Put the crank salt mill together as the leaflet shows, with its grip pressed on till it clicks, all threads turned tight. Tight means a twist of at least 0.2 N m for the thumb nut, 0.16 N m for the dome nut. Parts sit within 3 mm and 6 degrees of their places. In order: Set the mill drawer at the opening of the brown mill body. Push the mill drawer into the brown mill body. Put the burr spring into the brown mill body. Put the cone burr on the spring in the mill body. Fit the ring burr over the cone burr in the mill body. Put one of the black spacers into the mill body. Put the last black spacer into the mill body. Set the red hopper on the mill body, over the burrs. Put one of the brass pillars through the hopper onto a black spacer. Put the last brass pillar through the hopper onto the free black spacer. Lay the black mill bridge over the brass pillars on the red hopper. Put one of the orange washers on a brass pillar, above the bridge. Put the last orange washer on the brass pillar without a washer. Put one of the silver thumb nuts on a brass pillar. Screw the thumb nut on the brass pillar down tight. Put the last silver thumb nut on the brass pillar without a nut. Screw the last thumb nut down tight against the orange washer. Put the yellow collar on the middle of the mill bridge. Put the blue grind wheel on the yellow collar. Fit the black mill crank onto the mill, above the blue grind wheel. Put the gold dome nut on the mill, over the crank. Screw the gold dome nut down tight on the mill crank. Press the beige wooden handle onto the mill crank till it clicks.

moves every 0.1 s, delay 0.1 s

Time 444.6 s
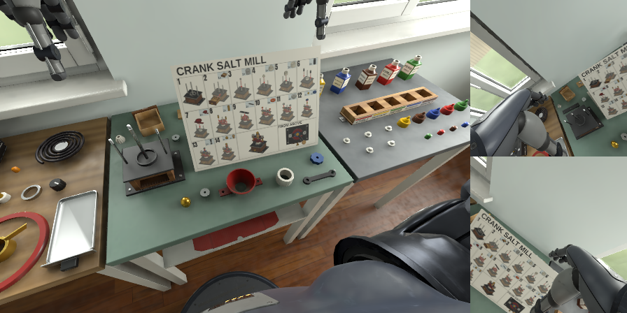C553 R536540365500600500464500593096t515488623i521606624m504606625r487607622l472604602e605499288 L443531315500600500536500407096t515512623i521394624m504394625r487393622l472396602e387507250

hold
B500500494
B500500479
R501500500 L501500500 B500500460
R503500500 B500500448
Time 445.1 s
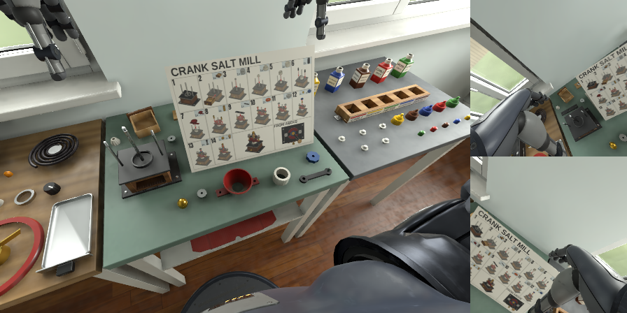C553 R536540365500600500464500593096t515488623i521606624m504606625r487607622l472604602e605499288 L443531315500600500536500407096t515512623i521394624m504394625r487393622l472396602e388507250

B500500445
B500500451
B500500464
B500500484
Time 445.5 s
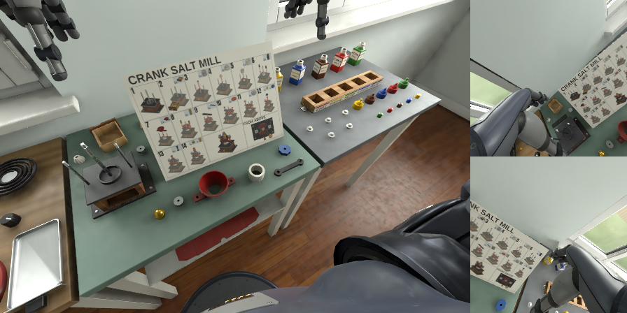C553 R536540365500600500464500593096t515488623i521606624m504606625r487607622l472604602e605499288 L443531315500600500536500407096t515512623i521394624m504394625r487393622l472396602e387507250

R497500500
hold
hold
hold
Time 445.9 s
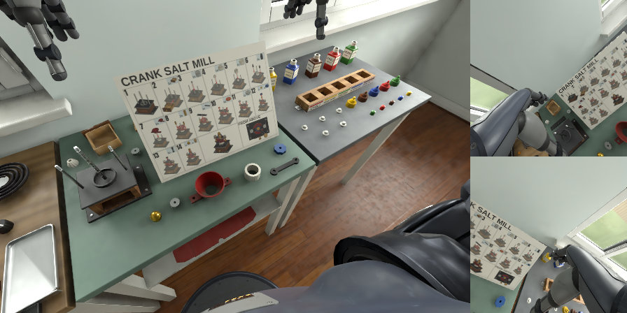C553 R536540365500600500464500593096t515488623i521606624m504606625r487607622l472604602e605499288 L443531315500600500536500407096t515512623i521394624m504394625r487393622l472396602e387507250

hold
hold
Li501500500r500507501l500501501
Li502500500m501500500r500533498l502518507
Lm502500500r502561474l505549500
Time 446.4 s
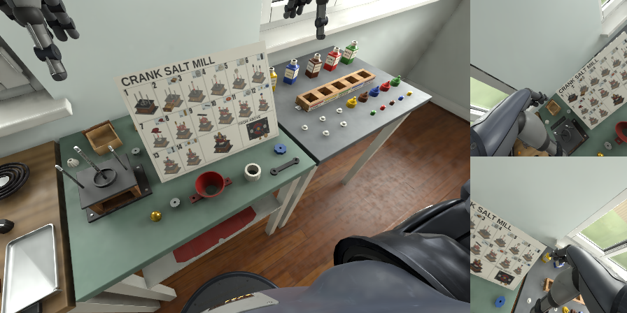C553 R536540365500600500464500593096t515488623i521606624m504606625r487607622l472604602e605499288 L443531315500600500536500407096t515512623i522395624m504394625r488399622l472397603e387507250

Li502500500r502553453l507562474
Lr504528453l505542452
Lr502506474l503514463
Lr500501492l500498483
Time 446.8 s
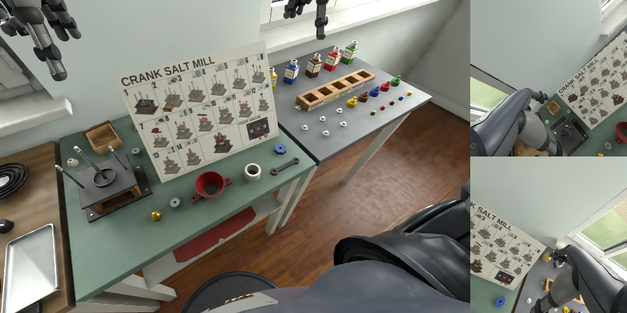C553 R536540365500600500464500593096t515488623i521606624m504606625r487607622l472604602e605499288 L443531315500600500536500407096t515512623i524395624m506394625r490460574l479463570e387507250

Lr500500495l500499494
L499499500500501500500t500499500i500503501
L498499502500502500500t500490503i499508503m500505501r500500497l501500497
L495500505500504501500t500498501i500503501m500502500l501500499
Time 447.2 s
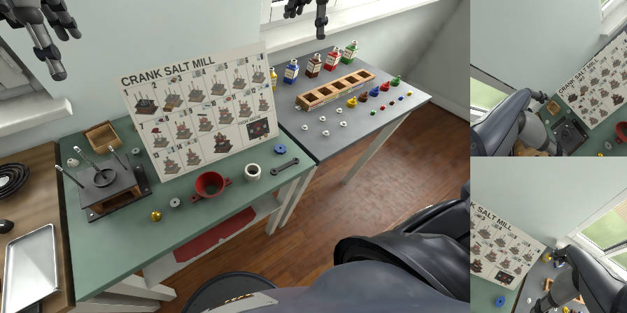C553 R536540365500600500464500593096t515488623i521606624m504606625r487607622l472604602e605499288 L443531316500600500535500406096t515511623i524396625m506394625r490460567l478461560e387507250

L489502509500506502500t500489502i500504501m500504500r500500499
L483506514499507502500t500478503i500508502m500509501r500500497l500500498
L477511519499509502500t500498501i500496499m500501500r500499500l500500501
L472516523500511502500t500494501i500499500m500504500r500499499l500500499
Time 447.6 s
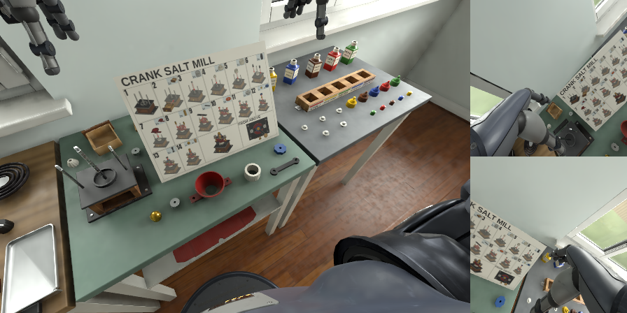C553 R536540365500600500464500593096t515488623i521606624m504606625r487607622l472604602e605499288 L438532321497600499526500403074t515494627i523406628m506402626r490460565l479461558e384512250

L469520525500512502500t500514497i500493498m500496499r500500501l500500501
L468523526500513502500i500497499
L469525526500514503500e490520498
L471527525500514503500
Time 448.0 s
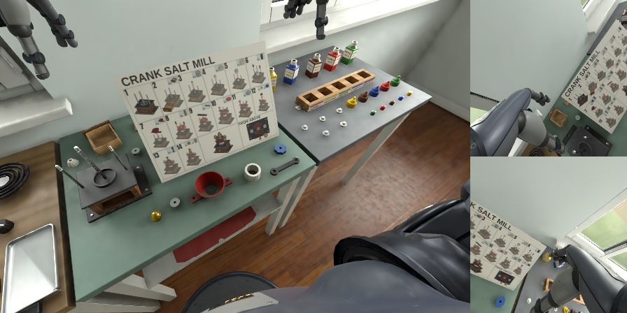C553 R536540365500600500464500593096t515488623i521606624m504606625r487607622l472604602e605499288 L424542332494600499507500400091t515505625i524399626m506399625r490460566l479461559e379522250

L473529524501514503500
L474529523501514503500
L475530522501513503500
L477530520501513503500
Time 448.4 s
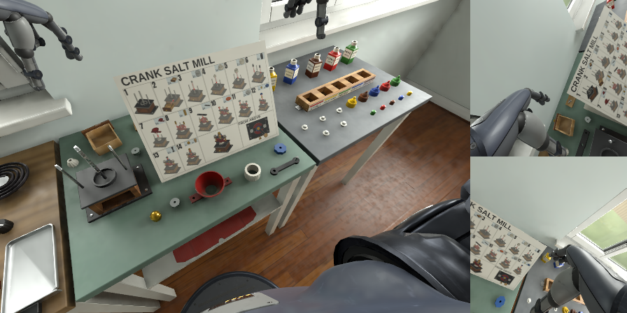C553 R536540365500600500464500593096t515488623i521606624m504606625r487607622l472604602e605499288 L412554343490599501486500401094t515507624i524399626m506398625r490460566l479461559e376531251

L479530519501513503500
L481530518502513503500e499515505
L482531517502513503500
L482530515501513503500
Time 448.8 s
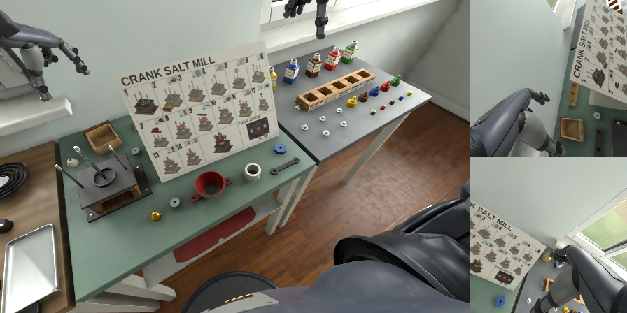C553 R536540365500600500464500593096t515488623i521606624m504606625r487607622l472604602e605499288 L403568351486599505466500406094t515507624i524399626m506398625r490460566l479461559e375539253

L484530514501512502500
L485530514502512502500
L486530513502512503500
L487530512501511503500
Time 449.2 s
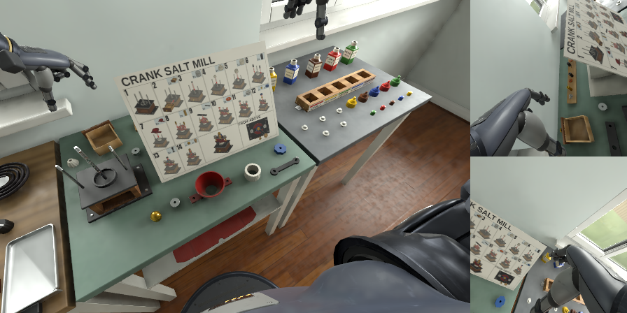C553 R536540365500600500464500593096t515488623i521606624m504606625r487607622l472604602e605499288 L395581358484598510449500414094t515507624i524399626m506398625r490460566l479461559e377547257

L488530512502511502500
L488530511502511502500
L489531510501511502500
L490531509501510502500e509512510
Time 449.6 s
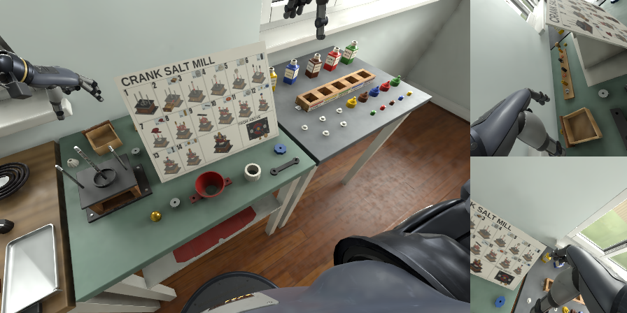C553 R536540365500600500464500593096t515488623i521606624m504606625r487607622l472604602e605499288 L390595363483597514436500423094t515507624i524399626m506398625r490460566l479461559e380555262

L491531508502509502500
L493527506502507501500
L495525504501506501500
L496521503501505501500
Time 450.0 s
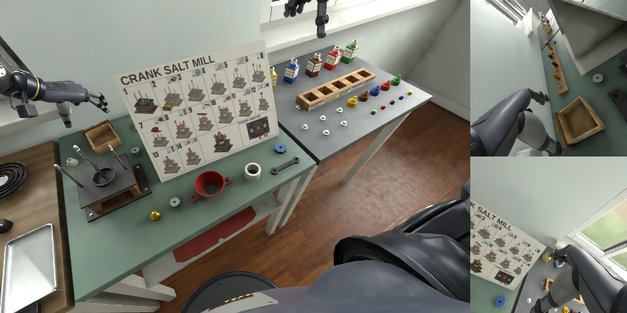C553 R536539365500600500464500593096t515488623i521606624m504606625r487607622l472604602e605499288 L387607366483597518427500432094t515507624i524399626m506398625r490460566l479461559e384560266

L498516502
L500510500500501500500
hold
hold
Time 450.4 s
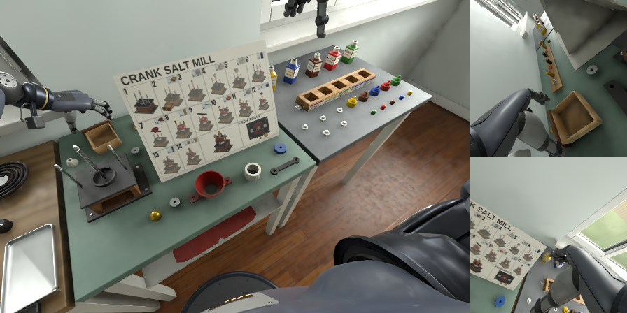C553 R536540365500600500464500593096t515488623i521606624m504606625r487607622l472604602e605499288 L386613367483597520424500435094t515507624i524399626m506398625r490460566l479461559e386562267

L499500500
hold
hold
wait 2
L501503500500501500500
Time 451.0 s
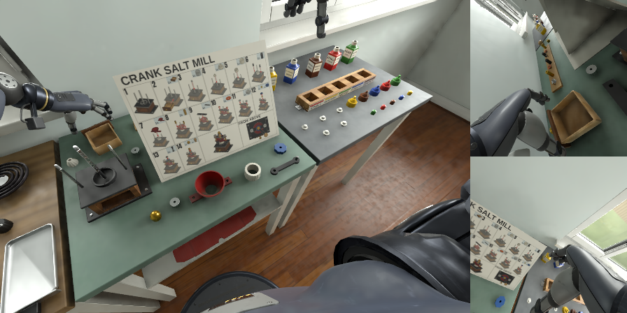C553 R536540365500600500464500593096t515488623i521606624m504606625r487607622l472604602e605499288 L386613367483597520424500435094t515507624i524399626m506398625r490460566l479461559e386562267

L502507500
L503512501
L502514501500501500500
L501514500
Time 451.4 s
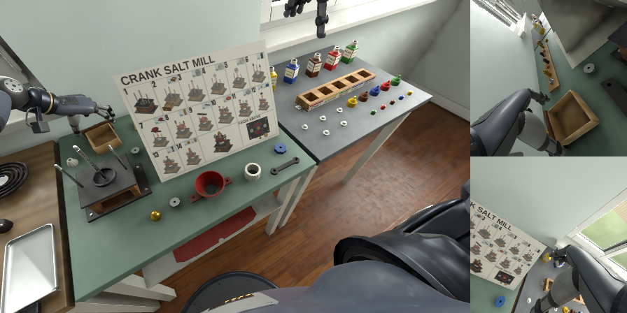C553 R536540365500600500464500593096t515488623i521606624m504606625r487607622l472604602e605499288 L387618367484597520423500436094t515507624i524399626m506398625r490460566l479461559e387565268

L500514500
L500512500
L500508500
L500504500
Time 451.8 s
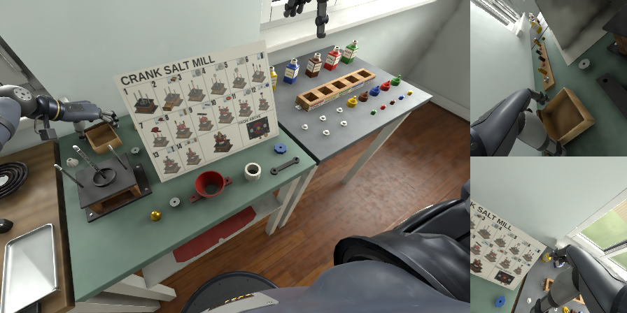C553 R536540365500600500464500593096t515488623i521606624m504606625r487607622l472604602e605499288 L387623367484597520423500436094t515507624i524399626m506398625r490460566l479461559e388567268

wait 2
Lt500496500i500503500m500504500
Lt500495500i500504500m500505500
Lm500505500
Lt500496500i500503500m500505500
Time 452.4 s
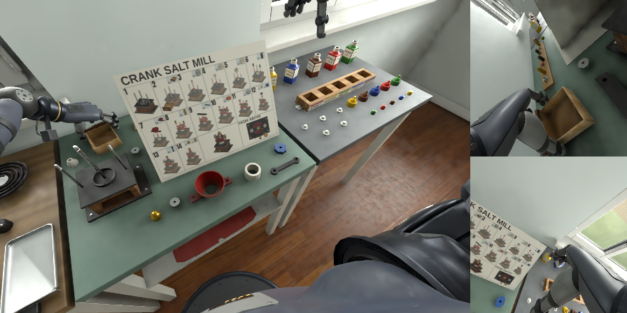C553 R536540365500600500464500593096t515488623i521606624m504606625r487607622l472604602e605499288 L387623368484597520423500436086t515503624i524403626m506402625r490460566l479461559e388568268

Lt500495500i500503500m500505500
Lt500495500i500503500m500505500
Lt500495500i500503500m500505500
Lt500501500i500503500m501500500
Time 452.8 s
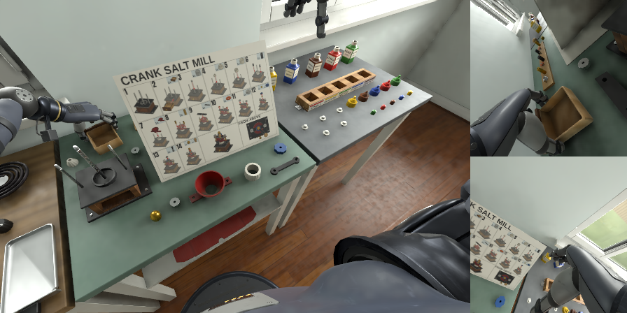C553 R536540365500600500464500593096t515488623i521606624m504606625r487607622l472604602e605499288 L387623367484597520423500436078t515499624i523406626m506407625r490460566l479461559e388568268

Lt500499500i500499500m501500500
Lt500487501i500503501m500505500r500500499l500500499
Lt501474499i500508500m500511499r500500497l500500497
Lt501468497i499514500m499516498l501500497
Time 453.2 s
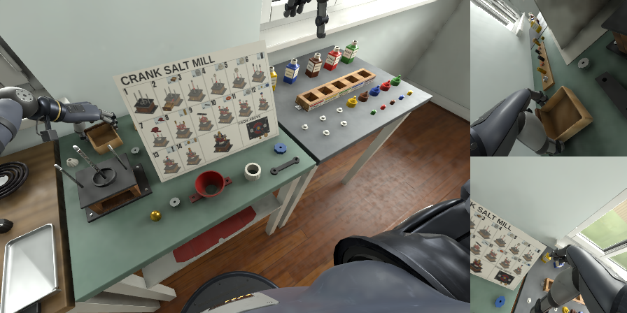C553 R536540365500600500464500593096t515488623i521606624m504606625r487607622l472604602e605499288 L387623368484597520423500436075t515497625i524407626m506407625r490460564l478461558e388568268

Li499515500r500500497
Li499516500m500518498r500500497l501499498
Ll501499498
Lm500517498r500500497l500500498
Ll500500498
Lr500499497l500500498
L500495500
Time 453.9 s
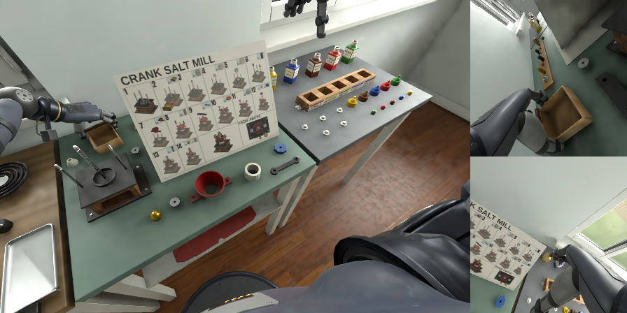C553 R536540365500600500464500593096t515488623i521606624m504606625r487607622l472604602e605499288 L387623367484597520423500436074t515497624i524408625m506408625r491460559l479460553e388568268

L500490500t501469497l500499498
L500486499r499499499
L500485499
L502485498
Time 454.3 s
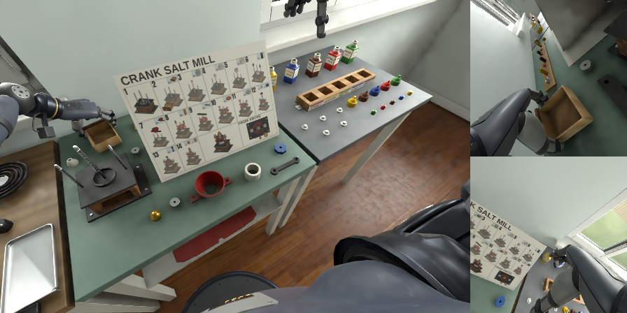C553 R536540365500600500464500593096t515488623i521606624m504606625r487607622l472604602e605499288 L387619367484597520423500436074t515497624i524408625m506408625r490459557l479459551e387565268

L504485495499499499500r500499499l500499500e493490494
L508484490498499498500e489488491
L510480487498499498500e487489487
L511475483497498498500
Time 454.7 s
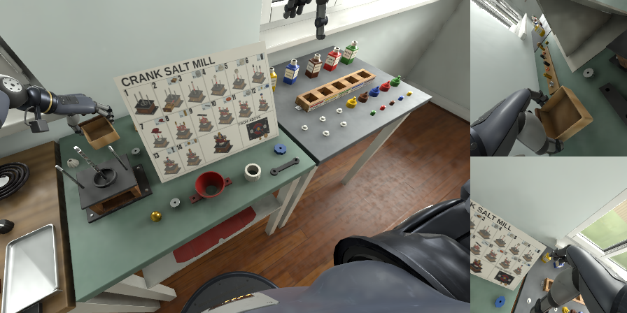C553 R536540365500600500464500593096t515488623i521606624m504606625r487607622l472604602e605499288 L389613364485597518424500436074t515497624i524408625m506408625r490458556l478458551e382562264

L509468482497496498500
L503465484498495499500
L496464487499495499500
L489464489499494499500
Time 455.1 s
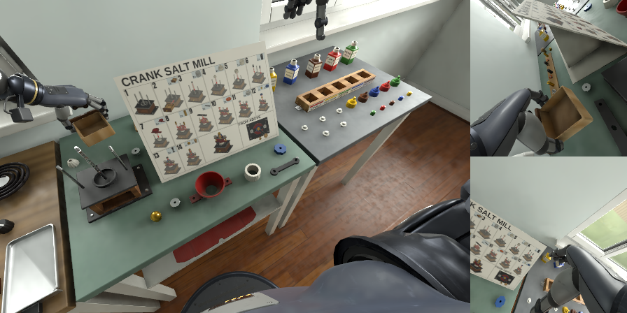C553 R536540365500600500464500593096t515488623i521606624m504606625r487607622l472604602e605499288 L392599357486598514428499431074t515497624i524408625m506408625r490458556l478458551e377555257

L484464491500494500500
L485469493501496500500e494484493
L488476493500497500500e496487493
Re501499500 L493482495e498491496
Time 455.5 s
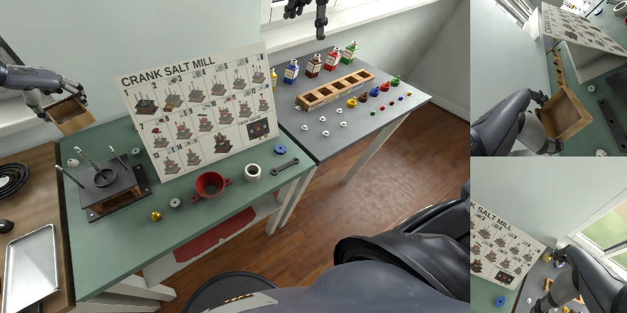C553 R536541365500600500464500593096t515488623i521606624m504606625r487607622l472604602e605499288 L386585353485598513433500426074t515497624i524408625m506408625r490458556l478458551e374550253

L497488496
L499494498
hold
hold
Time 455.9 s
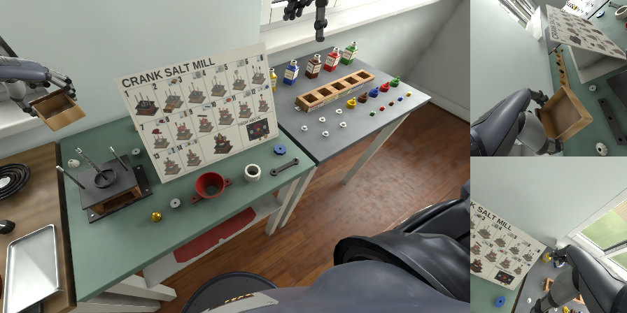C553 R536541365500600500464500593096t515488623i521606624m504606625r487607622l472604602e605499288 L384581352485598513434500425074t515497624i524408625m506408625r490458556l478458551e374548252

L500500500
hold
B500500503
B500500508
B500500515
B500500521
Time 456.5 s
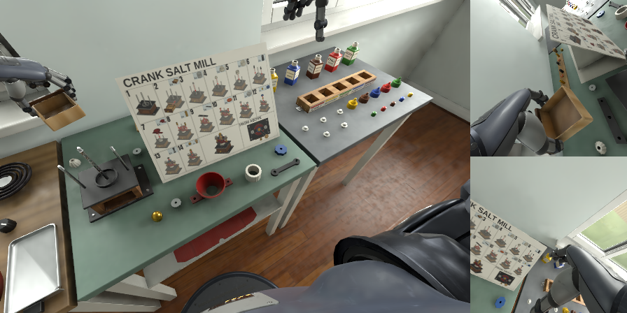C553 R536541365500600500464500593096t515488623i521606624m504606625r487607622l472604602e604499289 L384581352485598513434499425074t515497624i524408625m506408625r490458556l478458551e374548252

L499500499 B500500527
R499500500 L499500499 B500500533
B500500538
B500500543
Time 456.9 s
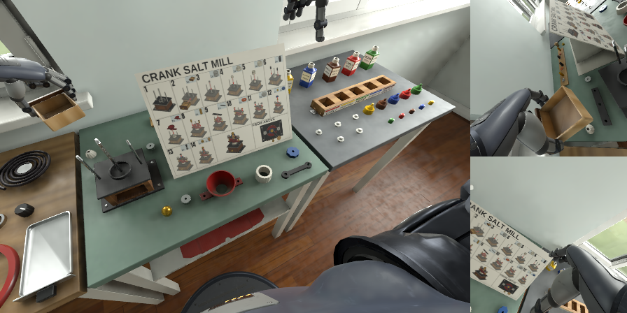C553 R536541365500600500464500593096t515488623i521606624m504606625r487607622l472604602e604499290 L384581352485598513434499425074t515497624i524408625m506408625r490458556l478458551e373548250

R499499499 L499500499 B500500548
B500500553
B500500558
R499500500 B500500562
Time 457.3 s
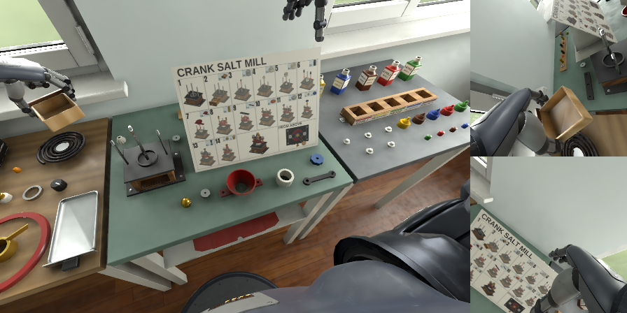C553 R536541365500600500464500593096t515488623i521606624m504606625r487607622l472604602e603499291 L384582352485598513434499425074t515497624i524408625m506408625r490458556l478458551e373549249

B500500566
L499499499 B500500569
B500500572
B500500575
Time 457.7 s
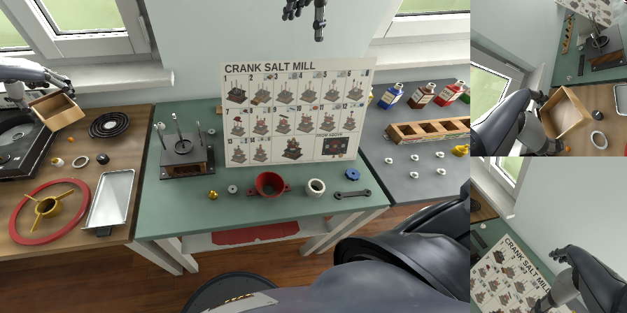C553 R536541365500600500464500593096t515488623i521606624m504606625r487607622l472604602e602499291 L384582351485598513434499425074t515497624i524408625m506408625r490458556l478458551e373549248

L500499500500499500500 B500500578
Lt502470497r500499499 B500500581
B500500582
L500500499 B500500583
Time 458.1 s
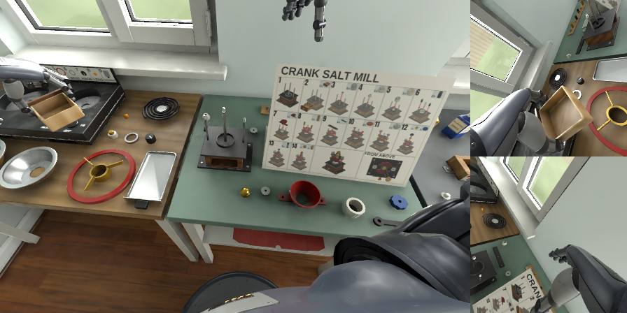C553 R536541365500600500464500593096t515488623i521606624m504606625r487607622l472604602e602499292 L383581351485598512434499425074t515497624i524408625m506408625r490457556l478458551e373548248

B500500584
B500500585
B500500585
B500500584
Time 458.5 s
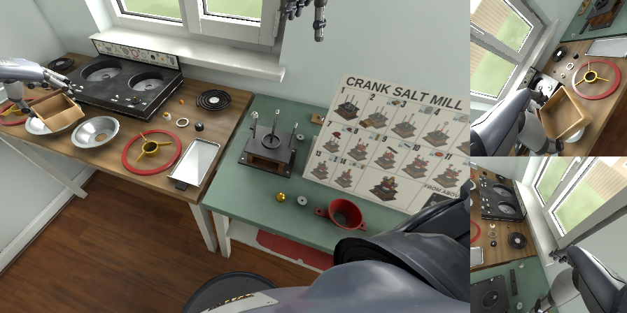C553 R536541365500600500464500593096t515488623i521606624m504606625r487607622l472604602e602499292 L383582351485598512434500425074t516497624i524408625m506408625r490457556l478458551e373549248

B500500583
B500500582
B500500581
B500500578
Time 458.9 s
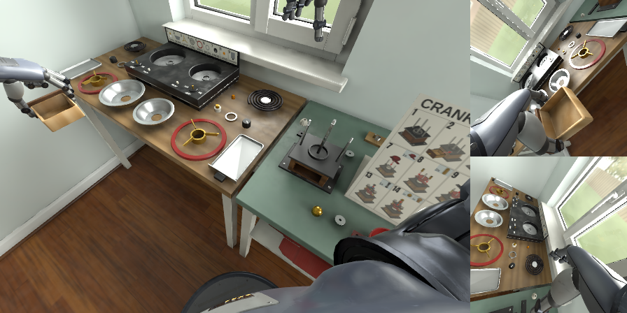C553 R536541365500600500464500593096t515488623i521606624m504606625r487607622l472604602e602499291 L383582351485598513434500425074t516497624i524408625m506408625r490457556l478458551e373549248

B500500575
B500500572
L501499500 B500500569
B500500566
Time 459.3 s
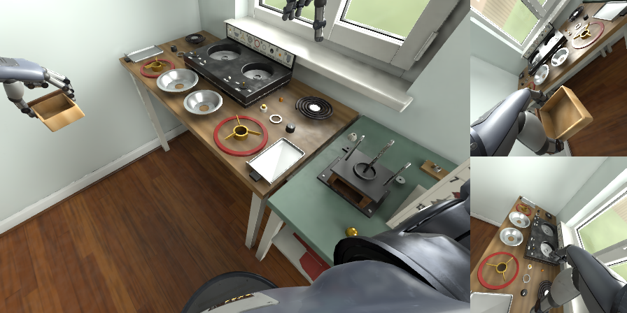C553 R536541365500600500464500593096t515488623i521606624m504606625r487607622l472604602e603499291 L383582351485598513434500425074t516497624i524408625m506408625r490457556l478458551e373549249

B500500562
B500500557
L501499500 B500500552
B500500547
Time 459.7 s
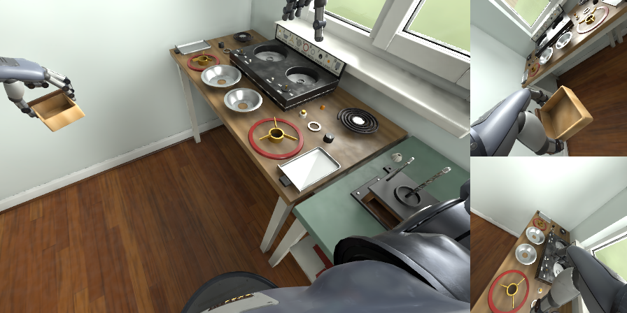C553 R536541365500600500464500593096t515488623i521606624m504606625r487607622l472604602e603499290 L384582352485598513434500425074t516497624i524408625m506408625r490457556l478458551e373549250

B500500542
B500500537
B500500531
R501500500 L501500500 B500500525
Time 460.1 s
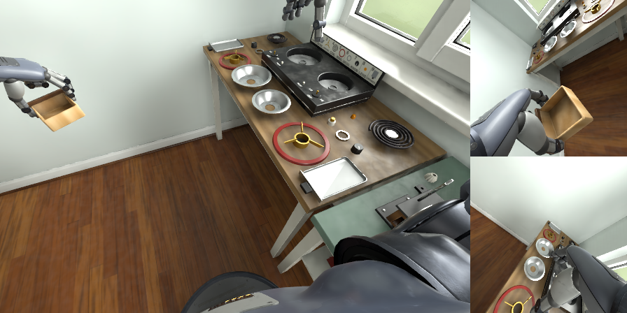C553 R536541365500600500464500593096t515488623i521606624m504606625r487607622l472604602e604499290 L384581352485598513434500425074t516497624i524408625m506408625r490457556l478458551e374549251

R502500500 B500500519
L501499501500501500500 B500500514
R502500499 L502499501 B500500508
B498500503
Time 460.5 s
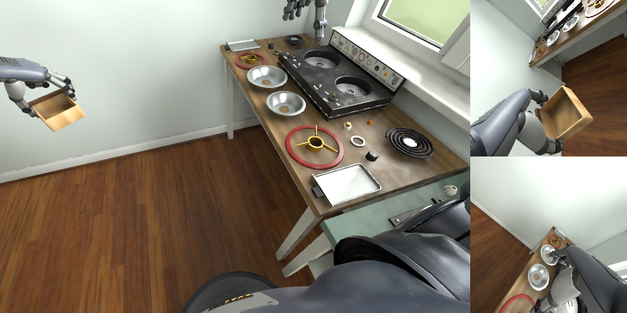C553 R536541365500600500464500593096t515488623i521606624m504606625r487607622l472604602e605499288 L384581352485598513434500425074t516497624i524408625m506408625r490457556l478458551e374549252

B491500500
L500499499 B480500499
R501498497 B468500499
B457500499
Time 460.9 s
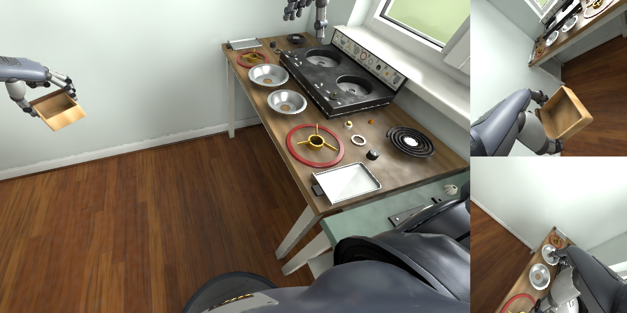C553 R536542365500600500464500593096t515488623i521606624m504606625r487607622l472604602e606499285 L384582352485598512434499425074t516497624i524408625m506408625r490457556l478458551e375548250

B448500499
B442500500
B438500500
B436500500
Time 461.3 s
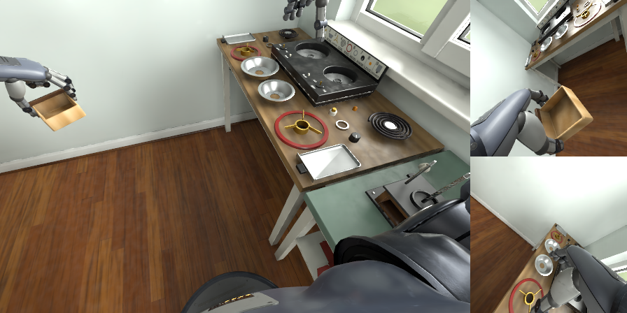C553 R536541365500600500464500593096t515488623i521606624m504606625r487607622l472604602e606499285 L384581352485598513434500425074t516497624i524408625m506408625r490457556l478458551e375549249

B436500499
B439500499
B444500499
B451500500
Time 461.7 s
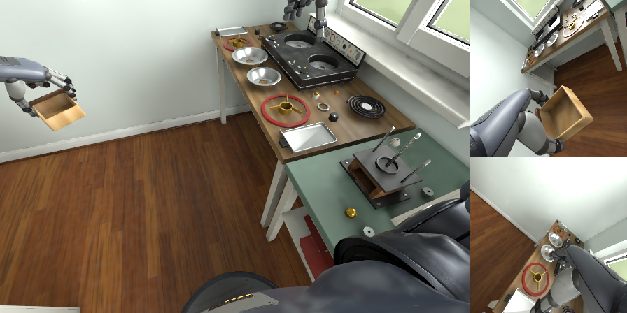C553 R536541365500600500464500593096t515488623i521606624m504606625r487607622l472604602e606499286 L384581352485598513434500425074t516497624i524408625m506408625r490457556l478458551e375549250

B460500500
B470500500
B482500500
B493500499
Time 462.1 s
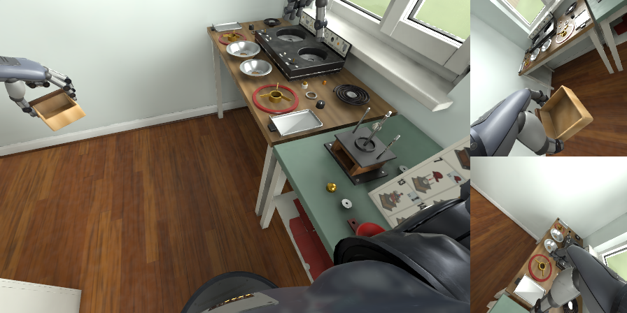C553 R536541365500600500464500593096t515488623i521606624m504606625r487607622l472604602e605500289 L384581352485598513434500425074t516497624i524408625m506408625r490457556l478458551e374549253

B499500494
B501500484
B501500472
L503498500 B500500462
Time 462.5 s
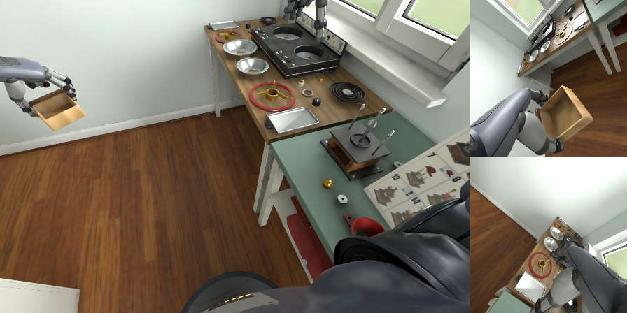C553 R536541365500600500464500593096t515488623i521606624m504606625r487607622l472604602e606499287 L384582352485598513434500425074t516497624i524408625m506408625r490457556l478458551e375549254

R503499499 B499500453
B500500445
R501500500 B500500437
L501500500 B500500432
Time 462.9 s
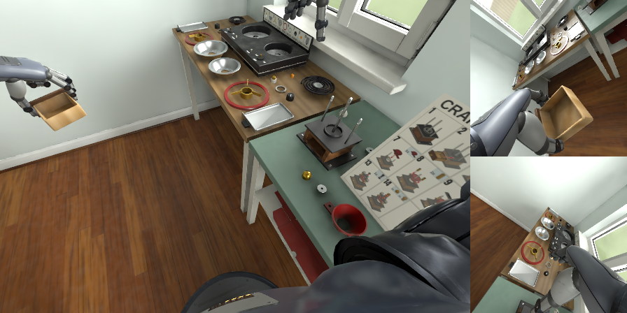C553 R536541365500600500464500593096t515488623i521606624m504606625r487607622l472604602e607500286 L384581352485598513434500425074t516497624i524408625m506408625r490457556l478458551e375549256

B500500427
R502500499 L501499500 B500500424
B500500422
B500500422
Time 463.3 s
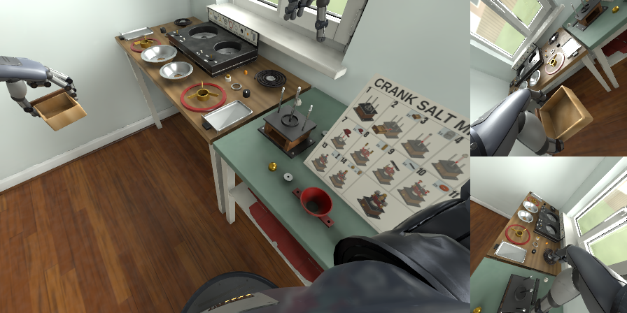C553 R537541365500600500464500593096t515488623i521606624m504606625r487607622l472604602e608500285 L384582352485598513434500425074t516497624i524408625m506408625r490457556l478458551e376549257

B500500423
B500500425
B500500430
B500500436
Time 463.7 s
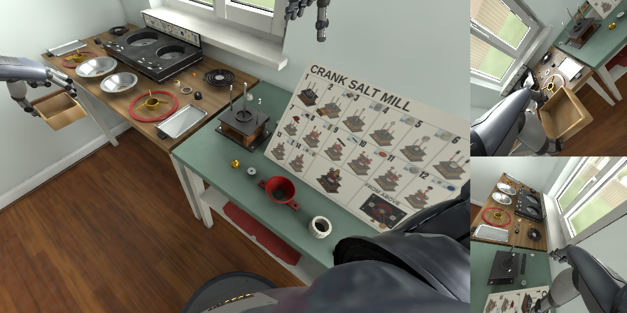C553 R537541365500600500464500593096t515488623i521606624m504606625r487607622l472604602e607500285 L385582352485598513434500425074t516497624i524408625m506408625r490457556l478458551e375549256

B500500443
B500500450
R499499499 L499499499t500470498i499515501 B500500459
B500500469
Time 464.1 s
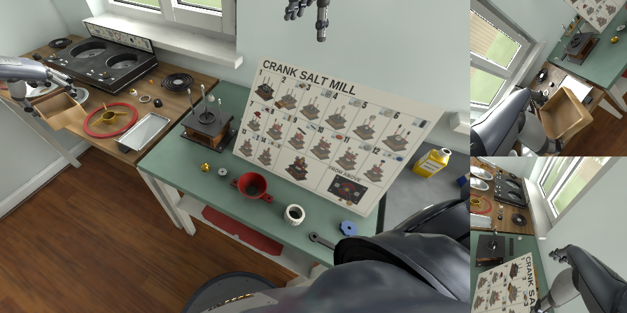C553 R537541365500600500464500593096t515488623i521606624m504606625r487607622l472604602e606500287 L384581352485598513434499425074t516497624i524408625m506408625r490457556l478458551e375549255

R498500500 L499500499 B500500480
L499500498 B500500491
R498500500 L498500498
hold
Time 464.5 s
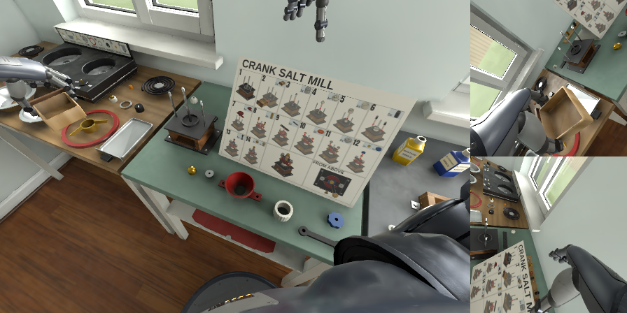C553 R536541365500600500464500593096t515488623i521606624m504606625r487607622l472604602e605500288 L384581352485598513434499425074t514497625i524408626m506408625r490457556l478458551e374549252

hold
hold
L501494500500499500500
L501488500500497500500t502469497i499514500
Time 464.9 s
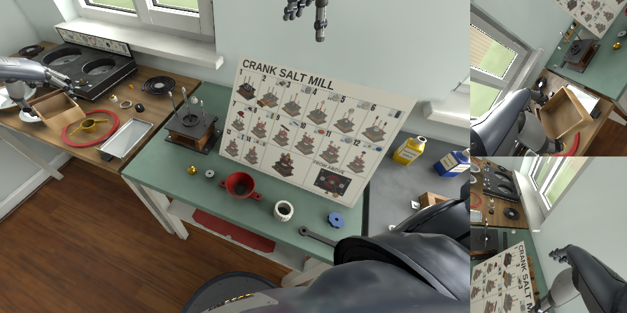C553 R536541365500600500464500593096t515488623i521606624m504606625r487607622l472604602e605499288 L384581352485598513434500425074t514497625i524408626m506408625r490457556l478458551e374548252

L503480500501495500500
L507475501501493501500
L511472501500490501500
L514472501500488501500
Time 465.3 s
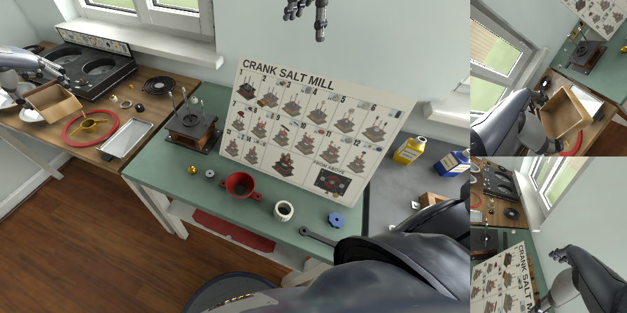C553 R536541365500600500464500593096t515488623i521606624m504606625r487607622l472604602e605499288 L386572352483598512441500419074t515497624i524408626m506408625r490457556l478458551e374544253

L517475501500487501500
L518479501501487501500
L519484500501486501500e503483500
L520487499500486501500e504484501
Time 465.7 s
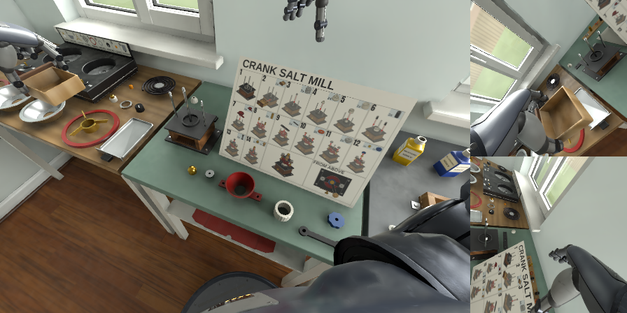C553 R536541365500600500464500593096t515488623i521606624m504606625r487607622l472604602e605499288 L393562352480598509458500409074t515497624i524408626m506408625r490457556l478458551e376537253

L520490498500486501500
L520494498500485501500
L521497498500485501500
L521499497500485502500
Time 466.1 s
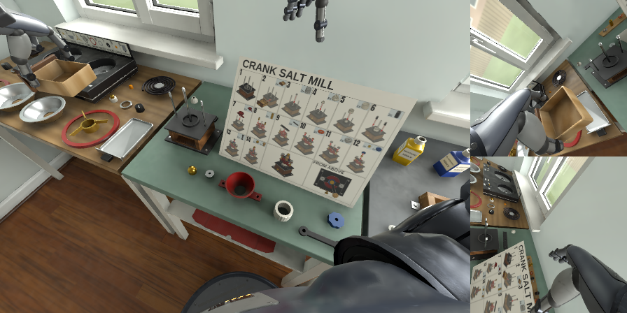C553 R536541365500600500464500593096t515488623i521606624m504606625r487607622l472604602e605499288 L402559351477597504479499402074t515497624i524408626m506408625r490457556l478458551e378532255

L521503496500485502500t503470497
L522505495500485502500
L523509494499484502500
L523512494499483502500
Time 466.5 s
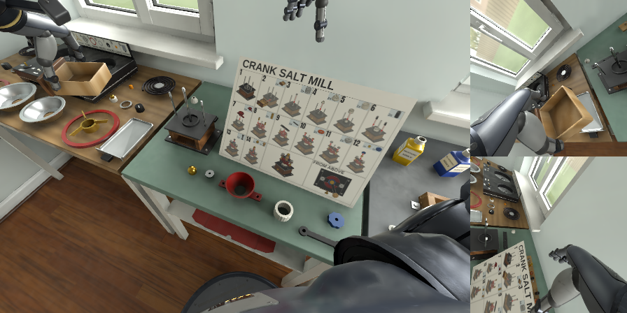C553 R536541365500600500464500593096t515488623i521606624m504606625r487607622l472604602e605499288 L411560349473596498502499400074t516497624i523408626m506408625r490457556l478458551e382529260

L523515494499483502500e516492516
L524518493499483503500e517495517
L524522492499482503500e519499520
L524526492499482503500
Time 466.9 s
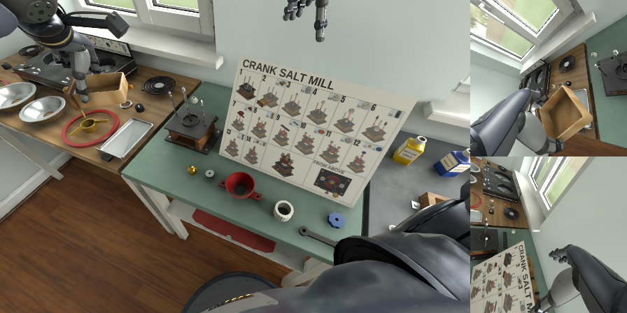C553 R536541365500600500464500593096t515488623i521606624m504606625r487607622l472604602e605499288 L421568346471595490528498404074t516497624i523408626m506408625r490457556l478458551e390527268

L524529492499482503500
L524533491499482503500
L524537491498482503500t500470498m500516499e525513523
L524539492498482503500e531506523
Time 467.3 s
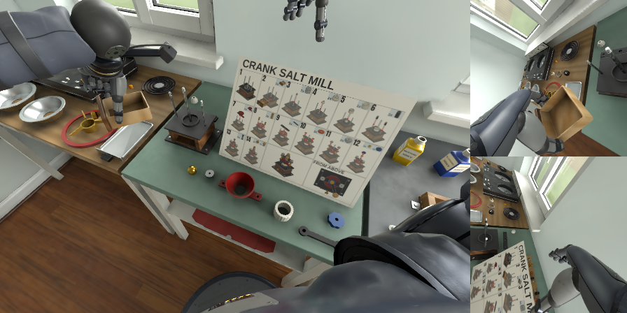C553 R536541365500600500464500593096t515488623i521606624m504606625r487607622l472604602e605499288 L432581342471594480554499416074t516497624i523408626m506408625r490457556l478458551e400532278

L524543492498482503500e532510522
L524545493498483503500e532521522
L522545496497484502500e530531520
L519543499498486502500e527537516
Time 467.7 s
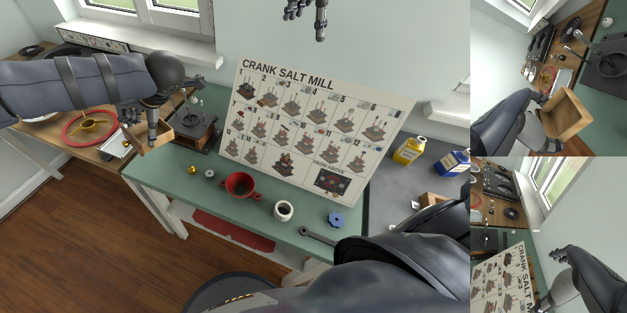C553 R536541365500600500464500593096t515488623i521606624m504606625r487607622l472604602e605499288 L442601338473591470574500433074t516497625i524408626m507408625r490457556l478458551e414540287

L515537501499489502500e525530512
L511529503499491501500e521523509
L507518504499494500500e515516505
L504510504e507514502
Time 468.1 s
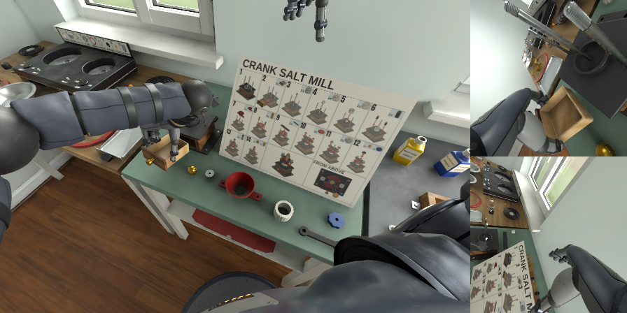C553 R536541365500600500464500593096t515488623i521606624m504606625r487607622l472604602e605499288 L449615339477590463584500446074t516497625i524408626m507408625r490457556l478458551e423551291

L502504502500499500500e504507501
L500501500
hold
hold
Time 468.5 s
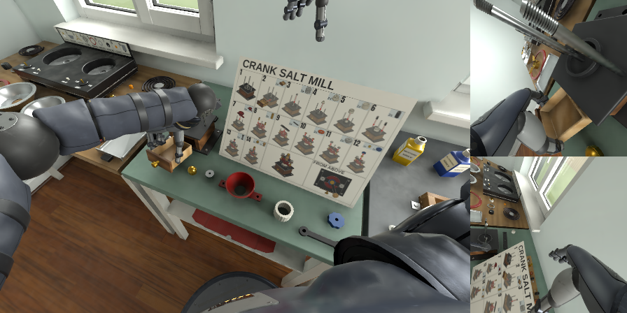C553 R536541365500600500464500593096t515488623i521606624m504606625r487607622l472604602e605500288 L449617340477590463585499447074t516497625i524408626m507408625r490457556l478458551e424553291

hold
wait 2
L501500501
L501501503500501501500e502506500
L502502504e506509502
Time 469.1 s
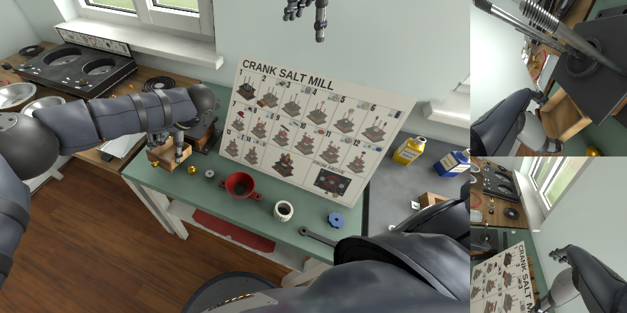C553 R536541365500600500464500593096t515488623i521606624m504606625r487607622l472604602e605500288 L450617340477590463585500447074t516497625i524408626m507408625r490457556l478458551e425554292

L502503504500500501500e507508502
L502501504500500501500e507505502
L502501504
L502499504
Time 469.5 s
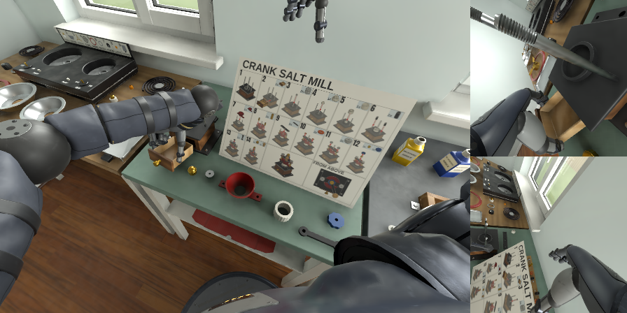C553 R536542365500600500464500593096t515488623i521606624m504606625r487607622l472604602e605500288 L450618342475589462585501447074t516497625i524408626m507408625r490457556l478458551e427557292

L501498503
L500496502
L500495501t500470497
L499495500
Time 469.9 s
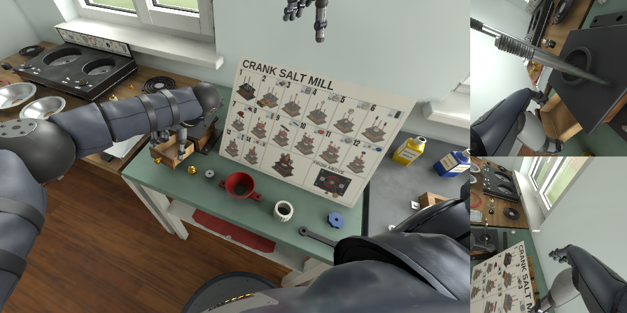C553 R536542365500600500464500593096t515488623i521606624m504606625r487607622l472604602e605500288 L451617343475589463585501447074t516497625i524408626m507408625r490457556l478458551e428556292

L498497501
L497498502501500500500
L497499502502499499500
L497501501503498498500
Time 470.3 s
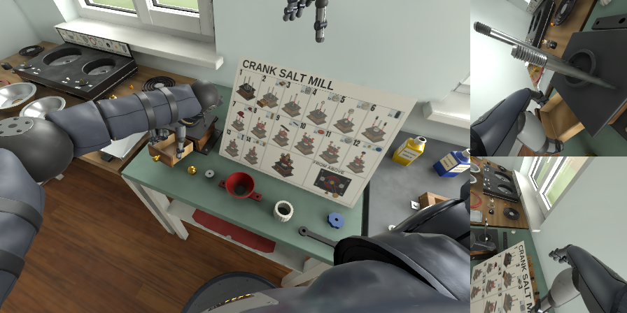C553 R536542365500600500464500593096t515488623i521606624m504606625r487607622l472604602e605500288 L450616344476590463585501447074t515497624i524408626m507408625r490457556l478458551e427556292

L499502501504498498500
L501503501505497498500
L502503501504497498500
L502503501504497498500t504469497m499516498
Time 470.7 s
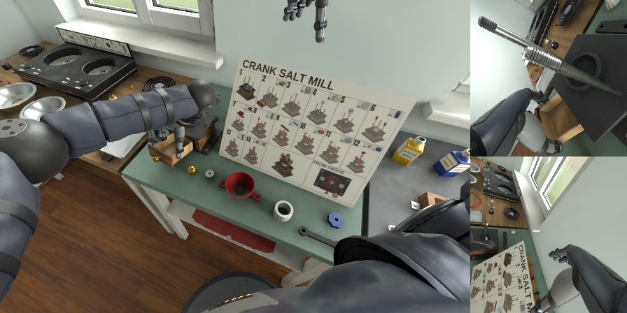C553 R536541365500600500464500593096t515488623i521606624m504606625r487607622l472604602e605500288 L450618344480592468587501450074t513498624i524409626m507408625r490457556l478458551e425557292

L502503502504497498500
L502503502504497498500
L503502502503497498500
L503502503503497499500t505469498
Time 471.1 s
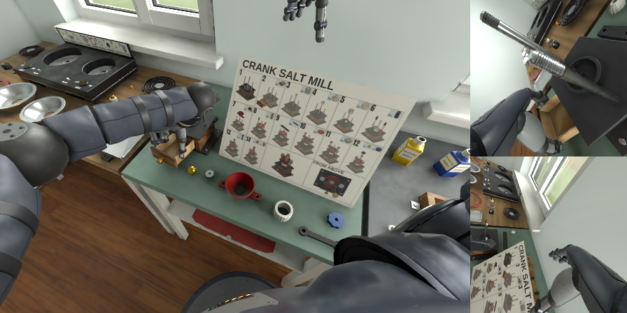C553 R536541365500600500464500593096t515488623i521606624m504606625r487607622l472604602e605500288 L451619345484595472589501454074t513498624i524409626m507408625r490457556l478458551e425558291

L504502503502497499500
L504502502502497499500
L503502502503497499500
L503502503
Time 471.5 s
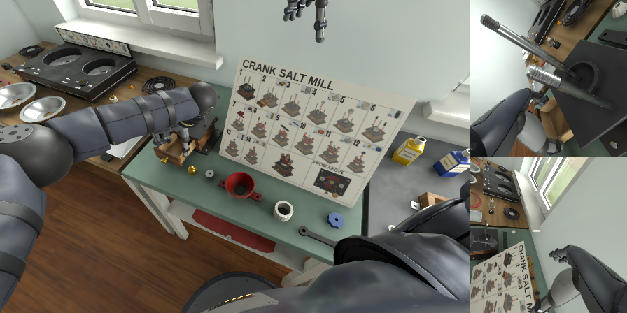C553 R536542365500600500464500593096t515488623i521606624m504606625r487607622l472604602e605500288 L453620346487596475590501457074t516498624i523409626m506409625r490457556l478458551e426559292

L503501504501499500500
L503500505
L502500505
L502500505
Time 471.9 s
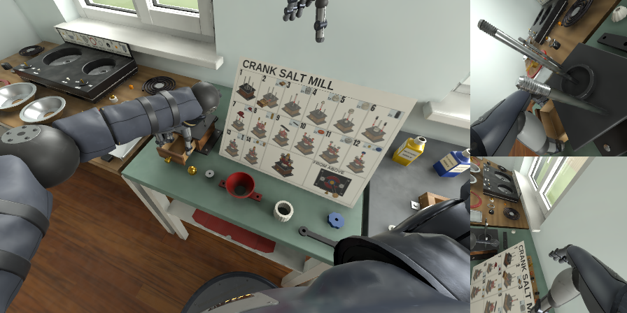C553 R536542365500600500464500593096t515488623i521606624m504606625r487607622l472604602e605500288 L454621348487596476591502459074t516498624i523408626m506409625r490457556l478458551e429560292

L502500504
L501500503t501469497
hold
L500499500
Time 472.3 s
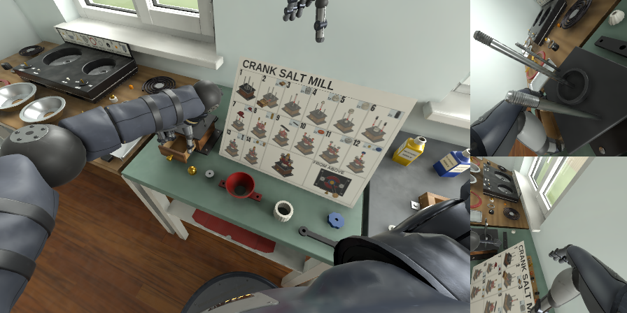C553 R536542365500600500464500593096t515488623i521606624m504606625r487607622l472604602e605500288 L455621350488596476591501459074t516498624i523408626m506409625r490457556l478458551e430560292

hold
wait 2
L500500500t500484500i500507501m500508500
Lt500501500i500501500m500501500
Lt500502500i500499500m500499500
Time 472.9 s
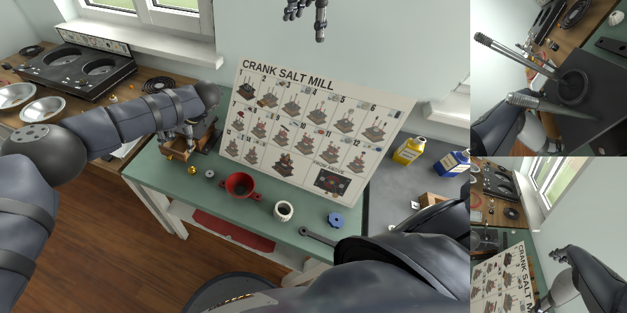C553 R536542365500600500464500593096t515488623i521606624m504606625r487607622l472604602e605500288 L455621350487596476591502459076t516499624i524408626m506408626r490457556l478458551e430560292

Lt500502500i500497500m500497500
Lt500502500i500496500m500496500
Lt500507500i500492500m500493500r500501502l500501501
Lt499506500i500495500r500503503l500500503
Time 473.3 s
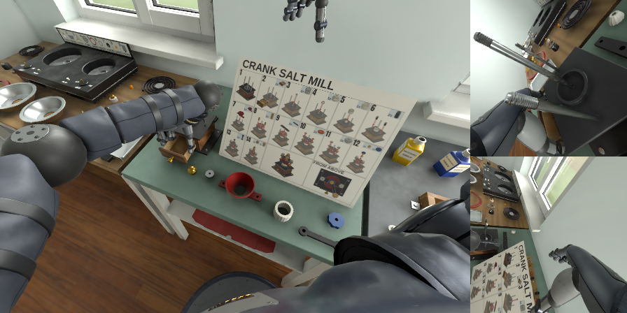C553 R536541365500600500464500593096t515488623i521606624m504606625r487607622l472604602e605500288 L455621350487596476591502459086t516504624i524402626m506403626r490457556l478458551e430560292

Lr500502506l500501503
Lt499500500r500501504l501502506
hold
L500497500r500500502l500500503
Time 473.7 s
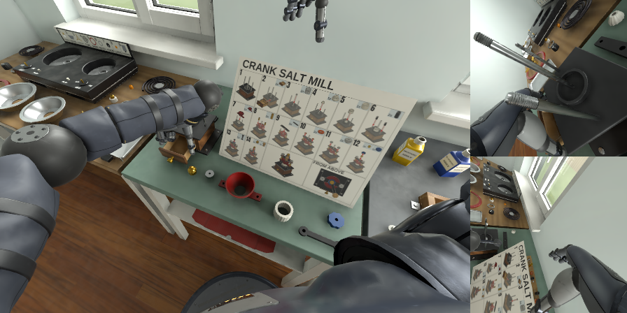C553 R536542365500600500464500593096t515488623i521606624m504606625r487607622l472604602e605500288 L455621350487596476591502459092t515507624i524400626m506400625r490459562l479461557e430560292

L500492500r500500502l500500502
L500487500t500491500i500507500m500508500r500500504
L500484500t500487500i500511500m500512500
L500485499501500499500t500489500i500510499m500512500
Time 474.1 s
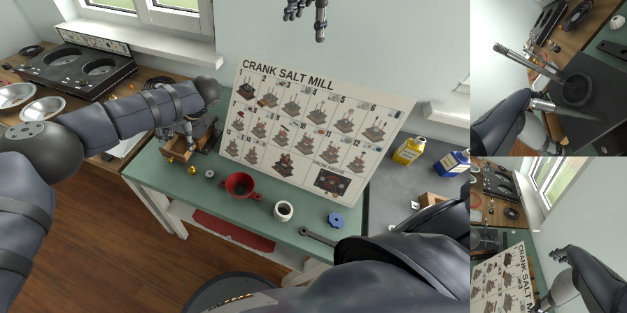C553 R536542365500600500464500593096t515488623i521606624m504606625r487607622l472604602e605500288 L455616350487596476591502459076t515499625i524407626m506407625r490460565l478461559e430557293

L499489498503500498500t500490500i500509500m500510500
L498492497506500497500t500495500i500504500m500505500
L497492495509500496500t500496500i500505500m500504500e480490496
L495492493512500495500t500497500i500501500e475485494
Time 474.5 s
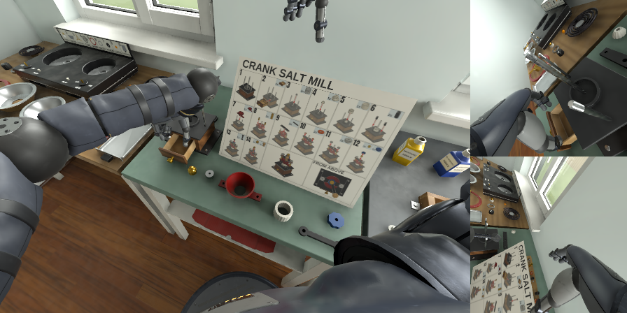C553 R536541365500600500464500593096t515488623i521606624m504606625r487607622l472604602e605499288 L455611349492598485591502459059t515490625i524415626m506416625r490460566l478461559e423554291

L495493490514500494500t500488499i500506500m500506499r500500498l501500499e469486490
L494494488515500493500t500496500i500502500m500503500r500501500l501500500
L494496486516500492500t500503500m500499500r500500501
L494499486516500492500l500500501
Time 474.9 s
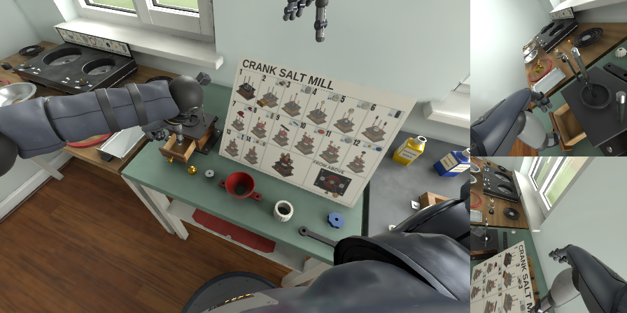C553 R536541365500600500464500593096t515488623i521606624m504606625r487607622l472604602e605499288 L453609345502600508591502459050t515485624i524419626m506420625r490460566l479461559e409551286

L494502486516500492500t500504500i500499500
L495504486516500492500
L495507486516500493500
L495510487516500493500e479521482
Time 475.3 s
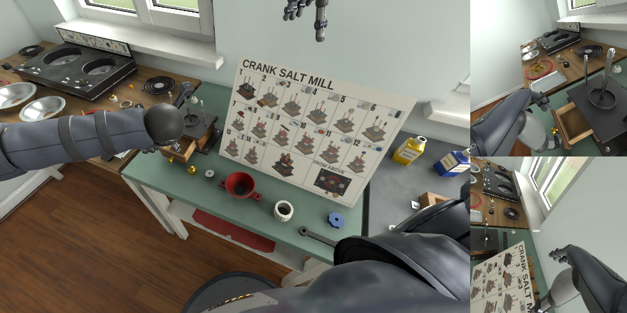C553 R536541365500600500464500593096t515488623i521606624m504606625r487607622l472604602e605499288 L451610340513594532591501459055t515489624i524418626m506418625r490460566l479461560e397555278

L495512489516500492500e480522481
L496515491516500492500e483520482
L497518493516500493500e485523482
L498518495514501494500e489530481
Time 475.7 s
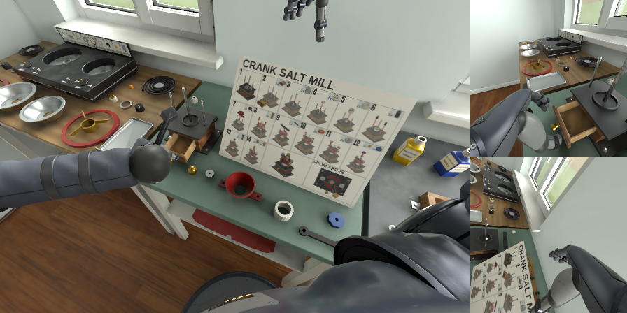C553 R536541365500600500464500593096t515488623i521606624m504606625r487607622l472604602e605499288 L449616337523581554591501459056t515489624i524418626m506418625r490460566l479461560e389565270

L499517498511501495500e493532482
L500514501508500496500e497528486
L500512503505500497500e500521490
L502508506503500498500e504517495
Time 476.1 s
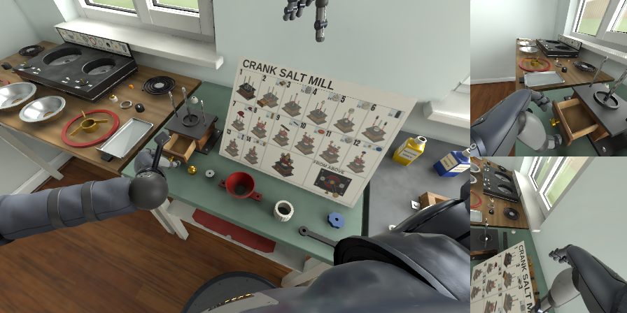C553 R536541365500600500464500593096t515488623i521606624m504606625r487607622l472604602e605499288 L450622337529572563591500459056t515489624i524418626m506418625r490460566l479461560e387577264

L505503511e507516499
L507500514e510516502
L507500516e511512504
L507500516e511505508
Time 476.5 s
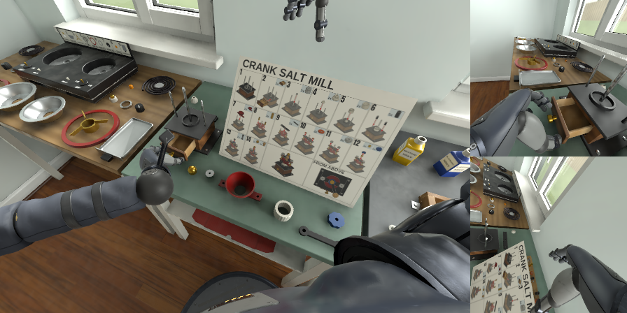C553 R536541365500600500464500593096t515488623i521606624m504606625r487607622l472604602e605499288 L452623343529571564591500459056t515489624i523418626m506418625r490460566l479461560e391583264

L507500516
L507499517
L507500516
L506500513
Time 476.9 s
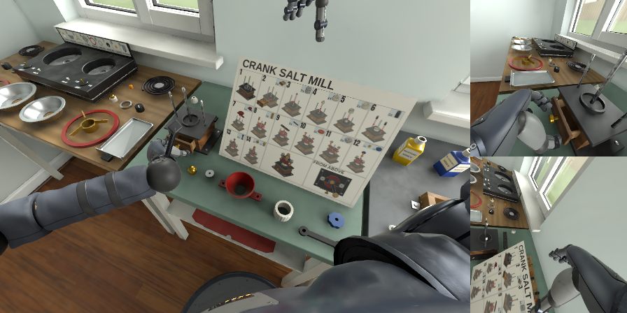C553 R536541365500600500464500593096t515488623i521606624m504606625r487607622l472604602e605499288 L455623350529571564591500459056t515489624i523418626m506418625r490460566l479461560e396584268

L503500509
L502500506
L503500505
L503500505i502499500
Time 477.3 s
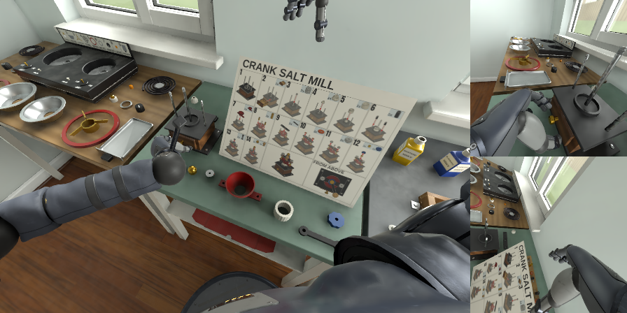C553 R536541365500600500464500593096t515488623i521606624m504606625r487607622l472604602e605499289 L456623353529571564591500460055t515489624i522419625m506418625r490460566l479461560e398584271

Li503498500
L503501504
R501501501
Li504497500
hold
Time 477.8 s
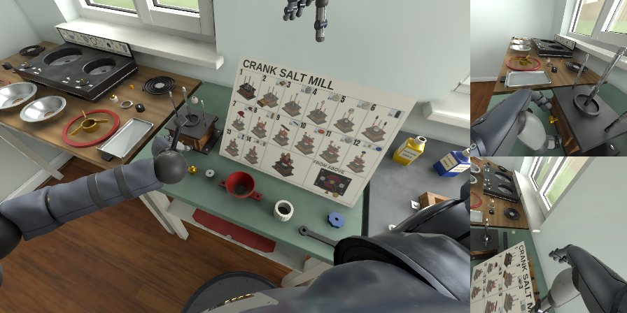C553 R536541365500600500464500593096t515488623i521606624m504606625r487607622l472604602e605500289 L456623353528571565592500460055t515489624i522419625m506418625r490460566l479461560e398584271

Li504497501
L502498503i505497501
L501495500
R500501502 L498491496
R500500501 L496487492i504498500e490491496
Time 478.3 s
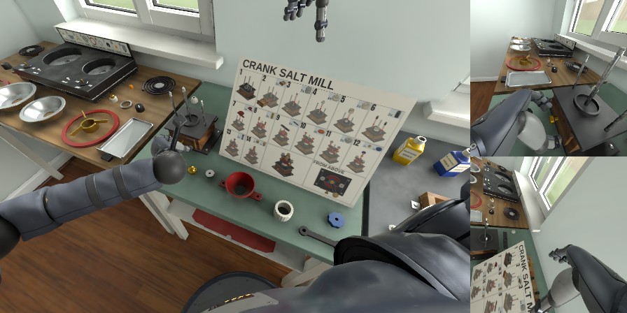C553 R536541365500600500464500593096t515488623i521606624m504606625r487607622l472604602e605500288 L456621351529571564592500460056t515489624i525417625m506418625r490460566l479461560e397583270

L495487491
L495489493i498501500
L492489498500501501500i497502500
L487487501499502501500i497502500
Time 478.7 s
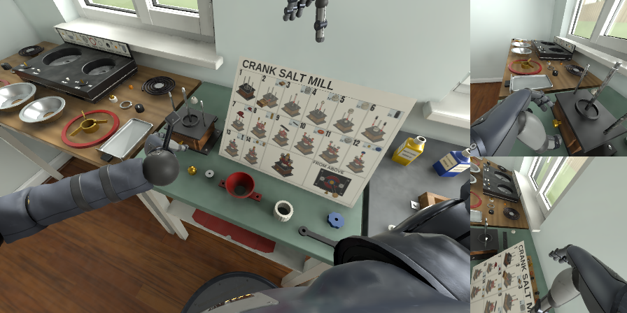C553 R536541365500600500464500593096t515488623i521606624m504606625r487607622l472604602e605500288 L453616349529571564591500459056t515489624i525417625m506418625r490460566l479461560e393580268

L480484503498502500500
L472480504498502501500e480481489
L466477505498502501500e478478486
L461476506498503501500e477476482
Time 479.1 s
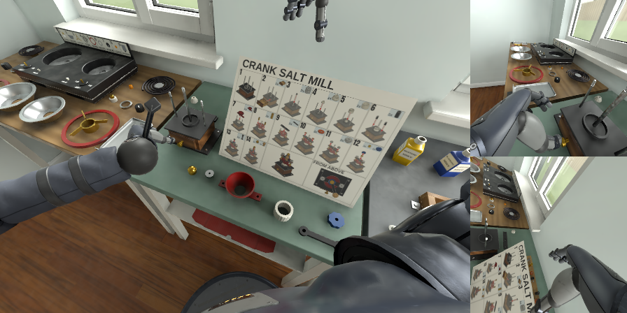C553 R536541365500600500464500593096t515488623i521606624m504606625r487607622l472604602e605499288 L442608351530573561590500456056t515489624i524418625m506418625r490460566l479461560e385572263

L458475507497503501500
L456475506497502502500
L455476506497502502500
L455477506496502502500
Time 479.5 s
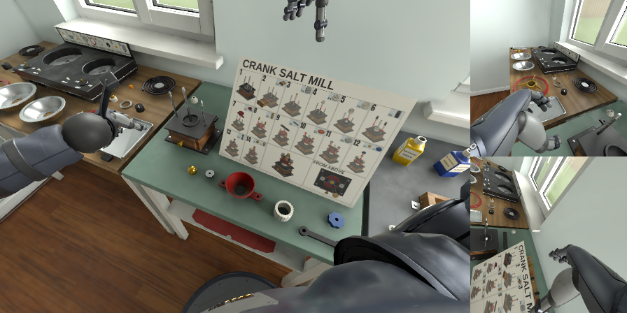C553 R536541365500600500464500593096t515488623i521606624m504606625r487607622l472604602e605499288 L423597353531577557588500452056t515489624i524418625m506418625r490460566l479461560e376564254

L455478506496502502500e488481484
L455479506496501503500e490481486
L457480506496500503500e494484491
L460481506496500502500
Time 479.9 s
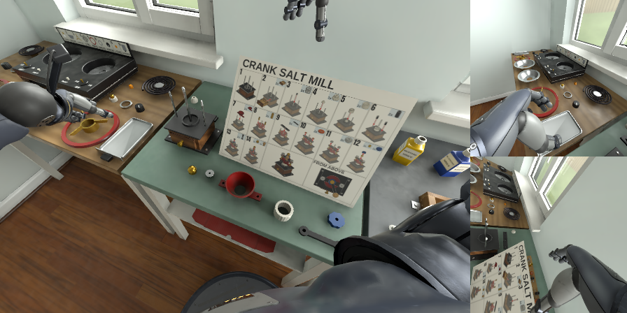C553 R536541365500600500464500593096t515488623i521606624m504606625r487607622l472604602e605499288 L403588356529581551587500451056t515489624i524418625m506418625r490460566l479461560e372556248

L465484505
L472486504499500501500
L479489503499500501500
L486492502
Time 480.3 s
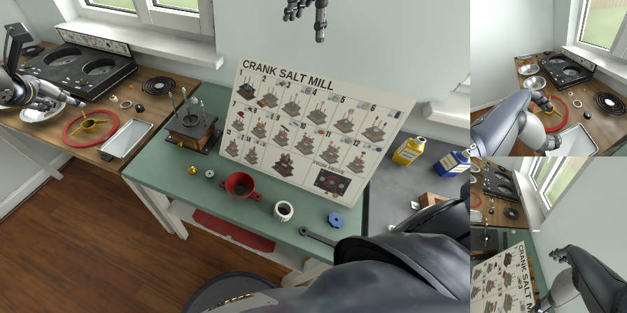C553 R536542365500600500464500593096t515488623i521606624m504606625r487607622l472604602e605500288 L390582358528583548587500450056t515489624i524418625m506418625r490460566l479461560e371553246

L492495501
L497498500
hold
hold
B500500502
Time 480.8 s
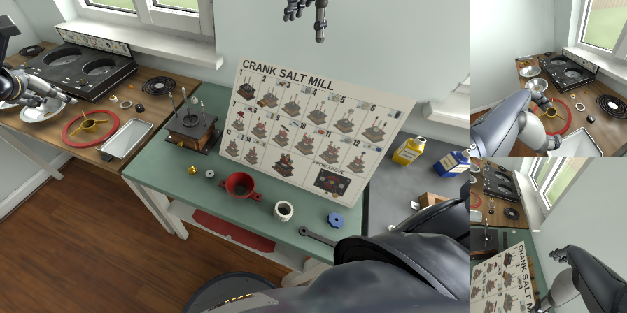C553 R536542365500600500464500593096t515488623i521606624m504606625r487607622l472604602e605500288 L388581358528583548587500450056t515489624i524418625m506418625r490460566l479461560e371553246

B500500510
B500500522
R498500500 L498500499 B500500534
B500500544
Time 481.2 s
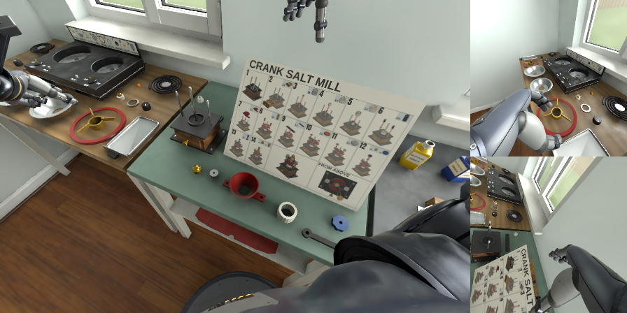C553 R536542365500600500464500593096t515488623i521606624m504606625r487607622l472604602e605500288 L388581358527583548587500450056t515489624i524418625m506418625r490460566l479461560e370553246

L498500499 B500500552
R499499499 L499500499 B500500560
B500500567
R499499500 B500500572
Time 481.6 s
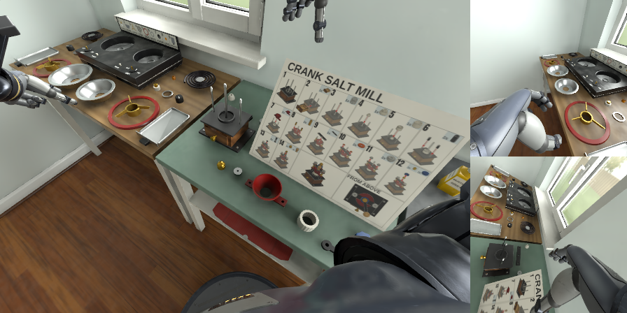C553 R536542365500600500464500593096t515488623i521606624m504606625r487607622l472604602e605499288 L388581358528583548587500450056t515489624i524418625m506418625r490460566l479461560e370553246

L499500499 B500500575
R499500500 B500500577
B500500578
B500500576
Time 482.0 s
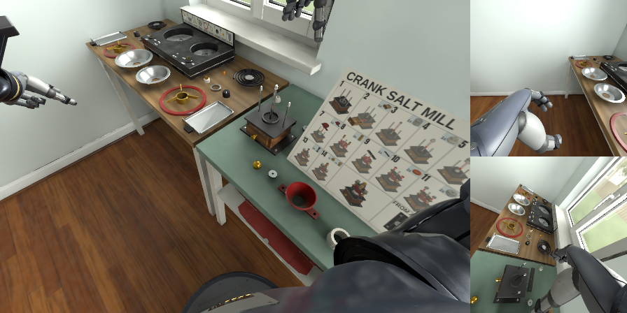C553 R536542365500600500464500593096t515488623i521606624m504606625r487607622l472604602e605499289 L388581358528583548587500450056t515489624i524418625m506418625r490460566l479461560e370553245

B500500572
B500500567
B500500562
R501500499 B500500554
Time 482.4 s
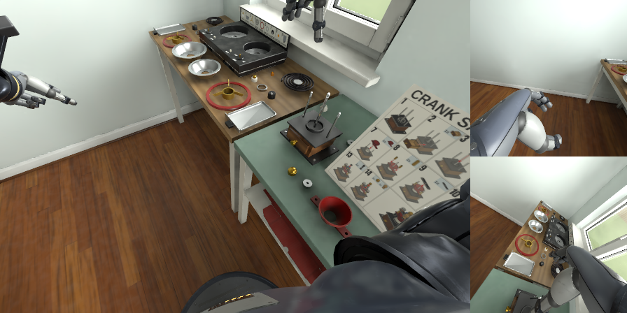C553 R536542365500600500464500593096t515488623i521606624m504606625r487607622l472604602e605499289 L388581358528583549587500450056t515489624i524418625m506418625r490460566l479461560e371553245

L501500500 B500500544
R502500500 B500500534
L502499501 B500500524
R502500500 L502499501 B500500512
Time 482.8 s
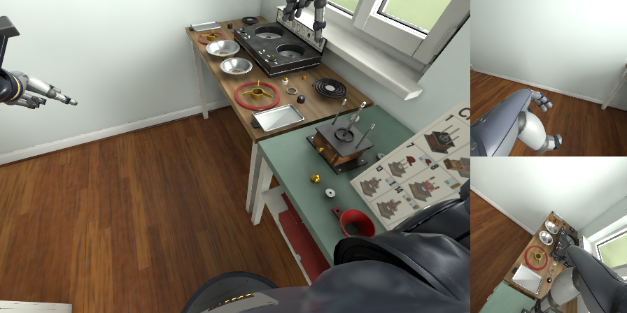C553 R536542365500600500464500593096t515488623i521606624m504606625r487607622l472604602e605499289 L388581358528583549587500450056t515489624i524418625m506418625r490460566l479461560e371553246

L502499501 B503500503
R502500500 B510500499
B521500499
B532500499
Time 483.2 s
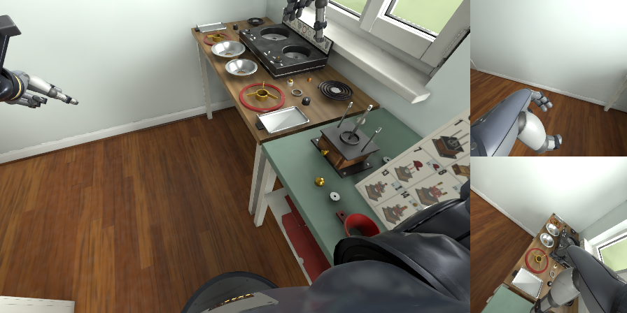C553 R536541365500600501464499593096t515488623i521606624m504606625r487607622l472604602e604500290 L388580358527583549587500450056t515489624i524418625m506418625r490460566l479461560e370553247

B542500500
B550500500
B557500499
B562500499
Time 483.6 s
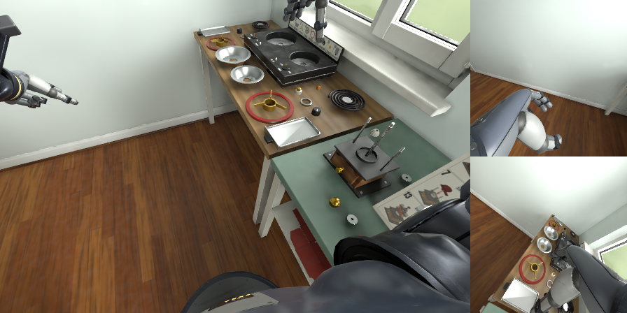C553 R536541365500600500464500593096t515488623i521606624m504606625r487607622l472604602e605500289 L388581358528583549587500450056t515489624i524418625m506418625r490460566l479461560e371553246

B564500499
B565500500
B564500499
R500499499 B562500499
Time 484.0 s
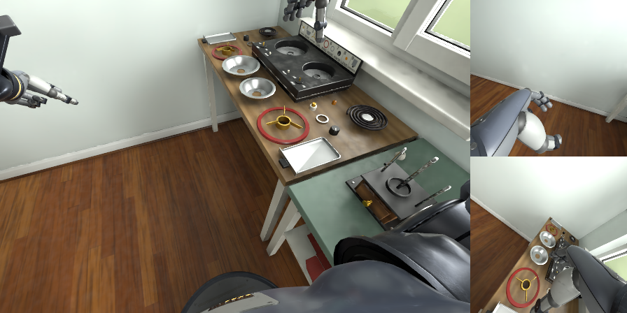C553 R536542365500600500464500593096t515488623i521606624m504606625r487607622l472604602e605500288 L388581358528583548587500450056t515489624i524418625m506418625r490460566l479461560e371553246

B557500499
B550500500
B541500500
B531500500
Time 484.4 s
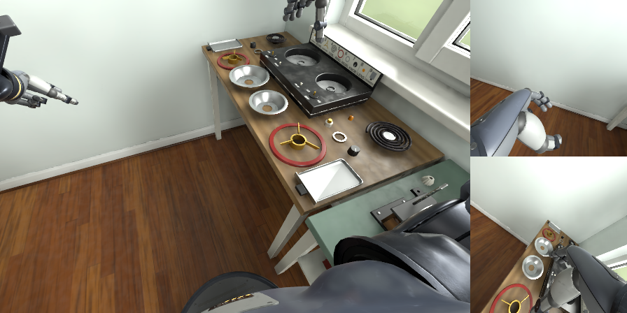C553 R536542365500600500464500593096t515488623i521606624m504606625r487607622l472604602e605499288 L388581358528583548587500450056t515489624i524418625m506418625r490460566l479461560e371553245

B521500500
B510500500
hold
B500500500
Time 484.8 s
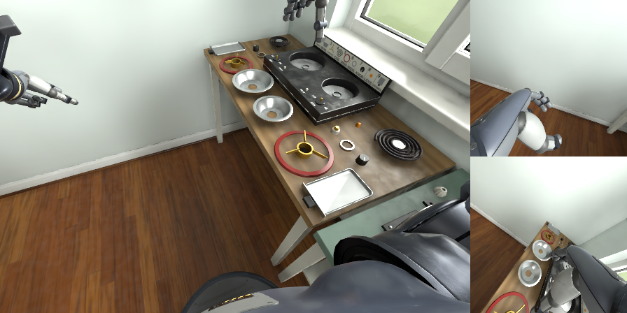C553 R536542365500600500464500593096t515488623i521606624m504606625r487607622l472604602e605499288 L388581358528583548587500450056t515489624i524418625m506418625r490460566l479461560e371553246

B502500500
B503500500
L499502502 B504500500
B505500500
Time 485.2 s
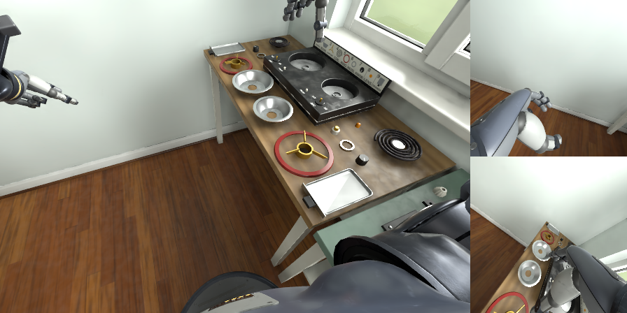C553 R536542365500600500464500593096t515488623i521606624m504606625r487607622l472604602e605499288 L388581358528583548587500450056t515489624i524418625m506418625r490460566l479461560e371553246

B506500500
B506500500
B507500500
B508500500
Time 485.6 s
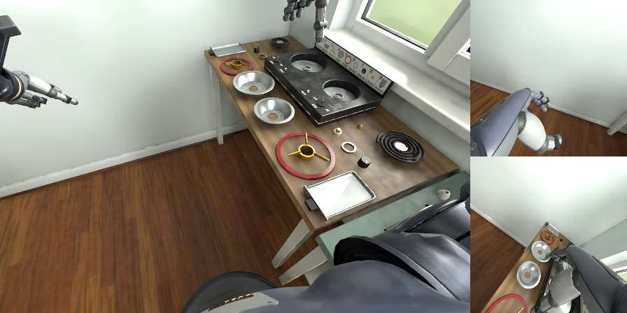C553 R536541365500600500464500593096t515488623i521606624m504606625r487607622l472604602e605500288 L388581358528583549587500450056t515489624i524418625m506418625r490460566l479461560e371553246

B508500500
B509500500
B509500500
B510500500
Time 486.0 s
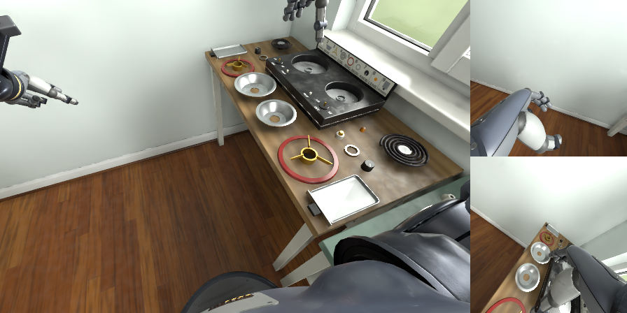C553 R536541365500600500464500593096t515488623i521606624m504606625r487607622l472604602e605500288 L388581358528583549587500450056t515489624i524418625m506418625r490460566l479461560e371553246

B510500500
B510500500
B510500500
B511500500
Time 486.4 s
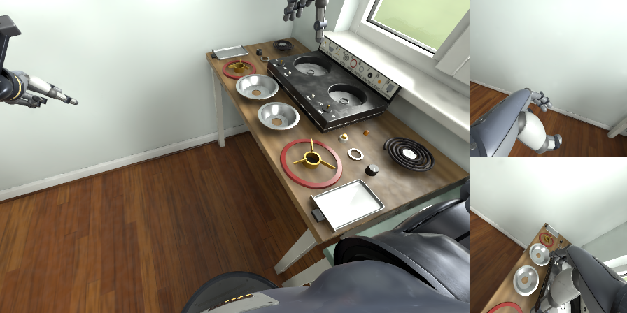C553 R536542365500600500464500593096t515488623i521606624m504606625r487607622l472604602e605500288 L388581358528583549587500450056t515489624i524418625m506418625r490460566l479461560e371553246

B511500500
B511500499
B510500499
B510500500
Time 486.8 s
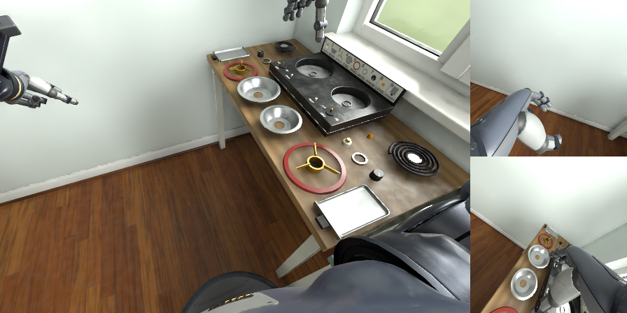C553 R536542365500600500464500593096t515488623i521606624m504606625r487607622l472604602e605499288 L388581358528583548587500450056t515489624i524418625m506418625r490460566l479461560e371553246

B510500500
B510500500
B509500500
B508500500
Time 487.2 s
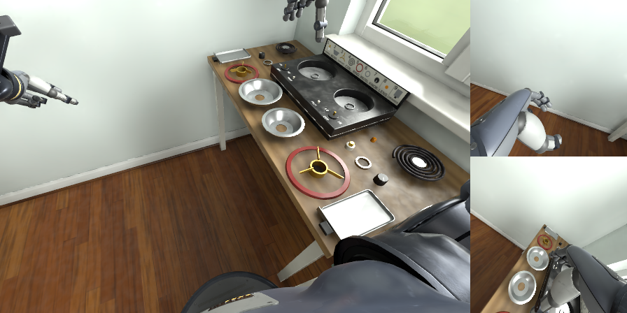C553 R536542365500600500464500593096t515488623i521606624m504606625r487607622l472604602e605499288 L388581358528583548587500450056t515489624i524418625m506418625r490460566l479461560e371553246

B508500500
B508500500
B507500500
B505500500
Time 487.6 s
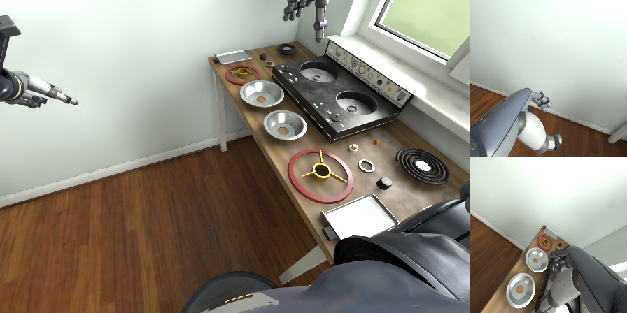C553 R536542365500600500464500593096t515488623i521606624m504606625r487607622l472604602e605499288 L388581358528583548587500450056t515489624i524418625m506418625r490460566l479461560e371553246

B505500500
B504500500
B503500500
B502500500
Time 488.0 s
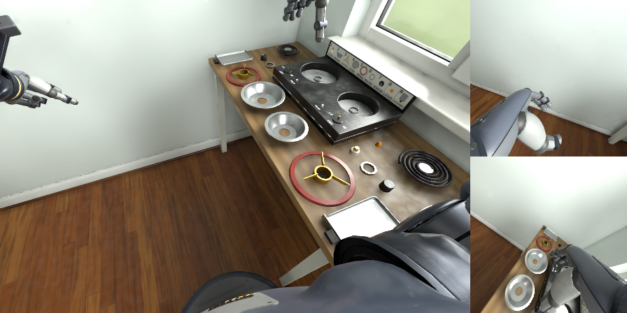C553 R536542365500600500464500593096t515488623i521606624m504606625r487607622l472604602e605499288 L388581358528583548587500450056t515489624i524418625m506418625r490460566l479461560e371553246

hold
hold
hold
hold
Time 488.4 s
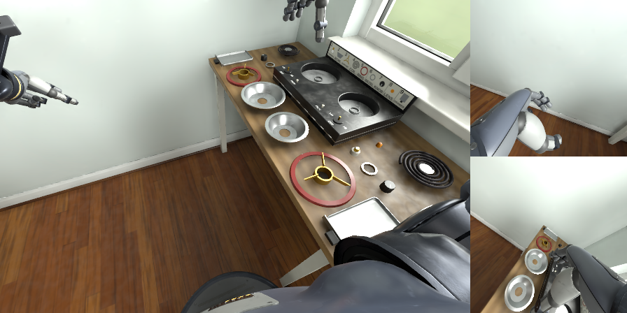C553 R536542365500600500464500593096t515488623i521606624m504606625r487607622l472604602e605499288 L388581358528583549587500450056t515489624i524418625m506418625r490460566l479461560e371553246

hold
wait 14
B500500497
B500500492
B500500486
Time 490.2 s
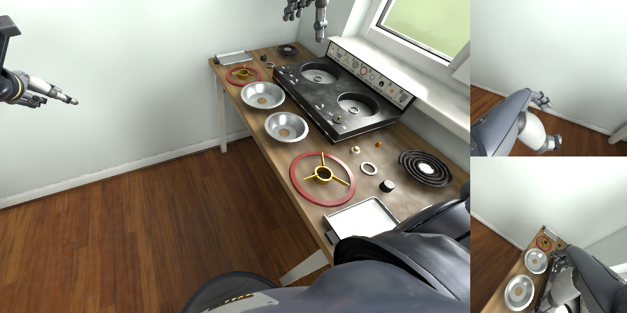C553 R536541365500600500464500593096t515488623i521606624m504606625r487607622l472604602e605499288 L388581358528583549587500450056t515489624i524418625m506418625r490460566l479461560e371553246

B500500480
R501500500 B500500475
L501500501 B500500470
R501500500 B500500465
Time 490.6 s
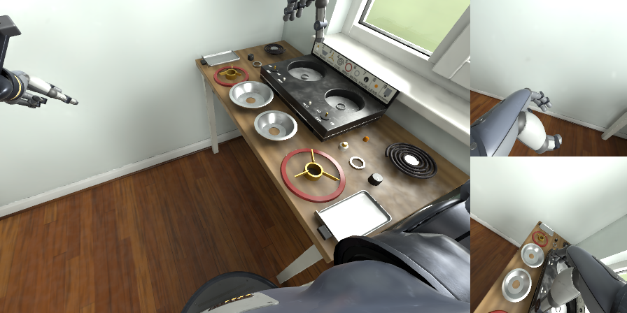C553 R536542365500600500464500593096t515488623i521606624m504606625r487607622l472604602e605500288 L388581358528583549587500450056t515489624i524418625m506418625r490460566l479461560e371553246

L501500500 B500500460
B500500455
R501500499 B500500451
B500500446
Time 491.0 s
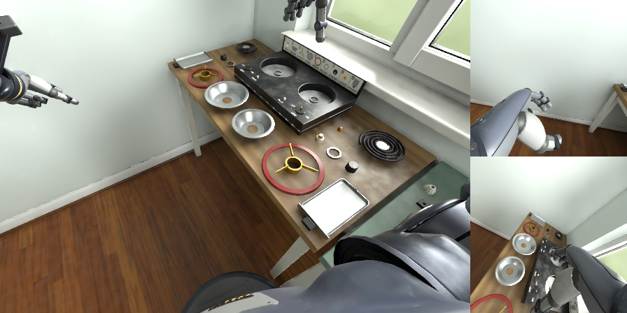C553 R536542365500600500464500593096t515488623i521606624m504606625r487607622l472604602e605500288 L388581358528583549587500450056t515489624i524418625m506418625r490460566l479461560e371553246

L501499500 B500500442
B500500439
R501500500 B500500435
L500500500 B500500431
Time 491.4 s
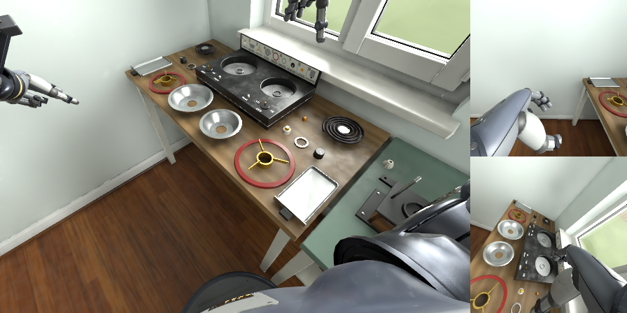C553 R537542365500600500464500593096t515488623i521606624m504606625r487607622l472604602e605500288 L389581358528583548587500450056t515489624i524418625m506418625r490460566l479461560e371553246

B500500428
L501500500 B500500426
B500500423
B500500421
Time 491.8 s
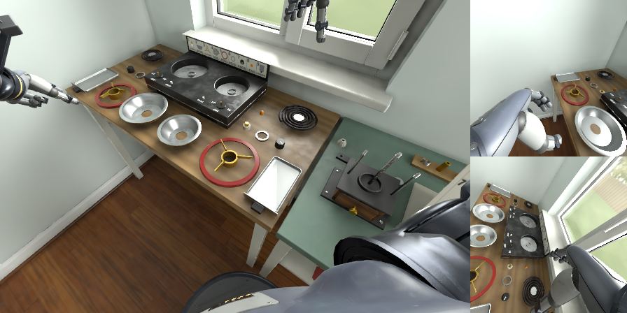C553 R537542365500600500464500593096t515488623i521606624m504606625r487607622l472604602e605500288 L389581358528583548587500450056t515489624i524418625m506418625r490460566l479461560e371553246

B500500419
B500500418
R501499499 B500500416
B500500415
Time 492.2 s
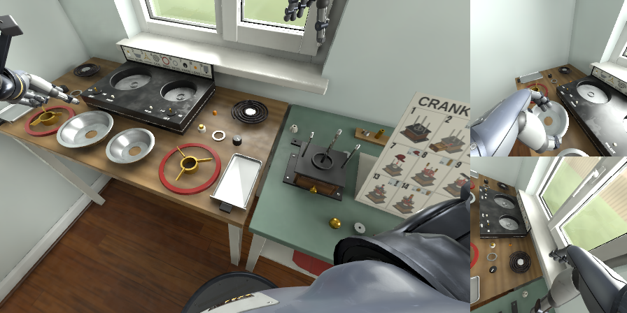C553 R537542365500600500464500593096t515488623i521606624m504606625r487607622l472604602e606500288 L389581358528583548587500450056t515489624i524418625m506418625r490460566l479461560e371553246

B500500414
B500500415
L500499500 B500500415
B500500415
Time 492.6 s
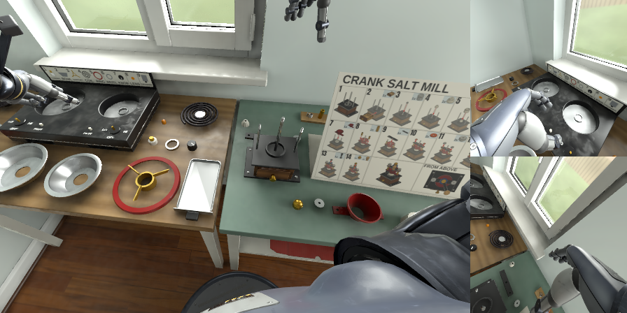C553 R537541365500600500464500593096t515488623i521606624m504606625r487607622l472604602e606500288 L389581359528583548587500450056t515489624i524418625m506418625r490460566l479461560e371553247

B500500416
R500500500 B500500418
B500500420
B500500421
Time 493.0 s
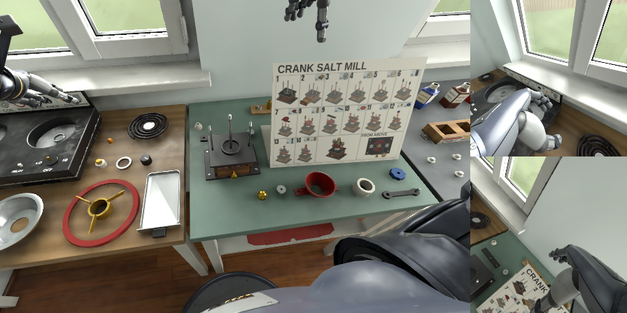C553 R537542365500600500464500593096t515488623i521606624m504606625r487607622l472604602e605500288 L389581359528583548587500450056t515489624i524418625m506418625r490460566l479461560e371553247

B500500423
B500500426
B500500430
B500500433
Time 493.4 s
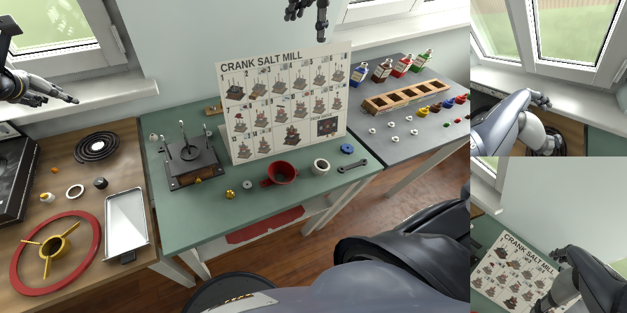C553 R537542365500600500464500593096t515488623i521606624m504606625r487607622l472604602e605500288 L389581359528583548587500450056t515489624i524418625m506418625r490460566l479461560e371553247

B500500436
B500500439
R499500500 L500500499 B500500444
B500500448
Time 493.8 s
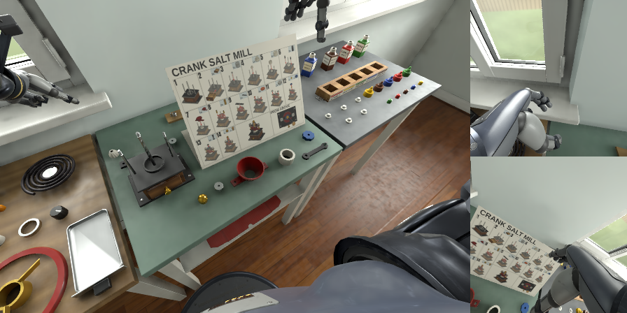C553 R537542365500600500464500593096t515488623i521606624m504606625r487607622l472604602e605500288 L389581359528583548587500450056t515489624i524418625m506418625r490460566l479461560e371553247

L499500499 B500500453
B500500457
B500500462
L499500500 B500500467
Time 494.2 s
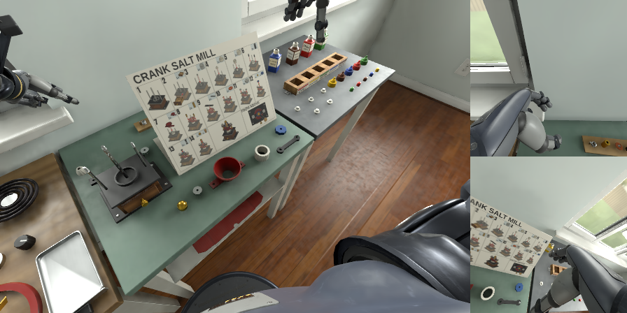C553 R537542365500600500464500593096t515488623i521606624m504606625r487607622l472604602e605500288 L389581358528583548587500450056t515489624i524418625m506418625r490460566l479461560e371553246

B500500472
R499499499 L499500499 B500500477
B500500483
R498500500 L499500499 B500500489
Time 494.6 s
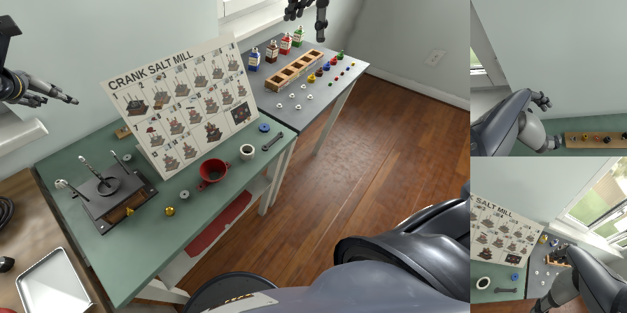C553 R536541365500600500464500593096t515488623i521606624m504606625r487607622l472604602e605500288 L388581358528583548587500450056t515489624i524418625m506418625r490460566l479461560e371553246

B500500494
hold
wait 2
Li500499500
Lt500505501i498494501m499510496
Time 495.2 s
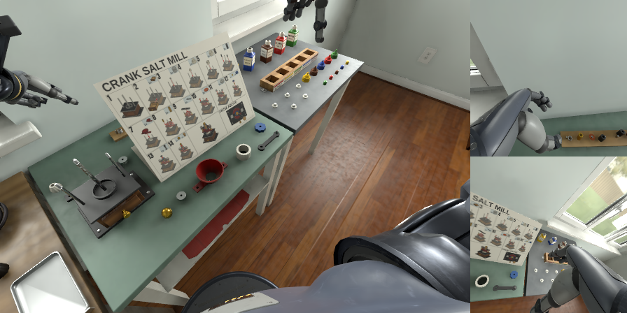C553 R536542365500600500464500593096t515488623i521606624m504606625r487607622l472604602e605499288 L388581358528583549587500450056t515489624i524418625m506418625r490460566l479461560e371553246

Lt500513501i496485501m499526483
Lt500518500i495484500m499533464
Lt500517498i494487498m501525456
Li495492497
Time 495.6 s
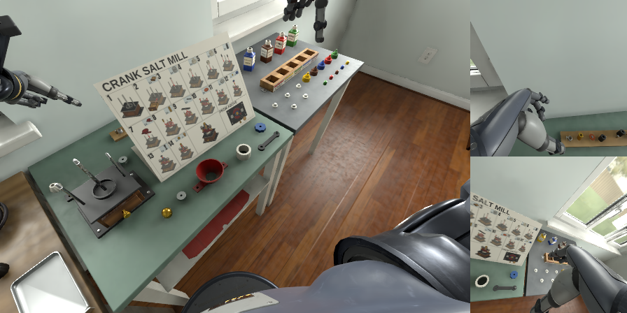C553 R536542365500600500464500593096t515488623i521606624m504606625r487607622l472604602e605499288 L388581358528583549587500450066t515507624i518399626m505453588r490460566l479461560e371553246

Lm501503487
Li499497499m500501496
Lt500501500
hold
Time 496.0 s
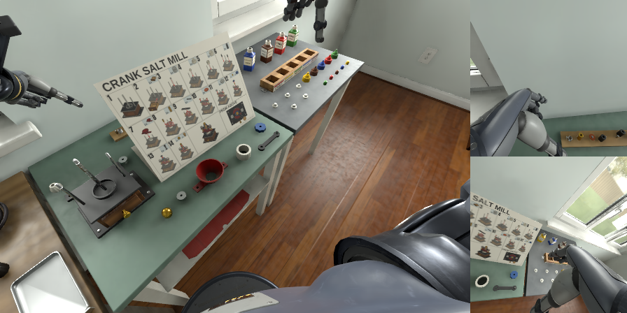C553 R536542365500600500464500593096t515488623i521606624m504606625r487607622l472604602e605499288 L388581358528583549587500450071t515512623i515396624m506457574r490460566l479461560e371553246

hold
L501497500500502500500t500493501i500508501
L503495499500504500500t500486502i500511502
L506494499500506501500t500486501i500512501
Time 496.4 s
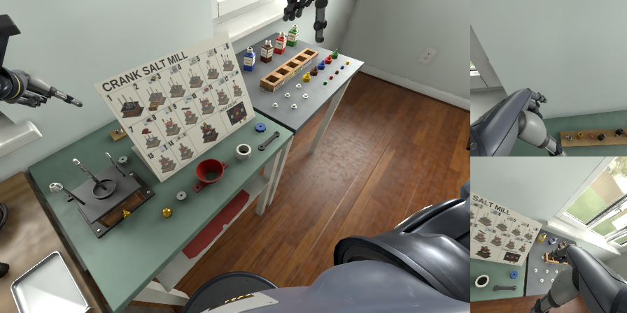C553 R536542365500600500464500593096t515488623i521606624m504606625r487607622l472604602e605499288 L389580358529583548585500448062t515506624i515402625m506457574r490460566l479461560e371553246

L509494499499509501500i500513500
L512497499499512501500i500511500
L513501500499515501500t500499498i500511500
L513507501499517501500t500498498i500512500
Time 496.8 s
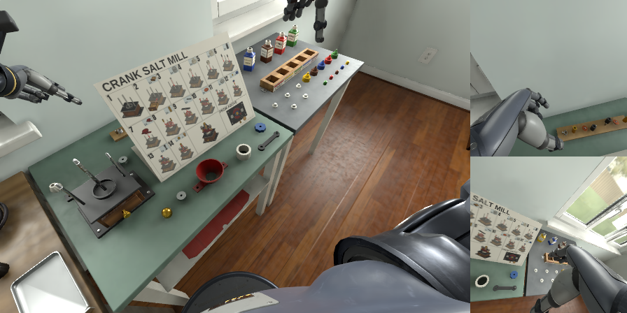C553 R536542365500600500464500593096t515488623i521606624m504606625r487607622l472604602e605499288 L394579358535584541575501434044t515496625i515417626m506457574r490460566l479461560e370553245

L511512501499517501500t500491500i500512500
L509517500499517502500t500488500i500511500
L507519500499517502500t500489500i500506500
L507523502498516502500t500490500i500504500
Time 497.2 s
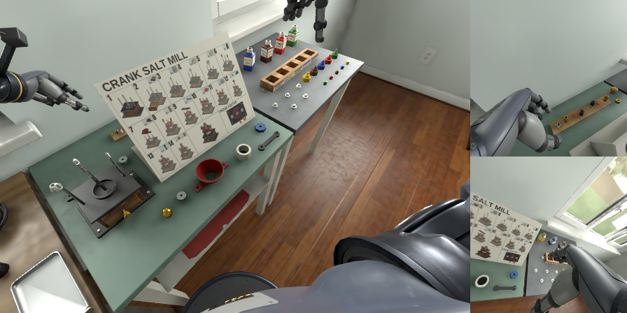C553 R536542365500600500464500593096t515488623i521606624m504606625r487607622l472604602e605499288 L398586357542586529555501417026t515485625i515431626m506457574r490460566l479461560e370556245

L507526504498515502500t500490500e504507508
L505532508498514502500t500498500i500505499r500500499e506509511
L503535513499512502500t501490498i501513497m500500498r500500498l500500498
L501539518499509501500t500498500i500501500m500500501r499500500l500501500
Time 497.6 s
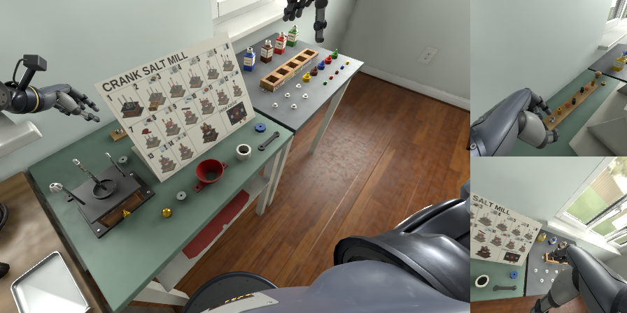C553 R536542365500600500464500593096t515488623i521606624m504606625r487607622l472604602e605499288 L401599361545588517536500407015t515477624i516437625m506457573r490460565l479461559e373560250

L498539521500506501500t501490498i501505498m500500499r500500499l500500499
L496533519t499501500i499493501m500500501r500500501l500500501
L496524515500501501500i499494501
L497516510t499504501
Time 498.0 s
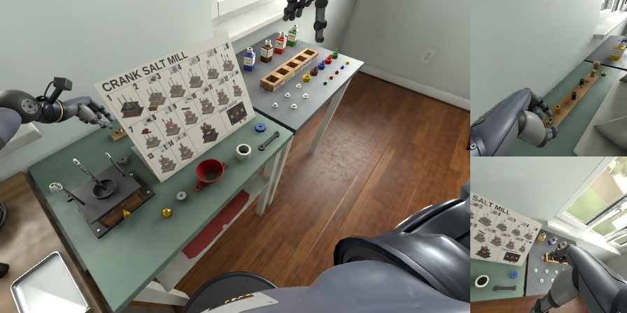C553 R536542365500600500464500593096t515488623i521606624m504606625r487607622l472604602e605499288 L400614368545588514531499405012t515473624i516435625m506457574r490460566l478461559e380568258

L498510507
L498505503
L499502501
L500500500
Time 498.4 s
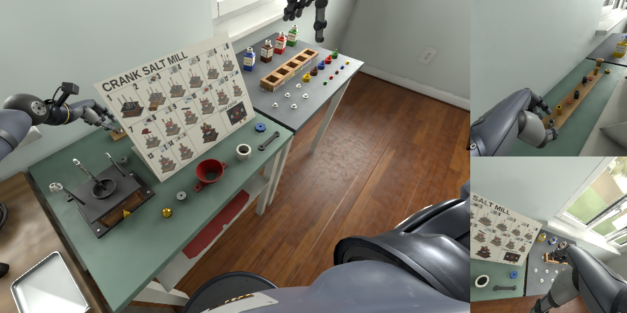C553 R536542365500600500464500593096t515488623i521606624m504606625r487607622l472604602e605499288 L399617370545588514531500405015t515475624i515433625m506457574r490460566l478461560e382569260

hold
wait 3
L499502502
L498505504
L498510506501501500500
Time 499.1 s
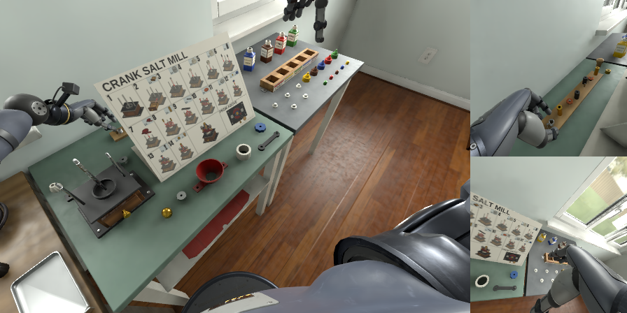C553 R536542365500600500464500593096t515488623i521606624m504606625r487607622l472604602e605500288 L399617371545588514531500405015t515475624i515433625m506457574r490460566l478461560e383570261

L497513508
L498516506
L499516503
L500514501
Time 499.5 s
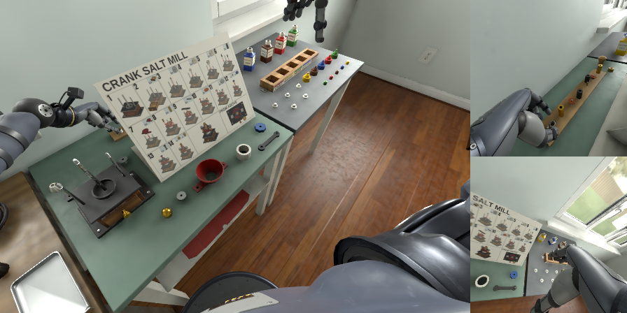C553 R536542365500600500464500593096t515488623i521606624m504606625r487607622l472604602e605499288 L398624374545588514530500405015t515475624i515433625m506457574r490460566l478461560e386573264

L500510500
L500505500
L500501500
Lt500499500
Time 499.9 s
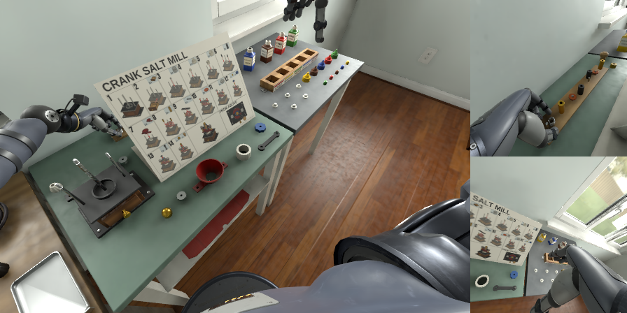C553 R536542365500600500464500593096t515488623i521606624m504606625r487607622l472604602e605499289 L398627374545588515530501405015t515475624i515433625m506457574r490460566l478461560e387575265

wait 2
L500500500
L500499500t500496500i500504500
Lt500495500
Lt500495500i500505500
Lt500496500i500505500
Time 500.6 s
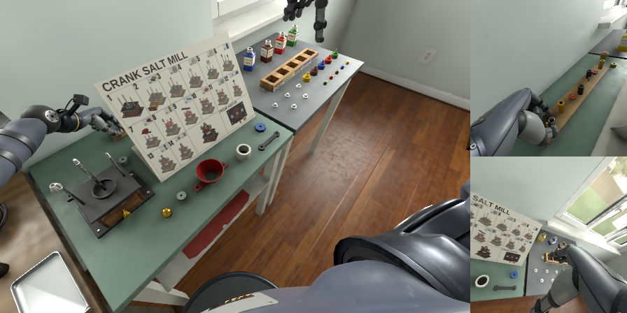C553 R536542365500600500464500593096t515488623i521606624m504606625r487607622l472604602e605499288 L398627374545588514530500405008t515470624i515436625m506457574r490460566l478461560e387575264

Lt499496500i500505500
Lt500496500i501505500
Lt500499500i500501500
Lt501496498i501505498m500500499r500500499l501500499
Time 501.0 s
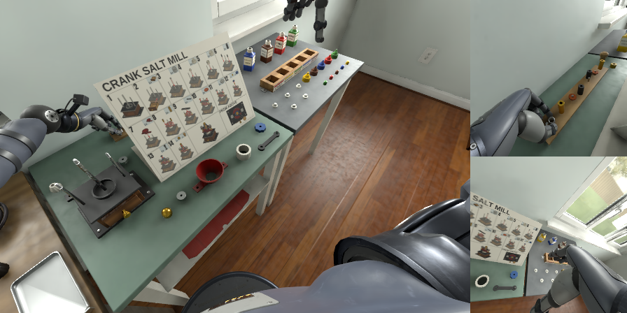C553 R536542365500600500464500593096t515488623i521606624m504606625r487607622l472604602e605499288 L398627374545588515530501405004t515468625i516440626m506457574r490460566l478461560e387575264

Lt501491497i501509497m500500497r500500497l501500497
Lt501489496i502511496
Lt501489497m500500497r500500497l501500497
Lm500500497r500500497
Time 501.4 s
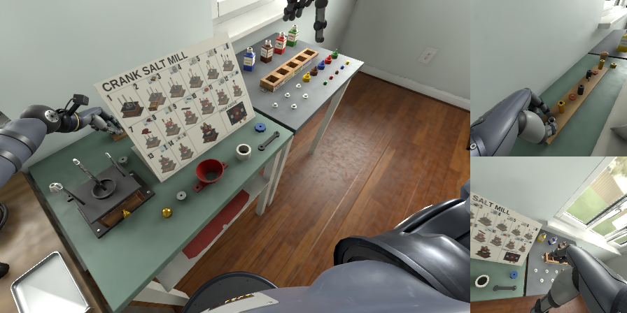C553 R536542365500600500464500593096t515488623i521606624m504606625r487607622l472604602e605499288 L398627374545588515530501405002t516466624i516442625m506457571r490460563l479461557e387575264

Lm500500497r500500497l500500498
Lm500500497r500500497l500500498
hold
L500499500m500500497r500499497l500499498
L500494500e497492500
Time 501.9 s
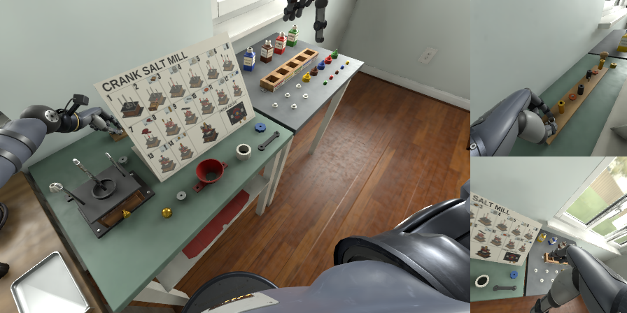C553 R536542365500600500464500593096t515488623i521606624m504606625r487607622l472604602e605499288 L398627374545588515530501405002t516467624i516442625m506456567r490460559l479460553e387575264

L500489500m500500497l500499498e496491499
L500486499r499499499
L501484497
L502481492500502500500m500499499r500499499l500499499
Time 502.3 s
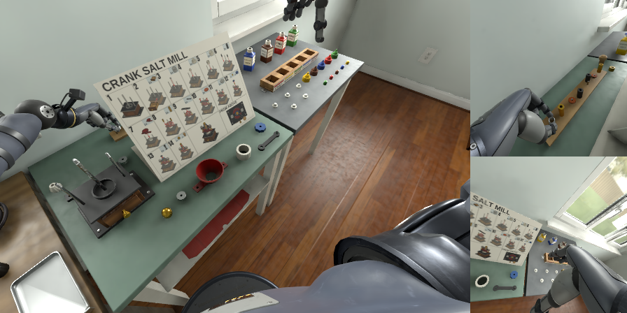C553 R536542365500600500464500593096t515488623i521606624m504606625r487607622l472604602e605499288 L398621374545588515530501405003t516467624i516442625m506456564r490459557l478459552e385571263

L504479486500504500500
L505472480500507500500
L506466474499511500500m500499499r500499499
L507463469500514500500
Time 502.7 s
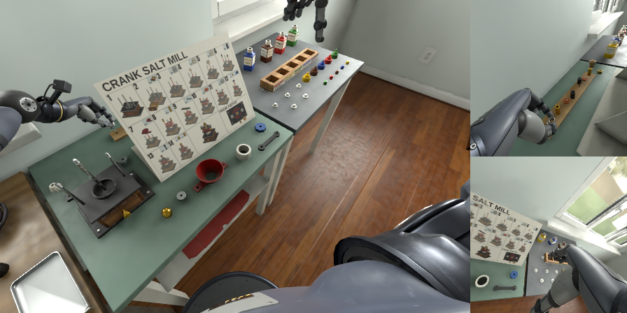C553 R536541365500600500464500593096t515488623i521606624m504606625r487607622l472604602e605499288 L400609365546588510520501402003t516467624i516442625m506455563r490458556l478459551e378567256

L508462466500516500500e484485478
L509462463500518500500
L511463461500519500500
L512466460500519500500
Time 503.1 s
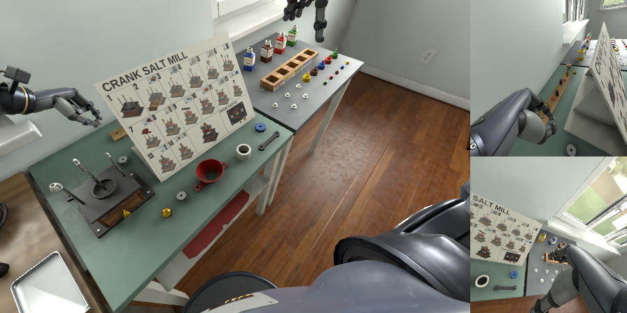C553 R536542365500600500464500593096t515488623i521606624m504606625r487607622l472604602e605499288 L404593349546589499495501400003t516467624i516442625m506455562r490457556l478459551e372561246

L512469458499519500500
L514472456499518500500
L515475455500518500500e492492479
L516481455500517499500e492492477
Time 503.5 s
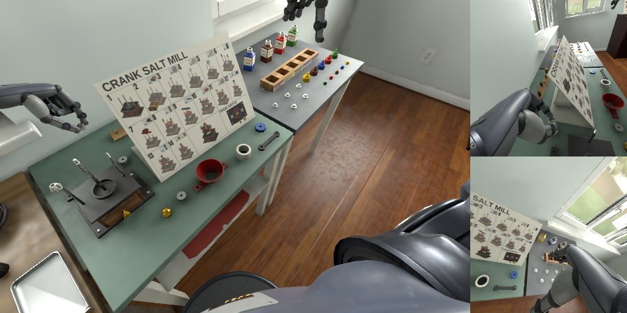C553 R536542365500600500464500593096t515488623i521606624m504606625r487607622l472604602e605500288 L410581329543589487468501405003t516466624i516442625m506455562r490457556l478459551e368558237

L516487457499516499500
L514494463499514499500
L511497471499511498500
L508502480499508499500
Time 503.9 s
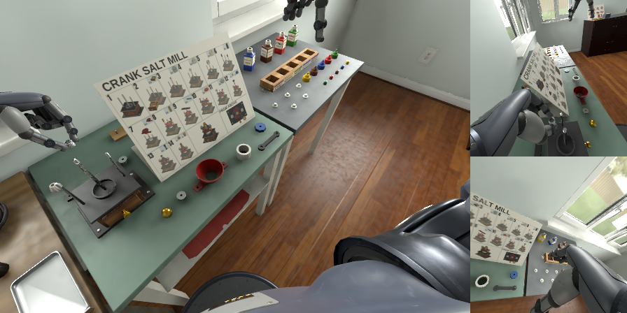C553 R536541365500600500464500593096t515488623i521606624m504606625r487607622l472604602e605499288 L416577313541589478450501413003t516466624i516442625m506455562r490457556l478459551e365557229

L505504488499505499500
L503503495
hold
Lt502489497
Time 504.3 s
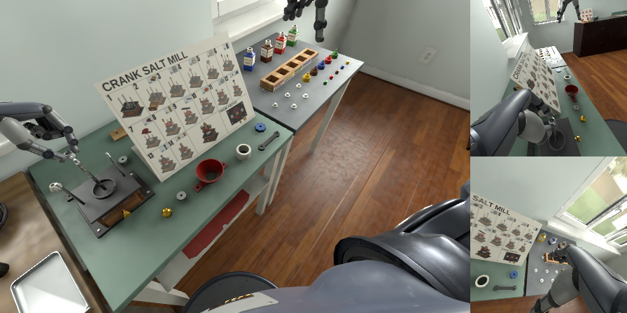C553 R536541365500600500464500593096t515488623i521606624m504606625r487607622l472604602e605499288 L417578309540588476446501416003t516466624i516442625m506455562r490457556l478459551e365557228

hold
hold
hold
hold
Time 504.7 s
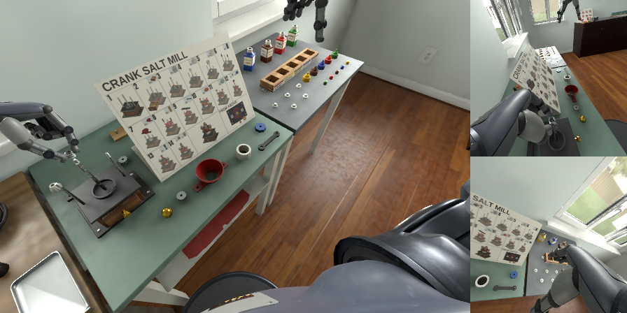C553 R536541365500600500464500593096t515488623i521606624m504606625r487607622l472604602e605499288 L417578309540588476446501416003t517466624i516441625m506455562r490457556l478459551e365557228

L499503499
L499506499
L500508499
L500509499
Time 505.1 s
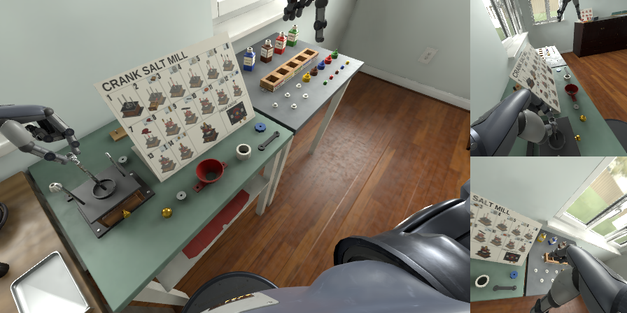C553 R536541365500600500464500593096t515488623i521606624m504606625r487607622l472604602e605499288 L417580309540588476446501416003t517466624i516441625m506455562r490457556l478459551e365558227

L500513500
L500518500
L500524500
L500529500
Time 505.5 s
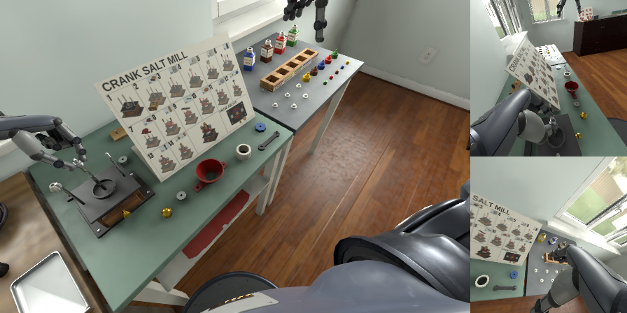C553 R536541365500600500464500593096t515488623i521606624m504606625r487607622l472604602e605499288 L417588309540588475446501416003t517466624i516441625m506455562r490457556l478459551e365561226

L500533500
L499533500e501507498
L499531500t499490497
L500528500
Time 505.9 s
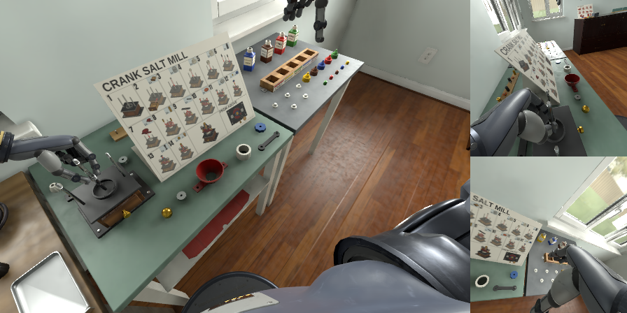C553 R536542365500600500464500593096t515488623i521606624m504606625r487607622l472604602e605500288 L417602309540588475446501416003t517466624i516441625m506455562r490457556l478459551e366565225

L501522500
L500515500
L500507500
hold
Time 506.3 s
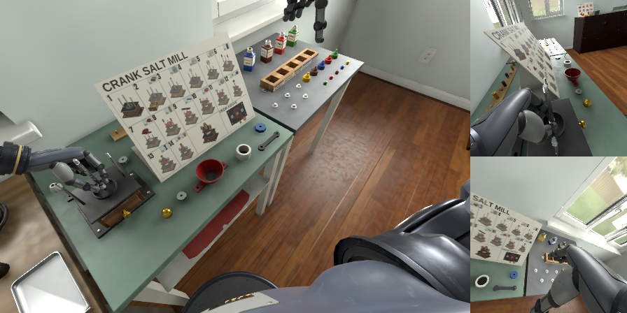C553 R536542365500600500464500593096t515488623i521606624m504606625r487607622l472604602e605500288 L417609309540588476446501416003t516466624i516441625m506455562r490457556l478459551e366568224

hold
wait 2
Lt500492498i501507498
Lt500497499i500502499
Lt500501500i500499500
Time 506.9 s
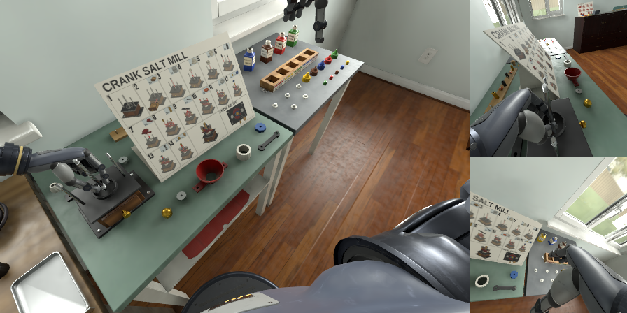C553 R536542365500600500464500593096t515488623i521606624m504606625r487607622l472604602e605500288 L417609309540588476446501416004t516466624i516441625m506455562r490457556l478459551e366568224

Lt500502500i500498500
Lt500503500i500497500
Lt500504500i500496500
Lm500500502r500501502l500501501
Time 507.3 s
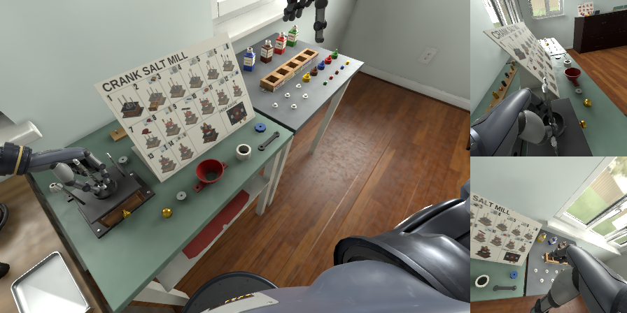C553 R536542365500600500464500593096t515488623i521606624m504606625r487607622l472604602e605500288 L417609309540588476446501416008t516469624i516438625m506455562r490457556l478459551e366568224

Lt499502500i499497500m500502507r500503503l501503503
Lt499501500m500502507r500502506l501502505
L500496500t499501500m500501507r500501504
L500491500m500500505r500500503l500500502
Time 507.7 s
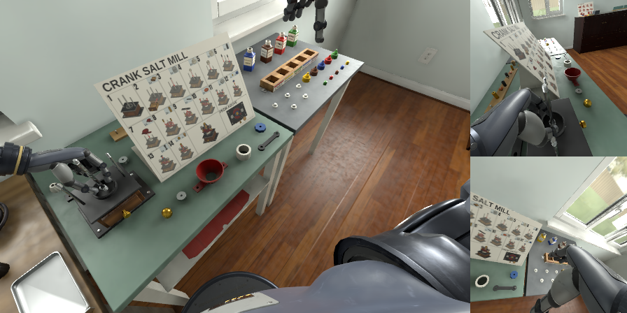C553 R536542365500600500464500593096t515488623i521606624m504606625r487607622l472604602e605500288 L417609309540588476446501416011t515472624i515434625m507457569r490460561l479461555e366567224

L500484500m500500503r500500502l500500502
L500478499m500500502r500500502
L500471499r500500502l500500502
L500466500r500500502
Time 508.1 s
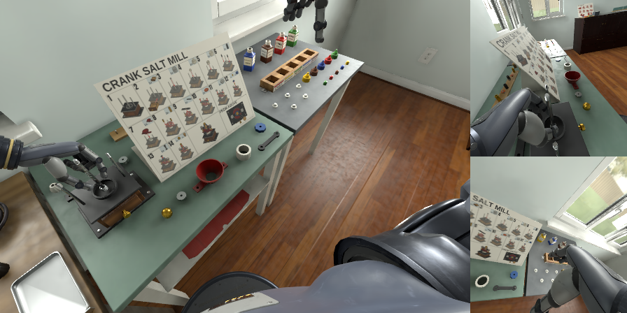C553 R536542365500600500464500593096t515488623i521606624m504606625r487607622l472604602e605500288 L417601309540588476446501416012t515472624i515434625m507457573r490460563l478461557e365565225

L500464500r500500502l501500502
L501464500500501500500e499487505
L501469500m500500501l500500501e499487504
L500475500500500500500
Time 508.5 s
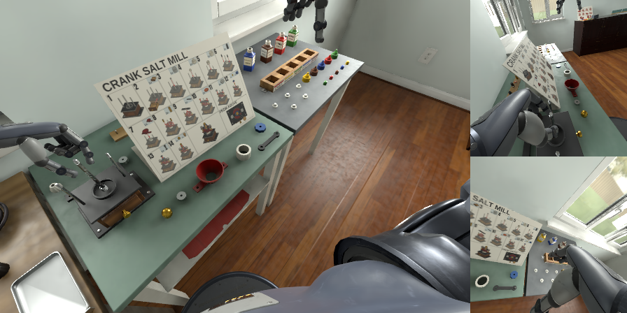C553 R536542365500600500464500593096t515488623i521606624m504606625r487607622l472604602e605500288 L417586309540588476446501416012t515472624i515434625m507457574r490460565l479461559e365559226

L500482500
L500488500
hold
hold
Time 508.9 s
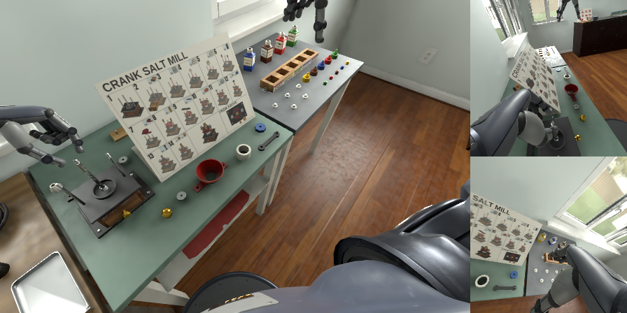C553 R536542365500600500464500593096t515488623i521606624m504606625r487607622l472604602e605500288 L417579309540588476446501416012t515472624i515434625m507457574r490460566l478461559e365558227

L500500500
hold
Li500499500
Lt500505501i499494501
Lt500516502i499481502
Lt500529501i500470500
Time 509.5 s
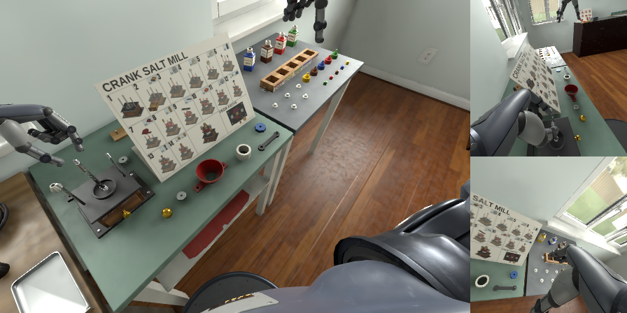C553 R536542365500600500464500593096t515488623i521606624m504606625r487607622l472604602e605500288 L417579309540588476446501416022t515478625i515426627m507457574r490460566l478461559e365558227

Lt500533498i501470497
Lt500524497i501480497
hold
hold
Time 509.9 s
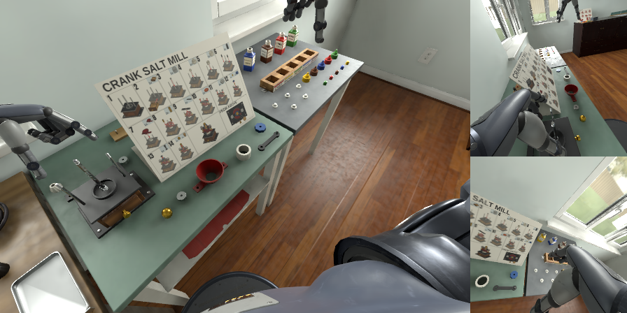C553 R536542365500600500464500593096t515488623i521606624m504606625r487607622l472604602e605500288 L417579309540588476446501416070t515511623i515395624m507457574r490460566l478461559e365558227

hold
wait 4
L496499500500498500500t500496501i500504501
L491498500500497501500t500485501i500515501
L483499501501495501500t500484499i500517497
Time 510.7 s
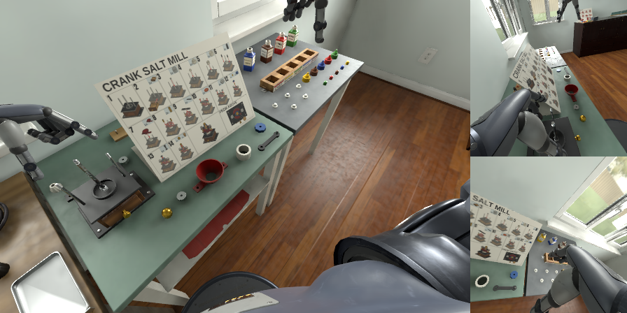C553 R536542365500600500464500593096t515488623i521606624m504606625r487607622l472604602e605500288 L416578309540588476448501415067t515509624i515398625m507457574r490460566l478461559e365557226

L475503502501493501500t500488496i500513493
L467509503500490502500t500490490i501513483
L462514504500488502500t501489484i501511486
L459521504501486502500t501490487i500504492
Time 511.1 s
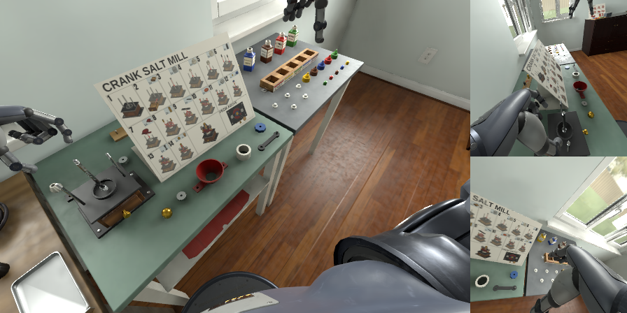C553 R536542365500600500464500593096t515488623i521606624m504606625r487607622l472604602e605500288 L404581311541590482459501409036t516490617i516421612m507457574r490460566l478461559e364558221

L459528505501485503500t500495492i500503498
L462534505500484504500t500497498
L466538505500484504500i500503499
L470541504501484504500t500496499i501505499m500500498r500500499l501499499e500503486
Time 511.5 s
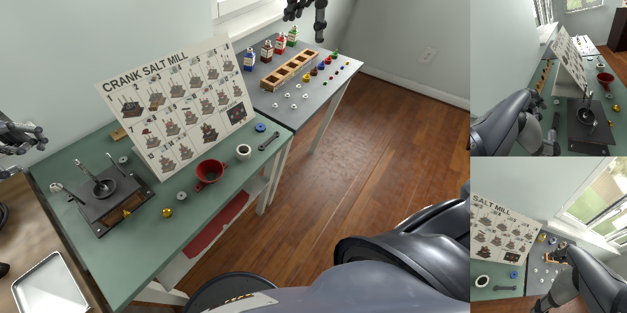C553 R536542365500600500464500593096t515488623i521606624m504606625r487607622l472604602e605500288 L386594313540591492481500402026t516482607i516425608m507457574r490460566l478461559e364560215

L473543502501485504500t500499500i500501500m499500500r500500501l501500500
L477541501500486503500i500499501
L480539501500488503500m500500501l500500501
L484533502500491503500
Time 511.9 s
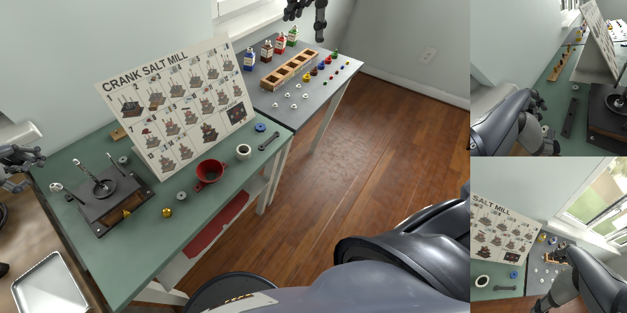C553 R536542365500600500464500593096t515488623i521606624m504606625r487607622l472604602e605500288 L375612315536593501502500400024t516481607i517426608m506457574r491460566l479461559e364562211

L488527502500493502500
L493519503501495501500
L496512503501497501500
L499506502
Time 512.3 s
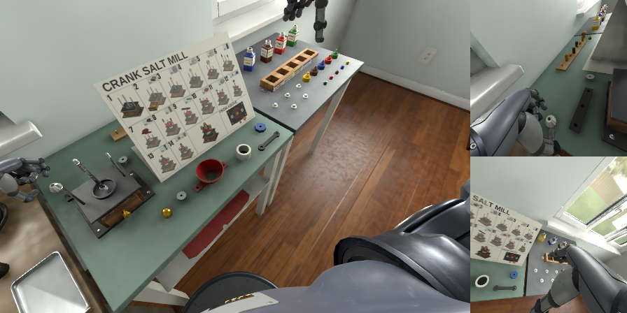C553 R536542365500600500464500593096t515488623i521606624m504606625r487607622l472604602e605500288 L370623316534594505512500401025t516481607i517426608m506457574r490460566l479461560e365565212

hold
hold
hold
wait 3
L499502502499500500500
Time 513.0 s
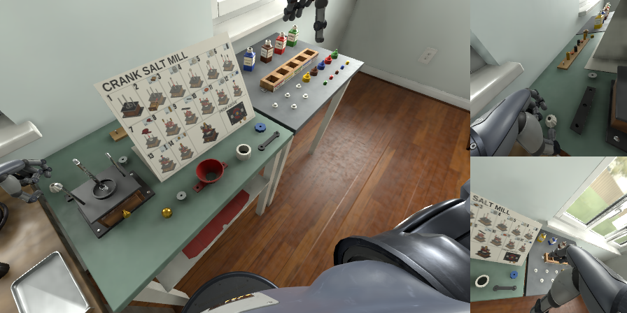C553 R536542365500600500464500593096t515488623i521606624m504606625r487607622l472604602e605499288 L370624316534594505512501401025t516481607i517426608m506457574r490460566l479461560e365565212

L499506505
L499511506
L499515506
L500516503
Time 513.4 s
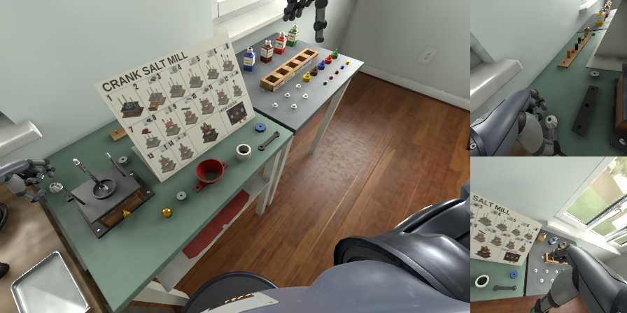C553 R536542365500600500464500593096t515488623i521606624m504606625r487607622l472604602e605499288 L370628319534594504512500401025t516481607i517426608m506457574r490460566l479461560e365567215

L500515501
L500512500
L500509499
L500505500
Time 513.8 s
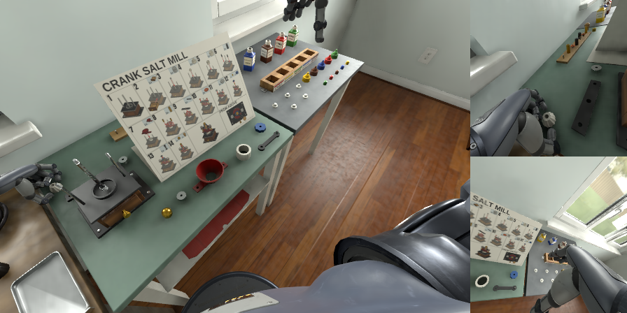C553 R536542365500600500464500593096t515488623i521606624m504606625r487607622l472604602e605499288 L370634319534594504512500401025t516481607i517426608m506457574r490460566l479461560e366570216

hold
L500501500
Lt500496500i500504500
Lt500495500i500505500
Li500505500
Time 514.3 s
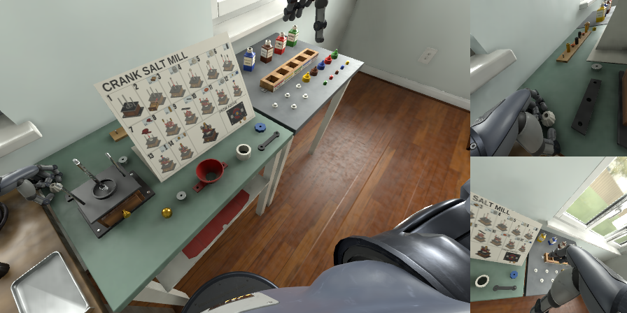C553 R536542365500600500464500593096t515488623i521606624m504606625r487607622l472604602e605500288 L369634319534594504512500401021t517479607i517429608m506457574r490460566l479461560e366570216

Li501505500
Lt500497500i500505500
Lt500497500i500505500
Lt500501500i500501500
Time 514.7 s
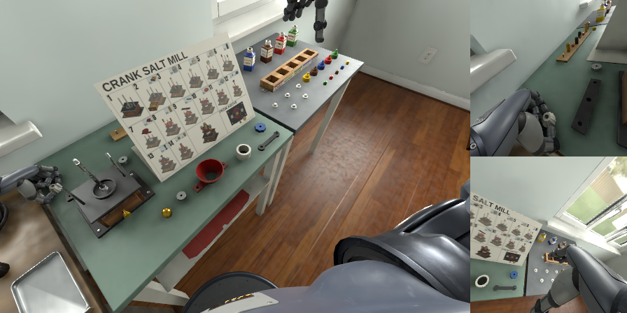C553 R536542365500600500464500593096t515488623i521606624m504606625r487607622l472604602e605500289 L369634319534594504512500401016t517476607i517434608m506457574r490460566l479461560e366570216

Lt500499499i501502498m500500499r500500499l500500499
Lt500497499i501503498m500500497r500500497l500500497
hold
Lt499497499i500504499m500500497r500500497l501500497
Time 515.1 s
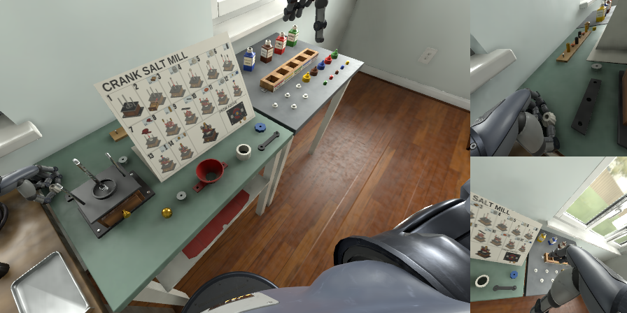C553 R536542365500600500464500593096t515488623i521606624m504606625r487607622l472604602e605500289 L369634319534594504512500401014t518475606i518434607m506457572r491460564l479461558e366570216

Lm500500497r500500497
Lt499499499i500504499m500500497l500500498
L500500500i500503499m500500497r499499498l500499498
L500497500m500499498e499495500
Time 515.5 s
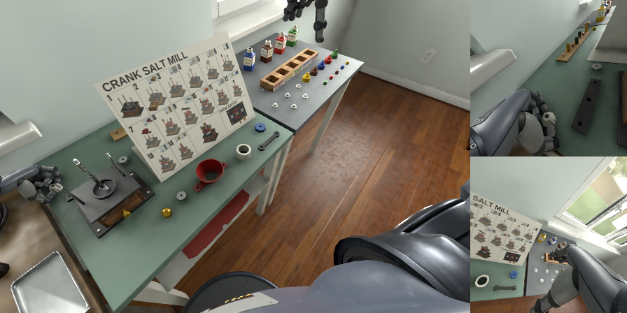C553 R536542365500600500464500593096t515488623i521606624m504606625r487607622l472604602e605500288 L369634319534594504512500401014t517475606i517434608m506457568r490460561l479460555e366570216

L500493500
L500490500
L501489498
L504485496
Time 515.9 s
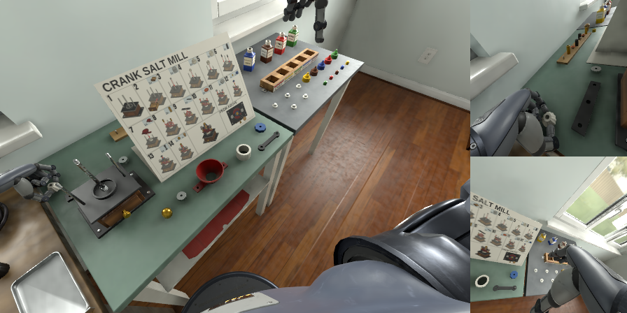C553 R536542365500600500464500593096t515488623i521606624m504606625r487607622l472604602e605500288 L370631318533594504513500401015t517475606i517434608m506456567r490459560l479460554e365568215

L508482495
L513476495500499500500
L517469496
L521463497500499499500
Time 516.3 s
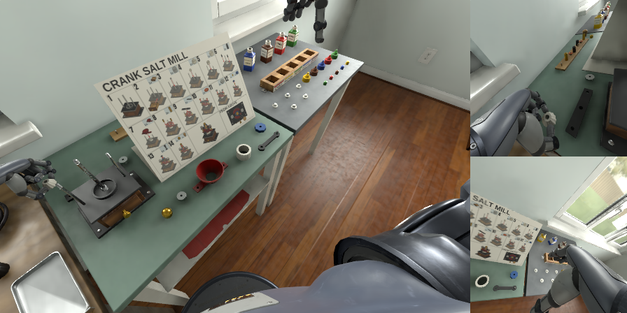C553 R536542365500600500464500593096t515488623i521606624m504606625r487607622l472604602e605500288 L375620316533594505514500401015t517475606i517434608m506456567r490459560l479460554e364563211

L524458497
L525456497i501504499m500500501
L526456497499499500500r500499499
L527458497t500498499i501505498m500500499
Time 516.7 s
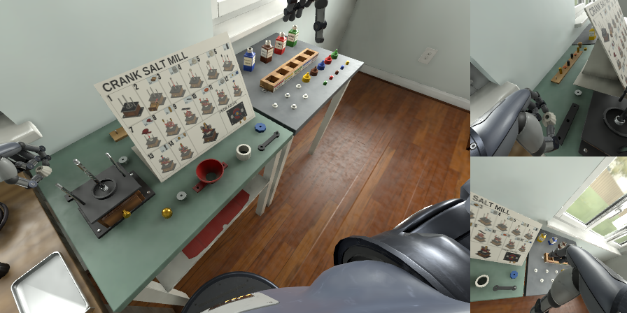C553 R536542365500600500464500593096t515488623i521606624m504606625r487607622l472604602e605500288 L386601315534594505515500401015t517475606i518435608m506456568r490459560l479460554e364559209

L529460497t500497499m500500498r500499498l500500499
L534464495m500500498e499490505
L538469494m500500498r500499498l500499498e499490506
L539477493500501500500
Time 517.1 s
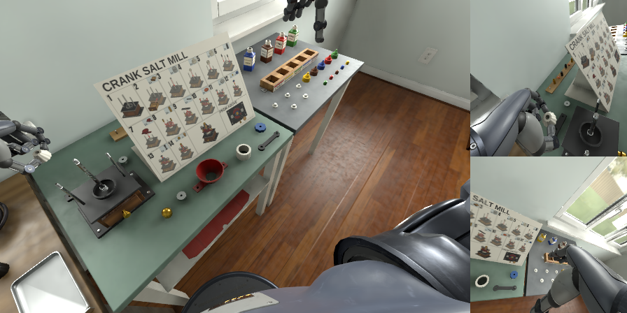C553 R536542365500600500464500593096t515488623i521606624m504606625r487607622l472604602e605499288 L400585313534594505515499401014t517474607i518434608m506456565r490458558l478459553e363554211

L538485493
L534493493
L527499495500501500500
L519503496
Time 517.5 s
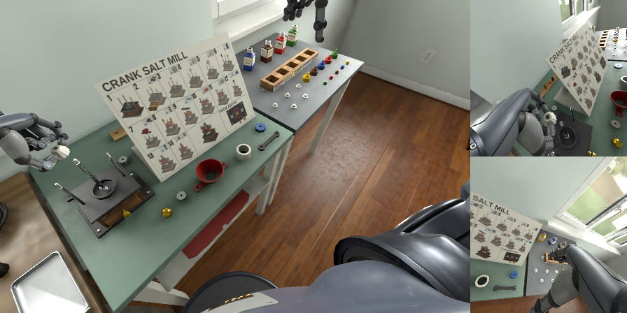C553 R536542365500600500464500593096t515488623i521606624m504606625r487607622l472604602e605499288 L415581310533594505514500401014t518474607i518434608m506456565r490458557l478459552e363554214

L512504498500501499500t499499499i500504499l500500501
L505503499m500500502r500500501
L502501499r500501502l501501502
Lm500500502
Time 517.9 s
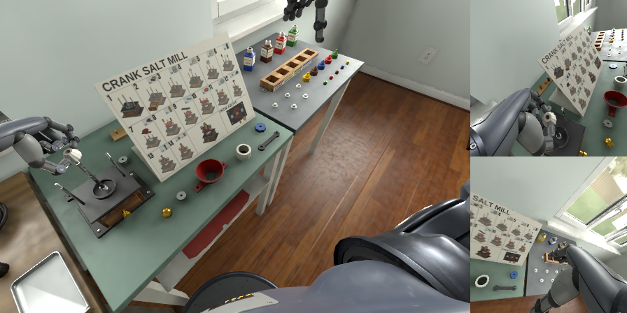C553 R536542365500600500464500593096t515488623i521606624m504606625r487607622l472604602e605499288 L418583309534594504514500401014t517475607i517435608m506456566r490458559l478459553e363554215

Lm500500502
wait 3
L498502500499500500500
L497505500
L498507500
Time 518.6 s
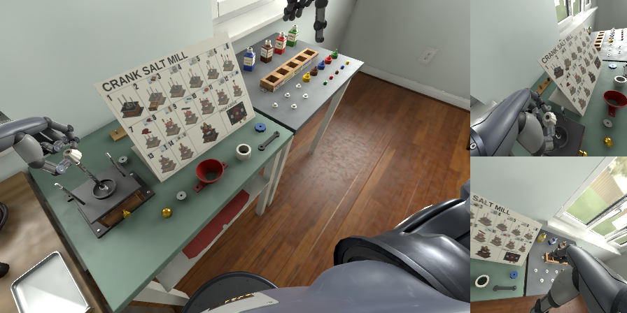C553 R536542365500600500464500593096t515488623i521606624m504606625r487607622l472604602e605499288 L418583309534594504514499401014t517475607i517435608m506456568r490459560l479460554e363554215

L500508500
L500511500
L500515501
L500519501
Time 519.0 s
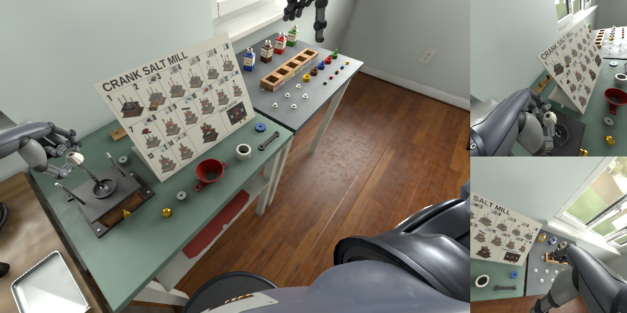C553 R536542365500600500464500593096t515488623i521606624m504606625r487607622l472604602e605499289 L417587309534594503513499401014t517475607i518435608m506456568r490459560l479460554e363556214

L500526500
L500530501
L500530501
L500527500
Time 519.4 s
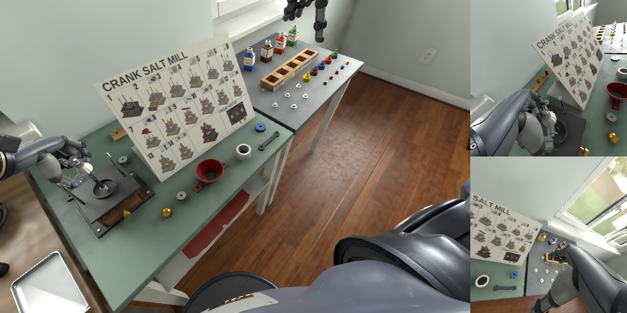C553 R536542365500600500464500593096t515488623i521606624m504606625r487607622l472604602e605499288 L418598309534594503513499401014t517475607i518436608m506456568r490459560l479460554e364559213

L500525500
L500519500
L500512500
L500506501
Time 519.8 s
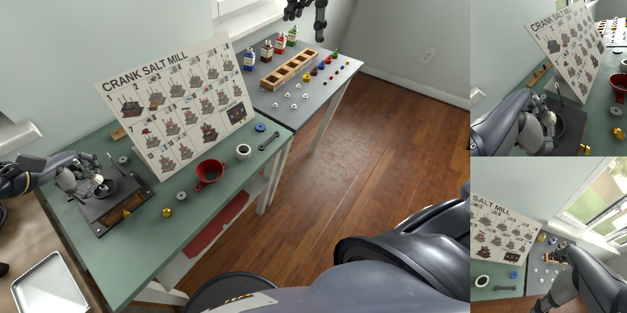C553 R536542365500600500464500593096t515488623i521606624m504606625r487607622l472604602e605499288 L418608309534594503513499401014t517475607i518436608m506456568r490459560l479460554e364562213

hold
L500500500
hold
hold
R501500500
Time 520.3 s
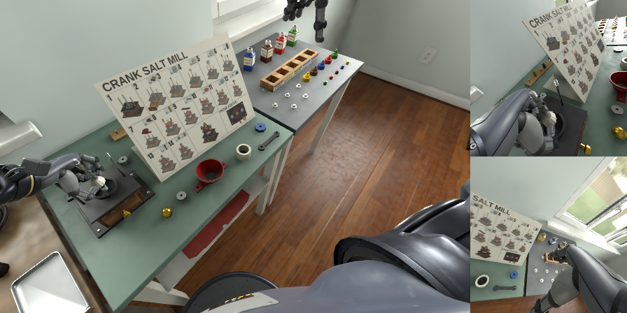C553 R536542365500600500464500593096t515488623i521606624m504606625r487607622l472604602e605499288 L418609309534594504513499401014t517475607i518436608m506456568r490459560l479460554e364562213

R504499500500501501500
R509498500500503501500
R514498500500505501500
R517498500500506502500
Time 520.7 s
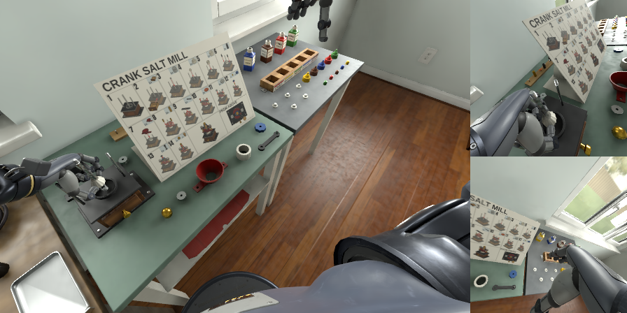C553 R540541365499600500468499595096t515488623i521606624m504606625r487607622l472604602e607501287 L418609309534594504514499401014t517475607i518436608m506456568r490459560l479460554e364562213

R520498500500507503500e511506490
R524498500500508503500e513507488
R527499499500509504500e515510487
R529500498499509505500e516514487
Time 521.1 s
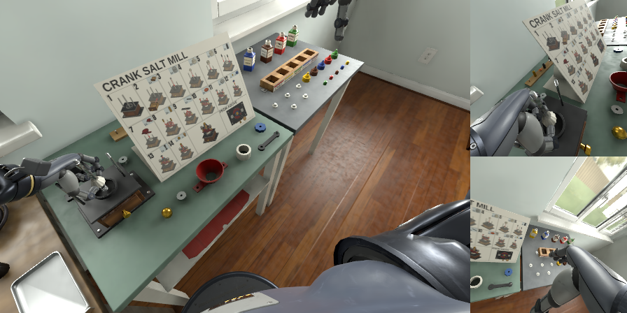C553 R550540365493600501480498598096t515488623i521606624m504606625r487607622l472604602e613505282 L418609309534594504513499401014t517475607i518436608m506456568r490459560l479460554e364562213

R530502497499510505500e517517487 Le500497502
R529504496499511506500e517519487
R528506496498511507500e517521488
R526509496498510507500e516524491
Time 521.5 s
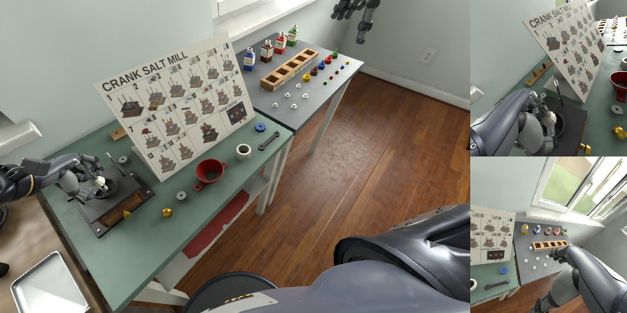C553 R562542363483599501496498600096t515488623i521606624m504606625r487607622l472604602e621513277 L418609309534594504513499401014t517475607i518436608m506456568r490459560l479460554e364561213

R523512496497510508500
R519514496497509508500
R513515497497508508500e511530499
R507517497496507509500e509532503
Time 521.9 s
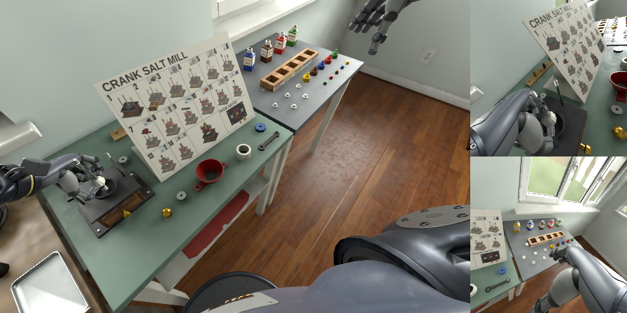C553 R570547362471596500510503599096t515488623i521606624m504606625r487607622l472604602e627526274 L418609309534594504513499401014t517475607i518436608m506456568r490459560l479460554e364561213

R501518499496506509500e507532505
R495517500496505508500e503531511
R489515500495504507500e500531516
R483513501496502506500e498528518
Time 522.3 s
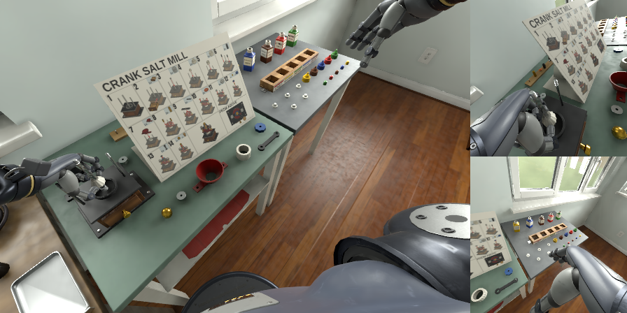C553 R568555361458591497517511598096t515488623i521606624m504606625r487607622l472604602e628540279 L417609309534594504514499401014t517475607i518436608m506456568r490459560l479460554e364561213

R477512502496501505500e494525521
R472511501496500504500e491522525
R468510500495500503500e488518527 Le499499500
R466506500496499502500e485513529 Le499499500
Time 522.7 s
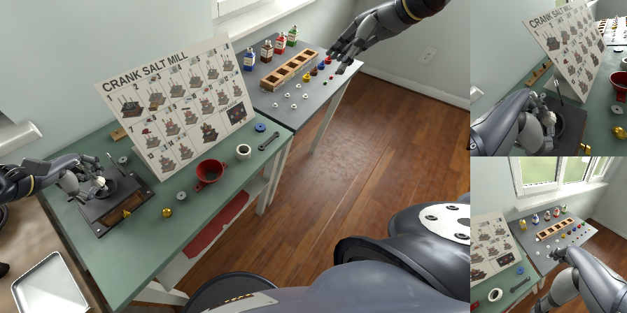C553 R556560361452587491517519597096t515488623i521606624m504606625r487607622l472604602e625550289 L418610309534594504514499401014t517475607i518436608m506456568r490459560l479460554e364561213

R464501499497499500500e484507530
R464499497498499498500e482502530
R465497497499499496500e481496528 Le500499501
R467495496500499495500e480492526 Le500501501
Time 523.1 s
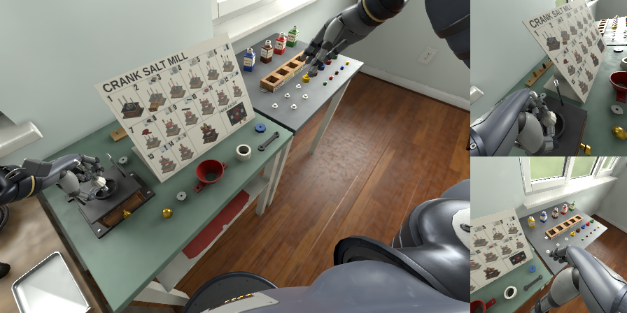C553 R540560360455588488516521596096t515488623i521606624m504606625r487607622l472604602e617551302 L418610309534594504514499401014t517475607i518436608m506456568r490459560l479460554e364560213

R469492495501499495500e480489523
R472491495502500494500e480485521
R476491495502502494500e481482518
R480490495503503494500e483480514
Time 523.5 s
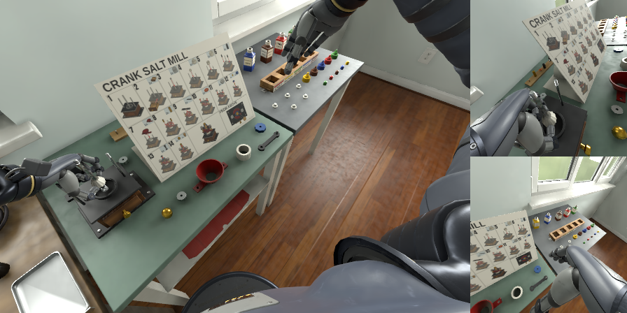C553 R528556358463592490518518597096t515488623i521606624m504606625r487607622l472604602e608545311 L418609309534594504514499401014t517475607i518436608m506456568r490459560l479460554e364560213

R483490495504503493500e485482512
R486490495504502493500e485481510
R488490496504503494500e487480507
R491490497504503495500e488482505
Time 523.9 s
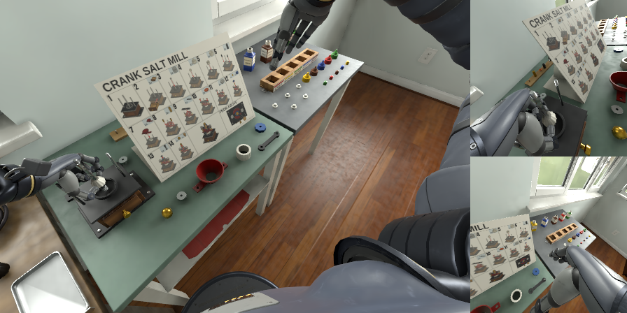C553 R522552357472596497524510597096t515488623i521606624m504606625r487607622l472604602e602536316 L418609309534594504514499401014t517475607i518436608m506456568r490459560l479460554e364560213

R493491497504503495500e490485504
R494493498504503496500e491486503
R495494498504502497500e493487501
R498495498503501497500
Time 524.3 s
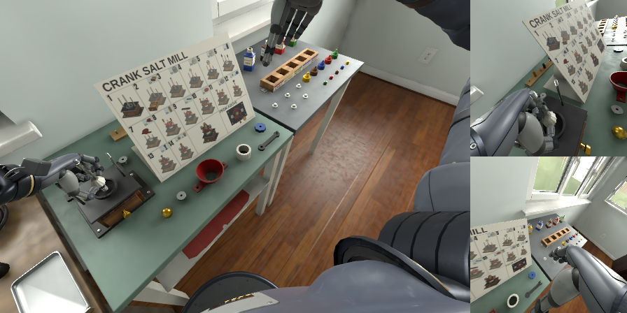C553 R519548356478597504528502596096t515488623i521606624m504606625r487607622l472604602e598530317 L418609309534594504514499401014t517475607i518436608m506456568r490459560l479460554e364560213

R499496499502501498500
R499498500
hold
hold
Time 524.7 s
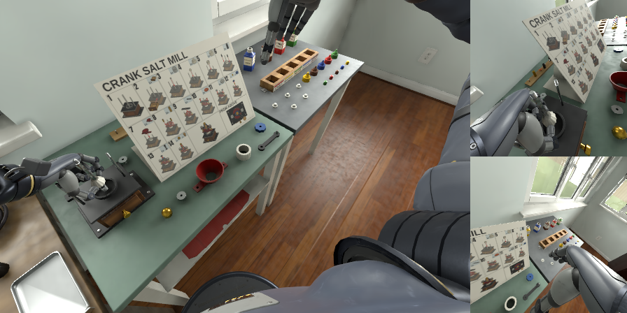C553 R519547356480598506529500596096t515488623i521606624m504606625r487607622l472604602e597528317 L418609309534594504514499401014t517475607i518436608m506456568r490459560l479460554e364560213

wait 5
Ri499500500m500491500r500498500
Ri497500500m500470494r500475500l501490505
Ri495500500m501448474r501445484l504460505
Ri495500500m502451454r502442458l507438483
Rm502472458r502464448l506450456
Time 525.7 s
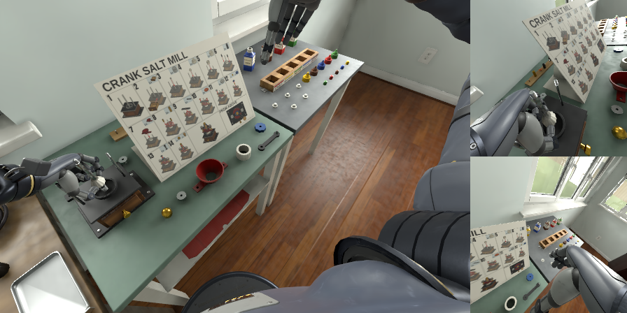C553 R519547356480598506529500596080t515488623i517605624m505561608r488562613l475575609e597528317 L418609309534594504514499401014t517475607i518436608m506456568r490459560l479460554e364560213

Rr501489463l503478457
Rr501499485l500499478
Rl500500494 Lt501498498i500501499r500500501l500500501
Rr500500499l501500498
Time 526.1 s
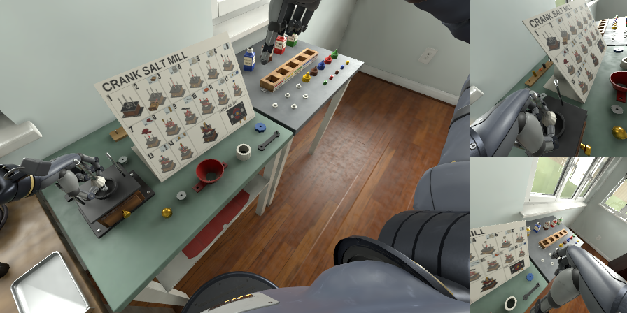C553 R519547356480598506529500596072t515488623i515605624m506544575r490540567l478539564e597528317 L418609309534594504514499401014t517475607i518436608m506456568r490459560l479460554e364560213

Rl501500498
hold
Rl500500498 Li500502500
Rt500503501i500492502l500500498
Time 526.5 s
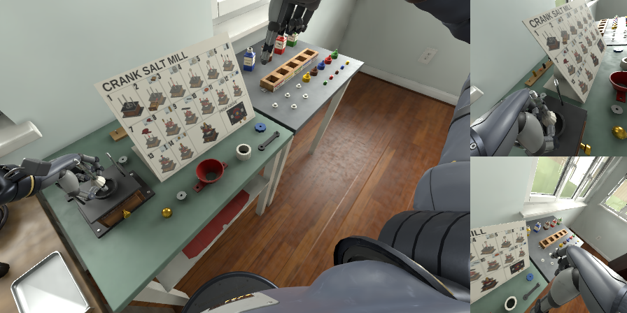C553 R519547356480598506529500596072t515488623i515605624m506544575r490540566l479539561e597528317 L418609309534594504514499401014t518474606i518435608m506456568r490459561l478460555e364560213

R497499501500499500500t500511502i500483502 Lt500499500i500501500
R493498502500498501500t500511501i500484501 L500499501t500501500i500499500
R486501503500496502500t500512500i500489500 L500495501t500502500i500498500
R480507504501494502500t500510500i500497500 L500490501t500503499i500496499
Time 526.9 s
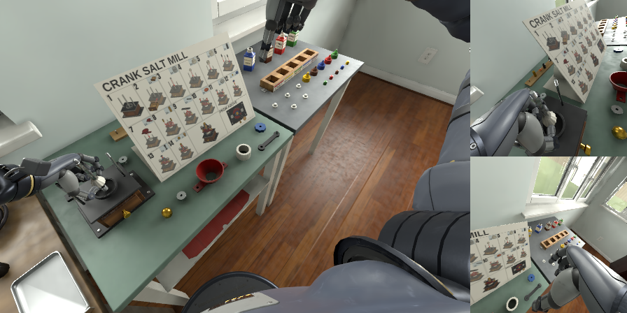C553 R516547356478597506526500597050t515500625i515587625m506544575r490540566l479539560e595528318 L418608309534594504514499401016t517476607i517434608m506456568r490459561l478460555e364560213

R479516504501492503500t500504500i500499500 L500483500t499504499i499495499
R481525503501491503500t500510500i501487499m500500498r500500499l500500499 L500477499i499494500m500500503r500500502l500500502
R486535500500491503500t500501500i500499500m500500499r501500500l500501500e506516501 L501470500t499501500m500501504r500501503
R491543498500490504500t500501500i500499500r501500500e511519497 L501465500m500501504r500502503
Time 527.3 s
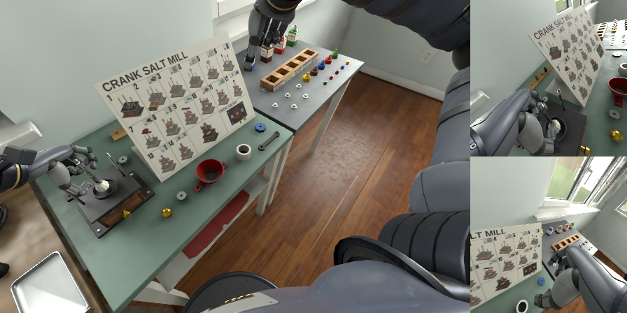C553 R507558357474597503513500599037t515509625i516579625m506544573r490540566l479539559e594533320 L418598309534594504514499401023t517480606i517428607m506456571r490459562l478460557e364557213

R496548496500490504500t500500499i500505500m500500501r500500501e516523494 L500467500m500500503r500501503l500500502
R500550494500491503500t500501500i500502500r499500500e518523492 L500471500
R503550493500492503500l500499500 L499477501499500501500
R504550492500493503500 L496481501499499502500m500500501r500500501
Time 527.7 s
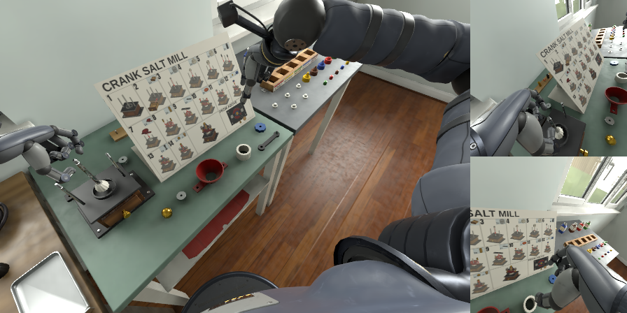C553 R506580355469595499499501600040t515509625i515584626m506544574r490540566l479539560e601543317 L417586309533594503514499401022t516479606i517427608m506456573r490460565l478460558e363554215

R504550491500493502500 L491481500499497503500l501501501
R504550491500494501500 L485477500499496504500
R503547492500496501500 L479472499499495505500
R502543493500497501500 L473468499499495506500
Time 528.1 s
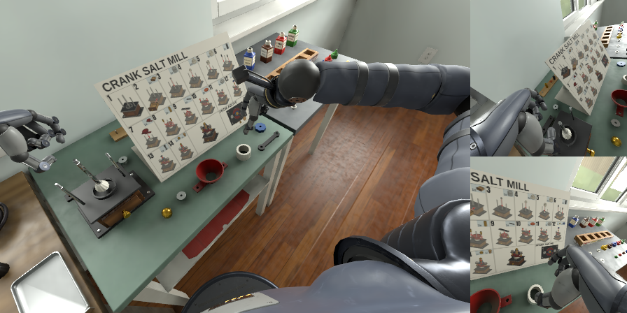C553 R508601351467594496490501600040t515509625i515584626m506544574r490540566l478539560e606552313 L411575309527596504519498402022t516479606i517427608m506456574r490460566l479461559e363551216

R501536495500497501500e503511497 L469466498498494508500
R501529497500498501500e500506499 L467465497498494509500
R501521499 L465466496498494510500
R500514499 L464468496497494511500
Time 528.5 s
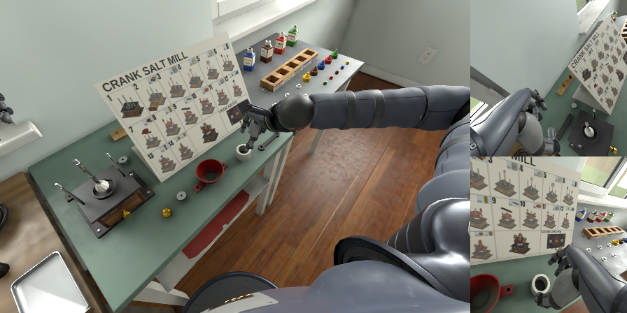C553 R508615350466594495487500599040t515509625i515584626m506544574r490540566l478539560e607556313 L396560308515599503528499404022t516479606i517427608m506456574r490460566l479461559e363546217

R500507499 L466471496497495511500
L468474497498496509500
R500500500 L473478498498497506500
L479482498499498504500
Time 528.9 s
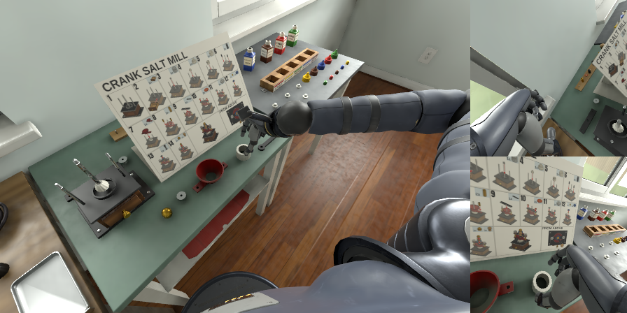C553 R508617350466594495487500599040t515509625i515584626m506544574r490540566l478539560e606557313 L381549307502600500535499406022t516479606i517427608m506456574r490460566l479461559e364542219

L485487499
L490491499500500501500
L495495499
hold
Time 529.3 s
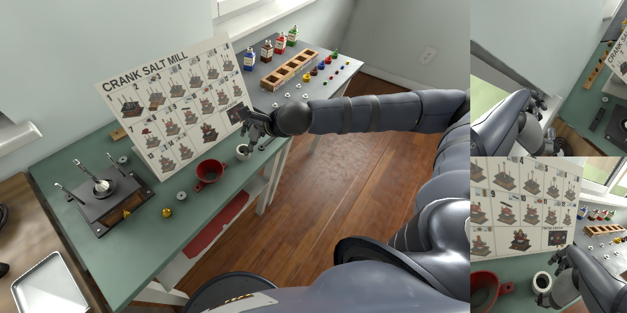C553 R508617350466594495487500599040t515509625i515584626m506544574r490540566l478539560e606557313 L377545306500600500535500406022t516479606i517427608m506456574r490460566l479461559e364541220

hold
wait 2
R500503501
R500507501
R500511501
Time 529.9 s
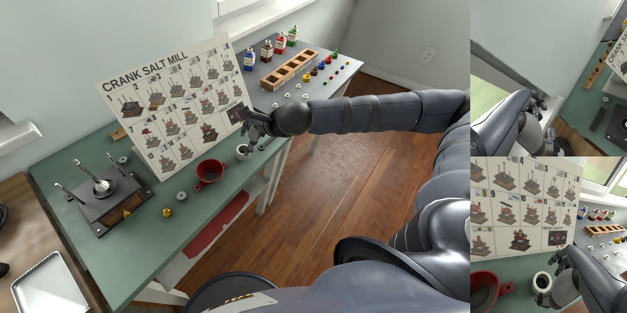C553 R508617350466594495487500599040t515509625i515584626m506544574r490540566l478539560e606558313 L377545306500600500535500406022t516479606i517427608m506456574r490460566l479461559e364541220

R500514501
R500515500
R500513500
R500511500
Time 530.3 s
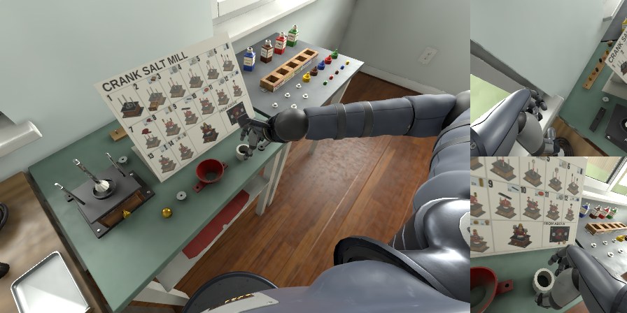C553 R508623350466594495487501599040t515509625i515584626m506544574r490540566l478539560e605560313 L377545306500600500535500406022t516479606i517427608m506456574r490460566l479461559e364541220

R500508500
R500505500
hold
hold
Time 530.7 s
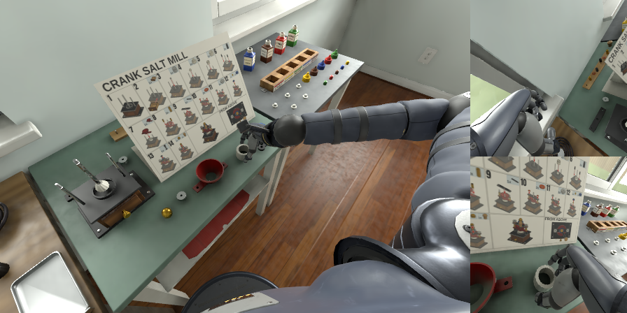C553 R508627350466594495487500599040t515509625i515584626m506544574r490540566l478539560e605561314 L377545306500600500535500406022t516479606i517427608m506456574r490460566l479461559e364541220

Rt500503500i500496500
Rt500504500
Ri500495500
Rt500503500i500495500
Rt500503500i500495500
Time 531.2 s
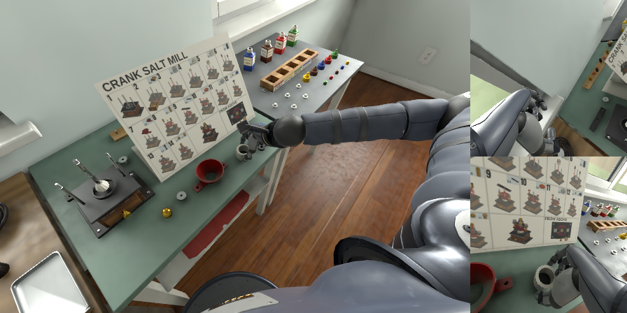C553 R508626350466594495487500599033t515513625i515579626m506544574r490540566l478539560e605561314 L377545306500600500535500406022t516479606i517427608m506456574r490460566l479461559e364541220

Rt500503500i500495500
Rt500504500i500495500
Rt500504500i500494500
Rt500505499i500494499
Rt501518497i502482496m500500497r500501498l501501498
Rt502531492i504471490r500500497
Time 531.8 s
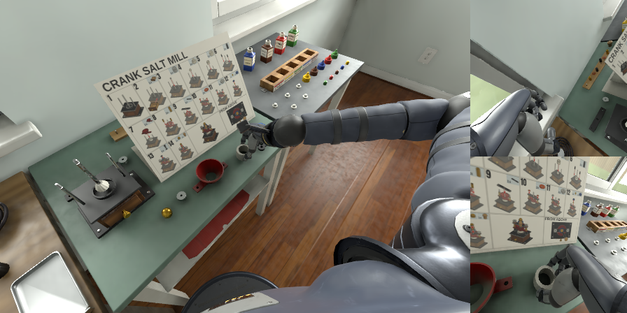C553 R508626350466594495487500599028t515516625i515574626m506544574r490540566l478539560e605561314 L377545306500600500535500406022t516479606i517427608m506456574r490460566l479461559e364541220

Rt503534490i504468488m500500497r500500497l501500497
Rt503536490i504466488m500500497r500500497l501500497
Rt504536489i506467488m500500497r500500497
Rm500500497r500500497l500500498
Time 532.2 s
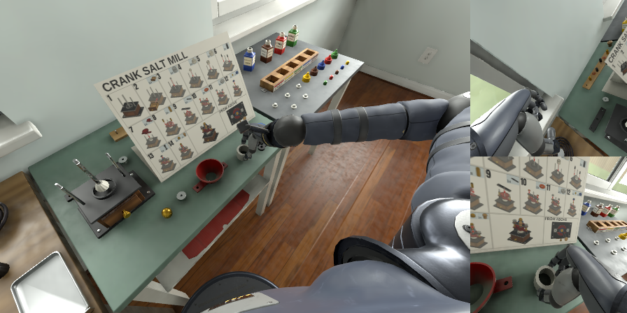C553 R508627350466594495487500599026t514517624i518572625m506544570r490540562l479539556e605561314 L377545306500600500535500406022t516479606i517427608m506456574r490460566l479461559e364541220

Rt505535489m500500497r500500497l500500498
hold
R500499500t511533490i494466486m500500497r500501497l500501498
R500495500
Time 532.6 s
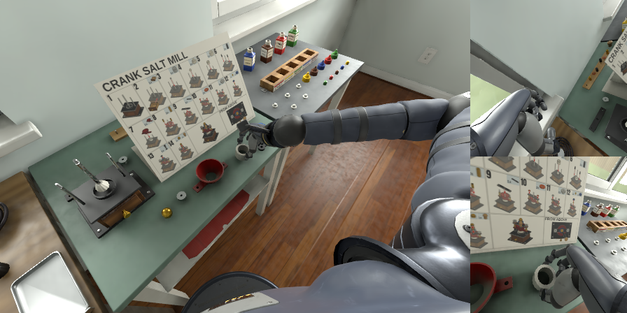C553 R508626350466594495488500599024t510519624i526572626m506544566r490540559l479540554e605561314 L377545306500600500535500406022t516479606i517427608m506456574r490460566l479461559e364541220

R500489500501499500500t513534490m500500497l500501498
R498484499501497500500t506535489i505468489m500501498r500501499
R494482498500495500500
R486478495500493500500t499535489r500501499l500501499
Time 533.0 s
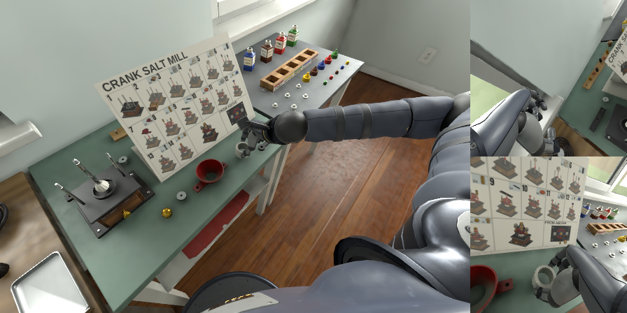C553 R507621350466594495485500599026t522517624i514572625m506545563r490541557l478541552e606559313 L377545306500600500535500406022t516479606i517427608m506456574r490460566l479461559e364541220

R477475492500490501500e489489510
R469471489500488501500t498535489i506467488r499502499
R464469486500487500500
R461468483500486500500t498535489
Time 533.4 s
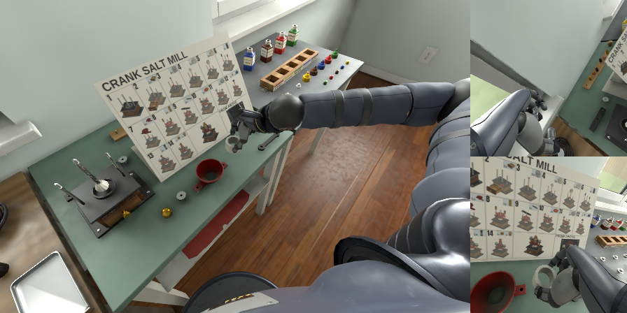C553 R496610346467594490469500595026t520518624i515572625m506545563r490543556l478542551e599554319 L377544306500600500535500406022t516479606i517427608m506456574r490460566l479461559e364541220

R460468483500486501500
R459470482500486501500e469484518 Le500500500
R459471481500485500500
R458472481500485500500 L500500500
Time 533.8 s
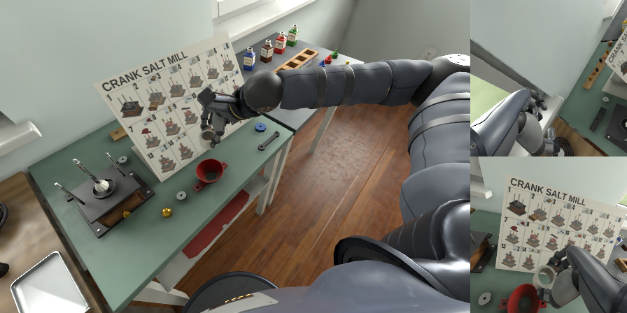C553 R478596338470594483449499586026t515518624i518573626m506545563r489543556l478542551e585548327 L377544306500600500535500406022t516479606i517427608m506456574r490460566l479461559e364541220

R458473481500486500500
R457475480500486500500t505534490
R456476479500486500500e457484509
R455478478500486500500e456485507 Le500498499
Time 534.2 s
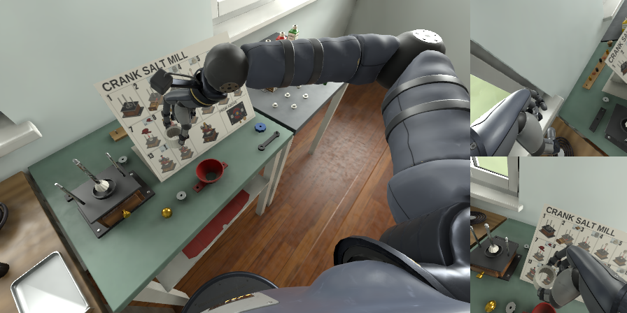C553 R460585329475594477432500573026t515518624i518573626m506545563r489543556l478542551e567542333 L377544306500600500535500406022t516479606i517427608m506456574r490460566l479461559e364541220

R455480478500487500500e455490505
R454483478500487501500e454493502
R454486479500487500500e453495499
R455488480500487500500t505535489e453495496
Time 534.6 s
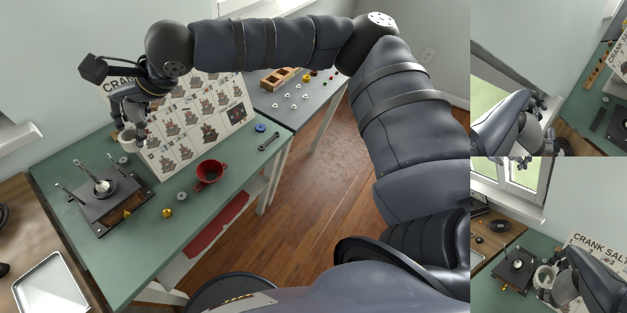C553 R440577319481594472418500557026t515518624i518573626m506545563r489543556l478542551e546538334 L377545306500600500535500406022t516479606i517427608m506456574r490460566l479461559e364541220

R457492480500488500500
R464496483500491501500
R471499487500493501500
R481501492500494501500
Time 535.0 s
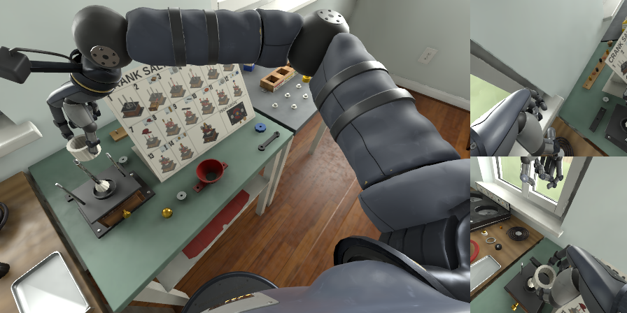C553 R423574311486594469410501543026t516518624i518573626m506545563r489543556l478542551e529538331 L377545306500600500535500406022t516479606i517427608m506456574r490460566l479461559e364541220

R489503496500496500500
R496502498500498500500
hold
hold
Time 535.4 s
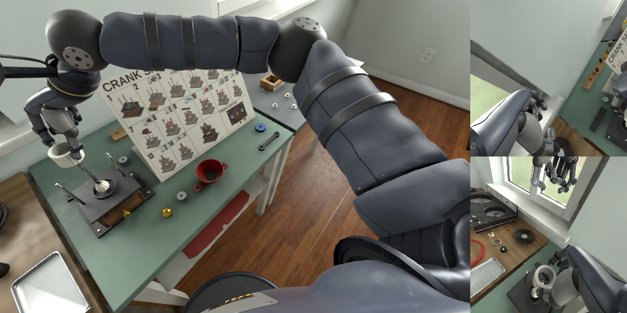C553 R418575309488594468407501538026t516518624i518573626m506545563r489543556l478542551e526540330 L377545306500600500535500406022t516479606i517427608m506456574r490460566l479461559e364541220

Rt505535489
R500500501
hold
hold
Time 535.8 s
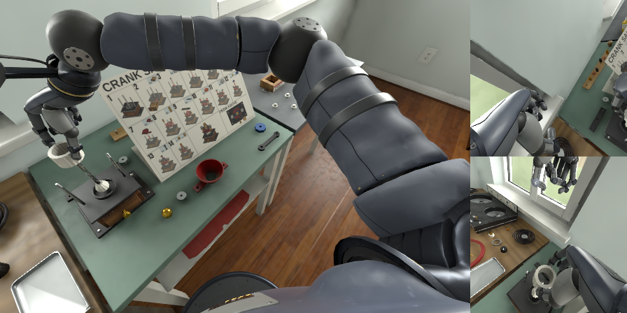C553 R418575309488594468407500538026t517518624i518573625m506545563r489543556l478542551e526540330 L377545306500600500535500406022t516479606i517427608m506456574r490460566l479461559e364541220

hold
R500502500501500500500
R500504501502500499500
R500506501
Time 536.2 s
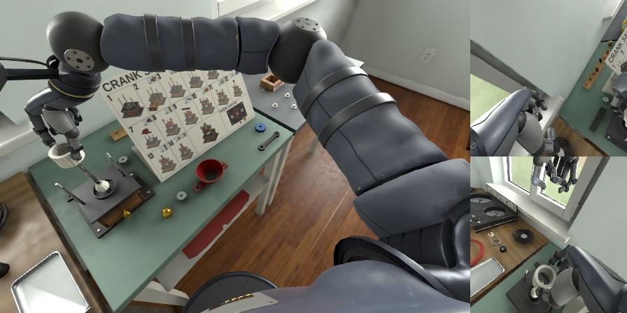C553 R418576309488595470407501538026t518518624i518573625m506545563r489543556l478542551e525540330 L377545306500600500535500406022t516479606i517427608m506456574r490460566l479461559e364541220

R500506501
R500508500
R500509500
R500514500
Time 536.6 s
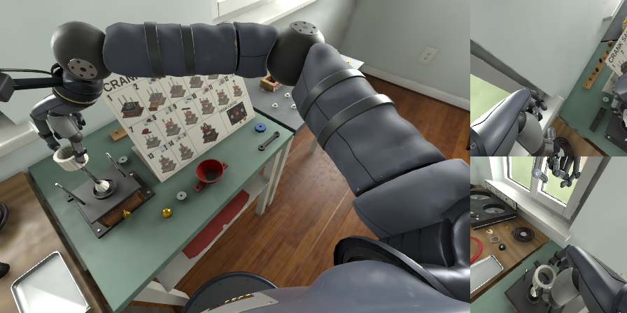C553 R418580310488595470407501538026t518518624i518573625m506545563r489543556l478542551e525542330 L377545306500600500535500406022t516479606i517427608m506456574r490460566l479461559e364541220

R500520500e502506501
R501525500
R501527500
R500529500
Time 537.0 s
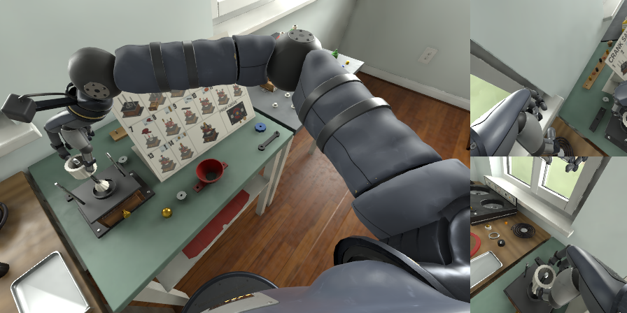C553 R418590310488595470407501538026t518518624i518573625m506545563r489543556l478542551e526546331 L377544306500600500535500406022t516479606i517427608m506456574r490460566l479461559e364540220

R500529500
R500528500
R500524499
R501518499
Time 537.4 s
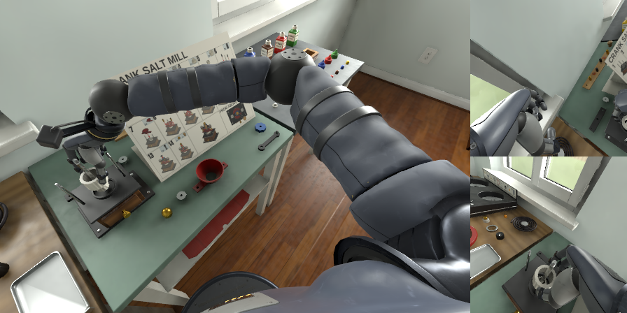C553 R418602309488595470407501538026t518518624i518573625m506545563r489543556l478542551e525553331 L377544306500600500535500406022t516479606i517427608m506456574r490460566l479461559e364540220

R501511500
R500505500
hold
hold
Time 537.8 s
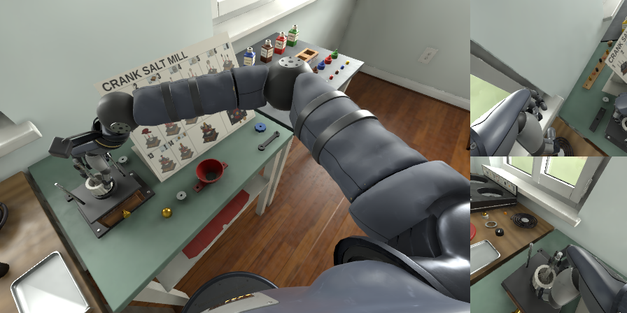C553 R418605309488595470407501538026t518518624i518573625m506545563r489543556l478542551e525555330 L377544306500600500535500406022t516479606i517427608m506456574r490460566l479461559e364540220

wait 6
R501501500501500500500
R501503501502500500500
R501506501e500499500
R501508500
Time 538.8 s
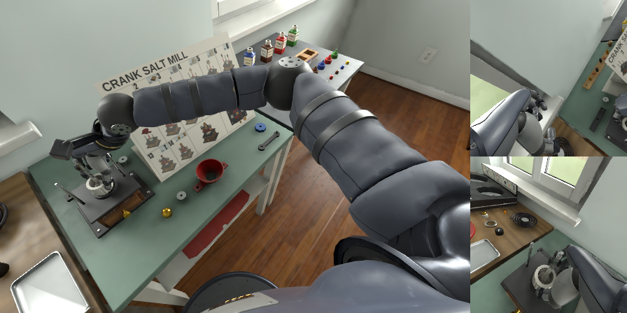C553 R418606310488595472407500538026t518518624i518573625m506545563r489543556l478542551e525555331 L377544306500600500535500406022t516479606i517427608m506456574r490460566l479461559e364540220

hold
hold
R500500500
hold
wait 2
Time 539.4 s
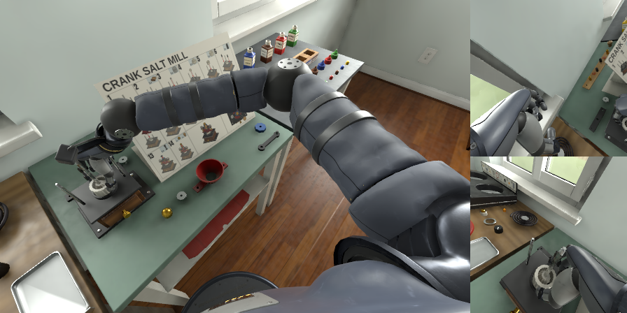C553 R418608310488595472407500538026t518518624i518573625m506545563r489543556l478542551e525555330 L377545306500600500535500406022t516479606i517427608m506456574r490460566l479461559e364541220

Rt502518497i500482496
Rt501500500i500499500
Rt500499500i501501500
Rt499498500i501503500
Rt500497500i501503500
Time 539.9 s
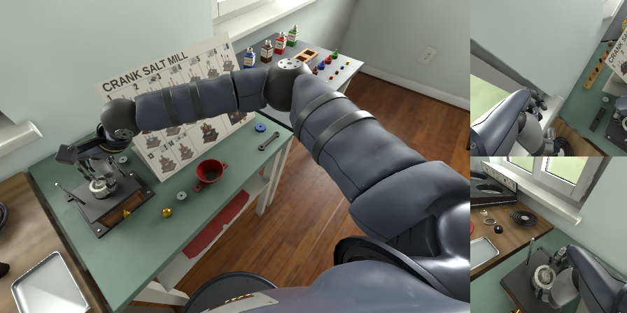C553 R418608310488595472407500538030t518515625i518575626m506545563r489543556l478542551e525555330 L377545306500600500535500406022t516479606i517427608m506456574r490460566l479461559e364541220

Rt499493500i499507500m500499503r500499502l500499501
Rt498494500m500500506r501496504l501497503
Rt498498500i498504500m500500506r500499505l500499504
Rm500500506r500499503l501499503
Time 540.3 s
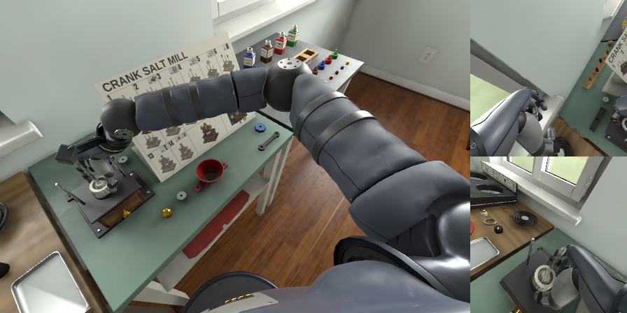C553 R418608310488595472407500538039t516509625i517582626m506544567r490540559l478540553e525555330 L377545306500600500535500406022t516479606i517427608m506456574r490460566l479461559e364541220

Rm500499505r500501505l500501504
R500497500i499501500m500499504l501499504
R500492500l501499504
R500485500r500500502
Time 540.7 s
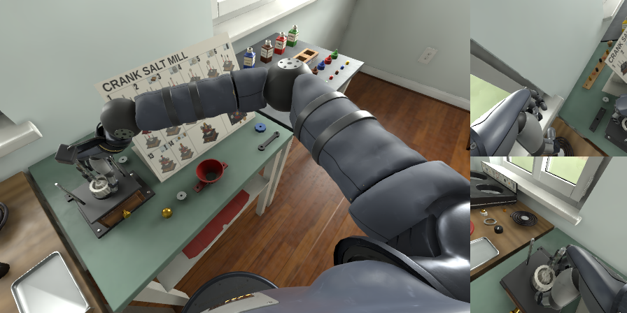C553 R418607310488595472407500538038t516510625i515583626m506543573r490541564l478539558e525555330 L377545306500600500535500406022t516479606i517427608m506456574r490460566l479461559e364541220

R500478500
R501470500r500499501
R501463500e501477500
R500462499
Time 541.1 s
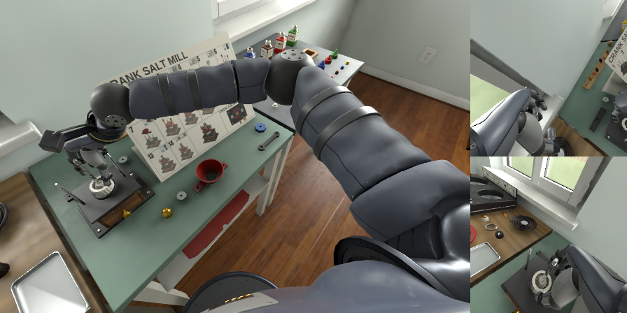C553 R418596310488595472407500538038t516510625i515583626m506543574r490541566l479539560e526548331 L377545306500600500535500406022t516479606i517427608m506456574r490460566l479461559e364541220

R500466499
R500473500
R501481501
R504489503
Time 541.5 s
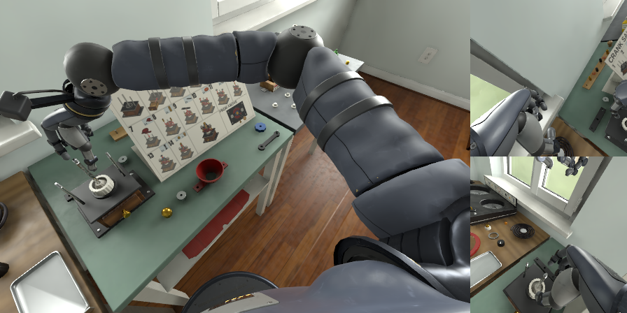C553 R418582310488595472407500538038t516510625i515583626m506543574r490540566l479539560e526541330 L377544306500600500535500406022t516479606i517427608m506456574r490460566l479461559e364540220

R509493507500501500500
R516495512
R523497516500501500500
R531500520500501500500e531500507
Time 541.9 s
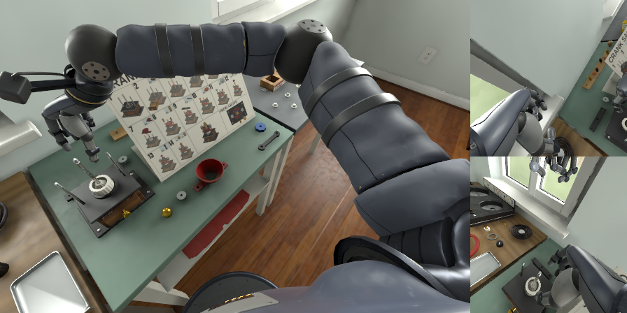C553 R423579314488595472408500539038t516510625i515583626m506543574r490540566l479539560e533541332 L377544306500600500535500406022t516479606i517427608m506456574r490460566l479461559e364540220

R538501523500501500500e539502507
R543503524500501500500e544506506
R545507524500501500500e546508503
R546510523e546509500
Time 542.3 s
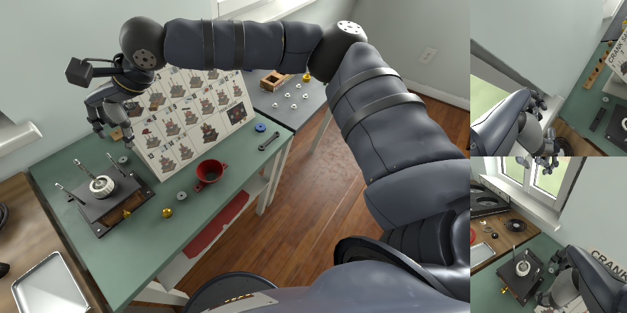C553 R440581323487595473409499541038t516510625i515583626m506543574r490540566l479539560e552544334 L377545306500600500535500406022t516479606i517427608m506456574r490460566l479461559e364541220

R546511521e547510497
R545513520499499500500
R545517518
R545519518
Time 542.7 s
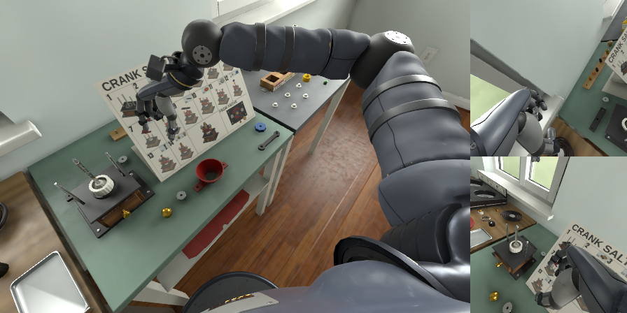C553 R460586333487595472409499541038t516510625i515583626m506543574r490540566l479539560e572549332 L377544306500600500535500406022t516479606i517427608m506456574r490460566l479461559e364540220

R545521518500498499500
R542521518e534510487
R539519518e532506486
R534516516500499500500
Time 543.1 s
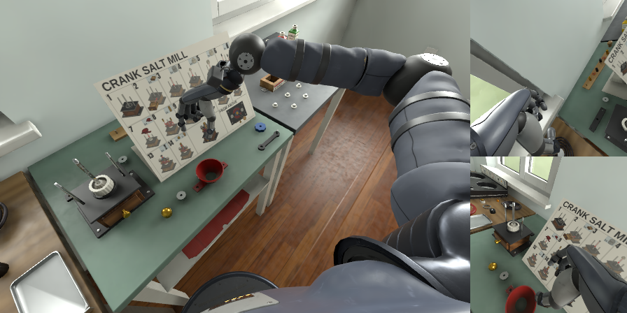C553 R479595341488595472408500539038t516510625i515583626m506543574r490540566l479539560e587554326 L377544306500600500535500406022t516479606i517427608m506456574r490460566l479461559e364540220

R528512514
R522507512
R515505508
R508503504
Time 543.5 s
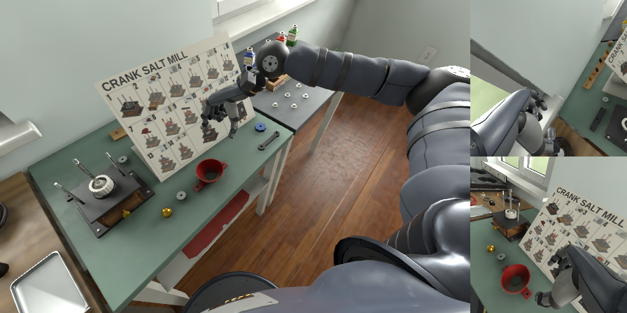C553 R491600346488595472408499538038t516510625i515583626m506543574r490540566l479539560e594556322 L377544306500600500535500406022t516479606i517427608m506456574r490460566l479461559e364540220

R503501501
hold
hold
R500499500 L500499500
R500496500e500495500 L500496500e500495500
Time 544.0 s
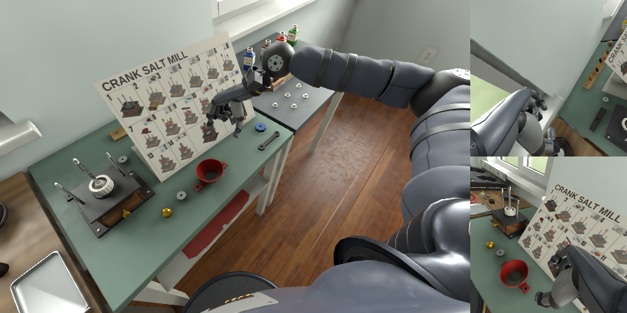C553 R493600347488595472408500538038t516510625i515583626m506543574r490540566l479539560e595556322 L377544306500600500535500406022t516479606i517427608m506456574r490460566l479461559e364540220

R500490500e500489500 L500490500e500489499
R500484499e500483500 L500484499e500483499
R500478499e500479500 L500478499e500479501
R500473500e500476500 L500474500e500476502
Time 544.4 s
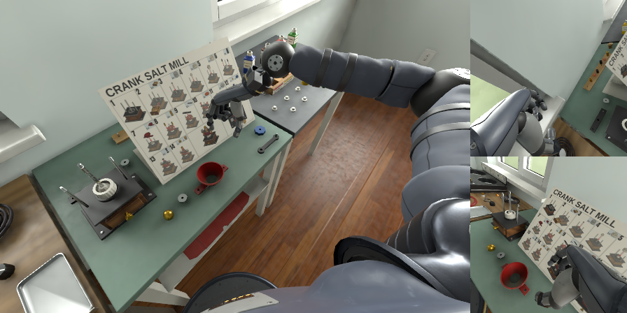C553 R493600347488595472408500538038t516510625i515583626m506543574r490540566l479539560e595556322 L376544306500600500535500406022t516479606i517427608m506456574r490460566l479461559e364540220

R500473500e500476500 L500473500e501475503
R500479500e500479500 L501478500e500479501
R500480500e500480500 L501480500e500480501
R500479500e500479500 L500480500e500479500
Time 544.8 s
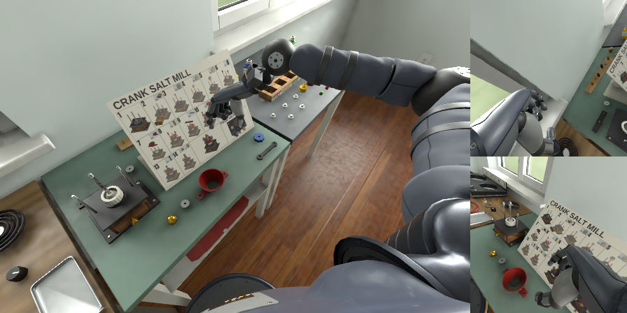C553 R493599347488595471408500538038t516510625i515583626m506543574r490540566l479539560e595555322 L377543306500600500535500406022t516479606i517427608m506456574r490460566l479461559e364540221

R500479500e500479500 L500480500e500479500
R500480500e500479500 L500479500e500479500
R500480500e500479500 L500479500e500479500
R500478500e500479500 L500478500e500478500
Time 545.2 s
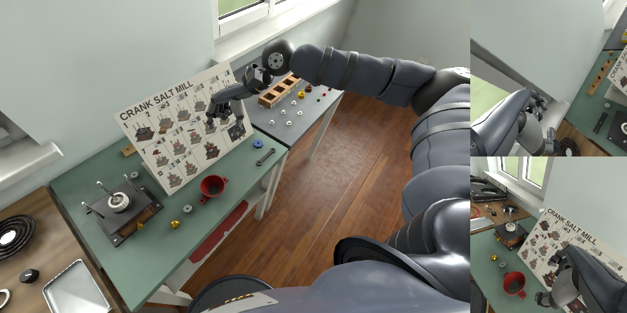C553 R493599347488595472408500538038t516510625i515583626m506543574r490540566l479539560e595555322 L376543306500600500535500406022t516479606i517427608m506456574r490460566l479461559e364540221

R500478500e500479500 L500479500e500478500
R500482500e500479500 L500482499e500479498
R500488500e500483500 L500488499e500483498
L500494500
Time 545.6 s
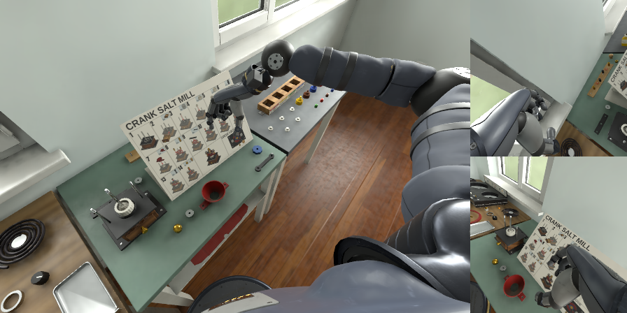C553 R492600347488595472408500538038t516510625i515583626m506543574r490540566l479539560e594555322 L377544306500600500535500406022t516479606i517427608m506456574r490460566l479461559e364540220

R500499500
hold
hold
hold
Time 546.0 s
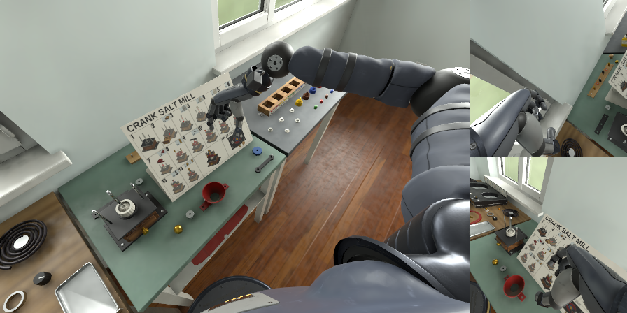C553 R492600347488595471408500538038t516510625i515583626m506543574r490540566l479539560e595555322 L376544306500600500535500406022t516479606i517427608m506456574r490460566l479461559e364540220

hold
B500500502
B500500507
B500500515
B500500522
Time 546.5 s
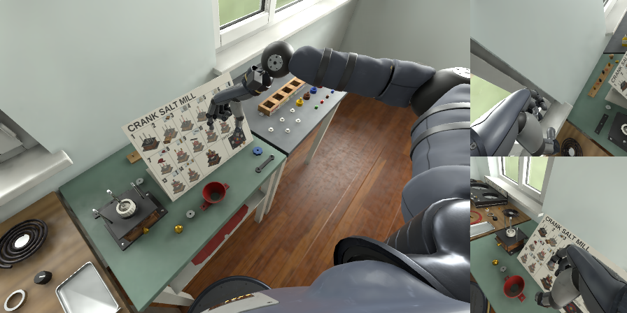C553 R492600347488595471408500538038t516510625i515583626m506543574r490540566l479539560e594555323 L376544306500600500535500406022t516479606i517427608m506456574r490460566l479461559e364540219

L499500498 B500500527
B500500533
B500500538
R499500499 B500500544
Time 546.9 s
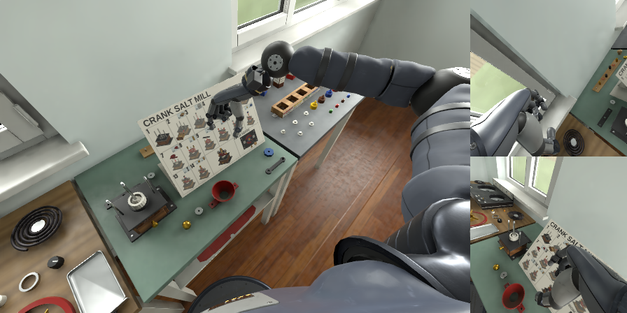C553 R492600347488595472408500538038t516510625i515583626m506543574r490540566l479539560e593555323 L376544306500600500535500406022t516479606i517427608m506456574r490460566l479461559e364540217

B500500549
L499500499500499500500 B500500554
B500500558
B500500563
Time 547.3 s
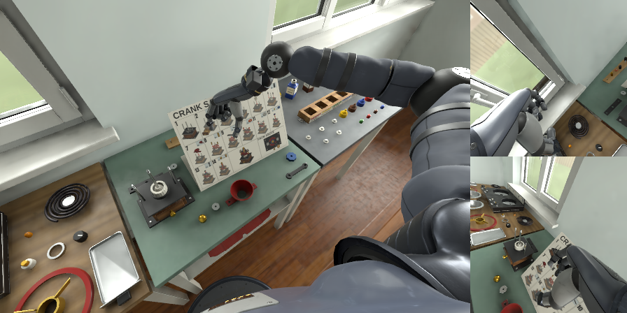C553 R492600347488595471408500538038t516510625i515583626m506543574r490540566l479539560e592555324 L376544306500600500536500407022t516479606i517427608m506456574r490460566l479461559e364540216

R500499500 B500500567
B500500570
B500500573
B500500576
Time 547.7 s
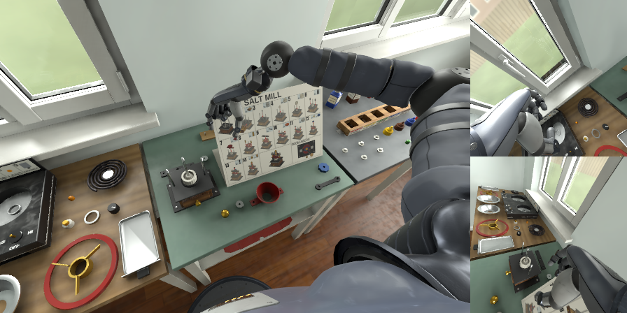C553 R492600347488595471408500538038t516510625i515583626m506543574r490540566l479539560e591555325 L376544306500600500536500407022t516479606i517427608m506456574r490460566l479461559e364540215

L500499499 B500500579
R499500499501499500500 B500500581
L500500499 B500500583
R500500499500500500500 L500500499 B500500584
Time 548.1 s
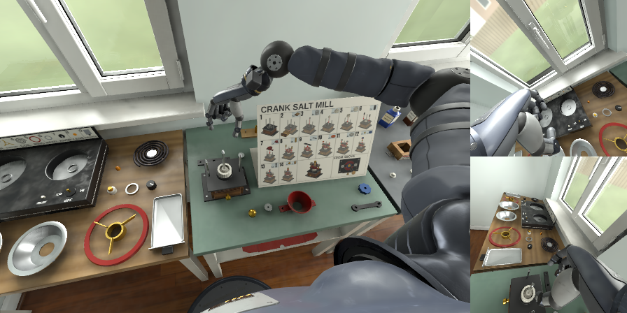C553 R492600347488595472407500537038t516510625i515583626m506543574r490540566l479539560e591555325 L376544306500600500536500407022t516479606i517427608m506456574r490460566l479461559e364540215

B500500584
B500500584
B500500584
B500500584
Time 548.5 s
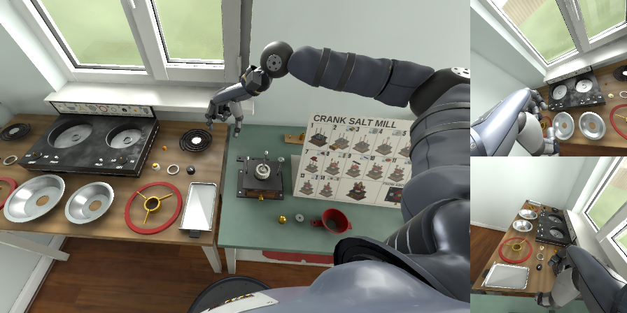C553 R492600347488595472407500537038t516510625i515583626m506543574r490540566l479539560e591555325 L376544306500600500536500407022t516479606i517427608m506456574r490460566l479461559e364540215

R500499500 B500500583
B500500581
B500500578
B500500575
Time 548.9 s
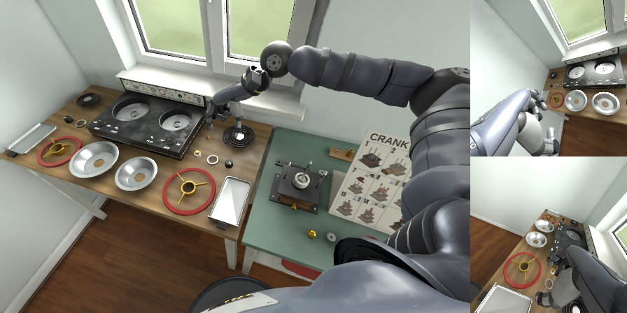C553 R492600347488595472407500537038t516510625i515583626m506543574r490540566l479539560e591555325 L376544306500600500536500407022t516479606i517427608m506456574r490460566l479461559e364540215

R501500500 B500500573
B500500570
B500500566
B500500561
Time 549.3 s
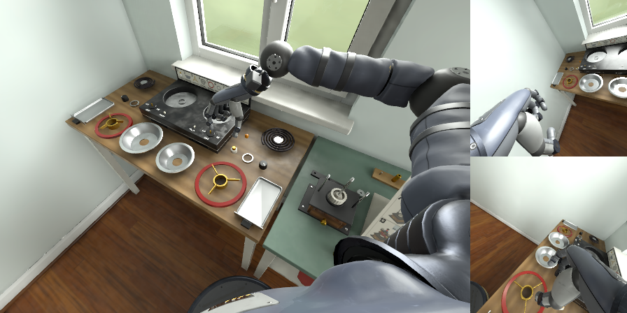C553 R492600347488595472407500537038t516510625i515583626m506543574r490540566l479539560e592555324 L376544306500600500536500407022t516479606i517427608m506456574r490460566l479461559e364540216

B500500556
B500500552
R501500500 L501500501 B500500547
B500500542
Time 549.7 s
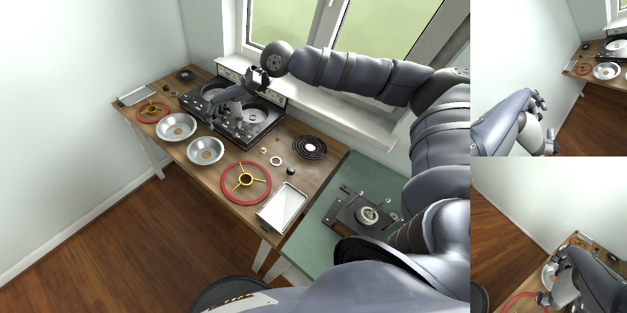C553 R492600347488595472407500537038t516510625i515583626m506543574r490540566l479539560e592555324 L376544306500600500536500407022t516479606i517427608m506456574r490460566l479461559e364540217

R501500500 B500500536
B500500530
L501499500 B500500524
B500500519
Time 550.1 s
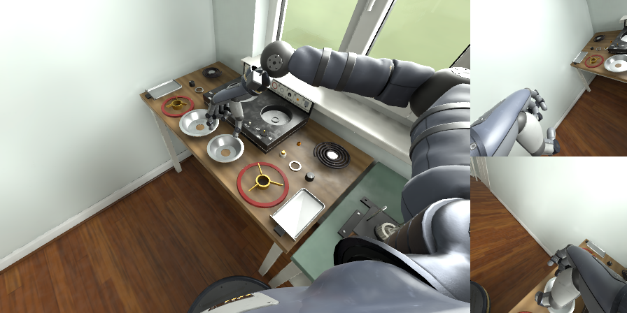C553 R492600347488595472407500537038t516510625i515583626m506543574r490540566l479539560e594555323 L376544306500600500536500407022t516479606i517427608m506456574r490460566l479461559e364540218

R501500500 B500500513
R502500500 L501500501
L501500501500501500500 B500500501
B500500501
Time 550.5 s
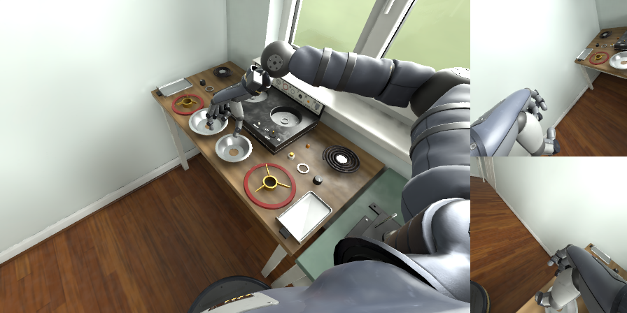C553 R493600347488595472407500537038t516510625i515583626m506543574r490540566l479539560e595555322 L377544306500600500536500407022t516479606i517427608m506456574r490460566l479461559e364540220

B500500503
B500500505
B500500507
B500500508
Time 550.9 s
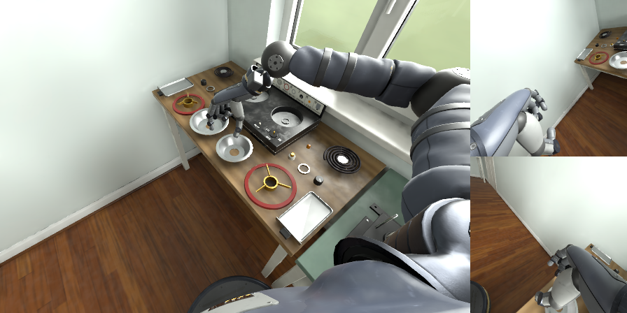C553 R493600347488595472407500537038t516510625i515583626m506543574r490540566l479539560e594555322 L377544306500600500535500406022t516479606i517427608m506456574r490460566l479461559e364540219

B500500509
B500500510
B500500511
B500500512
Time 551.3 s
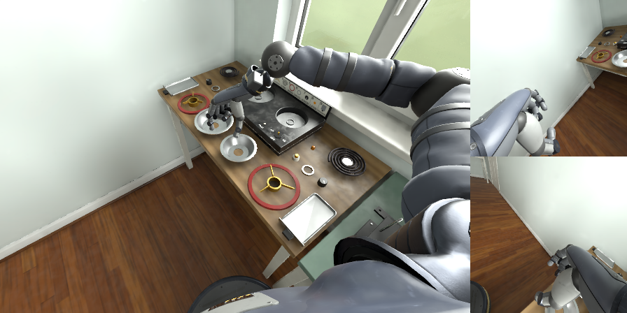C553 R493600347488595472407500538038t516510625i515583626m506543574r490540566l479539560e594555322 L377544306500600500535500406022t516479606i517427608m506456574r490460566l479461559e364540219

B500500514
B500500515
B500500515
B500500516
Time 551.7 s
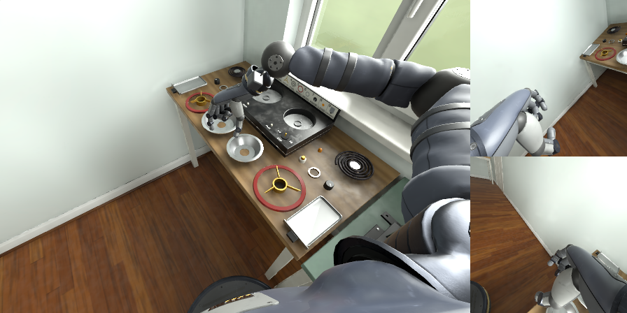C553 R493600347488595472407500538038t516510625i515583626m506543574r490540566l479539560e594555322 L377544306500600500535500406022t516479606i517427608m506456574r490460566l479461559e364540219

B500500517
B500500517
B500500517
B500500517
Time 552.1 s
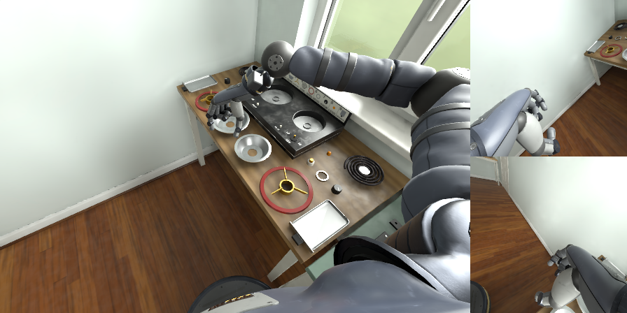C553 R493600347488595472407500538038t516510625i515583626m506543574r490540566l479539560e594555323 L377544306500600500535500406022t516479606i517427608m506456574r490460566l479461559e364540219

B500500517
B500500517
B500500518
B500500517
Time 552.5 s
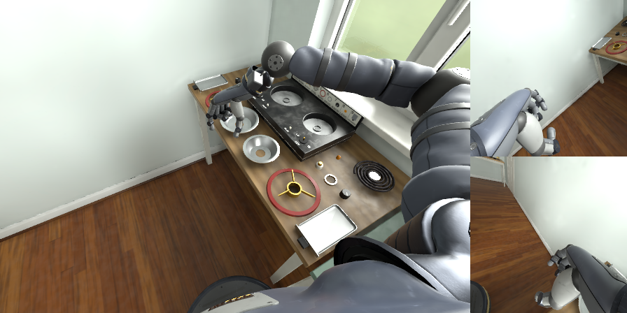C553 R493600347488595472407500537038t516510625i515583626m506543574r490540566l479539560e594555323 L377544306500600500535500406022t516479606i517427608m506456574r490460566l479461559e364540219

B500500516
B500500515
B500500515
B500500514
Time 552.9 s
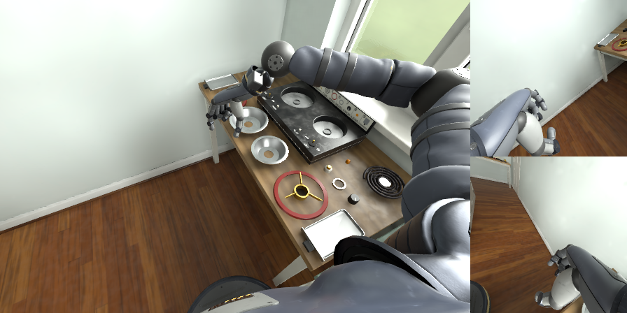C553 R493600347488595472407500537038t516510625i515583626m506543574r490540566l479539560e594555322 L377544306500600500535500406022t516479606i517427608m506456574r490460566l479461559e364540219

B500500513
B500500512
B500500511
B500500510
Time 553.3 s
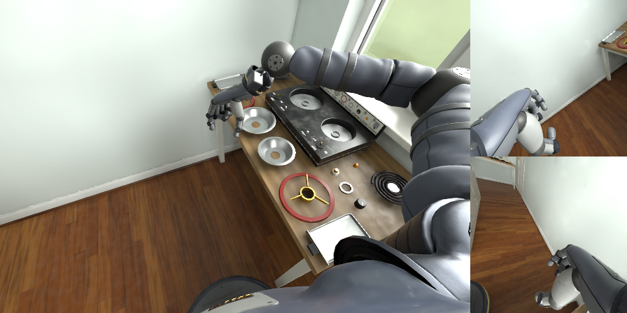C553 R493600347488595472407500537038t516510625i515583626m506543574r490540566l479539560e594555322 L377544306500600500535500406022t516479606i517427608m506456574r490460566l479461559e364540219

B500500509
B500500507
B500500505
B500500504
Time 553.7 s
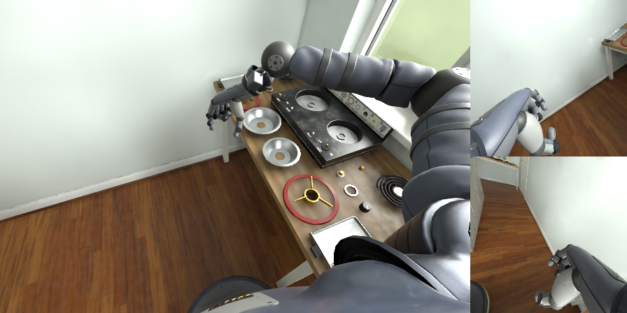C553 R493600347488595472407500537038t516510625i515583626m506543574r490540566l479539560e595555322 L377544306500600500535500406022t516479606i517427608m506456574r490460566l479461559e364540220

hold
hold
hold
hold
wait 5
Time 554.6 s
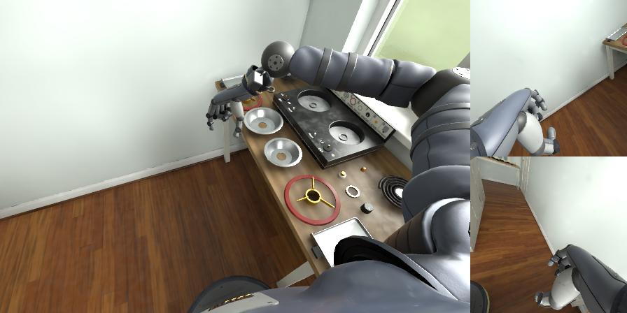C553 R493600347488595472407500538038t516510625i515583626m506543574r490540566l479539560e595555322 L377544306500600500535500406022t516479606i517427608m506456574r490460566l479461559e364540220

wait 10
B495500500
B486500500
B476500501
B467500501
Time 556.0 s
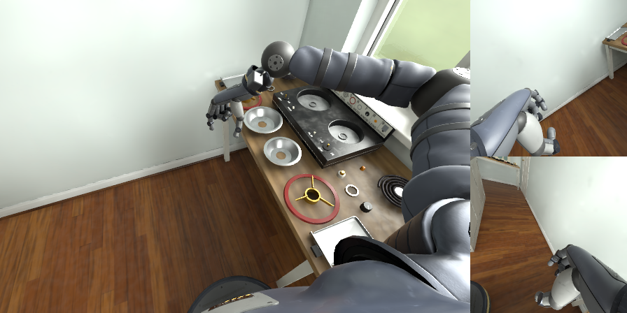C553 R493600347488595471407500537038t516510625i515583626m506543574r490540566l479539560e596555319 L377545306500600499535499406022t516479606i517427608m506456574r490460566l479461559e365540217

B459500502
B451500502
B445500502
B439500502
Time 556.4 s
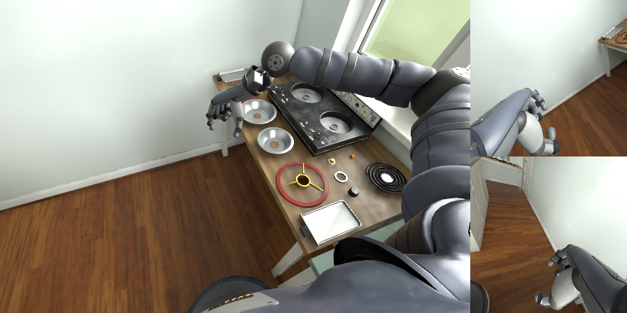C553 R493600347488595472407500537038t516510625i515583626m506543574r490540566l479539560e596555319 L377544306500600499535500406022t516479606i517427608m506456574r490460566l479461559e366540216

B436500502
B433500502
B432500502
B433500503
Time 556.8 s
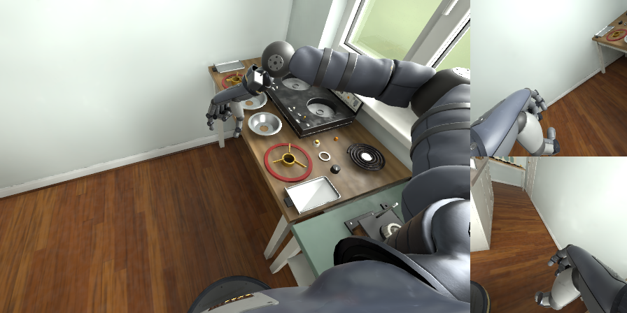C553 R493600347488595472407500537038t516510625i515583626m506543574r490540566l479539560e596555319 L377544306500600500535500406022t516479606i517427608m506456574r490460566l479461559e366540216

B435500503
B438500502
B443500502
B449500502
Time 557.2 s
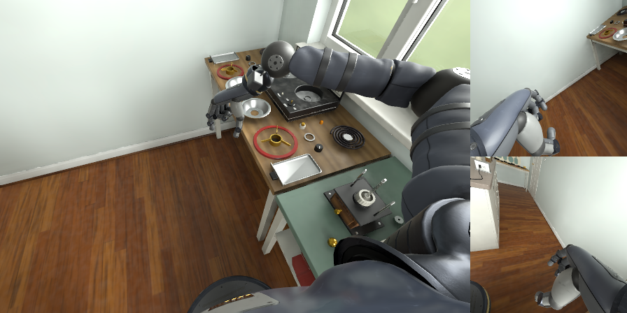C553 R493600347488595472407500538038t516510625i515583626m506543574r490540566l479539560e596556320 L377544306500600500535500406022t516479606i517427608m506456574r490460566l479461559e365540217

B456500502
B464500501
B473500501
B482500500
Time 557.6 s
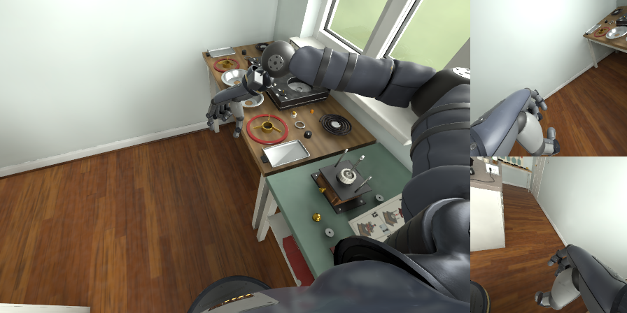C553 R493600347488595472407499538038t516510625i515583626m506543574r490540566l479539560e595556322 L376544306500600500535500406022t516479606i517427608m506456574r490460566l479461559e364540219

B492500500
B498500495
B501500485
B501500472
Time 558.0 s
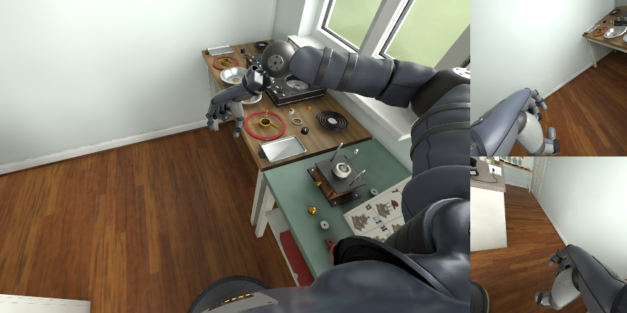C553 R493600347488595472407500538038t516510625i515583626m506543574r490540566l479539560e596555321 L377544306500600500535500406022t516479606i517427608m506456574r490460566l479461559e364540221

R502500500 L502499501 B500500461
B500500451
L503499500 B500500442
R501500500 B500500435
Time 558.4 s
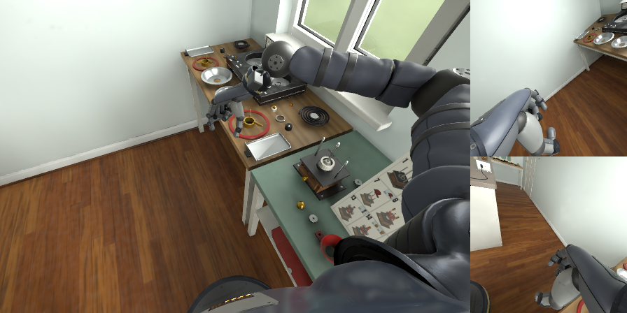C553 R493600347488595472407500537038t516510625i515583626m506543574r490540566l479539560e597555320 L377544307500600500535500406022t516479606i517427608m506456574r490460566l479461559e364540224

R501500500 B500500430
B500500426
L501499500 B500500423
R501500500 B500500423
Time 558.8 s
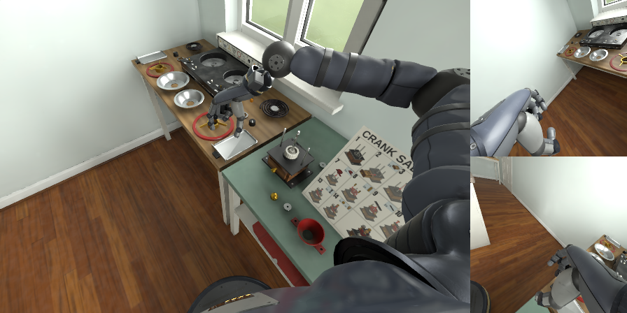C553 R493600347488595472407500537038t516510625i515583626m506543574r490540566l479539560e598555319 L377544307500600500535500406022t516479606i517427608m506456574r490460566l479461559e365540224

B500500425
B500500429
B500500434
B500500442
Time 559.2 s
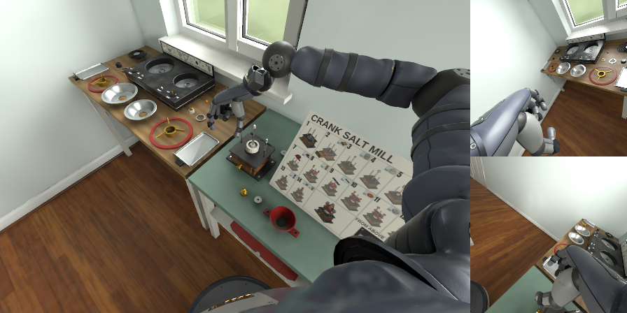C553 R493600347488595472407500538038t516510625i515583626m506543574r490540566l479539560e598555319 L377544307500600500535500406022t516479606i517427608m506456574r490460566l479461559e364540224

B500500451
R499499499 B500500461
L499500498 B500500471
B500500483
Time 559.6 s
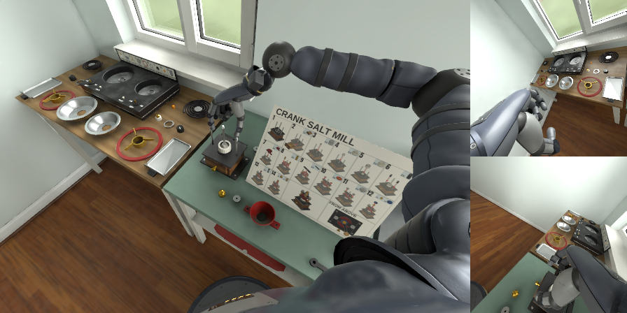C553 R493600347488595472407499538038t516510625i515583626m506543574r490540566l479539560e596555321 L377544307500600499535500406022t516479606i517427608m506456574r490460566l479461559e364540221

R498500499 L498500498
hold
hold
hold
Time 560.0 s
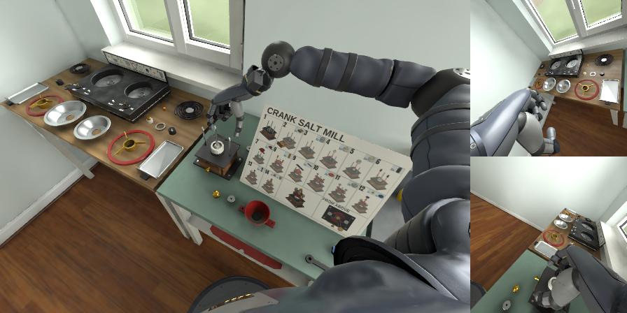C553 R493600347488595472407500538038t516510625i515583626m506543574r490540566l479539560e595556322 L377544306500600500535500406022t516479606i517427608m506456574r490460566l479461559e364540220

hold
R503496502i500499500
R505492505t500509500i500491500
R510488509501500500500t500511500i500489500
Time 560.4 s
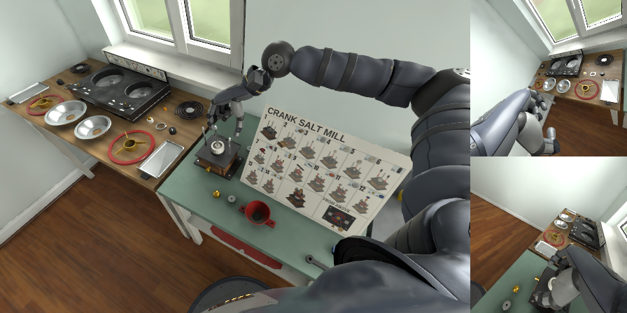C553 R493599347488595472407500537037t516510625i515582626m506543574r490540566l479539560e595555322 L377544306500600500535500406022t516479606i517427608m506456574r490460566l479461559e364540220

R515485514502500500500t500511500i500488500
R522481520502500499500t500508500
R527480524502500499500t500503500
R532480527502501499500t500500499i500498499
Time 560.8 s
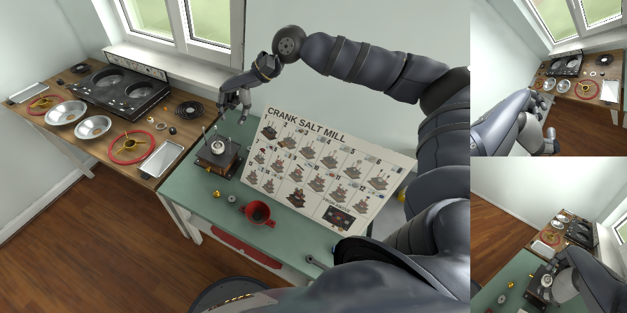C553 R501592355489596474407499538018t516523625i515569626m506543574r490540566l479539560e598553320 L377544306500600500535500406022t516479606i517427608m506456574r490460566l479461559e364540220

R536482528503501499500t500502499
R539486528503502499500t499502500e512493492
R541492528503503498500
R543500526503503498500
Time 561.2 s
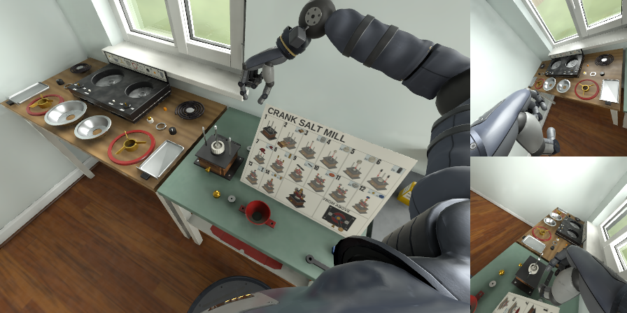C553 R517585367489597479408499540016t515525624i515568625m506543574r490540566l479539560e603551316 L377544306500600500535500406022t516479606i517427608m506456574r490460566l479461559e364540220

R543508523503504498500
R542517520503504498500
R540524517503504498500
R537531514503503498500
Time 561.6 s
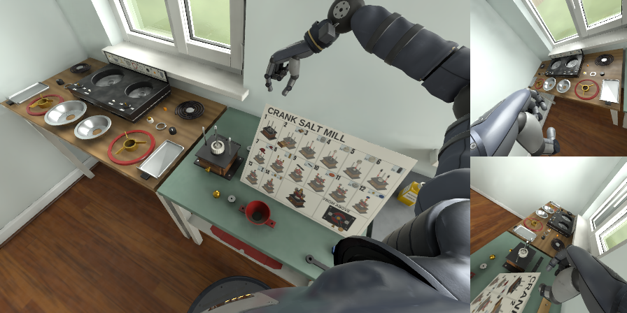C553 R536590377491598483411500545015t515525625i515568625m506543574r490540566l479539560e608553311 L377544306500600500535500406022t516479606i517427608m506456574r490460566l479461559e364540220

R535535511502503499500
R532539508502503499500e509504491
R529541506
R527542504501501499500
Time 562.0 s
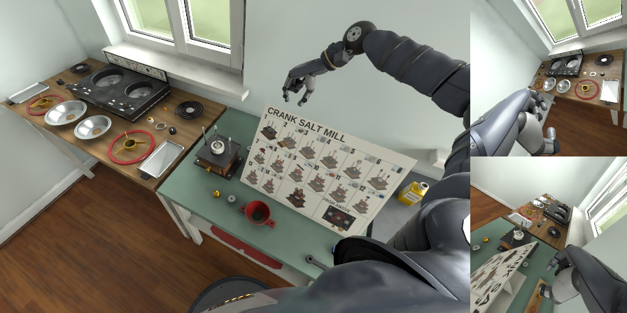C553 R551606382492599487413500549015t515525625i515568625m506543574r490540566l479539560e612556308 L376544306500600500535500406022t516479606i517427608m506456574r490460566l479461559e364540220

R525544503501501499500
R524545503
R522545503
R519544503
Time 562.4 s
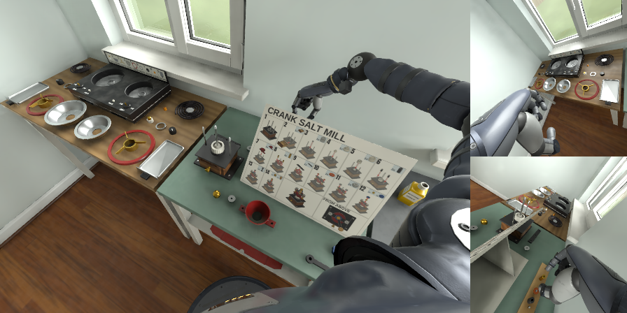C553 R562625383493599488413500550015t515525625i515568625m506543574r490540566l479539560e612561307 L377544306500600500535500406022t516479606i517427608m506456574r490460566l479461559e364540220

R517540502500499500500
R513534501
R510527501
R506519502501499500500
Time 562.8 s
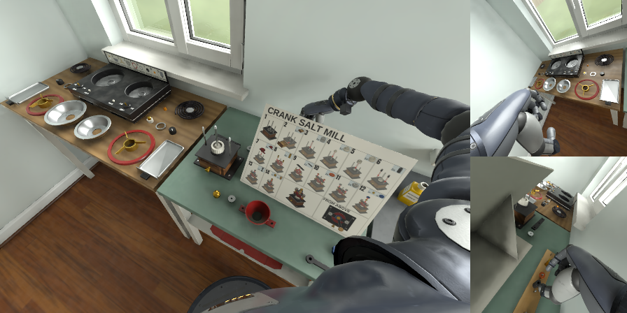C553 R569642384493599487413500549015t515525625i515568625m506543574r490540566l479539560e608568309 L377544306500600500535500406022t516479606i517427608m506456574r490460566l479461559e364540220

R503512501
R500506500
hold
hold
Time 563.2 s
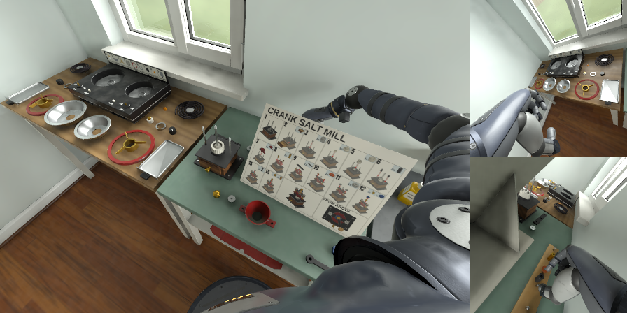C553 R570647384493599488412499548015t515525625i515568625m506543574r490540566l479539560e607570310 L377544306500600500535500406022t516479606i517427608m506456574r490460566l479461559e364540220

hold
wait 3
R498503501
R496506503500500499500
R494511504e491503507
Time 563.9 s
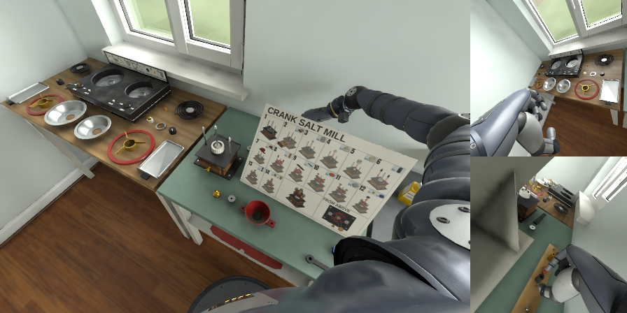C553 R569648385493599488412500548015t515525625i515568625m506543574r490540566l479539560e606571310 L377544306500600500535500406022t516479606i517427608m506456574r490460566l479461559e364540220

R495514503
R497515502
R499515501
R500512500
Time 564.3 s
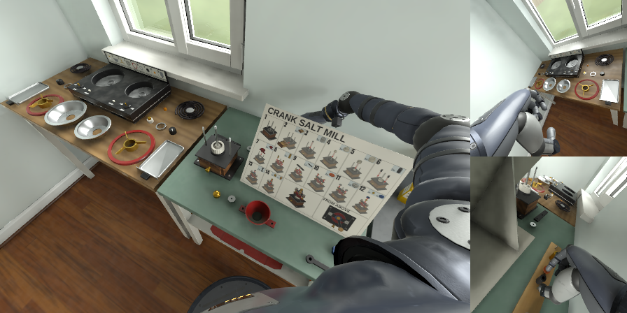C553 R568655386494599488412500548015t515525625i515568625m506543574r490540566l479539560e602574313 L377544306500600500535500406022t516479606i517427608m506456574r490460566l479461559e364540220

R500508499
R500504500
hold
hold
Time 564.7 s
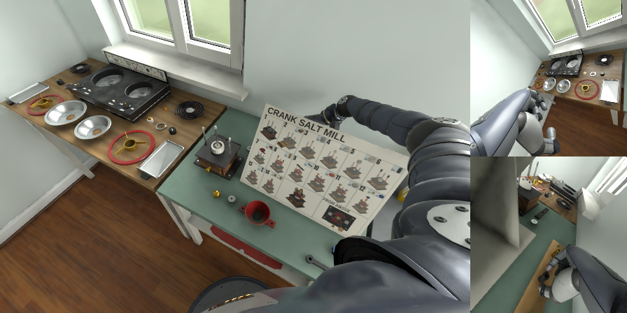C553 R568657386494599488412500548015t515525625i515568625m506543574r490540566l479539560e601575313 L377544306500600500535500406022t516479606i517427608m506456574r490460566l479461559e364540220

Rt500505500i499498501
Ri499497501
Rt500505500i500495500
Rt500505500i501492500
Rt500505500i501493500
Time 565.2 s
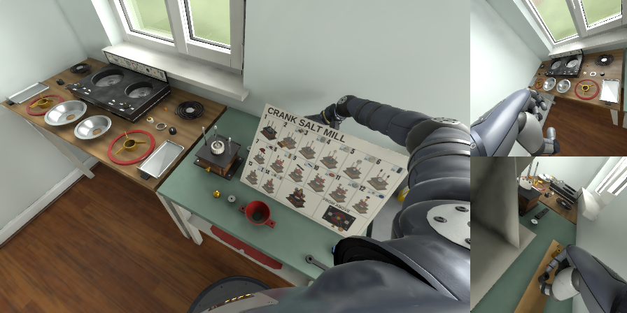C553 R568657386494599488412500548008t515530625i515564626m506543574r490540566l479539560e601575313 L377544306500600500535500406022t516479606i517427608m506456574r490460566l479461559e364540220

Rt500505500i501493500
Rt500502499i500496499
Rt501506498i501492497m500500499r500500499l500501499
Rt501511496i502489495m500500497r500500497l501500497
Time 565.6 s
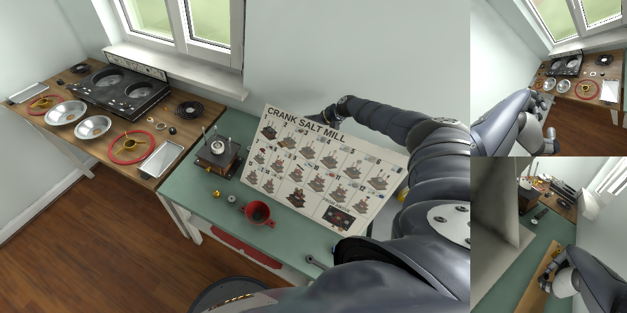C553 R568657386494599488412500548004t515532625i516559626m506543574r490540566l479539560e601575313 L377544306500600500535500406022t516479606i517427608m506456574r490460566l479461559e364540220

Rt501513496i502489496l501500497
Rm500500497r500500497l501500497
Rm500500497r500500497l501500497
Ri502488496m500500497
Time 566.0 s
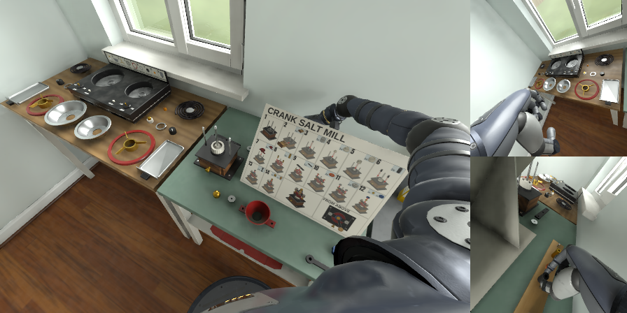C553 R568657386494599488412500548003t515534624i516559625m507544570r490540562l479539556e601575313 L377544306500600500535500406022t516479606i517427608m506456574r490460566l479461559e364540220

Rm500500497r500500497l500500498
hold
Rt502512496m500500497r500501497l500501498
hold
Rm500500497
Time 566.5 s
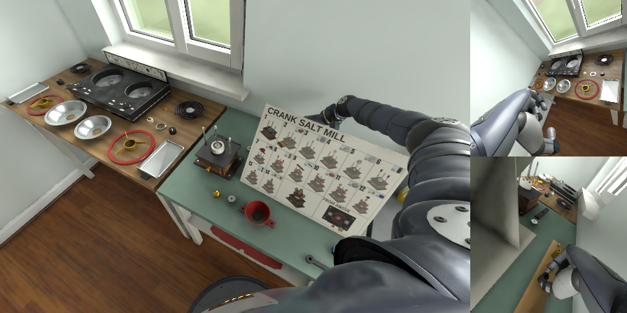C553 R568657386494599488412500548003t515534624i516559625m507544566r490541558l479540553e601575313 L377544306500600500535500406022t516479606i517427608m506456574r490460566l479461559e364540220

Rt502511497m500501498r499501499l500501499
hold
hold
R500495499m500501499r500501499l500501499
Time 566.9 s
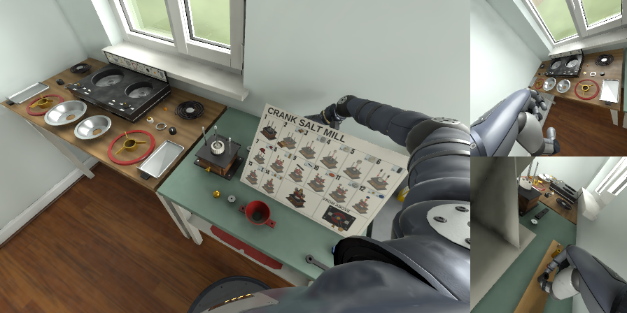C553 R568657386494599488412500548003t515533624i516558625m507545564r490542557l479541552e601575313 L377544306500600500535500406022t516479606i517427608m506456574r490460566l479461559e364540220

R500489499
R500486500
R501484500
R500481498
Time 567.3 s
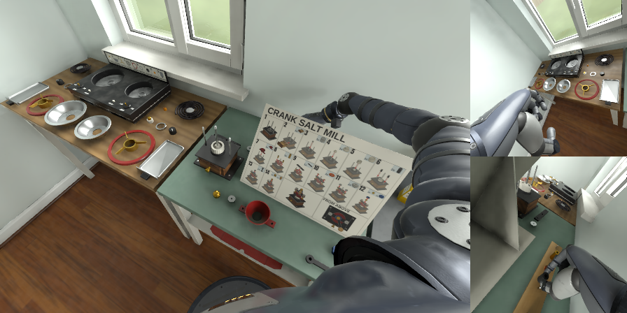C553 R568652386494599488412500548004t515533624i516558625m507546563r490542556l478542551e604572312 L377544306500600500535500406022t516479606i517427608m506456574r490460566l479461559e364540220

R498478497500499500500
R492473498500497500500
R485467500501497500500
R477463502501497500500e503483501
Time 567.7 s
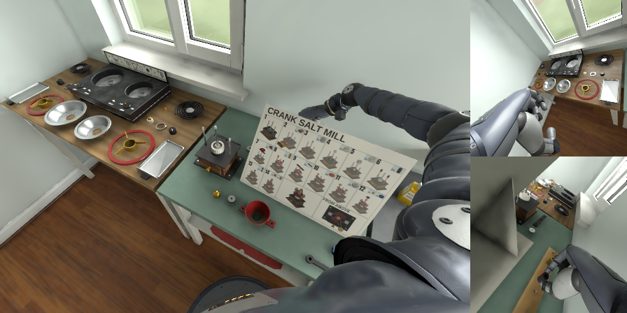C553 R565642385494599488411500546004t515533624i516558625m507546563r490542556l478542551e607567310 L376544306500600500535500406022t516479606i517427608m506456574r490460566l479461559e364540220

R472461503501496499500e498482507
R467461505501495499500
R463464507501495500500
R461467508501494500500
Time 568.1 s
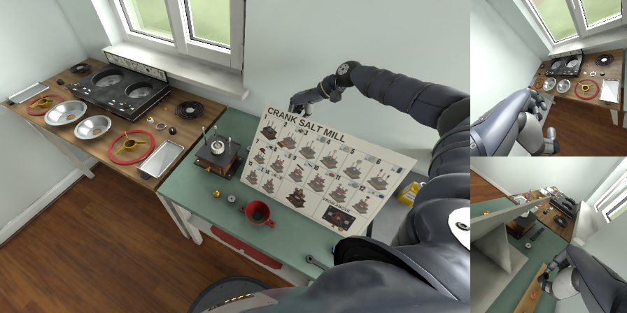C553 R553625387496599490408500540004t515533624i516558625m507546563r490542556l478542551e605561314 L377544306500600500535500406022t516479606i517427608m506456574r490460566l479461559e364540220

R460469508501494500500
R457472507501494500500
R454476506501494500500
R452481504500494500500
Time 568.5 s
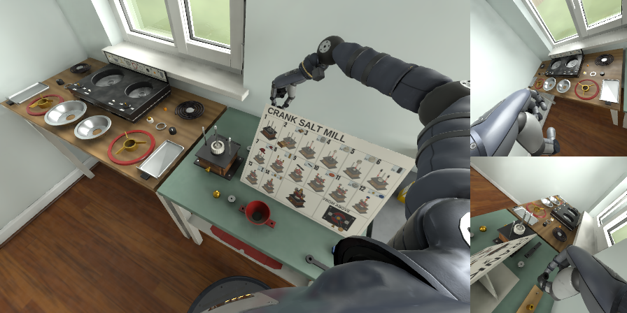C553 R534612390497600491405500531004t515533624i516558625m507546563r490542556l478542551e595559322 L377544306500600500535500406022t516479606i517427608m506456574r490460566l479461559e364540220

R451486502500494500500e469493518
R450491499500494500500
R449495495499495501500
R450500491499496501500
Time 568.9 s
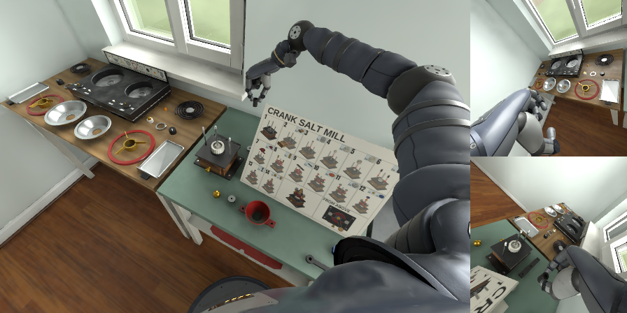C553 R513606391498600490403500523004t515533624i516558625m507546563r490542556l478542551e581557329 L377544306500600500535500406022t516479606i517427608m506456574r490460566l479461559e364540220

R451504488499496500500
R452507485499497500500e473500508
R453509483499498500500
R457510482499498500500
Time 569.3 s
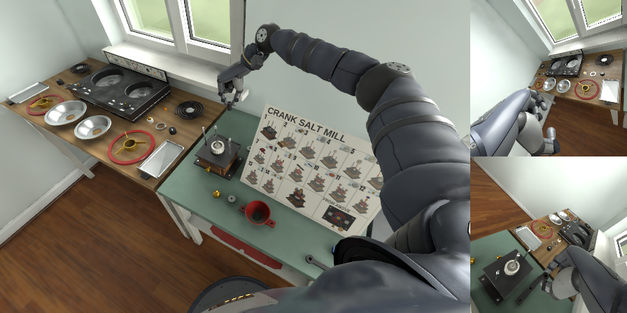C553 R491609385498599488402500518004t515533624i516558625m507546563r490542556l478542551e569558332 L377544306500600500535500406022t516479606i517427608m506456574r490460566l479461559e364540220

R462511481t502512496i501489496r500501500
R469510483499499501500
R476509486
R484508490e492501501
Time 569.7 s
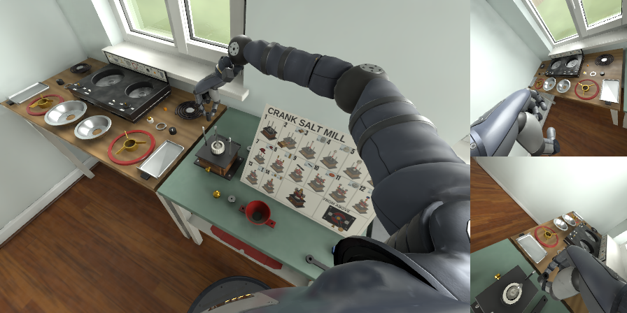C553 R475613378498599487401500515003t516534624i516559625m507546563r490543556l478542551e561561333 L377544306500600500535500406022t516479606i517427608m506456574r490460566l479461559e364540220

R491507494500500500500
R496503497t501508498i501492498
Rt501505499i501495499m500499501l500500501
Rm500499502r500499502l500499502
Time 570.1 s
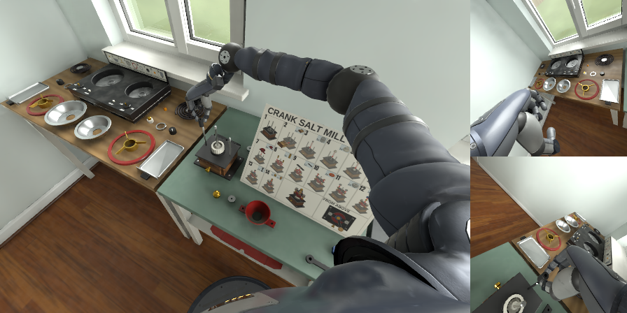C553 R471615375498599487401501515004t516534624i516559626m507546563r490543556l478542551e559561334 L377544306500600500535500406022t516479606i517427608m506456574r490460566l479461559e364540220

Rt500505499m500499503
Rr500499502l501499502
hold
hold
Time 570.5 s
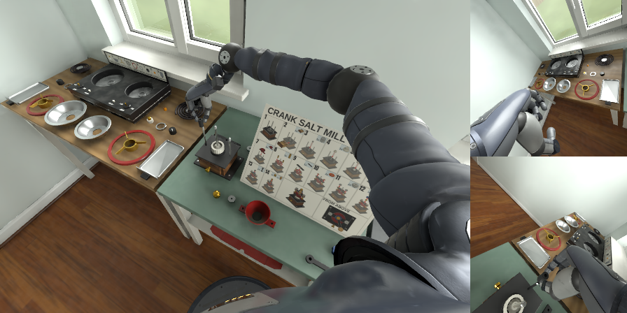C553 R471615375498599487401500515004t516533624i516559626m507544566r490542559l478541553e560561334 L377544306500600500535500406022t516479606i517427608m506456574r490460566l479461559e364540220

R503502501500500501500
R504504502500500502500
R503506501500500502500
R502507500
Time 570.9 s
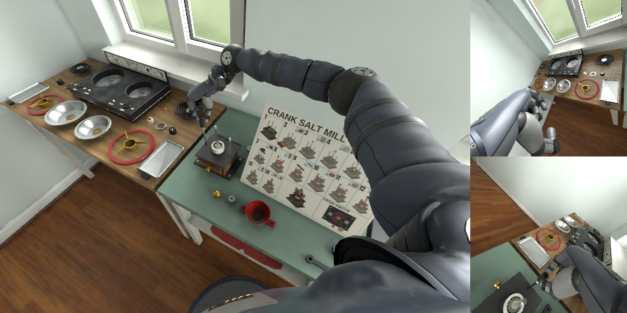C553 R472617376496599487401499515004t516533624i516559626m507544566r490542559l479540553e561562333 L377544306500600500535500406022t516479606i517427608m506456574r490460566l479461559e364540220

R501509500
R500511500
R500516500
R500522500
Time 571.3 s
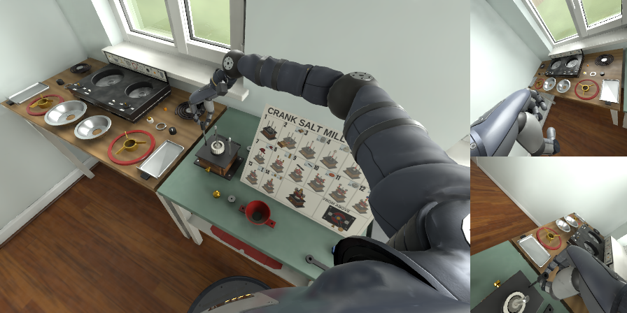C553 R473621376496599487401498515004t516533624i516559626m507544566r490542559l479540553e560565333 L377544306500600500535500406022t516479606i517427608m506456574r490460566l479461559e364540220

R500528500
R500531500
R500529500e495512497
R500525500
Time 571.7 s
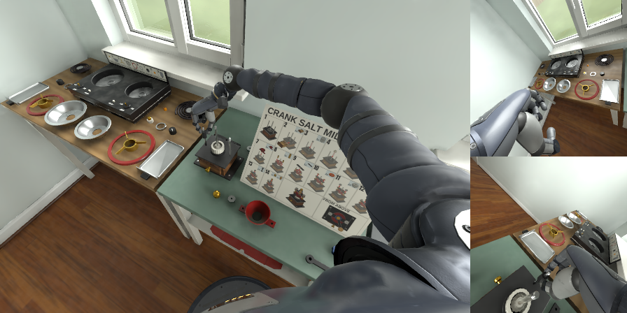C553 R473633376496599486401498515004t516533624i516559626m507544566r490542559l479540553e558571332 L377544306500600500535500406022t516479606i517427608m506456574r490460566l479461559e364540220

R500519499
R500513500
R501507500
hold
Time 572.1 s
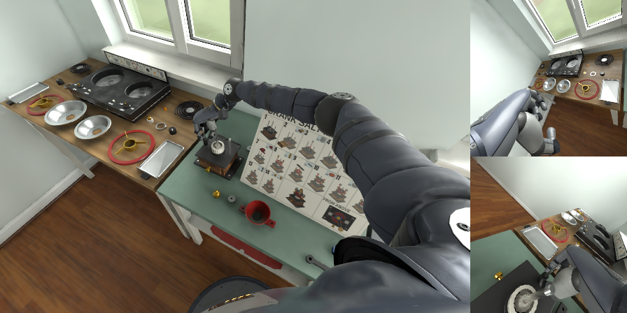C553 R473641376496599486401498515004t516533624i516559626m507544566r490542559l479540553e556575331 L377544306500600500535500406022t516479606i517427608m506456574r490460566l479461559e364540220

hold
Rt499504499i500495499m500500501
Rt500501500i500498500
Rt500499500i500501500m500500499
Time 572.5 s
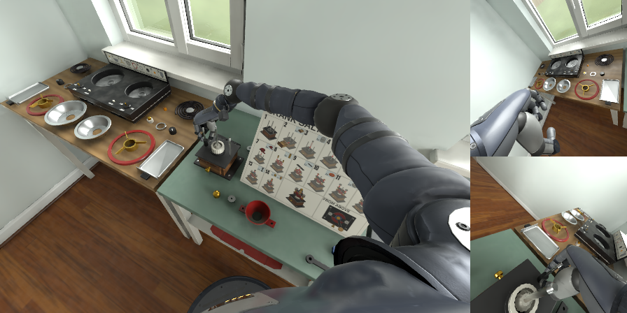C553 R473641376496599487401498515004t516533624i515560626m507544566r490542559l479540553e556575331 L377544306500600500535500406022t516479606i517427608m506456574r490460566l479461559e364540220

Rt500498500i500502500m500500499
Rt500497500i500503500
Rt501496500i500504500
Rt500496500i499506499m500500502r500499503l500500502
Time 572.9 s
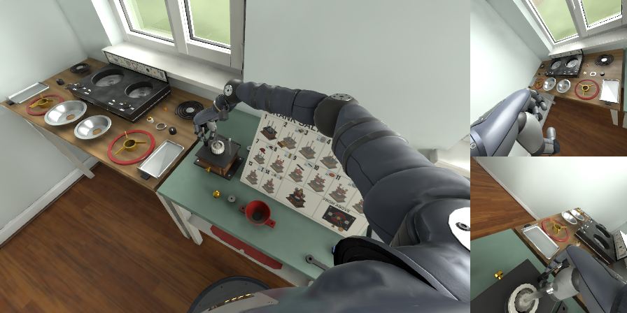C553 R473641376496599487401498515008t516530625i516562626m507544566r490542559l479540553e556575331 L377544306500600500535500406022t516479606i517427608m506456574r490460566l479461559e364540220

Rr500499505l500500503
Rm500498505l500500503
Ri500501500r500499503
R500499500m499499504r500500502l500500502
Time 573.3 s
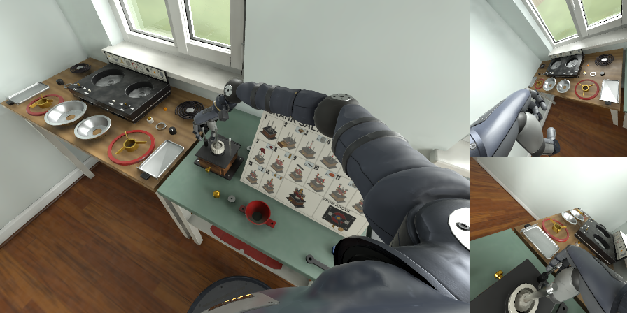C553 R473641376496599487401498515013t516527625i515567625m507543570r490541564l478540557e556575331 L377544306500600500535500406022t516479606i517427608m506456574r490460566l479461559e364540220

R500495500r500500502
R500488500i500499500m500500502
R500480500m500501502l500499501
R500473500
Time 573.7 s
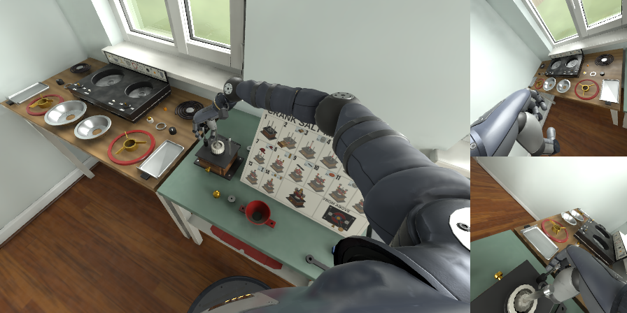C553 R473637376496599487401498515013t516527625i515567626m506542573r490540566l478540558e558572331 L377544306500600500535500406022t516479606i517427608m506456574r490460566l479461559e364540220

R500469500
R500469500t500498500i500501500l501500501e506482503
R501474501e504484503
R504480502500501500500e505488502
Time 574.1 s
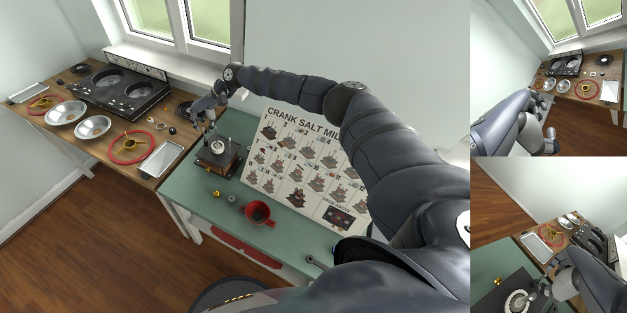C553 R473625376496599487401498515014t516526625i515568626m506543574r490540566l479539559e560565333 L377544306500600500535500406022t516479606i517427608m506456574r490460566l479461559e364540220

R509481505499503500500
R516478509499504500500
R524475513498504500500
R531472516498505500500
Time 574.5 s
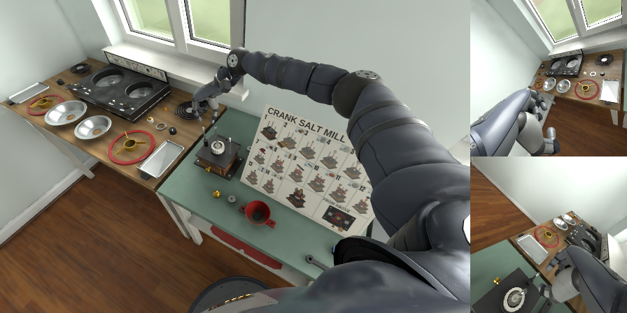C553 R478616379496599486402498520016t515525625i515568626m506543574r490540566l479540560e565561333 L377544306500600500535500406022t516479606i517427608m506456574r490460566l479461559e364540220

R537472518498506500500
R542474517498507500500e525487495
R546479515498507500500e527489493
R549484513499507500500e529493491
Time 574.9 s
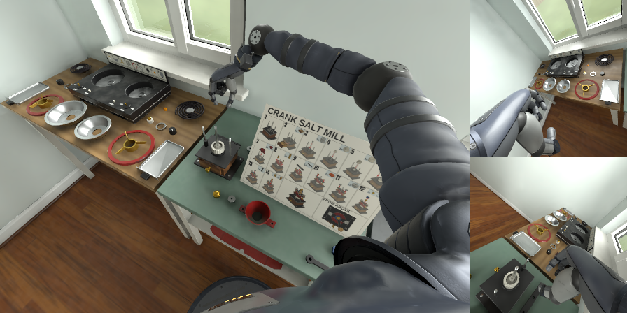C553 R495604386494598484404499529016t515525625i515568626m506543574r490540566l479540560e576556331 L377544306500600500535500406022t516479606i517427608m506456574r490460566l479461559e364540220

R551490511499507500500e530496489
R552496508499507500500e531497487
R553502505499507500500e531498486
R553507503499507500500
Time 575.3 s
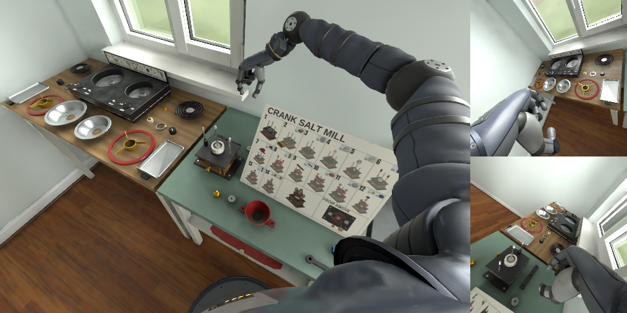C553 R517600390492598483408499539016t515525625i515568626m506543574r490540566l479540560e590554325 L376544306500600500535500406022t516479606i517427608m506456574r490460566l479461559e364540220

R552512500500506500500
R550517497500505500500
R549521495500505499500
R547524493501506499500
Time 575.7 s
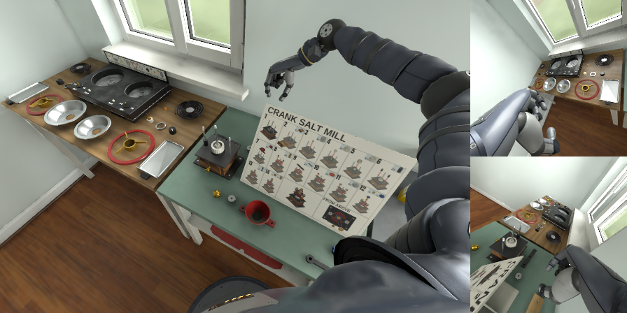C553 R540606390490598484412499548016t515525625i515568626m506543574r490540566l479540560e602557316 L376543306500600500535500406022t516479606i517427608m506456574r490460566l479461559e364540220

R545526491501505499500
R544528490501504499500e520502481
R542530490501504500500
R541532489500504500500
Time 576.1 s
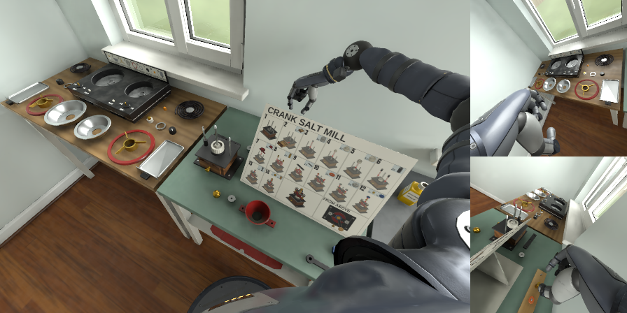C553 R560618386490599486416499554016t515525625i515568626m506543574r490540566l479540560e612559307 L377544306500600500535500406022t516479606i517427608m506456574r490460566l479461559e364540220

R540534488500504499500
R539534487501504499500
R536533487501503499500
R532532488501503499500
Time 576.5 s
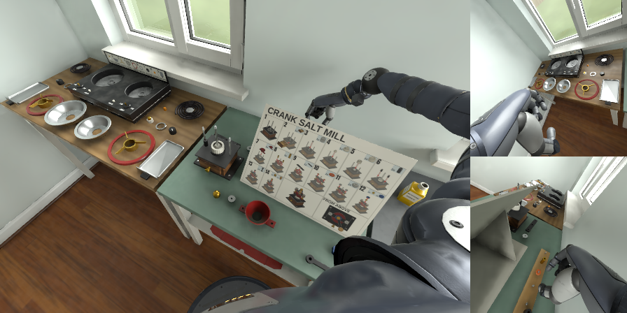C553 R577633381490599488419499559016t515525625i515568626m506543574r490540566l479540560e617561301 L377544306500600500535500406022t516479606i517427608m506456574r490460566l479461559e364540220

R525528490501503499500
R520523492
R513517495500501499500
R507511498500501499500
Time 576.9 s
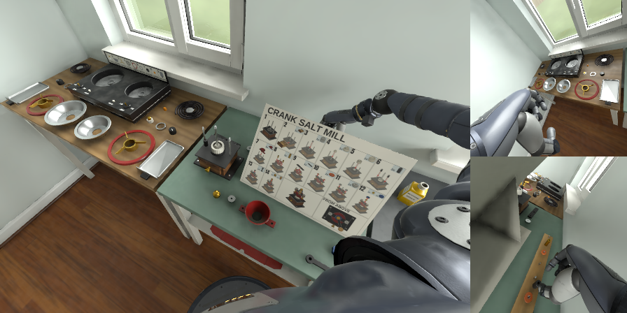C553 R588645377491599489421500562016t515525625i515568626m506543574r490540566l479540560e618563299 L376544306500600500535500406022t516479606i517427608m506456574r490460566l479461559e364540220

R503506499
hold
hold
hold
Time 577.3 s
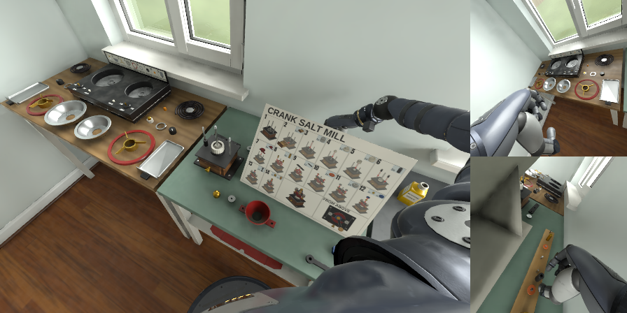C553 R589647376491599489422500562016t515525625i515568626m506543574r490540566l479540560e617564299 L377544306500600500535500406022t516479606i517427608m506456574r490460566l479461559e364540220

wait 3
R498502502
R496505503
R494511504
R494515504
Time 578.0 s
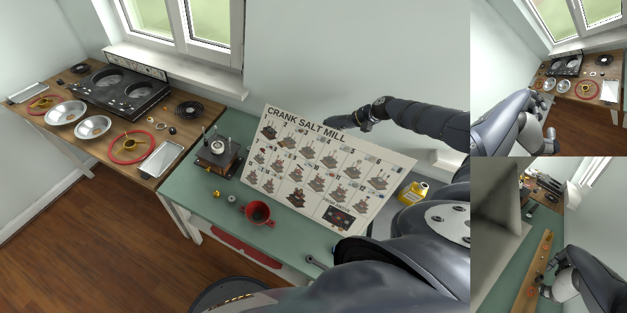C553 R588649377491599489422500562016t515525625i515568626m506543574r490540566l479540560e616566301 L377544306500600500535500406022t516479606i517427608m506456574r490460566l479461559e364540220

R496515502
R499514501e494504504
R501512500
R500509500
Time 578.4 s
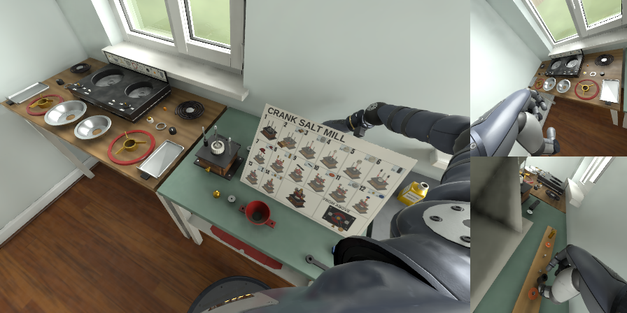C553 R587656378491599489422500562016t515525625i515568626m506543574r490540566l479540560e613569303 L377544306500600500535500406022t516479606i517427608m506456574r490460566l479461559e364540220

hold
hold
hold
Rt500506500i500495500
hold
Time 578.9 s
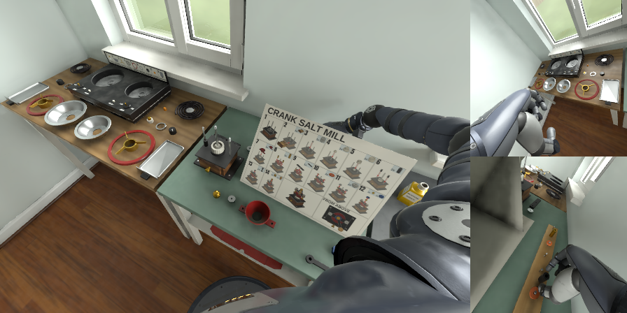C553 R587657378491599489422500562014t516526625i515567626m506543574r490540566l479540560e613569303 L377544306500600500535500406022t516479606i517427608m506456574r490460566l479461559e364540220

Rt499506500i500494500
Rt499505500i500494500
Rt500505500i501494500
Rt500505500i501494500
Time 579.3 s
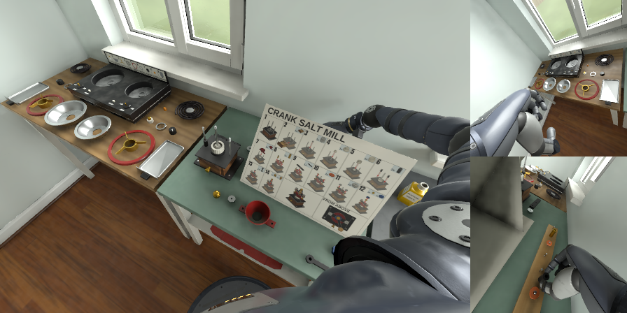C553 R587657378491599489422500562004t515533625i516560626m506543574r490540566l479540560e613569303 L377544306500600500535500406022t516479606i517427608m506456574r490460566l479461559e364540220

Rt500503499i500496499
Rt501507497i501492497m500500498r500500498l500500498
Rt501512495i502488495m500500497r500500497
Rm500500497l500500497
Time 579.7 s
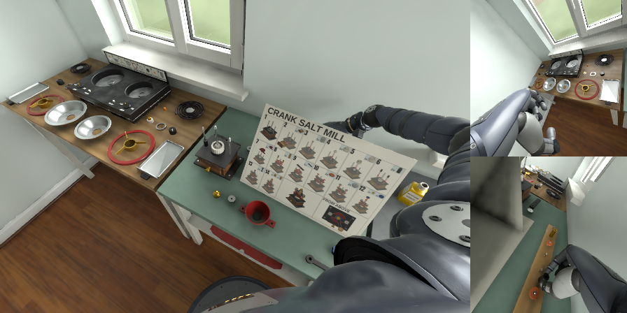C553 R587657378491599489422500562003t515533624i516558625m506543572r490540564l479540558e613569303 L377544306500600500535500406022t516479606i517427608m506456574r490460566l479461559e364540220

Rt501513496m500500497r500500497
Rm500500497r500500497l501500498
Rm500500497r500500497l501501498
Rm500500497r500500497l501501498
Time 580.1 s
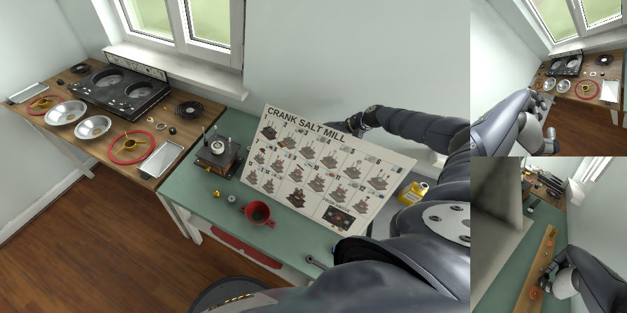C553 R587657378491599489422500562002t515534624i516559625m506544568r490540560l479540555e613569303 L377544306500600500535500406022t516479606i517427608m506456574r490460566l479461559e364540220

Rm500500497l500500498
R499498500m500500497r500501497l500500498
R499493500
R500488500t502512497m500501497l500501498
R501485499
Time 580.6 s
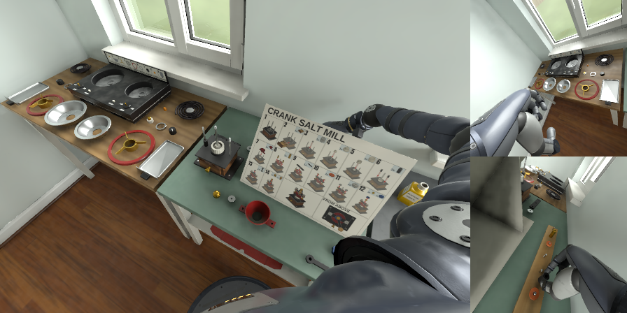C553 R587655378491599489422500562002t515534624i516559625m506544565r491541557l479540553e614568303 L377544306500600500535500406022t516479606i517427608m506456574r490460566l479461559e364540220

R499483500r499501499
R496482501
R491478502500499501500
R486472503499498501500
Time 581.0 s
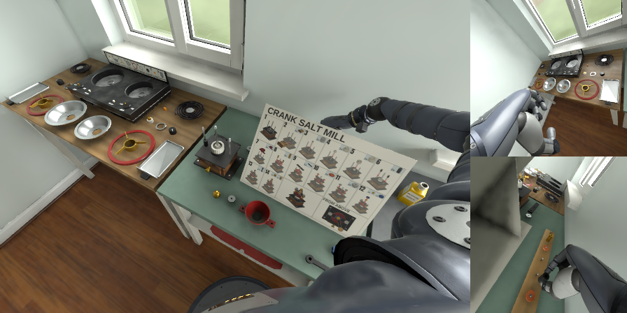C553 R585647378491599489422500562003t515534624i516559625m507545563r490542556l479541551e616564301 L377544306500600500535500406022t516479606i517427608m506456574r490460566l479461559e364540220

R481466504499497501500
R476461506499497501500
R473458506499498501500
R472457506499498501500
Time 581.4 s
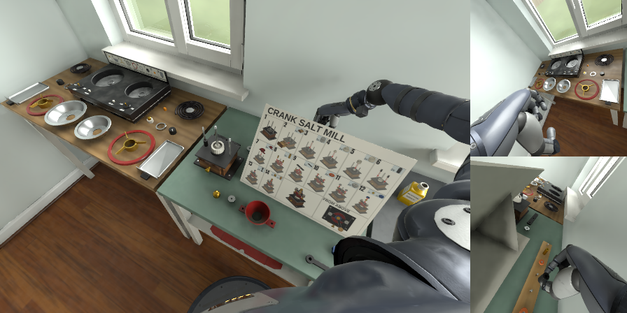C553 R576632380490599487419500559003t515534624i516559625m507545563r490542556l479541551e616560301 L377544306500600500535500406022t516479606i517427608m506456574r490460566l479461559e364540220

R471458505e497489506
R470459505498499501500e495488507
R469459504
R467460502499501500500
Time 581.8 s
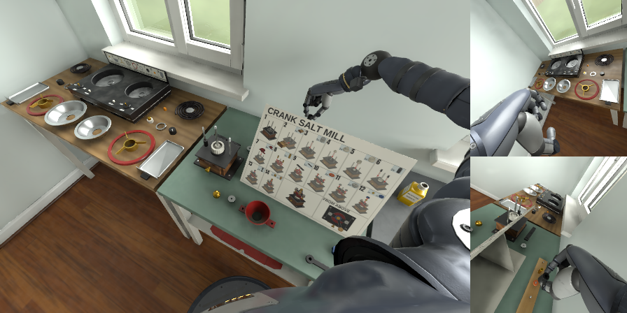C553 R563613383489598485418500557003t515534624i516559625m507545563r490542556l479541551e614555305 L377544306500600500535500406022t516479606i517427608m506456574r490460566l479461559e364540220

R466460501
R465462500499502501500
R464464498499503501500
R462466496500504500500
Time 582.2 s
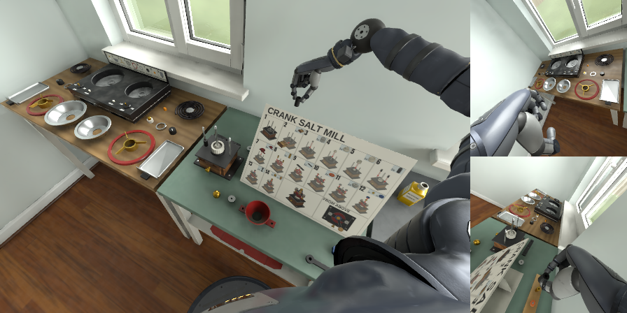C553 R548596383488598485420500560003t515534624i516559625m507545563r490542556l479541551e611552309 L377544306500600500535500406022t516479606i517427608m506456574r490460566l479461559e364540220

R460469494500505499500
R458473490500505500500
R458479488500506500500e489489509
R459485486501506499500
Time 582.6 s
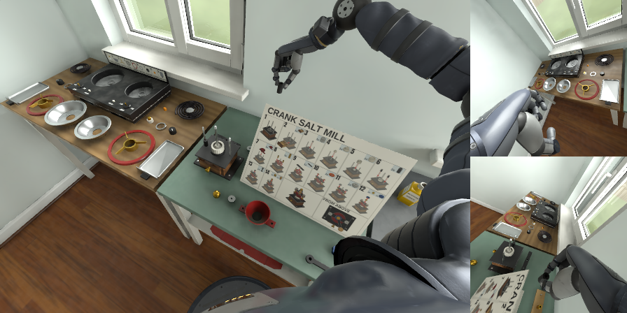C553 R530583380488598486424500565003t515534624i516559625m507545563r490542556l479541551e606548313 L377544306500600500535500406022t516479606i517427608m506456574r490460566l479461559e364540220

R461493484501506499500
R461502482501505500500
R463511481501505500500
R465520481501504499500
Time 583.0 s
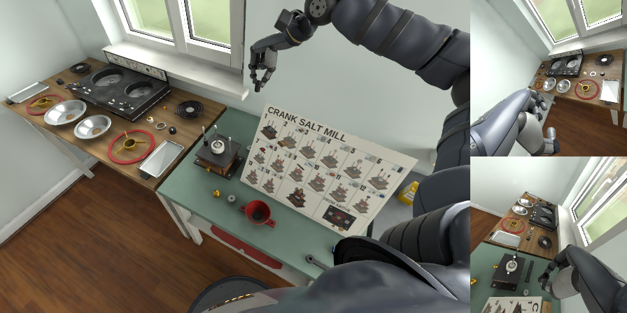C553 R513581373488599488430500572003t515534624i516559625m507545563r490542556l479541551e601546318 L376543306500600500535500406022t516479606i517427608m506456574r490460566l479461559e364540220

R469529482501503499500
R473536483501503500500
R479541486e490509507
R486543490500501500500
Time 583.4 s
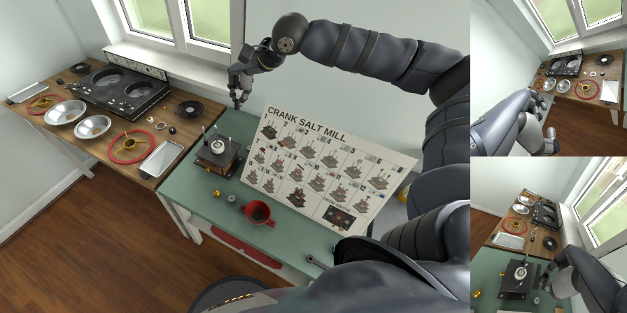C553 R500595365489599490434500575003t515534624i516559625m507545563r490542556l479541551e596550321 L377543306500600500535500406022t516479606i517427608m506456574r490460566l479461559e364540220

R491539494
R496533497
R498525498
R499517499501500500500
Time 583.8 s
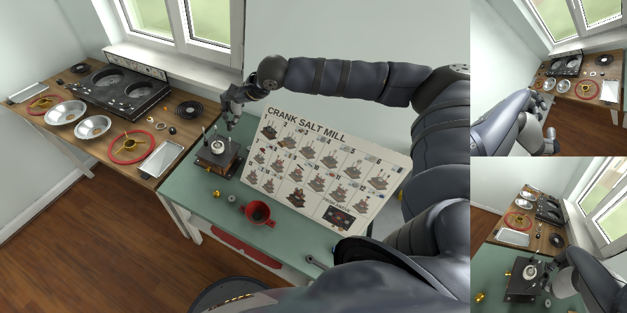C553 R496611363489599490434500575003t515534624i516559625m507545563r490542556l479541551e594556323 L377544306500600500535500406022t516479606i517427608m506456574r490460566l479461559e364540220

R500510500
hold
hold
hold
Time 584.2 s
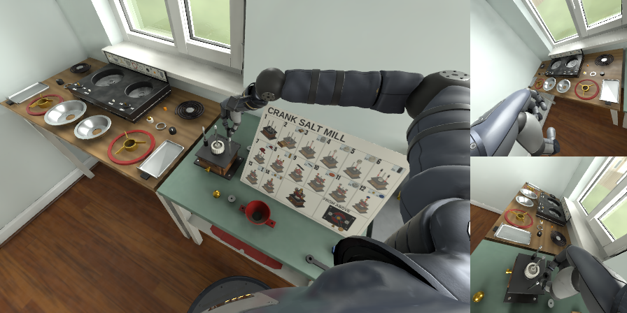C553 R496615363489599491434500575003t515534624i516559625m507545563r490542556l479541551e593557323 L377544306500600500535500406022t516479606i517427608m506456574r490460566l479461559e364540220

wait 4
R501503498
R502505497
R502507498
R501507500
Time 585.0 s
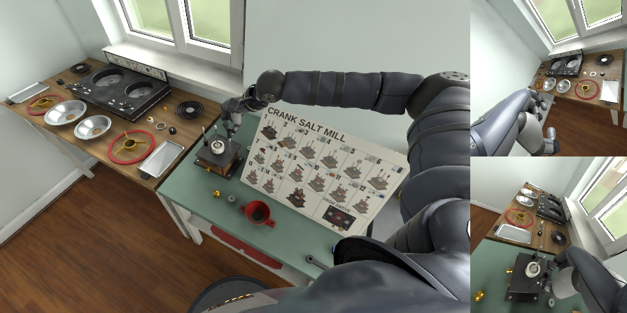C553 R497616362489599491434500575003t515534624i516559625m507545563r490542556l479541551e594558322 L377544306500600500535500406022t516479606i517427608m506456574r490460566l479461559e364540220

R500509500
R499512500
R500518500
R500523500
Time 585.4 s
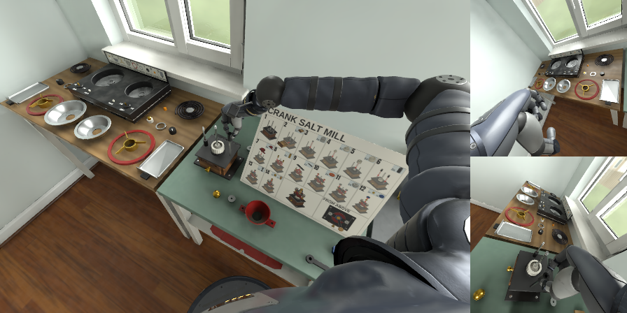C553 R497621362489599491434500575003t515534624i516559625m507545563r490542556l479541551e593560322 L377544306500600500535500406022t516479606i517427608m506456574r490460566l479461559e364540220

R500528499e496508501
R501529500
R500527500
R500525500
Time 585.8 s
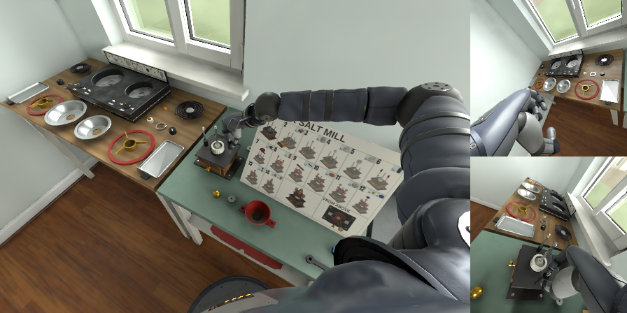C553 R497633362489599491434500575003t515534624i516559625m507545563r490542556l479541551e591565323 L377544306500600500535500406022t516479606i517427608m506456574r490460566l479461559e364540220

R500518499
R501512500
R500506500
hold
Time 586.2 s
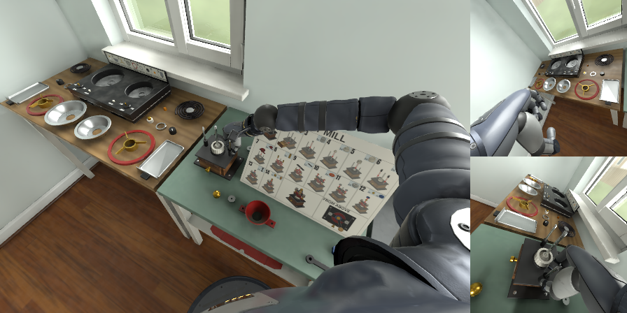C553 R497641362489599491434500575003t516534624i516559625m507545563r490542556l479541551e590568322 L377544306500600500535500406022t516479606i517427608m506456574r490460566l479461559e364540220

hold
hold
Rt500506498i501494498
Rt500501500i500499500
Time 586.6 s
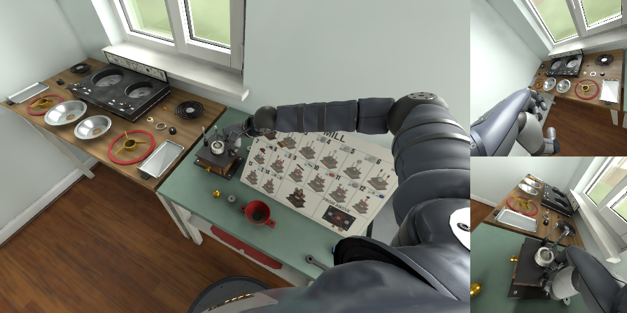C553 R497641362489599491434500575003t516534624i516559625m507545563r490542556l479541551e590568322 L377544306500600500535500406022t516479606i517427608m506456574r490460566l479461559e364540220

Rt500498500i500501500
Rt500497500i500503500
Rt500496500i499504500
Rt500495500i499506500m500500502r500499502l500499502
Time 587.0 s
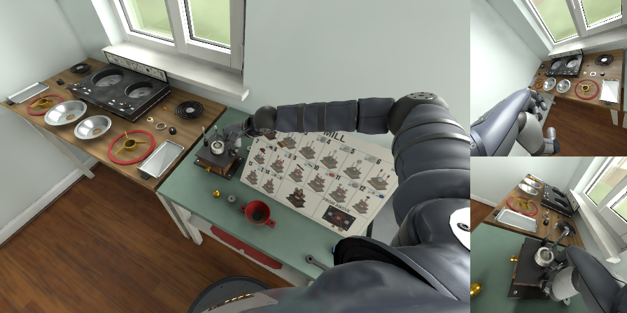C553 R497641362489599491434500575008t515531625i516562626m507545563r490542556l479541551e590568322 L377544306500600500535500406022t516479606i517427608m506456574r490460566l479461559e364540220

Rm500497504l500499504
Rm500499507r500499506l500499503
Rm500500504r500499504l501499505
Rm500500503
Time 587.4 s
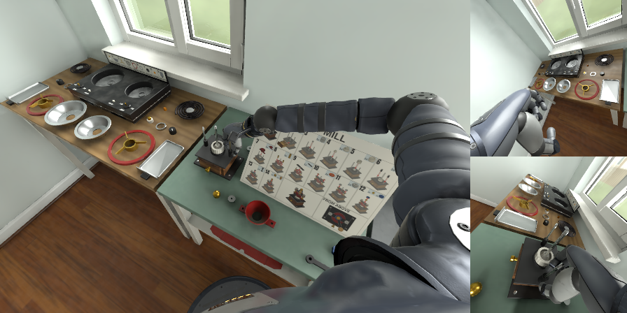C553 R497641362489599491434500575013t515527625i515567626m507543569r490540562l478540556e590568323 L377544306500600500535500406022t516479606i517427608m506456574r490460566l479461559e364540220

R500497500m500500502r500500502l501499504
R500493500m500500502r500500502l500500502
R500487500m500500502r500500502
R500482499m500500502r500500502
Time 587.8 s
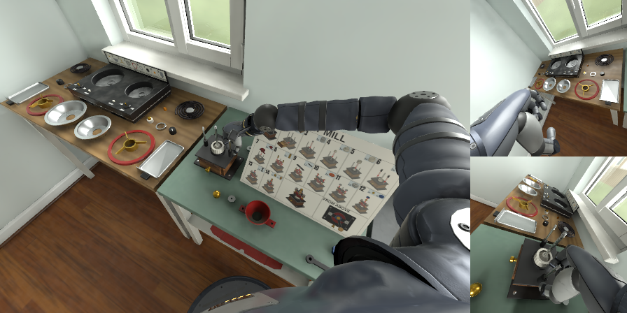C553 R497638362489599491434500575013t515527625i515567626m507543571r490540564l478539559e591567322 L377544306500600500535500406022t516479606i517427608m506456574r490460566l479461559e364540220

R500475500m500500502r500500502
R500468500m500500502
R500464500e505483500
R500463500m499501502e505481500
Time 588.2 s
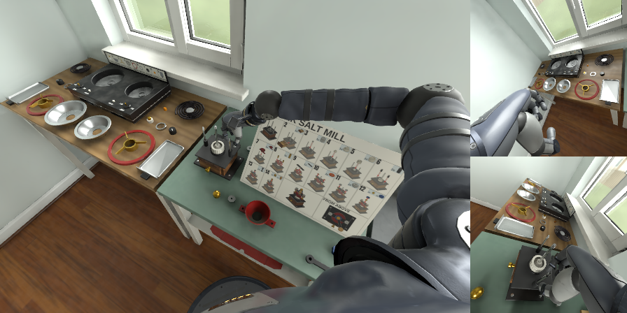C553 R496625362489599491434499575013t515527625i515567626m507543573r490540566l478539559e593561322 L377544306500600500535500406022t516479606i517427608m506456574r490460566l479461559e364540220

R500466500
R500472500
R500479500
R500485500
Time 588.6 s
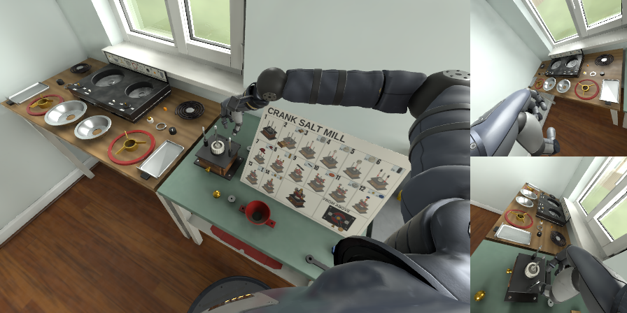C553 R497612362489599491434500575014t515527625i515567626m506544574r490540566l478539559e594556322 L377544306500600500535500406022t516479606i517427608m506456574r490460566l479461559e364540220

R500491500
hold
hold
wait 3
Rt500496501i500505501m500500504
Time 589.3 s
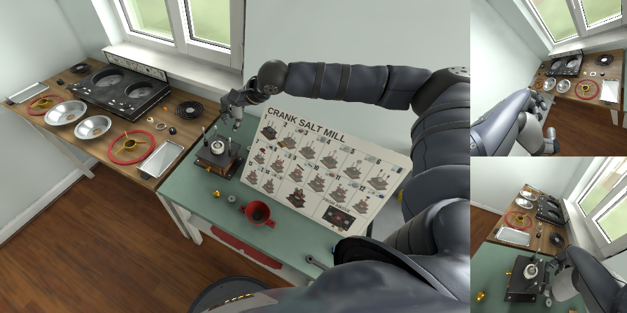C553 R497610362489599491434500575014t515527625i515567626m506544574r490540566l478539559e594555322 L377544306500600500535500406022t516479606i517427608m506456574r490460566l479461559e364540220

Rt499484502i501518502m499503520
Rt500471501i504529501m499523542
Rt500468498i508530498m499555544
Rt501477496i506520496m501552527
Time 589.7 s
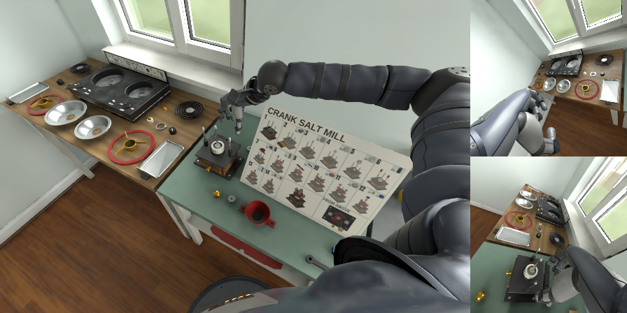C553 R497610362489599491434500575068t515499626i519597627m505567619r490540566l478539559e594555322 L377544306500600500535500406022t516479606i517427608m506456574r490460566l479461559e364540220

Ri504509498m501538507
Rm501516500
hold
hold
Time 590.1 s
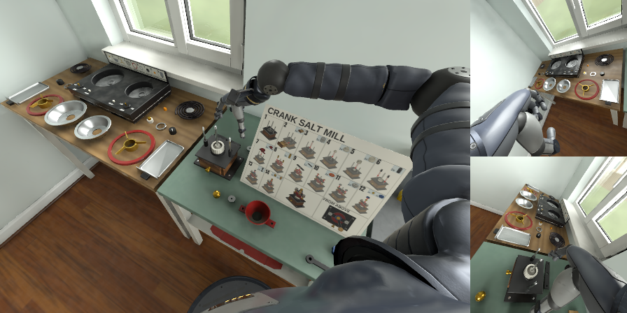C553 R497610362489599491434500575096t516488623i523605624m506606626r490540566l478539559e594555322 L377544306500600500535500406022t516479606i517427608m506456574r490460566l479461559e364540220

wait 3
R500498499500499500500t500503501i500498501m500498499
R501497498500497500500
R503495494501494499500
R505494490501491499500
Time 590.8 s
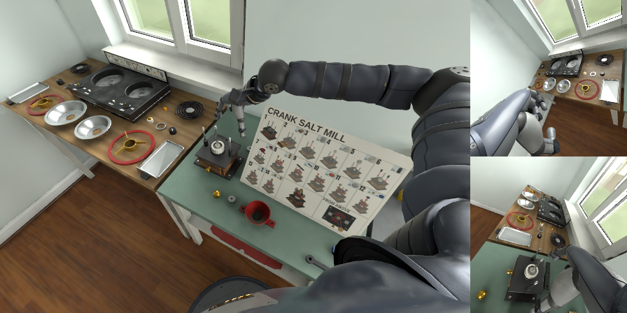C553 R497609361490599491431500572096t515491624i523604625m506604625r490540566l478539559e595555322 L377544306500600500535500406022t516479606i517427608m506456574r490460566l479461559e364540220

R507494485501488499500
R509494480501486499500
R510495476501484499500
R510497475501482500500
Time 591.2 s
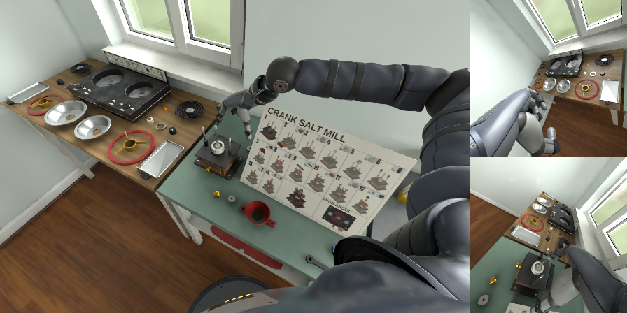C553 R501606352494599491417500556096t515491624i523603625m506604625r490540566l478539559e600554318 L377544306500600500535500406022t516479606i517427608m506456574r490460566l479461559e364540220

R510499475501482500500
R510502476501483499500
R509505476501483499500e508498493
R509506477500482499500
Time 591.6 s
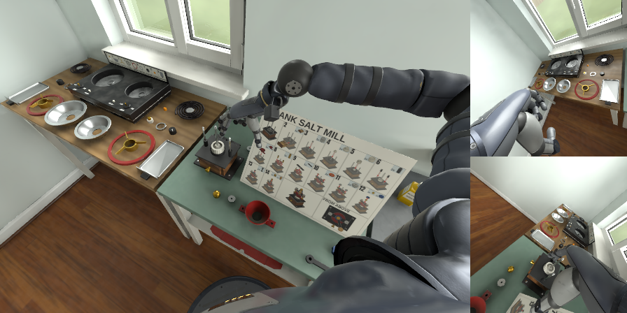C553 R505607342497600492405500532096t515491624i523603625m506604625r490540566l478539559e605553314 L377544306500600500535500406022t516479606i517427608m506456574r490460566l479461559e364540220

R509507478501482499500
R508510478501482500500
R508512479501482500500
R508513480501483500500
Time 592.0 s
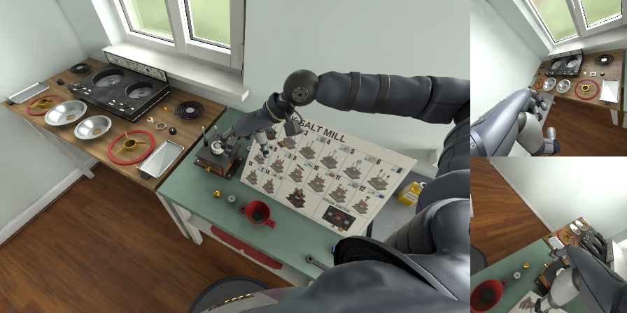C553 R509611332499600494400500505096t515491624i523603625m506604625r490540566l478539559e608555311 L377544306500600500535500406022t516479606i517427608m506456574r490460566l479461559e364540220

R507515480501483500500
R507516481501482500500
R507518482501482499500
R507520483502483500500
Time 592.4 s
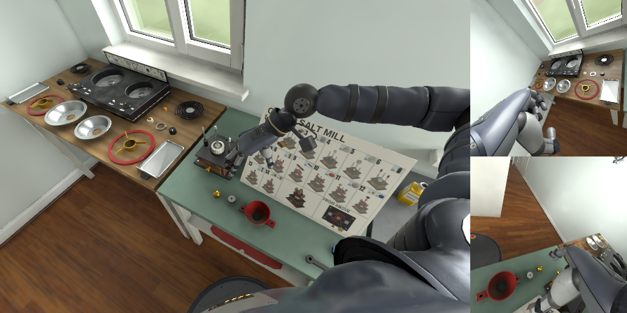C553 R512619324501600496402500478096t515491624i523603625m506604625r490540566l478539559e609558311 L377544306500600500535500406022t516479606i517427608m506456574r490460566l479461559e364540220

R507522484502482500500
R507524484501482500500
R507526485501483501500e495507503
R507527486501483501500e496507503
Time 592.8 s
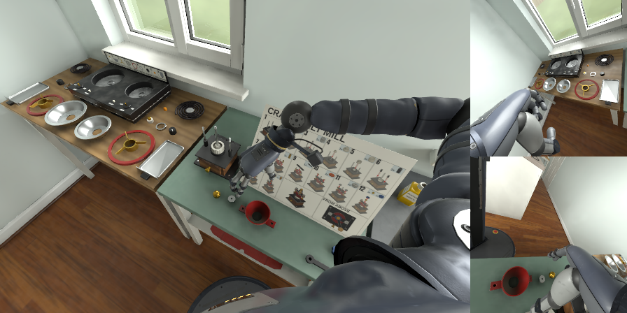C553 R515629317501600498412500453096t515491624i523603625m506604625r490540566l478539559e608561311 L377544306500600500535500406022t516479606i517427608m506456574r490460566l479461559e364540220

R507528487501483501500e494509504
R506528488501484500500
R505525491500487500500
R504522494500490501500
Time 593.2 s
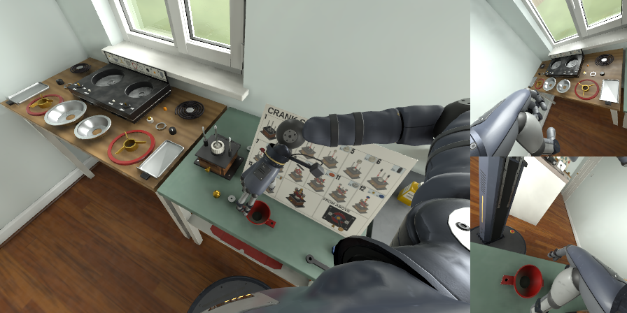C553 R518641312501600500425500434096t515491624i523603625m506604625r490540566l478539559e605565313 L377544306500600500535500406022t516479606i517427608m506456574r490460566l479461559e364540220

R503518496500493501500
R502512498500496500500
R501506499
hold
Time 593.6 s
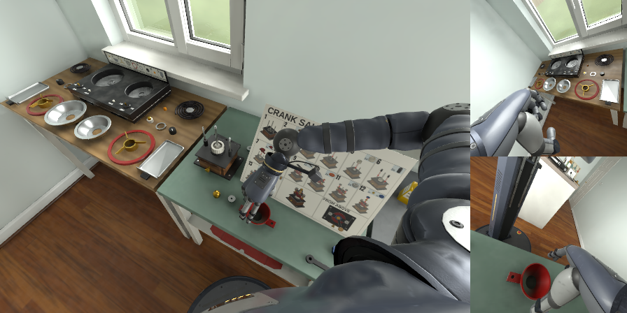C553 R519647311500600500430500428096t515491624i523603625m506604625r490540566l478539559e603568314 L377544306500600500535500406022t516479606i517427608m506456574r490460566l479461559e364540220

hold
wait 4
R500503500500499500500
R500507500
R500512500
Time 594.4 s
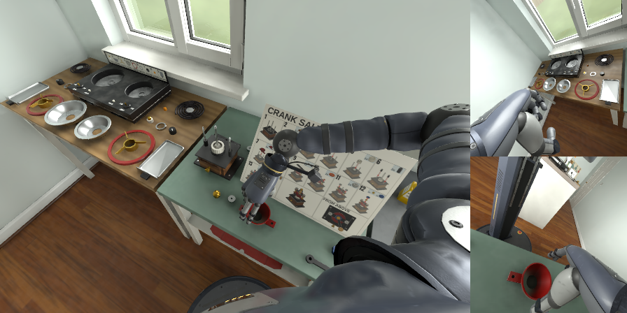C553 R519648311500600500431500428096t515491624i523603625m506604625r490540566l478539559e603568314 L377544306500600500535500406022t516479606i517427608m506456574r490460566l479461559e364540220

R500515500
R500515500
R500514500
R500511500
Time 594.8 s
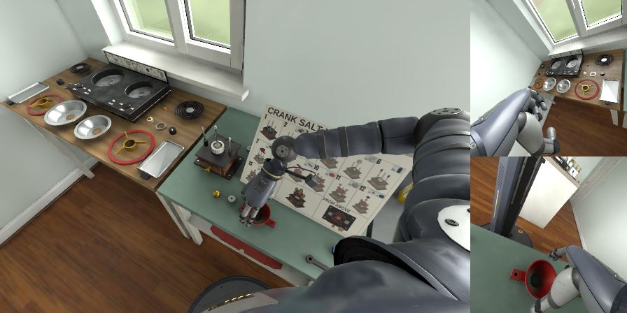C553 R519655311500600499431500428096t515491624i523603625m506604625r490540566l478539559e601571314 L377544306500600500535500406022t516479606i517427608m506456574r490460566l479461559e364540220

R500508500
R500504500
hold
hold
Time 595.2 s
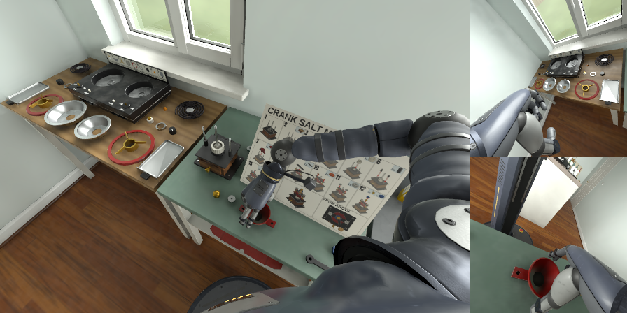C553 R519657311500600499431500428096t515491624i523603625m506604625r490540566l478539559e601573314 L377544306500600500535500406022t516479606i517427608m506456574r490460566l479461559e364540220

Rt500506500i500497500m500495500
Rt500507500i500496500m500494500
Rt499506500i501496500m500494500
Rt499506500i501495500m500494500
Rt500507500i500495500m501494500
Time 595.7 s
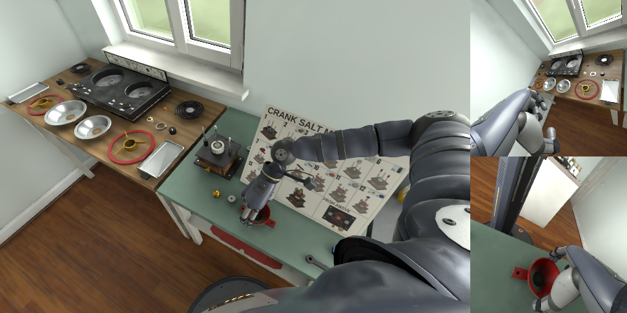C553 R519657311500600500431500428083t515499624i524597625m506596625r490540566l478539559e601572314 L377544306500600500535500406022t516479606i517427608m506456574r490460566l479461559e364540220

Rt500507500i500495500m501494500
Rt500503500i500495500m500499500
Rt500504500i500499500m500498500
Rt500511501i500496501m500495501r500500498l500500499
Rt501519500i499493501m500491500r500500497l501500497
Rt501520500i499491501m500490500r500500497
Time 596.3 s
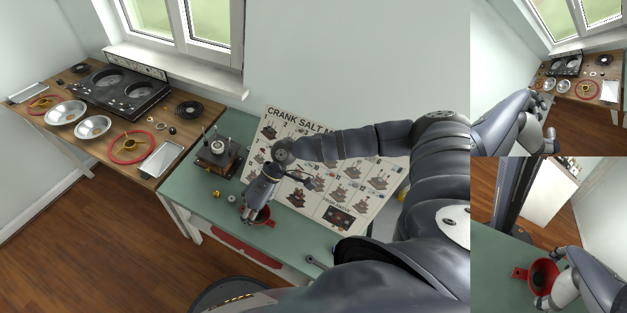C553 R519657311500600500431500428075t515504624i524594626m506593625r490540564l479539558e601572314 L377544306500600500535500406022t516479606i517427608m506456574r490460566l479461559e364540220

Rr500500497l501501497
Rr500500497
Rr500500497l500500498
Rr500500497l500500498
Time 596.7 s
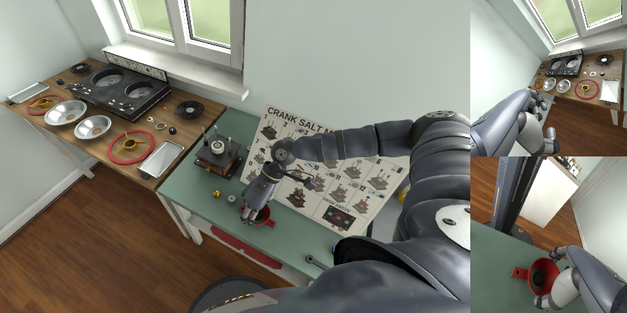C553 R519657311500600500431500428074t515504624i524593626m506593625r490540561l479540555e601572314 L377544306500600500535500406022t516479606i517427608m506456574r490460566l479461559e364540220

R500499500
R500495500r500501497l500501498
R500490500
R498484502
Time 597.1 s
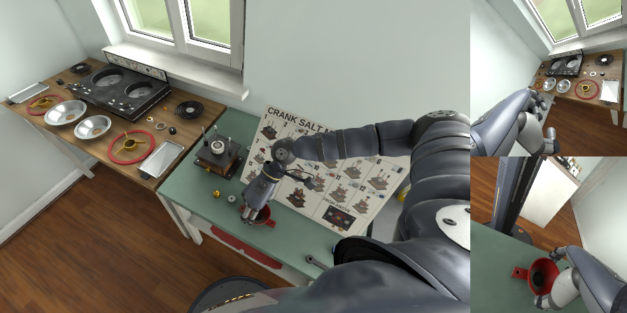C553 R519655311500600500431500428074t515504624i524593626m506593625r490541557l478541553e601572314 L377544306500600500535500406022t516479606i517427608m506456574r490460566l479461559e364540220

R496478504r500501499l500501498e501488503
R492473510500501500500
R488471517
R484468523499501500500r499502499
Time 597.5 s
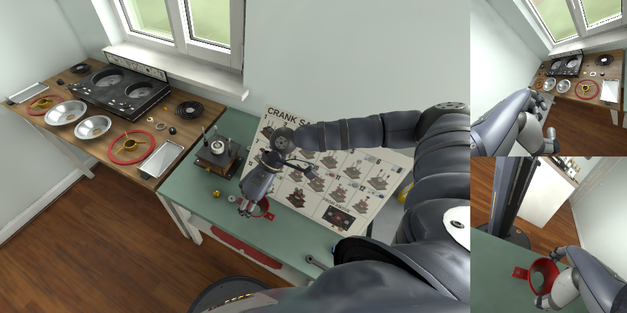C553 R515644315500600500430500429074t515504624i524593626m506593625r490541556l478542551e600567316 L377544306500600500535500406022t516479606i517427608m506456574r490460566l479461559e364540220

R482464527
R481463529
R481464529499500500500
R481464530e478489515
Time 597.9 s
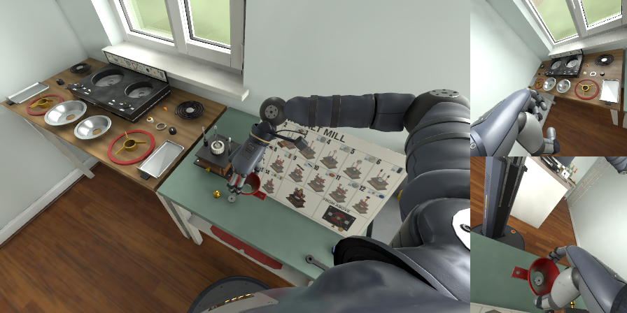C553 R507629328500600498430499429074t515504624i524593626m506593625r490543556l478542551e594564321 L377544306500600500535500406022t516479606i517427608m506456574r490460566l479461559e364540220

R481465532e475486516
R480466533500499500500
R480468534500498499500
R480471536
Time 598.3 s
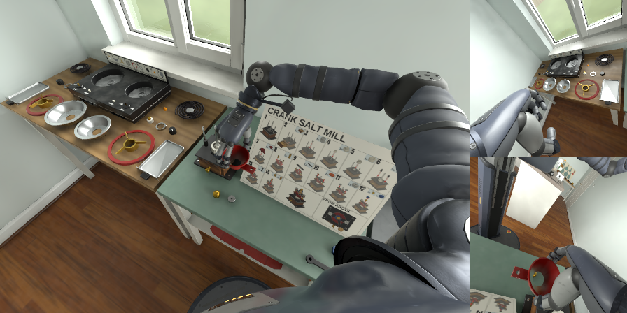C553 R499614342501600497431499428074t515504625i524593626m506593625r490543556l478542551e582559328 L376544306500600500535500406022t516479606i517427608m506456574r490460566l479461559e364540220

R479475537501499500500
R480481535e465490511
R481485533e466490508
R484490529502500500500e467495507
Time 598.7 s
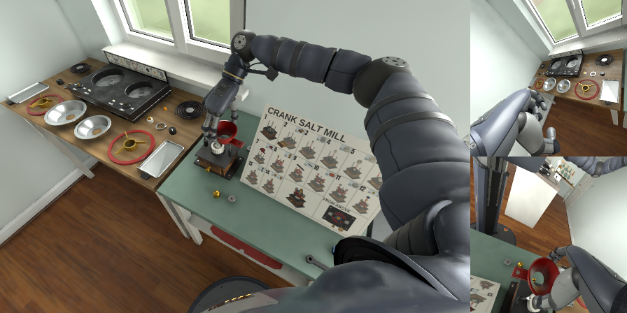C553 R490605358501600498431499427074t515504624i524593626m506593625r490543556l478542551e567555333 L377544306500600500535500406022t516479606i517427608m506456574r490460566l479461559e364540220

R486495525e471498504
R489499519e475498503
R492501514
R495503509
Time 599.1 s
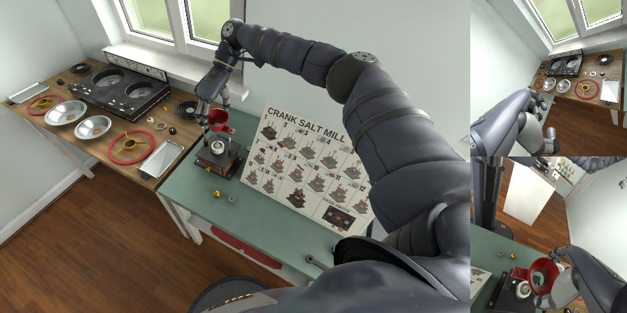C553 R485604367501600499432500427074t515504625i524593626m506593625r490543556l478542551e555554334 L377544306500600500535500406022t516479606i517427608m506456574r490460566l479461559e364540220

R497505505
R499510501501500500500
R500515500
R501515500
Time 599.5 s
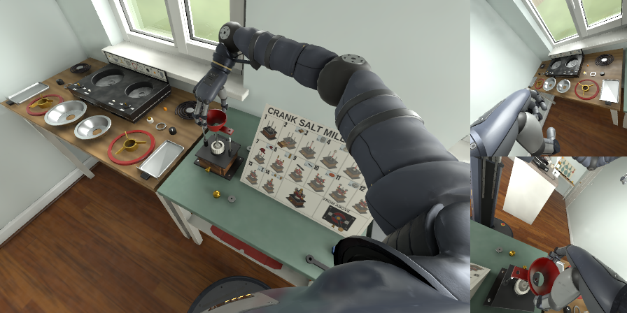C553 R484609368501600500432500427074t515504625i524593626m506593625r490543556l478542551e553557334 L377544306500600500535500406022t516479606i517427608m506456574r490460566l479461559e364540220

R501511500
R500506500
hold
hold
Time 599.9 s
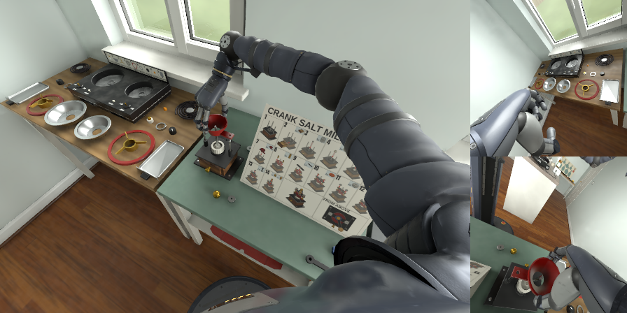C553 R484613368501600500431500427074t515504625i524593626m506593625r490543556l478542551e553559334 L377544306500600500535500406022t516479606i517427608m506456574r490460566l479461559e364540220

R500498499
hold
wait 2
R500501500500501500500
R500504500
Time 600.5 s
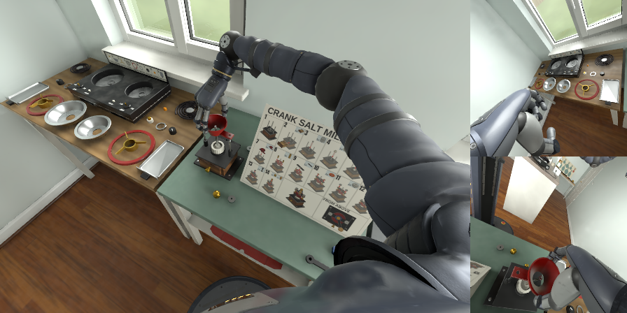C553 R484613368501600500431500428074t515504625i524593626m506593625r490543556l478542551e553559334 L377544306500600500535500406022t516479606i517427608m506456574r490460566l479461559e364540220

R501506500500501500500
R501505500
hold
R500500499
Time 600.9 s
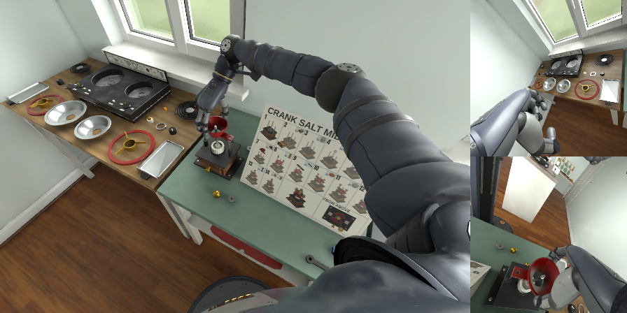C553 R484615369501600500430500428074t515504625i524593626m506593625r490543556l478542551e553560334 L377544306500600500535500406022t516479606i517427608m506456574r490460566l479461559e364540220

hold
hold
hold
R500503500
R500508500
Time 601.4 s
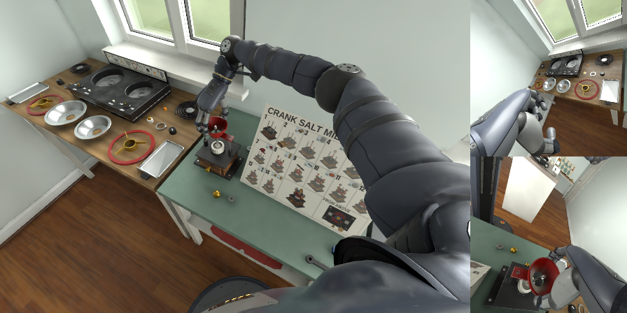C553 R484616368501600500430500428074t515504625i524593626m506593625r490543556l478542551e553560334 L377544306500600500535500406022t516479606i517427608m506456574r490460566l479461559e364540220

R500515500
R500521500e495507500
R500524499
R500523499
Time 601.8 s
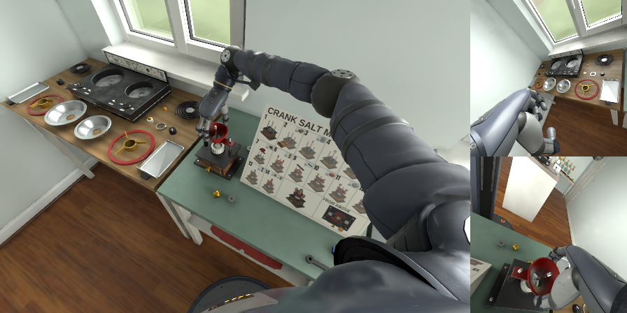C553 R484625368501600500431500428074t515504624i524593626m506593625r490543556l478542551e552564333 L377544306500600500535500406022t516479606i517427608m506456574r490460566l479461559e364540220

R500518500
R500511500
R500504500
R500501499
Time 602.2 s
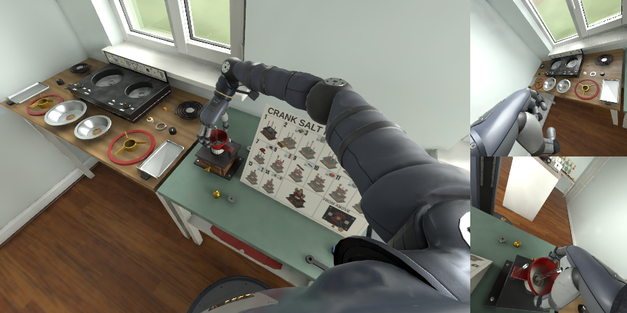C553 R484631369501600500430500428074t515504624i524593626m506593625r490543556l478542551e550567333 L377544306500600500535500406022t516479606i517427608m506456574r490460566l479461559e364540220

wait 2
Rt500514500i500493501m500493500
Rt500505500i500498500m500497500
Rt500499500i500501500m500501500
Rt500498500i500502500m500502500
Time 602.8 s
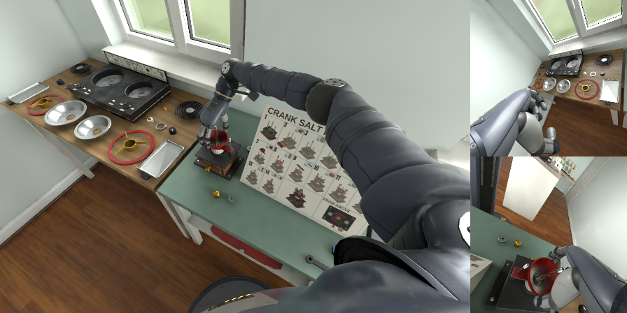C553 R484631368501600500430500428076t515503624i524594626m507594626r490543556l478542551e550567333 L377544306500600500535500406022t516479606i517427608m506456574r490460566l479461559e364540220

Rt500497500i500503500m500503500
Rt500496500i500504500m500504500
Rt500492500i500505500m500505500r500498504l500498504
Ri500502500m500503500r500499504l500499503
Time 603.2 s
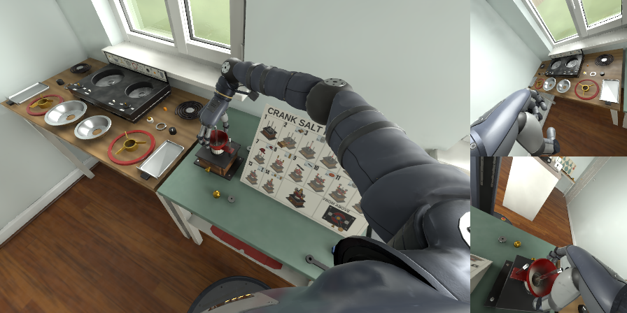C553 R484630368500600500430500428085t515499624i524599626m507598626r490543556l478542551e550567333 L377544306500600500535500406022t516479606i517427608m506456574r490460566l479461559e364540220

Rr500498507l501498505
Rr500500504l501499503
Ri500501500r500500503
R500495500r500500502l500500502
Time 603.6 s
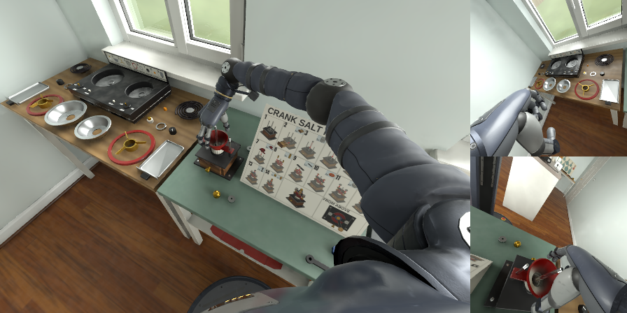C553 R484630368501600500430500428092t515493624i524600626m507600626r490541563l479539556e550567333 L377544306500600500535500406022t516479606i517427608m506456574r490460566l479461559e364540220

R500489500r500500502
R501480500r500500502l500500502
R501473500
R500470500r500499501l501500501
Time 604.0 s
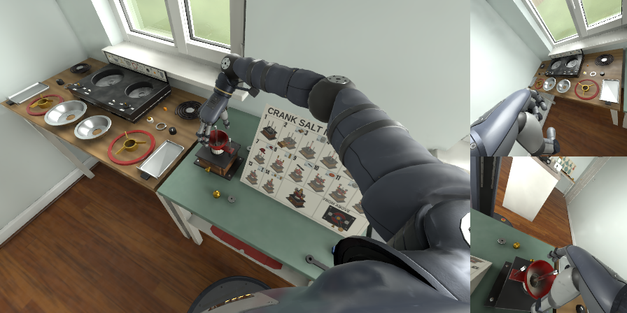C553 R484624368501600500431500428092t515493624i524601626m507600626r490541565l478539558e552563334 L377544306500600500535500406022t516479606i517427608m506456574r490460566l479461559e364540220

R500471500l501500501e504482502
R500477500e502486502
R500485500e501493501
R500493500
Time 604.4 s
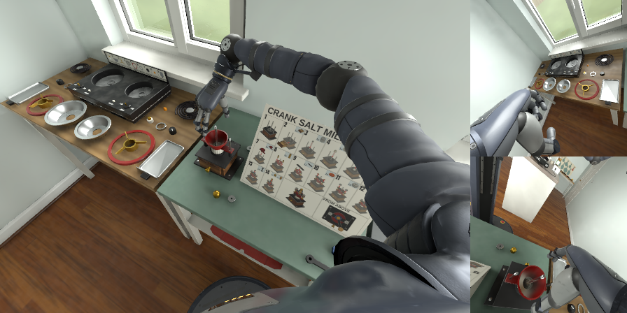C553 R484613368500600500431500428092t515493624i524601626m507600626r490540566l479539559e553558334 L377544306500600500535500406022t516479606i517427608m506456574r490460566l479461559e364540220

hold
hold
hold
Ri499500500m500499500
Rt500499500i497501500m499486499
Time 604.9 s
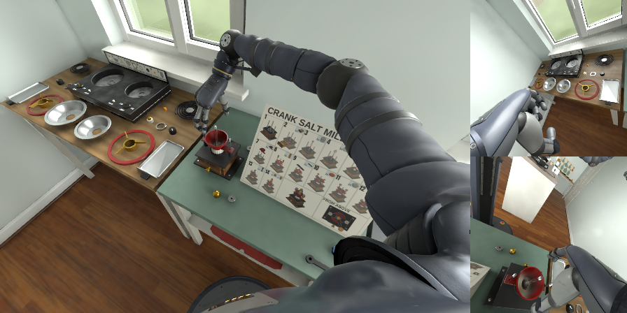C553 R484612369501600500430500428092t515493624i524601626m507600626r490540566l479539559e553558334 L377544306500600500535500406022t516479606i517427608m506456574r490460566l479461559e364540220

Rt500497499i494503499m498458483
Rt500496499i493504498m499449460
Rt500496499m501465455
Rm501487468
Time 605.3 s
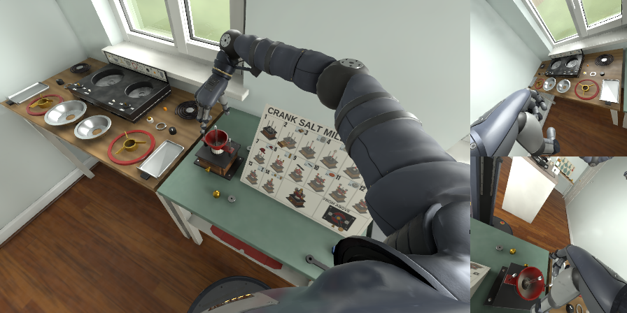C553 R484612369501600500430500428071t515489623i516602625m505547588r490540566l479539559e553558334 L377544306500600500535500406022t516479606i517427608m506456574r490460566l479461559e364540220

Ri499504499m501497487
Rm500499496
hold
R501498501500501500500t500508501i499490501
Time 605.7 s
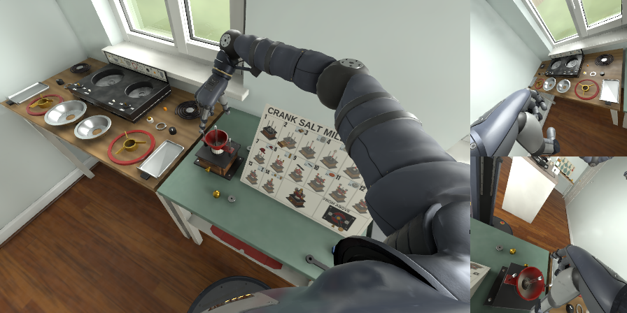C553 R484612369501600500430500428072t515488623i516605624m506544575r490540566l479539559e553558334 L377544306500600500535500406022t516479606i517427608m506456574r490460566l479461559e364540220

R502495502500503500500t500511501i499483501
R505491506500505500500t500513501i500485501
R509486511500507501500t500513500i500488500
R516482516500510501500t500513500i500487500
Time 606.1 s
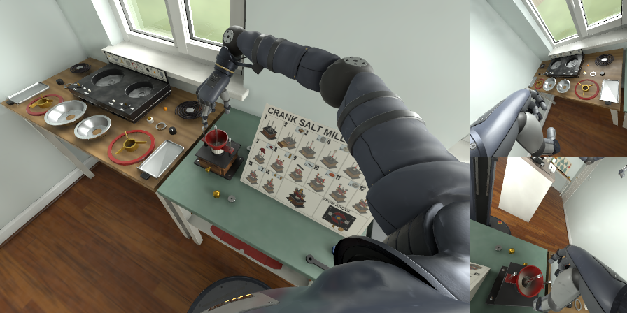C553 R486608371500600500425500433047t515503624i515587625m506544575r490540566l479539559e556556334 L377544306500600500535500406022t516479606i517427608m506456574r490460566l479461559e364540220

R523481521501513501500t500513500i500488500
R529485522501515501500t500512500i500488500
R533490521501517501500t500510500i500490500e528493497
R536496519501518501500t500509500i500495500e533495494
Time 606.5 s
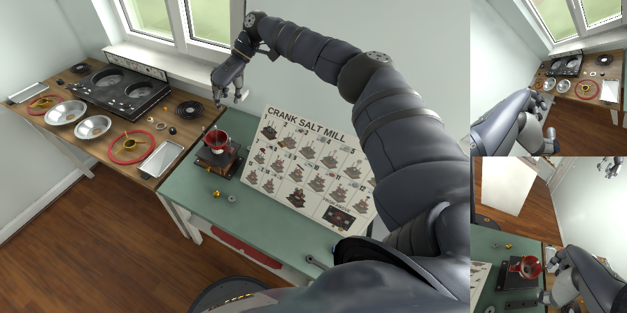C553 R498602381499600501412500452024t515518624i515571625m506544575r490540566l479539559e566553333 L377544306500600500535500406022t516479606i517427608m506456574r490460566l479461559e364540220

R537502517501517501500t500499500e533498492
R537508515501517501500t501505499i501492498m500500498r500500499l500500499
R537513514501518500500t500504500i500498500m501500500r500500501l500500501
R538520512501518500500m500500501r500500501l500500501
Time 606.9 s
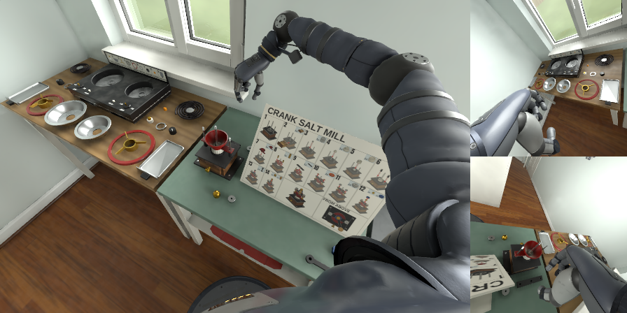C553 R515605388498600503403499477016t515524624i516566625m506544573r490540566l479539559e580554329 L377544306500600500535500406022t516479606i517427608m506456574r490460566l479461559e364540220

R539526511500517500500t500502500i500499500m500500501r500501500l500500501
R539530511500516500500t501509498i501491498m500500498r500500497l500500498
R538534510500516500500t500501500i499501500m500500499r500500499l500500499
R535537509500515500500i499504501m500500501r500500501e516510490
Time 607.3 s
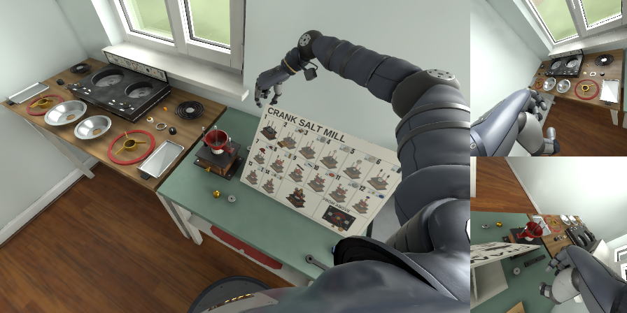C553 R532618392499600503400499502008t516530623i516562624m506543573r490540565l478539559e591560324 L377544306500600500535500406022t516479606i517427608m506456574r490460566l479461559e364540220

R533539509499514499500m500500501
R530539509499513499500r500500501l501500501
R527538508499512500500
R523534507499510500500
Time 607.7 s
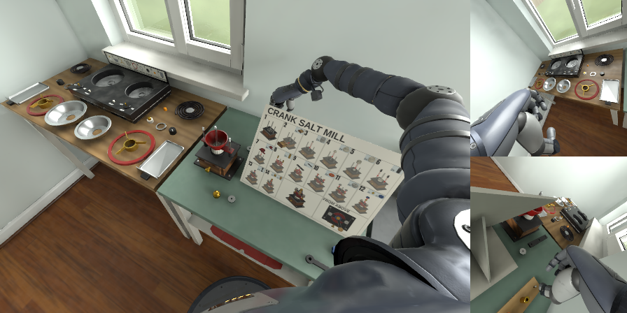C553 R545635396500600501403500522014t515526624i515568625m506544574r490540566l479539560e593566321 L377544306500600500535500406022t516479606i517427608m506456574r490460566l479461559e364540220

R517529505499507500500
R511522503499505500500
R507515503500504500500
R504509502500503500500
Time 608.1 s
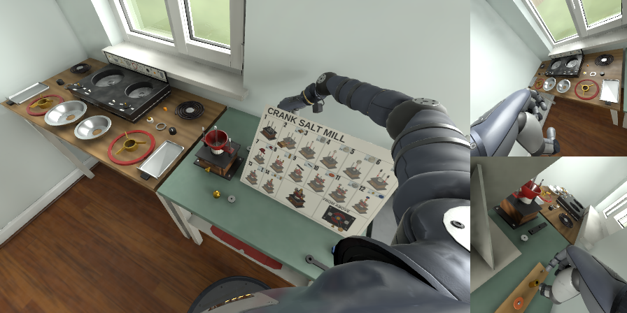C553 R551645398500600500405500531014t515526624i515568625m506544574r490540566l479539560e591571321 L377544306500600500535500406022t516479606i517427608m506456574r490460566l479461559e364540220

hold
hold
hold
hold
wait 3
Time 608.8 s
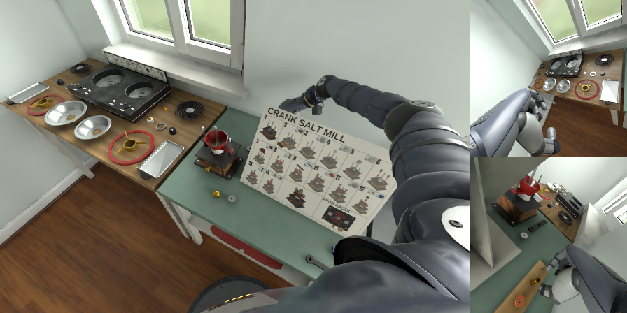C553 R551646398500600500405500532014t515526624i515568625m506544574r490540566l479539560e591572321 L377544306500600500535500406022t516479606i517427608m506456574r490460566l479461559e364540220

R500505499
R501511499
R501516500
R501518500
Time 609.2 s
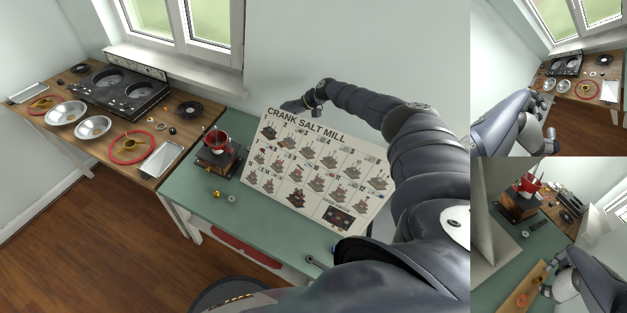C553 R552650398500600500405500532014t515526624i515568625m506544574r490540566l479539560e589574321 L377544306500600500535500406022t516479606i517427608m506456574r490460566l479461559e364540220

R500517499
R500512500
R500506500
hold
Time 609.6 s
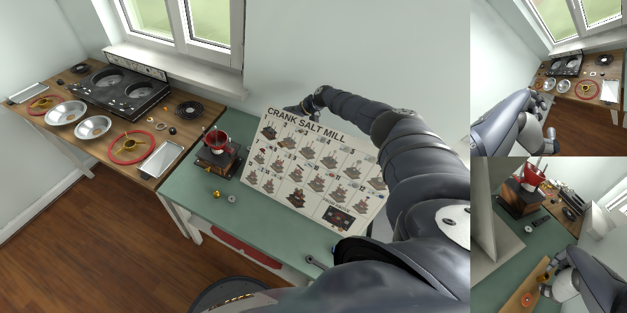C553 R552656398500600499405500532014t515526624i515568625m506544574r490540566l479539560e586577322 L377544306500600500535500406022t516479606i517427608m506456574r490460566l479461559e364540220

hold
Rt500505500i500496500
R500500500i500495500
Rt500505500i500494500
Rt500504500i501494500
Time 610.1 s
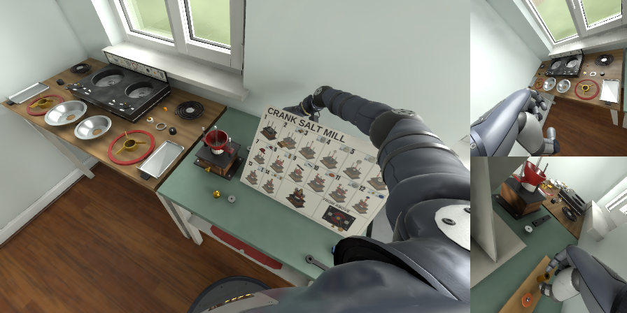C553 R552656398500600499405500532008t515530624i515564626m506543574r490540566l479539560e586577322 L377544306500600500535500406022t516479606i517427608m506456574r490460566l479461559e364540220

Rt500504500i501494500
Rt500504500i501494500
Rt500501499i500497499
Rt501506498i501494498m500500499r500500499l500500499
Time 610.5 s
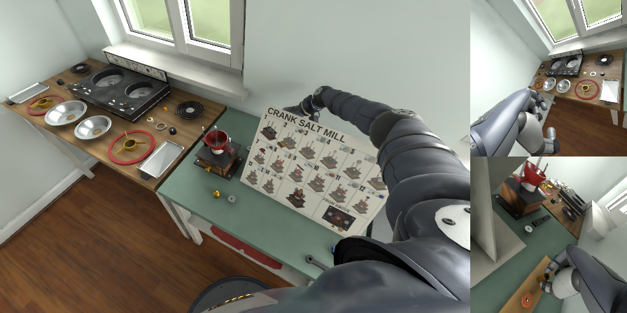C553 R552656398500600500405500532003t515533625i516559626m506543574r490540566l479539560e586577322 L377544306500600500535500406022t516479606i517427608m506456574r490460566l479461559e364540220

Rt501510497i502490496m500500497r500500497l500500497
Rt501512496i502489496
Rm500500497r500500497l501500497
Ri501489496m500500497r500500497
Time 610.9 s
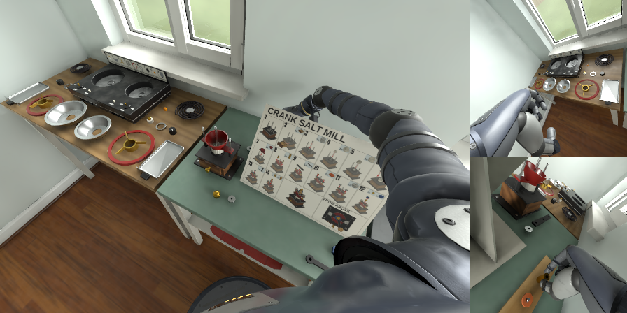C553 R552656398500600500405500532002t515534624i516558625m506544571r490540564l479539557e586577322 L377544306500600500535500406022t516479606i517427608m506456574r490460566l479461559e364540220

Rm500500497r500500497l501501498
Rt501511497m500500497r500500497l500500498
hold
R500499500m500500497r500501497l500500498
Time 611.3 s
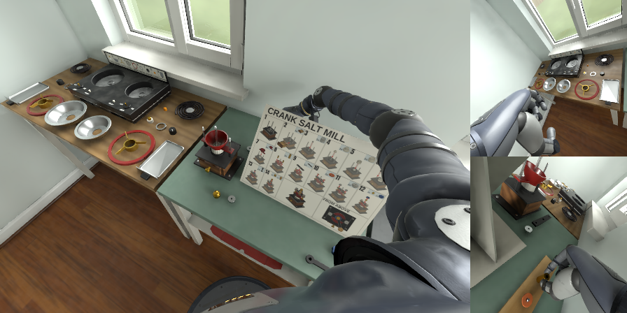C553 R552656398500600499405500532002t515534624i516558625m507544567r490540560l479539554e586577322 L377544306500600500535500406022t516479606i517427608m506456574r490460566l479461559e364540220

R500494500e504493501
R500488500m500500497r500501498l500501498
R500482500500501500500
R500476500m500501498r500501498l500501499
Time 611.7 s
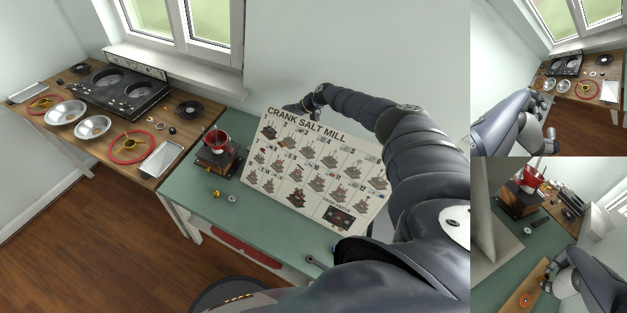C553 R552651398500600500405500533002t515534624i516558625m507544564r490541557l479540552e589573322 L376544306500600500535500406022t516479606i517427608m506456574r490460566l479461559e364540220

R498469499500503500500
R496462499500504500500
R491457499500506500500r499502499l500501499
R487455499501507500500e514474497
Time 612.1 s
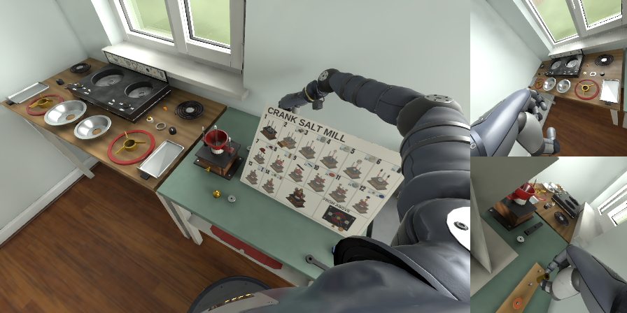C553 R549635397500600500408500538003t515534624i516558625m507545563r490542556l478541551e596565319 L376544306500600500535500406022t516479606i517427608m506456574r490460566l479461559e364540220

R484459499501508500500
R482464498500509500500
R480469498500509500500
R479473498500509500500
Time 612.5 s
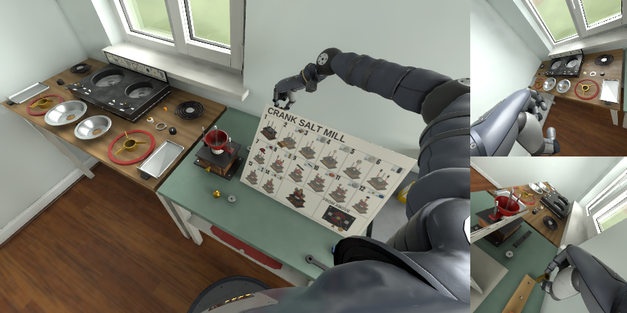C553 R542619397500600501413500550003t515534624i516558625m507545563r490543555l478542550e600556318 L377544306500600500535500406022t516479606i517427608m506456574r490460566l479461559e364540220

R479477498500509500500
R479481497500510500500
R478483496500510500500
R478485496500509500500e495487504 Le500500500
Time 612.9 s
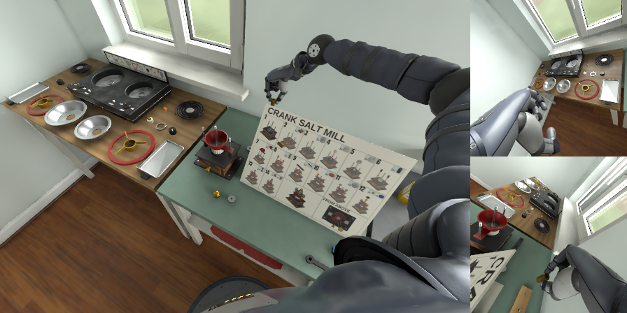C553 R532610396501600501422500562003t515534624i516558625m507545563r490543555l478542550e599552319 L377544306500600500535500406022t516479606i517427608m506456574r490460566l479461559e364540220

R479487496500510500500
R479488496500510500500
R478490496500510500500
R478491495500510500500
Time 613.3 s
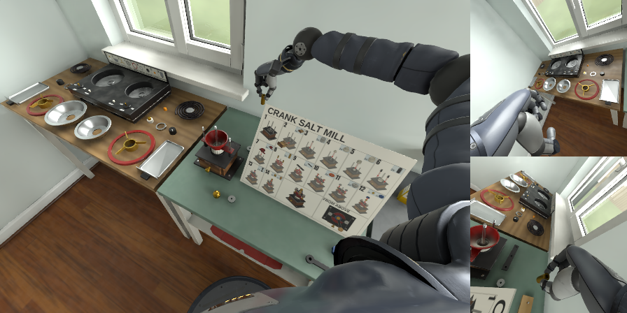C553 R523605394501600501432500573003t515534624i516558625m507545563r490543555l478542550e596547321 L377544306500600500535500406022t516479606i517427608m506456574r490460566l479461559e364540220

R478493495500510500500
R477493495500511500500
R476494494500512500500
R476495493500512500500e484492508
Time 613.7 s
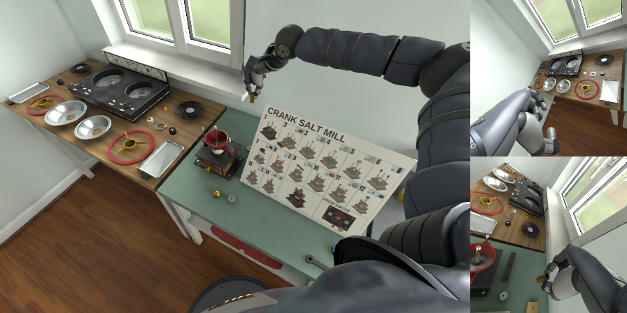C553 R513602392501600501445500583003t515534624i516558625m507545563r490543555l478542550e591545324 L377544306500600500535500406022t516479606i517427608m506456574r490460566l479461559e364540220

R475496492500512500500e482490508
R474497492500512501500
R473498491500513501500
R472499490500514500500
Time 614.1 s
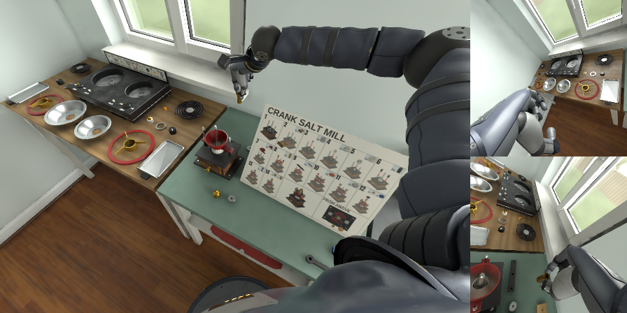C553 R501601388501600501461499592003t515534624i516558625m507545563r490543555l478542550e582541328 L376544306500600500535500406022t516479606i517427608m506456574r490460566l479461559e364540220

R470501489500515500500
R468503487500516500500
R467506486500517501500e464499509
R467508485500517501500e460500508
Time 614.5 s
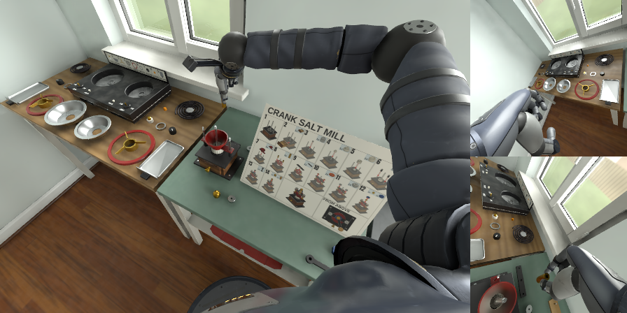C553 R488602383500600501484499599003t515534624i516558625m507545563r490543555l478542550e568541332 L377544306500600500535500406022t516479606i517427608m506456574r490460566l479461559e364540220

R469511484500517500500e459502506
R471514484500516500500e459504504
R476518487500514500500
R483520490500511500500
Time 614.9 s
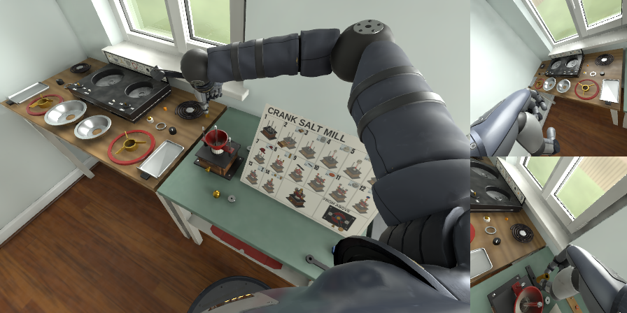C553 R475608377500600501508499600003t515534624i516558625m507545563r490543555l478542550e551543334 L377544306500600500535500406022t516479606i517427608m506456574r490460566l479461559e364540220

R491517494500507500500
R497513498500503500500
R500507499500501501500
hold
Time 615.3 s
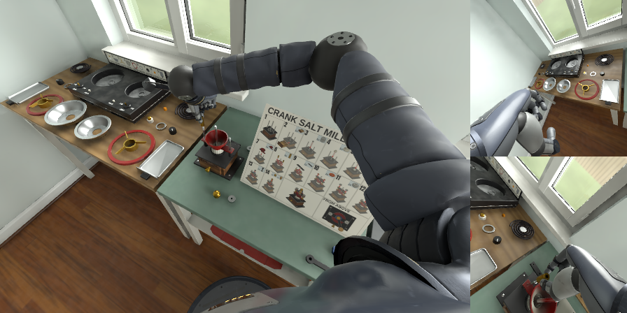C553 R472614375500600501515499599003t515534624i516558625m507545563r490543555l478542550e546547334 L377544306500600500535500406022t516479606i517427608m506456574r490460566l479461559e364540220

R500499500500500500500
hold
hold
hold
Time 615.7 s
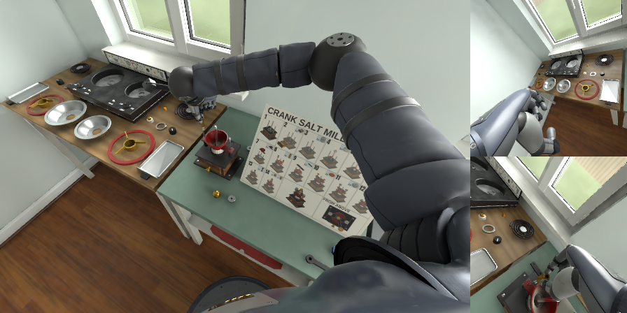C553 R472614375500600501515499599003t515534624i516558625m507545563r490543555l478542550e546547334 L377544306500600500535500406022t516479606i517427608m506456574r490460566l479461559e364540220

hold
R501503500500500501500
R502506499
R502508499
R501509500
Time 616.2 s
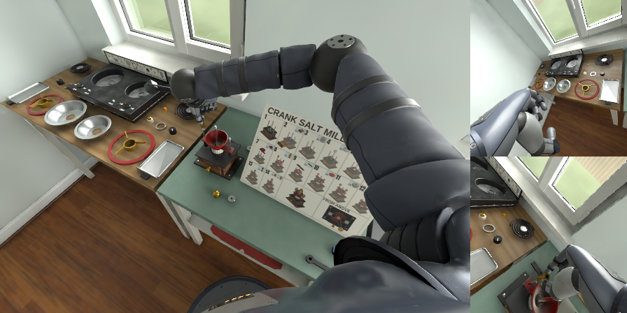C553 R473616375499600501515500599003t515534624i516558625m507545563r490543555l478542550e547548335 L377544306500600500535500406022t516479606i517427608m506456574r490460566l479461559e364540220

R500513500
R500518500
R500523500e495510500
R500524500
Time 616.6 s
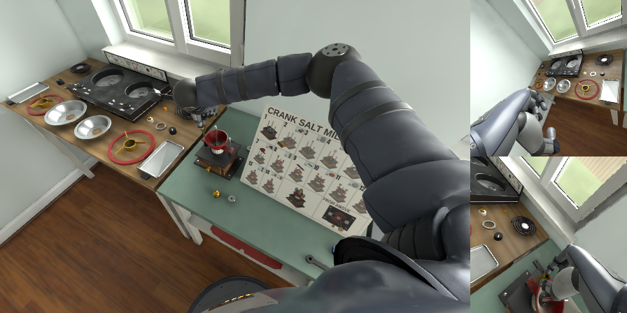C553 R473624375499600500515500599003t515534624i516558625m507545563r490543555l478542550e546551335 L376543306500600500535500406022t516479606i517427608m506456574r490460566l479461559e364540220

R500520500
R500514500
R500507500
hold
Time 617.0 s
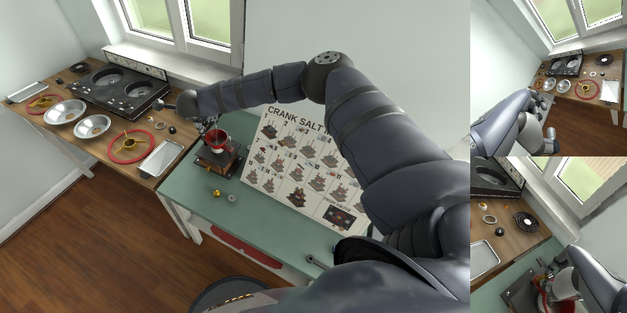C553 R473630375499600500515500599003t515534624i516558625m507545563r490543555l478542550e545555334 L376543306500600500535500406022t516479606i517427608m506456574r490460566l479461559e364540220

hold
Rt500509497i502492497
Rt500503499i501497499
Rt500499500i500501500
Rt500498500i499502500
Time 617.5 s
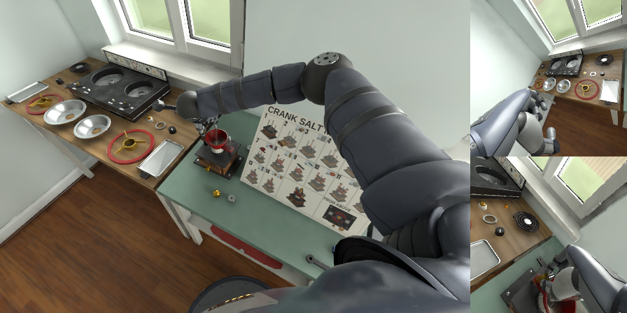C553 R473630375499600501515500599004t515533624i516558625m507545563r490543555l478542550e545555334 L377543306500600500535500406022t516479606i517427608m506456574r490460566l479461559e364540220

Rt500497500i499503500
Rt500496500i499504500
Rt500496500i499506500m500498503r500498504l500498504
Rm500498505l500499503
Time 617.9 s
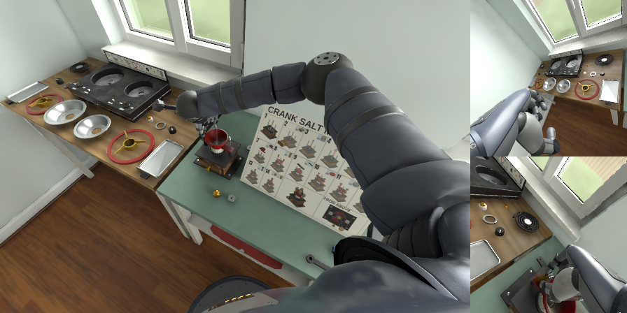C553 R473630375499600501515500599010t515529624i515562625m507545563r490543556l478542551e545555334 L377543306500600500535500406022t516479606i517427608m506456574r490460566l479461559e364540220

Rm500499507r500498507l501498505
Ri500501500r500500504l501499503
R501499499r500500504
R501495499m499500502l500500502
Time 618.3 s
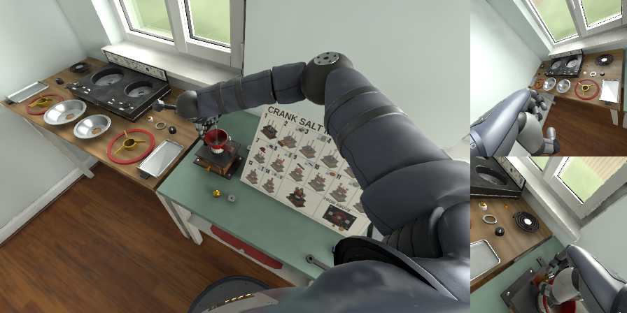C553 R473630375499600501515500599012t515527624i515567625m507543570r490541562l478539556e545554334 L377543306500600500535500406022t516479606i517427608m506456574r490460566l479461559e364540220

R500489500t500498500i500501500m499500502r500500502
R500481500m500500502r500500502l500500502
R501475501500499500500m500500502l501500502
R505473505500496500500r500499501
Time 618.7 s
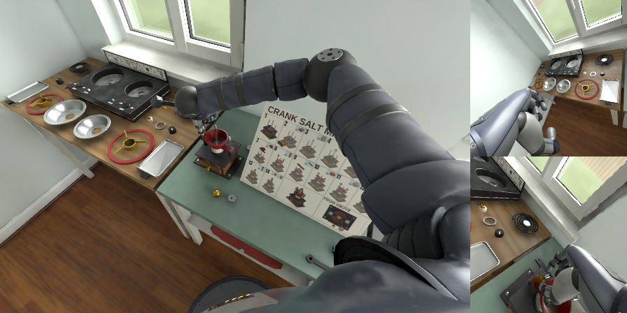C553 R473623375499600501515500599015t515526624i515568625m506543572r490541565l478539558e546551335 L377543306500600500535500406022t516479606i517427608m506456574r490460566l479461559e364540220

R511473509500493500500m500501502
R518471515500490499500m500501501e526481499
R524471519499488499500e529481498
R528473521499486499500e534484496
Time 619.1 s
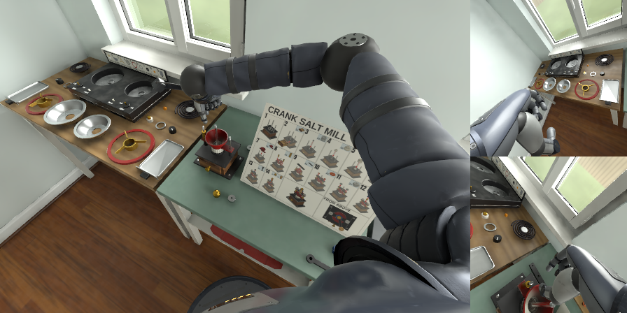C553 R479611380500600501503499600015t515526624i515568625m506543574r490540566l479539559e557543334 L377543306500600500535500406022t516479606i517427608m506456574r490460566l479461559e364540220

R530476522499486499500
R530480521500486499500
R529483519500486500500
R528488516500486500500
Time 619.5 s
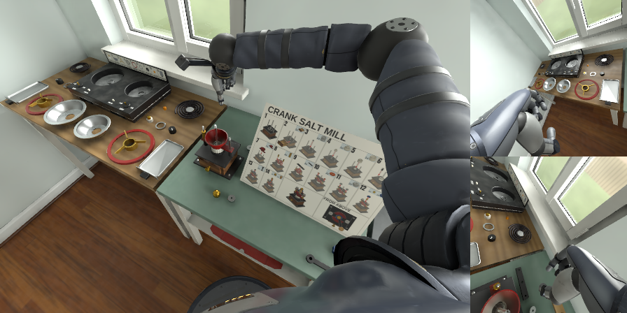C553 R492601389501600500481500598015t515526624i515568625m506544574r490540566l479539559e571540332 L377543306500600500535500406022t516479606i517427608m506456574r490460566l479461559e364540220

R527491514500487500500
R527494511500487500500
R527496509500487500500
R527499508500487500500e522501491
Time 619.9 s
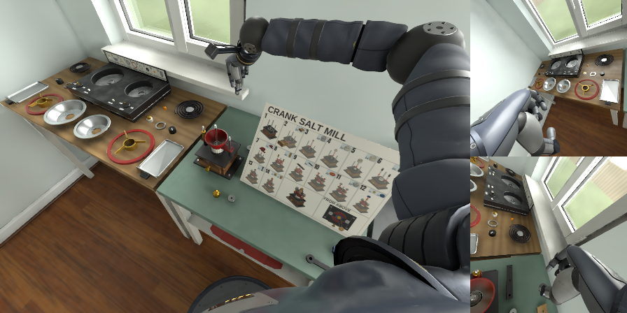C553 R504598395501600500462501592015t515526624i515568625m506544574r490540566l479539559e582542328 L377543306500600500535500406022t516479606i517427608m506456574r490460566l479461559e364540220

R527502506499487500500
R526503504499488500500
R526504502500488500500
R527507500500488500500
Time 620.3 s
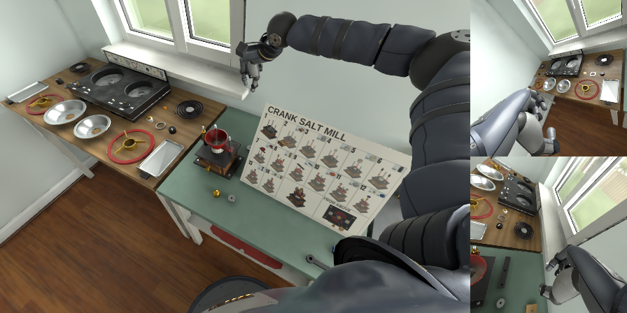C553 R515598397501600499445501584015t515526624i515568625m506544574r490540566l479539559e590544324 L377543306500600500535500406022t516479606i517427608m506456574r490460566l479461559e364540220

R528508499500489500500
R528510497499489500500
R529511496499489500500
R530513494500489500500
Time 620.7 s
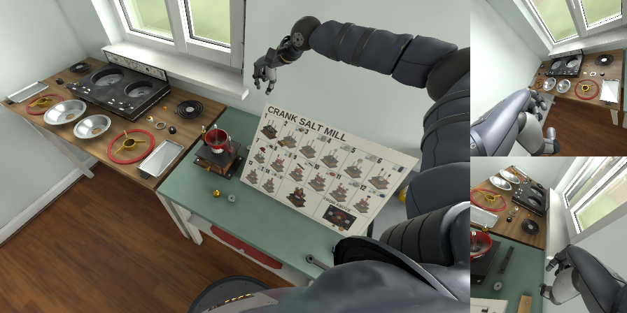C553 R527602396501600499432502573015t515526624i515568625m506544574r490540566l479539559e598548320 L377543306500600500535500406022t516479606i517427608m506456574r490460566l479461559e364540220

R530514493500489501500
R531515491500489501500
R533516490499489500500
R534518489499489500500
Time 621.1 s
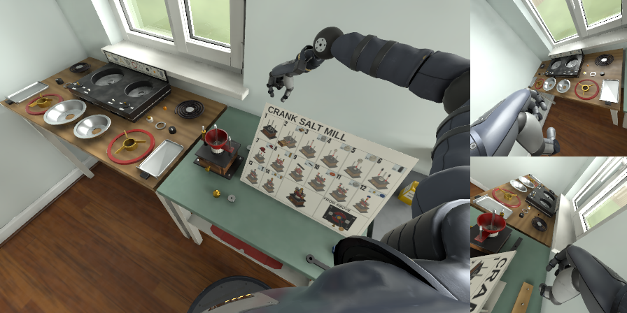C553 R541609393500600499421501561015t515526624i515568625m506544574r490540566l479539559e606552314 L377543306500600500535500406022t516479606i517427608m506456574r490460566l479461559e364540220

R534519487500490500500e516504485
R536520486500490500500
R537520485500490500500
R538522484500490500500
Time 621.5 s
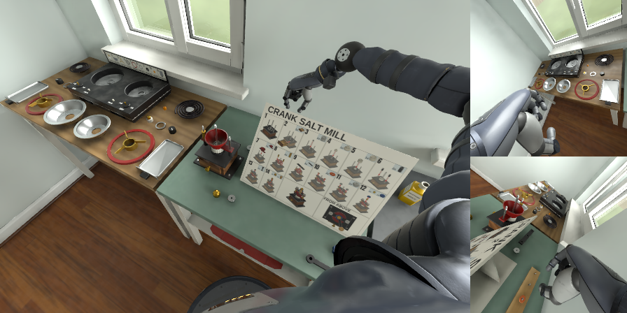C553 R557617387501600499412501548015t515526624i515568625m506544574r490540566l479539559e612554307 L377543306500600500535500406022t516479606i517427608m506456574r490460566l479461559e364540220

R539523483500491500500
R540524482500491500500
R540524480500491500500
R541524480500491500500
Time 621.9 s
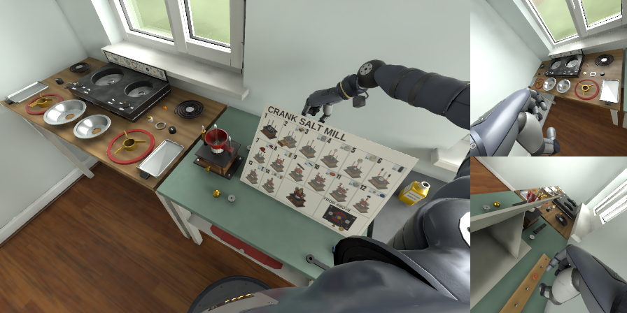C553 R574627379500600499406501535015t515526624i515568625m506544574r490540566l479539559e617557301 L377543306500600500535500406022t516479606i517427608m506456574r490460566l479461559e364540220

R541525480500492500500
R540524480500492500500
R537522481500493500500
R531519485500494500500
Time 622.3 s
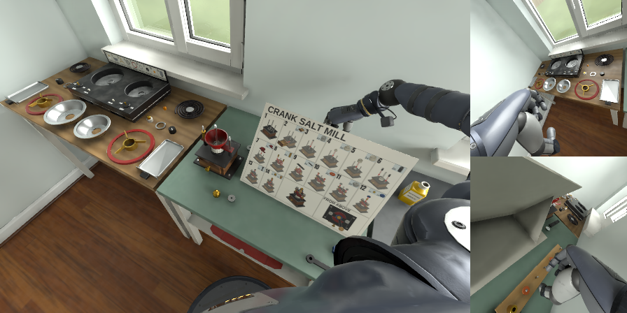C553 R592638370500600499403500523015t515526624i515568625m506544574r490540566l479539559e620558297 L377543306500600500535500406022t516479606i517427608m506456574r490460566l479461559e364540220

R524515489500495500500
R515511493500496500500
R509507495500497500500
R504504498
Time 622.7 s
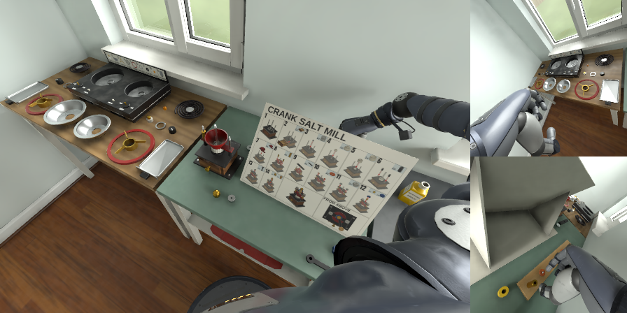C553 R601644366500600500401500516015t515526624i515568625m506544574r490540566l479539559e620560297 L377543306500600500535500406022t516479606i517427608m506456574r490460566l479461559e364540220

hold
hold
hold
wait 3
R501505499
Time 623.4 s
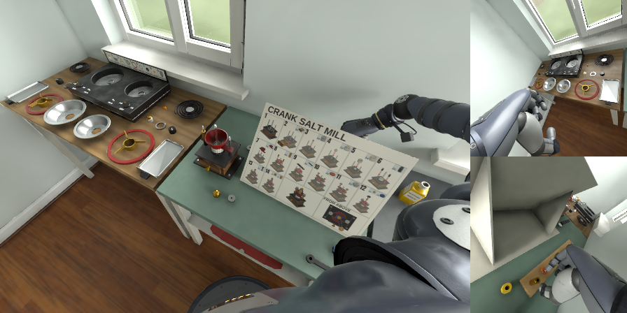C553 R601645366500600500401500516015t515526624i515568625m506544574r490540566l479539559e620560297 L377543306500600500535500406022t516479606i517427608m506456574r490460566l479461559e364540220

R501511498
R501516499
R501518500e493505509
R501516500e494505507
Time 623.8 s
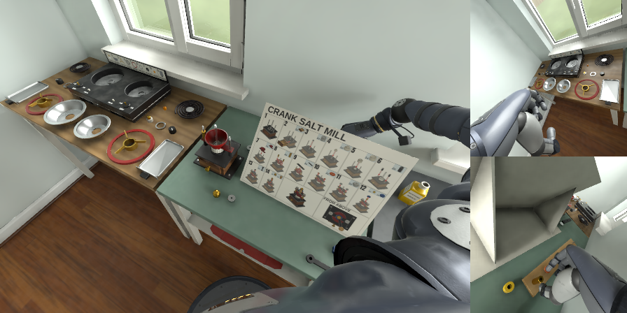C553 R602650365500600500401500516015t515526624i515568625m506544574r490540566l479539559e618562299 L377543306500600500535500406022t516479606i517427608m506456574r490460566l479461559e364540220

R500512500
R500507499
R500502500
hold
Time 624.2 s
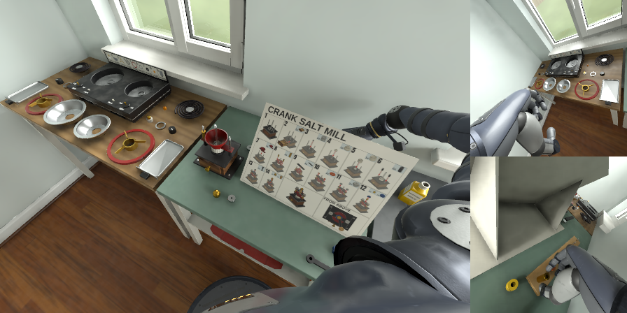C553 R602654365500600500401500516015t515526624i515568625m506544574r490540566l479539559e616564300 L376543306500600500535500406022t516479606i517427608m506456574r490460566l479461559e364540220

Rt500503500i500495500
Rt500504500
Rt500504500i500494500
Rt500504500i500494500
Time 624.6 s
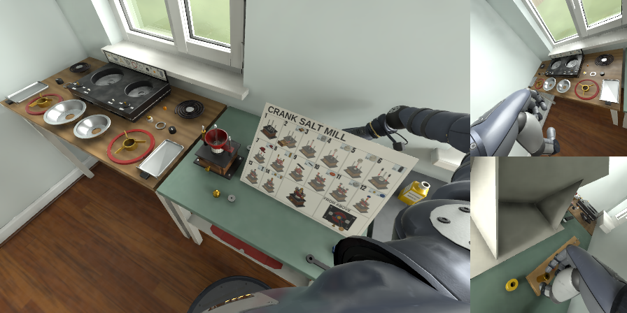C553 R602655365500600500401500516009t515529624i515563626m506544574r490540566l479539559e616564300 L377543306500600500535500406022t516479606i517427608m506456574r490460566l479461559e364540220

Rt500503500i501494500
Rt500503500i501494500
Rt500504500i501494500
Rt500501500i500497499
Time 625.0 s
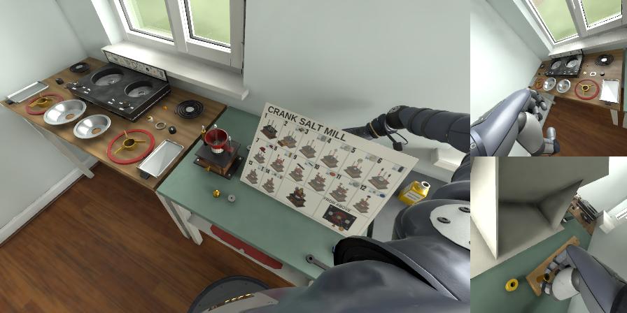C553 R602654365500600500401500516004t515532624i516558627m506544574r490540566l479539559e617564300 L377543306500600500535500406022t516479606i517427608m506456574r490460566l479461559e364540220

Rt501504498i501493497m500500499r500500499l500500499
Rt501509497i502489496m500500497r500500497l500500497
Rt501512497i502488496
Ri502489496m500500497r500500497l501501497
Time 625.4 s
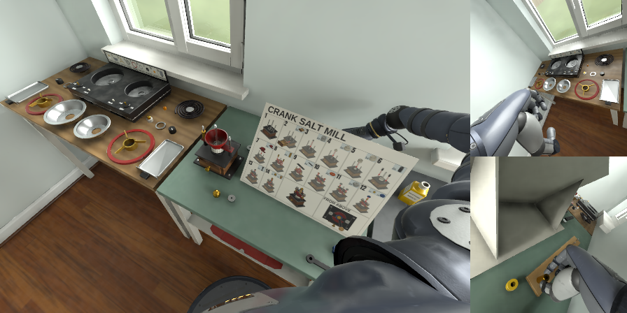C553 R602654365500600500401500516003t515532624i516556626m506544572r490540563l478539557e616564300 L377543306500600500535500406022t516479606i517427608m506456574r490460566l479461559e364540220

Rm500500497r500500497
Rm500500497l501501498
Rm500500497r500500497l500500498
R500499500
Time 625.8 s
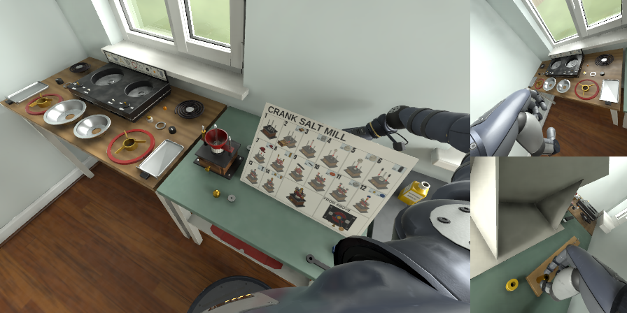C553 R602654365500600500401500516003t515532624i517556626m506544568r490540560l479540554e616564300 L377543306500600500535500406022t516479606i517427608m506456574r490460566l479461559e364540220

R500495500m500500497r500501497l500500498
R500490500
R499486500t502511496m500500497r500501498l500501498
R498485500500501500500
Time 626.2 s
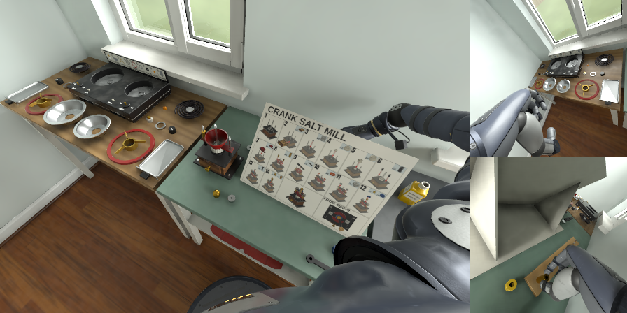C553 R602651365500600500401500516003t515532624i517556626m506544565r490541557l478541552e618562299 L377543306500600500535500406022t516479606i517427608m506456574r490460566l479461559e364540220

R495486503500502500500
R489487507500504500500t502511497m500501498r500501499l500501499
R481484511500506500500
R474480515500506501500
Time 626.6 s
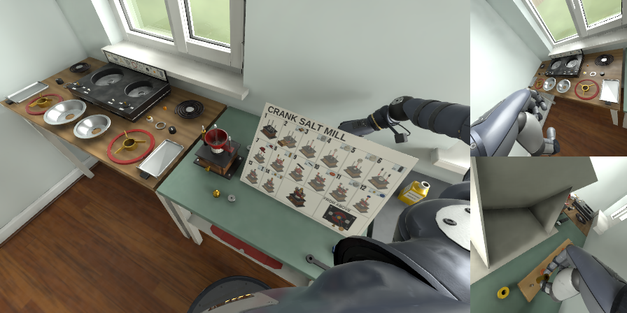C553 R597644368500600500402500521003t515532624i517556625m506545563r490542556l478542551e619560297 L376543306500600500535500406022t516479606i517427608m506456574r490460566l479461559e364540220

R468476518500507501500
R464474519500508500500
R462472519501508500500
R462473518501508500500
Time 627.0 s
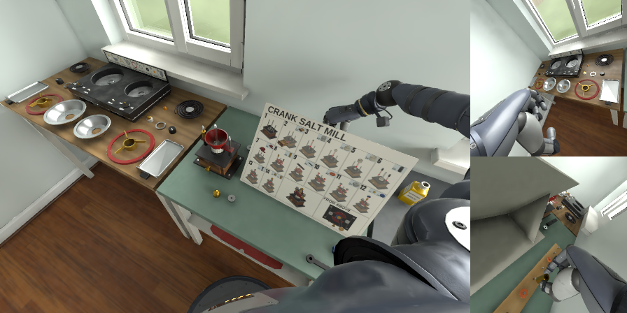C553 R582633376499600500405499532003t515532624i517556625m506545562r490542556l478542551e618557299 L377543306500600500535500406022t516479606i517427608m506456574r490460566l479461559e364540220

R464474517501508500500
R466475516501508500500e494492509
R466475514501508500500
R467476512500508500500
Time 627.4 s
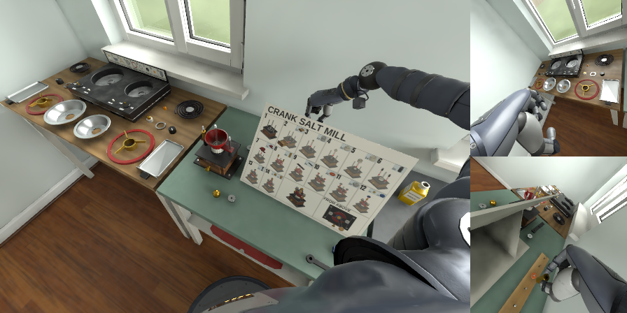C553 R566622383500600502410499543003t515532624i517556625m506545562r490542556l478542551e616555303 L377543306500600500535500406022t516479606i517427608m506456574r490460566l479461559e364540220

R469477510500508500500
R471478509501509500500
R472479508501509500500
R472480506500508500500
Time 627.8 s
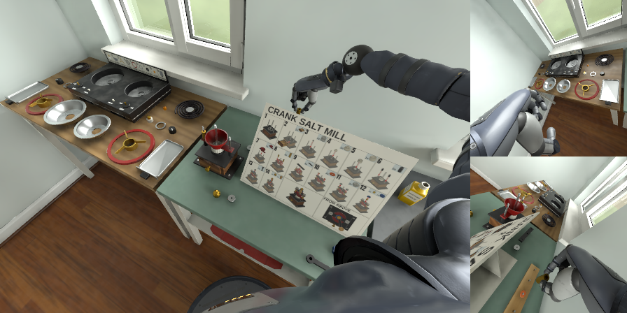C553 R553613388500600502416499555003t515532624i517556625m506545562r490542556l478542551e612553307 L377543306500600500535500406022t516479606i517427608m506456574r490460566l479461559e364540220

R474480505500509499500
R474481504501509499500
R476482503501509500500
R476483501500509500500e490490509
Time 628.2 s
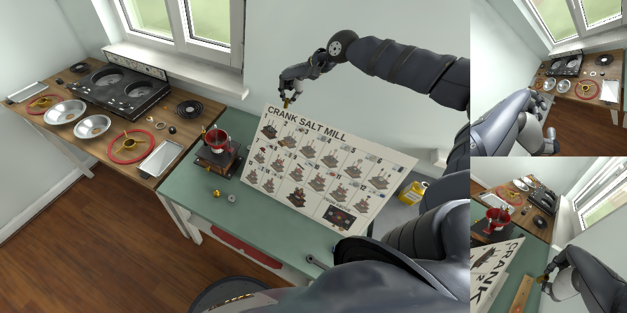C553 R542604390502600503424499565003t515532624i517556625m506545562r490542556l478542551e609550311 L377543306500600500535500406022t516479606i517427608m506456574r490460566l479461559e364540220

R477483500500510499500
R477483499500510499500
R478484497500510499500
R478485496500510499500
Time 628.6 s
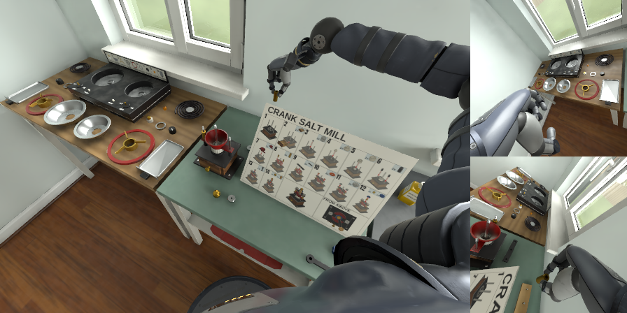C553 R532597389503600502435501576003t515532624i517556625m506545562r490542556l478542551e604546315 L377543306500600500535500406022t516479606i517427608m506456574r490460566l479461559e364540220

R479486495500511500500
R479486493500512500500
R479487491500512499500
R479489490500512499500e487490508
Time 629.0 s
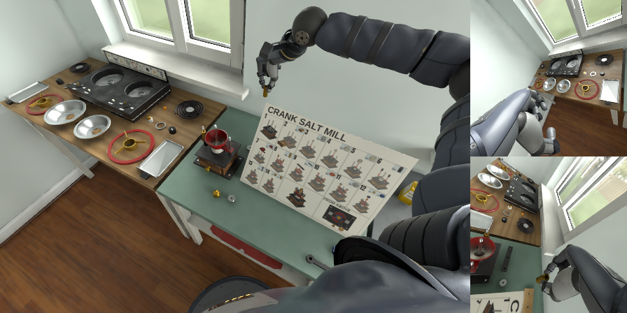C553 R523591386505600502449501586003t515532624i517556625m506545562r490542556l478542551e599543319 L376543306500600500535500406022t516479606i517427608m506456574r490460566l479461559e364540220

R479490488500513500500e486489508
R480492486499514500500e485489508
R481494485499514500500
R481496483500514500500
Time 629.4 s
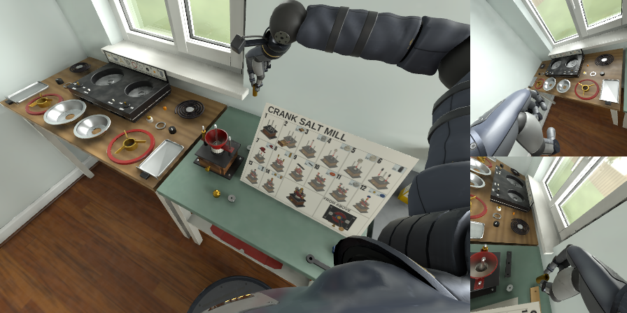C553 R514587381505600500468501595003t515532624i517556625m506545562r490542556l478542551e593538322 L377543306500600500535500406022t516479606i517427608m506456574r490460566l479461559e364540220

R481500482500514501500
R481503481500514501500
R482508480499514501500
R482512480499513501500
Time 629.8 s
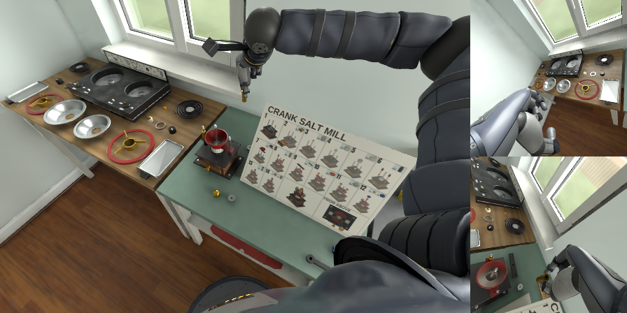C553 R506589372503600499489501599003t515532624i517556625m506545562r490542556l478542551e585537326 L377543306500600500535500406022t516479606i517427608m506456574r490460566l479461559e364540220

R483518480500513501500
R485523481501513502500
R487529484501511502500e481508508
R489533488501509501500e483509507
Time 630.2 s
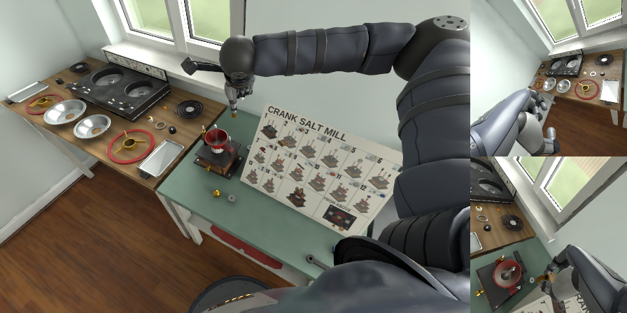C553 R499599364501600500507500600003t515532624i517556625m506545562r490542556l478542551e577540330 L377543306500600500535500406022t516479606i517427608m506456574r490460566l479461559e364540220

R492532492500506501500
R496528496500504501500
R499520499
R500514499500501500500
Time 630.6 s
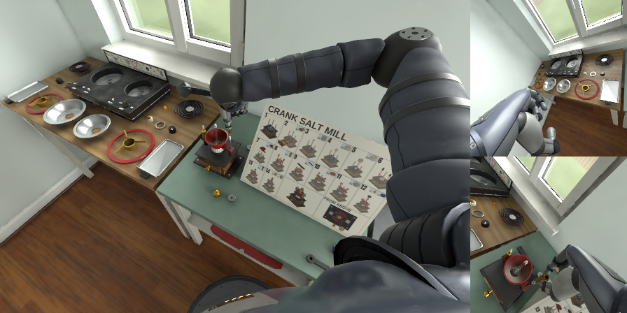C553 R496611362500600500514500599003t515532624i517556625m506545562r490542556l478542551e572545332 L377542306500600500535500406022t516479606i517427608m506456574r490460566l479461559e365539220

R500506499
hold
hold
R500500500
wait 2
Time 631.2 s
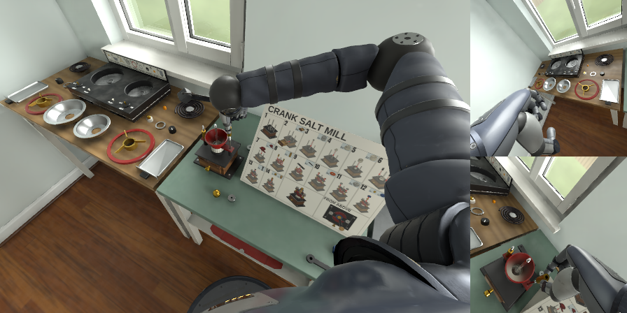C553 R496612362500600500515500599003t515532624i517556625m506545562r490542556l478542551e572546332 L377542306500600500535500406022t516479606i517427608m506456574r490460566l479461559e364539221

hold
R501502500500500501500
R502504501
R502505501499500501500
R501506500
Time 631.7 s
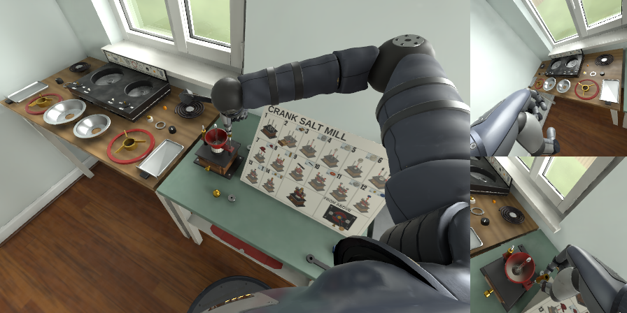C553 R497614362499600499514501599003t515532624i517556625m506545562r490542556l478542551e573547332 L377542306500600500535500406022t516479606i517427608m506456574r490460566l479461559e364539221

R500508499
R499510499
R499515500t503512497i501490497r499501500
R500519500e496506502
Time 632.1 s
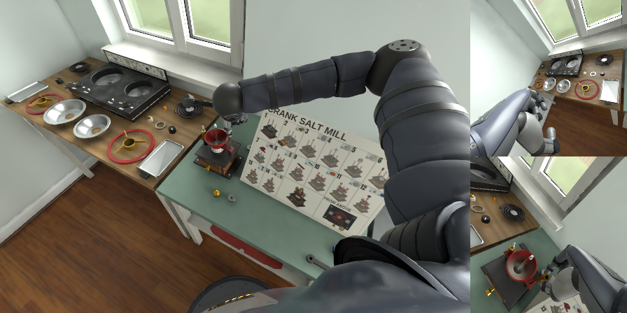C553 R496619362498600499515501599003t516532624i516556626m506545562r490542556l478542551e572549332 L377542306500600500535500406022t516479606i517427608m506456574r490460566l479461559e364539221

R501522500
R500521500
R500517500
R500511500t500510497i502488496
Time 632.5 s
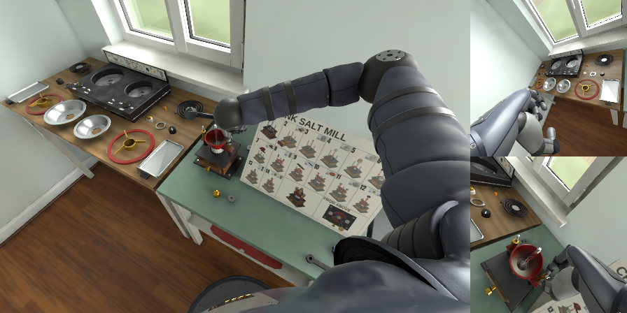C553 R497628362499600499514501599003t517533624i516557626m506545562r489543556l478542551e570554332 L377543306500600500535500406022t516479606i517427608m506456574r490460566l479461559e364540220

R500505500
hold
hold
Rt500508498i501491497
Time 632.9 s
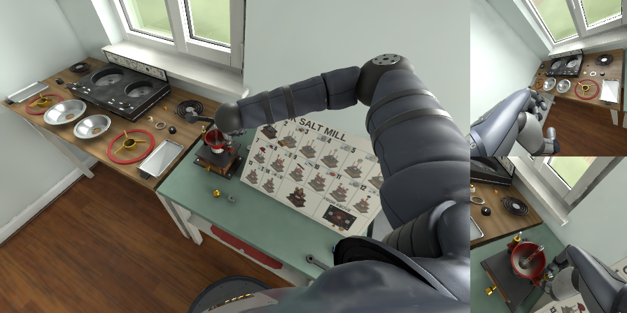C553 R497630362499600499514501599003t516533624i516557626m506545562r489543556l478542551e570555332 L377543306500600500535500406022t516479606i517427608m506456574r490460566l479461559e364540220

Rt500503499i500497499
Rt500499500i500501500
Rt500498500i500502500
Rt501497500i500503500
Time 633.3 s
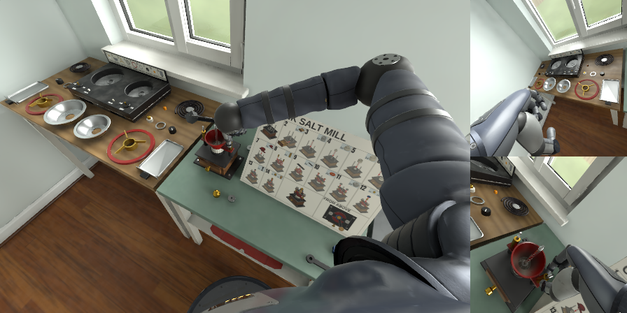C553 R497629362498600499514501599006t516531624i516559626m507545562r489543556l478542551e570554332 L377543306500600500535500406022t516479606i517427608m506456574r490460566l479461559e364540220

R500500500t500496500i499504500
Rt500494500i499508499m500499505r500499502l501498503
Rt499497500m500499504r500498506l500499503
Rt499500500i500504500m500499508r500499504l501498506
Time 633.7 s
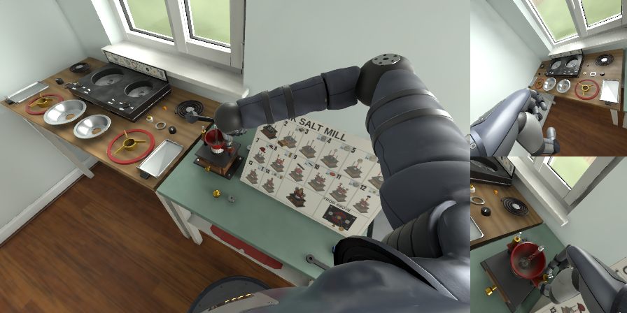C553 R497629362498600499515501599014t516526624i515565625m507544566r490541559l478541553e570554332 L377543306500600500535500406022t516479606i517427608m506456574r490460566l479461559e364540220

Ri500501500m500500505l500499503
R500499500m500501504r500500502l501498503
R500495500m500500502l501499503
R500489500m500500502r500500502
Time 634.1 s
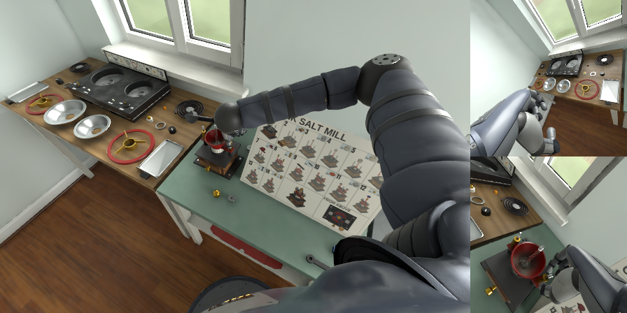C553 R496629362498600499514501599013t515527624i515567625m507544571r490541562l479539557e570554332 L377543306500600500535500406022t516479606i517427608m506456574r490460566l479461559e364540220

R500481500m500500502r500500502
R502474499m500500502r500500502l500500501
R506468500500499500500r500500502e510482497
R512463501500497500500e518478494
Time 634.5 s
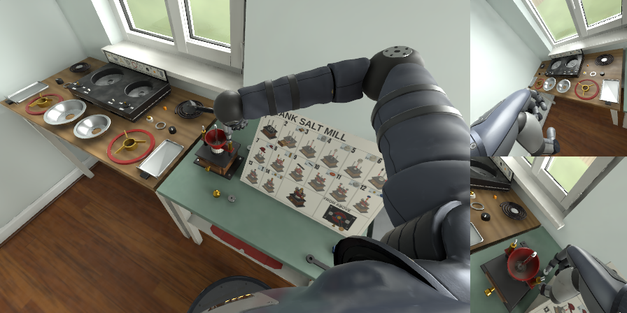C553 R497618362498600499514501599013t515527624i515567625m507544574r490541565l479539559e573549332 L377543306500600500535500406022t516479606i517427608m506456574r490460566l479461559e364540220

R521460503501495499500r500499501e527479490
R529460503500494499500e536481485
R534462504500493500500
R537465505500492500500
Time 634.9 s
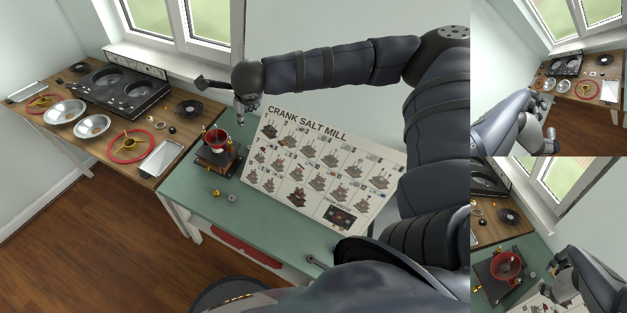C553 R509600364499600500505500600013t515527624i515567625m507544574r490540566l478539559e588540325 L376542306500600500535500406022t516479606i517427608m506456574r490460566l479461559e364539221

R537469505500493499500
R536474505500495499500
R529478505500496500500
R522481504
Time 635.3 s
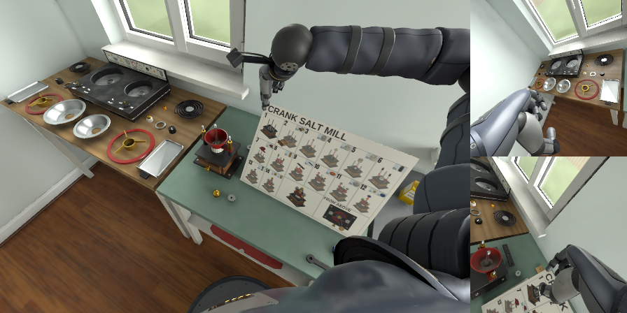C553 R524588366499600500496500600013t515527624i515567625m507544574r490540566l478539559e603539315 L376542306500600500535500406022t516479606i517427608m506456574r490460566l479461559e364539221

R515486503
R510491502
R505496501e503496497
R501498501
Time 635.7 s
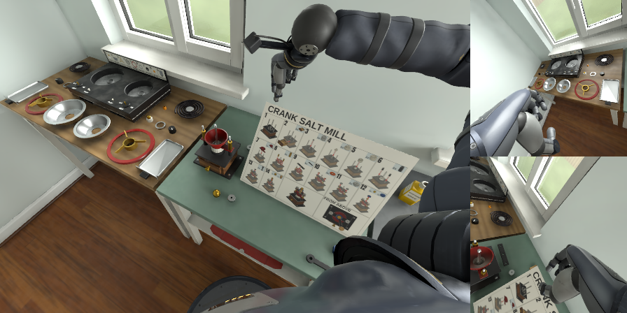C553 R529584367499600500496500600013t515527624i515567625m507544574r490540566l478539559e606539312 L377543306500600500535500406022t516479606i517427608m506456574r490460566l479461559e364539220

hold
hold
B500500499
B500500494
B500500484
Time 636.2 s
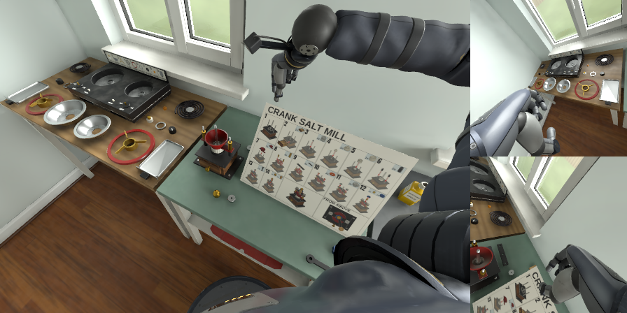C553 R529584367500600500496500600013t515527624i515567625m507544574r490540566l478539559e607539312 L377543306500600500535500406022t516479606i517427608m506456574r490460566l479461559e364540221

B500500471
R502500500 L502499501 B500500460
R503501500 B500500451
L502500501 B500500442
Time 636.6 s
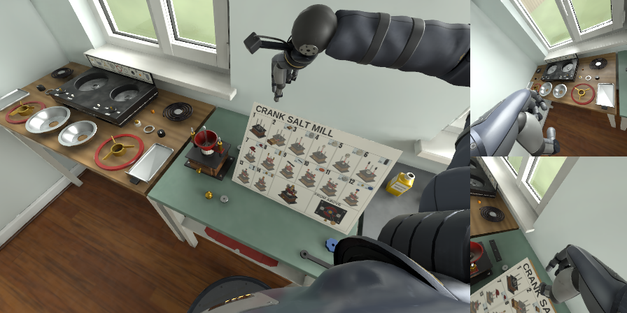C553 R529584367500600500496500600013t515527624i515567625m507544574r490540566l478539559e609539310 L377543306500600500535500406022t516479606i517427608m506456574r490460566l479461559e365540223

L501500501 B500500435
R501499499 B500500429
B500500426
R501500500 B500500423
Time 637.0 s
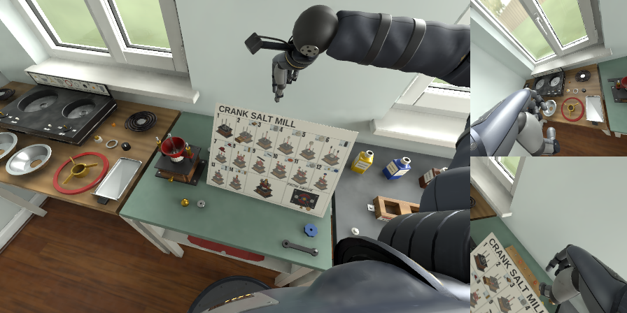C553 R530584366500600500496500600013t515527624i515567625m507544574r490540566l478539559e610539309 L377543307500600500535500406022t516479606i517427608m506456574r490460566l479461559e365540225

B500500423
B500500424
B500500428
B500500432
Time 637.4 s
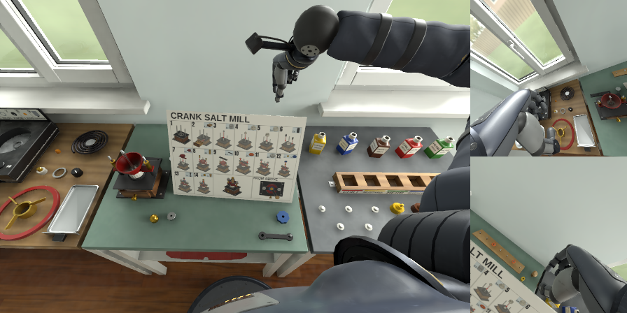C553 R530584367499600500496500600013t515527624i515567625m507544574r490540566l478539559e609539309 L377543307500600500535500406022t516479606i517427608m506456574r490460566l479461559e365540224

B500500439
B500500447
B500500457
R498499500 L499500499 B500500467
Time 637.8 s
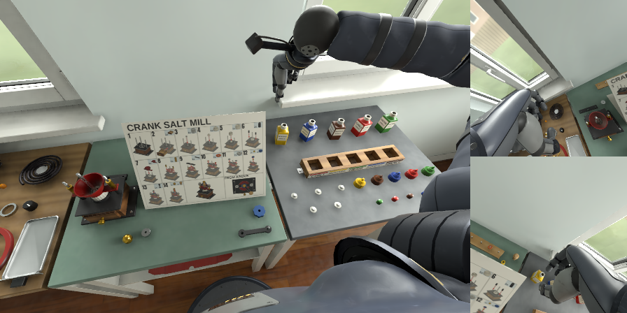C553 R530584367499600500496500600013t515527624i515567625m507544574r490540566l478539559e608539310 L377543307500600499535500406022t516479606i517427608m506456574r490460566l479461559e364540223

B500500478
L499500498 B500500489
R498500499 L498500498
hold
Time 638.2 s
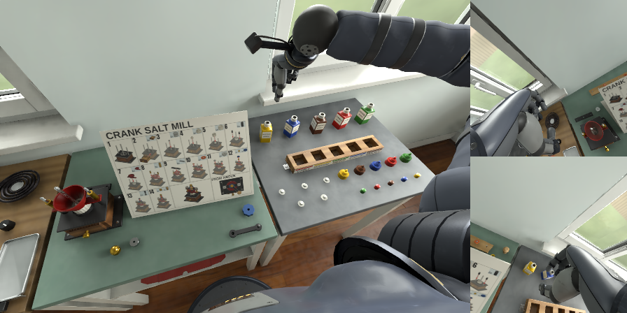C553 R529584367499600500496500600013t515527624i515567625m507544574r490540566l478539559e606539312 L377543306500600500535500406022t516479606i517427608m506456574r490460566l479461559e364540220

hold
hold
L501500500
hold
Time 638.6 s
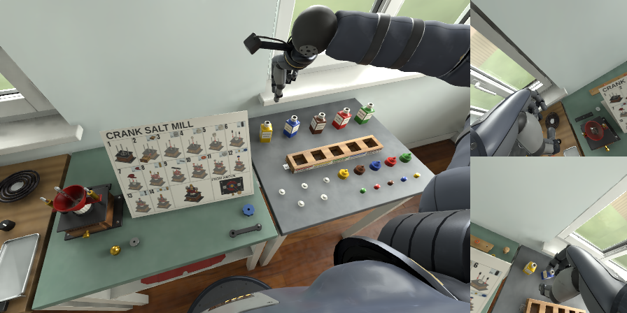C553 R529584367499600500496500600013t515527624i515567625m507544574r490540566l478539559e606539312 L376543306500600500535500406022t516479606i517427608m506456574r490460566l479461559e364540220

hold
hold
R500502500 L500502500
R500508500e500508500 L500508500e500508500
R500516500e500517500 L500516500e500517500
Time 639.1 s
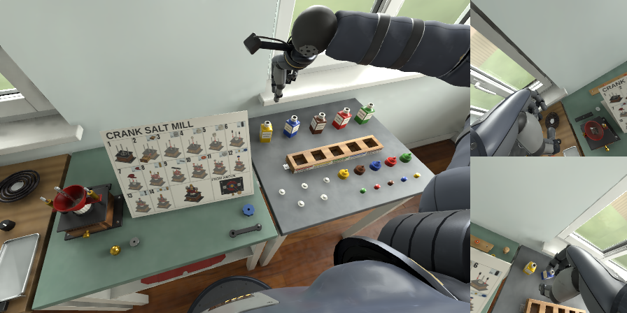C553 R529585367499600500496500600013t515527624i515567625m507544574r490540566l478539559e606540312 L377543306500600500535500406022t516479606i517427608m506456574r490460566l479461559e364541220

R500522500e500522500 L500522500e500522500
R500526500e500523500 L500526500e500523498
R500527500e500524500 L500527500e500524498
R500524500e500523500 L500524500e500523500
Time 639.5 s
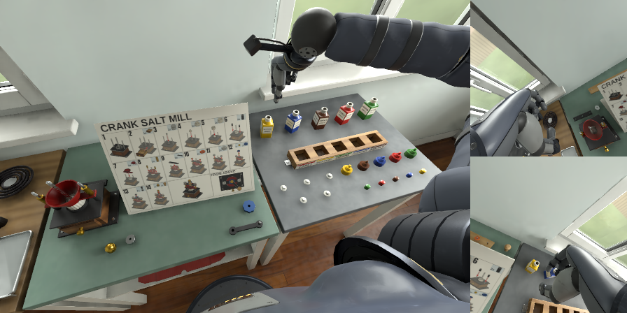C553 R529586366499600500496500600013t515527624i515567625m507544574r490540566l478539559e606540312 L377545306500600500535500406022t516479606i517427608m506456574r490460566l479461559e364541219

R500522500e500522500 L500521500e500522500
R500521500e500522500 L500520500e500522500
R500521500e500522500 L500521500e500522500
R500522500e500522500 L500522500e500523500
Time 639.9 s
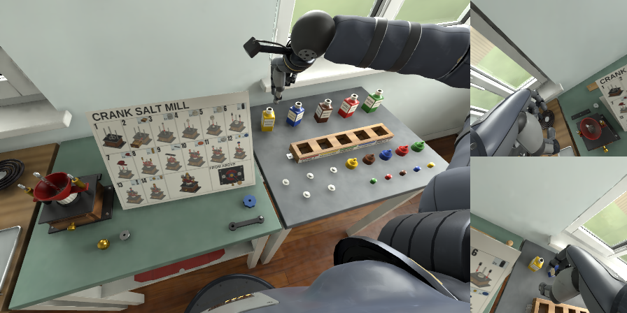C553 R529586367499600500496500600013t515527624i515567625m507544574r490540566l478539559e606540312 L377544306500600500535500406022t516479606i517427608m506456574r490460566l479461559e364541220

R501519500e500522500 L500520499e500522501
R501513500e500519500 L500514499e501518503
R500506500 L500506500
hold
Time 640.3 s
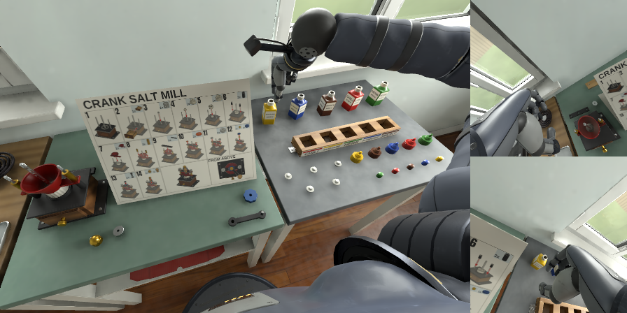C553 R529584367500600500496500600013t515527624i515567625m507544574r490540566l478539559e606539312 L376543306500600500535500406022t516479606i517427608m506456574r490460566l479461559e364540220

R500500499
hold
hold
hold
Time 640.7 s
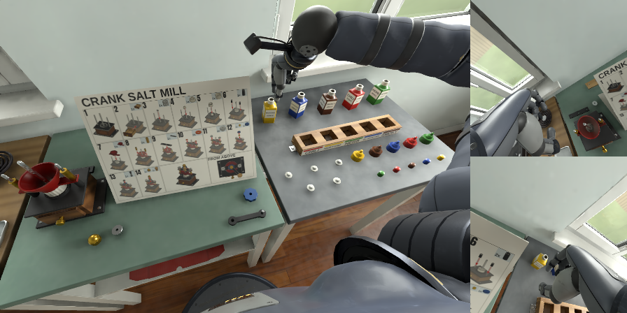C553 R529584366499600500496500600013t515527624i515567625m507544574r490540566l478539559e606539312 L376543306500600500535500406022t516479606i517427608m506456574r490460566l479461559e364540220

Lt500501503i499498504
Lt501508512i498489513
Lt503519517i498477516
Lt500528513i500476511
Lt499523505i501482503
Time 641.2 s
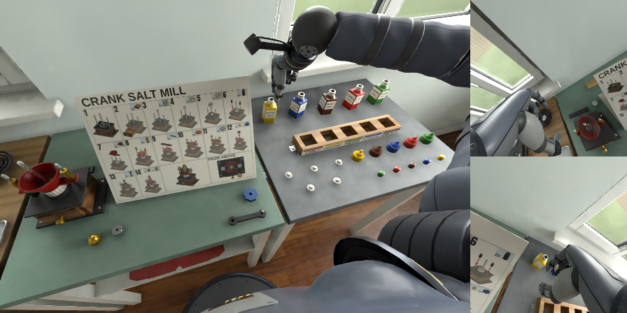C553 R529584367499600500496500600013t515527624i515567625m507544574r490540566l478539559e606539312 L376543306500600500535500406054t518499624i514403625m506456574r490460566l479461559e364540220

Lt497512500i501491499
Lt498505499
hold
Lt499495501i500502501
R500497500500499500500 L500503501t500487501i500511501
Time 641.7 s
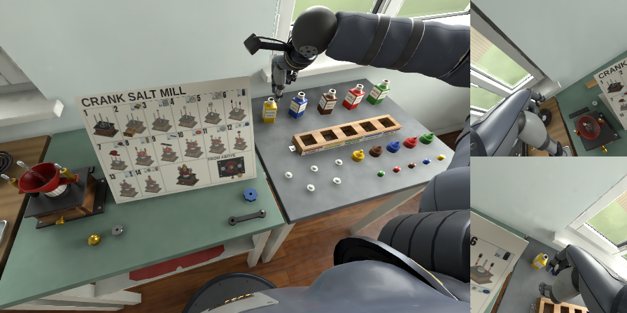C553 R529584367499600500496500600013t515527624i515567625m507544574r490540566l478539559e606539312 L376543306500600500535500406071t515512623i515395624m506456574r490460566l479461559e364540220

R501492500500498500500 L499507503500500499500t500486501i500511501
R502485501500497500500 L497514505501501499500i500513500
R503480501500496500500 L495521507501501499500i500513500
R505473501500494500500 L493529509t500497498i500513500
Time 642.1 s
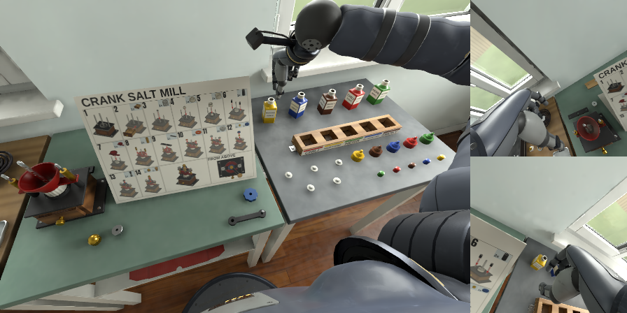C553 R530580367499600500493500600013t515527624i515567625m507544574r490540566l478539559e607538311 L376548308501600500534500406048t515496625i515410625m506456574r490460566l479461559e364542219

R507467502500492500500 L491535512501501498500t500491499i500513500
R510461502500490499500 L489540515501501497500t500488500i500512500
R511457502500489499500 L487542517501501497500t500488500i500505500
R511459501500490499500 L485543519502502497500t500490500i500504500
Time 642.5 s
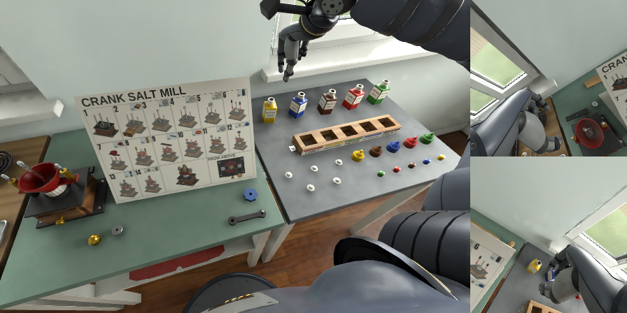C553 R533564368500600500479500598013t515527624i515567625m507544574r490540566l478539559e609535309 L372564314504600501533499406030t515487624i515426625m506456574r490460566l479461559e363548218

R511463501500491500500e502491495 L484544519502503497500t500499500i500503500
R510469501500492500500e502491495 L483543520501503497500t500501500i500501500
R510475501500494500500 L482541520501504496500t500501500
R507483502500496500500 L483542520502504495500t500495499i500504499m500500499r500499499l500500499e502512510
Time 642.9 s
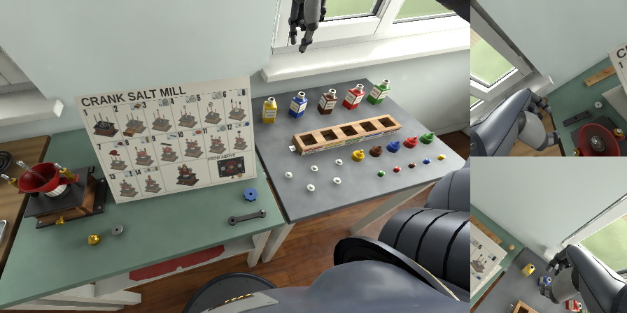C553 R538549368500600500467500594013t515527624i515567625m507544574r490540566l478539559e610532307 L365582323509600502529499404025t515482624i515428625m506456574r490460566l479461559e364554221

R505489502 L483543519502504495500t500495500i500501500m499500500r500499500l500500501e502511513
R502494500 L486544516502504496500t500496500i500503500m500500499l500501500
R501498500499500500500 L490545512502503496500t500500501i500498501m500500501r500500501l500500501
R500499500 L495544507501501497500t500500501
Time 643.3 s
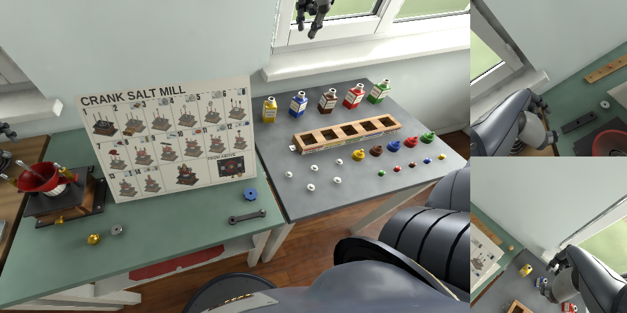C553 R540544368500600500464500593013t515527624i515567625m507544574r490540566l478539559e610531307 L358601330517598504522500403019t515478624i515430625m506457573r490459566l479461560e365560226

L499542503501500498500
L501536501t500499500
L501529499
L501521499500500500500
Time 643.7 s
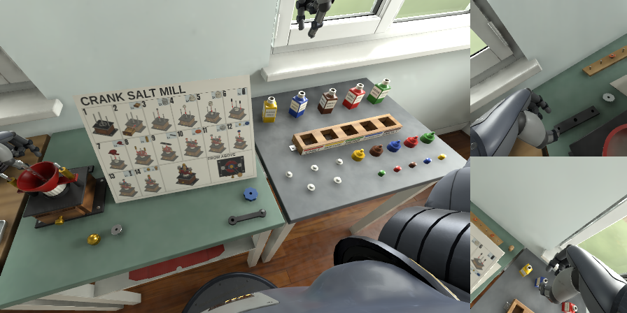C553 R540544368500600500464500593013t515527624i515567625m507544574r490540566l478539559e610531307 L358618332520598504522500402020t515478625i515428626m506457574r490460566l479461560e366566228

L500514500
L500507500
L500502500
hold
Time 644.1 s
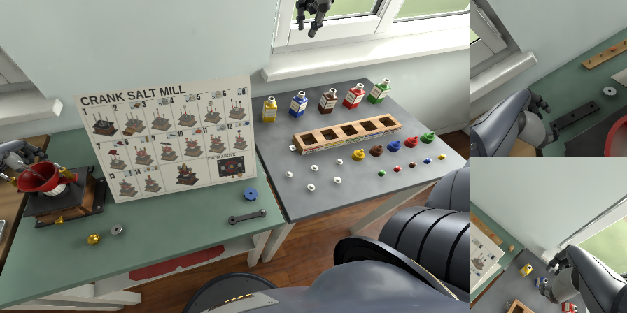C553 R540544368500600500464500593013t515527624i515567625m507544574r490540566l478539559e610531307 L358624332520598504522500402020t515477625i515428626m506457574r490460566l479461560e367568228

hold
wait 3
L499505500500501500500
L497511501
L497517501
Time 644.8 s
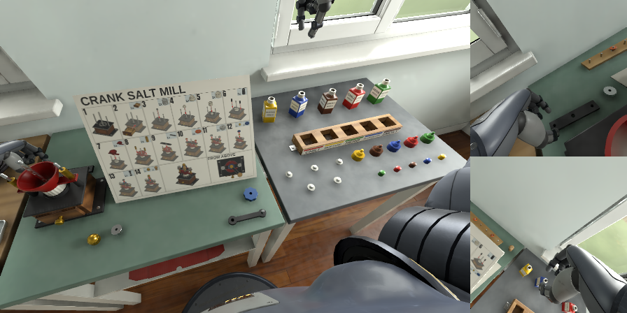C553 R540544368500600500464500593013t515527624i515567625m507544574r490540566l478539559e610531307 L357625332520598504521500402020t515477625i515428626m506457574r490460566l479461560e367569229

L498520500
L499518500
L500512500
L500507500
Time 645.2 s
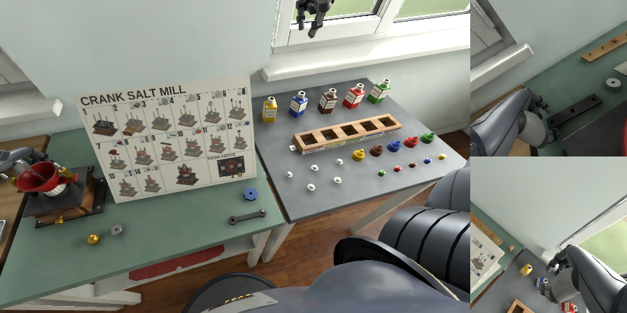C553 R540544368500600500464500593013t515527624i515567625m507544574r490540566l478539559e610531307 L357633332520598504521500402020t515477625i515428626m506457574r490460566l479461560e368572230

hold
L500502500500501500500
Lt500495500i500505500e500497500
Lt499494500i499506500
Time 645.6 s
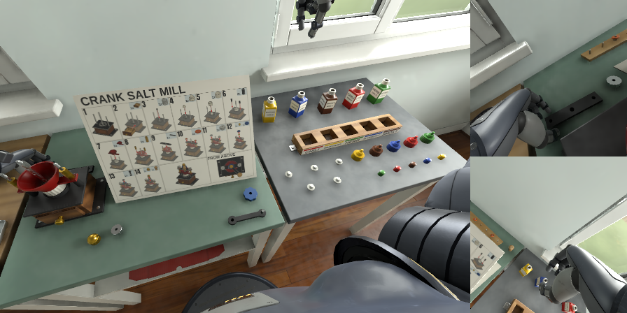C553 R540544368500600500464500593013t515527624i515567625m507544574r490540566l478539559e610531307 L356633332520598504520500402020t516478625i515428626m506457574r490460566l479461560e368572231

Li499507500
Lt499493499i500507499
Lt499493499i501507499
Li500502500
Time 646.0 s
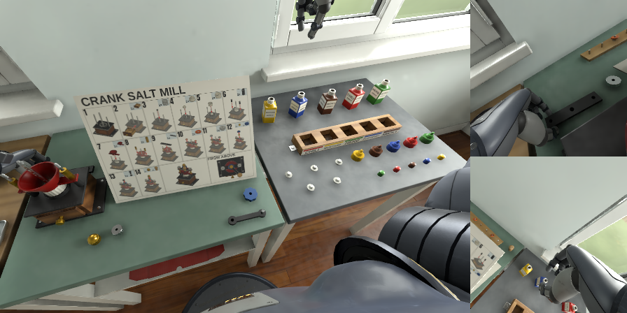C553 R540544368500600500464500593013t515527624i515567625m507544574r490540566l478539559e610531307 L356634332520598504520500402012t515473625i515436626m506457574r490460566l479461560e368572231

Lt500496499i501504499r500500499l500500499
Lt500491498i501508498m500500498r500500498l500500498
Lt501488497i502513496m500500497r500500497l501500497
L501502500i502511496m500500497r500500497
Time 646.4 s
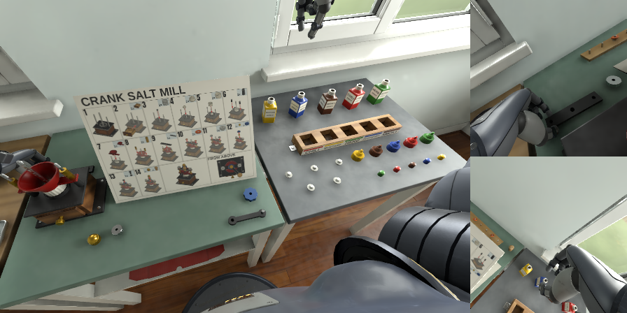C553 R540544368500600500464500593013t515527624i515567625m507544574r490540566l478539559e610531307 L356634332520598504520500402010t516472625i515438625m506456573r490460564l479461558e368572231

Lt501487497i502512497m500500497r500500497l501499497
Lm500500497r500500497
Li501511497m500500497r500500497l500500498
Lm500500497r500500497l500500498
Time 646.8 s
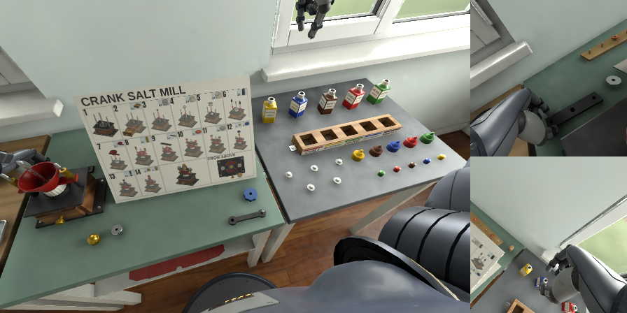C553 R540544368500600500464500593013t515527624i515567625m507544574r490540566l478539559e610531307 L356634332520598504520500402010t516472625i516438626m506456569r491460561l479460555e368572231

hold
L500502500m500500497r499499497l500499498
L498502501
L495502502m500500497l500499498
L492501503
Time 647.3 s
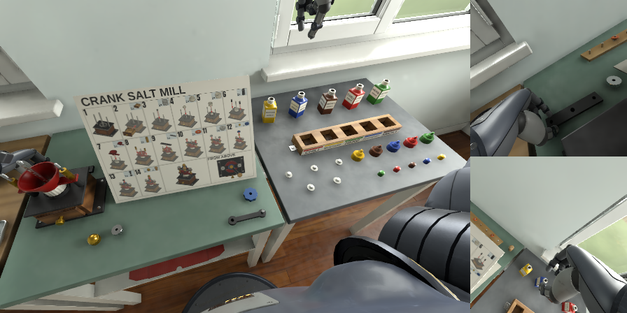C553 R540544368500600500464500593013t515527624i515567625m507544574r490540566l478539559e610531307 L356634333520598504520500402010t516472625i515438626m507456565r490459557l478459552e368572231

L489501503m500499498r500499499l500499499
L488501504
L488501504
L491501503
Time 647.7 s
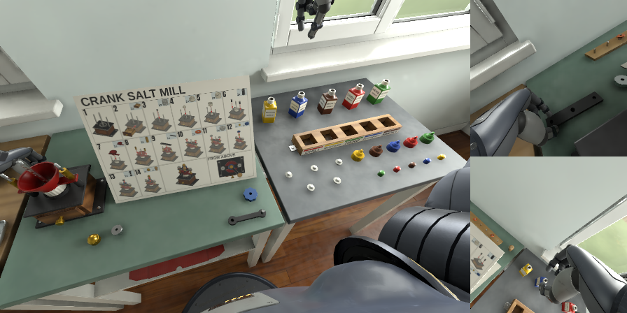C553 R540544368500600500464500593013t515527624i515567625m507544574r490540566l478539559e610531307 L352634334520598504520500402010t516472625i515438626m507455563r490458556l478458551e369573235

L493501502
hold
hold
hold
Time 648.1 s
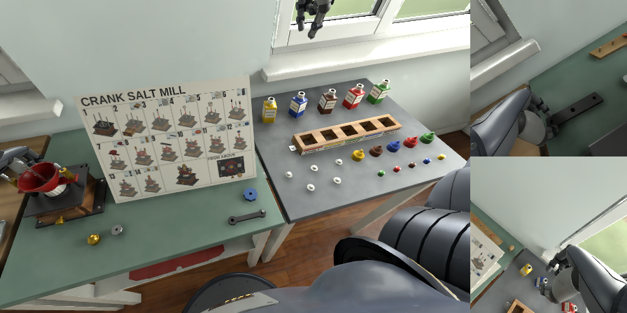C553 R540544368500600500464500593013t515527624i515567625m507544574r490540566l478539559e610531307 L349634335520598504520500402010t516472625i515438626m507455563r490458556l478458551e370573236

L499501502
L498501504
L497501506
L497501507
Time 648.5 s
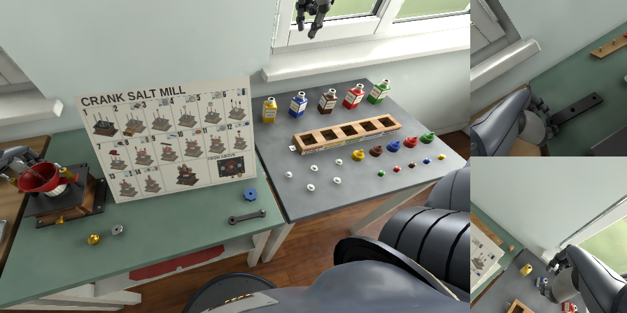C553 R540544368500600500464500593013t515527624i515567625m507544574r490540566l478539559e610531307 L349634336520598504520500402010t516472625i515439626m507455563r490458556l478458551e371573238

L497501506
L498501505
hold
hold
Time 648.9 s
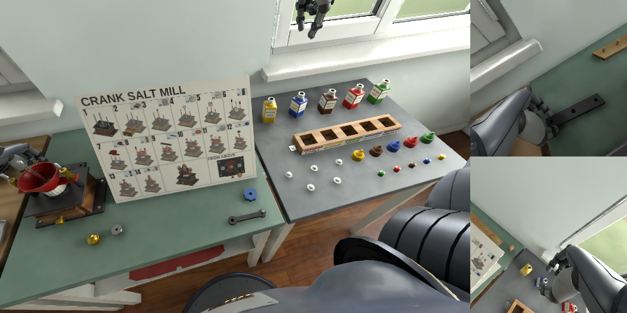C553 R540544368500600500464500593013t515527624i515567625m507544574r490540566l478539559e610531307 L348634338520598504520500402010t515472625i515438626m507455563r490458556l478458551e372573241

hold
Lt501490498i501508498r500499499
Lt500497499i500503499r500499500
Lt500501500i500499500r500501500
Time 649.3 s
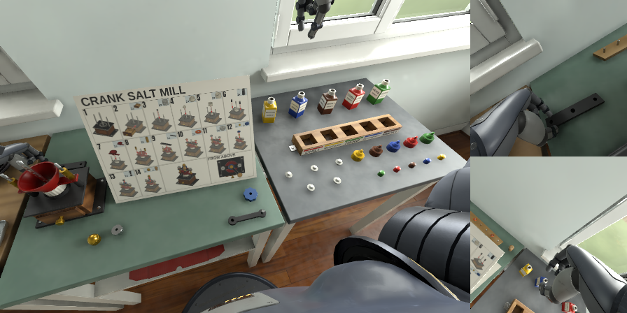C553 R540544368500600500464500593013t515527624i515567625m507544574r490540566l478539559e610531307 L348634338520598504520500402011t515472625i515438626m507455563r490457556l478458551e372573241

Lt500502500i500498500r500501500
Lt500504500i500497500
Lt500505500i500496500
Lt500508500i500492500m500502503r500501502l501502502
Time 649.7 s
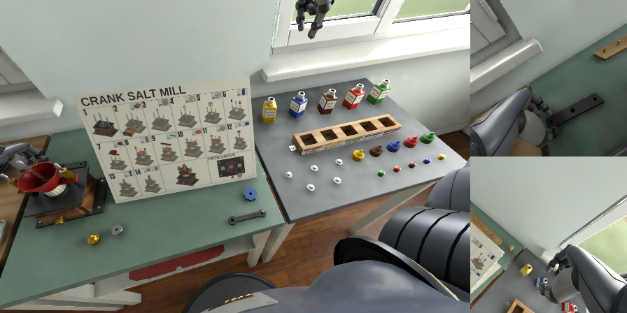C553 R540544368500600500464500593013t515527624i515567625m507544574r490540566l478539559e610531307 L348634338520598504520500402015t515475624i515435626m507455563r490458556l478458551e372573241

Li500491500m500503505r500501506l500501503
Lt500506500i500493499m500502507r500501505l501502505
Li499495499m500500506l500501503
L499500500i500499500m500499505r500500502
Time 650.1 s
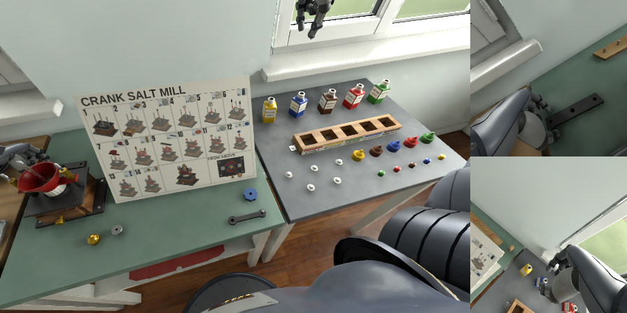C553 R540544368500600500464500593013t515527624i515567625m507544574r490540566l478539559e610531307 L348634338520598504520500402024t515480624i515426625m507458570r490460562l479460556e372573240

L499496500t500502500i500502501m500499504r500500502l500500502
L500491500t500501500i500504501r500500502
L500484500t500497500i500503500r500500502
L500481500t500496500r500500502l500500502
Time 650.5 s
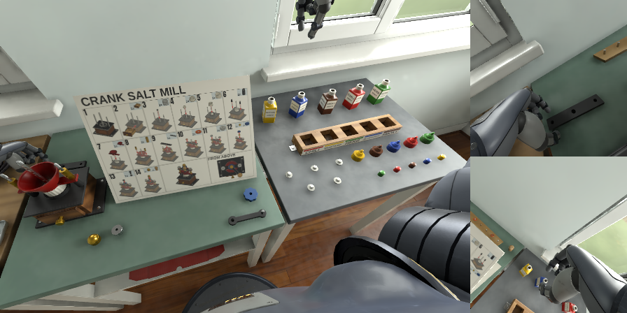C553 R540544368500600500464500593013t515527624i515567625m507544574r490540566l478539559e610531307 L348630338520598504520500402024t515481624i515428626m507457574r490460564l478460558e371572240

L500483500r500500502
L500488500
L500494500
hold
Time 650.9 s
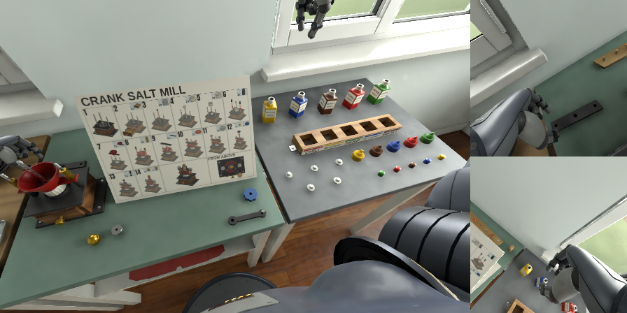C553 R540544368500600500464500593013t515527624i515567625m507544574r490540566l478539559e610531307 L348625338520598504520500402021t515478624i515429625m507457574r490460566l478460559e370570239

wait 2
Lt500503501i500495501
Lt499513502i499484502
Lt500525501i500474500
Lt500528498i500473497
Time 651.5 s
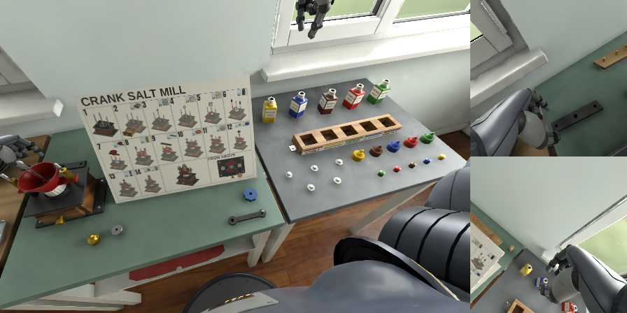C553 R540544368500600500464500593013t515527624i515567625m507544574r490540566l478539559e610531307 L348625338520598504520500402043t515492627i514412627m507457574r490460566l478460559e370570239

Lt501520496
Lt500510497
hold
hold
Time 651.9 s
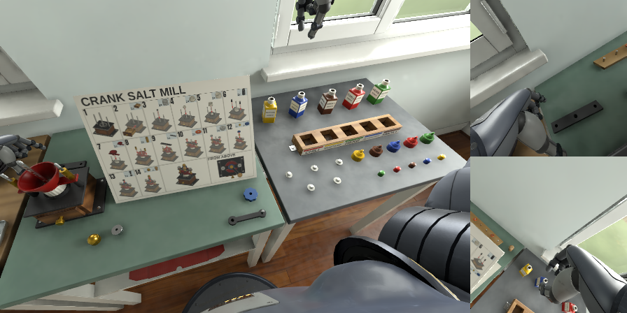C553 R540544368500600500464500593013t515527624i515567625m507544574r490540566l478539559e610531307 L348625338520598504520500402071t515512623i515395624m507457574r490460566l478460559e370570239

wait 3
Lt500498501i500501500
L501496500500501500500t500485502i500509502
L503492501t500483499i500512501
L507491502501502499500i500515496
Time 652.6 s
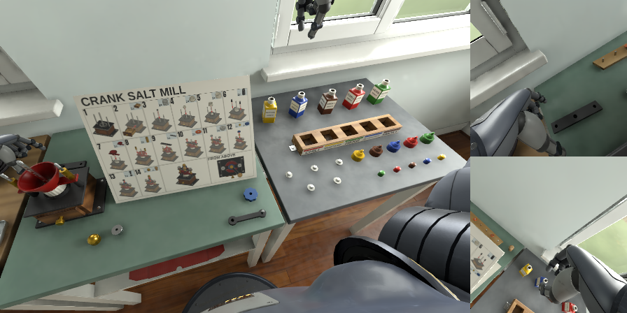C553 R540544368500600500464500593013t515527624i515567625m507544574r490540566l478539559e610531307 L348623338520598504519500402054t515499625i515404625m507457574r490460566l478460559e370569239

L512494503500503499500t500492493i500511492
L517501502t501490486i501513483
L522506502500501500500t501490486i501511487e498499495
L521511501t501489490i501510492
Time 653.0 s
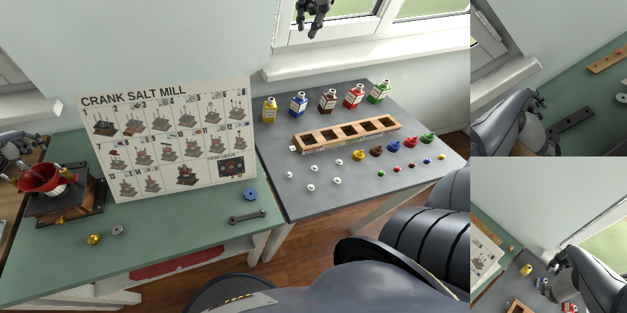C553 R540544368500600500464500593013t515527624i515567625m507544574r490540566l478539559e610531307 L356623339521598503516500401031t516486611i516423610m507457574r490460566l478460559e370569238

L518512500t499498498i500500499l501500500
L513512500t500496498i500503499
L506509500t501497498
L502506500t501494497i501506498m500500497r500500498l500500498
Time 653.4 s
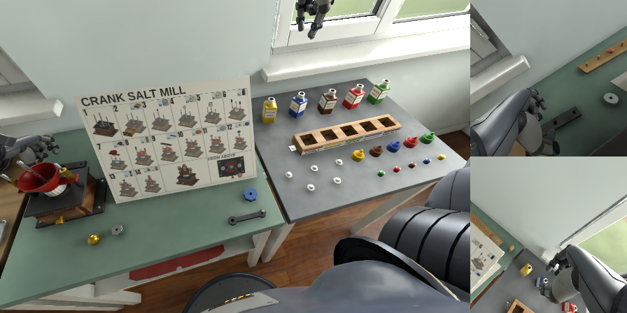C553 R540544368500600500464500593013t515527624i515567625m507544574r490540566l478539559e610531307 L361628340521598504516500401023t516480607i516427608m507457574r490460566l479460559e370570237

L501502500t501494498i501506498r500500497
Lt500501501i500499501m500500501r500500501l500501501
Ll500500502
Lt500503501
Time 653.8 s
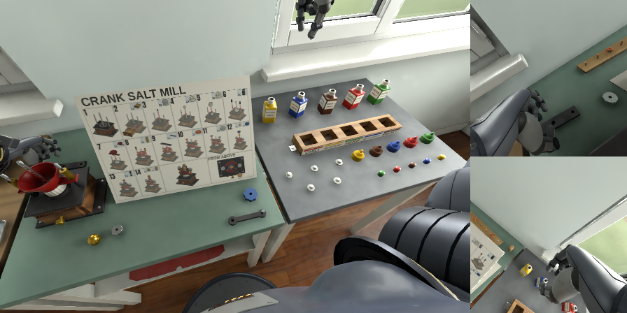C553 R540544368500600500464500593013t515527624i515567625m507544574r490540566l478539559e610531307 L361628340521598504516500401020t517478606i517428608m507457574r490460566l479461559e370571237

Li500499500
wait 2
L499505500500499500500
L499511501500498500500
L499517501
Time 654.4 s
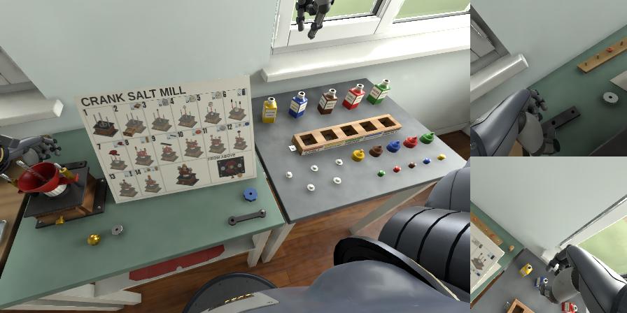C553 R540544368500600500464500593013t515527624i515567625m507544574r490540566l478539559e610531307 L361630340521598504517500401021t517479607i517428608m507457574r490460566l479461560e370572237

L499520501500499501500
L500518501
L501513501
L500507500
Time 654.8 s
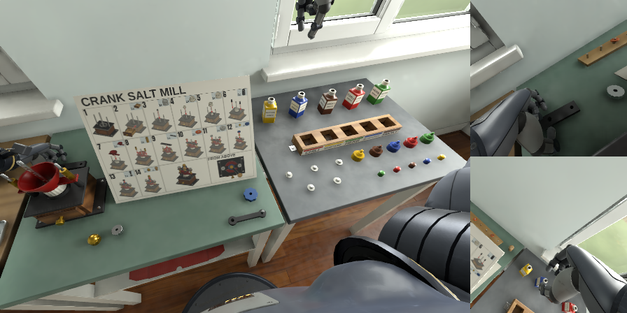C553 R540544368500600500464500593013t515527624i515567625m507544574r490540566l478539559e610531307 L361638340520598504518500402021t517479607i517428608m507457574r490460566l479461560e372575239

hold
hold
Lt500496500i500504500
Lt500495500i500505500
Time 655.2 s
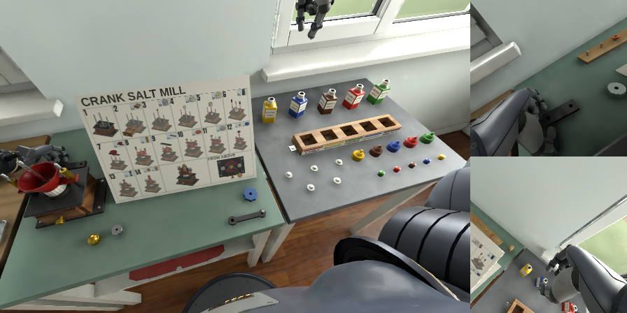C553 R540544368500600500464500593013t515527624i515567625m507544574r490540566l478539559e610531307 L361639340520598504519500402021t517478606i517428608m507457574r490460566l479461560e372575239

Li500505500
Li500505500
Lt500498500i500505500
Lt500498500i500505500
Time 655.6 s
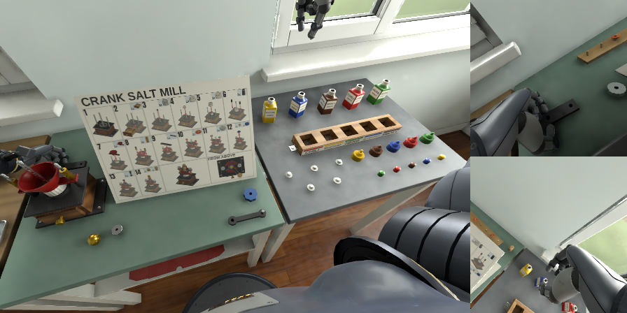C553 R540544368500600500464500593013t515527624i515567625m507544574r490540566l478539559e610531307 L361639340520598504518500402013t517474606i517435608m507457574r490460566l479461560e372575239

Lt500497500i500500499
Lt500499500i500501500
Lt500497499i501505498m500500499r500500499l500500499
Lt501494497i502509496m500500497r500500497l500500497
Lt501490496i502511495l501500497
Lm500500497r500500497
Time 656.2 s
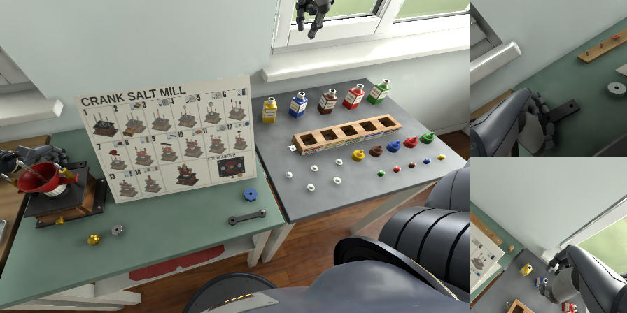C553 R540544368500600500464500593013t515527624i515567625m507544574r490540566l478539559e610531307 L361639340520598504518500402010t518472606i518437608m507457572r490460564l479460557e372575239

Lt501490496i502512495m500500497r500500497l501499498
Lm500500497r500500497l500500498
Lm500500497r500500497l500500498
L500500499i502512494m500500497r500500497l500500498
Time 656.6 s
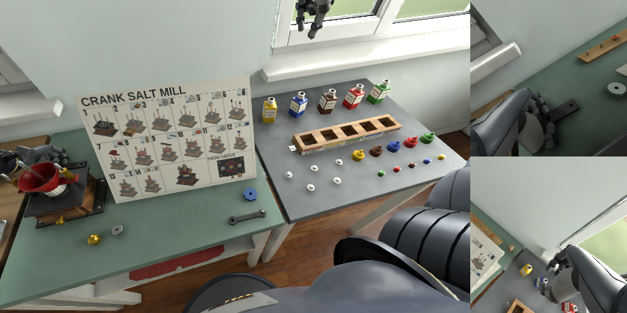C553 R540544368500600500464500593013t515527624i515567625m507544574r490540566l478539559e610531307 L361639340520598504518500402010t518471607i518437608m507457568r490460560l479460555e372575239

L500497499
L500492500m500500497r500499497l500499498
L500487501
L500484500
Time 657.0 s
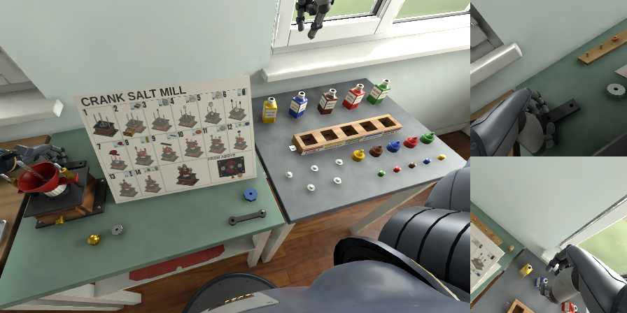C553 R540544368500600500464500593013t515527624i515567625m507544574r490540566l478539559e610531307 L361636340520598504519500402009t518471607i518437608m507457565r491459557l479459552e371574238

L501479499t500490495m500499498r499499499l500499499
L501472498e494485495
L502463496500499499500
L503456493m500499500r500498499
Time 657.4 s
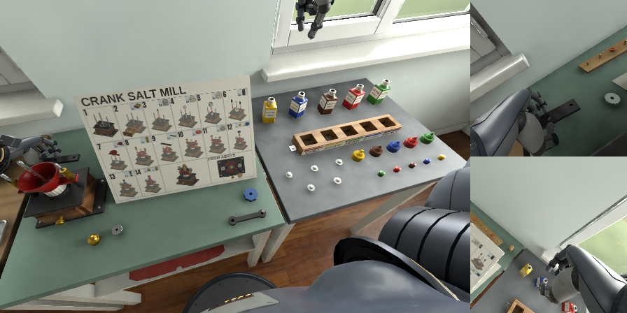C553 R540545368500600500464500593013t515527624i515567625m507544574r490540566l478539559e610531307 L361624339521598504519500402010t518471607i518437608m507456563r490458556l478458551e369568235

L506451489501499499500
L508449485
L511450480500498500500
L514452477500497500500
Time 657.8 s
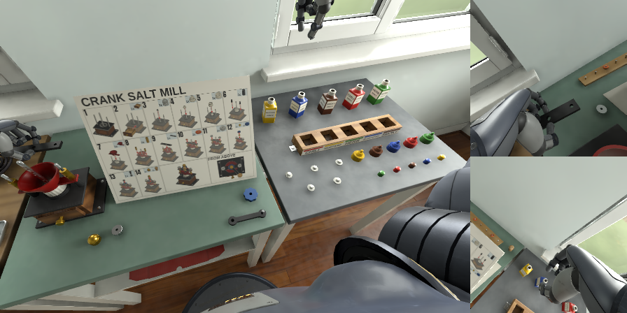C553 R540545368500600500464500593013t515527624i515567625m507544574r490540566l478539559e610531307 L365603333521598506521501402010t518471607i518437608m507455563r490457556l478458551e365561227

L518456475499497499500e495482476
L522462472499497500500e496483476
L525473471499498500500e497487474
L526483471499499500500
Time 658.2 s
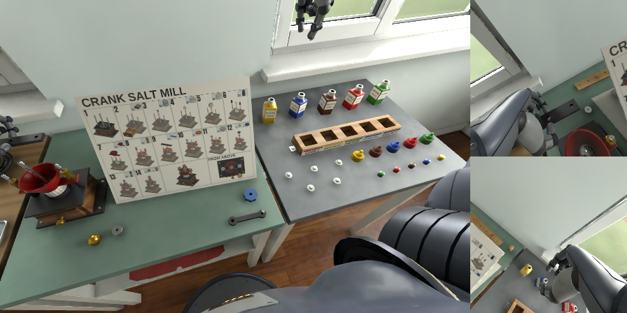C553 R540545368500600500464501593013t515527624i515567625m507544574r490540566l478539559e610531307 L374587321520598506526501403010t518471607i518437608m507455563r490457556l478458551e363554215

L524493475499499500500
L521501479
L515505485500500500500
L509506491
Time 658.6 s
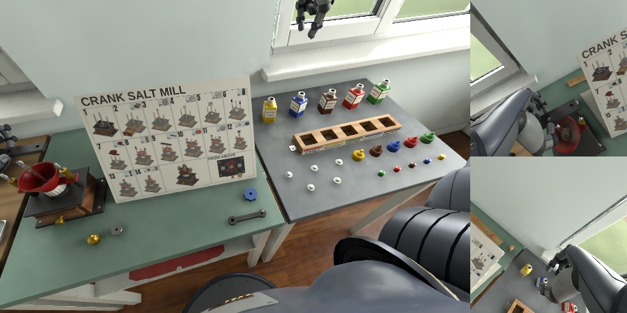C553 R540544368500600500464500593013t515527624i515567625m507544574r490540566l478539559e610531307 L383586312519598506527501404010t518471607i518437608m507455563r490457556l478458551e363553207

L504505496
hold
hold
hold
hold
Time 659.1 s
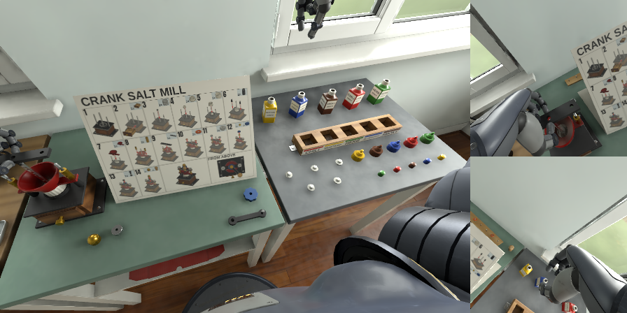C553 R540544368500600500464500593013t515527624i515567625m507544574r490540566l478539559e610531307 L384587311520598506527500404010t518471607i518437608m507455563r490457556l478458551e363553206

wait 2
L499501500
L499503500500500499500
L499505499
L500507499
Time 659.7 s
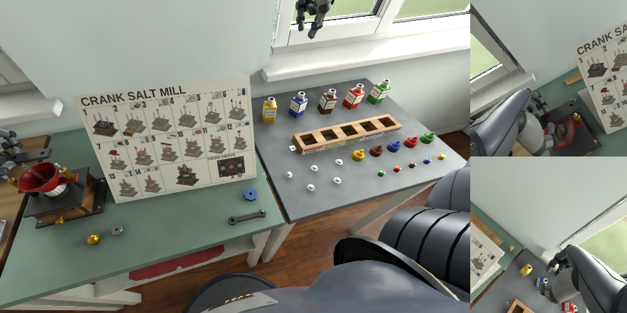C553 R540544368500600500464500593013t515527624i515567625m507544574r490540566l478539559e610531307 L383588311521598506527500404010t518471607i518437608m507455563r490457556l478458551e363553206

L500509500
L500510500
L500510500
L500509499
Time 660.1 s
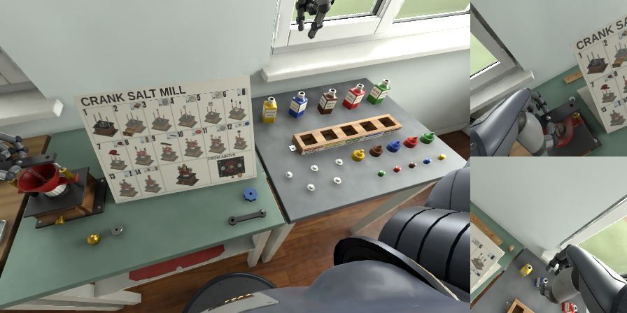C553 R540544368500600500464500593013t515527624i515567625m507544574r490540566l478539559e610531307 L383593311521598506527500404010t518471607i518437608m507455563r490457556l478458551e364554206

L500505499
L500501500501500500500
hold
hold
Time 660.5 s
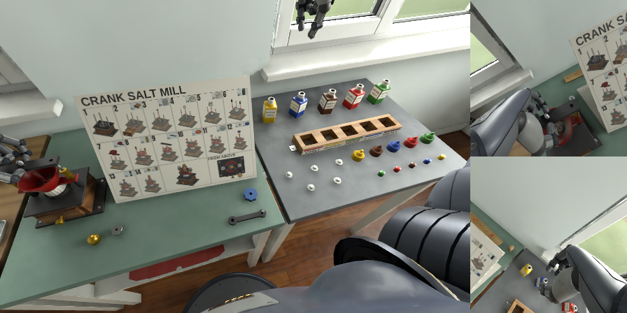C553 R540544368500600500464500593013t515527624i515567625m507544574r490540566l478539559e610531307 L383595311521598506527501404010t518471607i518437608m507455563r490457556l478458551e364554205

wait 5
L500501500
L500503500500501499500
L501505499
L500506499
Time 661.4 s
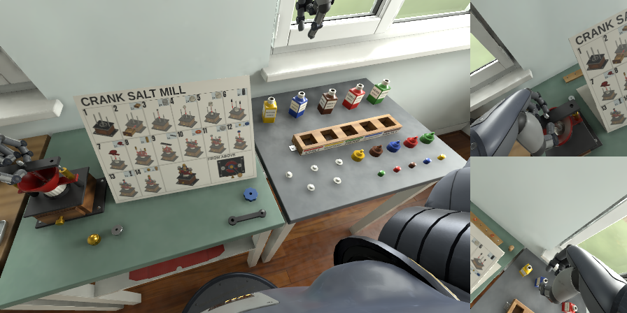C553 R540544368500600500464500593013t515527624i515567625m507544574r490540566l478539559e610531307 L383596311521597506526500403010t518471607i518437608m507455563r490457556l478458551e364555205

L500508500
L500509500
L500509500
L500508500
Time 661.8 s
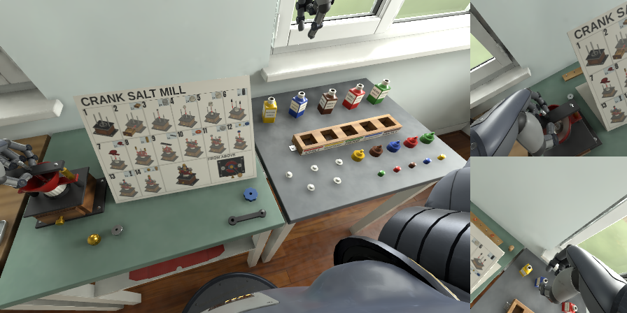C553 R540544368500600500464500593013t515527624i515567625m507544574r490540566l478539559e610531307 L383600311521597506526501403010t518471607i518437608m507455563r490457556l478458551e364555205

L500505499
hold
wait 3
L501499500t500493497i501509496
Lt500497499i500503499
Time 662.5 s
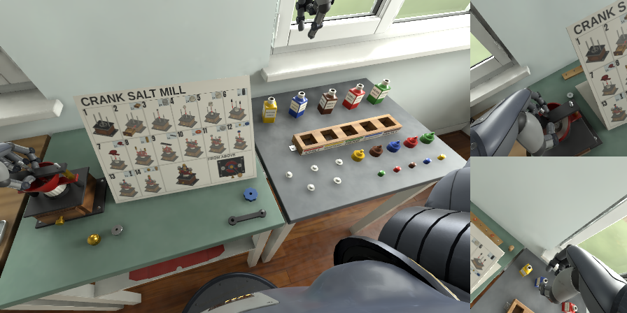C553 R540544368500600500464500593013t515527624i515567625m507544574r490540566l478539559e610531307 L383601310522597506526500403010t518471607i518437608m507455563r490457556l478458551e364556205

Lt500501500i500499500
Lt500502500i500498500
L500500500t500504501i500497500
Lt500505500i500495500m500500501
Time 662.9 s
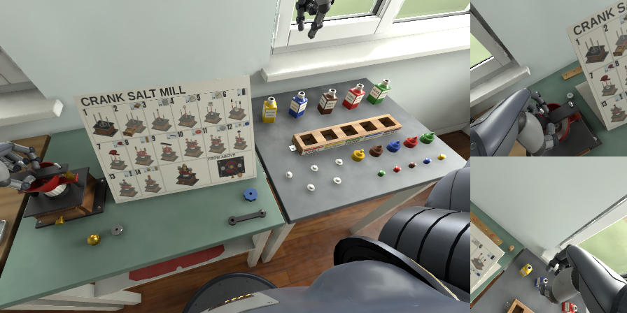C553 R540544368500600500464500593013t515527624i515567625m507544574r490540566l478539559e610531307 L384601311521597506526501403013t518473607i518435609m507455563r490457556l478458551e364556205

Lt499504499i499494499m500501505r500501502l500500503
Lm500502507r500502506l501502505
Lm500501507r500501504l500501503
Lm500500506r500501506l501502504
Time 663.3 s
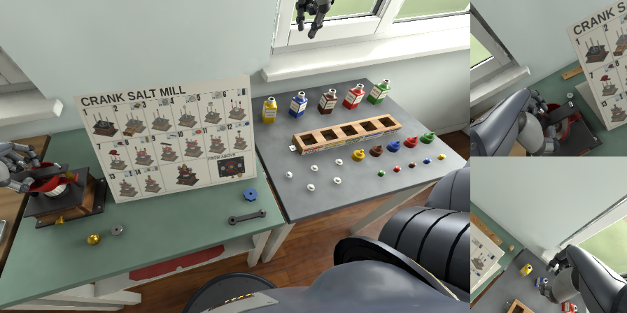C553 R540544368500600500464500593013t515527624i515567625m507544574r490540566l478539559e610531307 L384601311521597506526501403019t517477606i517429608m507457570r490459560l478460555e364556205

L500499500r500501505
L500496500l501501503
L500491500l500500502
L500485499r500500501
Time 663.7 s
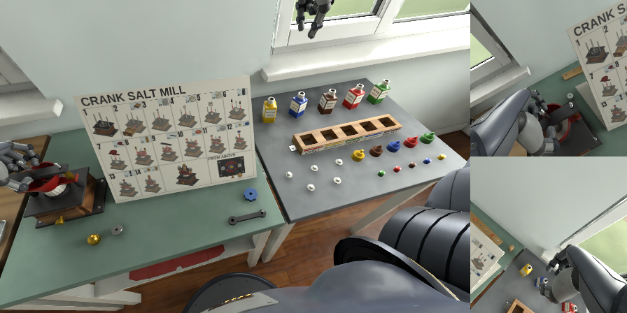C553 R540544368500600500464500593013t515527624i515567625m507544574r490540566l478539559e610531307 L384599311521597506526501403020t517477606i517429608m507456574r490460565l479461559e364555205

L500480499
L500475500
L501472501
L501471503499500502500
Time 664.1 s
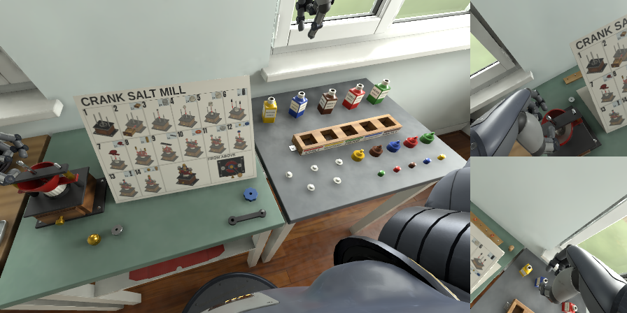C553 R540544368500600500464500593013t515527624i515567625m507544574r490540566l478539559e610531307 L384589311521597506526501403020t517477606i517429608m507456574r490460566l479461559e363554206

L502471504498500502500
L501473502
L499478498501500499500
L498484497
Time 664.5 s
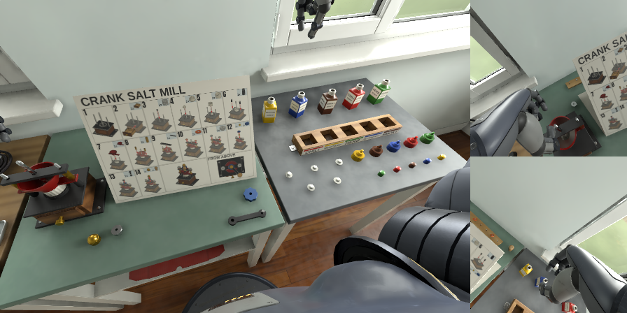C553 R540544368500600500464500593013t515527624i515567625m507544574r490540566l478539559e610531307 L384578311520598505526500403020t517477606i517429608m507456574r490460566l479461559e363552209

L498489497501500499500
L500494499
hold
hold
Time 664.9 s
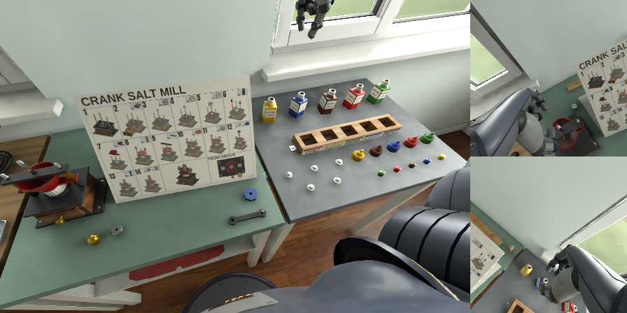C553 R540544368500600500464500593013t515527624i515567625m507544574r490540566l478539559e610531307 L383574311521598506526501403020t517477606i517429608m507456574r490460566l479461559e363551208

hold
R500499500 Le499496499
R500496500e501495499 L500497500e500493498
R500490500e501489499 L500490500e500488499
R500482499e501483500 L500483499e500483500
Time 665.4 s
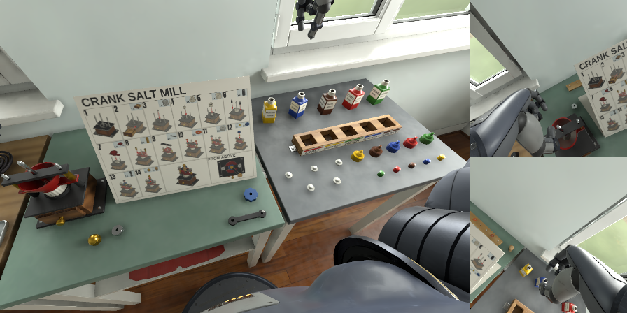C553 R540544368500600500464500593013t515527624i515567625m507544574r490540566l478539559e610530307 L384575311521598506526501403020t517477606i517429608m507456574r490460566l479461559e363550208

R500476499e500479500 L500477499e500478500
R500474500e499478500 L500474500e500478501
R500478500e499481500 L500478500e500481501
R500483500e500484500 L500483500e500484501
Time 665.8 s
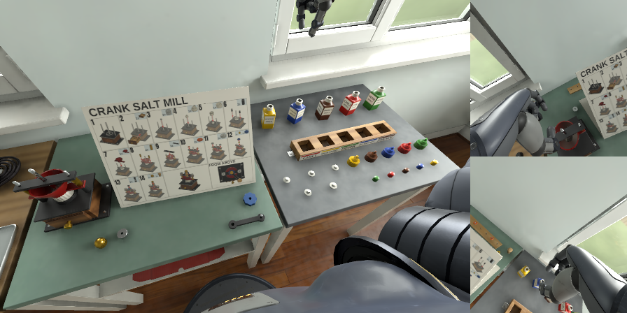C553 R540542368500600500464500593013t515527624i515567625m507544574r490540566l478539559e609529307 L383573311521598507526501403020t517477606i517429608m507456574r490460566l479461559e363549208

R500485500e501484500 L500484500e500484500
R500481500e501481500 L500481500e500481500
R500478500e501479500 L500479500e500479500
R500478500e500478499 L500477500e500478500
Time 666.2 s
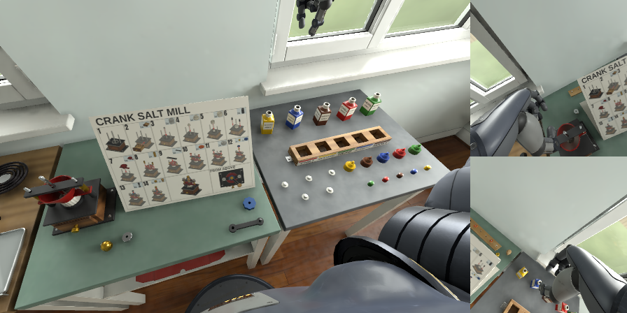C553 R540543368500600500464500593013t515527624i515567625m507544574r490540566l478539559e609529307 L383573310521598506526501403020t517477606i517429608m507456574r490460566l479461559e363549208

R500482500e501482499 L500482500e500481500
R500483500e501483500 L500483500e500482499
R500483500e502481499 L500483500e500480499
R500486500e502483498 L500486500e500482498
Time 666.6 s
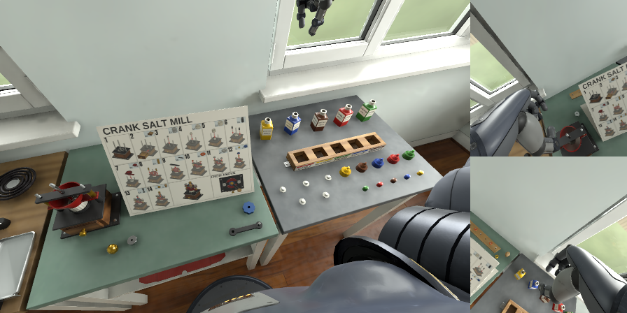C553 R540543368500600500464500593013t515527624i515567625m507544574r490540566l478539559e610529307 L383574311521598506526501403020t517477606i517429608m507456574r490460566l479461559e363549208

R500493499e502491499 L500494499e500490499
hold
hold
R500500501
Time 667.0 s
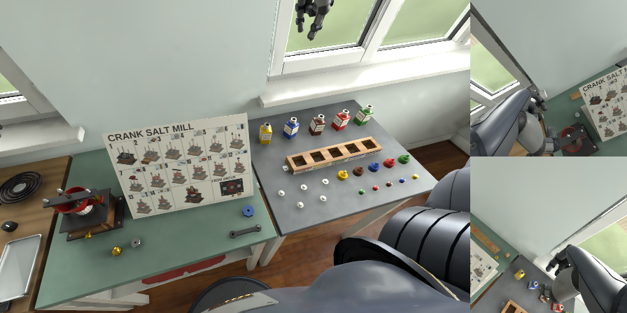C553 R540545368500600500464500593013t515527624i515567625m507544574r490540566l478539559e610531307 L383576310521598506526501403020t517477606i517429608m507456574r490460566l479461559e363551208

hold
hold
B500500504
L500499500 B500500512
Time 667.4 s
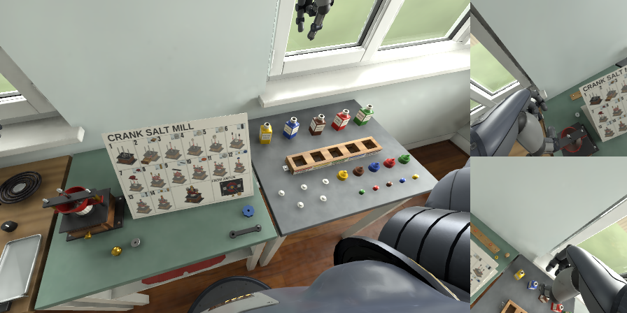C553 R540545368500600500464500593013t515527624i515567625m507544574r490540566l478539559e610531307 L383575310521598506526501403020t517477606i517429608m507456574r490460566l479461559e363551208

B500500523
B500500534
R498499499 B500500543
R498499499 L499500498 B500500551
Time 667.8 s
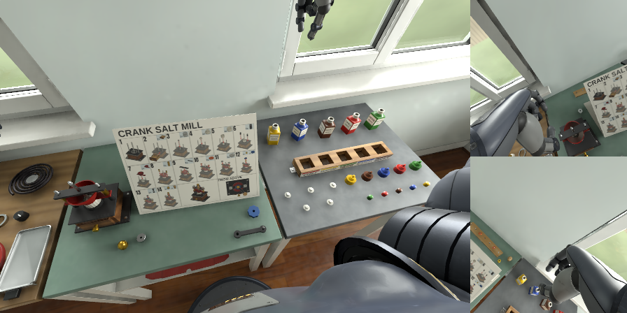C553 R540545368500600500464500593013t515527624i515567625m507544574r490540566l478539559e608531308 L383575310521598506526501403020t517477606i517429608m507456574r490460566l479461559e363551205

R498500500 L499500498 B500500558
R499500500 B500500565
R500500500500499500500 B500500570
B500500574
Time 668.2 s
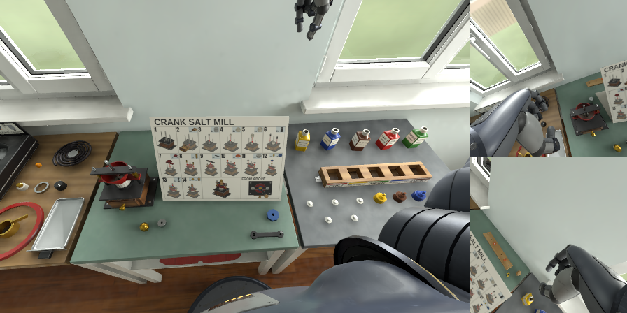C553 R539545368500600500464500593013t515527624i515567625m507544574r490540566l478539559e607531310 L383575310521598506526501403020t517477606i517429608m507456574r490460566l479461559e363551203

R499499499 L499500499500499500500 B500500577
R499499499 B500500579
B500500580
B500500579
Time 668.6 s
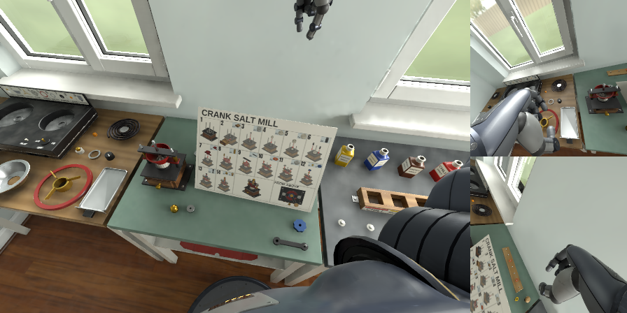C553 R539545368500600500463500593013t515527624i515567625m507544574r490540566l478539559e607531310 L383575310521598506527501404020t517477606i517429608m507456574r490460566l479461559e364551203

L501499500 B500500576
B500500572
B500500566
B500500560
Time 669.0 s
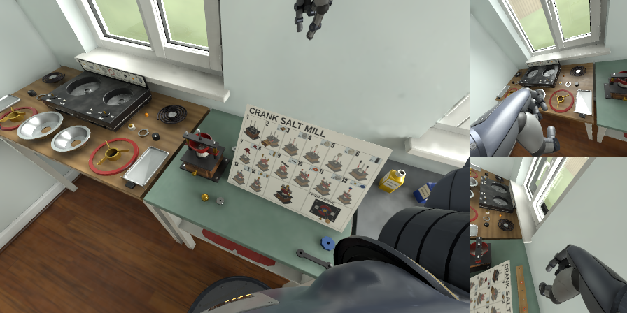C553 R539545368500600500464501593013t515527624i515567625m507544574r490540566l478539559e607531309 L383575310521598506527501404020t517477606i517429608m507456574r490460566l479461559e364551204

R501500500 B500500553
R502500500 B500500546
L501500501 B500500536
B500500526
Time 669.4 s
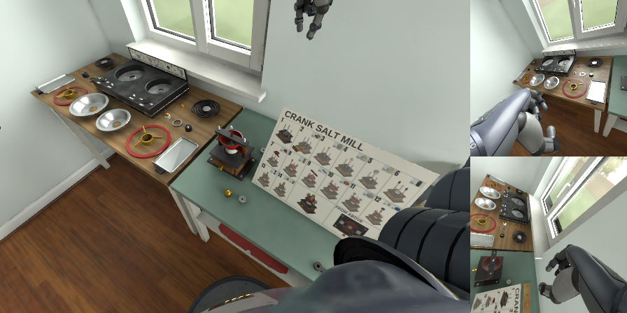C553 R539545368500600500464500593013t515527624i515567625m507544574r490540566l478539559e609531308 L383575310521598507527501404020t517477606i517429608m507456574r490460566l479461559e364551206

L501500501500501500500 B500500516
R502500500500501500500 L502499501
hold
hold
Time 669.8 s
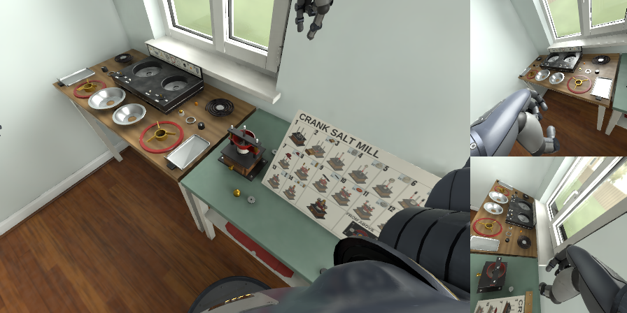C553 R540545368500600500464501593013t515527624i515567625m507544574r490540566l478539559e610531307 L384575311521597506526501403020t517477606i517429608m507456574r490460566l479461559e363551208

L500500500
hold
hold
Rt500499500i500502500
Rt499491502i499511502
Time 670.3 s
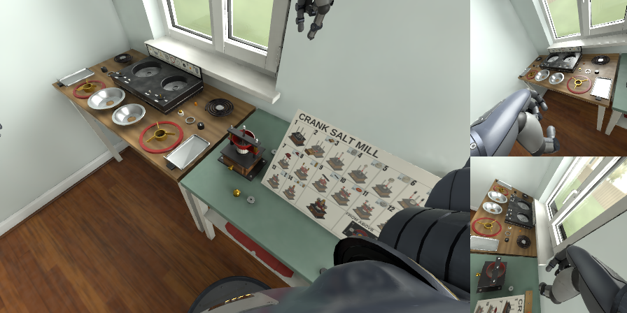C553 R540545368500600500464500593013t515527624i515567625m507544574r490540566l478539559e610531307 L383575311521597506526501403020t517477606i517429608m507456574r490460566l479461559e363551208

Rt499477502i499525502
Rt500468499i500531499
Rt501471497i501526496
hold
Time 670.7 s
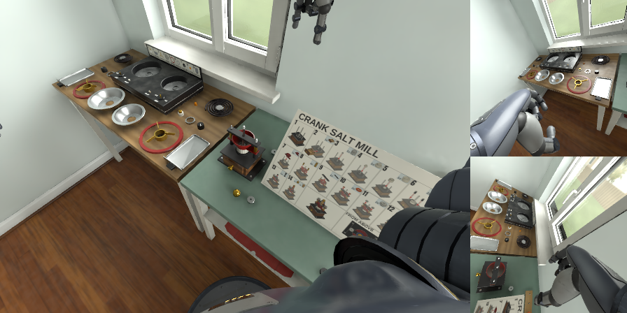C553 R540545368500600500464500593061t515496625i515600625m507544574r490540566l478539559e610531307 L383575311521598506526501403020t517477606i517429608m507456574r490460566l479461559e363551208

hold
hold
hold
R501500502500499500500t500512501i500492502 L500495500
R502500506500497500500t500516501i500489502 L500490499500499501500
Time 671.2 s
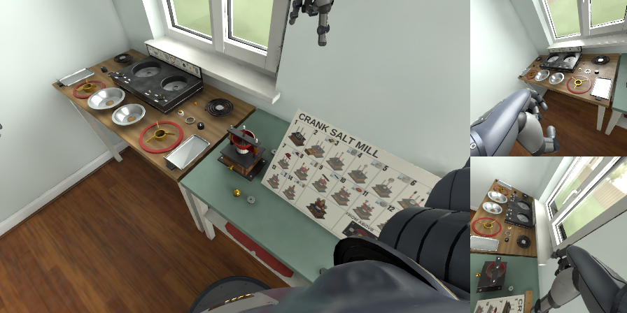C553 R540545369500600500464500593071t515489623i515605624m507544574r490540566l478539559e610531307 L383575311521598506526501403020t517477606i517429608m507456574r490460566l479461559e363551208

R504505512499496501500t500513499i500488501 L499484499499499503500
R506513519498495501500t500509493i500489494 L497478498498498504500
R510521525498493501500t500511486i500490490 L495470497498497506500
R513528527499492501500t501510485i501488483 L494465496498497507500
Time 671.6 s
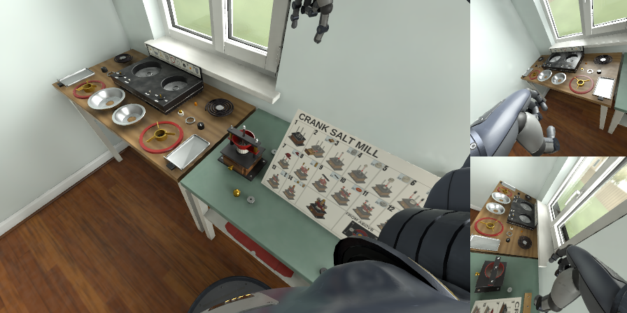C553 R542549375500600498458502591043t516507620i515587622m507544574r490540566l478539559e609533308 L382567310517598505529500404020t517477606i517429608m507456574r490460566l479461559e363549212

R516535526499492501500t501511489i501489488 L493464494497497508500
R518539525499492501500i501490493 L492465493496496509500
R520541521500492500500t500502498i500497498 L493470494497496508500
R521543518500491500500t500503499i500498499 L494476495498497505500
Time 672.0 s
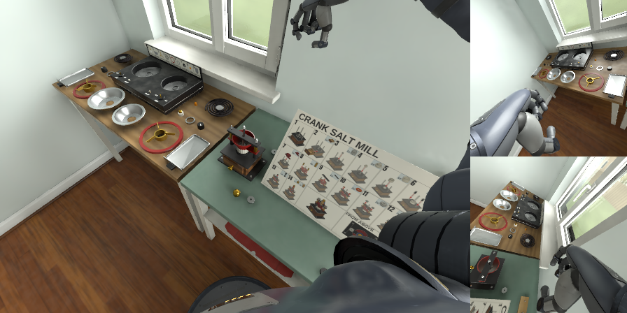C553 R549564386499600495447503584024t517520607i516573608m507544574r490540566l478539559e610540309 L378551307504600502534500406020t517477606i517429608m507456574r490460566l479461559e364544217

R521544513500491500500t500502499i501498499e506511495 L495482496498499503500
R522545509501492500500t500501500i500497500 L497488498
R523545505501492499500t500499500i500499500 L499495499
R523545503500492499500t500503500i500496500m500500499r500500499l500501499 L500499499
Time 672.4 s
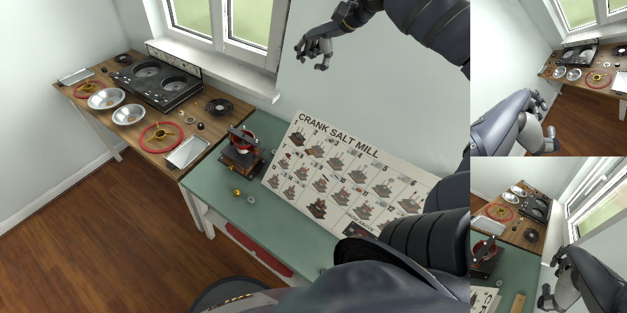C553 R559584391500600495436503577021t517521606i517571607m507544574r490540566l478539559e613545307 L377545306500600500535500406020t517477606i517429608m507456574r490460566l479461559e364542220

R522545500501492500500t500501500i500499500m499500500r500500501l500501500
R523545498501492500500t500503499i500497499m500500499r500500499l501500500
R523545495501493500500t501500500i500502500m500500501r500500501l501500501
R523545493501493500500
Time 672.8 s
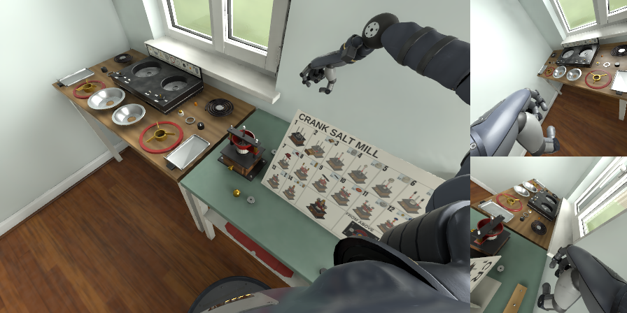C553 R569604391501600496427503568018t516524606i517569607m506544573r490540565l479539559e615551304 L376545306500600500535500406020t517477606i517429608m507456574r490460566l479461559e364542220

R523544492501493500500t500500501i500502501
R522543491501493500500
R521542489501493500500e502507498
R520540489501494500500
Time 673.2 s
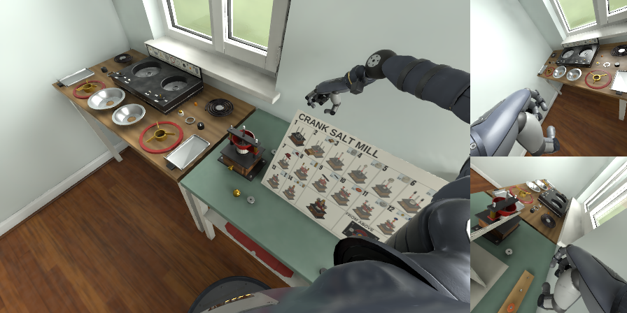C553 R578624388501600498420502560019t517524607i517571608m506544574r490540566l479539560e616555302 L376545306500600500535500406020t517477606i517429608m507456574r490460566l479461559e364542220

R519538489501494500500
R518539488501494501500
R517536489501494501500
R515533490501495500500
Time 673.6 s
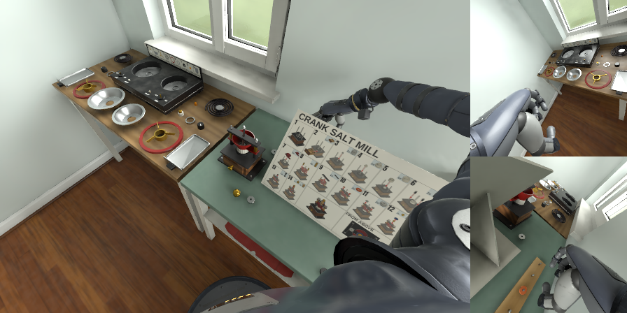C553 R587641383500600499415501553019t517524607i517571608m506544574r490540566l479539560e616560302 L376545306500600500535500406020t517477606i517429608m507456574r490460566l479461559e364541220

R510528492501496500500
R507523494500496500500
R504517496500497500500
R501512498
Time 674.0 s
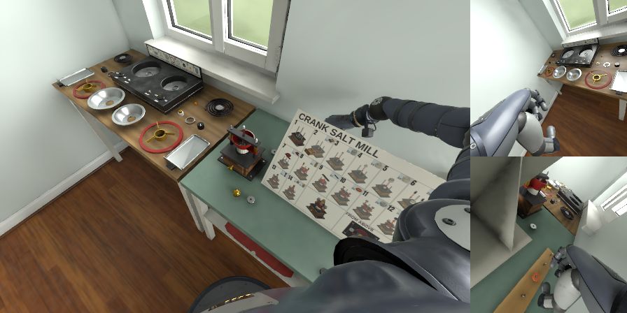C553 R591653380500600500412500547019t517524607i517571608m506544574r490540566l479539560e614565304 L376545306500600500535500406020t517477606i517429608m507456574r490460566l479461559e364541220

R500505499500499500500
hold
hold
R500500500
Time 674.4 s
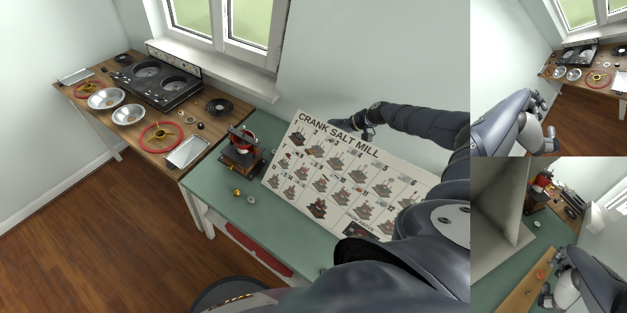C553 R591655379500600500411500546019t517524607i517571608m506544574r490540566l479539560e613566304 L376545306500600500535500406020t517477606i517429608m507456574r490460566l479461559e364541220

hold
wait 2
R499501501501499501500
R497504501502498501500
R496508501503497501500
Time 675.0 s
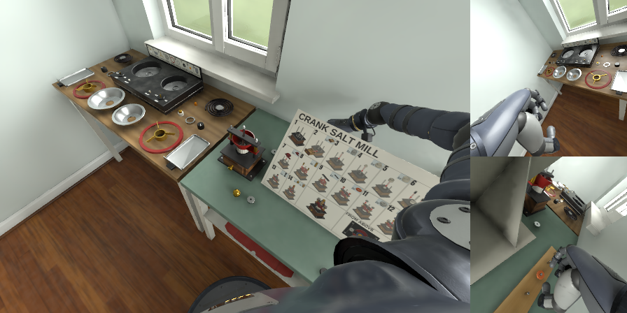C553 R590656380499600501411499545019t517524607i517571608m506544574r490540566l479539560e613567304 L376545306500600500535500406020t517477606i517429608m507456574r490460566l479461559e364541220

R496511502504496501500
R496514502504496502500e494516501
R497516501503497502500e493519500
R499515500e494515500
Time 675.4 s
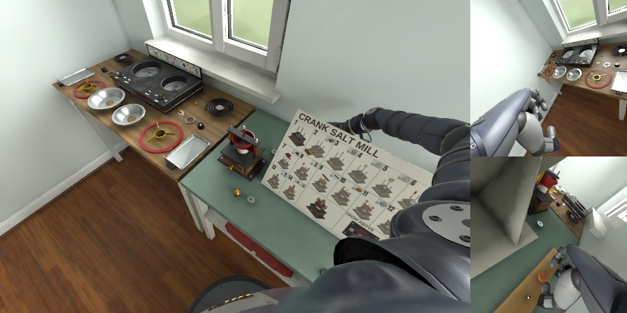C553 R589662380496600506408494540019t517524607i517571608m506544574r490540566l479539560e610573305 L377545306500600500535500406020t517477606i517429608m507456574r490460566l479461559e364542220

R499511500501499500500e495511501
R499506500
R500502500
hold
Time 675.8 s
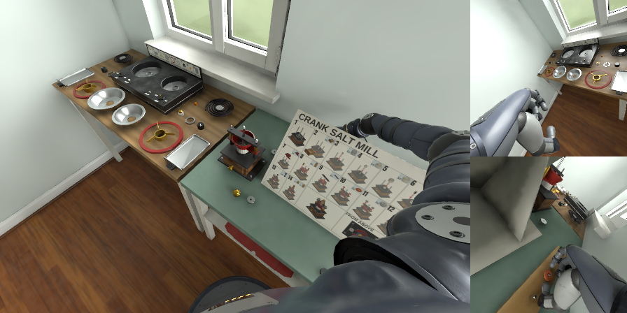C553 R589665381496600507408494539019t517524607i517571608m506544574r490540566l479539560e609576305 L377545306500600500535500406020t517477606i517429608m507456574r490460566l479461559e364542220

Rt500504500i500496500
Rt500505500i500495500
Rt501504500i501495500
Ri501495500
Rt500501500i500495500
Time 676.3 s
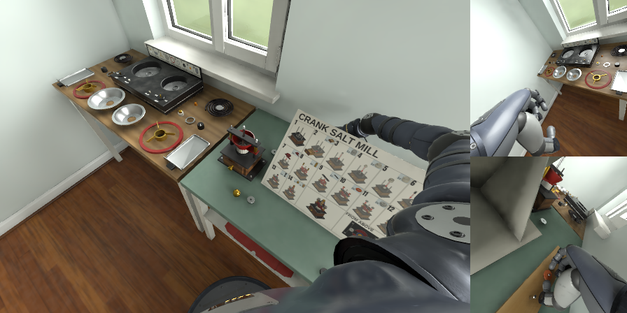C553 R589665381496600507408494539012t517528607i518566608m506544574r490540566l479539560e609576305 L376545306500600500535500406020t517477606i517429608m507456574r490460566l479461559e364542220

Rt500502500i500495500
Rt500503500i500495500
Rt500503500i501495500
Rt500500499i500499499
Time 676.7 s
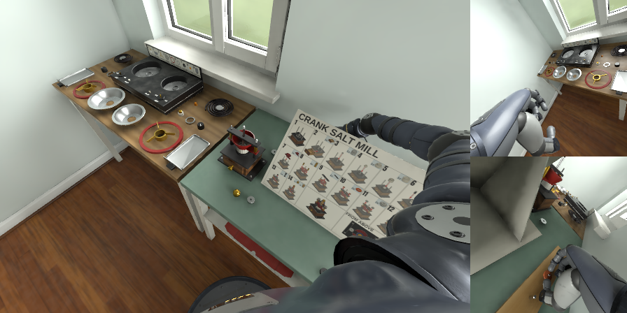C553 R589665381496600507408494539007t517530607i518561608m506544574r490540566l479539560e609576305 L376545306500600500535500406020t517477606i517429608m507456574r490460566l479461559e364542220

Rt500502498i500497498m500500499r500500499l500500499
Rt501503498i501496497m500500497r500500497l500500497
hold
Rt500503499i501495498m500500497r500500497l501500497
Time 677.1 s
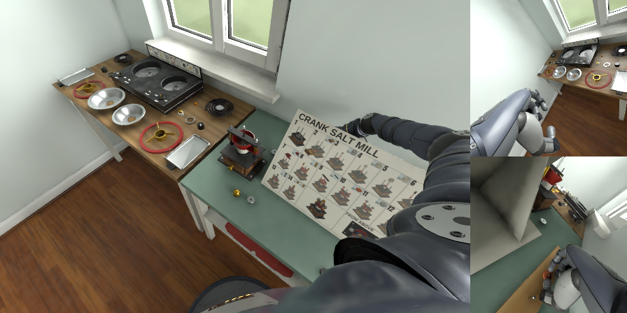C553 R589665381496600507408494539007t518531606i518561608m506544572r490540564l479539558e609576305 L376545306500600500535500406020t517477606i517429608m507456574r490460566l479461559e364542220

Rm500500497r500500497
Rm500500497r500500497l501501498
R500500500t500503498m500500497r500500497l500500498
R500497500
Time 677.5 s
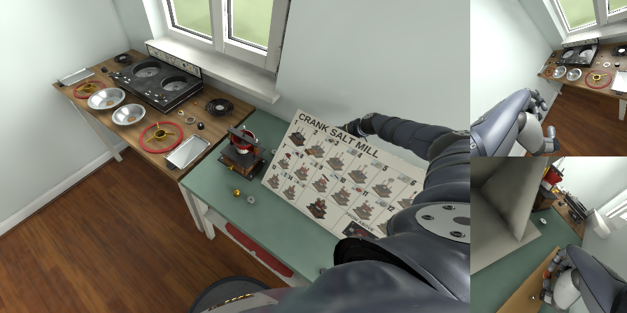C553 R589665381496600507408494539006t518531607i518561608m507544569r490540561l479540555e609576305 L376545306500600500535500406020t517477606i517429608m507456574r490460566l479461559e364542220

R500493500m500500497r500501498l500501498
R500489500
R500488500
R500487499500499500500m500501499r500501499
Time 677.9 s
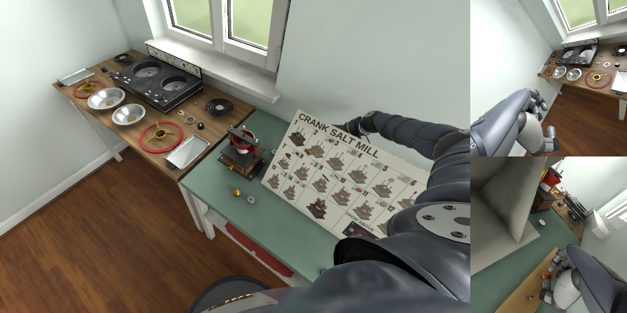C553 R588661381496600507408494539006t518531607i518561608m507544565r490541559l479541553e611574304 L376545306500600500535500406020t517477606i517429608m507456574r490460566l479461559e364542220

R500486500501498500500
R495481502502496500500
R490475503503494499500r500501499
R483468506504493498500
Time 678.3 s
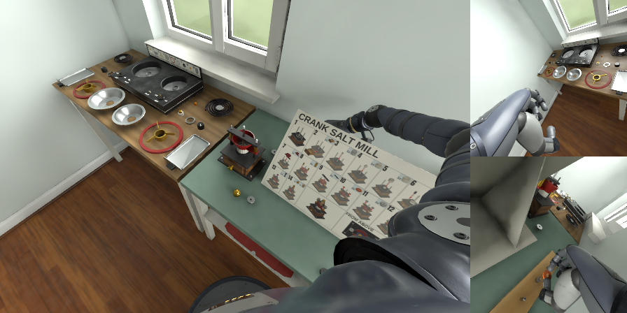C553 R587654381496600509406493534007t518531607i518561608m507545565r490541558l479541553e613569302 L376545306500600500535500406020t517477606i517429608m507456574r490460566l479461559e364542220

R477462510504492498500
R472460513504492499500
R469460515504492499500
R466462516503491499500
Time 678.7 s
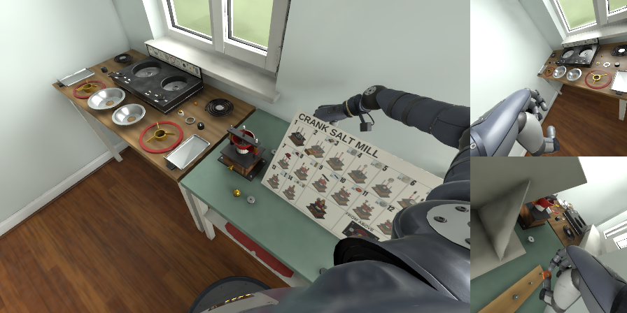C553 R577637386498599515403494523007t518531607i518561608m507545565r490542557l479541552e614564304 L377545306500600500535500406020t517477606i517429608m507456574r490460566l479461559e364542220

R464464516502492499500
R460466515501492499500
R457469513500492499500
R455473511500492500500
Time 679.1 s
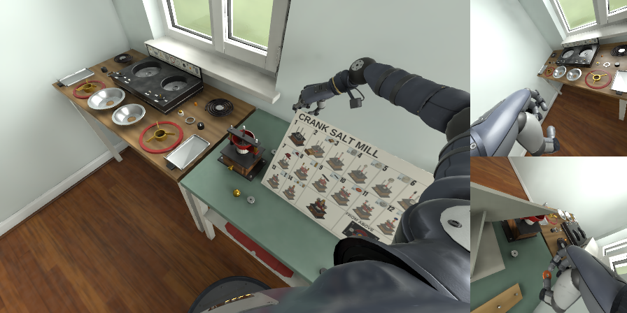C553 R560622393497598518401495510007t518531607i518561608m507545565r490542557l479541552e606563312 L376545306500600500535500406020t517477606i517429608m507456574r490460566l479461559e364542220

R452478508499493500500
R450484504498493500500
R448489499497493500500e472496520
R447495494497493500500e473496518
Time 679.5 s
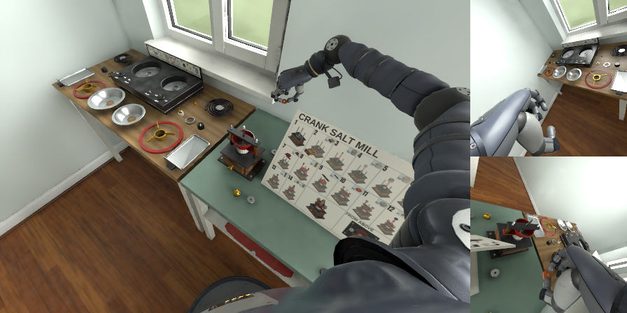C553 R539613396495599515400496499007t518531607i518561608m507545565r490542557l479541552e594562321 L376545306500600500535500406020t517477606i517429608m507456574r490460566l479461559e364542220

R448501489497493500500
R450507484496493500500
R452511481496494500500 L500499500
R457515479497494501500
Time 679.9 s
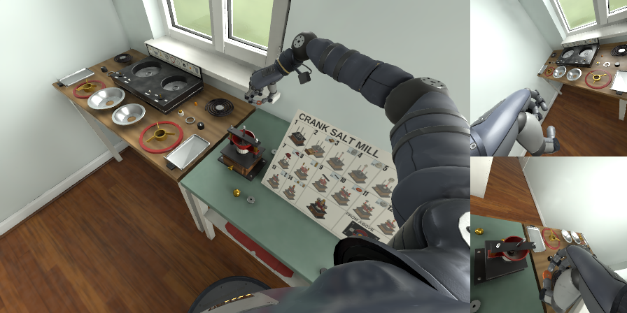C553 R516614390495599509401496488007t518531607i518561608m507545565r490542557l479541552e584563327 L376545306500600500535500406020t517477606i517429608m507456574r490460566l479461559e364541220

R462517478498495501500e485509505
R470517480498496501500e489506503
R477515483498496501500
R486513488499497501500
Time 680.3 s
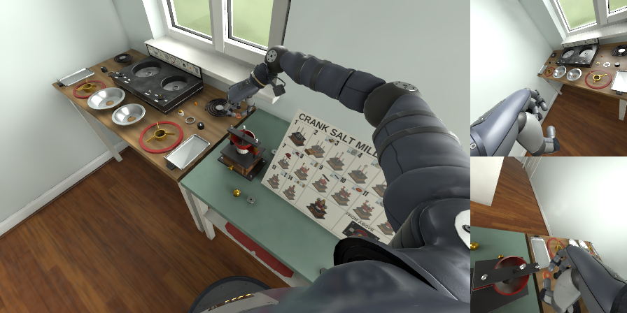C553 R500622381493600505402494481007t518531607i518561608m507545565r490542557l479541552e578567328 L376545306500600500535500406020t517477606i517429608m507456574r490460566l479461559e364541220

R492509493
R497505497500499500500
hold
hold
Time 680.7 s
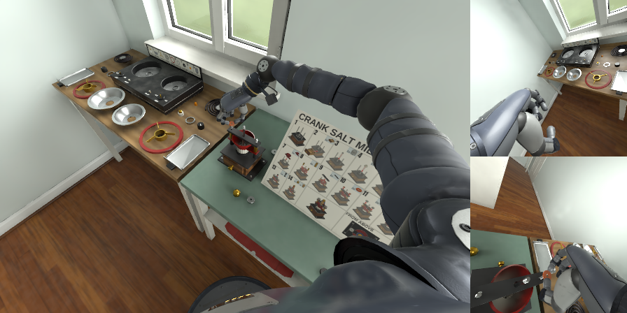C553 R497625378493600504402494479007t518531607i518561608m507545565r490542557l479541552e577568328 L376545306500600500535500406020t517477606i517429608m507456574r490460566l479461559e364541220

hold
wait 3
R500503500
R499506501
R499508500
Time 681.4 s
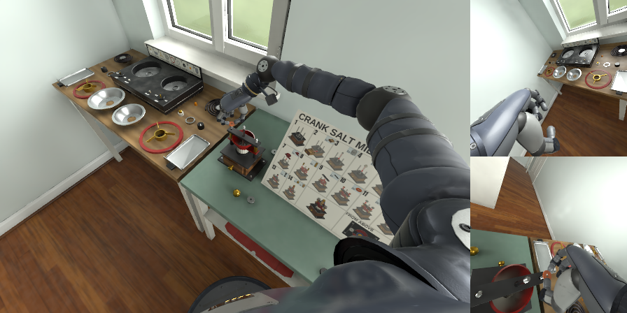C553 R497626379493600504402494479007t518531607i518561608m507545565r490542557l479541552e576569328 L376545306500600500535500406020t517477606i517429608m507456574r490460566l479461559e364541220

R500508500
R500510500
R500509500
R500506500
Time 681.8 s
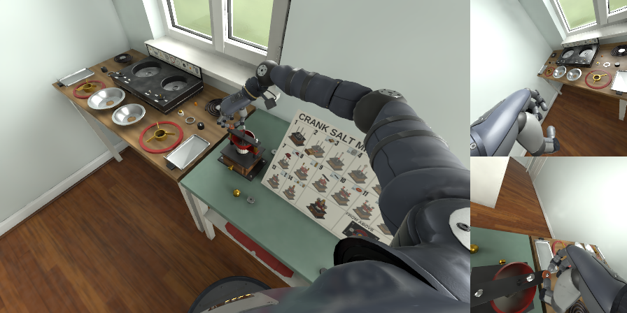C553 R497630379493600504402494479007t518531607i518561608m507545565r490542557l479541552e576571328 L376545306500600500535500406020t517477606i517429608m507456574r490460566l479461559e364541220

hold
hold
hold
Rt499501499i500497498
Rt501500500i500499500
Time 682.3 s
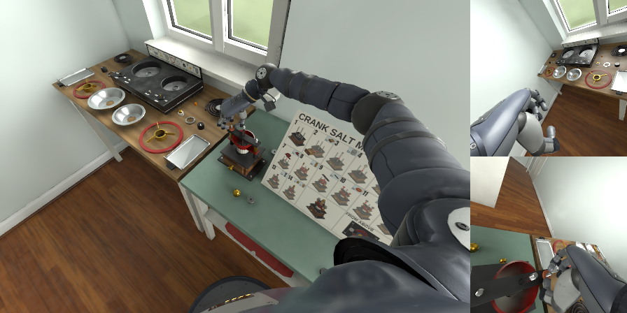C553 R497631379493600504402494479007t518531607i518561608m507545565r490542557l479541552e575571328 L376545306500600500535500406020t517477606i517429608m507456574r490460566l479461559e364541220

Rt500498500i500502500
Rt500497500i500503500
Rt499494501i499507500m500500502r500500501l500500501
Rt499495500i499507500m500499505r500500502l500499504
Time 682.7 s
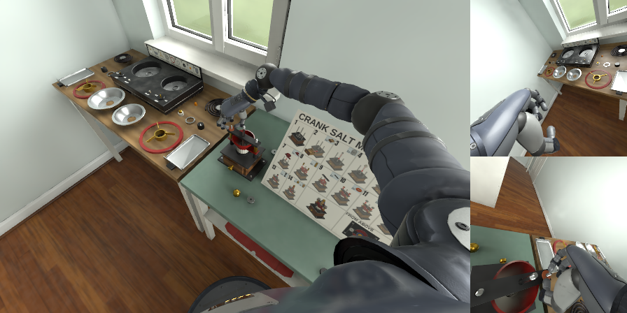C553 R497631379493600504402494479010t518529607i518563608m507545565r490542558l479541552e575571328 L376545306500600500535500406020t517477606i517429608m507456574r490460566l479461559e364541220

Rm500500506r500497504l500499503
Rm500500506r500498506l500500503
R500497499i500500499m500500504l500500503
R500492499m500499503r500501503l500500502
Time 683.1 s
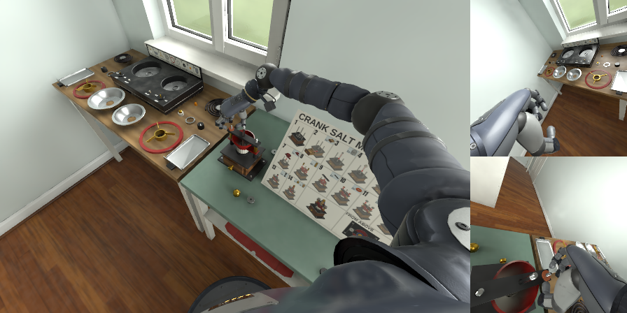C553 R497631379493600504402494479017t517524607i517569608m507544572r490540563l478540556e576571328 L376545306500600500535500406020t517477606i517429608m507456574r490460566l479461559e364541220

R502484500500501500500r500500502l500500502
R505477499499504500500
R510470498499507499500
R516465497499509499500l501499501e523480495
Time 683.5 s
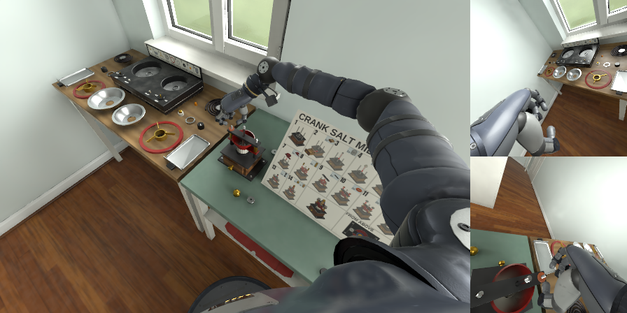C553 R498623378493600504402494483017t517524607i517569607m507543574r490540566l478540559e580567327 L376545306500600500535500406020t517477606i517429608m507456574r490460566l479461559e364541220

R518465496499509499500e524478494
R517471495499507499500 Le500498498
R513478496500505500500
R509484498500503500500
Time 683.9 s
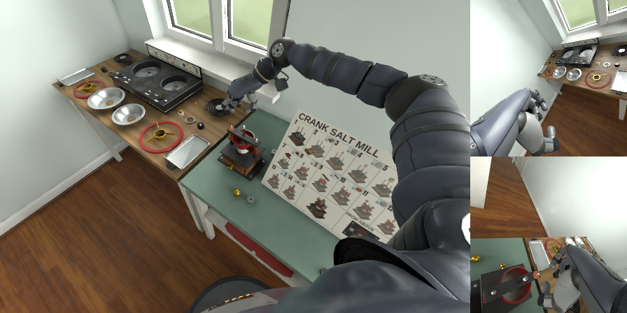C553 R506609377495600504400495495017t517524607i517569607m507543574r490540566l479539560e589559325 L376545306500600500535500406020t517477606i517429608m507456574r490460566l479461559e364541219

R505491499
R502496500
hold
hold
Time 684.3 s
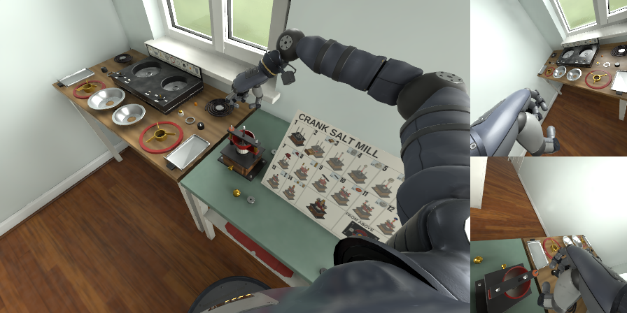C553 R508606376495600504400495497017t517524607i517569607m507543574r490540566l479539560e591558324 L376545306500600500535500406020t517477606i517429608m507456574r490460566l479461559e364541219

hold
B500500496
B500500486
B500500477
R502500500 L502500501 B500500479
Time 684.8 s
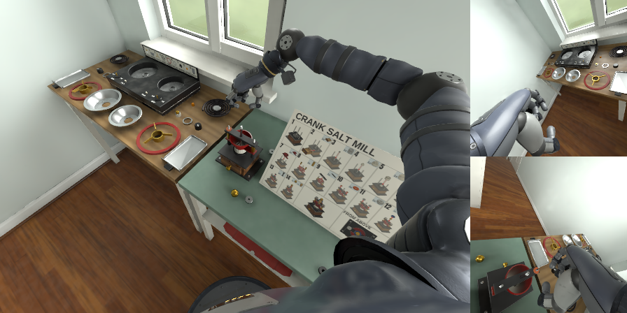C553 R508606376495600504400496496017t517524607i517569607m507543574r490540566l479539560e591558324 L376545306500600500535500406020t517477606i517429608m507456574r490460566l479461559e364541219

R501500500
hold
L497500498
hold
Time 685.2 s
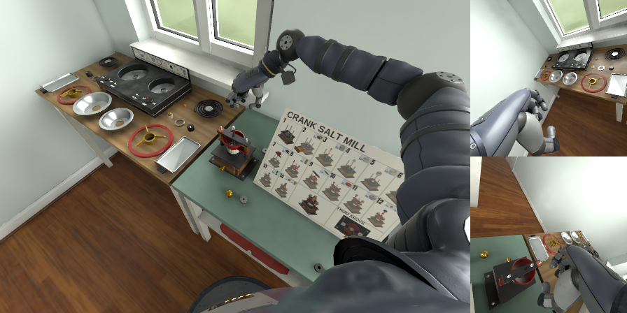C553 R508606376495600504400495496017t517524607i517569607m507543574r490540566l479539560e591558324 L376545306500600500535500406020t517477606i517429608m507456574r490460566l479461559e364541219

hold
hold
hold
R500500500
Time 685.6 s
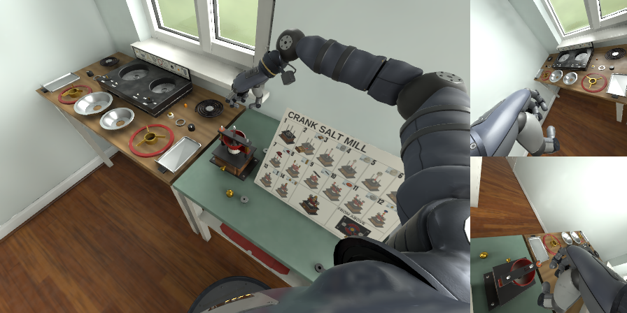C553 R507606376495600504400495496017t517524607i517569607m507543574r490540566l479539560e590558324 L376545306500600500535500406020t517477606i517429608m507456574r490460566l479461559e364541219

hold
hold
R504498502t500499499i500502500
R509497505
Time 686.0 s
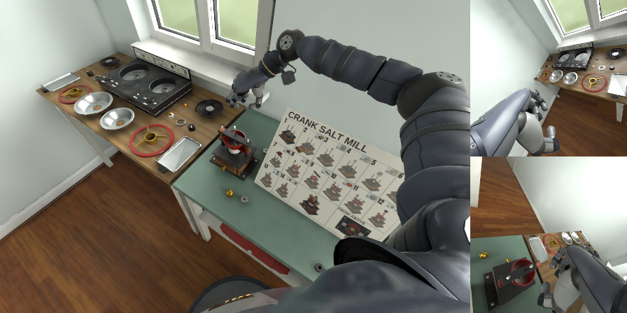C553 R508605376495600504400495496017t517524606i517569607m507543574r490540566l479539560e591558324 L376545306500600500535500406020t517477606i517429608m507456574r490460566l479461559e364541219

R516498508500499500500
R522501511501497500500
R529504515501497500500
R536508518501497500500
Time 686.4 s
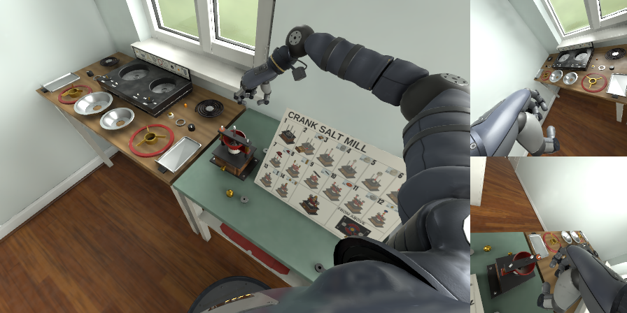C553 R518606381495600505400495493019t517523606i517571607m507543574r490540566l479539560e593559323 L376545306500600500535500406020t517477606i517429608m507456574r490460566l479461559e364541219

R540512518501497500500
R543517517502498499500e506503496
R543521513502500499500e509503494
R543524509503501499500e511505493
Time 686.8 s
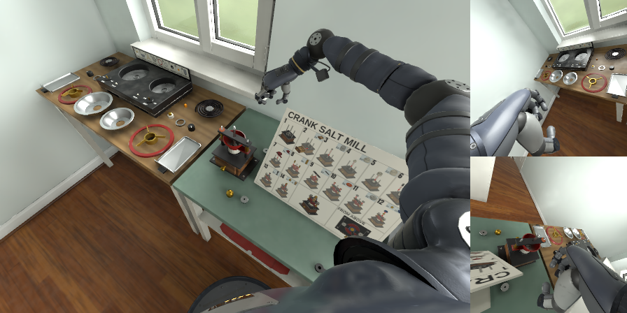C553 R536613388495600507401496491019t517523606i517571607m507543574r490540566l479539560e596561321 L376545306500600500535500406020t517477606i517429608m507456574r490460566l479461559e364541219

R542527503503503498500
R541528498502505498500
R541528492501505498500
R541527489501506499500
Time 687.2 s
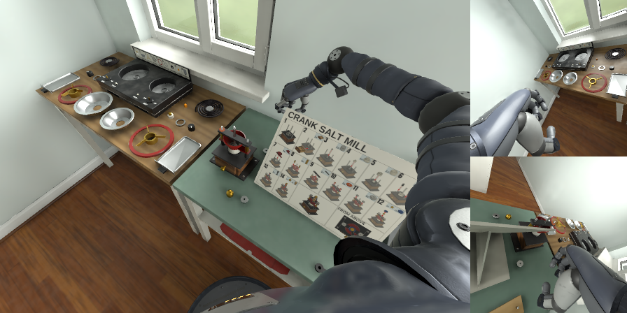C553 R554625388498600510400499496019t517523606i517571607m507543574r490540566l479539560e603564314 L376545306500600500535500406020t517477606i517429608m507456574r490460566l479461559e364541219

R540526486501507499500
R540525483501507499500
R540524482501506499500
R541523481500506499500
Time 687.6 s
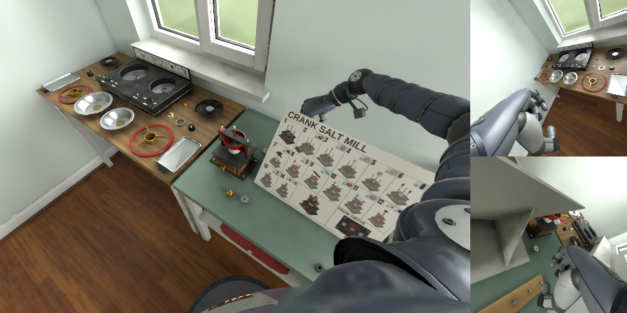C553 R572636381501599512400500507019t517523606i517571607m507543574r490540566l479539560e613565305 L376545306500600500535500406020t517477606i517429608m507456574r490460566l479461559e364541219

R541522480499506499500
R541520479499506500500
R542519479500506500500
R542518480499506500500
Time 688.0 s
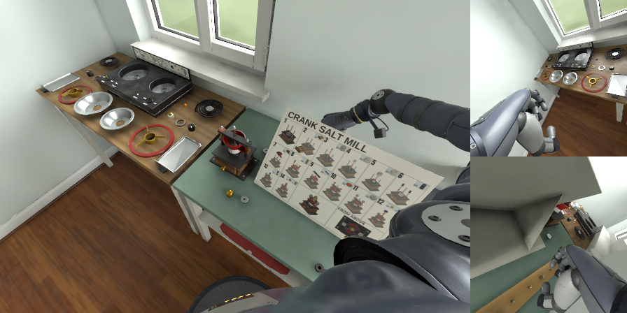C553 R591646372502599511401501516019t517523606i517571607m507543574r490540566l479539560e619563296 L376545306500600500535500406020t517477606i517429608m507456574r490460566l479461559e364541219

R539517481499505500500
R535515483499504500500
R530512486499504500500
R523510488499503501500
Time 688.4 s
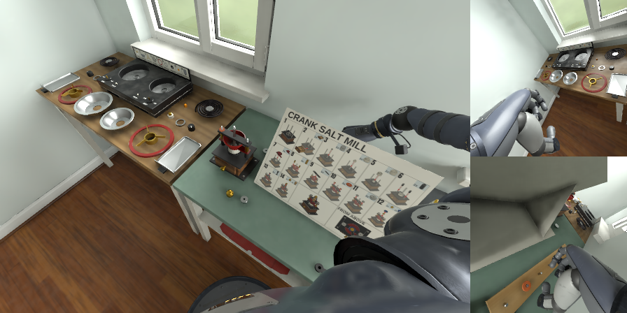C553 R606652365503600509403500523019t517523606i517571607m507543574r490540566l479539560e622562292 L376545306500600500535500406020t517477606i517429608m507456574r490460566l479461559e364541219

R516508492
R510506495500501500500
R504504498
hold
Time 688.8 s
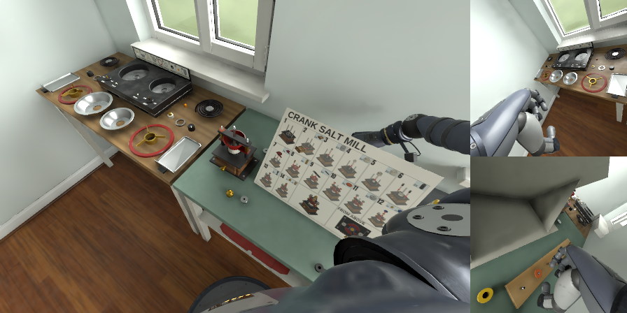C553 R611655362502600509403500525019t517523606i517571607m507543574r490540566l479539560e622563292 L376545306500600500535500406020t517477606i517429608m507456574r490460566l479461559e364541219

hold
hold
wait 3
R497504500500500501500
R495509500500500503500
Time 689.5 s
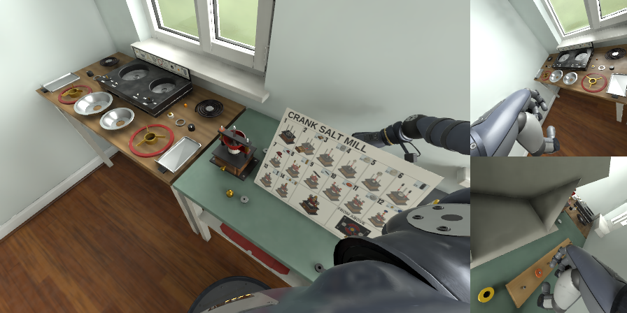C553 R611655362502600509403500525019t517523606i517571607m507543574r490540566l479539560e622564292 L376545306500600500535500406020t517477606i517429608m507456574r490460566l479461559e364541219

R493515500501500504500
R494520500501500503500
R496519500501500502500
R499513500
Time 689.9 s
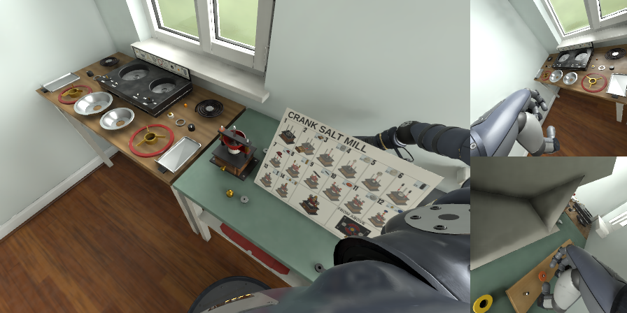C553 R608662362497599510403495525019t517523606i517571607m507543574r490540566l479539560e619570294 L376545306500600500535500406020t517477606i517429608m507456574r490460566l479461559e364541219

R500506500
hold
hold
Rt500504500i500496500
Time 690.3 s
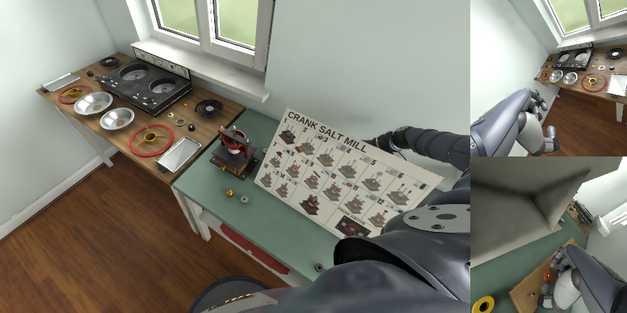C553 R608665362497599510403494525019t517523606i517571607m507543574r490540566l479539560e619571295 L376545306500600500535500406020t517477606i517429608m507456574r490460566l479461559e364541219

Ri500495500
hold
Rt500502500i501495500
Ri501495500
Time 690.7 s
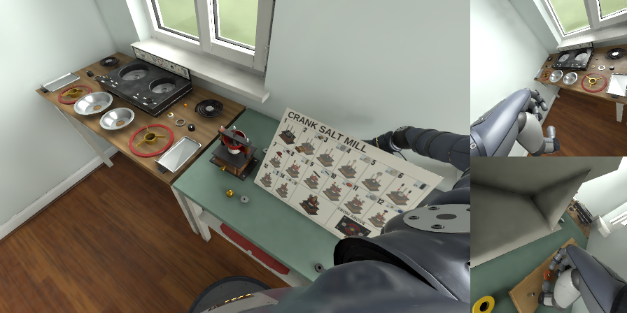C553 R608665362497599510403494525012t517527606i518565607m507543574r490540566l479539560e619571294 L376545306500600500535500406020t517477606i517429608m507456574r490460566l479461559e364541219

Rt500502500i500495500
Rt500503500i500495500
Rt500504500i500495500
Rt500504500i500498500
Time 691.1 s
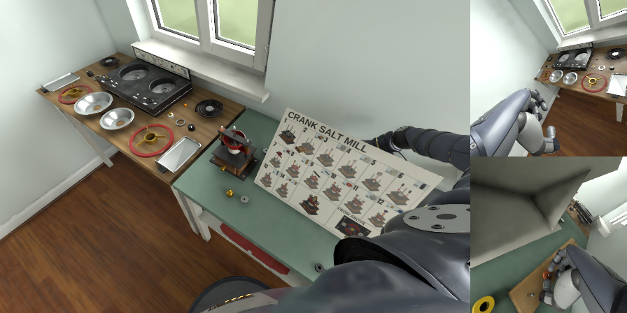C553 R608665362497599510403494525007t517530606i518560608m507543574r490540566l479539560e619571294 L376545306500600500535500406020t517477606i517429608m507456574r490460566l479461559e364541219

Rt500501499i500498498
R500501500t501503498i501496497m500500497r500500498l500500497
Rr500500497
Rt500503498i501495498m500500497r500500497
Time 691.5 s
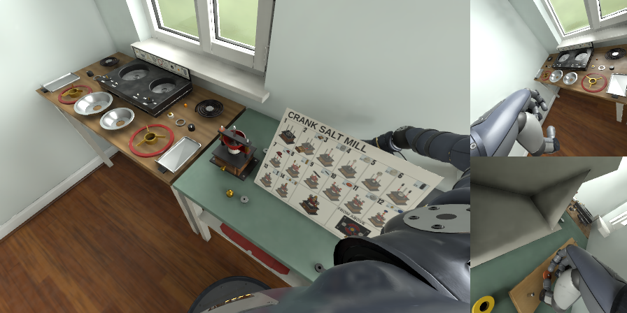C553 R608665362497599510403494525006t518531606i518561608m507543572r490540564l479539557e619571294 L376545306500600500535500406020t517477606i517429608m507456574r490460566l479461559e364541219

Rm500500497r500500497l501500498
hold
Rm500500497r500500497l500501498
Rm500500497l500500498
hold
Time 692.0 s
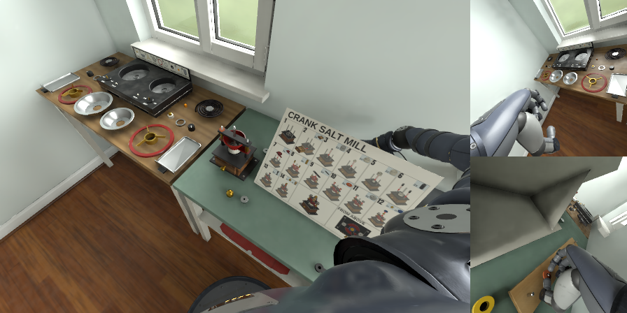C553 R608665362497599510403494525006t518531606i518561608m507543568r491539560l479540555e619571295 L376545306500600500535500406020t517477606i517429608m507456574r490460566l479461559e364541219

R500497500m500501498r499501498l500501498
R500493500
R500489500
R500489500m500500499r500502499l500501499
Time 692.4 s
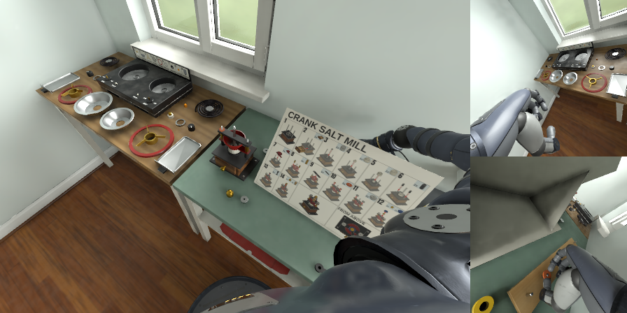C553 R608663362497599510403494525007t518531606i518561608m507544565r490540558l478541553e620569294 L376545306500600500535500406020t517477606i517429608m507456574r490460566l479461559e364541219

R499489501500501500500
R497490503499502500500
R493487507499503500500
R488483511499504500500
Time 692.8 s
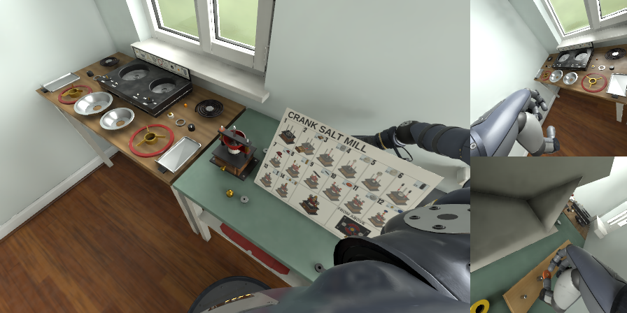C553 R607658363497600509404495527007t518531606i518561608m507544565r490542557l478542552e621566293 L376545306500600500535500406020t517477606i517429608m507456574r490460566l479461559e364541219

R481479515499504501500
R476474519499504501500
R473470521499505500500
R471468522499505500500
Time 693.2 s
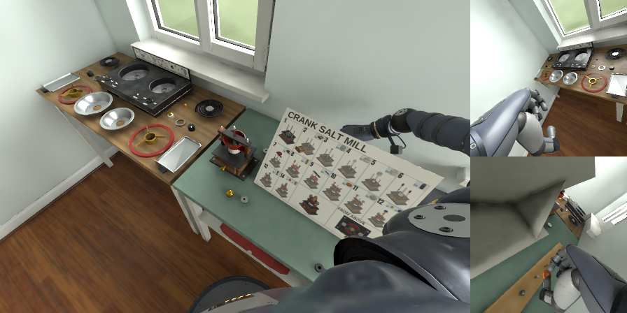C553 R598648370497600508406494533007t518531606i518561608m507544565r490542557l478542552e621563294 L376545306500600500535500406020t517477606i517429608m507456574r490460566l479461559e364541219

R470468523499505501500
R469467522499506501500
R469466521499506501500
R469466521499506501500
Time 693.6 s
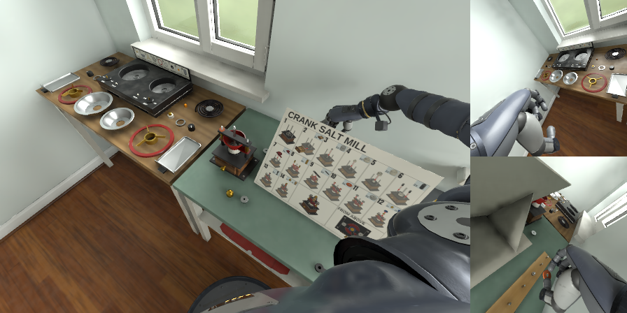C553 R585633380497600507409494541007t518531606i518561608m507544565r490542557l478542552e619561297 L376545306500600500535500406020t517477606i517429608m507456574r490460566l479461559e364541219

R469467520498507501500
R468467519499507501500
R468467518499507501500
R469467516499508500500
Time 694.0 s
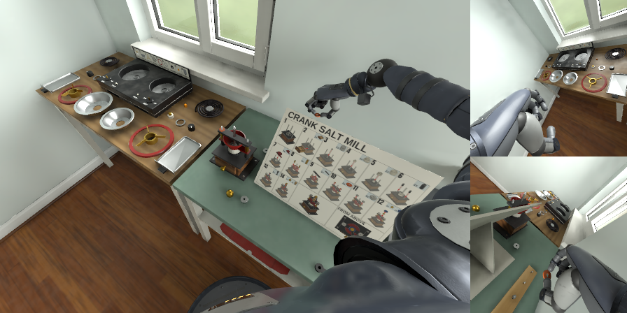C553 R571619389496600505414494550007t518531606i518561608m507544565r490542557l478542552e615561303 L376545306500600500535500406020t517477606i517429608m507456574r490460566l479461559e364541219

R469468513499509500500
R470470511499509501500
R472473509500510501500
R472475506500510500500
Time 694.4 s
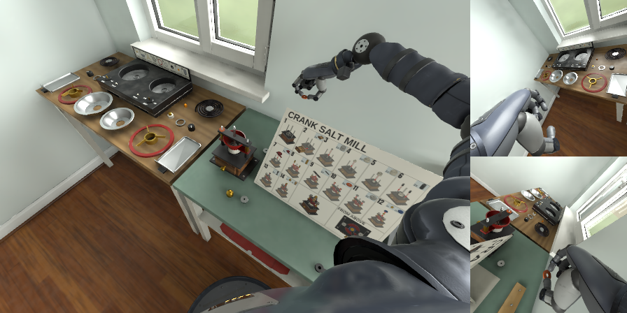C553 R558605395496600504421494561007t518531606i518561608m507544564r490542557l478542552e611559308 L376545306500600500535500406020t517477606i517429608m507456574r490460566l479461559e364541219

R474479503500510500500
R476482500500510501500
R478485497500510501500
R479488495500510500500
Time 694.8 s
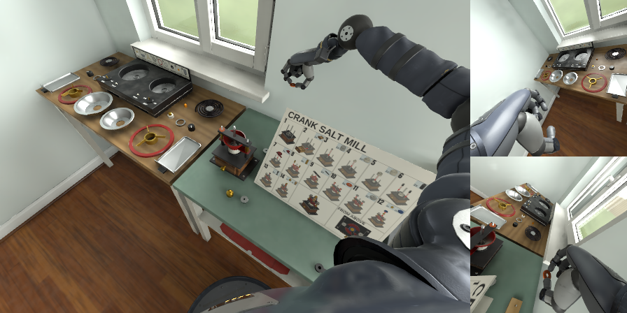C553 R547596396496600505431494572007t518531606i518561608m507544564r490542557l478542552e609558311 L376545306500600500535500406020t517477606i517429608m507456574r490460566l479461559e364541219

R480493493500509499500
R481496491500509499500e498496502
R482499488500510500500e499496501
R483501487501510500500e499499501
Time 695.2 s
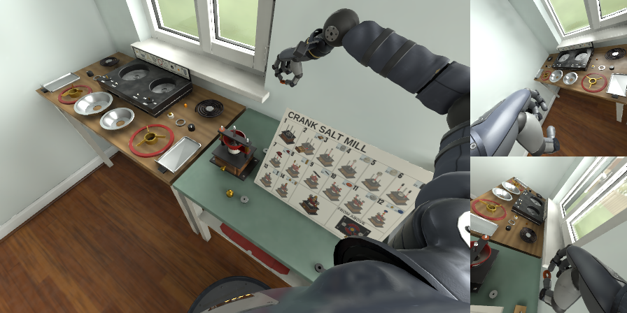C553 R538594392498600505442495582007t518531606i518561608m507544564r490542557l478542552e607557312 L376545306500600500535500406020t517477606i517429608m507456574r490460566l479461559e364541219

R484506485500510499500e498501502
R484508484500510499500e498501502
R483511482500510499500
R483514480500510499500
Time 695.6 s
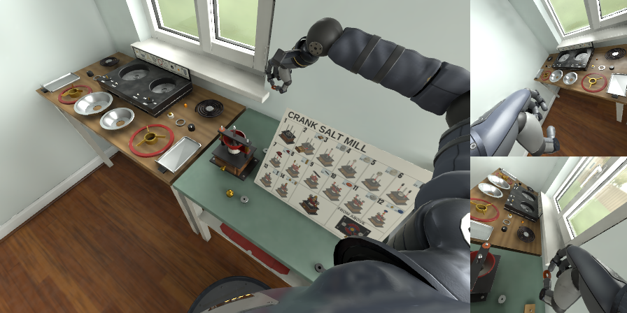C553 R531596386500600506456494589007t518531606i518561608m507544564r490542557l478542552e606557313 L376545306500600500535500406020t517477606i517429608m507456574r490460566l479461559e364541219

R483518479500510498500
R483521478501510498500
R482525477501510498500
R481530476500511498500
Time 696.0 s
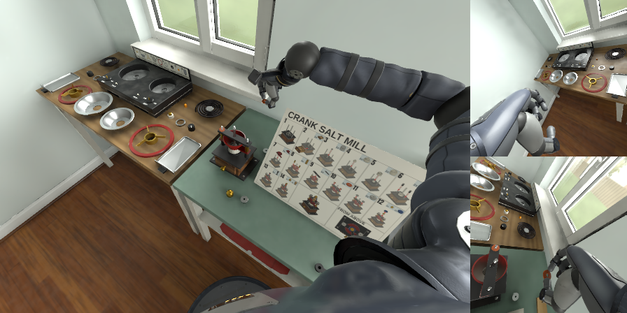C553 R523604376503600507470494595007t518531606i518561608m507544564r490542557l478542552e602561316 L376545306500600500535500406020t517477606i517429608m507456574r490460566l479461559e364541219

R480532476500511498500
R480532477500510498500
R483529482500508499500
R487524487500506499500e484512507
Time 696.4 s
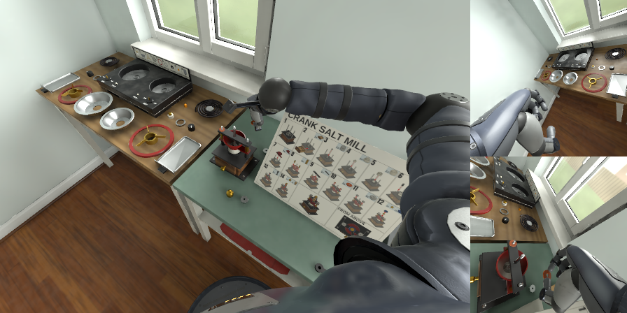C553 R515618366507600506485495599007t518531606i518561608m507544564r490542557l478542552e594569320 L376545306500600500535500406020t517477606i517429608m507456574r490460566l479461559e364541219

R491518491500504499500e487507506
R495512495500503499500
R498506498
hold
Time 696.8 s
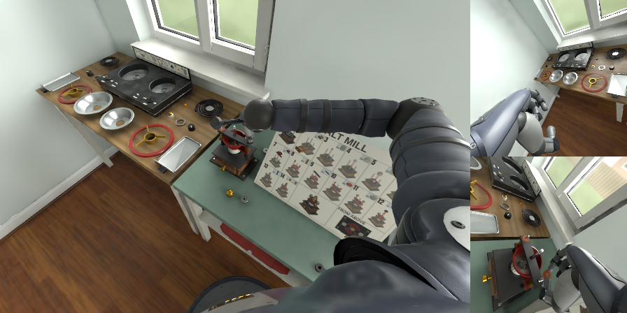C553 R512625363509599506491495599007t518531606i518561608m507544564r490542557l478542552e590571322 L376545306500600500535500406020t517477606i517429608m507456574r490460566l479461559e364541219

hold
hold
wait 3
R501501498
R502503496501500500500
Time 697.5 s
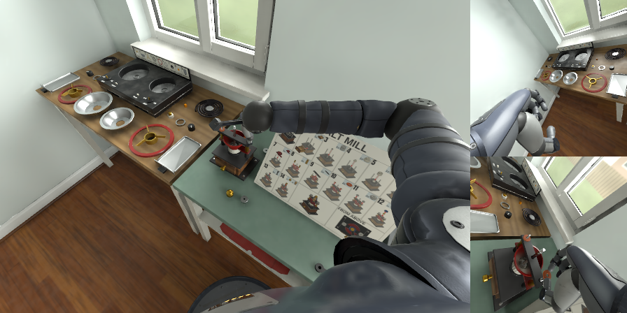C553 R512625363509599506491495599007t518531606i518561608m507544564r490542557l478542552e590571322 L376545306500600500535500406020t517477606i517429608m507456574r490460566l479461559e364541219

R502505497
R501505499
R500506500
R500507499
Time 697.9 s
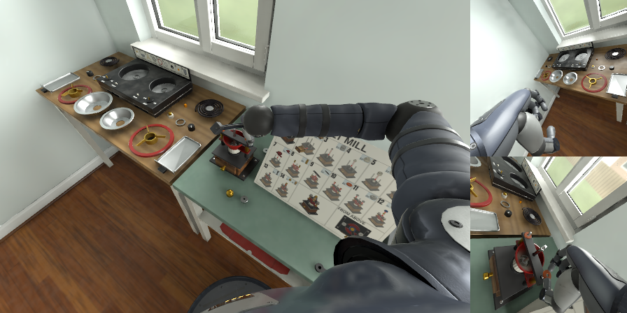C553 R512628362509599507491494599007t518531606i518561608m507544564r490542557l478542552e590572321 L376544306500600500535500406020t517477606i517429608m507456574r490460566l479461559e364541219

R500508499
R500507500
hold
R500501500
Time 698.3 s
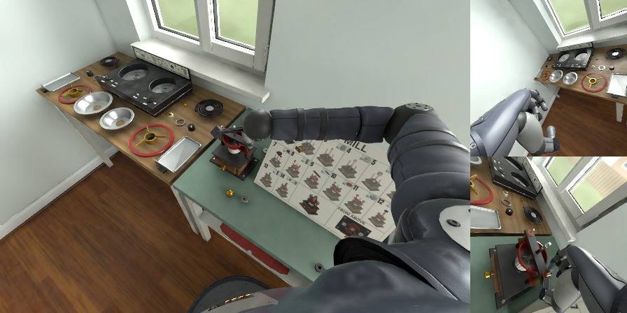C553 R512630362509599507491494599007t518531606i518561608m507544564r490542557l478542552e590573321 L376544306500600500535500406020t517477606i517429608m507456574r490460566l479461559e364541219

hold
Rt498502498
R500500500t499502499i501495498
Rt500501500i500498500
Rt501499500i500501500
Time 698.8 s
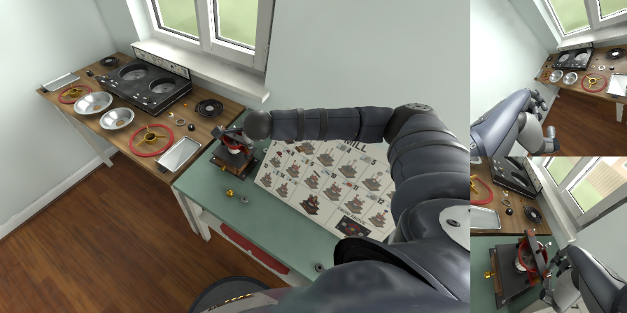C553 R512630362509599507491494599006t517531607i518561608m507544564r490542557l478542552e590573321 L376544306500600500535500406020t517477606i517429608m507456574r490460566l479461559e364541219

Rt501497500i500503500
Rt500496500i500504499
Rt499494501i499507500m500499504r500499502l500499501
Rt499496500i499506500m500500506r500499504l501498505
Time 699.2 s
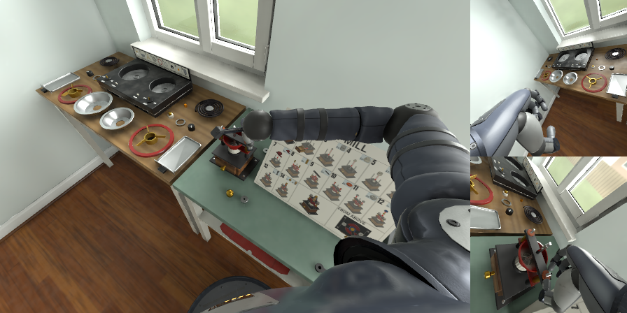C553 R512630362509599507491494599012t518528607i518564608m507544565r490542557l478542552e590573321 L376544306500600500535500406020t517477606i517429608m507456574r490460566l479461559e364541219

Rm500500506
R500499500i500501499m500500505l500499502
R500495500m500500504r500500502l500500502
R500488500r500500502
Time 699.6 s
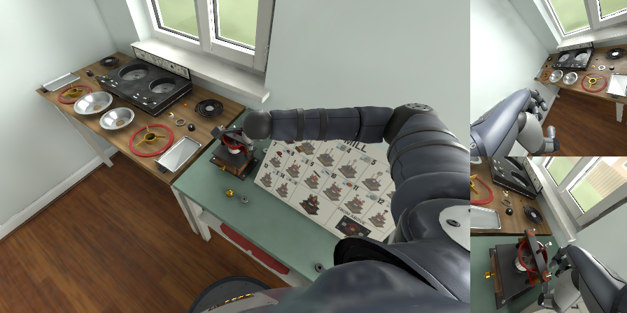C553 R512630362509599507491494599017t517525607i517569608m507544572r490541561l478539556e590573321 L376544306500600500535500406020t517477606i517429608m507456574r490460566l479461559e364541219

R500479500r500500502
R500471500r500500502l500500502
R500463500r500500502
R500456500r500500502e499479505
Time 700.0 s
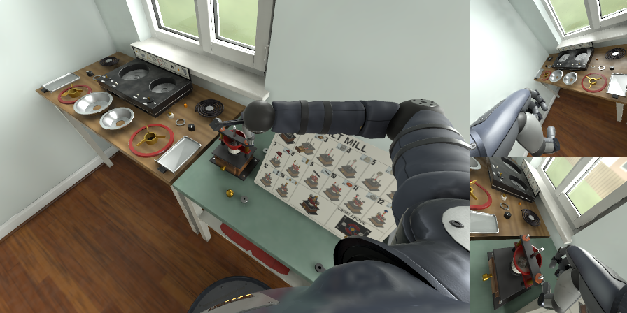C553 R512620362509599507491494599017t517524607i517569607m507544574r490541564l478539559e591569322 L376544306500600500535500406020t517477606i517429608m507456574r490460566l479461559e364541219

R500452500
R500453500
R500460499500500499500
R500467500
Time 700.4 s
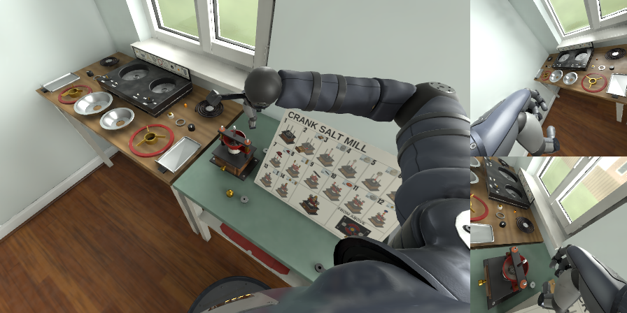C553 R512600362509599507491494599017t517524607i517569607m507544574r490541566l478539559e590561324 L376545306500600500535500406020t517477606i517429608m507456574r490460566l479461559e364541219

R500477500
R500485500
R500493500
hold
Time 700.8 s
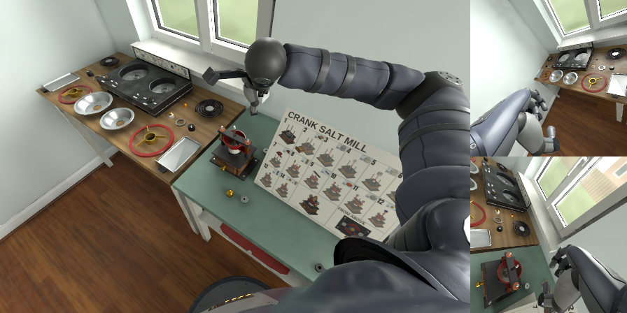C553 R512591362510599507491494599017t517524607i517569607m507544574r490541566l478539559e590558325 L376545306500600500535500406020t517477606i517429608m507456574r490460566l479461559e364541219

hold
hold
B500500499
B500500494
B500500486
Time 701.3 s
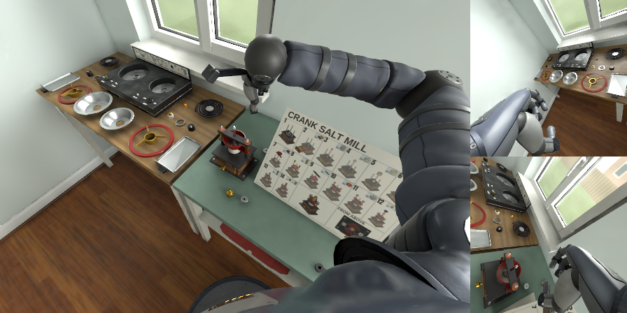C553 R512590362510599507491494599017t517524607i517569607m507544574r490541566l478539559e590558325 L376545306500600500535500406020t517477606i517429608m507456574r490460566l479461559e364541219

B500500478
R502500500 B500500472
L502500501 B500500466
R501500500 B500500460
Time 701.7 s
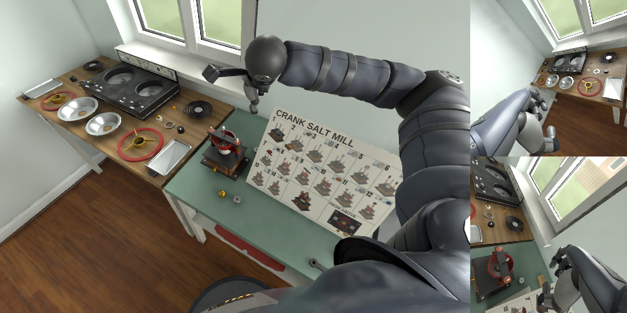C553 R512590362510599507491494599017t517524607i517569607m507544574r490541566l478539559e590558325 L377545306500600500535500406020t517477606i517429608m507456574r490460566l479461559e364541219

R501500500 B500500454
B500500448
L501499501 B500500442
R501500500 B500500438
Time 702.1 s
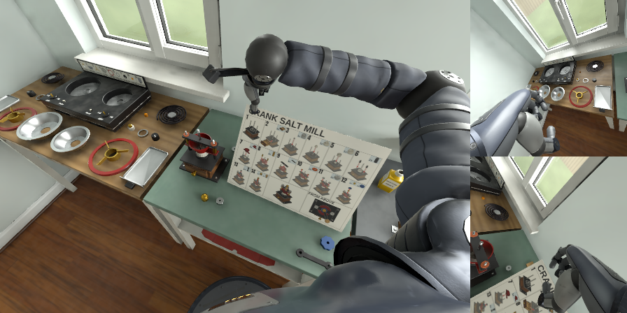C553 R513590362510599507491494599017t517524607i517569607m507544574r490541566l478539559e590558325 L377545306500600500535500406020t517477606i517429608m507456574r490460566l479461559e364541220

B500500433
R501500500500501500500 B500500429
B500500426
B500500423
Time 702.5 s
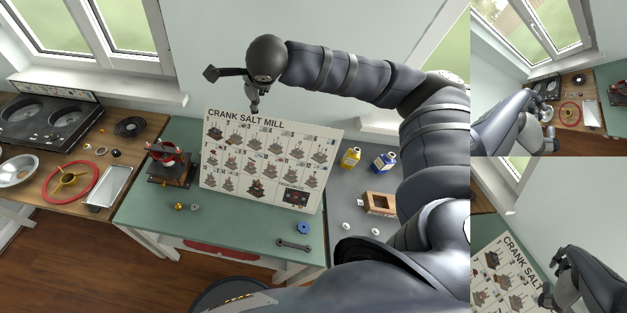C553 R513591362510599507491494599017t517524607i517569607m507544574r490541566l478539559e590558324 L377545306500600500535500406020t517477606i517429608m507456574r490460566l479461559e364541220

L501500500 B500500421
B500500419
B500500417
B500500416
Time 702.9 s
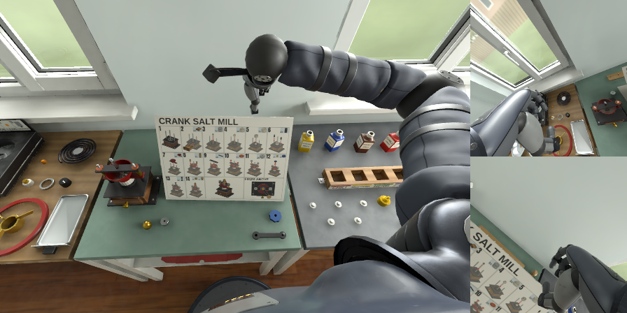C553 R513591362510599507491494599017t517524607i517569607m507544574r490541566l478539559e590558324 L377545306500600500535500406020t517477606i517429608m507456574r490460566l479461559e364541220

B500500416
B500500417
B500500418
B500500420
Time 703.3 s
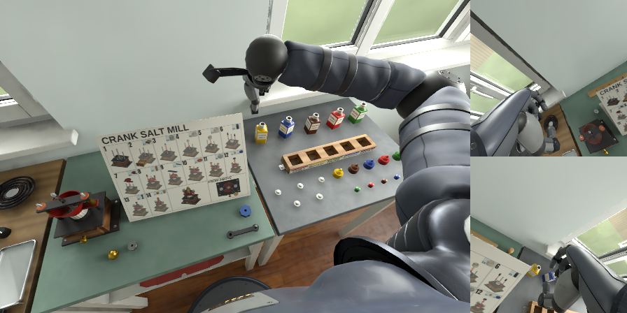C553 R513591362510599507491494599017t517524607i517569607m507544574r490541566l478539559e590558324 L377545306500600500535500406020t517477606i517429608m507456574r490460566l479461559e364541220

B500500422
B500500425
B500500429
B500500433
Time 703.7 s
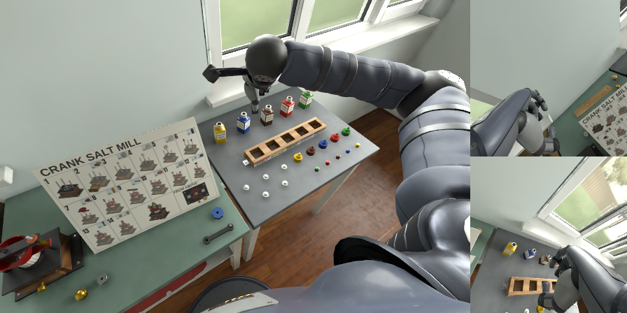C553 R513591362510599507491494599017t517524607i517569607m507544574r490541566l478539559e590558324 L377545306500600500535500406020t517477606i517429608m507456574r490460566l479461559e364541220

B500500437
B500500442
L499500499 B500500447
B500500453
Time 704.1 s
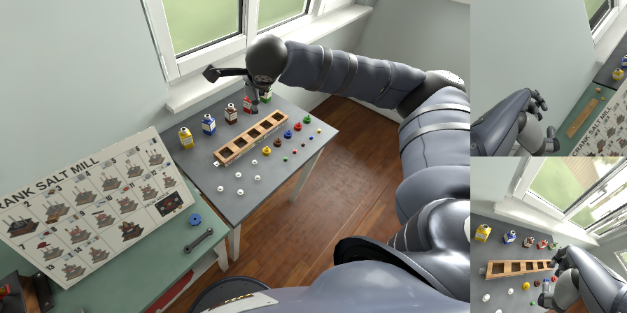C553 R513591362510599507491494599017t517524607i517569607m507544574r490541566l478539559e590558324 L377545306500600500535500406020t517477606i517429608m507456574r490460566l479461559e364541220

B500500459
R499500499 B500500465
B500500472
R499500500 L499500499 B500500479
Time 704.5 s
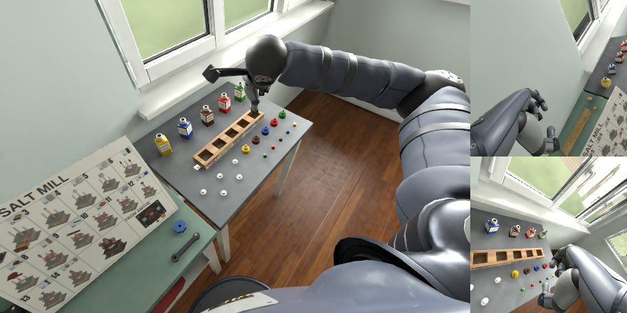C553 R513591362510599507491494599017t517524607i517569607m507544574r490541566l478539559e590558324 L377545306500600500535500406020t517477606i517429608m507456574r490460566l479461559e364541220

R499499500 B500500485
R498499500500499500500 L499500498 B500500492
hold
hold
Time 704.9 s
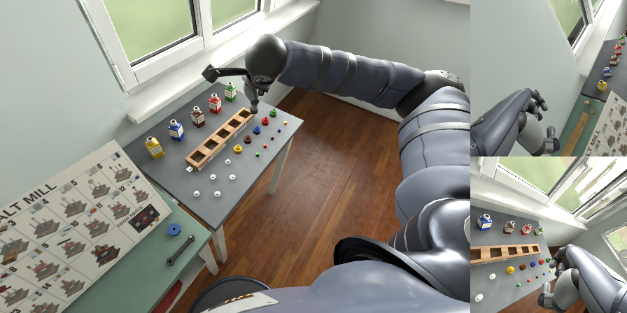C553 R512591362510599507491494599017t517524607i517569607m507544574r490541566l478539559e589558325 L376545306500600500535500407020t517477606i517429608m507456574r490460566l479461559e364541219

hold
hold
hold
R501496500 L500500500500502500500t499503500i499498500
R502490500500499500500 L498501500500504500500
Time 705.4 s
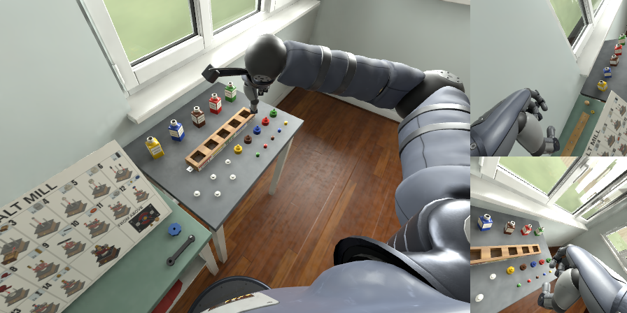C553 R512590362510599507491494599017t517524607i517569607m507544574r490541566l478539559e590558325 L376545306500600500535500406020t517477606i517428608m507456574r490460566l479461559e364541219

R505483501500498501500 L495505501500507500500t500502500
R508479502499497501500 L492510503500509499500
R513473504499495501500 L487518504500512499500
R518467505499494501500 L483525504500514499500
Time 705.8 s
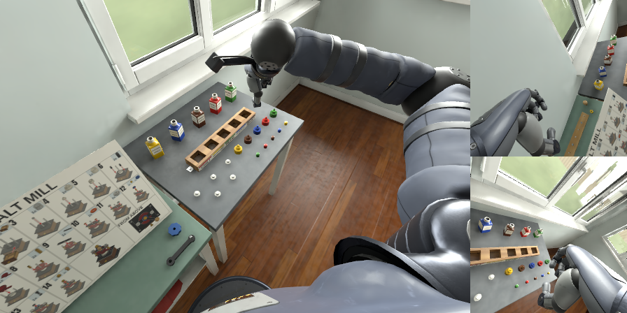C553 R515582363508599507487494599017t517524607i517569607m507544574r490541566l478539559e593554323 L374548307501600500524499403023t516480606i516427608m507456574r490460566l479461559e364544217

R523463505498493502500 L481530502500515499500
R526461505497492503500 L481532500500516499500
R527460506497492503500 L482532498500516499500
R528461506497492503500 L483532497500515499500
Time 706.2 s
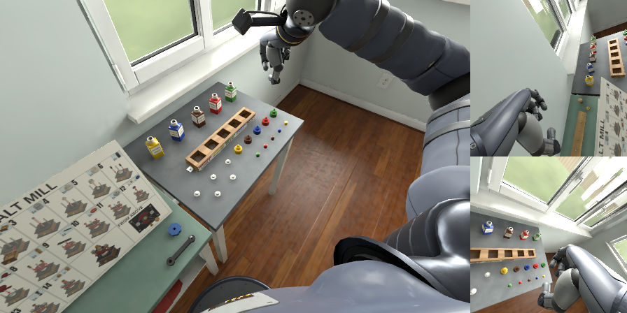C553 R525566365504600504476497597017t517524607i517569607m507544574r490541566l478539559e602549317 L366561307502600499500499400023t517480606i516427608m507456574r490460566l479461559e363549213

R526464506497492502500e513488489 L484532496500514499500
R523468506498494502500 L485531495500515500500
R519473505499496502500 L485531493500515500500
R515478503499497501500 L485531492500515500500
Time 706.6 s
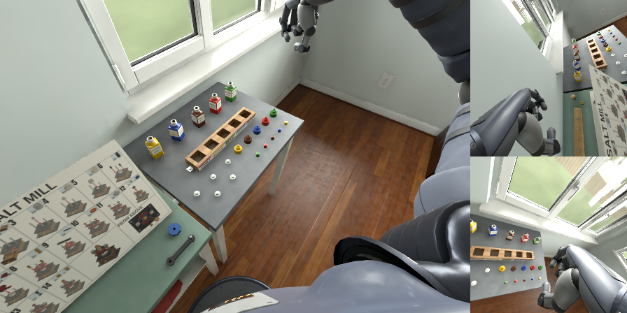C553 R536551367500600501466499594017t517524607i517569607m507544574r490541566l478539559e606545314 L359575305503600498478498403023t517480606i516427608m507456574r490460566l479461559e363552210

R510485502 L486530491500515500500
R506490502 L487530490500515500500e500502498
R503495501 L487530489500515501500e500503500
L488529488500515501500
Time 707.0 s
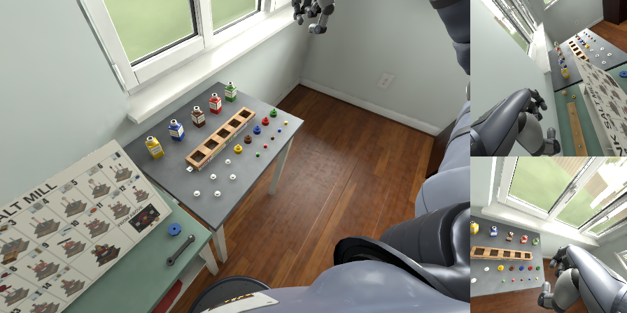C553 R540545368500600500464500593017t517524607i517569607m507544574r490541566l478539559e606544314 L352589301502600497456498410023t517480606i516427608m507456574r490460566l479461559e363555209

R500500500 L489530487499516500500
L489530485500517500500
L489530484500517501500
L489530483500517501500
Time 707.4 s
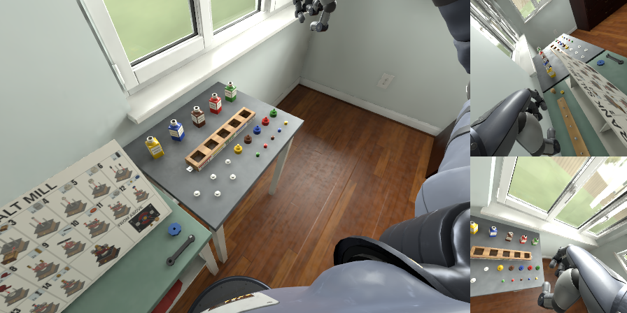C553 R540544368500600500464500593017t517524607i517569607m507544574r490541566l478539559e606543314 L347602295501600497436498424023t517480606i516427608m507456574r490460566l479461559e364558211

L490530482500517501500
L491531481500517501500
L492531480500518500500
L492530479500518500500
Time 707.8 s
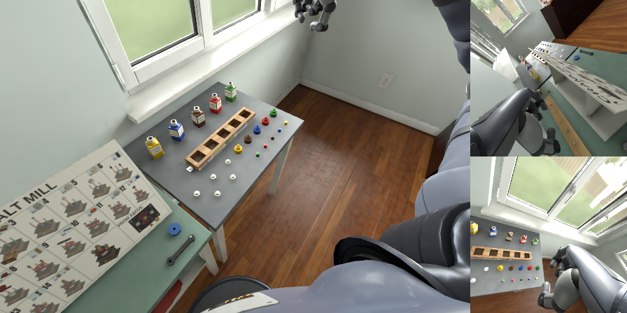C553 R540544368500600500464500593017t517524607i517569607m507544574r490541566l478539559e605543314 L343616287499600497418498443023t517480606i516427608m507456574r490460566l479461559e364562213

L492529478500518501500
L493529477501519501500
L494529477501519500500
L494529477500518500500e502506508
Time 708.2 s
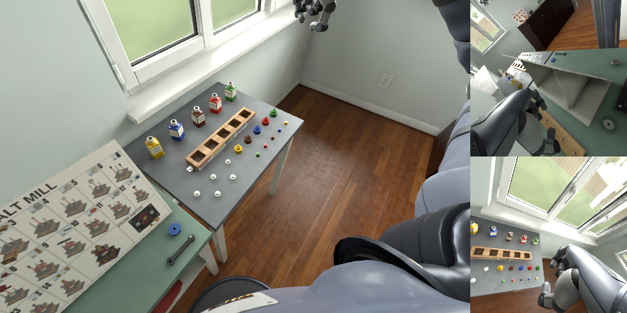C553 R540545368500600500464500593017t517524607i517569607m507544574r490541566l478539559e606543314 L339629277498600498405498468023t517480606i516427608m507456574r490460566l479461559e365567216

L495528477500518500500
L496527476500518500500
L497528476500518499500
L498528477501518499500
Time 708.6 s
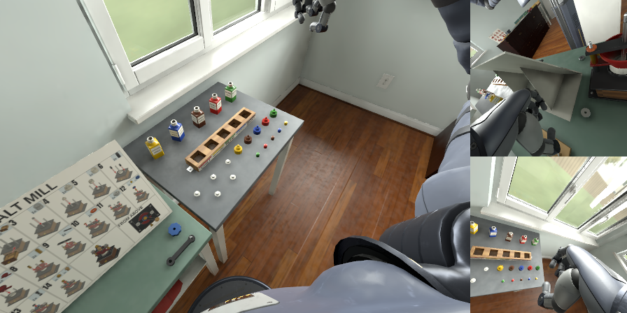C553 R540545368500600500464500593017t517524607i517569607m507544574r490541566l478539559e606543314 L337642267498600499400498495023t517480606i516427608m507456574r490460566l479461559e366571219

L499527478500517500500
L500525480500516500500
L502521484500514499500
L503518488500511499500
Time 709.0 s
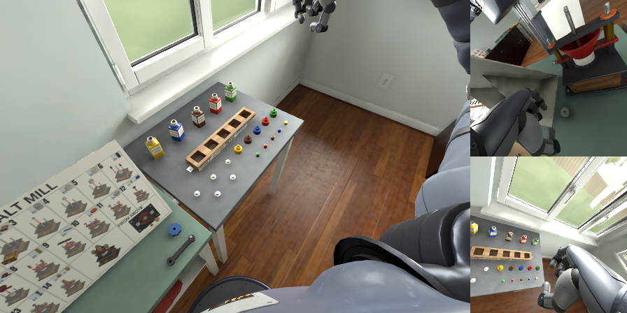C553 R540545368500600500464500593017t517524607i517569607m507544574r490541566l478539559e606543314 L337653258500600500402500520023t517480606i516427608m507456574r490460566l479461559e368575220

L504513493500508500500
L504509495499505500500
L502504497
hold
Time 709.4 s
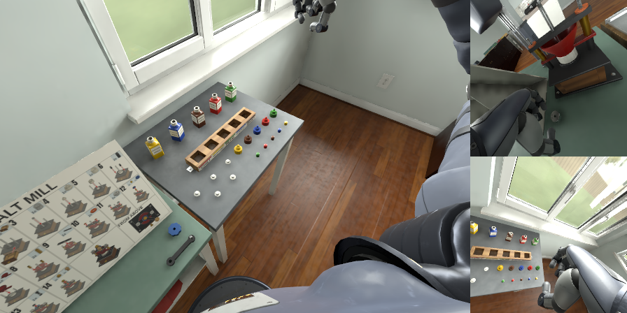C553 R540545368500600500464500593017t517524607i517569607m507544574r490541566l478539559e606543314 L339658254500600500405500531023t517480606i516427608m507456574r490460566l479461559e368577220

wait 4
L500500500
hold
hold
L503503500
L505506499
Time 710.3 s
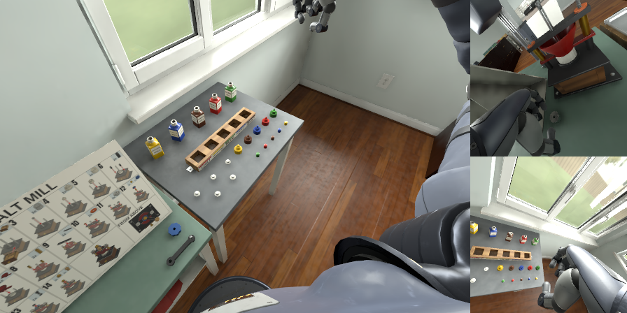C553 R540545368500600500464500593017t517524607i517569607m507544574r490541566l478539559e606543314 L339659254500600500405500530023t517480606i516427608m507456574r490460566l479461559e368577220

L507511499501500501500
L508515499
L506516499
L502515500
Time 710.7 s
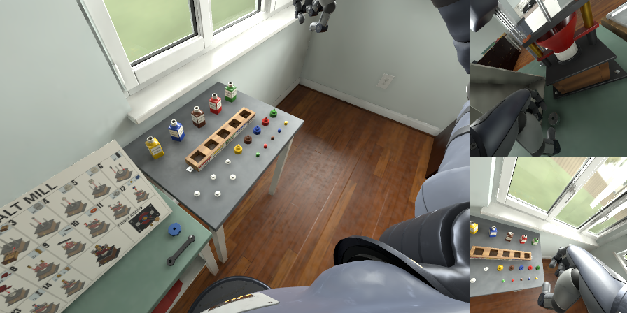C553 R540545368500600500464500593017t517524607i517569607m507544574r490541566l478539559e606544314 L342664254499600500405499530023t517480606i516427608m507456574r490460566l479461559e369579219

L500512500
L500508500
L500504499
hold
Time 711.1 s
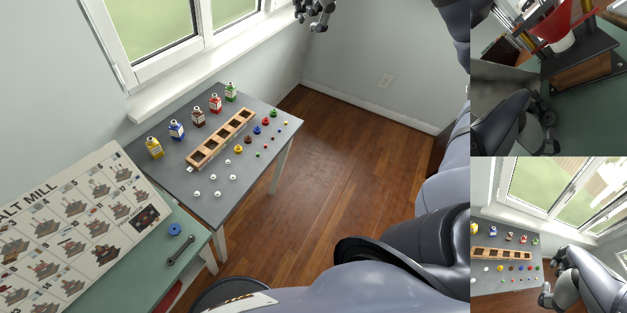C553 R540545368500600500464500593017t517524607i517569607m507544574r490541566l478539559e606543314 L342669254500600500405499530023t517480606i516427608m507456574r490460566l479461559e370582221

hold
Lt500496500i500504500
Lt501495500i501505500
Li501505500
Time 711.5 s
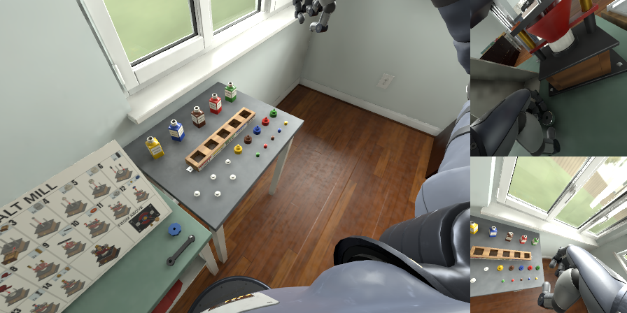C553 R540545368500600500464500593017t517524607i517569607m507544574r490541566l478539559e606543314 L342669254499600500405499530019t517477606i517430608m507456574r490460566l479461559e370582221

Lt500497500i500505500
Li500505500
Lt500498500i501505500
Lt500497500i500501500
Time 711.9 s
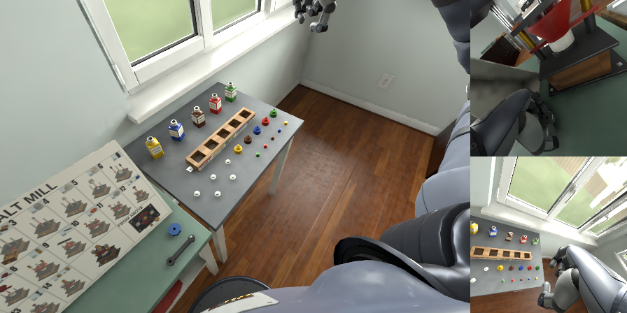C553 R540545368500600500464500593017t517524607i517569607m507544574r490541566l478539559e606543314 L342669254499600500405499530013t517474606i517435608m507456574r490460566l479461559e370582221

Lt500499500i500502499
Lt501497498i501505497m500500498r500500497l500500498
Lt501494497i502508496m500500497l501500497
Li501507497m500500497r500500497
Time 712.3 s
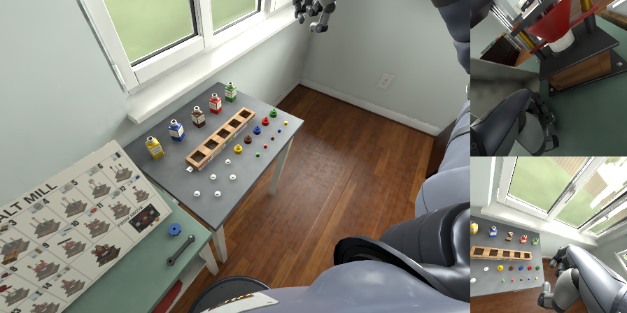C553 R540545368500600500464500593017t517524607i517569607m507544574r490541566l478539559e606543314 L342669254499600500405499530012t518472606i518436608m507456572r490460564l479461558e370582221

Lt500493498i501509497m500500497r500500497l501499498
Lm500500497r500500497l501499498
Lm500500497r500500497l500500498
Lm500500497r500500497l500500498
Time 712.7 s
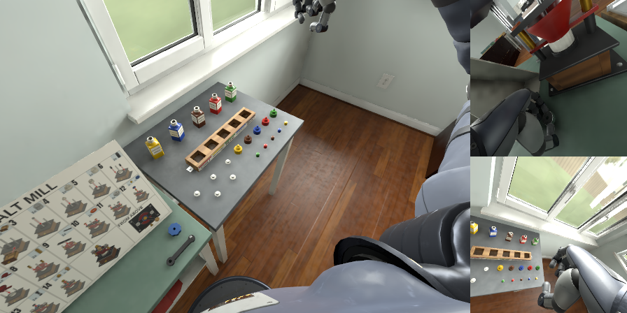C553 R540545368500600500464500593017t517524607i517569607m507544574r490541566l478539559e606544314 L342669254499600500405499530011t518472607i517436608m507456568r490460560l479460555e370582221

L500500500
L500496500m500500497r500499498l500499498
L500492500
L500487500
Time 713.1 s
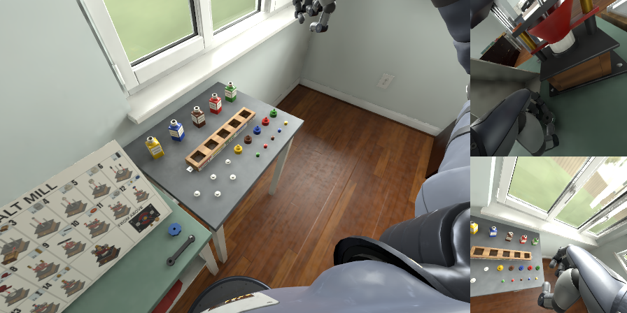C553 R540545368500600500464500593017t517524607i517569607m507544574r490541566l478539559e606543314 L342667254499600500405499530011t518472607i517436608m507456565r490459558l479459552e370581220

L500484500m500499498r499499498l500499499
L499484503500498500500e495489496
L497484506500495500500
L497481513501492500500
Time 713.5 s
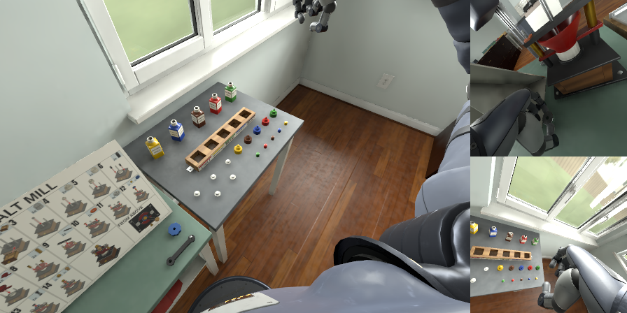C553 R540545368500600500464500593017t517524607i517569607m507544574r490541566l478539559e606543314 L341660255499600500404499527012t518472607i517436608m507455563r490458556l478458551e368576218

L497476520502489500500
L499471527503488501500
L502467532503487501500
L505466535502487500500
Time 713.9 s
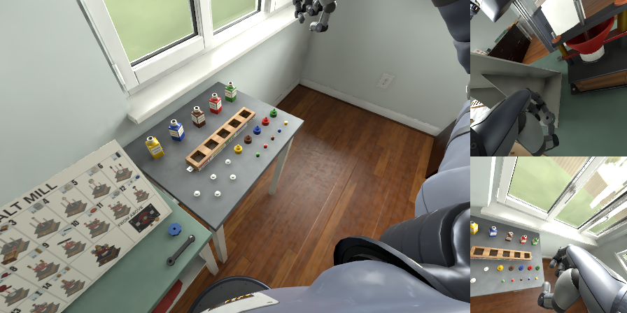C553 R540545368500600500464500593017t517524607i517569607m507544574r490541566l478539559e606543314 L341648267498600504400497509012t518472607i517436608m507455563r490458556l478458551e366572218

L508466537502488500500
L511466537502489501500
L513466537501489501500
L515467536501490500500e499489508
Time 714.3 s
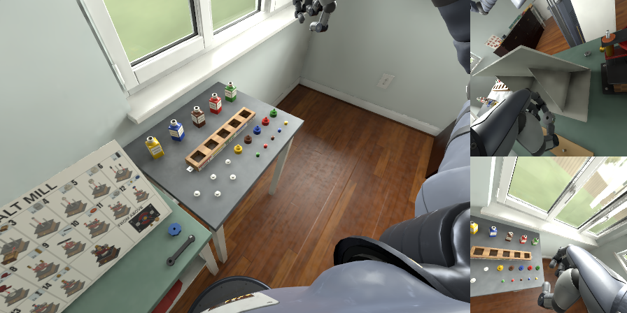C553 R540545368500600500464500593017t517524607i517569607m507544574r490541566l478539559e606543314 L345633283496600505400497492012t518472607i517436608m507455563r490458556l478458551e366569220

L517469536501491500500
L519470536501492500500
L522470536501492499500
L523470534500493499500
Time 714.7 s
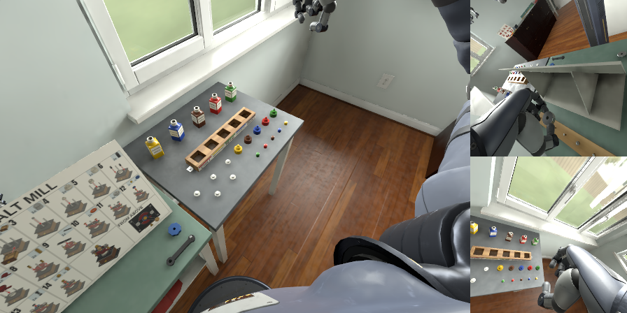C553 R540545368500600500464500593017t517524607i517569607m507544574r490541566l478539559e606543314 L354619299496600506402497479012t518472607i517436608m507455563r490458556l478458551e366565225

L525471533500494500500
L528472532500495500500
L530473531500496499500
L532474530499497499500e505492521
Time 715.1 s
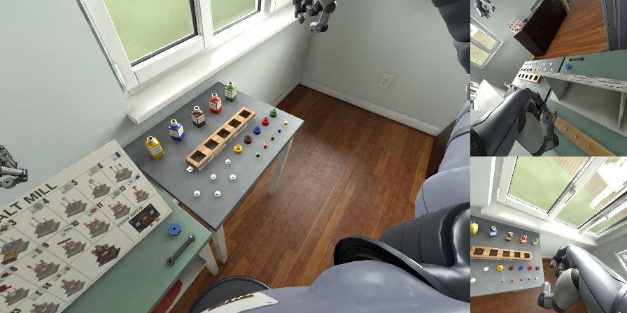C553 R540545368500600500464500593017t517524607i517569607m507544574r490541566l478539559e606543314 L366607313496600505404498471012t518472607i517436608m507455563r490458556l478458551e367563233

L534475529499498499500e505489522
L537477526499499499500
L539479523499500498500
L540481519499502498500
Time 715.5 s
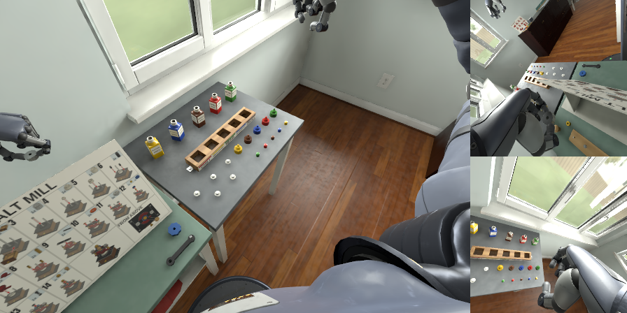C553 R540544368500600500464500593017t517524607i517569607m507544574r490541566l478539559e605543314 L382596325498600503405499469012t518472607i517436608m507455563r490458556l478458551e370559243

L538485515499503499500
L533489510498503499500
L527492507499503499500t499493497r500499500
L519494504499502499500
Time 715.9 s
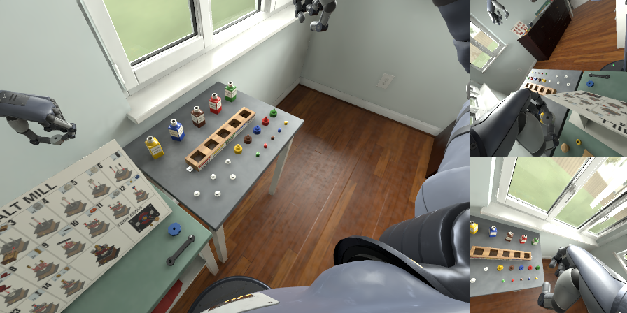C553 R540544368500600500464500593017t517524607i517569607m507544574r490541566l478539559e605543314 L397591330499600501403499474012t518472607i517436608m507455563r490458556l478458551e373558250

L511496503
L505497502
hold
hold
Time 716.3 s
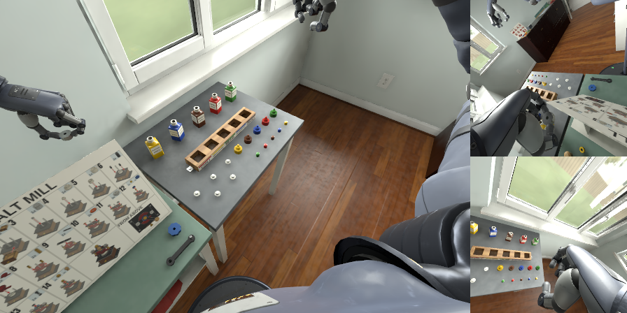C553 R540544368500600500464500593017t517524607i517569607m507544574r490541566l478539559e605543314 L400590331500600500403500474012t517472607i517436609m507455563r490457556l478458551e374558252

L500500499500501500500
hold
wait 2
L500500500 B500500504
B500500513
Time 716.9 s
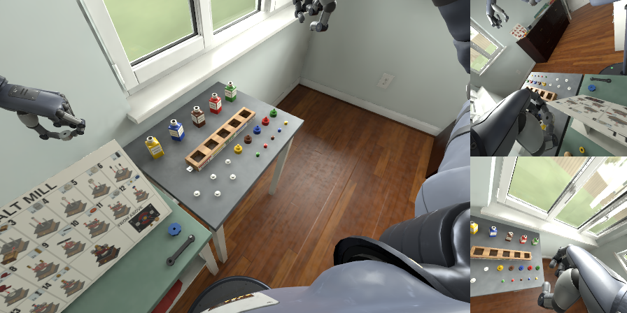C553 R540544368500600500464500593017t517524607i517569607m507544574r490541566l478539559e605543314 L400590330500600500403500475012t517472607i517436609m507455563r490457556l478458551e374558252

B500500523
L498500499 B500500532
B500500540
R498500500 L498500499 B500500549
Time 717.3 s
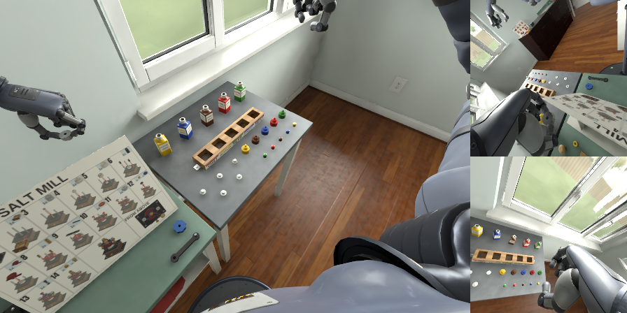C553 R540544368500600500464500593017t517524607i517569607m507544574r490541566l478539559e604543315 L400590330499600500403499475012t517472607i517436609m507455563r490457556l478458551e373558249

L499500499 B500500556
L499500499500499500500 B500500562
R499499499 B500500567
R499499499 B500500571
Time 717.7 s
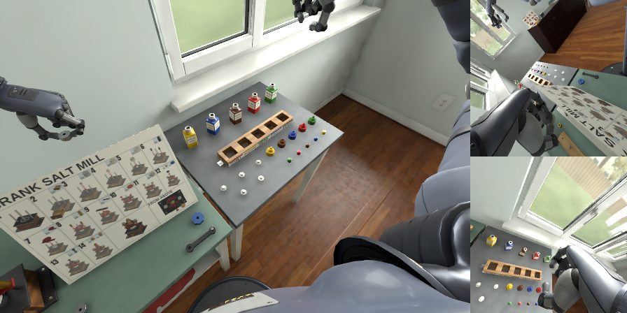C553 R539545368500600500464500593017t517524607i517569607m507544574r490541566l478539559e602543316 L400590330499600500403499474012t517472607i517436609m507455563r490457556l478458551e373558248

B500500575
B500500578
B500500580
B500500581
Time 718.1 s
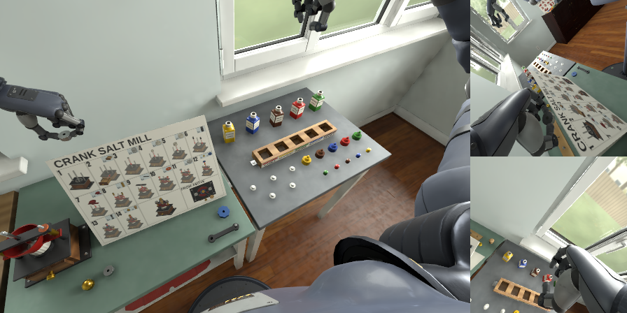C553 R539545368500600500464500593017t517524607i517569607m507544574r490541566l478539559e602543317 L400590330500600500403499474012t517472607i517436609m507455563r490457556l478458551e373558247

R499499499 B500500580
B500500578
B500500576
R501500500 B500500572
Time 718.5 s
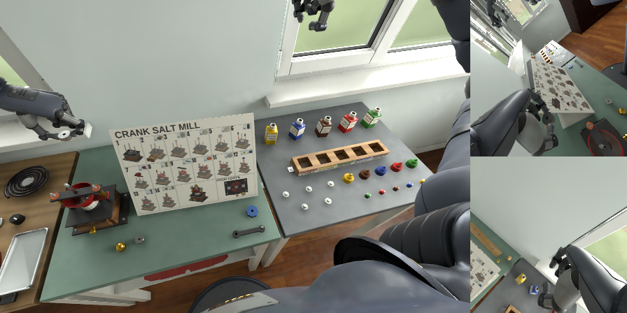C553 R539544368500600500464500593017t517524607i517569607m507544574r490541566l478539559e602543317 L400590330500600500403500474012t517472607i517436609m507455563r490457556l478458551e373558247

B500500567
B500500561
R501500499 B500500555
R502500499 B500500547
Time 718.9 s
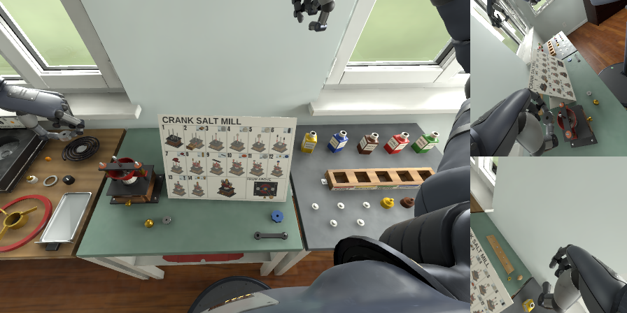C553 R539544368500600500464500593017t517524607i517569607m507544574r490541566l478539559e603543316 L400590330500600500403500474012t517472607i517436609m507455563r490457556l478458551e373558249

B500500539
L502499500 B500500531
B500500522
R501500500 B500500513
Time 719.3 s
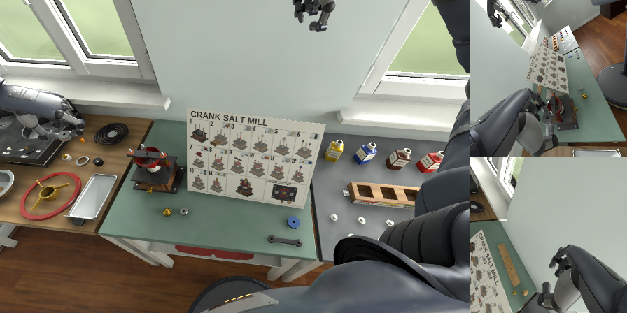C553 R539544368500600500464500593017t517524607i517569607m507544574r490541566l478539559e605543315 L400590330500600500403500474012t517472607i517436609m507455563r490457556l478458551e374558251

R502500500 L501500501500501500500
hold
hold
hold
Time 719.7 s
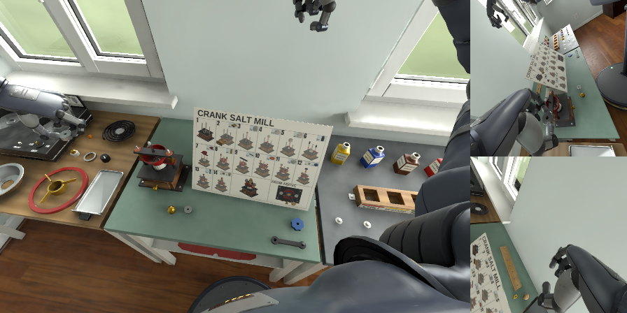C553 R540544368500600500464500593017t517524607i517569607m507544574r490541566l478539559e605543314 L400590330500600500403500475012t517472607i517436609m507455563r490457556l478458551e374558252

hold
L500499500500498500500
L501497501500496500500
L502495502500494500500
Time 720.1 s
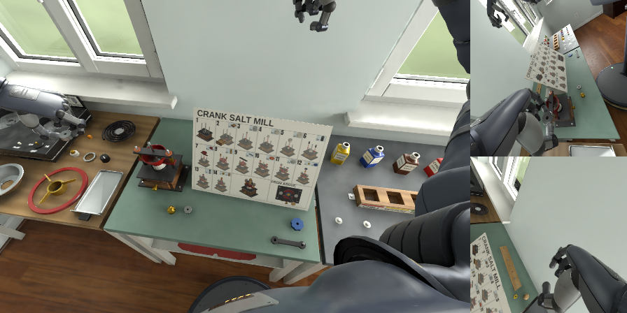C553 R540544368500600500464500593017t517524607i517569607m507544574r490541566l478539559e606543314 L400590331500600500404500473012t517472607i517436609m507455563r490457556l478458551e374558251

L503494503500491500500
L505493504500488500500
L506493506500485500500
L507494508500483500500
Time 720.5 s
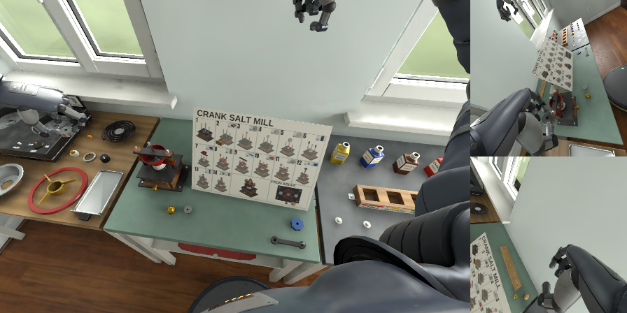C553 R540544368500600500464500593017t517524607i517569607m507544574r490541566l478539559e605543314 L402587332500600500409500459012t517472607i517436609m507455563r490457556l478458551e373557250

L508495509500483500500
L507496509500483500500
L507496509500482500500
L507497508500482500500
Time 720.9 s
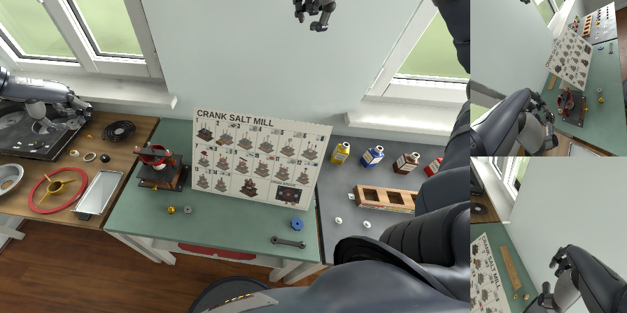C553 R540544368500600500464500593017t517524607i517569607m507544574r490541566l478539559e605543314 L405586336500600499423499436012t517472607i517436609m507455563r490457556l478458551e372557249

L506499508500482500500e498495496
L506501508500482500500e498494496
L506501507501482500500
L506502507501482500500
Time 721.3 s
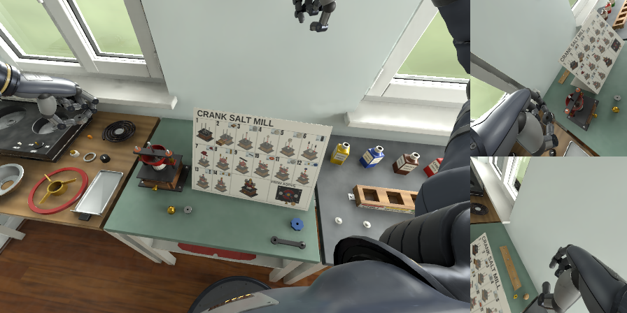C553 R540545368500600500464500593017t517524607i517569607m507544574r490541566l478539559e605543314 L408586340500600499443499418012t517472607i517436609m507455563r490457556l478458551e372555248

L505503507500482500500
L505504507500483499500
L505504507500483500500
L505506506500483500500
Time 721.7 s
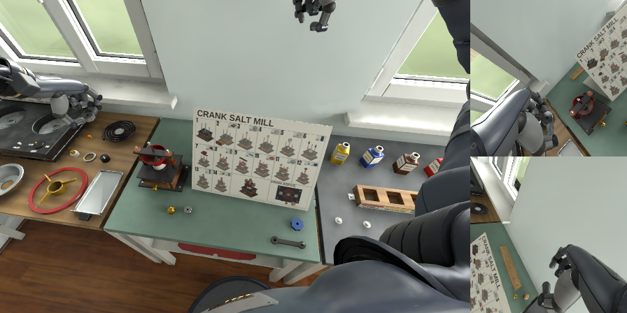C553 R540545368500600500464500593017t517524607i517569607m507544574r490541566l478539559e605543314 L410587343501600499467500406012t517472607i517436609m507455563r490457556l478458551e372554249

L505507506500483500500
L505508506500483500500
L504509506500482500500
L504510505500482500500e505499509
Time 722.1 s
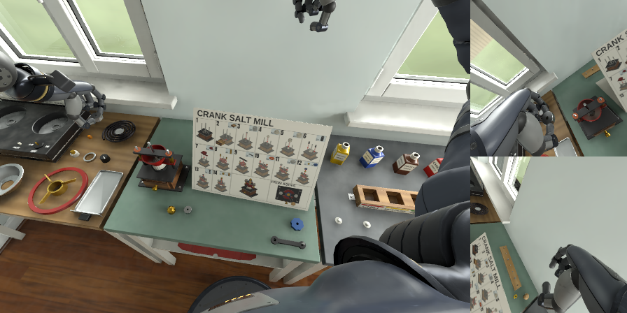C553 R540545368500600500464500593017t517524607i517569607m507544574r490541566l478539559e605543314 L412590346501600500493500400012t517472607i517436609m507455563r490457556l478458551e374555252

L505511505500482500500e506497511
L505511505500482500500e507500512
L505513505500482500500
L504514505500482500500
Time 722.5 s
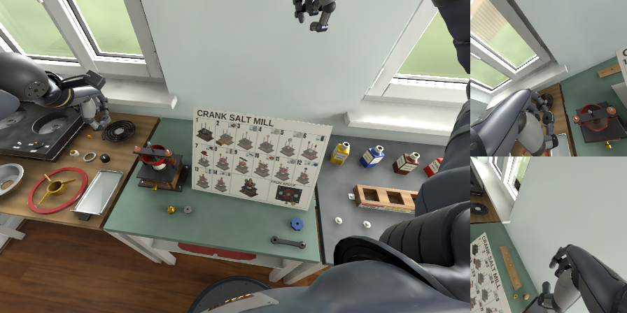C553 R540544368500600500464500593017t517524607i517569607m507544574r490541566l478539559e605543314 L414595348501600500520499402012t517472607i517436609m507455563r490457556l478458551e376555256

L504516505500482500500
L505518505500482501500
L505519505500482501500
L505521505500482500500
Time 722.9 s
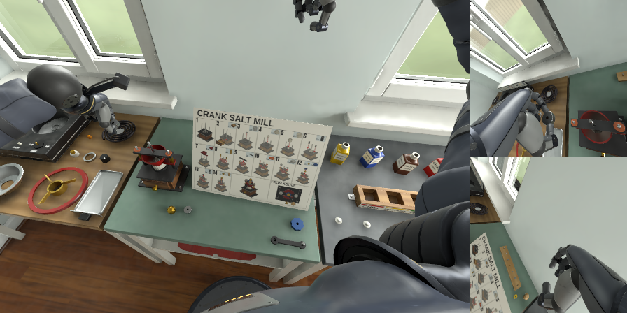C553 R540544368500600500464500593017t517524607i517569607m507544574r490541566l478539559e606543314 L416603351501600500546500411012t517472607i517436609m507455563r490457556l478458551e381558263

L505524504500483500500
L505526504500484500500
L504527503499484500500e515510514
L503526502499487501500
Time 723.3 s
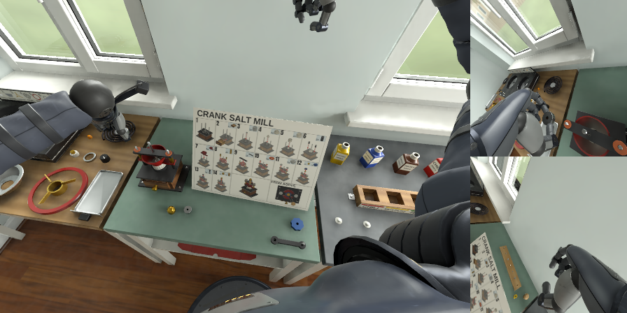C553 R540545368500600500464500593017t517524607i517569607m507544574r490541566l478539559e605543314 L418614353501600500567499426012t517472607i517436609m507455563r490457556l478458551e388564269

L503523502500490501500
L502519501500493500500
L501513500500496500500
L500507500500498500500t502494497
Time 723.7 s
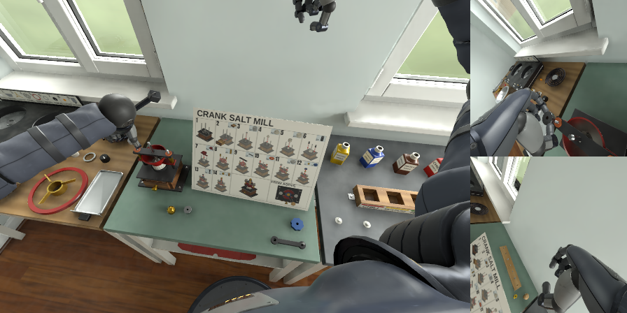C553 R540545368500600500464500593017t517524607i517569607m507544574r490541566l478539559e605543314 L419623353501600499577499436012t517472607i517436609m507455563r490457556l478458551e391568271

hold
hold
hold
hold
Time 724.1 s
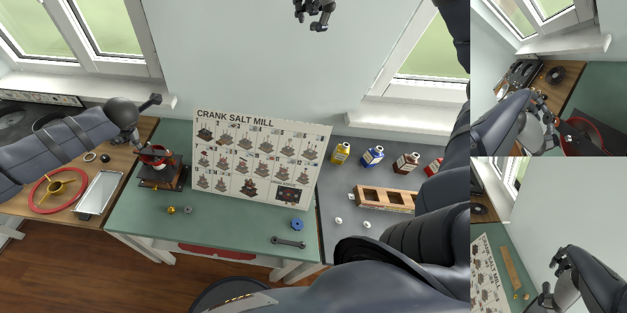C553 R540545368500600500464500593017t517524607i517569607m507544574r490541566l478539559e605543314 L419624353500600499578499437012t518472607i517436609m507455563r490457556l478458551e392569272

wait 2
L499501498500500501500
L499504498500500502500t499494497i502509495
L499506498
L499507499
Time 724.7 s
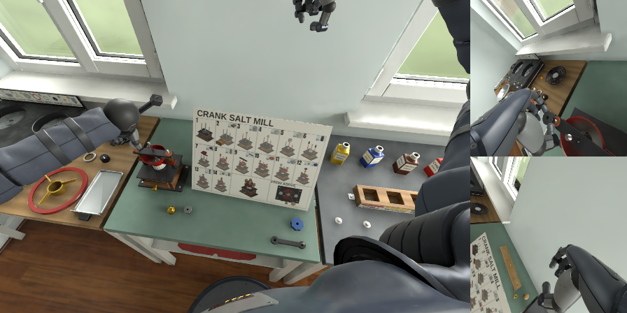C553 R540545368500600500464500593017t517524607i517569607m507544574r490541566l478539559e605543314 L419625353499600499578500437012t518472607i518436608m507455563r490457556l478458551e392569271

L500508500
L500508500
L500505500
hold
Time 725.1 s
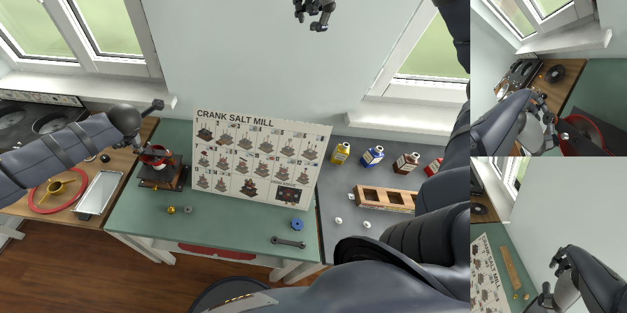C553 R540545368500600500464500593017t517524607i517569607m507544574r490541566l478539559e605543314 L419629353499600499578500437012t518472607i518436608m507455563r490457556l478458551e392571271

hold
hold
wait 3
L500500500500508500500
L500501500501517499500i501509496
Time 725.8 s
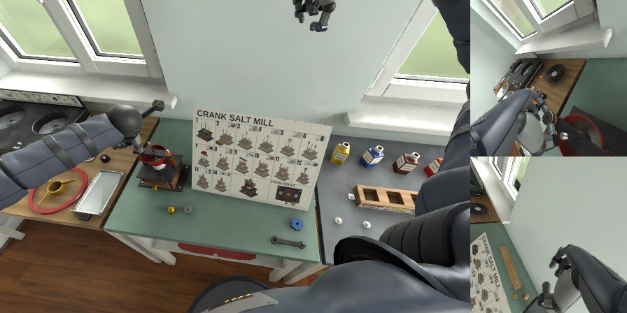C553 R540545368500600500464500593017t517524607i517569607m507544574r490541566l478539559e605543314 L419629353499600499575500434012t518472606i518435608m507455563r490457556l478458551e391571270

L499501500501523499500e484494486
L499501500500526499500t499495498
L499501501500530500500
L500501501500533500500
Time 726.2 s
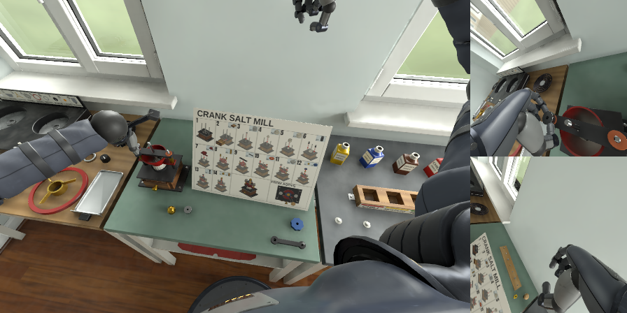C553 R540545368500600500464500593017t517524607i517569607m507544574r490541566l478539559e605544314 L419629353500600500544500410012t518472607i517436608m507455563r490457556l478458551e384569264

L500501500500535500500
L500501501500537500500e489491489
L500501501500536500500
L500501500500535499500e496491498
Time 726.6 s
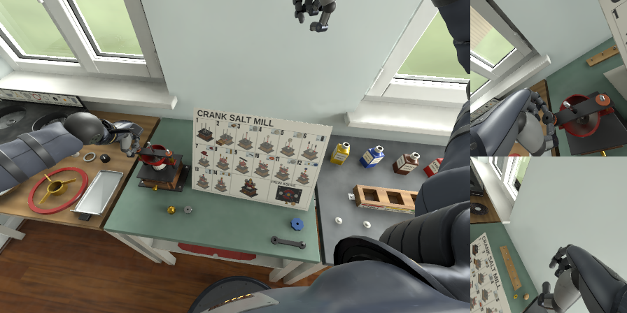C553 R540544368500600500464500593017t517524607i517569607m507544574r490541566l478539559e605543314 L419629354499600500491500400012t517472607i517436608m507455563r490457556l478458551e380565259

L500501500500534499500
L500501500500533500500
L501501500500533500500
L501501500500534500500
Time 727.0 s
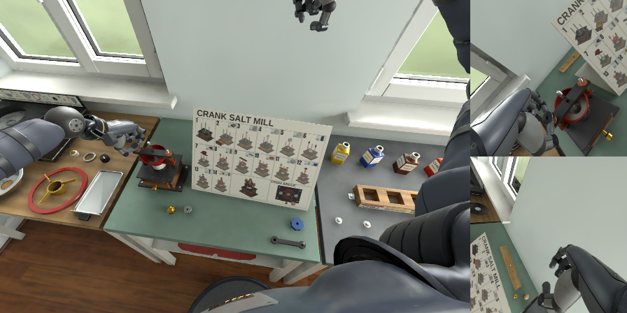C553 R540544368500600500464500593017t517524607i517569607m507544574r490541566l478539559e605543314 L419629354500600500444500417012t517472607i517436608m507455563r490457556l478458551e381566261

L501501500500533500500
L501501500500530500500i501508497
L501500500500527500500
L501500500500523500500
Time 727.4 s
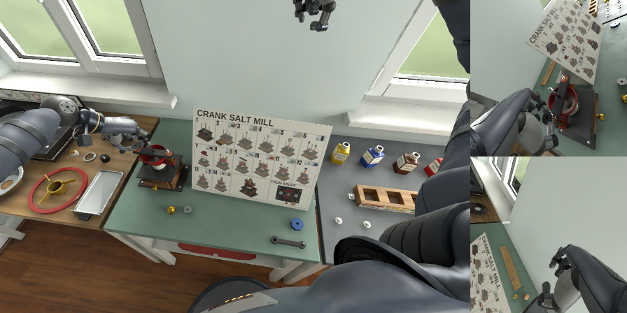C553 R540544368500600500464500593017t517524607i517569607m507544574r490541566l478539559e605543314 L419629354500600500413500450012t517472607i517435608m507455563r490457556l478458551e388570268

L501500500500517501500
L501500500500509501500
hold
Lt499496498i501507497
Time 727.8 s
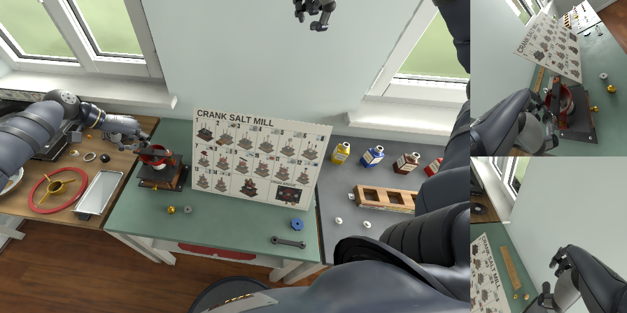C553 R540544368500600500464500593017t517524607i517569607m507544574r490541566l478539559e605543314 L419629354500600500407500464012t517472607i517436608m507455563r490457556l478458551e392570271

hold
hold
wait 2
L500501499500488500500t500498499i501504499e488497490
L500500499500475500500t500499500i500501500
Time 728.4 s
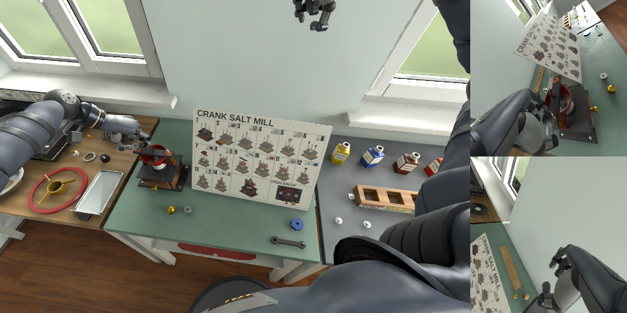C553 R540544368500600500464500593017t517524607i517569607m507544574r490541566l478539559e605543314 L419629354500600500407500462012t517472607i517436608m507455563r490457556l478458551e390570270

L500500499500467500500t500501500i500498500
L499500499500463500500t500503500i499497500
L499500500501463500500t500504500i499496500
L500500500501465500500t500504500
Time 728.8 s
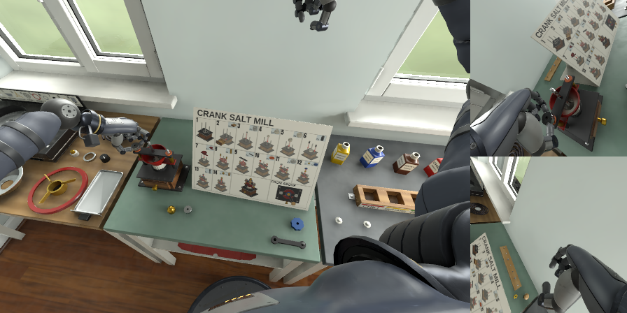C553 R540544368500600500464500593017t517524607i517569607m507544574r490541566l478539559e605543314 L419629354499600499437499422015t516474607i517433609m507455563r490457556l478458551e381566261

L501500499500467500500t500501500i500498500m500501502r500501502l500501501e494495493
L500500499500465500500i500499499m500501506e499511495
L499500500500463500500r500502506l501502505e504524496
L498500500500461500500m500500506r500501504e509529500
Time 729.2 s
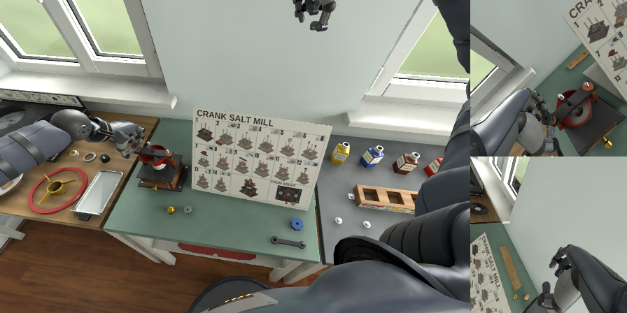C553 R540544368500600500464500593017t517524607i517569607m507544574r490541566l478539559e605543314 L419629353499600499484499401018t516476607i517430608m507456567r490459558l478459552e380570258

L499499500500456500500m499500506
L499500499500452500500r500500502l500500502
L500499500501454501500r500500502
L500500499500459501500t501495499i501505500m500500501r500500504l500500503
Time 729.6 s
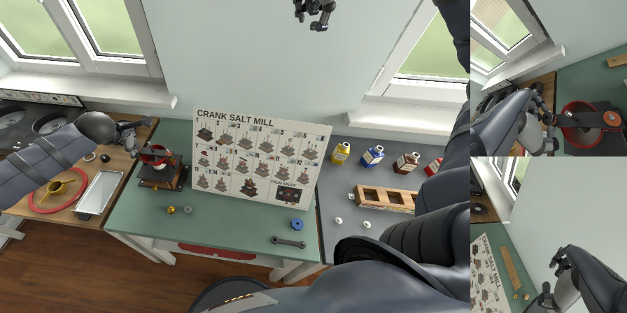C553 R540544368500600500464500593017t517524607i517569607m507544574r490541566l478539559e605543314 L419629353501600500548500413018t516476607i517430608m506456573r490460563l478461557e388577264

L500500499499465501500
L500500499499477500500i501505500e516501515
L500501500500500500500t500501500i500501500
L500501500500521500500t500498499i500503498m500500499r500500499l501500499
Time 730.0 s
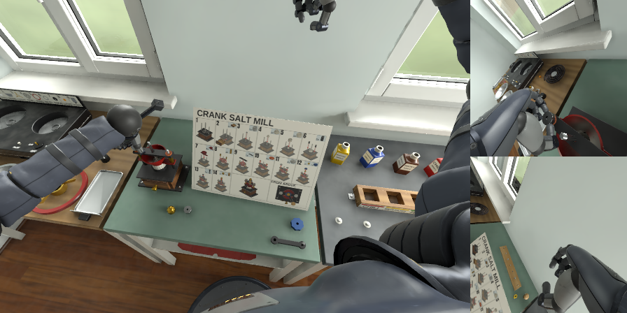C553 R540544368500600500464500593017t517524607i517569607m507544574r490541566l478539559e605543314 L419628353500600500579500439013t517473606i518434608m506456574r490459566l478461560e393579269

L499501500499533500500t501496498i501505497m500500497r500500497l501500497
L499500500499540500500t501495498e478491480
L500500501500545500500i501505498m500500497r500500497l501500497
L501500501500547500500t500495498m500500497r500500497
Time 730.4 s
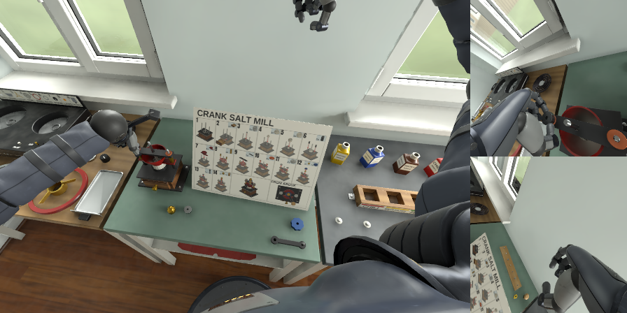C553 R540544368500600500464500593017t517524607i517569607m507544574r490541566l478539559e606543314 L419629353500600499538499408012t518472606i518435607m506456571r490460563l479461557e385576261

L501500500500544499500i501506498m500500497l500500498e486485489
L501500501500540499500t500493498i501508497m500500497r500500497l500500498
L501499501501538500500m500500497l500500498
L501499501501538500500m500500497r500499497l500499498
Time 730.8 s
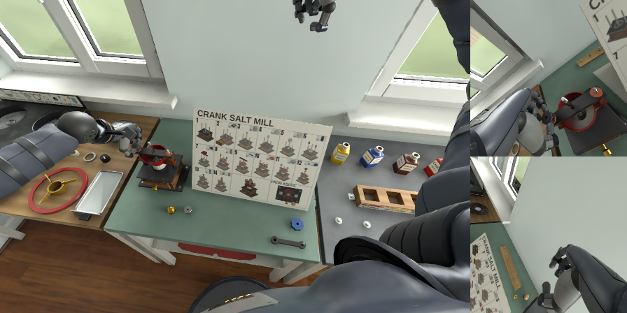C553 R540545368500600500464500593017t517524607i517569607m507544574r490541566l478539559e606543314 L419629354500600499475499403011t518472606i518435607m506456567r490460560l479460554e381571258

L501500501500537500500
L501500501500538500500m500499498r500499498l500499498
L501500500500540500500
L502500500500537500500
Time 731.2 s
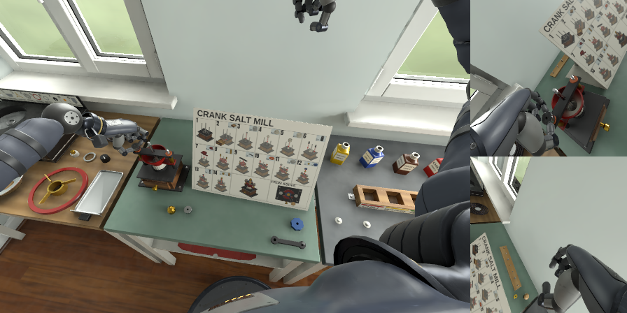C553 R540545368500600500464500593017t517524607i517569607m507544574r490541566l478539559e606543314 L419629354500600500427500432011t518472606i517435608m506456564r490459557l478459552e386574264

L502500500500530500500t499494497i501507497m500500499r500499499l500499499
L501500500500510500500t500497499i501503499l500499500
L501500500500487500500t500501500i500499500m500500501r500500501l500500501
L500500499499471500500t500502500i500498500m500500501r500501501l500501501e480498480
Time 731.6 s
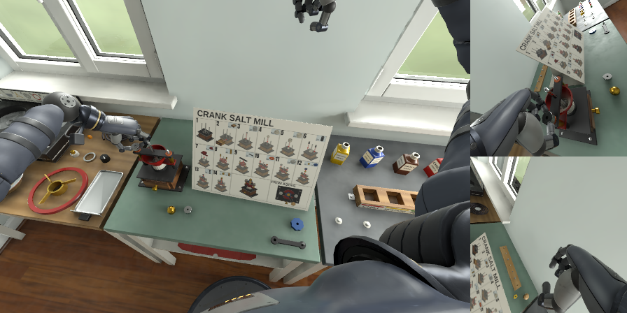C553 R540545368500600500464500593017t517524607i517569607m507544574r490541566l478539559e605543314 L419629354500600500411500454012t518472606i518435608m506455563r490458556l478458551e389574267

L500500499499463500500t500503500i499496500
L500500499500461500500t500503500
L500500499501463500500
L500500499500463500500m500501503r500500502l501500502e494508487
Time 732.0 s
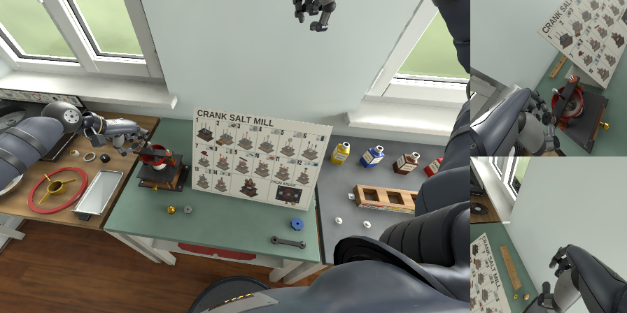C553 R540544368500600500464500593017t517524607i517569607m507544574r490541566l478539559e605543314 L419629354500600500447500415017t518476607i517431608m506455564r490459557l478459552e381571259

L500500499500461500500t499500500m500501506r500500504l501502503e504526492
L499500499500458500500m500501507r500501503l501501505e511533496
L499499500500455500500m500500506
L499500499500452501500m500500504r500500502l500500503
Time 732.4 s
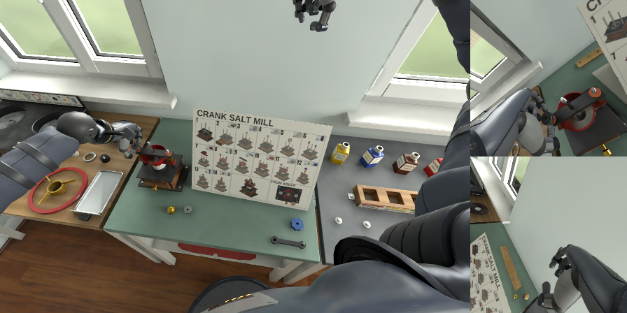C553 R540544368500600500464500593017t517524607i517569607m507544574r490541566l478539559e606543314 L419629353500600500504500400017t517476607i517431608m506457571r491460561l479461556e385582257

L499500499500453501500r500500502
L500500499500456500500t500499500i500501500m500500502r499500505l500500502
L500500499499461500500t501495500i501505500m500500501
L500501499499468501500r500500502
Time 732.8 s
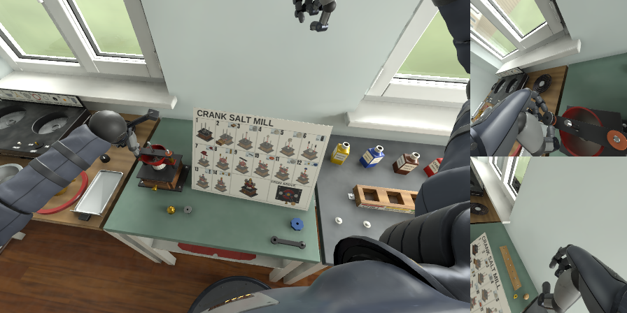C553 R540544368500600500464500593017t517524607i517569607m507544574r490541566l478539559e605543314 L419629353501600501566500425016t517475607i517431608m506457574r490460565l479461559e394587265

L500501499499486501500t500496500
L500501500499509501500t500499499i500501499
L499501500499527500500t500497498i501504498m500500497r500500498l500500498
L499501500500536500500t500494497i501507496r500500497l501500497e476493480
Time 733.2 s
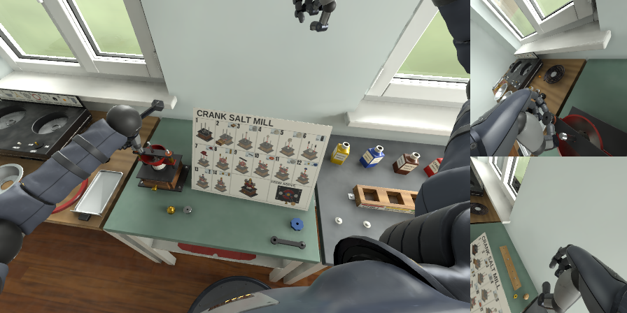C553 R540544368500600500464500593017t517524607i517569607m507544574r490541566l478539559e605543314 L419629353499600500571500430012t518473607i518434608m506457574r490460566l479461559e394587265

L499500500500542500500m500500497r500500497
L499500500499547500500t500492497i501508497m500500497r500500497l501499498
L500500501500547499500m500500497r500500497l500500498
L500500501500544499500m500500497r500500497l500500498e485484491
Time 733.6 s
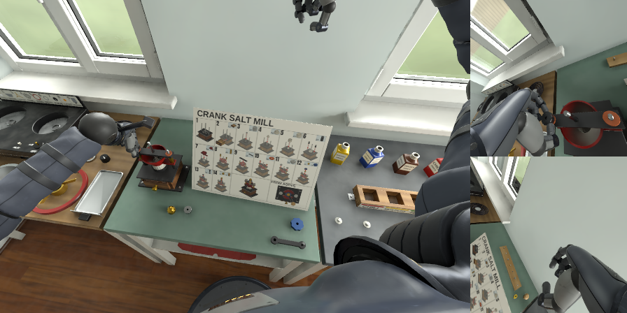C553 R540545368500600500464500593017t517524607i517569607m507544574r490541566l478539559e605543314 L419629353499600499514499401011t518472606i518435607m506457570r490460562l479460556e385583257

L500500501500541499500m500500497r500500497l500500498
L500500501500540499500
L500500501500540500500m500500497r500499497l500499498
L500500501501540500500
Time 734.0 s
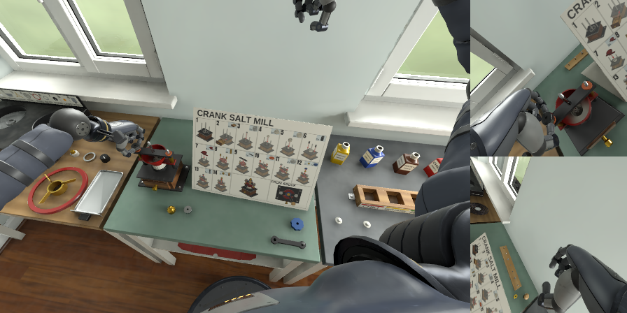C553 R540544368500600500464500593017t517524607i517569607m507544574r490541566l478539559e605543314 L419629354499600499454499411011t518472606i518435607m506457566r491460559l479460553e384578259

L501500501500540499500
L501500501500538499500t499493497m500499498r499499499l500499499
L501500501500533499500
Lt499496499i500504499m500500499
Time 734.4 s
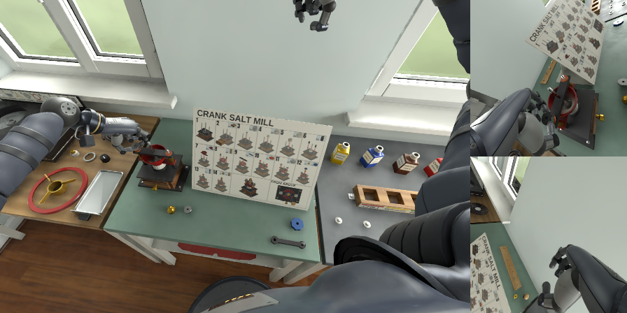C553 R540544368500600500464500593017t517524607i517569607m507544574r490541566l478539559e605543314 L419629354500600500413500450012t519472606i518435607m506456564r490459557l478459552e392578268

L501500500500494500500t499500500i500501500m500501501r501501500l500501501
L500500500500475500500t500502500i500498500
L499500500500465500500t500503500i500497500e479500476
L499500500500460500500t500503500i500497500
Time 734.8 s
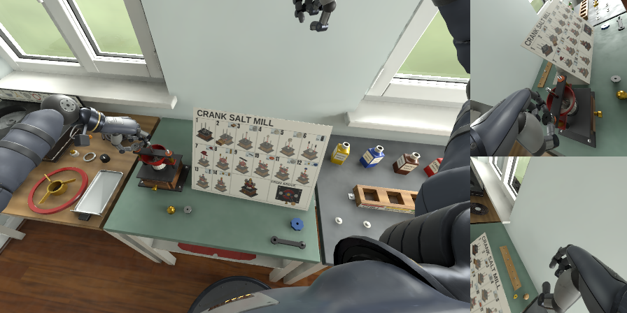C553 R540544368500600500464500593017t517524607i517569607m507544574r490541566l478539559e605543314 L419629354499600500422500437013t518474607i517434608m506457564r491460557l478459552e387578262

L500500499500459499500m500500501r500500501e488506481
L501500498500459499500m500500505r499500503l501501503e499522485
L501500499500456500500t499500500m500500506r500501504l501501504e512535490
L499500500500453500500m500500506r500500506l500501503e518533498
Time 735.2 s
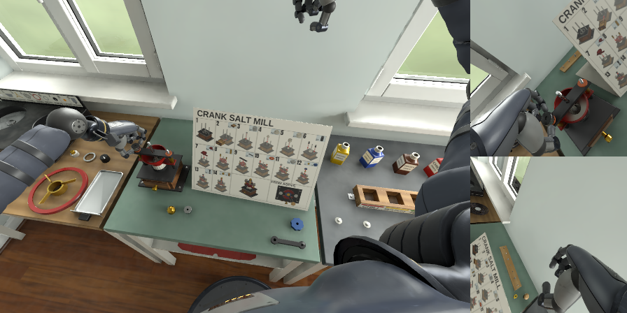C553 R540545368500600500464500593017t517524607i517569607m507544574r490541566l478539559e605543314 L419629354500600500473500404017t518476607i517431608m506457567r490460559l479460554e386586256

L498500500500451500500m500500505r500500504
L499500499500450501500r499499503l500500502
L500500499500453501500i500499500r499500502
L501500499500457500500t500496500i500504500m500499501r500500502l501500503
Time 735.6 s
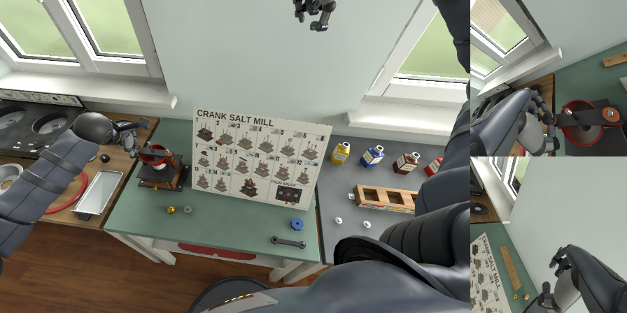C553 R540544368500600500464500593017t517524607i517569607m507544574r490541566l478539559e605543314 L419629353500600501544500410017t517476607i517431608m506457573r490460564l478461557e395594260

L500500499499463500500t500495500i500505500r500500502
L500501499499471501500t500495500i500505500
L500501499499493501500t500501499i500501499
L500501500499514501500t501498498i501503498m500500499r500500499l500500499
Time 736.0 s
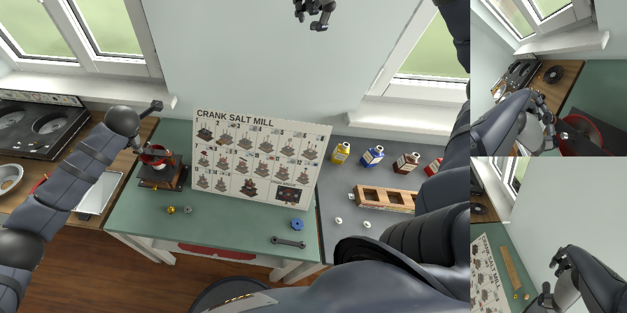C553 R540544368500600500464500593017t517524607i517569607m507544574r490541566l478539559e605543314 L419629353500600501580501440012t517473607i517434608m506456574r490460566l479461559e403596266

L499501500499515500500t501495498i501506497m500500497r500500497l500500497
Lt500493498i501507497
L500499500500501500500m500500497r500500497l501500497
Lt500492497i501508497m500500497r500500497
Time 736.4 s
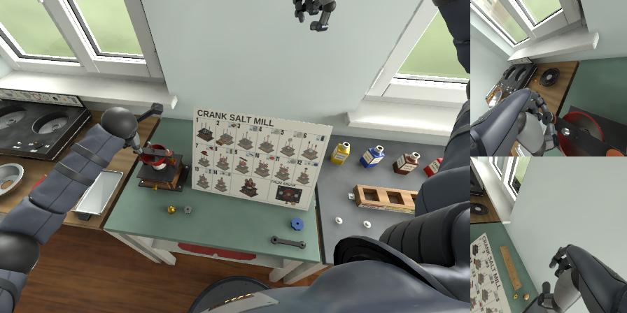C553 R540544368500600500464500593017t517524607i517569607m507544574r490541566l478539559e606543314 L419629353500600500570500428012t518472606i518435607m506456571r490460563l479461557e400595264

L500500500500502500500m500500497r500500497l501499498
L500500500500516500500m500500497r500500497l500500498e487495492
L500500501500532500500
L500500501500542499500m500500497r500499497l500500498
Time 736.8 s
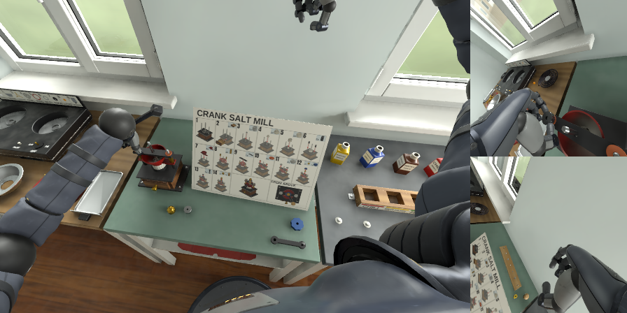C553 R540544368500600500464500593017t517524607i517569607m507544574r490541566l478539559e605543314 L419629353499600500557500418011t518472606i517435608m506456567r490460560l479460554e395594260

L500500501500547499500
L501500501500548500500m500500497r500499498l500499498
L501500501500547500500e484481496
L501500501500545500500m500499498r500499499l500499499
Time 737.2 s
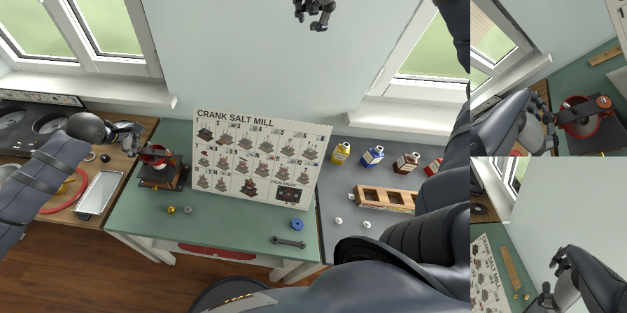C553 R540544368500600500464500593017t517524607i517569607m507544574r490541566l478539559e606543314 L419629354500600500491500400011t518472606i517435608m506456564r490459557l479460552e387588256

L501500500500544500500
L501500500500543499500
L502500500500542499500r499499499l500499500
L502500500500539500500
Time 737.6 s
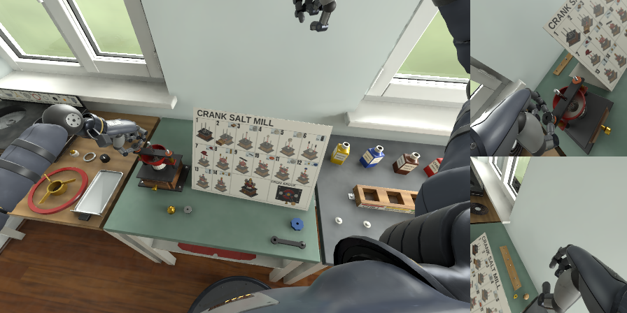C553 R540544368500600500464500593017t517524607i517569607m507544574r490541566l478539559e605543314 L419629354500600500432500427012t518472606i517435608m506455562r490458557l478459551e389584262

L502500500500534500500
L502500500500521500500t500496498i501505498
L501500500500498500500t500499500i500501500
L501500499500478501500t500501500i500499500
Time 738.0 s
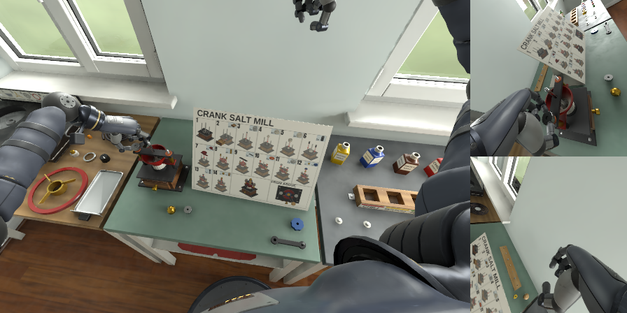C553 R540544368500600500464500593017t517524607i517569607m507544574r490541566l478539559e605543314 L419629354500600500409500458012t518472607i518435608m506455562r490458556l478458551e394582268

L500500499500466501500t500503500i500497500
L500501499500460500500t500504501i500496500
L500501499501456500500t500503500e495523476
L500500499501454500500m500501502r500500502l500501501e508533482
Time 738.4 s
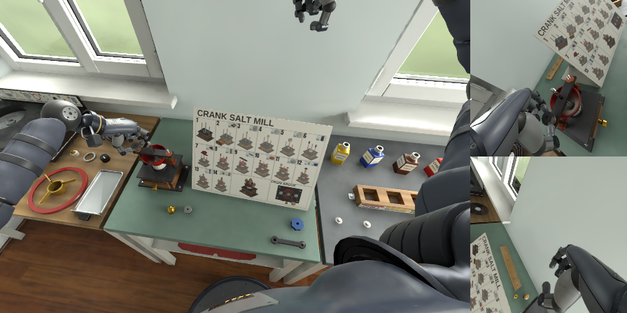C553 R540544368500600500464500593017t517524607i517569607m507544574r490541566l478539559e606543314 L419629354500600499443499418017t518476607i517432608m506455562r490458556l478458551e388588257

L499499499500451500500t499500499m500501506r500501504l501502505
L498499500500450501500m500500507l500501503e514519499
L499500500500450501500m500500506r500502506l501502503
L500500499500450500500m500500506r500501505l501502503
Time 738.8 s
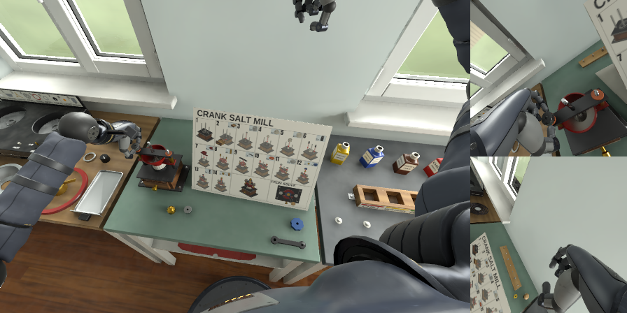C553 R540544368500600500464500593017t517524607i517569607m507544574r490541566l478539559e605543314 L419629354500600500512500401018t517476606i517431608m506456569r490459560l478460555e395598256

L500499499500454501500r500501505
L500500499500459501500t500495500i500505500m500500503l500500503
L500500499499465501500
L500500499499475501500i500505500
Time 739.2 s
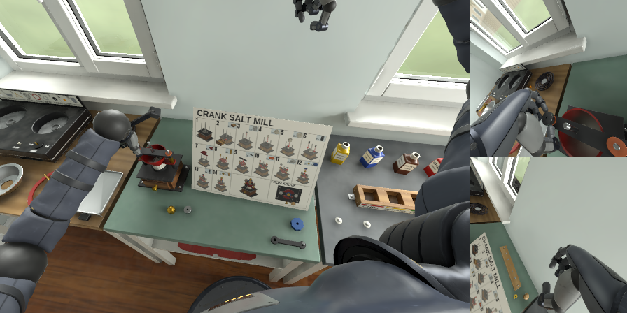C553 R540544368500600500464500593017t517524607i517569607m507544574r490541566l478539559e605543314 L419629353501600501570500429014t517474607i517433608m506456574r490460566l478462558e406601264

L500500499499497501500t500500499i500501499
L499501500499519500500t501497498i501504497m500500498r500499498l501499499e485497491
L499501500499532500500t501494497i501507496m500500497r500500497l501499497
L499500500500539500500m500500497r500500497
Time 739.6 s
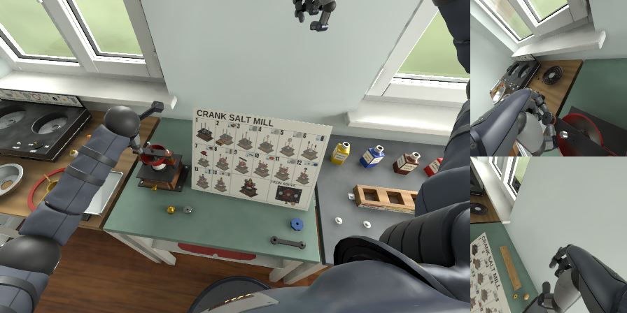C553 R540545368500600500464500593017t517524607i517569607m507544574r490541566l478539559e605543314 L419629353500600500566500425012t518473606i518435607m506456573r490460565l479461558e402600261

L500500500500545500500t500493498i501508498m500500497r500500497l501500498
L500500500500548499500m500500497r500500497l501500498
L500500501500549499500m500500497r500500497l500500498
L500501501500549500500m500500497r500500497l500500498
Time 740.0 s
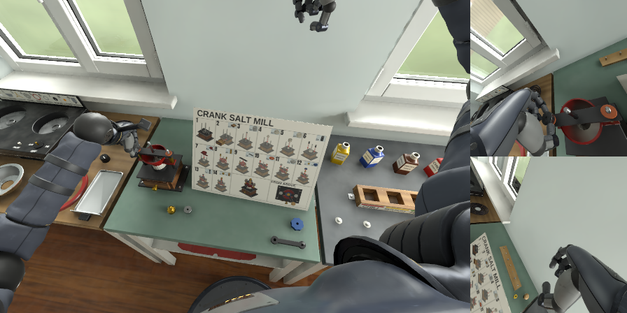C553 R540544368500600500464500593017t517524607i517569607m507544574r490541566l478539559e605543314 L419629354500600500505500400012t518472606i517435608m506456569r490460561l479460555e392596255

L501501500500548500500
L501501500500547499500t499493497m500500497r500499497l500499498
L501501501500545499500
L501500501500542499500m500500497l500499498
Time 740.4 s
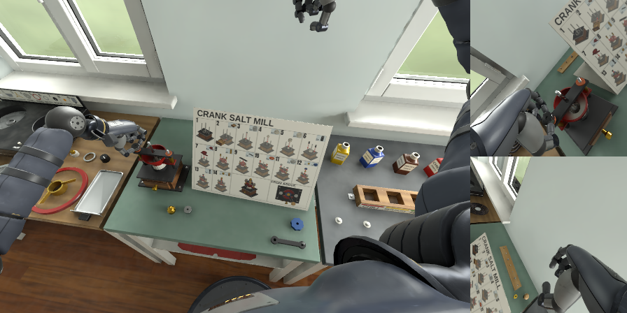C553 R540544368500600500464500593017t517524607i517569607m507544574r490541566l478539559e605543314 L419629354500600500438500421011t518472606i517435608m506456566r490459558l478460553e392590261

L501500500500537500500
L501500500500530500500t499494498i501507497m500499499r500499499l500499499
L501500500500510500500t500498499i501503499
L500500500500487500500t500501500i500499500m500500501r500500501l500500501
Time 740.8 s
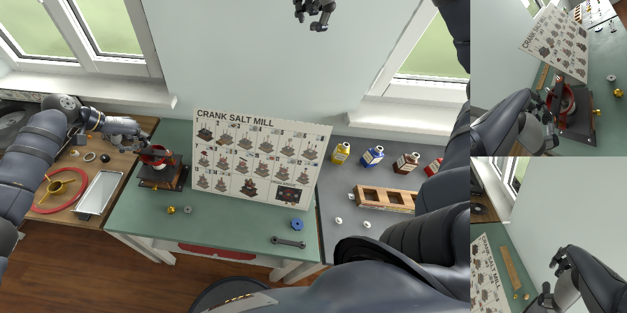C553 R540545368500600500464500593017t517524607i517569607m507544574r490541566l478539559e605543314 L419629354500600500409500459012t518472607i517435608m506456563r490459557l478459551e397585268

L500500500500471500500t500502500i500498500r500501501
L499500500500462501500t499503500i499497500
L499501500500457501500t500503500i500497500
L500500499500455500500i500497500m500501502r500500501l500501501e495517479
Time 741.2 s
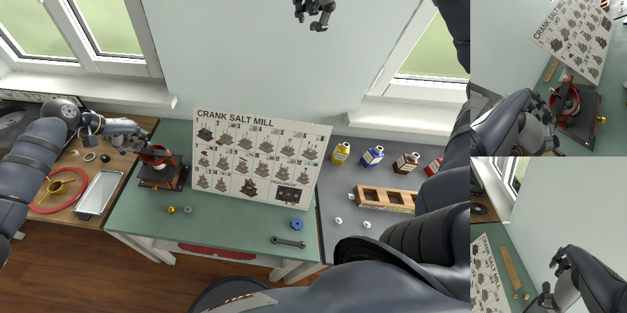C553 R540544368500600500464500593017t517524607i517569607m507544574r490541566l478539559e606543314 L419629354499600500436499423016t518475607i517432608m506456564r490459558l478459552e391591259

L500499499500453499500m500501505r500500502
L500500499500450500500t499500500m500500506r500499504l501502503
L499500499501450500500m500500506r500500504l501502503e517517502
L500500500501450500500m500500505r500500504l501501505
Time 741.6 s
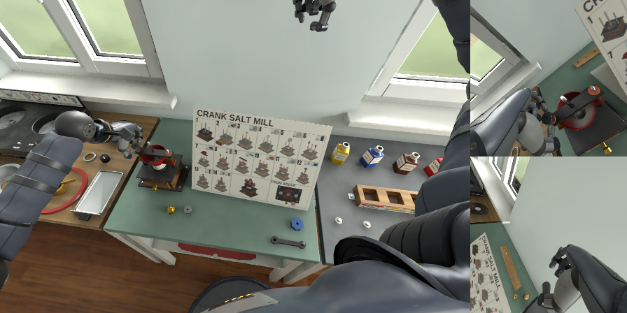C553 R540544368500600500464500593017t517524607i517569607m507544574r490541566l478539559e605543314 L419629353500600500503500400018t517476607i517430608m506457570r490459561l478461554e395598255

L500500499500452500500
L501500499499456501500t500499500i500501500r500501503l500500503
L500500499499462501500t500495500i500505500
L500500499499468501500i500505500e522498519
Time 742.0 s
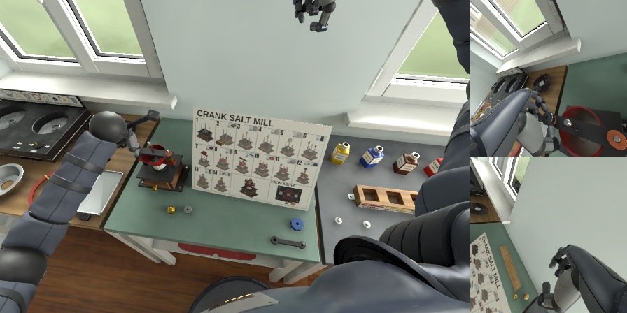C553 R540545368500600500464500593017t517524607i517569607m507544574r490541566l478539559e605543314 L419629353500600501566500425017t517476607i517431608m506457574r490460565l479461559e406602262

L500501499499486500500i500505500
L500500500499509500500t500501499i500501499
L499500500500527500500t501498498i501504497m500500499r500499499l501499499
L499501501500536500500t501495497i501506496m500500497r500500497l501499497
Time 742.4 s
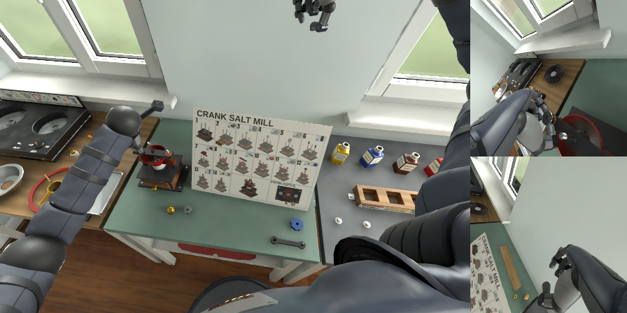C553 R540545368500600500464500593017t517524607i517569607m507544574r490541566l478539559e605543314 L419629353500600500571500430013t517473607i517434608m506457574r490460565l478461559e405602262

L500501501500542500500t500494498i501507497
L501500501500547500500i501506498m500500497r500500497l501500497
L501500501500550499500t500493498i501507498m500500497r500500497
L501500501500550499500i501508498m500500497l500500498
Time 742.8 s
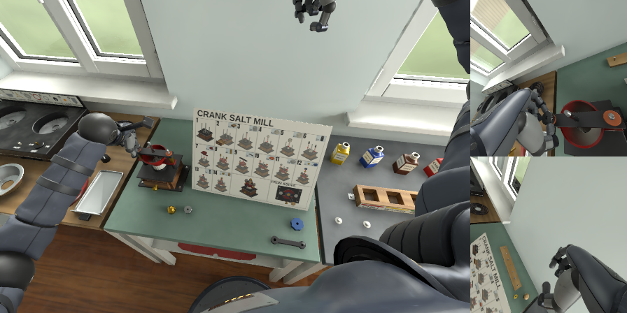C553 R540545368500600500464500593017t517524607i517569607m507544574r490541566l478539559e606543314 L419629354499600499514500401011t517472606i518435607m506457570r491460562l479461556e394598255

L501500501500549500500m500500497r500500497l500500498
L501500501500548500500
L501500501500546499500m500500497r499499497l500499498
L502500500500544499500
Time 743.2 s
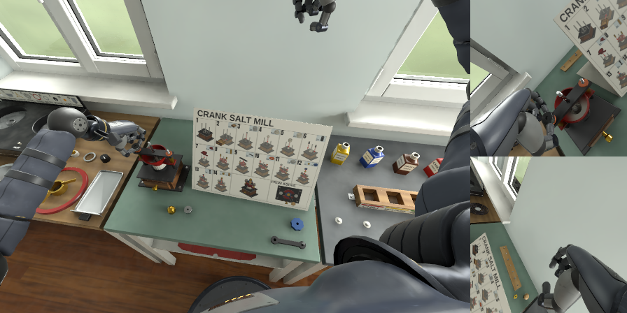C553 R540545368500600500464500593017t517524607i517569607m507544574r490541566l478539559e606543314 L419629354499600499444499417011t517472607i517435608m506457567r491460559l479461553e392591260

L502500500501539499500
L502500500501533500500m500499498r500499499l500499499
L502500500500519500500t500496498i501504498m500499499
L501500500500496500500t500499500i500501500m500500501r500500501l500500501
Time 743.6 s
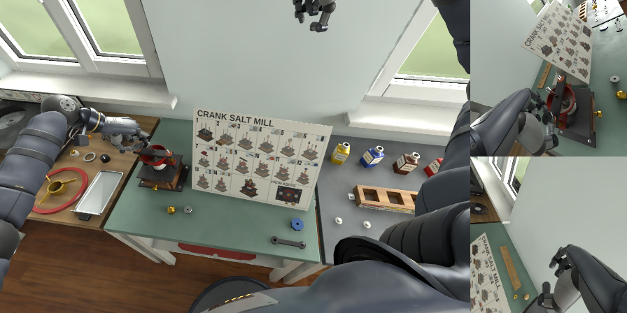C553 R540545368500600500464500593017t517524607i517569607m507544574r490541566l478539559e606543314 L419629354500600500410500457011t517472607i517435608m506456564r490459557l478459552e398585269

L500500500500477501500t500501500i500499500r500501501l500501501
L500500499500465501500t500503500i500497500
L500500499501468500500t500504501i500496500
L500500500501483500500t500503500
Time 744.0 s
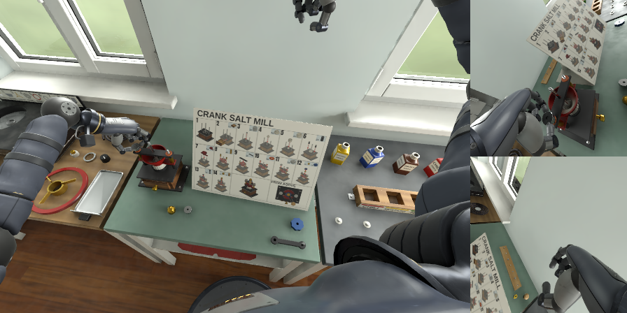C553 R540545368500600500464500593017t517524607i517569607m507544574r490541566l478539559e606543314 L419629354500600500430500429015t517474607i517433608m506456565r490460558l478460553e393591260

Lm500500502r500500501l501500501
Lt500500499m500500505r500500503l500500503
Lm500500506r500501504
L500500499m500500506l500500503
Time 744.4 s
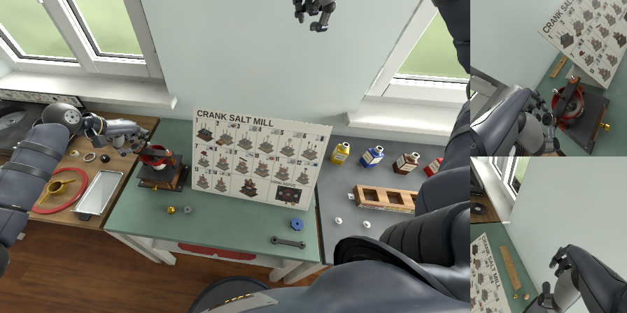C553 R540545368500600500464500593017t517524607i517569607m507544574r490541566l478539559e605543314 L419629354500600500437500423018t517476607i517431608m506457569r490460560l478460555e392591259

L500500499500498500500r500500502l500500503
L500500499500482500500m500500502r500500502
L499500499500464500500m500500501r500500502
L499500499500454500500m500500501r500500502l501500501e504518488
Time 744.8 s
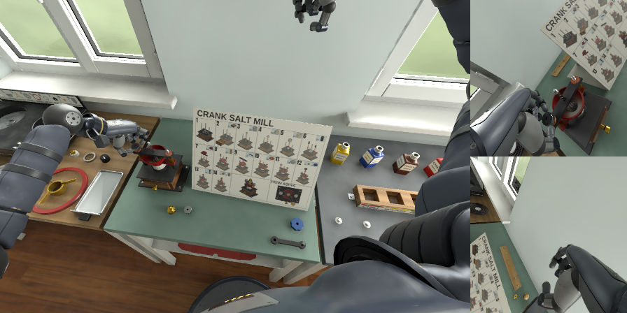C553 R540545368500600500464500593017t517524607i517569607m507544574r490541566l478539559e605543314 L419630354500600500452499412017t517476607i517431608m506457573r490461563l478460558e391594256

L500500499500449500500r500499503l501501502
L501500499500448500500r500499502
L500499500500449500500
L500499500500453500500
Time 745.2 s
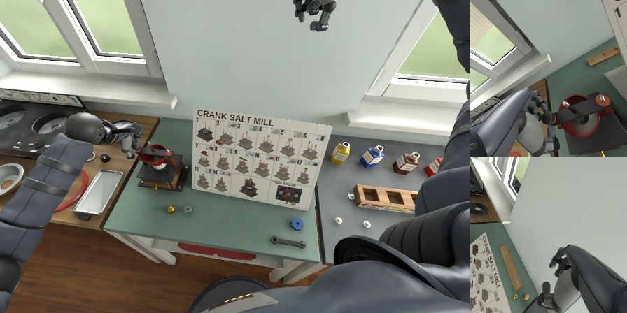C553 R540544368500600500464500593017t517524607i517569607m507544574r490541566l478539559e605543314 L419629353500600500525500403017t517476607i517431608m506457574r490460566l479461560e399601257

L500500499500457501500t500497500i500503500
L501500498500463501500t500495500i500506500
L501500499499470501500
L500500500499490500500t500498500i500501499
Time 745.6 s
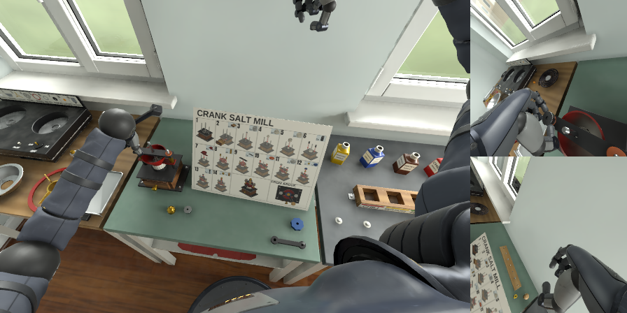C553 R540544368500600500464500593017t517524607i517569607m507544574r490541566l478539559e605543314 L419629353500600501576501435013t517473607i517434609m506457574r490460566l479461560e410603265

L500501500499514500500t501499499i501503498r500500499l500500499
L499501500499530500500t501496498i501506497m500500497r500500497l500500497
L499500500500538500500t501495497i501507497l501500497
L500500500500543500500t500494497i501507497m500500497r500500497
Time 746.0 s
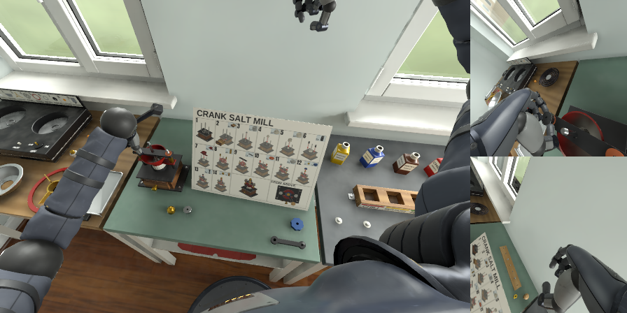C553 R540544368500600500464500593017t517524607i517569607m507544574r490541566l478539559e605543314 L419629353500600500558500419012t518473606i518436608m506457572r490460564l479461558e403602260

L501500501500547500500m500500497r500500497l501499498
L501500501500549499500m500500497r500500497l500500498
L501499501500550499500t500493498i502509497m500500497r500500497l500500498
L501500501500550499500m500500497r500500497l500500498
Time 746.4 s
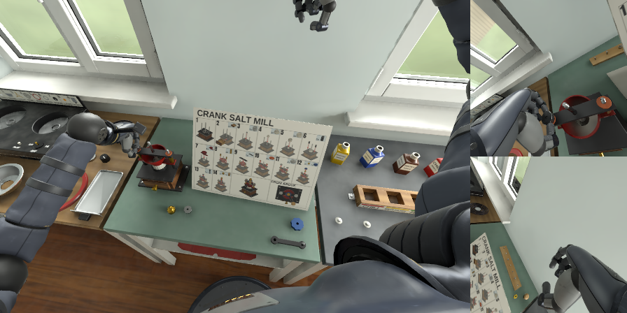C553 R540544368500600500464500593017t517524607i517569607m507544574r490541566l478539559e605543314 L419629354500600499491499400011t518472606i518435607m506457569r490460561l479460555e394597255

L501500501500550499500
L501500501500547500500i501508497m500500497r500499498l500499498
L502500500501543500500
L502500500501538499500
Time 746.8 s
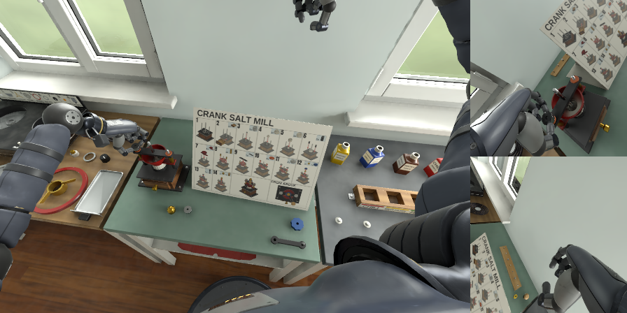C553 R540544368500600500464500593017t517524607i517569607m507544574r490541566l478539559e605543314 L419629354499600499428499431011t518472606i518436608m506456565r491459558l479460553e395590263

L502499500500531499500t500495497i501507497m500499498r499499499l500499499
L501499500500512500500t500498499i501503499m500499500
L501500500500489500500t500501500i501500500m500500501r500500501l500500501
L500500499500472501500t500502500i500498500r501501501l500501501
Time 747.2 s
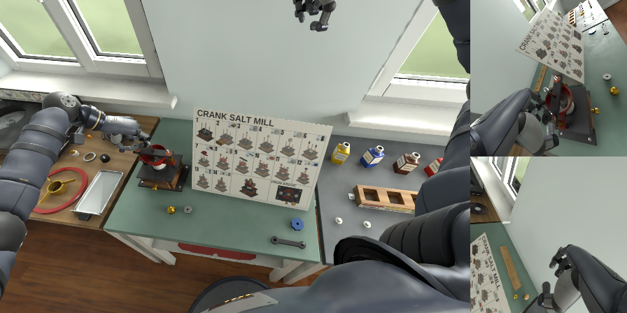C553 R540544368500600500464500593017t517524607i517569607m507544574r490541566l478539559e605543313 L419629354500600500410500456011t518472607i518435608m506456564r490459557l478459552e397587267

L500500499500463501500t499503500i499497500
L500500499500457500500t500504500i499497499
L499500499501454500500
L500500499501452500500t500501500i500498500m500501504r500500502l500500502e503519484
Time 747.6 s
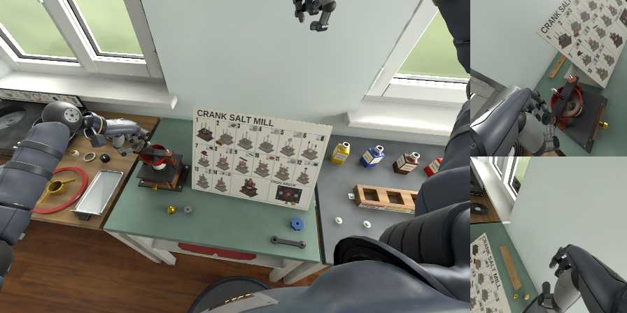C553 R540544368500600500464500593017t517524607i517569607m507544574r490541566l478539559e605543314 L419629354500600499449499414017t517476607i518432608m506456565r491460558l478460553e392594257

L500500499500450500500m500500506r499500504l500500503
L500500499500449500500m500500506r499501504l500500503e520519503
L500500500500449501500t499499500i499500500m500500505r500502503l500500503
L500500500500452501500r500500502
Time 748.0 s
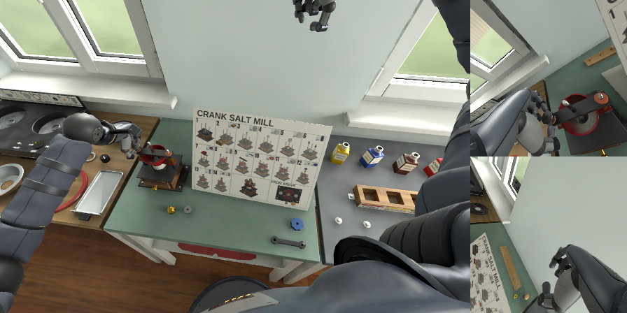C553 R540544368500600500464500593017t517524607i517569607m507544574r490541566l478539559e605543314 L419629353500600500521500402018t517477607i518431608m506457571r490460562l478460556e400602257

L500499499500456501500i500501500m500500502r500499504l501501503
L500500498500462500500t501495500i501505500
L501500499499468500500
L501501499499485500500i500504500
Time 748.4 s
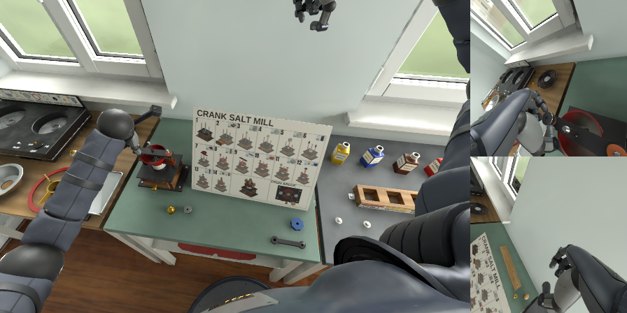C553 R540544368500600500464500593017t517524607i517569607m507544574r490541566l478539559e605543314 L419629353500600501574500433014t517474607i518434608m506457574r490460566l479461559e411604264

L500501500499509501500t500500499i500501499r500500499
L499501500499527501500t500497498i501504498m500500498r500500497l500500498
L499501500500536500500t500494497i501507496m500500497e473496482
L500500500500542499500m500500497r500500497l501500497
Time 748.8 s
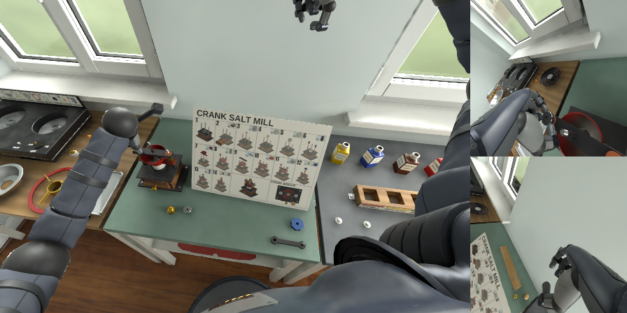C553 R540544368500600500464500593017t517524607i517569607m507544574r490541566l478539559e605543314 L419629353499600500561500421012t518473606i518435607m506457573r490460564l479461558e405604260

L500500501500547499500t500492497i501508497m500500497r500500497
L500500501500550500500m500500497r500500497l501499498
L500500501500550500500m500500497r500500497l500500498
L501500501500550499500m500500497r500500497l500500498
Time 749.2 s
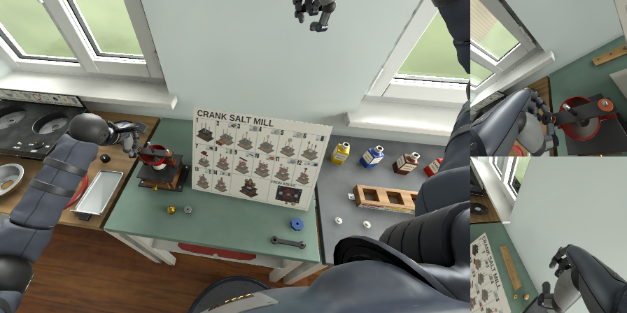C553 R540545368500600500464500593017t517524607i517569607m507544574r490541566l478539559e605543314 L419630354499600500495500400011t518472606i518435607m507457569r490460561l479460555e395599255

L501500501500550499500
L501500501500548499500m500500497r500499498l500499498
L501499501500544499500
L501499500501539500500
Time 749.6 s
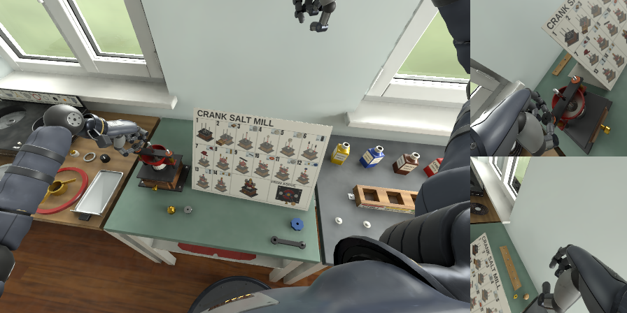C553 R540545368500600500464500593017t517524607i517569607m507544574r490541566l478539559e606543314 L419630354500600499430499429011t518472606i518435607m507457565r491460558l479460553e395591263

L502499500501533500500t500493497m500499498r499499499l500499499
Lt500497499i501504499m500499499r500500499
L501499500500493500500t500500499i500501500m500500501r500500501l500500501
L500500500500474501500t500502500i500498500r500500501l500501501
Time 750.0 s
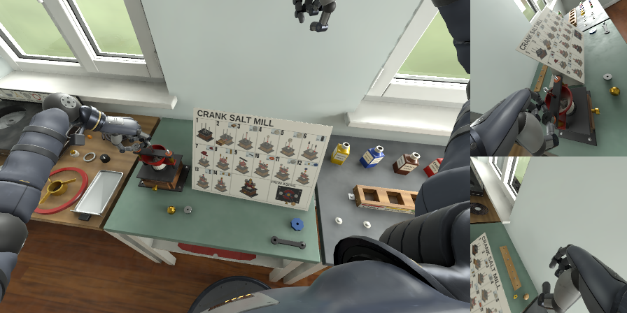C553 R540545368500600500464500593017t517524607i517569607m507544574r490541566l478539559e606543313 L420629354500600500410500457011t518472607i518435608m507456563r490459557l478459552e398588267

L499500499500464501500t500503500i500497500
L499500499500458500500t500503500i500497499
L499500499500454500500
L500500499500452500500i499498500m500500501r500501501l501500501
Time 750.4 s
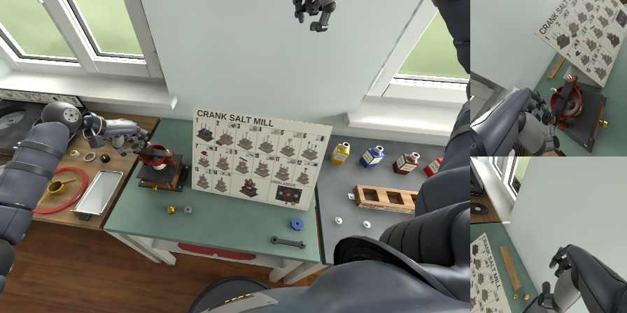C553 R540545368500600500464500593017t517524607i517569607m507544574r490541566l478539559e606543314 L419630354500600500447499416016t518475606i518432607m507456565r490459558l478459553e393595257

L500500499500450500500m500501505r500502503l501501503
L500500499500450500500m500500506r500502503l500501504
L500500500501450500500t499500500m500500506r500499504l500501504
L500500500500452500500m500499504r500499504l500500504
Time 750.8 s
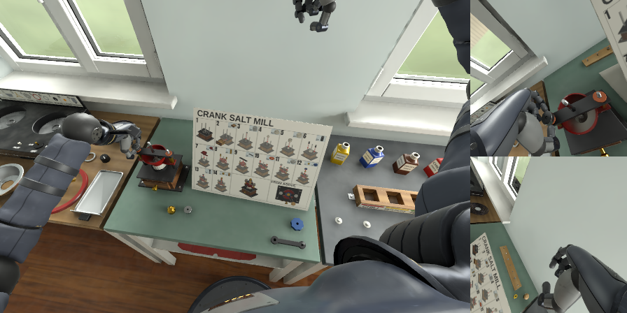C553 R540545368500600500464500593017t517524607i517569607m507544574r490541566l478539559e605543314 L419629353500600500518500402017t518476606i517431607m507457570r490461561l478461556e398601256

L500500499500455500500m500500503l500500502
L500499499500460501500t501495500i501505500r500500503l501500502
L500500499499466501500
L500500499499481500500i501505500
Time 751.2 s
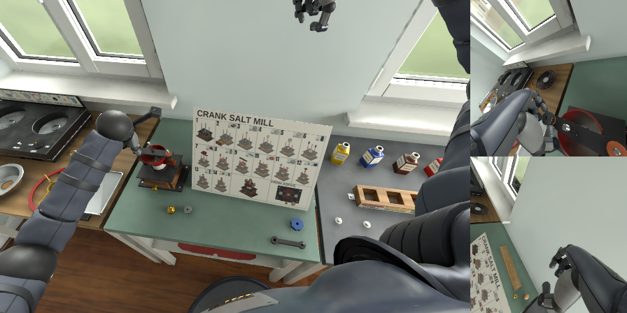C553 R540545368500600500464500593017t517524607i517569607m507544574r490541566l478539559e605543314 L419629353500600501573501432014t517474607i517433607m507457574r490460566l479461560e409603264

L500501500499505500500t500500499i500500499
L500501500499524500500t500497498i500503498m500500498r500499498l500500498
L499501500499535500500t500495497i500505497m500500497r500500497
L499500500500541500500t500496499i500504499m500500497l501500497e471494482
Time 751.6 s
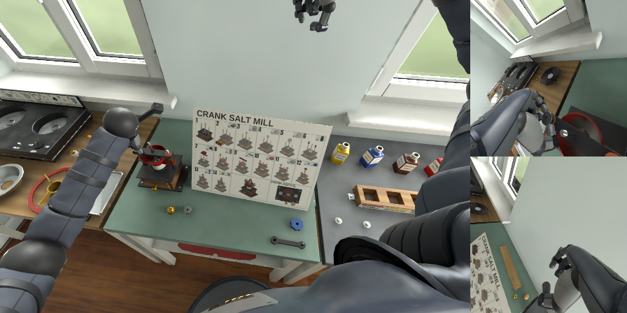C553 R540545368500600500464500593017t517524607i517569607m507544574r490541566l478539559e605543314 L419630353500600500563500422012t517472606i518434607m507457573r490460565l479461559e404603260

L500500501500546500500t500496499i501504499m500500497r500500497
L500499501500539500500t500495498i501505498m500500497r500500497l501500497
L500499500501520499500i501506498m500500497r500500497
Lt500493498i501508498m500500497r500500497l500500498
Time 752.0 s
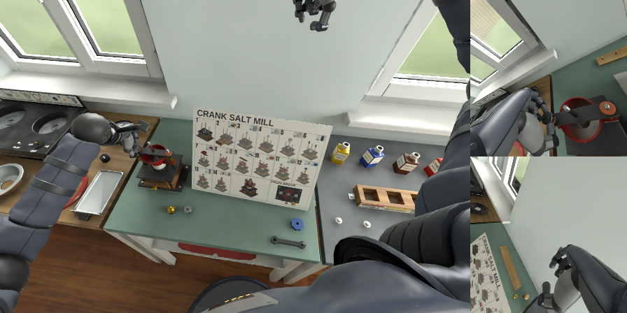C553 R540544368500600500464500593017t517524607i517569607m507544574r490541566l478539559e606543314 L419629353499600500510500401011t518472606i518435607m507457569r491460561l480461556e396600255

Li501508497m500500497r499500497l500500498
Lm500500497l500500498
L500501501499510500500r500499498l500499498
L501501501499530500500m500499498
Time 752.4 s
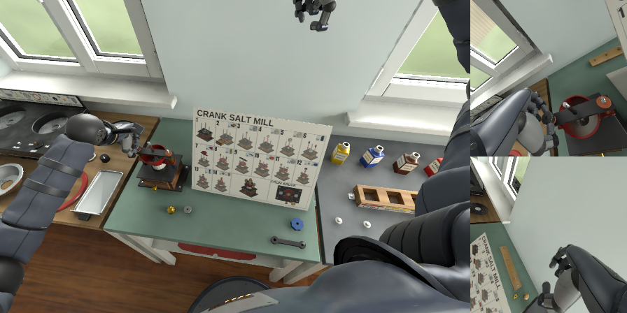C553 R540544368500600500464500593017t517524607i517569607m507544574r490541566l478539559e605543314 L419629353500600500507500400011t518472606i517435608m507457565r490460558l479460553e395599255

L501501501499544500500
L501501501500549500500m500499499r499499499l500499499
L501501501500548500500
L501501501500545500500
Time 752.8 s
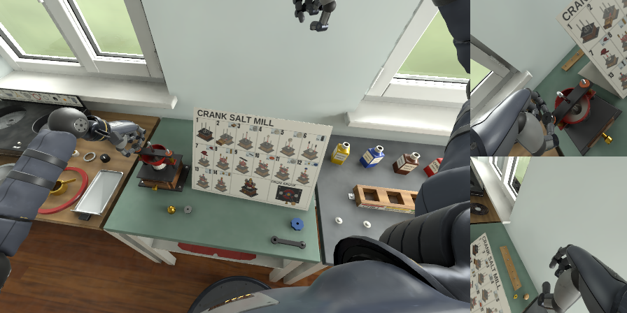C553 R540544368500600500464500593017t517524607i517569607m507544574r490541566l478539559e606543314 L419629354500600499446499416012t518472606i518435607m507455563r490459557l479459552e393592260

L502500501500540499500r500498499l500499499
L502500500500534499500
L502500500501521500500t500495498i501505498r500499500
L501500500500498500500t500499500i500501500r500501501l500501501
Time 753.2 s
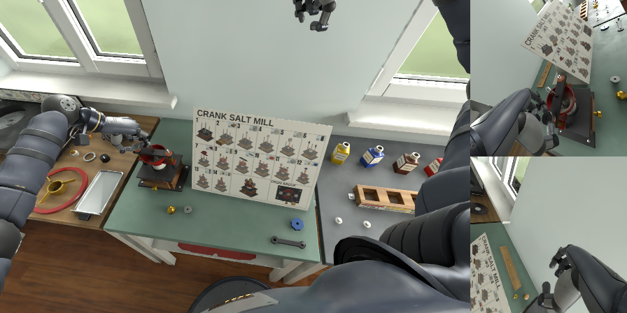C553 R540544368500600500464500593017t517524607i517569607m507544574r490541566l478539559e606543314 L419629354500600500410500457012t518472606i518435607m507455563r490457556l478458551e398586269

L501500500500478501500t500501500i500499500
L500501500500466501500t500503500i500497500
L499501500500460500500t500503500i500496500
L500500499500456500500
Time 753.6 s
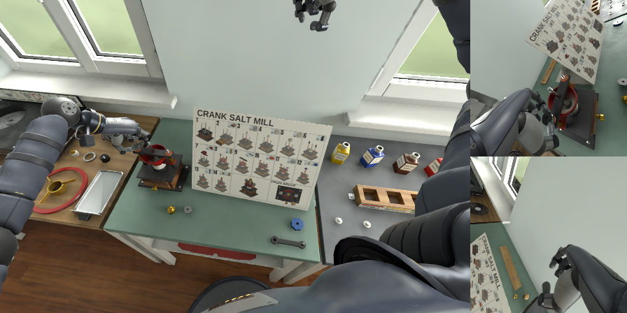C553 R540544368500600500464500593017t517524607i517569607m507544574r490541566l478539559e605543314 L419629354500600499430499428015t518474607i518433608m507455563r490458557l478459552e393592260

L500500499501453501500e498517481
L500500499501450500500m500501504r500501502l501500502e511523489
L500499499500449500500t499500500m500502507r500503503l500500503
L500499499500449500500m500501507r500501506l500501503
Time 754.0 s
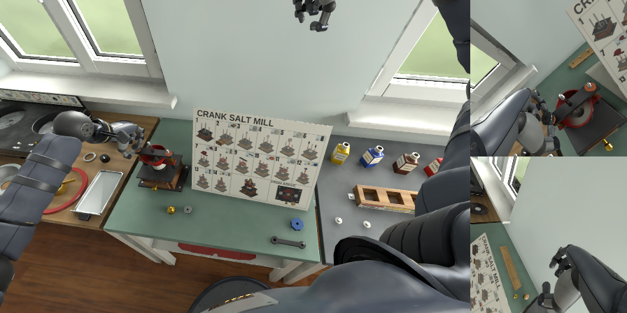C553 R540544368500600500464500593017t517524607i517569607m507544574r490541566l478539559e605543314 L419630354500600500495500400017t518476607i517431608m507456565r490459558l478459553e396600255

L500500500500450501500m500500506r500500504
L500500499500454501500m500499504r500500503l501502503
L500500499500459501500t500494499i500505500m500499503r500500504l501501504
L500500499499465500500
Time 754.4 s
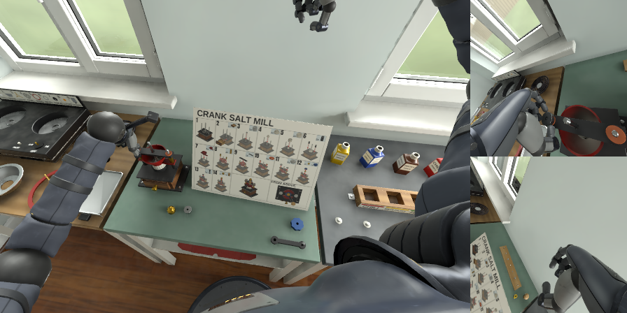C553 R540545368500600500464500593017t517524607i517569607m507544574r490541566l478539559e605543314 L419629353500600501561500421017t517476607i517431608m507457573r490460563l478461557e407604261

L500500499499477500500t500497500
L500500500499500501500t500499499i500501499r500499500
L499501500499521501500t501496498i501504498m500500497r500500497l500500498
L499501500499533500500t501493497i501506497l501500497
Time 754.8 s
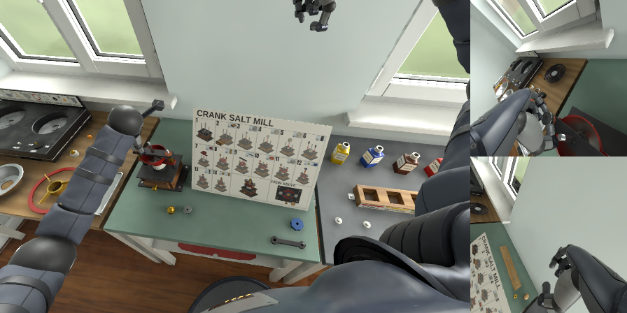C553 R540545368500600500464500593017t517524607i517569607m507544574r490541566l478539559e605543314 L419629353500600500574500433013t517473606i517434608m507456574r490460566l479461559e409604262

L499500500500540499500m500500497r500500497e471495481
L499500500500545499500t500492497i501507497m500500497r500500497l501499498
L499500501500549500500m500500497r500500497l500500498
L500500501500550500500i501508497m500500497r500500497l500500498
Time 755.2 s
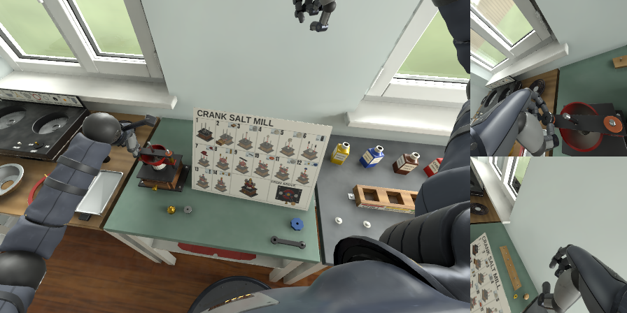C553 R540544368500600500464500593017t517524607i517569607m507544574r490541566l478539559e605543314 L419630354499600499521500402012t518472606i517435607m507456569r490460562l479460556e397601256

L500500501500550499500m500500497r500500497l500500498
L500500501500550499500m500500497l500499498
L500500501500549499500m500500497r500499498l500499498
L501500501500546499500
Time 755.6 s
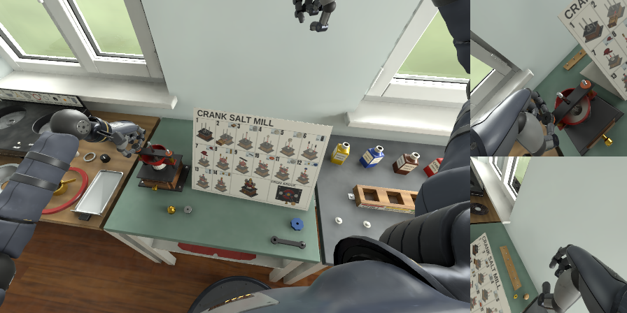C553 R540544368500600500464500593017t517524607i517569607m507544574r490541566l478539559e606543314 L419630354499600500449499414012t518472606i517435607m507456566r490460559l479460553e393594259

L501500501500542499500m500499498r500499498l500499499
L501500501500536499500
L501500501500525500500t499495498i501505498
L501500501500503500500t499498499i500502499m500501501r500500501
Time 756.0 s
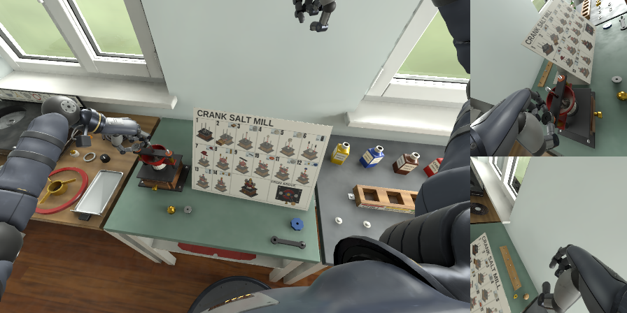C553 R540544368500600500464500593017t517524607i517569607m507544574r490541566l478539559e605543314 L419630354500600500410500455012t519472606i517435607m507455563r490459557l478459552e399587269

L500500501500482500500t500501500i500499500l500501500
L500500500500468500500t500502500i500497500
L500500500500461500500t499503500i499497500
L500500499500456500500i500498500
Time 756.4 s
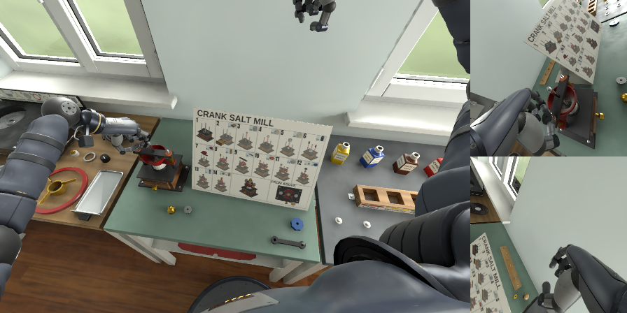C553 R540544368500600500464500593017t517524607i517569607m507544574r490541566l478539559e606543314 L419630354499600500428499431014t518474606i517433607m507456564r491459558l478460552e394592261

L500500499500452500500i500499500
L500500499500450499500i500499500m500500502r500500502l501500502
L500500499500450499500m500500506l500500503
L500500499500450500500m500500506r499499504l500501503
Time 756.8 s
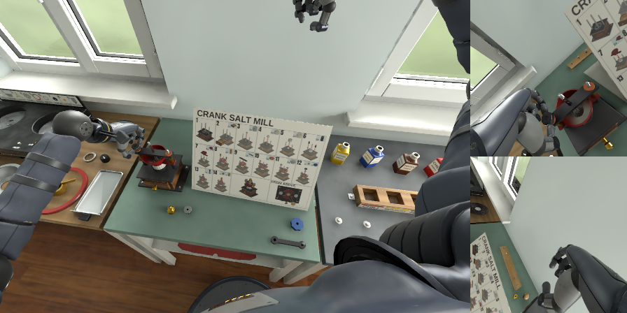C553 R540544368500600500464500593017t517524607i517569607m507544574r490541566l478539559e605543314 L419630354500600499492499400017t518475606i517431608m507456566r491459559l478460553e394598255

L500500500500450501500m500500506r500500504l500501505
L500500500500454501500m500500504r500500504
L500500499500458501500t500496500i500504500m500500503r500501504l501500504
L500500499499464500500t500495500i500505500
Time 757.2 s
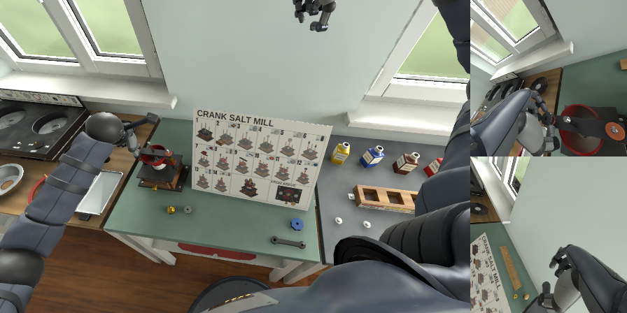C553 R540545368500600500464500593017t517524607i517569607m507544574r490541566l478539559e605543314 L419629353500600501558501419017t518475606i517431608m507456573r490459564l478461558e405603261

L500500499499473500500i501505500
L500500499499495501500t500501500i500501500
L500501500499517500500t500498498i500503498m500500499r500500499l500500499
L499501500499531500500t501495497i501506497m500500497r500500497l500500497
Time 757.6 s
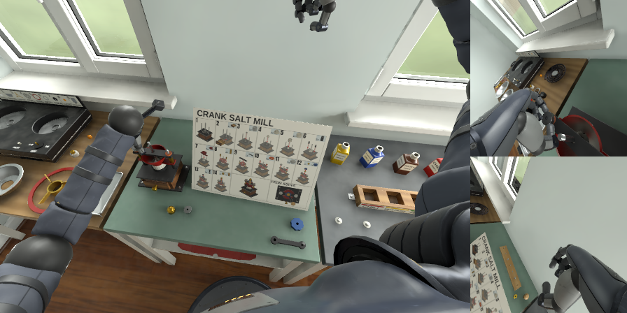C553 R540545368500600500464500593017t517524607i517569607m507544574r490541566l478539559e605543314 L419629353500600500575501434013t517473607i517434608m507456574r490460566l479461560e408603263

L499501500499539500500t500493497e472495482
L499500501500544500500t500493498i501507498m500500497r500500497l501500497
L500500501500548499500t500492498m500500497r500500497
L500500501500550499500m500500497l501499498
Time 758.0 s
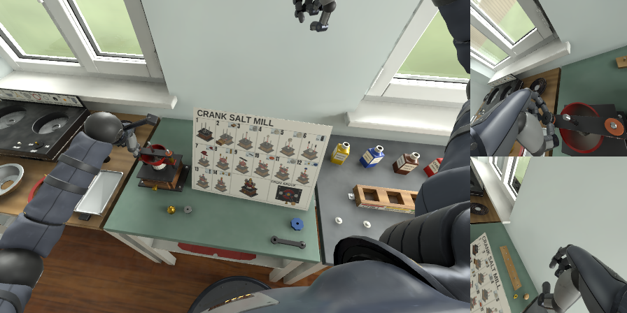C553 R540544368500600500464500593017t517524607i517569607m507544574r490541566l478539559e605543314 L419629354499600499525500403011t518472606i518435607m507456570r490460562l479461556e396600256

L500501501500550499500i501508497m500500497r500500497l500500498
L500501501500550499500
L500501501500549499500m500500497r500499497l500500498
L501501501500546499500
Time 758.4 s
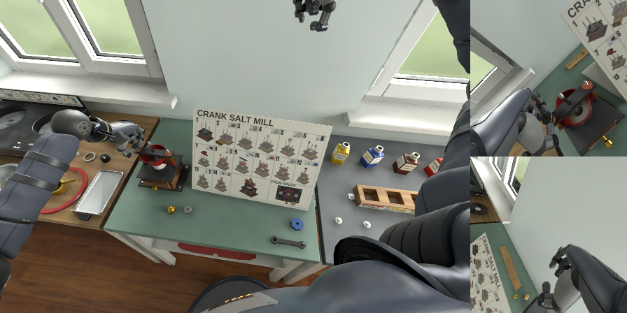C553 R540544368500600500464500593017t517524607i517569607m507544574r490541566l478539559e605543314 L419629354499600499452499412011t518472607i517435608m507456567r490460559l479461554e392593259

L501500501500543499500m500500497l500499498
L501500501500537499500m500499498r499499499
L502500501500528500500t500494497i501506497r500499499
L501500501500507500500t500498499i501502499m500500501
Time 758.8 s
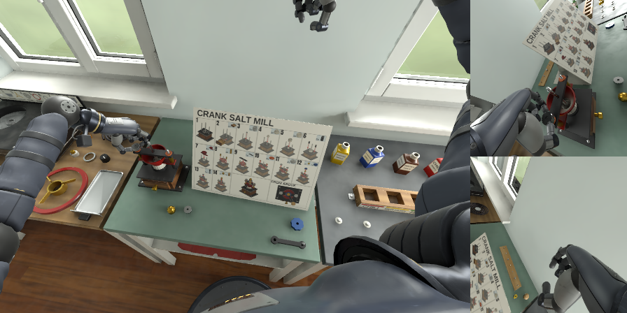C553 R540544368500600500464500593017t517524607i517569607m507544574r490541566l478539559e605543314 L419629354500600500411500454012t518472607i517435608m507456563r490459557l478460552e398586269

L501500500500485500500t500501500i500499500r500501501l500501501
L500500500500470500500t499502500i499498500r500501501
L500500500500462500500t499504500i499496500
L500501499500458500500
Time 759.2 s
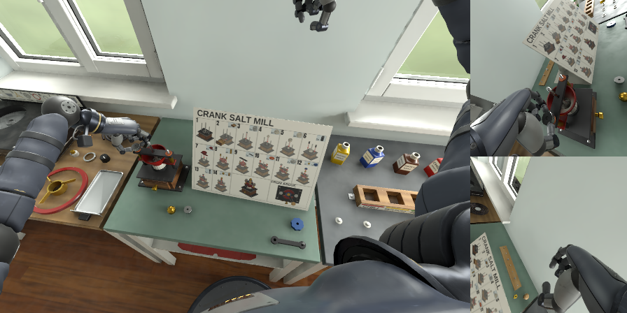C553 R540544368500600500464500593017t517524607i517569607m507544574r490541566l478539559e606543314 L419629354499600500426499433014t518474607i517434608m507456564r490459558l478460552e394591261

L500501499500455500500
L500500499500451500500i500499500m500501503r500500502l501500502e507521487
L500499499500450500500t500499500m500500506r500501504l501501502
L500499500501465499500m500500506l501500504
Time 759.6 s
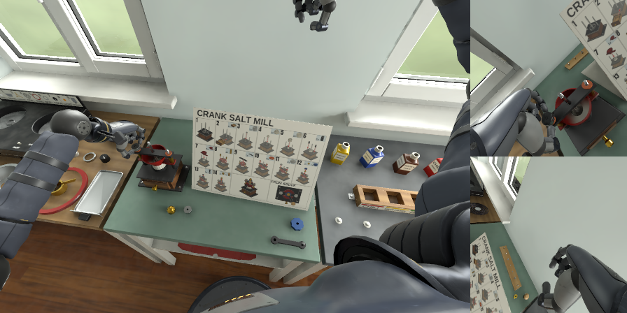C553 R540544368500600500464500593017t517524607i517569607m507544574r490541566l478539559e605543314 L419630354500600499487499401018t517476607i517431608m507457566r490459559l479461554e395599255

L499499500501485500500m500500506r500502503
L499501500r500500502l500500502
Lr500500502l500500502
hold
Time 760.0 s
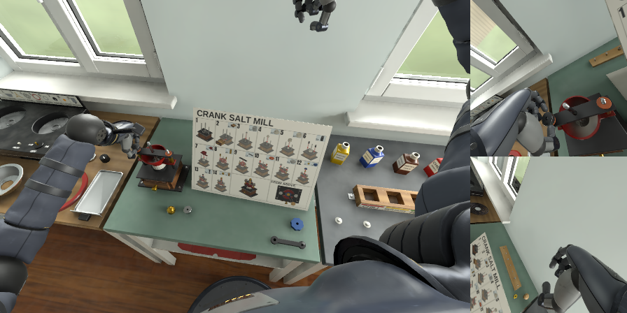C553 R540544368500600500464500593017t517524607i517569607m507544574r490541566l478539559e605543314 L419629354500600500509500400017t517476607i517431608m507457573r491461563l479461557e396600255

Lm499500501r500500502l500500502
L500500499499493500500
L500500498499474500500m500500501
L501500498500459500500r500499501
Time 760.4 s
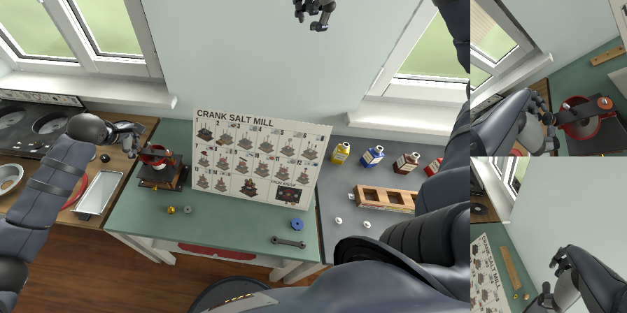C553 R540544368500600500464500593017t517524607i517569607m507544574r490541566l478539559e605543314 L419630353500600499519499402017t518475607i517431608m506457574r491461565l479461559e399601256

L501500499500456500500
L501500500500460501500t500495500i501505500
L500499500500466501500
L500499499500479501500i500505500
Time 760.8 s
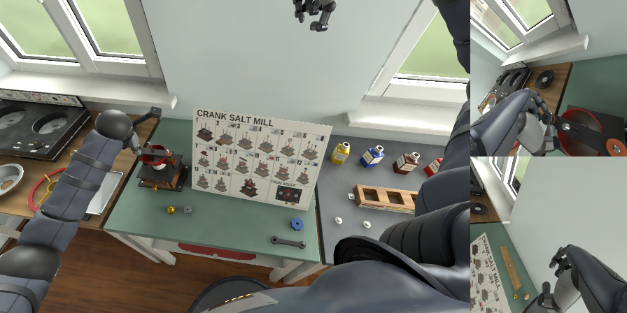C553 R540544368500600500464500593017t517524607i517569607m507544574r490541566l478539559e605543314 L419630353500600500572500430013t517473607i518433608m506457575r491460566l479461559e410604264

L499500499500502500500t500501499i500501499
L499500500500522500500t500498498i500504498m500500498r499500499l500500499
L499500500500534500500t500496497i501505497m500500497r500500497l501500497
L500500500500541500500t500495498i501505498m500500497r500500497
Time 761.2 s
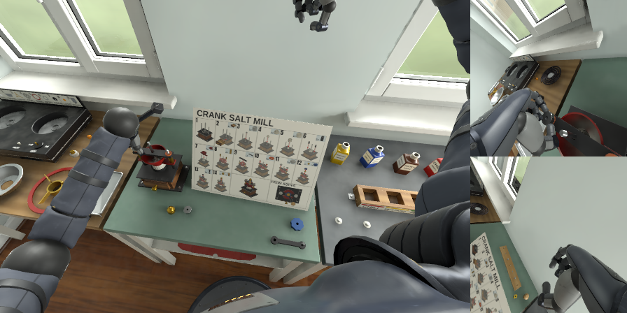C553 R540544368500600500464500593017t517524607i517569607m507544574r490541566l478539559e605543314 L419630353500600500564500423012t518473606i517435607m506457573r490460565l479461559e406604260

L500500501500546500500t500495498i501505498m500500497r500500497l501499497e471490483
L501500501500549499500t500494498i501506497m500500497r500500497
L501500501500550499500m500500497r500500497l500500498
L501500501500550499500t500493498i501508497m500500497r500500497l500500498
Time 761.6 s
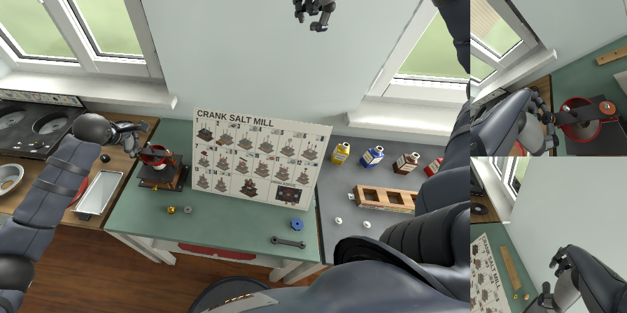C553 R540545368500600500464500593017t517524607i517569607m507544574r490541566l478539559e606543314 L419630354500600499500499400011t518472606i517434607m506457569r490460561l479460555e395599255

L501500501500549499500m500500497r500500497l500500498
L501500501500548499500m500500497l500499498
L502500500501545499500
L502500500501541499500m500499497r499499499l500499498
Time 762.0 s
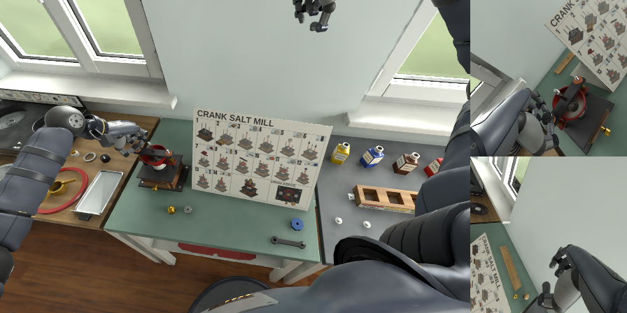C553 R540545368500600500464500593017t517524607i517569607m507544574r490541566l478539559e606543314 L419630354500600499433499425011t518472606i517435607m506456566r491460558l479460553e395591262

L502500500500535500500
L502499500500523500500t500495498i501505498m500500499r500499499
L501500500500500500500t500499500i500501500m500501501r501500500l500500501
L501500500500480501500t500501500i500499500m500501502r501501501
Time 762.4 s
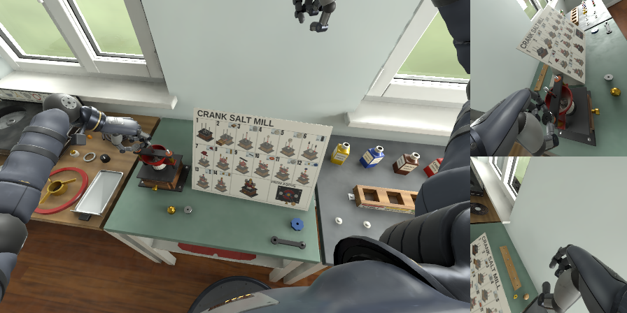C553 R540545368500600500464500593017t517524607i517569607m507544574r490541566l478539559e606543313 L419630354501600499409500458011t518472606i518435608m507456563r490459557l478459551e398587268

L500500499500467501500t500503500i500497500r500501501
L500500499501460501500t500503500i500497499
L500500500501454501500i500498500
L500500499500451500500m500500501r500500501l500501501
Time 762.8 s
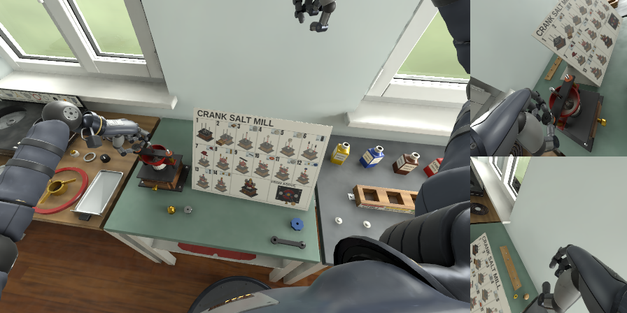C553 R540545368500600500464500593017t517524607i517569607m507544574r490541566l478539559e606543314 L419630354499600499442499419016t518475607i517432607m507457565r491460558l478459552e393594258

L500500499501451500500m500500505r500500503
L499500499501450500500i499499500m500500506r500501504l501502503
L500499499500450500500t499500500m500500506l501501505
L500499500500451500500i500499500m500500504r499499504
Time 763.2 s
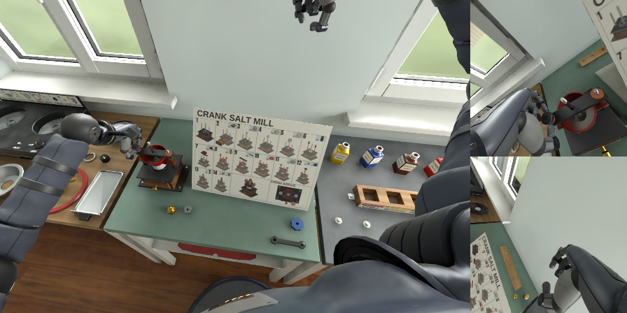C553 R540545368500600500464500593017t517524607i517569607m507544574r490541566l478539559e606543314 L419630353500600500512500401017t518475607i517431608m507457570r491461561l479461555e397600256

L500500500500454501500r499499504
L500500499499458501500t501495500i501505500m500500502l500500502
L501500499499465500500
L501500499500475500500i500505500
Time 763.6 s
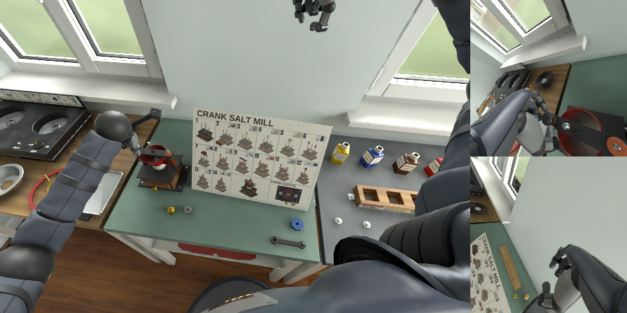C553 R540545368500600500464500593017t517524607i517569607m507544574r490541566l478539559e605543314 L419630353500600500570500429013t517473607i518433608m506457574r490460566l479461559e408603263

L500500499499497501500t500500499i500501499m500499500
L499500500499519501500t500497498i500503498m500500497r500499498l500500498
L499500500500533500500t500494497i501506497r500500497l501500497
L499500500500540499500m500500497e471495481
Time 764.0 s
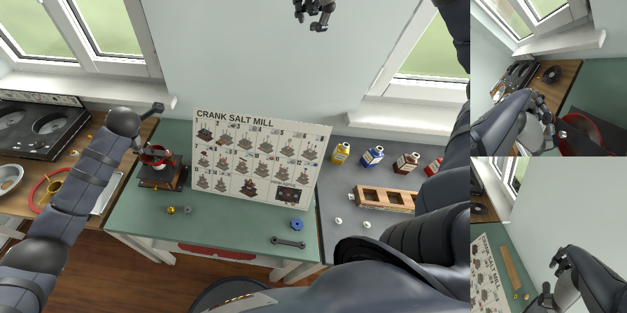C553 R540545368500600500464500593017t517524607i517569607m507544574r490541566l478539559e605543314 L419630353499600500566500425012t518472606i517434607m507457573r490460565l478461558e405603261

L500500501500545499500t500492497i501507497m500500497r500500497l501499497
L500500501500548500500m500500497r500500497
L500500501500550500500m500500497l500500498
L500500501500550499500m500500497r500499497l500500498
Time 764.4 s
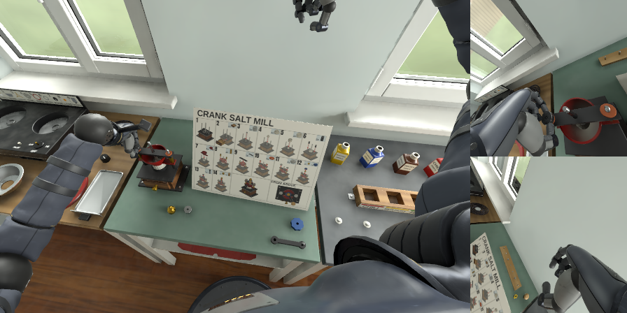C553 R540544368500600500464500593017t517524607i517569607m507544574r490541566l478539559e606543314 L419630354499600499504499400011t517472606i518435607m507457569r490460561l479460555e394598255

L501500501500550499500
L501500501500549499500m500500497r500499497l500499498
L501499501500546499500
L502499501500542499500
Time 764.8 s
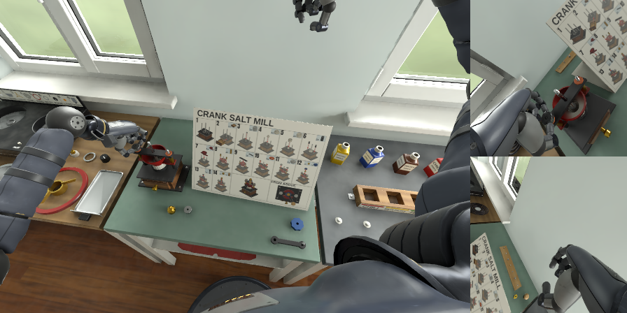C553 R540544368500600500464500593017t517524607i517569607m507544574r490541566l478539559e606543314 L419630354499600499436499423011t517472606i517435607m507457565r490459558l478460552e394591261

L502499501501536499500i501508497m500499498r500499499l500499499
L502499500501527499500t500494498i501506498m500499499
L502499500500505500500t500498499i500502499
L501500500500483501500t500501500i500499500m500501501r500501501l500501501
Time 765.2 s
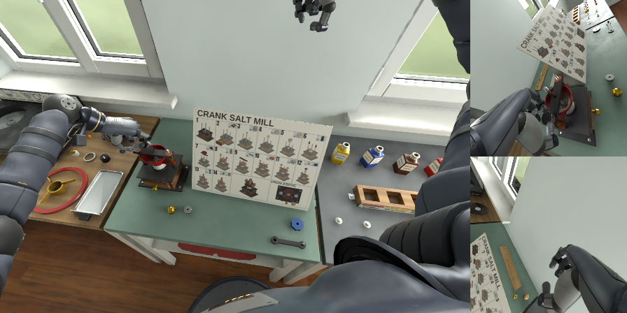C553 R540545368500600500464500593017t517524607i517569607m507544574r490541566l478539559e606543314 L420630354500600500409500459012t517472607i518435607m507456563r490458557l478458551e398586268

L500500500500469500500t500502500i500497500
L500500499500461500500t500503500i500497500
L500500499500456500500
L500500499500454500500
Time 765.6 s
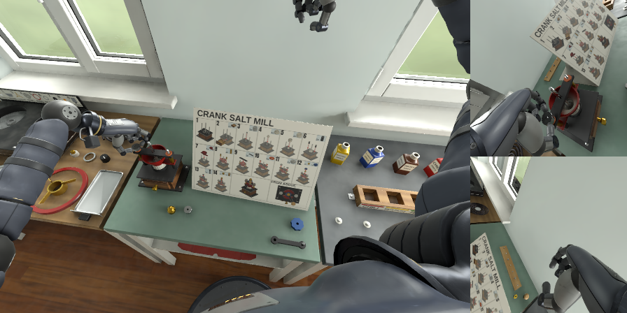C553 R540544368500600500464500593017t517524607i517569607m507544574r490541566l478539559e606543314 L419630354500600499439499421015t517475607i518432607m507457564r490459558l478459552e392593258

L500500499500451500500m500500504r500500502l501501502e508521488
L500500499500449500500i500499501m500500506r500500504l501502503
L500500499500448501500m500500506l501501505
L499499500500450501500m500500505r500500502
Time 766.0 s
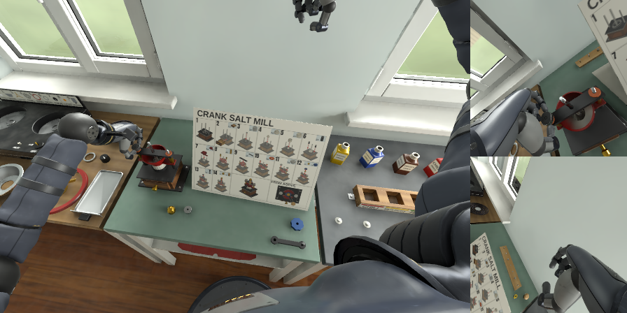C553 R540545368500600500464500593017t517524607i517569607m507544574r490541566l478539559e605543314 L419630353500600499508499400016t517475607i517431608m507457569r490459561l479461555e397601256

L500500500500453500500m500500504r500500502l500500503
L500500499500457500500t500496500i500504500r500500504l500500503
L500500499499464501500t500495500i500505500
L500500499499471501500i500505500
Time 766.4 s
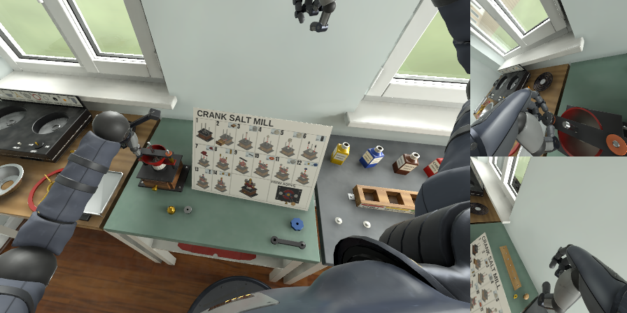C553 R540545368500600500464500593017t517524607i517569607m507544574r490541566l478539559e605543314 L419630353501600501569500427014t517474607i517433608m507457574r490460564l478461559e409604263

L501500499499482501500t500500499i500501499
L500500499499493500500t501497498i501504498m500500498r500500499l500500498
Lt501494497i501507496m500500497r500500497l501500497
L500500500t501493498m500500497
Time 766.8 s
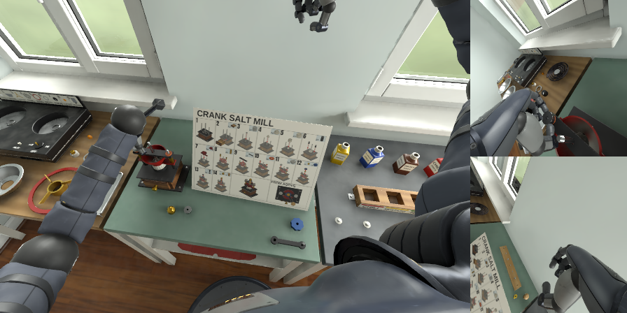C553 R540545368500600500464500593017t517524607i517569607m507544574r490541566l478539559e605543314 L419630353500600500583500444012t517473606i518435608m507457573r490459565l478461559e413604265

Lt501492498i501508497m500500497r500500497l501499497
Lm500500497r500500497
Lm500500497l500500498
Lm500500497r500500497l500500498
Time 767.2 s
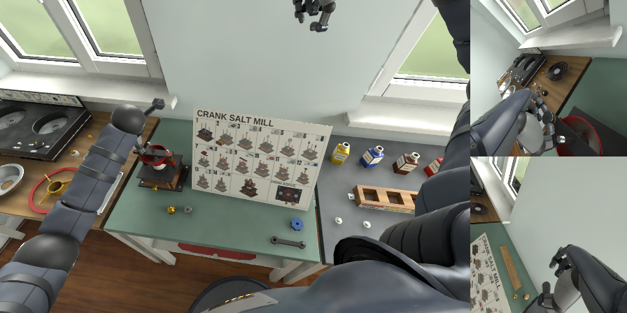C553 R540545368500600500464500593017t517524607i517569607m507544574r490541566l478539559e605543314 L419630353500600500583500444011t517472606i517435608m507457569r490459561l479460555e413604266

L500500500500501500500t502491496i502510496m500500497l500500498
L500500500500508500500t502484493i503516492r500499498l500499498
L500500500500516500500t503478488i505521487m500499498
L500500501500523500500t503477488m500499498r499499498l500499499
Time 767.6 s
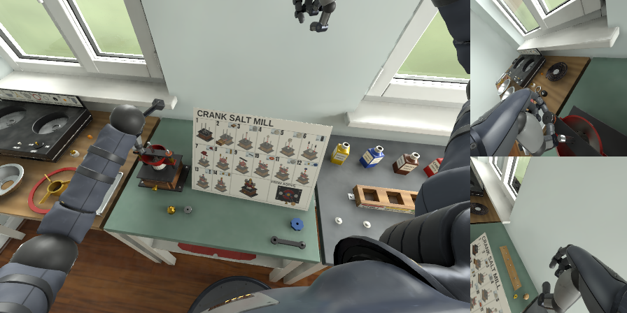C553 R540545368500600500464500593017t517524607i517569607m507544574r490541566l478539559e605543314 L419630353500600500578500437011t517472606i517435608m507457565r490459558l479460553e410604264

L500500501500527500500i505522487l500499499
L500500501500530500500m500499498r500499498l500499499
L500500501500533500500t503477488l500499499
L500501501500536500500e476492487
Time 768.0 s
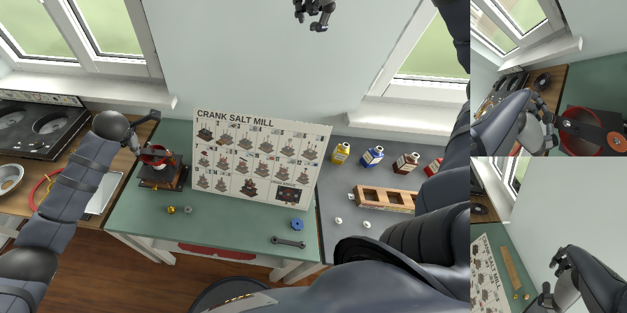C553 R540545368500600500464500593017t517524607i517569607m507544574r490541566l478539559e606543314 L419630353500600499545500411011t517472607i517435608m507455563r490458556l478458551e402603258

L501501501500539499500
L501501501500540499500
L501501501500540500500
L501501501500540500500
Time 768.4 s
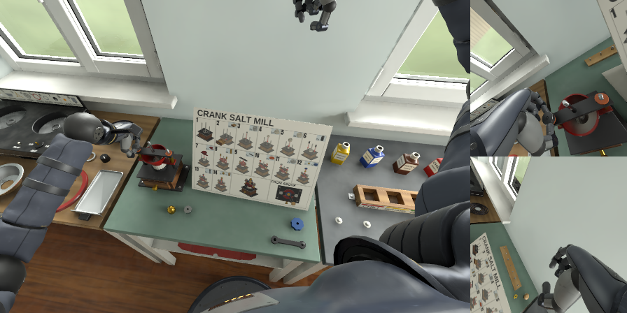C553 R540544368500600500464500593017t517524607i517569607m507544574r490541566l478539559e606543314 L419629354500600500488500401011t517472607i517435608m507455562r490458556l478458551e394598255

L502501501500540500500
L502501501500538500500
L502500500500536500500
L502500500500533500500
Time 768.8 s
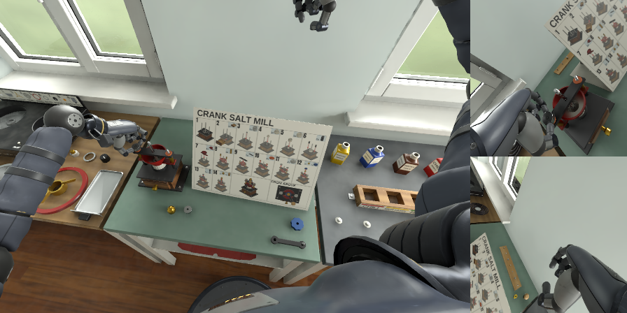C553 R540544368500600500464500593017t517524607i517569607m507544574r490541566l478539559e606543314 L419629354500600500435499424011t517472607i517435608m507455562r490458556l478458551e394592261

L502500500500530500500
L502500500500526500500
L502500500500522500500
L502500499500513500500
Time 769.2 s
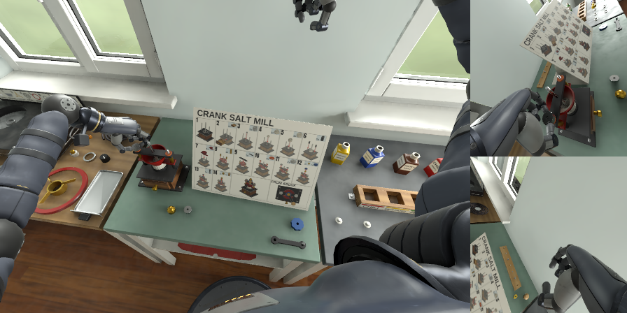C553 R540544368500600500464500593017t517524607i517569607m507544574r490541566l478539559e605543314 L419629354500600500410500457011t517472607i517435608m507455562r490458556l478458551e399586270

L502500499500505500500
hold
hold
hold
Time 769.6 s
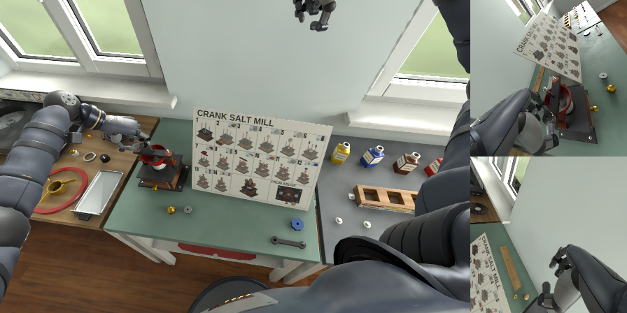C553 R540544368500600500464500593017t517524607i517569607m507544574r490541566l478539559e606543314 L420629354500600500407500464012t518472607i517436608m507455562r490458556l478458551e400585271

L501499500500500500500
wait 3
L500500500
hold
hold
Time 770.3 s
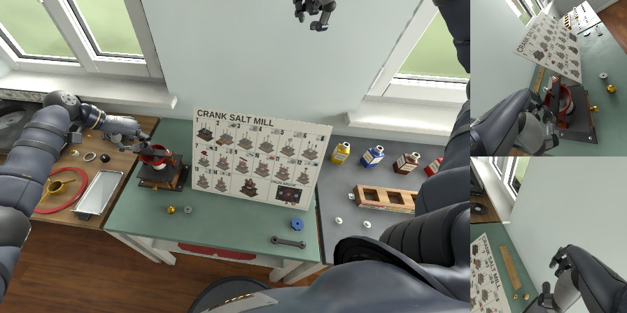C553 R540544368500600500464500593017t517524607i517569607m507544574r490541566l478539559e605543314 L419629354500600500407500464011t518472607i517436608m507455562r490458556l478458551e400585271

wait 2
Lt501487495i503512494
Lt500501500i500501500
Lt500502500i500499500
Lt499503500i499497500
Lt499504500i499496499
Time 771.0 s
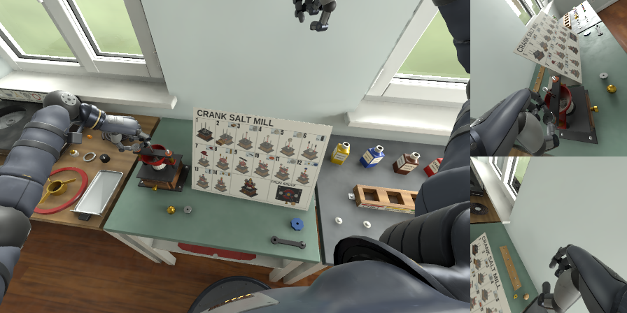C553 R540544368500600500464500593017t517524607i517569607m507544574r490541566l478539559e605543314 L419629354500600500407500464014t518474607i517434609m507455562r490458556l478458551e400585271

Lt499505501i499494500m500501503r500501502l500501501
Lt499502500i499496500m500501506r500503503l501502505
Lr500501506l500501503
Lt500499499i500500499m500500506r500501504l501502503
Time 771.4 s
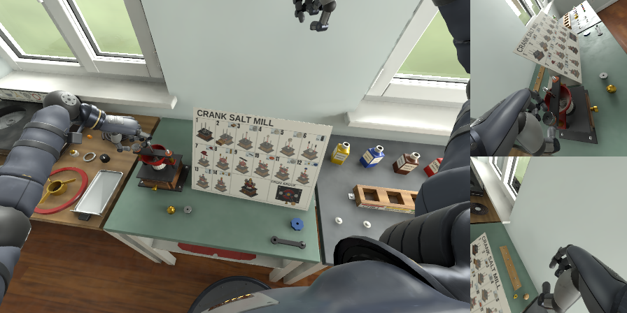C553 R540544368500600500464500593017t517524607i517569607m507544574r490541566l478539559e605543314 L419629354500600500407500464020t517478607i517429609m507456567r490460559l478460554e400585271

Lm500500506r500500503l501502503
Lr500500502
Lr500500502l500500502
Lr500500502l500500502
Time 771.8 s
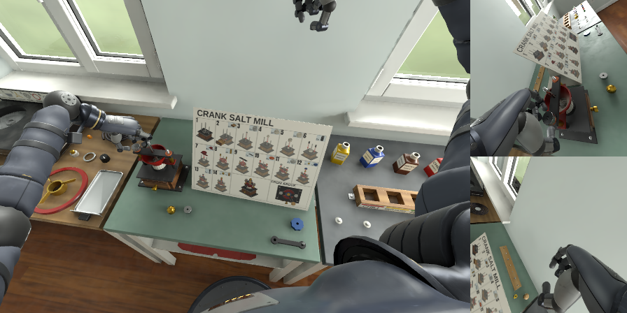C553 R540544368500600500464500593017t517524607i517569607m507544574r490541566l478539559e605543314 L419629354500600500407500464020t517477607i517429608m507456573r490460563l479462557e400585271

L500500499500494500500t500498500i500502500r500500502l500499502
L501500499500483500500t500495499i501505499m500500499r500499500l500499500
L500501499500472500500t500498499i500502499m500500501r500500501l500500501
L499500499500464500500t500501500i500499500l500500501
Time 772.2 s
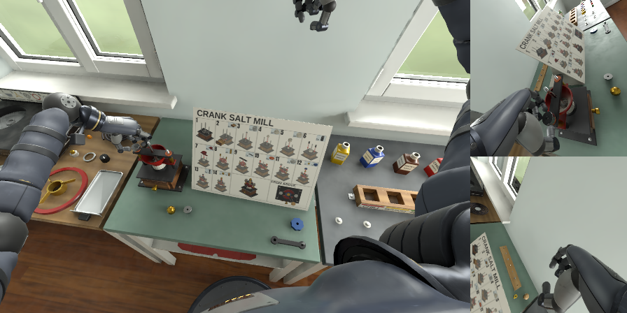C553 R540544368500600500464500593017t517524607i517569607m507544574r490541566l478539559e605543314 L419630354500600500414500449015t517474606i517432607m507456573r491460565l479461559e396589265

L499500499500459500500
L500500499500454500500i500499501
L500500499500451500500
L500499499500450500500
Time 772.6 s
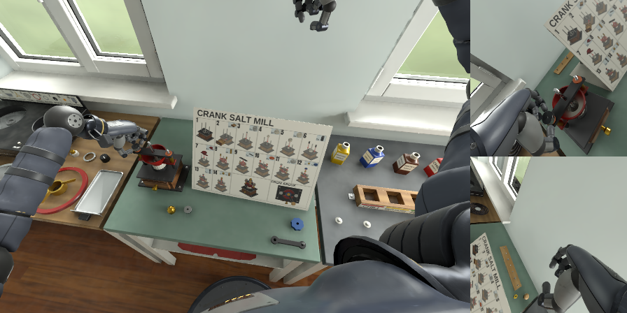C553 R540544368500600500464500593017t517524607i517569607m507544574r490541566l478539559e605543314 L419630354500600499463499407018t517476606i517430608m507456574r491460566l479461560e393596255

L500500499500450500500
L500500499500450500500
L500500500500452500500
L500500500500455501500
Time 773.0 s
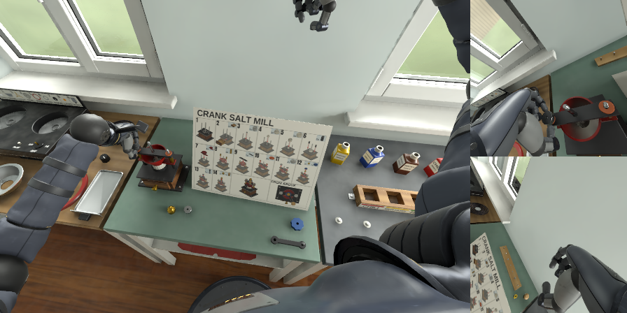C553 R540544368500600500464500593017t517524607i517569607m507544574r490541566l478539559e605543314 L419629353501600500535500407018t517476606i517430608m507456574r491460566l479461560e401602258

L500500499499460501500t500495500i500505500
L500500499499466500500
L500500499499476500500i501505500
L500500500499489501500t500502500i500501500
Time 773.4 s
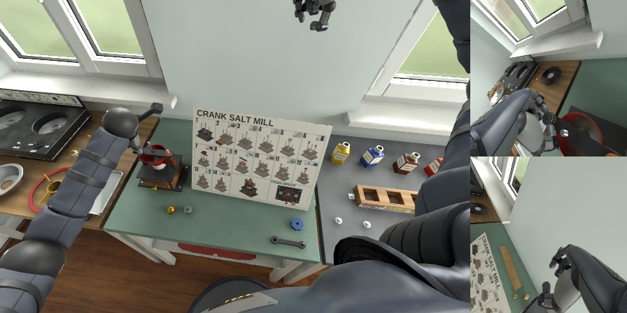C553 R540544368500600500464500593017t517524607i517569607m507544574r490541566l478539559e605543314 L419629353501600501580500439013t516473607i517434608m507456574r491460566l479461560e411603265

L500500500499497501500t501494497i501507496m500500498r499500499l500500499
Lt502485493i503515491m500500497r500500497l501500497
Lt503478490i504520488m500500497r500500497
Lm500500497r500500497l501499497
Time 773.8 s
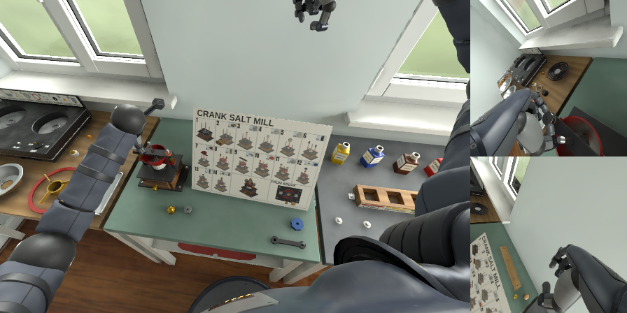C553 R540544368500600500464500593017t517524607i517569607m507544574r490541566l478539559e605543314 L419629353500600500583500444012t517473606i518436607m507456572r490460564l479461558e412603266

Lt503477489i504521488m500500497r500500497l501500497
Lm500500497r500500497l500500498
Lm500500497r500500497l500500498
hold
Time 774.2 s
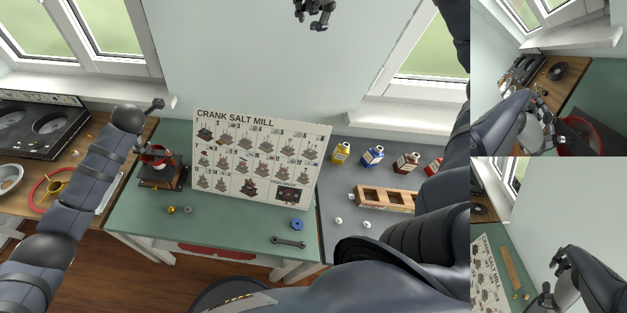C553 R540544368500600500464500593017t517524607i517569607m507544574r490541566l478539559e605543314 L419629353500600500583500444011t517472607i518436608m507456568r490460560l479461555e412603266

L500501500500502500500m500500497r500499498l500499498
L500501501500507500500
L500501501500512500500i505522487m500500497r500499498l500499498
L500501501500514500500
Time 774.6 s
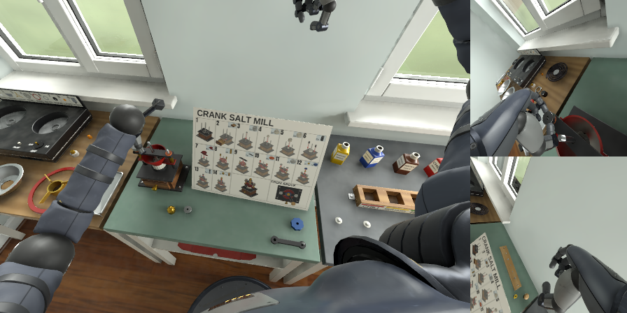C553 R540544368500600500464500593017t517524607i517569607m507544574r490541566l478539559e605543314 L419629353500600500579500438011t518472607i517436608m507456565r491459558l479459553e410603265

L501501501500515500500e487498492
L501501501500516500500m500499499r499498499l500499499
L501501501500515500500
L501501501500510499500
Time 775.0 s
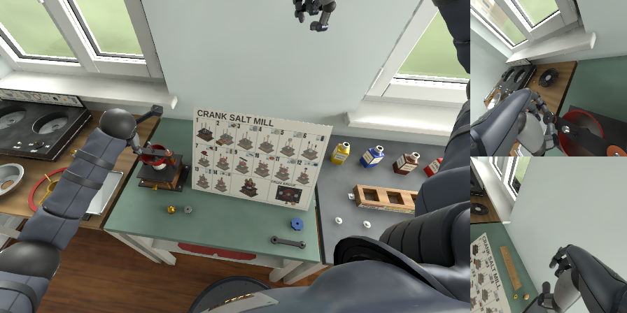C553 R540544368500600500464500593017t517524607i517569607m507544574r490541566l478539559e606543314 L419629353500600500563500422011t519472607i517436608m507455563r490458556l478458551e405602261

L501501501500507499500
L501501501500507500500
L502501501500507500500
L502501501500506500500
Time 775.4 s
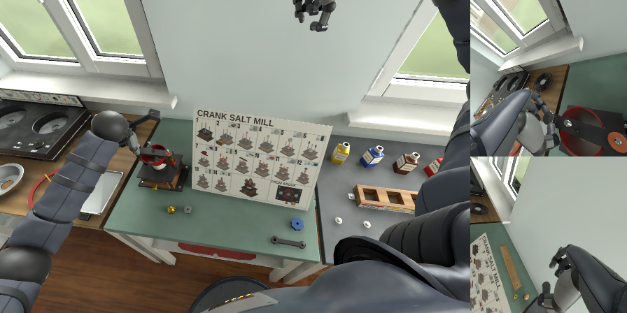C553 R540544368500600500464500593017t517524607i517569607m507544574r490541566l478539559e605543314 L419629353500600500554500416012t519472607i517436608m507455563r490457556l478458551e403602260

L500500500500498500500
hold
hold
hold
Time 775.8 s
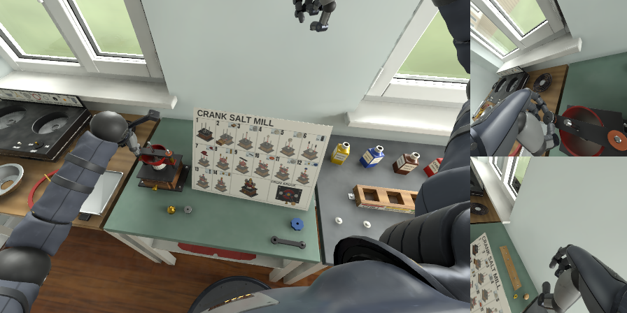C553 R540544368500600500464500593017t517524607i517569607m507544574r490541566l478539559e605543314 L418629353500600500555500416012t519472607i517436608m507455563r490457556l478458551e403603259

L500500501500501500500
Lt500485493i503515492
Lt500496499i501504499
Lt500501500i500499500
Lt500503500i500497500
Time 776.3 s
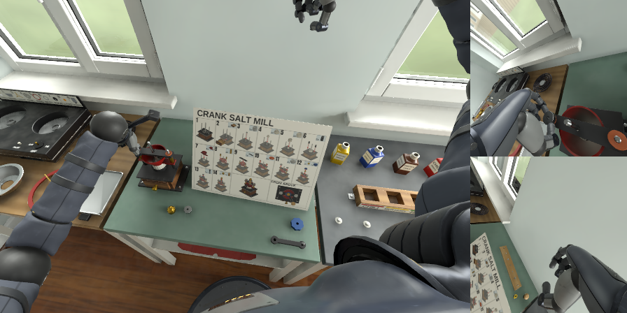C553 R540544368500600500464500593017t517524607i517569607m507544574r490541566l478539559e605543314 L419629353500600500554500416012t519472607i517435608m507455563r490457556l478458551e403602260

L500500500t499504500i499496500
Lt499505500i499494499m500500501r500500501l500500501
Lm500501505r500500503l500502504
Lt499501499i500498499m500500506r500501503l500501503
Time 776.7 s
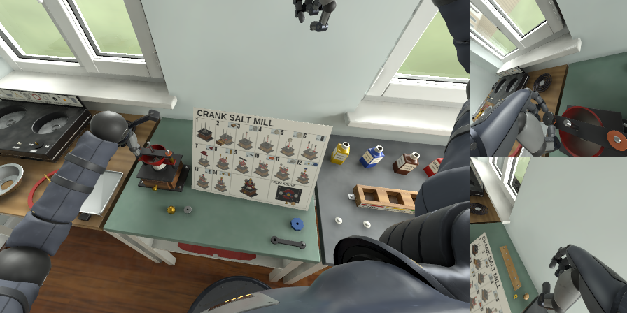C553 R540544368500600500464500593017t517524607i517569607m507544574r490541566l478539559e605543314 L419629353500600500554500416020t518477607i517430608m507455563r490458556l478458551e403602259

Lm500500506r500502507l501502505
Lm500500506l500500503
Lr500500504l500500503
Lm500501503r500500502l500500502
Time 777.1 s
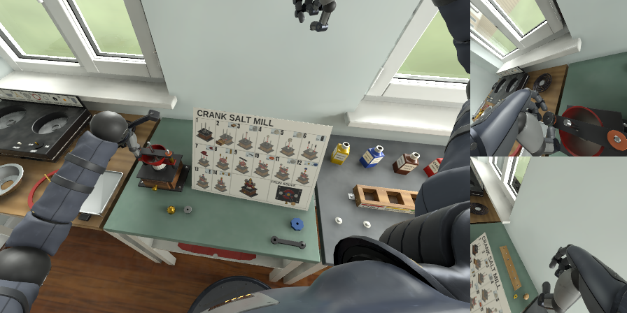C553 R540544368500600500464500593017t517524607i517569607m507544574r490541566l478539559e605543314 L419629353500600500554500416020t517478606i517429607m507456572r490460564l478460557e403602259

Lr500500502
L500500500500497500500t500499500l501501502
L501501500500487500500t500496499i501504499m500500499r500501500l501501500
L501501500500477500500t500495500i500505500m499500501r500500501l501500501
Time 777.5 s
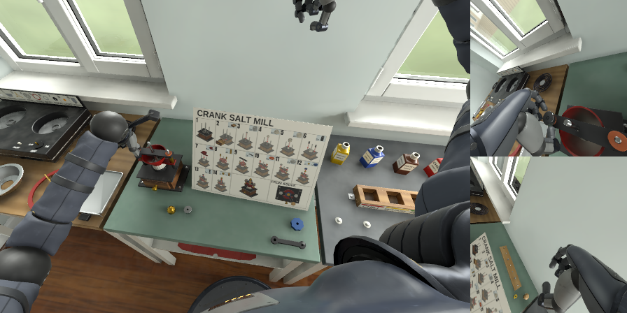C553 R540544368500600500464500593017t517524607i517569607m507544574r490541566l478539559e605543314 L419629353500600500558500419019t517477606i517429607m507457574r490460566l478461559e405603261

L501500500500474500500i500504501
L501499500500477500500i500504501m500500501l500500501
L501500500500487500500t500503500i501505500
L500500500i500503500
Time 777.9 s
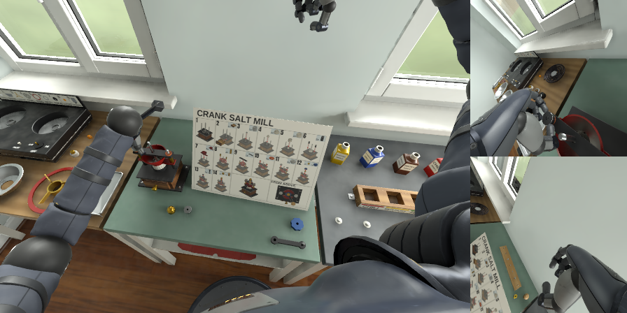C553 R540544368500600500464500593017t517524607i517569607m507544574r490541566l478539559e605543314 L419629353500600501582500443013t517474606i517434608m506457574r490460566l479461560e412603265

Lt501494498i501506497m500500499r500500498l500500499
Lt502484494i503514492m500500497r500500497l501500497
L501500499t502477490i504520487r500500497
Lt502481492i503518490m500500497r500500497l501499497
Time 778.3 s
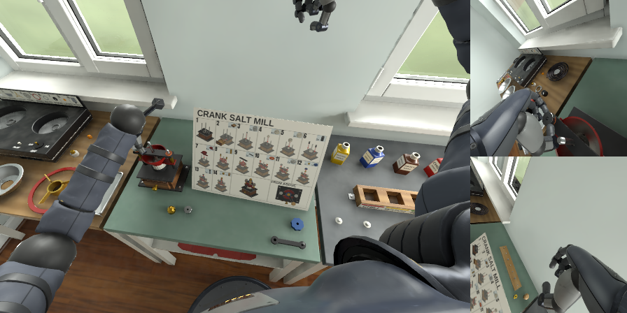C553 R540544368500600500464500593017t517524607i517569607m507544574r490541566l478539559e605543314 L419630353500600500583500444012t517473606i518436608m506457572r490460564l479461558e412603266

Lt501486494i502514492m500500497r500500497
Lt500487494m500500497r500500497l500500498
L501501501499502500500t500485493i499516490m500500497r500500497l500500498
L500500500499507500500t501486494i501516491m500500497l500500498
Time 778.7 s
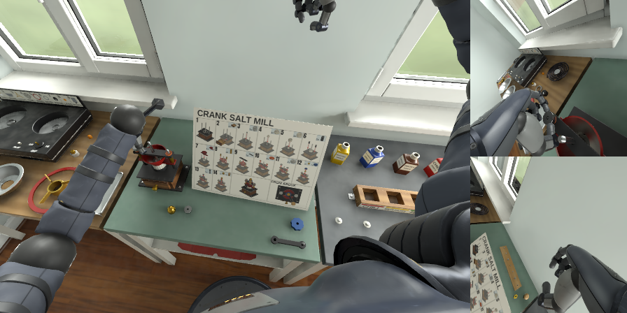C553 R540544368500600500464500593017t517524607i517569607m507544574r490541566l478539559e605543314 L419629353500600500583500444011t517472606i519435608m506457569r490460561l479460555e412603266

L500500500500511500500t502484492i502518489m500500497r500499497l500499498
L500500500500514500500t502483492i503519489m500500497l500499498
L500501501500516500500t500484492i500517489m500500497r500499498l500499498e486498492
L501500501500517500500t501481490i498519488m500499498r500499498
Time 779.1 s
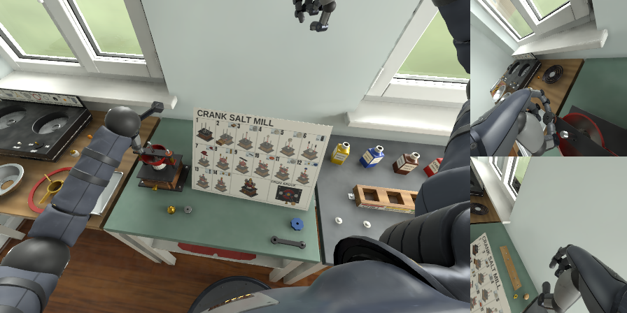C553 R540544368500600500464500593017t517524607i517569607m507544574r490541566l478539559e606543314 L419629353500600500571500430011t519472606i522436608m506456565r490459558l478459552e407603263

L500500500500517500500t502480490i501520487l500499499
L498500500500518500500m500499499r499499499
L498500500501518500500t501481490r499498499
L499501500501518500500t499482491i504520488
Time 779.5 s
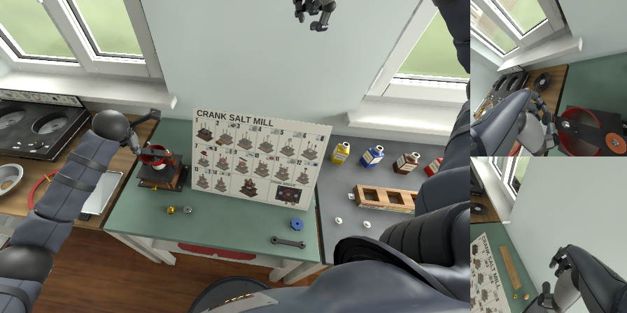C553 R540544368500600500464500593017t517524607i517569607m507544574r490541566l478539559e605543314 L419629353500600500550500414011t521472606i517435608m506455563r490458556l478458551e402602259

L500501501500518500500t498480490i505521487r500499500
L500500501500518500500
L500500500500518500500
L500501500501517500500
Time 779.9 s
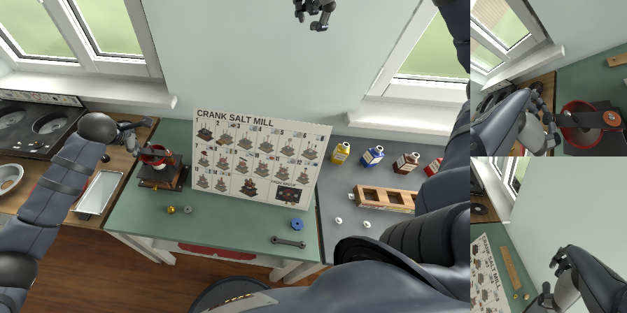C553 R540544368500600500464500593017t517524607i517569607m507544574r490541566l478539559e605543314 L419629354500600500526499403011t522472606i517435608m506455563r490457556l478458551e398601256

L500501500501516500500
L500501500500515500500
L500501500500512500500t495481489i505521486
L500501500500507500500
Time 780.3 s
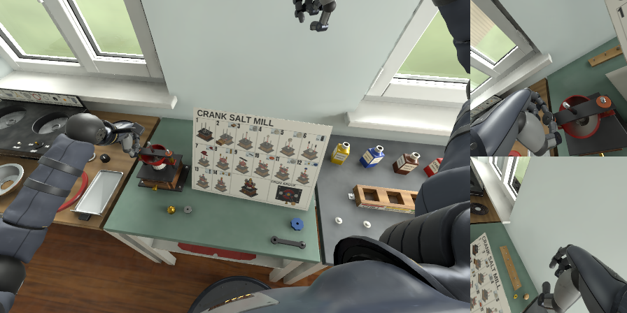C553 R540544368500600500464500593017t517524607i517569607m507544574r490541566l478539559e605543314 L419629354500600500503500400011t524472607i517436608m506455563r490457556l478458551e395599255

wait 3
Lt493481489
hold
hold
Lt497487495i503515492
Lt499497499i501504499
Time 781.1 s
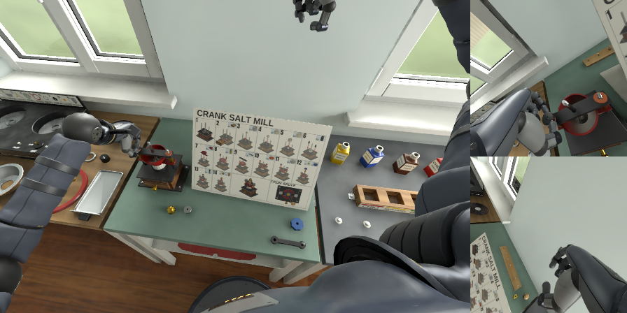C553 R540544368500600500464500593017t517524607i517569607m507544574r490541566l478539559e605543314 L419629354500600500500500400011t524471606i517435608m506455563r490457556l478458551e395599255

Lt500501500i500499500
L500501500t500503500i500497500
Lt499504501i499496500
Lt498506500i499494500m500500501r500501501l500500501
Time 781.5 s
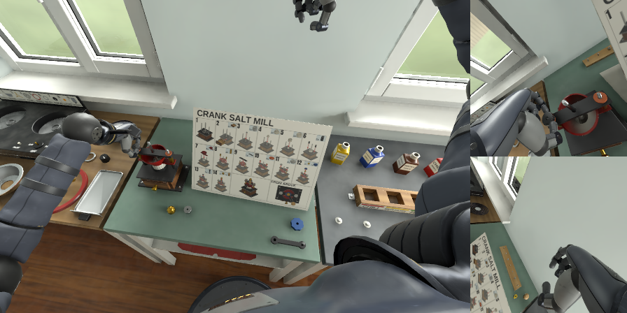C553 R540544368500600500464500593017t517524607i517569607m507544574r490541566l478539559e605543314 L419630354500600500500500400014t524473607i517433608m506455563r490457556l478458551e395599255

Lt496504500m500501505r500502503l501502503
Lt495502499i500498499m500501506r500503504l501503504
Lt495500500m500500506r500502506l500501503
Lm500500506r500501504l500500502
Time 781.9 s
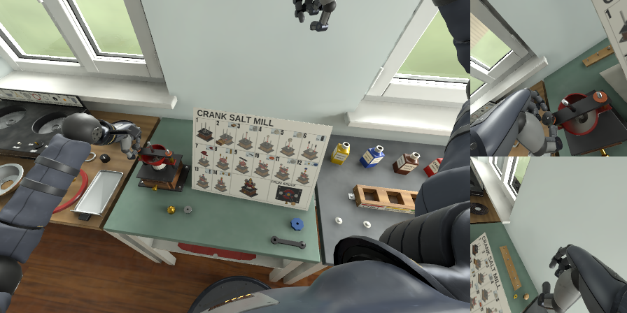C553 R540544368500600500464500593017t517524607i517569607m507544574r490541566l478539559e605543314 L419630354500600500499500400020t519478606i517429608m506456568r490459560l478460554e395599255

Lm500500505l500500502
Lr500500502
Lm500500502r500500502l500500502
Lt500495500i500505500r500500503l501501503
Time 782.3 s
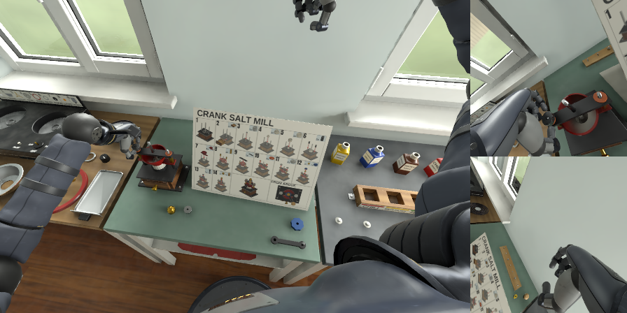C553 R540544368500600500464500593017t517524607i517569607m507544574r490541566l478539559e605543314 L419630354500600500499500400020t517478607i517429607m506456574r490460564l478460557e395599255

hold
Li500505500l501500502
Li501505500
Lt500503499i501505500
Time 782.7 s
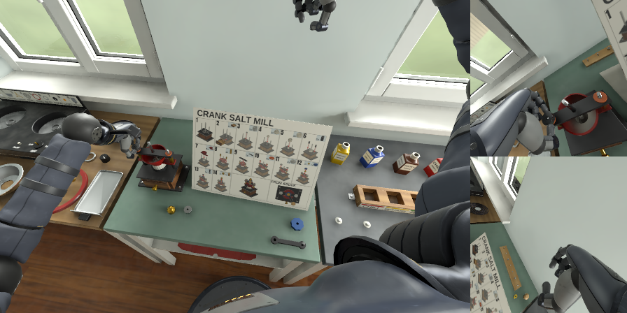C553 R540544368500600500464500593017t517524607i517569607m507544574r490541566l478539559e605543314 L419630354500600500499500400013t517473607i517435608m506456574r490460566l479461560e395599255

Lt500501499i500501499
Lt501491496i502509495m500500498r500500498l500500498
Lt501481493i503516490m500500497r500500497
L500500499500502500500t502479491i504520488m500500497r500500497l501500497
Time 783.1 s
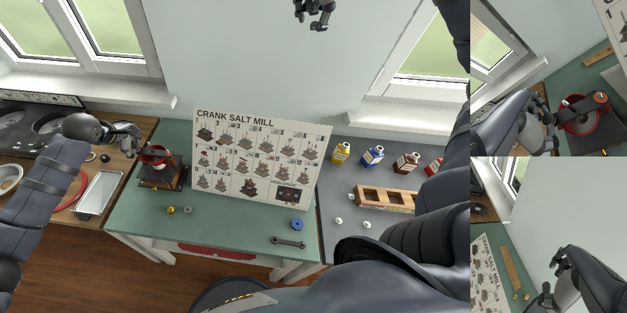C553 R540544368500600500464500593017t517524607i517569607m507544574r490541566l478539559e605543314 L419630354500600500499500400012t517473606i518436607m506456573r490460564l479461558e395599255

L500500500500507500500m500500497r500500497
L500500500500511500500t503478490i505522487m500500497r500500497l501499497
L501500500501514500500t502478489m500500497r500500497
L501500500501517500500m500500497r500500497l500500498
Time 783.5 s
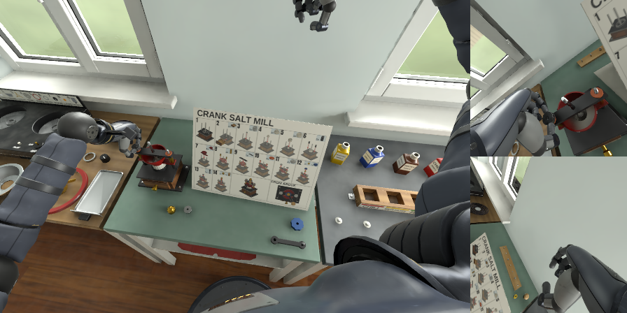C553 R540544368500600500464500593017t517524607i517569607m507544574r490541566l478539559e606543314 L419629354500600500485500401011t520472606i517436608m506456569r490460561l479460555e394598255

L502501500500518500500t499478489m500500497r500499497l500500498
L502501500500518500500
L502501500500518500500i505522486m500500497r500499498l500499498
L502501500500518500500
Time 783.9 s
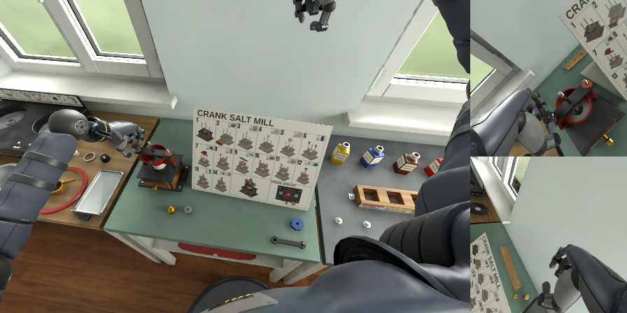C553 R540544368500600500464500593017t517524607i517569607m507544574r490541566l478539559e605543314 L419629354500600500460500409011t521472607i517436608m507456565r490459558l479460553e393595256

L502501500500516500500
L502501500500513500500i505523485m500499498r500499499l500499499
hold
L502501499500503500500
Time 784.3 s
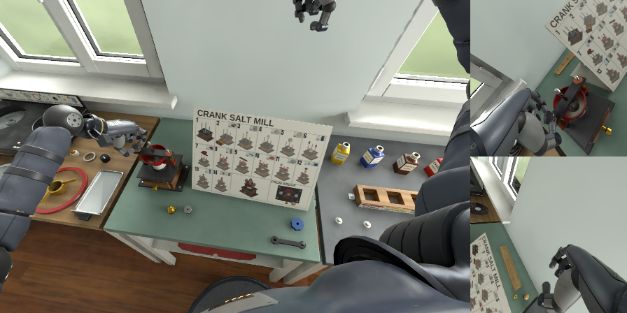C553 R540544368500600500464500593017t517524607i517569607m507544574r490541566l478539559e606543314 L419629354500600500445500417011t523472607i517436608m507455563r490458557l478458551e393593258

Lt495478488r499499499
hold
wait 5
Lt494478488i505523484r500499500
hold
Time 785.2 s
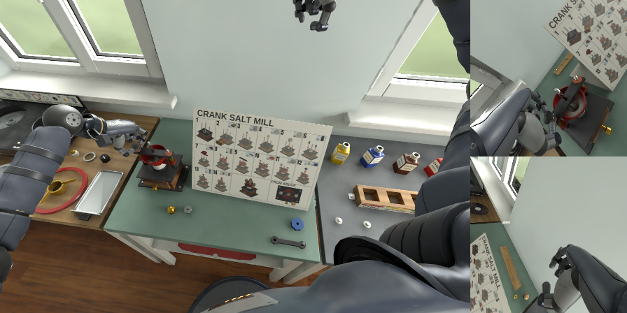C553 R540544368500600500464500593017t517524607i517569607m507544574r490541566l478539559e606543314 L419629354500600500444500417011t523472607i517436609m507455562r490458556l478458551e393593258

hold
hold
L500500500500500500500
hold
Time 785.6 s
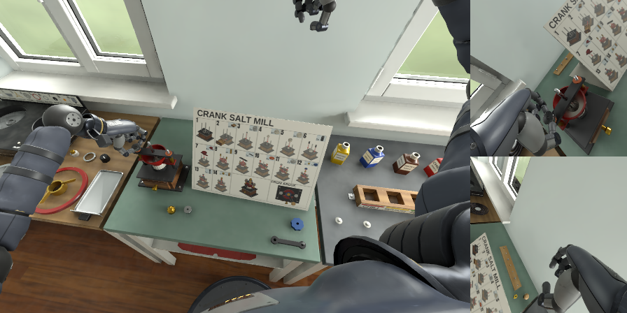C553 R540544368500600500464500593017t517524607i517569607m507544574r490541566l478539559e605543314 L419629354500600500445500417011t522472607i517436609m507455562r490457556l478458551e393593258

Lt493479488
hold
Lt495483492i504519488
Lt498494498i501507497
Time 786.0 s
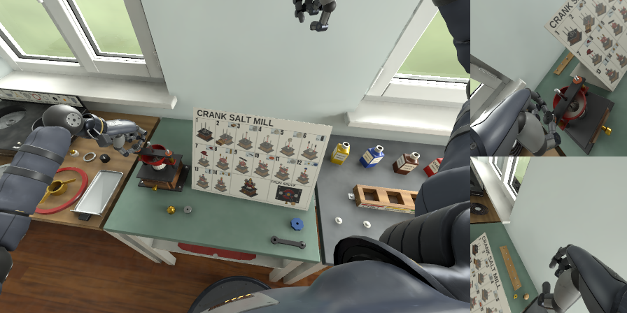C553 R540544368500600500464500593017t517524607i517569607m507544574r490541566l478539559e605543314 L419629354500600500445500416011t521472607i517436609m507455562r490457556l478458551e393593258

Lt500501500i500499500
Lt500502500i500498500
Lt500504500i500496500
Lt499505500i499496500
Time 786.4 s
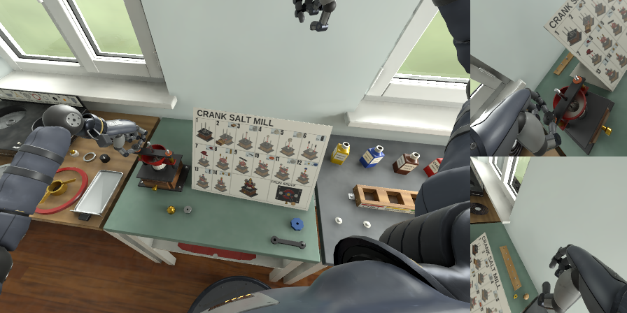C553 R540544368500600500464500593017t517524607i517569607m507544574r490541566l478539559e605543314 L419629354500600500445500417014t522474607i517434609m507455562r490457556l478458551e393593258

Lt497505499i499495499m500501505r500502503l501502502
Lt496501499m500501506r500501503l501503503
Lm500500506r500502507l500502505
Lt498499500m500500506r500501505
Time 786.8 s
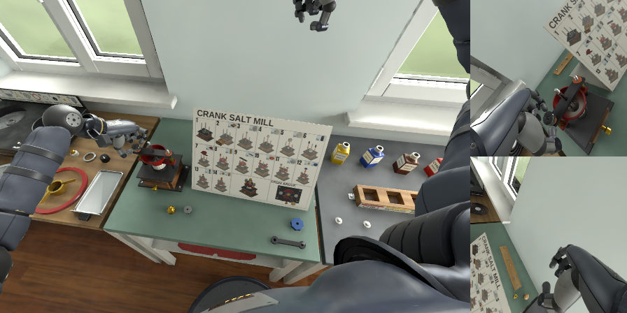C553 R540544368500600500464500593017t517524607i517569607m507544574r490541566l478539559e605543314 L419629354500600500444500417020t518478606i517429608m507456567r490458559l479461554e393593258

Lm500500506r500500504l500500503
Li500501500r500500502
Lr500500502l501500502
hold
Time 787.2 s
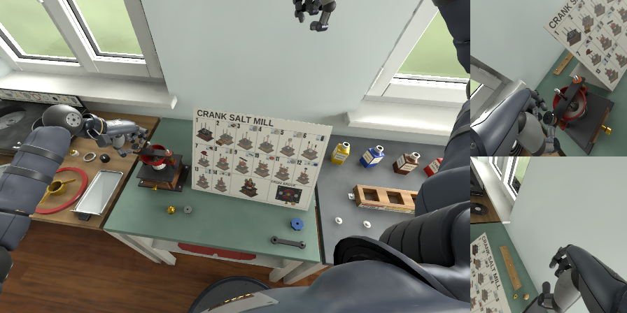C553 R540544368500600500464500593017t517524607i517569607m507544574r490541566l478539559e605543314 L419629354500600500444500417020t517477606i517429608m507456574r490459565l479461559e393593258

Lr500500502l501500502
Rt499496500i499504500 L500499500l500500501
R497502498500499500500 L501496499
R494504496500498500500 L502491499500501500500
R489510493500498501500t500499500 L500486499500500500500
R484516491500498501500 L498483498500499500500
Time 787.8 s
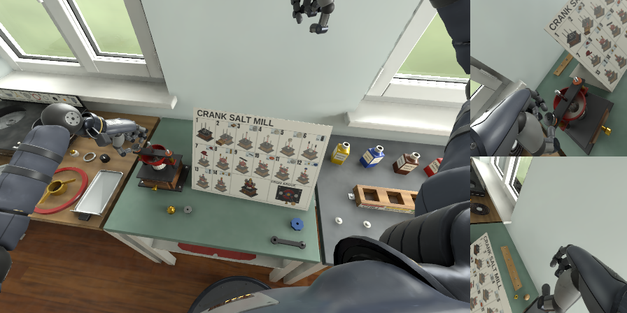C553 R538546367500600500463499593023t516521607i517573607m507544574r490541566l478539559e605544314 L419627354500600500444500417020t517477606i517429608m507456574r490459566l479461559e392592259

R480522488500497501500 L494479495500497500500
R475527486499496501500 L490476492500495499500
R471532484499496501500 L485471488499493499500
R469535482500496501500 L481466484499492499500
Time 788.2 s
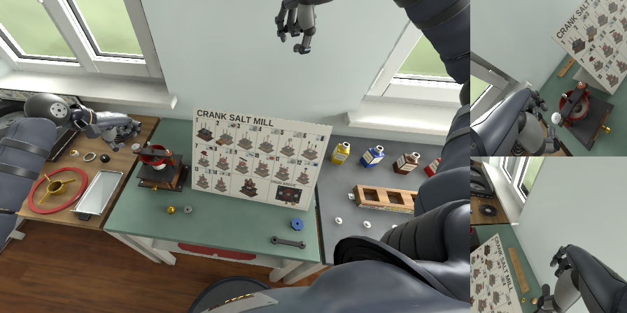C553 R528556362498600500458500591023t516521607i517573607m507544574r490541566l478539559e605548315 L416617351501600500449500414020t517477606i517429608m507456574r490459566l479461559e388589256

R468536481500496500500 L479462481499491499500
R469536481500495500500 L478460479499490499500
R469537481499495501500 L477460478499489499500
R470537481499495501500e488512508 L477461478500489499500
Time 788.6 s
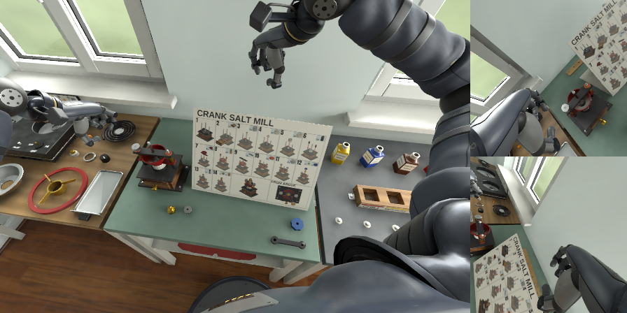C553 R514572354498600499452500588023t516521607i517573607m507544574r490541566l478539559e601554318 L407600343502600499462500407020t517477606i517429608m507456574r490459566l479461559e380583250

R470537481500495500500e487511509 L477461477500488499500
R471537481500495500500 L477461476499487499500
R471538480500495500500 L478461475499486500500
R472539480500495500500 L478461475500486500500
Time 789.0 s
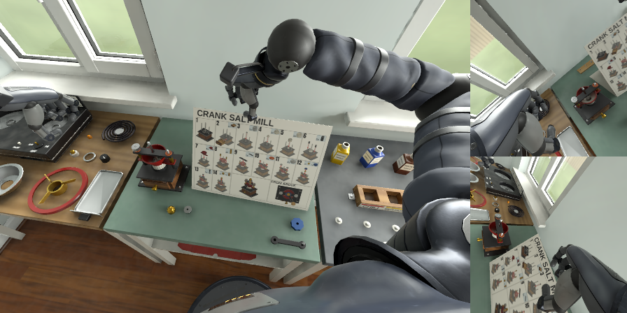C553 R501589346498600499446500584023t516521607i517573607m507544574r490541566l478539559e594560322 L396583333503600500481500402020t517477606i517429608m506456574r490459566l478461559e374576243

R473538479500494500500 L479461475500486500500
R473538479500494500500 L479462474499485501500
R474539479500495500500 L480462473499484501500
R475540479500495500500 L481462473500484501500
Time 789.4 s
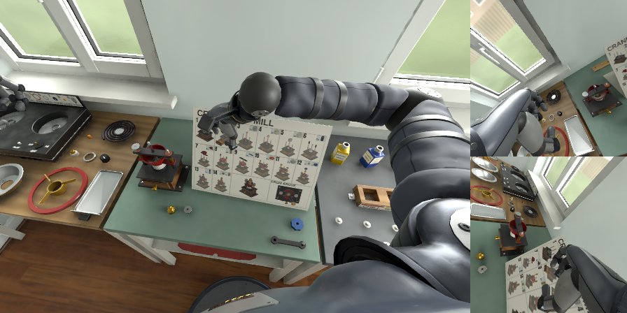C553 R489606336498600498439500579023t516521607i517573607m507544574r490541566l478539559e584570325 L387566321502600500504500400020t517477606i517429608m506456574r490459566l478461559e369568238

R476540479501494500500e479522502 L482464474500485501500e491474486
R478541479501494500500e479522500 L484468476499485501500e491471484
R478541478500494500500e479524498 L487474480499488501500e493474486
R479541478500495500500 L490479484500491501500e496479489
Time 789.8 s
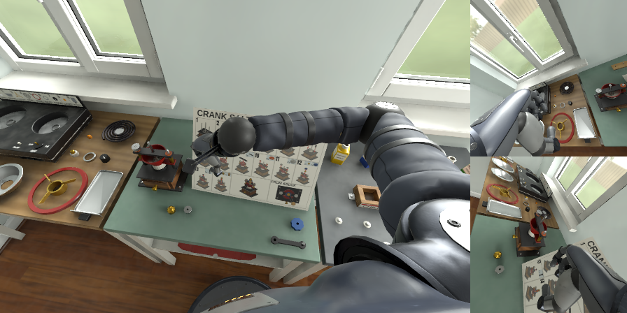C553 R478624327499600499432500573023t516521607i517573607m507544574r490541566l478539559e574580325 L379551310501600500526500404020t517477606i517429608m507456574r490459566l478461559e366557231

R480542479501495500500 L493485489500493501500e497485491
R481543480501494500500 L496490494500495500500e498489493
R482541482500495500500 L497495497
R483537484500496500500
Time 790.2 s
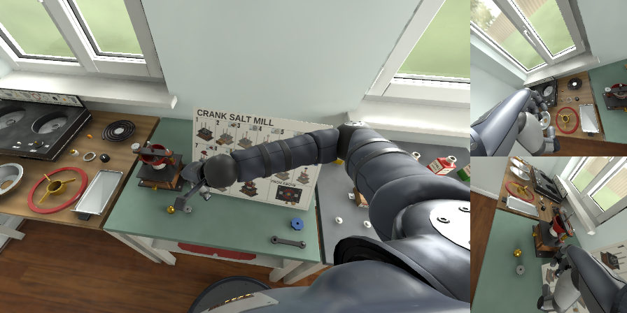C553 R469643318500600499426500567023t516521607i517573607m507544574r490541566l478539559e566591322 L376544306500600501536500407020t517477606i517429608m507456574r490459566l479461559e365551228

R487532488501496500500
R490526493501497500500
R493518497500498500500
R495512499e494502499
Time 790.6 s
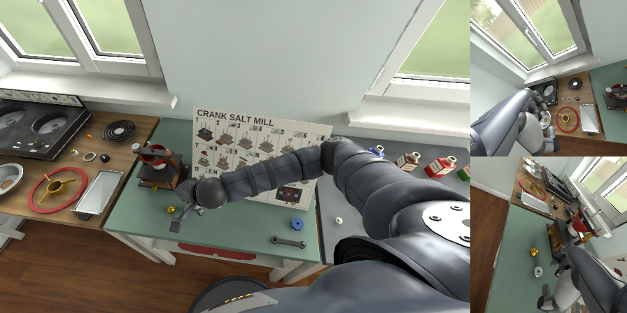C553 R464656314500600500423500563023t516521607i517573607m507544574r490541566l478539559e561598319 L376545306500600500535500406020t517477606i517429608m507456574r490459566l479461559e365552228

R497506500
hold
hold
hold
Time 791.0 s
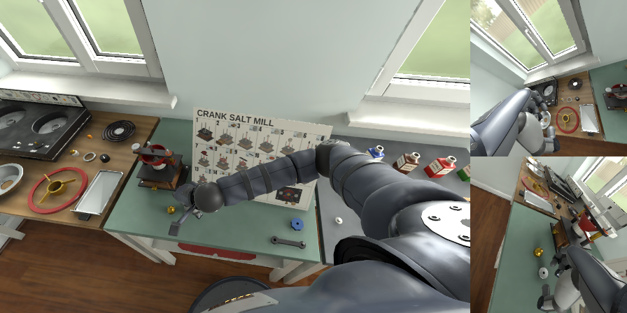C553 R463658314500600500422500563023t516521607i517573607m507544574r490541566l478539559e560598319 L376545306500600500535500406020t517477606i517429608m507456574r490459566l479461559e365552228

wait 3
R498502502
R496505504
R495510505
R495514506
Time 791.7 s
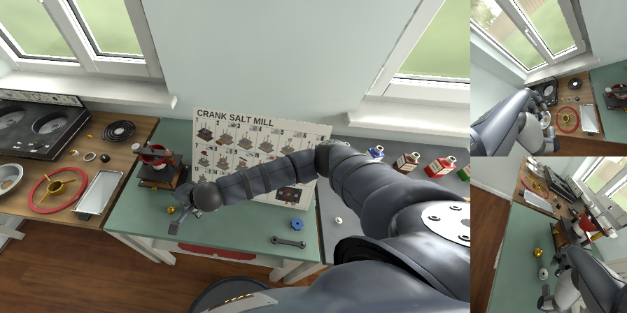C553 R462660315500600500422500563023t516521607i517573607m507544574r490541566l478539559e558599319 L376545306500600500535500406020t517477606i517429608m507456574r490459566l479461559e365552228

R497515504
R499514501
R500512500
R500509500
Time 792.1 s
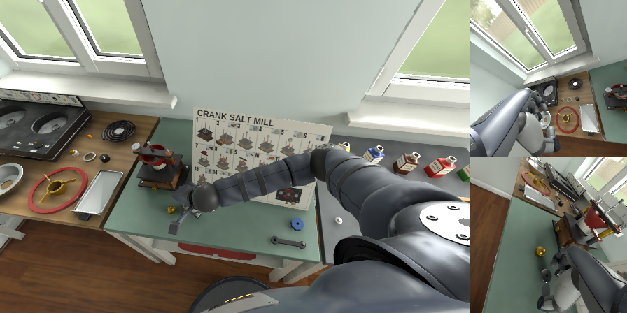C553 R460666316500600500422500563023t516521607i517573607m507544574r490541566l478539559e557601317 L376545306500600500535500406020t517477606i517429608m507456574r490459566l479461559e365552228

hold
hold
hold
Rt501505500i501495500
hold
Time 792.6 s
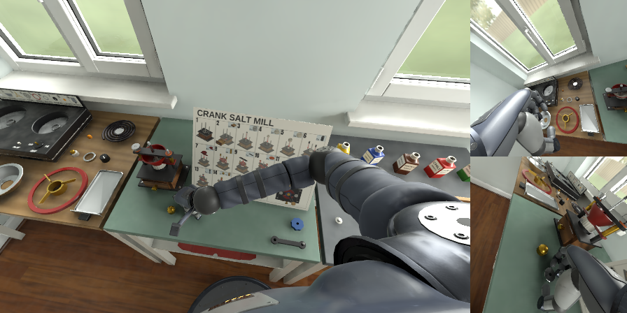C553 R460668316500600500422500563023t516521607i517573607m507544574r490541566l478539559e557602317 L376545306500600500535500406020t517477606i517429608m507456574r490459566l479461559e365552228

Ri501495500
Rt500502500i500495501
Ri500495501
Rt500502500i500495500
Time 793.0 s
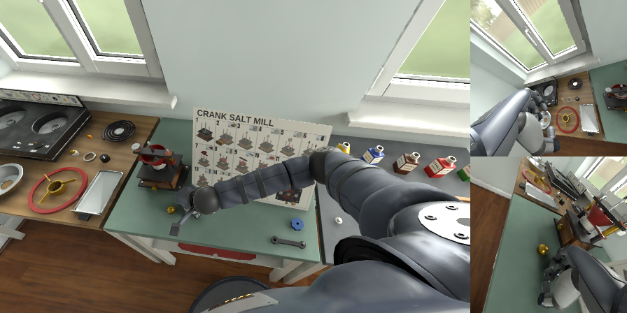C553 R460668316500600500422500563014t517526607i517566608m507544574r490541566l478539559e557602317 L376545306500600500535500406020t517477606i517429608m506456574r490459566l478461559e365552228

Rt500499499i500499499
Rt500503498i501497498m500500499r500500499l501500499
Rt500506498i501494497m500500497r500500497l501500497
Rt500507498i501493497
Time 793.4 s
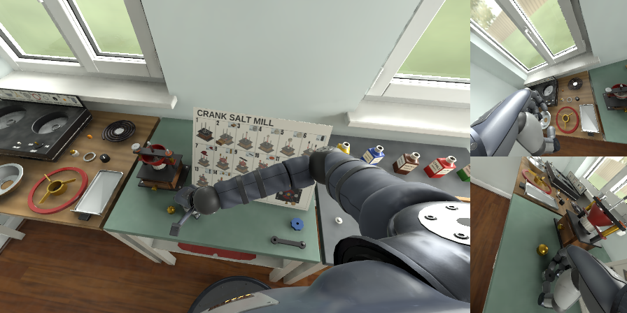C553 R460668316500600500422500563013t517526606i518564608m507544573r490541565l479539559e557602317 L376545306500600500535500406020t517477606i517429608m506456574r490459566l478461559e365552228

Rt500507498i501491497m500500497r500500497l501500497
Rt501507497m500500497r500500497
Rm500500497l500500498
Rm500500497r500500497l500500498
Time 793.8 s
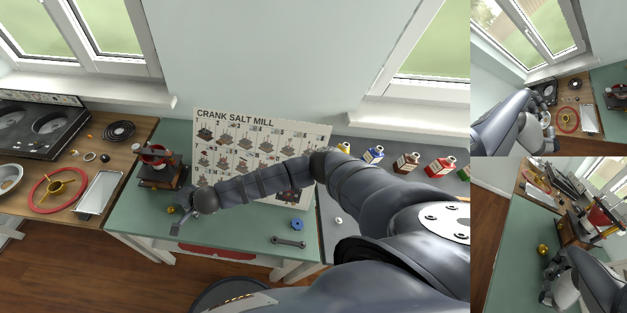C553 R460668316500600500422500563011t518528606i517564608m507544569r490541561l479540555e557602317 L376545306500600500535500406020t517477606i517429608m507456574r490459566l479461559e365552228

hold
R500499500m500500497r500501497l500501498
R500495500
R500491500i502490495m500500497l500501498
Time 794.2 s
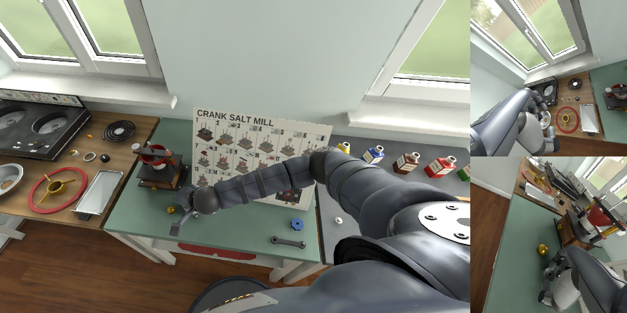C553 R460667316500600500422500563011t518528606i517564609m507544566r490541558l479540553e557601317 L376545306500600500535500406020t517477606i517429608m507456574r490459566l478461559e365552228

R501489499m500501498r499501498
R503486498
R506481498500499501500e506490506
R505475502e507485509
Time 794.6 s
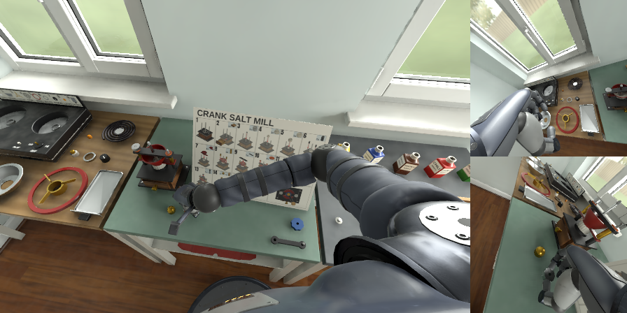C553 R461662316500600500422500563012t518528606i518564609m507545563r490542556l478541551e559599319 L376545306500600500535500406020t517477606i517429608m507456574r490459566l479461559e365552228

R503468507500499500500e506482511
R499461512500498500500e503479513
R495457517499498500500e500476515
R491455522499499501500e496474515
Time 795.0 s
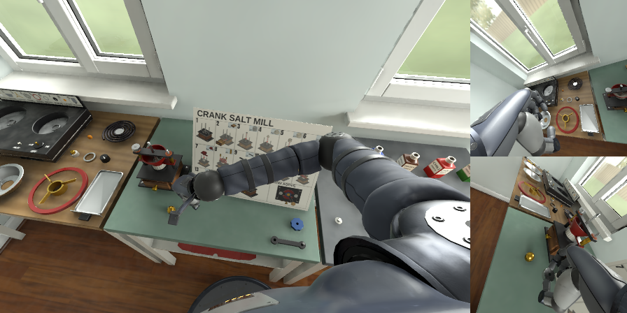C553 R462647319499600500421499561012t518528607i518564608m507545563r490542556l478541551e561590324 L376545306500600500535500406020t517477606i517429608m507456574r490459566l479461559e365552228

R488456524e493474514
R486460527
R483464529500501500500
R482471532
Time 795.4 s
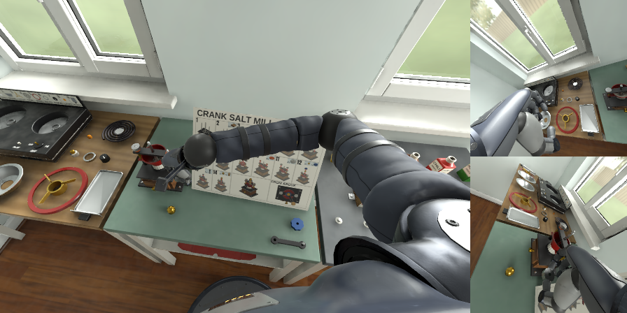C553 R456629331498600499421499561012t518528607i518564608m507545563r490542556l478541551e556579329 L376545306500600500535500406020t517477606i517429608m506456574r490459566l479461559e365552228

R482481533500501499500
R483491532501501499500
R486498528
R490503521501501500500e489496501
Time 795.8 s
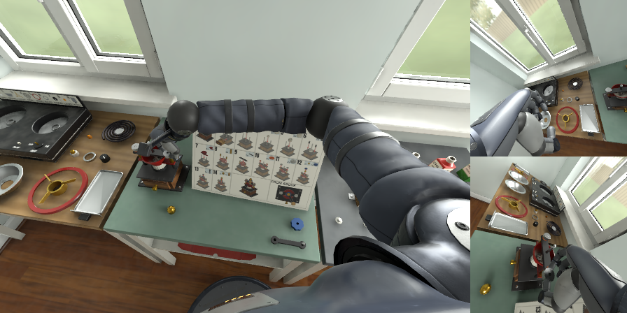C553 R449622345499600500421500562012t518528606i518564608m507545563r490542556l478541551e549575331 L376545306500600500535500406020t517477606i517429608m507456574r490459566l479461559e365552228

R494505513t499506497m500500499r500501500l500501500
R497504506
R499503502
hold
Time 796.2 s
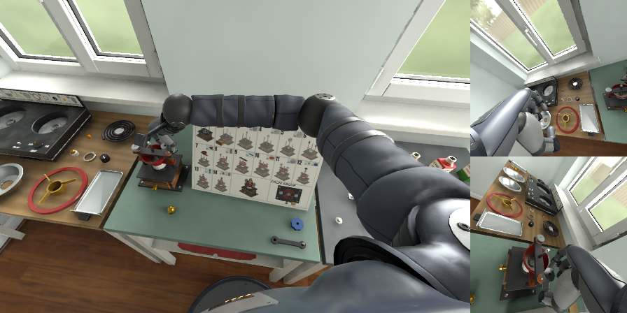C553 R446623350500600500422500562012t518528607i518564608m507545562r490543556l478542551e547575331 L376545306500600500535500406020t517477606i517429608m507456574r490459566l478461559e365552228

hold
R501499500
hold
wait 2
R500501500501500498500
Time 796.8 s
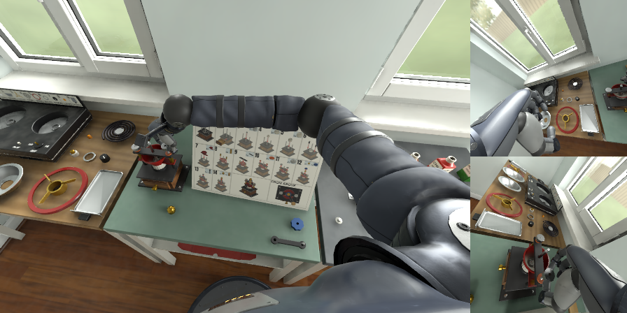C553 R446623350499600500422499562012t518528607i518564609m507545562r490543556l478542551e547575331 L376545306500600500535500406020t517477606i517429608m506456574r490459566l479461559e365552228

R500502501502500497500
R500503501503500498500
R501504500502500498500
R501505500
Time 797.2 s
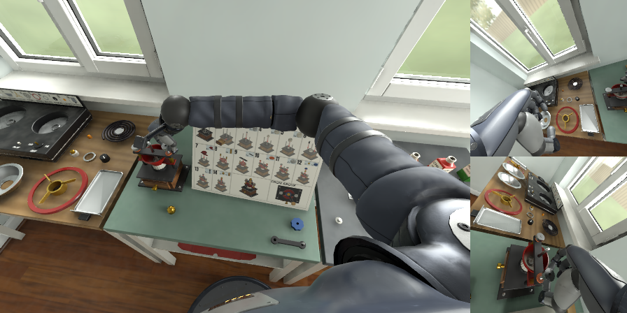C553 R447625350503600503422500563012t518528607i518564609m507545562r490543556l478542551e546575331 L376545306500600500535500406020t517477606i517429608m507456574r490459566l479461559e365552228

R500506500
R500508500
R501508500
R501504500
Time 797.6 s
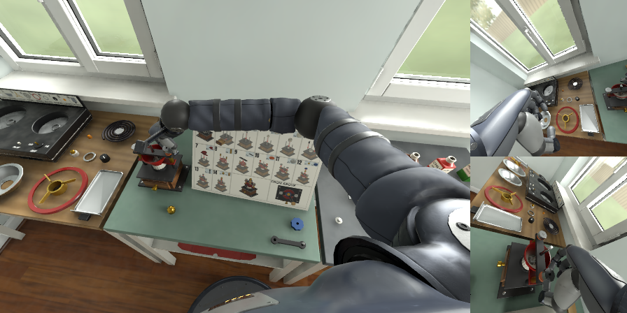C553 R447628350504600503422501563012t518528607i518564608m507545562r490543556l478542551e545576330 L376545306500600500535500406020t517477606i517429608m507456574r490459566l479461559e365552228

hold
R501501500
hold
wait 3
R501501500498508502500
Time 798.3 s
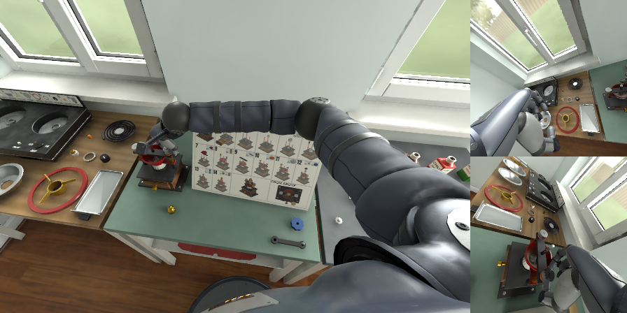C553 R447628350503600504422500563012t518528607i518564608m507545562r490543556l478542551e545576330 L376545306500600500535500406020t517477606i517429608m507456574r490459566l479461559e365552228

R501501500497516503500t499505498i502491496
R501501500498522502500t499504498
R501501500499525501500
R501501499500529500500i501492496e481504496
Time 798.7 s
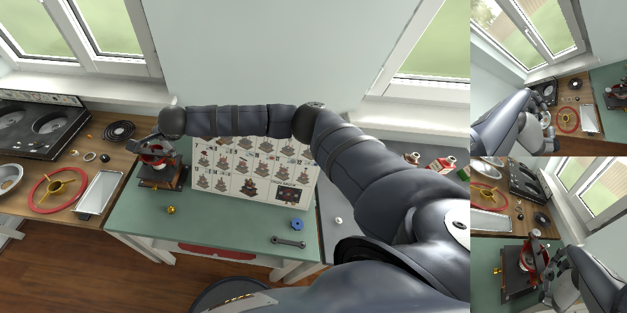C553 R447628350500600500444500583012t517528607i519564608m507545562r490543556l478542551e542579329 L376545306500600500535500406020t517477606i517429608m507456574r490459566l479461559e365552228

R501500499500532500500
R501500499500534500500t500504498
R501500499500536500500
R501500499500537500500e467503489
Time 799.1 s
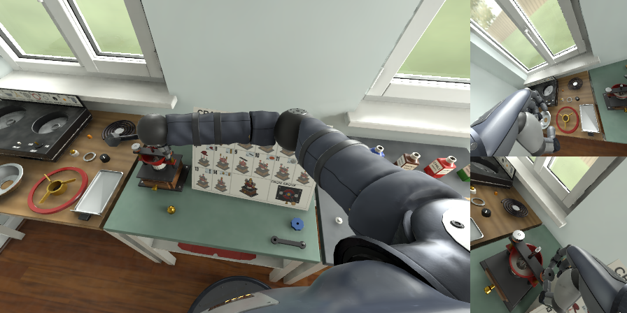C553 R447628350500600500492500600012t517528607i518564608m507545562r490543556l478542551e531582326 L376545306500600500535500406020t517477606i517429608m507456574r490459566l479461559e365552228

R501500499500537499500
R501500499501536499500
R501500498501536500500e467493488
R501500498500534500500t500505498i501491496e469480493
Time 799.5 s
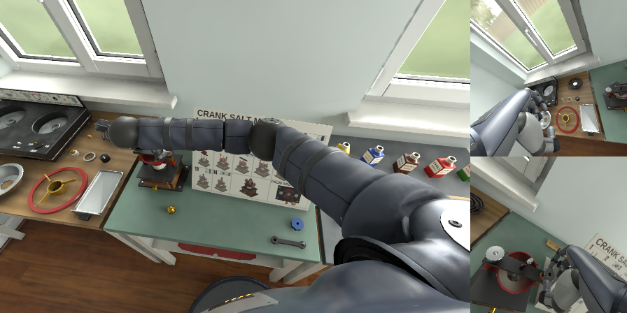C553 R447628349500600500546500589012t518528607i518564608m507545562r490543556l478542551e516581320 L376545306500600500535500406020t517477606i517429608m506456574r490459566l479461559e365552228

R500500499500532500500e471479492
R500500499500530500500e473482490
R501500499500527500500e476483490
R501500499500522500500e480484491
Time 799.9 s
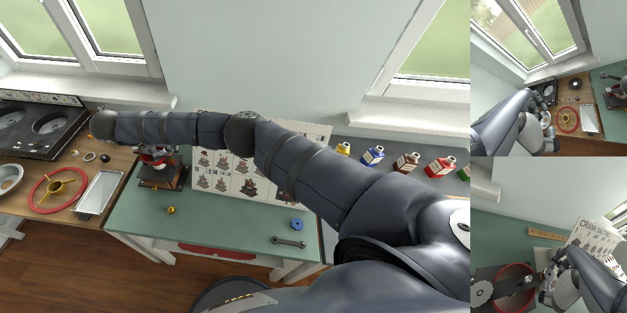C553 R447628349501600500581499559012t518528607i518564608m507545562r490543556l478542551e504573316 L376545306500600500535500406020t517477606i517429608m507456574r490459566l479461559e365552228

R501500499500518500500e483488491
R501500499500511500500
hold
hold
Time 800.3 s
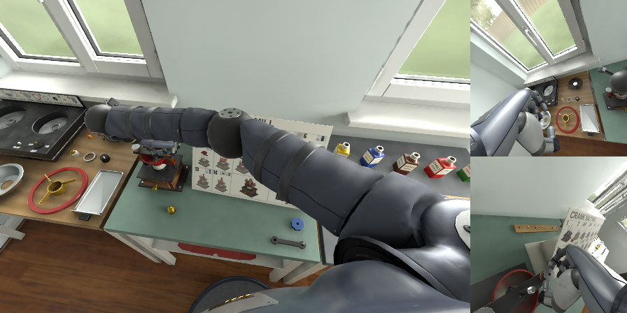C553 R447629349501600500590499544012t518528607i518564608m507545562r490543556l478542551e499570313 L376545306501600500535500406020t517477606i517429608m507456574r490459566l479461559e365552228

hold
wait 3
R500500500500486501500t500503499i501496498
R499500501500472501500t500501500i500499500e524497520
R500501502500462500500t500498500i500501500
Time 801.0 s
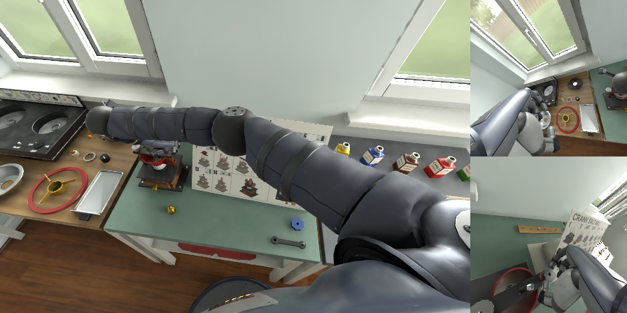C553 R447628349500600500579500561012t518528607i518565608m507545562r490543556l478542551e504569318 L376545306501600500535500406020t517477606i517429608m507456574r490459566l479461559e365552228

R500501502499456500500t500496501i500502500
R500500502499450500500t499495500i500504500
R500500501500447500500t499497500e544489523
R500500501500446500500t499500499i499503499m500499504r500498502l500499501
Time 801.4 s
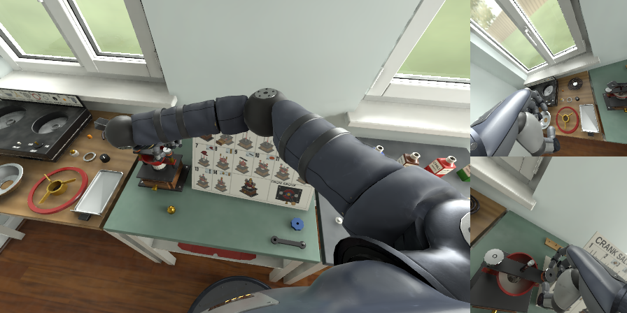C553 R447629350501600500518499598019t518523607i518569608m507545562r490543556l478542551e522566328 L376545306501600500535500406020t517477606i517429608m507456574r490459566l479461559e365552228

R500500500499446500500i499501499m500498507r500499504l501498505e546488516
R500499500499449501500m500498507r500499503l500499503
R499499501499453501500t500505500i500496500m499500508r500499508l501498507e537489509
R499500501499460501500i500495500
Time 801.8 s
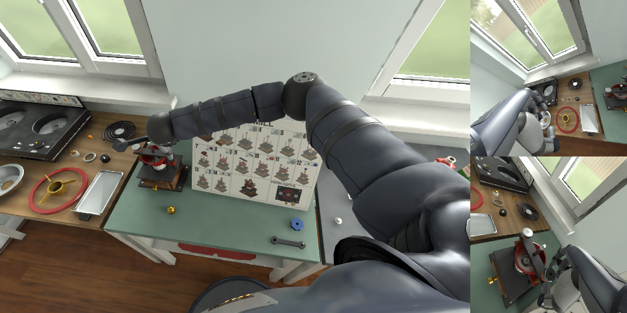C553 R446629350501600500444501583016t517525607i517569608m506543571r490541561l478540556e539561333 L376545306500600500535500406020t517477606i517429608m507456574r490459566l479461559e365552228

R499499502500471501500i500495500
R499499501500495501500t500502500i500501500
R500499500500519500500t500499499i500498499
R500500500500536500500t500502498i501495498m500500498r500500498l500501498e478505496
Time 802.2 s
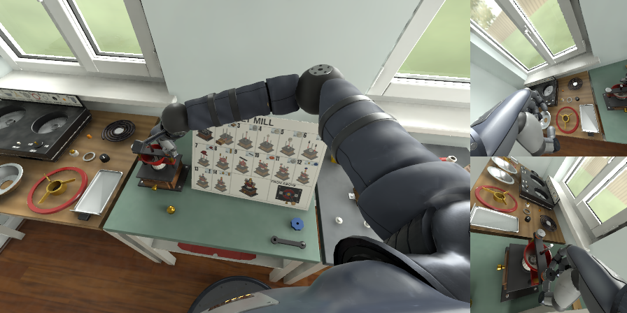C553 R446628350501600500435500576013t517527607i517567608m506543574r490540566l479539560e541561333 L376544306500600500535500406020t517477606i517429608m507456574r490459566l479461559e365552228

R499500500500544500500t500505497i501492497m501500497r500500497l501500497
R500500500500550500500t501506497m501500497r500500497l501500497e461508490
R500500499501554500500t501508497i501493497m500500497r500500497l501500497
R500500499501556500500m500500497r500500497
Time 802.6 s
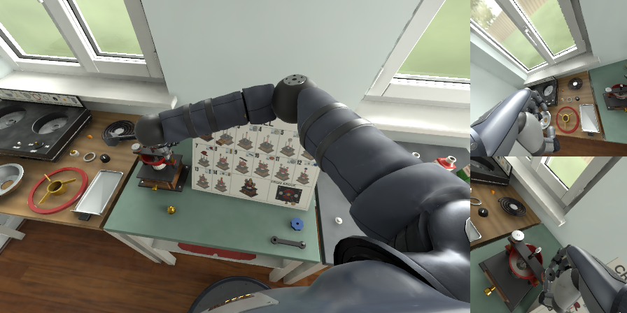C553 R447629350500600500502500600012t517528606i518565607m507543570r490540563l479539556e526565329 L376545306500600500535500406020t517477606i517429608m507456574r490459566l479461559e365552228

R500499499501556499500i501492497m500500497r500500497l500500498e452510477
R500499499500552499500m500500497r500500497l500500498
R500500499500548500500
R500500499500541500500m500500497r500501497l500501498
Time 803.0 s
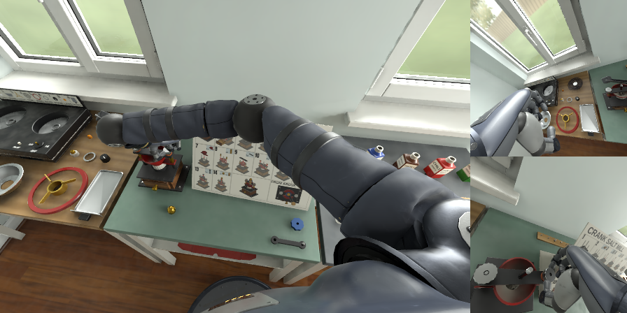C553 R447629349500600500572500570011t517528606i517565608m506543567r490540559l479539554e507570319 L376545306500600500535500406020t517477606i517429608m506456574r490459566l479461559e365552228

R500500499500530499500t501505498i501494497r500501498
R500500500500506499500t500502499i500498499m500500501r500500501l501500500
R500500500500481500500t500499500i500501500l500499501e517498513
R501499501500464501500t499497500i500502500
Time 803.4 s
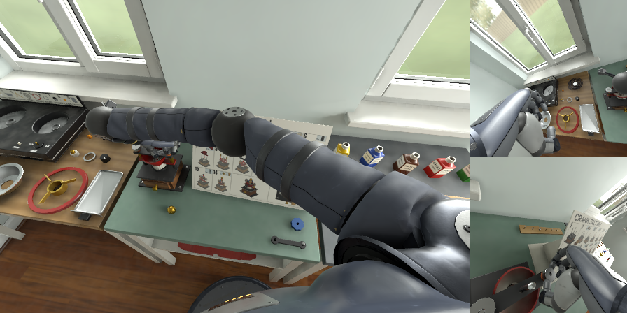C553 R447629349501600500579499561012t517528606i517566608m506543566r490540559l479539553e504570317 L376545306501600500535500406020t517477606i517429608m507456574r490459566l479461559e365552228

R502500501500456500500t499495501i500503500l500500501e538492526
R501500501500451500500t499497500
R500500501499447500500
R500500501499445500500m500500503r500500502l500500502e545488520
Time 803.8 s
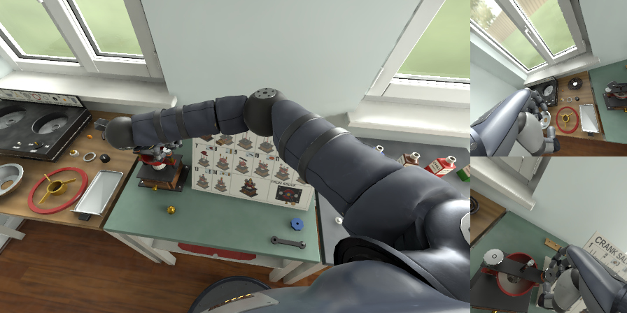C553 R447629350501600500518500598017t516524606i517569608m506543567r490540559l479539554e522566328 L376545306501600500535500406020t517477606i517429608m507456574r490459566l479461559e365552228

R500500501499446500500m500500505r500499503l501499502
R500500500499449500500t501500500m500500506r500500502l501499503e541489512
R499500500499453501500t501504500i500495500m500500505r500500505l500500504
R498499501499460501500t501505500
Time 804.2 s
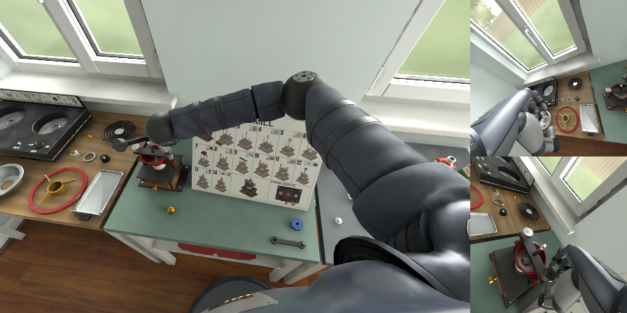C553 R446629350501600500444501583016t517525606i517568608m506543573r490540563l479538557e539562333 L376545306500600500535500406020t517477606i517429608m507456574r490459566l479461559e365552228

R499499501500471501500e517494503
R500499501500495501500t500501500i500499499
R500500501500520501500t500501499i501496498m500500499r500501499
R500500500500536500500t500504498i501493497m500500497r500500497l501501498e478507496
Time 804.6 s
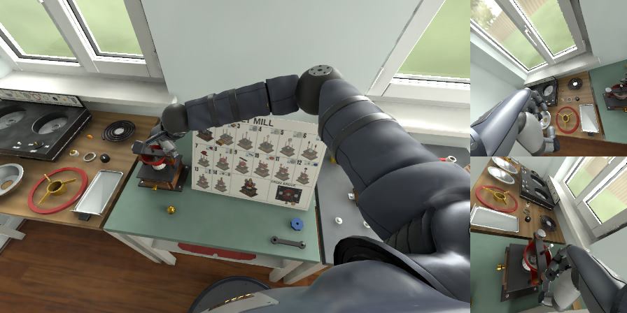C553 R446629350500600500436500577012t517527607i517565608m506543574r490540566l478539559e541561333 L376545306500600500535500406020t517477606i517429608m507456574r490459566l479461559e365552228

R500500499500544500500t500507497i501492497
R500500499500550500500m500500497r500500497l501500497e460508490
R500500499501554500500t501508497i501492497m500500497r500500497l500500498
R500499499501556499500m500500497r500500497l500500498
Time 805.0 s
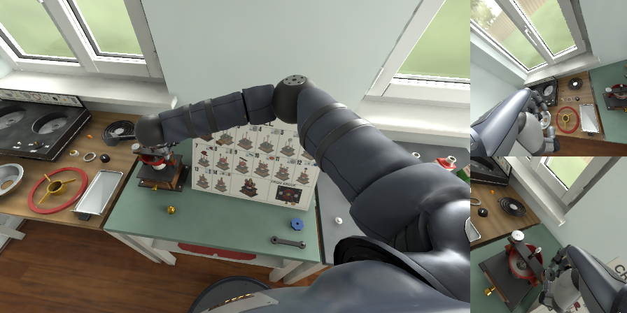C553 R447629350500600500502500600011t517528606i518564608m506543570r490540562l479539556e526565329 L376545306500600500535500406020t517477606i517429608m507456574r490459566l479461559e365552228

R500499499500555499500m500500497r500500497l500500498e451511477
R500499499500552500500m500500497r500500497l500501498
R500499499501548500500
R500499499501541499500t502506498m500500497r499501498l500501498
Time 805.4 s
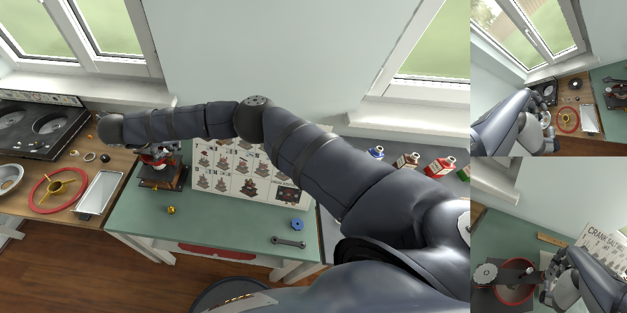C553 R447629349500600500572500569011t517528606i517564608m506543566r491540559l479540554e507570319 L376545306500600500535500406020t517477606i517429608m507456574r490459566l479461559e365552228

R500499499500530499500t501504498i501494498r500501499
R500499500500506500500t500501499i500498499m500500501r500500501l500499500e495496497
R501499500500481500500t500499500i500501500l500499501
R501500501500464500500t499497500i500502500
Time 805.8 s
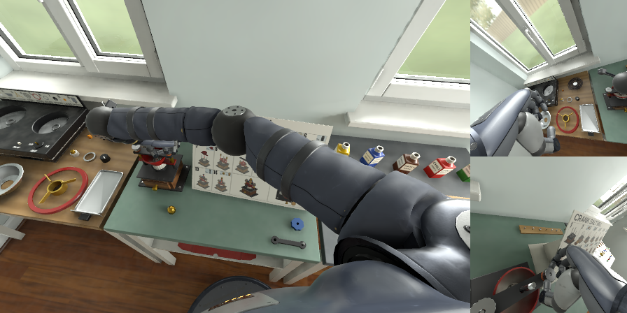C553 R447628349501600500580499561012t517528607i517566609m506543566r490540559l478540553e504569317 L376545306501600500535500406020t517477606i517429608m507456574r490459566l478461559e365552228

R501500501499456500500t499496501i500503500
R501500501499450500500t499496500i500503499e541491525
R500500501500447500500
R500500501500445500500t500500499m500500503r500500502l500500502e547486521
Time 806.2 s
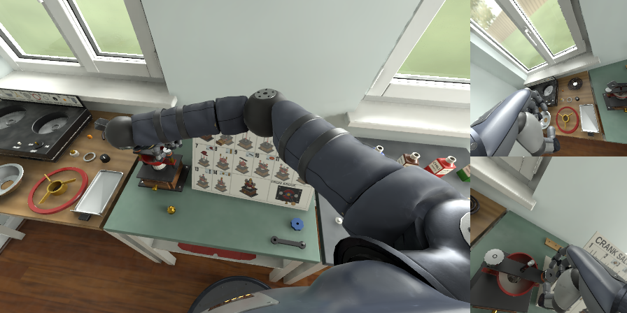C553 R447629350501600500518499598018t516523607i517569608m506543567r490540559l478540554e522567328 L376545306501600500535500406020t517477606i517429608m507456574r490459566l479461559e365552228

R500500501499446500500m500500505l501499504
R500500500499449500500t501501500m500500506r500500502
R500500500499453501500t501504500i500496500m500500505r500500505l501500504e535491508
R499499501499460501500t501505500i500495500l500500503
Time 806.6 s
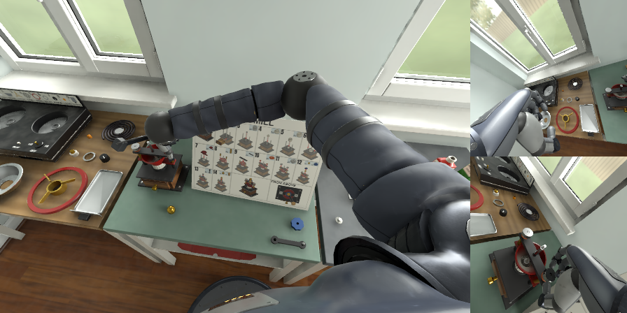C553 R446629350501600500444500583016t517525606i517568608m506543573r491540563l479539558e539562333 L376545306500600500535500406020t517477606i517429608m506456574r490459566l479461559e365552228

R499499501499471501500i501495500
R499500501500495501500t500501500i500499500
R500500501500520500500t500500499i501497498m500500499l500500499
R500501500500536500500t500504498i501495497m500500497r500500497l501500497e477506496
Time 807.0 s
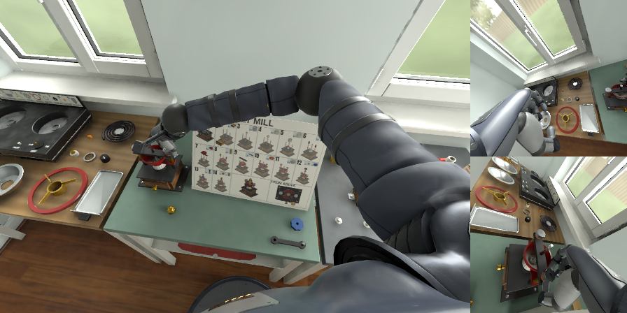C553 R446629350501600500436500576013t517527607i518565608m506543574r490540566l479539560e541562333 L376545306500600500535500406020t517477606i517429608m507456574r490459566l479461559e365552228

R500500499500544500500t500507497i501493497
R501499499501550500500m500500497r500500497l501500497e460509490
R500499499501554500500t501507498i501492498m500500497r500500497l501500497
R500499499501556500500i501492497m500500497e451511481
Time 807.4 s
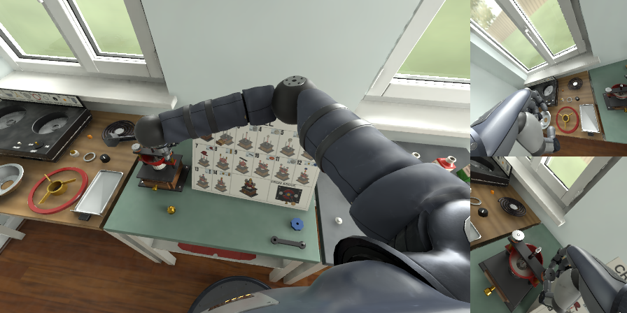C553 R447629350500600500502500600011t517528606i518565608m507543570r491540562l479539556e526566329 L376545306500600500535500406020t517477606i517429608m507456574r490459566l479461559e365552228

R500500499500556500500m500500497r499500497l500500498
R500500499500552499500t501507497m500500497r499500497l500500498
R500500499500548499500e458505474
R500500499500541500500m500500497r500501498l500501498
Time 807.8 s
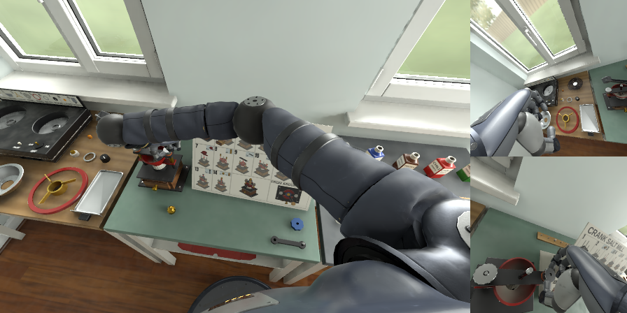C553 R447629349500600500572500569011t517528607i517565608m507543566r490540558l479539553e507570319 L376545306500600500535500406020t517477606i517429608m506456574r490459566l479461559e365552228

R500500499500532500500
R500500499500518499500
Rm500501498r500501499l500501499
R501500499500501500500
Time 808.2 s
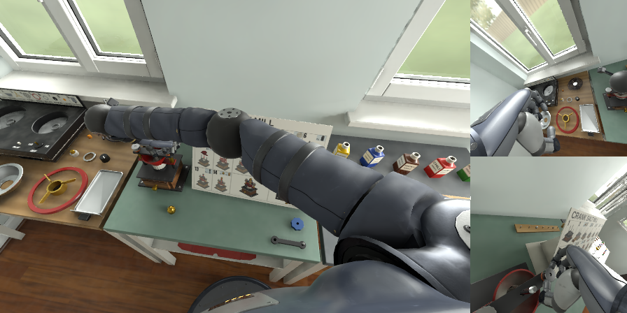C553 R447629349501600500590499544011t517528606i517565608m507544564r490541557l479540552e499570313 L376545306500600500535500406020t517477606i517429608m507456574r490459566l478461559e365552228

hold
Rm500501500r500502499l500501499
R500500500500498500500t500505498i501494498r500501500l500501500
R500500500500487500500t500502499i500498499l500500501
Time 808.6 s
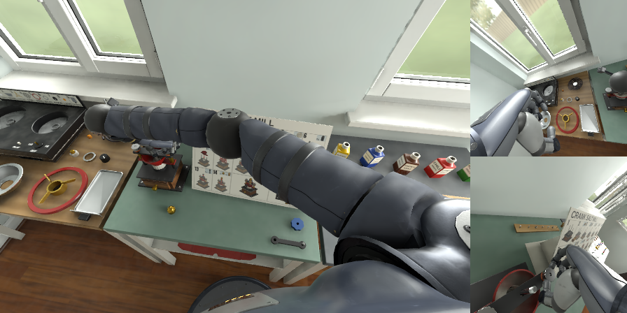C553 R447629349501600500589499545012t518528606i517565608m507545563r490542556l478542551e499570313 L376545306500600500535500406020t517477606i517429608m507456574r490459566l479461559e365552228

R501500500500474500500t500499500i500501500m500499500r500499500l500499501
R501500501500463501500t500497500i500502500r500499500l500499500e533496525
R501500502500456501500t499496501i500503500
R501500501499451500500t499497500
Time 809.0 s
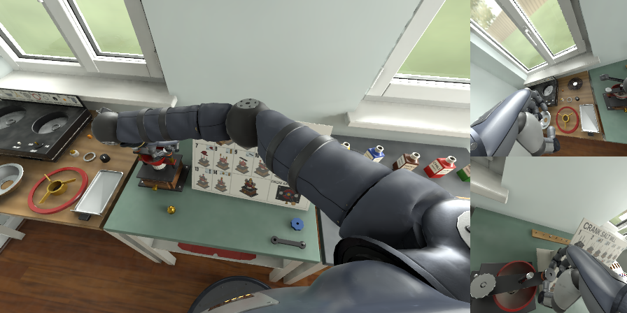C553 R447629349500600500555500583015t518525607i517567608m507544563r490541556l478541551e512569323 L376545306501600500535500406020t517477606i517429608m507456574r490459566l479461559e365552228

R500499501499447500500t499498500e544488523
R500499501500445500500t500500499i500501500m500500504r500500503l500500502
R500500500500446500500m500500506r500499503l501499503e544489516
R500500500499449500500m500500506r500499507l501498504
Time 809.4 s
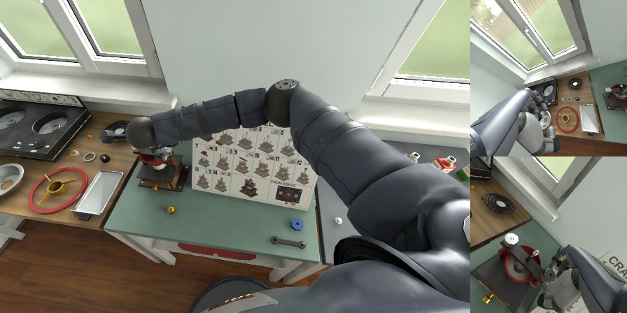C553 R447629350501600500477500597017t517524606i517569608m507544566r491541559l478540553e531564331 L376545306501600500535500406020t517477606i517429608m507456574r490459566l479461559e365552228

R499499501499453501500t500504500i500495499m500500508r500499507l501499507e535492508
R499499501499460501500t500505500
R499499501500471501500l500500503
R499500501500495501500t499500500i500499500e503497501
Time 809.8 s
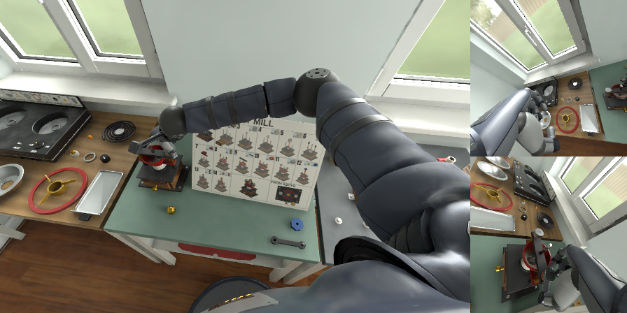C553 R446629350501600500426500567012t518527606i517566608m507544574r491540566l479539560e543562333 L376545306500600500535500406020t517477606i517429608m507456574r490459566l479461559e365552228

R500500500500520500500t500500499i501497499m500500499
R500500500500536500500t500504498i501494497m500500497r500500498l501500497
R500500499500544500500t500507498i501492497r500500497e469509493
R500500499500550500500t501506498i501494497m500500497
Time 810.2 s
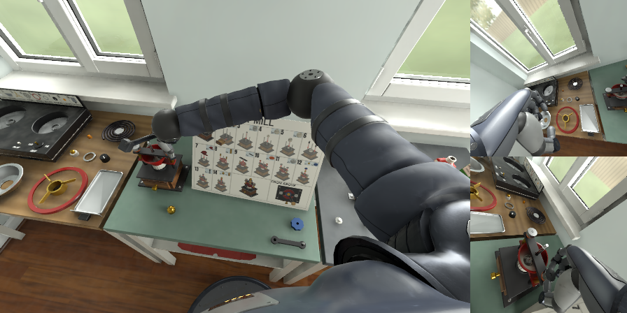C553 R447629350501600500463501593012t517528606i518565607m507544572r491540564l479539557e535563332 L376545306500600500535500406020t517477606i517429608m507456574r490459566l479461559e365552228

R500500499501554500500t501507498i501492497m500500497r500500497l501500497e456509486
R500500499501555500500m500500497r500500497
R500499499501555499500t501507498m500500497l500500498
R500500499500552499500m500500497r499500497l500500498
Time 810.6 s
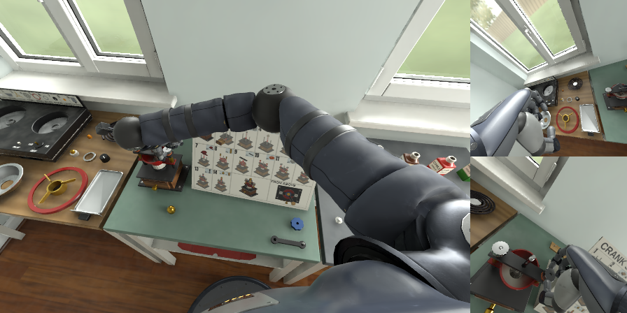C553 R447629350500600500543500590011t517528606i517565608m507544568r491540560l479539554e516568325 L376545306500600500535500406020t517477606i517429608m507456574r490459566l479461559e365552228

R500500499500548500500e458505474
R500500499500540500500m500500497r500501498l500501498
R500500499500530499500t501506498i501494498r500501499
R500500499500505499500t500502499i500498499m500500501r500500501l500500501
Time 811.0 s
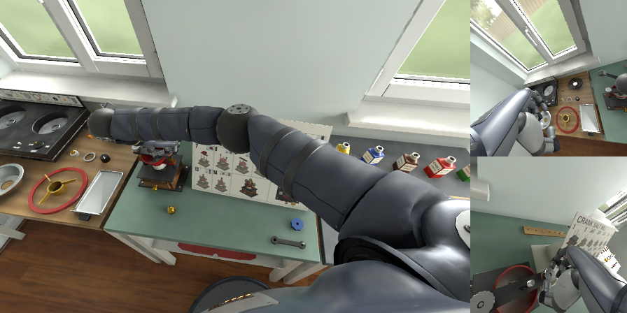C553 R447629349501600500587500550011t517528606i517565608m507544565r490540558l479540552e500570314 L376545306500600500535500406020t517477606i517429608m506456574r490459566l479461559e365552228

R501500500500480500500t500499500i500501500
R501500501500464501500t499497500i500502500
R501500502500456500500t499496500i500503499e538491526
R501500501500450500500t499497500
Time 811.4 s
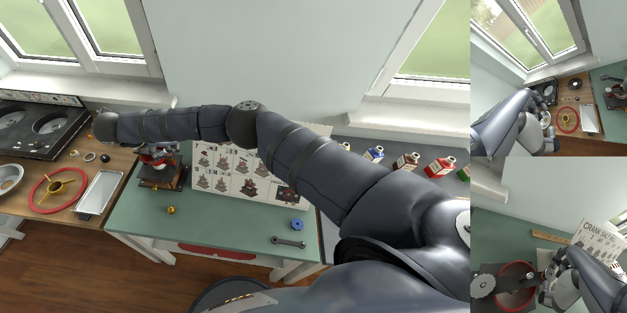C553 R446629350500600500555499583015t517525606i517568608m507544566r490540559l479540554e512569322 L376545306500600500535500406020t517477606i517429608m507456574r490459566l479461559e365552228

R500500501499447500500i500502500
R500500501499446500500m500500502r500500502l500500501e547488520
R500499501499446500500m500500505r500501504l500499504
R500499500499449500500m500500506
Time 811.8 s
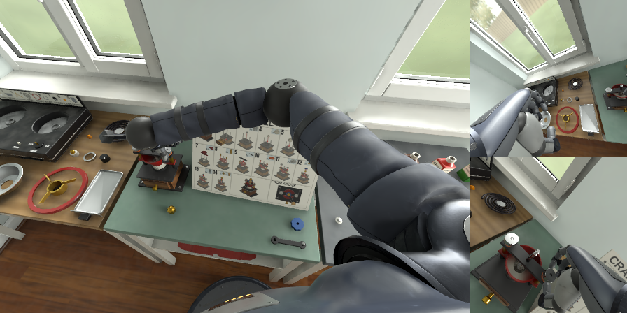C553 R447629350501600500477500597018t516524606i517569608m507544569r490540561l478539555e531564331 L376545306501600500535500406020t517477606i517429608m506456574r490459566l479461559e365552228

R499500500499453501500t501504500i500496500m500500505r500501505l501500504e535492508
R499500501499460501500t501505500i500495500
R499499502500471501500i500495500
R499499501500495501500t500501500i500500499l500500501
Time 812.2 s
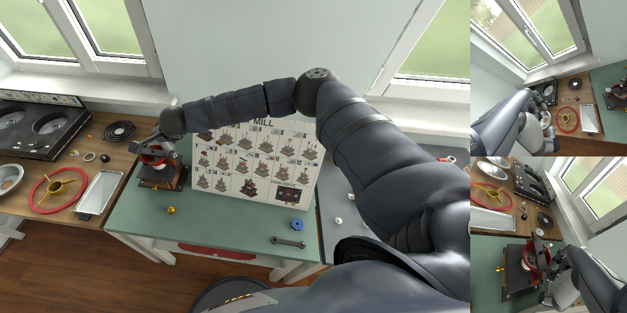C553 R446629350501600500426501568013t517527607i517566608m507544574r490541566l479539559e543561334 L376545306500600500535500406020t517477606i517429608m506456574r490459566l479461559e365552228

R500500500500520501500t500501499i501497498r500500499e491501499
R500500500500536500500t500504497i501494497m500500497r500500497l500500498
R500500500500544500500t500506497i501492497
R500500499500550500500m500500497r500500497l501500497e462508490
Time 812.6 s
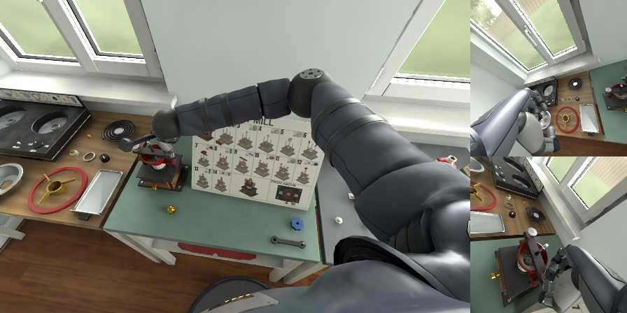C553 R447629350500600500463501593012t517528606i518565607m507544571r490541564l479539558e535563332 L376545306500600500535500406020t517477606i517429608m507456574r490459566l479461559e365552228

R500499499501554500500t501507498i501492498m500500497r500500497l501501497
R500499499501555499500m500500497
R500500499500555499500m500500497r499500497l500500498e452511477
R499500499500552500500m500500497l500500498
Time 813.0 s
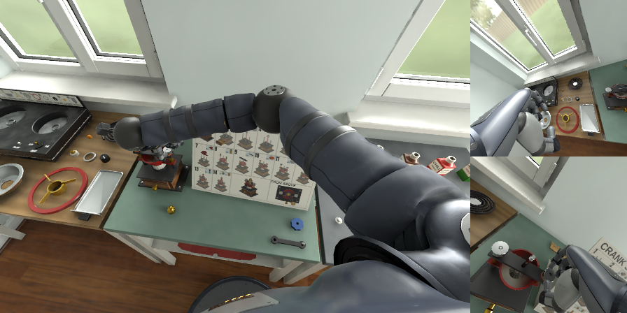C553 R447629350500600500542500591011t517528607i517564608m507544568r490541561l479540555e516568325 L376545306500600500535500406020t517477606i517429608m507456574r490459566l479461559e365552228

R499500499500548500500m500500497r500501497l500500498
R500500499500541499500i501493497m500500497r500501497l500501498
R500500499500530499500t501505498i501495498r500500499
R500500499500506500500t500502499i500498499m500500501r500499501l500500501
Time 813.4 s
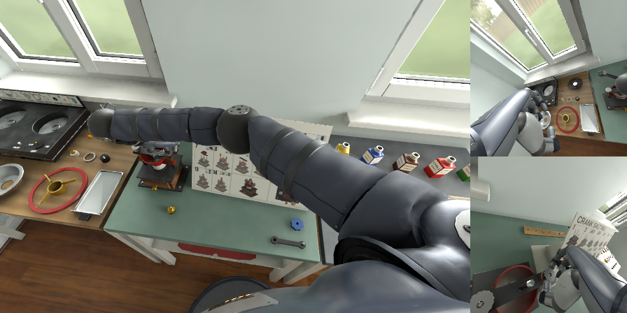C553 R447629349501600500586499551011t517528607i517565608m507544564r490541557l479541552e501571315 L376545306500600500535500406020t517477606i517429608m507456574r490459566l479461559e365552228

R500500500500481500500t500499500i500501500m500500502e517498513
R501500501500465500500t500497500i500502500
R501500501499456500500t499496501i500503500
R501500501499450500500t499496500e542490526
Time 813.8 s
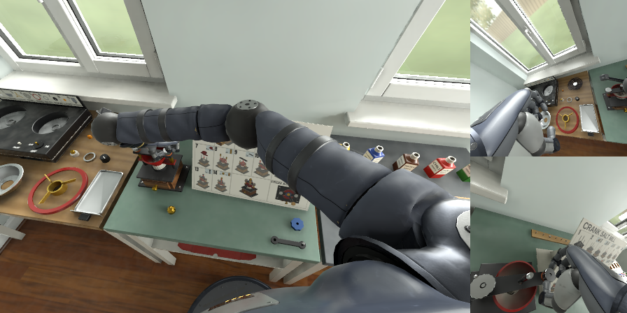C553 R447629349501600500555499583015t517525607i517567609m507544566r490540559l478540554e512570322 L376545306500600500535500406020t517477606i517429608m507456574r490459566l479461559e365552228

R500500501499447500500i499503500r500500501
R500500501499446500500t500500499m500500504r500500502l501499502e545488520
R500500501499446501500i500501499m500500506l501499504
R500500500499449501500t501501500m500500506r500500502e541491512
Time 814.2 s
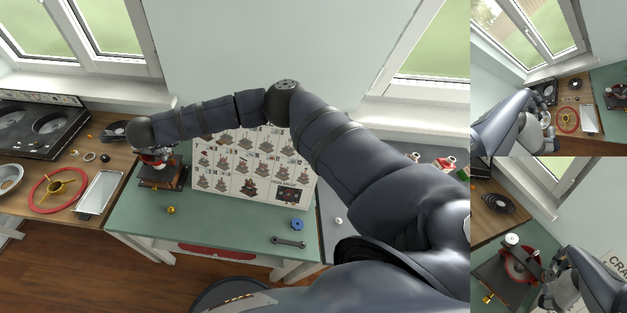C553 R447629350501600500477500597018t516524606i517570608m507544570r490540561l479539556e532564331 L376545306501600500535500406020t517477606i517429608m507456574r490459566l479461559e365552228

R499499500500453501500t501504500i501495499m499500505r500500505l500500504
R499499501500460501500t501505500
R499499501500471501500i501495500m500500501e516493503
R499500501500495500500i499500500
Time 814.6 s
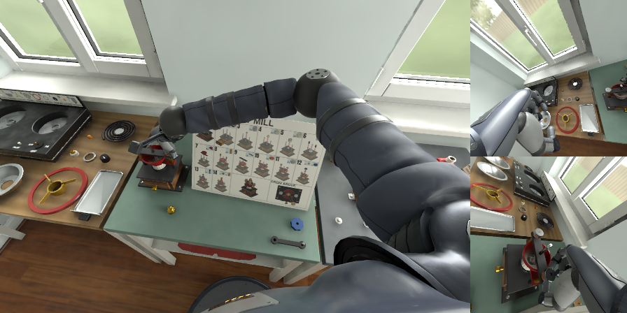C553 R446629350501600501426500567013t517527607i518566608m506543574r490540565l479539560e543561334 L376545306500600500535500406020t517477606i517429608m507456574r490459566l479461559e365552228

R500500501499520500500t500500499i500498499
R500500500499536500500t500503498i501495498m500500497r500500498l500500497
R500500499500544500500t500505497i501493497r500500497l501500497e470506494
R500500500501550500500t501506498m500500497
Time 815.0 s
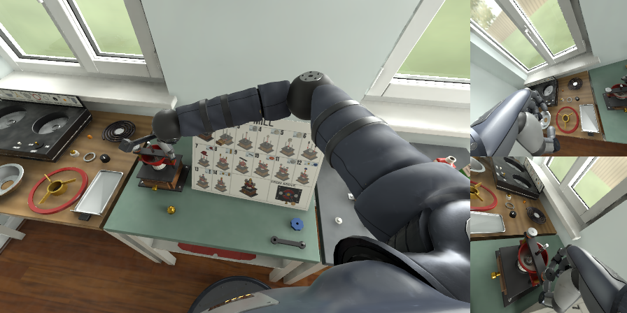C553 R447629350500600499463501593012t517528606i518565607m506543572r490540564l479539557e535563332 L376545306500600500535500406020t517477606i517429608m506456574r490459566l478461559e365552228

R500500499501554500500m500500497r500500497l501501497
R500499499501556500500t501507498i501492498m500500497r500500497e452511481
R500499499501556499500i501492497m500500497r500500497l500500498
R500500499500553499500t501507497m500500497r500500497l500500498
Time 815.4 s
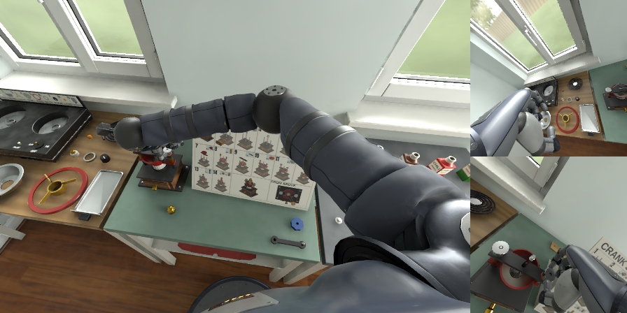C553 R447629350500600500542500591011t517528607i517565608m506544568r491540560l479540554e516569325 L376545306500600500535500406020t517477606i517429608m506456574r490459566l479461559e365552228

R500500499500548500500
R500500499500541500500m500500497r500501498l500501498
R500500499500533499500
R500500499500519499500
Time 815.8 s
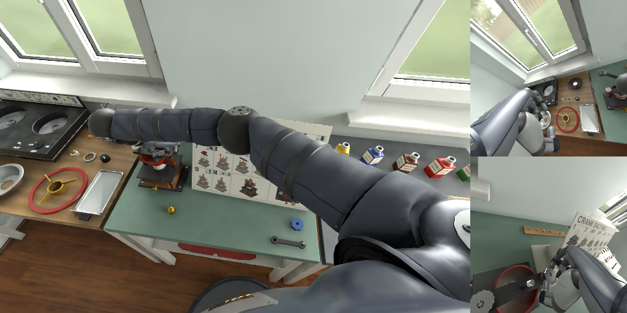C553 R447629349500600500587500549011t517528606i517565608m506544565r491541558l479541552e500571314 L376545306500600500535500406020t517477606i517429608m507456574r490459566l479461559e365552228

Rm500501498r499501499l500501499
hold
hold
R500500500500487500500t500504498i501496498e513497511
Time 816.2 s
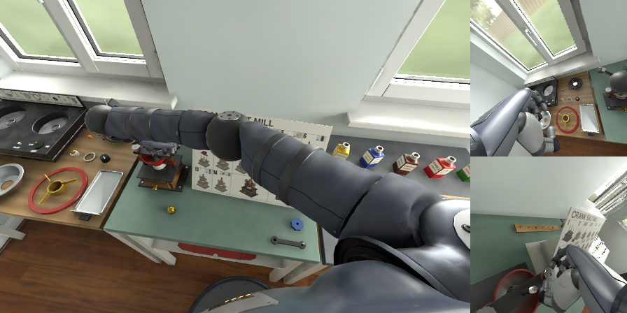C553 R447629349501600500590499544012t518528606i517565608m506545563r490541557l478542551e498571312 L376545306500600500535500406020t517477606i517429608m506456574r490459566l478461559e365552228

R500500500500473501500t499500500i500499500m500499501r501500500
R501500501500463501500t500498500i500501500
R501500502500456500500t500496501i500502500
R501500501500451500500t499496500i499503500e542490525
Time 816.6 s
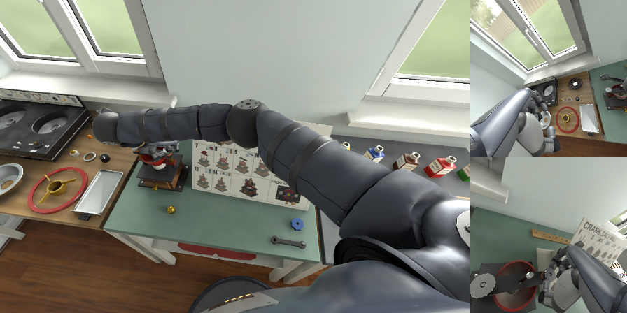C553 R447629349500600500555500583014t518526607i517567608m506544564r491541557l478542551e512570322 L376545306500600500535500406020t517477606i517429608m507456574r490459566l479461559e365552228

R500500501500447500500i500503500
R500500501499445500500m500500503r499499502l500499502
R500499501499446500500t500501500m500500506l500498503e545489516
R500499501499449500500t500501500m500500506r499499506l500498506
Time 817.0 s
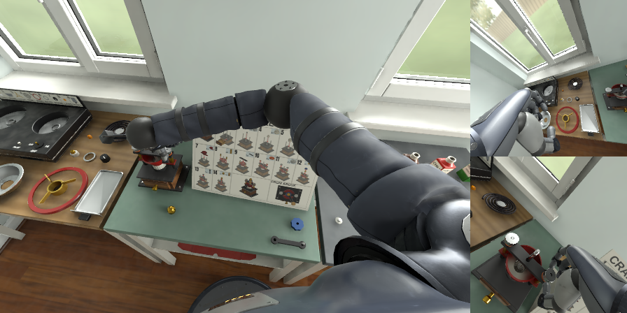C553 R447629350501600500477500597018t517524607i517570608m506543567r490540558l478541553e532565331 L376545306501600500535500406020t517477606i517429608m506456574r490459566l479461559e365552228

R499499500499453501500t500504500i500495500m500500507r500500508l501499507e535491508
R499500500500460501500t500505500m500500505r500500506
R499500501500471501500t501504500i501495500
R500500501500495501500i500499499e503498501
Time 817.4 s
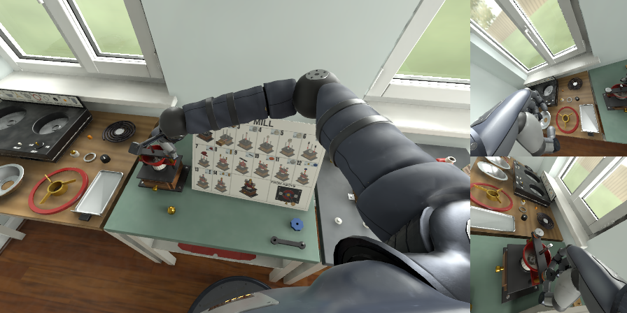C553 R446630350501600501426500567012t517528607i517566609m506543574r490540566l479539560e543562333 L376546306500600500535500406020t517477606i517429608m507456574r490459566l479461559e365552228

R500500501500520501500t500499499i501497498l500500499
R500500500500536500500t499502498i501494497m500500498r500500498l500500498
R500500499500544500500t500506497i501492497m500500497r500500497l500500497e470506494
R500500499500550500500m500500497r500500497
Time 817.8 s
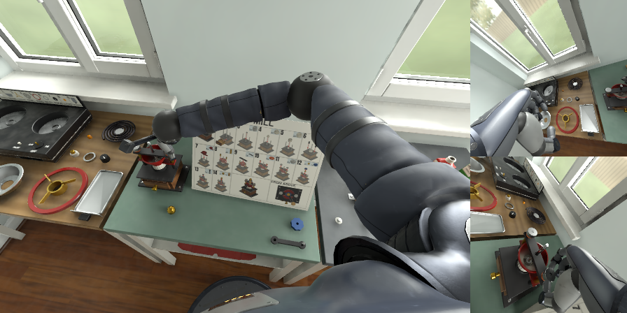C553 R447629350500600500463500593011t517528606i518564607m506543572r490540564l479539558e535564332 L376545306500600500535500406020t517477606i517429608m507456574r490459566l479461559e365552228

R500499499500554500500t501507498i501492497m500500497r500500497l501501497
R500499499500556500500m500500497r500500497e452511481
R500499499501555499500m500500497r500500497l501501498
R500499499501552499500t501507497m500500497r500500497l500500498
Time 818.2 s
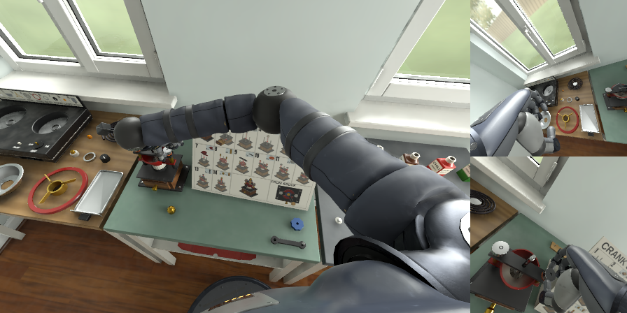C553 R447629349500600500542500591011t517528606i518564608m506543568r490540561l479541555e516569325 L376545306500600500535500406020t517477606i517429608m507456574r490459566l479461559e365552228

R500499499500548500500
R500499499500541500500t501506497m500500497r500501497l500500498
R500499499500530499500t501504498i501494498r500501499
R501499499500505499500t500501499i500498499m500500501r500500501l501500500e494496497
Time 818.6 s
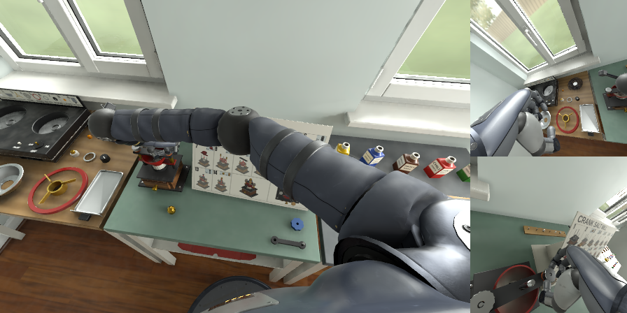C553 R447629349500600500587500550011t517528606i517564608m506544565r490541558l479541552e501571314 L376545306500600500535500406020t517477606i517429608m507456574r490459566l478461559e365552228

R501499500500480500500t500499500i500501500l500500501
R501500501500464500500t499497500i500502500
R501500501500456500500t499496500i500503500
R501500501500451500500t499496500e541491525
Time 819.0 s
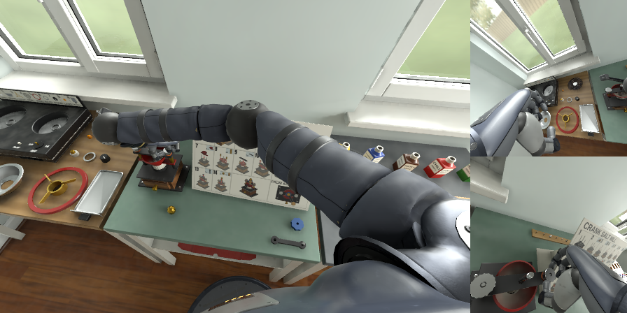C553 R447629349501600500555499584015t517525607i517567609m506543567r490540559l478540553e512570322 L376545306500600500535500406020t517477606i517429608m507456574r490459566l479461559e365552228

R500500501499447500500
R500500501499445500500t500500499i500501499m500500503r500500502l500500502e548486521
R500500501499446501500t500501500m500500505r500500504l500500503
R500500500499449501500m500500506r500500504l500500503
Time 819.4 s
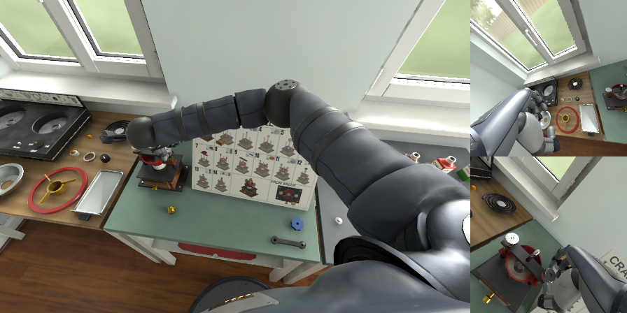C553 R447629350501600500477500597017t517524606i517569608m506543570r490540561l478540555e532565331 L376545306501600500535500406020t517477606i517429608m507456574r490459566l479461559e365552228

R499499500500453501500t501504500i500495500m500500505r500500505l501499504e534491508
R499499501500460501500t501505500
R499499501500471501500
R500500501500496500500t500503500i500500499
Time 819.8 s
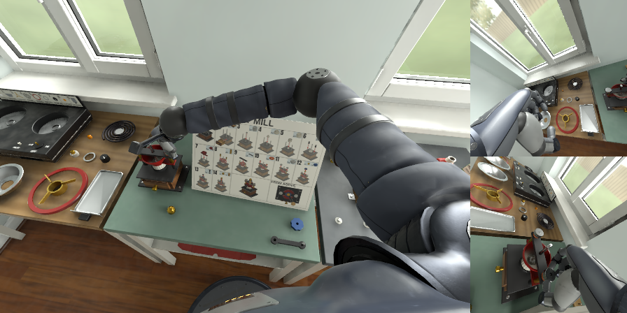C553 R446629350500600501426500567012t518527607i517566608m506543574r490540566l479539559e543562334 L376545306500600500535500406020t517477606i517429608m507456574r490459566l479461559e365552228

R500500501499520500500t500500499i501497498m500500499e489501499
R500501500500535500500t499503498i501494497m500500497r500500497l500500498
R500500500500544500500t500506497i501492497
R500500499500550500500m500500497r500500497l501500497e460511489
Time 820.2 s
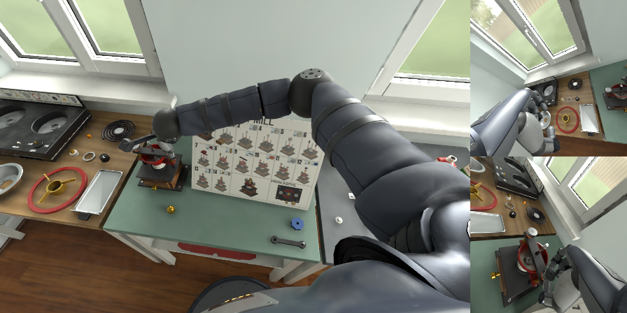C553 R447628350500600500463501593011t517528606i518565607m507543572r491540564l479539558e535563332 L376544306500600500535500406020t517477606i517429608m507456574r490459566l479461559e365551228

R500500499501554500500t501507498i501492498m500500497r500500497
R500500499501556500500m500500497l501500498e452511481
R500500499500556500500m500500497r500500497l500500498
R499500499500552499500t501507497m500500497l500500498
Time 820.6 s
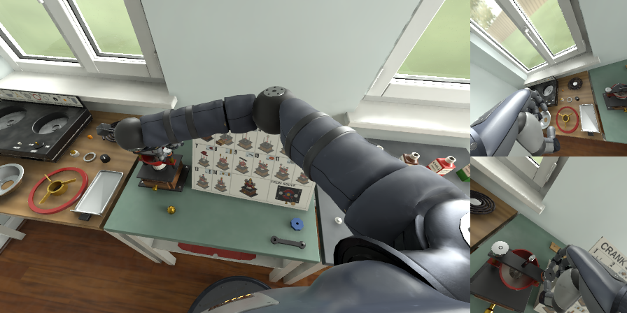C553 R447629350499600500543500590011t516528607i518564608m507543568r491540561l479540555e516569325 L376545306500600500535500406020t517477606i517429608m507456574r490459566l478461559e365552228

R499500499500548499500m500500497r499500497l500500498
R500500499500541500500
R500500499500530500500t502505498i501494498m500500498l500500499
R500500499500506500500t500502499i500498499m500500501r500500501e494497497
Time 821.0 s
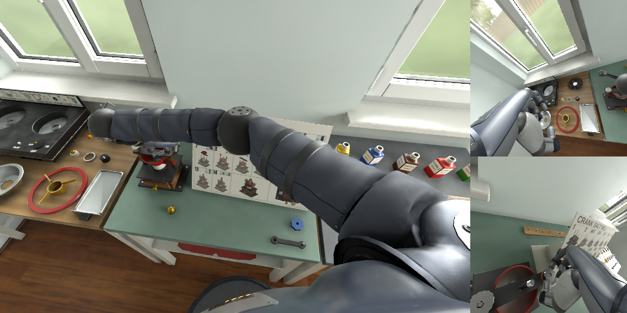C553 R447629349500600500586500551011t517528607i517565608m507543565r490540558l479540553e501571315 L376545306500600500535500406020t517477606i517429608m507456574r490459566l479461559e365552228

R500500500500481500500t499499500i500501500r501500501l500500501
R501500501500464500500t499497500i500502500
R501500501499456500500t499496501i500503500e537494525
R501501501499451500500t499496500
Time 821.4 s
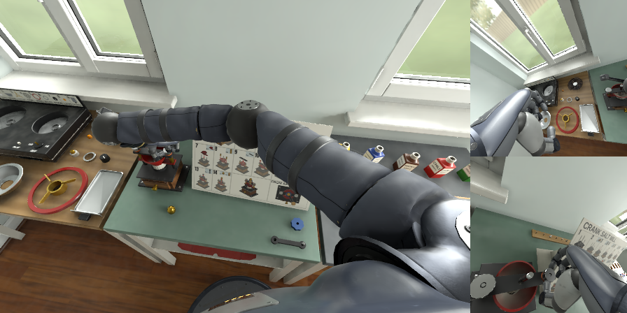C553 R447629349500600500555500583015t516525607i517567609m507543566r491540559l479540554e512569322 L376545306500600500535500406020t517477606i517429608m507456574r490459566l479461559e365552228

R500500501500447500500i500503500r500500501e544489523
R500500501500445500500t501500499i500502499m500500504r499500503l500500502
R500500501499446500500i500501499m500500506r499500503l500499504e546489516
R500500500499449500500m500500506r499501503
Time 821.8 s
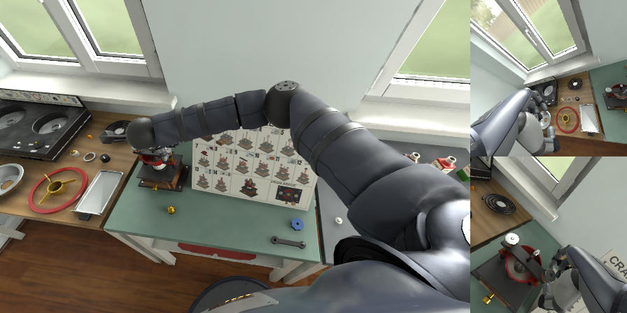C553 R446630350501600500477500597018t516524606i517570608m507543570r490539562l478539556e532565331 L376545306501600500535500406020t517477606i517429608m506456574r490459566l478461559e365552228

R499499500499453501500t501504500i500496500m500500504r500501504l500500504e535489509
R499500501499460501500t501505500i500495500
R499499502500471501500i500495500
R500499501500495501500r500500501
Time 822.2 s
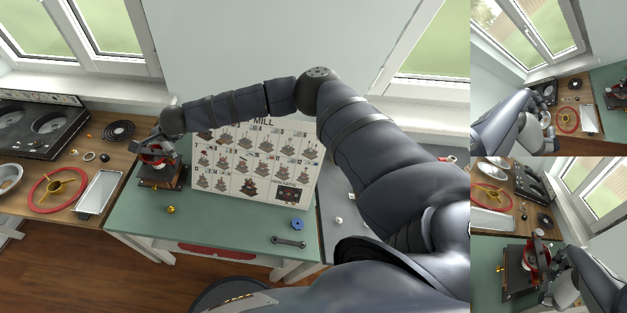C553 R446629350500600500426500567013t518527607i517566608m507543574r490540566l478539560e543561334 L376544306500600500535500406020t517477606i517429608m507456574r490459566l478461559e365551228

R501500500500520500500t499500499i500498499l501500499
R500501500500536500500t499503498i501495498m500500497r500500497l501500497e478505496
R500500500500544500500t500506497i501493496
R501500500500550500500i501494497m500500497r500500497l501500497
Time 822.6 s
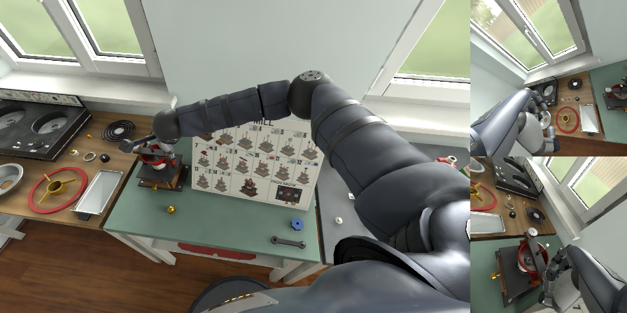C553 R447629350500600500463500593011t517527606i518565607m507543572r490540564l479539557e535564332 L376545306500600500535500406020t517477606i517429608m506456574r490459566l479461559e365552228

R501499499500554500500t501508497i501492497m500500497r500500497l501500498e455510486
R500499499501555500500m500500497l500500498
R500499499501555499500m500500497r500500497l500500498
R500499499500552500500m500500497r500500497l500500498e455509475
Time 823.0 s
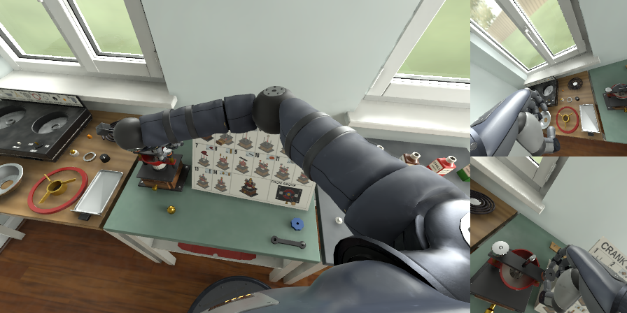C553 R447629349500600500543500590011t517528606i517565608m507543568r490540560l479539555e516569325 L376545306500600500535500406020t517477606i517429608m506456574r490459566l479461559e365552228

R500500499500547500500
R500500499500539500500t501507497m500500497r500501498l500501498
R500500499500531500500
R500500499500518500500t500506498i501493497m500501498r499501498
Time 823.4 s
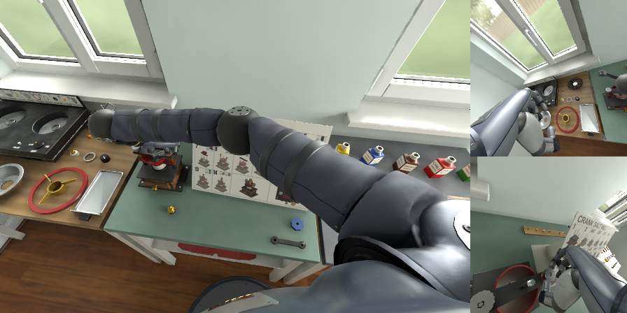C553 R447629349500600500587500549011t518528606i517565608m507543565r491541558l479540552e501571314 L376545306500600500535500406020t517477606i517429608m507456574r490459566l478461559e365552228

R501500499500506500500t500503499i501495498l500501499
Rt500502499i501496498r499502499
Rt500503499i501495498
R500500500500498500500i501496499r500501500
R500500500500487500500t500501500i500499500r500499500
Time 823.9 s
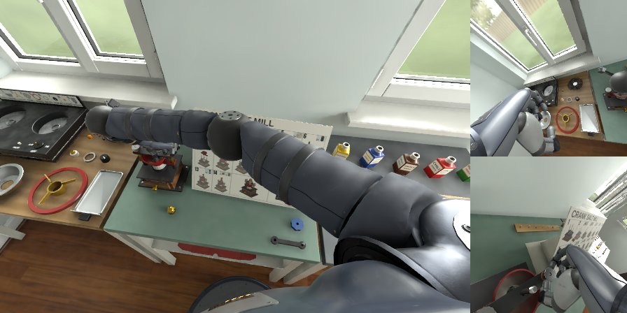C553 R447629349500600500590500544012t518528607i518565608m507544564r490543556l478541551e499571313 L376545306500600500535500406020t517477606i517429608m506456574r490459566l479461559e365552228

R501499501500474500500t500499500i500501500e524498520
R501500501500463500500t499498500i499502500
R501500502500456500500t499496500i499503499
R501500501499450500500e542491525
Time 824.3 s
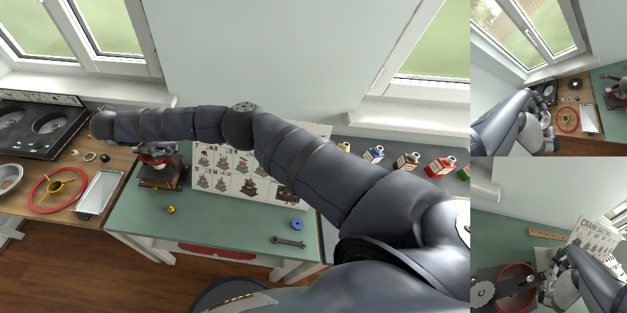C553 R447629349500600500562499578014t518526607i517567609m507544564r490541557l478541551e512570322 L376545306501600500535500406020t517477606i517429608m507456574r490459566l479461559e365552228

R500500501499447500500i500502500
R500500501500446500500i500501500m500499504r500500503l500499501e547488520
R500500500500446501500m500499507r500499504l500498505
R499499500499449501500m500499507l500499504e543488513
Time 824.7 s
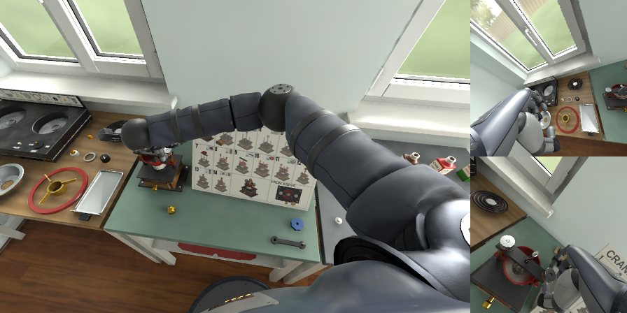C553 R447630350501600501487499599018t517524607i517569608m507543566r490541558l478540552e532565331 L376545306501600500535500406020t517477606i517429608m506456574r490459566l478461559e365552228

R499499501499453500500t500505500i500495500m500500507r500499507l501499506
R499499501500460500500
R499499501500471501500i500495500l501500503
R499500501499495501500t500499499i500499499
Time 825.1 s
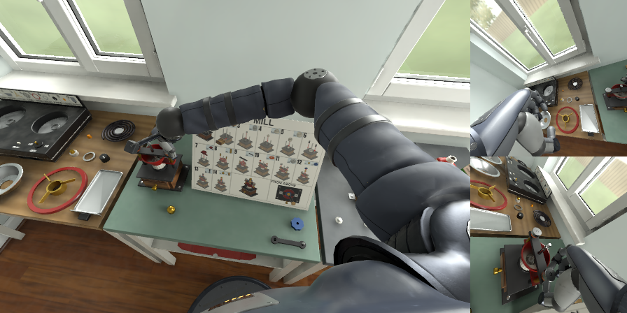C553 R446629350501600501429500571012t517527607i517566608m507543574r490540565l479539559e543561333 L376544306500600500535500406020t517477606i517429608m506456574r490459566l478461559e365552228

R500500501499519501500t500501498i501496498m500500499r500500499e490503498
R500500500500536500500t500505497i501494497m500500497r500500497l500500497
R500500499501544500500t500507498i501493497l501500497e470505494
R500500499501550500500m500500497r500500497
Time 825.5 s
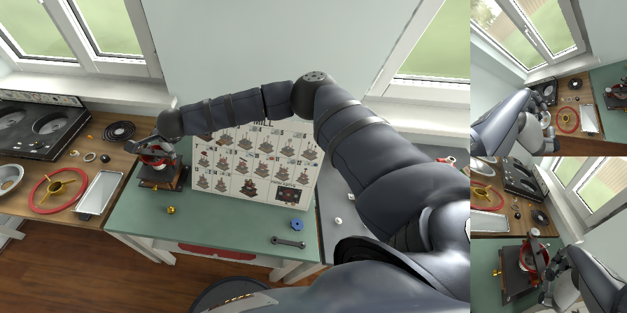C553 R446630350500600500455500589012t517527606i518565607m507543572r490540564l479539558e535564332 L376545306500600500535500406020t517477606i517429608m507456574r490459566l479461559e365552228

R500500499500554500500t501507498i501492497m500500497r500500497l501501498
R500500499500556500500m500500497l500500498e452512481
R500500499500555499500t502507497m500500497r500500497l500500498
R500500499500552499500m500500497l500500498
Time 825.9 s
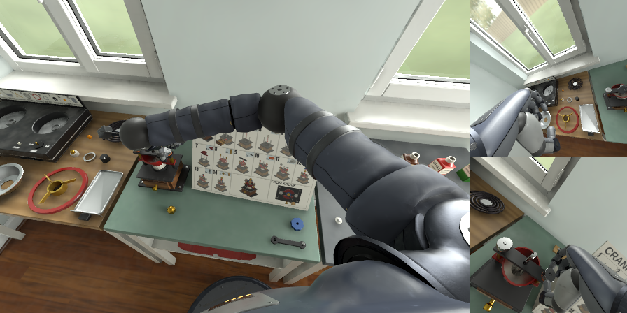C553 R447629350499600500533500594011t517528607i518564608m507543569r490540561l479540555e516569325 L376545306500600500535500406020t517477606i517429608m507456574r490459566l479461559e365552228

R500500499500548499500m500500497r500501497l500501498
R500500499500541500500e463501476
R500500499500530500500t501505498i501494498m500500498l500500499
R500500500500505500500t500502499i500498499m500500501r500499501l500499500
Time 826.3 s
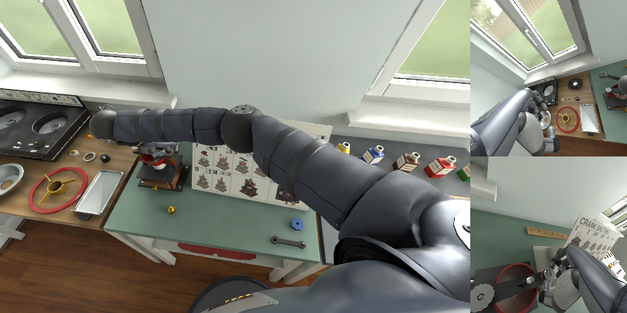C553 R447629349500600500584500554011t517528607i517565608m507543565r490541558l478540553e501571315 L376545306500600500535500406020t517477606i517429608m506456574r490459566l478461559e365552228

R500500500500481500500t500499500i500501500l500499501
R501500501500465500500t499497500i500502500
R501500502500456500500t499495501i500503500e537493525
R500500501500450500500t499497500
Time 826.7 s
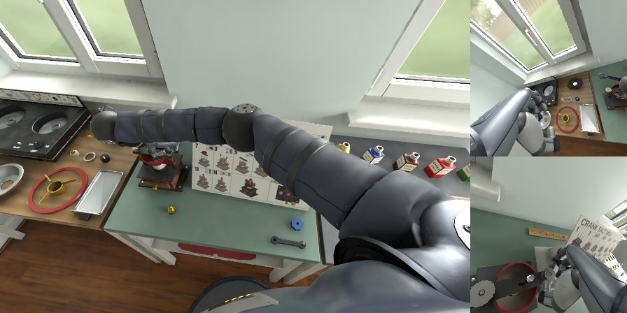C553 R447629349500600500563500578014t517526607i517567608m507543566r490539559l478539553e512570322 L376545306501600500535500406020t517477606i517429608m507456574r490459566l479461559e365552228

R500500501500447500500i499502500r500500501
R500500501500446500500m500500504r500500503l500500503e548486521
R500500500499446500500m500500506r500501503l501500504
R500499500499449500500m500500506r500500503
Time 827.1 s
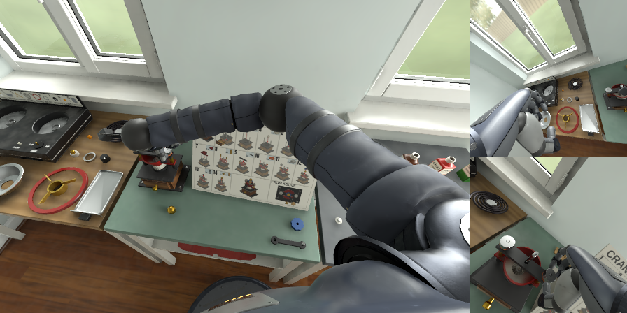C553 R446629350501600501487500599017t517524607i517569608m507543569r490539561l478539555e532565331 L376545306501600500535500406020t517477606i517429608m506456574r490459566l478461559e365552228

R500499501499453501500t501504500i501495500m500501504r500501505l501500504e535492508
R499500501500460501500t501505500r500500504
R499499501500471501500i501495500
R499500501500495500500t500501500i500500499
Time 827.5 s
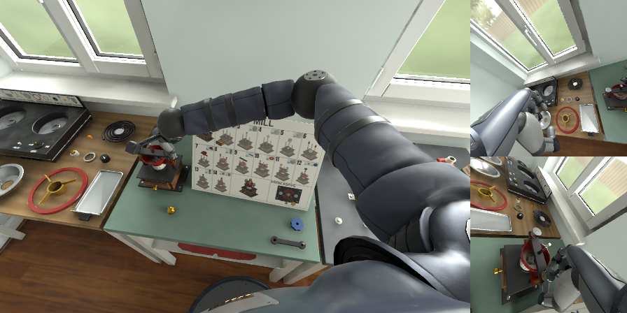C553 R446630350501600501429500570013t518527607i518566609m507544574r490540566l479539560e543562333 L376545306500600500535500406020t517477606i517429608m506456574r490459566l479461559e365552228

R500500501500520500500t499500499i500496498r500500499l500500499e490501499
R500500500500536500500t499503498i501494497m500500497r500500497l500500497
R500500499500544500500i501495498
R501500499500550500500t501504498i501495498m500500497r500500497l501500497e463508490
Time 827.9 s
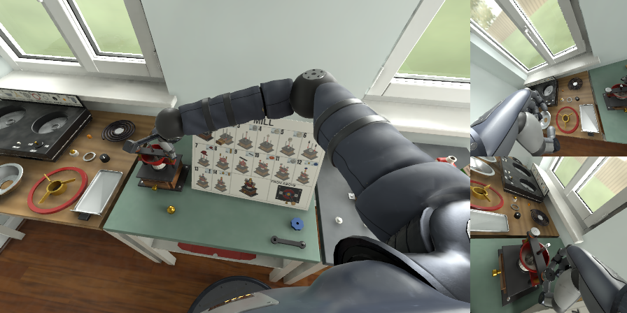C553 R446629350501600500455500589012t517527606i518564607m507544572r490540564l479539558e535564332 L376544306500600500535500406020t517477606i517429608m506456574r490459566l478461559e365552228

R501499499501554500500t501504498m500500497r500500497
R500499499501555500500t501505498i501494498m500500497r500500497l501501498
R499499499500555500500t501506497i501493497m500500497r500500497l500500498e451512477
R499499499500552500500m500500497r500500497l500500498
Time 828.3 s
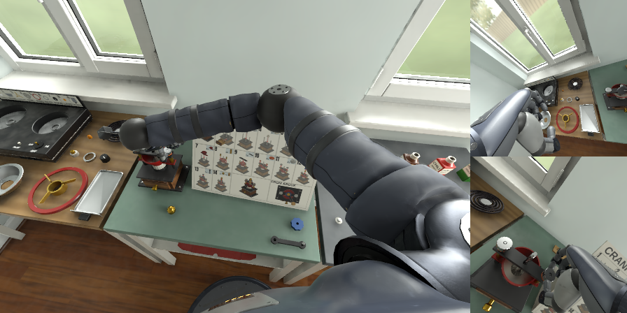C553 R447629350500600500533500594011t517528606i518564608m507544568r491540561l479540555e516569325 L376545306500600500535500406020t517477606i517429608m506456574r490459566l478461559e365552228

R500499499500548500500m500500497l500500498
R500499499500541499500m500500497r500501498l500501498
R500500499500530499500t501504498i501494497
R500500500500505500500t500501499i500498499m500500501r500500501l500500501
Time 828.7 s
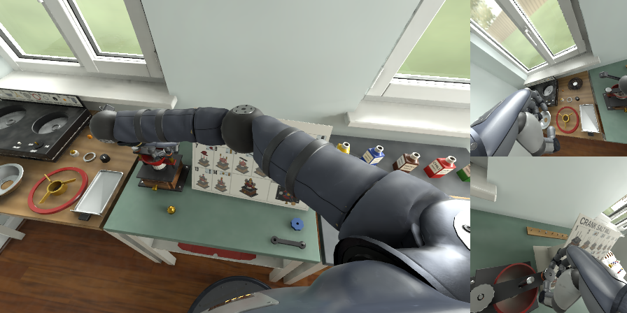C553 R447629349500600500584500554011t517528606i518565608m507544565r491540558l479540552e501571314 L376545306500600500535500406020t517477606i517429608m507456574r490459566l479461559e365552228

R501499500500480500500t500499500i500501500m500500502e517498514
R501499501500464500500t499497500i500502500
R501500502500457500500t499496501i500503500e537493525
R501500501499451500500t499497500
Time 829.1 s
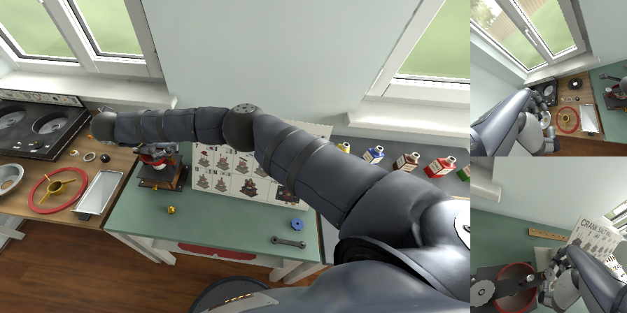C553 R446629349500600501562499578015t517526607i517567608m507544566r491540559l479540554e512570322 L376545306500600500535500406020t517477606i517429608m507456574r490459566l479461559e365552228

R500500501499447500500e547488524
R500500501499445500500i500501500m500500503r500500502l500500502
R500500500499446500500m500499505r499500503l501498503e546490516
R500500500500449501500t500501500m500500506r499500504
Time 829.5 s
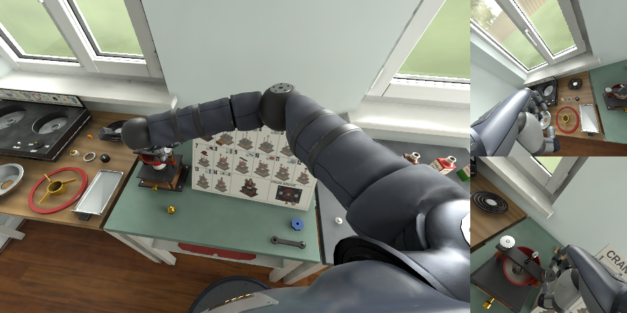C553 R447629350501600500487500599018t517524607i517569608m507544568r491540560l479540555e532565331 L376545306501600500535500406020t517477606i517429608m507456574r490459566l478461559e365552228

R499500500500453501500t500504500i500495500m499500505r500500505l500500504e535491508
R499500501499460500500t501505500
R499499501499471501500
R499500501500495501500t500500499i500499499
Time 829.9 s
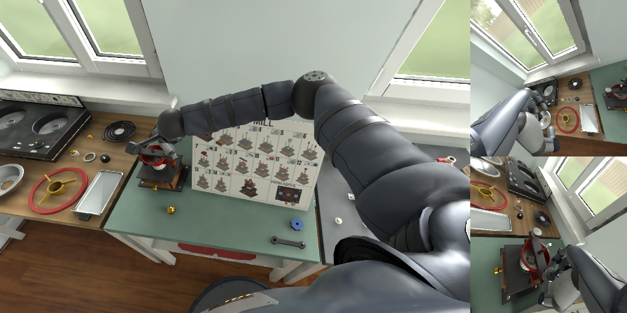C553 R446630350501600500429501570013t517527607i517566609m506543574r490540566l479539559e543563333 L376545306500600500535500406020t517477606i517429608m506456574r490459566l479461559e365552228

R500500500500520500500t500501499i501496498e490501499
R500500500500536500500t499504498i501493497m500500497r500500497l500500497
R500499500500544500500t500506497i501491496l501500497
R501499499500550500500i501493497m501500497r500500497e462509490
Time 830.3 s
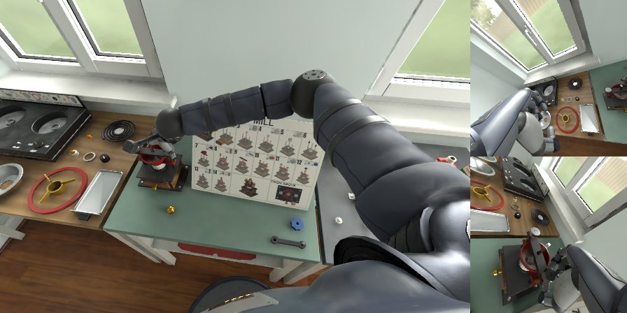C553 R446629350500600500455500589012t517527606i518564608m506543572r491540564l479539558e535564332 L376545306500600500535500406020t517477606i517429608m507456574r490459566l479461559e365552228

R501499499501554500500t501508498i501492497m501500497r500500497l501501498
R500499499501555500500m500500497l500500498
R500499499501555499500m500500497r500500497l500500498e452510477
R500499499500552499500m500500497r500500497l500500498
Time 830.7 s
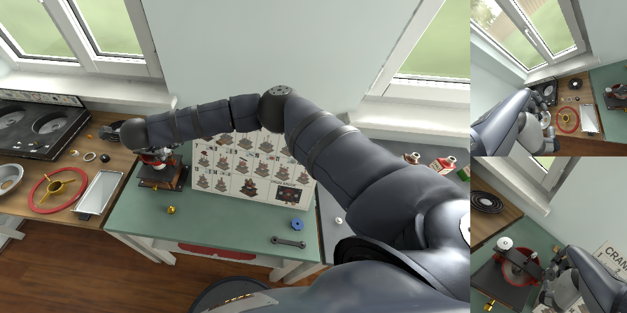C553 R447629350499600500533500594011t517528607i518564608m506544568r491540561l479540555e516569325 L376545306500600500535500406020t517477606i517429608m506456574r490459566l479461559e365552228

R500499499500547499500t501506497i501493497m500500497l500501498
R500499499500540500500t501505497m500500497r499501498l500501498
R500499499501532500500i501494497l500501498
R501499499501518500500t501504498m500501498r500501499
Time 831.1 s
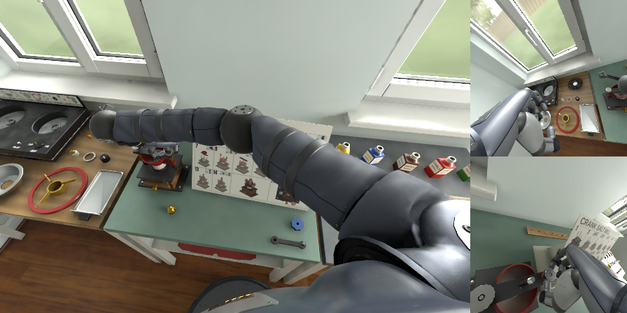C553 R447629349500600500585500553011t517528607i518564608m506544564r490540558l479541552e500571314 L376545306500600500535500406020t517477606i517429608m507456574r490459566l479461559e365552228

Ri501495498r500501499l500501499
Rt501503498m500501499
R501499499500500500500r500501499
R500499500500498500500i500496498
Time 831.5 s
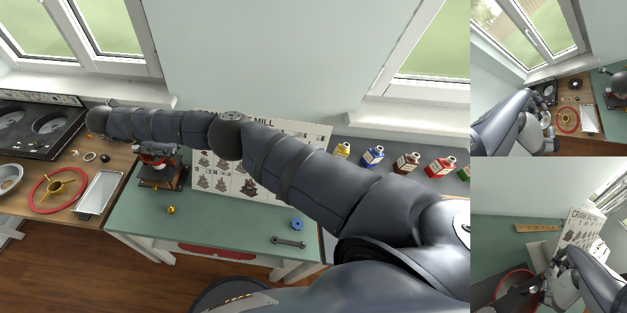C553 R447629349500600500590500544011t518528607i518564608m506545563r490541557l478542551e499571313 L376545306500600500535500406020t517477606i517429608m506456574r490459566l479461559e365552228

R500499500500487500500t499501499i500499499e511498510
R501499501500474500500t499499500i500501500r500499501
R501499501500464500500t499497500i500501500
R501500501499456500500t499496500i500502500e537494525
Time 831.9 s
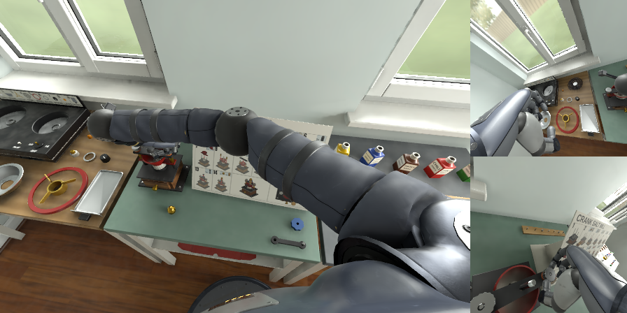C553 R447629349500600501575499567013t518527607i517566609m506545563r490541557l478542551e508571320 L376545306501600500535500406020t517477606i517429608m506456574r490459566l479461559e365552228

R501500501499450500500t499496500i500503499
R500500501500447500500i500503500m500500501l500500501
R500500501500446500500t500500499i500502500m500499505r500500503l500500503e545489520
R500500500499446500500t500501500m500498507r500499504l500498505
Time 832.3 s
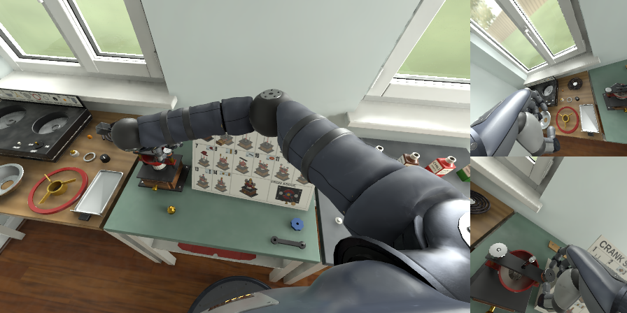C553 R447629350501600501508499600019t517523607i517569608m506545563r490541557l478542552e527567329 L376545306501600500535500406020t517477606i517429608m507456574r490459566l479461559e365552228

R499500500499449501500m500499507r500498504l500499503e541490512
R499500500499453501500t500504500i500495499m500500507r500500506l501498505
R499499501499460501500t500505500
R499499501500471501500i500495500e516494503
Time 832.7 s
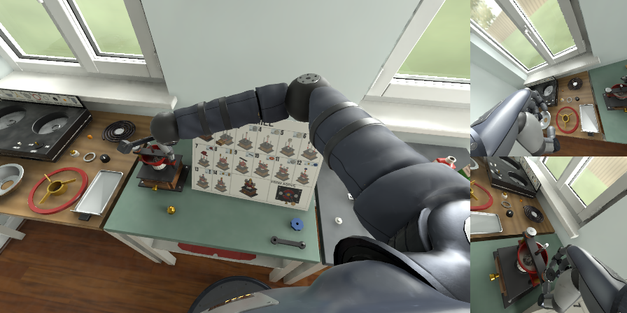C553 R446630350501600500438500578015t517526606i517567608m506543573r491539564l479539558e542563333 L376545306500600500535500406020t517477606i517429608m507456574r490459566l479461559e365552228

R499500501500495501500t501500500i500499500l500500501
R500500500500520500500t500501499i501497499m500500499
R500500500500536500500t500504497i501495497m500500497r500500497l500500498e477507496
R500500499500544500500t500506497i501493496
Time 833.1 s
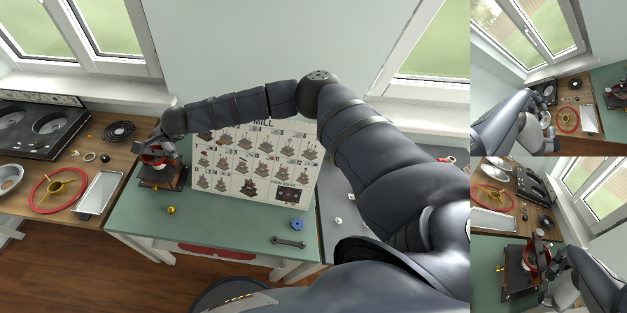C553 R446630350500600500441500581013t517527606i518565608m506543574r491540566l479539559e539564333 L376545306500600500535500406020t517477606i517429608m507456574r490459566l478461559e365552228

R501500499500550500500i501494497m500500497r500500497l501500497e461509490
R501500499500554500500t500507498i501492497m500500497r500500497
R500499499500555500500m500500497l501501498e452509482
R500499499500555499500t501507498m500500497r499500497l500500498
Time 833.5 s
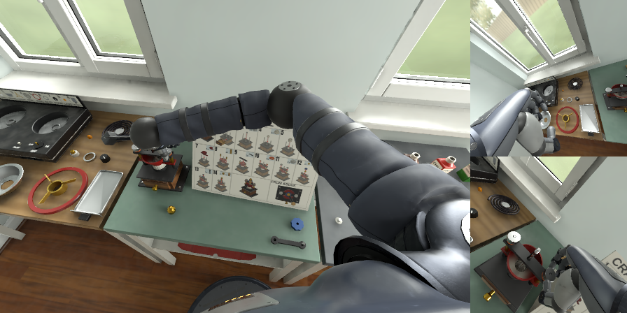C553 R447630350499600500513500599011t517528606i518565607m507544569r491540562l479539556e521568327 L376545306500600500535500406020t517477606i517429608m506456574r490459566l478461559e365552228

R500500499501552499500t501507497m500500497l500500498
R500500499501547500500m500500497r500501497l500500498
R500500499500540500500
R500500499500529500500t501505498i501494497m500500498l500500499
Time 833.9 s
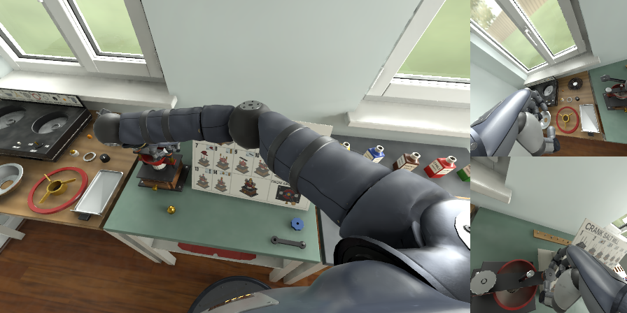C553 R447629349500600500577500563011t517528606i517565608m507544566r490540558l479540553e503572316 L376545306500600500535500406020t517477606i517429608m507456574r490459566l479461559e365552228

R501500499500505500500t500502499i500498499m500500501r500499501e495496498
R501500500500480500500t500499500i500501500l500500501
R501500501500464500500t499497500i500502500
R501500501500456500500t499496501i500503500
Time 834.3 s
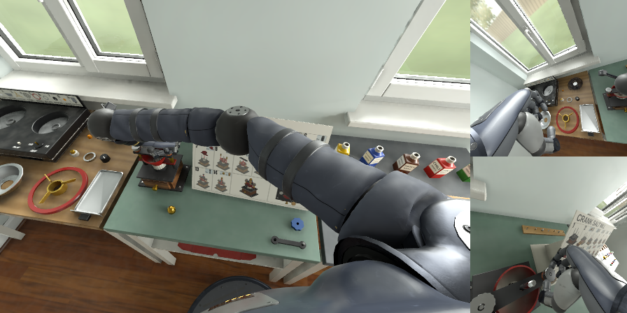C553 R447630349500600500575500567013t518527606i517566608m507544566r491540559l478540553e508571320 L376545306501600500535500406020t517477606i517429608m507456574r490459566l479461559e365552228

R501500501500450500500t499497500
R500500501499447500500i499502500m500500501r499500501l500500501e545487524
R500499501499446500500m500500504r500500502l500500502
R500499501500446500500i500501500m500500506r500499503
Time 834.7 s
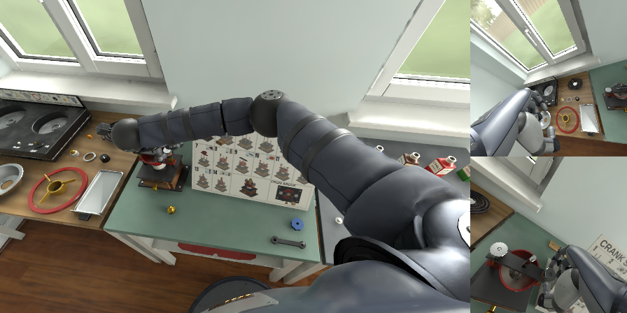C553 R447629350501600500508500600017t517524606i517569608m507544567r490540560l478540554e527566329 L376545306501600500535500406020t517477606i517429608m506456574r490459566l479461559e365552228

R500500501500449500500m500500505r500500502l500500502e542490512
R499500501499453501500t501504500i501495500m500500504r500501505l501499504
R499499501499460501500t501505500
R499499501500469501500i501495500e518493503
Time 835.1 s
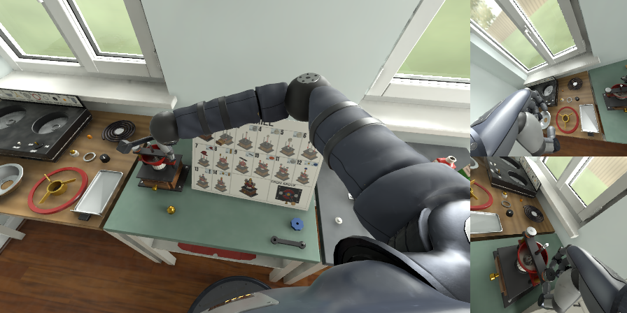C553 R446629350501600500438500578014t517526606i517567608m507543573r490540564l479539558e542563333 L376545306500600500535500406020t517477606i517429608m507456574r490459566l479461559e365552228

R499499501500482501500t500501500i500500499
Rt499500499i500497498
R500500501t499504497i500494497m500500497r500500497l500500498
Rt499503498i500496498l501500497
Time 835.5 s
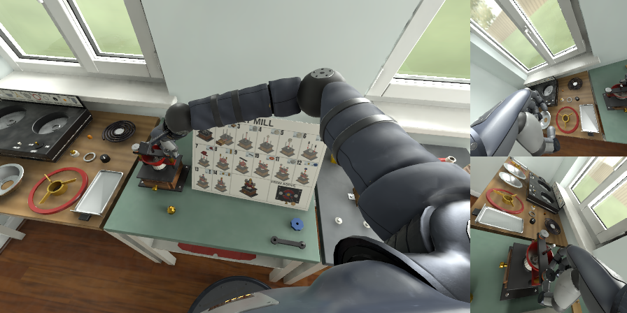C553 R446630350500600501422500562013t518526607i517565607m507543574r490540566l479539559e544562334 L376545306500600500535500406020t517477606i517429608m506456574r490459566l479461559e365552228

Rt500503499i501496499m500500497r500500497
Rt500504499m500500497r500500497l501500497
Ri501495499m500500497
Rm500500497r500500497l500500498
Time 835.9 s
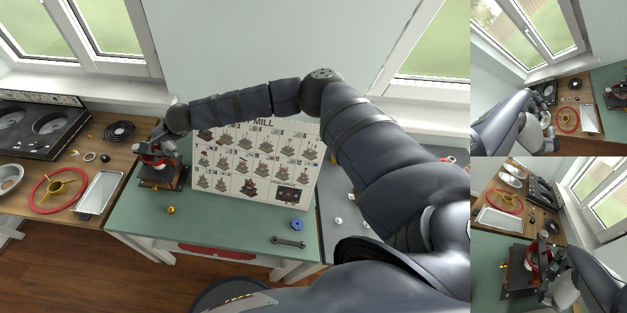C553 R446630350500600500422500563012t518527607i518565608m507543569r491540562l480539556e544562334 L376545306500600500535500406020t517477606i517429608m506456574r490459566l479461559e365552228

R500500500500501500500t500505498i501494498m500500497r500500497l500501498
R500500500500508500500t500509496i501491496m500500497
R501501500499515500500t500510495i502490495m500500497r499501498l500501498
R501501500500521500500m500501498
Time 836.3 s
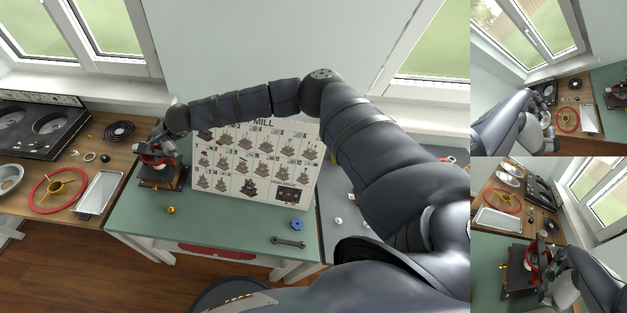C553 R446629350500600500427500569012t518528607i518565608m507543566r491540559l479540553e543563333 L376545306500600500535500406020t517477606i517429608m507456574r490459566l479461559e365552228

R501500500500525499500m500501498r500501498l500501499e485502498
R501500500500529500500t500511495i501488495r500501499l500501499
R501500500500531500500m500501499r500501499
R501500500500534500500t501512494i501487494r500501499l500501499
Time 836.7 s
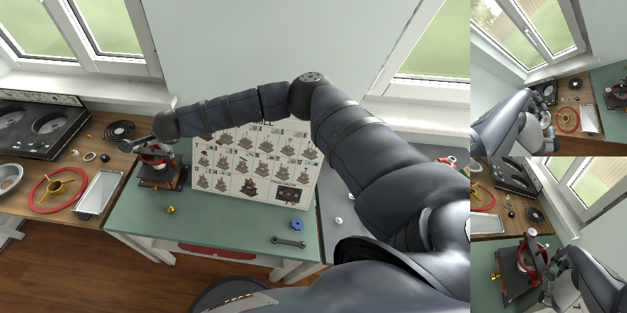C553 R446629350500600500460499592012t517528607i518565608m507545563r490541557l478541552e535565332 L376545306500600500535500406020t517477606i517429608m506456574r490459566l478461559e365552228

R501500500500536500500r500501499e470505491
R501500500500536500500t501513494r499501499
R501500499500537500500i503486493
R501500499500537500500t501514493
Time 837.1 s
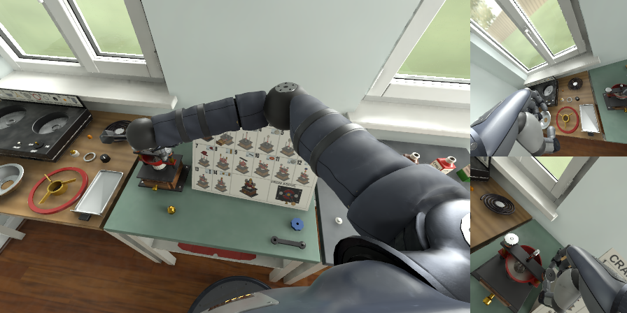C553 R447630350500600500513500599012t518528607i517565608m507545563r490542556l478542551e522569327 L376545306500600500535500406020t517477606i517429608m507456574r490459566l478461559e365552228

R501500499500536500500i503485493r500501500e469505485
R501500499500534500500t501516492i502484492
R501500499500532500500
R501500499499529500500i503483491
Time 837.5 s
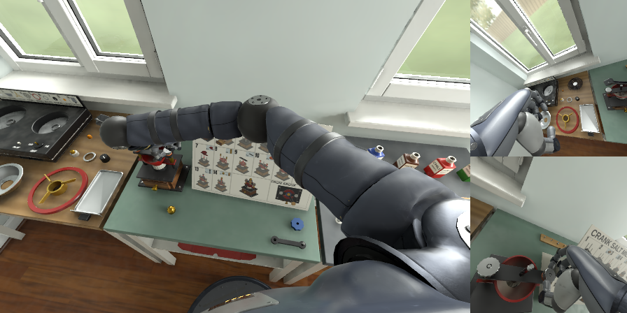C553 R447629349500600501562500579012t518528607i517565608m507545563r490543556l478542551e509571320 L376545306500600500535500406020t517477606i517429608m507456574r490459566l478461559e365552228

R501500499500526500500t501519490i504482489
R501500498500523500500t502521489i504480488
R500500498500519500500t502522488i504479487e483494487
R500500499500510500500
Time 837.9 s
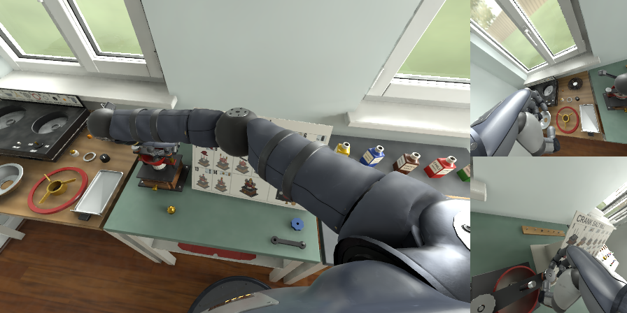C553 R447629349501600500587499549012t518528607i518565608m507545563r490543556l478542551e500570313 L376545306500600500535500406020t517477606i517429608m507456574r490459566l478461559e365552228

hold
R501500499500500501500
hold
hold
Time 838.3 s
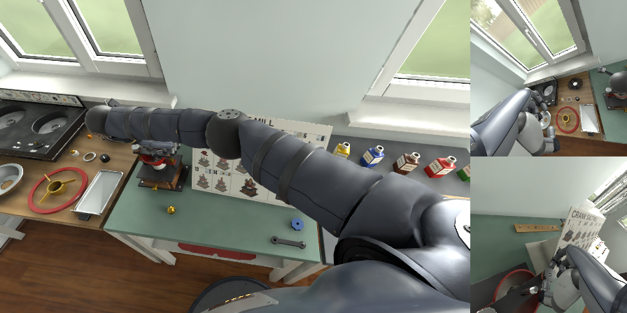C553 R447629349500600500590500543012t519528607i518565608m507545563r490543556l478542551e499570313 L376545306501600500535500406020t517477606i517429608m507456574r490459566l479461559e365552228

hold
R501499499500500500500
hold
hold
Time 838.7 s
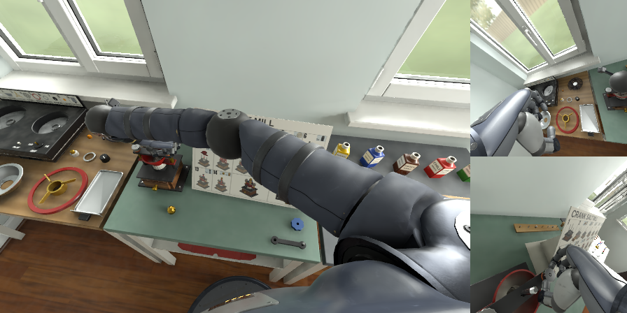C553 R447629349501600500590499543012t519528607i518565608m507545563r490543556l478542551e499570312 L376545306501600500535500406020t517477606i517429608m506456574r490459566l479461559e365552228

hold
Rt500520490i503481489
Rt500509496i501491496
Rt500499500i499500500
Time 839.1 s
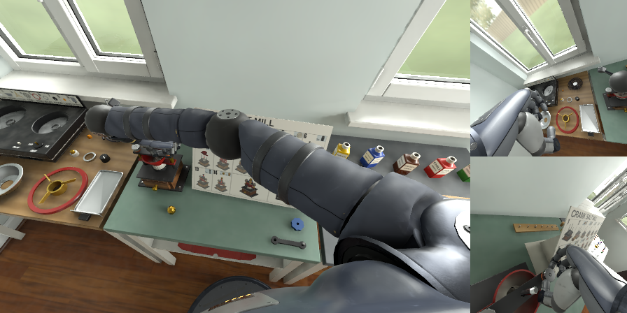C553 R447629349501600500590499543012t519528607i521564608m507545563r490543556l478542551e499570313 L376545306501600500535500406020t517477606i517429608m506456574r490459566l478461559e365552228

Rt500498500i497502500
Rt500496500i499504500
Rt499496501i499504500
Rt498496499i499505499m500499504r500498503l500499503
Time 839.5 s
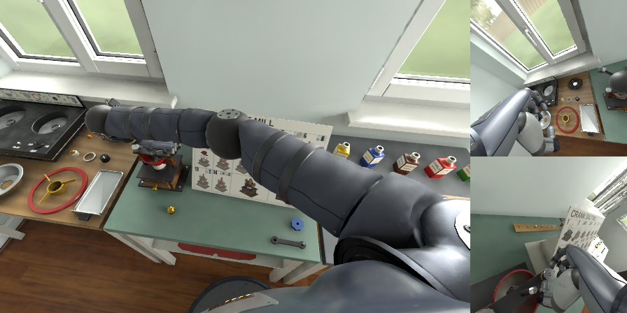C553 R447629349501600500590499543017t519525607i518567608m507545563r490543556l478542551e499570313 L376545306500600500535500406020t517477606i517429608m507456574r490459566l479461559e365552228

Rt498499499m500499506r500499503
Ri500501500m500500506r500498506l501498506
Rm500500506r500500504l500499503
Rm500499505r500500502l500500503
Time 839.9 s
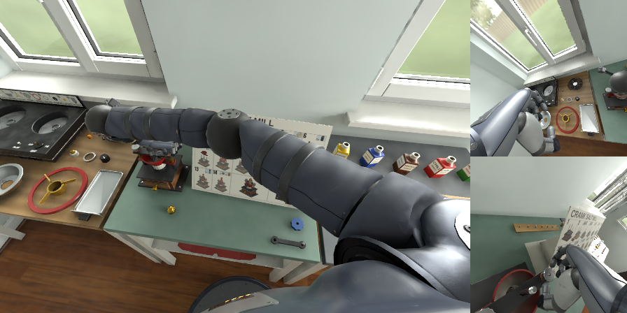C553 R447629349501600500590500543020t517523606i517571608m507544569r490541561l478540556e499570313 L376545306500600500535500406020t517477606i517429608m507456574r490459566l478461559e365552228

Rr500500502l500500502
Rm500500502
R500500500500499500500t500502500i499499500r500499504l501499502
R500501501500488500500i500497499r500499502
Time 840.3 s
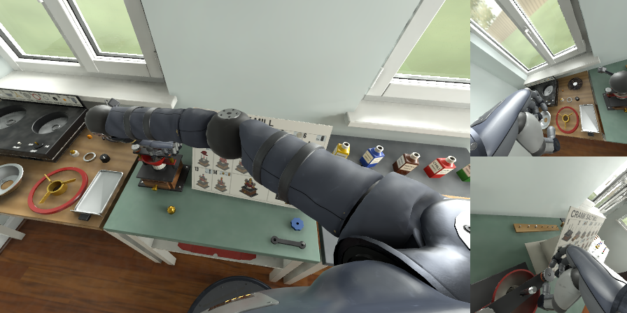C553 R447629349500600500590500544019t517523606i517571608m507544574r490541564l478539558e499570313 L376545306500600500535500406020t517477606i517429608m506456574r490459566l478461559e365552228

R500501501500476500500i500499500
R500501501500465501500r500500501
R500500501500458501500i500501500e536494525
R501500501500452500500
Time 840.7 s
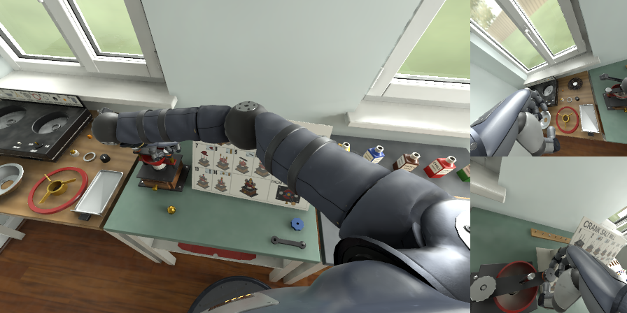C553 R446630350500600500558500581017t517525606i517569608m507544574r490540566l479539559e511569322 L376545306501600500535500406020t517477606i517429608m507456574r490459566l479461559e365552228

R500500501499447500500
R500500500499445500500e546488521
R500500500500445500500
R500500501500448500500e542489513
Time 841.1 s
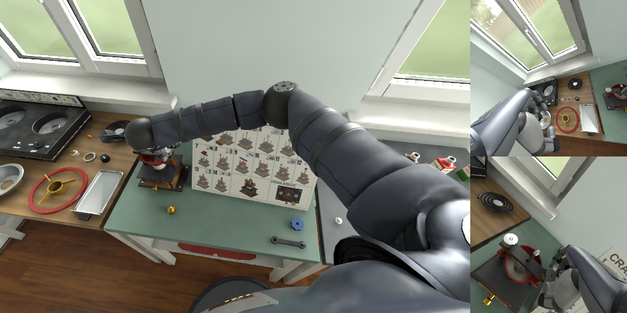C553 R446630350501600500480500598017t517525606i517570608m507544574r490540566l479539559e531565331 L376545306501600500535500406020t517477606i517429608m506456574r490459566l478461559e365552228

R499500501499452500500t500502500i500497500
R498499500499459501500t501505500i501495500
R499499500500467501500e519493503
R499499501500480501500t500499500i500495500
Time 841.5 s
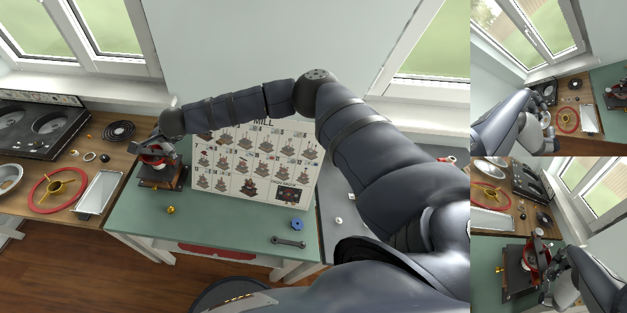C553 R446630350501600501426500567012t518528607i518566608m507544574r490540566l479539559e543562333 L376545306500600500535500406020t517477606i517429608m507456574r490459566l479461559e365552228

R499499502500492501500t500504498i501494497m500500499r500500499
R500500501t500514494i502487493m500500497r500500497l500501498
Rt501519491i503484490l501500497
Rt500513494i502489494m500500497r500500497l501501497
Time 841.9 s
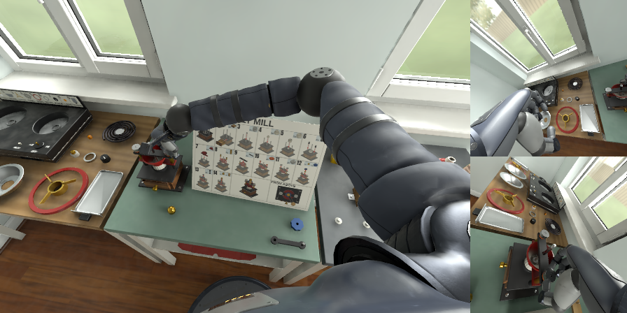C553 R446630350500600501421500562011t518528606i518564607m507544572r490540564l479539558e544562334 L376546306500600500535500406020t517477606i517429608m506456574r490459566l478461559e365552228

Rt500509496i502491496m500500497r500500497l501501498
Rt500512495i502489494m500500497r500500497l501500498
Rt500514494i503487493m500500497r500500497l500500498
R500499501499501500500t500517492i503484491m500500497r500500497l500500498
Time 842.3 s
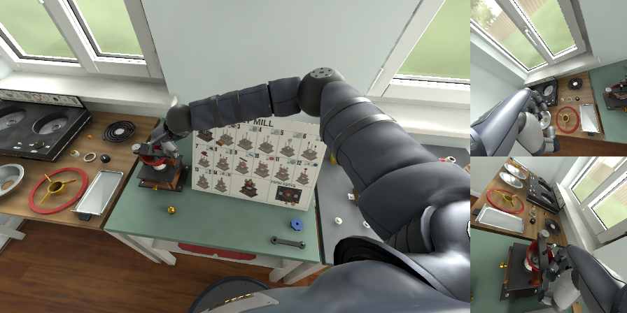C553 R446630350500600501422499562011t518528606i518564607m507544568r490540561l479540555e544562334 L376546306500600500535500406020t517477606i517429608m506456574r490459566l479461559e365552228

R500499501499507500500t501520490i504482489m500500497l500500498
R500499501499514500500i504481488m500500497r500501497l500501498
R500498501500520500500t501520490i504482489m500500497l500501498
R500498501500525500500m500501498e484502498
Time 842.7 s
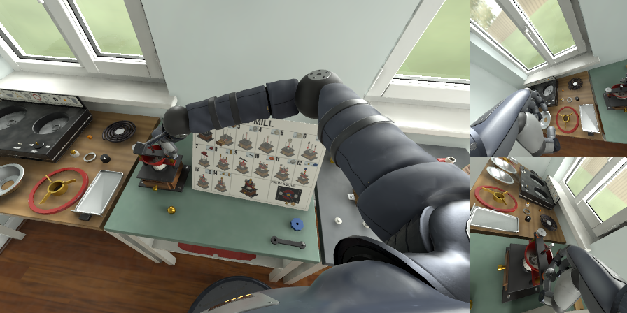C553 R446630350500600500434500575010t517529606i518564607m507544564r490541557l478541552e542563333 L376546306500600500535500406020t517477606i517429608m507456574r490459566l479461559e365552228

R500498501500528499500
R501498501500531499500r499501499l500501499
R501498501501534500500e474504494
R501498500501536500500
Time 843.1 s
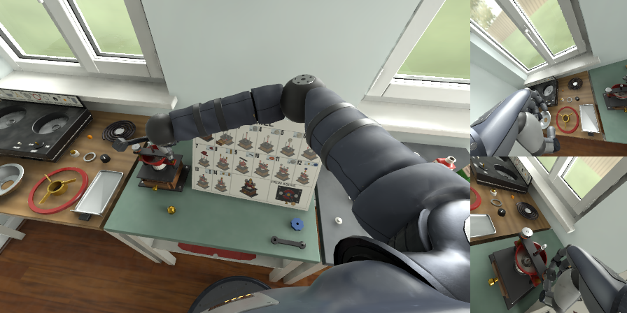C553 R447630350500600499474501597010t517529606i518564607m507545563r490542556l478542551e533565331 L376545306500600500535500406020t517477606i517429608m507456574r490459566l479461559e365552228

R501498500500537500500r500502500
R501498500500538500500e467505488
R501498500501537499500
R501498500500536499500
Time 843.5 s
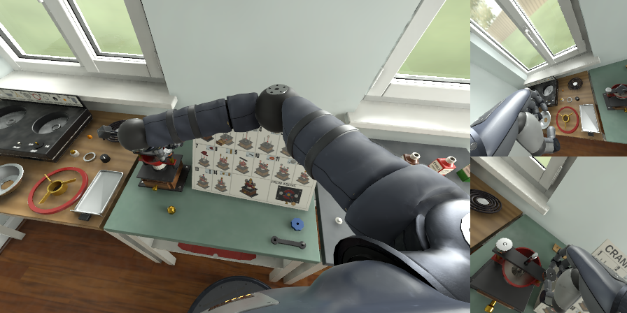C553 R447630349500600500530500595010t516529606i518564607m507545563r490543556l478542551e519568326 L376545306500600500535500406020t517477606i517429608m507456574r490459566l479461559e365552228

R501498500500535500500
R501498499500533500500
R501498499500531500500
R501498499500527499500
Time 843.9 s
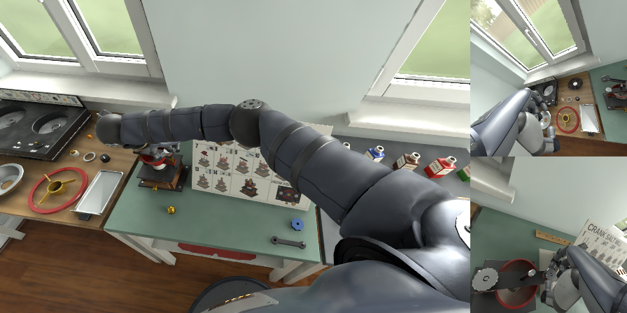C553 R446630349500600499573501569010t514530606i518564607m507545563r490543556l478542551e507571318 L376545306500600500535500406020t517477606i517429608m506456574r490459566l479461559e365552228

R502498498500519499500
R502498498501511500500
R501498499501507500500t507519489
R501498499500506500500
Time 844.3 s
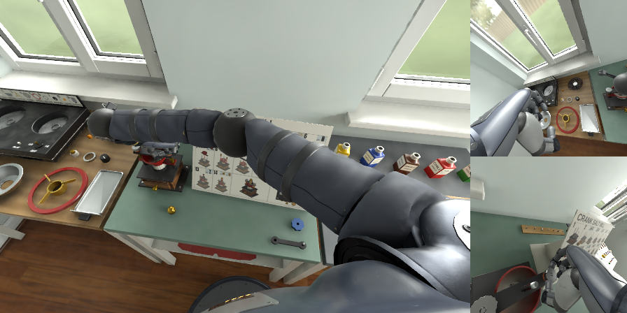C553 R447630349501600500585499552009t513530606i518564607m507545563r490543556l478542551e501571314 L376545306501600500535500406020t517477606i517429608m507456574r490459566l478461559e365552228

R502497499500506501500
R501499499500498500500
hold
hold
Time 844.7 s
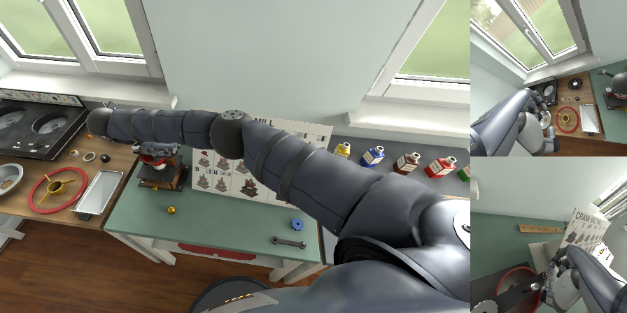C553 R446630349501600500586499552009t515530606i518564607m507545563r490543556l478542551e501571314 L376545306501600500535500406020t517477606i517429608m506456574r490459566l479461559e365552228

hold
hold
Rt504512494i502488494
Rt500502499i500497499
Rt500499500i500501500
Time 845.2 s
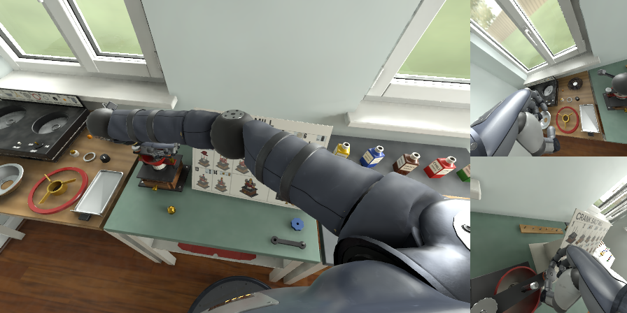C553 R446630349501600500586499552010t516530606i518564607m507545563r490543556l478542551e501571314 L376545306501600500535500406020t517477606i517429608m506456574r490459566l478461559e365552228

Rt500497500i500501500
Rt500496500i500502500
Rt500495500i499504500m500500502r500499501l500499501
Rt501495500i499505500m500499505r500500503
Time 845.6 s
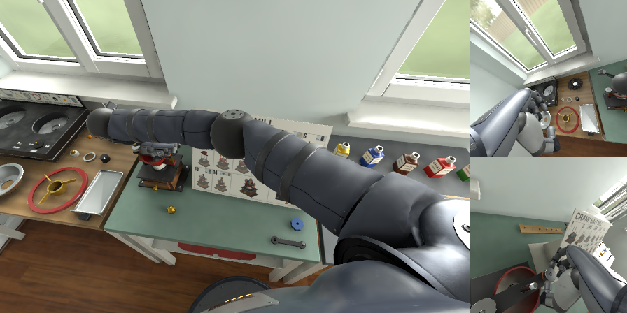C553 R446630349501600500586499552015t515526606i518567608m507545563r490543556l478542551e500571314 L376545306500600500535500406020t517477606i517429608m507456574r490459566l479461559e365552228

Rt501497500i499503500m500498507r500499504l501498505
Rt501499500m500499507r500499503l501499504
Rm500500506r500498506l501499506
R500500500
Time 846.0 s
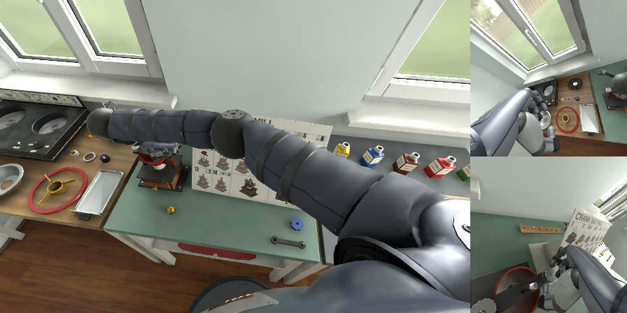C553 R446630349501600500586499552020t516522606i517571608m507543571r490542561l478540555e501571314 L376545306500600500535500406020t517477606i517429608m507456574r490459566l479461559e365552228

Rr500498503l500499503
Rr500500502
Rr500500501l500500501
Rr500500501
R500499500500495500500t501501500i500499500
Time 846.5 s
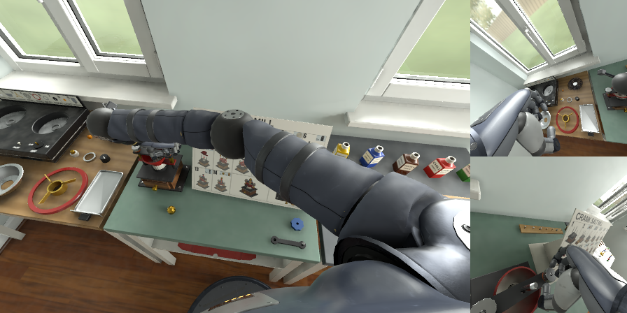C553 R446630349501600500586500552020t516522606i517571608m507544574r490540566l478539559e500571314 L376545306500600500535500406020t517477606i517429608m507456574r490459566l479461559e365552228

R501499500500484501500t501504499i501496499m500500499r500500499l501500499
R502498500501473501500t500502500i500499500m500500501r500500501l501500500
R502499500500463500500t500505499i500496499m500500499r500500499l500500499
R501499501500456500500t500499500i500501500m500500501r500500501l500500501e537491524
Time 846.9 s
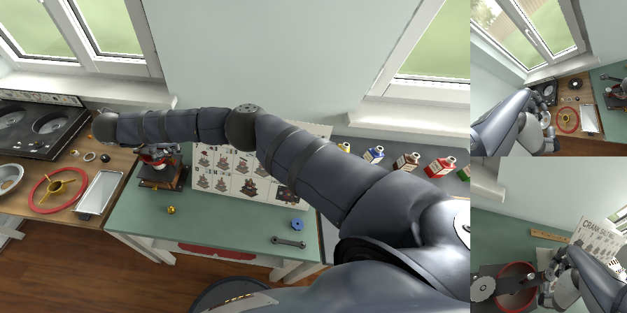C553 R447629349500600500560500580015t517526606i517568607m507544574r490540566l479539559e511571321 L376545306501600500535500406020t517477606i517429608m507456574r490459566l479461559e365552228

R501500501500452500500
R501500501500449500500
R500500501499448500500e546487518
R500500501499449500500
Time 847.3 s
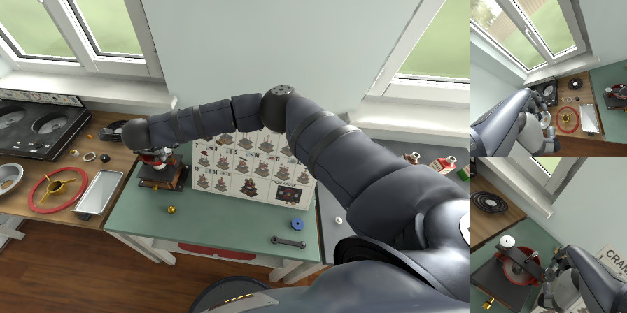C553 R447629350500600500488500599017t517524606i517569607m507544574r490540566l479539560e529566330 L376545306501600500535500406020t517477606i517429608m507456574r490459566l479461559e365552228

R499499500500452500500
R499500500500457501500t501504500i500496500e530493506
R499500501499464501500
R499499501499473501500t500504500i500496500
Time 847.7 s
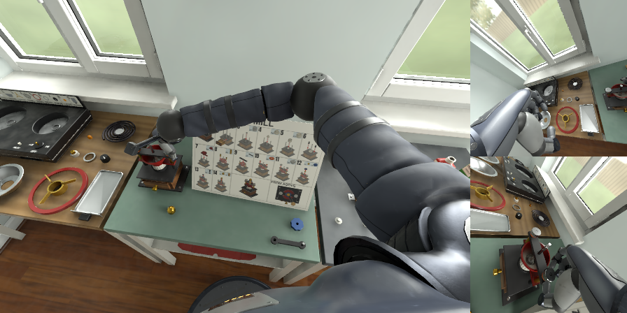C553 R446630350500600501430500571013t517527606i517567607m507544574r490540566l479539560e543563333 L376546306500600500535500406020t517477606i517429608m506456574r490459566l478461559e365552228

R499499501500487500500t500503500i500501500
R499500501500497500500t500504498i501494498m500500499r500500499l500500499
Rt501513494i503486493m500500497r500500497l500500497
R500500501t502521490i504480489l501500497
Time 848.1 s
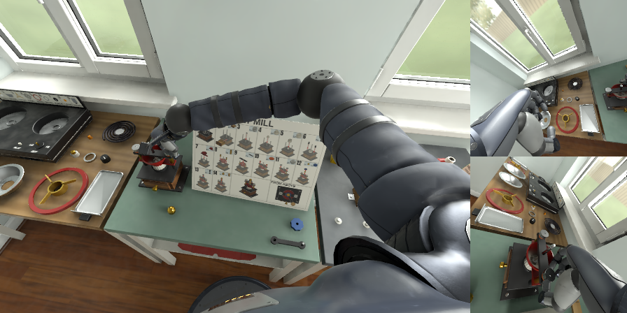C553 R446630350500600501422500563012t518527606i518565607m507544573r490540565l478539559e544563334 L376546306500600500535500406020t517477606i517429608m506456574r490459566l479461559e365552228

Rm500500497r500500497
Rt502523489i504479489m500500497r500500497l501501497
Ri504479488m500500497r500500497
Rt502521489i504481489m500500497r500500497l500500498
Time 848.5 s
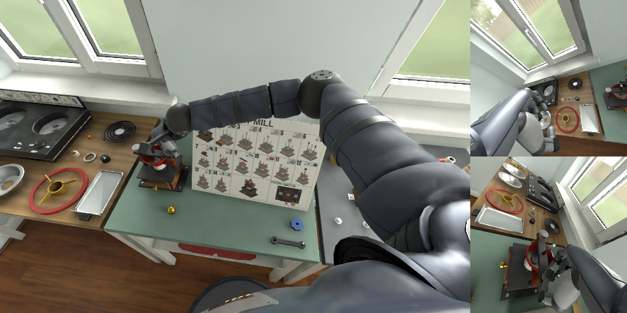C553 R446630350500600500422500563012t518528607i517565608m507544569r490540561l479540555e544563334 L376546306500600500535500406020t517477606i517429608m507456574r490459566l479461559e365552228

R500501501500501500500t502523488i504480488m500500497r500500497l500500498
R500501501500505500500t502518491i504484491m500500497l500500498
R501501501500510500500t502520490i504482490m500500497r500501497l500501498
R500501500500513500500t502522488i502480488m500500497l500501498
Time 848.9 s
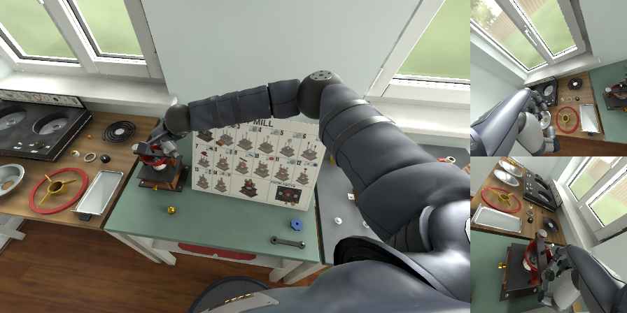C553 R446630350500600500427500568011t518528607i520565608m507544565r490540558l479540553e543564333 L376546306500600500535500406020t517477606i517429608m507456574r490459566l479461559e365552228

R500501500500515500500t502523488i502479487m500501498e492502499
R501501501500517500500r499501499l500501499
R501501501500518500500m500501499
R502501501500518500500t507523487r500502499
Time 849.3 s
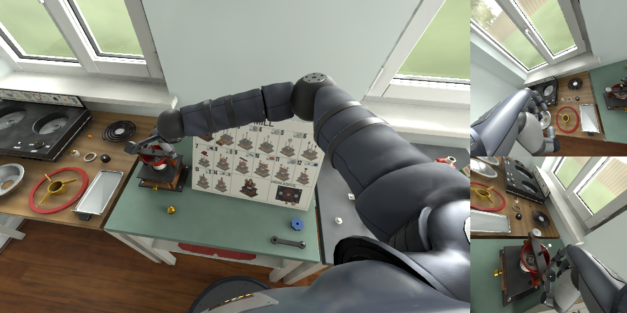C553 R446630350500600500445500584012t513528607i518565608m507545563r490541556l478541551e540565333 L376545306500600500535500406020t517477606i517429608m507456574r490459566l479461559e365552228

R502501501500518500500
R502501501500517500500e488501498
R502501501500514500500
R502501501500510500500
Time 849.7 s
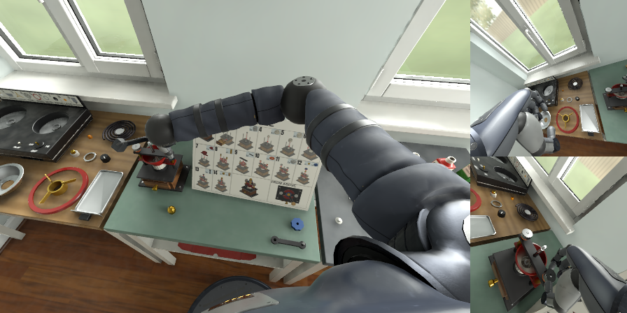C553 R446629350500600501466499594012t513528607i518565608m507545563r490543556l478542551e535565332 L376545306500600500535500406020t517477606i517429608m507456574r490459566l479461559e365552228

R502501501500506500500
R502501501500504500500
R502501501500504500500
R502501501500505500500t510523487
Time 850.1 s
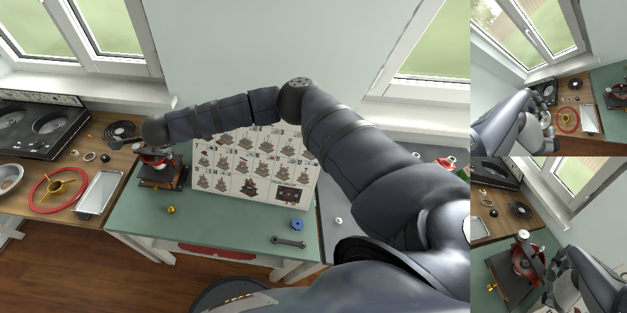C553 R446629350500600501472499596012t512528607i518565608m507545563r490543556l478542551e533565331 L376545306501600500535500406020t517477606i517429608m507456574r490459566l479461559e365552228

hold
R503501501499503500500
hold
hold
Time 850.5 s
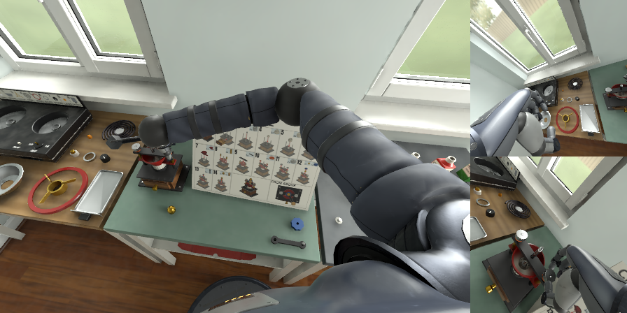C553 R446629350500600500475500597012t514528607i518565608m507545563r490543556l478542551e533566331 L376545306501600500535500406020t517477606i517429608m507456574r490459566l479461559e365552228

hold
hold
Rt509524487i504480489
hold
R501501500
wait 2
Rt506515493i501487494
Rt501503499i500497499
Rt500499500i500501500
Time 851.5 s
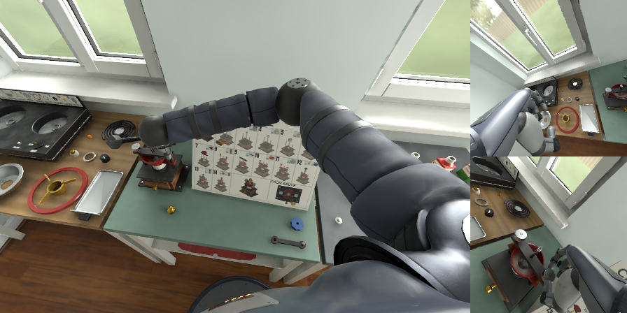C553 R446629350500600500475500597012t515528607i518564608m507545563r490543556l478542551e533566331 L376545306500600500535500406020t517477606i517429608m507456574r490459566l479461559e365552228

Rt499497500i500503500
R500501500500500500500t500496500i500504500
Rt500495500i500505500m500499502r500499501l500499501
Rt501497500i499504500m500499506r500499502
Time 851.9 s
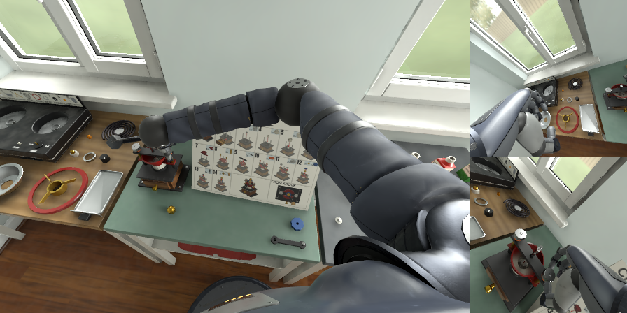C553 R447630350500600500475500597017t514525607i518568608m507545563r490543556l478542551e533566331 L376545306500600500535500406020t517477606i517429608m506456574r490459566l478461559e365552228

Rt502499500m500498507r500498506l501498505
Rm500499507r500499504l501499504
Ri499500500m500500505l501498504
Rm500501504r500498503l500500504
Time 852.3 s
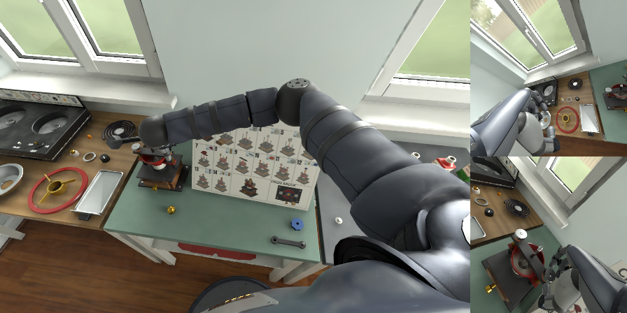C553 R446629350500600500475500597020t516523607i517571608m507543571r490541561l479540555e533566331 L376545306500600500535500406020t517477606i517429608m507456574r490459566l479461559e365552228

Rr500498503
Rr500499503l500500502
R500500500500493500500t501501499i500499499r500501503l500500501
R500500501500477500500t501504498i501496498m500500499r500501501l501500500
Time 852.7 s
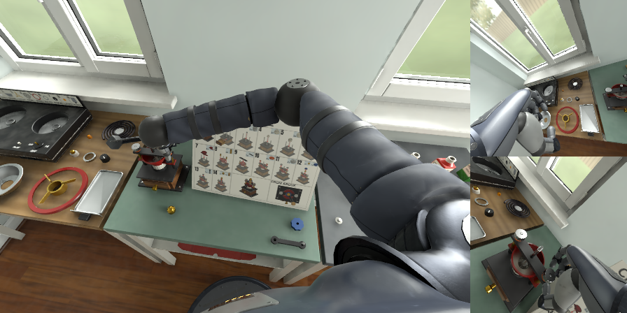C553 R446629350500600500474500597020t516523607i517571608m507544574r490539564l478539559e534566331 L376545306500600500535500406020t517477606i517429608m506456574r490459566l479461559e365552228

R501500501500463499500t501505499i501495500m499500500r500501501l500500501e526491506
R501499501500458500500
R500499501500464501500t500498501i500496501m500500501
R500499501500481501500i500495500
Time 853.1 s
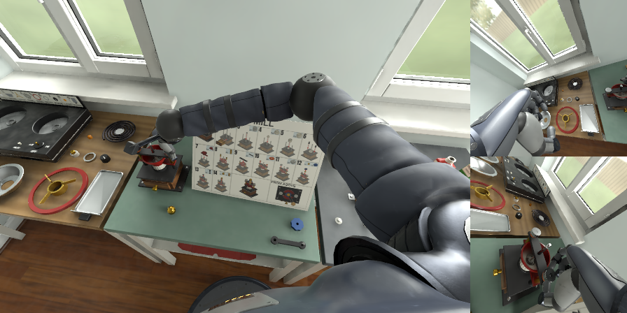C553 R446630350500600500429500570014t517527606i518566608m506544574r491540566l478539560e543563333 L376545306500600500535500406020t517477606i517429608m507456574r490459566l479461559e365552228

Rt500499500i500498500
R499500499500499500500t501510496i502491495m500500498r499500498l501500498
R500500499t501519492i503484490m500500497r500500497l501500497
Rt502522490i504481488m500500497r500500497
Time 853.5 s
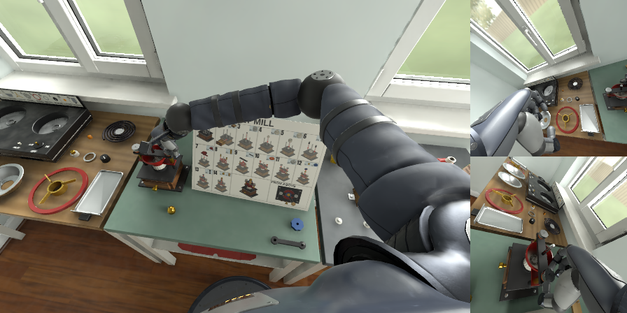C553 R446630350500600501422500562012t517526606i518564607m506544573r490540565l479539559e545563333 L376545306501600500535500406020t517477606i517429608m507456574r490459566l479461559e365552228

Rm500500497r500500497l501500497
Rt503523489i505479487m500500497r500500497
Ri505478487m500500497r500500497l501500498
R500500500500502500500m500500497r500500497l500500498
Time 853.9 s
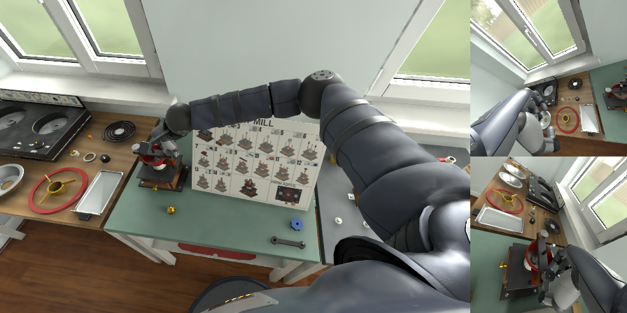C553 R446630350500600500422500562011t517528607i518564608m506544569r490540561l479539555e544563334 L376545306500600500535500406020t517477606i517429608m507456574r490459566l479461559e365552228

R500501500500508500500e496499500
R500501500500512500500i505478486m500500497r500501498l500500498
R500501500500515500500
R501501500500516500500m500500497r499501498l500501498
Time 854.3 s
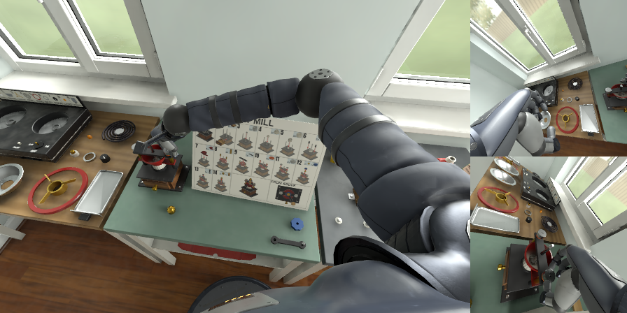C553 R446629350500600500430500571011t515528607i518564608m506544565r491540558l479539553e542563333 L376545306500600500535500406020t517477606i517429608m506456574r490459566l479461559e365552228

R501501501500517500500
R501501501500516500500
R502501501500513500500m500501499r500502499l500501499
R502501501500509499500
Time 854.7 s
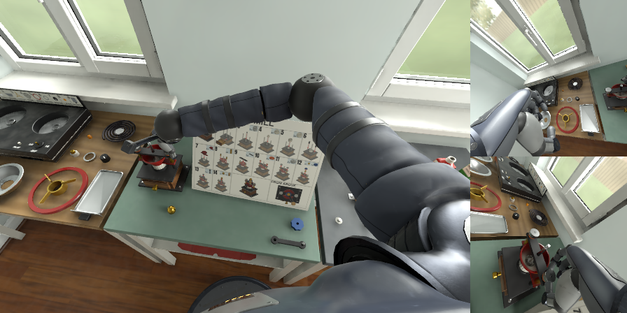C553 R446629350499600500448499585011t512528607i518565608m506544563r490541557l478540551e539565333 L376545306500600500535500406020t517477606i517429608m507456574r490459566l479461559e365552228

R501500500500500500500
Rt509522487l500501500
hold
hold
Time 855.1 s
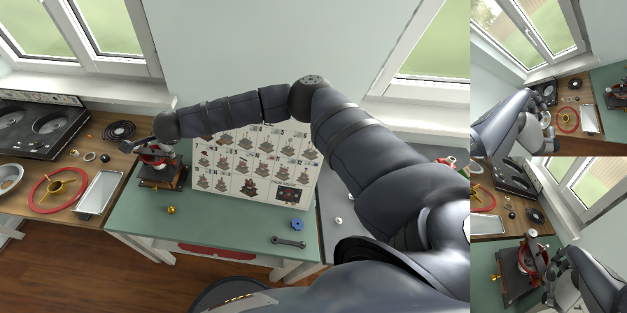C553 R446629350499600500448499586011t512528607i518565608m506545563r490543556l478542551e539565332 L376545306500600500535500406020t517477606i517429608m507456574r490459566l479461559e365552228

hold
Rt509522489i504479487
Rt505511496i502489495
Rt500499500i500499500
Rt500498500i500502500
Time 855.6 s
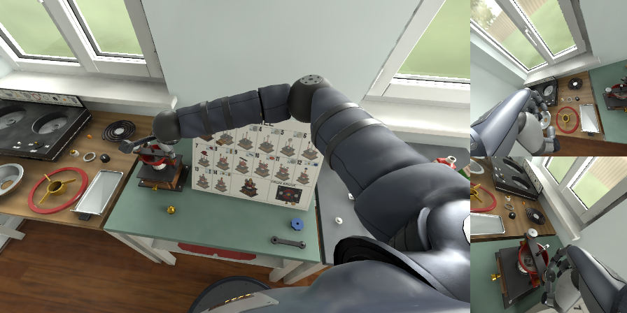C553 R446629350499600500448499586012t513528607i519565609m506545563r490543556l478542551e539565333 L376545306500600500535500406020t517477606i517429608m507456574r490459566l479461559e365552228

Rt499497500i499503500
R500500500t499496501i499504500
Rt501495500i499506500m500499503r500499502l500499502
Rt503498499i499504499m500499506r500499504l501498503
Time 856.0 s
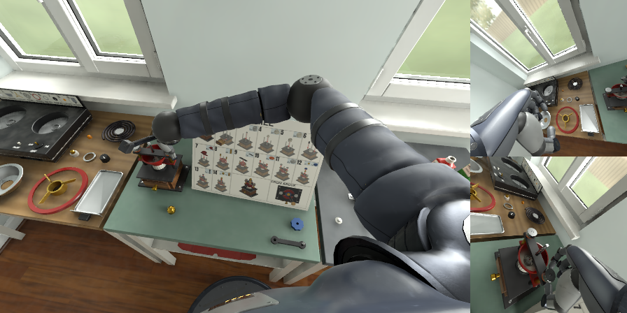C553 R446629350499600500449499586019t512523608i517569609m506544563r490542556l478542551e539565332 L376545306500600500535500406020t517477606i517429608m507456574r490459566l479461559e365552228

Rt504499499m500500507l501498506
Rm500500506r500499506l500500504
Rt502500500m500500505l500500502
Rm500500504r500499504l500500502
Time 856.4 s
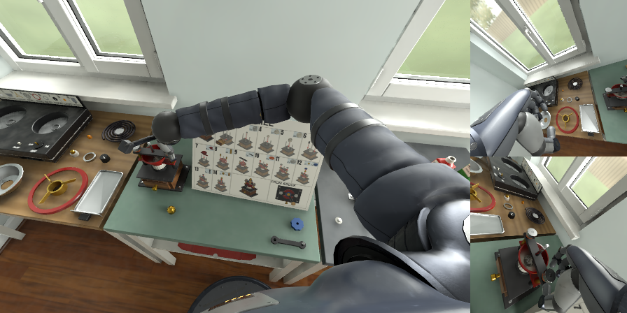C553 R446629350499600500449499586020t516522607i517572608m506544572r490541563l478540557e539565333 L376545306500600500535500406020t517477606i517429608m507456574r490459566l479461559e365552228

hold
Rm500500501r500500502
Ri500499500l501500501
Rt500501500r500500501l501499502
R500500501500494500500t500502499i500498499l501499501
R500500501500484499500t501506498i501495498m500500498r500500498l500500499
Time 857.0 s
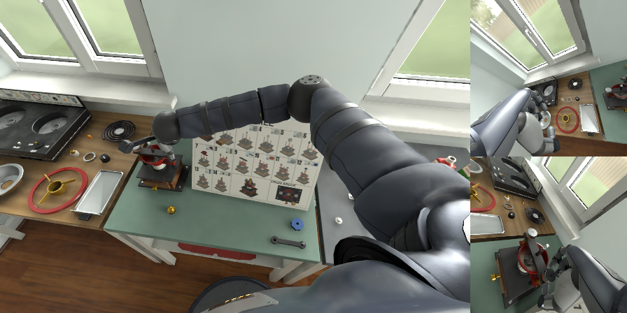C553 R446629350499600500448499585020t516523607i517571608m506544574r490540566l479539559e540565333 L376545306500600500535500406020t517477606i517429608m507456574r490459566l479461559e365552228

R501500501500478499500t501504500i501495500m500500501r500499500l500501500
R501500501499477500500t501503501m500500501r500500501l500500501
R500500501499483501500t500497500i500496501r500500501e507493502
Rt499497500i500496501
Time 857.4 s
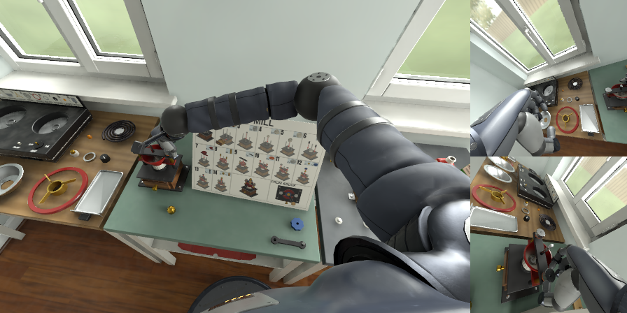C553 R446629350500600500424500566014t518526607i518566607m506544574r490540566l479539560e544563334 L376545306500600500535500406020t517477606i517429608m507456574r490459566l479461559e365552228

R500500500500499500500t499500500i500499500
Rt501511497i502492496m500500498r500500498l500500498
Rt502519493i503485491m500500497r500500497l501500497
Rt502519492i503483490m500500497r500500497
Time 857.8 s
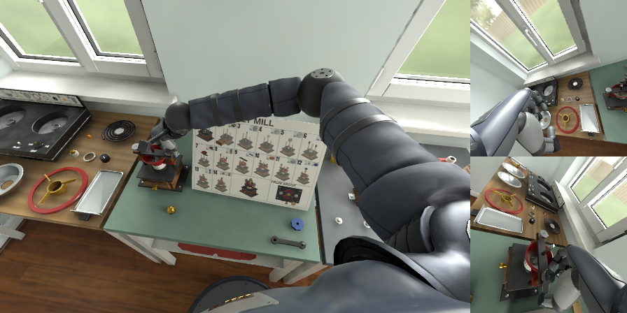C553 R446629350500600500423500563012t517526606i518563607m506544573r490540565l479539559e544562334 L376545306500600500535500406020t517477606i517429608m507456574r490459566l479461559e365552228

Rt502521491i504481489m500500497r500500497l501501497
Rt502522490i503479488m500500497r500500497
Rt501523488i502478486m500500497r500500497l500500498
Rt503523488m500500497r500500497l500500498
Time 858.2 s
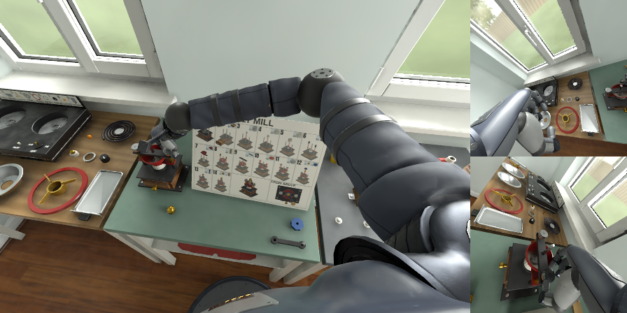C553 R446629350500600500423500563012t517527607i518564608m506544569r490540561l479540555e544562334 L376545306500600500535500406020t517477606i517429608m507456574r490459566l479461559e365552228

R500501500500501500500m500500497l500500498
R500501500500506500500i504478486m500500497r500501497l500501498
R500501500500511500500
R500501500500513500500m500500497l500501498
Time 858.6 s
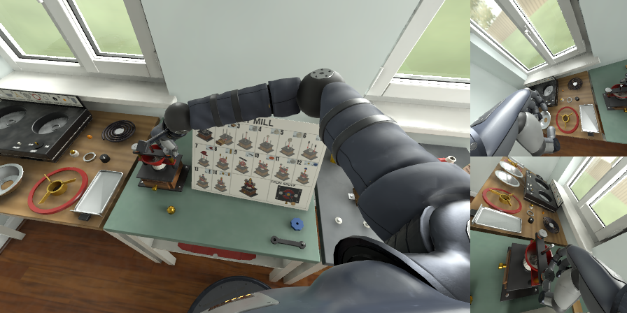C553 R446629350500600500427500568011t516528607i518564608m507544565r491541558l479540553e543563333 L376545306500600500535500406020t517477606i517429608m507456574r490459566l479461559e365552228

R501501500500515500500m500501498r499501499
R501501501500516500500
R501501501500517500500
R502501501500518500500t508522487r500502499l500501500
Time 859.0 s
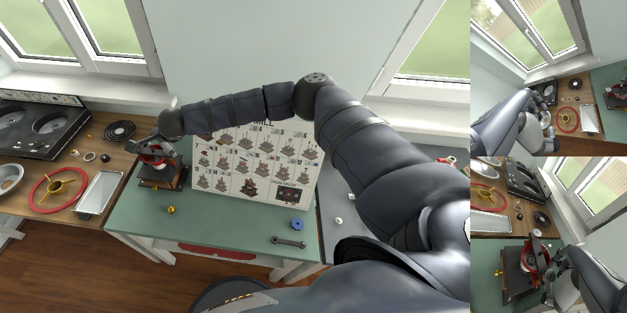C553 R446629350500600500443500582011t512528607i518564608m507545563r490541557l478541551e540565333 L376545306500600500535500406020t517477606i517429608m507456574r490459566l479461559e365552228

R502501501500519499500
R503501501500519499500
R503501501500519500500e485501497
R503501501500520500500t511522487i503478487
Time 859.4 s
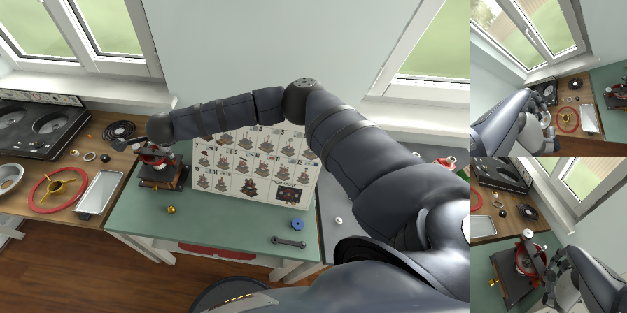C553 R446629350500600500466500594011t511528607i519564608m507545563r490543556l478542551e534566331 L376545306501600500535500406020t517477606i517429608m507456574r490459566l479461559e365552228

R503501501500519499500
R503501500500514499500
R503501500499510500500
R503501501499508500500t513522486i502478486
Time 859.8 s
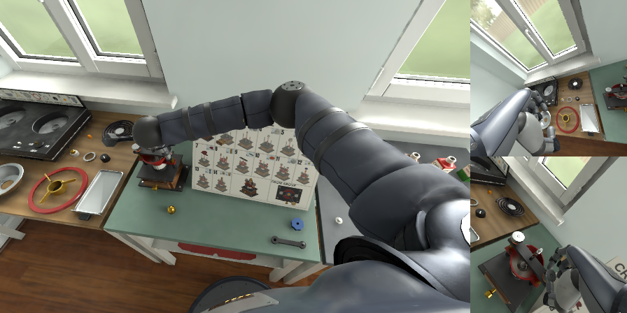C553 R446629350500600501488499599011t510529607i521564609m507545563r490543556l478542551e530567330 L376545306501600500535500406020t517477606i517429608m507456574r490459566l478461559e365552228

R501500500500498500500
hold
hold
Rt513523486
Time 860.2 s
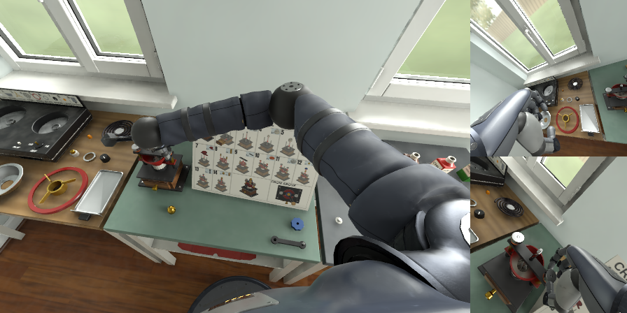C553 R446629350499600501486499599011t510529607i519564609m507545563r490543556l478542551e530567330 L376545306500600500535500406020t517477606i517429608m507456574r490459566l479461559e365552228

hold
Rt510517492i502483491
Rt503505498i500495498
R502500500500502500500t499499500i499501500
R501500500t499497500i499503500
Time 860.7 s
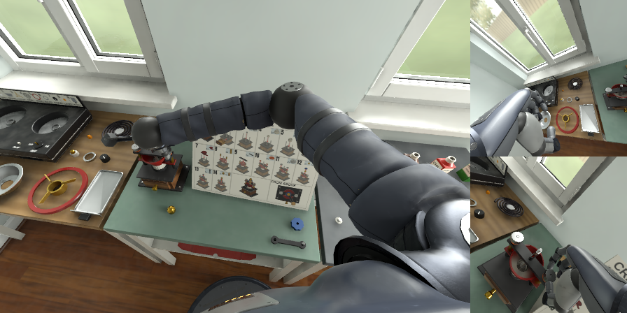C553 R446629350499600501486499599011t511529607i520565609m507545563r490543556l478542551e530567330 L376545306500600500535500406020t517477606i517429608m507456574r490459566l479461559e365552228

Rt499496501i499504500
Rt500495501i500505500m500500501
Rt503496499i499505499m500499505r500500503l500500503
Rt505498499i499503499m500500506r500497506l501498505
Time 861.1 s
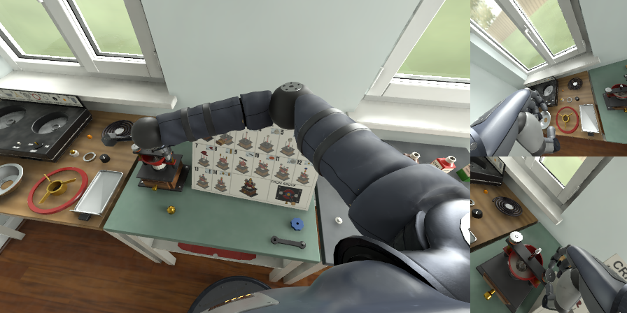C553 R446629350500600501488499599019t510523608i519570609m506545564r490543556l478542551e530567330 L376545306500600500535500406020t517477606i517429608m507456574r490459566l479461559e365552228

Rt505500499i498501499m500500506r500499504l501497504
Rm500500506r500498505l501498504
Rm500499505r500499505l500499504
Rt501500500r500499503l500500502
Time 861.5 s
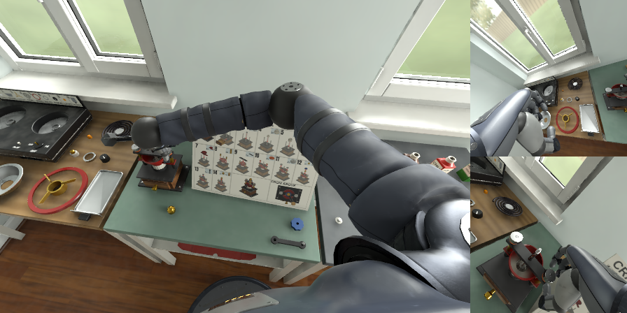C553 R446629350499600501488499599020t515523607i517571608m507544572r490541563l479539557e530567330 L376545306500600500535500406020t517477606i517429608m507456574r490459566l479461559e365552228

Rr500500502l500500502
hold
hold
R500496500
R500492500
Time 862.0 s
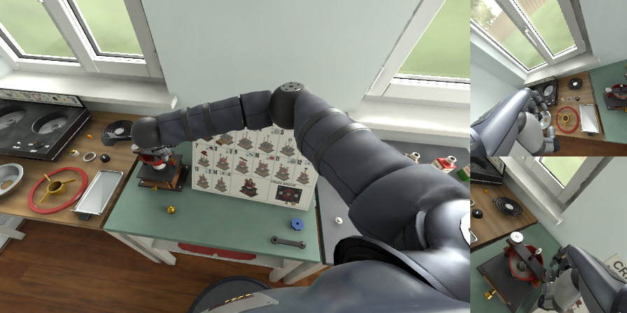C553 R446628350499600501488499599020t516523607i517571608m506543574r490540566l478539560e530567330 L376545306500600500535500406020t517477606i517429608m507456574r490459566l479461559e365552228

R500487500
R501484500
R501486500
R500490500
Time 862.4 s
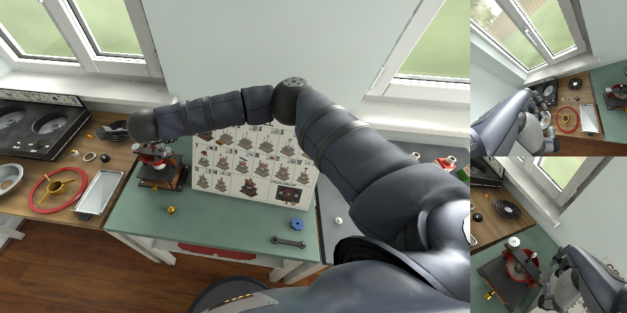C553 R446622350499600501488499599020t516523607i517571608m506543574r490540566l478539560e530564331 L376545306500600500535500406020t517477606i517429608m507456574r490459566l479461559e365552228

R500495500
R500498500
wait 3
Rt501498504i499503506
Rt501490513i498514515
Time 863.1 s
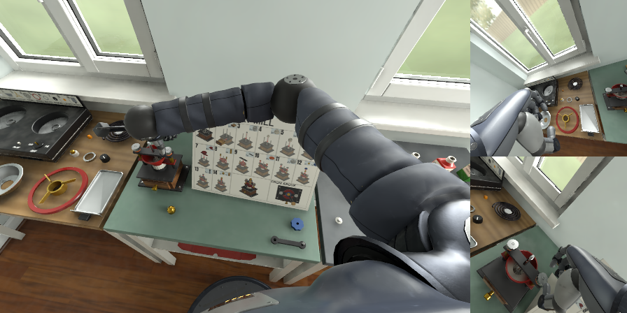C553 R446621350499600501488499599020t516522607i517572608m506543574r490540566l478539560e530564331 L376545306500600500535500406020t517477606i517429608m506456574r490459566l478461559e365552228

Rt500477517i498526516
Rt499470511i500528508
Rt500478503
Rt499489499
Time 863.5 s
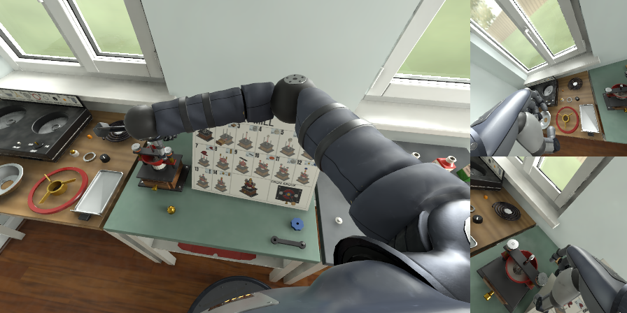C553 R446621350499600501488499599063t516495625i515602625m506543574r490540566l478539560e530564331 L376545306500600500535500406020t517477606i517429608m507456574r490459566l479461559e365552228

Rt498495499
Rt499498499
hold
hold
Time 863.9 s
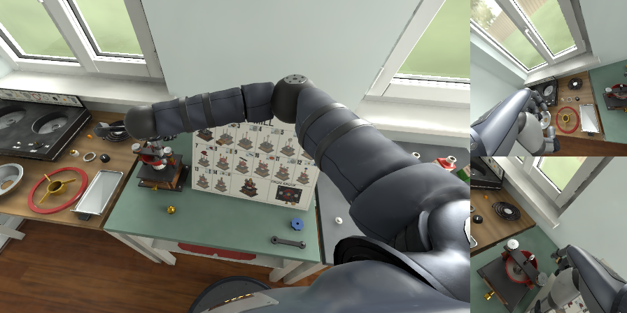C553 R446621350499600501488499599071t515488623i515605624m506543574r490540566l478539560e530564331 L376545306500600500535500406020t517477606i517429608m507456574r490459566l479461559e365552228

hold
R501499500t500502501i500497501
R501495500500499500500t500515502i500486502
R502489501500498500500t500517501i500484501
R505482503500496501500t500513500i500487500e509488504
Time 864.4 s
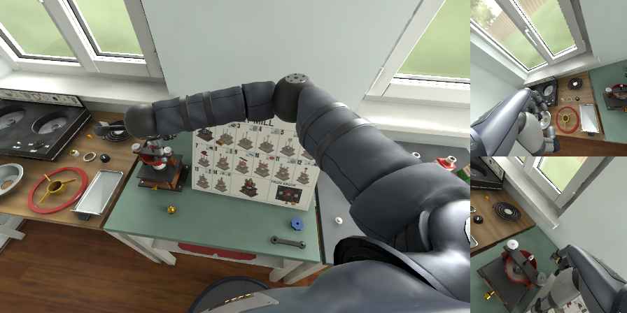C553 R446619350499600501486499599052t515501625i515592626m506543574r490540566l478539560e531563331 L376545306500600500535500406020t517477606i517429608m506456574r490459566l479461559e365552228

R510475506500494501500t500509500i500490500e517483506
R517469509500492502500t500514500i500488500e527483507
R524465512499490502500t500514500i500488500e537482507
R531465516499488502500t500511500i500489500e544484505
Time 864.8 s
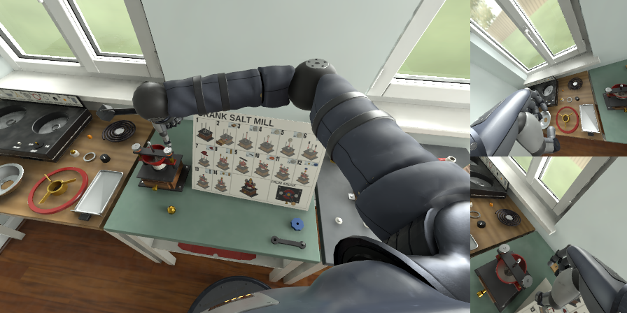C553 R453606354497600500475499597030t515516625i515578626m506543574r490540566l478539560e543555334 L376545306501600500535500406020t517477606i517429608m507456574r490459566l479461559e365552228

R536467518499487503500t500508500i500495500e551486502
R540471520498488503500t500501500i500496500e553488499
R542476520498488503500t500503500e553491493
R542481520498488503500t500505499i500492499l500500499
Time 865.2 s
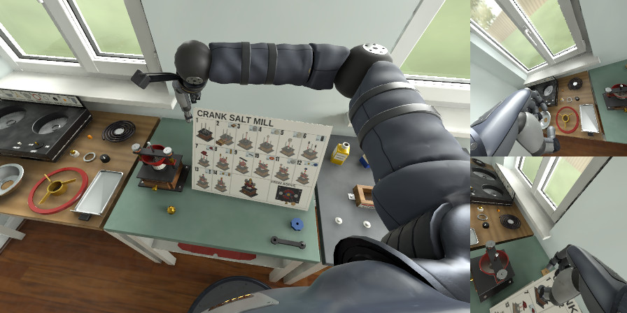C553 R470593362493600497457499590021t515521625i515571626m507543574r490540566l478539560e565550333 L376545306500600500535500406020t517477606i517429608m507456574r490459566l479461559e365552228

R542487518498489502500t500502500i500499500l501500500
R541493517498490502500
R539497516499490502500
R538500516499490502500
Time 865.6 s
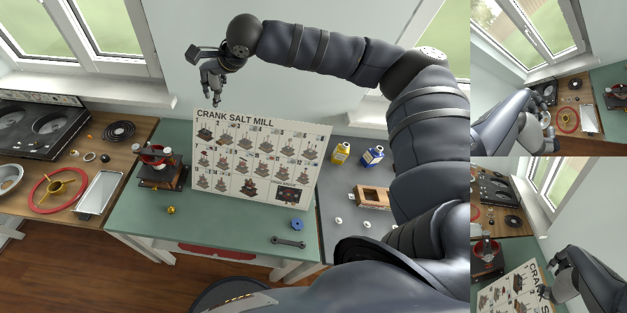C553 R488589369490599494443499582018t515524625i515570626m507543574r490540566l479539560e584551328 L376545306501600500535500406020t517477606i517429608m507456574r490459566l479461559e365552228

R536503515498491502500
R535507513498492502500
R534509513498492501500
R534511512498492501500e519504488
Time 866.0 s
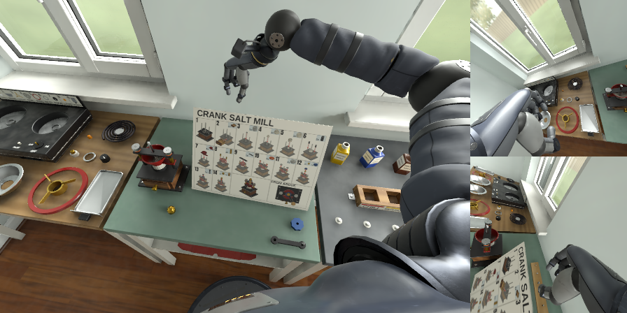C553 R503592375489599490433500574018t515523625i515570626m507543574r490540566l479539560e595554322 L376545306501600500535500406020t517477606i517429608m507456574r490459566l479461559e365552228

R533513511499492501500e518503488
R532516510499492501500
R532518510499492501500
R532520510499493501500
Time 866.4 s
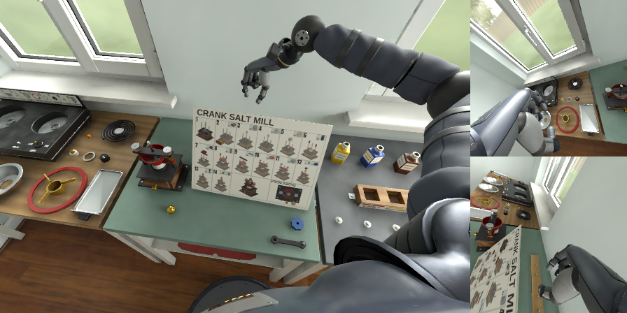C553 R518598380488598486424500565018t515523625i515570626m507543574r490540566l479539560e601555318 L376544306500600500535500406020t517477606i517429608m507456574r490459566l479461559e365552229

R531523509498493500500
R531525509498493500500
R531528508499493501500
R531531507499493501500
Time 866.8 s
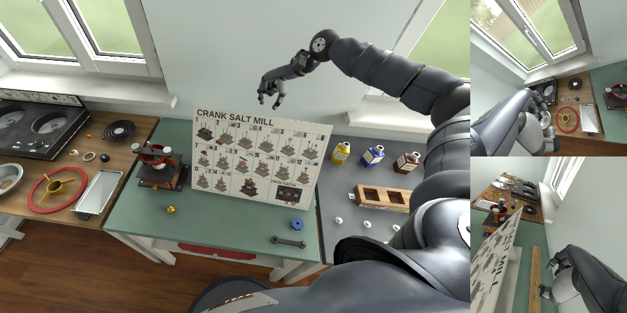C553 R532609383488598483418500557018t515523625i515570626m507543574r490540566l479539560e604560315 L376544306500600500535500406020t517477606i517429608m507456574r490459566l479461559e365552228

R530533506499492500500
R529536505499492500500e497509500
R528538505499493500500
R528541503500493500500
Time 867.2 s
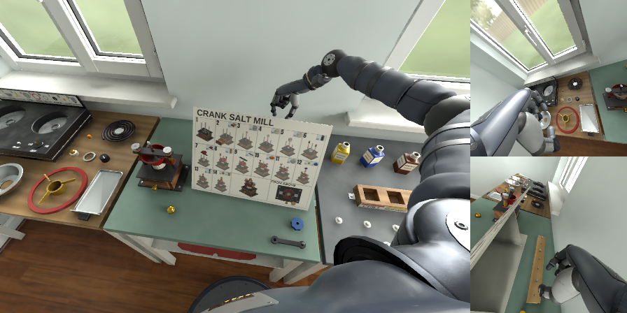C553 R545625386490597480412501547018t515523625i515570626m507543574r490540566l479539560e602565315 L376545306500600500535500406020t517477606i517429608m507456574r490459566l479461559e365552228

R527543501500493501500
R524543500499493500500
R520541499499494500500
R514535496500495500500
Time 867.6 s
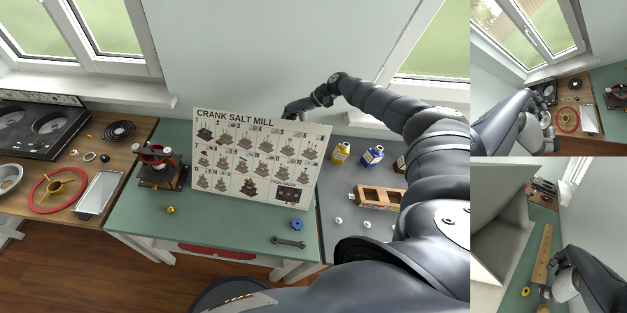C553 R555644386491597478408500538018t515523625i515570626m507543574r490540566l479539560e596574317 L376545306500600500535500406020t517477606i517429608m507456574r490459566l478461559e365552228

R509528495500496500500
R504520494500497500500
R502512494500498500500
R501505497
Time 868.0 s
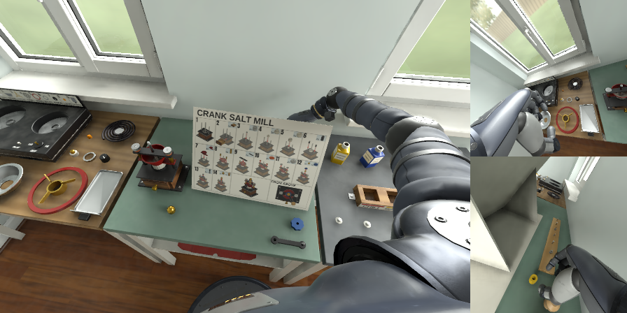C553 R558653383492597477406500534018t515523625i515570626m507543574r490540566l479539560e594579317 L376545306500600500535500406020t517477606i517429608m507456574r490459566l479461559e365552228

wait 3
R500500500
hold
hold
R498502497t500503499i500497499
R497505495t500508498i500492498m500500498r500500498l500500498
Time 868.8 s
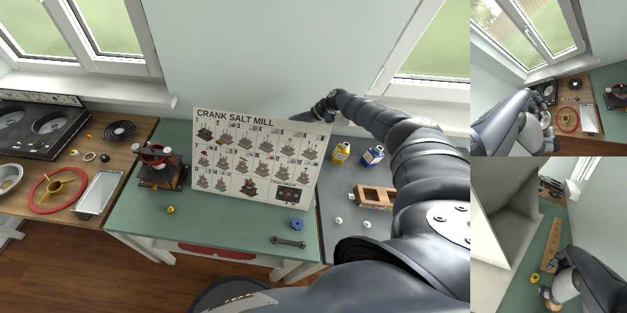C553 R558654383492597477406500534017t515524624i515569625m507543574r490540566l479539560e594579316 L376545306500600500535500406020t517477606i517429608m507456574r490459566l479461559e365552228

R496509492t500502500i500498500m499500500r499500500l499500500
R495513491t500504499i500496499m500500499r500500499l500500499
R496516494t500497501i500503501m500500501r500500501l500500501e497504500
R498516498m500500501
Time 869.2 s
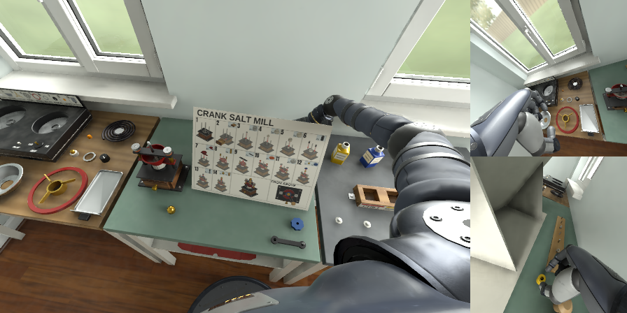C553 R556659380492597477406500534011t515529623i516565624m506543573r490540565l479539559e594581315 L376545306500600500535500406020t517477606i517429608m507456574r490459566l479461559e365552228

R499513500
R500509500
R500505499
hold
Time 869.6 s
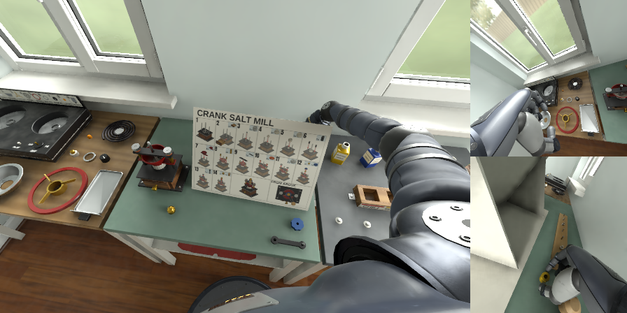C553 R556664379492597477406500534015t515526624i516568625m506543574r490540566l478539560e592583316 L376545306500600500535500406020t517477606i517429608m507456574r490459566l479461559e365552228

R500500500
Rt500505500i500496500
hold
Rt500505500i500495500
Rt500504500i500495500
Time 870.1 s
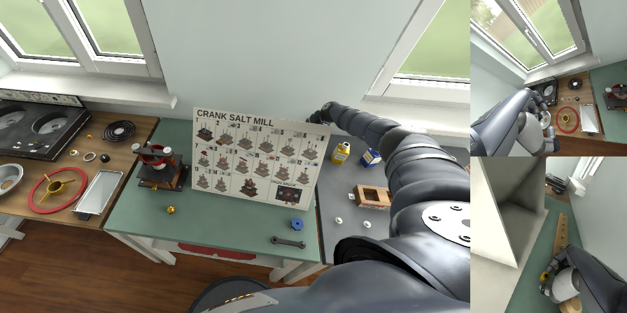C553 R556664379492597477406500534009t515530624i516565625m506543574r490540566l478539560e592583316 L376545306500600500535500406020t517477606i517429608m506456574r490459566l478461559e365552228

Rt500504500i500495500
Rt500501499i500498499
Rt500505498i500494498m500500499r500500499l500500499
Rt500510497i501491497m500500497r500500497l501500497
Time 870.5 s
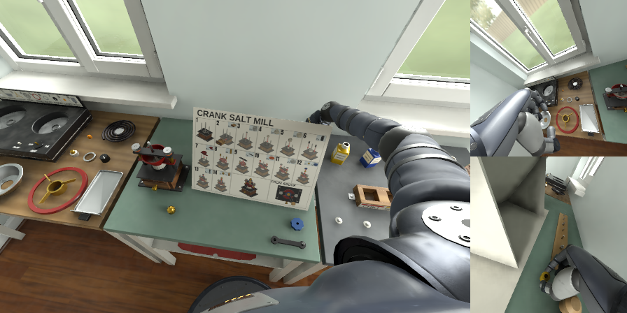C553 R556664379492597477406500534007t515531624i516562626m506543574r490540566l478539560e592583316 L376545306500600500535500406020t517477606i517429608m507456574r490459566l478461559e365552228

Rt501512497i502490497
Ri502490497m500500497r500500497l501501497
Rm500500497r500500497l501501497
Ri501489497m500500497
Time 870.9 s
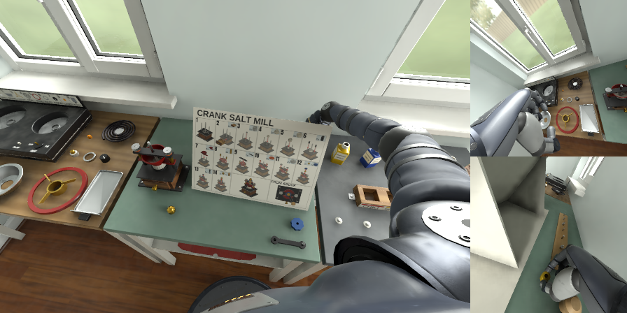C553 R556664379492597477406500534005t515533624i516561625m506544571r490540562l479540556e592583316 L376545306500600500535500406020t517477606i517429608m506456574r490459566l479461559e365552228

Rm500500497r500500497l500500498
R500499500
R500495500m500500497r500501497l500500498
R500491500
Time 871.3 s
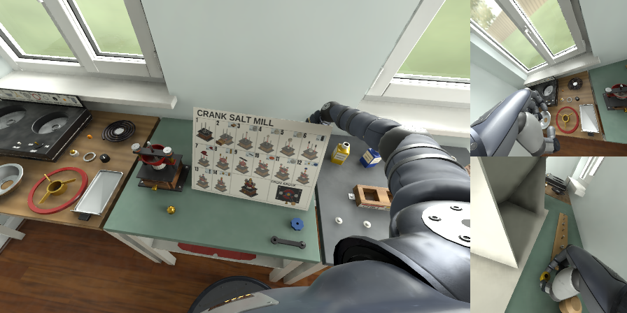C553 R556664379492597477406500534005t515532624i515561625m506544567r490540559l479540553e592583316 L376545306500600500535500406020t517477606i517429608m507456574r490459566l479461559e365552228

R501488503m500500497l500501498
R501487506
R499483511m500501498r499501499l500501499
R496478514
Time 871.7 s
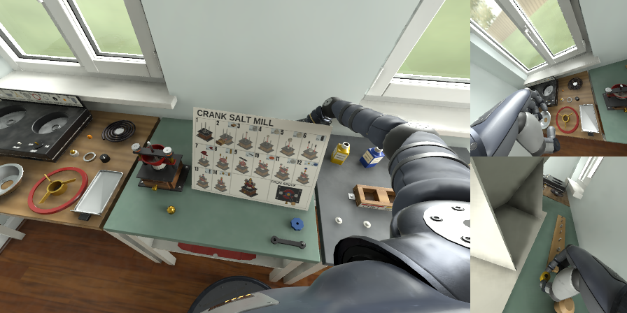C553 R556658381492597477406500534005t515532624i515561625m506544564r490541557l478541551e593580317 L376545306500600500535500406020t517477606i517429608m506456574r490459566l479461559e365552228

R489470515501500499500
R483464513t500511497r500502499l500501500
R477459509501500499500
R472458506e502479506
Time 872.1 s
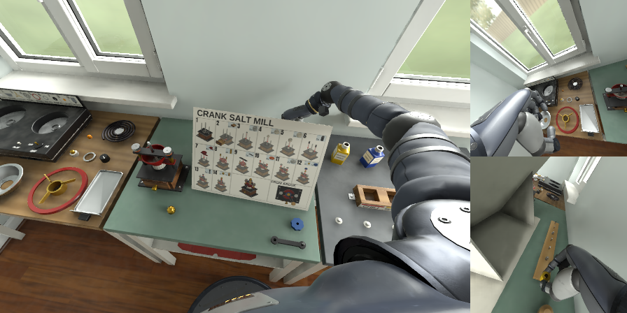C553 R551644387493597478406501534006t515532624i515561625m506545563r490543556l478542551e592574319 L376545306500600500535500406020t517477606i517429608m506456574r490459566l479461559e365552228

R469458503500501499500
R467459500
R466461497
R465462496
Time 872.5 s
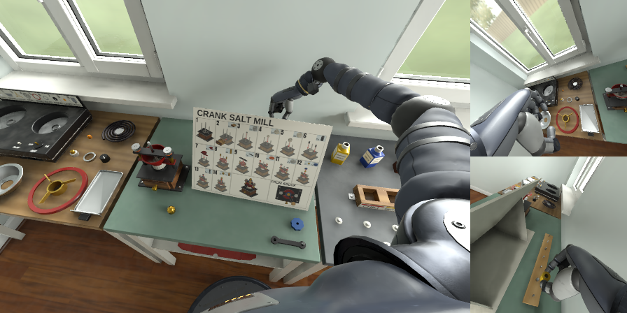C553 R537626388494597478406502535006t515532624i515561626m506545563r490543556l478542551e592566322 L376545306500600500535500406020t517477606i517429608m506456574r490459566l479461559e365552228

R464463494500501500500
R463464493
R462465491e490483509
R461466490e488483509
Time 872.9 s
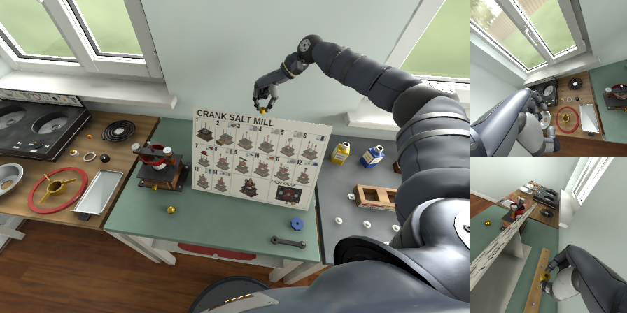C553 R521610386494597479407502535006t515533624i515561626m506545563r490543556l478542551e589560325 L376545306500600500535500406020t517477606i517429608m507456574r490459566l479461559e365552228

R461467489499500500500
R460469488
R458471486
R458473485
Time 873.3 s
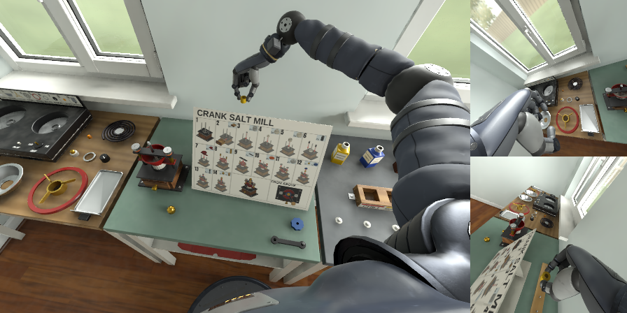C553 R503596381494597478407502535006t515533624i515561626m506545563r490543556l478542551e582555328 L376545306500600500535500406020t517477606i517429608m507456574r490459566l479461559e365552228

R457475484499500501500
R456478483e477488508
R455482482e475487507
R454484482e473489506
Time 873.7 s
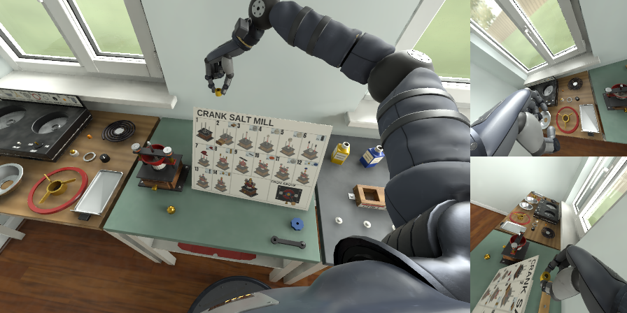C553 R484585374494597477406502535006t515533624i515561626m506545563r490543556l478542551e571550332 L376545306500600500535500406020t517477606i517429608m507456574r490459566l479461559e365552228

R454489481500499501500e471491506
R453493480e468494505
R453499479e467497504
R454505479500499501500e468501502
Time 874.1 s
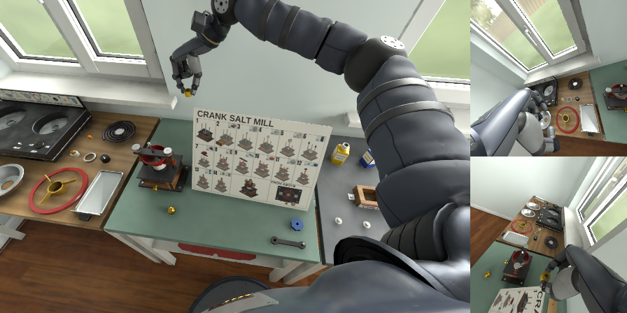C553 R463581365493597477406502534006t515533624i515561626m506545563r490543556l478542551e557547334 L376545306500600500535500406020t517477606i517429608m507456574r490459566l479461559e365552228

R455511479
R458520480
R463527483501499501500
R469534485
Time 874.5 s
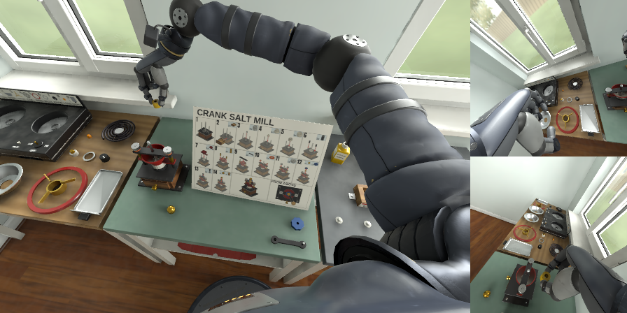C553 R444587356493597476406501533006t515533624i515561626m506545563r490543556l478542551e544550334 L376544306500600500535500406020t517477606i517429608m507456574r490459566l479461559e365551229

R476538488e482517497
R483539492e486516497
R491535495500499500500
R496529498
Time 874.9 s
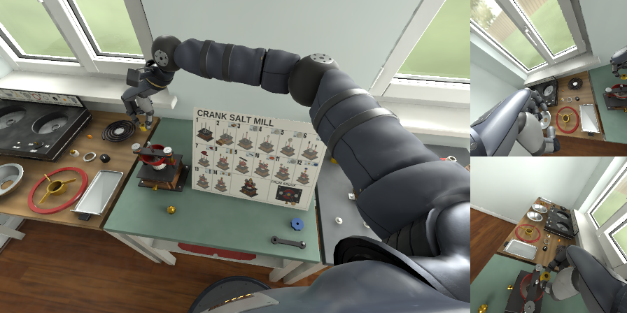C553 R434604352493597477405501532006t515533624i515561626m506545563r490543556l478542551e537558333 L376545306500600500535500406020t517477606i517429608m507456574r490459566l479461559e365552228

R498520499
R499514499
R500507500
hold
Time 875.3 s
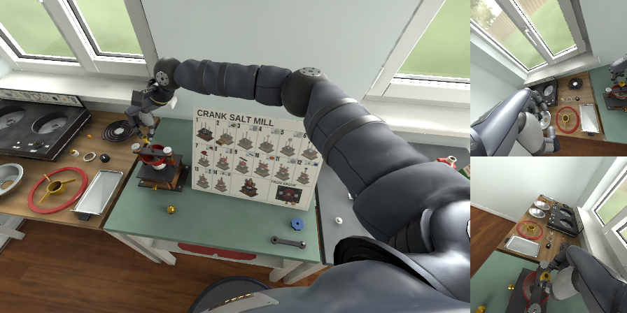C553 R433613351493597477405501532006t515533624i515561626m506545563r490543556l478542551e536562332 L376545306500600500535500406020t517477606i517429608m507456574r490459566l479461559e365552228

hold
hold
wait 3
R501502501500500501500
R501505502
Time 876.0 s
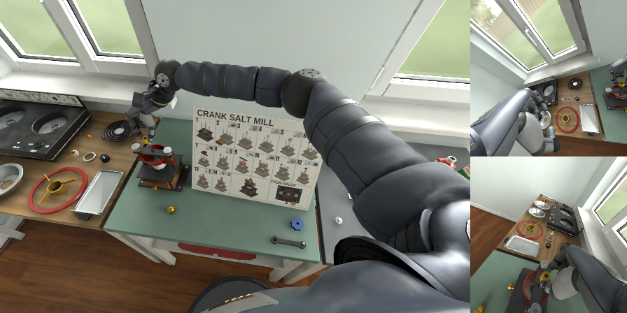C553 R433613352492597477405500532006t515533624i515561626m506545563r490543556l478542551e536562333 L376545306500600500535500406020t517477606i517429608m507456574r490459566l479461559e365552228

R501507502500500501500
R500507500
R500509500
R500512500
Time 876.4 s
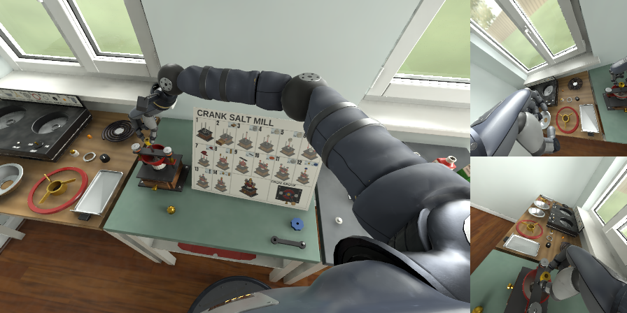C553 R433616352492597477405499532006t515533624i515561626m506545563r490543556l478542551e536564332 L376545306500600500535500406020t517477606i517429608m507456574r490459566l479461559e365552228

R500517500
R500520500
R500516500e499506498
R500511500e499502499
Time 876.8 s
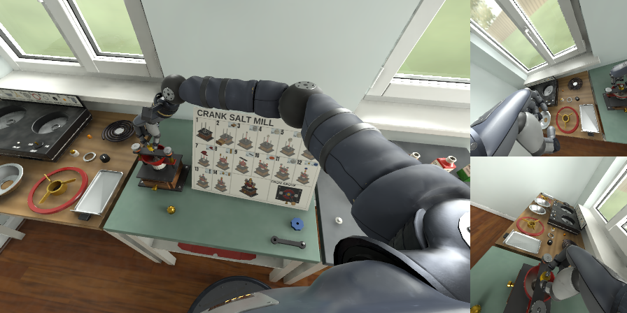C553 R433624352492597477405499532006t515533624i515561626m506545563r490543556l478542551e535568331 L376545306500600500535500406020t517477606i517429608m507456574r490459566l479461559e365552228

hold
R500502499
hold
hold
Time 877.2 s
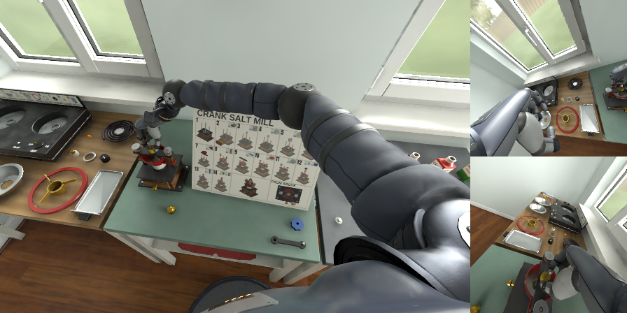C553 R433625352492597477405499532006t515533624i515561626m506545563r490543556l478542551e535568331 L376545306500600500535500406020t517477606i517429608m507456574r490459566l479461559e365552228

Rt501508498i501492497
Rt500503499i500497499
Rt500499500i500501500
Rt500498500i500502500
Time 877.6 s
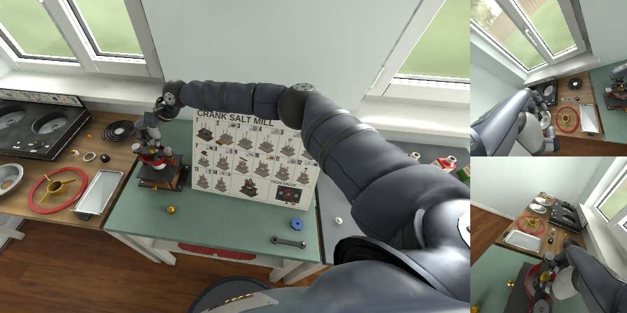C553 R433625352492597477405499532007t515531624i515562625m506545563r490543556l478542551e535568331 L376545306500600500535500406020t517477606i517429608m506456574r490459566l479461559e365552228

Rt500497500i500503500
Rt500496500i500504500
Rt500495500i500505500m500500502r500498503l501498503
Rm500499507r500499503l500499503
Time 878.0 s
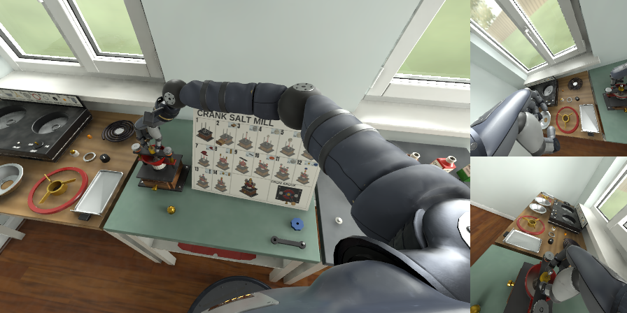C553 R433625352492597477405499532014t515527624i515567625m506545564r490543557l478542552e535568331 L376545306500600500535500406020t517477606i517429608m507456574r490459566l479461559e365552228

Rm500499509r500498506l500499504
Rm500499507r500499504
R500499500l501498504
R500495500m500500502r500500502
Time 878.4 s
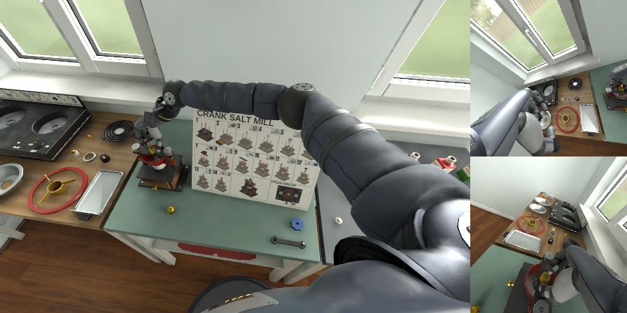C553 R433625352492597477405499532016t515525624i515569625m507543572r490541562l478540556e535568331 L376545306500600500535500406020t517477606i517429608m507456574r490459566l479461559e365552228

R500490500r500500502l501499503
R501483500r500500502
R501478500r500500502
R502478499l500500501
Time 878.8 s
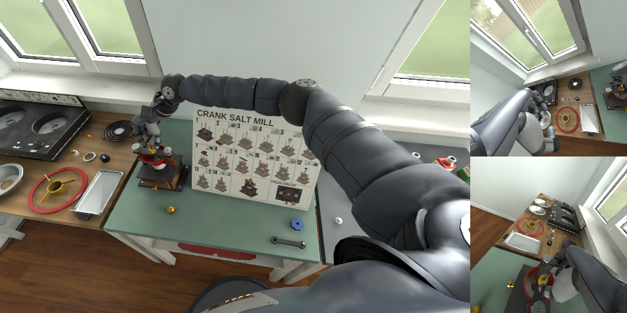C553 R433618352491597477405499532016t515525624i515569625m507543574r490541565l479539559e536565332 L376545306500600500535500406020t517477606i517429608m507456574r490459566l479461559e365552228

R505480498
R513482496500499500500m500500501
R522484493
R532489490499499500500e535492504
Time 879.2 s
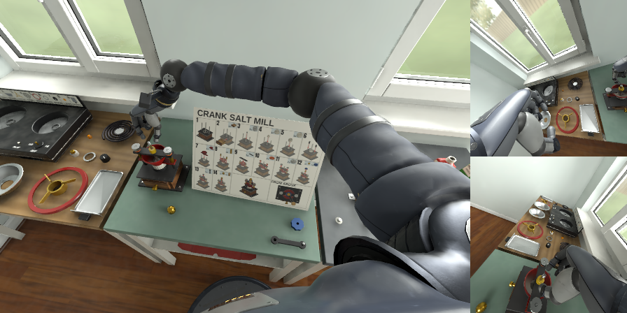C553 R439611350492597477405499531016t515525624i515569625m507543574r490541565l478539560e543561334 L376545306501600500535500406020t517477606i517429608m507456574r490459566l478461559e365552228

R539494487499498500500e540491503
R544501485e544497500
R545507483500499499500
R545511482
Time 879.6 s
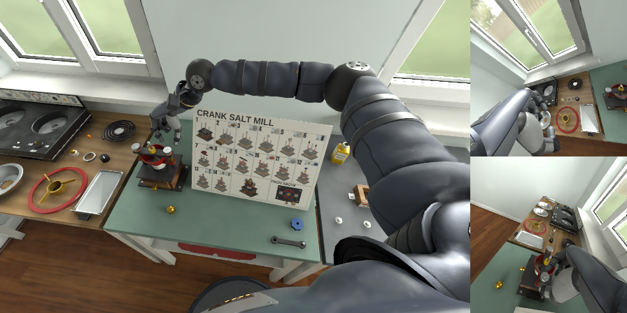C553 R457610344492597477404499529016t515525624i515569625m507543574r490541565l478539560e562559333 L376545306501600500535500406020t517477606i517429608m507456574r490459566l479461559e365552228

R544515481500500500500
R543517481500501500500
R542518481
R538516481499501500500
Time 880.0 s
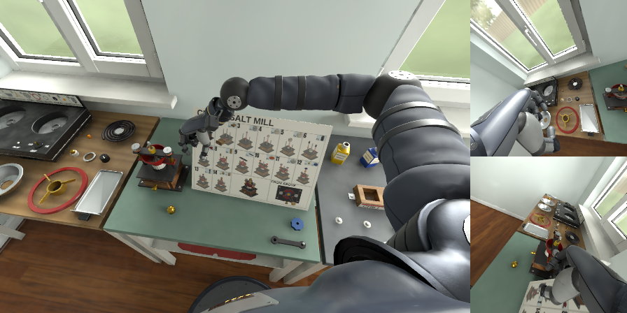C553 R476617335492597478405499530016t515525624i515569625m507543574r490541565l478539560e582562328 L376545306501600500535500406020t517477606i517429608m507456574r490459566l479461559e365552228

R534514482499501500500e532500485
R529510485
R524507488500501500500
R517505492
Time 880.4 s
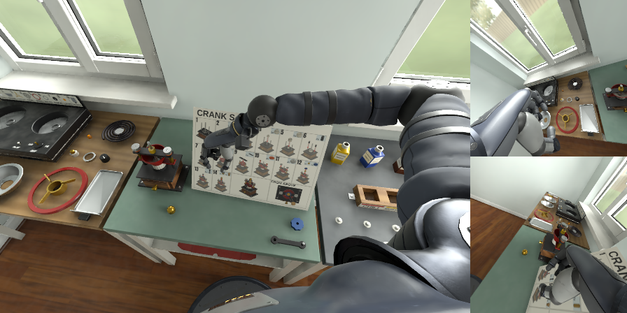C553 R489622329491597478405498532016t515525624i515569625m507543574r490541565l478539560e594562321 L376545306501600500535500406020t517477606i517429608m507456574r490459566l479461559e365552228

R511503495
R505501498
hold
R500499500
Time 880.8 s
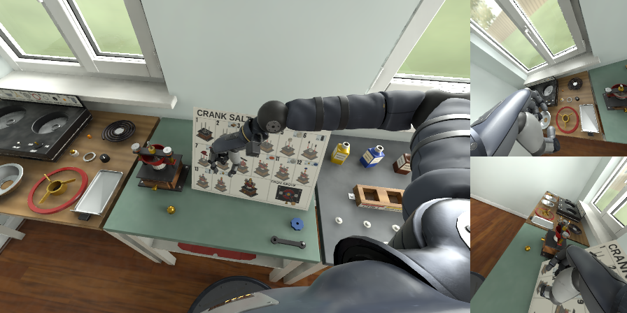C553 R492623327491597478405499532016t515525624i515569625m507543574r490541565l478539560e597562320 L376545306500600500535500406020t517477606i517429608m507456574r490459566l479461559e365552228

hold
hold
R500495500e500495500 L500495500e500496499
R500488500e500488500 L500488500e500488499
R500481500e499481501 L500480500e501481500
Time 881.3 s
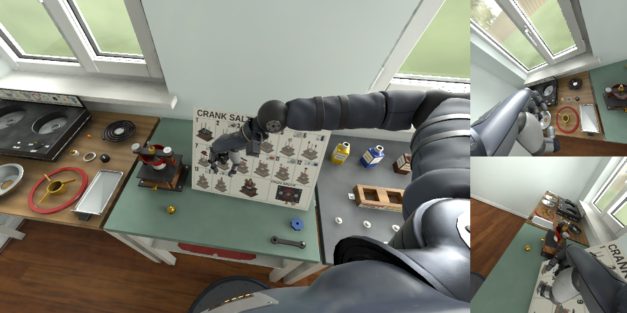C553 R492623327491597477405499532016t515525624i515569625m507543574r490541565l478539560e597561319 L376545306500600500535500406020t517477606i517429608m507456574r490459566l479461559e365551228

R500477499e500480500 L500476499e501480503
R500476500e500479500 L501477499e501479503
R501479500e500479500 L501479500e500479500
R500482500e500482500 L500481500e500481500
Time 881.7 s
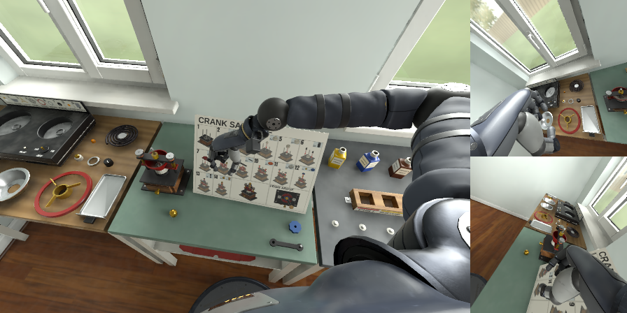C553 R492621327491597478405499532016t515525624i515569625m507543574r490541565l478539560e597560320 L376543306500600500535500406020t517477606i517429608m507456574r490459566l479461559e365550229

R500482500e499482500 L499482500e500482500
R500481500e499480500 L500481500e500480499
R500483500e499480500 L500482500e499480497
R500489500e499485500 L500489500e499486496
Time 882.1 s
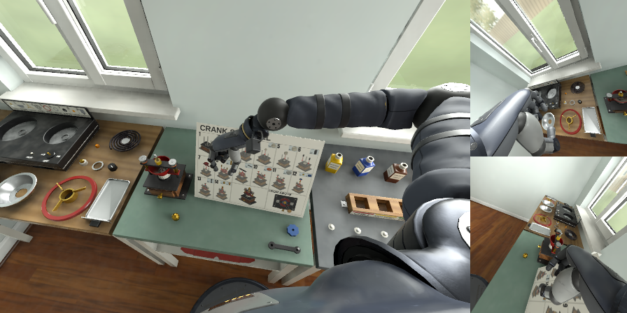C553 R492622327491597477405499532016t515525624i515569625m507543574r490541565l478539560e597560320 L376544306500600500535500406020t517477606i517429608m507456574r490459566l479461559e365550229

hold
hold
L500500500
R500499500
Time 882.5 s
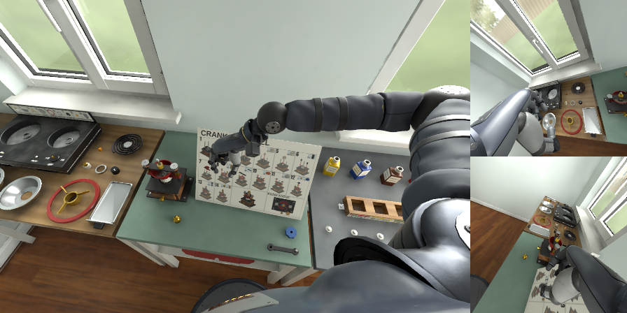C553 R492624327491597477405499532016t515525624i515569625m507543574r490541565l478539560e597562320 L376546306500600500535500406020t517477606i517429608m507456574r490459566l479461559e365552228

hold
R501498499500499500500t500492500i499507500
R502497499500498500500t500487500i499512500
R505496499501496500500i500511500
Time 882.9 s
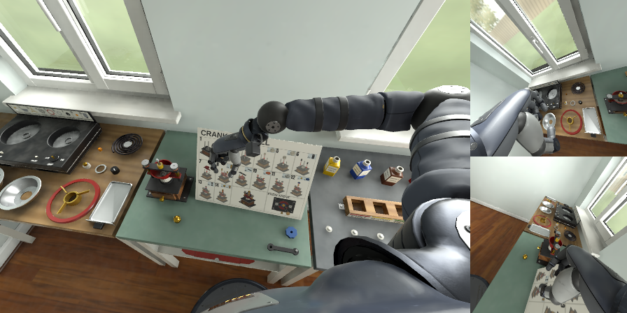C553 R492623327491597477405499531022t515521624i515573626m507543574r490541565l478539560e597562320 L376545306500600500535500406020t517477606i517429608m507456574r490459566l479461559e365552228

R510495498501495500500
R515495496501493500500
R520498494502491500500
R522503494502489500500
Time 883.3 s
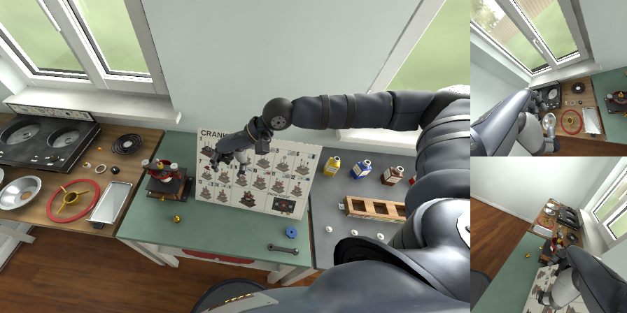C553 R497621326493597478403498522035t515512624i515581626m507543574r490541565l478539560e602561316 L376546306501600500535500406020t517477606i517429608m507456574r490459566l479461559e365552228

R523508493502488499500
R524513493502487499500
R524517493502487500500
R524521493503487500500
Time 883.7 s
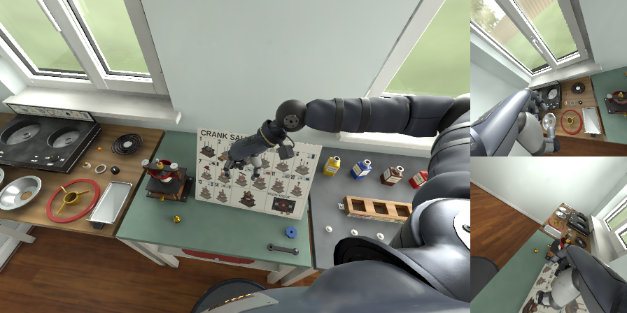C553 R508626323498598481400499504035t515512624i515581626m507543574r490541565l478539560e608561311 L376545306501600500535500406020t517477606i517429608m506456574r490459566l479461559e365552228

R524524492503487500500
R524528491503487500500
R525531490503487500500
R527533490503487500500
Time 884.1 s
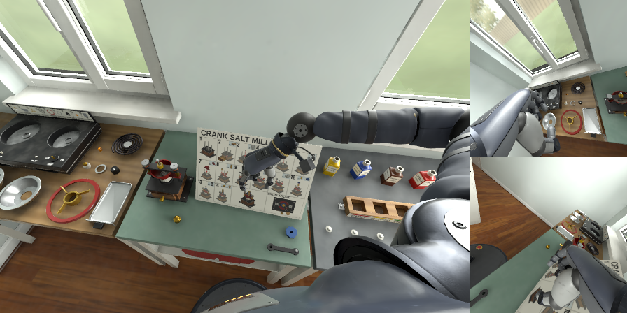C553 R518637319501599485401498484035t515512624i515581626m507543574r490541565l478539560e611564307 L376545306500600500535500406020t517477606i517429608m506456574r490459566l479461559e365552228

R528534489504488500500
R529535489504489500500
R529535488504489501500
R530535488503490501500
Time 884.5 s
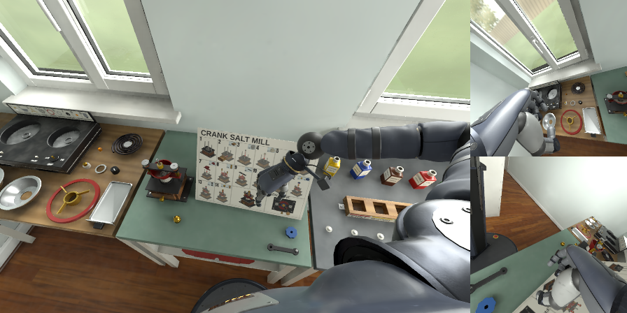C553 R531652315503600491406499467035t515512624i515581626m507543574r490541565l478539560e615566302 L376545306500600500535500406020t517477606i517429608m506456574r490459566l479461559e365552228

R532534487503491501500
R532531487503492501500e505502493
R530528487503493501500e505500494
R527524489503494501500
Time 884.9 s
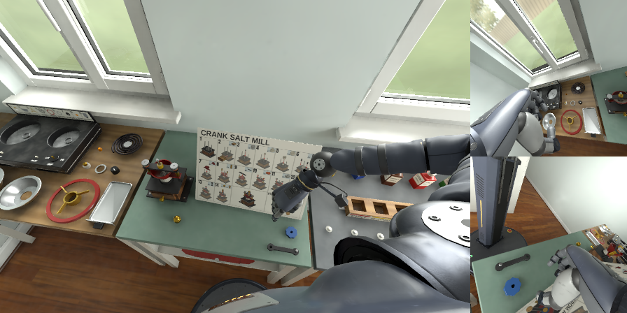C553 R545666309502600496411500455035t515512624i515581626m507543574r490541565l478539560e617567299 L376545306500600500535500406020t517477606i517429608m507456574r490459566l479461559e365552229

R522520489503495501500
R516515492502497501500
R510510495501498501500
R505506497501498500500
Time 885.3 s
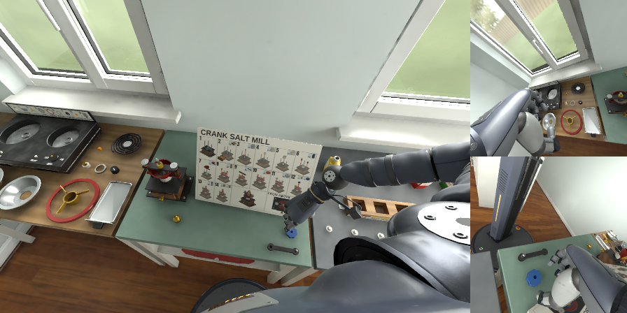C553 R553674305500600499414500449035t515512624i515581626m507543574r490541565l478539560e618568296 L376545306500600500535500406020t517477606i517429608m506456574r490459566l479461559e365552229

hold
R500500500
hold
hold
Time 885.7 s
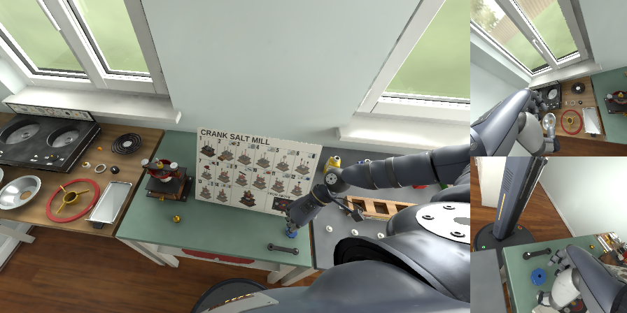C553 R554675305500600500415500448035t515512624i515581626m507543574r490541565l478539560e618568296 L376545306500600500535500406020t517477606i517429608m507456574r490459566l479461559e365552229

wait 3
R498503499
R496506498
R495511497
R494515497
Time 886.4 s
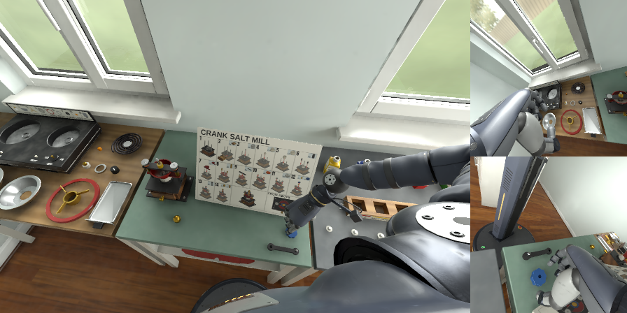C553 R553677304500600500415500448035t515512624i515581626m507543574r490541565l478539560e617570297 L376545306500600500535500406020t517477606i517429608m507456574r490459566l479461559e365552229

R496516498
R498515499
R500512500
R500509500
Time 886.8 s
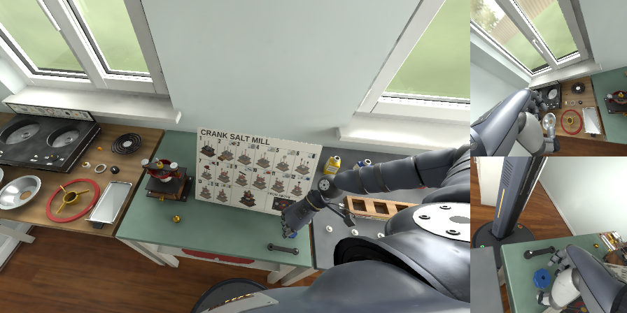C553 R551684303500600500415500448035t515512624i515581626m507543574r490541565l478539560e614575299 L376545306500600500535500406020t517477606i517429608m507456574r490459566l479461559e365552228

R500504500
hold
hold
Rt501506500i500495500
hold
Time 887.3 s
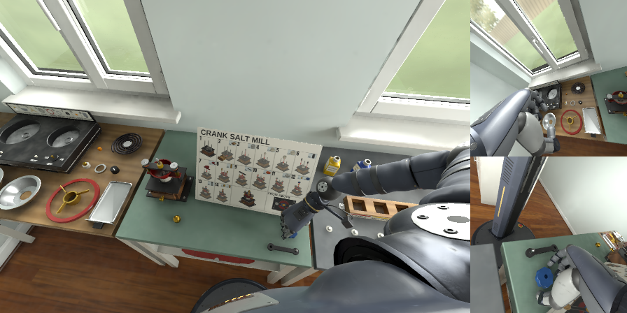C553 R552686303500600500415500448035t515512624i515581626m507543574r490541565l478539560e614575299 L376545306500600500535500406020t517477606i517429608m506456574r490459566l479461559e365552228

R500500500t500505500i500495500
Rt500504500i500495500
Rt500503500i500495500
Rt500503500i500495500
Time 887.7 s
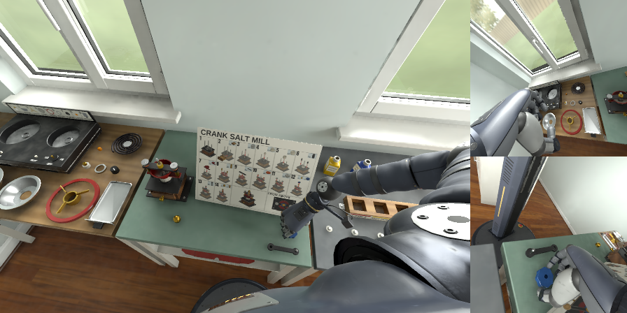C553 R552686303500600500415500448025t515519624i515574626m507543574r490541565l478539560e614575299 L376545306500600500535500406020t517477606i517429608m507456574r490459566l479461559e365552228

Rt499500500i500498500
Rt500507499i501493499m500500499l500500499
Rt501514497i502487497m500500497r500500497l501500497
Rt502518497i502483496
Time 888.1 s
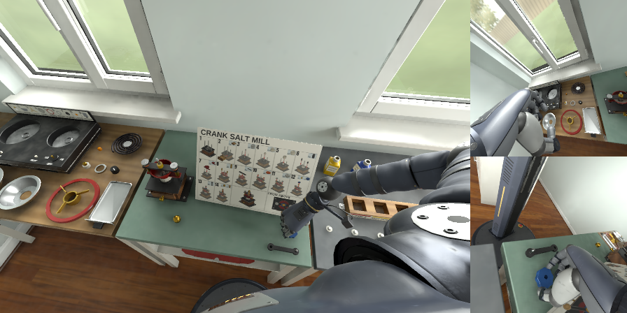C553 R551686304500600500415500448023t515520624i515572626m507543574r490541565l478539559e614575299 L376545306500600500535500406020t517477606i517429608m507456574r490459566l479461559e365552229

Rm500500497r500500497l501501497
Rt501518496i501482495m500500497r500500497l501501497
Ri502482496m500500497
Rm500500497r500500497l500500498
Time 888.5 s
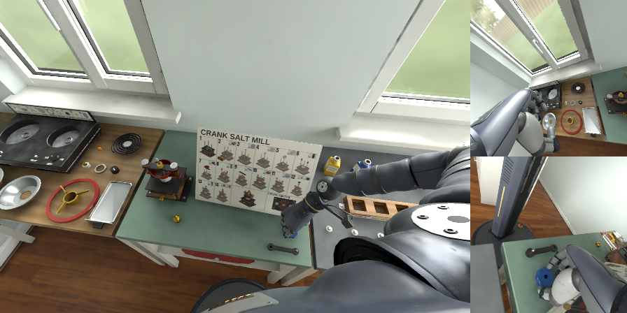C553 R551686304500600500415500448022t516521624i515571625m507543570r490541561l479540555e614575299 L376545306500600500535500406020t517477606i517429608m507456574r490459566l479461559e365552229

hold
R500497500t501517496m500500497r500501497l500500498
R500493500
R499490501m500500497r500501498l500501498
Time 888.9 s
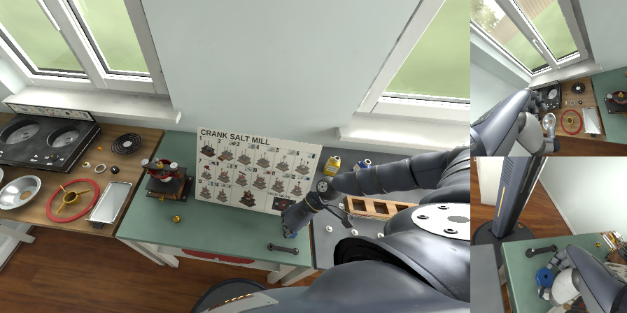C553 R551685303500600500414500448021t515521624i516572626m507543566r490541558l479540553e615575299 L376545306500600500535500406020t517477606i517429608m507456574r490459566l479461559e365552228

R498489502
R494488505
R487487508m500501499r499501499l500501499
R479484512499501500500
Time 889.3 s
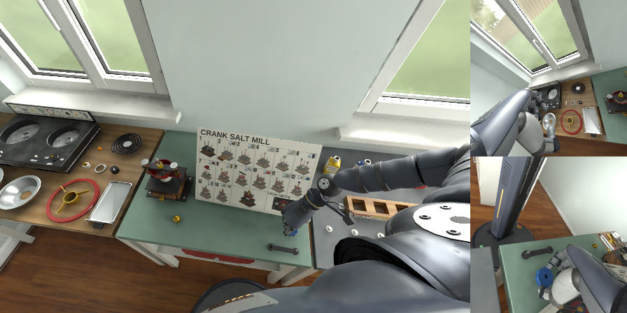C553 R549680305500600500414500448021t515521624i516572626m507543564r490542557l478541551e615572299 L376545306500600500535500406020t517477606i517429608m507456574r490459566l479461559e365552229

R472480515e490498513
R466477518e487497517
R462475520
R459474521
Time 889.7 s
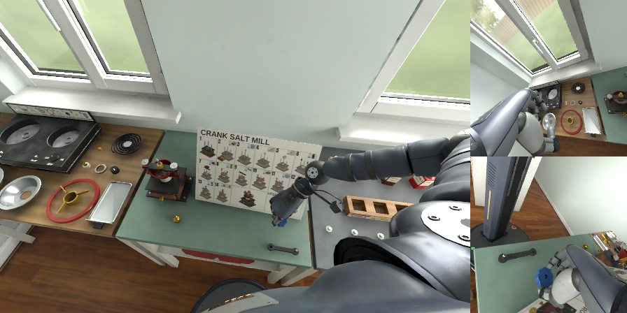C553 R536671312500600499414500449022t515521624i516572626m507544563r490543556l478542551e610572306 L376545306500600500535500406020t517477606i517429608m507456574r490459566l479461559e365552228

R458474522499500499500
R458474522
R458474522
R458475522e472497522
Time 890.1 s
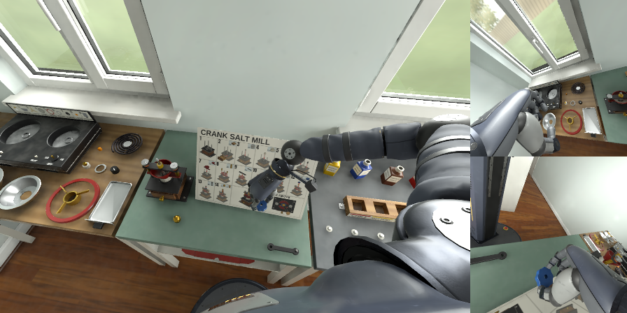C553 R518659322501600498414500449022t515521624i516572626m507544563r490543556l478542551e599573315 L376545306500600500535500406020t517477606i517429608m507456574r490459566l479461559e365552228

R457476521500501500500e469496522
R456477520e468497520
R456477520500501500500e465497519
R456478520501501500500e463496518
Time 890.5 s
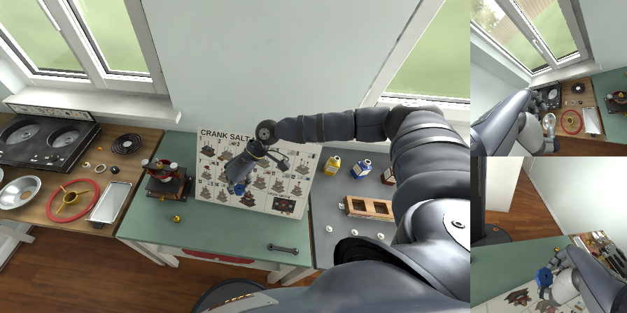C553 R499649331502600498414500450022t515521624i516572626m507544563r490543556l478542551e585571325 L376545306500600500535500406020t517477606i517429608m507456574r490459566l479461559e365552228

R455479520501502500500
R454480519500502500500
R453481518500502500500
R452484517501503501500
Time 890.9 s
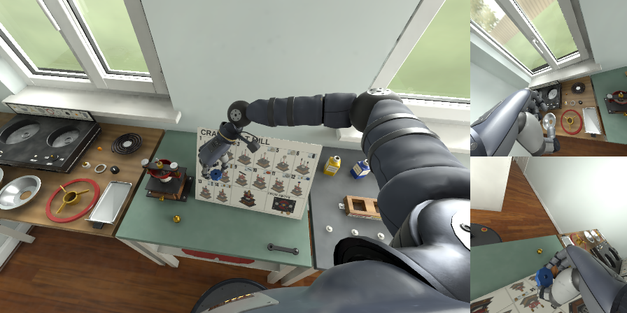C553 R479640340502600498412501452022t515521624i516572626m507544563r490543556l478542551e567570331 L376545306500600500535500406020t517477606i517429608m507456574r490459566l479461559e365552228

R451486516501503501500e453495507
R451487515501503501500e450494505
R450489513501504501500
R451493511501504501500
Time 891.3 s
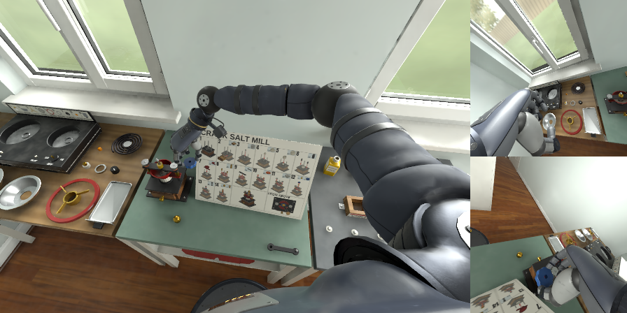C553 R457634347501600498410500456022t515521624i516572626m507544563r490543556l478542551e546568332 L376545306500600500535500406020t517477606i517429608m507456574r490459566l479461559e365552228

R453496509501504500500
R459499507501504500500
R468502504502504501500
R479504503
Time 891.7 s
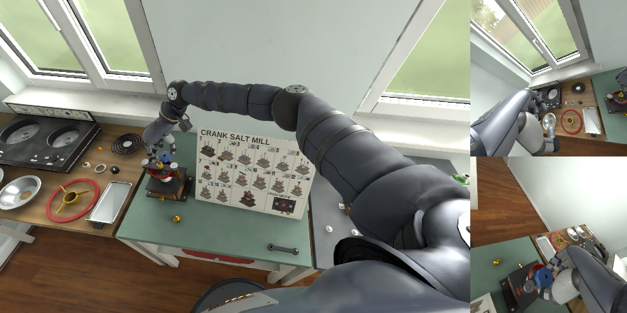C553 R438633351501600499408500461022t515521624i516572626m507544563r490543556l478542551e527569329 L376545306500600500535500406020t517477606i517429608m507456574r490459566l479461559e365552228

R488505502501502501500
R494504501
R498502500
hold
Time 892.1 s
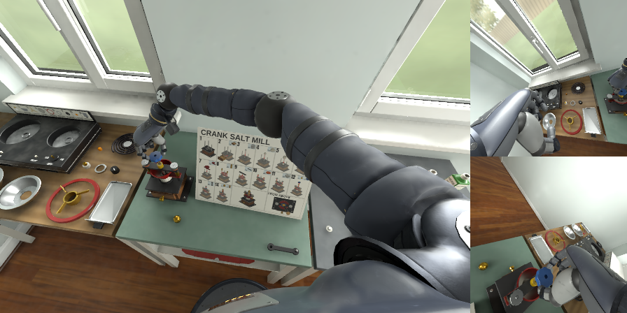C553 R433634351500600500407500464022t515521624i516572626m507544563r490543556l478542551e522571327 L376545306500600500535500406020t517477606i517429608m507456574r490459566l479461559e365552228

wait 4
R500500500
hold
hold
R500503501
R500505501501500501500
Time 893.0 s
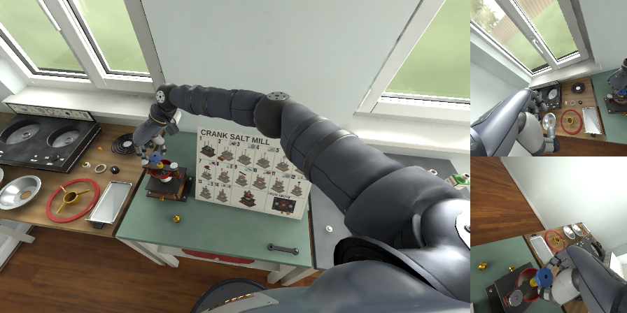C553 R433634351500600500407500464022t515521624i516572626m507544563r490543556l478542551e522571327 L376545306500600500535500406020t517477606i517429608m507456574r490459566l479461559e365552228

R500507501
R500508501
R500510500e497503498
R500512500e497504497
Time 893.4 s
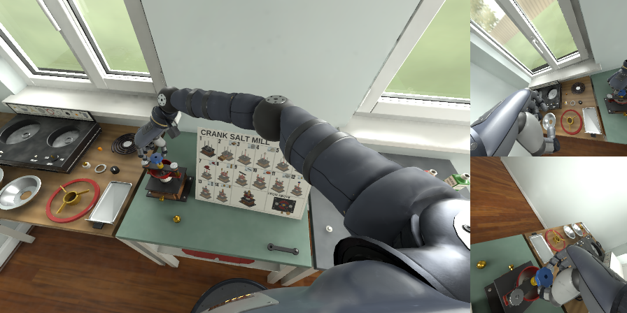C553 R432638352499600501407499464022t515521624i516572626m507544563r490543556l478542551e521573326 L376545306500600500535500406020t517477606i517429608m507456574r490459566l479461559e365552228

R500513499e497507496
R500512499e497507496
R500506500e498503498
R500501500e499500500
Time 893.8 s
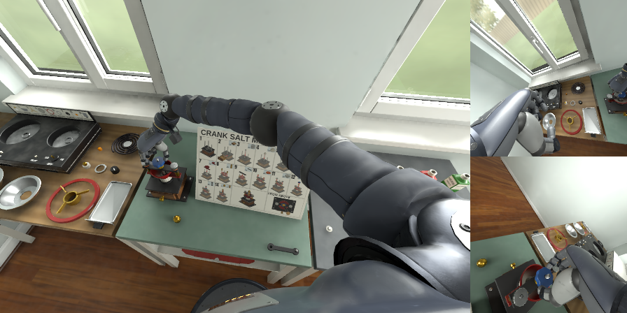C553 R432643352499600501407499464022t515521624i516572626m507544563r490543556l478542551e520575324 L376545306500600500535500406020t517477606i517429608m507456574r490459566l479461559e365552228

Re500499500
hold
Rt502513498i501487497
Rt500504499i500495499
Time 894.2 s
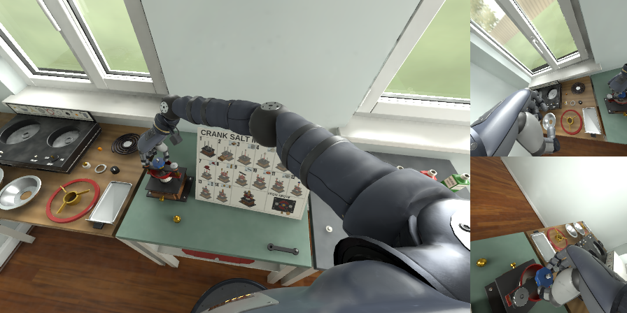C553 R432643352499600501407499464022t515521624i516572626m507544563r490543556l478542551e520575325 L376545306500600500535500406020t517477606i517429608m507456574r490459566l479461559e365552228

Rt500499500i500501500
Rt499498500i500502500
Rt500497500i501503500
Rt500496500i501504500
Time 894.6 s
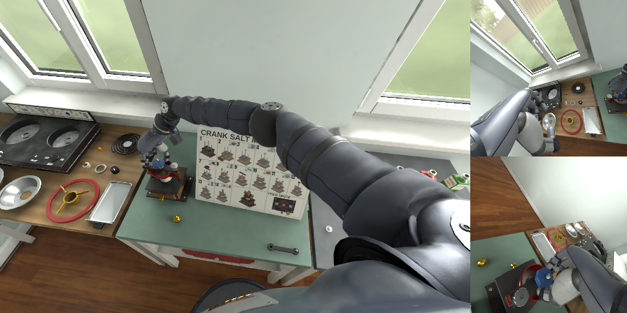C553 R432643352499600501407499464026t516518624i515574626m507544563r490543556l478542551e520575325 L376545306500600500535500406020t517477606i517429608m507456574r490459566l479461559e365552228

Rt500495500i500505500m500499505r500500503l500499504
Rt499497500m500499507r500499504l500499503
Rm500499507r500498507l501498505
Rm500500506r500499504l500500503
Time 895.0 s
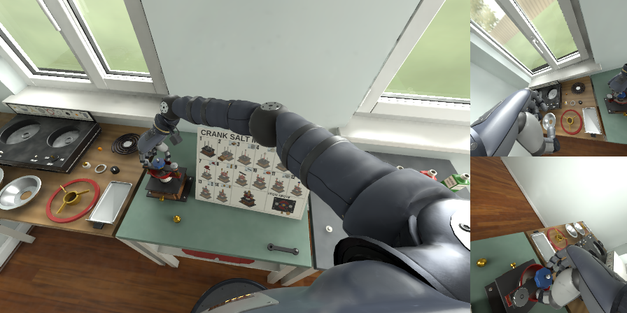C553 R432643352499600501407499464032t515514624i516579626m507543569r490542559l478540554e520575325 L376545306500600500535500406020t517477606i517429608m507456574r490459566l479461559e365552228

Rr500501503l500501503
R500496500r500500502l500500502
R500491500r500500502
R500486500
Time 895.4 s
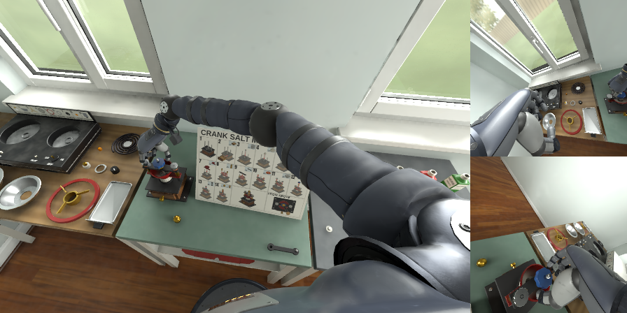C553 R432642352499600501407499464032t515514624i516579626m507543574r490541564l478540558e520574325 L376545306500600500535500406020t517477606i517429608m507456574r490459566l479461559e365552228

R500483500r500500501l501500501
R501485500r500499501
R501489500l501500501
R500494500m500500501r500499501
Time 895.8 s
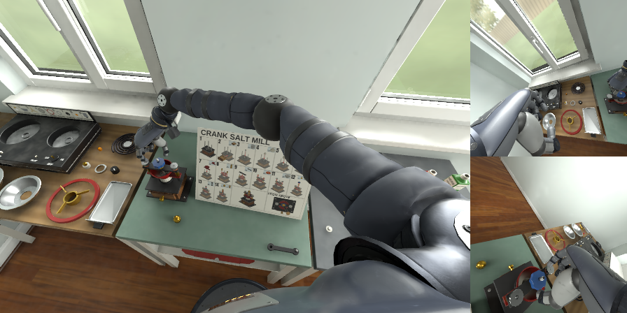C553 R433636352499600501407499464032t515514624i516579626m507543574r490541565l479540559e522571327 L376545306500600500535500406020t517477606i517429608m507456574r490459566l479461559e365552228

Rl500499501
hold
hold
Ri499502500
Rt500494501i499508501
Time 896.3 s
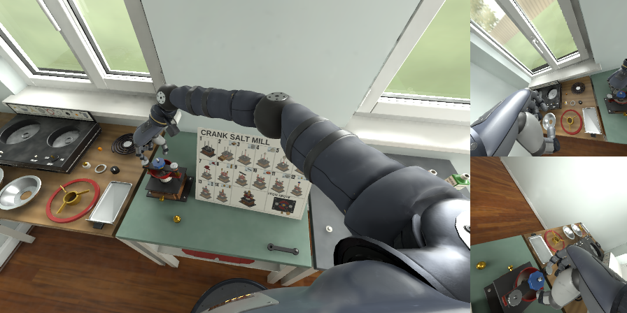C553 R432635352499600501407499464033t515514624i515579626m507543574r490540566l478539560e522571327 L376545306500600500535500406020t517477606i517429608m507456574r490459566l479461559e365552228

Rt500485501i499517500
Rt500478499i500521498
Rt501481497i501517497
hold
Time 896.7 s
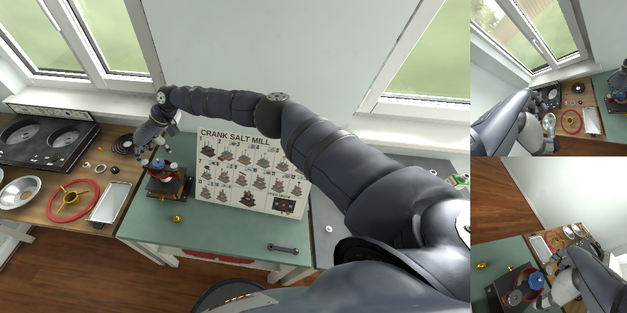C553 R432635352499600501407499464065t515493624i515602624m507543574r490540566l478539560e522571327 L376545306500600500535500406020t517477606i517429608m507456574r490459566l479461559e365552228

Rt500495499
hold
hold
hold
hold
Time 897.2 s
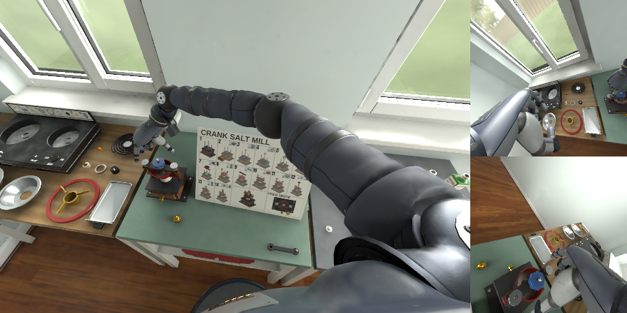C553 R432635352499600501407499464072t515488623i515605624m507543574r490540566l478539560e522571327 L376545306500600500535500406020t517477606i517429608m506456574r490459566l479461559e365552228

hold
R501499500500501500500t500504501i499491502
R502497500500503500500t500512502i499482498
R505496500500505500500t500514501i500484496
R508495499500507500500t500512498i500487488
R513495498500508500500t500509493i501489485e524491509
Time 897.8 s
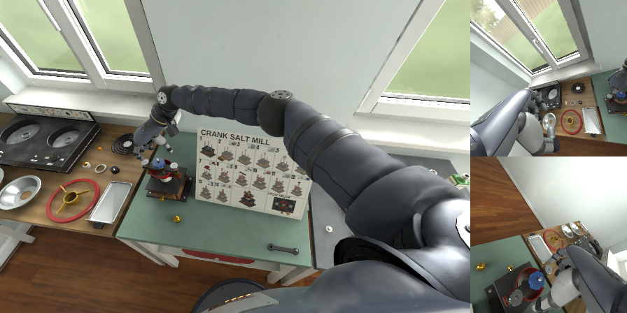C553 R434634352499600501405500469049t515501625i515587621m507543574r490540566l478539560e527569329 L376545306501600500535500406020t517477606i517429608m507456574r490459566l479461559e365552228

R517495497500510500500t500511486i501489489e528487510
R521495496500511500500t501510485i502490495e530486510
R523496495500511500500t501511489i501492499
R523499494499511500500t501511495
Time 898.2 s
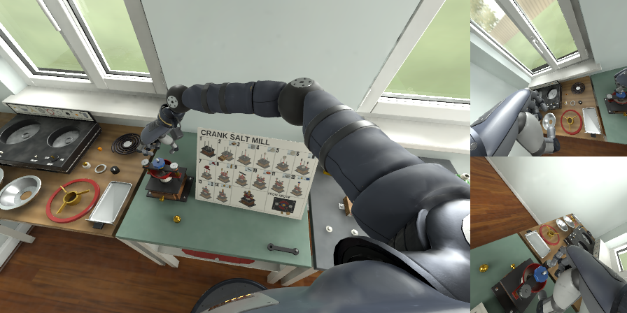C553 R442632350499600501401500484028t516515610i517572608m507543574r490540566l478539560e540563333 L376545306501600500535500406020t517477606i517429608m506456574r490459566l479461559e365552228

R522500494499511500500t500505499i500499499
R521501494500511500500t500501499i501496499m500500499r500501499l501500499
R520502494500511500500i500499500m499500500r500501500l501500500
R520503494500510500500t501502499e518487501
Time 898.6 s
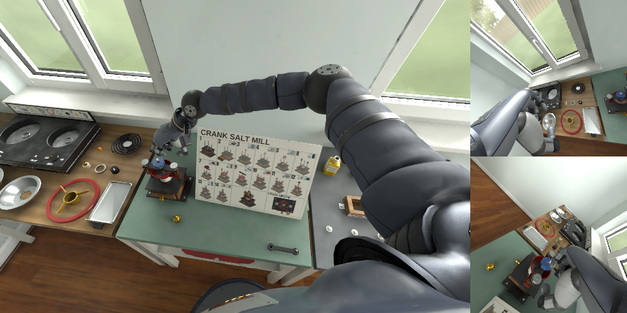C553 R451632347499600501400499501019t516521607i517567607m507543574r490540566l479539559e551558334 L376545306501600500535500406020t517477606i517429608m506456574r490459566l479461559e365552228

R519503493499509499500t500501500i500499500e514486501
R518503493499509500500t500505499i500496498m500500498r500500498l500500498e515491500
R518505494500509500500t500501500i500500499m501500500r500499500l500501500e517497499
R518505494500509499500t501502501i500502501l500500501e515497499
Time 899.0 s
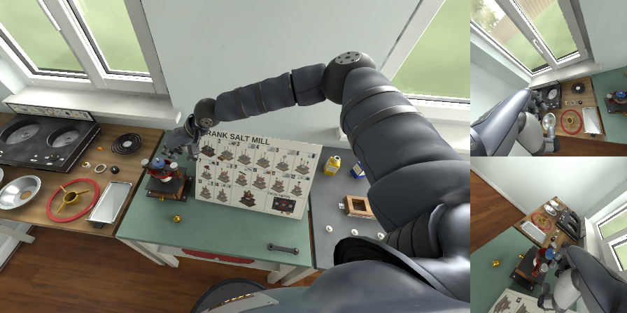C553 R459634345499600501401499515015t517524606i518565606m506543573r490540565l479539559e558555334 L376545306501600500535500406020t517477606i517429608m507456574r490459566l479461559e365552228

R519507492500510499500r500500501l500500501
R520506492500511500500t500501500
R522508491499511500500
R525510490500512499500m499500500
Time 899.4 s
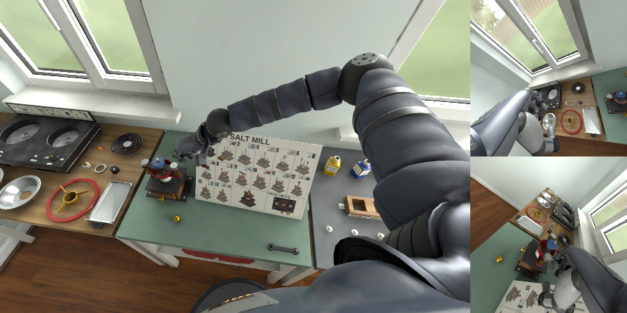C553 R468636341500600501405500530015t517525607i517568608m507543574r490540566l479539560e567557333 L376545306500600500535500406020t517477606i517429608m507456574r490459566l479461559e365552228

R527512488500514499500
R529514486500516500500
R530516485500517500500
R532517483500517500500
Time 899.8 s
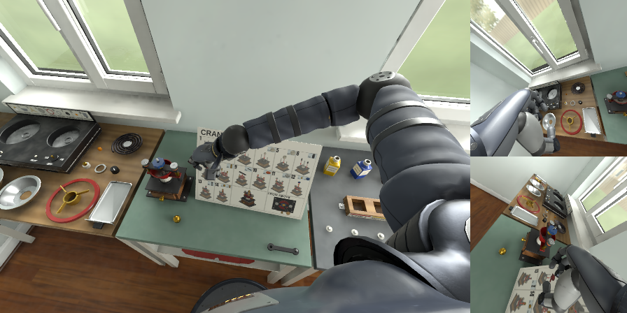C553 R480642336501600501414500550015t517526606i517568608m506543574r490540566l479539560e578566329 L376545306501600500535500406020t517477606i517429608m506456574r490459566l479461559e365552228

R532518482500517500500e522518487
R532519482500518499500
R532520481500518499500
R532521479500518500500
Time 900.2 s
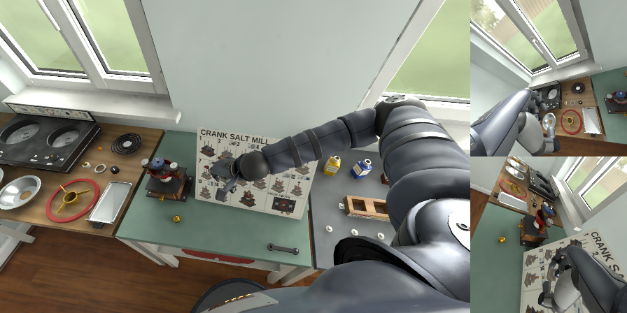C553 R494650328501600500430501572015t517526606i517568608m506543574r490540566l479539560e587574322 L376545306500600500535500406020t517477606i517429608m507456574r490459566l479461559e365552229

R531521478500517500500
R532521478500517500500
R532522477500518500500e512515485
R531522476499518499500
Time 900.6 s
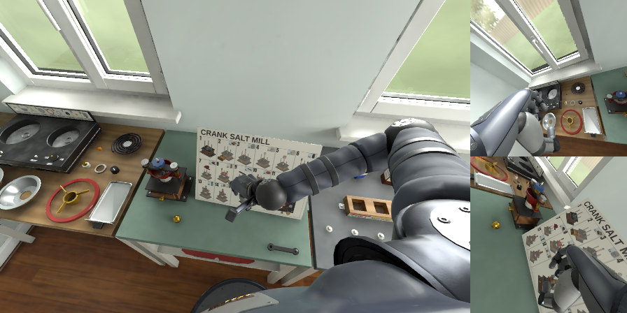C553 R508659318501600500452500588015t517526606i517568608m506543574r490540566l479539560e594583314 L376545306500600500535500406020t517477606i517429608m507456574r490459566l479461559e365552229

R531521475500518499500
R532521474500518500500
R532521473500517500500
R532520472500517500500e508514483
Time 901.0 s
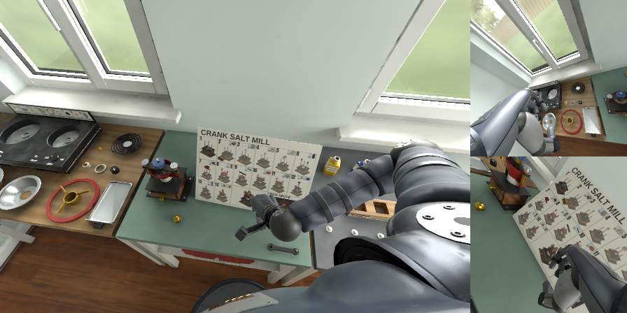C553 R522669307501600500478501597015t517526606i517568608m506543574r490540566l479539560e599590306 L376545306501600500535500406020t517477606i517429608m507456574r490459566l479461559e365552228

R531519471500517500500e506514484
R529518472500517500500e506513483
R527516474500516500500e505512483
R522512479500513500500
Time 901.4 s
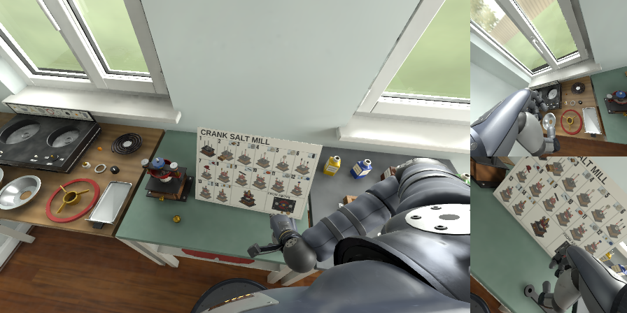C553 R536677295500600500503500600015t517526606i517568608m506543574r490540566l479539560e602596299 L376545306500600500535500406020t517477606i517429608m507456574r490459566l479461559e365552228

R516509484500510500500
R509506490500507500500
R504504495500505500500
hold
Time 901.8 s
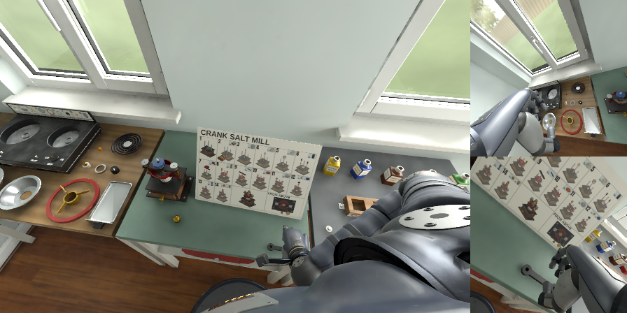C553 R542680288500600500517500598015t517526606i517568608m506543574r490540566l479539560e603598295 L376545306500600500535500406020t517477606i517429608m507456574r490459566l479461559e365552228

hold
R500500500
hold
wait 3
R501505501
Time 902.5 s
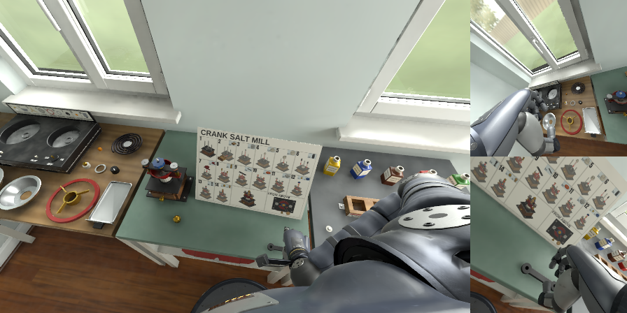C553 R542681288500600500519500598015t517526606i517568608m506543574r490540566l479539560e603598295 L376545306500600500535500406020t517477606i517429608m506456574r490459566l479461559e365552228

R502511501500499500500
R502517501
R501520500
R501518500e493507500
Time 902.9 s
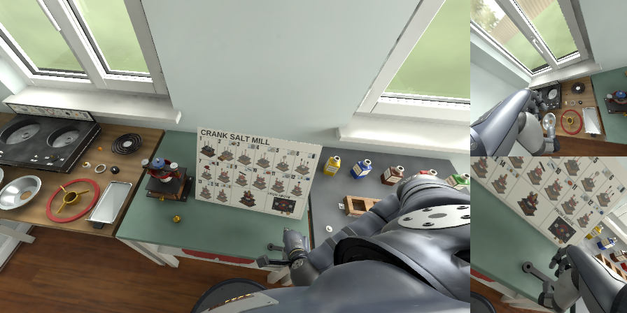C553 R543686289500600500518500598015t517526606i517568608m506543574r490540566l479539560e601600294 L376545306500600500535500406020t517477606i517429608m507456574r490459566l479461559e365552228

R500513500
R500507501
hold
hold
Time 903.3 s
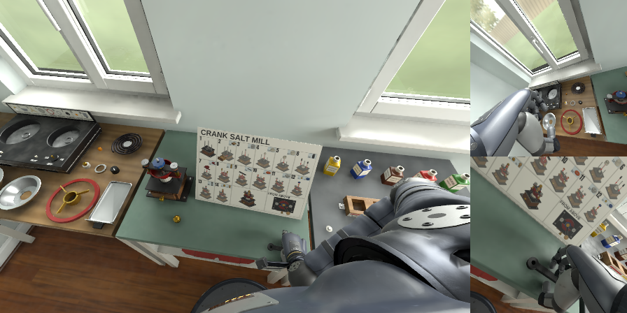C553 R543691289500600500518500598015t517526606i518568607m506543574r490540566l479539560e600602294 L376545306500600500535500406020t517477606i517429608m506456574r490459566l479461559e365552229

Rt500504500i500496500
Rt500505500i500495500
hold
Ri500495500
Rt500502500
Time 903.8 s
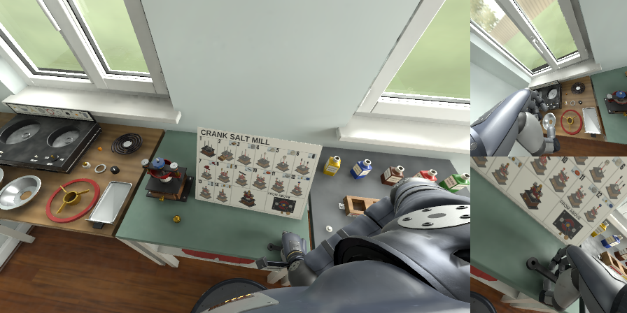C553 R543691289500600500518500598008t517530606i518564607m506543574r490540566l479539560e600602294 L376545306500600500535500406020t517477606i517429608m506456574r490459566l479461559e365552228

Ri500495500
Rt500503500i500495500
Rt500503500
Rt501500500i500499500
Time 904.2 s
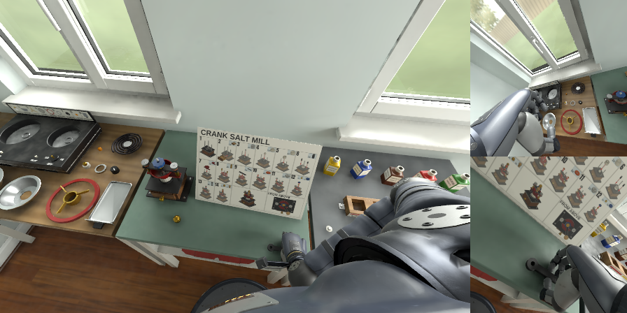C553 R543691289500600500518500598003t517533607i518559608m506543574r490540566l479539560e600602294 L376545306500600500535500406020t517477606i517429608m506456574r490459566l479461559e365552228

Rt501502498i501497498m500501499r500500499l500500499
Rt501506496i501493496m500500497r500500497l501500497
Rt501509495i502492495
Rt501507497m500500497r500500497l501501497
Rt501508497i502491496m500500497r500500497
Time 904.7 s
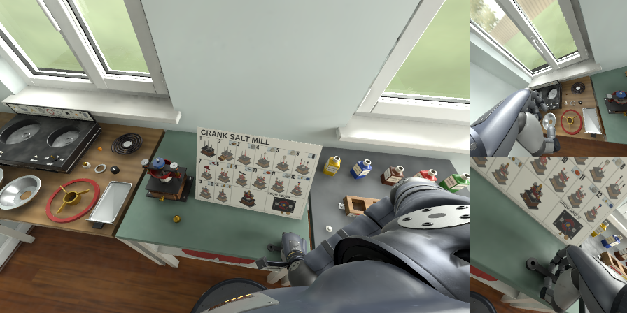C553 R543691289500600500518500598002t518534606i519559607m506543571r490540563l479539557e600602294 L376545306500600500535500406020t517477606i517429608m507456574r490459566l479461559e365552228

Rm501500497r500500497l500500498
Rt500509496m501500497r500500497l500500498
hold
R500500500m500500497r500501497l500501498
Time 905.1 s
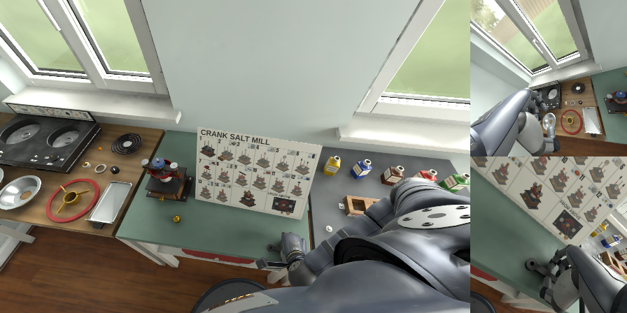C553 R543691289500600500518500598002t518534606i520558608m507543567r490540560l479540554e600602294 L376545306500600500535500406020t517477606i517429608m507456574r490459566l479461559e365552228

R500497500
R500493500
R499490501i501491495m500501498r500501499l500501498
R497489502
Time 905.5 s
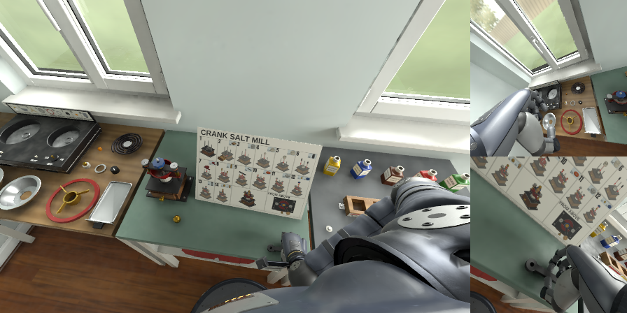C553 R543689289500600500518500598002t518534606i520558608m507543565r490541558l478541552e601601294 L376545306500600500535500406020t517477606i517429608m507456574r490459566l479461559e365552228

R493488507
R487486512t501508496m500501499r499501499
R480484518500499500500e491498512
R474481522e487498515
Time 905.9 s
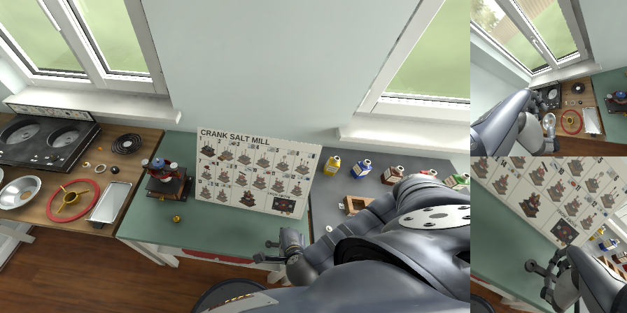C553 R538683293500600500518500598003t518534606i520558608m507545563r490542556l478542551e599600298 L376545306500600500535500406020t517477606i517429608m507456574r490459566l479461559e365552229

R469478526e484499516
R464475529e481500517
R463474530e478500519
R462474529500500501500e475499519
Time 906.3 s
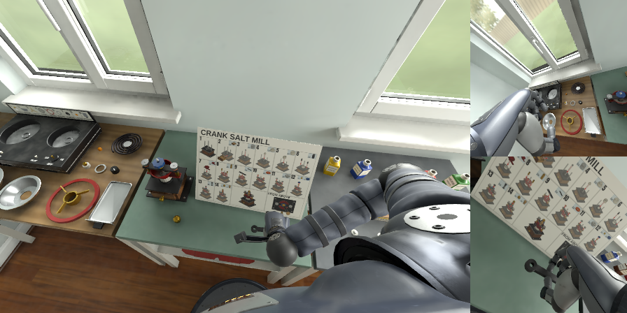C553 R524674305500600500517500599003t518534606i520558608m507545563r490542556l478542551e591599305 L376545306500600500535500406020t517477606i517429608m507456574r490459566l479461559e365552228

R461474528e472499518
R461474527501501500500e470499518
R461475527e467499517
R460475526500501500500e466498516
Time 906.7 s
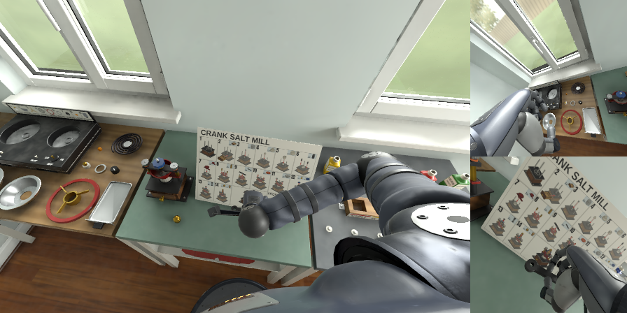C553 R507662317499600500518500598003t518534606i520558608m507545563r490542556l478542551e578599313 L376545306500600500535500406020t517477606i517429608m507456574r490459566l479461559e365552228

R459476526500501500500e464497515
R458477525500501500500e462496514
R458478524500501500500e460495512
R457478524501502500500e459493511
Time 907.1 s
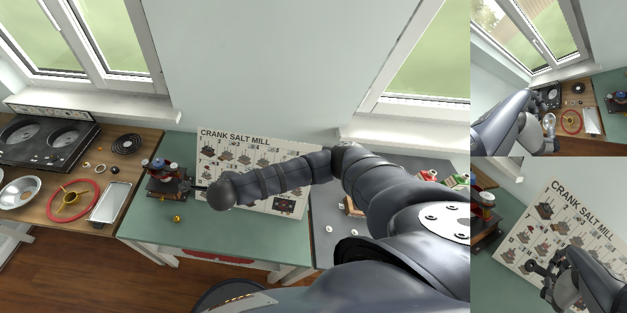C553 R489652328500600499519501598003t518534606i520558608m507545563r490542556l478542551e561597319 L376545306500600500535500406020t517477606i517429608m506456574r490459566l479461559e365552228

R456479523e457491509
R454481522500501500500
R453484522500501500500
R453485521
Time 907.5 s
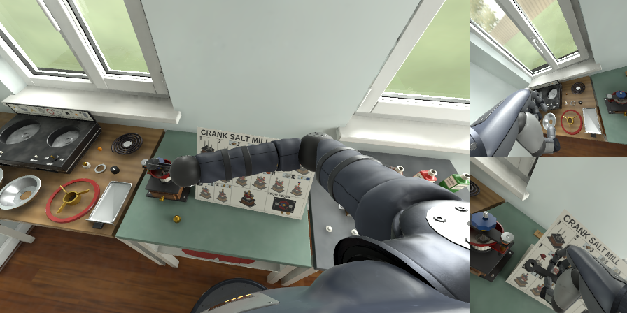C553 R469643339500600500522500598003t518534606i520558608m507545563r490542556l478542551e542593322 L376545306500600500535500406020t517477606i517429608m507456574r490459566l479461559e365552228

R456488519501501501500
R460491516501502501500t502508497i501490494r500501499
R467496512e466489495
R475498510
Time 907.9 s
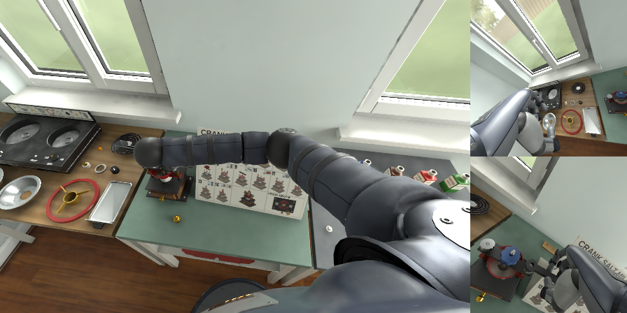C553 R450639346500600500524500597003t518534606i520558608m507545563r490543556l478542551e524588320 L376545306500600500535500406020t517477606i517429608m506456574r490459566l479461559e365552228

R485501506
R491502504
hold
hold
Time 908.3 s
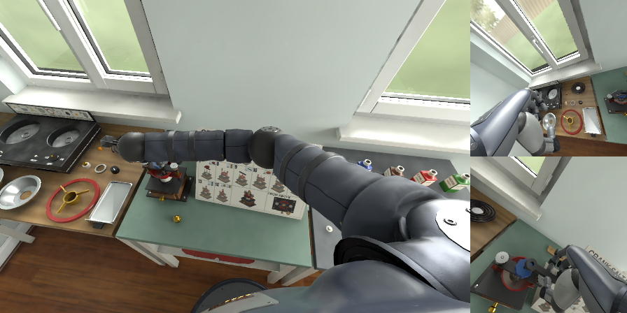C553 R444639349500600500524500597003t519534606i520558608m507545563r490543556l478542551e519587319 L376545306500600500535500406020t517477606i517429608m506456574r490459566l479461559e365552228

hold
hold
hold
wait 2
R500501499501501501500
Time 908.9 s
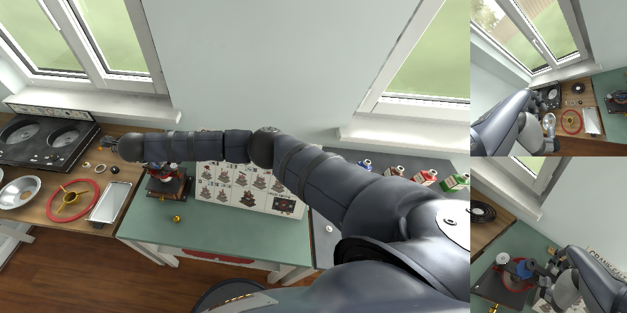C553 R444639349500600500523500597003t519534606i520558608m507545563r490543556l478542551e519587319 L376545306500600500535500406020t517477606i517429608m506456574r490459566l479461559e365552228

R500502499501501503500
R501503500501500504500
R502503501502500503500
R501504500501500502500
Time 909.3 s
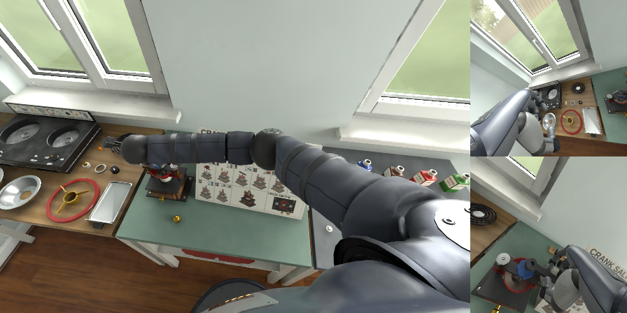C553 R444641349495600503524499597003t519534606i520558608m507545563r490543556l478542551e521589319 L376545306500600500535500406020t517477606i517429608m506456574r490459566l479461559e365552228

R500506499
hold
R500501500
hold
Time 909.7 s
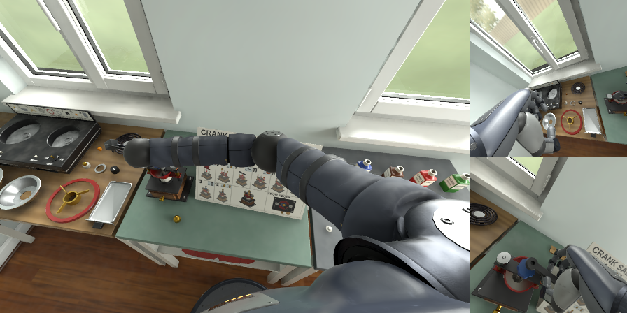C553 R444643349494600502524499597003t519534606i520558608m507545563r490543556l478542551e522590318 L376545306500600500535500406020t517477606i517429608m507456574r490459566l479461559e365552228

hold
hold
hold
hold
R501499500500500499500
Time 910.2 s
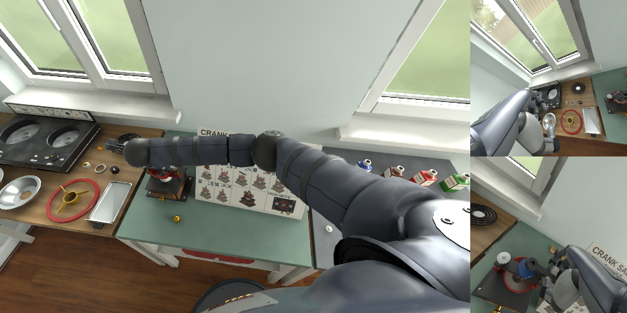C553 R444643349494600502524499597003t519534606i520558608m507545563r490543556l478542551e522590318 L376545306500600500535500406020t517477606i517429608m507456574r490459566l479461559e365552228

R501499501
R501499501500500497500
R500499500500500495500
R499499499501500494500e489492499
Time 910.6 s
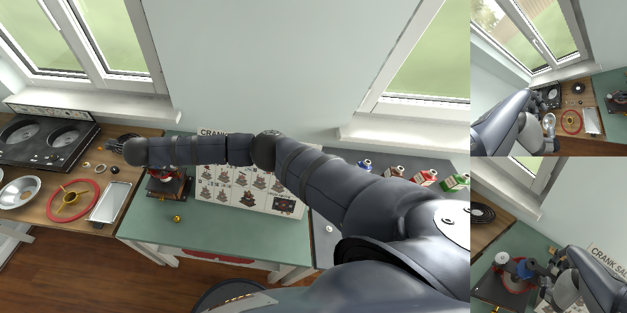C553 R444642349499600502524498597003t519533606i520558608m507545563r490543556l478542551e520589318 L376545306500600500535500406020t517477606i517429608m507456574r490459566l479461559e365552228

R499499499501500493500
R500499500500500494500e489490500
R500499500500500496500
hold
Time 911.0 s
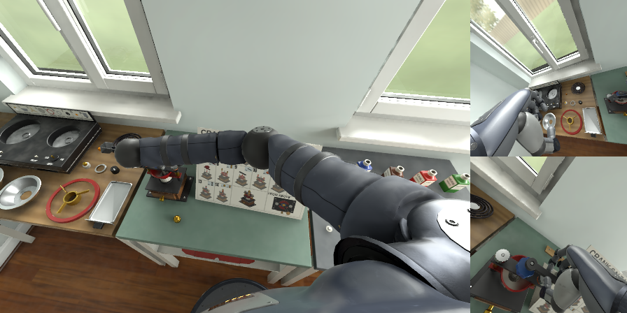C553 R445642349507600503524495597003t519533606i520558608m507545563r490543556l478542551e516585318 L376545306500600500535500406020t517477606i517429608m507456574r490459566l479461559e365552228

hold
hold
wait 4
R500503499501500501500
R500506499501500502500
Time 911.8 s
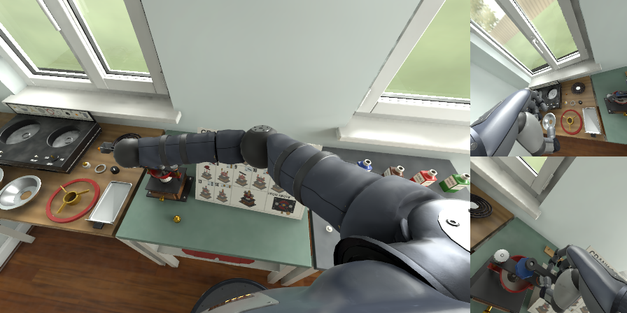C553 R444643349507600504524495597003t519533606i520558608m507545563r490543556l478542551e515586318 L376545306500600500535500406020t517477606i517429608m506456574r490459566l479461559e365552228

R500507499501500503500
R500507500501500503500
R501504500501500502500
hold
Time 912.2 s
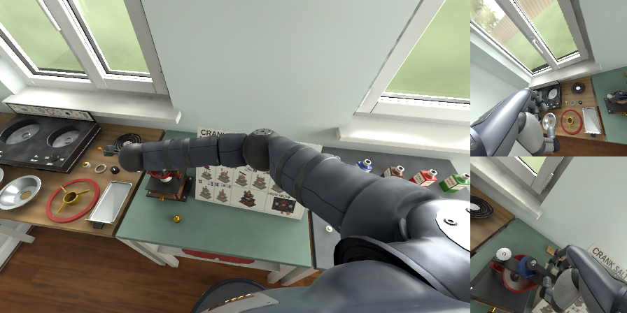C553 R444646349503600505524494597003t519533606i520558608m507545563r490543556l478542551e517588317 L376545306500600500535500406020t517477606i517429608m507456574r490459566l479461559e365552228

hold
R500500499
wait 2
Rt501504498i500495497
Rt499500500i500499500
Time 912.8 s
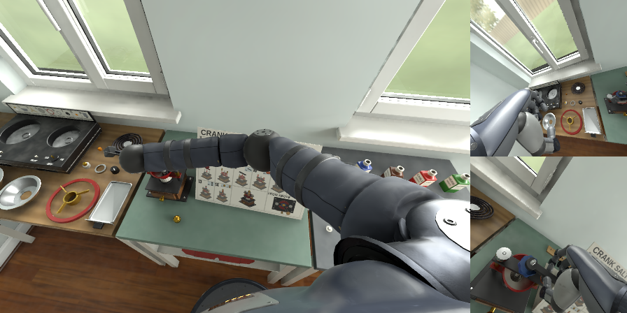C553 R444646349503600505524494597003t519533606i520558608m507545563r490543556l478542551e517588317 L376545306500600500535500406020t517477606i517429608m507456574r490459566l479461559e365552228

Rt500498500i500501500
Rt500497500i500503500
Rt500496500i500504500
Rt500495500i499508500m500499505r500498504l500498504
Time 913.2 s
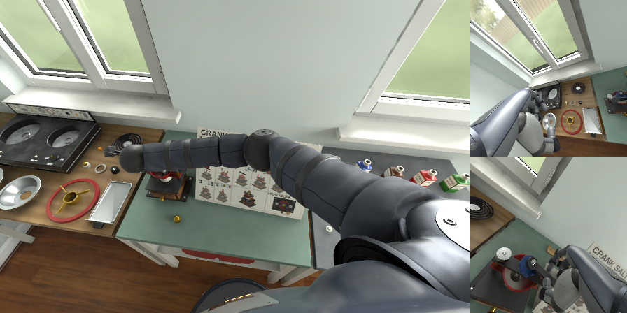C553 R444646349503600505524494597008t519530607i520561608m507545563r490543556l478542551e517588318 L376545306500600500535500406020t517477606i517429608m507456574r490459566l479461559e365552228

Rt499497500i498506500m500499506r500499504l500499503
Rm500500506r500498507l501498506
Rt499500500m500500506
R500500500m500499505r500500504l500500503
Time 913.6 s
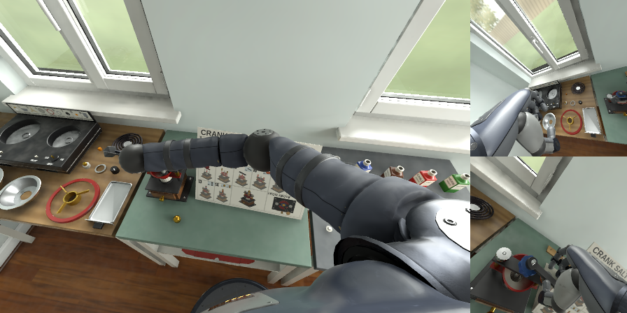C553 R444646349503600505524494597013t518527607i518567608m507544570r490540563l479539557e517588317 L376545306500600500535500406020t517477606i517429608m506456574r490459566l479461559e365552228

R500497500i499500500r500500502l500500502
R500493500m499500502r500500502
R500488499500499500500t499492500i499507499e502492505
R500485497500497500500m500500501r500500501l501500501
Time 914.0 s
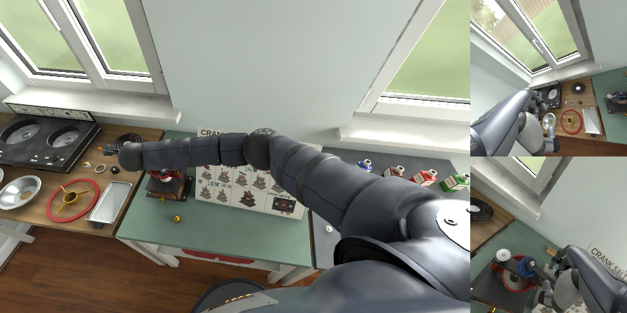C553 R444643349503600505524494597016t517525607i517568608m506544574r490540565l478539559e517586319 L376545306500600500535500406020t517477606i517429608m507456574r490459566l479461559e365552228

R498485490500495500500
R497487481499493500500
R497493472499491500500
R497500466500488500500
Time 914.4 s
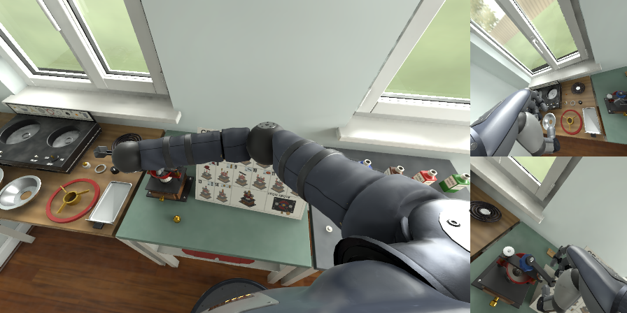C553 R443637341502600505513495599024t517519606i517574607m506543574r490540566l479539559e519585320 L376545306500600500535500406020t517477606i517429608m507456574r490459566l479461559e365552228

R498510462499486500500e506507499
R500519461499485500500e507510498
R502527462499484501500e510514497
R505534466498483501500e513516496
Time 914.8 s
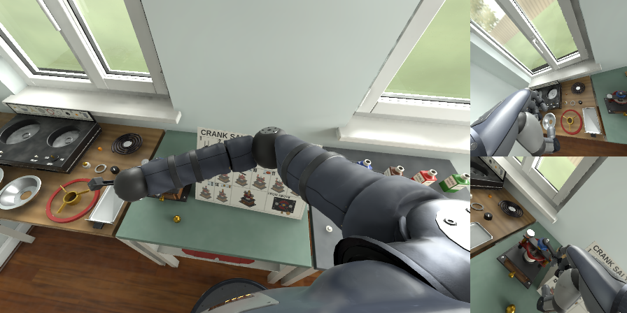C553 R443645324501600505491495599024t517519606i517574607m506543574r490540566l479539559e522590319 L376545306501600500535500406020t517477606i517429608m506456574r490459566l479461559e365552229

R506538472498483501500e515516496
R508542476498483500500e515516495
R508544482498483500500e515514496
R508543488498484500500e513512496
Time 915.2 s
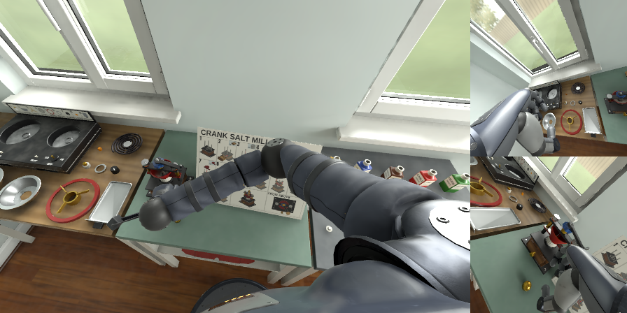C553 R445663314499600502465498594024t517519606i517574607m506543574r490540566l479539559e528596317 L376545306500600500535500406020t517477606i517429608m506456574r490459566l479461559e365552228

R507539494498487500500e511510496
R505532498498490500500e507507497
R503523502499493500500
R500515503500495500500
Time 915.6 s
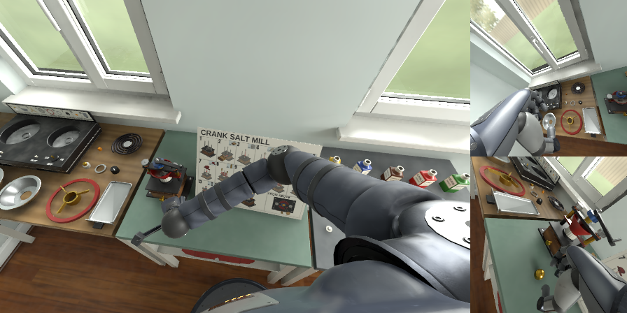C553 R448678312500600500450500587024t517519606i517574607m506543574r490540566l479539559e532600315 L376545306500600500535500406020t517477606i517429608m507456574r490459566l479461559e365552228

R499508503
hold
R500500500500500500500
hold
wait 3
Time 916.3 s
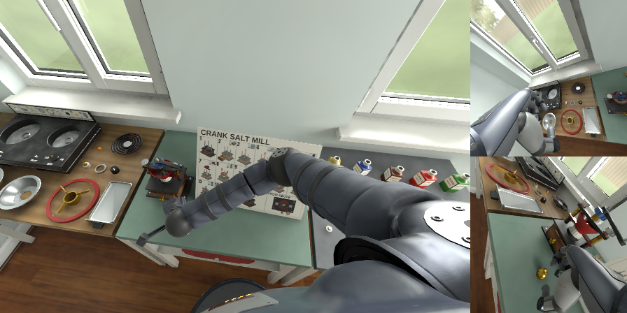C553 R447680313500600500448500586024t517519606i517574607m506543574r490540566l479539559e532600315 L376545306500600500535500406020t517477606i517429608m507456574r490459566l479461559e365552228

hold
R499502503
R497505506
R496509507
R496512506
R498515504
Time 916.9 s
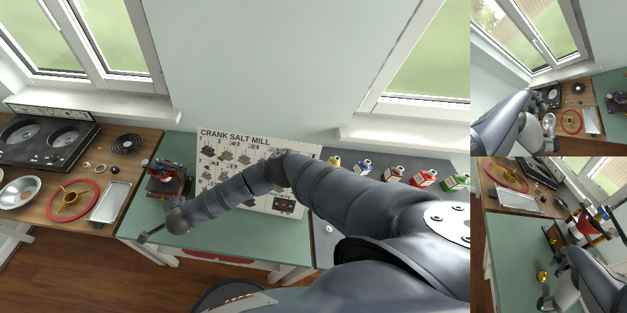C553 R446683315500600500448500586024t517519606i517574607m506543574r490540566l479539559e530602314 L376545306500600500535500406020t517477606i517429608m507456574r490459566l479461559e365552228

R500515501
R501513500
R500510500
hold
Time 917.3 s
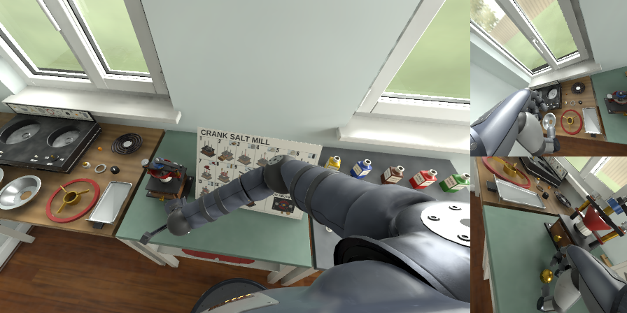C553 R446689316500600500448500586024t517519606i517574607m506543574r490540566l479539559e529604311 L376545306500600500535500406020t517477606i517429608m507456574r490459566l479461559e365552228

R500501500
hold
Rt500504500i500495500
hold
Rt500504500i500495500
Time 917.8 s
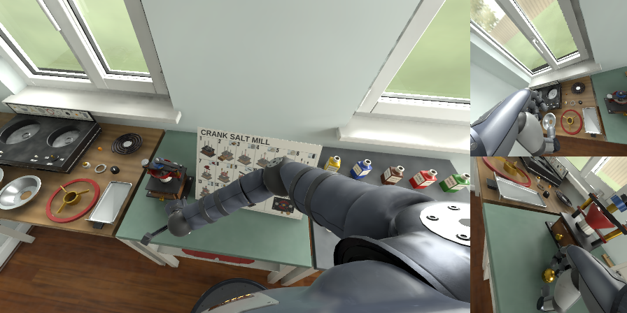C553 R446690316500600500448500586021t517521607i517571607m506543574r490540566l479539559e529604311 L376545306500600500535500406020t517477606i517429608m506456574r490459566l479461559e365552228

Rt500503500i500495501
Rt500503500
Ri501495500
Rt501503500i501494500
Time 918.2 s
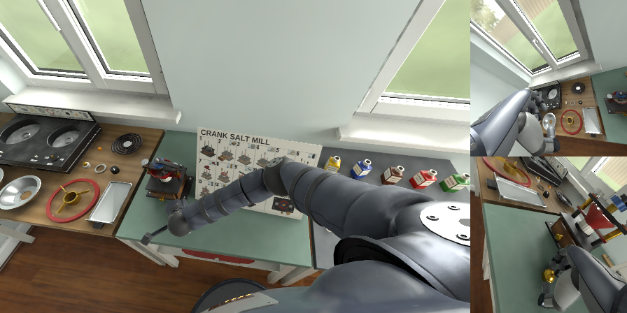C553 R446690316500600500448500586014t517525607i517566608m506543574r490540566l479539559e529604311 L376545306500600500535500406020t517477606i517429608m507456574r490459566l479461559e365552228

Rt500500499i500499499
Rt500502499i500497498m500500499
Rt501506498i501495497m500500497r500500497l500500498
Rt501507498i502493497
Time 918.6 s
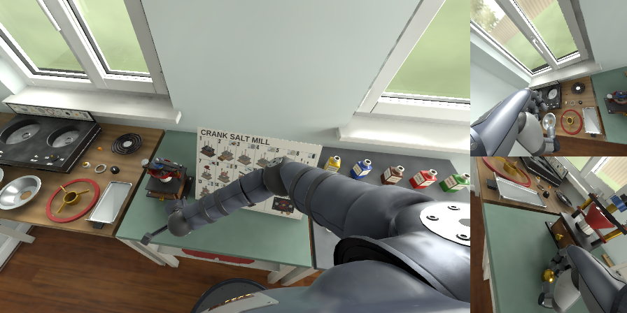C553 R446690316500600500448500586012t517526606i518564608m506543574r490540566l479539559e529604311 L376545306500600500535500406020t517477606i517429608m507456574r490459566l479461559e365552228

Ri501493497m500500497r500500497l501500497
Rt500507497i501491496m500500497r500500497
Rm500500497l501501498
Rt500507497m500500497r500500497l500500498
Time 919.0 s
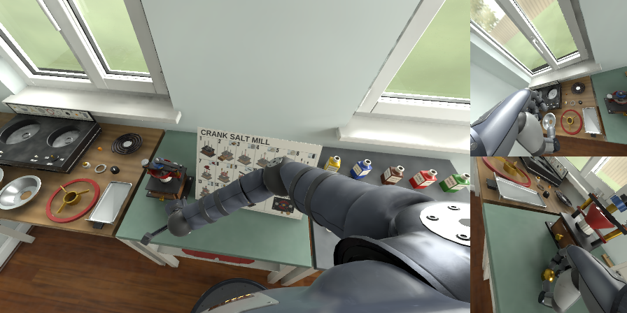C553 R446690316500600500448500586011t518527607i518564608m506543570r490540562l479539556e529604311 L376545306500600500535500406020t517477606i517429608m507456574r490459566l479461559e365552228

hold
Rm500500497r500501497l500500498
R501499500
R501495500m500500497r500501498l500501498e499495504
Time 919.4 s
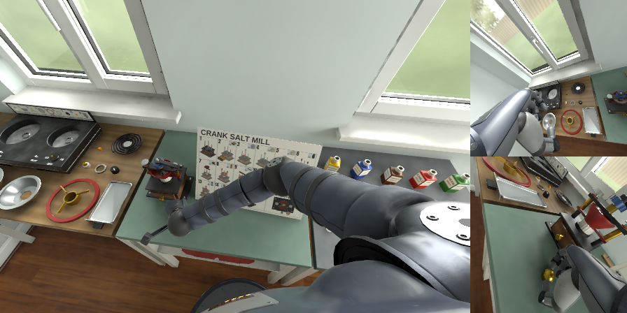C553 R446689316500600500448500586011t518527607i518564608m506543566r490541558l479540553e529604311 L376545306500600500535500406020t517477606i517429608m507456574r490459566l479461559e365552228

R500491499
R501489498500499500500m500501498r500501498
R502486497500498500500l500501499
R504481496500496500500
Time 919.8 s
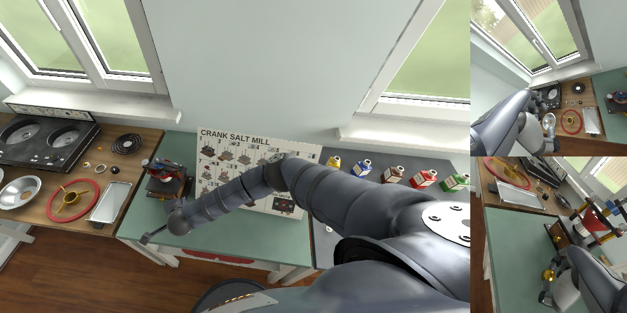C553 R446685315500600500447500585012t518527607i518564608m506544563r490542556l478541552e531602313 L376545306501600500535500406020t517477606i517429608m506456574r490459566l479461559e365552228

R504472496500492500500
R503462500499489500500e512476521
R500457505499486500500e512468524
R498455510499483500500e512464524
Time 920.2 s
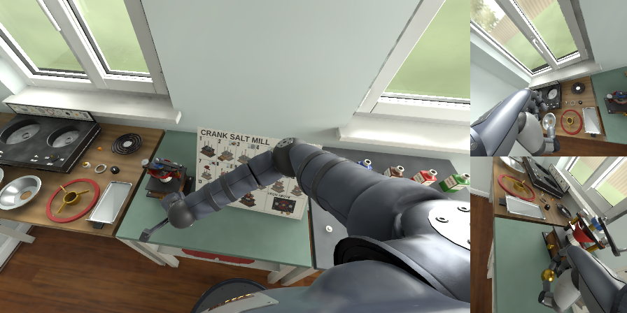C553 R447670315500600500434500575012t518527607i518564608m506544563r490542556l478541551e536592322 L376545306500600500535500406020t517477606i517429608m507456574r490459566l479461559e365552228

R496456514499482500500e511463522
R495459516500482501500e509464518
R494463517500482501500e507463515
R493468518499482500500
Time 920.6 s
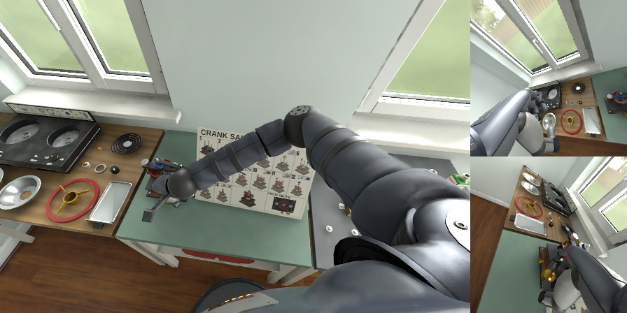C553 R445652322499600500416500555012t518527607i518564608m506544563r490542556l478541551e540576330 L376545306500600500535500406020t517477606i517429608m507456574r490459566l479461559e365552228

R493473518499483499500
R493477516500485500500
R494480514500486500500
R495484514500487500500
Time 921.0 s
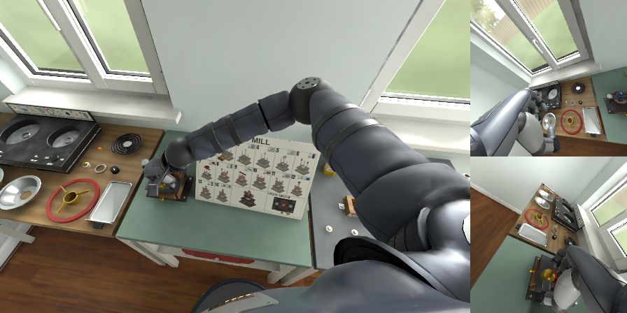C553 R442641329500600499406500533012t518527607i518564608m506544563r490542556l478541551e540563333 L376545306500600500535500406020t517477606i517429608m507456574r490459566l479461559e365552228

R495487513500489500500
R495490511500490500500
R495491510500490500500
R496493509500491500500e495491500
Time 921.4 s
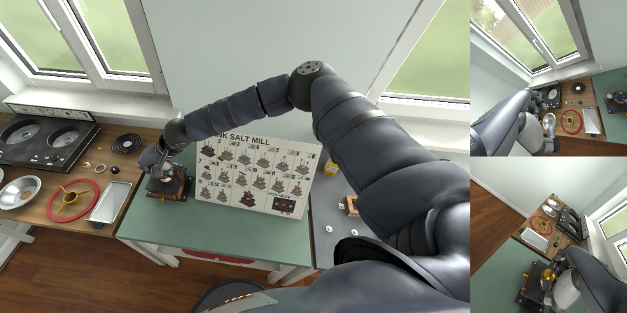C553 R440636334500600499402500517012t518527607i518564608m506544563r490542556l478541551e538557333 L376545306500600500535500406020t517477606i517429608m506456574r490459566l479461559e365552228

R497494509500492500500e496494500
R496494509500492500500e498499499
R496494509500492500500e498503499
R496496509500492500500
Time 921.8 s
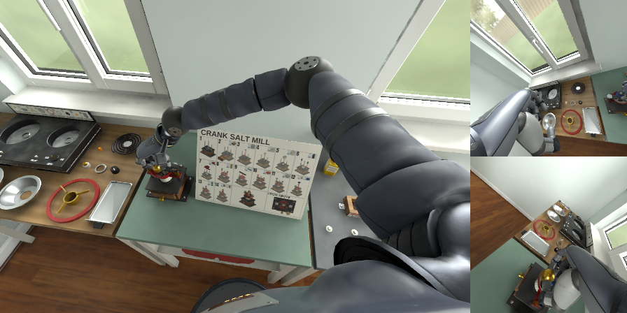C553 R438634338500600499400500505012t518527607i518564608m506544563r490542556l478541551e536557333 L376546306500600500535500406020t517477606i517429608m507456574r490459566l479461559e365552228

R496498509500492500500
R496497510501491500500t499507496i502491496r499501500l500501500
R496498510501490500500
R495499511500490500500
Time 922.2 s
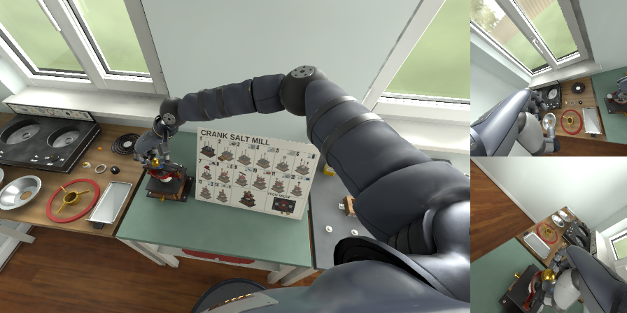C553 R436633343500600500400500492012t517528607i518564608m506544563r490543556l478542551e534561332 L376545306500600500535500406020t517477606i517429608m507456574r490459566l479461559e365552228

R495500512500490500500
R495502512501490500500
R495504512501490500500
R495506512500490500500
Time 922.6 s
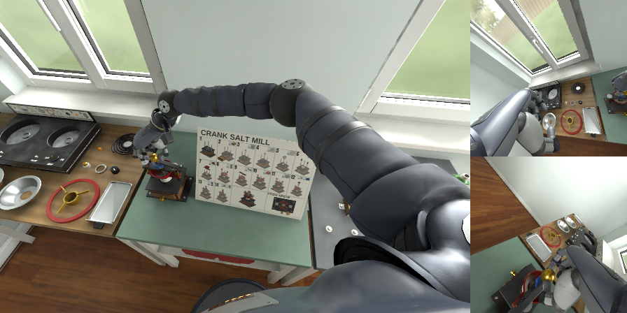C553 R434634348501600500403501477012t517528607i518564608m506544563r489543556l478542551e528567330 L376545306500600500535500406020t517477606i517429608m507456574r490459566l479461559e365552228

R496507509500491500500
R497508507501493500500
R498507505501495500500
R499506502500496500500
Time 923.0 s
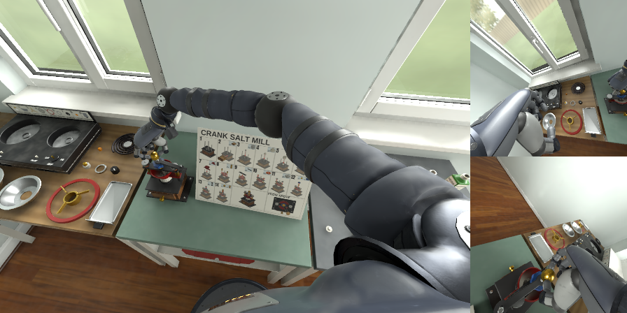C553 R432637351501600500406501466012t517528607i518564608m506544563r489543556l478542551e521571326 L376545306500600500535500406020t517477606i517429608m507456574r490459566l479461559e365552228

R500504501
hold
R500500500
hold
hold
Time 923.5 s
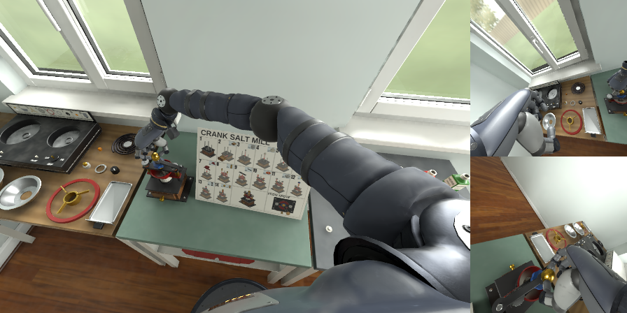C553 R432639352501600500407500464012t517528607i518564608m506544563r489543556l478542551e520572326 L376545306500600500535500406020t517477606i517429608m506456574r490459566l479461559e365552228

hold
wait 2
R501500500501500501500
R501502500503500501500
R501504500503500501500
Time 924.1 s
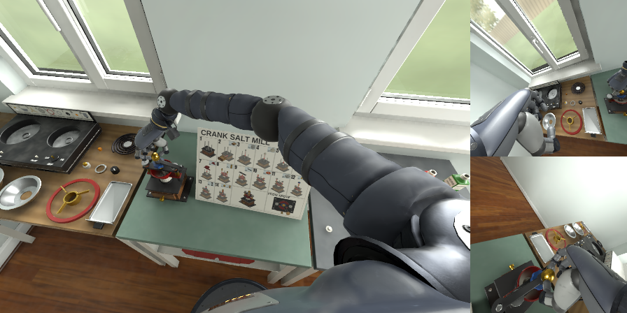C553 R432639352500600502407501464012t517528607i518564608m506544563r489543556l478542551e521572326 L376545306500600500535500406020t517477606i517429608m506456574r490459566l479461559e365552228

R500504500502500501500
R500506500
R500506500
R500504500
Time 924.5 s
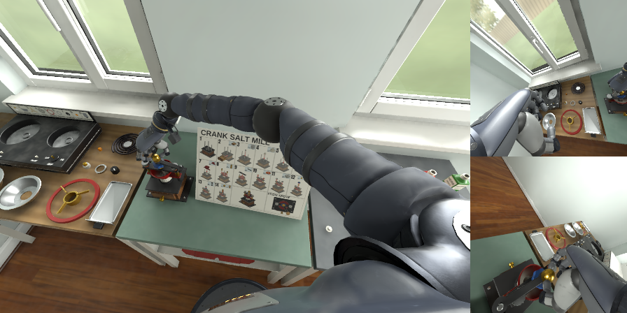C553 R432642352499600504407501464012t517528607i518564608m506544563r489543556l478542551e521574326 L376545306500600500535500406020t517477606i517429608m507456574r490459566l479461559e365552228

hold
hold
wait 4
R500501500498508500500t501506496i501492497
R500501500496517499500e511494506
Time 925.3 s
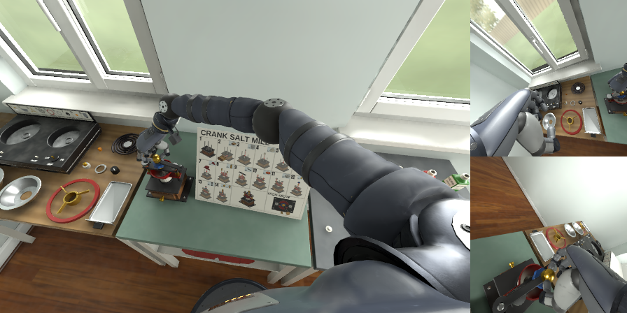C553 R432642352499600504406500466012t517528607i518564608m506544563r489543556l478542551e522574326 L376545306500600500535500406020t517477606i517429608m507456574r490459566l479461559e365552228

R500501500497523499500t501505497
R500501500499526500500
R500501500500527500500e508478508
R500501500500527500500
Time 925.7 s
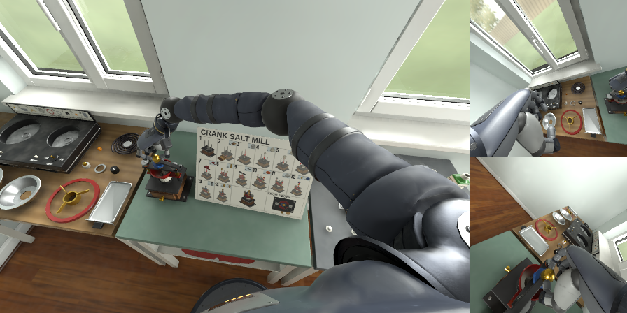C553 R432641352500600500400500500012t517528606i518564608m506544563r489543556l478542551e527566330 L376545306500600500535500406020t517477606i517429608m507456574r490459566l479461559e365552229

R501501499499526500500i500493497
R501501499499525500500e498483501
R500501499500525500500e500500500
R500501499500528500500e501514499
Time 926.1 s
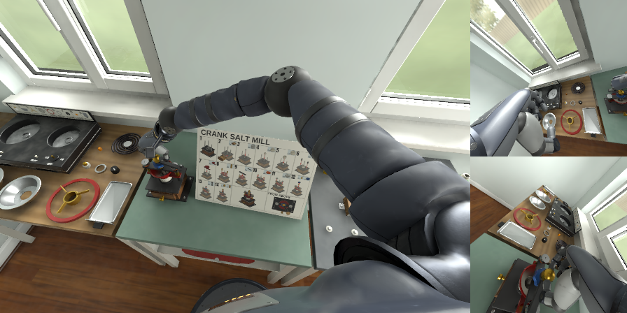C553 R433642352500600500407500538012t517528606i517565608m506544563r489543556l478542551e527560331 L376545306501600500535500406020t517477606i517429608m507456574r490459566l479461559e365552228

R500501499500534500500t501505497i502491497
R500501499500540500500
R500500499500542500500
R500500499500541500500i501491497
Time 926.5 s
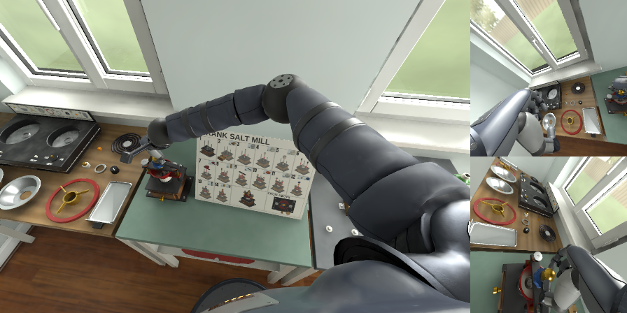C553 R433641352500600500439500579011t517528606i518565609m506544563r489543556l478542551e523564329 L376544306500600500535500406020t517477606i517429608m507456574r490459566l479461559e365552229

R499500499500540500500
R499500499500539500500e472520482
R499500500500537500500i501492497e474529478
R500500500499535499500t501504498i501493497e474527475
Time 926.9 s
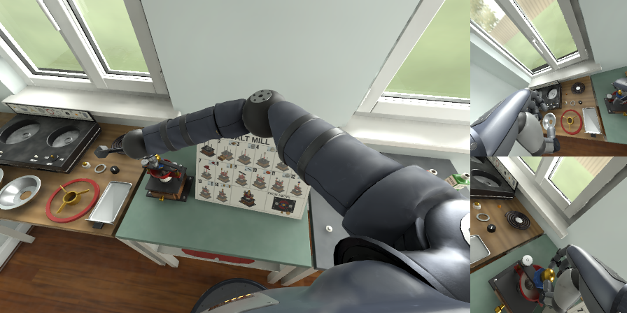C553 R433641352499600501493499600012t517528606i518565609m506544563r489543556l478542551e512573322 L376545306500600500535500406020t517477606i517429608m507456574r490459566l479461559e365552229

R500501499499532499500
R500501499499528499500t501503498
R500501499499524500500i501494497m500501500
R500501499499518500500
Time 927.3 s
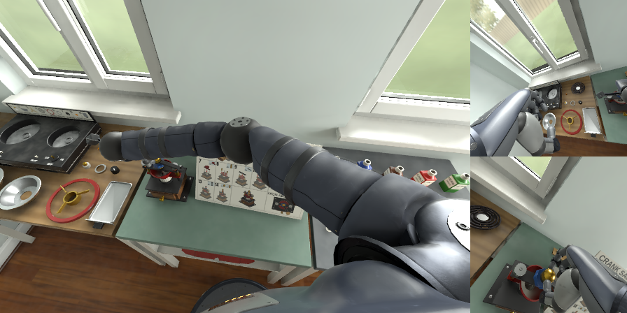C553 R433641352499600500537500593012t517528607i518565609m506544563r489543556l478542551e501577312 L376545306500600500535500406020t517477606i517429608m507456574r490459566l479461559e365552229

R500500499499510499500
Ri501493497
Rt501504498
hold
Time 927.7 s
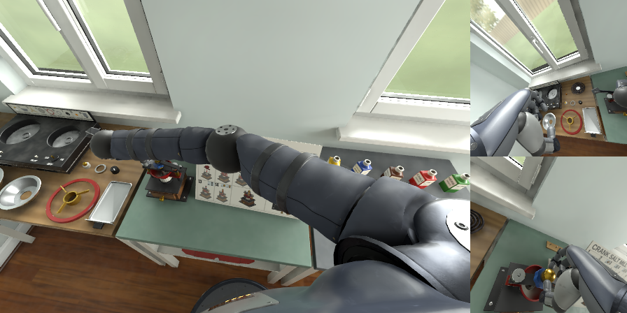C553 R433641351500600500548500588012t517528606i518565609m506545563r489543556l478542551e498577310 L376545306500600500535500406020t517477606i517429608m507456574r490459566l479461559e365552228

hold
hold
R501500499500500500500
hold
hold
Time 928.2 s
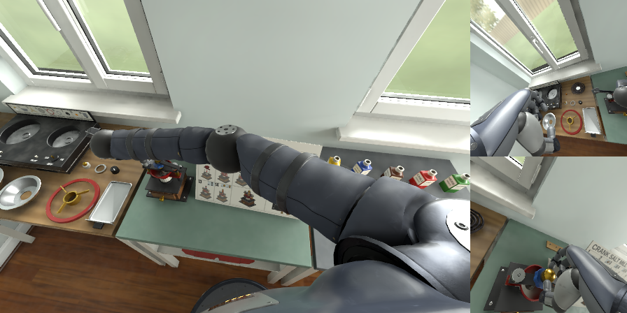C553 R433641351500600500548500588012t517528606i518565609m506545563r489543556l478542551e498577310 L376545306500600500535500406020t517477606i517429608m507456574r490459566l479461559e365552228

hold
R500501500500490500500t501503498
R501502500500479500500t500501499i500497499
R501502500500472500500t500499500i500501500e530499523
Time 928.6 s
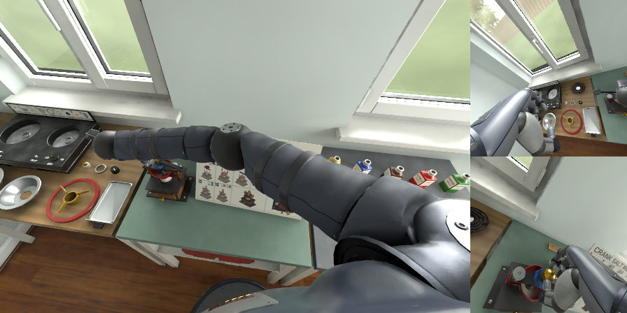C553 R433642352500600500534500594012t518528606i517565609m506545563r489543556l478542551e503578314 L376545306501600500535500406020t517477606i517429608m507456574r490459566l479461559e365552229

R501502500499467500500t499498500i500502500
R500502500499463500500t499496501i500503500e537505520
R500500501500459500500t499496501i500503500
R500499501500456500500t499498500
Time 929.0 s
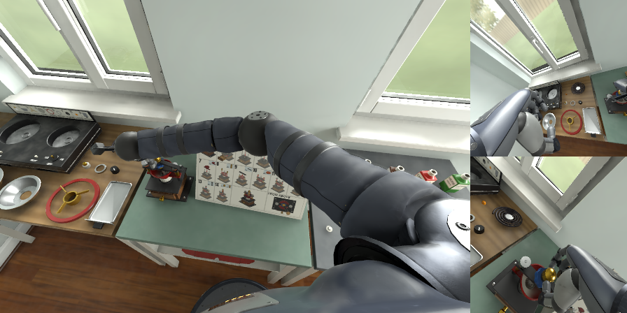C553 R433642351500600500480500598018t517524607i517569609m506545563r489543556l478542551e518578323 L376545306501600500535500406020t517477606i517429608m507456574r490459566l479461559e365552228

R500499501500454501500i500502499m500499505r500498503l501498503
R500500501500454501500t500501499i500500499m500500506r501497504l500499503e529492513
R500500501500456500500m500500506r500500505l500499504
R499499501499461500500m500500505r500500504
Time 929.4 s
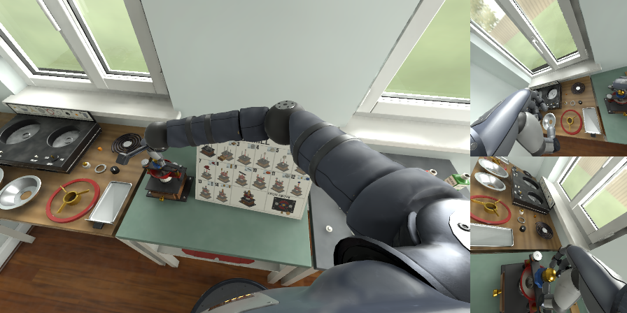C553 R433642351501600500422500563018t517524606i517570608m506545569r490541560l478541554e530575328 L376545306500600500535500406020t517477606i517429608m506456574r490459566l479461559e365552228

R499499501499466501500m500499504r500500502l501498504
R499499501500469501500m500499504r500500502
R499500501500469500500r500500502l501499503
R499500501500469500500r500500502
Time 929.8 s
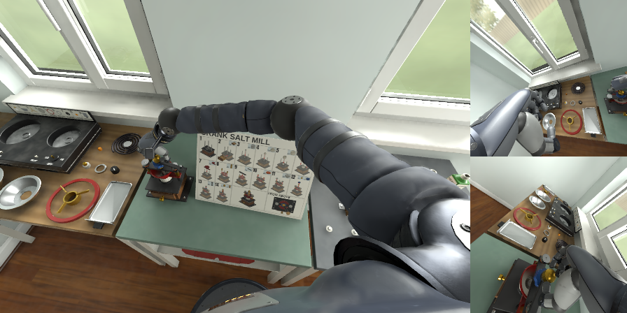C553 R432642352500600500402501518017t517525606i517570608m506544574r490541563l478539558e531575328 L376545306500600500535500406020t517477606i517429608m507456574r490459566l479461559e365552228

R500500500500469500500r500500502
R499500499500467500500
R499500499500466500500t500504501i500496500r500499501
R499500499500469501500t501505501i501495500
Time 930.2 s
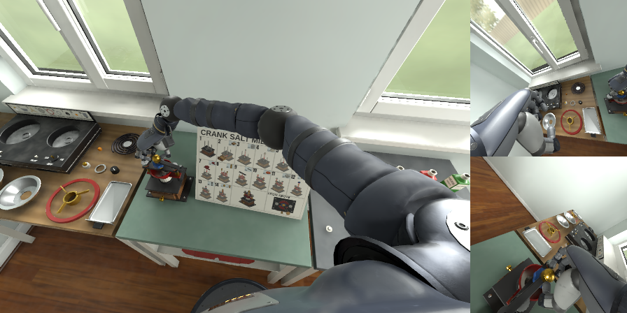C553 R432642352501600499405500470016t517525606i517569608m506544574r490541565l479539559e521578324 L376545306500600500535500406020t517477606i517429608m506456574r490459566l479461559e365552228

R499499499501476501500t501500500i500497500
R499500499501494500500t500501499i500499499m500500499
R500500500501513499500t499505498i500497498m500500497r500501498l500500498
R501500501500524499500t500509497i501495497r500500497l501500497e533500515
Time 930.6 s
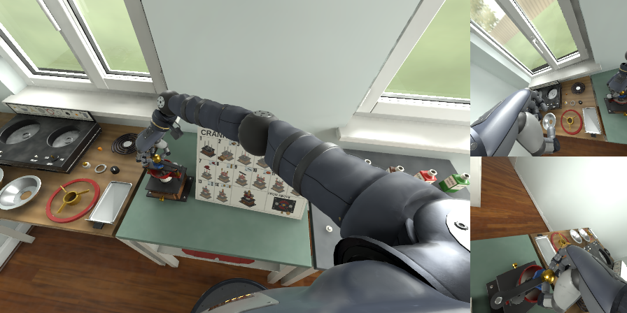C553 R432642352500600500408500461014t518526607i518565607m507544573r490540565l479539559e518578322 L376545306501600500535500406020t517477606i517429608m507456574r490459566l479461559e365552229

R501500500500528500500m500500497r500500497
R500500500501530500500t501508498i501495499m500500497r500500497l501501497
R500500499501531500500m500500497r500500497
R500499499500531501500i501494498m500500497r500500497l500500498
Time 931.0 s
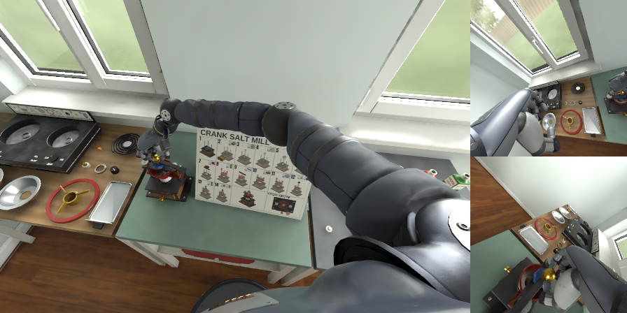C553 R432642352501600501400501504012t516527607i518564607m507544569r490540561l479540555e529575328 L376545306500600500535500406020t517477606i517429608m507456574r490459566l479461559e365552228

R500500499499531501500t502508497m500500497r500500497l500500498e509492505
R500500499499531500500m500500497l500500498
R500500499500533499500m500500497r500501498l500501498
R500500499501536499500i501493497m500500497r500501498l500501498
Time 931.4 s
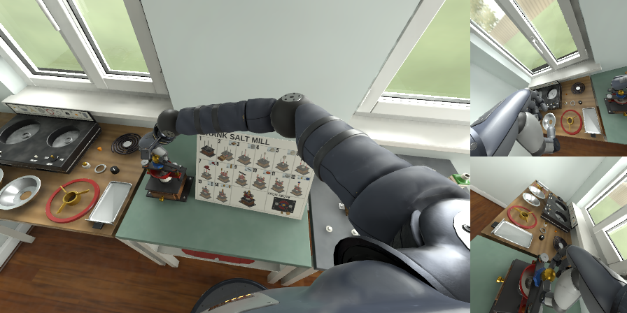C553 R433642352500600499413501549011t516528607i518565607m507544565r490540558l479540553e531573329 L376545306500600500535500406020t517477606i517429608m507456574r490459566l479461559e365552228

R500500499501539500500
R500500499500542500500m500501498r500501499l500501499
R500500499500543500500e473508488
R500500499501543499500
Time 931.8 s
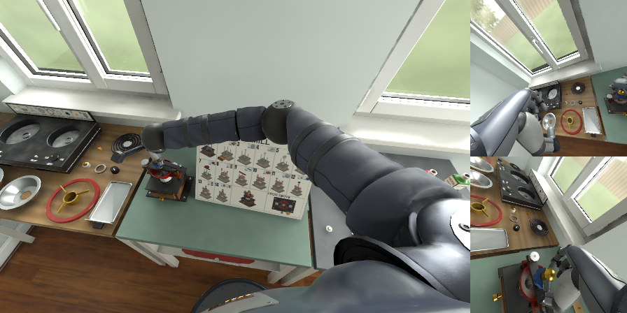C553 R433642352499600499457500590012t517528607i518565607m507545562r490542557l478541551e524576326 L376545306500600500535500406020t517477606i517429608m507456574r490459566l479461559e365552228

R500500499501541499500r499501499
R500500499500539499500e465504481
R500500499500536499500
R500499499500533499500
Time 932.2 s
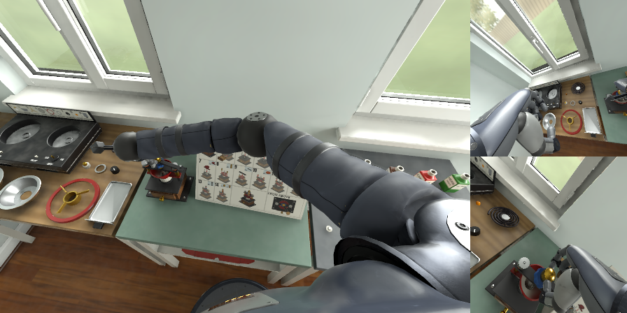C553 R433642352499600500513500599012t517528607i518565607m507545562r490542556l478542551e510578318 L376545306500600500535500406020t517477606i517429608m507456574r490459566l479461559e365552229

R500499499500529499500
R500499499500524499500r500501500
R500499499500510499500t501503499i500497499
R500500500499491499500t500499500i500500499r500499500
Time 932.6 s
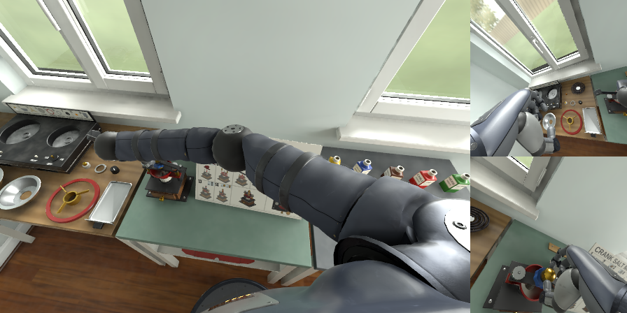C553 R433642351500600501543500590012t517528607i517565608m507545562r490543556l478542551e501578311 L376545306500600500535500406020t517477606i517429608m507456574r490459566l479461559e365552229

R501500500499477500500t500498500i500501500r500499500e523497520
R501500500500470500500t500497501i500502500
R501500501500465500500t499497500i500502500
R500500501500461500500
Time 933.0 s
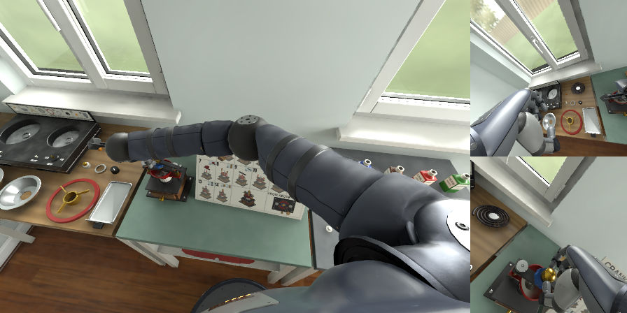C553 R433642351500600500502500600016t516525607i517568608m507545562r490542556l478542551e512578320 L376545306500600500535500406020t517477606i517429608m507456574r490459566l479461559e365552228

R500500501500457500500t500499499m500499503r500499502l500499501
R500500501499454500500i500501500m500498507r500497503l501497503e535491518
R500500501499453500500m500498507r500499506l501498505
R500500501500452500500m500500506r500500504e524489511
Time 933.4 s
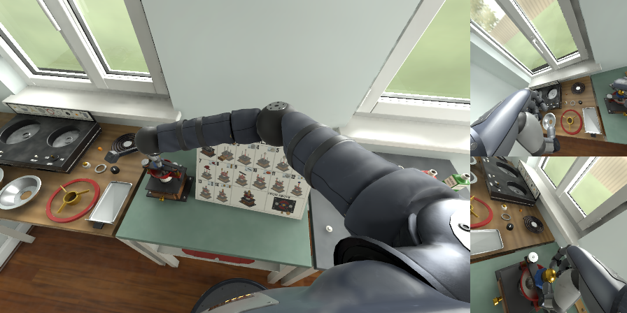C553 R433642352501600500438501579017t516524606i517569608m507543568r490540560l479539554e527575327 L376545306501600500535500406020t517477606i517429608m506456574r490459566l479461559e365552228

R500500500500456500500m500501505r500500503e515487508
R499499501500465501500r500500502l500500502
R498499501499470501500r500500502
R499500501499471500500m500500502r500500502l500500502
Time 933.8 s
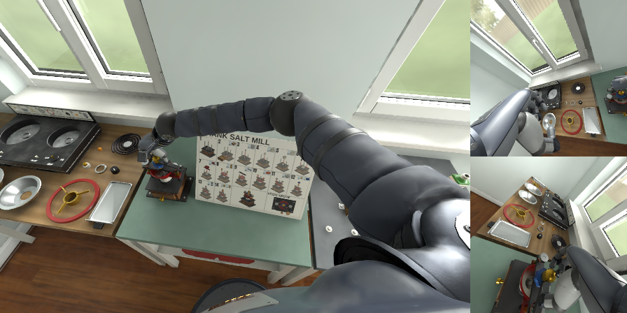C553 R432642352500600500405500533017t516524606i517569608m507544573r490540563l478539557e531572329 L376545306500600500535500406020t517477606i517429608m507456574r490459566l479461559e365552228

R500500501500470500500r500500502
R500500501500469500500r500500502l501500502
R499500500500468500500
R499500499500467500500t501501500i500499500
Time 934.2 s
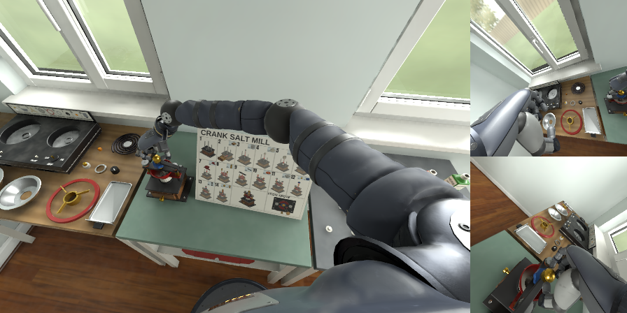C553 R432642352501600500401500487017t516524606i517569608m507543574r490540566l479539559e525577326 L376545306500600500535500406020t517477606i517429608m507456574r490459566l479461559e365552228

R499500499500468500500t501505500i500495500
R499500499501472501500
R500500499501487501500t500500499i500500499
R500500500501506500500t500502499i500500499m500500499r500500499l500500499
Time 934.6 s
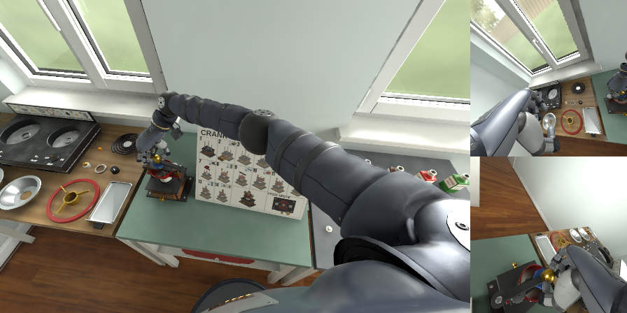C553 R432642352499600500412499453014t517525607i517565607m507543574r490540566l479539560e514577321 L376545306500600500535500406020t517477606i517429608m507456574r490459566l479461559e365552228

R501500501500520499500t500505498i500497498m500500497r500500497l500500497e529502513
R501500500500527500500t501508498i501494498l501500497
R500500499500529500500m500500497r500500497
R500500499500531500500t501508497i501494498m500500497r500500497l501501497e522487512
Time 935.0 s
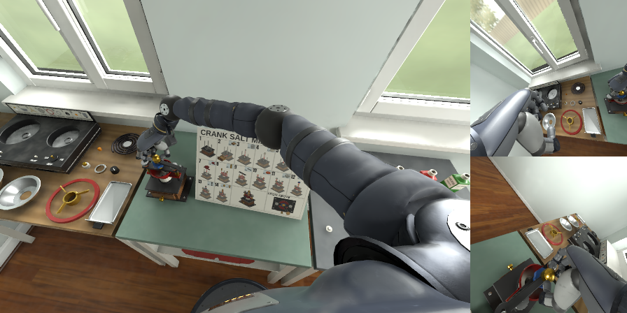C553 R432642352500600500401500487012t517527606i518565606m507544571r490540563l479539557e526577326 L376545306500600500535500406020t517477606i517429608m507456574r490459566l479461559e365552228

R500500499500531500500m500500497
R500500498500531500500m500500497r500500497l500500498e511494505
R500500498500531500500i501493498m500500497r500500497l500500498e509510499
R500500499501533500500m500500497l500500498e503513497
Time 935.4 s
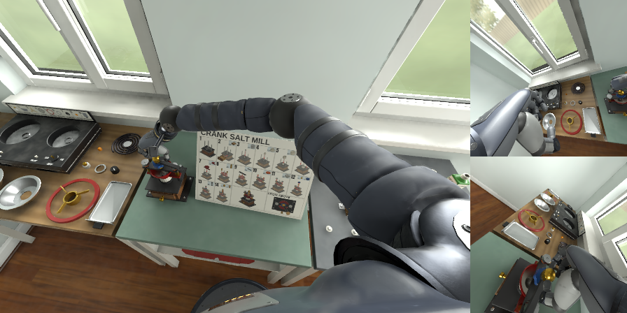C553 R433642352500600499406500534011t516528606i518565607m507544567r490540559l479540554e532575328 L376545306500600500535500406020t517477606i517429608m507456574r490459566l479461559e365552228

R500500499501536500500
R500500499501539500500t502507497m500500497r500501498l500501499
R500500499500541499500
R500500499500543499500
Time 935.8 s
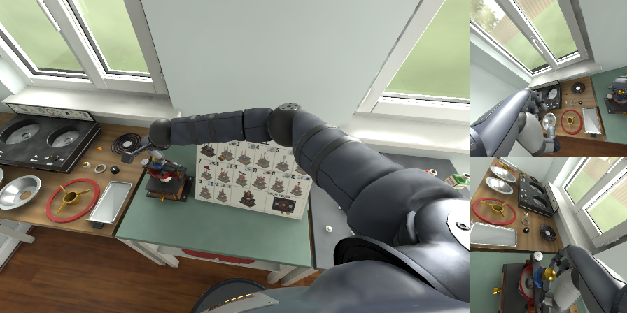C553 R433642352499600499439500579011t516528606i517565607m507544564r490541557l479541552e528579326 L376545306500600500535500406020t517477606i517429608m507456574r490459566l479461559e365552228

R499500499501543499500m500501499r499501499l500501499e469507485
R499500499501541499500
R500500499500539499500
R500500499500532499500r500502499e469500483
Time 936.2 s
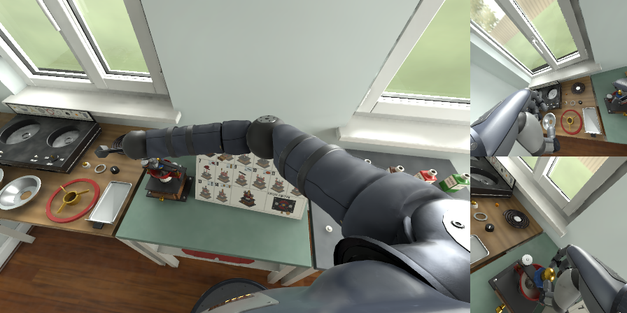C553 R433642352499600499497501600012t517528606i517565607m507545563r490541556l478542551e515582320 L376545306500600500535500406020t517477606i517429608m507456574r490459566l479461559e365552229

R500500499501517499500
R500499499500505499500
hold
hold
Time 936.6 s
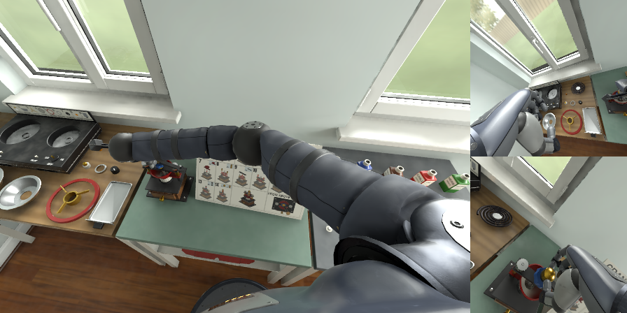C553 R433642351499600500512500599012t517528606i517565608m507545563r490543556l478542551e511582317 L376545306500600500535500406020t517477606i517429608m507456574r490459566l479461559e365552228

R499500500500513499500
R499500500500525500500
R499500499500526500500
R500500499500520499500t501505498i501494497
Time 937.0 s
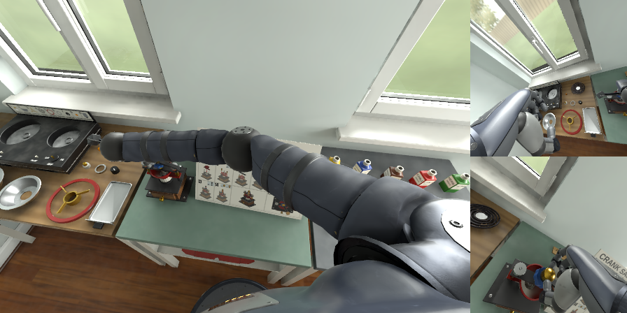C553 R433642351499600500538500592012t517528606i517565608m507545563r490543556l478542551e502581312 L376545306500600500535500406020t517477606i517429608m507456574r490459566l479461559e365552229

R500500500500502499500t500502499i500498499
R500500500500484500500t500499500i500501500
R500499501500473500500t500497500i500502500e528501521
R501500501500467500500t500496501i500503500
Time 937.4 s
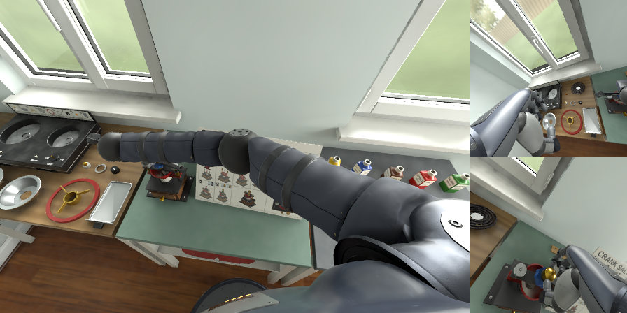C553 R433642351500600500523500597014t517527606i517567608m507545563r490543556l478542551e507582315 L376545306500600500535500406020t517477606i517429608m507456574r490459566l479461559e365552228

R501500501500463500500t500497500
R500500501500460500500m500499503r500499502l500499501e537497521
R500500501499456500500m500499506r500497503l501497503
R500500501499454500500m500500506r500498506l501498505
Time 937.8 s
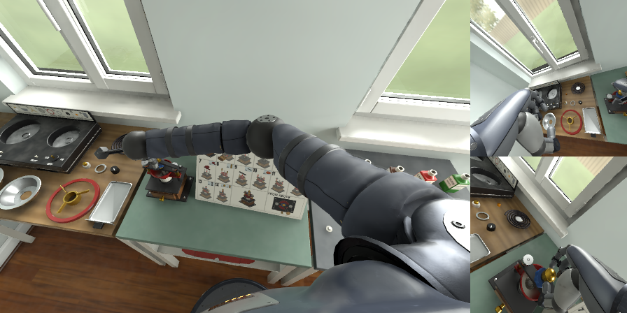C553 R433642352500600500463500593017t517524606i517569608m507544566r490541557l478540552e522581324 L376545306501600500535500406020t517477606i517429608m507456574r490459566l479461559e365552228

R500500501500454501500m500500506r500499504l500499503e527491514
R499500501500455501500m500500506l500500502
R499499501499460501500r500500502l500501503e512486508
R500499501499466500500
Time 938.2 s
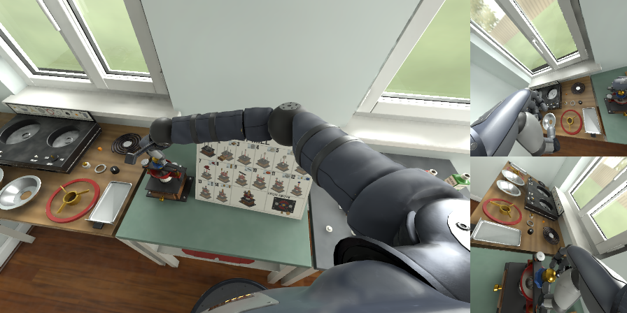C553 R433642352500600500414500550017t517524606i517569608m507543573r490540562l478539556e531576328 L376545306500600500535500406020t517477606i517429608m507456574r490459566l479461559e365552228

R499500501500468500500r500500502l501500502
R499500501500469500500r500500502
R499500500500469500500r500500502l500500501
R500500500500468500500r500500502l500500501
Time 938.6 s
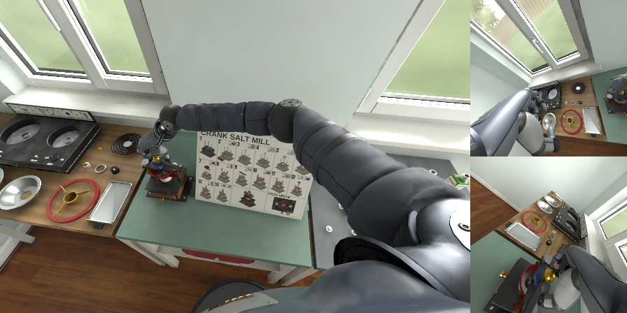C553 R432642352501600500400501506017t517524606i517569608m507544574r490540564l479539559e529577327 L376545306500600500535500406020t517477606i517429608m507456574r490459566l479461559e365552228

R500500499500467501500
R499500499500467501500t500505500i500495500r500500501
R499500499500470500500
R499500499500478500500t501504500i501495500
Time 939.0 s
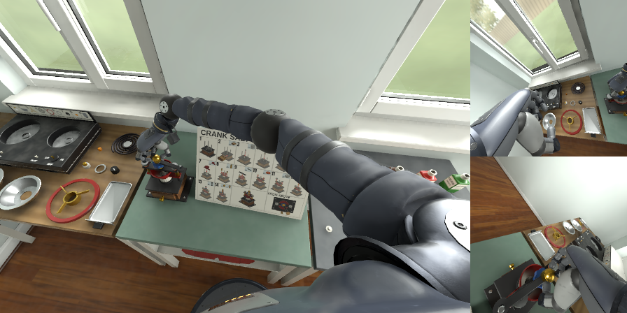C553 R432642352500600499409500459013t517526607i517566608m507544574r490540566l478539559e516578322 L376545306500600500535500406020t517477606i517429608m507456574r490459566l479461559e365552228

R499500499501496500500t500500499i500500499
R500500500501513500500t500504498i501498498m500500498r500500498l500500498
R501500501501524500500t500508497i501495497m500500497r500500497l501500497e534502516
R501500501500529500500m500500497r500500497
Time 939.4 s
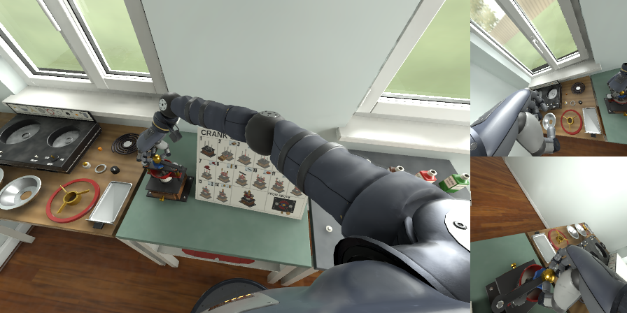C553 R432642352500600500404500471012t517527606i518564607m507544572r490540564l479539558e521579324 L376545306500600500535500406020t517477606i517429608m507456574r490459566l479461559e365552228

R500500499500531500500t501508497i501493498m500500497r500500497l501501497
R500500499500532500500t501504499i500497500m500500497r500500497
R500500499500532500500m500500497r500500497l500500498
R500500499500531500500i500496499m500500497r500500497l500500498
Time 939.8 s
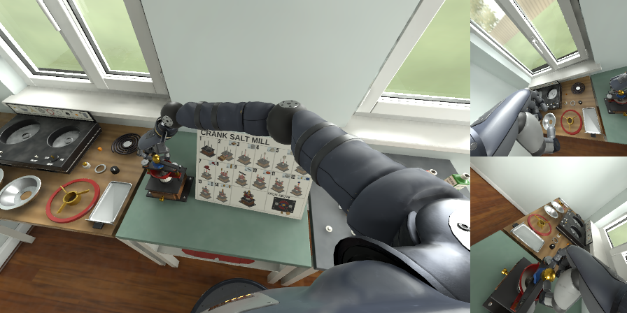C553 R433642352500600500402500518012t517528607i518565607m507544568r490540560l479540555e531575328 L376545306500600500535500406020t517477606i517429608m507456574r490459566l479461559e365552229

R500500499500532500500t501505498i500495498m500500497l500500498e502497502
R500501499500534500500t501506497i501494497m500500497r500501498l500501498
R500500499500536500500t501507497i501493497m500500497l500501498
R500500499500540500500t502507497m500501498r500501498
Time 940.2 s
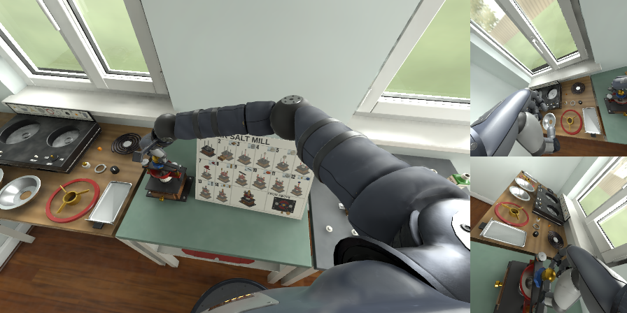C553 R433642352500600499422500563011t516528606i517565607m507544564r490541558l478541552e530575328 L376545306500600500535500406020t517477606i517429608m507456574r490459566l479461559e365552228

R500500500500543499500i501492497l500501499e477507490
R500500500500543499500m500501499r499501499
R500500499501542499500
R500500499501541499500e466504482
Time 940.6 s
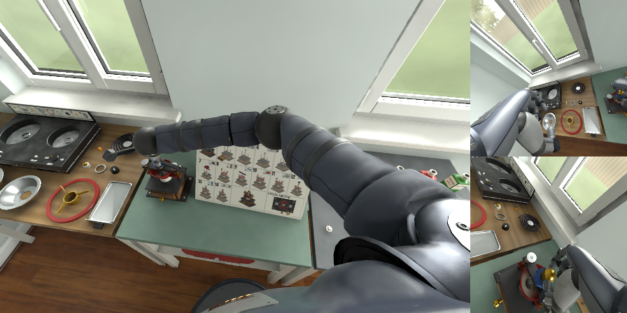C553 R433642352499600500475500597012t517528606i517565607m507545563r490542556l478542551e520579323 L376545306500600500535500406020t517477606i517429608m506456574r490459566l479461559e365552229

R500500499500539499500
R500500499500535499500r500501499
R500500499500532499500
R500500499499528499500
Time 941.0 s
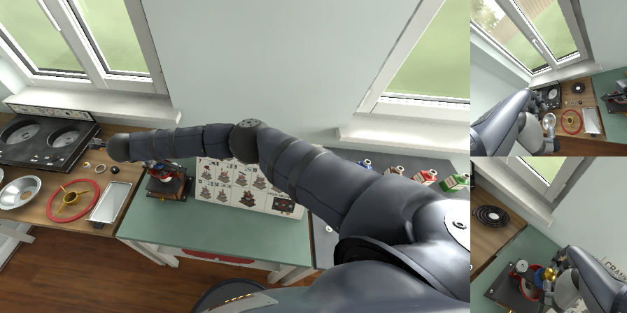C553 R433642351499600500527500596012t517528606i517565608m507545563r490543556l478542551e506580315 L376545306500600500535500406020t517477606i517429608m507456574r490459566l479461559e365552228

R500499499499523499500t501506498i501493497
R500499499500506499500t500502499i500497499
R500500500500488500500t500499500i500501500e513500511
R501500500500475500500t500498500i500502500
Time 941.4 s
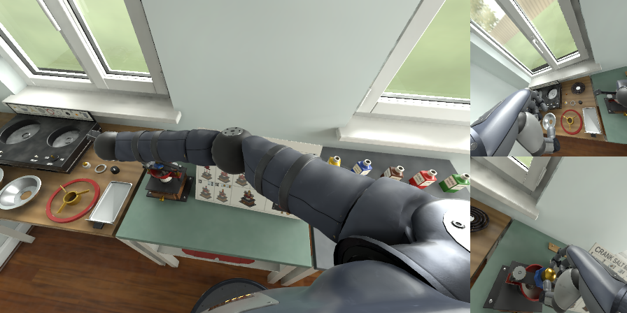C553 R433642351499600500536500593013t517528607i517566608m507545563r490543556l478542551e503580313 L376545306501600500535500406020t517477606i517429608m506456574r490459566l479461559e365552229

R501500500500468499500t500496500i500503500
R501500501499464499500e534497522
R501500501499460500500m500500501r500499501l500500501
R500500501500457500500m500499505r500499504l501498503
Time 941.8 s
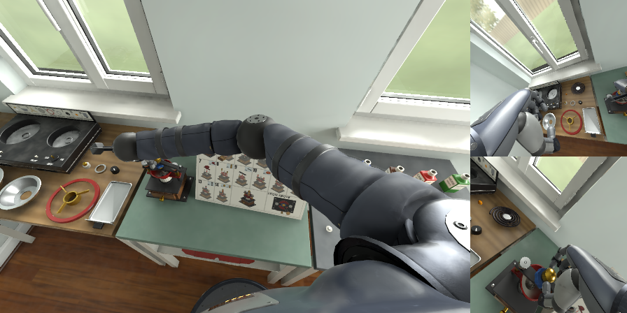C553 R433642352500600500483500599018t517524607i517569608m507545563r490542556l478542551e517579322 L376545306501600500535500406020t517477606i517429608m507456574r490459566l479461559e365552228

R500500501500454500500m500499506r500499503l501497504e534492517
R500500501499452500500m500500506r500499506l500499504
R500500501499452500500m500500506l500499503e523486512
R500500501500458501500m500499505r500500504
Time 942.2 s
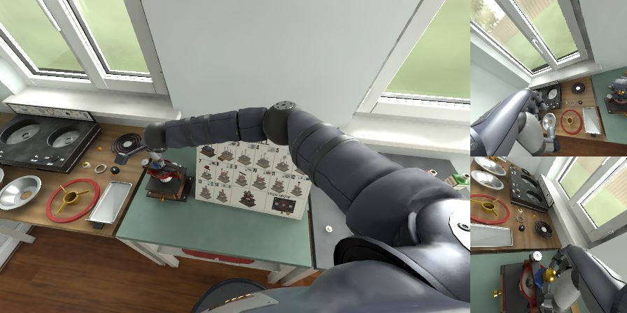C553 R433643351501600500422501563018t517524607i517569608m507544571r490541562l478540556e529574328 L376545306500600500535500406020t517477606i517429608m506456574r490459566l479461559e365552228

R499499502500465501500r500500502l501500502
R499499501499469501500r500500502
R499500500500470500500m499500502r500500502l500500502
R500500500500470500500m499500501
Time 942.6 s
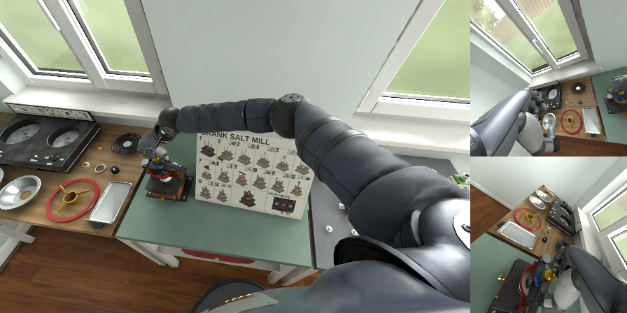C553 R432642352500600500402500519017t517524607i517569608m506543574r490541565l479539558e531574329 L376545306500600500535500406020t517477606i517429608m507456574r490459566l479461559e365552229

R500500500500470500500
R499500500500468500500l501500501
R499500499500467500500t500504500i500496500
R499500499500469500500t500505500i500495500
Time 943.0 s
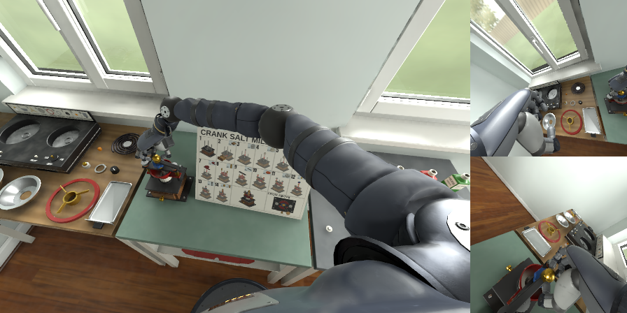C553 R432642352500600500404500472016t517525607i517568608m506543574r490541566l479539559e521578324 L376545306500600500535500406020t517477606i517429608m506456574r490459566l479461559e365552228

R499500499501475500500t500503500
R499500499501492500500t500501499i500499499m500501499
R500500500500511500500t500504498i500497498m501500498r500500498l500500498e517500509
R501500501500523500500t501508497i501495497m501500497r500500497l500500497
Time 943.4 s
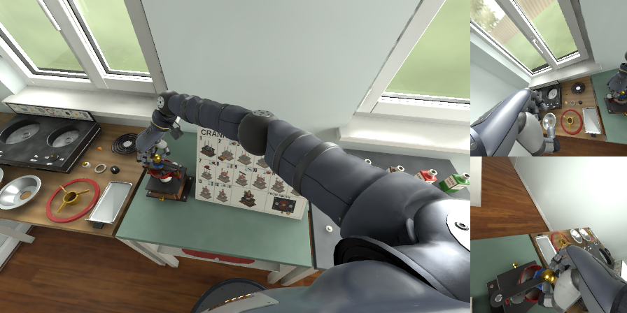C553 R432642352500600500408500460013t517526607i518565607m506543573r490541566l479539559e517577322 L376545306501600500535500406020t517477606i517429608m507456574r490459566l479461559e365552229

R501500500500528500500m500500497l501500497
R501500500501530500500t501509497i501493497m500500497r500500497l501501497
R500499499501531500500i501493498m500500497r500500497
R500500499500531500500t501508497m500500497l500500498
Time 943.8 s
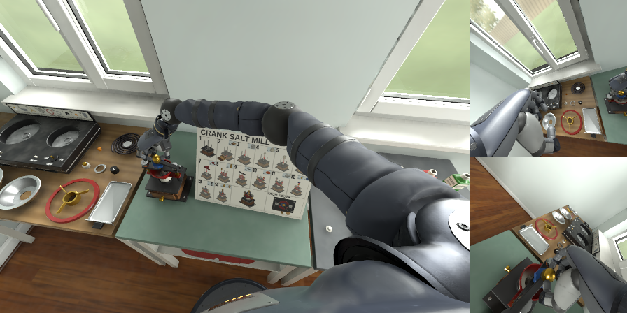C553 R432642352500600501400500503011t517528607i518565607m506543569r490541561l479540555e529575328 L376545306500600500535500406020t517477606i517429608m507456574r490459566l479461559e365552229

R500500499499531501500m500500497r500500497l500500498e510500503
R500500498499533500500e507516496
R500500498500538499500m500500497r500501497l500501498e501525491
R500500499500542500500
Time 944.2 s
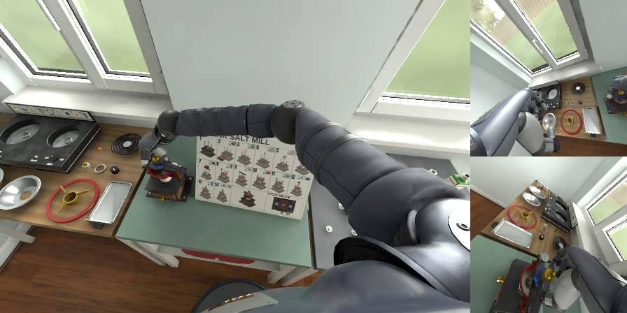C553 R433642352500600500414500551011t516528607i517565608m506543566r490541559l479540553e532579327 L376545306500600500535500406020t517477606i517429608m507456574r490459566l479461559e365552228

R500500499500544500500
R500500499500542499500t502507497m500501498r499501498l500501499
R500500499501527499500
hold
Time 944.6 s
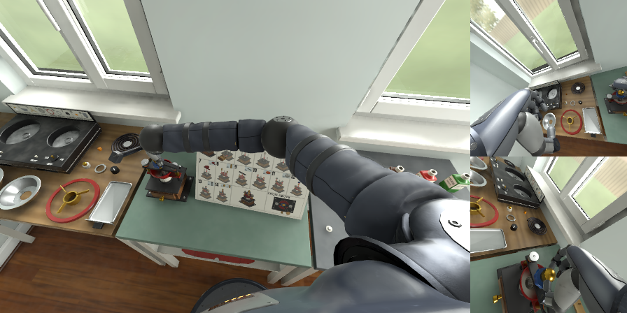C553 R433642352499600500453500588012t517528607i517565608m506544563r490542556l478541551e526584323 L376545306500600500535500406020t517477606i517429608m507456574r490459566l479461559e365552229

hold
hold
R500500499499518500500
R500500499499535500500e471502487
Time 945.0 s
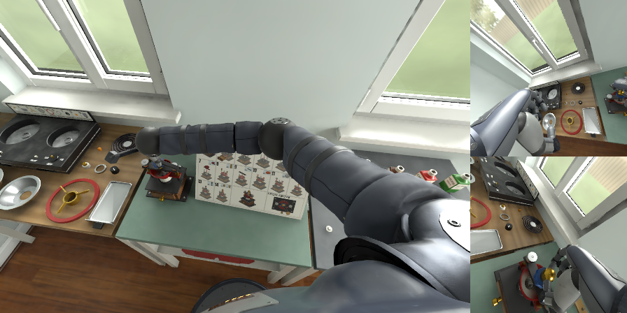C553 R433642352499600500464500593012t517528607i517565608m506544563r490542556l478542551e523585322 L376545306500600500535500406020t517477606i517429608m507456574r490459566l479461559e365552228

R499500499500539499500
R499500498500537499500e463492484
R500500499500534499500
R500500499500531499500
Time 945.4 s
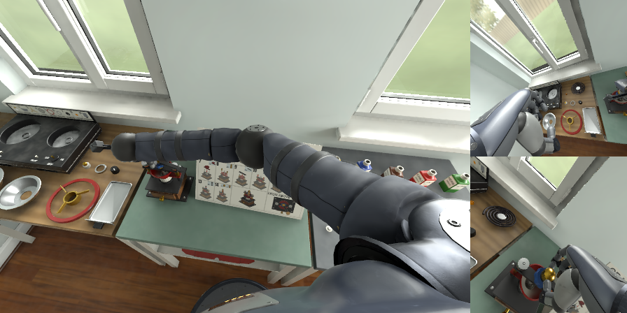C553 R433643352499600500518500598012t517528606i517565608m506544563r490542556l478542551e509583315 L376545306500600500535500406020t517477606i517429608m506456574r490459566l479461559e365552228

R500499499500527499500i501492496m500501500r500501500
R500499499499521499500t501505498i501494497
R500499499499503500500t500502499i500498499m500499500
R500499500500484500500t500499500i500501500m500499500r500499500e517501514
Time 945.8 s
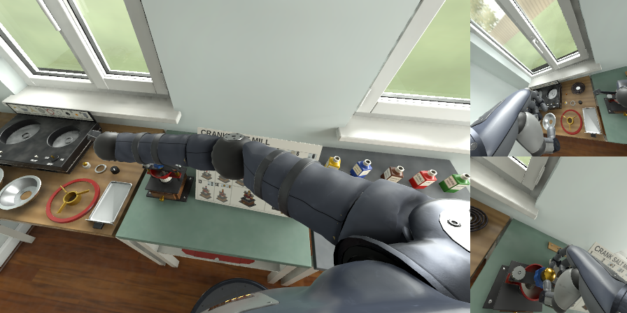C553 R433642351500600500542500591012t517528606i517566608m506545563r490543556l478542551e501582310 L376545306501600500535500406020t517477606i517429608m507456574r490459566l479461559e365552229

R500500501500473500500t500497500i500502500
R501500501500468499500t500496501i500503500
R501500500500463499500t500497500e536500522
R500500501499459500500m500500503r500499502l500499501
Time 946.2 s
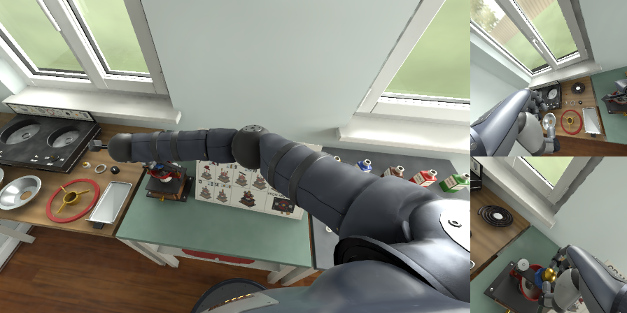C553 R433642351500600501496499600017t517525607i517569608m506544563r490542556l478542551e514583319 L376545306500600500535500406020t517477606i517429608m507456574r490459566l479461559e365552228

R500501501499456500500m500500506r500499504l500498504
R501500501499454500500m500500506l500499503e535493517
R501500501499453501500m500500506r500500506l501499505
R500500501500454501500m500500505e522488512
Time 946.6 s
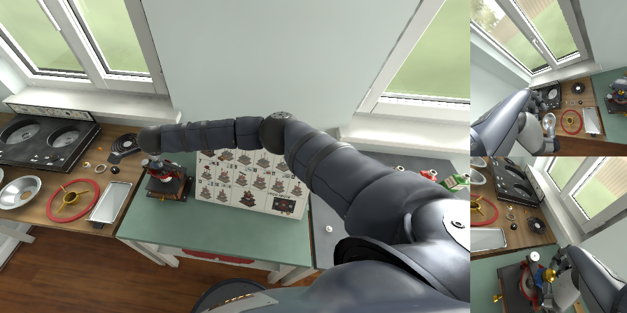C553 R433643352501600500433501574018t517524607i517569608m506544570r490541561l478540555e529580326 L376545306500600500535500406020t517477606i517429608m506456574r490459566l479461559e365552228

R499500501500459501500m500500504r500500504l501499504e511485509
R499499501499465501500l500500502
R499500501499468500500m500500502
R499500501500469500500r500500501
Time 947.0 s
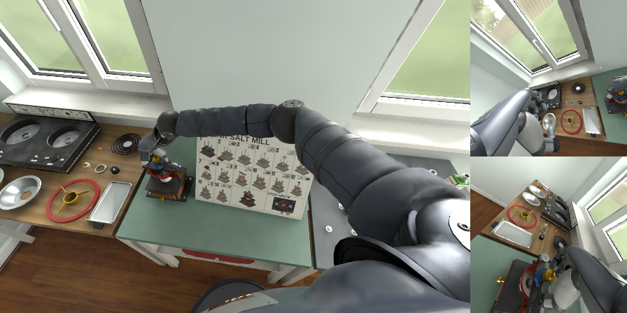C553 R433643352500600500404501527018t517524607i517569608m506544574r490541565l478539559e531576328 L376545306500600500535500406020t517477606i517429608m507456574r490459566l479461559e365552228

R499500500500468500500
R500500500500467500500
R500500500500466500500
R499499499500467501500t501505500i501495500
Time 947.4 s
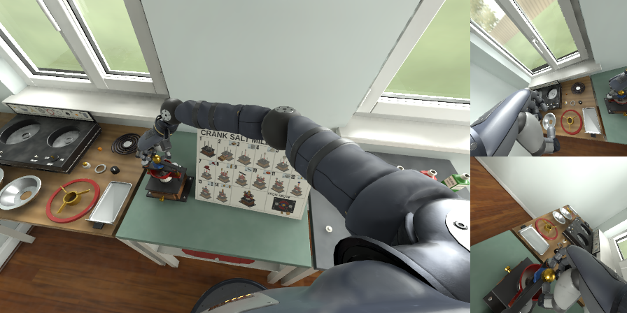C553 R432643352501600500402501479018t517524607i517569608m506544574r490541566l478539559e523579324 L376545306500600500535500406020t517477606i517429608m507456574r490459566l479461559e365552228

R499500499500471501500
R499500499501481500500i500495500
R499500499501500500500t500501499i500499499m500500499
R500500500501517500500t499504498i500497498m500500497r500500498l501500498
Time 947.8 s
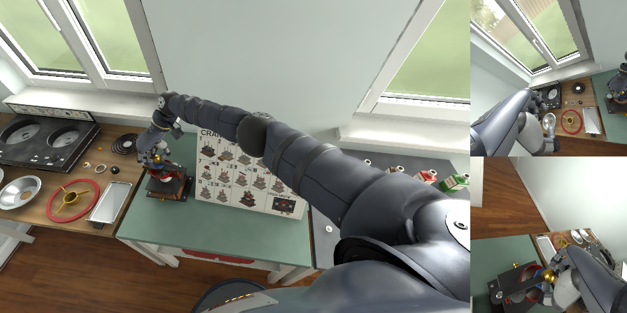C553 R432643352500600500410500456014t518525607i518564608m506544574r490541566l478539559e515578321 L376545306500600500535500406020t517477606i517429608m507456574r490459566l479461559e365552229

R501500501500525500500t500508497i501495497r500500497e534503515
R501500500500529500500i501495497m500500497r500500497l501501497
R500500500500532499500t501507498i501493498m500500497r500500497
R500500499500533500500t501504499i500496499m500500497r500500497l500500498
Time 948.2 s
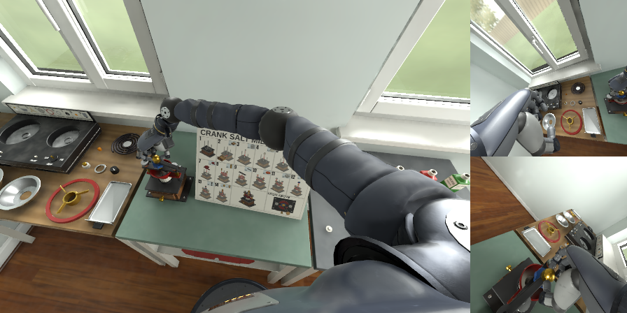C553 R432642352501600500400501496012t517527607i518564607m506544570r490541562l479540556e528578326 L376545306500600500535500406020t517477606i517429608m507456574r490459566l479461559e365552228

R500500499500533501500t501505498i500495498m500500497r500500497l500500498e515499505
R500500499500533501500t502506498i501494498m500500497r500500497l500500498e510513498
R500501499500535500500t502507497i501493497m500500497l500501498e503518494
R500500499500538499500m500500497r500501497l500501498
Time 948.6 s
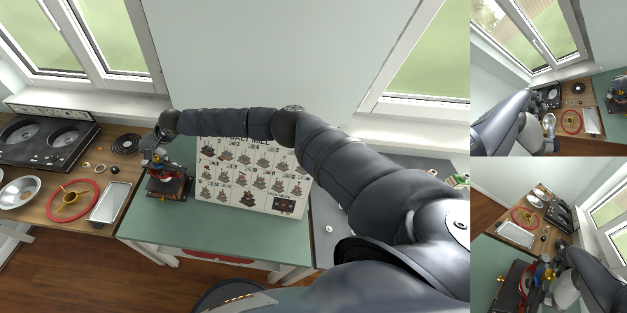C553 R433642352500600500411500545012t517528607i518564608m506544566r490540559l479540553e532581326 L376545306500600500535500406020t517477606i517429608m506456574r490459566l479461559e365552228

R500500499500541499500t502508497i502492497m500500497l500501498
R500500499500543500500m500501498l500501498
R500500499500543500500r500501499
R500500499500543499500m500501499e468505485
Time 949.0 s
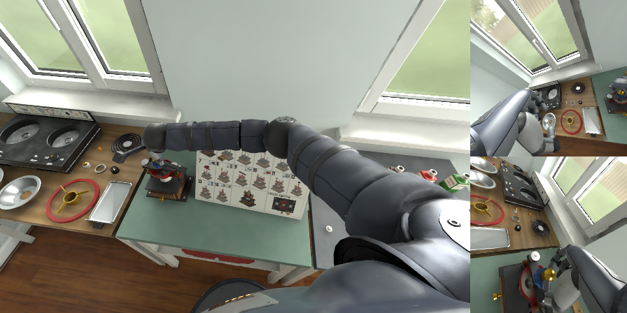C553 R433642352499600499454500589012t517528607i519564608m506545563r490542557l478542551e525585322 L376545306500600500535500406020t517477606i517429608m507456574r490459566l479461559e365552228

R500500498500542499500e464498485
R500500498501539499500i500493497r499501499e463492486
R500500499500536499500
R500500499500533499500
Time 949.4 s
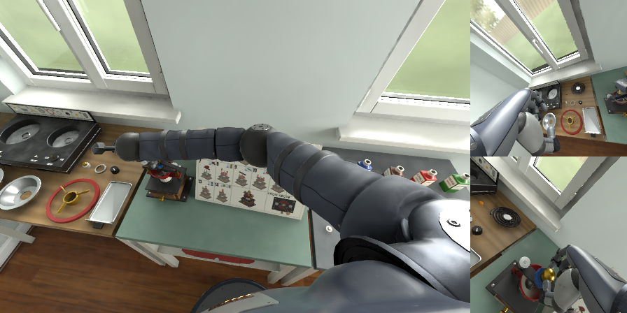C553 R433642352499600500511500599012t517528607i518565608m506545563r490543556l478542551e511584316 L376545306500600500535500406020t517477606i517429608m507456574r490459566l479461559e365552228

R500500498500529499500t502507497e467490482
R500500499500526499500
Rt501503499i501496499
R500500499499495499500t500501500i500499500
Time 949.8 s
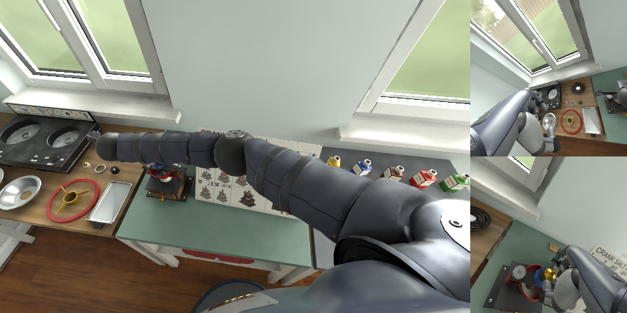C553 R433643352499600501544500590012t517528607i517565608m506545563r489543556l478542551e500581310 L376545306500600500535500406020t517477606i517429608m507456574r490459566l479461559e365552229

R500500500499479499500t500498500i500501500e521500517
R501500500499471499500t500497500i500502499
R501500500499466500500t500496500i500503499
R500500501500461500500t499497500
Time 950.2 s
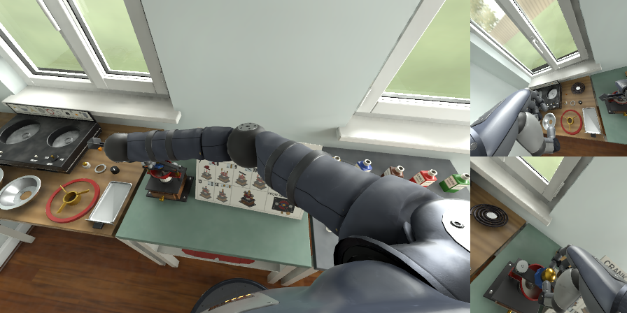C553 R433642351500600500505500600016t517525607i517568608m506545563r489543556l478542551e512582318 L376545306500600500535500406020t517477606i517429608m507456574r490459566l479461559e365552228

R500500501500458500500t499499500m500499502r500499501l500499501e537495521
R501500501500455500500m500499505r500499502
R501500501499453500500m500500506r500498506l501498505
R500500501499452500500m500500506r500499504l501499503e526489512
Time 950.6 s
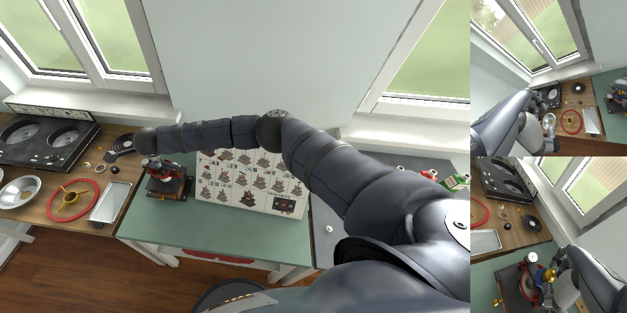C553 R433642352501600500441501581018t516524607i517569608m506544567r490541559l478540553e527579326 L376545306500600500535500406020t517477606i517429608m507456574r490459566l479461559e365552229

R499499501500455501500m500500506l501499506e516483511
R499499501500462501500m500499505r500500502
R499500501499467501500
R499500502499469500500r500500502l500500502
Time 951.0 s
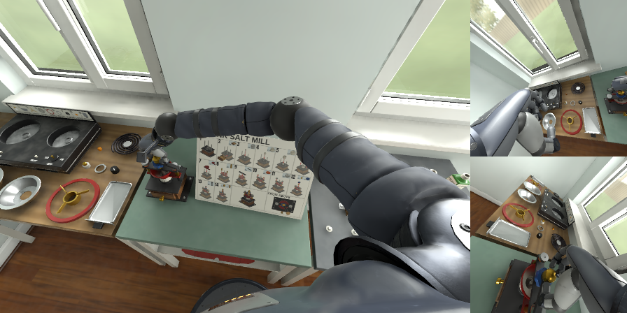C553 R433642352500600500406500533017t516524607i517569608m506543573r490541562l479539558e532575329 L376545306500600500535500406020t517477606i517429608m507456574r490459566l479461559e365552229

R500500501500469500500r500500502
R499500500500469500500r500500502
R499500500500468500500r500500502
R499500500500466500500t501502499i500498500
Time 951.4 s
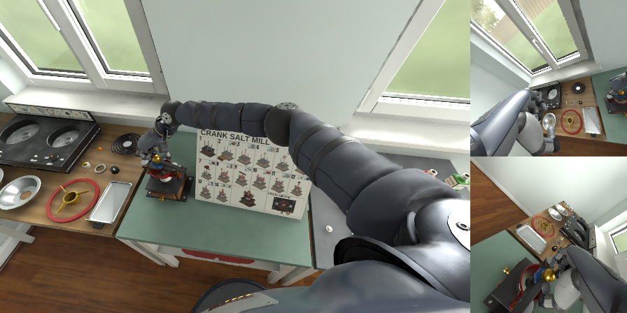C553 R432642352501600500401500487017t516524607i517569608m506543574r490540565l478539560e526578326 L376545306500600500535500406020t517477606i517429608m506456574r490459566l479461559e365552228

R499500499500468500500t501505499i500495500r500500501
R499500499500473501500
R500500499501488501500t500501500i500500499
R500500499501507500500t500503499i500499499m500500499r500500499l501500499
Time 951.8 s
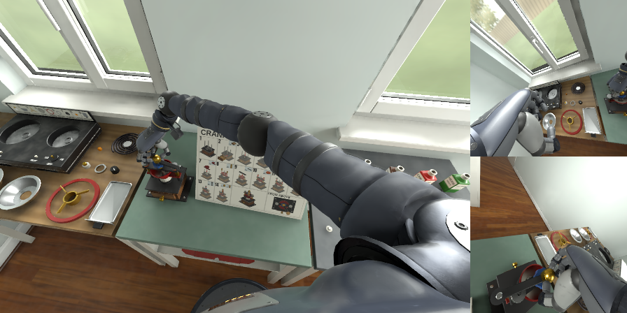C553 R432642352499600499412499453014t517525607i517565608m506543574r490540566l478539560e514578320 L376545306500600500535500406020t517477606i517429608m506456574r490459566l479461559e365552229

R501500501501521499500t501507498i501496498m500500497r500500497l501500497e531502514
R501500500500528500500t501508497i501494498
R500500499500531500500t501508497i501493497m500500497r500500497l501500497
R500500499500532500500i501493498m500500497r500500497
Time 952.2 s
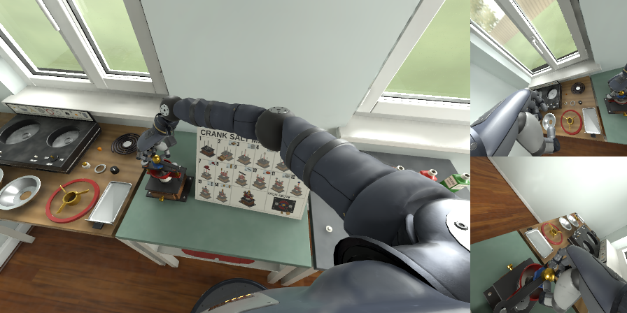C553 R432643352500600500401500489012t517527606i518565607m506543571r490540562l479539557e526578326 L376545306500600500535500406020t517477606i517429608m507456574r490459566l479461559e365552228

R500500499500532500500t501508498m500500497l501500498
R500500498500532500500m500500497r500500497l500500498e512500503
R500500498500531500500t502508497i501493497m500500497l500500498e508514497
R500500499501520500500
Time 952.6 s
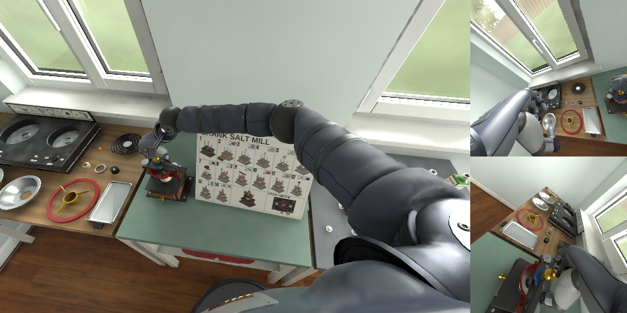C553 R433643352500600499407501536011t516528607i518565607m507544567r490540559l479539554e532578327 L376545306500600500535500406020t517477606i517429608m507456574r490459566l479461559e365552228

R499500499501507500500m500500497r500501498l500501498
hold
hold
Rm500501499r500501499l500501499
R499500499500503500500e500504498
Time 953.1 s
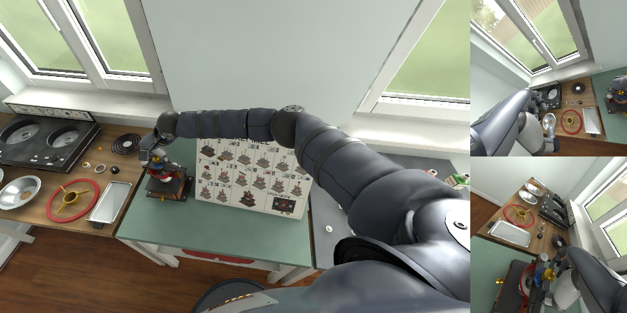C553 R433643352500600499409500542011t516528607i518565607m507544564r490541557l478540552e532579327 L376545306500600500535500406020t517477606i517429608m507456574r490459566l479461559e365552228

R499500499500517500500e498510495
R500500499501533499500m500501499r500501499l500501499
R500500498501541499500
R500500498501544500500
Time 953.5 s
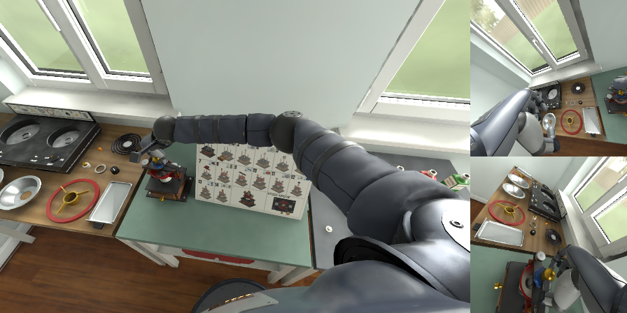C553 R433643352500600499428500570012t517528607i518565607m507545563r490542556l478542551e529584324 L376545306500600500535500406020t517477606i517429608m506456574r490459566l479461559e365552228

R499500499501543500500
R499500499500542499500e466502485
R499499499500540499500e464495486
R499499499501538499500
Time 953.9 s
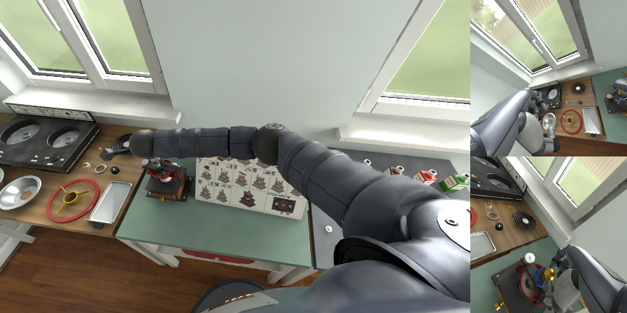C553 R433643352499600499484501599012t517528606i517565607m506545562r490542556l478542551e516585319 L376545306500600500535500406020t517477606i517429608m507456574r490459566l479461559e365552229

R499500499500534499500e465490484
R500499499500531499500
R500499499500527499500
R499499499500521499500t501506498i501494497
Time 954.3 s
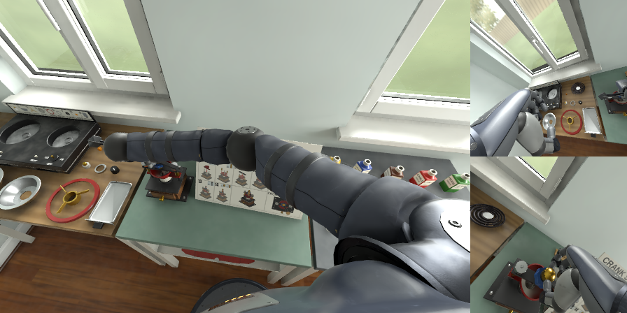C553 R433642351499600500533501594012t517528606i517565607m506545562r490542556l478542551e503582311 L376545306500600500535500406020t517477606i517429608m506456574r490459566l479461559e365552229

R499499500500504499500t500502499i500497499
R500499500500486500500t500499500i500501500e514500512
R500500500500474500500t500497500i500502500
R500500501500468500500t500496500i500503500
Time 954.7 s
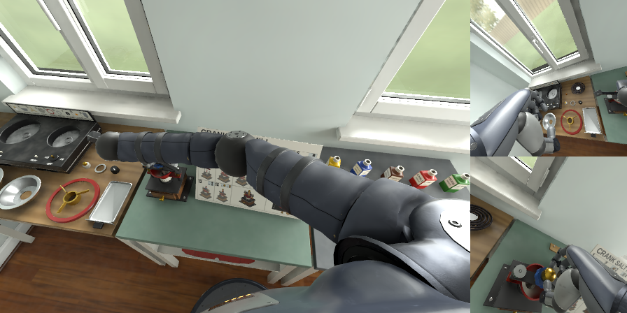C553 R433643351499600500530500595013t516528607i517567608m506545562r490542556l478542551e507582314 L376545306501600500535500406020t517477606i517429608m507456574r490459566l479461559e365552229

R501500501500463500500
R501500501500459500500m500500501e537495523
R500500501500456500500m500499505r500498503l500499501
R500500501500454500500m500499506r500498506l501498505
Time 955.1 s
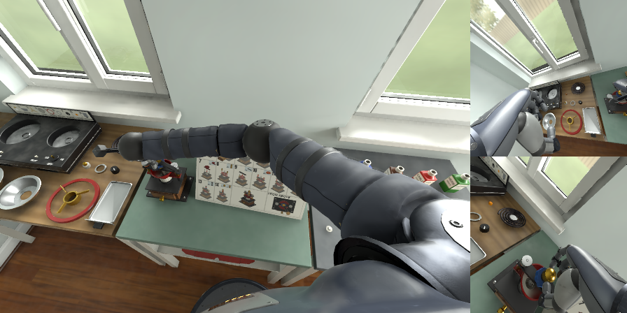C553 R433643352500600500473500596018t516524607i517569608m506545563r490542556l478542551e522581323 L376545306501600500535500406020t517477606i517429608m507456574r490459566l479461559e365552228

R500500501500454500500m500500506r500499505l500498504
R500500501499454500500t501500500m500500506r500500503l501498505e522489511
R499500501499458501500m500499505r500500502l501499504e514485509
R499499502500465501500m500499504r500500502l501500504
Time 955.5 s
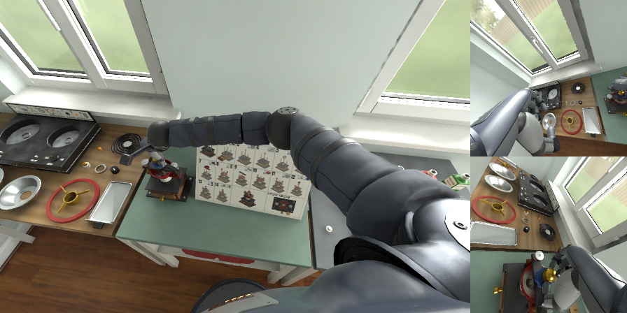C553 R433643352501600500418501557018t517524607i517569608m506544571r490541562l478539556e531577328 L376545306500600500535500406020t517477606i517429608m507456574r490459566l479461559e365552228

R499499501500468501500r500500502l500500502
R499500501500469500500r500500502
R500500500500469500500r500500502
R500500500500468500500
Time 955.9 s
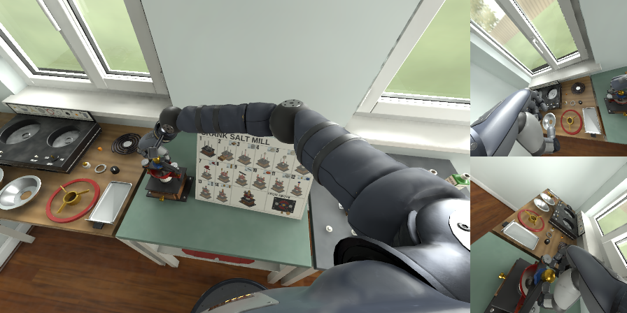C553 R432643352500600500401500512017t517524607i517569608m506543574r490540564l479539559e530577327 L376545306500600500535500406020t517477606i517429608m507456574r490459566l479461559e365552228

R499500500500467500500
R499500499500467500500t500505500i500495500
R499499499500470500500
R499500499500478500500
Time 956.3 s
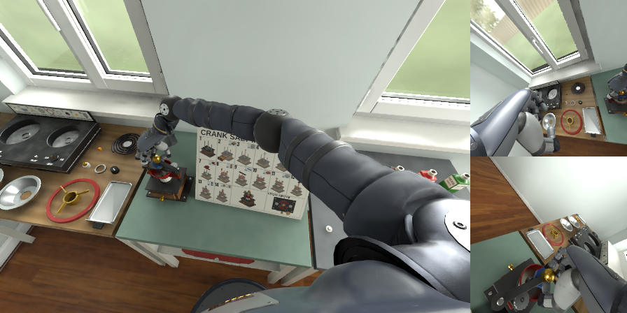C553 R432643352500600499407500464014t517526607i517567608m506543574r490540565l479539559e516578321 L376545306500600500535500406020t517477606i517429608m506456574r490459566l479461559e365552228

R499500499501496500500t500500499i500500499
R500500500501513500500t500504498i501497498m500500498r500500498l500500498
R501500501501524500500t500508497i501495497m500500497r500500497l501500497e534503516
R501500500500529500500i501495498m500500497
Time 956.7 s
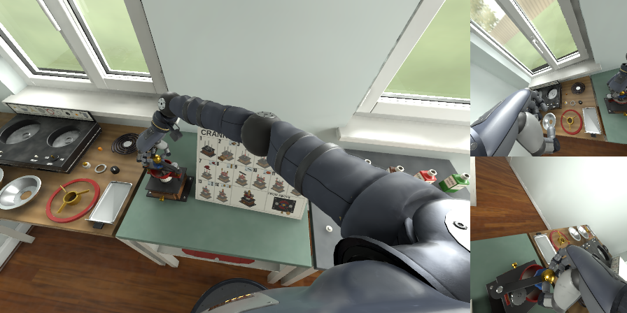C553 R432643352500600500406500466012t517526606i518564607m507543573r490540564l478539558e521579324 L376545306500600500535500406020t517477606i517429608m506456574r490459566l479461559e365552229

R501500500500531500500t501508497i501493498m500500497r500500497l501501497
R500500500500532500500t501506498i500495499m500500497r500500497
R500500499500533500500t501505498i500496499m500500497l500500498e516496506
R500500498500533501500t501504498m500500497r499500497l500500498e512509500
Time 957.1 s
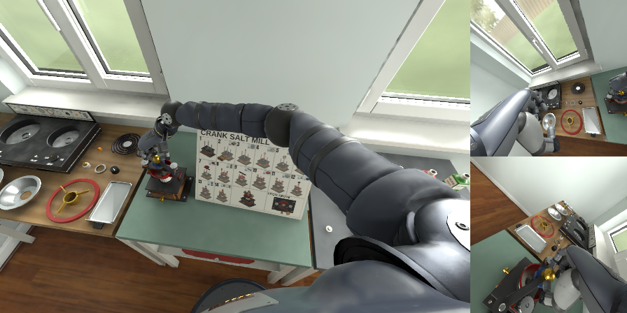C553 R433643352500600500401500512011t517528607i518564607m507543569r491540560l479540555e531577328 L376545306500600500535500406020t517477606i517429608m507456574r490459566l479461559e365552229

R500501498500535500500t502505498i501495498m500500497l500500498e505521493
R500501499500540500500i501494498m500500497r500501498l500501498
R500500499500544500500t501506497i501493497m500500497r500501498
R500500499500545499500t501507497m500501498l500501499e480508490
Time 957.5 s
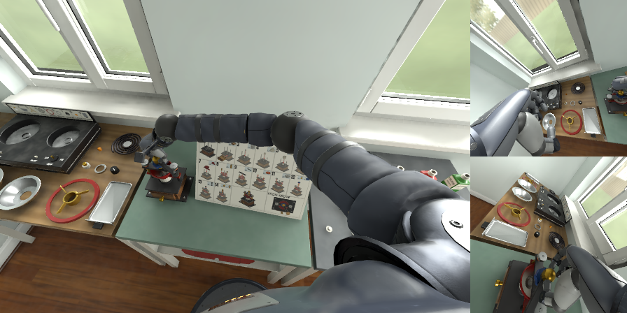C553 R433643352499600500422500563011t517528607i518565607m507544565r490541558l479540552e531584325 L376545306500600500535500406020t517477606i517429608m507456574r490459566l479461559e365552228

R500500499500544499500i501492496m500501498r500501499l500501499e472504489
R500500499500543499500m500501499
R500500499500542499500t502507497r500501499e465498485
R500500499500540499500i501492497r499501499e463491486
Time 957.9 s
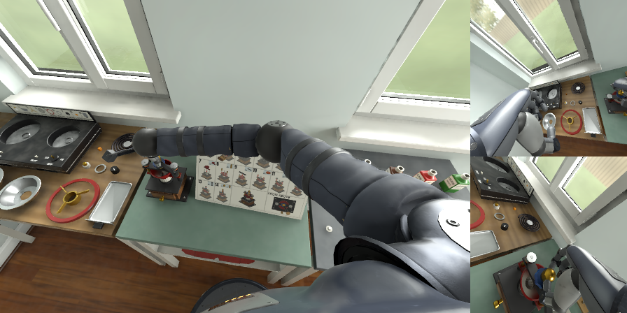C553 R433643352499600499476500597012t517528606i517565607m507545563r490542557l478541551e518585319 L376545306500600500535500406020t517477606i517429608m507456574r490459566l479461559e365552228

R500500499500536499500
R500499499500533499500
R500500499500529499500
R500500499500525499500e470489482
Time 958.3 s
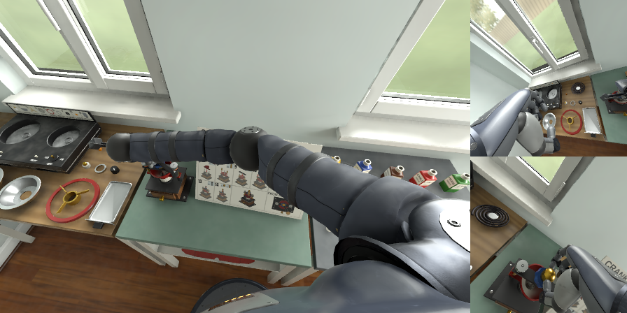C553 R433643352499600500528500596012t517528607i517565608m507545563r490542556l478541551e504583312 L376545306500600500535500406020t517477606i517429608m507456574r490459566l479461559e365552229

R500500499499515499500t501504498i501495498
R500500499499496499500t500501500i500499500
R500500500499479499500t500498500i500501500e522500517
R501500500499470500500t500497501i500502500
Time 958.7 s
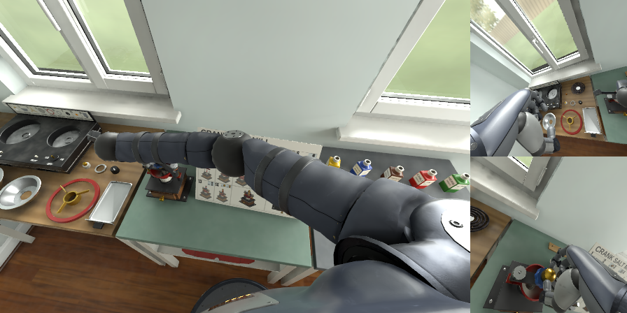C553 R433643351500600500535500594012t517528607i517566608m507545563r490542556l478541551e505581313 L376545306501600500535500406020t517477606i517429608m507456574r490459566l479461559e365552229

R501500500499466500500t500496501i500503500
R501500501500462500500t500497500e536497522
R500500501500458500500t500499499m500499502r500499502l500499501
R500500501500455500500i500501499m500499506r500499504l500499503
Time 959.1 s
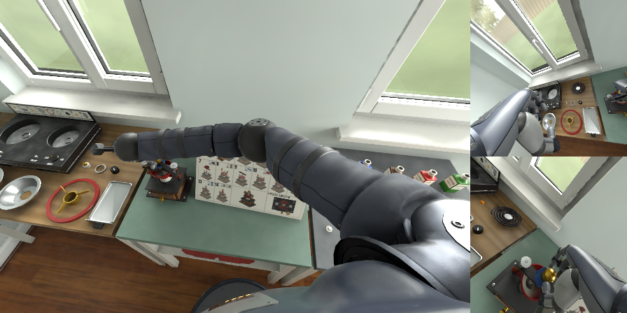C553 R433643352500600500481500598018t517524607i517569608m507545563r490542556l478541551e520580322 L376545306501600500535500406020t517477606i517429608m507456574r490459566l479461559e365552228

R500500501500453500500m500498507e532492516
R500500501499452500500m500499507r500499506l501499506
R500500501499455500500m500500505e517485510
R500499501499462501500r500499505l501499504
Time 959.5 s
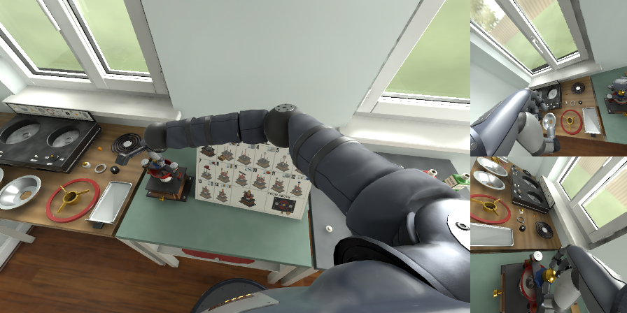C553 R433643351501600500422501562017t517524606i517570607m507543571r490541562l478540556e530575328 L376545306500600500535500406020t517477606i517429608m507456574r490459566l479461559e365552228

R499499501500468501500m500501503r500500502
R499500501500470501500r500500502
R499500501500469500500
R499500501500469500500
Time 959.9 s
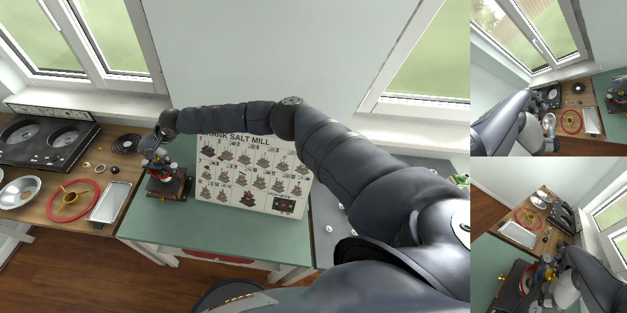C553 R433643352500600500402500517018t517524606i517570607m507544574r490540566l479539559e530576328 L376545306500600500535500406020t517477606i517429608m507456574r490459566l479461559e365552229

R499500500500468500500
R500500499500466500500t500501500l500500501
R499500498500468500500t500505500i500496500
R499500499500472500500
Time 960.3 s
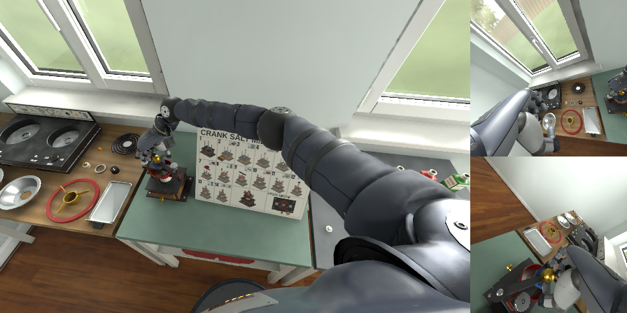C553 R432643352500600500405500469017t517525606i517570607m507544574r490540566l478539560e518579323 L376545306500600500535500406020t517477606i517429608m506456574r490459566l479461559e365552228

R500500500500486500500t500499500i500496501
R499500500501506500500t500500499i500500499
R500500501501520500500t500503498i500498498m500500498r500500498l501500498e533503515
R502500500500527500500t501508498i501496498m500500497r500500497l501500497
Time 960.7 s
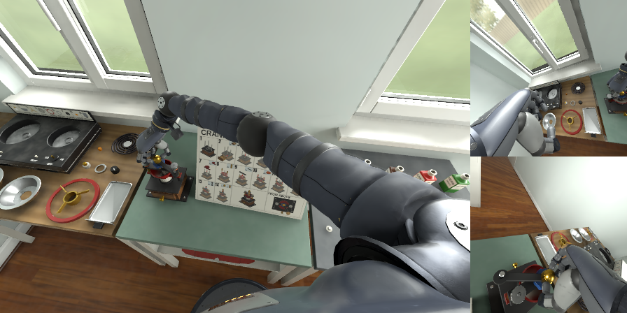C553 R432643352500600500408500461015t517525607i517566607m507544574r490540566l478539560e520578323 L376545306501600500535500406020t517477606i517429608m507456574r490459566l479461559e365552229

R501499499500521500500t501508497i501495498m500500497r500500497
R499499498500509501500t501508498i501494499m500500497r500500497l501500497
Rt501506498m500500497r500500497
R499500499t501507498m500500497r500500497l501501498
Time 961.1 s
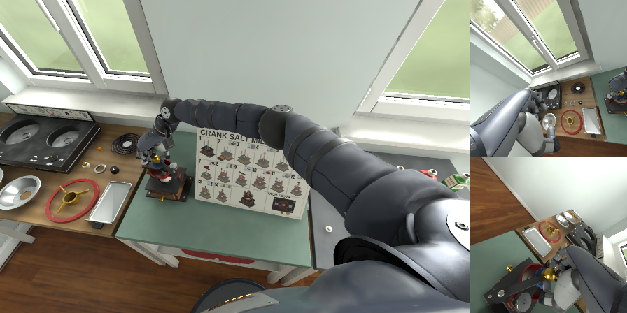C553 R432643352499600500401499484012t517527606i518564607m507544570r490540562l479539556e526578326 L376545306500600500535500406020t517477606i517429608m506456574r490459566l479461559e365552228

R499500499500500500500t501508497i501494497m500500497r500500497l500500498
R499500500500509499500m500500497l500500498
R500501500500521499500m500500497r500501497l500500498
R500501500500529500500m500500497l500501498
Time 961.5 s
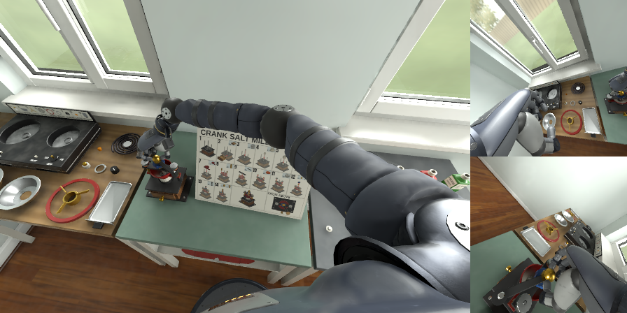C553 R432643352500600499400500494012t517528607i518564607m507544566r490540559l479539553e528577327 L376545306500600500535500406020t517477606i517429608m507456574r490459566l479461559e365552228

R500500499500531500500
R500500499500531500500t502507497m500501498r500501499l500501499
R500501499500532500500e500497501
R500501499500535499500
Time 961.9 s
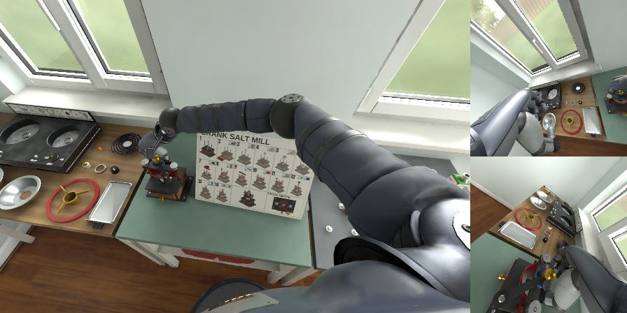C553 R433643352500600499408500539012t516528607i518565607m507544563r490541557l478541552e531573329 L376545306500600500535500406020t517477606i517429608m506456574r490459566l479461559e365552228

R500500499500538499500r500501499l500501499
R500500499501541500500
R500500499501543500500
R500500499500543499500e470507486
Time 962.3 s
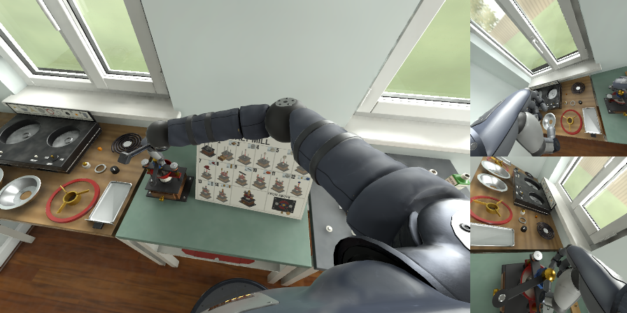C553 R433643352499600500445500583012t517528606i518565607m507545563r490542556l478542551e525577326 L376545306500600500535500406020t517477606i517429608m506456574r490459566l479461559e365552228

R500500499500542499500
R500500499501539499500
R500500499500537499500
R500500499500534499500e466501478
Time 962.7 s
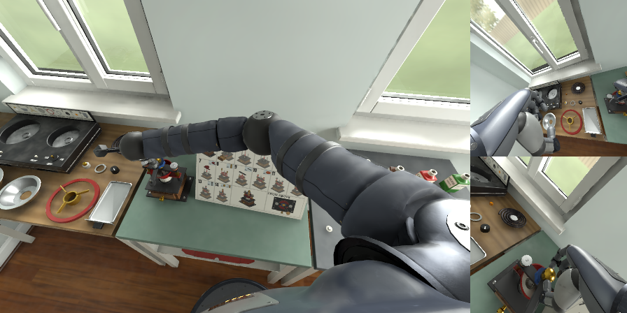C553 R433643352499600500502500600012t517528606i518565607m507545563r490542556l478542551e511579318 L376545306500600500535500406020t517477606i517429608m507456574r490459566l479461559e365552229

R500500499500530499500
R500499499500526499500
R500499499500517499500t501504498i501495498
R500500500500499499500t500501500i500499500
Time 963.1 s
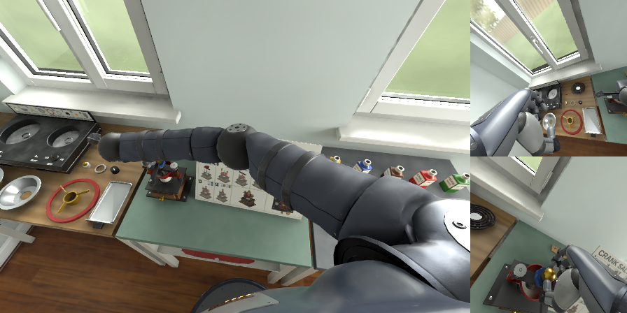C553 R433643351500600500542500591012t517528606i518565607m507545563r490542556l478542551e500579311 L376545306500600500535500406020t517477606i517429608m507456574r490459566l479461559e365552229

R501500500500482500500t500499500i500501500
R501500500499472500500t500497500i500502500e529500522
R501500501499467500500t500496500i500502499
R501500501500462500500e535495523
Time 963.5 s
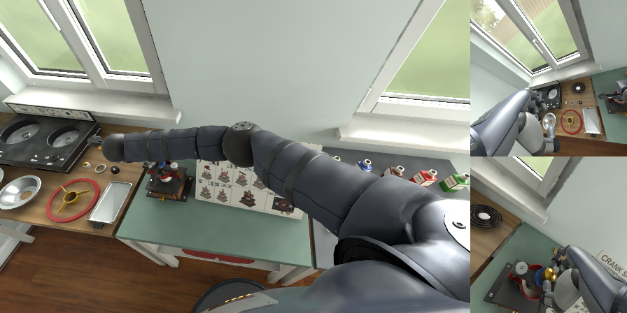C553 R433643351500600500515500599015t517526606i518568607m507545563r490542556l478542551e511579318 L376545306500600500535500406020t517477606i517429608m506456574r490459566l479461559e365552228

R500500501500458500500i500501500m500499502r500499502l500499501
R500500501500456500500m500499506r500499504l500499504
R500500501500454500500m500498507l501498506e532492516
R500500501499452500500i499501501m500499507r500499506l500500504
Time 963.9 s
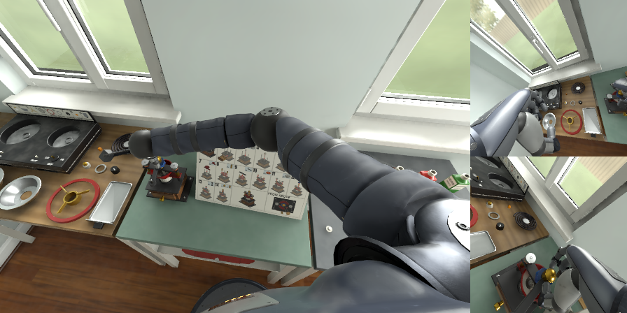C553 R433643352500600500452500588017t517524607i518569607m507544567r490541559l478541553e526576326 L376545306501600500535500406020t517477606i517429608m507456574r490459566l479461559e365552228

R500500501499453500500m500500505l500500503e519486510
R499499501500461501500r500499505
R499499501500468501500m499501503l501499503
R499500501500471500500
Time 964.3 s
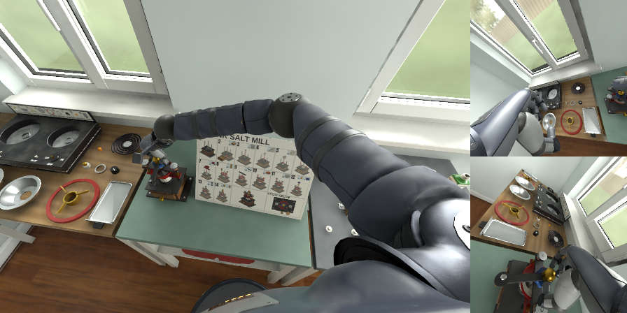C553 R433643352500600500409500542017t517524607i517569608m507543573r491540565l478540557e531572329 L376545306500600500535500406020t517477606i517429608m507456574r490459566l479461559e365552228

R499500501500471500500
R499500500500470500500
R499500500500469500500
R499500500500467500500
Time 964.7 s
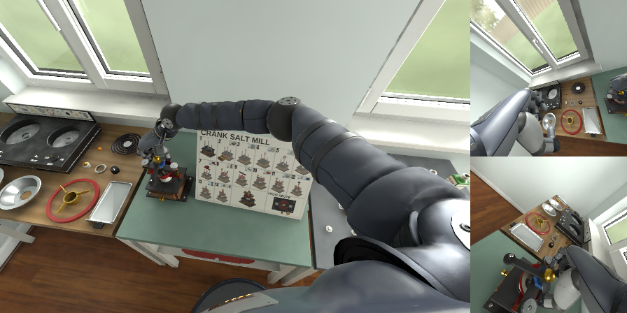C553 R432643352501600500400501498018t517524607i517570608m506544574r490540566l479539559e527577327 L376545306500600500535500406020t517477606i517429608m507456574r490459566l479461559e365552228

R500500499500467500500t501505500i501495500
R500500499500470500500
R499500499500479500500t500502500i500497500
R499500499500498500500t500501499i500499499m500500499
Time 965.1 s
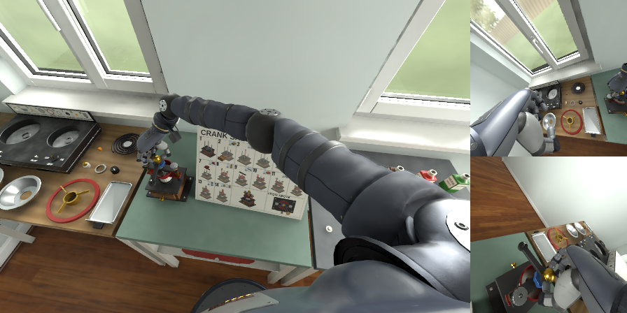C553 R432643352500600499411500455013t518526607i518566608m506544574r490540566l479539559e512577320 L376545306500600500535500406020t517477606i517429608m507456574r490459566l479461559e365552228

R500500500501515500500t500504498i501497498m501500497r500500497l500500498e527502513
R501500501501525500500t500508497i501494497
R501500500500529500500m500500497r500500497l501500497
R500500499500531500500t501509497i501493497m500500497r500500497
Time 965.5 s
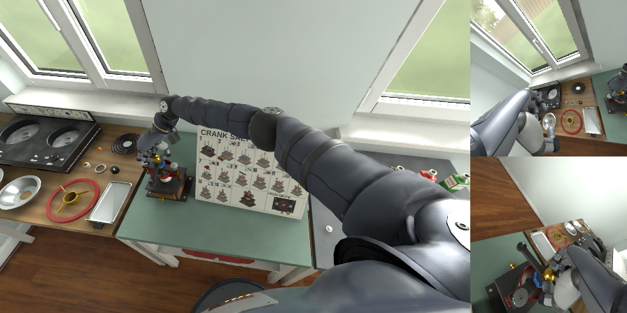C553 R432643352500600500403500477012t517527606i518564607m507544572r491540563l479539557e524577325 L376545306500600500535500406020t517477606i517429608m507456574r490459566l479461559e365552228

R500500499501531500500m500500497l501501498e519484511
R500500499500531500500m500500497r500500497l500500498e512485508
R500500499499531501500t502508497m500500497r500500497l500500498e509498503
R500500499500532500500
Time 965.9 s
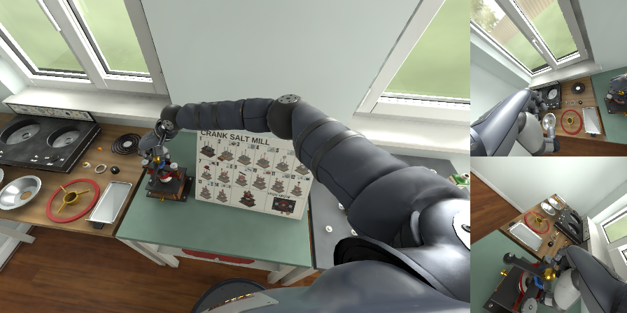C553 R433643352500600500403500524011t516528606i518565607m506544568r491540560l479540555e531573329 L376545306500600500535500406020t517477606i517429608m507456574r490459566l479461559e365552228

R500500499500534499500m500500497r499501498l500501498
R500500499500536500500
R500500499501539500500
R500500499501543499500t503507497m500501498r500501499l500501498
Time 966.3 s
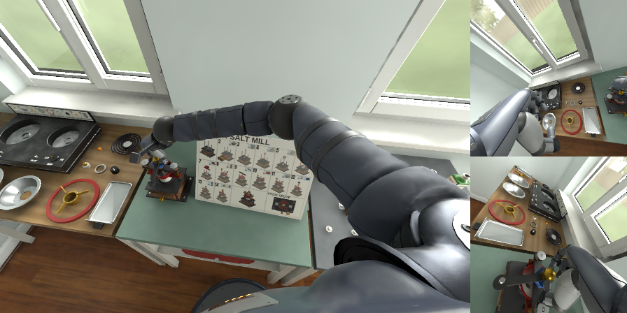C553 R433643352499600499427500569011t516528606i518565607m506544564r490540558l479541553e529575328 L376545306500600500535500406020t517477606i517429608m507456574r490459566l479461559e365552228

R500499499500544499500
R499499499500543500500
R499499499500540500500r500501499e466504483
R500499499500538499500
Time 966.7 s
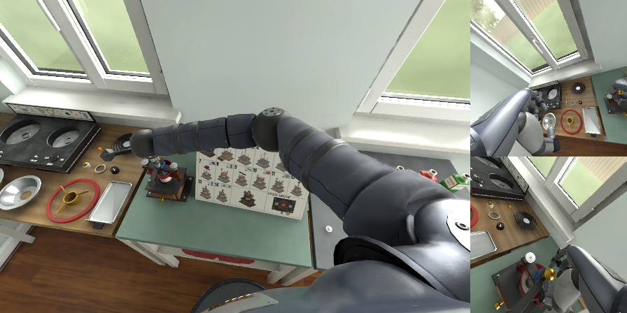C553 R433643352499600499482500598012t517528606i518565607m506545563r490541557l478542551e516579321 L376545306500600500535500406020t517477606i517429608m507456574r490459566l479461559e365552228

R500499499500535498500
R500499499500532499500r499501499
R500499499500528499500
R501500499500523499500i501493498
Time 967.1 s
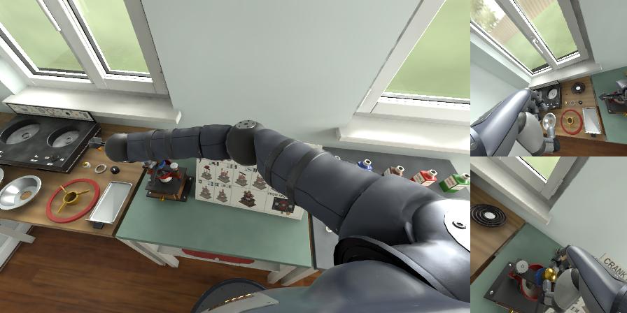C553 R433643351499600500532501595012t517528606i518565607m506545563r490542556l478542551e503580313 L376545306500600500535500406020t517477606i517429608m507456574r490459566l479461559e365552228

R501500499500507499500t500503499i500497499
R501500500500488499500t500499500i500501500r501499500
R501500500500475499500t500498500i500502499e525500520
R501500500500469500500t499496501i500503500
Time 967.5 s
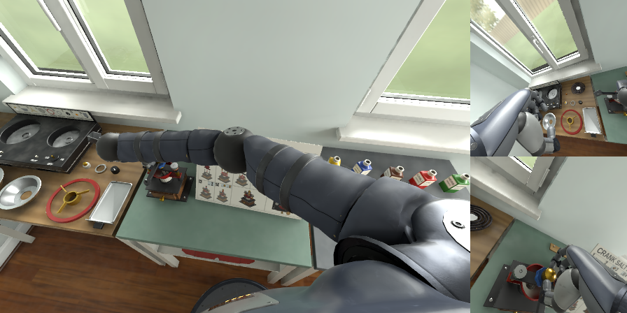C553 R433643351500600500531500595013t517528606i518567608m506545563r490542556l478542551e506580315 L376545306501600500535500406020t517477606i517429608m506456574r490459566l479461559e365552228

R501500501499464500500t499497500i500502500
R501500501500460500500m500500502r500500502l500499501e536493523
R500500501500457500500m500499506r500499504l500499503
R500499501499454500500i499501500r499501505l500499503
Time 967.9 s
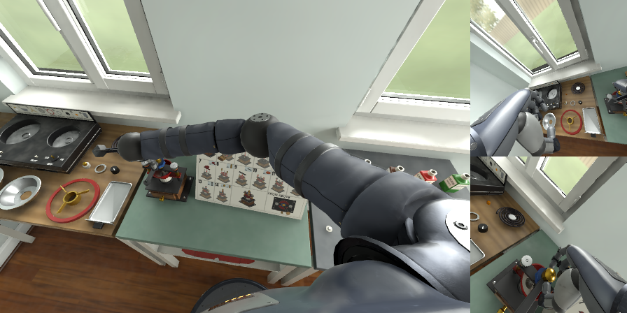C553 R433643352500600500475500597017t516524606i518569608m506545564r491541557l478541551e521577324 L376545306501600500535500406020t517477606i517429608m507456574r490459566l479461559e365552228

R500499501499452500500m500500506r500499506l501499506
R499500501500452501500m500500506l500500504e521486512
R499500501500458501500r500498503l500500503
R499499502500466501500r500500502l500500502
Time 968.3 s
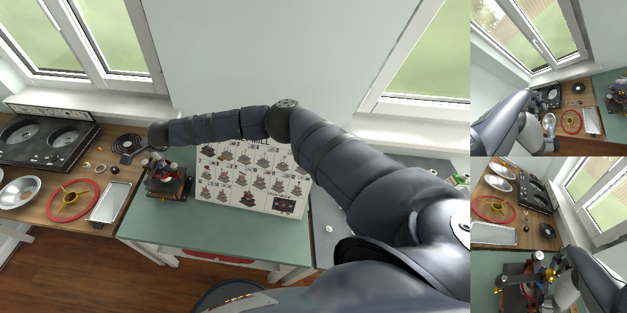C553 R433643352501600500418500557017t516524606i517570608m506544572r490540564l478540557e530573329 L376545306500600500535500406020t517477606i517429608m507456574r490459566l479461559e365552228

R498499501499470501500
R499500501500471500500m500500502
R500500500500470500500m500500501r500500501l501499501
R500500499500469500500
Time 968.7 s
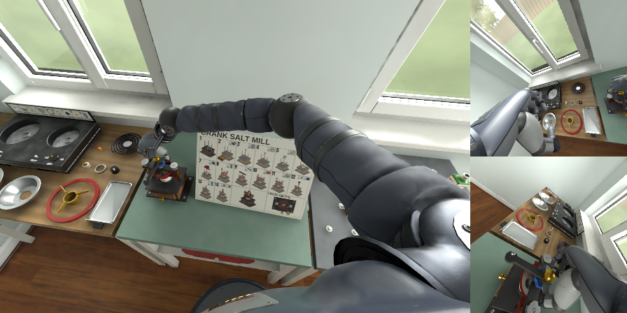C553 R432643352500600500401500514017t516524606i517570608m506544574r490540565l478540559e530575328 L376545306500600500535500406020t517477606i517429608m507456574r490459566l479461559e365552229

R499500500500468500500
R499500500500467500500t501503500i500498500
R499500499500469500500t501505500i501495500
R499500499500473500500
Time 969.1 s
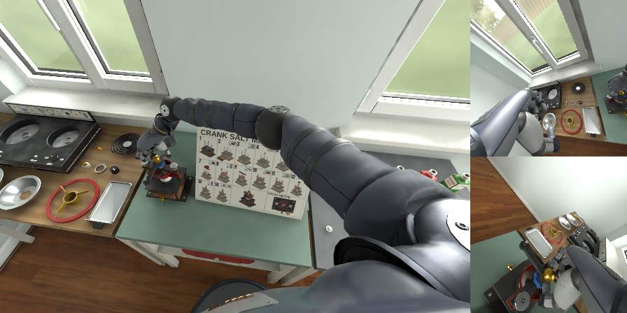C553 R432643352500600499406500467016t517525606i517569608m506544574r490540566l479539559e517578322 L376545306500600500535500406020t517477606i517429608m507456574r490459566l479461559e365552228

R499499499501483501500t500499500i500500499
R499499498501493500500t500501499i500499499m500500499r500500499l500500499
R500500500t500505497i500496498m500500497r500500497l500500498
Rt500508497i501494498l500500497
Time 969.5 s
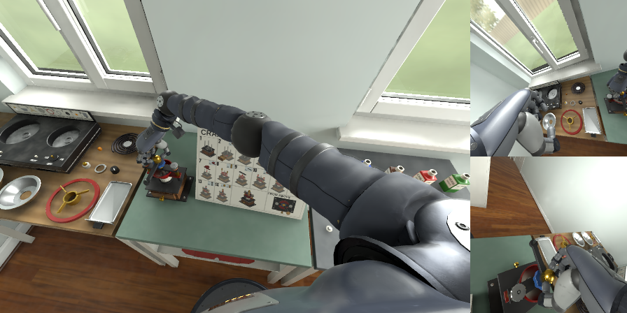C553 R432643351500600500414500448014t517525607i518566607m506544574r490540565l479539559e509576319 L376545306500600500535500406020t517477606i517429608m507456574r490459566l479461559e365552229

Rm500500497r500500497
Rt500508497i501494498m500500497r500500497l501501497
R499499499m500500497
Rm500500497r500500497l501501498
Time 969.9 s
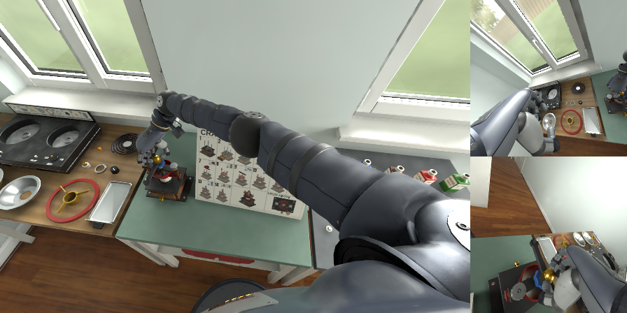C553 R432643352500600500414500448012t517527606i518564607m506544570r491540561l479540555e509576319 L376545306500600500535500406020t517477606i517429608m506456574r490459566l479461559e365552229

R498499499m500500497l500500498
Rm500500497r499500497l500500498
hold
Rm500500497r500501498l500501498
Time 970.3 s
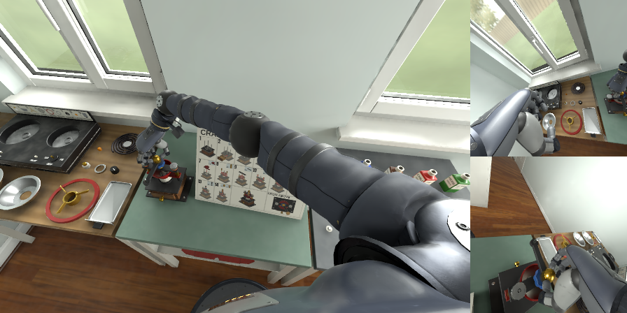C553 R432643352500600500414500448012t517527607i518564607m506544566r490540558l479540553e509576319 L376545306500600500535500406020t517477606i517429608m506456574r490459566l479461559e365552228

hold
hold
Rm500501499r499501499l500501499
R498499499500503500500t501512495i502490496m500501500r499502500l500501500
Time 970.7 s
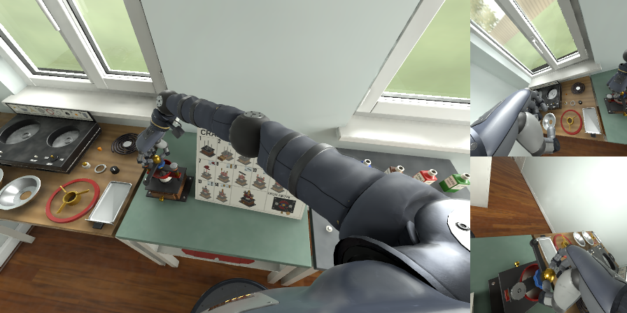C553 R432643352500600500414500448012t518527607i518564607m506544563r490541557l479541551e509576318 L376545306500600500535500406020t517477606i517429608m507456574r490459566l479461559e365552228

R498499500500511500500t502520491i503483491m500501501l500500501
R499499500501518500500t503523488i504481489e532503516
R499500500501523500500t502525487i504479488m500500499r500501499l500500499
R499500500500527500500m500500499l500500499
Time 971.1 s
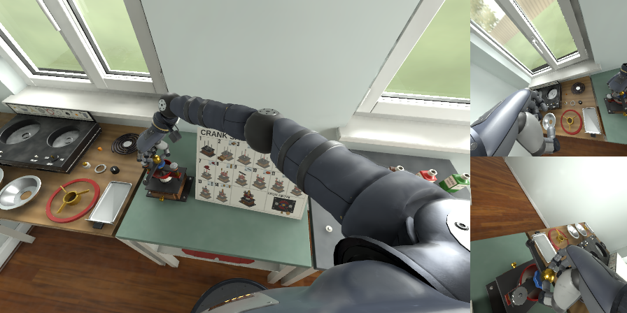C553 R432643352501600500405501470012t518527607i518564607m506545564r490543557l478541552e520578324 L376545306500600500535500406020t517477606i517429608m507456574r490459566l479461559e365552228

R499500499500529501500
R500500499500531500500t503525486e520486512
R500500499500532500500e514487509
R500500499500532500500e509497504
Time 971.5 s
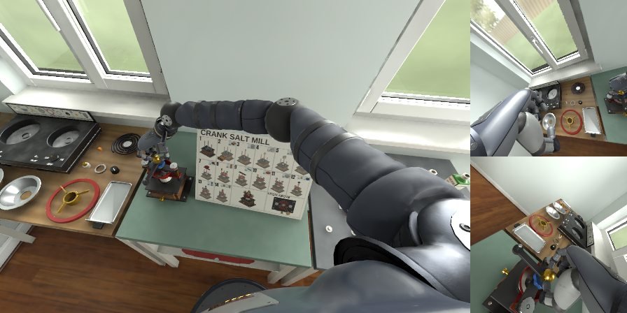C553 R432643352500600500401500515012t517527608i520564608m506545563r490543556l478542551e530573328 L376545306500600500535500406020t517477606i517429608m507456574r490459566l479461559e365552228

R500500498500532500500
R500500498500533500500
R500500498500535500500
R500500498500538500500
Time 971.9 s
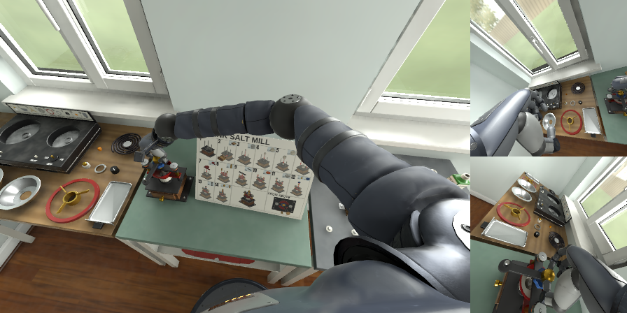C553 R433643352500600500421500561012t516528608i520564608m506545563r490543556l478541551e530574328 L376545306500600500535500406020t517477606i517429608m506456574r490459566l479461559e365552228

R500500498500540500500
R500500498500540499500
R499500498500539499500
R499500498500538499500
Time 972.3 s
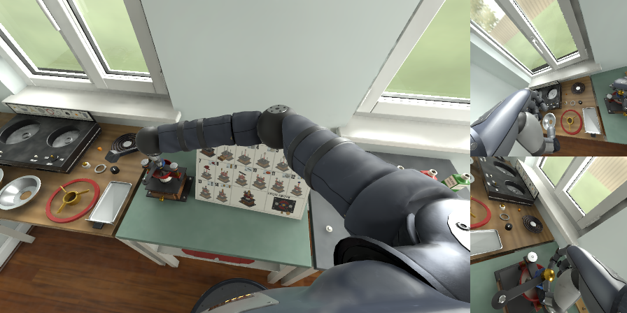C553 R433643352499600500468500595012t516528608i519564608m506545563r490543556l478541551e521579324 L376545306500600500535500406020t517477606i517429608m507456574r490459566l479461559e365552228

R499500498500536499500e468502483
R499500498500533499500
R499500498500531500500
R500500498500529500500t507524486
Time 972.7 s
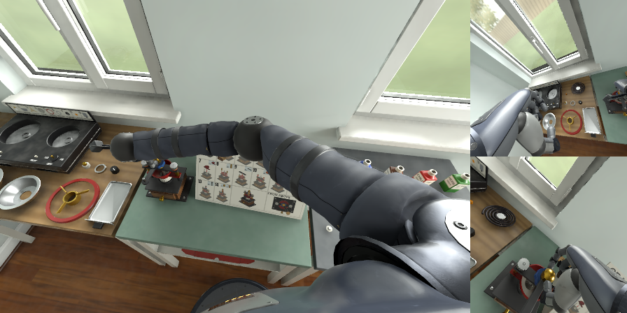C553 R433642352499600500518500598011t514528608i520564608m506545563r490543556l478541551e508580317 L376545306500600500535500406020t517477606i517429608m507456574r490459566l479461559e365552229

R500500498500522499500
R500500498499513499500
R500500498499509500500
R501500498500508500500
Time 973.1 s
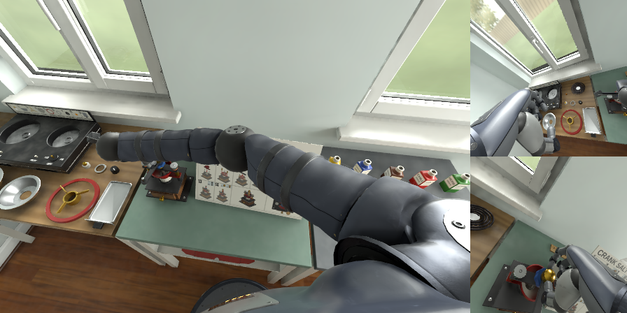C553 R433642351500600500540500592011t513528608i520564608m506545563r490543556l478541551e501580311 L376545306500600500535500406020t517477606i517429608m507456574r490459566l479461559e365552228

R500500498500507500500
R500500498499507500500t510524485i502479486
R500500498499506500500
R501500498
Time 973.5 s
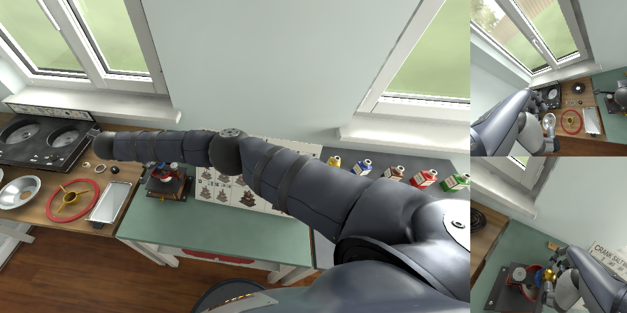C553 R433642351499600500547500588012t515528607i519565608m506545563r490543556l478541551e498579309 L376545306500600500535500406020t517477606i517429608m507456574r490459566l479461559e365552228

R501500499500499500500
hold
hold
hold
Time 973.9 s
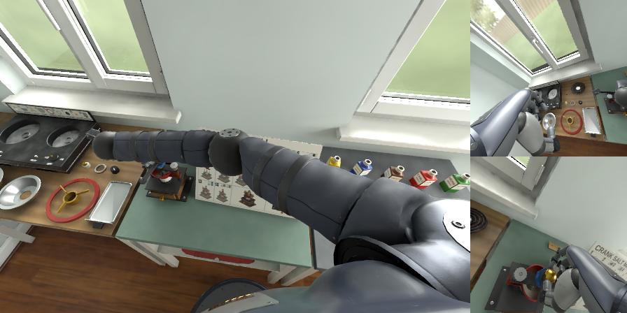C553 R432642352499600500546500589012t516528607i518565608m506545563r490543556l478541551e499579309 L376545306500600500535500406020t517477606i517429608m507456574r490459566l479461559e365552228

hold
Rt505518491i502484491
Rt502505498i501495498
Rt500499500i500501500
Rt500497500i501502500
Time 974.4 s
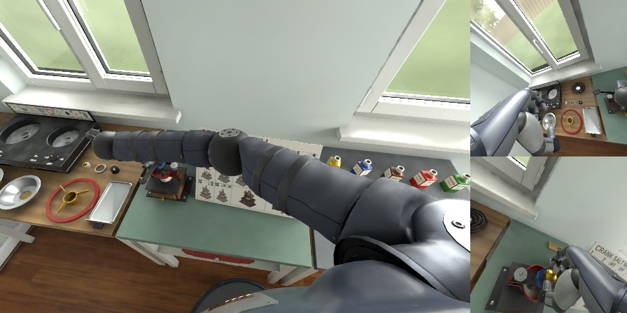C553 R433642351499600500546500589012t517528607i518566608m506545563r490543556l478541551e499579309 L376545306501600500535500406020t517477606i517429608m507456574r490459566l479461559e365552228

Rt499496500i500504500
Rt499495500i499505500m500500501
Rm500499505r500500503l500499501
Rt500498499m500500506r500499504l501498505
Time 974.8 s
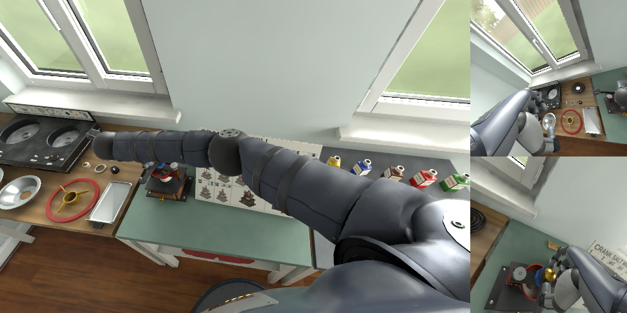C553 R433643351499600500546500589020t516523607i517571608m506544565r490543557l478541551e499579309 L376545306500600500535500406020t517477606i517429608m506456574r490459566l479461559e365552229

Rt501500499m500500506r500498507l501499504
Ri500500499m500500506
Rm500499505r500500503l501498503
Rr500500502l501498503
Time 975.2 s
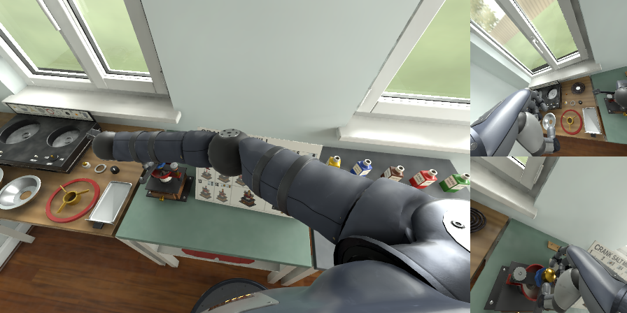C553 R433642351499600500546500589020t517523606i517571608m506544573r490541563l479539556e499579309 L376545306500600500535500406020t517477606i517429608m507456574r490459566l479461559e365552229

Rr500500502
R500498500
R500494500r500499501l500501501
R501489500r500499501
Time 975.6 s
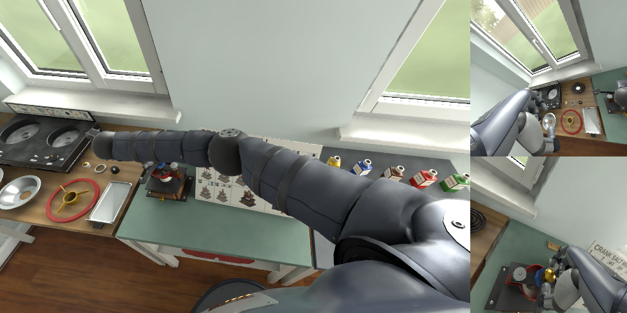C553 R433641351499600500546500589020t517523606i517571607m506543574r490541565l479538558e499579310 L376545306500600500535500406020t517477606i517429608m506456574r490459566l479461559e365552229

R501484500
R500481500l500500501
R500483501l500500501
R500488500
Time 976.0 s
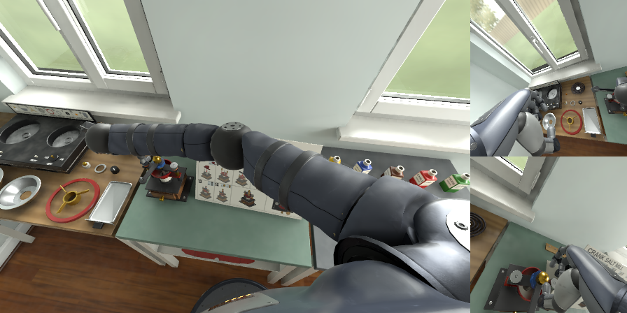C553 R433634352499600500546500589020t517523606i517571607m506543574r490540566l479539559e500576312 L376545306500600500535500406020t517477606i517429608m507456574r490459566l479461559e365552229

R500494500
R500498500
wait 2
Ri499500501
Rt501497505i499504507
Rt501488514i497515515
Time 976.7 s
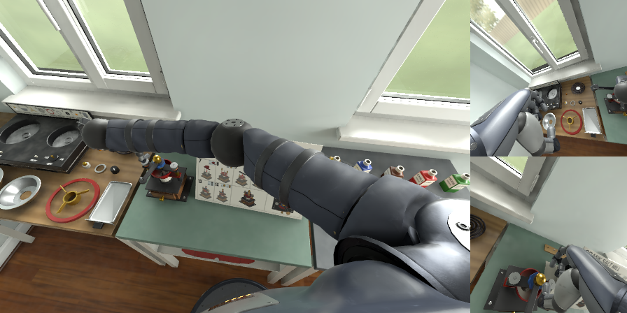C553 R433632352499600500546500589020t517523606i517572608m506543574r490540566l479539560e500575312 L376545306500600500535500406020t517477606i517429608m507456574r490459566l479461559e365552229

Rt500476517i498527515
Rt498472511i500524508
Rt499479503
Rt498490499i501507499
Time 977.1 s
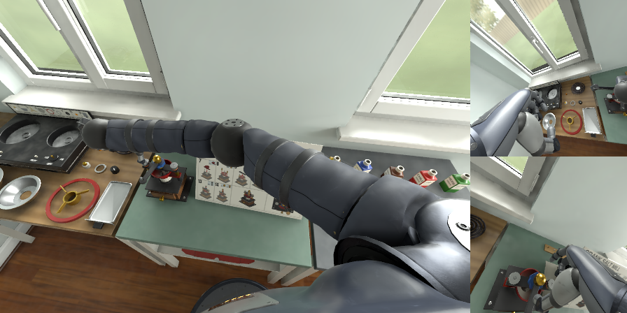C553 R433633352499600500546500589062t516495625i515601625m506543574r490540566l479539560e500576312 L376545306500600500535500406020t517477606i517429608m507456574r490459566l479461559e365552229

Rt499495499
hold
hold
R501495501500498500500t500506501i500495501
R503490502500496500500t500511502i500488502
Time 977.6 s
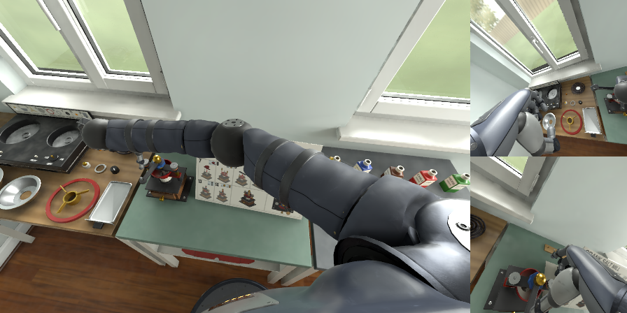C553 R433632351499600500546500589071t515488623i515605624m506543574r490540566l479539560e501575313 L376545306500600500535500406020t517477606i517429608m507456574r490459566l479461559e365552229

R507484506500494499500t500515501i500487501e512485515
R513479511499491498500t500512500i500487500e519479521
R521475517499488498500t500510500i500488500
R527472521499485498500t500511500i500488500
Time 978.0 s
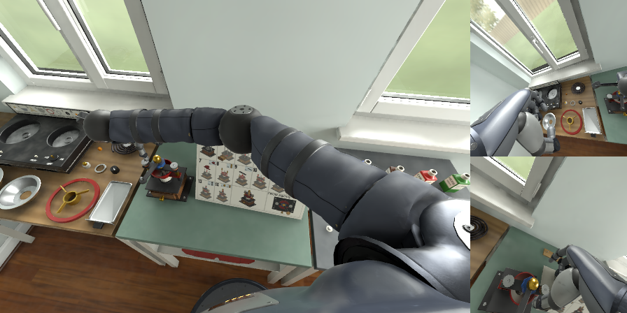C553 R437624355501600500535500594046t516505625i515588625m506543574r490540566l479539560e510569321 L376545306501600500535500406020t517477606i517429608m506456574r490459566l479461559e365552229

R533471523499483498500t500505500i500496500
R538472523499482497500t500517498i501485498m500500498r500500498l500501498
R541475523500482497500t500503500i500496500m500500501r500501500l501500500
R541478521500482498500t500502500m500500501r500500501l500500501
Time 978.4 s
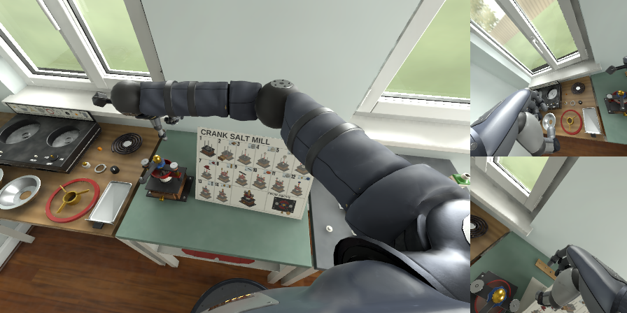C553 R452612365505600500510499599025t515518624i516574625m506543573r490540565l478539559e531563331 L376545306501600500535500406020t517477606i517429608m507456574r490459566l479461559e365552229

R543482519499483498500r500500501l500500501
R545485518500482498500
R546487516500482498500t500501500
R546490515500482498500
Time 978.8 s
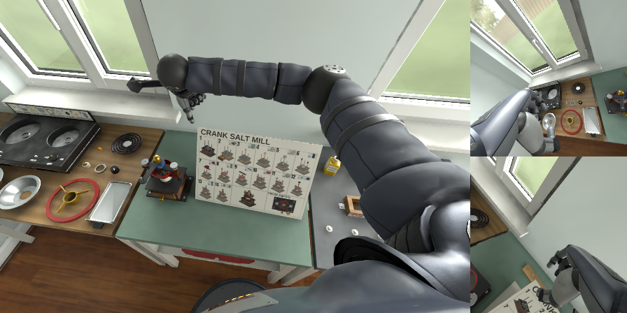C553 R471605373508600502483499598028t515517624i515576625m506543574r490540566l478539560e555559334 L376545306501600500535500406020t517477606i517429608m507456574r490459566l479461559e365552229

R547494513500482498500e555495493
R548498512500482498500e554496489
R548500511500483498500e550498486
R547503509500484498500e548498483
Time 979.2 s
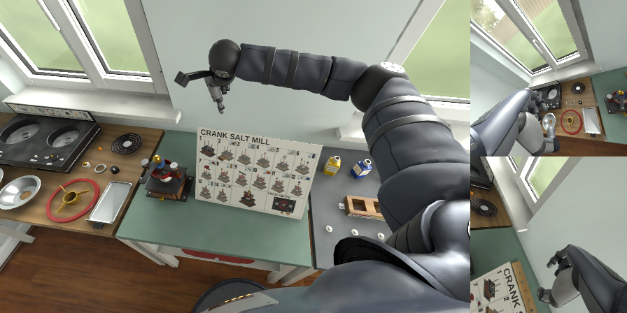C553 R492603379510599505457500590027t515518624i515576625m506543574r490540566l478539560e578558330 L376545306501600500535500406020t517477606i517429608m507456574r490459566l479461559e365552229

R545506508501485499500e542499482
R543509507501485499500e538499481
R541511506501486499500e533500481
R539512505500487499500
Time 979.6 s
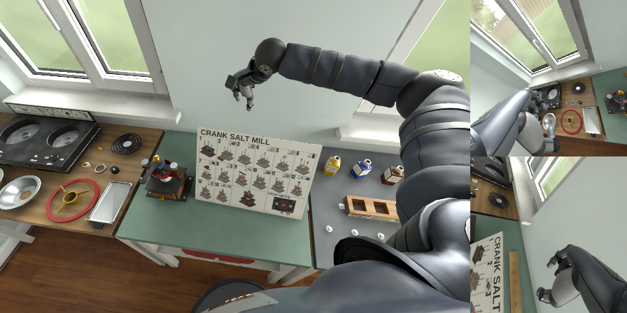C553 R512605383510599509437500578027t515518624i515576625m506543574r490540566l478539560e596558321 L376545306500600500535500406020t517477606i517429608m507456574r490459566l479461559e365552229

R537513504500488499500
R535515503501489499500
R534516503501490499500
R532517502500490499500
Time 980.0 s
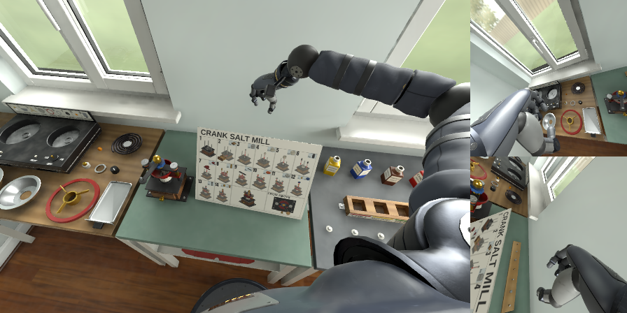C553 R528612384510599512424500565027t515518624i515576625m506543574r490540566l478539560e605559314 L376545306500600500535500406020t517477606i517429608m507456574r490459566l479461559e365552229

R530517502501490500500
R529518502501491500500
R528519502501492499500
R526520501500492499500
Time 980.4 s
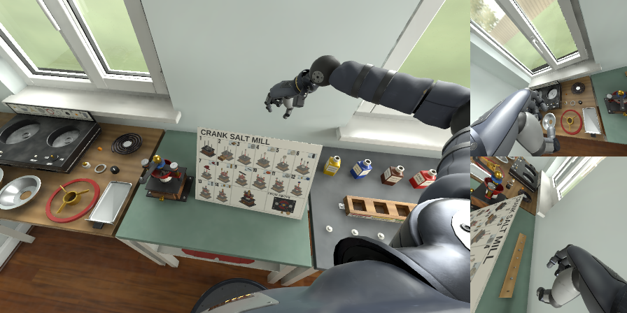C553 R541619385509599514416500554027t515518624i515576625m506543574r490540566l478539560e611560308 L376545306500600500535500406020t517477606i517429608m507456574r490459566l479461559e365552229

R525520501500492499500
R525521501501492500500
R524522501501493500500
R523522500501493499500
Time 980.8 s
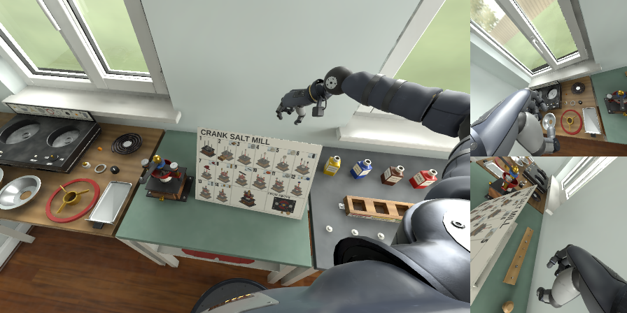C553 R552629386508598516410500544027t515518624i515576625m506543574r490540566l478539560e613562305 L376545306500600500535500406020t517477606i517429608m506456574r490459566l479461559e365552229

R522523500501493499500
R522525500501493500500
R521527501501493500500
R520529501501493499500
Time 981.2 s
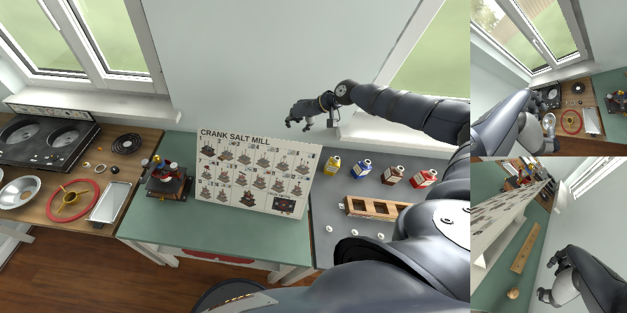C553 R562639386506598518406500534027t515518624i515576625m506543574r490540566l478539560e613566304 L376545306500600500535500406020t517477606i517429608m507456574r490459566l479461559e365552229

R519531500501493499500e494511504
R519533500501494500500
R515535501501494500500
R511536500500494499500
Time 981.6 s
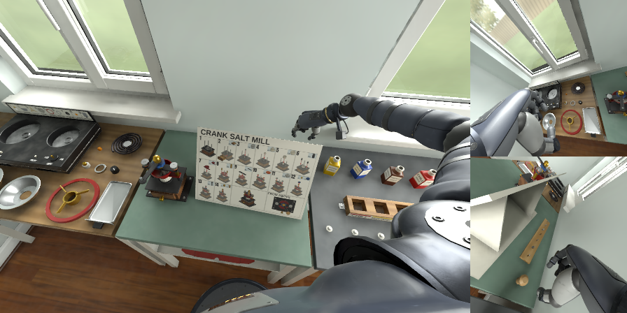C553 R571653386505598519403500525027t515518624i515576625m506543574r490540566l478539560e609573306 L376544306500600500535500406020t517477606i517429608m507456574r490459566l479461559e365552229

R505533501501494499500
R501528501501496500500
R497520501500497500500
R496513501
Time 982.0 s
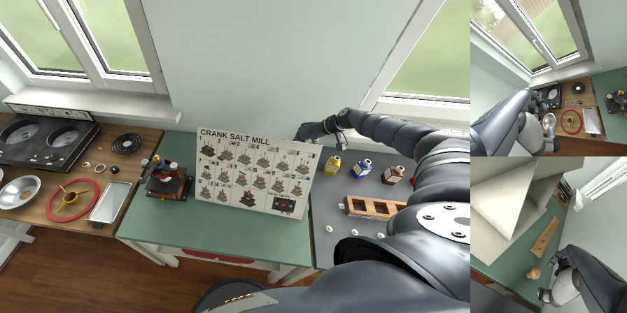C553 R572667387504598520402500518027t515518624i515576625m506543574r490540566l478539560e603581309 L376544306500600500535500406020t517477606i517429608m506456574r490459566l479461559e365552229

R497506501
R499501500
hold
hold
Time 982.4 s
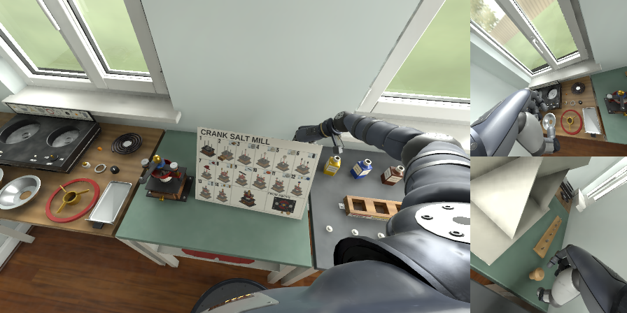C553 R571669387504598520401500517027t515518624i515576625m506543574r490540566l478539560e601582309 L376544306500600500535500406020t517477606i517429608m507456574r490459566l479461559e365552229

hold
hold
hold
R497502502
R493506505
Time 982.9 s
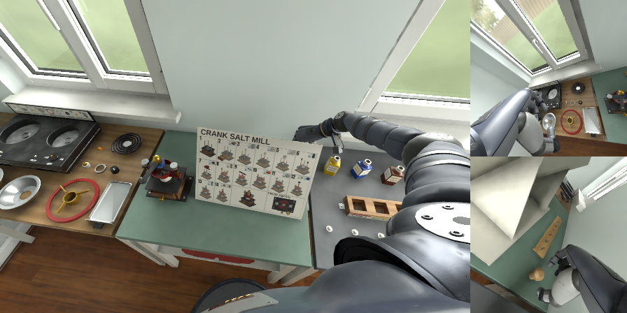C553 R571670387504598520401500517027t515518624i515576625m506543574r490540566l478539560e601583309 L376544306500600500535500406020t517477606i517429608m507456574r490459566l479461559e365552229

R491511507
R492514507
R494516504
R498517500
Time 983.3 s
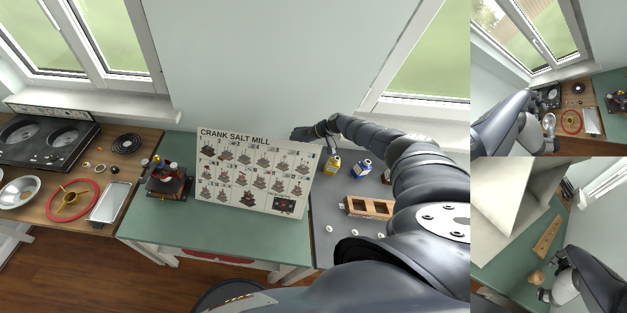C553 R567675390504598520401500517027t515518624i515576625m506543574r490540566l478539560e594588312 L376545306500600500535500406020t517477606i517429608m507456574r490459566l479461559e365552229

R500513499
R500509500501500500500
hold
hold
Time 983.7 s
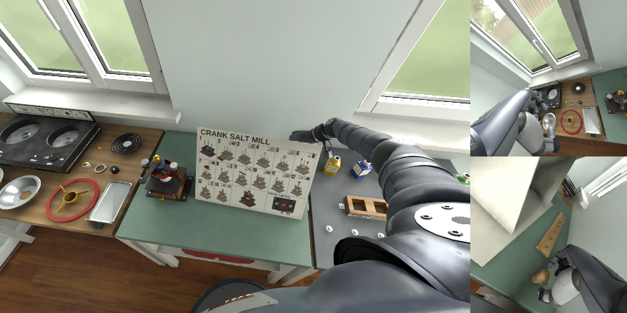C553 R567680390503598521401500516027t515518624i515576625m506543574r490540566l478539560e590591313 L376544306500600500535500406020t517477606i517429608m506456574r490459566l479461559e365552229

hold
Rt500504500i500496500
Rt500505500i500495500
Ri500495500
Rt500504500i500495500
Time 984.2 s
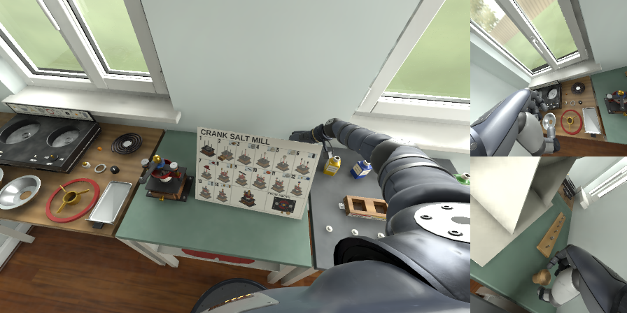C553 R567680390504598521401500517022t516521624i515572625m506543574r490540566l478539560e590591313 L376544306500600500535500406020t517477606i517429608m507456574r490459566l479461559e365552229

Rt499504500i499495500
Rt499504500i499495500
Rt499500500i500497500
Rt501507498i501493498m500500499r500500499l501500499
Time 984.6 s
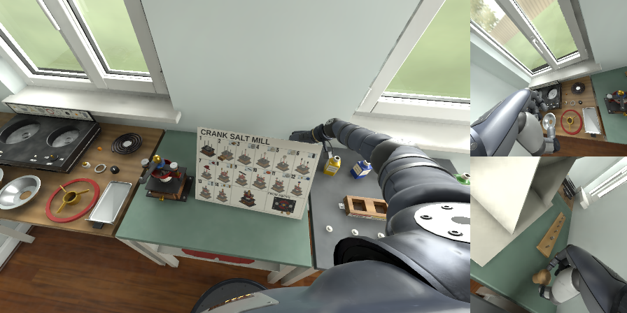C553 R567680390504598521401500517017t515524625i515568626m507543574r490540566l478539560e590590313 L376544306500600500535500406020t517477606i517429608m507456574r490459566l479461559e365552229

Rt502514496i503486496m500500497r500500497l501500497
Rt502520494i503482494
Rm500500497r500500497l501500497
Rt501519495i502481494m500500497r500500497
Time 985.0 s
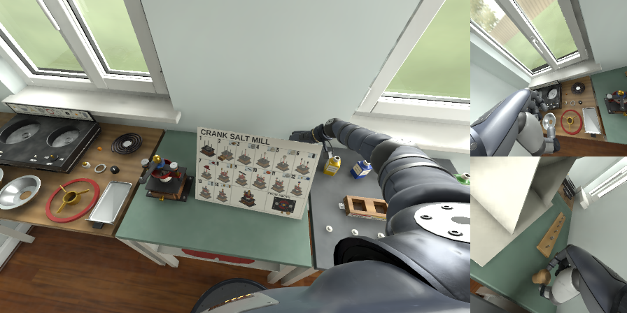C553 R567680390504598521401500517014t515526624i516567625m507543572r490540563l479539557e590590313 L376544306500600500535500406020t517477606i517429608m507456574r490459566l479461559e365552229

Rm500500497r500500497l500500498
Rt502520495m500500497r500500497l500500498
Rt502521494i503480494m500500497r500500497l500500498
Rm500500497l500501498
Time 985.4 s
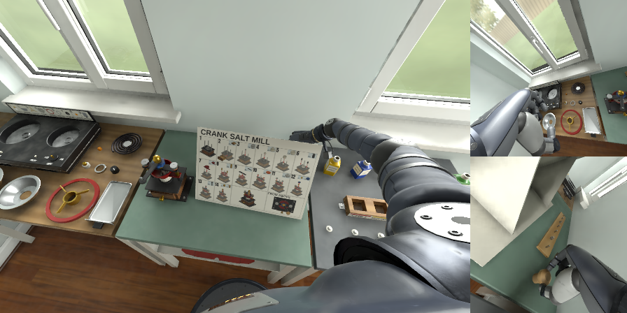C553 R567680390504598521401500517014t515526624i515567625m507544568r490540560l479539554e590590313 L376544306500600500535500406020t517477606i517429608m507456574r490459566l479461559e365552229

R500497500m500500497r500501498l500501498
R501493500m500500497
R502489499
R504485499m500501499r499501499l500501499e513487500
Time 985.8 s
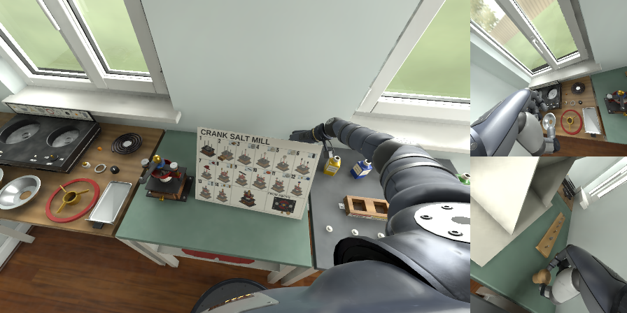C553 R567678390504598521401500517014t515526624i515567625m507544564r491541558l479540552e593589312 L376545306500600500535500406020t517477606i517429608m507456574r490459566l479461559e365552229

R506479499500499500500
R507472498
R503464497499499501500m500501499r500501499
R497456498499498501500
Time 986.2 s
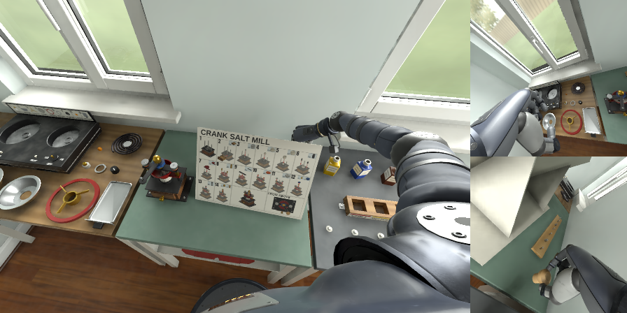C553 R570668389504598521401500516015t515526624i515567625m507545563r490541557l478541551e601580310 L376545306500600500535500406020t517477606i517429608m507456574r490459566l479461559e365552228

R489451497499497500500
R482451496499497500500
R476453496499498500500e510477500
R471456496499498500500e506479501
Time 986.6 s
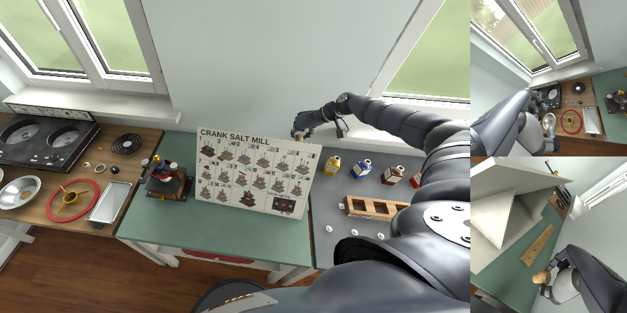C553 R564646388502598520401500512015t515526624i515567625m507545562r490542556l478541551e608569308 L376545306500600500535500406020t517477606i517429608m507456574r490459566l479461559e365552229

R467458494499497500500e503483502
R465461493e501486502
R463463492500498501500
R460466491
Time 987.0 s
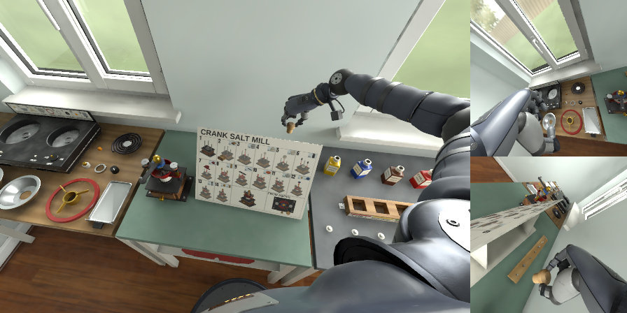C553 R549628385502598519400500509015t515526624i515567625m507545562r490542556l478541551e609563310 L376545306500600500535500406020t517477606i517429608m506456574r490459566l479461559e365552229

R457469490500499500500
R456471489500499500500
R455474488
R454477486500499500500e485493514
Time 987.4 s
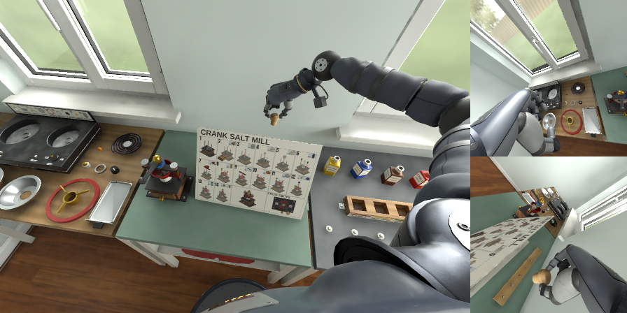C553 R530615381501598520400500507015t515526624i515567625m507545562r490542556l478541551e605561314 L376545306500600500535500406020t517477606i517429608m507456574r490459566l479461559e365552229

R453480485e484492514
R452483484
R452486482
R451489481
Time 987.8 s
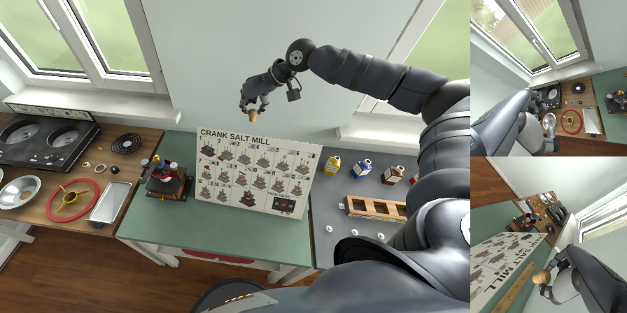C553 R509607374502598520400500506015t515526624i515567625m507545562r490542556l478541551e596558321 L376545306500600500535500406020t517477606i517429608m506456574r490459566l479461559e365552229

R451492481
R451494480501501501500e470497516
R451498479e469494515
R452500478501501500500e466498514
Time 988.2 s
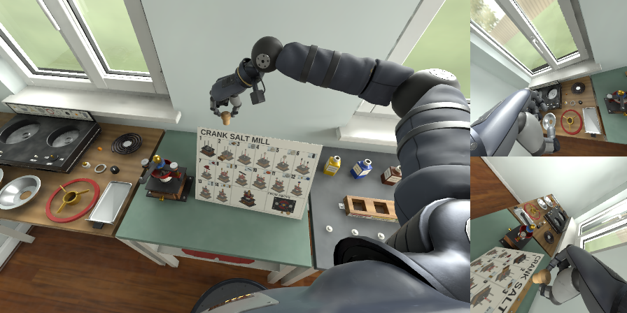C553 R488603365501598520400500507015t515526624i515567625m507545562r490542556l478541551e583557328 L376545306500600500535500406020t517477606i517429608m506456574r490459566l479461559e365552229

R452503477501502500500e462502513
R452505477e462502511
R453508476500501500500
R454510476500502500500
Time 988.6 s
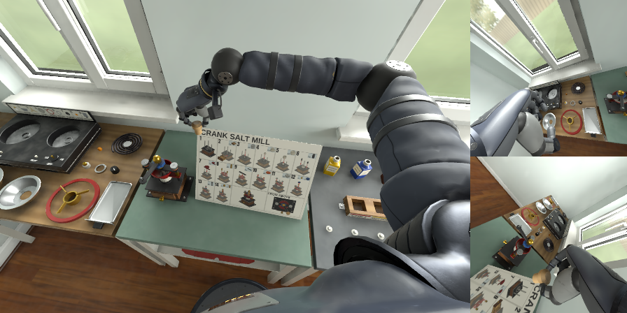C553 R467605356502598521400500509015t515526624i515567625m507545562r490542556l478541551e566558333 L376545306500600500535500406020t517477606i517429608m507456574r490459566l479461559e365552229

R455514476
R456516475501502501500
R457518474501502501500
R459519475e458510496
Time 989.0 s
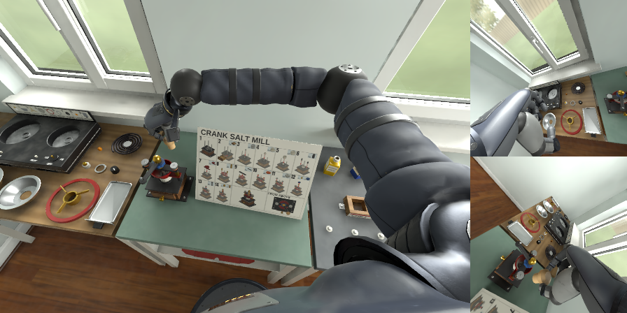C553 R447612345503598521401500512015t515526624i515567625m507545562r490542556l478541551e547563334 L376545306500600500535500406020t517477606i517429608m507456574r490459566l479461559e365552229

R462522477500502500500e461509494
R466522478
R472520481500501501500
R479517486
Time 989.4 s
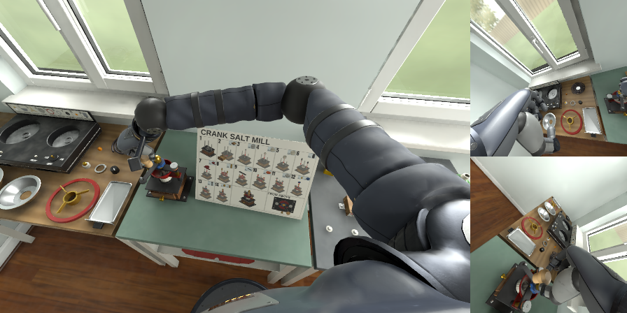C553 R430621335503598521401500514015t515526624i515567625m507545562r490542556l478541551e531567330 L376545306500600500535500406020t517477606i517429608m507456574r490459566l479461559e365552229

R487514491
R493510494
R497505498500501500500
hold
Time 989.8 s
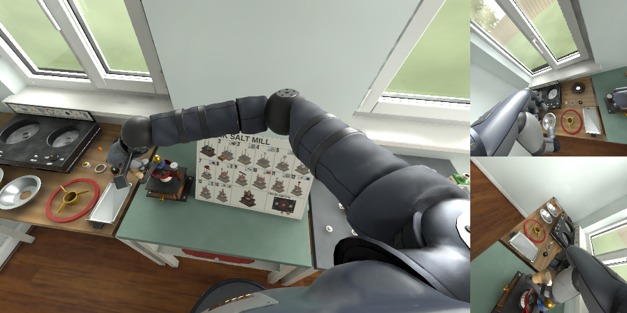C553 R425627331503598521401500515015t515526624i515567625m507545562r490542556l478541551e527571328 L376545306500600500535500406020t517477606i517429608m507456574r490459566l479461559e365552229

hold
hold
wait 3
R501503501
R501506502500500501500
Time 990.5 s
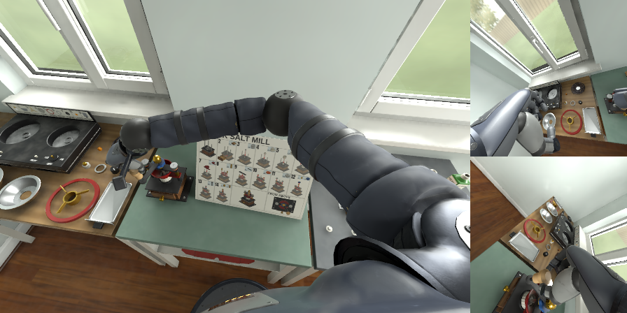C553 R425627331503598521401500515015t515526624i515567625m507545562r490542556l478541551e527571328 L376545306500600500535500406020t517477606i517429608m507456574r490459566l479461559e365552229

R501507502
R501507501
R500508500
R500508499
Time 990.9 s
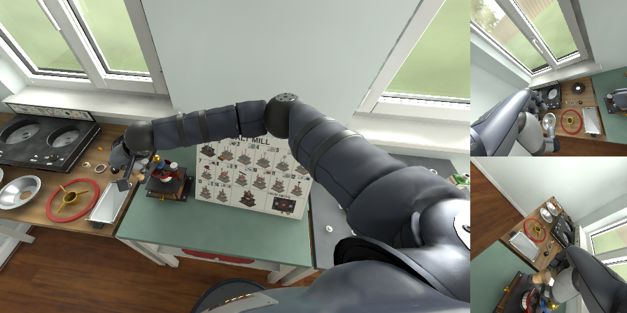C553 R425630332502598521401499515015t515526624i515567625m507545562r490542556l478541551e527573328 L376545306500600500535500406020t517477606i517429608m507456574r490459566l479461559e365552229

hold
hold
hold
R505500498t503532488i506468486m500500501r500501500
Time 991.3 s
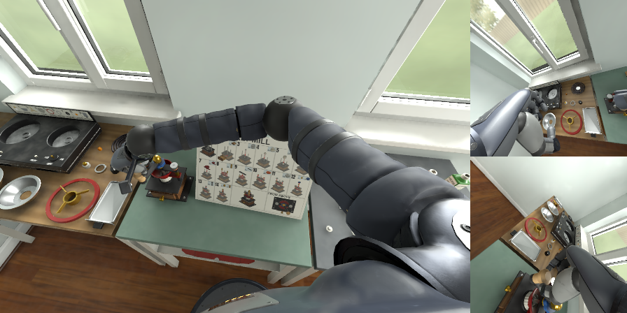C553 R425632332502598521401499515015t515526624i515567625m507545562r490542556l478541551e527574328 L376545306500600500535500406020t517477606i517429608m507456574r490459566l479461559e365552229

R511500497t506543479i509458477
R519500497t506544478i509457476
R525499498t505545477i509456475
R529499501t505544478e528496507
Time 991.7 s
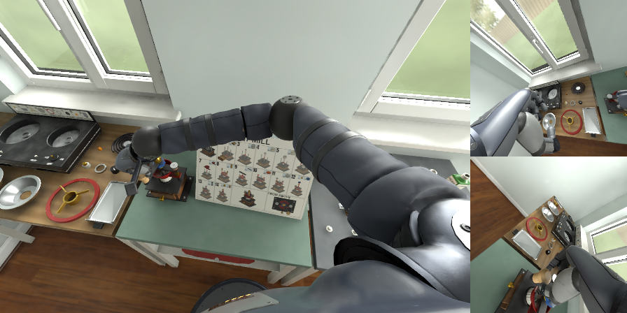C553 R431632331502598521401499515013t515528624i515567625m507545563r490543556l478541551e535574329 L376545306501600500535500406020t517477606i517429608m507456574r490459566l479461559e365552229

R528500504i509454474
R521500505
R514500504
R507500502
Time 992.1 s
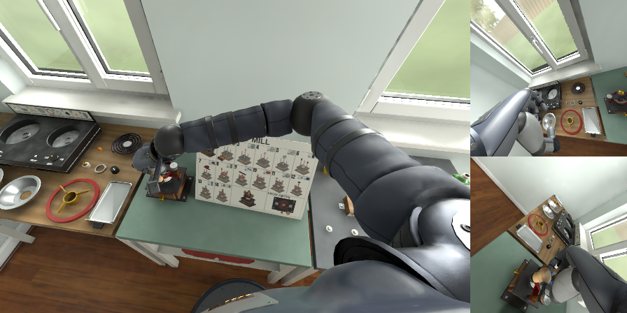C553 R441632332502598521401499515013t515529623i515568625m507545563r490543556l478541551e544573331 L376545306500600500535500406020t517477606i517429608m507456574r490459566l479461559e365552229

hold
R500502500t506541479i509453473m500500499
R500503500
R500504500
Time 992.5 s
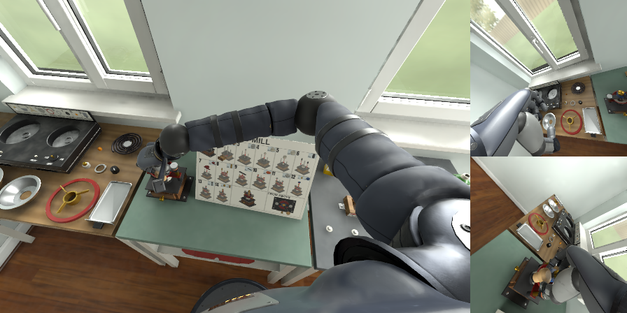C553 R443632332502598521401499515013t515529623i515569625m507545563r490543556l478541551e544574331 L376545306500600500535500406020t517477606i517429608m507456574r490459566l479461559e365552229

R500504501
R500504500
R500505500
R500506500500500500500
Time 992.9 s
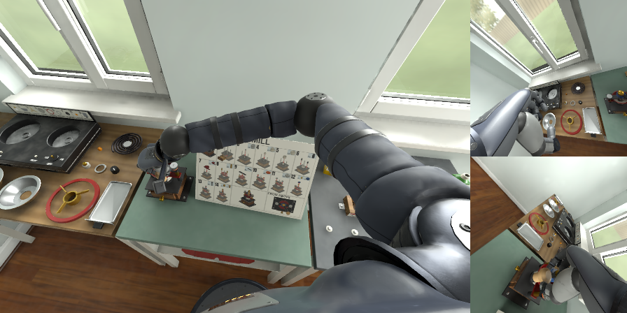C553 R442633333502598521401499515013t515529623i515568625m507545562r490543556l478541551e544574331 L376545306500600500535500406020t517477606i517429608m507456574r490459566l479461559e365552229

R501507501
R501507501
hold
hold
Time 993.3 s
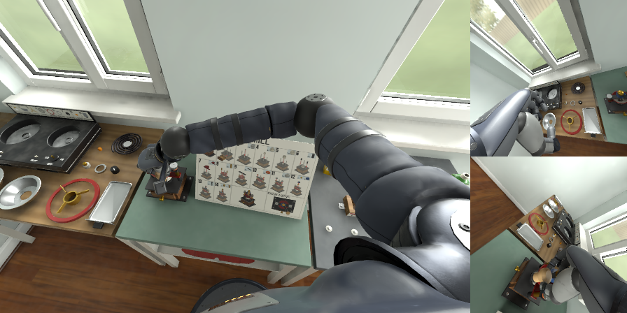C553 R442634333501598521401498515013t515529623i515568625m507545562r490543556l478541551e544575331 L376545306500600500535500406020t517477606i517429608m507456574r490459566l479461559e365552229

R501508501
R501509501
R501510501
R501511501
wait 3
R501506502
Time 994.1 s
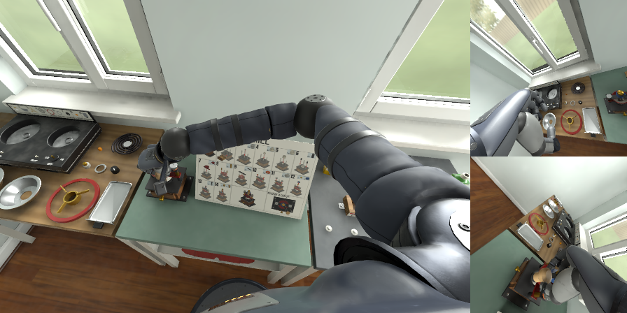C553 R442634333501598522401498515013t514529623i515568624m507545562r490543556l478541551e544575331 L376544306500600501535500406020t517477606i517429608m507456574r490459566l479461559e364552229

R502502502
R502499502
R502496502
R502496502500500500500
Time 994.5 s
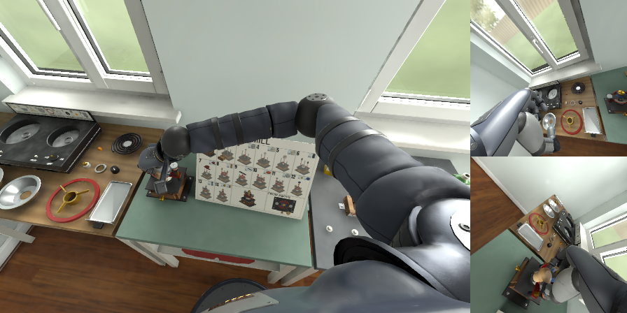C553 R443633333502598521401499515013t515529623i515569624m507545562r490543556l478541551e545574331 L376545306501600500535500406020t517477606i517429608m507456574r490459566l479461559e365552229

hold
hold
hold
hold
hold
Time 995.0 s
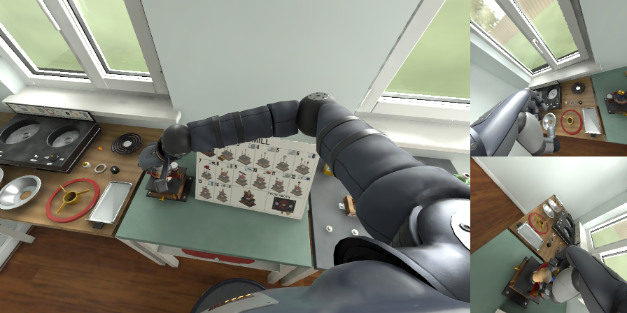C553 R443633333502598521401498515013t515529623i515569624m507545562r490543556l478541551e545574331 L376545306500600500535500406020t517477606i517429608m507456574r490459566l479461559e365552229

hold
Rt503522492i504474491
Rt501500500i500499500
Rt500499500i500502500
Rt500498500i500503500
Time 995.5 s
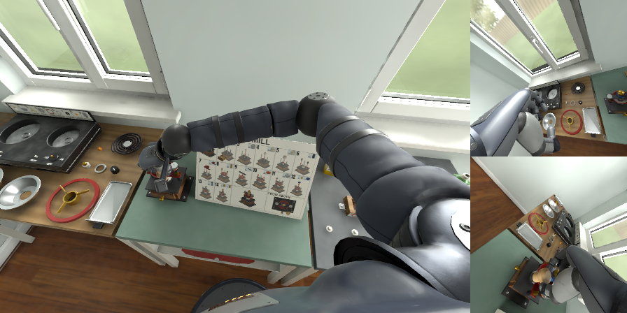C553 R443633333502598521401498515016t515527624i515570625m507545562r490543556l478541551e545574331 L376545306500600500535500406020t517477606i517429608m507456574r490459566l479461559e365552229

Rt500498500i500503500
Rt500491500i500506500m500499503r500499502l500499501
Rm500499506r500498504l501497503
Ri500502500r500499503l500498505
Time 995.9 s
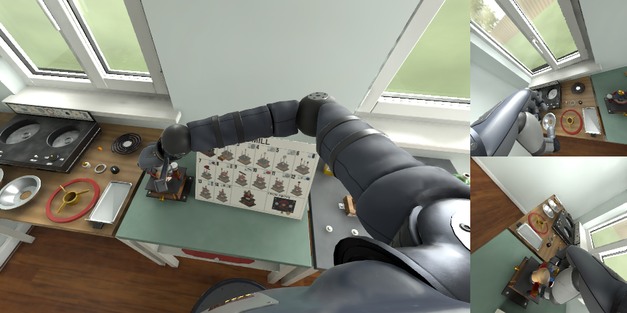C553 R443632333502598521401498515025t514520624i515576625m507544565r490542558l478540552e545574331 L376545306500600500535500406020t517477606i517429608m506456574r490459566l479461559e365552229

Rt501498500i500499500m500500506r500499506
Rm499500506r500499505l500500502
Rm499499505r500499505l501500502
Rr500500502
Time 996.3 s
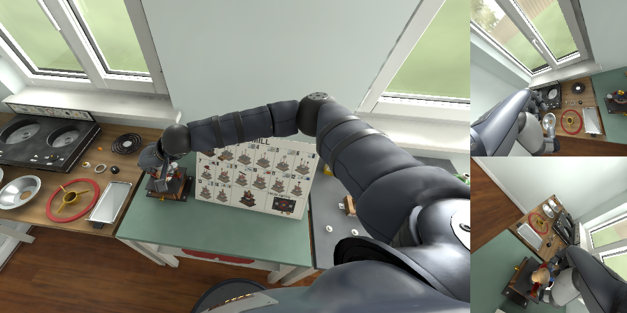C553 R443632333502598521401498515027t515518624i515575625m506544573r490540565l478539557e545574331 L376545306500600500535500406020t517477606i517429608m507456574r490459566l479461559e365552229

Rm500500501r500500501l501500502
R500497500l500500502
R500493499
R500487500
R500482500
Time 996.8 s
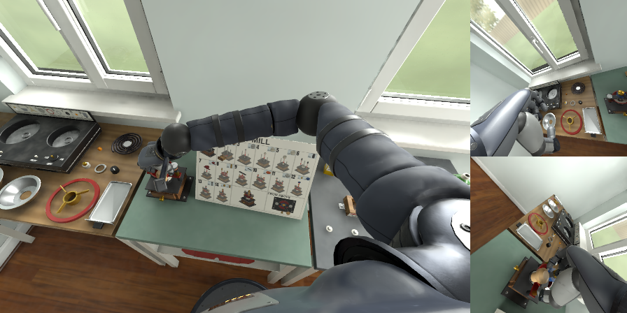C553 R443630333502598521401498515027t515518624i515575625m506544574r490540566l479539559e545572331 L376545306500600500535500406020t517477606i517429608m507456574r490459566l479461559e365552229

R502482500500501500500e501488503
R505484502499503500500e504488503
R510484504499504500500
R516481507499506500500
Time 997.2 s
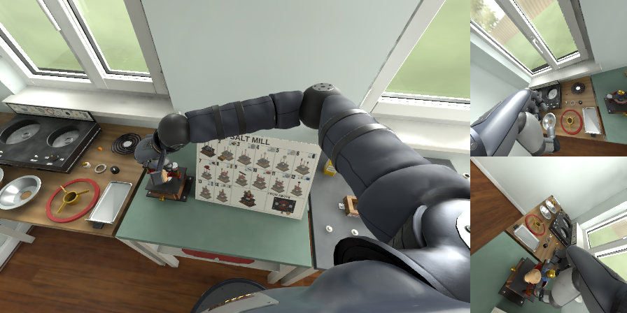C553 R444623333502598520402498518027t515518624i515575625m506544574r490540566l479539559e547568333 L376545306500600500535500406020t517477606i517429608m507456574r490459566l479461559e365552229

R523476510498507500500
R529471513498508500500
R533469515498508500500
R535468515498509501500
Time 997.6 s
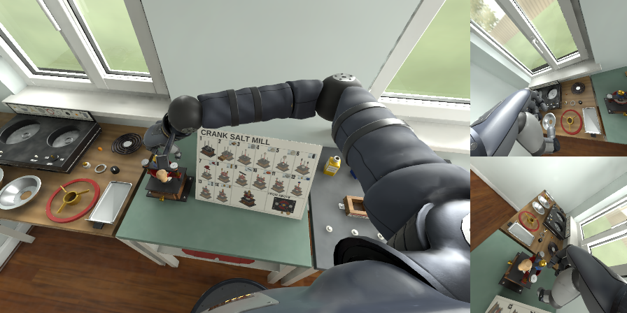C553 R455612338504598518404498528027t515518624i515575625m506544574r490540566l479539559e559562333 L376545306501600500535500406020t517477606i517429608m507456574r490459566l479461559e365552228

R537467515498510501500e534481497
R538467515497510500500e533480495
R537467515497510500500e531480494 Le500502500
R538468515498511500500
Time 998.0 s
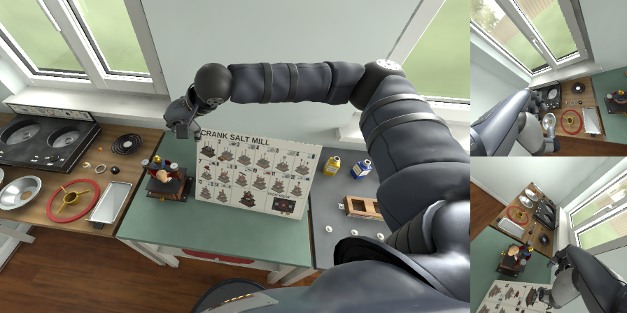C553 R472598345505599514409498542027t515518624i515575625m506544574r490540566l479539559e574555331 L376546306501600500535500406020t517477606i517429608m507456574r490459566l479461559e365553228

R538468514498511501500
R538467515497511501500
R539469515497512501500
R539469515498513501500
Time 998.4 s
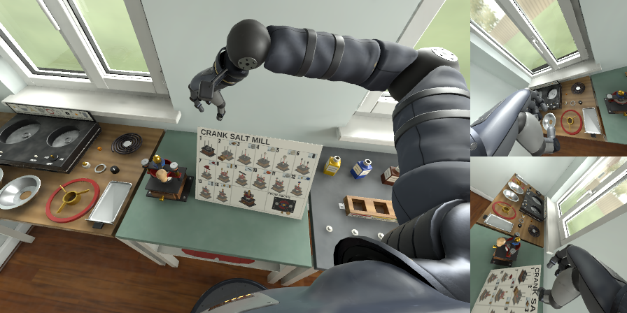C553 R489583351505599509418499557027t515518624i515575625m506544574r490540566l479539559e587548326 L376544306500600500535500406020t517477606i517429608m507456574r490459566l479461559e365552229

R539469514498513501500
R539469514498513501500
R540469514498514501500e522488485
R540470514498515501500e520487485
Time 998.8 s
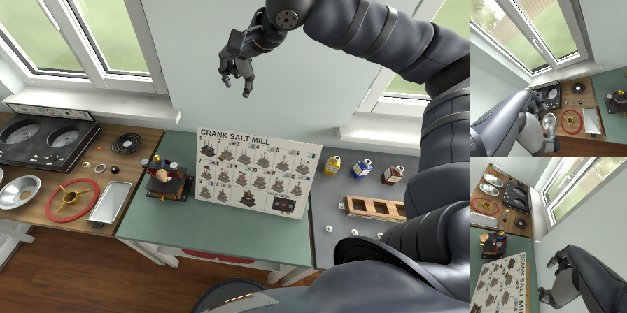C553 R506569357504600505431499573027t515518624i515575625m506544574r490540566l479539559e598543320 L376545306501600500535500406020t517477606i517429608m506456574r490459566l479461559e365552229

R540471514498515501500
R541471514498515502500
R540472514498514502500
R537474513499513501500
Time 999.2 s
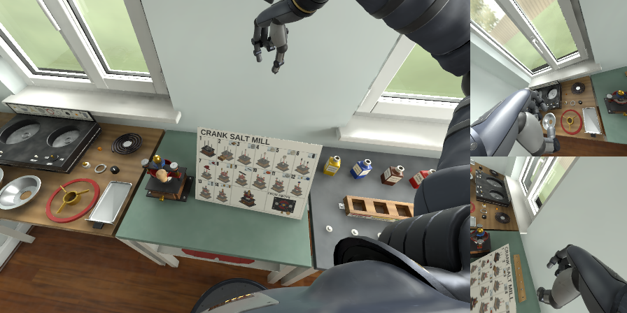C553 R524556363501600502450499586027t515518624i515575625m506544574r490540566l479539559e605541314 L376545306500600500535500406020t517477606i517429608m507456574r490459566l479461559e365552229

R532477511499511501500
R526481509499508500500
R519485507500504500500
R513490505500502500500
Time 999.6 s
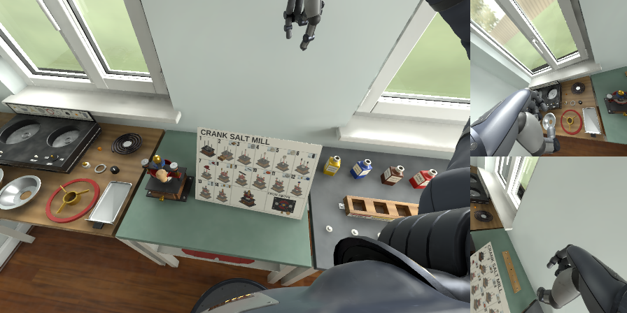C553 R537547367500600500463500593027t515518624i515575625m506544574r490540566l479539559e607539311 L376545306500600500535500406020t517477606i517429608m507456574r490459566l479461559e365552229

R508494503
hold
hold
hold
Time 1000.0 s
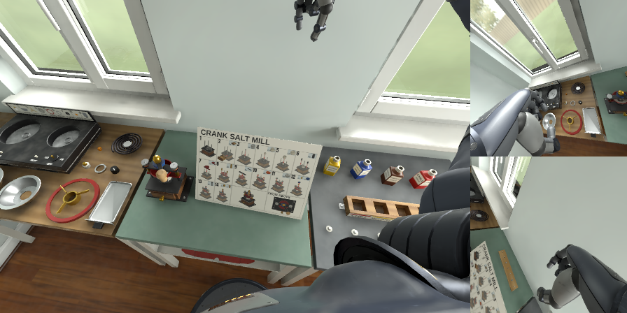C553 R540545368500600500464500593027t515518624i515575625m506544574r490540566l479539559e608539311 L376545306500600500535500406020t517477606i517429608m507456574r490459566l479461559e365552229

hold
hold
hold
hold
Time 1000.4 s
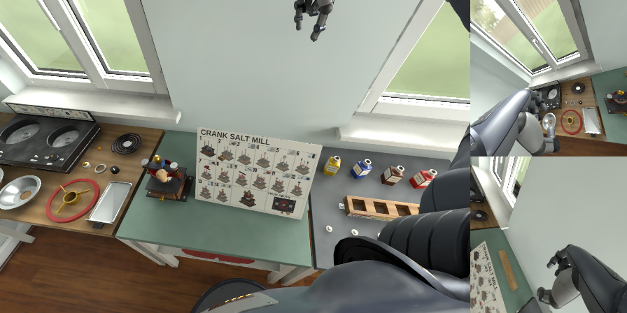C553 R540545368500600500464500593027t515518624i515575625m506544574r490540566l479539559e608539311 L376545306500600500535500406020t517477606i517429608m506456574r490459566l479461559e365552229

hold
hold
hold
hold
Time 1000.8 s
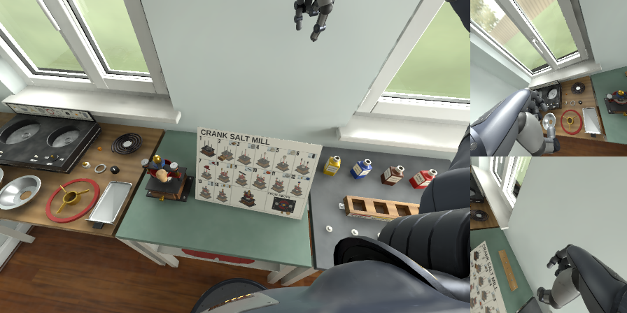C553 R540545368500600500464500593027t515518624i515575625m506544574r490540566l479539559e608539311 L376545306500600500535500406020t517477606i517429608m507456574r490459566l479461559e365552229

done
